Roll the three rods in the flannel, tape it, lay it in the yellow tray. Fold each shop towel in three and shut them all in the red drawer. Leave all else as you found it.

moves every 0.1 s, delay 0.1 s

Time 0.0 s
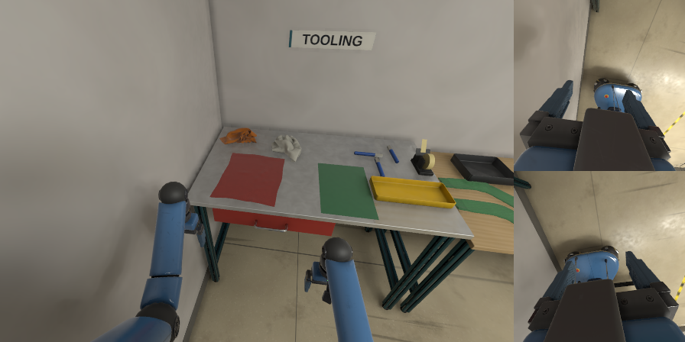C540 R553707340500600500599500488094e554657261 L439682370500600500599500488094e444649294 E508540

hold
E491499
E468496
E436493
E403489
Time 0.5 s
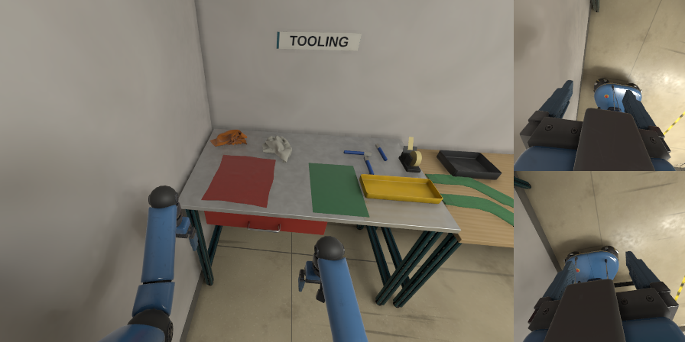C539 R545707344500600500600500495094e552658265 L428683365500600500600500495094e440649290 E503539

E378486
E365484
E366485
E381487
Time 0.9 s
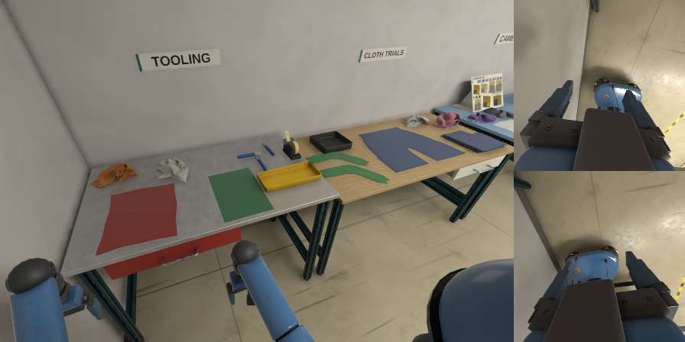C536 R481708351500600500589500546094e526659286 L370684310500600500589500546094e417650251 E473536

E408490
E444493
hold
hold
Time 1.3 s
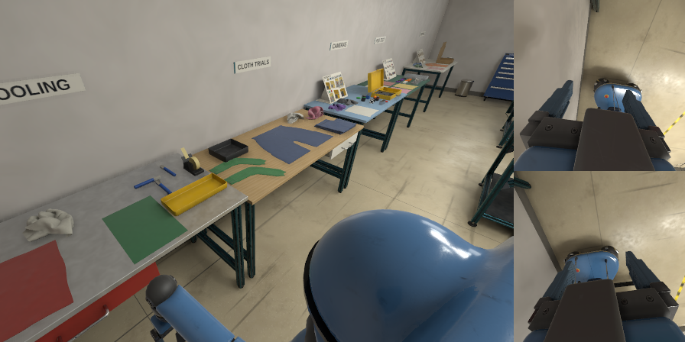C533 R436709334500600500565500576094e503660291 L348685255500600500565500576094e415651218 E451533

hold
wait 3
E501501
E515510
E543529
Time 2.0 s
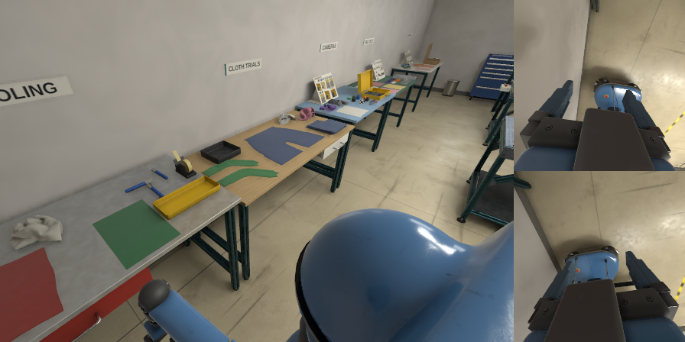C533 R434709333500600500564500577094e502660292 L348685253500600500564500577094e415651217 E450533

E577551
E607571
E625582
E627584
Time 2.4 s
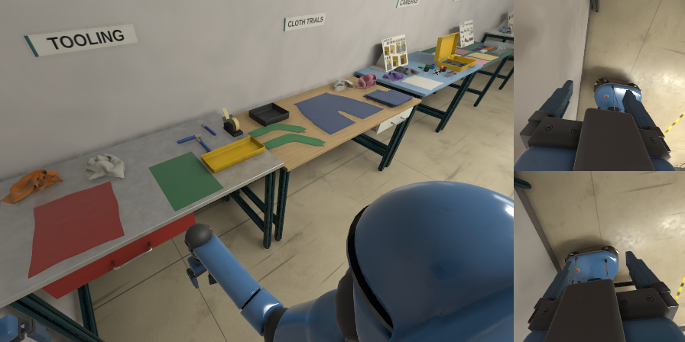C544 R465705348500600500582500557094e519656290 L360681294500600500582500557094e415647241 E466544

E614575
E586557
E551534
hold
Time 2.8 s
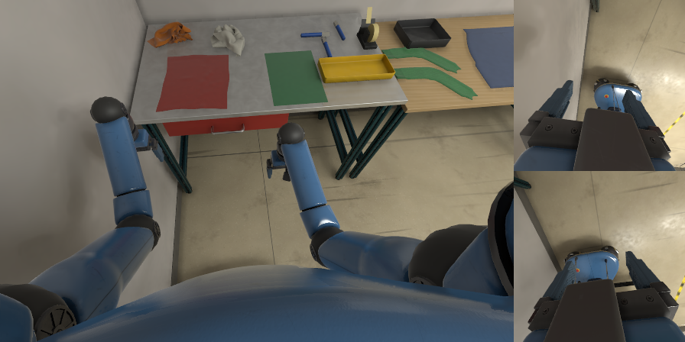C563 R528699354500600500600500509094e546650277 L410675358500600500600500509094e432641285 E495563

hold
hold
hold
hold
hold
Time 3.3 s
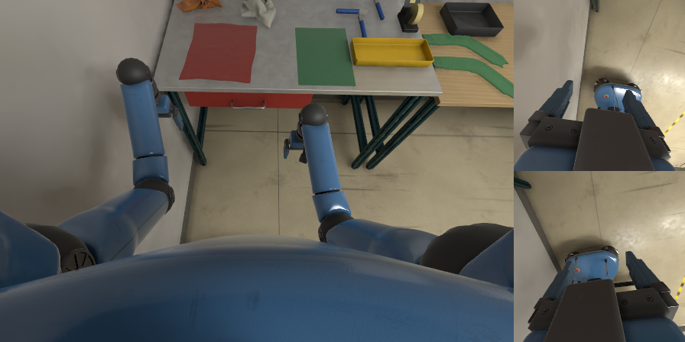C566 R538698352500600500600500501094e549649274 L421674366500600500600500501094e436640292 E500566

R500496502501495499460 L502497498502500500500
R501491504501489499460 L504495495504500500500
R501489504502487498460 L505494494505500500500
R501489504502487498500 L506494494505500500500
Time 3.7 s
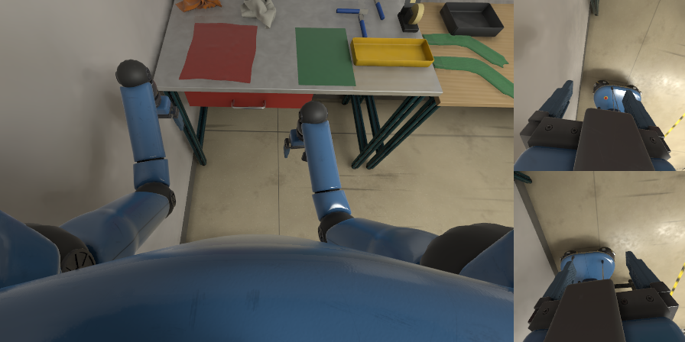C566 R538695353501600501599499512094e549649274 L422672365500600504600500501094e437641289 E500566

R500489505502486498500 L506494494506500500500
R500488506502485498500 L506495494506500500500
R501488506502485498500 L506494494506500500500
R501487506502484498472 L506493493506500500500
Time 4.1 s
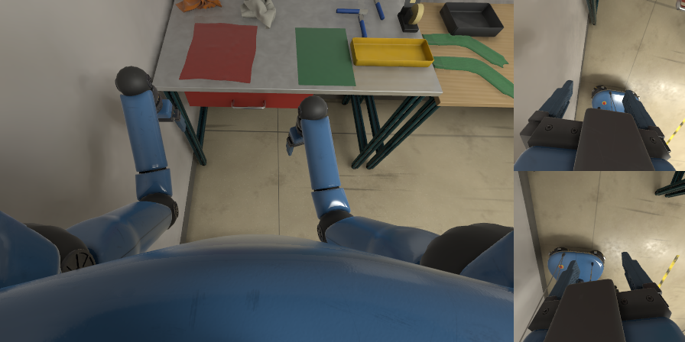C566 R538690356503600505594495534073e549648275 L424670362500599513600500501094e438644284 E500566

R500487506502484498500 L506493493506500500500
R500487506502484498500 L507493493506500500500
R500486506502483498500 L507493493507500500500
R501486506502482497500 L507492493507500500500
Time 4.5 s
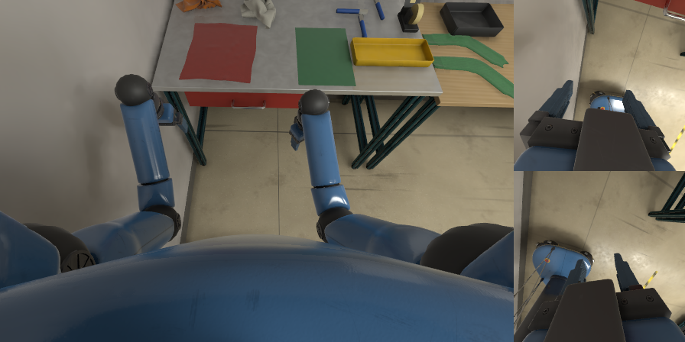C566 R538685359505599509582491556053e548648277 L427667359499597523600500501094e440647277 E500566

R501486506503483497500 L507492493507500500500
R500486507503483498500 L507493493507500500500
R500487507502483498500 L507493493506500500500
R500487506502483498500 L507492493506500500500
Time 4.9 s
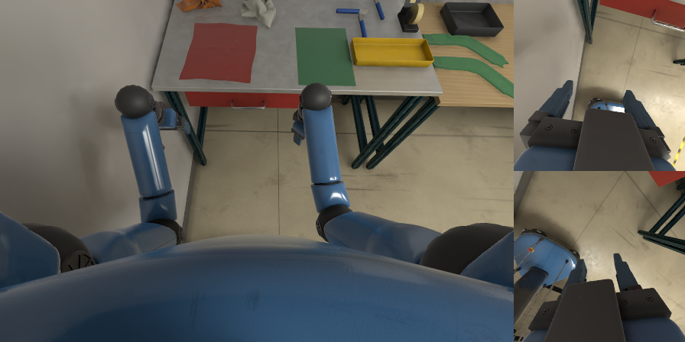C566 R538678362505599515564485576052e548647278 L431663356499594534600500501094e442650270 E500566

R500486506502483498500 L506492493507500500500
R500486506502483497500 L506492493507500500500
R500487506502484497500 L507493493506500500500
R500488506502484498500 L507493493506500499500
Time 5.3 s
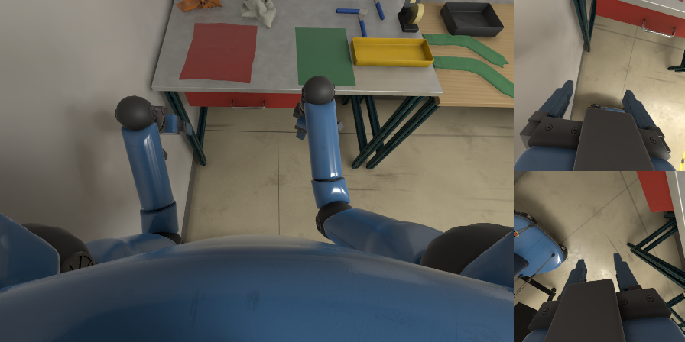C566 R538672364504598519541481589052e548646280 L434660353499590543600500501094e443651263 E500566

R500488506502485498500 L506493493506500499500
R500488505502485498500 L505493494506500500500
R500488505502486499500 L505493494506500500500
R500489505502487499500 L506493494505500500500
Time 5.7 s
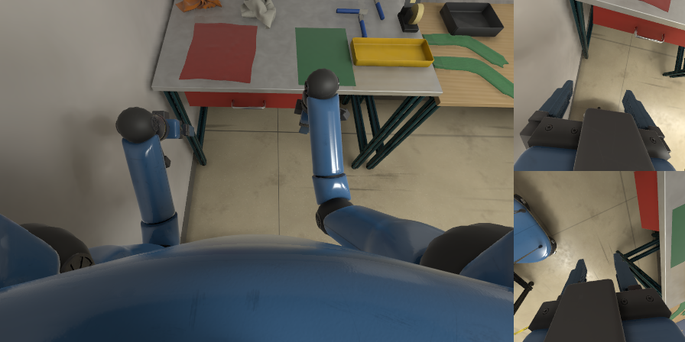C566 R538667367502597523518477596052e548646282 L436657350499586551600500501094e444652256 E500566

R500490505502487498500 L506494494505500500500
R500491504502488498500 L505494495505500500500
R500494502501493499500
hold
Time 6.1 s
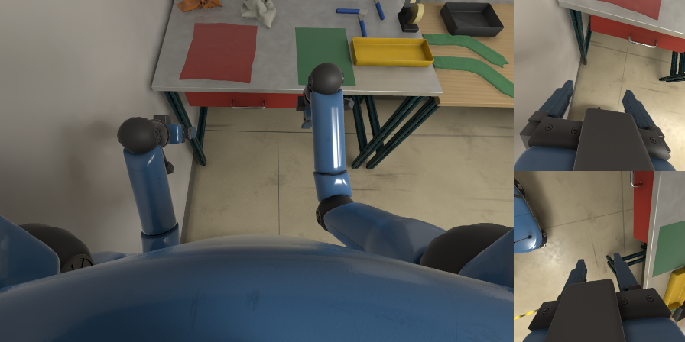C566 R538663369500597526499474597052e548645284 L439654348499582557600500501094e445653250 E500566

hold
hold
R500500500
B501499500
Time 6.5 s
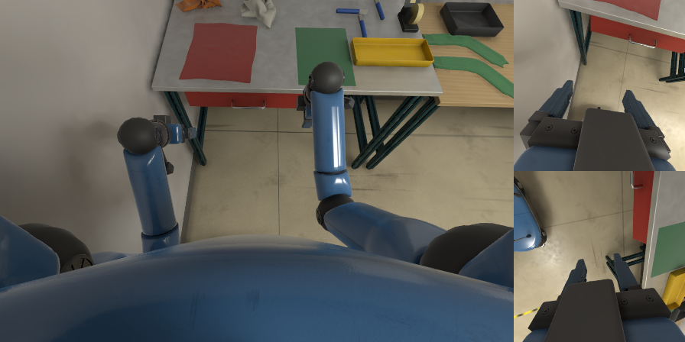C566 R538663369500597526499474597052e548645284 L439654348499582557600500501094e445653250 E500566

B503498500
B506497500
B509495500
B511494500
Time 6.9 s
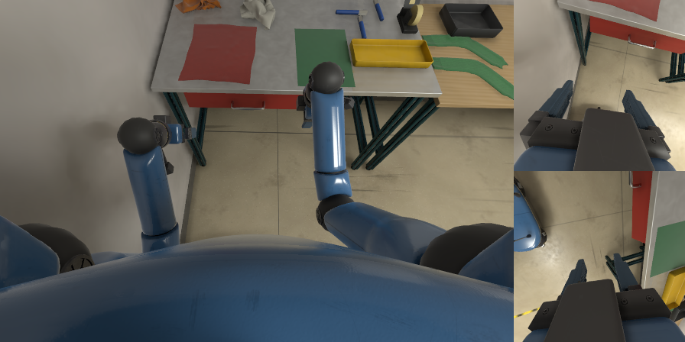C566 R538663369500597526499474597052e548645285 L439654348499582557600500501094e445653250 E500566

B514492500
B516491500
B518490500
B519489500
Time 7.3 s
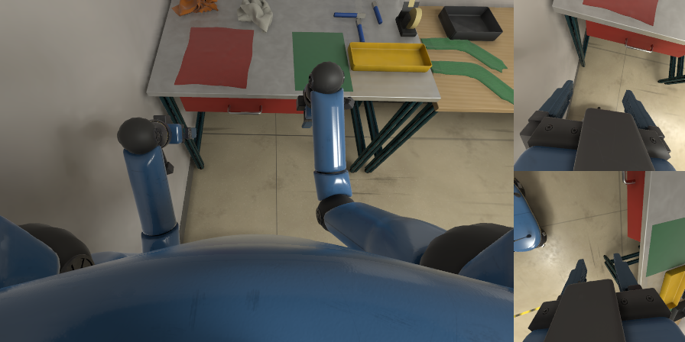C566 R538663369500597526499474597052e548645284 L439654348499582557600500501094e445653249 E500566

B522488500
B524487500
B526486500
B528484500
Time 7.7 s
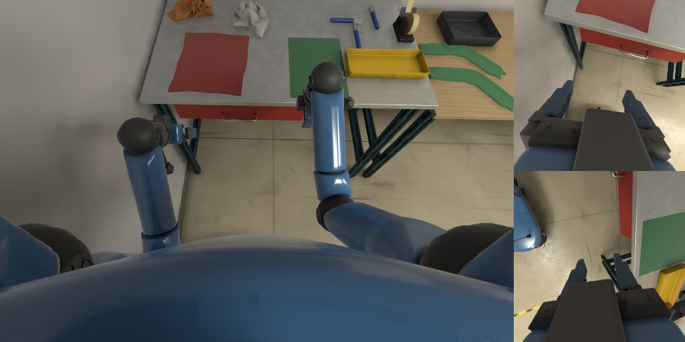C566 R538663369500597526499474597052e548645283 L439654348499582557600500501094e445653249 E500566

B530483500
B531483500
B532482501
B533481501
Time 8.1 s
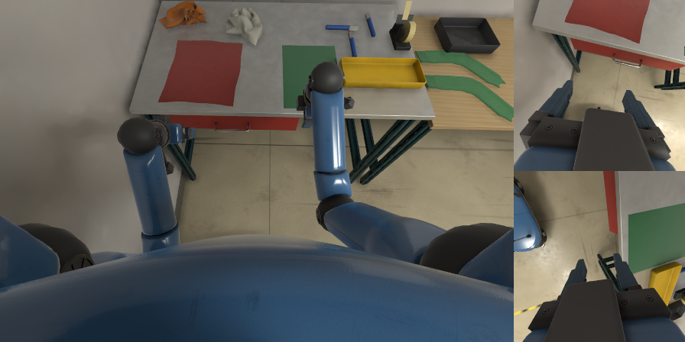C566 R538663369500597526499474597052e547645283 L438654348499582557600500501094e444653248 E500566

B535480500
B536480500
B537479500
B538479500
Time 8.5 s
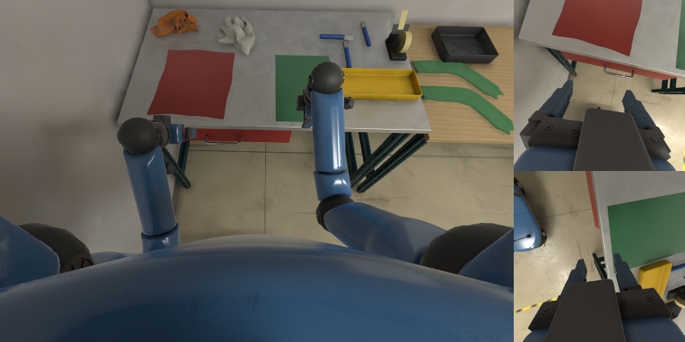C566 R538663369500597526499474597052e547645282 L438654348499582557600500501094e444653248 E500566

B539478500
B539478500
B539478500
B539478500
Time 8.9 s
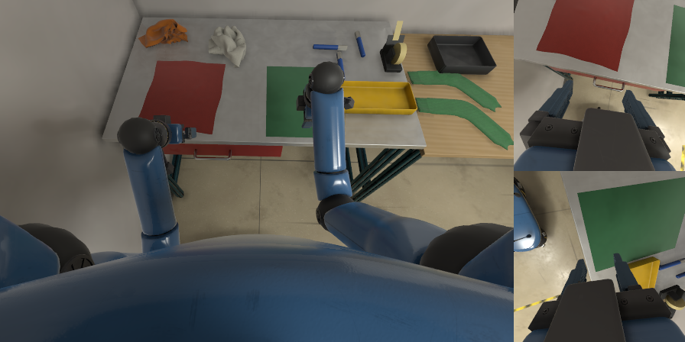C566 R538663369500597526499474597052e547645282 L438654348499582557600500501094e444653248 E500566

B540478500
B540478500
B539478500
B538478501
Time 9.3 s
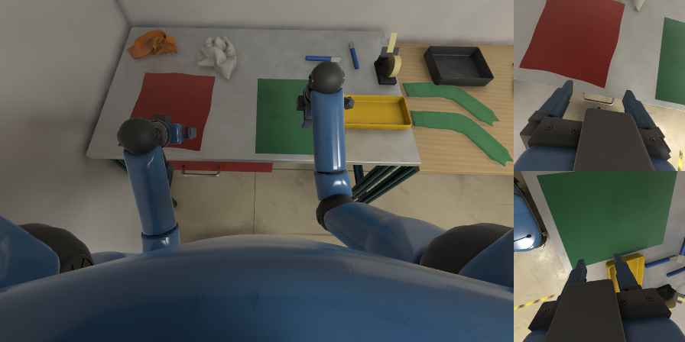C566 R538663369500597526499474597052e547645282 L438654348499582557600500501094e444653248 E500566

B538478501
B538479500
B537480500
B536480500
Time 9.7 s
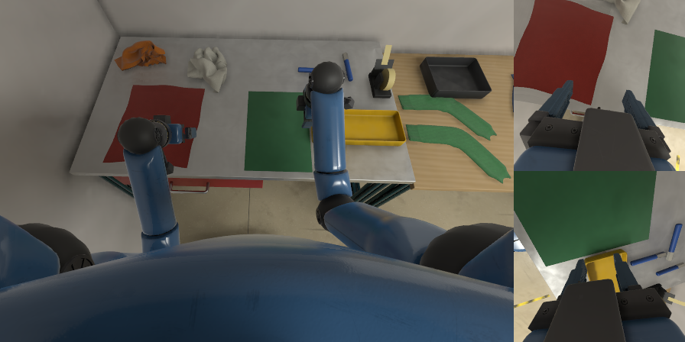C566 R538663369500597526499474597052e547645282 L438654348499582557600500501094e444653248 E500566

B535480500
B533481500
B531482500
B530483500
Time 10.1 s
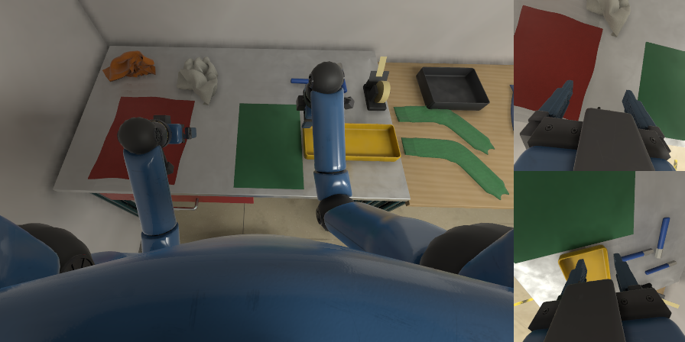C566 R538663369500597526499474597052e547645282 L438654348499582557600500501094e444653248 E500566

B529484500
B527485500
B525486500
B523487500
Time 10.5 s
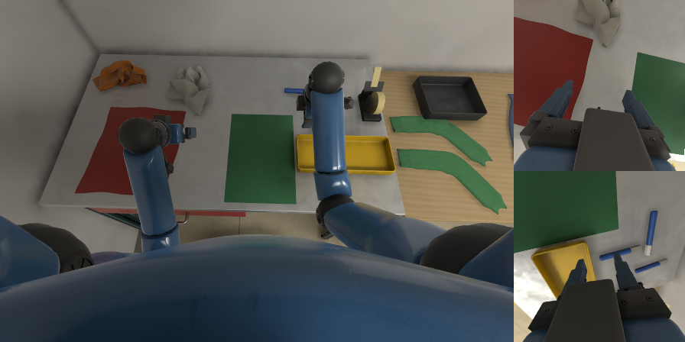C566 R538663369500597526499474597052e547645283 L438654348499582557600500501094e444653248 E500566

B521488500
B519490500
B517491500
B515492500
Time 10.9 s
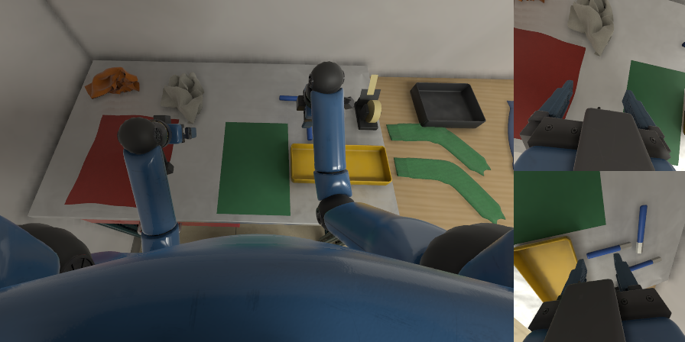C566 R538663369500597526499474597052e547645283 L438654348499582557600500501094e444653249 E500566

B512493500
B510494500
B508496500
B505497500
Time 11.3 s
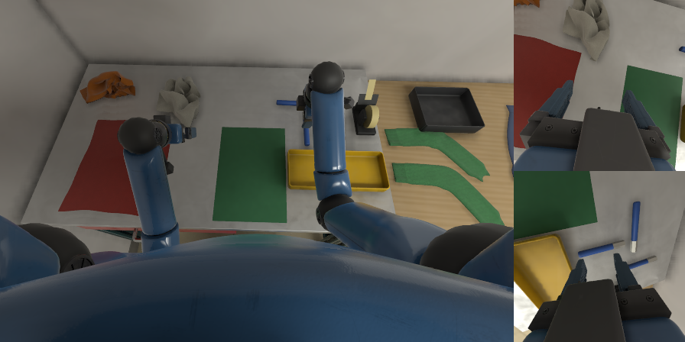C566 R538663369500597526499474597052e548645284 L438654348499582557600500501094e445653249 E500566

hold
hold
hold
E497492
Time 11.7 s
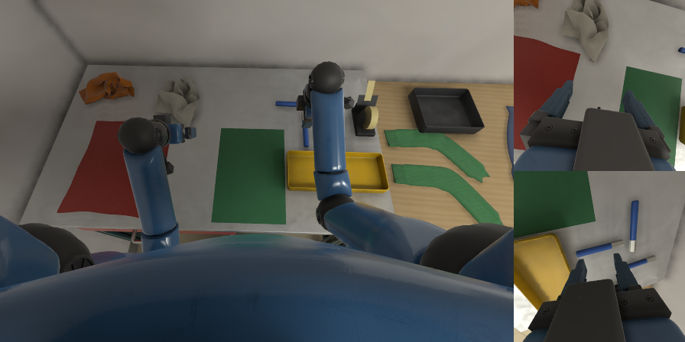C566 R538663369500597526499474597052e548645284 L438654348499582557600500501094e445653250 E500566

E489474
E482456
E480451
E486465
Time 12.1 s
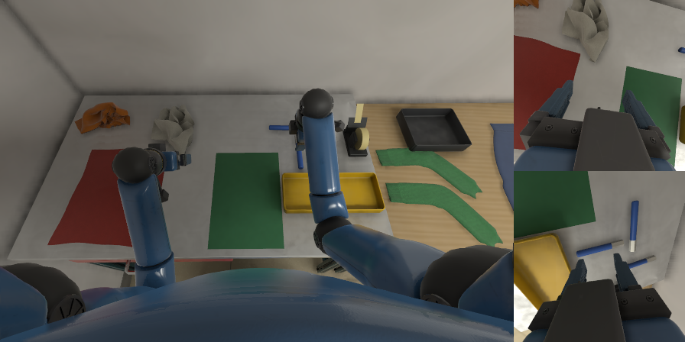C559 R532665369499597526494474596052e546647285 L433656343497582557600500506094e444655245 E497559

hold
hold
hold
hold
hold
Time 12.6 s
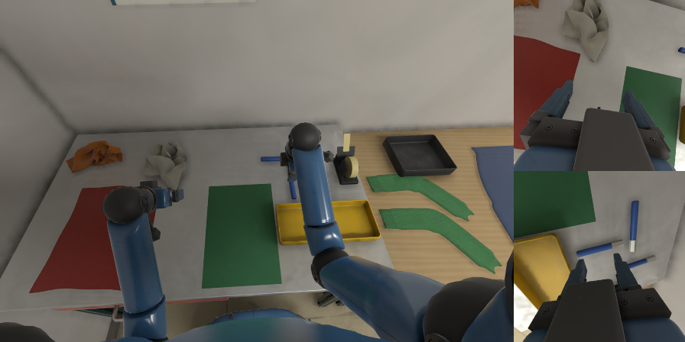C554 R527666369498597526491474596052e544648285 L429658339495582557600500510094e444656242 E495554

hold
R498501516500501500493
R496502532
R496505539499501500500
R496508540
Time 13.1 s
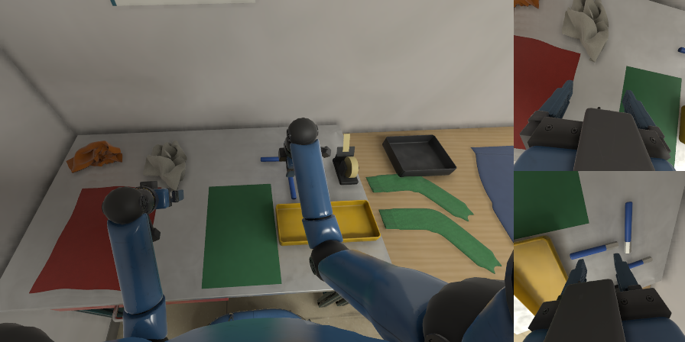C554 R526667376498597526492474596052e543646291 L429658339495582557600500510094e444656243 E495554

R496511538499501501500
R496514534
R497517530499501500500
R498519527498501500500
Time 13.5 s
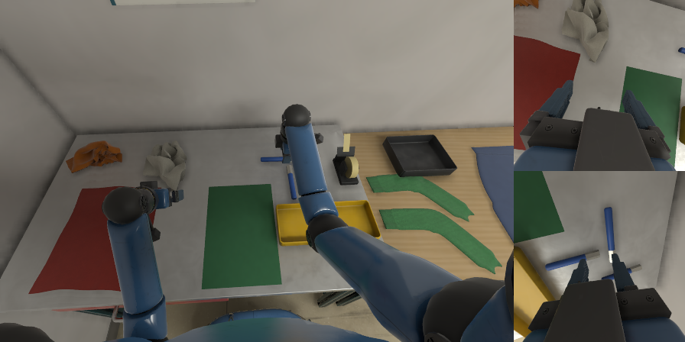C554 R524672392498597523493477597045e541637303 L429658339495582557600500510094e444656242 E495554

R498520523498501500500
R498522518498501500500
R499524513498500500500
R500525508497500500500
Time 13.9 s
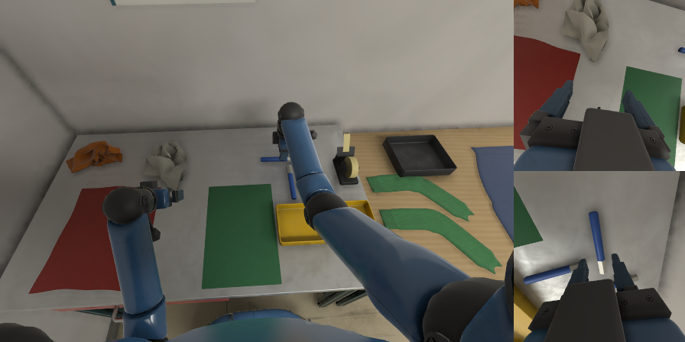C554 R523682403498598519495481598045e539628313 L429658339495582557600500510094e444656242 E495554

R500527504496500499500
R499526502495500499500
R499516500
R500505500
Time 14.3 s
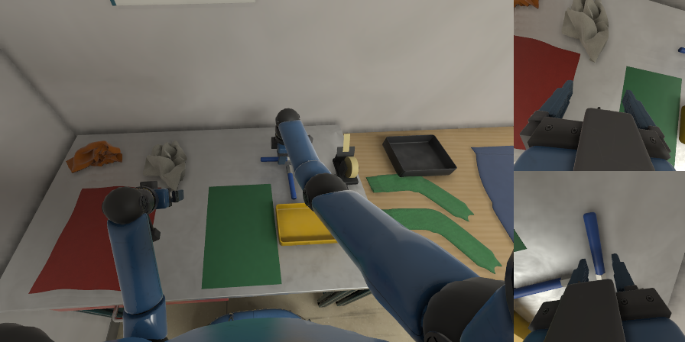C554 R522693405499599513494487599045e538619321 L429658339495582557600500510094e444656242 E495554

hold
hold
hold
hold
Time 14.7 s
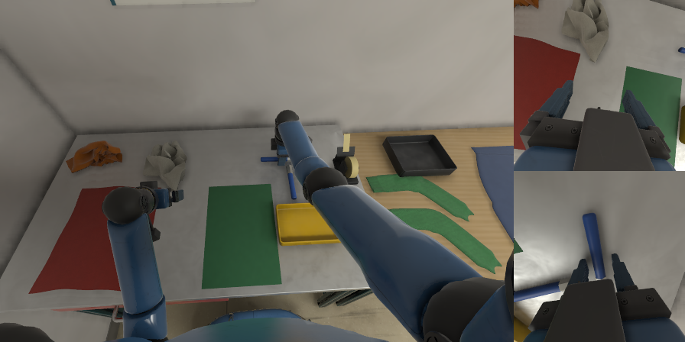C554 R522695405499599512494488599045e538618322 L429658339495582557600500510094e444656242 E495554

R500500500500500500460
R500500500500500500460
R500499499500500500460
hold
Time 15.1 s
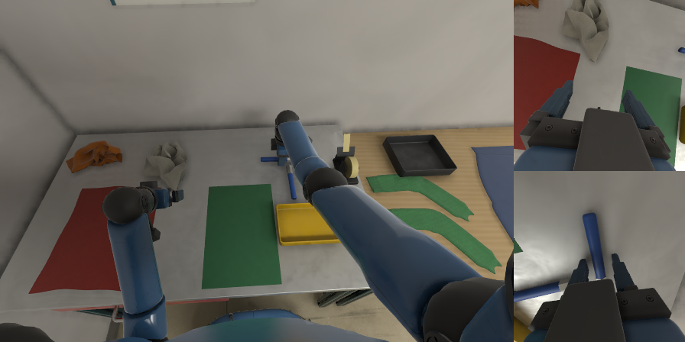C554 R522695405499599512494488599045e538618322 L429658339495582557600500510094e444656242 E495554

hold
R500500500
hold
R500500500500500500466
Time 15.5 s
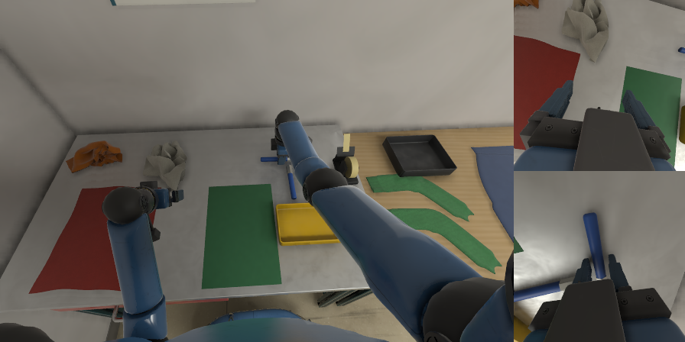C554 R522695405499599512494488599027e538618322 L429658339495582557600500510094e444656242 E495554

hold
hold
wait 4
R498485497501500500500
R496470493502500501500
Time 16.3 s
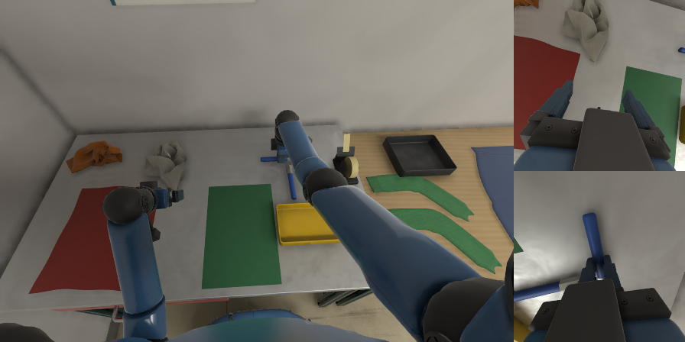C554 R522694405499599512495488599019e538618322 L429658339495582557600500510094e444656242 E495554

R494470488502500501500
R491478485502500500500
R488486480
R484490476
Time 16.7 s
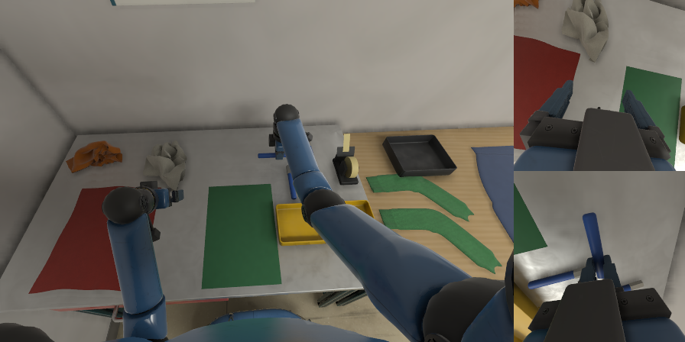C554 R519683400498599516495484599019e538628313 L429658339495582557600500510094e444656242 E495554

R481493471499499500500
R478493467
R476494462
R474495459
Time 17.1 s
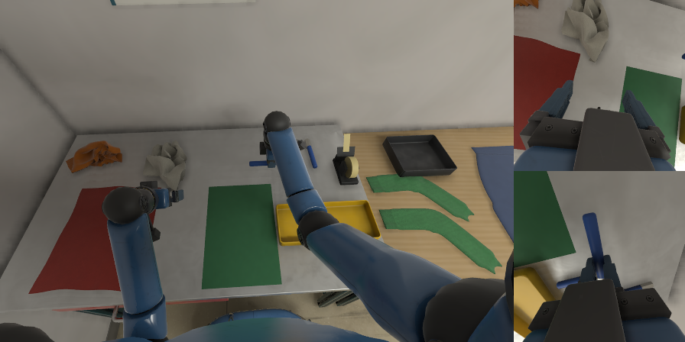C554 R510679386498599516494484599019e535636303 L429658339495582557600500510094e444656242 E495554

R474496457
R476497456
R480499456
R483500457
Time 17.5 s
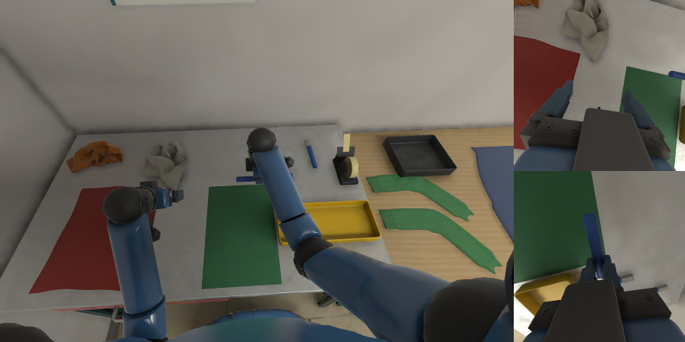C554 R500678366498599516494484599019e533644290 L429658339495582557600500510094e444656242 E495554

R485501456
R486503454499500500500
R487504452
R488505452498500500500
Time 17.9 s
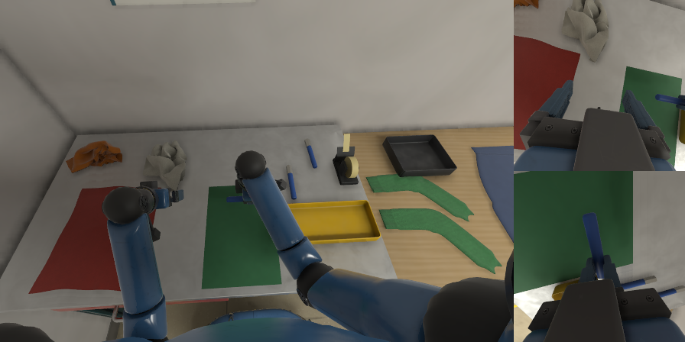C554 R493679346499599515494485599019e534650277 L429658339495582557600500510094e444656242 E495554

R490507454
R492508457498500500500
R494509462
R496510467
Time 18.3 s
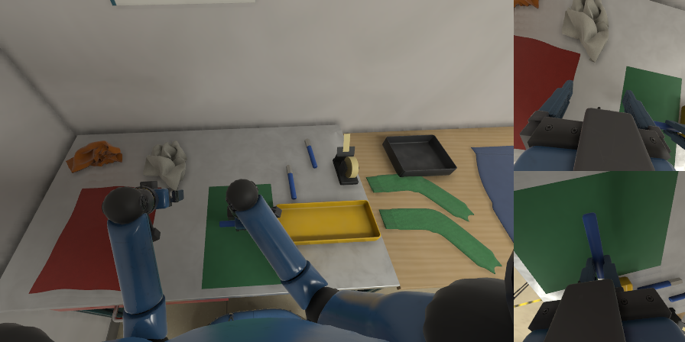C554 R489682326499599513494487599019e538654264 L429658339495582557600500510094e444656242 E495554

R498512473499500500500
R499514479
R500522484
R501527488
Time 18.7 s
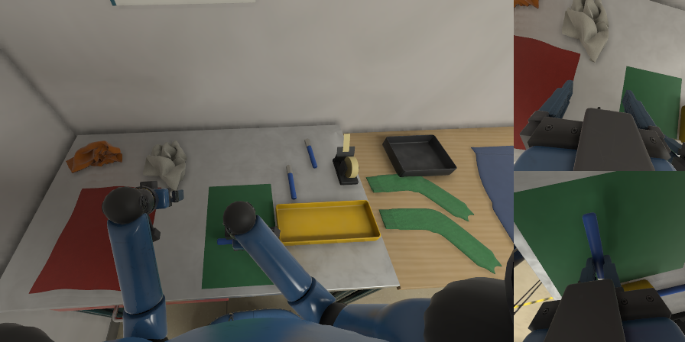C554 R488688315499599512494488599019e544656257 L429658339495582557600500510094e444656242 E495554

R501518494
hold
hold
R500499500
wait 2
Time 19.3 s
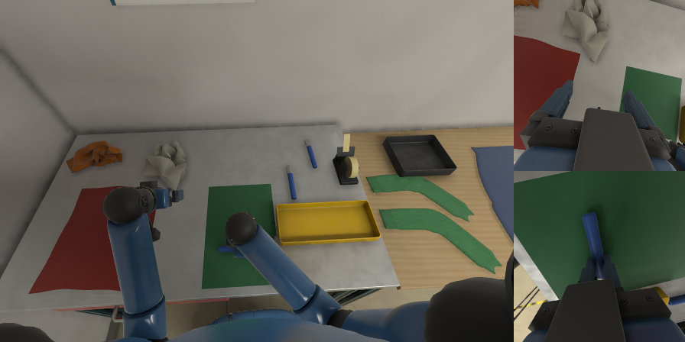C554 R489694312499599512494488599019e547656253 L429658339495582557600500510094e444656242 E495554

R500500500500500500521
hold
hold
hold
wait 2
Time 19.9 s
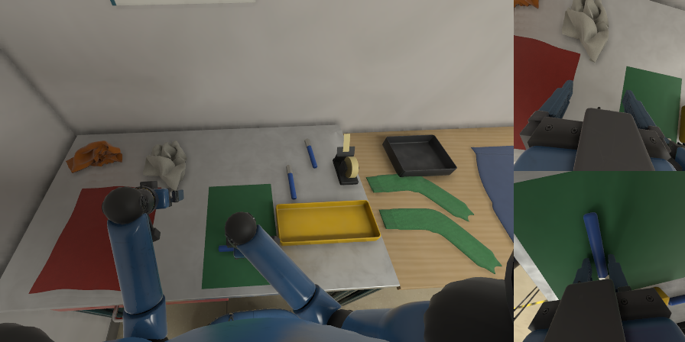C554 R489694312499599512494488599039e547656253 L429658339495582557600500510094e444656242 E495554

hold
hold
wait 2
R500488500
R500477501500501500500
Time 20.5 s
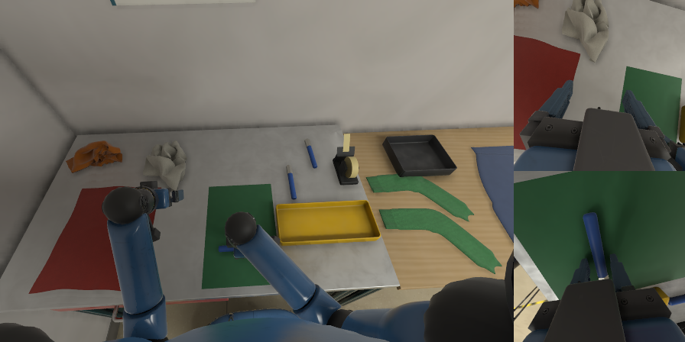C554 R489694312499599512494488599040e547656253 L429658339495582557600500510094e444656242 E495554

R500476502500503501500
R500481502500504501500
R501488504499504500500
R502493507499505500500
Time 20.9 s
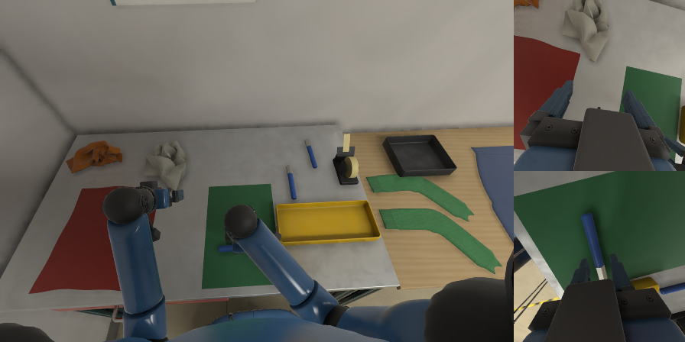C554 R489685313498599512497488599040e545656256 L429658339495582557600500510094e444656242 E495554

R505496511500508501500
R507496515500509502500
R509496519500510502500
R511496523500512501500
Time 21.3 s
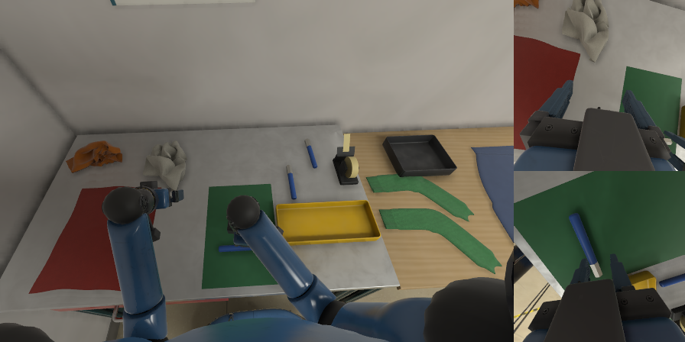C554 R491682318498599512509489599040e543655258 L429658339495582557600500510094e444656242 E495554

R513497526500514502500
R515498528500514502500
R517497529500515502500
R518498530500516502500
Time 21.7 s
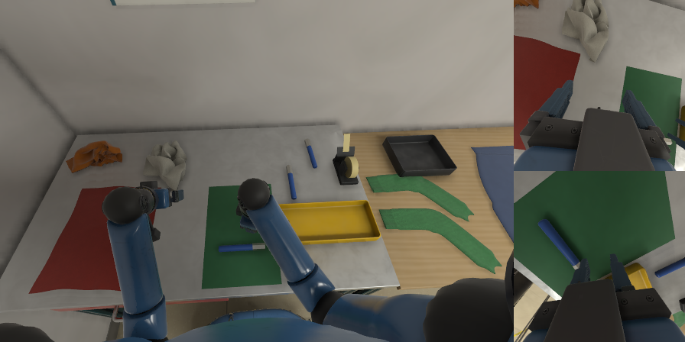C554 R496681329497599512529490595040e541655263 L429658339495582557600500510094e444656242 E495554

R518498530500516502500
R518498529500516501500
R517499527500516501500
R516499525500515501500
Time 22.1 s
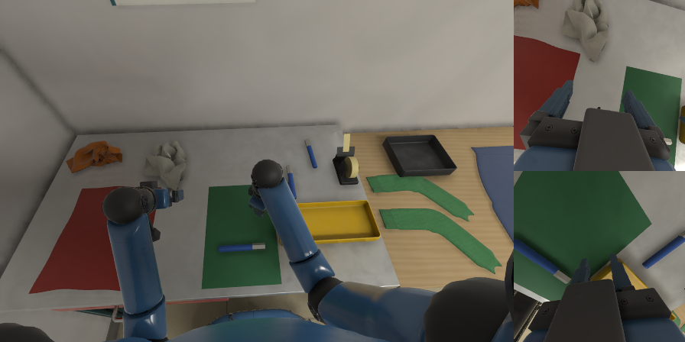C554 R504680343497599512552491585040e540653271 L429658339495582557600500510094e444656242 E495554

R516499522500515500500
R516500520500516500500
R517501520499516500500
R518500520498517500500
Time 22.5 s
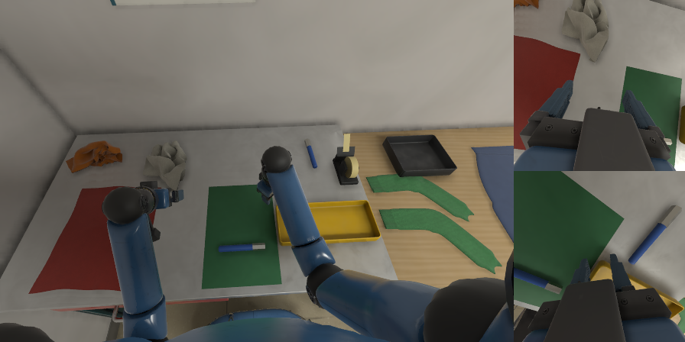C554 R511680353499599511571493570040e540651277 L429658339495582557600500510094e444656242 E495554

R519500519498518501500
R519501518498518501500
R518502518497517501500
R517502517497517501500
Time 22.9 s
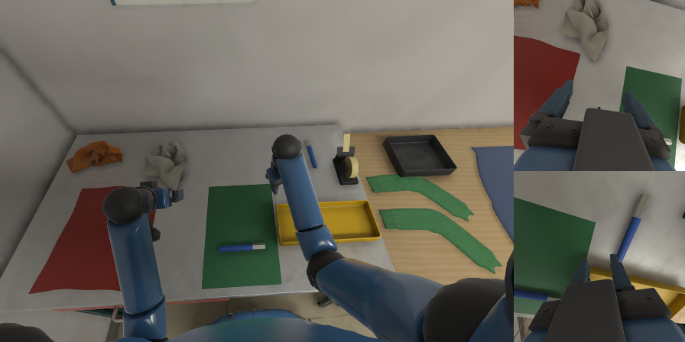C554 R520681362501600508587496548040e541648285 L429658339495582557600500510094e444656242 E495554

R516502515498516501500
R515502514498515501500
R514503513498513501500
R512503512498511500500
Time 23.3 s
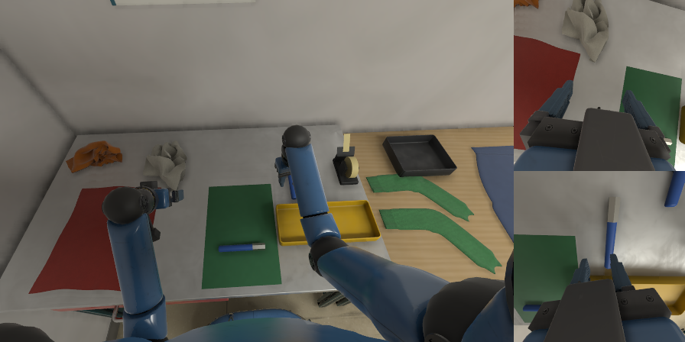C554 R527682369500600503597499525040e543645292 L429658339495582557600500510094e444656242 E495554

R509503511499509500500
R507503509499507501500
R505504507499505501500
R503505506500503500500
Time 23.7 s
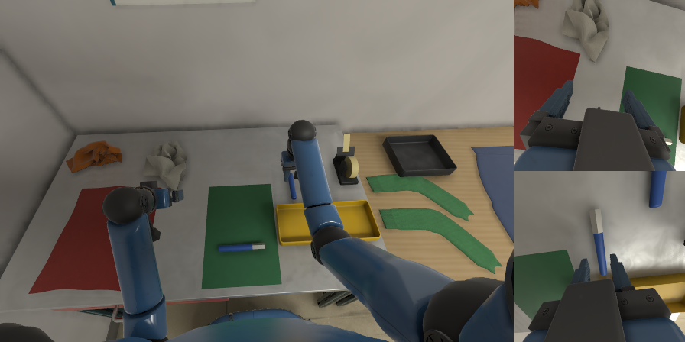C554 R531684374500600500599500511040e544642297 L429658339495582557600500510094e444656242 E495554

R501510504
R500516503
R499521503
R499523502
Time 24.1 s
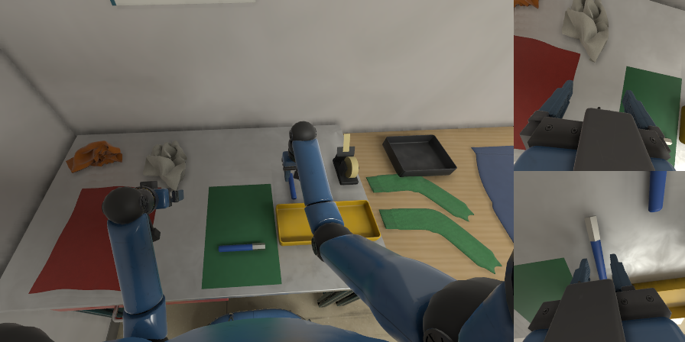C554 R532689376500600500600500508040e544641298 L429658339495582557600500510094e444656242 E495554

R500514501
R500504500
hold
hold
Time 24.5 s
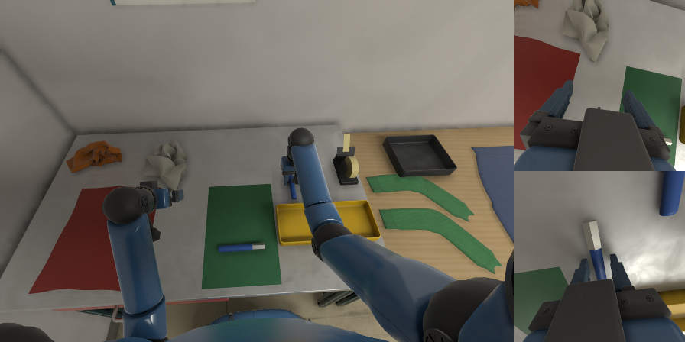C554 R532695377500600500600500508040e544642298 L429658339495582557600500510094e444656242 E495554

R500499500500500500460
R500500500
hold
hold
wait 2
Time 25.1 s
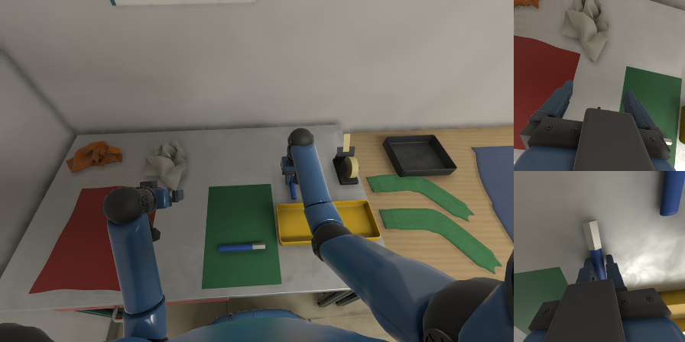C554 R532695377500600500600500508020e544642298 L429658339495582557600500510094e444656242 E495554

hold
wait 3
R499487500501501500500
R499474500502503500500
R498471500502504500500
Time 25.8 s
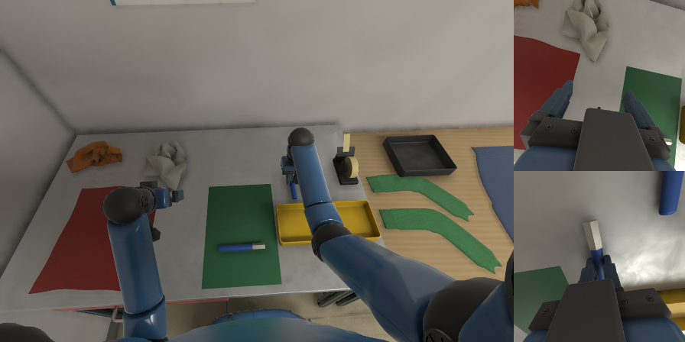C554 R532693377500600501600500508019e544642298 L429658339495582557600500510094e444656242 E495554

R497476500501505500500
R496484500501506500500
R494491499501507500500
R491495498501508500500
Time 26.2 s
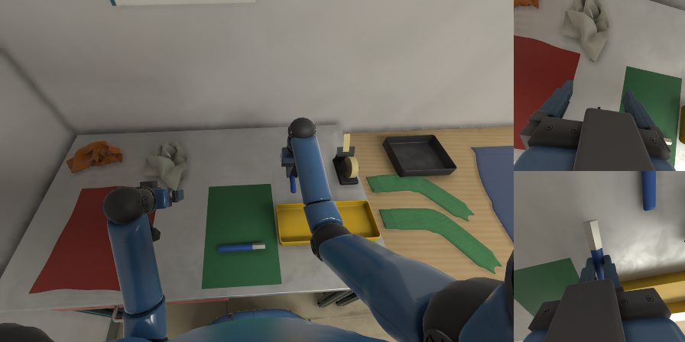C554 R530683377500600503600500500019e544641298 L429658339495582557600500510094e444656242 E495554

R488496497501509501500
R484497496502511501500
R482497494502512501500
R479497492501513502500
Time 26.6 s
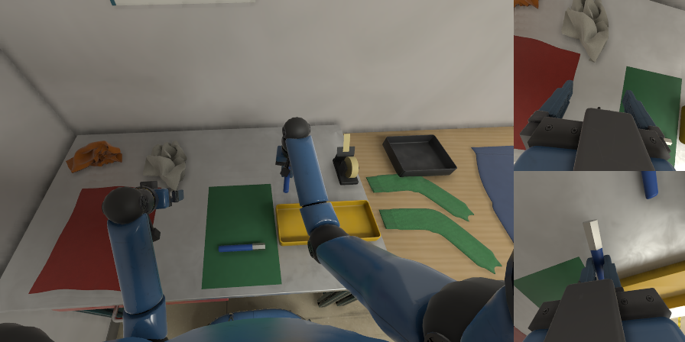C554 R525681376500600506599501485019e542642297 L429658339495582557600500510094e444656242 E495554

R476497492501514502500
R474497491501515502500
R474497490501516502500
R474498488501516502500
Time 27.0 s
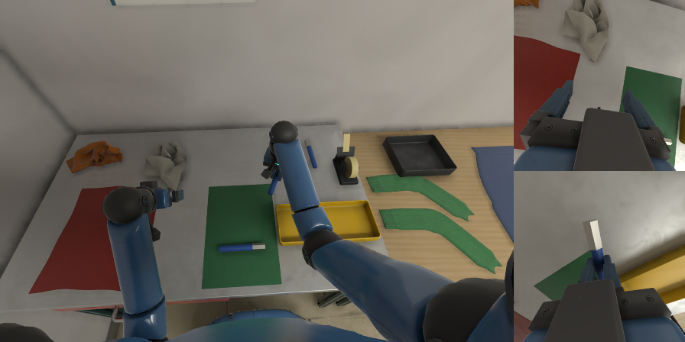C554 R515680372498600508593504464019e538643294 L429658339495582557600500510094e444656242 E495554

R474499487501516501500
R474499487501517501500
R476498487501517502500
R479499487500517502500
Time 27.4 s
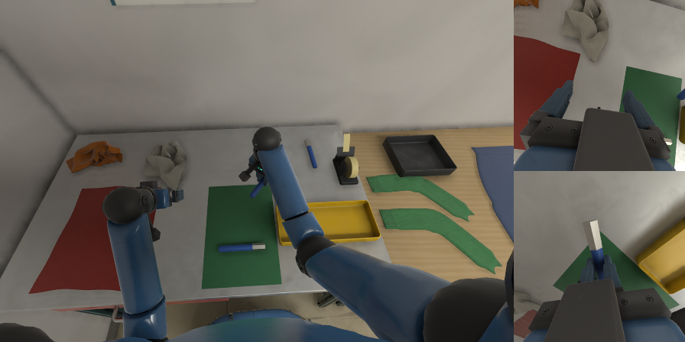C554 R503679367499600510581507441019e534644291 L429658339495582557600500510094e444656242 E495554

R481499486500516502500
R485499484500516501500
R488500481499516501500
R489501477499517501500
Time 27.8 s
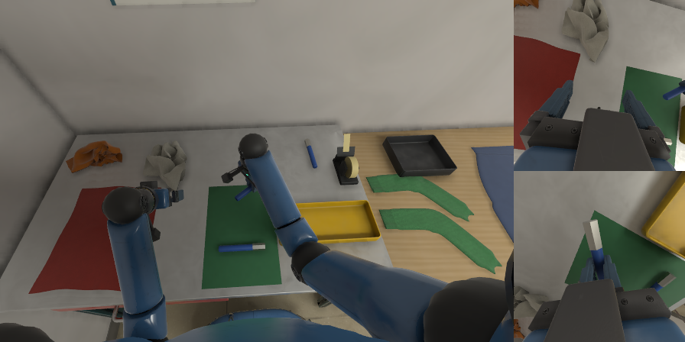C554 R495679360499599510563509423019e531645287 L429658339495582557600500510094e444656242 E495554

R489502473498518501500
R490503470498518501500
R491504469498518501500
R493505468497517501500
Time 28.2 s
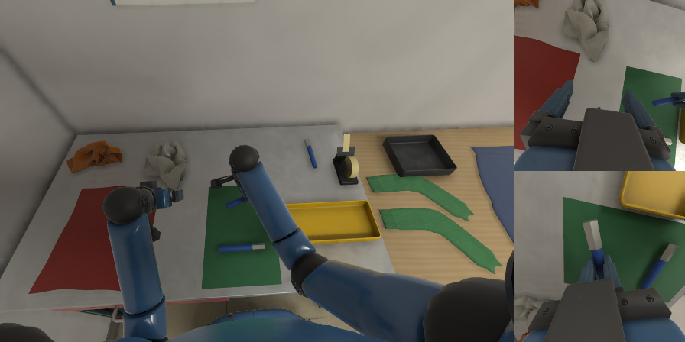C554 R490680348500600508540507409019e531648281 L429658339495582557600500510094e444656242 E495554

R494505468497516501500
R494505471498514501500
R495506474498511501500
R497507477497508501500
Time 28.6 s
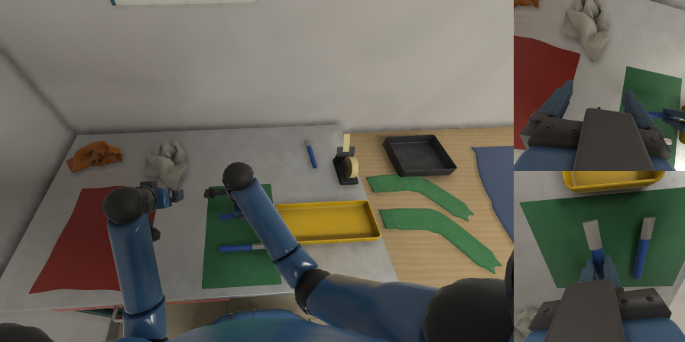C554 R487682335500600505516505401019e533651273 L429658339495582557600500510094e444656242 E495554

R499508480498505501500
R500511485498503500500
R501514489
R501519491499500500500
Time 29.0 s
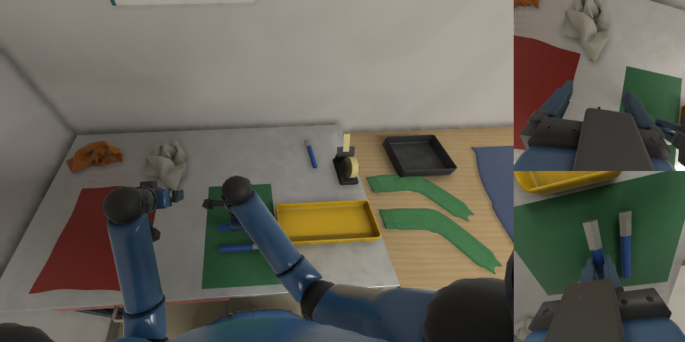C554 R486686326500600501507501400019e536653267 L429658339495582557600500510094e444656242 E495554

R500522493499500500500
R500514496
R500504499
hold
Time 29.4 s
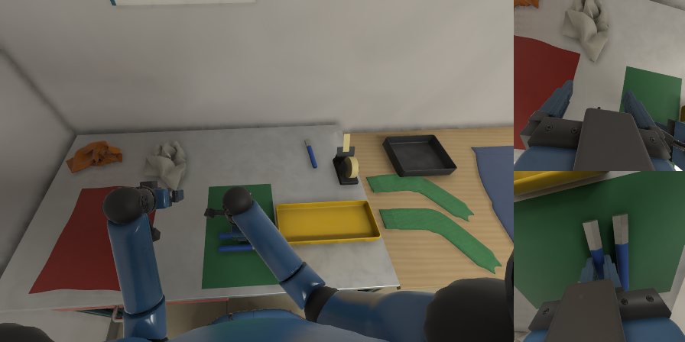C554 R486694323500600500506500400019e538654265 L429658339495582557600500510094e444656242 E495554

hold
hold
hold
R500499500500500500512
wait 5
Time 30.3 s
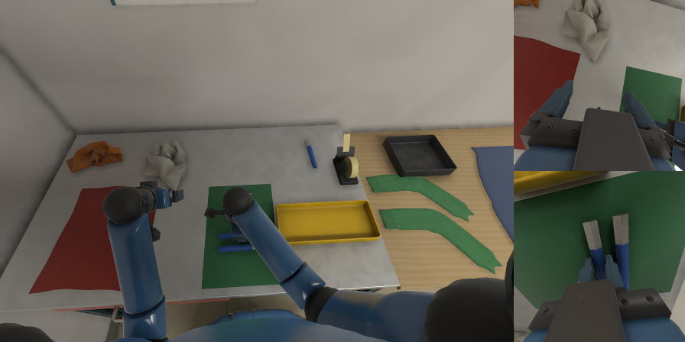C554 R486694323500600500507500400031e538654265 L429658339495582557600500510094e444656242 E495554

hold
hold
R500488500501499500511
R500476501
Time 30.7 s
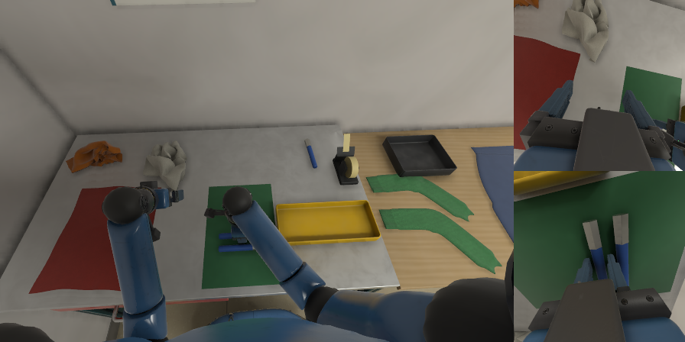C554 R486694323500600500507500400031e538654265 L429658339495582557600500510094e444656242 E495554

R500477502501498500500
R500484503502497500500
R502491505502496500500
R504494508502494500500
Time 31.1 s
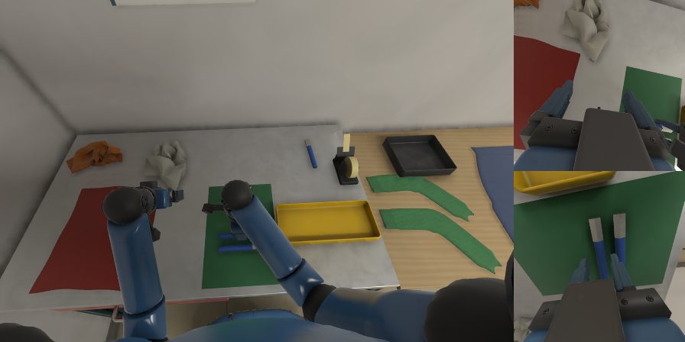C554 R486685324500600502510502401042e537653266 L429658339495582557600500510094e444656242 E495554

R507495512502492500500
R509495515502490499500
R512495519502489499500
R514495522502487499500
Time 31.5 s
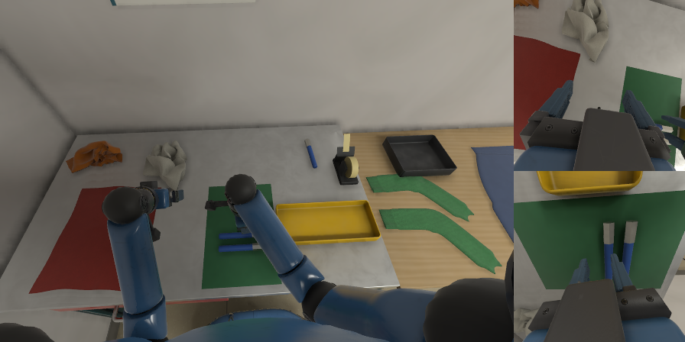C554 R489683329500600505522505403042e537653268 L429658339495582557600500510094e444656242 E495554

R517496525502485499500
R519497528502484499500
R521498530503483499500
R522498531503483498500
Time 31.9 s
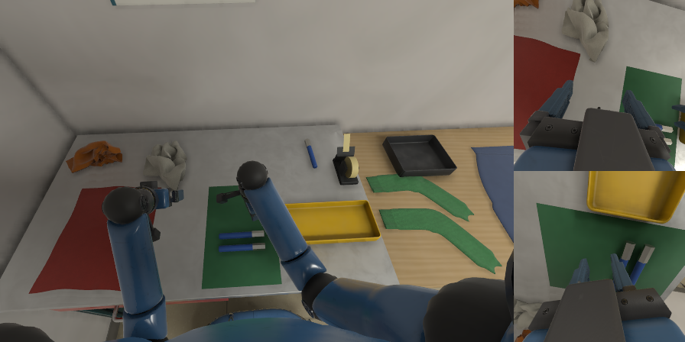C554 R496681340499600508543508410042e537652273 L429658339495582557600500510094e444656242 E495554

R522498532503483498500
R522498532503482498500
R522499530502483498500
R522499529502484498500
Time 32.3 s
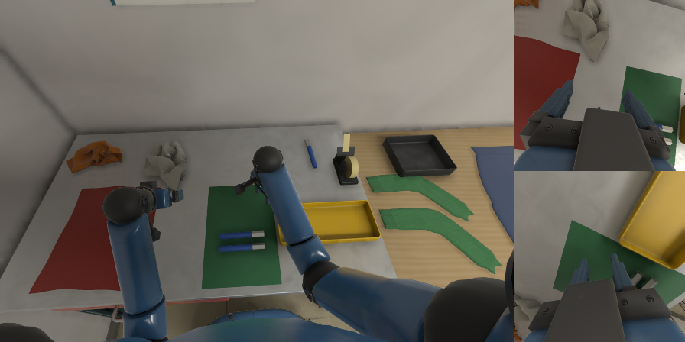C554 R506681354499599512566510425042e538650279 L429658339495582557600500510094e444656242 E495554

R522499528502485498500
R523499526502485498500
R525500527502485498500
R527500528502485498500
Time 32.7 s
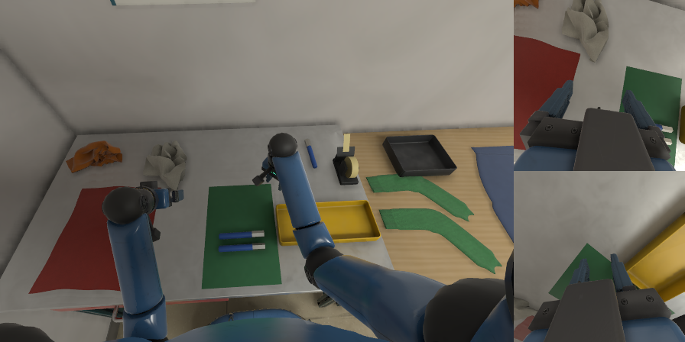C554 R516680367498599514582509444042e540647286 L429658339495582557600500510094e444656242 E495554

R529500528503484497500
R530501528503484497500
R531501529502484497500
R531501529502484497500
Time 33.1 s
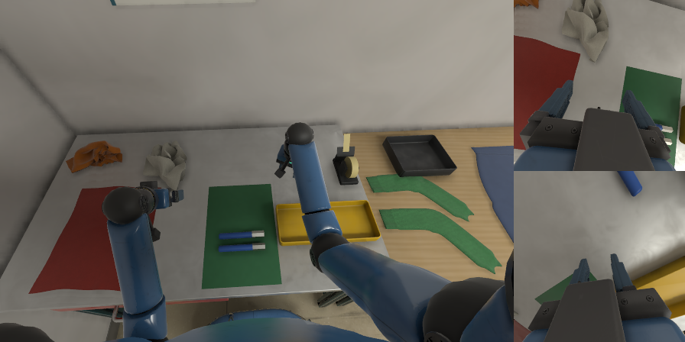C554 R529681380498599517594508466042e544644294 L429658339495582557600500510094e444656242 E495554

R530501527502485497500
R528501526502486497500
R526501525502487498500
R524502523502488498500
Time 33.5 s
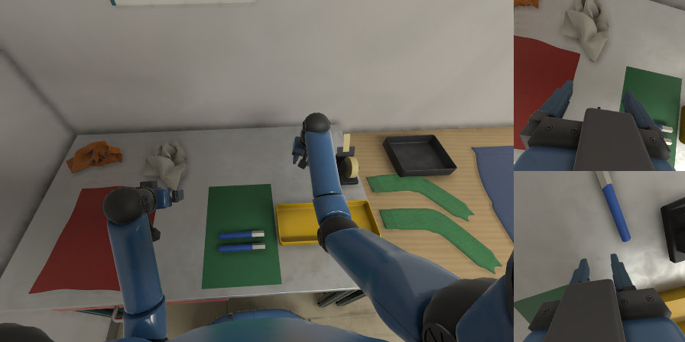C554 R542682393498598519599504489042e548638303 L429658339495582557600500510094e444656242 E495554

R522503522502490498500
R518503520502492498500
R515502518502493498500
R511503516501494499500
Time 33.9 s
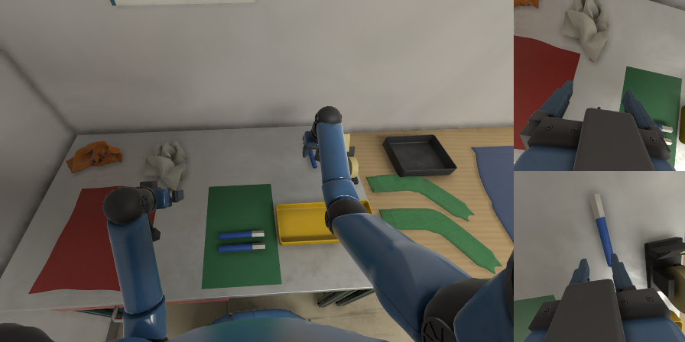C554 R552683403497598521600502505042e553632311 L429658339495582557600500510094e444656242 E495554

R507503514500496499500
R504504512500498499500
R502509510500499500500
R500515508
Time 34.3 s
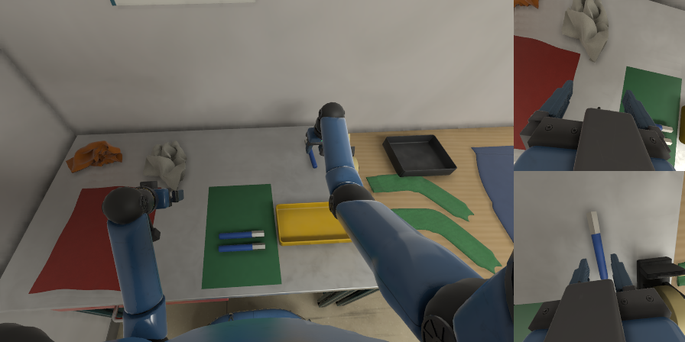C554 R555685409498598521599500512042e554626317 L429658339495582557600500510094e444656242 E495554

R499521507499500500500
R499523505498500499500
R500514503498500500500
R500505500499500500500
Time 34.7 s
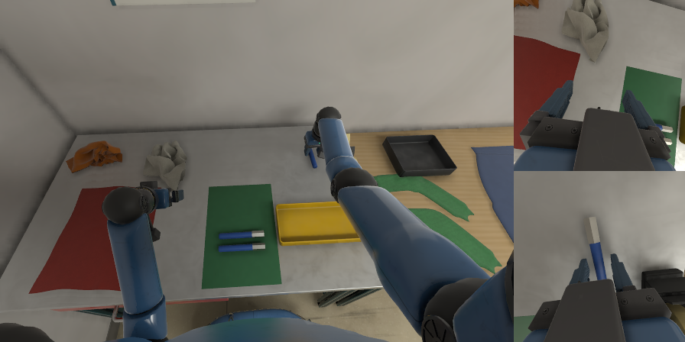C554 R555694413498598520599500512042e554617323 L429658339495582557600500510094e444656242 E495554

hold
hold
hold
hold
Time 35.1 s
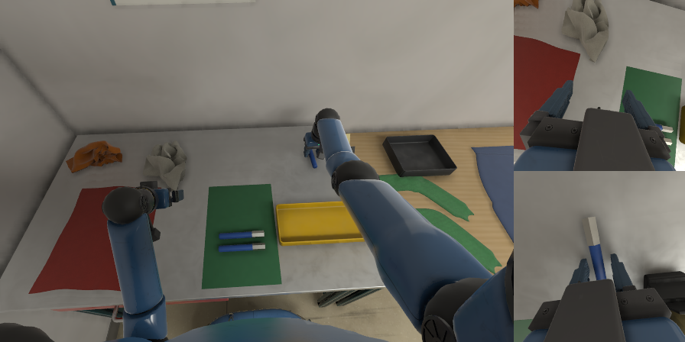C554 R555695413498598519599500512042e554615325 L429658339495582557600500510094e444656242 E495554

R500500500500500500460
R500500500500500500460
R500499500500500500460
hold
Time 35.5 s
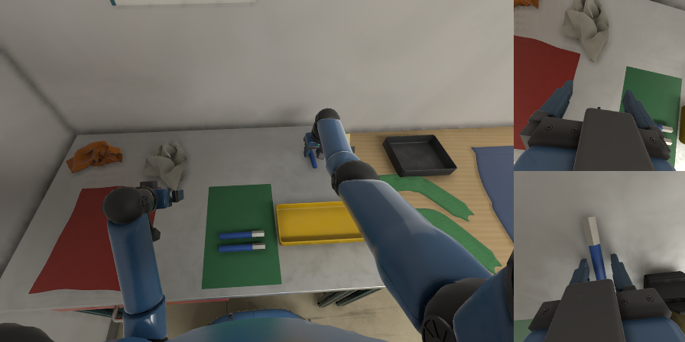C554 R555695413498598519599500512040e554615325 L429658339495582557600500510094e444656242 E495554

R500499500500500500468
hold
hold
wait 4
R499488497501499500500
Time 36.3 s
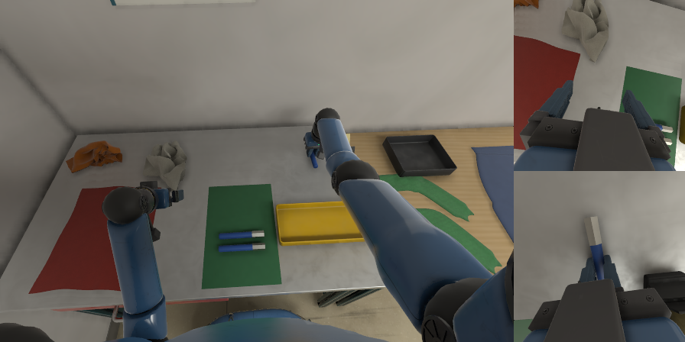C554 R555695413498598519599500512019e554615325 L429658339495582557600500510094e444656242 E495554

R497476493501498500500
R496473490501497501500
R495474489501496501500
R493483487501496500500
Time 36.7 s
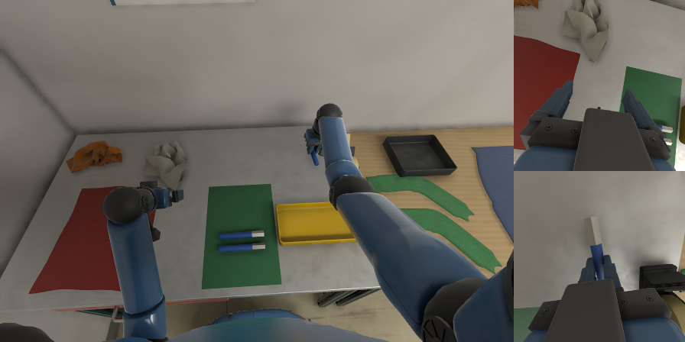C554 R554687410497598520599500515019e554623319 L429658339495582557600500510094e444656242 E495554

R491491486501495500500
R488496485501494500500
R485496484501492500500
R481497482501491499500
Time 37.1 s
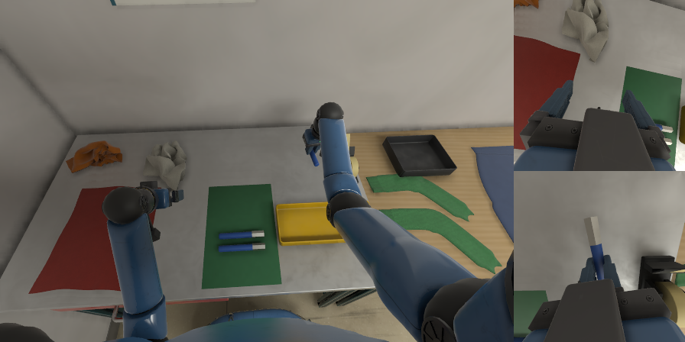C554 R550682404495598522597500523019e553631312 L429658339495582557600500510094e444656242 E495554

R477497481501490499500
R474497479501489500500
R471497477500488500500
R468498476500487499500
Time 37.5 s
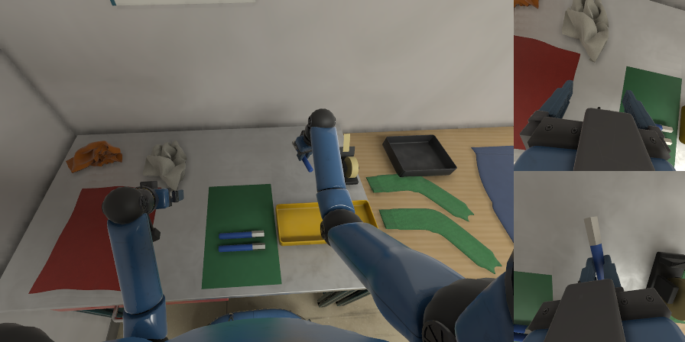C554 R541680396492597522593499538019e549638304 L429658339495582557600500510094e444656242 E495554

R467498475501486499500
R466498474501485500500
R465498474501485500500
R466499473500484499500
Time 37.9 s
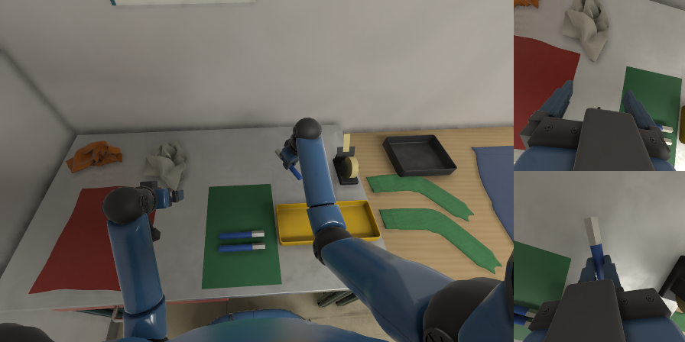C554 R526679384489597522582497557019e545643295 L429658339495582557600500510094e444656242 E495554

R468499472500484499500
R470499471500485499500
R472499471500485500500
R476500471500485500500
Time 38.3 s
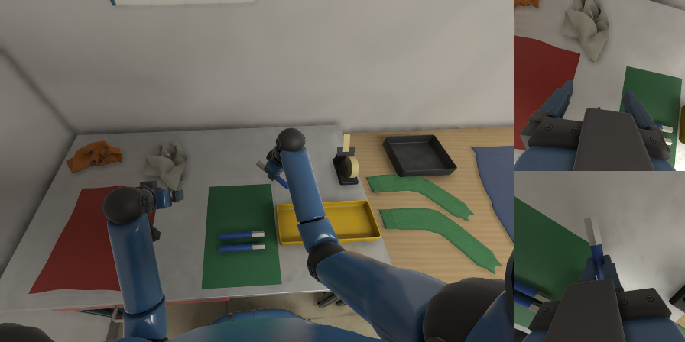C554 R511679372486597519566495575019e541647287 L429658339495582557600500510094e444656242 E495554

R478500470500485500500
R478500467500483500500
R479501465499482499500
R480502464499482499500
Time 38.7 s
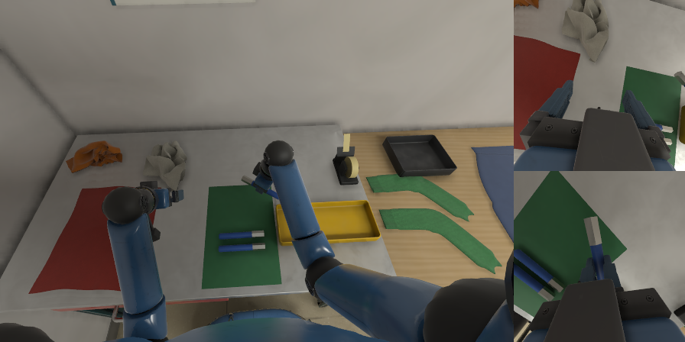C554 R501679358482597516546494589019e540650279 L429658339495582557600500510094e444656242 E495554

R480502463499482499500
R481502464499482499500
R483502465498483499500
R485503467498485500500
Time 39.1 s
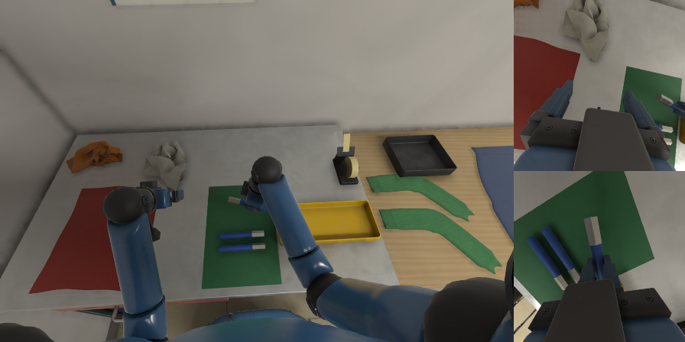C554 R492680341480598509519495598019e540653271 L429658339495582557600500510094e444656242 E495554

R488504469498487500500
R491505472499489499500
R493505475499492499500
R497505479498495500500
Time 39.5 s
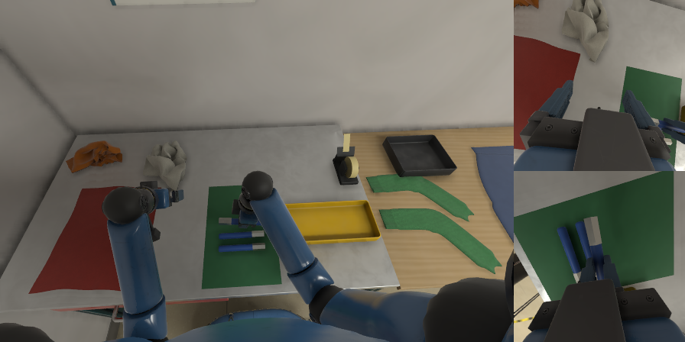C554 R487682327480598503499497600019e541654265 L429658339495582557600500510094e444656242 E495554

R499507483498497500500
R500514486
R501520489498500500500
R501515493
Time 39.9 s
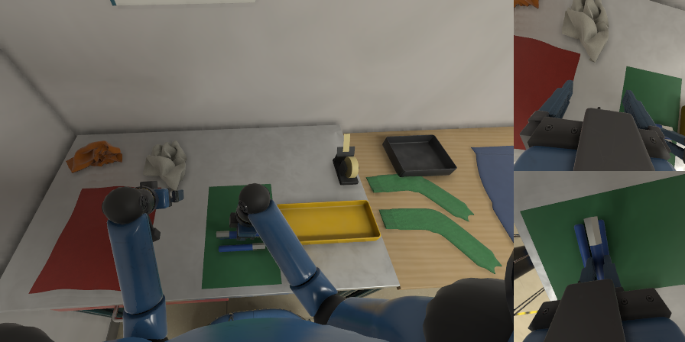C554 R486686319481598500493499600019e543655260 L429658339495582557600500510094e444656242 E495554

R500505498
hold
hold
R500500500500500500510
hold
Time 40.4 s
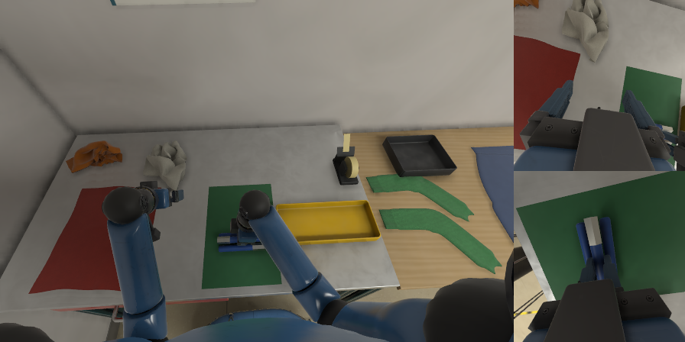C554 R486690317481598498493501600019e545656258 L429658339495582557600500510094e444656242 E495554

hold
hold
hold
hold
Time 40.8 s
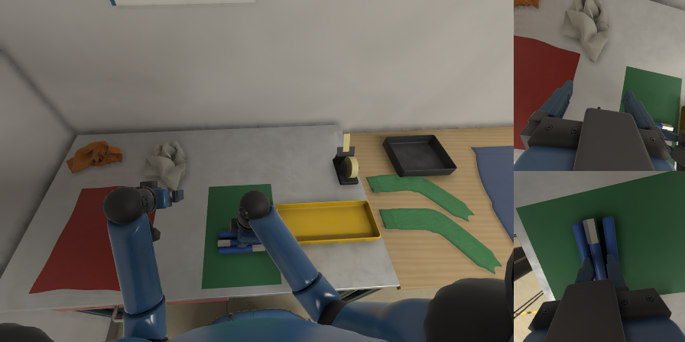C554 R486690318481598498493501600029e545656258 L429658339495582557600500510094e444656242 E495554

hold
hold
hold
hold
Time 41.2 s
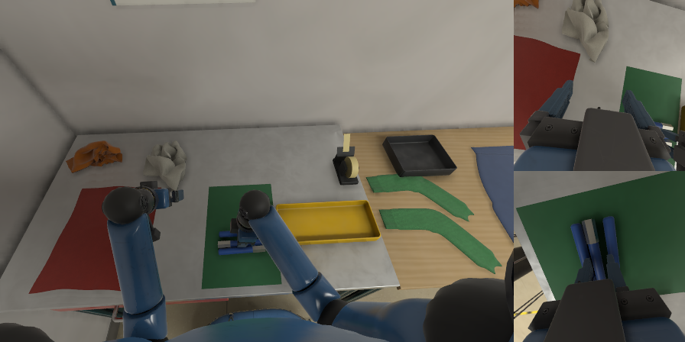C554 R486690318481598498493501600029e545656258 L429658339495582557600500510094e444656242 E495554

hold
hold
R500499500500500498540
R500499500501500496540
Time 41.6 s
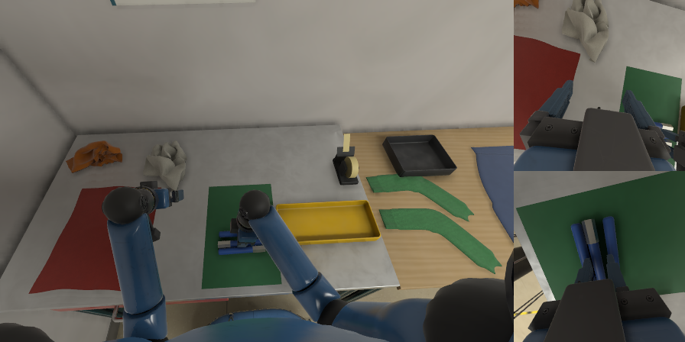C554 R486690318481598498493501600029e545656258 L429658339495582557600500510094e444656242 E495554

R500499499501500495540
R500499499500500495540
R500500500500500495540
R501500500501500494527
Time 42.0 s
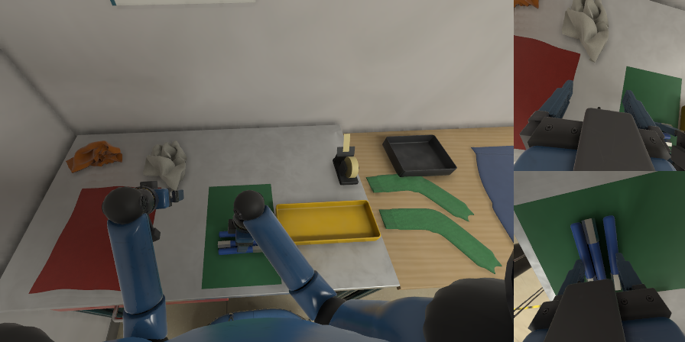C554 R486690317488599499493500600067e543655260 L429658339495582557600500510094e444656242 E495554

R501499499501500494500
R500499499500500495500
R500499500500500496500
R500499500500500496500
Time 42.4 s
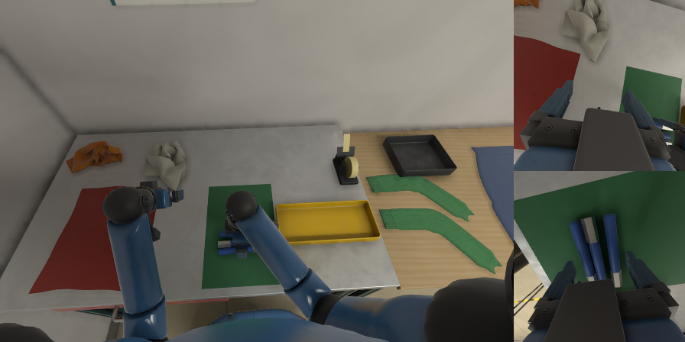C554 R486690317496600500493500600094e541655261 L429658339495582557600500510094e444656242 E495554

R500500500500500497500
R500500500
hold
hold
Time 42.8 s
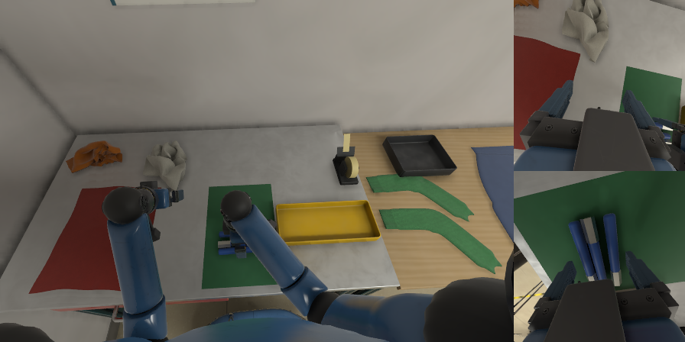C554 R486690317500600500493500600094e539655262 L429658339495582557600500510094e444656242 E495554

R500504500
R500509499
R500511499
R500510500
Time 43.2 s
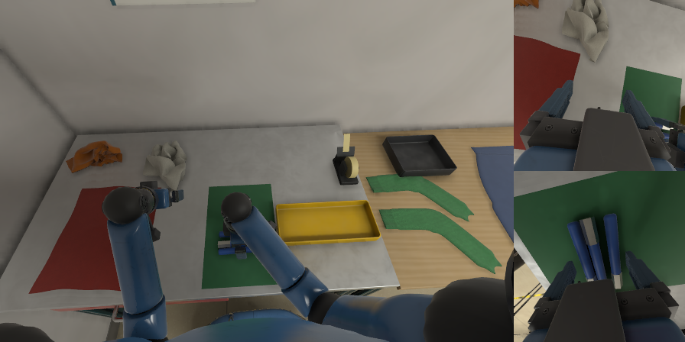C554 R486692317500600500493500600094e540655262 L429658339495582557600500510094e444656242 E495554

R500505500
hold
hold
R500500500500500500497
hold
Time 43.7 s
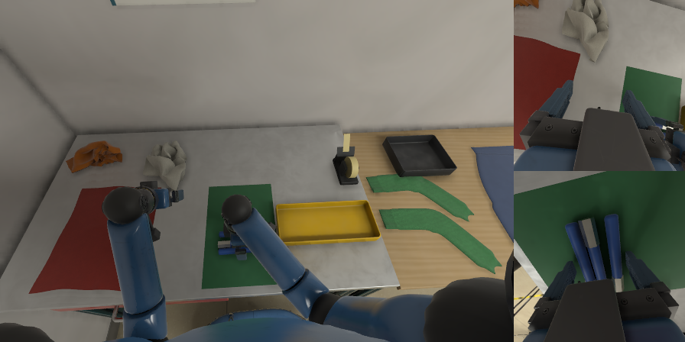C554 R486694317500600500493500600094e540655261 L429658339495582557600500510094e444656242 E495554

hold
R500500500500500500497
hold
R500500500500500500497
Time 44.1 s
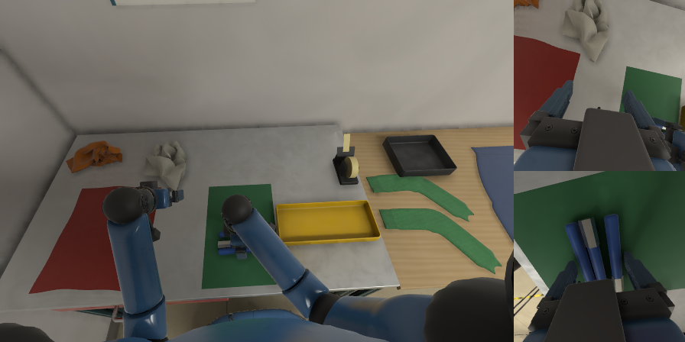C554 R486695317500600500493500600089e540655261 L429658339495582557600500510094e444656242 E495554

hold
R500499500500500500497
hold
R500500500500500500497
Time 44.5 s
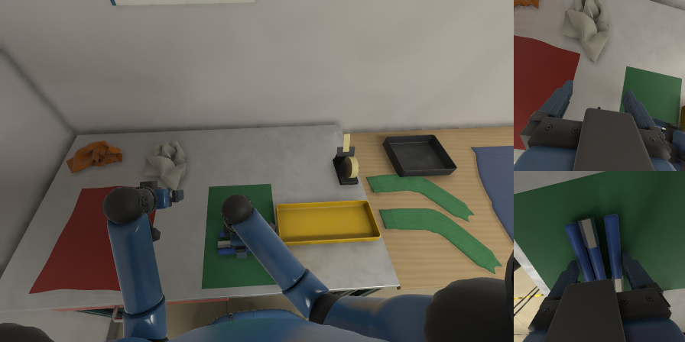C554 R486694317500600500493500600083e540655261 L429658339495582557600500510094e444656242 E495554

hold
R500500499500500500497
hold
R501499500500500500497
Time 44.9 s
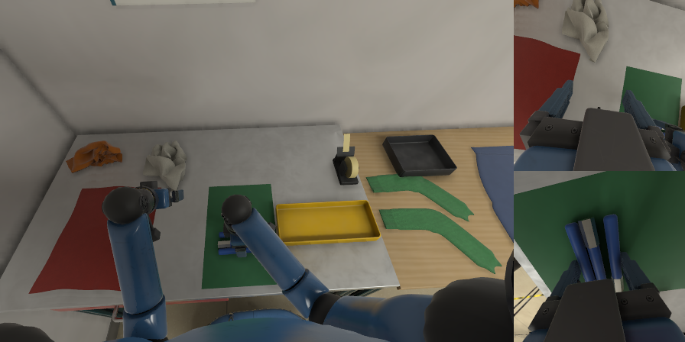C554 R486695317500600500493500600077e540655261 L429658339495582557600500510094e444656242 E495554

hold
R500500500500500500497
hold
R500500500500500500497
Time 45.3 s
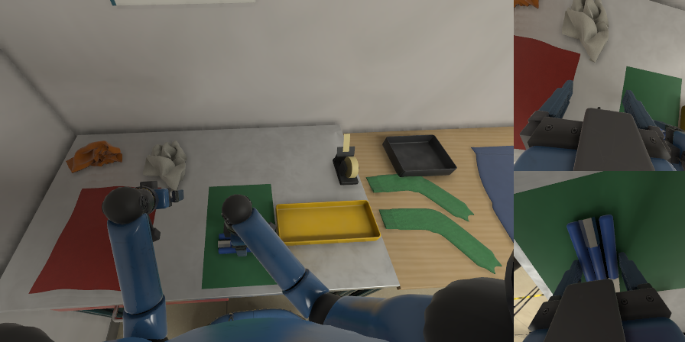C554 R486694317500600500493500600071e540655261 L429658339495582557600500510094e444656242 E495554

hold
R500500500500500500497
hold
R500499500500500500497
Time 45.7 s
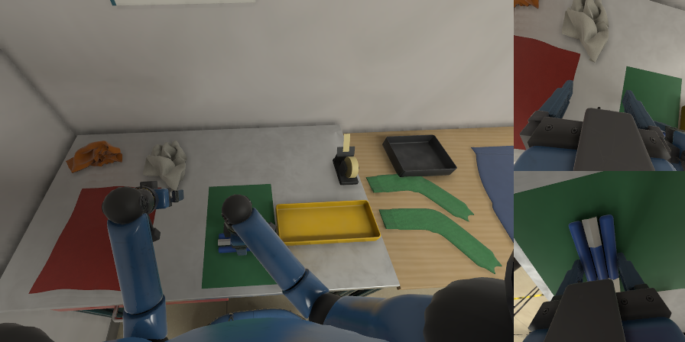C554 R486695317500600500493500600065e540655261 L429658339495582557600500510094e444656242 E495554

hold
R500500500501500500497
hold
hold
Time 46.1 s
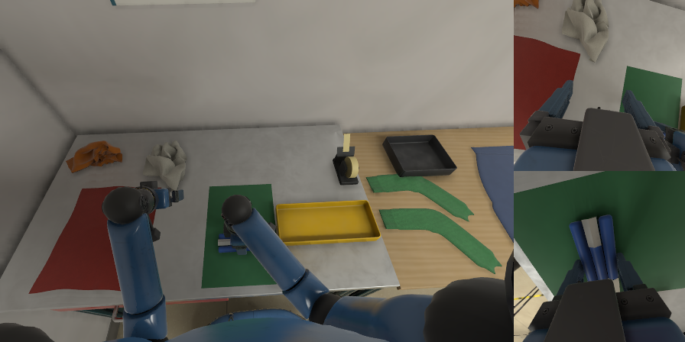C554 R486695317500600501493499600062e540655261 L429658339495582557600500510094e444656242 E495554

hold
hold
hold
hold
hold
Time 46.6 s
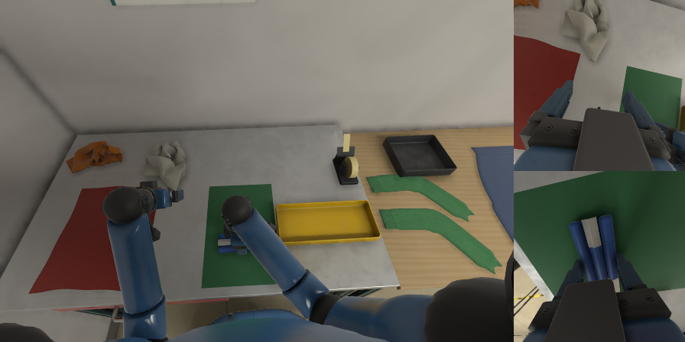C554 R486695317500600501493499600062e540655261 L429658339495582557600500510094e444656242 E495554

R500499501500500501510
hold
hold
hold
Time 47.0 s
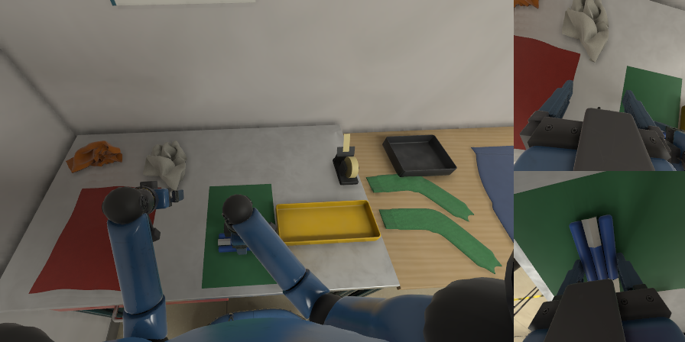C554 R487694317500600500493500600063e540655261 L429658339495582557600500510094e444656242 E495554

R500500499
hold
hold
hold
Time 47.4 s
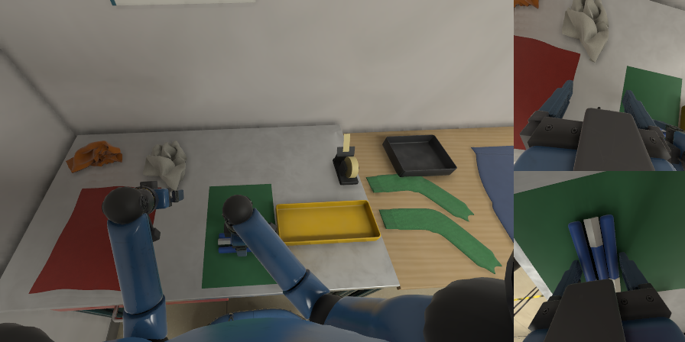C554 R486694317499600501493499600072e541655261 L429658339495582557600500510094e444656242 E495554

R500498500 L500498500
R500492500e499493501 L500493500e500493500
R500484500e499484501 L500485500e500484500
R500478500e499479501 L500478500e500479501
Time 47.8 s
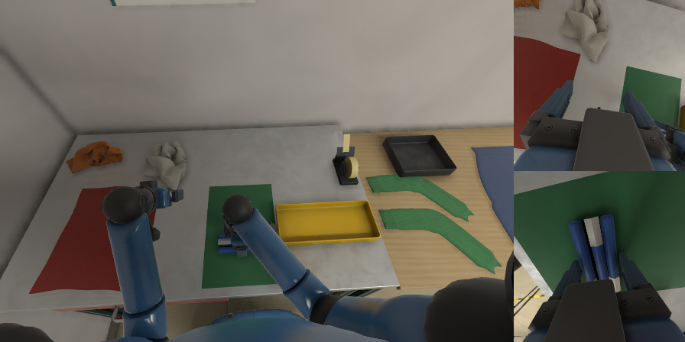C554 R486694317499600500493500600072e540655261 L429657339495582557600500510094e444656242 E495554

R500476500e499479501 L500475499e500479502
R500476500e499479501 L500476499e500480502
R501481500e500480500 L500480500e500480500
R501488500e501481499 L500487501e501481496
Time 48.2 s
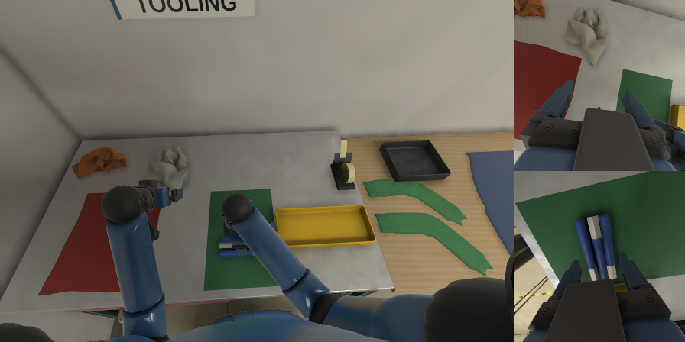C554 R486693317499600501493499600072e540655261 L429656339495582557600500510094e444656243 E495554

R500496499
hold
hold
L500499500
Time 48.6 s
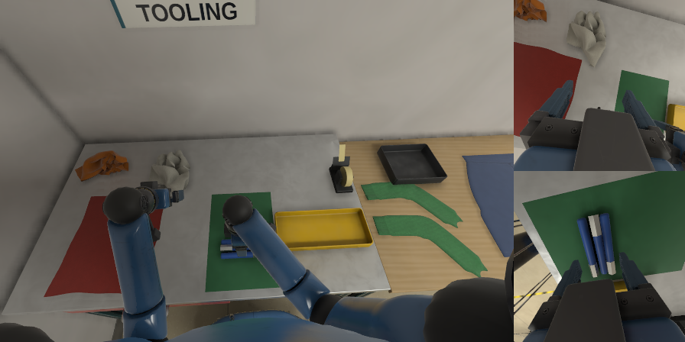C554 R486695317499600500493500600072e541655261 L429658339495582557600500510094e444656242 E495554

hold
R501499499500500500468 L501501497499502501460
R504499496 L504504492496506503460
R506500493 L506507488494510505460
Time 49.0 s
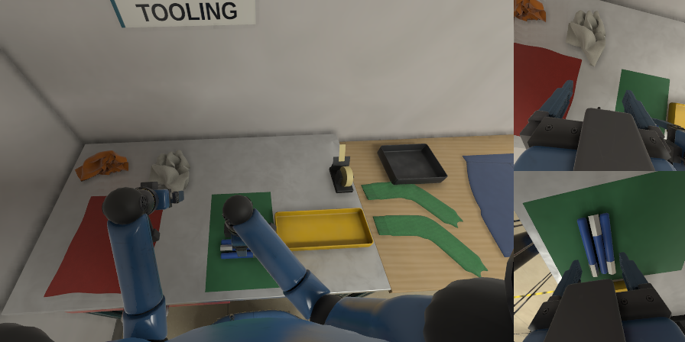C554 R487695317499600500493499600072e541655261 L429658338495583556600501507094e444656242 E495554

R507500492 L507508486493511506460
R507500491 L508509485492512507465
R507500492499500499500 L509510485492513507500
R508501491 L510511484492514506500
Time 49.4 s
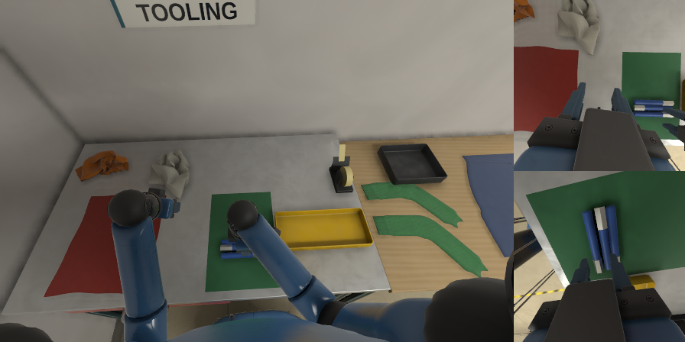C554 R490695313499600500493500600040e544656258 L433662332496588547599511489043e444656240 E495554

R508501491 L511513483492515506500
R507500491 L512513482493515506500
R508501490 L513514482493515506500
R508501490 L513515481492516506500
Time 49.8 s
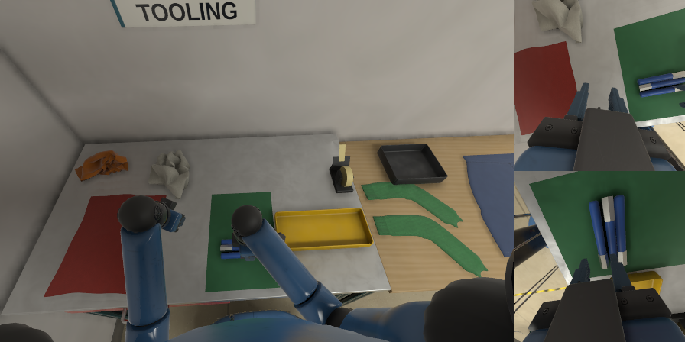C554 R493695309500600500493500600040e547656254 L438668325497593537592517465039e445656236 E495554

R508502490 L514516481492517505500
R508502490 L515516481493516504500
R508502490 L515517481493517504500
R507502491 L516517481493517504500
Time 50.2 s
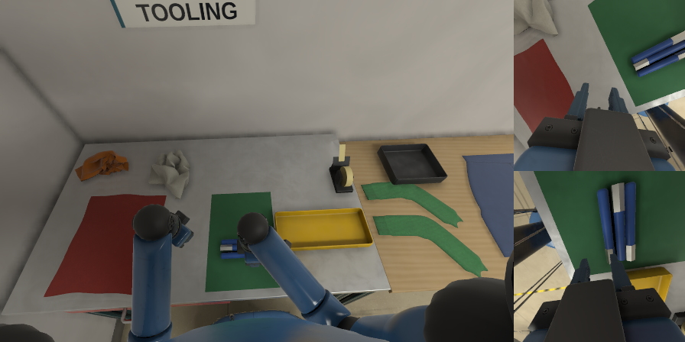C554 R497696305500600500493500600040e551656250 L444676316498596527578519441039e445656230 E495554

R507502491 L516517481494517504500
R507502490 L516518481494517503500
R507502490 L517518481494517502500
R507504491 L518518481494517502500
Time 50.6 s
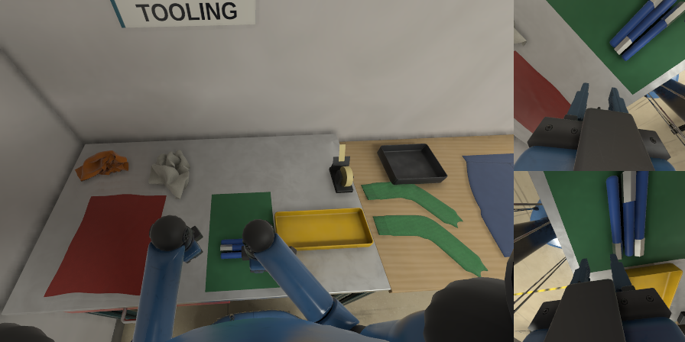C554 R500697301500600500493500600040e555656246 L452684308498598518559516421039e443655224 E495554

R506505492 L518519482494516502500
R506506492 L518519482494516501500
R506507492 L519519482495516500500
R506507492 L519520483495515500500
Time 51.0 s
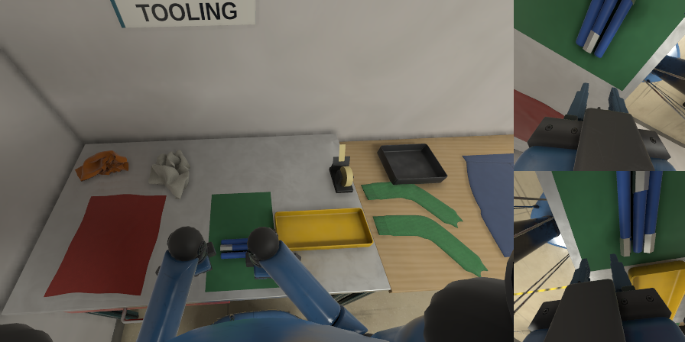C554 R503700297500600500493500600040e558656242 L460692300499600509536509407039e440654220 E495554

R505507492 L519520484495515500500
R505507493 L518519485496514500500
R505507494 L518518485496513500500
R504506495 L514514488496511500500
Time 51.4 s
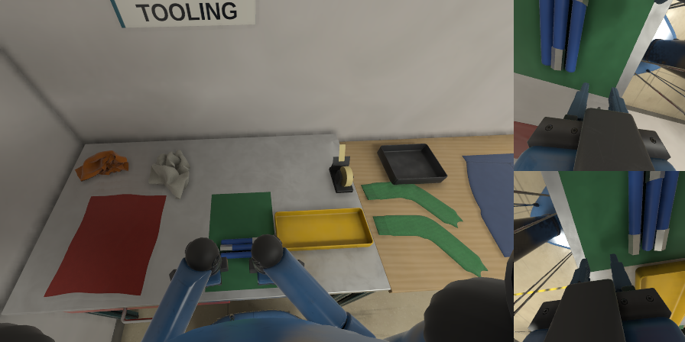C554 R505703294500600500493500600040e562655239 L468701293500600503514503401039e436654219 E495554

L507507494
R500501499
hold
hold
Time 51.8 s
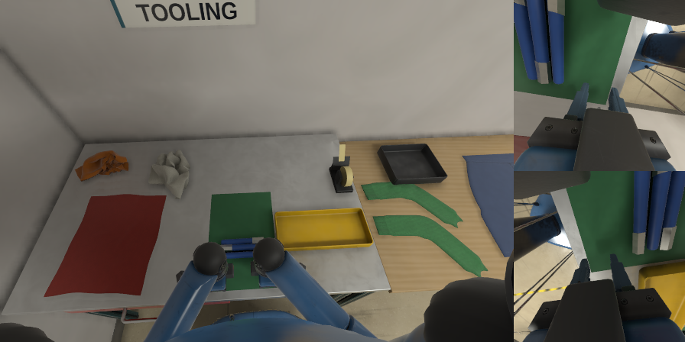C554 R506704293500600500493500600040e563655238 L471704290500600500507500400039e435654219 E495554

R500503500 L500503500500501500500
R500507500 L500507500
R500509499 L500509500
R500509499 L500509501
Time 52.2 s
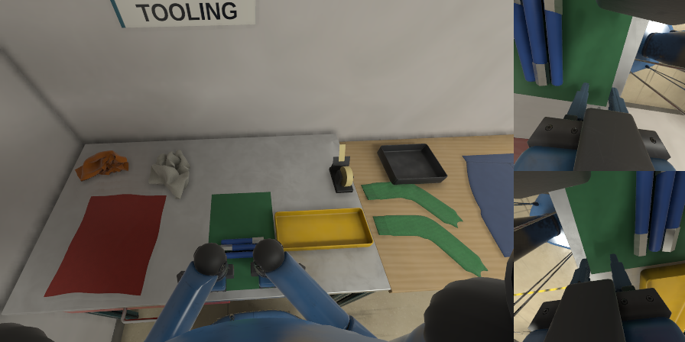C554 R506706293500600500493500600040e563655238 L471706290500600500506500400039e435654219 E495554

R500509499 L500509501
R500508500501499500500 L500508500
R500505500 L500504500
R500501499500500500500
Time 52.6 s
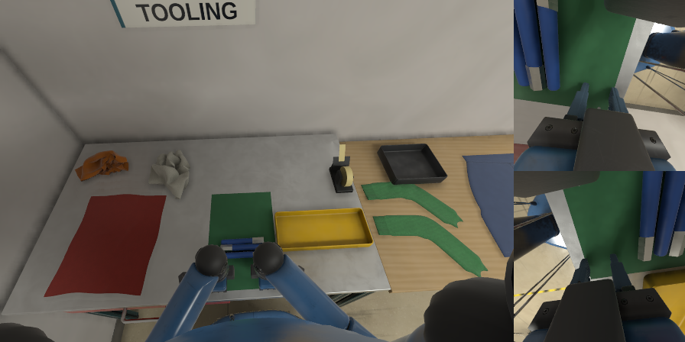C554 R506710292500600500493500600040e564655237 L471710290500600500506500400039e435654219 E495554

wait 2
L500500500
R500501501 L500501500
R500502500 L500502500
R500502500 L500502500
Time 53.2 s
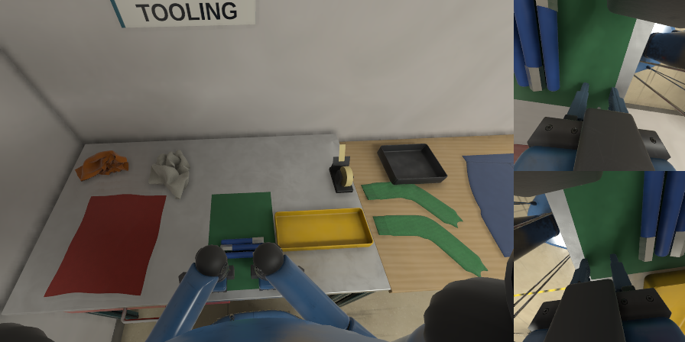C554 R506710292500600500493500600040e564655237 L471710290500600500506500400039e435654219 E495554

R500502500
R500502500 L500501500
R500502500 L500502500
R500502500 L500502500
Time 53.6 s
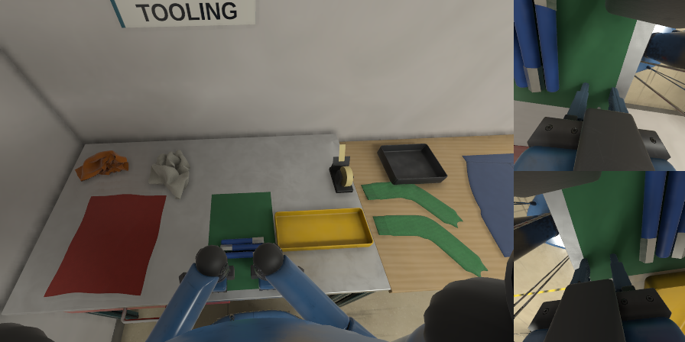C554 R506711292500600500493500600040e564655237 L471711290500600500506500400039e435654219 E495554

L500502500
L500503500
R500502500
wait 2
R501502500500500500490 L500502500500500500490
R501502500500500500490 L500502500500500500490
R500502500500500500490 L500502500500500500490
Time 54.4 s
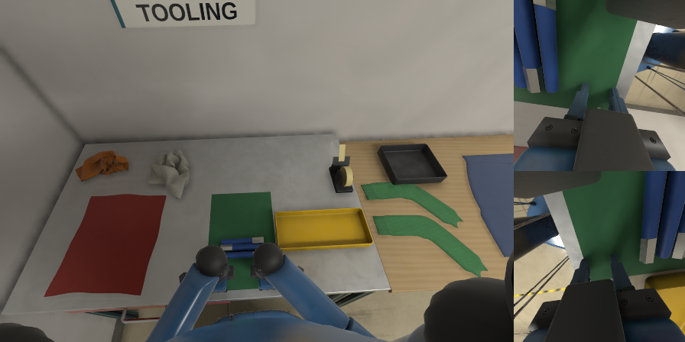C554 R506712293500600500493500600040e564655238 L471712291500600500506500400039e435654220 E495554

hold
R501502500500500500490 L500502500500500500490
R501502500500500500490 L499502500500500500490
R500502500500500500490 L499502500500500500490
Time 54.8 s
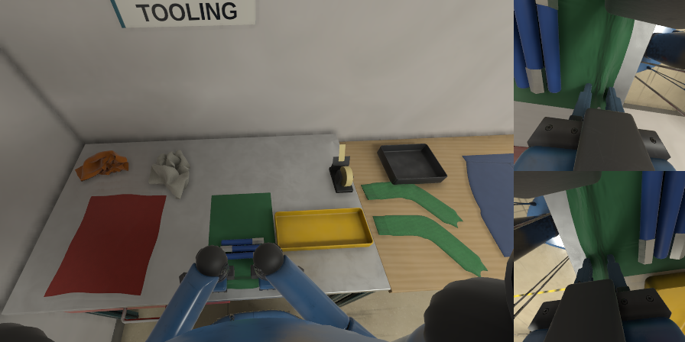C554 R506711293500600500493500600030e564655238 L471712291500600500506500400030e435654220 E495554

L500502499500500500490
R501503500500500499490 L500502499500500500490
R501503500500500499490 L500502500500500500495
R501503499500500500495 L500502500500500500495
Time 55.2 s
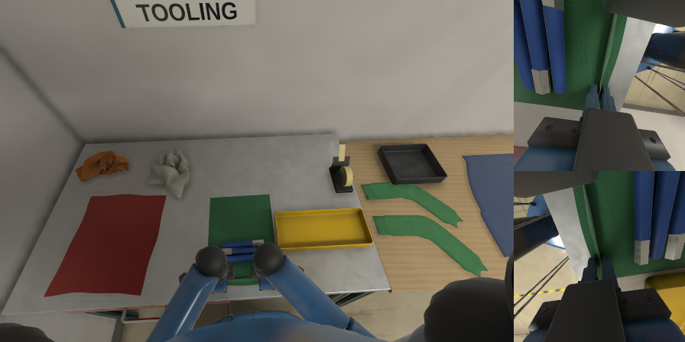C554 R506712293500600500493500600011e564655238 L471712291500600500506500400009e435654219 E495554

R501502500500500500495
hold
R500502500
hold
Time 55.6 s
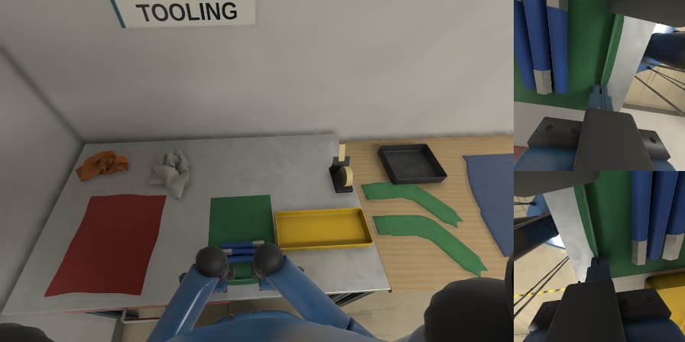C554 R506711293500600500493500600002e564655238 L471712291500600501506501400002e435654219 E495554

L500503500
hold
L499502500
hold
hold
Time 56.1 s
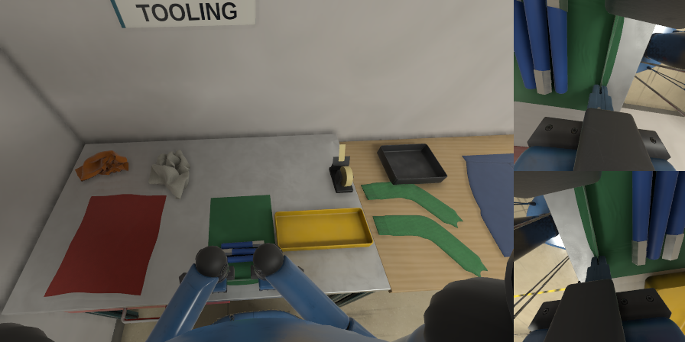C554 R506712293500600501493499600002e564655238 L471712291500600501506501400002e435654219 E495554

hold
L500503500
hold
hold
L500502500
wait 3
L500503500
hold
hold
L499502500
hold
L500503500
hold
hold
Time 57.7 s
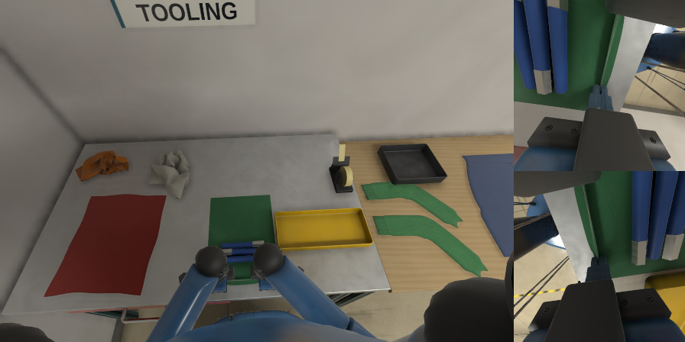C554 R506712293500600501493499600002e564655238 L471712291500600501506501400002e435654219 E495554

hold
R501503500 L500502500
hold
R501502500
L500503500
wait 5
L500502500
hold
L500503500
hold
hold
hold
hold
R500503500
L500502500
R501502500
L499503500
hold
hold
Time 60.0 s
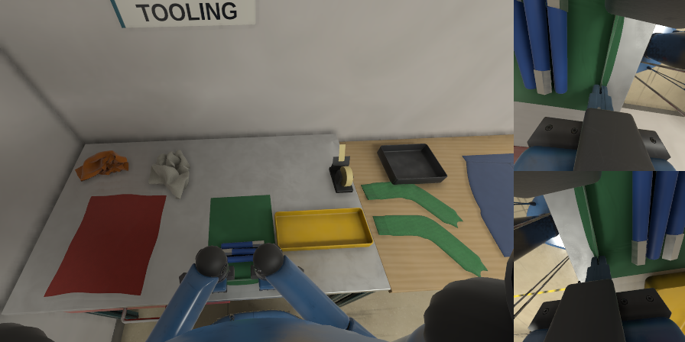C554 R506711293500600501493499600002e564655238 L471712291500600501506501400002e435654219 E495554

hold
R501503500
L500502500
hold
R501502500 L500503500
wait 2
R501496501 L499497501499500500500
R500490503499501500500 L499490503
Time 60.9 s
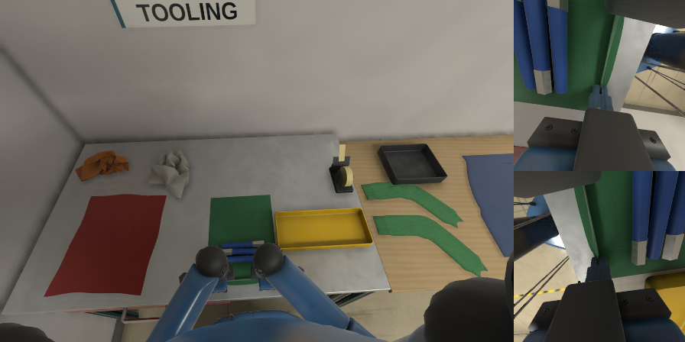C554 R506711293500600500493500600002e564655238 L471711291500600500506500400002e435654219 E495554

R500486505 L500486505
R500485506 L500485506
R499485509 L499485509
R499485512 L499486512
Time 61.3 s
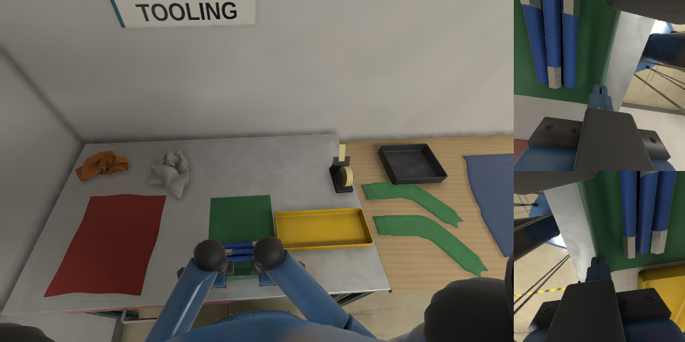C554 R506705295500600500494500600002e563655238 L471705293500600500506500400002e436654221 E495554

R499487514 L498488514
R499490516 L498489516
R499492518 L498492518
R498494519 L499495519
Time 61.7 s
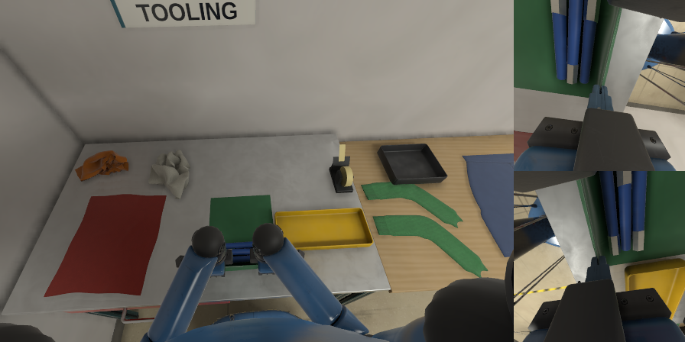C554 R505700301500600500494500600002e558656242 L470700300500600500506500400002e440655226 E495554

R498498519 L499498519
R499501520 L498501519
R499504519 L498503519
R498505517 L499505518
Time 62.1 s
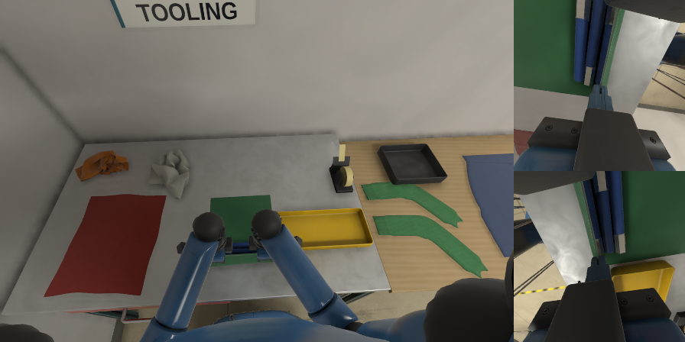C554 R505699310500600499494501600002e553656248 L470700308500600500506499400002e443656234 E495554

R498506515 L499507516
R499508514 L498508514
R499509512 L499509512
R499509510 L499509510
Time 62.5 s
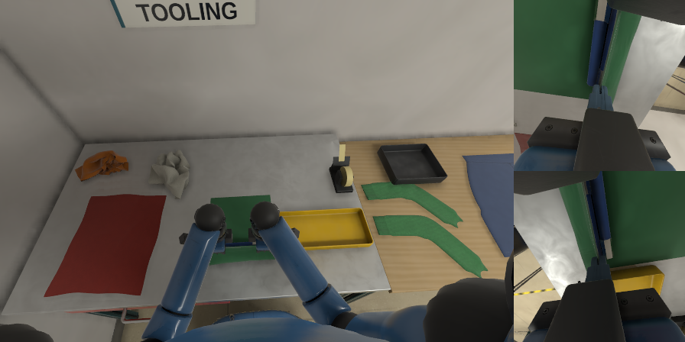C554 R504703317500600499494501600002e550656252 L469703315500600499506499400002e445656239 E495554

R500506506 L499505506
hold
hold
L500500499
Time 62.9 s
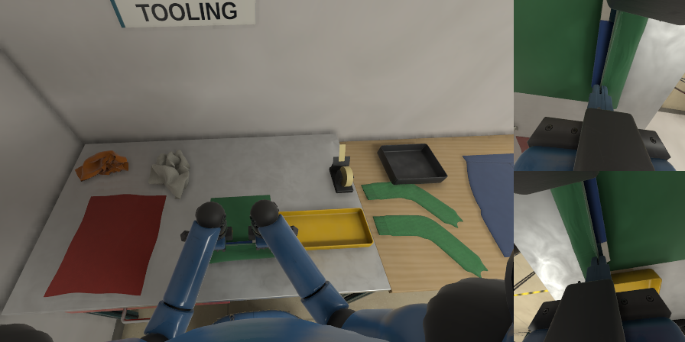C554 R504705319500600500494500600002e549656254 L469705317500600500506500400002e446656241 E495554

hold
hold
R500500500500500500517 L500500500500499500517
hold
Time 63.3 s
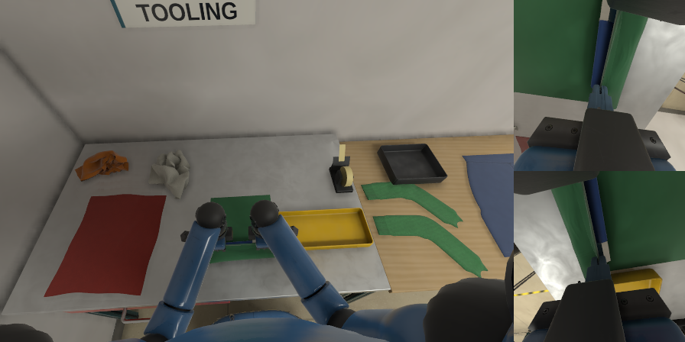C554 R504705319500600500494500600002e549656254 L469705317500600500506500400002e446656242 E495554

L500500500500500500500
hold
hold
hold
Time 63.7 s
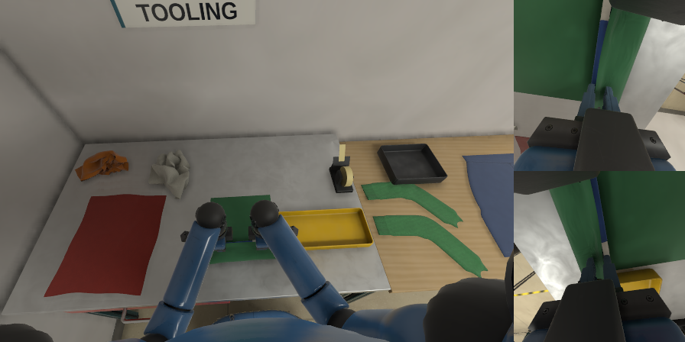C554 R504705319500600500494500600019e549656254 L469705317500600500507500400019e446656242 E495554

hold
hold
hold
hold
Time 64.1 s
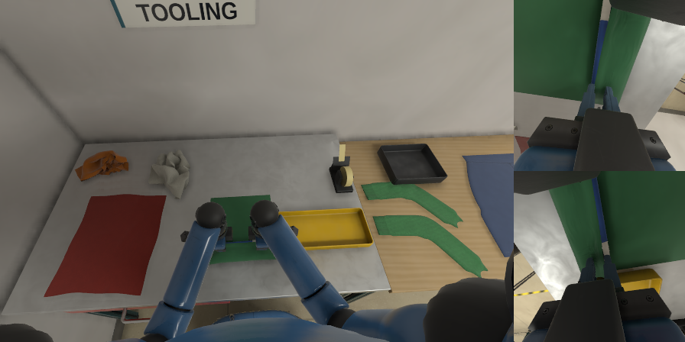C554 R504705319500600500494500600019e549656254 L469705317500600500507500400019e446656241 E495554

hold
hold
R499500508 L499500507
R499500516 L499500515
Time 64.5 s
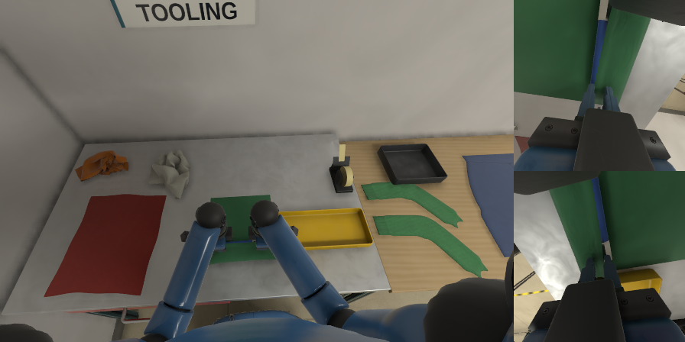C554 R504705319500600500494500600019e549656254 L469705318500600500507500400019e446656242 E495554

R499500520500499500500 L498500520
R498499520 L498499521
R498496520 L499496520
R498493520 L499493520
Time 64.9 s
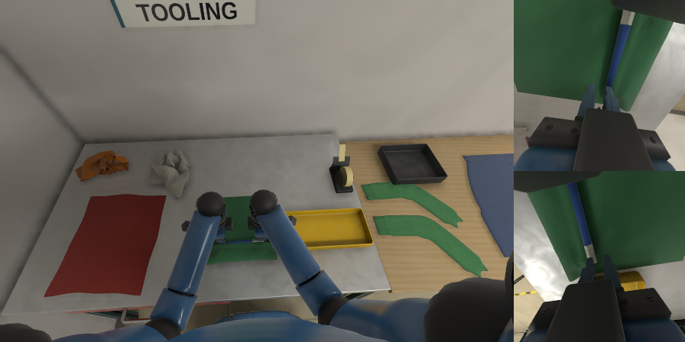C554 R503705328500600500493500600019e545655260 L468705326500600499507499400019e447656248 E495554

R499490520 L498490520
R499488521 L498488521
R498491522 L498491522
R498496523 L498496523
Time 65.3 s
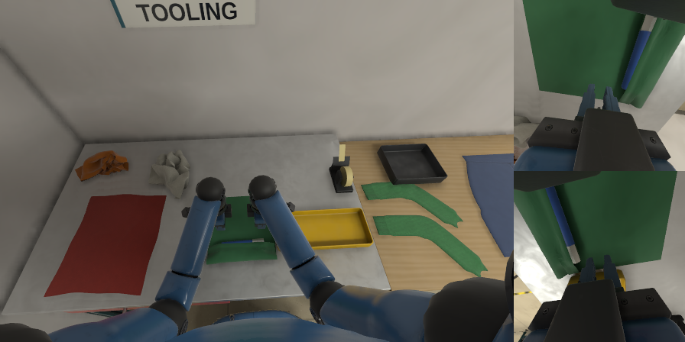C554 R502700338500600500493500600019e541654268 L467700336500600500507500400019e449654258 E495554

R498499523 L499499523
R498500523 L499500523
R499501524 L499501523
R499501523 L499501522
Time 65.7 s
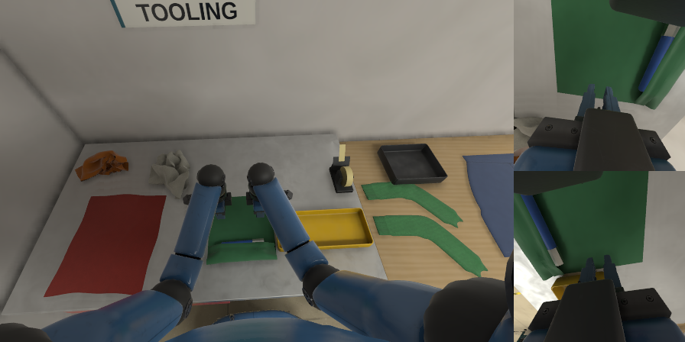C554 R501700348500600500493500600019e538651276 L466700346500600499507499400019e451652267 E495554

R498502522 L499502522
R499503522 L500503522
R499505521 L500504521
R499506520 L500505520
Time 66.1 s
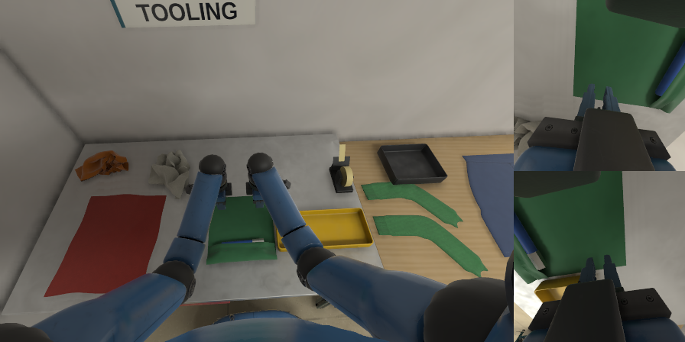C554 R501701358500600500493500600019e535647285 L466702356500600499507499400019e452648277 E495554

R499506519 L500506518
R500505517 L500505516
R500503510 L500503510
hold
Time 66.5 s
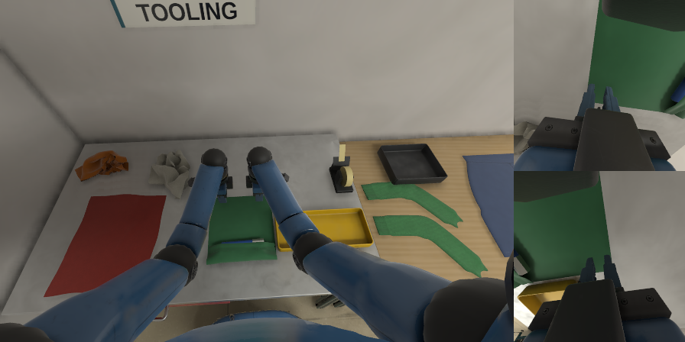C554 R500704366500600499493501600019e533643292 L466704364500600499507499400019e453643284 E495554

hold
hold
hold
hold
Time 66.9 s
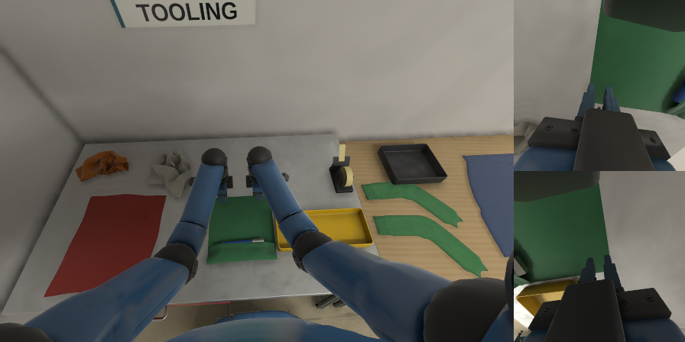C554 R500704366500600500493500600019e533642293 L466704364500600500507500400019e453643285 E495554

hold
hold
R498497493500506500530 L494497497500500498500
R496494487500511500500 L488494494501500497500
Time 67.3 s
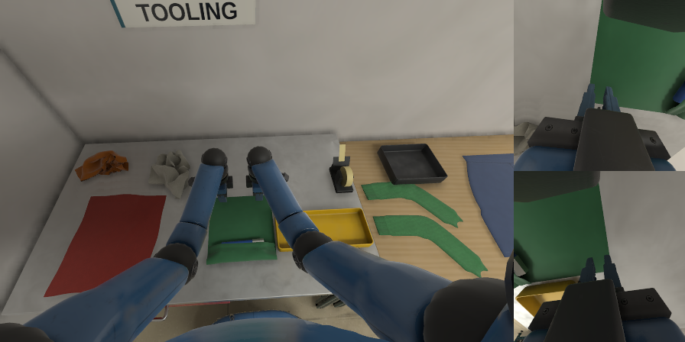C554 R500704366500600500494500600019e532642293 L466704364501600500507500400019e453643285 E495554

R496493484500513500500 L486493493501500496500
R496493483500514499500 L485493493500500495500
R495494483500514500500 L485493492500499495500
R496495483500515500500 L485493492501499495500
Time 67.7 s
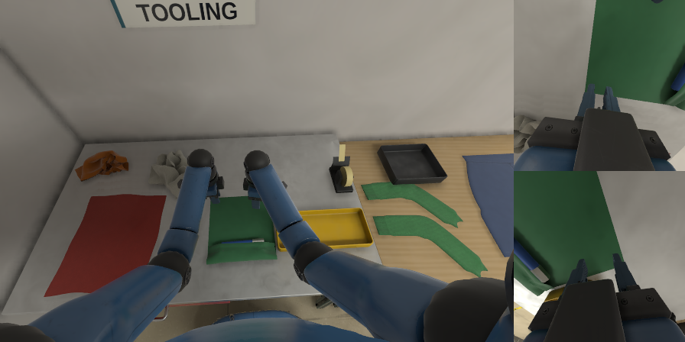C554 R498701359500600500515500599049e533645288 L459701361507600501507500400019e449646282 E495554

R496496482500516500500 L485494491501500494500
R495496481500516500500 L485493491500500494500
R495496481500516500500 L485493490500499494500
R495496480500516500500 L485493490500499494500
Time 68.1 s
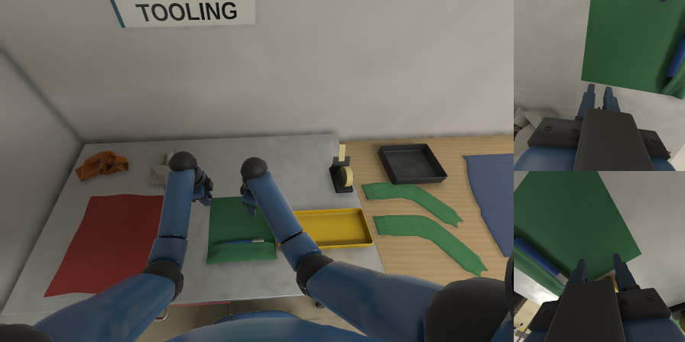C554 R496699351500600500539500592049e534648281 L452698357516599502508500400019e445648277 E495554

R494497480500517500500 L485494488500500494500
R494498480500518500500 L485494488501500493500
R495499479499518500500 L485494488501500493500
R495499479499517500500 L485495488500500493500
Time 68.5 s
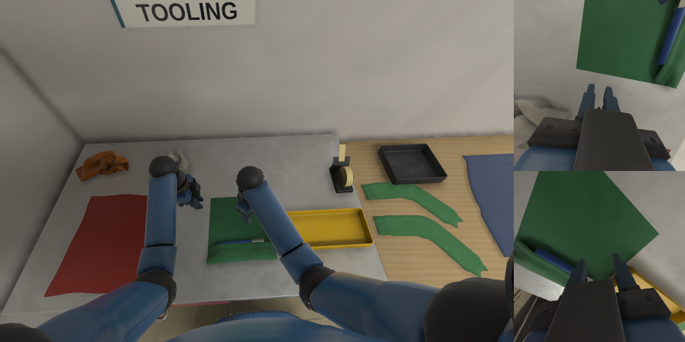C554 R494698342500600500562499579049e536651275 L446695352527596503509501400019e441650272 E495554

R494499480500517500500 L486496488500500493500
R495500480500517500500 L487496487500500494500
R495501480500517500500 L488496487501500494500
R495502480500517500500 L488496487501500493500
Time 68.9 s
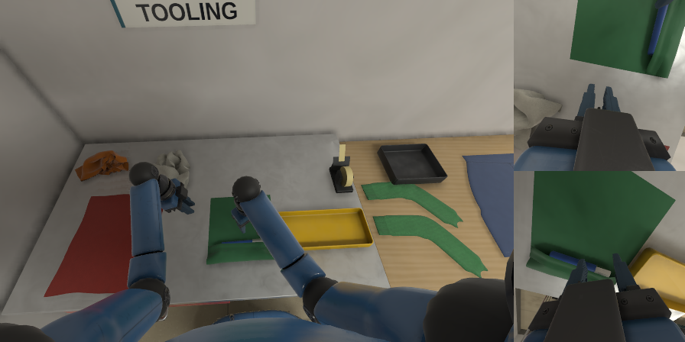C554 R492698332501600500580499559049e537653269 L439693346536593504509501400019e438651268 E495554

R495503480500517500500 L488496486500500493500
R495505480500516500500 L489496486500500494500
R495505482500516501500 L490497487500500494500
R495505482500515501500 L490497486500500494500
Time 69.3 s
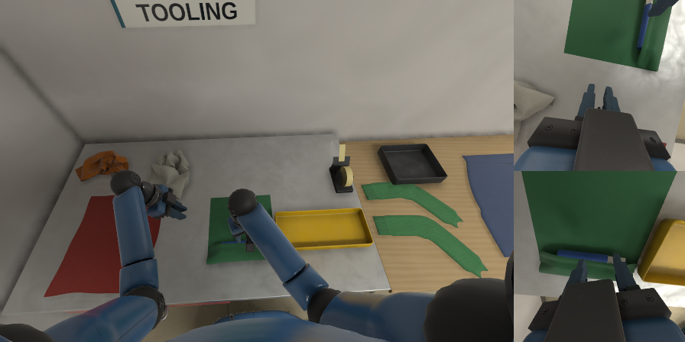C554 R489700324501600500593499537049e540654264 L434692340546589505509501400019e436652264 E495554

R495506483500514500500 L491498486500500494500
R496507483499514500500 L492498487501500494500
R496506484499513500500 L493498487501500494500
R496505486500511500500 L494498489500500495500
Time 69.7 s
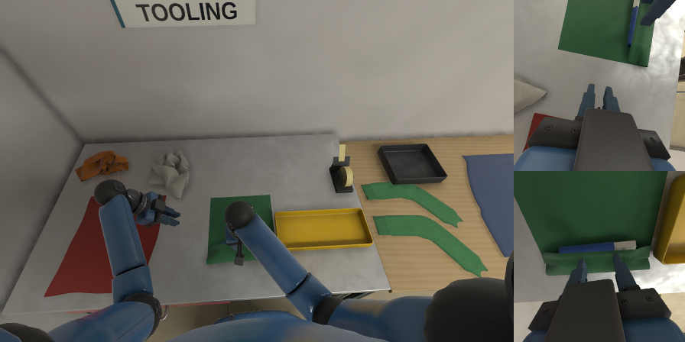C554 R487703316500600500599500515049e542655260 L430691334554584506509501400019e434653260 E495554

R498503492500507500500 L496499493
L499500498500500499500
hold
hold
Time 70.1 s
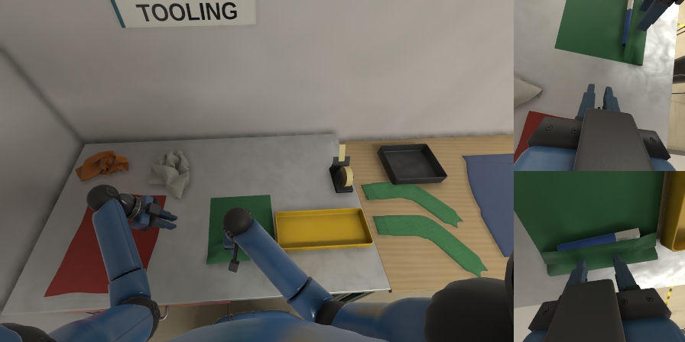C554 R487704313501600500600500506049e543656258 L429691332557582506509501400019e434654259 E495554

hold
R500500500
hold
R500501500
R500502500
R500502500
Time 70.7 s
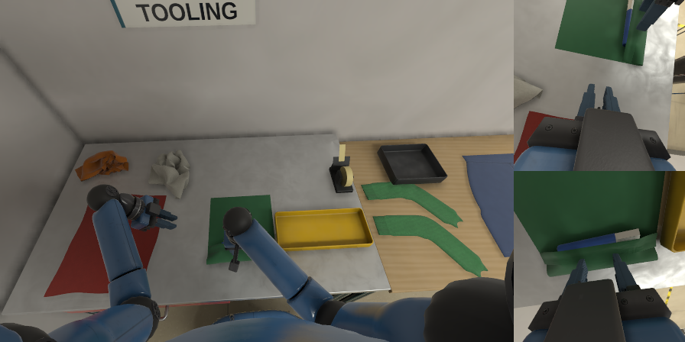C554 R487704313500600500600500507049e543656258 L429691332557582506509501400019e434653259 E495554

R500502500
hold
R500501499
R500502499
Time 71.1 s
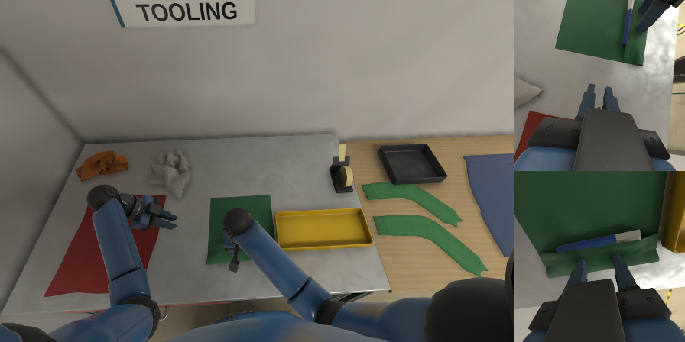C554 R487705313500600500600500507049e543656258 L429691332557582506509501400019e434653259 E495554

hold
R500501500
hold
hold
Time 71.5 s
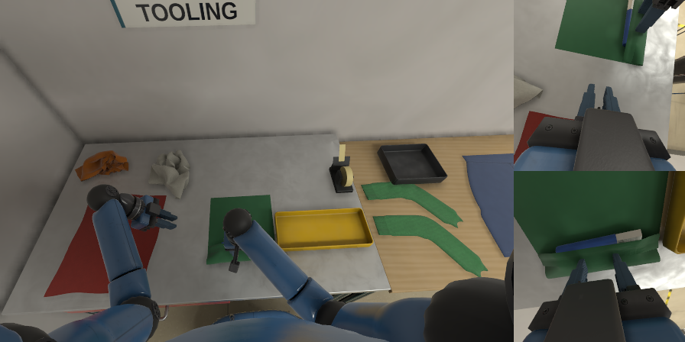C554 R487706313500600500600500507049e543656258 L429691332557582506509501400019e434653259 E495554

hold
R500501503
R500501506
R500500507
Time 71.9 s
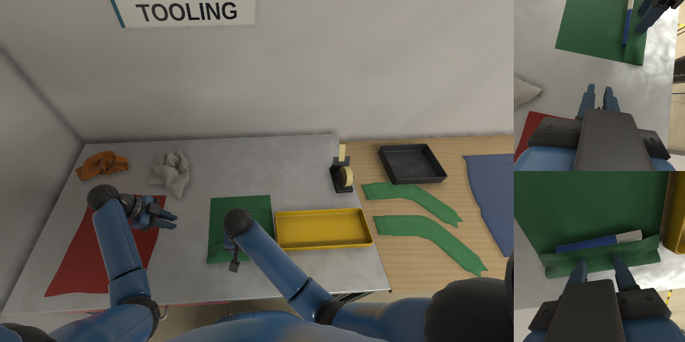C554 R486706314500600500600500507049e543656258 L429691332557582506509501400019e434653259 E495554

R500500507
R500501507
R500501507
R500501507
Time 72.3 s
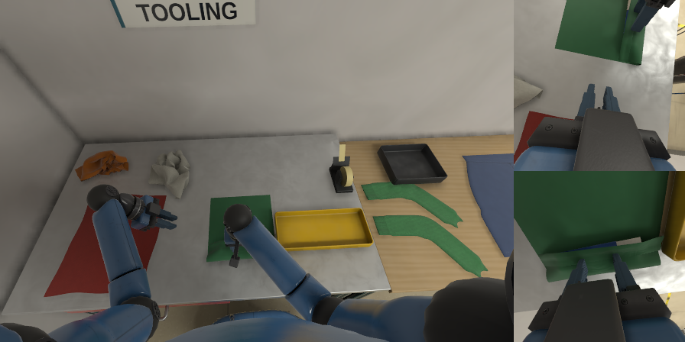C554 R486706317500600499600500507049e542655260 L429691332557582506509501400019e434653259 E495554

R500501507
R500501507
R500501507
R500501507
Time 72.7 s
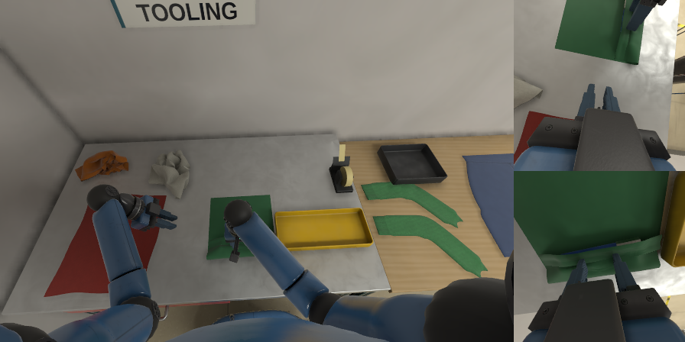C554 R486706320500600499600500507049e540655262 L429691332557582506509501400019e434653259 E495554

R500501506
R500501506
R500501507
R500501507
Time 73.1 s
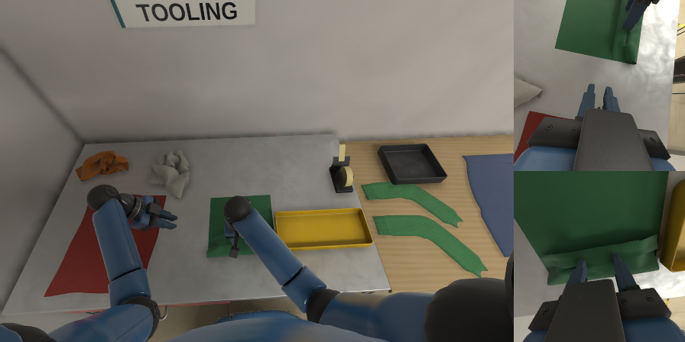C554 R486706323500600500600500507049e539654264 L429691332557582506509501400019e434653259 E495554

R500501506
R500502504
hold
hold
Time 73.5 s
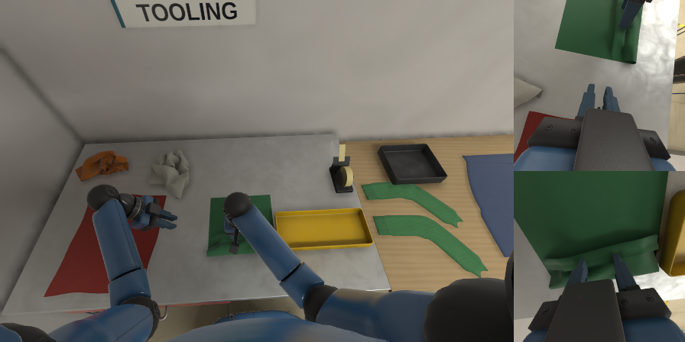C554 R486706326501600500600499507049e538654266 L429691332557582506509501400019e434653259 E495554

hold
R500501502 L500500500500500500540
R500501505 L500500500500500500540
R500501507 L500500500500500500540
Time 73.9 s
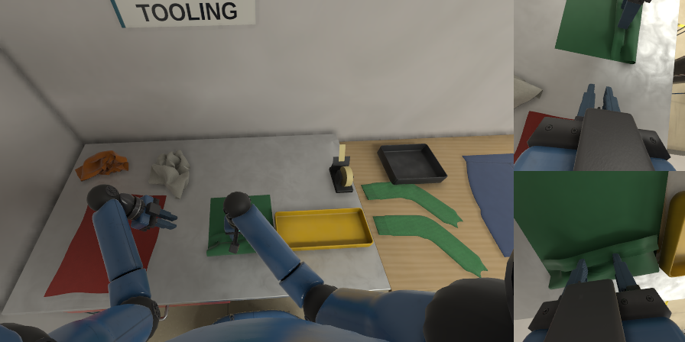C554 R486706326501600500600499507049e537654266 L429691332557582506509501400019e434653259 E495554

R500501507 L500500500500500500540
R500502506 L500499500500500500540
R500501506 L500499500500500500538
R500501506
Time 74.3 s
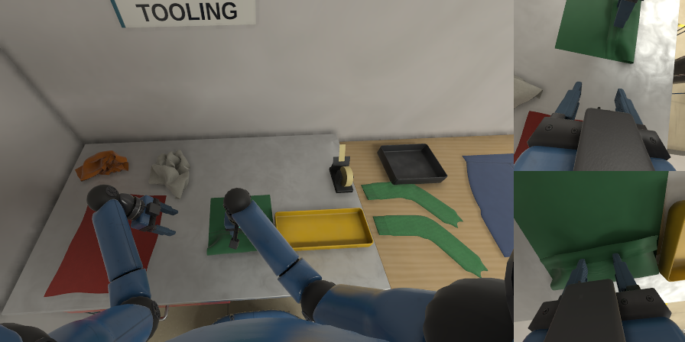C554 R485706329501600500600499507049e536653268 L429691332557582506509501400071e434653259 E495554

R500501507
R500501507
R500501506
R500501506
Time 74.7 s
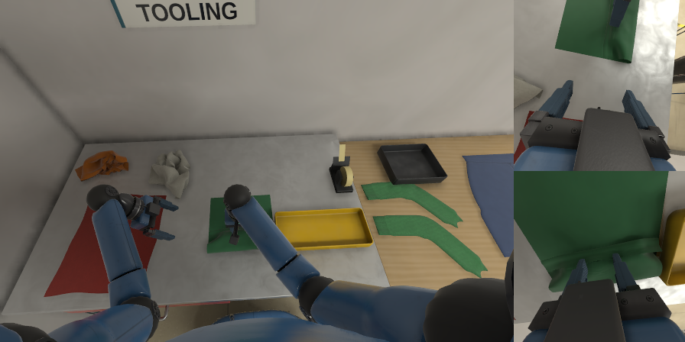C554 R485706332501600499600499507049e535652270 L429690332557582506509501400094e434653259 E495554

R500501506
R500500504
hold
hold
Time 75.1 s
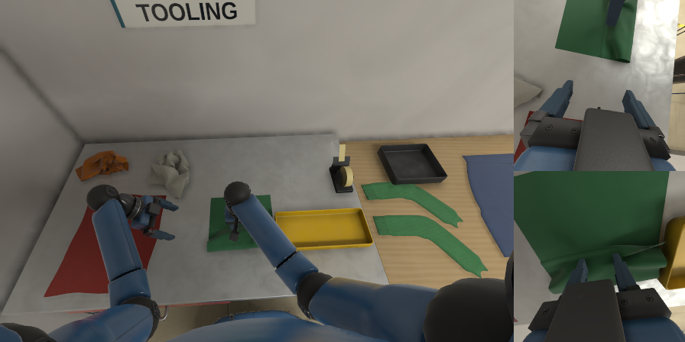C554 R485706334501600499600499507049e534652272 L429690332557582506509501400094e434653259 E495554

hold
hold
R500496501501500501521
R500492502
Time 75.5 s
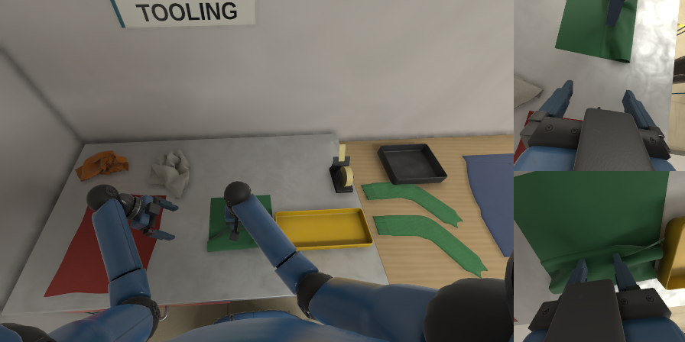C554 R485706335500600499600500507049e534652272 L429690332557582506509501400094e434653259 E495554

R500493503
R500497505
R499499508
R499500511
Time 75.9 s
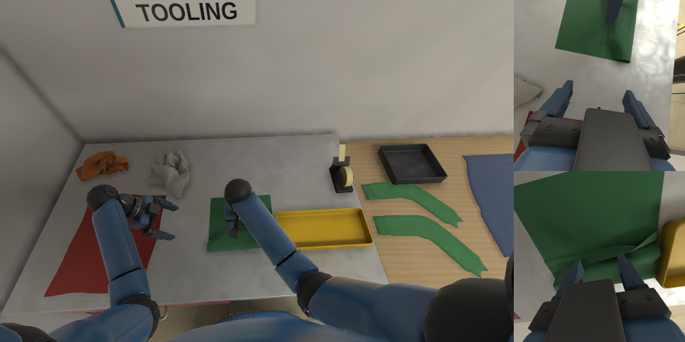C554 R485704336500600500600500507070e534651273 L429690332557582506509501400094e434653259 E495554

R499502512
R500503512
R500503511
R499504509
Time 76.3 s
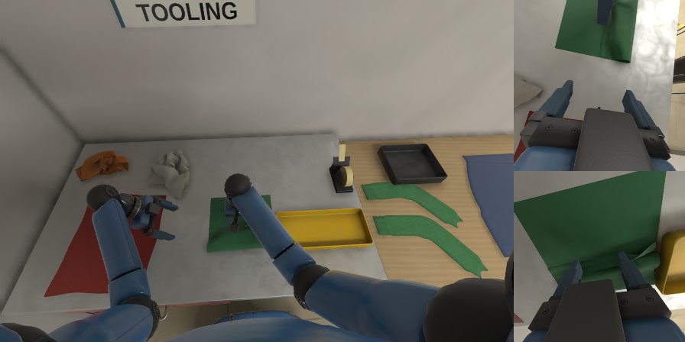C554 R485705341500600500600500507070e532650276 L429690331557582506509501400094e434653259 E495554

R499508507
R499511505
R500512503
R500509502
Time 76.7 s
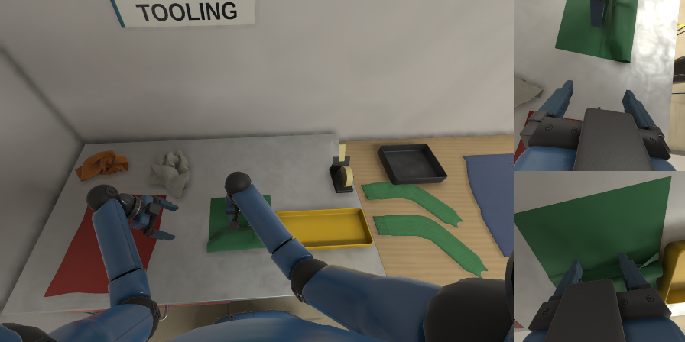C554 R484708344500600500600500507070e531649279 L429690332557582506509501400094e434653259 E495554

R500505499
R500501496
R501500493
R501500490
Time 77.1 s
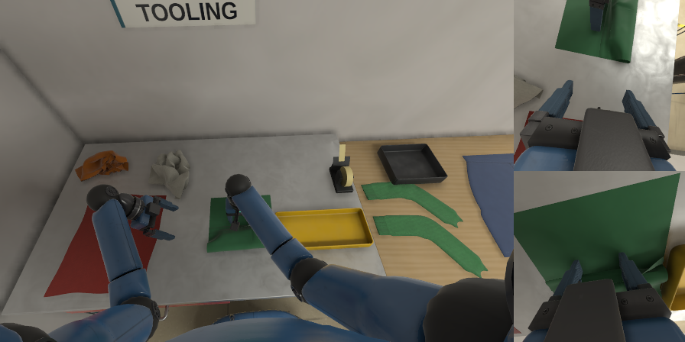C554 R484711344500600500600500507070e531649279 L429690331557582506509501400094e434653259 E495554

R501500488
R501499488
R501500492
hold
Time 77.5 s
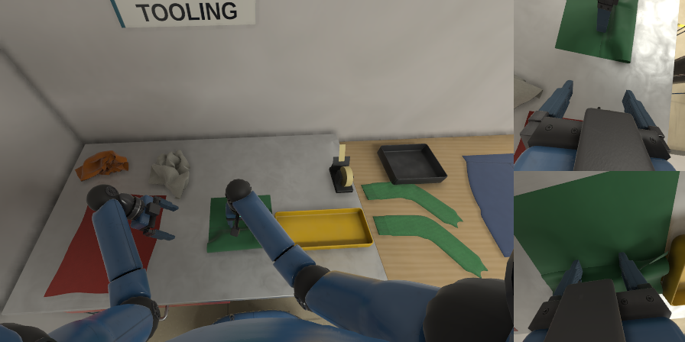C554 R485711339500600500600500507070e533650275 L429690332557582506509501400094e434653259 E495554

hold
hold
hold
R501495501500495500490 L504500505499500504460
R503489503500489500490 L508501511499500507460
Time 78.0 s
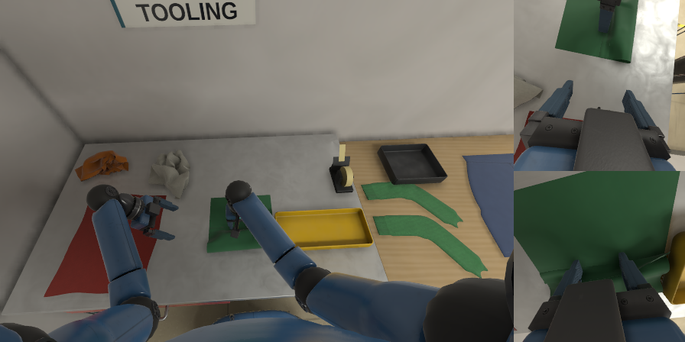C554 R485711339500600500600500507070e533651274 L429690331557582506509501400094e434653259 E495554

R504487505500487500490 L510501514499500508460
R504488506500486500463 L510502515499500508500
R504488506500486500500 L510502515499500509460
R505489506500485500500 L511502515499500509460
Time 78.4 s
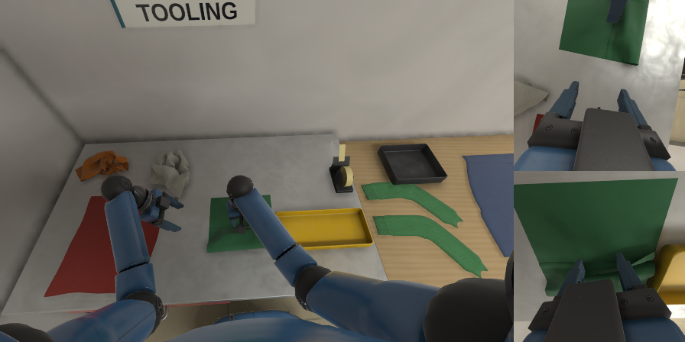C554 R486706341499600500597500526060e533650276 L433691337547588504509500400067e435653262 E495554

R505491507500484500500 L512502515500500508472
R505494508500484499500 L512503514500500508500
R505497508500484499500 L512503513499500507500
R506499509500484500500 L513503513499500507500
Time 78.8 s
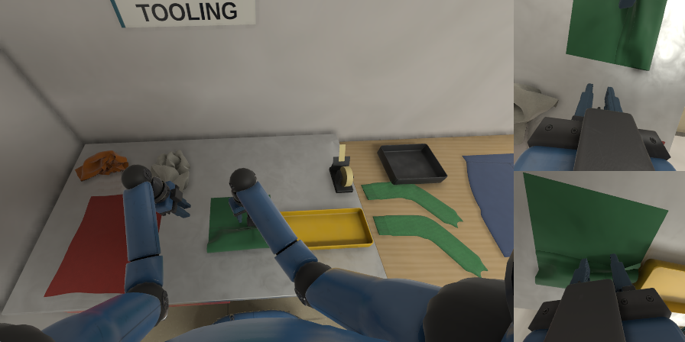C554 R488702344500600500588500548033e533650278 L438692344535594503509500400025e437652266 E495554

R506500510500483500500 L514503513500500507500
R506500510500482500500 L514504513500500507500
R506500510500483500500 L514505513499500507500
R506500510500483500500 L515505513500500507500
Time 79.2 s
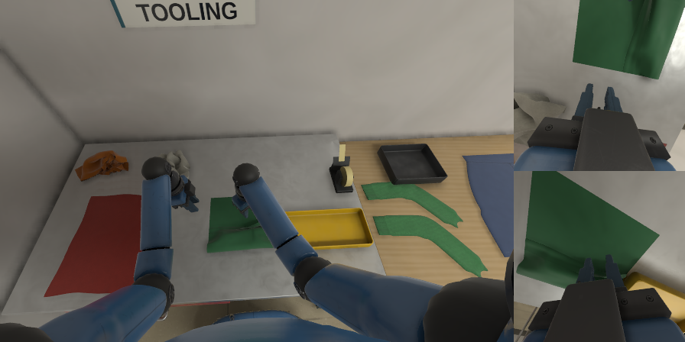C554 R491702348500600500572500570025e533649280 L444694350525597502509500400025e440650271 E495554

R506500511500482500500 L515506512500500506500
R505500512500482500500 L514507511499500506500
R506502512500483500500 L514506512500500506500
R506502512500484500500 L514507511500501505500
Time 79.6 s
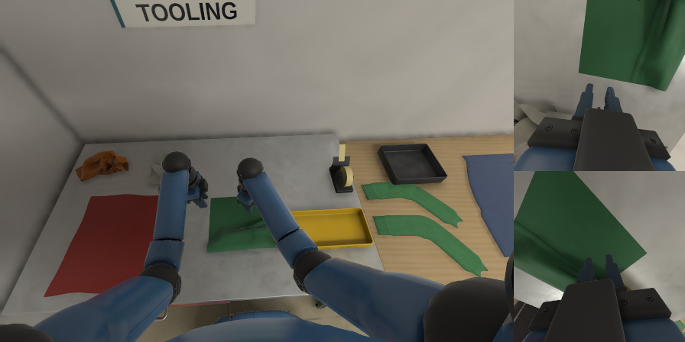C554 R494702353500600500550500586025e533647284 L450697356515599500509499400025e444648276 E495554

R506502512500484500500 L514507510500501505500
R506502512500484500500 L514507509500500505500
R506502512501484500500 L514507508500500504500
R505503512501485500500 L513508507500501503500
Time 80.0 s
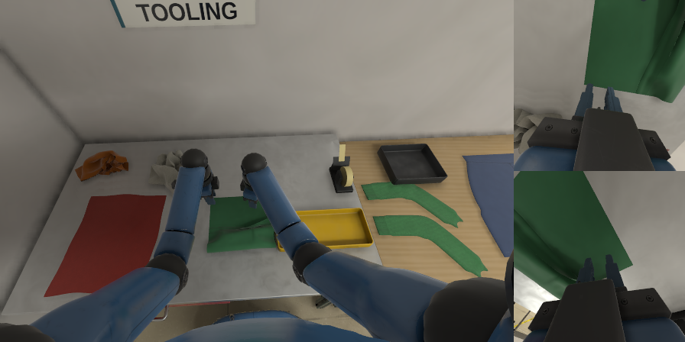C554 R496703359500600499527501596025e532645288 L457700361506600500508499400025e448646281 E495554

R505504511500486500500 L513508507500501503500
R505503512500486500500 L512507507500500503500
R505503512500487500500 L512507506500500502500
R505504510500489500500 L511506505500500502500
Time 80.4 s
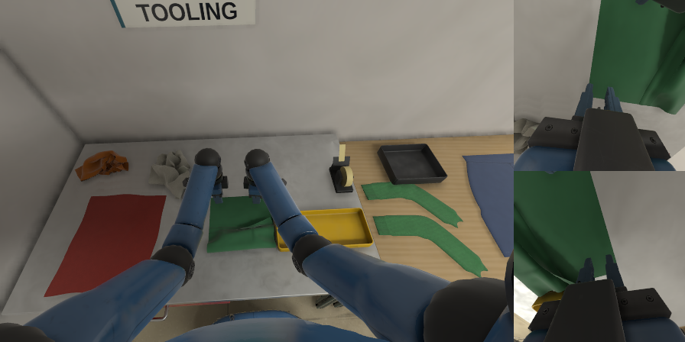C554 R499705365500600500504500600025e532643292 L463704364501600499507499400025e451643285 E495554

R503502506501493500500 L507504502
hold
R499499499500500500500
hold
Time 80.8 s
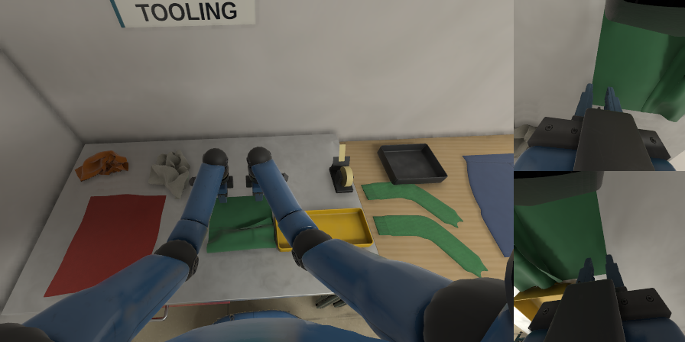C554 R500706367500600500493500600025e532642294 L466706365500600499507499400025e453642287 E495554

R500500500
R500503500 L500503500
R500506499 L500506500501501500500
R500507499 L500506500
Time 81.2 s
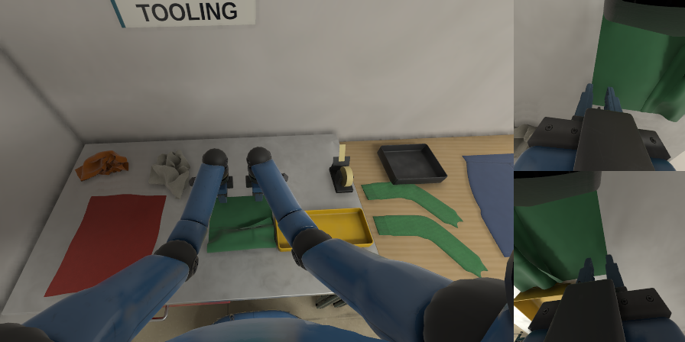C554 R500707367500600500493500600025e532642294 L466707365500600499507499400025e453642287 E495554

R500506499 L499506500
R500506499 L499506500
R500506499 L500506500
R500503500500500499500 L500503500
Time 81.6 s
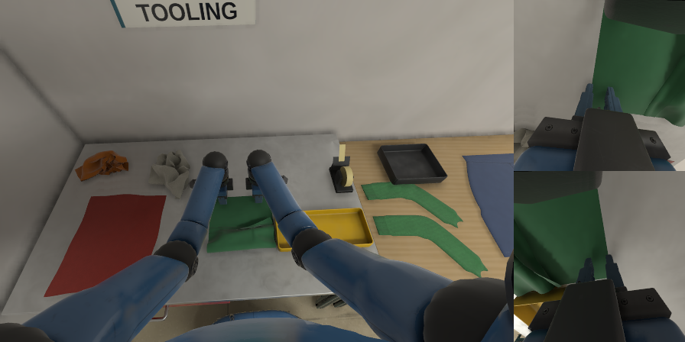C554 R500710367500600500493500600025e532642294 L465710365500600500506500400025e453642287 E495554

R500501500
hold
hold
hold
R500501499 L500501500
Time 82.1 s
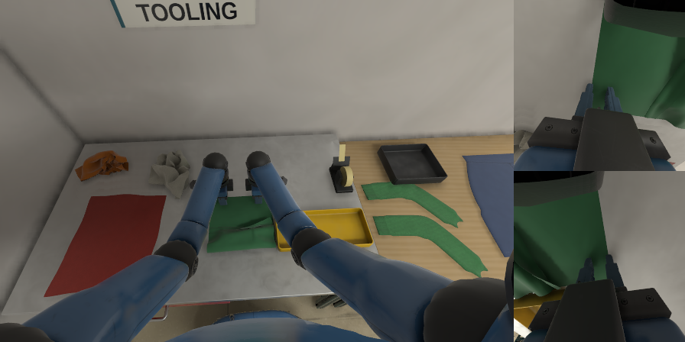C554 R500711367501600500493500600025e532641295 L465711365500600500506500400025e453642287 E495554

R500502500 L500502500
R500503500 L500503500
R500503500 L500503500
R500504499 L500502500
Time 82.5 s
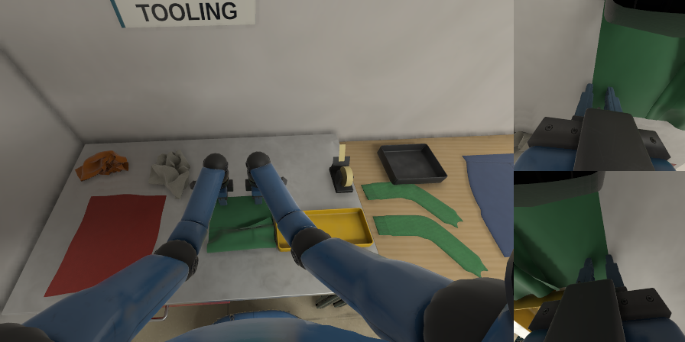C554 R500711367501600500493500600025e532641295 L465711365500600500506500400025e453642287 E495554

hold
R501503500 L500503500
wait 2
R500503500500500500490 L500503500500500500490
R500503500500500500490 L500503500500500500490
R500503500500500500490 L500502500500500500490
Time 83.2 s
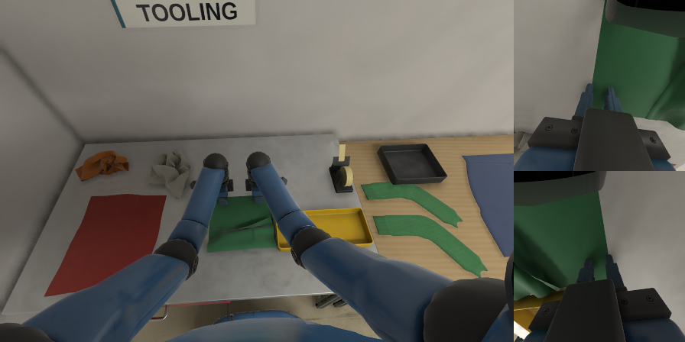C554 R500712367500600500493500600025e532641295 L465712366500600500506500400025e453642288 E495554

hold
R501503500500500500490 L500503500500500500493
R501502500500500500492 L500503500500500500493
R500503500500501500492 L500502500500500500493
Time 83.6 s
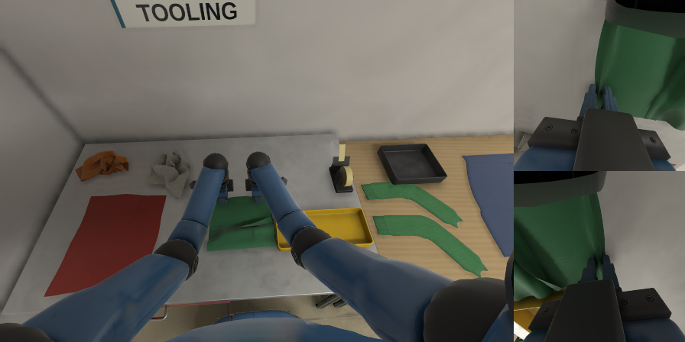C554 R500711367500600500493500600015e532641295 L465711366500600500506500400015e453642288 E495554

R500503500500500500493 L500502500500500500495
hold
R501503500500500500495 L499503500
hold
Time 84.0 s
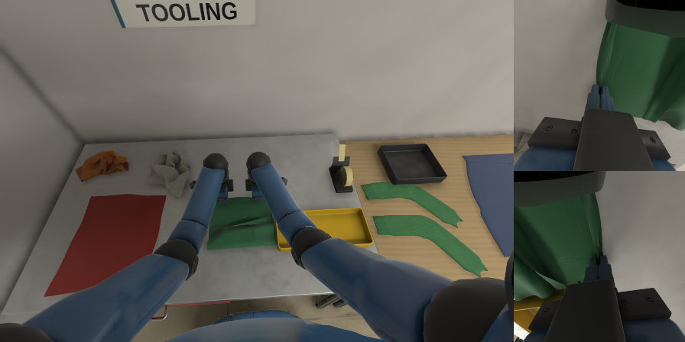C554 R499711367500600500493500600007e532641295 L465711366500600500506500400005e453642288 E495554

hold
hold
R500504500 L500502500
hold
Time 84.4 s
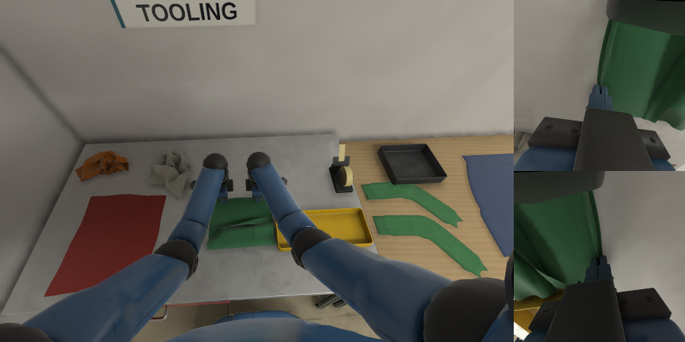C554 R499712367500600500493500600005e532641295 L465711366500600500506500400002e453642288 E495554

R501503500 L500503500
hold
R500503500
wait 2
R500495498 L499495498
R500486497499500499500 L499486497
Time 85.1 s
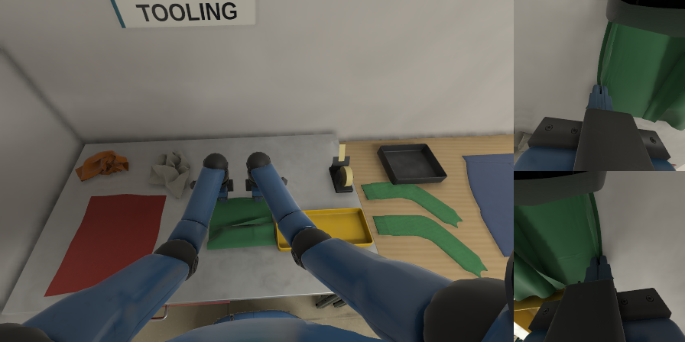C554 R500711367500600500493500600005e532641295 L465711366500600500506500400002e453642288 E495554

R500480496 L499480495
R500480493 L500479493
R500480491 L500480491
R500480491 L500481491
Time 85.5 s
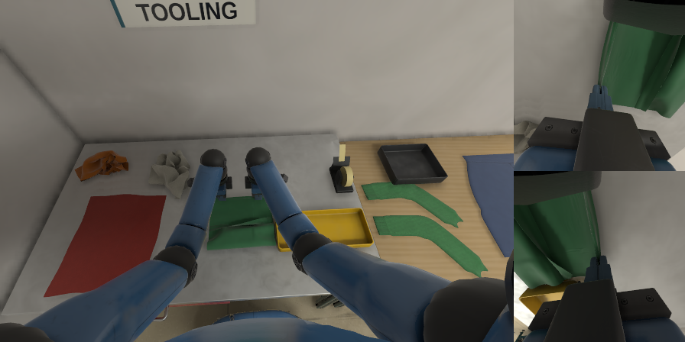C554 R500703364501600500493500600005e532643292 L465703363500600500506500400002e452644284 E495554

R501482490 L501482490
R501482488500500500500 L501482489
R501482486501500500500 L501482486501500500500
R501483483502500500500 L501482483503500500500
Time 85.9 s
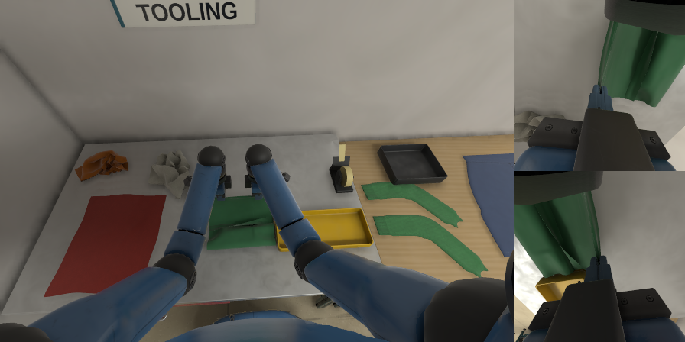C554 R500694360500600500493500600005e533645288 L466694358500600501506501400002e452646280 E495554

R501484480503500500500 L501484480503499500500
R501486478503500500500 L501486478503499500500
R502489478503500500500 L501489478503500501500
R502491477503500501500 L502491477502500501500
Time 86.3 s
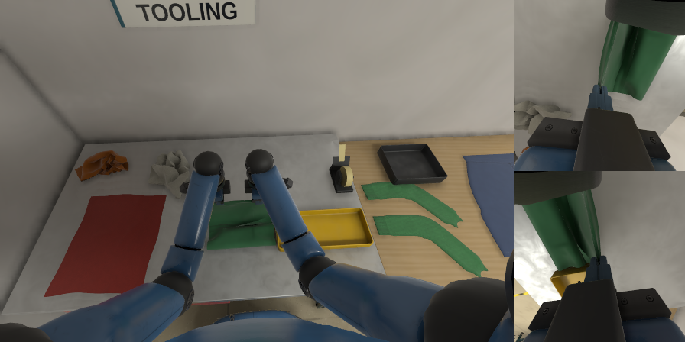C554 R500688351500600505493495600005e536649281 L466688349500600506507506400002e451650271 E495554

R502493476502500501500 L502493476502500500500
R502494475502500500500 L502495475502500500500
R501497474502500500500 L501497474502500500500
R501500474502500500500 L501499474502500500500
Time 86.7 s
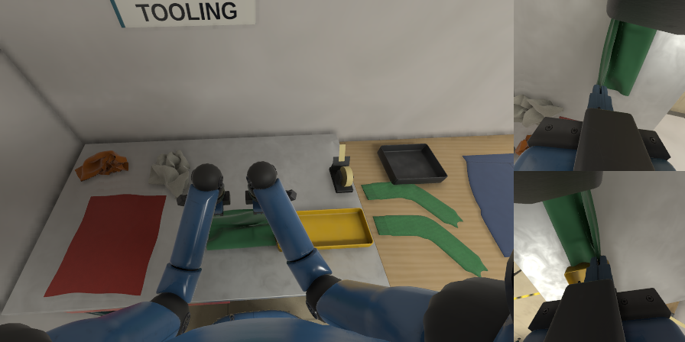C554 R501685340499600509493491599005e539653271 L467685338499600510507510401002e450653261 E495554

R502503474502500500500 L502503474502500500500
R502505474502500500500 L502506474502500500500
R502508476502500500500 L502508476502500501500
R502510478502500500500 L501510478502500501500
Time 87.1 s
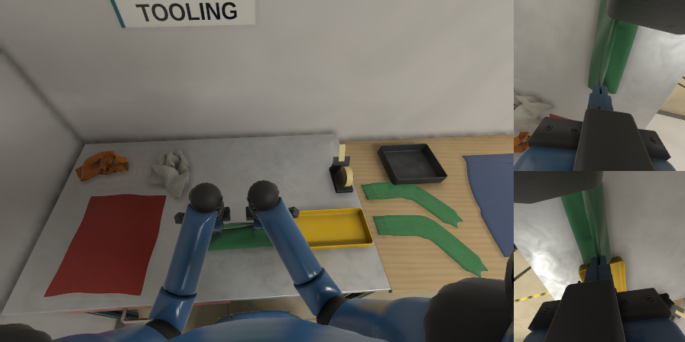C554 R502686328499599513494487599005e544655260 L468686327499599513507513401002e448656249 E495554

R501513480502500500500 L501513481502500500500
R501516482502500500500 L501516482502501500500
R501518484 L501518484502500500500
R501519486501500501500 L501519486
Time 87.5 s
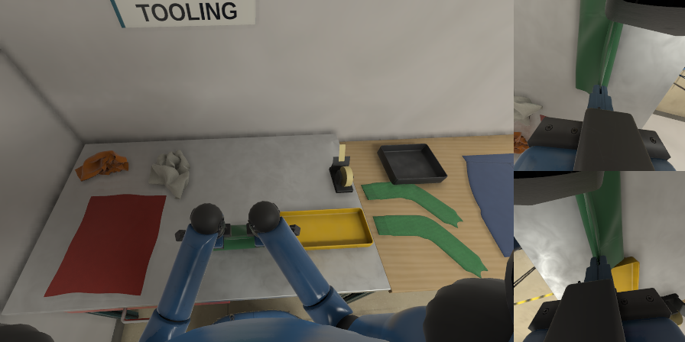C554 R503693320499599516494484598005e550656251 L468693318498599516506516402002e444656237 E495554

R501519489 L500519488501500500500
R500519490500500500500 L500519490
R500520492 L500520493
R500519496 L500519496
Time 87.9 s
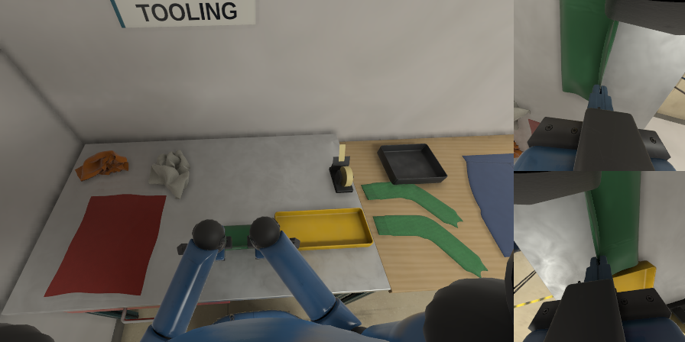C554 R503701315499599517494483598005e555656246 L469701313498598517507517402002e441656230 E495554

R500519498 L500518497
R499517499 L499517499
R499510499 L499510500
L500503500
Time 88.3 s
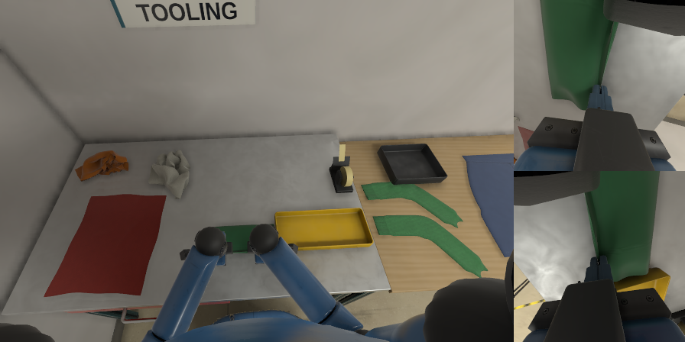C554 R503709314499599516494484598005e556656244 L468709312498598517507517402002e441656228 E495554

hold
hold
R500491502 L500491501499500500500
R500483503 L500483503
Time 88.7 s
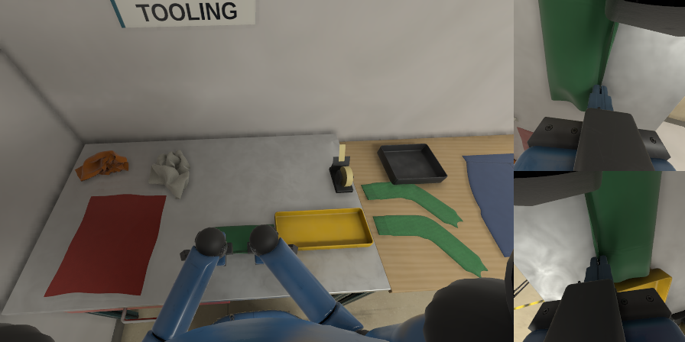C554 R503709314499599516494483598005e556656244 L469709312498599517507517402002e440656227 E495554

R500480504499500500500 L500480504499500500500
R500480505498500500500 L500480505498500500500
R499479507 L499479507
R499479509499500500500 L499479509499500500500
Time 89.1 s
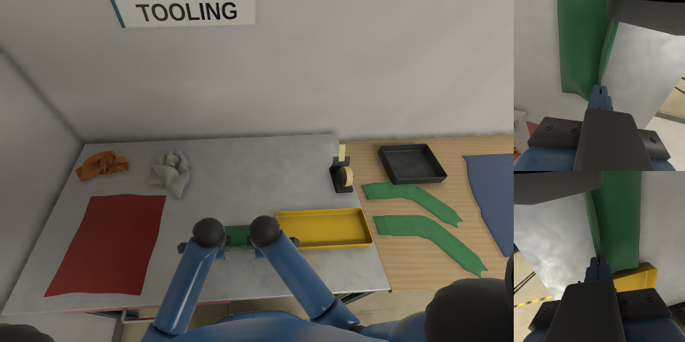C554 R503700316499599515494485599005e554656246 L468700314499599515507515401002e442656231 E495554

R499480511 L499479512499500500500
R499480514499500500500 L499480514499500500500
R499481517498500500500 L499481517499500500500
R498483520 L498483519498500500500
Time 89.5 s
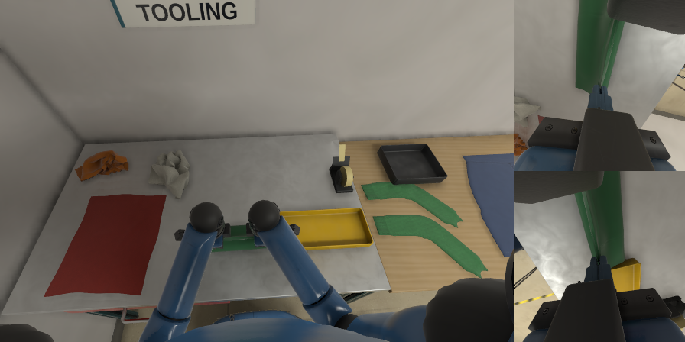C554 R502691322498599514494486599005e550656252 L468691320499599514507514401002e445656238 E495554

R498486522498500499500 L498486522
R498489523 L498489523498500500500
R498491525498500500500 L498492525498500500500
R498494526498500500500 L498494526498500500500
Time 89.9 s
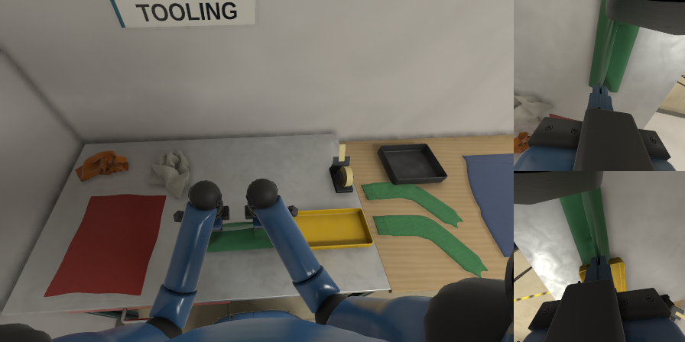C554 R501685331499599511493489599005e544655261 L467685330499599510507510401002e448656250 E495554

R498497527498500500500 L498497527
R498500526 L498500527499500500500
R498504526499500500500 L498504527498500500500
R498507526498500500500 L498507526498500500500
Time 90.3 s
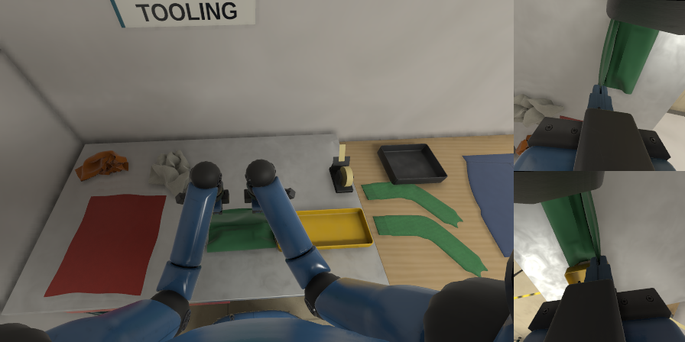C554 R500685343499600508493492599005e539652272 L466685342499600508507508401002e450653262 E495554

R498509525498500500500 L498509524499500500500
R498510523498500500500 L498510522498500499500
R498513521498500499500 L498513521497500499500
R498516519498500499500 L498516520497500500500
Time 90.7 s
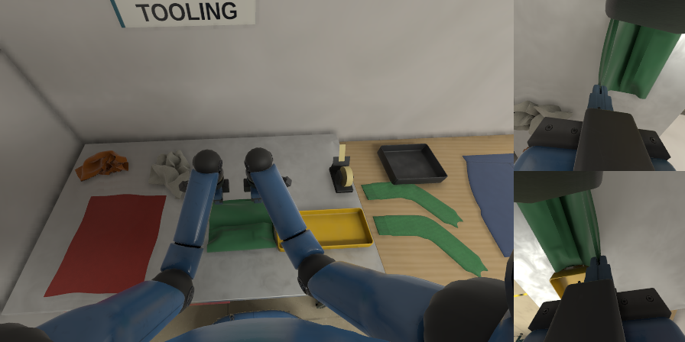C554 R499689354499600504493496600005e535649282 L465689352500600503507503400002e451650273 E495554

R499518517498500500500 L499518517
R499519515498500500500 L499518515499500500500
R499519512 L499519512
R499518510 L499519510
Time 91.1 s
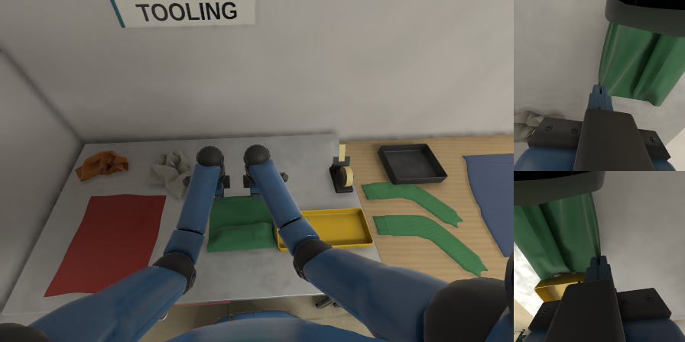C554 R498698362500600500493500600005e533645289 L464698360500600500507500400002e452646280 E495554

R499519508 L499519508
R499519506 L499519507
R500519505 L500519506
R500518504 L500517504
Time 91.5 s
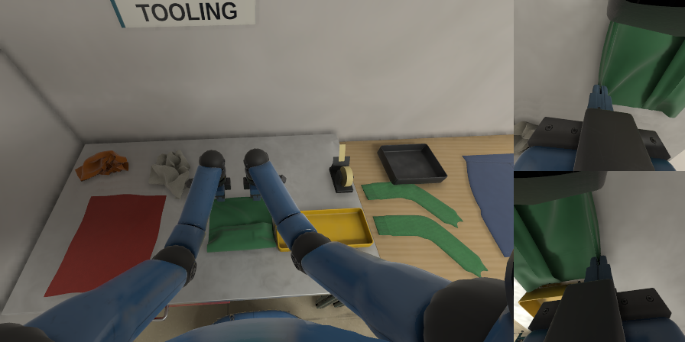C554 R498706365500600500493500600005e532642293 L464707364500600500507500400002e452644284 E495554

R500511502 L500511501
L500503500
hold
hold
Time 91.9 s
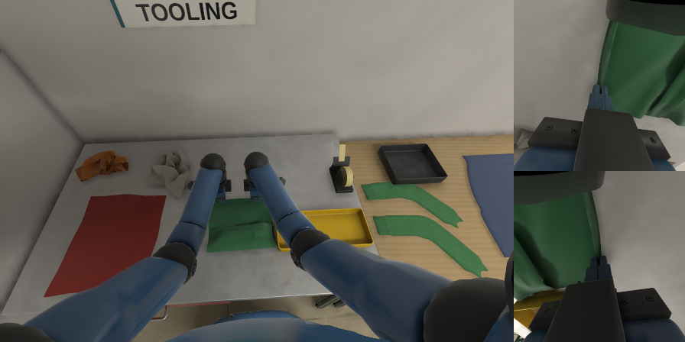C554 R498711366500600500493500600005e531642294 L464711364500600500507500400002e452643285 E495554

hold
hold
hold
R500500500 L500501500
R500501500
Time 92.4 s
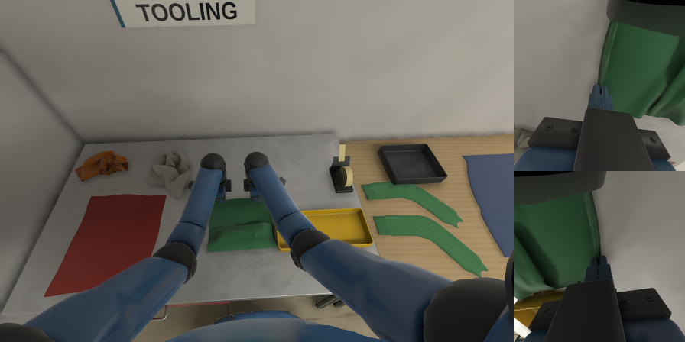C554 R498710366500600500493500600005e531642294 L464710364500600500507500400002e452643286 E495554

L500501500
R500501500 L500501500
L500501500
L500501500
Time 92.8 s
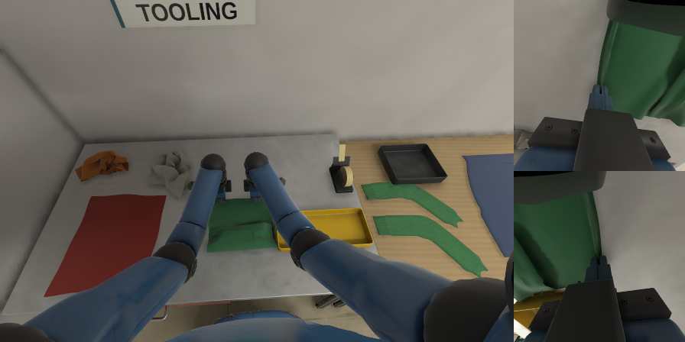C554 R498711366500600500493500600005e531641294 L464711365500600500507500400002e452643286 E495554

R500500500
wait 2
R500500500500500500520 L500501499500500500524
hold
L500500500
hold
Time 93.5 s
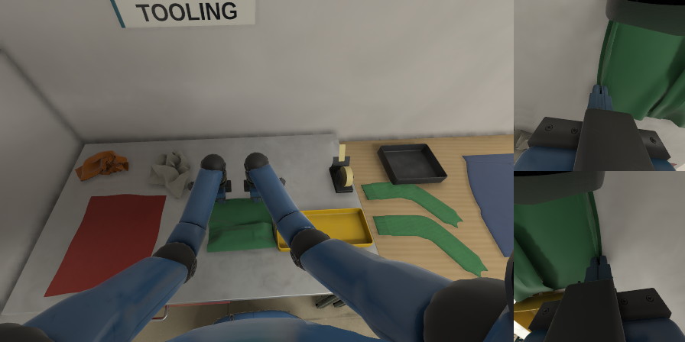C554 R498711366500600500493500600005e531641294 L464711365500600501507501400002e452643286 E495554

hold
hold
hold
R500500499
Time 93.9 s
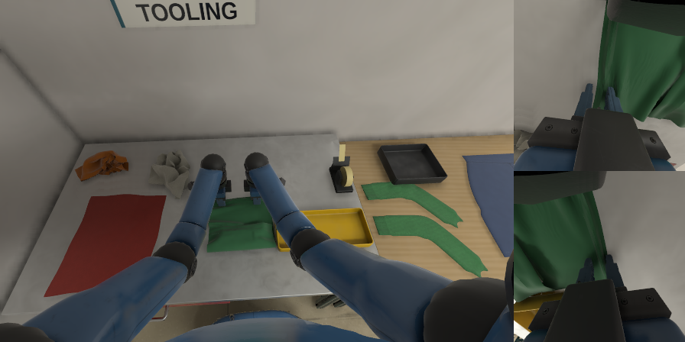C554 R498711366500600500493500600025e531641294 L464711365500600500507500400026e452643286 E495554

R500501500
R500501500
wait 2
R500492496500505500517 L496492496500500498540
R499482493500510500500 L492484492500500495540
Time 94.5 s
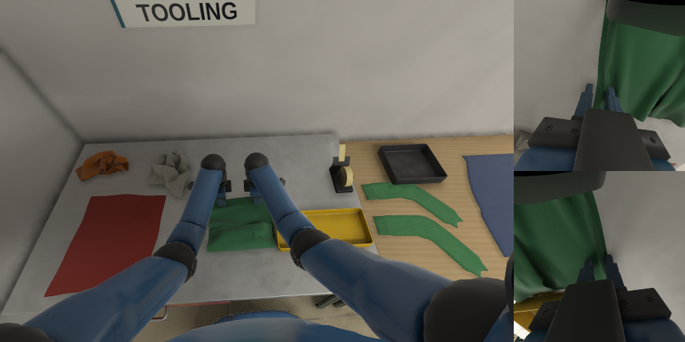C554 R498711366500600500494500600025e531641294 L464711364500600500507500400026e452643286 E495554

R498479491500512500500 L490481490500500494540
R498480491499512500500 L489482490500500495540
R498487491499513500500 L489486489500500495540
R498494490500514500500 L489489489500500494540
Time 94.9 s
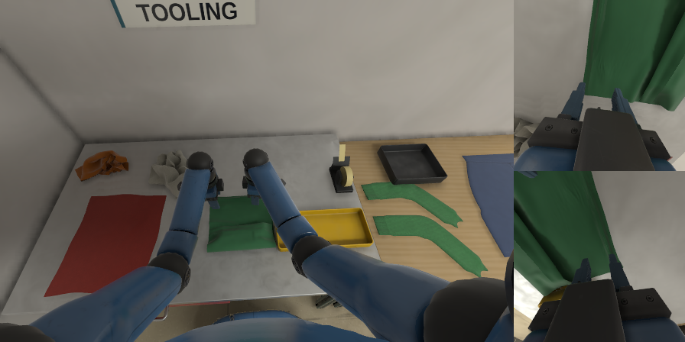C554 R497702363500600500513500599042e532644291 L459703360509600501507500400058e448646281 E495554

R498498489500515500500 L489492489500500494528
R498499489500515500500 L489493488500500494500
R497500488500515500500 L488493487500500494500
R496500488500516501500 L488493486501500494500
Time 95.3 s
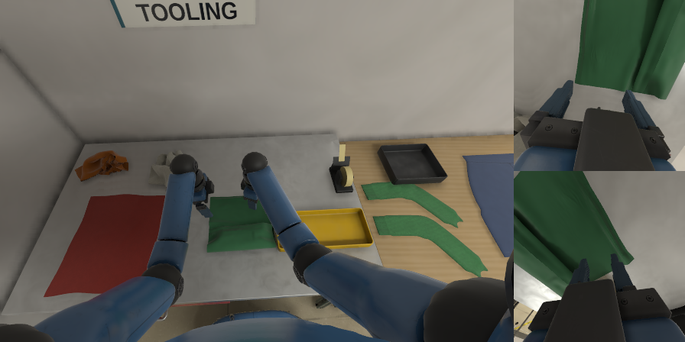C554 R496702357500600500535500594042e533646287 L454699355518598501507500400094e445649275 E495554

R496500487500517500500 L488493486501500494500
R496500487500517500500 L487494485500500493500
R495500487500517500500 L487494486500499493500
R494501487500517500500 L488495486500499494500
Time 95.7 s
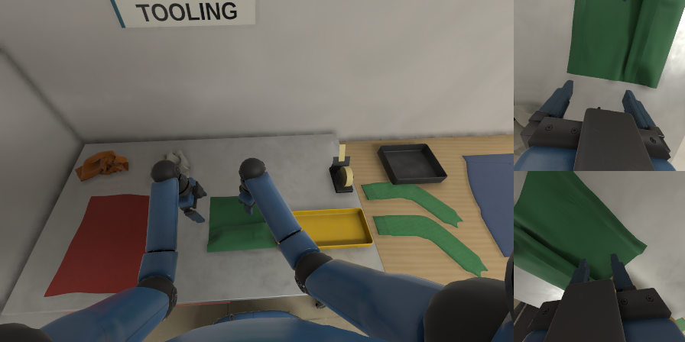C554 R495702352500600500559500581042e534648283 L448697348528596502507500400094e442651269 E495554

R494500487500518500500 L488495485500500494500
R494501486499518500500 L488495485500500494500
R493501486500517500500 L488495485500500494500
R493501486500517500500 L488496484500500494500
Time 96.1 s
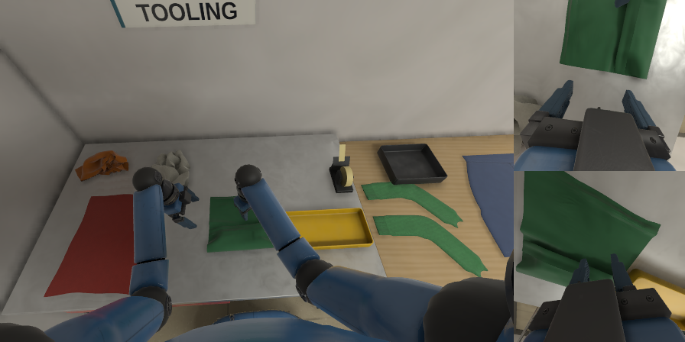C554 R492702346500600500578500562042e534649279 L443694342537593503508500400094e439653264 E495554

R493501486500517500500 L488497485500499494500
R493501486500517500500 L489498486500500494500
R493501486500517501500 L489497486500500495500
R493502487500516501500 L490497486500500495500
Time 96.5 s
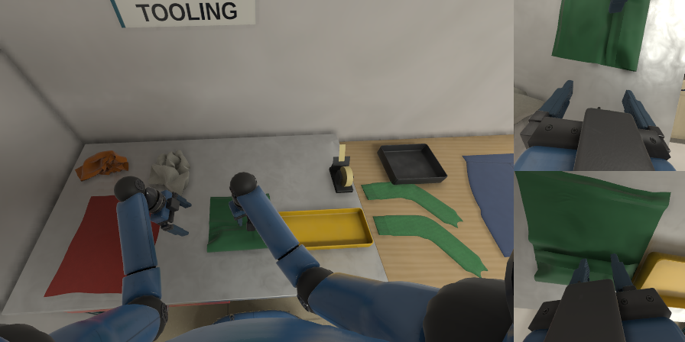C554 R489703340500600500592500539042e534651275 L438693335546589504508500400094e438654259 E495554

R493502487500515500500 L491498486500499495500
R493501487500515500500 L491499487500499495500
R494502488500514500500 L491499488501500496500
R494502489500513500500 L492499488501500497500
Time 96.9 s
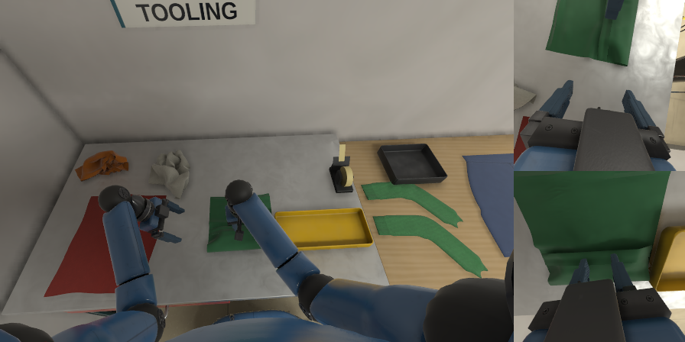C554 R486703334500600501599500516042e535652271 L434692329552585505509500400094e437654255 E495554

R496501494500508500500 L495499492500500498500
hold
R500500500 L500500501
hold
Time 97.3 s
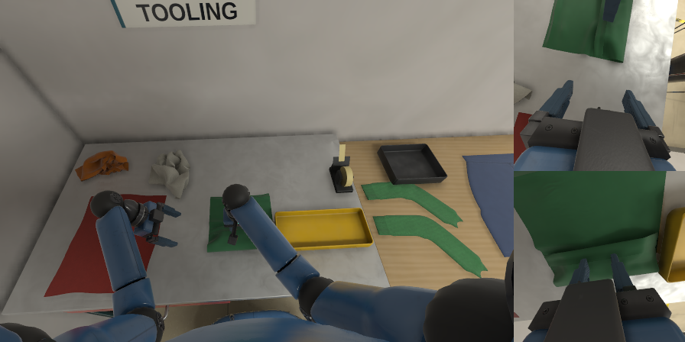C554 R484704332500600501600500506042e535652270 L432692327554584505509500400094e437655254 E495554

hold
hold
hold
R500500500
R500501500
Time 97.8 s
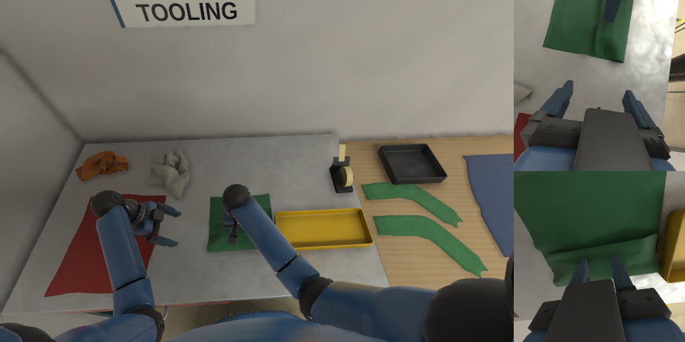C554 R484704331500600501600500507042e535652270 L432692327554584505509500400094e437655254 E495554

hold
hold
R500501500
hold
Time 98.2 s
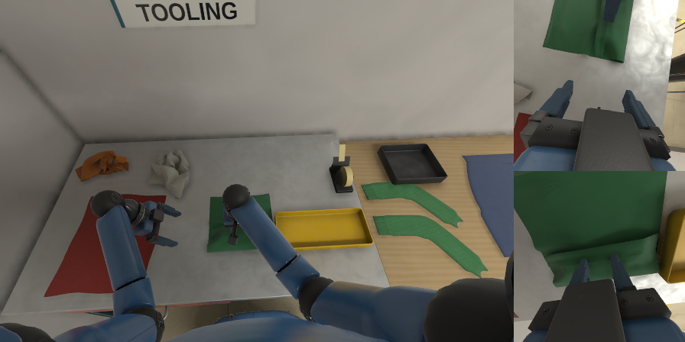C554 R484704331500600501600500507042e535652269 L432692327554584505509500400094e437655254 E495554

hold
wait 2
R500500498
R500500494
R501500492
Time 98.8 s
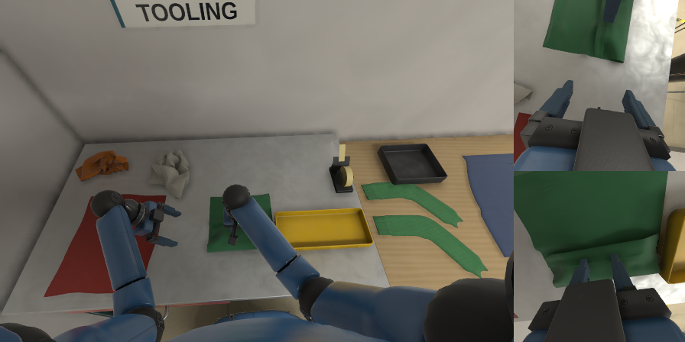C554 R484705331500600501600500507042e535652269 L432692327554584505509500400094e437655254 E495554

R501501492
R501501492
R501501492
R500501492
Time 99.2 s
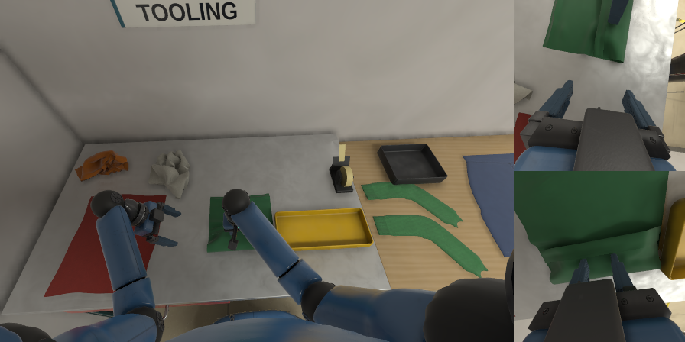C554 R485705328500600501600500507042e537653267 L432692327554584505509500400094e437655254 E495554

R500502491
R501502491
R501501492
R500501492
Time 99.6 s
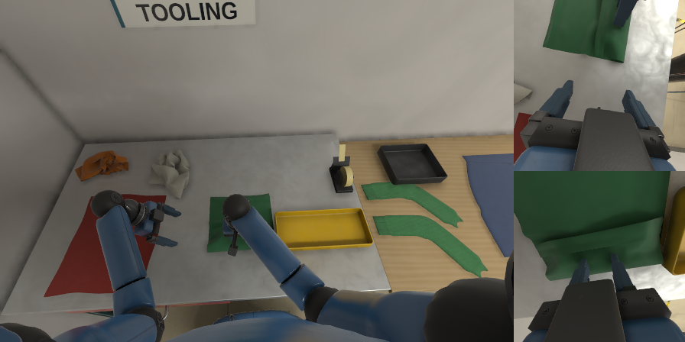C554 R485706324500600501600500507042e538654264 L432692327554584505509500400094e437655254 E495554

R500502492
R501502492
R501501491
R501501491
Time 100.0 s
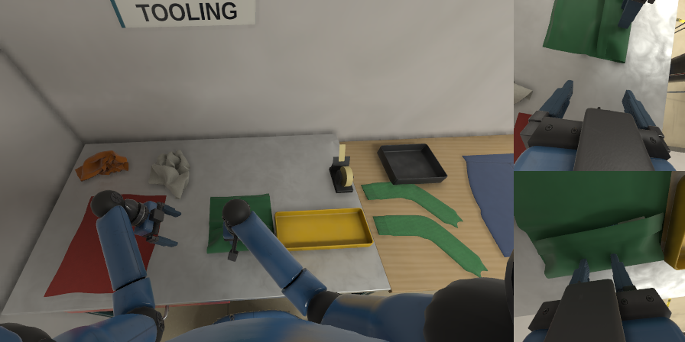C554 R485706321500600501600500507042e540655262 L432692327554584505509500400094e437655254 E495554

R501501492
R500501492
R500502492
R501501492
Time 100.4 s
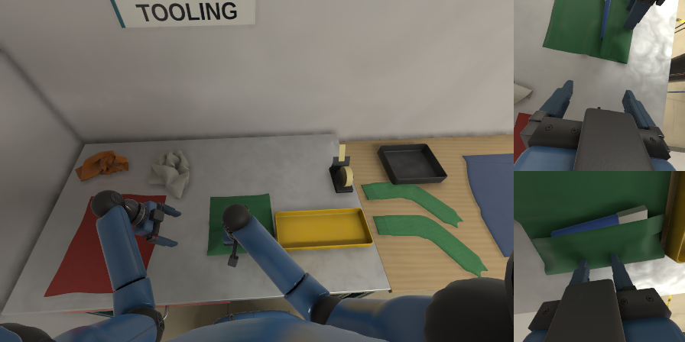C554 R485706317500600501600500507042e541655260 L432692327554584505509500400094e437655254 E495554

R501501491
R500502491
R500501492
R501501494
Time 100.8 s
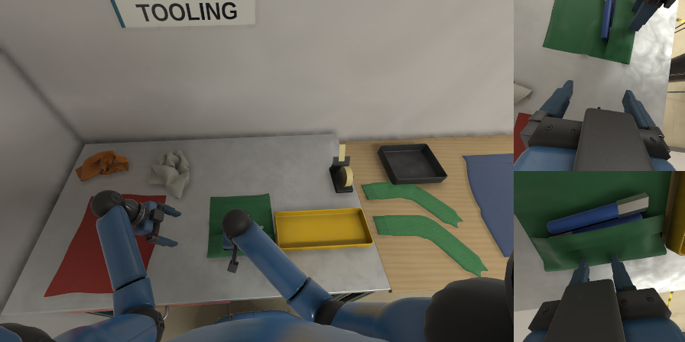C554 R485706313500600501600500507042e543656258 L432692327554584505509500400094e437655254 E495554

hold
R500501499
hold
hold
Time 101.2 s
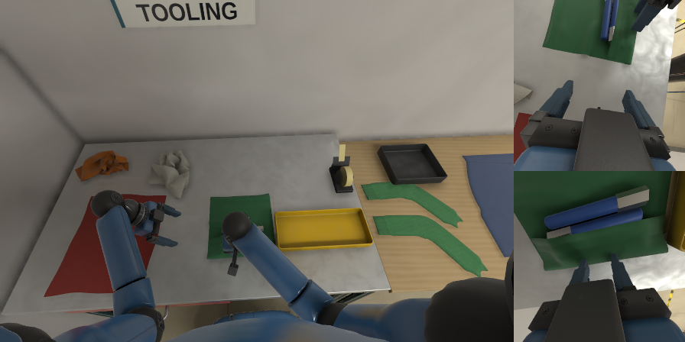C554 R486706312500600501600500507042e544656257 L432692327554584505509500400094e437655254 E495554

hold
hold
hold
R500495503499500500500
R500490507
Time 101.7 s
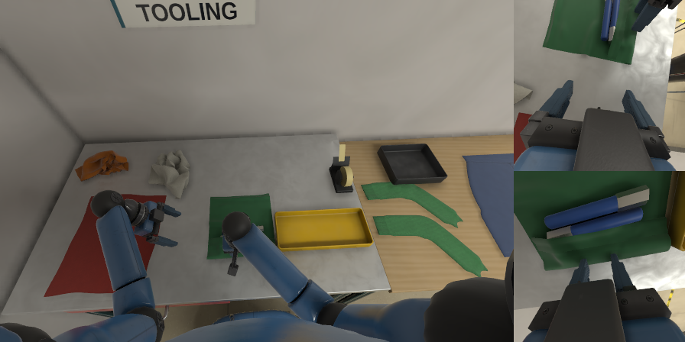C554 R486706312500600501600500507042e544656257 L432692327554584505509500400094e437655254 E495554

R499491510
R499495512
R499498516
R499500518
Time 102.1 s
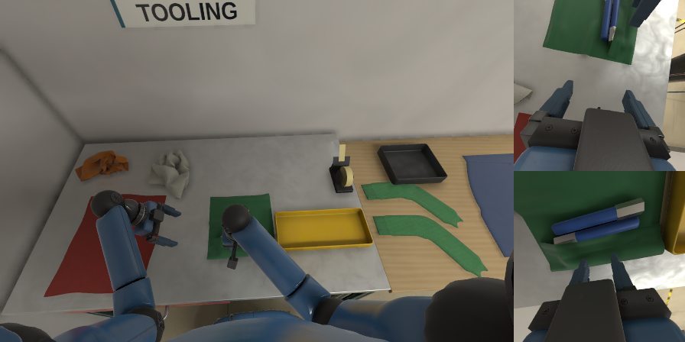C554 R485703316500600500600500507042e541655260 L432692327554584505509500400094e437655254 E495554

R499500520
R500500521
R500500522
R499501520
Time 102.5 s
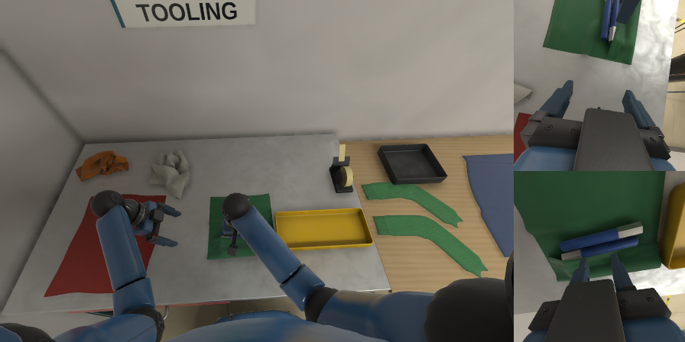C554 R485703324500600500600500507042e538654265 L432692327554584505509500400094e437655254 E495554

R499501518500500500500
R499501516
R499505512
R499509509
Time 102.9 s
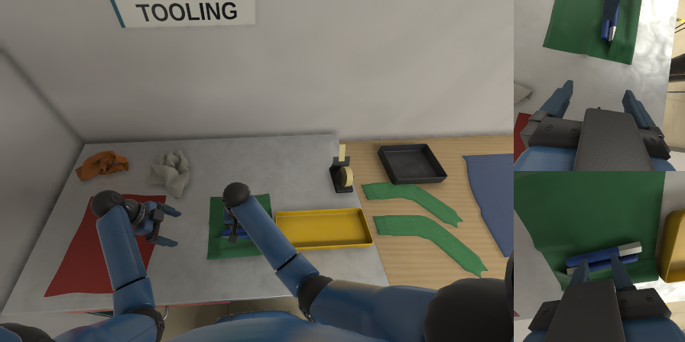C554 R484704333500600499600500507042e534652271 L432692327554584505509500400094e437655254 E495554

R500506505
hold
R500500500
hold
hold
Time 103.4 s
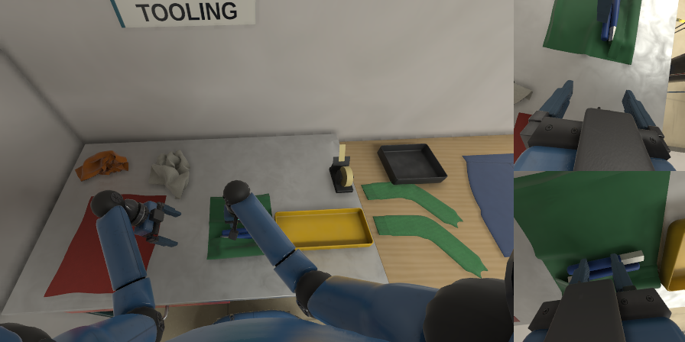C554 R484706335500600500600500507042e533651273 L432692327554584505509500400094e437655254 E495554

hold
hold
R500501500
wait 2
R500501499
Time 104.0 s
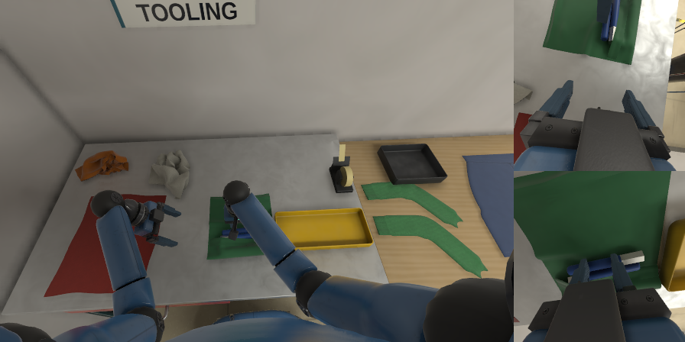C554 R484706335500600500600500507042e533651273 L432692327554584505509500400094e437655254 E495554

hold
hold
R500501500
hold
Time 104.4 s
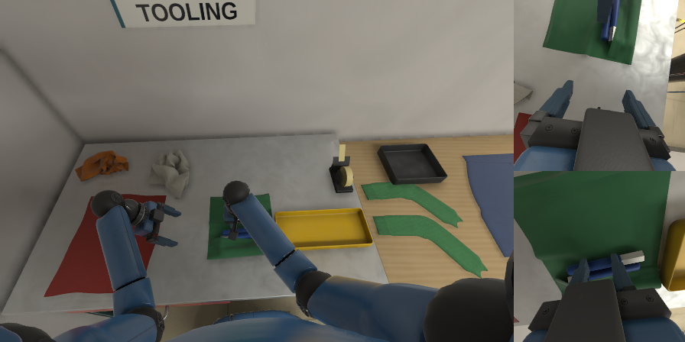C554 R484707335500600500600500507042e533651273 L432692327554584505509500400094e437655254 E495554

hold
hold
R500501498
R500501495
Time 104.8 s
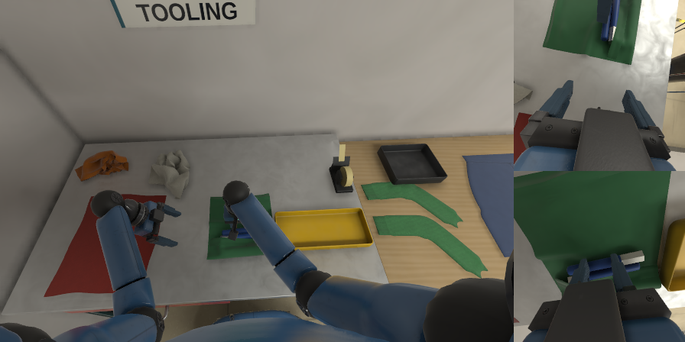C554 R484706335500600500600500507042e533651273 L432692327554584505509500400094e437655254 E495554

R501501493
R501501492
R501502492
R500501492
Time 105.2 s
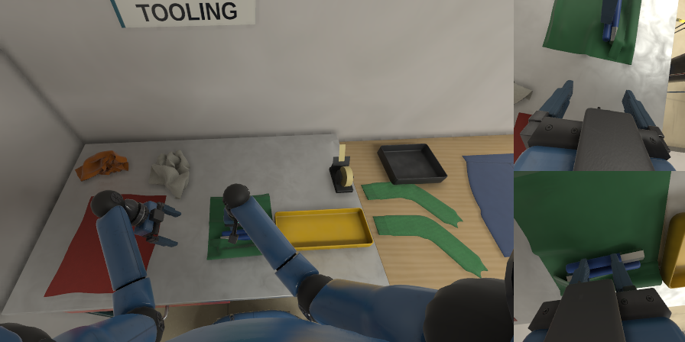C554 R484707333500600500600500507042e534652271 L432692327554584505509500400094e437655254 E495554

R500501492
R501501492
R501501492
R500501492
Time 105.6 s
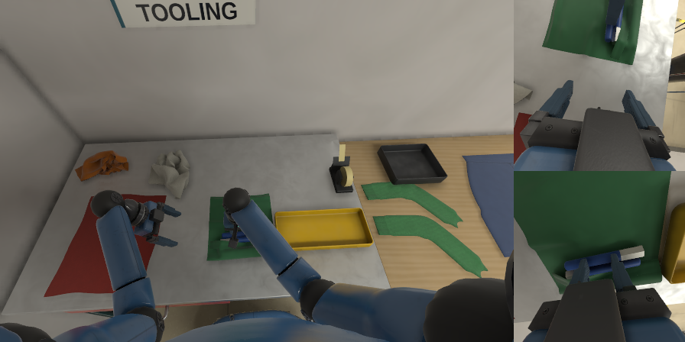C554 R485707329500600500600500507042e536653268 L432692327554584505509500400094e437655254 E495554

R500502492
R501502493
R501501492
R501501492
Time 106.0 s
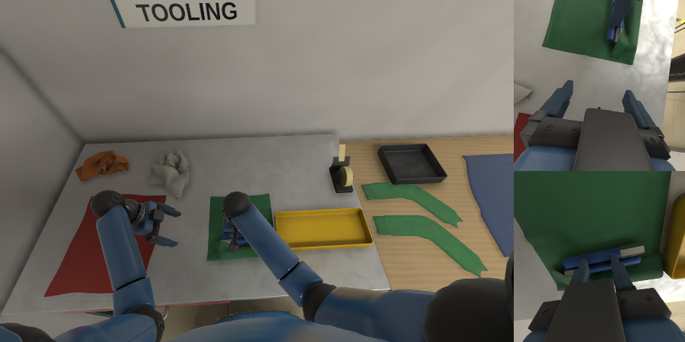C554 R485706326500600500600500507042e537653266 L432692327554584505509500400094e437655254 E495554

R500502492
R500501492
R501502494
hold
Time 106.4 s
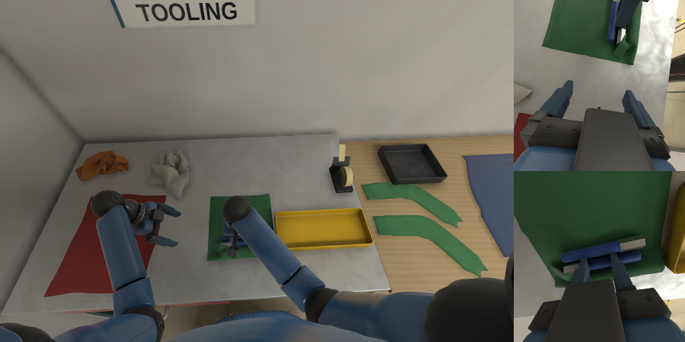C554 R485706323500600500600500507042e538654264 L432692327554584505509500400094e437655254 E495554

hold
hold
R501496499500500499485
R501491497
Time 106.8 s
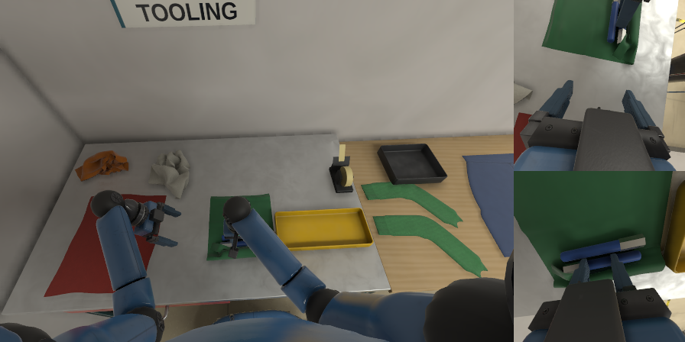C554 R485706322500600500600500507042e539654264 L432692327554584505509500400094e437655254 E495554

R501491496
R501495494
R501498489
R501499485
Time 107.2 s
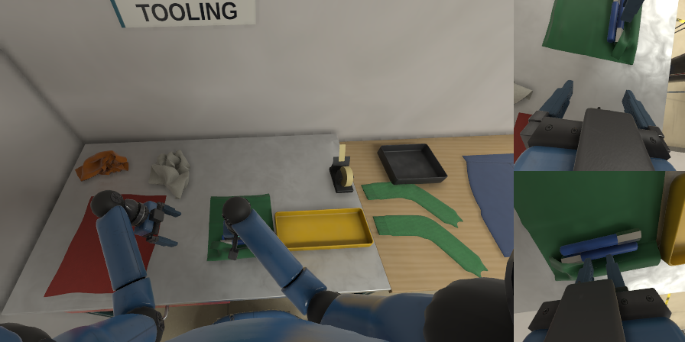C554 R486703320500600500600500507027e539654263 L432692327554584505509500400094e437655254 E495554

R501500486
R501501490
R500505493
R500509496
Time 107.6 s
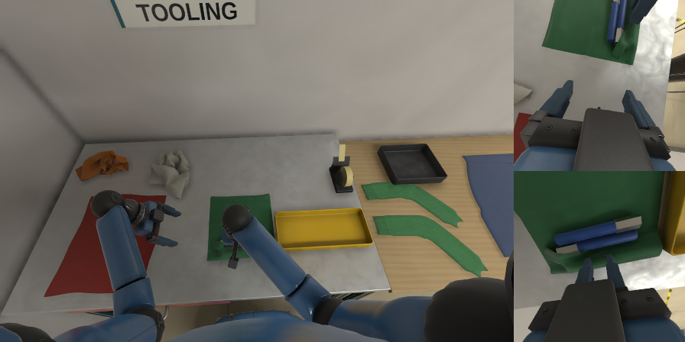C554 R486704315500600500600500507027e542655259 L432692327554584505509500400094e437655254 E495554

R500507499
R500502500
hold
hold
hold
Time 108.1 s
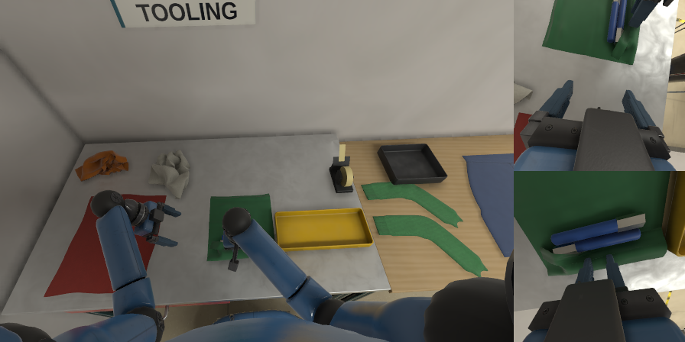C554 R486706314500600500600500507027e542655258 L432692327554584505509500400094e437655254 E495554

R500501500
R500502500
R500502500
hold
hold
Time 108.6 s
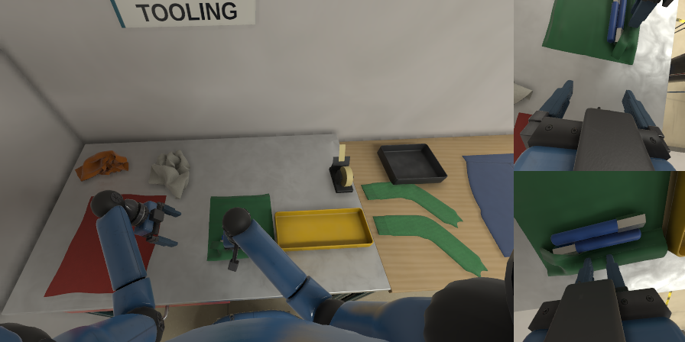C554 R486706314500600500600500507027e542655258 L432692327554584505509500400094e437655254 E495554

hold
hold
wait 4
R501501499500500500490
R501502499500500500490
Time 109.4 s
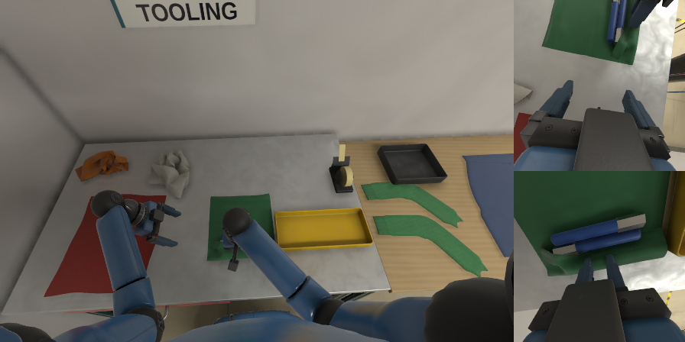C554 R486706314501600500600499507027e542655259 L432692327554584505509500400094e437655254 E495554

R500502500500500500490
hold
R500501500500500501490
R500501500500500501491
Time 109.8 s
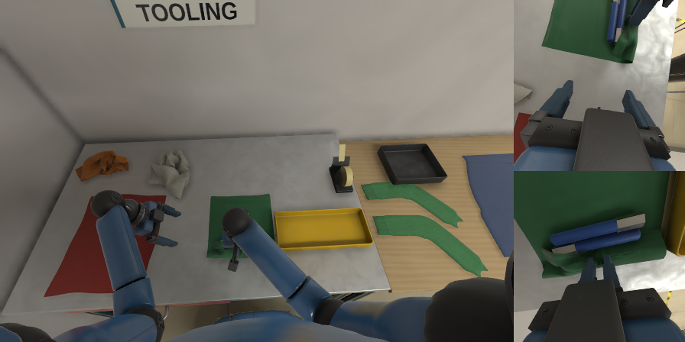C554 R486706314501600500600499507017e542655259 L432692327554584505509500400094e437655254 E495554

R500502500500500500494 L500500500
hold
hold
hold
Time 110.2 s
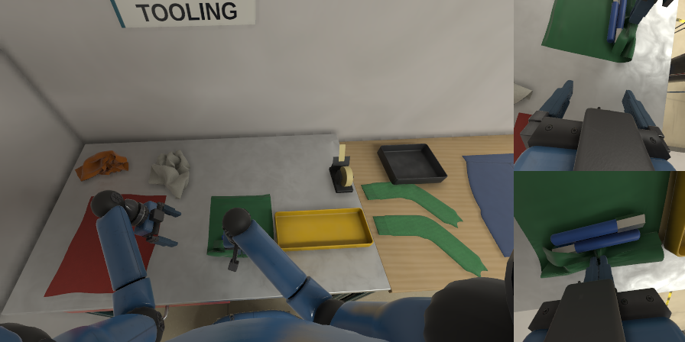C554 R486706314501600500600499507006e542655258 L432692327554584505509500400094e437655254 E495554

R500501500
R500501500499500500490
hold
hold
hold
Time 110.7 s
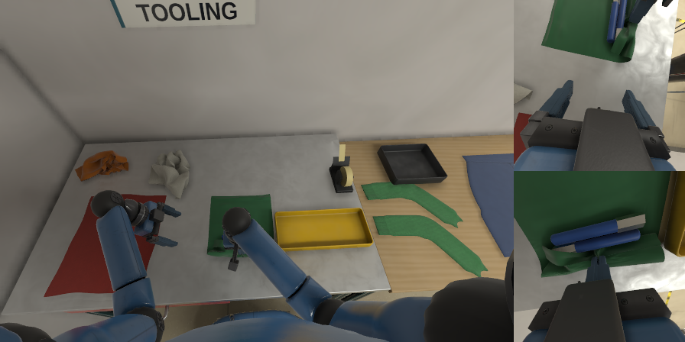C554 R486706314501600499600499507002e542655259 L432692327554584505509500400094e437655254 E495554

R500502499
hold
hold
hold
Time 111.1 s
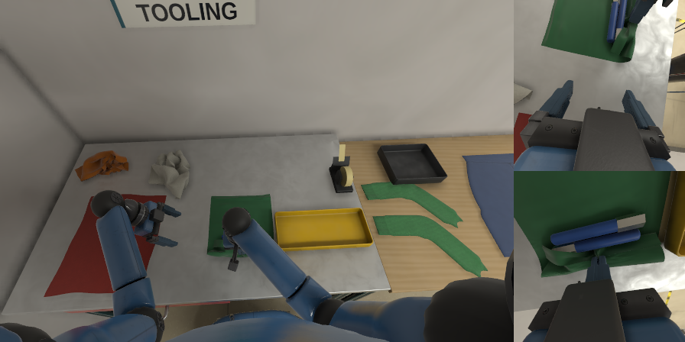C554 R486706314501600500600499507002e542655259 L432692327554584505509500400094e437655254 E495554

hold
R500498500
R500494501500500501500
R500492502501500501500
R500492502
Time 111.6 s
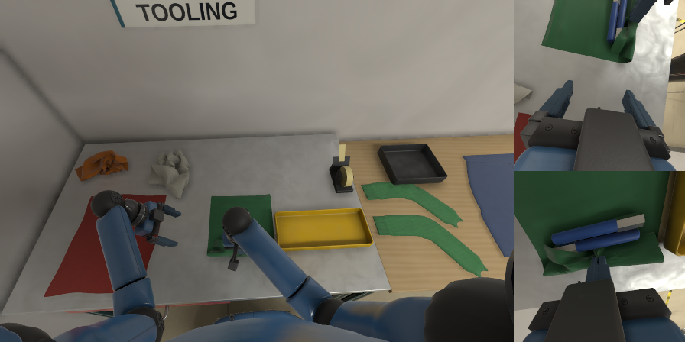C554 R486705314500600500600500507002e542655258 L432692327554584505509500400094e437655254 E495554

R500493503
R500495504
R500497506
R499498508
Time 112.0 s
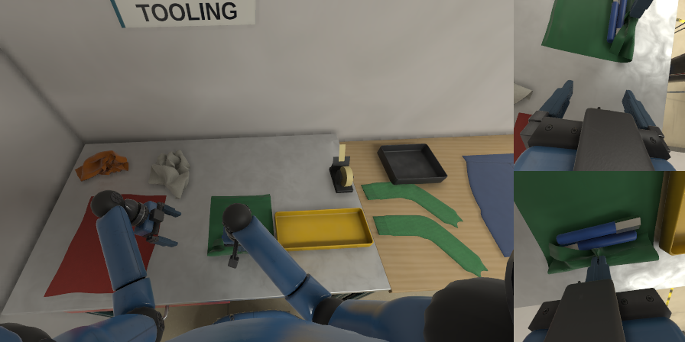C554 R486702316500600500600500507002e542655259 L432692327554584505509500400094e437655254 E495554

R499499509
R499499510
R500500509
R500501508
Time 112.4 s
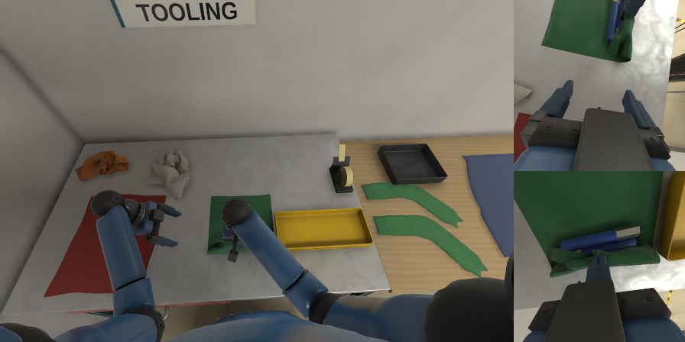C554 R485702320500600500600500507002e540655262 L432692327554584505509500400094e437655254 E495554

R499502508
R500504507
R500504506
R500504505
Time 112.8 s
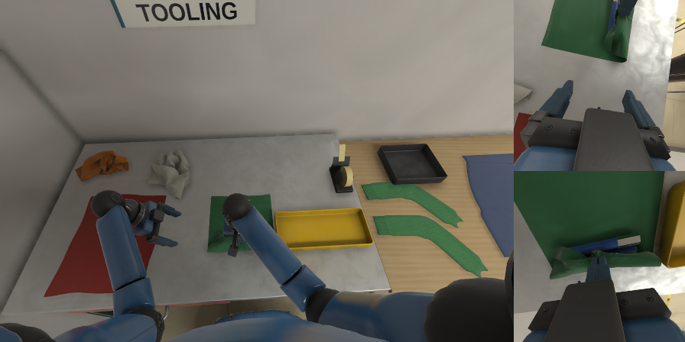C554 R485703323500600500600500507002e538654264 L432692327554584505509500400094e437655254 E495554

R500502503
hold
R500500500
hold
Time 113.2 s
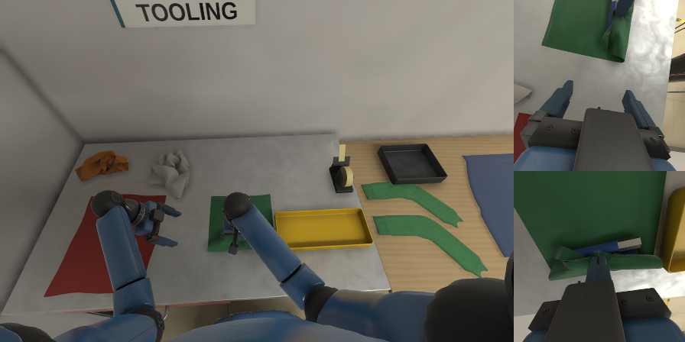C554 R485704325500600500600500507002e538654265 L432692327554584505509500400094e437655254 E495554

hold
R500501501
R500502502
R500502503
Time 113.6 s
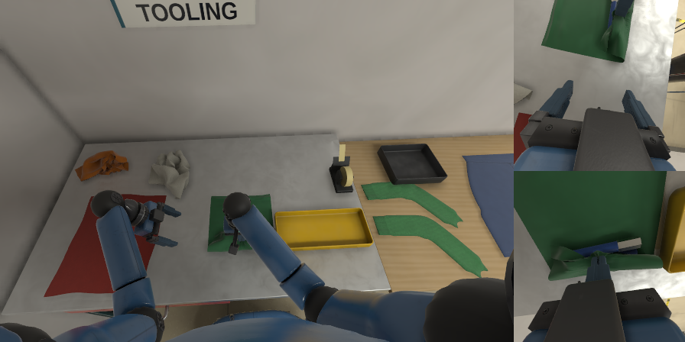C554 R485704325500600500600500507002e538654265 L432692327554584505509500400094e437655254 E495554

R499502502
R499502502
R500502502
hold
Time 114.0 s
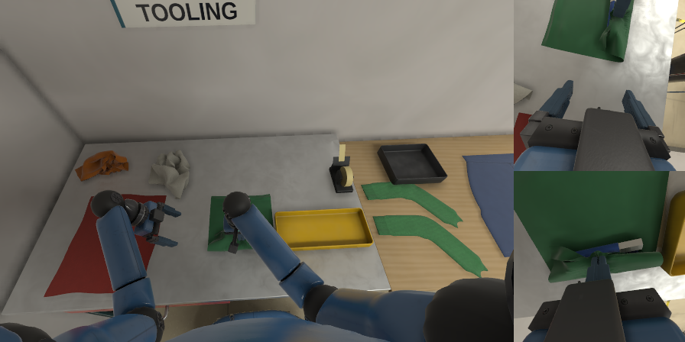C554 R485705326500600500600500507002e537654266 L432692327554584505509500400094e437655254 E495554

hold
hold
hold
hold
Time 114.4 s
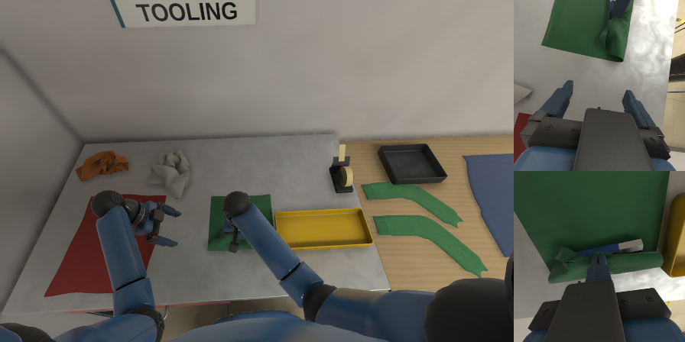C554 R485705326500600500600500507002e537654266 L432692327554584505509500400094e437655254 E495554

R500501500
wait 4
R500501500
hold
hold
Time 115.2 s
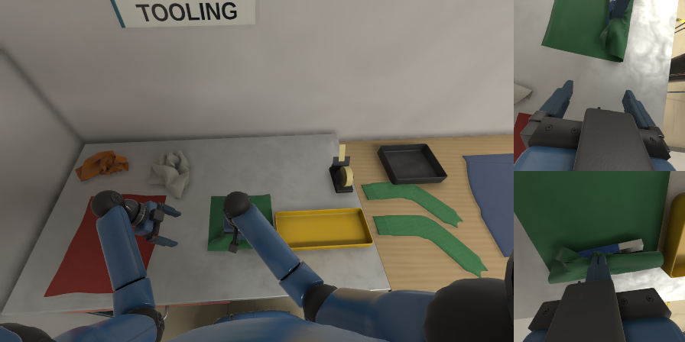C554 R485706326500600500600500507002e537654266 L432692327554584505509500400094e437655254 E495554

hold
R500501500499500500526
hold
hold
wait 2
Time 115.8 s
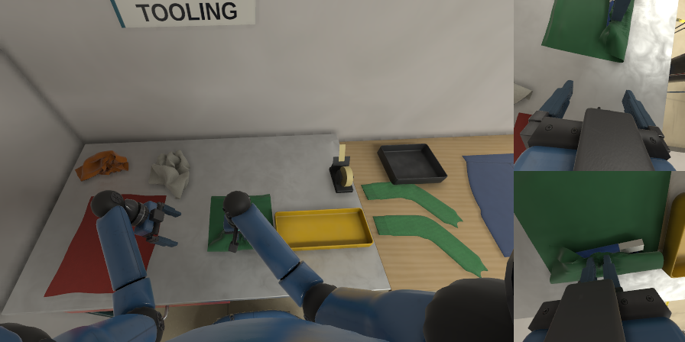C554 R485706326500600500600500507025e537653266 L432692327554584505509500400094e437655254 E495554

hold
hold
hold
R500501500
hold
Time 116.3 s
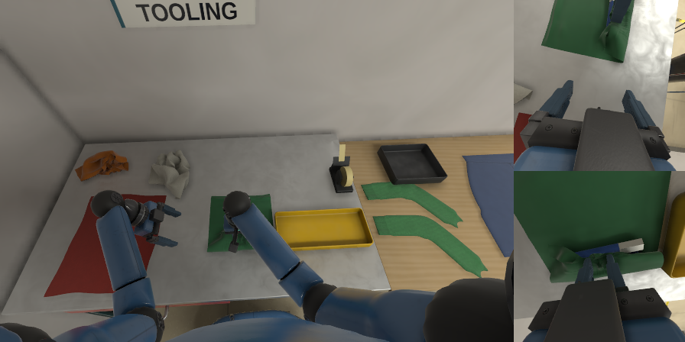C554 R485706326500600500600500507028e537653266 L432692327554584505509500400094e437655254 E495554

hold
R501497500500499500496 L504501507499500503460
R501493501 L508502515499500507460
R500491502501498500500 L509502518499500508460
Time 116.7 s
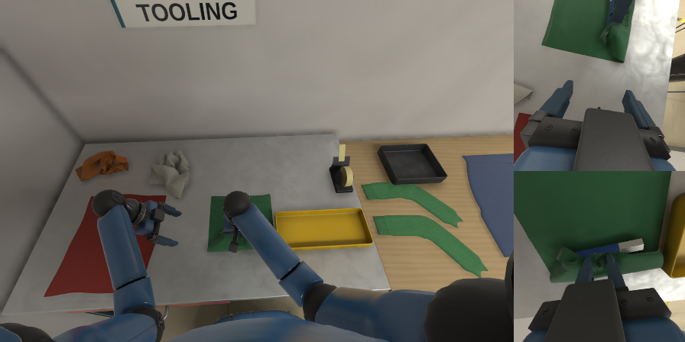C554 R485705326500600500600500507028e537654266 L432692328552585505509500400094e437655255 E495554

R500491502501497500500 L509502518500500509500
R501492502500497500500 L510501517500500509500
R501494502500497500500 L510502516500499508460
R501496502500496500500 L509502514500499507460
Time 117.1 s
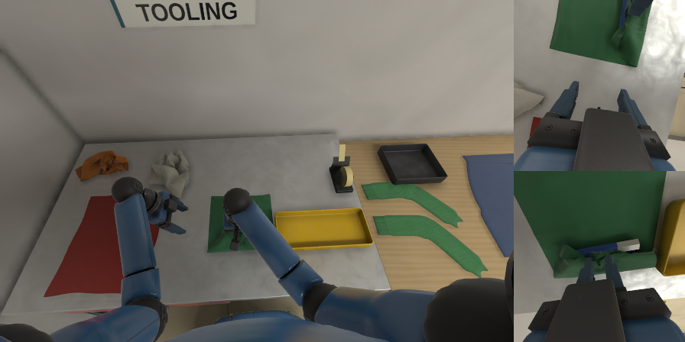C554 R485702327500600500599500511024e537653266 L437693336540591503509500400067e438654259 E495554

R501497503500496500500 L509502513499500506471
R501499504500495500500 L510502512499500505500
R501500505500494500500 L510502511500500505500
R502500506500493500500 L510503511500500505500
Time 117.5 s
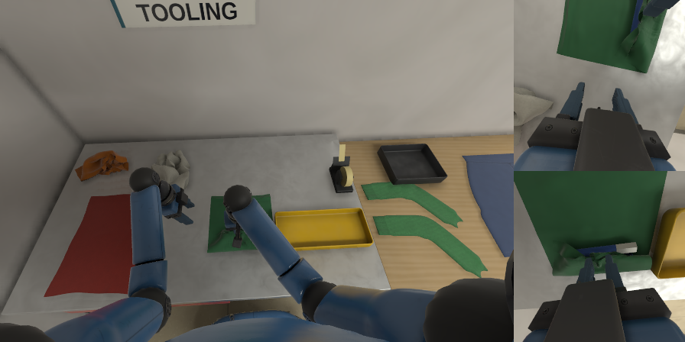C554 R486701329500600500598500518024e537653267 L441694342531595502510499400054e439653264 E495554

R502499506500492500500 L511503511500500505500
R502500506500491500500 L511502511500500506500
R503500507500491500500 L510502511500500506500
R504500509500490500500 L510503510500500505500
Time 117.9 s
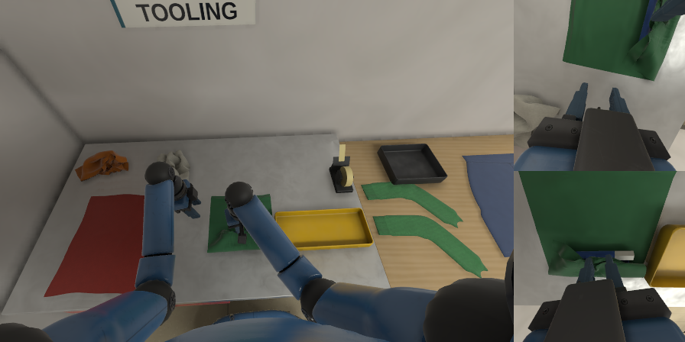C554 R486701331500600500595500530024e536653269 L446696347523597502510500400035e441652268 E495554

R504500510500488500500 L510504510500500504500
R504500510500487500500 L510504510499500505500
R504500511500487500500 L510503510499500505500
R504501512500486500500 L510503510500501504500
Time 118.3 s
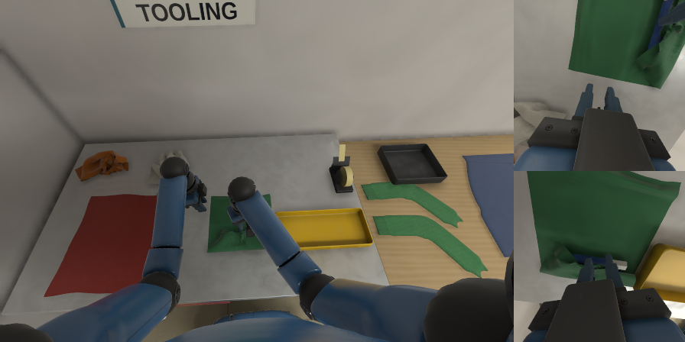C554 R488701336499600500589500546024e535652272 L450697352515599501509500400025e444650272 E495554

R505502512501485500500 L510504509500501504500
R505501513501484500500 L510503508500500504500
R505501514500484500500 L509503507500500504500
R505501515500484500500 L509504507500500503500
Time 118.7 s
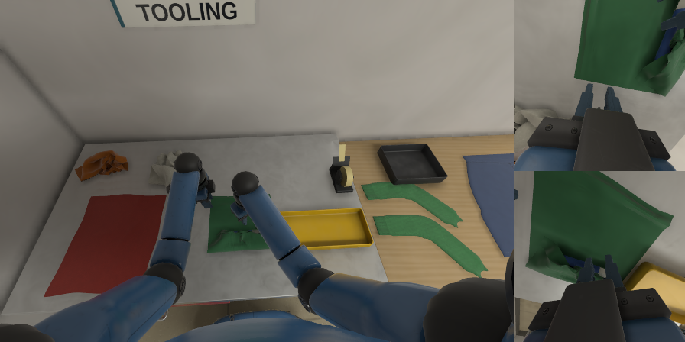C554 R490701341499600500576500566024e535651275 L454699356509600501509500400025e446648276 E495554

R506502515500483500500 L509504507500500503500
R506502515500482500500 L508504506
R506502515500482500500 L508504505500501502500
R506502516501482500500 L508504504500501502500
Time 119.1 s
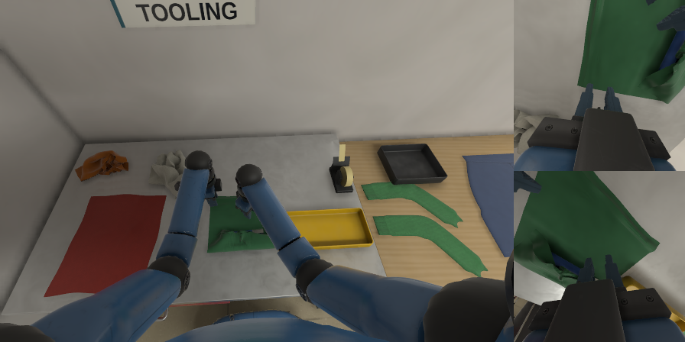C554 R493702348499600500556501583024e534649279 L458701359505600500509500400025e448647279 E495554

R506502515501481499500 L507504504500500502500
R506502516500481500500 L506504503500500502500
R506503516500482500500 L506504503
R506503515500482500500 L506504502
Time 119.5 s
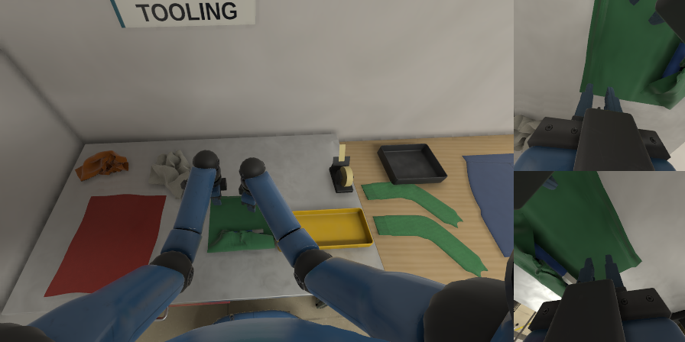C554 R495704355499600500529500596024e533647285 L461703361501600500508500400025e450645282 E495554

R506503515500482500500 L506504502500500501500
R506503515500482500500 L505504501500501501500
R505502514501484500500 L505503500
R503501508501490500500 L503502500
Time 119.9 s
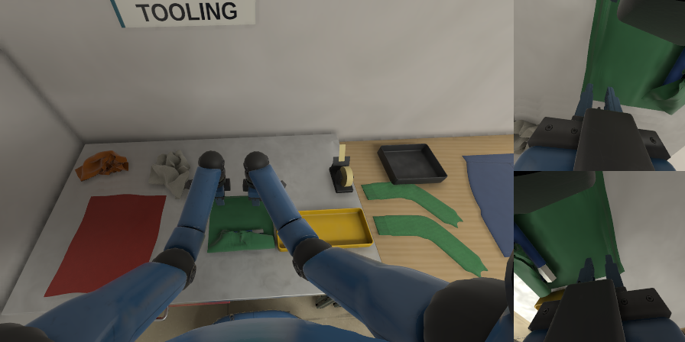C554 R498705362500600499502501600024e532644290 L464705362500600500507500400025e452645283 E495554

hold
hold
hold
R500503502 L500503503
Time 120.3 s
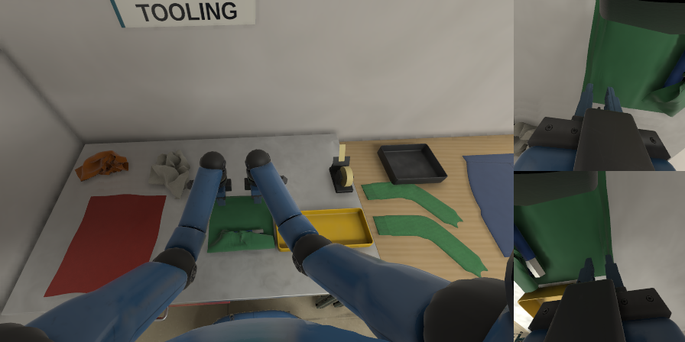C554 R499706364500600500493500600024e532643292 L465706362500600500507500400025e452644283 E495554

R500506504 L499506506
R500507505 L499507507
R499507505500501500500 L499507508
R499507504 L499507507
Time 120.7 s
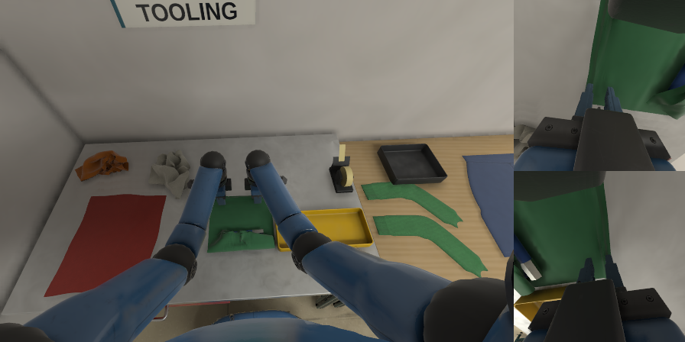C554 R499708366500600500493500600024e532642293 L464708364500600500507500400025e452643285 E495554

R500507503 L499506507
R500504502 L500504504
hold
hold
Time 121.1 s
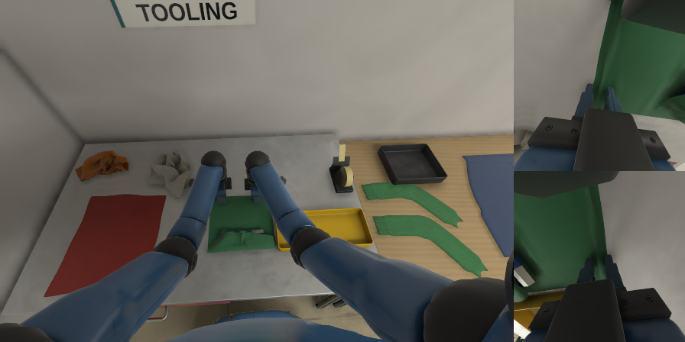C554 R498711367500600500494500600024e531641295 L464711367500600500507500400025e452641289 E495554

hold
hold
R500501500 L500501499
R500502500 L500502500
R500502500 L500502500
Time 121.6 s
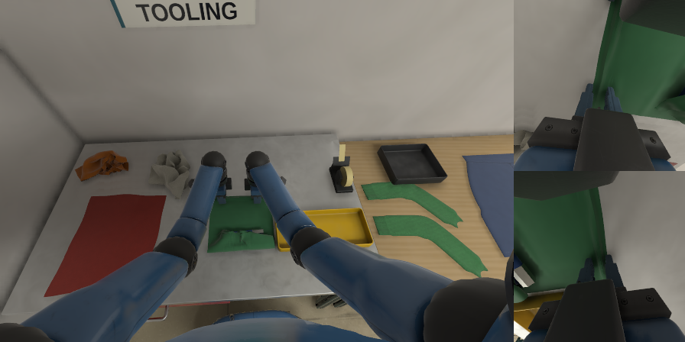C554 R498711367500600500494500600024e531641295 L464711367500600500507500400025e452641288 E495554

R500503500 L500502500
L500503500
R501503500 L500504500
L500503500
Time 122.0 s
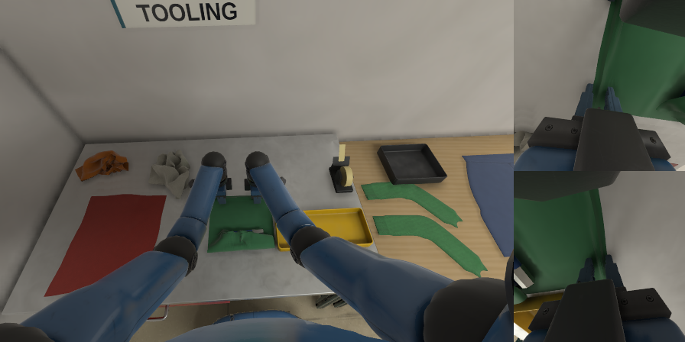C554 R498712368500600500494500600024e531641296 L464712367500600500507500400025e452641289 E495554

hold
hold
R500503500500500499490 L500503500500500500490
R500503500500500499490 L500503500500500500490
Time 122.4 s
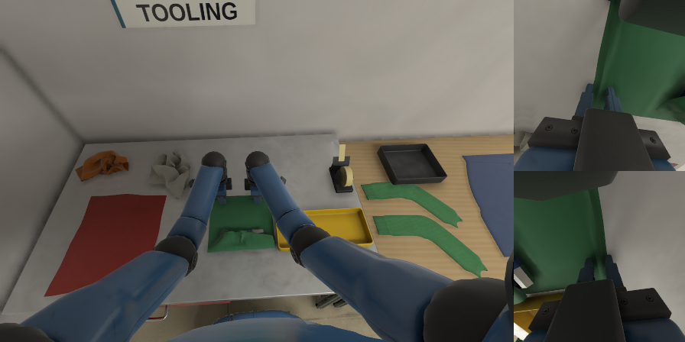C554 R498712368500600500494500600024e531641296 L464712367500600500507500400025e452641289 E495554

R501503499500500500490 L500503500500500500490
R501503499500500500492
R501503500499500500493 L500503500500500500493
R500503500499500500493 L500503500500500500493
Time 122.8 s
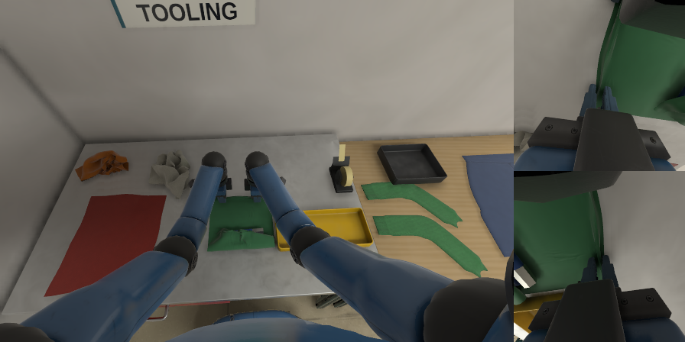C554 R498711368500600500494500600013e531641296 L464712367500600500507500400009e452641289 E495554

L500503500500500500495
R501504500500500500495
hold
R501503499
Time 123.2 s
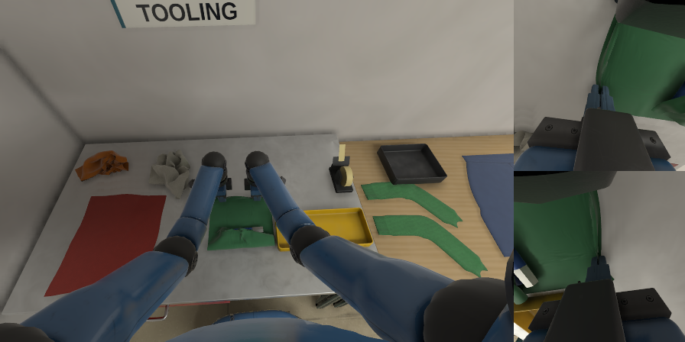C554 R498712368500600500494500600002e531640296 L464712367500600500507500400006e452641289 E495554

hold
hold
hold
hold
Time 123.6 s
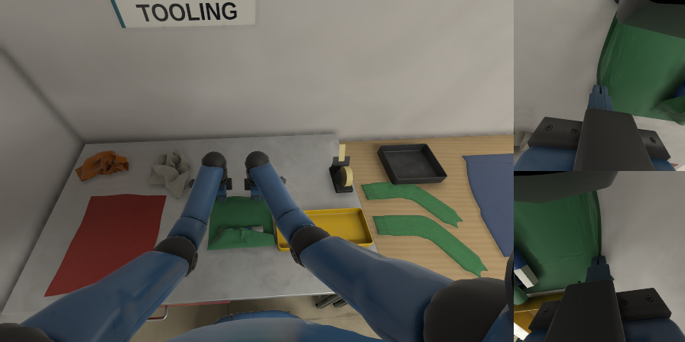C554 R498711368500600500494500600002e531641296 L464711367500600500507500400002e452641289 E495554

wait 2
R500495498 L499494498
R500487496 L499485497
R500482496500500499500 L500480496
R500480494 L500479493
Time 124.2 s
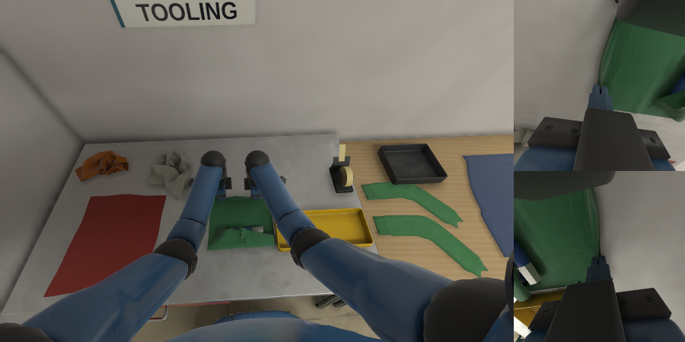C554 R498709366500600500494500600002e531641294 L464708366500600500507500400002e452642287 E495554

R500480492 L500479492
R500481491 L500479491
R501482491 L500481490
R501482490 L501481490
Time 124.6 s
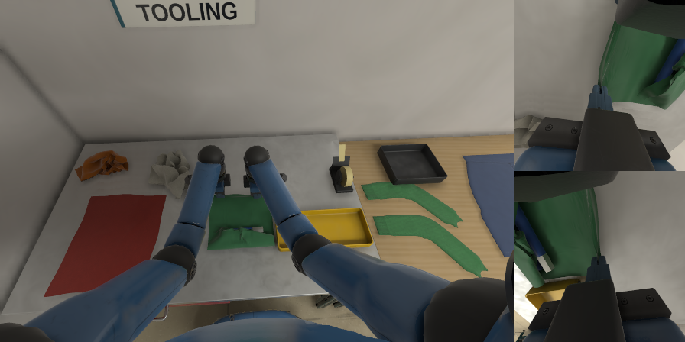C554 R498700364501600500494500600002e532643292 L464699363500600500507500400002e452644284 E495554

R501482488501500500500 L501480488500500500500
R501481486 L501480485501500500500
R502482483502500500500 L501481482503500500500
R502483482503500500500 L502483480503500501500
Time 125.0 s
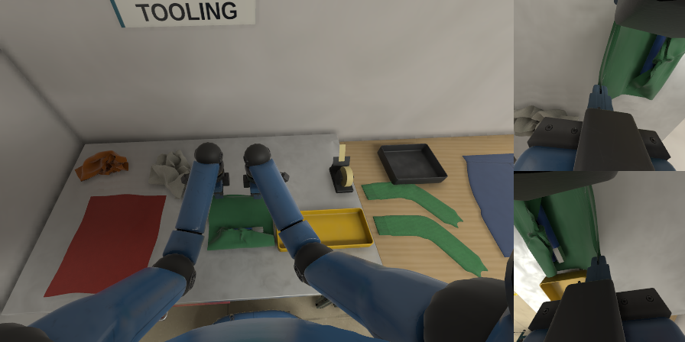C554 R499692358500600501494499600002e533646286 L465690357500600501507501400002e452646279 E495554

R501486480503500500500 L502485479502500501500
R501489479502500500500 L502488478502500500500
R502491478502500500500 L502490477502500500500
R502491477502500500500 L502491475502500500500
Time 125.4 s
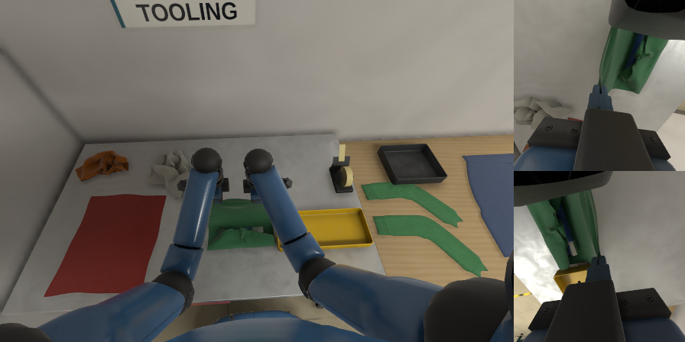C554 R500685350500600506494494600002e536650279 L465683348500600506507506400002e451650271 E495554

R502493476502500500500 L502492474502500500500
R502495475502500500500 L502495473503500500500
R502498474502500500500 L502499473
R502500475502500500500 L502501473502500501500
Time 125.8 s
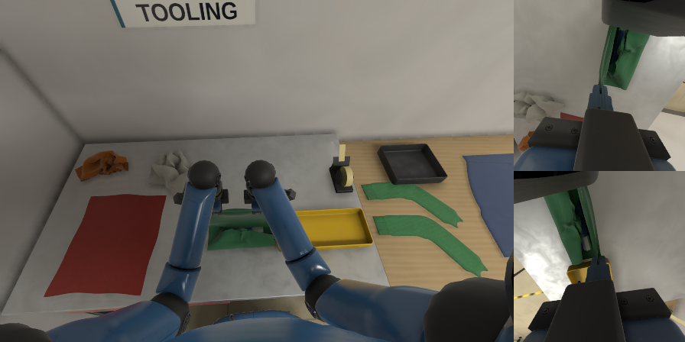C554 R501682339500600509494491599002e539653270 L466680337500599510507510401002e450654260 E495554

R502504475 L503503473
R502507475501500501500 L502506473501500500500
R502508477502500501500 L502508475501500500500
R502509478502500500500 L502510476502500500500
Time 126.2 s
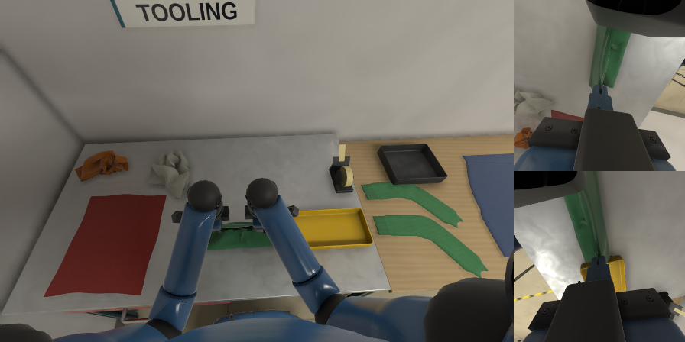C554 R502684328499599512494488599002e544655260 L468681325499599513507513401002e447656247 E495554

R502511480502500500500 L502512478502500500500
R502513481502500500500 L501514480502500500500
R501516483502500500500 L501517482
R501518484 L502519483501500500500
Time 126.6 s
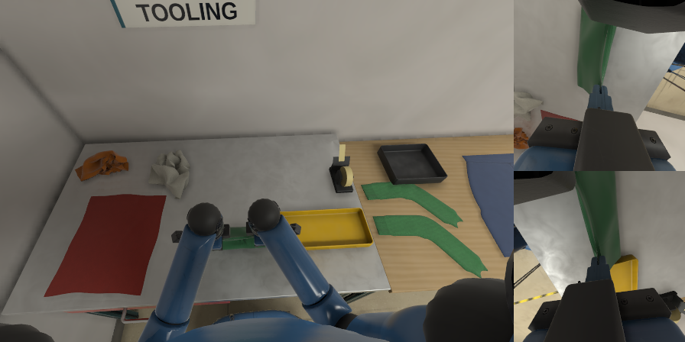C554 R503688319499599515494484599002e551656251 L468687315499599516507516401002e444656235 E495554

R502518486501500500500 L502520485501500500500
R502518488 L501520487501500500500
R501518488 L500520488
R501519490 L501520490
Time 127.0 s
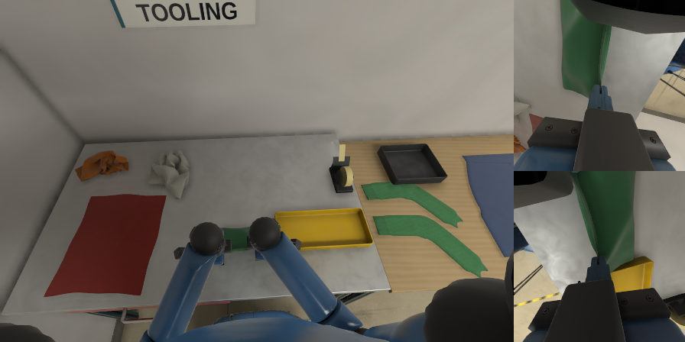C554 R503697312499599517494483598002e556656244 L469695308498599517507517402002e440655226 E495554

R500519494 L501520494
R500518497 L500520497
R500518499 L500519499
R500517500 L500517500
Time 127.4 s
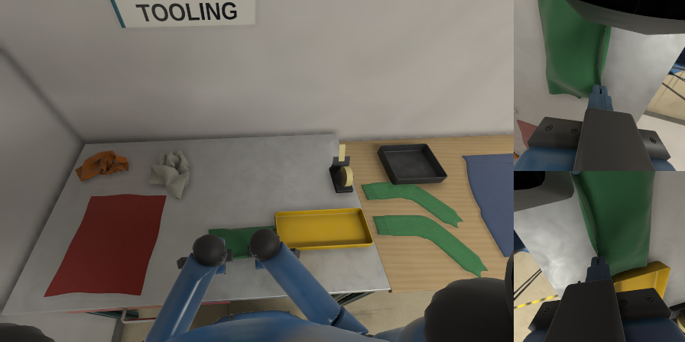C554 R503705309499599517494483598002e559656242 L469705305498599517507517402002e437655223 E495554

R500510500 L500510500
L500503499
hold
hold
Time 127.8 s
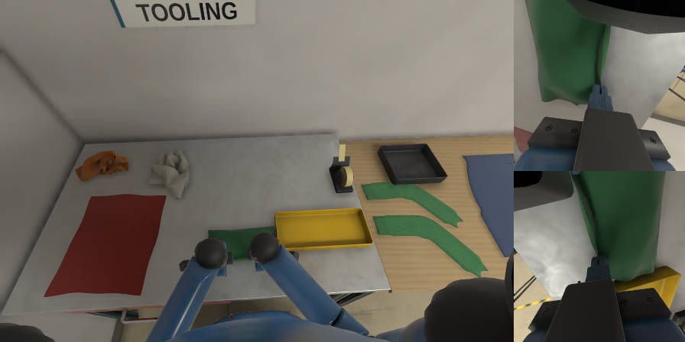C554 R503710309499599517494483598002e559656241 L469710305498599517507517402002e437655222 E495554

hold
hold
R500500500500500500517 L500500501500500500517
hold
hold
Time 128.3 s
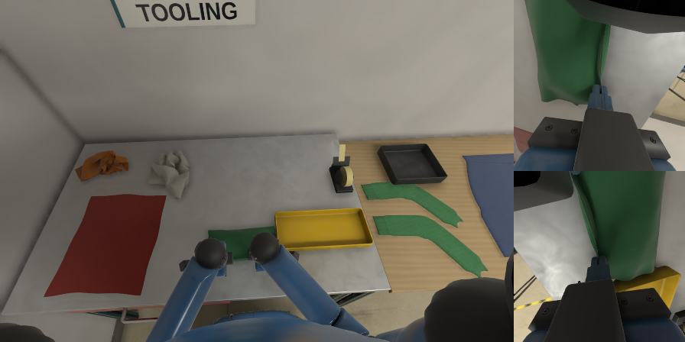C554 R503710309499599517494483598002e559656241 L469710305498599517507517402002e437655222 E495554

hold
hold
hold
hold
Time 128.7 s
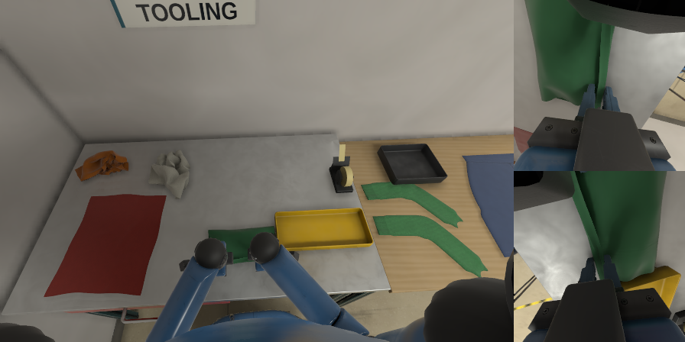C554 R503710309499599517494483598019e559656241 L469710305498599517507517402019e437655222 E495554

hold
R501500492 L501499492
R502499486 L501499485
R501494489500501501500 L499495489500500499500
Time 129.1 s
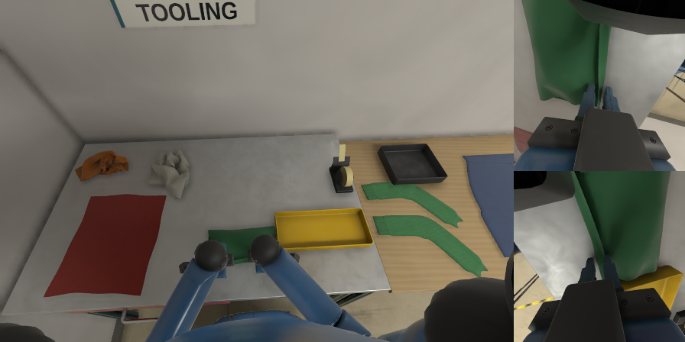C554 R504710307499599517494483598019e560656240 L470709302498599517507517402019e437654221 E495554

R500489496499503501500 L496488496500500497500
R500484500498506501500 L493482499498500496500
R500481501498509502500 L491479500498499495500
R499486501498510502500 L490482501498499494500
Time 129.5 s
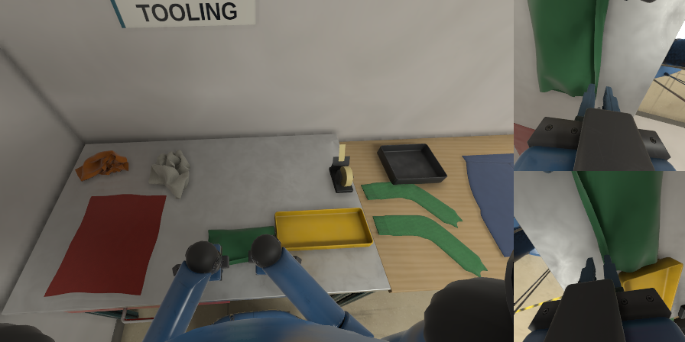C554 R504704305498599516501484599019e561656240 L468703301503599516508516402019e436654218 E495554

R499493500498510501500 L490488500498500494500
R499497500498510501500 L490492500499500495500
R499499501498511502500 L490495501499500495500
R498500502498512501500 L489495503499500494500
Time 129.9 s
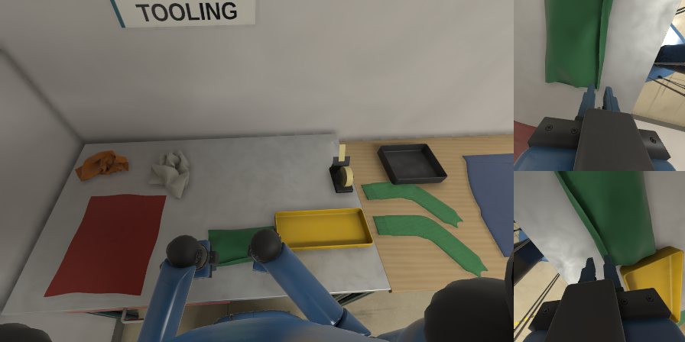C554 R503701305498599513517488598019e560656241 L463698301512598514509513401019e439653215 E495554

R497500503498513501500 L488495505499500494500
R497500504498513501500 L488496507498500494500
R496500504499514501500 L488496508498500495500
R495500504499515502500 L487496509499500495500
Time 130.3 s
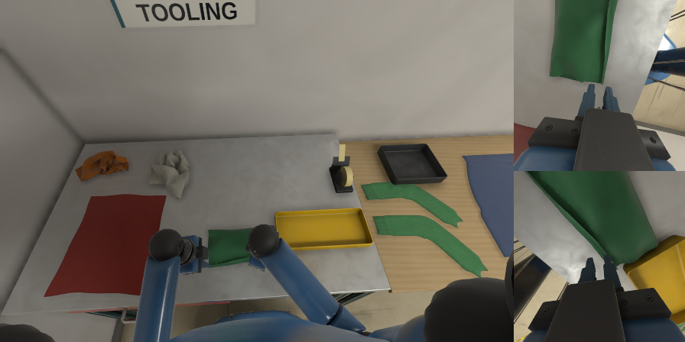C554 R502701307499599510537491593019e557656243 L458696303521597512510510401019e444654217 E495554

R494500504498515502500 L487496510499500494500
R493500505498516501500 L486497511499500494500
R493500505498516501500 L486497513499501494500
R493500506498516501500 L486497514498501494500
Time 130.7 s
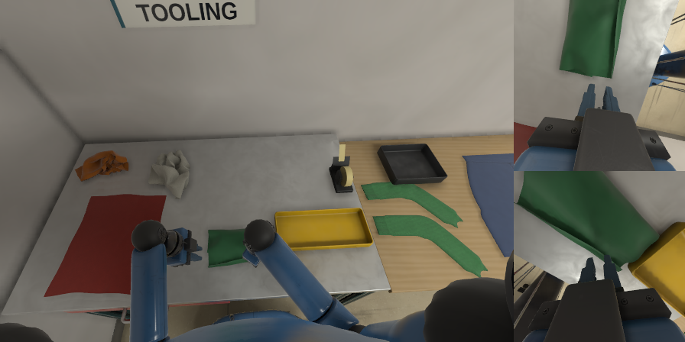C554 R499701309499600508558494581019e554656246 L451695308530595510511507401019e447655224 E495554

R492500507499517501500 L486497515498500494500
R491501507499518501500 L486498515499500495500
R491501507498518501500 L486498516499500495500
R491500507498518501500 L486498517499500495500
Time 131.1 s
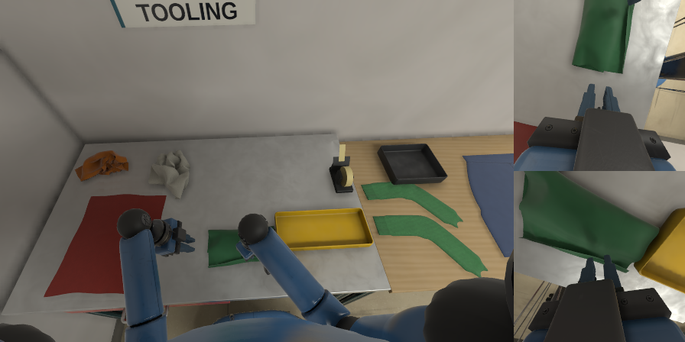C554 R496702312499600506578497562019e551656250 L445694314539592508511504401019e446656234 E495554

R491500507498518500500 L485498517499500495500
R490501507499518500500 L485498517499501495500
R490501508499518501500 L486498518500501495500
R490500508499517501500 L487499518500500495500
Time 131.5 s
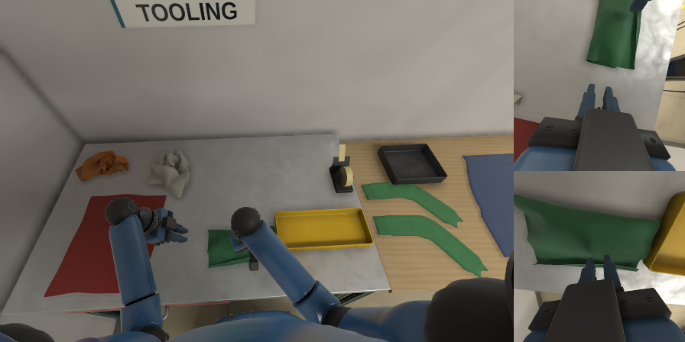C554 R491702315500600503592499538019e546656255 L438693322547588506510502401019e442656245 E495554

R491501507498517500500 L487499518499500495500
R491501507498517500500 L487498517499501495500
R492500507499515500500 L488499516500501496500
R495500504500509500500 L493499510
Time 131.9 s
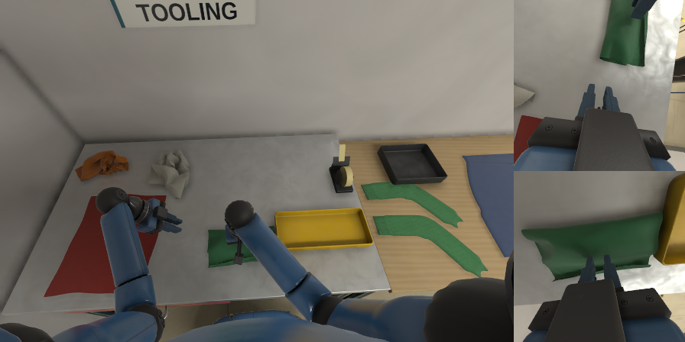C554 R487703318500600500599499512019e542655260 L433692330554584505509500400019e437655255 E495554

hold
hold
R501499499500500501500
hold
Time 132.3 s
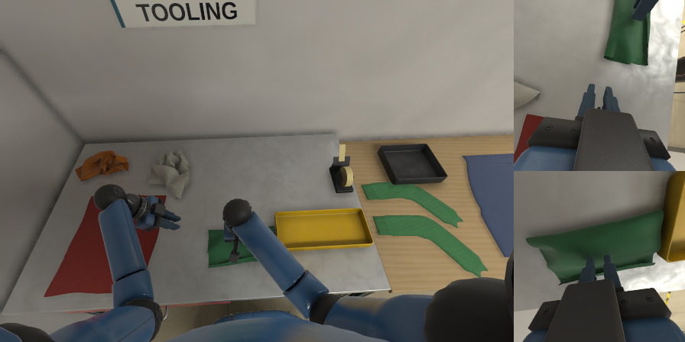C554 R486703319500600501600500507019e540655261 L431692332554584505509500400019e435654258 E495554

hold
hold
hold
R500500500500500500523 L500500499500500500540
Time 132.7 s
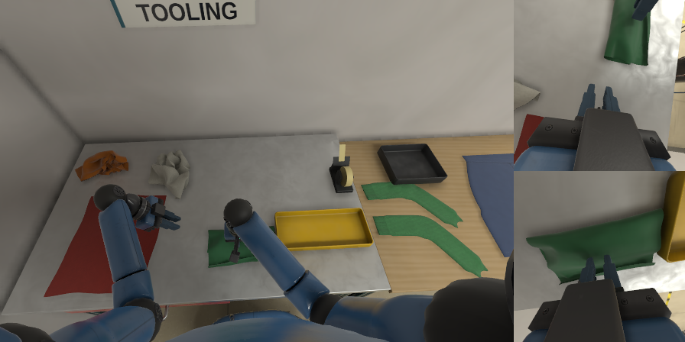C554 R486703319500600500600500507019e541655261 L431692332554584505509500400019e435654258 E495554

L500500499500500500540
L500500500500500500540
L500500500500500500540
L500500500500500500540
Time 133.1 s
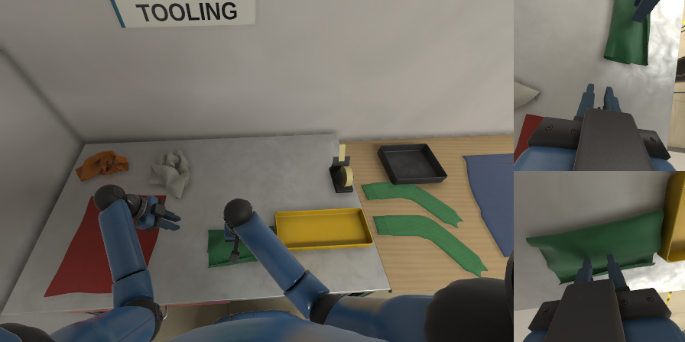C554 R486703319500600500600500507037e541655261 L431693332554584505509500400028e435654258 E495554

L500499500500500500540
L500499500500500500540
L500500500500500500530
hold
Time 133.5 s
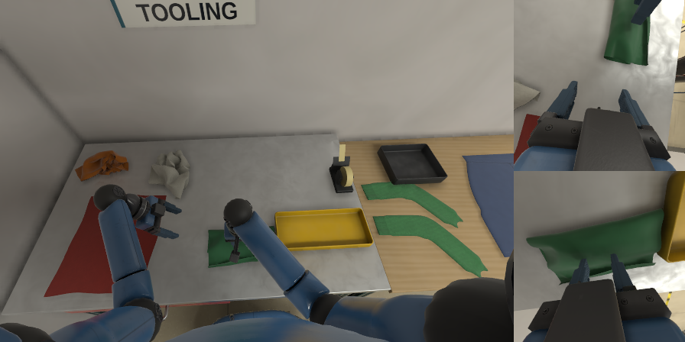C554 R486703319500600500600500507042e541655261 L431692332554584505509500400086e435654258 E495554

hold
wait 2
R500503500
R500505500
R500506501
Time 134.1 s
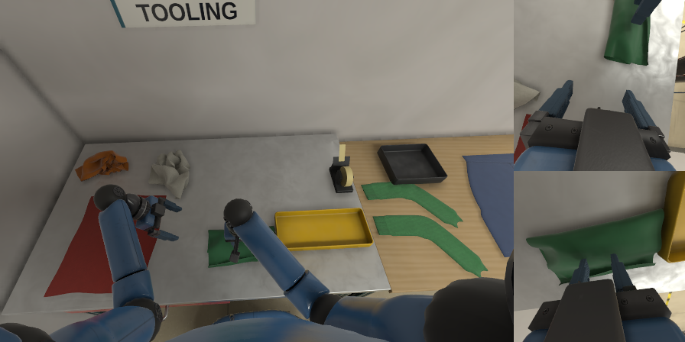C554 R486703319500600500600500507042e541655261 L431693332554584505509500400094e435654258 E495554

R500506501
hold
hold
hold
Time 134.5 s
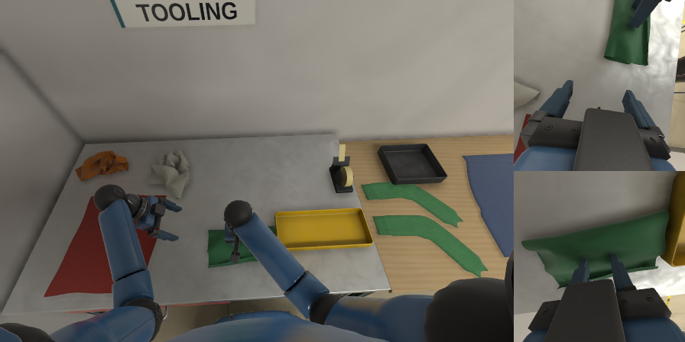C554 R486706319500600500600500507042e541655261 L431693332554584505509500400094e435654258 E495554

R500500500
R500501500
hold
hold
hold
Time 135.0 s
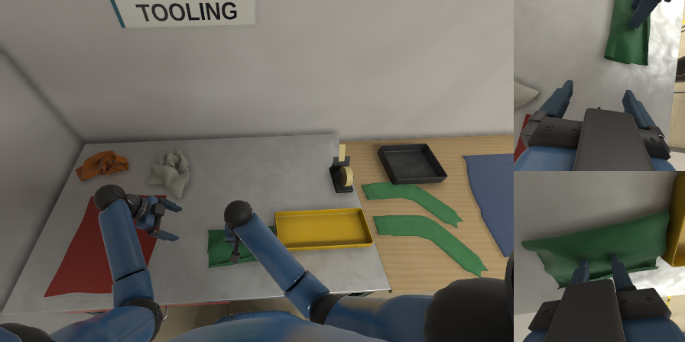C554 R486706319500600500600500507042e541655261 L431693332554584505509500400094e435654258 E495554

hold
R500501500
hold
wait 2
R500501501
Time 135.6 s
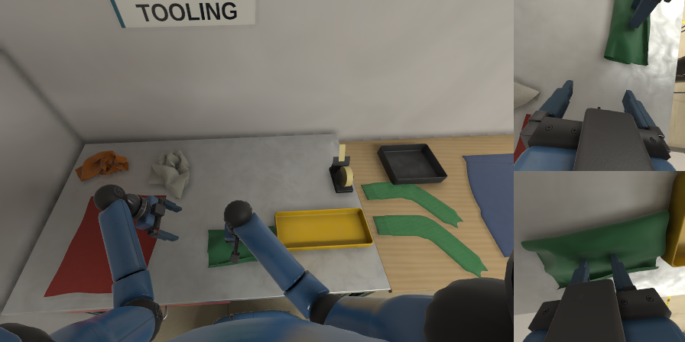C554 R486706320500600501600500507042e541655261 L431693332554584505509500400094e435654258 E495554

R500501504
R500501507
R499501508
R499502508
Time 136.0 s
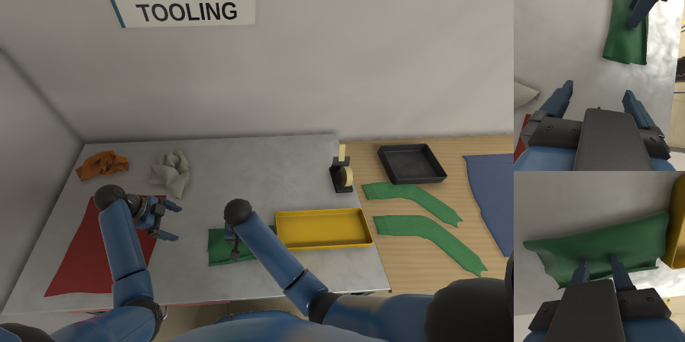C554 R486706321500600501600500507042e540655262 L431693332554584505509500400094e435654258 E495554

R500501508
R500501508
R500501508
R500501507
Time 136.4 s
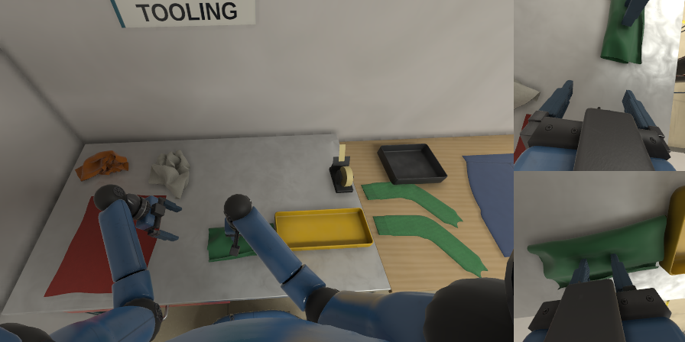C554 R486706325500600500600500507042e538654265 L431693332554584505509500400094e435654258 E495554

R499501507500500500500
R499501508
R500501508
R500501508
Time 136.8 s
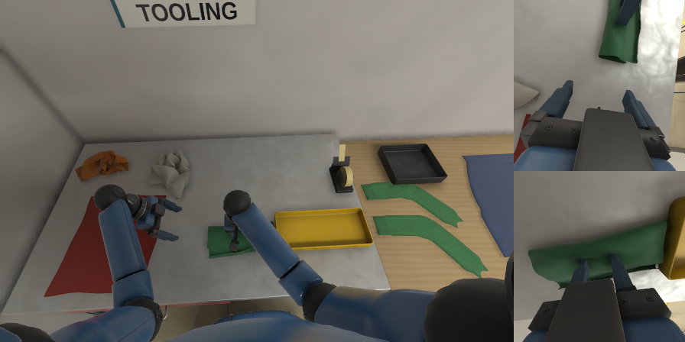C554 R485706328500600500600500507042e537653267 L431693332554584505509500400094e435654258 E495554

R500501508
R500501508
R499501508
R499501507
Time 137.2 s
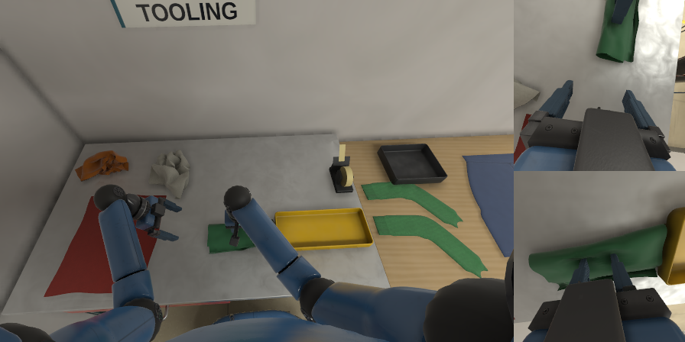C554 R485706332500600500600500507042e535652269 L431693332554584505509500400094e435654258 E495554

R500500507
R500500508
R500501508
R499501507
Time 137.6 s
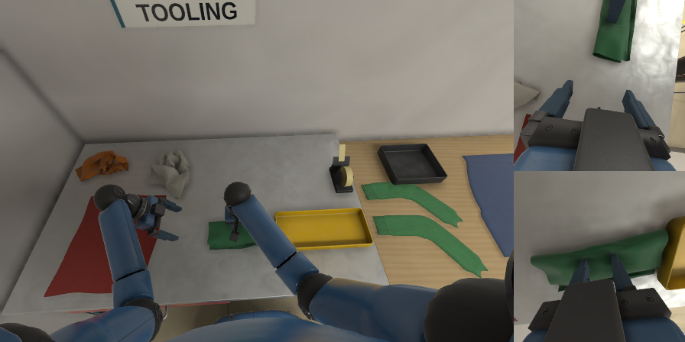C554 R485706335500600500600500507042e534652272 L431693332554584505509500400094e435654258 E495554

R499501507
R500501508
R500501508
R500501506
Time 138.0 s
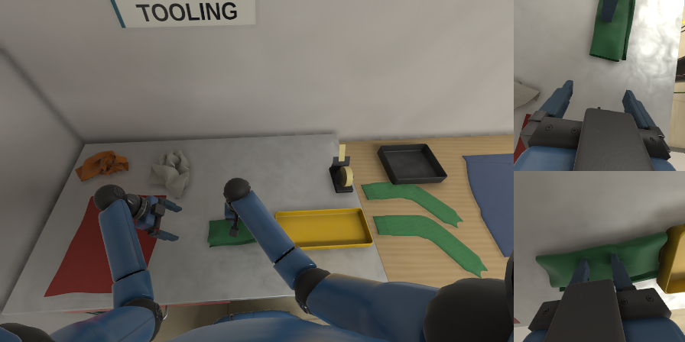C554 R485706338500600500600500507042e533651275 L431693332554584505509500400094e435654258 E495554

hold
hold
hold
R501495498
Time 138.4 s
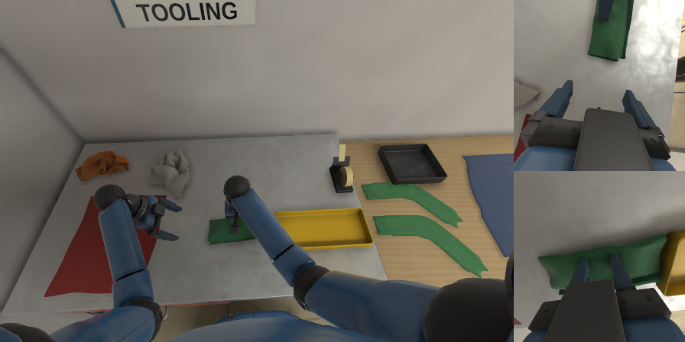C554 R485706340500600500600500507042e532650276 L431693332554584505509500400094e435654258 E495554

R501489496499501500500
R500490493
R500495490
R501498485
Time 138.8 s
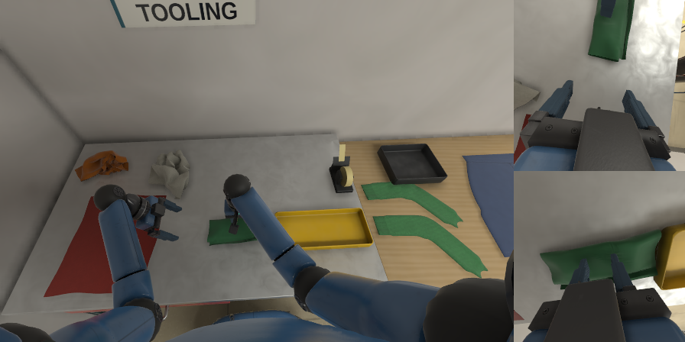C554 R485703338500600500600500506042e533650274 L431693332554584505509500400094e435654258 E495554

R502499482
R501500484
R501502487
R501507492
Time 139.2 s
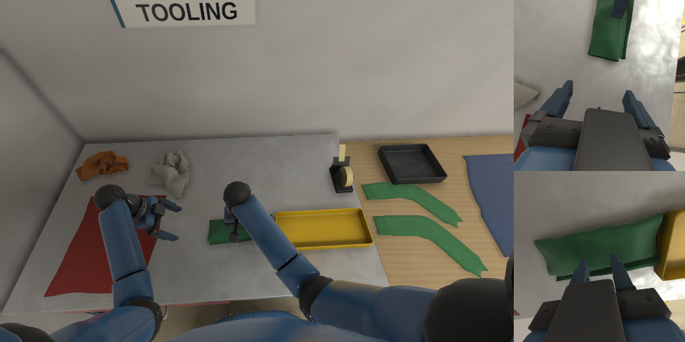C554 R485702331500600500600500506042e535652270 L431693332554584505509500400094e435654258 E495554

R500511495
R500508497
hold
hold
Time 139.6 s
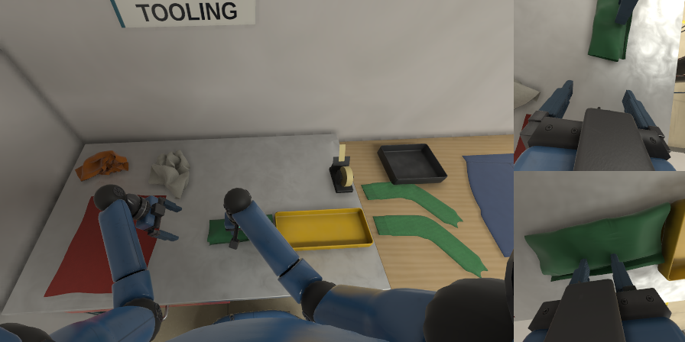C554 R486706328500600500600500506042e537653267 L431693332554584505509500400094e435654258 E495554

hold
hold
R500501500
hold
hold
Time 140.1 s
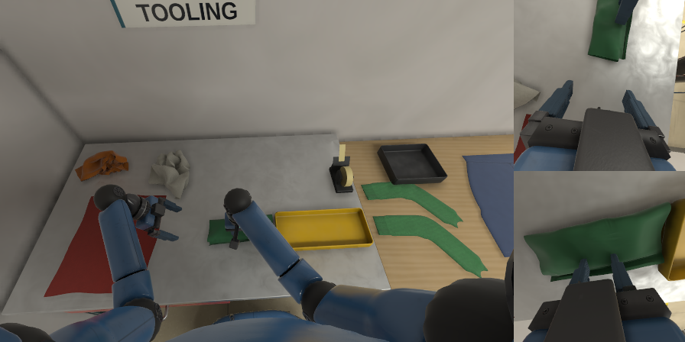C554 R486706329500600500600500506042e536653267 L431693332554584505509500400094e435654258 E495554

R500501500
hold
hold
hold
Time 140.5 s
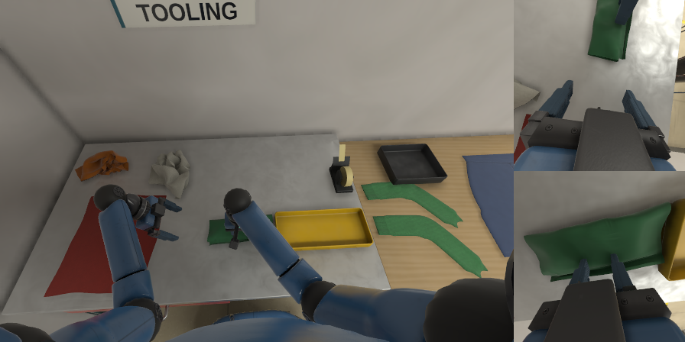C554 R486706329500600500600500506042e536653268 L431693332554584505509500400094e435654258 E495554

hold
R500501501
R500500504
R500501507
R499501508
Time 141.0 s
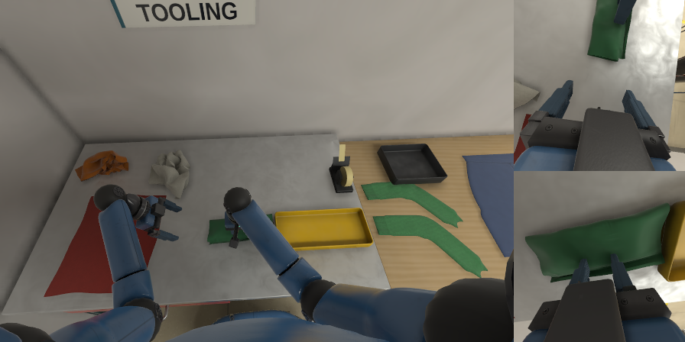C554 R486706330500600500600500506042e536653268 L431693332554584505509500400094e435654258 E495554

R499501507
R500501507
R500501508
R500501508
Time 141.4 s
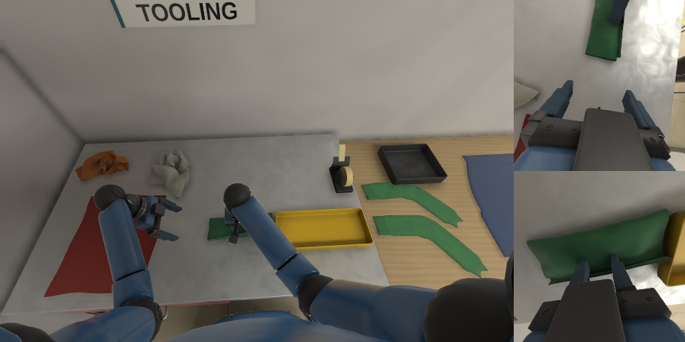C554 R485706333501600500600500506042e535652271 L431693332554584505509500400094e435654258 E495554

R500502508
R500501508
R500501507
R499501507
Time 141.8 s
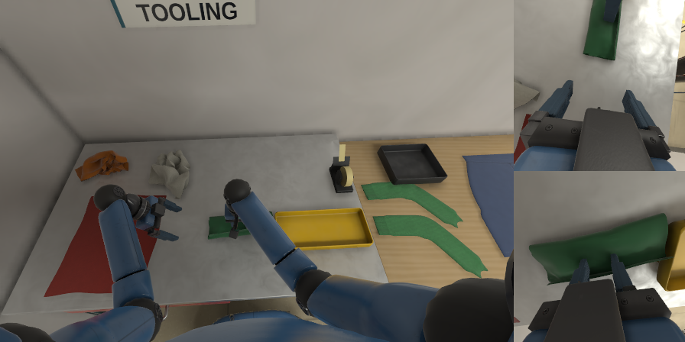C554 R485706337500600499600500506042e533651273 L431693332554584505509500400094e435654258 E495554

R499501507
R500500508
R500501508
R499501508
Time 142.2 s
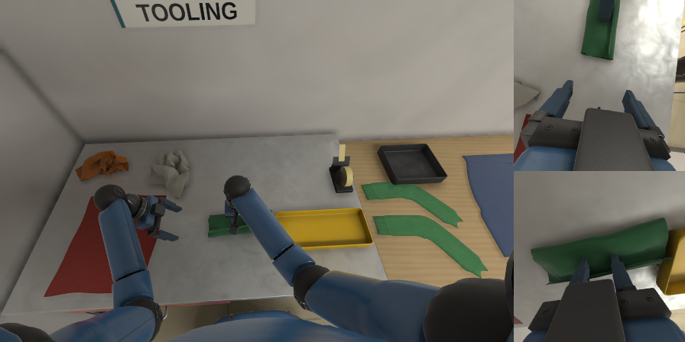C554 R485706340500600499600500506042e532650276 L431693332554584505509500400094e435654258 E495554

R500501507
R500501507
R499501508
R499501508
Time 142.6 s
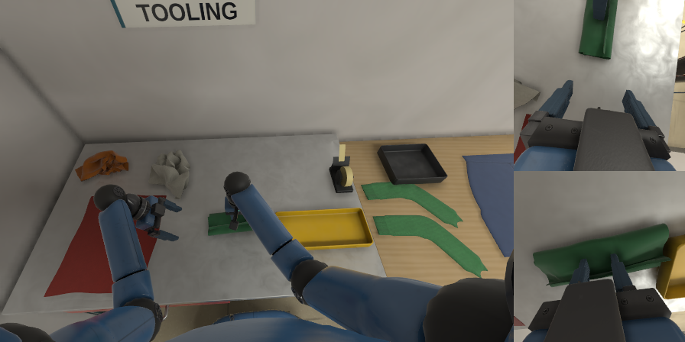C554 R484706343500600500600500506042e531649278 L431693332554584505509500400094e435654258 E495554

R500501508
R500501508
R500501507
R500501507
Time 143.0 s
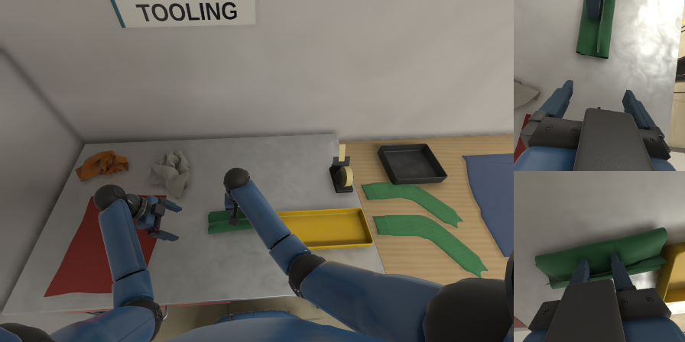C554 R484706347500600500600500506042e530647281 L431693332554584505509500400094e435654258 E495554

R500502508
R500502508
R500501507
R500501507
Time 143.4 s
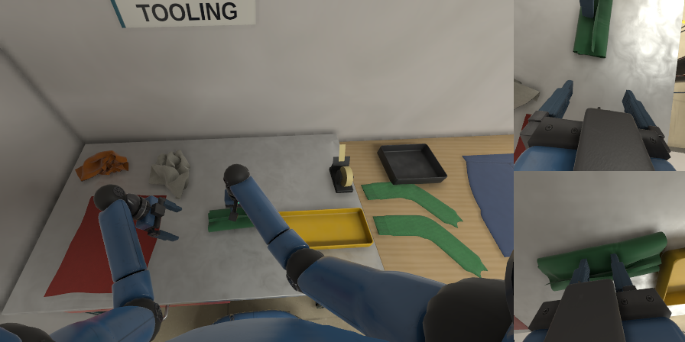C554 R484706350500600500600500506042e528646284 L431693332554584505509500400094e435654258 E495554

R500502508
R500501508
R500501506
hold
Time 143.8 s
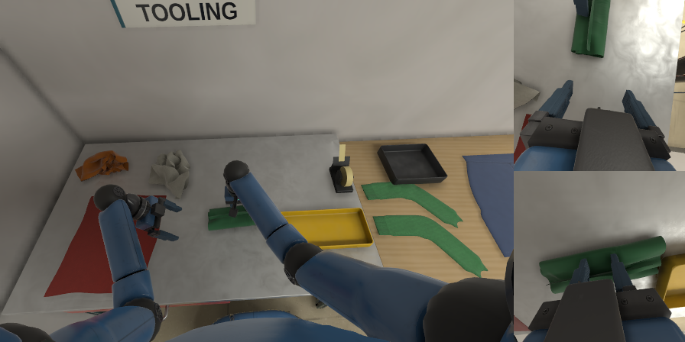C554 R483706354500600500600500506042e527644287 L431693332554584505509500400094e435654258 E495554

hold
hold
hold
R502491499500495501540 L505499504500500503500
R503482497500489501540 L510498507499499506500
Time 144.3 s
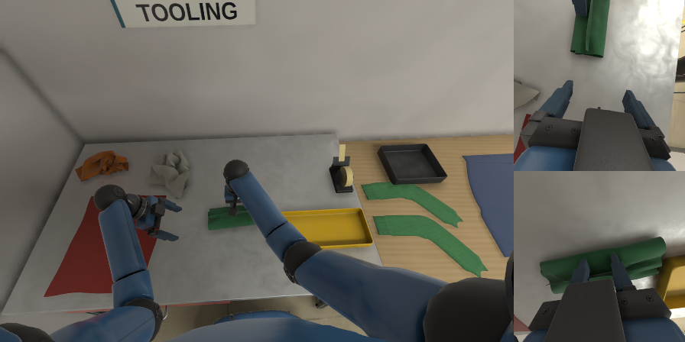C554 R483706354500600500600500506042e527644287 L431693332554584505509500400094e435654258 E495554

R503483497501487501540 L512499507499499506500
R504488497501487500540 L512499506500500506500
R504494497500486500540 L513500506500500506500
R504497498500485501535 L513500506499500506500
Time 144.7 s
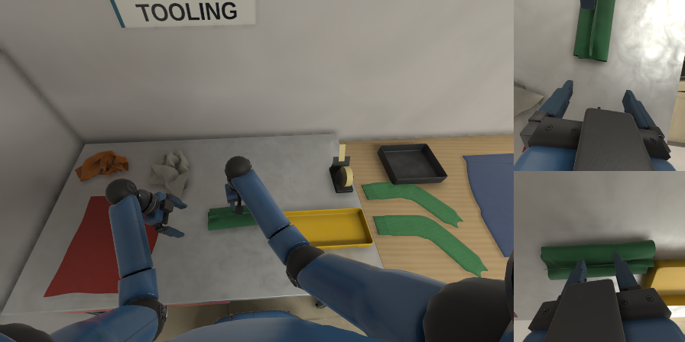C554 R485699353499600501597500524059e528645285 L436692335546589504510500400094e437654258 E495554

R504499498500485501500 L513500506499500506500
R504499498501484500500 L514500506500500506500
R505499497501483500500 L514501505500499505500
R505499497501483501500 L515501505500499505500
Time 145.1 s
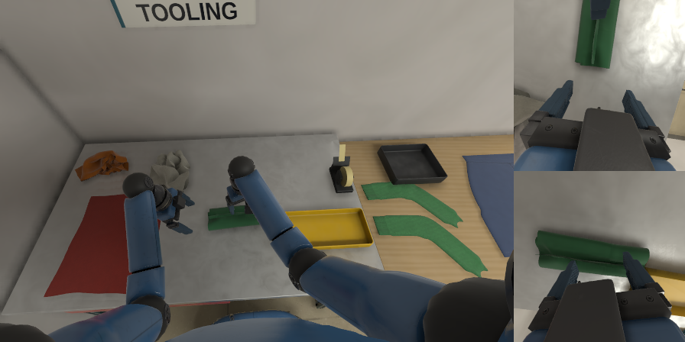C554 R486698352498600501588501547092e530646284 L442692337538593504510500400094e439654259 E495554

R505499497501483501500 L515501505499500506500
R506499498501482501500 L515501506499500506500
R506500498500482501500 L515501506500500506500
R506500498500482501500 L515501505500500505500
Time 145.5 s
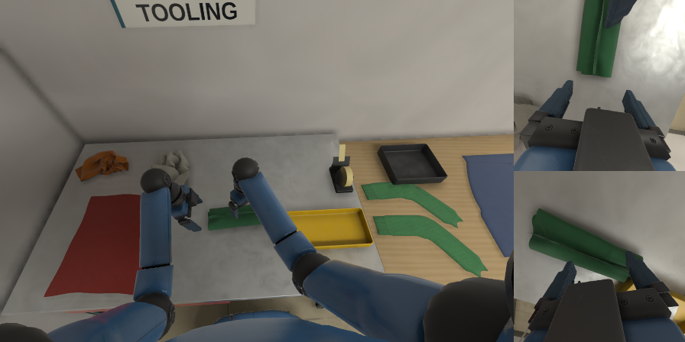C554 R489698351496600502572501569094e532648282 L449693340529596503511500401094e442654261 E495554

R506499498501482501500 L515501505499499505500
R506499498501482501500 L515502504499499505500
R506499498501482501500 L515502504500500505500
R506500498501482501500 L515502504500500504500
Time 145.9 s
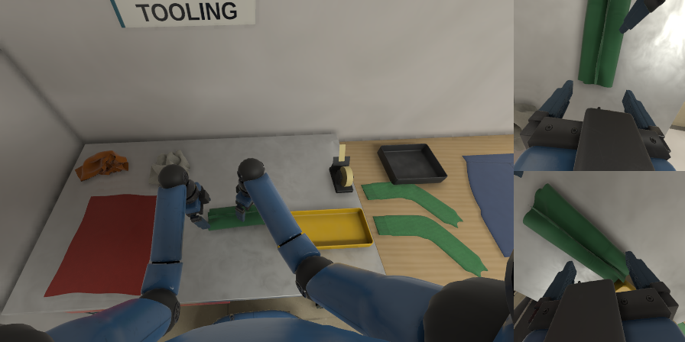C554 R491698350494600501550502587094e534649280 L455694342521598502512499401094e444653263 E495554

R506500498501483501500 L514502503500499503500
R506499499500483501500 L514502503500499503500
R506499499500483501500 L513503503500500503500
R506500499501484501500 L513503503499500503500
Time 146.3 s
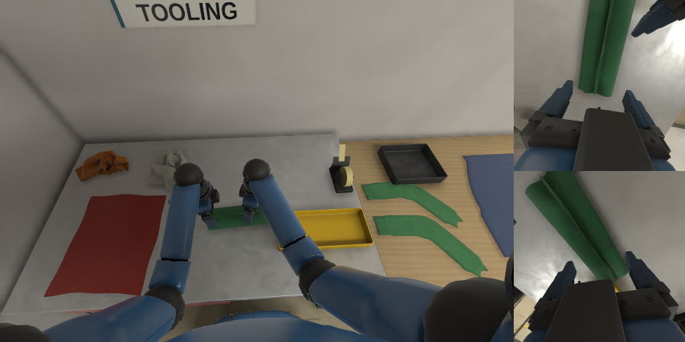C554 R494698349492600500524501597094e536650279 L462695344515599502512500401094e447653265 E495554

R506500499501484501500 L512503502
R506500499500485502500 L512503501500499502500
R506500499500486502500 L512504501
R505500500501487501500 L510503501500500501500
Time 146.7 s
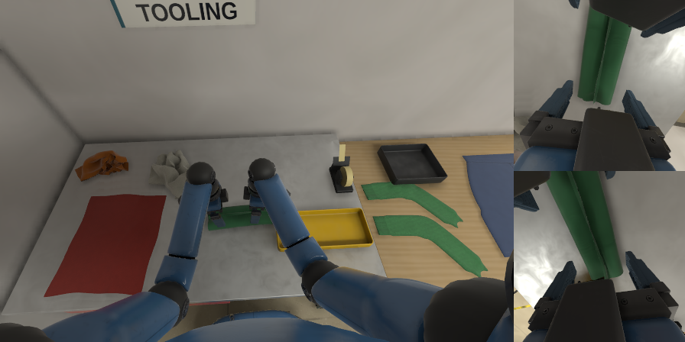C554 R497698349490600499499501600094e538650278 L467696345511599501513500401094e449652266 E495554

R503499500501492500500 L506502500
hold
hold
hold
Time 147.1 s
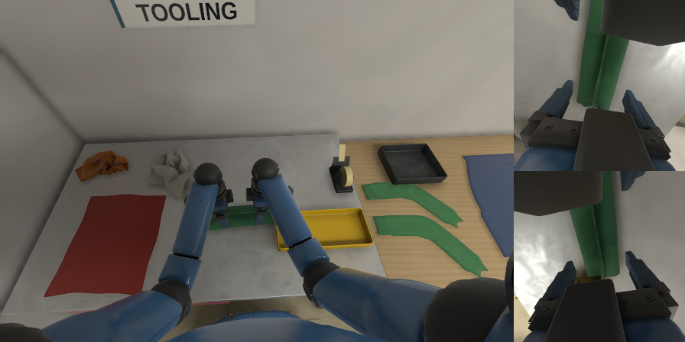C554 R498698349490599499487500599094e538650278 L470698345510599501513500401094e450652267 E495554

R500504500 L499504500
R500509500 L500508500
R500511499 L500511500
R500511499 L500512501
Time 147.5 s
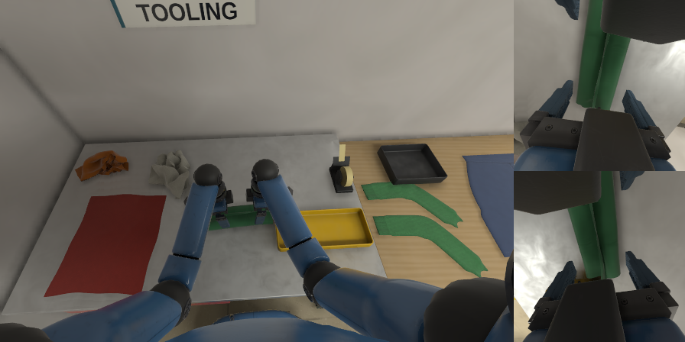C554 R498700349490599499487500599094e538651278 L470699345511599501513500401094e450652267 E495554

R500512499500501500500 L499512500
R500513500 L499512500
R499512500 L500513500
R500511500 L500512501
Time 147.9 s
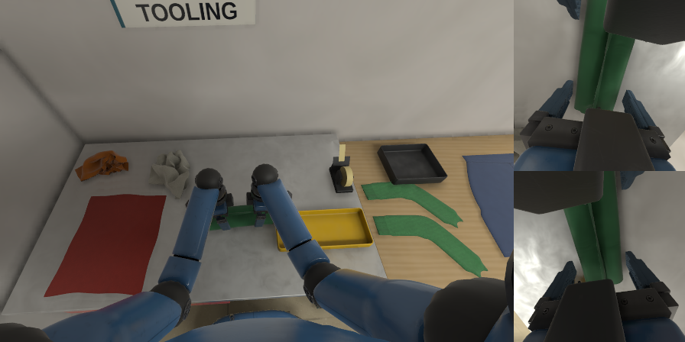C554 R498705349490599499488500599094e539651277 L470705346510599501513499401094e450652266 E495554

R500511499 L500510500
R500509499 L500509500
R500505499 L500505500
L500501500
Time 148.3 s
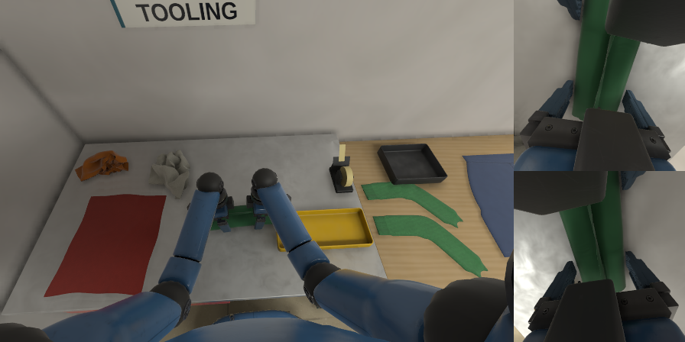C554 R498710349490599499488500599094e539651277 L470710346510599501513499401094e450652266 E495554

R500500500
hold
R500499500500500500497 L500500500500500500497
hold
hold
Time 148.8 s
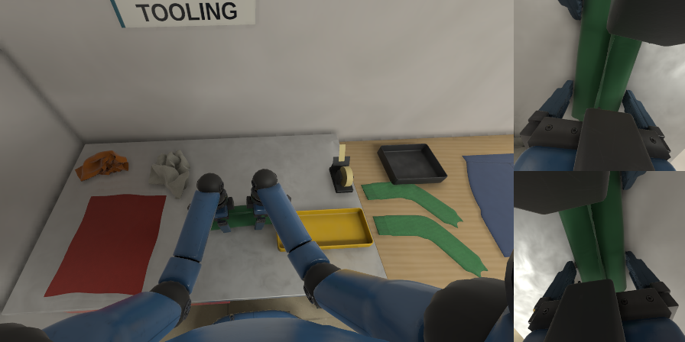C554 R498711349490599499488500599094e539651277 L470711346511599501513500401094e450652266 E495554

R500500500 L500499500500500500497
hold
R500500500500500500497 L500500500500500500497
hold
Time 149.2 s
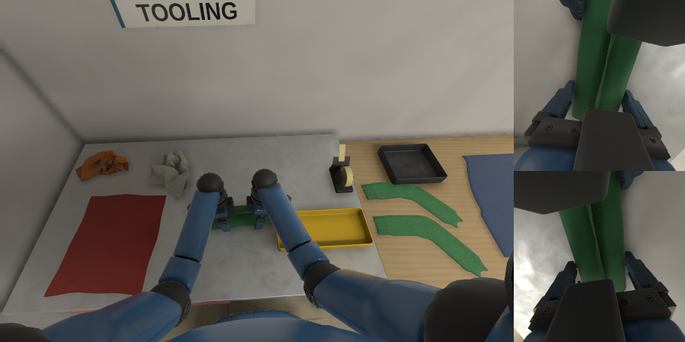C554 R498711349490599499488500599088e539651277 L470710346511599501513500401085e450652267 E495554

R500500500500500500497 L500500500500500500497
hold
R500499500500500500497 L500499500500500500497
hold
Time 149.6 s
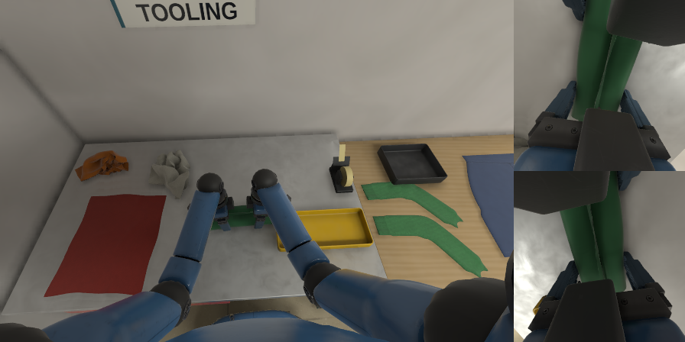C554 R498711349490599499488500599082e539651277 L470711346511599501513500401079e450652267 E495554

R500500500500500500497 L500500500500500500497
hold
R500500500500500500497 L500500499500500500497
hold
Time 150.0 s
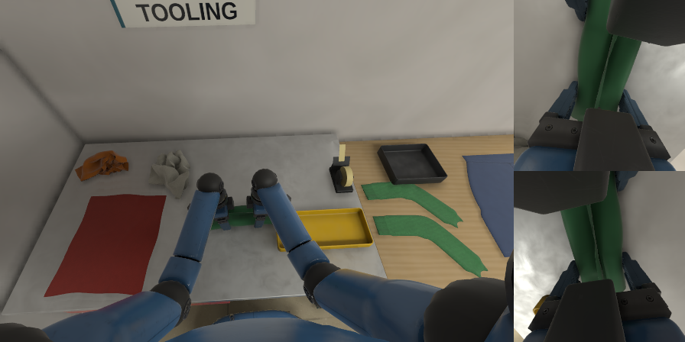C554 R498711349490599499488500599076e539651277 L470711346511599501513500401073e450652267 E495554

R500499499500500500497 L500500500500500500497
hold
R500500500500500500497 L500499500500500500497
hold
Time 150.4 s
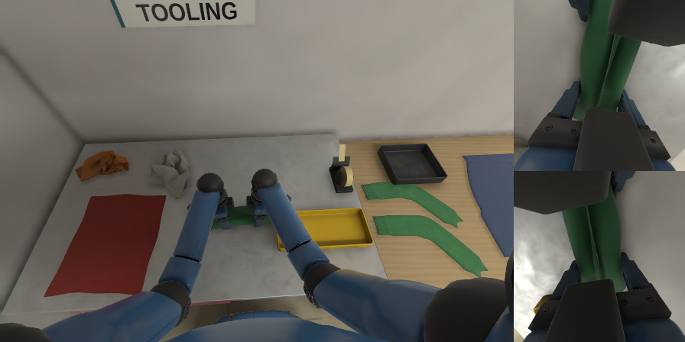C554 R498711349490599499488500599070e539651277 L470711346511599501513499401068e450652267 E495554

R500500500500500500497 L500500500500500500497
hold
R500500500500500500497 L500500500500500500497
hold
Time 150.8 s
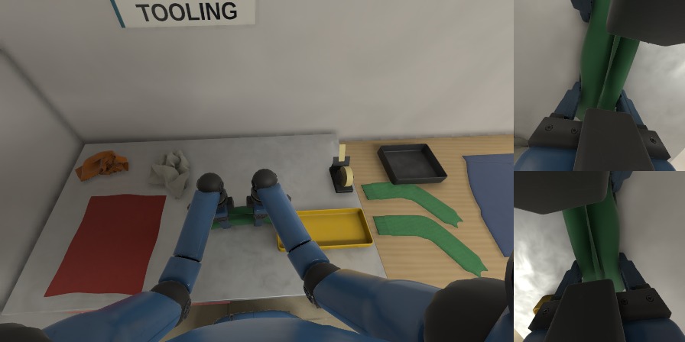C554 R498711349490599499488500599067e539651277 L470710346511599501513499401064e450652267 E495554

hold
hold
hold
R500499499500500500513 L500500500500500500516
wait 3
R500500500
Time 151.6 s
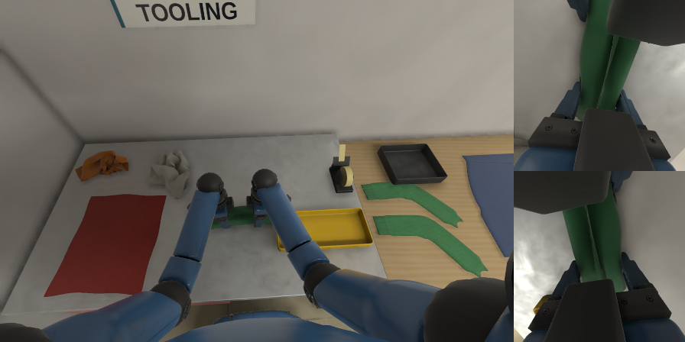C554 R498711349490599499488500599080e539651277 L470711346511599501512499401068e450652267 E495554

hold
hold
hold
hold
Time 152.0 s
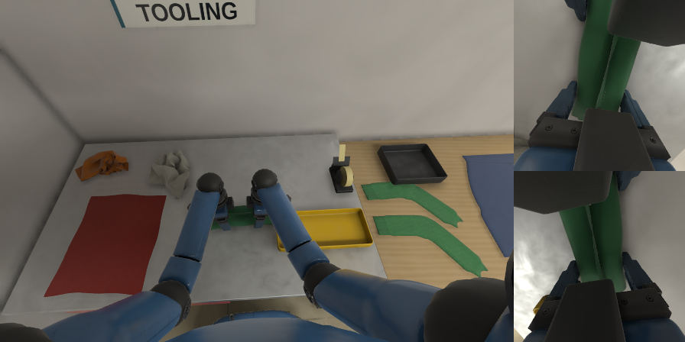C554 R498711349490599499488500599080e539651277 L470711346511599501513499401080e450652267 E495554

R500494500 L500494499
R500488501501500500500 L499489499
R501486501 L499486499
R501485500 L499485499
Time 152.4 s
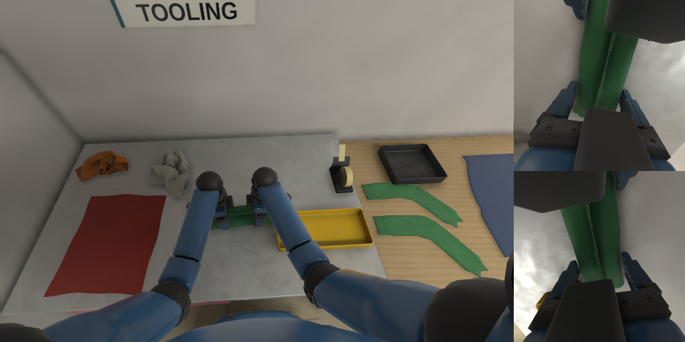C554 R498707349490599499488499599080e539651277 L470707346511599501513499401080e450652266 E495554

R501485499 L500484499
R500485500 L500485499
R500486499 L500486499
R500487499 L500488499
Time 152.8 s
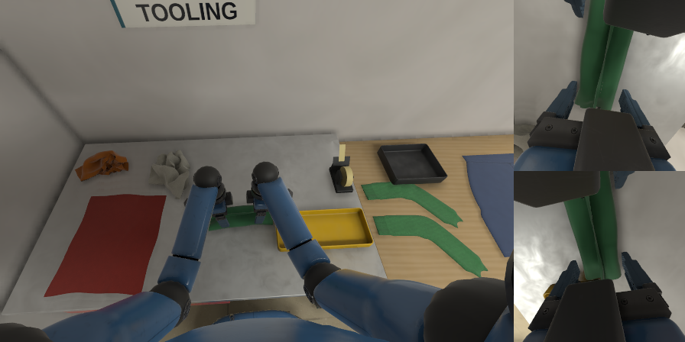C554 R498701349490599500488499599080e539651277 L470701345511599501513500401080e450652267 E495554

R500493499 L500493499
hold
hold
hold
R500499500500500500460 L500500500501500500460
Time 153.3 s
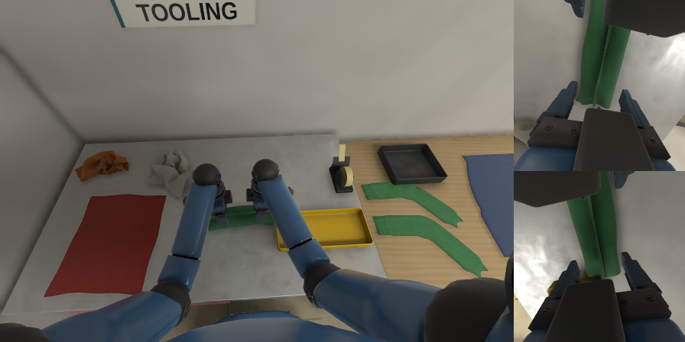C554 R499698349490599499488499599080e539651277 L470698345511599501513499401080e450652267 E495554

R500499500500500500460 L500500500501500500460
R500500500500500500460 L500499499500500501460
L500499500
R500500500500500500460 L501500500500500500460
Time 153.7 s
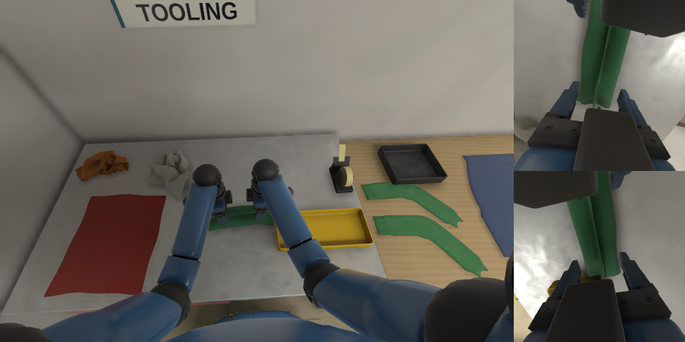C554 R499698349490599499488499599068e539651277 L470698345510600501513500401066e450652266 E495554

R500499500500500500471 L500500500500500499472
hold
hold
hold
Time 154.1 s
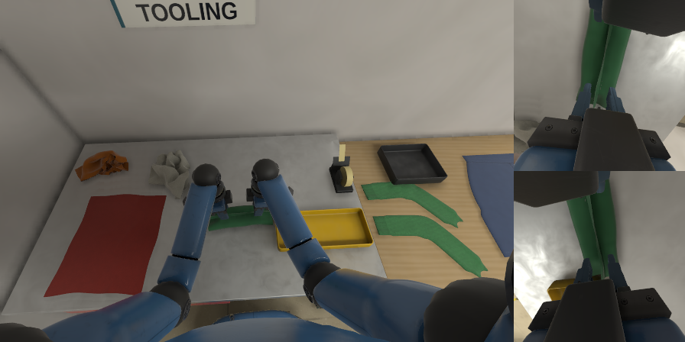C554 R499698349490599499488499599032e539651277 L470698345511599501513500401031e450652266 E495554

hold
R500505500 L501504500
R500509500500499500500 L501509500
R500510499 L500511499499500501500
R500510500 L500510499
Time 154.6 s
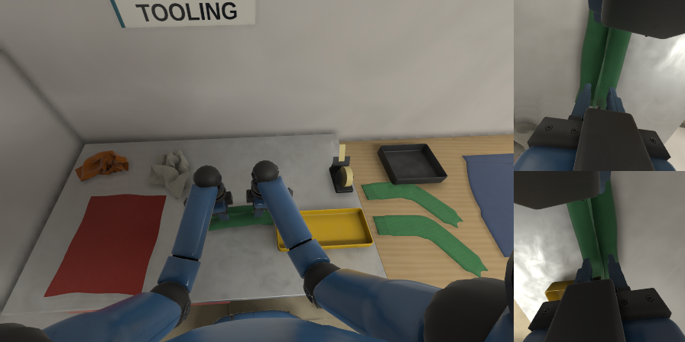C554 R498701349490599499487500599032e538651277 L470701345510599501513500401031e450652266 E495554

R500511500 L500509500
R500510499 L500509500
R500505499 L500506499
hold
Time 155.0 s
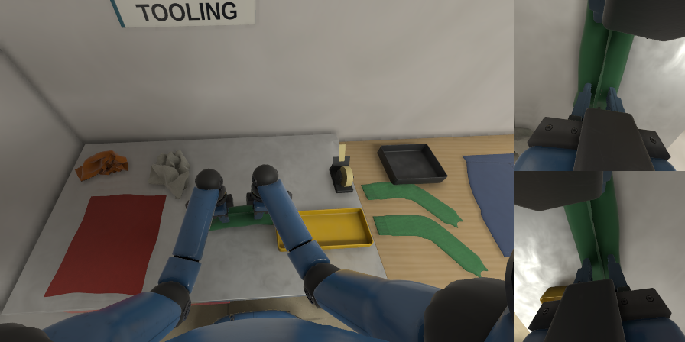C554 R498705348490599499487500599032e539651277 L470705345510600500513499401031e450652266 E495554

R500500500
hold
hold
hold
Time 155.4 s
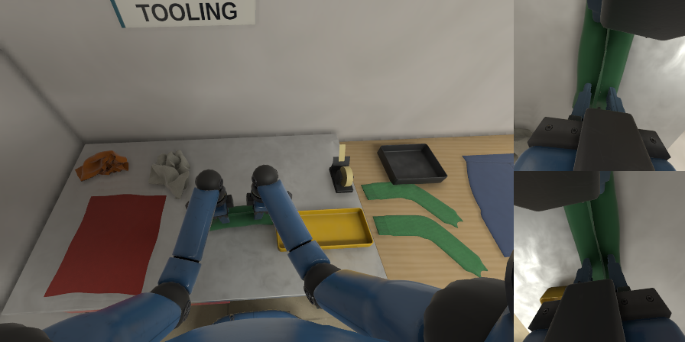C554 R498705349490599499487499599032e539651277 L470705345510600501513499401031e450652266 E495554

R500500500500500500469 L500500501500500500469
hold
hold
hold
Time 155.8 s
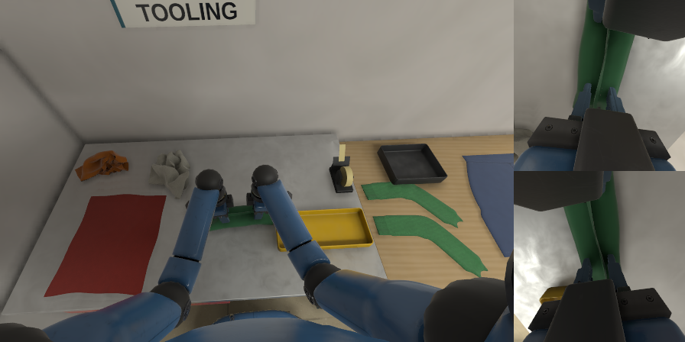C554 R498705349490599499487499599029e539651277 L470705345510600500513499401031e450652266 E495554

hold
hold
hold
hold
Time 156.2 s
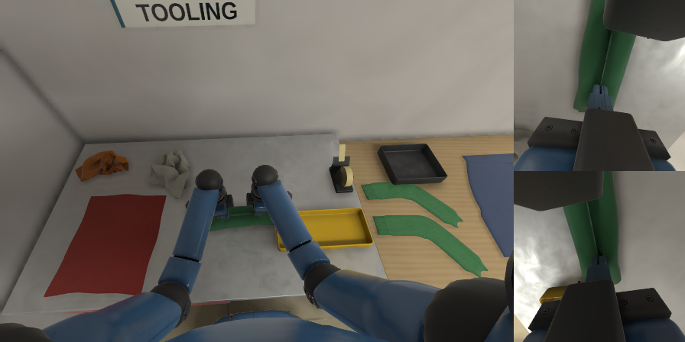C554 R498705349490599499487499599002e539651277 L470705345510600500513499401002e450652266 E495554

hold
hold
R500500498501500501500 L501499498501500500500
R500500497502500501500 L501499497502500500500
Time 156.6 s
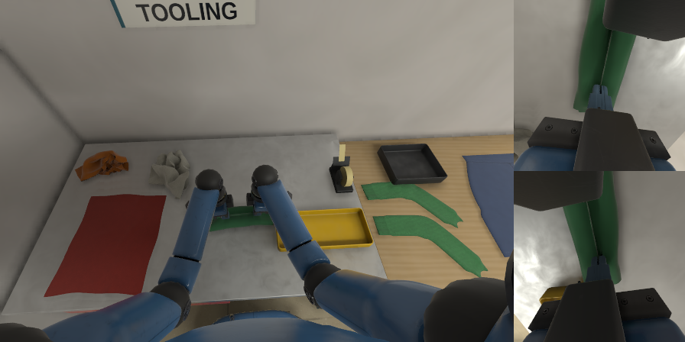C554 R498705349490599500487499599002e539651277 L470705345510600501513499401002e450652266 E495554

R500499497503500500500 L500500496503500500500
R500499496503500500500 L500500496503499500500
R501500495503500500500 L500500496503500500500
R501500496503500500500 L500500496504500500500
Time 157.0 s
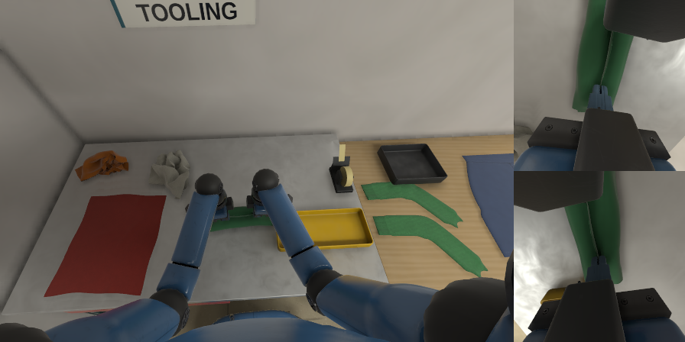C554 R499705347489599504487495599002e540652274 L470705344510599505513504401002e449653263 E495554

R500500497503500500500 L500500496504500500500
R500500496503500501500 L500500496503500500500
R500499496503500501500 L501500496503500500500
R500499496503500500500 L501500496503500500500
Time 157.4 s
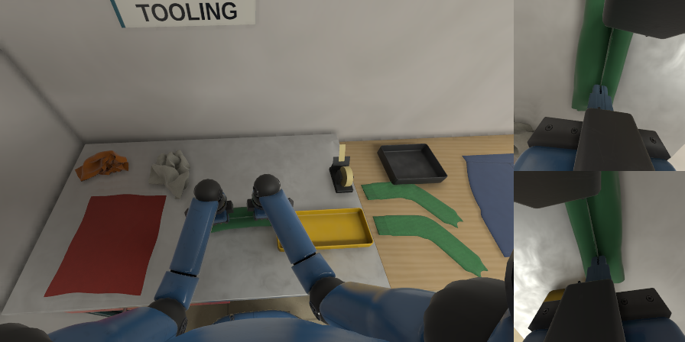C554 R499705345488599508487490599002e541653270 L470705342510599510513509401002e449654258 E495554

R500500496503500500500 L500500496503500500500
R500500497503500500500 L500500497503500500500
hold
hold
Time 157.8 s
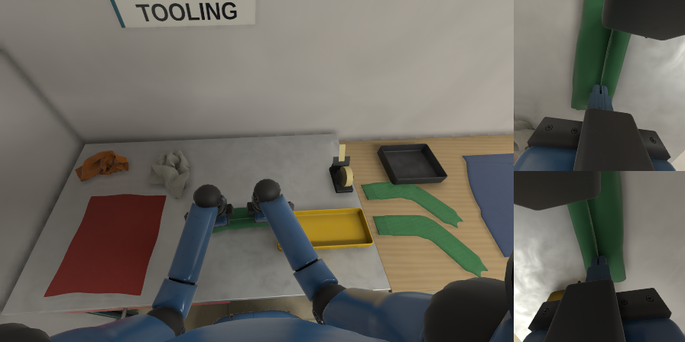C554 R499705344488599513487486598002e543654266 L470705340510598515513514402002e448655254 E495554

hold
hold
L500500499
R501500500
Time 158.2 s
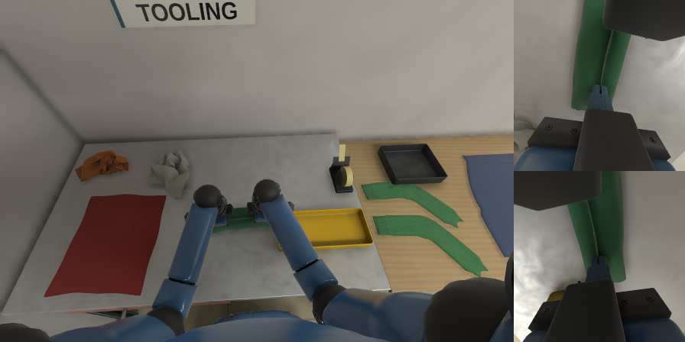C554 R499705344488599512487486598002e543654266 L470705340510598515513513402002e448655254 E495554

hold
hold
hold
hold
R500500500500500500513 L500500500500500500513
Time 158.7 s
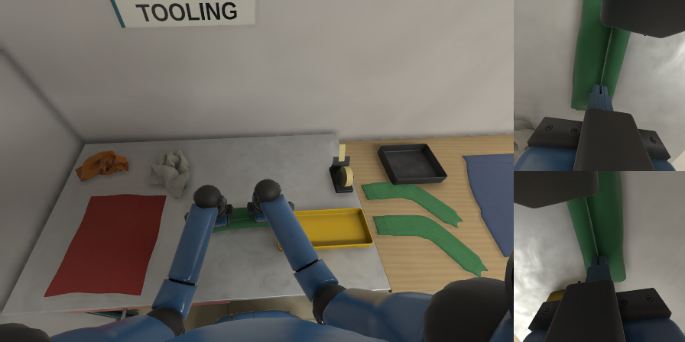C554 R499705344488599513487486598002e543654266 L470705340510598515513514402002e448655254 E495554

hold
hold
hold
hold
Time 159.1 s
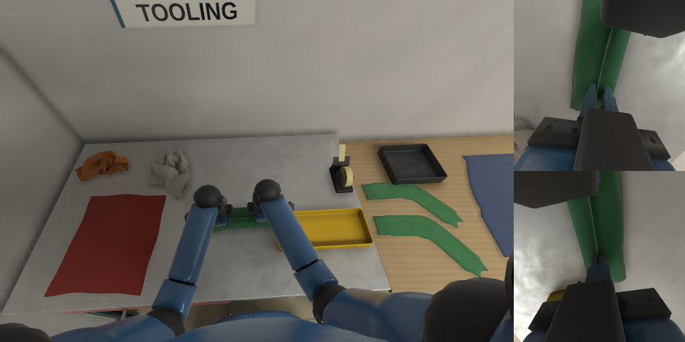C554 R499705344488599512487486598009e543654266 L470705340510598515513513402015e448655254 E495554

R500500500
hold
hold
hold
R499501505496500500500 L500500505496500500500
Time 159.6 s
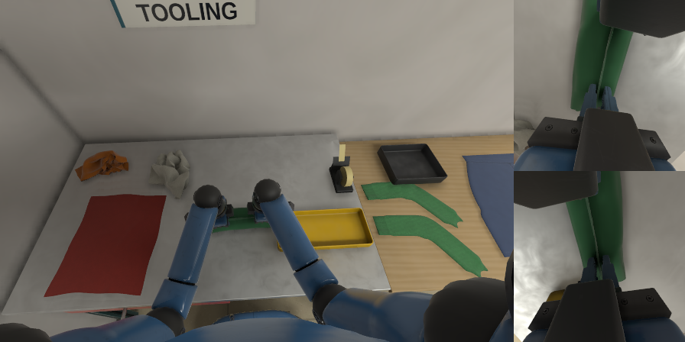C554 R499705344488599512487486598015e543654266 L470705340510598515513514402015e448655254 E495554

R499501510493500500500 L499500510492500500500
R499501512492500499500 L499500512492500500500
R499501511492500499500 L499500511493500500500
R500499508495500500500 L499499508495500500500
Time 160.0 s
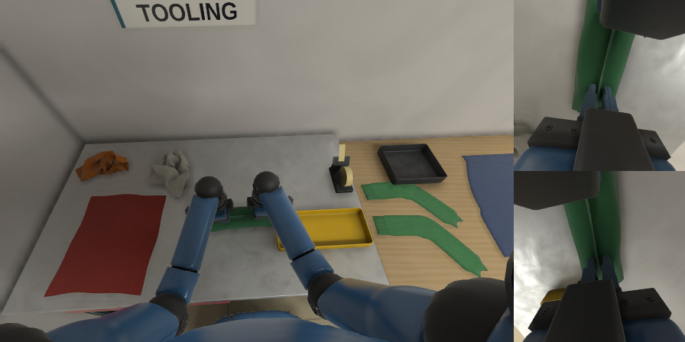C554 R499705348489599504487495599015e540652274 L470705344510599506513505401015e449653262 E495554

R501497504498500500500 L498498505
R502495502 L497494503499500500500
R503491503 L497491502
R504488503 L496489501
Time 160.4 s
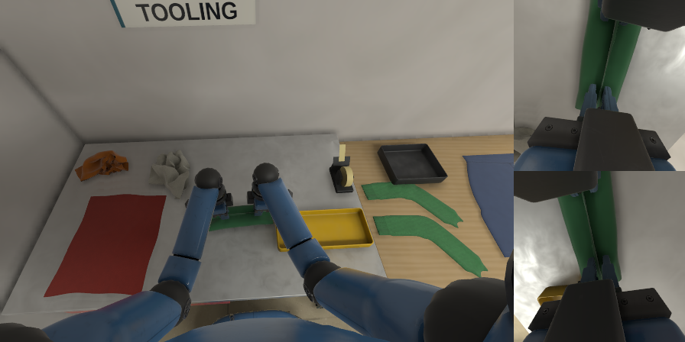C554 R499704350489599499487500599015e539650278 L469704346510600501513500401015e450652267 E495554

R505486502 L494487501
R506486502 L493485501
R506487501 L494486500
R503491500 L497492500
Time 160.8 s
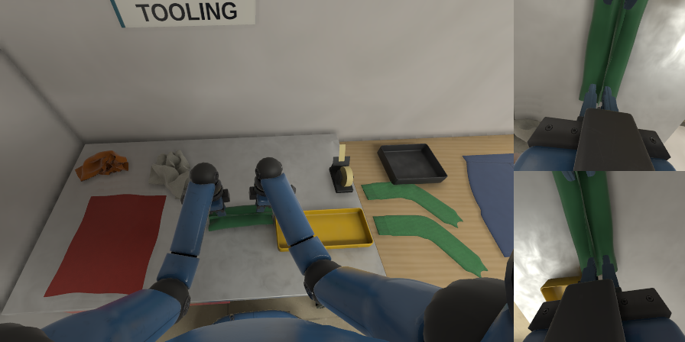C554 R501699351489599499487499599015e539650279 L467698347510600501513500401015e449651268 E495554

hold
hold
hold
R505496503500506500521 L497499500500500499540
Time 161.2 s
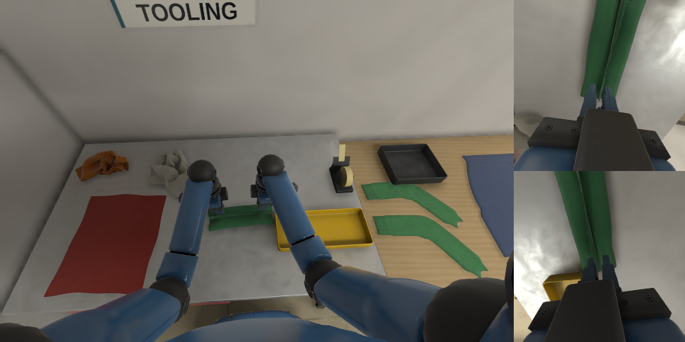C554 R502696351489599499487499599015e539650279 L466696347510600501513499401015e449651268 E495554

R509492506501511500500 L494498499501500497540
R511490508502513500500 L492498499501501497540
R512491507502514500500 L491498499500501497540
R512490508501514501500 L492498499500500497540
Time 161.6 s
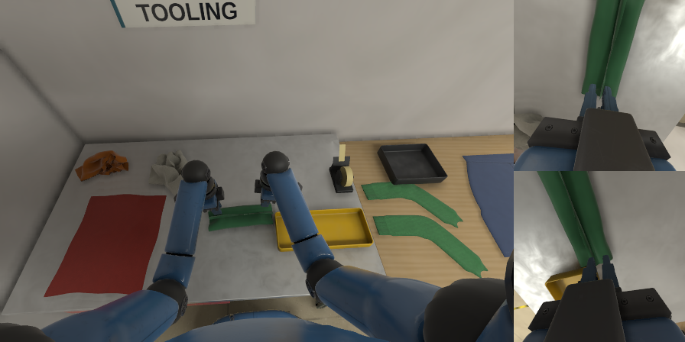C554 R506693354489599503504497600022e540650279 L463696347513599502512500401018e448652268 E495554

R512490508501514501500 L492498500500500498540
R512490509502514500500 L492498500500501497500
R513490509501515500500 L491498500501501497500
R513489509501516500500 L491498499501500497500
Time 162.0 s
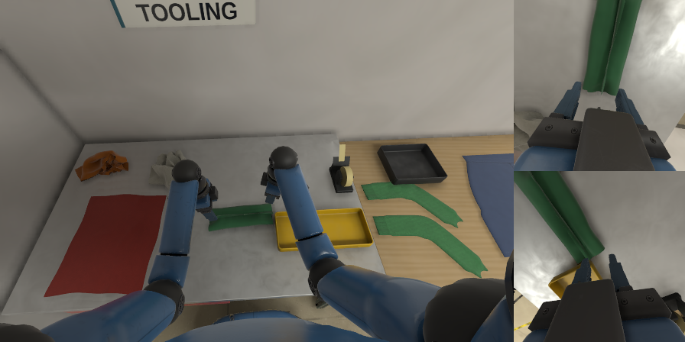C554 R511689358490599507526496597036e542650280 L459695347518598502511500401066e446652267 E495554

R513489509501516500500 L491497499500501497500
R514490509501515500500 L491497499500501497500
R515491510501516500500 L492498500501500497500
R515491510501516501500 L492499499501500497500
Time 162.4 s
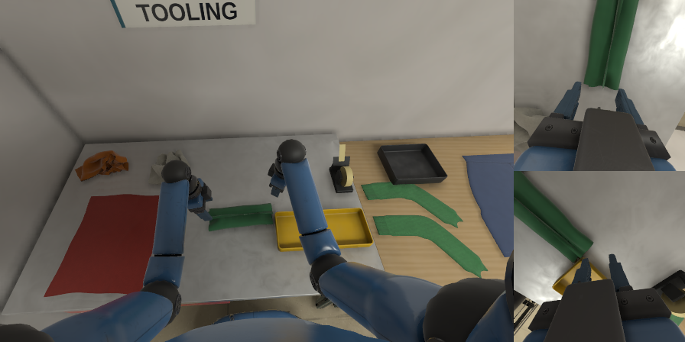C554 R518684362491599511549495587036e543650282 L455694346523597502510500401066e444652267 E495554

R515490510501517501500 L491498499500501497500
R515491510501517500500 L492498499500501497500
R516492511501517500500 L492498500500500497500
R516493511500517501500 L492498499500500497500
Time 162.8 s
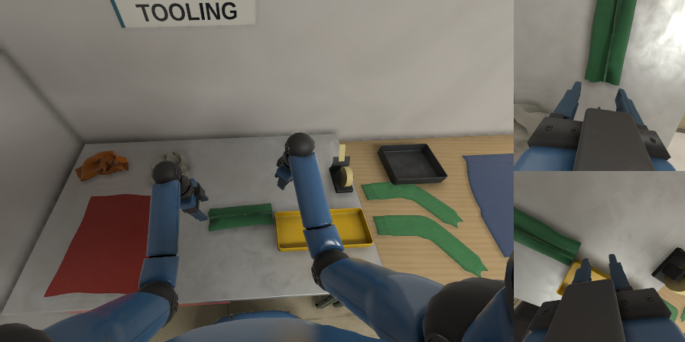C554 R524680367494599514570494571036e544649284 L452693346527596503510500400066e443652266 E495554

R516493510500517501500 L492498499501500497500
R517494511501518501500 L492499499501500497500
R517496511501518501500 L492499499500500497500
R517497511500518501500 L493499499500500498500
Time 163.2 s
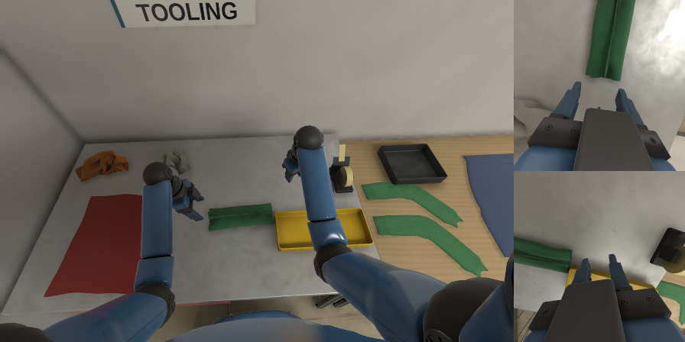C554 R532677372496599517587495550036e546647288 L448693346532595503510500400066e441652266 E495554

R517498512500518501500 L494499500500501498500
R517498512501518501500 L494499500500501497500
R517499512501518501500 L494500499500500497500
R517499512500518502500 L494500499500500497500
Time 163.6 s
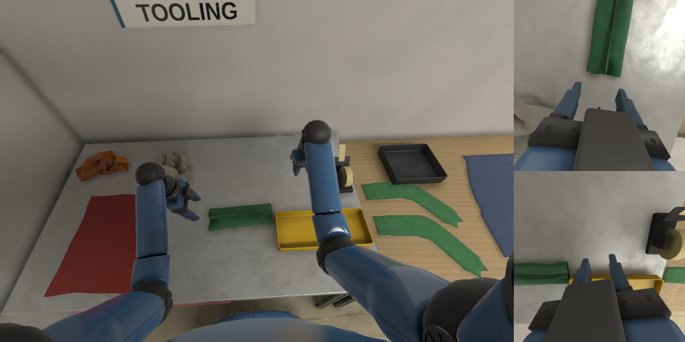C554 R539677377499598518597497523036e547646292 L445692345536593503509500400066e439652266 E495554

R518499511500518502500 L494500499501500497500
R518499512501518502500 L494499499
R517498512501518502500 L494499498500500498500
R517499512500518503500 L494499499500500497500
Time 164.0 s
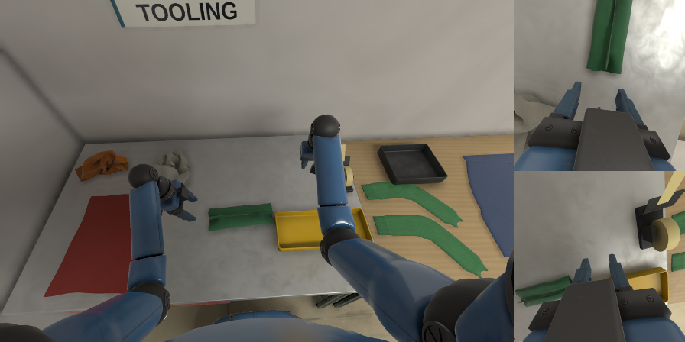C554 R547676383501598518600500495036e550643296 L442692345539592504509501400066e438652266 E495554

R518499513500518503500 L494500499500500497500
R517499512500518503500 L495500499500500498500
R517499512501518503500 L495500499500500498500
R517499512501517503500 L495499498500500498500
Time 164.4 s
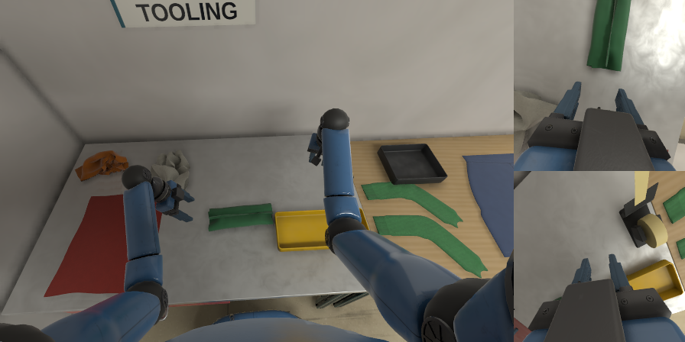C554 R555676389501598517594505467036e553640301 L440692345543590504509500400066e437652266 E495554

R517499512501517503500 L495499498500500498500
R516499512501517503500 L495500498500500497500
R517499512500517504500 L495500498
R516499513500517504500 L496500499501500498500
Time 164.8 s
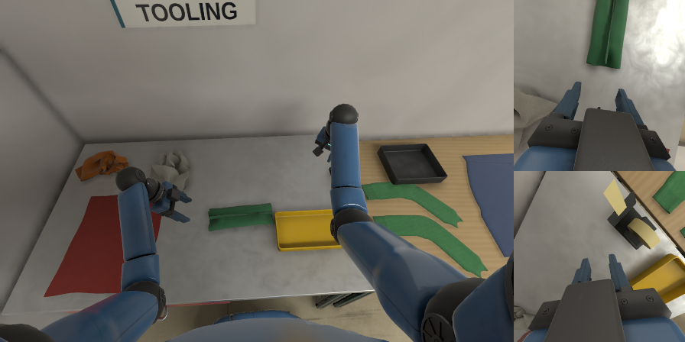C554 R562676394501598518582510443036e556637305 L437692344547588504509500400066e435652266 E495554

R516499513501517503500 L496499499501500498500
R516499512501516503500 L496500498500500498500
R516499511501515504500 L496500498500500498500
R516499511501515504500 L497500499500500498500
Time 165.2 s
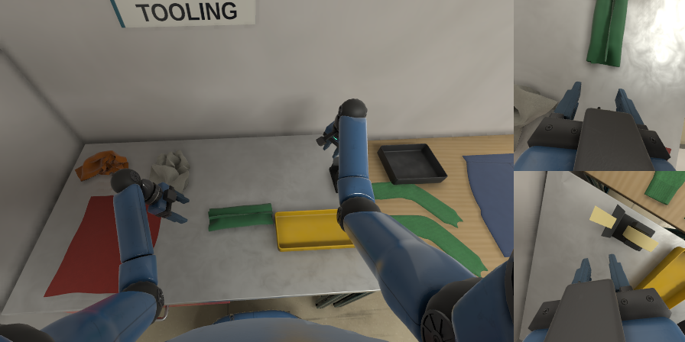C554 R570676400500598518564514425036e559632310 L436692343549587505509500400066e435652266 E495554

R515500512501516503500 L497499499
R515499512501515503500 L497499499500500499500
R515499511500514503500 L497500499500500498500
R514499511500514503500 L498500498
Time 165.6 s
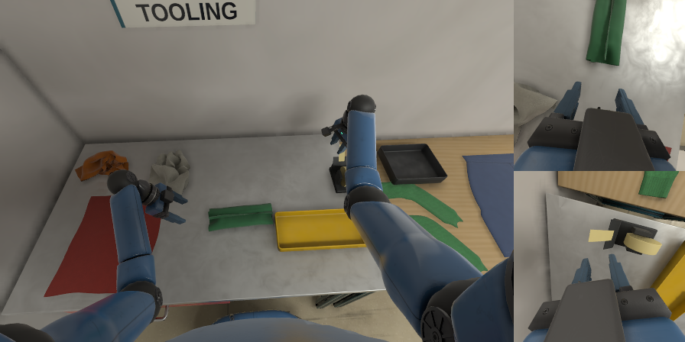C554 R576676406499598519544518412036e563627315 L434692343551586505509500400066e434651266 E495554

R514499511501514503500 L498500498500500499500
R514499510501514503500 L498500498500500498500
R513499510501513503500 L498500499
R513499510501512503500 L498500499500500499500
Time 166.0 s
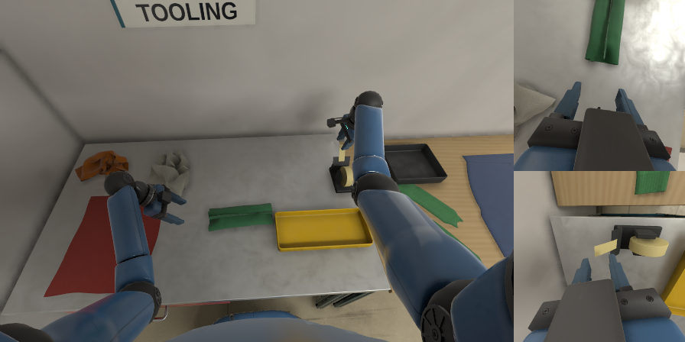C554 R583676410499598520522520405036e567620320 L433692342554584505509500400066e433651266 E495554

R512500509501512503500
R507500506500507502500 L499500499
R502499502
hold
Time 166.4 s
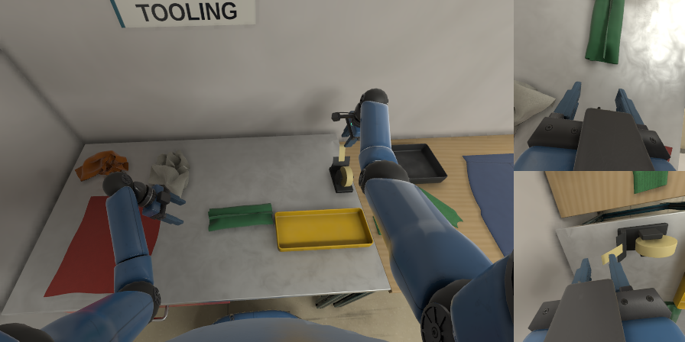C554 R587676414498598521509521403036e570614324 L433693342554584505509500400066e433651266 E495554

hold
hold
hold
R499504499499501500500
R498507498
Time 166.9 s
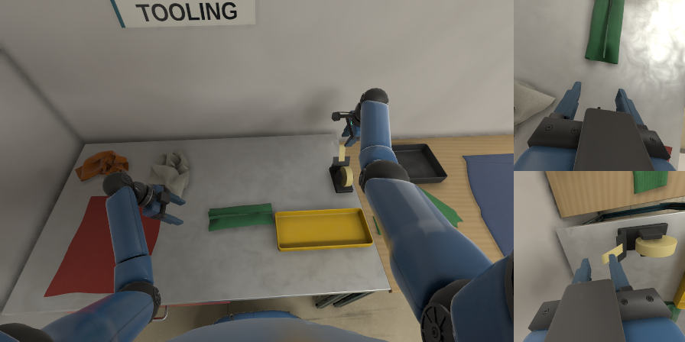C554 R587676414498598520509521403036e570613324 L433693342554584505509500400066e433651266 E495554

R498508498498501500500
R497509497498501500500
R497508497498501500500
R497509497497501499500
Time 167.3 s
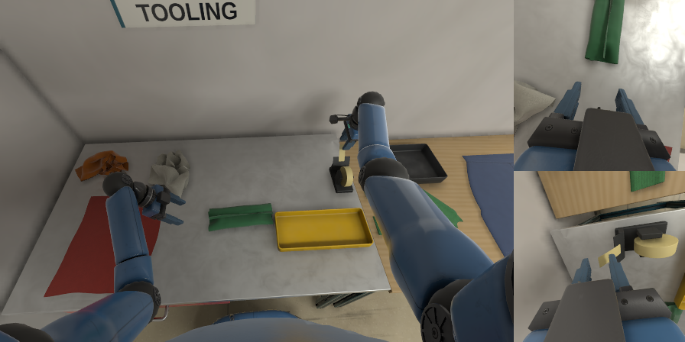C554 R585680413498598517507518402036e569612325 L433693342554584505509500400066e433651266 E495554

R498508498498501499500
R498507497498501500500
R499504498
hold
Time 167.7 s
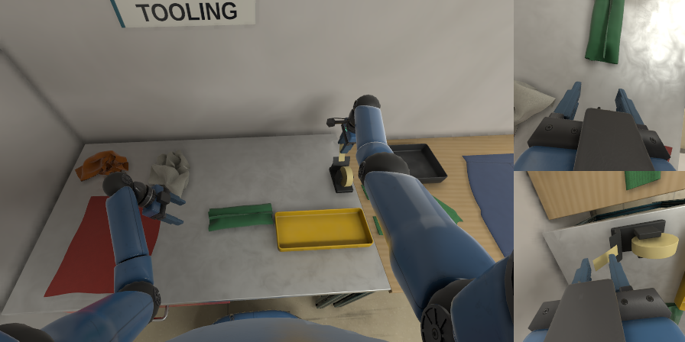C554 R585683412499599514506514401036e569610326 L433693342554584505509500400066e433651266 E495554

hold
hold
R500499500500500500464
hold
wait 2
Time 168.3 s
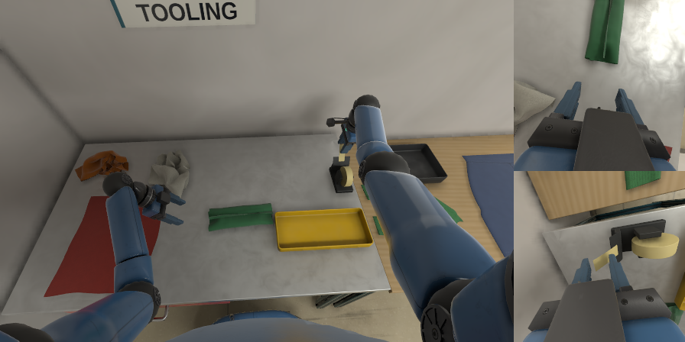C554 R585683412499599514506514401036e569609327 L433693342554584505509500400066e433651266 E495554

hold
hold
hold
hold
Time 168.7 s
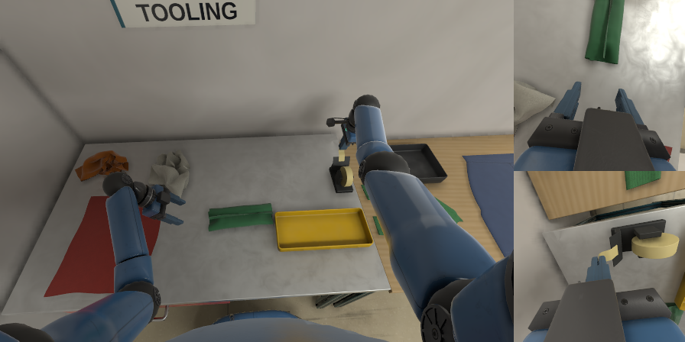C554 R585683412499599514506514401002e569609327 L433693342554584505509500400066e433651266 E495554

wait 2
R500499497
R500498494
R501498493
R501497493
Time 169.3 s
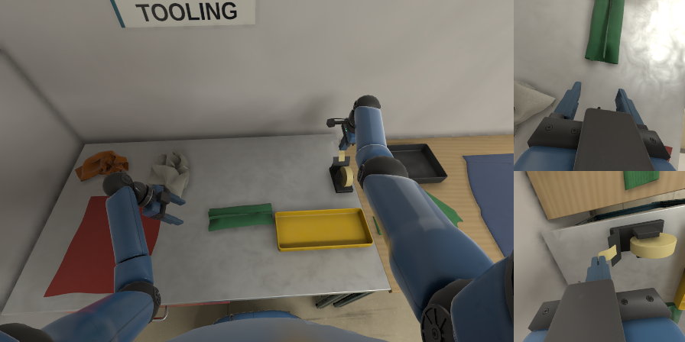C554 R585683410499599514506514401002e569612325 L433693342554584505509500400066e433651266 E495554

R500497492
R500497492
R500498491
R501498491
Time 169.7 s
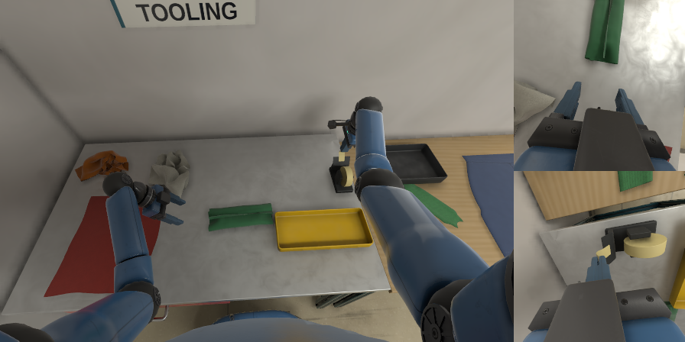C554 R585682407499599514506514401002e568618321 L433693342554584505509500400066e433651266 E495554

R501498491
R501497491
R501496491
R500496491
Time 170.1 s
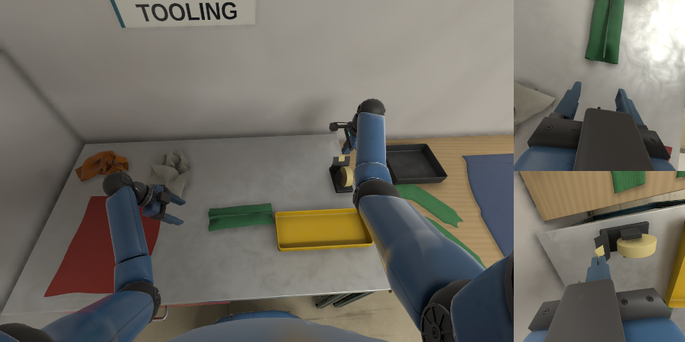C554 R585681403499599514506514401002e568624317 L433693342554584505509500400066e433651266 E495554

R500494493
R501492493
R501491495
R500491497
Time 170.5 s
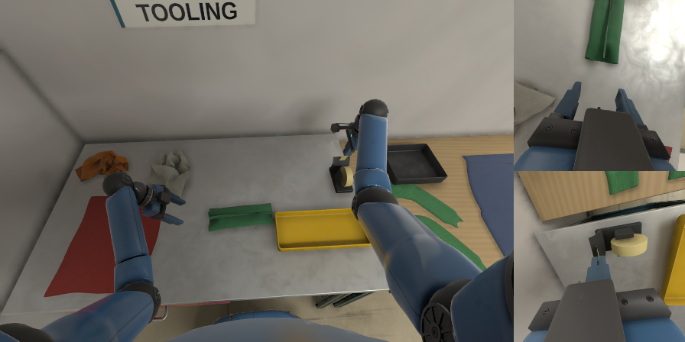C554 R585678400499599514506514401002e568627314 L433693342554584505509500400066e433651266 E495554

R500491498
R500490498
R500491498
R500492498
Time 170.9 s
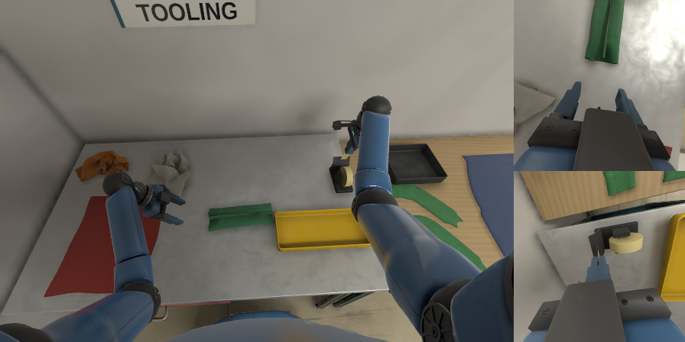C554 R585674399499599514506514401002e568627314 L433693342554584505509500400066e433651266 E495554

R501492499
R501491499
R500491500
R500492500
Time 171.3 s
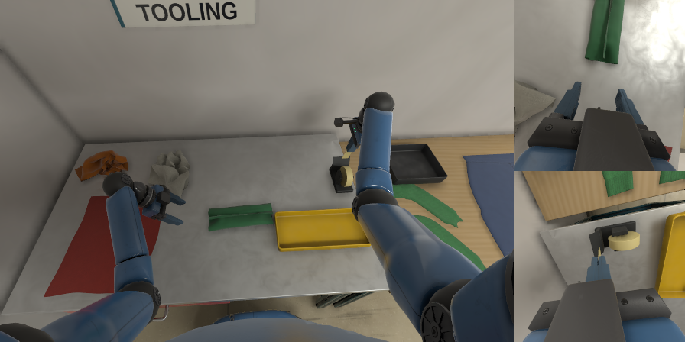C554 R586671398499599514506514401002e568627314 L433693342554584505509500400066e433651266 E495554

R500492499
R500492499
R500495500
hold
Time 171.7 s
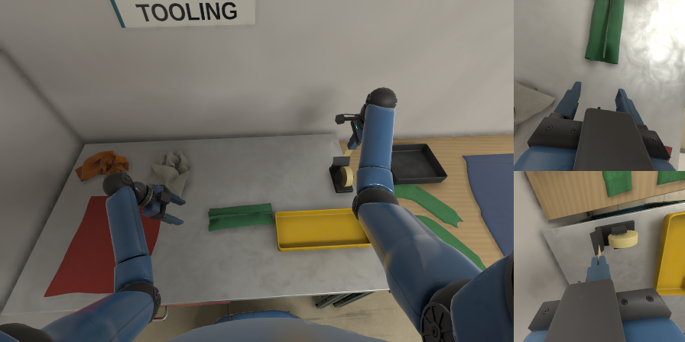C554 R586667398499599514506514401002e568627314 L433693342554584505509500400066e433651266 E495554

hold
R494499497500495500500
R488498494501490499500
R485498493502488498500
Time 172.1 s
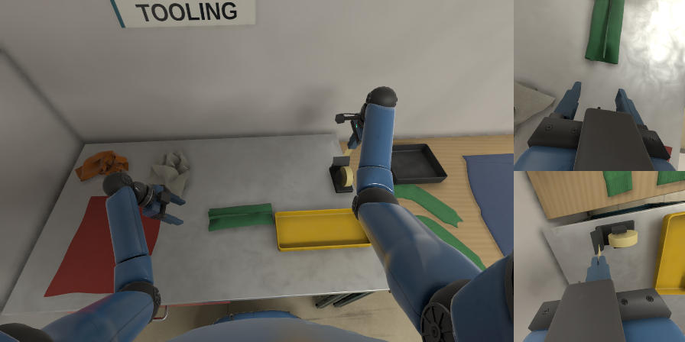C554 R585667398498599514509514401002e567627314 L433693342554584505509500400066e433651266 E495554

R485498493502487498500
R485498492502486498500
R485498493502486498500
R485499493501486498500
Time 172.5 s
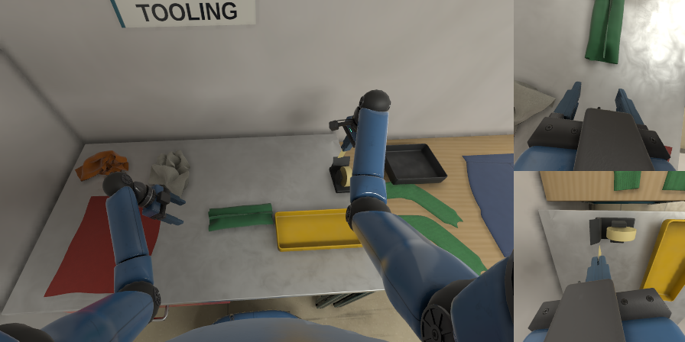C554 R578666395499599517529517406002e564632310 L433693342554584505509500400066e433651266 E495554

R485499492501486498500
R484499492502486498500
R484499492502486497500
R484499491502485497500
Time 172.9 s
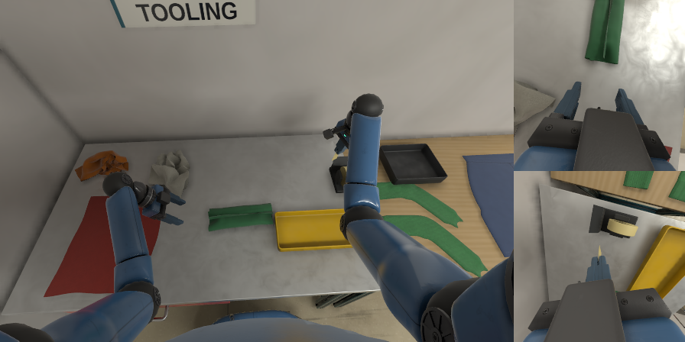C554 R571665391498598519549518415002e561636306 L433693342554584505509500400066e433651266 E495554

R484499492502485497500
R484500492502485497500
R484500491502485497500
R483500491502484497500
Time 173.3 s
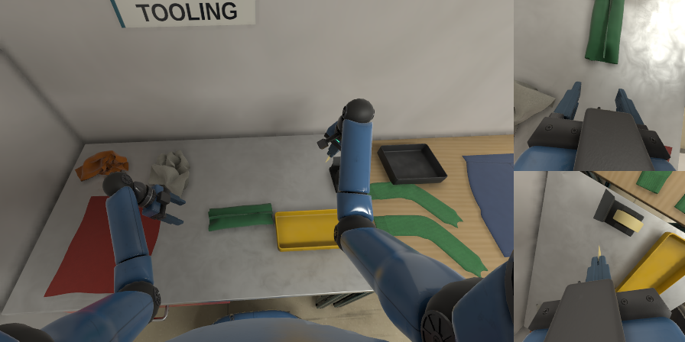C554 R564665388498597522568518429002e558639301 L433693342554584505509500400066e433651266 E495554

R483500491502484496500
R484500491503484496500
R483501491503483496500
R484502491502483496500
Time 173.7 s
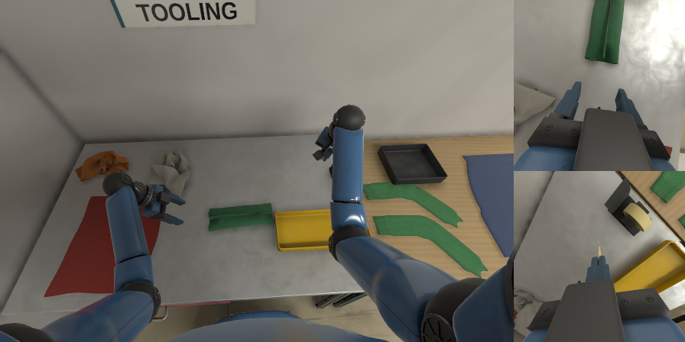C554 R557665383498597525584515449002e554643296 L433693342554584505509500400066e433651266 E495554

R484503491502483496500
R484503491503483495500
R483503491503483495500
R483503491504483495500
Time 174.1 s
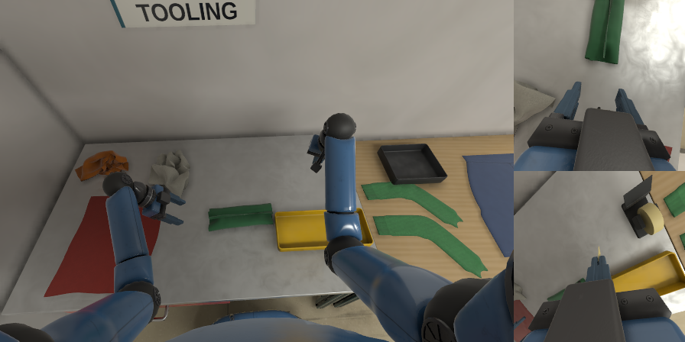C554 R549667379497596529596510473002e552646291 L433693342554584505509500400066e433651266 E495554

R484505490504483495500
R484505490503483494500
R483505491503483494500
R483505491504483494500
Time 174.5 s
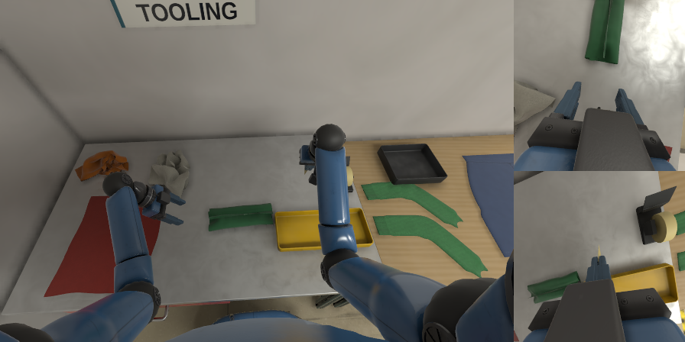C554 R542669375497594533600503500002e549649284 L433693342554584505509500400066e433651266 E495554

R483505490504483494500
R484506490504483494500
R484506490504484494500
R483505489504485494500
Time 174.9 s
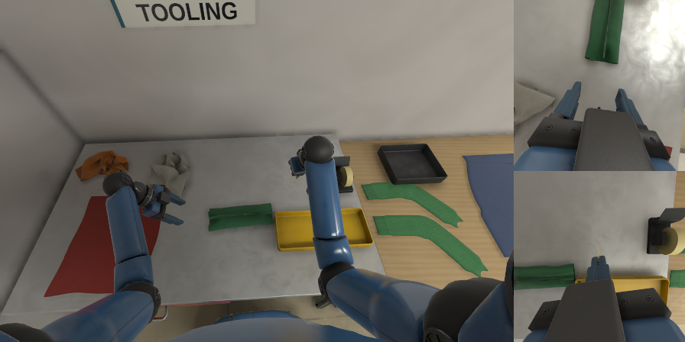C554 R534671371497592538596493526002e548652277 L433693342554584505509500400066e433651266 E495554

R483505490504485493500
R482506489505485493500
R482505489505485493500
R483505489505485492500
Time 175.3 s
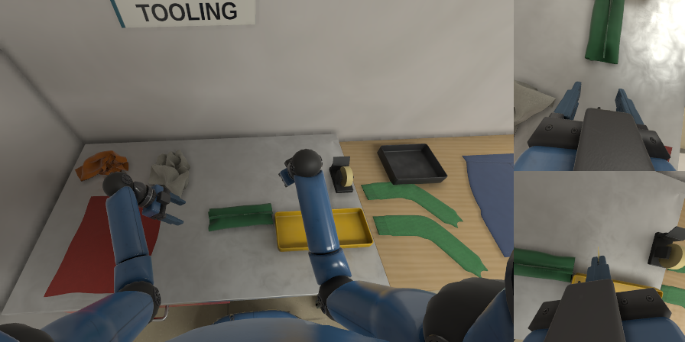C554 R526674366497590544586480547002e547654270 L433693342554584505509500400066e433651266 E495554

R482505489505485492500
R482506488505485492500
R482506488506485492500
R483506488507486491500
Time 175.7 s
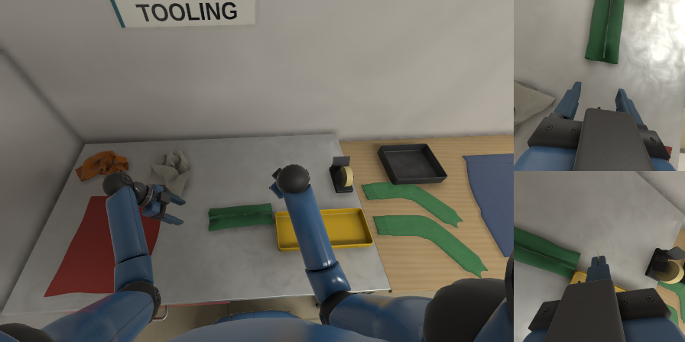C554 R519676361497586550570466563002e547655262 L433693342554584505509500400066e433651266 E495554

R483506489507486491500
R482507489506486491500
R483507489506487492500
R483507489507488492500
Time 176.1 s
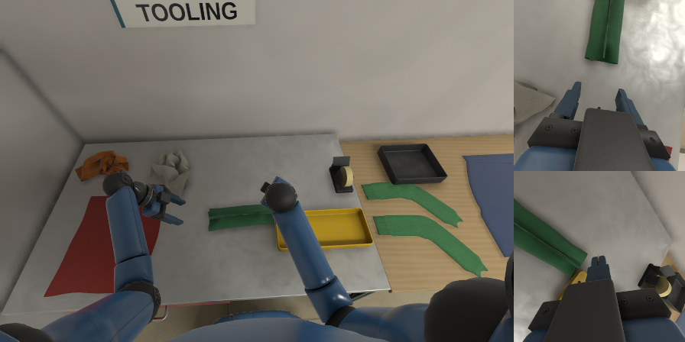C554 R511679356497581558549451572002e549656255 L433693342554584505509500400066e433651266 E495554

R483507489507489492500
R484507489507490493500
R484507490507491494500
R484507491507492494500
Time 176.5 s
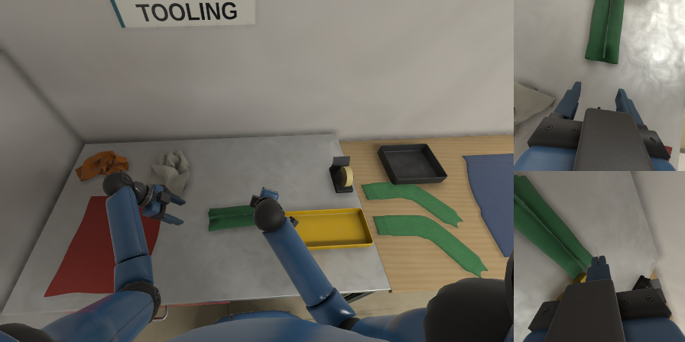C554 R503682351495575566530438573002e552656249 L433693342554584505509500400066e433651266 E495554

R485507492507493494500
R485508492507493495500
R485509492507493495500
R486509492507493494500
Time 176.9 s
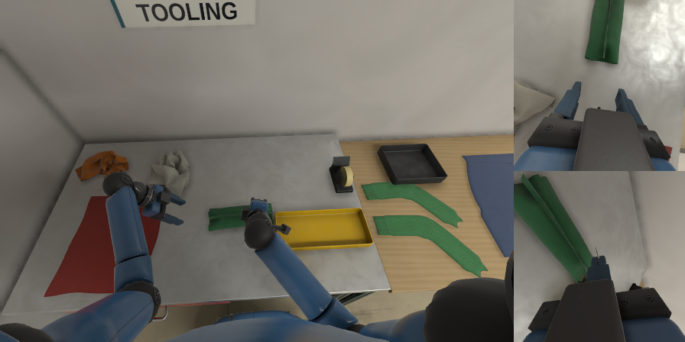C554 R496686347494568573515428568002e554656246 L433693342554584505509500400066e433651266 E495554

R486509493507494494500
R487509493507494495500
R487509494507494495500
R488509494507494495500
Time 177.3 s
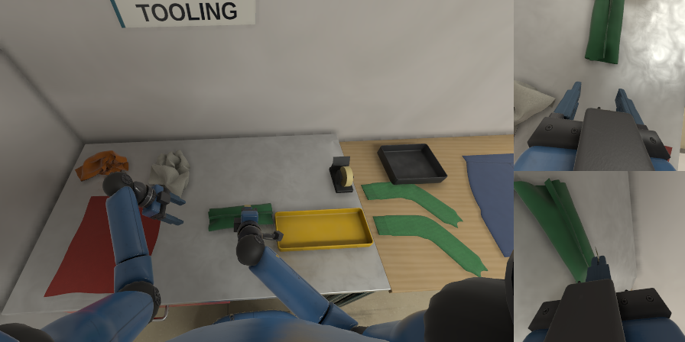C554 R490690344492560580503420560002e556656245 L433693342554584505509500400066e433651266 E495554

R488508494507495496500
R493506496504497497500
hold
hold
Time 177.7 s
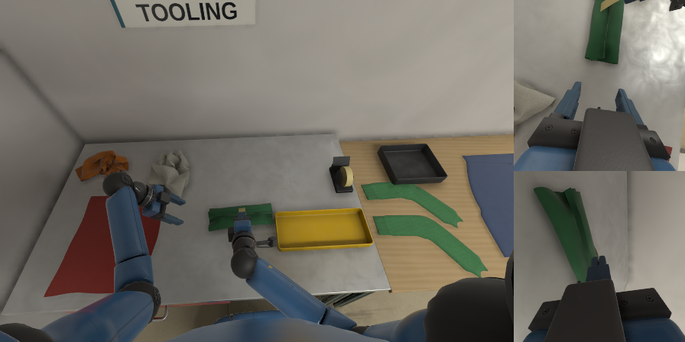C554 R485694341490553584493415553002e556656246 L433693342554584505509500400066e433651266 E495554

hold
R500501501
R500503502
R501505503
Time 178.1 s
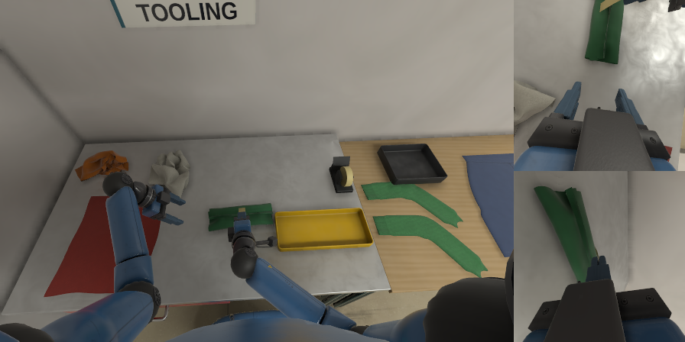C554 R485694342490553584493415553002e556656246 L433693342554584505509500400066e433651266 E495554

R500505502501500501500
R500505501
R500505500
R500505500
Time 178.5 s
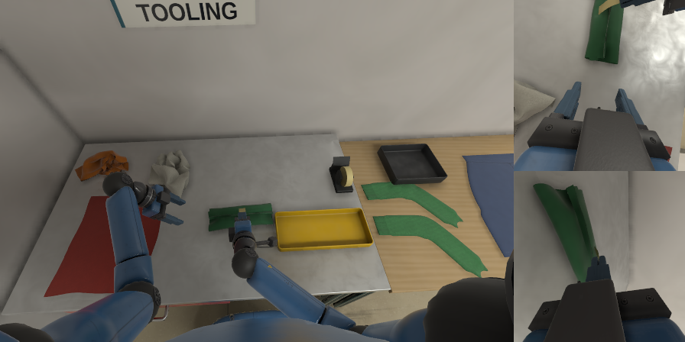C554 R485696343489552585494415552002e556656246 L433693342554584505509500400066e433651266 E495554

R500506499
R500506498
R500505497
R501505496
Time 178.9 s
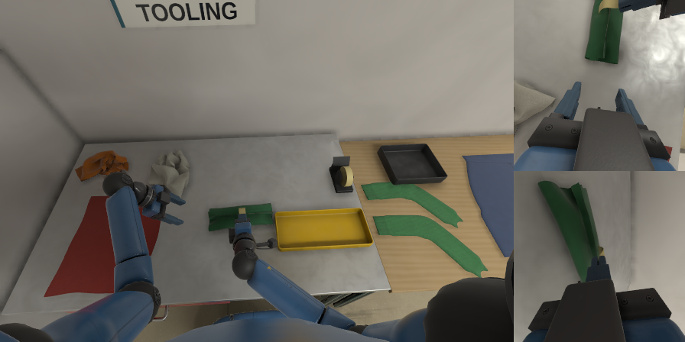C554 R485699342489552585494415552002e556656246 L433693342554584505509500400066e433651266 E495554

R501505496
R501504496
R500504496
hold
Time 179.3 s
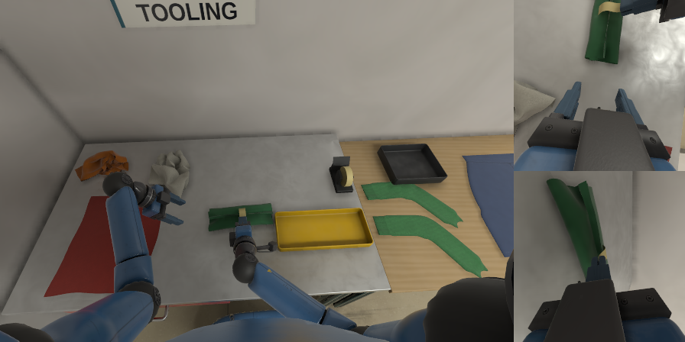C554 R486701340489552585494415552002e556656246 L433693342554584505509500400066e433651266 E495554

hold
hold
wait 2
L508499503500500502460
R500500499 L515499507500499504460
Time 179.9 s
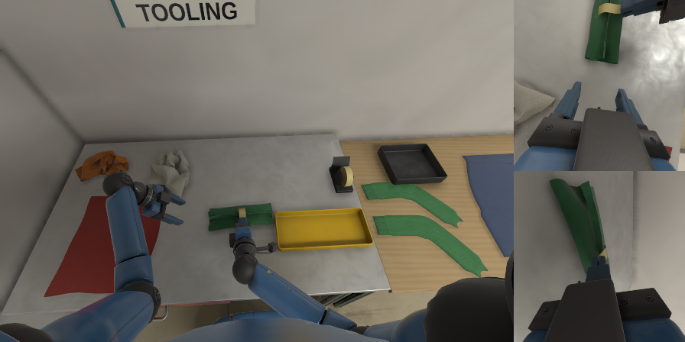C554 R486702340489552585494415552002e557656246 L433692342554584505509500400066e433651266 E495554

L518500508500499505460
R501500499 L519500508499500505460
L520499508499500506460
L520499508500499506470
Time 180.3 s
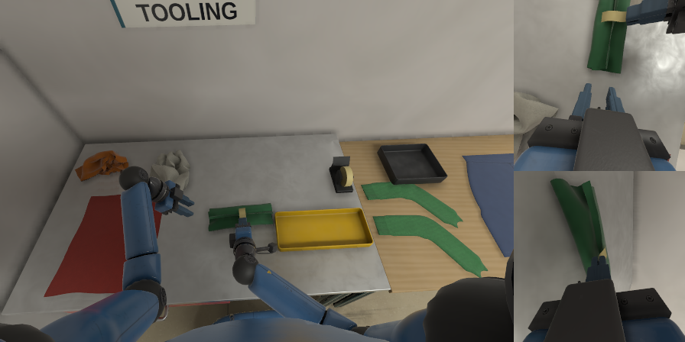C554 R486702340489552584494415552002e557656246 L441692346547588504510500400026e436651267 E495554

L521500507500499506500
R500499499 L522500506499500506500
L523500506499500507500
R500500499 L524500506499499507500
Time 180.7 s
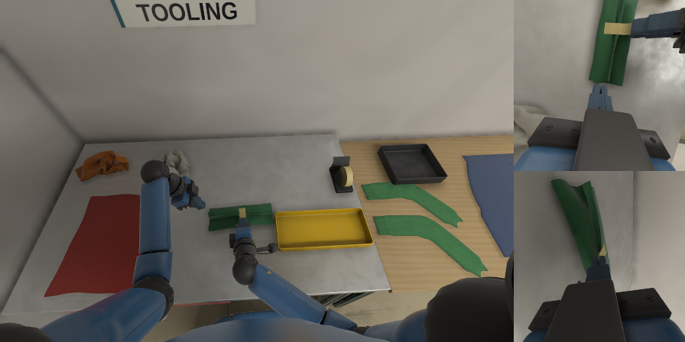C554 R486702340489552585494415552002e557656245 L451692349538593503510500401000e440651269 E495554

R500500499 L525500504500499507500
L525501502500500507500
R500499499 L527502501499500508500
L529502502499499509500
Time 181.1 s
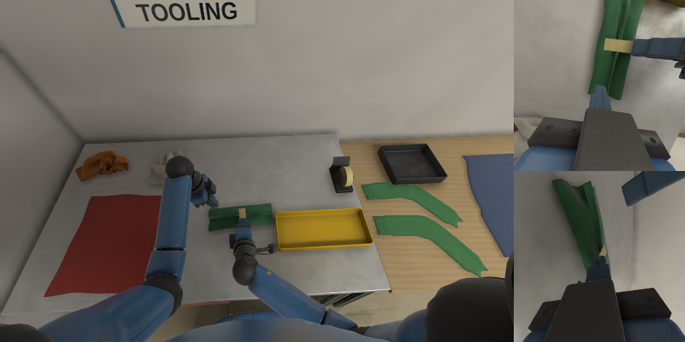C554 R486702339489552585494415552002e557656245 L462693351527596503511500401000e445651270 E495554

R500500499 L530503502499499509500
L530504502499499508500
R501500499 L527504501499500508500
R501500499 L524505500500500507500
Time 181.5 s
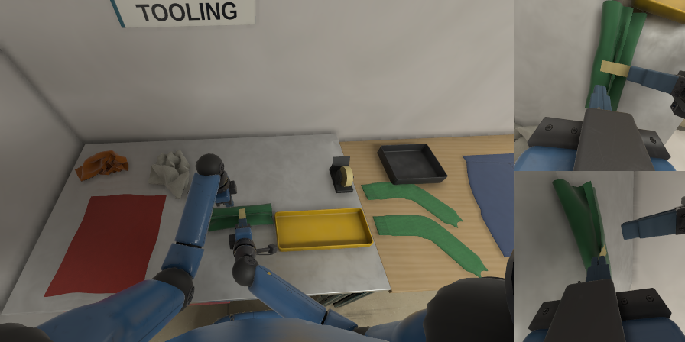C554 R486702339489552584494415552002e557656245 L476695352513599501512500401000e451649273 E495554

R500500499 L519505500500499505500
R499500498 L514506500500500503500
L509508500500500502500
R500501499 L505511499
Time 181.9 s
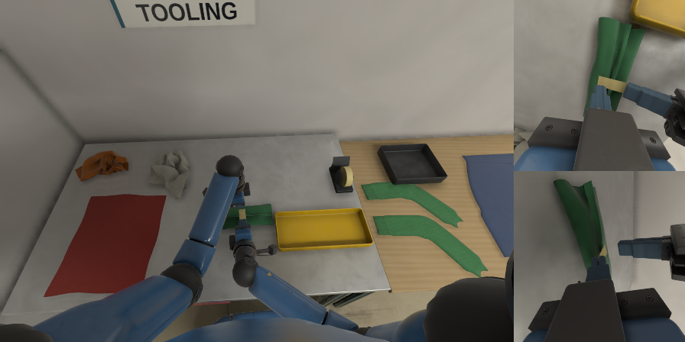C554 R486702338489552585494415552002e557656245 L483697352506600501512500401000e456648275 E495554

L503516498
R500501499 L502519498
L501512499
L500504500
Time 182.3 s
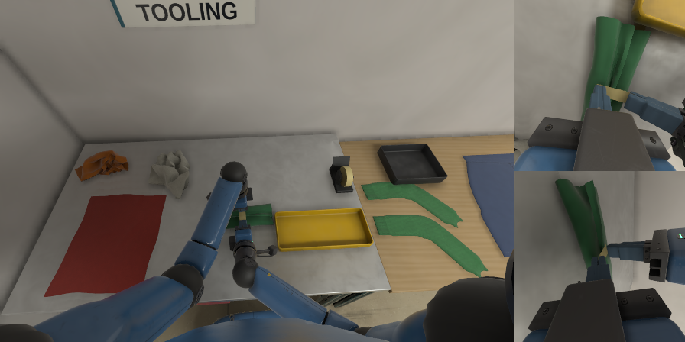C554 R486702338489552585494415552002e558656245 L485705351505600501513500401000e457648275 E495554

hold
hold
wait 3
L500501500
L500502500
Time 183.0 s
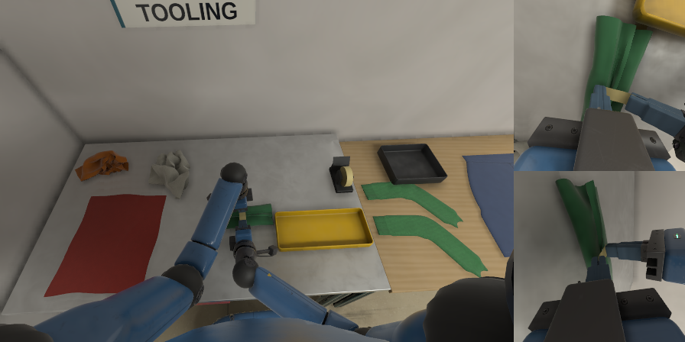C554 R486702338489552584494415552002e558656245 L485705351506600501513500401000e457648275 E495554

L500502500
hold
L500501500
L500501500
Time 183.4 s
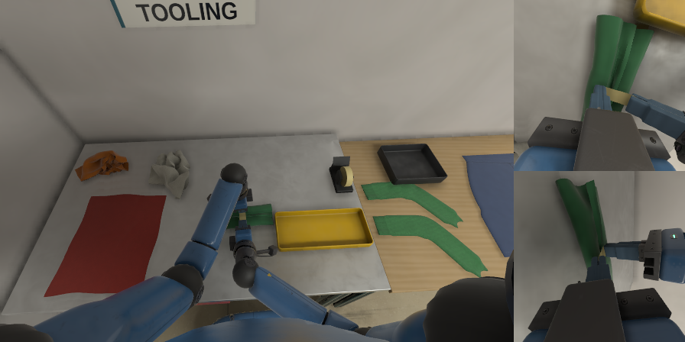C554 R486702338489552584494415552002e558656245 L485706351506600501513500401000e457648275 E495554

L500502500
hold
hold
L500502500
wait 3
R500500500500500500511
hold
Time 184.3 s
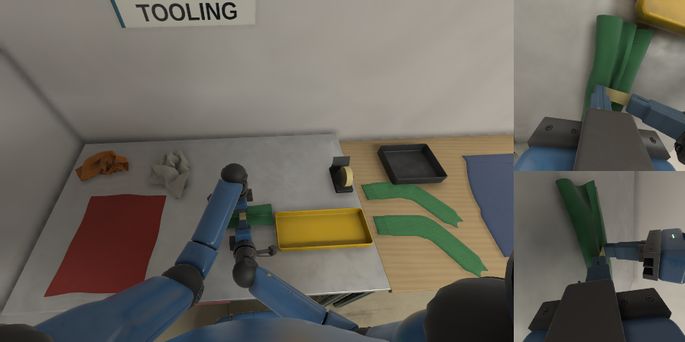C554 R486702338489552585494415552002e558656245 L485706352505600501513500401000e457648275 E495554

hold
hold
hold
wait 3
R501499494
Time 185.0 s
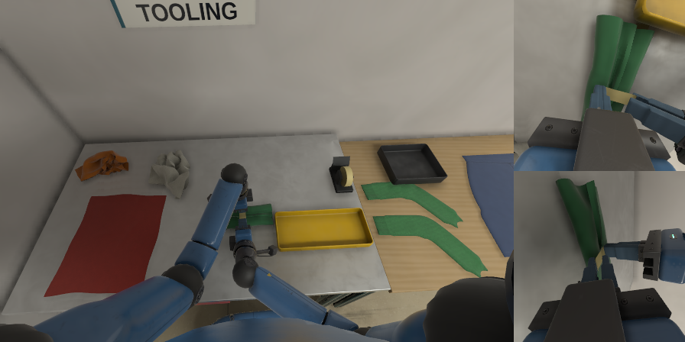C554 R486702338489552585494415552013e558656245 L485706352505600501513500401000e457648275 E495554

R501499489
R501499487
R502499487
R502498488499500500500
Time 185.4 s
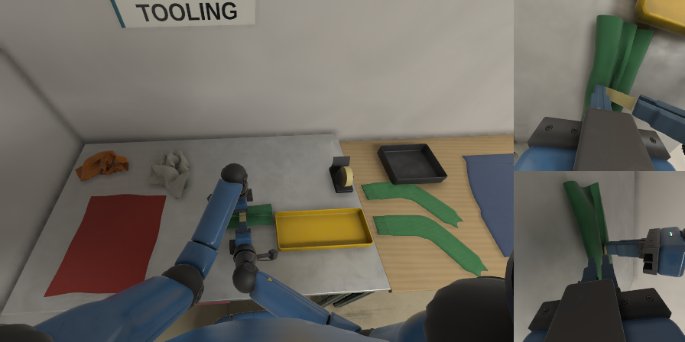C554 R486702334489552585494415552013e560656244 L485706352505600501513501401000e457648275 E495554

R503497489498500499500
R506496490496499499500
R508494491495499499500
R510492493493500499500
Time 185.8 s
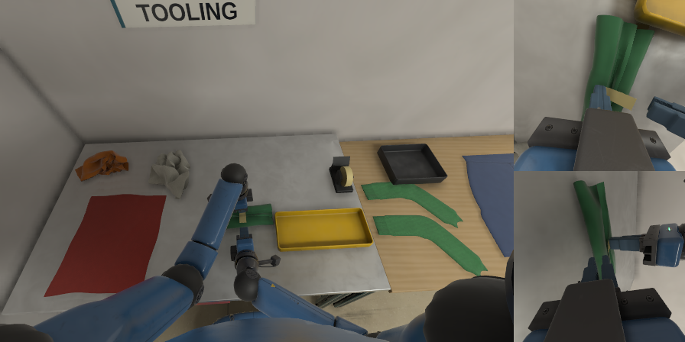C554 R488701329489555583493417555013e564656243 L485706352505600501513501401000e457648275 E495554

R511492493492500499500
R512492495492500499500
R511492497493500499500
R506495498496500500500
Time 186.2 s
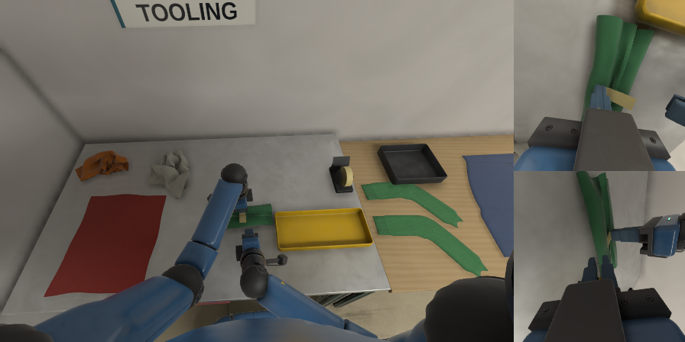C554 R493697326490564576491424564013e567655240 L485706352505600501513501401000e457648275 E495554

hold
hold
hold
R505497499498500499500 L500499499
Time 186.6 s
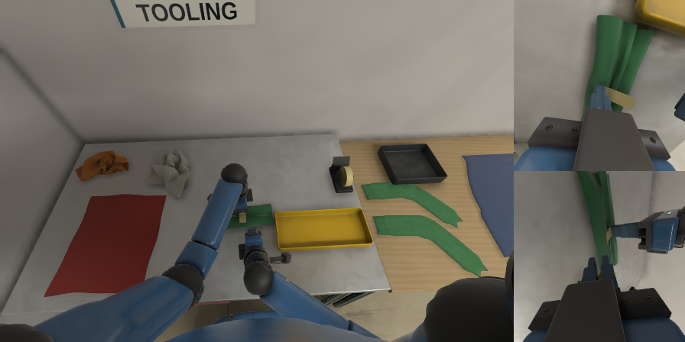C554 R494696325490567573491426567013e568655239 L485706352505600501513501401000e457648275 E495554

R511495497495500499500 L500496499
R514494497494500499500 L500493499
R514494497494500499500 L500492499499500500500
R514494497494501499500 L500493499
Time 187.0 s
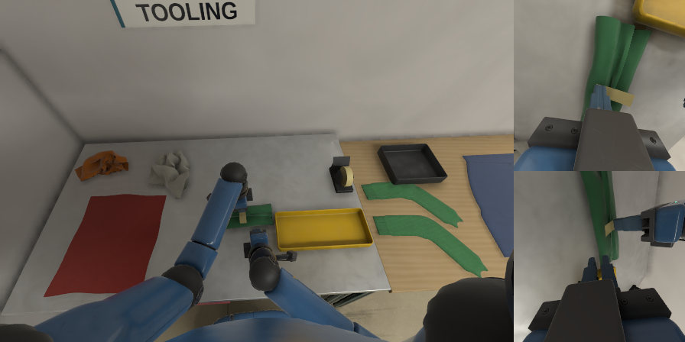C554 R499694324491572568490431572013e569654237 L485704351505600501513500401000e457648274 E495554

R515494498494501499500 L500494499
R516495499493500499500 L500496498
R516495500493500499500 L500497498
R517495501493500499500 L500498496
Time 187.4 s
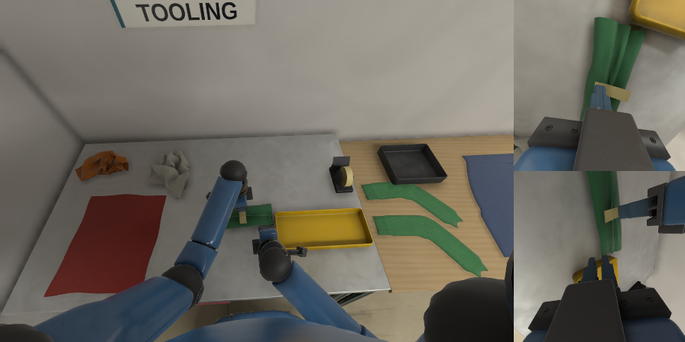C554 R506691323492579561490439579013e569654234 L485702350506600500513500401000e457648275 E495554

R517495502492500499500 L500499494
R517495503492500499500 L501499492
R517496504493500499500 L501499492
R517496504493500499500 L500500494
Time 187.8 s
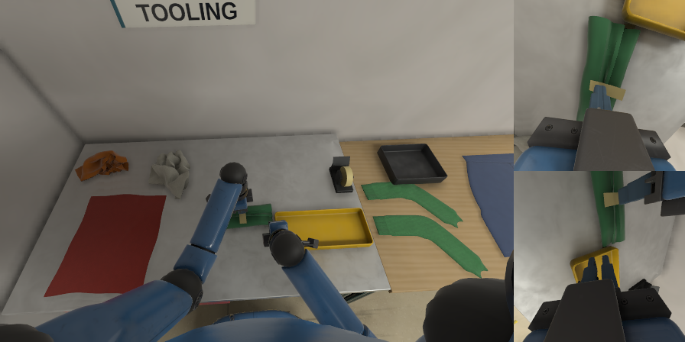C554 R514689325493586551489449585013e565654232 L485701348506600500513500401000e456649273 E495554

R517497504492500499500 L500500495
R516498505492501499500 L501502496
R515498506492501498500 L501504497
R514498506492500498500 L500506498
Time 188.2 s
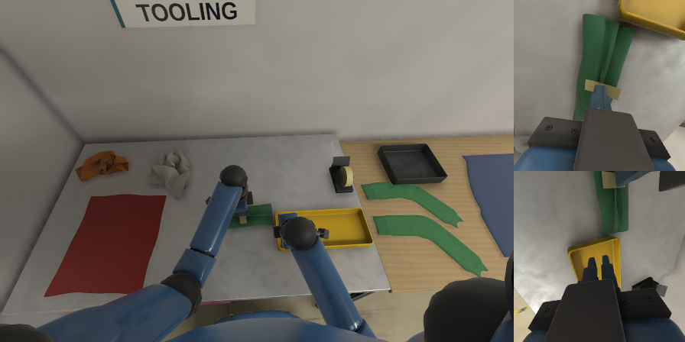C554 R521688327495591540488459591013e560655234 L485702346505600500513500401000e456650271 E495554

R513499506493500499500 L500507498
R512500507493500499500 L500507499
R510500506493500499500 L500506499
R506499504
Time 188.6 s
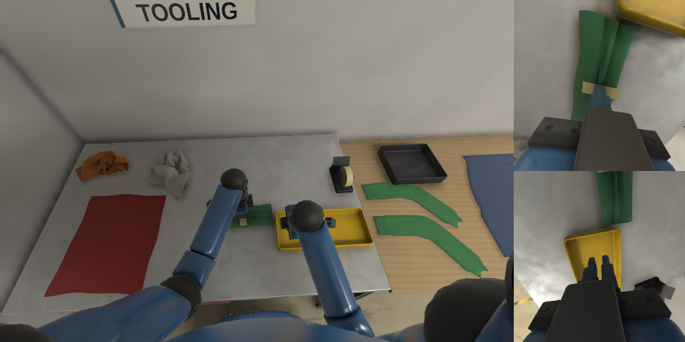C554 R527688330496595529487470595013e555656240 L485705345505600500513500401000e456650270 E495554

R502500501 L500501500
hold
hold
hold
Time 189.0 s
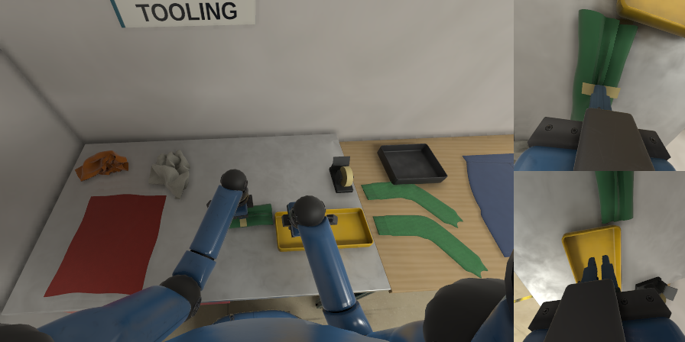C554 R528688330497596527487472595013e554656242 L485705345505600500513500401000e456650269 E495554

hold
L500500500
L500502500
L500503500
L500503499
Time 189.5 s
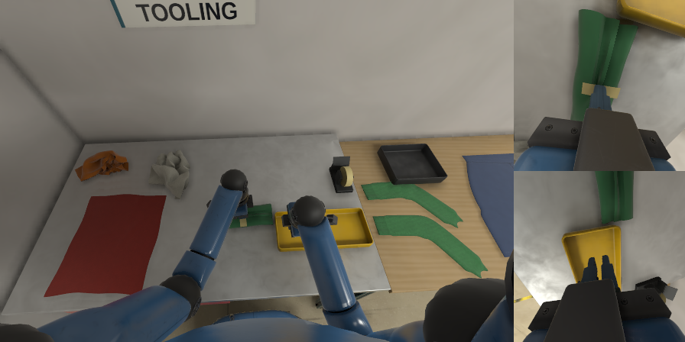C554 R528688330497596528487472595013e554656242 L485706345505600500513500401000e456650269 E495554

L500503499
hold
L500503500
L500504500
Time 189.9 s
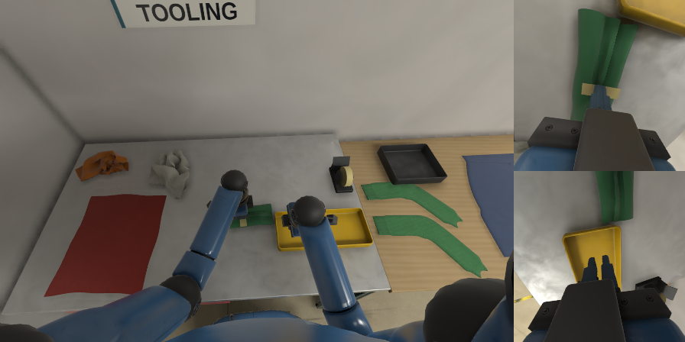C554 R528688331497596528487472595013e554656242 L485706345505600500513500401000e456650270 E495554

hold
hold
L500503499
hold
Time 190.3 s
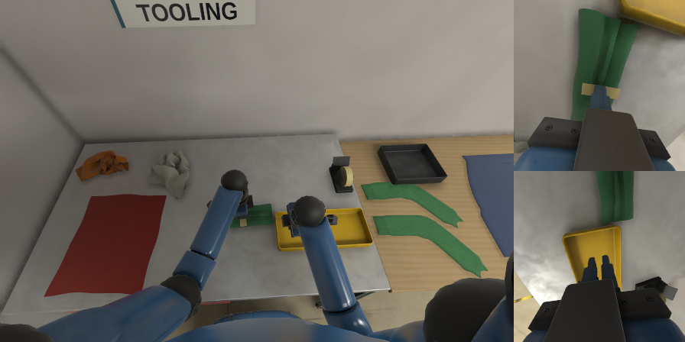C554 R528688330497596528487472595013e554656242 L485706345505600501513500401000e456650270 E495554

hold
hold
L500498500
L500494499
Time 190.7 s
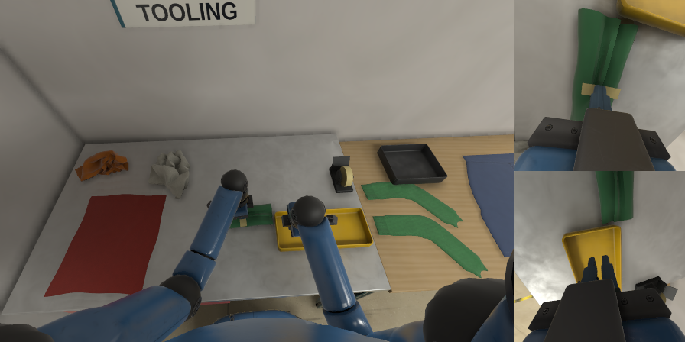C554 R528688330497596528487472595013e554656242 L485706345505600500513500401000e456650270 E495554

L500492499500501499500
L500492498
L500495494500500500500
L501498489
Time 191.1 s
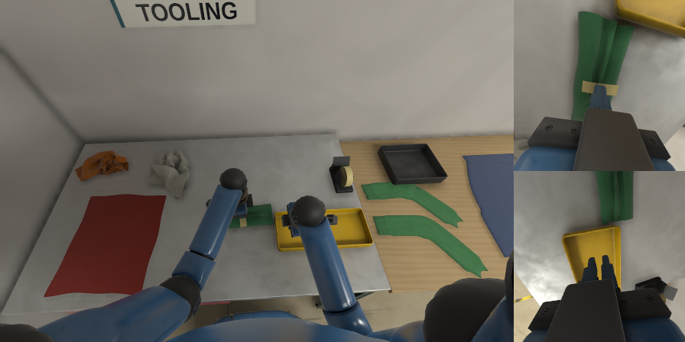C554 R528688330497596528487472595013e554656242 L485703345506600500512500401000e455650269 E495554

L501500490
L501503493
L500506496
L500509498
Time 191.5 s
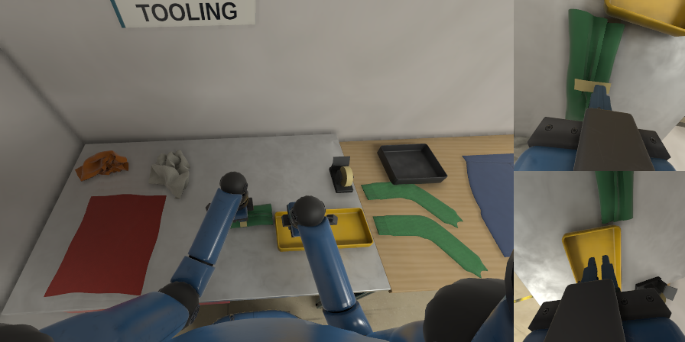C554 R528688330497596528487472595013e554656242 L486703341506600500512500401000e455652266 E495554

L500506499
hold
L500500500
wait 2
L500501500
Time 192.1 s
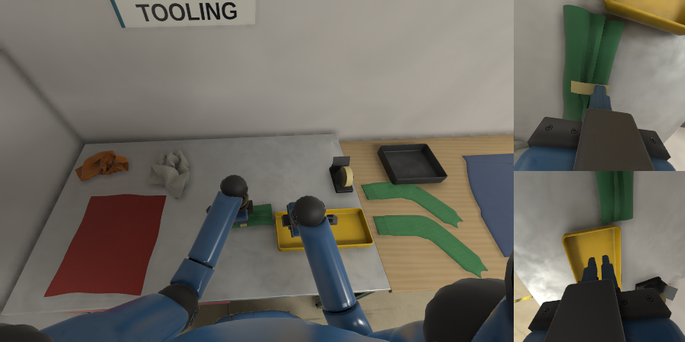C554 R528688330497596528487472595013e554656242 L486706340506600500512499401000e455652265 E495554

L500502500
hold
L500501500
L500502500
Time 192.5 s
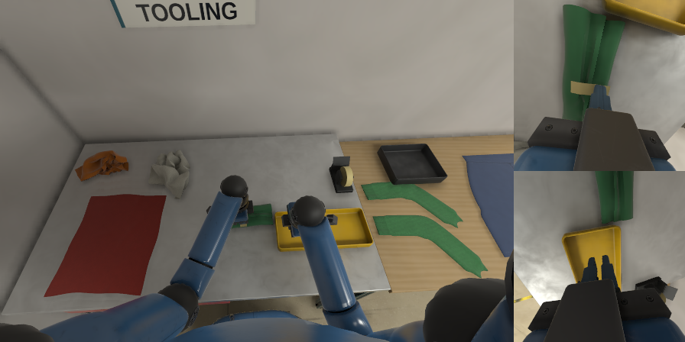C554 R528688330497596528487472595013e554656242 L486706340506600500512499401000e455652265 E495554

hold
hold
L500503499
hold
hold
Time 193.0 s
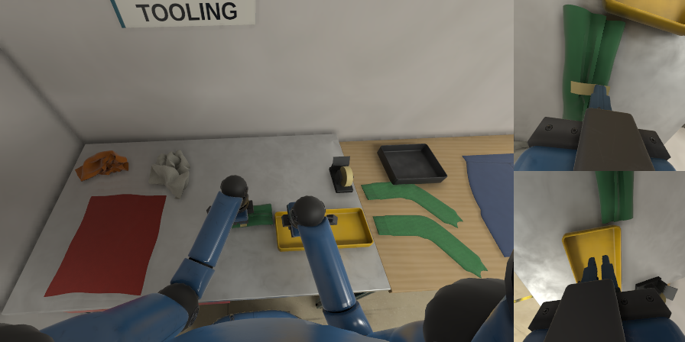C554 R528688330497596528487472595013e554656242 L486706340506600500512500401000e455652265 E495554

hold
hold
hold
R500499502498500500540 L498491499500500500540
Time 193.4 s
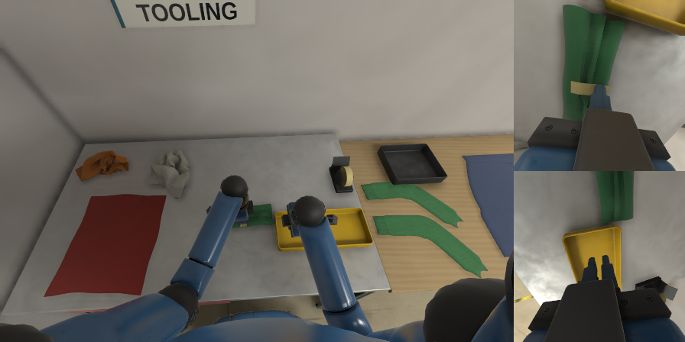C554 R528688330497596528487472595013e554656242 L486706340506600500512500401000e455652265 E495554

R500499504497500500540 L495481499500500500540
R499500506498501500540 L492478500500500500540
R499500506497501500540 L490480500500500500540
R497500506497500500540 L487484499500500500540
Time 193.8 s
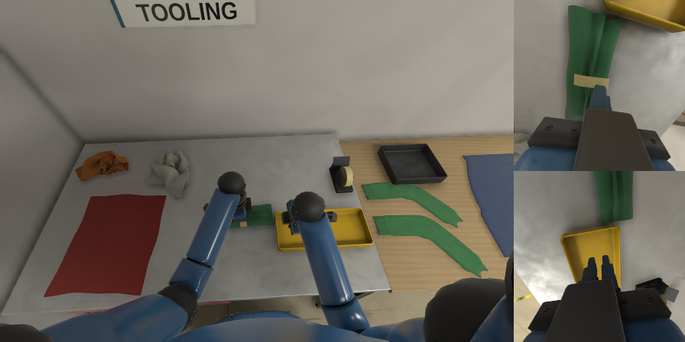C554 R528688332497597525488475596019e553656245 L484700340506600500512500401000e454652265 E495554

R494501506497500499540 L483488499500500499540
R490502507497500499540 L477490500500500497540
R487503508497500500540 L472491500500500496530
R484504508497500500538 L468492499500501496500
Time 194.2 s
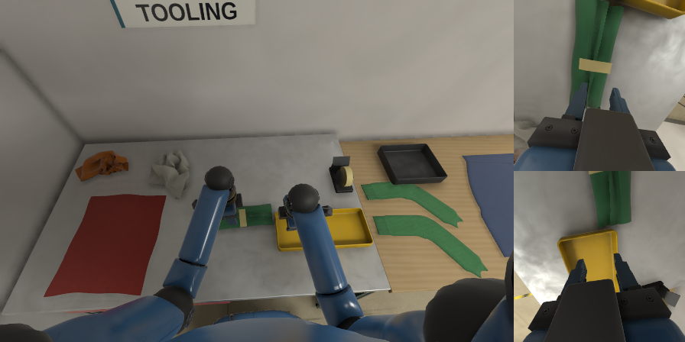C554 R525688335498598520488480597057e551656252 L476694340508600501512500401051e451653264 E495554

R481504507496500499500 L466493499501501495500
R480505507496500499500 L465494499501500494500
R479505508497500500500 L466496498500500494500
R478505508497500500500 L469497498500501494500
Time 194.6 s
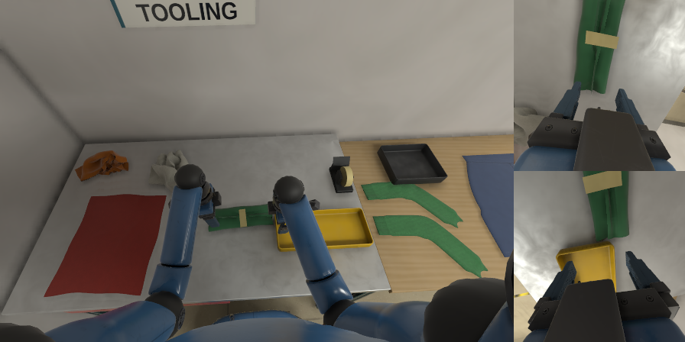C554 R517690338499599514488486598094e548656259 L461690339516599502511500401066e446654261 E495554

R478505507496500500500 L471499498501501494500
R477505507496500500500 L473500497501500494500
R476505507497500500500 L475500496501500493500
R474505507497500500500 L476501495501501492500
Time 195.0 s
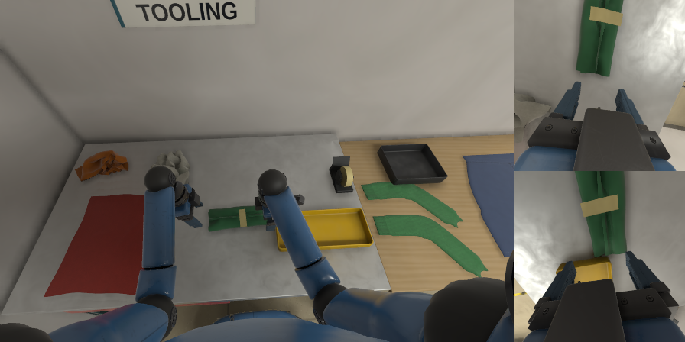C554 R507693342499600509488491599094e543654267 L448690338526597503511500401066e442654260 E495554

R473505506496500500500 L477501495500501492500
R472505506497500500500 L478502496500500492500
R473506506497500500500 L479502496501500492500
R474505505497500500500 L481503495501501493500
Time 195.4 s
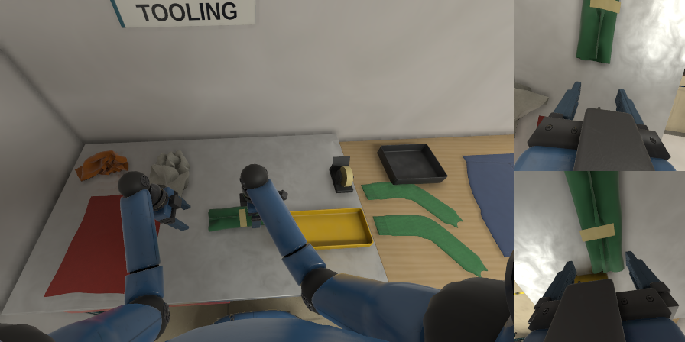C554 R495695344500600504488496599094e536651275 L437690336538592503510499400066e438654260 E495554

R476504504497500500500 L484503495501501493500
R486502503 L491501497
R496501501
hold
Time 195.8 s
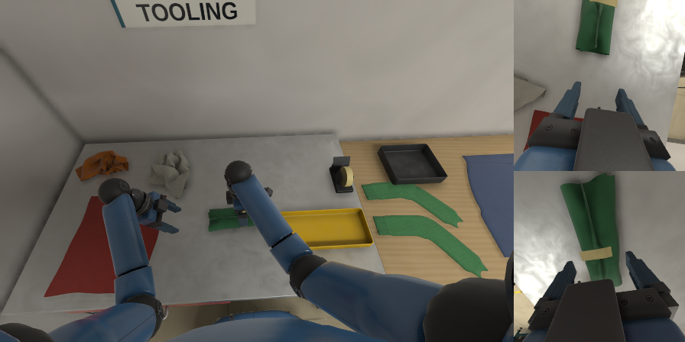C554 R485697346500600499488501599094e530648281 L431692334547588504509500400066e436653260 E495554

hold
hold
hold
R499503501
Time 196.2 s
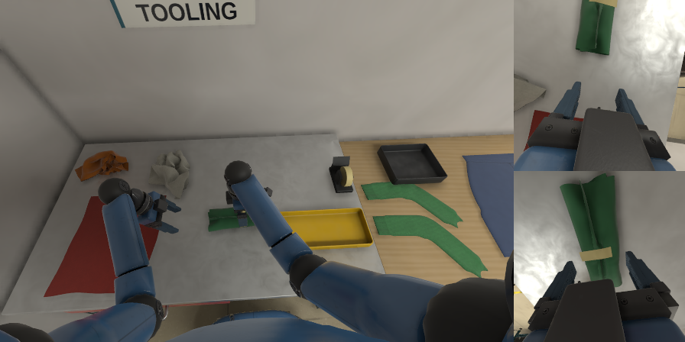C554 R485698346500600499488501599094e530648281 L430691334547588504509500400066e435653260 E495554

R498507503501499500500
R498508503
R499509502
R500510502
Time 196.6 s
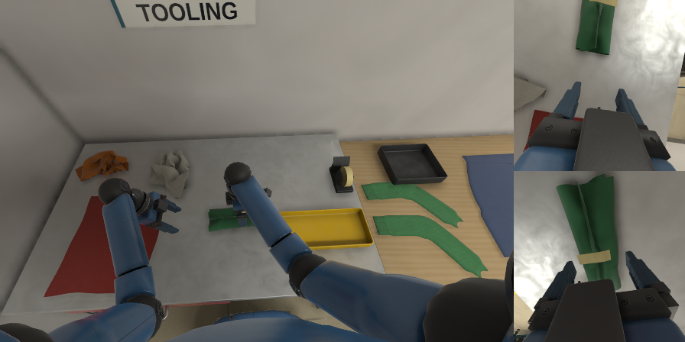C554 R485700347500600500487500599094e530647281 L431691334547588504509500400066e435653260 E495554

R500510501
R500510501
R500510500
R500510500
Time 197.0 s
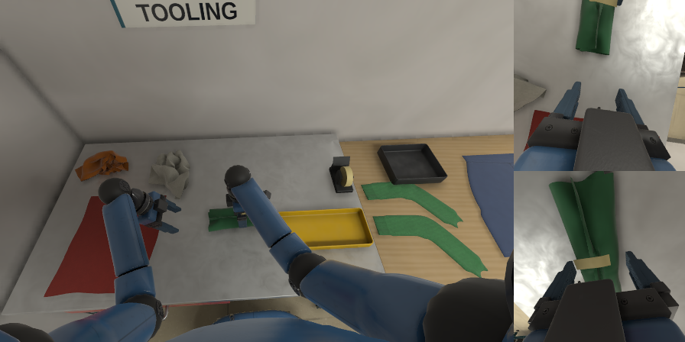C554 R484705348500600500487500599094e530647282 L431691334547588504509500400066e435653260 E495554

R500510500
R500509500 L500500500
R500508499
hold
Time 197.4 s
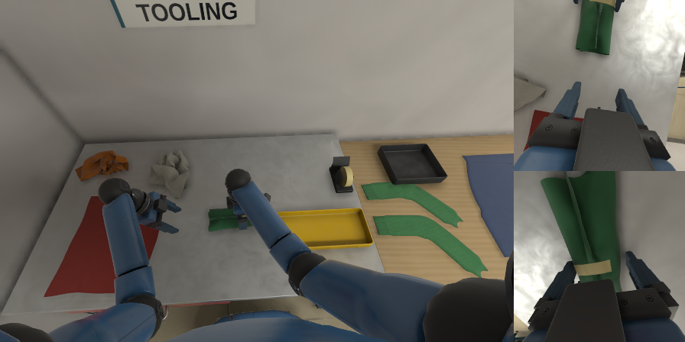C554 R484709348500600500487500599094e530647282 L431692334547588504509500400066e435653260 E495554

R500501500
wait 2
R500500499500500500496
hold
R500500498
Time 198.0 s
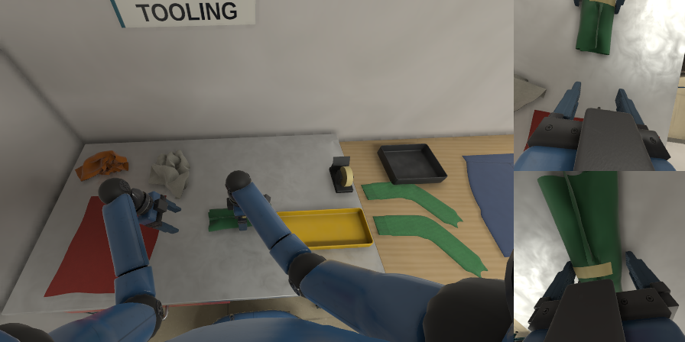C554 R484711348500600500487500599094e530647282 L431692334547588504509500400066e435653260 E495554

hold
R501500498
R501500498500500500496
hold
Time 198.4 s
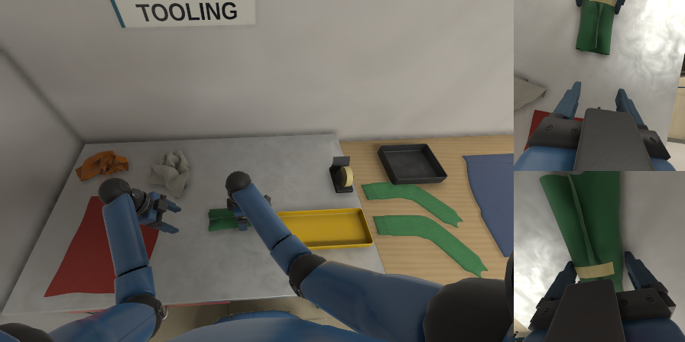C554 R485711347500600500487500599086e530647281 L431692334547588504509500400066e435653260 E495554

R500499500500500500496
hold
R500500500500500500496
R500500500
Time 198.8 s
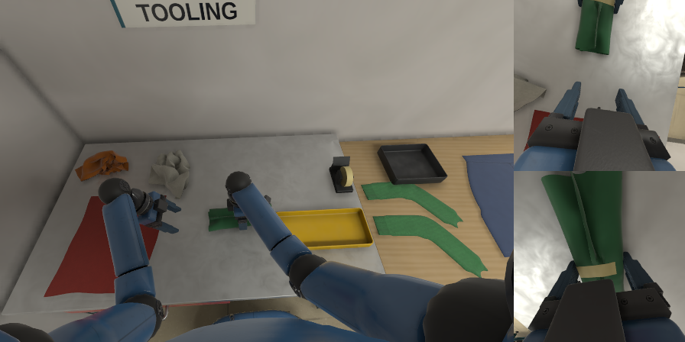C554 R485711347500600500487500599078e530648281 L431692334547588504509500400066e435653260 E495554

R500499500500500500496
hold
R500500500500500500496
hold
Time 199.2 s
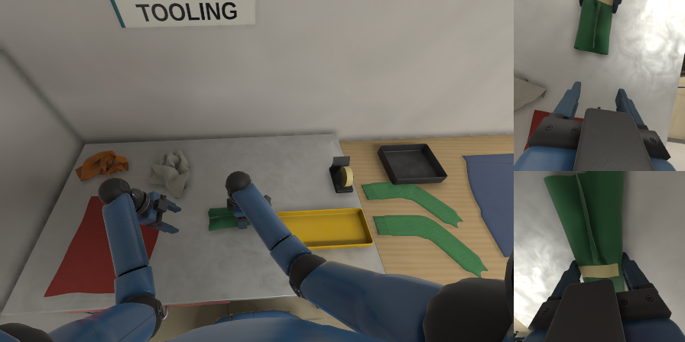C554 R485711347500600500487500599071e530648281 L431692334547588504509500400066e435653260 E495554

R500500500500500500496
hold
R500500499500500500496
hold
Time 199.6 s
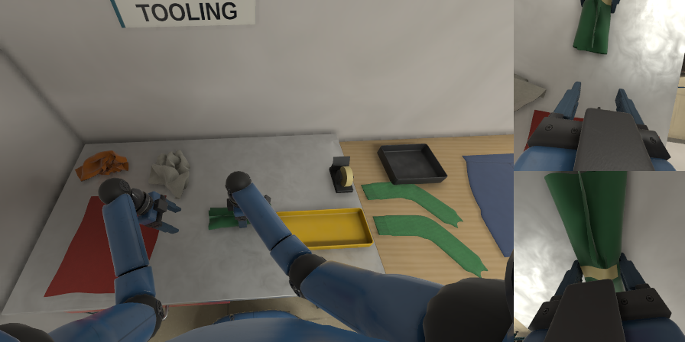C554 R485711347500600500487500599065e530648281 L431692334547588504509500400066e435653260 E495554

R500500500500500500496
hold
R500499500500500500496
hold
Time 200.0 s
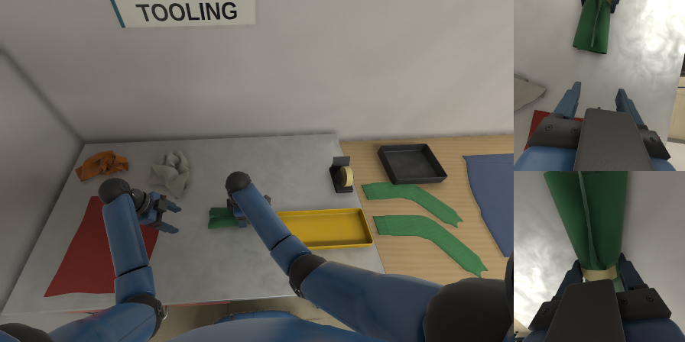C554 R485711347500600500487500599064e530648281 L431692334547588504509500400066e435653260 E495554

hold
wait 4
R500495499
R499490499
R498488500
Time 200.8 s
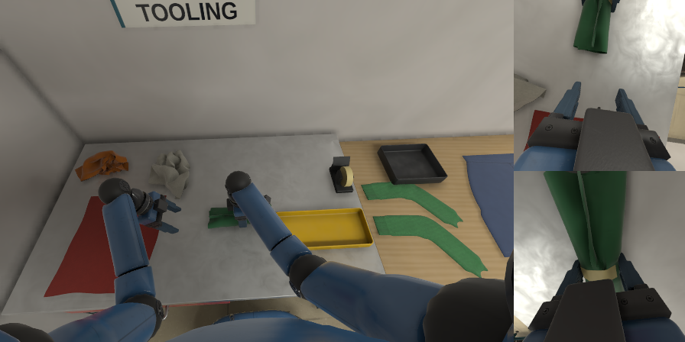C554 R485709347500600500487500599064e530648281 L431692334547588504509500400066e435653260 E495554

R498487500
R499485500
R500485499
R500486499
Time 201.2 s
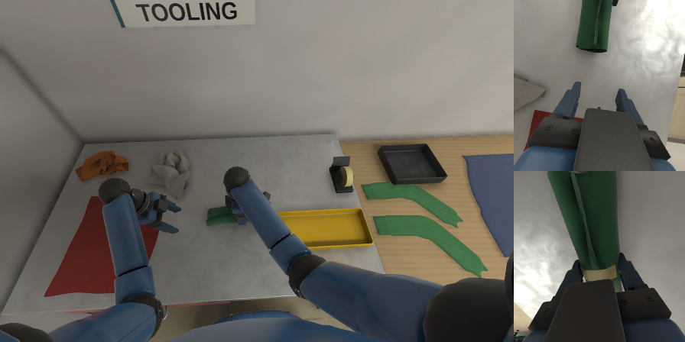C554 R484704347500600500487500599064e530648281 L431692334547588504509500400066e435653260 E495554

R501486498
R501487497500500500496
R501490498
R501495499499500500496
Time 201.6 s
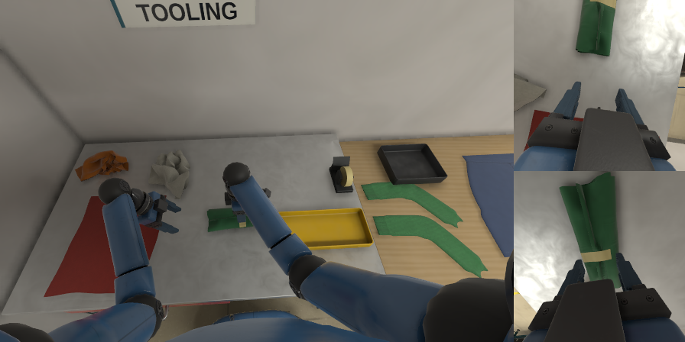C554 R484698346500600500487500599060e530648281 L431692334547588504509500400066e435653260 E495554

R501498500500500500496
R501500500500500500500
R500500499500500500496
hold
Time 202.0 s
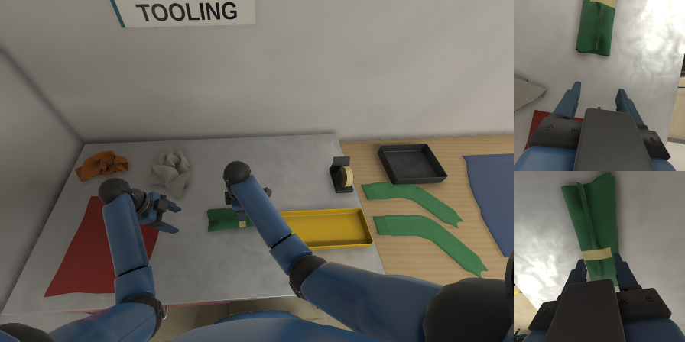C554 R484697346500600500487500599048e530648280 L431692334547588504509500400066e435653260 E495554

R500500500500500500496
hold
R500500500500500500496
hold
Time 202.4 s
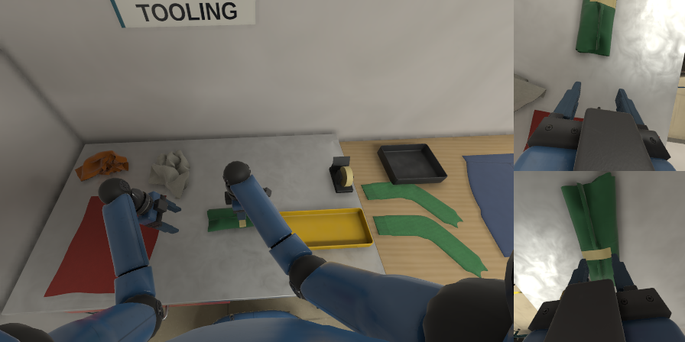C554 R484697346500600500487500599040e530648281 L431692334547588504509500400066e435653260 E495554

R500499500500500500496
hold
R500500500500500500496
hold
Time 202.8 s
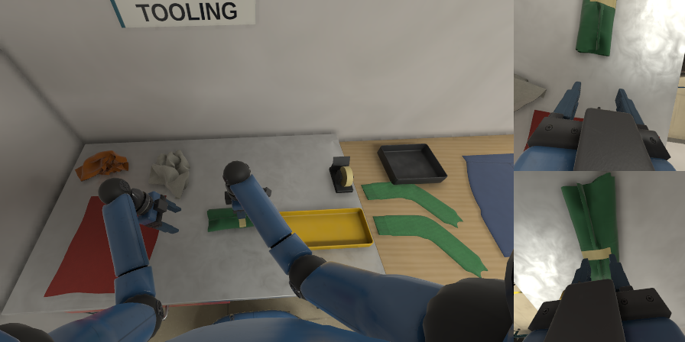C554 R484697346500600500487500599032e530648281 L431692334547588504509500400066e435653260 E495554

R500500500500500500496
hold
R501499499500500500496
hold
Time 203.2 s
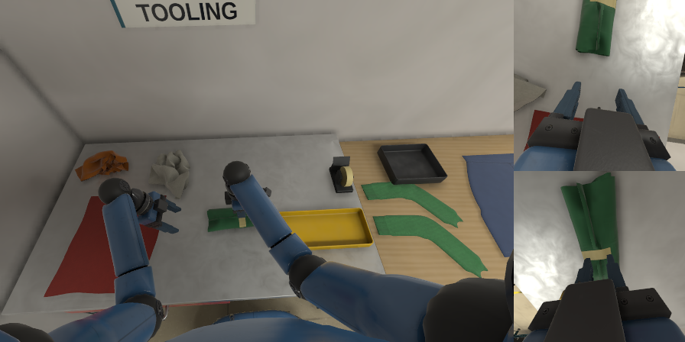C554 R484697346500600500487500599024e530648281 L431692334547588504509500400066e435653260 E495554

R500500500500500500496
hold
R500500500500500500496
R501500500500500500540 L502500500500500501528
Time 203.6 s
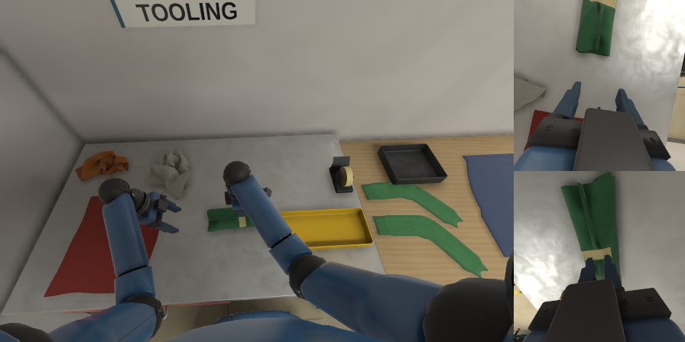C554 R484697346500600500487500599016e530648281 L431692334547588504509500400066e435653260 E495554

R503500500500500501540 L508501502500500502500
R505500500500500501540 L515502503500500504500
R507500501500500501540 L518503504499499505500
R508500501500500502540 L519503505499499505500
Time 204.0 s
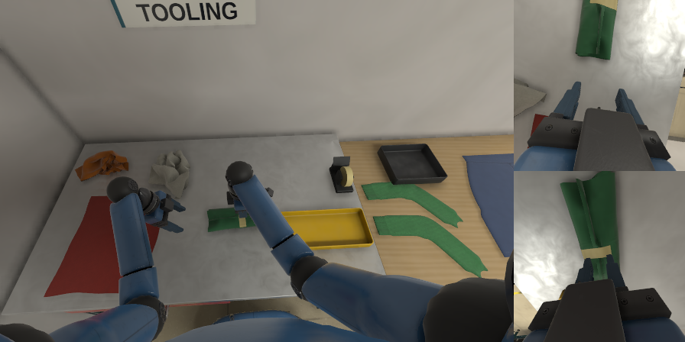C554 R486697346499600500487500599035e531648280 L435692335543590504509500400070e437654259 E495554

R507500501500500502540 L520503505500499505500
R507500501500500501538 L521503504500500505500
R508500500500500501500 L521503505499500506500
R508500500500500502500 L521503505499499506500
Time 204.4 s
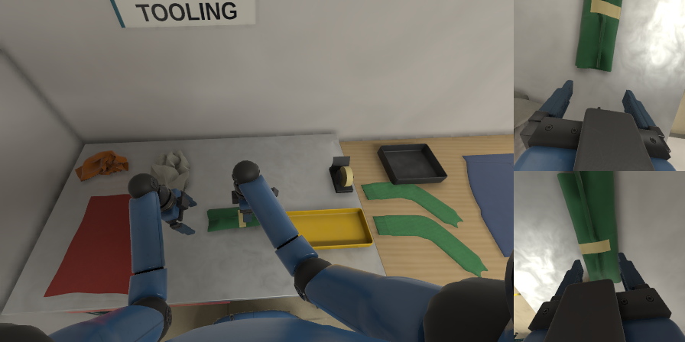C554 R489697347497600500487500599073e533649279 L444694338535594503510500400094e440654259 E495554

R508500501 L522503505499499506500
R509501501500500501500 L523504505500499506500
R509501501500500502500 L523503505500500506500
R508500501 L522503505499500506500
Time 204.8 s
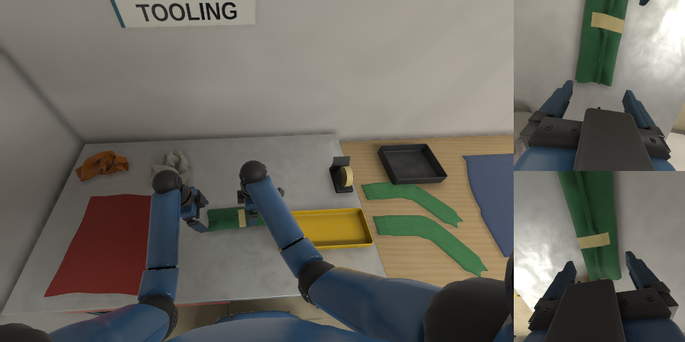C554 R493698347494600500487499599094e535650278 L454696340525597503511500401094e443654260 E495554

R507500501499500501500 L521503506499499505500
R507500501499500502500 L520503505500499505500
R507500501 L519503504500500505500
R507500501500500501500 L518502504499500505500
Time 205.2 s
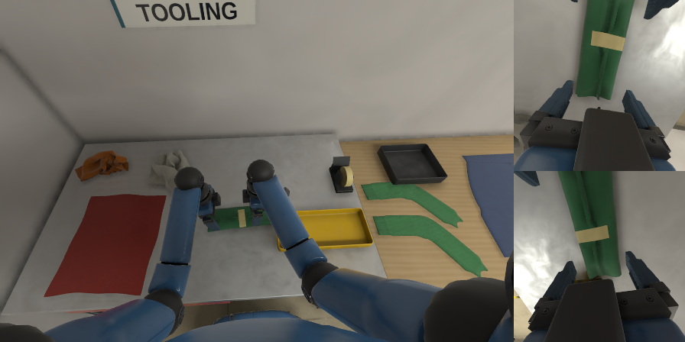C554 R497698347491600499487500599094e537650277 L464697342517599502512500401094e446653262 E495554

R507500501500500501500 L517502504499499505500
R506500500500500501500 L515502504500499504500
L508501502
R500500500
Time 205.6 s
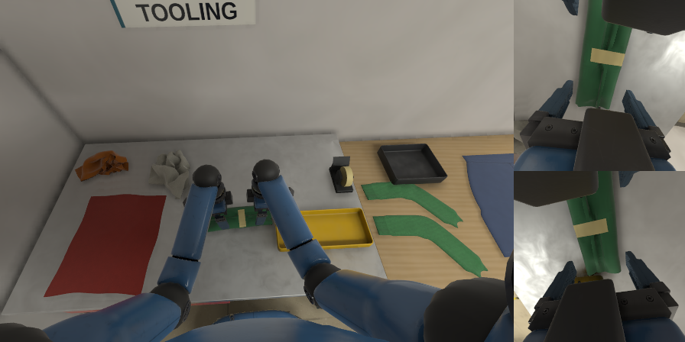C554 R499698348490599499487500599094e539651277 L470698344510599501513500401094e450652266 E495554

hold
hold
hold
R500505499 L500504500
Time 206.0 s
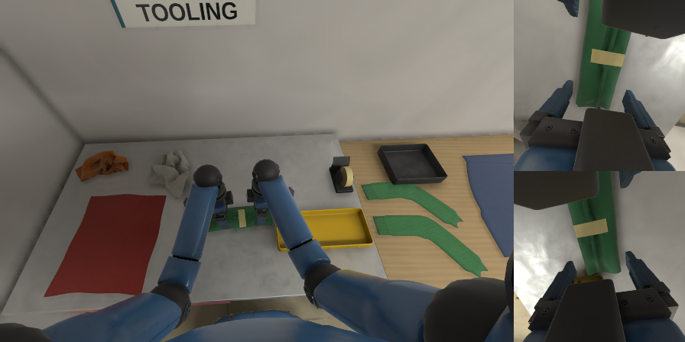C554 R499698348490599499487500599094e539651277 L470698344510599501513500401094e450652266 E495554

R500510499 L501509500
R500512499 L500512500
R499513499 L500513501
R499513499 L500513501500501500500
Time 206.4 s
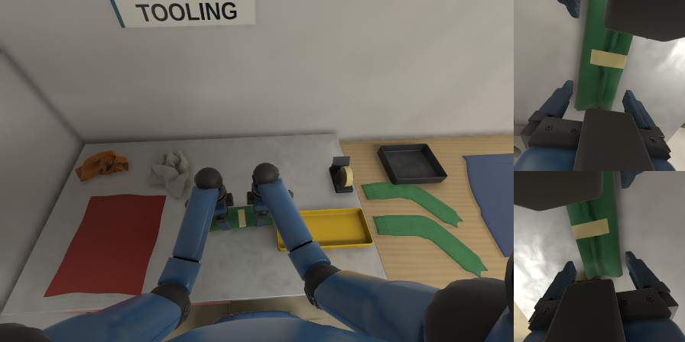C554 R499703348490599499487500599094e539651276 L470702344510599501513499401094e450652266 E495554

R499513500 L500512501
R499512500 L500512501
R499510500 L500510501
R500505499 L500506500
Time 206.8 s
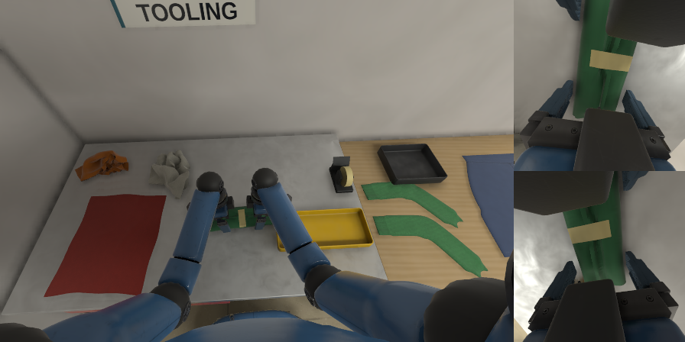C554 R498708347490599499487500599094e539651276 L470708345510599501512499401094e450652266 E495554

hold
R500500500
L500499500
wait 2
R500499500500500501472 L500500500500500500472
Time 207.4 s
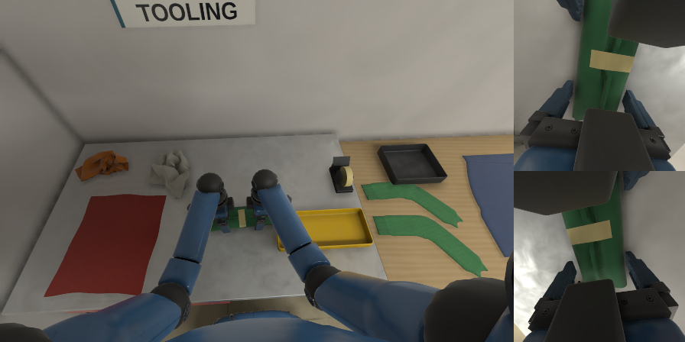C554 R498709347490599499487500599094e539651276 L470709345510599501512500401094e450652266 E495554

hold
hold
hold
hold
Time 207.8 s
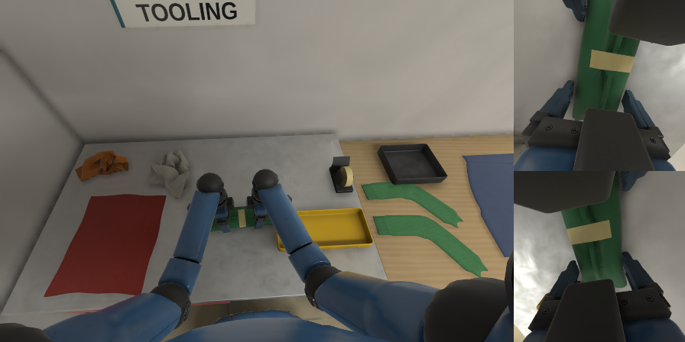C554 R498709347489599499487500599076e539651276 L470709345510599501512500401084e450652266 E495554

hold
L500499500500500500497
hold
hold
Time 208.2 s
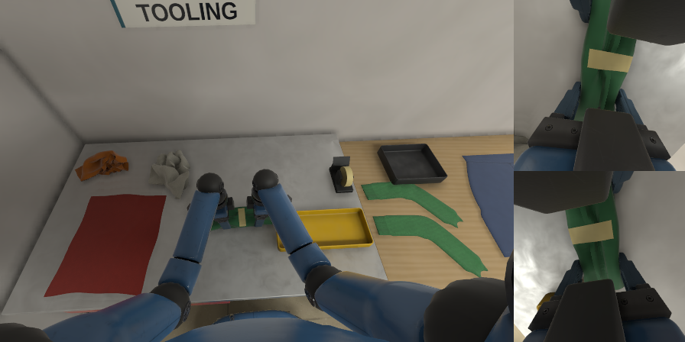C554 R498709348489599499487500599068e539651276 L470709345510599501512499401065e450652266 E495554

hold
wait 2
R500501499
hold
hold
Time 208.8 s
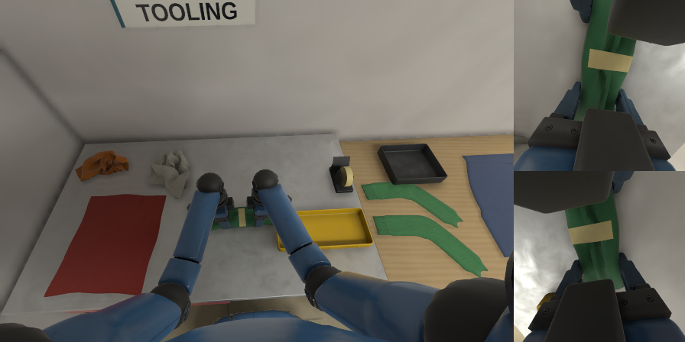C554 R498709347489599499488500599068e539651276 L470709345510599501512499401065e450652266 E495554

hold
hold
R500498499 L500498500
R500497499 L500497500
R500497499500500499500 L500496500
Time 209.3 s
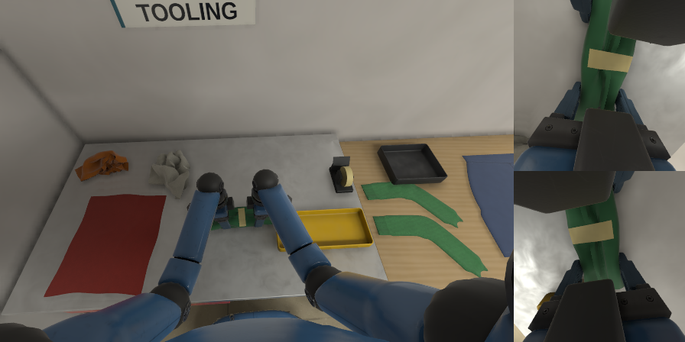C554 R498709347489599499488500599068e539651276 L470709345510599501512499401065e450652266 E495554

R500496500 L500496500500499500497
R500496500 L500496500
R500496500500500500497 L500497501
R500496500 L500497500
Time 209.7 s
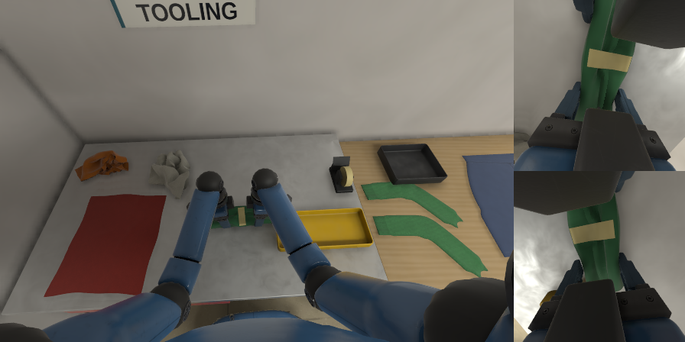C554 R498707347490599499488500599066e539651276 L470707345510599501513499401064e450652266 E495554

R500496500 L500496500
R500496500 L500497500501500500497
R500496500500500500497 L500497500
L500498499500499500497
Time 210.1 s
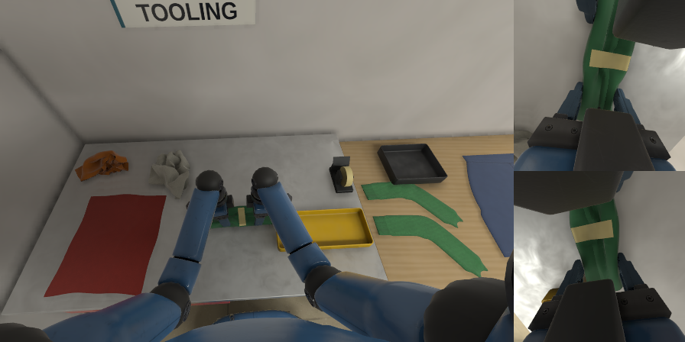C554 R498706347490599499488500599061e539651276 L470706345510599502513500401059e450652266 E495554

R499499500500500500497
L500500500500500500497
R500500500500500500497
L500500500500500500497
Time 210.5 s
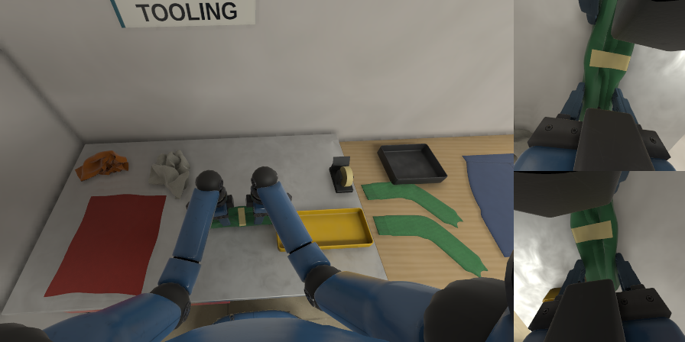C554 R498705347490599499488500599055e539651276 L470706345510599502513500401053e450652266 E495554

R500500500500500500497
L500499500500500500497
R500500499500500500497
L500500500500500500497
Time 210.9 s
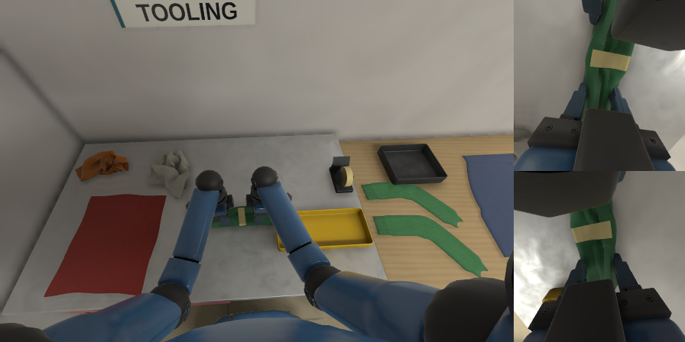C554 R498705347490599499488500599049e539651276 L470705345510599501513500401047e450652266 E495554

R500500500500500500497
L500500499500500500497
R500499500500500500497
L500499500500500500497
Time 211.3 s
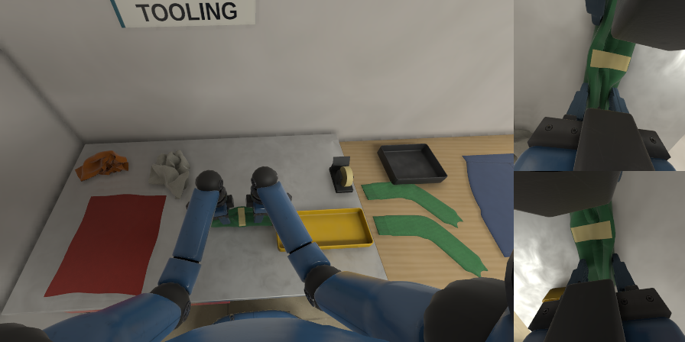C554 R498705347490599499488500599044e539651276 L470706345510599501513500401041e450652266 E495554

R500500500500500500497
hold
R500500500500500500497
hold
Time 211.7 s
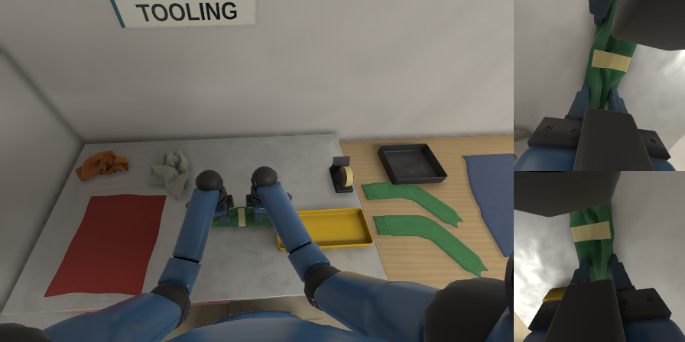C554 R498705347490599499488500599038e539651276 L470705345510599501513500401038e450652266 E495554

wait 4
R500500499500500500503
hold
hold
hold
R500499500500500500497
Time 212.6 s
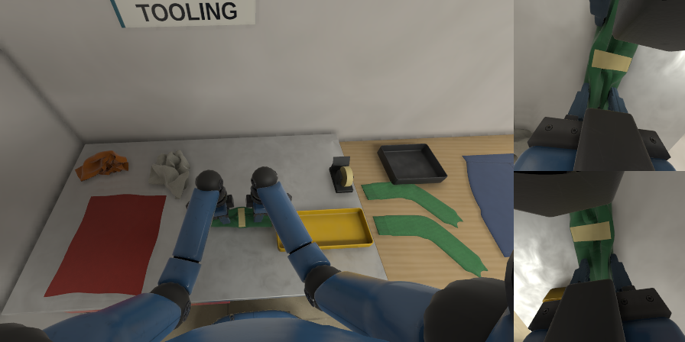C554 R498705347490600499488500599041e539651276 L470705345510599501513500401038e450652266 E495554

hold
hold
R500500500500500500509
hold
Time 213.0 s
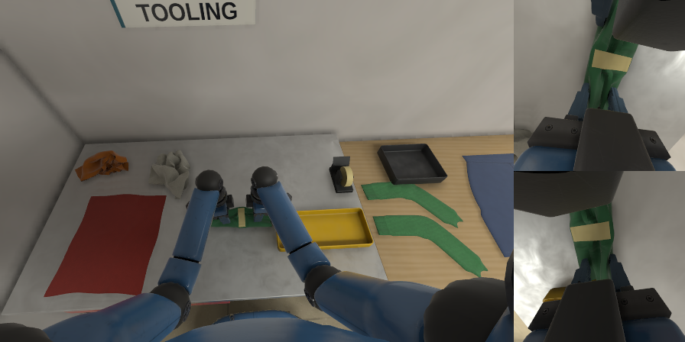C554 R498705347490600499488500599038e539651276 L470705345510599501513500401038e450652266 E495554

hold
R500500500 L500501500
R500501500 L500502500
L500502499
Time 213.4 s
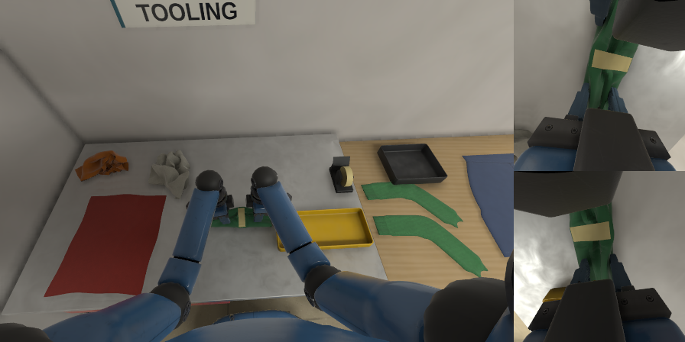C554 R498706347490600499488500599040e539651276 L470706345510599501513500401038e450652266 E495554

L501502499
L501502500
R500501500 L500502500
hold
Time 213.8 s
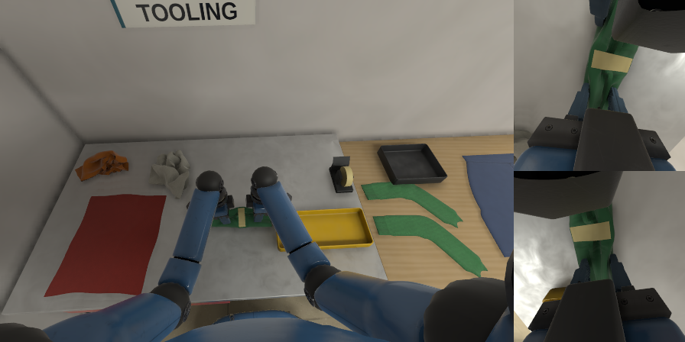C554 R498706347490600499488500599040e539651276 L470706345510599502513500401038e450652266 E495554

R500501500
hold
hold
R500501500500500500490 L500502499500500500490
R500501500500500500490 L500502499500500500490
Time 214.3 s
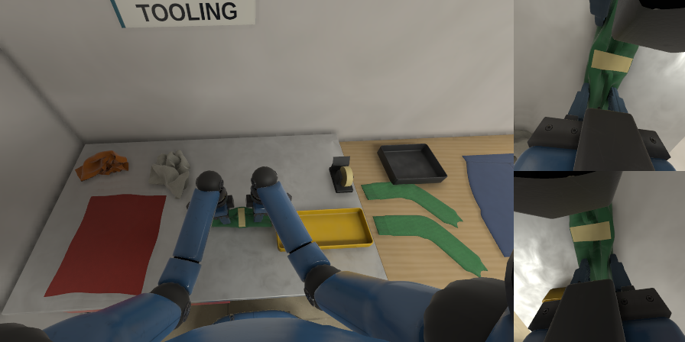C554 R498706347490600499488500599040e539651276 L470706345510599502513500401038e450652266 E495554

R500501500500500500490 L500502500499500500490
hold
R500501500500500500490
R500500500500500500490 L500503499500500499490
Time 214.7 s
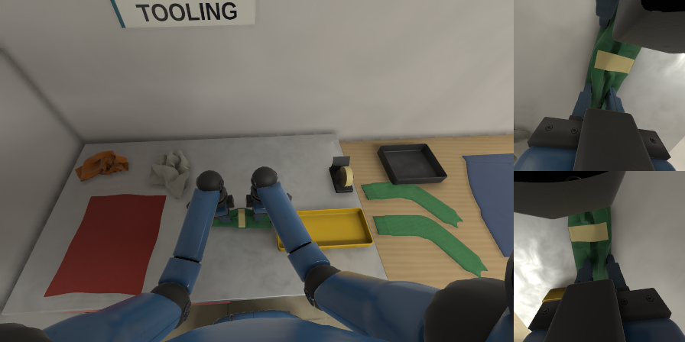C554 R498706347490600499488500599030e539651276 L470706346510599502513500401028e450652266 E495554

R500500500500500500490 L500503499500500499490
R499501500500500500490 L500502499500500500490
R499503500500500500494 L500503499499500500490
R500502500500500500495 L500504500499500500494
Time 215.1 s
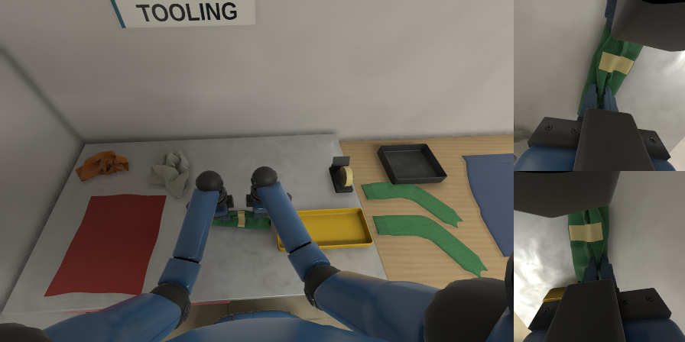C554 R498706348490600499488499599010e539651277 L470706346510599502513501401011e450652266 E495554

L500503500499500500495
hold
R500502500
L500503499
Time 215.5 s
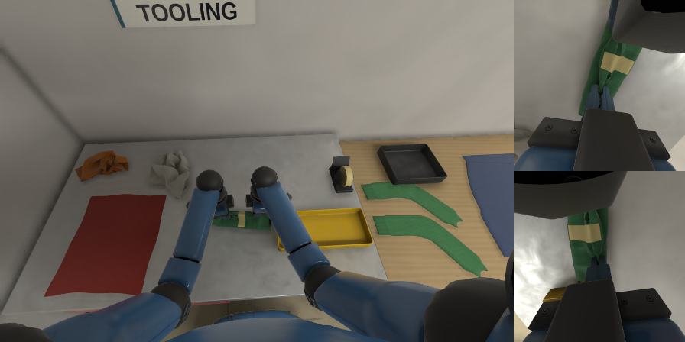C554 R498705348490600500488499599003e539651276 L470705346510599502513500401007e450652266 E495554

hold
hold
R500501500 L500502499
hold
R500502500 L500503500
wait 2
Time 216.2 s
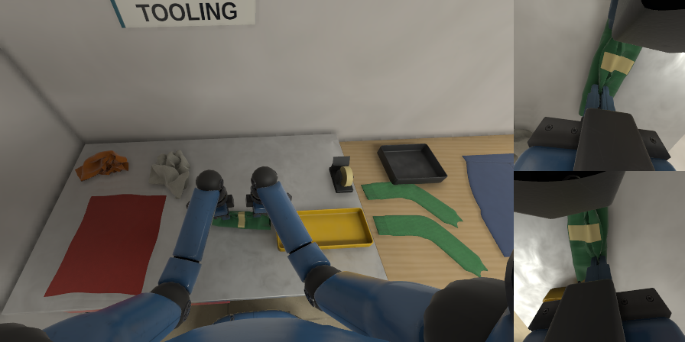C554 R498705348490600500488499599003e539651276 L470705345510599502513500401007e450652266 E495554

L500502500
hold
hold
hold
R500503500
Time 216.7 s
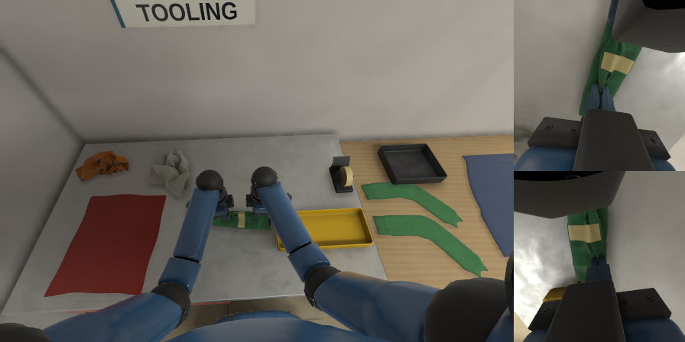C554 R498705348490600500488499599003e539651276 L470705345510599501513500401007e450652266 E495554

hold
R500502500 L500503500
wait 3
L500502499
R500501500
L500503500
R500502500
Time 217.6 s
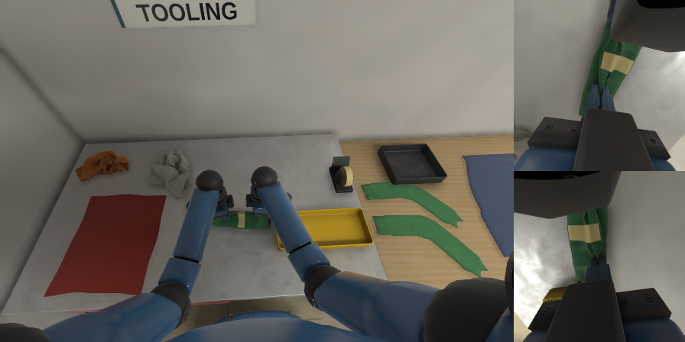C554 R498705348490600500488499599003e539651276 L470705345510599502513500401007e450652266 E495554

hold
L500502500
hold
R500502500
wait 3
L500503500
hold
hold
R500503500 L500502500
hold
R500502499
hold
L500503500
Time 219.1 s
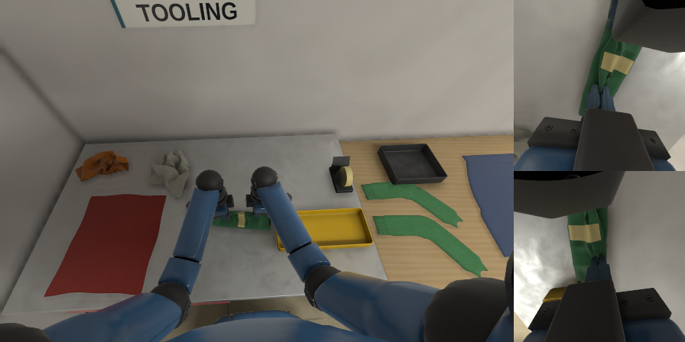C554 R498705348490600500488499599003e539651276 L470705345510599501513500401007e450652266 E495554

hold
hold
L500502500
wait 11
R500499500 L500499500
R500496500 L500496500
R500493500 L500493500
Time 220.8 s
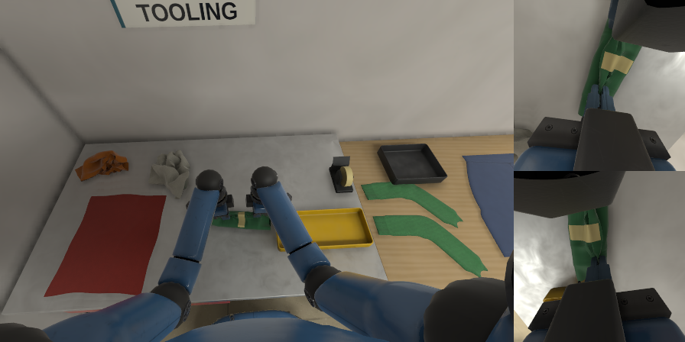C554 R498705347490600499488499599003e539651276 L470705345510599501513500401007e450652266 E495554

R500490500 L500490500
R500489500 L500490500
R500490500 L500490500
R500491500 L500490500
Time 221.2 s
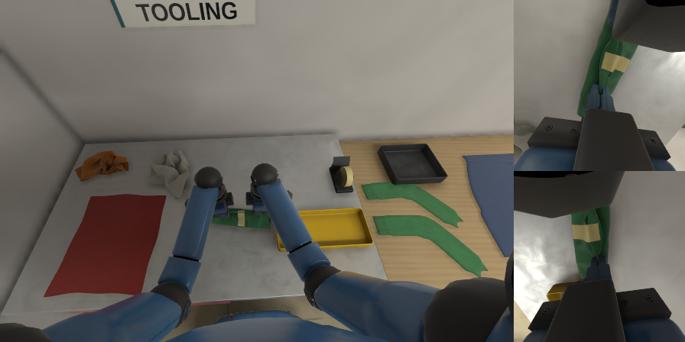C554 R498701347490600499488499599003e539651276 L470701345510599501513500401006e450652266 E495554

R500492500 L500492499
R500495500 L500495500
hold
hold
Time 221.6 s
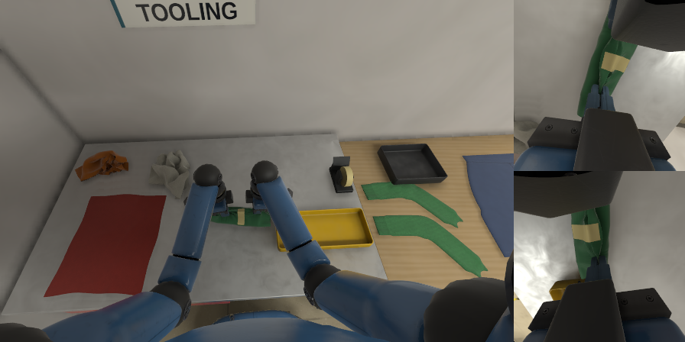C554 R498698347490600499488499599003e539651276 L470698345510599501513500401006e450652266 E495554

L500500499
hold
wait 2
R500495498 L500496499
R500492497 L500492498
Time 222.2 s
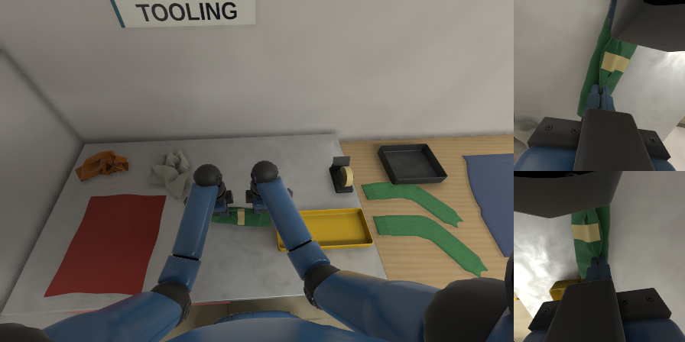C554 R498698347490600499488500599003e539651276 L470698345510599501513500401006e450652266 E495554

R500490497 L501490497
R500489497 L501489496
R500489497 L500489496
R500488496 L500488497
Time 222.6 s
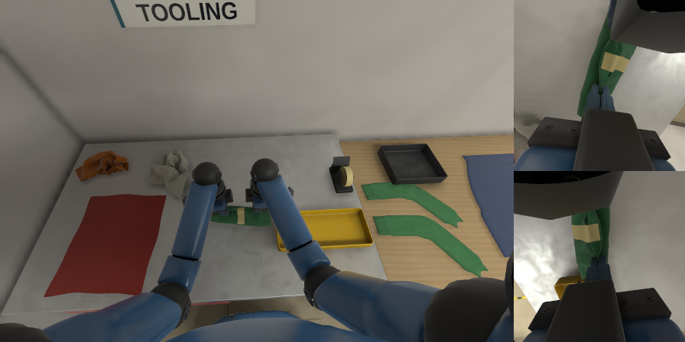C554 R498694346490600499488499599003e539651276 L470694344510599501513500401006e450652266 E495554

R500488496 L500488497
R500489497 L500488497
R500489497 L501489496
R501489497 L501489497
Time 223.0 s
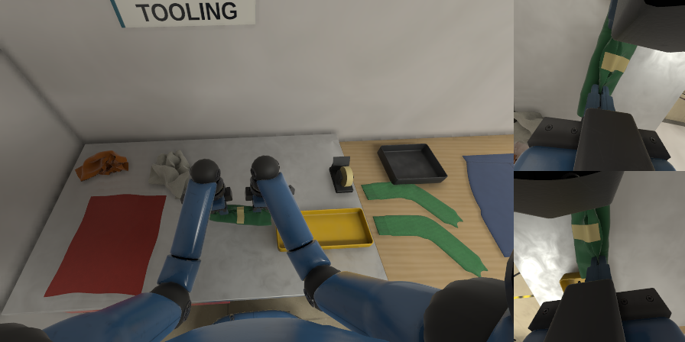C554 R498689345490600499488499599003e539651276 L470689342510599501513500401006e450652266 E495554

R501490497 L500490497
R500491497 L500491498
L500495498
R500498500
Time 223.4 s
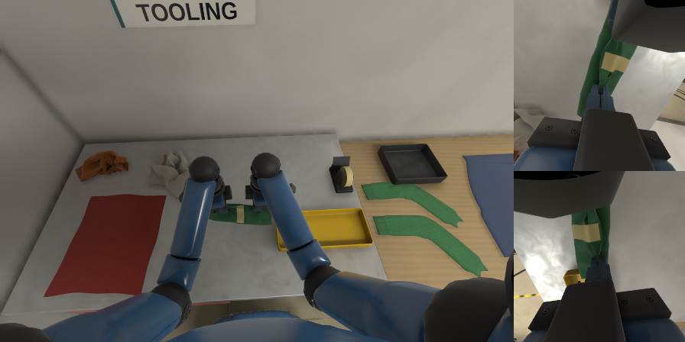C554 R498685343490600499488499599003e538651276 L471685341510599501513500401006e450652266 E495554

R500499500
hold
hold
R507499499 L507499499501499500500
R514499498501499500500 L514499498502499500500
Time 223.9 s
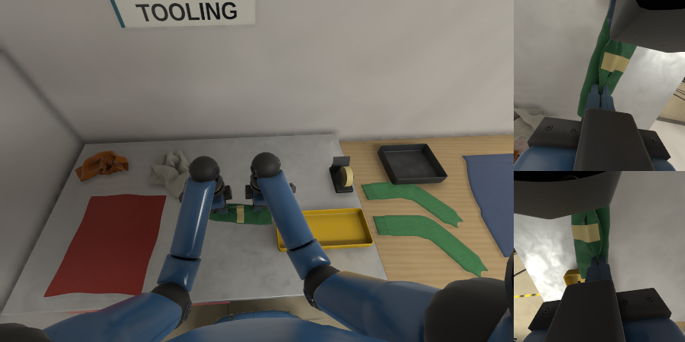C554 R498685343490600499488499599003e538651276 L471685341510599501513500401006e450652266 E495554

R518500498502499501500 L517500497502500500500
R518500497503499501500 L518500497502500500500
R518500497 L519500497502499500500
R519500498502499500500 L519500497502499500500
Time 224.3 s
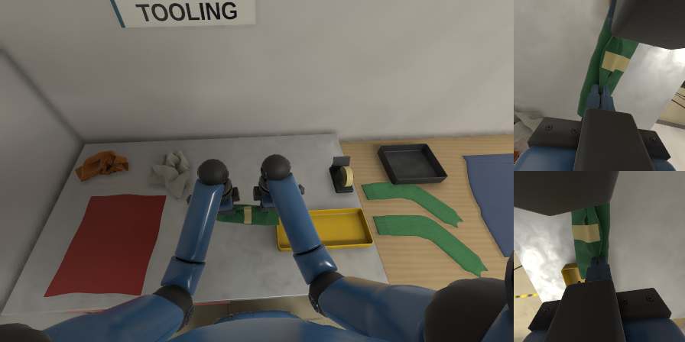C554 R505685343489599502487497599003e542653272 L478685340510599504514503401006e452652265 E495554

R519500498502499500500 L519500497502499500500
R520500498502499499500 L520500497502499500500
R521500498502499500500 L521500497502499500500
R521500498502499500500 L521499497502499500500
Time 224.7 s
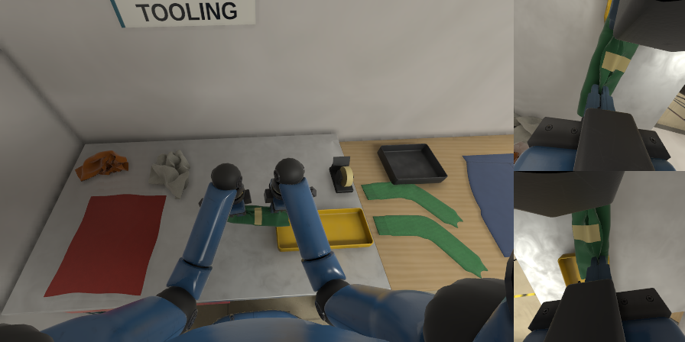C554 R514685342490599505485494599003e545654268 L486685339510599508516506401006e454652263 E495554

R522500498502499500500 L522499497502499500500
R522500497502499500500 L523500497502499500500
R522501497 L523500496
R523500497501499500500 L523500496501500499500
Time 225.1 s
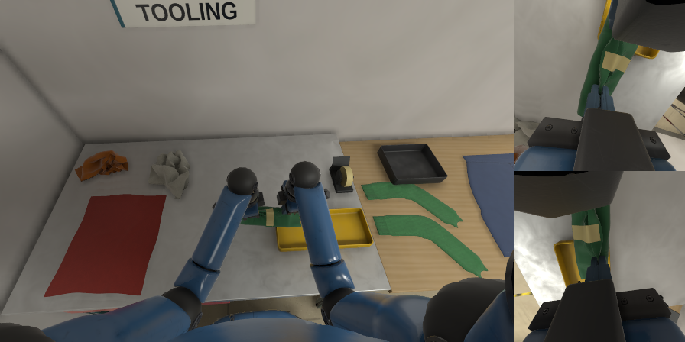C554 R524686341489599508484491598003e548655264 L496686338509599511517509402006e457652263 E495554

R523500497 L523500497501499499500
R523500497501499499500 L523500496501499500500
R524500497501499499500 L524500495501499500500
R525500497 L525500495
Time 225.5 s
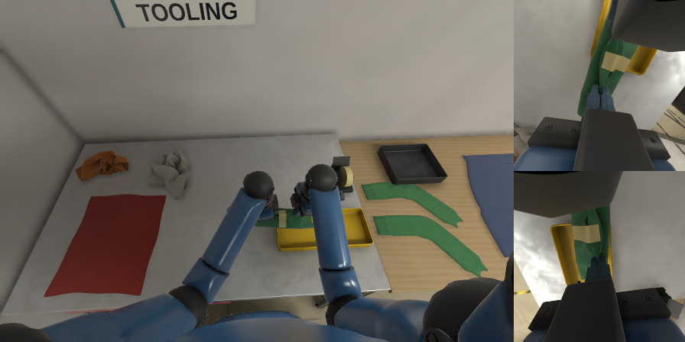C554 R534686340489599509483489598003e551656261 L507686337509599512518511402006e461651264 E495554

R525500496500499500500 L525500496500499499500
R525500496 L525500495500499500500
R525501497501499500500 L525499495501499500500
R525501497 L525500495
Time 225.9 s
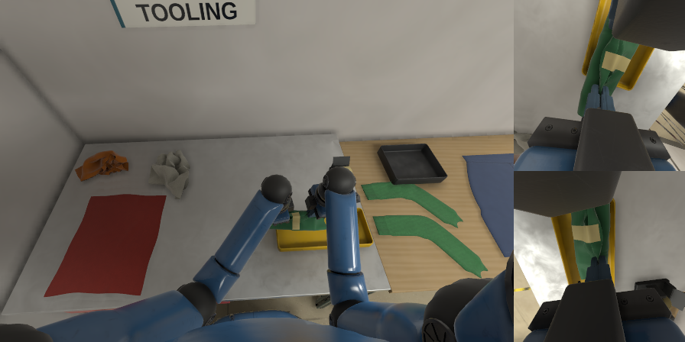C554 R546686339489599509481489598003e552656258 L518686335509599513520511403006e466650266 E495554

R524500496500499499500 L524500496500499499500
R522500497500498499500 L523500496
R521500498 L522500497500499500500
R521501498 L520500498
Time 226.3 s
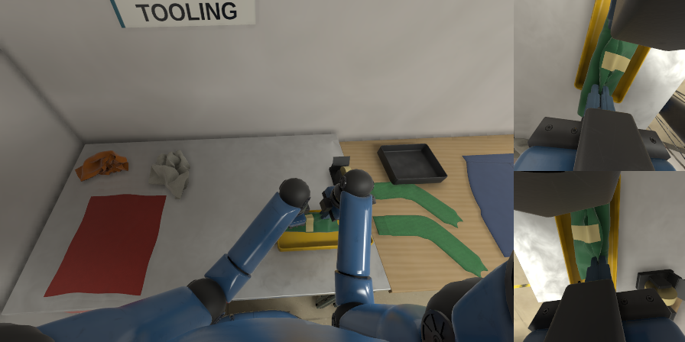C554 R556687338489599510479488597003e553656258 L529687333510599514521512403006e471648267 E495554

R519501499500499500500 L519501498500499500500
R517501500 L518501499
R515502500 L516502500
R514504500500499499500 L514503500500499499500
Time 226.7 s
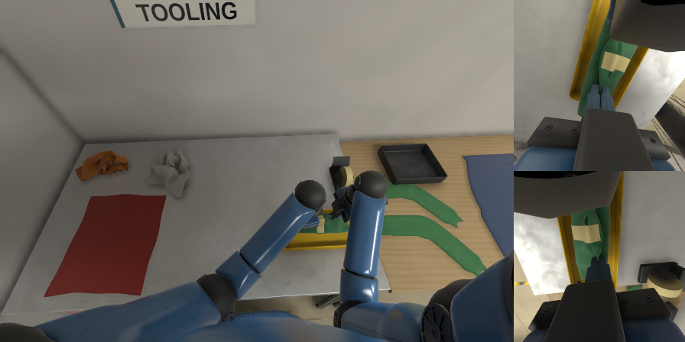C554 R565687337488599510478488597003e554656258 L538687332509599514523512403006e476645269 E495554

R512508500498499499500 L512508500498499499500
R511512500497500499500 L511512500497500499500
R510514501496500499500 L510515500496500499500
R508514500496499500500 L508514500496500500500
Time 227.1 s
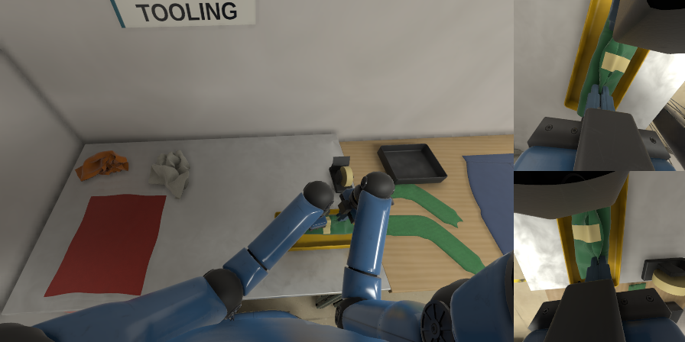C554 R571691338490599507477491597003e555656260 L544691333510599512524509403006e480643272 E495554

R505509500 L504508500
hold
L500499499500499499500
hold
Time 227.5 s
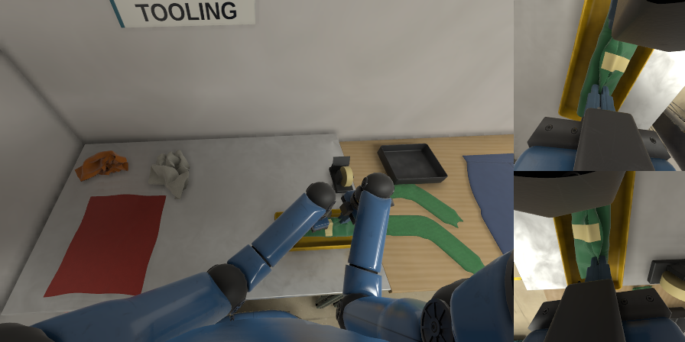C554 R573696338489599503477494597003e556655261 L546695332509599508524506403006e482641273 E495554

L499499499500500500500
hold
hold
R500503500499500500500 L500503500499500500500
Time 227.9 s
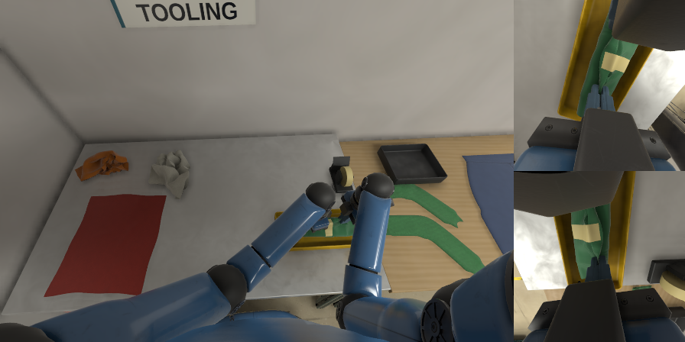C554 R573695338490599504477494597003e556655262 L546695332510599508525505403006e482641273 E495554

R500506499498500500500 L500506500
R500507500 L500508500499500500500
R500508500498500500500 L500509500498500500500
R500509500 L500509500498500500500
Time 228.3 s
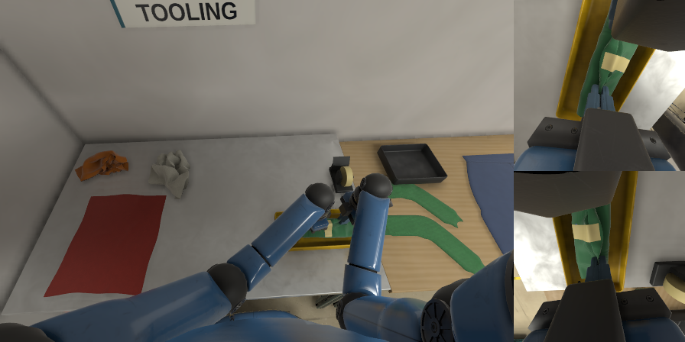C554 R573698338490599502477496597003e556655262 L546698332510599507525504403006e482641274 E495554

R500509500498500499500 L500508500498500500500
R499508499 L500508500498500499500
R499506500499500500500 L500507500
R500504499 L499503500499500500500
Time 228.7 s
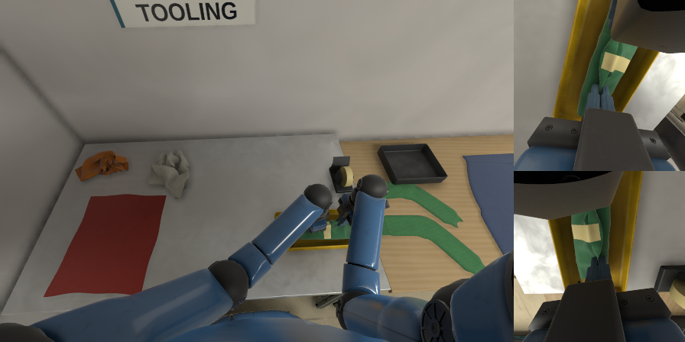C554 R573702338490600499477499597003e556655263 L546702333510599503525501403006e482640275 E495554

hold
L500499499
hold
hold
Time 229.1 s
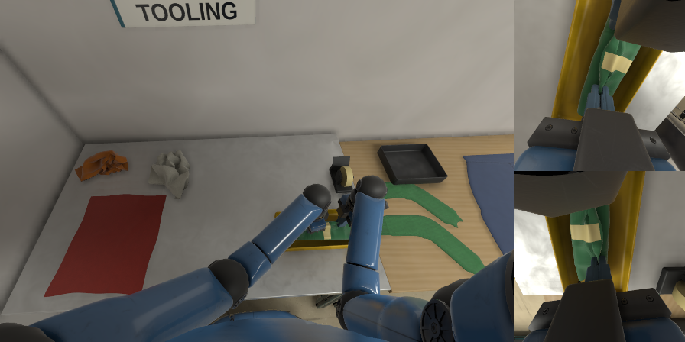C554 R573703338490600498477500597003e556655263 L546703333510599502525500403006e483639275 E495554

hold
R499500500500500500528 L500500500500500500525
hold
hold
R500499499
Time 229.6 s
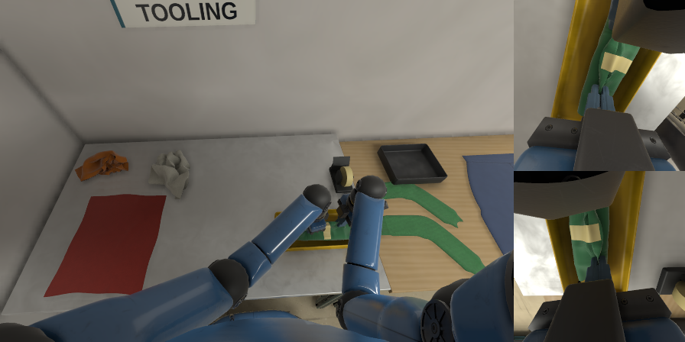C554 R573703338490600498477499597006e556655263 L546703333510599502525500403006e483639275 E495554

hold
hold
hold
hold
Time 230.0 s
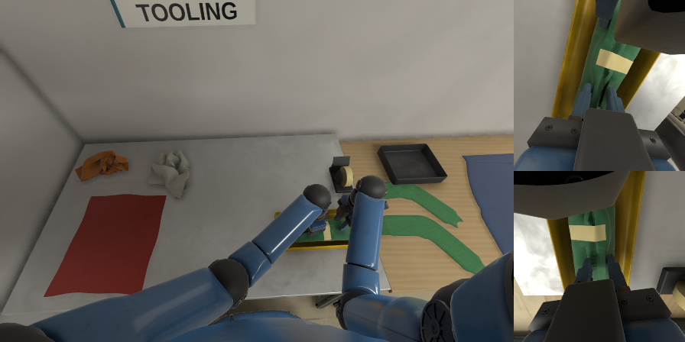C554 R573703338490600498477500597031e556655263 L546703333510599502525500403031e483639276 E495554

hold
hold
R501487501501500500500 L499488500
R501476501503500500500 L499476500
R501473501504500500500 L498473500
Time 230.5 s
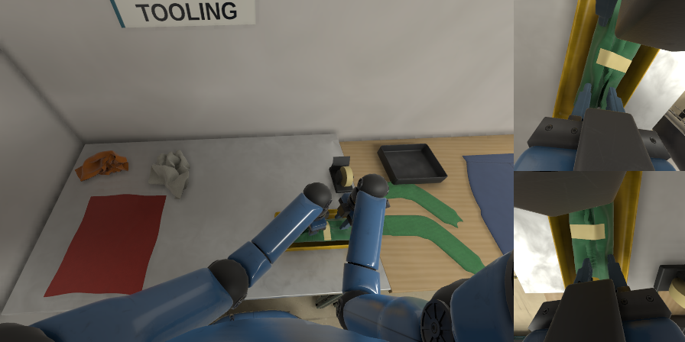C554 R574699338490600500477498597031e556655263 L546700333510599502525500403031e482640275 E495554

R502476500503500501500 L497475499
R503478501504500501500 L494478499501501501500
R504481502505501500500 L491481499
R504483501504501499500 L486483498502501501500
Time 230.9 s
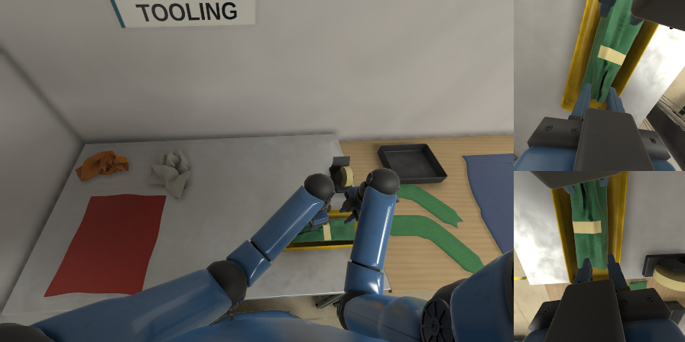C554 R575689339489599506477492597031e557655263 L544689332510599503524501403031e482640275 E495554

R504483501504501499500 L480484498503501502500
R505484501505502499500 L475485497504502503500
R506485501506503499500 L470485496505502503500
R506487501506503499500 L466487496505503503500
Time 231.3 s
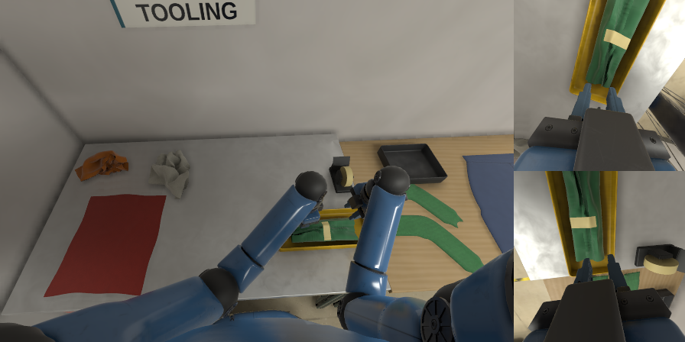C554 R577682339491599514480485597031e557655262 L534682331507599509521507403031e477644272 E495554

R506489501505503498500 L464490496506503504500
R507492501505504498500 L462493496506503505500
R508494501505504498500 L461494495506503505500
R507496501504503498500 L461496495507503504500
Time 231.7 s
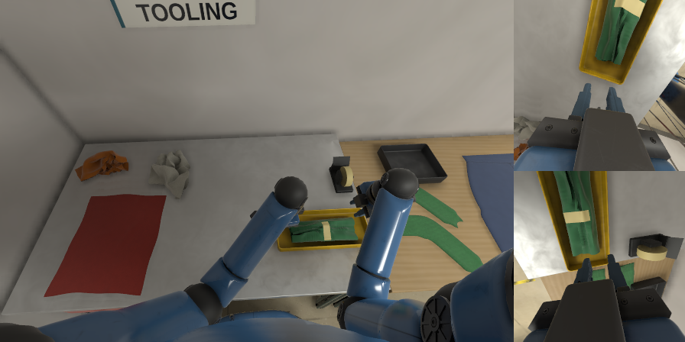C554 R580677340494597522484477596031e557656260 L518677329502598517516517403031e469649265 E495554

R506497501504503498500 L464498496506503504500
R504499500 L478499497503502503500
hold
hold
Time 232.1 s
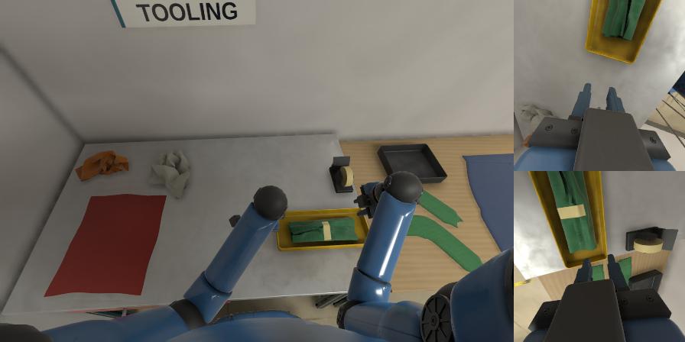C554 R582676340497596527487473595031e556656259 L505676328498597524512524404031e461653258 E495554

hold
hold
hold
B500505500
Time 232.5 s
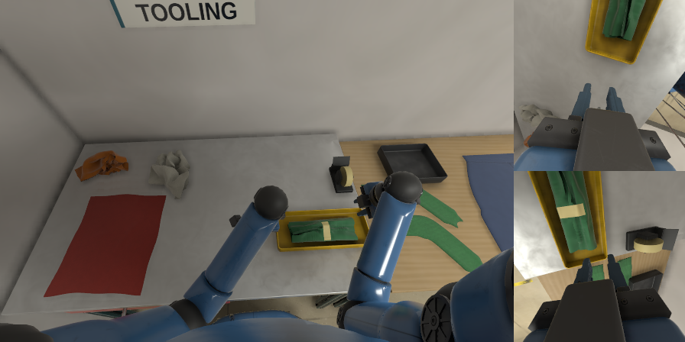C554 R582677340497596527487473595031e556656258 L505677328498597524512524404031e460653257 E495554

B500513500
B500523500
B500531500
B500539500
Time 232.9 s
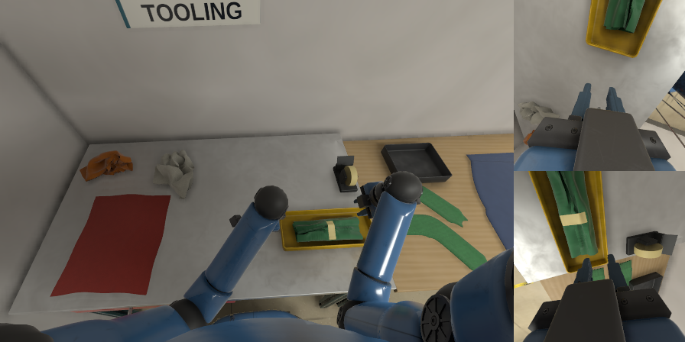C554 R581677340497596527487473595031e556656258 L505677328497597524512524404031e460653258 E495554

B500545500
B500551500
B500555500
B500558499
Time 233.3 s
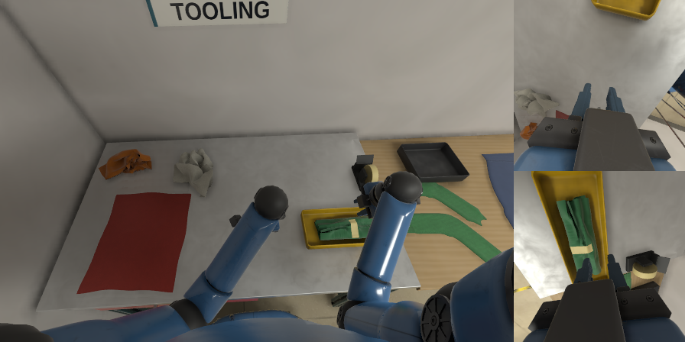C554 R582677340497596527487473595031e559656259 L505677328498597524512524404031e463653258 E495554

R499499500 B500559499
B500560500
B500559500
B500557500
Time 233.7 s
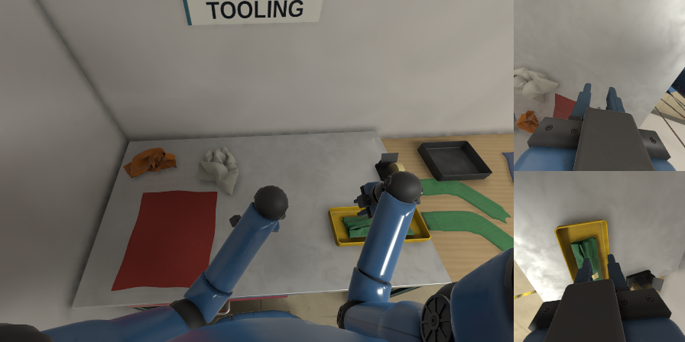C554 R582676340497596527487473595031e560656259 L506677328498597524512524404031e464653258 E495554

B500553500
B500547500
B500541500
B500534500
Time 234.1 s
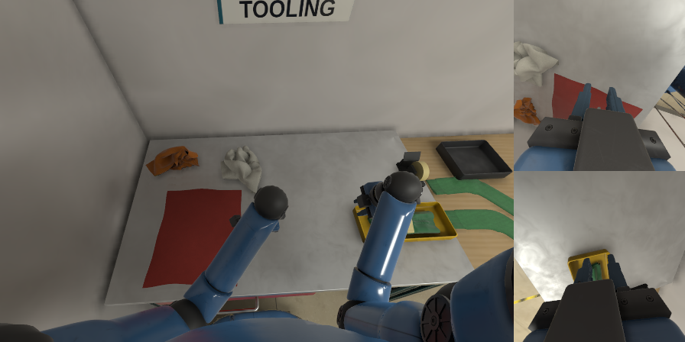C554 R583676340498596527487473595031e560656259 L506676328498597524512524404031e464653258 E495554

B500526500
B500518500
B500509500
hold
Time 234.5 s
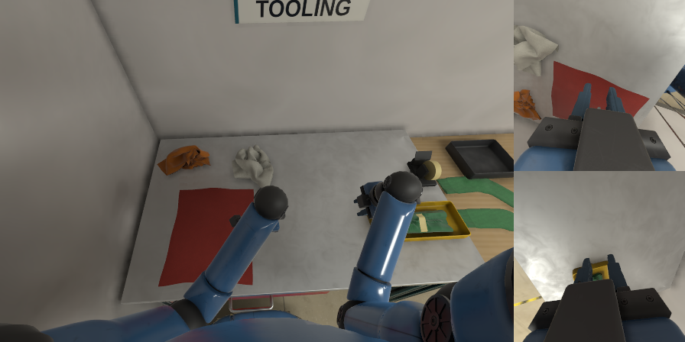C554 R583676340498596527487473595031e558656259 L506676328498597524512524404031e462653258 E495554

hold
R502500500 L502499500 B500500500
R500494500e500494500 L500494500e500494500
R498485500e500486500 L498486500e500486500
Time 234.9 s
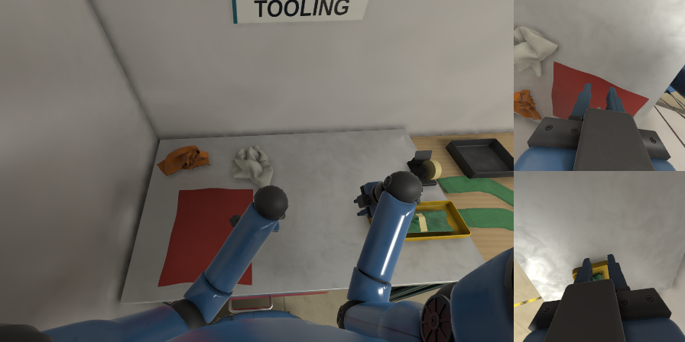C554 R582677340497596527487473595031e555656258 L505676327497597524512524404031e459653257 E495554

R498478500e500480501 L498479500e500480500
R499476499e500479501 L499476499e501479501
R501477499e500480501 L501477499e501479501
R502482500e500480499 L502482500e500480499
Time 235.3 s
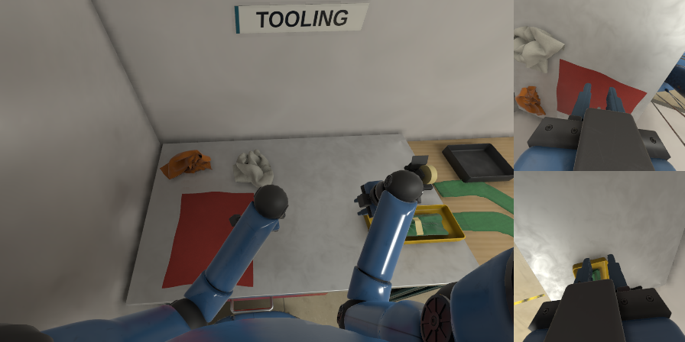C554 R582675340497596527487473595031e557657259 L506675328498597524512524404031e461654258 E495554

R501490500e499485498 L501489500e499485498
hold
L499500500
hold
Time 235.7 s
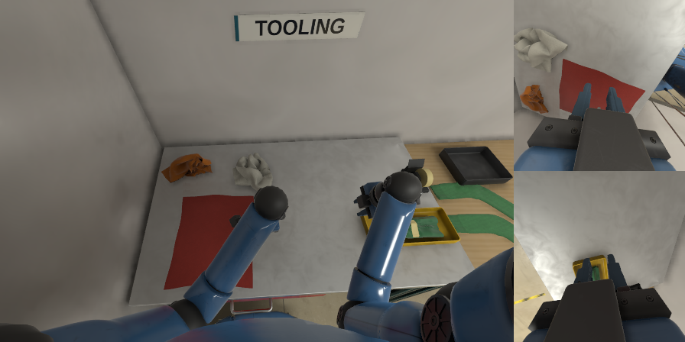C554 R582677340497596527487473595031e556656258 L505677328498597524512524404031e460653258 E495554

hold
hold
R485501501499501500500 L485501503499500500500
R468503502498501500500 L469503506498501500500
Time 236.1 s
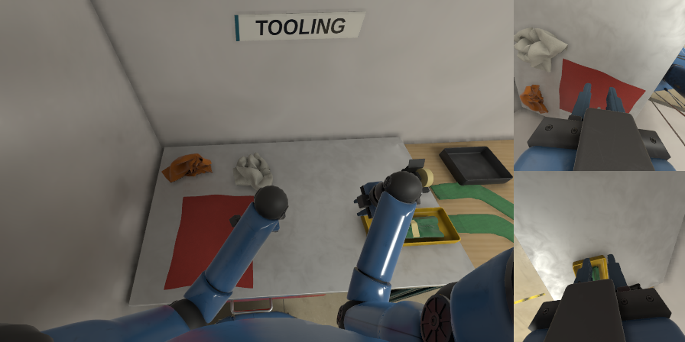C554 R581676340497596527487473596031e556656258 L505677328498597524512524404031e460653258 E495554

R459504502497501500500 L461505508498501500500
R458506502496501500500 L460506508498501500500
R457508503496501500500 L460508509497501500500
R458510504497501500500 L460510509497501500500
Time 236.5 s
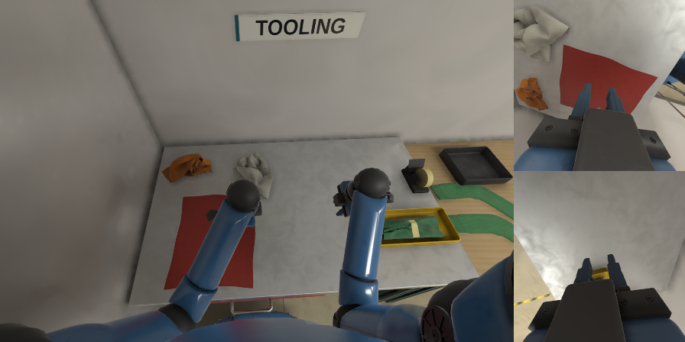C554 R564679341498598522489478597031e554656257 L488679331499598520510520403031e455654256 E495554

R458512504497501500500 L461511509497501501500
R456513504497502501500 L461512510497501501500
R455514504496502501500 L460514510497501500500
R455515505496501501500 L460516510497501500500
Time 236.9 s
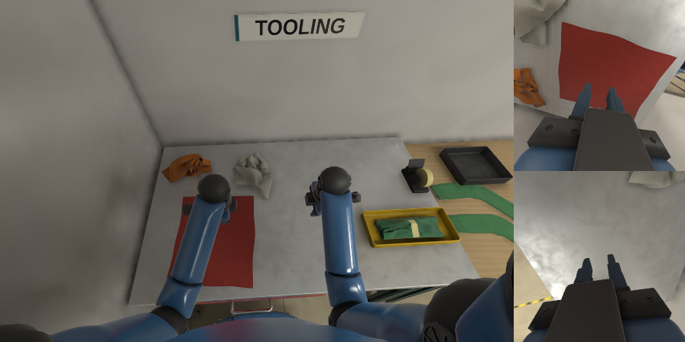C554 R544685343499599517491483598031e551656258 L470684336499599515509515402031e450655255 E495554

R455517506497501500500 L461517510497501500500
R456518505496501500500 L463518511497501500500
R457518505496501501500 L465518511497502501500
R457519506496502501500 L466519511497502501500
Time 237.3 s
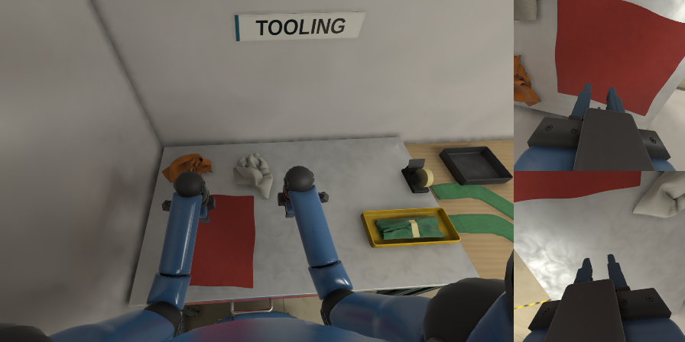C554 R524693345500599510493490599031e548655264 L453693340500599510507510401031e447655257 E495554

R456520507496502500500 L466520511497501500500
R454522508496501500500 L466522512496501500500
R456524508496501500500 L468524511496501500500
R460525507497501501500 L471525510497501500500
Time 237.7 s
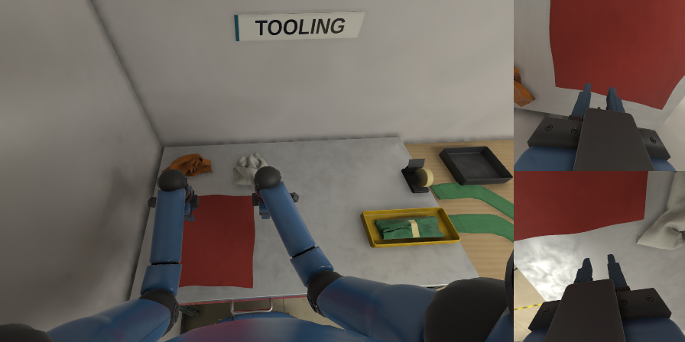C554 R504702348501600504496496600031e540652273 L437702345500600504504504400031e443653263 E495554

R469526506497501501500 L478526509497501500500
R479528504 L486527506
R490530502 L493529502
R498529500 L498529500500501501500
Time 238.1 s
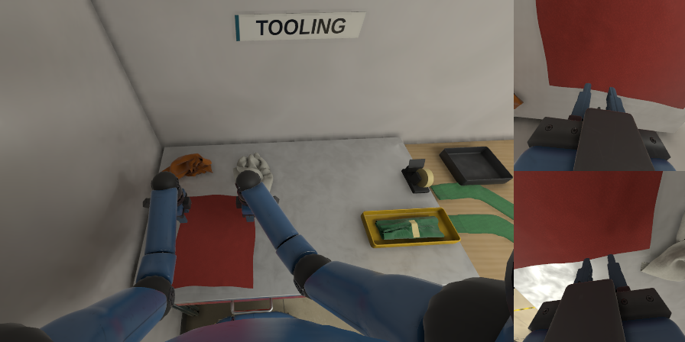C554 R492715350501600500497500600031e533648281 L429715348501600500503500400031e441651269 E495554

R501517500 L500517499
R501505500 L501505500
hold
hold
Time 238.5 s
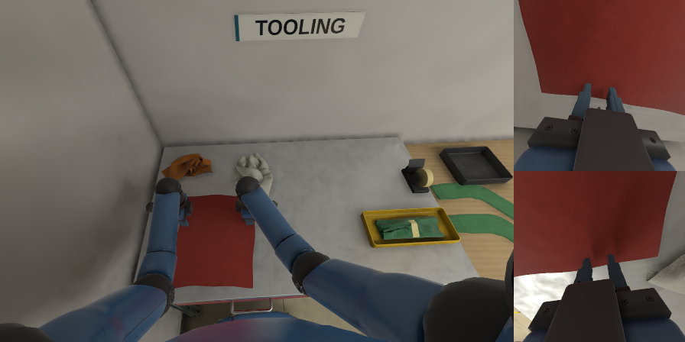C554 R491721350500600500497500600031e532647283 L428722348500600500502500400031e440651270 E495554

hold
hold
R500503500 L499502500
R500506499499501500500 L498505501
R499506499 L498506502
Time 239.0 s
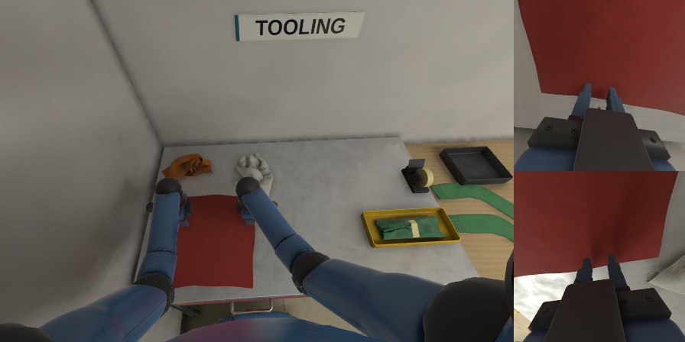C554 R491722350500600500497500600031e532647283 L428722349500600500502500400031e440651270 E495554

R499505500 L498506502500499499500
R499503500
hold
hold
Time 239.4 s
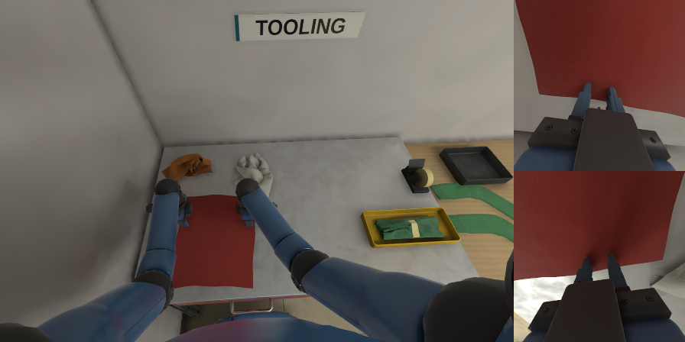C554 R491724350500600499498501600031e531647283 L427724349501600500503500400031e440650272 E495554

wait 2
L500500500
R500501499 L500501500
R500502499 L500502500
R500502500 L500502500
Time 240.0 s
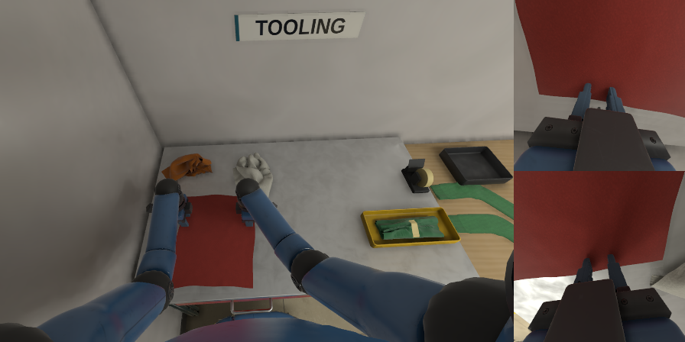C554 R491725350500600500498500600031e531647283 L427724349501600500503500400031e439650272 E495554

R500502500 L500502500
R501503500 L500502500
hold
L500503500
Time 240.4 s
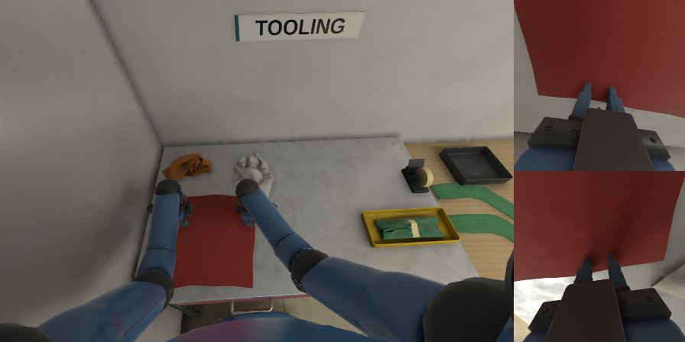C554 R491725350500600500498500600031e531647284 L427725350501600500503500400031e439650272 E495554

R500502500
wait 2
R501502500500500500490 L500502500500500500490
R501502500500500500490 L500502500500500500490
R500502500499500500490 L500502500500500500490
hold
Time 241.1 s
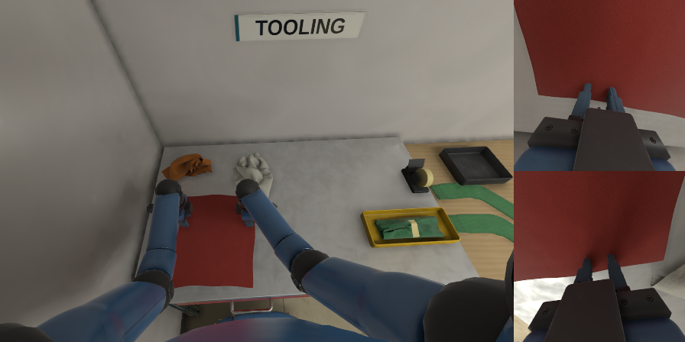C554 R491725350500600500498500600026e531647284 L427725350500600500503500400025e439650272 E495554

R501502500500500500490 L500503500500500500490
R501502500500500500490 L500503499500500500490
R500502499500500500490 L500502499500500500494
R500502499500500500493 L500502499500500500494
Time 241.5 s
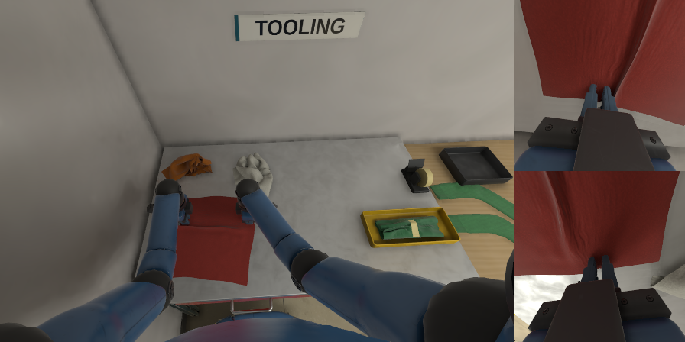C554 R491725350500600500498500600012e531647284 L427725350500600500503500400013e439650272 E495554

R501503500499500499494 L499503500500500500494
R501503500
R501503500500500500500 L499502500
L499502500499500500495
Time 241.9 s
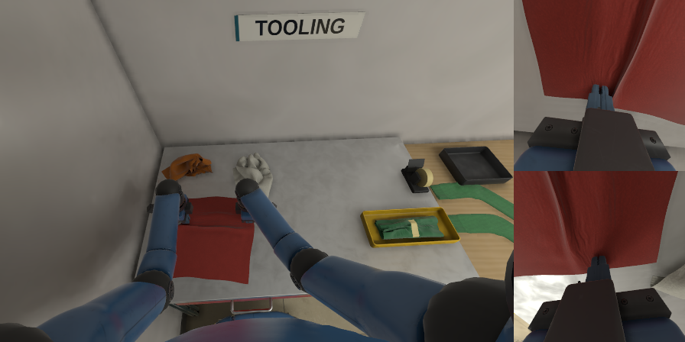C554 R491725350500600500498500600002e530647285 L427725350500600501503501400004e439650272 E495554

hold
L499503500
R501502499
L499502500
R501503500
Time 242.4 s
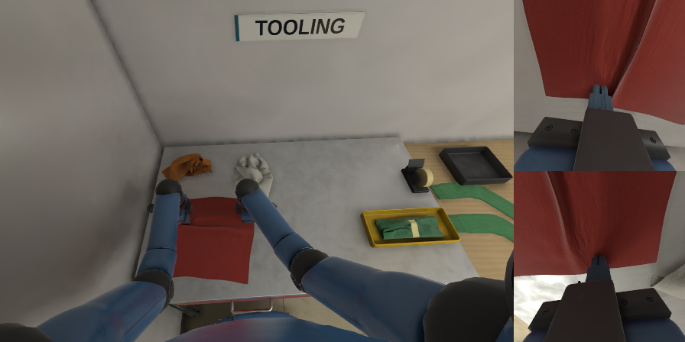C554 R491725350500600500498500600002e531647284 L428725350500600500503500400002e439650273 E495554

hold
hold
L499503500
R501502500
hold
R501503500 L499502500
hold
hold
L499503500
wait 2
R501502500 L499502500
hold
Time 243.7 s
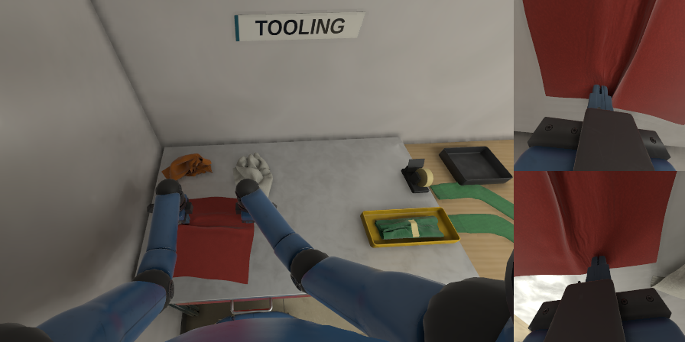C554 R491725350500600500498500600002e531647284 L428725350500600500503500400002e439650273 E495554

R501503500
L499503500
hold
hold
L499502500
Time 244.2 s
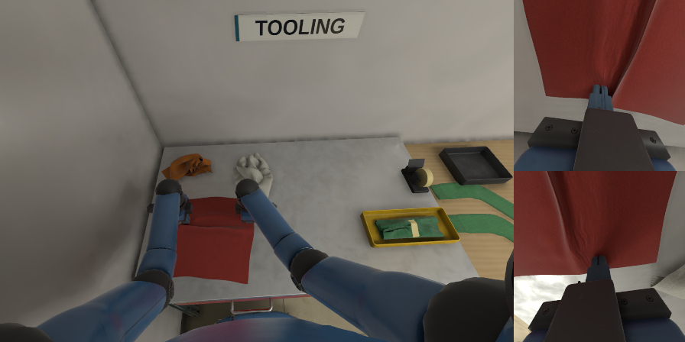C554 R491725350500600500498500600002e531647284 L428725350500600500503500400002e439650273 E495554

hold
L499503500
hold
hold
L499502500
hold
L499503500
hold
hold
L499502500
hold
L499503500
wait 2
L499502500
hold
L499503500
hold
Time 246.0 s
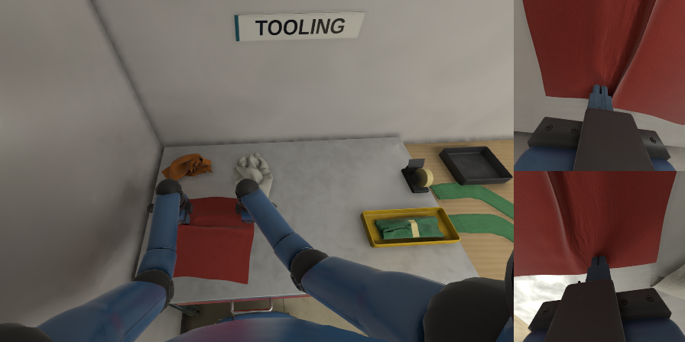C554 R491725350500600500498500600002e531647284 L428725350500600500503500400002e439650273 E495554

hold
R501495500 L500495499500502500500
R500486500500501499500 L501487499
R499480500500501500495 L501481499501501500500
R499478498 L501478498
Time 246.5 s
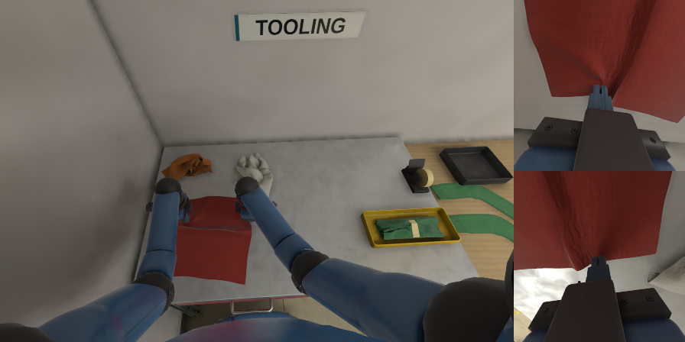C554 R491721350500600500498500600001e531647282 L428721349500600500502500400002e440650270 E495554

R500478496501500500500 L501477495501500500500
R501478494503500499500 L501477493502500500500
R501479492504500500500 L500479491503500500500
R501480491504500500500 L500480490503500500500
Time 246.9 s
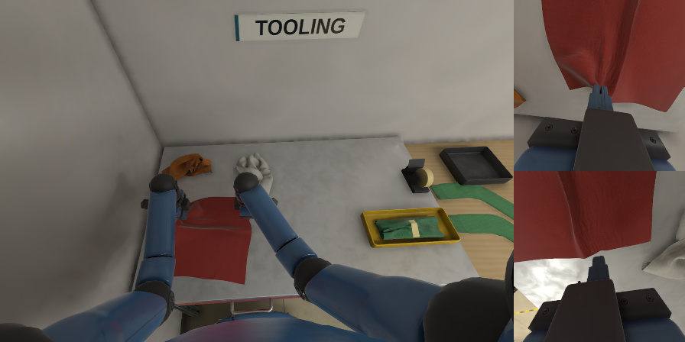C554 R491711348500600503499497600000e533649280 L428711347500600503501503400002e440652267 E495554

R501482490503499500500 L501482490504500500500
R500485490503499500500 L501485490504499500500
R500491494 L500491494
hold
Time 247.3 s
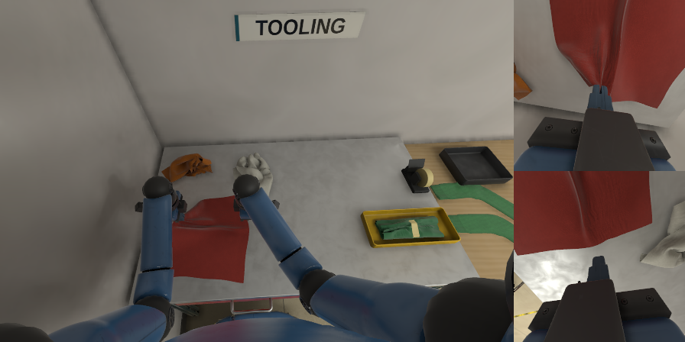C554 R491704344500600508498492600000e536651274 L428704343500600509502509400002e441654259 E495554

hold
hold
hold
hold
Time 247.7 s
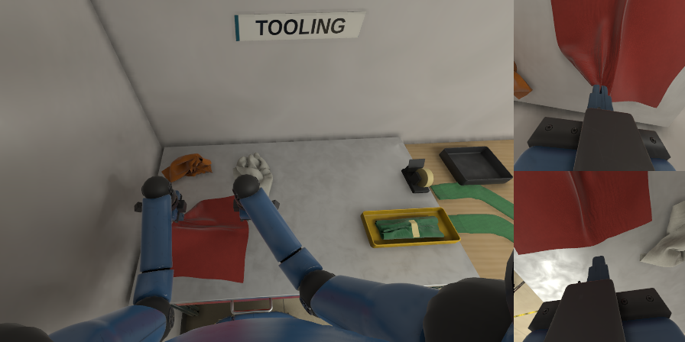C554 R491704344500600508498492600000e536652273 L428704342500600509502509400002e441654259 E495554

hold
R497502502499498500536
R493506506498497500500
R491508508498496500500 L500500500
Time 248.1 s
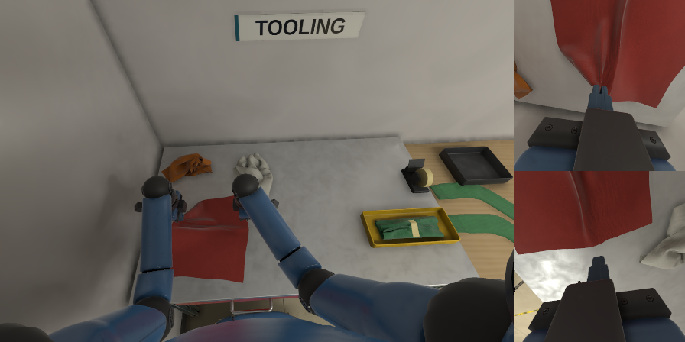C554 R490704345500600507496493600000e535651274 L428703343500600509502509400002e441654259 E495554

R491509507497496500500
R491509506497496500500
R492510506498496500500
R492511505498497500500
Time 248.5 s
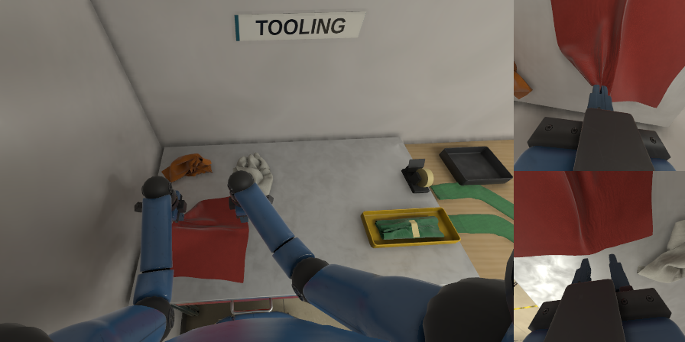C554 R486709348500600503490497599036e532649279 L429704342500600509502509400002e442654259 E495554

R493511505499497500500
R495512504499497500500
R495513503
R496513503500499500500
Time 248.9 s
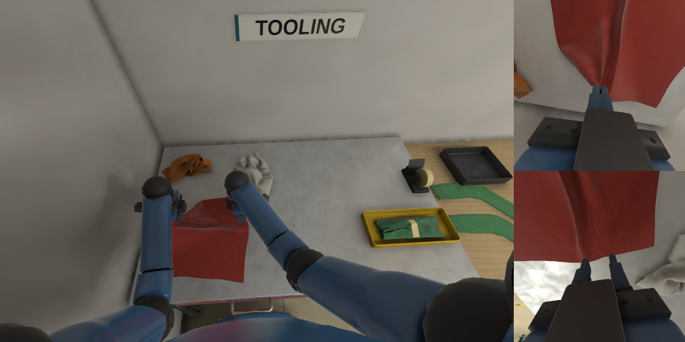C554 R483714350500600500485500599036e528646284 L428704342500600509502509400002e441654259 E495554

R497513502
R498513501
R498513501500499500500
R498512501
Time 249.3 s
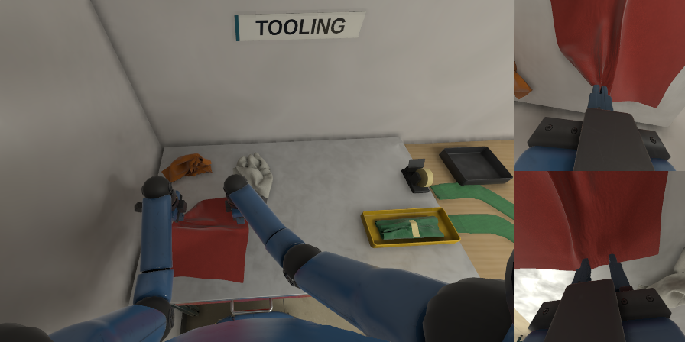C554 R482720351500600500484500599036e526644286 L428704342500600509502509400002e441654259 E495554

R499511501
R500507500
hold
hold
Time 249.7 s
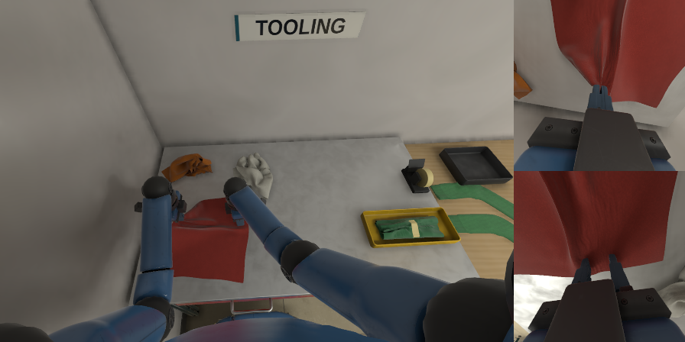C554 R481724351500600500484500599036e525643288 L428704342500600509502509400002e441654259 E495554

hold
R501501500
R500502500
R500503500
R500503500
R500503500
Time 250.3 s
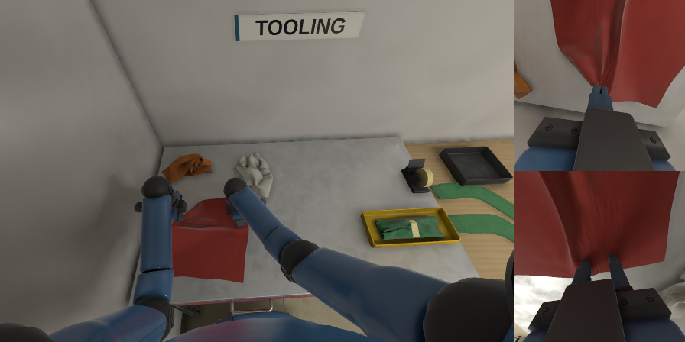C554 R481725351500600500484500599036e525643288 L428704342500600509502509400002e441654259 E495554

hold
hold
hold
hold
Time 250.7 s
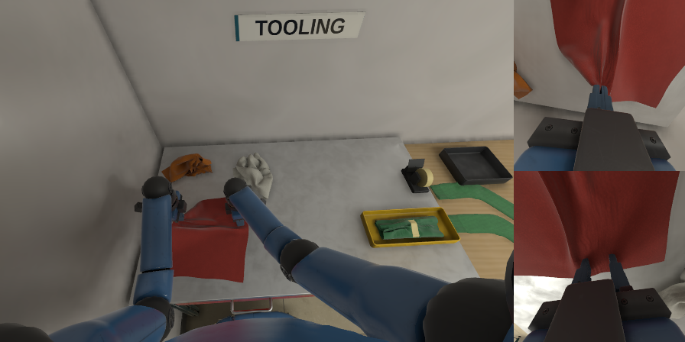C554 R481725351500600500484500599036e525643289 L428703343500600509502509400002e441654259 E495554

R500503499500500500490
R500503499500500500490
R501502499500500500490
R501503499
hold
R500503500500500500490
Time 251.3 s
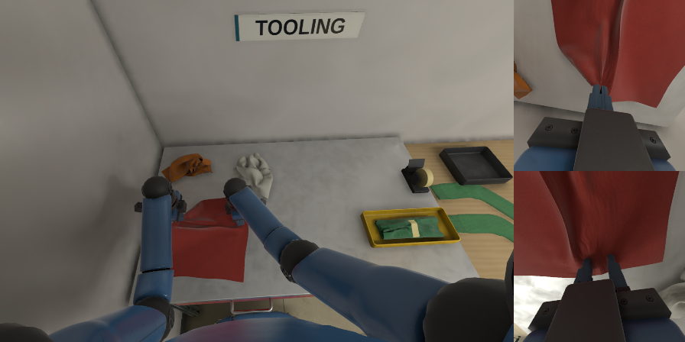C554 R481725351500600501484499599027e525643288 L428704342500600509502509400002e441654259 E495554

R500504500500500500490
R501504499500500500492
R501503499500500501492
R501503499500500500495
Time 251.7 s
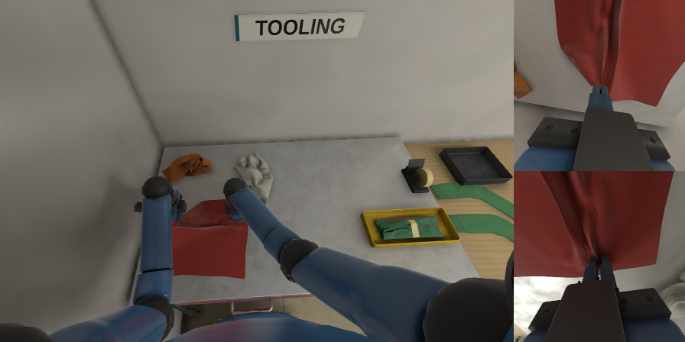C554 R481725352500600501484499599008e525643288 L428703343500600509502509400002e441654259 E495554

hold
hold
hold
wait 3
R503494499 L500499500
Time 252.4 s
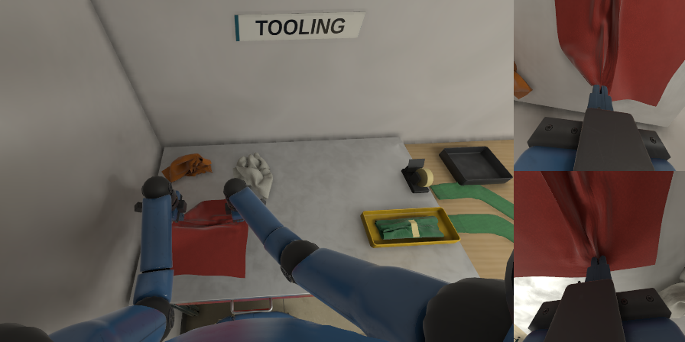C554 R481725351500600501484499599003e525643288 L428703343500600509502509400002e441654259 E495554

R505485498500501501500 L499498500
R505479497501502501500 L499497499500499500500
R505478496501502500500 L500496498
R505477494501502500500 L500495497500499501500
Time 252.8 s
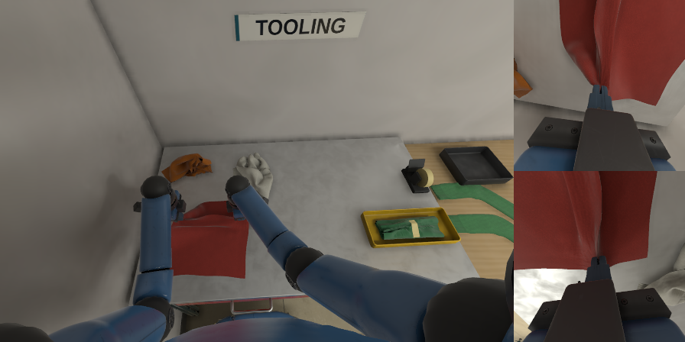C554 R483718350499600502486498599003e528646284 L428703342500600509503509400002e441654258 E495554

R506477493502503500500 L499495497
R506477492502504500500 L499495497500499500500
R507476490502504500500 L499495497501499499500
R506476488503503500500 L500494496
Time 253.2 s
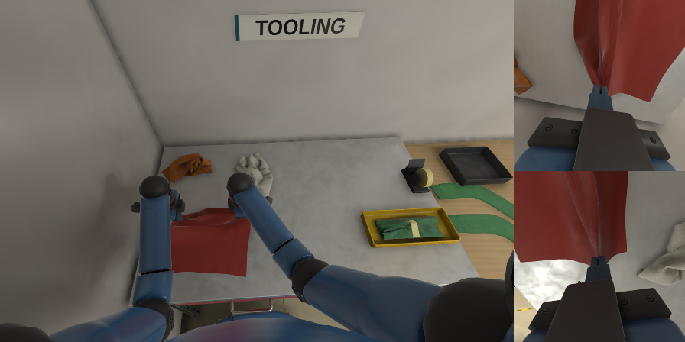C554 R486708347499600505491495599003e531649279 L428700341499600509504509400002e442654258 E495554

R505476487504503500500 L500493494501499500500
R504475486504502500500 L499490492502499500500
R502475486504500500500 L499486490503499500500
R500476486505500500500 L499481488504499500500
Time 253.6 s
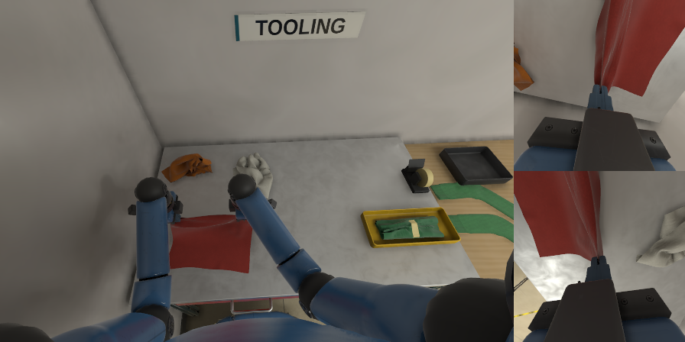C554 R488696341499599511494488599003e535652272 L428697338500599512506512401002e442655255 E495554

R500476487506500500500 L498477486505500501500
R500476487506500500500 L498474485506500501500
R500476486506500501500 L499472484507499500500
R501477486506499500500 L500473484507500500500
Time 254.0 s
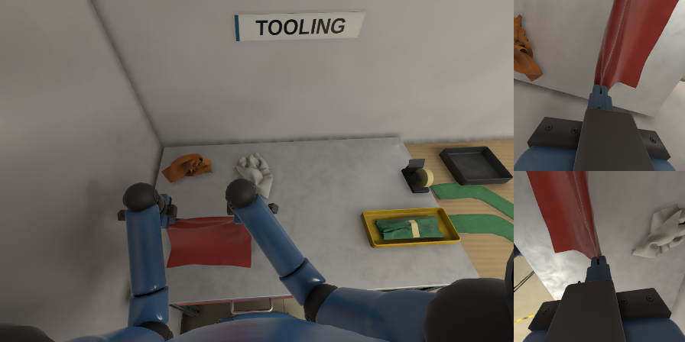C554 R488685335498598521494479598003e538654266 L427686332499598520506520402002e443656247 E495554

R501477487506499500500 L500474485507500501500
R501478488507500500500 L500476487507500501500
R501478489507500500500 L500478488507500500500
R501479489506500500500 L500479489506500500500
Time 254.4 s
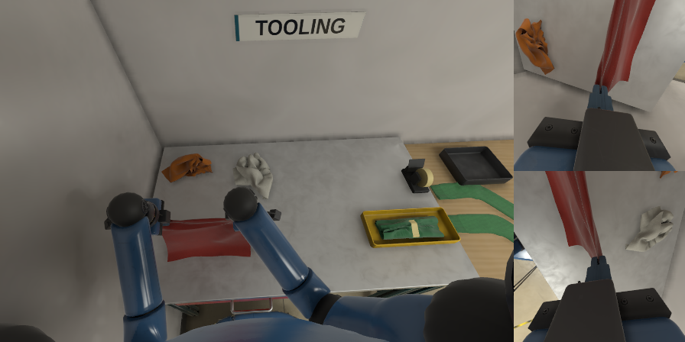C554 R488675329497595531493469595003e540655261 L427674325498595531506531405002e445656239 E495554

R501480489506500500500 L500480490506500501500
R502481490507500500500 L501481490506500501500
R502483491506500500500 L501483491506500501500
R501490495 L500490494504500500500
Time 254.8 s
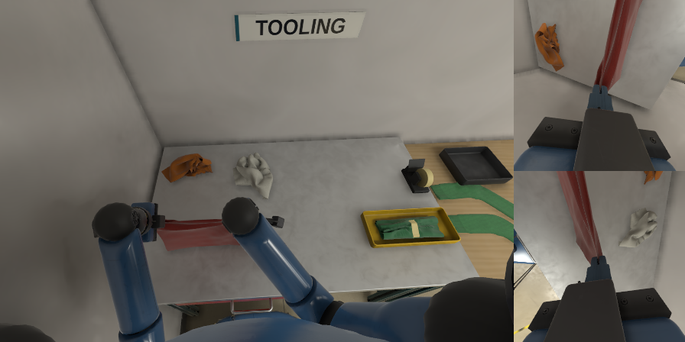C554 R489666325497592540493460591003e542655258 L428665321497592540506540409002e446656234 E495554

R500497499501501500500
hold
R500500501500500500500
hold
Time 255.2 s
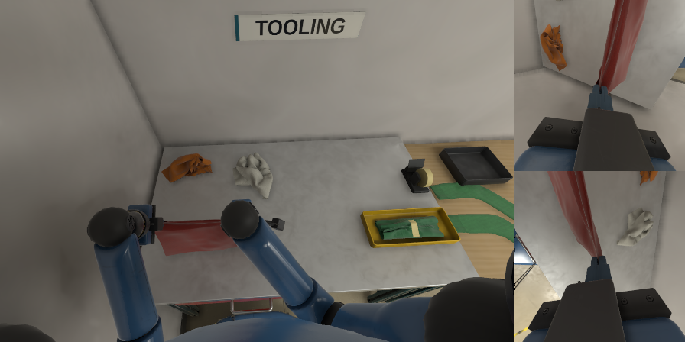C554 R489665324497591542494458591003e542655257 L428664320498591542506542410002e447656232 E495554

hold
hold
hold
hold
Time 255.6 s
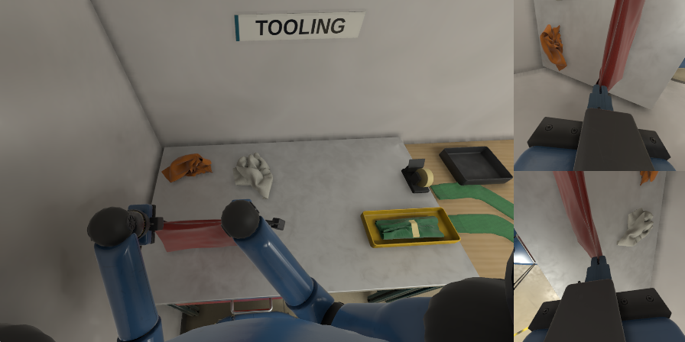C554 R489665324497591541494458591003e542655257 L428664320498591542506542410002e447656232 E495554

hold
hold
hold
hold
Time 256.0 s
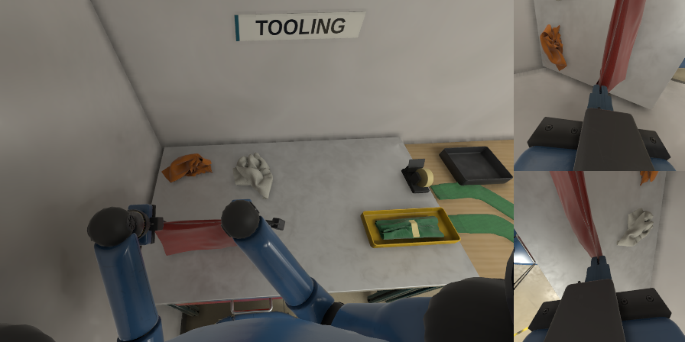C554 R489665324497591541494458591003e542655257 L428664320498591542506542410002e447656231 E495554

hold
hold
hold
hold
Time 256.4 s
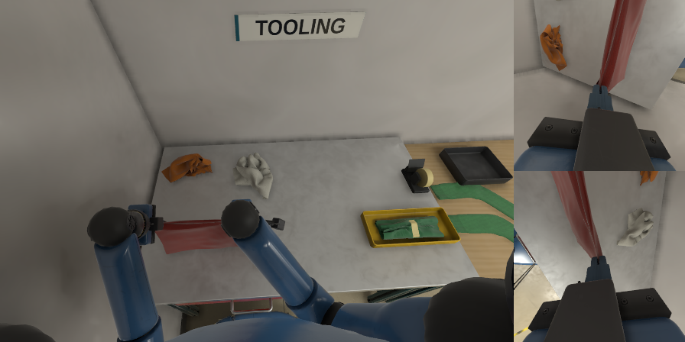C554 R489665324497591541494458591003e542655257 L428664320498591542506542410002e447656232 E495554

hold
hold
hold
hold
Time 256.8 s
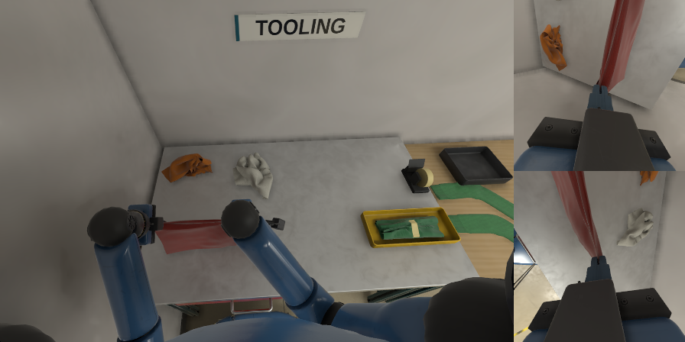C554 R489665324497591541494458591003e542655257 L428664320498591542506542410002e447656231 E495554

hold
R501503493 L501504493500499501500
R501507486 L502508486499499501500
R501509483 L502510483
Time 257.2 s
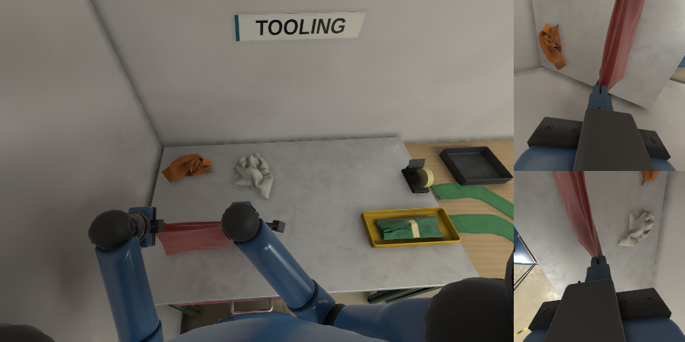C554 R489666322497591541494458591003e543656256 L428665317497591542506542409002e447656229 E495554

R501510482499500499500 L502512482499500500500
R501513482498500499500 L502514482498500500500
R501515482498500500500 L502515482498500500500
R502517482498500500500 L502517482497500500500
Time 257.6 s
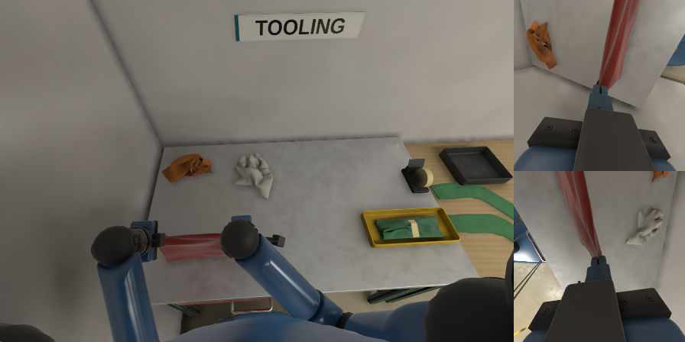C554 R489671314498592540493460591003e547656252 L429671310497592540506540408002e450654220 E495554

R502518482497500500500 L501517482497500500500
R501519482496500500500 L501518481497500500500
R501518481496500500500 L502518481497500500500
R502518481496500500500 L502518482497500500500
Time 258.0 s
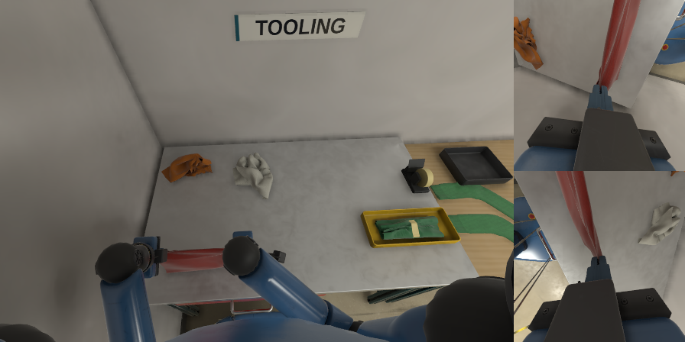C554 R490679306498593536494464593003e554656248 L430679302497593535506535407002e454651210 E495554

R502518481496500500500 L501518482496500500500
R502517482496500500500 L501518482495499500500
R501517483495500500500 L502517482495499500500
R501517484495500500500 L502516483495500500500
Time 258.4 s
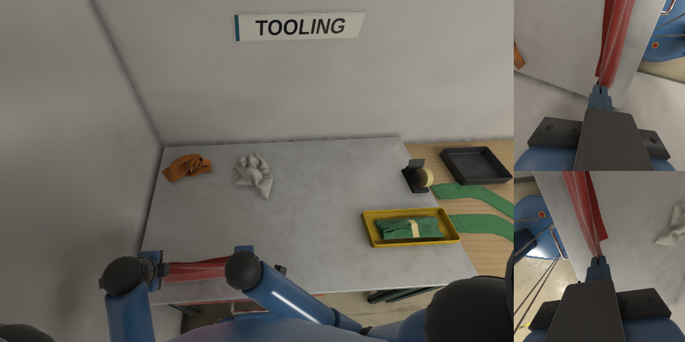C554 R491687298498595530493470595003e559656245 L431687294497596529507529405002e456648203 E495554

R502516484495500500500 L501515485495500500500
R501514485495500500500 L501515486495500499500
R501513487496500499500 L501513486496500499500
R501508492497500500500 L501507492498500500500
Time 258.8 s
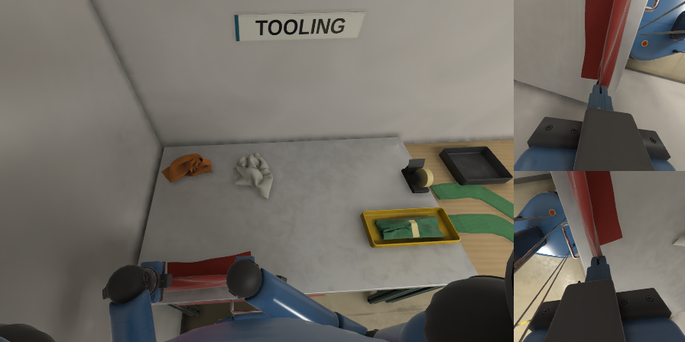C554 R491694291499597523493477597003e562656244 L431694287498598522507522403002e458646199 E495554

L500502498
hold
hold
L500500500
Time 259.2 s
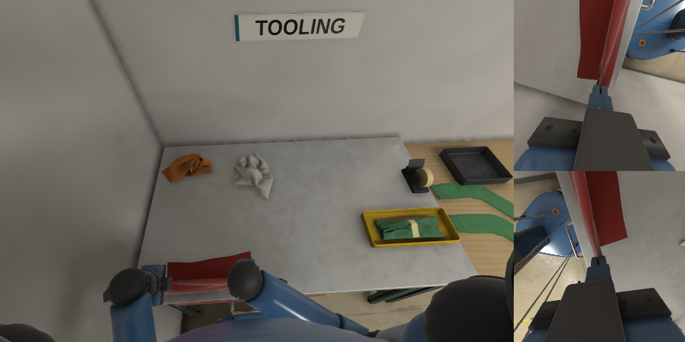C554 R492696289498598521494479598003e563656243 L431696285498598521507521403002e459646198 E495554

hold
hold
R499499501
hold
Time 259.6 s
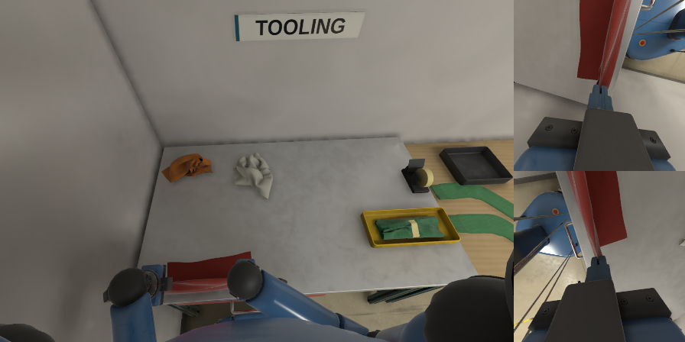C554 R492696290498598521494479598003e563656244 L431696285498598521507521403002e459646198 E495554

R500500500
hold
hold
hold
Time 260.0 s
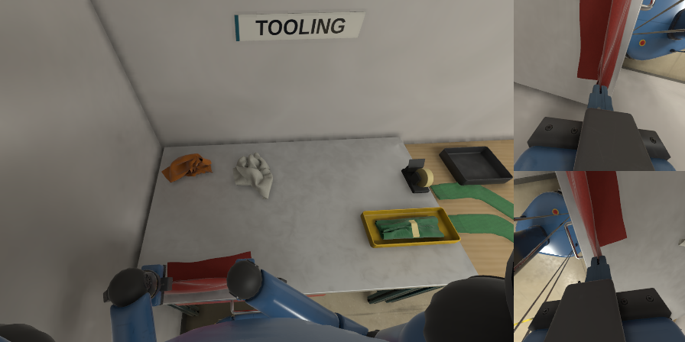C554 R491696290498598521494479598003e563656244 L431696285498598521507521403002e459646198 E495554

hold
hold
hold
hold
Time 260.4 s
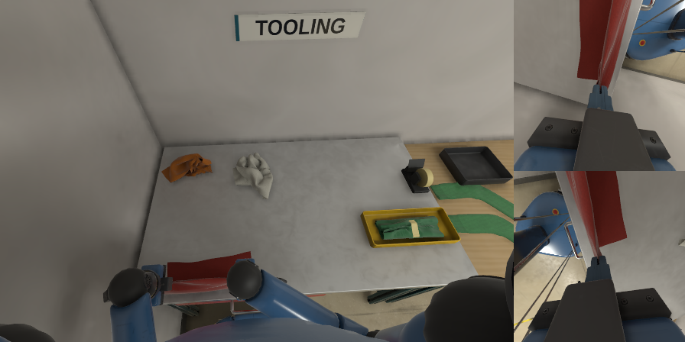C554 R491696290498598521494479598003e563656244 L431696285498598521507521403002e459646198 E495554

hold
hold
hold
hold
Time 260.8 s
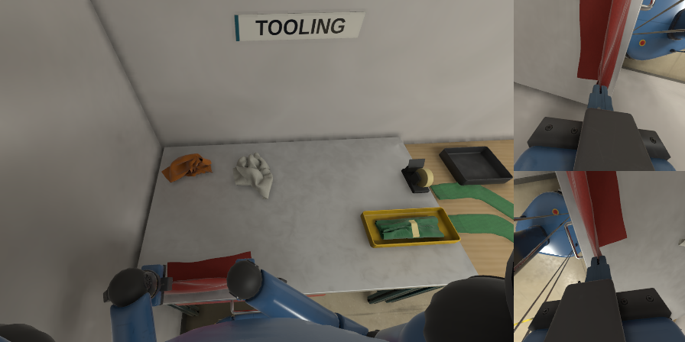C554 R491696290498598521494479598003e563656244 L431696285498598521507521403002e459646198 E495554

hold
hold
hold
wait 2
R500503497495499499500 L500503497494500500500
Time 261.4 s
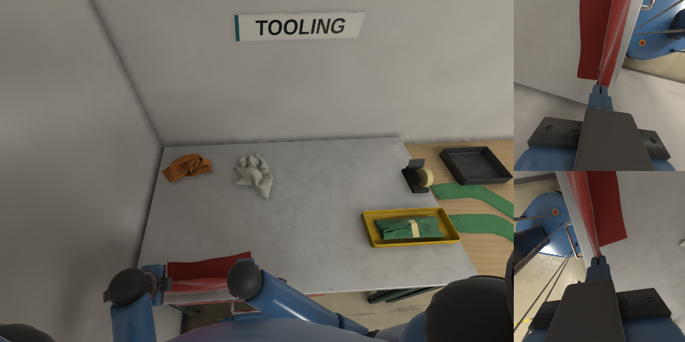C554 R491696290498598521494479598003e563656244 L431696285498598521507521403002e459646198 E495554

R500506495490499499500 L500506494489500499500
R500507496489500499500 L499506495489500499500
R499507498490500499500 L499507498490500499500
R499507505492499499500 L499507504492500499500
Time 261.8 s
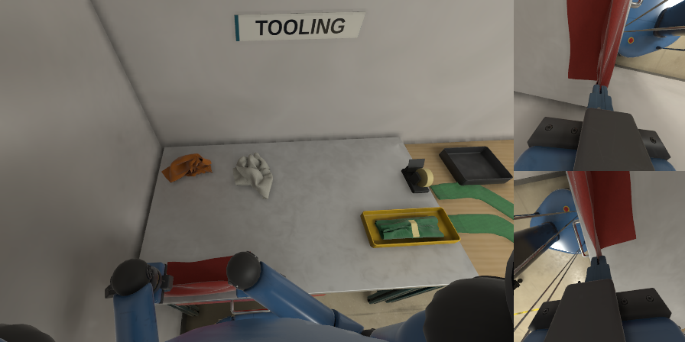C554 R491698288500600508492492599003e560656244 L431698283499600507507507401002e456648203 E495554

R499507512494499499500 L498507510494499499500
R498507517495499500500 L498507515495499500500
R497507520495499500500 L498507518495499500500
R497508520494499499500 L497508518494499499500
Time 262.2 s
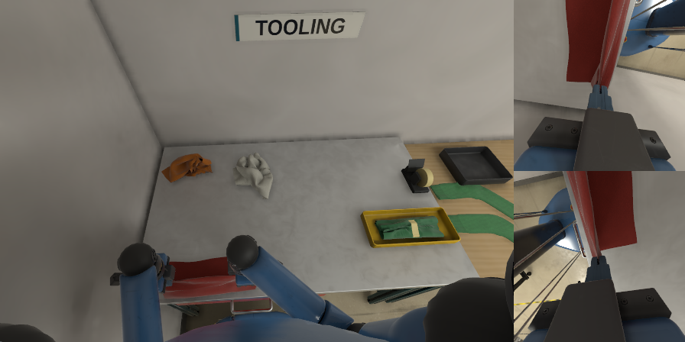C554 R490701294500600498491502600003e554656247 L430701289500600498508498400002e452652212 E495554

R498510519494499499500 L497509516493499499500
R497511517493499500500 L497510515493499500500
R497511516493499499500 L497511515493499500500
R498511515493500499500 L498512514492499499500
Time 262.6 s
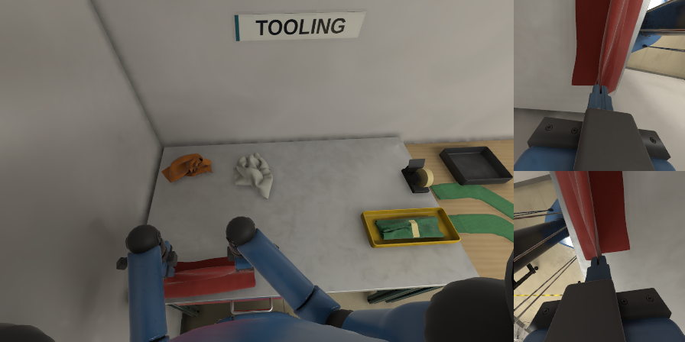C554 R489706302501599487489513599003e547656253 L429706296501599487510487401002e448655224 E495554

R498512515492500499500 L498512513492499499500
R498513514492499499500 L498513512492499499500
R498513513492499499500 L498513512492499499500
R498513512492499499500 L498513511492499499500
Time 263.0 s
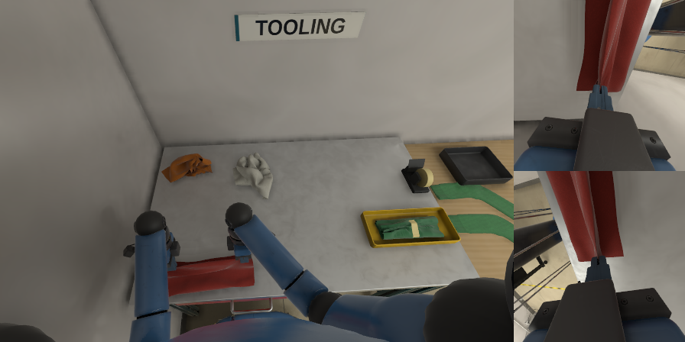C554 R488712308504597475488525596003e540655262 L428712301503597475511475404002e445656237 E495554

R498513511492499500500 L498513509492500499500
R499513510492500500500 L499513508492500499500
R499513508493500499500 L500513508493500499500
R499513507494500499500 L499513507493500500500
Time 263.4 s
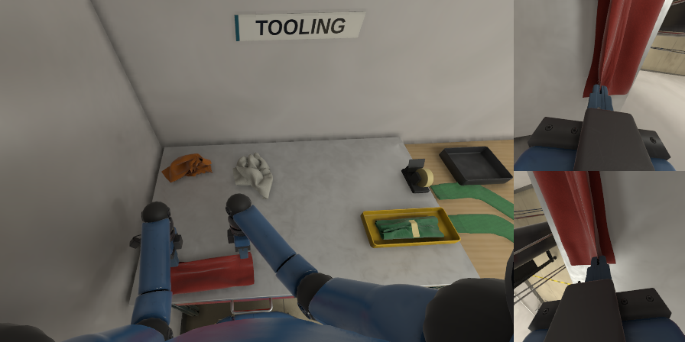C554 R487718313505593463488537592003e534652271 L428718306505593463511463408002e443656248 E495554

R500511505494500499500 L499511505494500500500
R500506503 L500506503
R500502501499500500500 L500502501499500500500
hold
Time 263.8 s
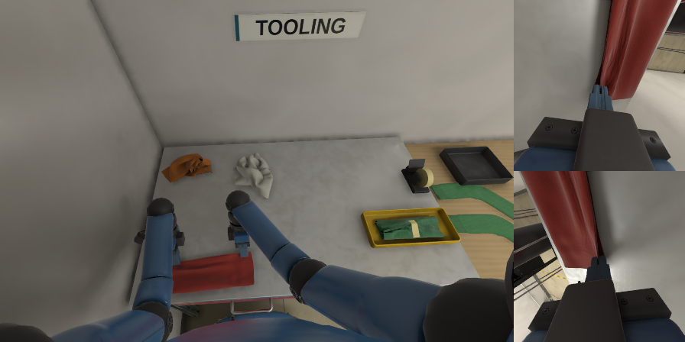C554 R487722315506590457488544589003e530648278 L427722308505590457511456411002e441655256 E495554

hold
hold
hold
hold
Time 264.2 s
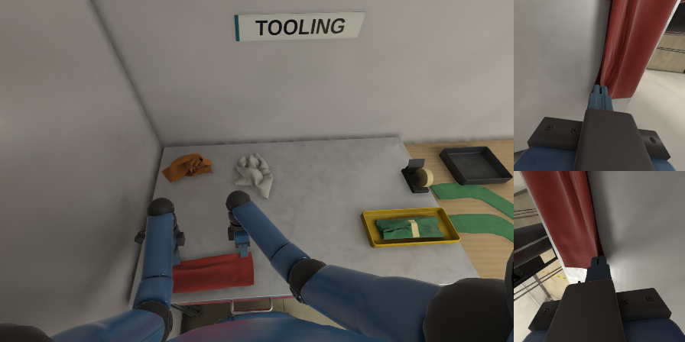C554 R487722315506590457488544589003e530648279 L427722308505590456511456411002e441655257 E495554

hold
R500499500500500500516 L500500499500500500517
hold
hold
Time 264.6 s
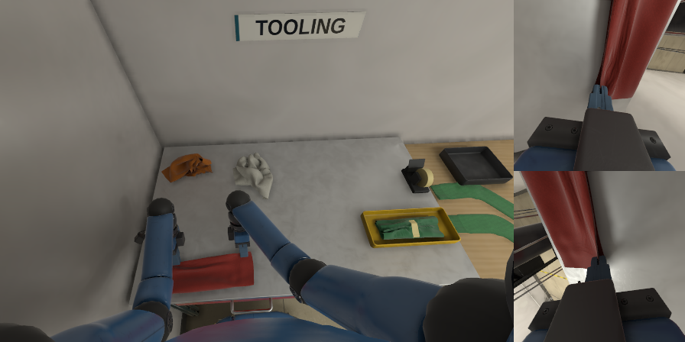C554 R487722315506590457488544589003e530648279 L427722308505590456511456411002e441655256 E495554

hold
hold
hold
hold
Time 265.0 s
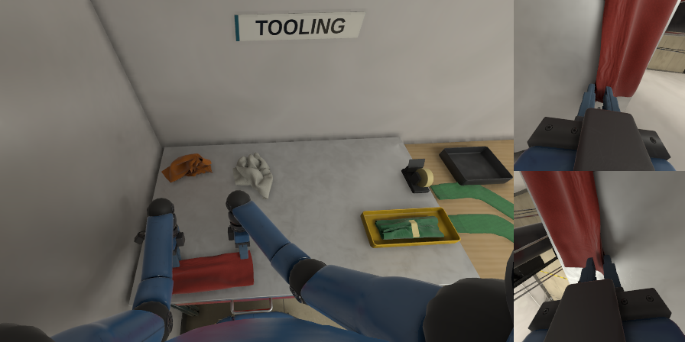C554 R487722315506590457488544589019e530648279 L427722307505590456511456411019e441655256 E495554

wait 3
R499492506501500500500 L500491506501500500500
R499484512502500500500 L499483512502499500500
R499480515503501500500 L499481515503499500500
R499481514504501501500 L499485513504500500500
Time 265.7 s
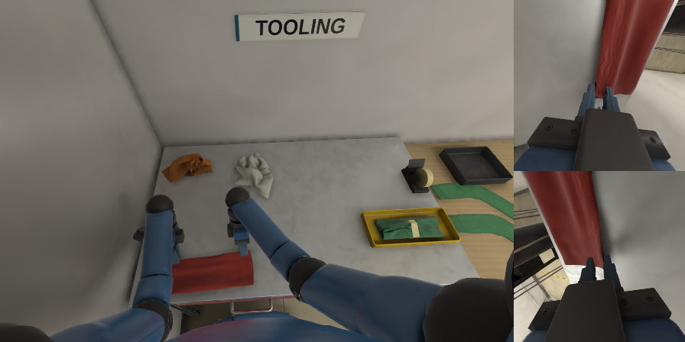C554 R487718318506591458488542590019e530648280 L427718310505590458511457410019e441654258 E495554

R500488508503500501500 L500492507
hold
L500500500
R500500500
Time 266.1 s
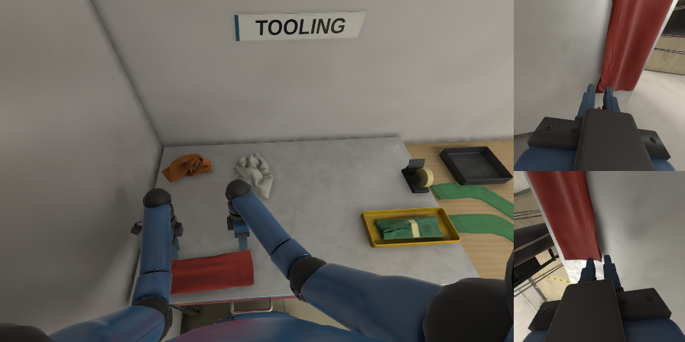C554 R487713322504592462489539592019e530648280 L427714314505592461511461409019e440654259 E495554

R500499502501500500540
R501497507505504499500
R502494512508508499500
R503493515510509499500
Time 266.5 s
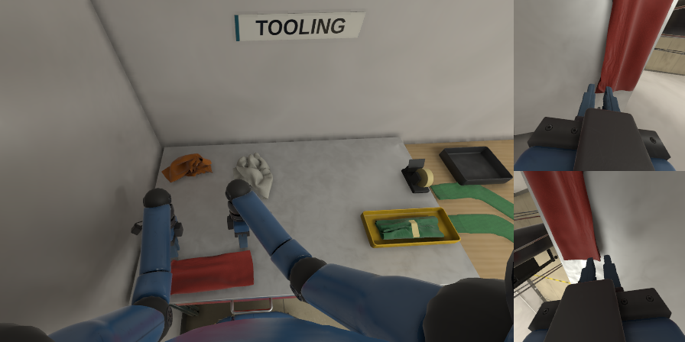C554 R487713323504593465491536593019e531648279 L427714314505592461511461409019e441654259 E495554

R504493516511510499500
R503492516511511499500
R504492517511511499500
R505493518510511499500
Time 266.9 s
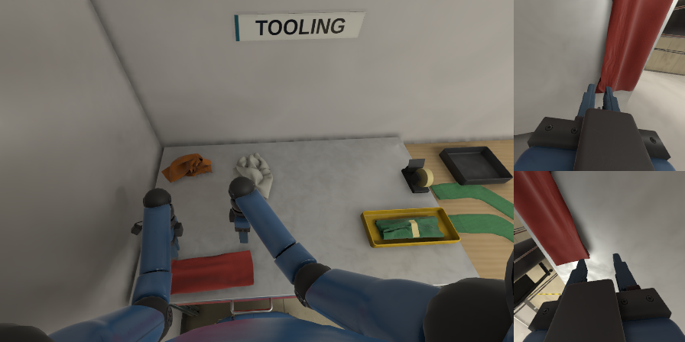C554 R488709330501598480507520598057e533650276 L427714314505592461511461409019e440654259 E495554

R504494519510512499500
R505495519509513499500
R506495519507514499500
R506496518505514499500
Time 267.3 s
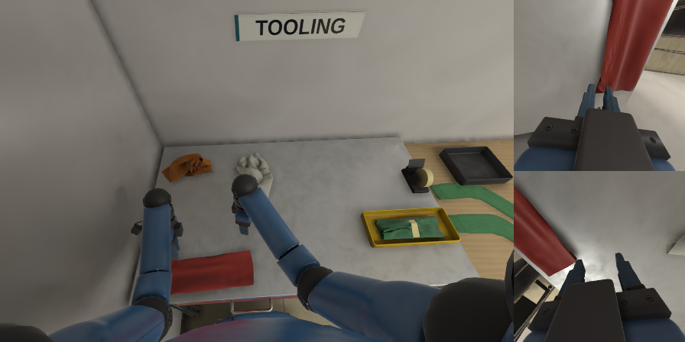C554 R490707339500600495525505597059e535651275 L427714314505592461511461409019e440654259 E495554

R507498518503514499500
R507499519502515500500
R507500519501516500500
R509501519500517500500
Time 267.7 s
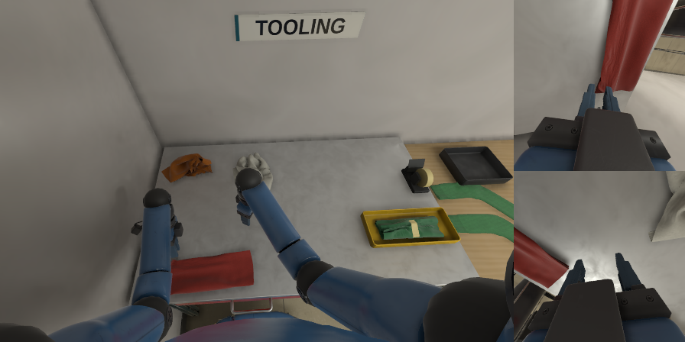C554 R493705347500600500546500589059e534650279 L427714314505592461511461409019e440654259 E495554

R509500519500518500500
R509501519500518500500
R509501520500518500500
R510502519500518500500
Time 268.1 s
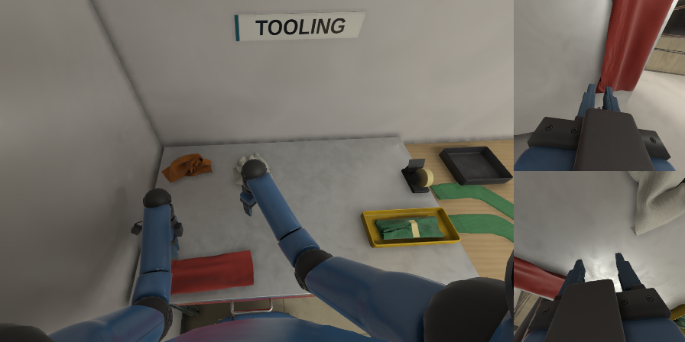C554 R497706356500600500569500573059e533647285 L427714314505592461511461409019e440654259 E495554

R510502518500517500500
R509502518500517500500
R508503517501516500500
R508503517501515500500
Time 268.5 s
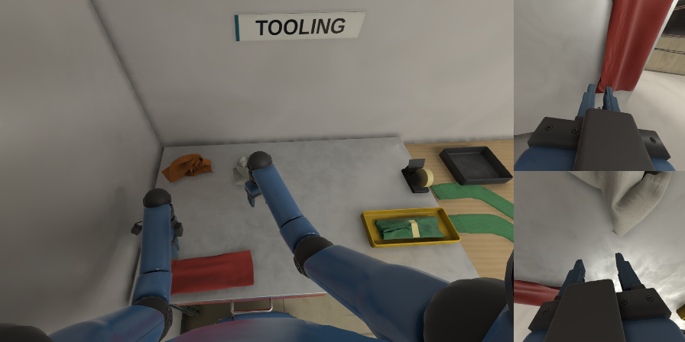C554 R501707364500600499586500551059e533643292 L427714314505592461511461409019e440654259 E495554

R507503516500515500500
R507504514500514500500
R506505513500512500500
R504510512500511500500
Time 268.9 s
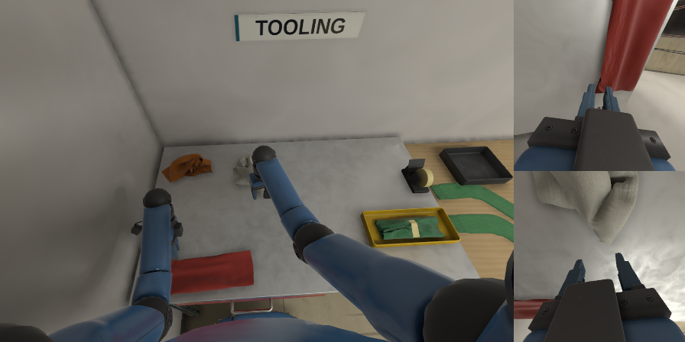C554 R504709372500600499595500530059e533640298 L427714314505592461511461409019e440654259 E495554

R504514511501511500500
R504517511501510500500
R503518509500508500500
R501511505500504500500
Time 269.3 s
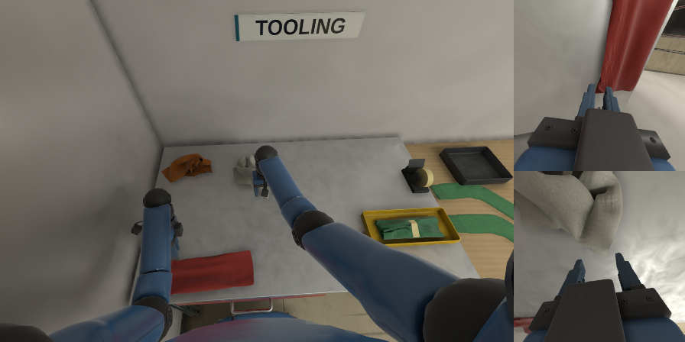C554 R506715377500600500599500513059e532635305 L427714314505592461511461409019e440654259 E495554

hold
hold
hold
hold
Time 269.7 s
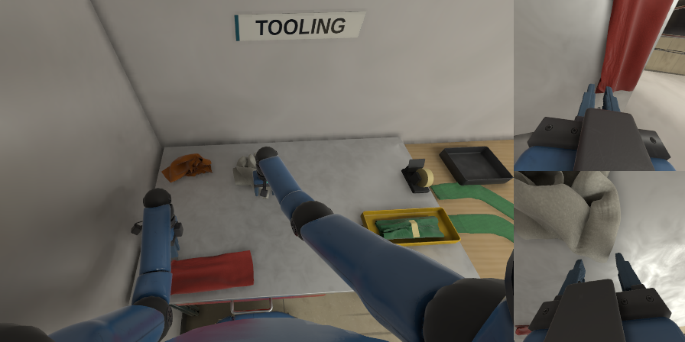C554 R507718378500600500600500510059e532632307 L427714314505592461511460409019e440654259 E495554

hold
R500501500
R500503500500501500500
R500505500
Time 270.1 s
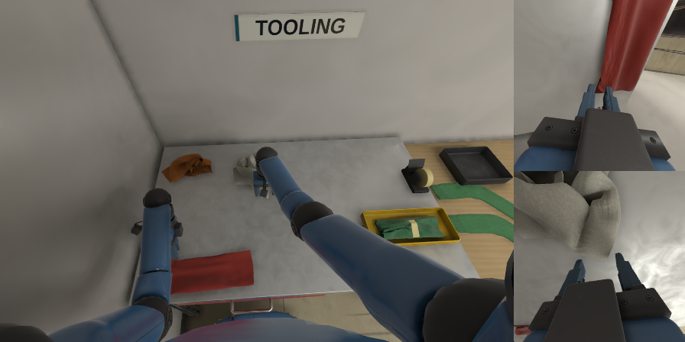C554 R507718378500600500600500510059e531632307 L427714314505592461511461409019e440654259 E495554

R500505500
R500505500
R500505500
R500505500
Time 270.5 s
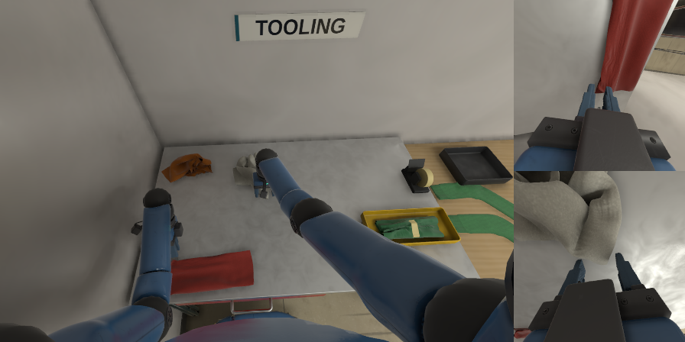C554 R507721378500600500600500509059e531630309 L427714314505592461511461409019e440654259 E495554

R500505500
R500505501
R500505501
R500504500
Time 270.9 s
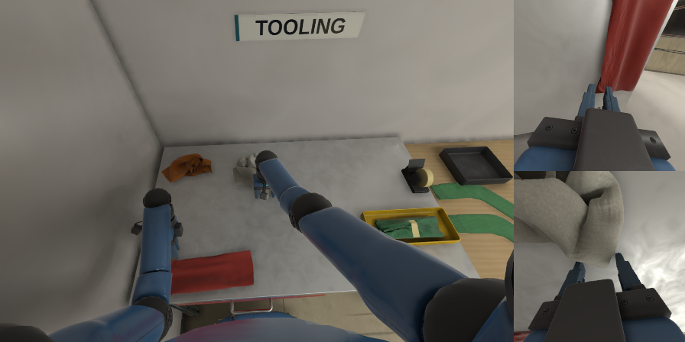C554 R507723378500600500600500509059e530627312 L427714314505592461511461409019e440654259 E495554

hold
hold
hold
hold
R500501500
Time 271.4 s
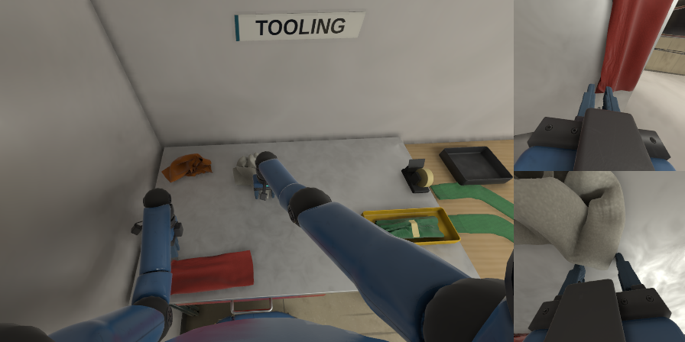C554 R507724378500600500600500509059e530626313 L427714314505592461511461409019e440654259 E495554

hold
R500501500
hold
R500501500
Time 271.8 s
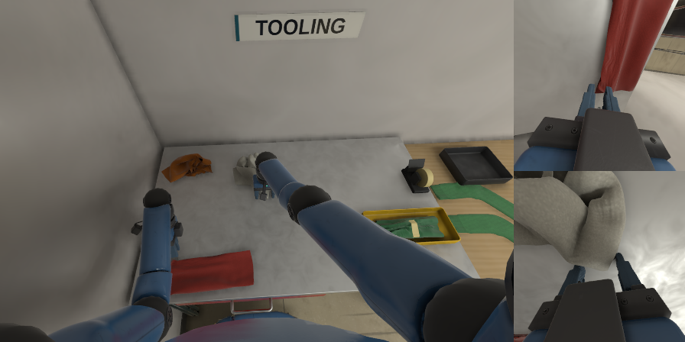C554 R507725378500600500600500509059e529624314 L427714314505592461511461409019e440654259 E495554

hold
hold
hold
R501500499500500500460
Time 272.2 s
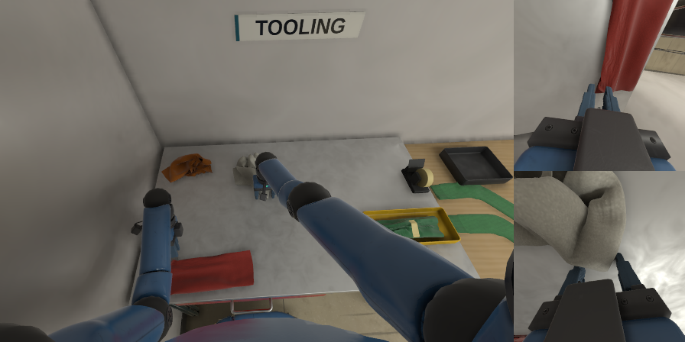C554 R506725378500600500600500509059e529623315 L427714314505592461511461409019e440654259 E495554

R501500499500500500460
R500500500500500500460
R500499500500500500460
R500499500500500500490
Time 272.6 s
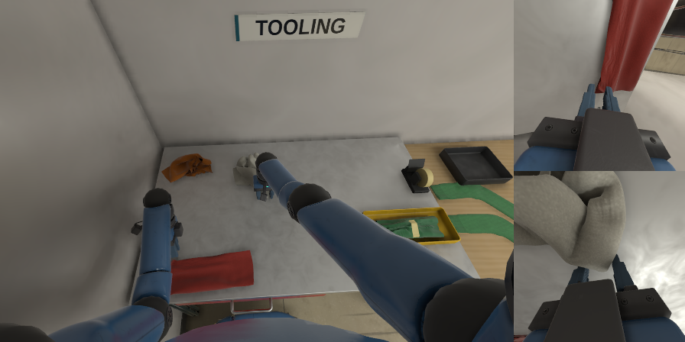C554 R507725378500600500600500509038e529623315 L427714314505592461511461409019e440654259 E495554

R500501499500500500490
R500501500501500500491
R500501500500500500491
R500502500500500500490
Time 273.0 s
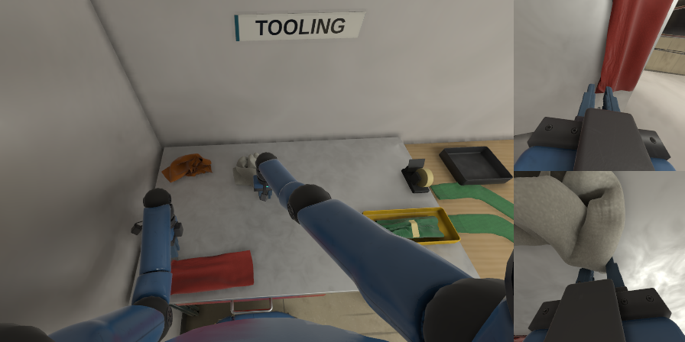C554 R506725378500600500600500509024e529625314 L427714314505592461511461409019e440654259 E495554

R501502500500500500494
R501502500500500500494
R501502500500500500494
R500502500500500500493
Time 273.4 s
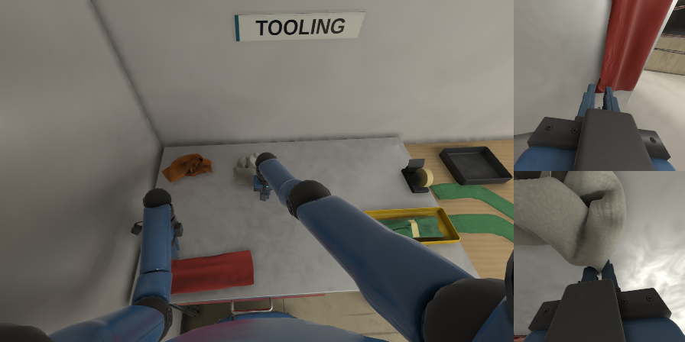C554 R507725379500600500600500509015e529622316 L427714314505592461511461409019e440654259 E495554

R500501500500500500494
R500501500500500500494
R500501500500500500494
hold
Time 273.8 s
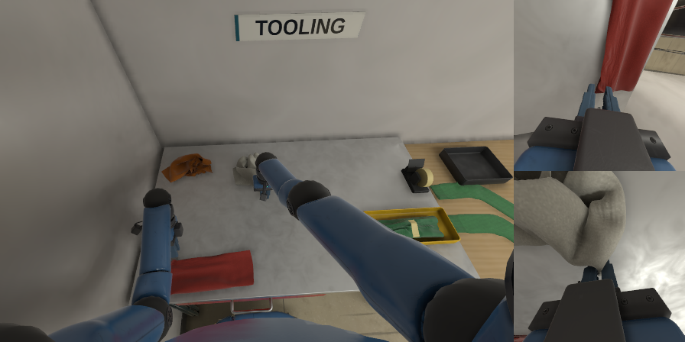C554 R506725379500600500600500509012e529622316 L427714314505592461511461409019e440654259 E495554

hold
hold
hold
R501495501501500500500
R501488501502500500500
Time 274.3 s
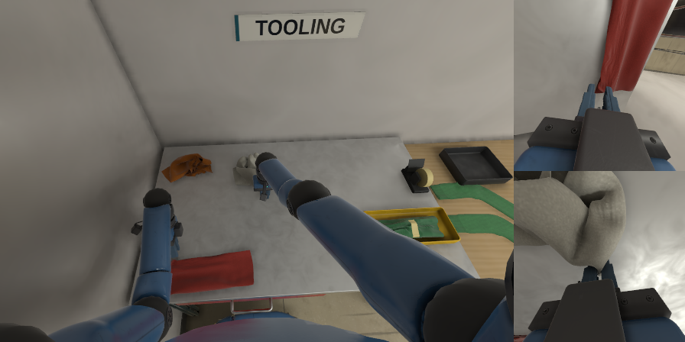C554 R506725379500600500600500509012e529622316 L427714314505592461511461409019e440654259 E495554

R501484499503500500500
R501479499504500500500
R502474500505500500500 L500499499
R503470501506500500500
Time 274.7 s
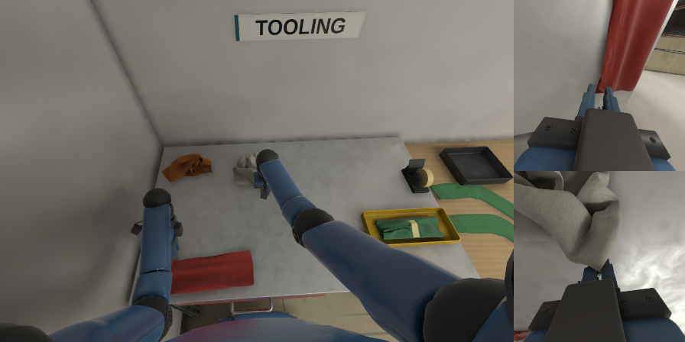C554 R507717379500600505600500509012e532635304 L427714314505592461511460409019e440654259 E495554

R503469501506500500500
R503469501507499501500
R504468501509499501500
R506466499510499501500
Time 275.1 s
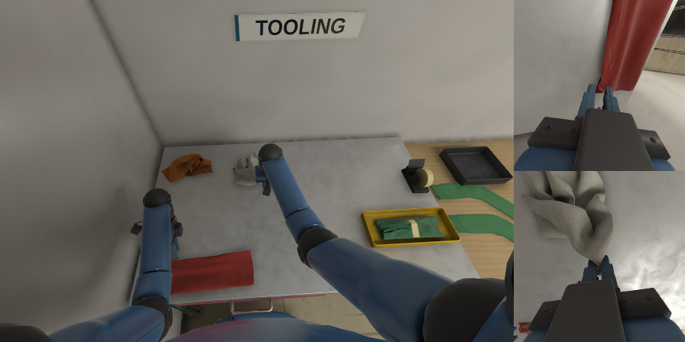C554 R508703379498599516600500510012e536642295 L427714314505592461511460409019e440654259 E495554

R507465498511499501500
R508465497512498501500
R509464497512497501500
R509463496513498501500
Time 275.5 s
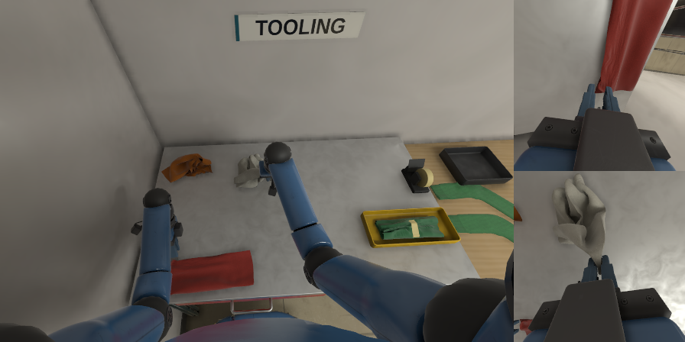C554 R512688378496594533599500512012e539648286 L427714314505592461511460409019e440654259 E495554

R510463495514498502500
R510464494513497502500
R510463494513497501500
R509462494513497501500
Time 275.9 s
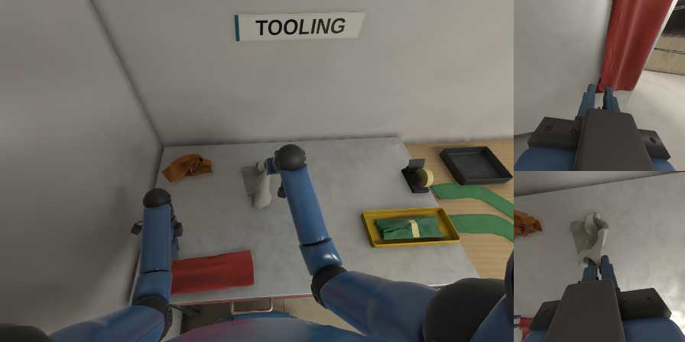C554 R516671376492585551599500516012e543652276 L427714314505592461511460409019e440654259 E495554

R508463494512497502500
R508464493511497502500
R508464493511497502500
R508465492511497503500
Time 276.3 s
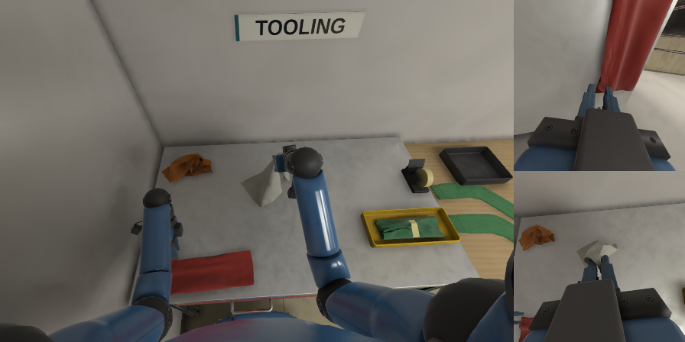C554 R520654373487574565598499521012e546654270 L427714314505592461511460409019e440654259 E495554

R508465491510497503500
R508466491510497502500
R507467491510497502500
R507468491509497503500
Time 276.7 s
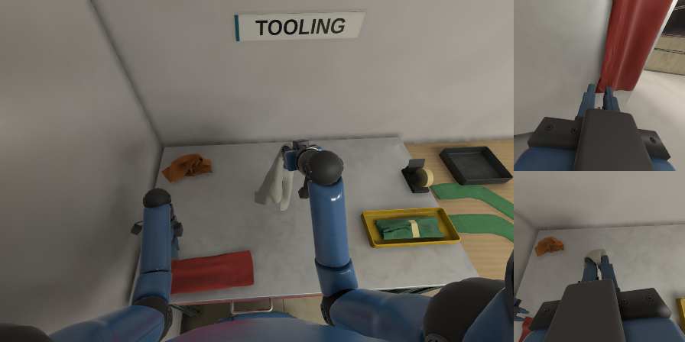C554 R523639369480562576597500525012e548655266 L427714314505592461511461409019e440654259 E495554

R507469491509496503500
R507470491509496503500
R506471490508497502500
R506473490507497502500
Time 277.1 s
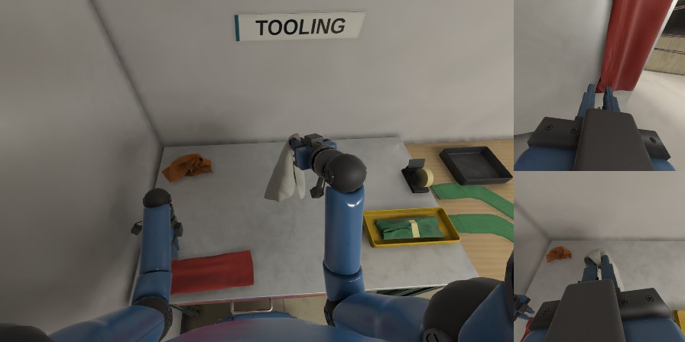C554 R527625364473551582595500531012e550655264 L427714314505592461511461409019e440654259 E495554

R506474490507497502500
R504481493506498502500
hold
R500499500
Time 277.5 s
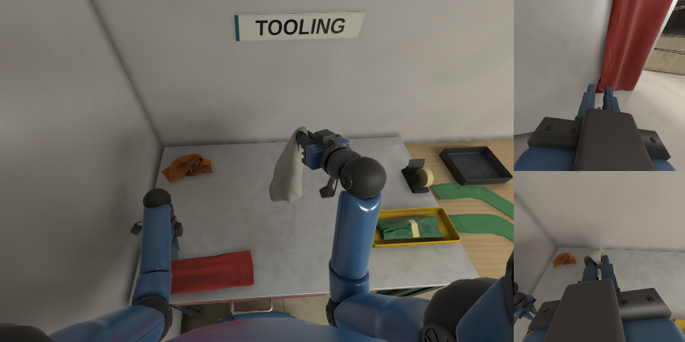C554 R529616361469542585594500534012e551655264 L427714314505592461511461409019e440654259 E495554

hold
hold
hold
hold
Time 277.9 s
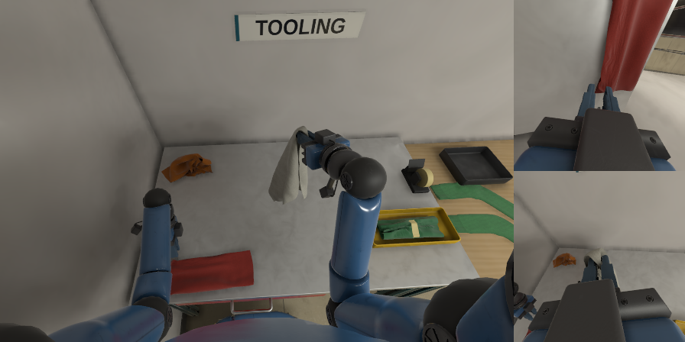C554 R529616361469542585594500534012e551655263 L427714314505592461511461409019e440654259 E495554

hold
hold
hold
hold
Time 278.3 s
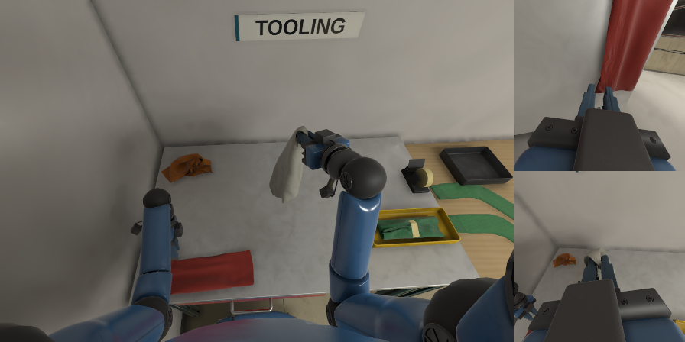C554 R529616361469542585594500534012e551655264 L427714314505592461511461409019e440654259 E495554

hold
hold
hold
hold
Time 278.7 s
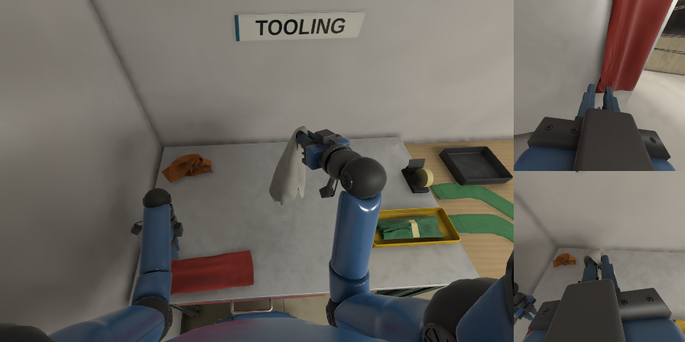C554 R529616361469542585594500534012e551655264 L427714314505592461511461409019e440654259 E495554

hold
hold
hold
hold
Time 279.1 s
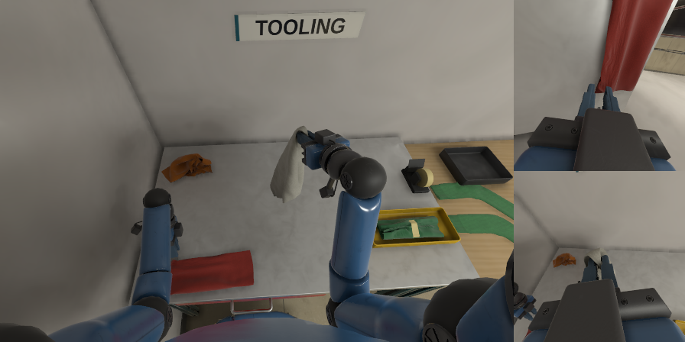C554 R529616361469542585594500534012e551655264 L427714314505592461511461409019e440654259 E495554

hold
hold
hold
hold
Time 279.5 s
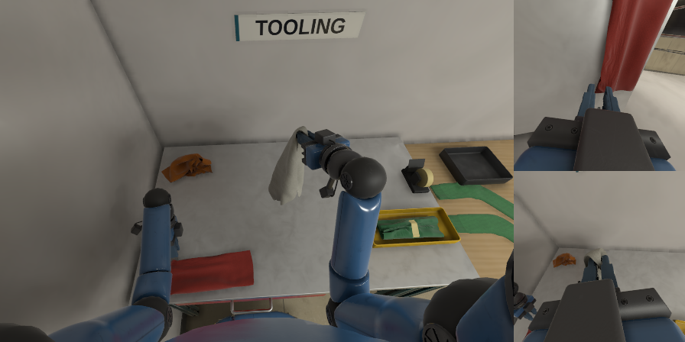C554 R529616361469542585594500534012e551655264 L427714314505592461511461409019e440654259 E495554

hold
hold
hold
hold
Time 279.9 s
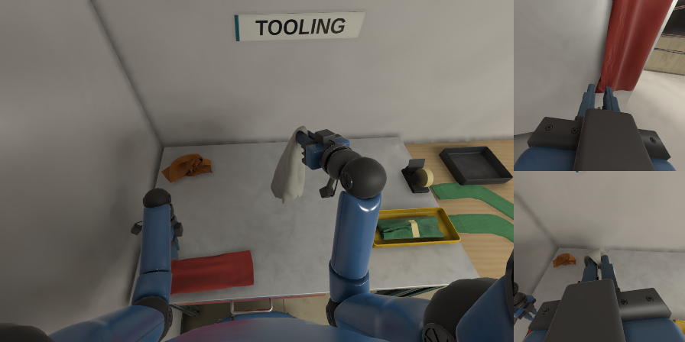C554 R529616361469542585594500534012e551655264 L427714314505592461511461409019e440654259 E495554

hold
hold
hold
hold
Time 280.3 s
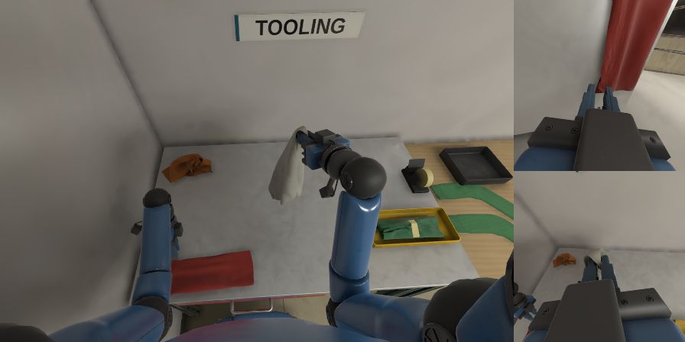C554 R529616361469542585594500534012e551655264 L427714314505592461511461409019e440654259 E495554

hold
hold
hold
hold
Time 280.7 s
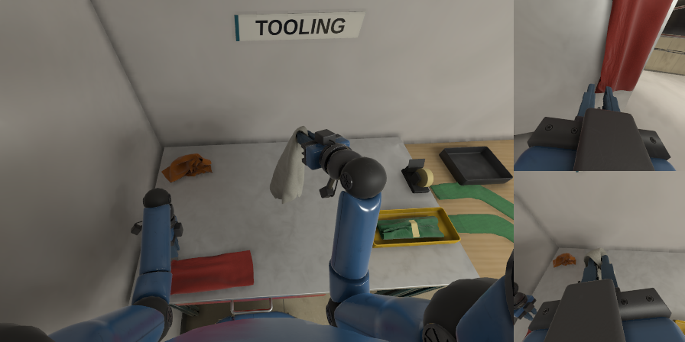C554 R529616361469542585594500534012e551655264 L427714314505592461511461409019e440654259 E495554

hold
hold
hold
hold
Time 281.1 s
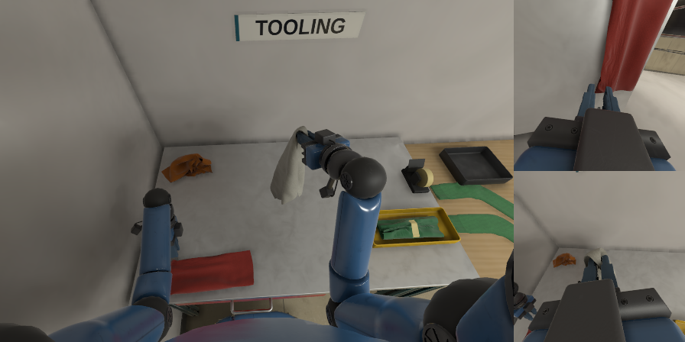C554 R529616361469542585594500534012e551655264 L427714314505592461511461409019e440654259 E495554

hold
hold
hold
hold
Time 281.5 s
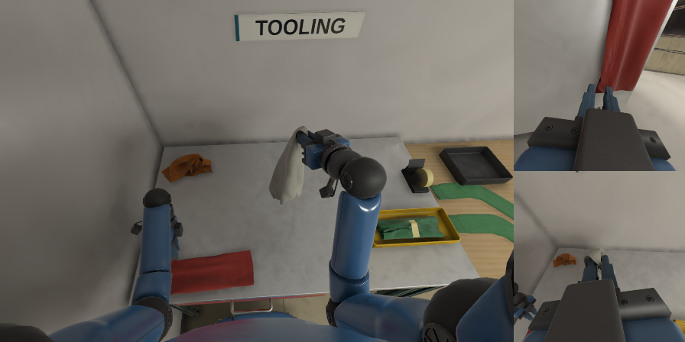C554 R529616361469542585594500534012e551655264 L427714314505592461511461409019e440654259 E495554

hold
hold
hold
hold
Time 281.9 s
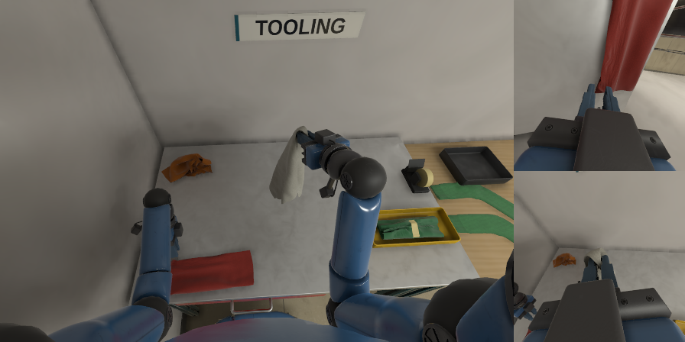C554 R529616361469542585594500534012e551655264 L427714314505592461511461409019e440654259 E495554

hold
hold
L501494503505497503523
L503488506509494505500
L505486506510493504500
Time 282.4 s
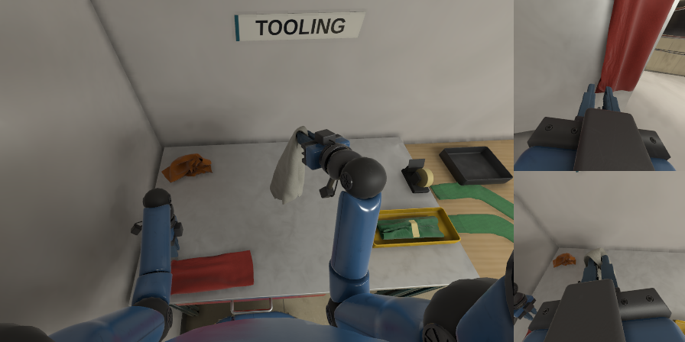C554 R529616361469542585594500534012e551655263 L427713314504593464514464408019e441654257 E495554

L506486506510493504500
L506486507511493503500
L507487507511493502500
L508487507510492502500
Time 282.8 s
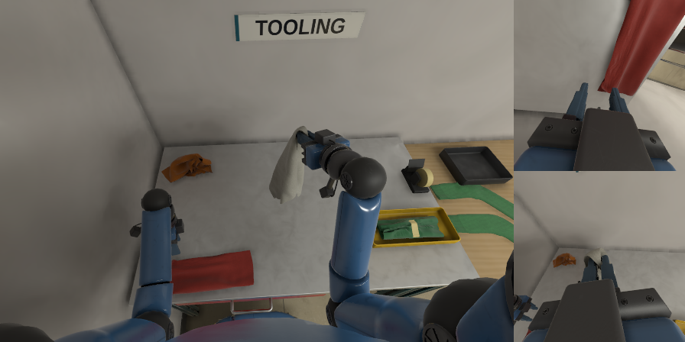C554 R529616361469542585594500534012e551655264 L429707318501598480526480405042e442656251 E495554

L509488507510492501500
L511488507510492499500
L514488507511491497500
L516488507511490495500
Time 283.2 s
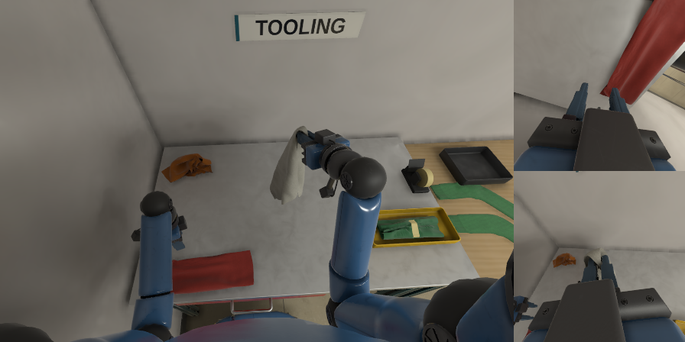C554 R529616361469542585594500534012e551655263 L433701321502600496538496408042e444656245 E495554

L518489507512490493500
L520489507512491491500
L521489508512491489500
L522489508512492488500
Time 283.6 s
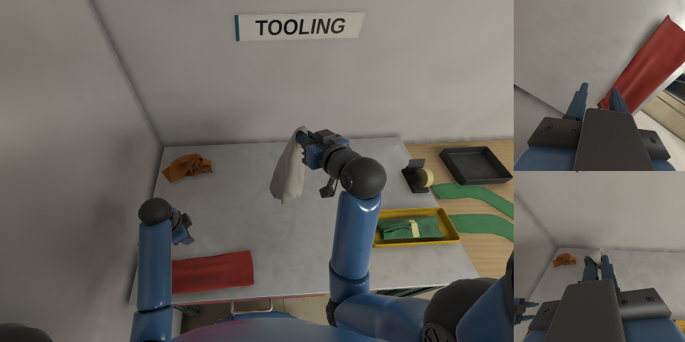C554 R529616361469542585594500534012e551655264 L441696324511598515552507415042e445656238 E495554

L523489507512493488500
L524490507512494487500
L524491507511495487500
L523492506509497487500
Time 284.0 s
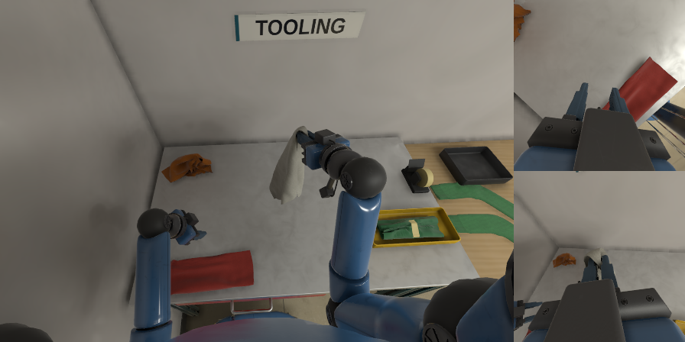C554 R529616361469542585594500534012e551655264 L452692328526590535563512423042e446656230 E495554

L523493506508498488500
L523494506508499488500
L522494506507501488500
L522494505507501488500
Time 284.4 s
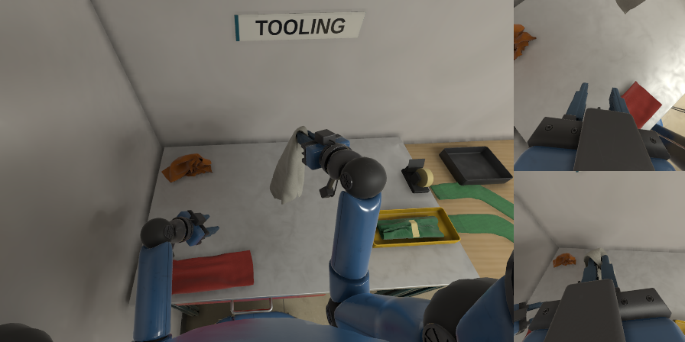C554 R529616361469542585594500534012e551655264 L462688331540579547568509427042e446655224 E495554

L522494505507501488500
L522495505507501488500
L522495504507502488500
L521496503507502489500
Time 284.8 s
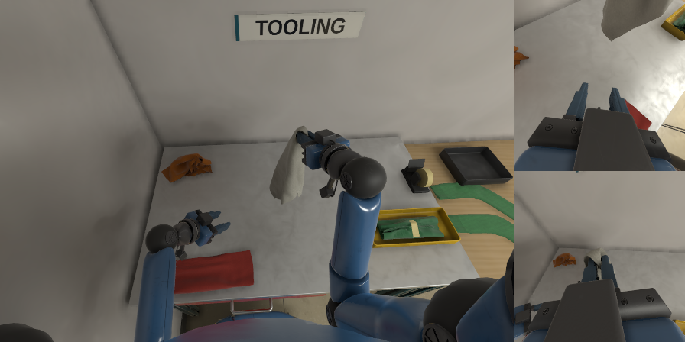C554 R529616361469542585594500534012e551655264 L472686333554564554568505427042e446655222 E495554

L519496504507502489500
L519496504507502489500
L517496503506502490500
L510497502504502494500
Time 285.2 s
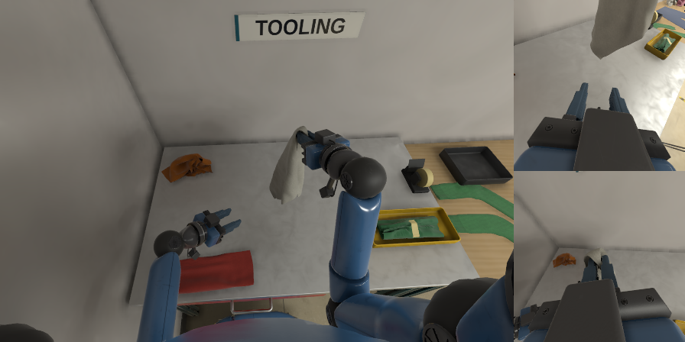C554 R529616361469542585594500534012e551655264 L481684335565548558566501425042e445655221 E495554

L503499501
L500500500500500499500
hold
hold
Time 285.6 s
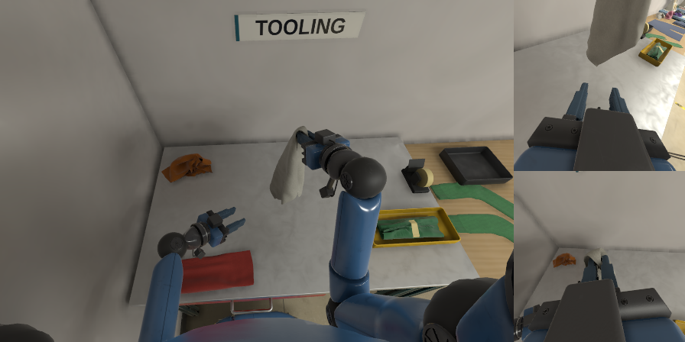C554 R529616361469542585594500534012e551655264 L484684336569542559565500424042e445655221 E495554

R500496501500495500500 L501500501501502499500
R499493502500491500500 L503500503502503498500
R499492504500490500500 L504500504502504498500
R499493504500489500500 L504501504502505498500
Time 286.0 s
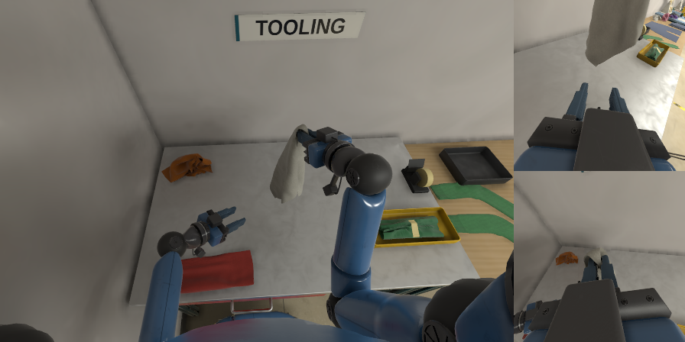C554 R529614362463542583591500540012e552655267 L484684337571540558563500422042e445655223 E495554

R499492503500488501500 L504500504502505497500
R499491503501488501500 L503500504502505497500
R498491502501488500500 L503500504502505497500
R498490501500487500500 L504500505502505497500
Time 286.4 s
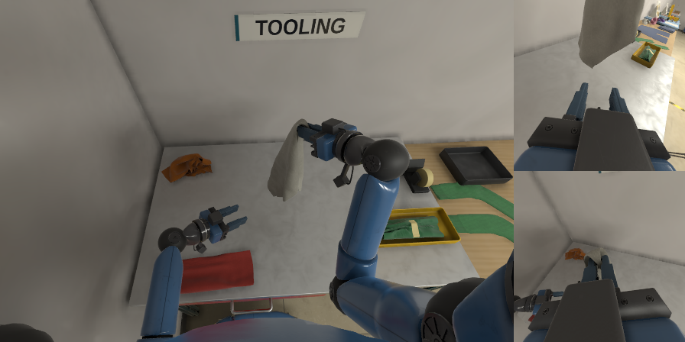C554 R528611363449542575583500556012e554653274 L486684338577535553557500418042e445656227 E495554

R499490501500486500500 L504501505502505497500
R499491501500486501500 L504500505502505497500
R498491500500487501500 L504501505502506496500
R499490499501487500500 L504500505502506496500
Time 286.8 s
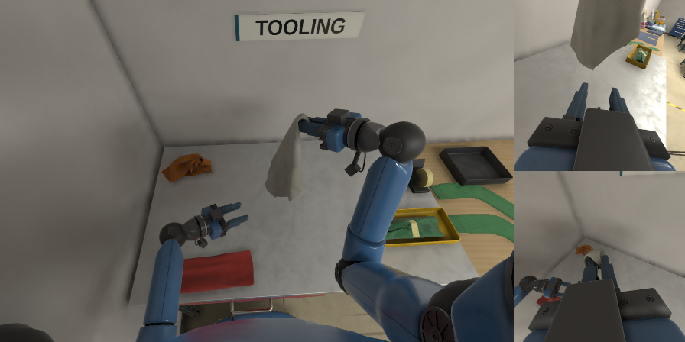C554 R527607363434541563569500572012e558649283 L488684340582530548550500414042e445656233 E495554

R499490498501486500500 L504500505501506497500
R499490497500486501500 L503501505501506497500
R499491497500487501500 L503501505502506496500
R499491498500487500500 L503500505502505496500
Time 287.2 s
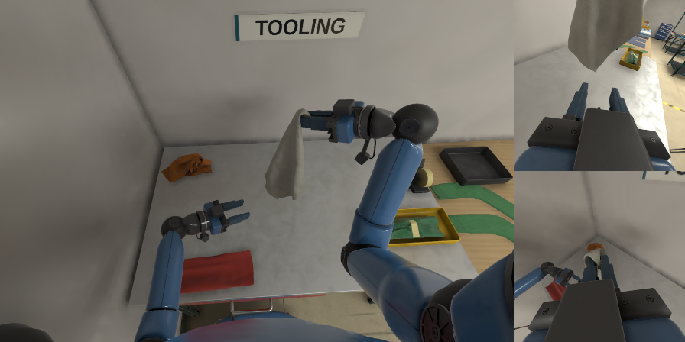C554 R527602363422540548553500585012e562645291 L489685343588524541542500409042e445656241 E495554

R499491498500487500500 L503500505501505496500
R499492498500488500500 L503500505501505497500
R499492498500489500500 L503501505501505497500
R499492497500489501500 L503500505501505497500
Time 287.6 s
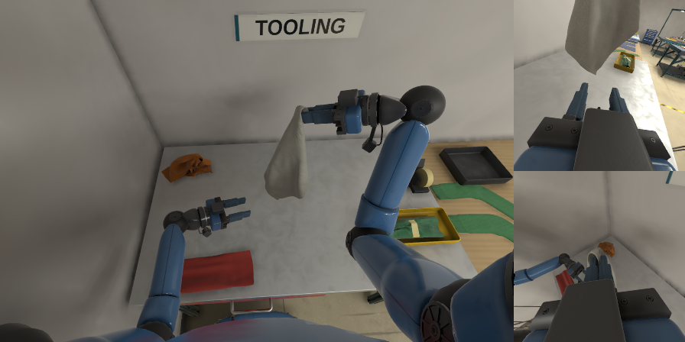C554 R526599362414540532535500594004e565641298 L491685345592518534534500406042e444656248 E495554

R499493497500489501500 L503500504501505497500
R500494498500491500500 L502500503501504497500
R500496499500495500500 L501500502
L500500501500501500500
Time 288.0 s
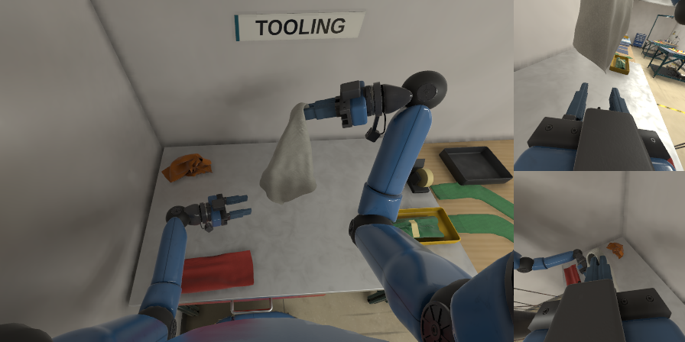C554 R526596361410539518520500598004e567636304 L492685347595513527528500404042e443655255 E495554

hold
hold
hold
hold
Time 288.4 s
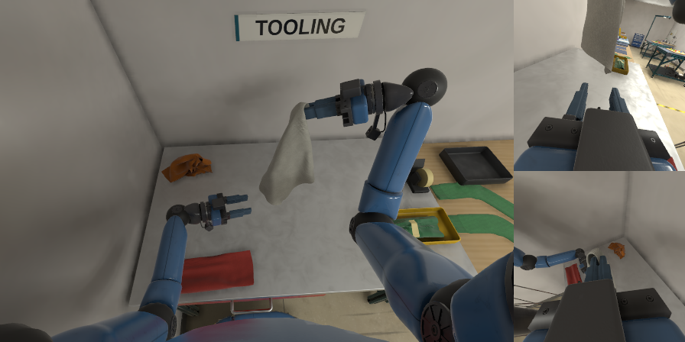C554 R526595361410539517518500598004e567636304 L492685348596512526527500404042e443655256 E495554

hold
hold
hold
hold
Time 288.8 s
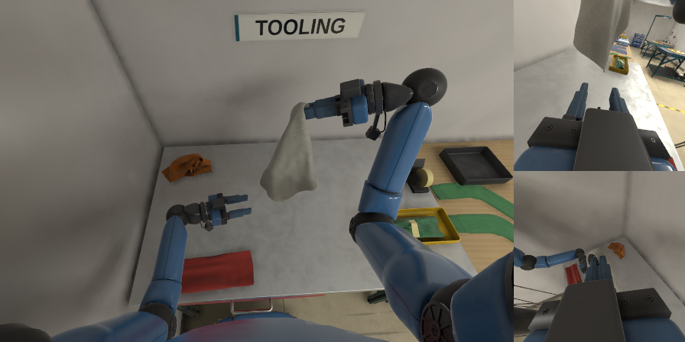C554 R526595361410539517518500598004e567636304 L492685347596513527527500404042e443655256 E495554

hold
hold
hold
hold
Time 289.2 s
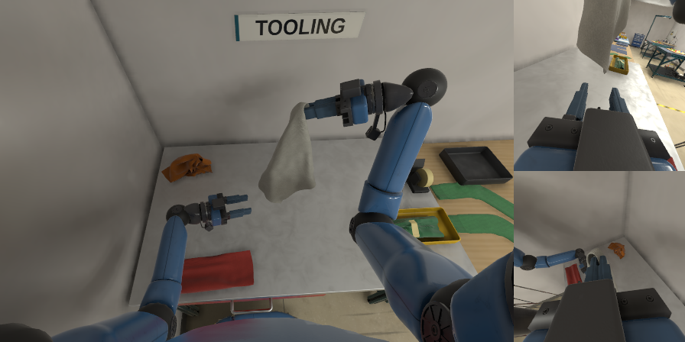C554 R526595361410539517518500598004e567636304 L492685348596513527527500404042e443655256 E495554

hold
hold
hold
hold
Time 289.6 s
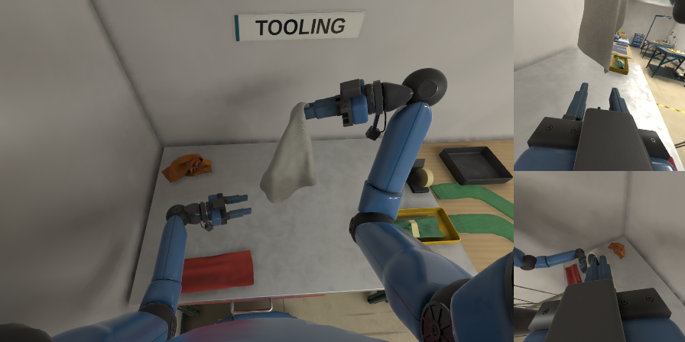C554 R526595361410539517518500598004e567636304 L492685347596513527527500404042e443655256 E495554

hold
hold
hold
hold
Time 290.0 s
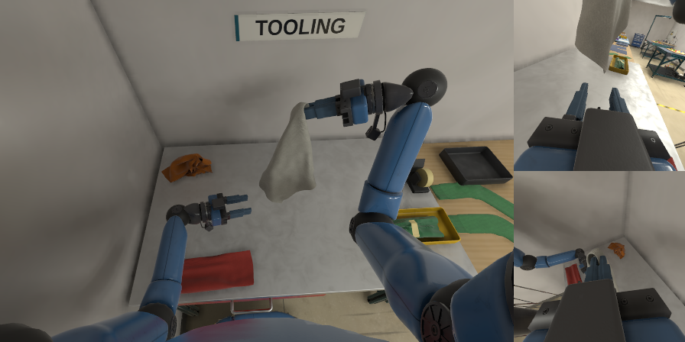C554 R526595361410539517518500598004e567636304 L492685348596513527527500404042e443655256 E495554

hold
hold
hold
hold
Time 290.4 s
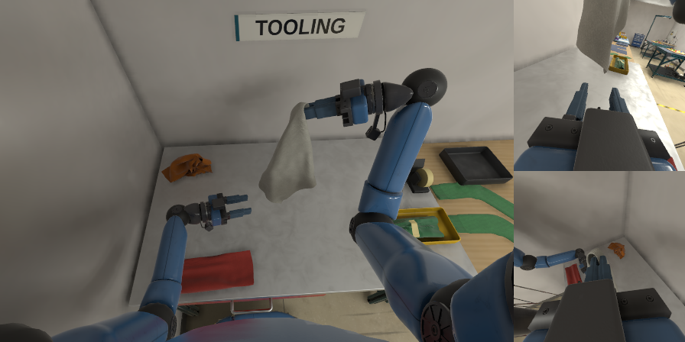C554 R526595361410539517518500598004e567636304 L492685348596513527527500404042e443655256 E495554

hold
hold
hold
hold
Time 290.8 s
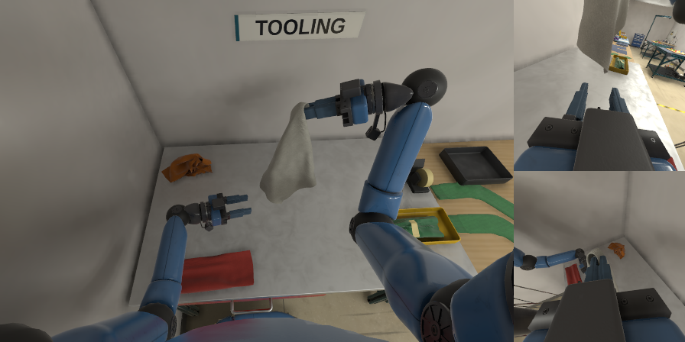C554 R526595361410539517518500598004e567636304 L492685348596513527527500404042e443655256 E495554

hold
hold
hold
hold
L508500500501501498500
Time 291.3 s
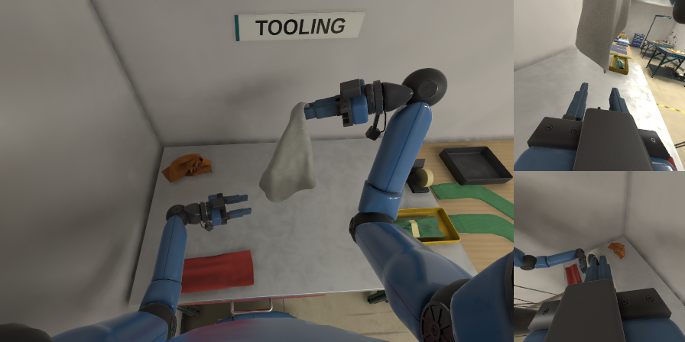C554 R526595361410539517518500598004e567636304 L492685348596513527527500404042e443655256 E495554

L515501500501502496500
L518501500501503496500
L520501500501503496500
L521501501501502497500
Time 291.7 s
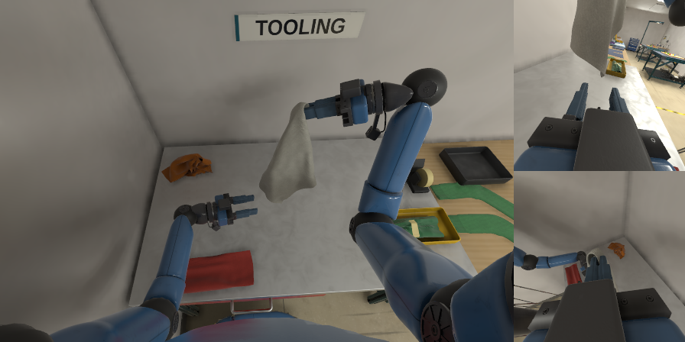C554 R526595361410539517518500598004e567636304 L499686348597507523523500403042e444654258 E495554

L522502501501501497500
L522501501
L522501502
L522501502
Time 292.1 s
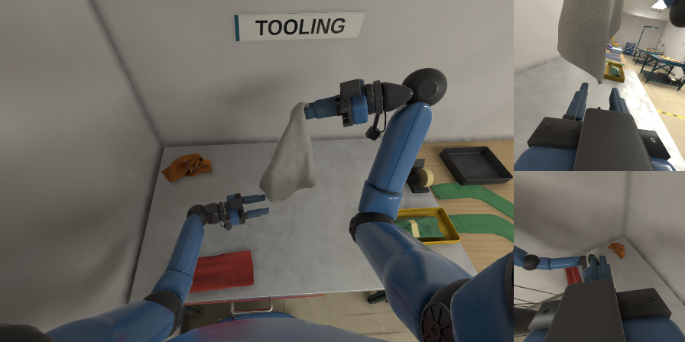C554 R526595361410539517518500598004e567636304 L508686348598503522522500402042e446653262 E495554

L521501503
L520500504
L520500504
L518500503
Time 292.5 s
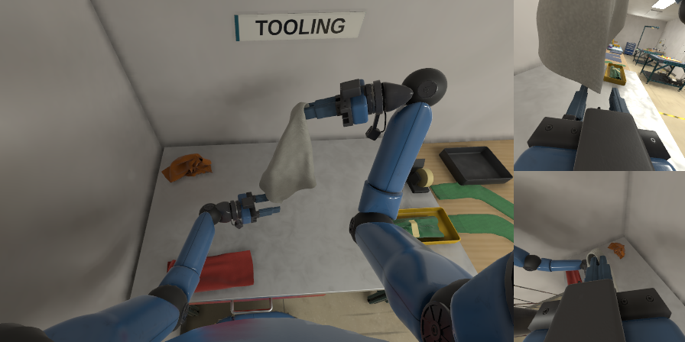C554 R526595361410539517518500598004e567636304 L518687350598503522522500402042e449652265 E495554

L515500503
L509500501
hold
hold
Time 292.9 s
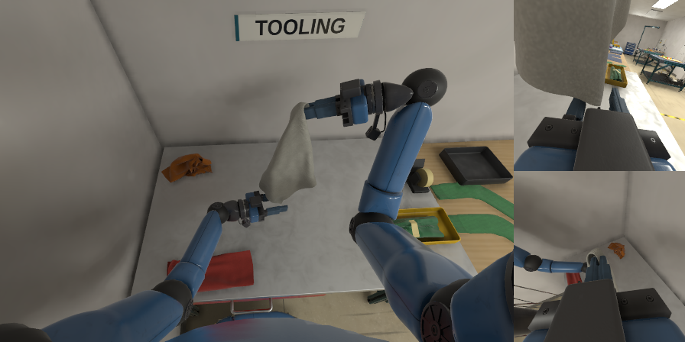C554 R526595361410539517518500598004e567636304 L523687351597503522522500402042e451652267 E495554

L500499500500501500500
L500499500
hold
hold
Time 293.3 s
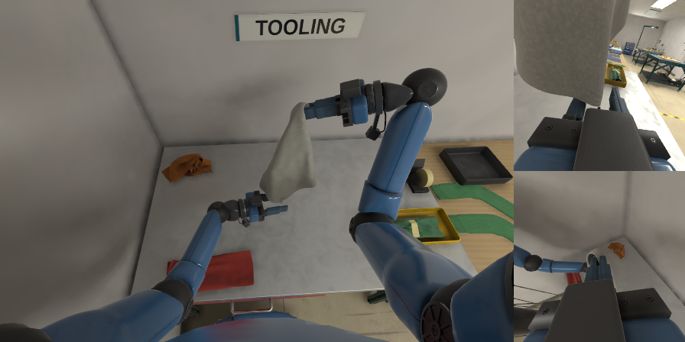C554 R526595361410539517518500598004e567636304 L524687351598503521521500402042e451651268 E495554

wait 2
L500500500500500500460
L500500500500500500460
L500500500500500500460
hold
L500499499500500500469
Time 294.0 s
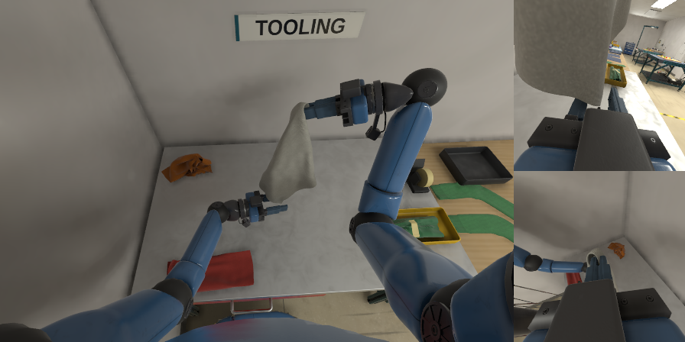C554 R526595361410539517518500598004e567636304 L524687351598503521521500402031e451651268 E495554

hold
hold
hold
hold
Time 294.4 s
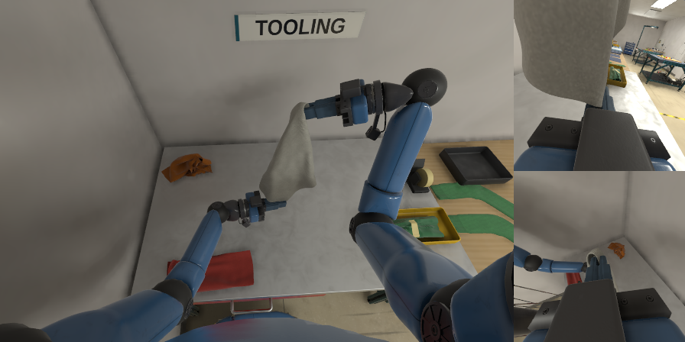C554 R526595361410539517518500598004e567636304 L524687351598503521521500402006e451651267 E495554

hold
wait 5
R507504499505503497500 L496498500500499505500
R515508498510506495500 L492496499501497510500
R519510497512508494500 L491494497502497512500
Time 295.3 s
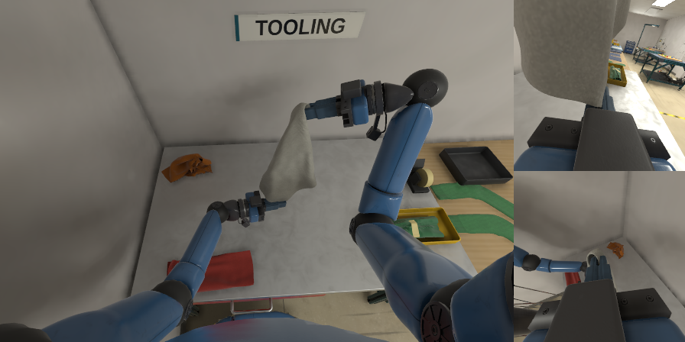C554 R527596361411540520520497598004e567637303 L523687351597506522522501402006e451652266 E495554

R519511497512508493500 L490493496501497513500
R520513497511508492500 L489493497501497514500
R520515497511508491500 L489493498502497514500
R520516498511507490500 L488493498502497514500
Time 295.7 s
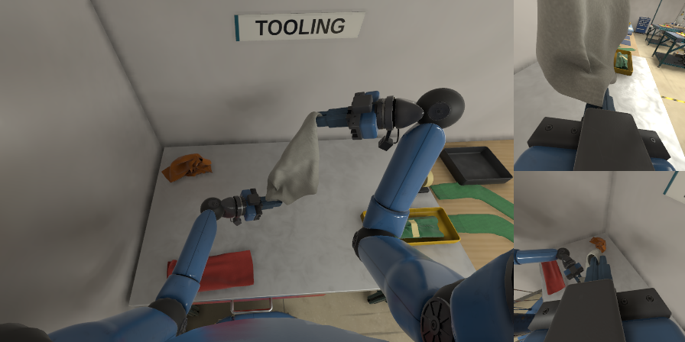C554 R536601360419544538530477592004e569642296 L518684350593526527525508404006e448654257 E495554

R521516498510506490500 L487493497501496515500
R521517496509506490500 L487492497501496516500
R521519495508506489500 L487491495502497516500
R521521494507505489500 L486490495502497516500
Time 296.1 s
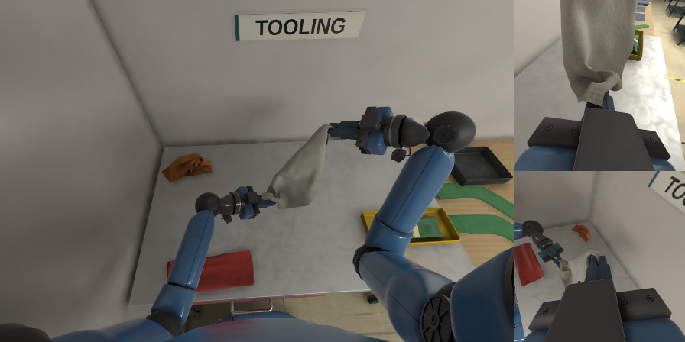C554 R545609359430548553535458584004e569647286 L513681349583546532528516405006e448655251 E495554

R521521494505505488500 L485491495501497516500
R521522494503504488500 L485490496501497517500
R521524494501503488500 L484489496502497517500
R520524494500503487500 L484489495502498517500
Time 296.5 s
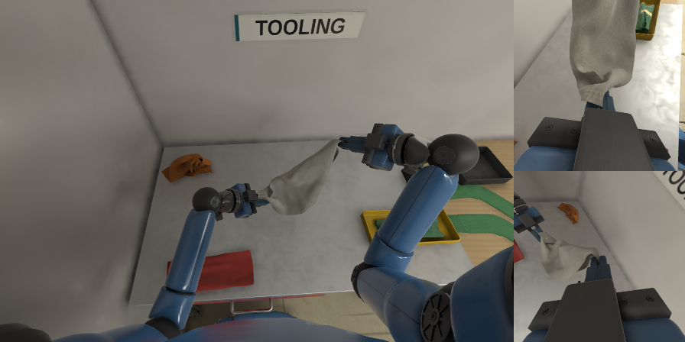C554 R555619356444555562532445577004e567651277 L506676347567564537527525407006e447656249 E495554

R520525493499503486500 L484488495501498517500
R519526492499502486495 L484487494501497517500
R518526492499501486500 L483488493501497516500
R518527492498501486500 L484487493501498516500
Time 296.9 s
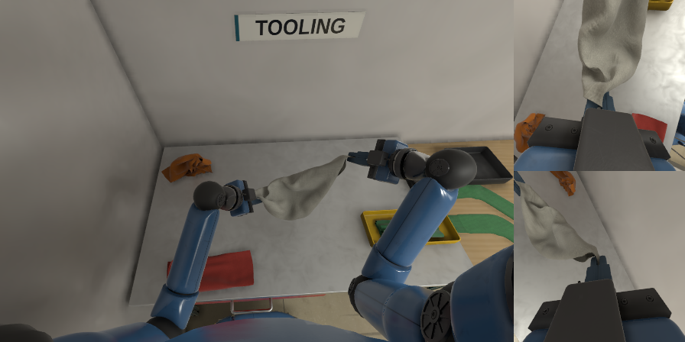C554 R564630353459565564522439576004e564653270 L499671344547578541523534409006e448656250 E495554

R518528492498501486500 L484487493501498516500
R517528492497500486500 L484487493501498515500
R515527492497500486500 L485487493501498514500
R514526493497500486500 L486488493501498514500
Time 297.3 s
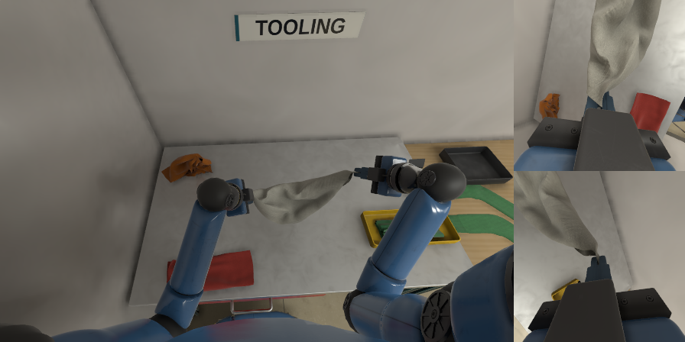C554 R572643350474574562509438578003e560655263 L491665341525586543518540410006e450655252 E495554

R514526492496499486500 L486488493501498514500
R513524492495499487500 L486488493501498513500
R512522493496499488500 L488489494501499511500
R507513496498499493500 L493493497501499507500
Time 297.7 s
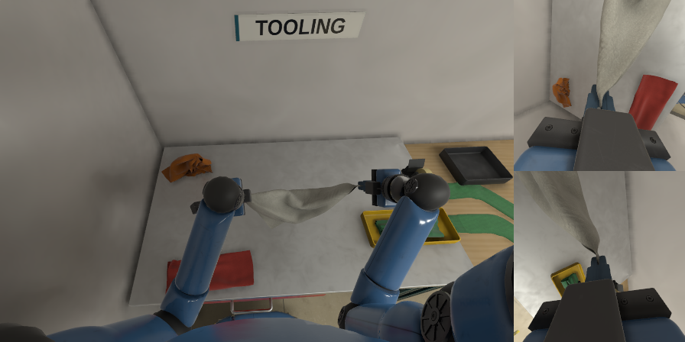C554 R578654347490582557496442582003e556656257 L485660338505589545512544411006e452655254 E495554

R502504498499500498500
L500500500
hold
hold
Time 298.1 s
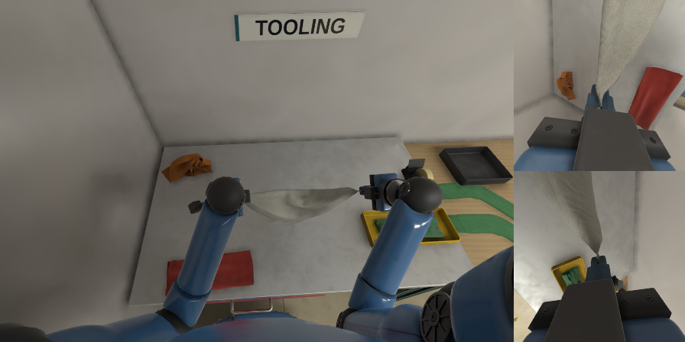C554 R580658345495583555492444583003e555656255 L483658337499589546510546412006e453655254 E495554

hold
hold
hold
hold
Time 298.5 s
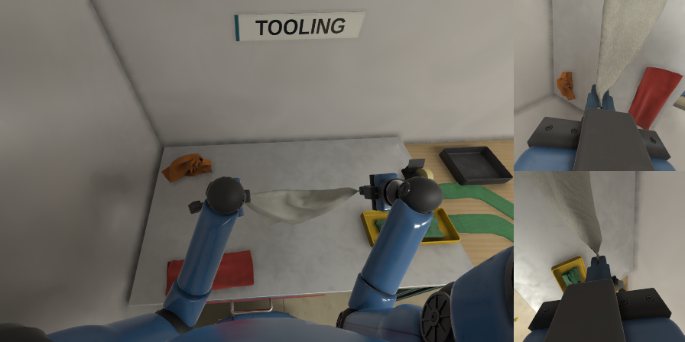C554 R580658345495583555492444583003e555656255 L483658337499589546510546412006e453655254 E495554

hold
hold
hold
hold
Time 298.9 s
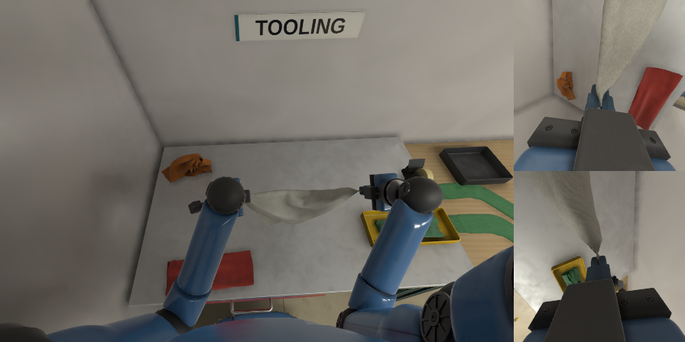C554 R580658345495583555492444583003e555656255 L483658337499589546510546412006e453655254 E495554

hold
hold
hold
R501511501497500499500 L499511500498501501500
R502523501495500499500 L499523500496501502500
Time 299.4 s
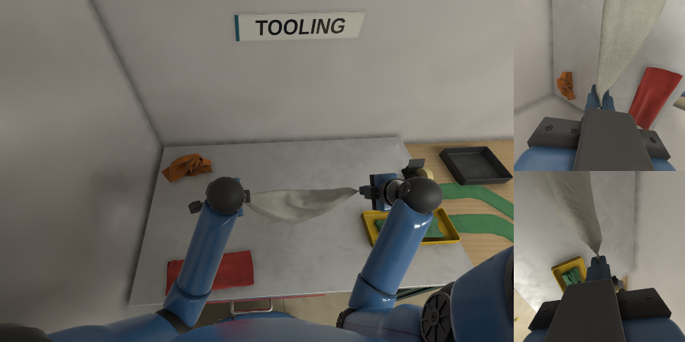C554 R580658345495583555492444583003e555656255 L483658337499589546510546412006e453655254 E495554

R502527502494500500500 L498527502496500502500
R502527504493500499500 L498527504497500501500
R501527506493500499500 L499527504496500501500
R501527507494500499500 L499527505496500501500
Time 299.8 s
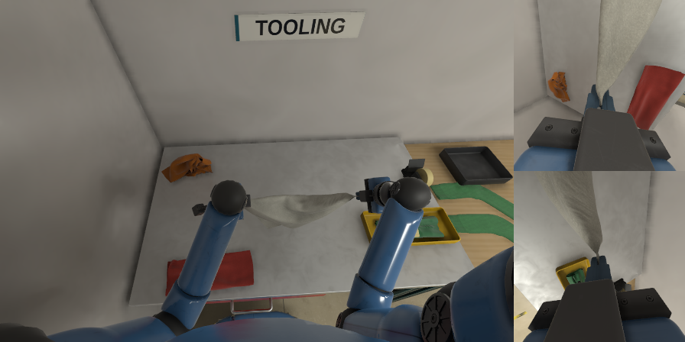C554 R581669347496588547491452588003e555656255 L482669338497591541508541409006e452655252 E495554

R501526510494500499500 L498526509497500500500
R500525512494500500500 L498526511496500499500
R499525516494500500500 L498525516496500499500
R500525521494500499500 L497524521496500500500
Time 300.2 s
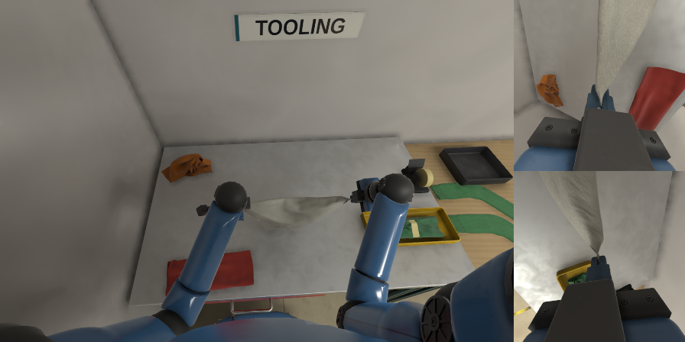C554 R581681351496592539491461592003e556656259 L482682341497594534508535407006e452655254 E495554

R500524524494500499500 L497524524496500500500
R499523525495500499500 L498524526497500500500
R498523526496501500500 L497523526498500500500
R498523526497501500500 L497523526
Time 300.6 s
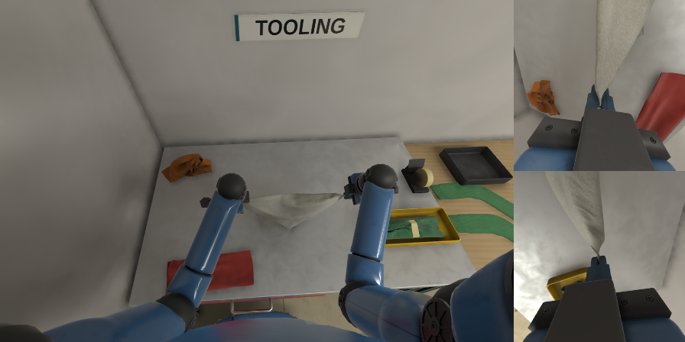C554 R581692361498595530490470595003e559654269 L480693352497596529509529405006e454653262 E495554

R498523524 L498523525499500499500
R497522523 L498522523
R498522523 L498521523
R498521523 L498521523
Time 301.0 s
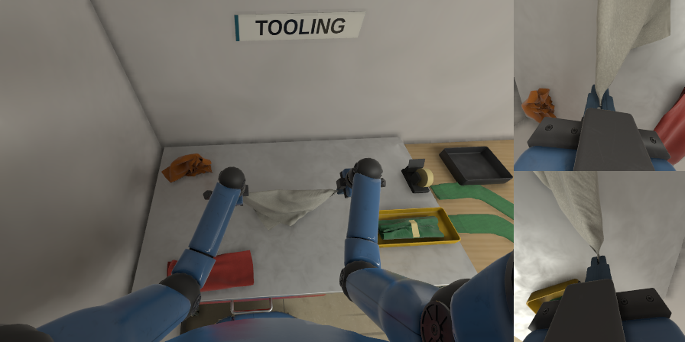C554 R580703373498596527491473596003e560651279 L479703363498596526509527404006e456650271 E495554

R498520522 L498521522
R498520522 L498520521
R499519521 L498518521
R499517520 L498517520
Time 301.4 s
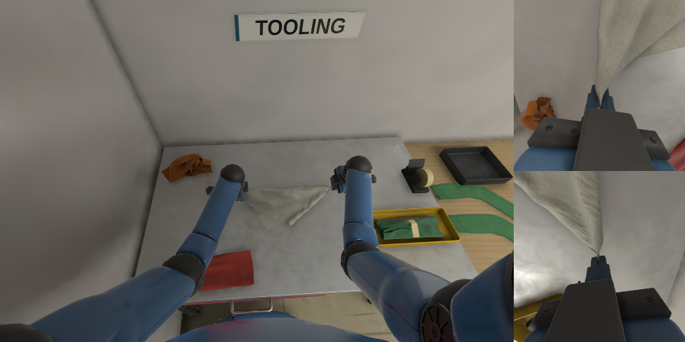C554 R579713383498596527491473596003e562646290 L478713373498596527509527404006e457645281 E495554

R498516519 L499517519
R498515516 L499515517
R499508509 L499508510
hold
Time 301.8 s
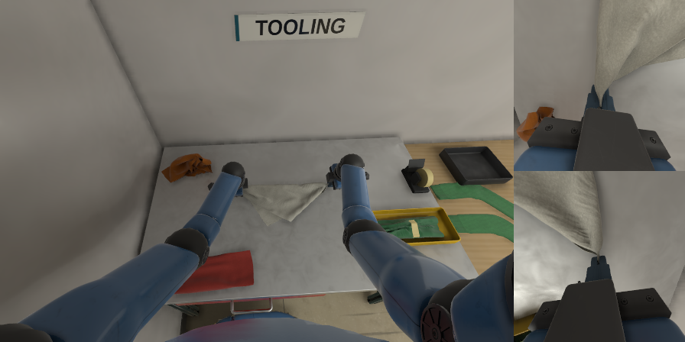C554 R578721391498596527491472596003e563639301 L478721382498596527509527404006e459636294 E495554

R500499499
hold
hold
hold
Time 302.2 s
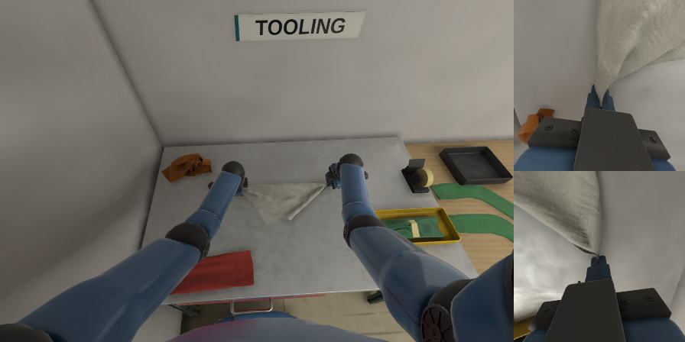C554 R578721392498596528491472596003e564638302 L477721383498596527509527404006e460635295 E495554

hold
hold
R500500499500500500525
hold
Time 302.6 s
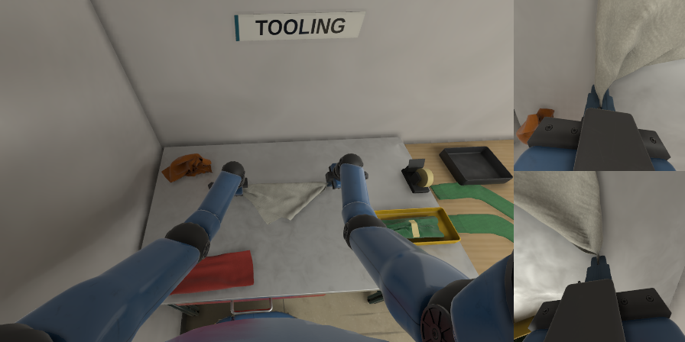C554 R578721392498596528491472596003e564638302 L477722382498596527509527404006e460635295 E495554

hold
hold
hold
hold
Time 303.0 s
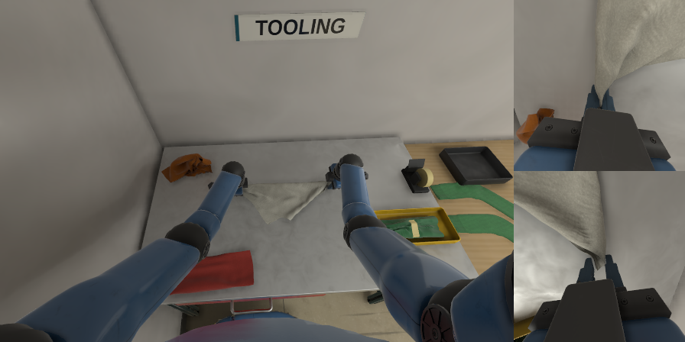C554 R578721392498596528491472596028e564638302 L477721383498596527509527404006e460635295 E495554

hold
hold
hold
R504486499499500500500
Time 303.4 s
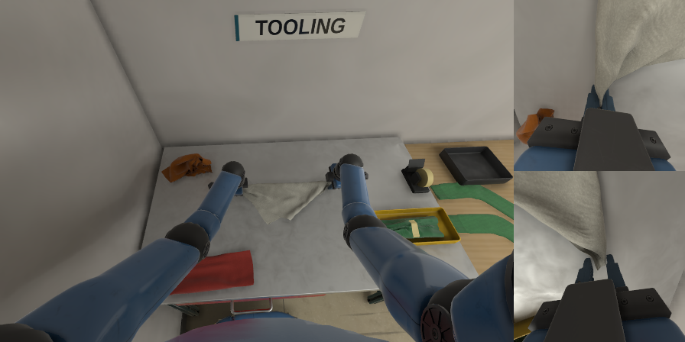C554 R578721392498596528491472596028e564638302 L477721383498596527509527404006e460635295 E495554

R508474498497501501500
R507475496497503501500
R502481494497504501500
R494487491496506501500
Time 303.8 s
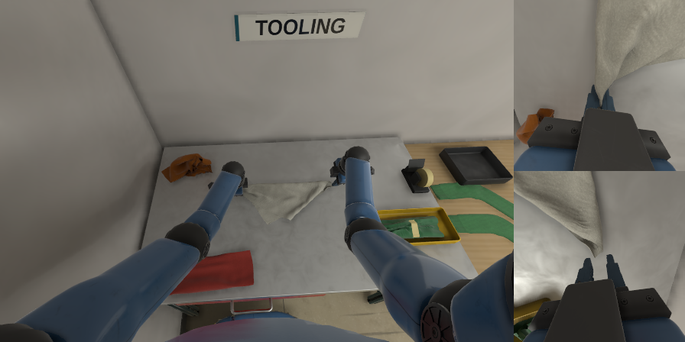C554 R580712391498597524495476597028e564639300 L477721383498596527509527404006e460635295 E495554

R487490488496508502500
R478492483496511502500
R471493480496513502500
R465494477496515503500
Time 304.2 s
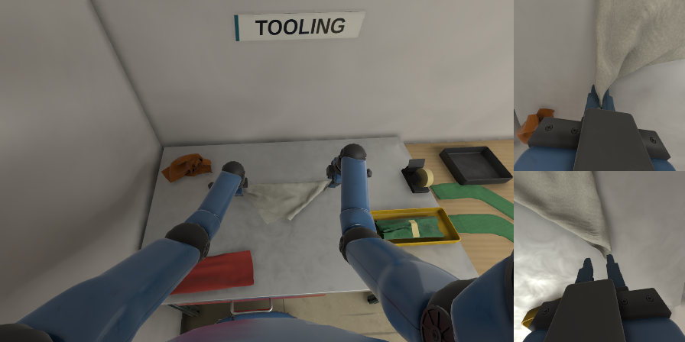C554 R573708384498598519509482598028e561643296 L477721382498596527509527404006e460635295 E495554

R461495475496517503500
R458496475496518502500
R458497476496518502500
R460498477496517502500
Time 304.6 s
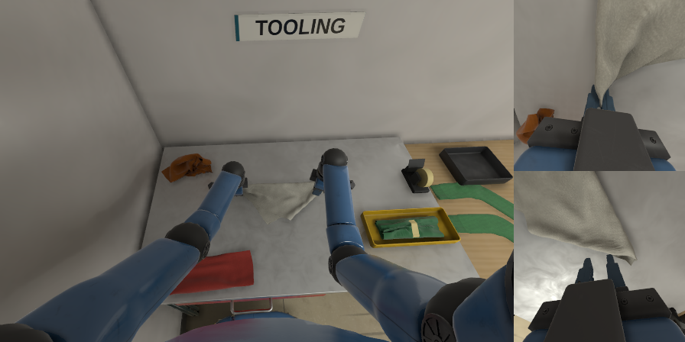C554 R556706374499599514535488593028e554648287 L477721383498596527509527404006e460635295 E495554

R463500479496516502500
R466502481497515502500
R468505482497514502500
R468507484497513501500
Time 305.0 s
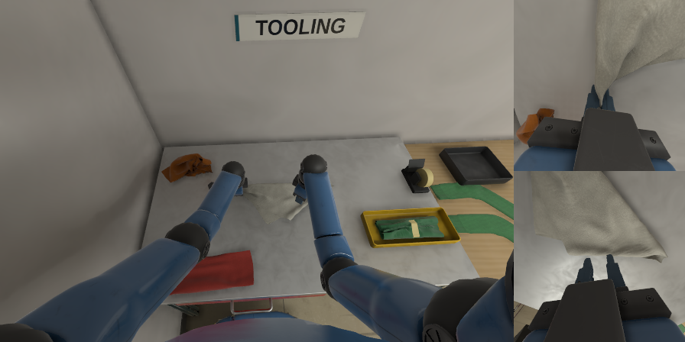C554 R540706364499600509557493582028e549651280 L477721383498596527509527404006e460635295 E495554

R469509485497513501500
R470512485497513501500
R471514486497512501500
R473515487497511501500
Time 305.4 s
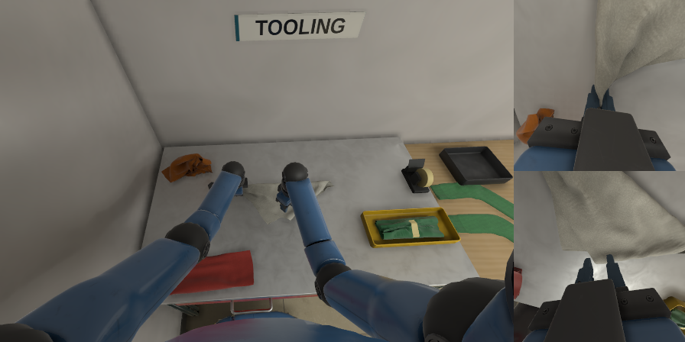C554 R526711357500600504572497569028e546652277 L477721383498596527509527404006e460635295 E495554

R474514488498510501500
R475515488498510500500
R478514490498509500500
R487508495499505500500
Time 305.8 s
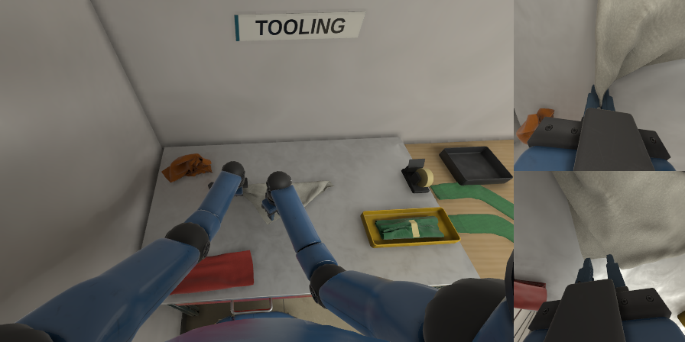C554 R514718352500600501582500557028e542652277 L477721383498596527509527404006e460635295 E495554

hold
hold
hold
hold
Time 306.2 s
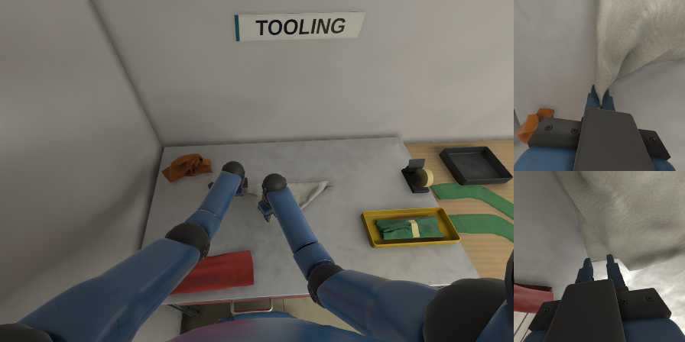C554 R512719351500600500584500554028e541651277 L477721383498596527509527404006e460635295 E495554

R500505498500501500500
R499510498
R499511498
R499510498500500501500
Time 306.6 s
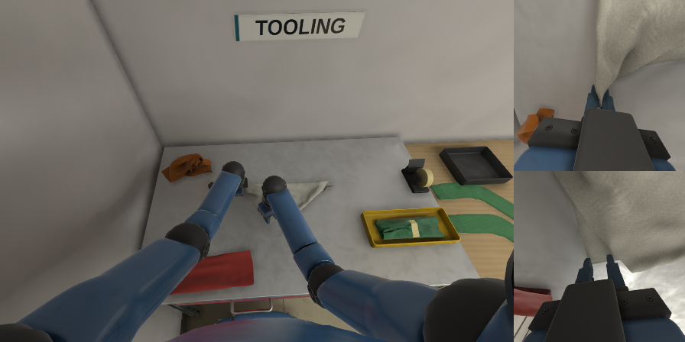C554 R512722351500600500585500553028e541651277 L477721383498596527509527404006e460635295 E495554

R499506498
hold
hold
hold
R500501500
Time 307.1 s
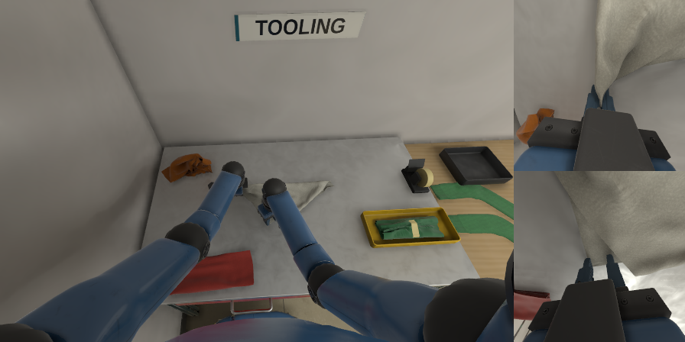C554 R512724350499600500585501553028e541651277 L477721383498596527509527404006e460635295 E495554

hold
R500501500
R500501500
R500502500
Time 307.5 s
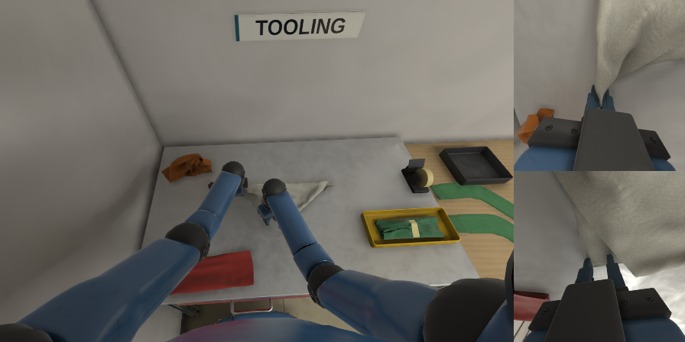C554 R512725350499600500585501553028e541651277 L477721383498596527509527404006e460635295 E495554

R500502500
R500503499
hold
hold
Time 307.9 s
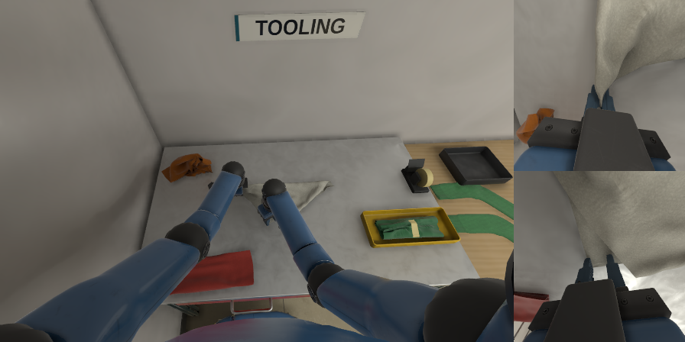C554 R512725351499600500585500553028e541651277 L477721383498596527509527404006e460635295 E495554

R501502499500500500490
R501502499500500500490
R500502500499500500490
hold
R500502499500500500491
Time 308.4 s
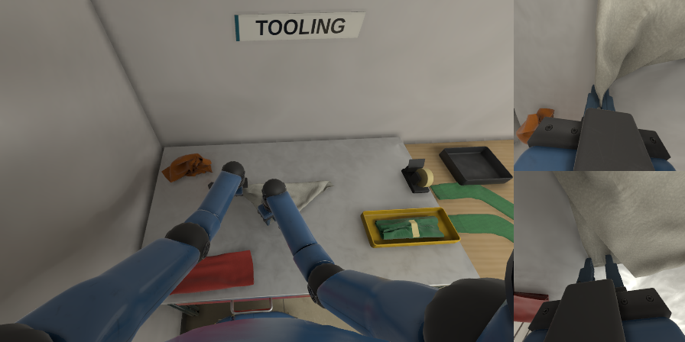C554 R512725350500600500585500553018e541651277 L477721383498596527509527404006e460635295 E495554

R500502499500500500491
R500503499500500500495
hold
hold
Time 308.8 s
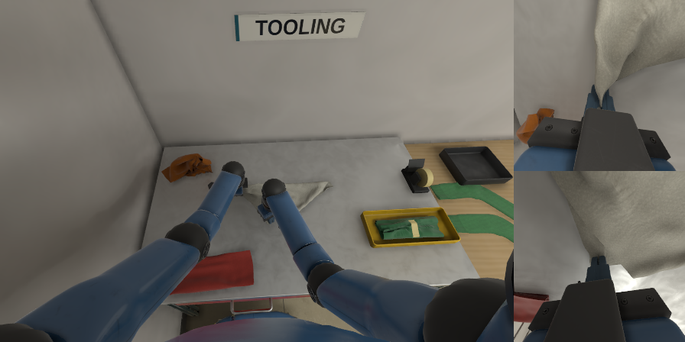C554 R512725351500600501585500553000e541651277 L477721383498596527509527404006e460635295 E495554

R501502499
hold
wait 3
R501503499
hold
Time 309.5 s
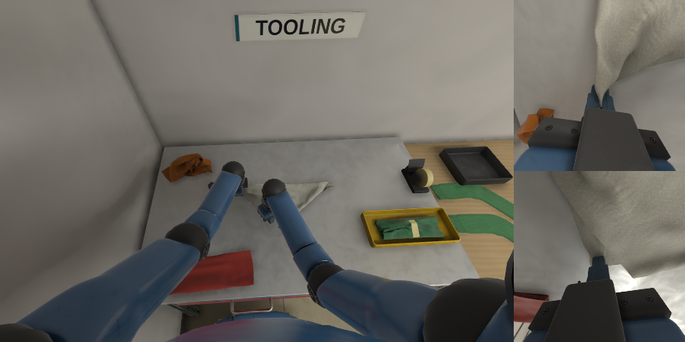C554 R512725351499600501585500553000e541651277 L477721383498596527509527404006e460635295 E495554

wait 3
R501502499
hold
hold
R500503499
hold
hold
R501502499
hold
R500503499
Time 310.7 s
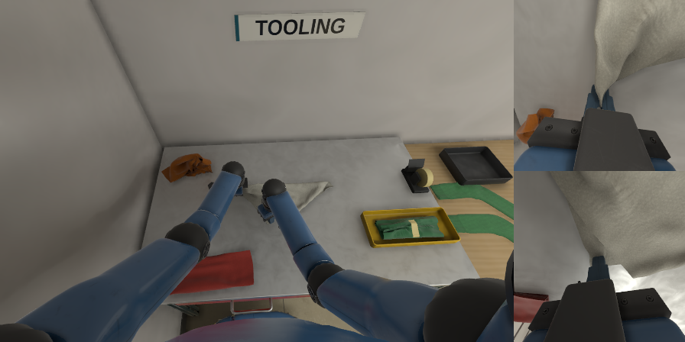C554 R512725351499600501585500553000e541651277 L477721383498596527509527404006e460635295 E495554

hold
hold
hold
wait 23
R500496499499505500500
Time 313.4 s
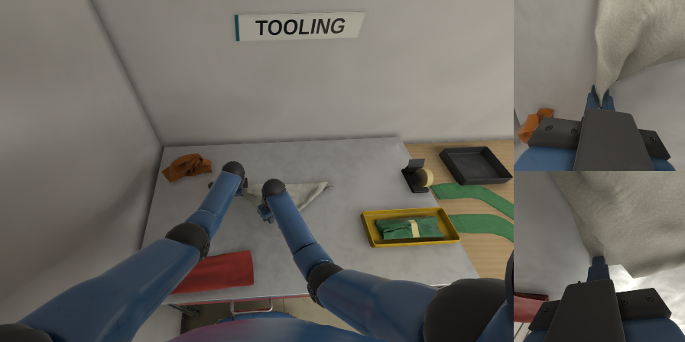C554 R512725351500600501585500553000e541651277 L477721383498596527509527404006e460635295 E495554

R499490499499509500500
R499492501499506500500
hold
R500499500500501500500
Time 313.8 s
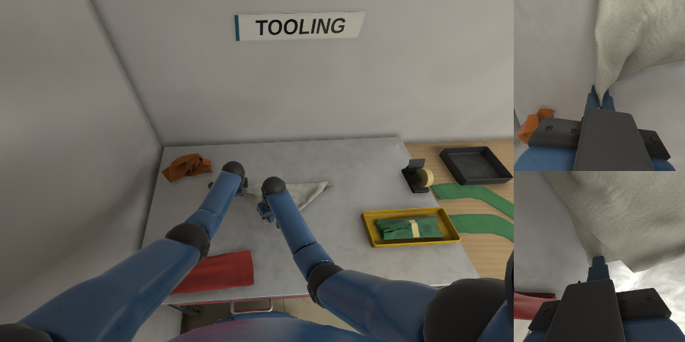C554 R512722350500600499589501546000e541651277 L477721383498596527509527404006e460635295 E495554

hold
R500500499
hold
hold
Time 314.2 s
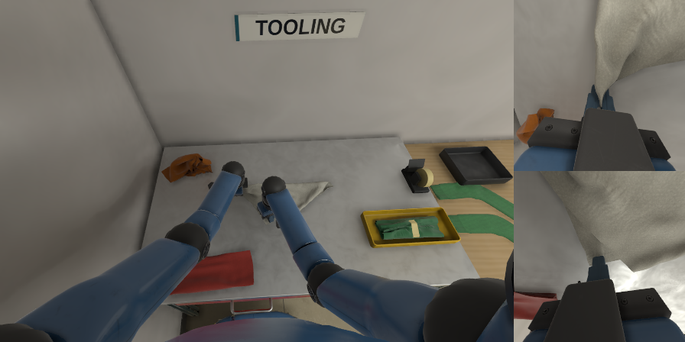C554 R512722350500600499589501545000e541651277 L477721383498596527509527404006e460635295 E495554

R499497501500505500540
R499495501500511500540
R498495501501513500540
R498495501500514500540
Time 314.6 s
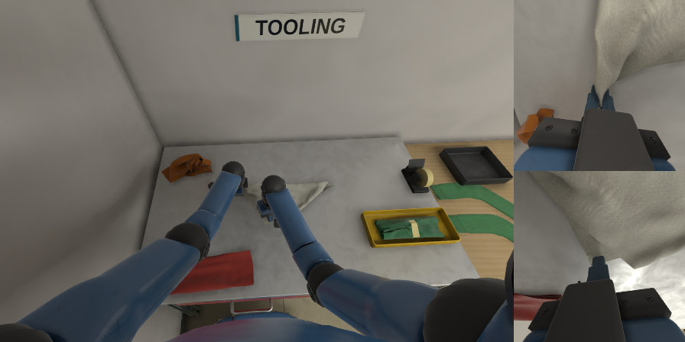C554 R511721351500600500593501536000e541651277 L477721383498596527509527404006e460635295 E495554

R499495501500514499540
R499495501500515499538
R498496501500516500500
R498496502500516500500
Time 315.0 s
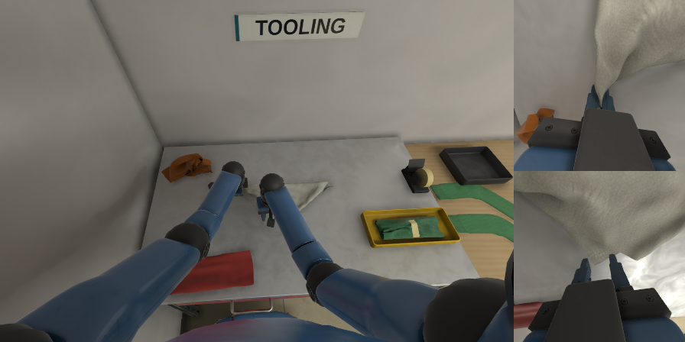C554 R510719351500600500599500513044e540651278 L477721383498596527509527404006e460635295 E495554

R498496501500517500500
R498497501500517500500
R498498501500517500500
R499499501500518500500
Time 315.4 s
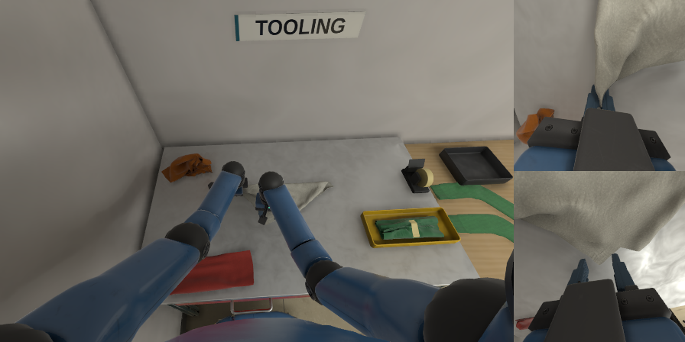C554 R510718352500600500599500487046e540651278 L477721383498596527509527404006e460635295 E495554

R499499501501518500500
R498499501501517500500
R498500501500517500500
R498501502500517500500
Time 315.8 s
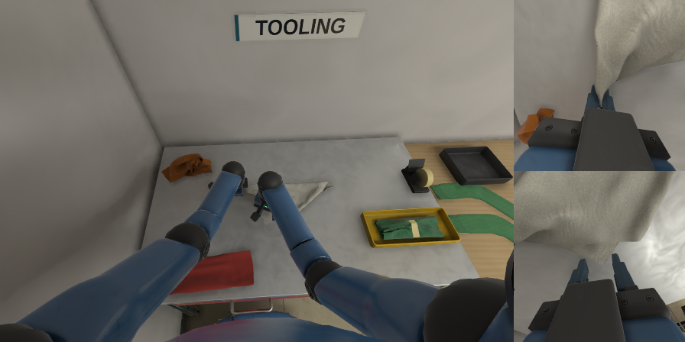C554 R509717352500600500592500460046e540650279 L477721383498596527509527404006e460635295 E495554

R498502501500517500500
R498502501500516500500
R499502501500516500500
R499502501500516500500
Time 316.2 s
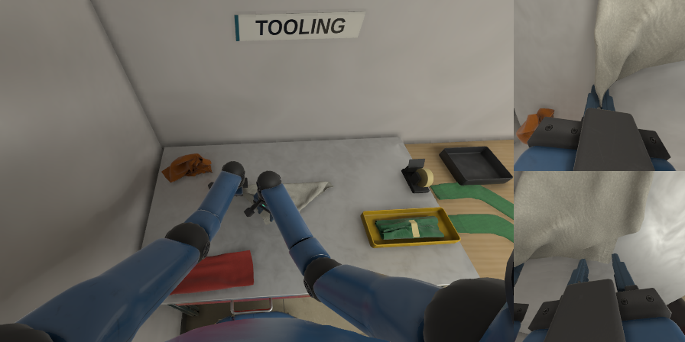C554 R508718353500600500578500438046e539650280 L477721383498596527509527404006e460635295 E495554

R499503500500514500500
R499503500500514500500
R499503500500513500500
R498503501500511500500
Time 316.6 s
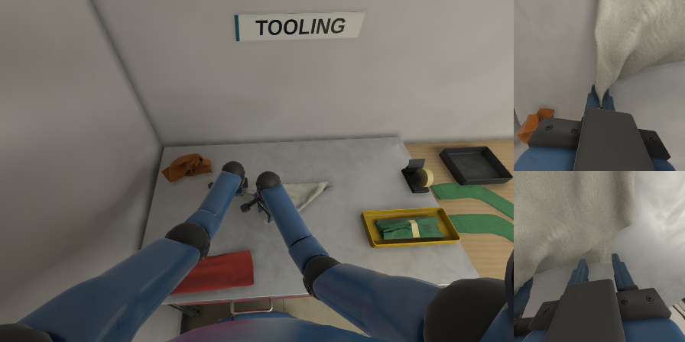C554 R508720353501600500562499422046e538650281 L477721383498596527509527404006e460635295 E495554

R499502500500507500500
R500500500
hold
hold
R499503500
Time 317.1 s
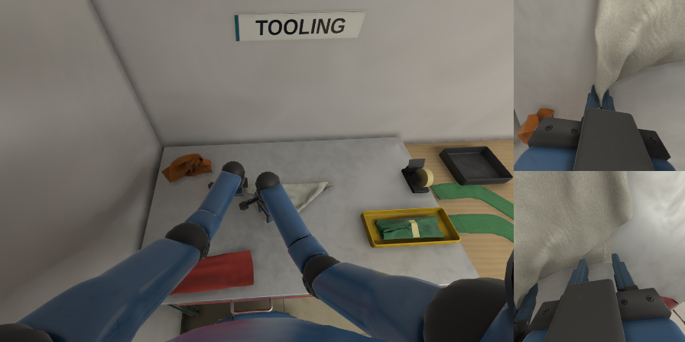C554 R507720353501600499555499417046e538649281 L477721383498596527509527404006e460635295 E495554

R499507500
R499508499501500501500
R499508499
hold
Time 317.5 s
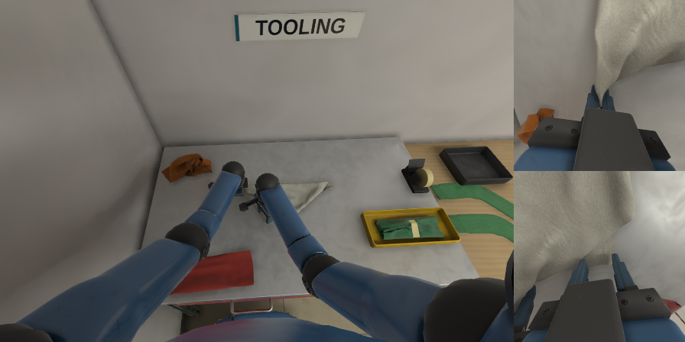C554 R507723353500600500555500417046e538649281 L477721383498596527509527404006e460635295 E495554

R499501500
hold
hold
hold
R500501500
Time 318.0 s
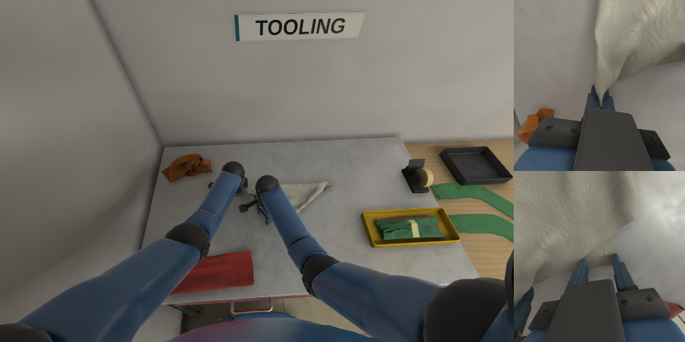C554 R507724353500600500555501417046e538649281 L477721383498596527509527404006e460635295 E495554

R500502500
R500502500
R500502500
R501503499
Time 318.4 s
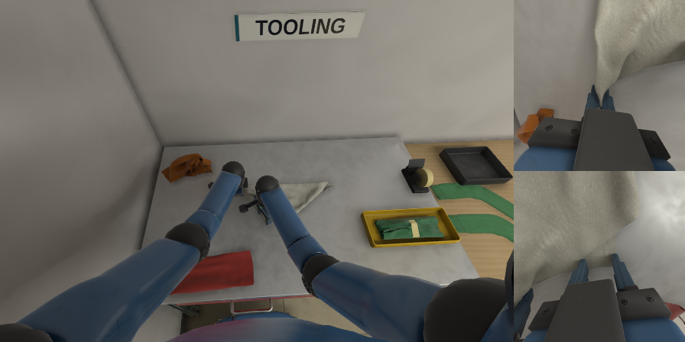C554 R507725354500600500555501417046e538649282 L477721383498596527509527404006e460635295 E495554

R501503499
hold
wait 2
R500503499499500500490
R500503499499500500490
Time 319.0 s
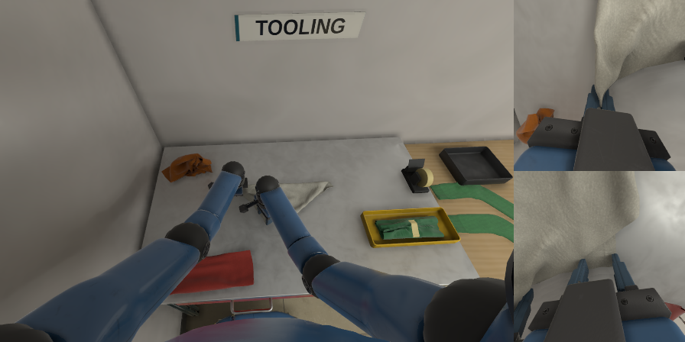C554 R507725354500600501555501417046e538649282 L477721383498596527509527404006e460635295 E495554

R501502499500500500490
hold
R500503499499500500490
R500503499499500500490
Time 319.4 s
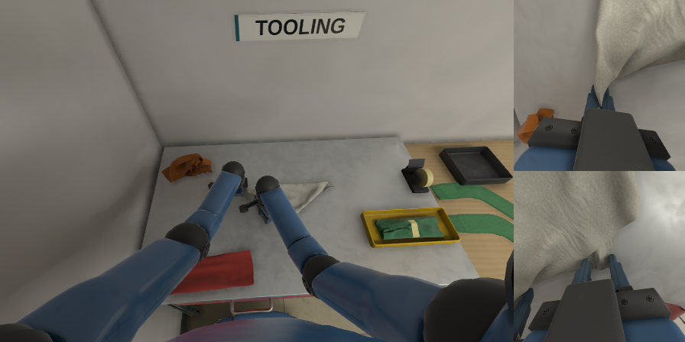C554 R507725354499600501555501417030e538649281 L477721383498596527509527404006e460635295 E495554

R501503499500500500490
R501503499500500500490
R501503498499500499492
R501503498499500500492
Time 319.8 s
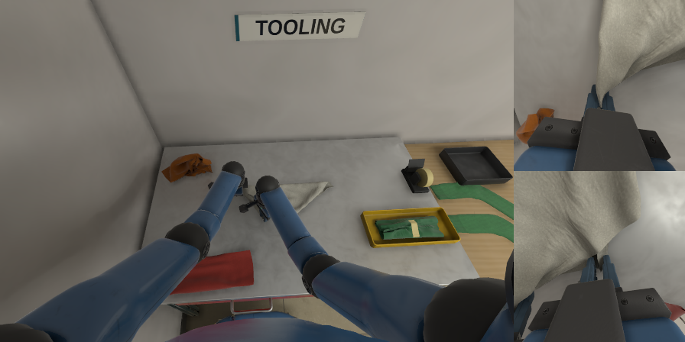C554 R507725354500600501555501417010e538649282 L477721383498596527509527404006e460635295 E495554

hold
R501503499499500500495
hold
hold
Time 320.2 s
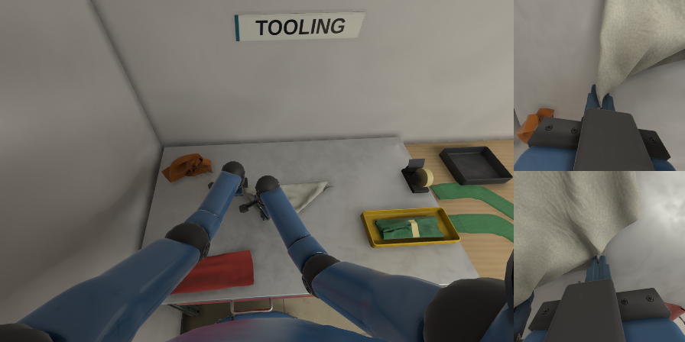C554 R507725354499600501555501417003e538649282 L477721383498596527509527404006e460635295 E495554

hold
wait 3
R507494500500497500500 L503492500
R513484502500493500500 L506485499
R516479505500491499500 L509481499500499500500
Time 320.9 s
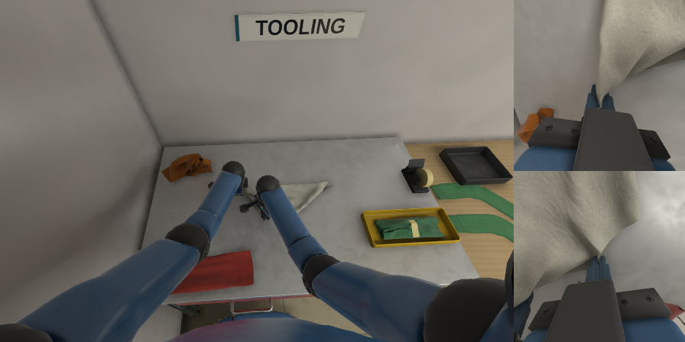C554 R508724354499600501557501418003e539649281 L478720382498596527509527404006e460636294 E495554

R517477505500490499500 L509480499
R517476505501490500500 L509480499500499500500
R517476506502490500500 L509479499
R517475508502490499500 L509478499500499500500
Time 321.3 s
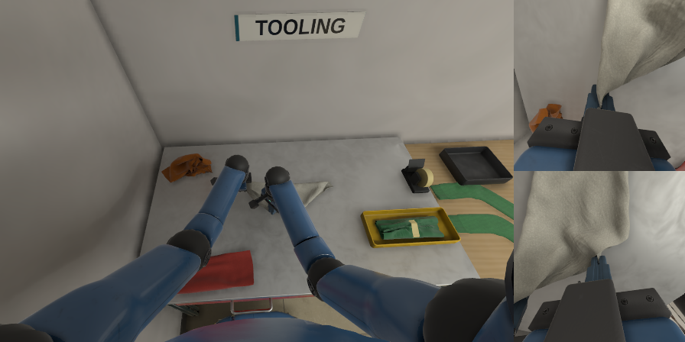C554 R515714356499600502568502427003e541650280 L482711382498596527510527404006e461638291 E495554

R518474508502490499500 L509478500
R518473509502490499500 L510477501500499500500
R518472509502489499500 L511476501
R518472511503489499500 L511475501501499500500
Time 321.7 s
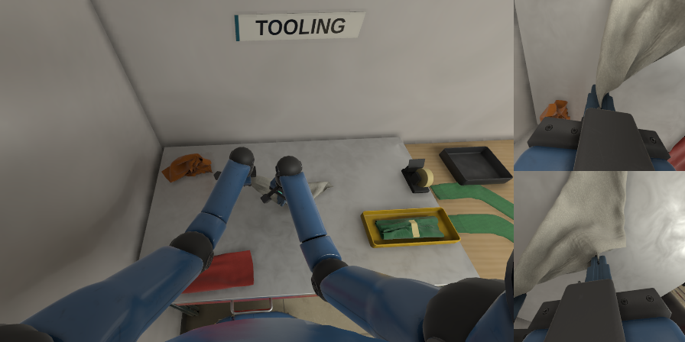C554 R523702360500600505579503439003e544651280 L486701382497596527512527405006e462638290 E495554

R518472512504490499500 L511475502501498500500
R519471514505490499500 L511474502501498501500
R519471515505489499500 L511474503502498501500
R518471515506489498500 L511474503503499500500
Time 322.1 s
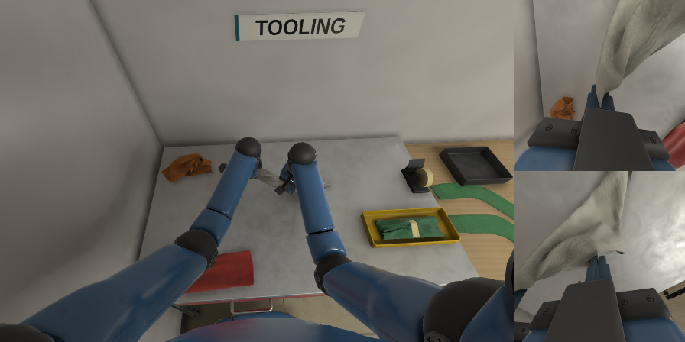C554 R531689365499599511588506453003e546650282 L491690383496596529514529405006e465637291 E495554

R518470516507489498500 L511473503503499500500
R518470516507490498500 L511473503503498501500
R517470517507490498500 L511473503503498501500
R517470517507490499500 L512472503
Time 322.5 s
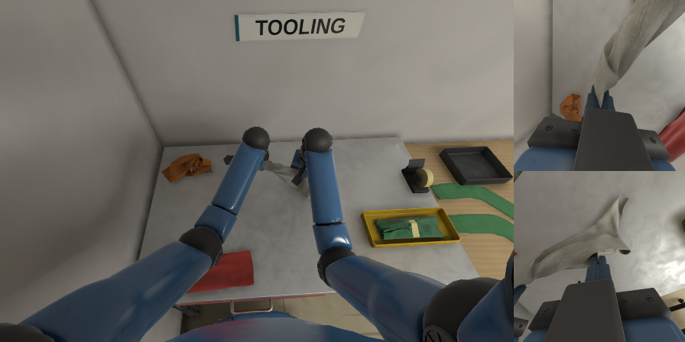C554 R539676373499598521595507469003e548648286 L496678385495594533516534407006e468635292 E495554

R517470515506491499500 L511472504502499500500
R516470514506492498500 L511472504503498501500
R516470514506493498500 L511473502503498501500
R516470513506493498500 L511472502503498501500
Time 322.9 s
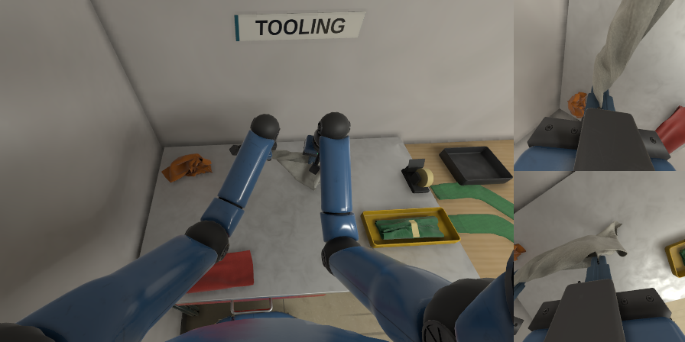C554 R547663380498595530598508484003e551645292 L501666386493593536518537409006e472632295 E495554

R515471512506493498500 L511472503502498501500
R514471512505493498500 L511472503502498500500
R514472512505494498500 L510473503503498500500
R513472512505495498500 L510474503503499501500
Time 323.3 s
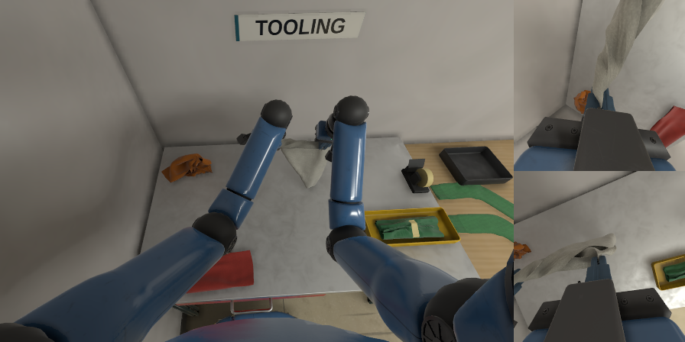C554 R554649386496592538600506495003e554642298 L506653387491591540520541411006e476627298 E495554

R512473511505495497500 L509474502502499501500
R512474510505495497500 L509474502502498501500
R511474509505495498500 L509475502503498501500
R511475508505496498500 L508476502
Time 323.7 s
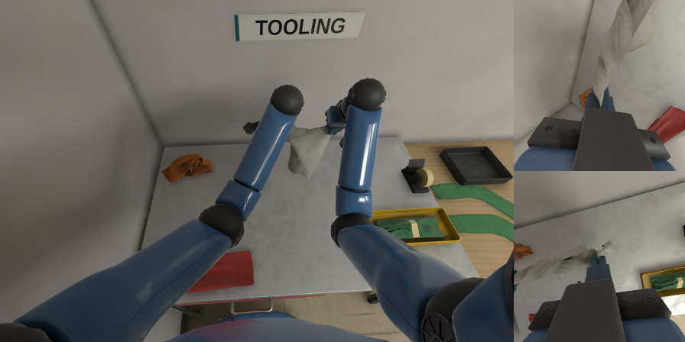C554 R559638391497589545600502504003e557637304 L510641389489590543522544413006e480622300 E495554

R510479507504497498500 L507478502502499500500
R506487505503498499500 L505487502
hold
R500499500
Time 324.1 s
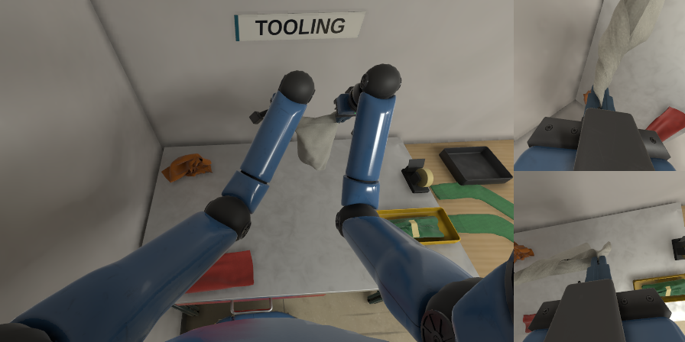C554 R563629394496587550600500509003e559634308 L513633390488588545523547415006e483617302 E495554

hold
L499499499
hold
hold
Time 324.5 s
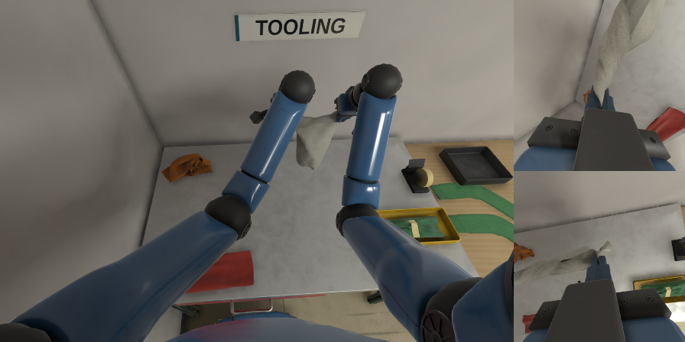C554 R563629394496586550600499509003e559634308 L513633390488588545523547415006e484617302 E495554

hold
hold
hold
hold
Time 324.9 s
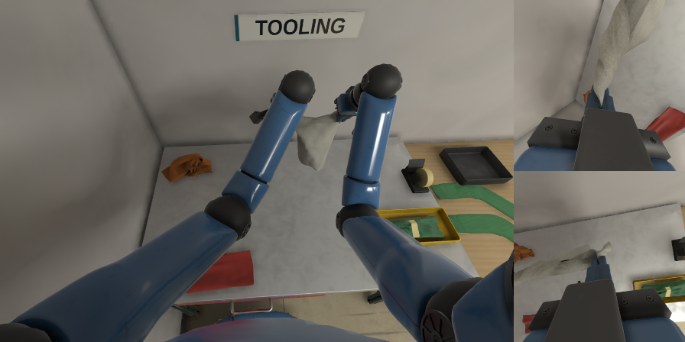C554 R563629394496586550600500509003e559634308 L513633390488588545523547415006e483617302 E495554

hold
hold
hold
hold
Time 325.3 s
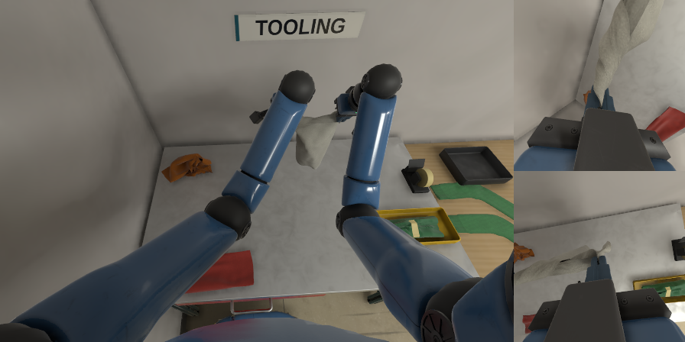C554 R563629394496586550600499509003e559634308 L513633390488588545523547415006e484617302 E495554

hold
hold
hold
hold
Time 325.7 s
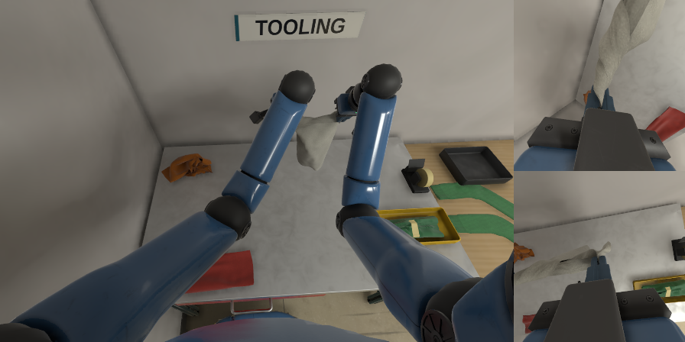C554 R563629394496586550600500509003e559634308 L513633390488588545523547415006e484617302 E495554

hold
hold
hold
hold
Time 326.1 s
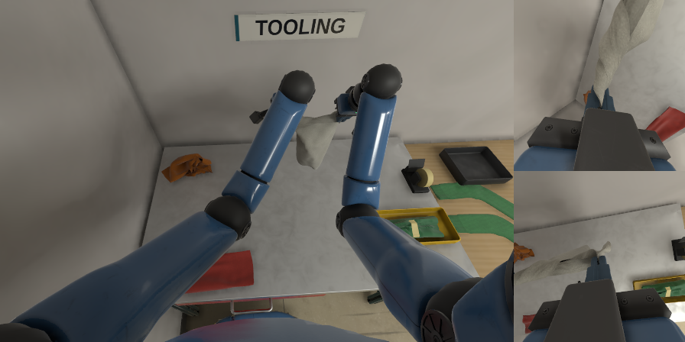C554 R563629394496586550600499509003e559634308 L513633390488588545523547415006e484617302 E495554

hold
hold
hold
hold
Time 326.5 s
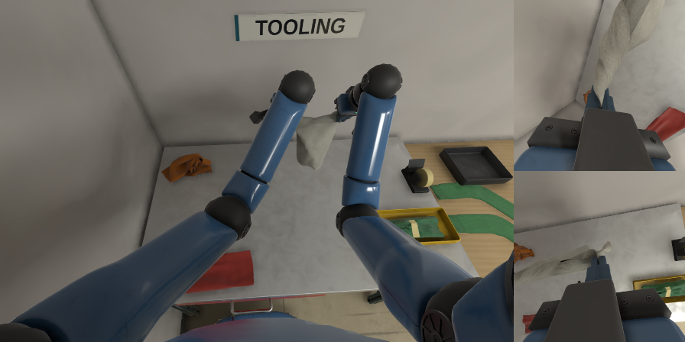C554 R563629394496586550600499509003e559634308 L513633390488588545523547415006e484617302 E495554

hold
L501500500501499494500
L501500500501498488500
L501500500501498485500
L502499500501498485500
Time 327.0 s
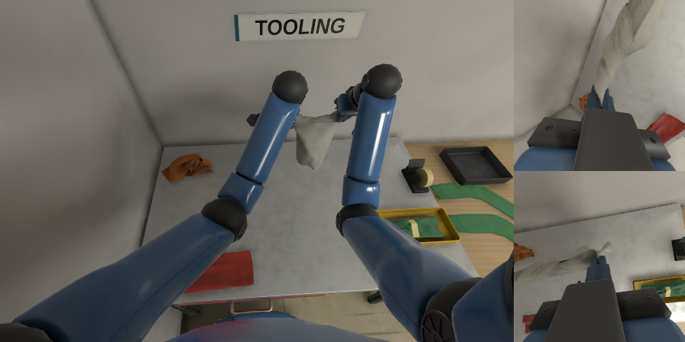C554 R563629394496586550600500509003e559634308 L514633390497589546530545416006e481619302 E495554

L502500500501498484500
L502500500501497484500
L502499499500497484500
L503498499500498483500
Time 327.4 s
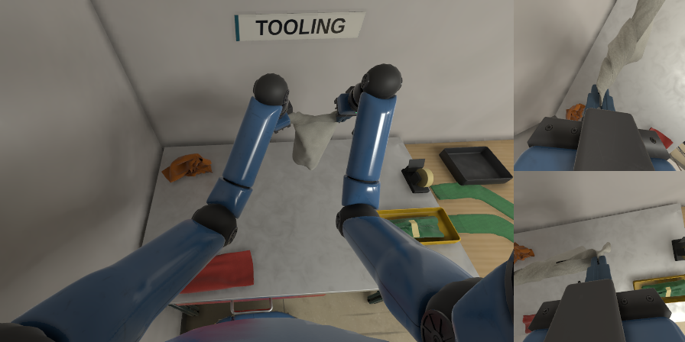C554 R563629394496586550600500509003e559634308 L515633390517586548543537418006e476624301 E495554

L502499500500497483500
L502499500500497484500
L502499500500497484500
L502498500500497484500
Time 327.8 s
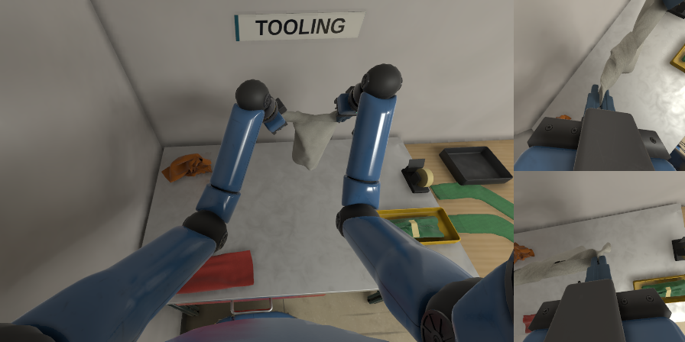C554 R563629394496586550600500509003e559634308 L516633390536580549554525420006e470628299 E495554

L502499500499497485500
L502498500499497485500
L502499500498497485500
L501499500496497486500
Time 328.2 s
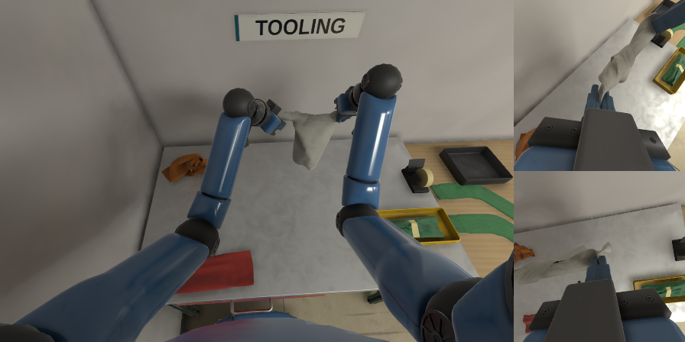C554 R563629394496586550600500509003e559634308 L517632390551570550562510422006e465632296 E495554

L502499500495498486500
L502499500494499485500
L503499500492499486500
L503499499491500486500
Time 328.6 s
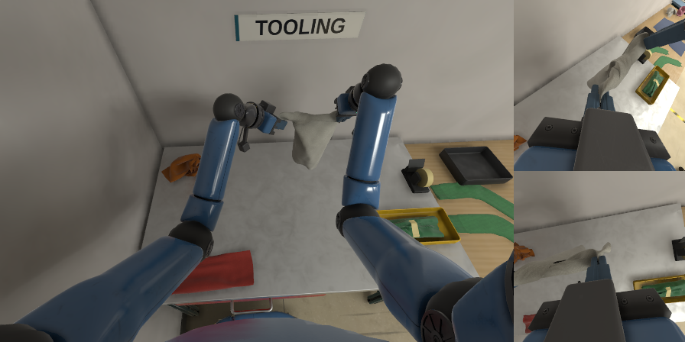C554 R563629394496586550600500509003e559634308 L519632390564561546564490424006e462634296 E495554

L503499499490500486500
L503499500489501486500
L503499500488502486500
L503499499488502487500
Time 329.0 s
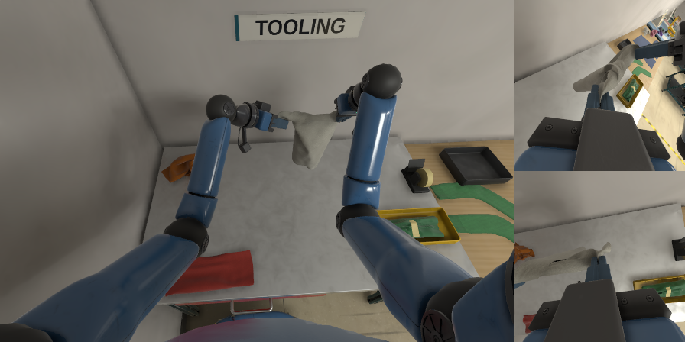C554 R563629394496586550600500509003e559634308 L521632390577553536559464427006e459634297 E495554

L503499499488502487500
L504498500487502487500
L504498500487503488500
L503499499487503489500
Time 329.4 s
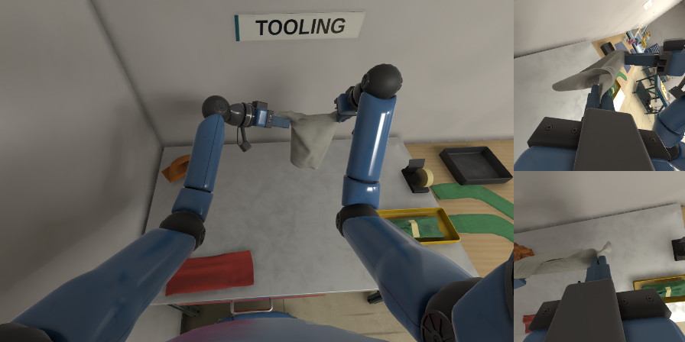C554 R563629394496586550600500509003e559634308 L522631390587542524547440435006e457631300 E495554

L504499499487503489500
L504498499488503489500
L503499499488503490500
L503498500489503491500
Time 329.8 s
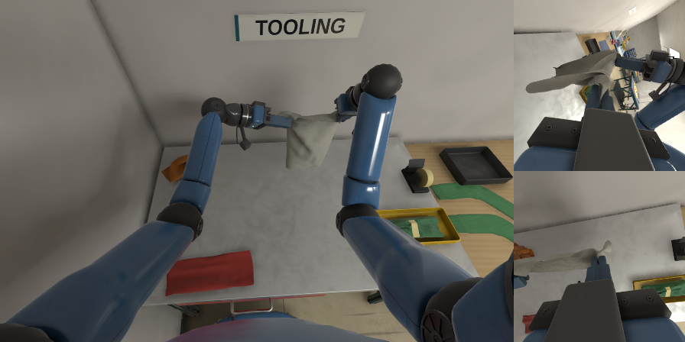C554 R563629394496586550600499509003e559634308 L524631389594530513532422446006e456628304 E495554

L502499500494502494500
L500499499498500498500
hold
L500500499
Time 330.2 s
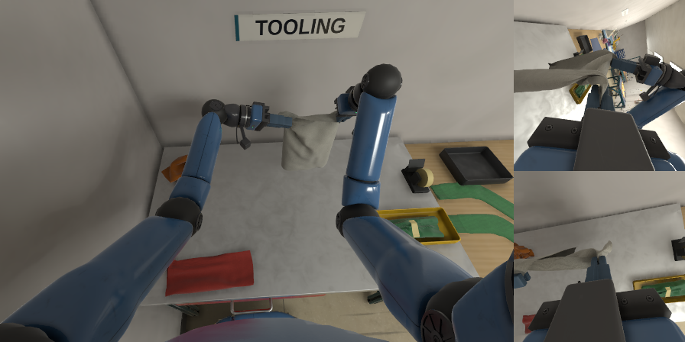C554 R563629394496586550600499509003e559634308 L525630389597524509525416452006e455626306 E495554

L500500500499500500500
L500500500487497499500
L500500500471493498500
L500500499463491497500
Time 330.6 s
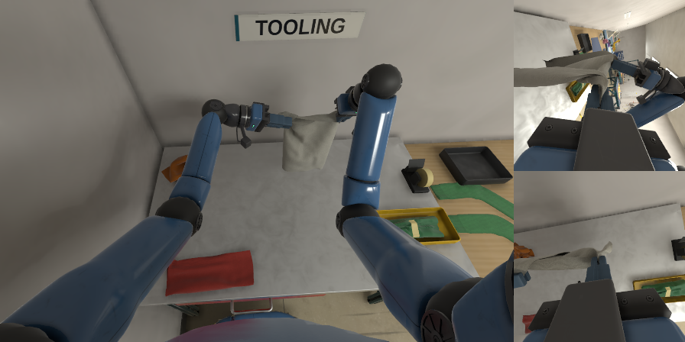C554 R563629394496586550600499509003e559634308 L525631390597524509526409466006e455625306 E495554

L500499499461490497500
L500499499461490497500
L500499500462490496500
L500500500462490496500
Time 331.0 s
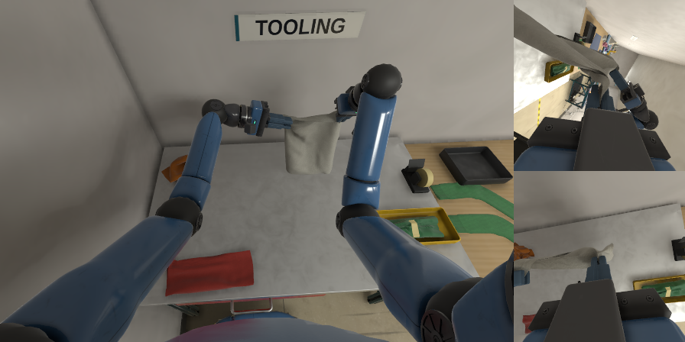C554 R563629394496586550600499509003e559634308 L525630389597524508521406527006e455626306 E495554

L500500500461490497500
L500500500461490497500
L500499500461491497500
L500499499461491496500
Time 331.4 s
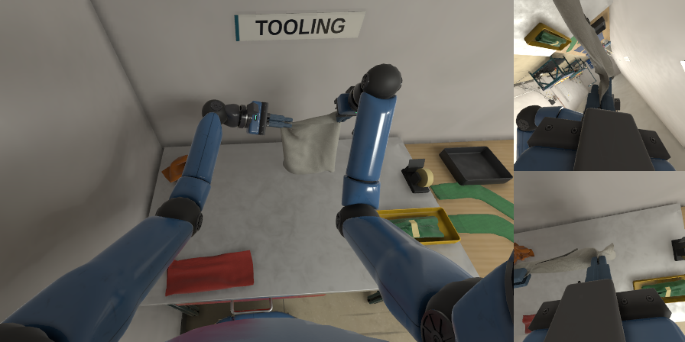C554 R563629394496586550600499509003e559634308 L525631390597524509509438578006e455626306 E495554

L499499499461490497500
L499500499461490497500
L500500500462490497500
L500500500461490497500
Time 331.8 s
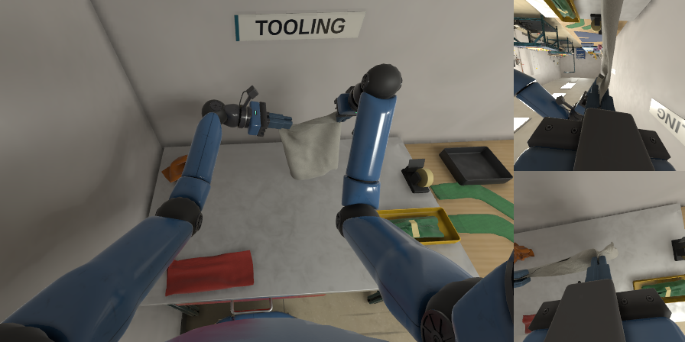C554 R563629394496586550600499509003e559634308 L525630389597524509493493599006e455626306 E495554

L500500500461490497500
L500500500461490497500
L500499500461490497500
L500499499461490497500
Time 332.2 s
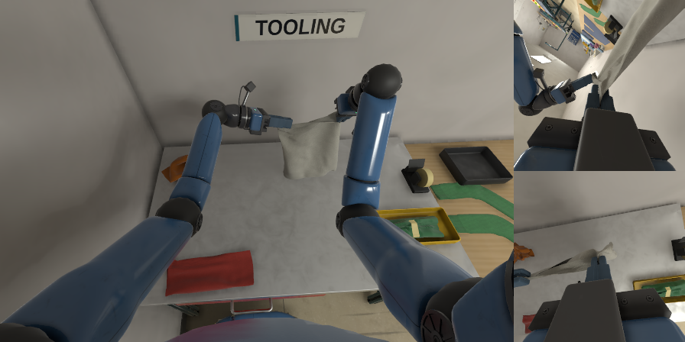C554 R563629394496586550600499509003e559634308 L525631390597524509479550584006e455626306 E495554

L500499499463491497500
L500500500475494497500
L499499500490497499500
hold
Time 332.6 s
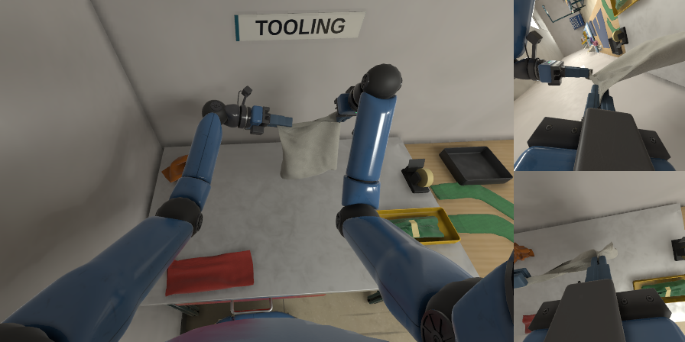C554 R563629394496586550600499509003e559634308 L525630390597524509475582551006e455626306 E495554

hold
hold
hold
hold
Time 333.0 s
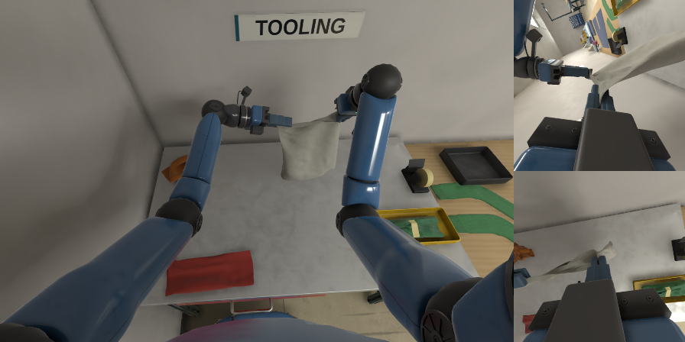C554 R563629394496586550600499509003e559634308 L525630390597524510474582551006e455626305 E495554

hold
hold
hold
hold
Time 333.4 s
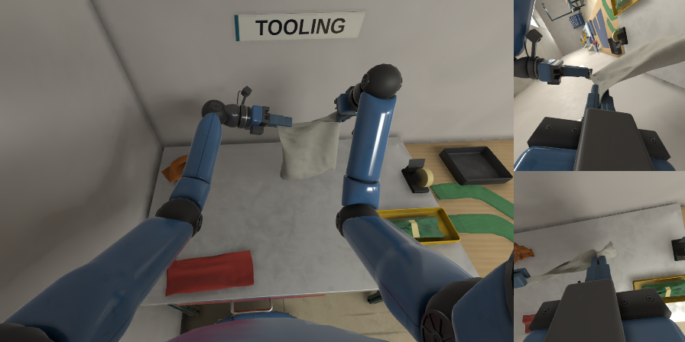C554 R563629394496586550600499509003e559634308 L525630390597524510474582551006e455626305 E495554

hold
hold
hold
hold
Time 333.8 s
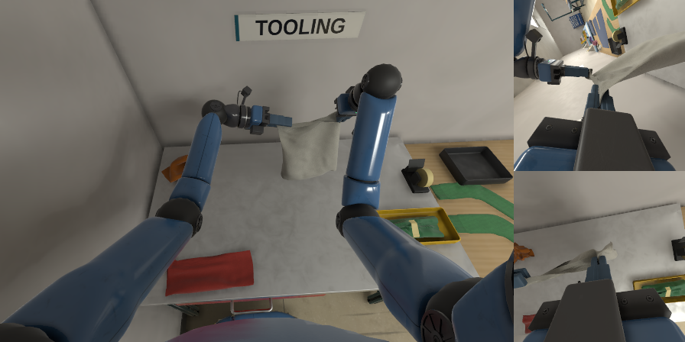C554 R563629394496586550600499509003e559634308 L525630390597524510474582551006e455626305 E495554

hold
hold
hold
hold
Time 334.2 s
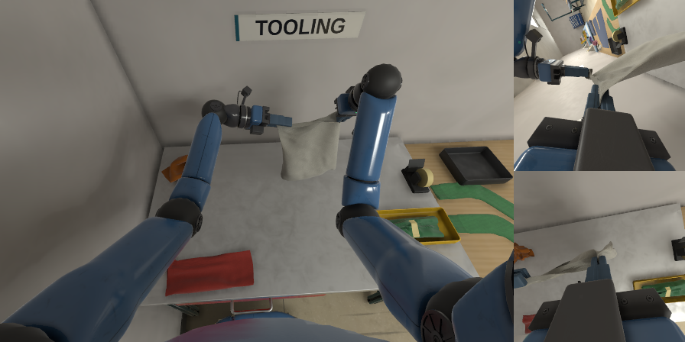C554 R563629394496586550600499509003e559634308 L525630390597524510474582551006e455626305 E495554

hold
hold
hold
hold
hold
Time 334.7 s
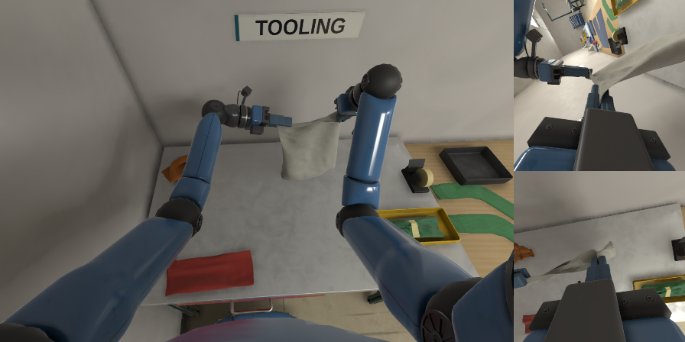C554 R563629394496586550600499509003e559634308 L525630390597524510474582551006e455626305 E495554

hold
hold
hold
hold
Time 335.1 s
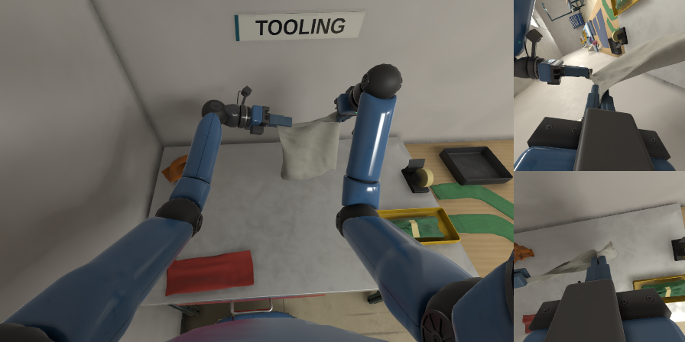C554 R563629394496586550600499509003e559634308 L525630390597524510474582551006e455626305 E495554

hold
hold
L500500500501500500500
R502499500 L499500500505502500500
R504499500 L499499499510503501500
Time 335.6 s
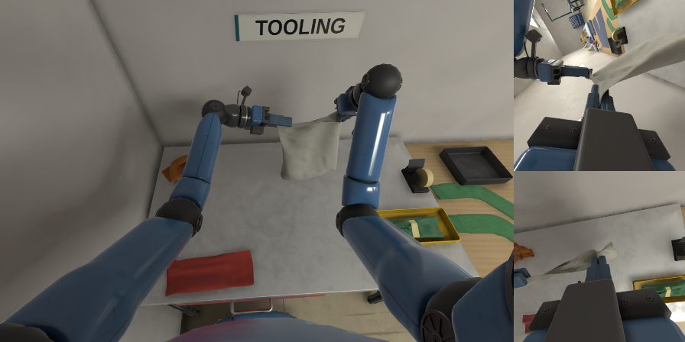C554 R563629394496586550600499509003e559634308 L525630390597524510475581552006e455626305 E495554

R505500500 L498499499513503501500
R506500500 L498500499514504501500
R507500501 L496499500515504501500
R508500501500500500500 L495499500516504502500
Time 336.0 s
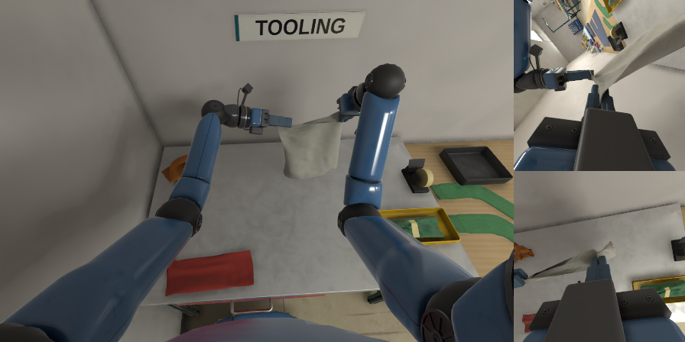C554 R565629394495586550600500509003e560634308 L524630389597523509477569569006e455626306 E495554

R509500500 L494499500516504502500
R510499500 L494499500517504502500
R511499501500501498500 L493499500517504502500
R512499501500501498500 L491500500517505503500
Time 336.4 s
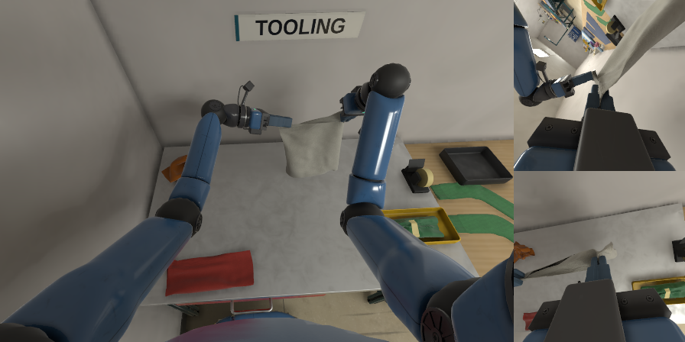C554 R567629395493587550599502510003e561633308 L524630389597523509480548585006e455626305 E495554

R513499500 L490500501517505503500
R515500501 L488500501517504503500
R516500501 L487500500517504503500
R517499501 L486500501516504503500
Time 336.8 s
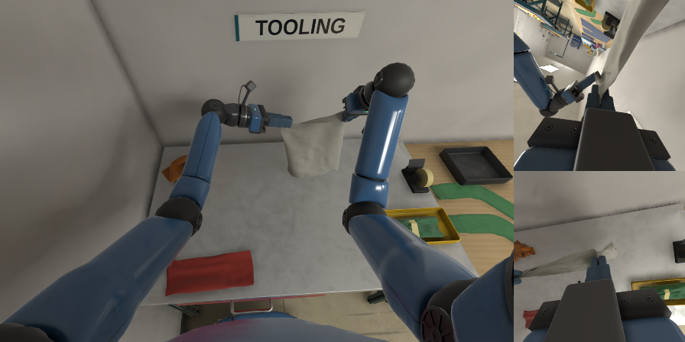C554 R568629395491587549599503512003e563633309 L525629389597523509486524596007e455626306 E495554

R519499500 L485500501515504503500
R519499501 L483500501514503503500
R520499501 L482500501513503503500
R517499500 L482500501512503503500
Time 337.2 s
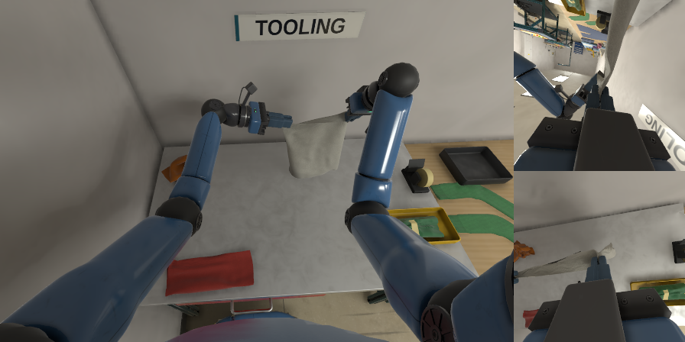C554 R572629395492587549599503511003e564633309 L523629390597523509491501600006e455626306 E495554

R511499500500502497500 L489500501507501502500
hold
hold
hold
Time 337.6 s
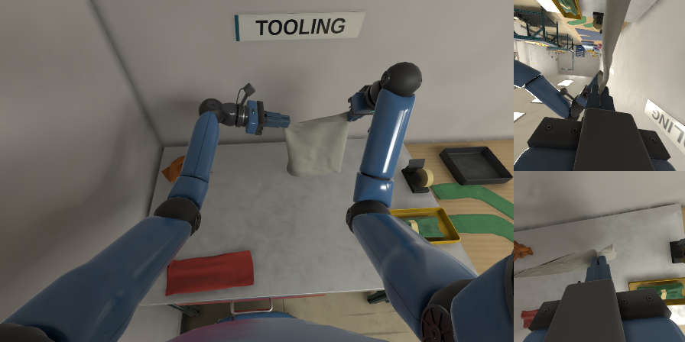C554 R572629395492587549599503512003e565632309 L523629389597523508493492599006e455626306 E495554

hold
hold
hold
hold
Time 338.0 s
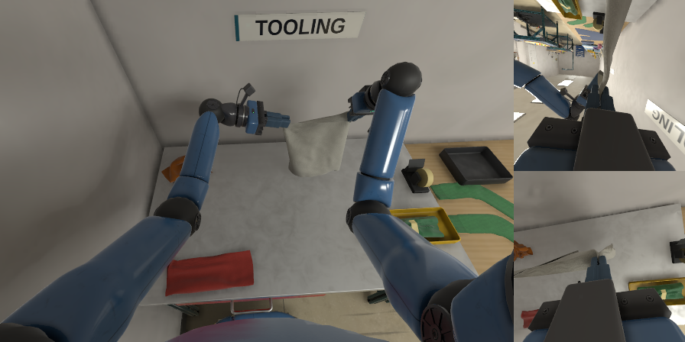C554 R572629395492587549599503512003e565632309 L523629389597523508493492599006e455626306 E495554

hold
hold
hold
hold
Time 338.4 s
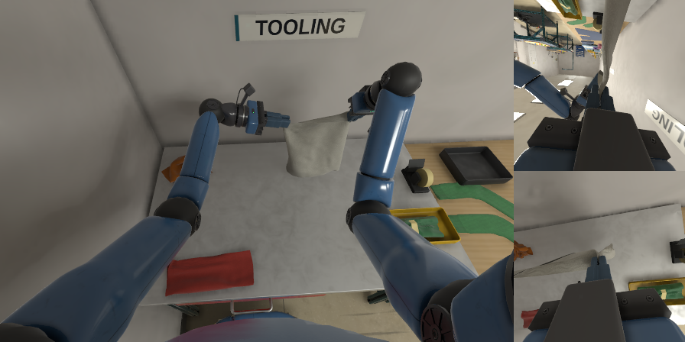C554 R572629395492587549599503512003e565632309 L523629389597523508493492599006e455626306 E495554

hold
hold
hold
hold
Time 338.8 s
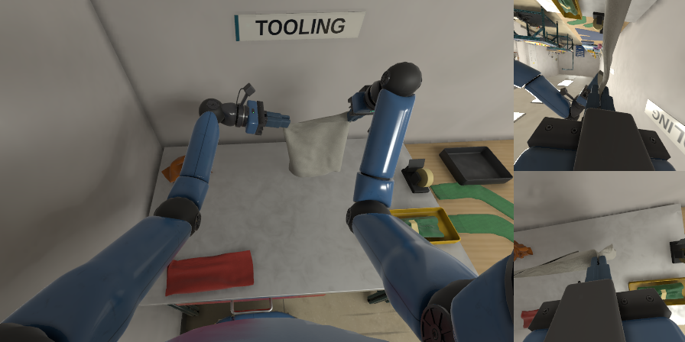C554 R572629395492587549599503511003e565632309 L523629389597523508493492599006e455626306 E495554

hold
hold
hold
hold
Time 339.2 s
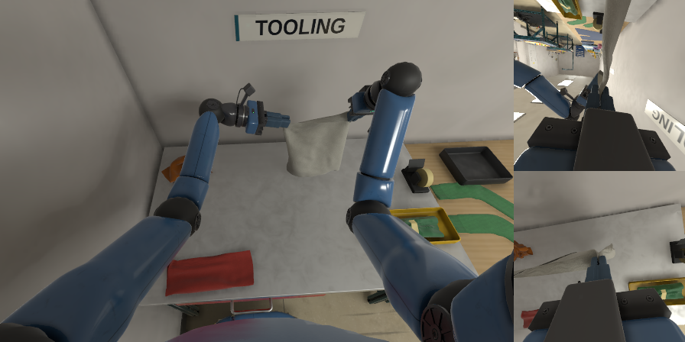C554 R572629395492587549599503511003e565632309 L523629389597523508493492599006e455626306 E495554

hold
hold
hold
hold
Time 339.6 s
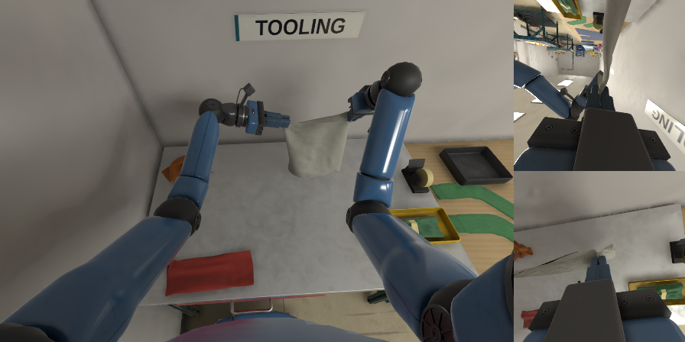C554 R572629395492587549599503511003e565632309 L523629389597523508493492599006e455626306 E495554

hold
hold
hold
hold
hold
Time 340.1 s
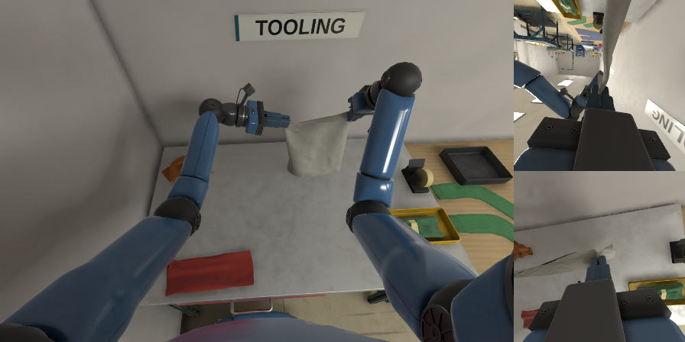C554 R572629395492587549599503511003e565632309 L523629389597523508494492599006e455626306 E495554

hold
hold
R505499499 L494500501
R500499499 L499500502
R497499499 L502500502500500501500
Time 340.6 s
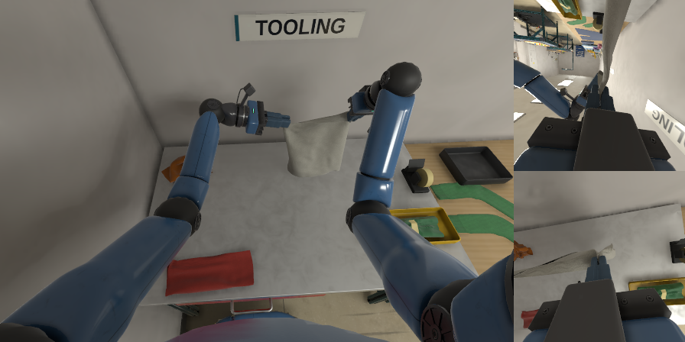C554 R572629395492587549599502511003e565632309 L523629389597523508493492599006e455626306 E495554

R494499499 L504500501
R495500499 L503500500
hold
hold
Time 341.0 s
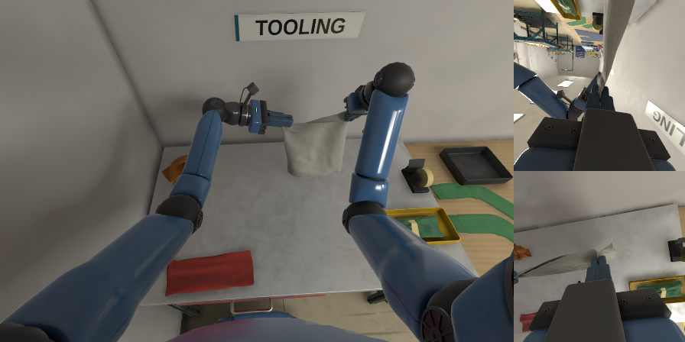C554 R570629395495587549600500509003e563633309 L525629390597524508493492599006e456625307 E495554

hold
hold
hold
hold
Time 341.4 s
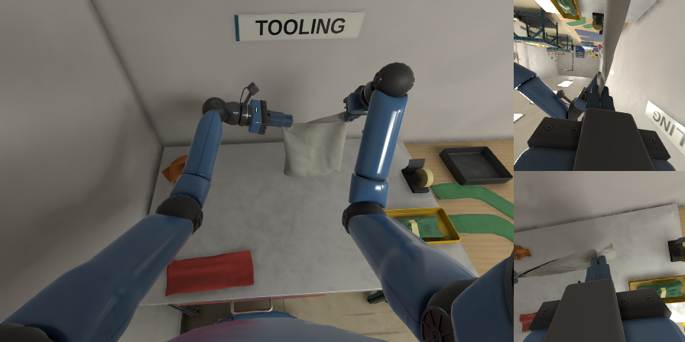C554 R570629395495587549600500509003e563633309 L525629390597524508493492599006e456625307 E495554

hold
hold
hold
hold
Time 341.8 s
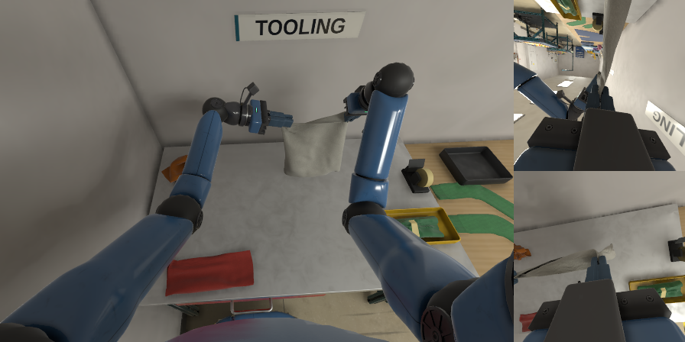C554 R570629395495587549600500510003e563633309 L525629390597524508493492599006e456625307 E495554

hold
hold
hold
hold
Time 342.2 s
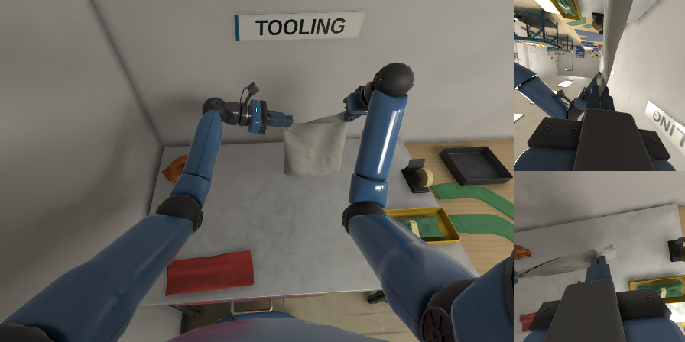C554 R570629395495587549600500510003e563633309 L525629390597524508493492599006e456625307 E495554

hold
hold
hold
hold
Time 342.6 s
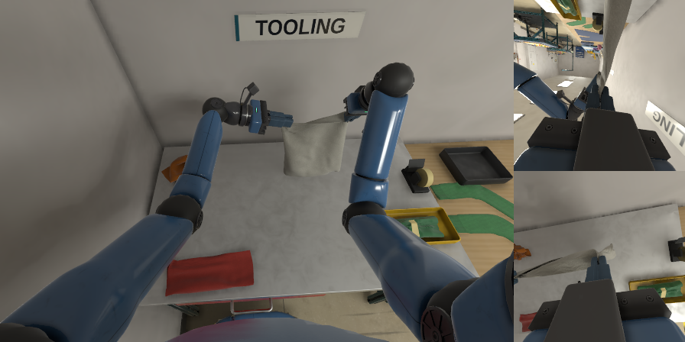C554 R570629395495587549600500510003e563633309 L525629390597524508493492599006e456625307 E495554

hold
hold
hold
hold
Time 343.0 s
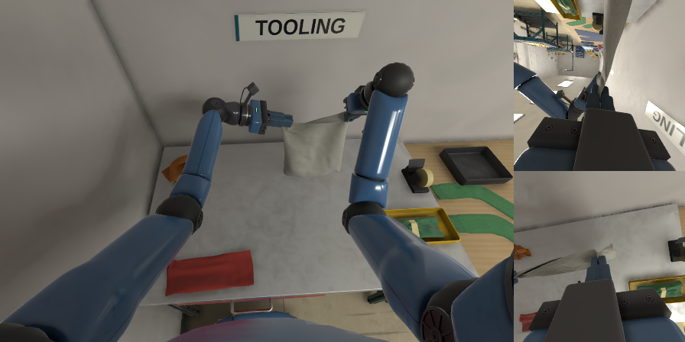C554 R570629395495587549600500510003e563633309 L525629390597524508493492599006e456625307 E495554

hold
hold
hold
hold
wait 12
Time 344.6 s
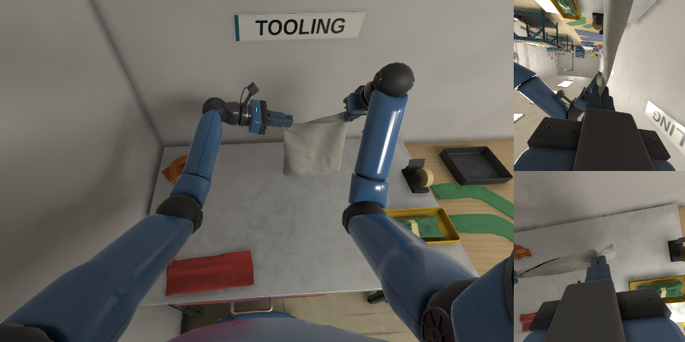C554 R570629395495587549600500510003e563633309 L525629390597524508493492599006e456625307 E495554

hold
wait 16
R500510497499500500500 L500510498503501502500
R500520494497500500500 L500521496505503503500
R501524493496500500500 L500525494506504503500
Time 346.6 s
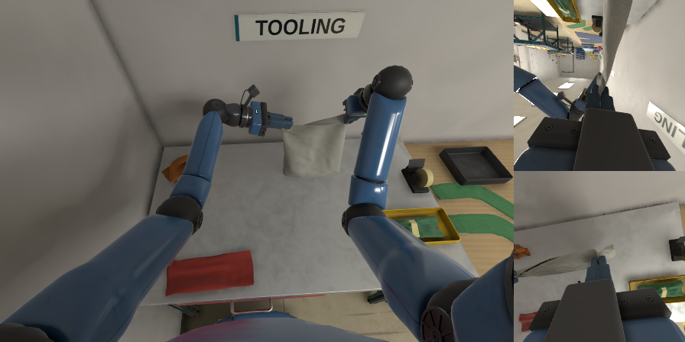C554 R570632394495588548600500510003e563634308 L525632390596526508495489599006e456625307 E495554

R501524493497500499500 L500524493507504503500
R501524491497500499500 L500524491507504503500
R501524489496500500500 L500523490507505503500
R501523487496500500500 L501523489507505504500
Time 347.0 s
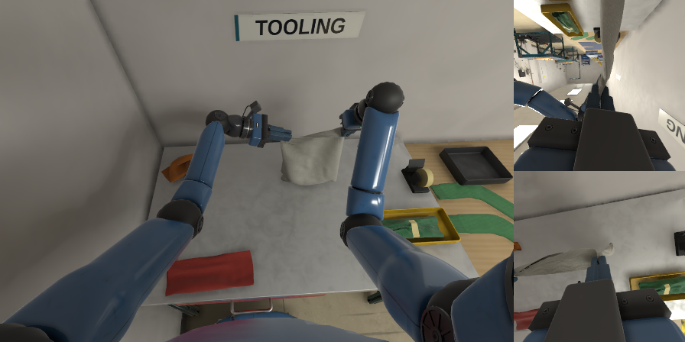C554 R570643391496590543600500510003e562638303 L525643386596529504502478598006e456627305 E495554

R501523486497500500500 L501524487508505504500
R502523484497500499500 L501523484508505504500
R502522481497500499500 L501522482509505504500
R501522479497500500500 L502523480509505505500
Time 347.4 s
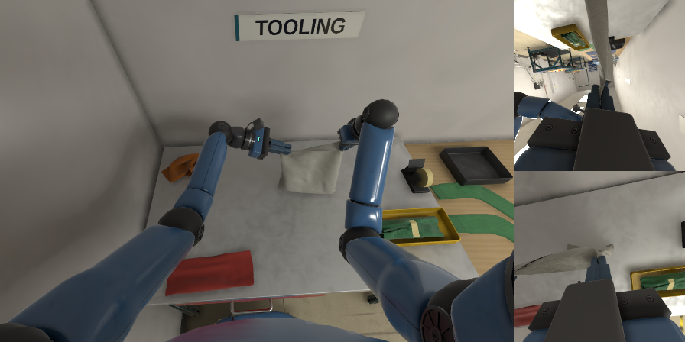C554 R571654384496592538600500510003e561642296 L526654380594535501511467594006e456630302 E495554

R501522477496500500500 L502522478509506505500
R502522475496500499500 L502522475509506504500
R502523474497500499500 L502522474510506504500
R502522474497500500500 L502522473510507505500
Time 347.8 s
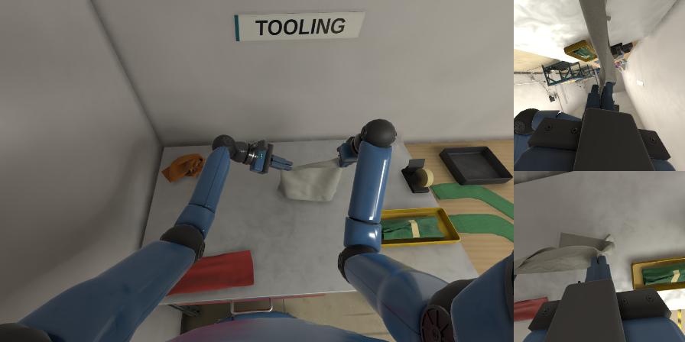C554 R572664374497594533600500510003e560647287 L527665370591541498522455587006e457636294 E495554

R502522473496500500500 L502522472510507505500
R502522472496500500500 L503523471510506504500
R502523472497500499500 L503523471510506505500
R502523473497500499500 L502523473510507505500
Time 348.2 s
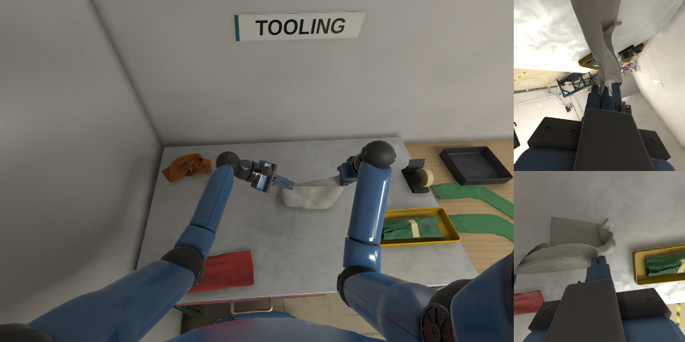C554 R573675361497596528600500510003e558652276 L528675357587548497534444576006e456644283 E495554

R502524473496500500500 L502523474510507505500
R502524474495500500500 L502524474511507505500
R502524476496500499500 L502524476511507505500
R502525476496500499500 L502524476511507505500
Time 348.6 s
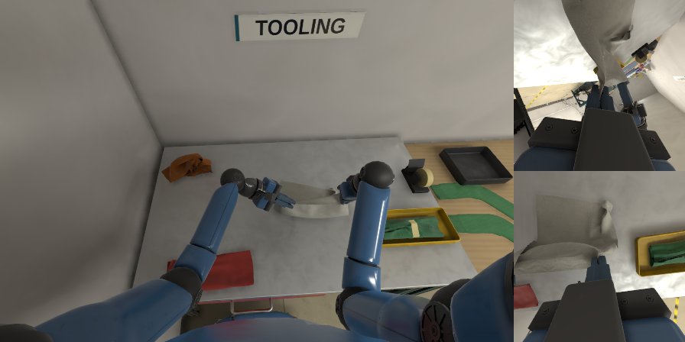C554 R574685350497597523600500510003e556655265 L529686346583556496546436562006e456649273 E495554

R502525476496500500500 L502524476512507506500
R502525477496500500500 L502525476512507506500
R502524477495501499500 L502524477512507505500
R502524477495501499500 L502523478512507505500
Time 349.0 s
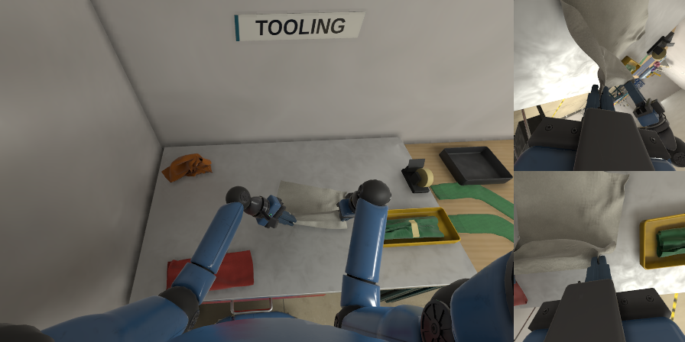C554 R575697339498599516600500509003e554656256 L531697335577564498558431544006e455652264 E495554

R502524477496500500500 L502523478511507505500
R502522478496500500500 L502522478510507505500
R502521478496500499500 L502520478509506505500
R502520478496500499500 L502518478509505504500
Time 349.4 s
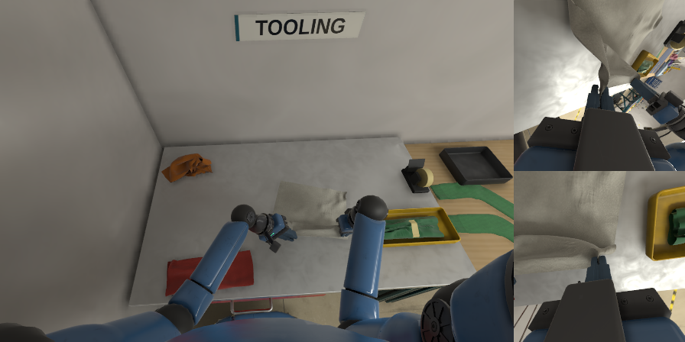C554 R576707329499600510600501509003e552656249 L532707325572569501567430525006e453654255 E495554

R502518478496500500500 L502517478508504503500
R501517478495500500500 L501516478506504503500
R502516478495500499500 L501514477505503502500
R502515478496500499500 L502512478504502502500
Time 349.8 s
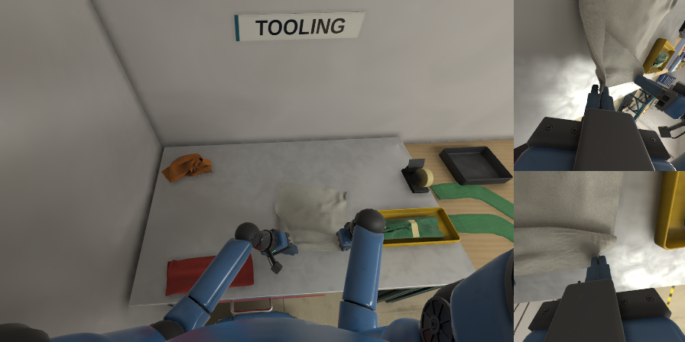C554 R577716320499600503600501509003e550656243 L532715316568573505572432513006e450656248 E495554

R502513477496500500500 L502511478503502501500
R502512477495500500500 L502510478502502501500
R502511480496500499500 L501509479502502501500
R500506488 L501505488
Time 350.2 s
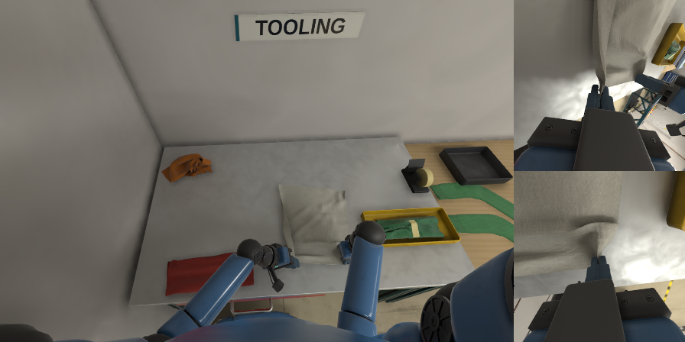C554 R578722310500600496600501509003e548656239 L534719306567574506574433508006e447656241 E495554

R500501497499500500500
L500500500
hold
hold
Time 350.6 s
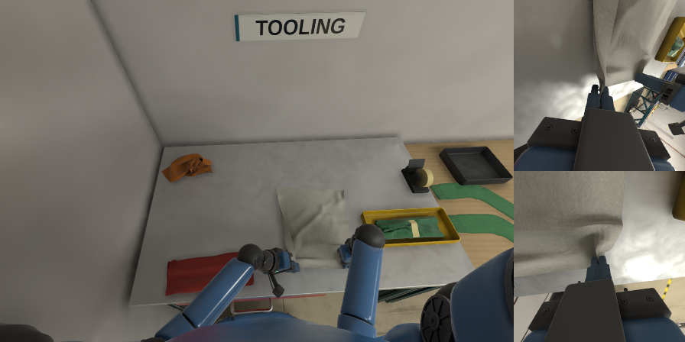C554 R578723308500600495600500509003e547656237 L534720304567574506574433507006e446656240 E495554

hold
hold
hold
R500500500
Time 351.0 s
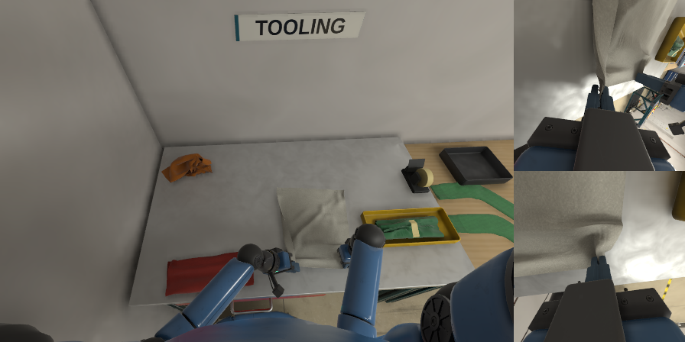C554 R578723308500600495600500509003e547656237 L534720304567574506574433507006e446656240 E495554

hold
R500500500500500500526 L500500500500500500513
hold
hold
hold
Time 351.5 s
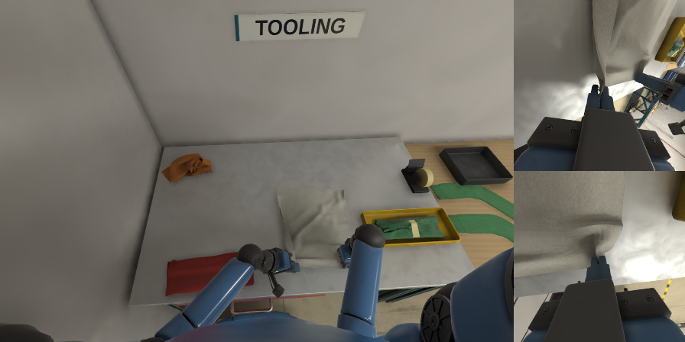C554 R578723308500600495600500509003e547656237 L534720304567574506574433507006e446656240 E495554

hold
hold
hold
hold
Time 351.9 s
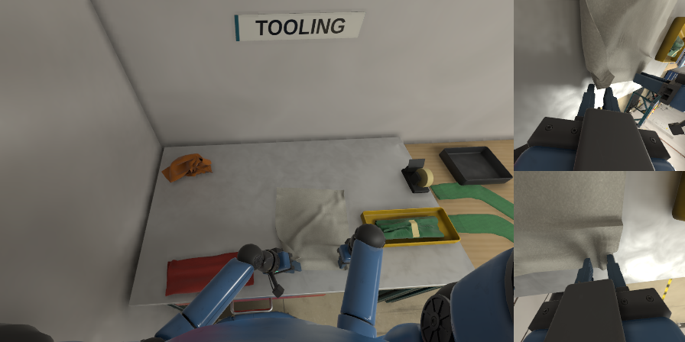C554 R578723308500600495600500509029e547656237 L534720304567574506574433507019e446656240 E495554

hold
hold
R500496500 L495494500
R500492500 L490488500501500499500
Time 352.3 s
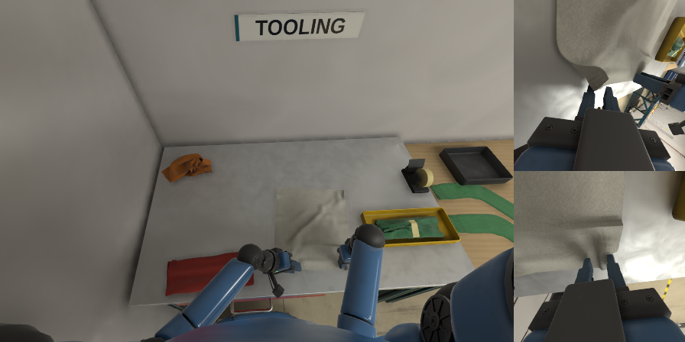C554 R578723308500600495600500509029e547656237 L534720304567574506574433507019e446656240 E495554

R500490500 L488486500501500498500
R500489500 L487486500500500498500
R500489501 L485486500
R500489502 L485485501
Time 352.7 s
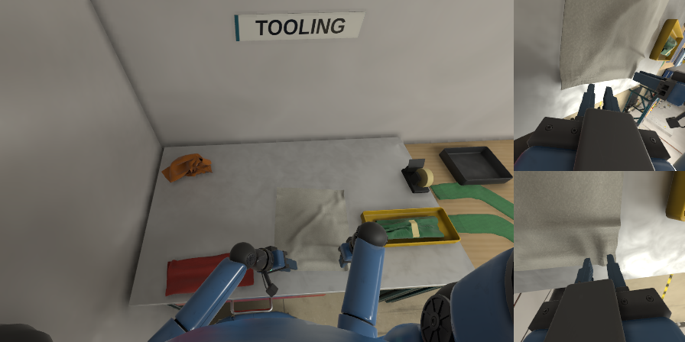C554 R578719308500600495600500509029e547656237 L529715304569573507572431507019e443656236 E495554

R500488503500499499500 L485485502
R500487504500498499500 L485486502501501500500
R501487508500496500500 L484487504502502502500
R502487512501493501500 L484487505504503505500
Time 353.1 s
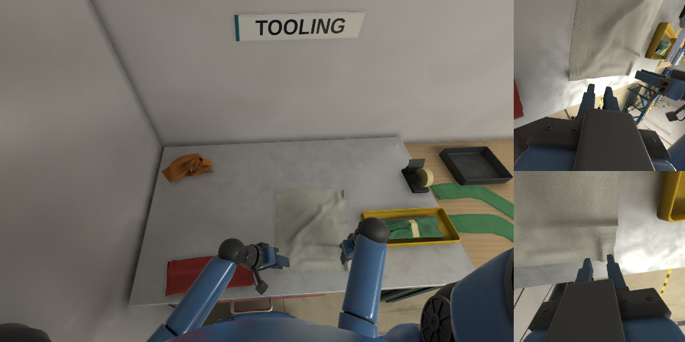C554 R578713309501600495599499511029e548656238 L522708304569572507572431506019e441656232 E495554

R503488516502490501500 L485488507506504506500
R504489518502488501500 L485489508507505507500
R504490518502488500500 L486490508506505508500
R504491518503489500500 L488491508506505507500
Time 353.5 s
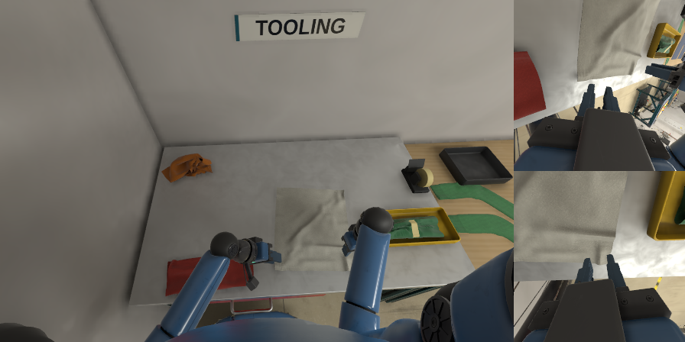C554 R579708316500600497597500525029e550656243 L514703307563577509578437496019e441656231 E495554

R503494510502493501500 L493495505504503504500
R501498503 L497499501
R500500500500500500500
hold
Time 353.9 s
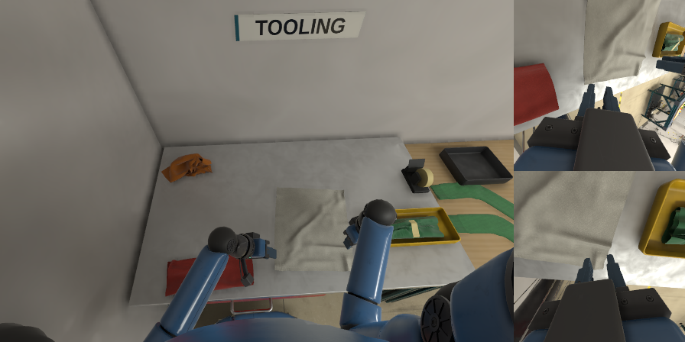C554 R580705321500600500594500535029e551656246 L511700309558581511582443489019e441656231 E495554

R500500499500500500515 L501500500500501501524
R500501500500496500500 L502500503502504503500
R501501502500492500500 L503501505505508506500
R501501503500491500500 L504502506505511508500
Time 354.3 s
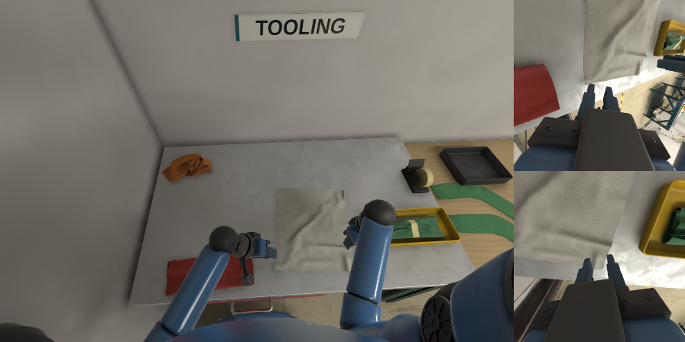C554 R580706321500600500593500537029e551656247 L511700310556582510582445486019e442656233 E495554

R501502503500490500500 L504502506505511508500
R501502503500489500500 L504502506506512508500
R501502502500489500500 L504502506506513508500
R501502502500489500500 L504502507505513508500
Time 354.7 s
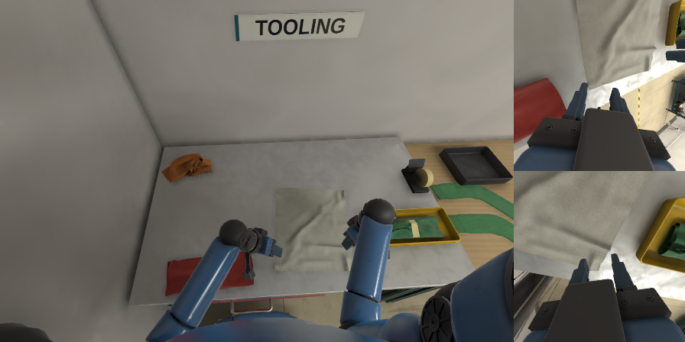C554 R581706322500600500586500551044e552656248 L513701312547588509584458467043e445656238 E495554

R502503503500488499500 L504503507505513509500
R502504503500488499500 L505504507505514509500
R501504502500488500500 L505504508505515508500
R502504502500487500500 L505504508505516508500
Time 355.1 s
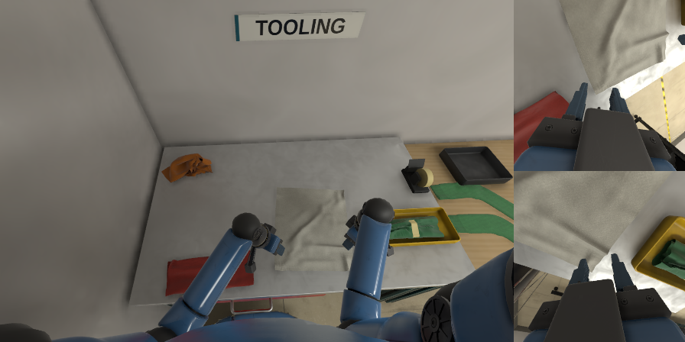C554 R581708323501600500575499566044e552656249 L515703316537593507580472446043e449656245 E495554

R502504503500487500500 L505504507504516508500
R502504503500487500500 L505504507503516507500
R501505502500487500500 L505505507503516507500
R501505502500487500500 L505506508503516506500
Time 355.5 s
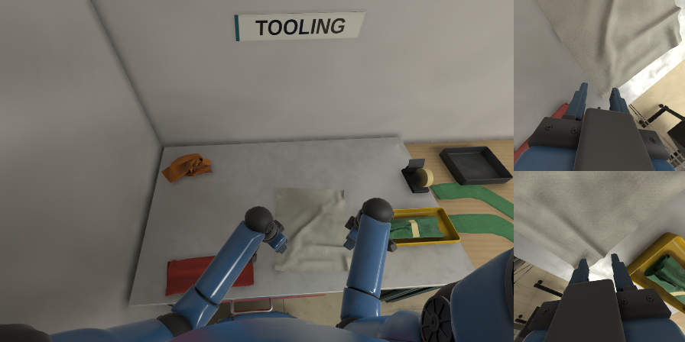C554 R582710324501600500560500580044e553656250 L517705319527596505566485427043e454655252 E495554

R502505503500487500500 L505507508503516506500
R502506503500488500500 L505508507502516507500
R502507502500488500500 L504509507502516507500
R502507502500488500500 L504510507502516506500
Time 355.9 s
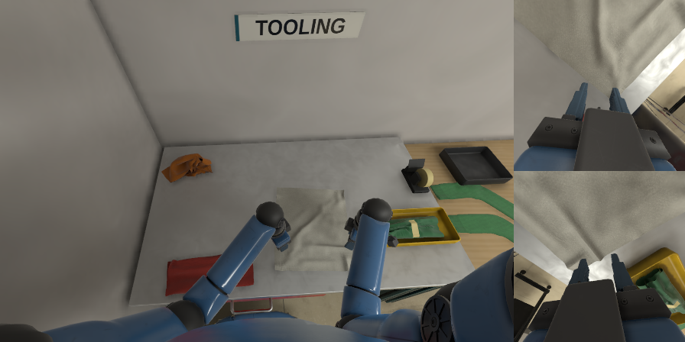C554 R583713325501600500543500590044e553656251 L519708322518598503547494412043e460653258 E495554

R501507502500488500500 L504511507501516505500
R501507502500488500500 L505511506501516505500
R501508501500489500500 L504512506501515506500
R502507501501489500500 L504512506501514505500
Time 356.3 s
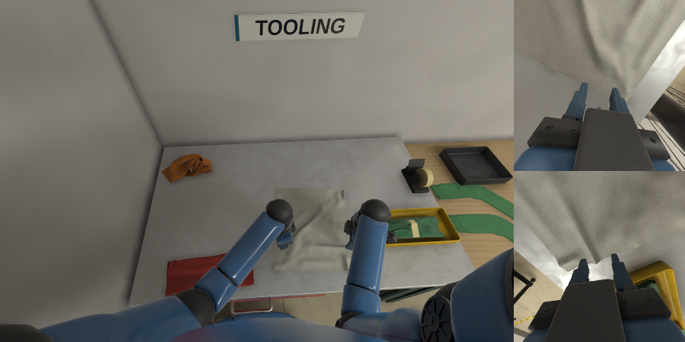C554 R583716326501600500525500597044e553656252 L521713326510600501523499403043e465651263 E495554

R502507502501490500500 L504511506500514504500
R501507501500491500500 L503511505500513504500
R501506502500491500500 L503510505500512504500
L502506503500507503500
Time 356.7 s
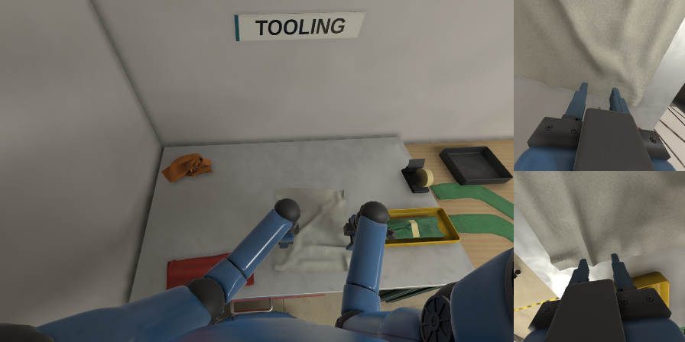C554 R584719327500600500510500600044e554656253 L523719328502600500502500400043e470648268 E495554

R500501500500499500500 L500501501500502501500
hold
hold
L500500499
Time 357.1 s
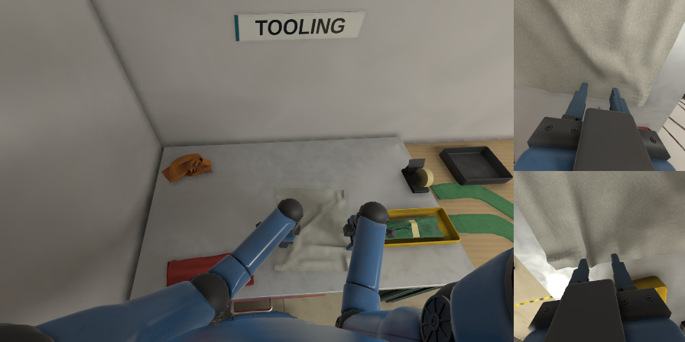C554 R584720327500600500505500600044e554656253 L523720329500600500495500400043e472646270 E495554

hold
R499501501 L500502501
R497505501 L498505502
R496508501 L497508502
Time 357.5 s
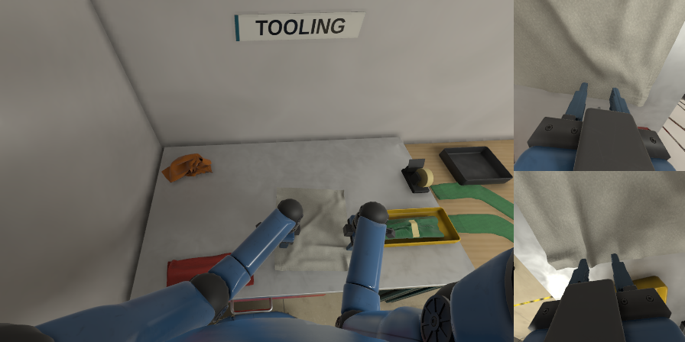C554 R584721328500600500505500600044e554656253 L523721329500600500495500400043e472646270 E495554

R495508501 L497509502
R496506501 L497506502
R499502500500499500500 L499502501
hold
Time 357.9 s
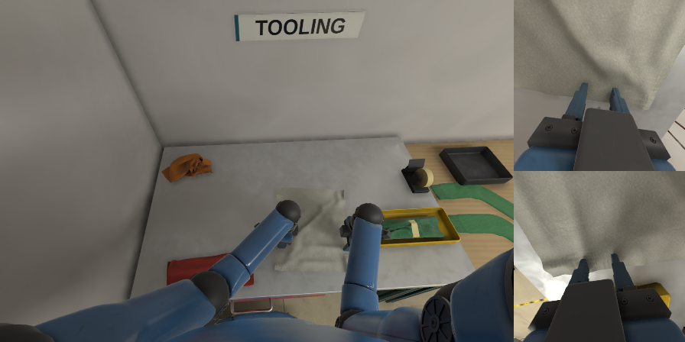C554 R582724328500600500505500600044e554656253 L522724330500600500495500400043e472646271 E495554

hold
R500500500
R500501500 L500501500
R499502500 L499502500
R500502500 L499503500
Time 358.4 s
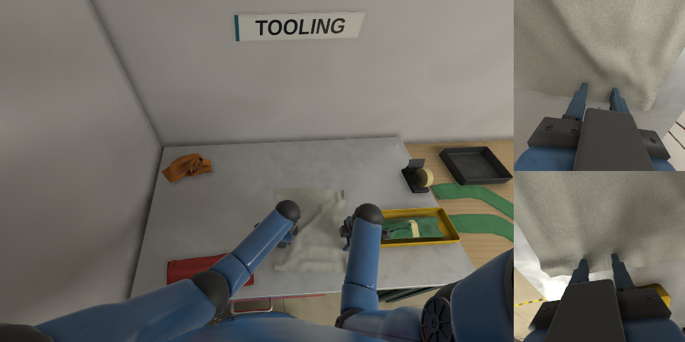C554 R582724328500600500504500600044e554656254 L522724330500600500495500400043e472646271 E495554

R500502500 L500503500
R500502500 L500503499
R500502500 L500504499
R500503500
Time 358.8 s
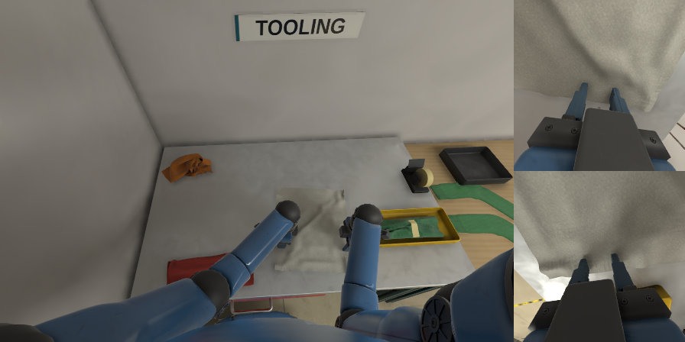C554 R582725328500600500504500600044e554656254 L522725331500600500495500400043e472646272 E495554

L500503500
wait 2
R500502500500500501490 L500503499500499500490
R500503500500500501490 L500503499500499500490
R500503500500500500490 L500503500500500499490
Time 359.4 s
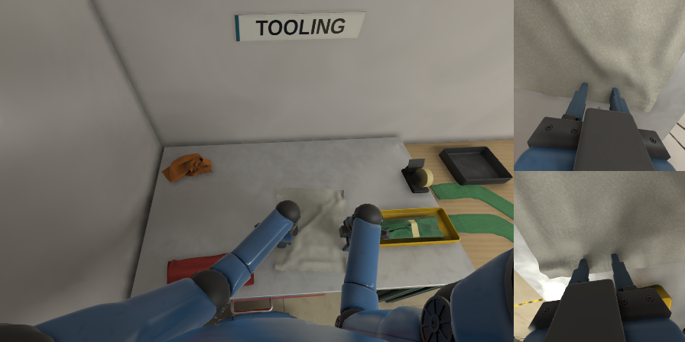C554 R583725328500600500504500600044e554656254 L522725331500600500496500400043e473646272 E495554

R500502499500500500490 L500503500500501499490
R500502499500500500490 L499503500500500500490
R500503500500500500490 L499503500500500500490
R500503500500500500490 L500503500500500500490
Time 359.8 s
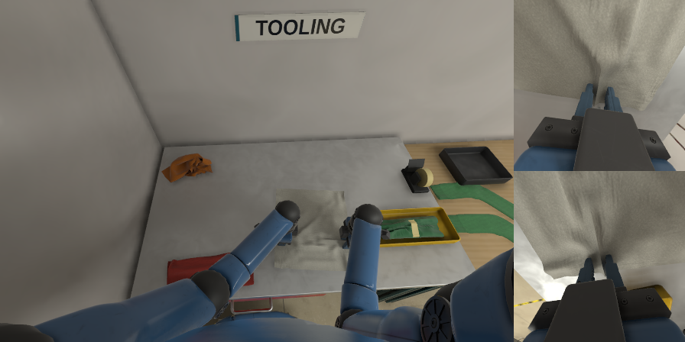C554 R583725328500600500504500600024e554656254 L522725331500600500496500400024e472646272 E495554

R500503500499500501490 L500503500500500500490
R500502500499500501493 L500503500500500500493
R500502500500500500495 L499504500500500500494
R499503499 L499503499
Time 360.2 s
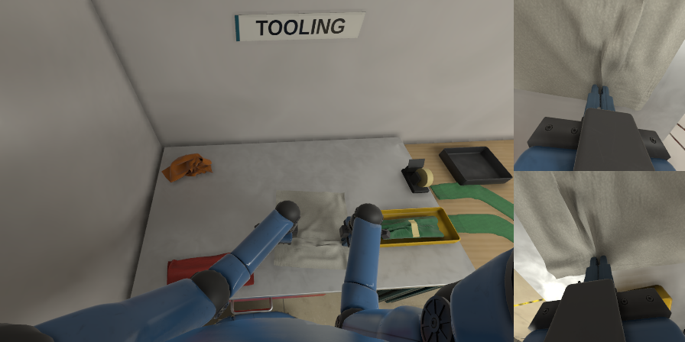C554 R583725328500600500504500600006e554656255 L522725331500600501496501400005e473646272 E495554

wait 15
R500502499
hold
hold
R499503499
L499502499
hold
L500503500
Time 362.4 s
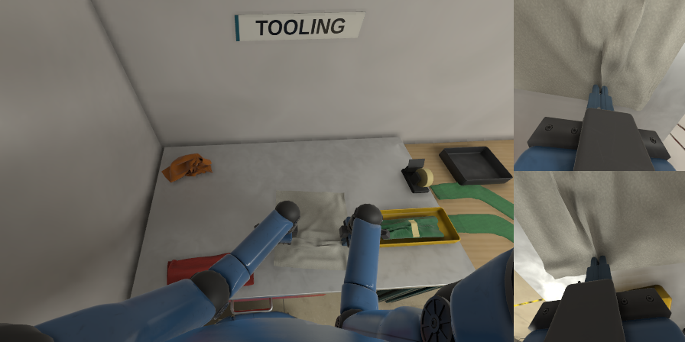C554 R582725328501600500504500600003e554656254 L522725331500600501496501400003e472646271 E495554

R500502499
hold
R500503500
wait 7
R500502500
hold
hold
R500503500 L500502499
hold
L500503500
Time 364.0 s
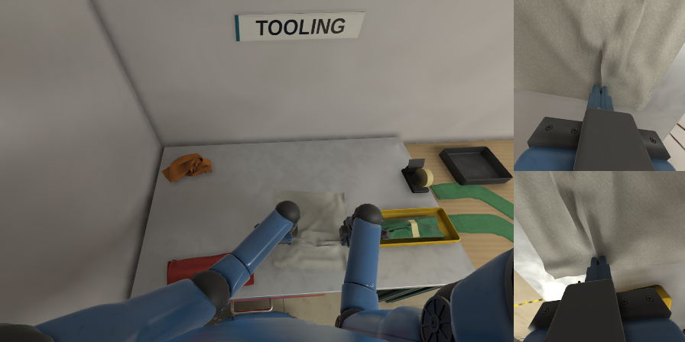C554 R583725328501600500504500600003e554656254 L522725331500600501496501400003e472646271 E495554

hold
R500502500
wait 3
R499496499 L500496500499500500500
R499490499 L500490500
R499485500500500501500 L500485500
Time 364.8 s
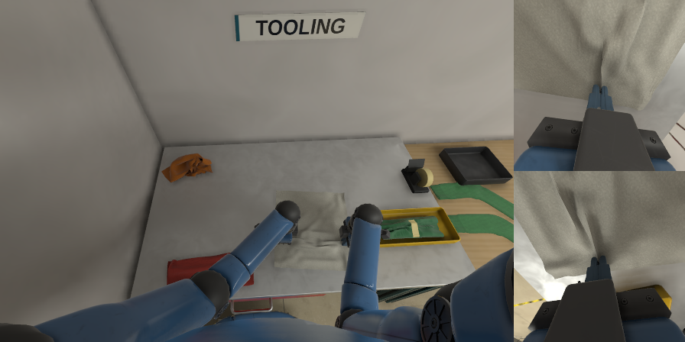C554 R582724328500600500504500600003e554656254 L522724330500600500496500400003e472646271 E495554

R498483500 L499483499500499500500
R498482500 L499482499
R497481500501500500500 L498481500501500500500
R496481501 L497481501502500500500
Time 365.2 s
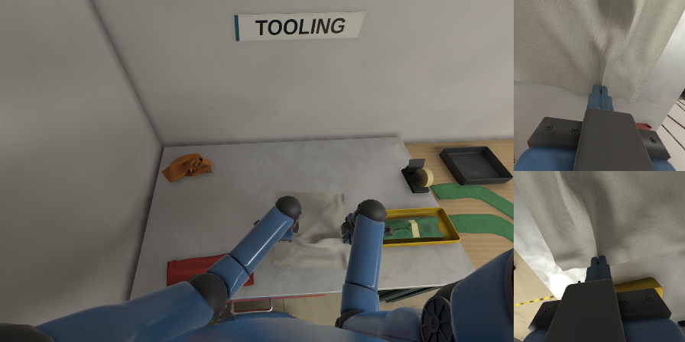C554 R582717328500600500504500600003e554656253 L522717330500600500497500400003e471647270 E495554

R495482501502499500500 L496482501502499500500
R494483502503499500500 L495483501502499500500
R494484502503500500500 L494484501502500500500
R494485502503500500500 L494485501503500500500
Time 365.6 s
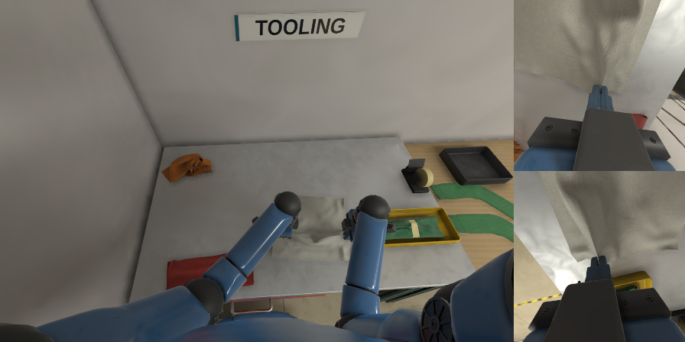C554 R579709328500600503503497600003e553656251 L520709330500600503497503400003e469648267 E495554

R495487501502500500500 L494487501503500500500
R497492501501500500500 L497493501
hold
hold
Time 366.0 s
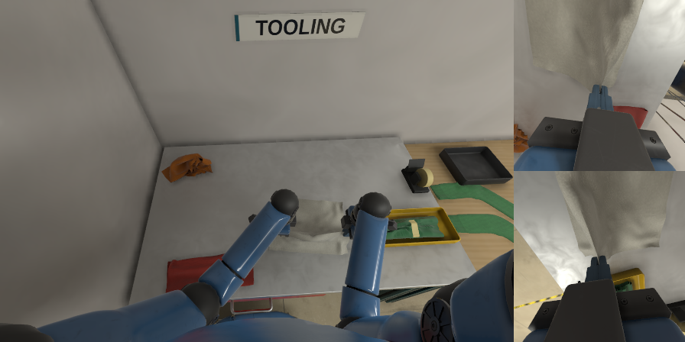C554 R577703329500600507503493600003e553656250 L518704331501600506497506400003e467649266 E495554

hold
L500499500
hold
hold
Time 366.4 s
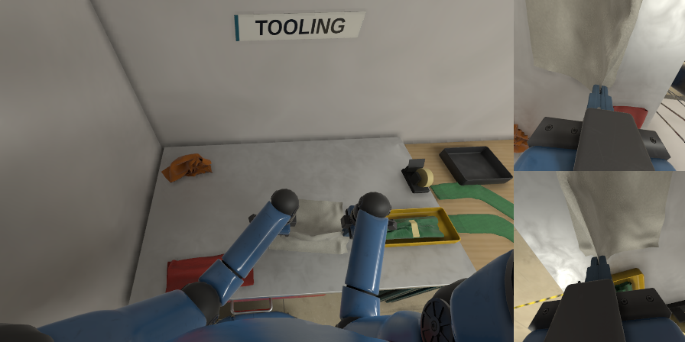C554 R577704329500600507503493600003e552656250 L518704331500600506497506400003e467649265 E495554

hold
R495490501502499500500 L496490500503500500500
R490480503505499500500 L491480501505499500500
R488476503506499499500 L487477501505499500500
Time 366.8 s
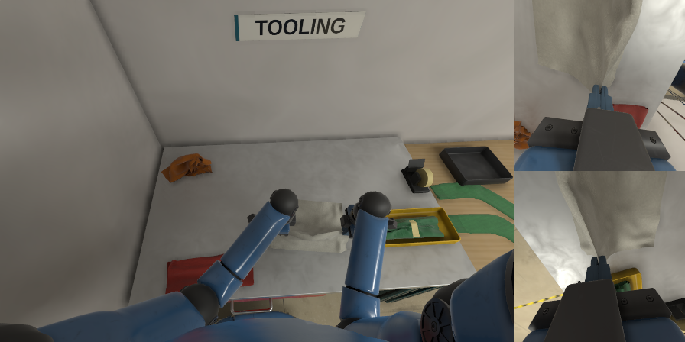C554 R576700330500600509502491600003e552656249 L517700331500600509497509400003e466650264 E495554

R486476502505499499500 L486476501505499500500
R485476503505499500500 L485476501506499500500
R484477503506499500500 L485476501506499500500
R483478503506499500500 L483477501505499501500
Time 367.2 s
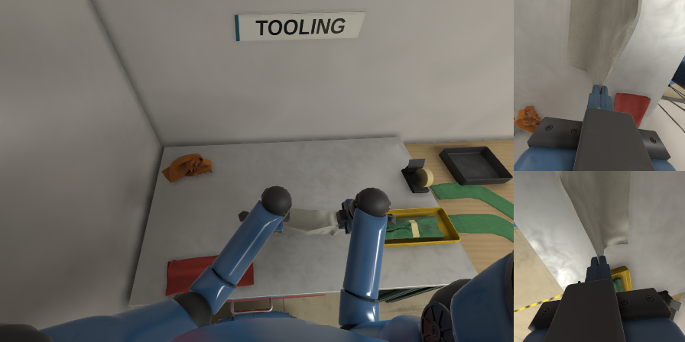C554 R570690331500598518501482598003e552656247 L511690332501598518499518402003e463652261 E495554

R482478503505499500500 L482478501505499501500
R480479503505499500500 L480480500505499500500
R479481502505499500500 L479481500505499500500
R477482501505499501500 L477482499505499500500
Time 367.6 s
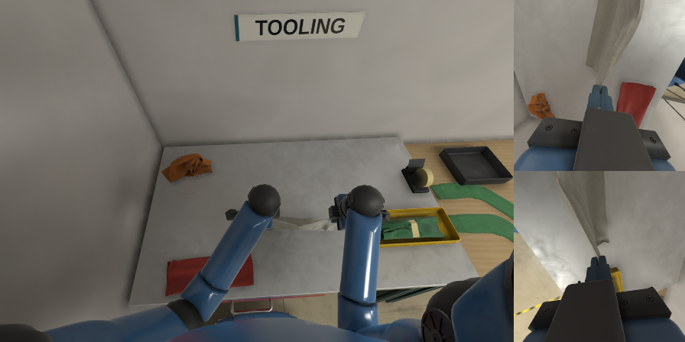C554 R561680332501597526499474597003e551656245 L502680332500597526501526403003e459653257 E495554

R475483500504499501500 L475484499505499500500
R473484500504499500500 L473484499505499500500
R472485500505499500500 L472484498504499501500
R470485500505499501500 L470485498504499501500
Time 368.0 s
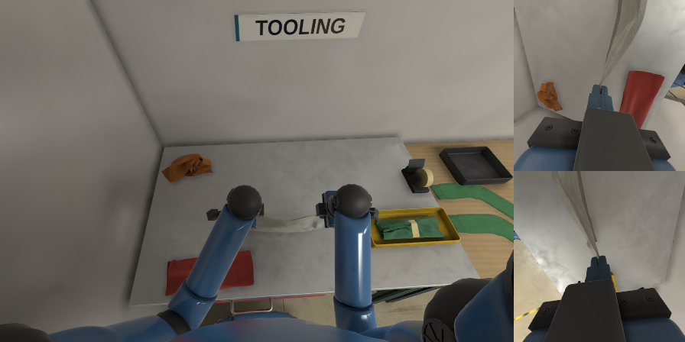C554 R549673332500595533498467595003e552656244 L490672331500594533502533406003e454655253 E495554

R468486500504499501500 L468486498505499500500
R467487500504499500500 L467488497504499500500
R467489499504499500500 L467490497503499501500
R467492498 L467492497502499501500
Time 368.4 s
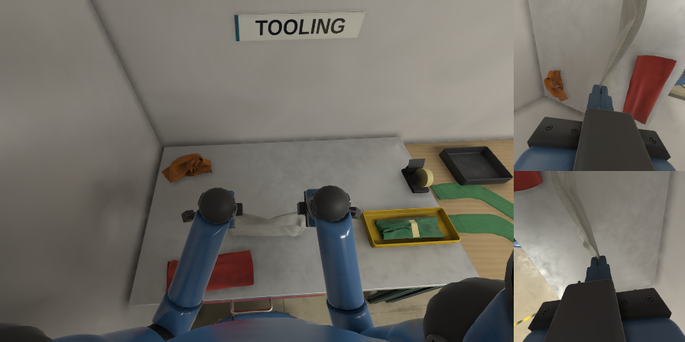C554 R535667332499592539497461592003e553656244 L476666330499592539503539408003e449656247 E495554

R467494498501499501500 L467494497502499500500
R468497499501499500500 L468497496
R469500498 L469499496
R469500497 L470500496500499501500
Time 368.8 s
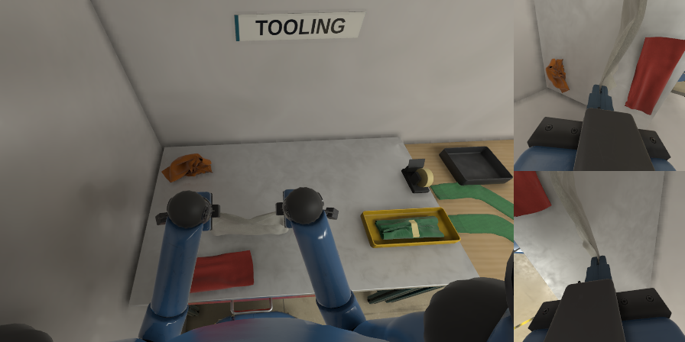C554 R521665331499591541496459591003e552656248 L461664328499591541504541409003e446656242 E495554

R470500497500499501500 L470500496
R470499498 L470500496500499500500
R471499497500499500500 L471499496
R472500497 L472500496500499500500
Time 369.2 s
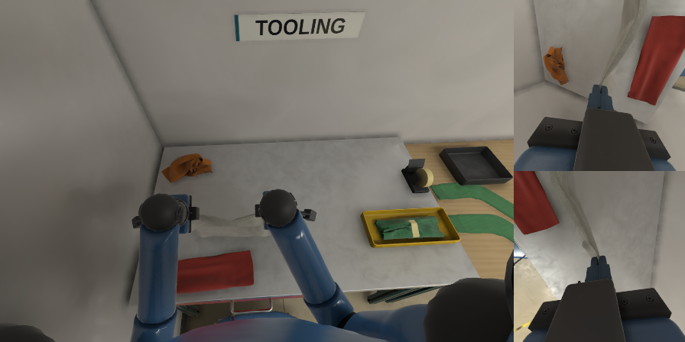C554 R507664330498591541495459591003e549656253 L448664326498591541505541409003e445656237 E495554

R473500497 L473500496
R473500497500499501500 L474500496500499501500
R475500497 L475500496
R476499498 L475499496
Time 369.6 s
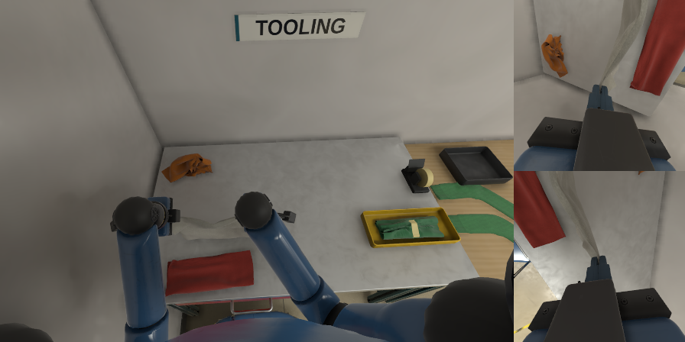C554 R495665328498591541494459591003e544656257 L436665325498591541506541409003e445656235 E495554

R478499498500499500500 L478499496500499500500
R487500498 L487500498
R496500499
hold
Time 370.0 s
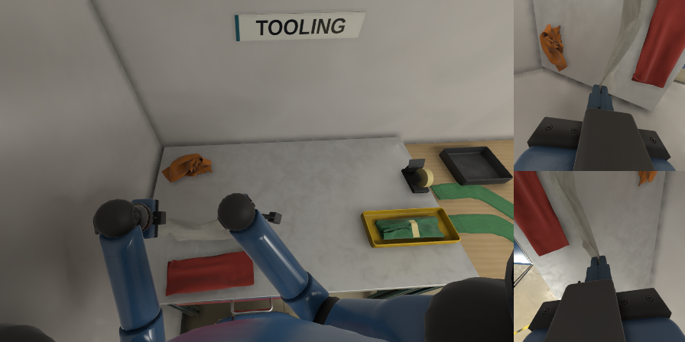C554 R487665327498591541493459591003e540655260 L428665323497591541507541409003e446656235 E495554

L501499500
hold
hold
hold
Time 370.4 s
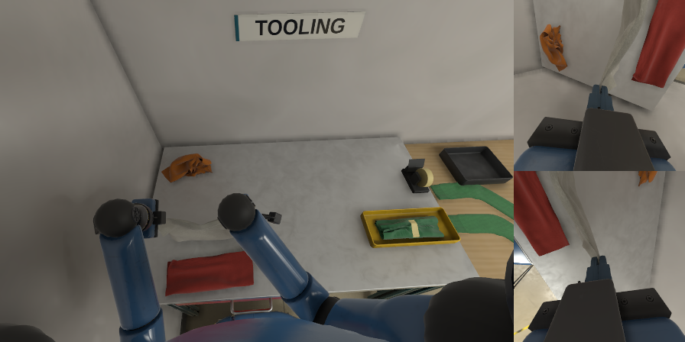C554 R487665327497591541493459591003e539655260 L428664323497591541507541409003e445656236 E495554

hold
hold
R502501490 L501502490
R503503481 L501504481
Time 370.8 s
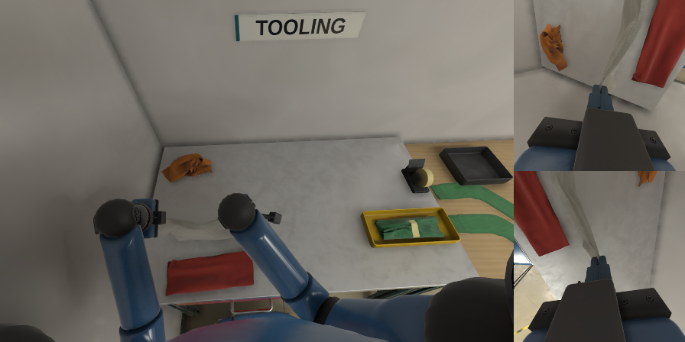C554 R487665327497591541494459591003e540655260 L428665323497591541507541409003e446656235 E495554

R503505482 L501505481
R502506488 L500506487
R500509498499500500500 L499509499
R499512509498500500500 L499512509498500500500
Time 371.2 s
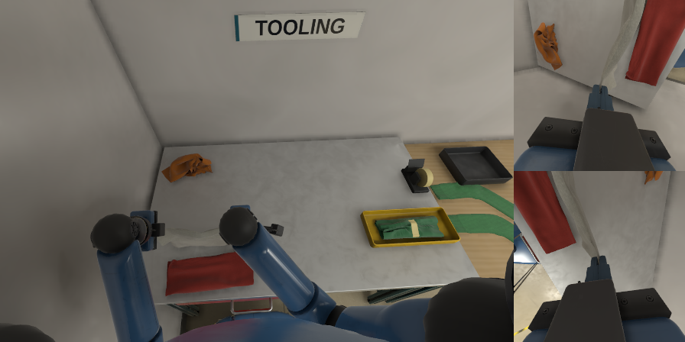C554 R488667321497591541493459591003e543656256 L428667317497591541507541409003e448656228 E495554

R499514517497500500500 L498514516497500500500
R498515520496500500500 L498516519497501500500
R498515518496500500500 L498515519496500500500
R499514516496500500500 L499514516496500500500
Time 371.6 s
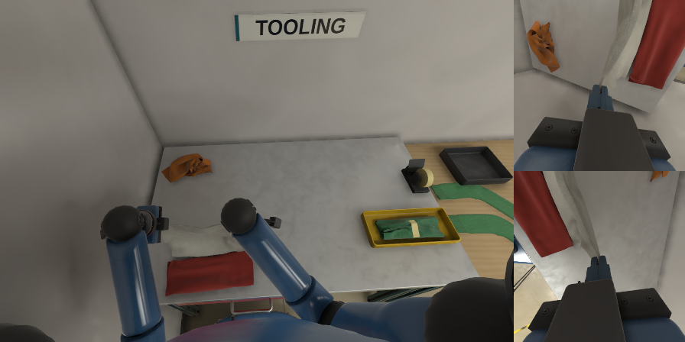C554 R488674327498593536493464593003e542655257 L428674323497593537506537407003e447656231 E495554

R500514515496500500500 L499514515496500500500
R499514515496500500500 L499514516495500500500
R498514516495500500500 L499514516495500500500
R498515517495500500500 L498515517495500499500
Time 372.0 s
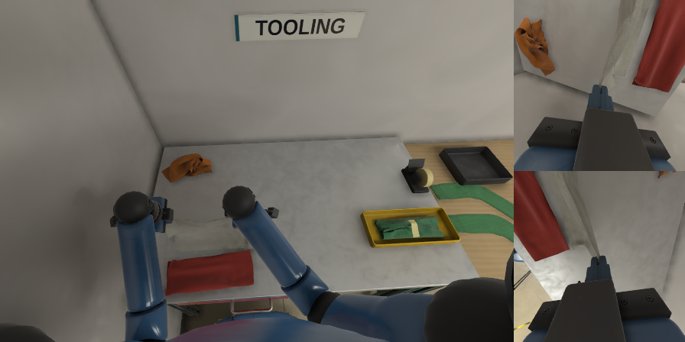C554 R487680335498596530494470595003e539655263 L427680331497595530506530405003e444656241 E495554

R498515517495500500500 L498515517495500499500
R499514516495500500500 L499514516496500500500
R499513515496500500500 L499513515496500500500
R499513514496500500500 L499513514496500500500
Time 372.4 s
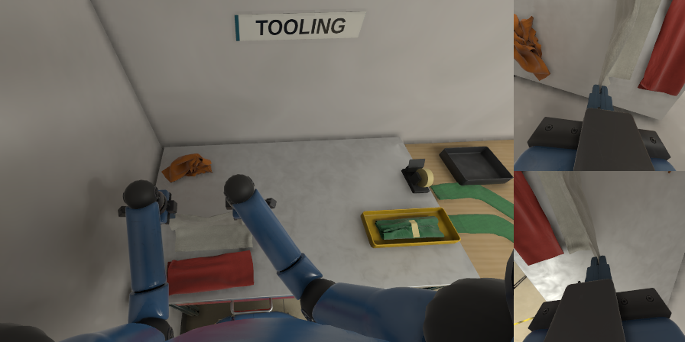C554 R486687342498598522494478597003e536653268 L427687338498597522507522403003e443656249 E495554

R499513514496500499500 L499513514496500500500
R499513514496500499500 L499513514496500500500
R499512514496500500500 L499512514496500500500
R499512513496500500500 L499511513496500500500
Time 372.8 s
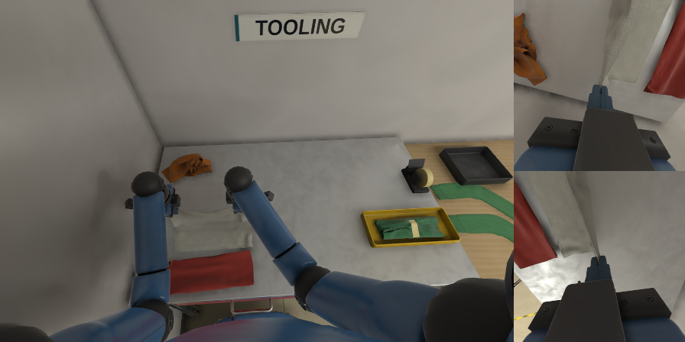C554 R486693349499599515493485599003e533650275 L426694344499599516507516401003e441654258 E495554

R499511512497500500500 L499511512497500500500
R499509510497500500500 L499509510497500500500
R500505505 L499505505
L500501501
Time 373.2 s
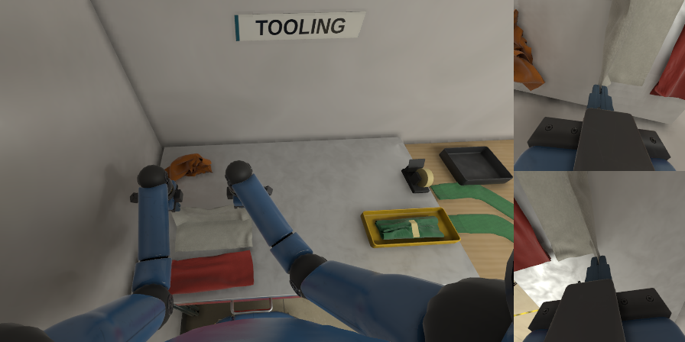C554 R485698353499600510493490599003e530648281 L425698349499599511507511401003e440652265 E495554

hold
R500499499
hold
hold
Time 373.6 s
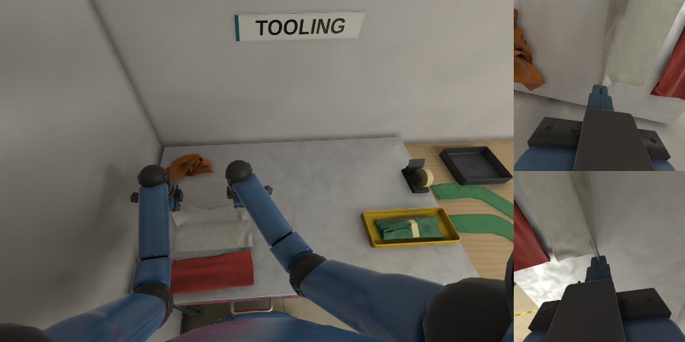C554 R485698354499599510493490599003e530647282 L425698350499599511507511401003e440652266 E495554

hold
R501496496502500500500 L501496496501500499500
R502492490503500500500 L502492491503500499500
R502494487504500501500 L502494487503500500500
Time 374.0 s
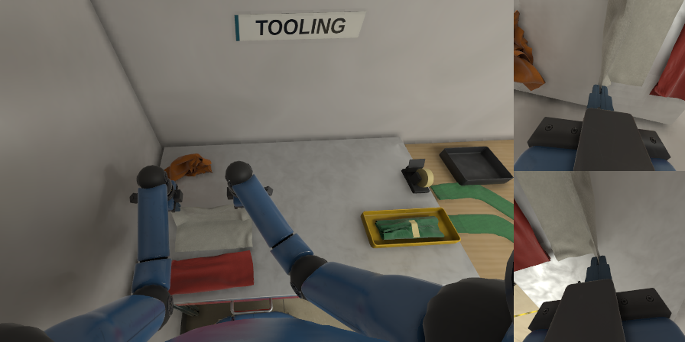C554 R486697352499599512493488599003e531648280 L426697348499599512507512401003e440652264 E495554

R502498486504500501500 L502498486504500500500
R502503485504500500500 L502503485505500500500
R502507486505500500500 L501507485505500500500
R501510486506500500500 L501509485505500500500
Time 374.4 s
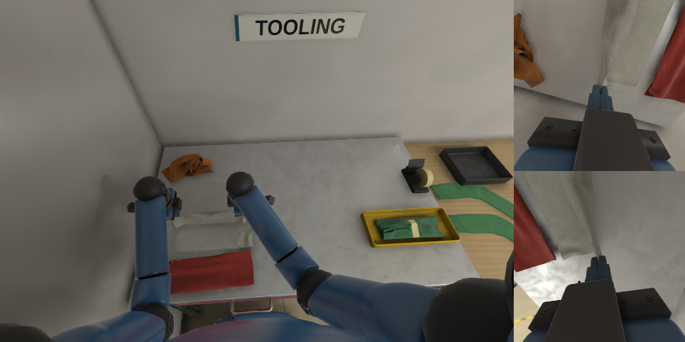C554 R486697346499598518493482598003e534651274 L426697342499598519507519402003e441655256 E495554

R501510486506500500500 L502510486506500501500
R502510485506500501500 L502511486507500501500
R503511486507500501500 L502512486507500500500
R502513487508500500500 L502513487507500500500
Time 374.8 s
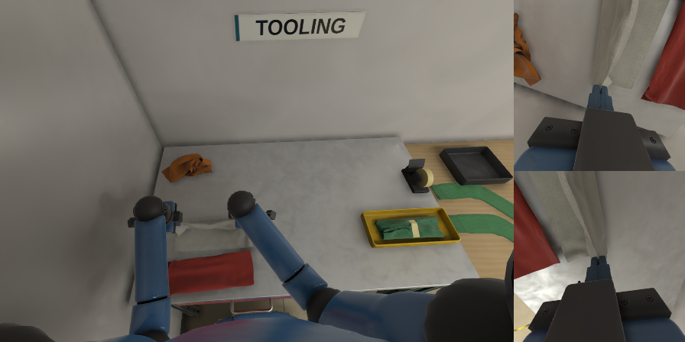C554 R487702340498596528494472596003e539654264 L427702336498596528506528404003e444656243 E495554

R501514488508500500500 L502513488508500501500
R501514488507500501500 L501514488508500501500
R501514489507500501500 L501514489507500500500
R501515490507500500500 L501514490507500500500
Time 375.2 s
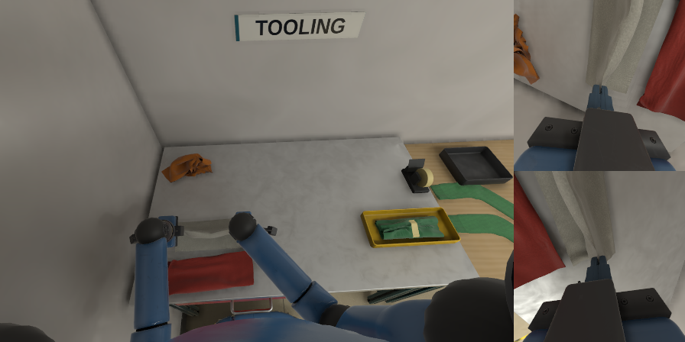C554 R488708335497592539494461592003e545656256 L428708331498592539506539408003e446656231 E495554

R501515490507500500500 L501515490507500500500
R501514491506500501500 L501515491506500501500
R501514492506500501500 L501514492506500501500
R501514493505499500500 L501513493506500500500
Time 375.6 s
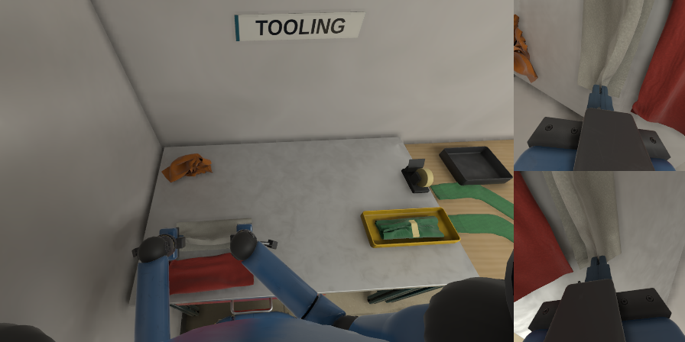C554 R488715331496588548495452587003e550656251 L428715326497588548506548412003e449655222 E495554

R500513494505499500500 L500513493505500500500
R500513494505500500500 L500513494505500500500
R501511495504500500500 L500512495504500500500
R500506497502500501500 L500506497
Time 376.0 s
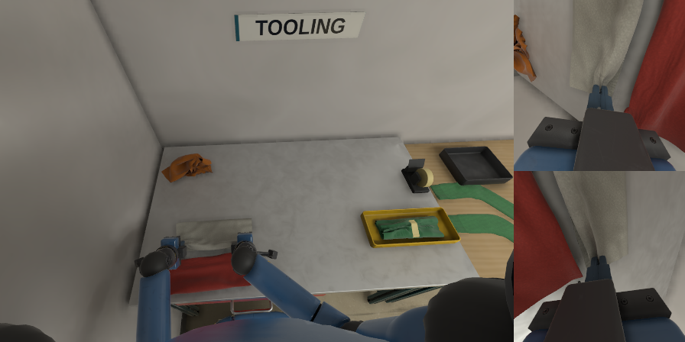C554 R488721328496584555494445583003e553656248 L429721323497584555506555417003e451654217 E495554

R500502499
hold
hold
hold
R500498499501500499500 L500499498501499501500
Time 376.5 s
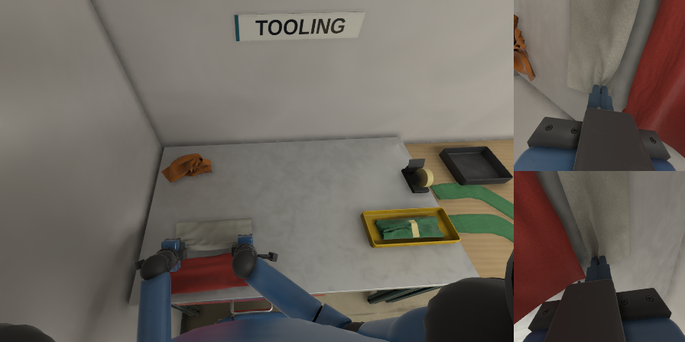C554 R488722327495583556495444583003e554656247 L429722323497583555506555417003e451653216 E495554

R501496497502500499500 L501497497503499501500
R501496496502500500500 L501497495503499500500
R501497495503500500500 L501497494502499500500
R500498495503500500500 L500498495503500501500
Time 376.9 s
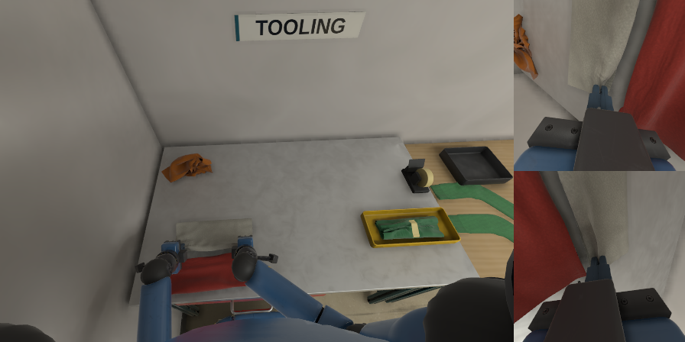C554 R489720326496581558494442581003e555656247 L429721321496581558507558419003e452653213 E495554

R500499496502499500500 L500500495503500501500
R500500496502499500500 L500501495502499500500
R500502496502500500500 L501501496502500500500
L501501497
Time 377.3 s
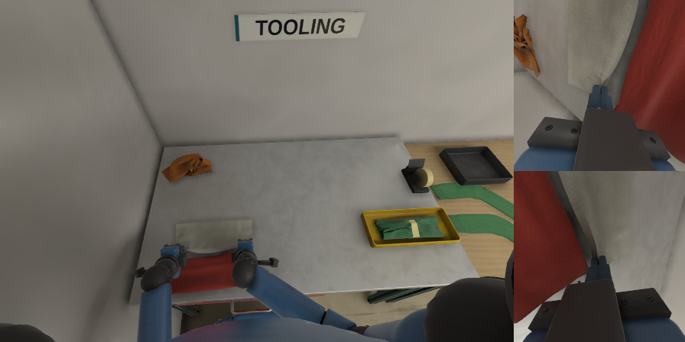C554 R489720324496579561494439579003e557656246 L429721319495579561506561421003e453651210 E495554

R500500499501500500500
hold
hold
hold
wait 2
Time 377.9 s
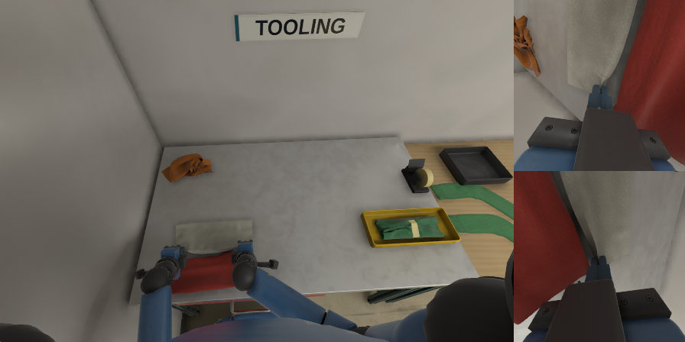C554 R489721324496579562494438578003e557656246 L429721319495579562506562422003e453651209 E495554

hold
hold
hold
hold
R500500500500500500516 L500500500500500500516
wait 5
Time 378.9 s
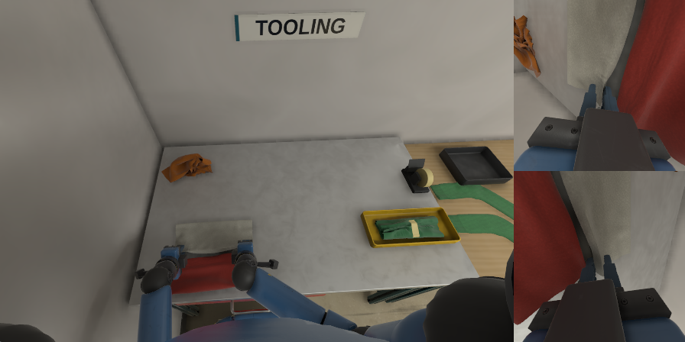C554 R489721324496579562494438578019e557656246 L429721319495579562506562422019e453651209 E495554

hold
hold
R501492493499500500500 L500491493
R502484487 L501482486
R502480487499500500500 L501480487499499499500
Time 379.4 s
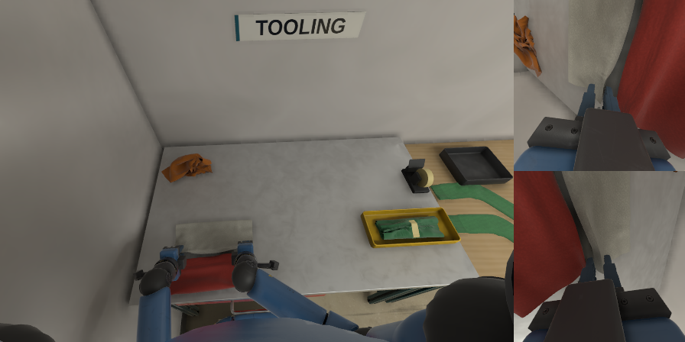C554 R489718321496579561494439579019e558656245 L429718316495579561506562422019e454651207 E495554

R502481490498500500500 L501481491498499499500
R503481496497500501500 L500482495497500499500
R506482500497500501500 L499483499497500499500
R510482502496501500500 L498483502497498499500
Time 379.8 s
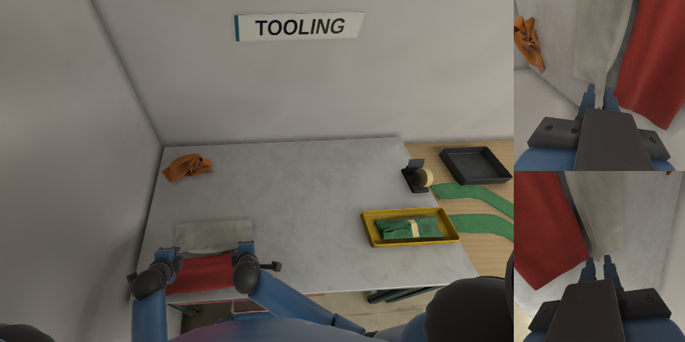C554 R490709319495581558494441581019e561656244 L429710313496581559508559420019e456649204 E495554

R514482503495501500500 L499483503496497498500
R519483503495501500500 L499484505495497498500
R523483504495501500500 L498485506494497498500
R526484506494502500500 L498486509494496497500
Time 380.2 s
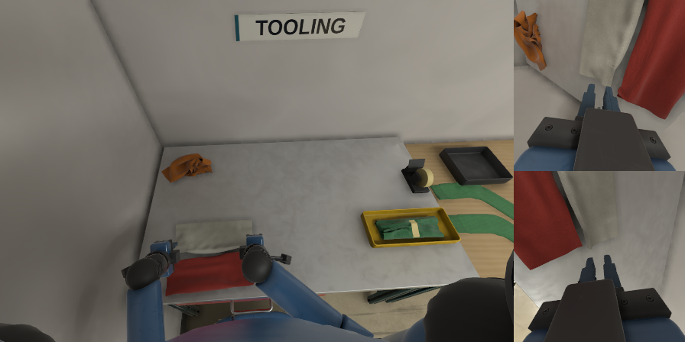C554 R498702319495585552495448585019e563655240 L429702315495585553513553416019e454650206 E495554

R528486508494502501500 L497488511494496497500
R529488510494502501500 L497489514493496498500
R529489512493502500500 L497491517493495498500
R529490513493502500500 L496493519493495497500
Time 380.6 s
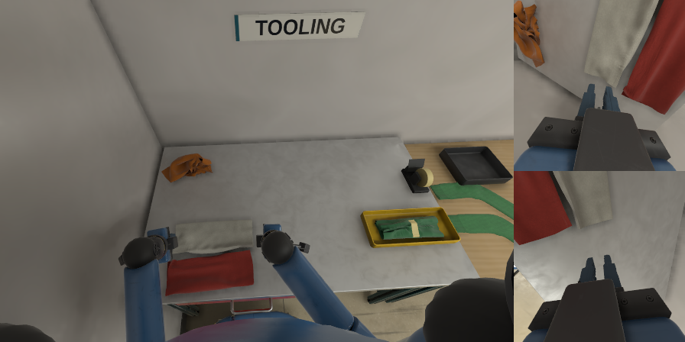C554 R510696323495590544498456590019e563655236 L427697320495590544520544413019e451653216 E495554

R527492512494502500500 L497495518494495497500
R516496507 L498497511
R505499502
L500499499500500500500
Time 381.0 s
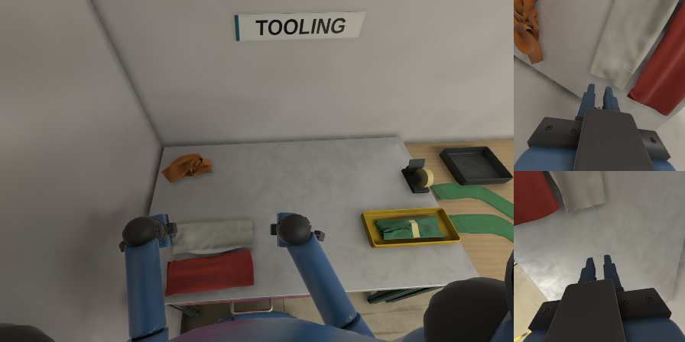C554 R519693327496593537500463593019e559655236 L426695326496592538526537411019e448656227 E495554

hold
L500500500
hold
L498500506500497499538
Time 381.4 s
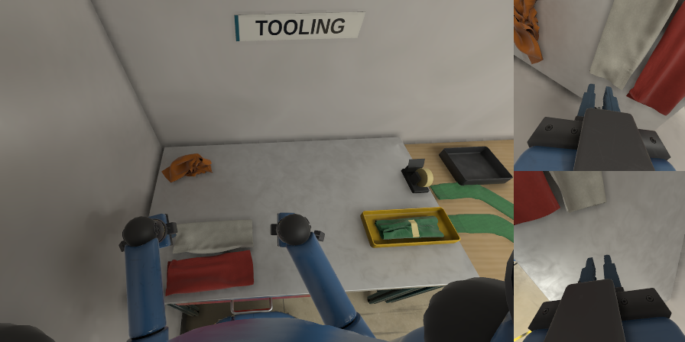C554 R519693328496593538500462593019e559655237 L426695327496592538526537411019e447656228 E495554

L496500514500492496500
L494500520501489495500
L492500524501487494500
L492500526501486493500
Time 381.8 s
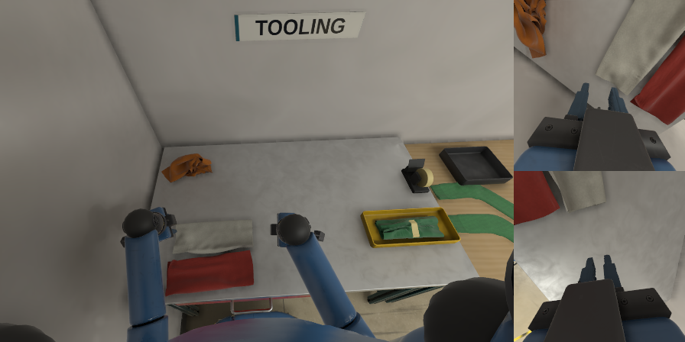C554 R519693327496593538500462593019e559655237 L424695333497592538540536416046e446656233 E495554

L492500527501485493500
L491500528501485493500
L490499529501485493500
L490499530502484493500
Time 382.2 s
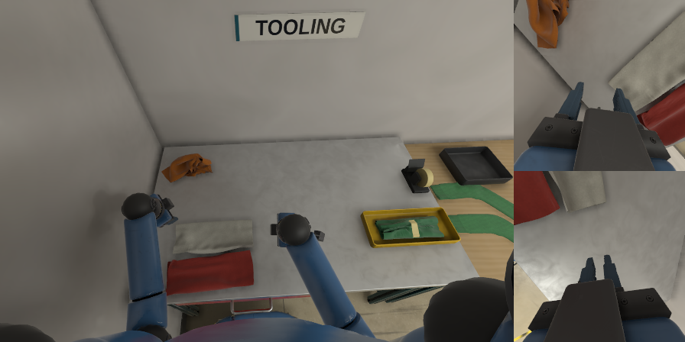C554 R519693327496593538500462593019e559655237 L420696345498592539562531428057e443656245 E495554

L490500530502484492500
L490501530502484492500
L490502531502483492500
L490505532501484491500
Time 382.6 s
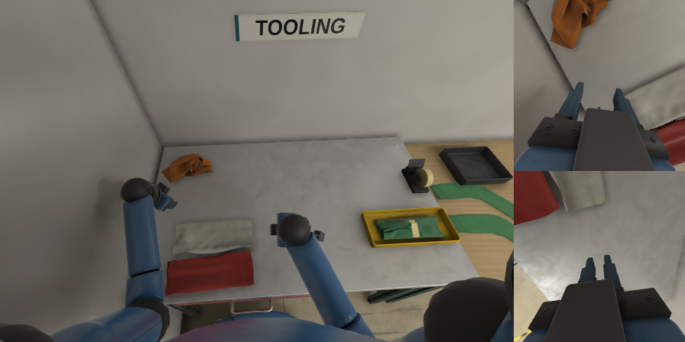C554 R519693327496593538500462593019e559655237 L415696359499591541581524447057e439654258 E495554

L489509531502485491500
L489512530502485492500
L490514529502485493500
L490515528502486493500
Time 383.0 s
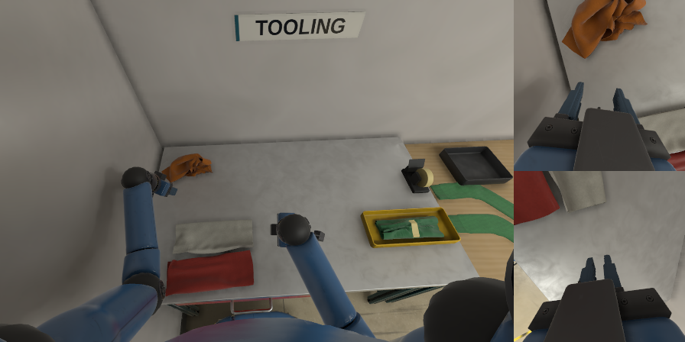C554 R519693327496593538500462593019e559655237 L411701373501590543594513469057e435650270 E495554

L490517527502486492500
L491517525502487493500
L492516524502488494500
L494512517502491495500
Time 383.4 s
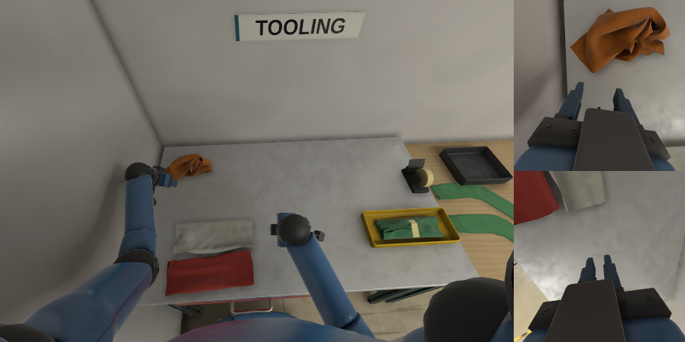C554 R519693327496593538500462593019e559655237 L406708385502589546599503490057e430644282 E495554

L497505507
hold
hold
hold
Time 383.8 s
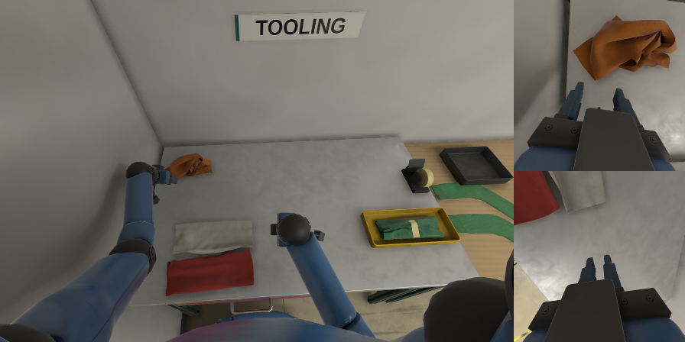C554 R519693327496593537500462593019e559655236 L405711388502588547600500495057e428641287 E495554

hold
hold
R500505500e500505501 L500505501e500504501
R500513500e500514501 L500513500e500513501
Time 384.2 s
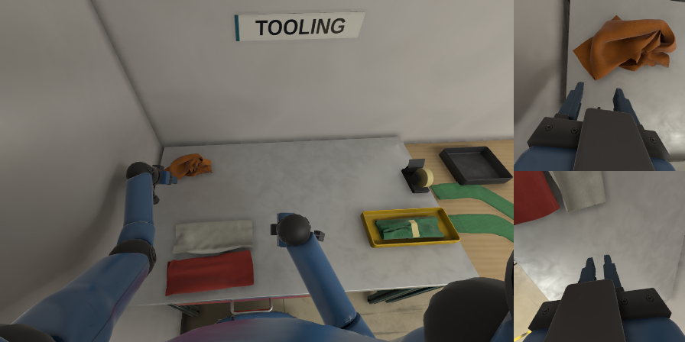C554 R519693327496593538500462593019e559655237 L405711388502588547600500495057e428641287 E495554

R500519500e500520501 L500519500e500519500
R500520500e500521501 L500520500e500521500
R500516500e500518501 L500516500e500518500
R500508500e500510501 L500508500e500510500
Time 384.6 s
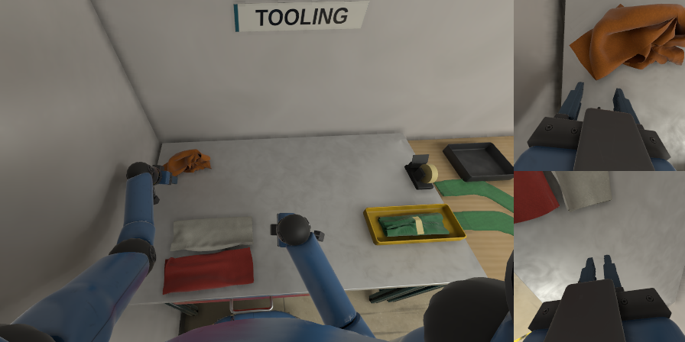C554 R519693327496593537500463593019e559654237 L405711388502588547600500495057e428640287 E495554

hold
hold
hold
hold
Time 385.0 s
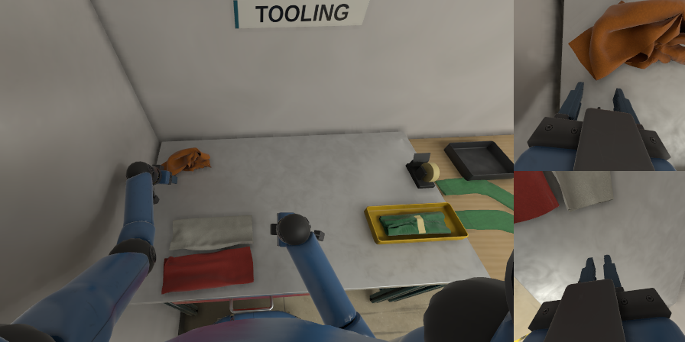C554 R519693328496593538500462593019e559655237 L405711389502588547600500495057e428641287 E495554

hold
L500501501
L500501504
L500501505
L499501505
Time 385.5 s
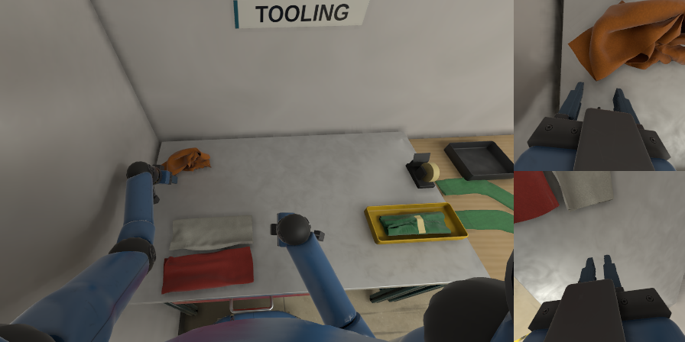C554 R519693328496593537500462593019e559655237 L405711389502588547600500495057e428640288 E495554

L499500505
L499500505
L500501505
L500501505
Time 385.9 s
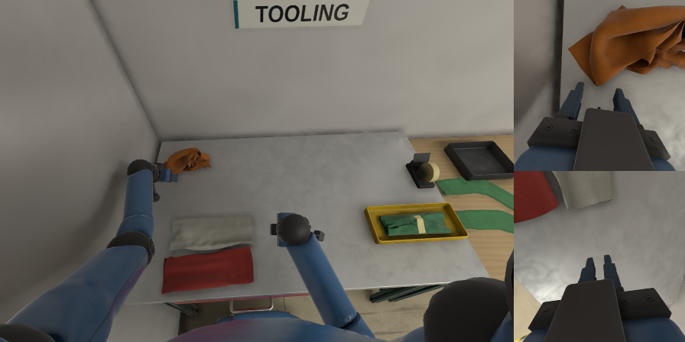C554 R519693327496593538500462593019e559655237 L404711392502588547600500495057e427638291 E495554

L499501505
L499501505
L500500506
L500500505
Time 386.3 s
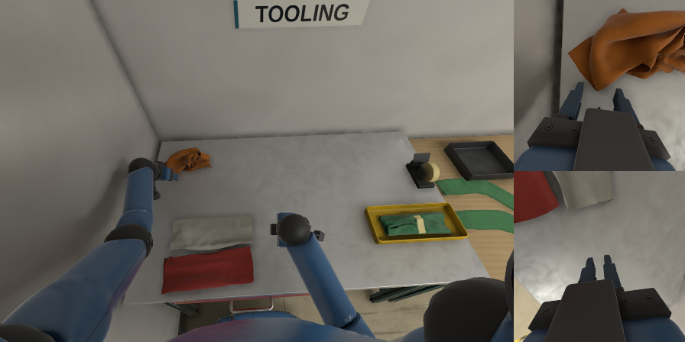C554 R519693328496593538500462593019e559655237 L404712394502588547600500495057e426635294 E495554

L499501505
L499501506
L499501506
L499501505
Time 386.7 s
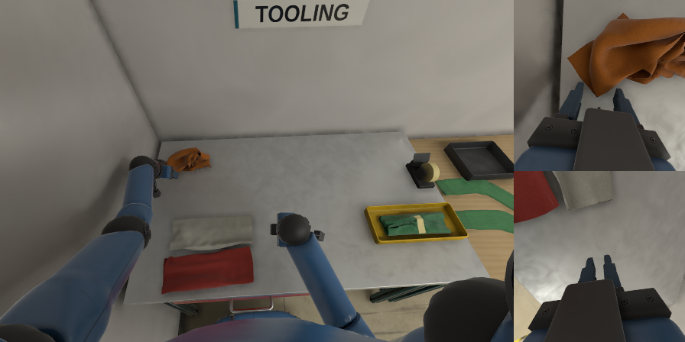C554 R519693328496593538500462593019e559655237 L404713397502588547600500495057e425631298 E495554

L500501505
L500500505499500500500
L499500504
hold
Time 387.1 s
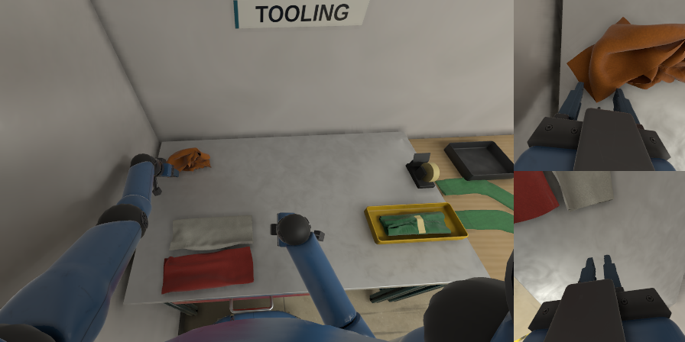C554 R519693328496593538500462593019e559655237 L404713399502588547600500495057e424626303 E495554

L500500500
hold
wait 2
L500500500
L500501501
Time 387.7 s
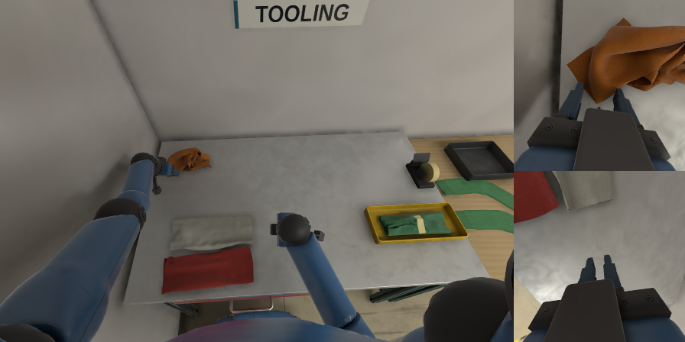C554 R519693328496593538500462593019e559655237 L404713400502589546600500495057e424624305 E495554

hold
L500500501
hold
L500500500
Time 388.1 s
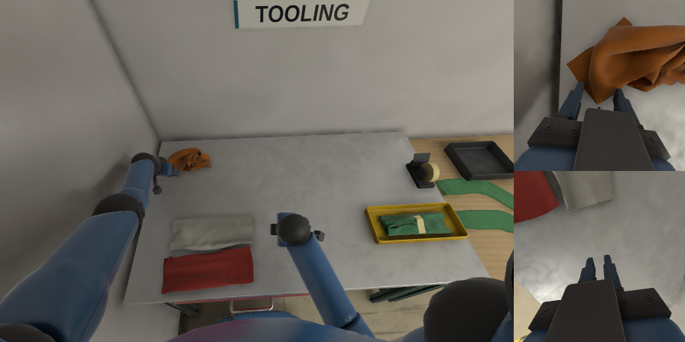C554 R519693327496593537500462593019e559655237 L404714400502589546600500495057e423622306 E495554

hold
hold
L500499500500500500460
L500499500500500500460
L500500500500500500460
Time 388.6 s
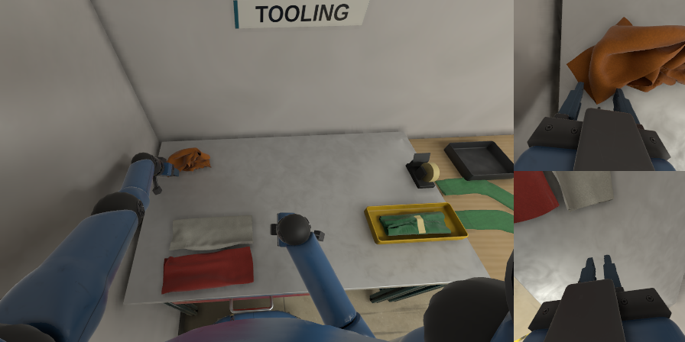C554 R519693328496593538500462593019e559655237 L404714400502589546600500495057e423622307 E495554

L500500500500500500460
L500500500500500500490
L500500500500500500490
L500500500500500500494
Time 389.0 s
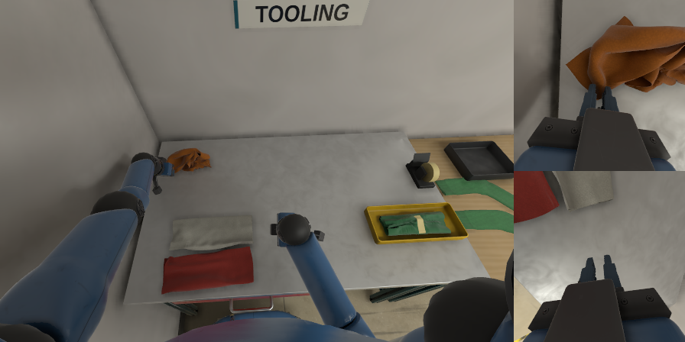C554 R519693328496593538500462593019e559655237 L404714400502589546600500495013e423621307 E495554

L500500499500500500494
L500500500500500500494
L500501500500500500495
L500501500500500500495
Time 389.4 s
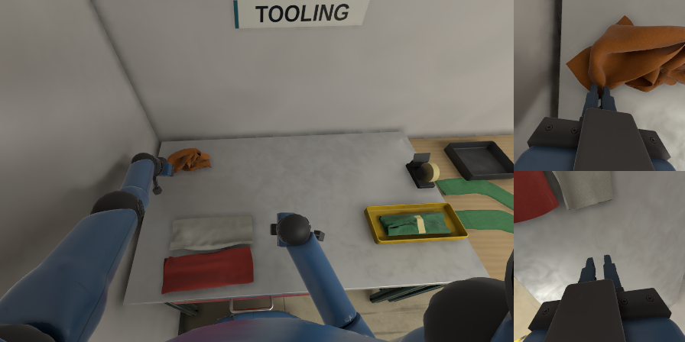C554 R519693328496593538500462593019e559655237 L403714400502589546600500495010e423620308 E495554

L500500500500500500495
hold
L500501500
hold
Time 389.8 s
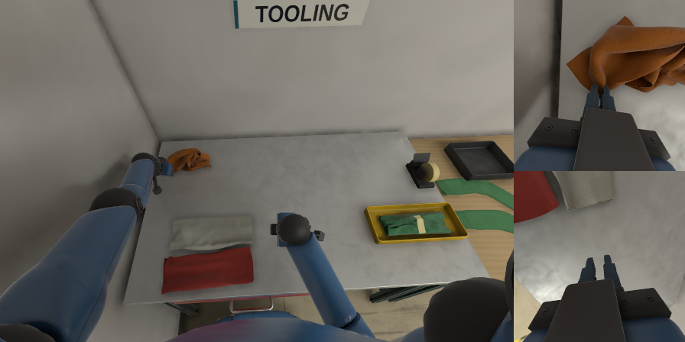C554 R519693328496593538500462593019e559655237 L403714400502589546600500495009e423620308 E495554

hold
hold
R500500500
hold
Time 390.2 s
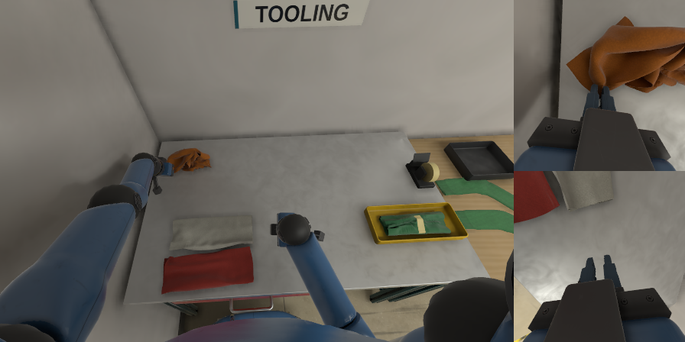C554 R519693328496593538500462593019e558655237 L403714400502588547600500495009e422618309 E495554

hold
R500499500 L500500500
R500494500e500494501 L500495500e501497498
R500486500e500486501 L500486500e501489498
R500480500e499480501 L500479499e502489494
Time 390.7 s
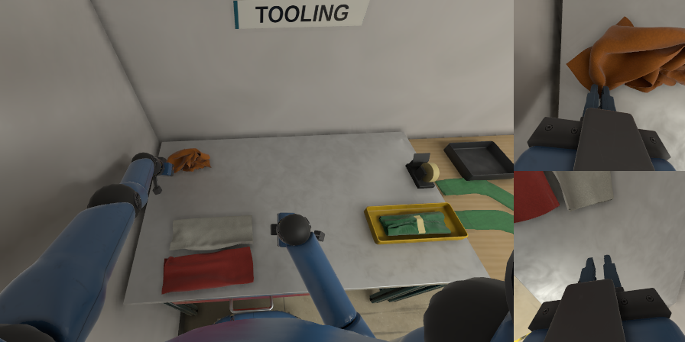C554 R519693327496593537500463593019e559655237 L403714400502589546600500495009e422618309 E495554

R500480499e500479501 L501479499e501483497
R501484499e500482500 L501484499e499477504
R501492500e500490500 L500491500e499485504
Re500497501 L500498500e500496501
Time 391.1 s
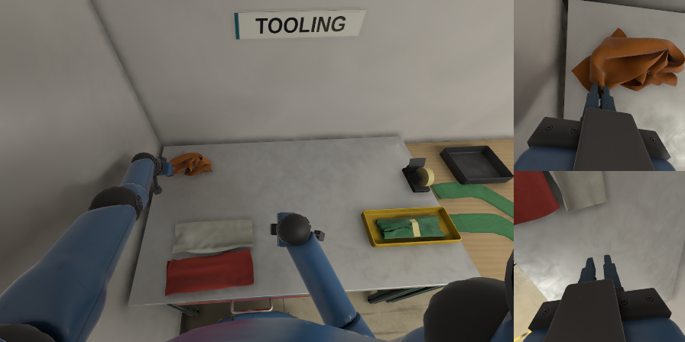C554 R519693328496593538500462593019e559655237 L404714400502588547600500495009e422619309 E495554

hold
R499499500
hold
hold
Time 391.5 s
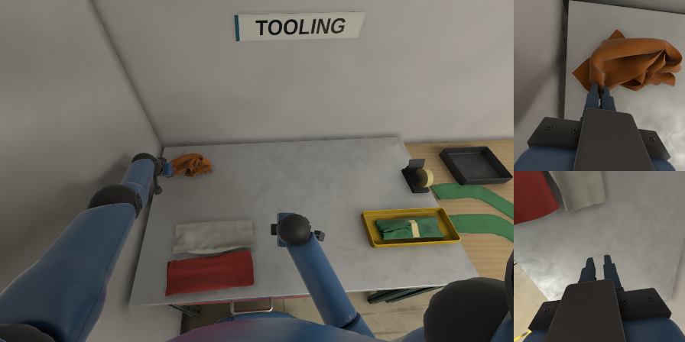C554 R519693327496593537500463593019e559655236 L404714400502589546600500495009e422618309 E495554

R502498500 L500495500501500500500
R504496501 L500490500502500500500
R504495501 L501487498502500500500
R504496501500500501500 L501486498502501500500
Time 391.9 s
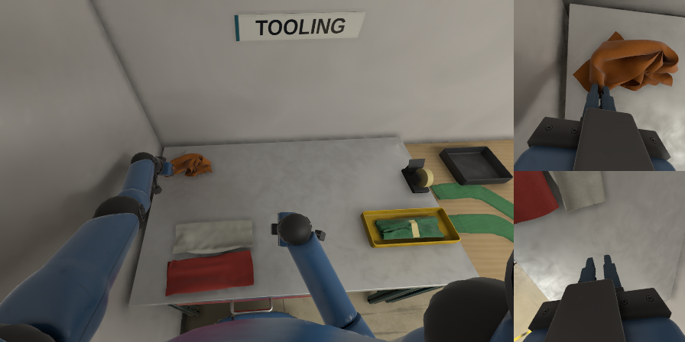C554 R520692328496593537500463593019e558655236 L404712400502588547600500495009e424625304 E495554

R504495501 L501485499503501500500
R506493502500500502500 L502478499504501500500
R509491504500500503500 L503471497505501500500
R510490504500500503500 L505467496505502500500
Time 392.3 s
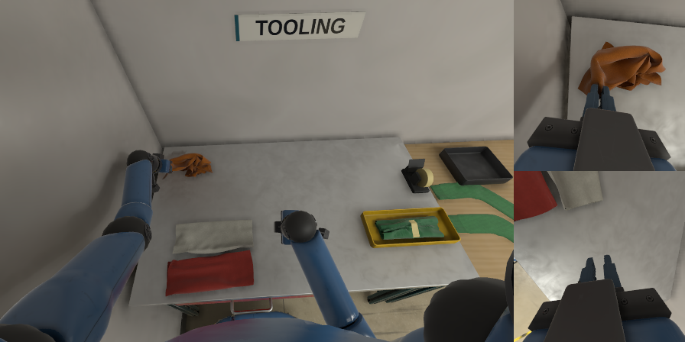C554 R522690328494593537501463593019e558655236 L404704400503586551600500494009e426634296 E495554

R510489504500500503500 L506466496505502499500
R510489505500499504500 L507466497506503499500
R510490505500499505500 L508466496506504499500
R510492506500500505500 L510465496506504499500
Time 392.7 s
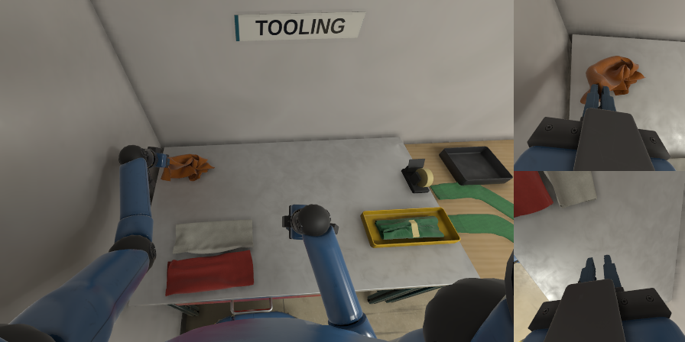C554 R527685331489592537502463593019e556655236 L407689398505581558600500491009e429640288 E495554

R510494506500500505500 L510465496506504499500
R511495506499499506500 L511465495506504499500
R511497506499499506500 L512465494506504499500
R510499507500499507500 L514465493506505498500
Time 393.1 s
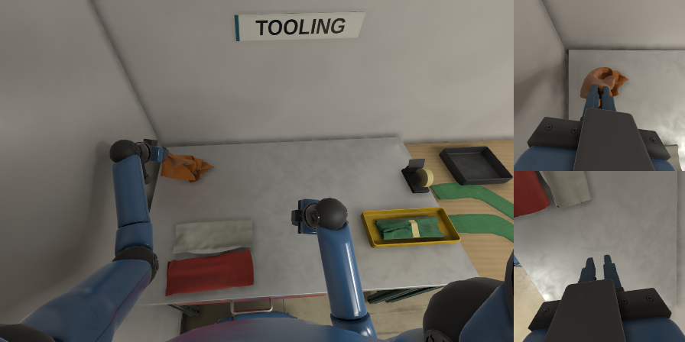C554 R531682333480591536505464593019e554656237 L411674396510575565599500485009e430644283 E495554

R510499507499499509500 L516464493506507498500
R510499507499499510500 L519464492507508498500
R510499508499498511500 L522464491508509497500
R510499509498498513500 L524464490508510497500
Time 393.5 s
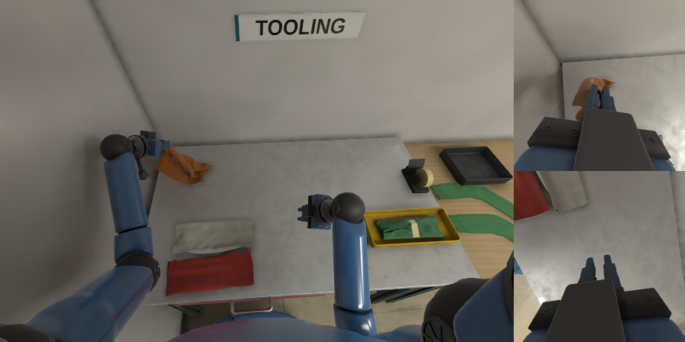C554 R536682337468588535508466594019e552656241 L418658392518568571597500476009e431645280 E495554

R510499509498498514500 L526464490507510497500
R509499509498498514500 L529465489507511497500
R509498509498498515500 L531466488507512497500
R509497509498498515500 L532467488507512497500
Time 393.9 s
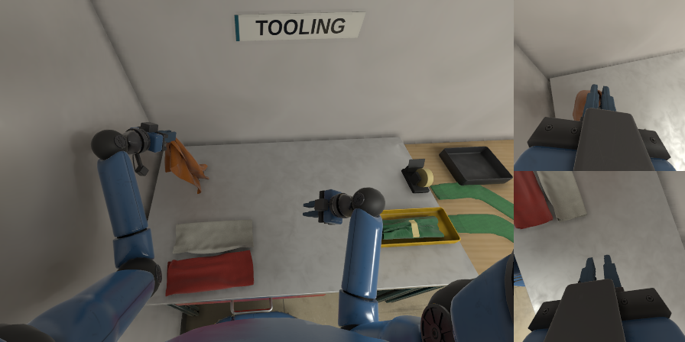C554 R540681341449580531511471595019e552656248 L430642388532559574592500461009e432647278 E495554

R509497509498497515500 L532468488506512497500
R509497509498497514500 L533470488505512497500
R509497509498498514500 L533472488504511497500
R509498508498498513500 L532475488503510497500
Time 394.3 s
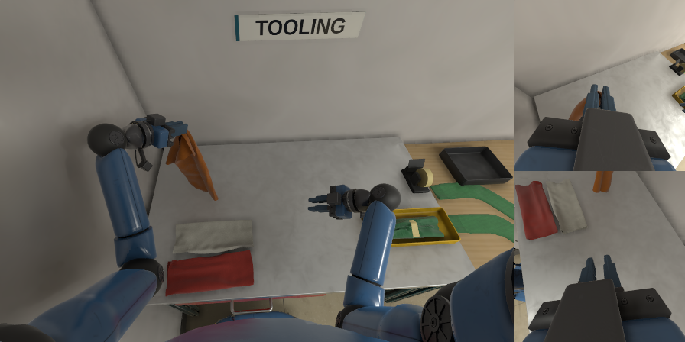C554 R544680345430567526513477596019e555656257 L445627382548550572583500445009e434646279 E495554

R510498507499498512500 L532477488502510498500
R510498508499498511500 L532478489502510498500
R508498507498497511500 L532480489501510498500
R508499507498497510500 L533481489501509498500
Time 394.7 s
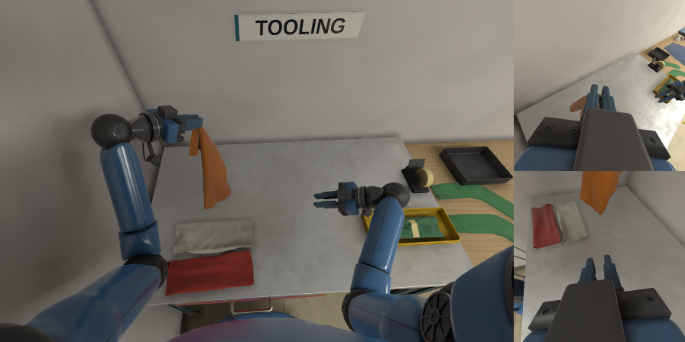C554 R548679349418553522514482597019e560655265 L459617377560546566574500433009e436645282 E495554

R509500507497498510500 L534482489501509499500
R508500506497498510500 L534483490501509499500
R508501506498497509500 L533484490501508498500
R508501506498497508500 L533485490501508498500
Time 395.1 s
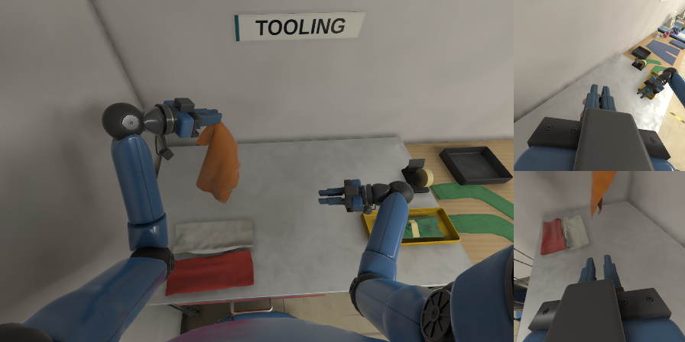C554 R552679352410539516513488598019e566652272 L474609373569544557564500423009e439643286 E495554

R508501506497497508500 L534486490501508499500
R507502505497497508500 L533487491501507499500
R507502505497497508500 L533488491501507499500
R507502505497498507500 L533489491501507499500
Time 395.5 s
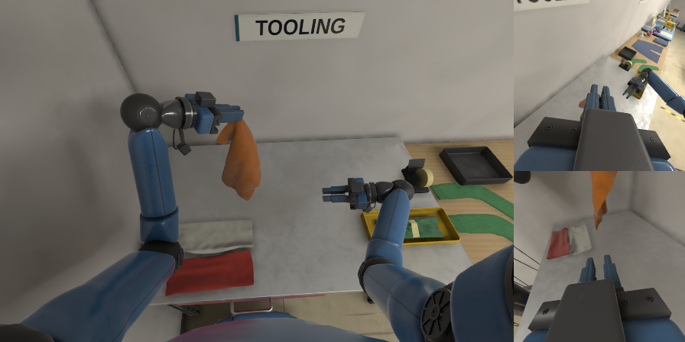C554 R555680354404528510509494599019e571648281 L489603369576541550555500416009e445641289 E495554

R506502505498498507500 L532491492501507498500
R506502504498497506500 L530492492501506498500
R506501504498498505500 L527493492501505499500
R503501502499499503500 L516496495
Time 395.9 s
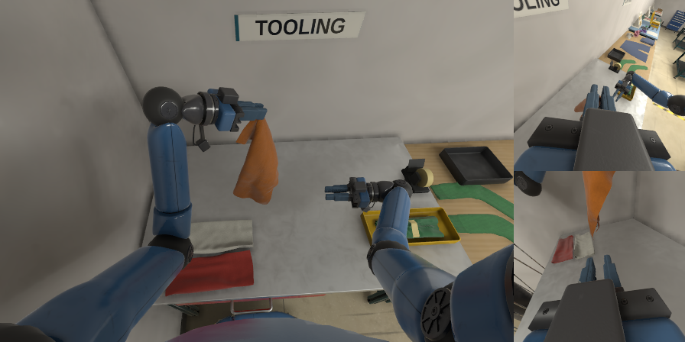C554 R558681357402517505505498600019e577643289 L504599365582539542546500411009e450639292 E495554

L505498498500501500500
R500499499500500500500
R499499499
L499500500
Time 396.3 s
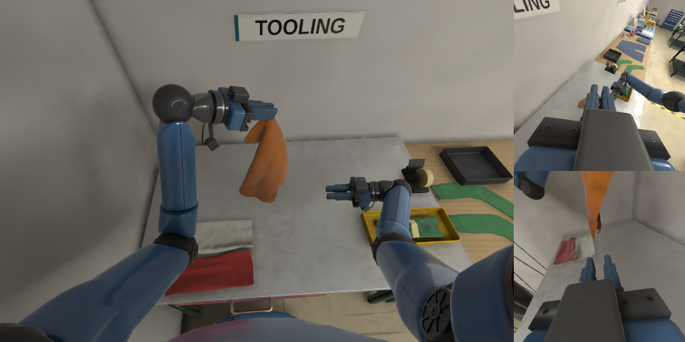C554 R559681357401514504504500600019e579641292 L508598364583539540543500410009e452638292 E495554

R500500500
hold
hold
hold
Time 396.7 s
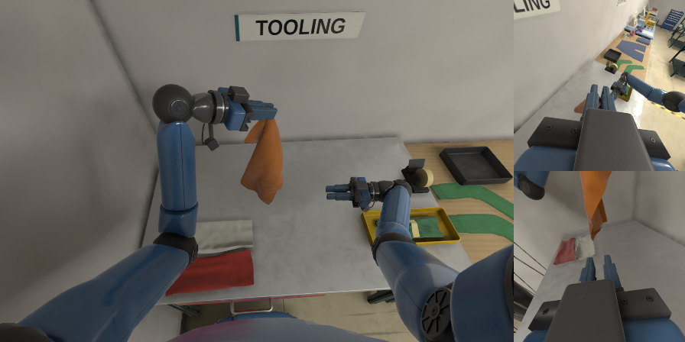C554 R559681357401514505505500600019e579641292 L508598364583539540543500410009e453638292 E495554

hold
hold
hold
hold
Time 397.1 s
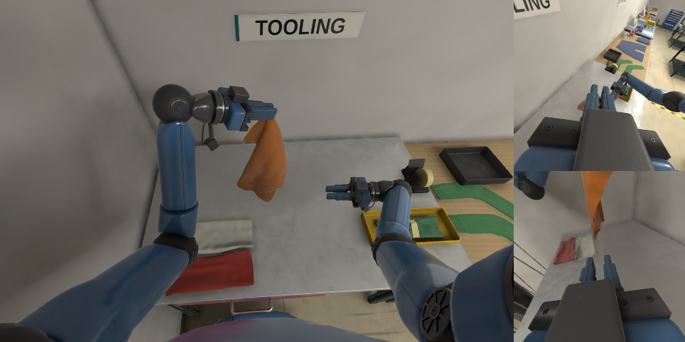C554 R559681357401514505505500600019e579641292 L508598364583539540543500410009e452638293 E495554

L499499499
hold
hold
L500500500
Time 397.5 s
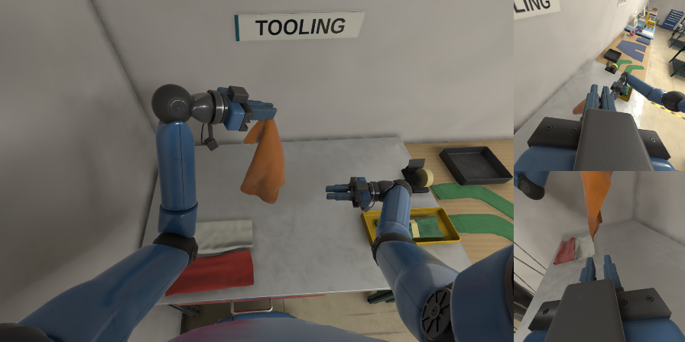C554 R559681357401514505505500600019e579641292 L508597364583539540543500410009e452638292 E495554

hold
hold
hold
hold
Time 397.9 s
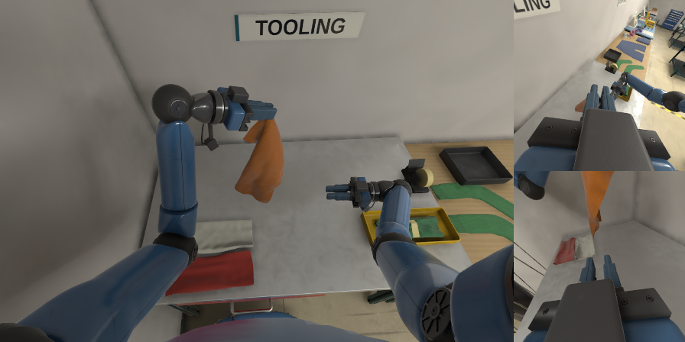C554 R559681357401514505505500600019e579641292 L508598364583539540543500410009e452638293 E495554

hold
hold
hold
hold
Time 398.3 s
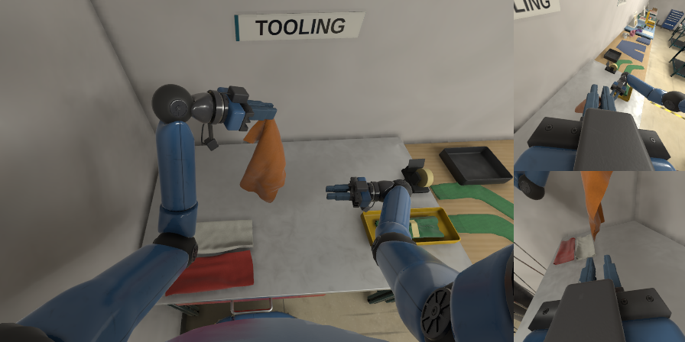C554 R559681357401514505505500600019e579641292 L508598364583539540543500410009e452638292 E495554

hold
hold
hold
hold
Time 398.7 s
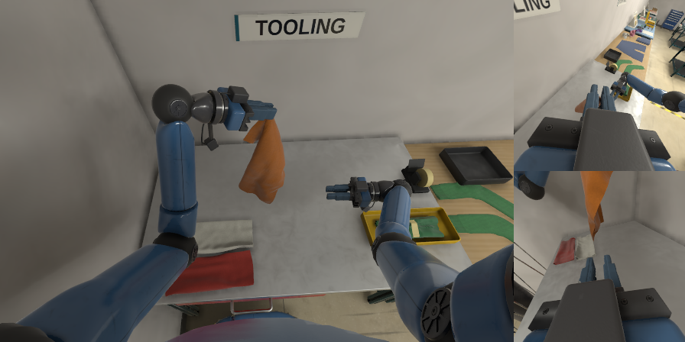C554 R559681357401514505505500600019e579641292 L508598364583539540543500410009e452638292 E495554

hold
hold
hold
hold
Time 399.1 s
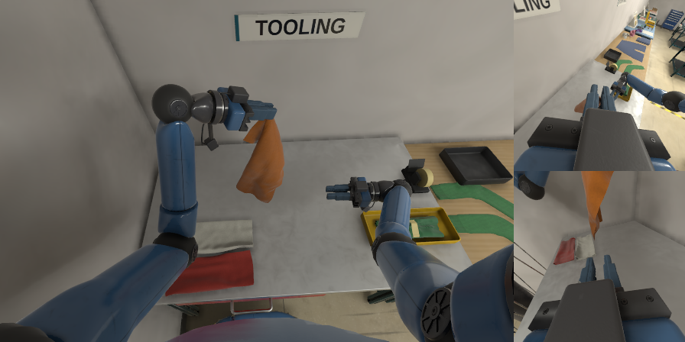C554 R559681357401514505505500600019e579641292 L508598364583539540543500410009e452638293 E495554

hold
hold
hold
hold
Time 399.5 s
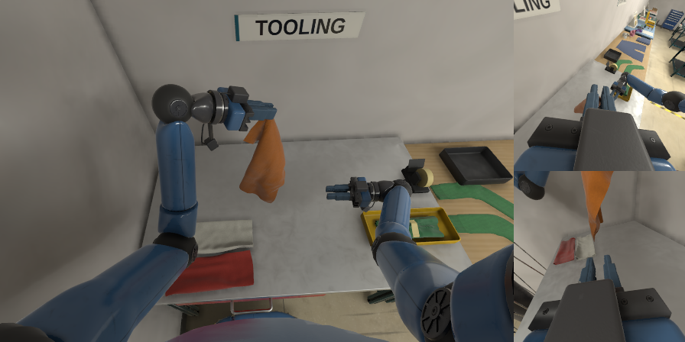C554 R559681357401514505505500600019e579641292 L508598364583539540543500410009e452638292 E495554

hold
hold
hold
hold
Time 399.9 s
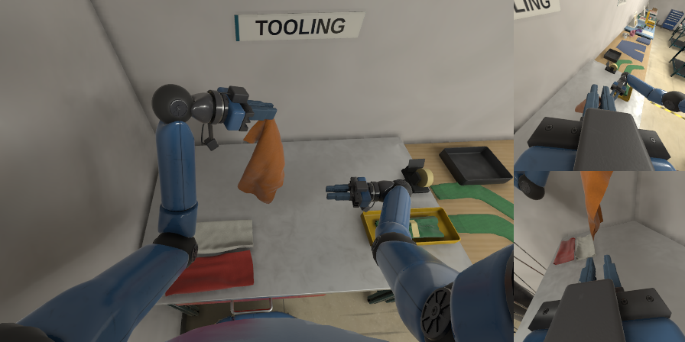C554 R559681357401514505505500600019e579641292 L508598364583539540543500410009e452638292 E495554

hold
hold
hold
hold
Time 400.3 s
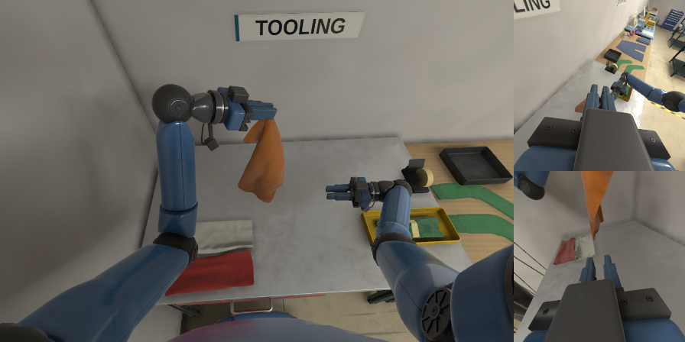C554 R559681357401514505505500600019e579641292 L508598364583539540543500410009e452638292 E495554

hold
hold
hold
hold
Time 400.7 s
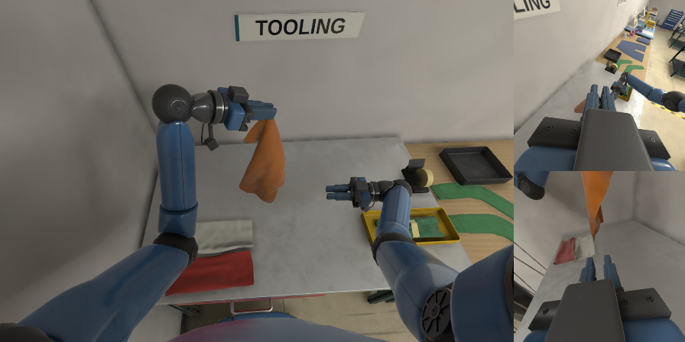C554 R559681357401514505505500600019e579641292 L508598364583539540543500410009e452638292 E495554

hold
hold
hold
hold
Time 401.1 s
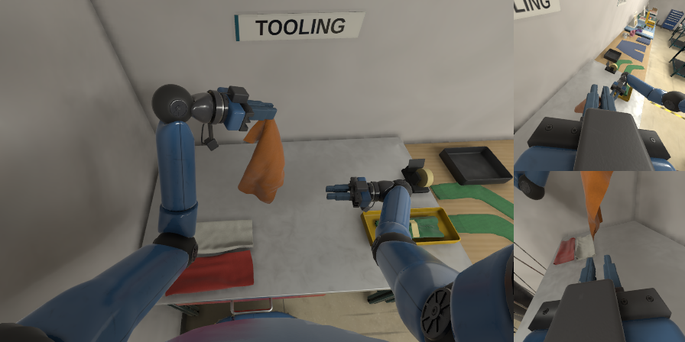C554 R559681357401514505505500600019e579641292 L508598364583539540543500410009e452638292 E495554

hold
hold
hold
hold
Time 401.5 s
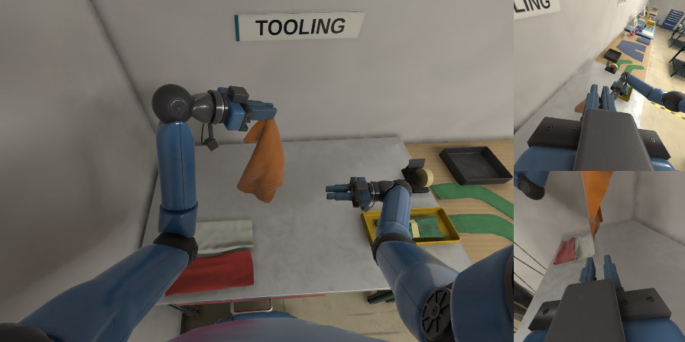C554 R559681357401514505505500600019e579641292 L508598364583539540543500410009e452638292 E495554

hold
hold
hold
hold
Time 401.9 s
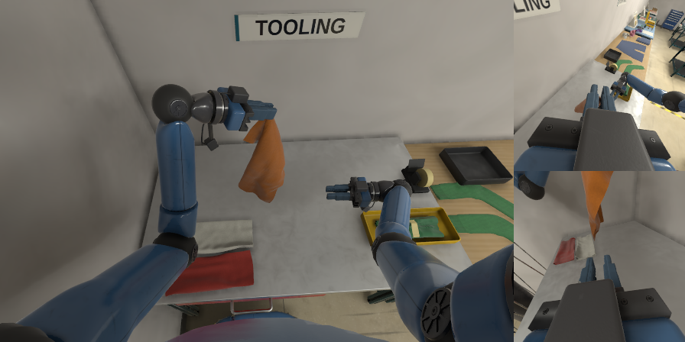C554 R559681357401514505505500600019e579641292 L508598364583539540543500410009e452638292 E495554

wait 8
R490503498500499501523
R480507496
R474509495500499502500
R473509495500499502500
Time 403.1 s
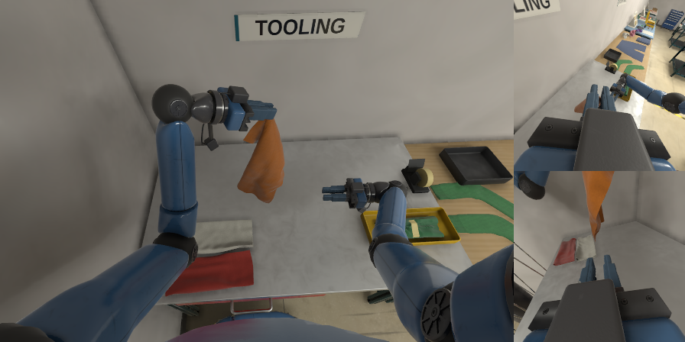C554 R555683356401513504504500600019e576642291 L508598364583539540543500410009e452638292 E495554

R471508495500499502500
R470508495500499502500
R469507496
R468506497500499501500
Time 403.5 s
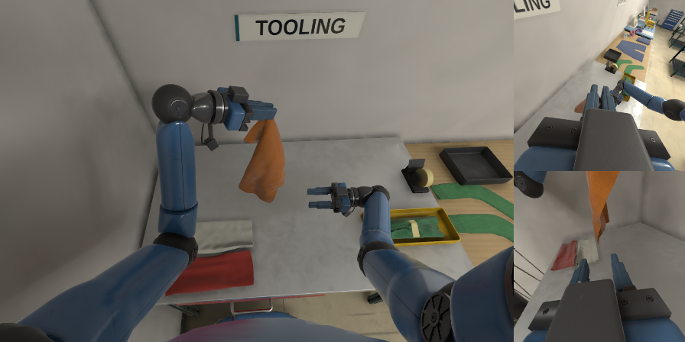C554 R542687354401510502502500600042e570645288 L508598364583539540543500410009e452638293 E495554

R468505497500499502500
R468505497500499502500
R468504497500499501500
R468503498500499501500
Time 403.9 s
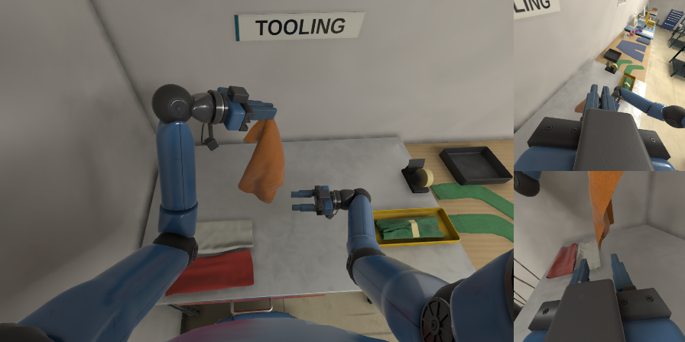C554 R527690353400508500500500600042e564648285 L508598364583539540543500410009e452638293 E495554

R470503499500499501500
R472502500500499501500
R474501500500499501500
R477501500500499501500
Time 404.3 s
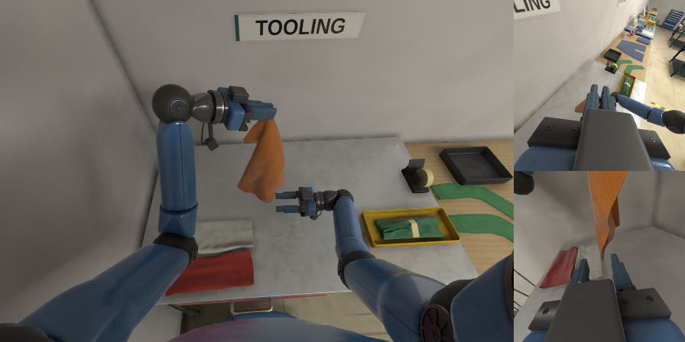C554 R514691352400506498498500600042e559649284 L508598364583539540543500410009e452638293 E495554

R486500500
hold
hold
hold
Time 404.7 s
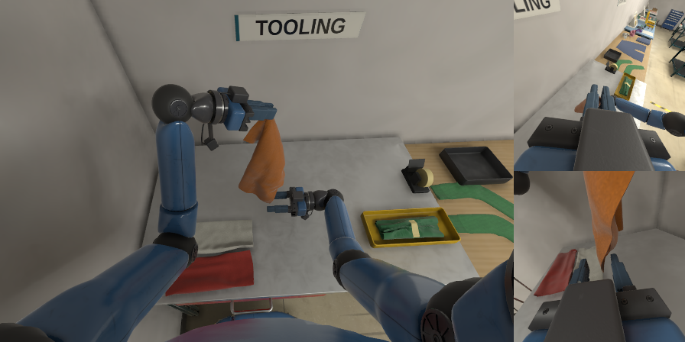C554 R507691352400505497497500600042e557649284 L508598364583539540543500410009e453638292 E495554

hold
hold
R500500500500500500460
R500500500500500500460
R500499500500500500460
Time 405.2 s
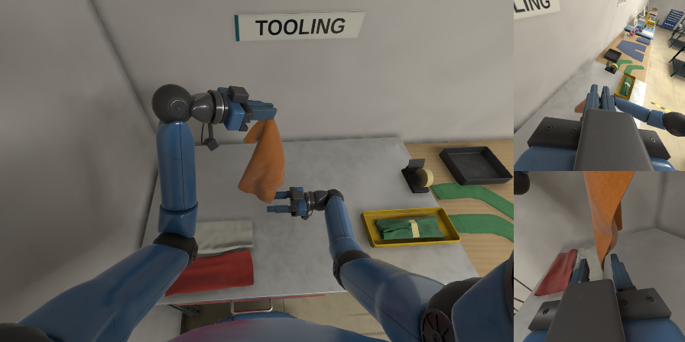C554 R507691352400505497497500600042e557649284 L508598364583539540543500410009e452638292 E495554

R500499499500500500462
R500500499
hold
hold
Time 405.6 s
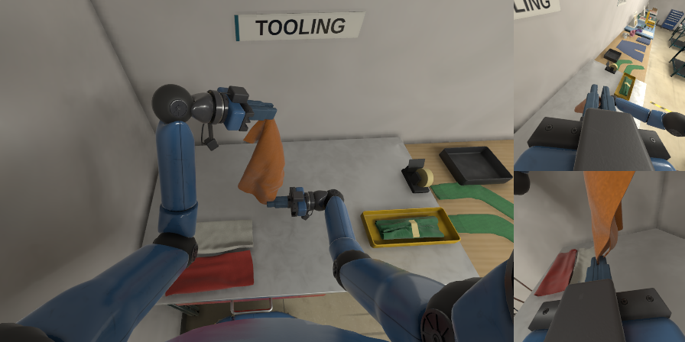C554 R507691352400505497497500600002e557649284 L508598364583539540543500410009e452638293 E495554

hold
hold
hold
hold
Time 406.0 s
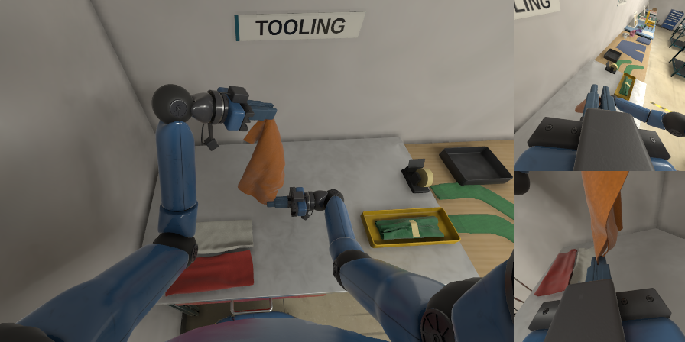C554 R507691352400505497497500600002e557649284 L508598364583539540543500410009e452638293 E495554

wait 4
R509496500501502497500 L496503497501499501500
R519492500502503494500 L493506494502499502500
R523489498502504493500 L492507492503498503500
R524489498502504493500 L492508491503498504500
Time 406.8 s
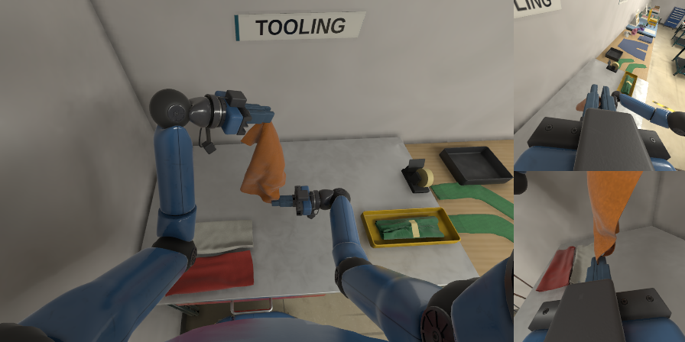C554 R513689352401511501500498600002e558651280 L506599362582540542544503410009e452640290 E495554

R525489498502505493500 L493510490503498505500
R526489498502505492500 L493512491503498505500
R527488497502505491500 L493514491503498506500
R528488497502506491500 L493515490503498507500
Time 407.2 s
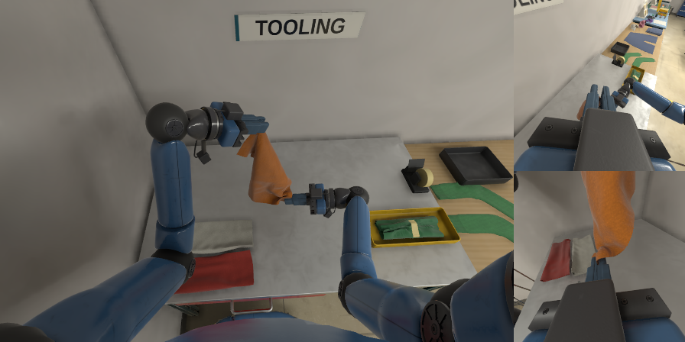C554 R524684351403524509508495600002e559653272 L503604358577544546547510412009e451643286 E495554

R528488496502506491500 L495516489503498507500
R528487496502506490500 L496517488502498508500
R529486496501507490500 L497518487502499509500
R530486495501508490500 L497519487502499509500
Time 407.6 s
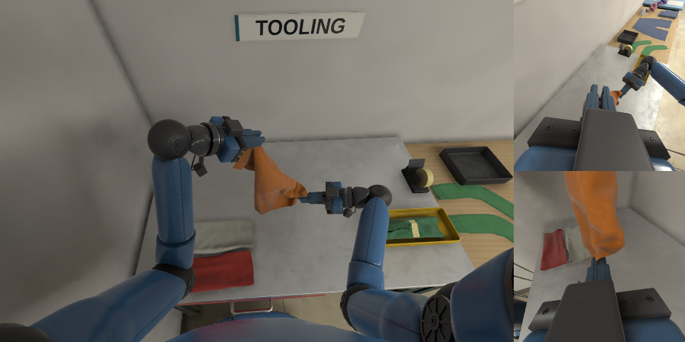C554 R537678350409538519516490598002e559655266 L500612354570550550548519414009e451647279 E495554

R530487495502508490500 L498520487502499509500
R530486495502507489500 L499520487502499509500
R530486494501507489500 L499521486502500510500
R530486493501508489500 L500523485502500511500
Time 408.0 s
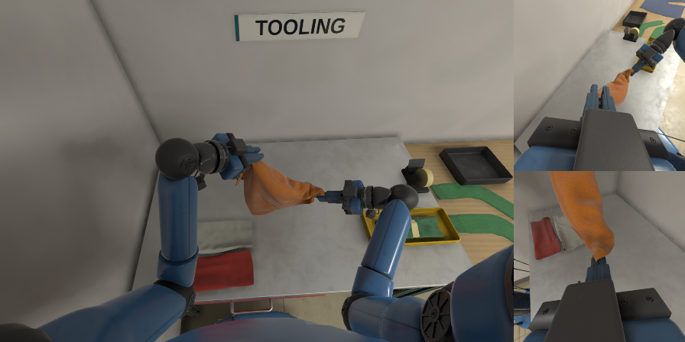C554 R551672348420551530526484595002e559655262 L500621348562558553545529416009e452650271 E495554

R529486493501509489500 L502525485501499511500
R529486492501509489500 L503525485501499512500
R528486491501509490500 L503526485501500513500
R527487491501509490500 L504527485500500513500
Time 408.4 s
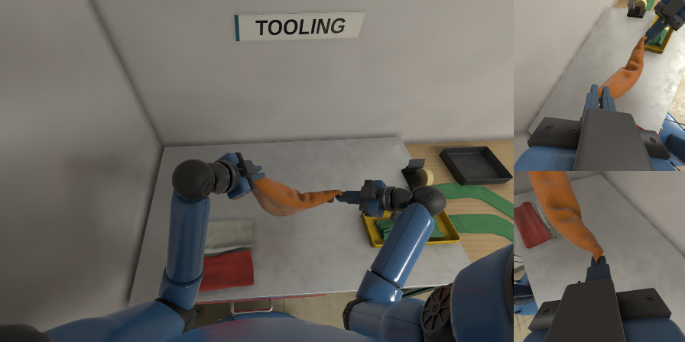C554 R564666344434563541535477591002e559656259 L501632341550567555540538417009e453653261 E495554

R527487491501508489500 L504527485500499513500
R526487491501508490500 L504527485500499513500
R525488491501509490500 L505526485500500513500
R523488490500509490500 L506526485500500513500
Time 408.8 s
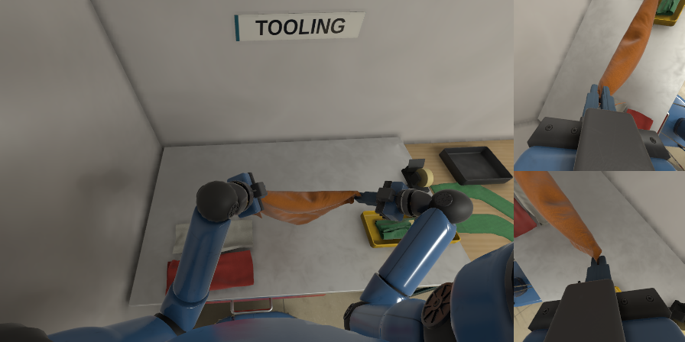C554 R577660340451571550543470585002e559656257 L503645334535576555532545417009e453655253 E495554

R522488490500508491500 L506525486500500513500
R520489491501507492500 L506522488500500511500
R512494495501505495500 L503513493500500507500
hold
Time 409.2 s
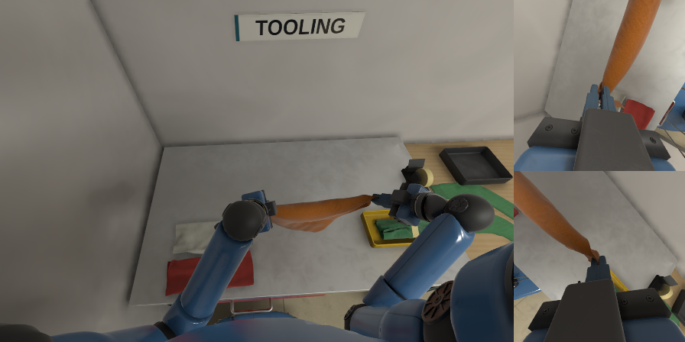C554 R586655336467576556548463579002e559656256 L505655329521581555523551417009e452656248 E495554

R500500501
L500499500
hold
hold
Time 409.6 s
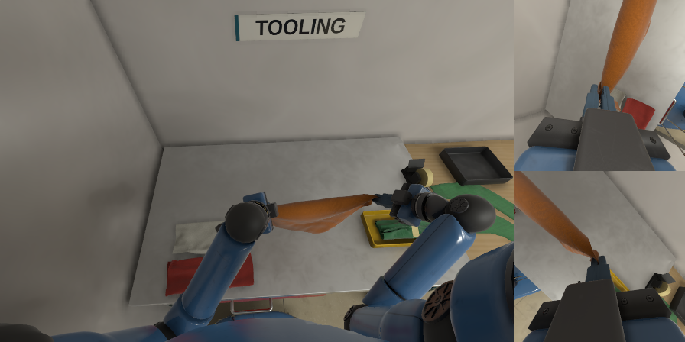C554 R586655336468576556549463579002e559656256 L505655328520581555523551417009e452656247 E495554

hold
hold
hold
hold
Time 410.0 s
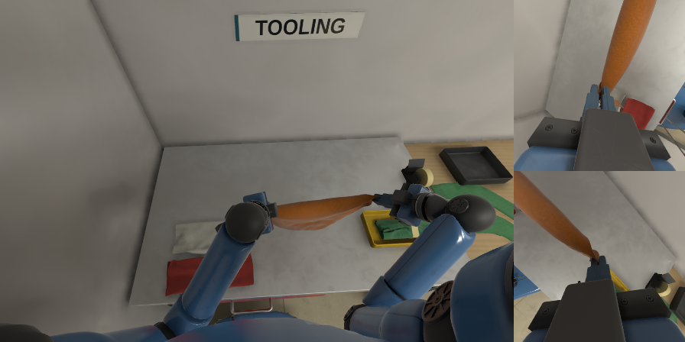C554 R586655336468576556549463579002e559656256 L505655329520581555523551417009e452656248 E495554

hold
hold
hold
hold
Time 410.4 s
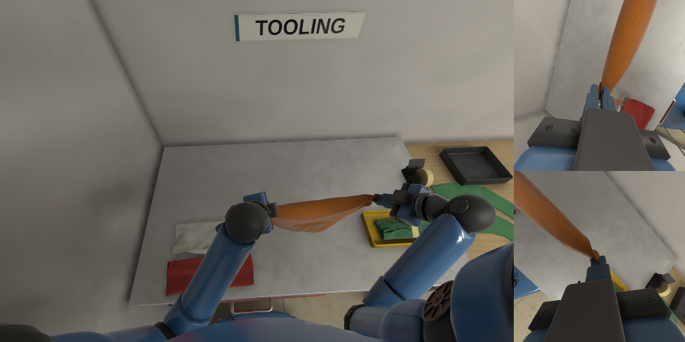C554 R586655336468576556549463579002e559656256 L505655329520581555523551417009e452656247 E495554

hold
hold
hold
hold
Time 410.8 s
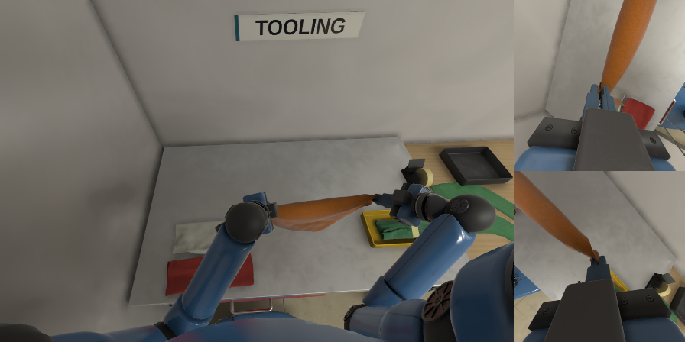C554 R586655336468576556549463579002e559656256 L505655329520581555523551417009e452656247 E495554

hold
hold
hold
R502507505498501499500 L501507506499499500500
R505514511497501498500 L503515511497499501500
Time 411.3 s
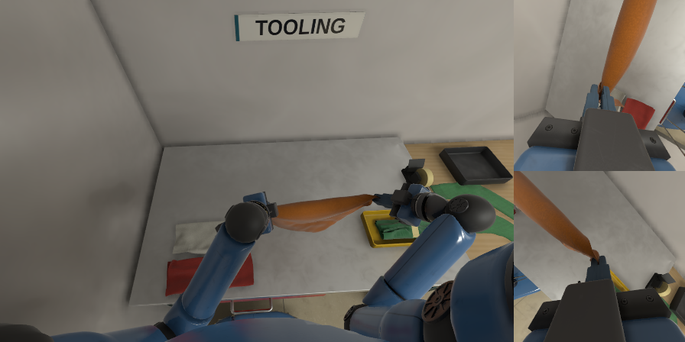C554 R586655336468576556549463579002e559656256 L505655329520581555523551417009e452656247 E495554

R505517514497502498500 L504518514496500501500
R505519515497502498500 L504519515497500501500
R503520515497502498500 L503519515497500501500
R503519515498502498500 L502519515497500501500
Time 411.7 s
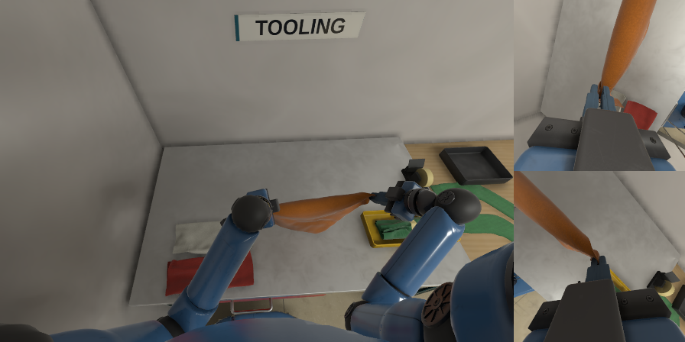C554 R588663342471580553549465580002e560656258 L507663334518584551523547415009e454655250 E495554

R502519515498502498500 L501520516498500501500
R502521516498502499500 L501521517498500501500
R501522517498502499500 L501522517
R501522518498503499500 L502522518498500500500
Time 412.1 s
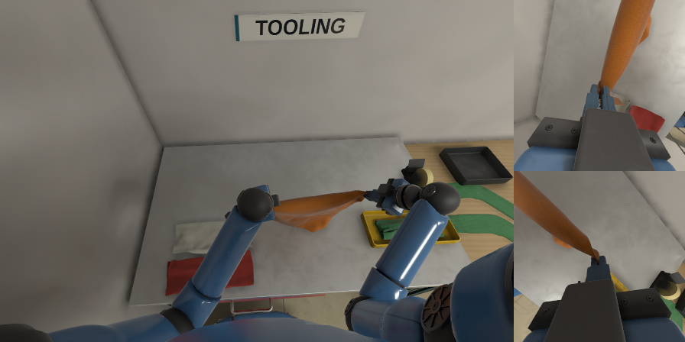C554 R589672349474583550551467580002e561655261 L507672342517586547522543413009e456654254 E495554

R501522519 L501522519498500501500
R501523519499502499500 L500522519499500501500
R501523519499502499500 L500523518499500500500
R499523519499502499500 L499524518499500500500
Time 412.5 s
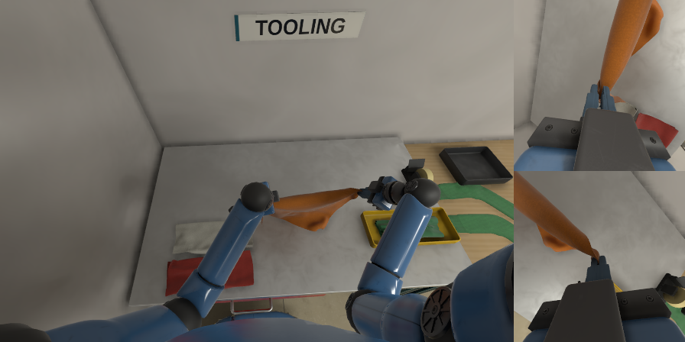C554 R589683358477584549553469579002e562655264 L508683350516588545522541412009e457653259 E495554

R499523519500502499500 L499523519
R499523519500502499500 L499523519
R499522519500503499500 L499522519
R499522519501503498500 L498522519
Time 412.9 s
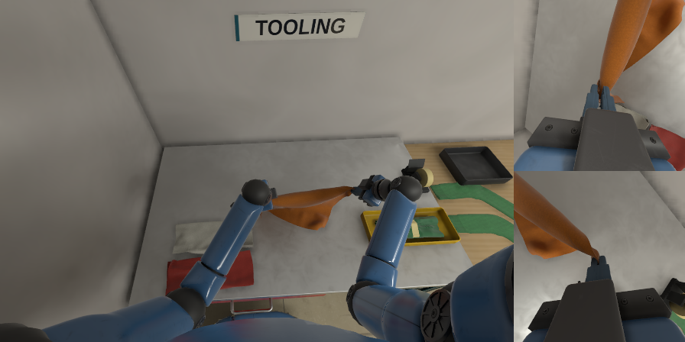C554 R589693367479585548555469578002e563654269 L508693359516588544522540411009e459652264 E495554

R499522518501502498500 L498522519
R499521519501502499500 L499522518
R499521518500502499500 L499521518501500499500
R499520517500502498500 L498520518
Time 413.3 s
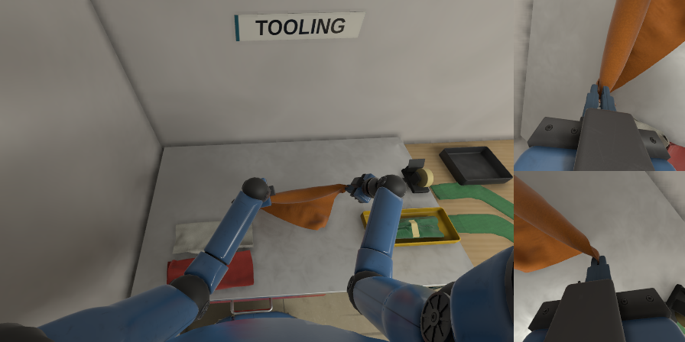C554 R588704375483585550557467576002e564652274 L507704368516588544522541411009e461649270 E495554

R499519517501502498500 L498520517
R499518517501502498500 L499519516501500499500
R499518516501502498500 L499518516
R499517515501502498500 L499517516501500499500
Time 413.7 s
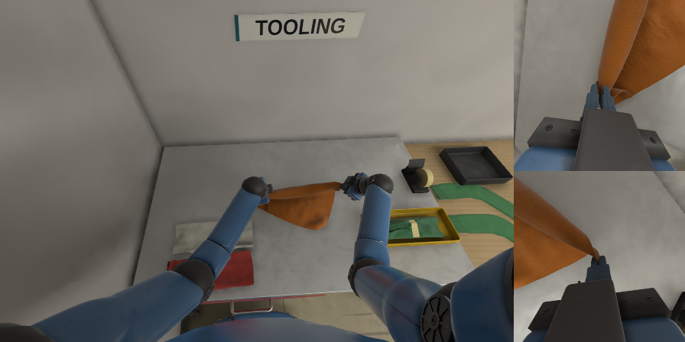C554 R588713383486585551558465574002e565650280 L506713375517588545523541412009e463645278 E495554

R499516514501502498500 L499516515
R499514512 L499515512501500499500
R499508507501501499500 L499509507
hold
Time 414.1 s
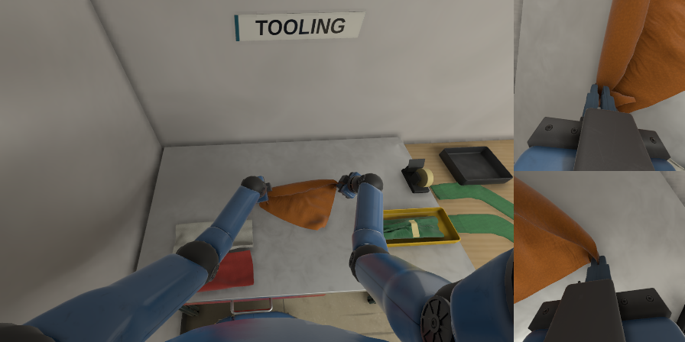C554 R587720389490585552559463572002e567646287 L506721382519587546523542412009e466640287 E495554

hold
R500499499
hold
hold
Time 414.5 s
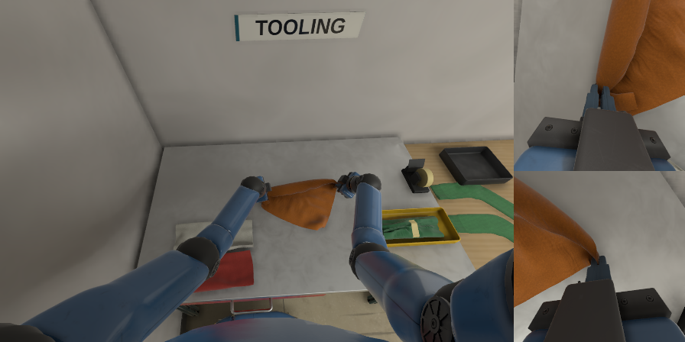C554 R587721390490585552559462572002e567646288 L506721383519586547523542412009e466639288 E495554

hold
hold
L500499500500500500534
hold
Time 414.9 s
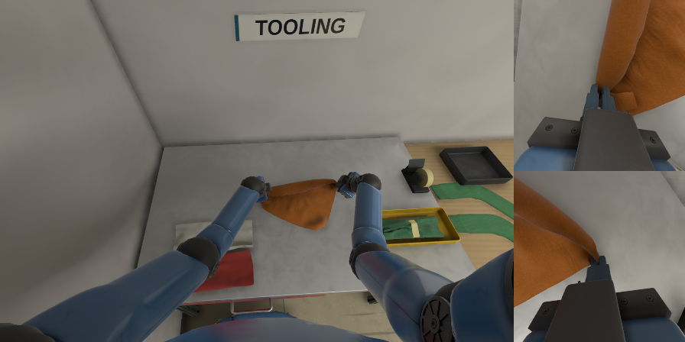C554 R587721390490585552559462572002e567646288 L506721383519587546523542412009e466639287 E495554

hold
L500500500
hold
hold
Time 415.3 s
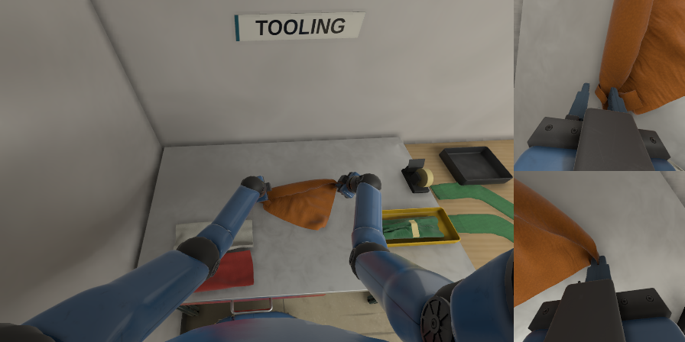C554 R587721390490585552559462572002e567646288 L506721383519586547523542412042e466639288 E495554

hold
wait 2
L499500498
L497492495499500500500
L495483493
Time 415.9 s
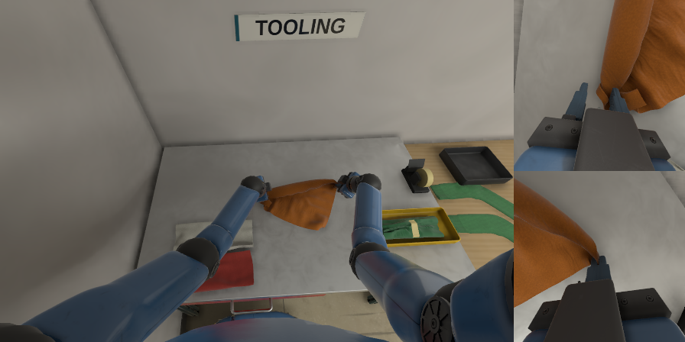C554 R587721390490585552559462572002e567646288 L505720382519587546523542412043e466639287 E495554

L495479491498500500500
L495479490497499500500
L497482490497498499500
L499487489497498499500
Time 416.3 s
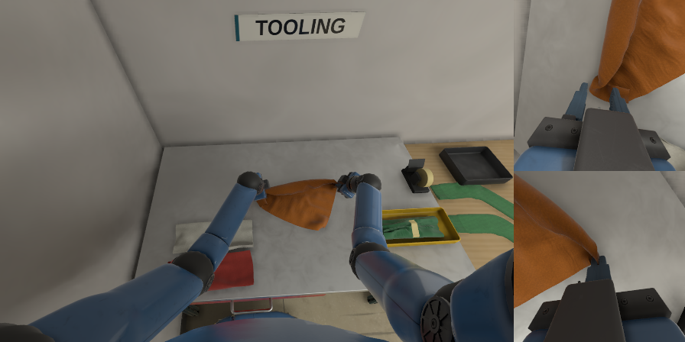C554 R587721390490585552559462572002e567646288 L503711378519588544524539411043e463644281 E495554

L501489489496496500500
L502491488495494499500
L502492487494492498500
L502492486493490498500
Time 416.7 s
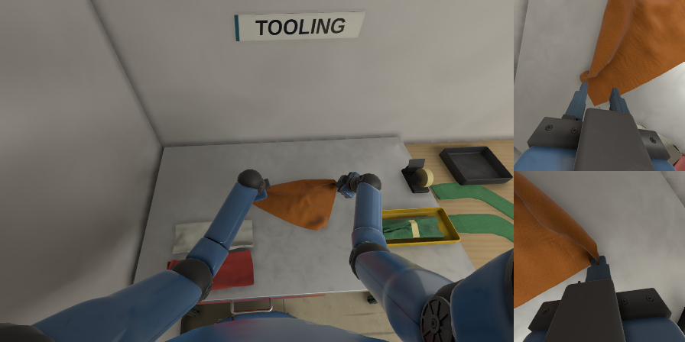C554 R587721390490585552559462572002e567646288 L504707373517590539531533411043e462646277 E495554

L503492486492488498500
L504493485491487498500
L504494485491486498500
L504496485491485498500
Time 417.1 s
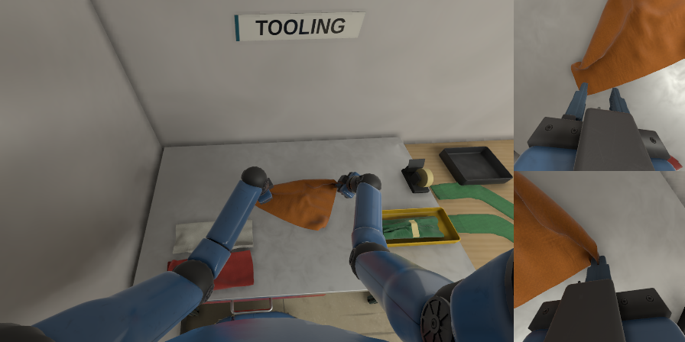C554 R587721390490585552559462572002e567646288 L505703367514594530549520415043e463646277 E495554

L504497485491484498500
L504497485492485499500
L504498485493486499500
L503499486493487500500
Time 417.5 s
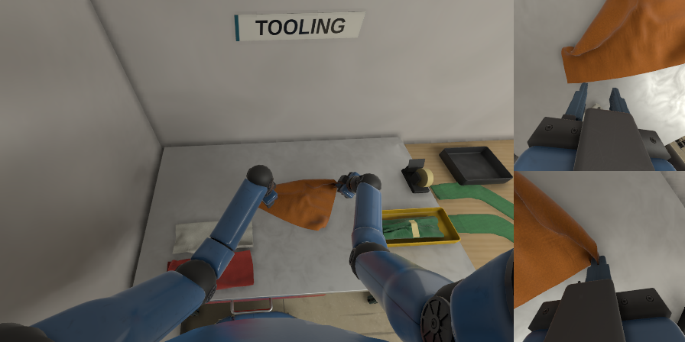C554 R587721390490585552559462572002e567646288 L507702360510597521568509427043e464646277 E495554

L502501486493487500500
L502501486494488500500
L502502486494488501500
L503502487494488501500
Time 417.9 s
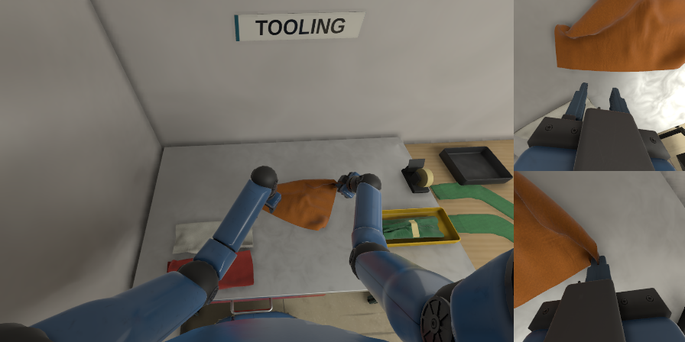C554 R587721390490585552559462572002e567646288 L508702354507599513581502442043e465646276 E495554

L502502488495489501500
L502503488495489501500
L502504488496489501500
L502504489496489501500
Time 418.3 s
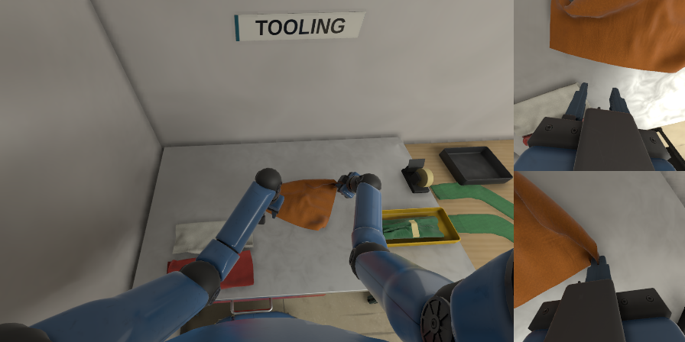C554 R587721390490585552559462572002e567646288 L509704348503600506590500457043e467645276 E495554

L501504490496490502500
L501504491496491502500
L501502494
hold
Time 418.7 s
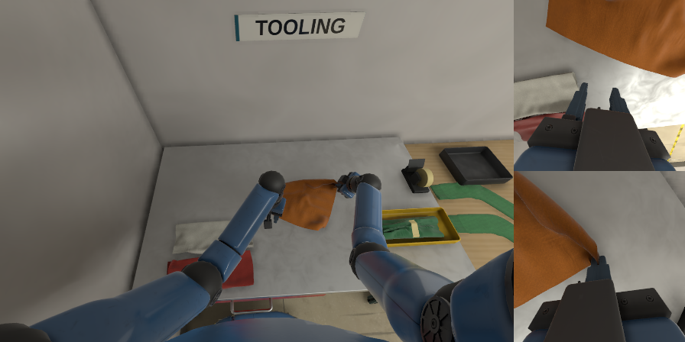C554 R587721390490585552559462572002e567646288 L510706344500600500596500471043e468645276 E495554

hold
L500500500
hold
R499500500
R498500500 B500498500
R496500499 B500496500
R495500499 B500495500
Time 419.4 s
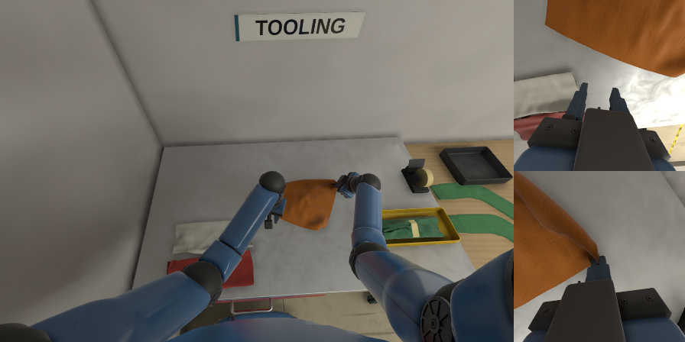C554 R587721390490585552559462572002e567646288 L510706344500600500596500471043e468645276 E495554

R495500499 B500494500
R493499500 B500493500
R491499500 B500491500
R490500499 B500490500
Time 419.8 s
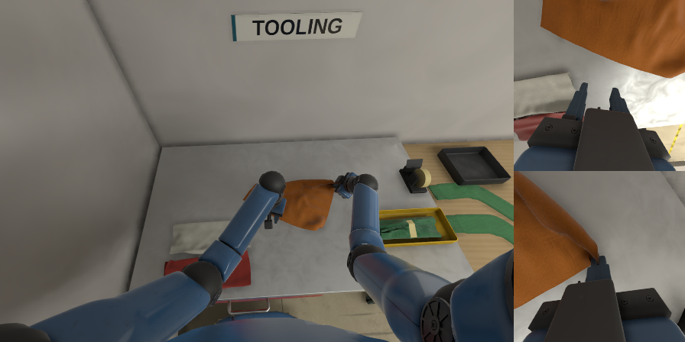C554 R584721390490585552559462572002e565647287 L510706344500600500596500471043e468645276 E495554

R490500499 B500489500
R489500499 B500489500
R487500498 B500487500
R486500498 B500486500
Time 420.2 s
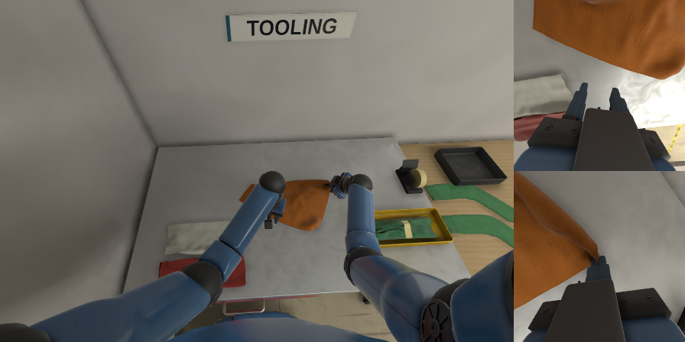C554 R579721390490585552559462572002e563648285 L510706344500600500596500471043e468645276 E495554

R486499499 B500486500
R486500499 B500486500
R484500499 B500485500
R484499499 B500484500
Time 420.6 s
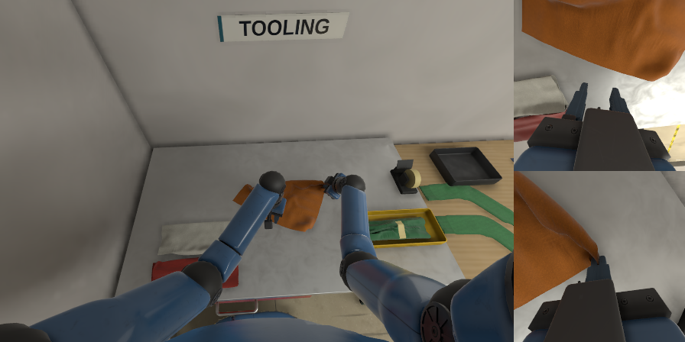C554 R573721389490585552559462572002e560649283 L510706344500600500596500471043e468645276 E495554

R484499498 B500484500
R484500498 B500483500
R484500498 B500483500
R485500499 B500484500
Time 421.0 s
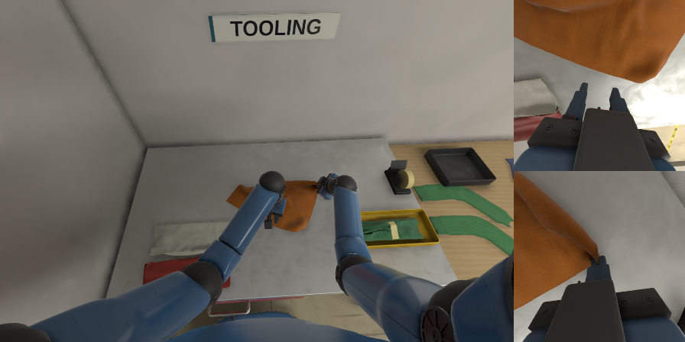C554 R565721388490585552559462572002e558650281 L510706344500600500596500471043e468645276 E495554

R484500499 B500485500
R484499498 B500485500
R484499498 B500485500
R485500498 B500485500
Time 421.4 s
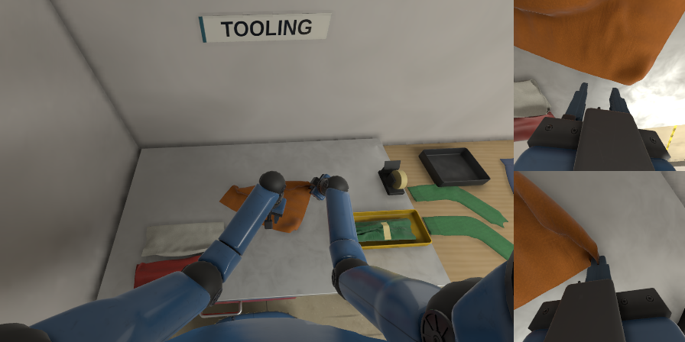C554 R558721387490585552559462572002e555651280 L510706344500600500596500471043e468645276 E495554

R486500499 B500486500
R488500499 B500487500
R488499499 B500488500
R488499499 B500488500
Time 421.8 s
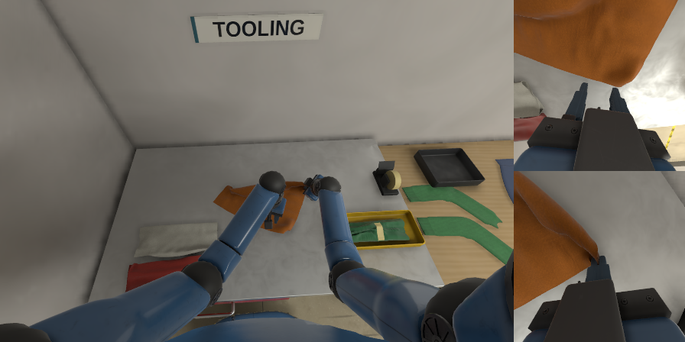C554 R552721387490585552559462572002e553651279 L510706344500600500596500471043e467645276 E495554

R489499499 B500489500
R491500499 B500491500
R493500499 B500493500
R493500499 B500494500
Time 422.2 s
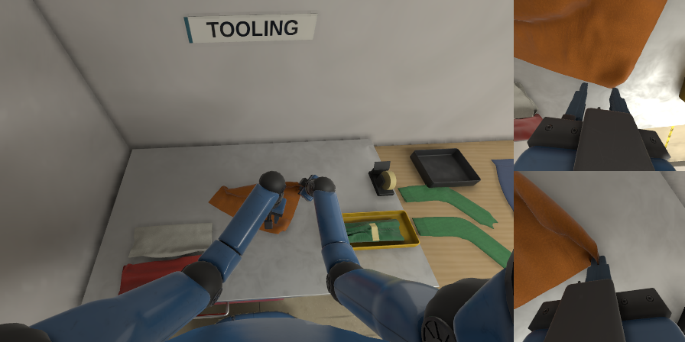C554 R547721386490585552559462572002e552652278 L510706344500600500596500471043e468645276 E495554

R494499499 B500495500
R496499500 B500496500
R497500500 B500497500
hold
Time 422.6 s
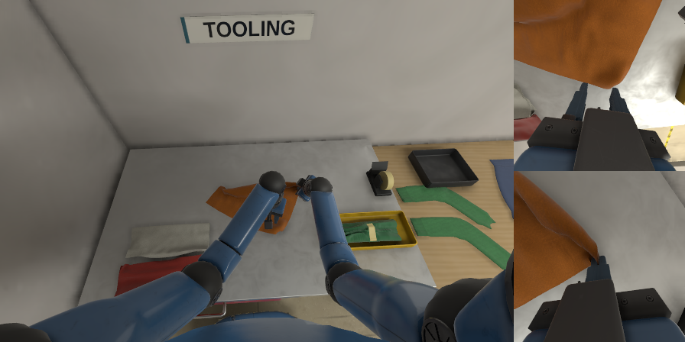C554 R545721386490585552559462572002e552652278 L510706344500600500596500471043e468645276 E495554

hold
hold
L505505499500501500517
L510510498500502500500
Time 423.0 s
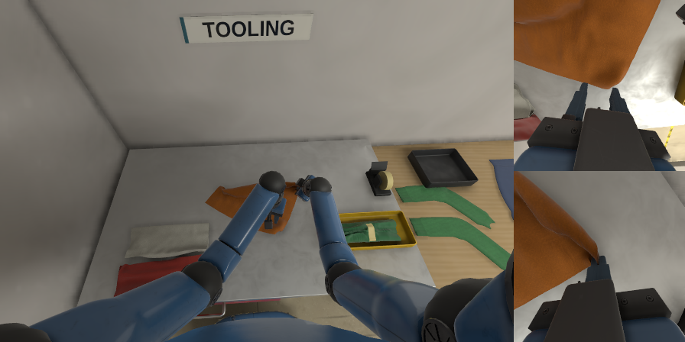C554 R545721386490585552559462572002e552652278 L510706344500600500596500471043e468645276 E495554

L513513497500502500500
L513515498500502500500
L511516499500502500500
L509517498500502500500
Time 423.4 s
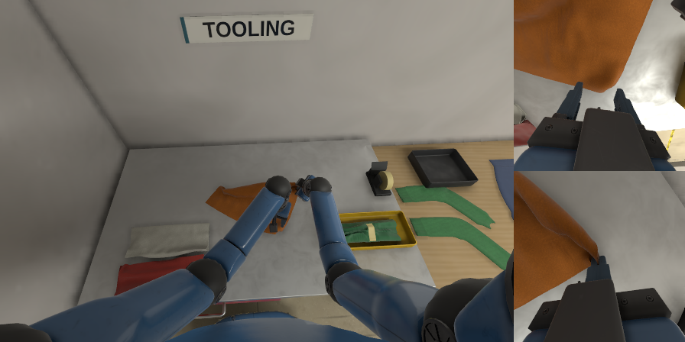C554 R545721386490585552559462572002e552652278 L515712343500600500595500468060e471644277 E495554

L507518498
L505518499
L504517499
L503515499
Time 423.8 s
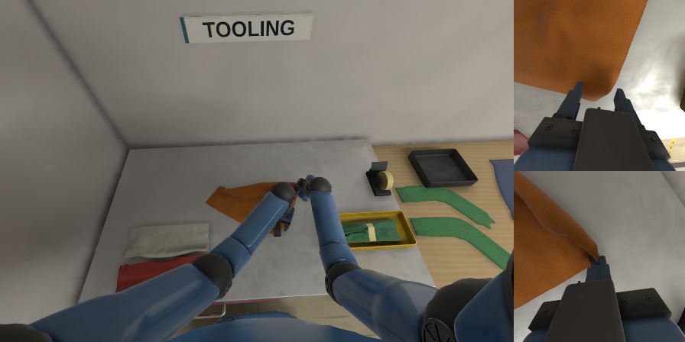C554 R545721386490585552559462572002e552652278 L519720343500600500594500466060e474641279 E495554

L502508500
hold
hold
hold
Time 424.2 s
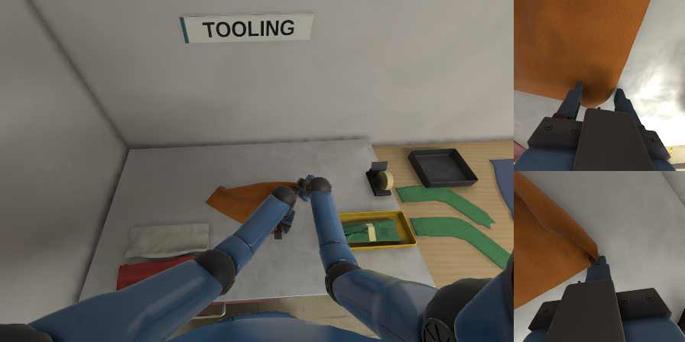C554 R545721386490585552559462572002e552652278 L519724342500600500594500466060e475640281 E495554

L499500499
L500501499
L500502500
L500503500
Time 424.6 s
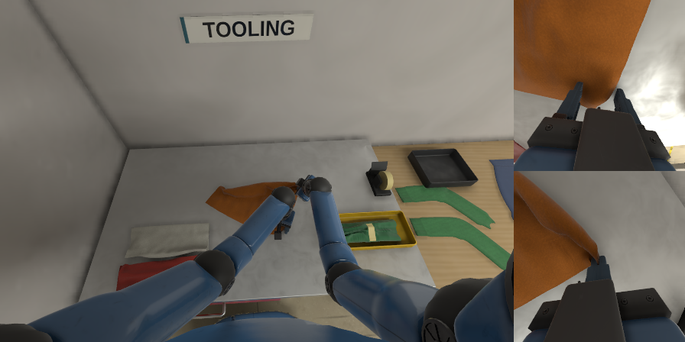C554 R545721386490585552559462572002e552652278 L519724342500600500594500466060e475640281 E495554

L500503500
L500503500
L500503499
hold
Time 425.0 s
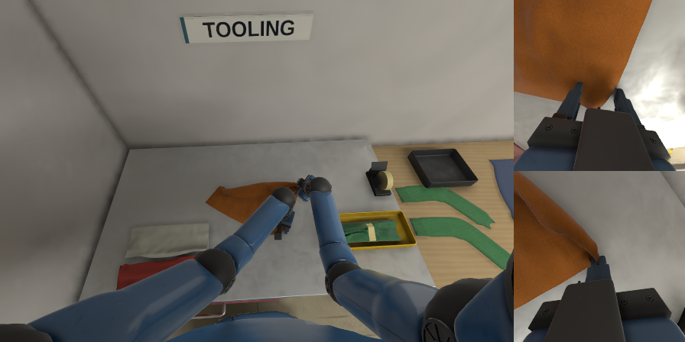C554 R545721386490585552559462572002e552652278 L519725343500600500594500466060e475640281 E495554

hold
hold
L500502500499500499460
L500502500500500499460
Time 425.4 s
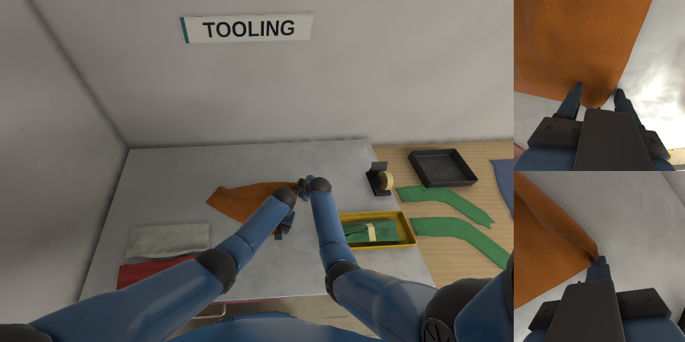C554 R545721386490585552559462572002e552652278 L519725343499600500594501466060e476640281 E495554

L500502500500500499460
hold
L500502499500500500460
L500502499500500500490
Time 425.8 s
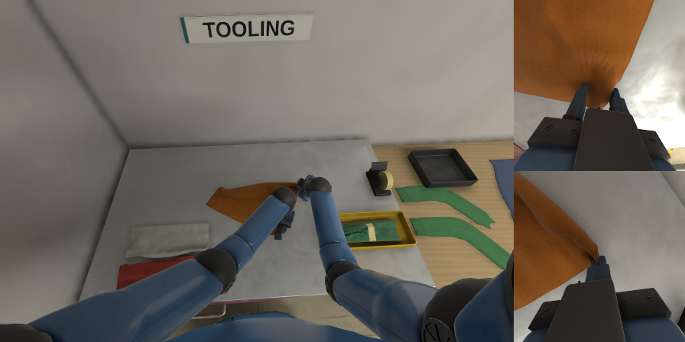C554 R545721386490585552559462572002e552652278 L519725343500600500594500466035e476640282 E495554

L500502499499500499490
L500502499499500499492
L500502499500500500492
L500502500500500500491
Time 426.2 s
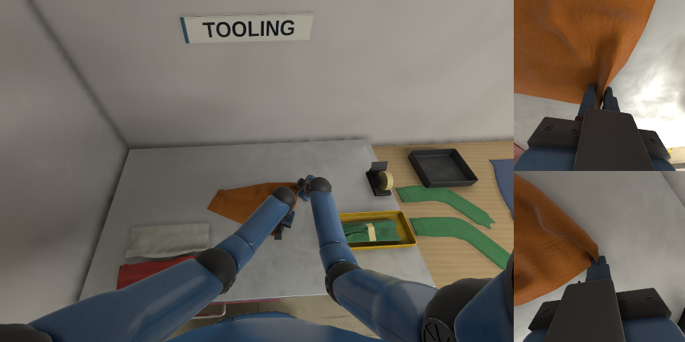C554 R545721386490585552559462572002e552652278 L519725343500600500594500466024e476639282 E495554

L500502500500500499492
L500502499500500499495
L499502499500500500500
hold
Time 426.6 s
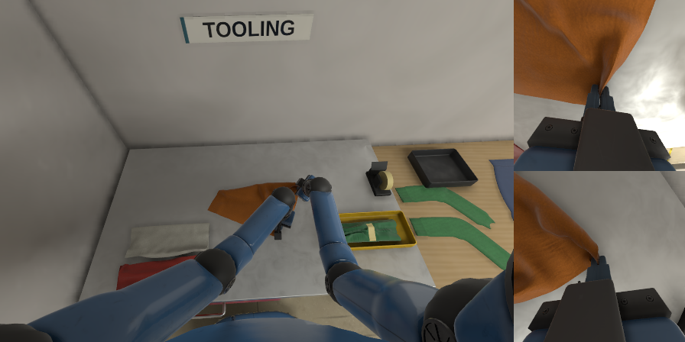C554 R545721386490585552559462572002e552652278 L519725343500600500594500466006e475640281 E495554

hold
hold
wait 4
R499493499500502502500 L497491501500502500500
R498486499499503504500 L493481503501505500500
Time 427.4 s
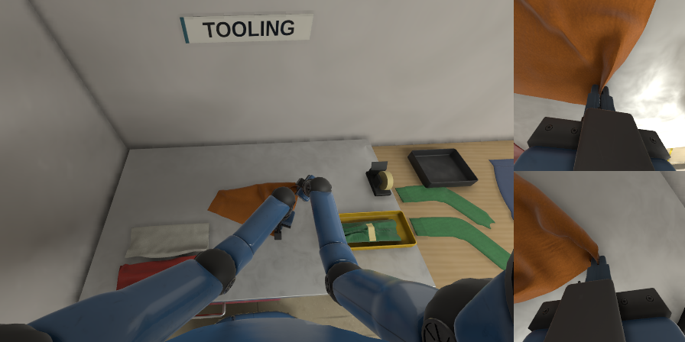C554 R545721386490585552559462572002e552652278 L519725343500600500594500466006e475640281 E495554

R497482498499504504500 L492475505501506500500
R497481498499504505500 L491474505501506500500
R496480498499504506500 L491473506502507501500
R497479498499504506500 L491473507502508501500
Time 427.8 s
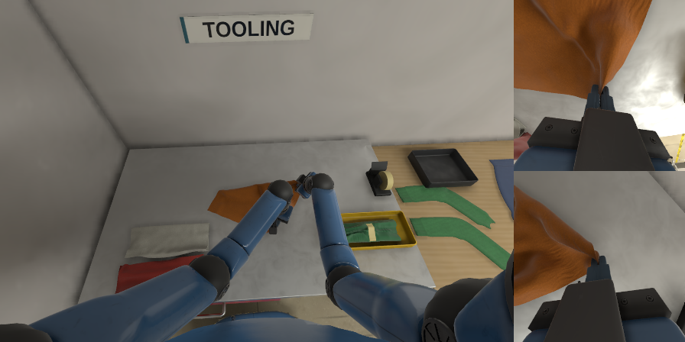C554 R544714385488585552565467569002e552652276 L516715344500600502591500459006e472643278 E495554

R497479499499505506500 L490473507502508501500
R496478499499505507500 L489472508502508501500
R496476499498505507500 L489471509503509501500
R496475499498505508500 L488471509503510501500
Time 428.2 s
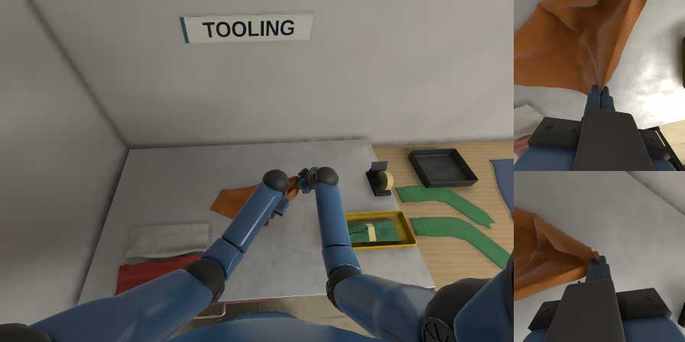C554 R542704385483584552572475564002e552653274 L511703348500600505585503448006e469644277 E495554

R495474500498505508500 L486471510503510502500
R495473500498505509500 L485470511504511502500
R495472501498505510500 L485470513505512502500
R494470501498505510500 L484471513506512503500
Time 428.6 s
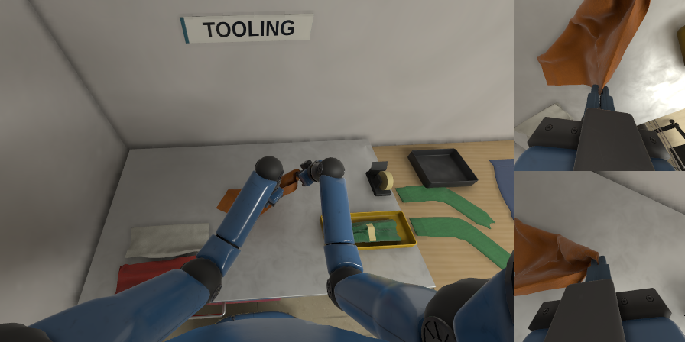C554 R540692385477583550580487559002e553652276 L505689352499599511575508435006e467645277 E495554

R494469501498505510500 L484470514506512503500
R494469501497506511500 L484470514506512503500
R494469501497506511500 L484470515506512503500
R494469501497505511500 L485471515506512503500
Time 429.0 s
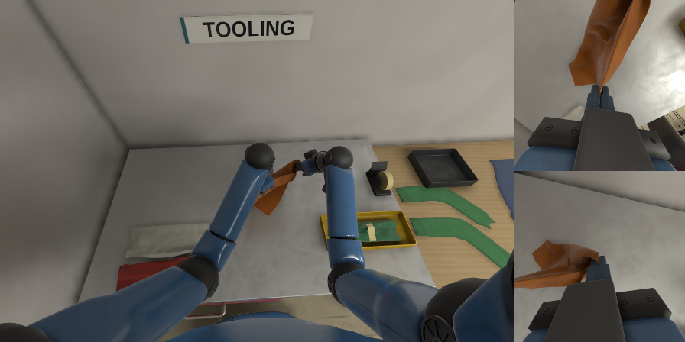C554 R538679385468581550585502552002e553651278 L498676358498598520561517423006e465644279 E495554

R495469501497505511500 L486471515506512504500
R495470501497505511500 L487470515505511504500
R495469501497505511500 L488471515505511504500
R495470500496504511500 L489471515505510504500
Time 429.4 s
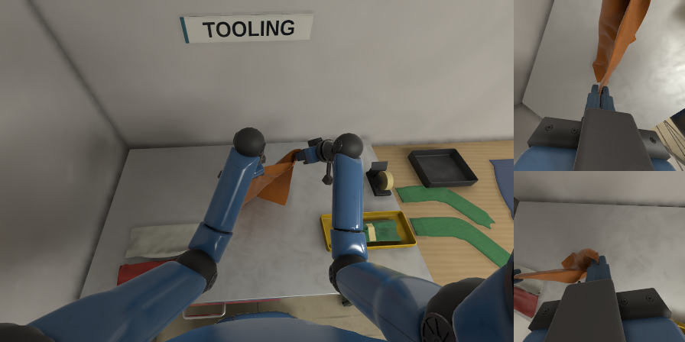C554 R535665386459577549588519544002e554650283 L492663365497596529545527415006e464643283 E495554

R495470500496504511500 L490472515505510504500
R495470501495504511500 L490473515505510504500
R495471501495503510500 L490473515505509504500
R496472501495503510500 L491473515505508504500
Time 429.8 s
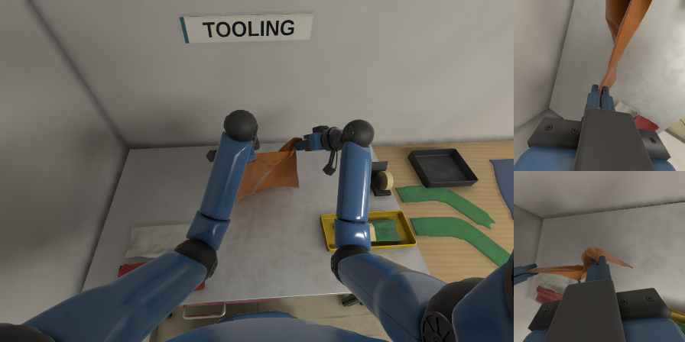C554 R533651386449572547586536537002e556647288 L487650372497593537529536411006e464639288 E495554

R496473501495504510500 L493475514504508504500
R496474500495503510500 L493476513504508504500
R496474500496503509500 L493478512504507505500
R496477500496503508500 L494480511504506504500
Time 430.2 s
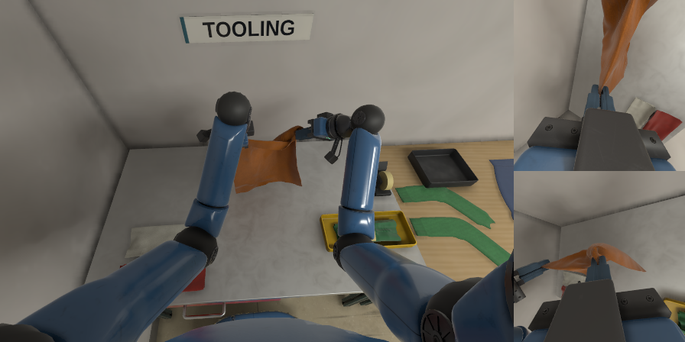C554 R531639386441568544581551529002e558644294 L483639378496590543515543411006e464635293 E495554

R498486500498501505500 L497488507502504502500
L499495502
R500499500500500501500
hold
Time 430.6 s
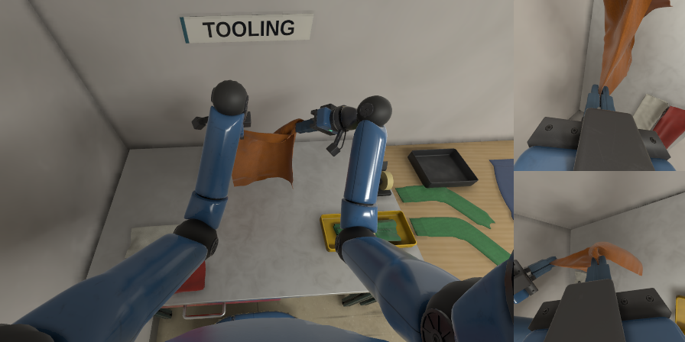C554 R530633386437564544577558525002e559642297 L482633381495589546508547412006e465633296 E495554

hold
hold
hold
L501500500
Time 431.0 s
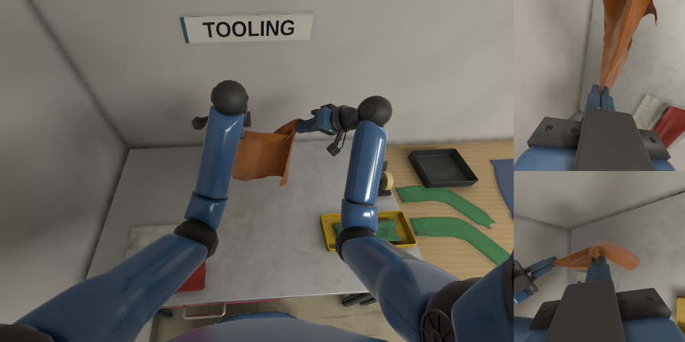C554 R530633386437564544577559525002e559642297 L482633381495588546508547412006e465633296 E495554

hold
hold
hold
L500500499
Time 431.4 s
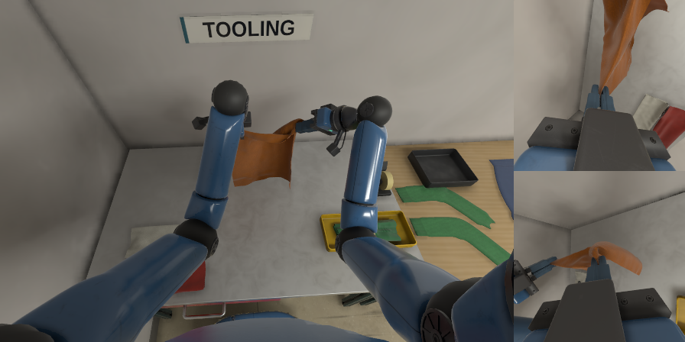C554 R530633386437564544577559525002e559642297 L482633382495589546508547412006e465633296 E495554

hold
hold
hold
hold
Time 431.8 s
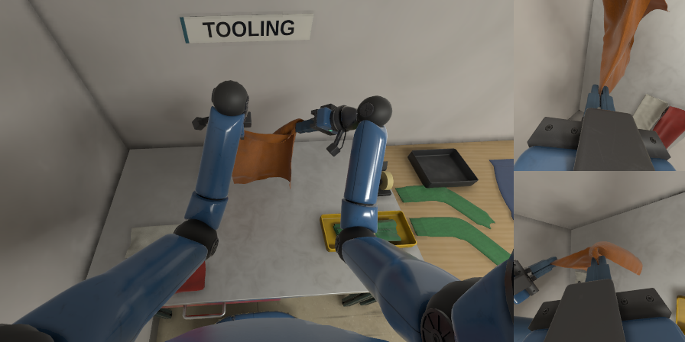C554 R530633386437564544577559525002e559642297 L482633381495588546509547412006e465633296 E495554

hold
hold
hold
hold
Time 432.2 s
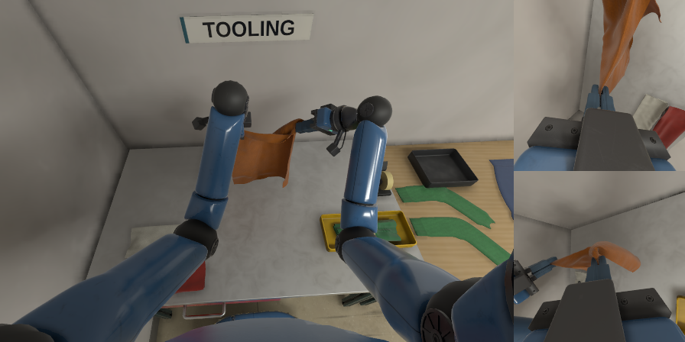C554 R530633386437564544577559525002e559642297 L482633381495589546508547412006e465633296 E495554

hold
hold
hold
hold
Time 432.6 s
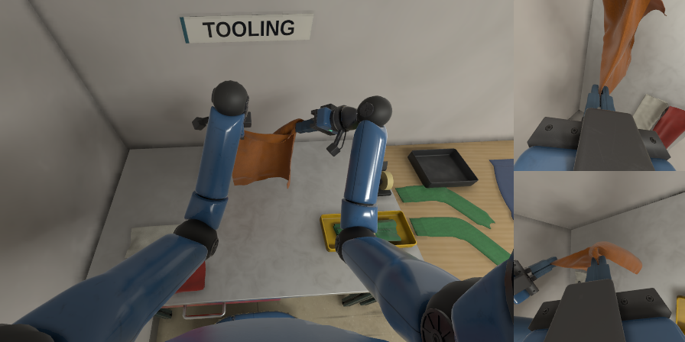C554 R530633386437564544577559525002e559642297 L482633381495589546509547412006e465633296 E495554

hold
hold
hold
hold
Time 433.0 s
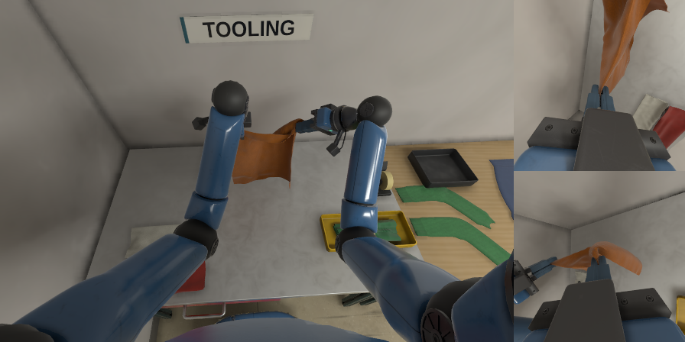C554 R530633386437564544577559525002e559642297 L482633381495589546508547412006e465633296 E495554

hold
hold
hold
hold
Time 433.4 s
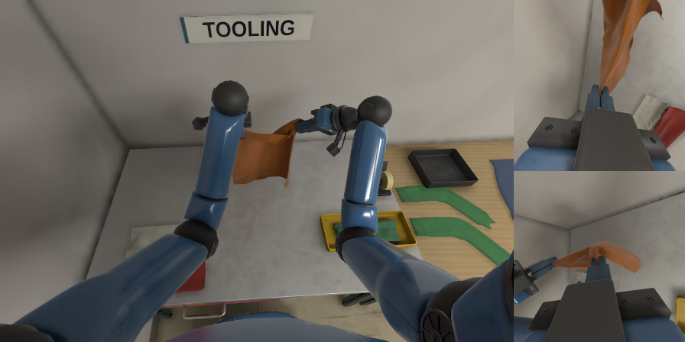C554 R530633386437564544577559525002e559642297 L482633381495589546508547412006e465633296 E495554

hold
hold
hold
hold
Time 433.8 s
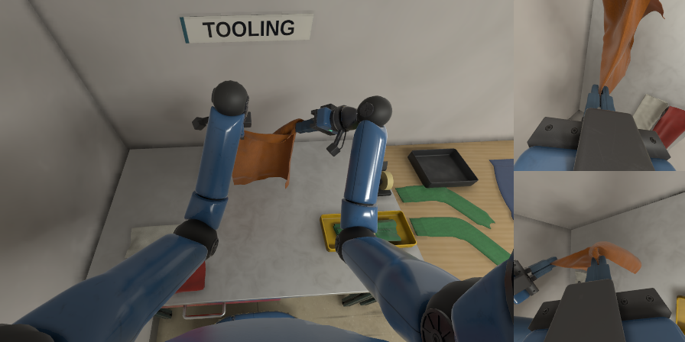C554 R530633386437564544577559525002e559642297 L482633381495589546508547412006e465633296 E495554

hold
hold
hold
hold
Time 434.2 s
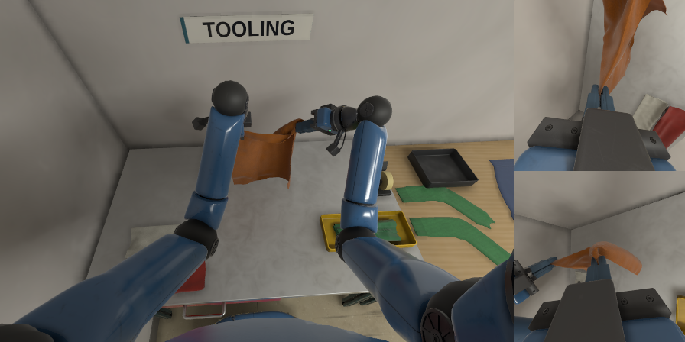C554 R530633386437564544577559525002e559642297 L482633381495589546509547412006e465633296 E495554

hold
hold
hold
hold
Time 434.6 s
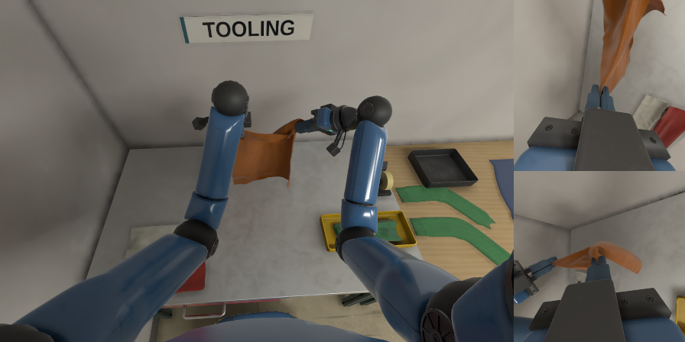C554 R530633386437564544577559525002e559642297 L482633381495589546509547412006e465633296 E495554

hold
hold
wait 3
L499500500
R502500500 L497500500
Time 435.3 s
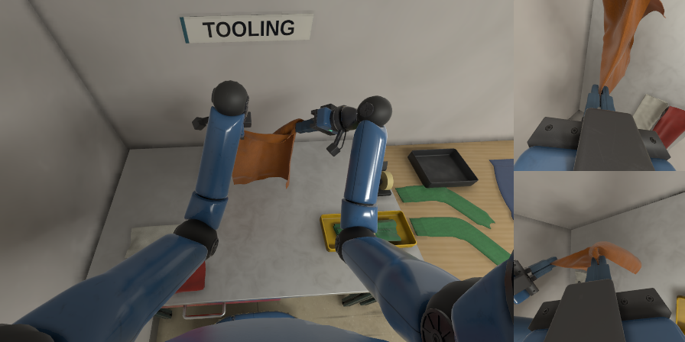C554 R530633386437564544577559525002e559642297 L482633381495589546508547412006e465633296 E495554

R504500500 L496499499
R505499500 L495499499
R506499500 L494500499
R506500500 L494500499
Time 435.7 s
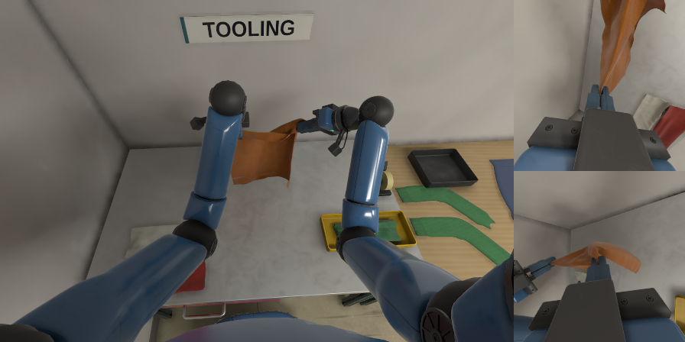C554 R532633386437564544577559525002e559642297 L480633381495589546508547412006e464633296 E495554

R505500500 L495499499
R505500500 L495499499
R504500500 L496500500
hold
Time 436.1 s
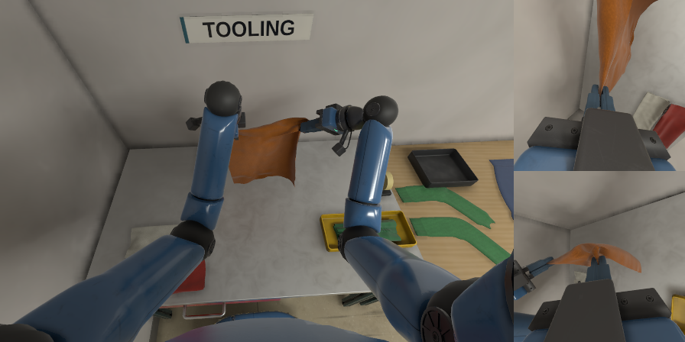C554 R534633387437564544577559525002e560642297 L478633381495589546508547412006e463634296 E495554

hold
hold
hold
hold
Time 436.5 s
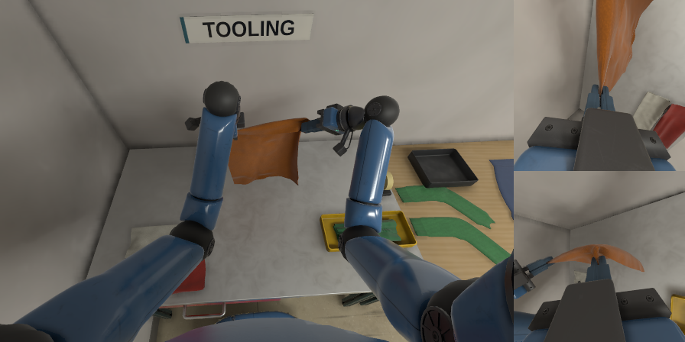C554 R535633387437564544577559525002e561642297 L477634381495589546508547412006e462634296 E495554

R501499499
hold
hold
hold
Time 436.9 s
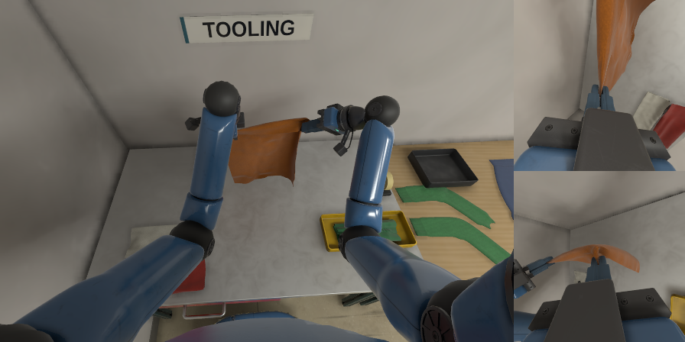C554 R535633386437564544577559525002e561642297 L477634381495589546508547412006e462634296 E495554

hold
hold
hold
hold
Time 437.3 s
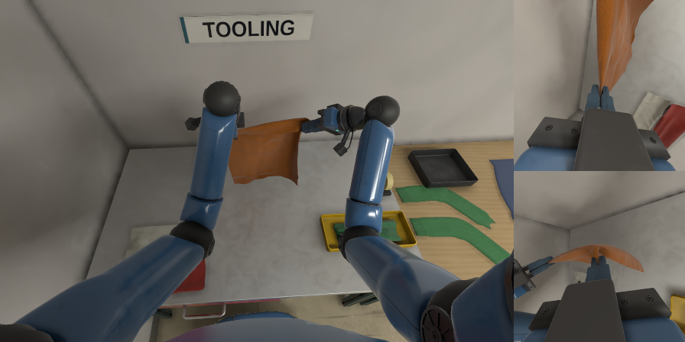C554 R535633386437564544577559525002e561642297 L477634381495589546509547412006e462634296 E495554

R499510497499500500500 L499509496
R498521494498500499500 L498519494499500500500
R497525492497499499500 L498523492
R497524491497499500500 L498524491499501500500
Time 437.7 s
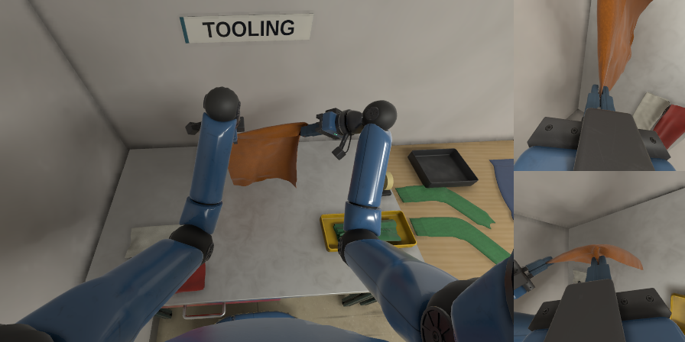C554 R534638385437565542577559524002e560644295 L477638380495589546509546412006e462636293 E495554

R498524490497499500500 L499524489498501500500
R499524488497499499500 L499523488
R499524486497499499500 L500523486499500499500
R499524484497499499500 L500523484498500499500
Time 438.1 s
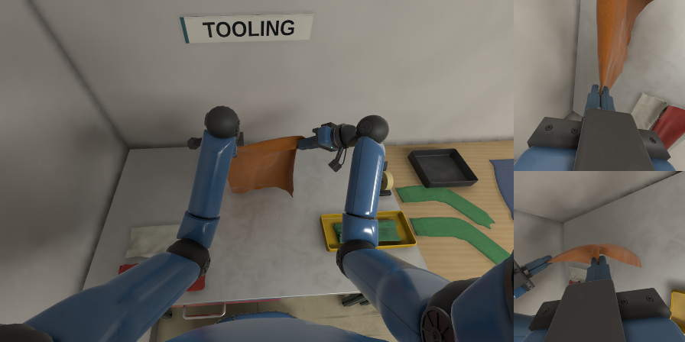C554 R534649381437568538577559523002e559647289 L477649375496590544508544411006e460641287 E495554

R499523482497499499500 L499523482497500500500
R500523480496499499500 L500524480497500500500
R500524477496499499500 L500524477497500500500
R500524475496499499500 L500523476
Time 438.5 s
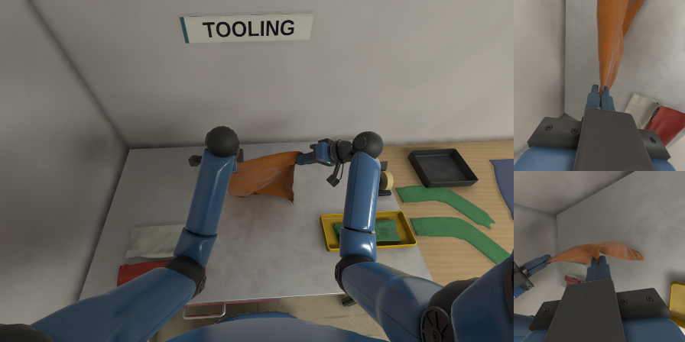C554 R533660373437570534578559521002e558650281 L477659368496591541508541409006e458646278 E495554

R500523474496499500500 L500523474498500500500
R500523473496499500500 L500524473497500500500
R501523473496498499500 L501524472497500500500
R501524473495498499500 L501524472498500500500
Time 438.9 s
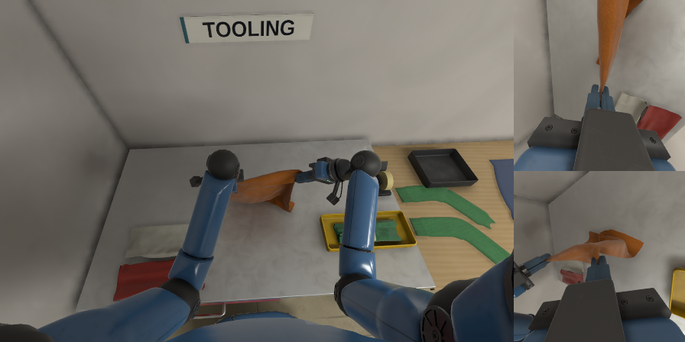C554 R533670362438573528578560519002e556654271 L477670356496593537508537408006e455651267 E495554

R501524472495499499500 L501524473498500500500
R501524472495499499500 L501524473
R501524473496499499500 L501524474
R501524474496498499500 L501524474
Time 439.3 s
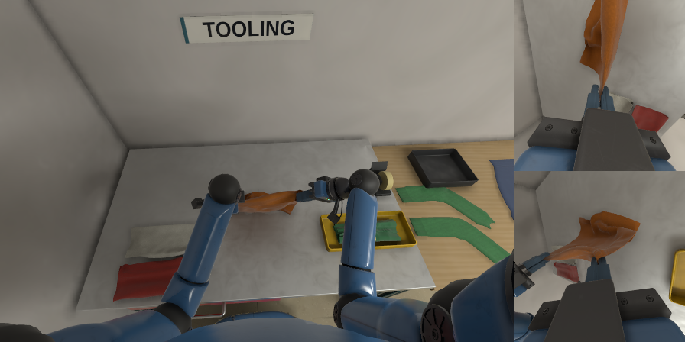C554 R534681349438576522579560516002e554656260 L477681344496594535509535407006e451655254 E495554

R501524475495498499500 L501525475
R501524476495499499500 L500525476
R501525476495499499500 L501524476
R500524475495498499500 L501524476
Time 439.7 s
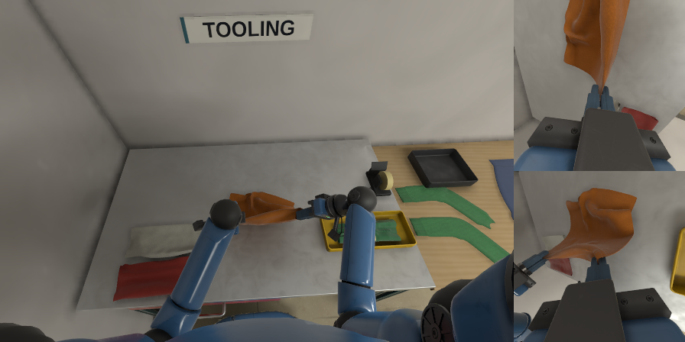C554 R535692338439578515579559514002e553656252 L478692333496594535509535407006e447656242 E495554

R501523476495498499500 L501524476
R502523476495499498500 L501523476
R501521476496499499500 L502522476
R501520477497499499500 L502521476
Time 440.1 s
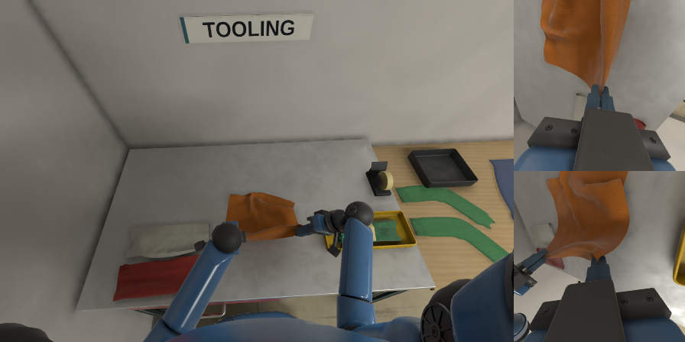C554 R535703327440580508580559512002e551656245 L478703322496594535509535407006e441656232 E495554

R502519477497499499500 L501519477
R502517477497499499500 L501518477
R501516477497500499500 L502517477
R502514478498500500500 L502516477
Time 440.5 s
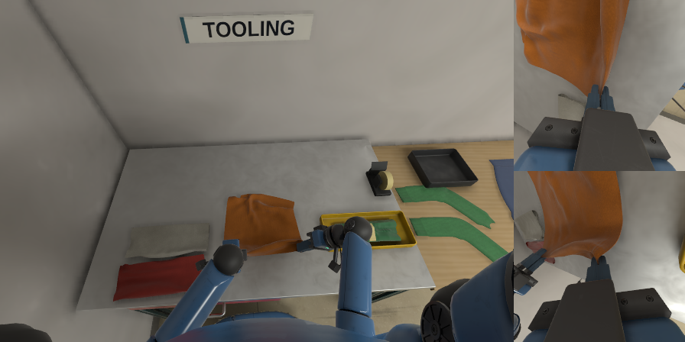C554 R536712317441581503580558511002e549656238 L479712312496594535509535407006e436655225 E495554

R502513478498499500500 L502514477501500499500
R502512478 L502513478
R502510479499500499500 L501512479502501500500
R501509480 L501510480
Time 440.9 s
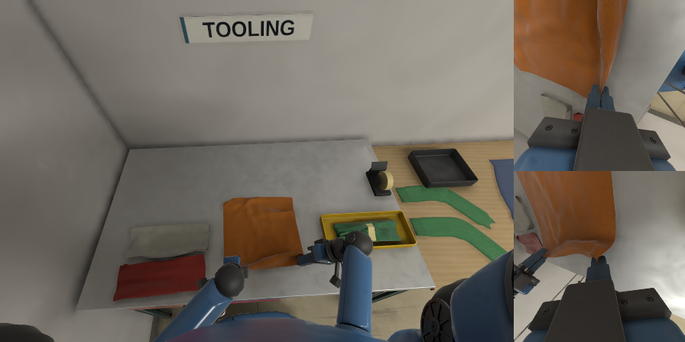C554 R537718307441581500581558510002e547655232 L480719301497593536509536407006e429653221 E495554

R501505488499500500500 L501506488501500500500
hold
R500500500
hold
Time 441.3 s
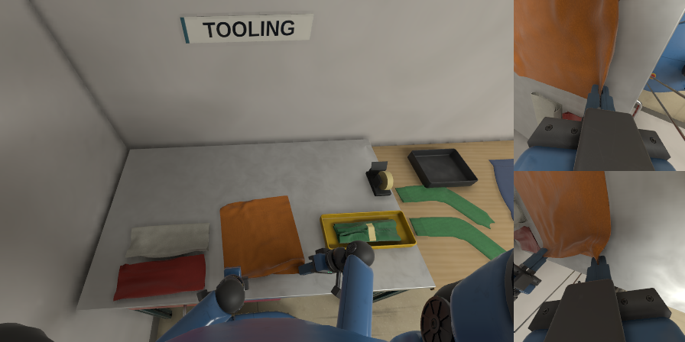C554 R537720302442581500581558509002e545654229 L481722296497593538508538408006e425652221 E495554

L500500500
hold
hold
hold
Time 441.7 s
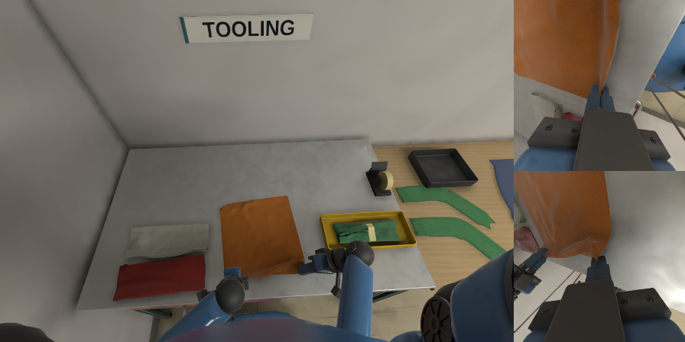C554 R537720301442581499581558509002e545654229 L480722296497593538508538408006e425652220 E495554

hold
hold
R500500501500500500517 L500500500500500500522
R500500500
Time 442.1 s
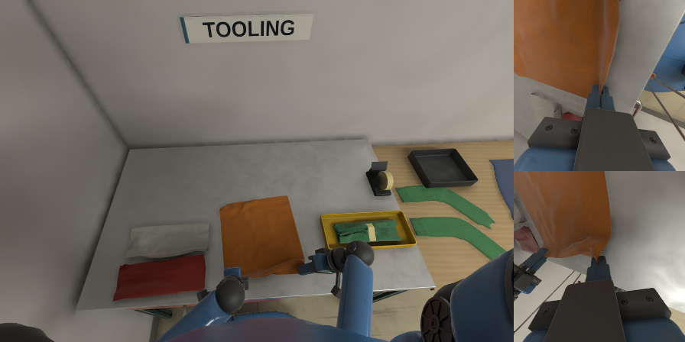C554 R537720301442581499581558509002e545654229 L480722296497593538508538408006e425652220 E495554

hold
hold
hold
hold
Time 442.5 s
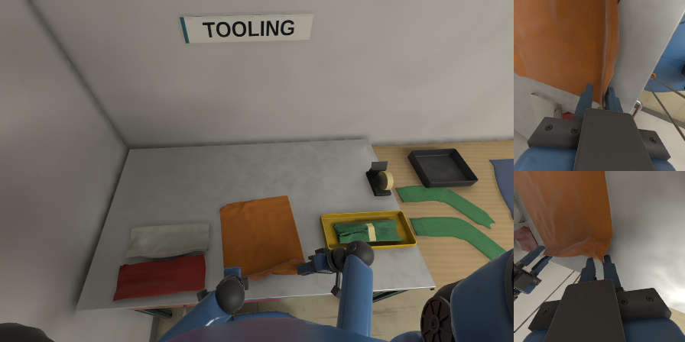C554 R537720301442581499581558509019e545654229 L480722296497593538508538408028e425652220 E495554

hold
hold
R507495502501499500500 L501493496
R514489503502498500500 L501487491
R516487504502498500500 L500485490
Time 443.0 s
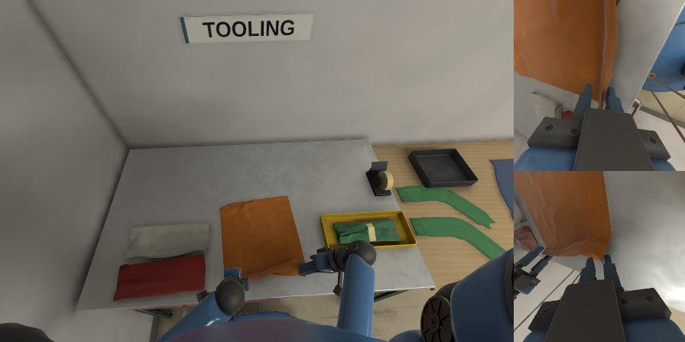C554 R539719302442581500581558510019e544654229 L481720295497593538508538408028e424652220 E495554

R515487505502497500500 L500484492
R514486506502496501500 L500484494
R512486507503495501500 L500485497
R510485509504494499500 L498484500499499500500
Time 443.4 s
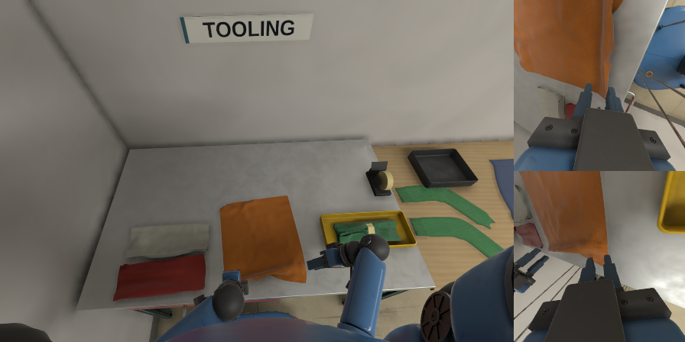C554 R546713304441581500579558517019e544655233 L481713291497593538508538408028e421651219 E495554

R508485509505494497500 L496484502498499500500
R507486511506493496500 L493485504497500500500
R507487512506492494500 L490486506496500500500
R507487514507491492500 L487487509496500500500
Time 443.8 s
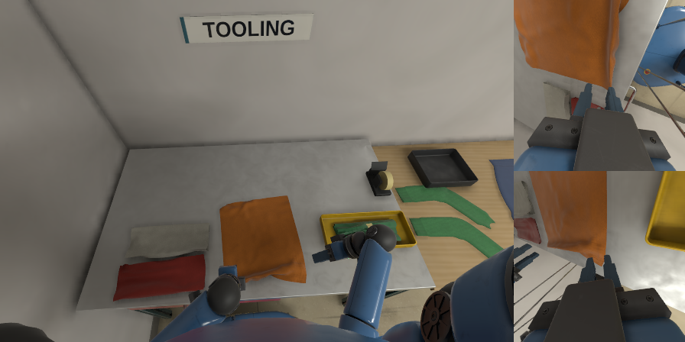C554 R550706309445583501580552530019e546655237 L478706293497594534509534407028e422651218 E495554

R506487515508490491500 L486487511495500500500
R505488516509489490500 L485488512494500500500
R504489516509490490500 L484490514495500500500
R503490515508490490500 L484491515495500500500
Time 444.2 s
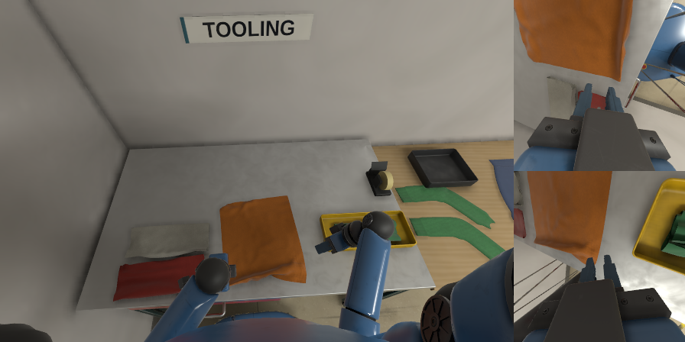C554 R552701316457590504580536548019e548656239 L472700298497596526509527404028e429652215 E495554

R502491514508491491500 L485492514495500500500
R501495509505495494500 L491495509497500500500
hold
L500500500500500500500
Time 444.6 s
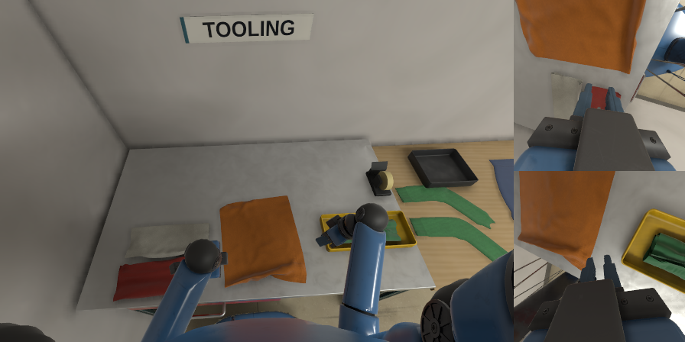C554 R553698321467594508578522559019e549656240 L467698302498598521509521403028e436654218 E495554

hold
hold
hold
R495500505501495497522 L501501508499499500513
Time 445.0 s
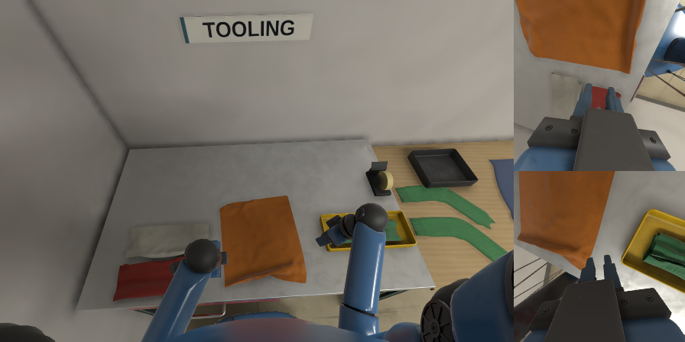C554 R553698321467594509578522559019e549656240 L467698302498598521509521403028e436654218 E495554

R490501510502489494500 L502501516498499500500
R488503513502487493500 L503503519497499500500
R488505513501486493500 L503504520497499499500
R487505514502485493500 L503505520497499499500
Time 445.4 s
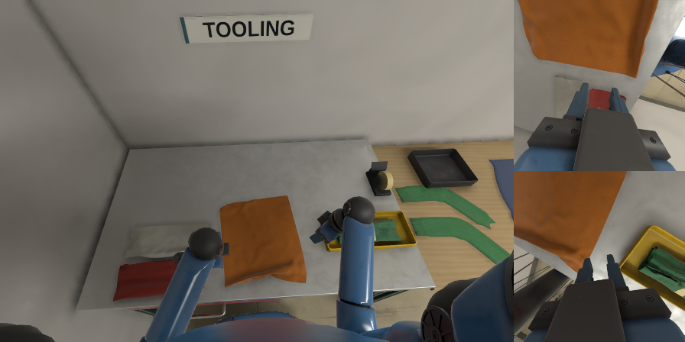C554 R549699325474596506569514571036e551656243 L468699309498598518510518402041e439655225 E495554

R487506514502485493500 L503506520497499500500
R487508515502484493500 L503508521497499500500
R487509516502483493500 L502509522497499500500
R487509517501483494500 L502509522496499499500
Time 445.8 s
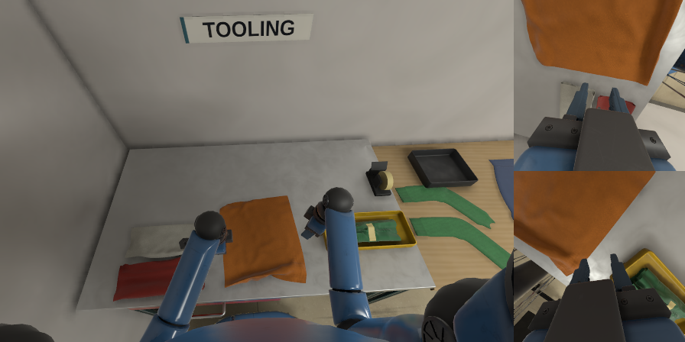C554 R543702332484599504550505586041e552656249 L469702319498599513512513402041e444656235 E495554

R488510517501483495500 L502510522496499499500
R489511517501482495500 L502512521497499500500
R489513517501482495500 L502513520498499500500
R489514516501483496500 L502514519497499500500
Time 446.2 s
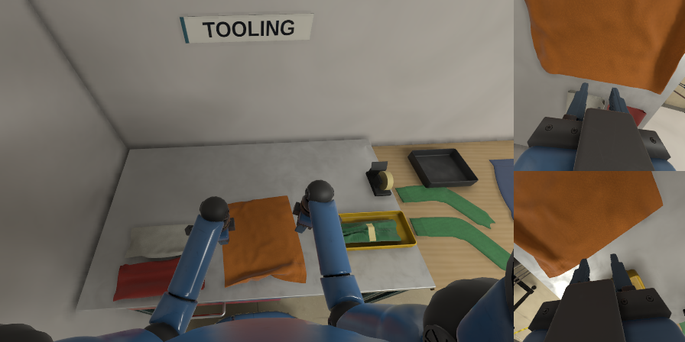C554 R537707339492600502525500597041e551656258 L470707328499600507514507401041e447656246 E495554

R490516515500484497500 L501516518497500500500
R491517516500484497500 L501517518498500499500
R491517515500484497500 L501518516498499499500
R492517514500486497500 L500517515498499500500
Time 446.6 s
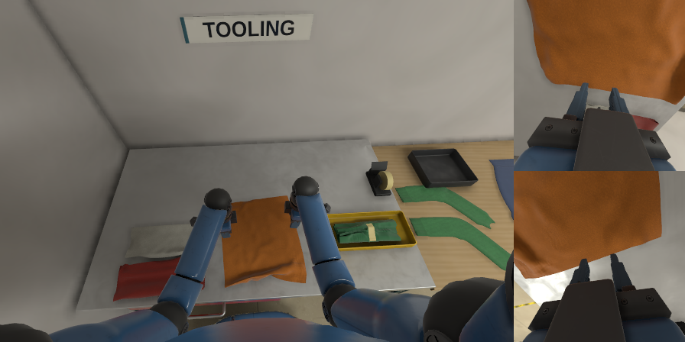C554 R533715346497600500499500600041e549655266 L470715337500600503514503401041e450654257 E495554

R494516512500488498500 L500515513498499500500
R497509507500492499500 L501509507
R499502502
L500499499
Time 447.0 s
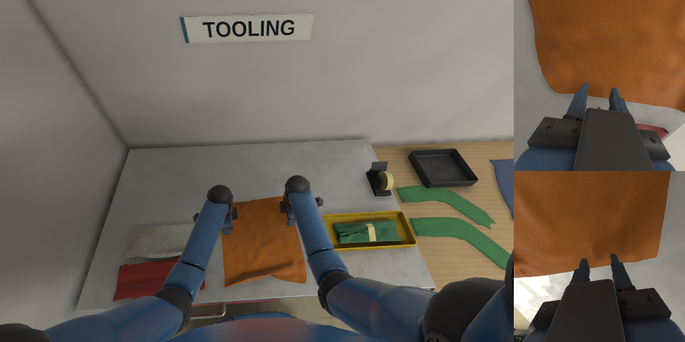C554 R530721350500600499484501599041e547653272 L470721341500600500516500401041e451653263 E495554

hold
hold
hold
L500500501
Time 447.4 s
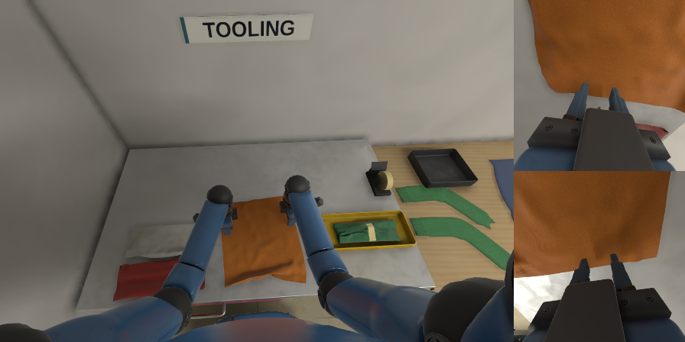C554 R530720351500600500484500599041e547653273 L470720341500600500516500401041e451653264 E495554

R500500501
hold
hold
hold
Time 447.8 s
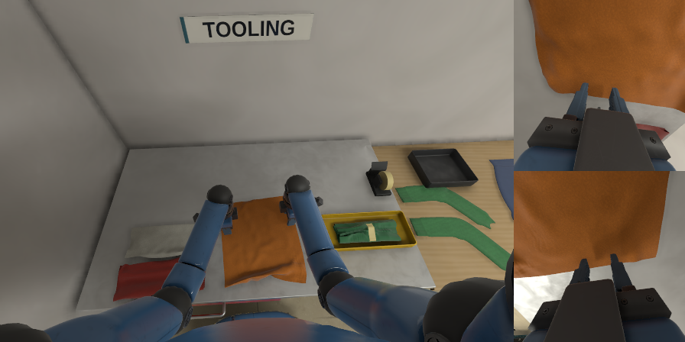C554 R530720351500600500484500599041e547653273 L470720341500600500516500401041e451653264 E495554

R500504500 L500503500
R500508500 L499507500
R500508500 L499509500
R500507500500501500500 L499508500
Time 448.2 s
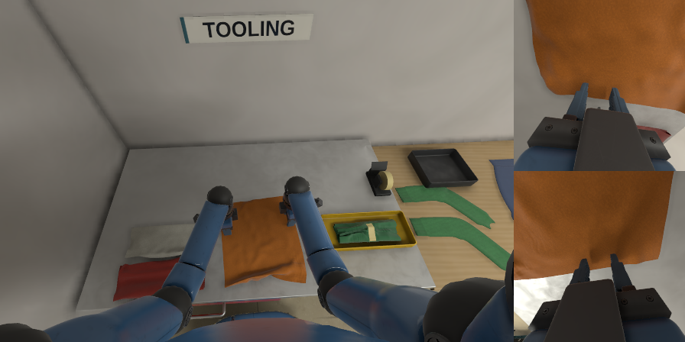C554 R530723351500600500484500599041e547653273 L470722341500600500516500401041e451653264 E495554

R500504499 L499504500
R500501499
hold
hold
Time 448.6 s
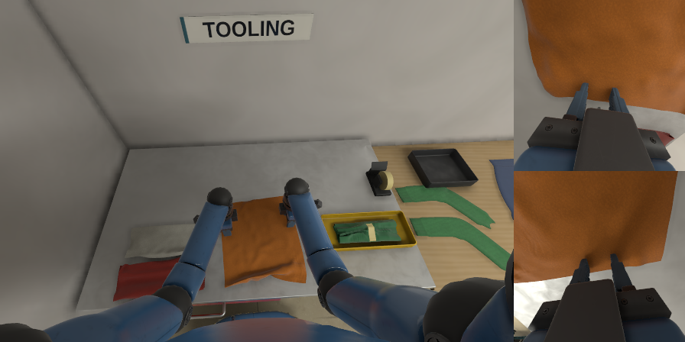C554 R530724351500600500485500599041e547653273 L470724341500600500516500401041e451652264 E495554

hold
R500501500 L500501500
L500503500
R500501500 L500503500
R500501500 L500503500
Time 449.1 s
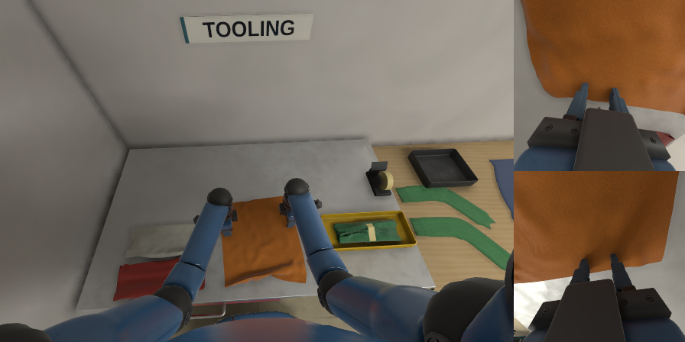C554 R530725350500600500485500599041e547653273 L470725341500600500516500401041e451652264 E495554

R500501500 L500503500
R500501500
R500502500
R500503500
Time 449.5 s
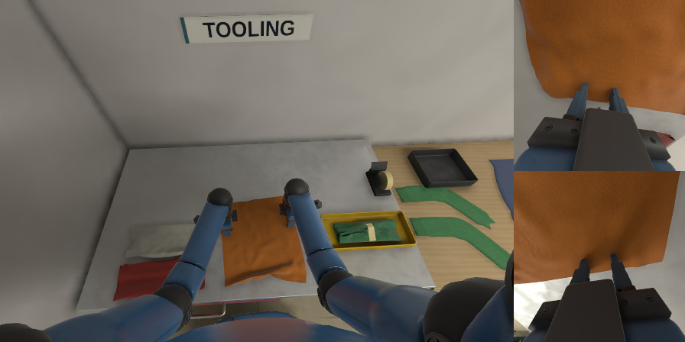C554 R530725351500600500485500599041e547653274 L470725342500600500516500401041e451652265 E495554

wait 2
R500502500500500500490 L500503500500500500490
R500502500500500500490 L500503500500500500490
R500503500500500500490 L500503500500500500490
hold
R500502500499500500490 L500503500500500500490
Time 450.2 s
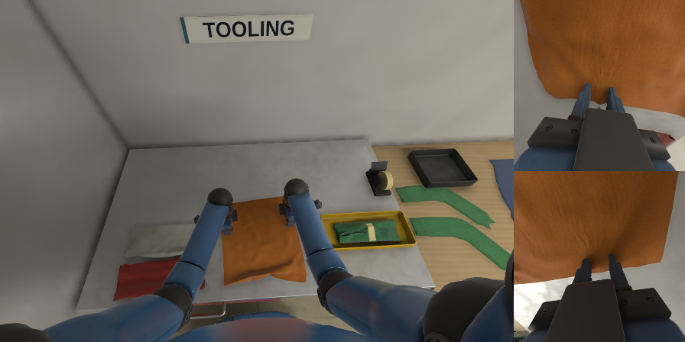C554 R530725351500600500485500599031e547653274 L470725342500600500516500401032e451652265 E495554

R500502500499500500490 L500503500500500500490
R500503500500500500490 L500503500500500500490
R500503500500500500490
R500502500
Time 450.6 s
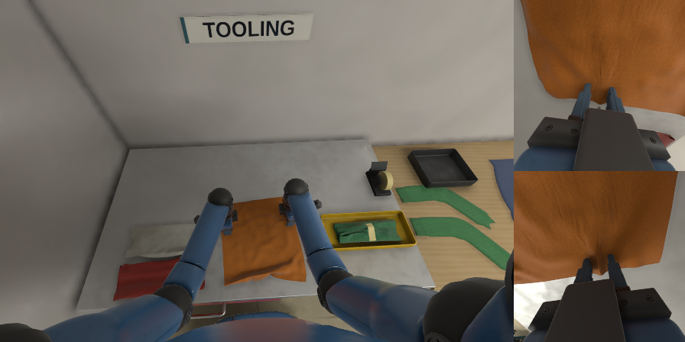C554 R530725351500600500485500599026e547653274 L470725342499600500516500401032e451652265 E495554

R500502500500499500490
R500503500500499500490
R500503500500500500494 L500503500500500499490
R500503500499500501494 L500503500500500499490
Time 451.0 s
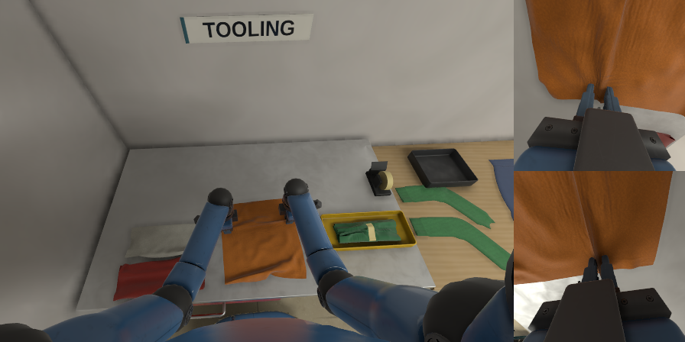C554 R530725351500600500484500599005e547653274 L470725342500600500516500401015e451652265 E495554

L500503500499500500494
R500503500500500500500 L500503500499500500494
L500503500500500500500
hold
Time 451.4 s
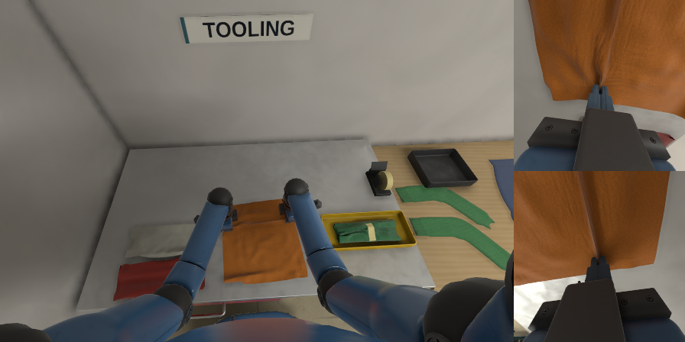C554 R530725351500600500484500599003e547653274 L470725342500600500516500401004e451652266 E495554

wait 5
L499504500
hold
R500504500 L500503500
hold
R500503500
hold
hold
hold
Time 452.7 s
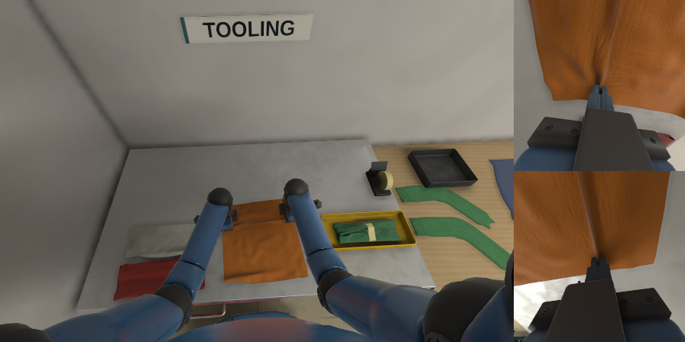C554 R530725351500600500484500599003e547653274 L470725342500600500516500401004e451652265 E495554

hold
hold
hold
hold
hold
R500504500
hold
R500503500
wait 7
R500504500
hold
R500503500
hold
L499504500
hold
L499503500
hold
hold
R499497499 L500497500
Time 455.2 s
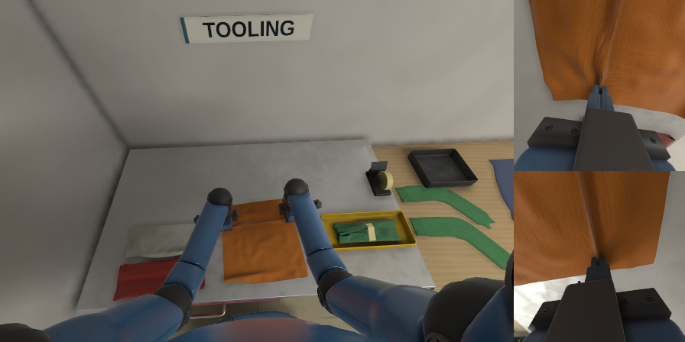C554 R530725351500600500484500599003e547653274 L470725342500600500516500401004e451652265 E495554

R499491499 L501490500
R499485500 L502485500500500500495
R499483499500501500500 L502483499
R499482497 L501482498500501500500
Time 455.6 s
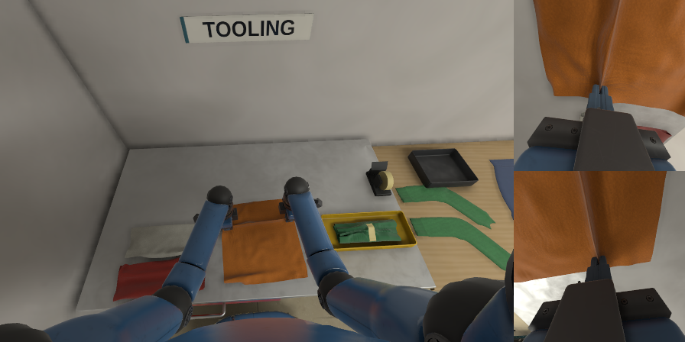C554 R530721350500600500485500599003e547653272 L470721341500600500516500401003e451653264 E495554

R500481496 L501482497501501501500
R500481496501501500500 L501482497
R500482495502501500500 L500482497502501500500
R500483495502501501500 L500482497503501500500
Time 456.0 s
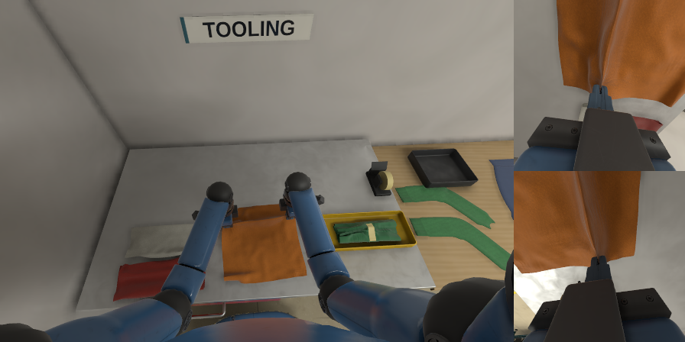C554 R530713349500600501486499599003e547654271 L471713340499600501515501401002e451653262 E495554

R500484494503501501500 L500484496
R500485494503501500500 L500485496502501500500
R500487495502500500500 L501487496503501501500
R501493497501500500500 L501492498
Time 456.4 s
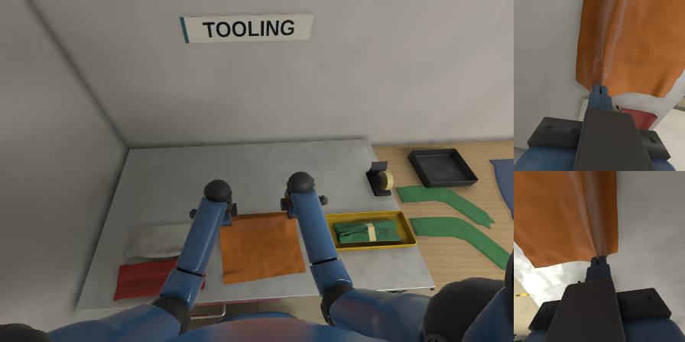C554 R530706347499600505487495599003e548655266 L471706339499600505513505401002e450654259 E495554

R501498499 L500498499
hold
hold
hold
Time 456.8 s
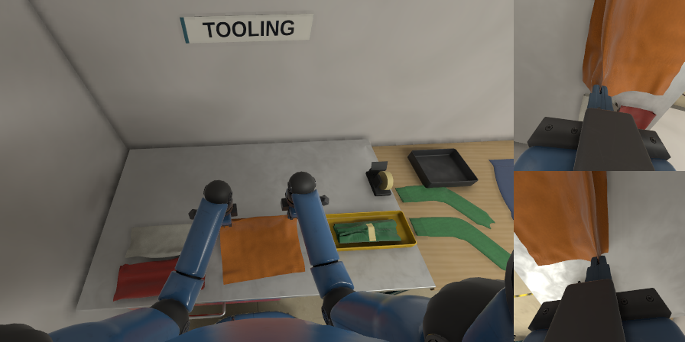C554 R530704346499600506487494599003e548655265 L471704338498600507513507401002e450654258 E495554

hold
R500490497502500500500 L500490498502501500500
R500480494505501501500 L501481497504501500500
R501476493506501501500 L501477496506501500500
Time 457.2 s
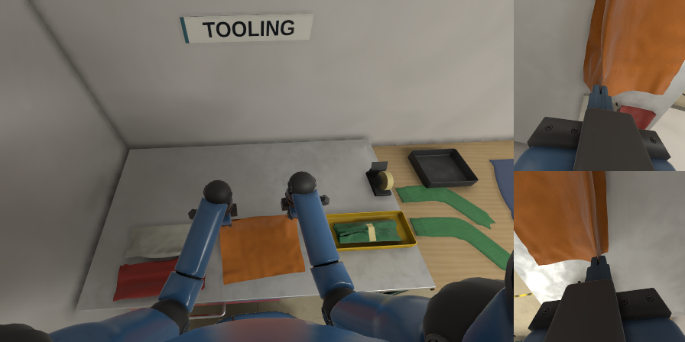C554 R530702345499600507487493599003e549655264 L471702338499600508512508401002e450654257 E495554

R501476492506501500500 L500475494506501500500
R501474492506501500500 L500474493506501500500
R500473491506501501500 L500473494506501501500
R500473491507501501500 L500473494507501501500
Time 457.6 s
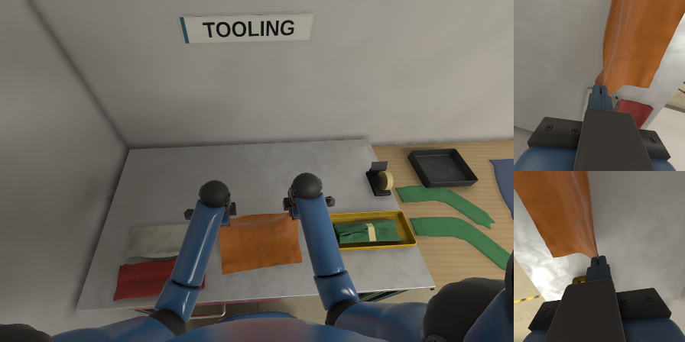C554 R530691342498599517489483598003e550656258 L471691336499599517511517402002e449655252 E495554

R501473491507501501500 L501472494507501501500
R501473490507501501500 L501473492507501500500
R501473489507501500500 L501473492507502500500
R501474488507501500500 L501475491507502501500
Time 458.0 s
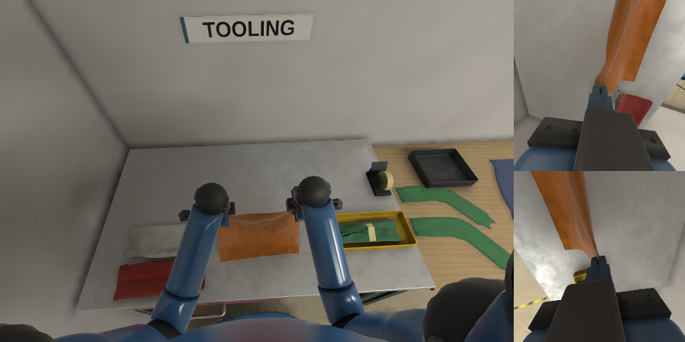C554 R531679338497596528491472596003e551656252 L471679332498596528509528404002e448656248 E495554

R501476489507501501500 L500477491507501501500
R501479490506501501500 L500478492507500500500
R501481491506501500500 L500481493506501500500
R501489495 L500489496
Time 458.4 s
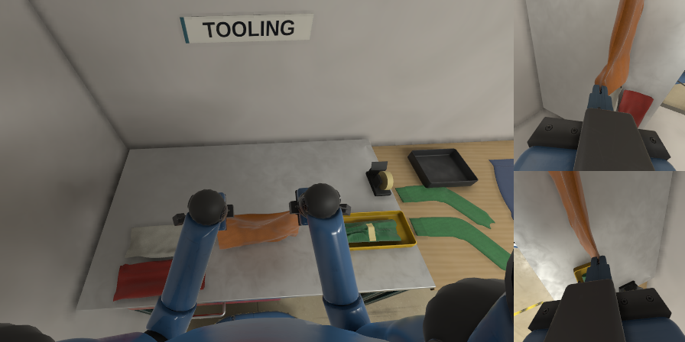C554 R531668333497592538493462592003e553656246 L472668329498593538507538408002e447656244 E495554

hold
hold
hold
R500500500
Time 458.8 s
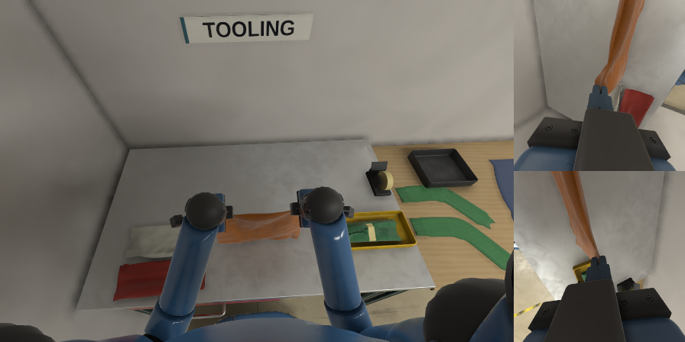C554 R532665332497591541493459591003e553656245 L472665328498592540506540409002e447656243 E495554

hold
hold
hold
hold
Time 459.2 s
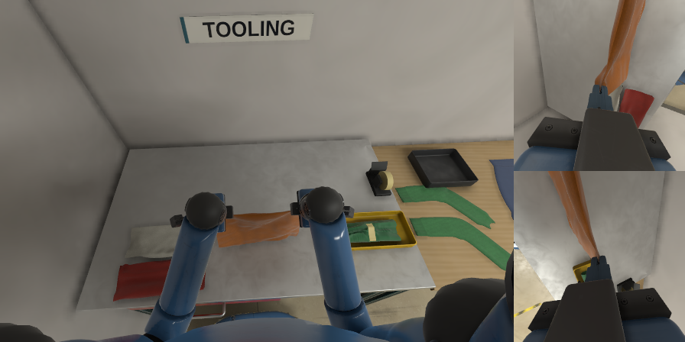C554 R532665332497591541493459591003e553656245 L472665328498592540506540409002e447656243 E495554

hold
hold
hold
hold
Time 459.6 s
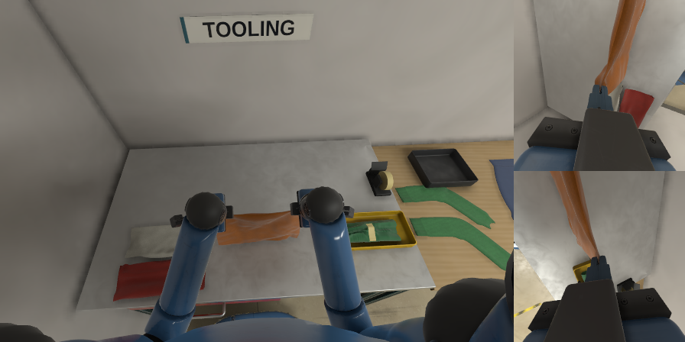C554 R532665332497591541493459591003e553656245 L472665328498592540506540409002e447656243 E495554

hold
hold
hold
hold
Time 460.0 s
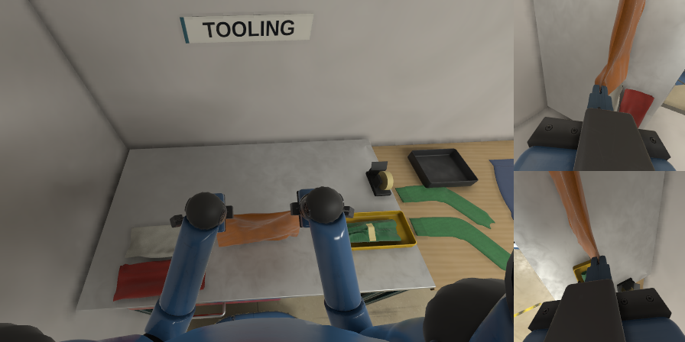C554 R532665332497591541493459591003e553656245 L472665328498592540506540409002e447656243 E495554

hold
hold
hold
hold
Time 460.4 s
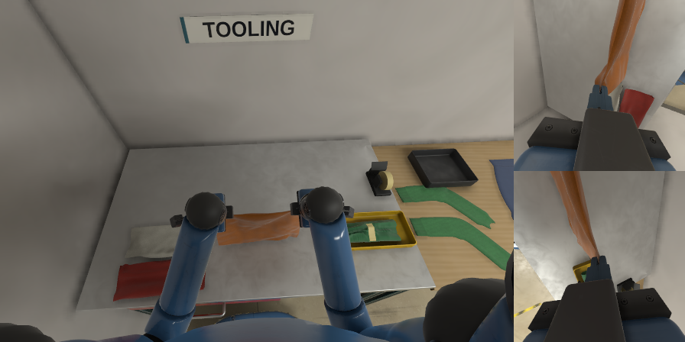C554 R532665332497591541493459591003e553656245 L472665328498592540506540409002e447656243 E495554

hold
hold
R501504493 L501504493
R501509486499501500500 L501508486500499501500
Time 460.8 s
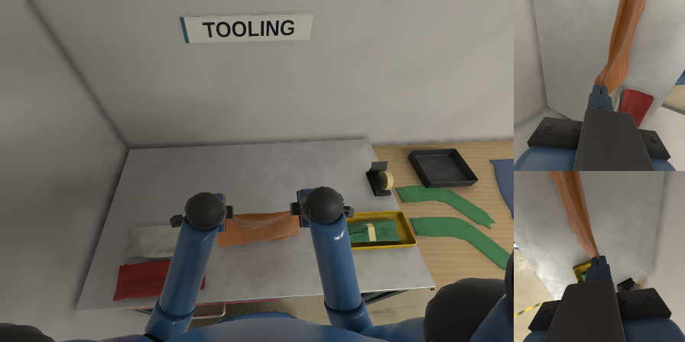C554 R532665332497591541493459591003e553656245 L472665328498592540506540409002e447656243 E495554

R501511482 L501511482
R502512482499500500500 L502512481499500500500
R502514482498500500500 L502514481498500500500
R501515482498500500500 L502515482498500500500
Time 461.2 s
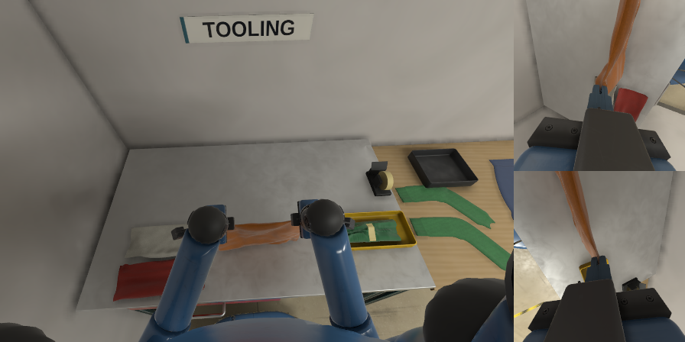C554 R532670325497592539494461592003e556655236 L472670321497592539506540408002e443656236 E495554

R501517483498500500500 L501517483497500500500
R502518482497500500500 L501518483497500500500
R502518481497500500500 L502519482497500500500
R502519481497500500500 L502519480497500499500
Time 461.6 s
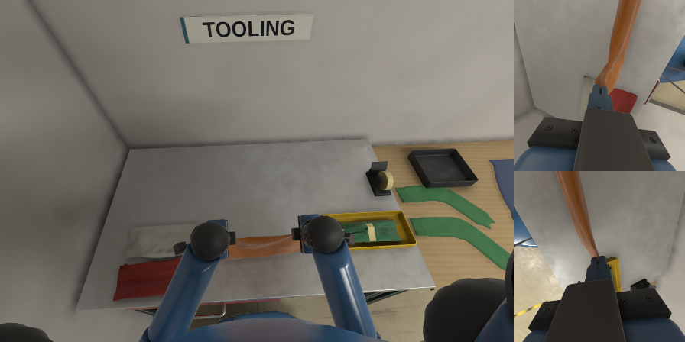C554 R533677317498593536494464593003e560653227 L473677313497593536507536407002e439656228 E495554

R502519481496500500500 L501518480496500499500
R501518481495500500500 L501518481495500500500
R501517482495500500500 L502517483495500500500
R501517482495500500500 L502517483495500499500
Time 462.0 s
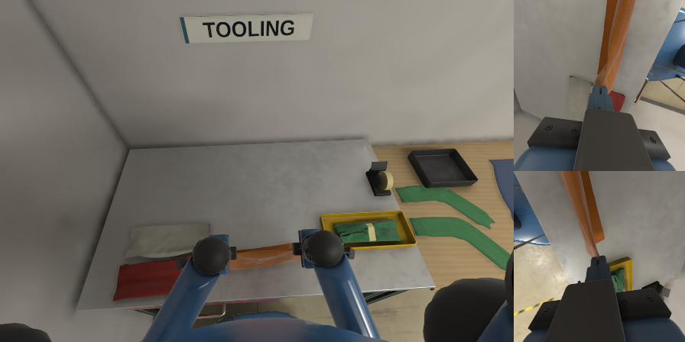C554 R534686309498595530494470595003e564651219 L474686304497595530507530405002e434654223 E495554

R502517483495500499500 L501516483495500499500
R502515484495500499500 L501516483494500500500
R501514484494500500500 L501515484494500500500
R501513486494500500500 L501512487495500499500
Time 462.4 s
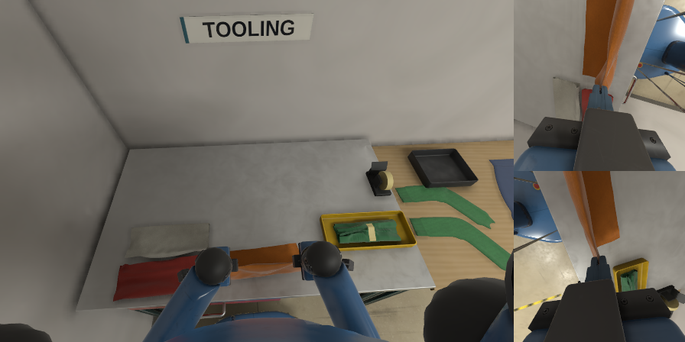C554 R535693301499597523494477597003e567649215 L475693296498597522507522403002e431653219 E495554

R501508492 L501507492
R500502498 L500502497499500500500
L500500500
hold
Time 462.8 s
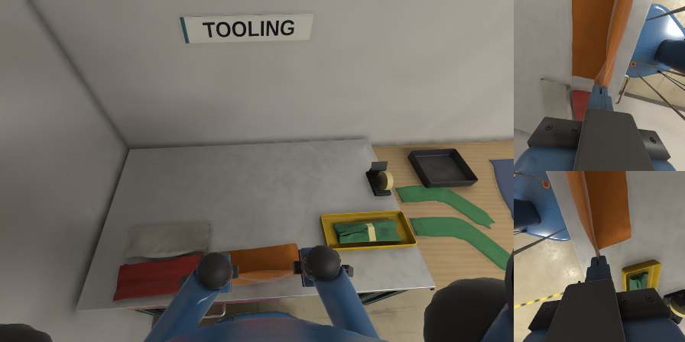C554 R535697297499598517494482598003e567648214 L475697293499598518507518402002e430653218 E495554

hold
hold
hold
hold
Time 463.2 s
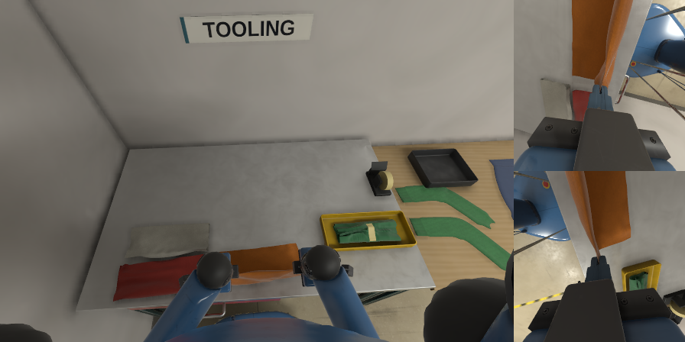C554 R535697297499598517494482598003e567648214 L475697293498598518507518402002e430653218 E495554

hold
hold
hold
hold
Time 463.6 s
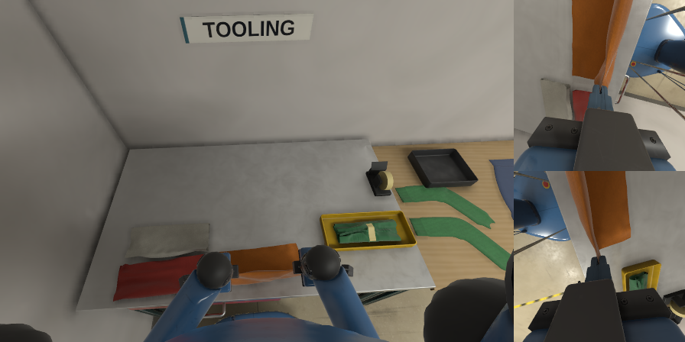C554 R535697297499598518494482598003e567648214 L475697293498598518507518402002e430653218 E495554

hold
R500502498495499500500 L500502497495500500500
R499504497491499500500 L500504495490500499500
R499505499491499499500 L499505498490500499500
R499505501492499499500 L499505501492500500500
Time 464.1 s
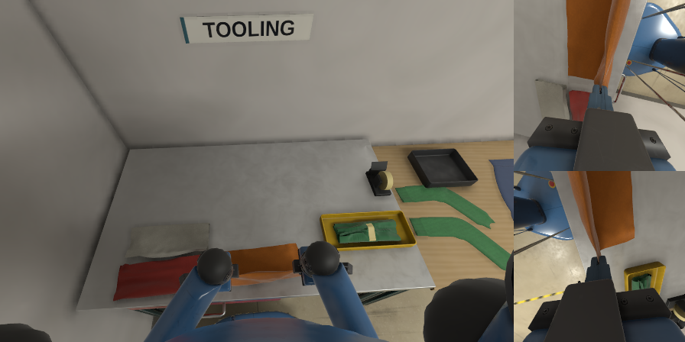C554 R535698296499599511493489599003e565650217 L475698292499599511507511401002e432654220 E495554

R499505508493499500500 L498506507493500500500
R498506514494500500500 L498506513494499500500
R497507518495500499500 L497507517495499500500
R497508520495499499500 L497508519495500500500
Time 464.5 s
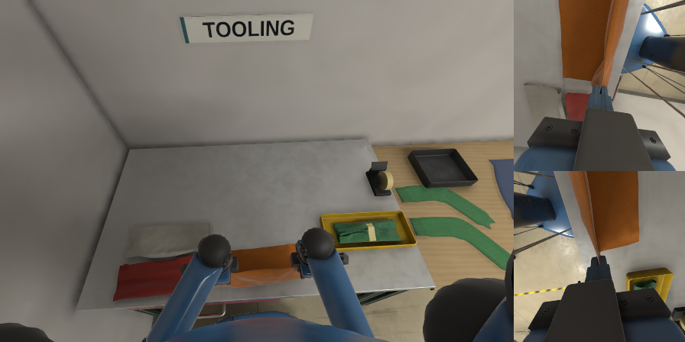C554 R534700299500600500492500600003e560653225 L474700295500600500508500400002e438655225 E495554

R498509519494499500500 L498509518495500499500
R498509517494500500500 L498509516494499499500
R498510515494500499500 L498510515493499500500
R498511515493500499500 L498511514493500500500
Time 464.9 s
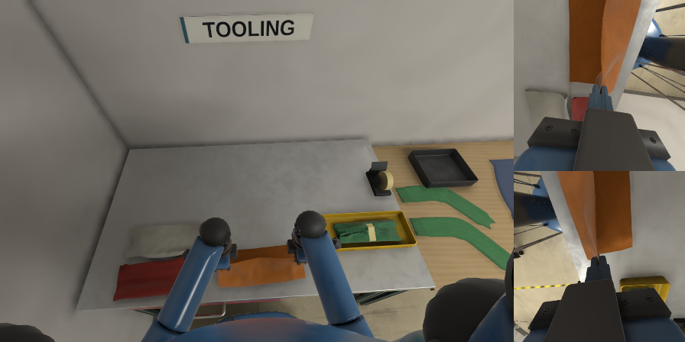C554 R533704307500600491491509599003e556656237 L473704302501600491509491401002e443656234 E495554

R498512515492500499500 L498511513493500499500
R498512514492499500500 L498512513492499499500
R498512513492499500500 L498512513492499500500
R498512513492500499500 L498512512492499500500
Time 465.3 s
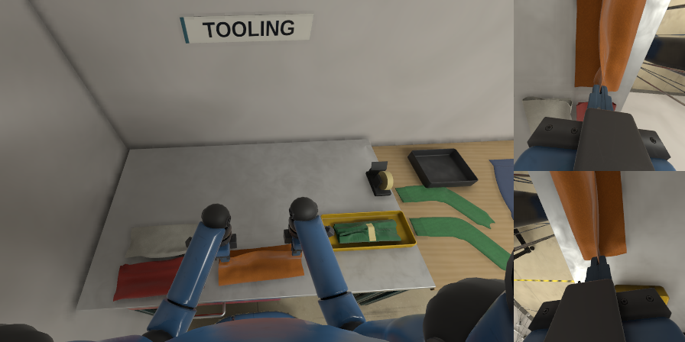C554 R532710314502598479490521597003e552656249 L472710309502598479509479403002e447656245 E495554

R498512512492499499500 L499512510492500499500
R498512511493499499500 L499512509492500499500
R498512510493500499500 L499512509493499499500
R499512508494500499500 L499512508494499499500
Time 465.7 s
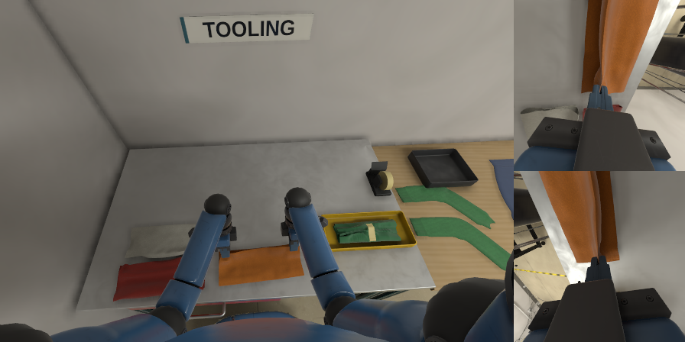C554 R531716320503594467490533594003e549655261 L471716313503594467509467406002e449655256 E495554

R500512507495500500500 L499512507494500500500
R500511506495500500500 L499511506495500500500
R499506503 L500506504
L500502501
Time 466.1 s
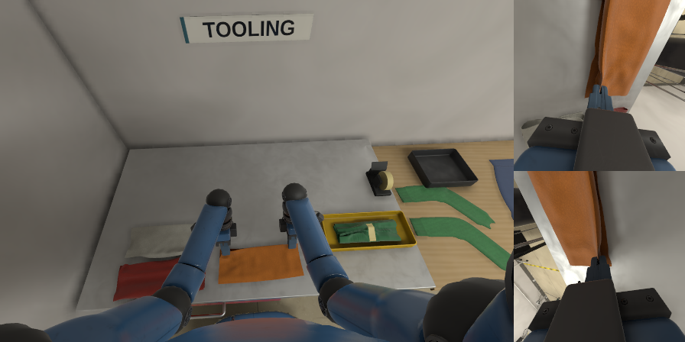C554 R531721323504591458490542590003e547654271 L471721317504591458510458410002e451652265 E495554

R500500499
hold
hold
hold
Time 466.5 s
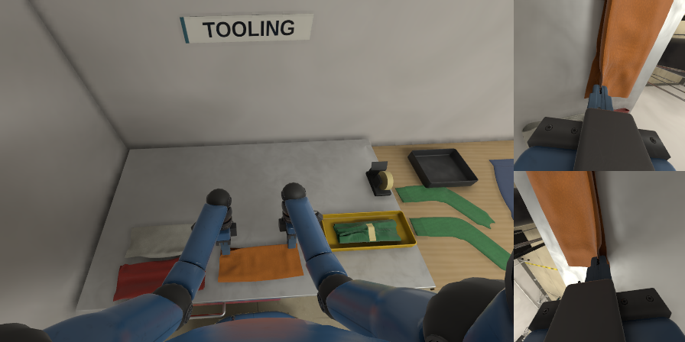C554 R531722323504591458490542590003e547653272 L471722317504591458510458410002e451652265 E495554

R500500501 L500499503
R500500502 L500499505
R500500502 L499499506
L499498505
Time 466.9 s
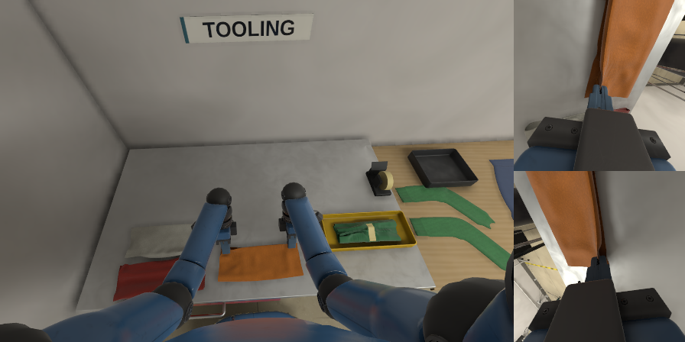C554 R531722324504591458490542590003e547653272 L471721318504591458510458410002e451652266 E495554

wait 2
L500500500
hold
R500500501500500500516 L500500500500500500517
hold
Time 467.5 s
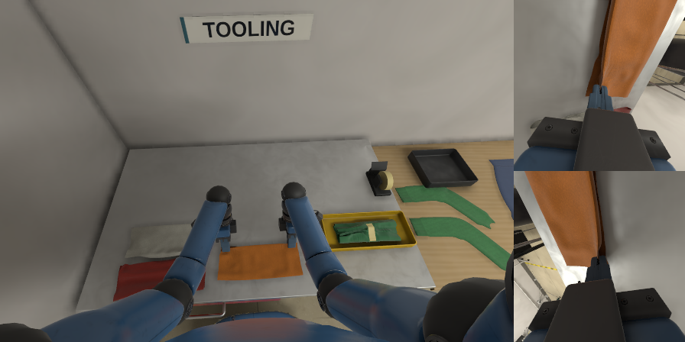C554 R531722324504591458490542590003e546653272 L471721319504591458510458410002e451651268 E495554

R500499500
hold
hold
hold
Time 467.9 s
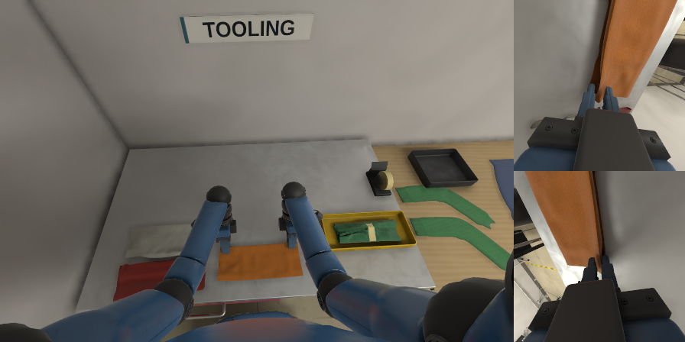C554 R531722324504591458490542590019e546653272 L471721319504591458510458410019e451651268 E495554

hold
hold
R499491506504500500500 L500491508504500500500
R499481513509500501500 L499482515508500501500
R500477513512500502500 L498478513510500501500
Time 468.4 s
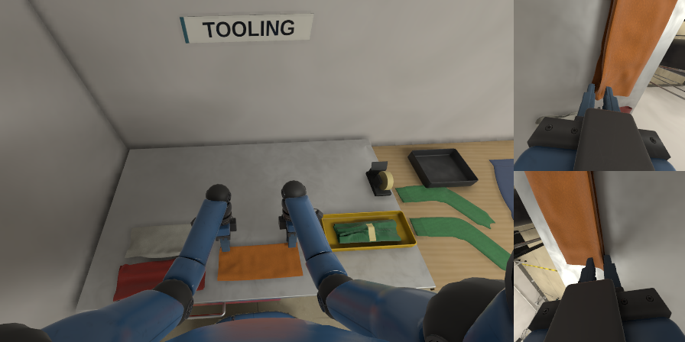C554 R530719326504593463490538592019e547653271 L471718322504592462510462408019e451652267 E495554

R502476509513500501500 L496477507512500501500
R506474508514500501500 L492475504514500501500
R510474508514500501500 L488474503514500501500
R514475507514500501500 L483475503514500502500
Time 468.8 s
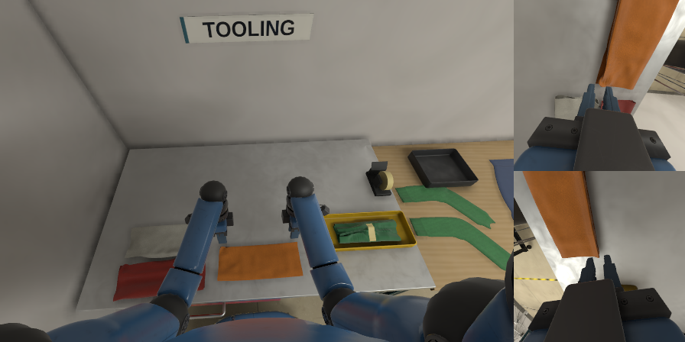C554 R532708331501598483489518598019e548655264 L468708325502598481510481402019e450654260 E495554

R517476507514500501500 L480476502514500502500
R518478507513500501500 L478478502514500501500
R517481505511500501500 L479481502513500501500
R511489503506500500500 L488489501507500501500
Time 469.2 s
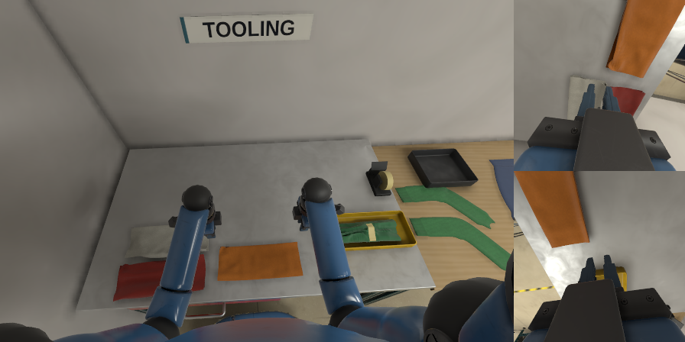C554 R539697334499600503489497599019e551656256 L459697326500600502511502401019e447656249 E495554

L496497500
R500500501
R500500501500500500500 L500500501500500500500
hold
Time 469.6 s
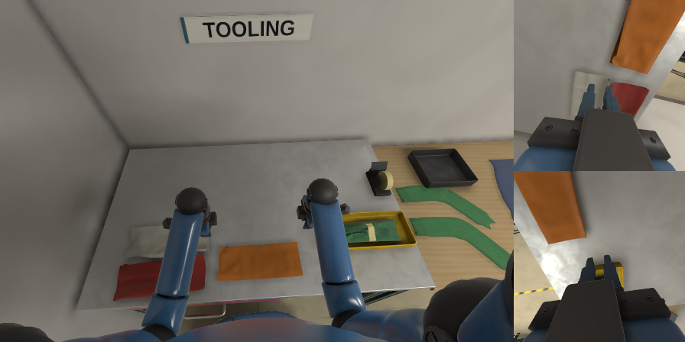C554 R541695334500600506489494599019e551656254 L457695327500600506511506401019e446656246 E495554

hold
B497503500
B493508500
B487514500
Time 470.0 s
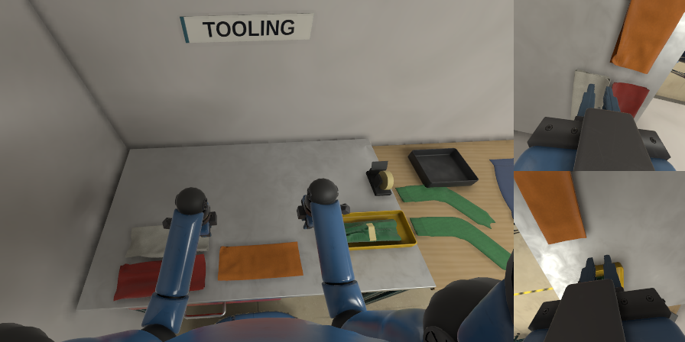C554 R541696334499600506489494599019e551656253 L456695326499600506511506401019e446656246 E495554

B482519500
B478524500
B475528500
B472531499
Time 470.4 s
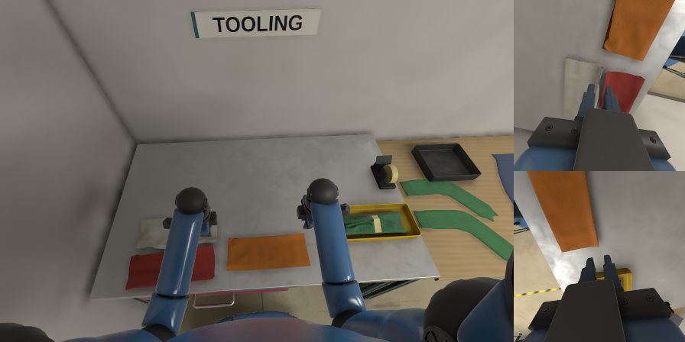C554 R541695334499600506489494599019e553656255 L457695326499600506511506401019e447656247 E495554

B469534499
B468536500
B467536500
B467536500
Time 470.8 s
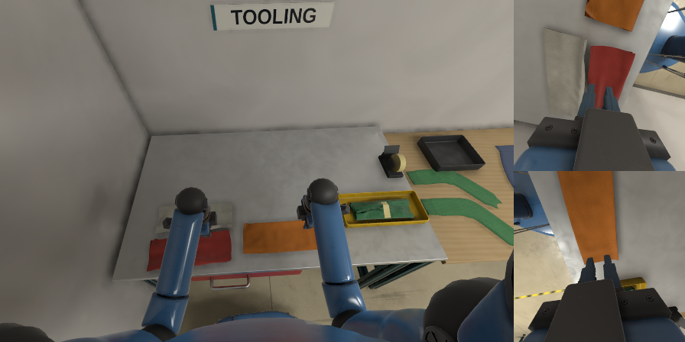C554 R541695334499600507489493599019e553656255 L457695327500600506511506401019e447656248 E495554

B467536500
R500500500 B469535500
B471532499
B474528499
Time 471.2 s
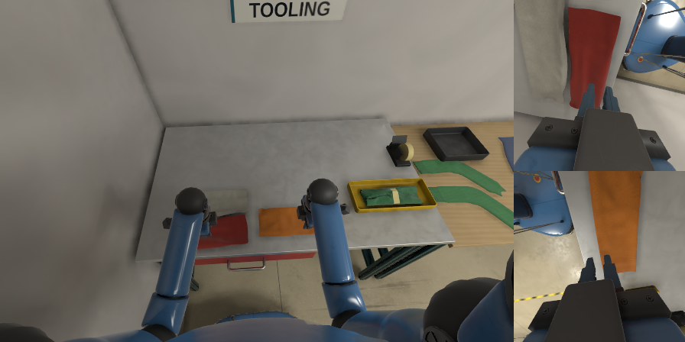C554 R541695335500600507489493599019e553656256 L457695327500600507511507401019e448656248 E495554

B477524500
B482520500
B487515500
B491510500
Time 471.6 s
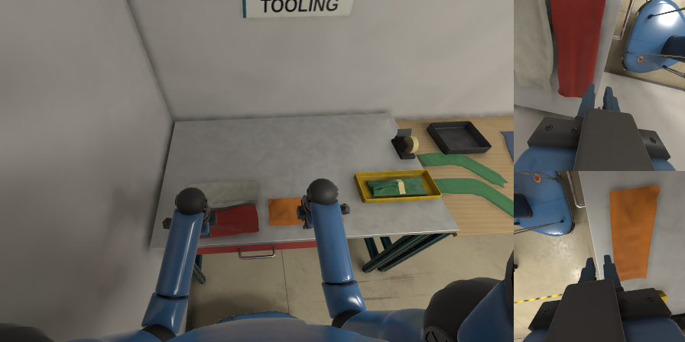C554 R542695335500600507489493599019e553656255 L457695327500600507511507401019e447656248 E495554

hold
hold
hold
hold
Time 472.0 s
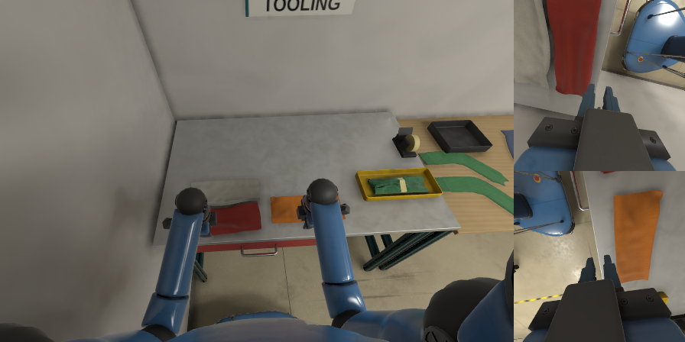C554 R541695335500600507489493599019e552656254 L457695327500600507511507401019e446656246 E495554

hold
hold
R490506491504500500509
R482514484508501500500
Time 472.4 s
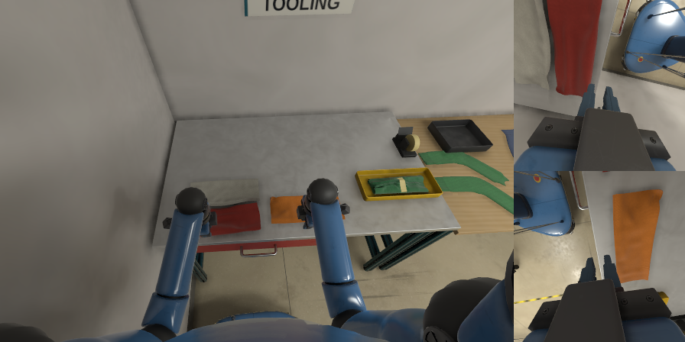C554 R541696334499600508489492599019e552656254 L457695327500600507511507401019e446656246 E495554

R479519480510501501500
R478521481510500501500
R478524482511500501500
R478527484511501501500
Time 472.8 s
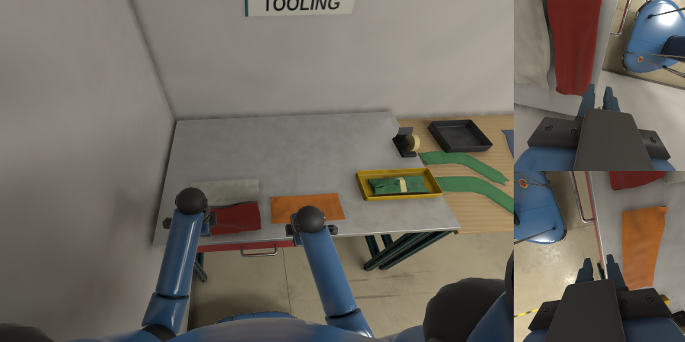C554 R531705326499597522490478597028e555656239 L457695327500600507511507401019e446656246 E495554

R477528487511501501500
R477529490512501502500
R479531492511501502500
R481533493511500501500
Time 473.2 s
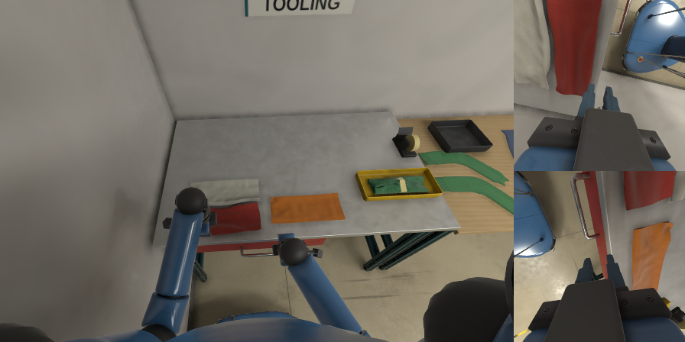C554 R521718320498592539492461592028e563654230 L457695327500600507511507401019e446656246 E495554

R482533494510500501500
R484532496509500502500
R486531498509501501500
R488528499508501501500
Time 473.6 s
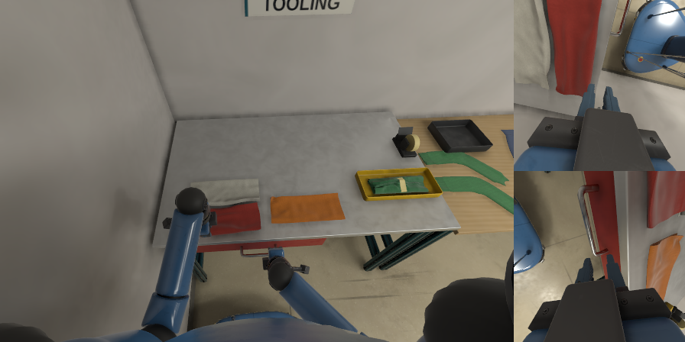C554 R514732318497585553494447585028e567654232 L457695327500600507511507401019e446656246 E495554

R492516499
hold
R500500500500500500500
hold
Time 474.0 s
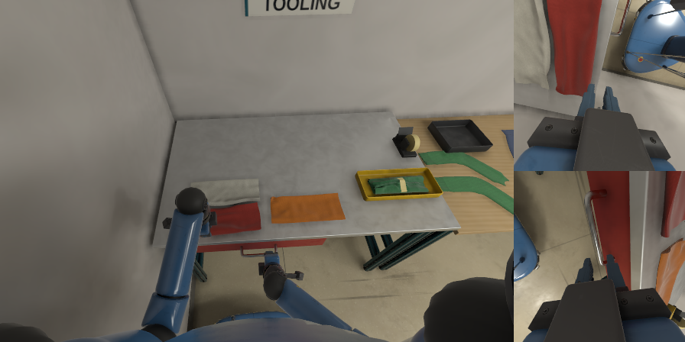C554 R511738318496582557495443582028e566654236 L457695327500600507511507401019e446656246 E495554

hold
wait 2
R501500500
hold
R501500500
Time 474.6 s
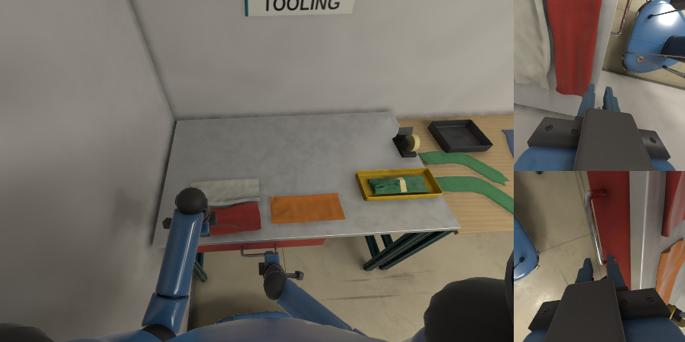C554 R511738318496582557494443582028e566654236 L457695327500600507511507401019e446656246 E495554

hold
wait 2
R500501501
R500503502
R500504503
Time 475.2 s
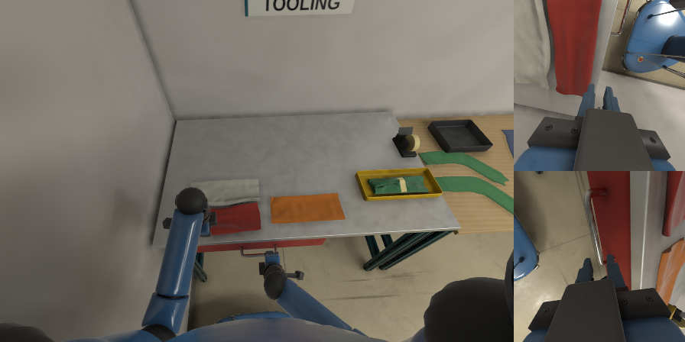C554 R511739318496582557495443582028e566654236 L457695327500600507511507401019e446656246 E495554

R500504503
R499504503
R499504503
R500504503
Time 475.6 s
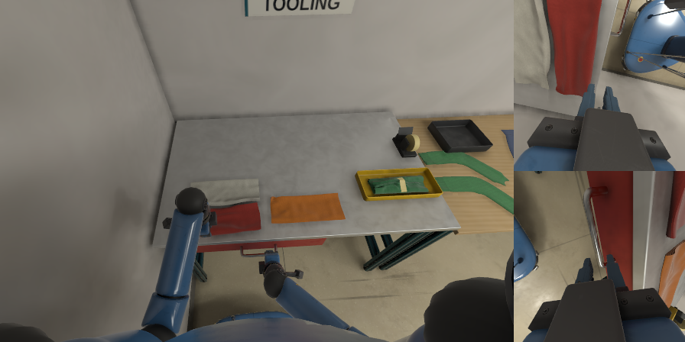C554 R511741320496582557495443582028e564655237 L457695327500600507511507401019e446656246 E495554

R500504502
R500504502
R500504503
R500505503
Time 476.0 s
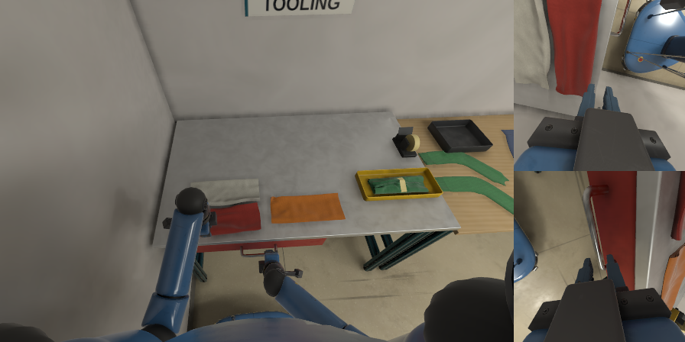C554 R511743321496582557495443582028e563655238 L457695327500600507511507401019e446656246 E495554

R500505503
R500504503
R500504503
R500504503
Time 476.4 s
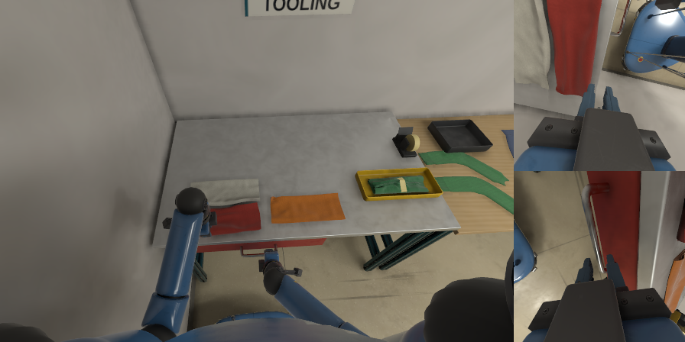C554 R511745322496582557495443582028e561655239 L457695327500600507511507401019e446656246 E495554

R500504503
R500505503
R499504503
R500504502
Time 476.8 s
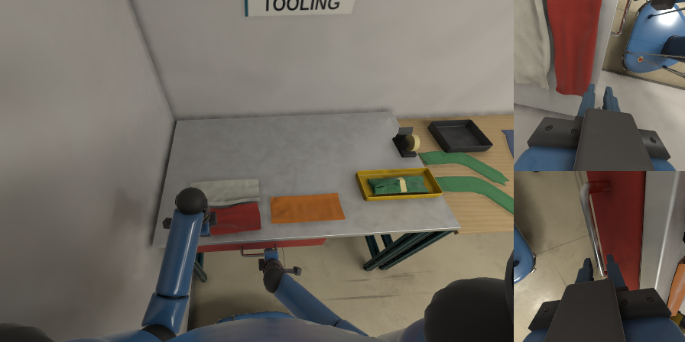C554 R511747324496582557495443582028e560656241 L457695327500600507511507401019e446656246 E495554

R500503501
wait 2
R500499500500500500472
hold
R500500500
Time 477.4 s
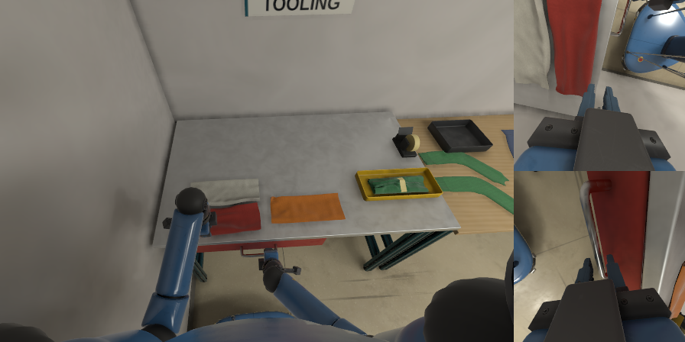C554 R511748324496582557495443582028e559656242 L457695327500600507511507401019e446656246 E495554

hold
hold
hold
hold
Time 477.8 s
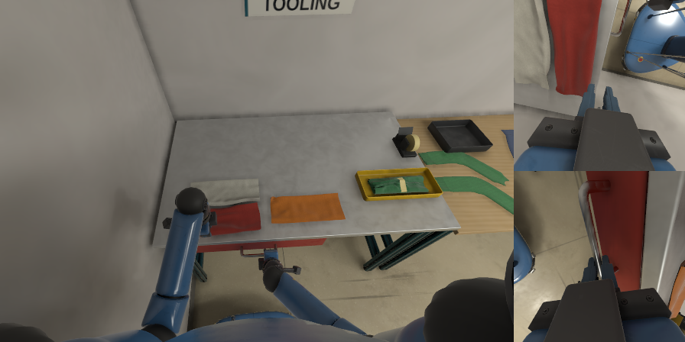C554 R511748324496582557494443582012e559656242 L457695327500600507511507401019e446656246 E495554

hold
R500501498
R501501495
R501501493
R501501491499501501500
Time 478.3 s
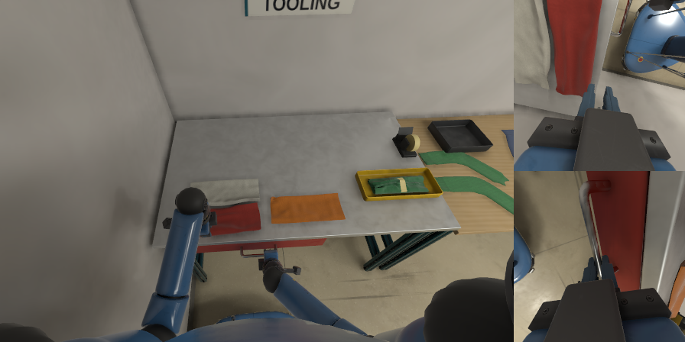C554 R511748324496582558494442581012e559656241 L457695326500600506511506401019e446656246 E495554

R501501489
R501501487498501501500
R501501485
R501501483
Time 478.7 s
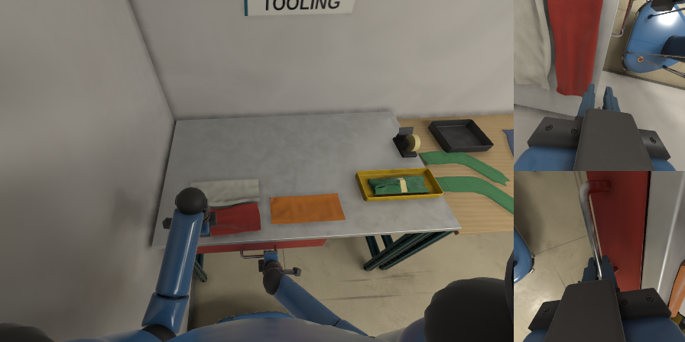C554 R511748322496581558494442581012e559656240 L457695326500600506511506401019e446656245 E495554

R501501483497501501500
R501501485
R501501489
R500501494
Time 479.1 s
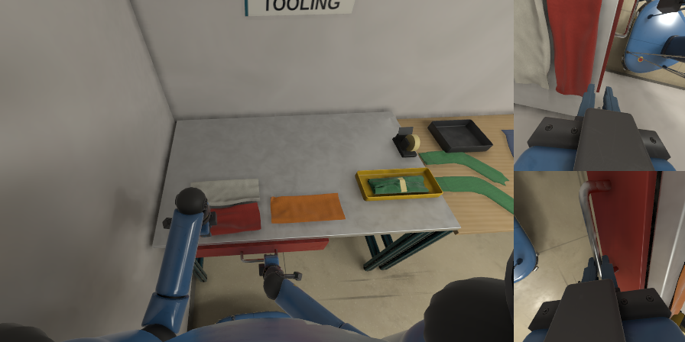C554 R511748319497582557494443582012e562655240 L457695327500600507511507401019e446656246 E495554

hold
hold
hold
R500501493497501502500
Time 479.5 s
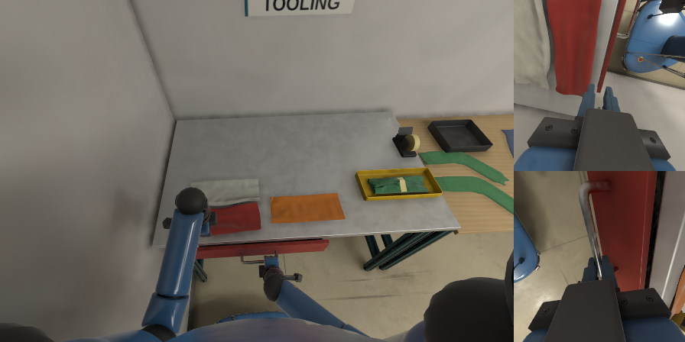C554 R511748318497583556494444582012e562655239 L457695327500600507511507401019e446656246 E495554

R501501485494501502500
R501502480493501502500
R501502478492502502500
R501502477491502502500
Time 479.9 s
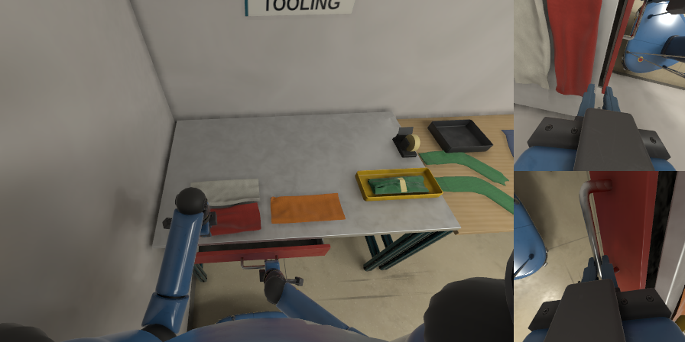C554 R512748312496586550493449586012e564655238 L457695327500600506511506401019e446656246 E495554

R501502477491502502500
R501502476491502501500
R501502475491502501500
R501502475490502502500
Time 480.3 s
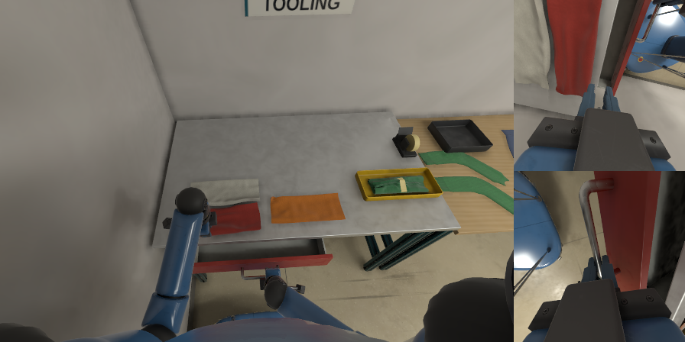C554 R512748302498592540493460592012e568654236 L457695327500600506511507401019e446656246 E495554

R501502474490502502500
R501502473490502501500
R501502473490503501500
R501502475490503501500
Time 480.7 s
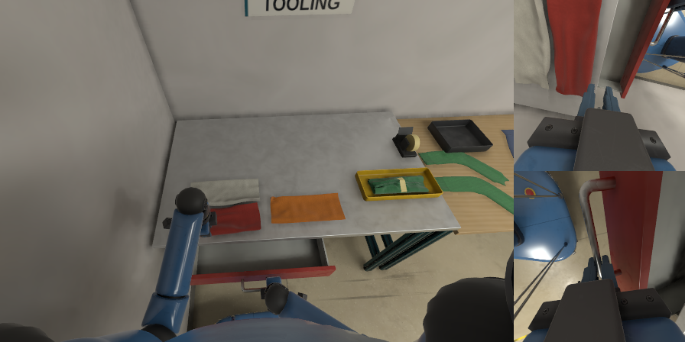C554 R513748291498596527492473596012e571653235 L457695327500600507511507401019e446656246 E495554

R501502475490502501500
R501502475490503501500
R501502476491503501500
R501502477493503501500
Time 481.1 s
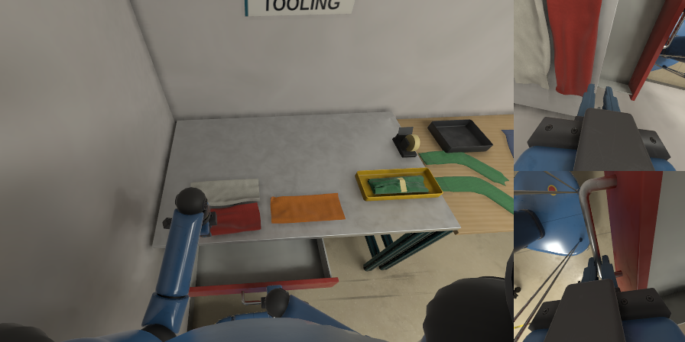C554 R514748280500599514492486599012e574653235 L457695327500600506511507401019e446656246 E495554

R501502479494503502500
R501502481
R501502483497503501500
R500502489
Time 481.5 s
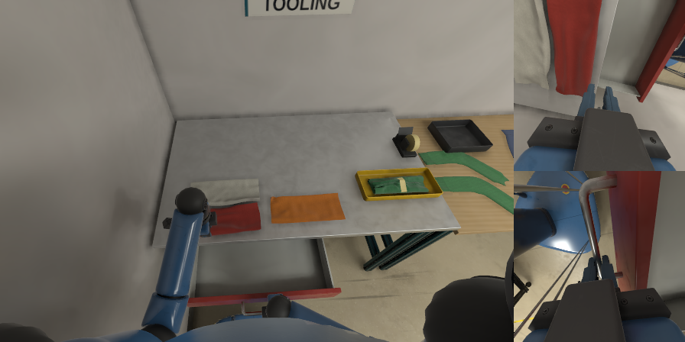C554 R514748272499600508492492599012e577652235 L457695327500600507511507401019e446656246 E495554

hold
hold
hold
R500500500500500500500
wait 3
R500500500500500500510
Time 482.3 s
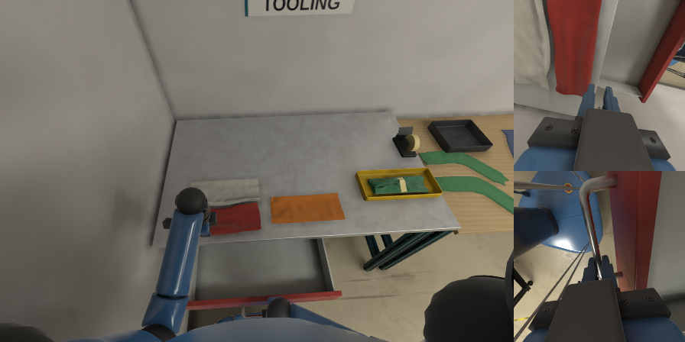C554 R515748271500600507492493599012e578652236 L457695327500600507511507401019e446656246 E495554

R500500500500500500509
hold
hold
hold
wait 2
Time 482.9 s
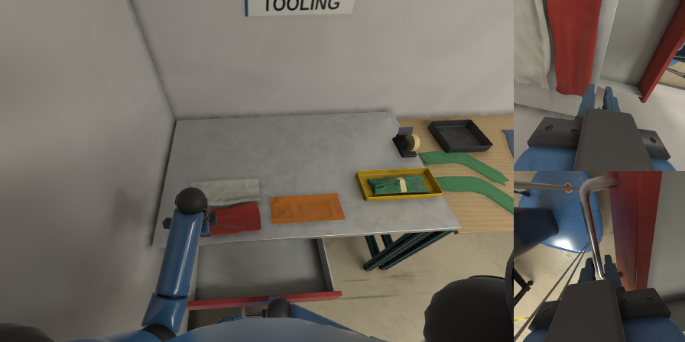C554 R515748271500600507492493599021e578652236 L457695327500600507511507401019e446656246 E495554

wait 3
R499499499499502501500
R499499499499503501500
hold
hold
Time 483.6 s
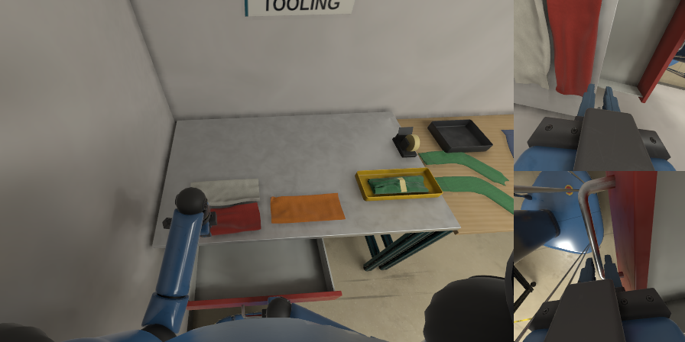C554 R514748270499600506495494600021e578652236 L457695327500600507511507401019e446656246 E495554

R501490500501499500500
R501479500
R501476500
R501476502500499499500
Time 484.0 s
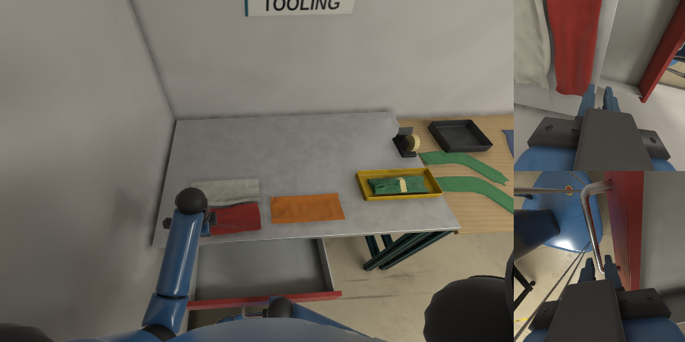C554 R515742270499600507494493600021e581651235 L457695327500600507511507401019e446656246 E495554

R500476506500500499500
R499477510
R498478513500502500500
R498480515
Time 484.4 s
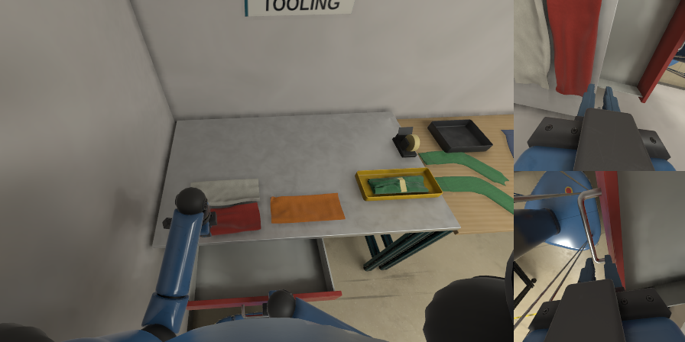C554 R515732274499600507494493600021e582650233 L457695327500600507511507401019e446656246 E495554

R499487510
R500496503
hold
hold
R498492510500505500534 L497501502500494500536
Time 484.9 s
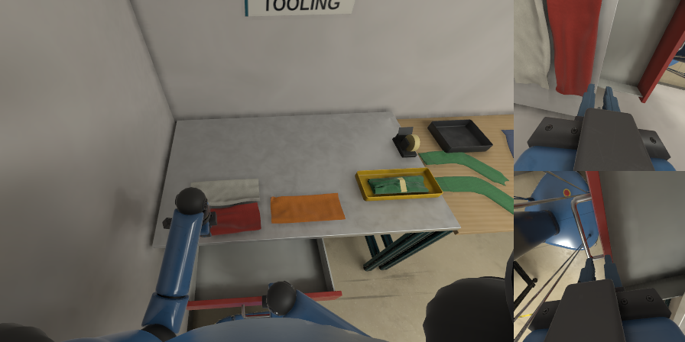C554 R514727277499600507495493600021e580650231 L457695327500600507511507401019e446656246 E495554

R495483521500509501500 L494502505500489499500
R494480525500511501500 L493502507500487499500
R494480525499511500500 L493503507499486499500
R494481526499512500500 L492503506499485499500
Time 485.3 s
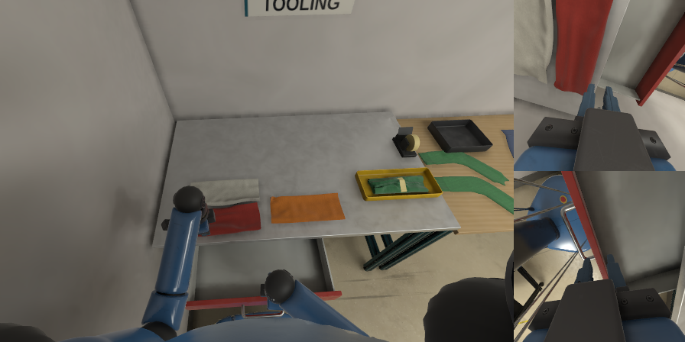C554 R512721284499600507507493600036e575652231 L455696329500600506524506403019e446656248 E495554

R494481527500513501500 L492504506500485499500
R494482528500513501500 L493504506500484499500
R493484529499514500500 L493504506499483499500
R492486529499515500500 L492505507499483499500
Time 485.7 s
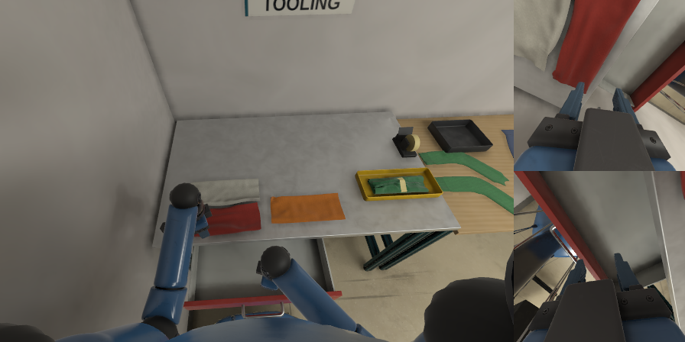C554 R510713296499600506526495596055e565654235 L451698331500600505547505412055e446656250 E495554

R492487530500515501500 L492506508500483500500
R492489530500515501500 L492507508500483500500
R492492529499516500500 L492507507500483499500
R492494530499516500500 L493507507499482499500
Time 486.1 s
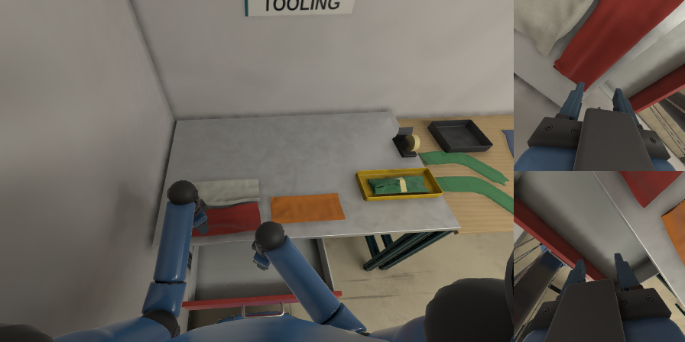C554 R506707310499600505548496588055e556656244 L448701334500600504569504427055e445655253 E495554

R492497530500516500500 L493507507499482500500
R492499529500517500500 L493507508500483500500
R492501528499517501500 L493508508500483499500
R492502528499517501500 L494509507499483499500
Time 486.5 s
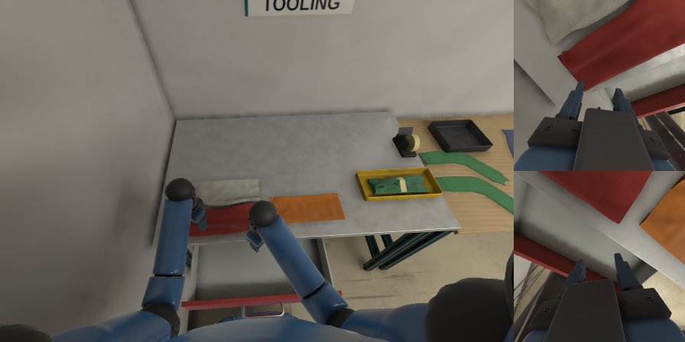C554 R502706323500600503569497573055e547656256 L444704338499600503586502449055e445655256 E495554

R492504528500517500500 L494509507499483500500
R492505527500516500500 L494509507499483500500
R492507525500516500500 L494510506499484500500
R492508524500516500500 L495510507500485500500
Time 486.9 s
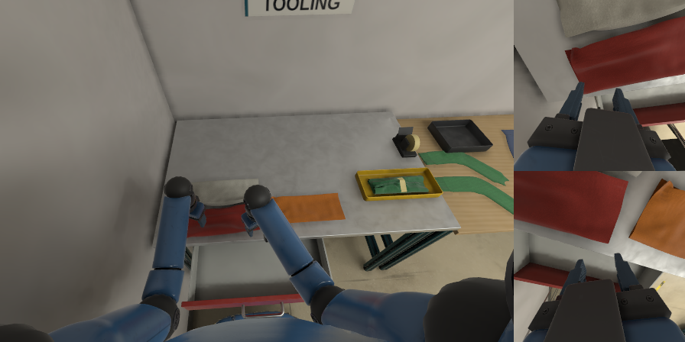C554 R499708335500600502585499552055e541654267 L442708341500600502596501474055e444654260 E495554

R493509523500516500500 L496510507500485500500
R493510522500515501500 L496510506500486500500
R493511521499514501500 L496510505499487500500
R493512520499514500500 L496509506499487499500
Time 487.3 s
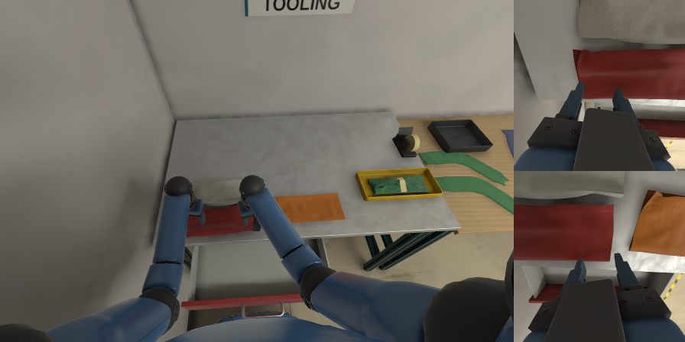C554 R495712346500600501595499530055e536651276 L440713344499600501600501497055e444653264 E495554

R494512517500513500500 L497508505500488499500
R497507510500507500500 L498505503500493500500
R499501502500502500500
hold
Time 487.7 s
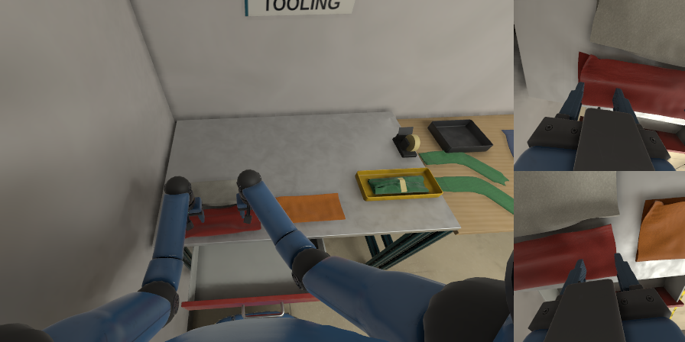C554 R493717353501600500599499513055e532646284 L438717346500600500599500513055e443652266 E495554

hold
hold
hold
R498507501 L500507500
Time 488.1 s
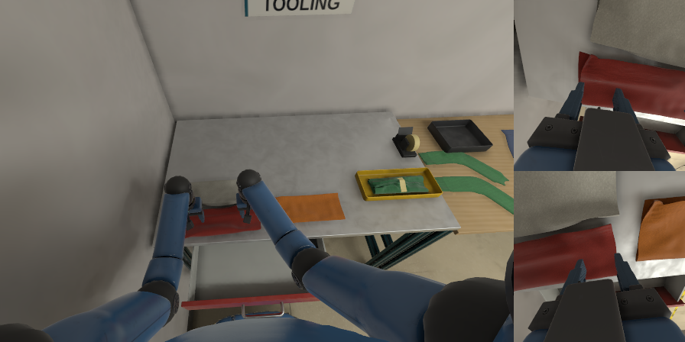C554 R492717353501600500599499513055e532647285 L438716346500600500599500513055e443652267 E495554

R497513501 L500514500
R497515501500500501500 L499515501
R497514501 L499513501
R498508500 L500508500
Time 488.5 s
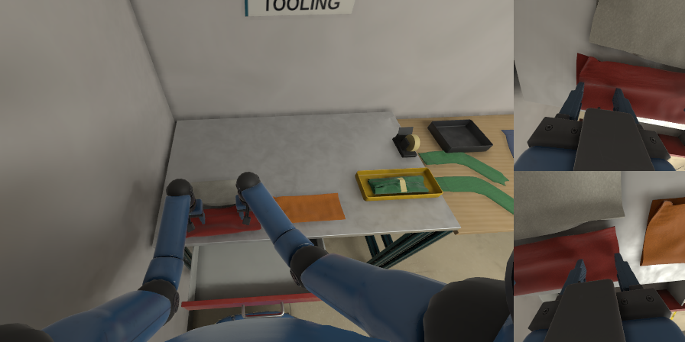C554 R492721353500600500599500513055e531646286 L438721346500600500599500513055e443652267 E495554

hold
hold
hold
hold
hold
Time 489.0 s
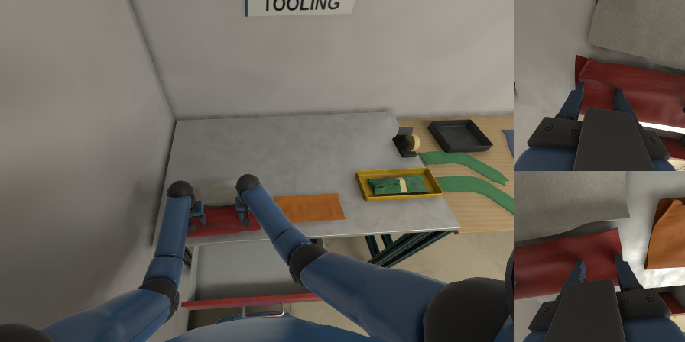C554 R491724353500600500599500513055e530645286 L438723346500600500599500513055e443652268 E495554

L500500499
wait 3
R500500500
R500502500 L500501500
R500503500
R500503500 L500501500
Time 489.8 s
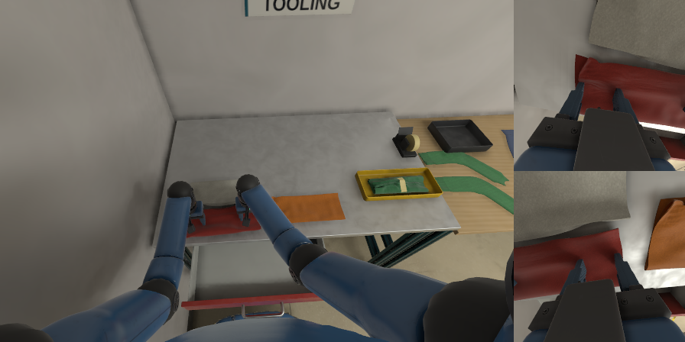C554 R491724353500600500599500513055e530645287 L438724346500600500599500513055e443652268 E495554

R500502500 L500501500
R500502499 L500501500
hold
L500501500
R500503500
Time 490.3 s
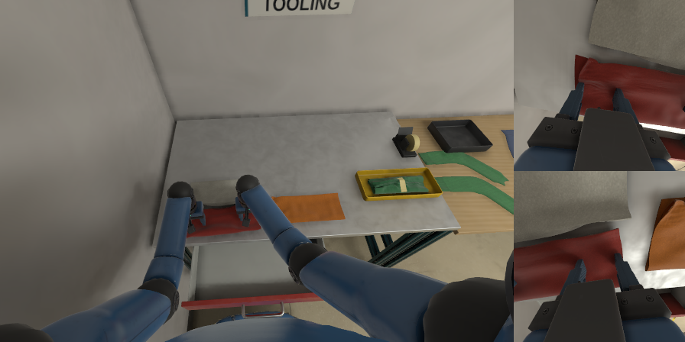C554 R491725354500600500599500513055e530645287 L438724346500600500599500513055e443652268 E495554

L500501500
hold
hold
hold
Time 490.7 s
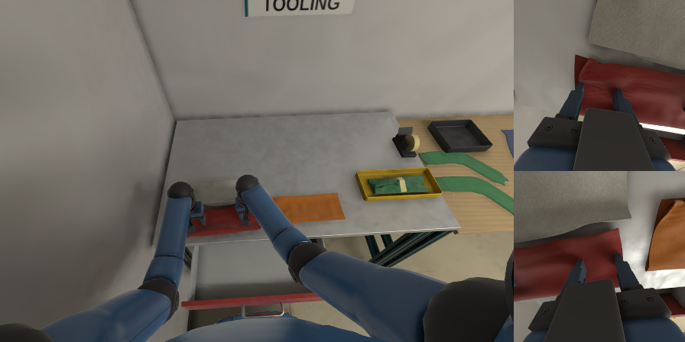C554 R491725354500600500599500513055e530645287 L438724346500600500599500513055e443652268 E495554

L500501500
L500502500
hold
L500502500
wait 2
R498503499500500500490 L503502501500500500490
R493503498500500500490 L507502501500500500490
R490503498500499501490 L510502501500500499490
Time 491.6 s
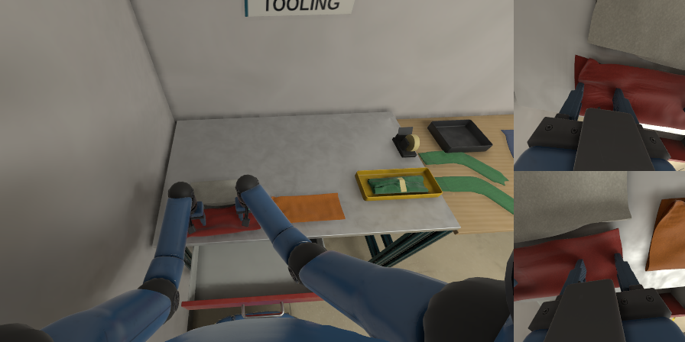C554 R491725354500600500599500512055e529645288 L438725347499600500599501513055e443652268 E495554

R489503498 L511503501500500499490
R491503498500500501490 L510503501500500500490
R493503499499500500490 L507503501500500500490
R496503500499500500490 L504503501500500499490
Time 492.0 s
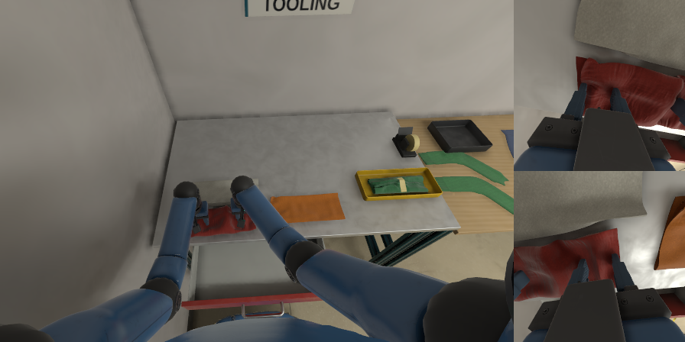C554 R486725353500600501599500513045e527644288 L442725347499600500599501513045e444651269 E495554

R498503500500500501490 L501503500500500499490
R500503499500500501490 L500502500500500500490
R500504499500500500490 L501503500500500500490
R500504499499500500490 L501503500500500499490
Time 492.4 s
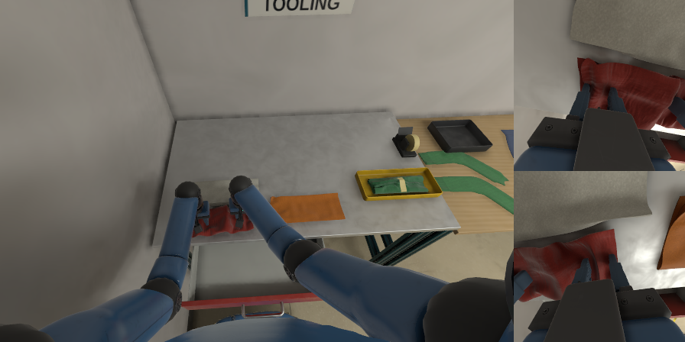C554 R485725353500600501599500513036e527644288 L443725347499600501599501513033e444652268 E495554

L500503500499500499490
R500504499500500501490 L499503500499500500490
R500504500500500501490 L500503500500500500492
R501504499499500500492 L500503500500500500493
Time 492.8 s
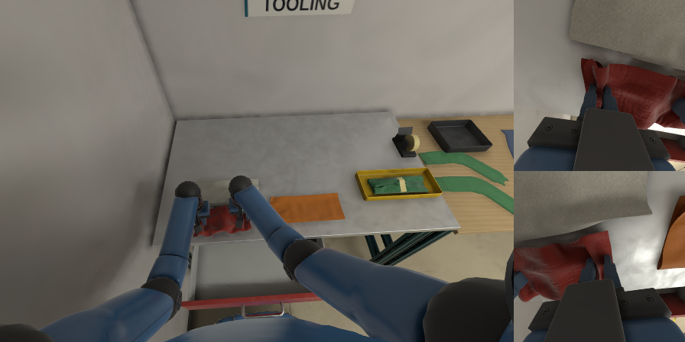C554 R485725353500600501599500513017e527644289 L443725347500600500599500513015e444651269 E495554

R500504499499500500492 L500503500500500500494
L500503500499500500494
L500503500499500500494
hold
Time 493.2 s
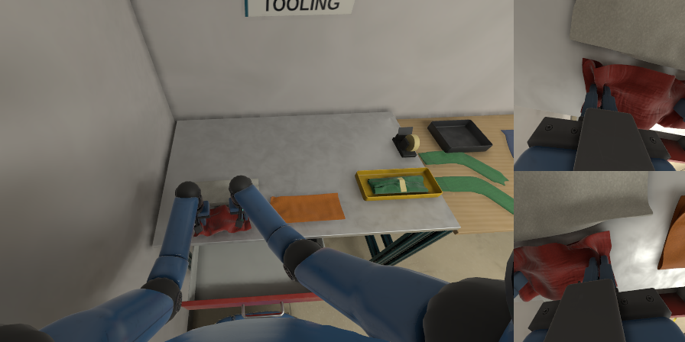C554 R485725353500600500599500513009e527643289 L443725348499600500599500513012e444651269 E495554

hold
R501498498 L500498499
R501492497 L500492498500500499500
R501488497500500500495 L500487498
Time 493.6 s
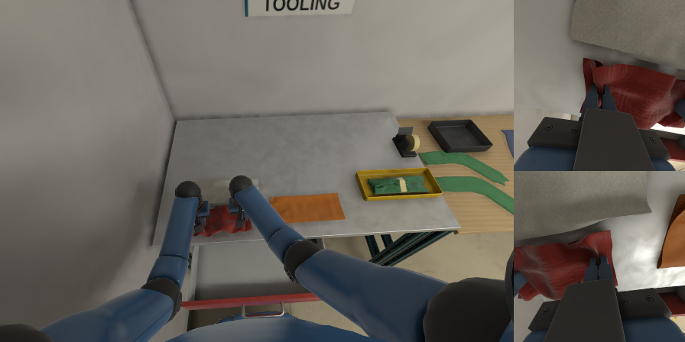C554 R485724352500600500599500513007e527644288 L444724347500600500599500513011e445651268 E495554

R501484497 L501484498
R501483497 L501483498
R501484497 L501483498
R501486497499501500500 L500485498
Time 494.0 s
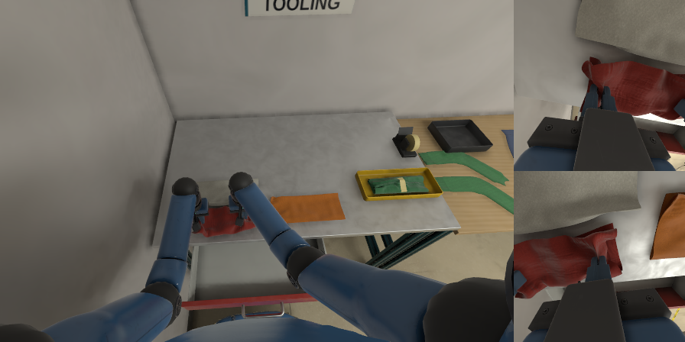C554 R486717351500600500599500513002e529646285 L444717346500600500599500513011e444652266 E495554

R501488498 L500488499499501500500
R500493499 L500493499
hold
hold
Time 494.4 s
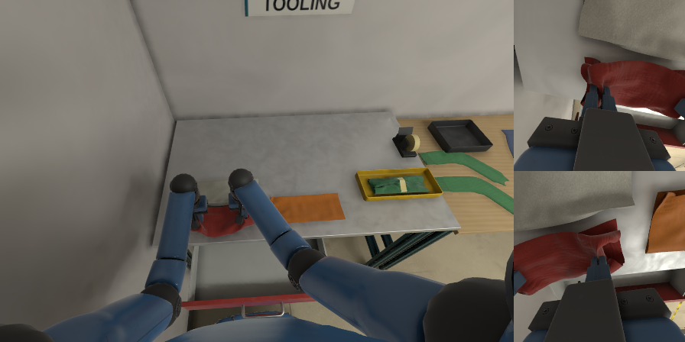C554 R486713350500600499599500512002e529646284 L444712345500600500599500512011e445652265 E495554

hold
L500500500
hold
hold
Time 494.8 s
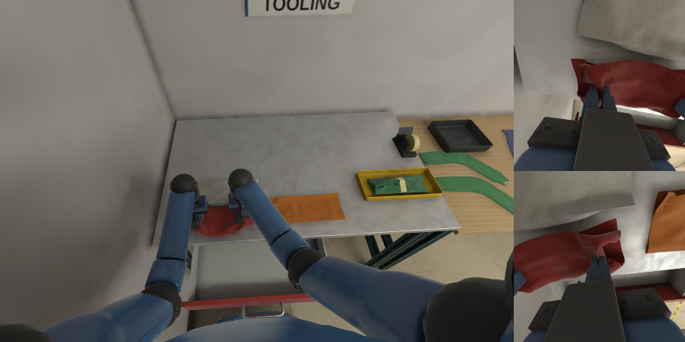C554 R486713350500600499599500512002e529646284 L444712345500600500599500512011e444652266 E495554

hold
hold
hold
hold
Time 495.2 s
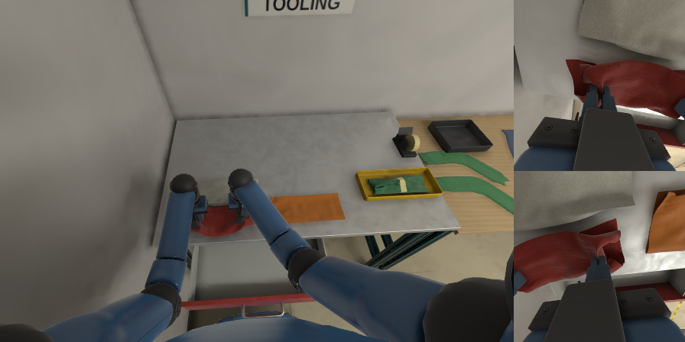C554 R486713350500600499599500512002e529646284 L444712345500600500599500512011e444652265 E495554

hold
R500502500 L500503500
R500505501 L500506501
R500507501 L500507502
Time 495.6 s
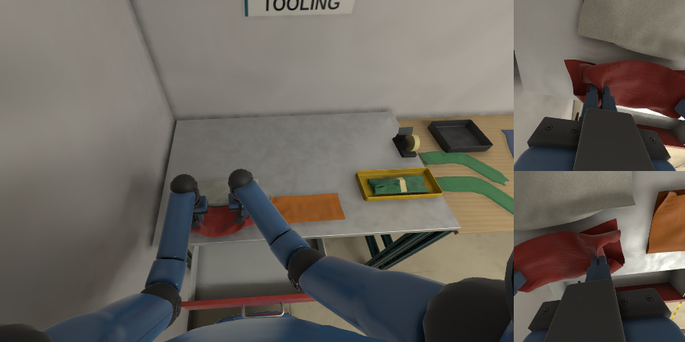C554 R486713350500600499599500512002e529646284 L444713345500600499599500512011e444652266 E495554

R500508501501500500500 L499507501
R500508501 L499508501501499500500
R500508501 L500508501
R500508502 L500509500
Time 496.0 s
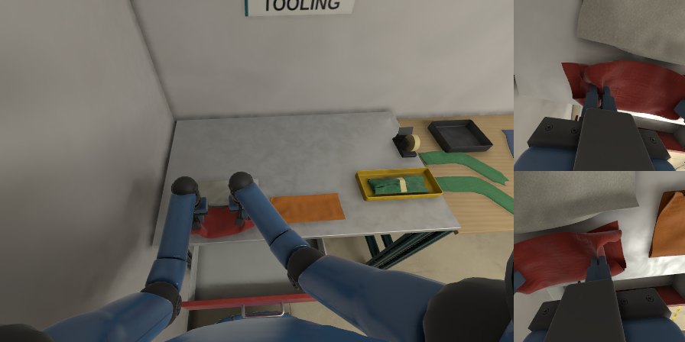C554 R486717351500600500599500512002e529646284 L443717346500600500599500513011e444652266 E495554

R500508502 L500509501
R500508501 L499508502
R501508501 L499508502
R501507501 L500507501
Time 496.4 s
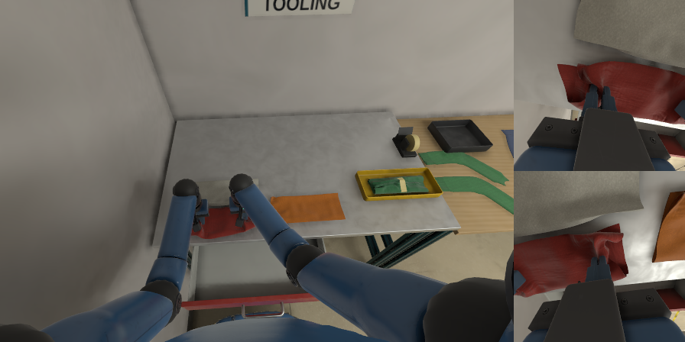C554 R486721352500600500599500512002e528645286 L443721347500600500599500513011e444652267 E495554

R500506501 L500506500
hold
hold
R500500499
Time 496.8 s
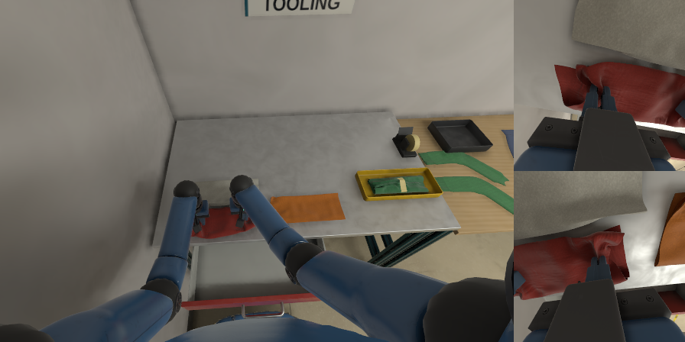C554 R486723352500600500599500512002e528644287 L443723347500600500599500513011e444652268 E495554

R500500499500499499500
hold
R500500500500500500500
R501500500500500500540 L499501500500500500540
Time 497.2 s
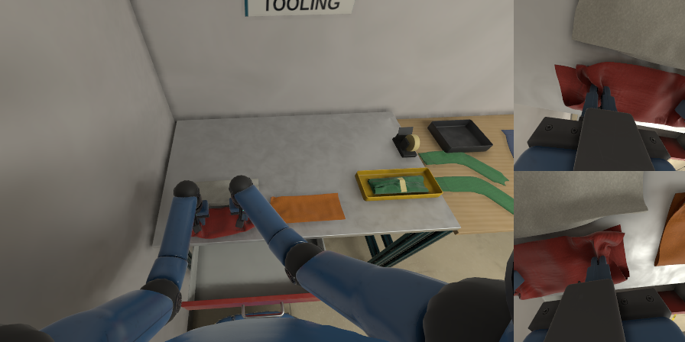C554 R486723352501600500599499513002e528644287 L443723347500600500599500513011e444652268 E495554

R505500501500500500540 L495501499500500500540
R509500502500501501540 L491500499500500500540
R510499501500501501540 L490499498499500500540
R509499500500500500540 L492498498499500500540
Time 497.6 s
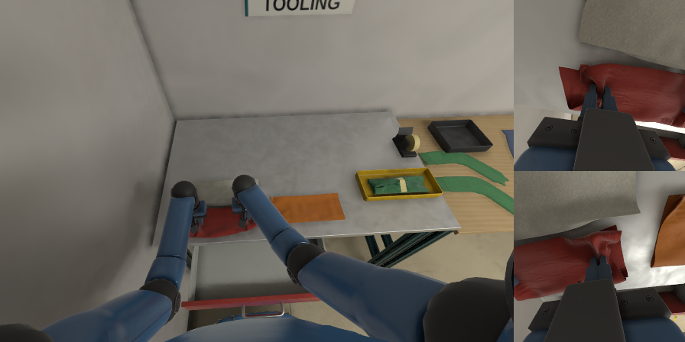C554 R489723353500600500599500512012e529645286 L440723346500600500599500513020e444652267 E495554

R507495501500500500536 L494495499500500500528
R506491501 L494492500
R504489500 L496489500
R502489500 L498488499
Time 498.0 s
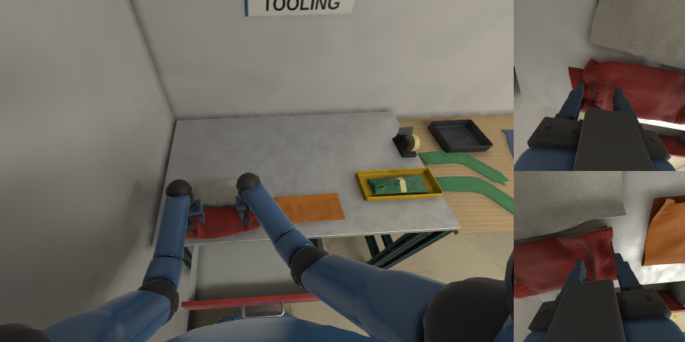C554 R492720353499600500599501512055e531646285 L438721346500600500599500513055e443652267 E495554

R501492500 L499492499
hold
hold
hold
hold
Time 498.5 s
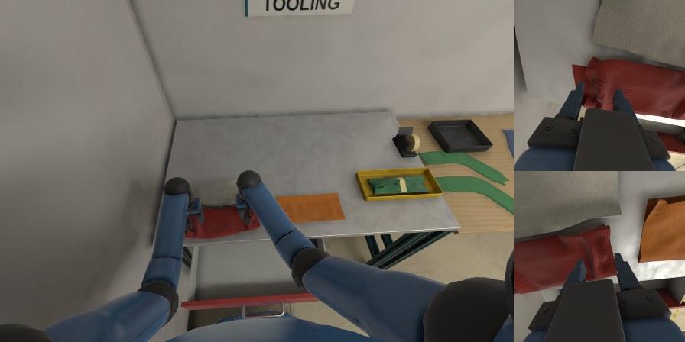C554 R492718353500600500599500512055e532647284 L437718346500600500599500513055e443652267 E495554

hold
L501500501
hold
L500500500
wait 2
R499503499500500500477 L501502499500500500477
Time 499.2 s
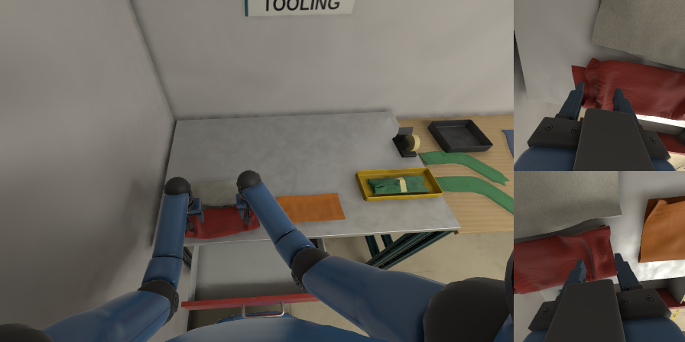C554 R492718353500600500599500512055e532647284 L437718346500600500599500513055e443652267 E495554

R497505499 L502505498
R496506499 L503506498
R496507499 L504507498
R497508499 L504507499
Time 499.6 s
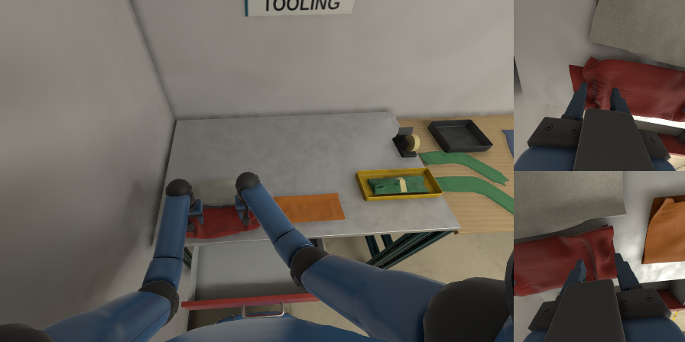C554 R491720353500600500599500512050e531646285 L438720346500600500599500513037e443652267 E495554

R497507499 L503507499500501501500
R497506499 L502506498
R497505499 L502505498501500500500
R498503500
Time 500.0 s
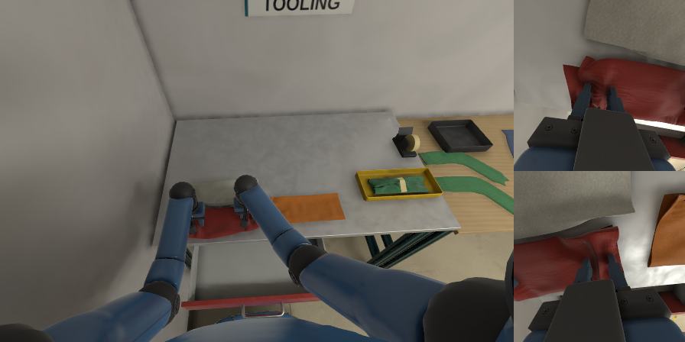C554 R489723352500600500599500512032e530646286 L440724345499600500599501512032e443652266 E495554

L501500500
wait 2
L500500500
L500501500
R500501499
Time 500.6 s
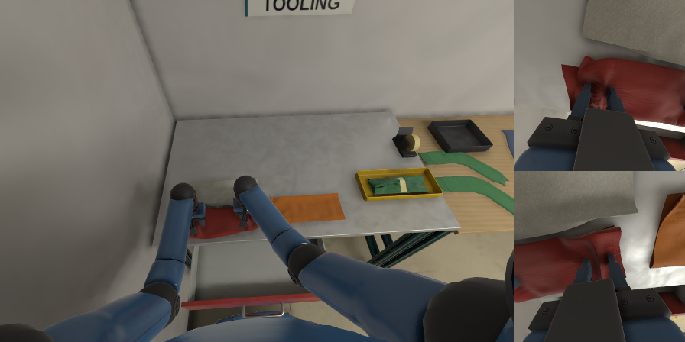C554 R489724352500600500599500512032e529645286 L440724345500600500599500512032e444652266 E495554

L500501500
L500502500
R500501500 L500502500
L500502499
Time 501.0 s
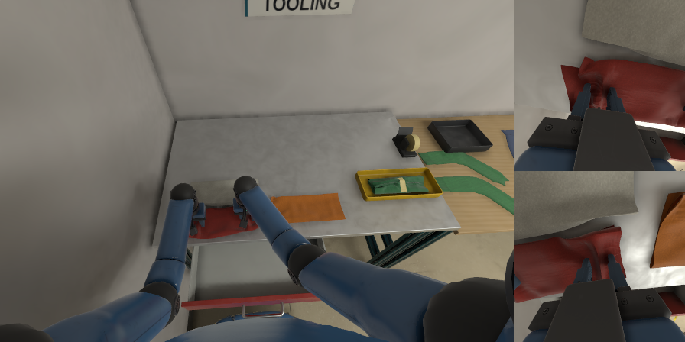C554 R489724352500600500599500512032e529645286 L440725345500600500599500512032e444652266 E495554

hold
L500502500
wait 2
R501501500500500499514 L500502499500500500520
R502501500 L498502499
R503501500 L496502499
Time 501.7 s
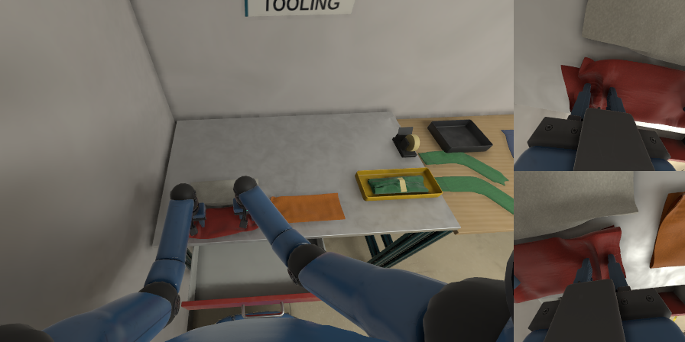C554 R489724352500600500599500512032e529645286 L440725345499600501599501512032e444652266 E495554

R504501500 L495502499
R504501498 L494502499
R503501495 L495502498
R502501493 L497502496
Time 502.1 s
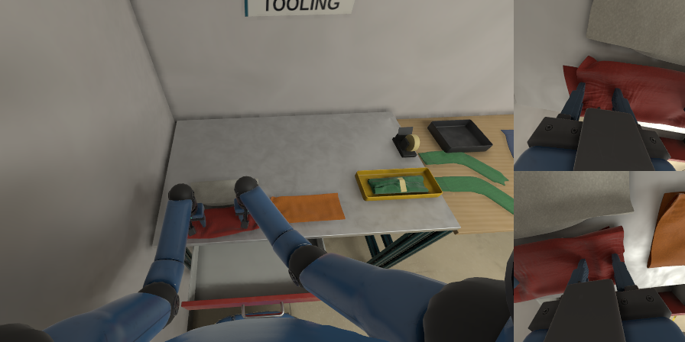C554 R490724352501600500599499512046e530646286 L438725345499600501599500512052e443652266 E495554

R501502491 L499502495
R501501491 L499502494
R501501491 L499502494
R501502492 L500502495
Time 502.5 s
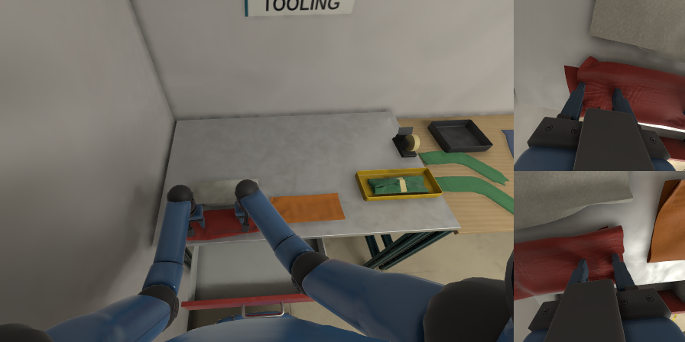C554 R491724349501600500599499512046e531648282 L438725344499600501599500512052e443653264 E495554

hold
hold
hold
R500491500499496501500 L500492500499504499500
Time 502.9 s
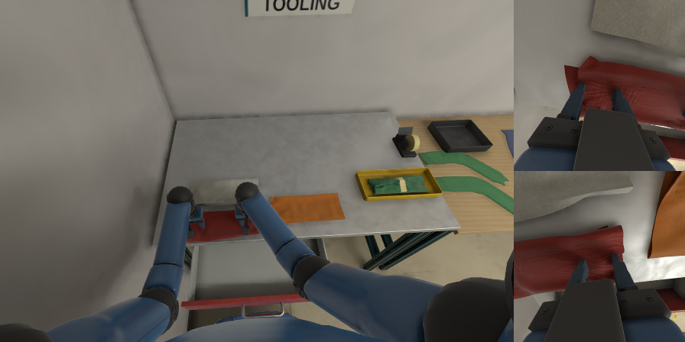C554 R491725347501600501599499512046e532648281 L438725343499600501599501512052e443653264 E495554

R500482501499491501500 L500483501498509499500
R499485503499489501500 L500485502499511499500
R500494503499489501500 L500493502499512499500
R500498503499489501500 L500498503499513500500
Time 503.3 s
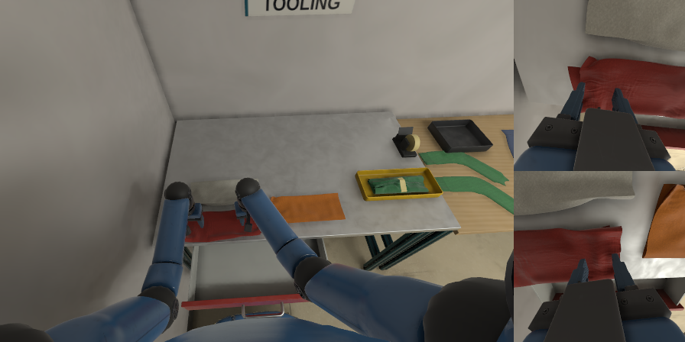C554 R491719347500600499597501523046e533649280 L438720343501600499600499501052e443653264 E495554

R499499503499488500500 L500499503499514500500
R499499504500486500500 L500499503499515499500
R500498504500486501500 L499499504499515499500
R500498504499486501500 L499499504500515499500
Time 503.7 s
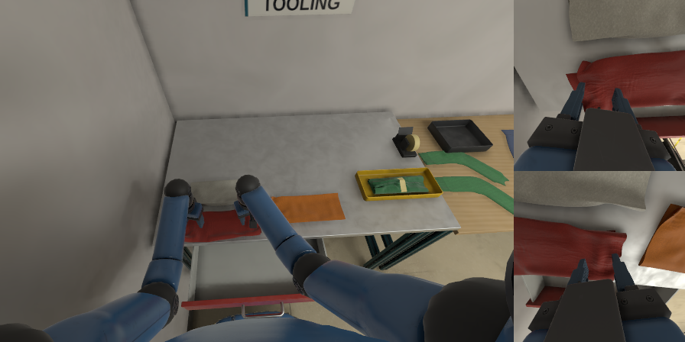C554 R491719349499600498591502541046e532648282 L438719344501600498598498479052e443652266 E495554

R500499504499485500500 L500498503500516499500
R500499504499484500500 L500498503499517500500
R499498504500484501500 L500499504499517500500
R499499504500483501500 L499499504500517499500
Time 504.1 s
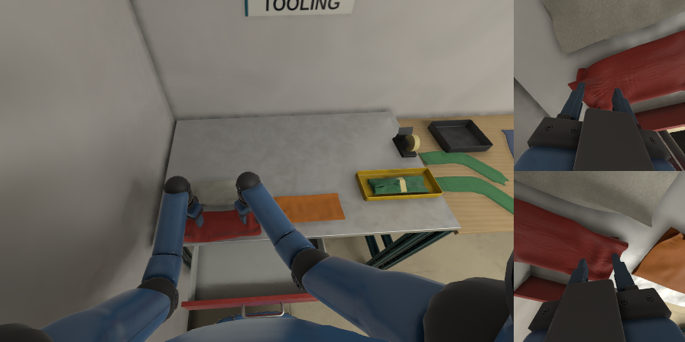C554 R491718351499600496579503561046e531646285 L437718346501600496590497456052e443651269 E495554

R500500504499483500500 L499499504500517499500
R500499505499483500500 L499499504499518500500
R500499505500483501500 L500499505499518500500
R500499505500482501500 L500499505500518499500
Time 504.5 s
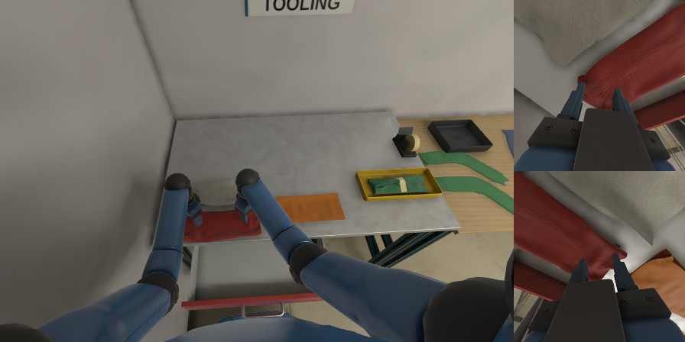C554 R491718353499600495560504580046e530645287 L437718348501600495574496433052e442650271 E495554

R501499505499482500500 L499500504500518499500
R501499505500483500500 L499500504500517499500
R500499506500483501500 L499499505500517499500
R500500505500482501500 L499499505500517500500
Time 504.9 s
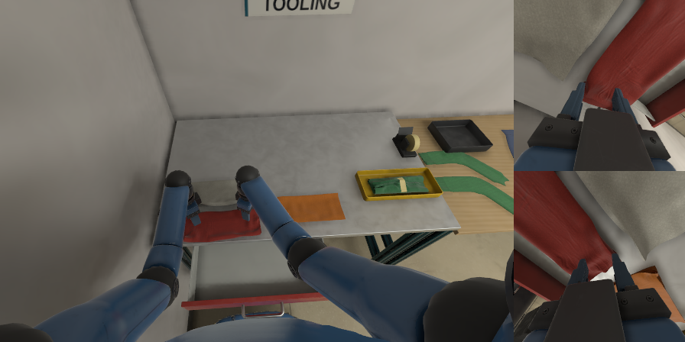C554 R491718355500600495536505593046e529644289 L437718350501600495553495415052e442649274 E495554

R500500505500483500500 L499500505500517500500
R501500505500484500500 L499500504500516499500
R500499505500484501500 L499500504500515499500
R500500504500484500500 L499499504501515500500
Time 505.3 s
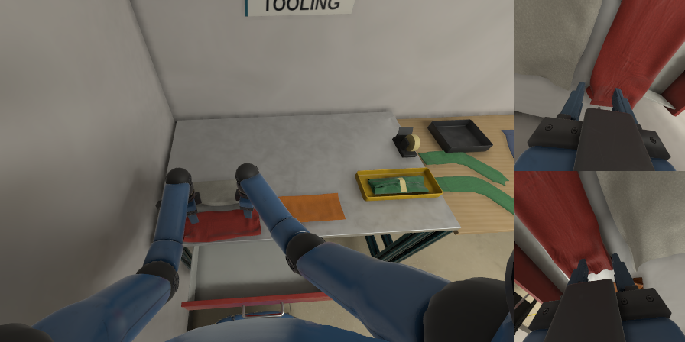C554 R491718357500600494510505599046e528642292 L436718352500600494529494404052e442648277 E495554

R500499505500486500500 L499499504501514500500
R500499503500492500500 L499500502500508500500
hold
hold
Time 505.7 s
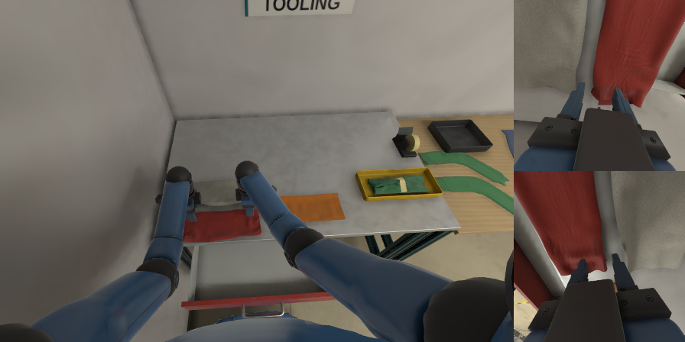C554 R491718359501600494490506599046e527640294 L436718354500600495510495401052e442647278 E495554

R500500500500500500500 L500500499500500500500
hold
L500499500
R501500499500500500496 L501500500500500500490
R501503499 L503504501
R501507499500501501500 L505507501500501500500
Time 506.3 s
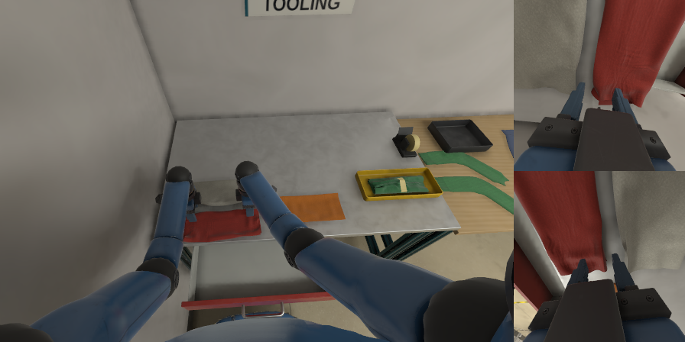C554 R491718359501600494490506599046e527640294 L436718354500600495510495401052e442647278 E495554

R501509499 L506508502
R501509499501501500500 L506508502500501499500
R500508500501502500500 L505508502500501499500
R500508499 L505507502
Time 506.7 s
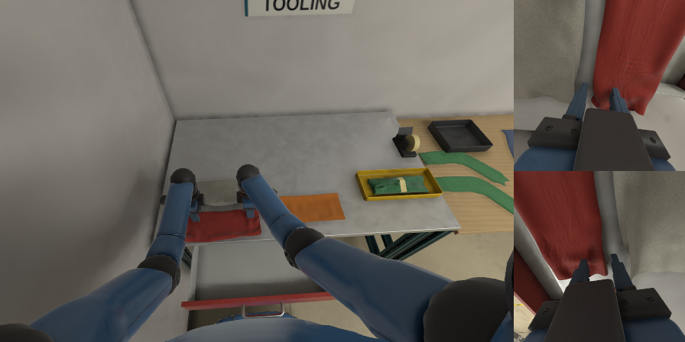C554 R491722359501600495492505600042e527640294 L439722355500600494508494400042e442647280 E495554

R501505499 L503504501
L501501500
hold
R500499500
hold
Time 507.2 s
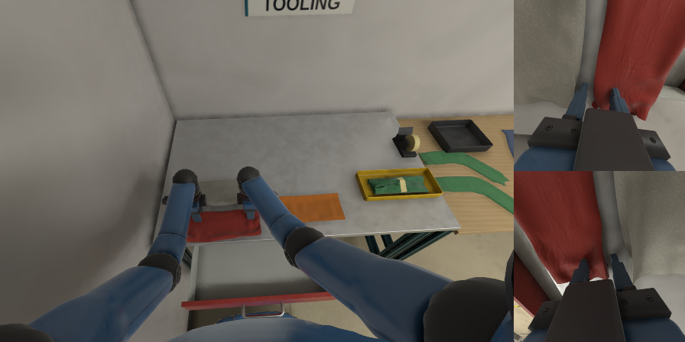C554 R492724359500600495492505600042e527640295 L440724355500600495508495400042e443646281 E495554

hold
R500500500 L500501500500501500500
R500501500 L500502500
R500503500 L500503499
R500503500 L500503499
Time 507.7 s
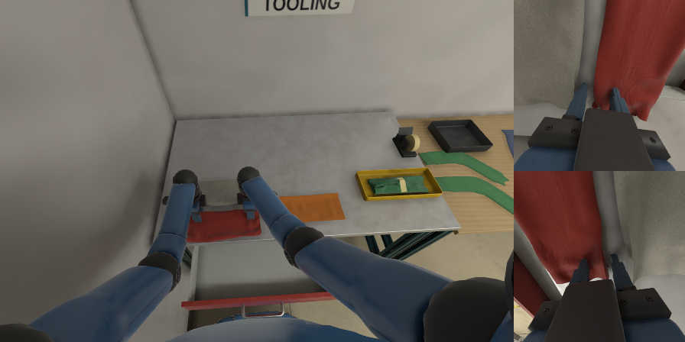C554 R492724359500600495492505600042e527640295 L440725355500600494507494400042e443646281 E495554

R500502499 L500503500
R500503499 L500503500
hold
L500504500
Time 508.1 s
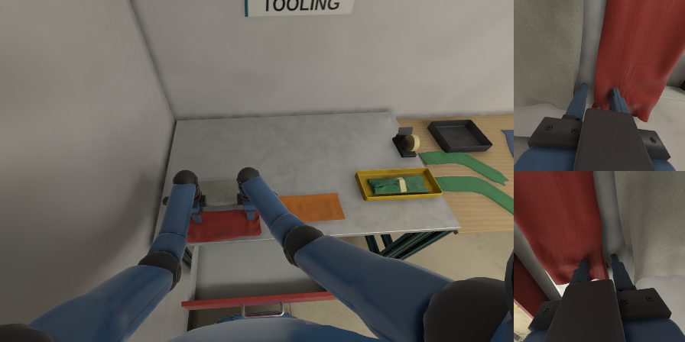C554 R491725359500600495492505600042e527639296 L439725356500600495507495400043e443646282 E495554

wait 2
R500502500500500500460 L500503500500500500460
R500502500500500500460 L500503500500500500460
R500503500500500500460 L500503500500500500460
R500502500500500500466
L500503500500500500467
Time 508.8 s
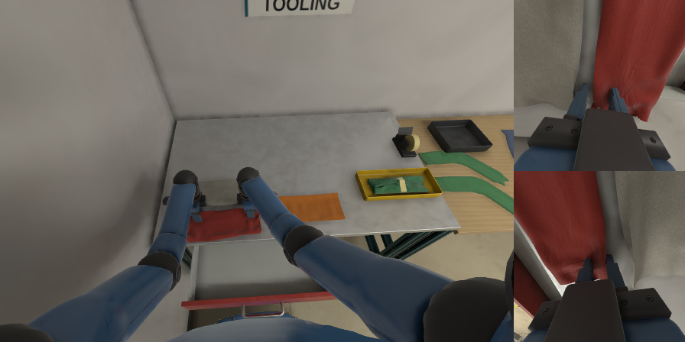C554 R491725359501600495492505600020e527639296 L440725355500600494507494400033e443646282 E495554

R500503501
hold
L500504500
hold
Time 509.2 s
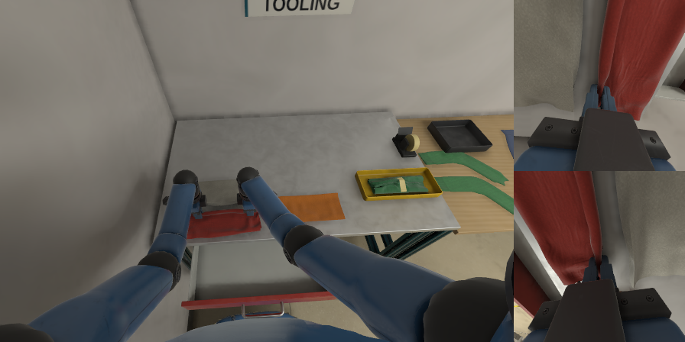C554 R491725359501600495492505600010e527639296 L440725356500600494507494400011e443646282 E495554

R500504500
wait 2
R500498500 L500498500
R500492500501500501500 L500492499501500499500
R500487499 L500487498
R500484496 L501484496502499500500
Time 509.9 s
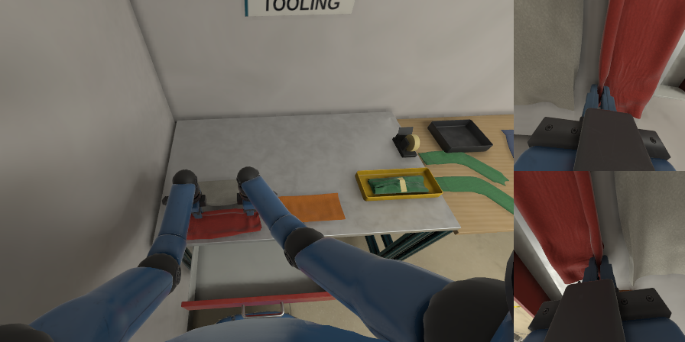C554 R491723358500600496492504600010e528641294 L440723355501600495507495400010e443647279 E495554

R500482495501501500500 L501482495
R501483494 L501483493501500500500
R501484493501500500500 L501483493501500500500
R501485493 L502485493501500500500
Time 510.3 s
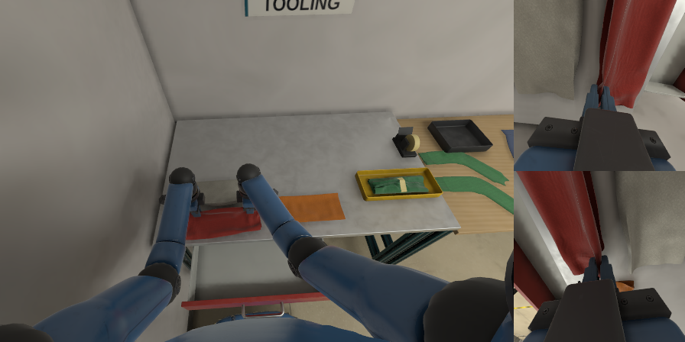C554 R491716357499600497493503600010e530644290 L440716353501600498508497400010e443649275 E495554

R501485492501500500500 L502486493
R502486491501500500500 L502487491501500500500
R503488490501500500500 L502487491
R502490491501500500500 L502489491
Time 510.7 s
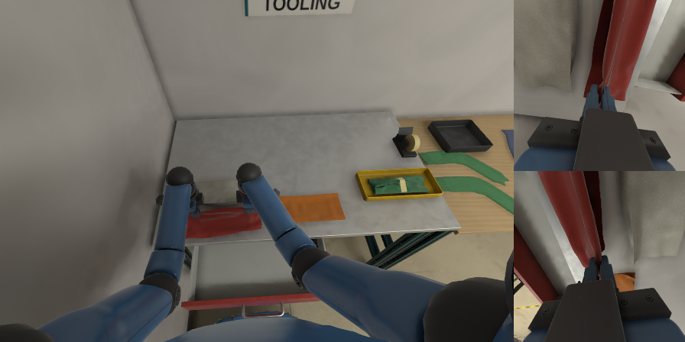C554 R492709353499600499493501600010e532647284 L441709349501600499508499400010e444651269 E495554

R501494495 L501493494
hold
R500500500
hold
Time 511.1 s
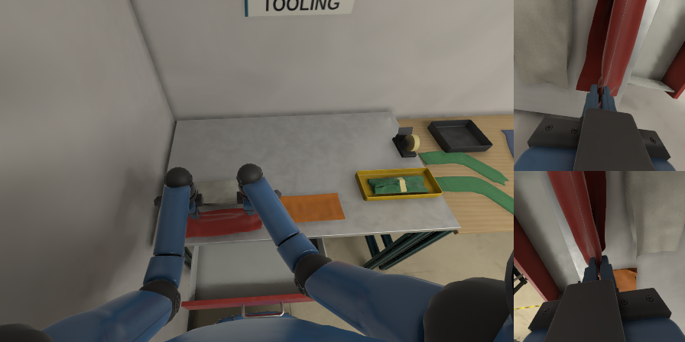C554 R493706351499600500493500600010e533648282 L441706347501600500508500400010e444652268 E495554

hold
L500500500501500500500
hold
R500503503 L500504502500500501500
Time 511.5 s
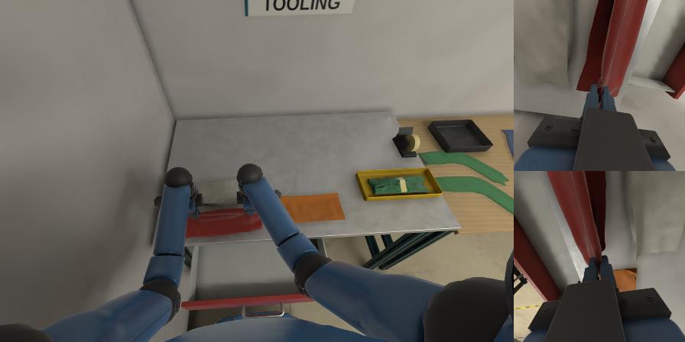C554 R493706351499600500493500600010e533648281 L441706347501600500508500400010e444652267 E495554

R499509507499500499500 L499509507499501501500
R498513509498500499500 L498512509
R498514509498500500500 L498514510499500500500
R499515508498500500500 L499516508498500500500
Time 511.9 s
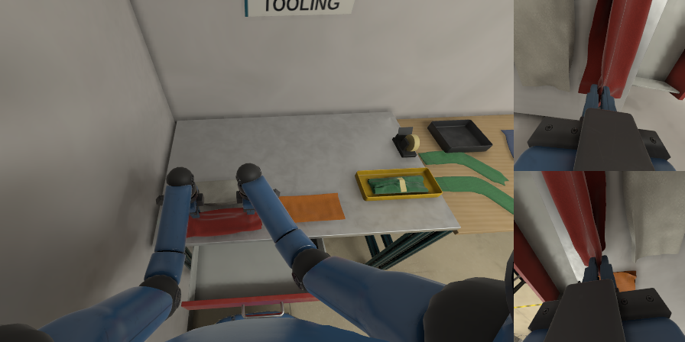C554 R492710353500600498493502600010e531646285 L441710349500600499507499400010e444651270 E495554

R500516506 L500516506
R500516504499500500500 L500516505499500500500
R500516503 L500516504
R500515503499500500500 L499515503
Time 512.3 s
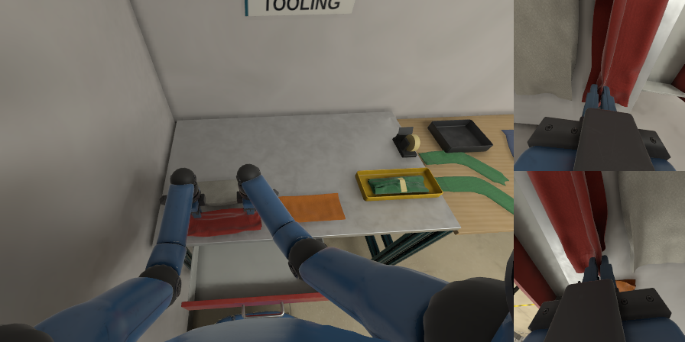C554 R492717356501600495493505600010e530643290 L441717352500600496507496400010e443649275 E495554

R499514502 L499514502499500500500
R499509501 L500509501
R500503500
hold
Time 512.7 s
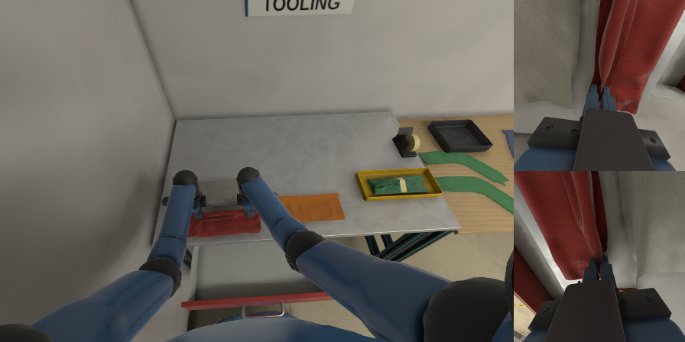C554 R492723357501600494493506600010e528641293 L440723354500600495507495400010e443647278 E495554

hold
hold
hold
hold
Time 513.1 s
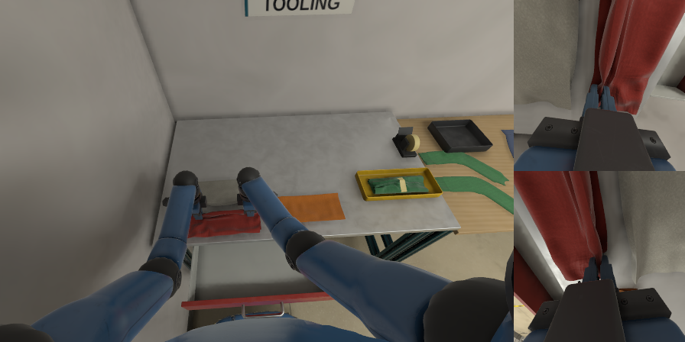C554 R492723357500600495493505600010e528641293 L440723354500600495507495400010e443647278 E495554

L500500502500500500532
L500500504
L500500506
L500500506
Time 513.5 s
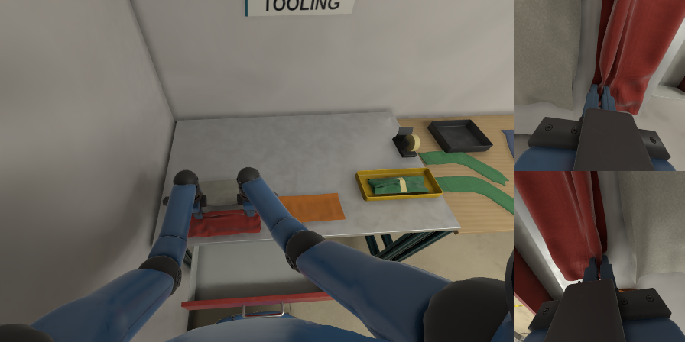C554 R492723357501600495493505600010e528641293 L440723355500600495507495400018e443647279 E495554

L500500505
L500501504
L500500503
hold
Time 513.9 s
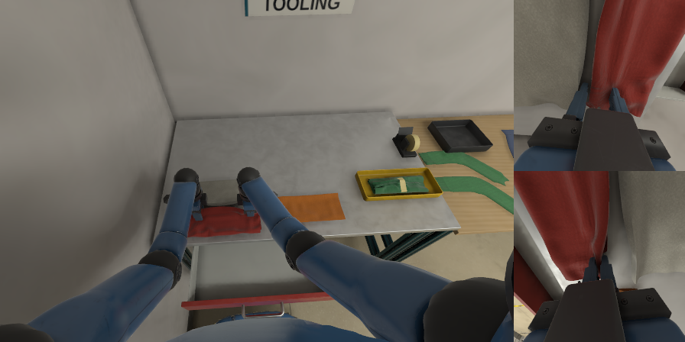C554 R492723357501600495493505600010e528641293 L440724357500600495507495400042e443645282 E495554

hold
hold
L500501499499500499505
L500501498498500499500
L501501498498500500500
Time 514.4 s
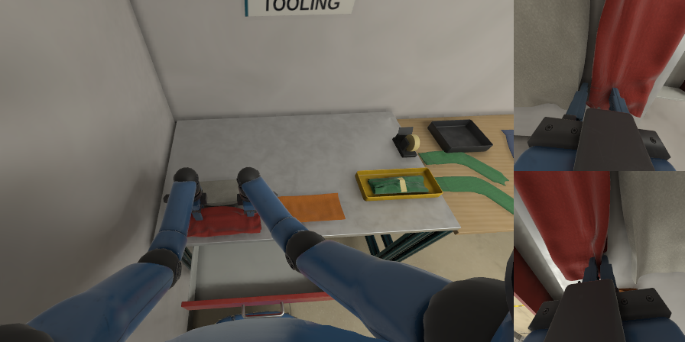C554 R492723357501600495493505600010e528641293 L440724357501600494507494400042e443645283 E495554

L501501498498500500500
hold
hold
hold
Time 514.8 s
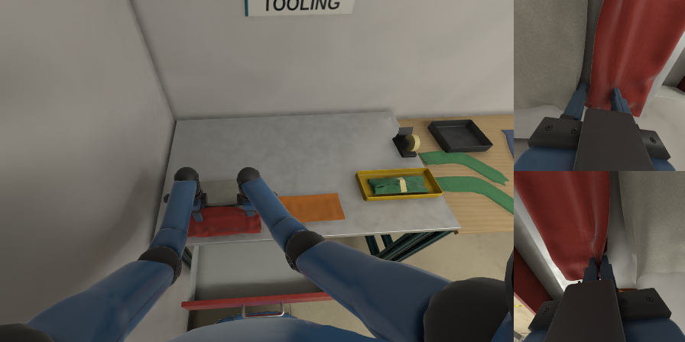C554 R492723357501600495493505600010e528641293 L441724356501600492507492401047e443644284 E495554

hold
hold
L500502499
L500504499
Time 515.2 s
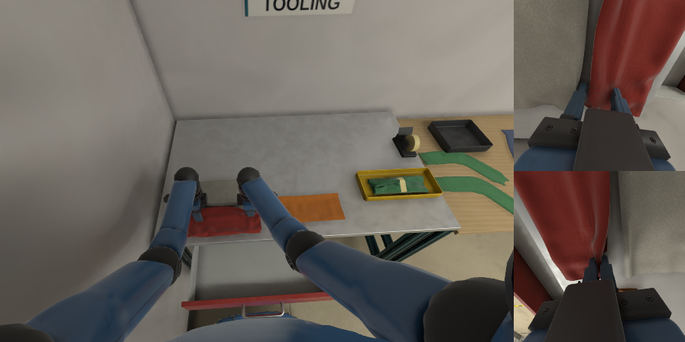C554 R492723357501600495493505600010e528641293 L441724356501600492507492401047e443644284 E495554

L500504499
L500504499
hold
hold
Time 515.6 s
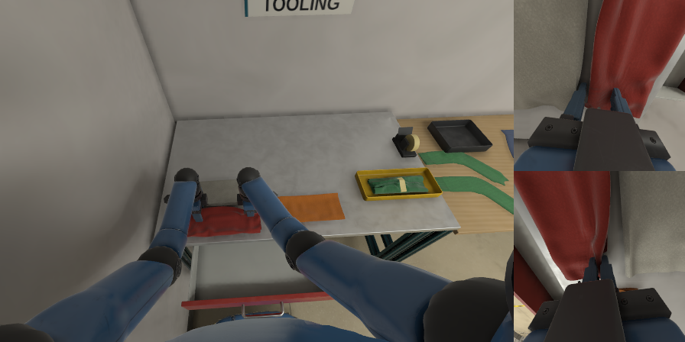C554 R492723357500600495493505600010e528641294 L440725357501600493507493401047e443644284 E495554

hold
hold
L500504499
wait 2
L500504499499500500460
L500504499499500500460
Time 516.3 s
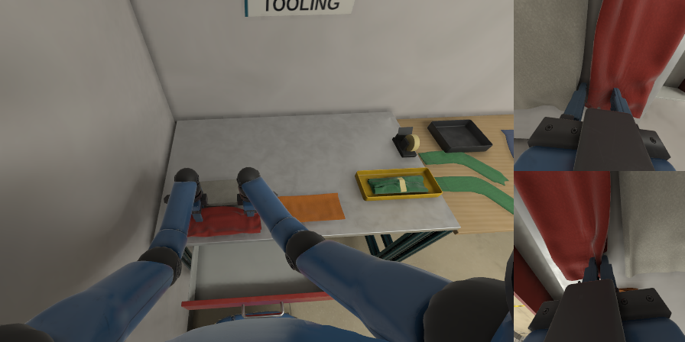C554 R492723357500600495493505600010e528641293 L440725357501600493507493401046e443644284 E495554

L500504499499500500460
L500504498498500500490
L500503497499500500490
L500504498500500499494
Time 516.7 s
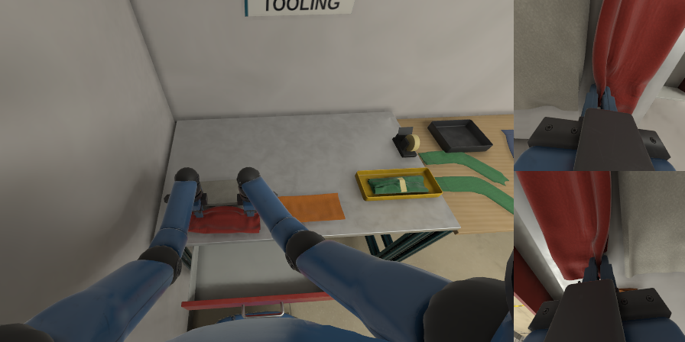C554 R492723357500600495493505600010e528641293 L440725357500600492507492401016e443644284 E495554

L500503499500500499490
L500503499499500500490
L500504499499500500490
L500504500500500500493
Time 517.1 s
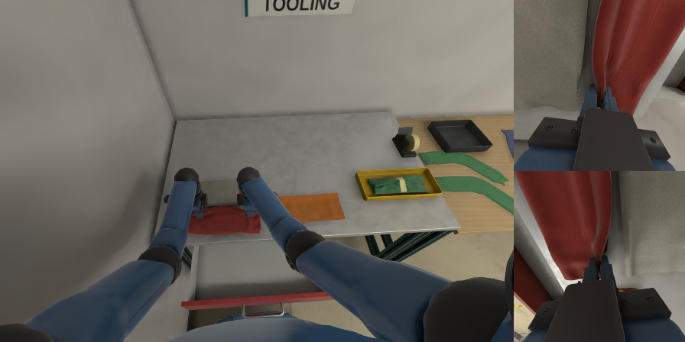C554 R492723357501600495493505600010e528641293 L440725356501600492507492401015e443644285 E495554

L500504499500500500492
L500504499500500500491
L500503499500500500491
L500504499500500500494
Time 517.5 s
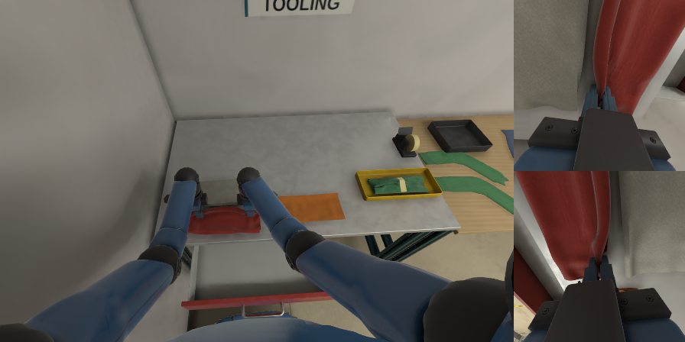C554 R492723357500600495493505600010e528641293 L440725357501600492507492401012e443644285 E495554

L500504499500500500494
L500504499500500500495
L500504499500500500495
L500503499500500500495
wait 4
R500496500500501500500 L501498499501501500500
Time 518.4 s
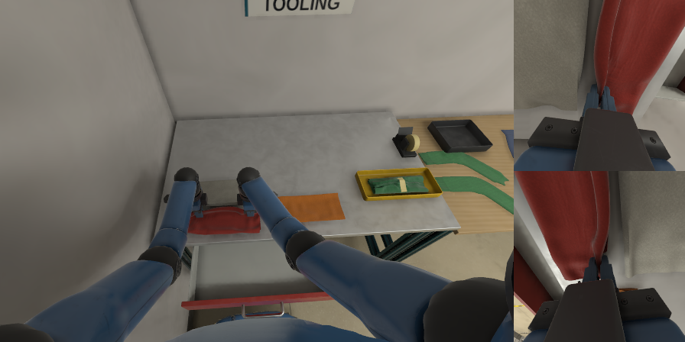C554 R492723357501600495493505600010e528641293 L440725356501600492507492401009e443644284 E495554

R500492500501502500500 L501492498502502501500
R499489500501502500500 L501488497503503501500
R500488499501502500500 L501485497503502500500
R500487498 L501484495502501500500
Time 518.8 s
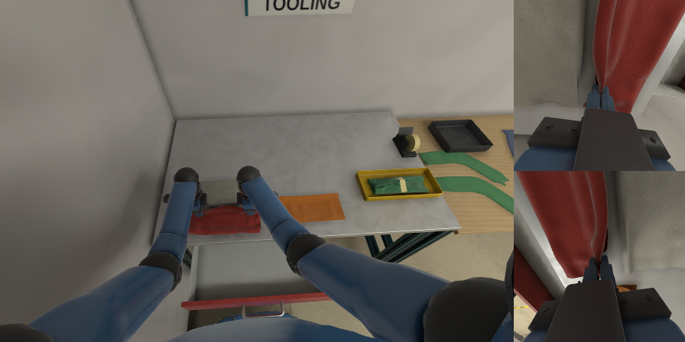C554 R492720357500600496495504600010e529642291 L441722355500600495505495400006e444646280 E495554

R500487497501500500500 L501484495502501500500
R501486496501500500500 L502484494502500500500
R501486495501500500500 L502484493
R501486494 L501485491
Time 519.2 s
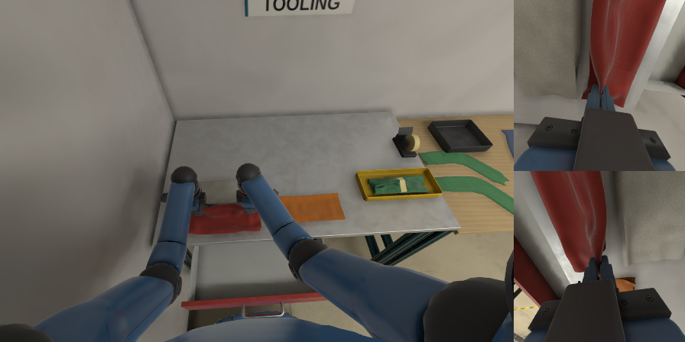C554 R492714356500600498496502600010e530645288 L442714353500600498504498400006e444649275 E495554

R502486492501499500500 L501486491501499500500
R502485491 L502487490
R502486490500499500500 L502487490500499500500
R502487491500498500500 L501488490500498500500
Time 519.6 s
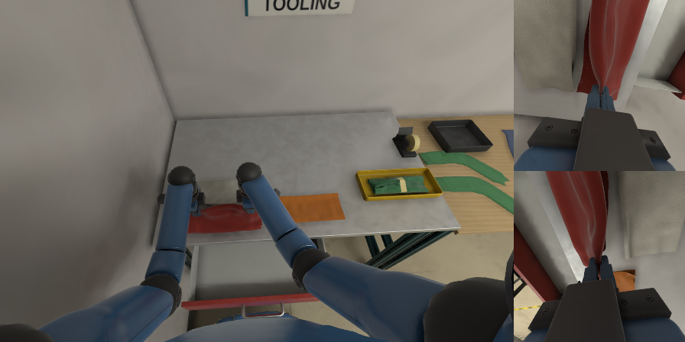C554 R493708353500600499495501600010e532647284 L442708349500600500505500400006e444651269 E495554

R502489492500498500500 L501490491500498500500
R501494495 L501495494500499500500
hold
hold
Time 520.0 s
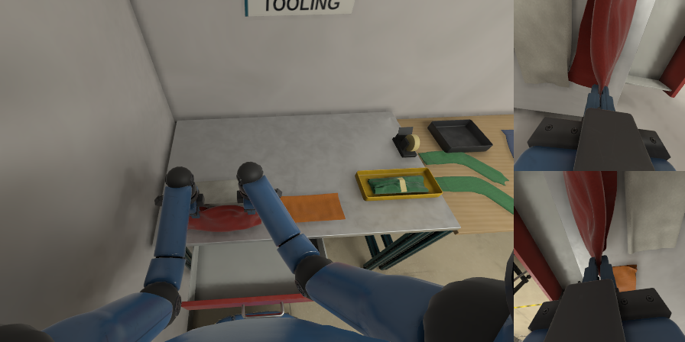C554 R493703350500600500493500600010e533649281 L443704346500600500507500400006e444652266 E495554

hold
hold
hold
hold
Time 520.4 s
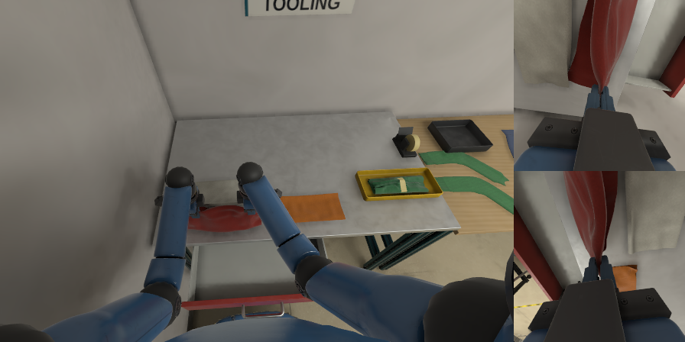C554 R493703349500600499493501600010e533649281 L443704346500600500507500400006e444652266 E495554

hold
hold
hold
hold
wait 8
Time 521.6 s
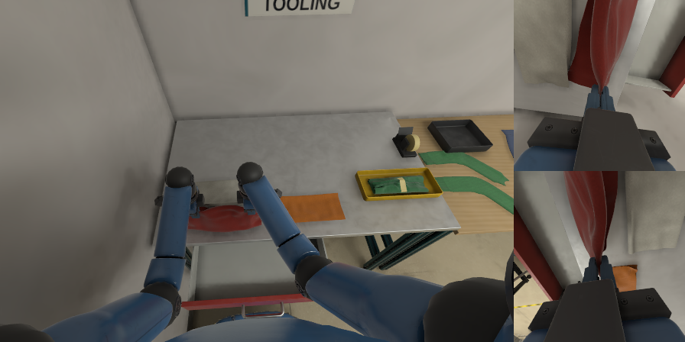C554 R493703349500600499493501600010e533649281 L443704346500600500507500400006e444652266 E495554

hold
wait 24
R501498493 L501497493
R503496485501500500500 L503495486
R505496481 L505495482
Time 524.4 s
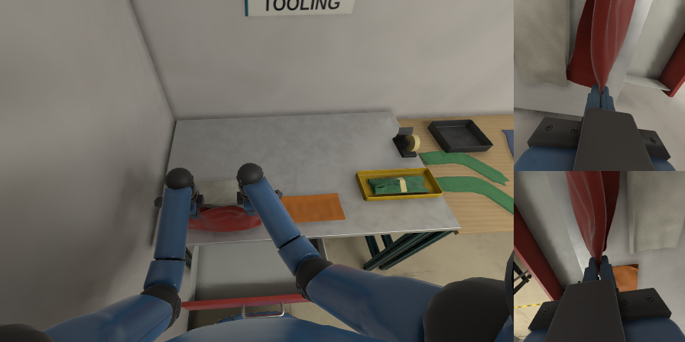C554 R494703347500600500493500600010e534649279 L443703343500600500507500400006e444653264 E495554

R505496481 L505495481
R506496481 L506495481
R507497482 L507496483
R508498483 L508497483
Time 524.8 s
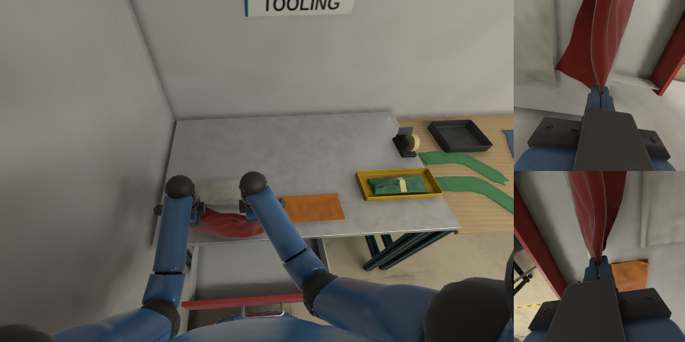C554 R496701339500600501493499600008e538652273 L446701336500600500507500400006e445654258 E495554

R509498483 L509498482
R511498482 L511498483
R514498482 L513498483
R516498483 L516498483
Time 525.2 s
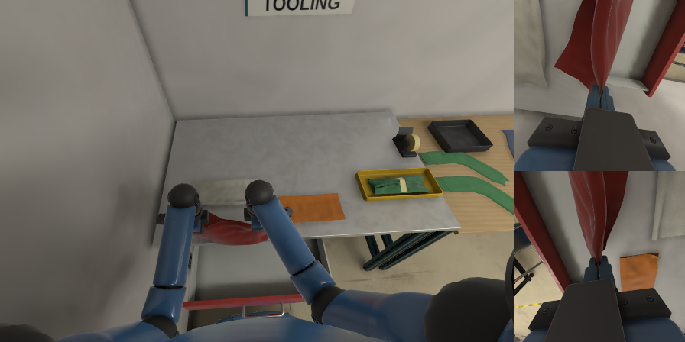C554 R501700331500600500493500600008e542654265 L450700328500600500507500400006e445656250 E495554

R517498484 L517498484
R519499485 L519498485
R520499486 L520499486
R520499486 L520499485
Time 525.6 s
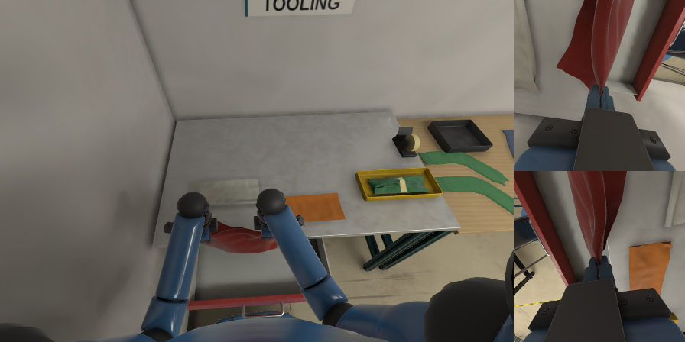C554 R509699324500600501493499600008e547656257 L458699321500600500507500400006e446656244 E495554

R520499485 L520499485
R519499484 L519500485
R517500484 L517500485
R516501485 L516500484
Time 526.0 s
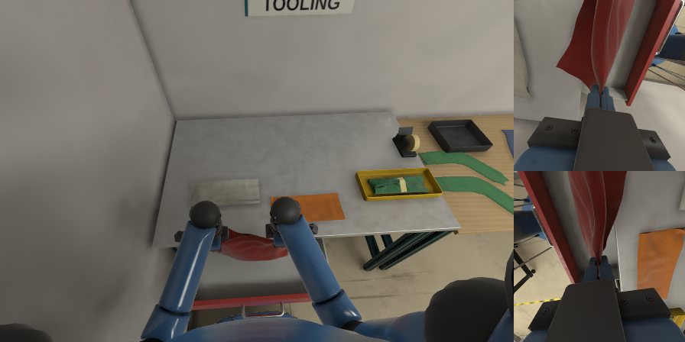C554 R518699318500600500493500600008e552656248 L467699314500600500507500400006e445656240 E495554

R515501485 L515501485
R515502485 L515502486
R514502486 L514502485
R513503486 L513502486
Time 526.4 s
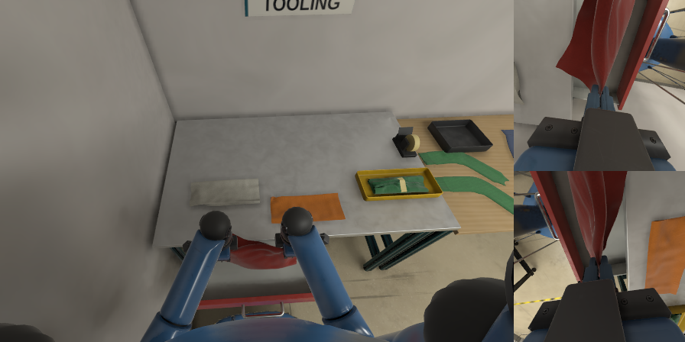C554 R525700311500600500493500600008e556656240 L474700308500600500507500400006e444656236 E495554

R513504486 L513503487
R512503487 L512504487
R510503489 L510503488
R506502493 L506501493
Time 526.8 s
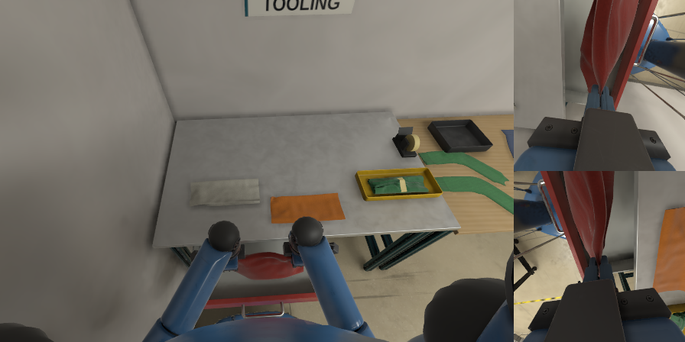C554 R530701305500600500493500600008e559655232 L479701302500600500507500400006e442656233 E495554

hold
hold
hold
hold
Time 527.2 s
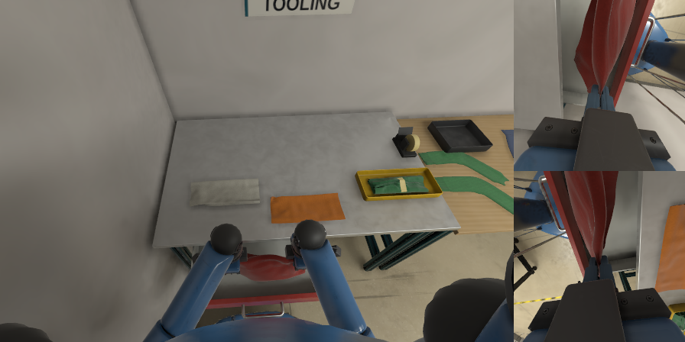C554 R531702304500600500493500600008e559654230 L481701301500600500507500400006e441656232 E495554

hold
hold
hold
L500500500
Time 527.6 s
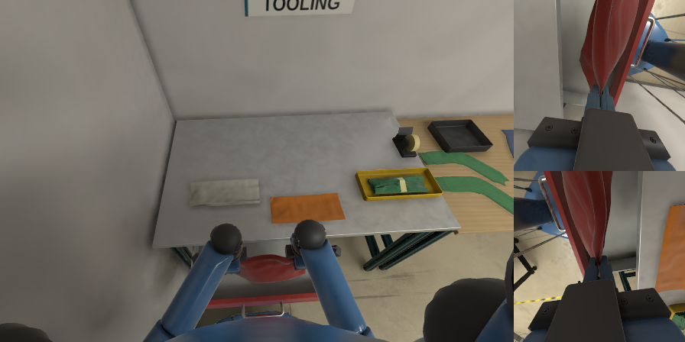C554 R531702304500600500493500600008e559654230 L480701301500600500507500400006e441656232 E495554

hold
hold
hold
hold
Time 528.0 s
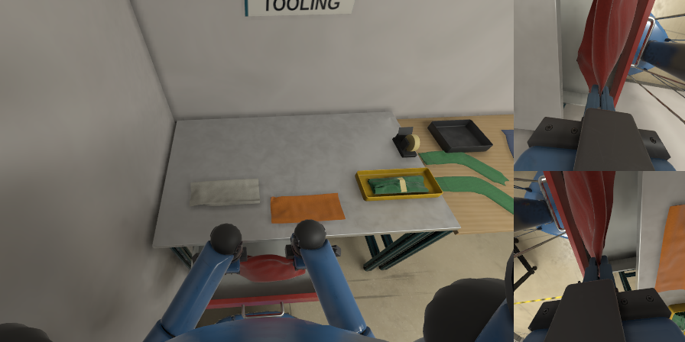C554 R531702304500600500493500600008e559654230 L481702301500600500507500400006e441656232 E495554

hold
hold
hold
hold
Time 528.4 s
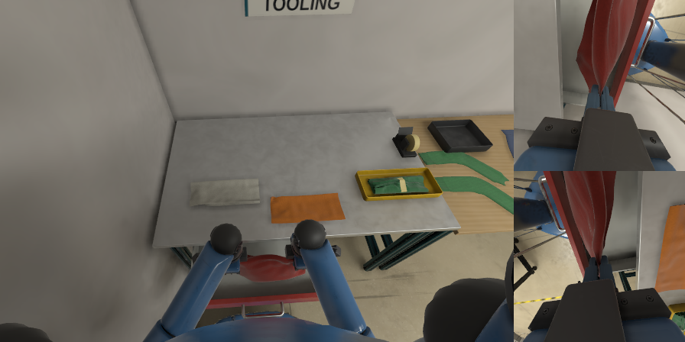C554 R531702304500600500493500600008e559654230 L480702301500600500507500400006e441656232 E495554

hold
hold
hold
hold
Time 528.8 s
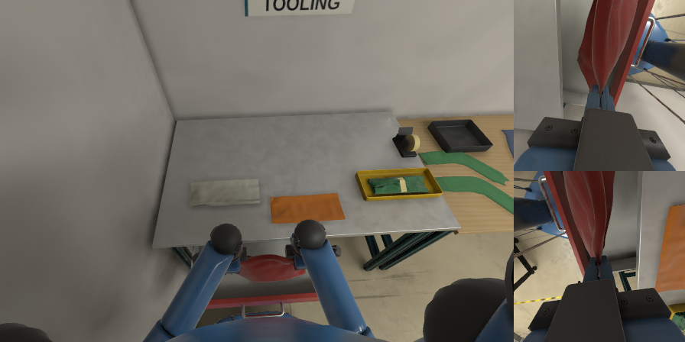C554 R531702304500600500493500600008e559654230 L480702301500600500507500400006e441656232 E495554

hold
hold
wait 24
R500505500 L500506500
R500511500 L500512500
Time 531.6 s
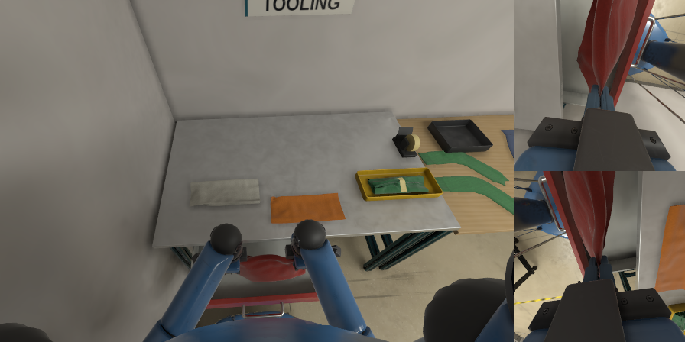C554 R531702304500600500493500600008e559654230 L480702301500600500507500400006e441656232 E495554

R500514500 L500514499
R500514500 L500514499
R500515499 L500515500
R500516499 L500516500
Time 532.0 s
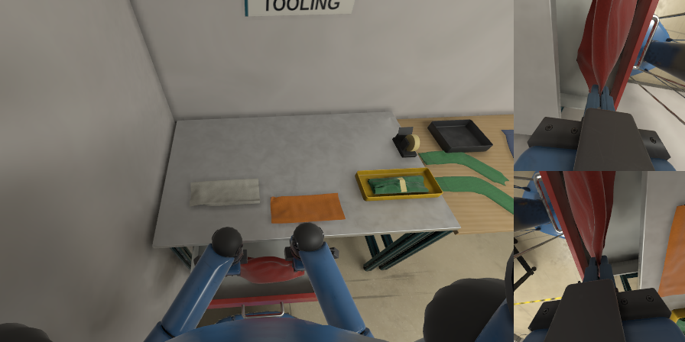C554 R531707304500600500493500600008e559654229 L481708301500600500507500400006e441656232 E495554

R500516500 L500517500
R500517500 L500517499
R500517500 L500517499
R500517500 L500517499
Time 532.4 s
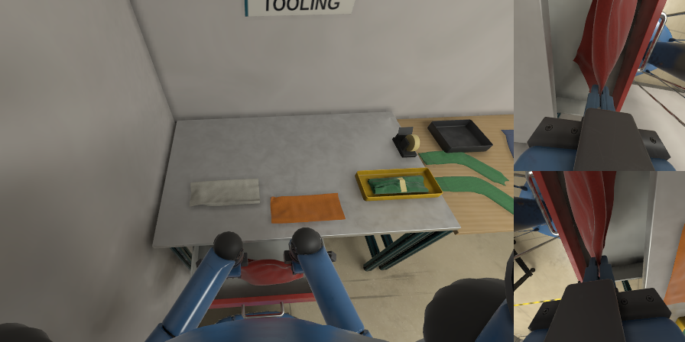C554 R531715304500600500493500600008e559654229 L481715301500600500507500400006e441656231 E495554

R500517499 L500517499501500500500
R501517498501500500500 L500517498
R501516496502500500500 L500517496502500500500
R500516495502500500500 L501516496
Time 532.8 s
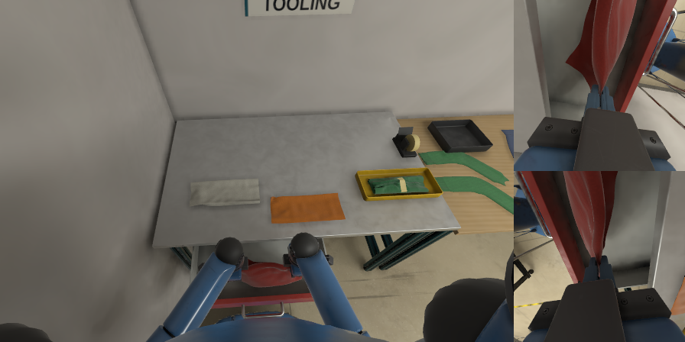C554 R531723304500600501493499600008e560654229 L481723300500600500507500400006e440656231 E495554

R500515495502500500500 L501514496502500500500
R501514495502500500500 L500514496502500500500
R501513496502500500500 L500513495502500500500
R500511496 L500511496502500500500
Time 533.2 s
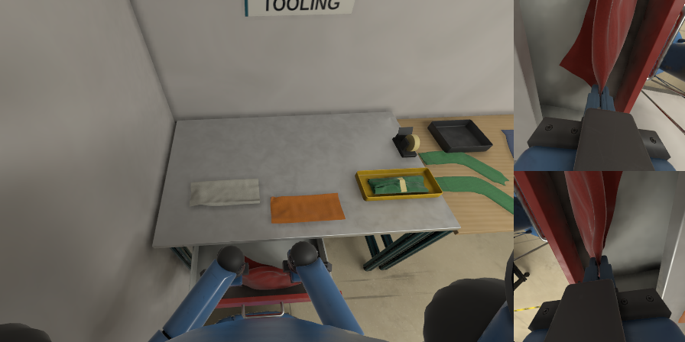C554 R531730302500600504493496600008e561653227 L481730298500600503507503400006e439656230 E495554

R500507497501500500500 L500507498
L500502499
hold
hold
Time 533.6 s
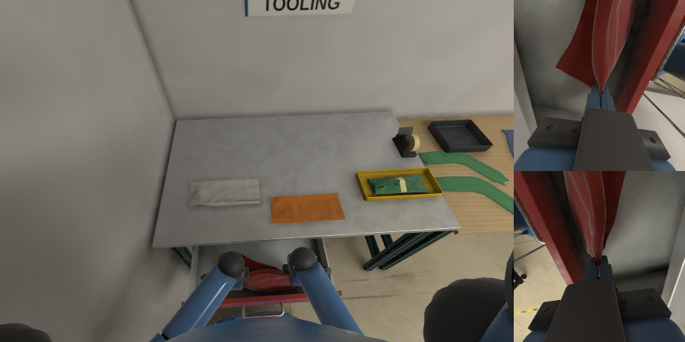C554 R531733301500600506493494600008e562653226 L481734297500600505507505400006e439656229 E495554

hold
hold
hold
hold
hold
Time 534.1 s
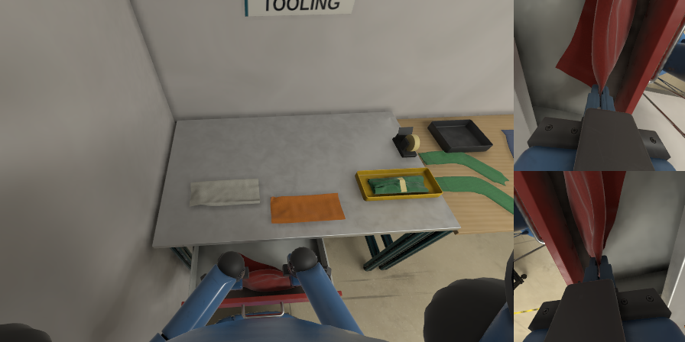C554 R531733301500600506493494600008e562653226 L481733297500600505507505400006e438656229 E495554

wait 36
R500503500500498500500 L500503497501498500500
R500507500501497500500 L501507493502497500500
R500509500502497501500 L501509493502497500500
R500510499503497501500 L500510496502497500500
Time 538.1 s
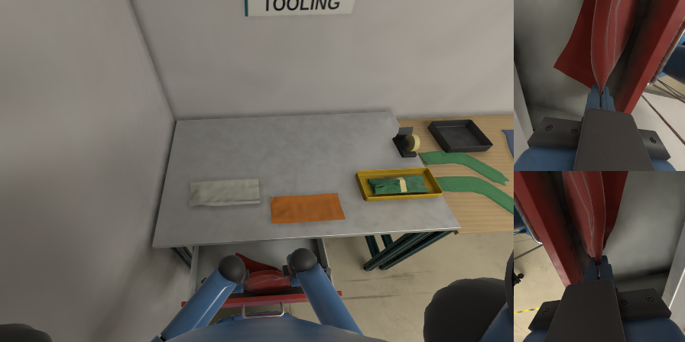C554 R531735301500600506490493599008e561653226 L481735295499600507510507401006e438656228 E495554

R500511501503498500500 L500511498502499500500
R500511503503499500500 L500510501503500500500
R500510505503500501500 L499510505503500501500
R500510507503501501500 L499510507503500501500
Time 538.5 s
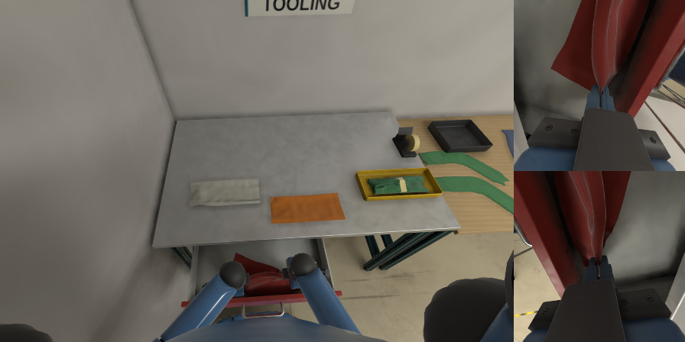C554 R531740301499599511488489599008e562653226 L481740295499599511512511401006e437655228 E495554

R499509508503501500500 L499509509503500500500
R499507508503501500500 L499508510503501500500
R499504505 L500504506
L500501501501500500500
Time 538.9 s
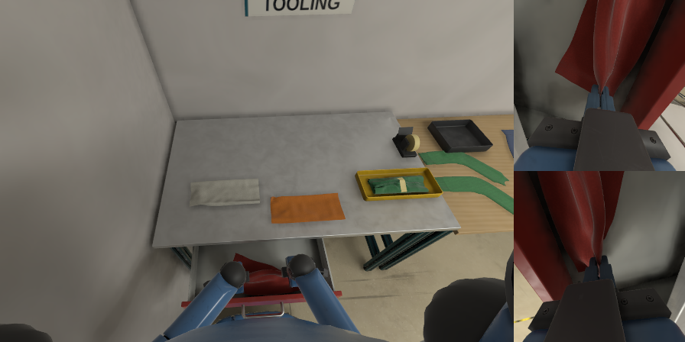C554 R531744305498599515489485598008e561654228 L481744299498599515511515402006e438656230 E495554

L500500500
hold
hold
hold
hold
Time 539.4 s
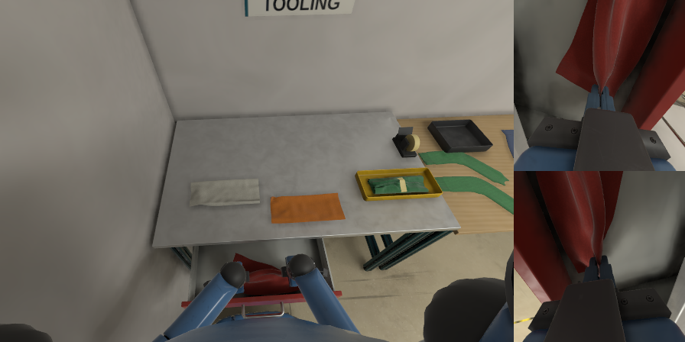C554 R531744305498599515489485598008e561654228 L481744299498599516511516402006e439656230 E495554

hold
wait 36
R500502502502501500500 L500501505501501500500
R500503505503502500500 L499503510503502500500
R500504507503502500500 L498504512504503500500
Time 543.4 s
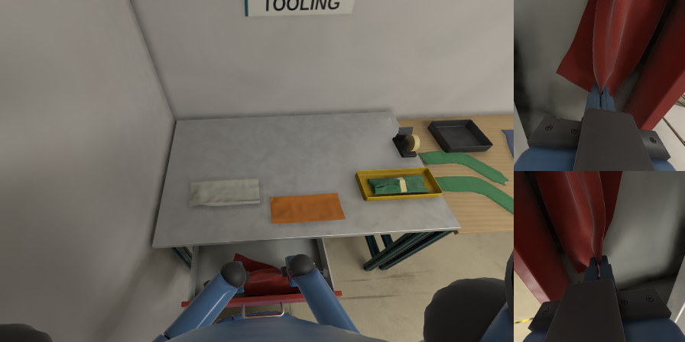C554 R531745305498599516490484598008e561654229 L481745300498599516511516402006e439656230 E495554

R499505508504503501500 L498505513504503501500
R499506508505503501500 L499505514504503501500
R499505508505503500500 L499505513505503500500
R499506508505503500500 L498506513505503500500
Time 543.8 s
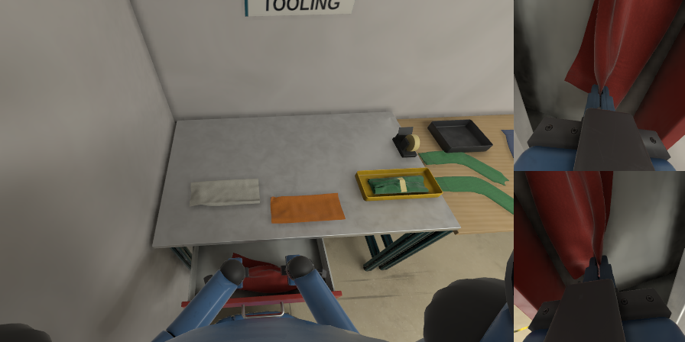C554 R531747308498597522494478597008e560654230 L480747306498598522506522403006e441656232 E495554

R498506508505503500500 L498507513505503500500
R499507508504502500500 L498506513505503500500
R499507507504502500500 L498506512505502500500
R498506507505502500500 L498507510504502500500
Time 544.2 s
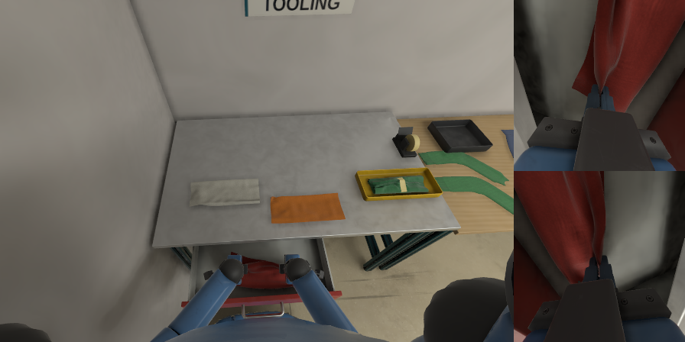C554 R530750312499596529498471596008e560654232 L479750312500596529501529404006e442656234 E495554

R498505506504502500500 L498506508503502500500
R499503503502501500500 L499503505502501500500
hold
hold
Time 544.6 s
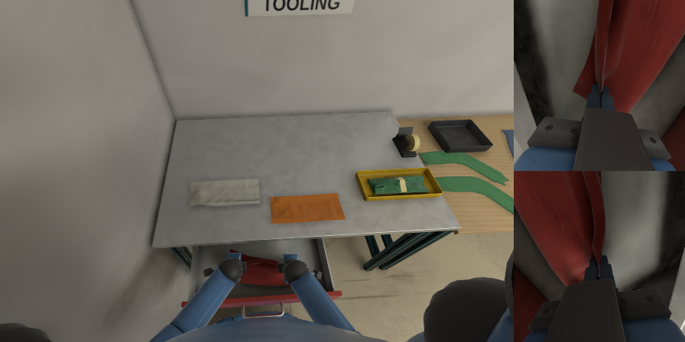C554 R530752314500594534500466594008e560655233 L478752315501594534499534406006e443656236 E495554

hold
hold
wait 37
R501501503502499500500 L499500500502499500500
R502501506503498500500 L498499501503497500500
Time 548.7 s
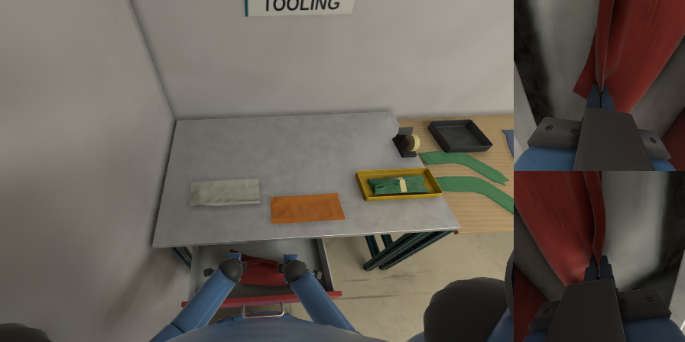C554 R530752314500594534500466594008e560655233 L478752315500594534499534406006e443656236 E495554

R502500507503497500500 L498499501504497500500
R501500507503497500500 L499499500504497500500
L499500500
R500500501
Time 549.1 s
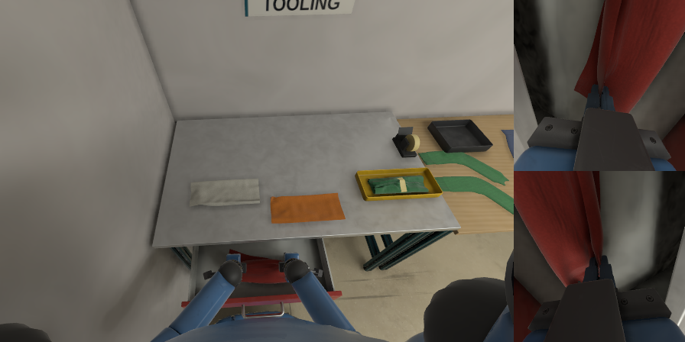C554 R530752317499592539497461592008e559655233 L478752315499592539503539408006e442656234 E495554

L500500500
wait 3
R500500500500500500540 L500500500500500500540
R500499501501500500540 L500499501501500500540
R500497502502500500540 L500497502501499500540
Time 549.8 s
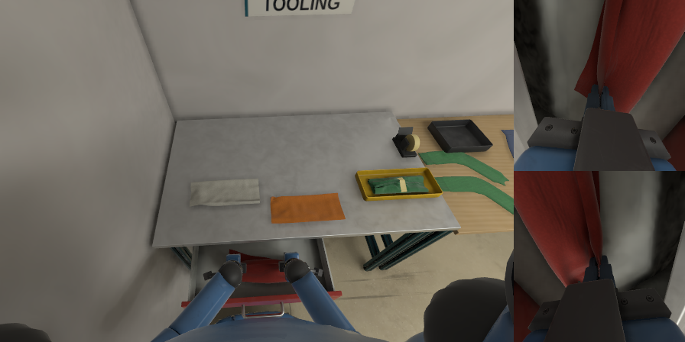C554 R530752318499592539496461592008e559655233 L478752315499592539503539408006e442656234 E495554

R500496502501500501540 L499496502501499501540
R499496502501500501540 L499496502501500501540
R499496503502500500526 L500497502501500500528
R500497503 L500497502502500500500
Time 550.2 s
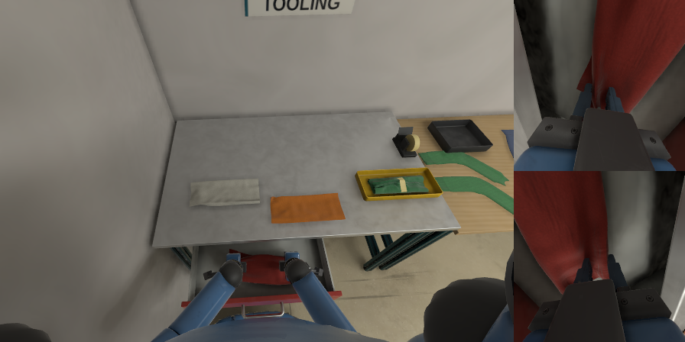C554 R530751318498591541497459591039e559655233 L477751316498591541504541409036e442656234 E495554

R500498501
hold
hold
hold
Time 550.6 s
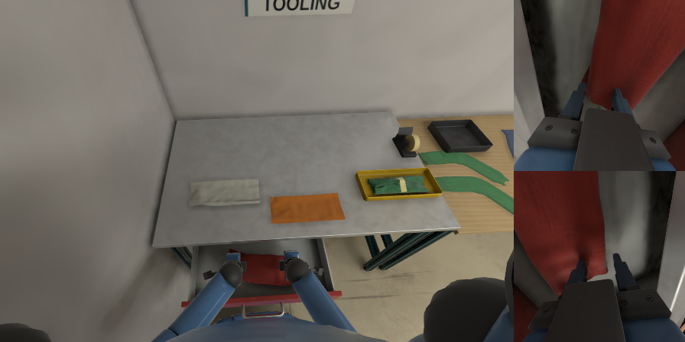C554 R530750319498591542497458591050e560655232 L477750317498590543504543410050e442656234 E495554

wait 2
R500490495498500500500 L500490495497500500500
R501479490496499500500 L501479489495499499500
R501473489495499499500 L501473487495499499500
R501471491494499499500 L501472488494499500500
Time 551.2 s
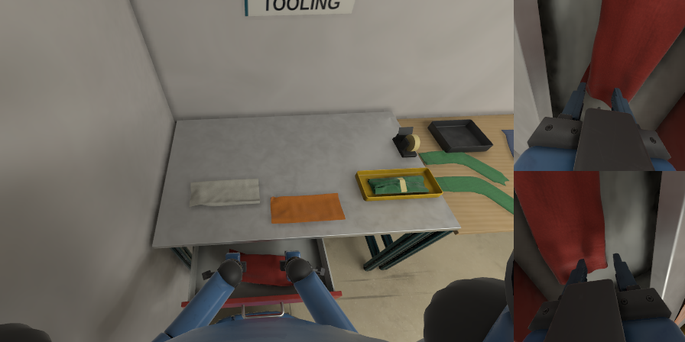C554 R530744316498592538496462592050e561654229 L478744313498592538505538408050e440656231 E495554

R502470492493499500500 L501470491493499500500
R503469495493499500500 L502468493492499499500
R504469496492499499500 L503468494492499499500
R505470497492500499500 L503470495492500500500
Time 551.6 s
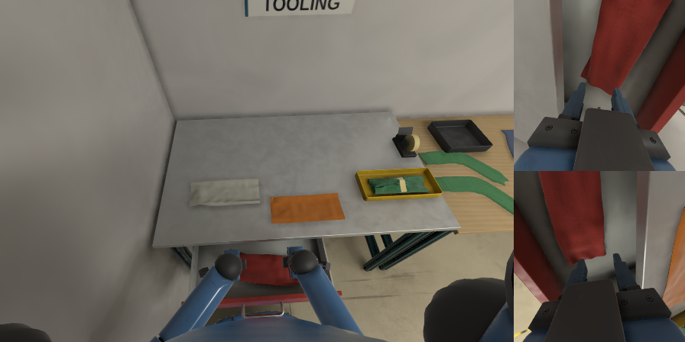C554 R531730313498596528494472596050e562653225 L479730310499596528507528404050e438655228 E495554

R505471497493500500500 L503472496492500500500
R505475498493499500500 L503475498493499500500
R503485499 L502485499
L500495500499500500500
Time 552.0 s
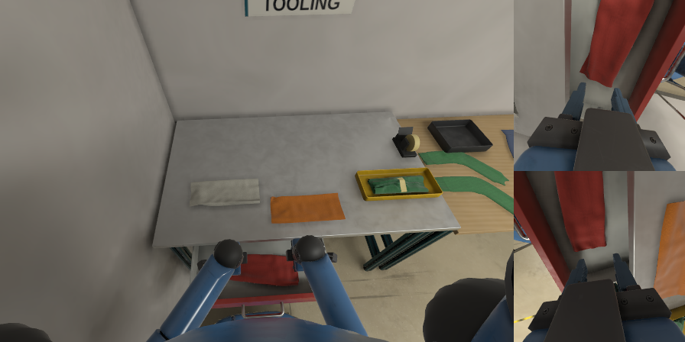C554 R533718312498598518493482598050e560653226 L480718308499598518507518402050e439656229 E495554

hold
hold
R506495509500500499466 L506496509500500500466
R512491519 L513492518
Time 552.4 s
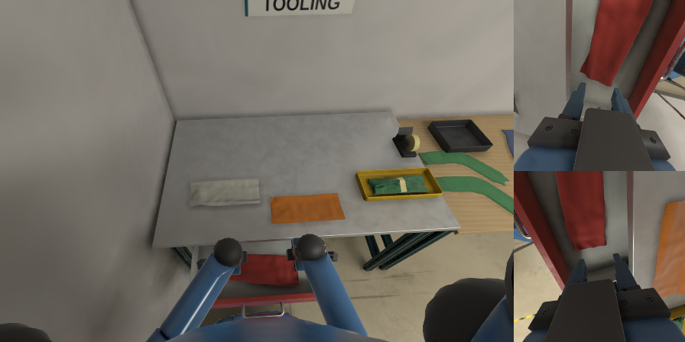C554 R534718312499598518493482598050e560653226 L480718309499599517507517402050e439656230 E495554

R514490524 L516490523
R516491525499500500500 L517491524
R517492525 L519492525
R518493525 L520493525500499500500
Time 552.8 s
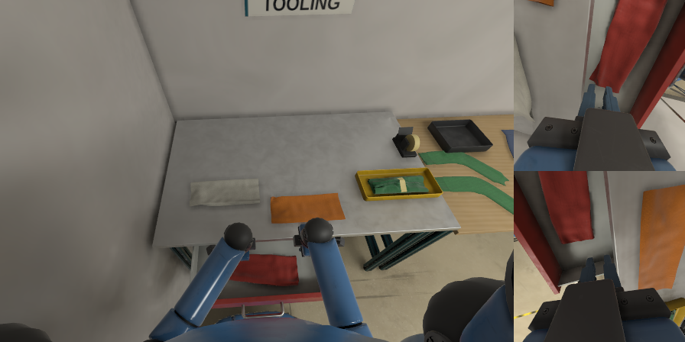C554 R540713323499599517493483598016e555655232 L487713319499599517507517402016e445656239 E495554

R520495526 L521495525
R522498526 L523498525
R524500526 L525500526
R527502527 L527501526501500500500
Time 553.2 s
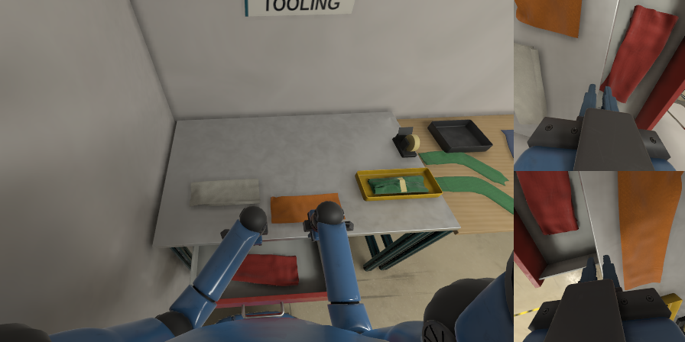C554 R550712335499599517493483598016e552656243 L497712330499599517508517402016e453655252 E495554

R528503527501499500500 L529503526501499500500
R529503527 L530504526
R528504526 L529504524
R527506525501499499500 L527505523501500500500
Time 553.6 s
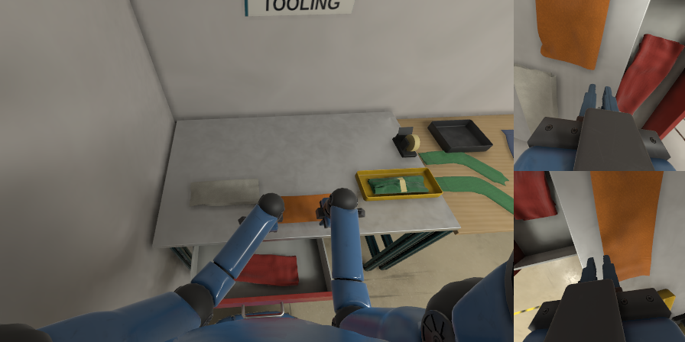C554 R562713347498598518492482598016e553656255 L510714342498598518509518402016e463650265 E495554

R524507523 L524506522
R521507521501500500500 L522507521
R517507520 L518508520501499500500
R514509518 L514509518
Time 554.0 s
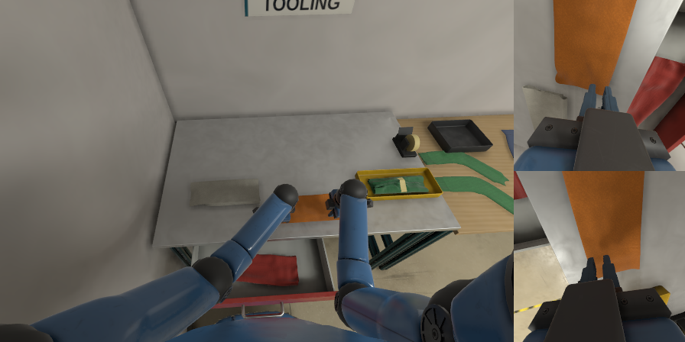C554 R572717357498598519491481598016e556655267 L520717352498598518509519402016e474642277 E495554

R510514515 L510514515
R507517512 L507517513
R504512508 L504512508
L501504502
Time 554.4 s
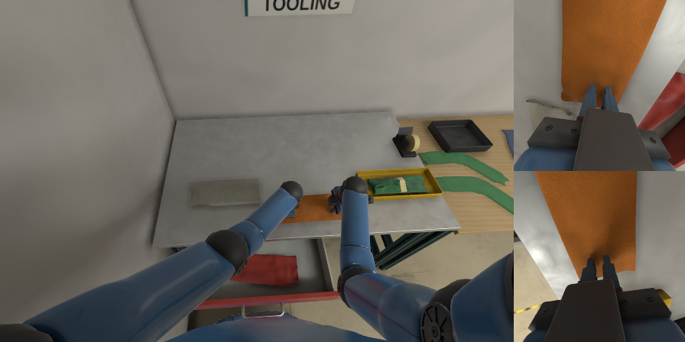C554 R577723363498598519491481598016e559652275 L525723359498598519510519402016e482631289 E495554

hold
hold
hold
hold
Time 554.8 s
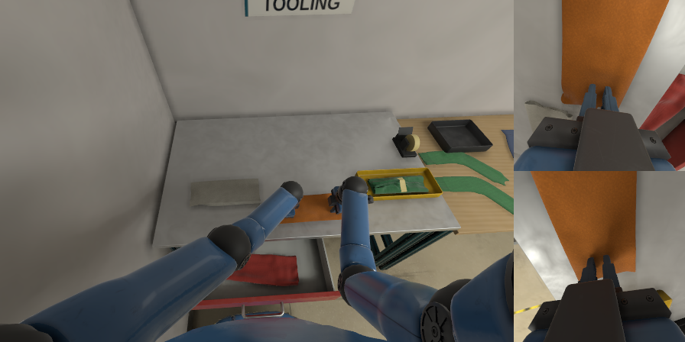C554 R577723364498598519491481598016e559652277 L525724359498598519510519402016e484629291 E495554

hold
R501501500 L500501500
R500501500
R500501500 L500501499
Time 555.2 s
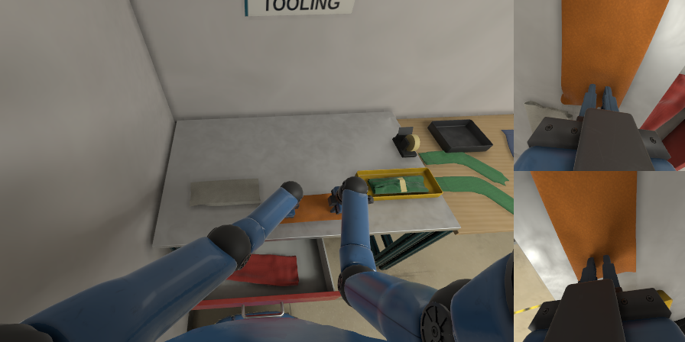C554 R577724364498598519491481598016e559652276 L525724359498598519510519402016e484629291 E495554

hold
hold
R500502500
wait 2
R500501498 L499501498
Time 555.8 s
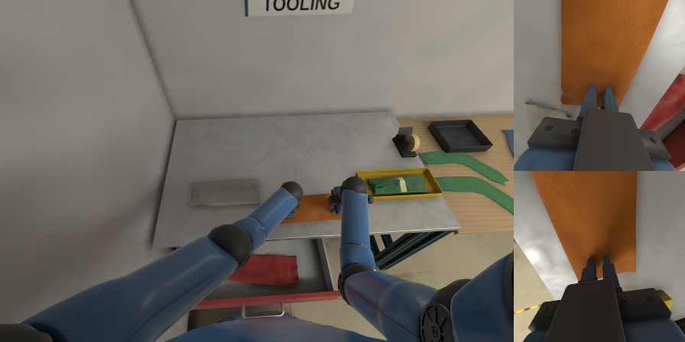C554 R577724364499598519491481598016e559652277 L525724359498598519510519402015e484629291 E495554

R499501494 L499502494
R498501490 L498501491
R497501489 L496501488
R495502488 L495502488
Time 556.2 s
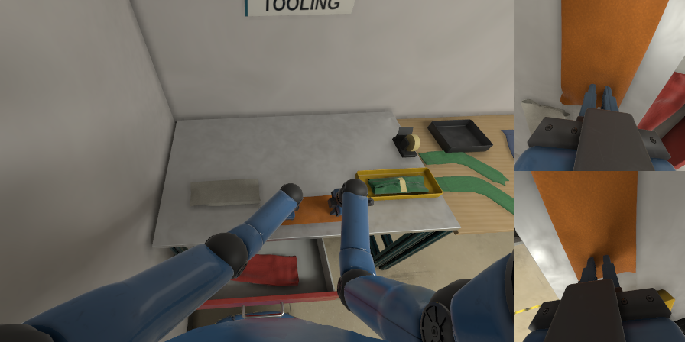C554 R576724361499598519491481598016e558653274 L524724356498598519510519402015e482632288 E495554

R493502489 L494502489
R492502490 L492502490
R491502491 L491502491
R489502493 L489502493
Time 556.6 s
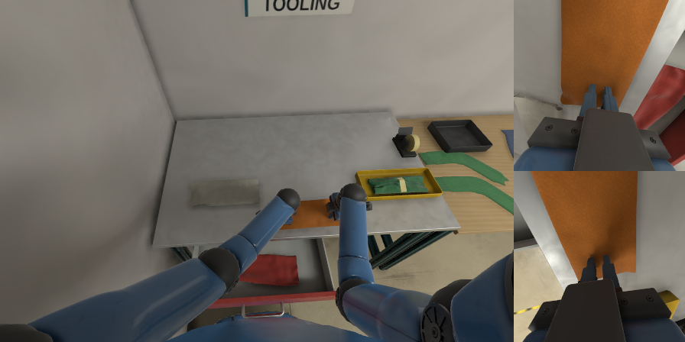C554 R574724357499598519491481598016e557654269 L521724352498598519510519402015e478639282 E495554

R486502494 L486502494
R484502495 L483502494
R481502495 L480502495
R480502496 L479502497
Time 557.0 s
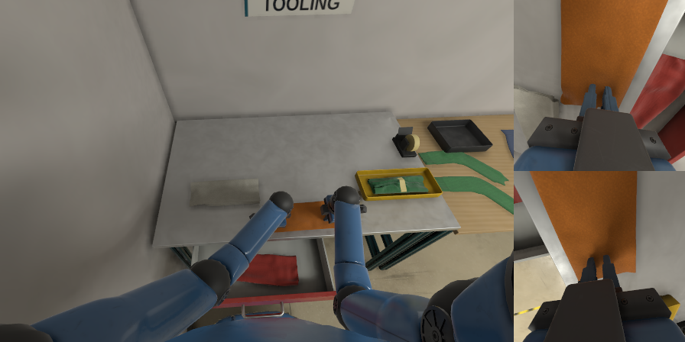C554 R567724355499598519491481598016e555655266 L515724349498598519510519402015e472643277 E495554

R480502497 L480502498
R481502498 L481502498
R482502499 L481502498
R482502498 L481502498
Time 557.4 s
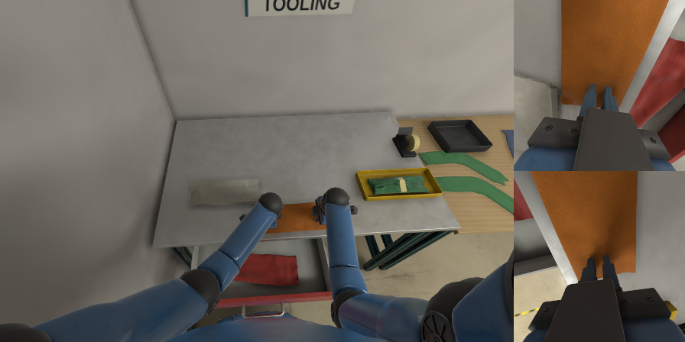C554 R559724353499598519491481598016e553655264 L507724348498598519510519402016e467647272 E495554

R482502498 L481502498
R482502498 L482502498
R482502498 L482502499
R483501499 L483502499
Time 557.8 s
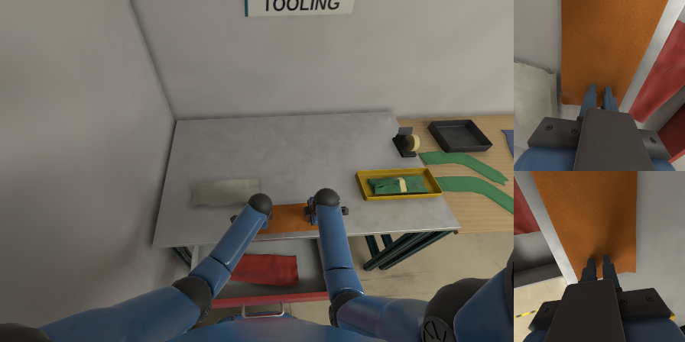C554 R552724353499598519491481598016e552655263 L499724348498598519510519402016e462650269 E495554

R485501499 L484502498
R486502499 L485502499
R486502499 L486502499
R488501499 L488502499
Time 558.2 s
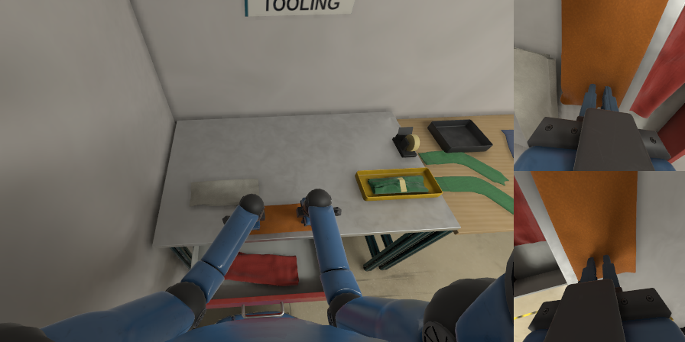C554 R545724352499598519491481598016e551656262 L493724347498598519510519402015e459651266 E495554

L493502499
hold
hold
hold
R499501498 L499502497
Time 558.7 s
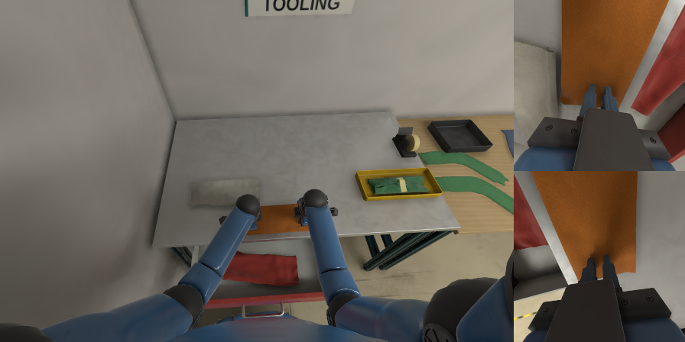C554 R543724352499598519491481598016e551656262 L491724347498598519510519402015e457652265 E495554

R500501495 L500502494
R500501493 L500502492
R500501491 L500502492
R500501492 L500502493
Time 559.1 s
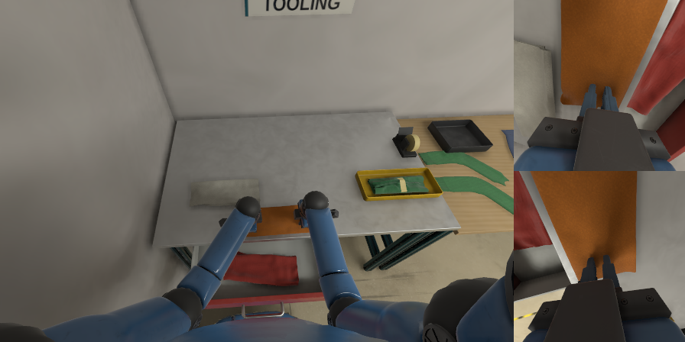C554 R543724349499598519491481598016e551656260 L491724344498598519510519402015e457652263 E495554

R501502495 L500502494
R500502497 L500502496
hold
hold
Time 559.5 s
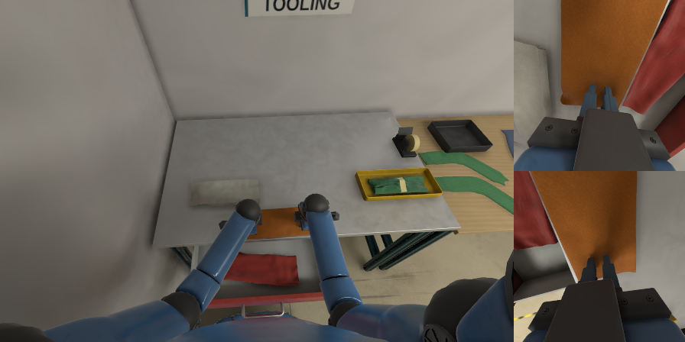C554 R543724348498598519491481598016e551656258 L491724343498598519510519402015e456653261 E495554

R500494500498499500500 L499494501498500499500
R500487502497499500500 L499487503497500499500
R500488508496500500500 L500488508495500500500
R499493512493500499500 L499493512493500500500
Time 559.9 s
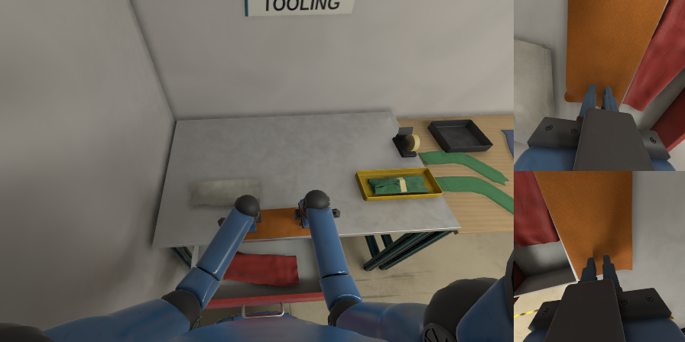C554 R543720348498599516490484598016e551656259 L491720343499599516510516402016e456653262 E495554

R498497519491500499500 L498497518491500499500
R498498524489500499500 L498499523489500499500
R498499526488500499500 L498499526488500499500
R498499525489500499500 L498498525489500499500
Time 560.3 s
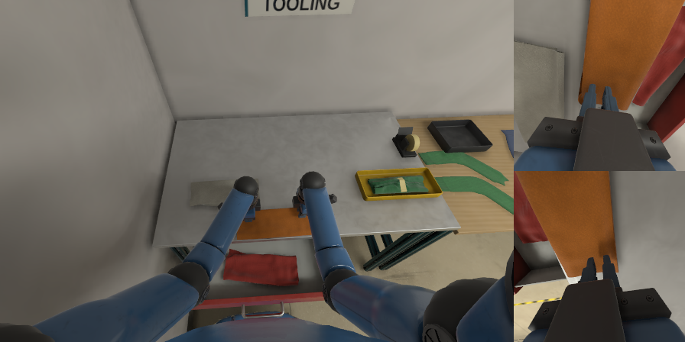C554 R542719357500600501490499599016e550653274 L490719352500600501510501400016e460647276 E495554

R498498515493500499500 L498498515493500499500
R499498504 L499499504
hold
hold
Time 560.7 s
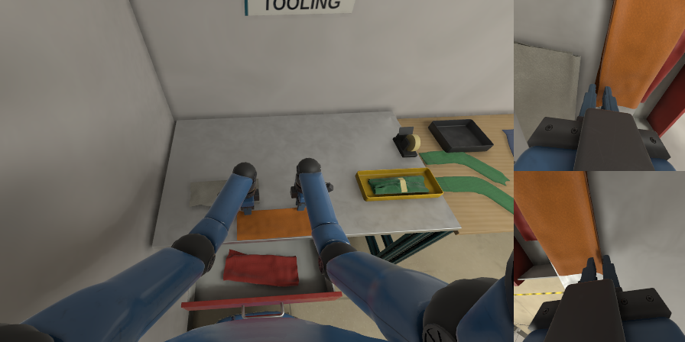C554 R542719362501600492490508599016e548647287 L489719357501600492510492401016e463639288 E495554

hold
hold
hold
R501502501 L500501501
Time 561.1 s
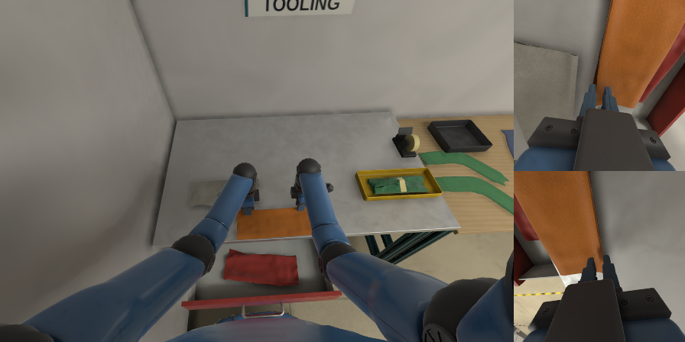C554 R542719362501600493490507599016e548647288 L489719357501600492510492401016e463639290 E495554

hold
R500499499
hold
hold
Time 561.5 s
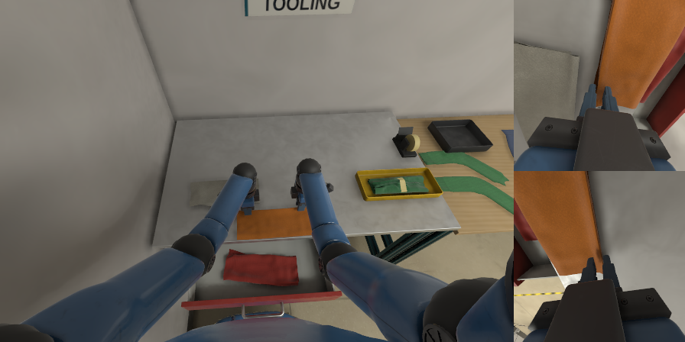C554 R542719362501600493490507599016e548647288 L489719357501600492510492401016e463639289 E495554

R499503499500501500526 L500503500500501500526
R498507499 L500506500501501500500
R498508499501501501500 L500507501501501500500
R498506499 L500507500
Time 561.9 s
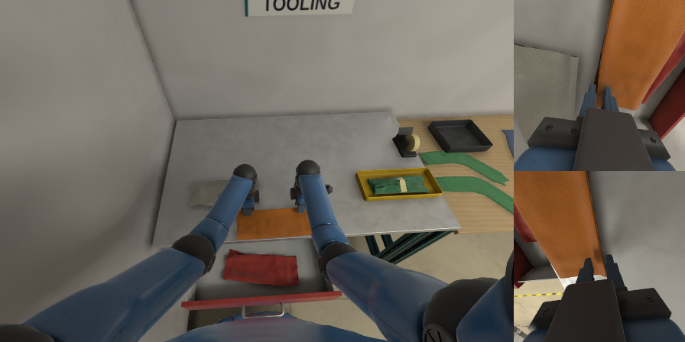C554 R541721362501600493491507599033e548647288 L489721357501600493509493401017e463639289 E495554

R498507497501502500500 L500507500501502500500
R498507497 L500506500
L500503500
hold
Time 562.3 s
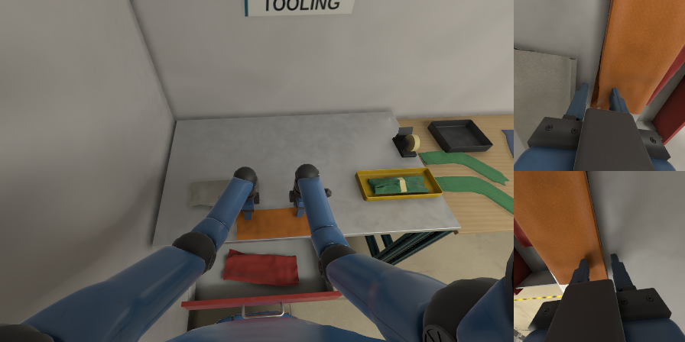C554 R541724361501600494493506600042e548648287 L489724358501600494507494400042e463638290 E495554

L500500500
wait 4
R500499499 L500499500
hold
hold
hold
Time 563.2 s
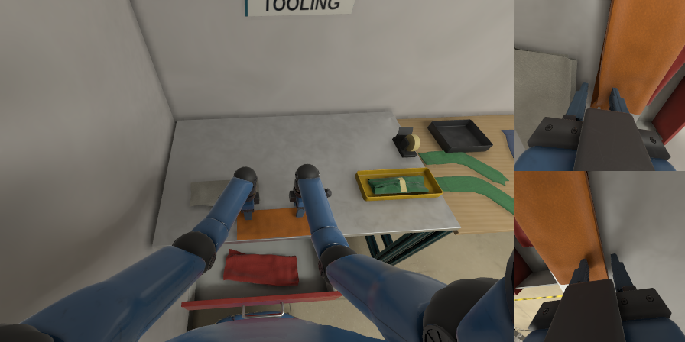C554 R541724361500600494493506600042e548648287 L489724358501600494507494400042e463638290 E495554

R500500500
R500501500 L500502499
R500502500 L500503499
R500503500 L500503500
R500503500 L500503500
R500502500 L500503500
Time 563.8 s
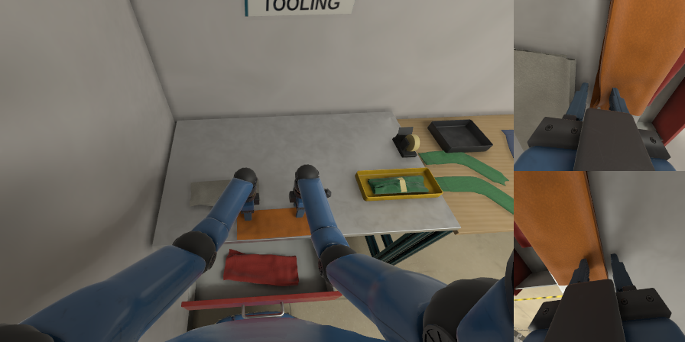C554 R541725361501600494493506600042e548648287 L489725357501600494507494400042e464638291 E495554

R500502500
hold
hold
hold
R500502500500500500460 L500503500500500500460
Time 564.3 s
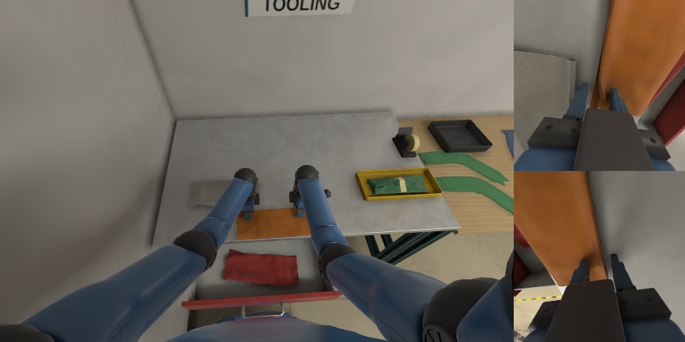C554 R541725362500600494493506600042e548648288 L489725358501600494507494400041e464637292 E495554

R500502500500500500460
R500502500499500500460
R500502500499500500466
hold
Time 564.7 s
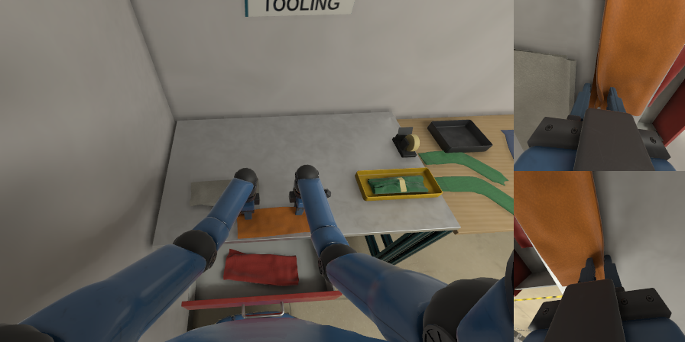C554 R541725362500600494493506600013e548648288 L490725358501600494507494400026e464637292 E495554

hold
L499503499
hold
hold
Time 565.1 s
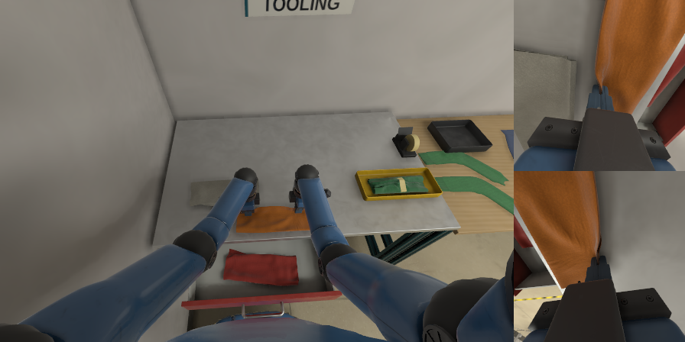C554 R541725362500600494493506600003e548648288 L490725358501600495507495400004e464637292 E495554

L499504499
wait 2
R500498499501500500500 L499498499
R500492499 L499492498500500501500
R500487499501500500500 L500487498501500501500
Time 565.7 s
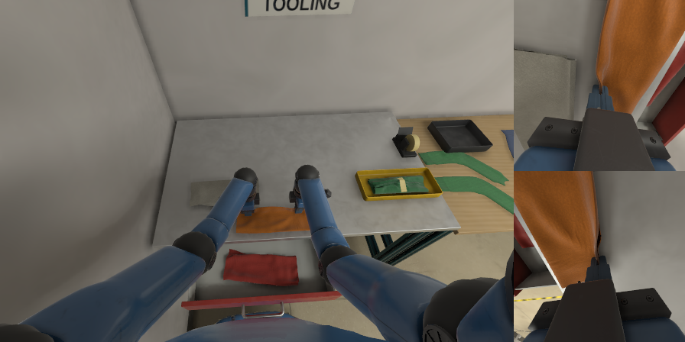C554 R541724361500600495493505600003e548648287 L489724357501600494507494400004e464638290 E495554

R499484497502500500500 L500485496
R499483495 L500483495501500500500
R499483495501500500500 L500483495501500500500
R499484494501500500500 L499484495501500500500
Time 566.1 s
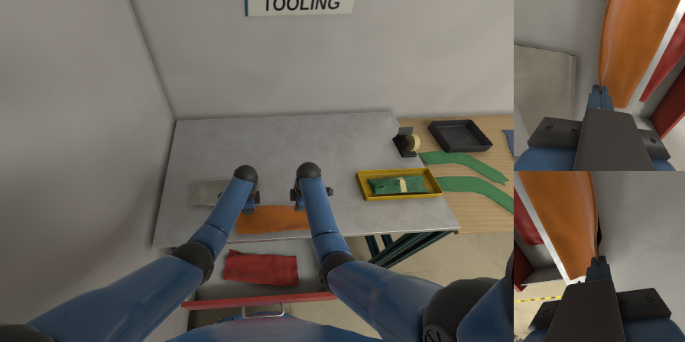C554 R540717360500600497493503600003e549650283 L490717356500600496507496400004e462641286 E495554

R499485493501500500500 L499485493501500501500
R499485493501500500500 L499485492
R498486491501500500500 L498486491501500500500
R498486490 L498486490
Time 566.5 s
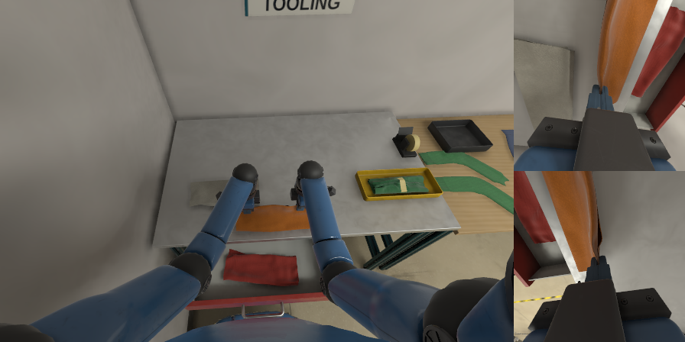C554 R540710356500600499493501600003e549651278 L489710353499600498507498400004e461645280 E495554

R498487489501500500500 L498487489501500500500
R498489490 L498489489
R498491490 L498491491
R499495495 L498495495500500500500
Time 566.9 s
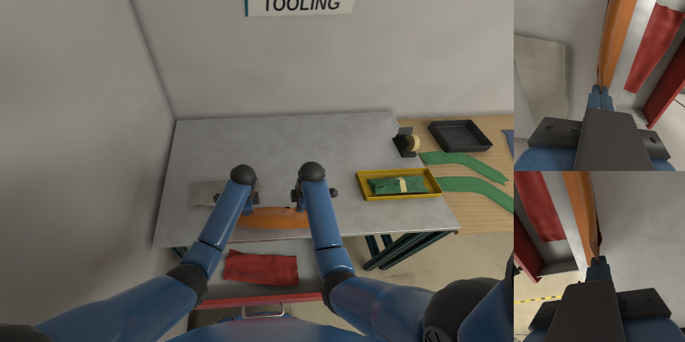C554 R539705352500600500493500600003e549653273 L488705348499600499507499400004e459648275 E495554

hold
R500500500 L500500500
hold
hold
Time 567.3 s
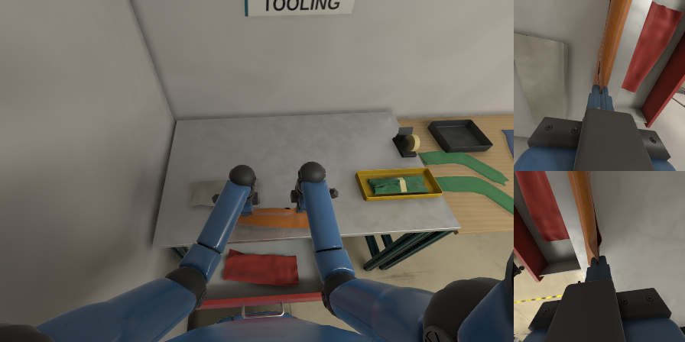C554 R539704351500600500493500600003e549653272 L488704347500600499507499400004e459648273 E495554

hold
hold
hold
hold
hold
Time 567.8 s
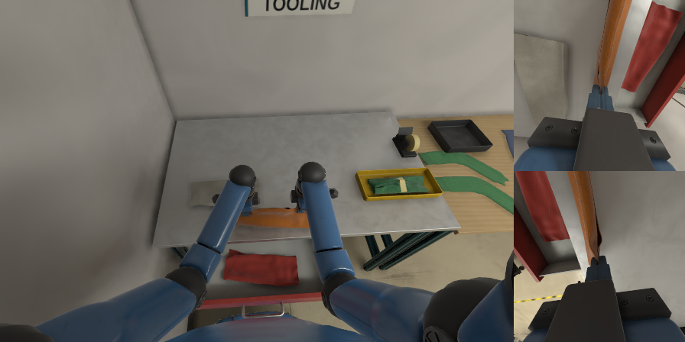C554 R539704351500600500493500600003e549653272 L488704347500600499507499400004e459648273 E495554

hold
R500499499 L500499499
R498496493 L498496494
R497492487 L497492487
R496491484 L496491484
R496491483500501500500 L496492484
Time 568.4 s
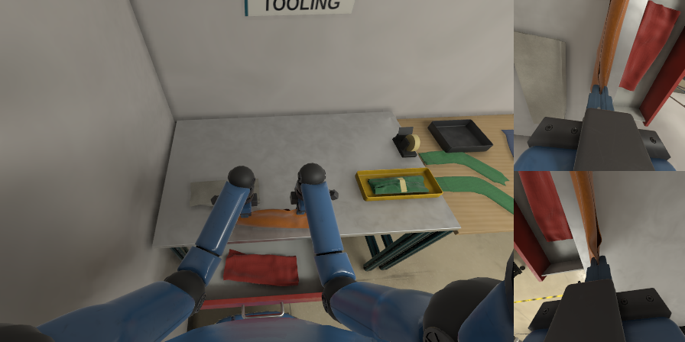C554 R538702348500600500493500600003e549654269 L487702344500600499507499400004e458649270 E495554

R496493482 L496493483500501500500
R495494482 L496493483
R495495482 L496495483
R496497481500501500500 L496497482
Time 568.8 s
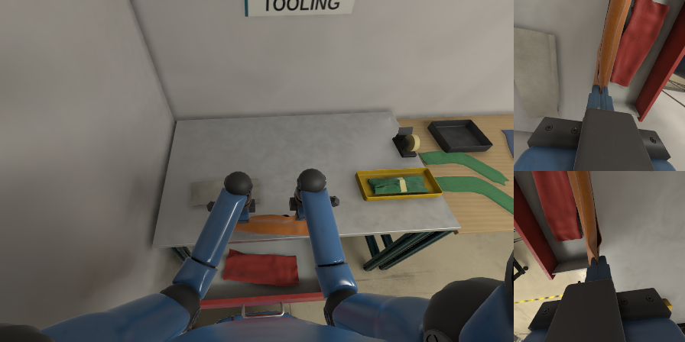C554 R536699341500600501494499600003e550655263 L486699337500600500506500400004e455652264 E495554

R496498480 L496498481500501500500
R495499478 L495499480
R495501477499501500500 L495501479500501500500
R495503476 L495503478
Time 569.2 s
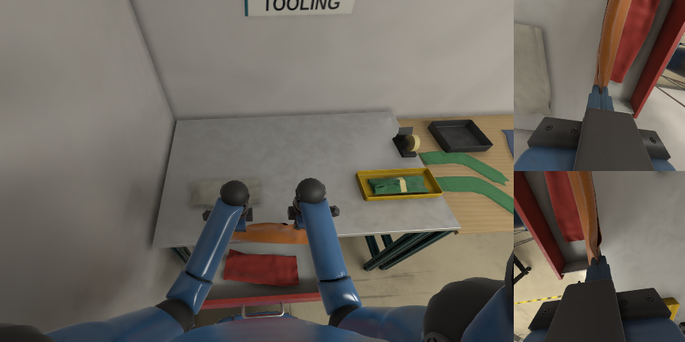C554 R534698331500600501495499600003e551656255 L484698329500600500505500400004e453654257 E495554

R495504476500501500500 L494504478500501500500
R495505476500501500500 L494505478
R495506476500501500500 L495506478500501500500
R495506477500502500500 L496506479
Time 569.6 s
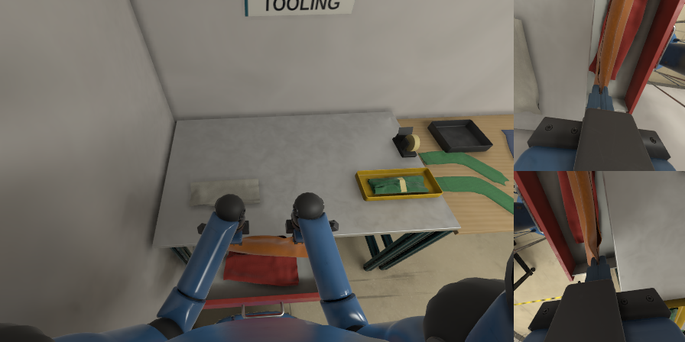C554 R532700321500600500496500600003e553656245 L481700319500600500504500400004e449656247 E495554

R496507479 L497507481500501500500
R498509482 L497509483
R499513484 L498513485500501500500
R498516485 L499516486
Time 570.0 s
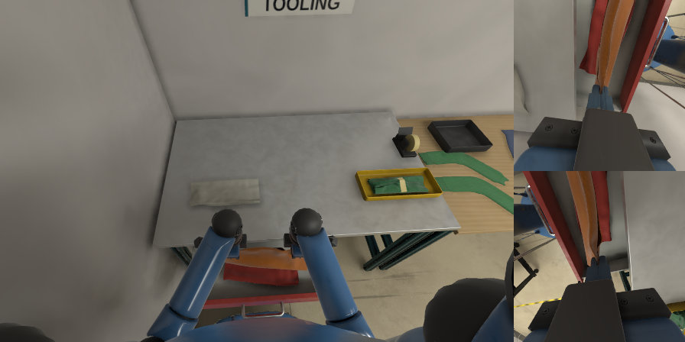C554 R530703311500600500498500600003e556656237 L480703311500600500502500400004e445656239 E495554

R499520486501501500500 L499520487
R500523487 L499523488501501500500
R499524490 L499524491
R499524494501500500500 L500524494501500499500
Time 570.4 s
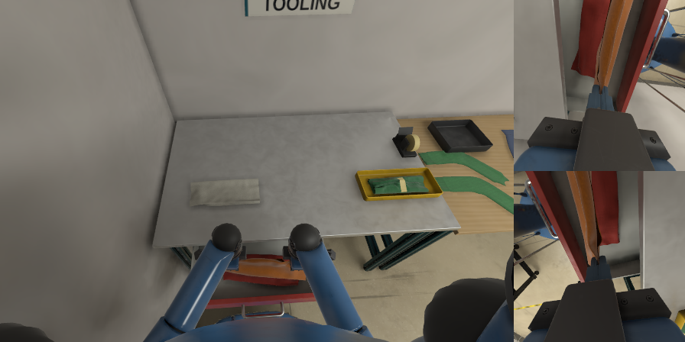C554 R530712305500600501499499600003e559654230 L479712304500600501501501400004e442656233 E495554

R500523497502500501500 L500523497502500499500
R501523499503500501500 L500523499503500500500
R500523500504500500500 L500523500504500500500
R500521501504500500500 L500522501504500500500
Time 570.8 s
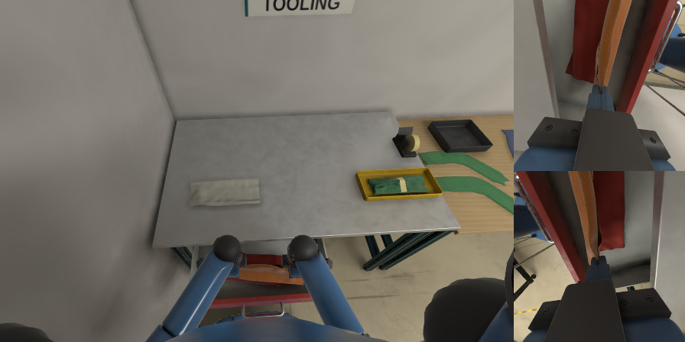C554 R530723303500600504499496600003e561654228 L479723303500600503501503400004e441656231 E495554

R500520505506500500500 L500520504506500500500
R500519509508500500500 L500518509508500500500
R499517512509500500500 L499517513508500500500
R499516515509500500500 L499516515509500500500
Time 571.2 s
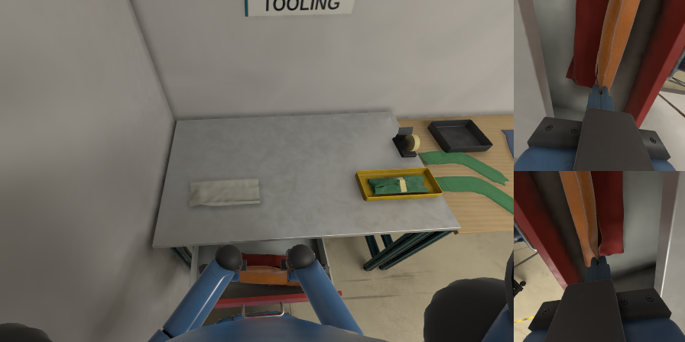C554 R530732305500599512499488599003e561653228 L479732305500599512501512401004e440656230 E495554

R499516515509500500500 L499516515509500500500
R499515513508500500500 L500516513509500500500
R499515511508500500500 L500515511508500500500
R500515510508500500500 L499514510507500500500
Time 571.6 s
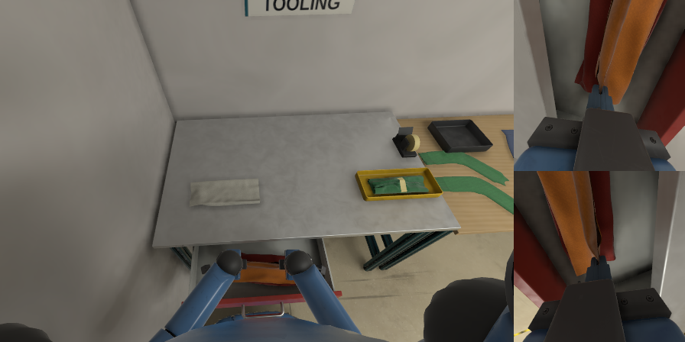C554 R529740311500597525499475597003e561654229 L479740311500597525501525403004e441656232 E495554

R500514509507500500500 L499514509507500500500
R499512509506500500500 L499513508507500500500
R500507505 L500507505
R500502501 L500502502
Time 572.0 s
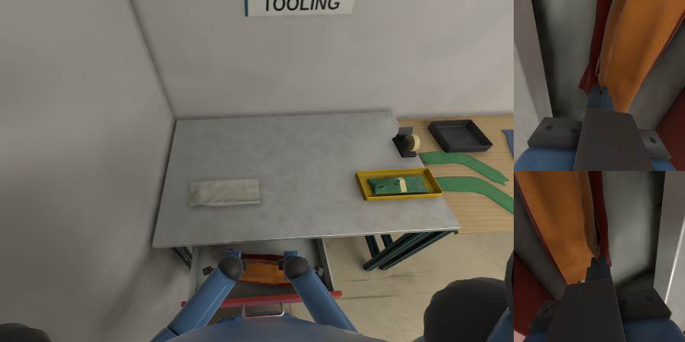C554 R529746316500594535499465594003e560654232 L478746315499594535501535406004e442656233 E495554

R500500500
hold
R500500500501500500540 L500499500500500500540
R500499501501500500540 L500498501501500500540
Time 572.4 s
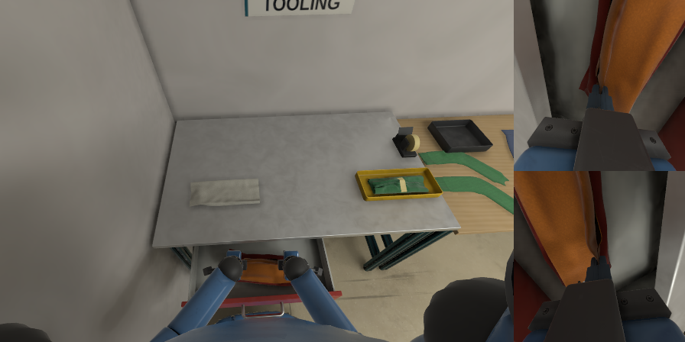C554 R529747316500593536499464593003e560654232 L478747316500593536501536407004e442656234 E495554

R501498502501500500540 L500497502502500500540
R500497502502500500540 L499497502502500500540
R500496502503500500529 L499497503503500500526
R500496502503500500500 L500497503503500500500
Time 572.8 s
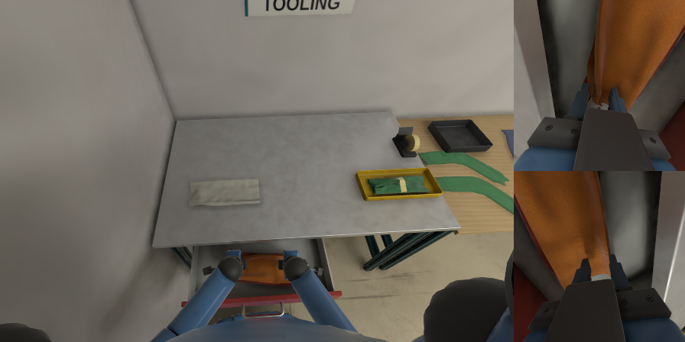C554 R529746317500592538499462592043e561654231 L478746317500592538501538408044e441656233 E495554

R500497502502500500500 L500497502502500500500
R500498502 L500498501
L500499500501500500500
hold
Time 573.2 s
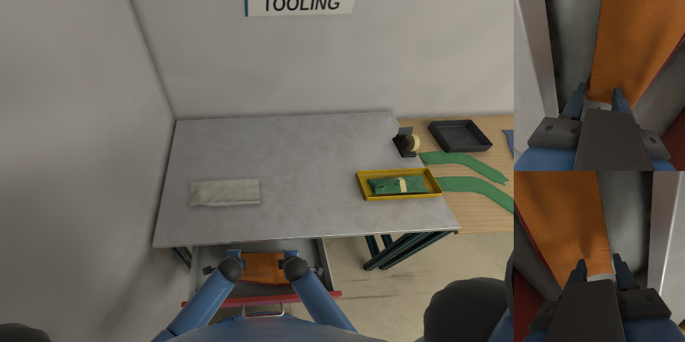C554 R529745318500591540499460591051e561654231 L478745318500591541501541409050e441656233 E495554

hold
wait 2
R501486494498500500500 L500486493497499500500
R501473488496499500500 L500473486494499499500
R500469490495498500500 L500469488493499499500
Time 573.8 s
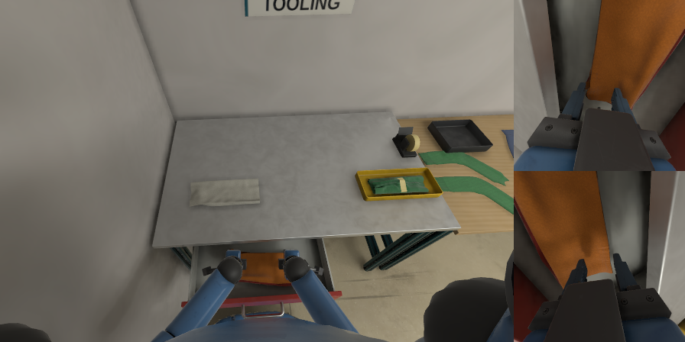C554 R529742317500592539499461592051e562654229 L478742316499592539501539408050e440656231 E495554

R499468495494498500500 L499468493493498500500
R497468500493499500500 L497468498493498500500
R494469505493499500500 L494469502493498500500
R492470510492498499500 L491469506493498500500
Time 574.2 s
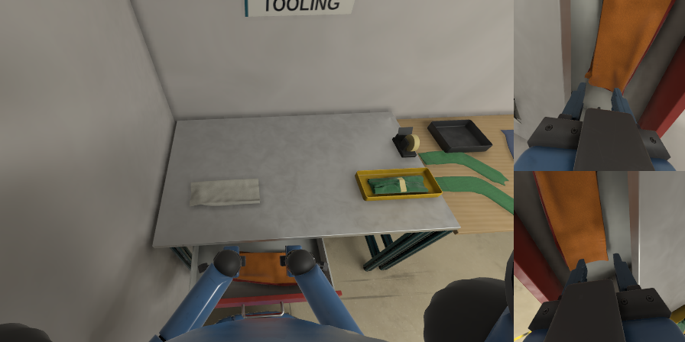C554 R529728315499595531497469595051e563653227 L478728313500595530504530405050e438656228 E495554

R491471512492498499500 L489471508493498500500
R494482508 L493483506495499500500
R498495502 L498495502
hold
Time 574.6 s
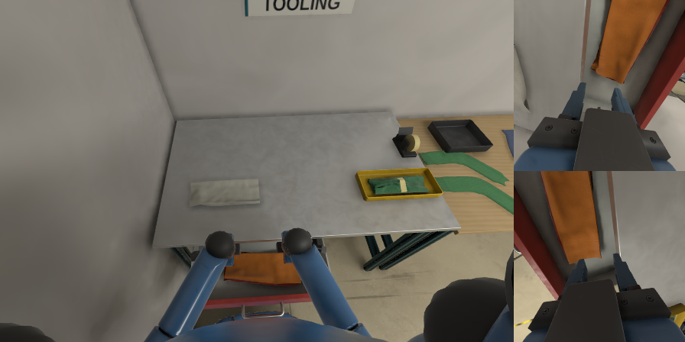C554 R526717318499598522494478597051e559655232 L474717315499598520506520402050e441656230 E495554

hold
hold
hold
R499500501
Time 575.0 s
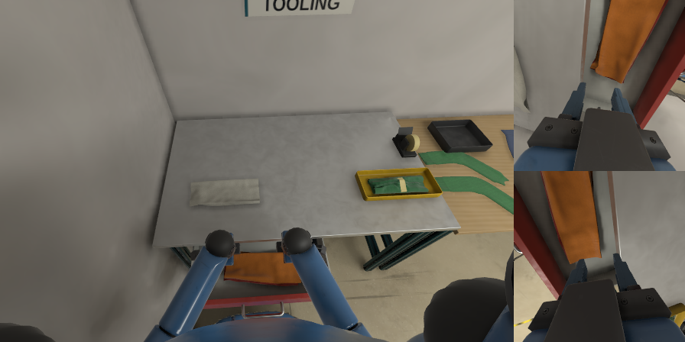C554 R525717318499598522494478597051e559655233 L474717315499598520506520402050e441656231 E495554

R499501501 L500501501
hold
hold
hold
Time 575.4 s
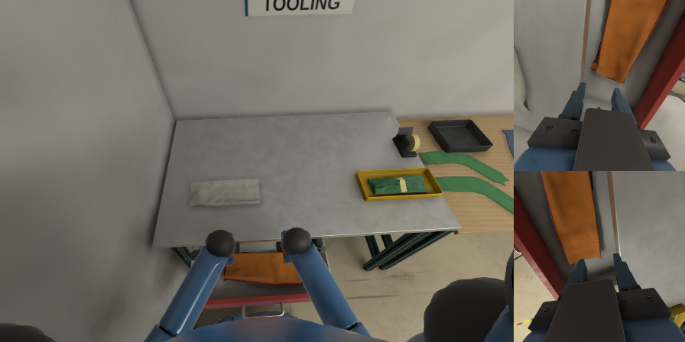C554 R525717318499598522494478597051e559655233 L474717315499598520506520402050e441656231 E495554

R493496508498499500492 L491496507499500500492
R485493517497499500500 L483493514498499500500
R480492522496499500500 L480492519497498500500
R479493523496498500500 L479493521497499500500
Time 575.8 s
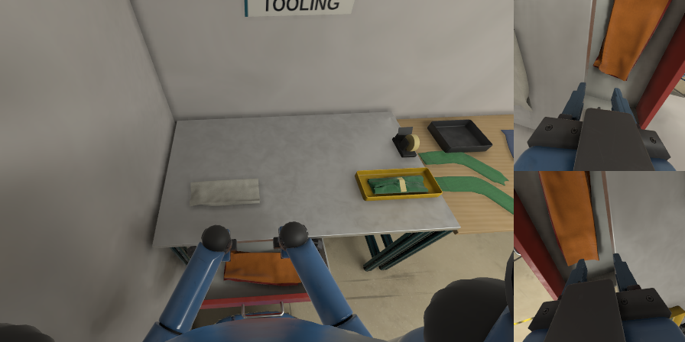C554 R522715322499598520494480598051e557656239 L470715319499598519507519402050e442656233 E495554

R480493524497498500500 L478494523497499500500
R480494525497499500500 L478495524497499500500
R480495526497499500500 L479495524497499500500
R481496528497499500500 L480496526498499500500
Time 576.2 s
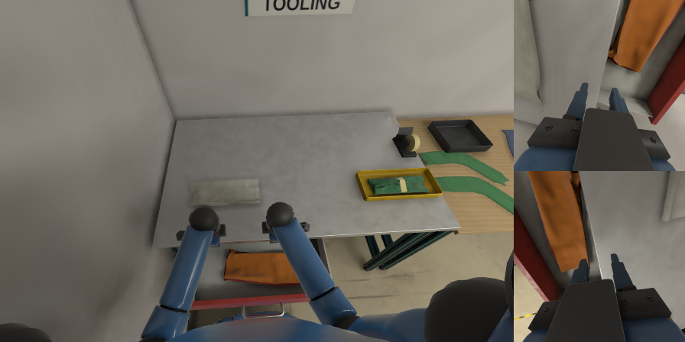C554 R513713333499599514491486599043e550656253 L461713328499599514509514401042e445656241 E495554

R481498530497500500500 L481498528498499501500
R482499530497500500500 L482499529498500501500
R483500531 L482501530498500500500
R484502531499500500500 L483502530
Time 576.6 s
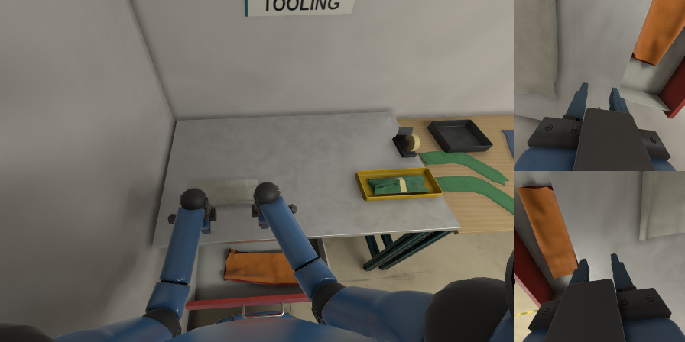C554 R504712346499600509490491599043e542653269 L452712341499599510509510401042e446655255 E495554

R485504529498500500500 L485503529499500500500
R486505529 L486505529
R487506529499500500500 L487506529499500500500
R488507528 L489507528
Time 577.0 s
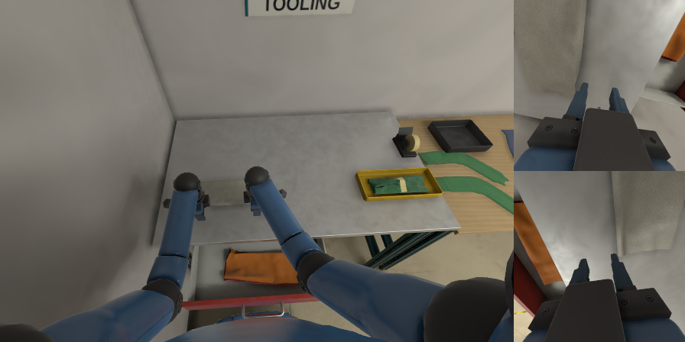C554 R497714359499600507490493599043e534647284 L445714354500600508509508401042e445651269 E495554

R490507526 L491507527499500500500
R492507523500500500500 L492507523
R495504513 L495504514
hold
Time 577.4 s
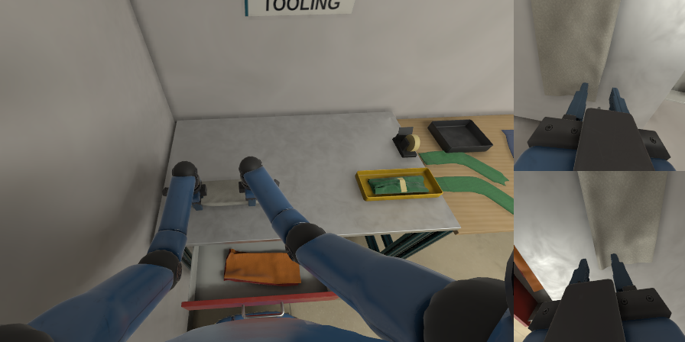C554 R492717371499600506490494599043e527637298 L440717366500600506509506401042e443645283 E495554

hold
hold
hold
R500500501
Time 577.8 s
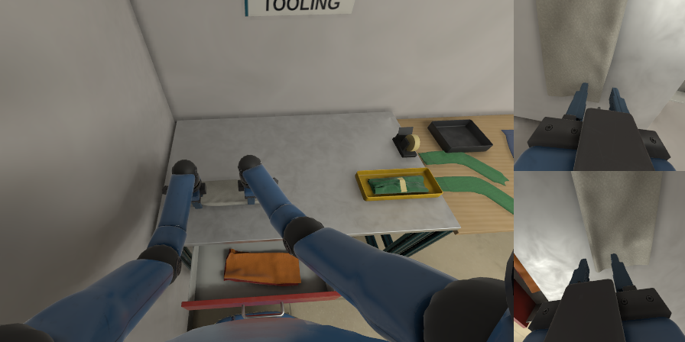C554 R492717372499600506490494599043e527637300 L440717367500600506509506401042e443644285 E495554

R500503500500500500496 L500502501500500500496
R500507498500501500500 L500506501500501500500
R500509496500502500500 L500509500500502500500
R500509496500502500500 L500509499500502501500
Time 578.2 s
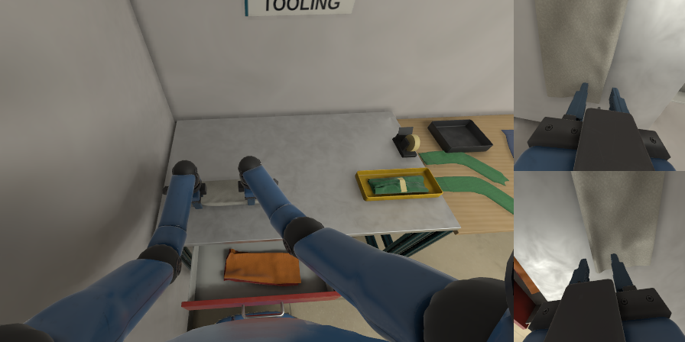C554 R492719371499600506491494599040e527636299 L440719367500600506509506401042e443644285 E495554

R501509496500502500500 L500509500500502501500
R500509497500502500500 L501509500500502500500
R500508497500502500500 L500507500500502500500
hold
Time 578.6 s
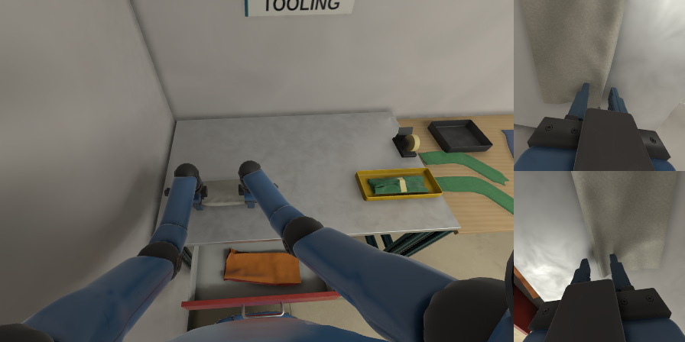C554 R492723370500600506494494600039e526636300 L440723367499600506506506400038e443643287 E495554

L500500500
hold
hold
hold
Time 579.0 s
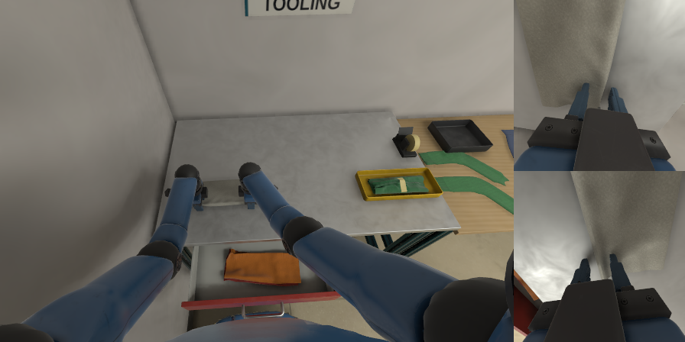C554 R492724370500600506495494600039e526636300 L440724367499600506505506400038e443643287 E495554

L500500500
R500499500
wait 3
R500500499 L500500500
R500502500 L500502500
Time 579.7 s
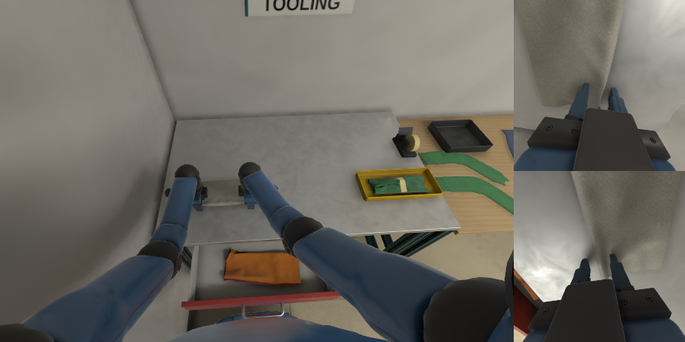C554 R492724370500600506495494600039e526636300 L440724367499600506505506400038e443643287 E495554

R500503500 L500503500
R500502500 L500503500
R500502500 L500502500
R500503500 L500503500
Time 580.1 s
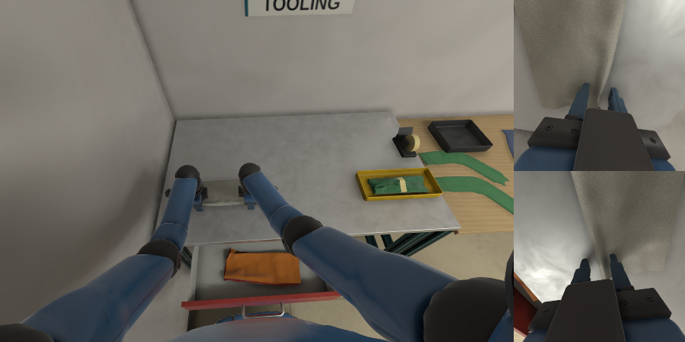C554 R492725370500600506495494600039e526636300 L440725367499600506505506400038e443642287 E495554

R500504500
hold
hold
hold
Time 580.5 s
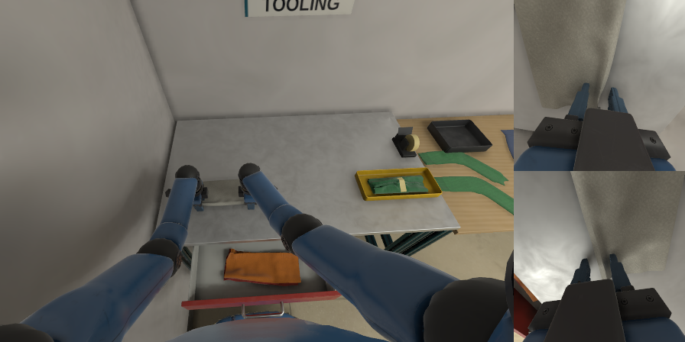C554 R492725370500600506495494600039e525635302 L439725368499600507505507400038e443642289 E495554

R500504500499500500461 L500503500499500500462
R500503500
hold
hold
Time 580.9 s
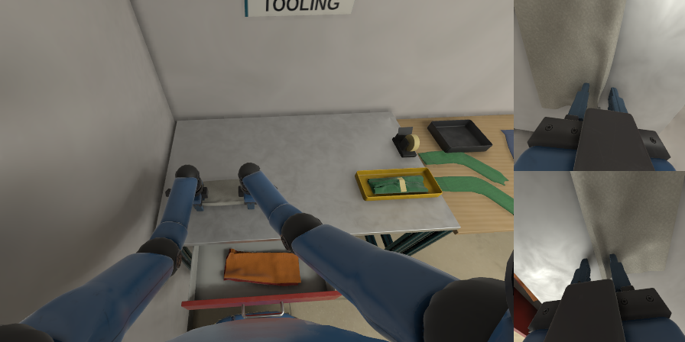C554 R492725370500600506495494600039e525635302 L440725368499600506505506400038e443642289 E495554

hold
L500503498
hold
hold
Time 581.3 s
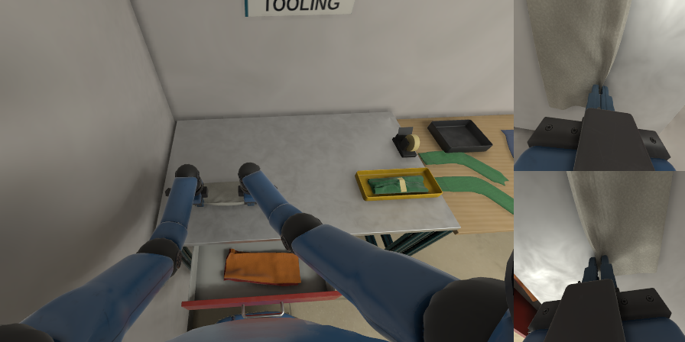C554 R492725371500600506495494600011e525635302 L439724368499600507505507400005e443642289 E495554

hold
hold
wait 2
R501498499500500500500 L500501498500500500500
R500494500501500500500 L501496499
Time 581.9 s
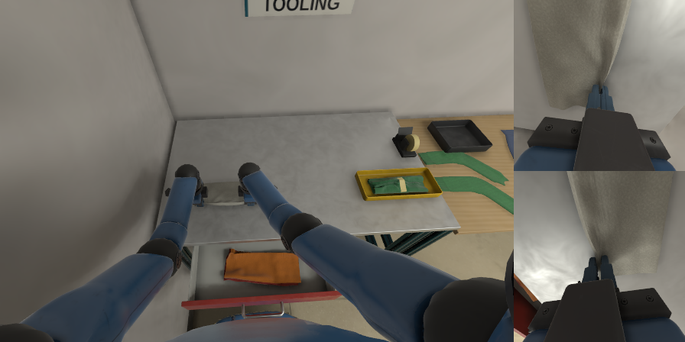C554 R492725371500600506495494600011e525635302 L439724368499600507505507400005e443642288 E495554

R499492503 L501495501500500500500
R499491505502500500500 L501495502501500500500
R499494507502500500500 L500497505
R499497507502500500500 L499497507502499500500
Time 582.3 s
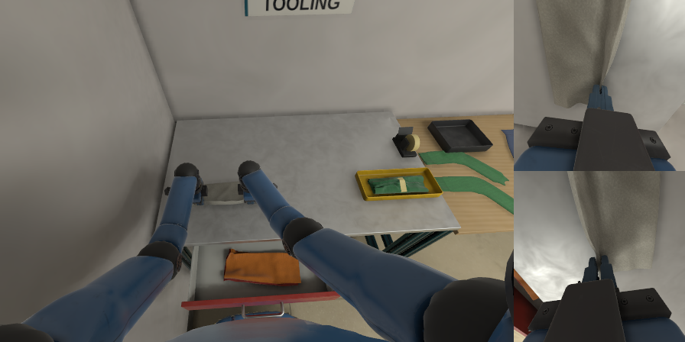C554 R492721371499600508495492600010e526637299 L440722368499600508505508400002e443643286 E495554

R499498510502499500500 L499498510503499500500
R500499511502499500500 L499499510
R500499507 L499499506501500500500
R500500502501500500500 L500500501
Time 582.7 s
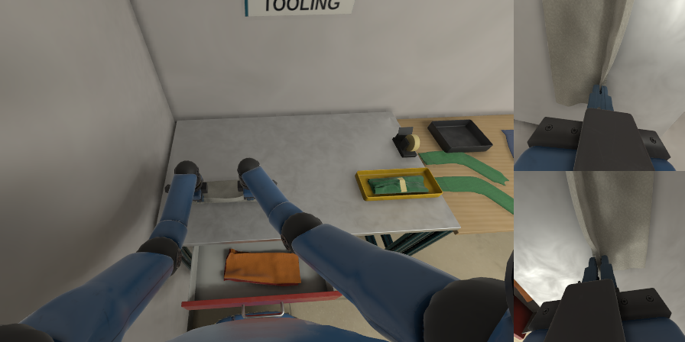C554 R491721375499599511494489599010e525634302 L439721372499599511506511401002e443641289 E495554

hold
hold
hold
hold
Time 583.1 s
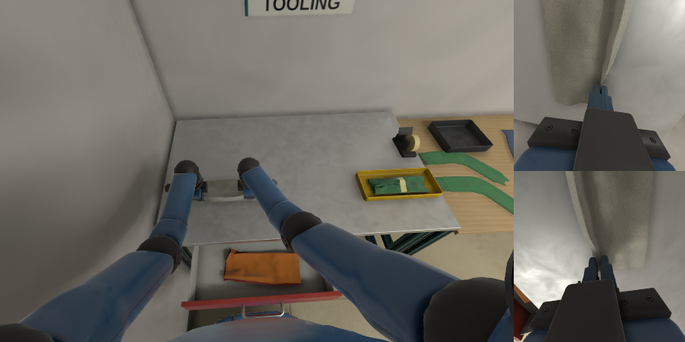C554 R491721376499599512494488599010e525634302 L439721373499599511506511401002e443641289 E495554

R500493500 L500493501501500500500
R499486501501500501500 L500485502502500500500
R499483501 L500482501502500500500
R500484499501500500500 L500483500
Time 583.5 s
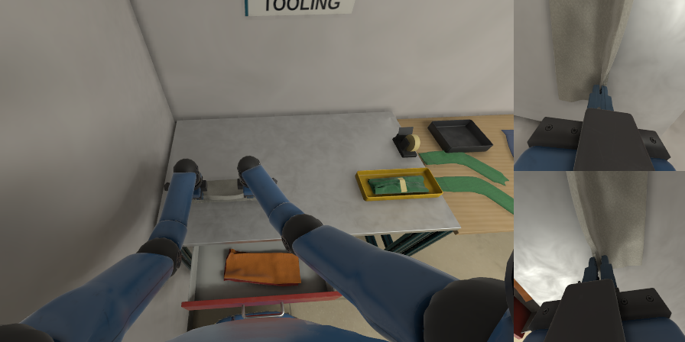C554 R491718376499599513494487599010e526636300 L439718373499599513506513401002e443642287 E495554

R500484499 L500484500501500500500
R500486499 L501485500
R501485497 L502485496
R503485493 L503485492
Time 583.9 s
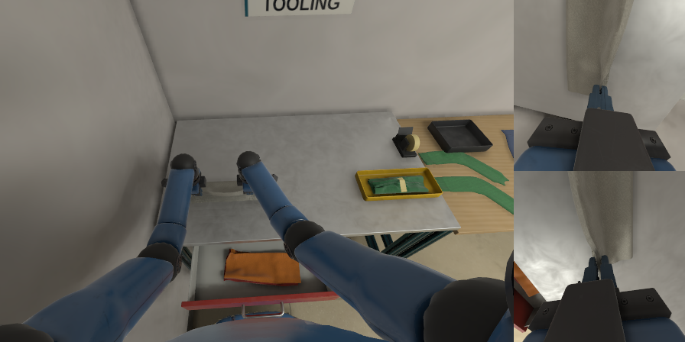C554 R491711376499599514494486599010e527638298 L440711373499599514506514401002e443643286 E495554

R505486487499500500500 L505486488
R506487483 L506487484499500500500
R507490482499501500500 L507490482
R508493482 L508493483499501499500
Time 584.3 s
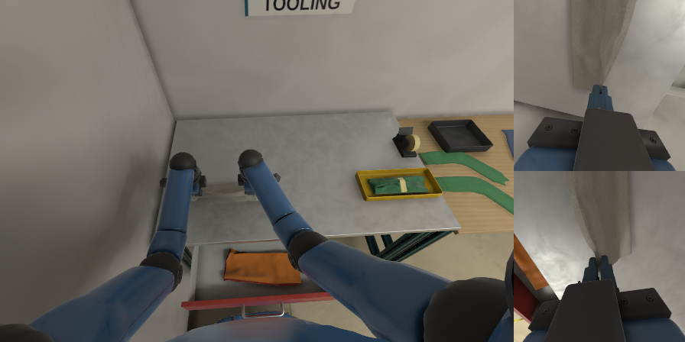C554 R493704371499599513494487599010e530642292 L442704368499599514506514401002e444646280 E495554

R509496483 L509496484
R510498484499500500500 L510498485499500500500
R511499484 L511499484
R512499483499501499500 L512498483499500500500
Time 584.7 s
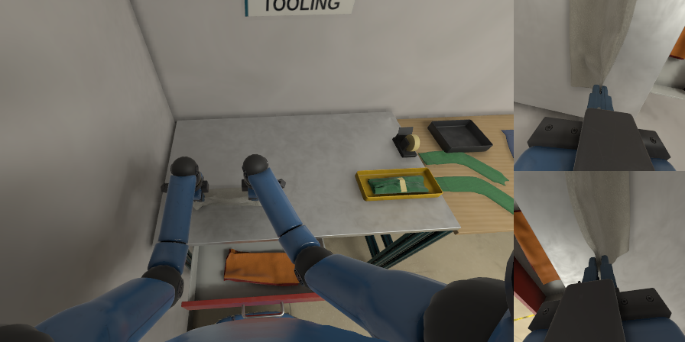C554 R497702363499599512495488599010e534647285 L446702361500599512505512401002e445649274 E495554

R514499481 L514499482499501500500
R515499481499500500500 L514499482
R515499482 L514499482
R514498482499501500500 L515498483
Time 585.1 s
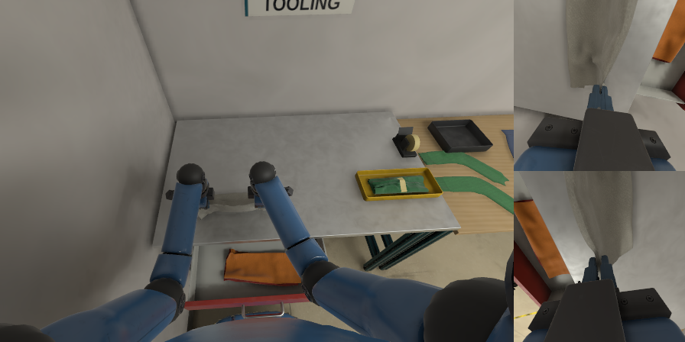C554 R503702355499599511496489599010e538651277 L452702353500599511504511401002e447652267 E495554

R514498481 L514498483
R514498482 L513498482499501500500
R513498482 L513498482
R513497482 L513497483
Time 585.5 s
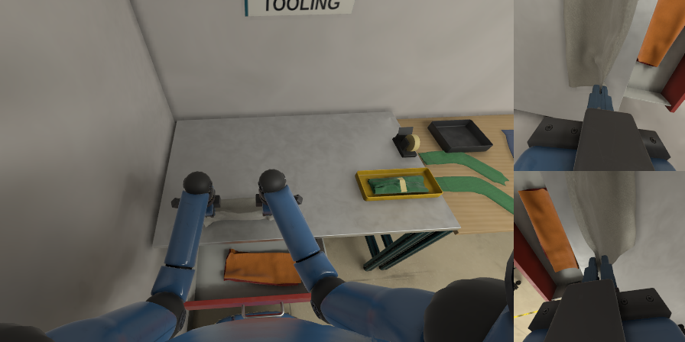C554 R509701347499599510497490599010e543654269 L458701345500599511504511401002e448654260 E495554

R513496482500501500500 L513496483
R513495482 L513495483501501500500
R512494483 L513494483
R512494483 L513494484
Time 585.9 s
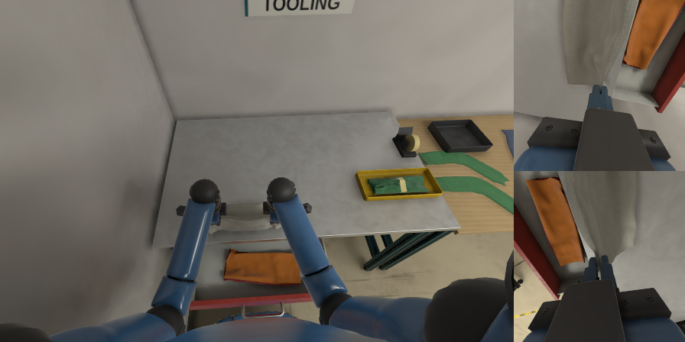C554 R515699339499599510497490599010e547655261 L464699338499599511503511401002e448655254 E495554

R512494483 L512494484
R511494483501501500500 L511494484
R510494483 L510494484500501499500
R510494483 L510494484501501499500
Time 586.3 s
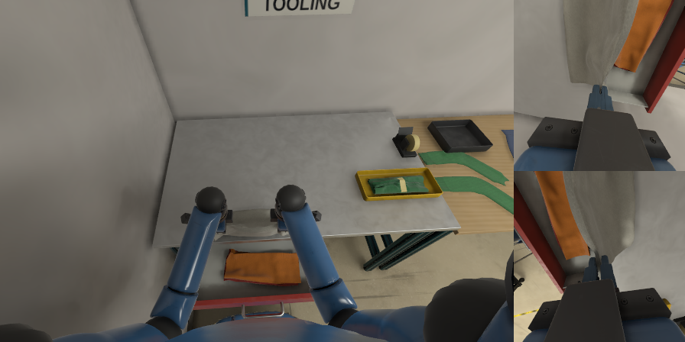C554 R521696332499599511498489599010e550656253 L469697330499599512503512401002e448656249 E495554

R509495483 L509495484
R508495483501500500500 L508495484
R507495484 L507495484501500500500
R507496484 L506495485
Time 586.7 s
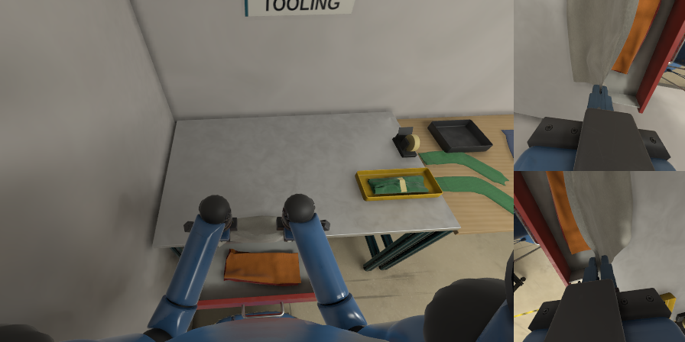C554 R525694324499599512498488599010e554656245 L473694323500599513502513401002e447656243 E495554

R506496484501501499500 L506496484
R505496484 L506496484501501500500
R505496485501500500500 L505496485
R505496485 L505496486501500500500
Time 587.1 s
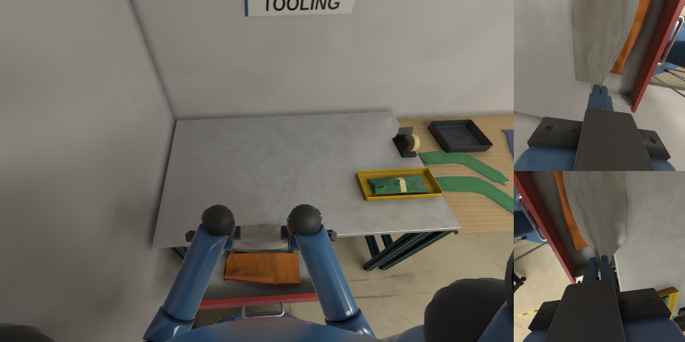C554 R528692317500599514499486599010e557656237 L476692316500599514502514401002e444656238 E495554

R504496485501500500500 L504496486501500500500
R504497486 L503497487
R502498492 L502498492
hold
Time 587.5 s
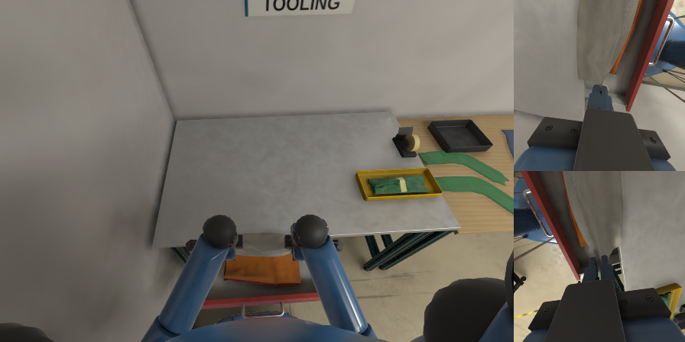C554 R530690310500599515499485599010e560654231 L478691310500599516501516401002e442656234 E495554

hold
hold
R500500500
L500500499501500500500
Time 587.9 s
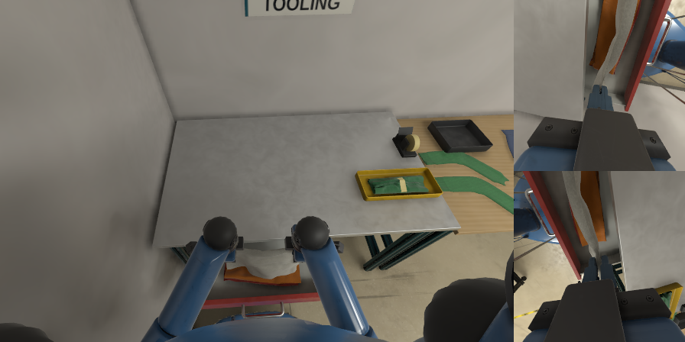C554 R530690310500599515499485599010e560654230 L478690309500599515501515401002e442656233 E495554

L500500499
R500500499
hold
hold
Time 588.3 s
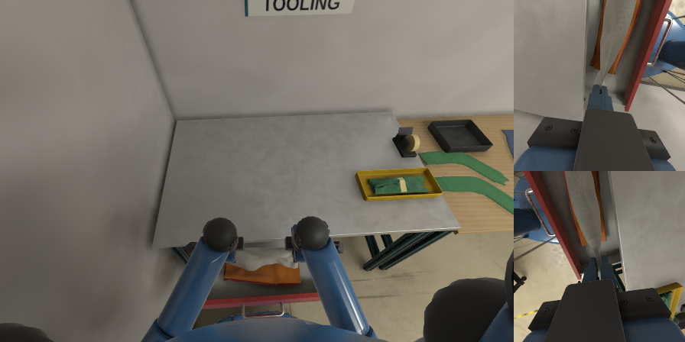C554 R530690310500599515499485599010e560654230 L478690310500599516501516401002e442656233 E495554

R500500500
hold
hold
hold
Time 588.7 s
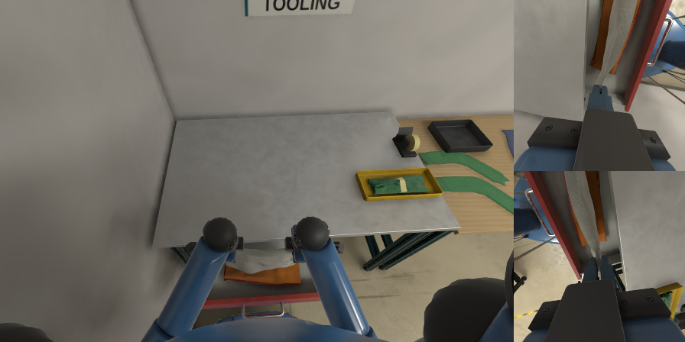C554 R530690310500599515499485599010e560654230 L478690309500599516501516401002e442656233 E495554

hold
hold
hold
hold
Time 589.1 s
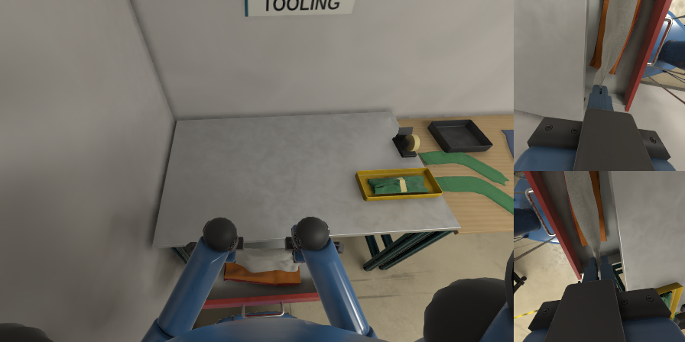C554 R530690310500599515499485599010e560654230 L478690310500599516501516401002e442656233 E495554

hold
hold
hold
hold
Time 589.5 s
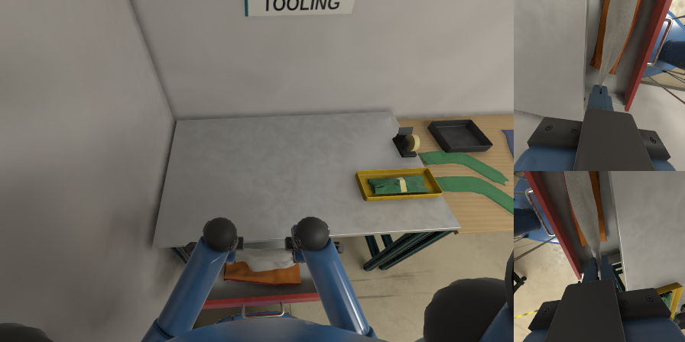C554 R530690310500599515499485599010e560654230 L478690309500599516501516401002e442656233 E495554

hold
hold
hold
hold
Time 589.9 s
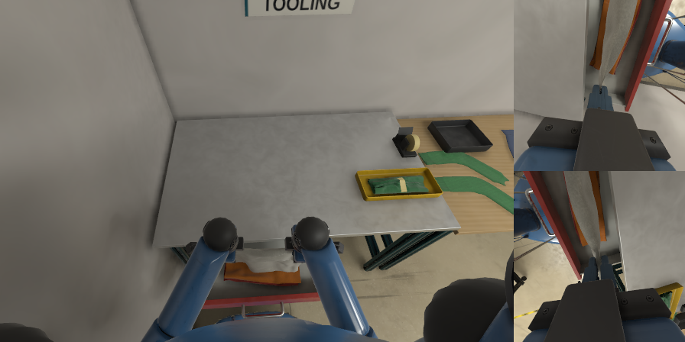C554 R530690310500599515499485599010e560654230 L478690309500599516501516401002e442656233 E495554

hold
hold
hold
hold
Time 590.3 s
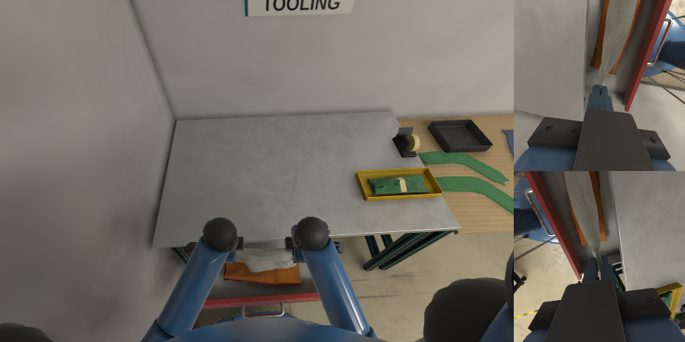C554 R530690310500599515499485599010e560654230 L478690309500599516501516401002e442656233 E495554

hold
hold
hold
hold
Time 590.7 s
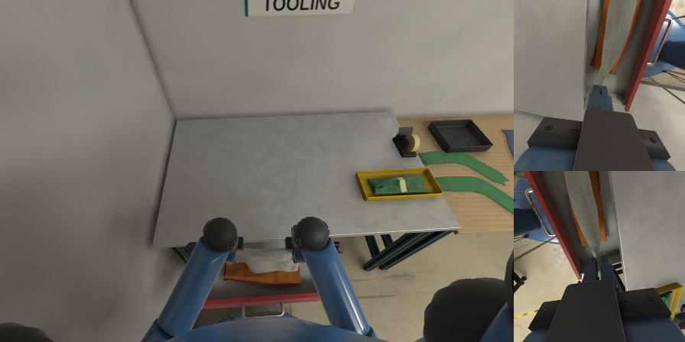C554 R530690310500599515499485599010e560654230 L478690309500599516501516401002e442656233 E495554

hold
hold
hold
hold
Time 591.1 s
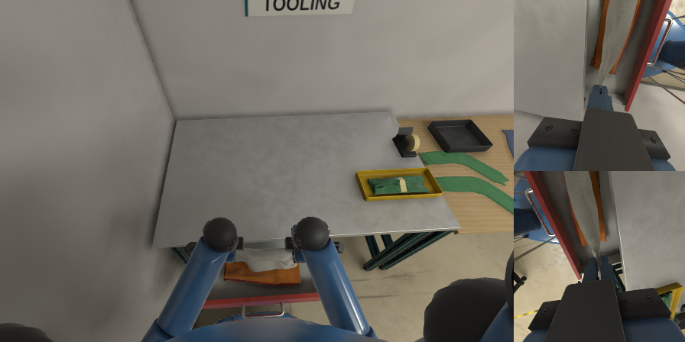C554 R530690310500599515499485599010e560654230 L478690309500599516501516401002e442656233 E495554

hold
hold
hold
hold
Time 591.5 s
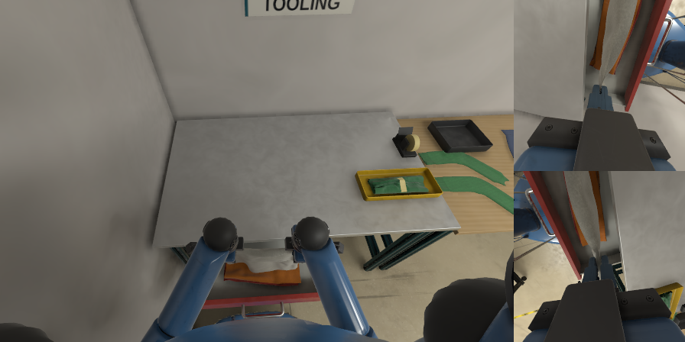C554 R530690310500599515499485599010e560654230 L478690309500599516501516401002e442656233 E495554

hold
hold
hold
hold
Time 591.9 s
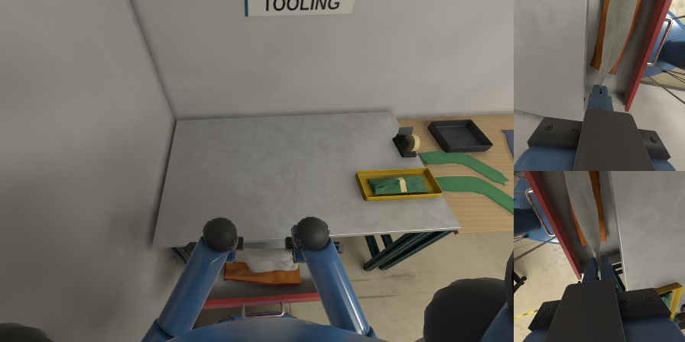C554 R530690310500599515499485599010e560654230 L478690309500599516501516401002e442656233 E495554

hold
hold
hold
hold
R501500494500499500500 L501500492499499500500
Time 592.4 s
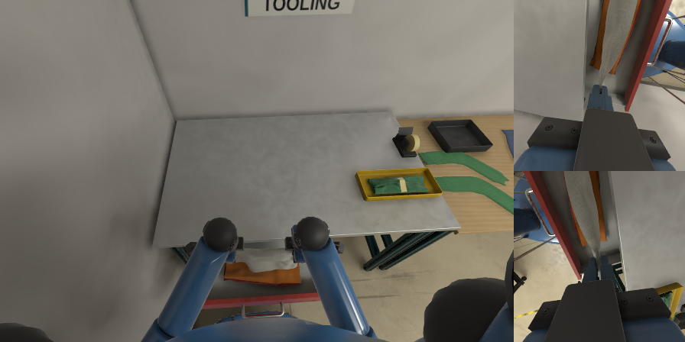C554 R530690310500599515499485599010e560654230 L478690309500599516501516401002e442656233 E495554

R502500489499497500500 L502499483499497500500
R501499488499496500500 L502499480499496500500
R501499488499496500500 L501500481498496500500
R501500489499497500500 L501500483498497500500
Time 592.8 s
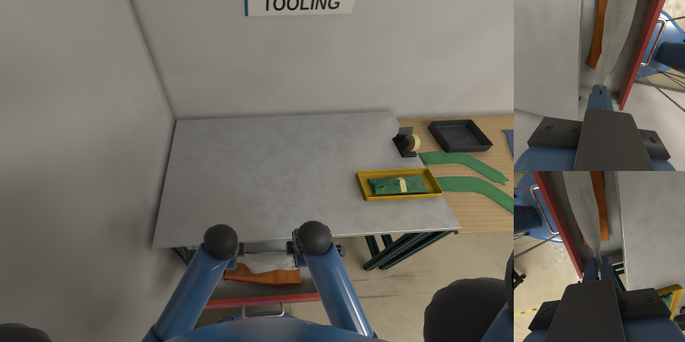C554 R530690306499599514495486599010e561653227 L479690304499599515505515401002e439656230 E495554

R501500490498497500500 L501500484498497500500
R501500492498497500500 L501500486498497500500
R501500493499497500500 L501500487499497500500
R501500493499497500500 L501499488499497500500
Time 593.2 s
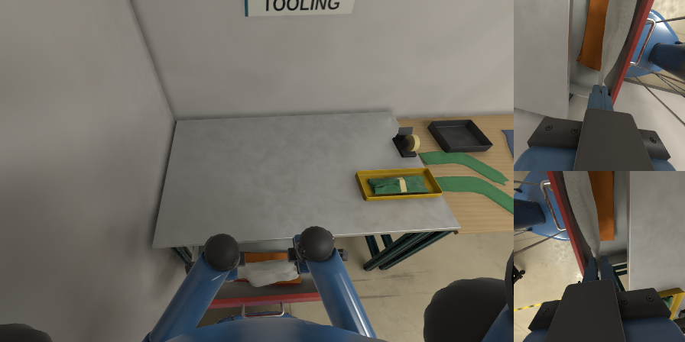C554 R531690302498599512490488599010e563652224 L480690297499599512510512401002e437655227 E495554

R501500493 L501499489499498500500
R501499495500498500500 L501500492499498500500
R500499497 L501500494
R500501499 L500501497
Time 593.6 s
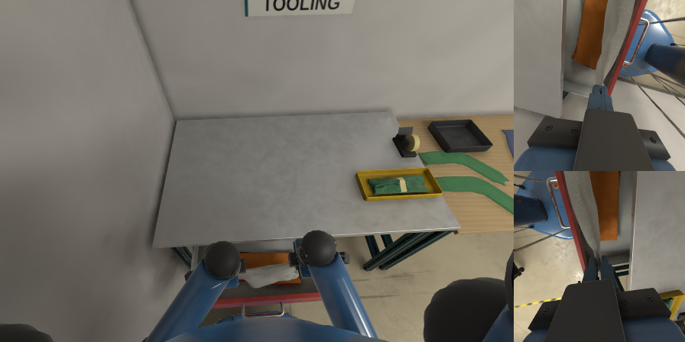C554 R531690299498599511486489598010e564651222 L480690292498599511514511402002e434655225 E495554

R500503500499500500500 L500503500500499499500
R500509502 L500509502
R500514504 L499514504500500500500
R500514505 L499513505
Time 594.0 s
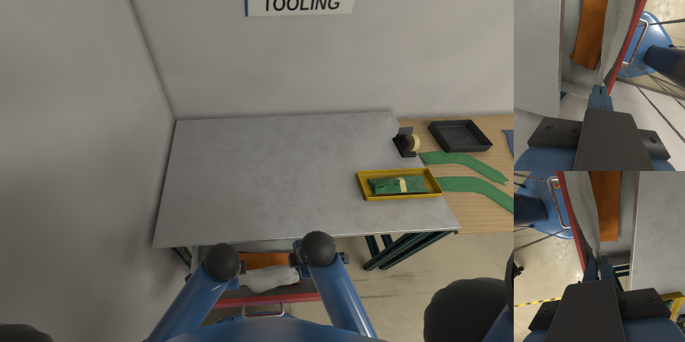C554 R531692299498599510486489598010e564651221 L480692291499599510515510402002e434655224 E495554

R500511506 L500510507
R499508507501501500500 L500509509500501500500
R499506508 L499507512500502500500
R499506510500502500500 L498505514500502500500
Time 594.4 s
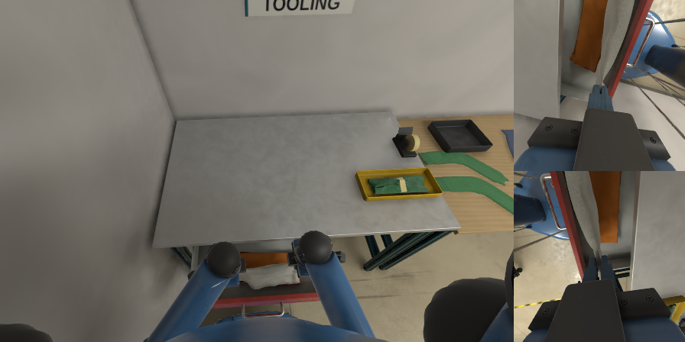C554 R531698302498599511487489598010e563652223 L480698295499599510514510401002e435655225 E495554

R499506511500503500500 L498505515500502500500
R499505512500503500500 L499505516501503500500
R499505511500503500500 L499506516501503500500
R499505510500502500500 L499506514500502500500
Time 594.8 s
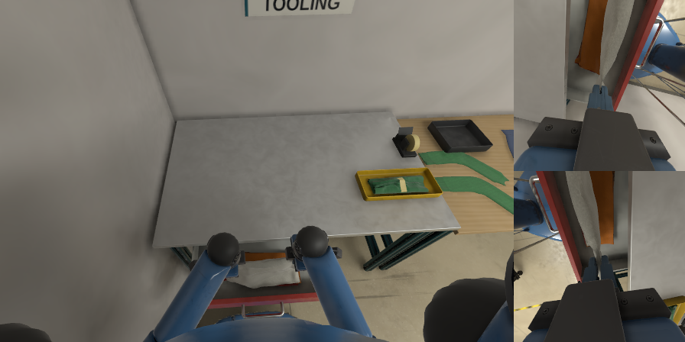C554 R531700306498599511490489599010e561653226 L479700301499599510510510401002e438656228 E495554

R499506510500502500500 L499505514500502500500
R499507510500502500500 L499506513
R499507510 L499507513500501500500
R500506510500502500500 L499507512500502500500
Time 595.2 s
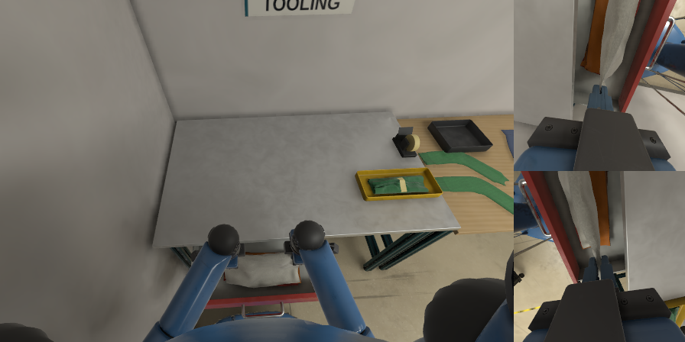C554 R530703311499599511494489599010e559654230 L479703308500599510507510401002e441656232 E495554

R500506509 L499507513
R499507509500501500500 L499507512501501500500
R499508509500501499500 L499507511500502500500
R499508508500502500500 L499507511
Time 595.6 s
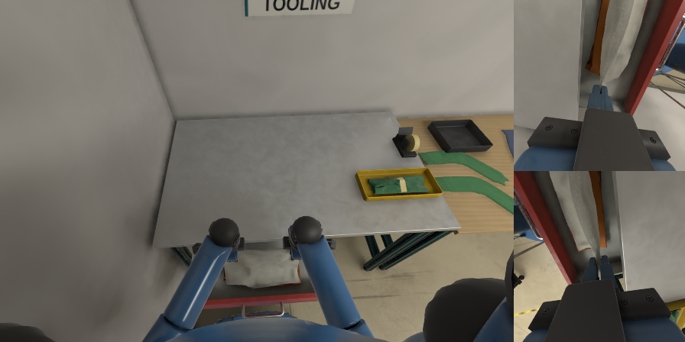C554 R530706315499599511496489599010e557655234 L478707313500599510505510401002e443656235 E495554

R499507508 L499508510500501500500
R499508507500501500500 L499508509
R499508506 L499508508501501500500
R499508506500501500500 L499508507
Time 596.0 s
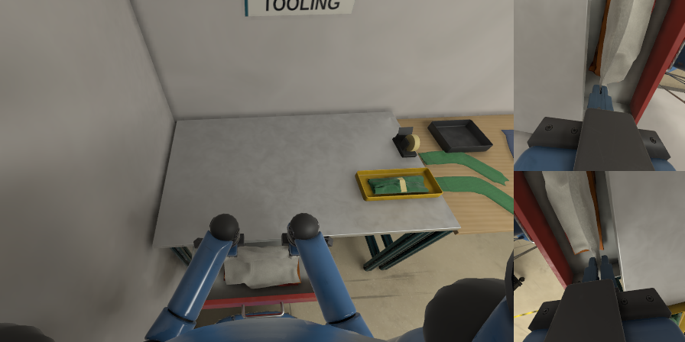C554 R529710319499599511498489599010e556656237 L478710318500600510503510401002e445656239 E495554

R500509505 L499508506500501500500
R500510504 L500509506499501500500
R499509504499501500500 L500510505
R500509504 L500509505
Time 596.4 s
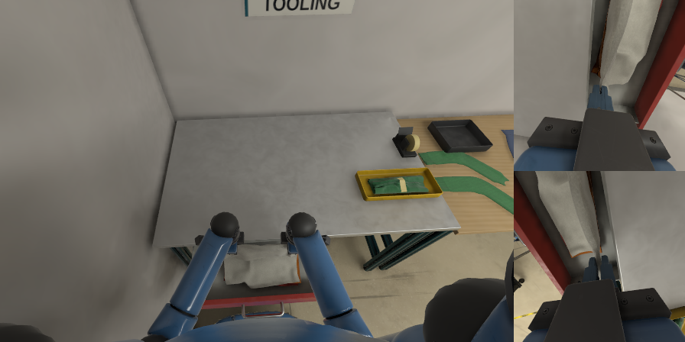C554 R529714321500599510499490599010e555656240 L477714321500600509501509400002e446656242 E495554

R500508504 L500508504499501500500
R500505502 L500505502
L500501500500500500500
hold
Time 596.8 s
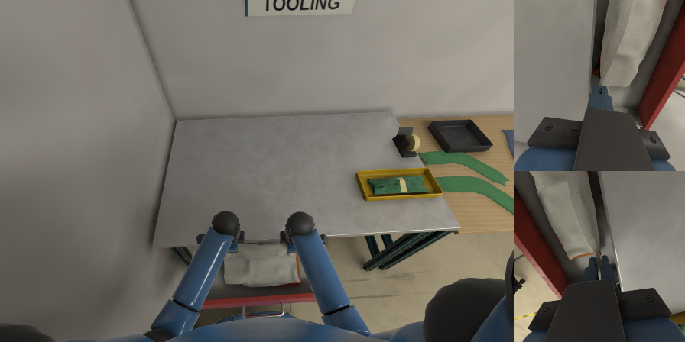C554 R529718323500600509500491600010e554656241 L477718322500600508500508400002e447656243 E495554

hold
L500500500
hold
hold
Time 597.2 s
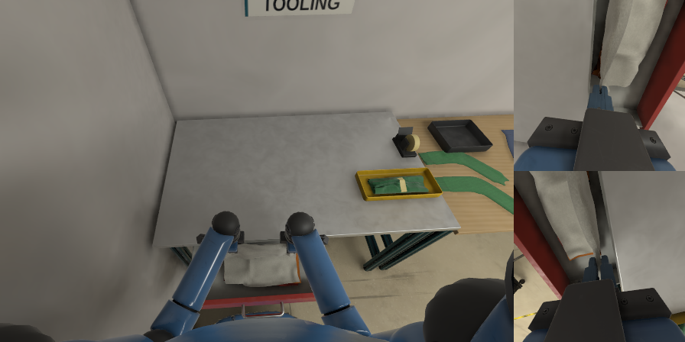C554 R529718323500600510500490600010e555656241 L477718322500600508501508400002e447656243 E495554

R499500501
hold
hold
hold
R501504499498500500500 L500504500
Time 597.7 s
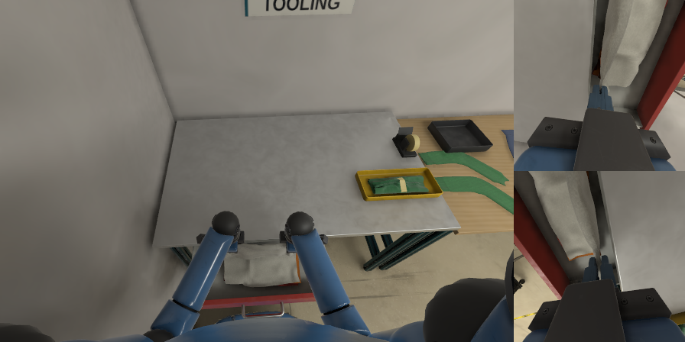C554 R529718323500600510499490600010e554656242 L477718322500600508501508400002e447656243 E495554

R501508498 L500509499499500500500
R500509497498500500500 L500509498
R500508496 L500507496499499500500
R500506493499499500500 L500506492
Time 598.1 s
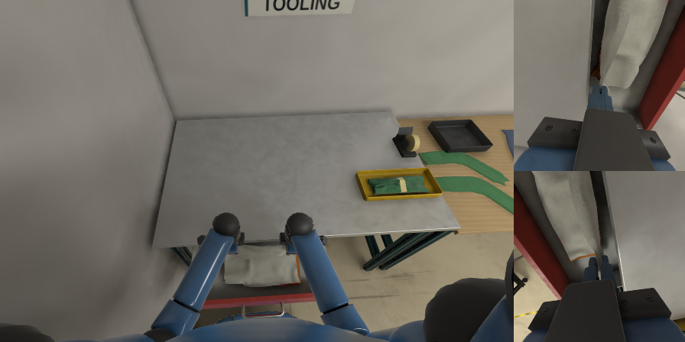C554 R529721322500600507499493600010e554656242 L477721322500600507501507400002e447656244 E495554

R501505489 L501505489499500500500
R502505487499500500500 L501505487
R502505487498500500500 L501506486499500500500
R501506488 L501507487498500500500
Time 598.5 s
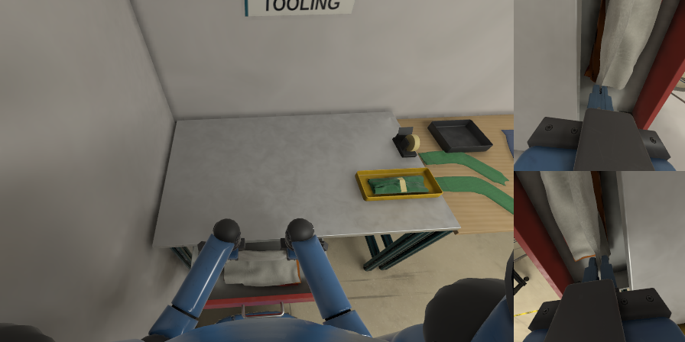C554 R530724317500600505499495600010e555656240 L477724317500600506501506400002e446656241 E495554

R501507488499500500500 L501507488498500500500
R501508488498500500500 L501507488498500500500
R501508489 L501507488
R501508489499500500500 L501508489499500500500
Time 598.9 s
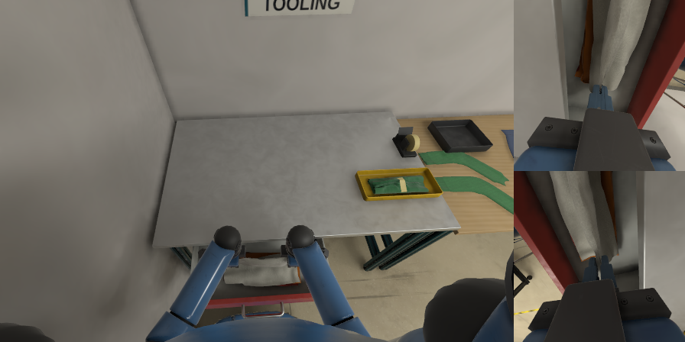C554 R530727312500600503499497600010e556655236 L478727311500600503501503400002e445656238 E495554

R501508489499500500500 L501509489
R500509490499500500500 L501509490499499500500
R500510491499500500500 L501510491
R501511492499499500500 L501511492499500500500
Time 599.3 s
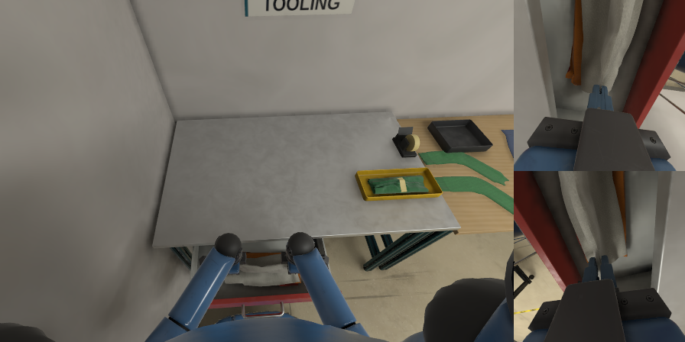C554 R530731308500600501498499600010e558655234 L479731307500600502502502400002e443656236 E495554

R501511493499499500500 L500511492
R501510494499500500500 L500511494499500500500
R500510495 L500511495
R500510496 L501510496
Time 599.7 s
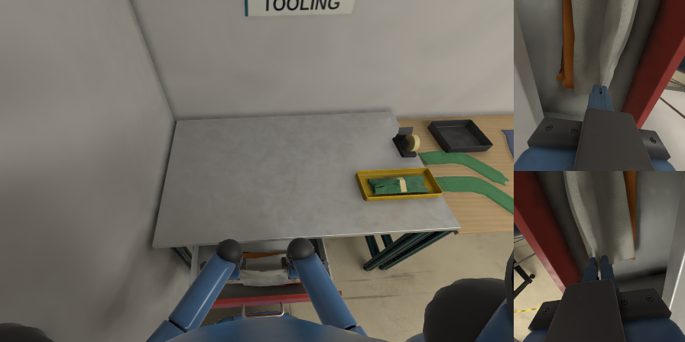C554 R531736305500600500498500600010e558655233 L479736304500600500502500400002e443656235 E495554

R500511496 L501510496
R500510498 L500509498
R500509499 L500509499
R500505499 L500505499
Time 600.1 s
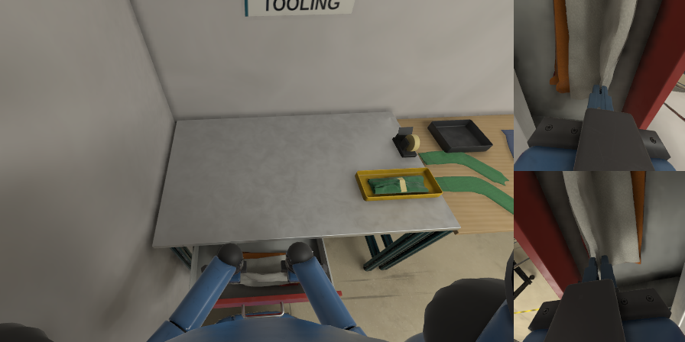C554 R531741303500600500498500600010e558655233 L479741302500600500502500400002e443656235 E495554

hold
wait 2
L500500500
R500499500 L500499500
R500495502 L500495502
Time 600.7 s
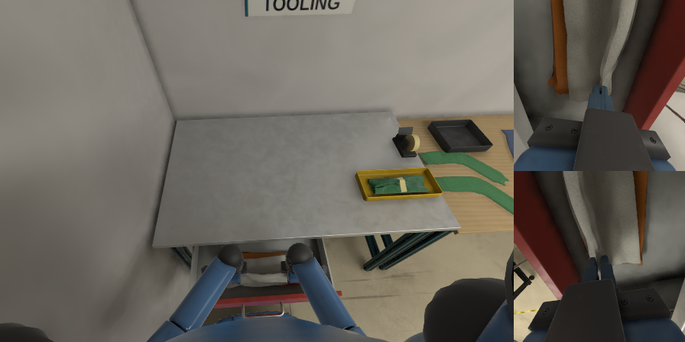C554 R531742303500600500498500600010e558655233 L479742302500600500502500400002e443656236 E495554

R500490504 L500490503
R500487504 L500487504
R499486505 L500487505
R500487505 L500487505
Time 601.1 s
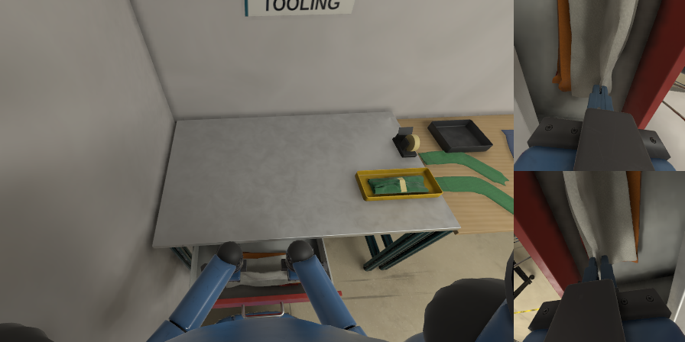C554 R531738304500600500498500600010e558655233 L479738303500600500502500400002e443656235 E495554

R500487507 L499486506
R499486508 L499486507
R499485508501500499500 L499486509500500499500
R499485509502501499500 L499485510501500499500
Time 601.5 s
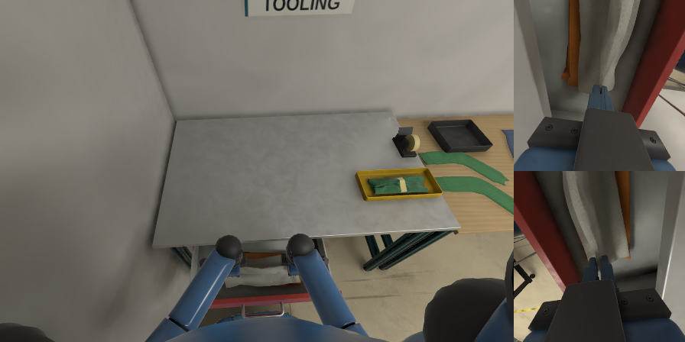C554 R530732307500600500498500600010e557655234 L479732306500600500502500400002e443656236 E495554

R499486510502501500500 L499485510502501500500
R499486511502500500500 L499486511503501501500
R499486511502500500500 L499487512
R499487512502501500500 L499488514502500500500
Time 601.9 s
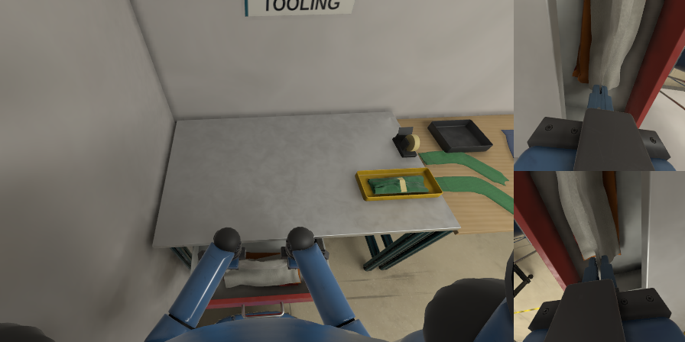C554 R530725312500600503498497600010e557655236 L478725311500600503501503400002e444656237 E495554

R499489513502501500500 L499488515503501500500
R499489517503500500500 L499489517503501500500
R498489519503500500500 L498490519502500500500
R498491517502501500500 L498491518502500500500
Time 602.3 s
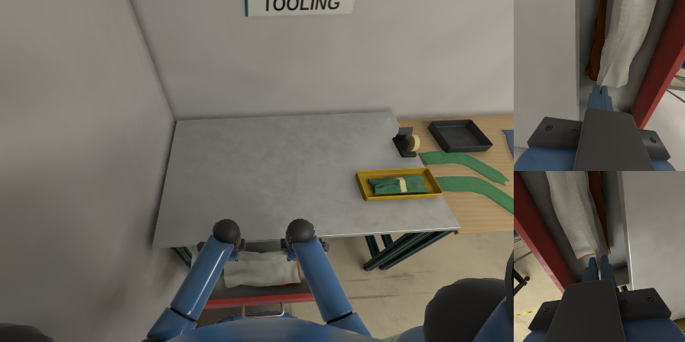C554 R529720318500600507499493600010e556656239 L478720318500600507500507400002e446656240 E495554

R499493514502501500500 L499493515502501500500
R499497509502500500500 L500496509502500500500
R499500504502500500500 L500500504502500500500
R500505500 L500506500502500500500
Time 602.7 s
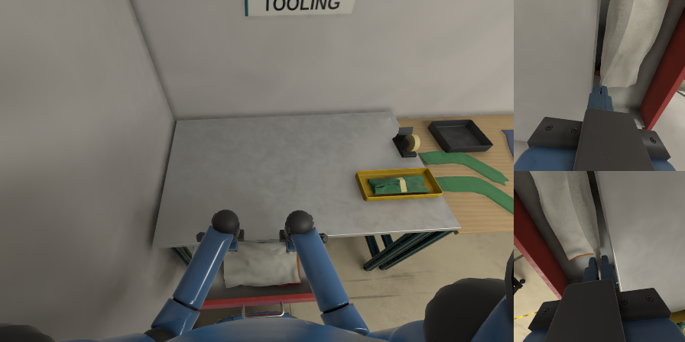C554 R529717324500600510500490600010e554656242 L477717324500600510500510400002e447656244 E495554

R501511498501499500500 L500511497501499500500
R501515497 L500514495501499500500
R500515496501499500500 L500515494501499500500
R500509497 L500510496
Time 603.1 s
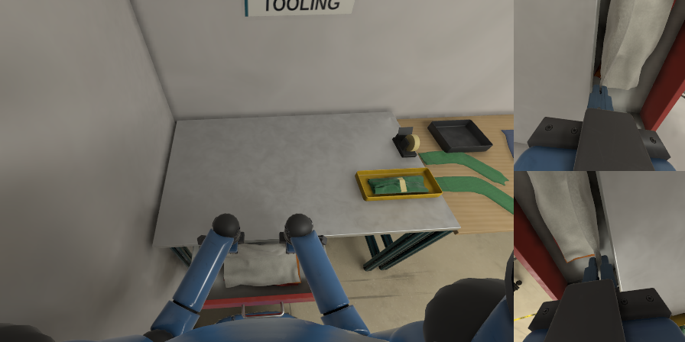C554 R529722324500599511499489599010e554656242 L477722323500599511501511401002e447656243 E495554

hold
hold
R500500500
hold
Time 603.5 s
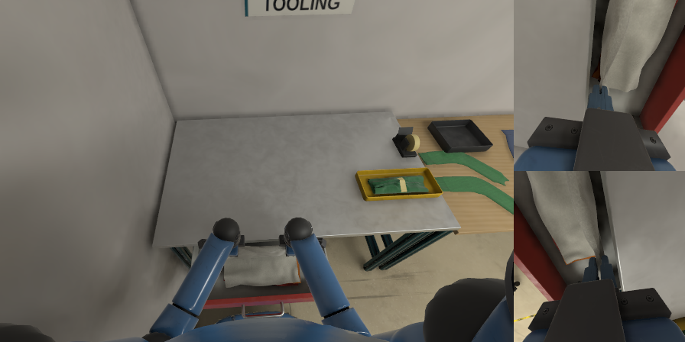C554 R529724323500599512499488599010e555656241 L477724322500599512502512401002e446656242 E495554

hold
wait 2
R500503499 L500503498
R500507497499499500500 L500506497499500500500
R500508496 L501507496
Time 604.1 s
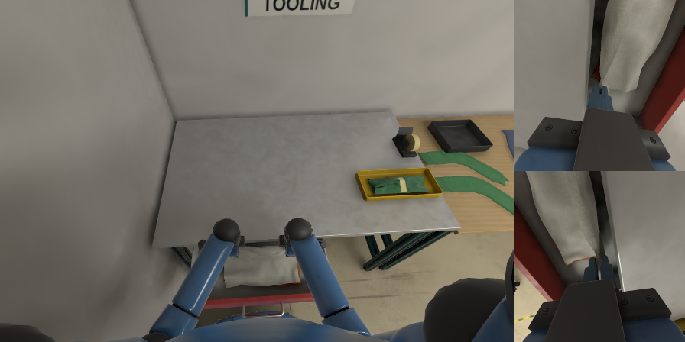C554 R529725323500599512498488599010e555656241 L477725322500599512502512401002e446656242 E495554

R500508496498500501500 L501507496499500500500
R500508495 L500508495
R501508494499500500500 L500508494499500500500
R501508493499500500500 L501508493498500500500
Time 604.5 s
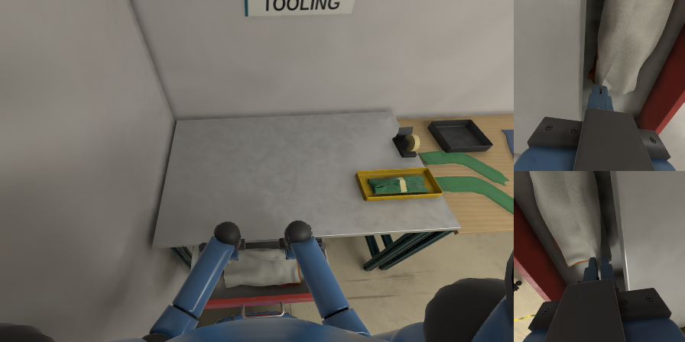C554 R529729321499600510498490600010e555656241 L477729320500600510502510401002e446656242 E495554

R500508492498500500500 L501508492
R500508492 L501508492499500500500
R501508492499500500500 L500508492499500500500
R501507492499500500500 L501507492498500500500
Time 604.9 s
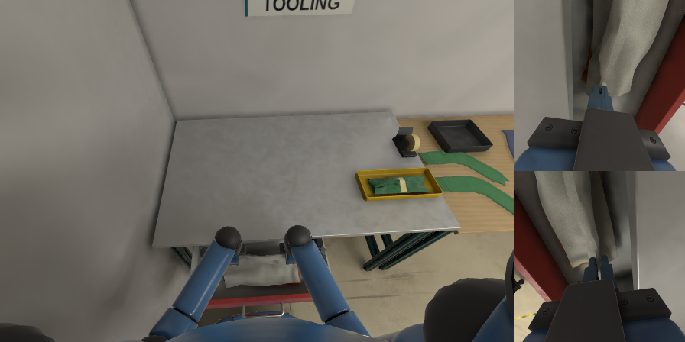C554 R529733317500600507498493600010e555656240 L478733316500600508502508400002e446656241 E495554

R501507491498499500500 L501508491
R501508491 L501508490499500500500
R501508491499500500500 L501507490499499500500
R501507490499500500500 L501506490499499500500
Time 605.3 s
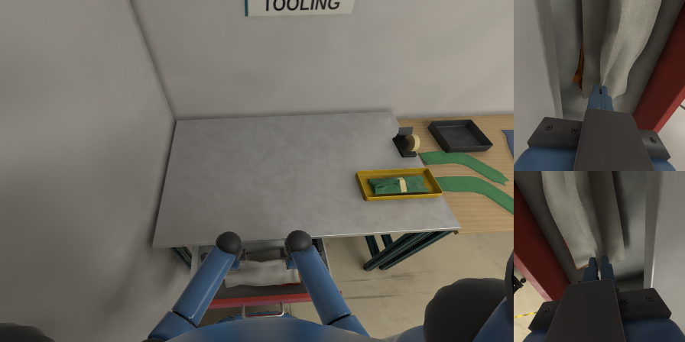C554 R530736314500600505497495600010e556656238 L478736312500600506502506400002e445656239 E495554

R501506490499500500500 L501506490499500500500
R500505491498500500500 L501506490498500500500
R500505491 L501506491
R501505491499500500500 L500505491499500500500
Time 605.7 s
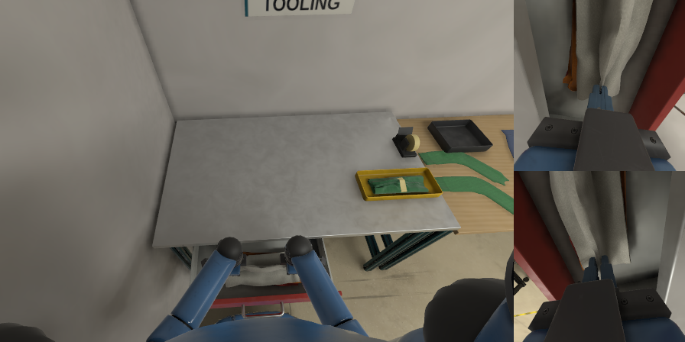C554 R530739310500600503497497600010e557655237 L479739308499600503503503400002e444656238 E495554

R501505491499500500500 L500505491499500500500
R501505492498500500500 L501504491499500499500
R501504492 L501504491498500499500
R501503493499499500500 L501503492498499500500
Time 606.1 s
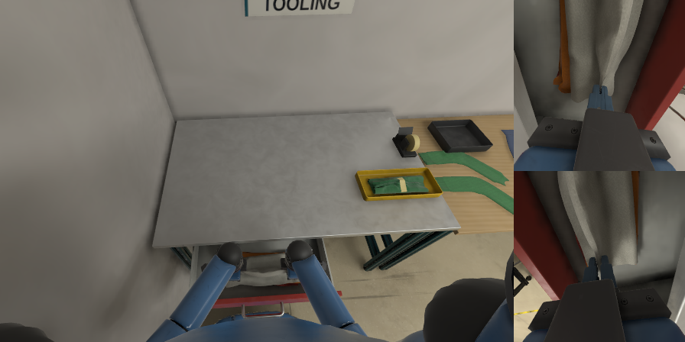C554 R531741306500600501497499600010e557655235 L479741304500600502503502400002e443656236 E495554

R500503493499499500500 L501503493
L500502495
hold
hold
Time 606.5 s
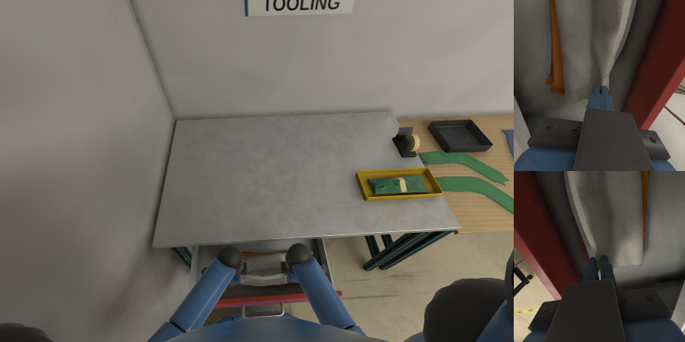C554 R531742303500600500496500600010e558655234 L479742301500600500504500400002e443656235 E495554

hold
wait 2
R501500499499500500500 L500500499499500500500
R501501498498499500500 L500501497498499500500
R501502498497499499500 L501501496497499500500
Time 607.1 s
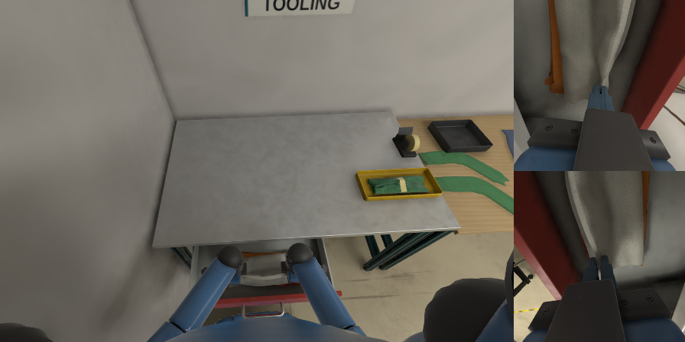C554 R531742303500600499496501600010e558655234 L479742301500600499504499400002e443656235 E495554

R501501498498499499500 L501501496497499500500
R500500499499499500500 L500501498
hold
R500500500
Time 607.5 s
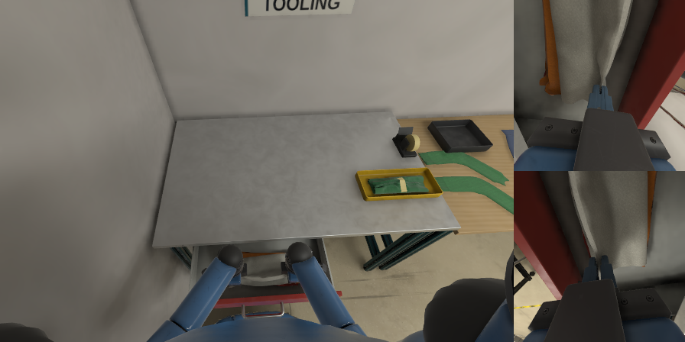C554 R531743302500600496494504600010e557655235 L479743299500600496505496400002e443656236 E495554

hold
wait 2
R500499498500500500534 L500499498500500500540
R500498496499500500500 L500498496500500500540
R500497495 L500498494499500500540
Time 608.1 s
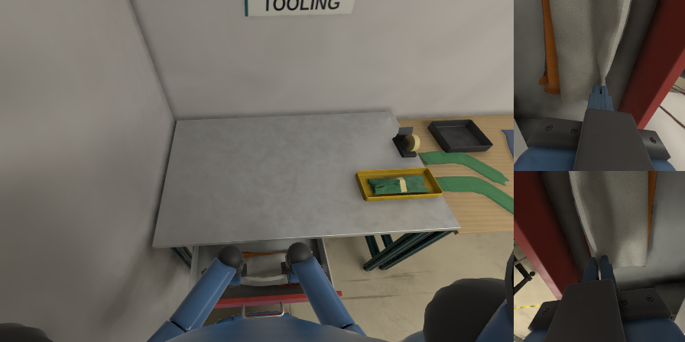C554 R531743302500600496494504600010e558655234 L479743299500600496505496400002e443656235 E495554

R501497495 L500498494499499500536
R501498495499500500500 L500497495
R500498495 L500498496
L500499497
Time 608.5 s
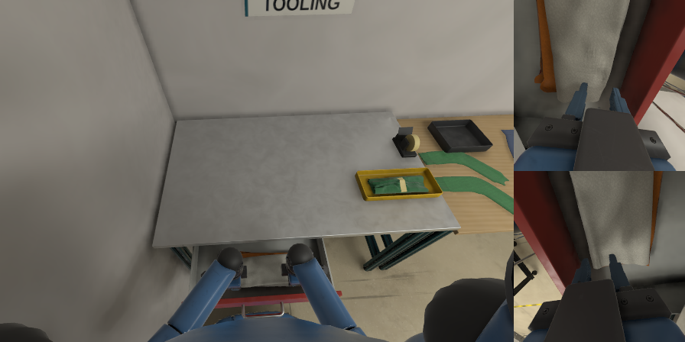C554 R531742300500600495494505600043e558655233 L479742297500600495506495400044e442656234 E495554

hold
hold
hold
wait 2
R500488499501500500482 L500489501501500500500
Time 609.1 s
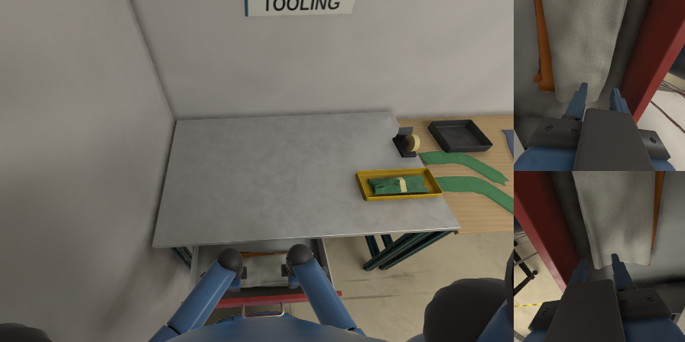C554 R531742299500600495494505600044e558655233 L479742296500600495506495400044e442656233 E495554

R500477499502500500500 L499479502502499500500
R499475498503500500500 L497475502503499500500
R497478497503500500500 L496475502503499500500
R496482495503500500500 L494475504502499500500
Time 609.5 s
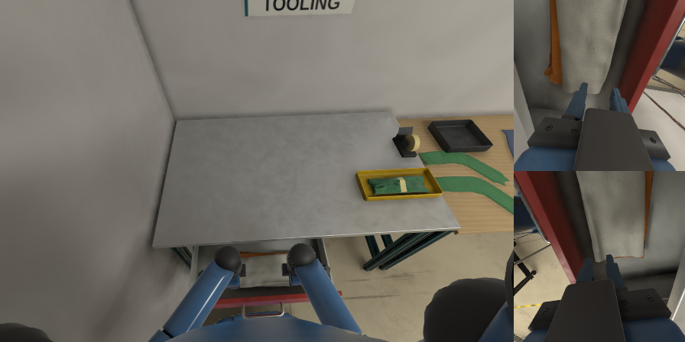C554 R531733299500600498494502600026e560654229 L478733297500600499507499400044e440656230 E495554

R495487492503500500500 L490476505501499500500
R493490487502500501500 L485477505501499500500
R491491481502500501500 L481477506502499500500
R489492477502499500500 L477478506
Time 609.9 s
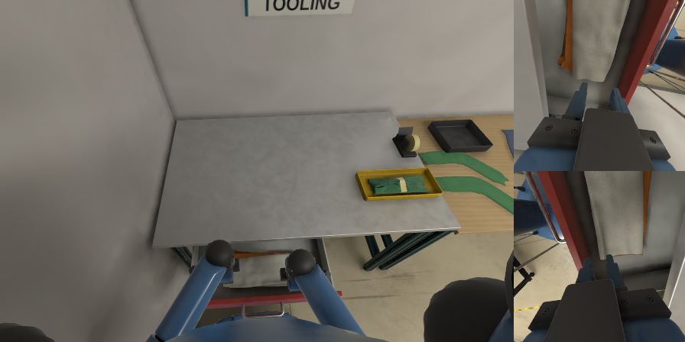C554 R528727294500600502494498600026e565652224 L473722299501600501509501400044e439655227 E495554

R487494476502499500500 L474479506501500501500
R488498477 L475480507
R488502478501500500500 L476482507501500500500
R488507479 L476484507502500500500
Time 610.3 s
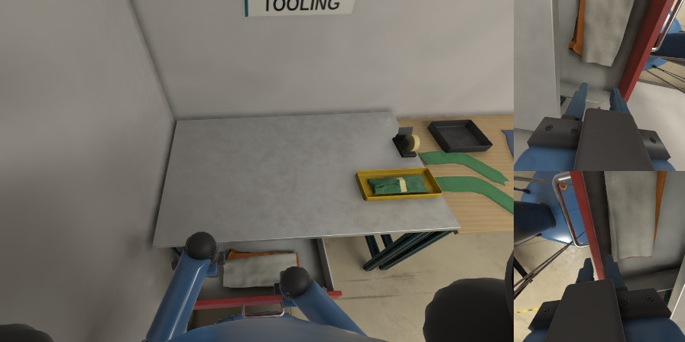C554 R523725284500600505493495600026e575650223 L462712302500600503509503400044e440655224 E495554

R489512480501500501500 L476485506
R489516481 L476486506501500501500
R489518482 L477488506
R489520483 L478489506501499501500
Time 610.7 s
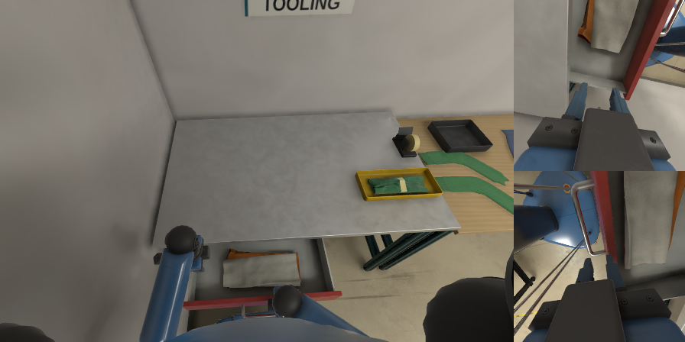C554 R518731274500600507493493600026e582649228 L451706305500600505509505401044e443655222 E495554

R490519485 L480491505502500501500
R494512491 L488495503
R498503497500500500500 L496499501500500500500
L500500500
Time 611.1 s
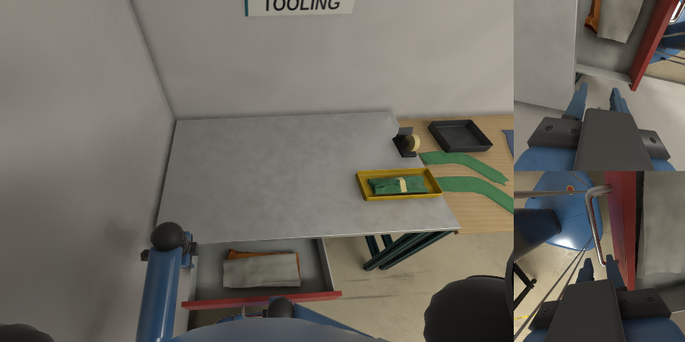C554 R515738269500600507494493600026e583650235 L444703306500600507509507401044e445655223 E495554

hold
R500500500
hold
R500501500
R500503500
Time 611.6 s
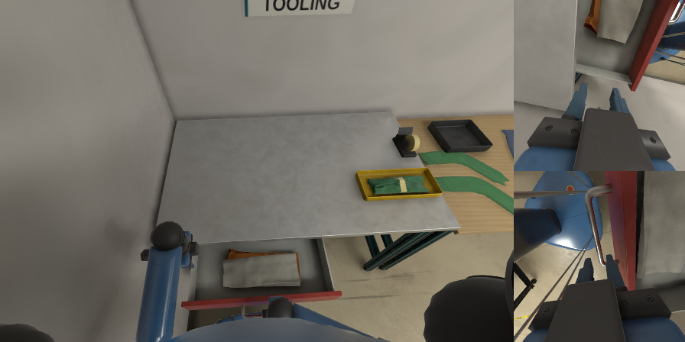C554 R515737269500600507494493600026e583650235 L444703306500600507509507401044e445655223 E495554

R500505500
R500505500
R500505500
R500506501
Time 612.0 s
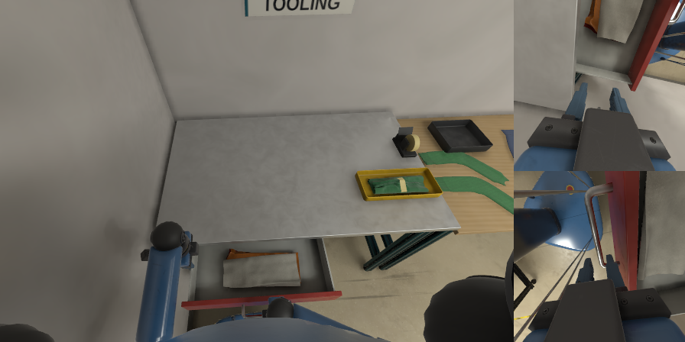C554 R515739269500600507494493600026e582650235 L444703306500600507509507401044e445655223 E495554

R500506501
R500505500
R500505500
R500505500
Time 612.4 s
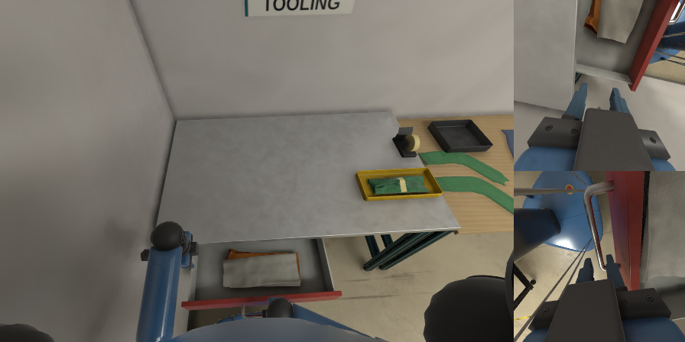C554 R515742269500600507494493600026e581651236 L444703306500600507509507401044e445655223 E495554

R500505500
R500505501
R500505501
R500505500
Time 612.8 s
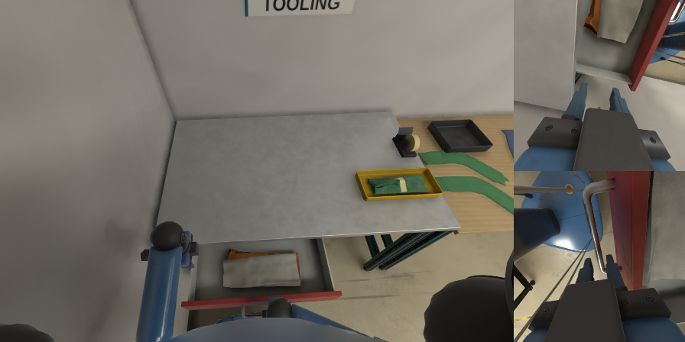C554 R515744270500600507493493600026e580651236 L444703306500600507509507401044e445655223 E495554

R500505500
R500505500
R500506500
R500506500
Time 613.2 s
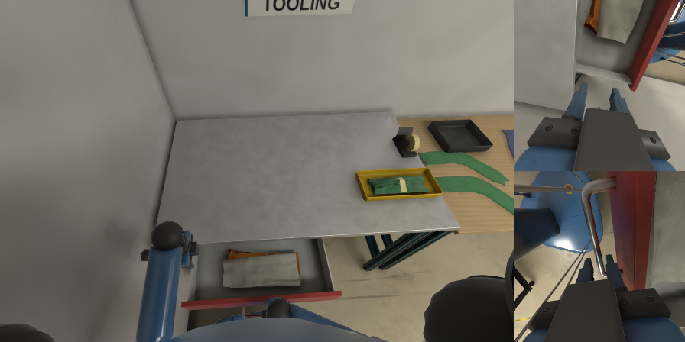C554 R515747270500600507494493600026e579651236 L444703306500600507509507401044e445655223 E495554

R500504501
hold
hold
R499500499500500500474
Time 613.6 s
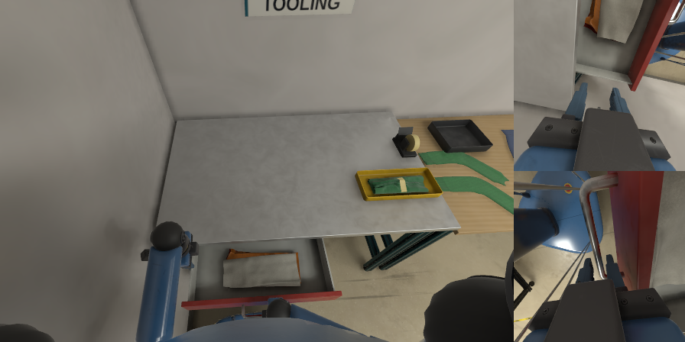C554 R515749270500600507494493600026e579652236 L444703306500600507509507401044e445655223 E495554

hold
R500499500
hold
hold
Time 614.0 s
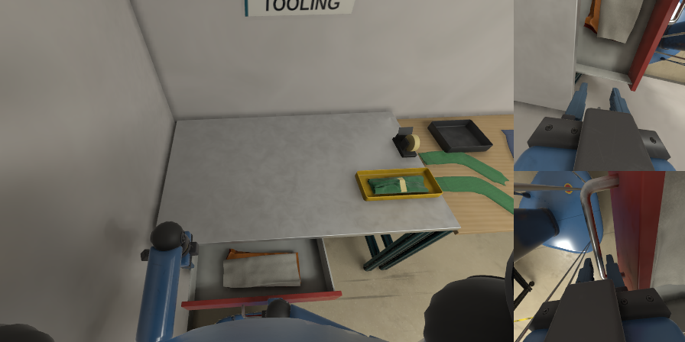C554 R514749270500600507493493600023e579652237 L444703306500600507509507401044e445655223 E495554

hold
hold
hold
hold
R500501506
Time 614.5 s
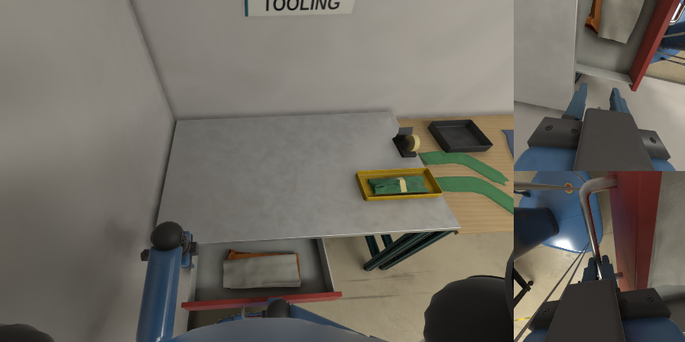C554 R514749270500600507492493599012e579652237 L444703306500600507509507401044e445655223 E495554

R500501512501502501500
R500501516502502501500
R500501517503502500500
R499501519505502500500
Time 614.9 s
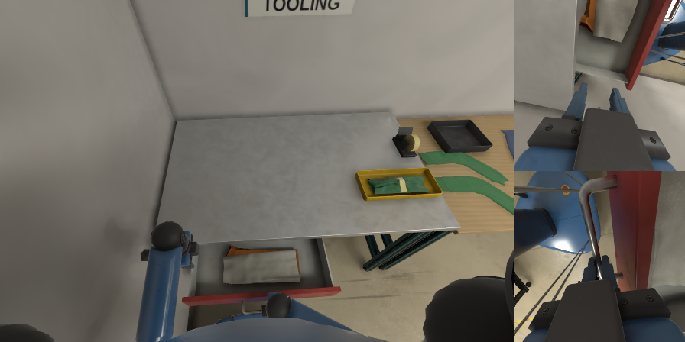C554 R514749275499600508492492599012e577652236 L444703307500600507509507401044e445655224 E495554

R499501521506502500500
R499500521507502500500
R499500522509503500500
R499500522509503500500
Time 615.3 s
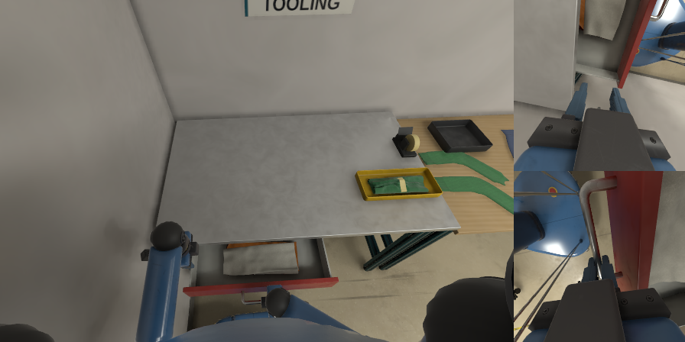C554 R513749283498599517492483598012e574653235 L444703307500600507509507401044e445655223 E495554

R499500522508502500500
R499500522508502500500
R500499523508503500500
R500499523508503501500
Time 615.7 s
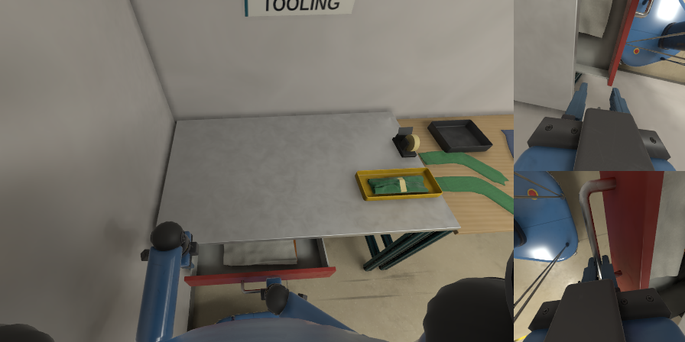C554 R513749293497596529492471595012e571653235 L444703307500600507509507401044e445655224 E495554

R500499522508502500500
R500499521508503500500
R499499521508503500500
R499499521507503500500
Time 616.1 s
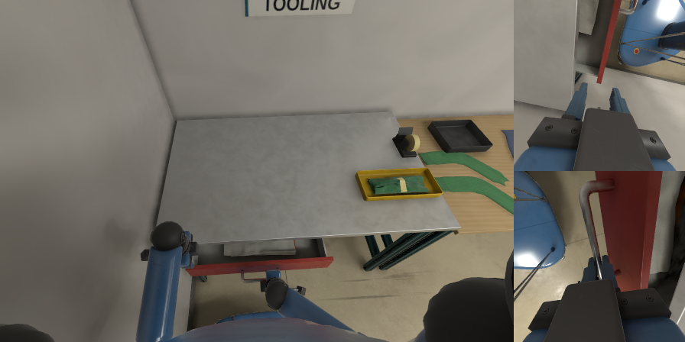C554 R512749302496592540493460591012e569654236 L444703307500600507509507401044e445655223 E495554

R500499521507502501500
R500499520506502501500
R500499518506503500500
R500499518506503500500
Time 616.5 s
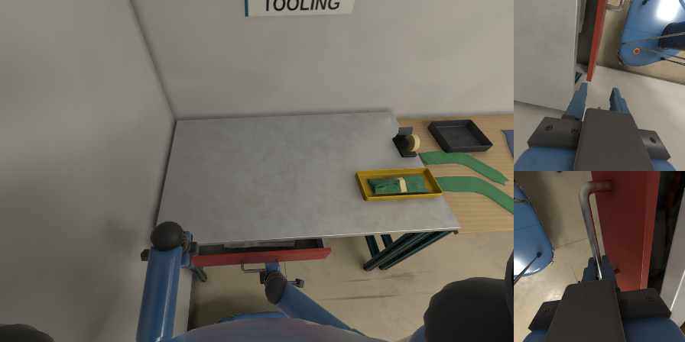C554 R512749311496588548493452587012e565655237 L444703307500600507509507401044e445655223 E495554

R500499517505502501500
R500498516504502501500
R500498514504502501500
R501499509
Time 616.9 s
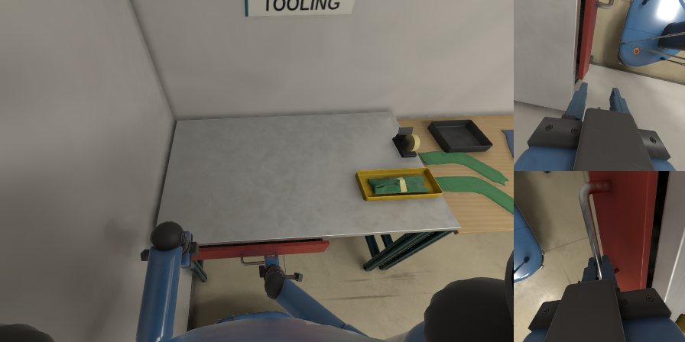C554 R511748318495584554493446584012e562655239 L444703307500600507509507401044e445655223 E495554

R501499503
hold
R501499500
hold
R501499502501502500500
R501499504
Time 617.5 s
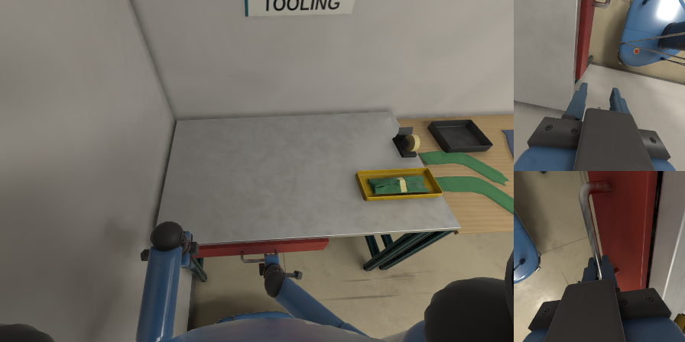C554 R511748319495583555494445583012e561656240 L444703306500600507509507401044e445655223 E495554

R501498505501503500500
R501498504
R501498504
R501498503
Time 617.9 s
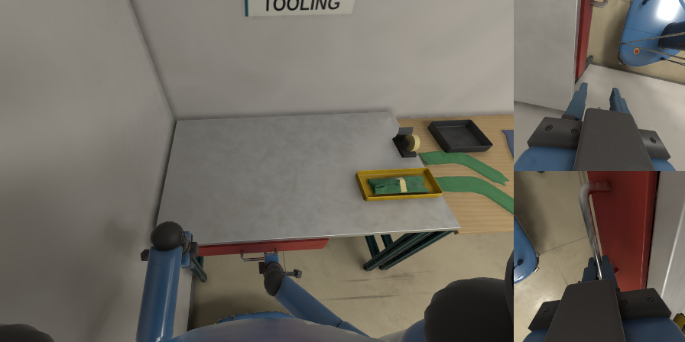C554 R511748321495583556494444583012e560656240 L444703306500600507509507401044e445655223 E495554

R501498501
R502498499
R501499496500501500500
hold
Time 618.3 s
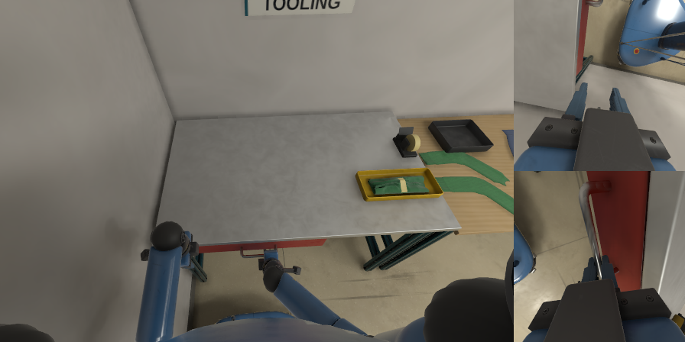C554 R511748323496582556494443582012e559656240 L444703306500600506509506401044e445655222 E495554

hold
hold
hold
hold
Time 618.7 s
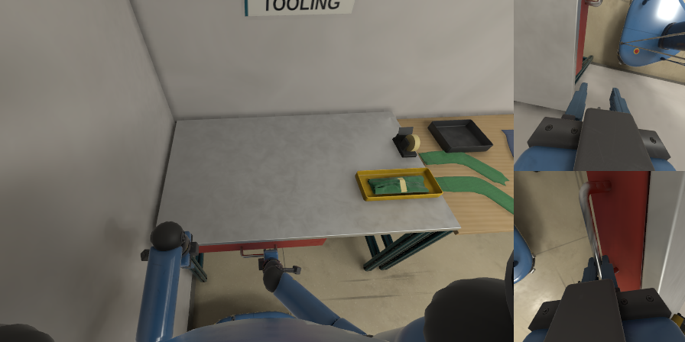C554 R510748324496582557494443582012e558656241 L444703306500600507509507401044e445655223 E495554

R500499499500500500500
hold
hold
hold
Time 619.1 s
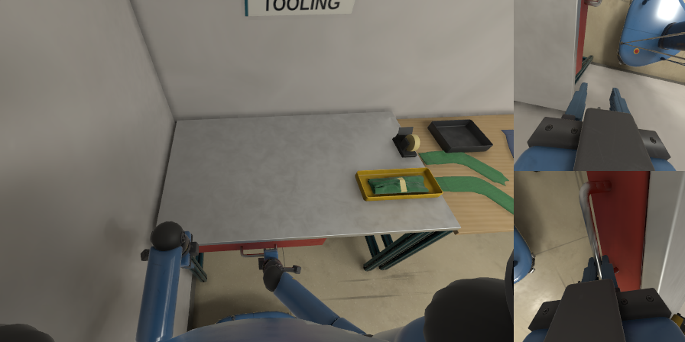C554 R511748325496582557493443582012e558656242 L444703306500600507509507401044e445655223 E495554

R500500500
hold
hold
hold
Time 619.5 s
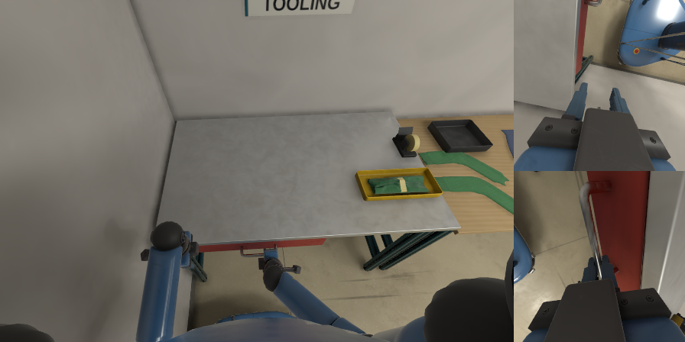C554 R511748325496582557493443582012e558656242 L444703306500600507509507401044e445655223 E495554

R500500500500500500516
hold
hold
hold
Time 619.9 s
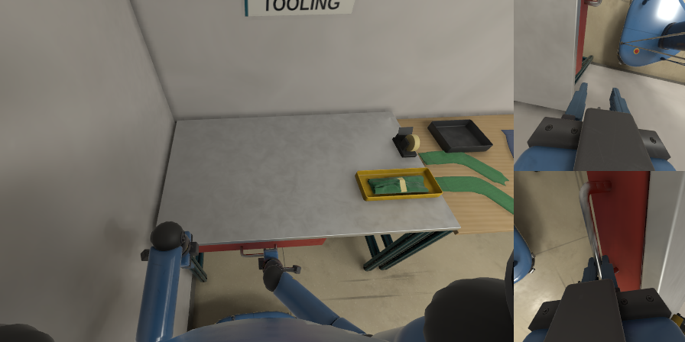C554 R511748325496582557493443582012e558656242 L444703306500600507509507401044e445655223 E495554

hold
hold
hold
hold
R502488489500503501500
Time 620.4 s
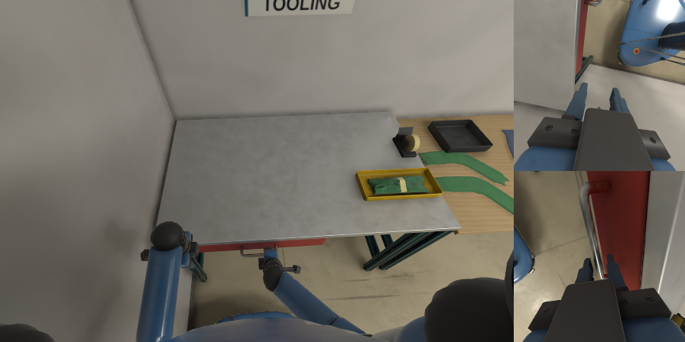C554 R511748325496582557493443582028e558656242 L444703306500600507509507401044e445655223 E495554

R503477479500504501500
R503474477
R504474480499500500500
R508473481496500500500
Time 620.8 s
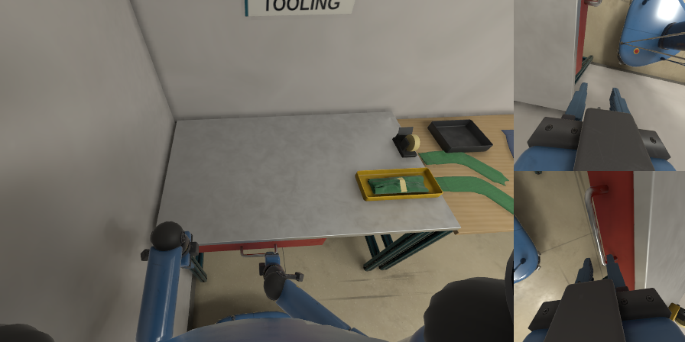C554 R512739317497582557497443582028e565655237 L444703306500600507509507401044e445655223 E495554

R513473481493500500500
R521474482490500499500
R527475484487500498500
R528475490486499499500
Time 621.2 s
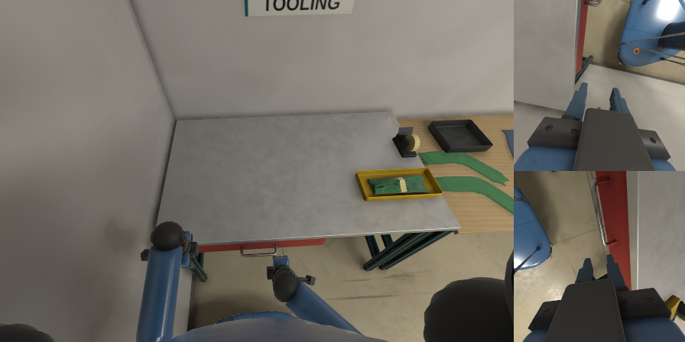C554 R519727309498589546496454589028e573651228 L444703306500600507509507401044e445655223 E495554

R527474495487499499500
R527475498488499499500
R526476500489500499500
R526478502490500499500
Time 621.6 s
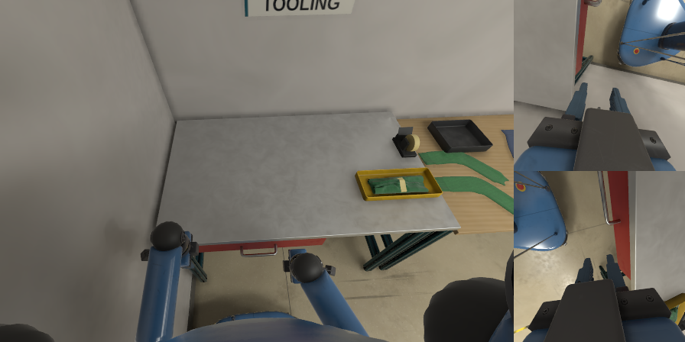C554 R531716307498596528494472596028e568650219 L444703307500600507509507401044e445655223 E495554

R526479502490499499500
R525481502490499498500
R523484503491500498500
R514490502
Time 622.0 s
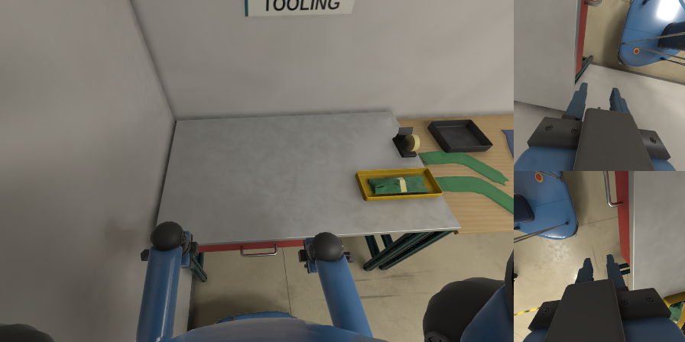C554 R543706307499599513493487599028e558652220 L444703306500600507509507401044e445655223 E495554

hold
hold
R500500500499500500500
hold
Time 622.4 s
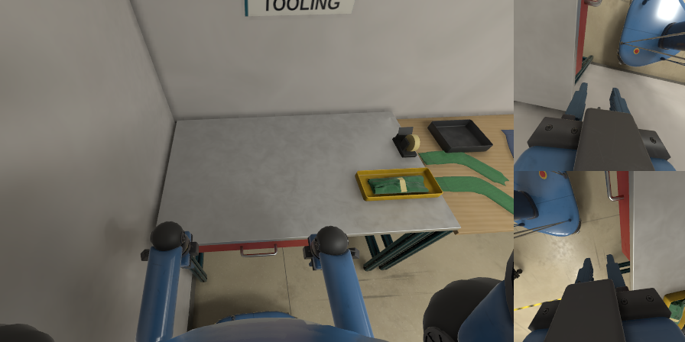C554 R545705308500599510493490599028e556652222 L444703306500600507509507401044e445655223 E495554

hold
hold
hold
hold
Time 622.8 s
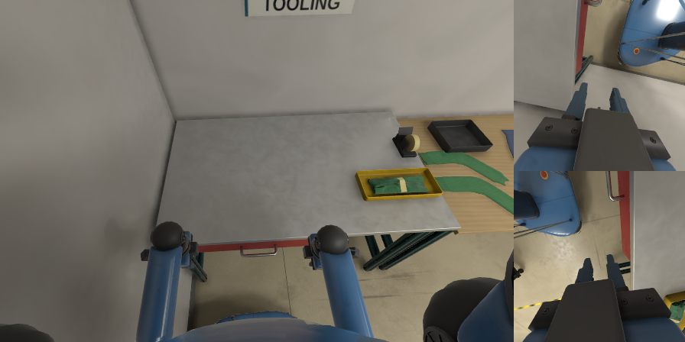C554 R545705308500600510493490599028e555653223 L444703306500600507509507401044e445655223 E495554

hold
hold
hold
hold
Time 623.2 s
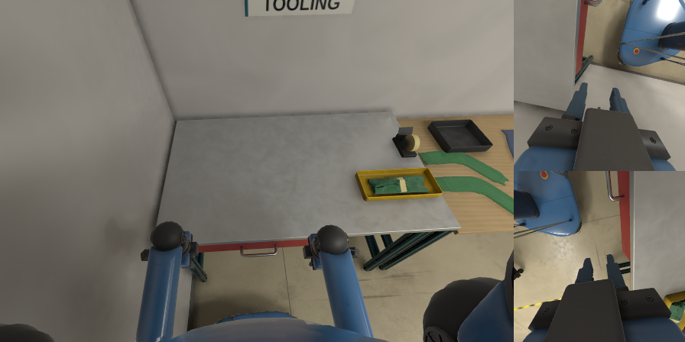C554 R545705308500600510493490599028e555653223 L444703306500600507509507401044e445655223 E495554

hold
hold
hold
hold
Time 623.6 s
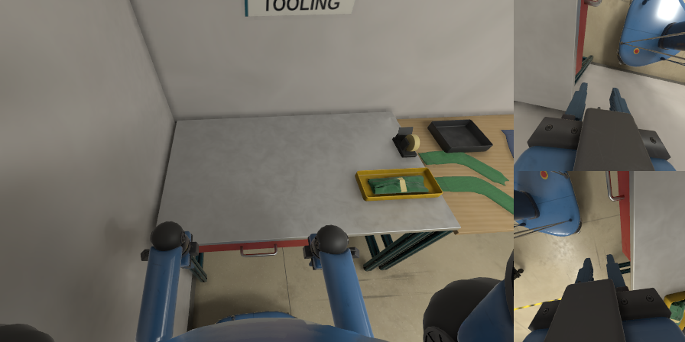C554 R545705308500600510493490599028e555653223 L444703306500600507509507401044e445655223 E495554

done
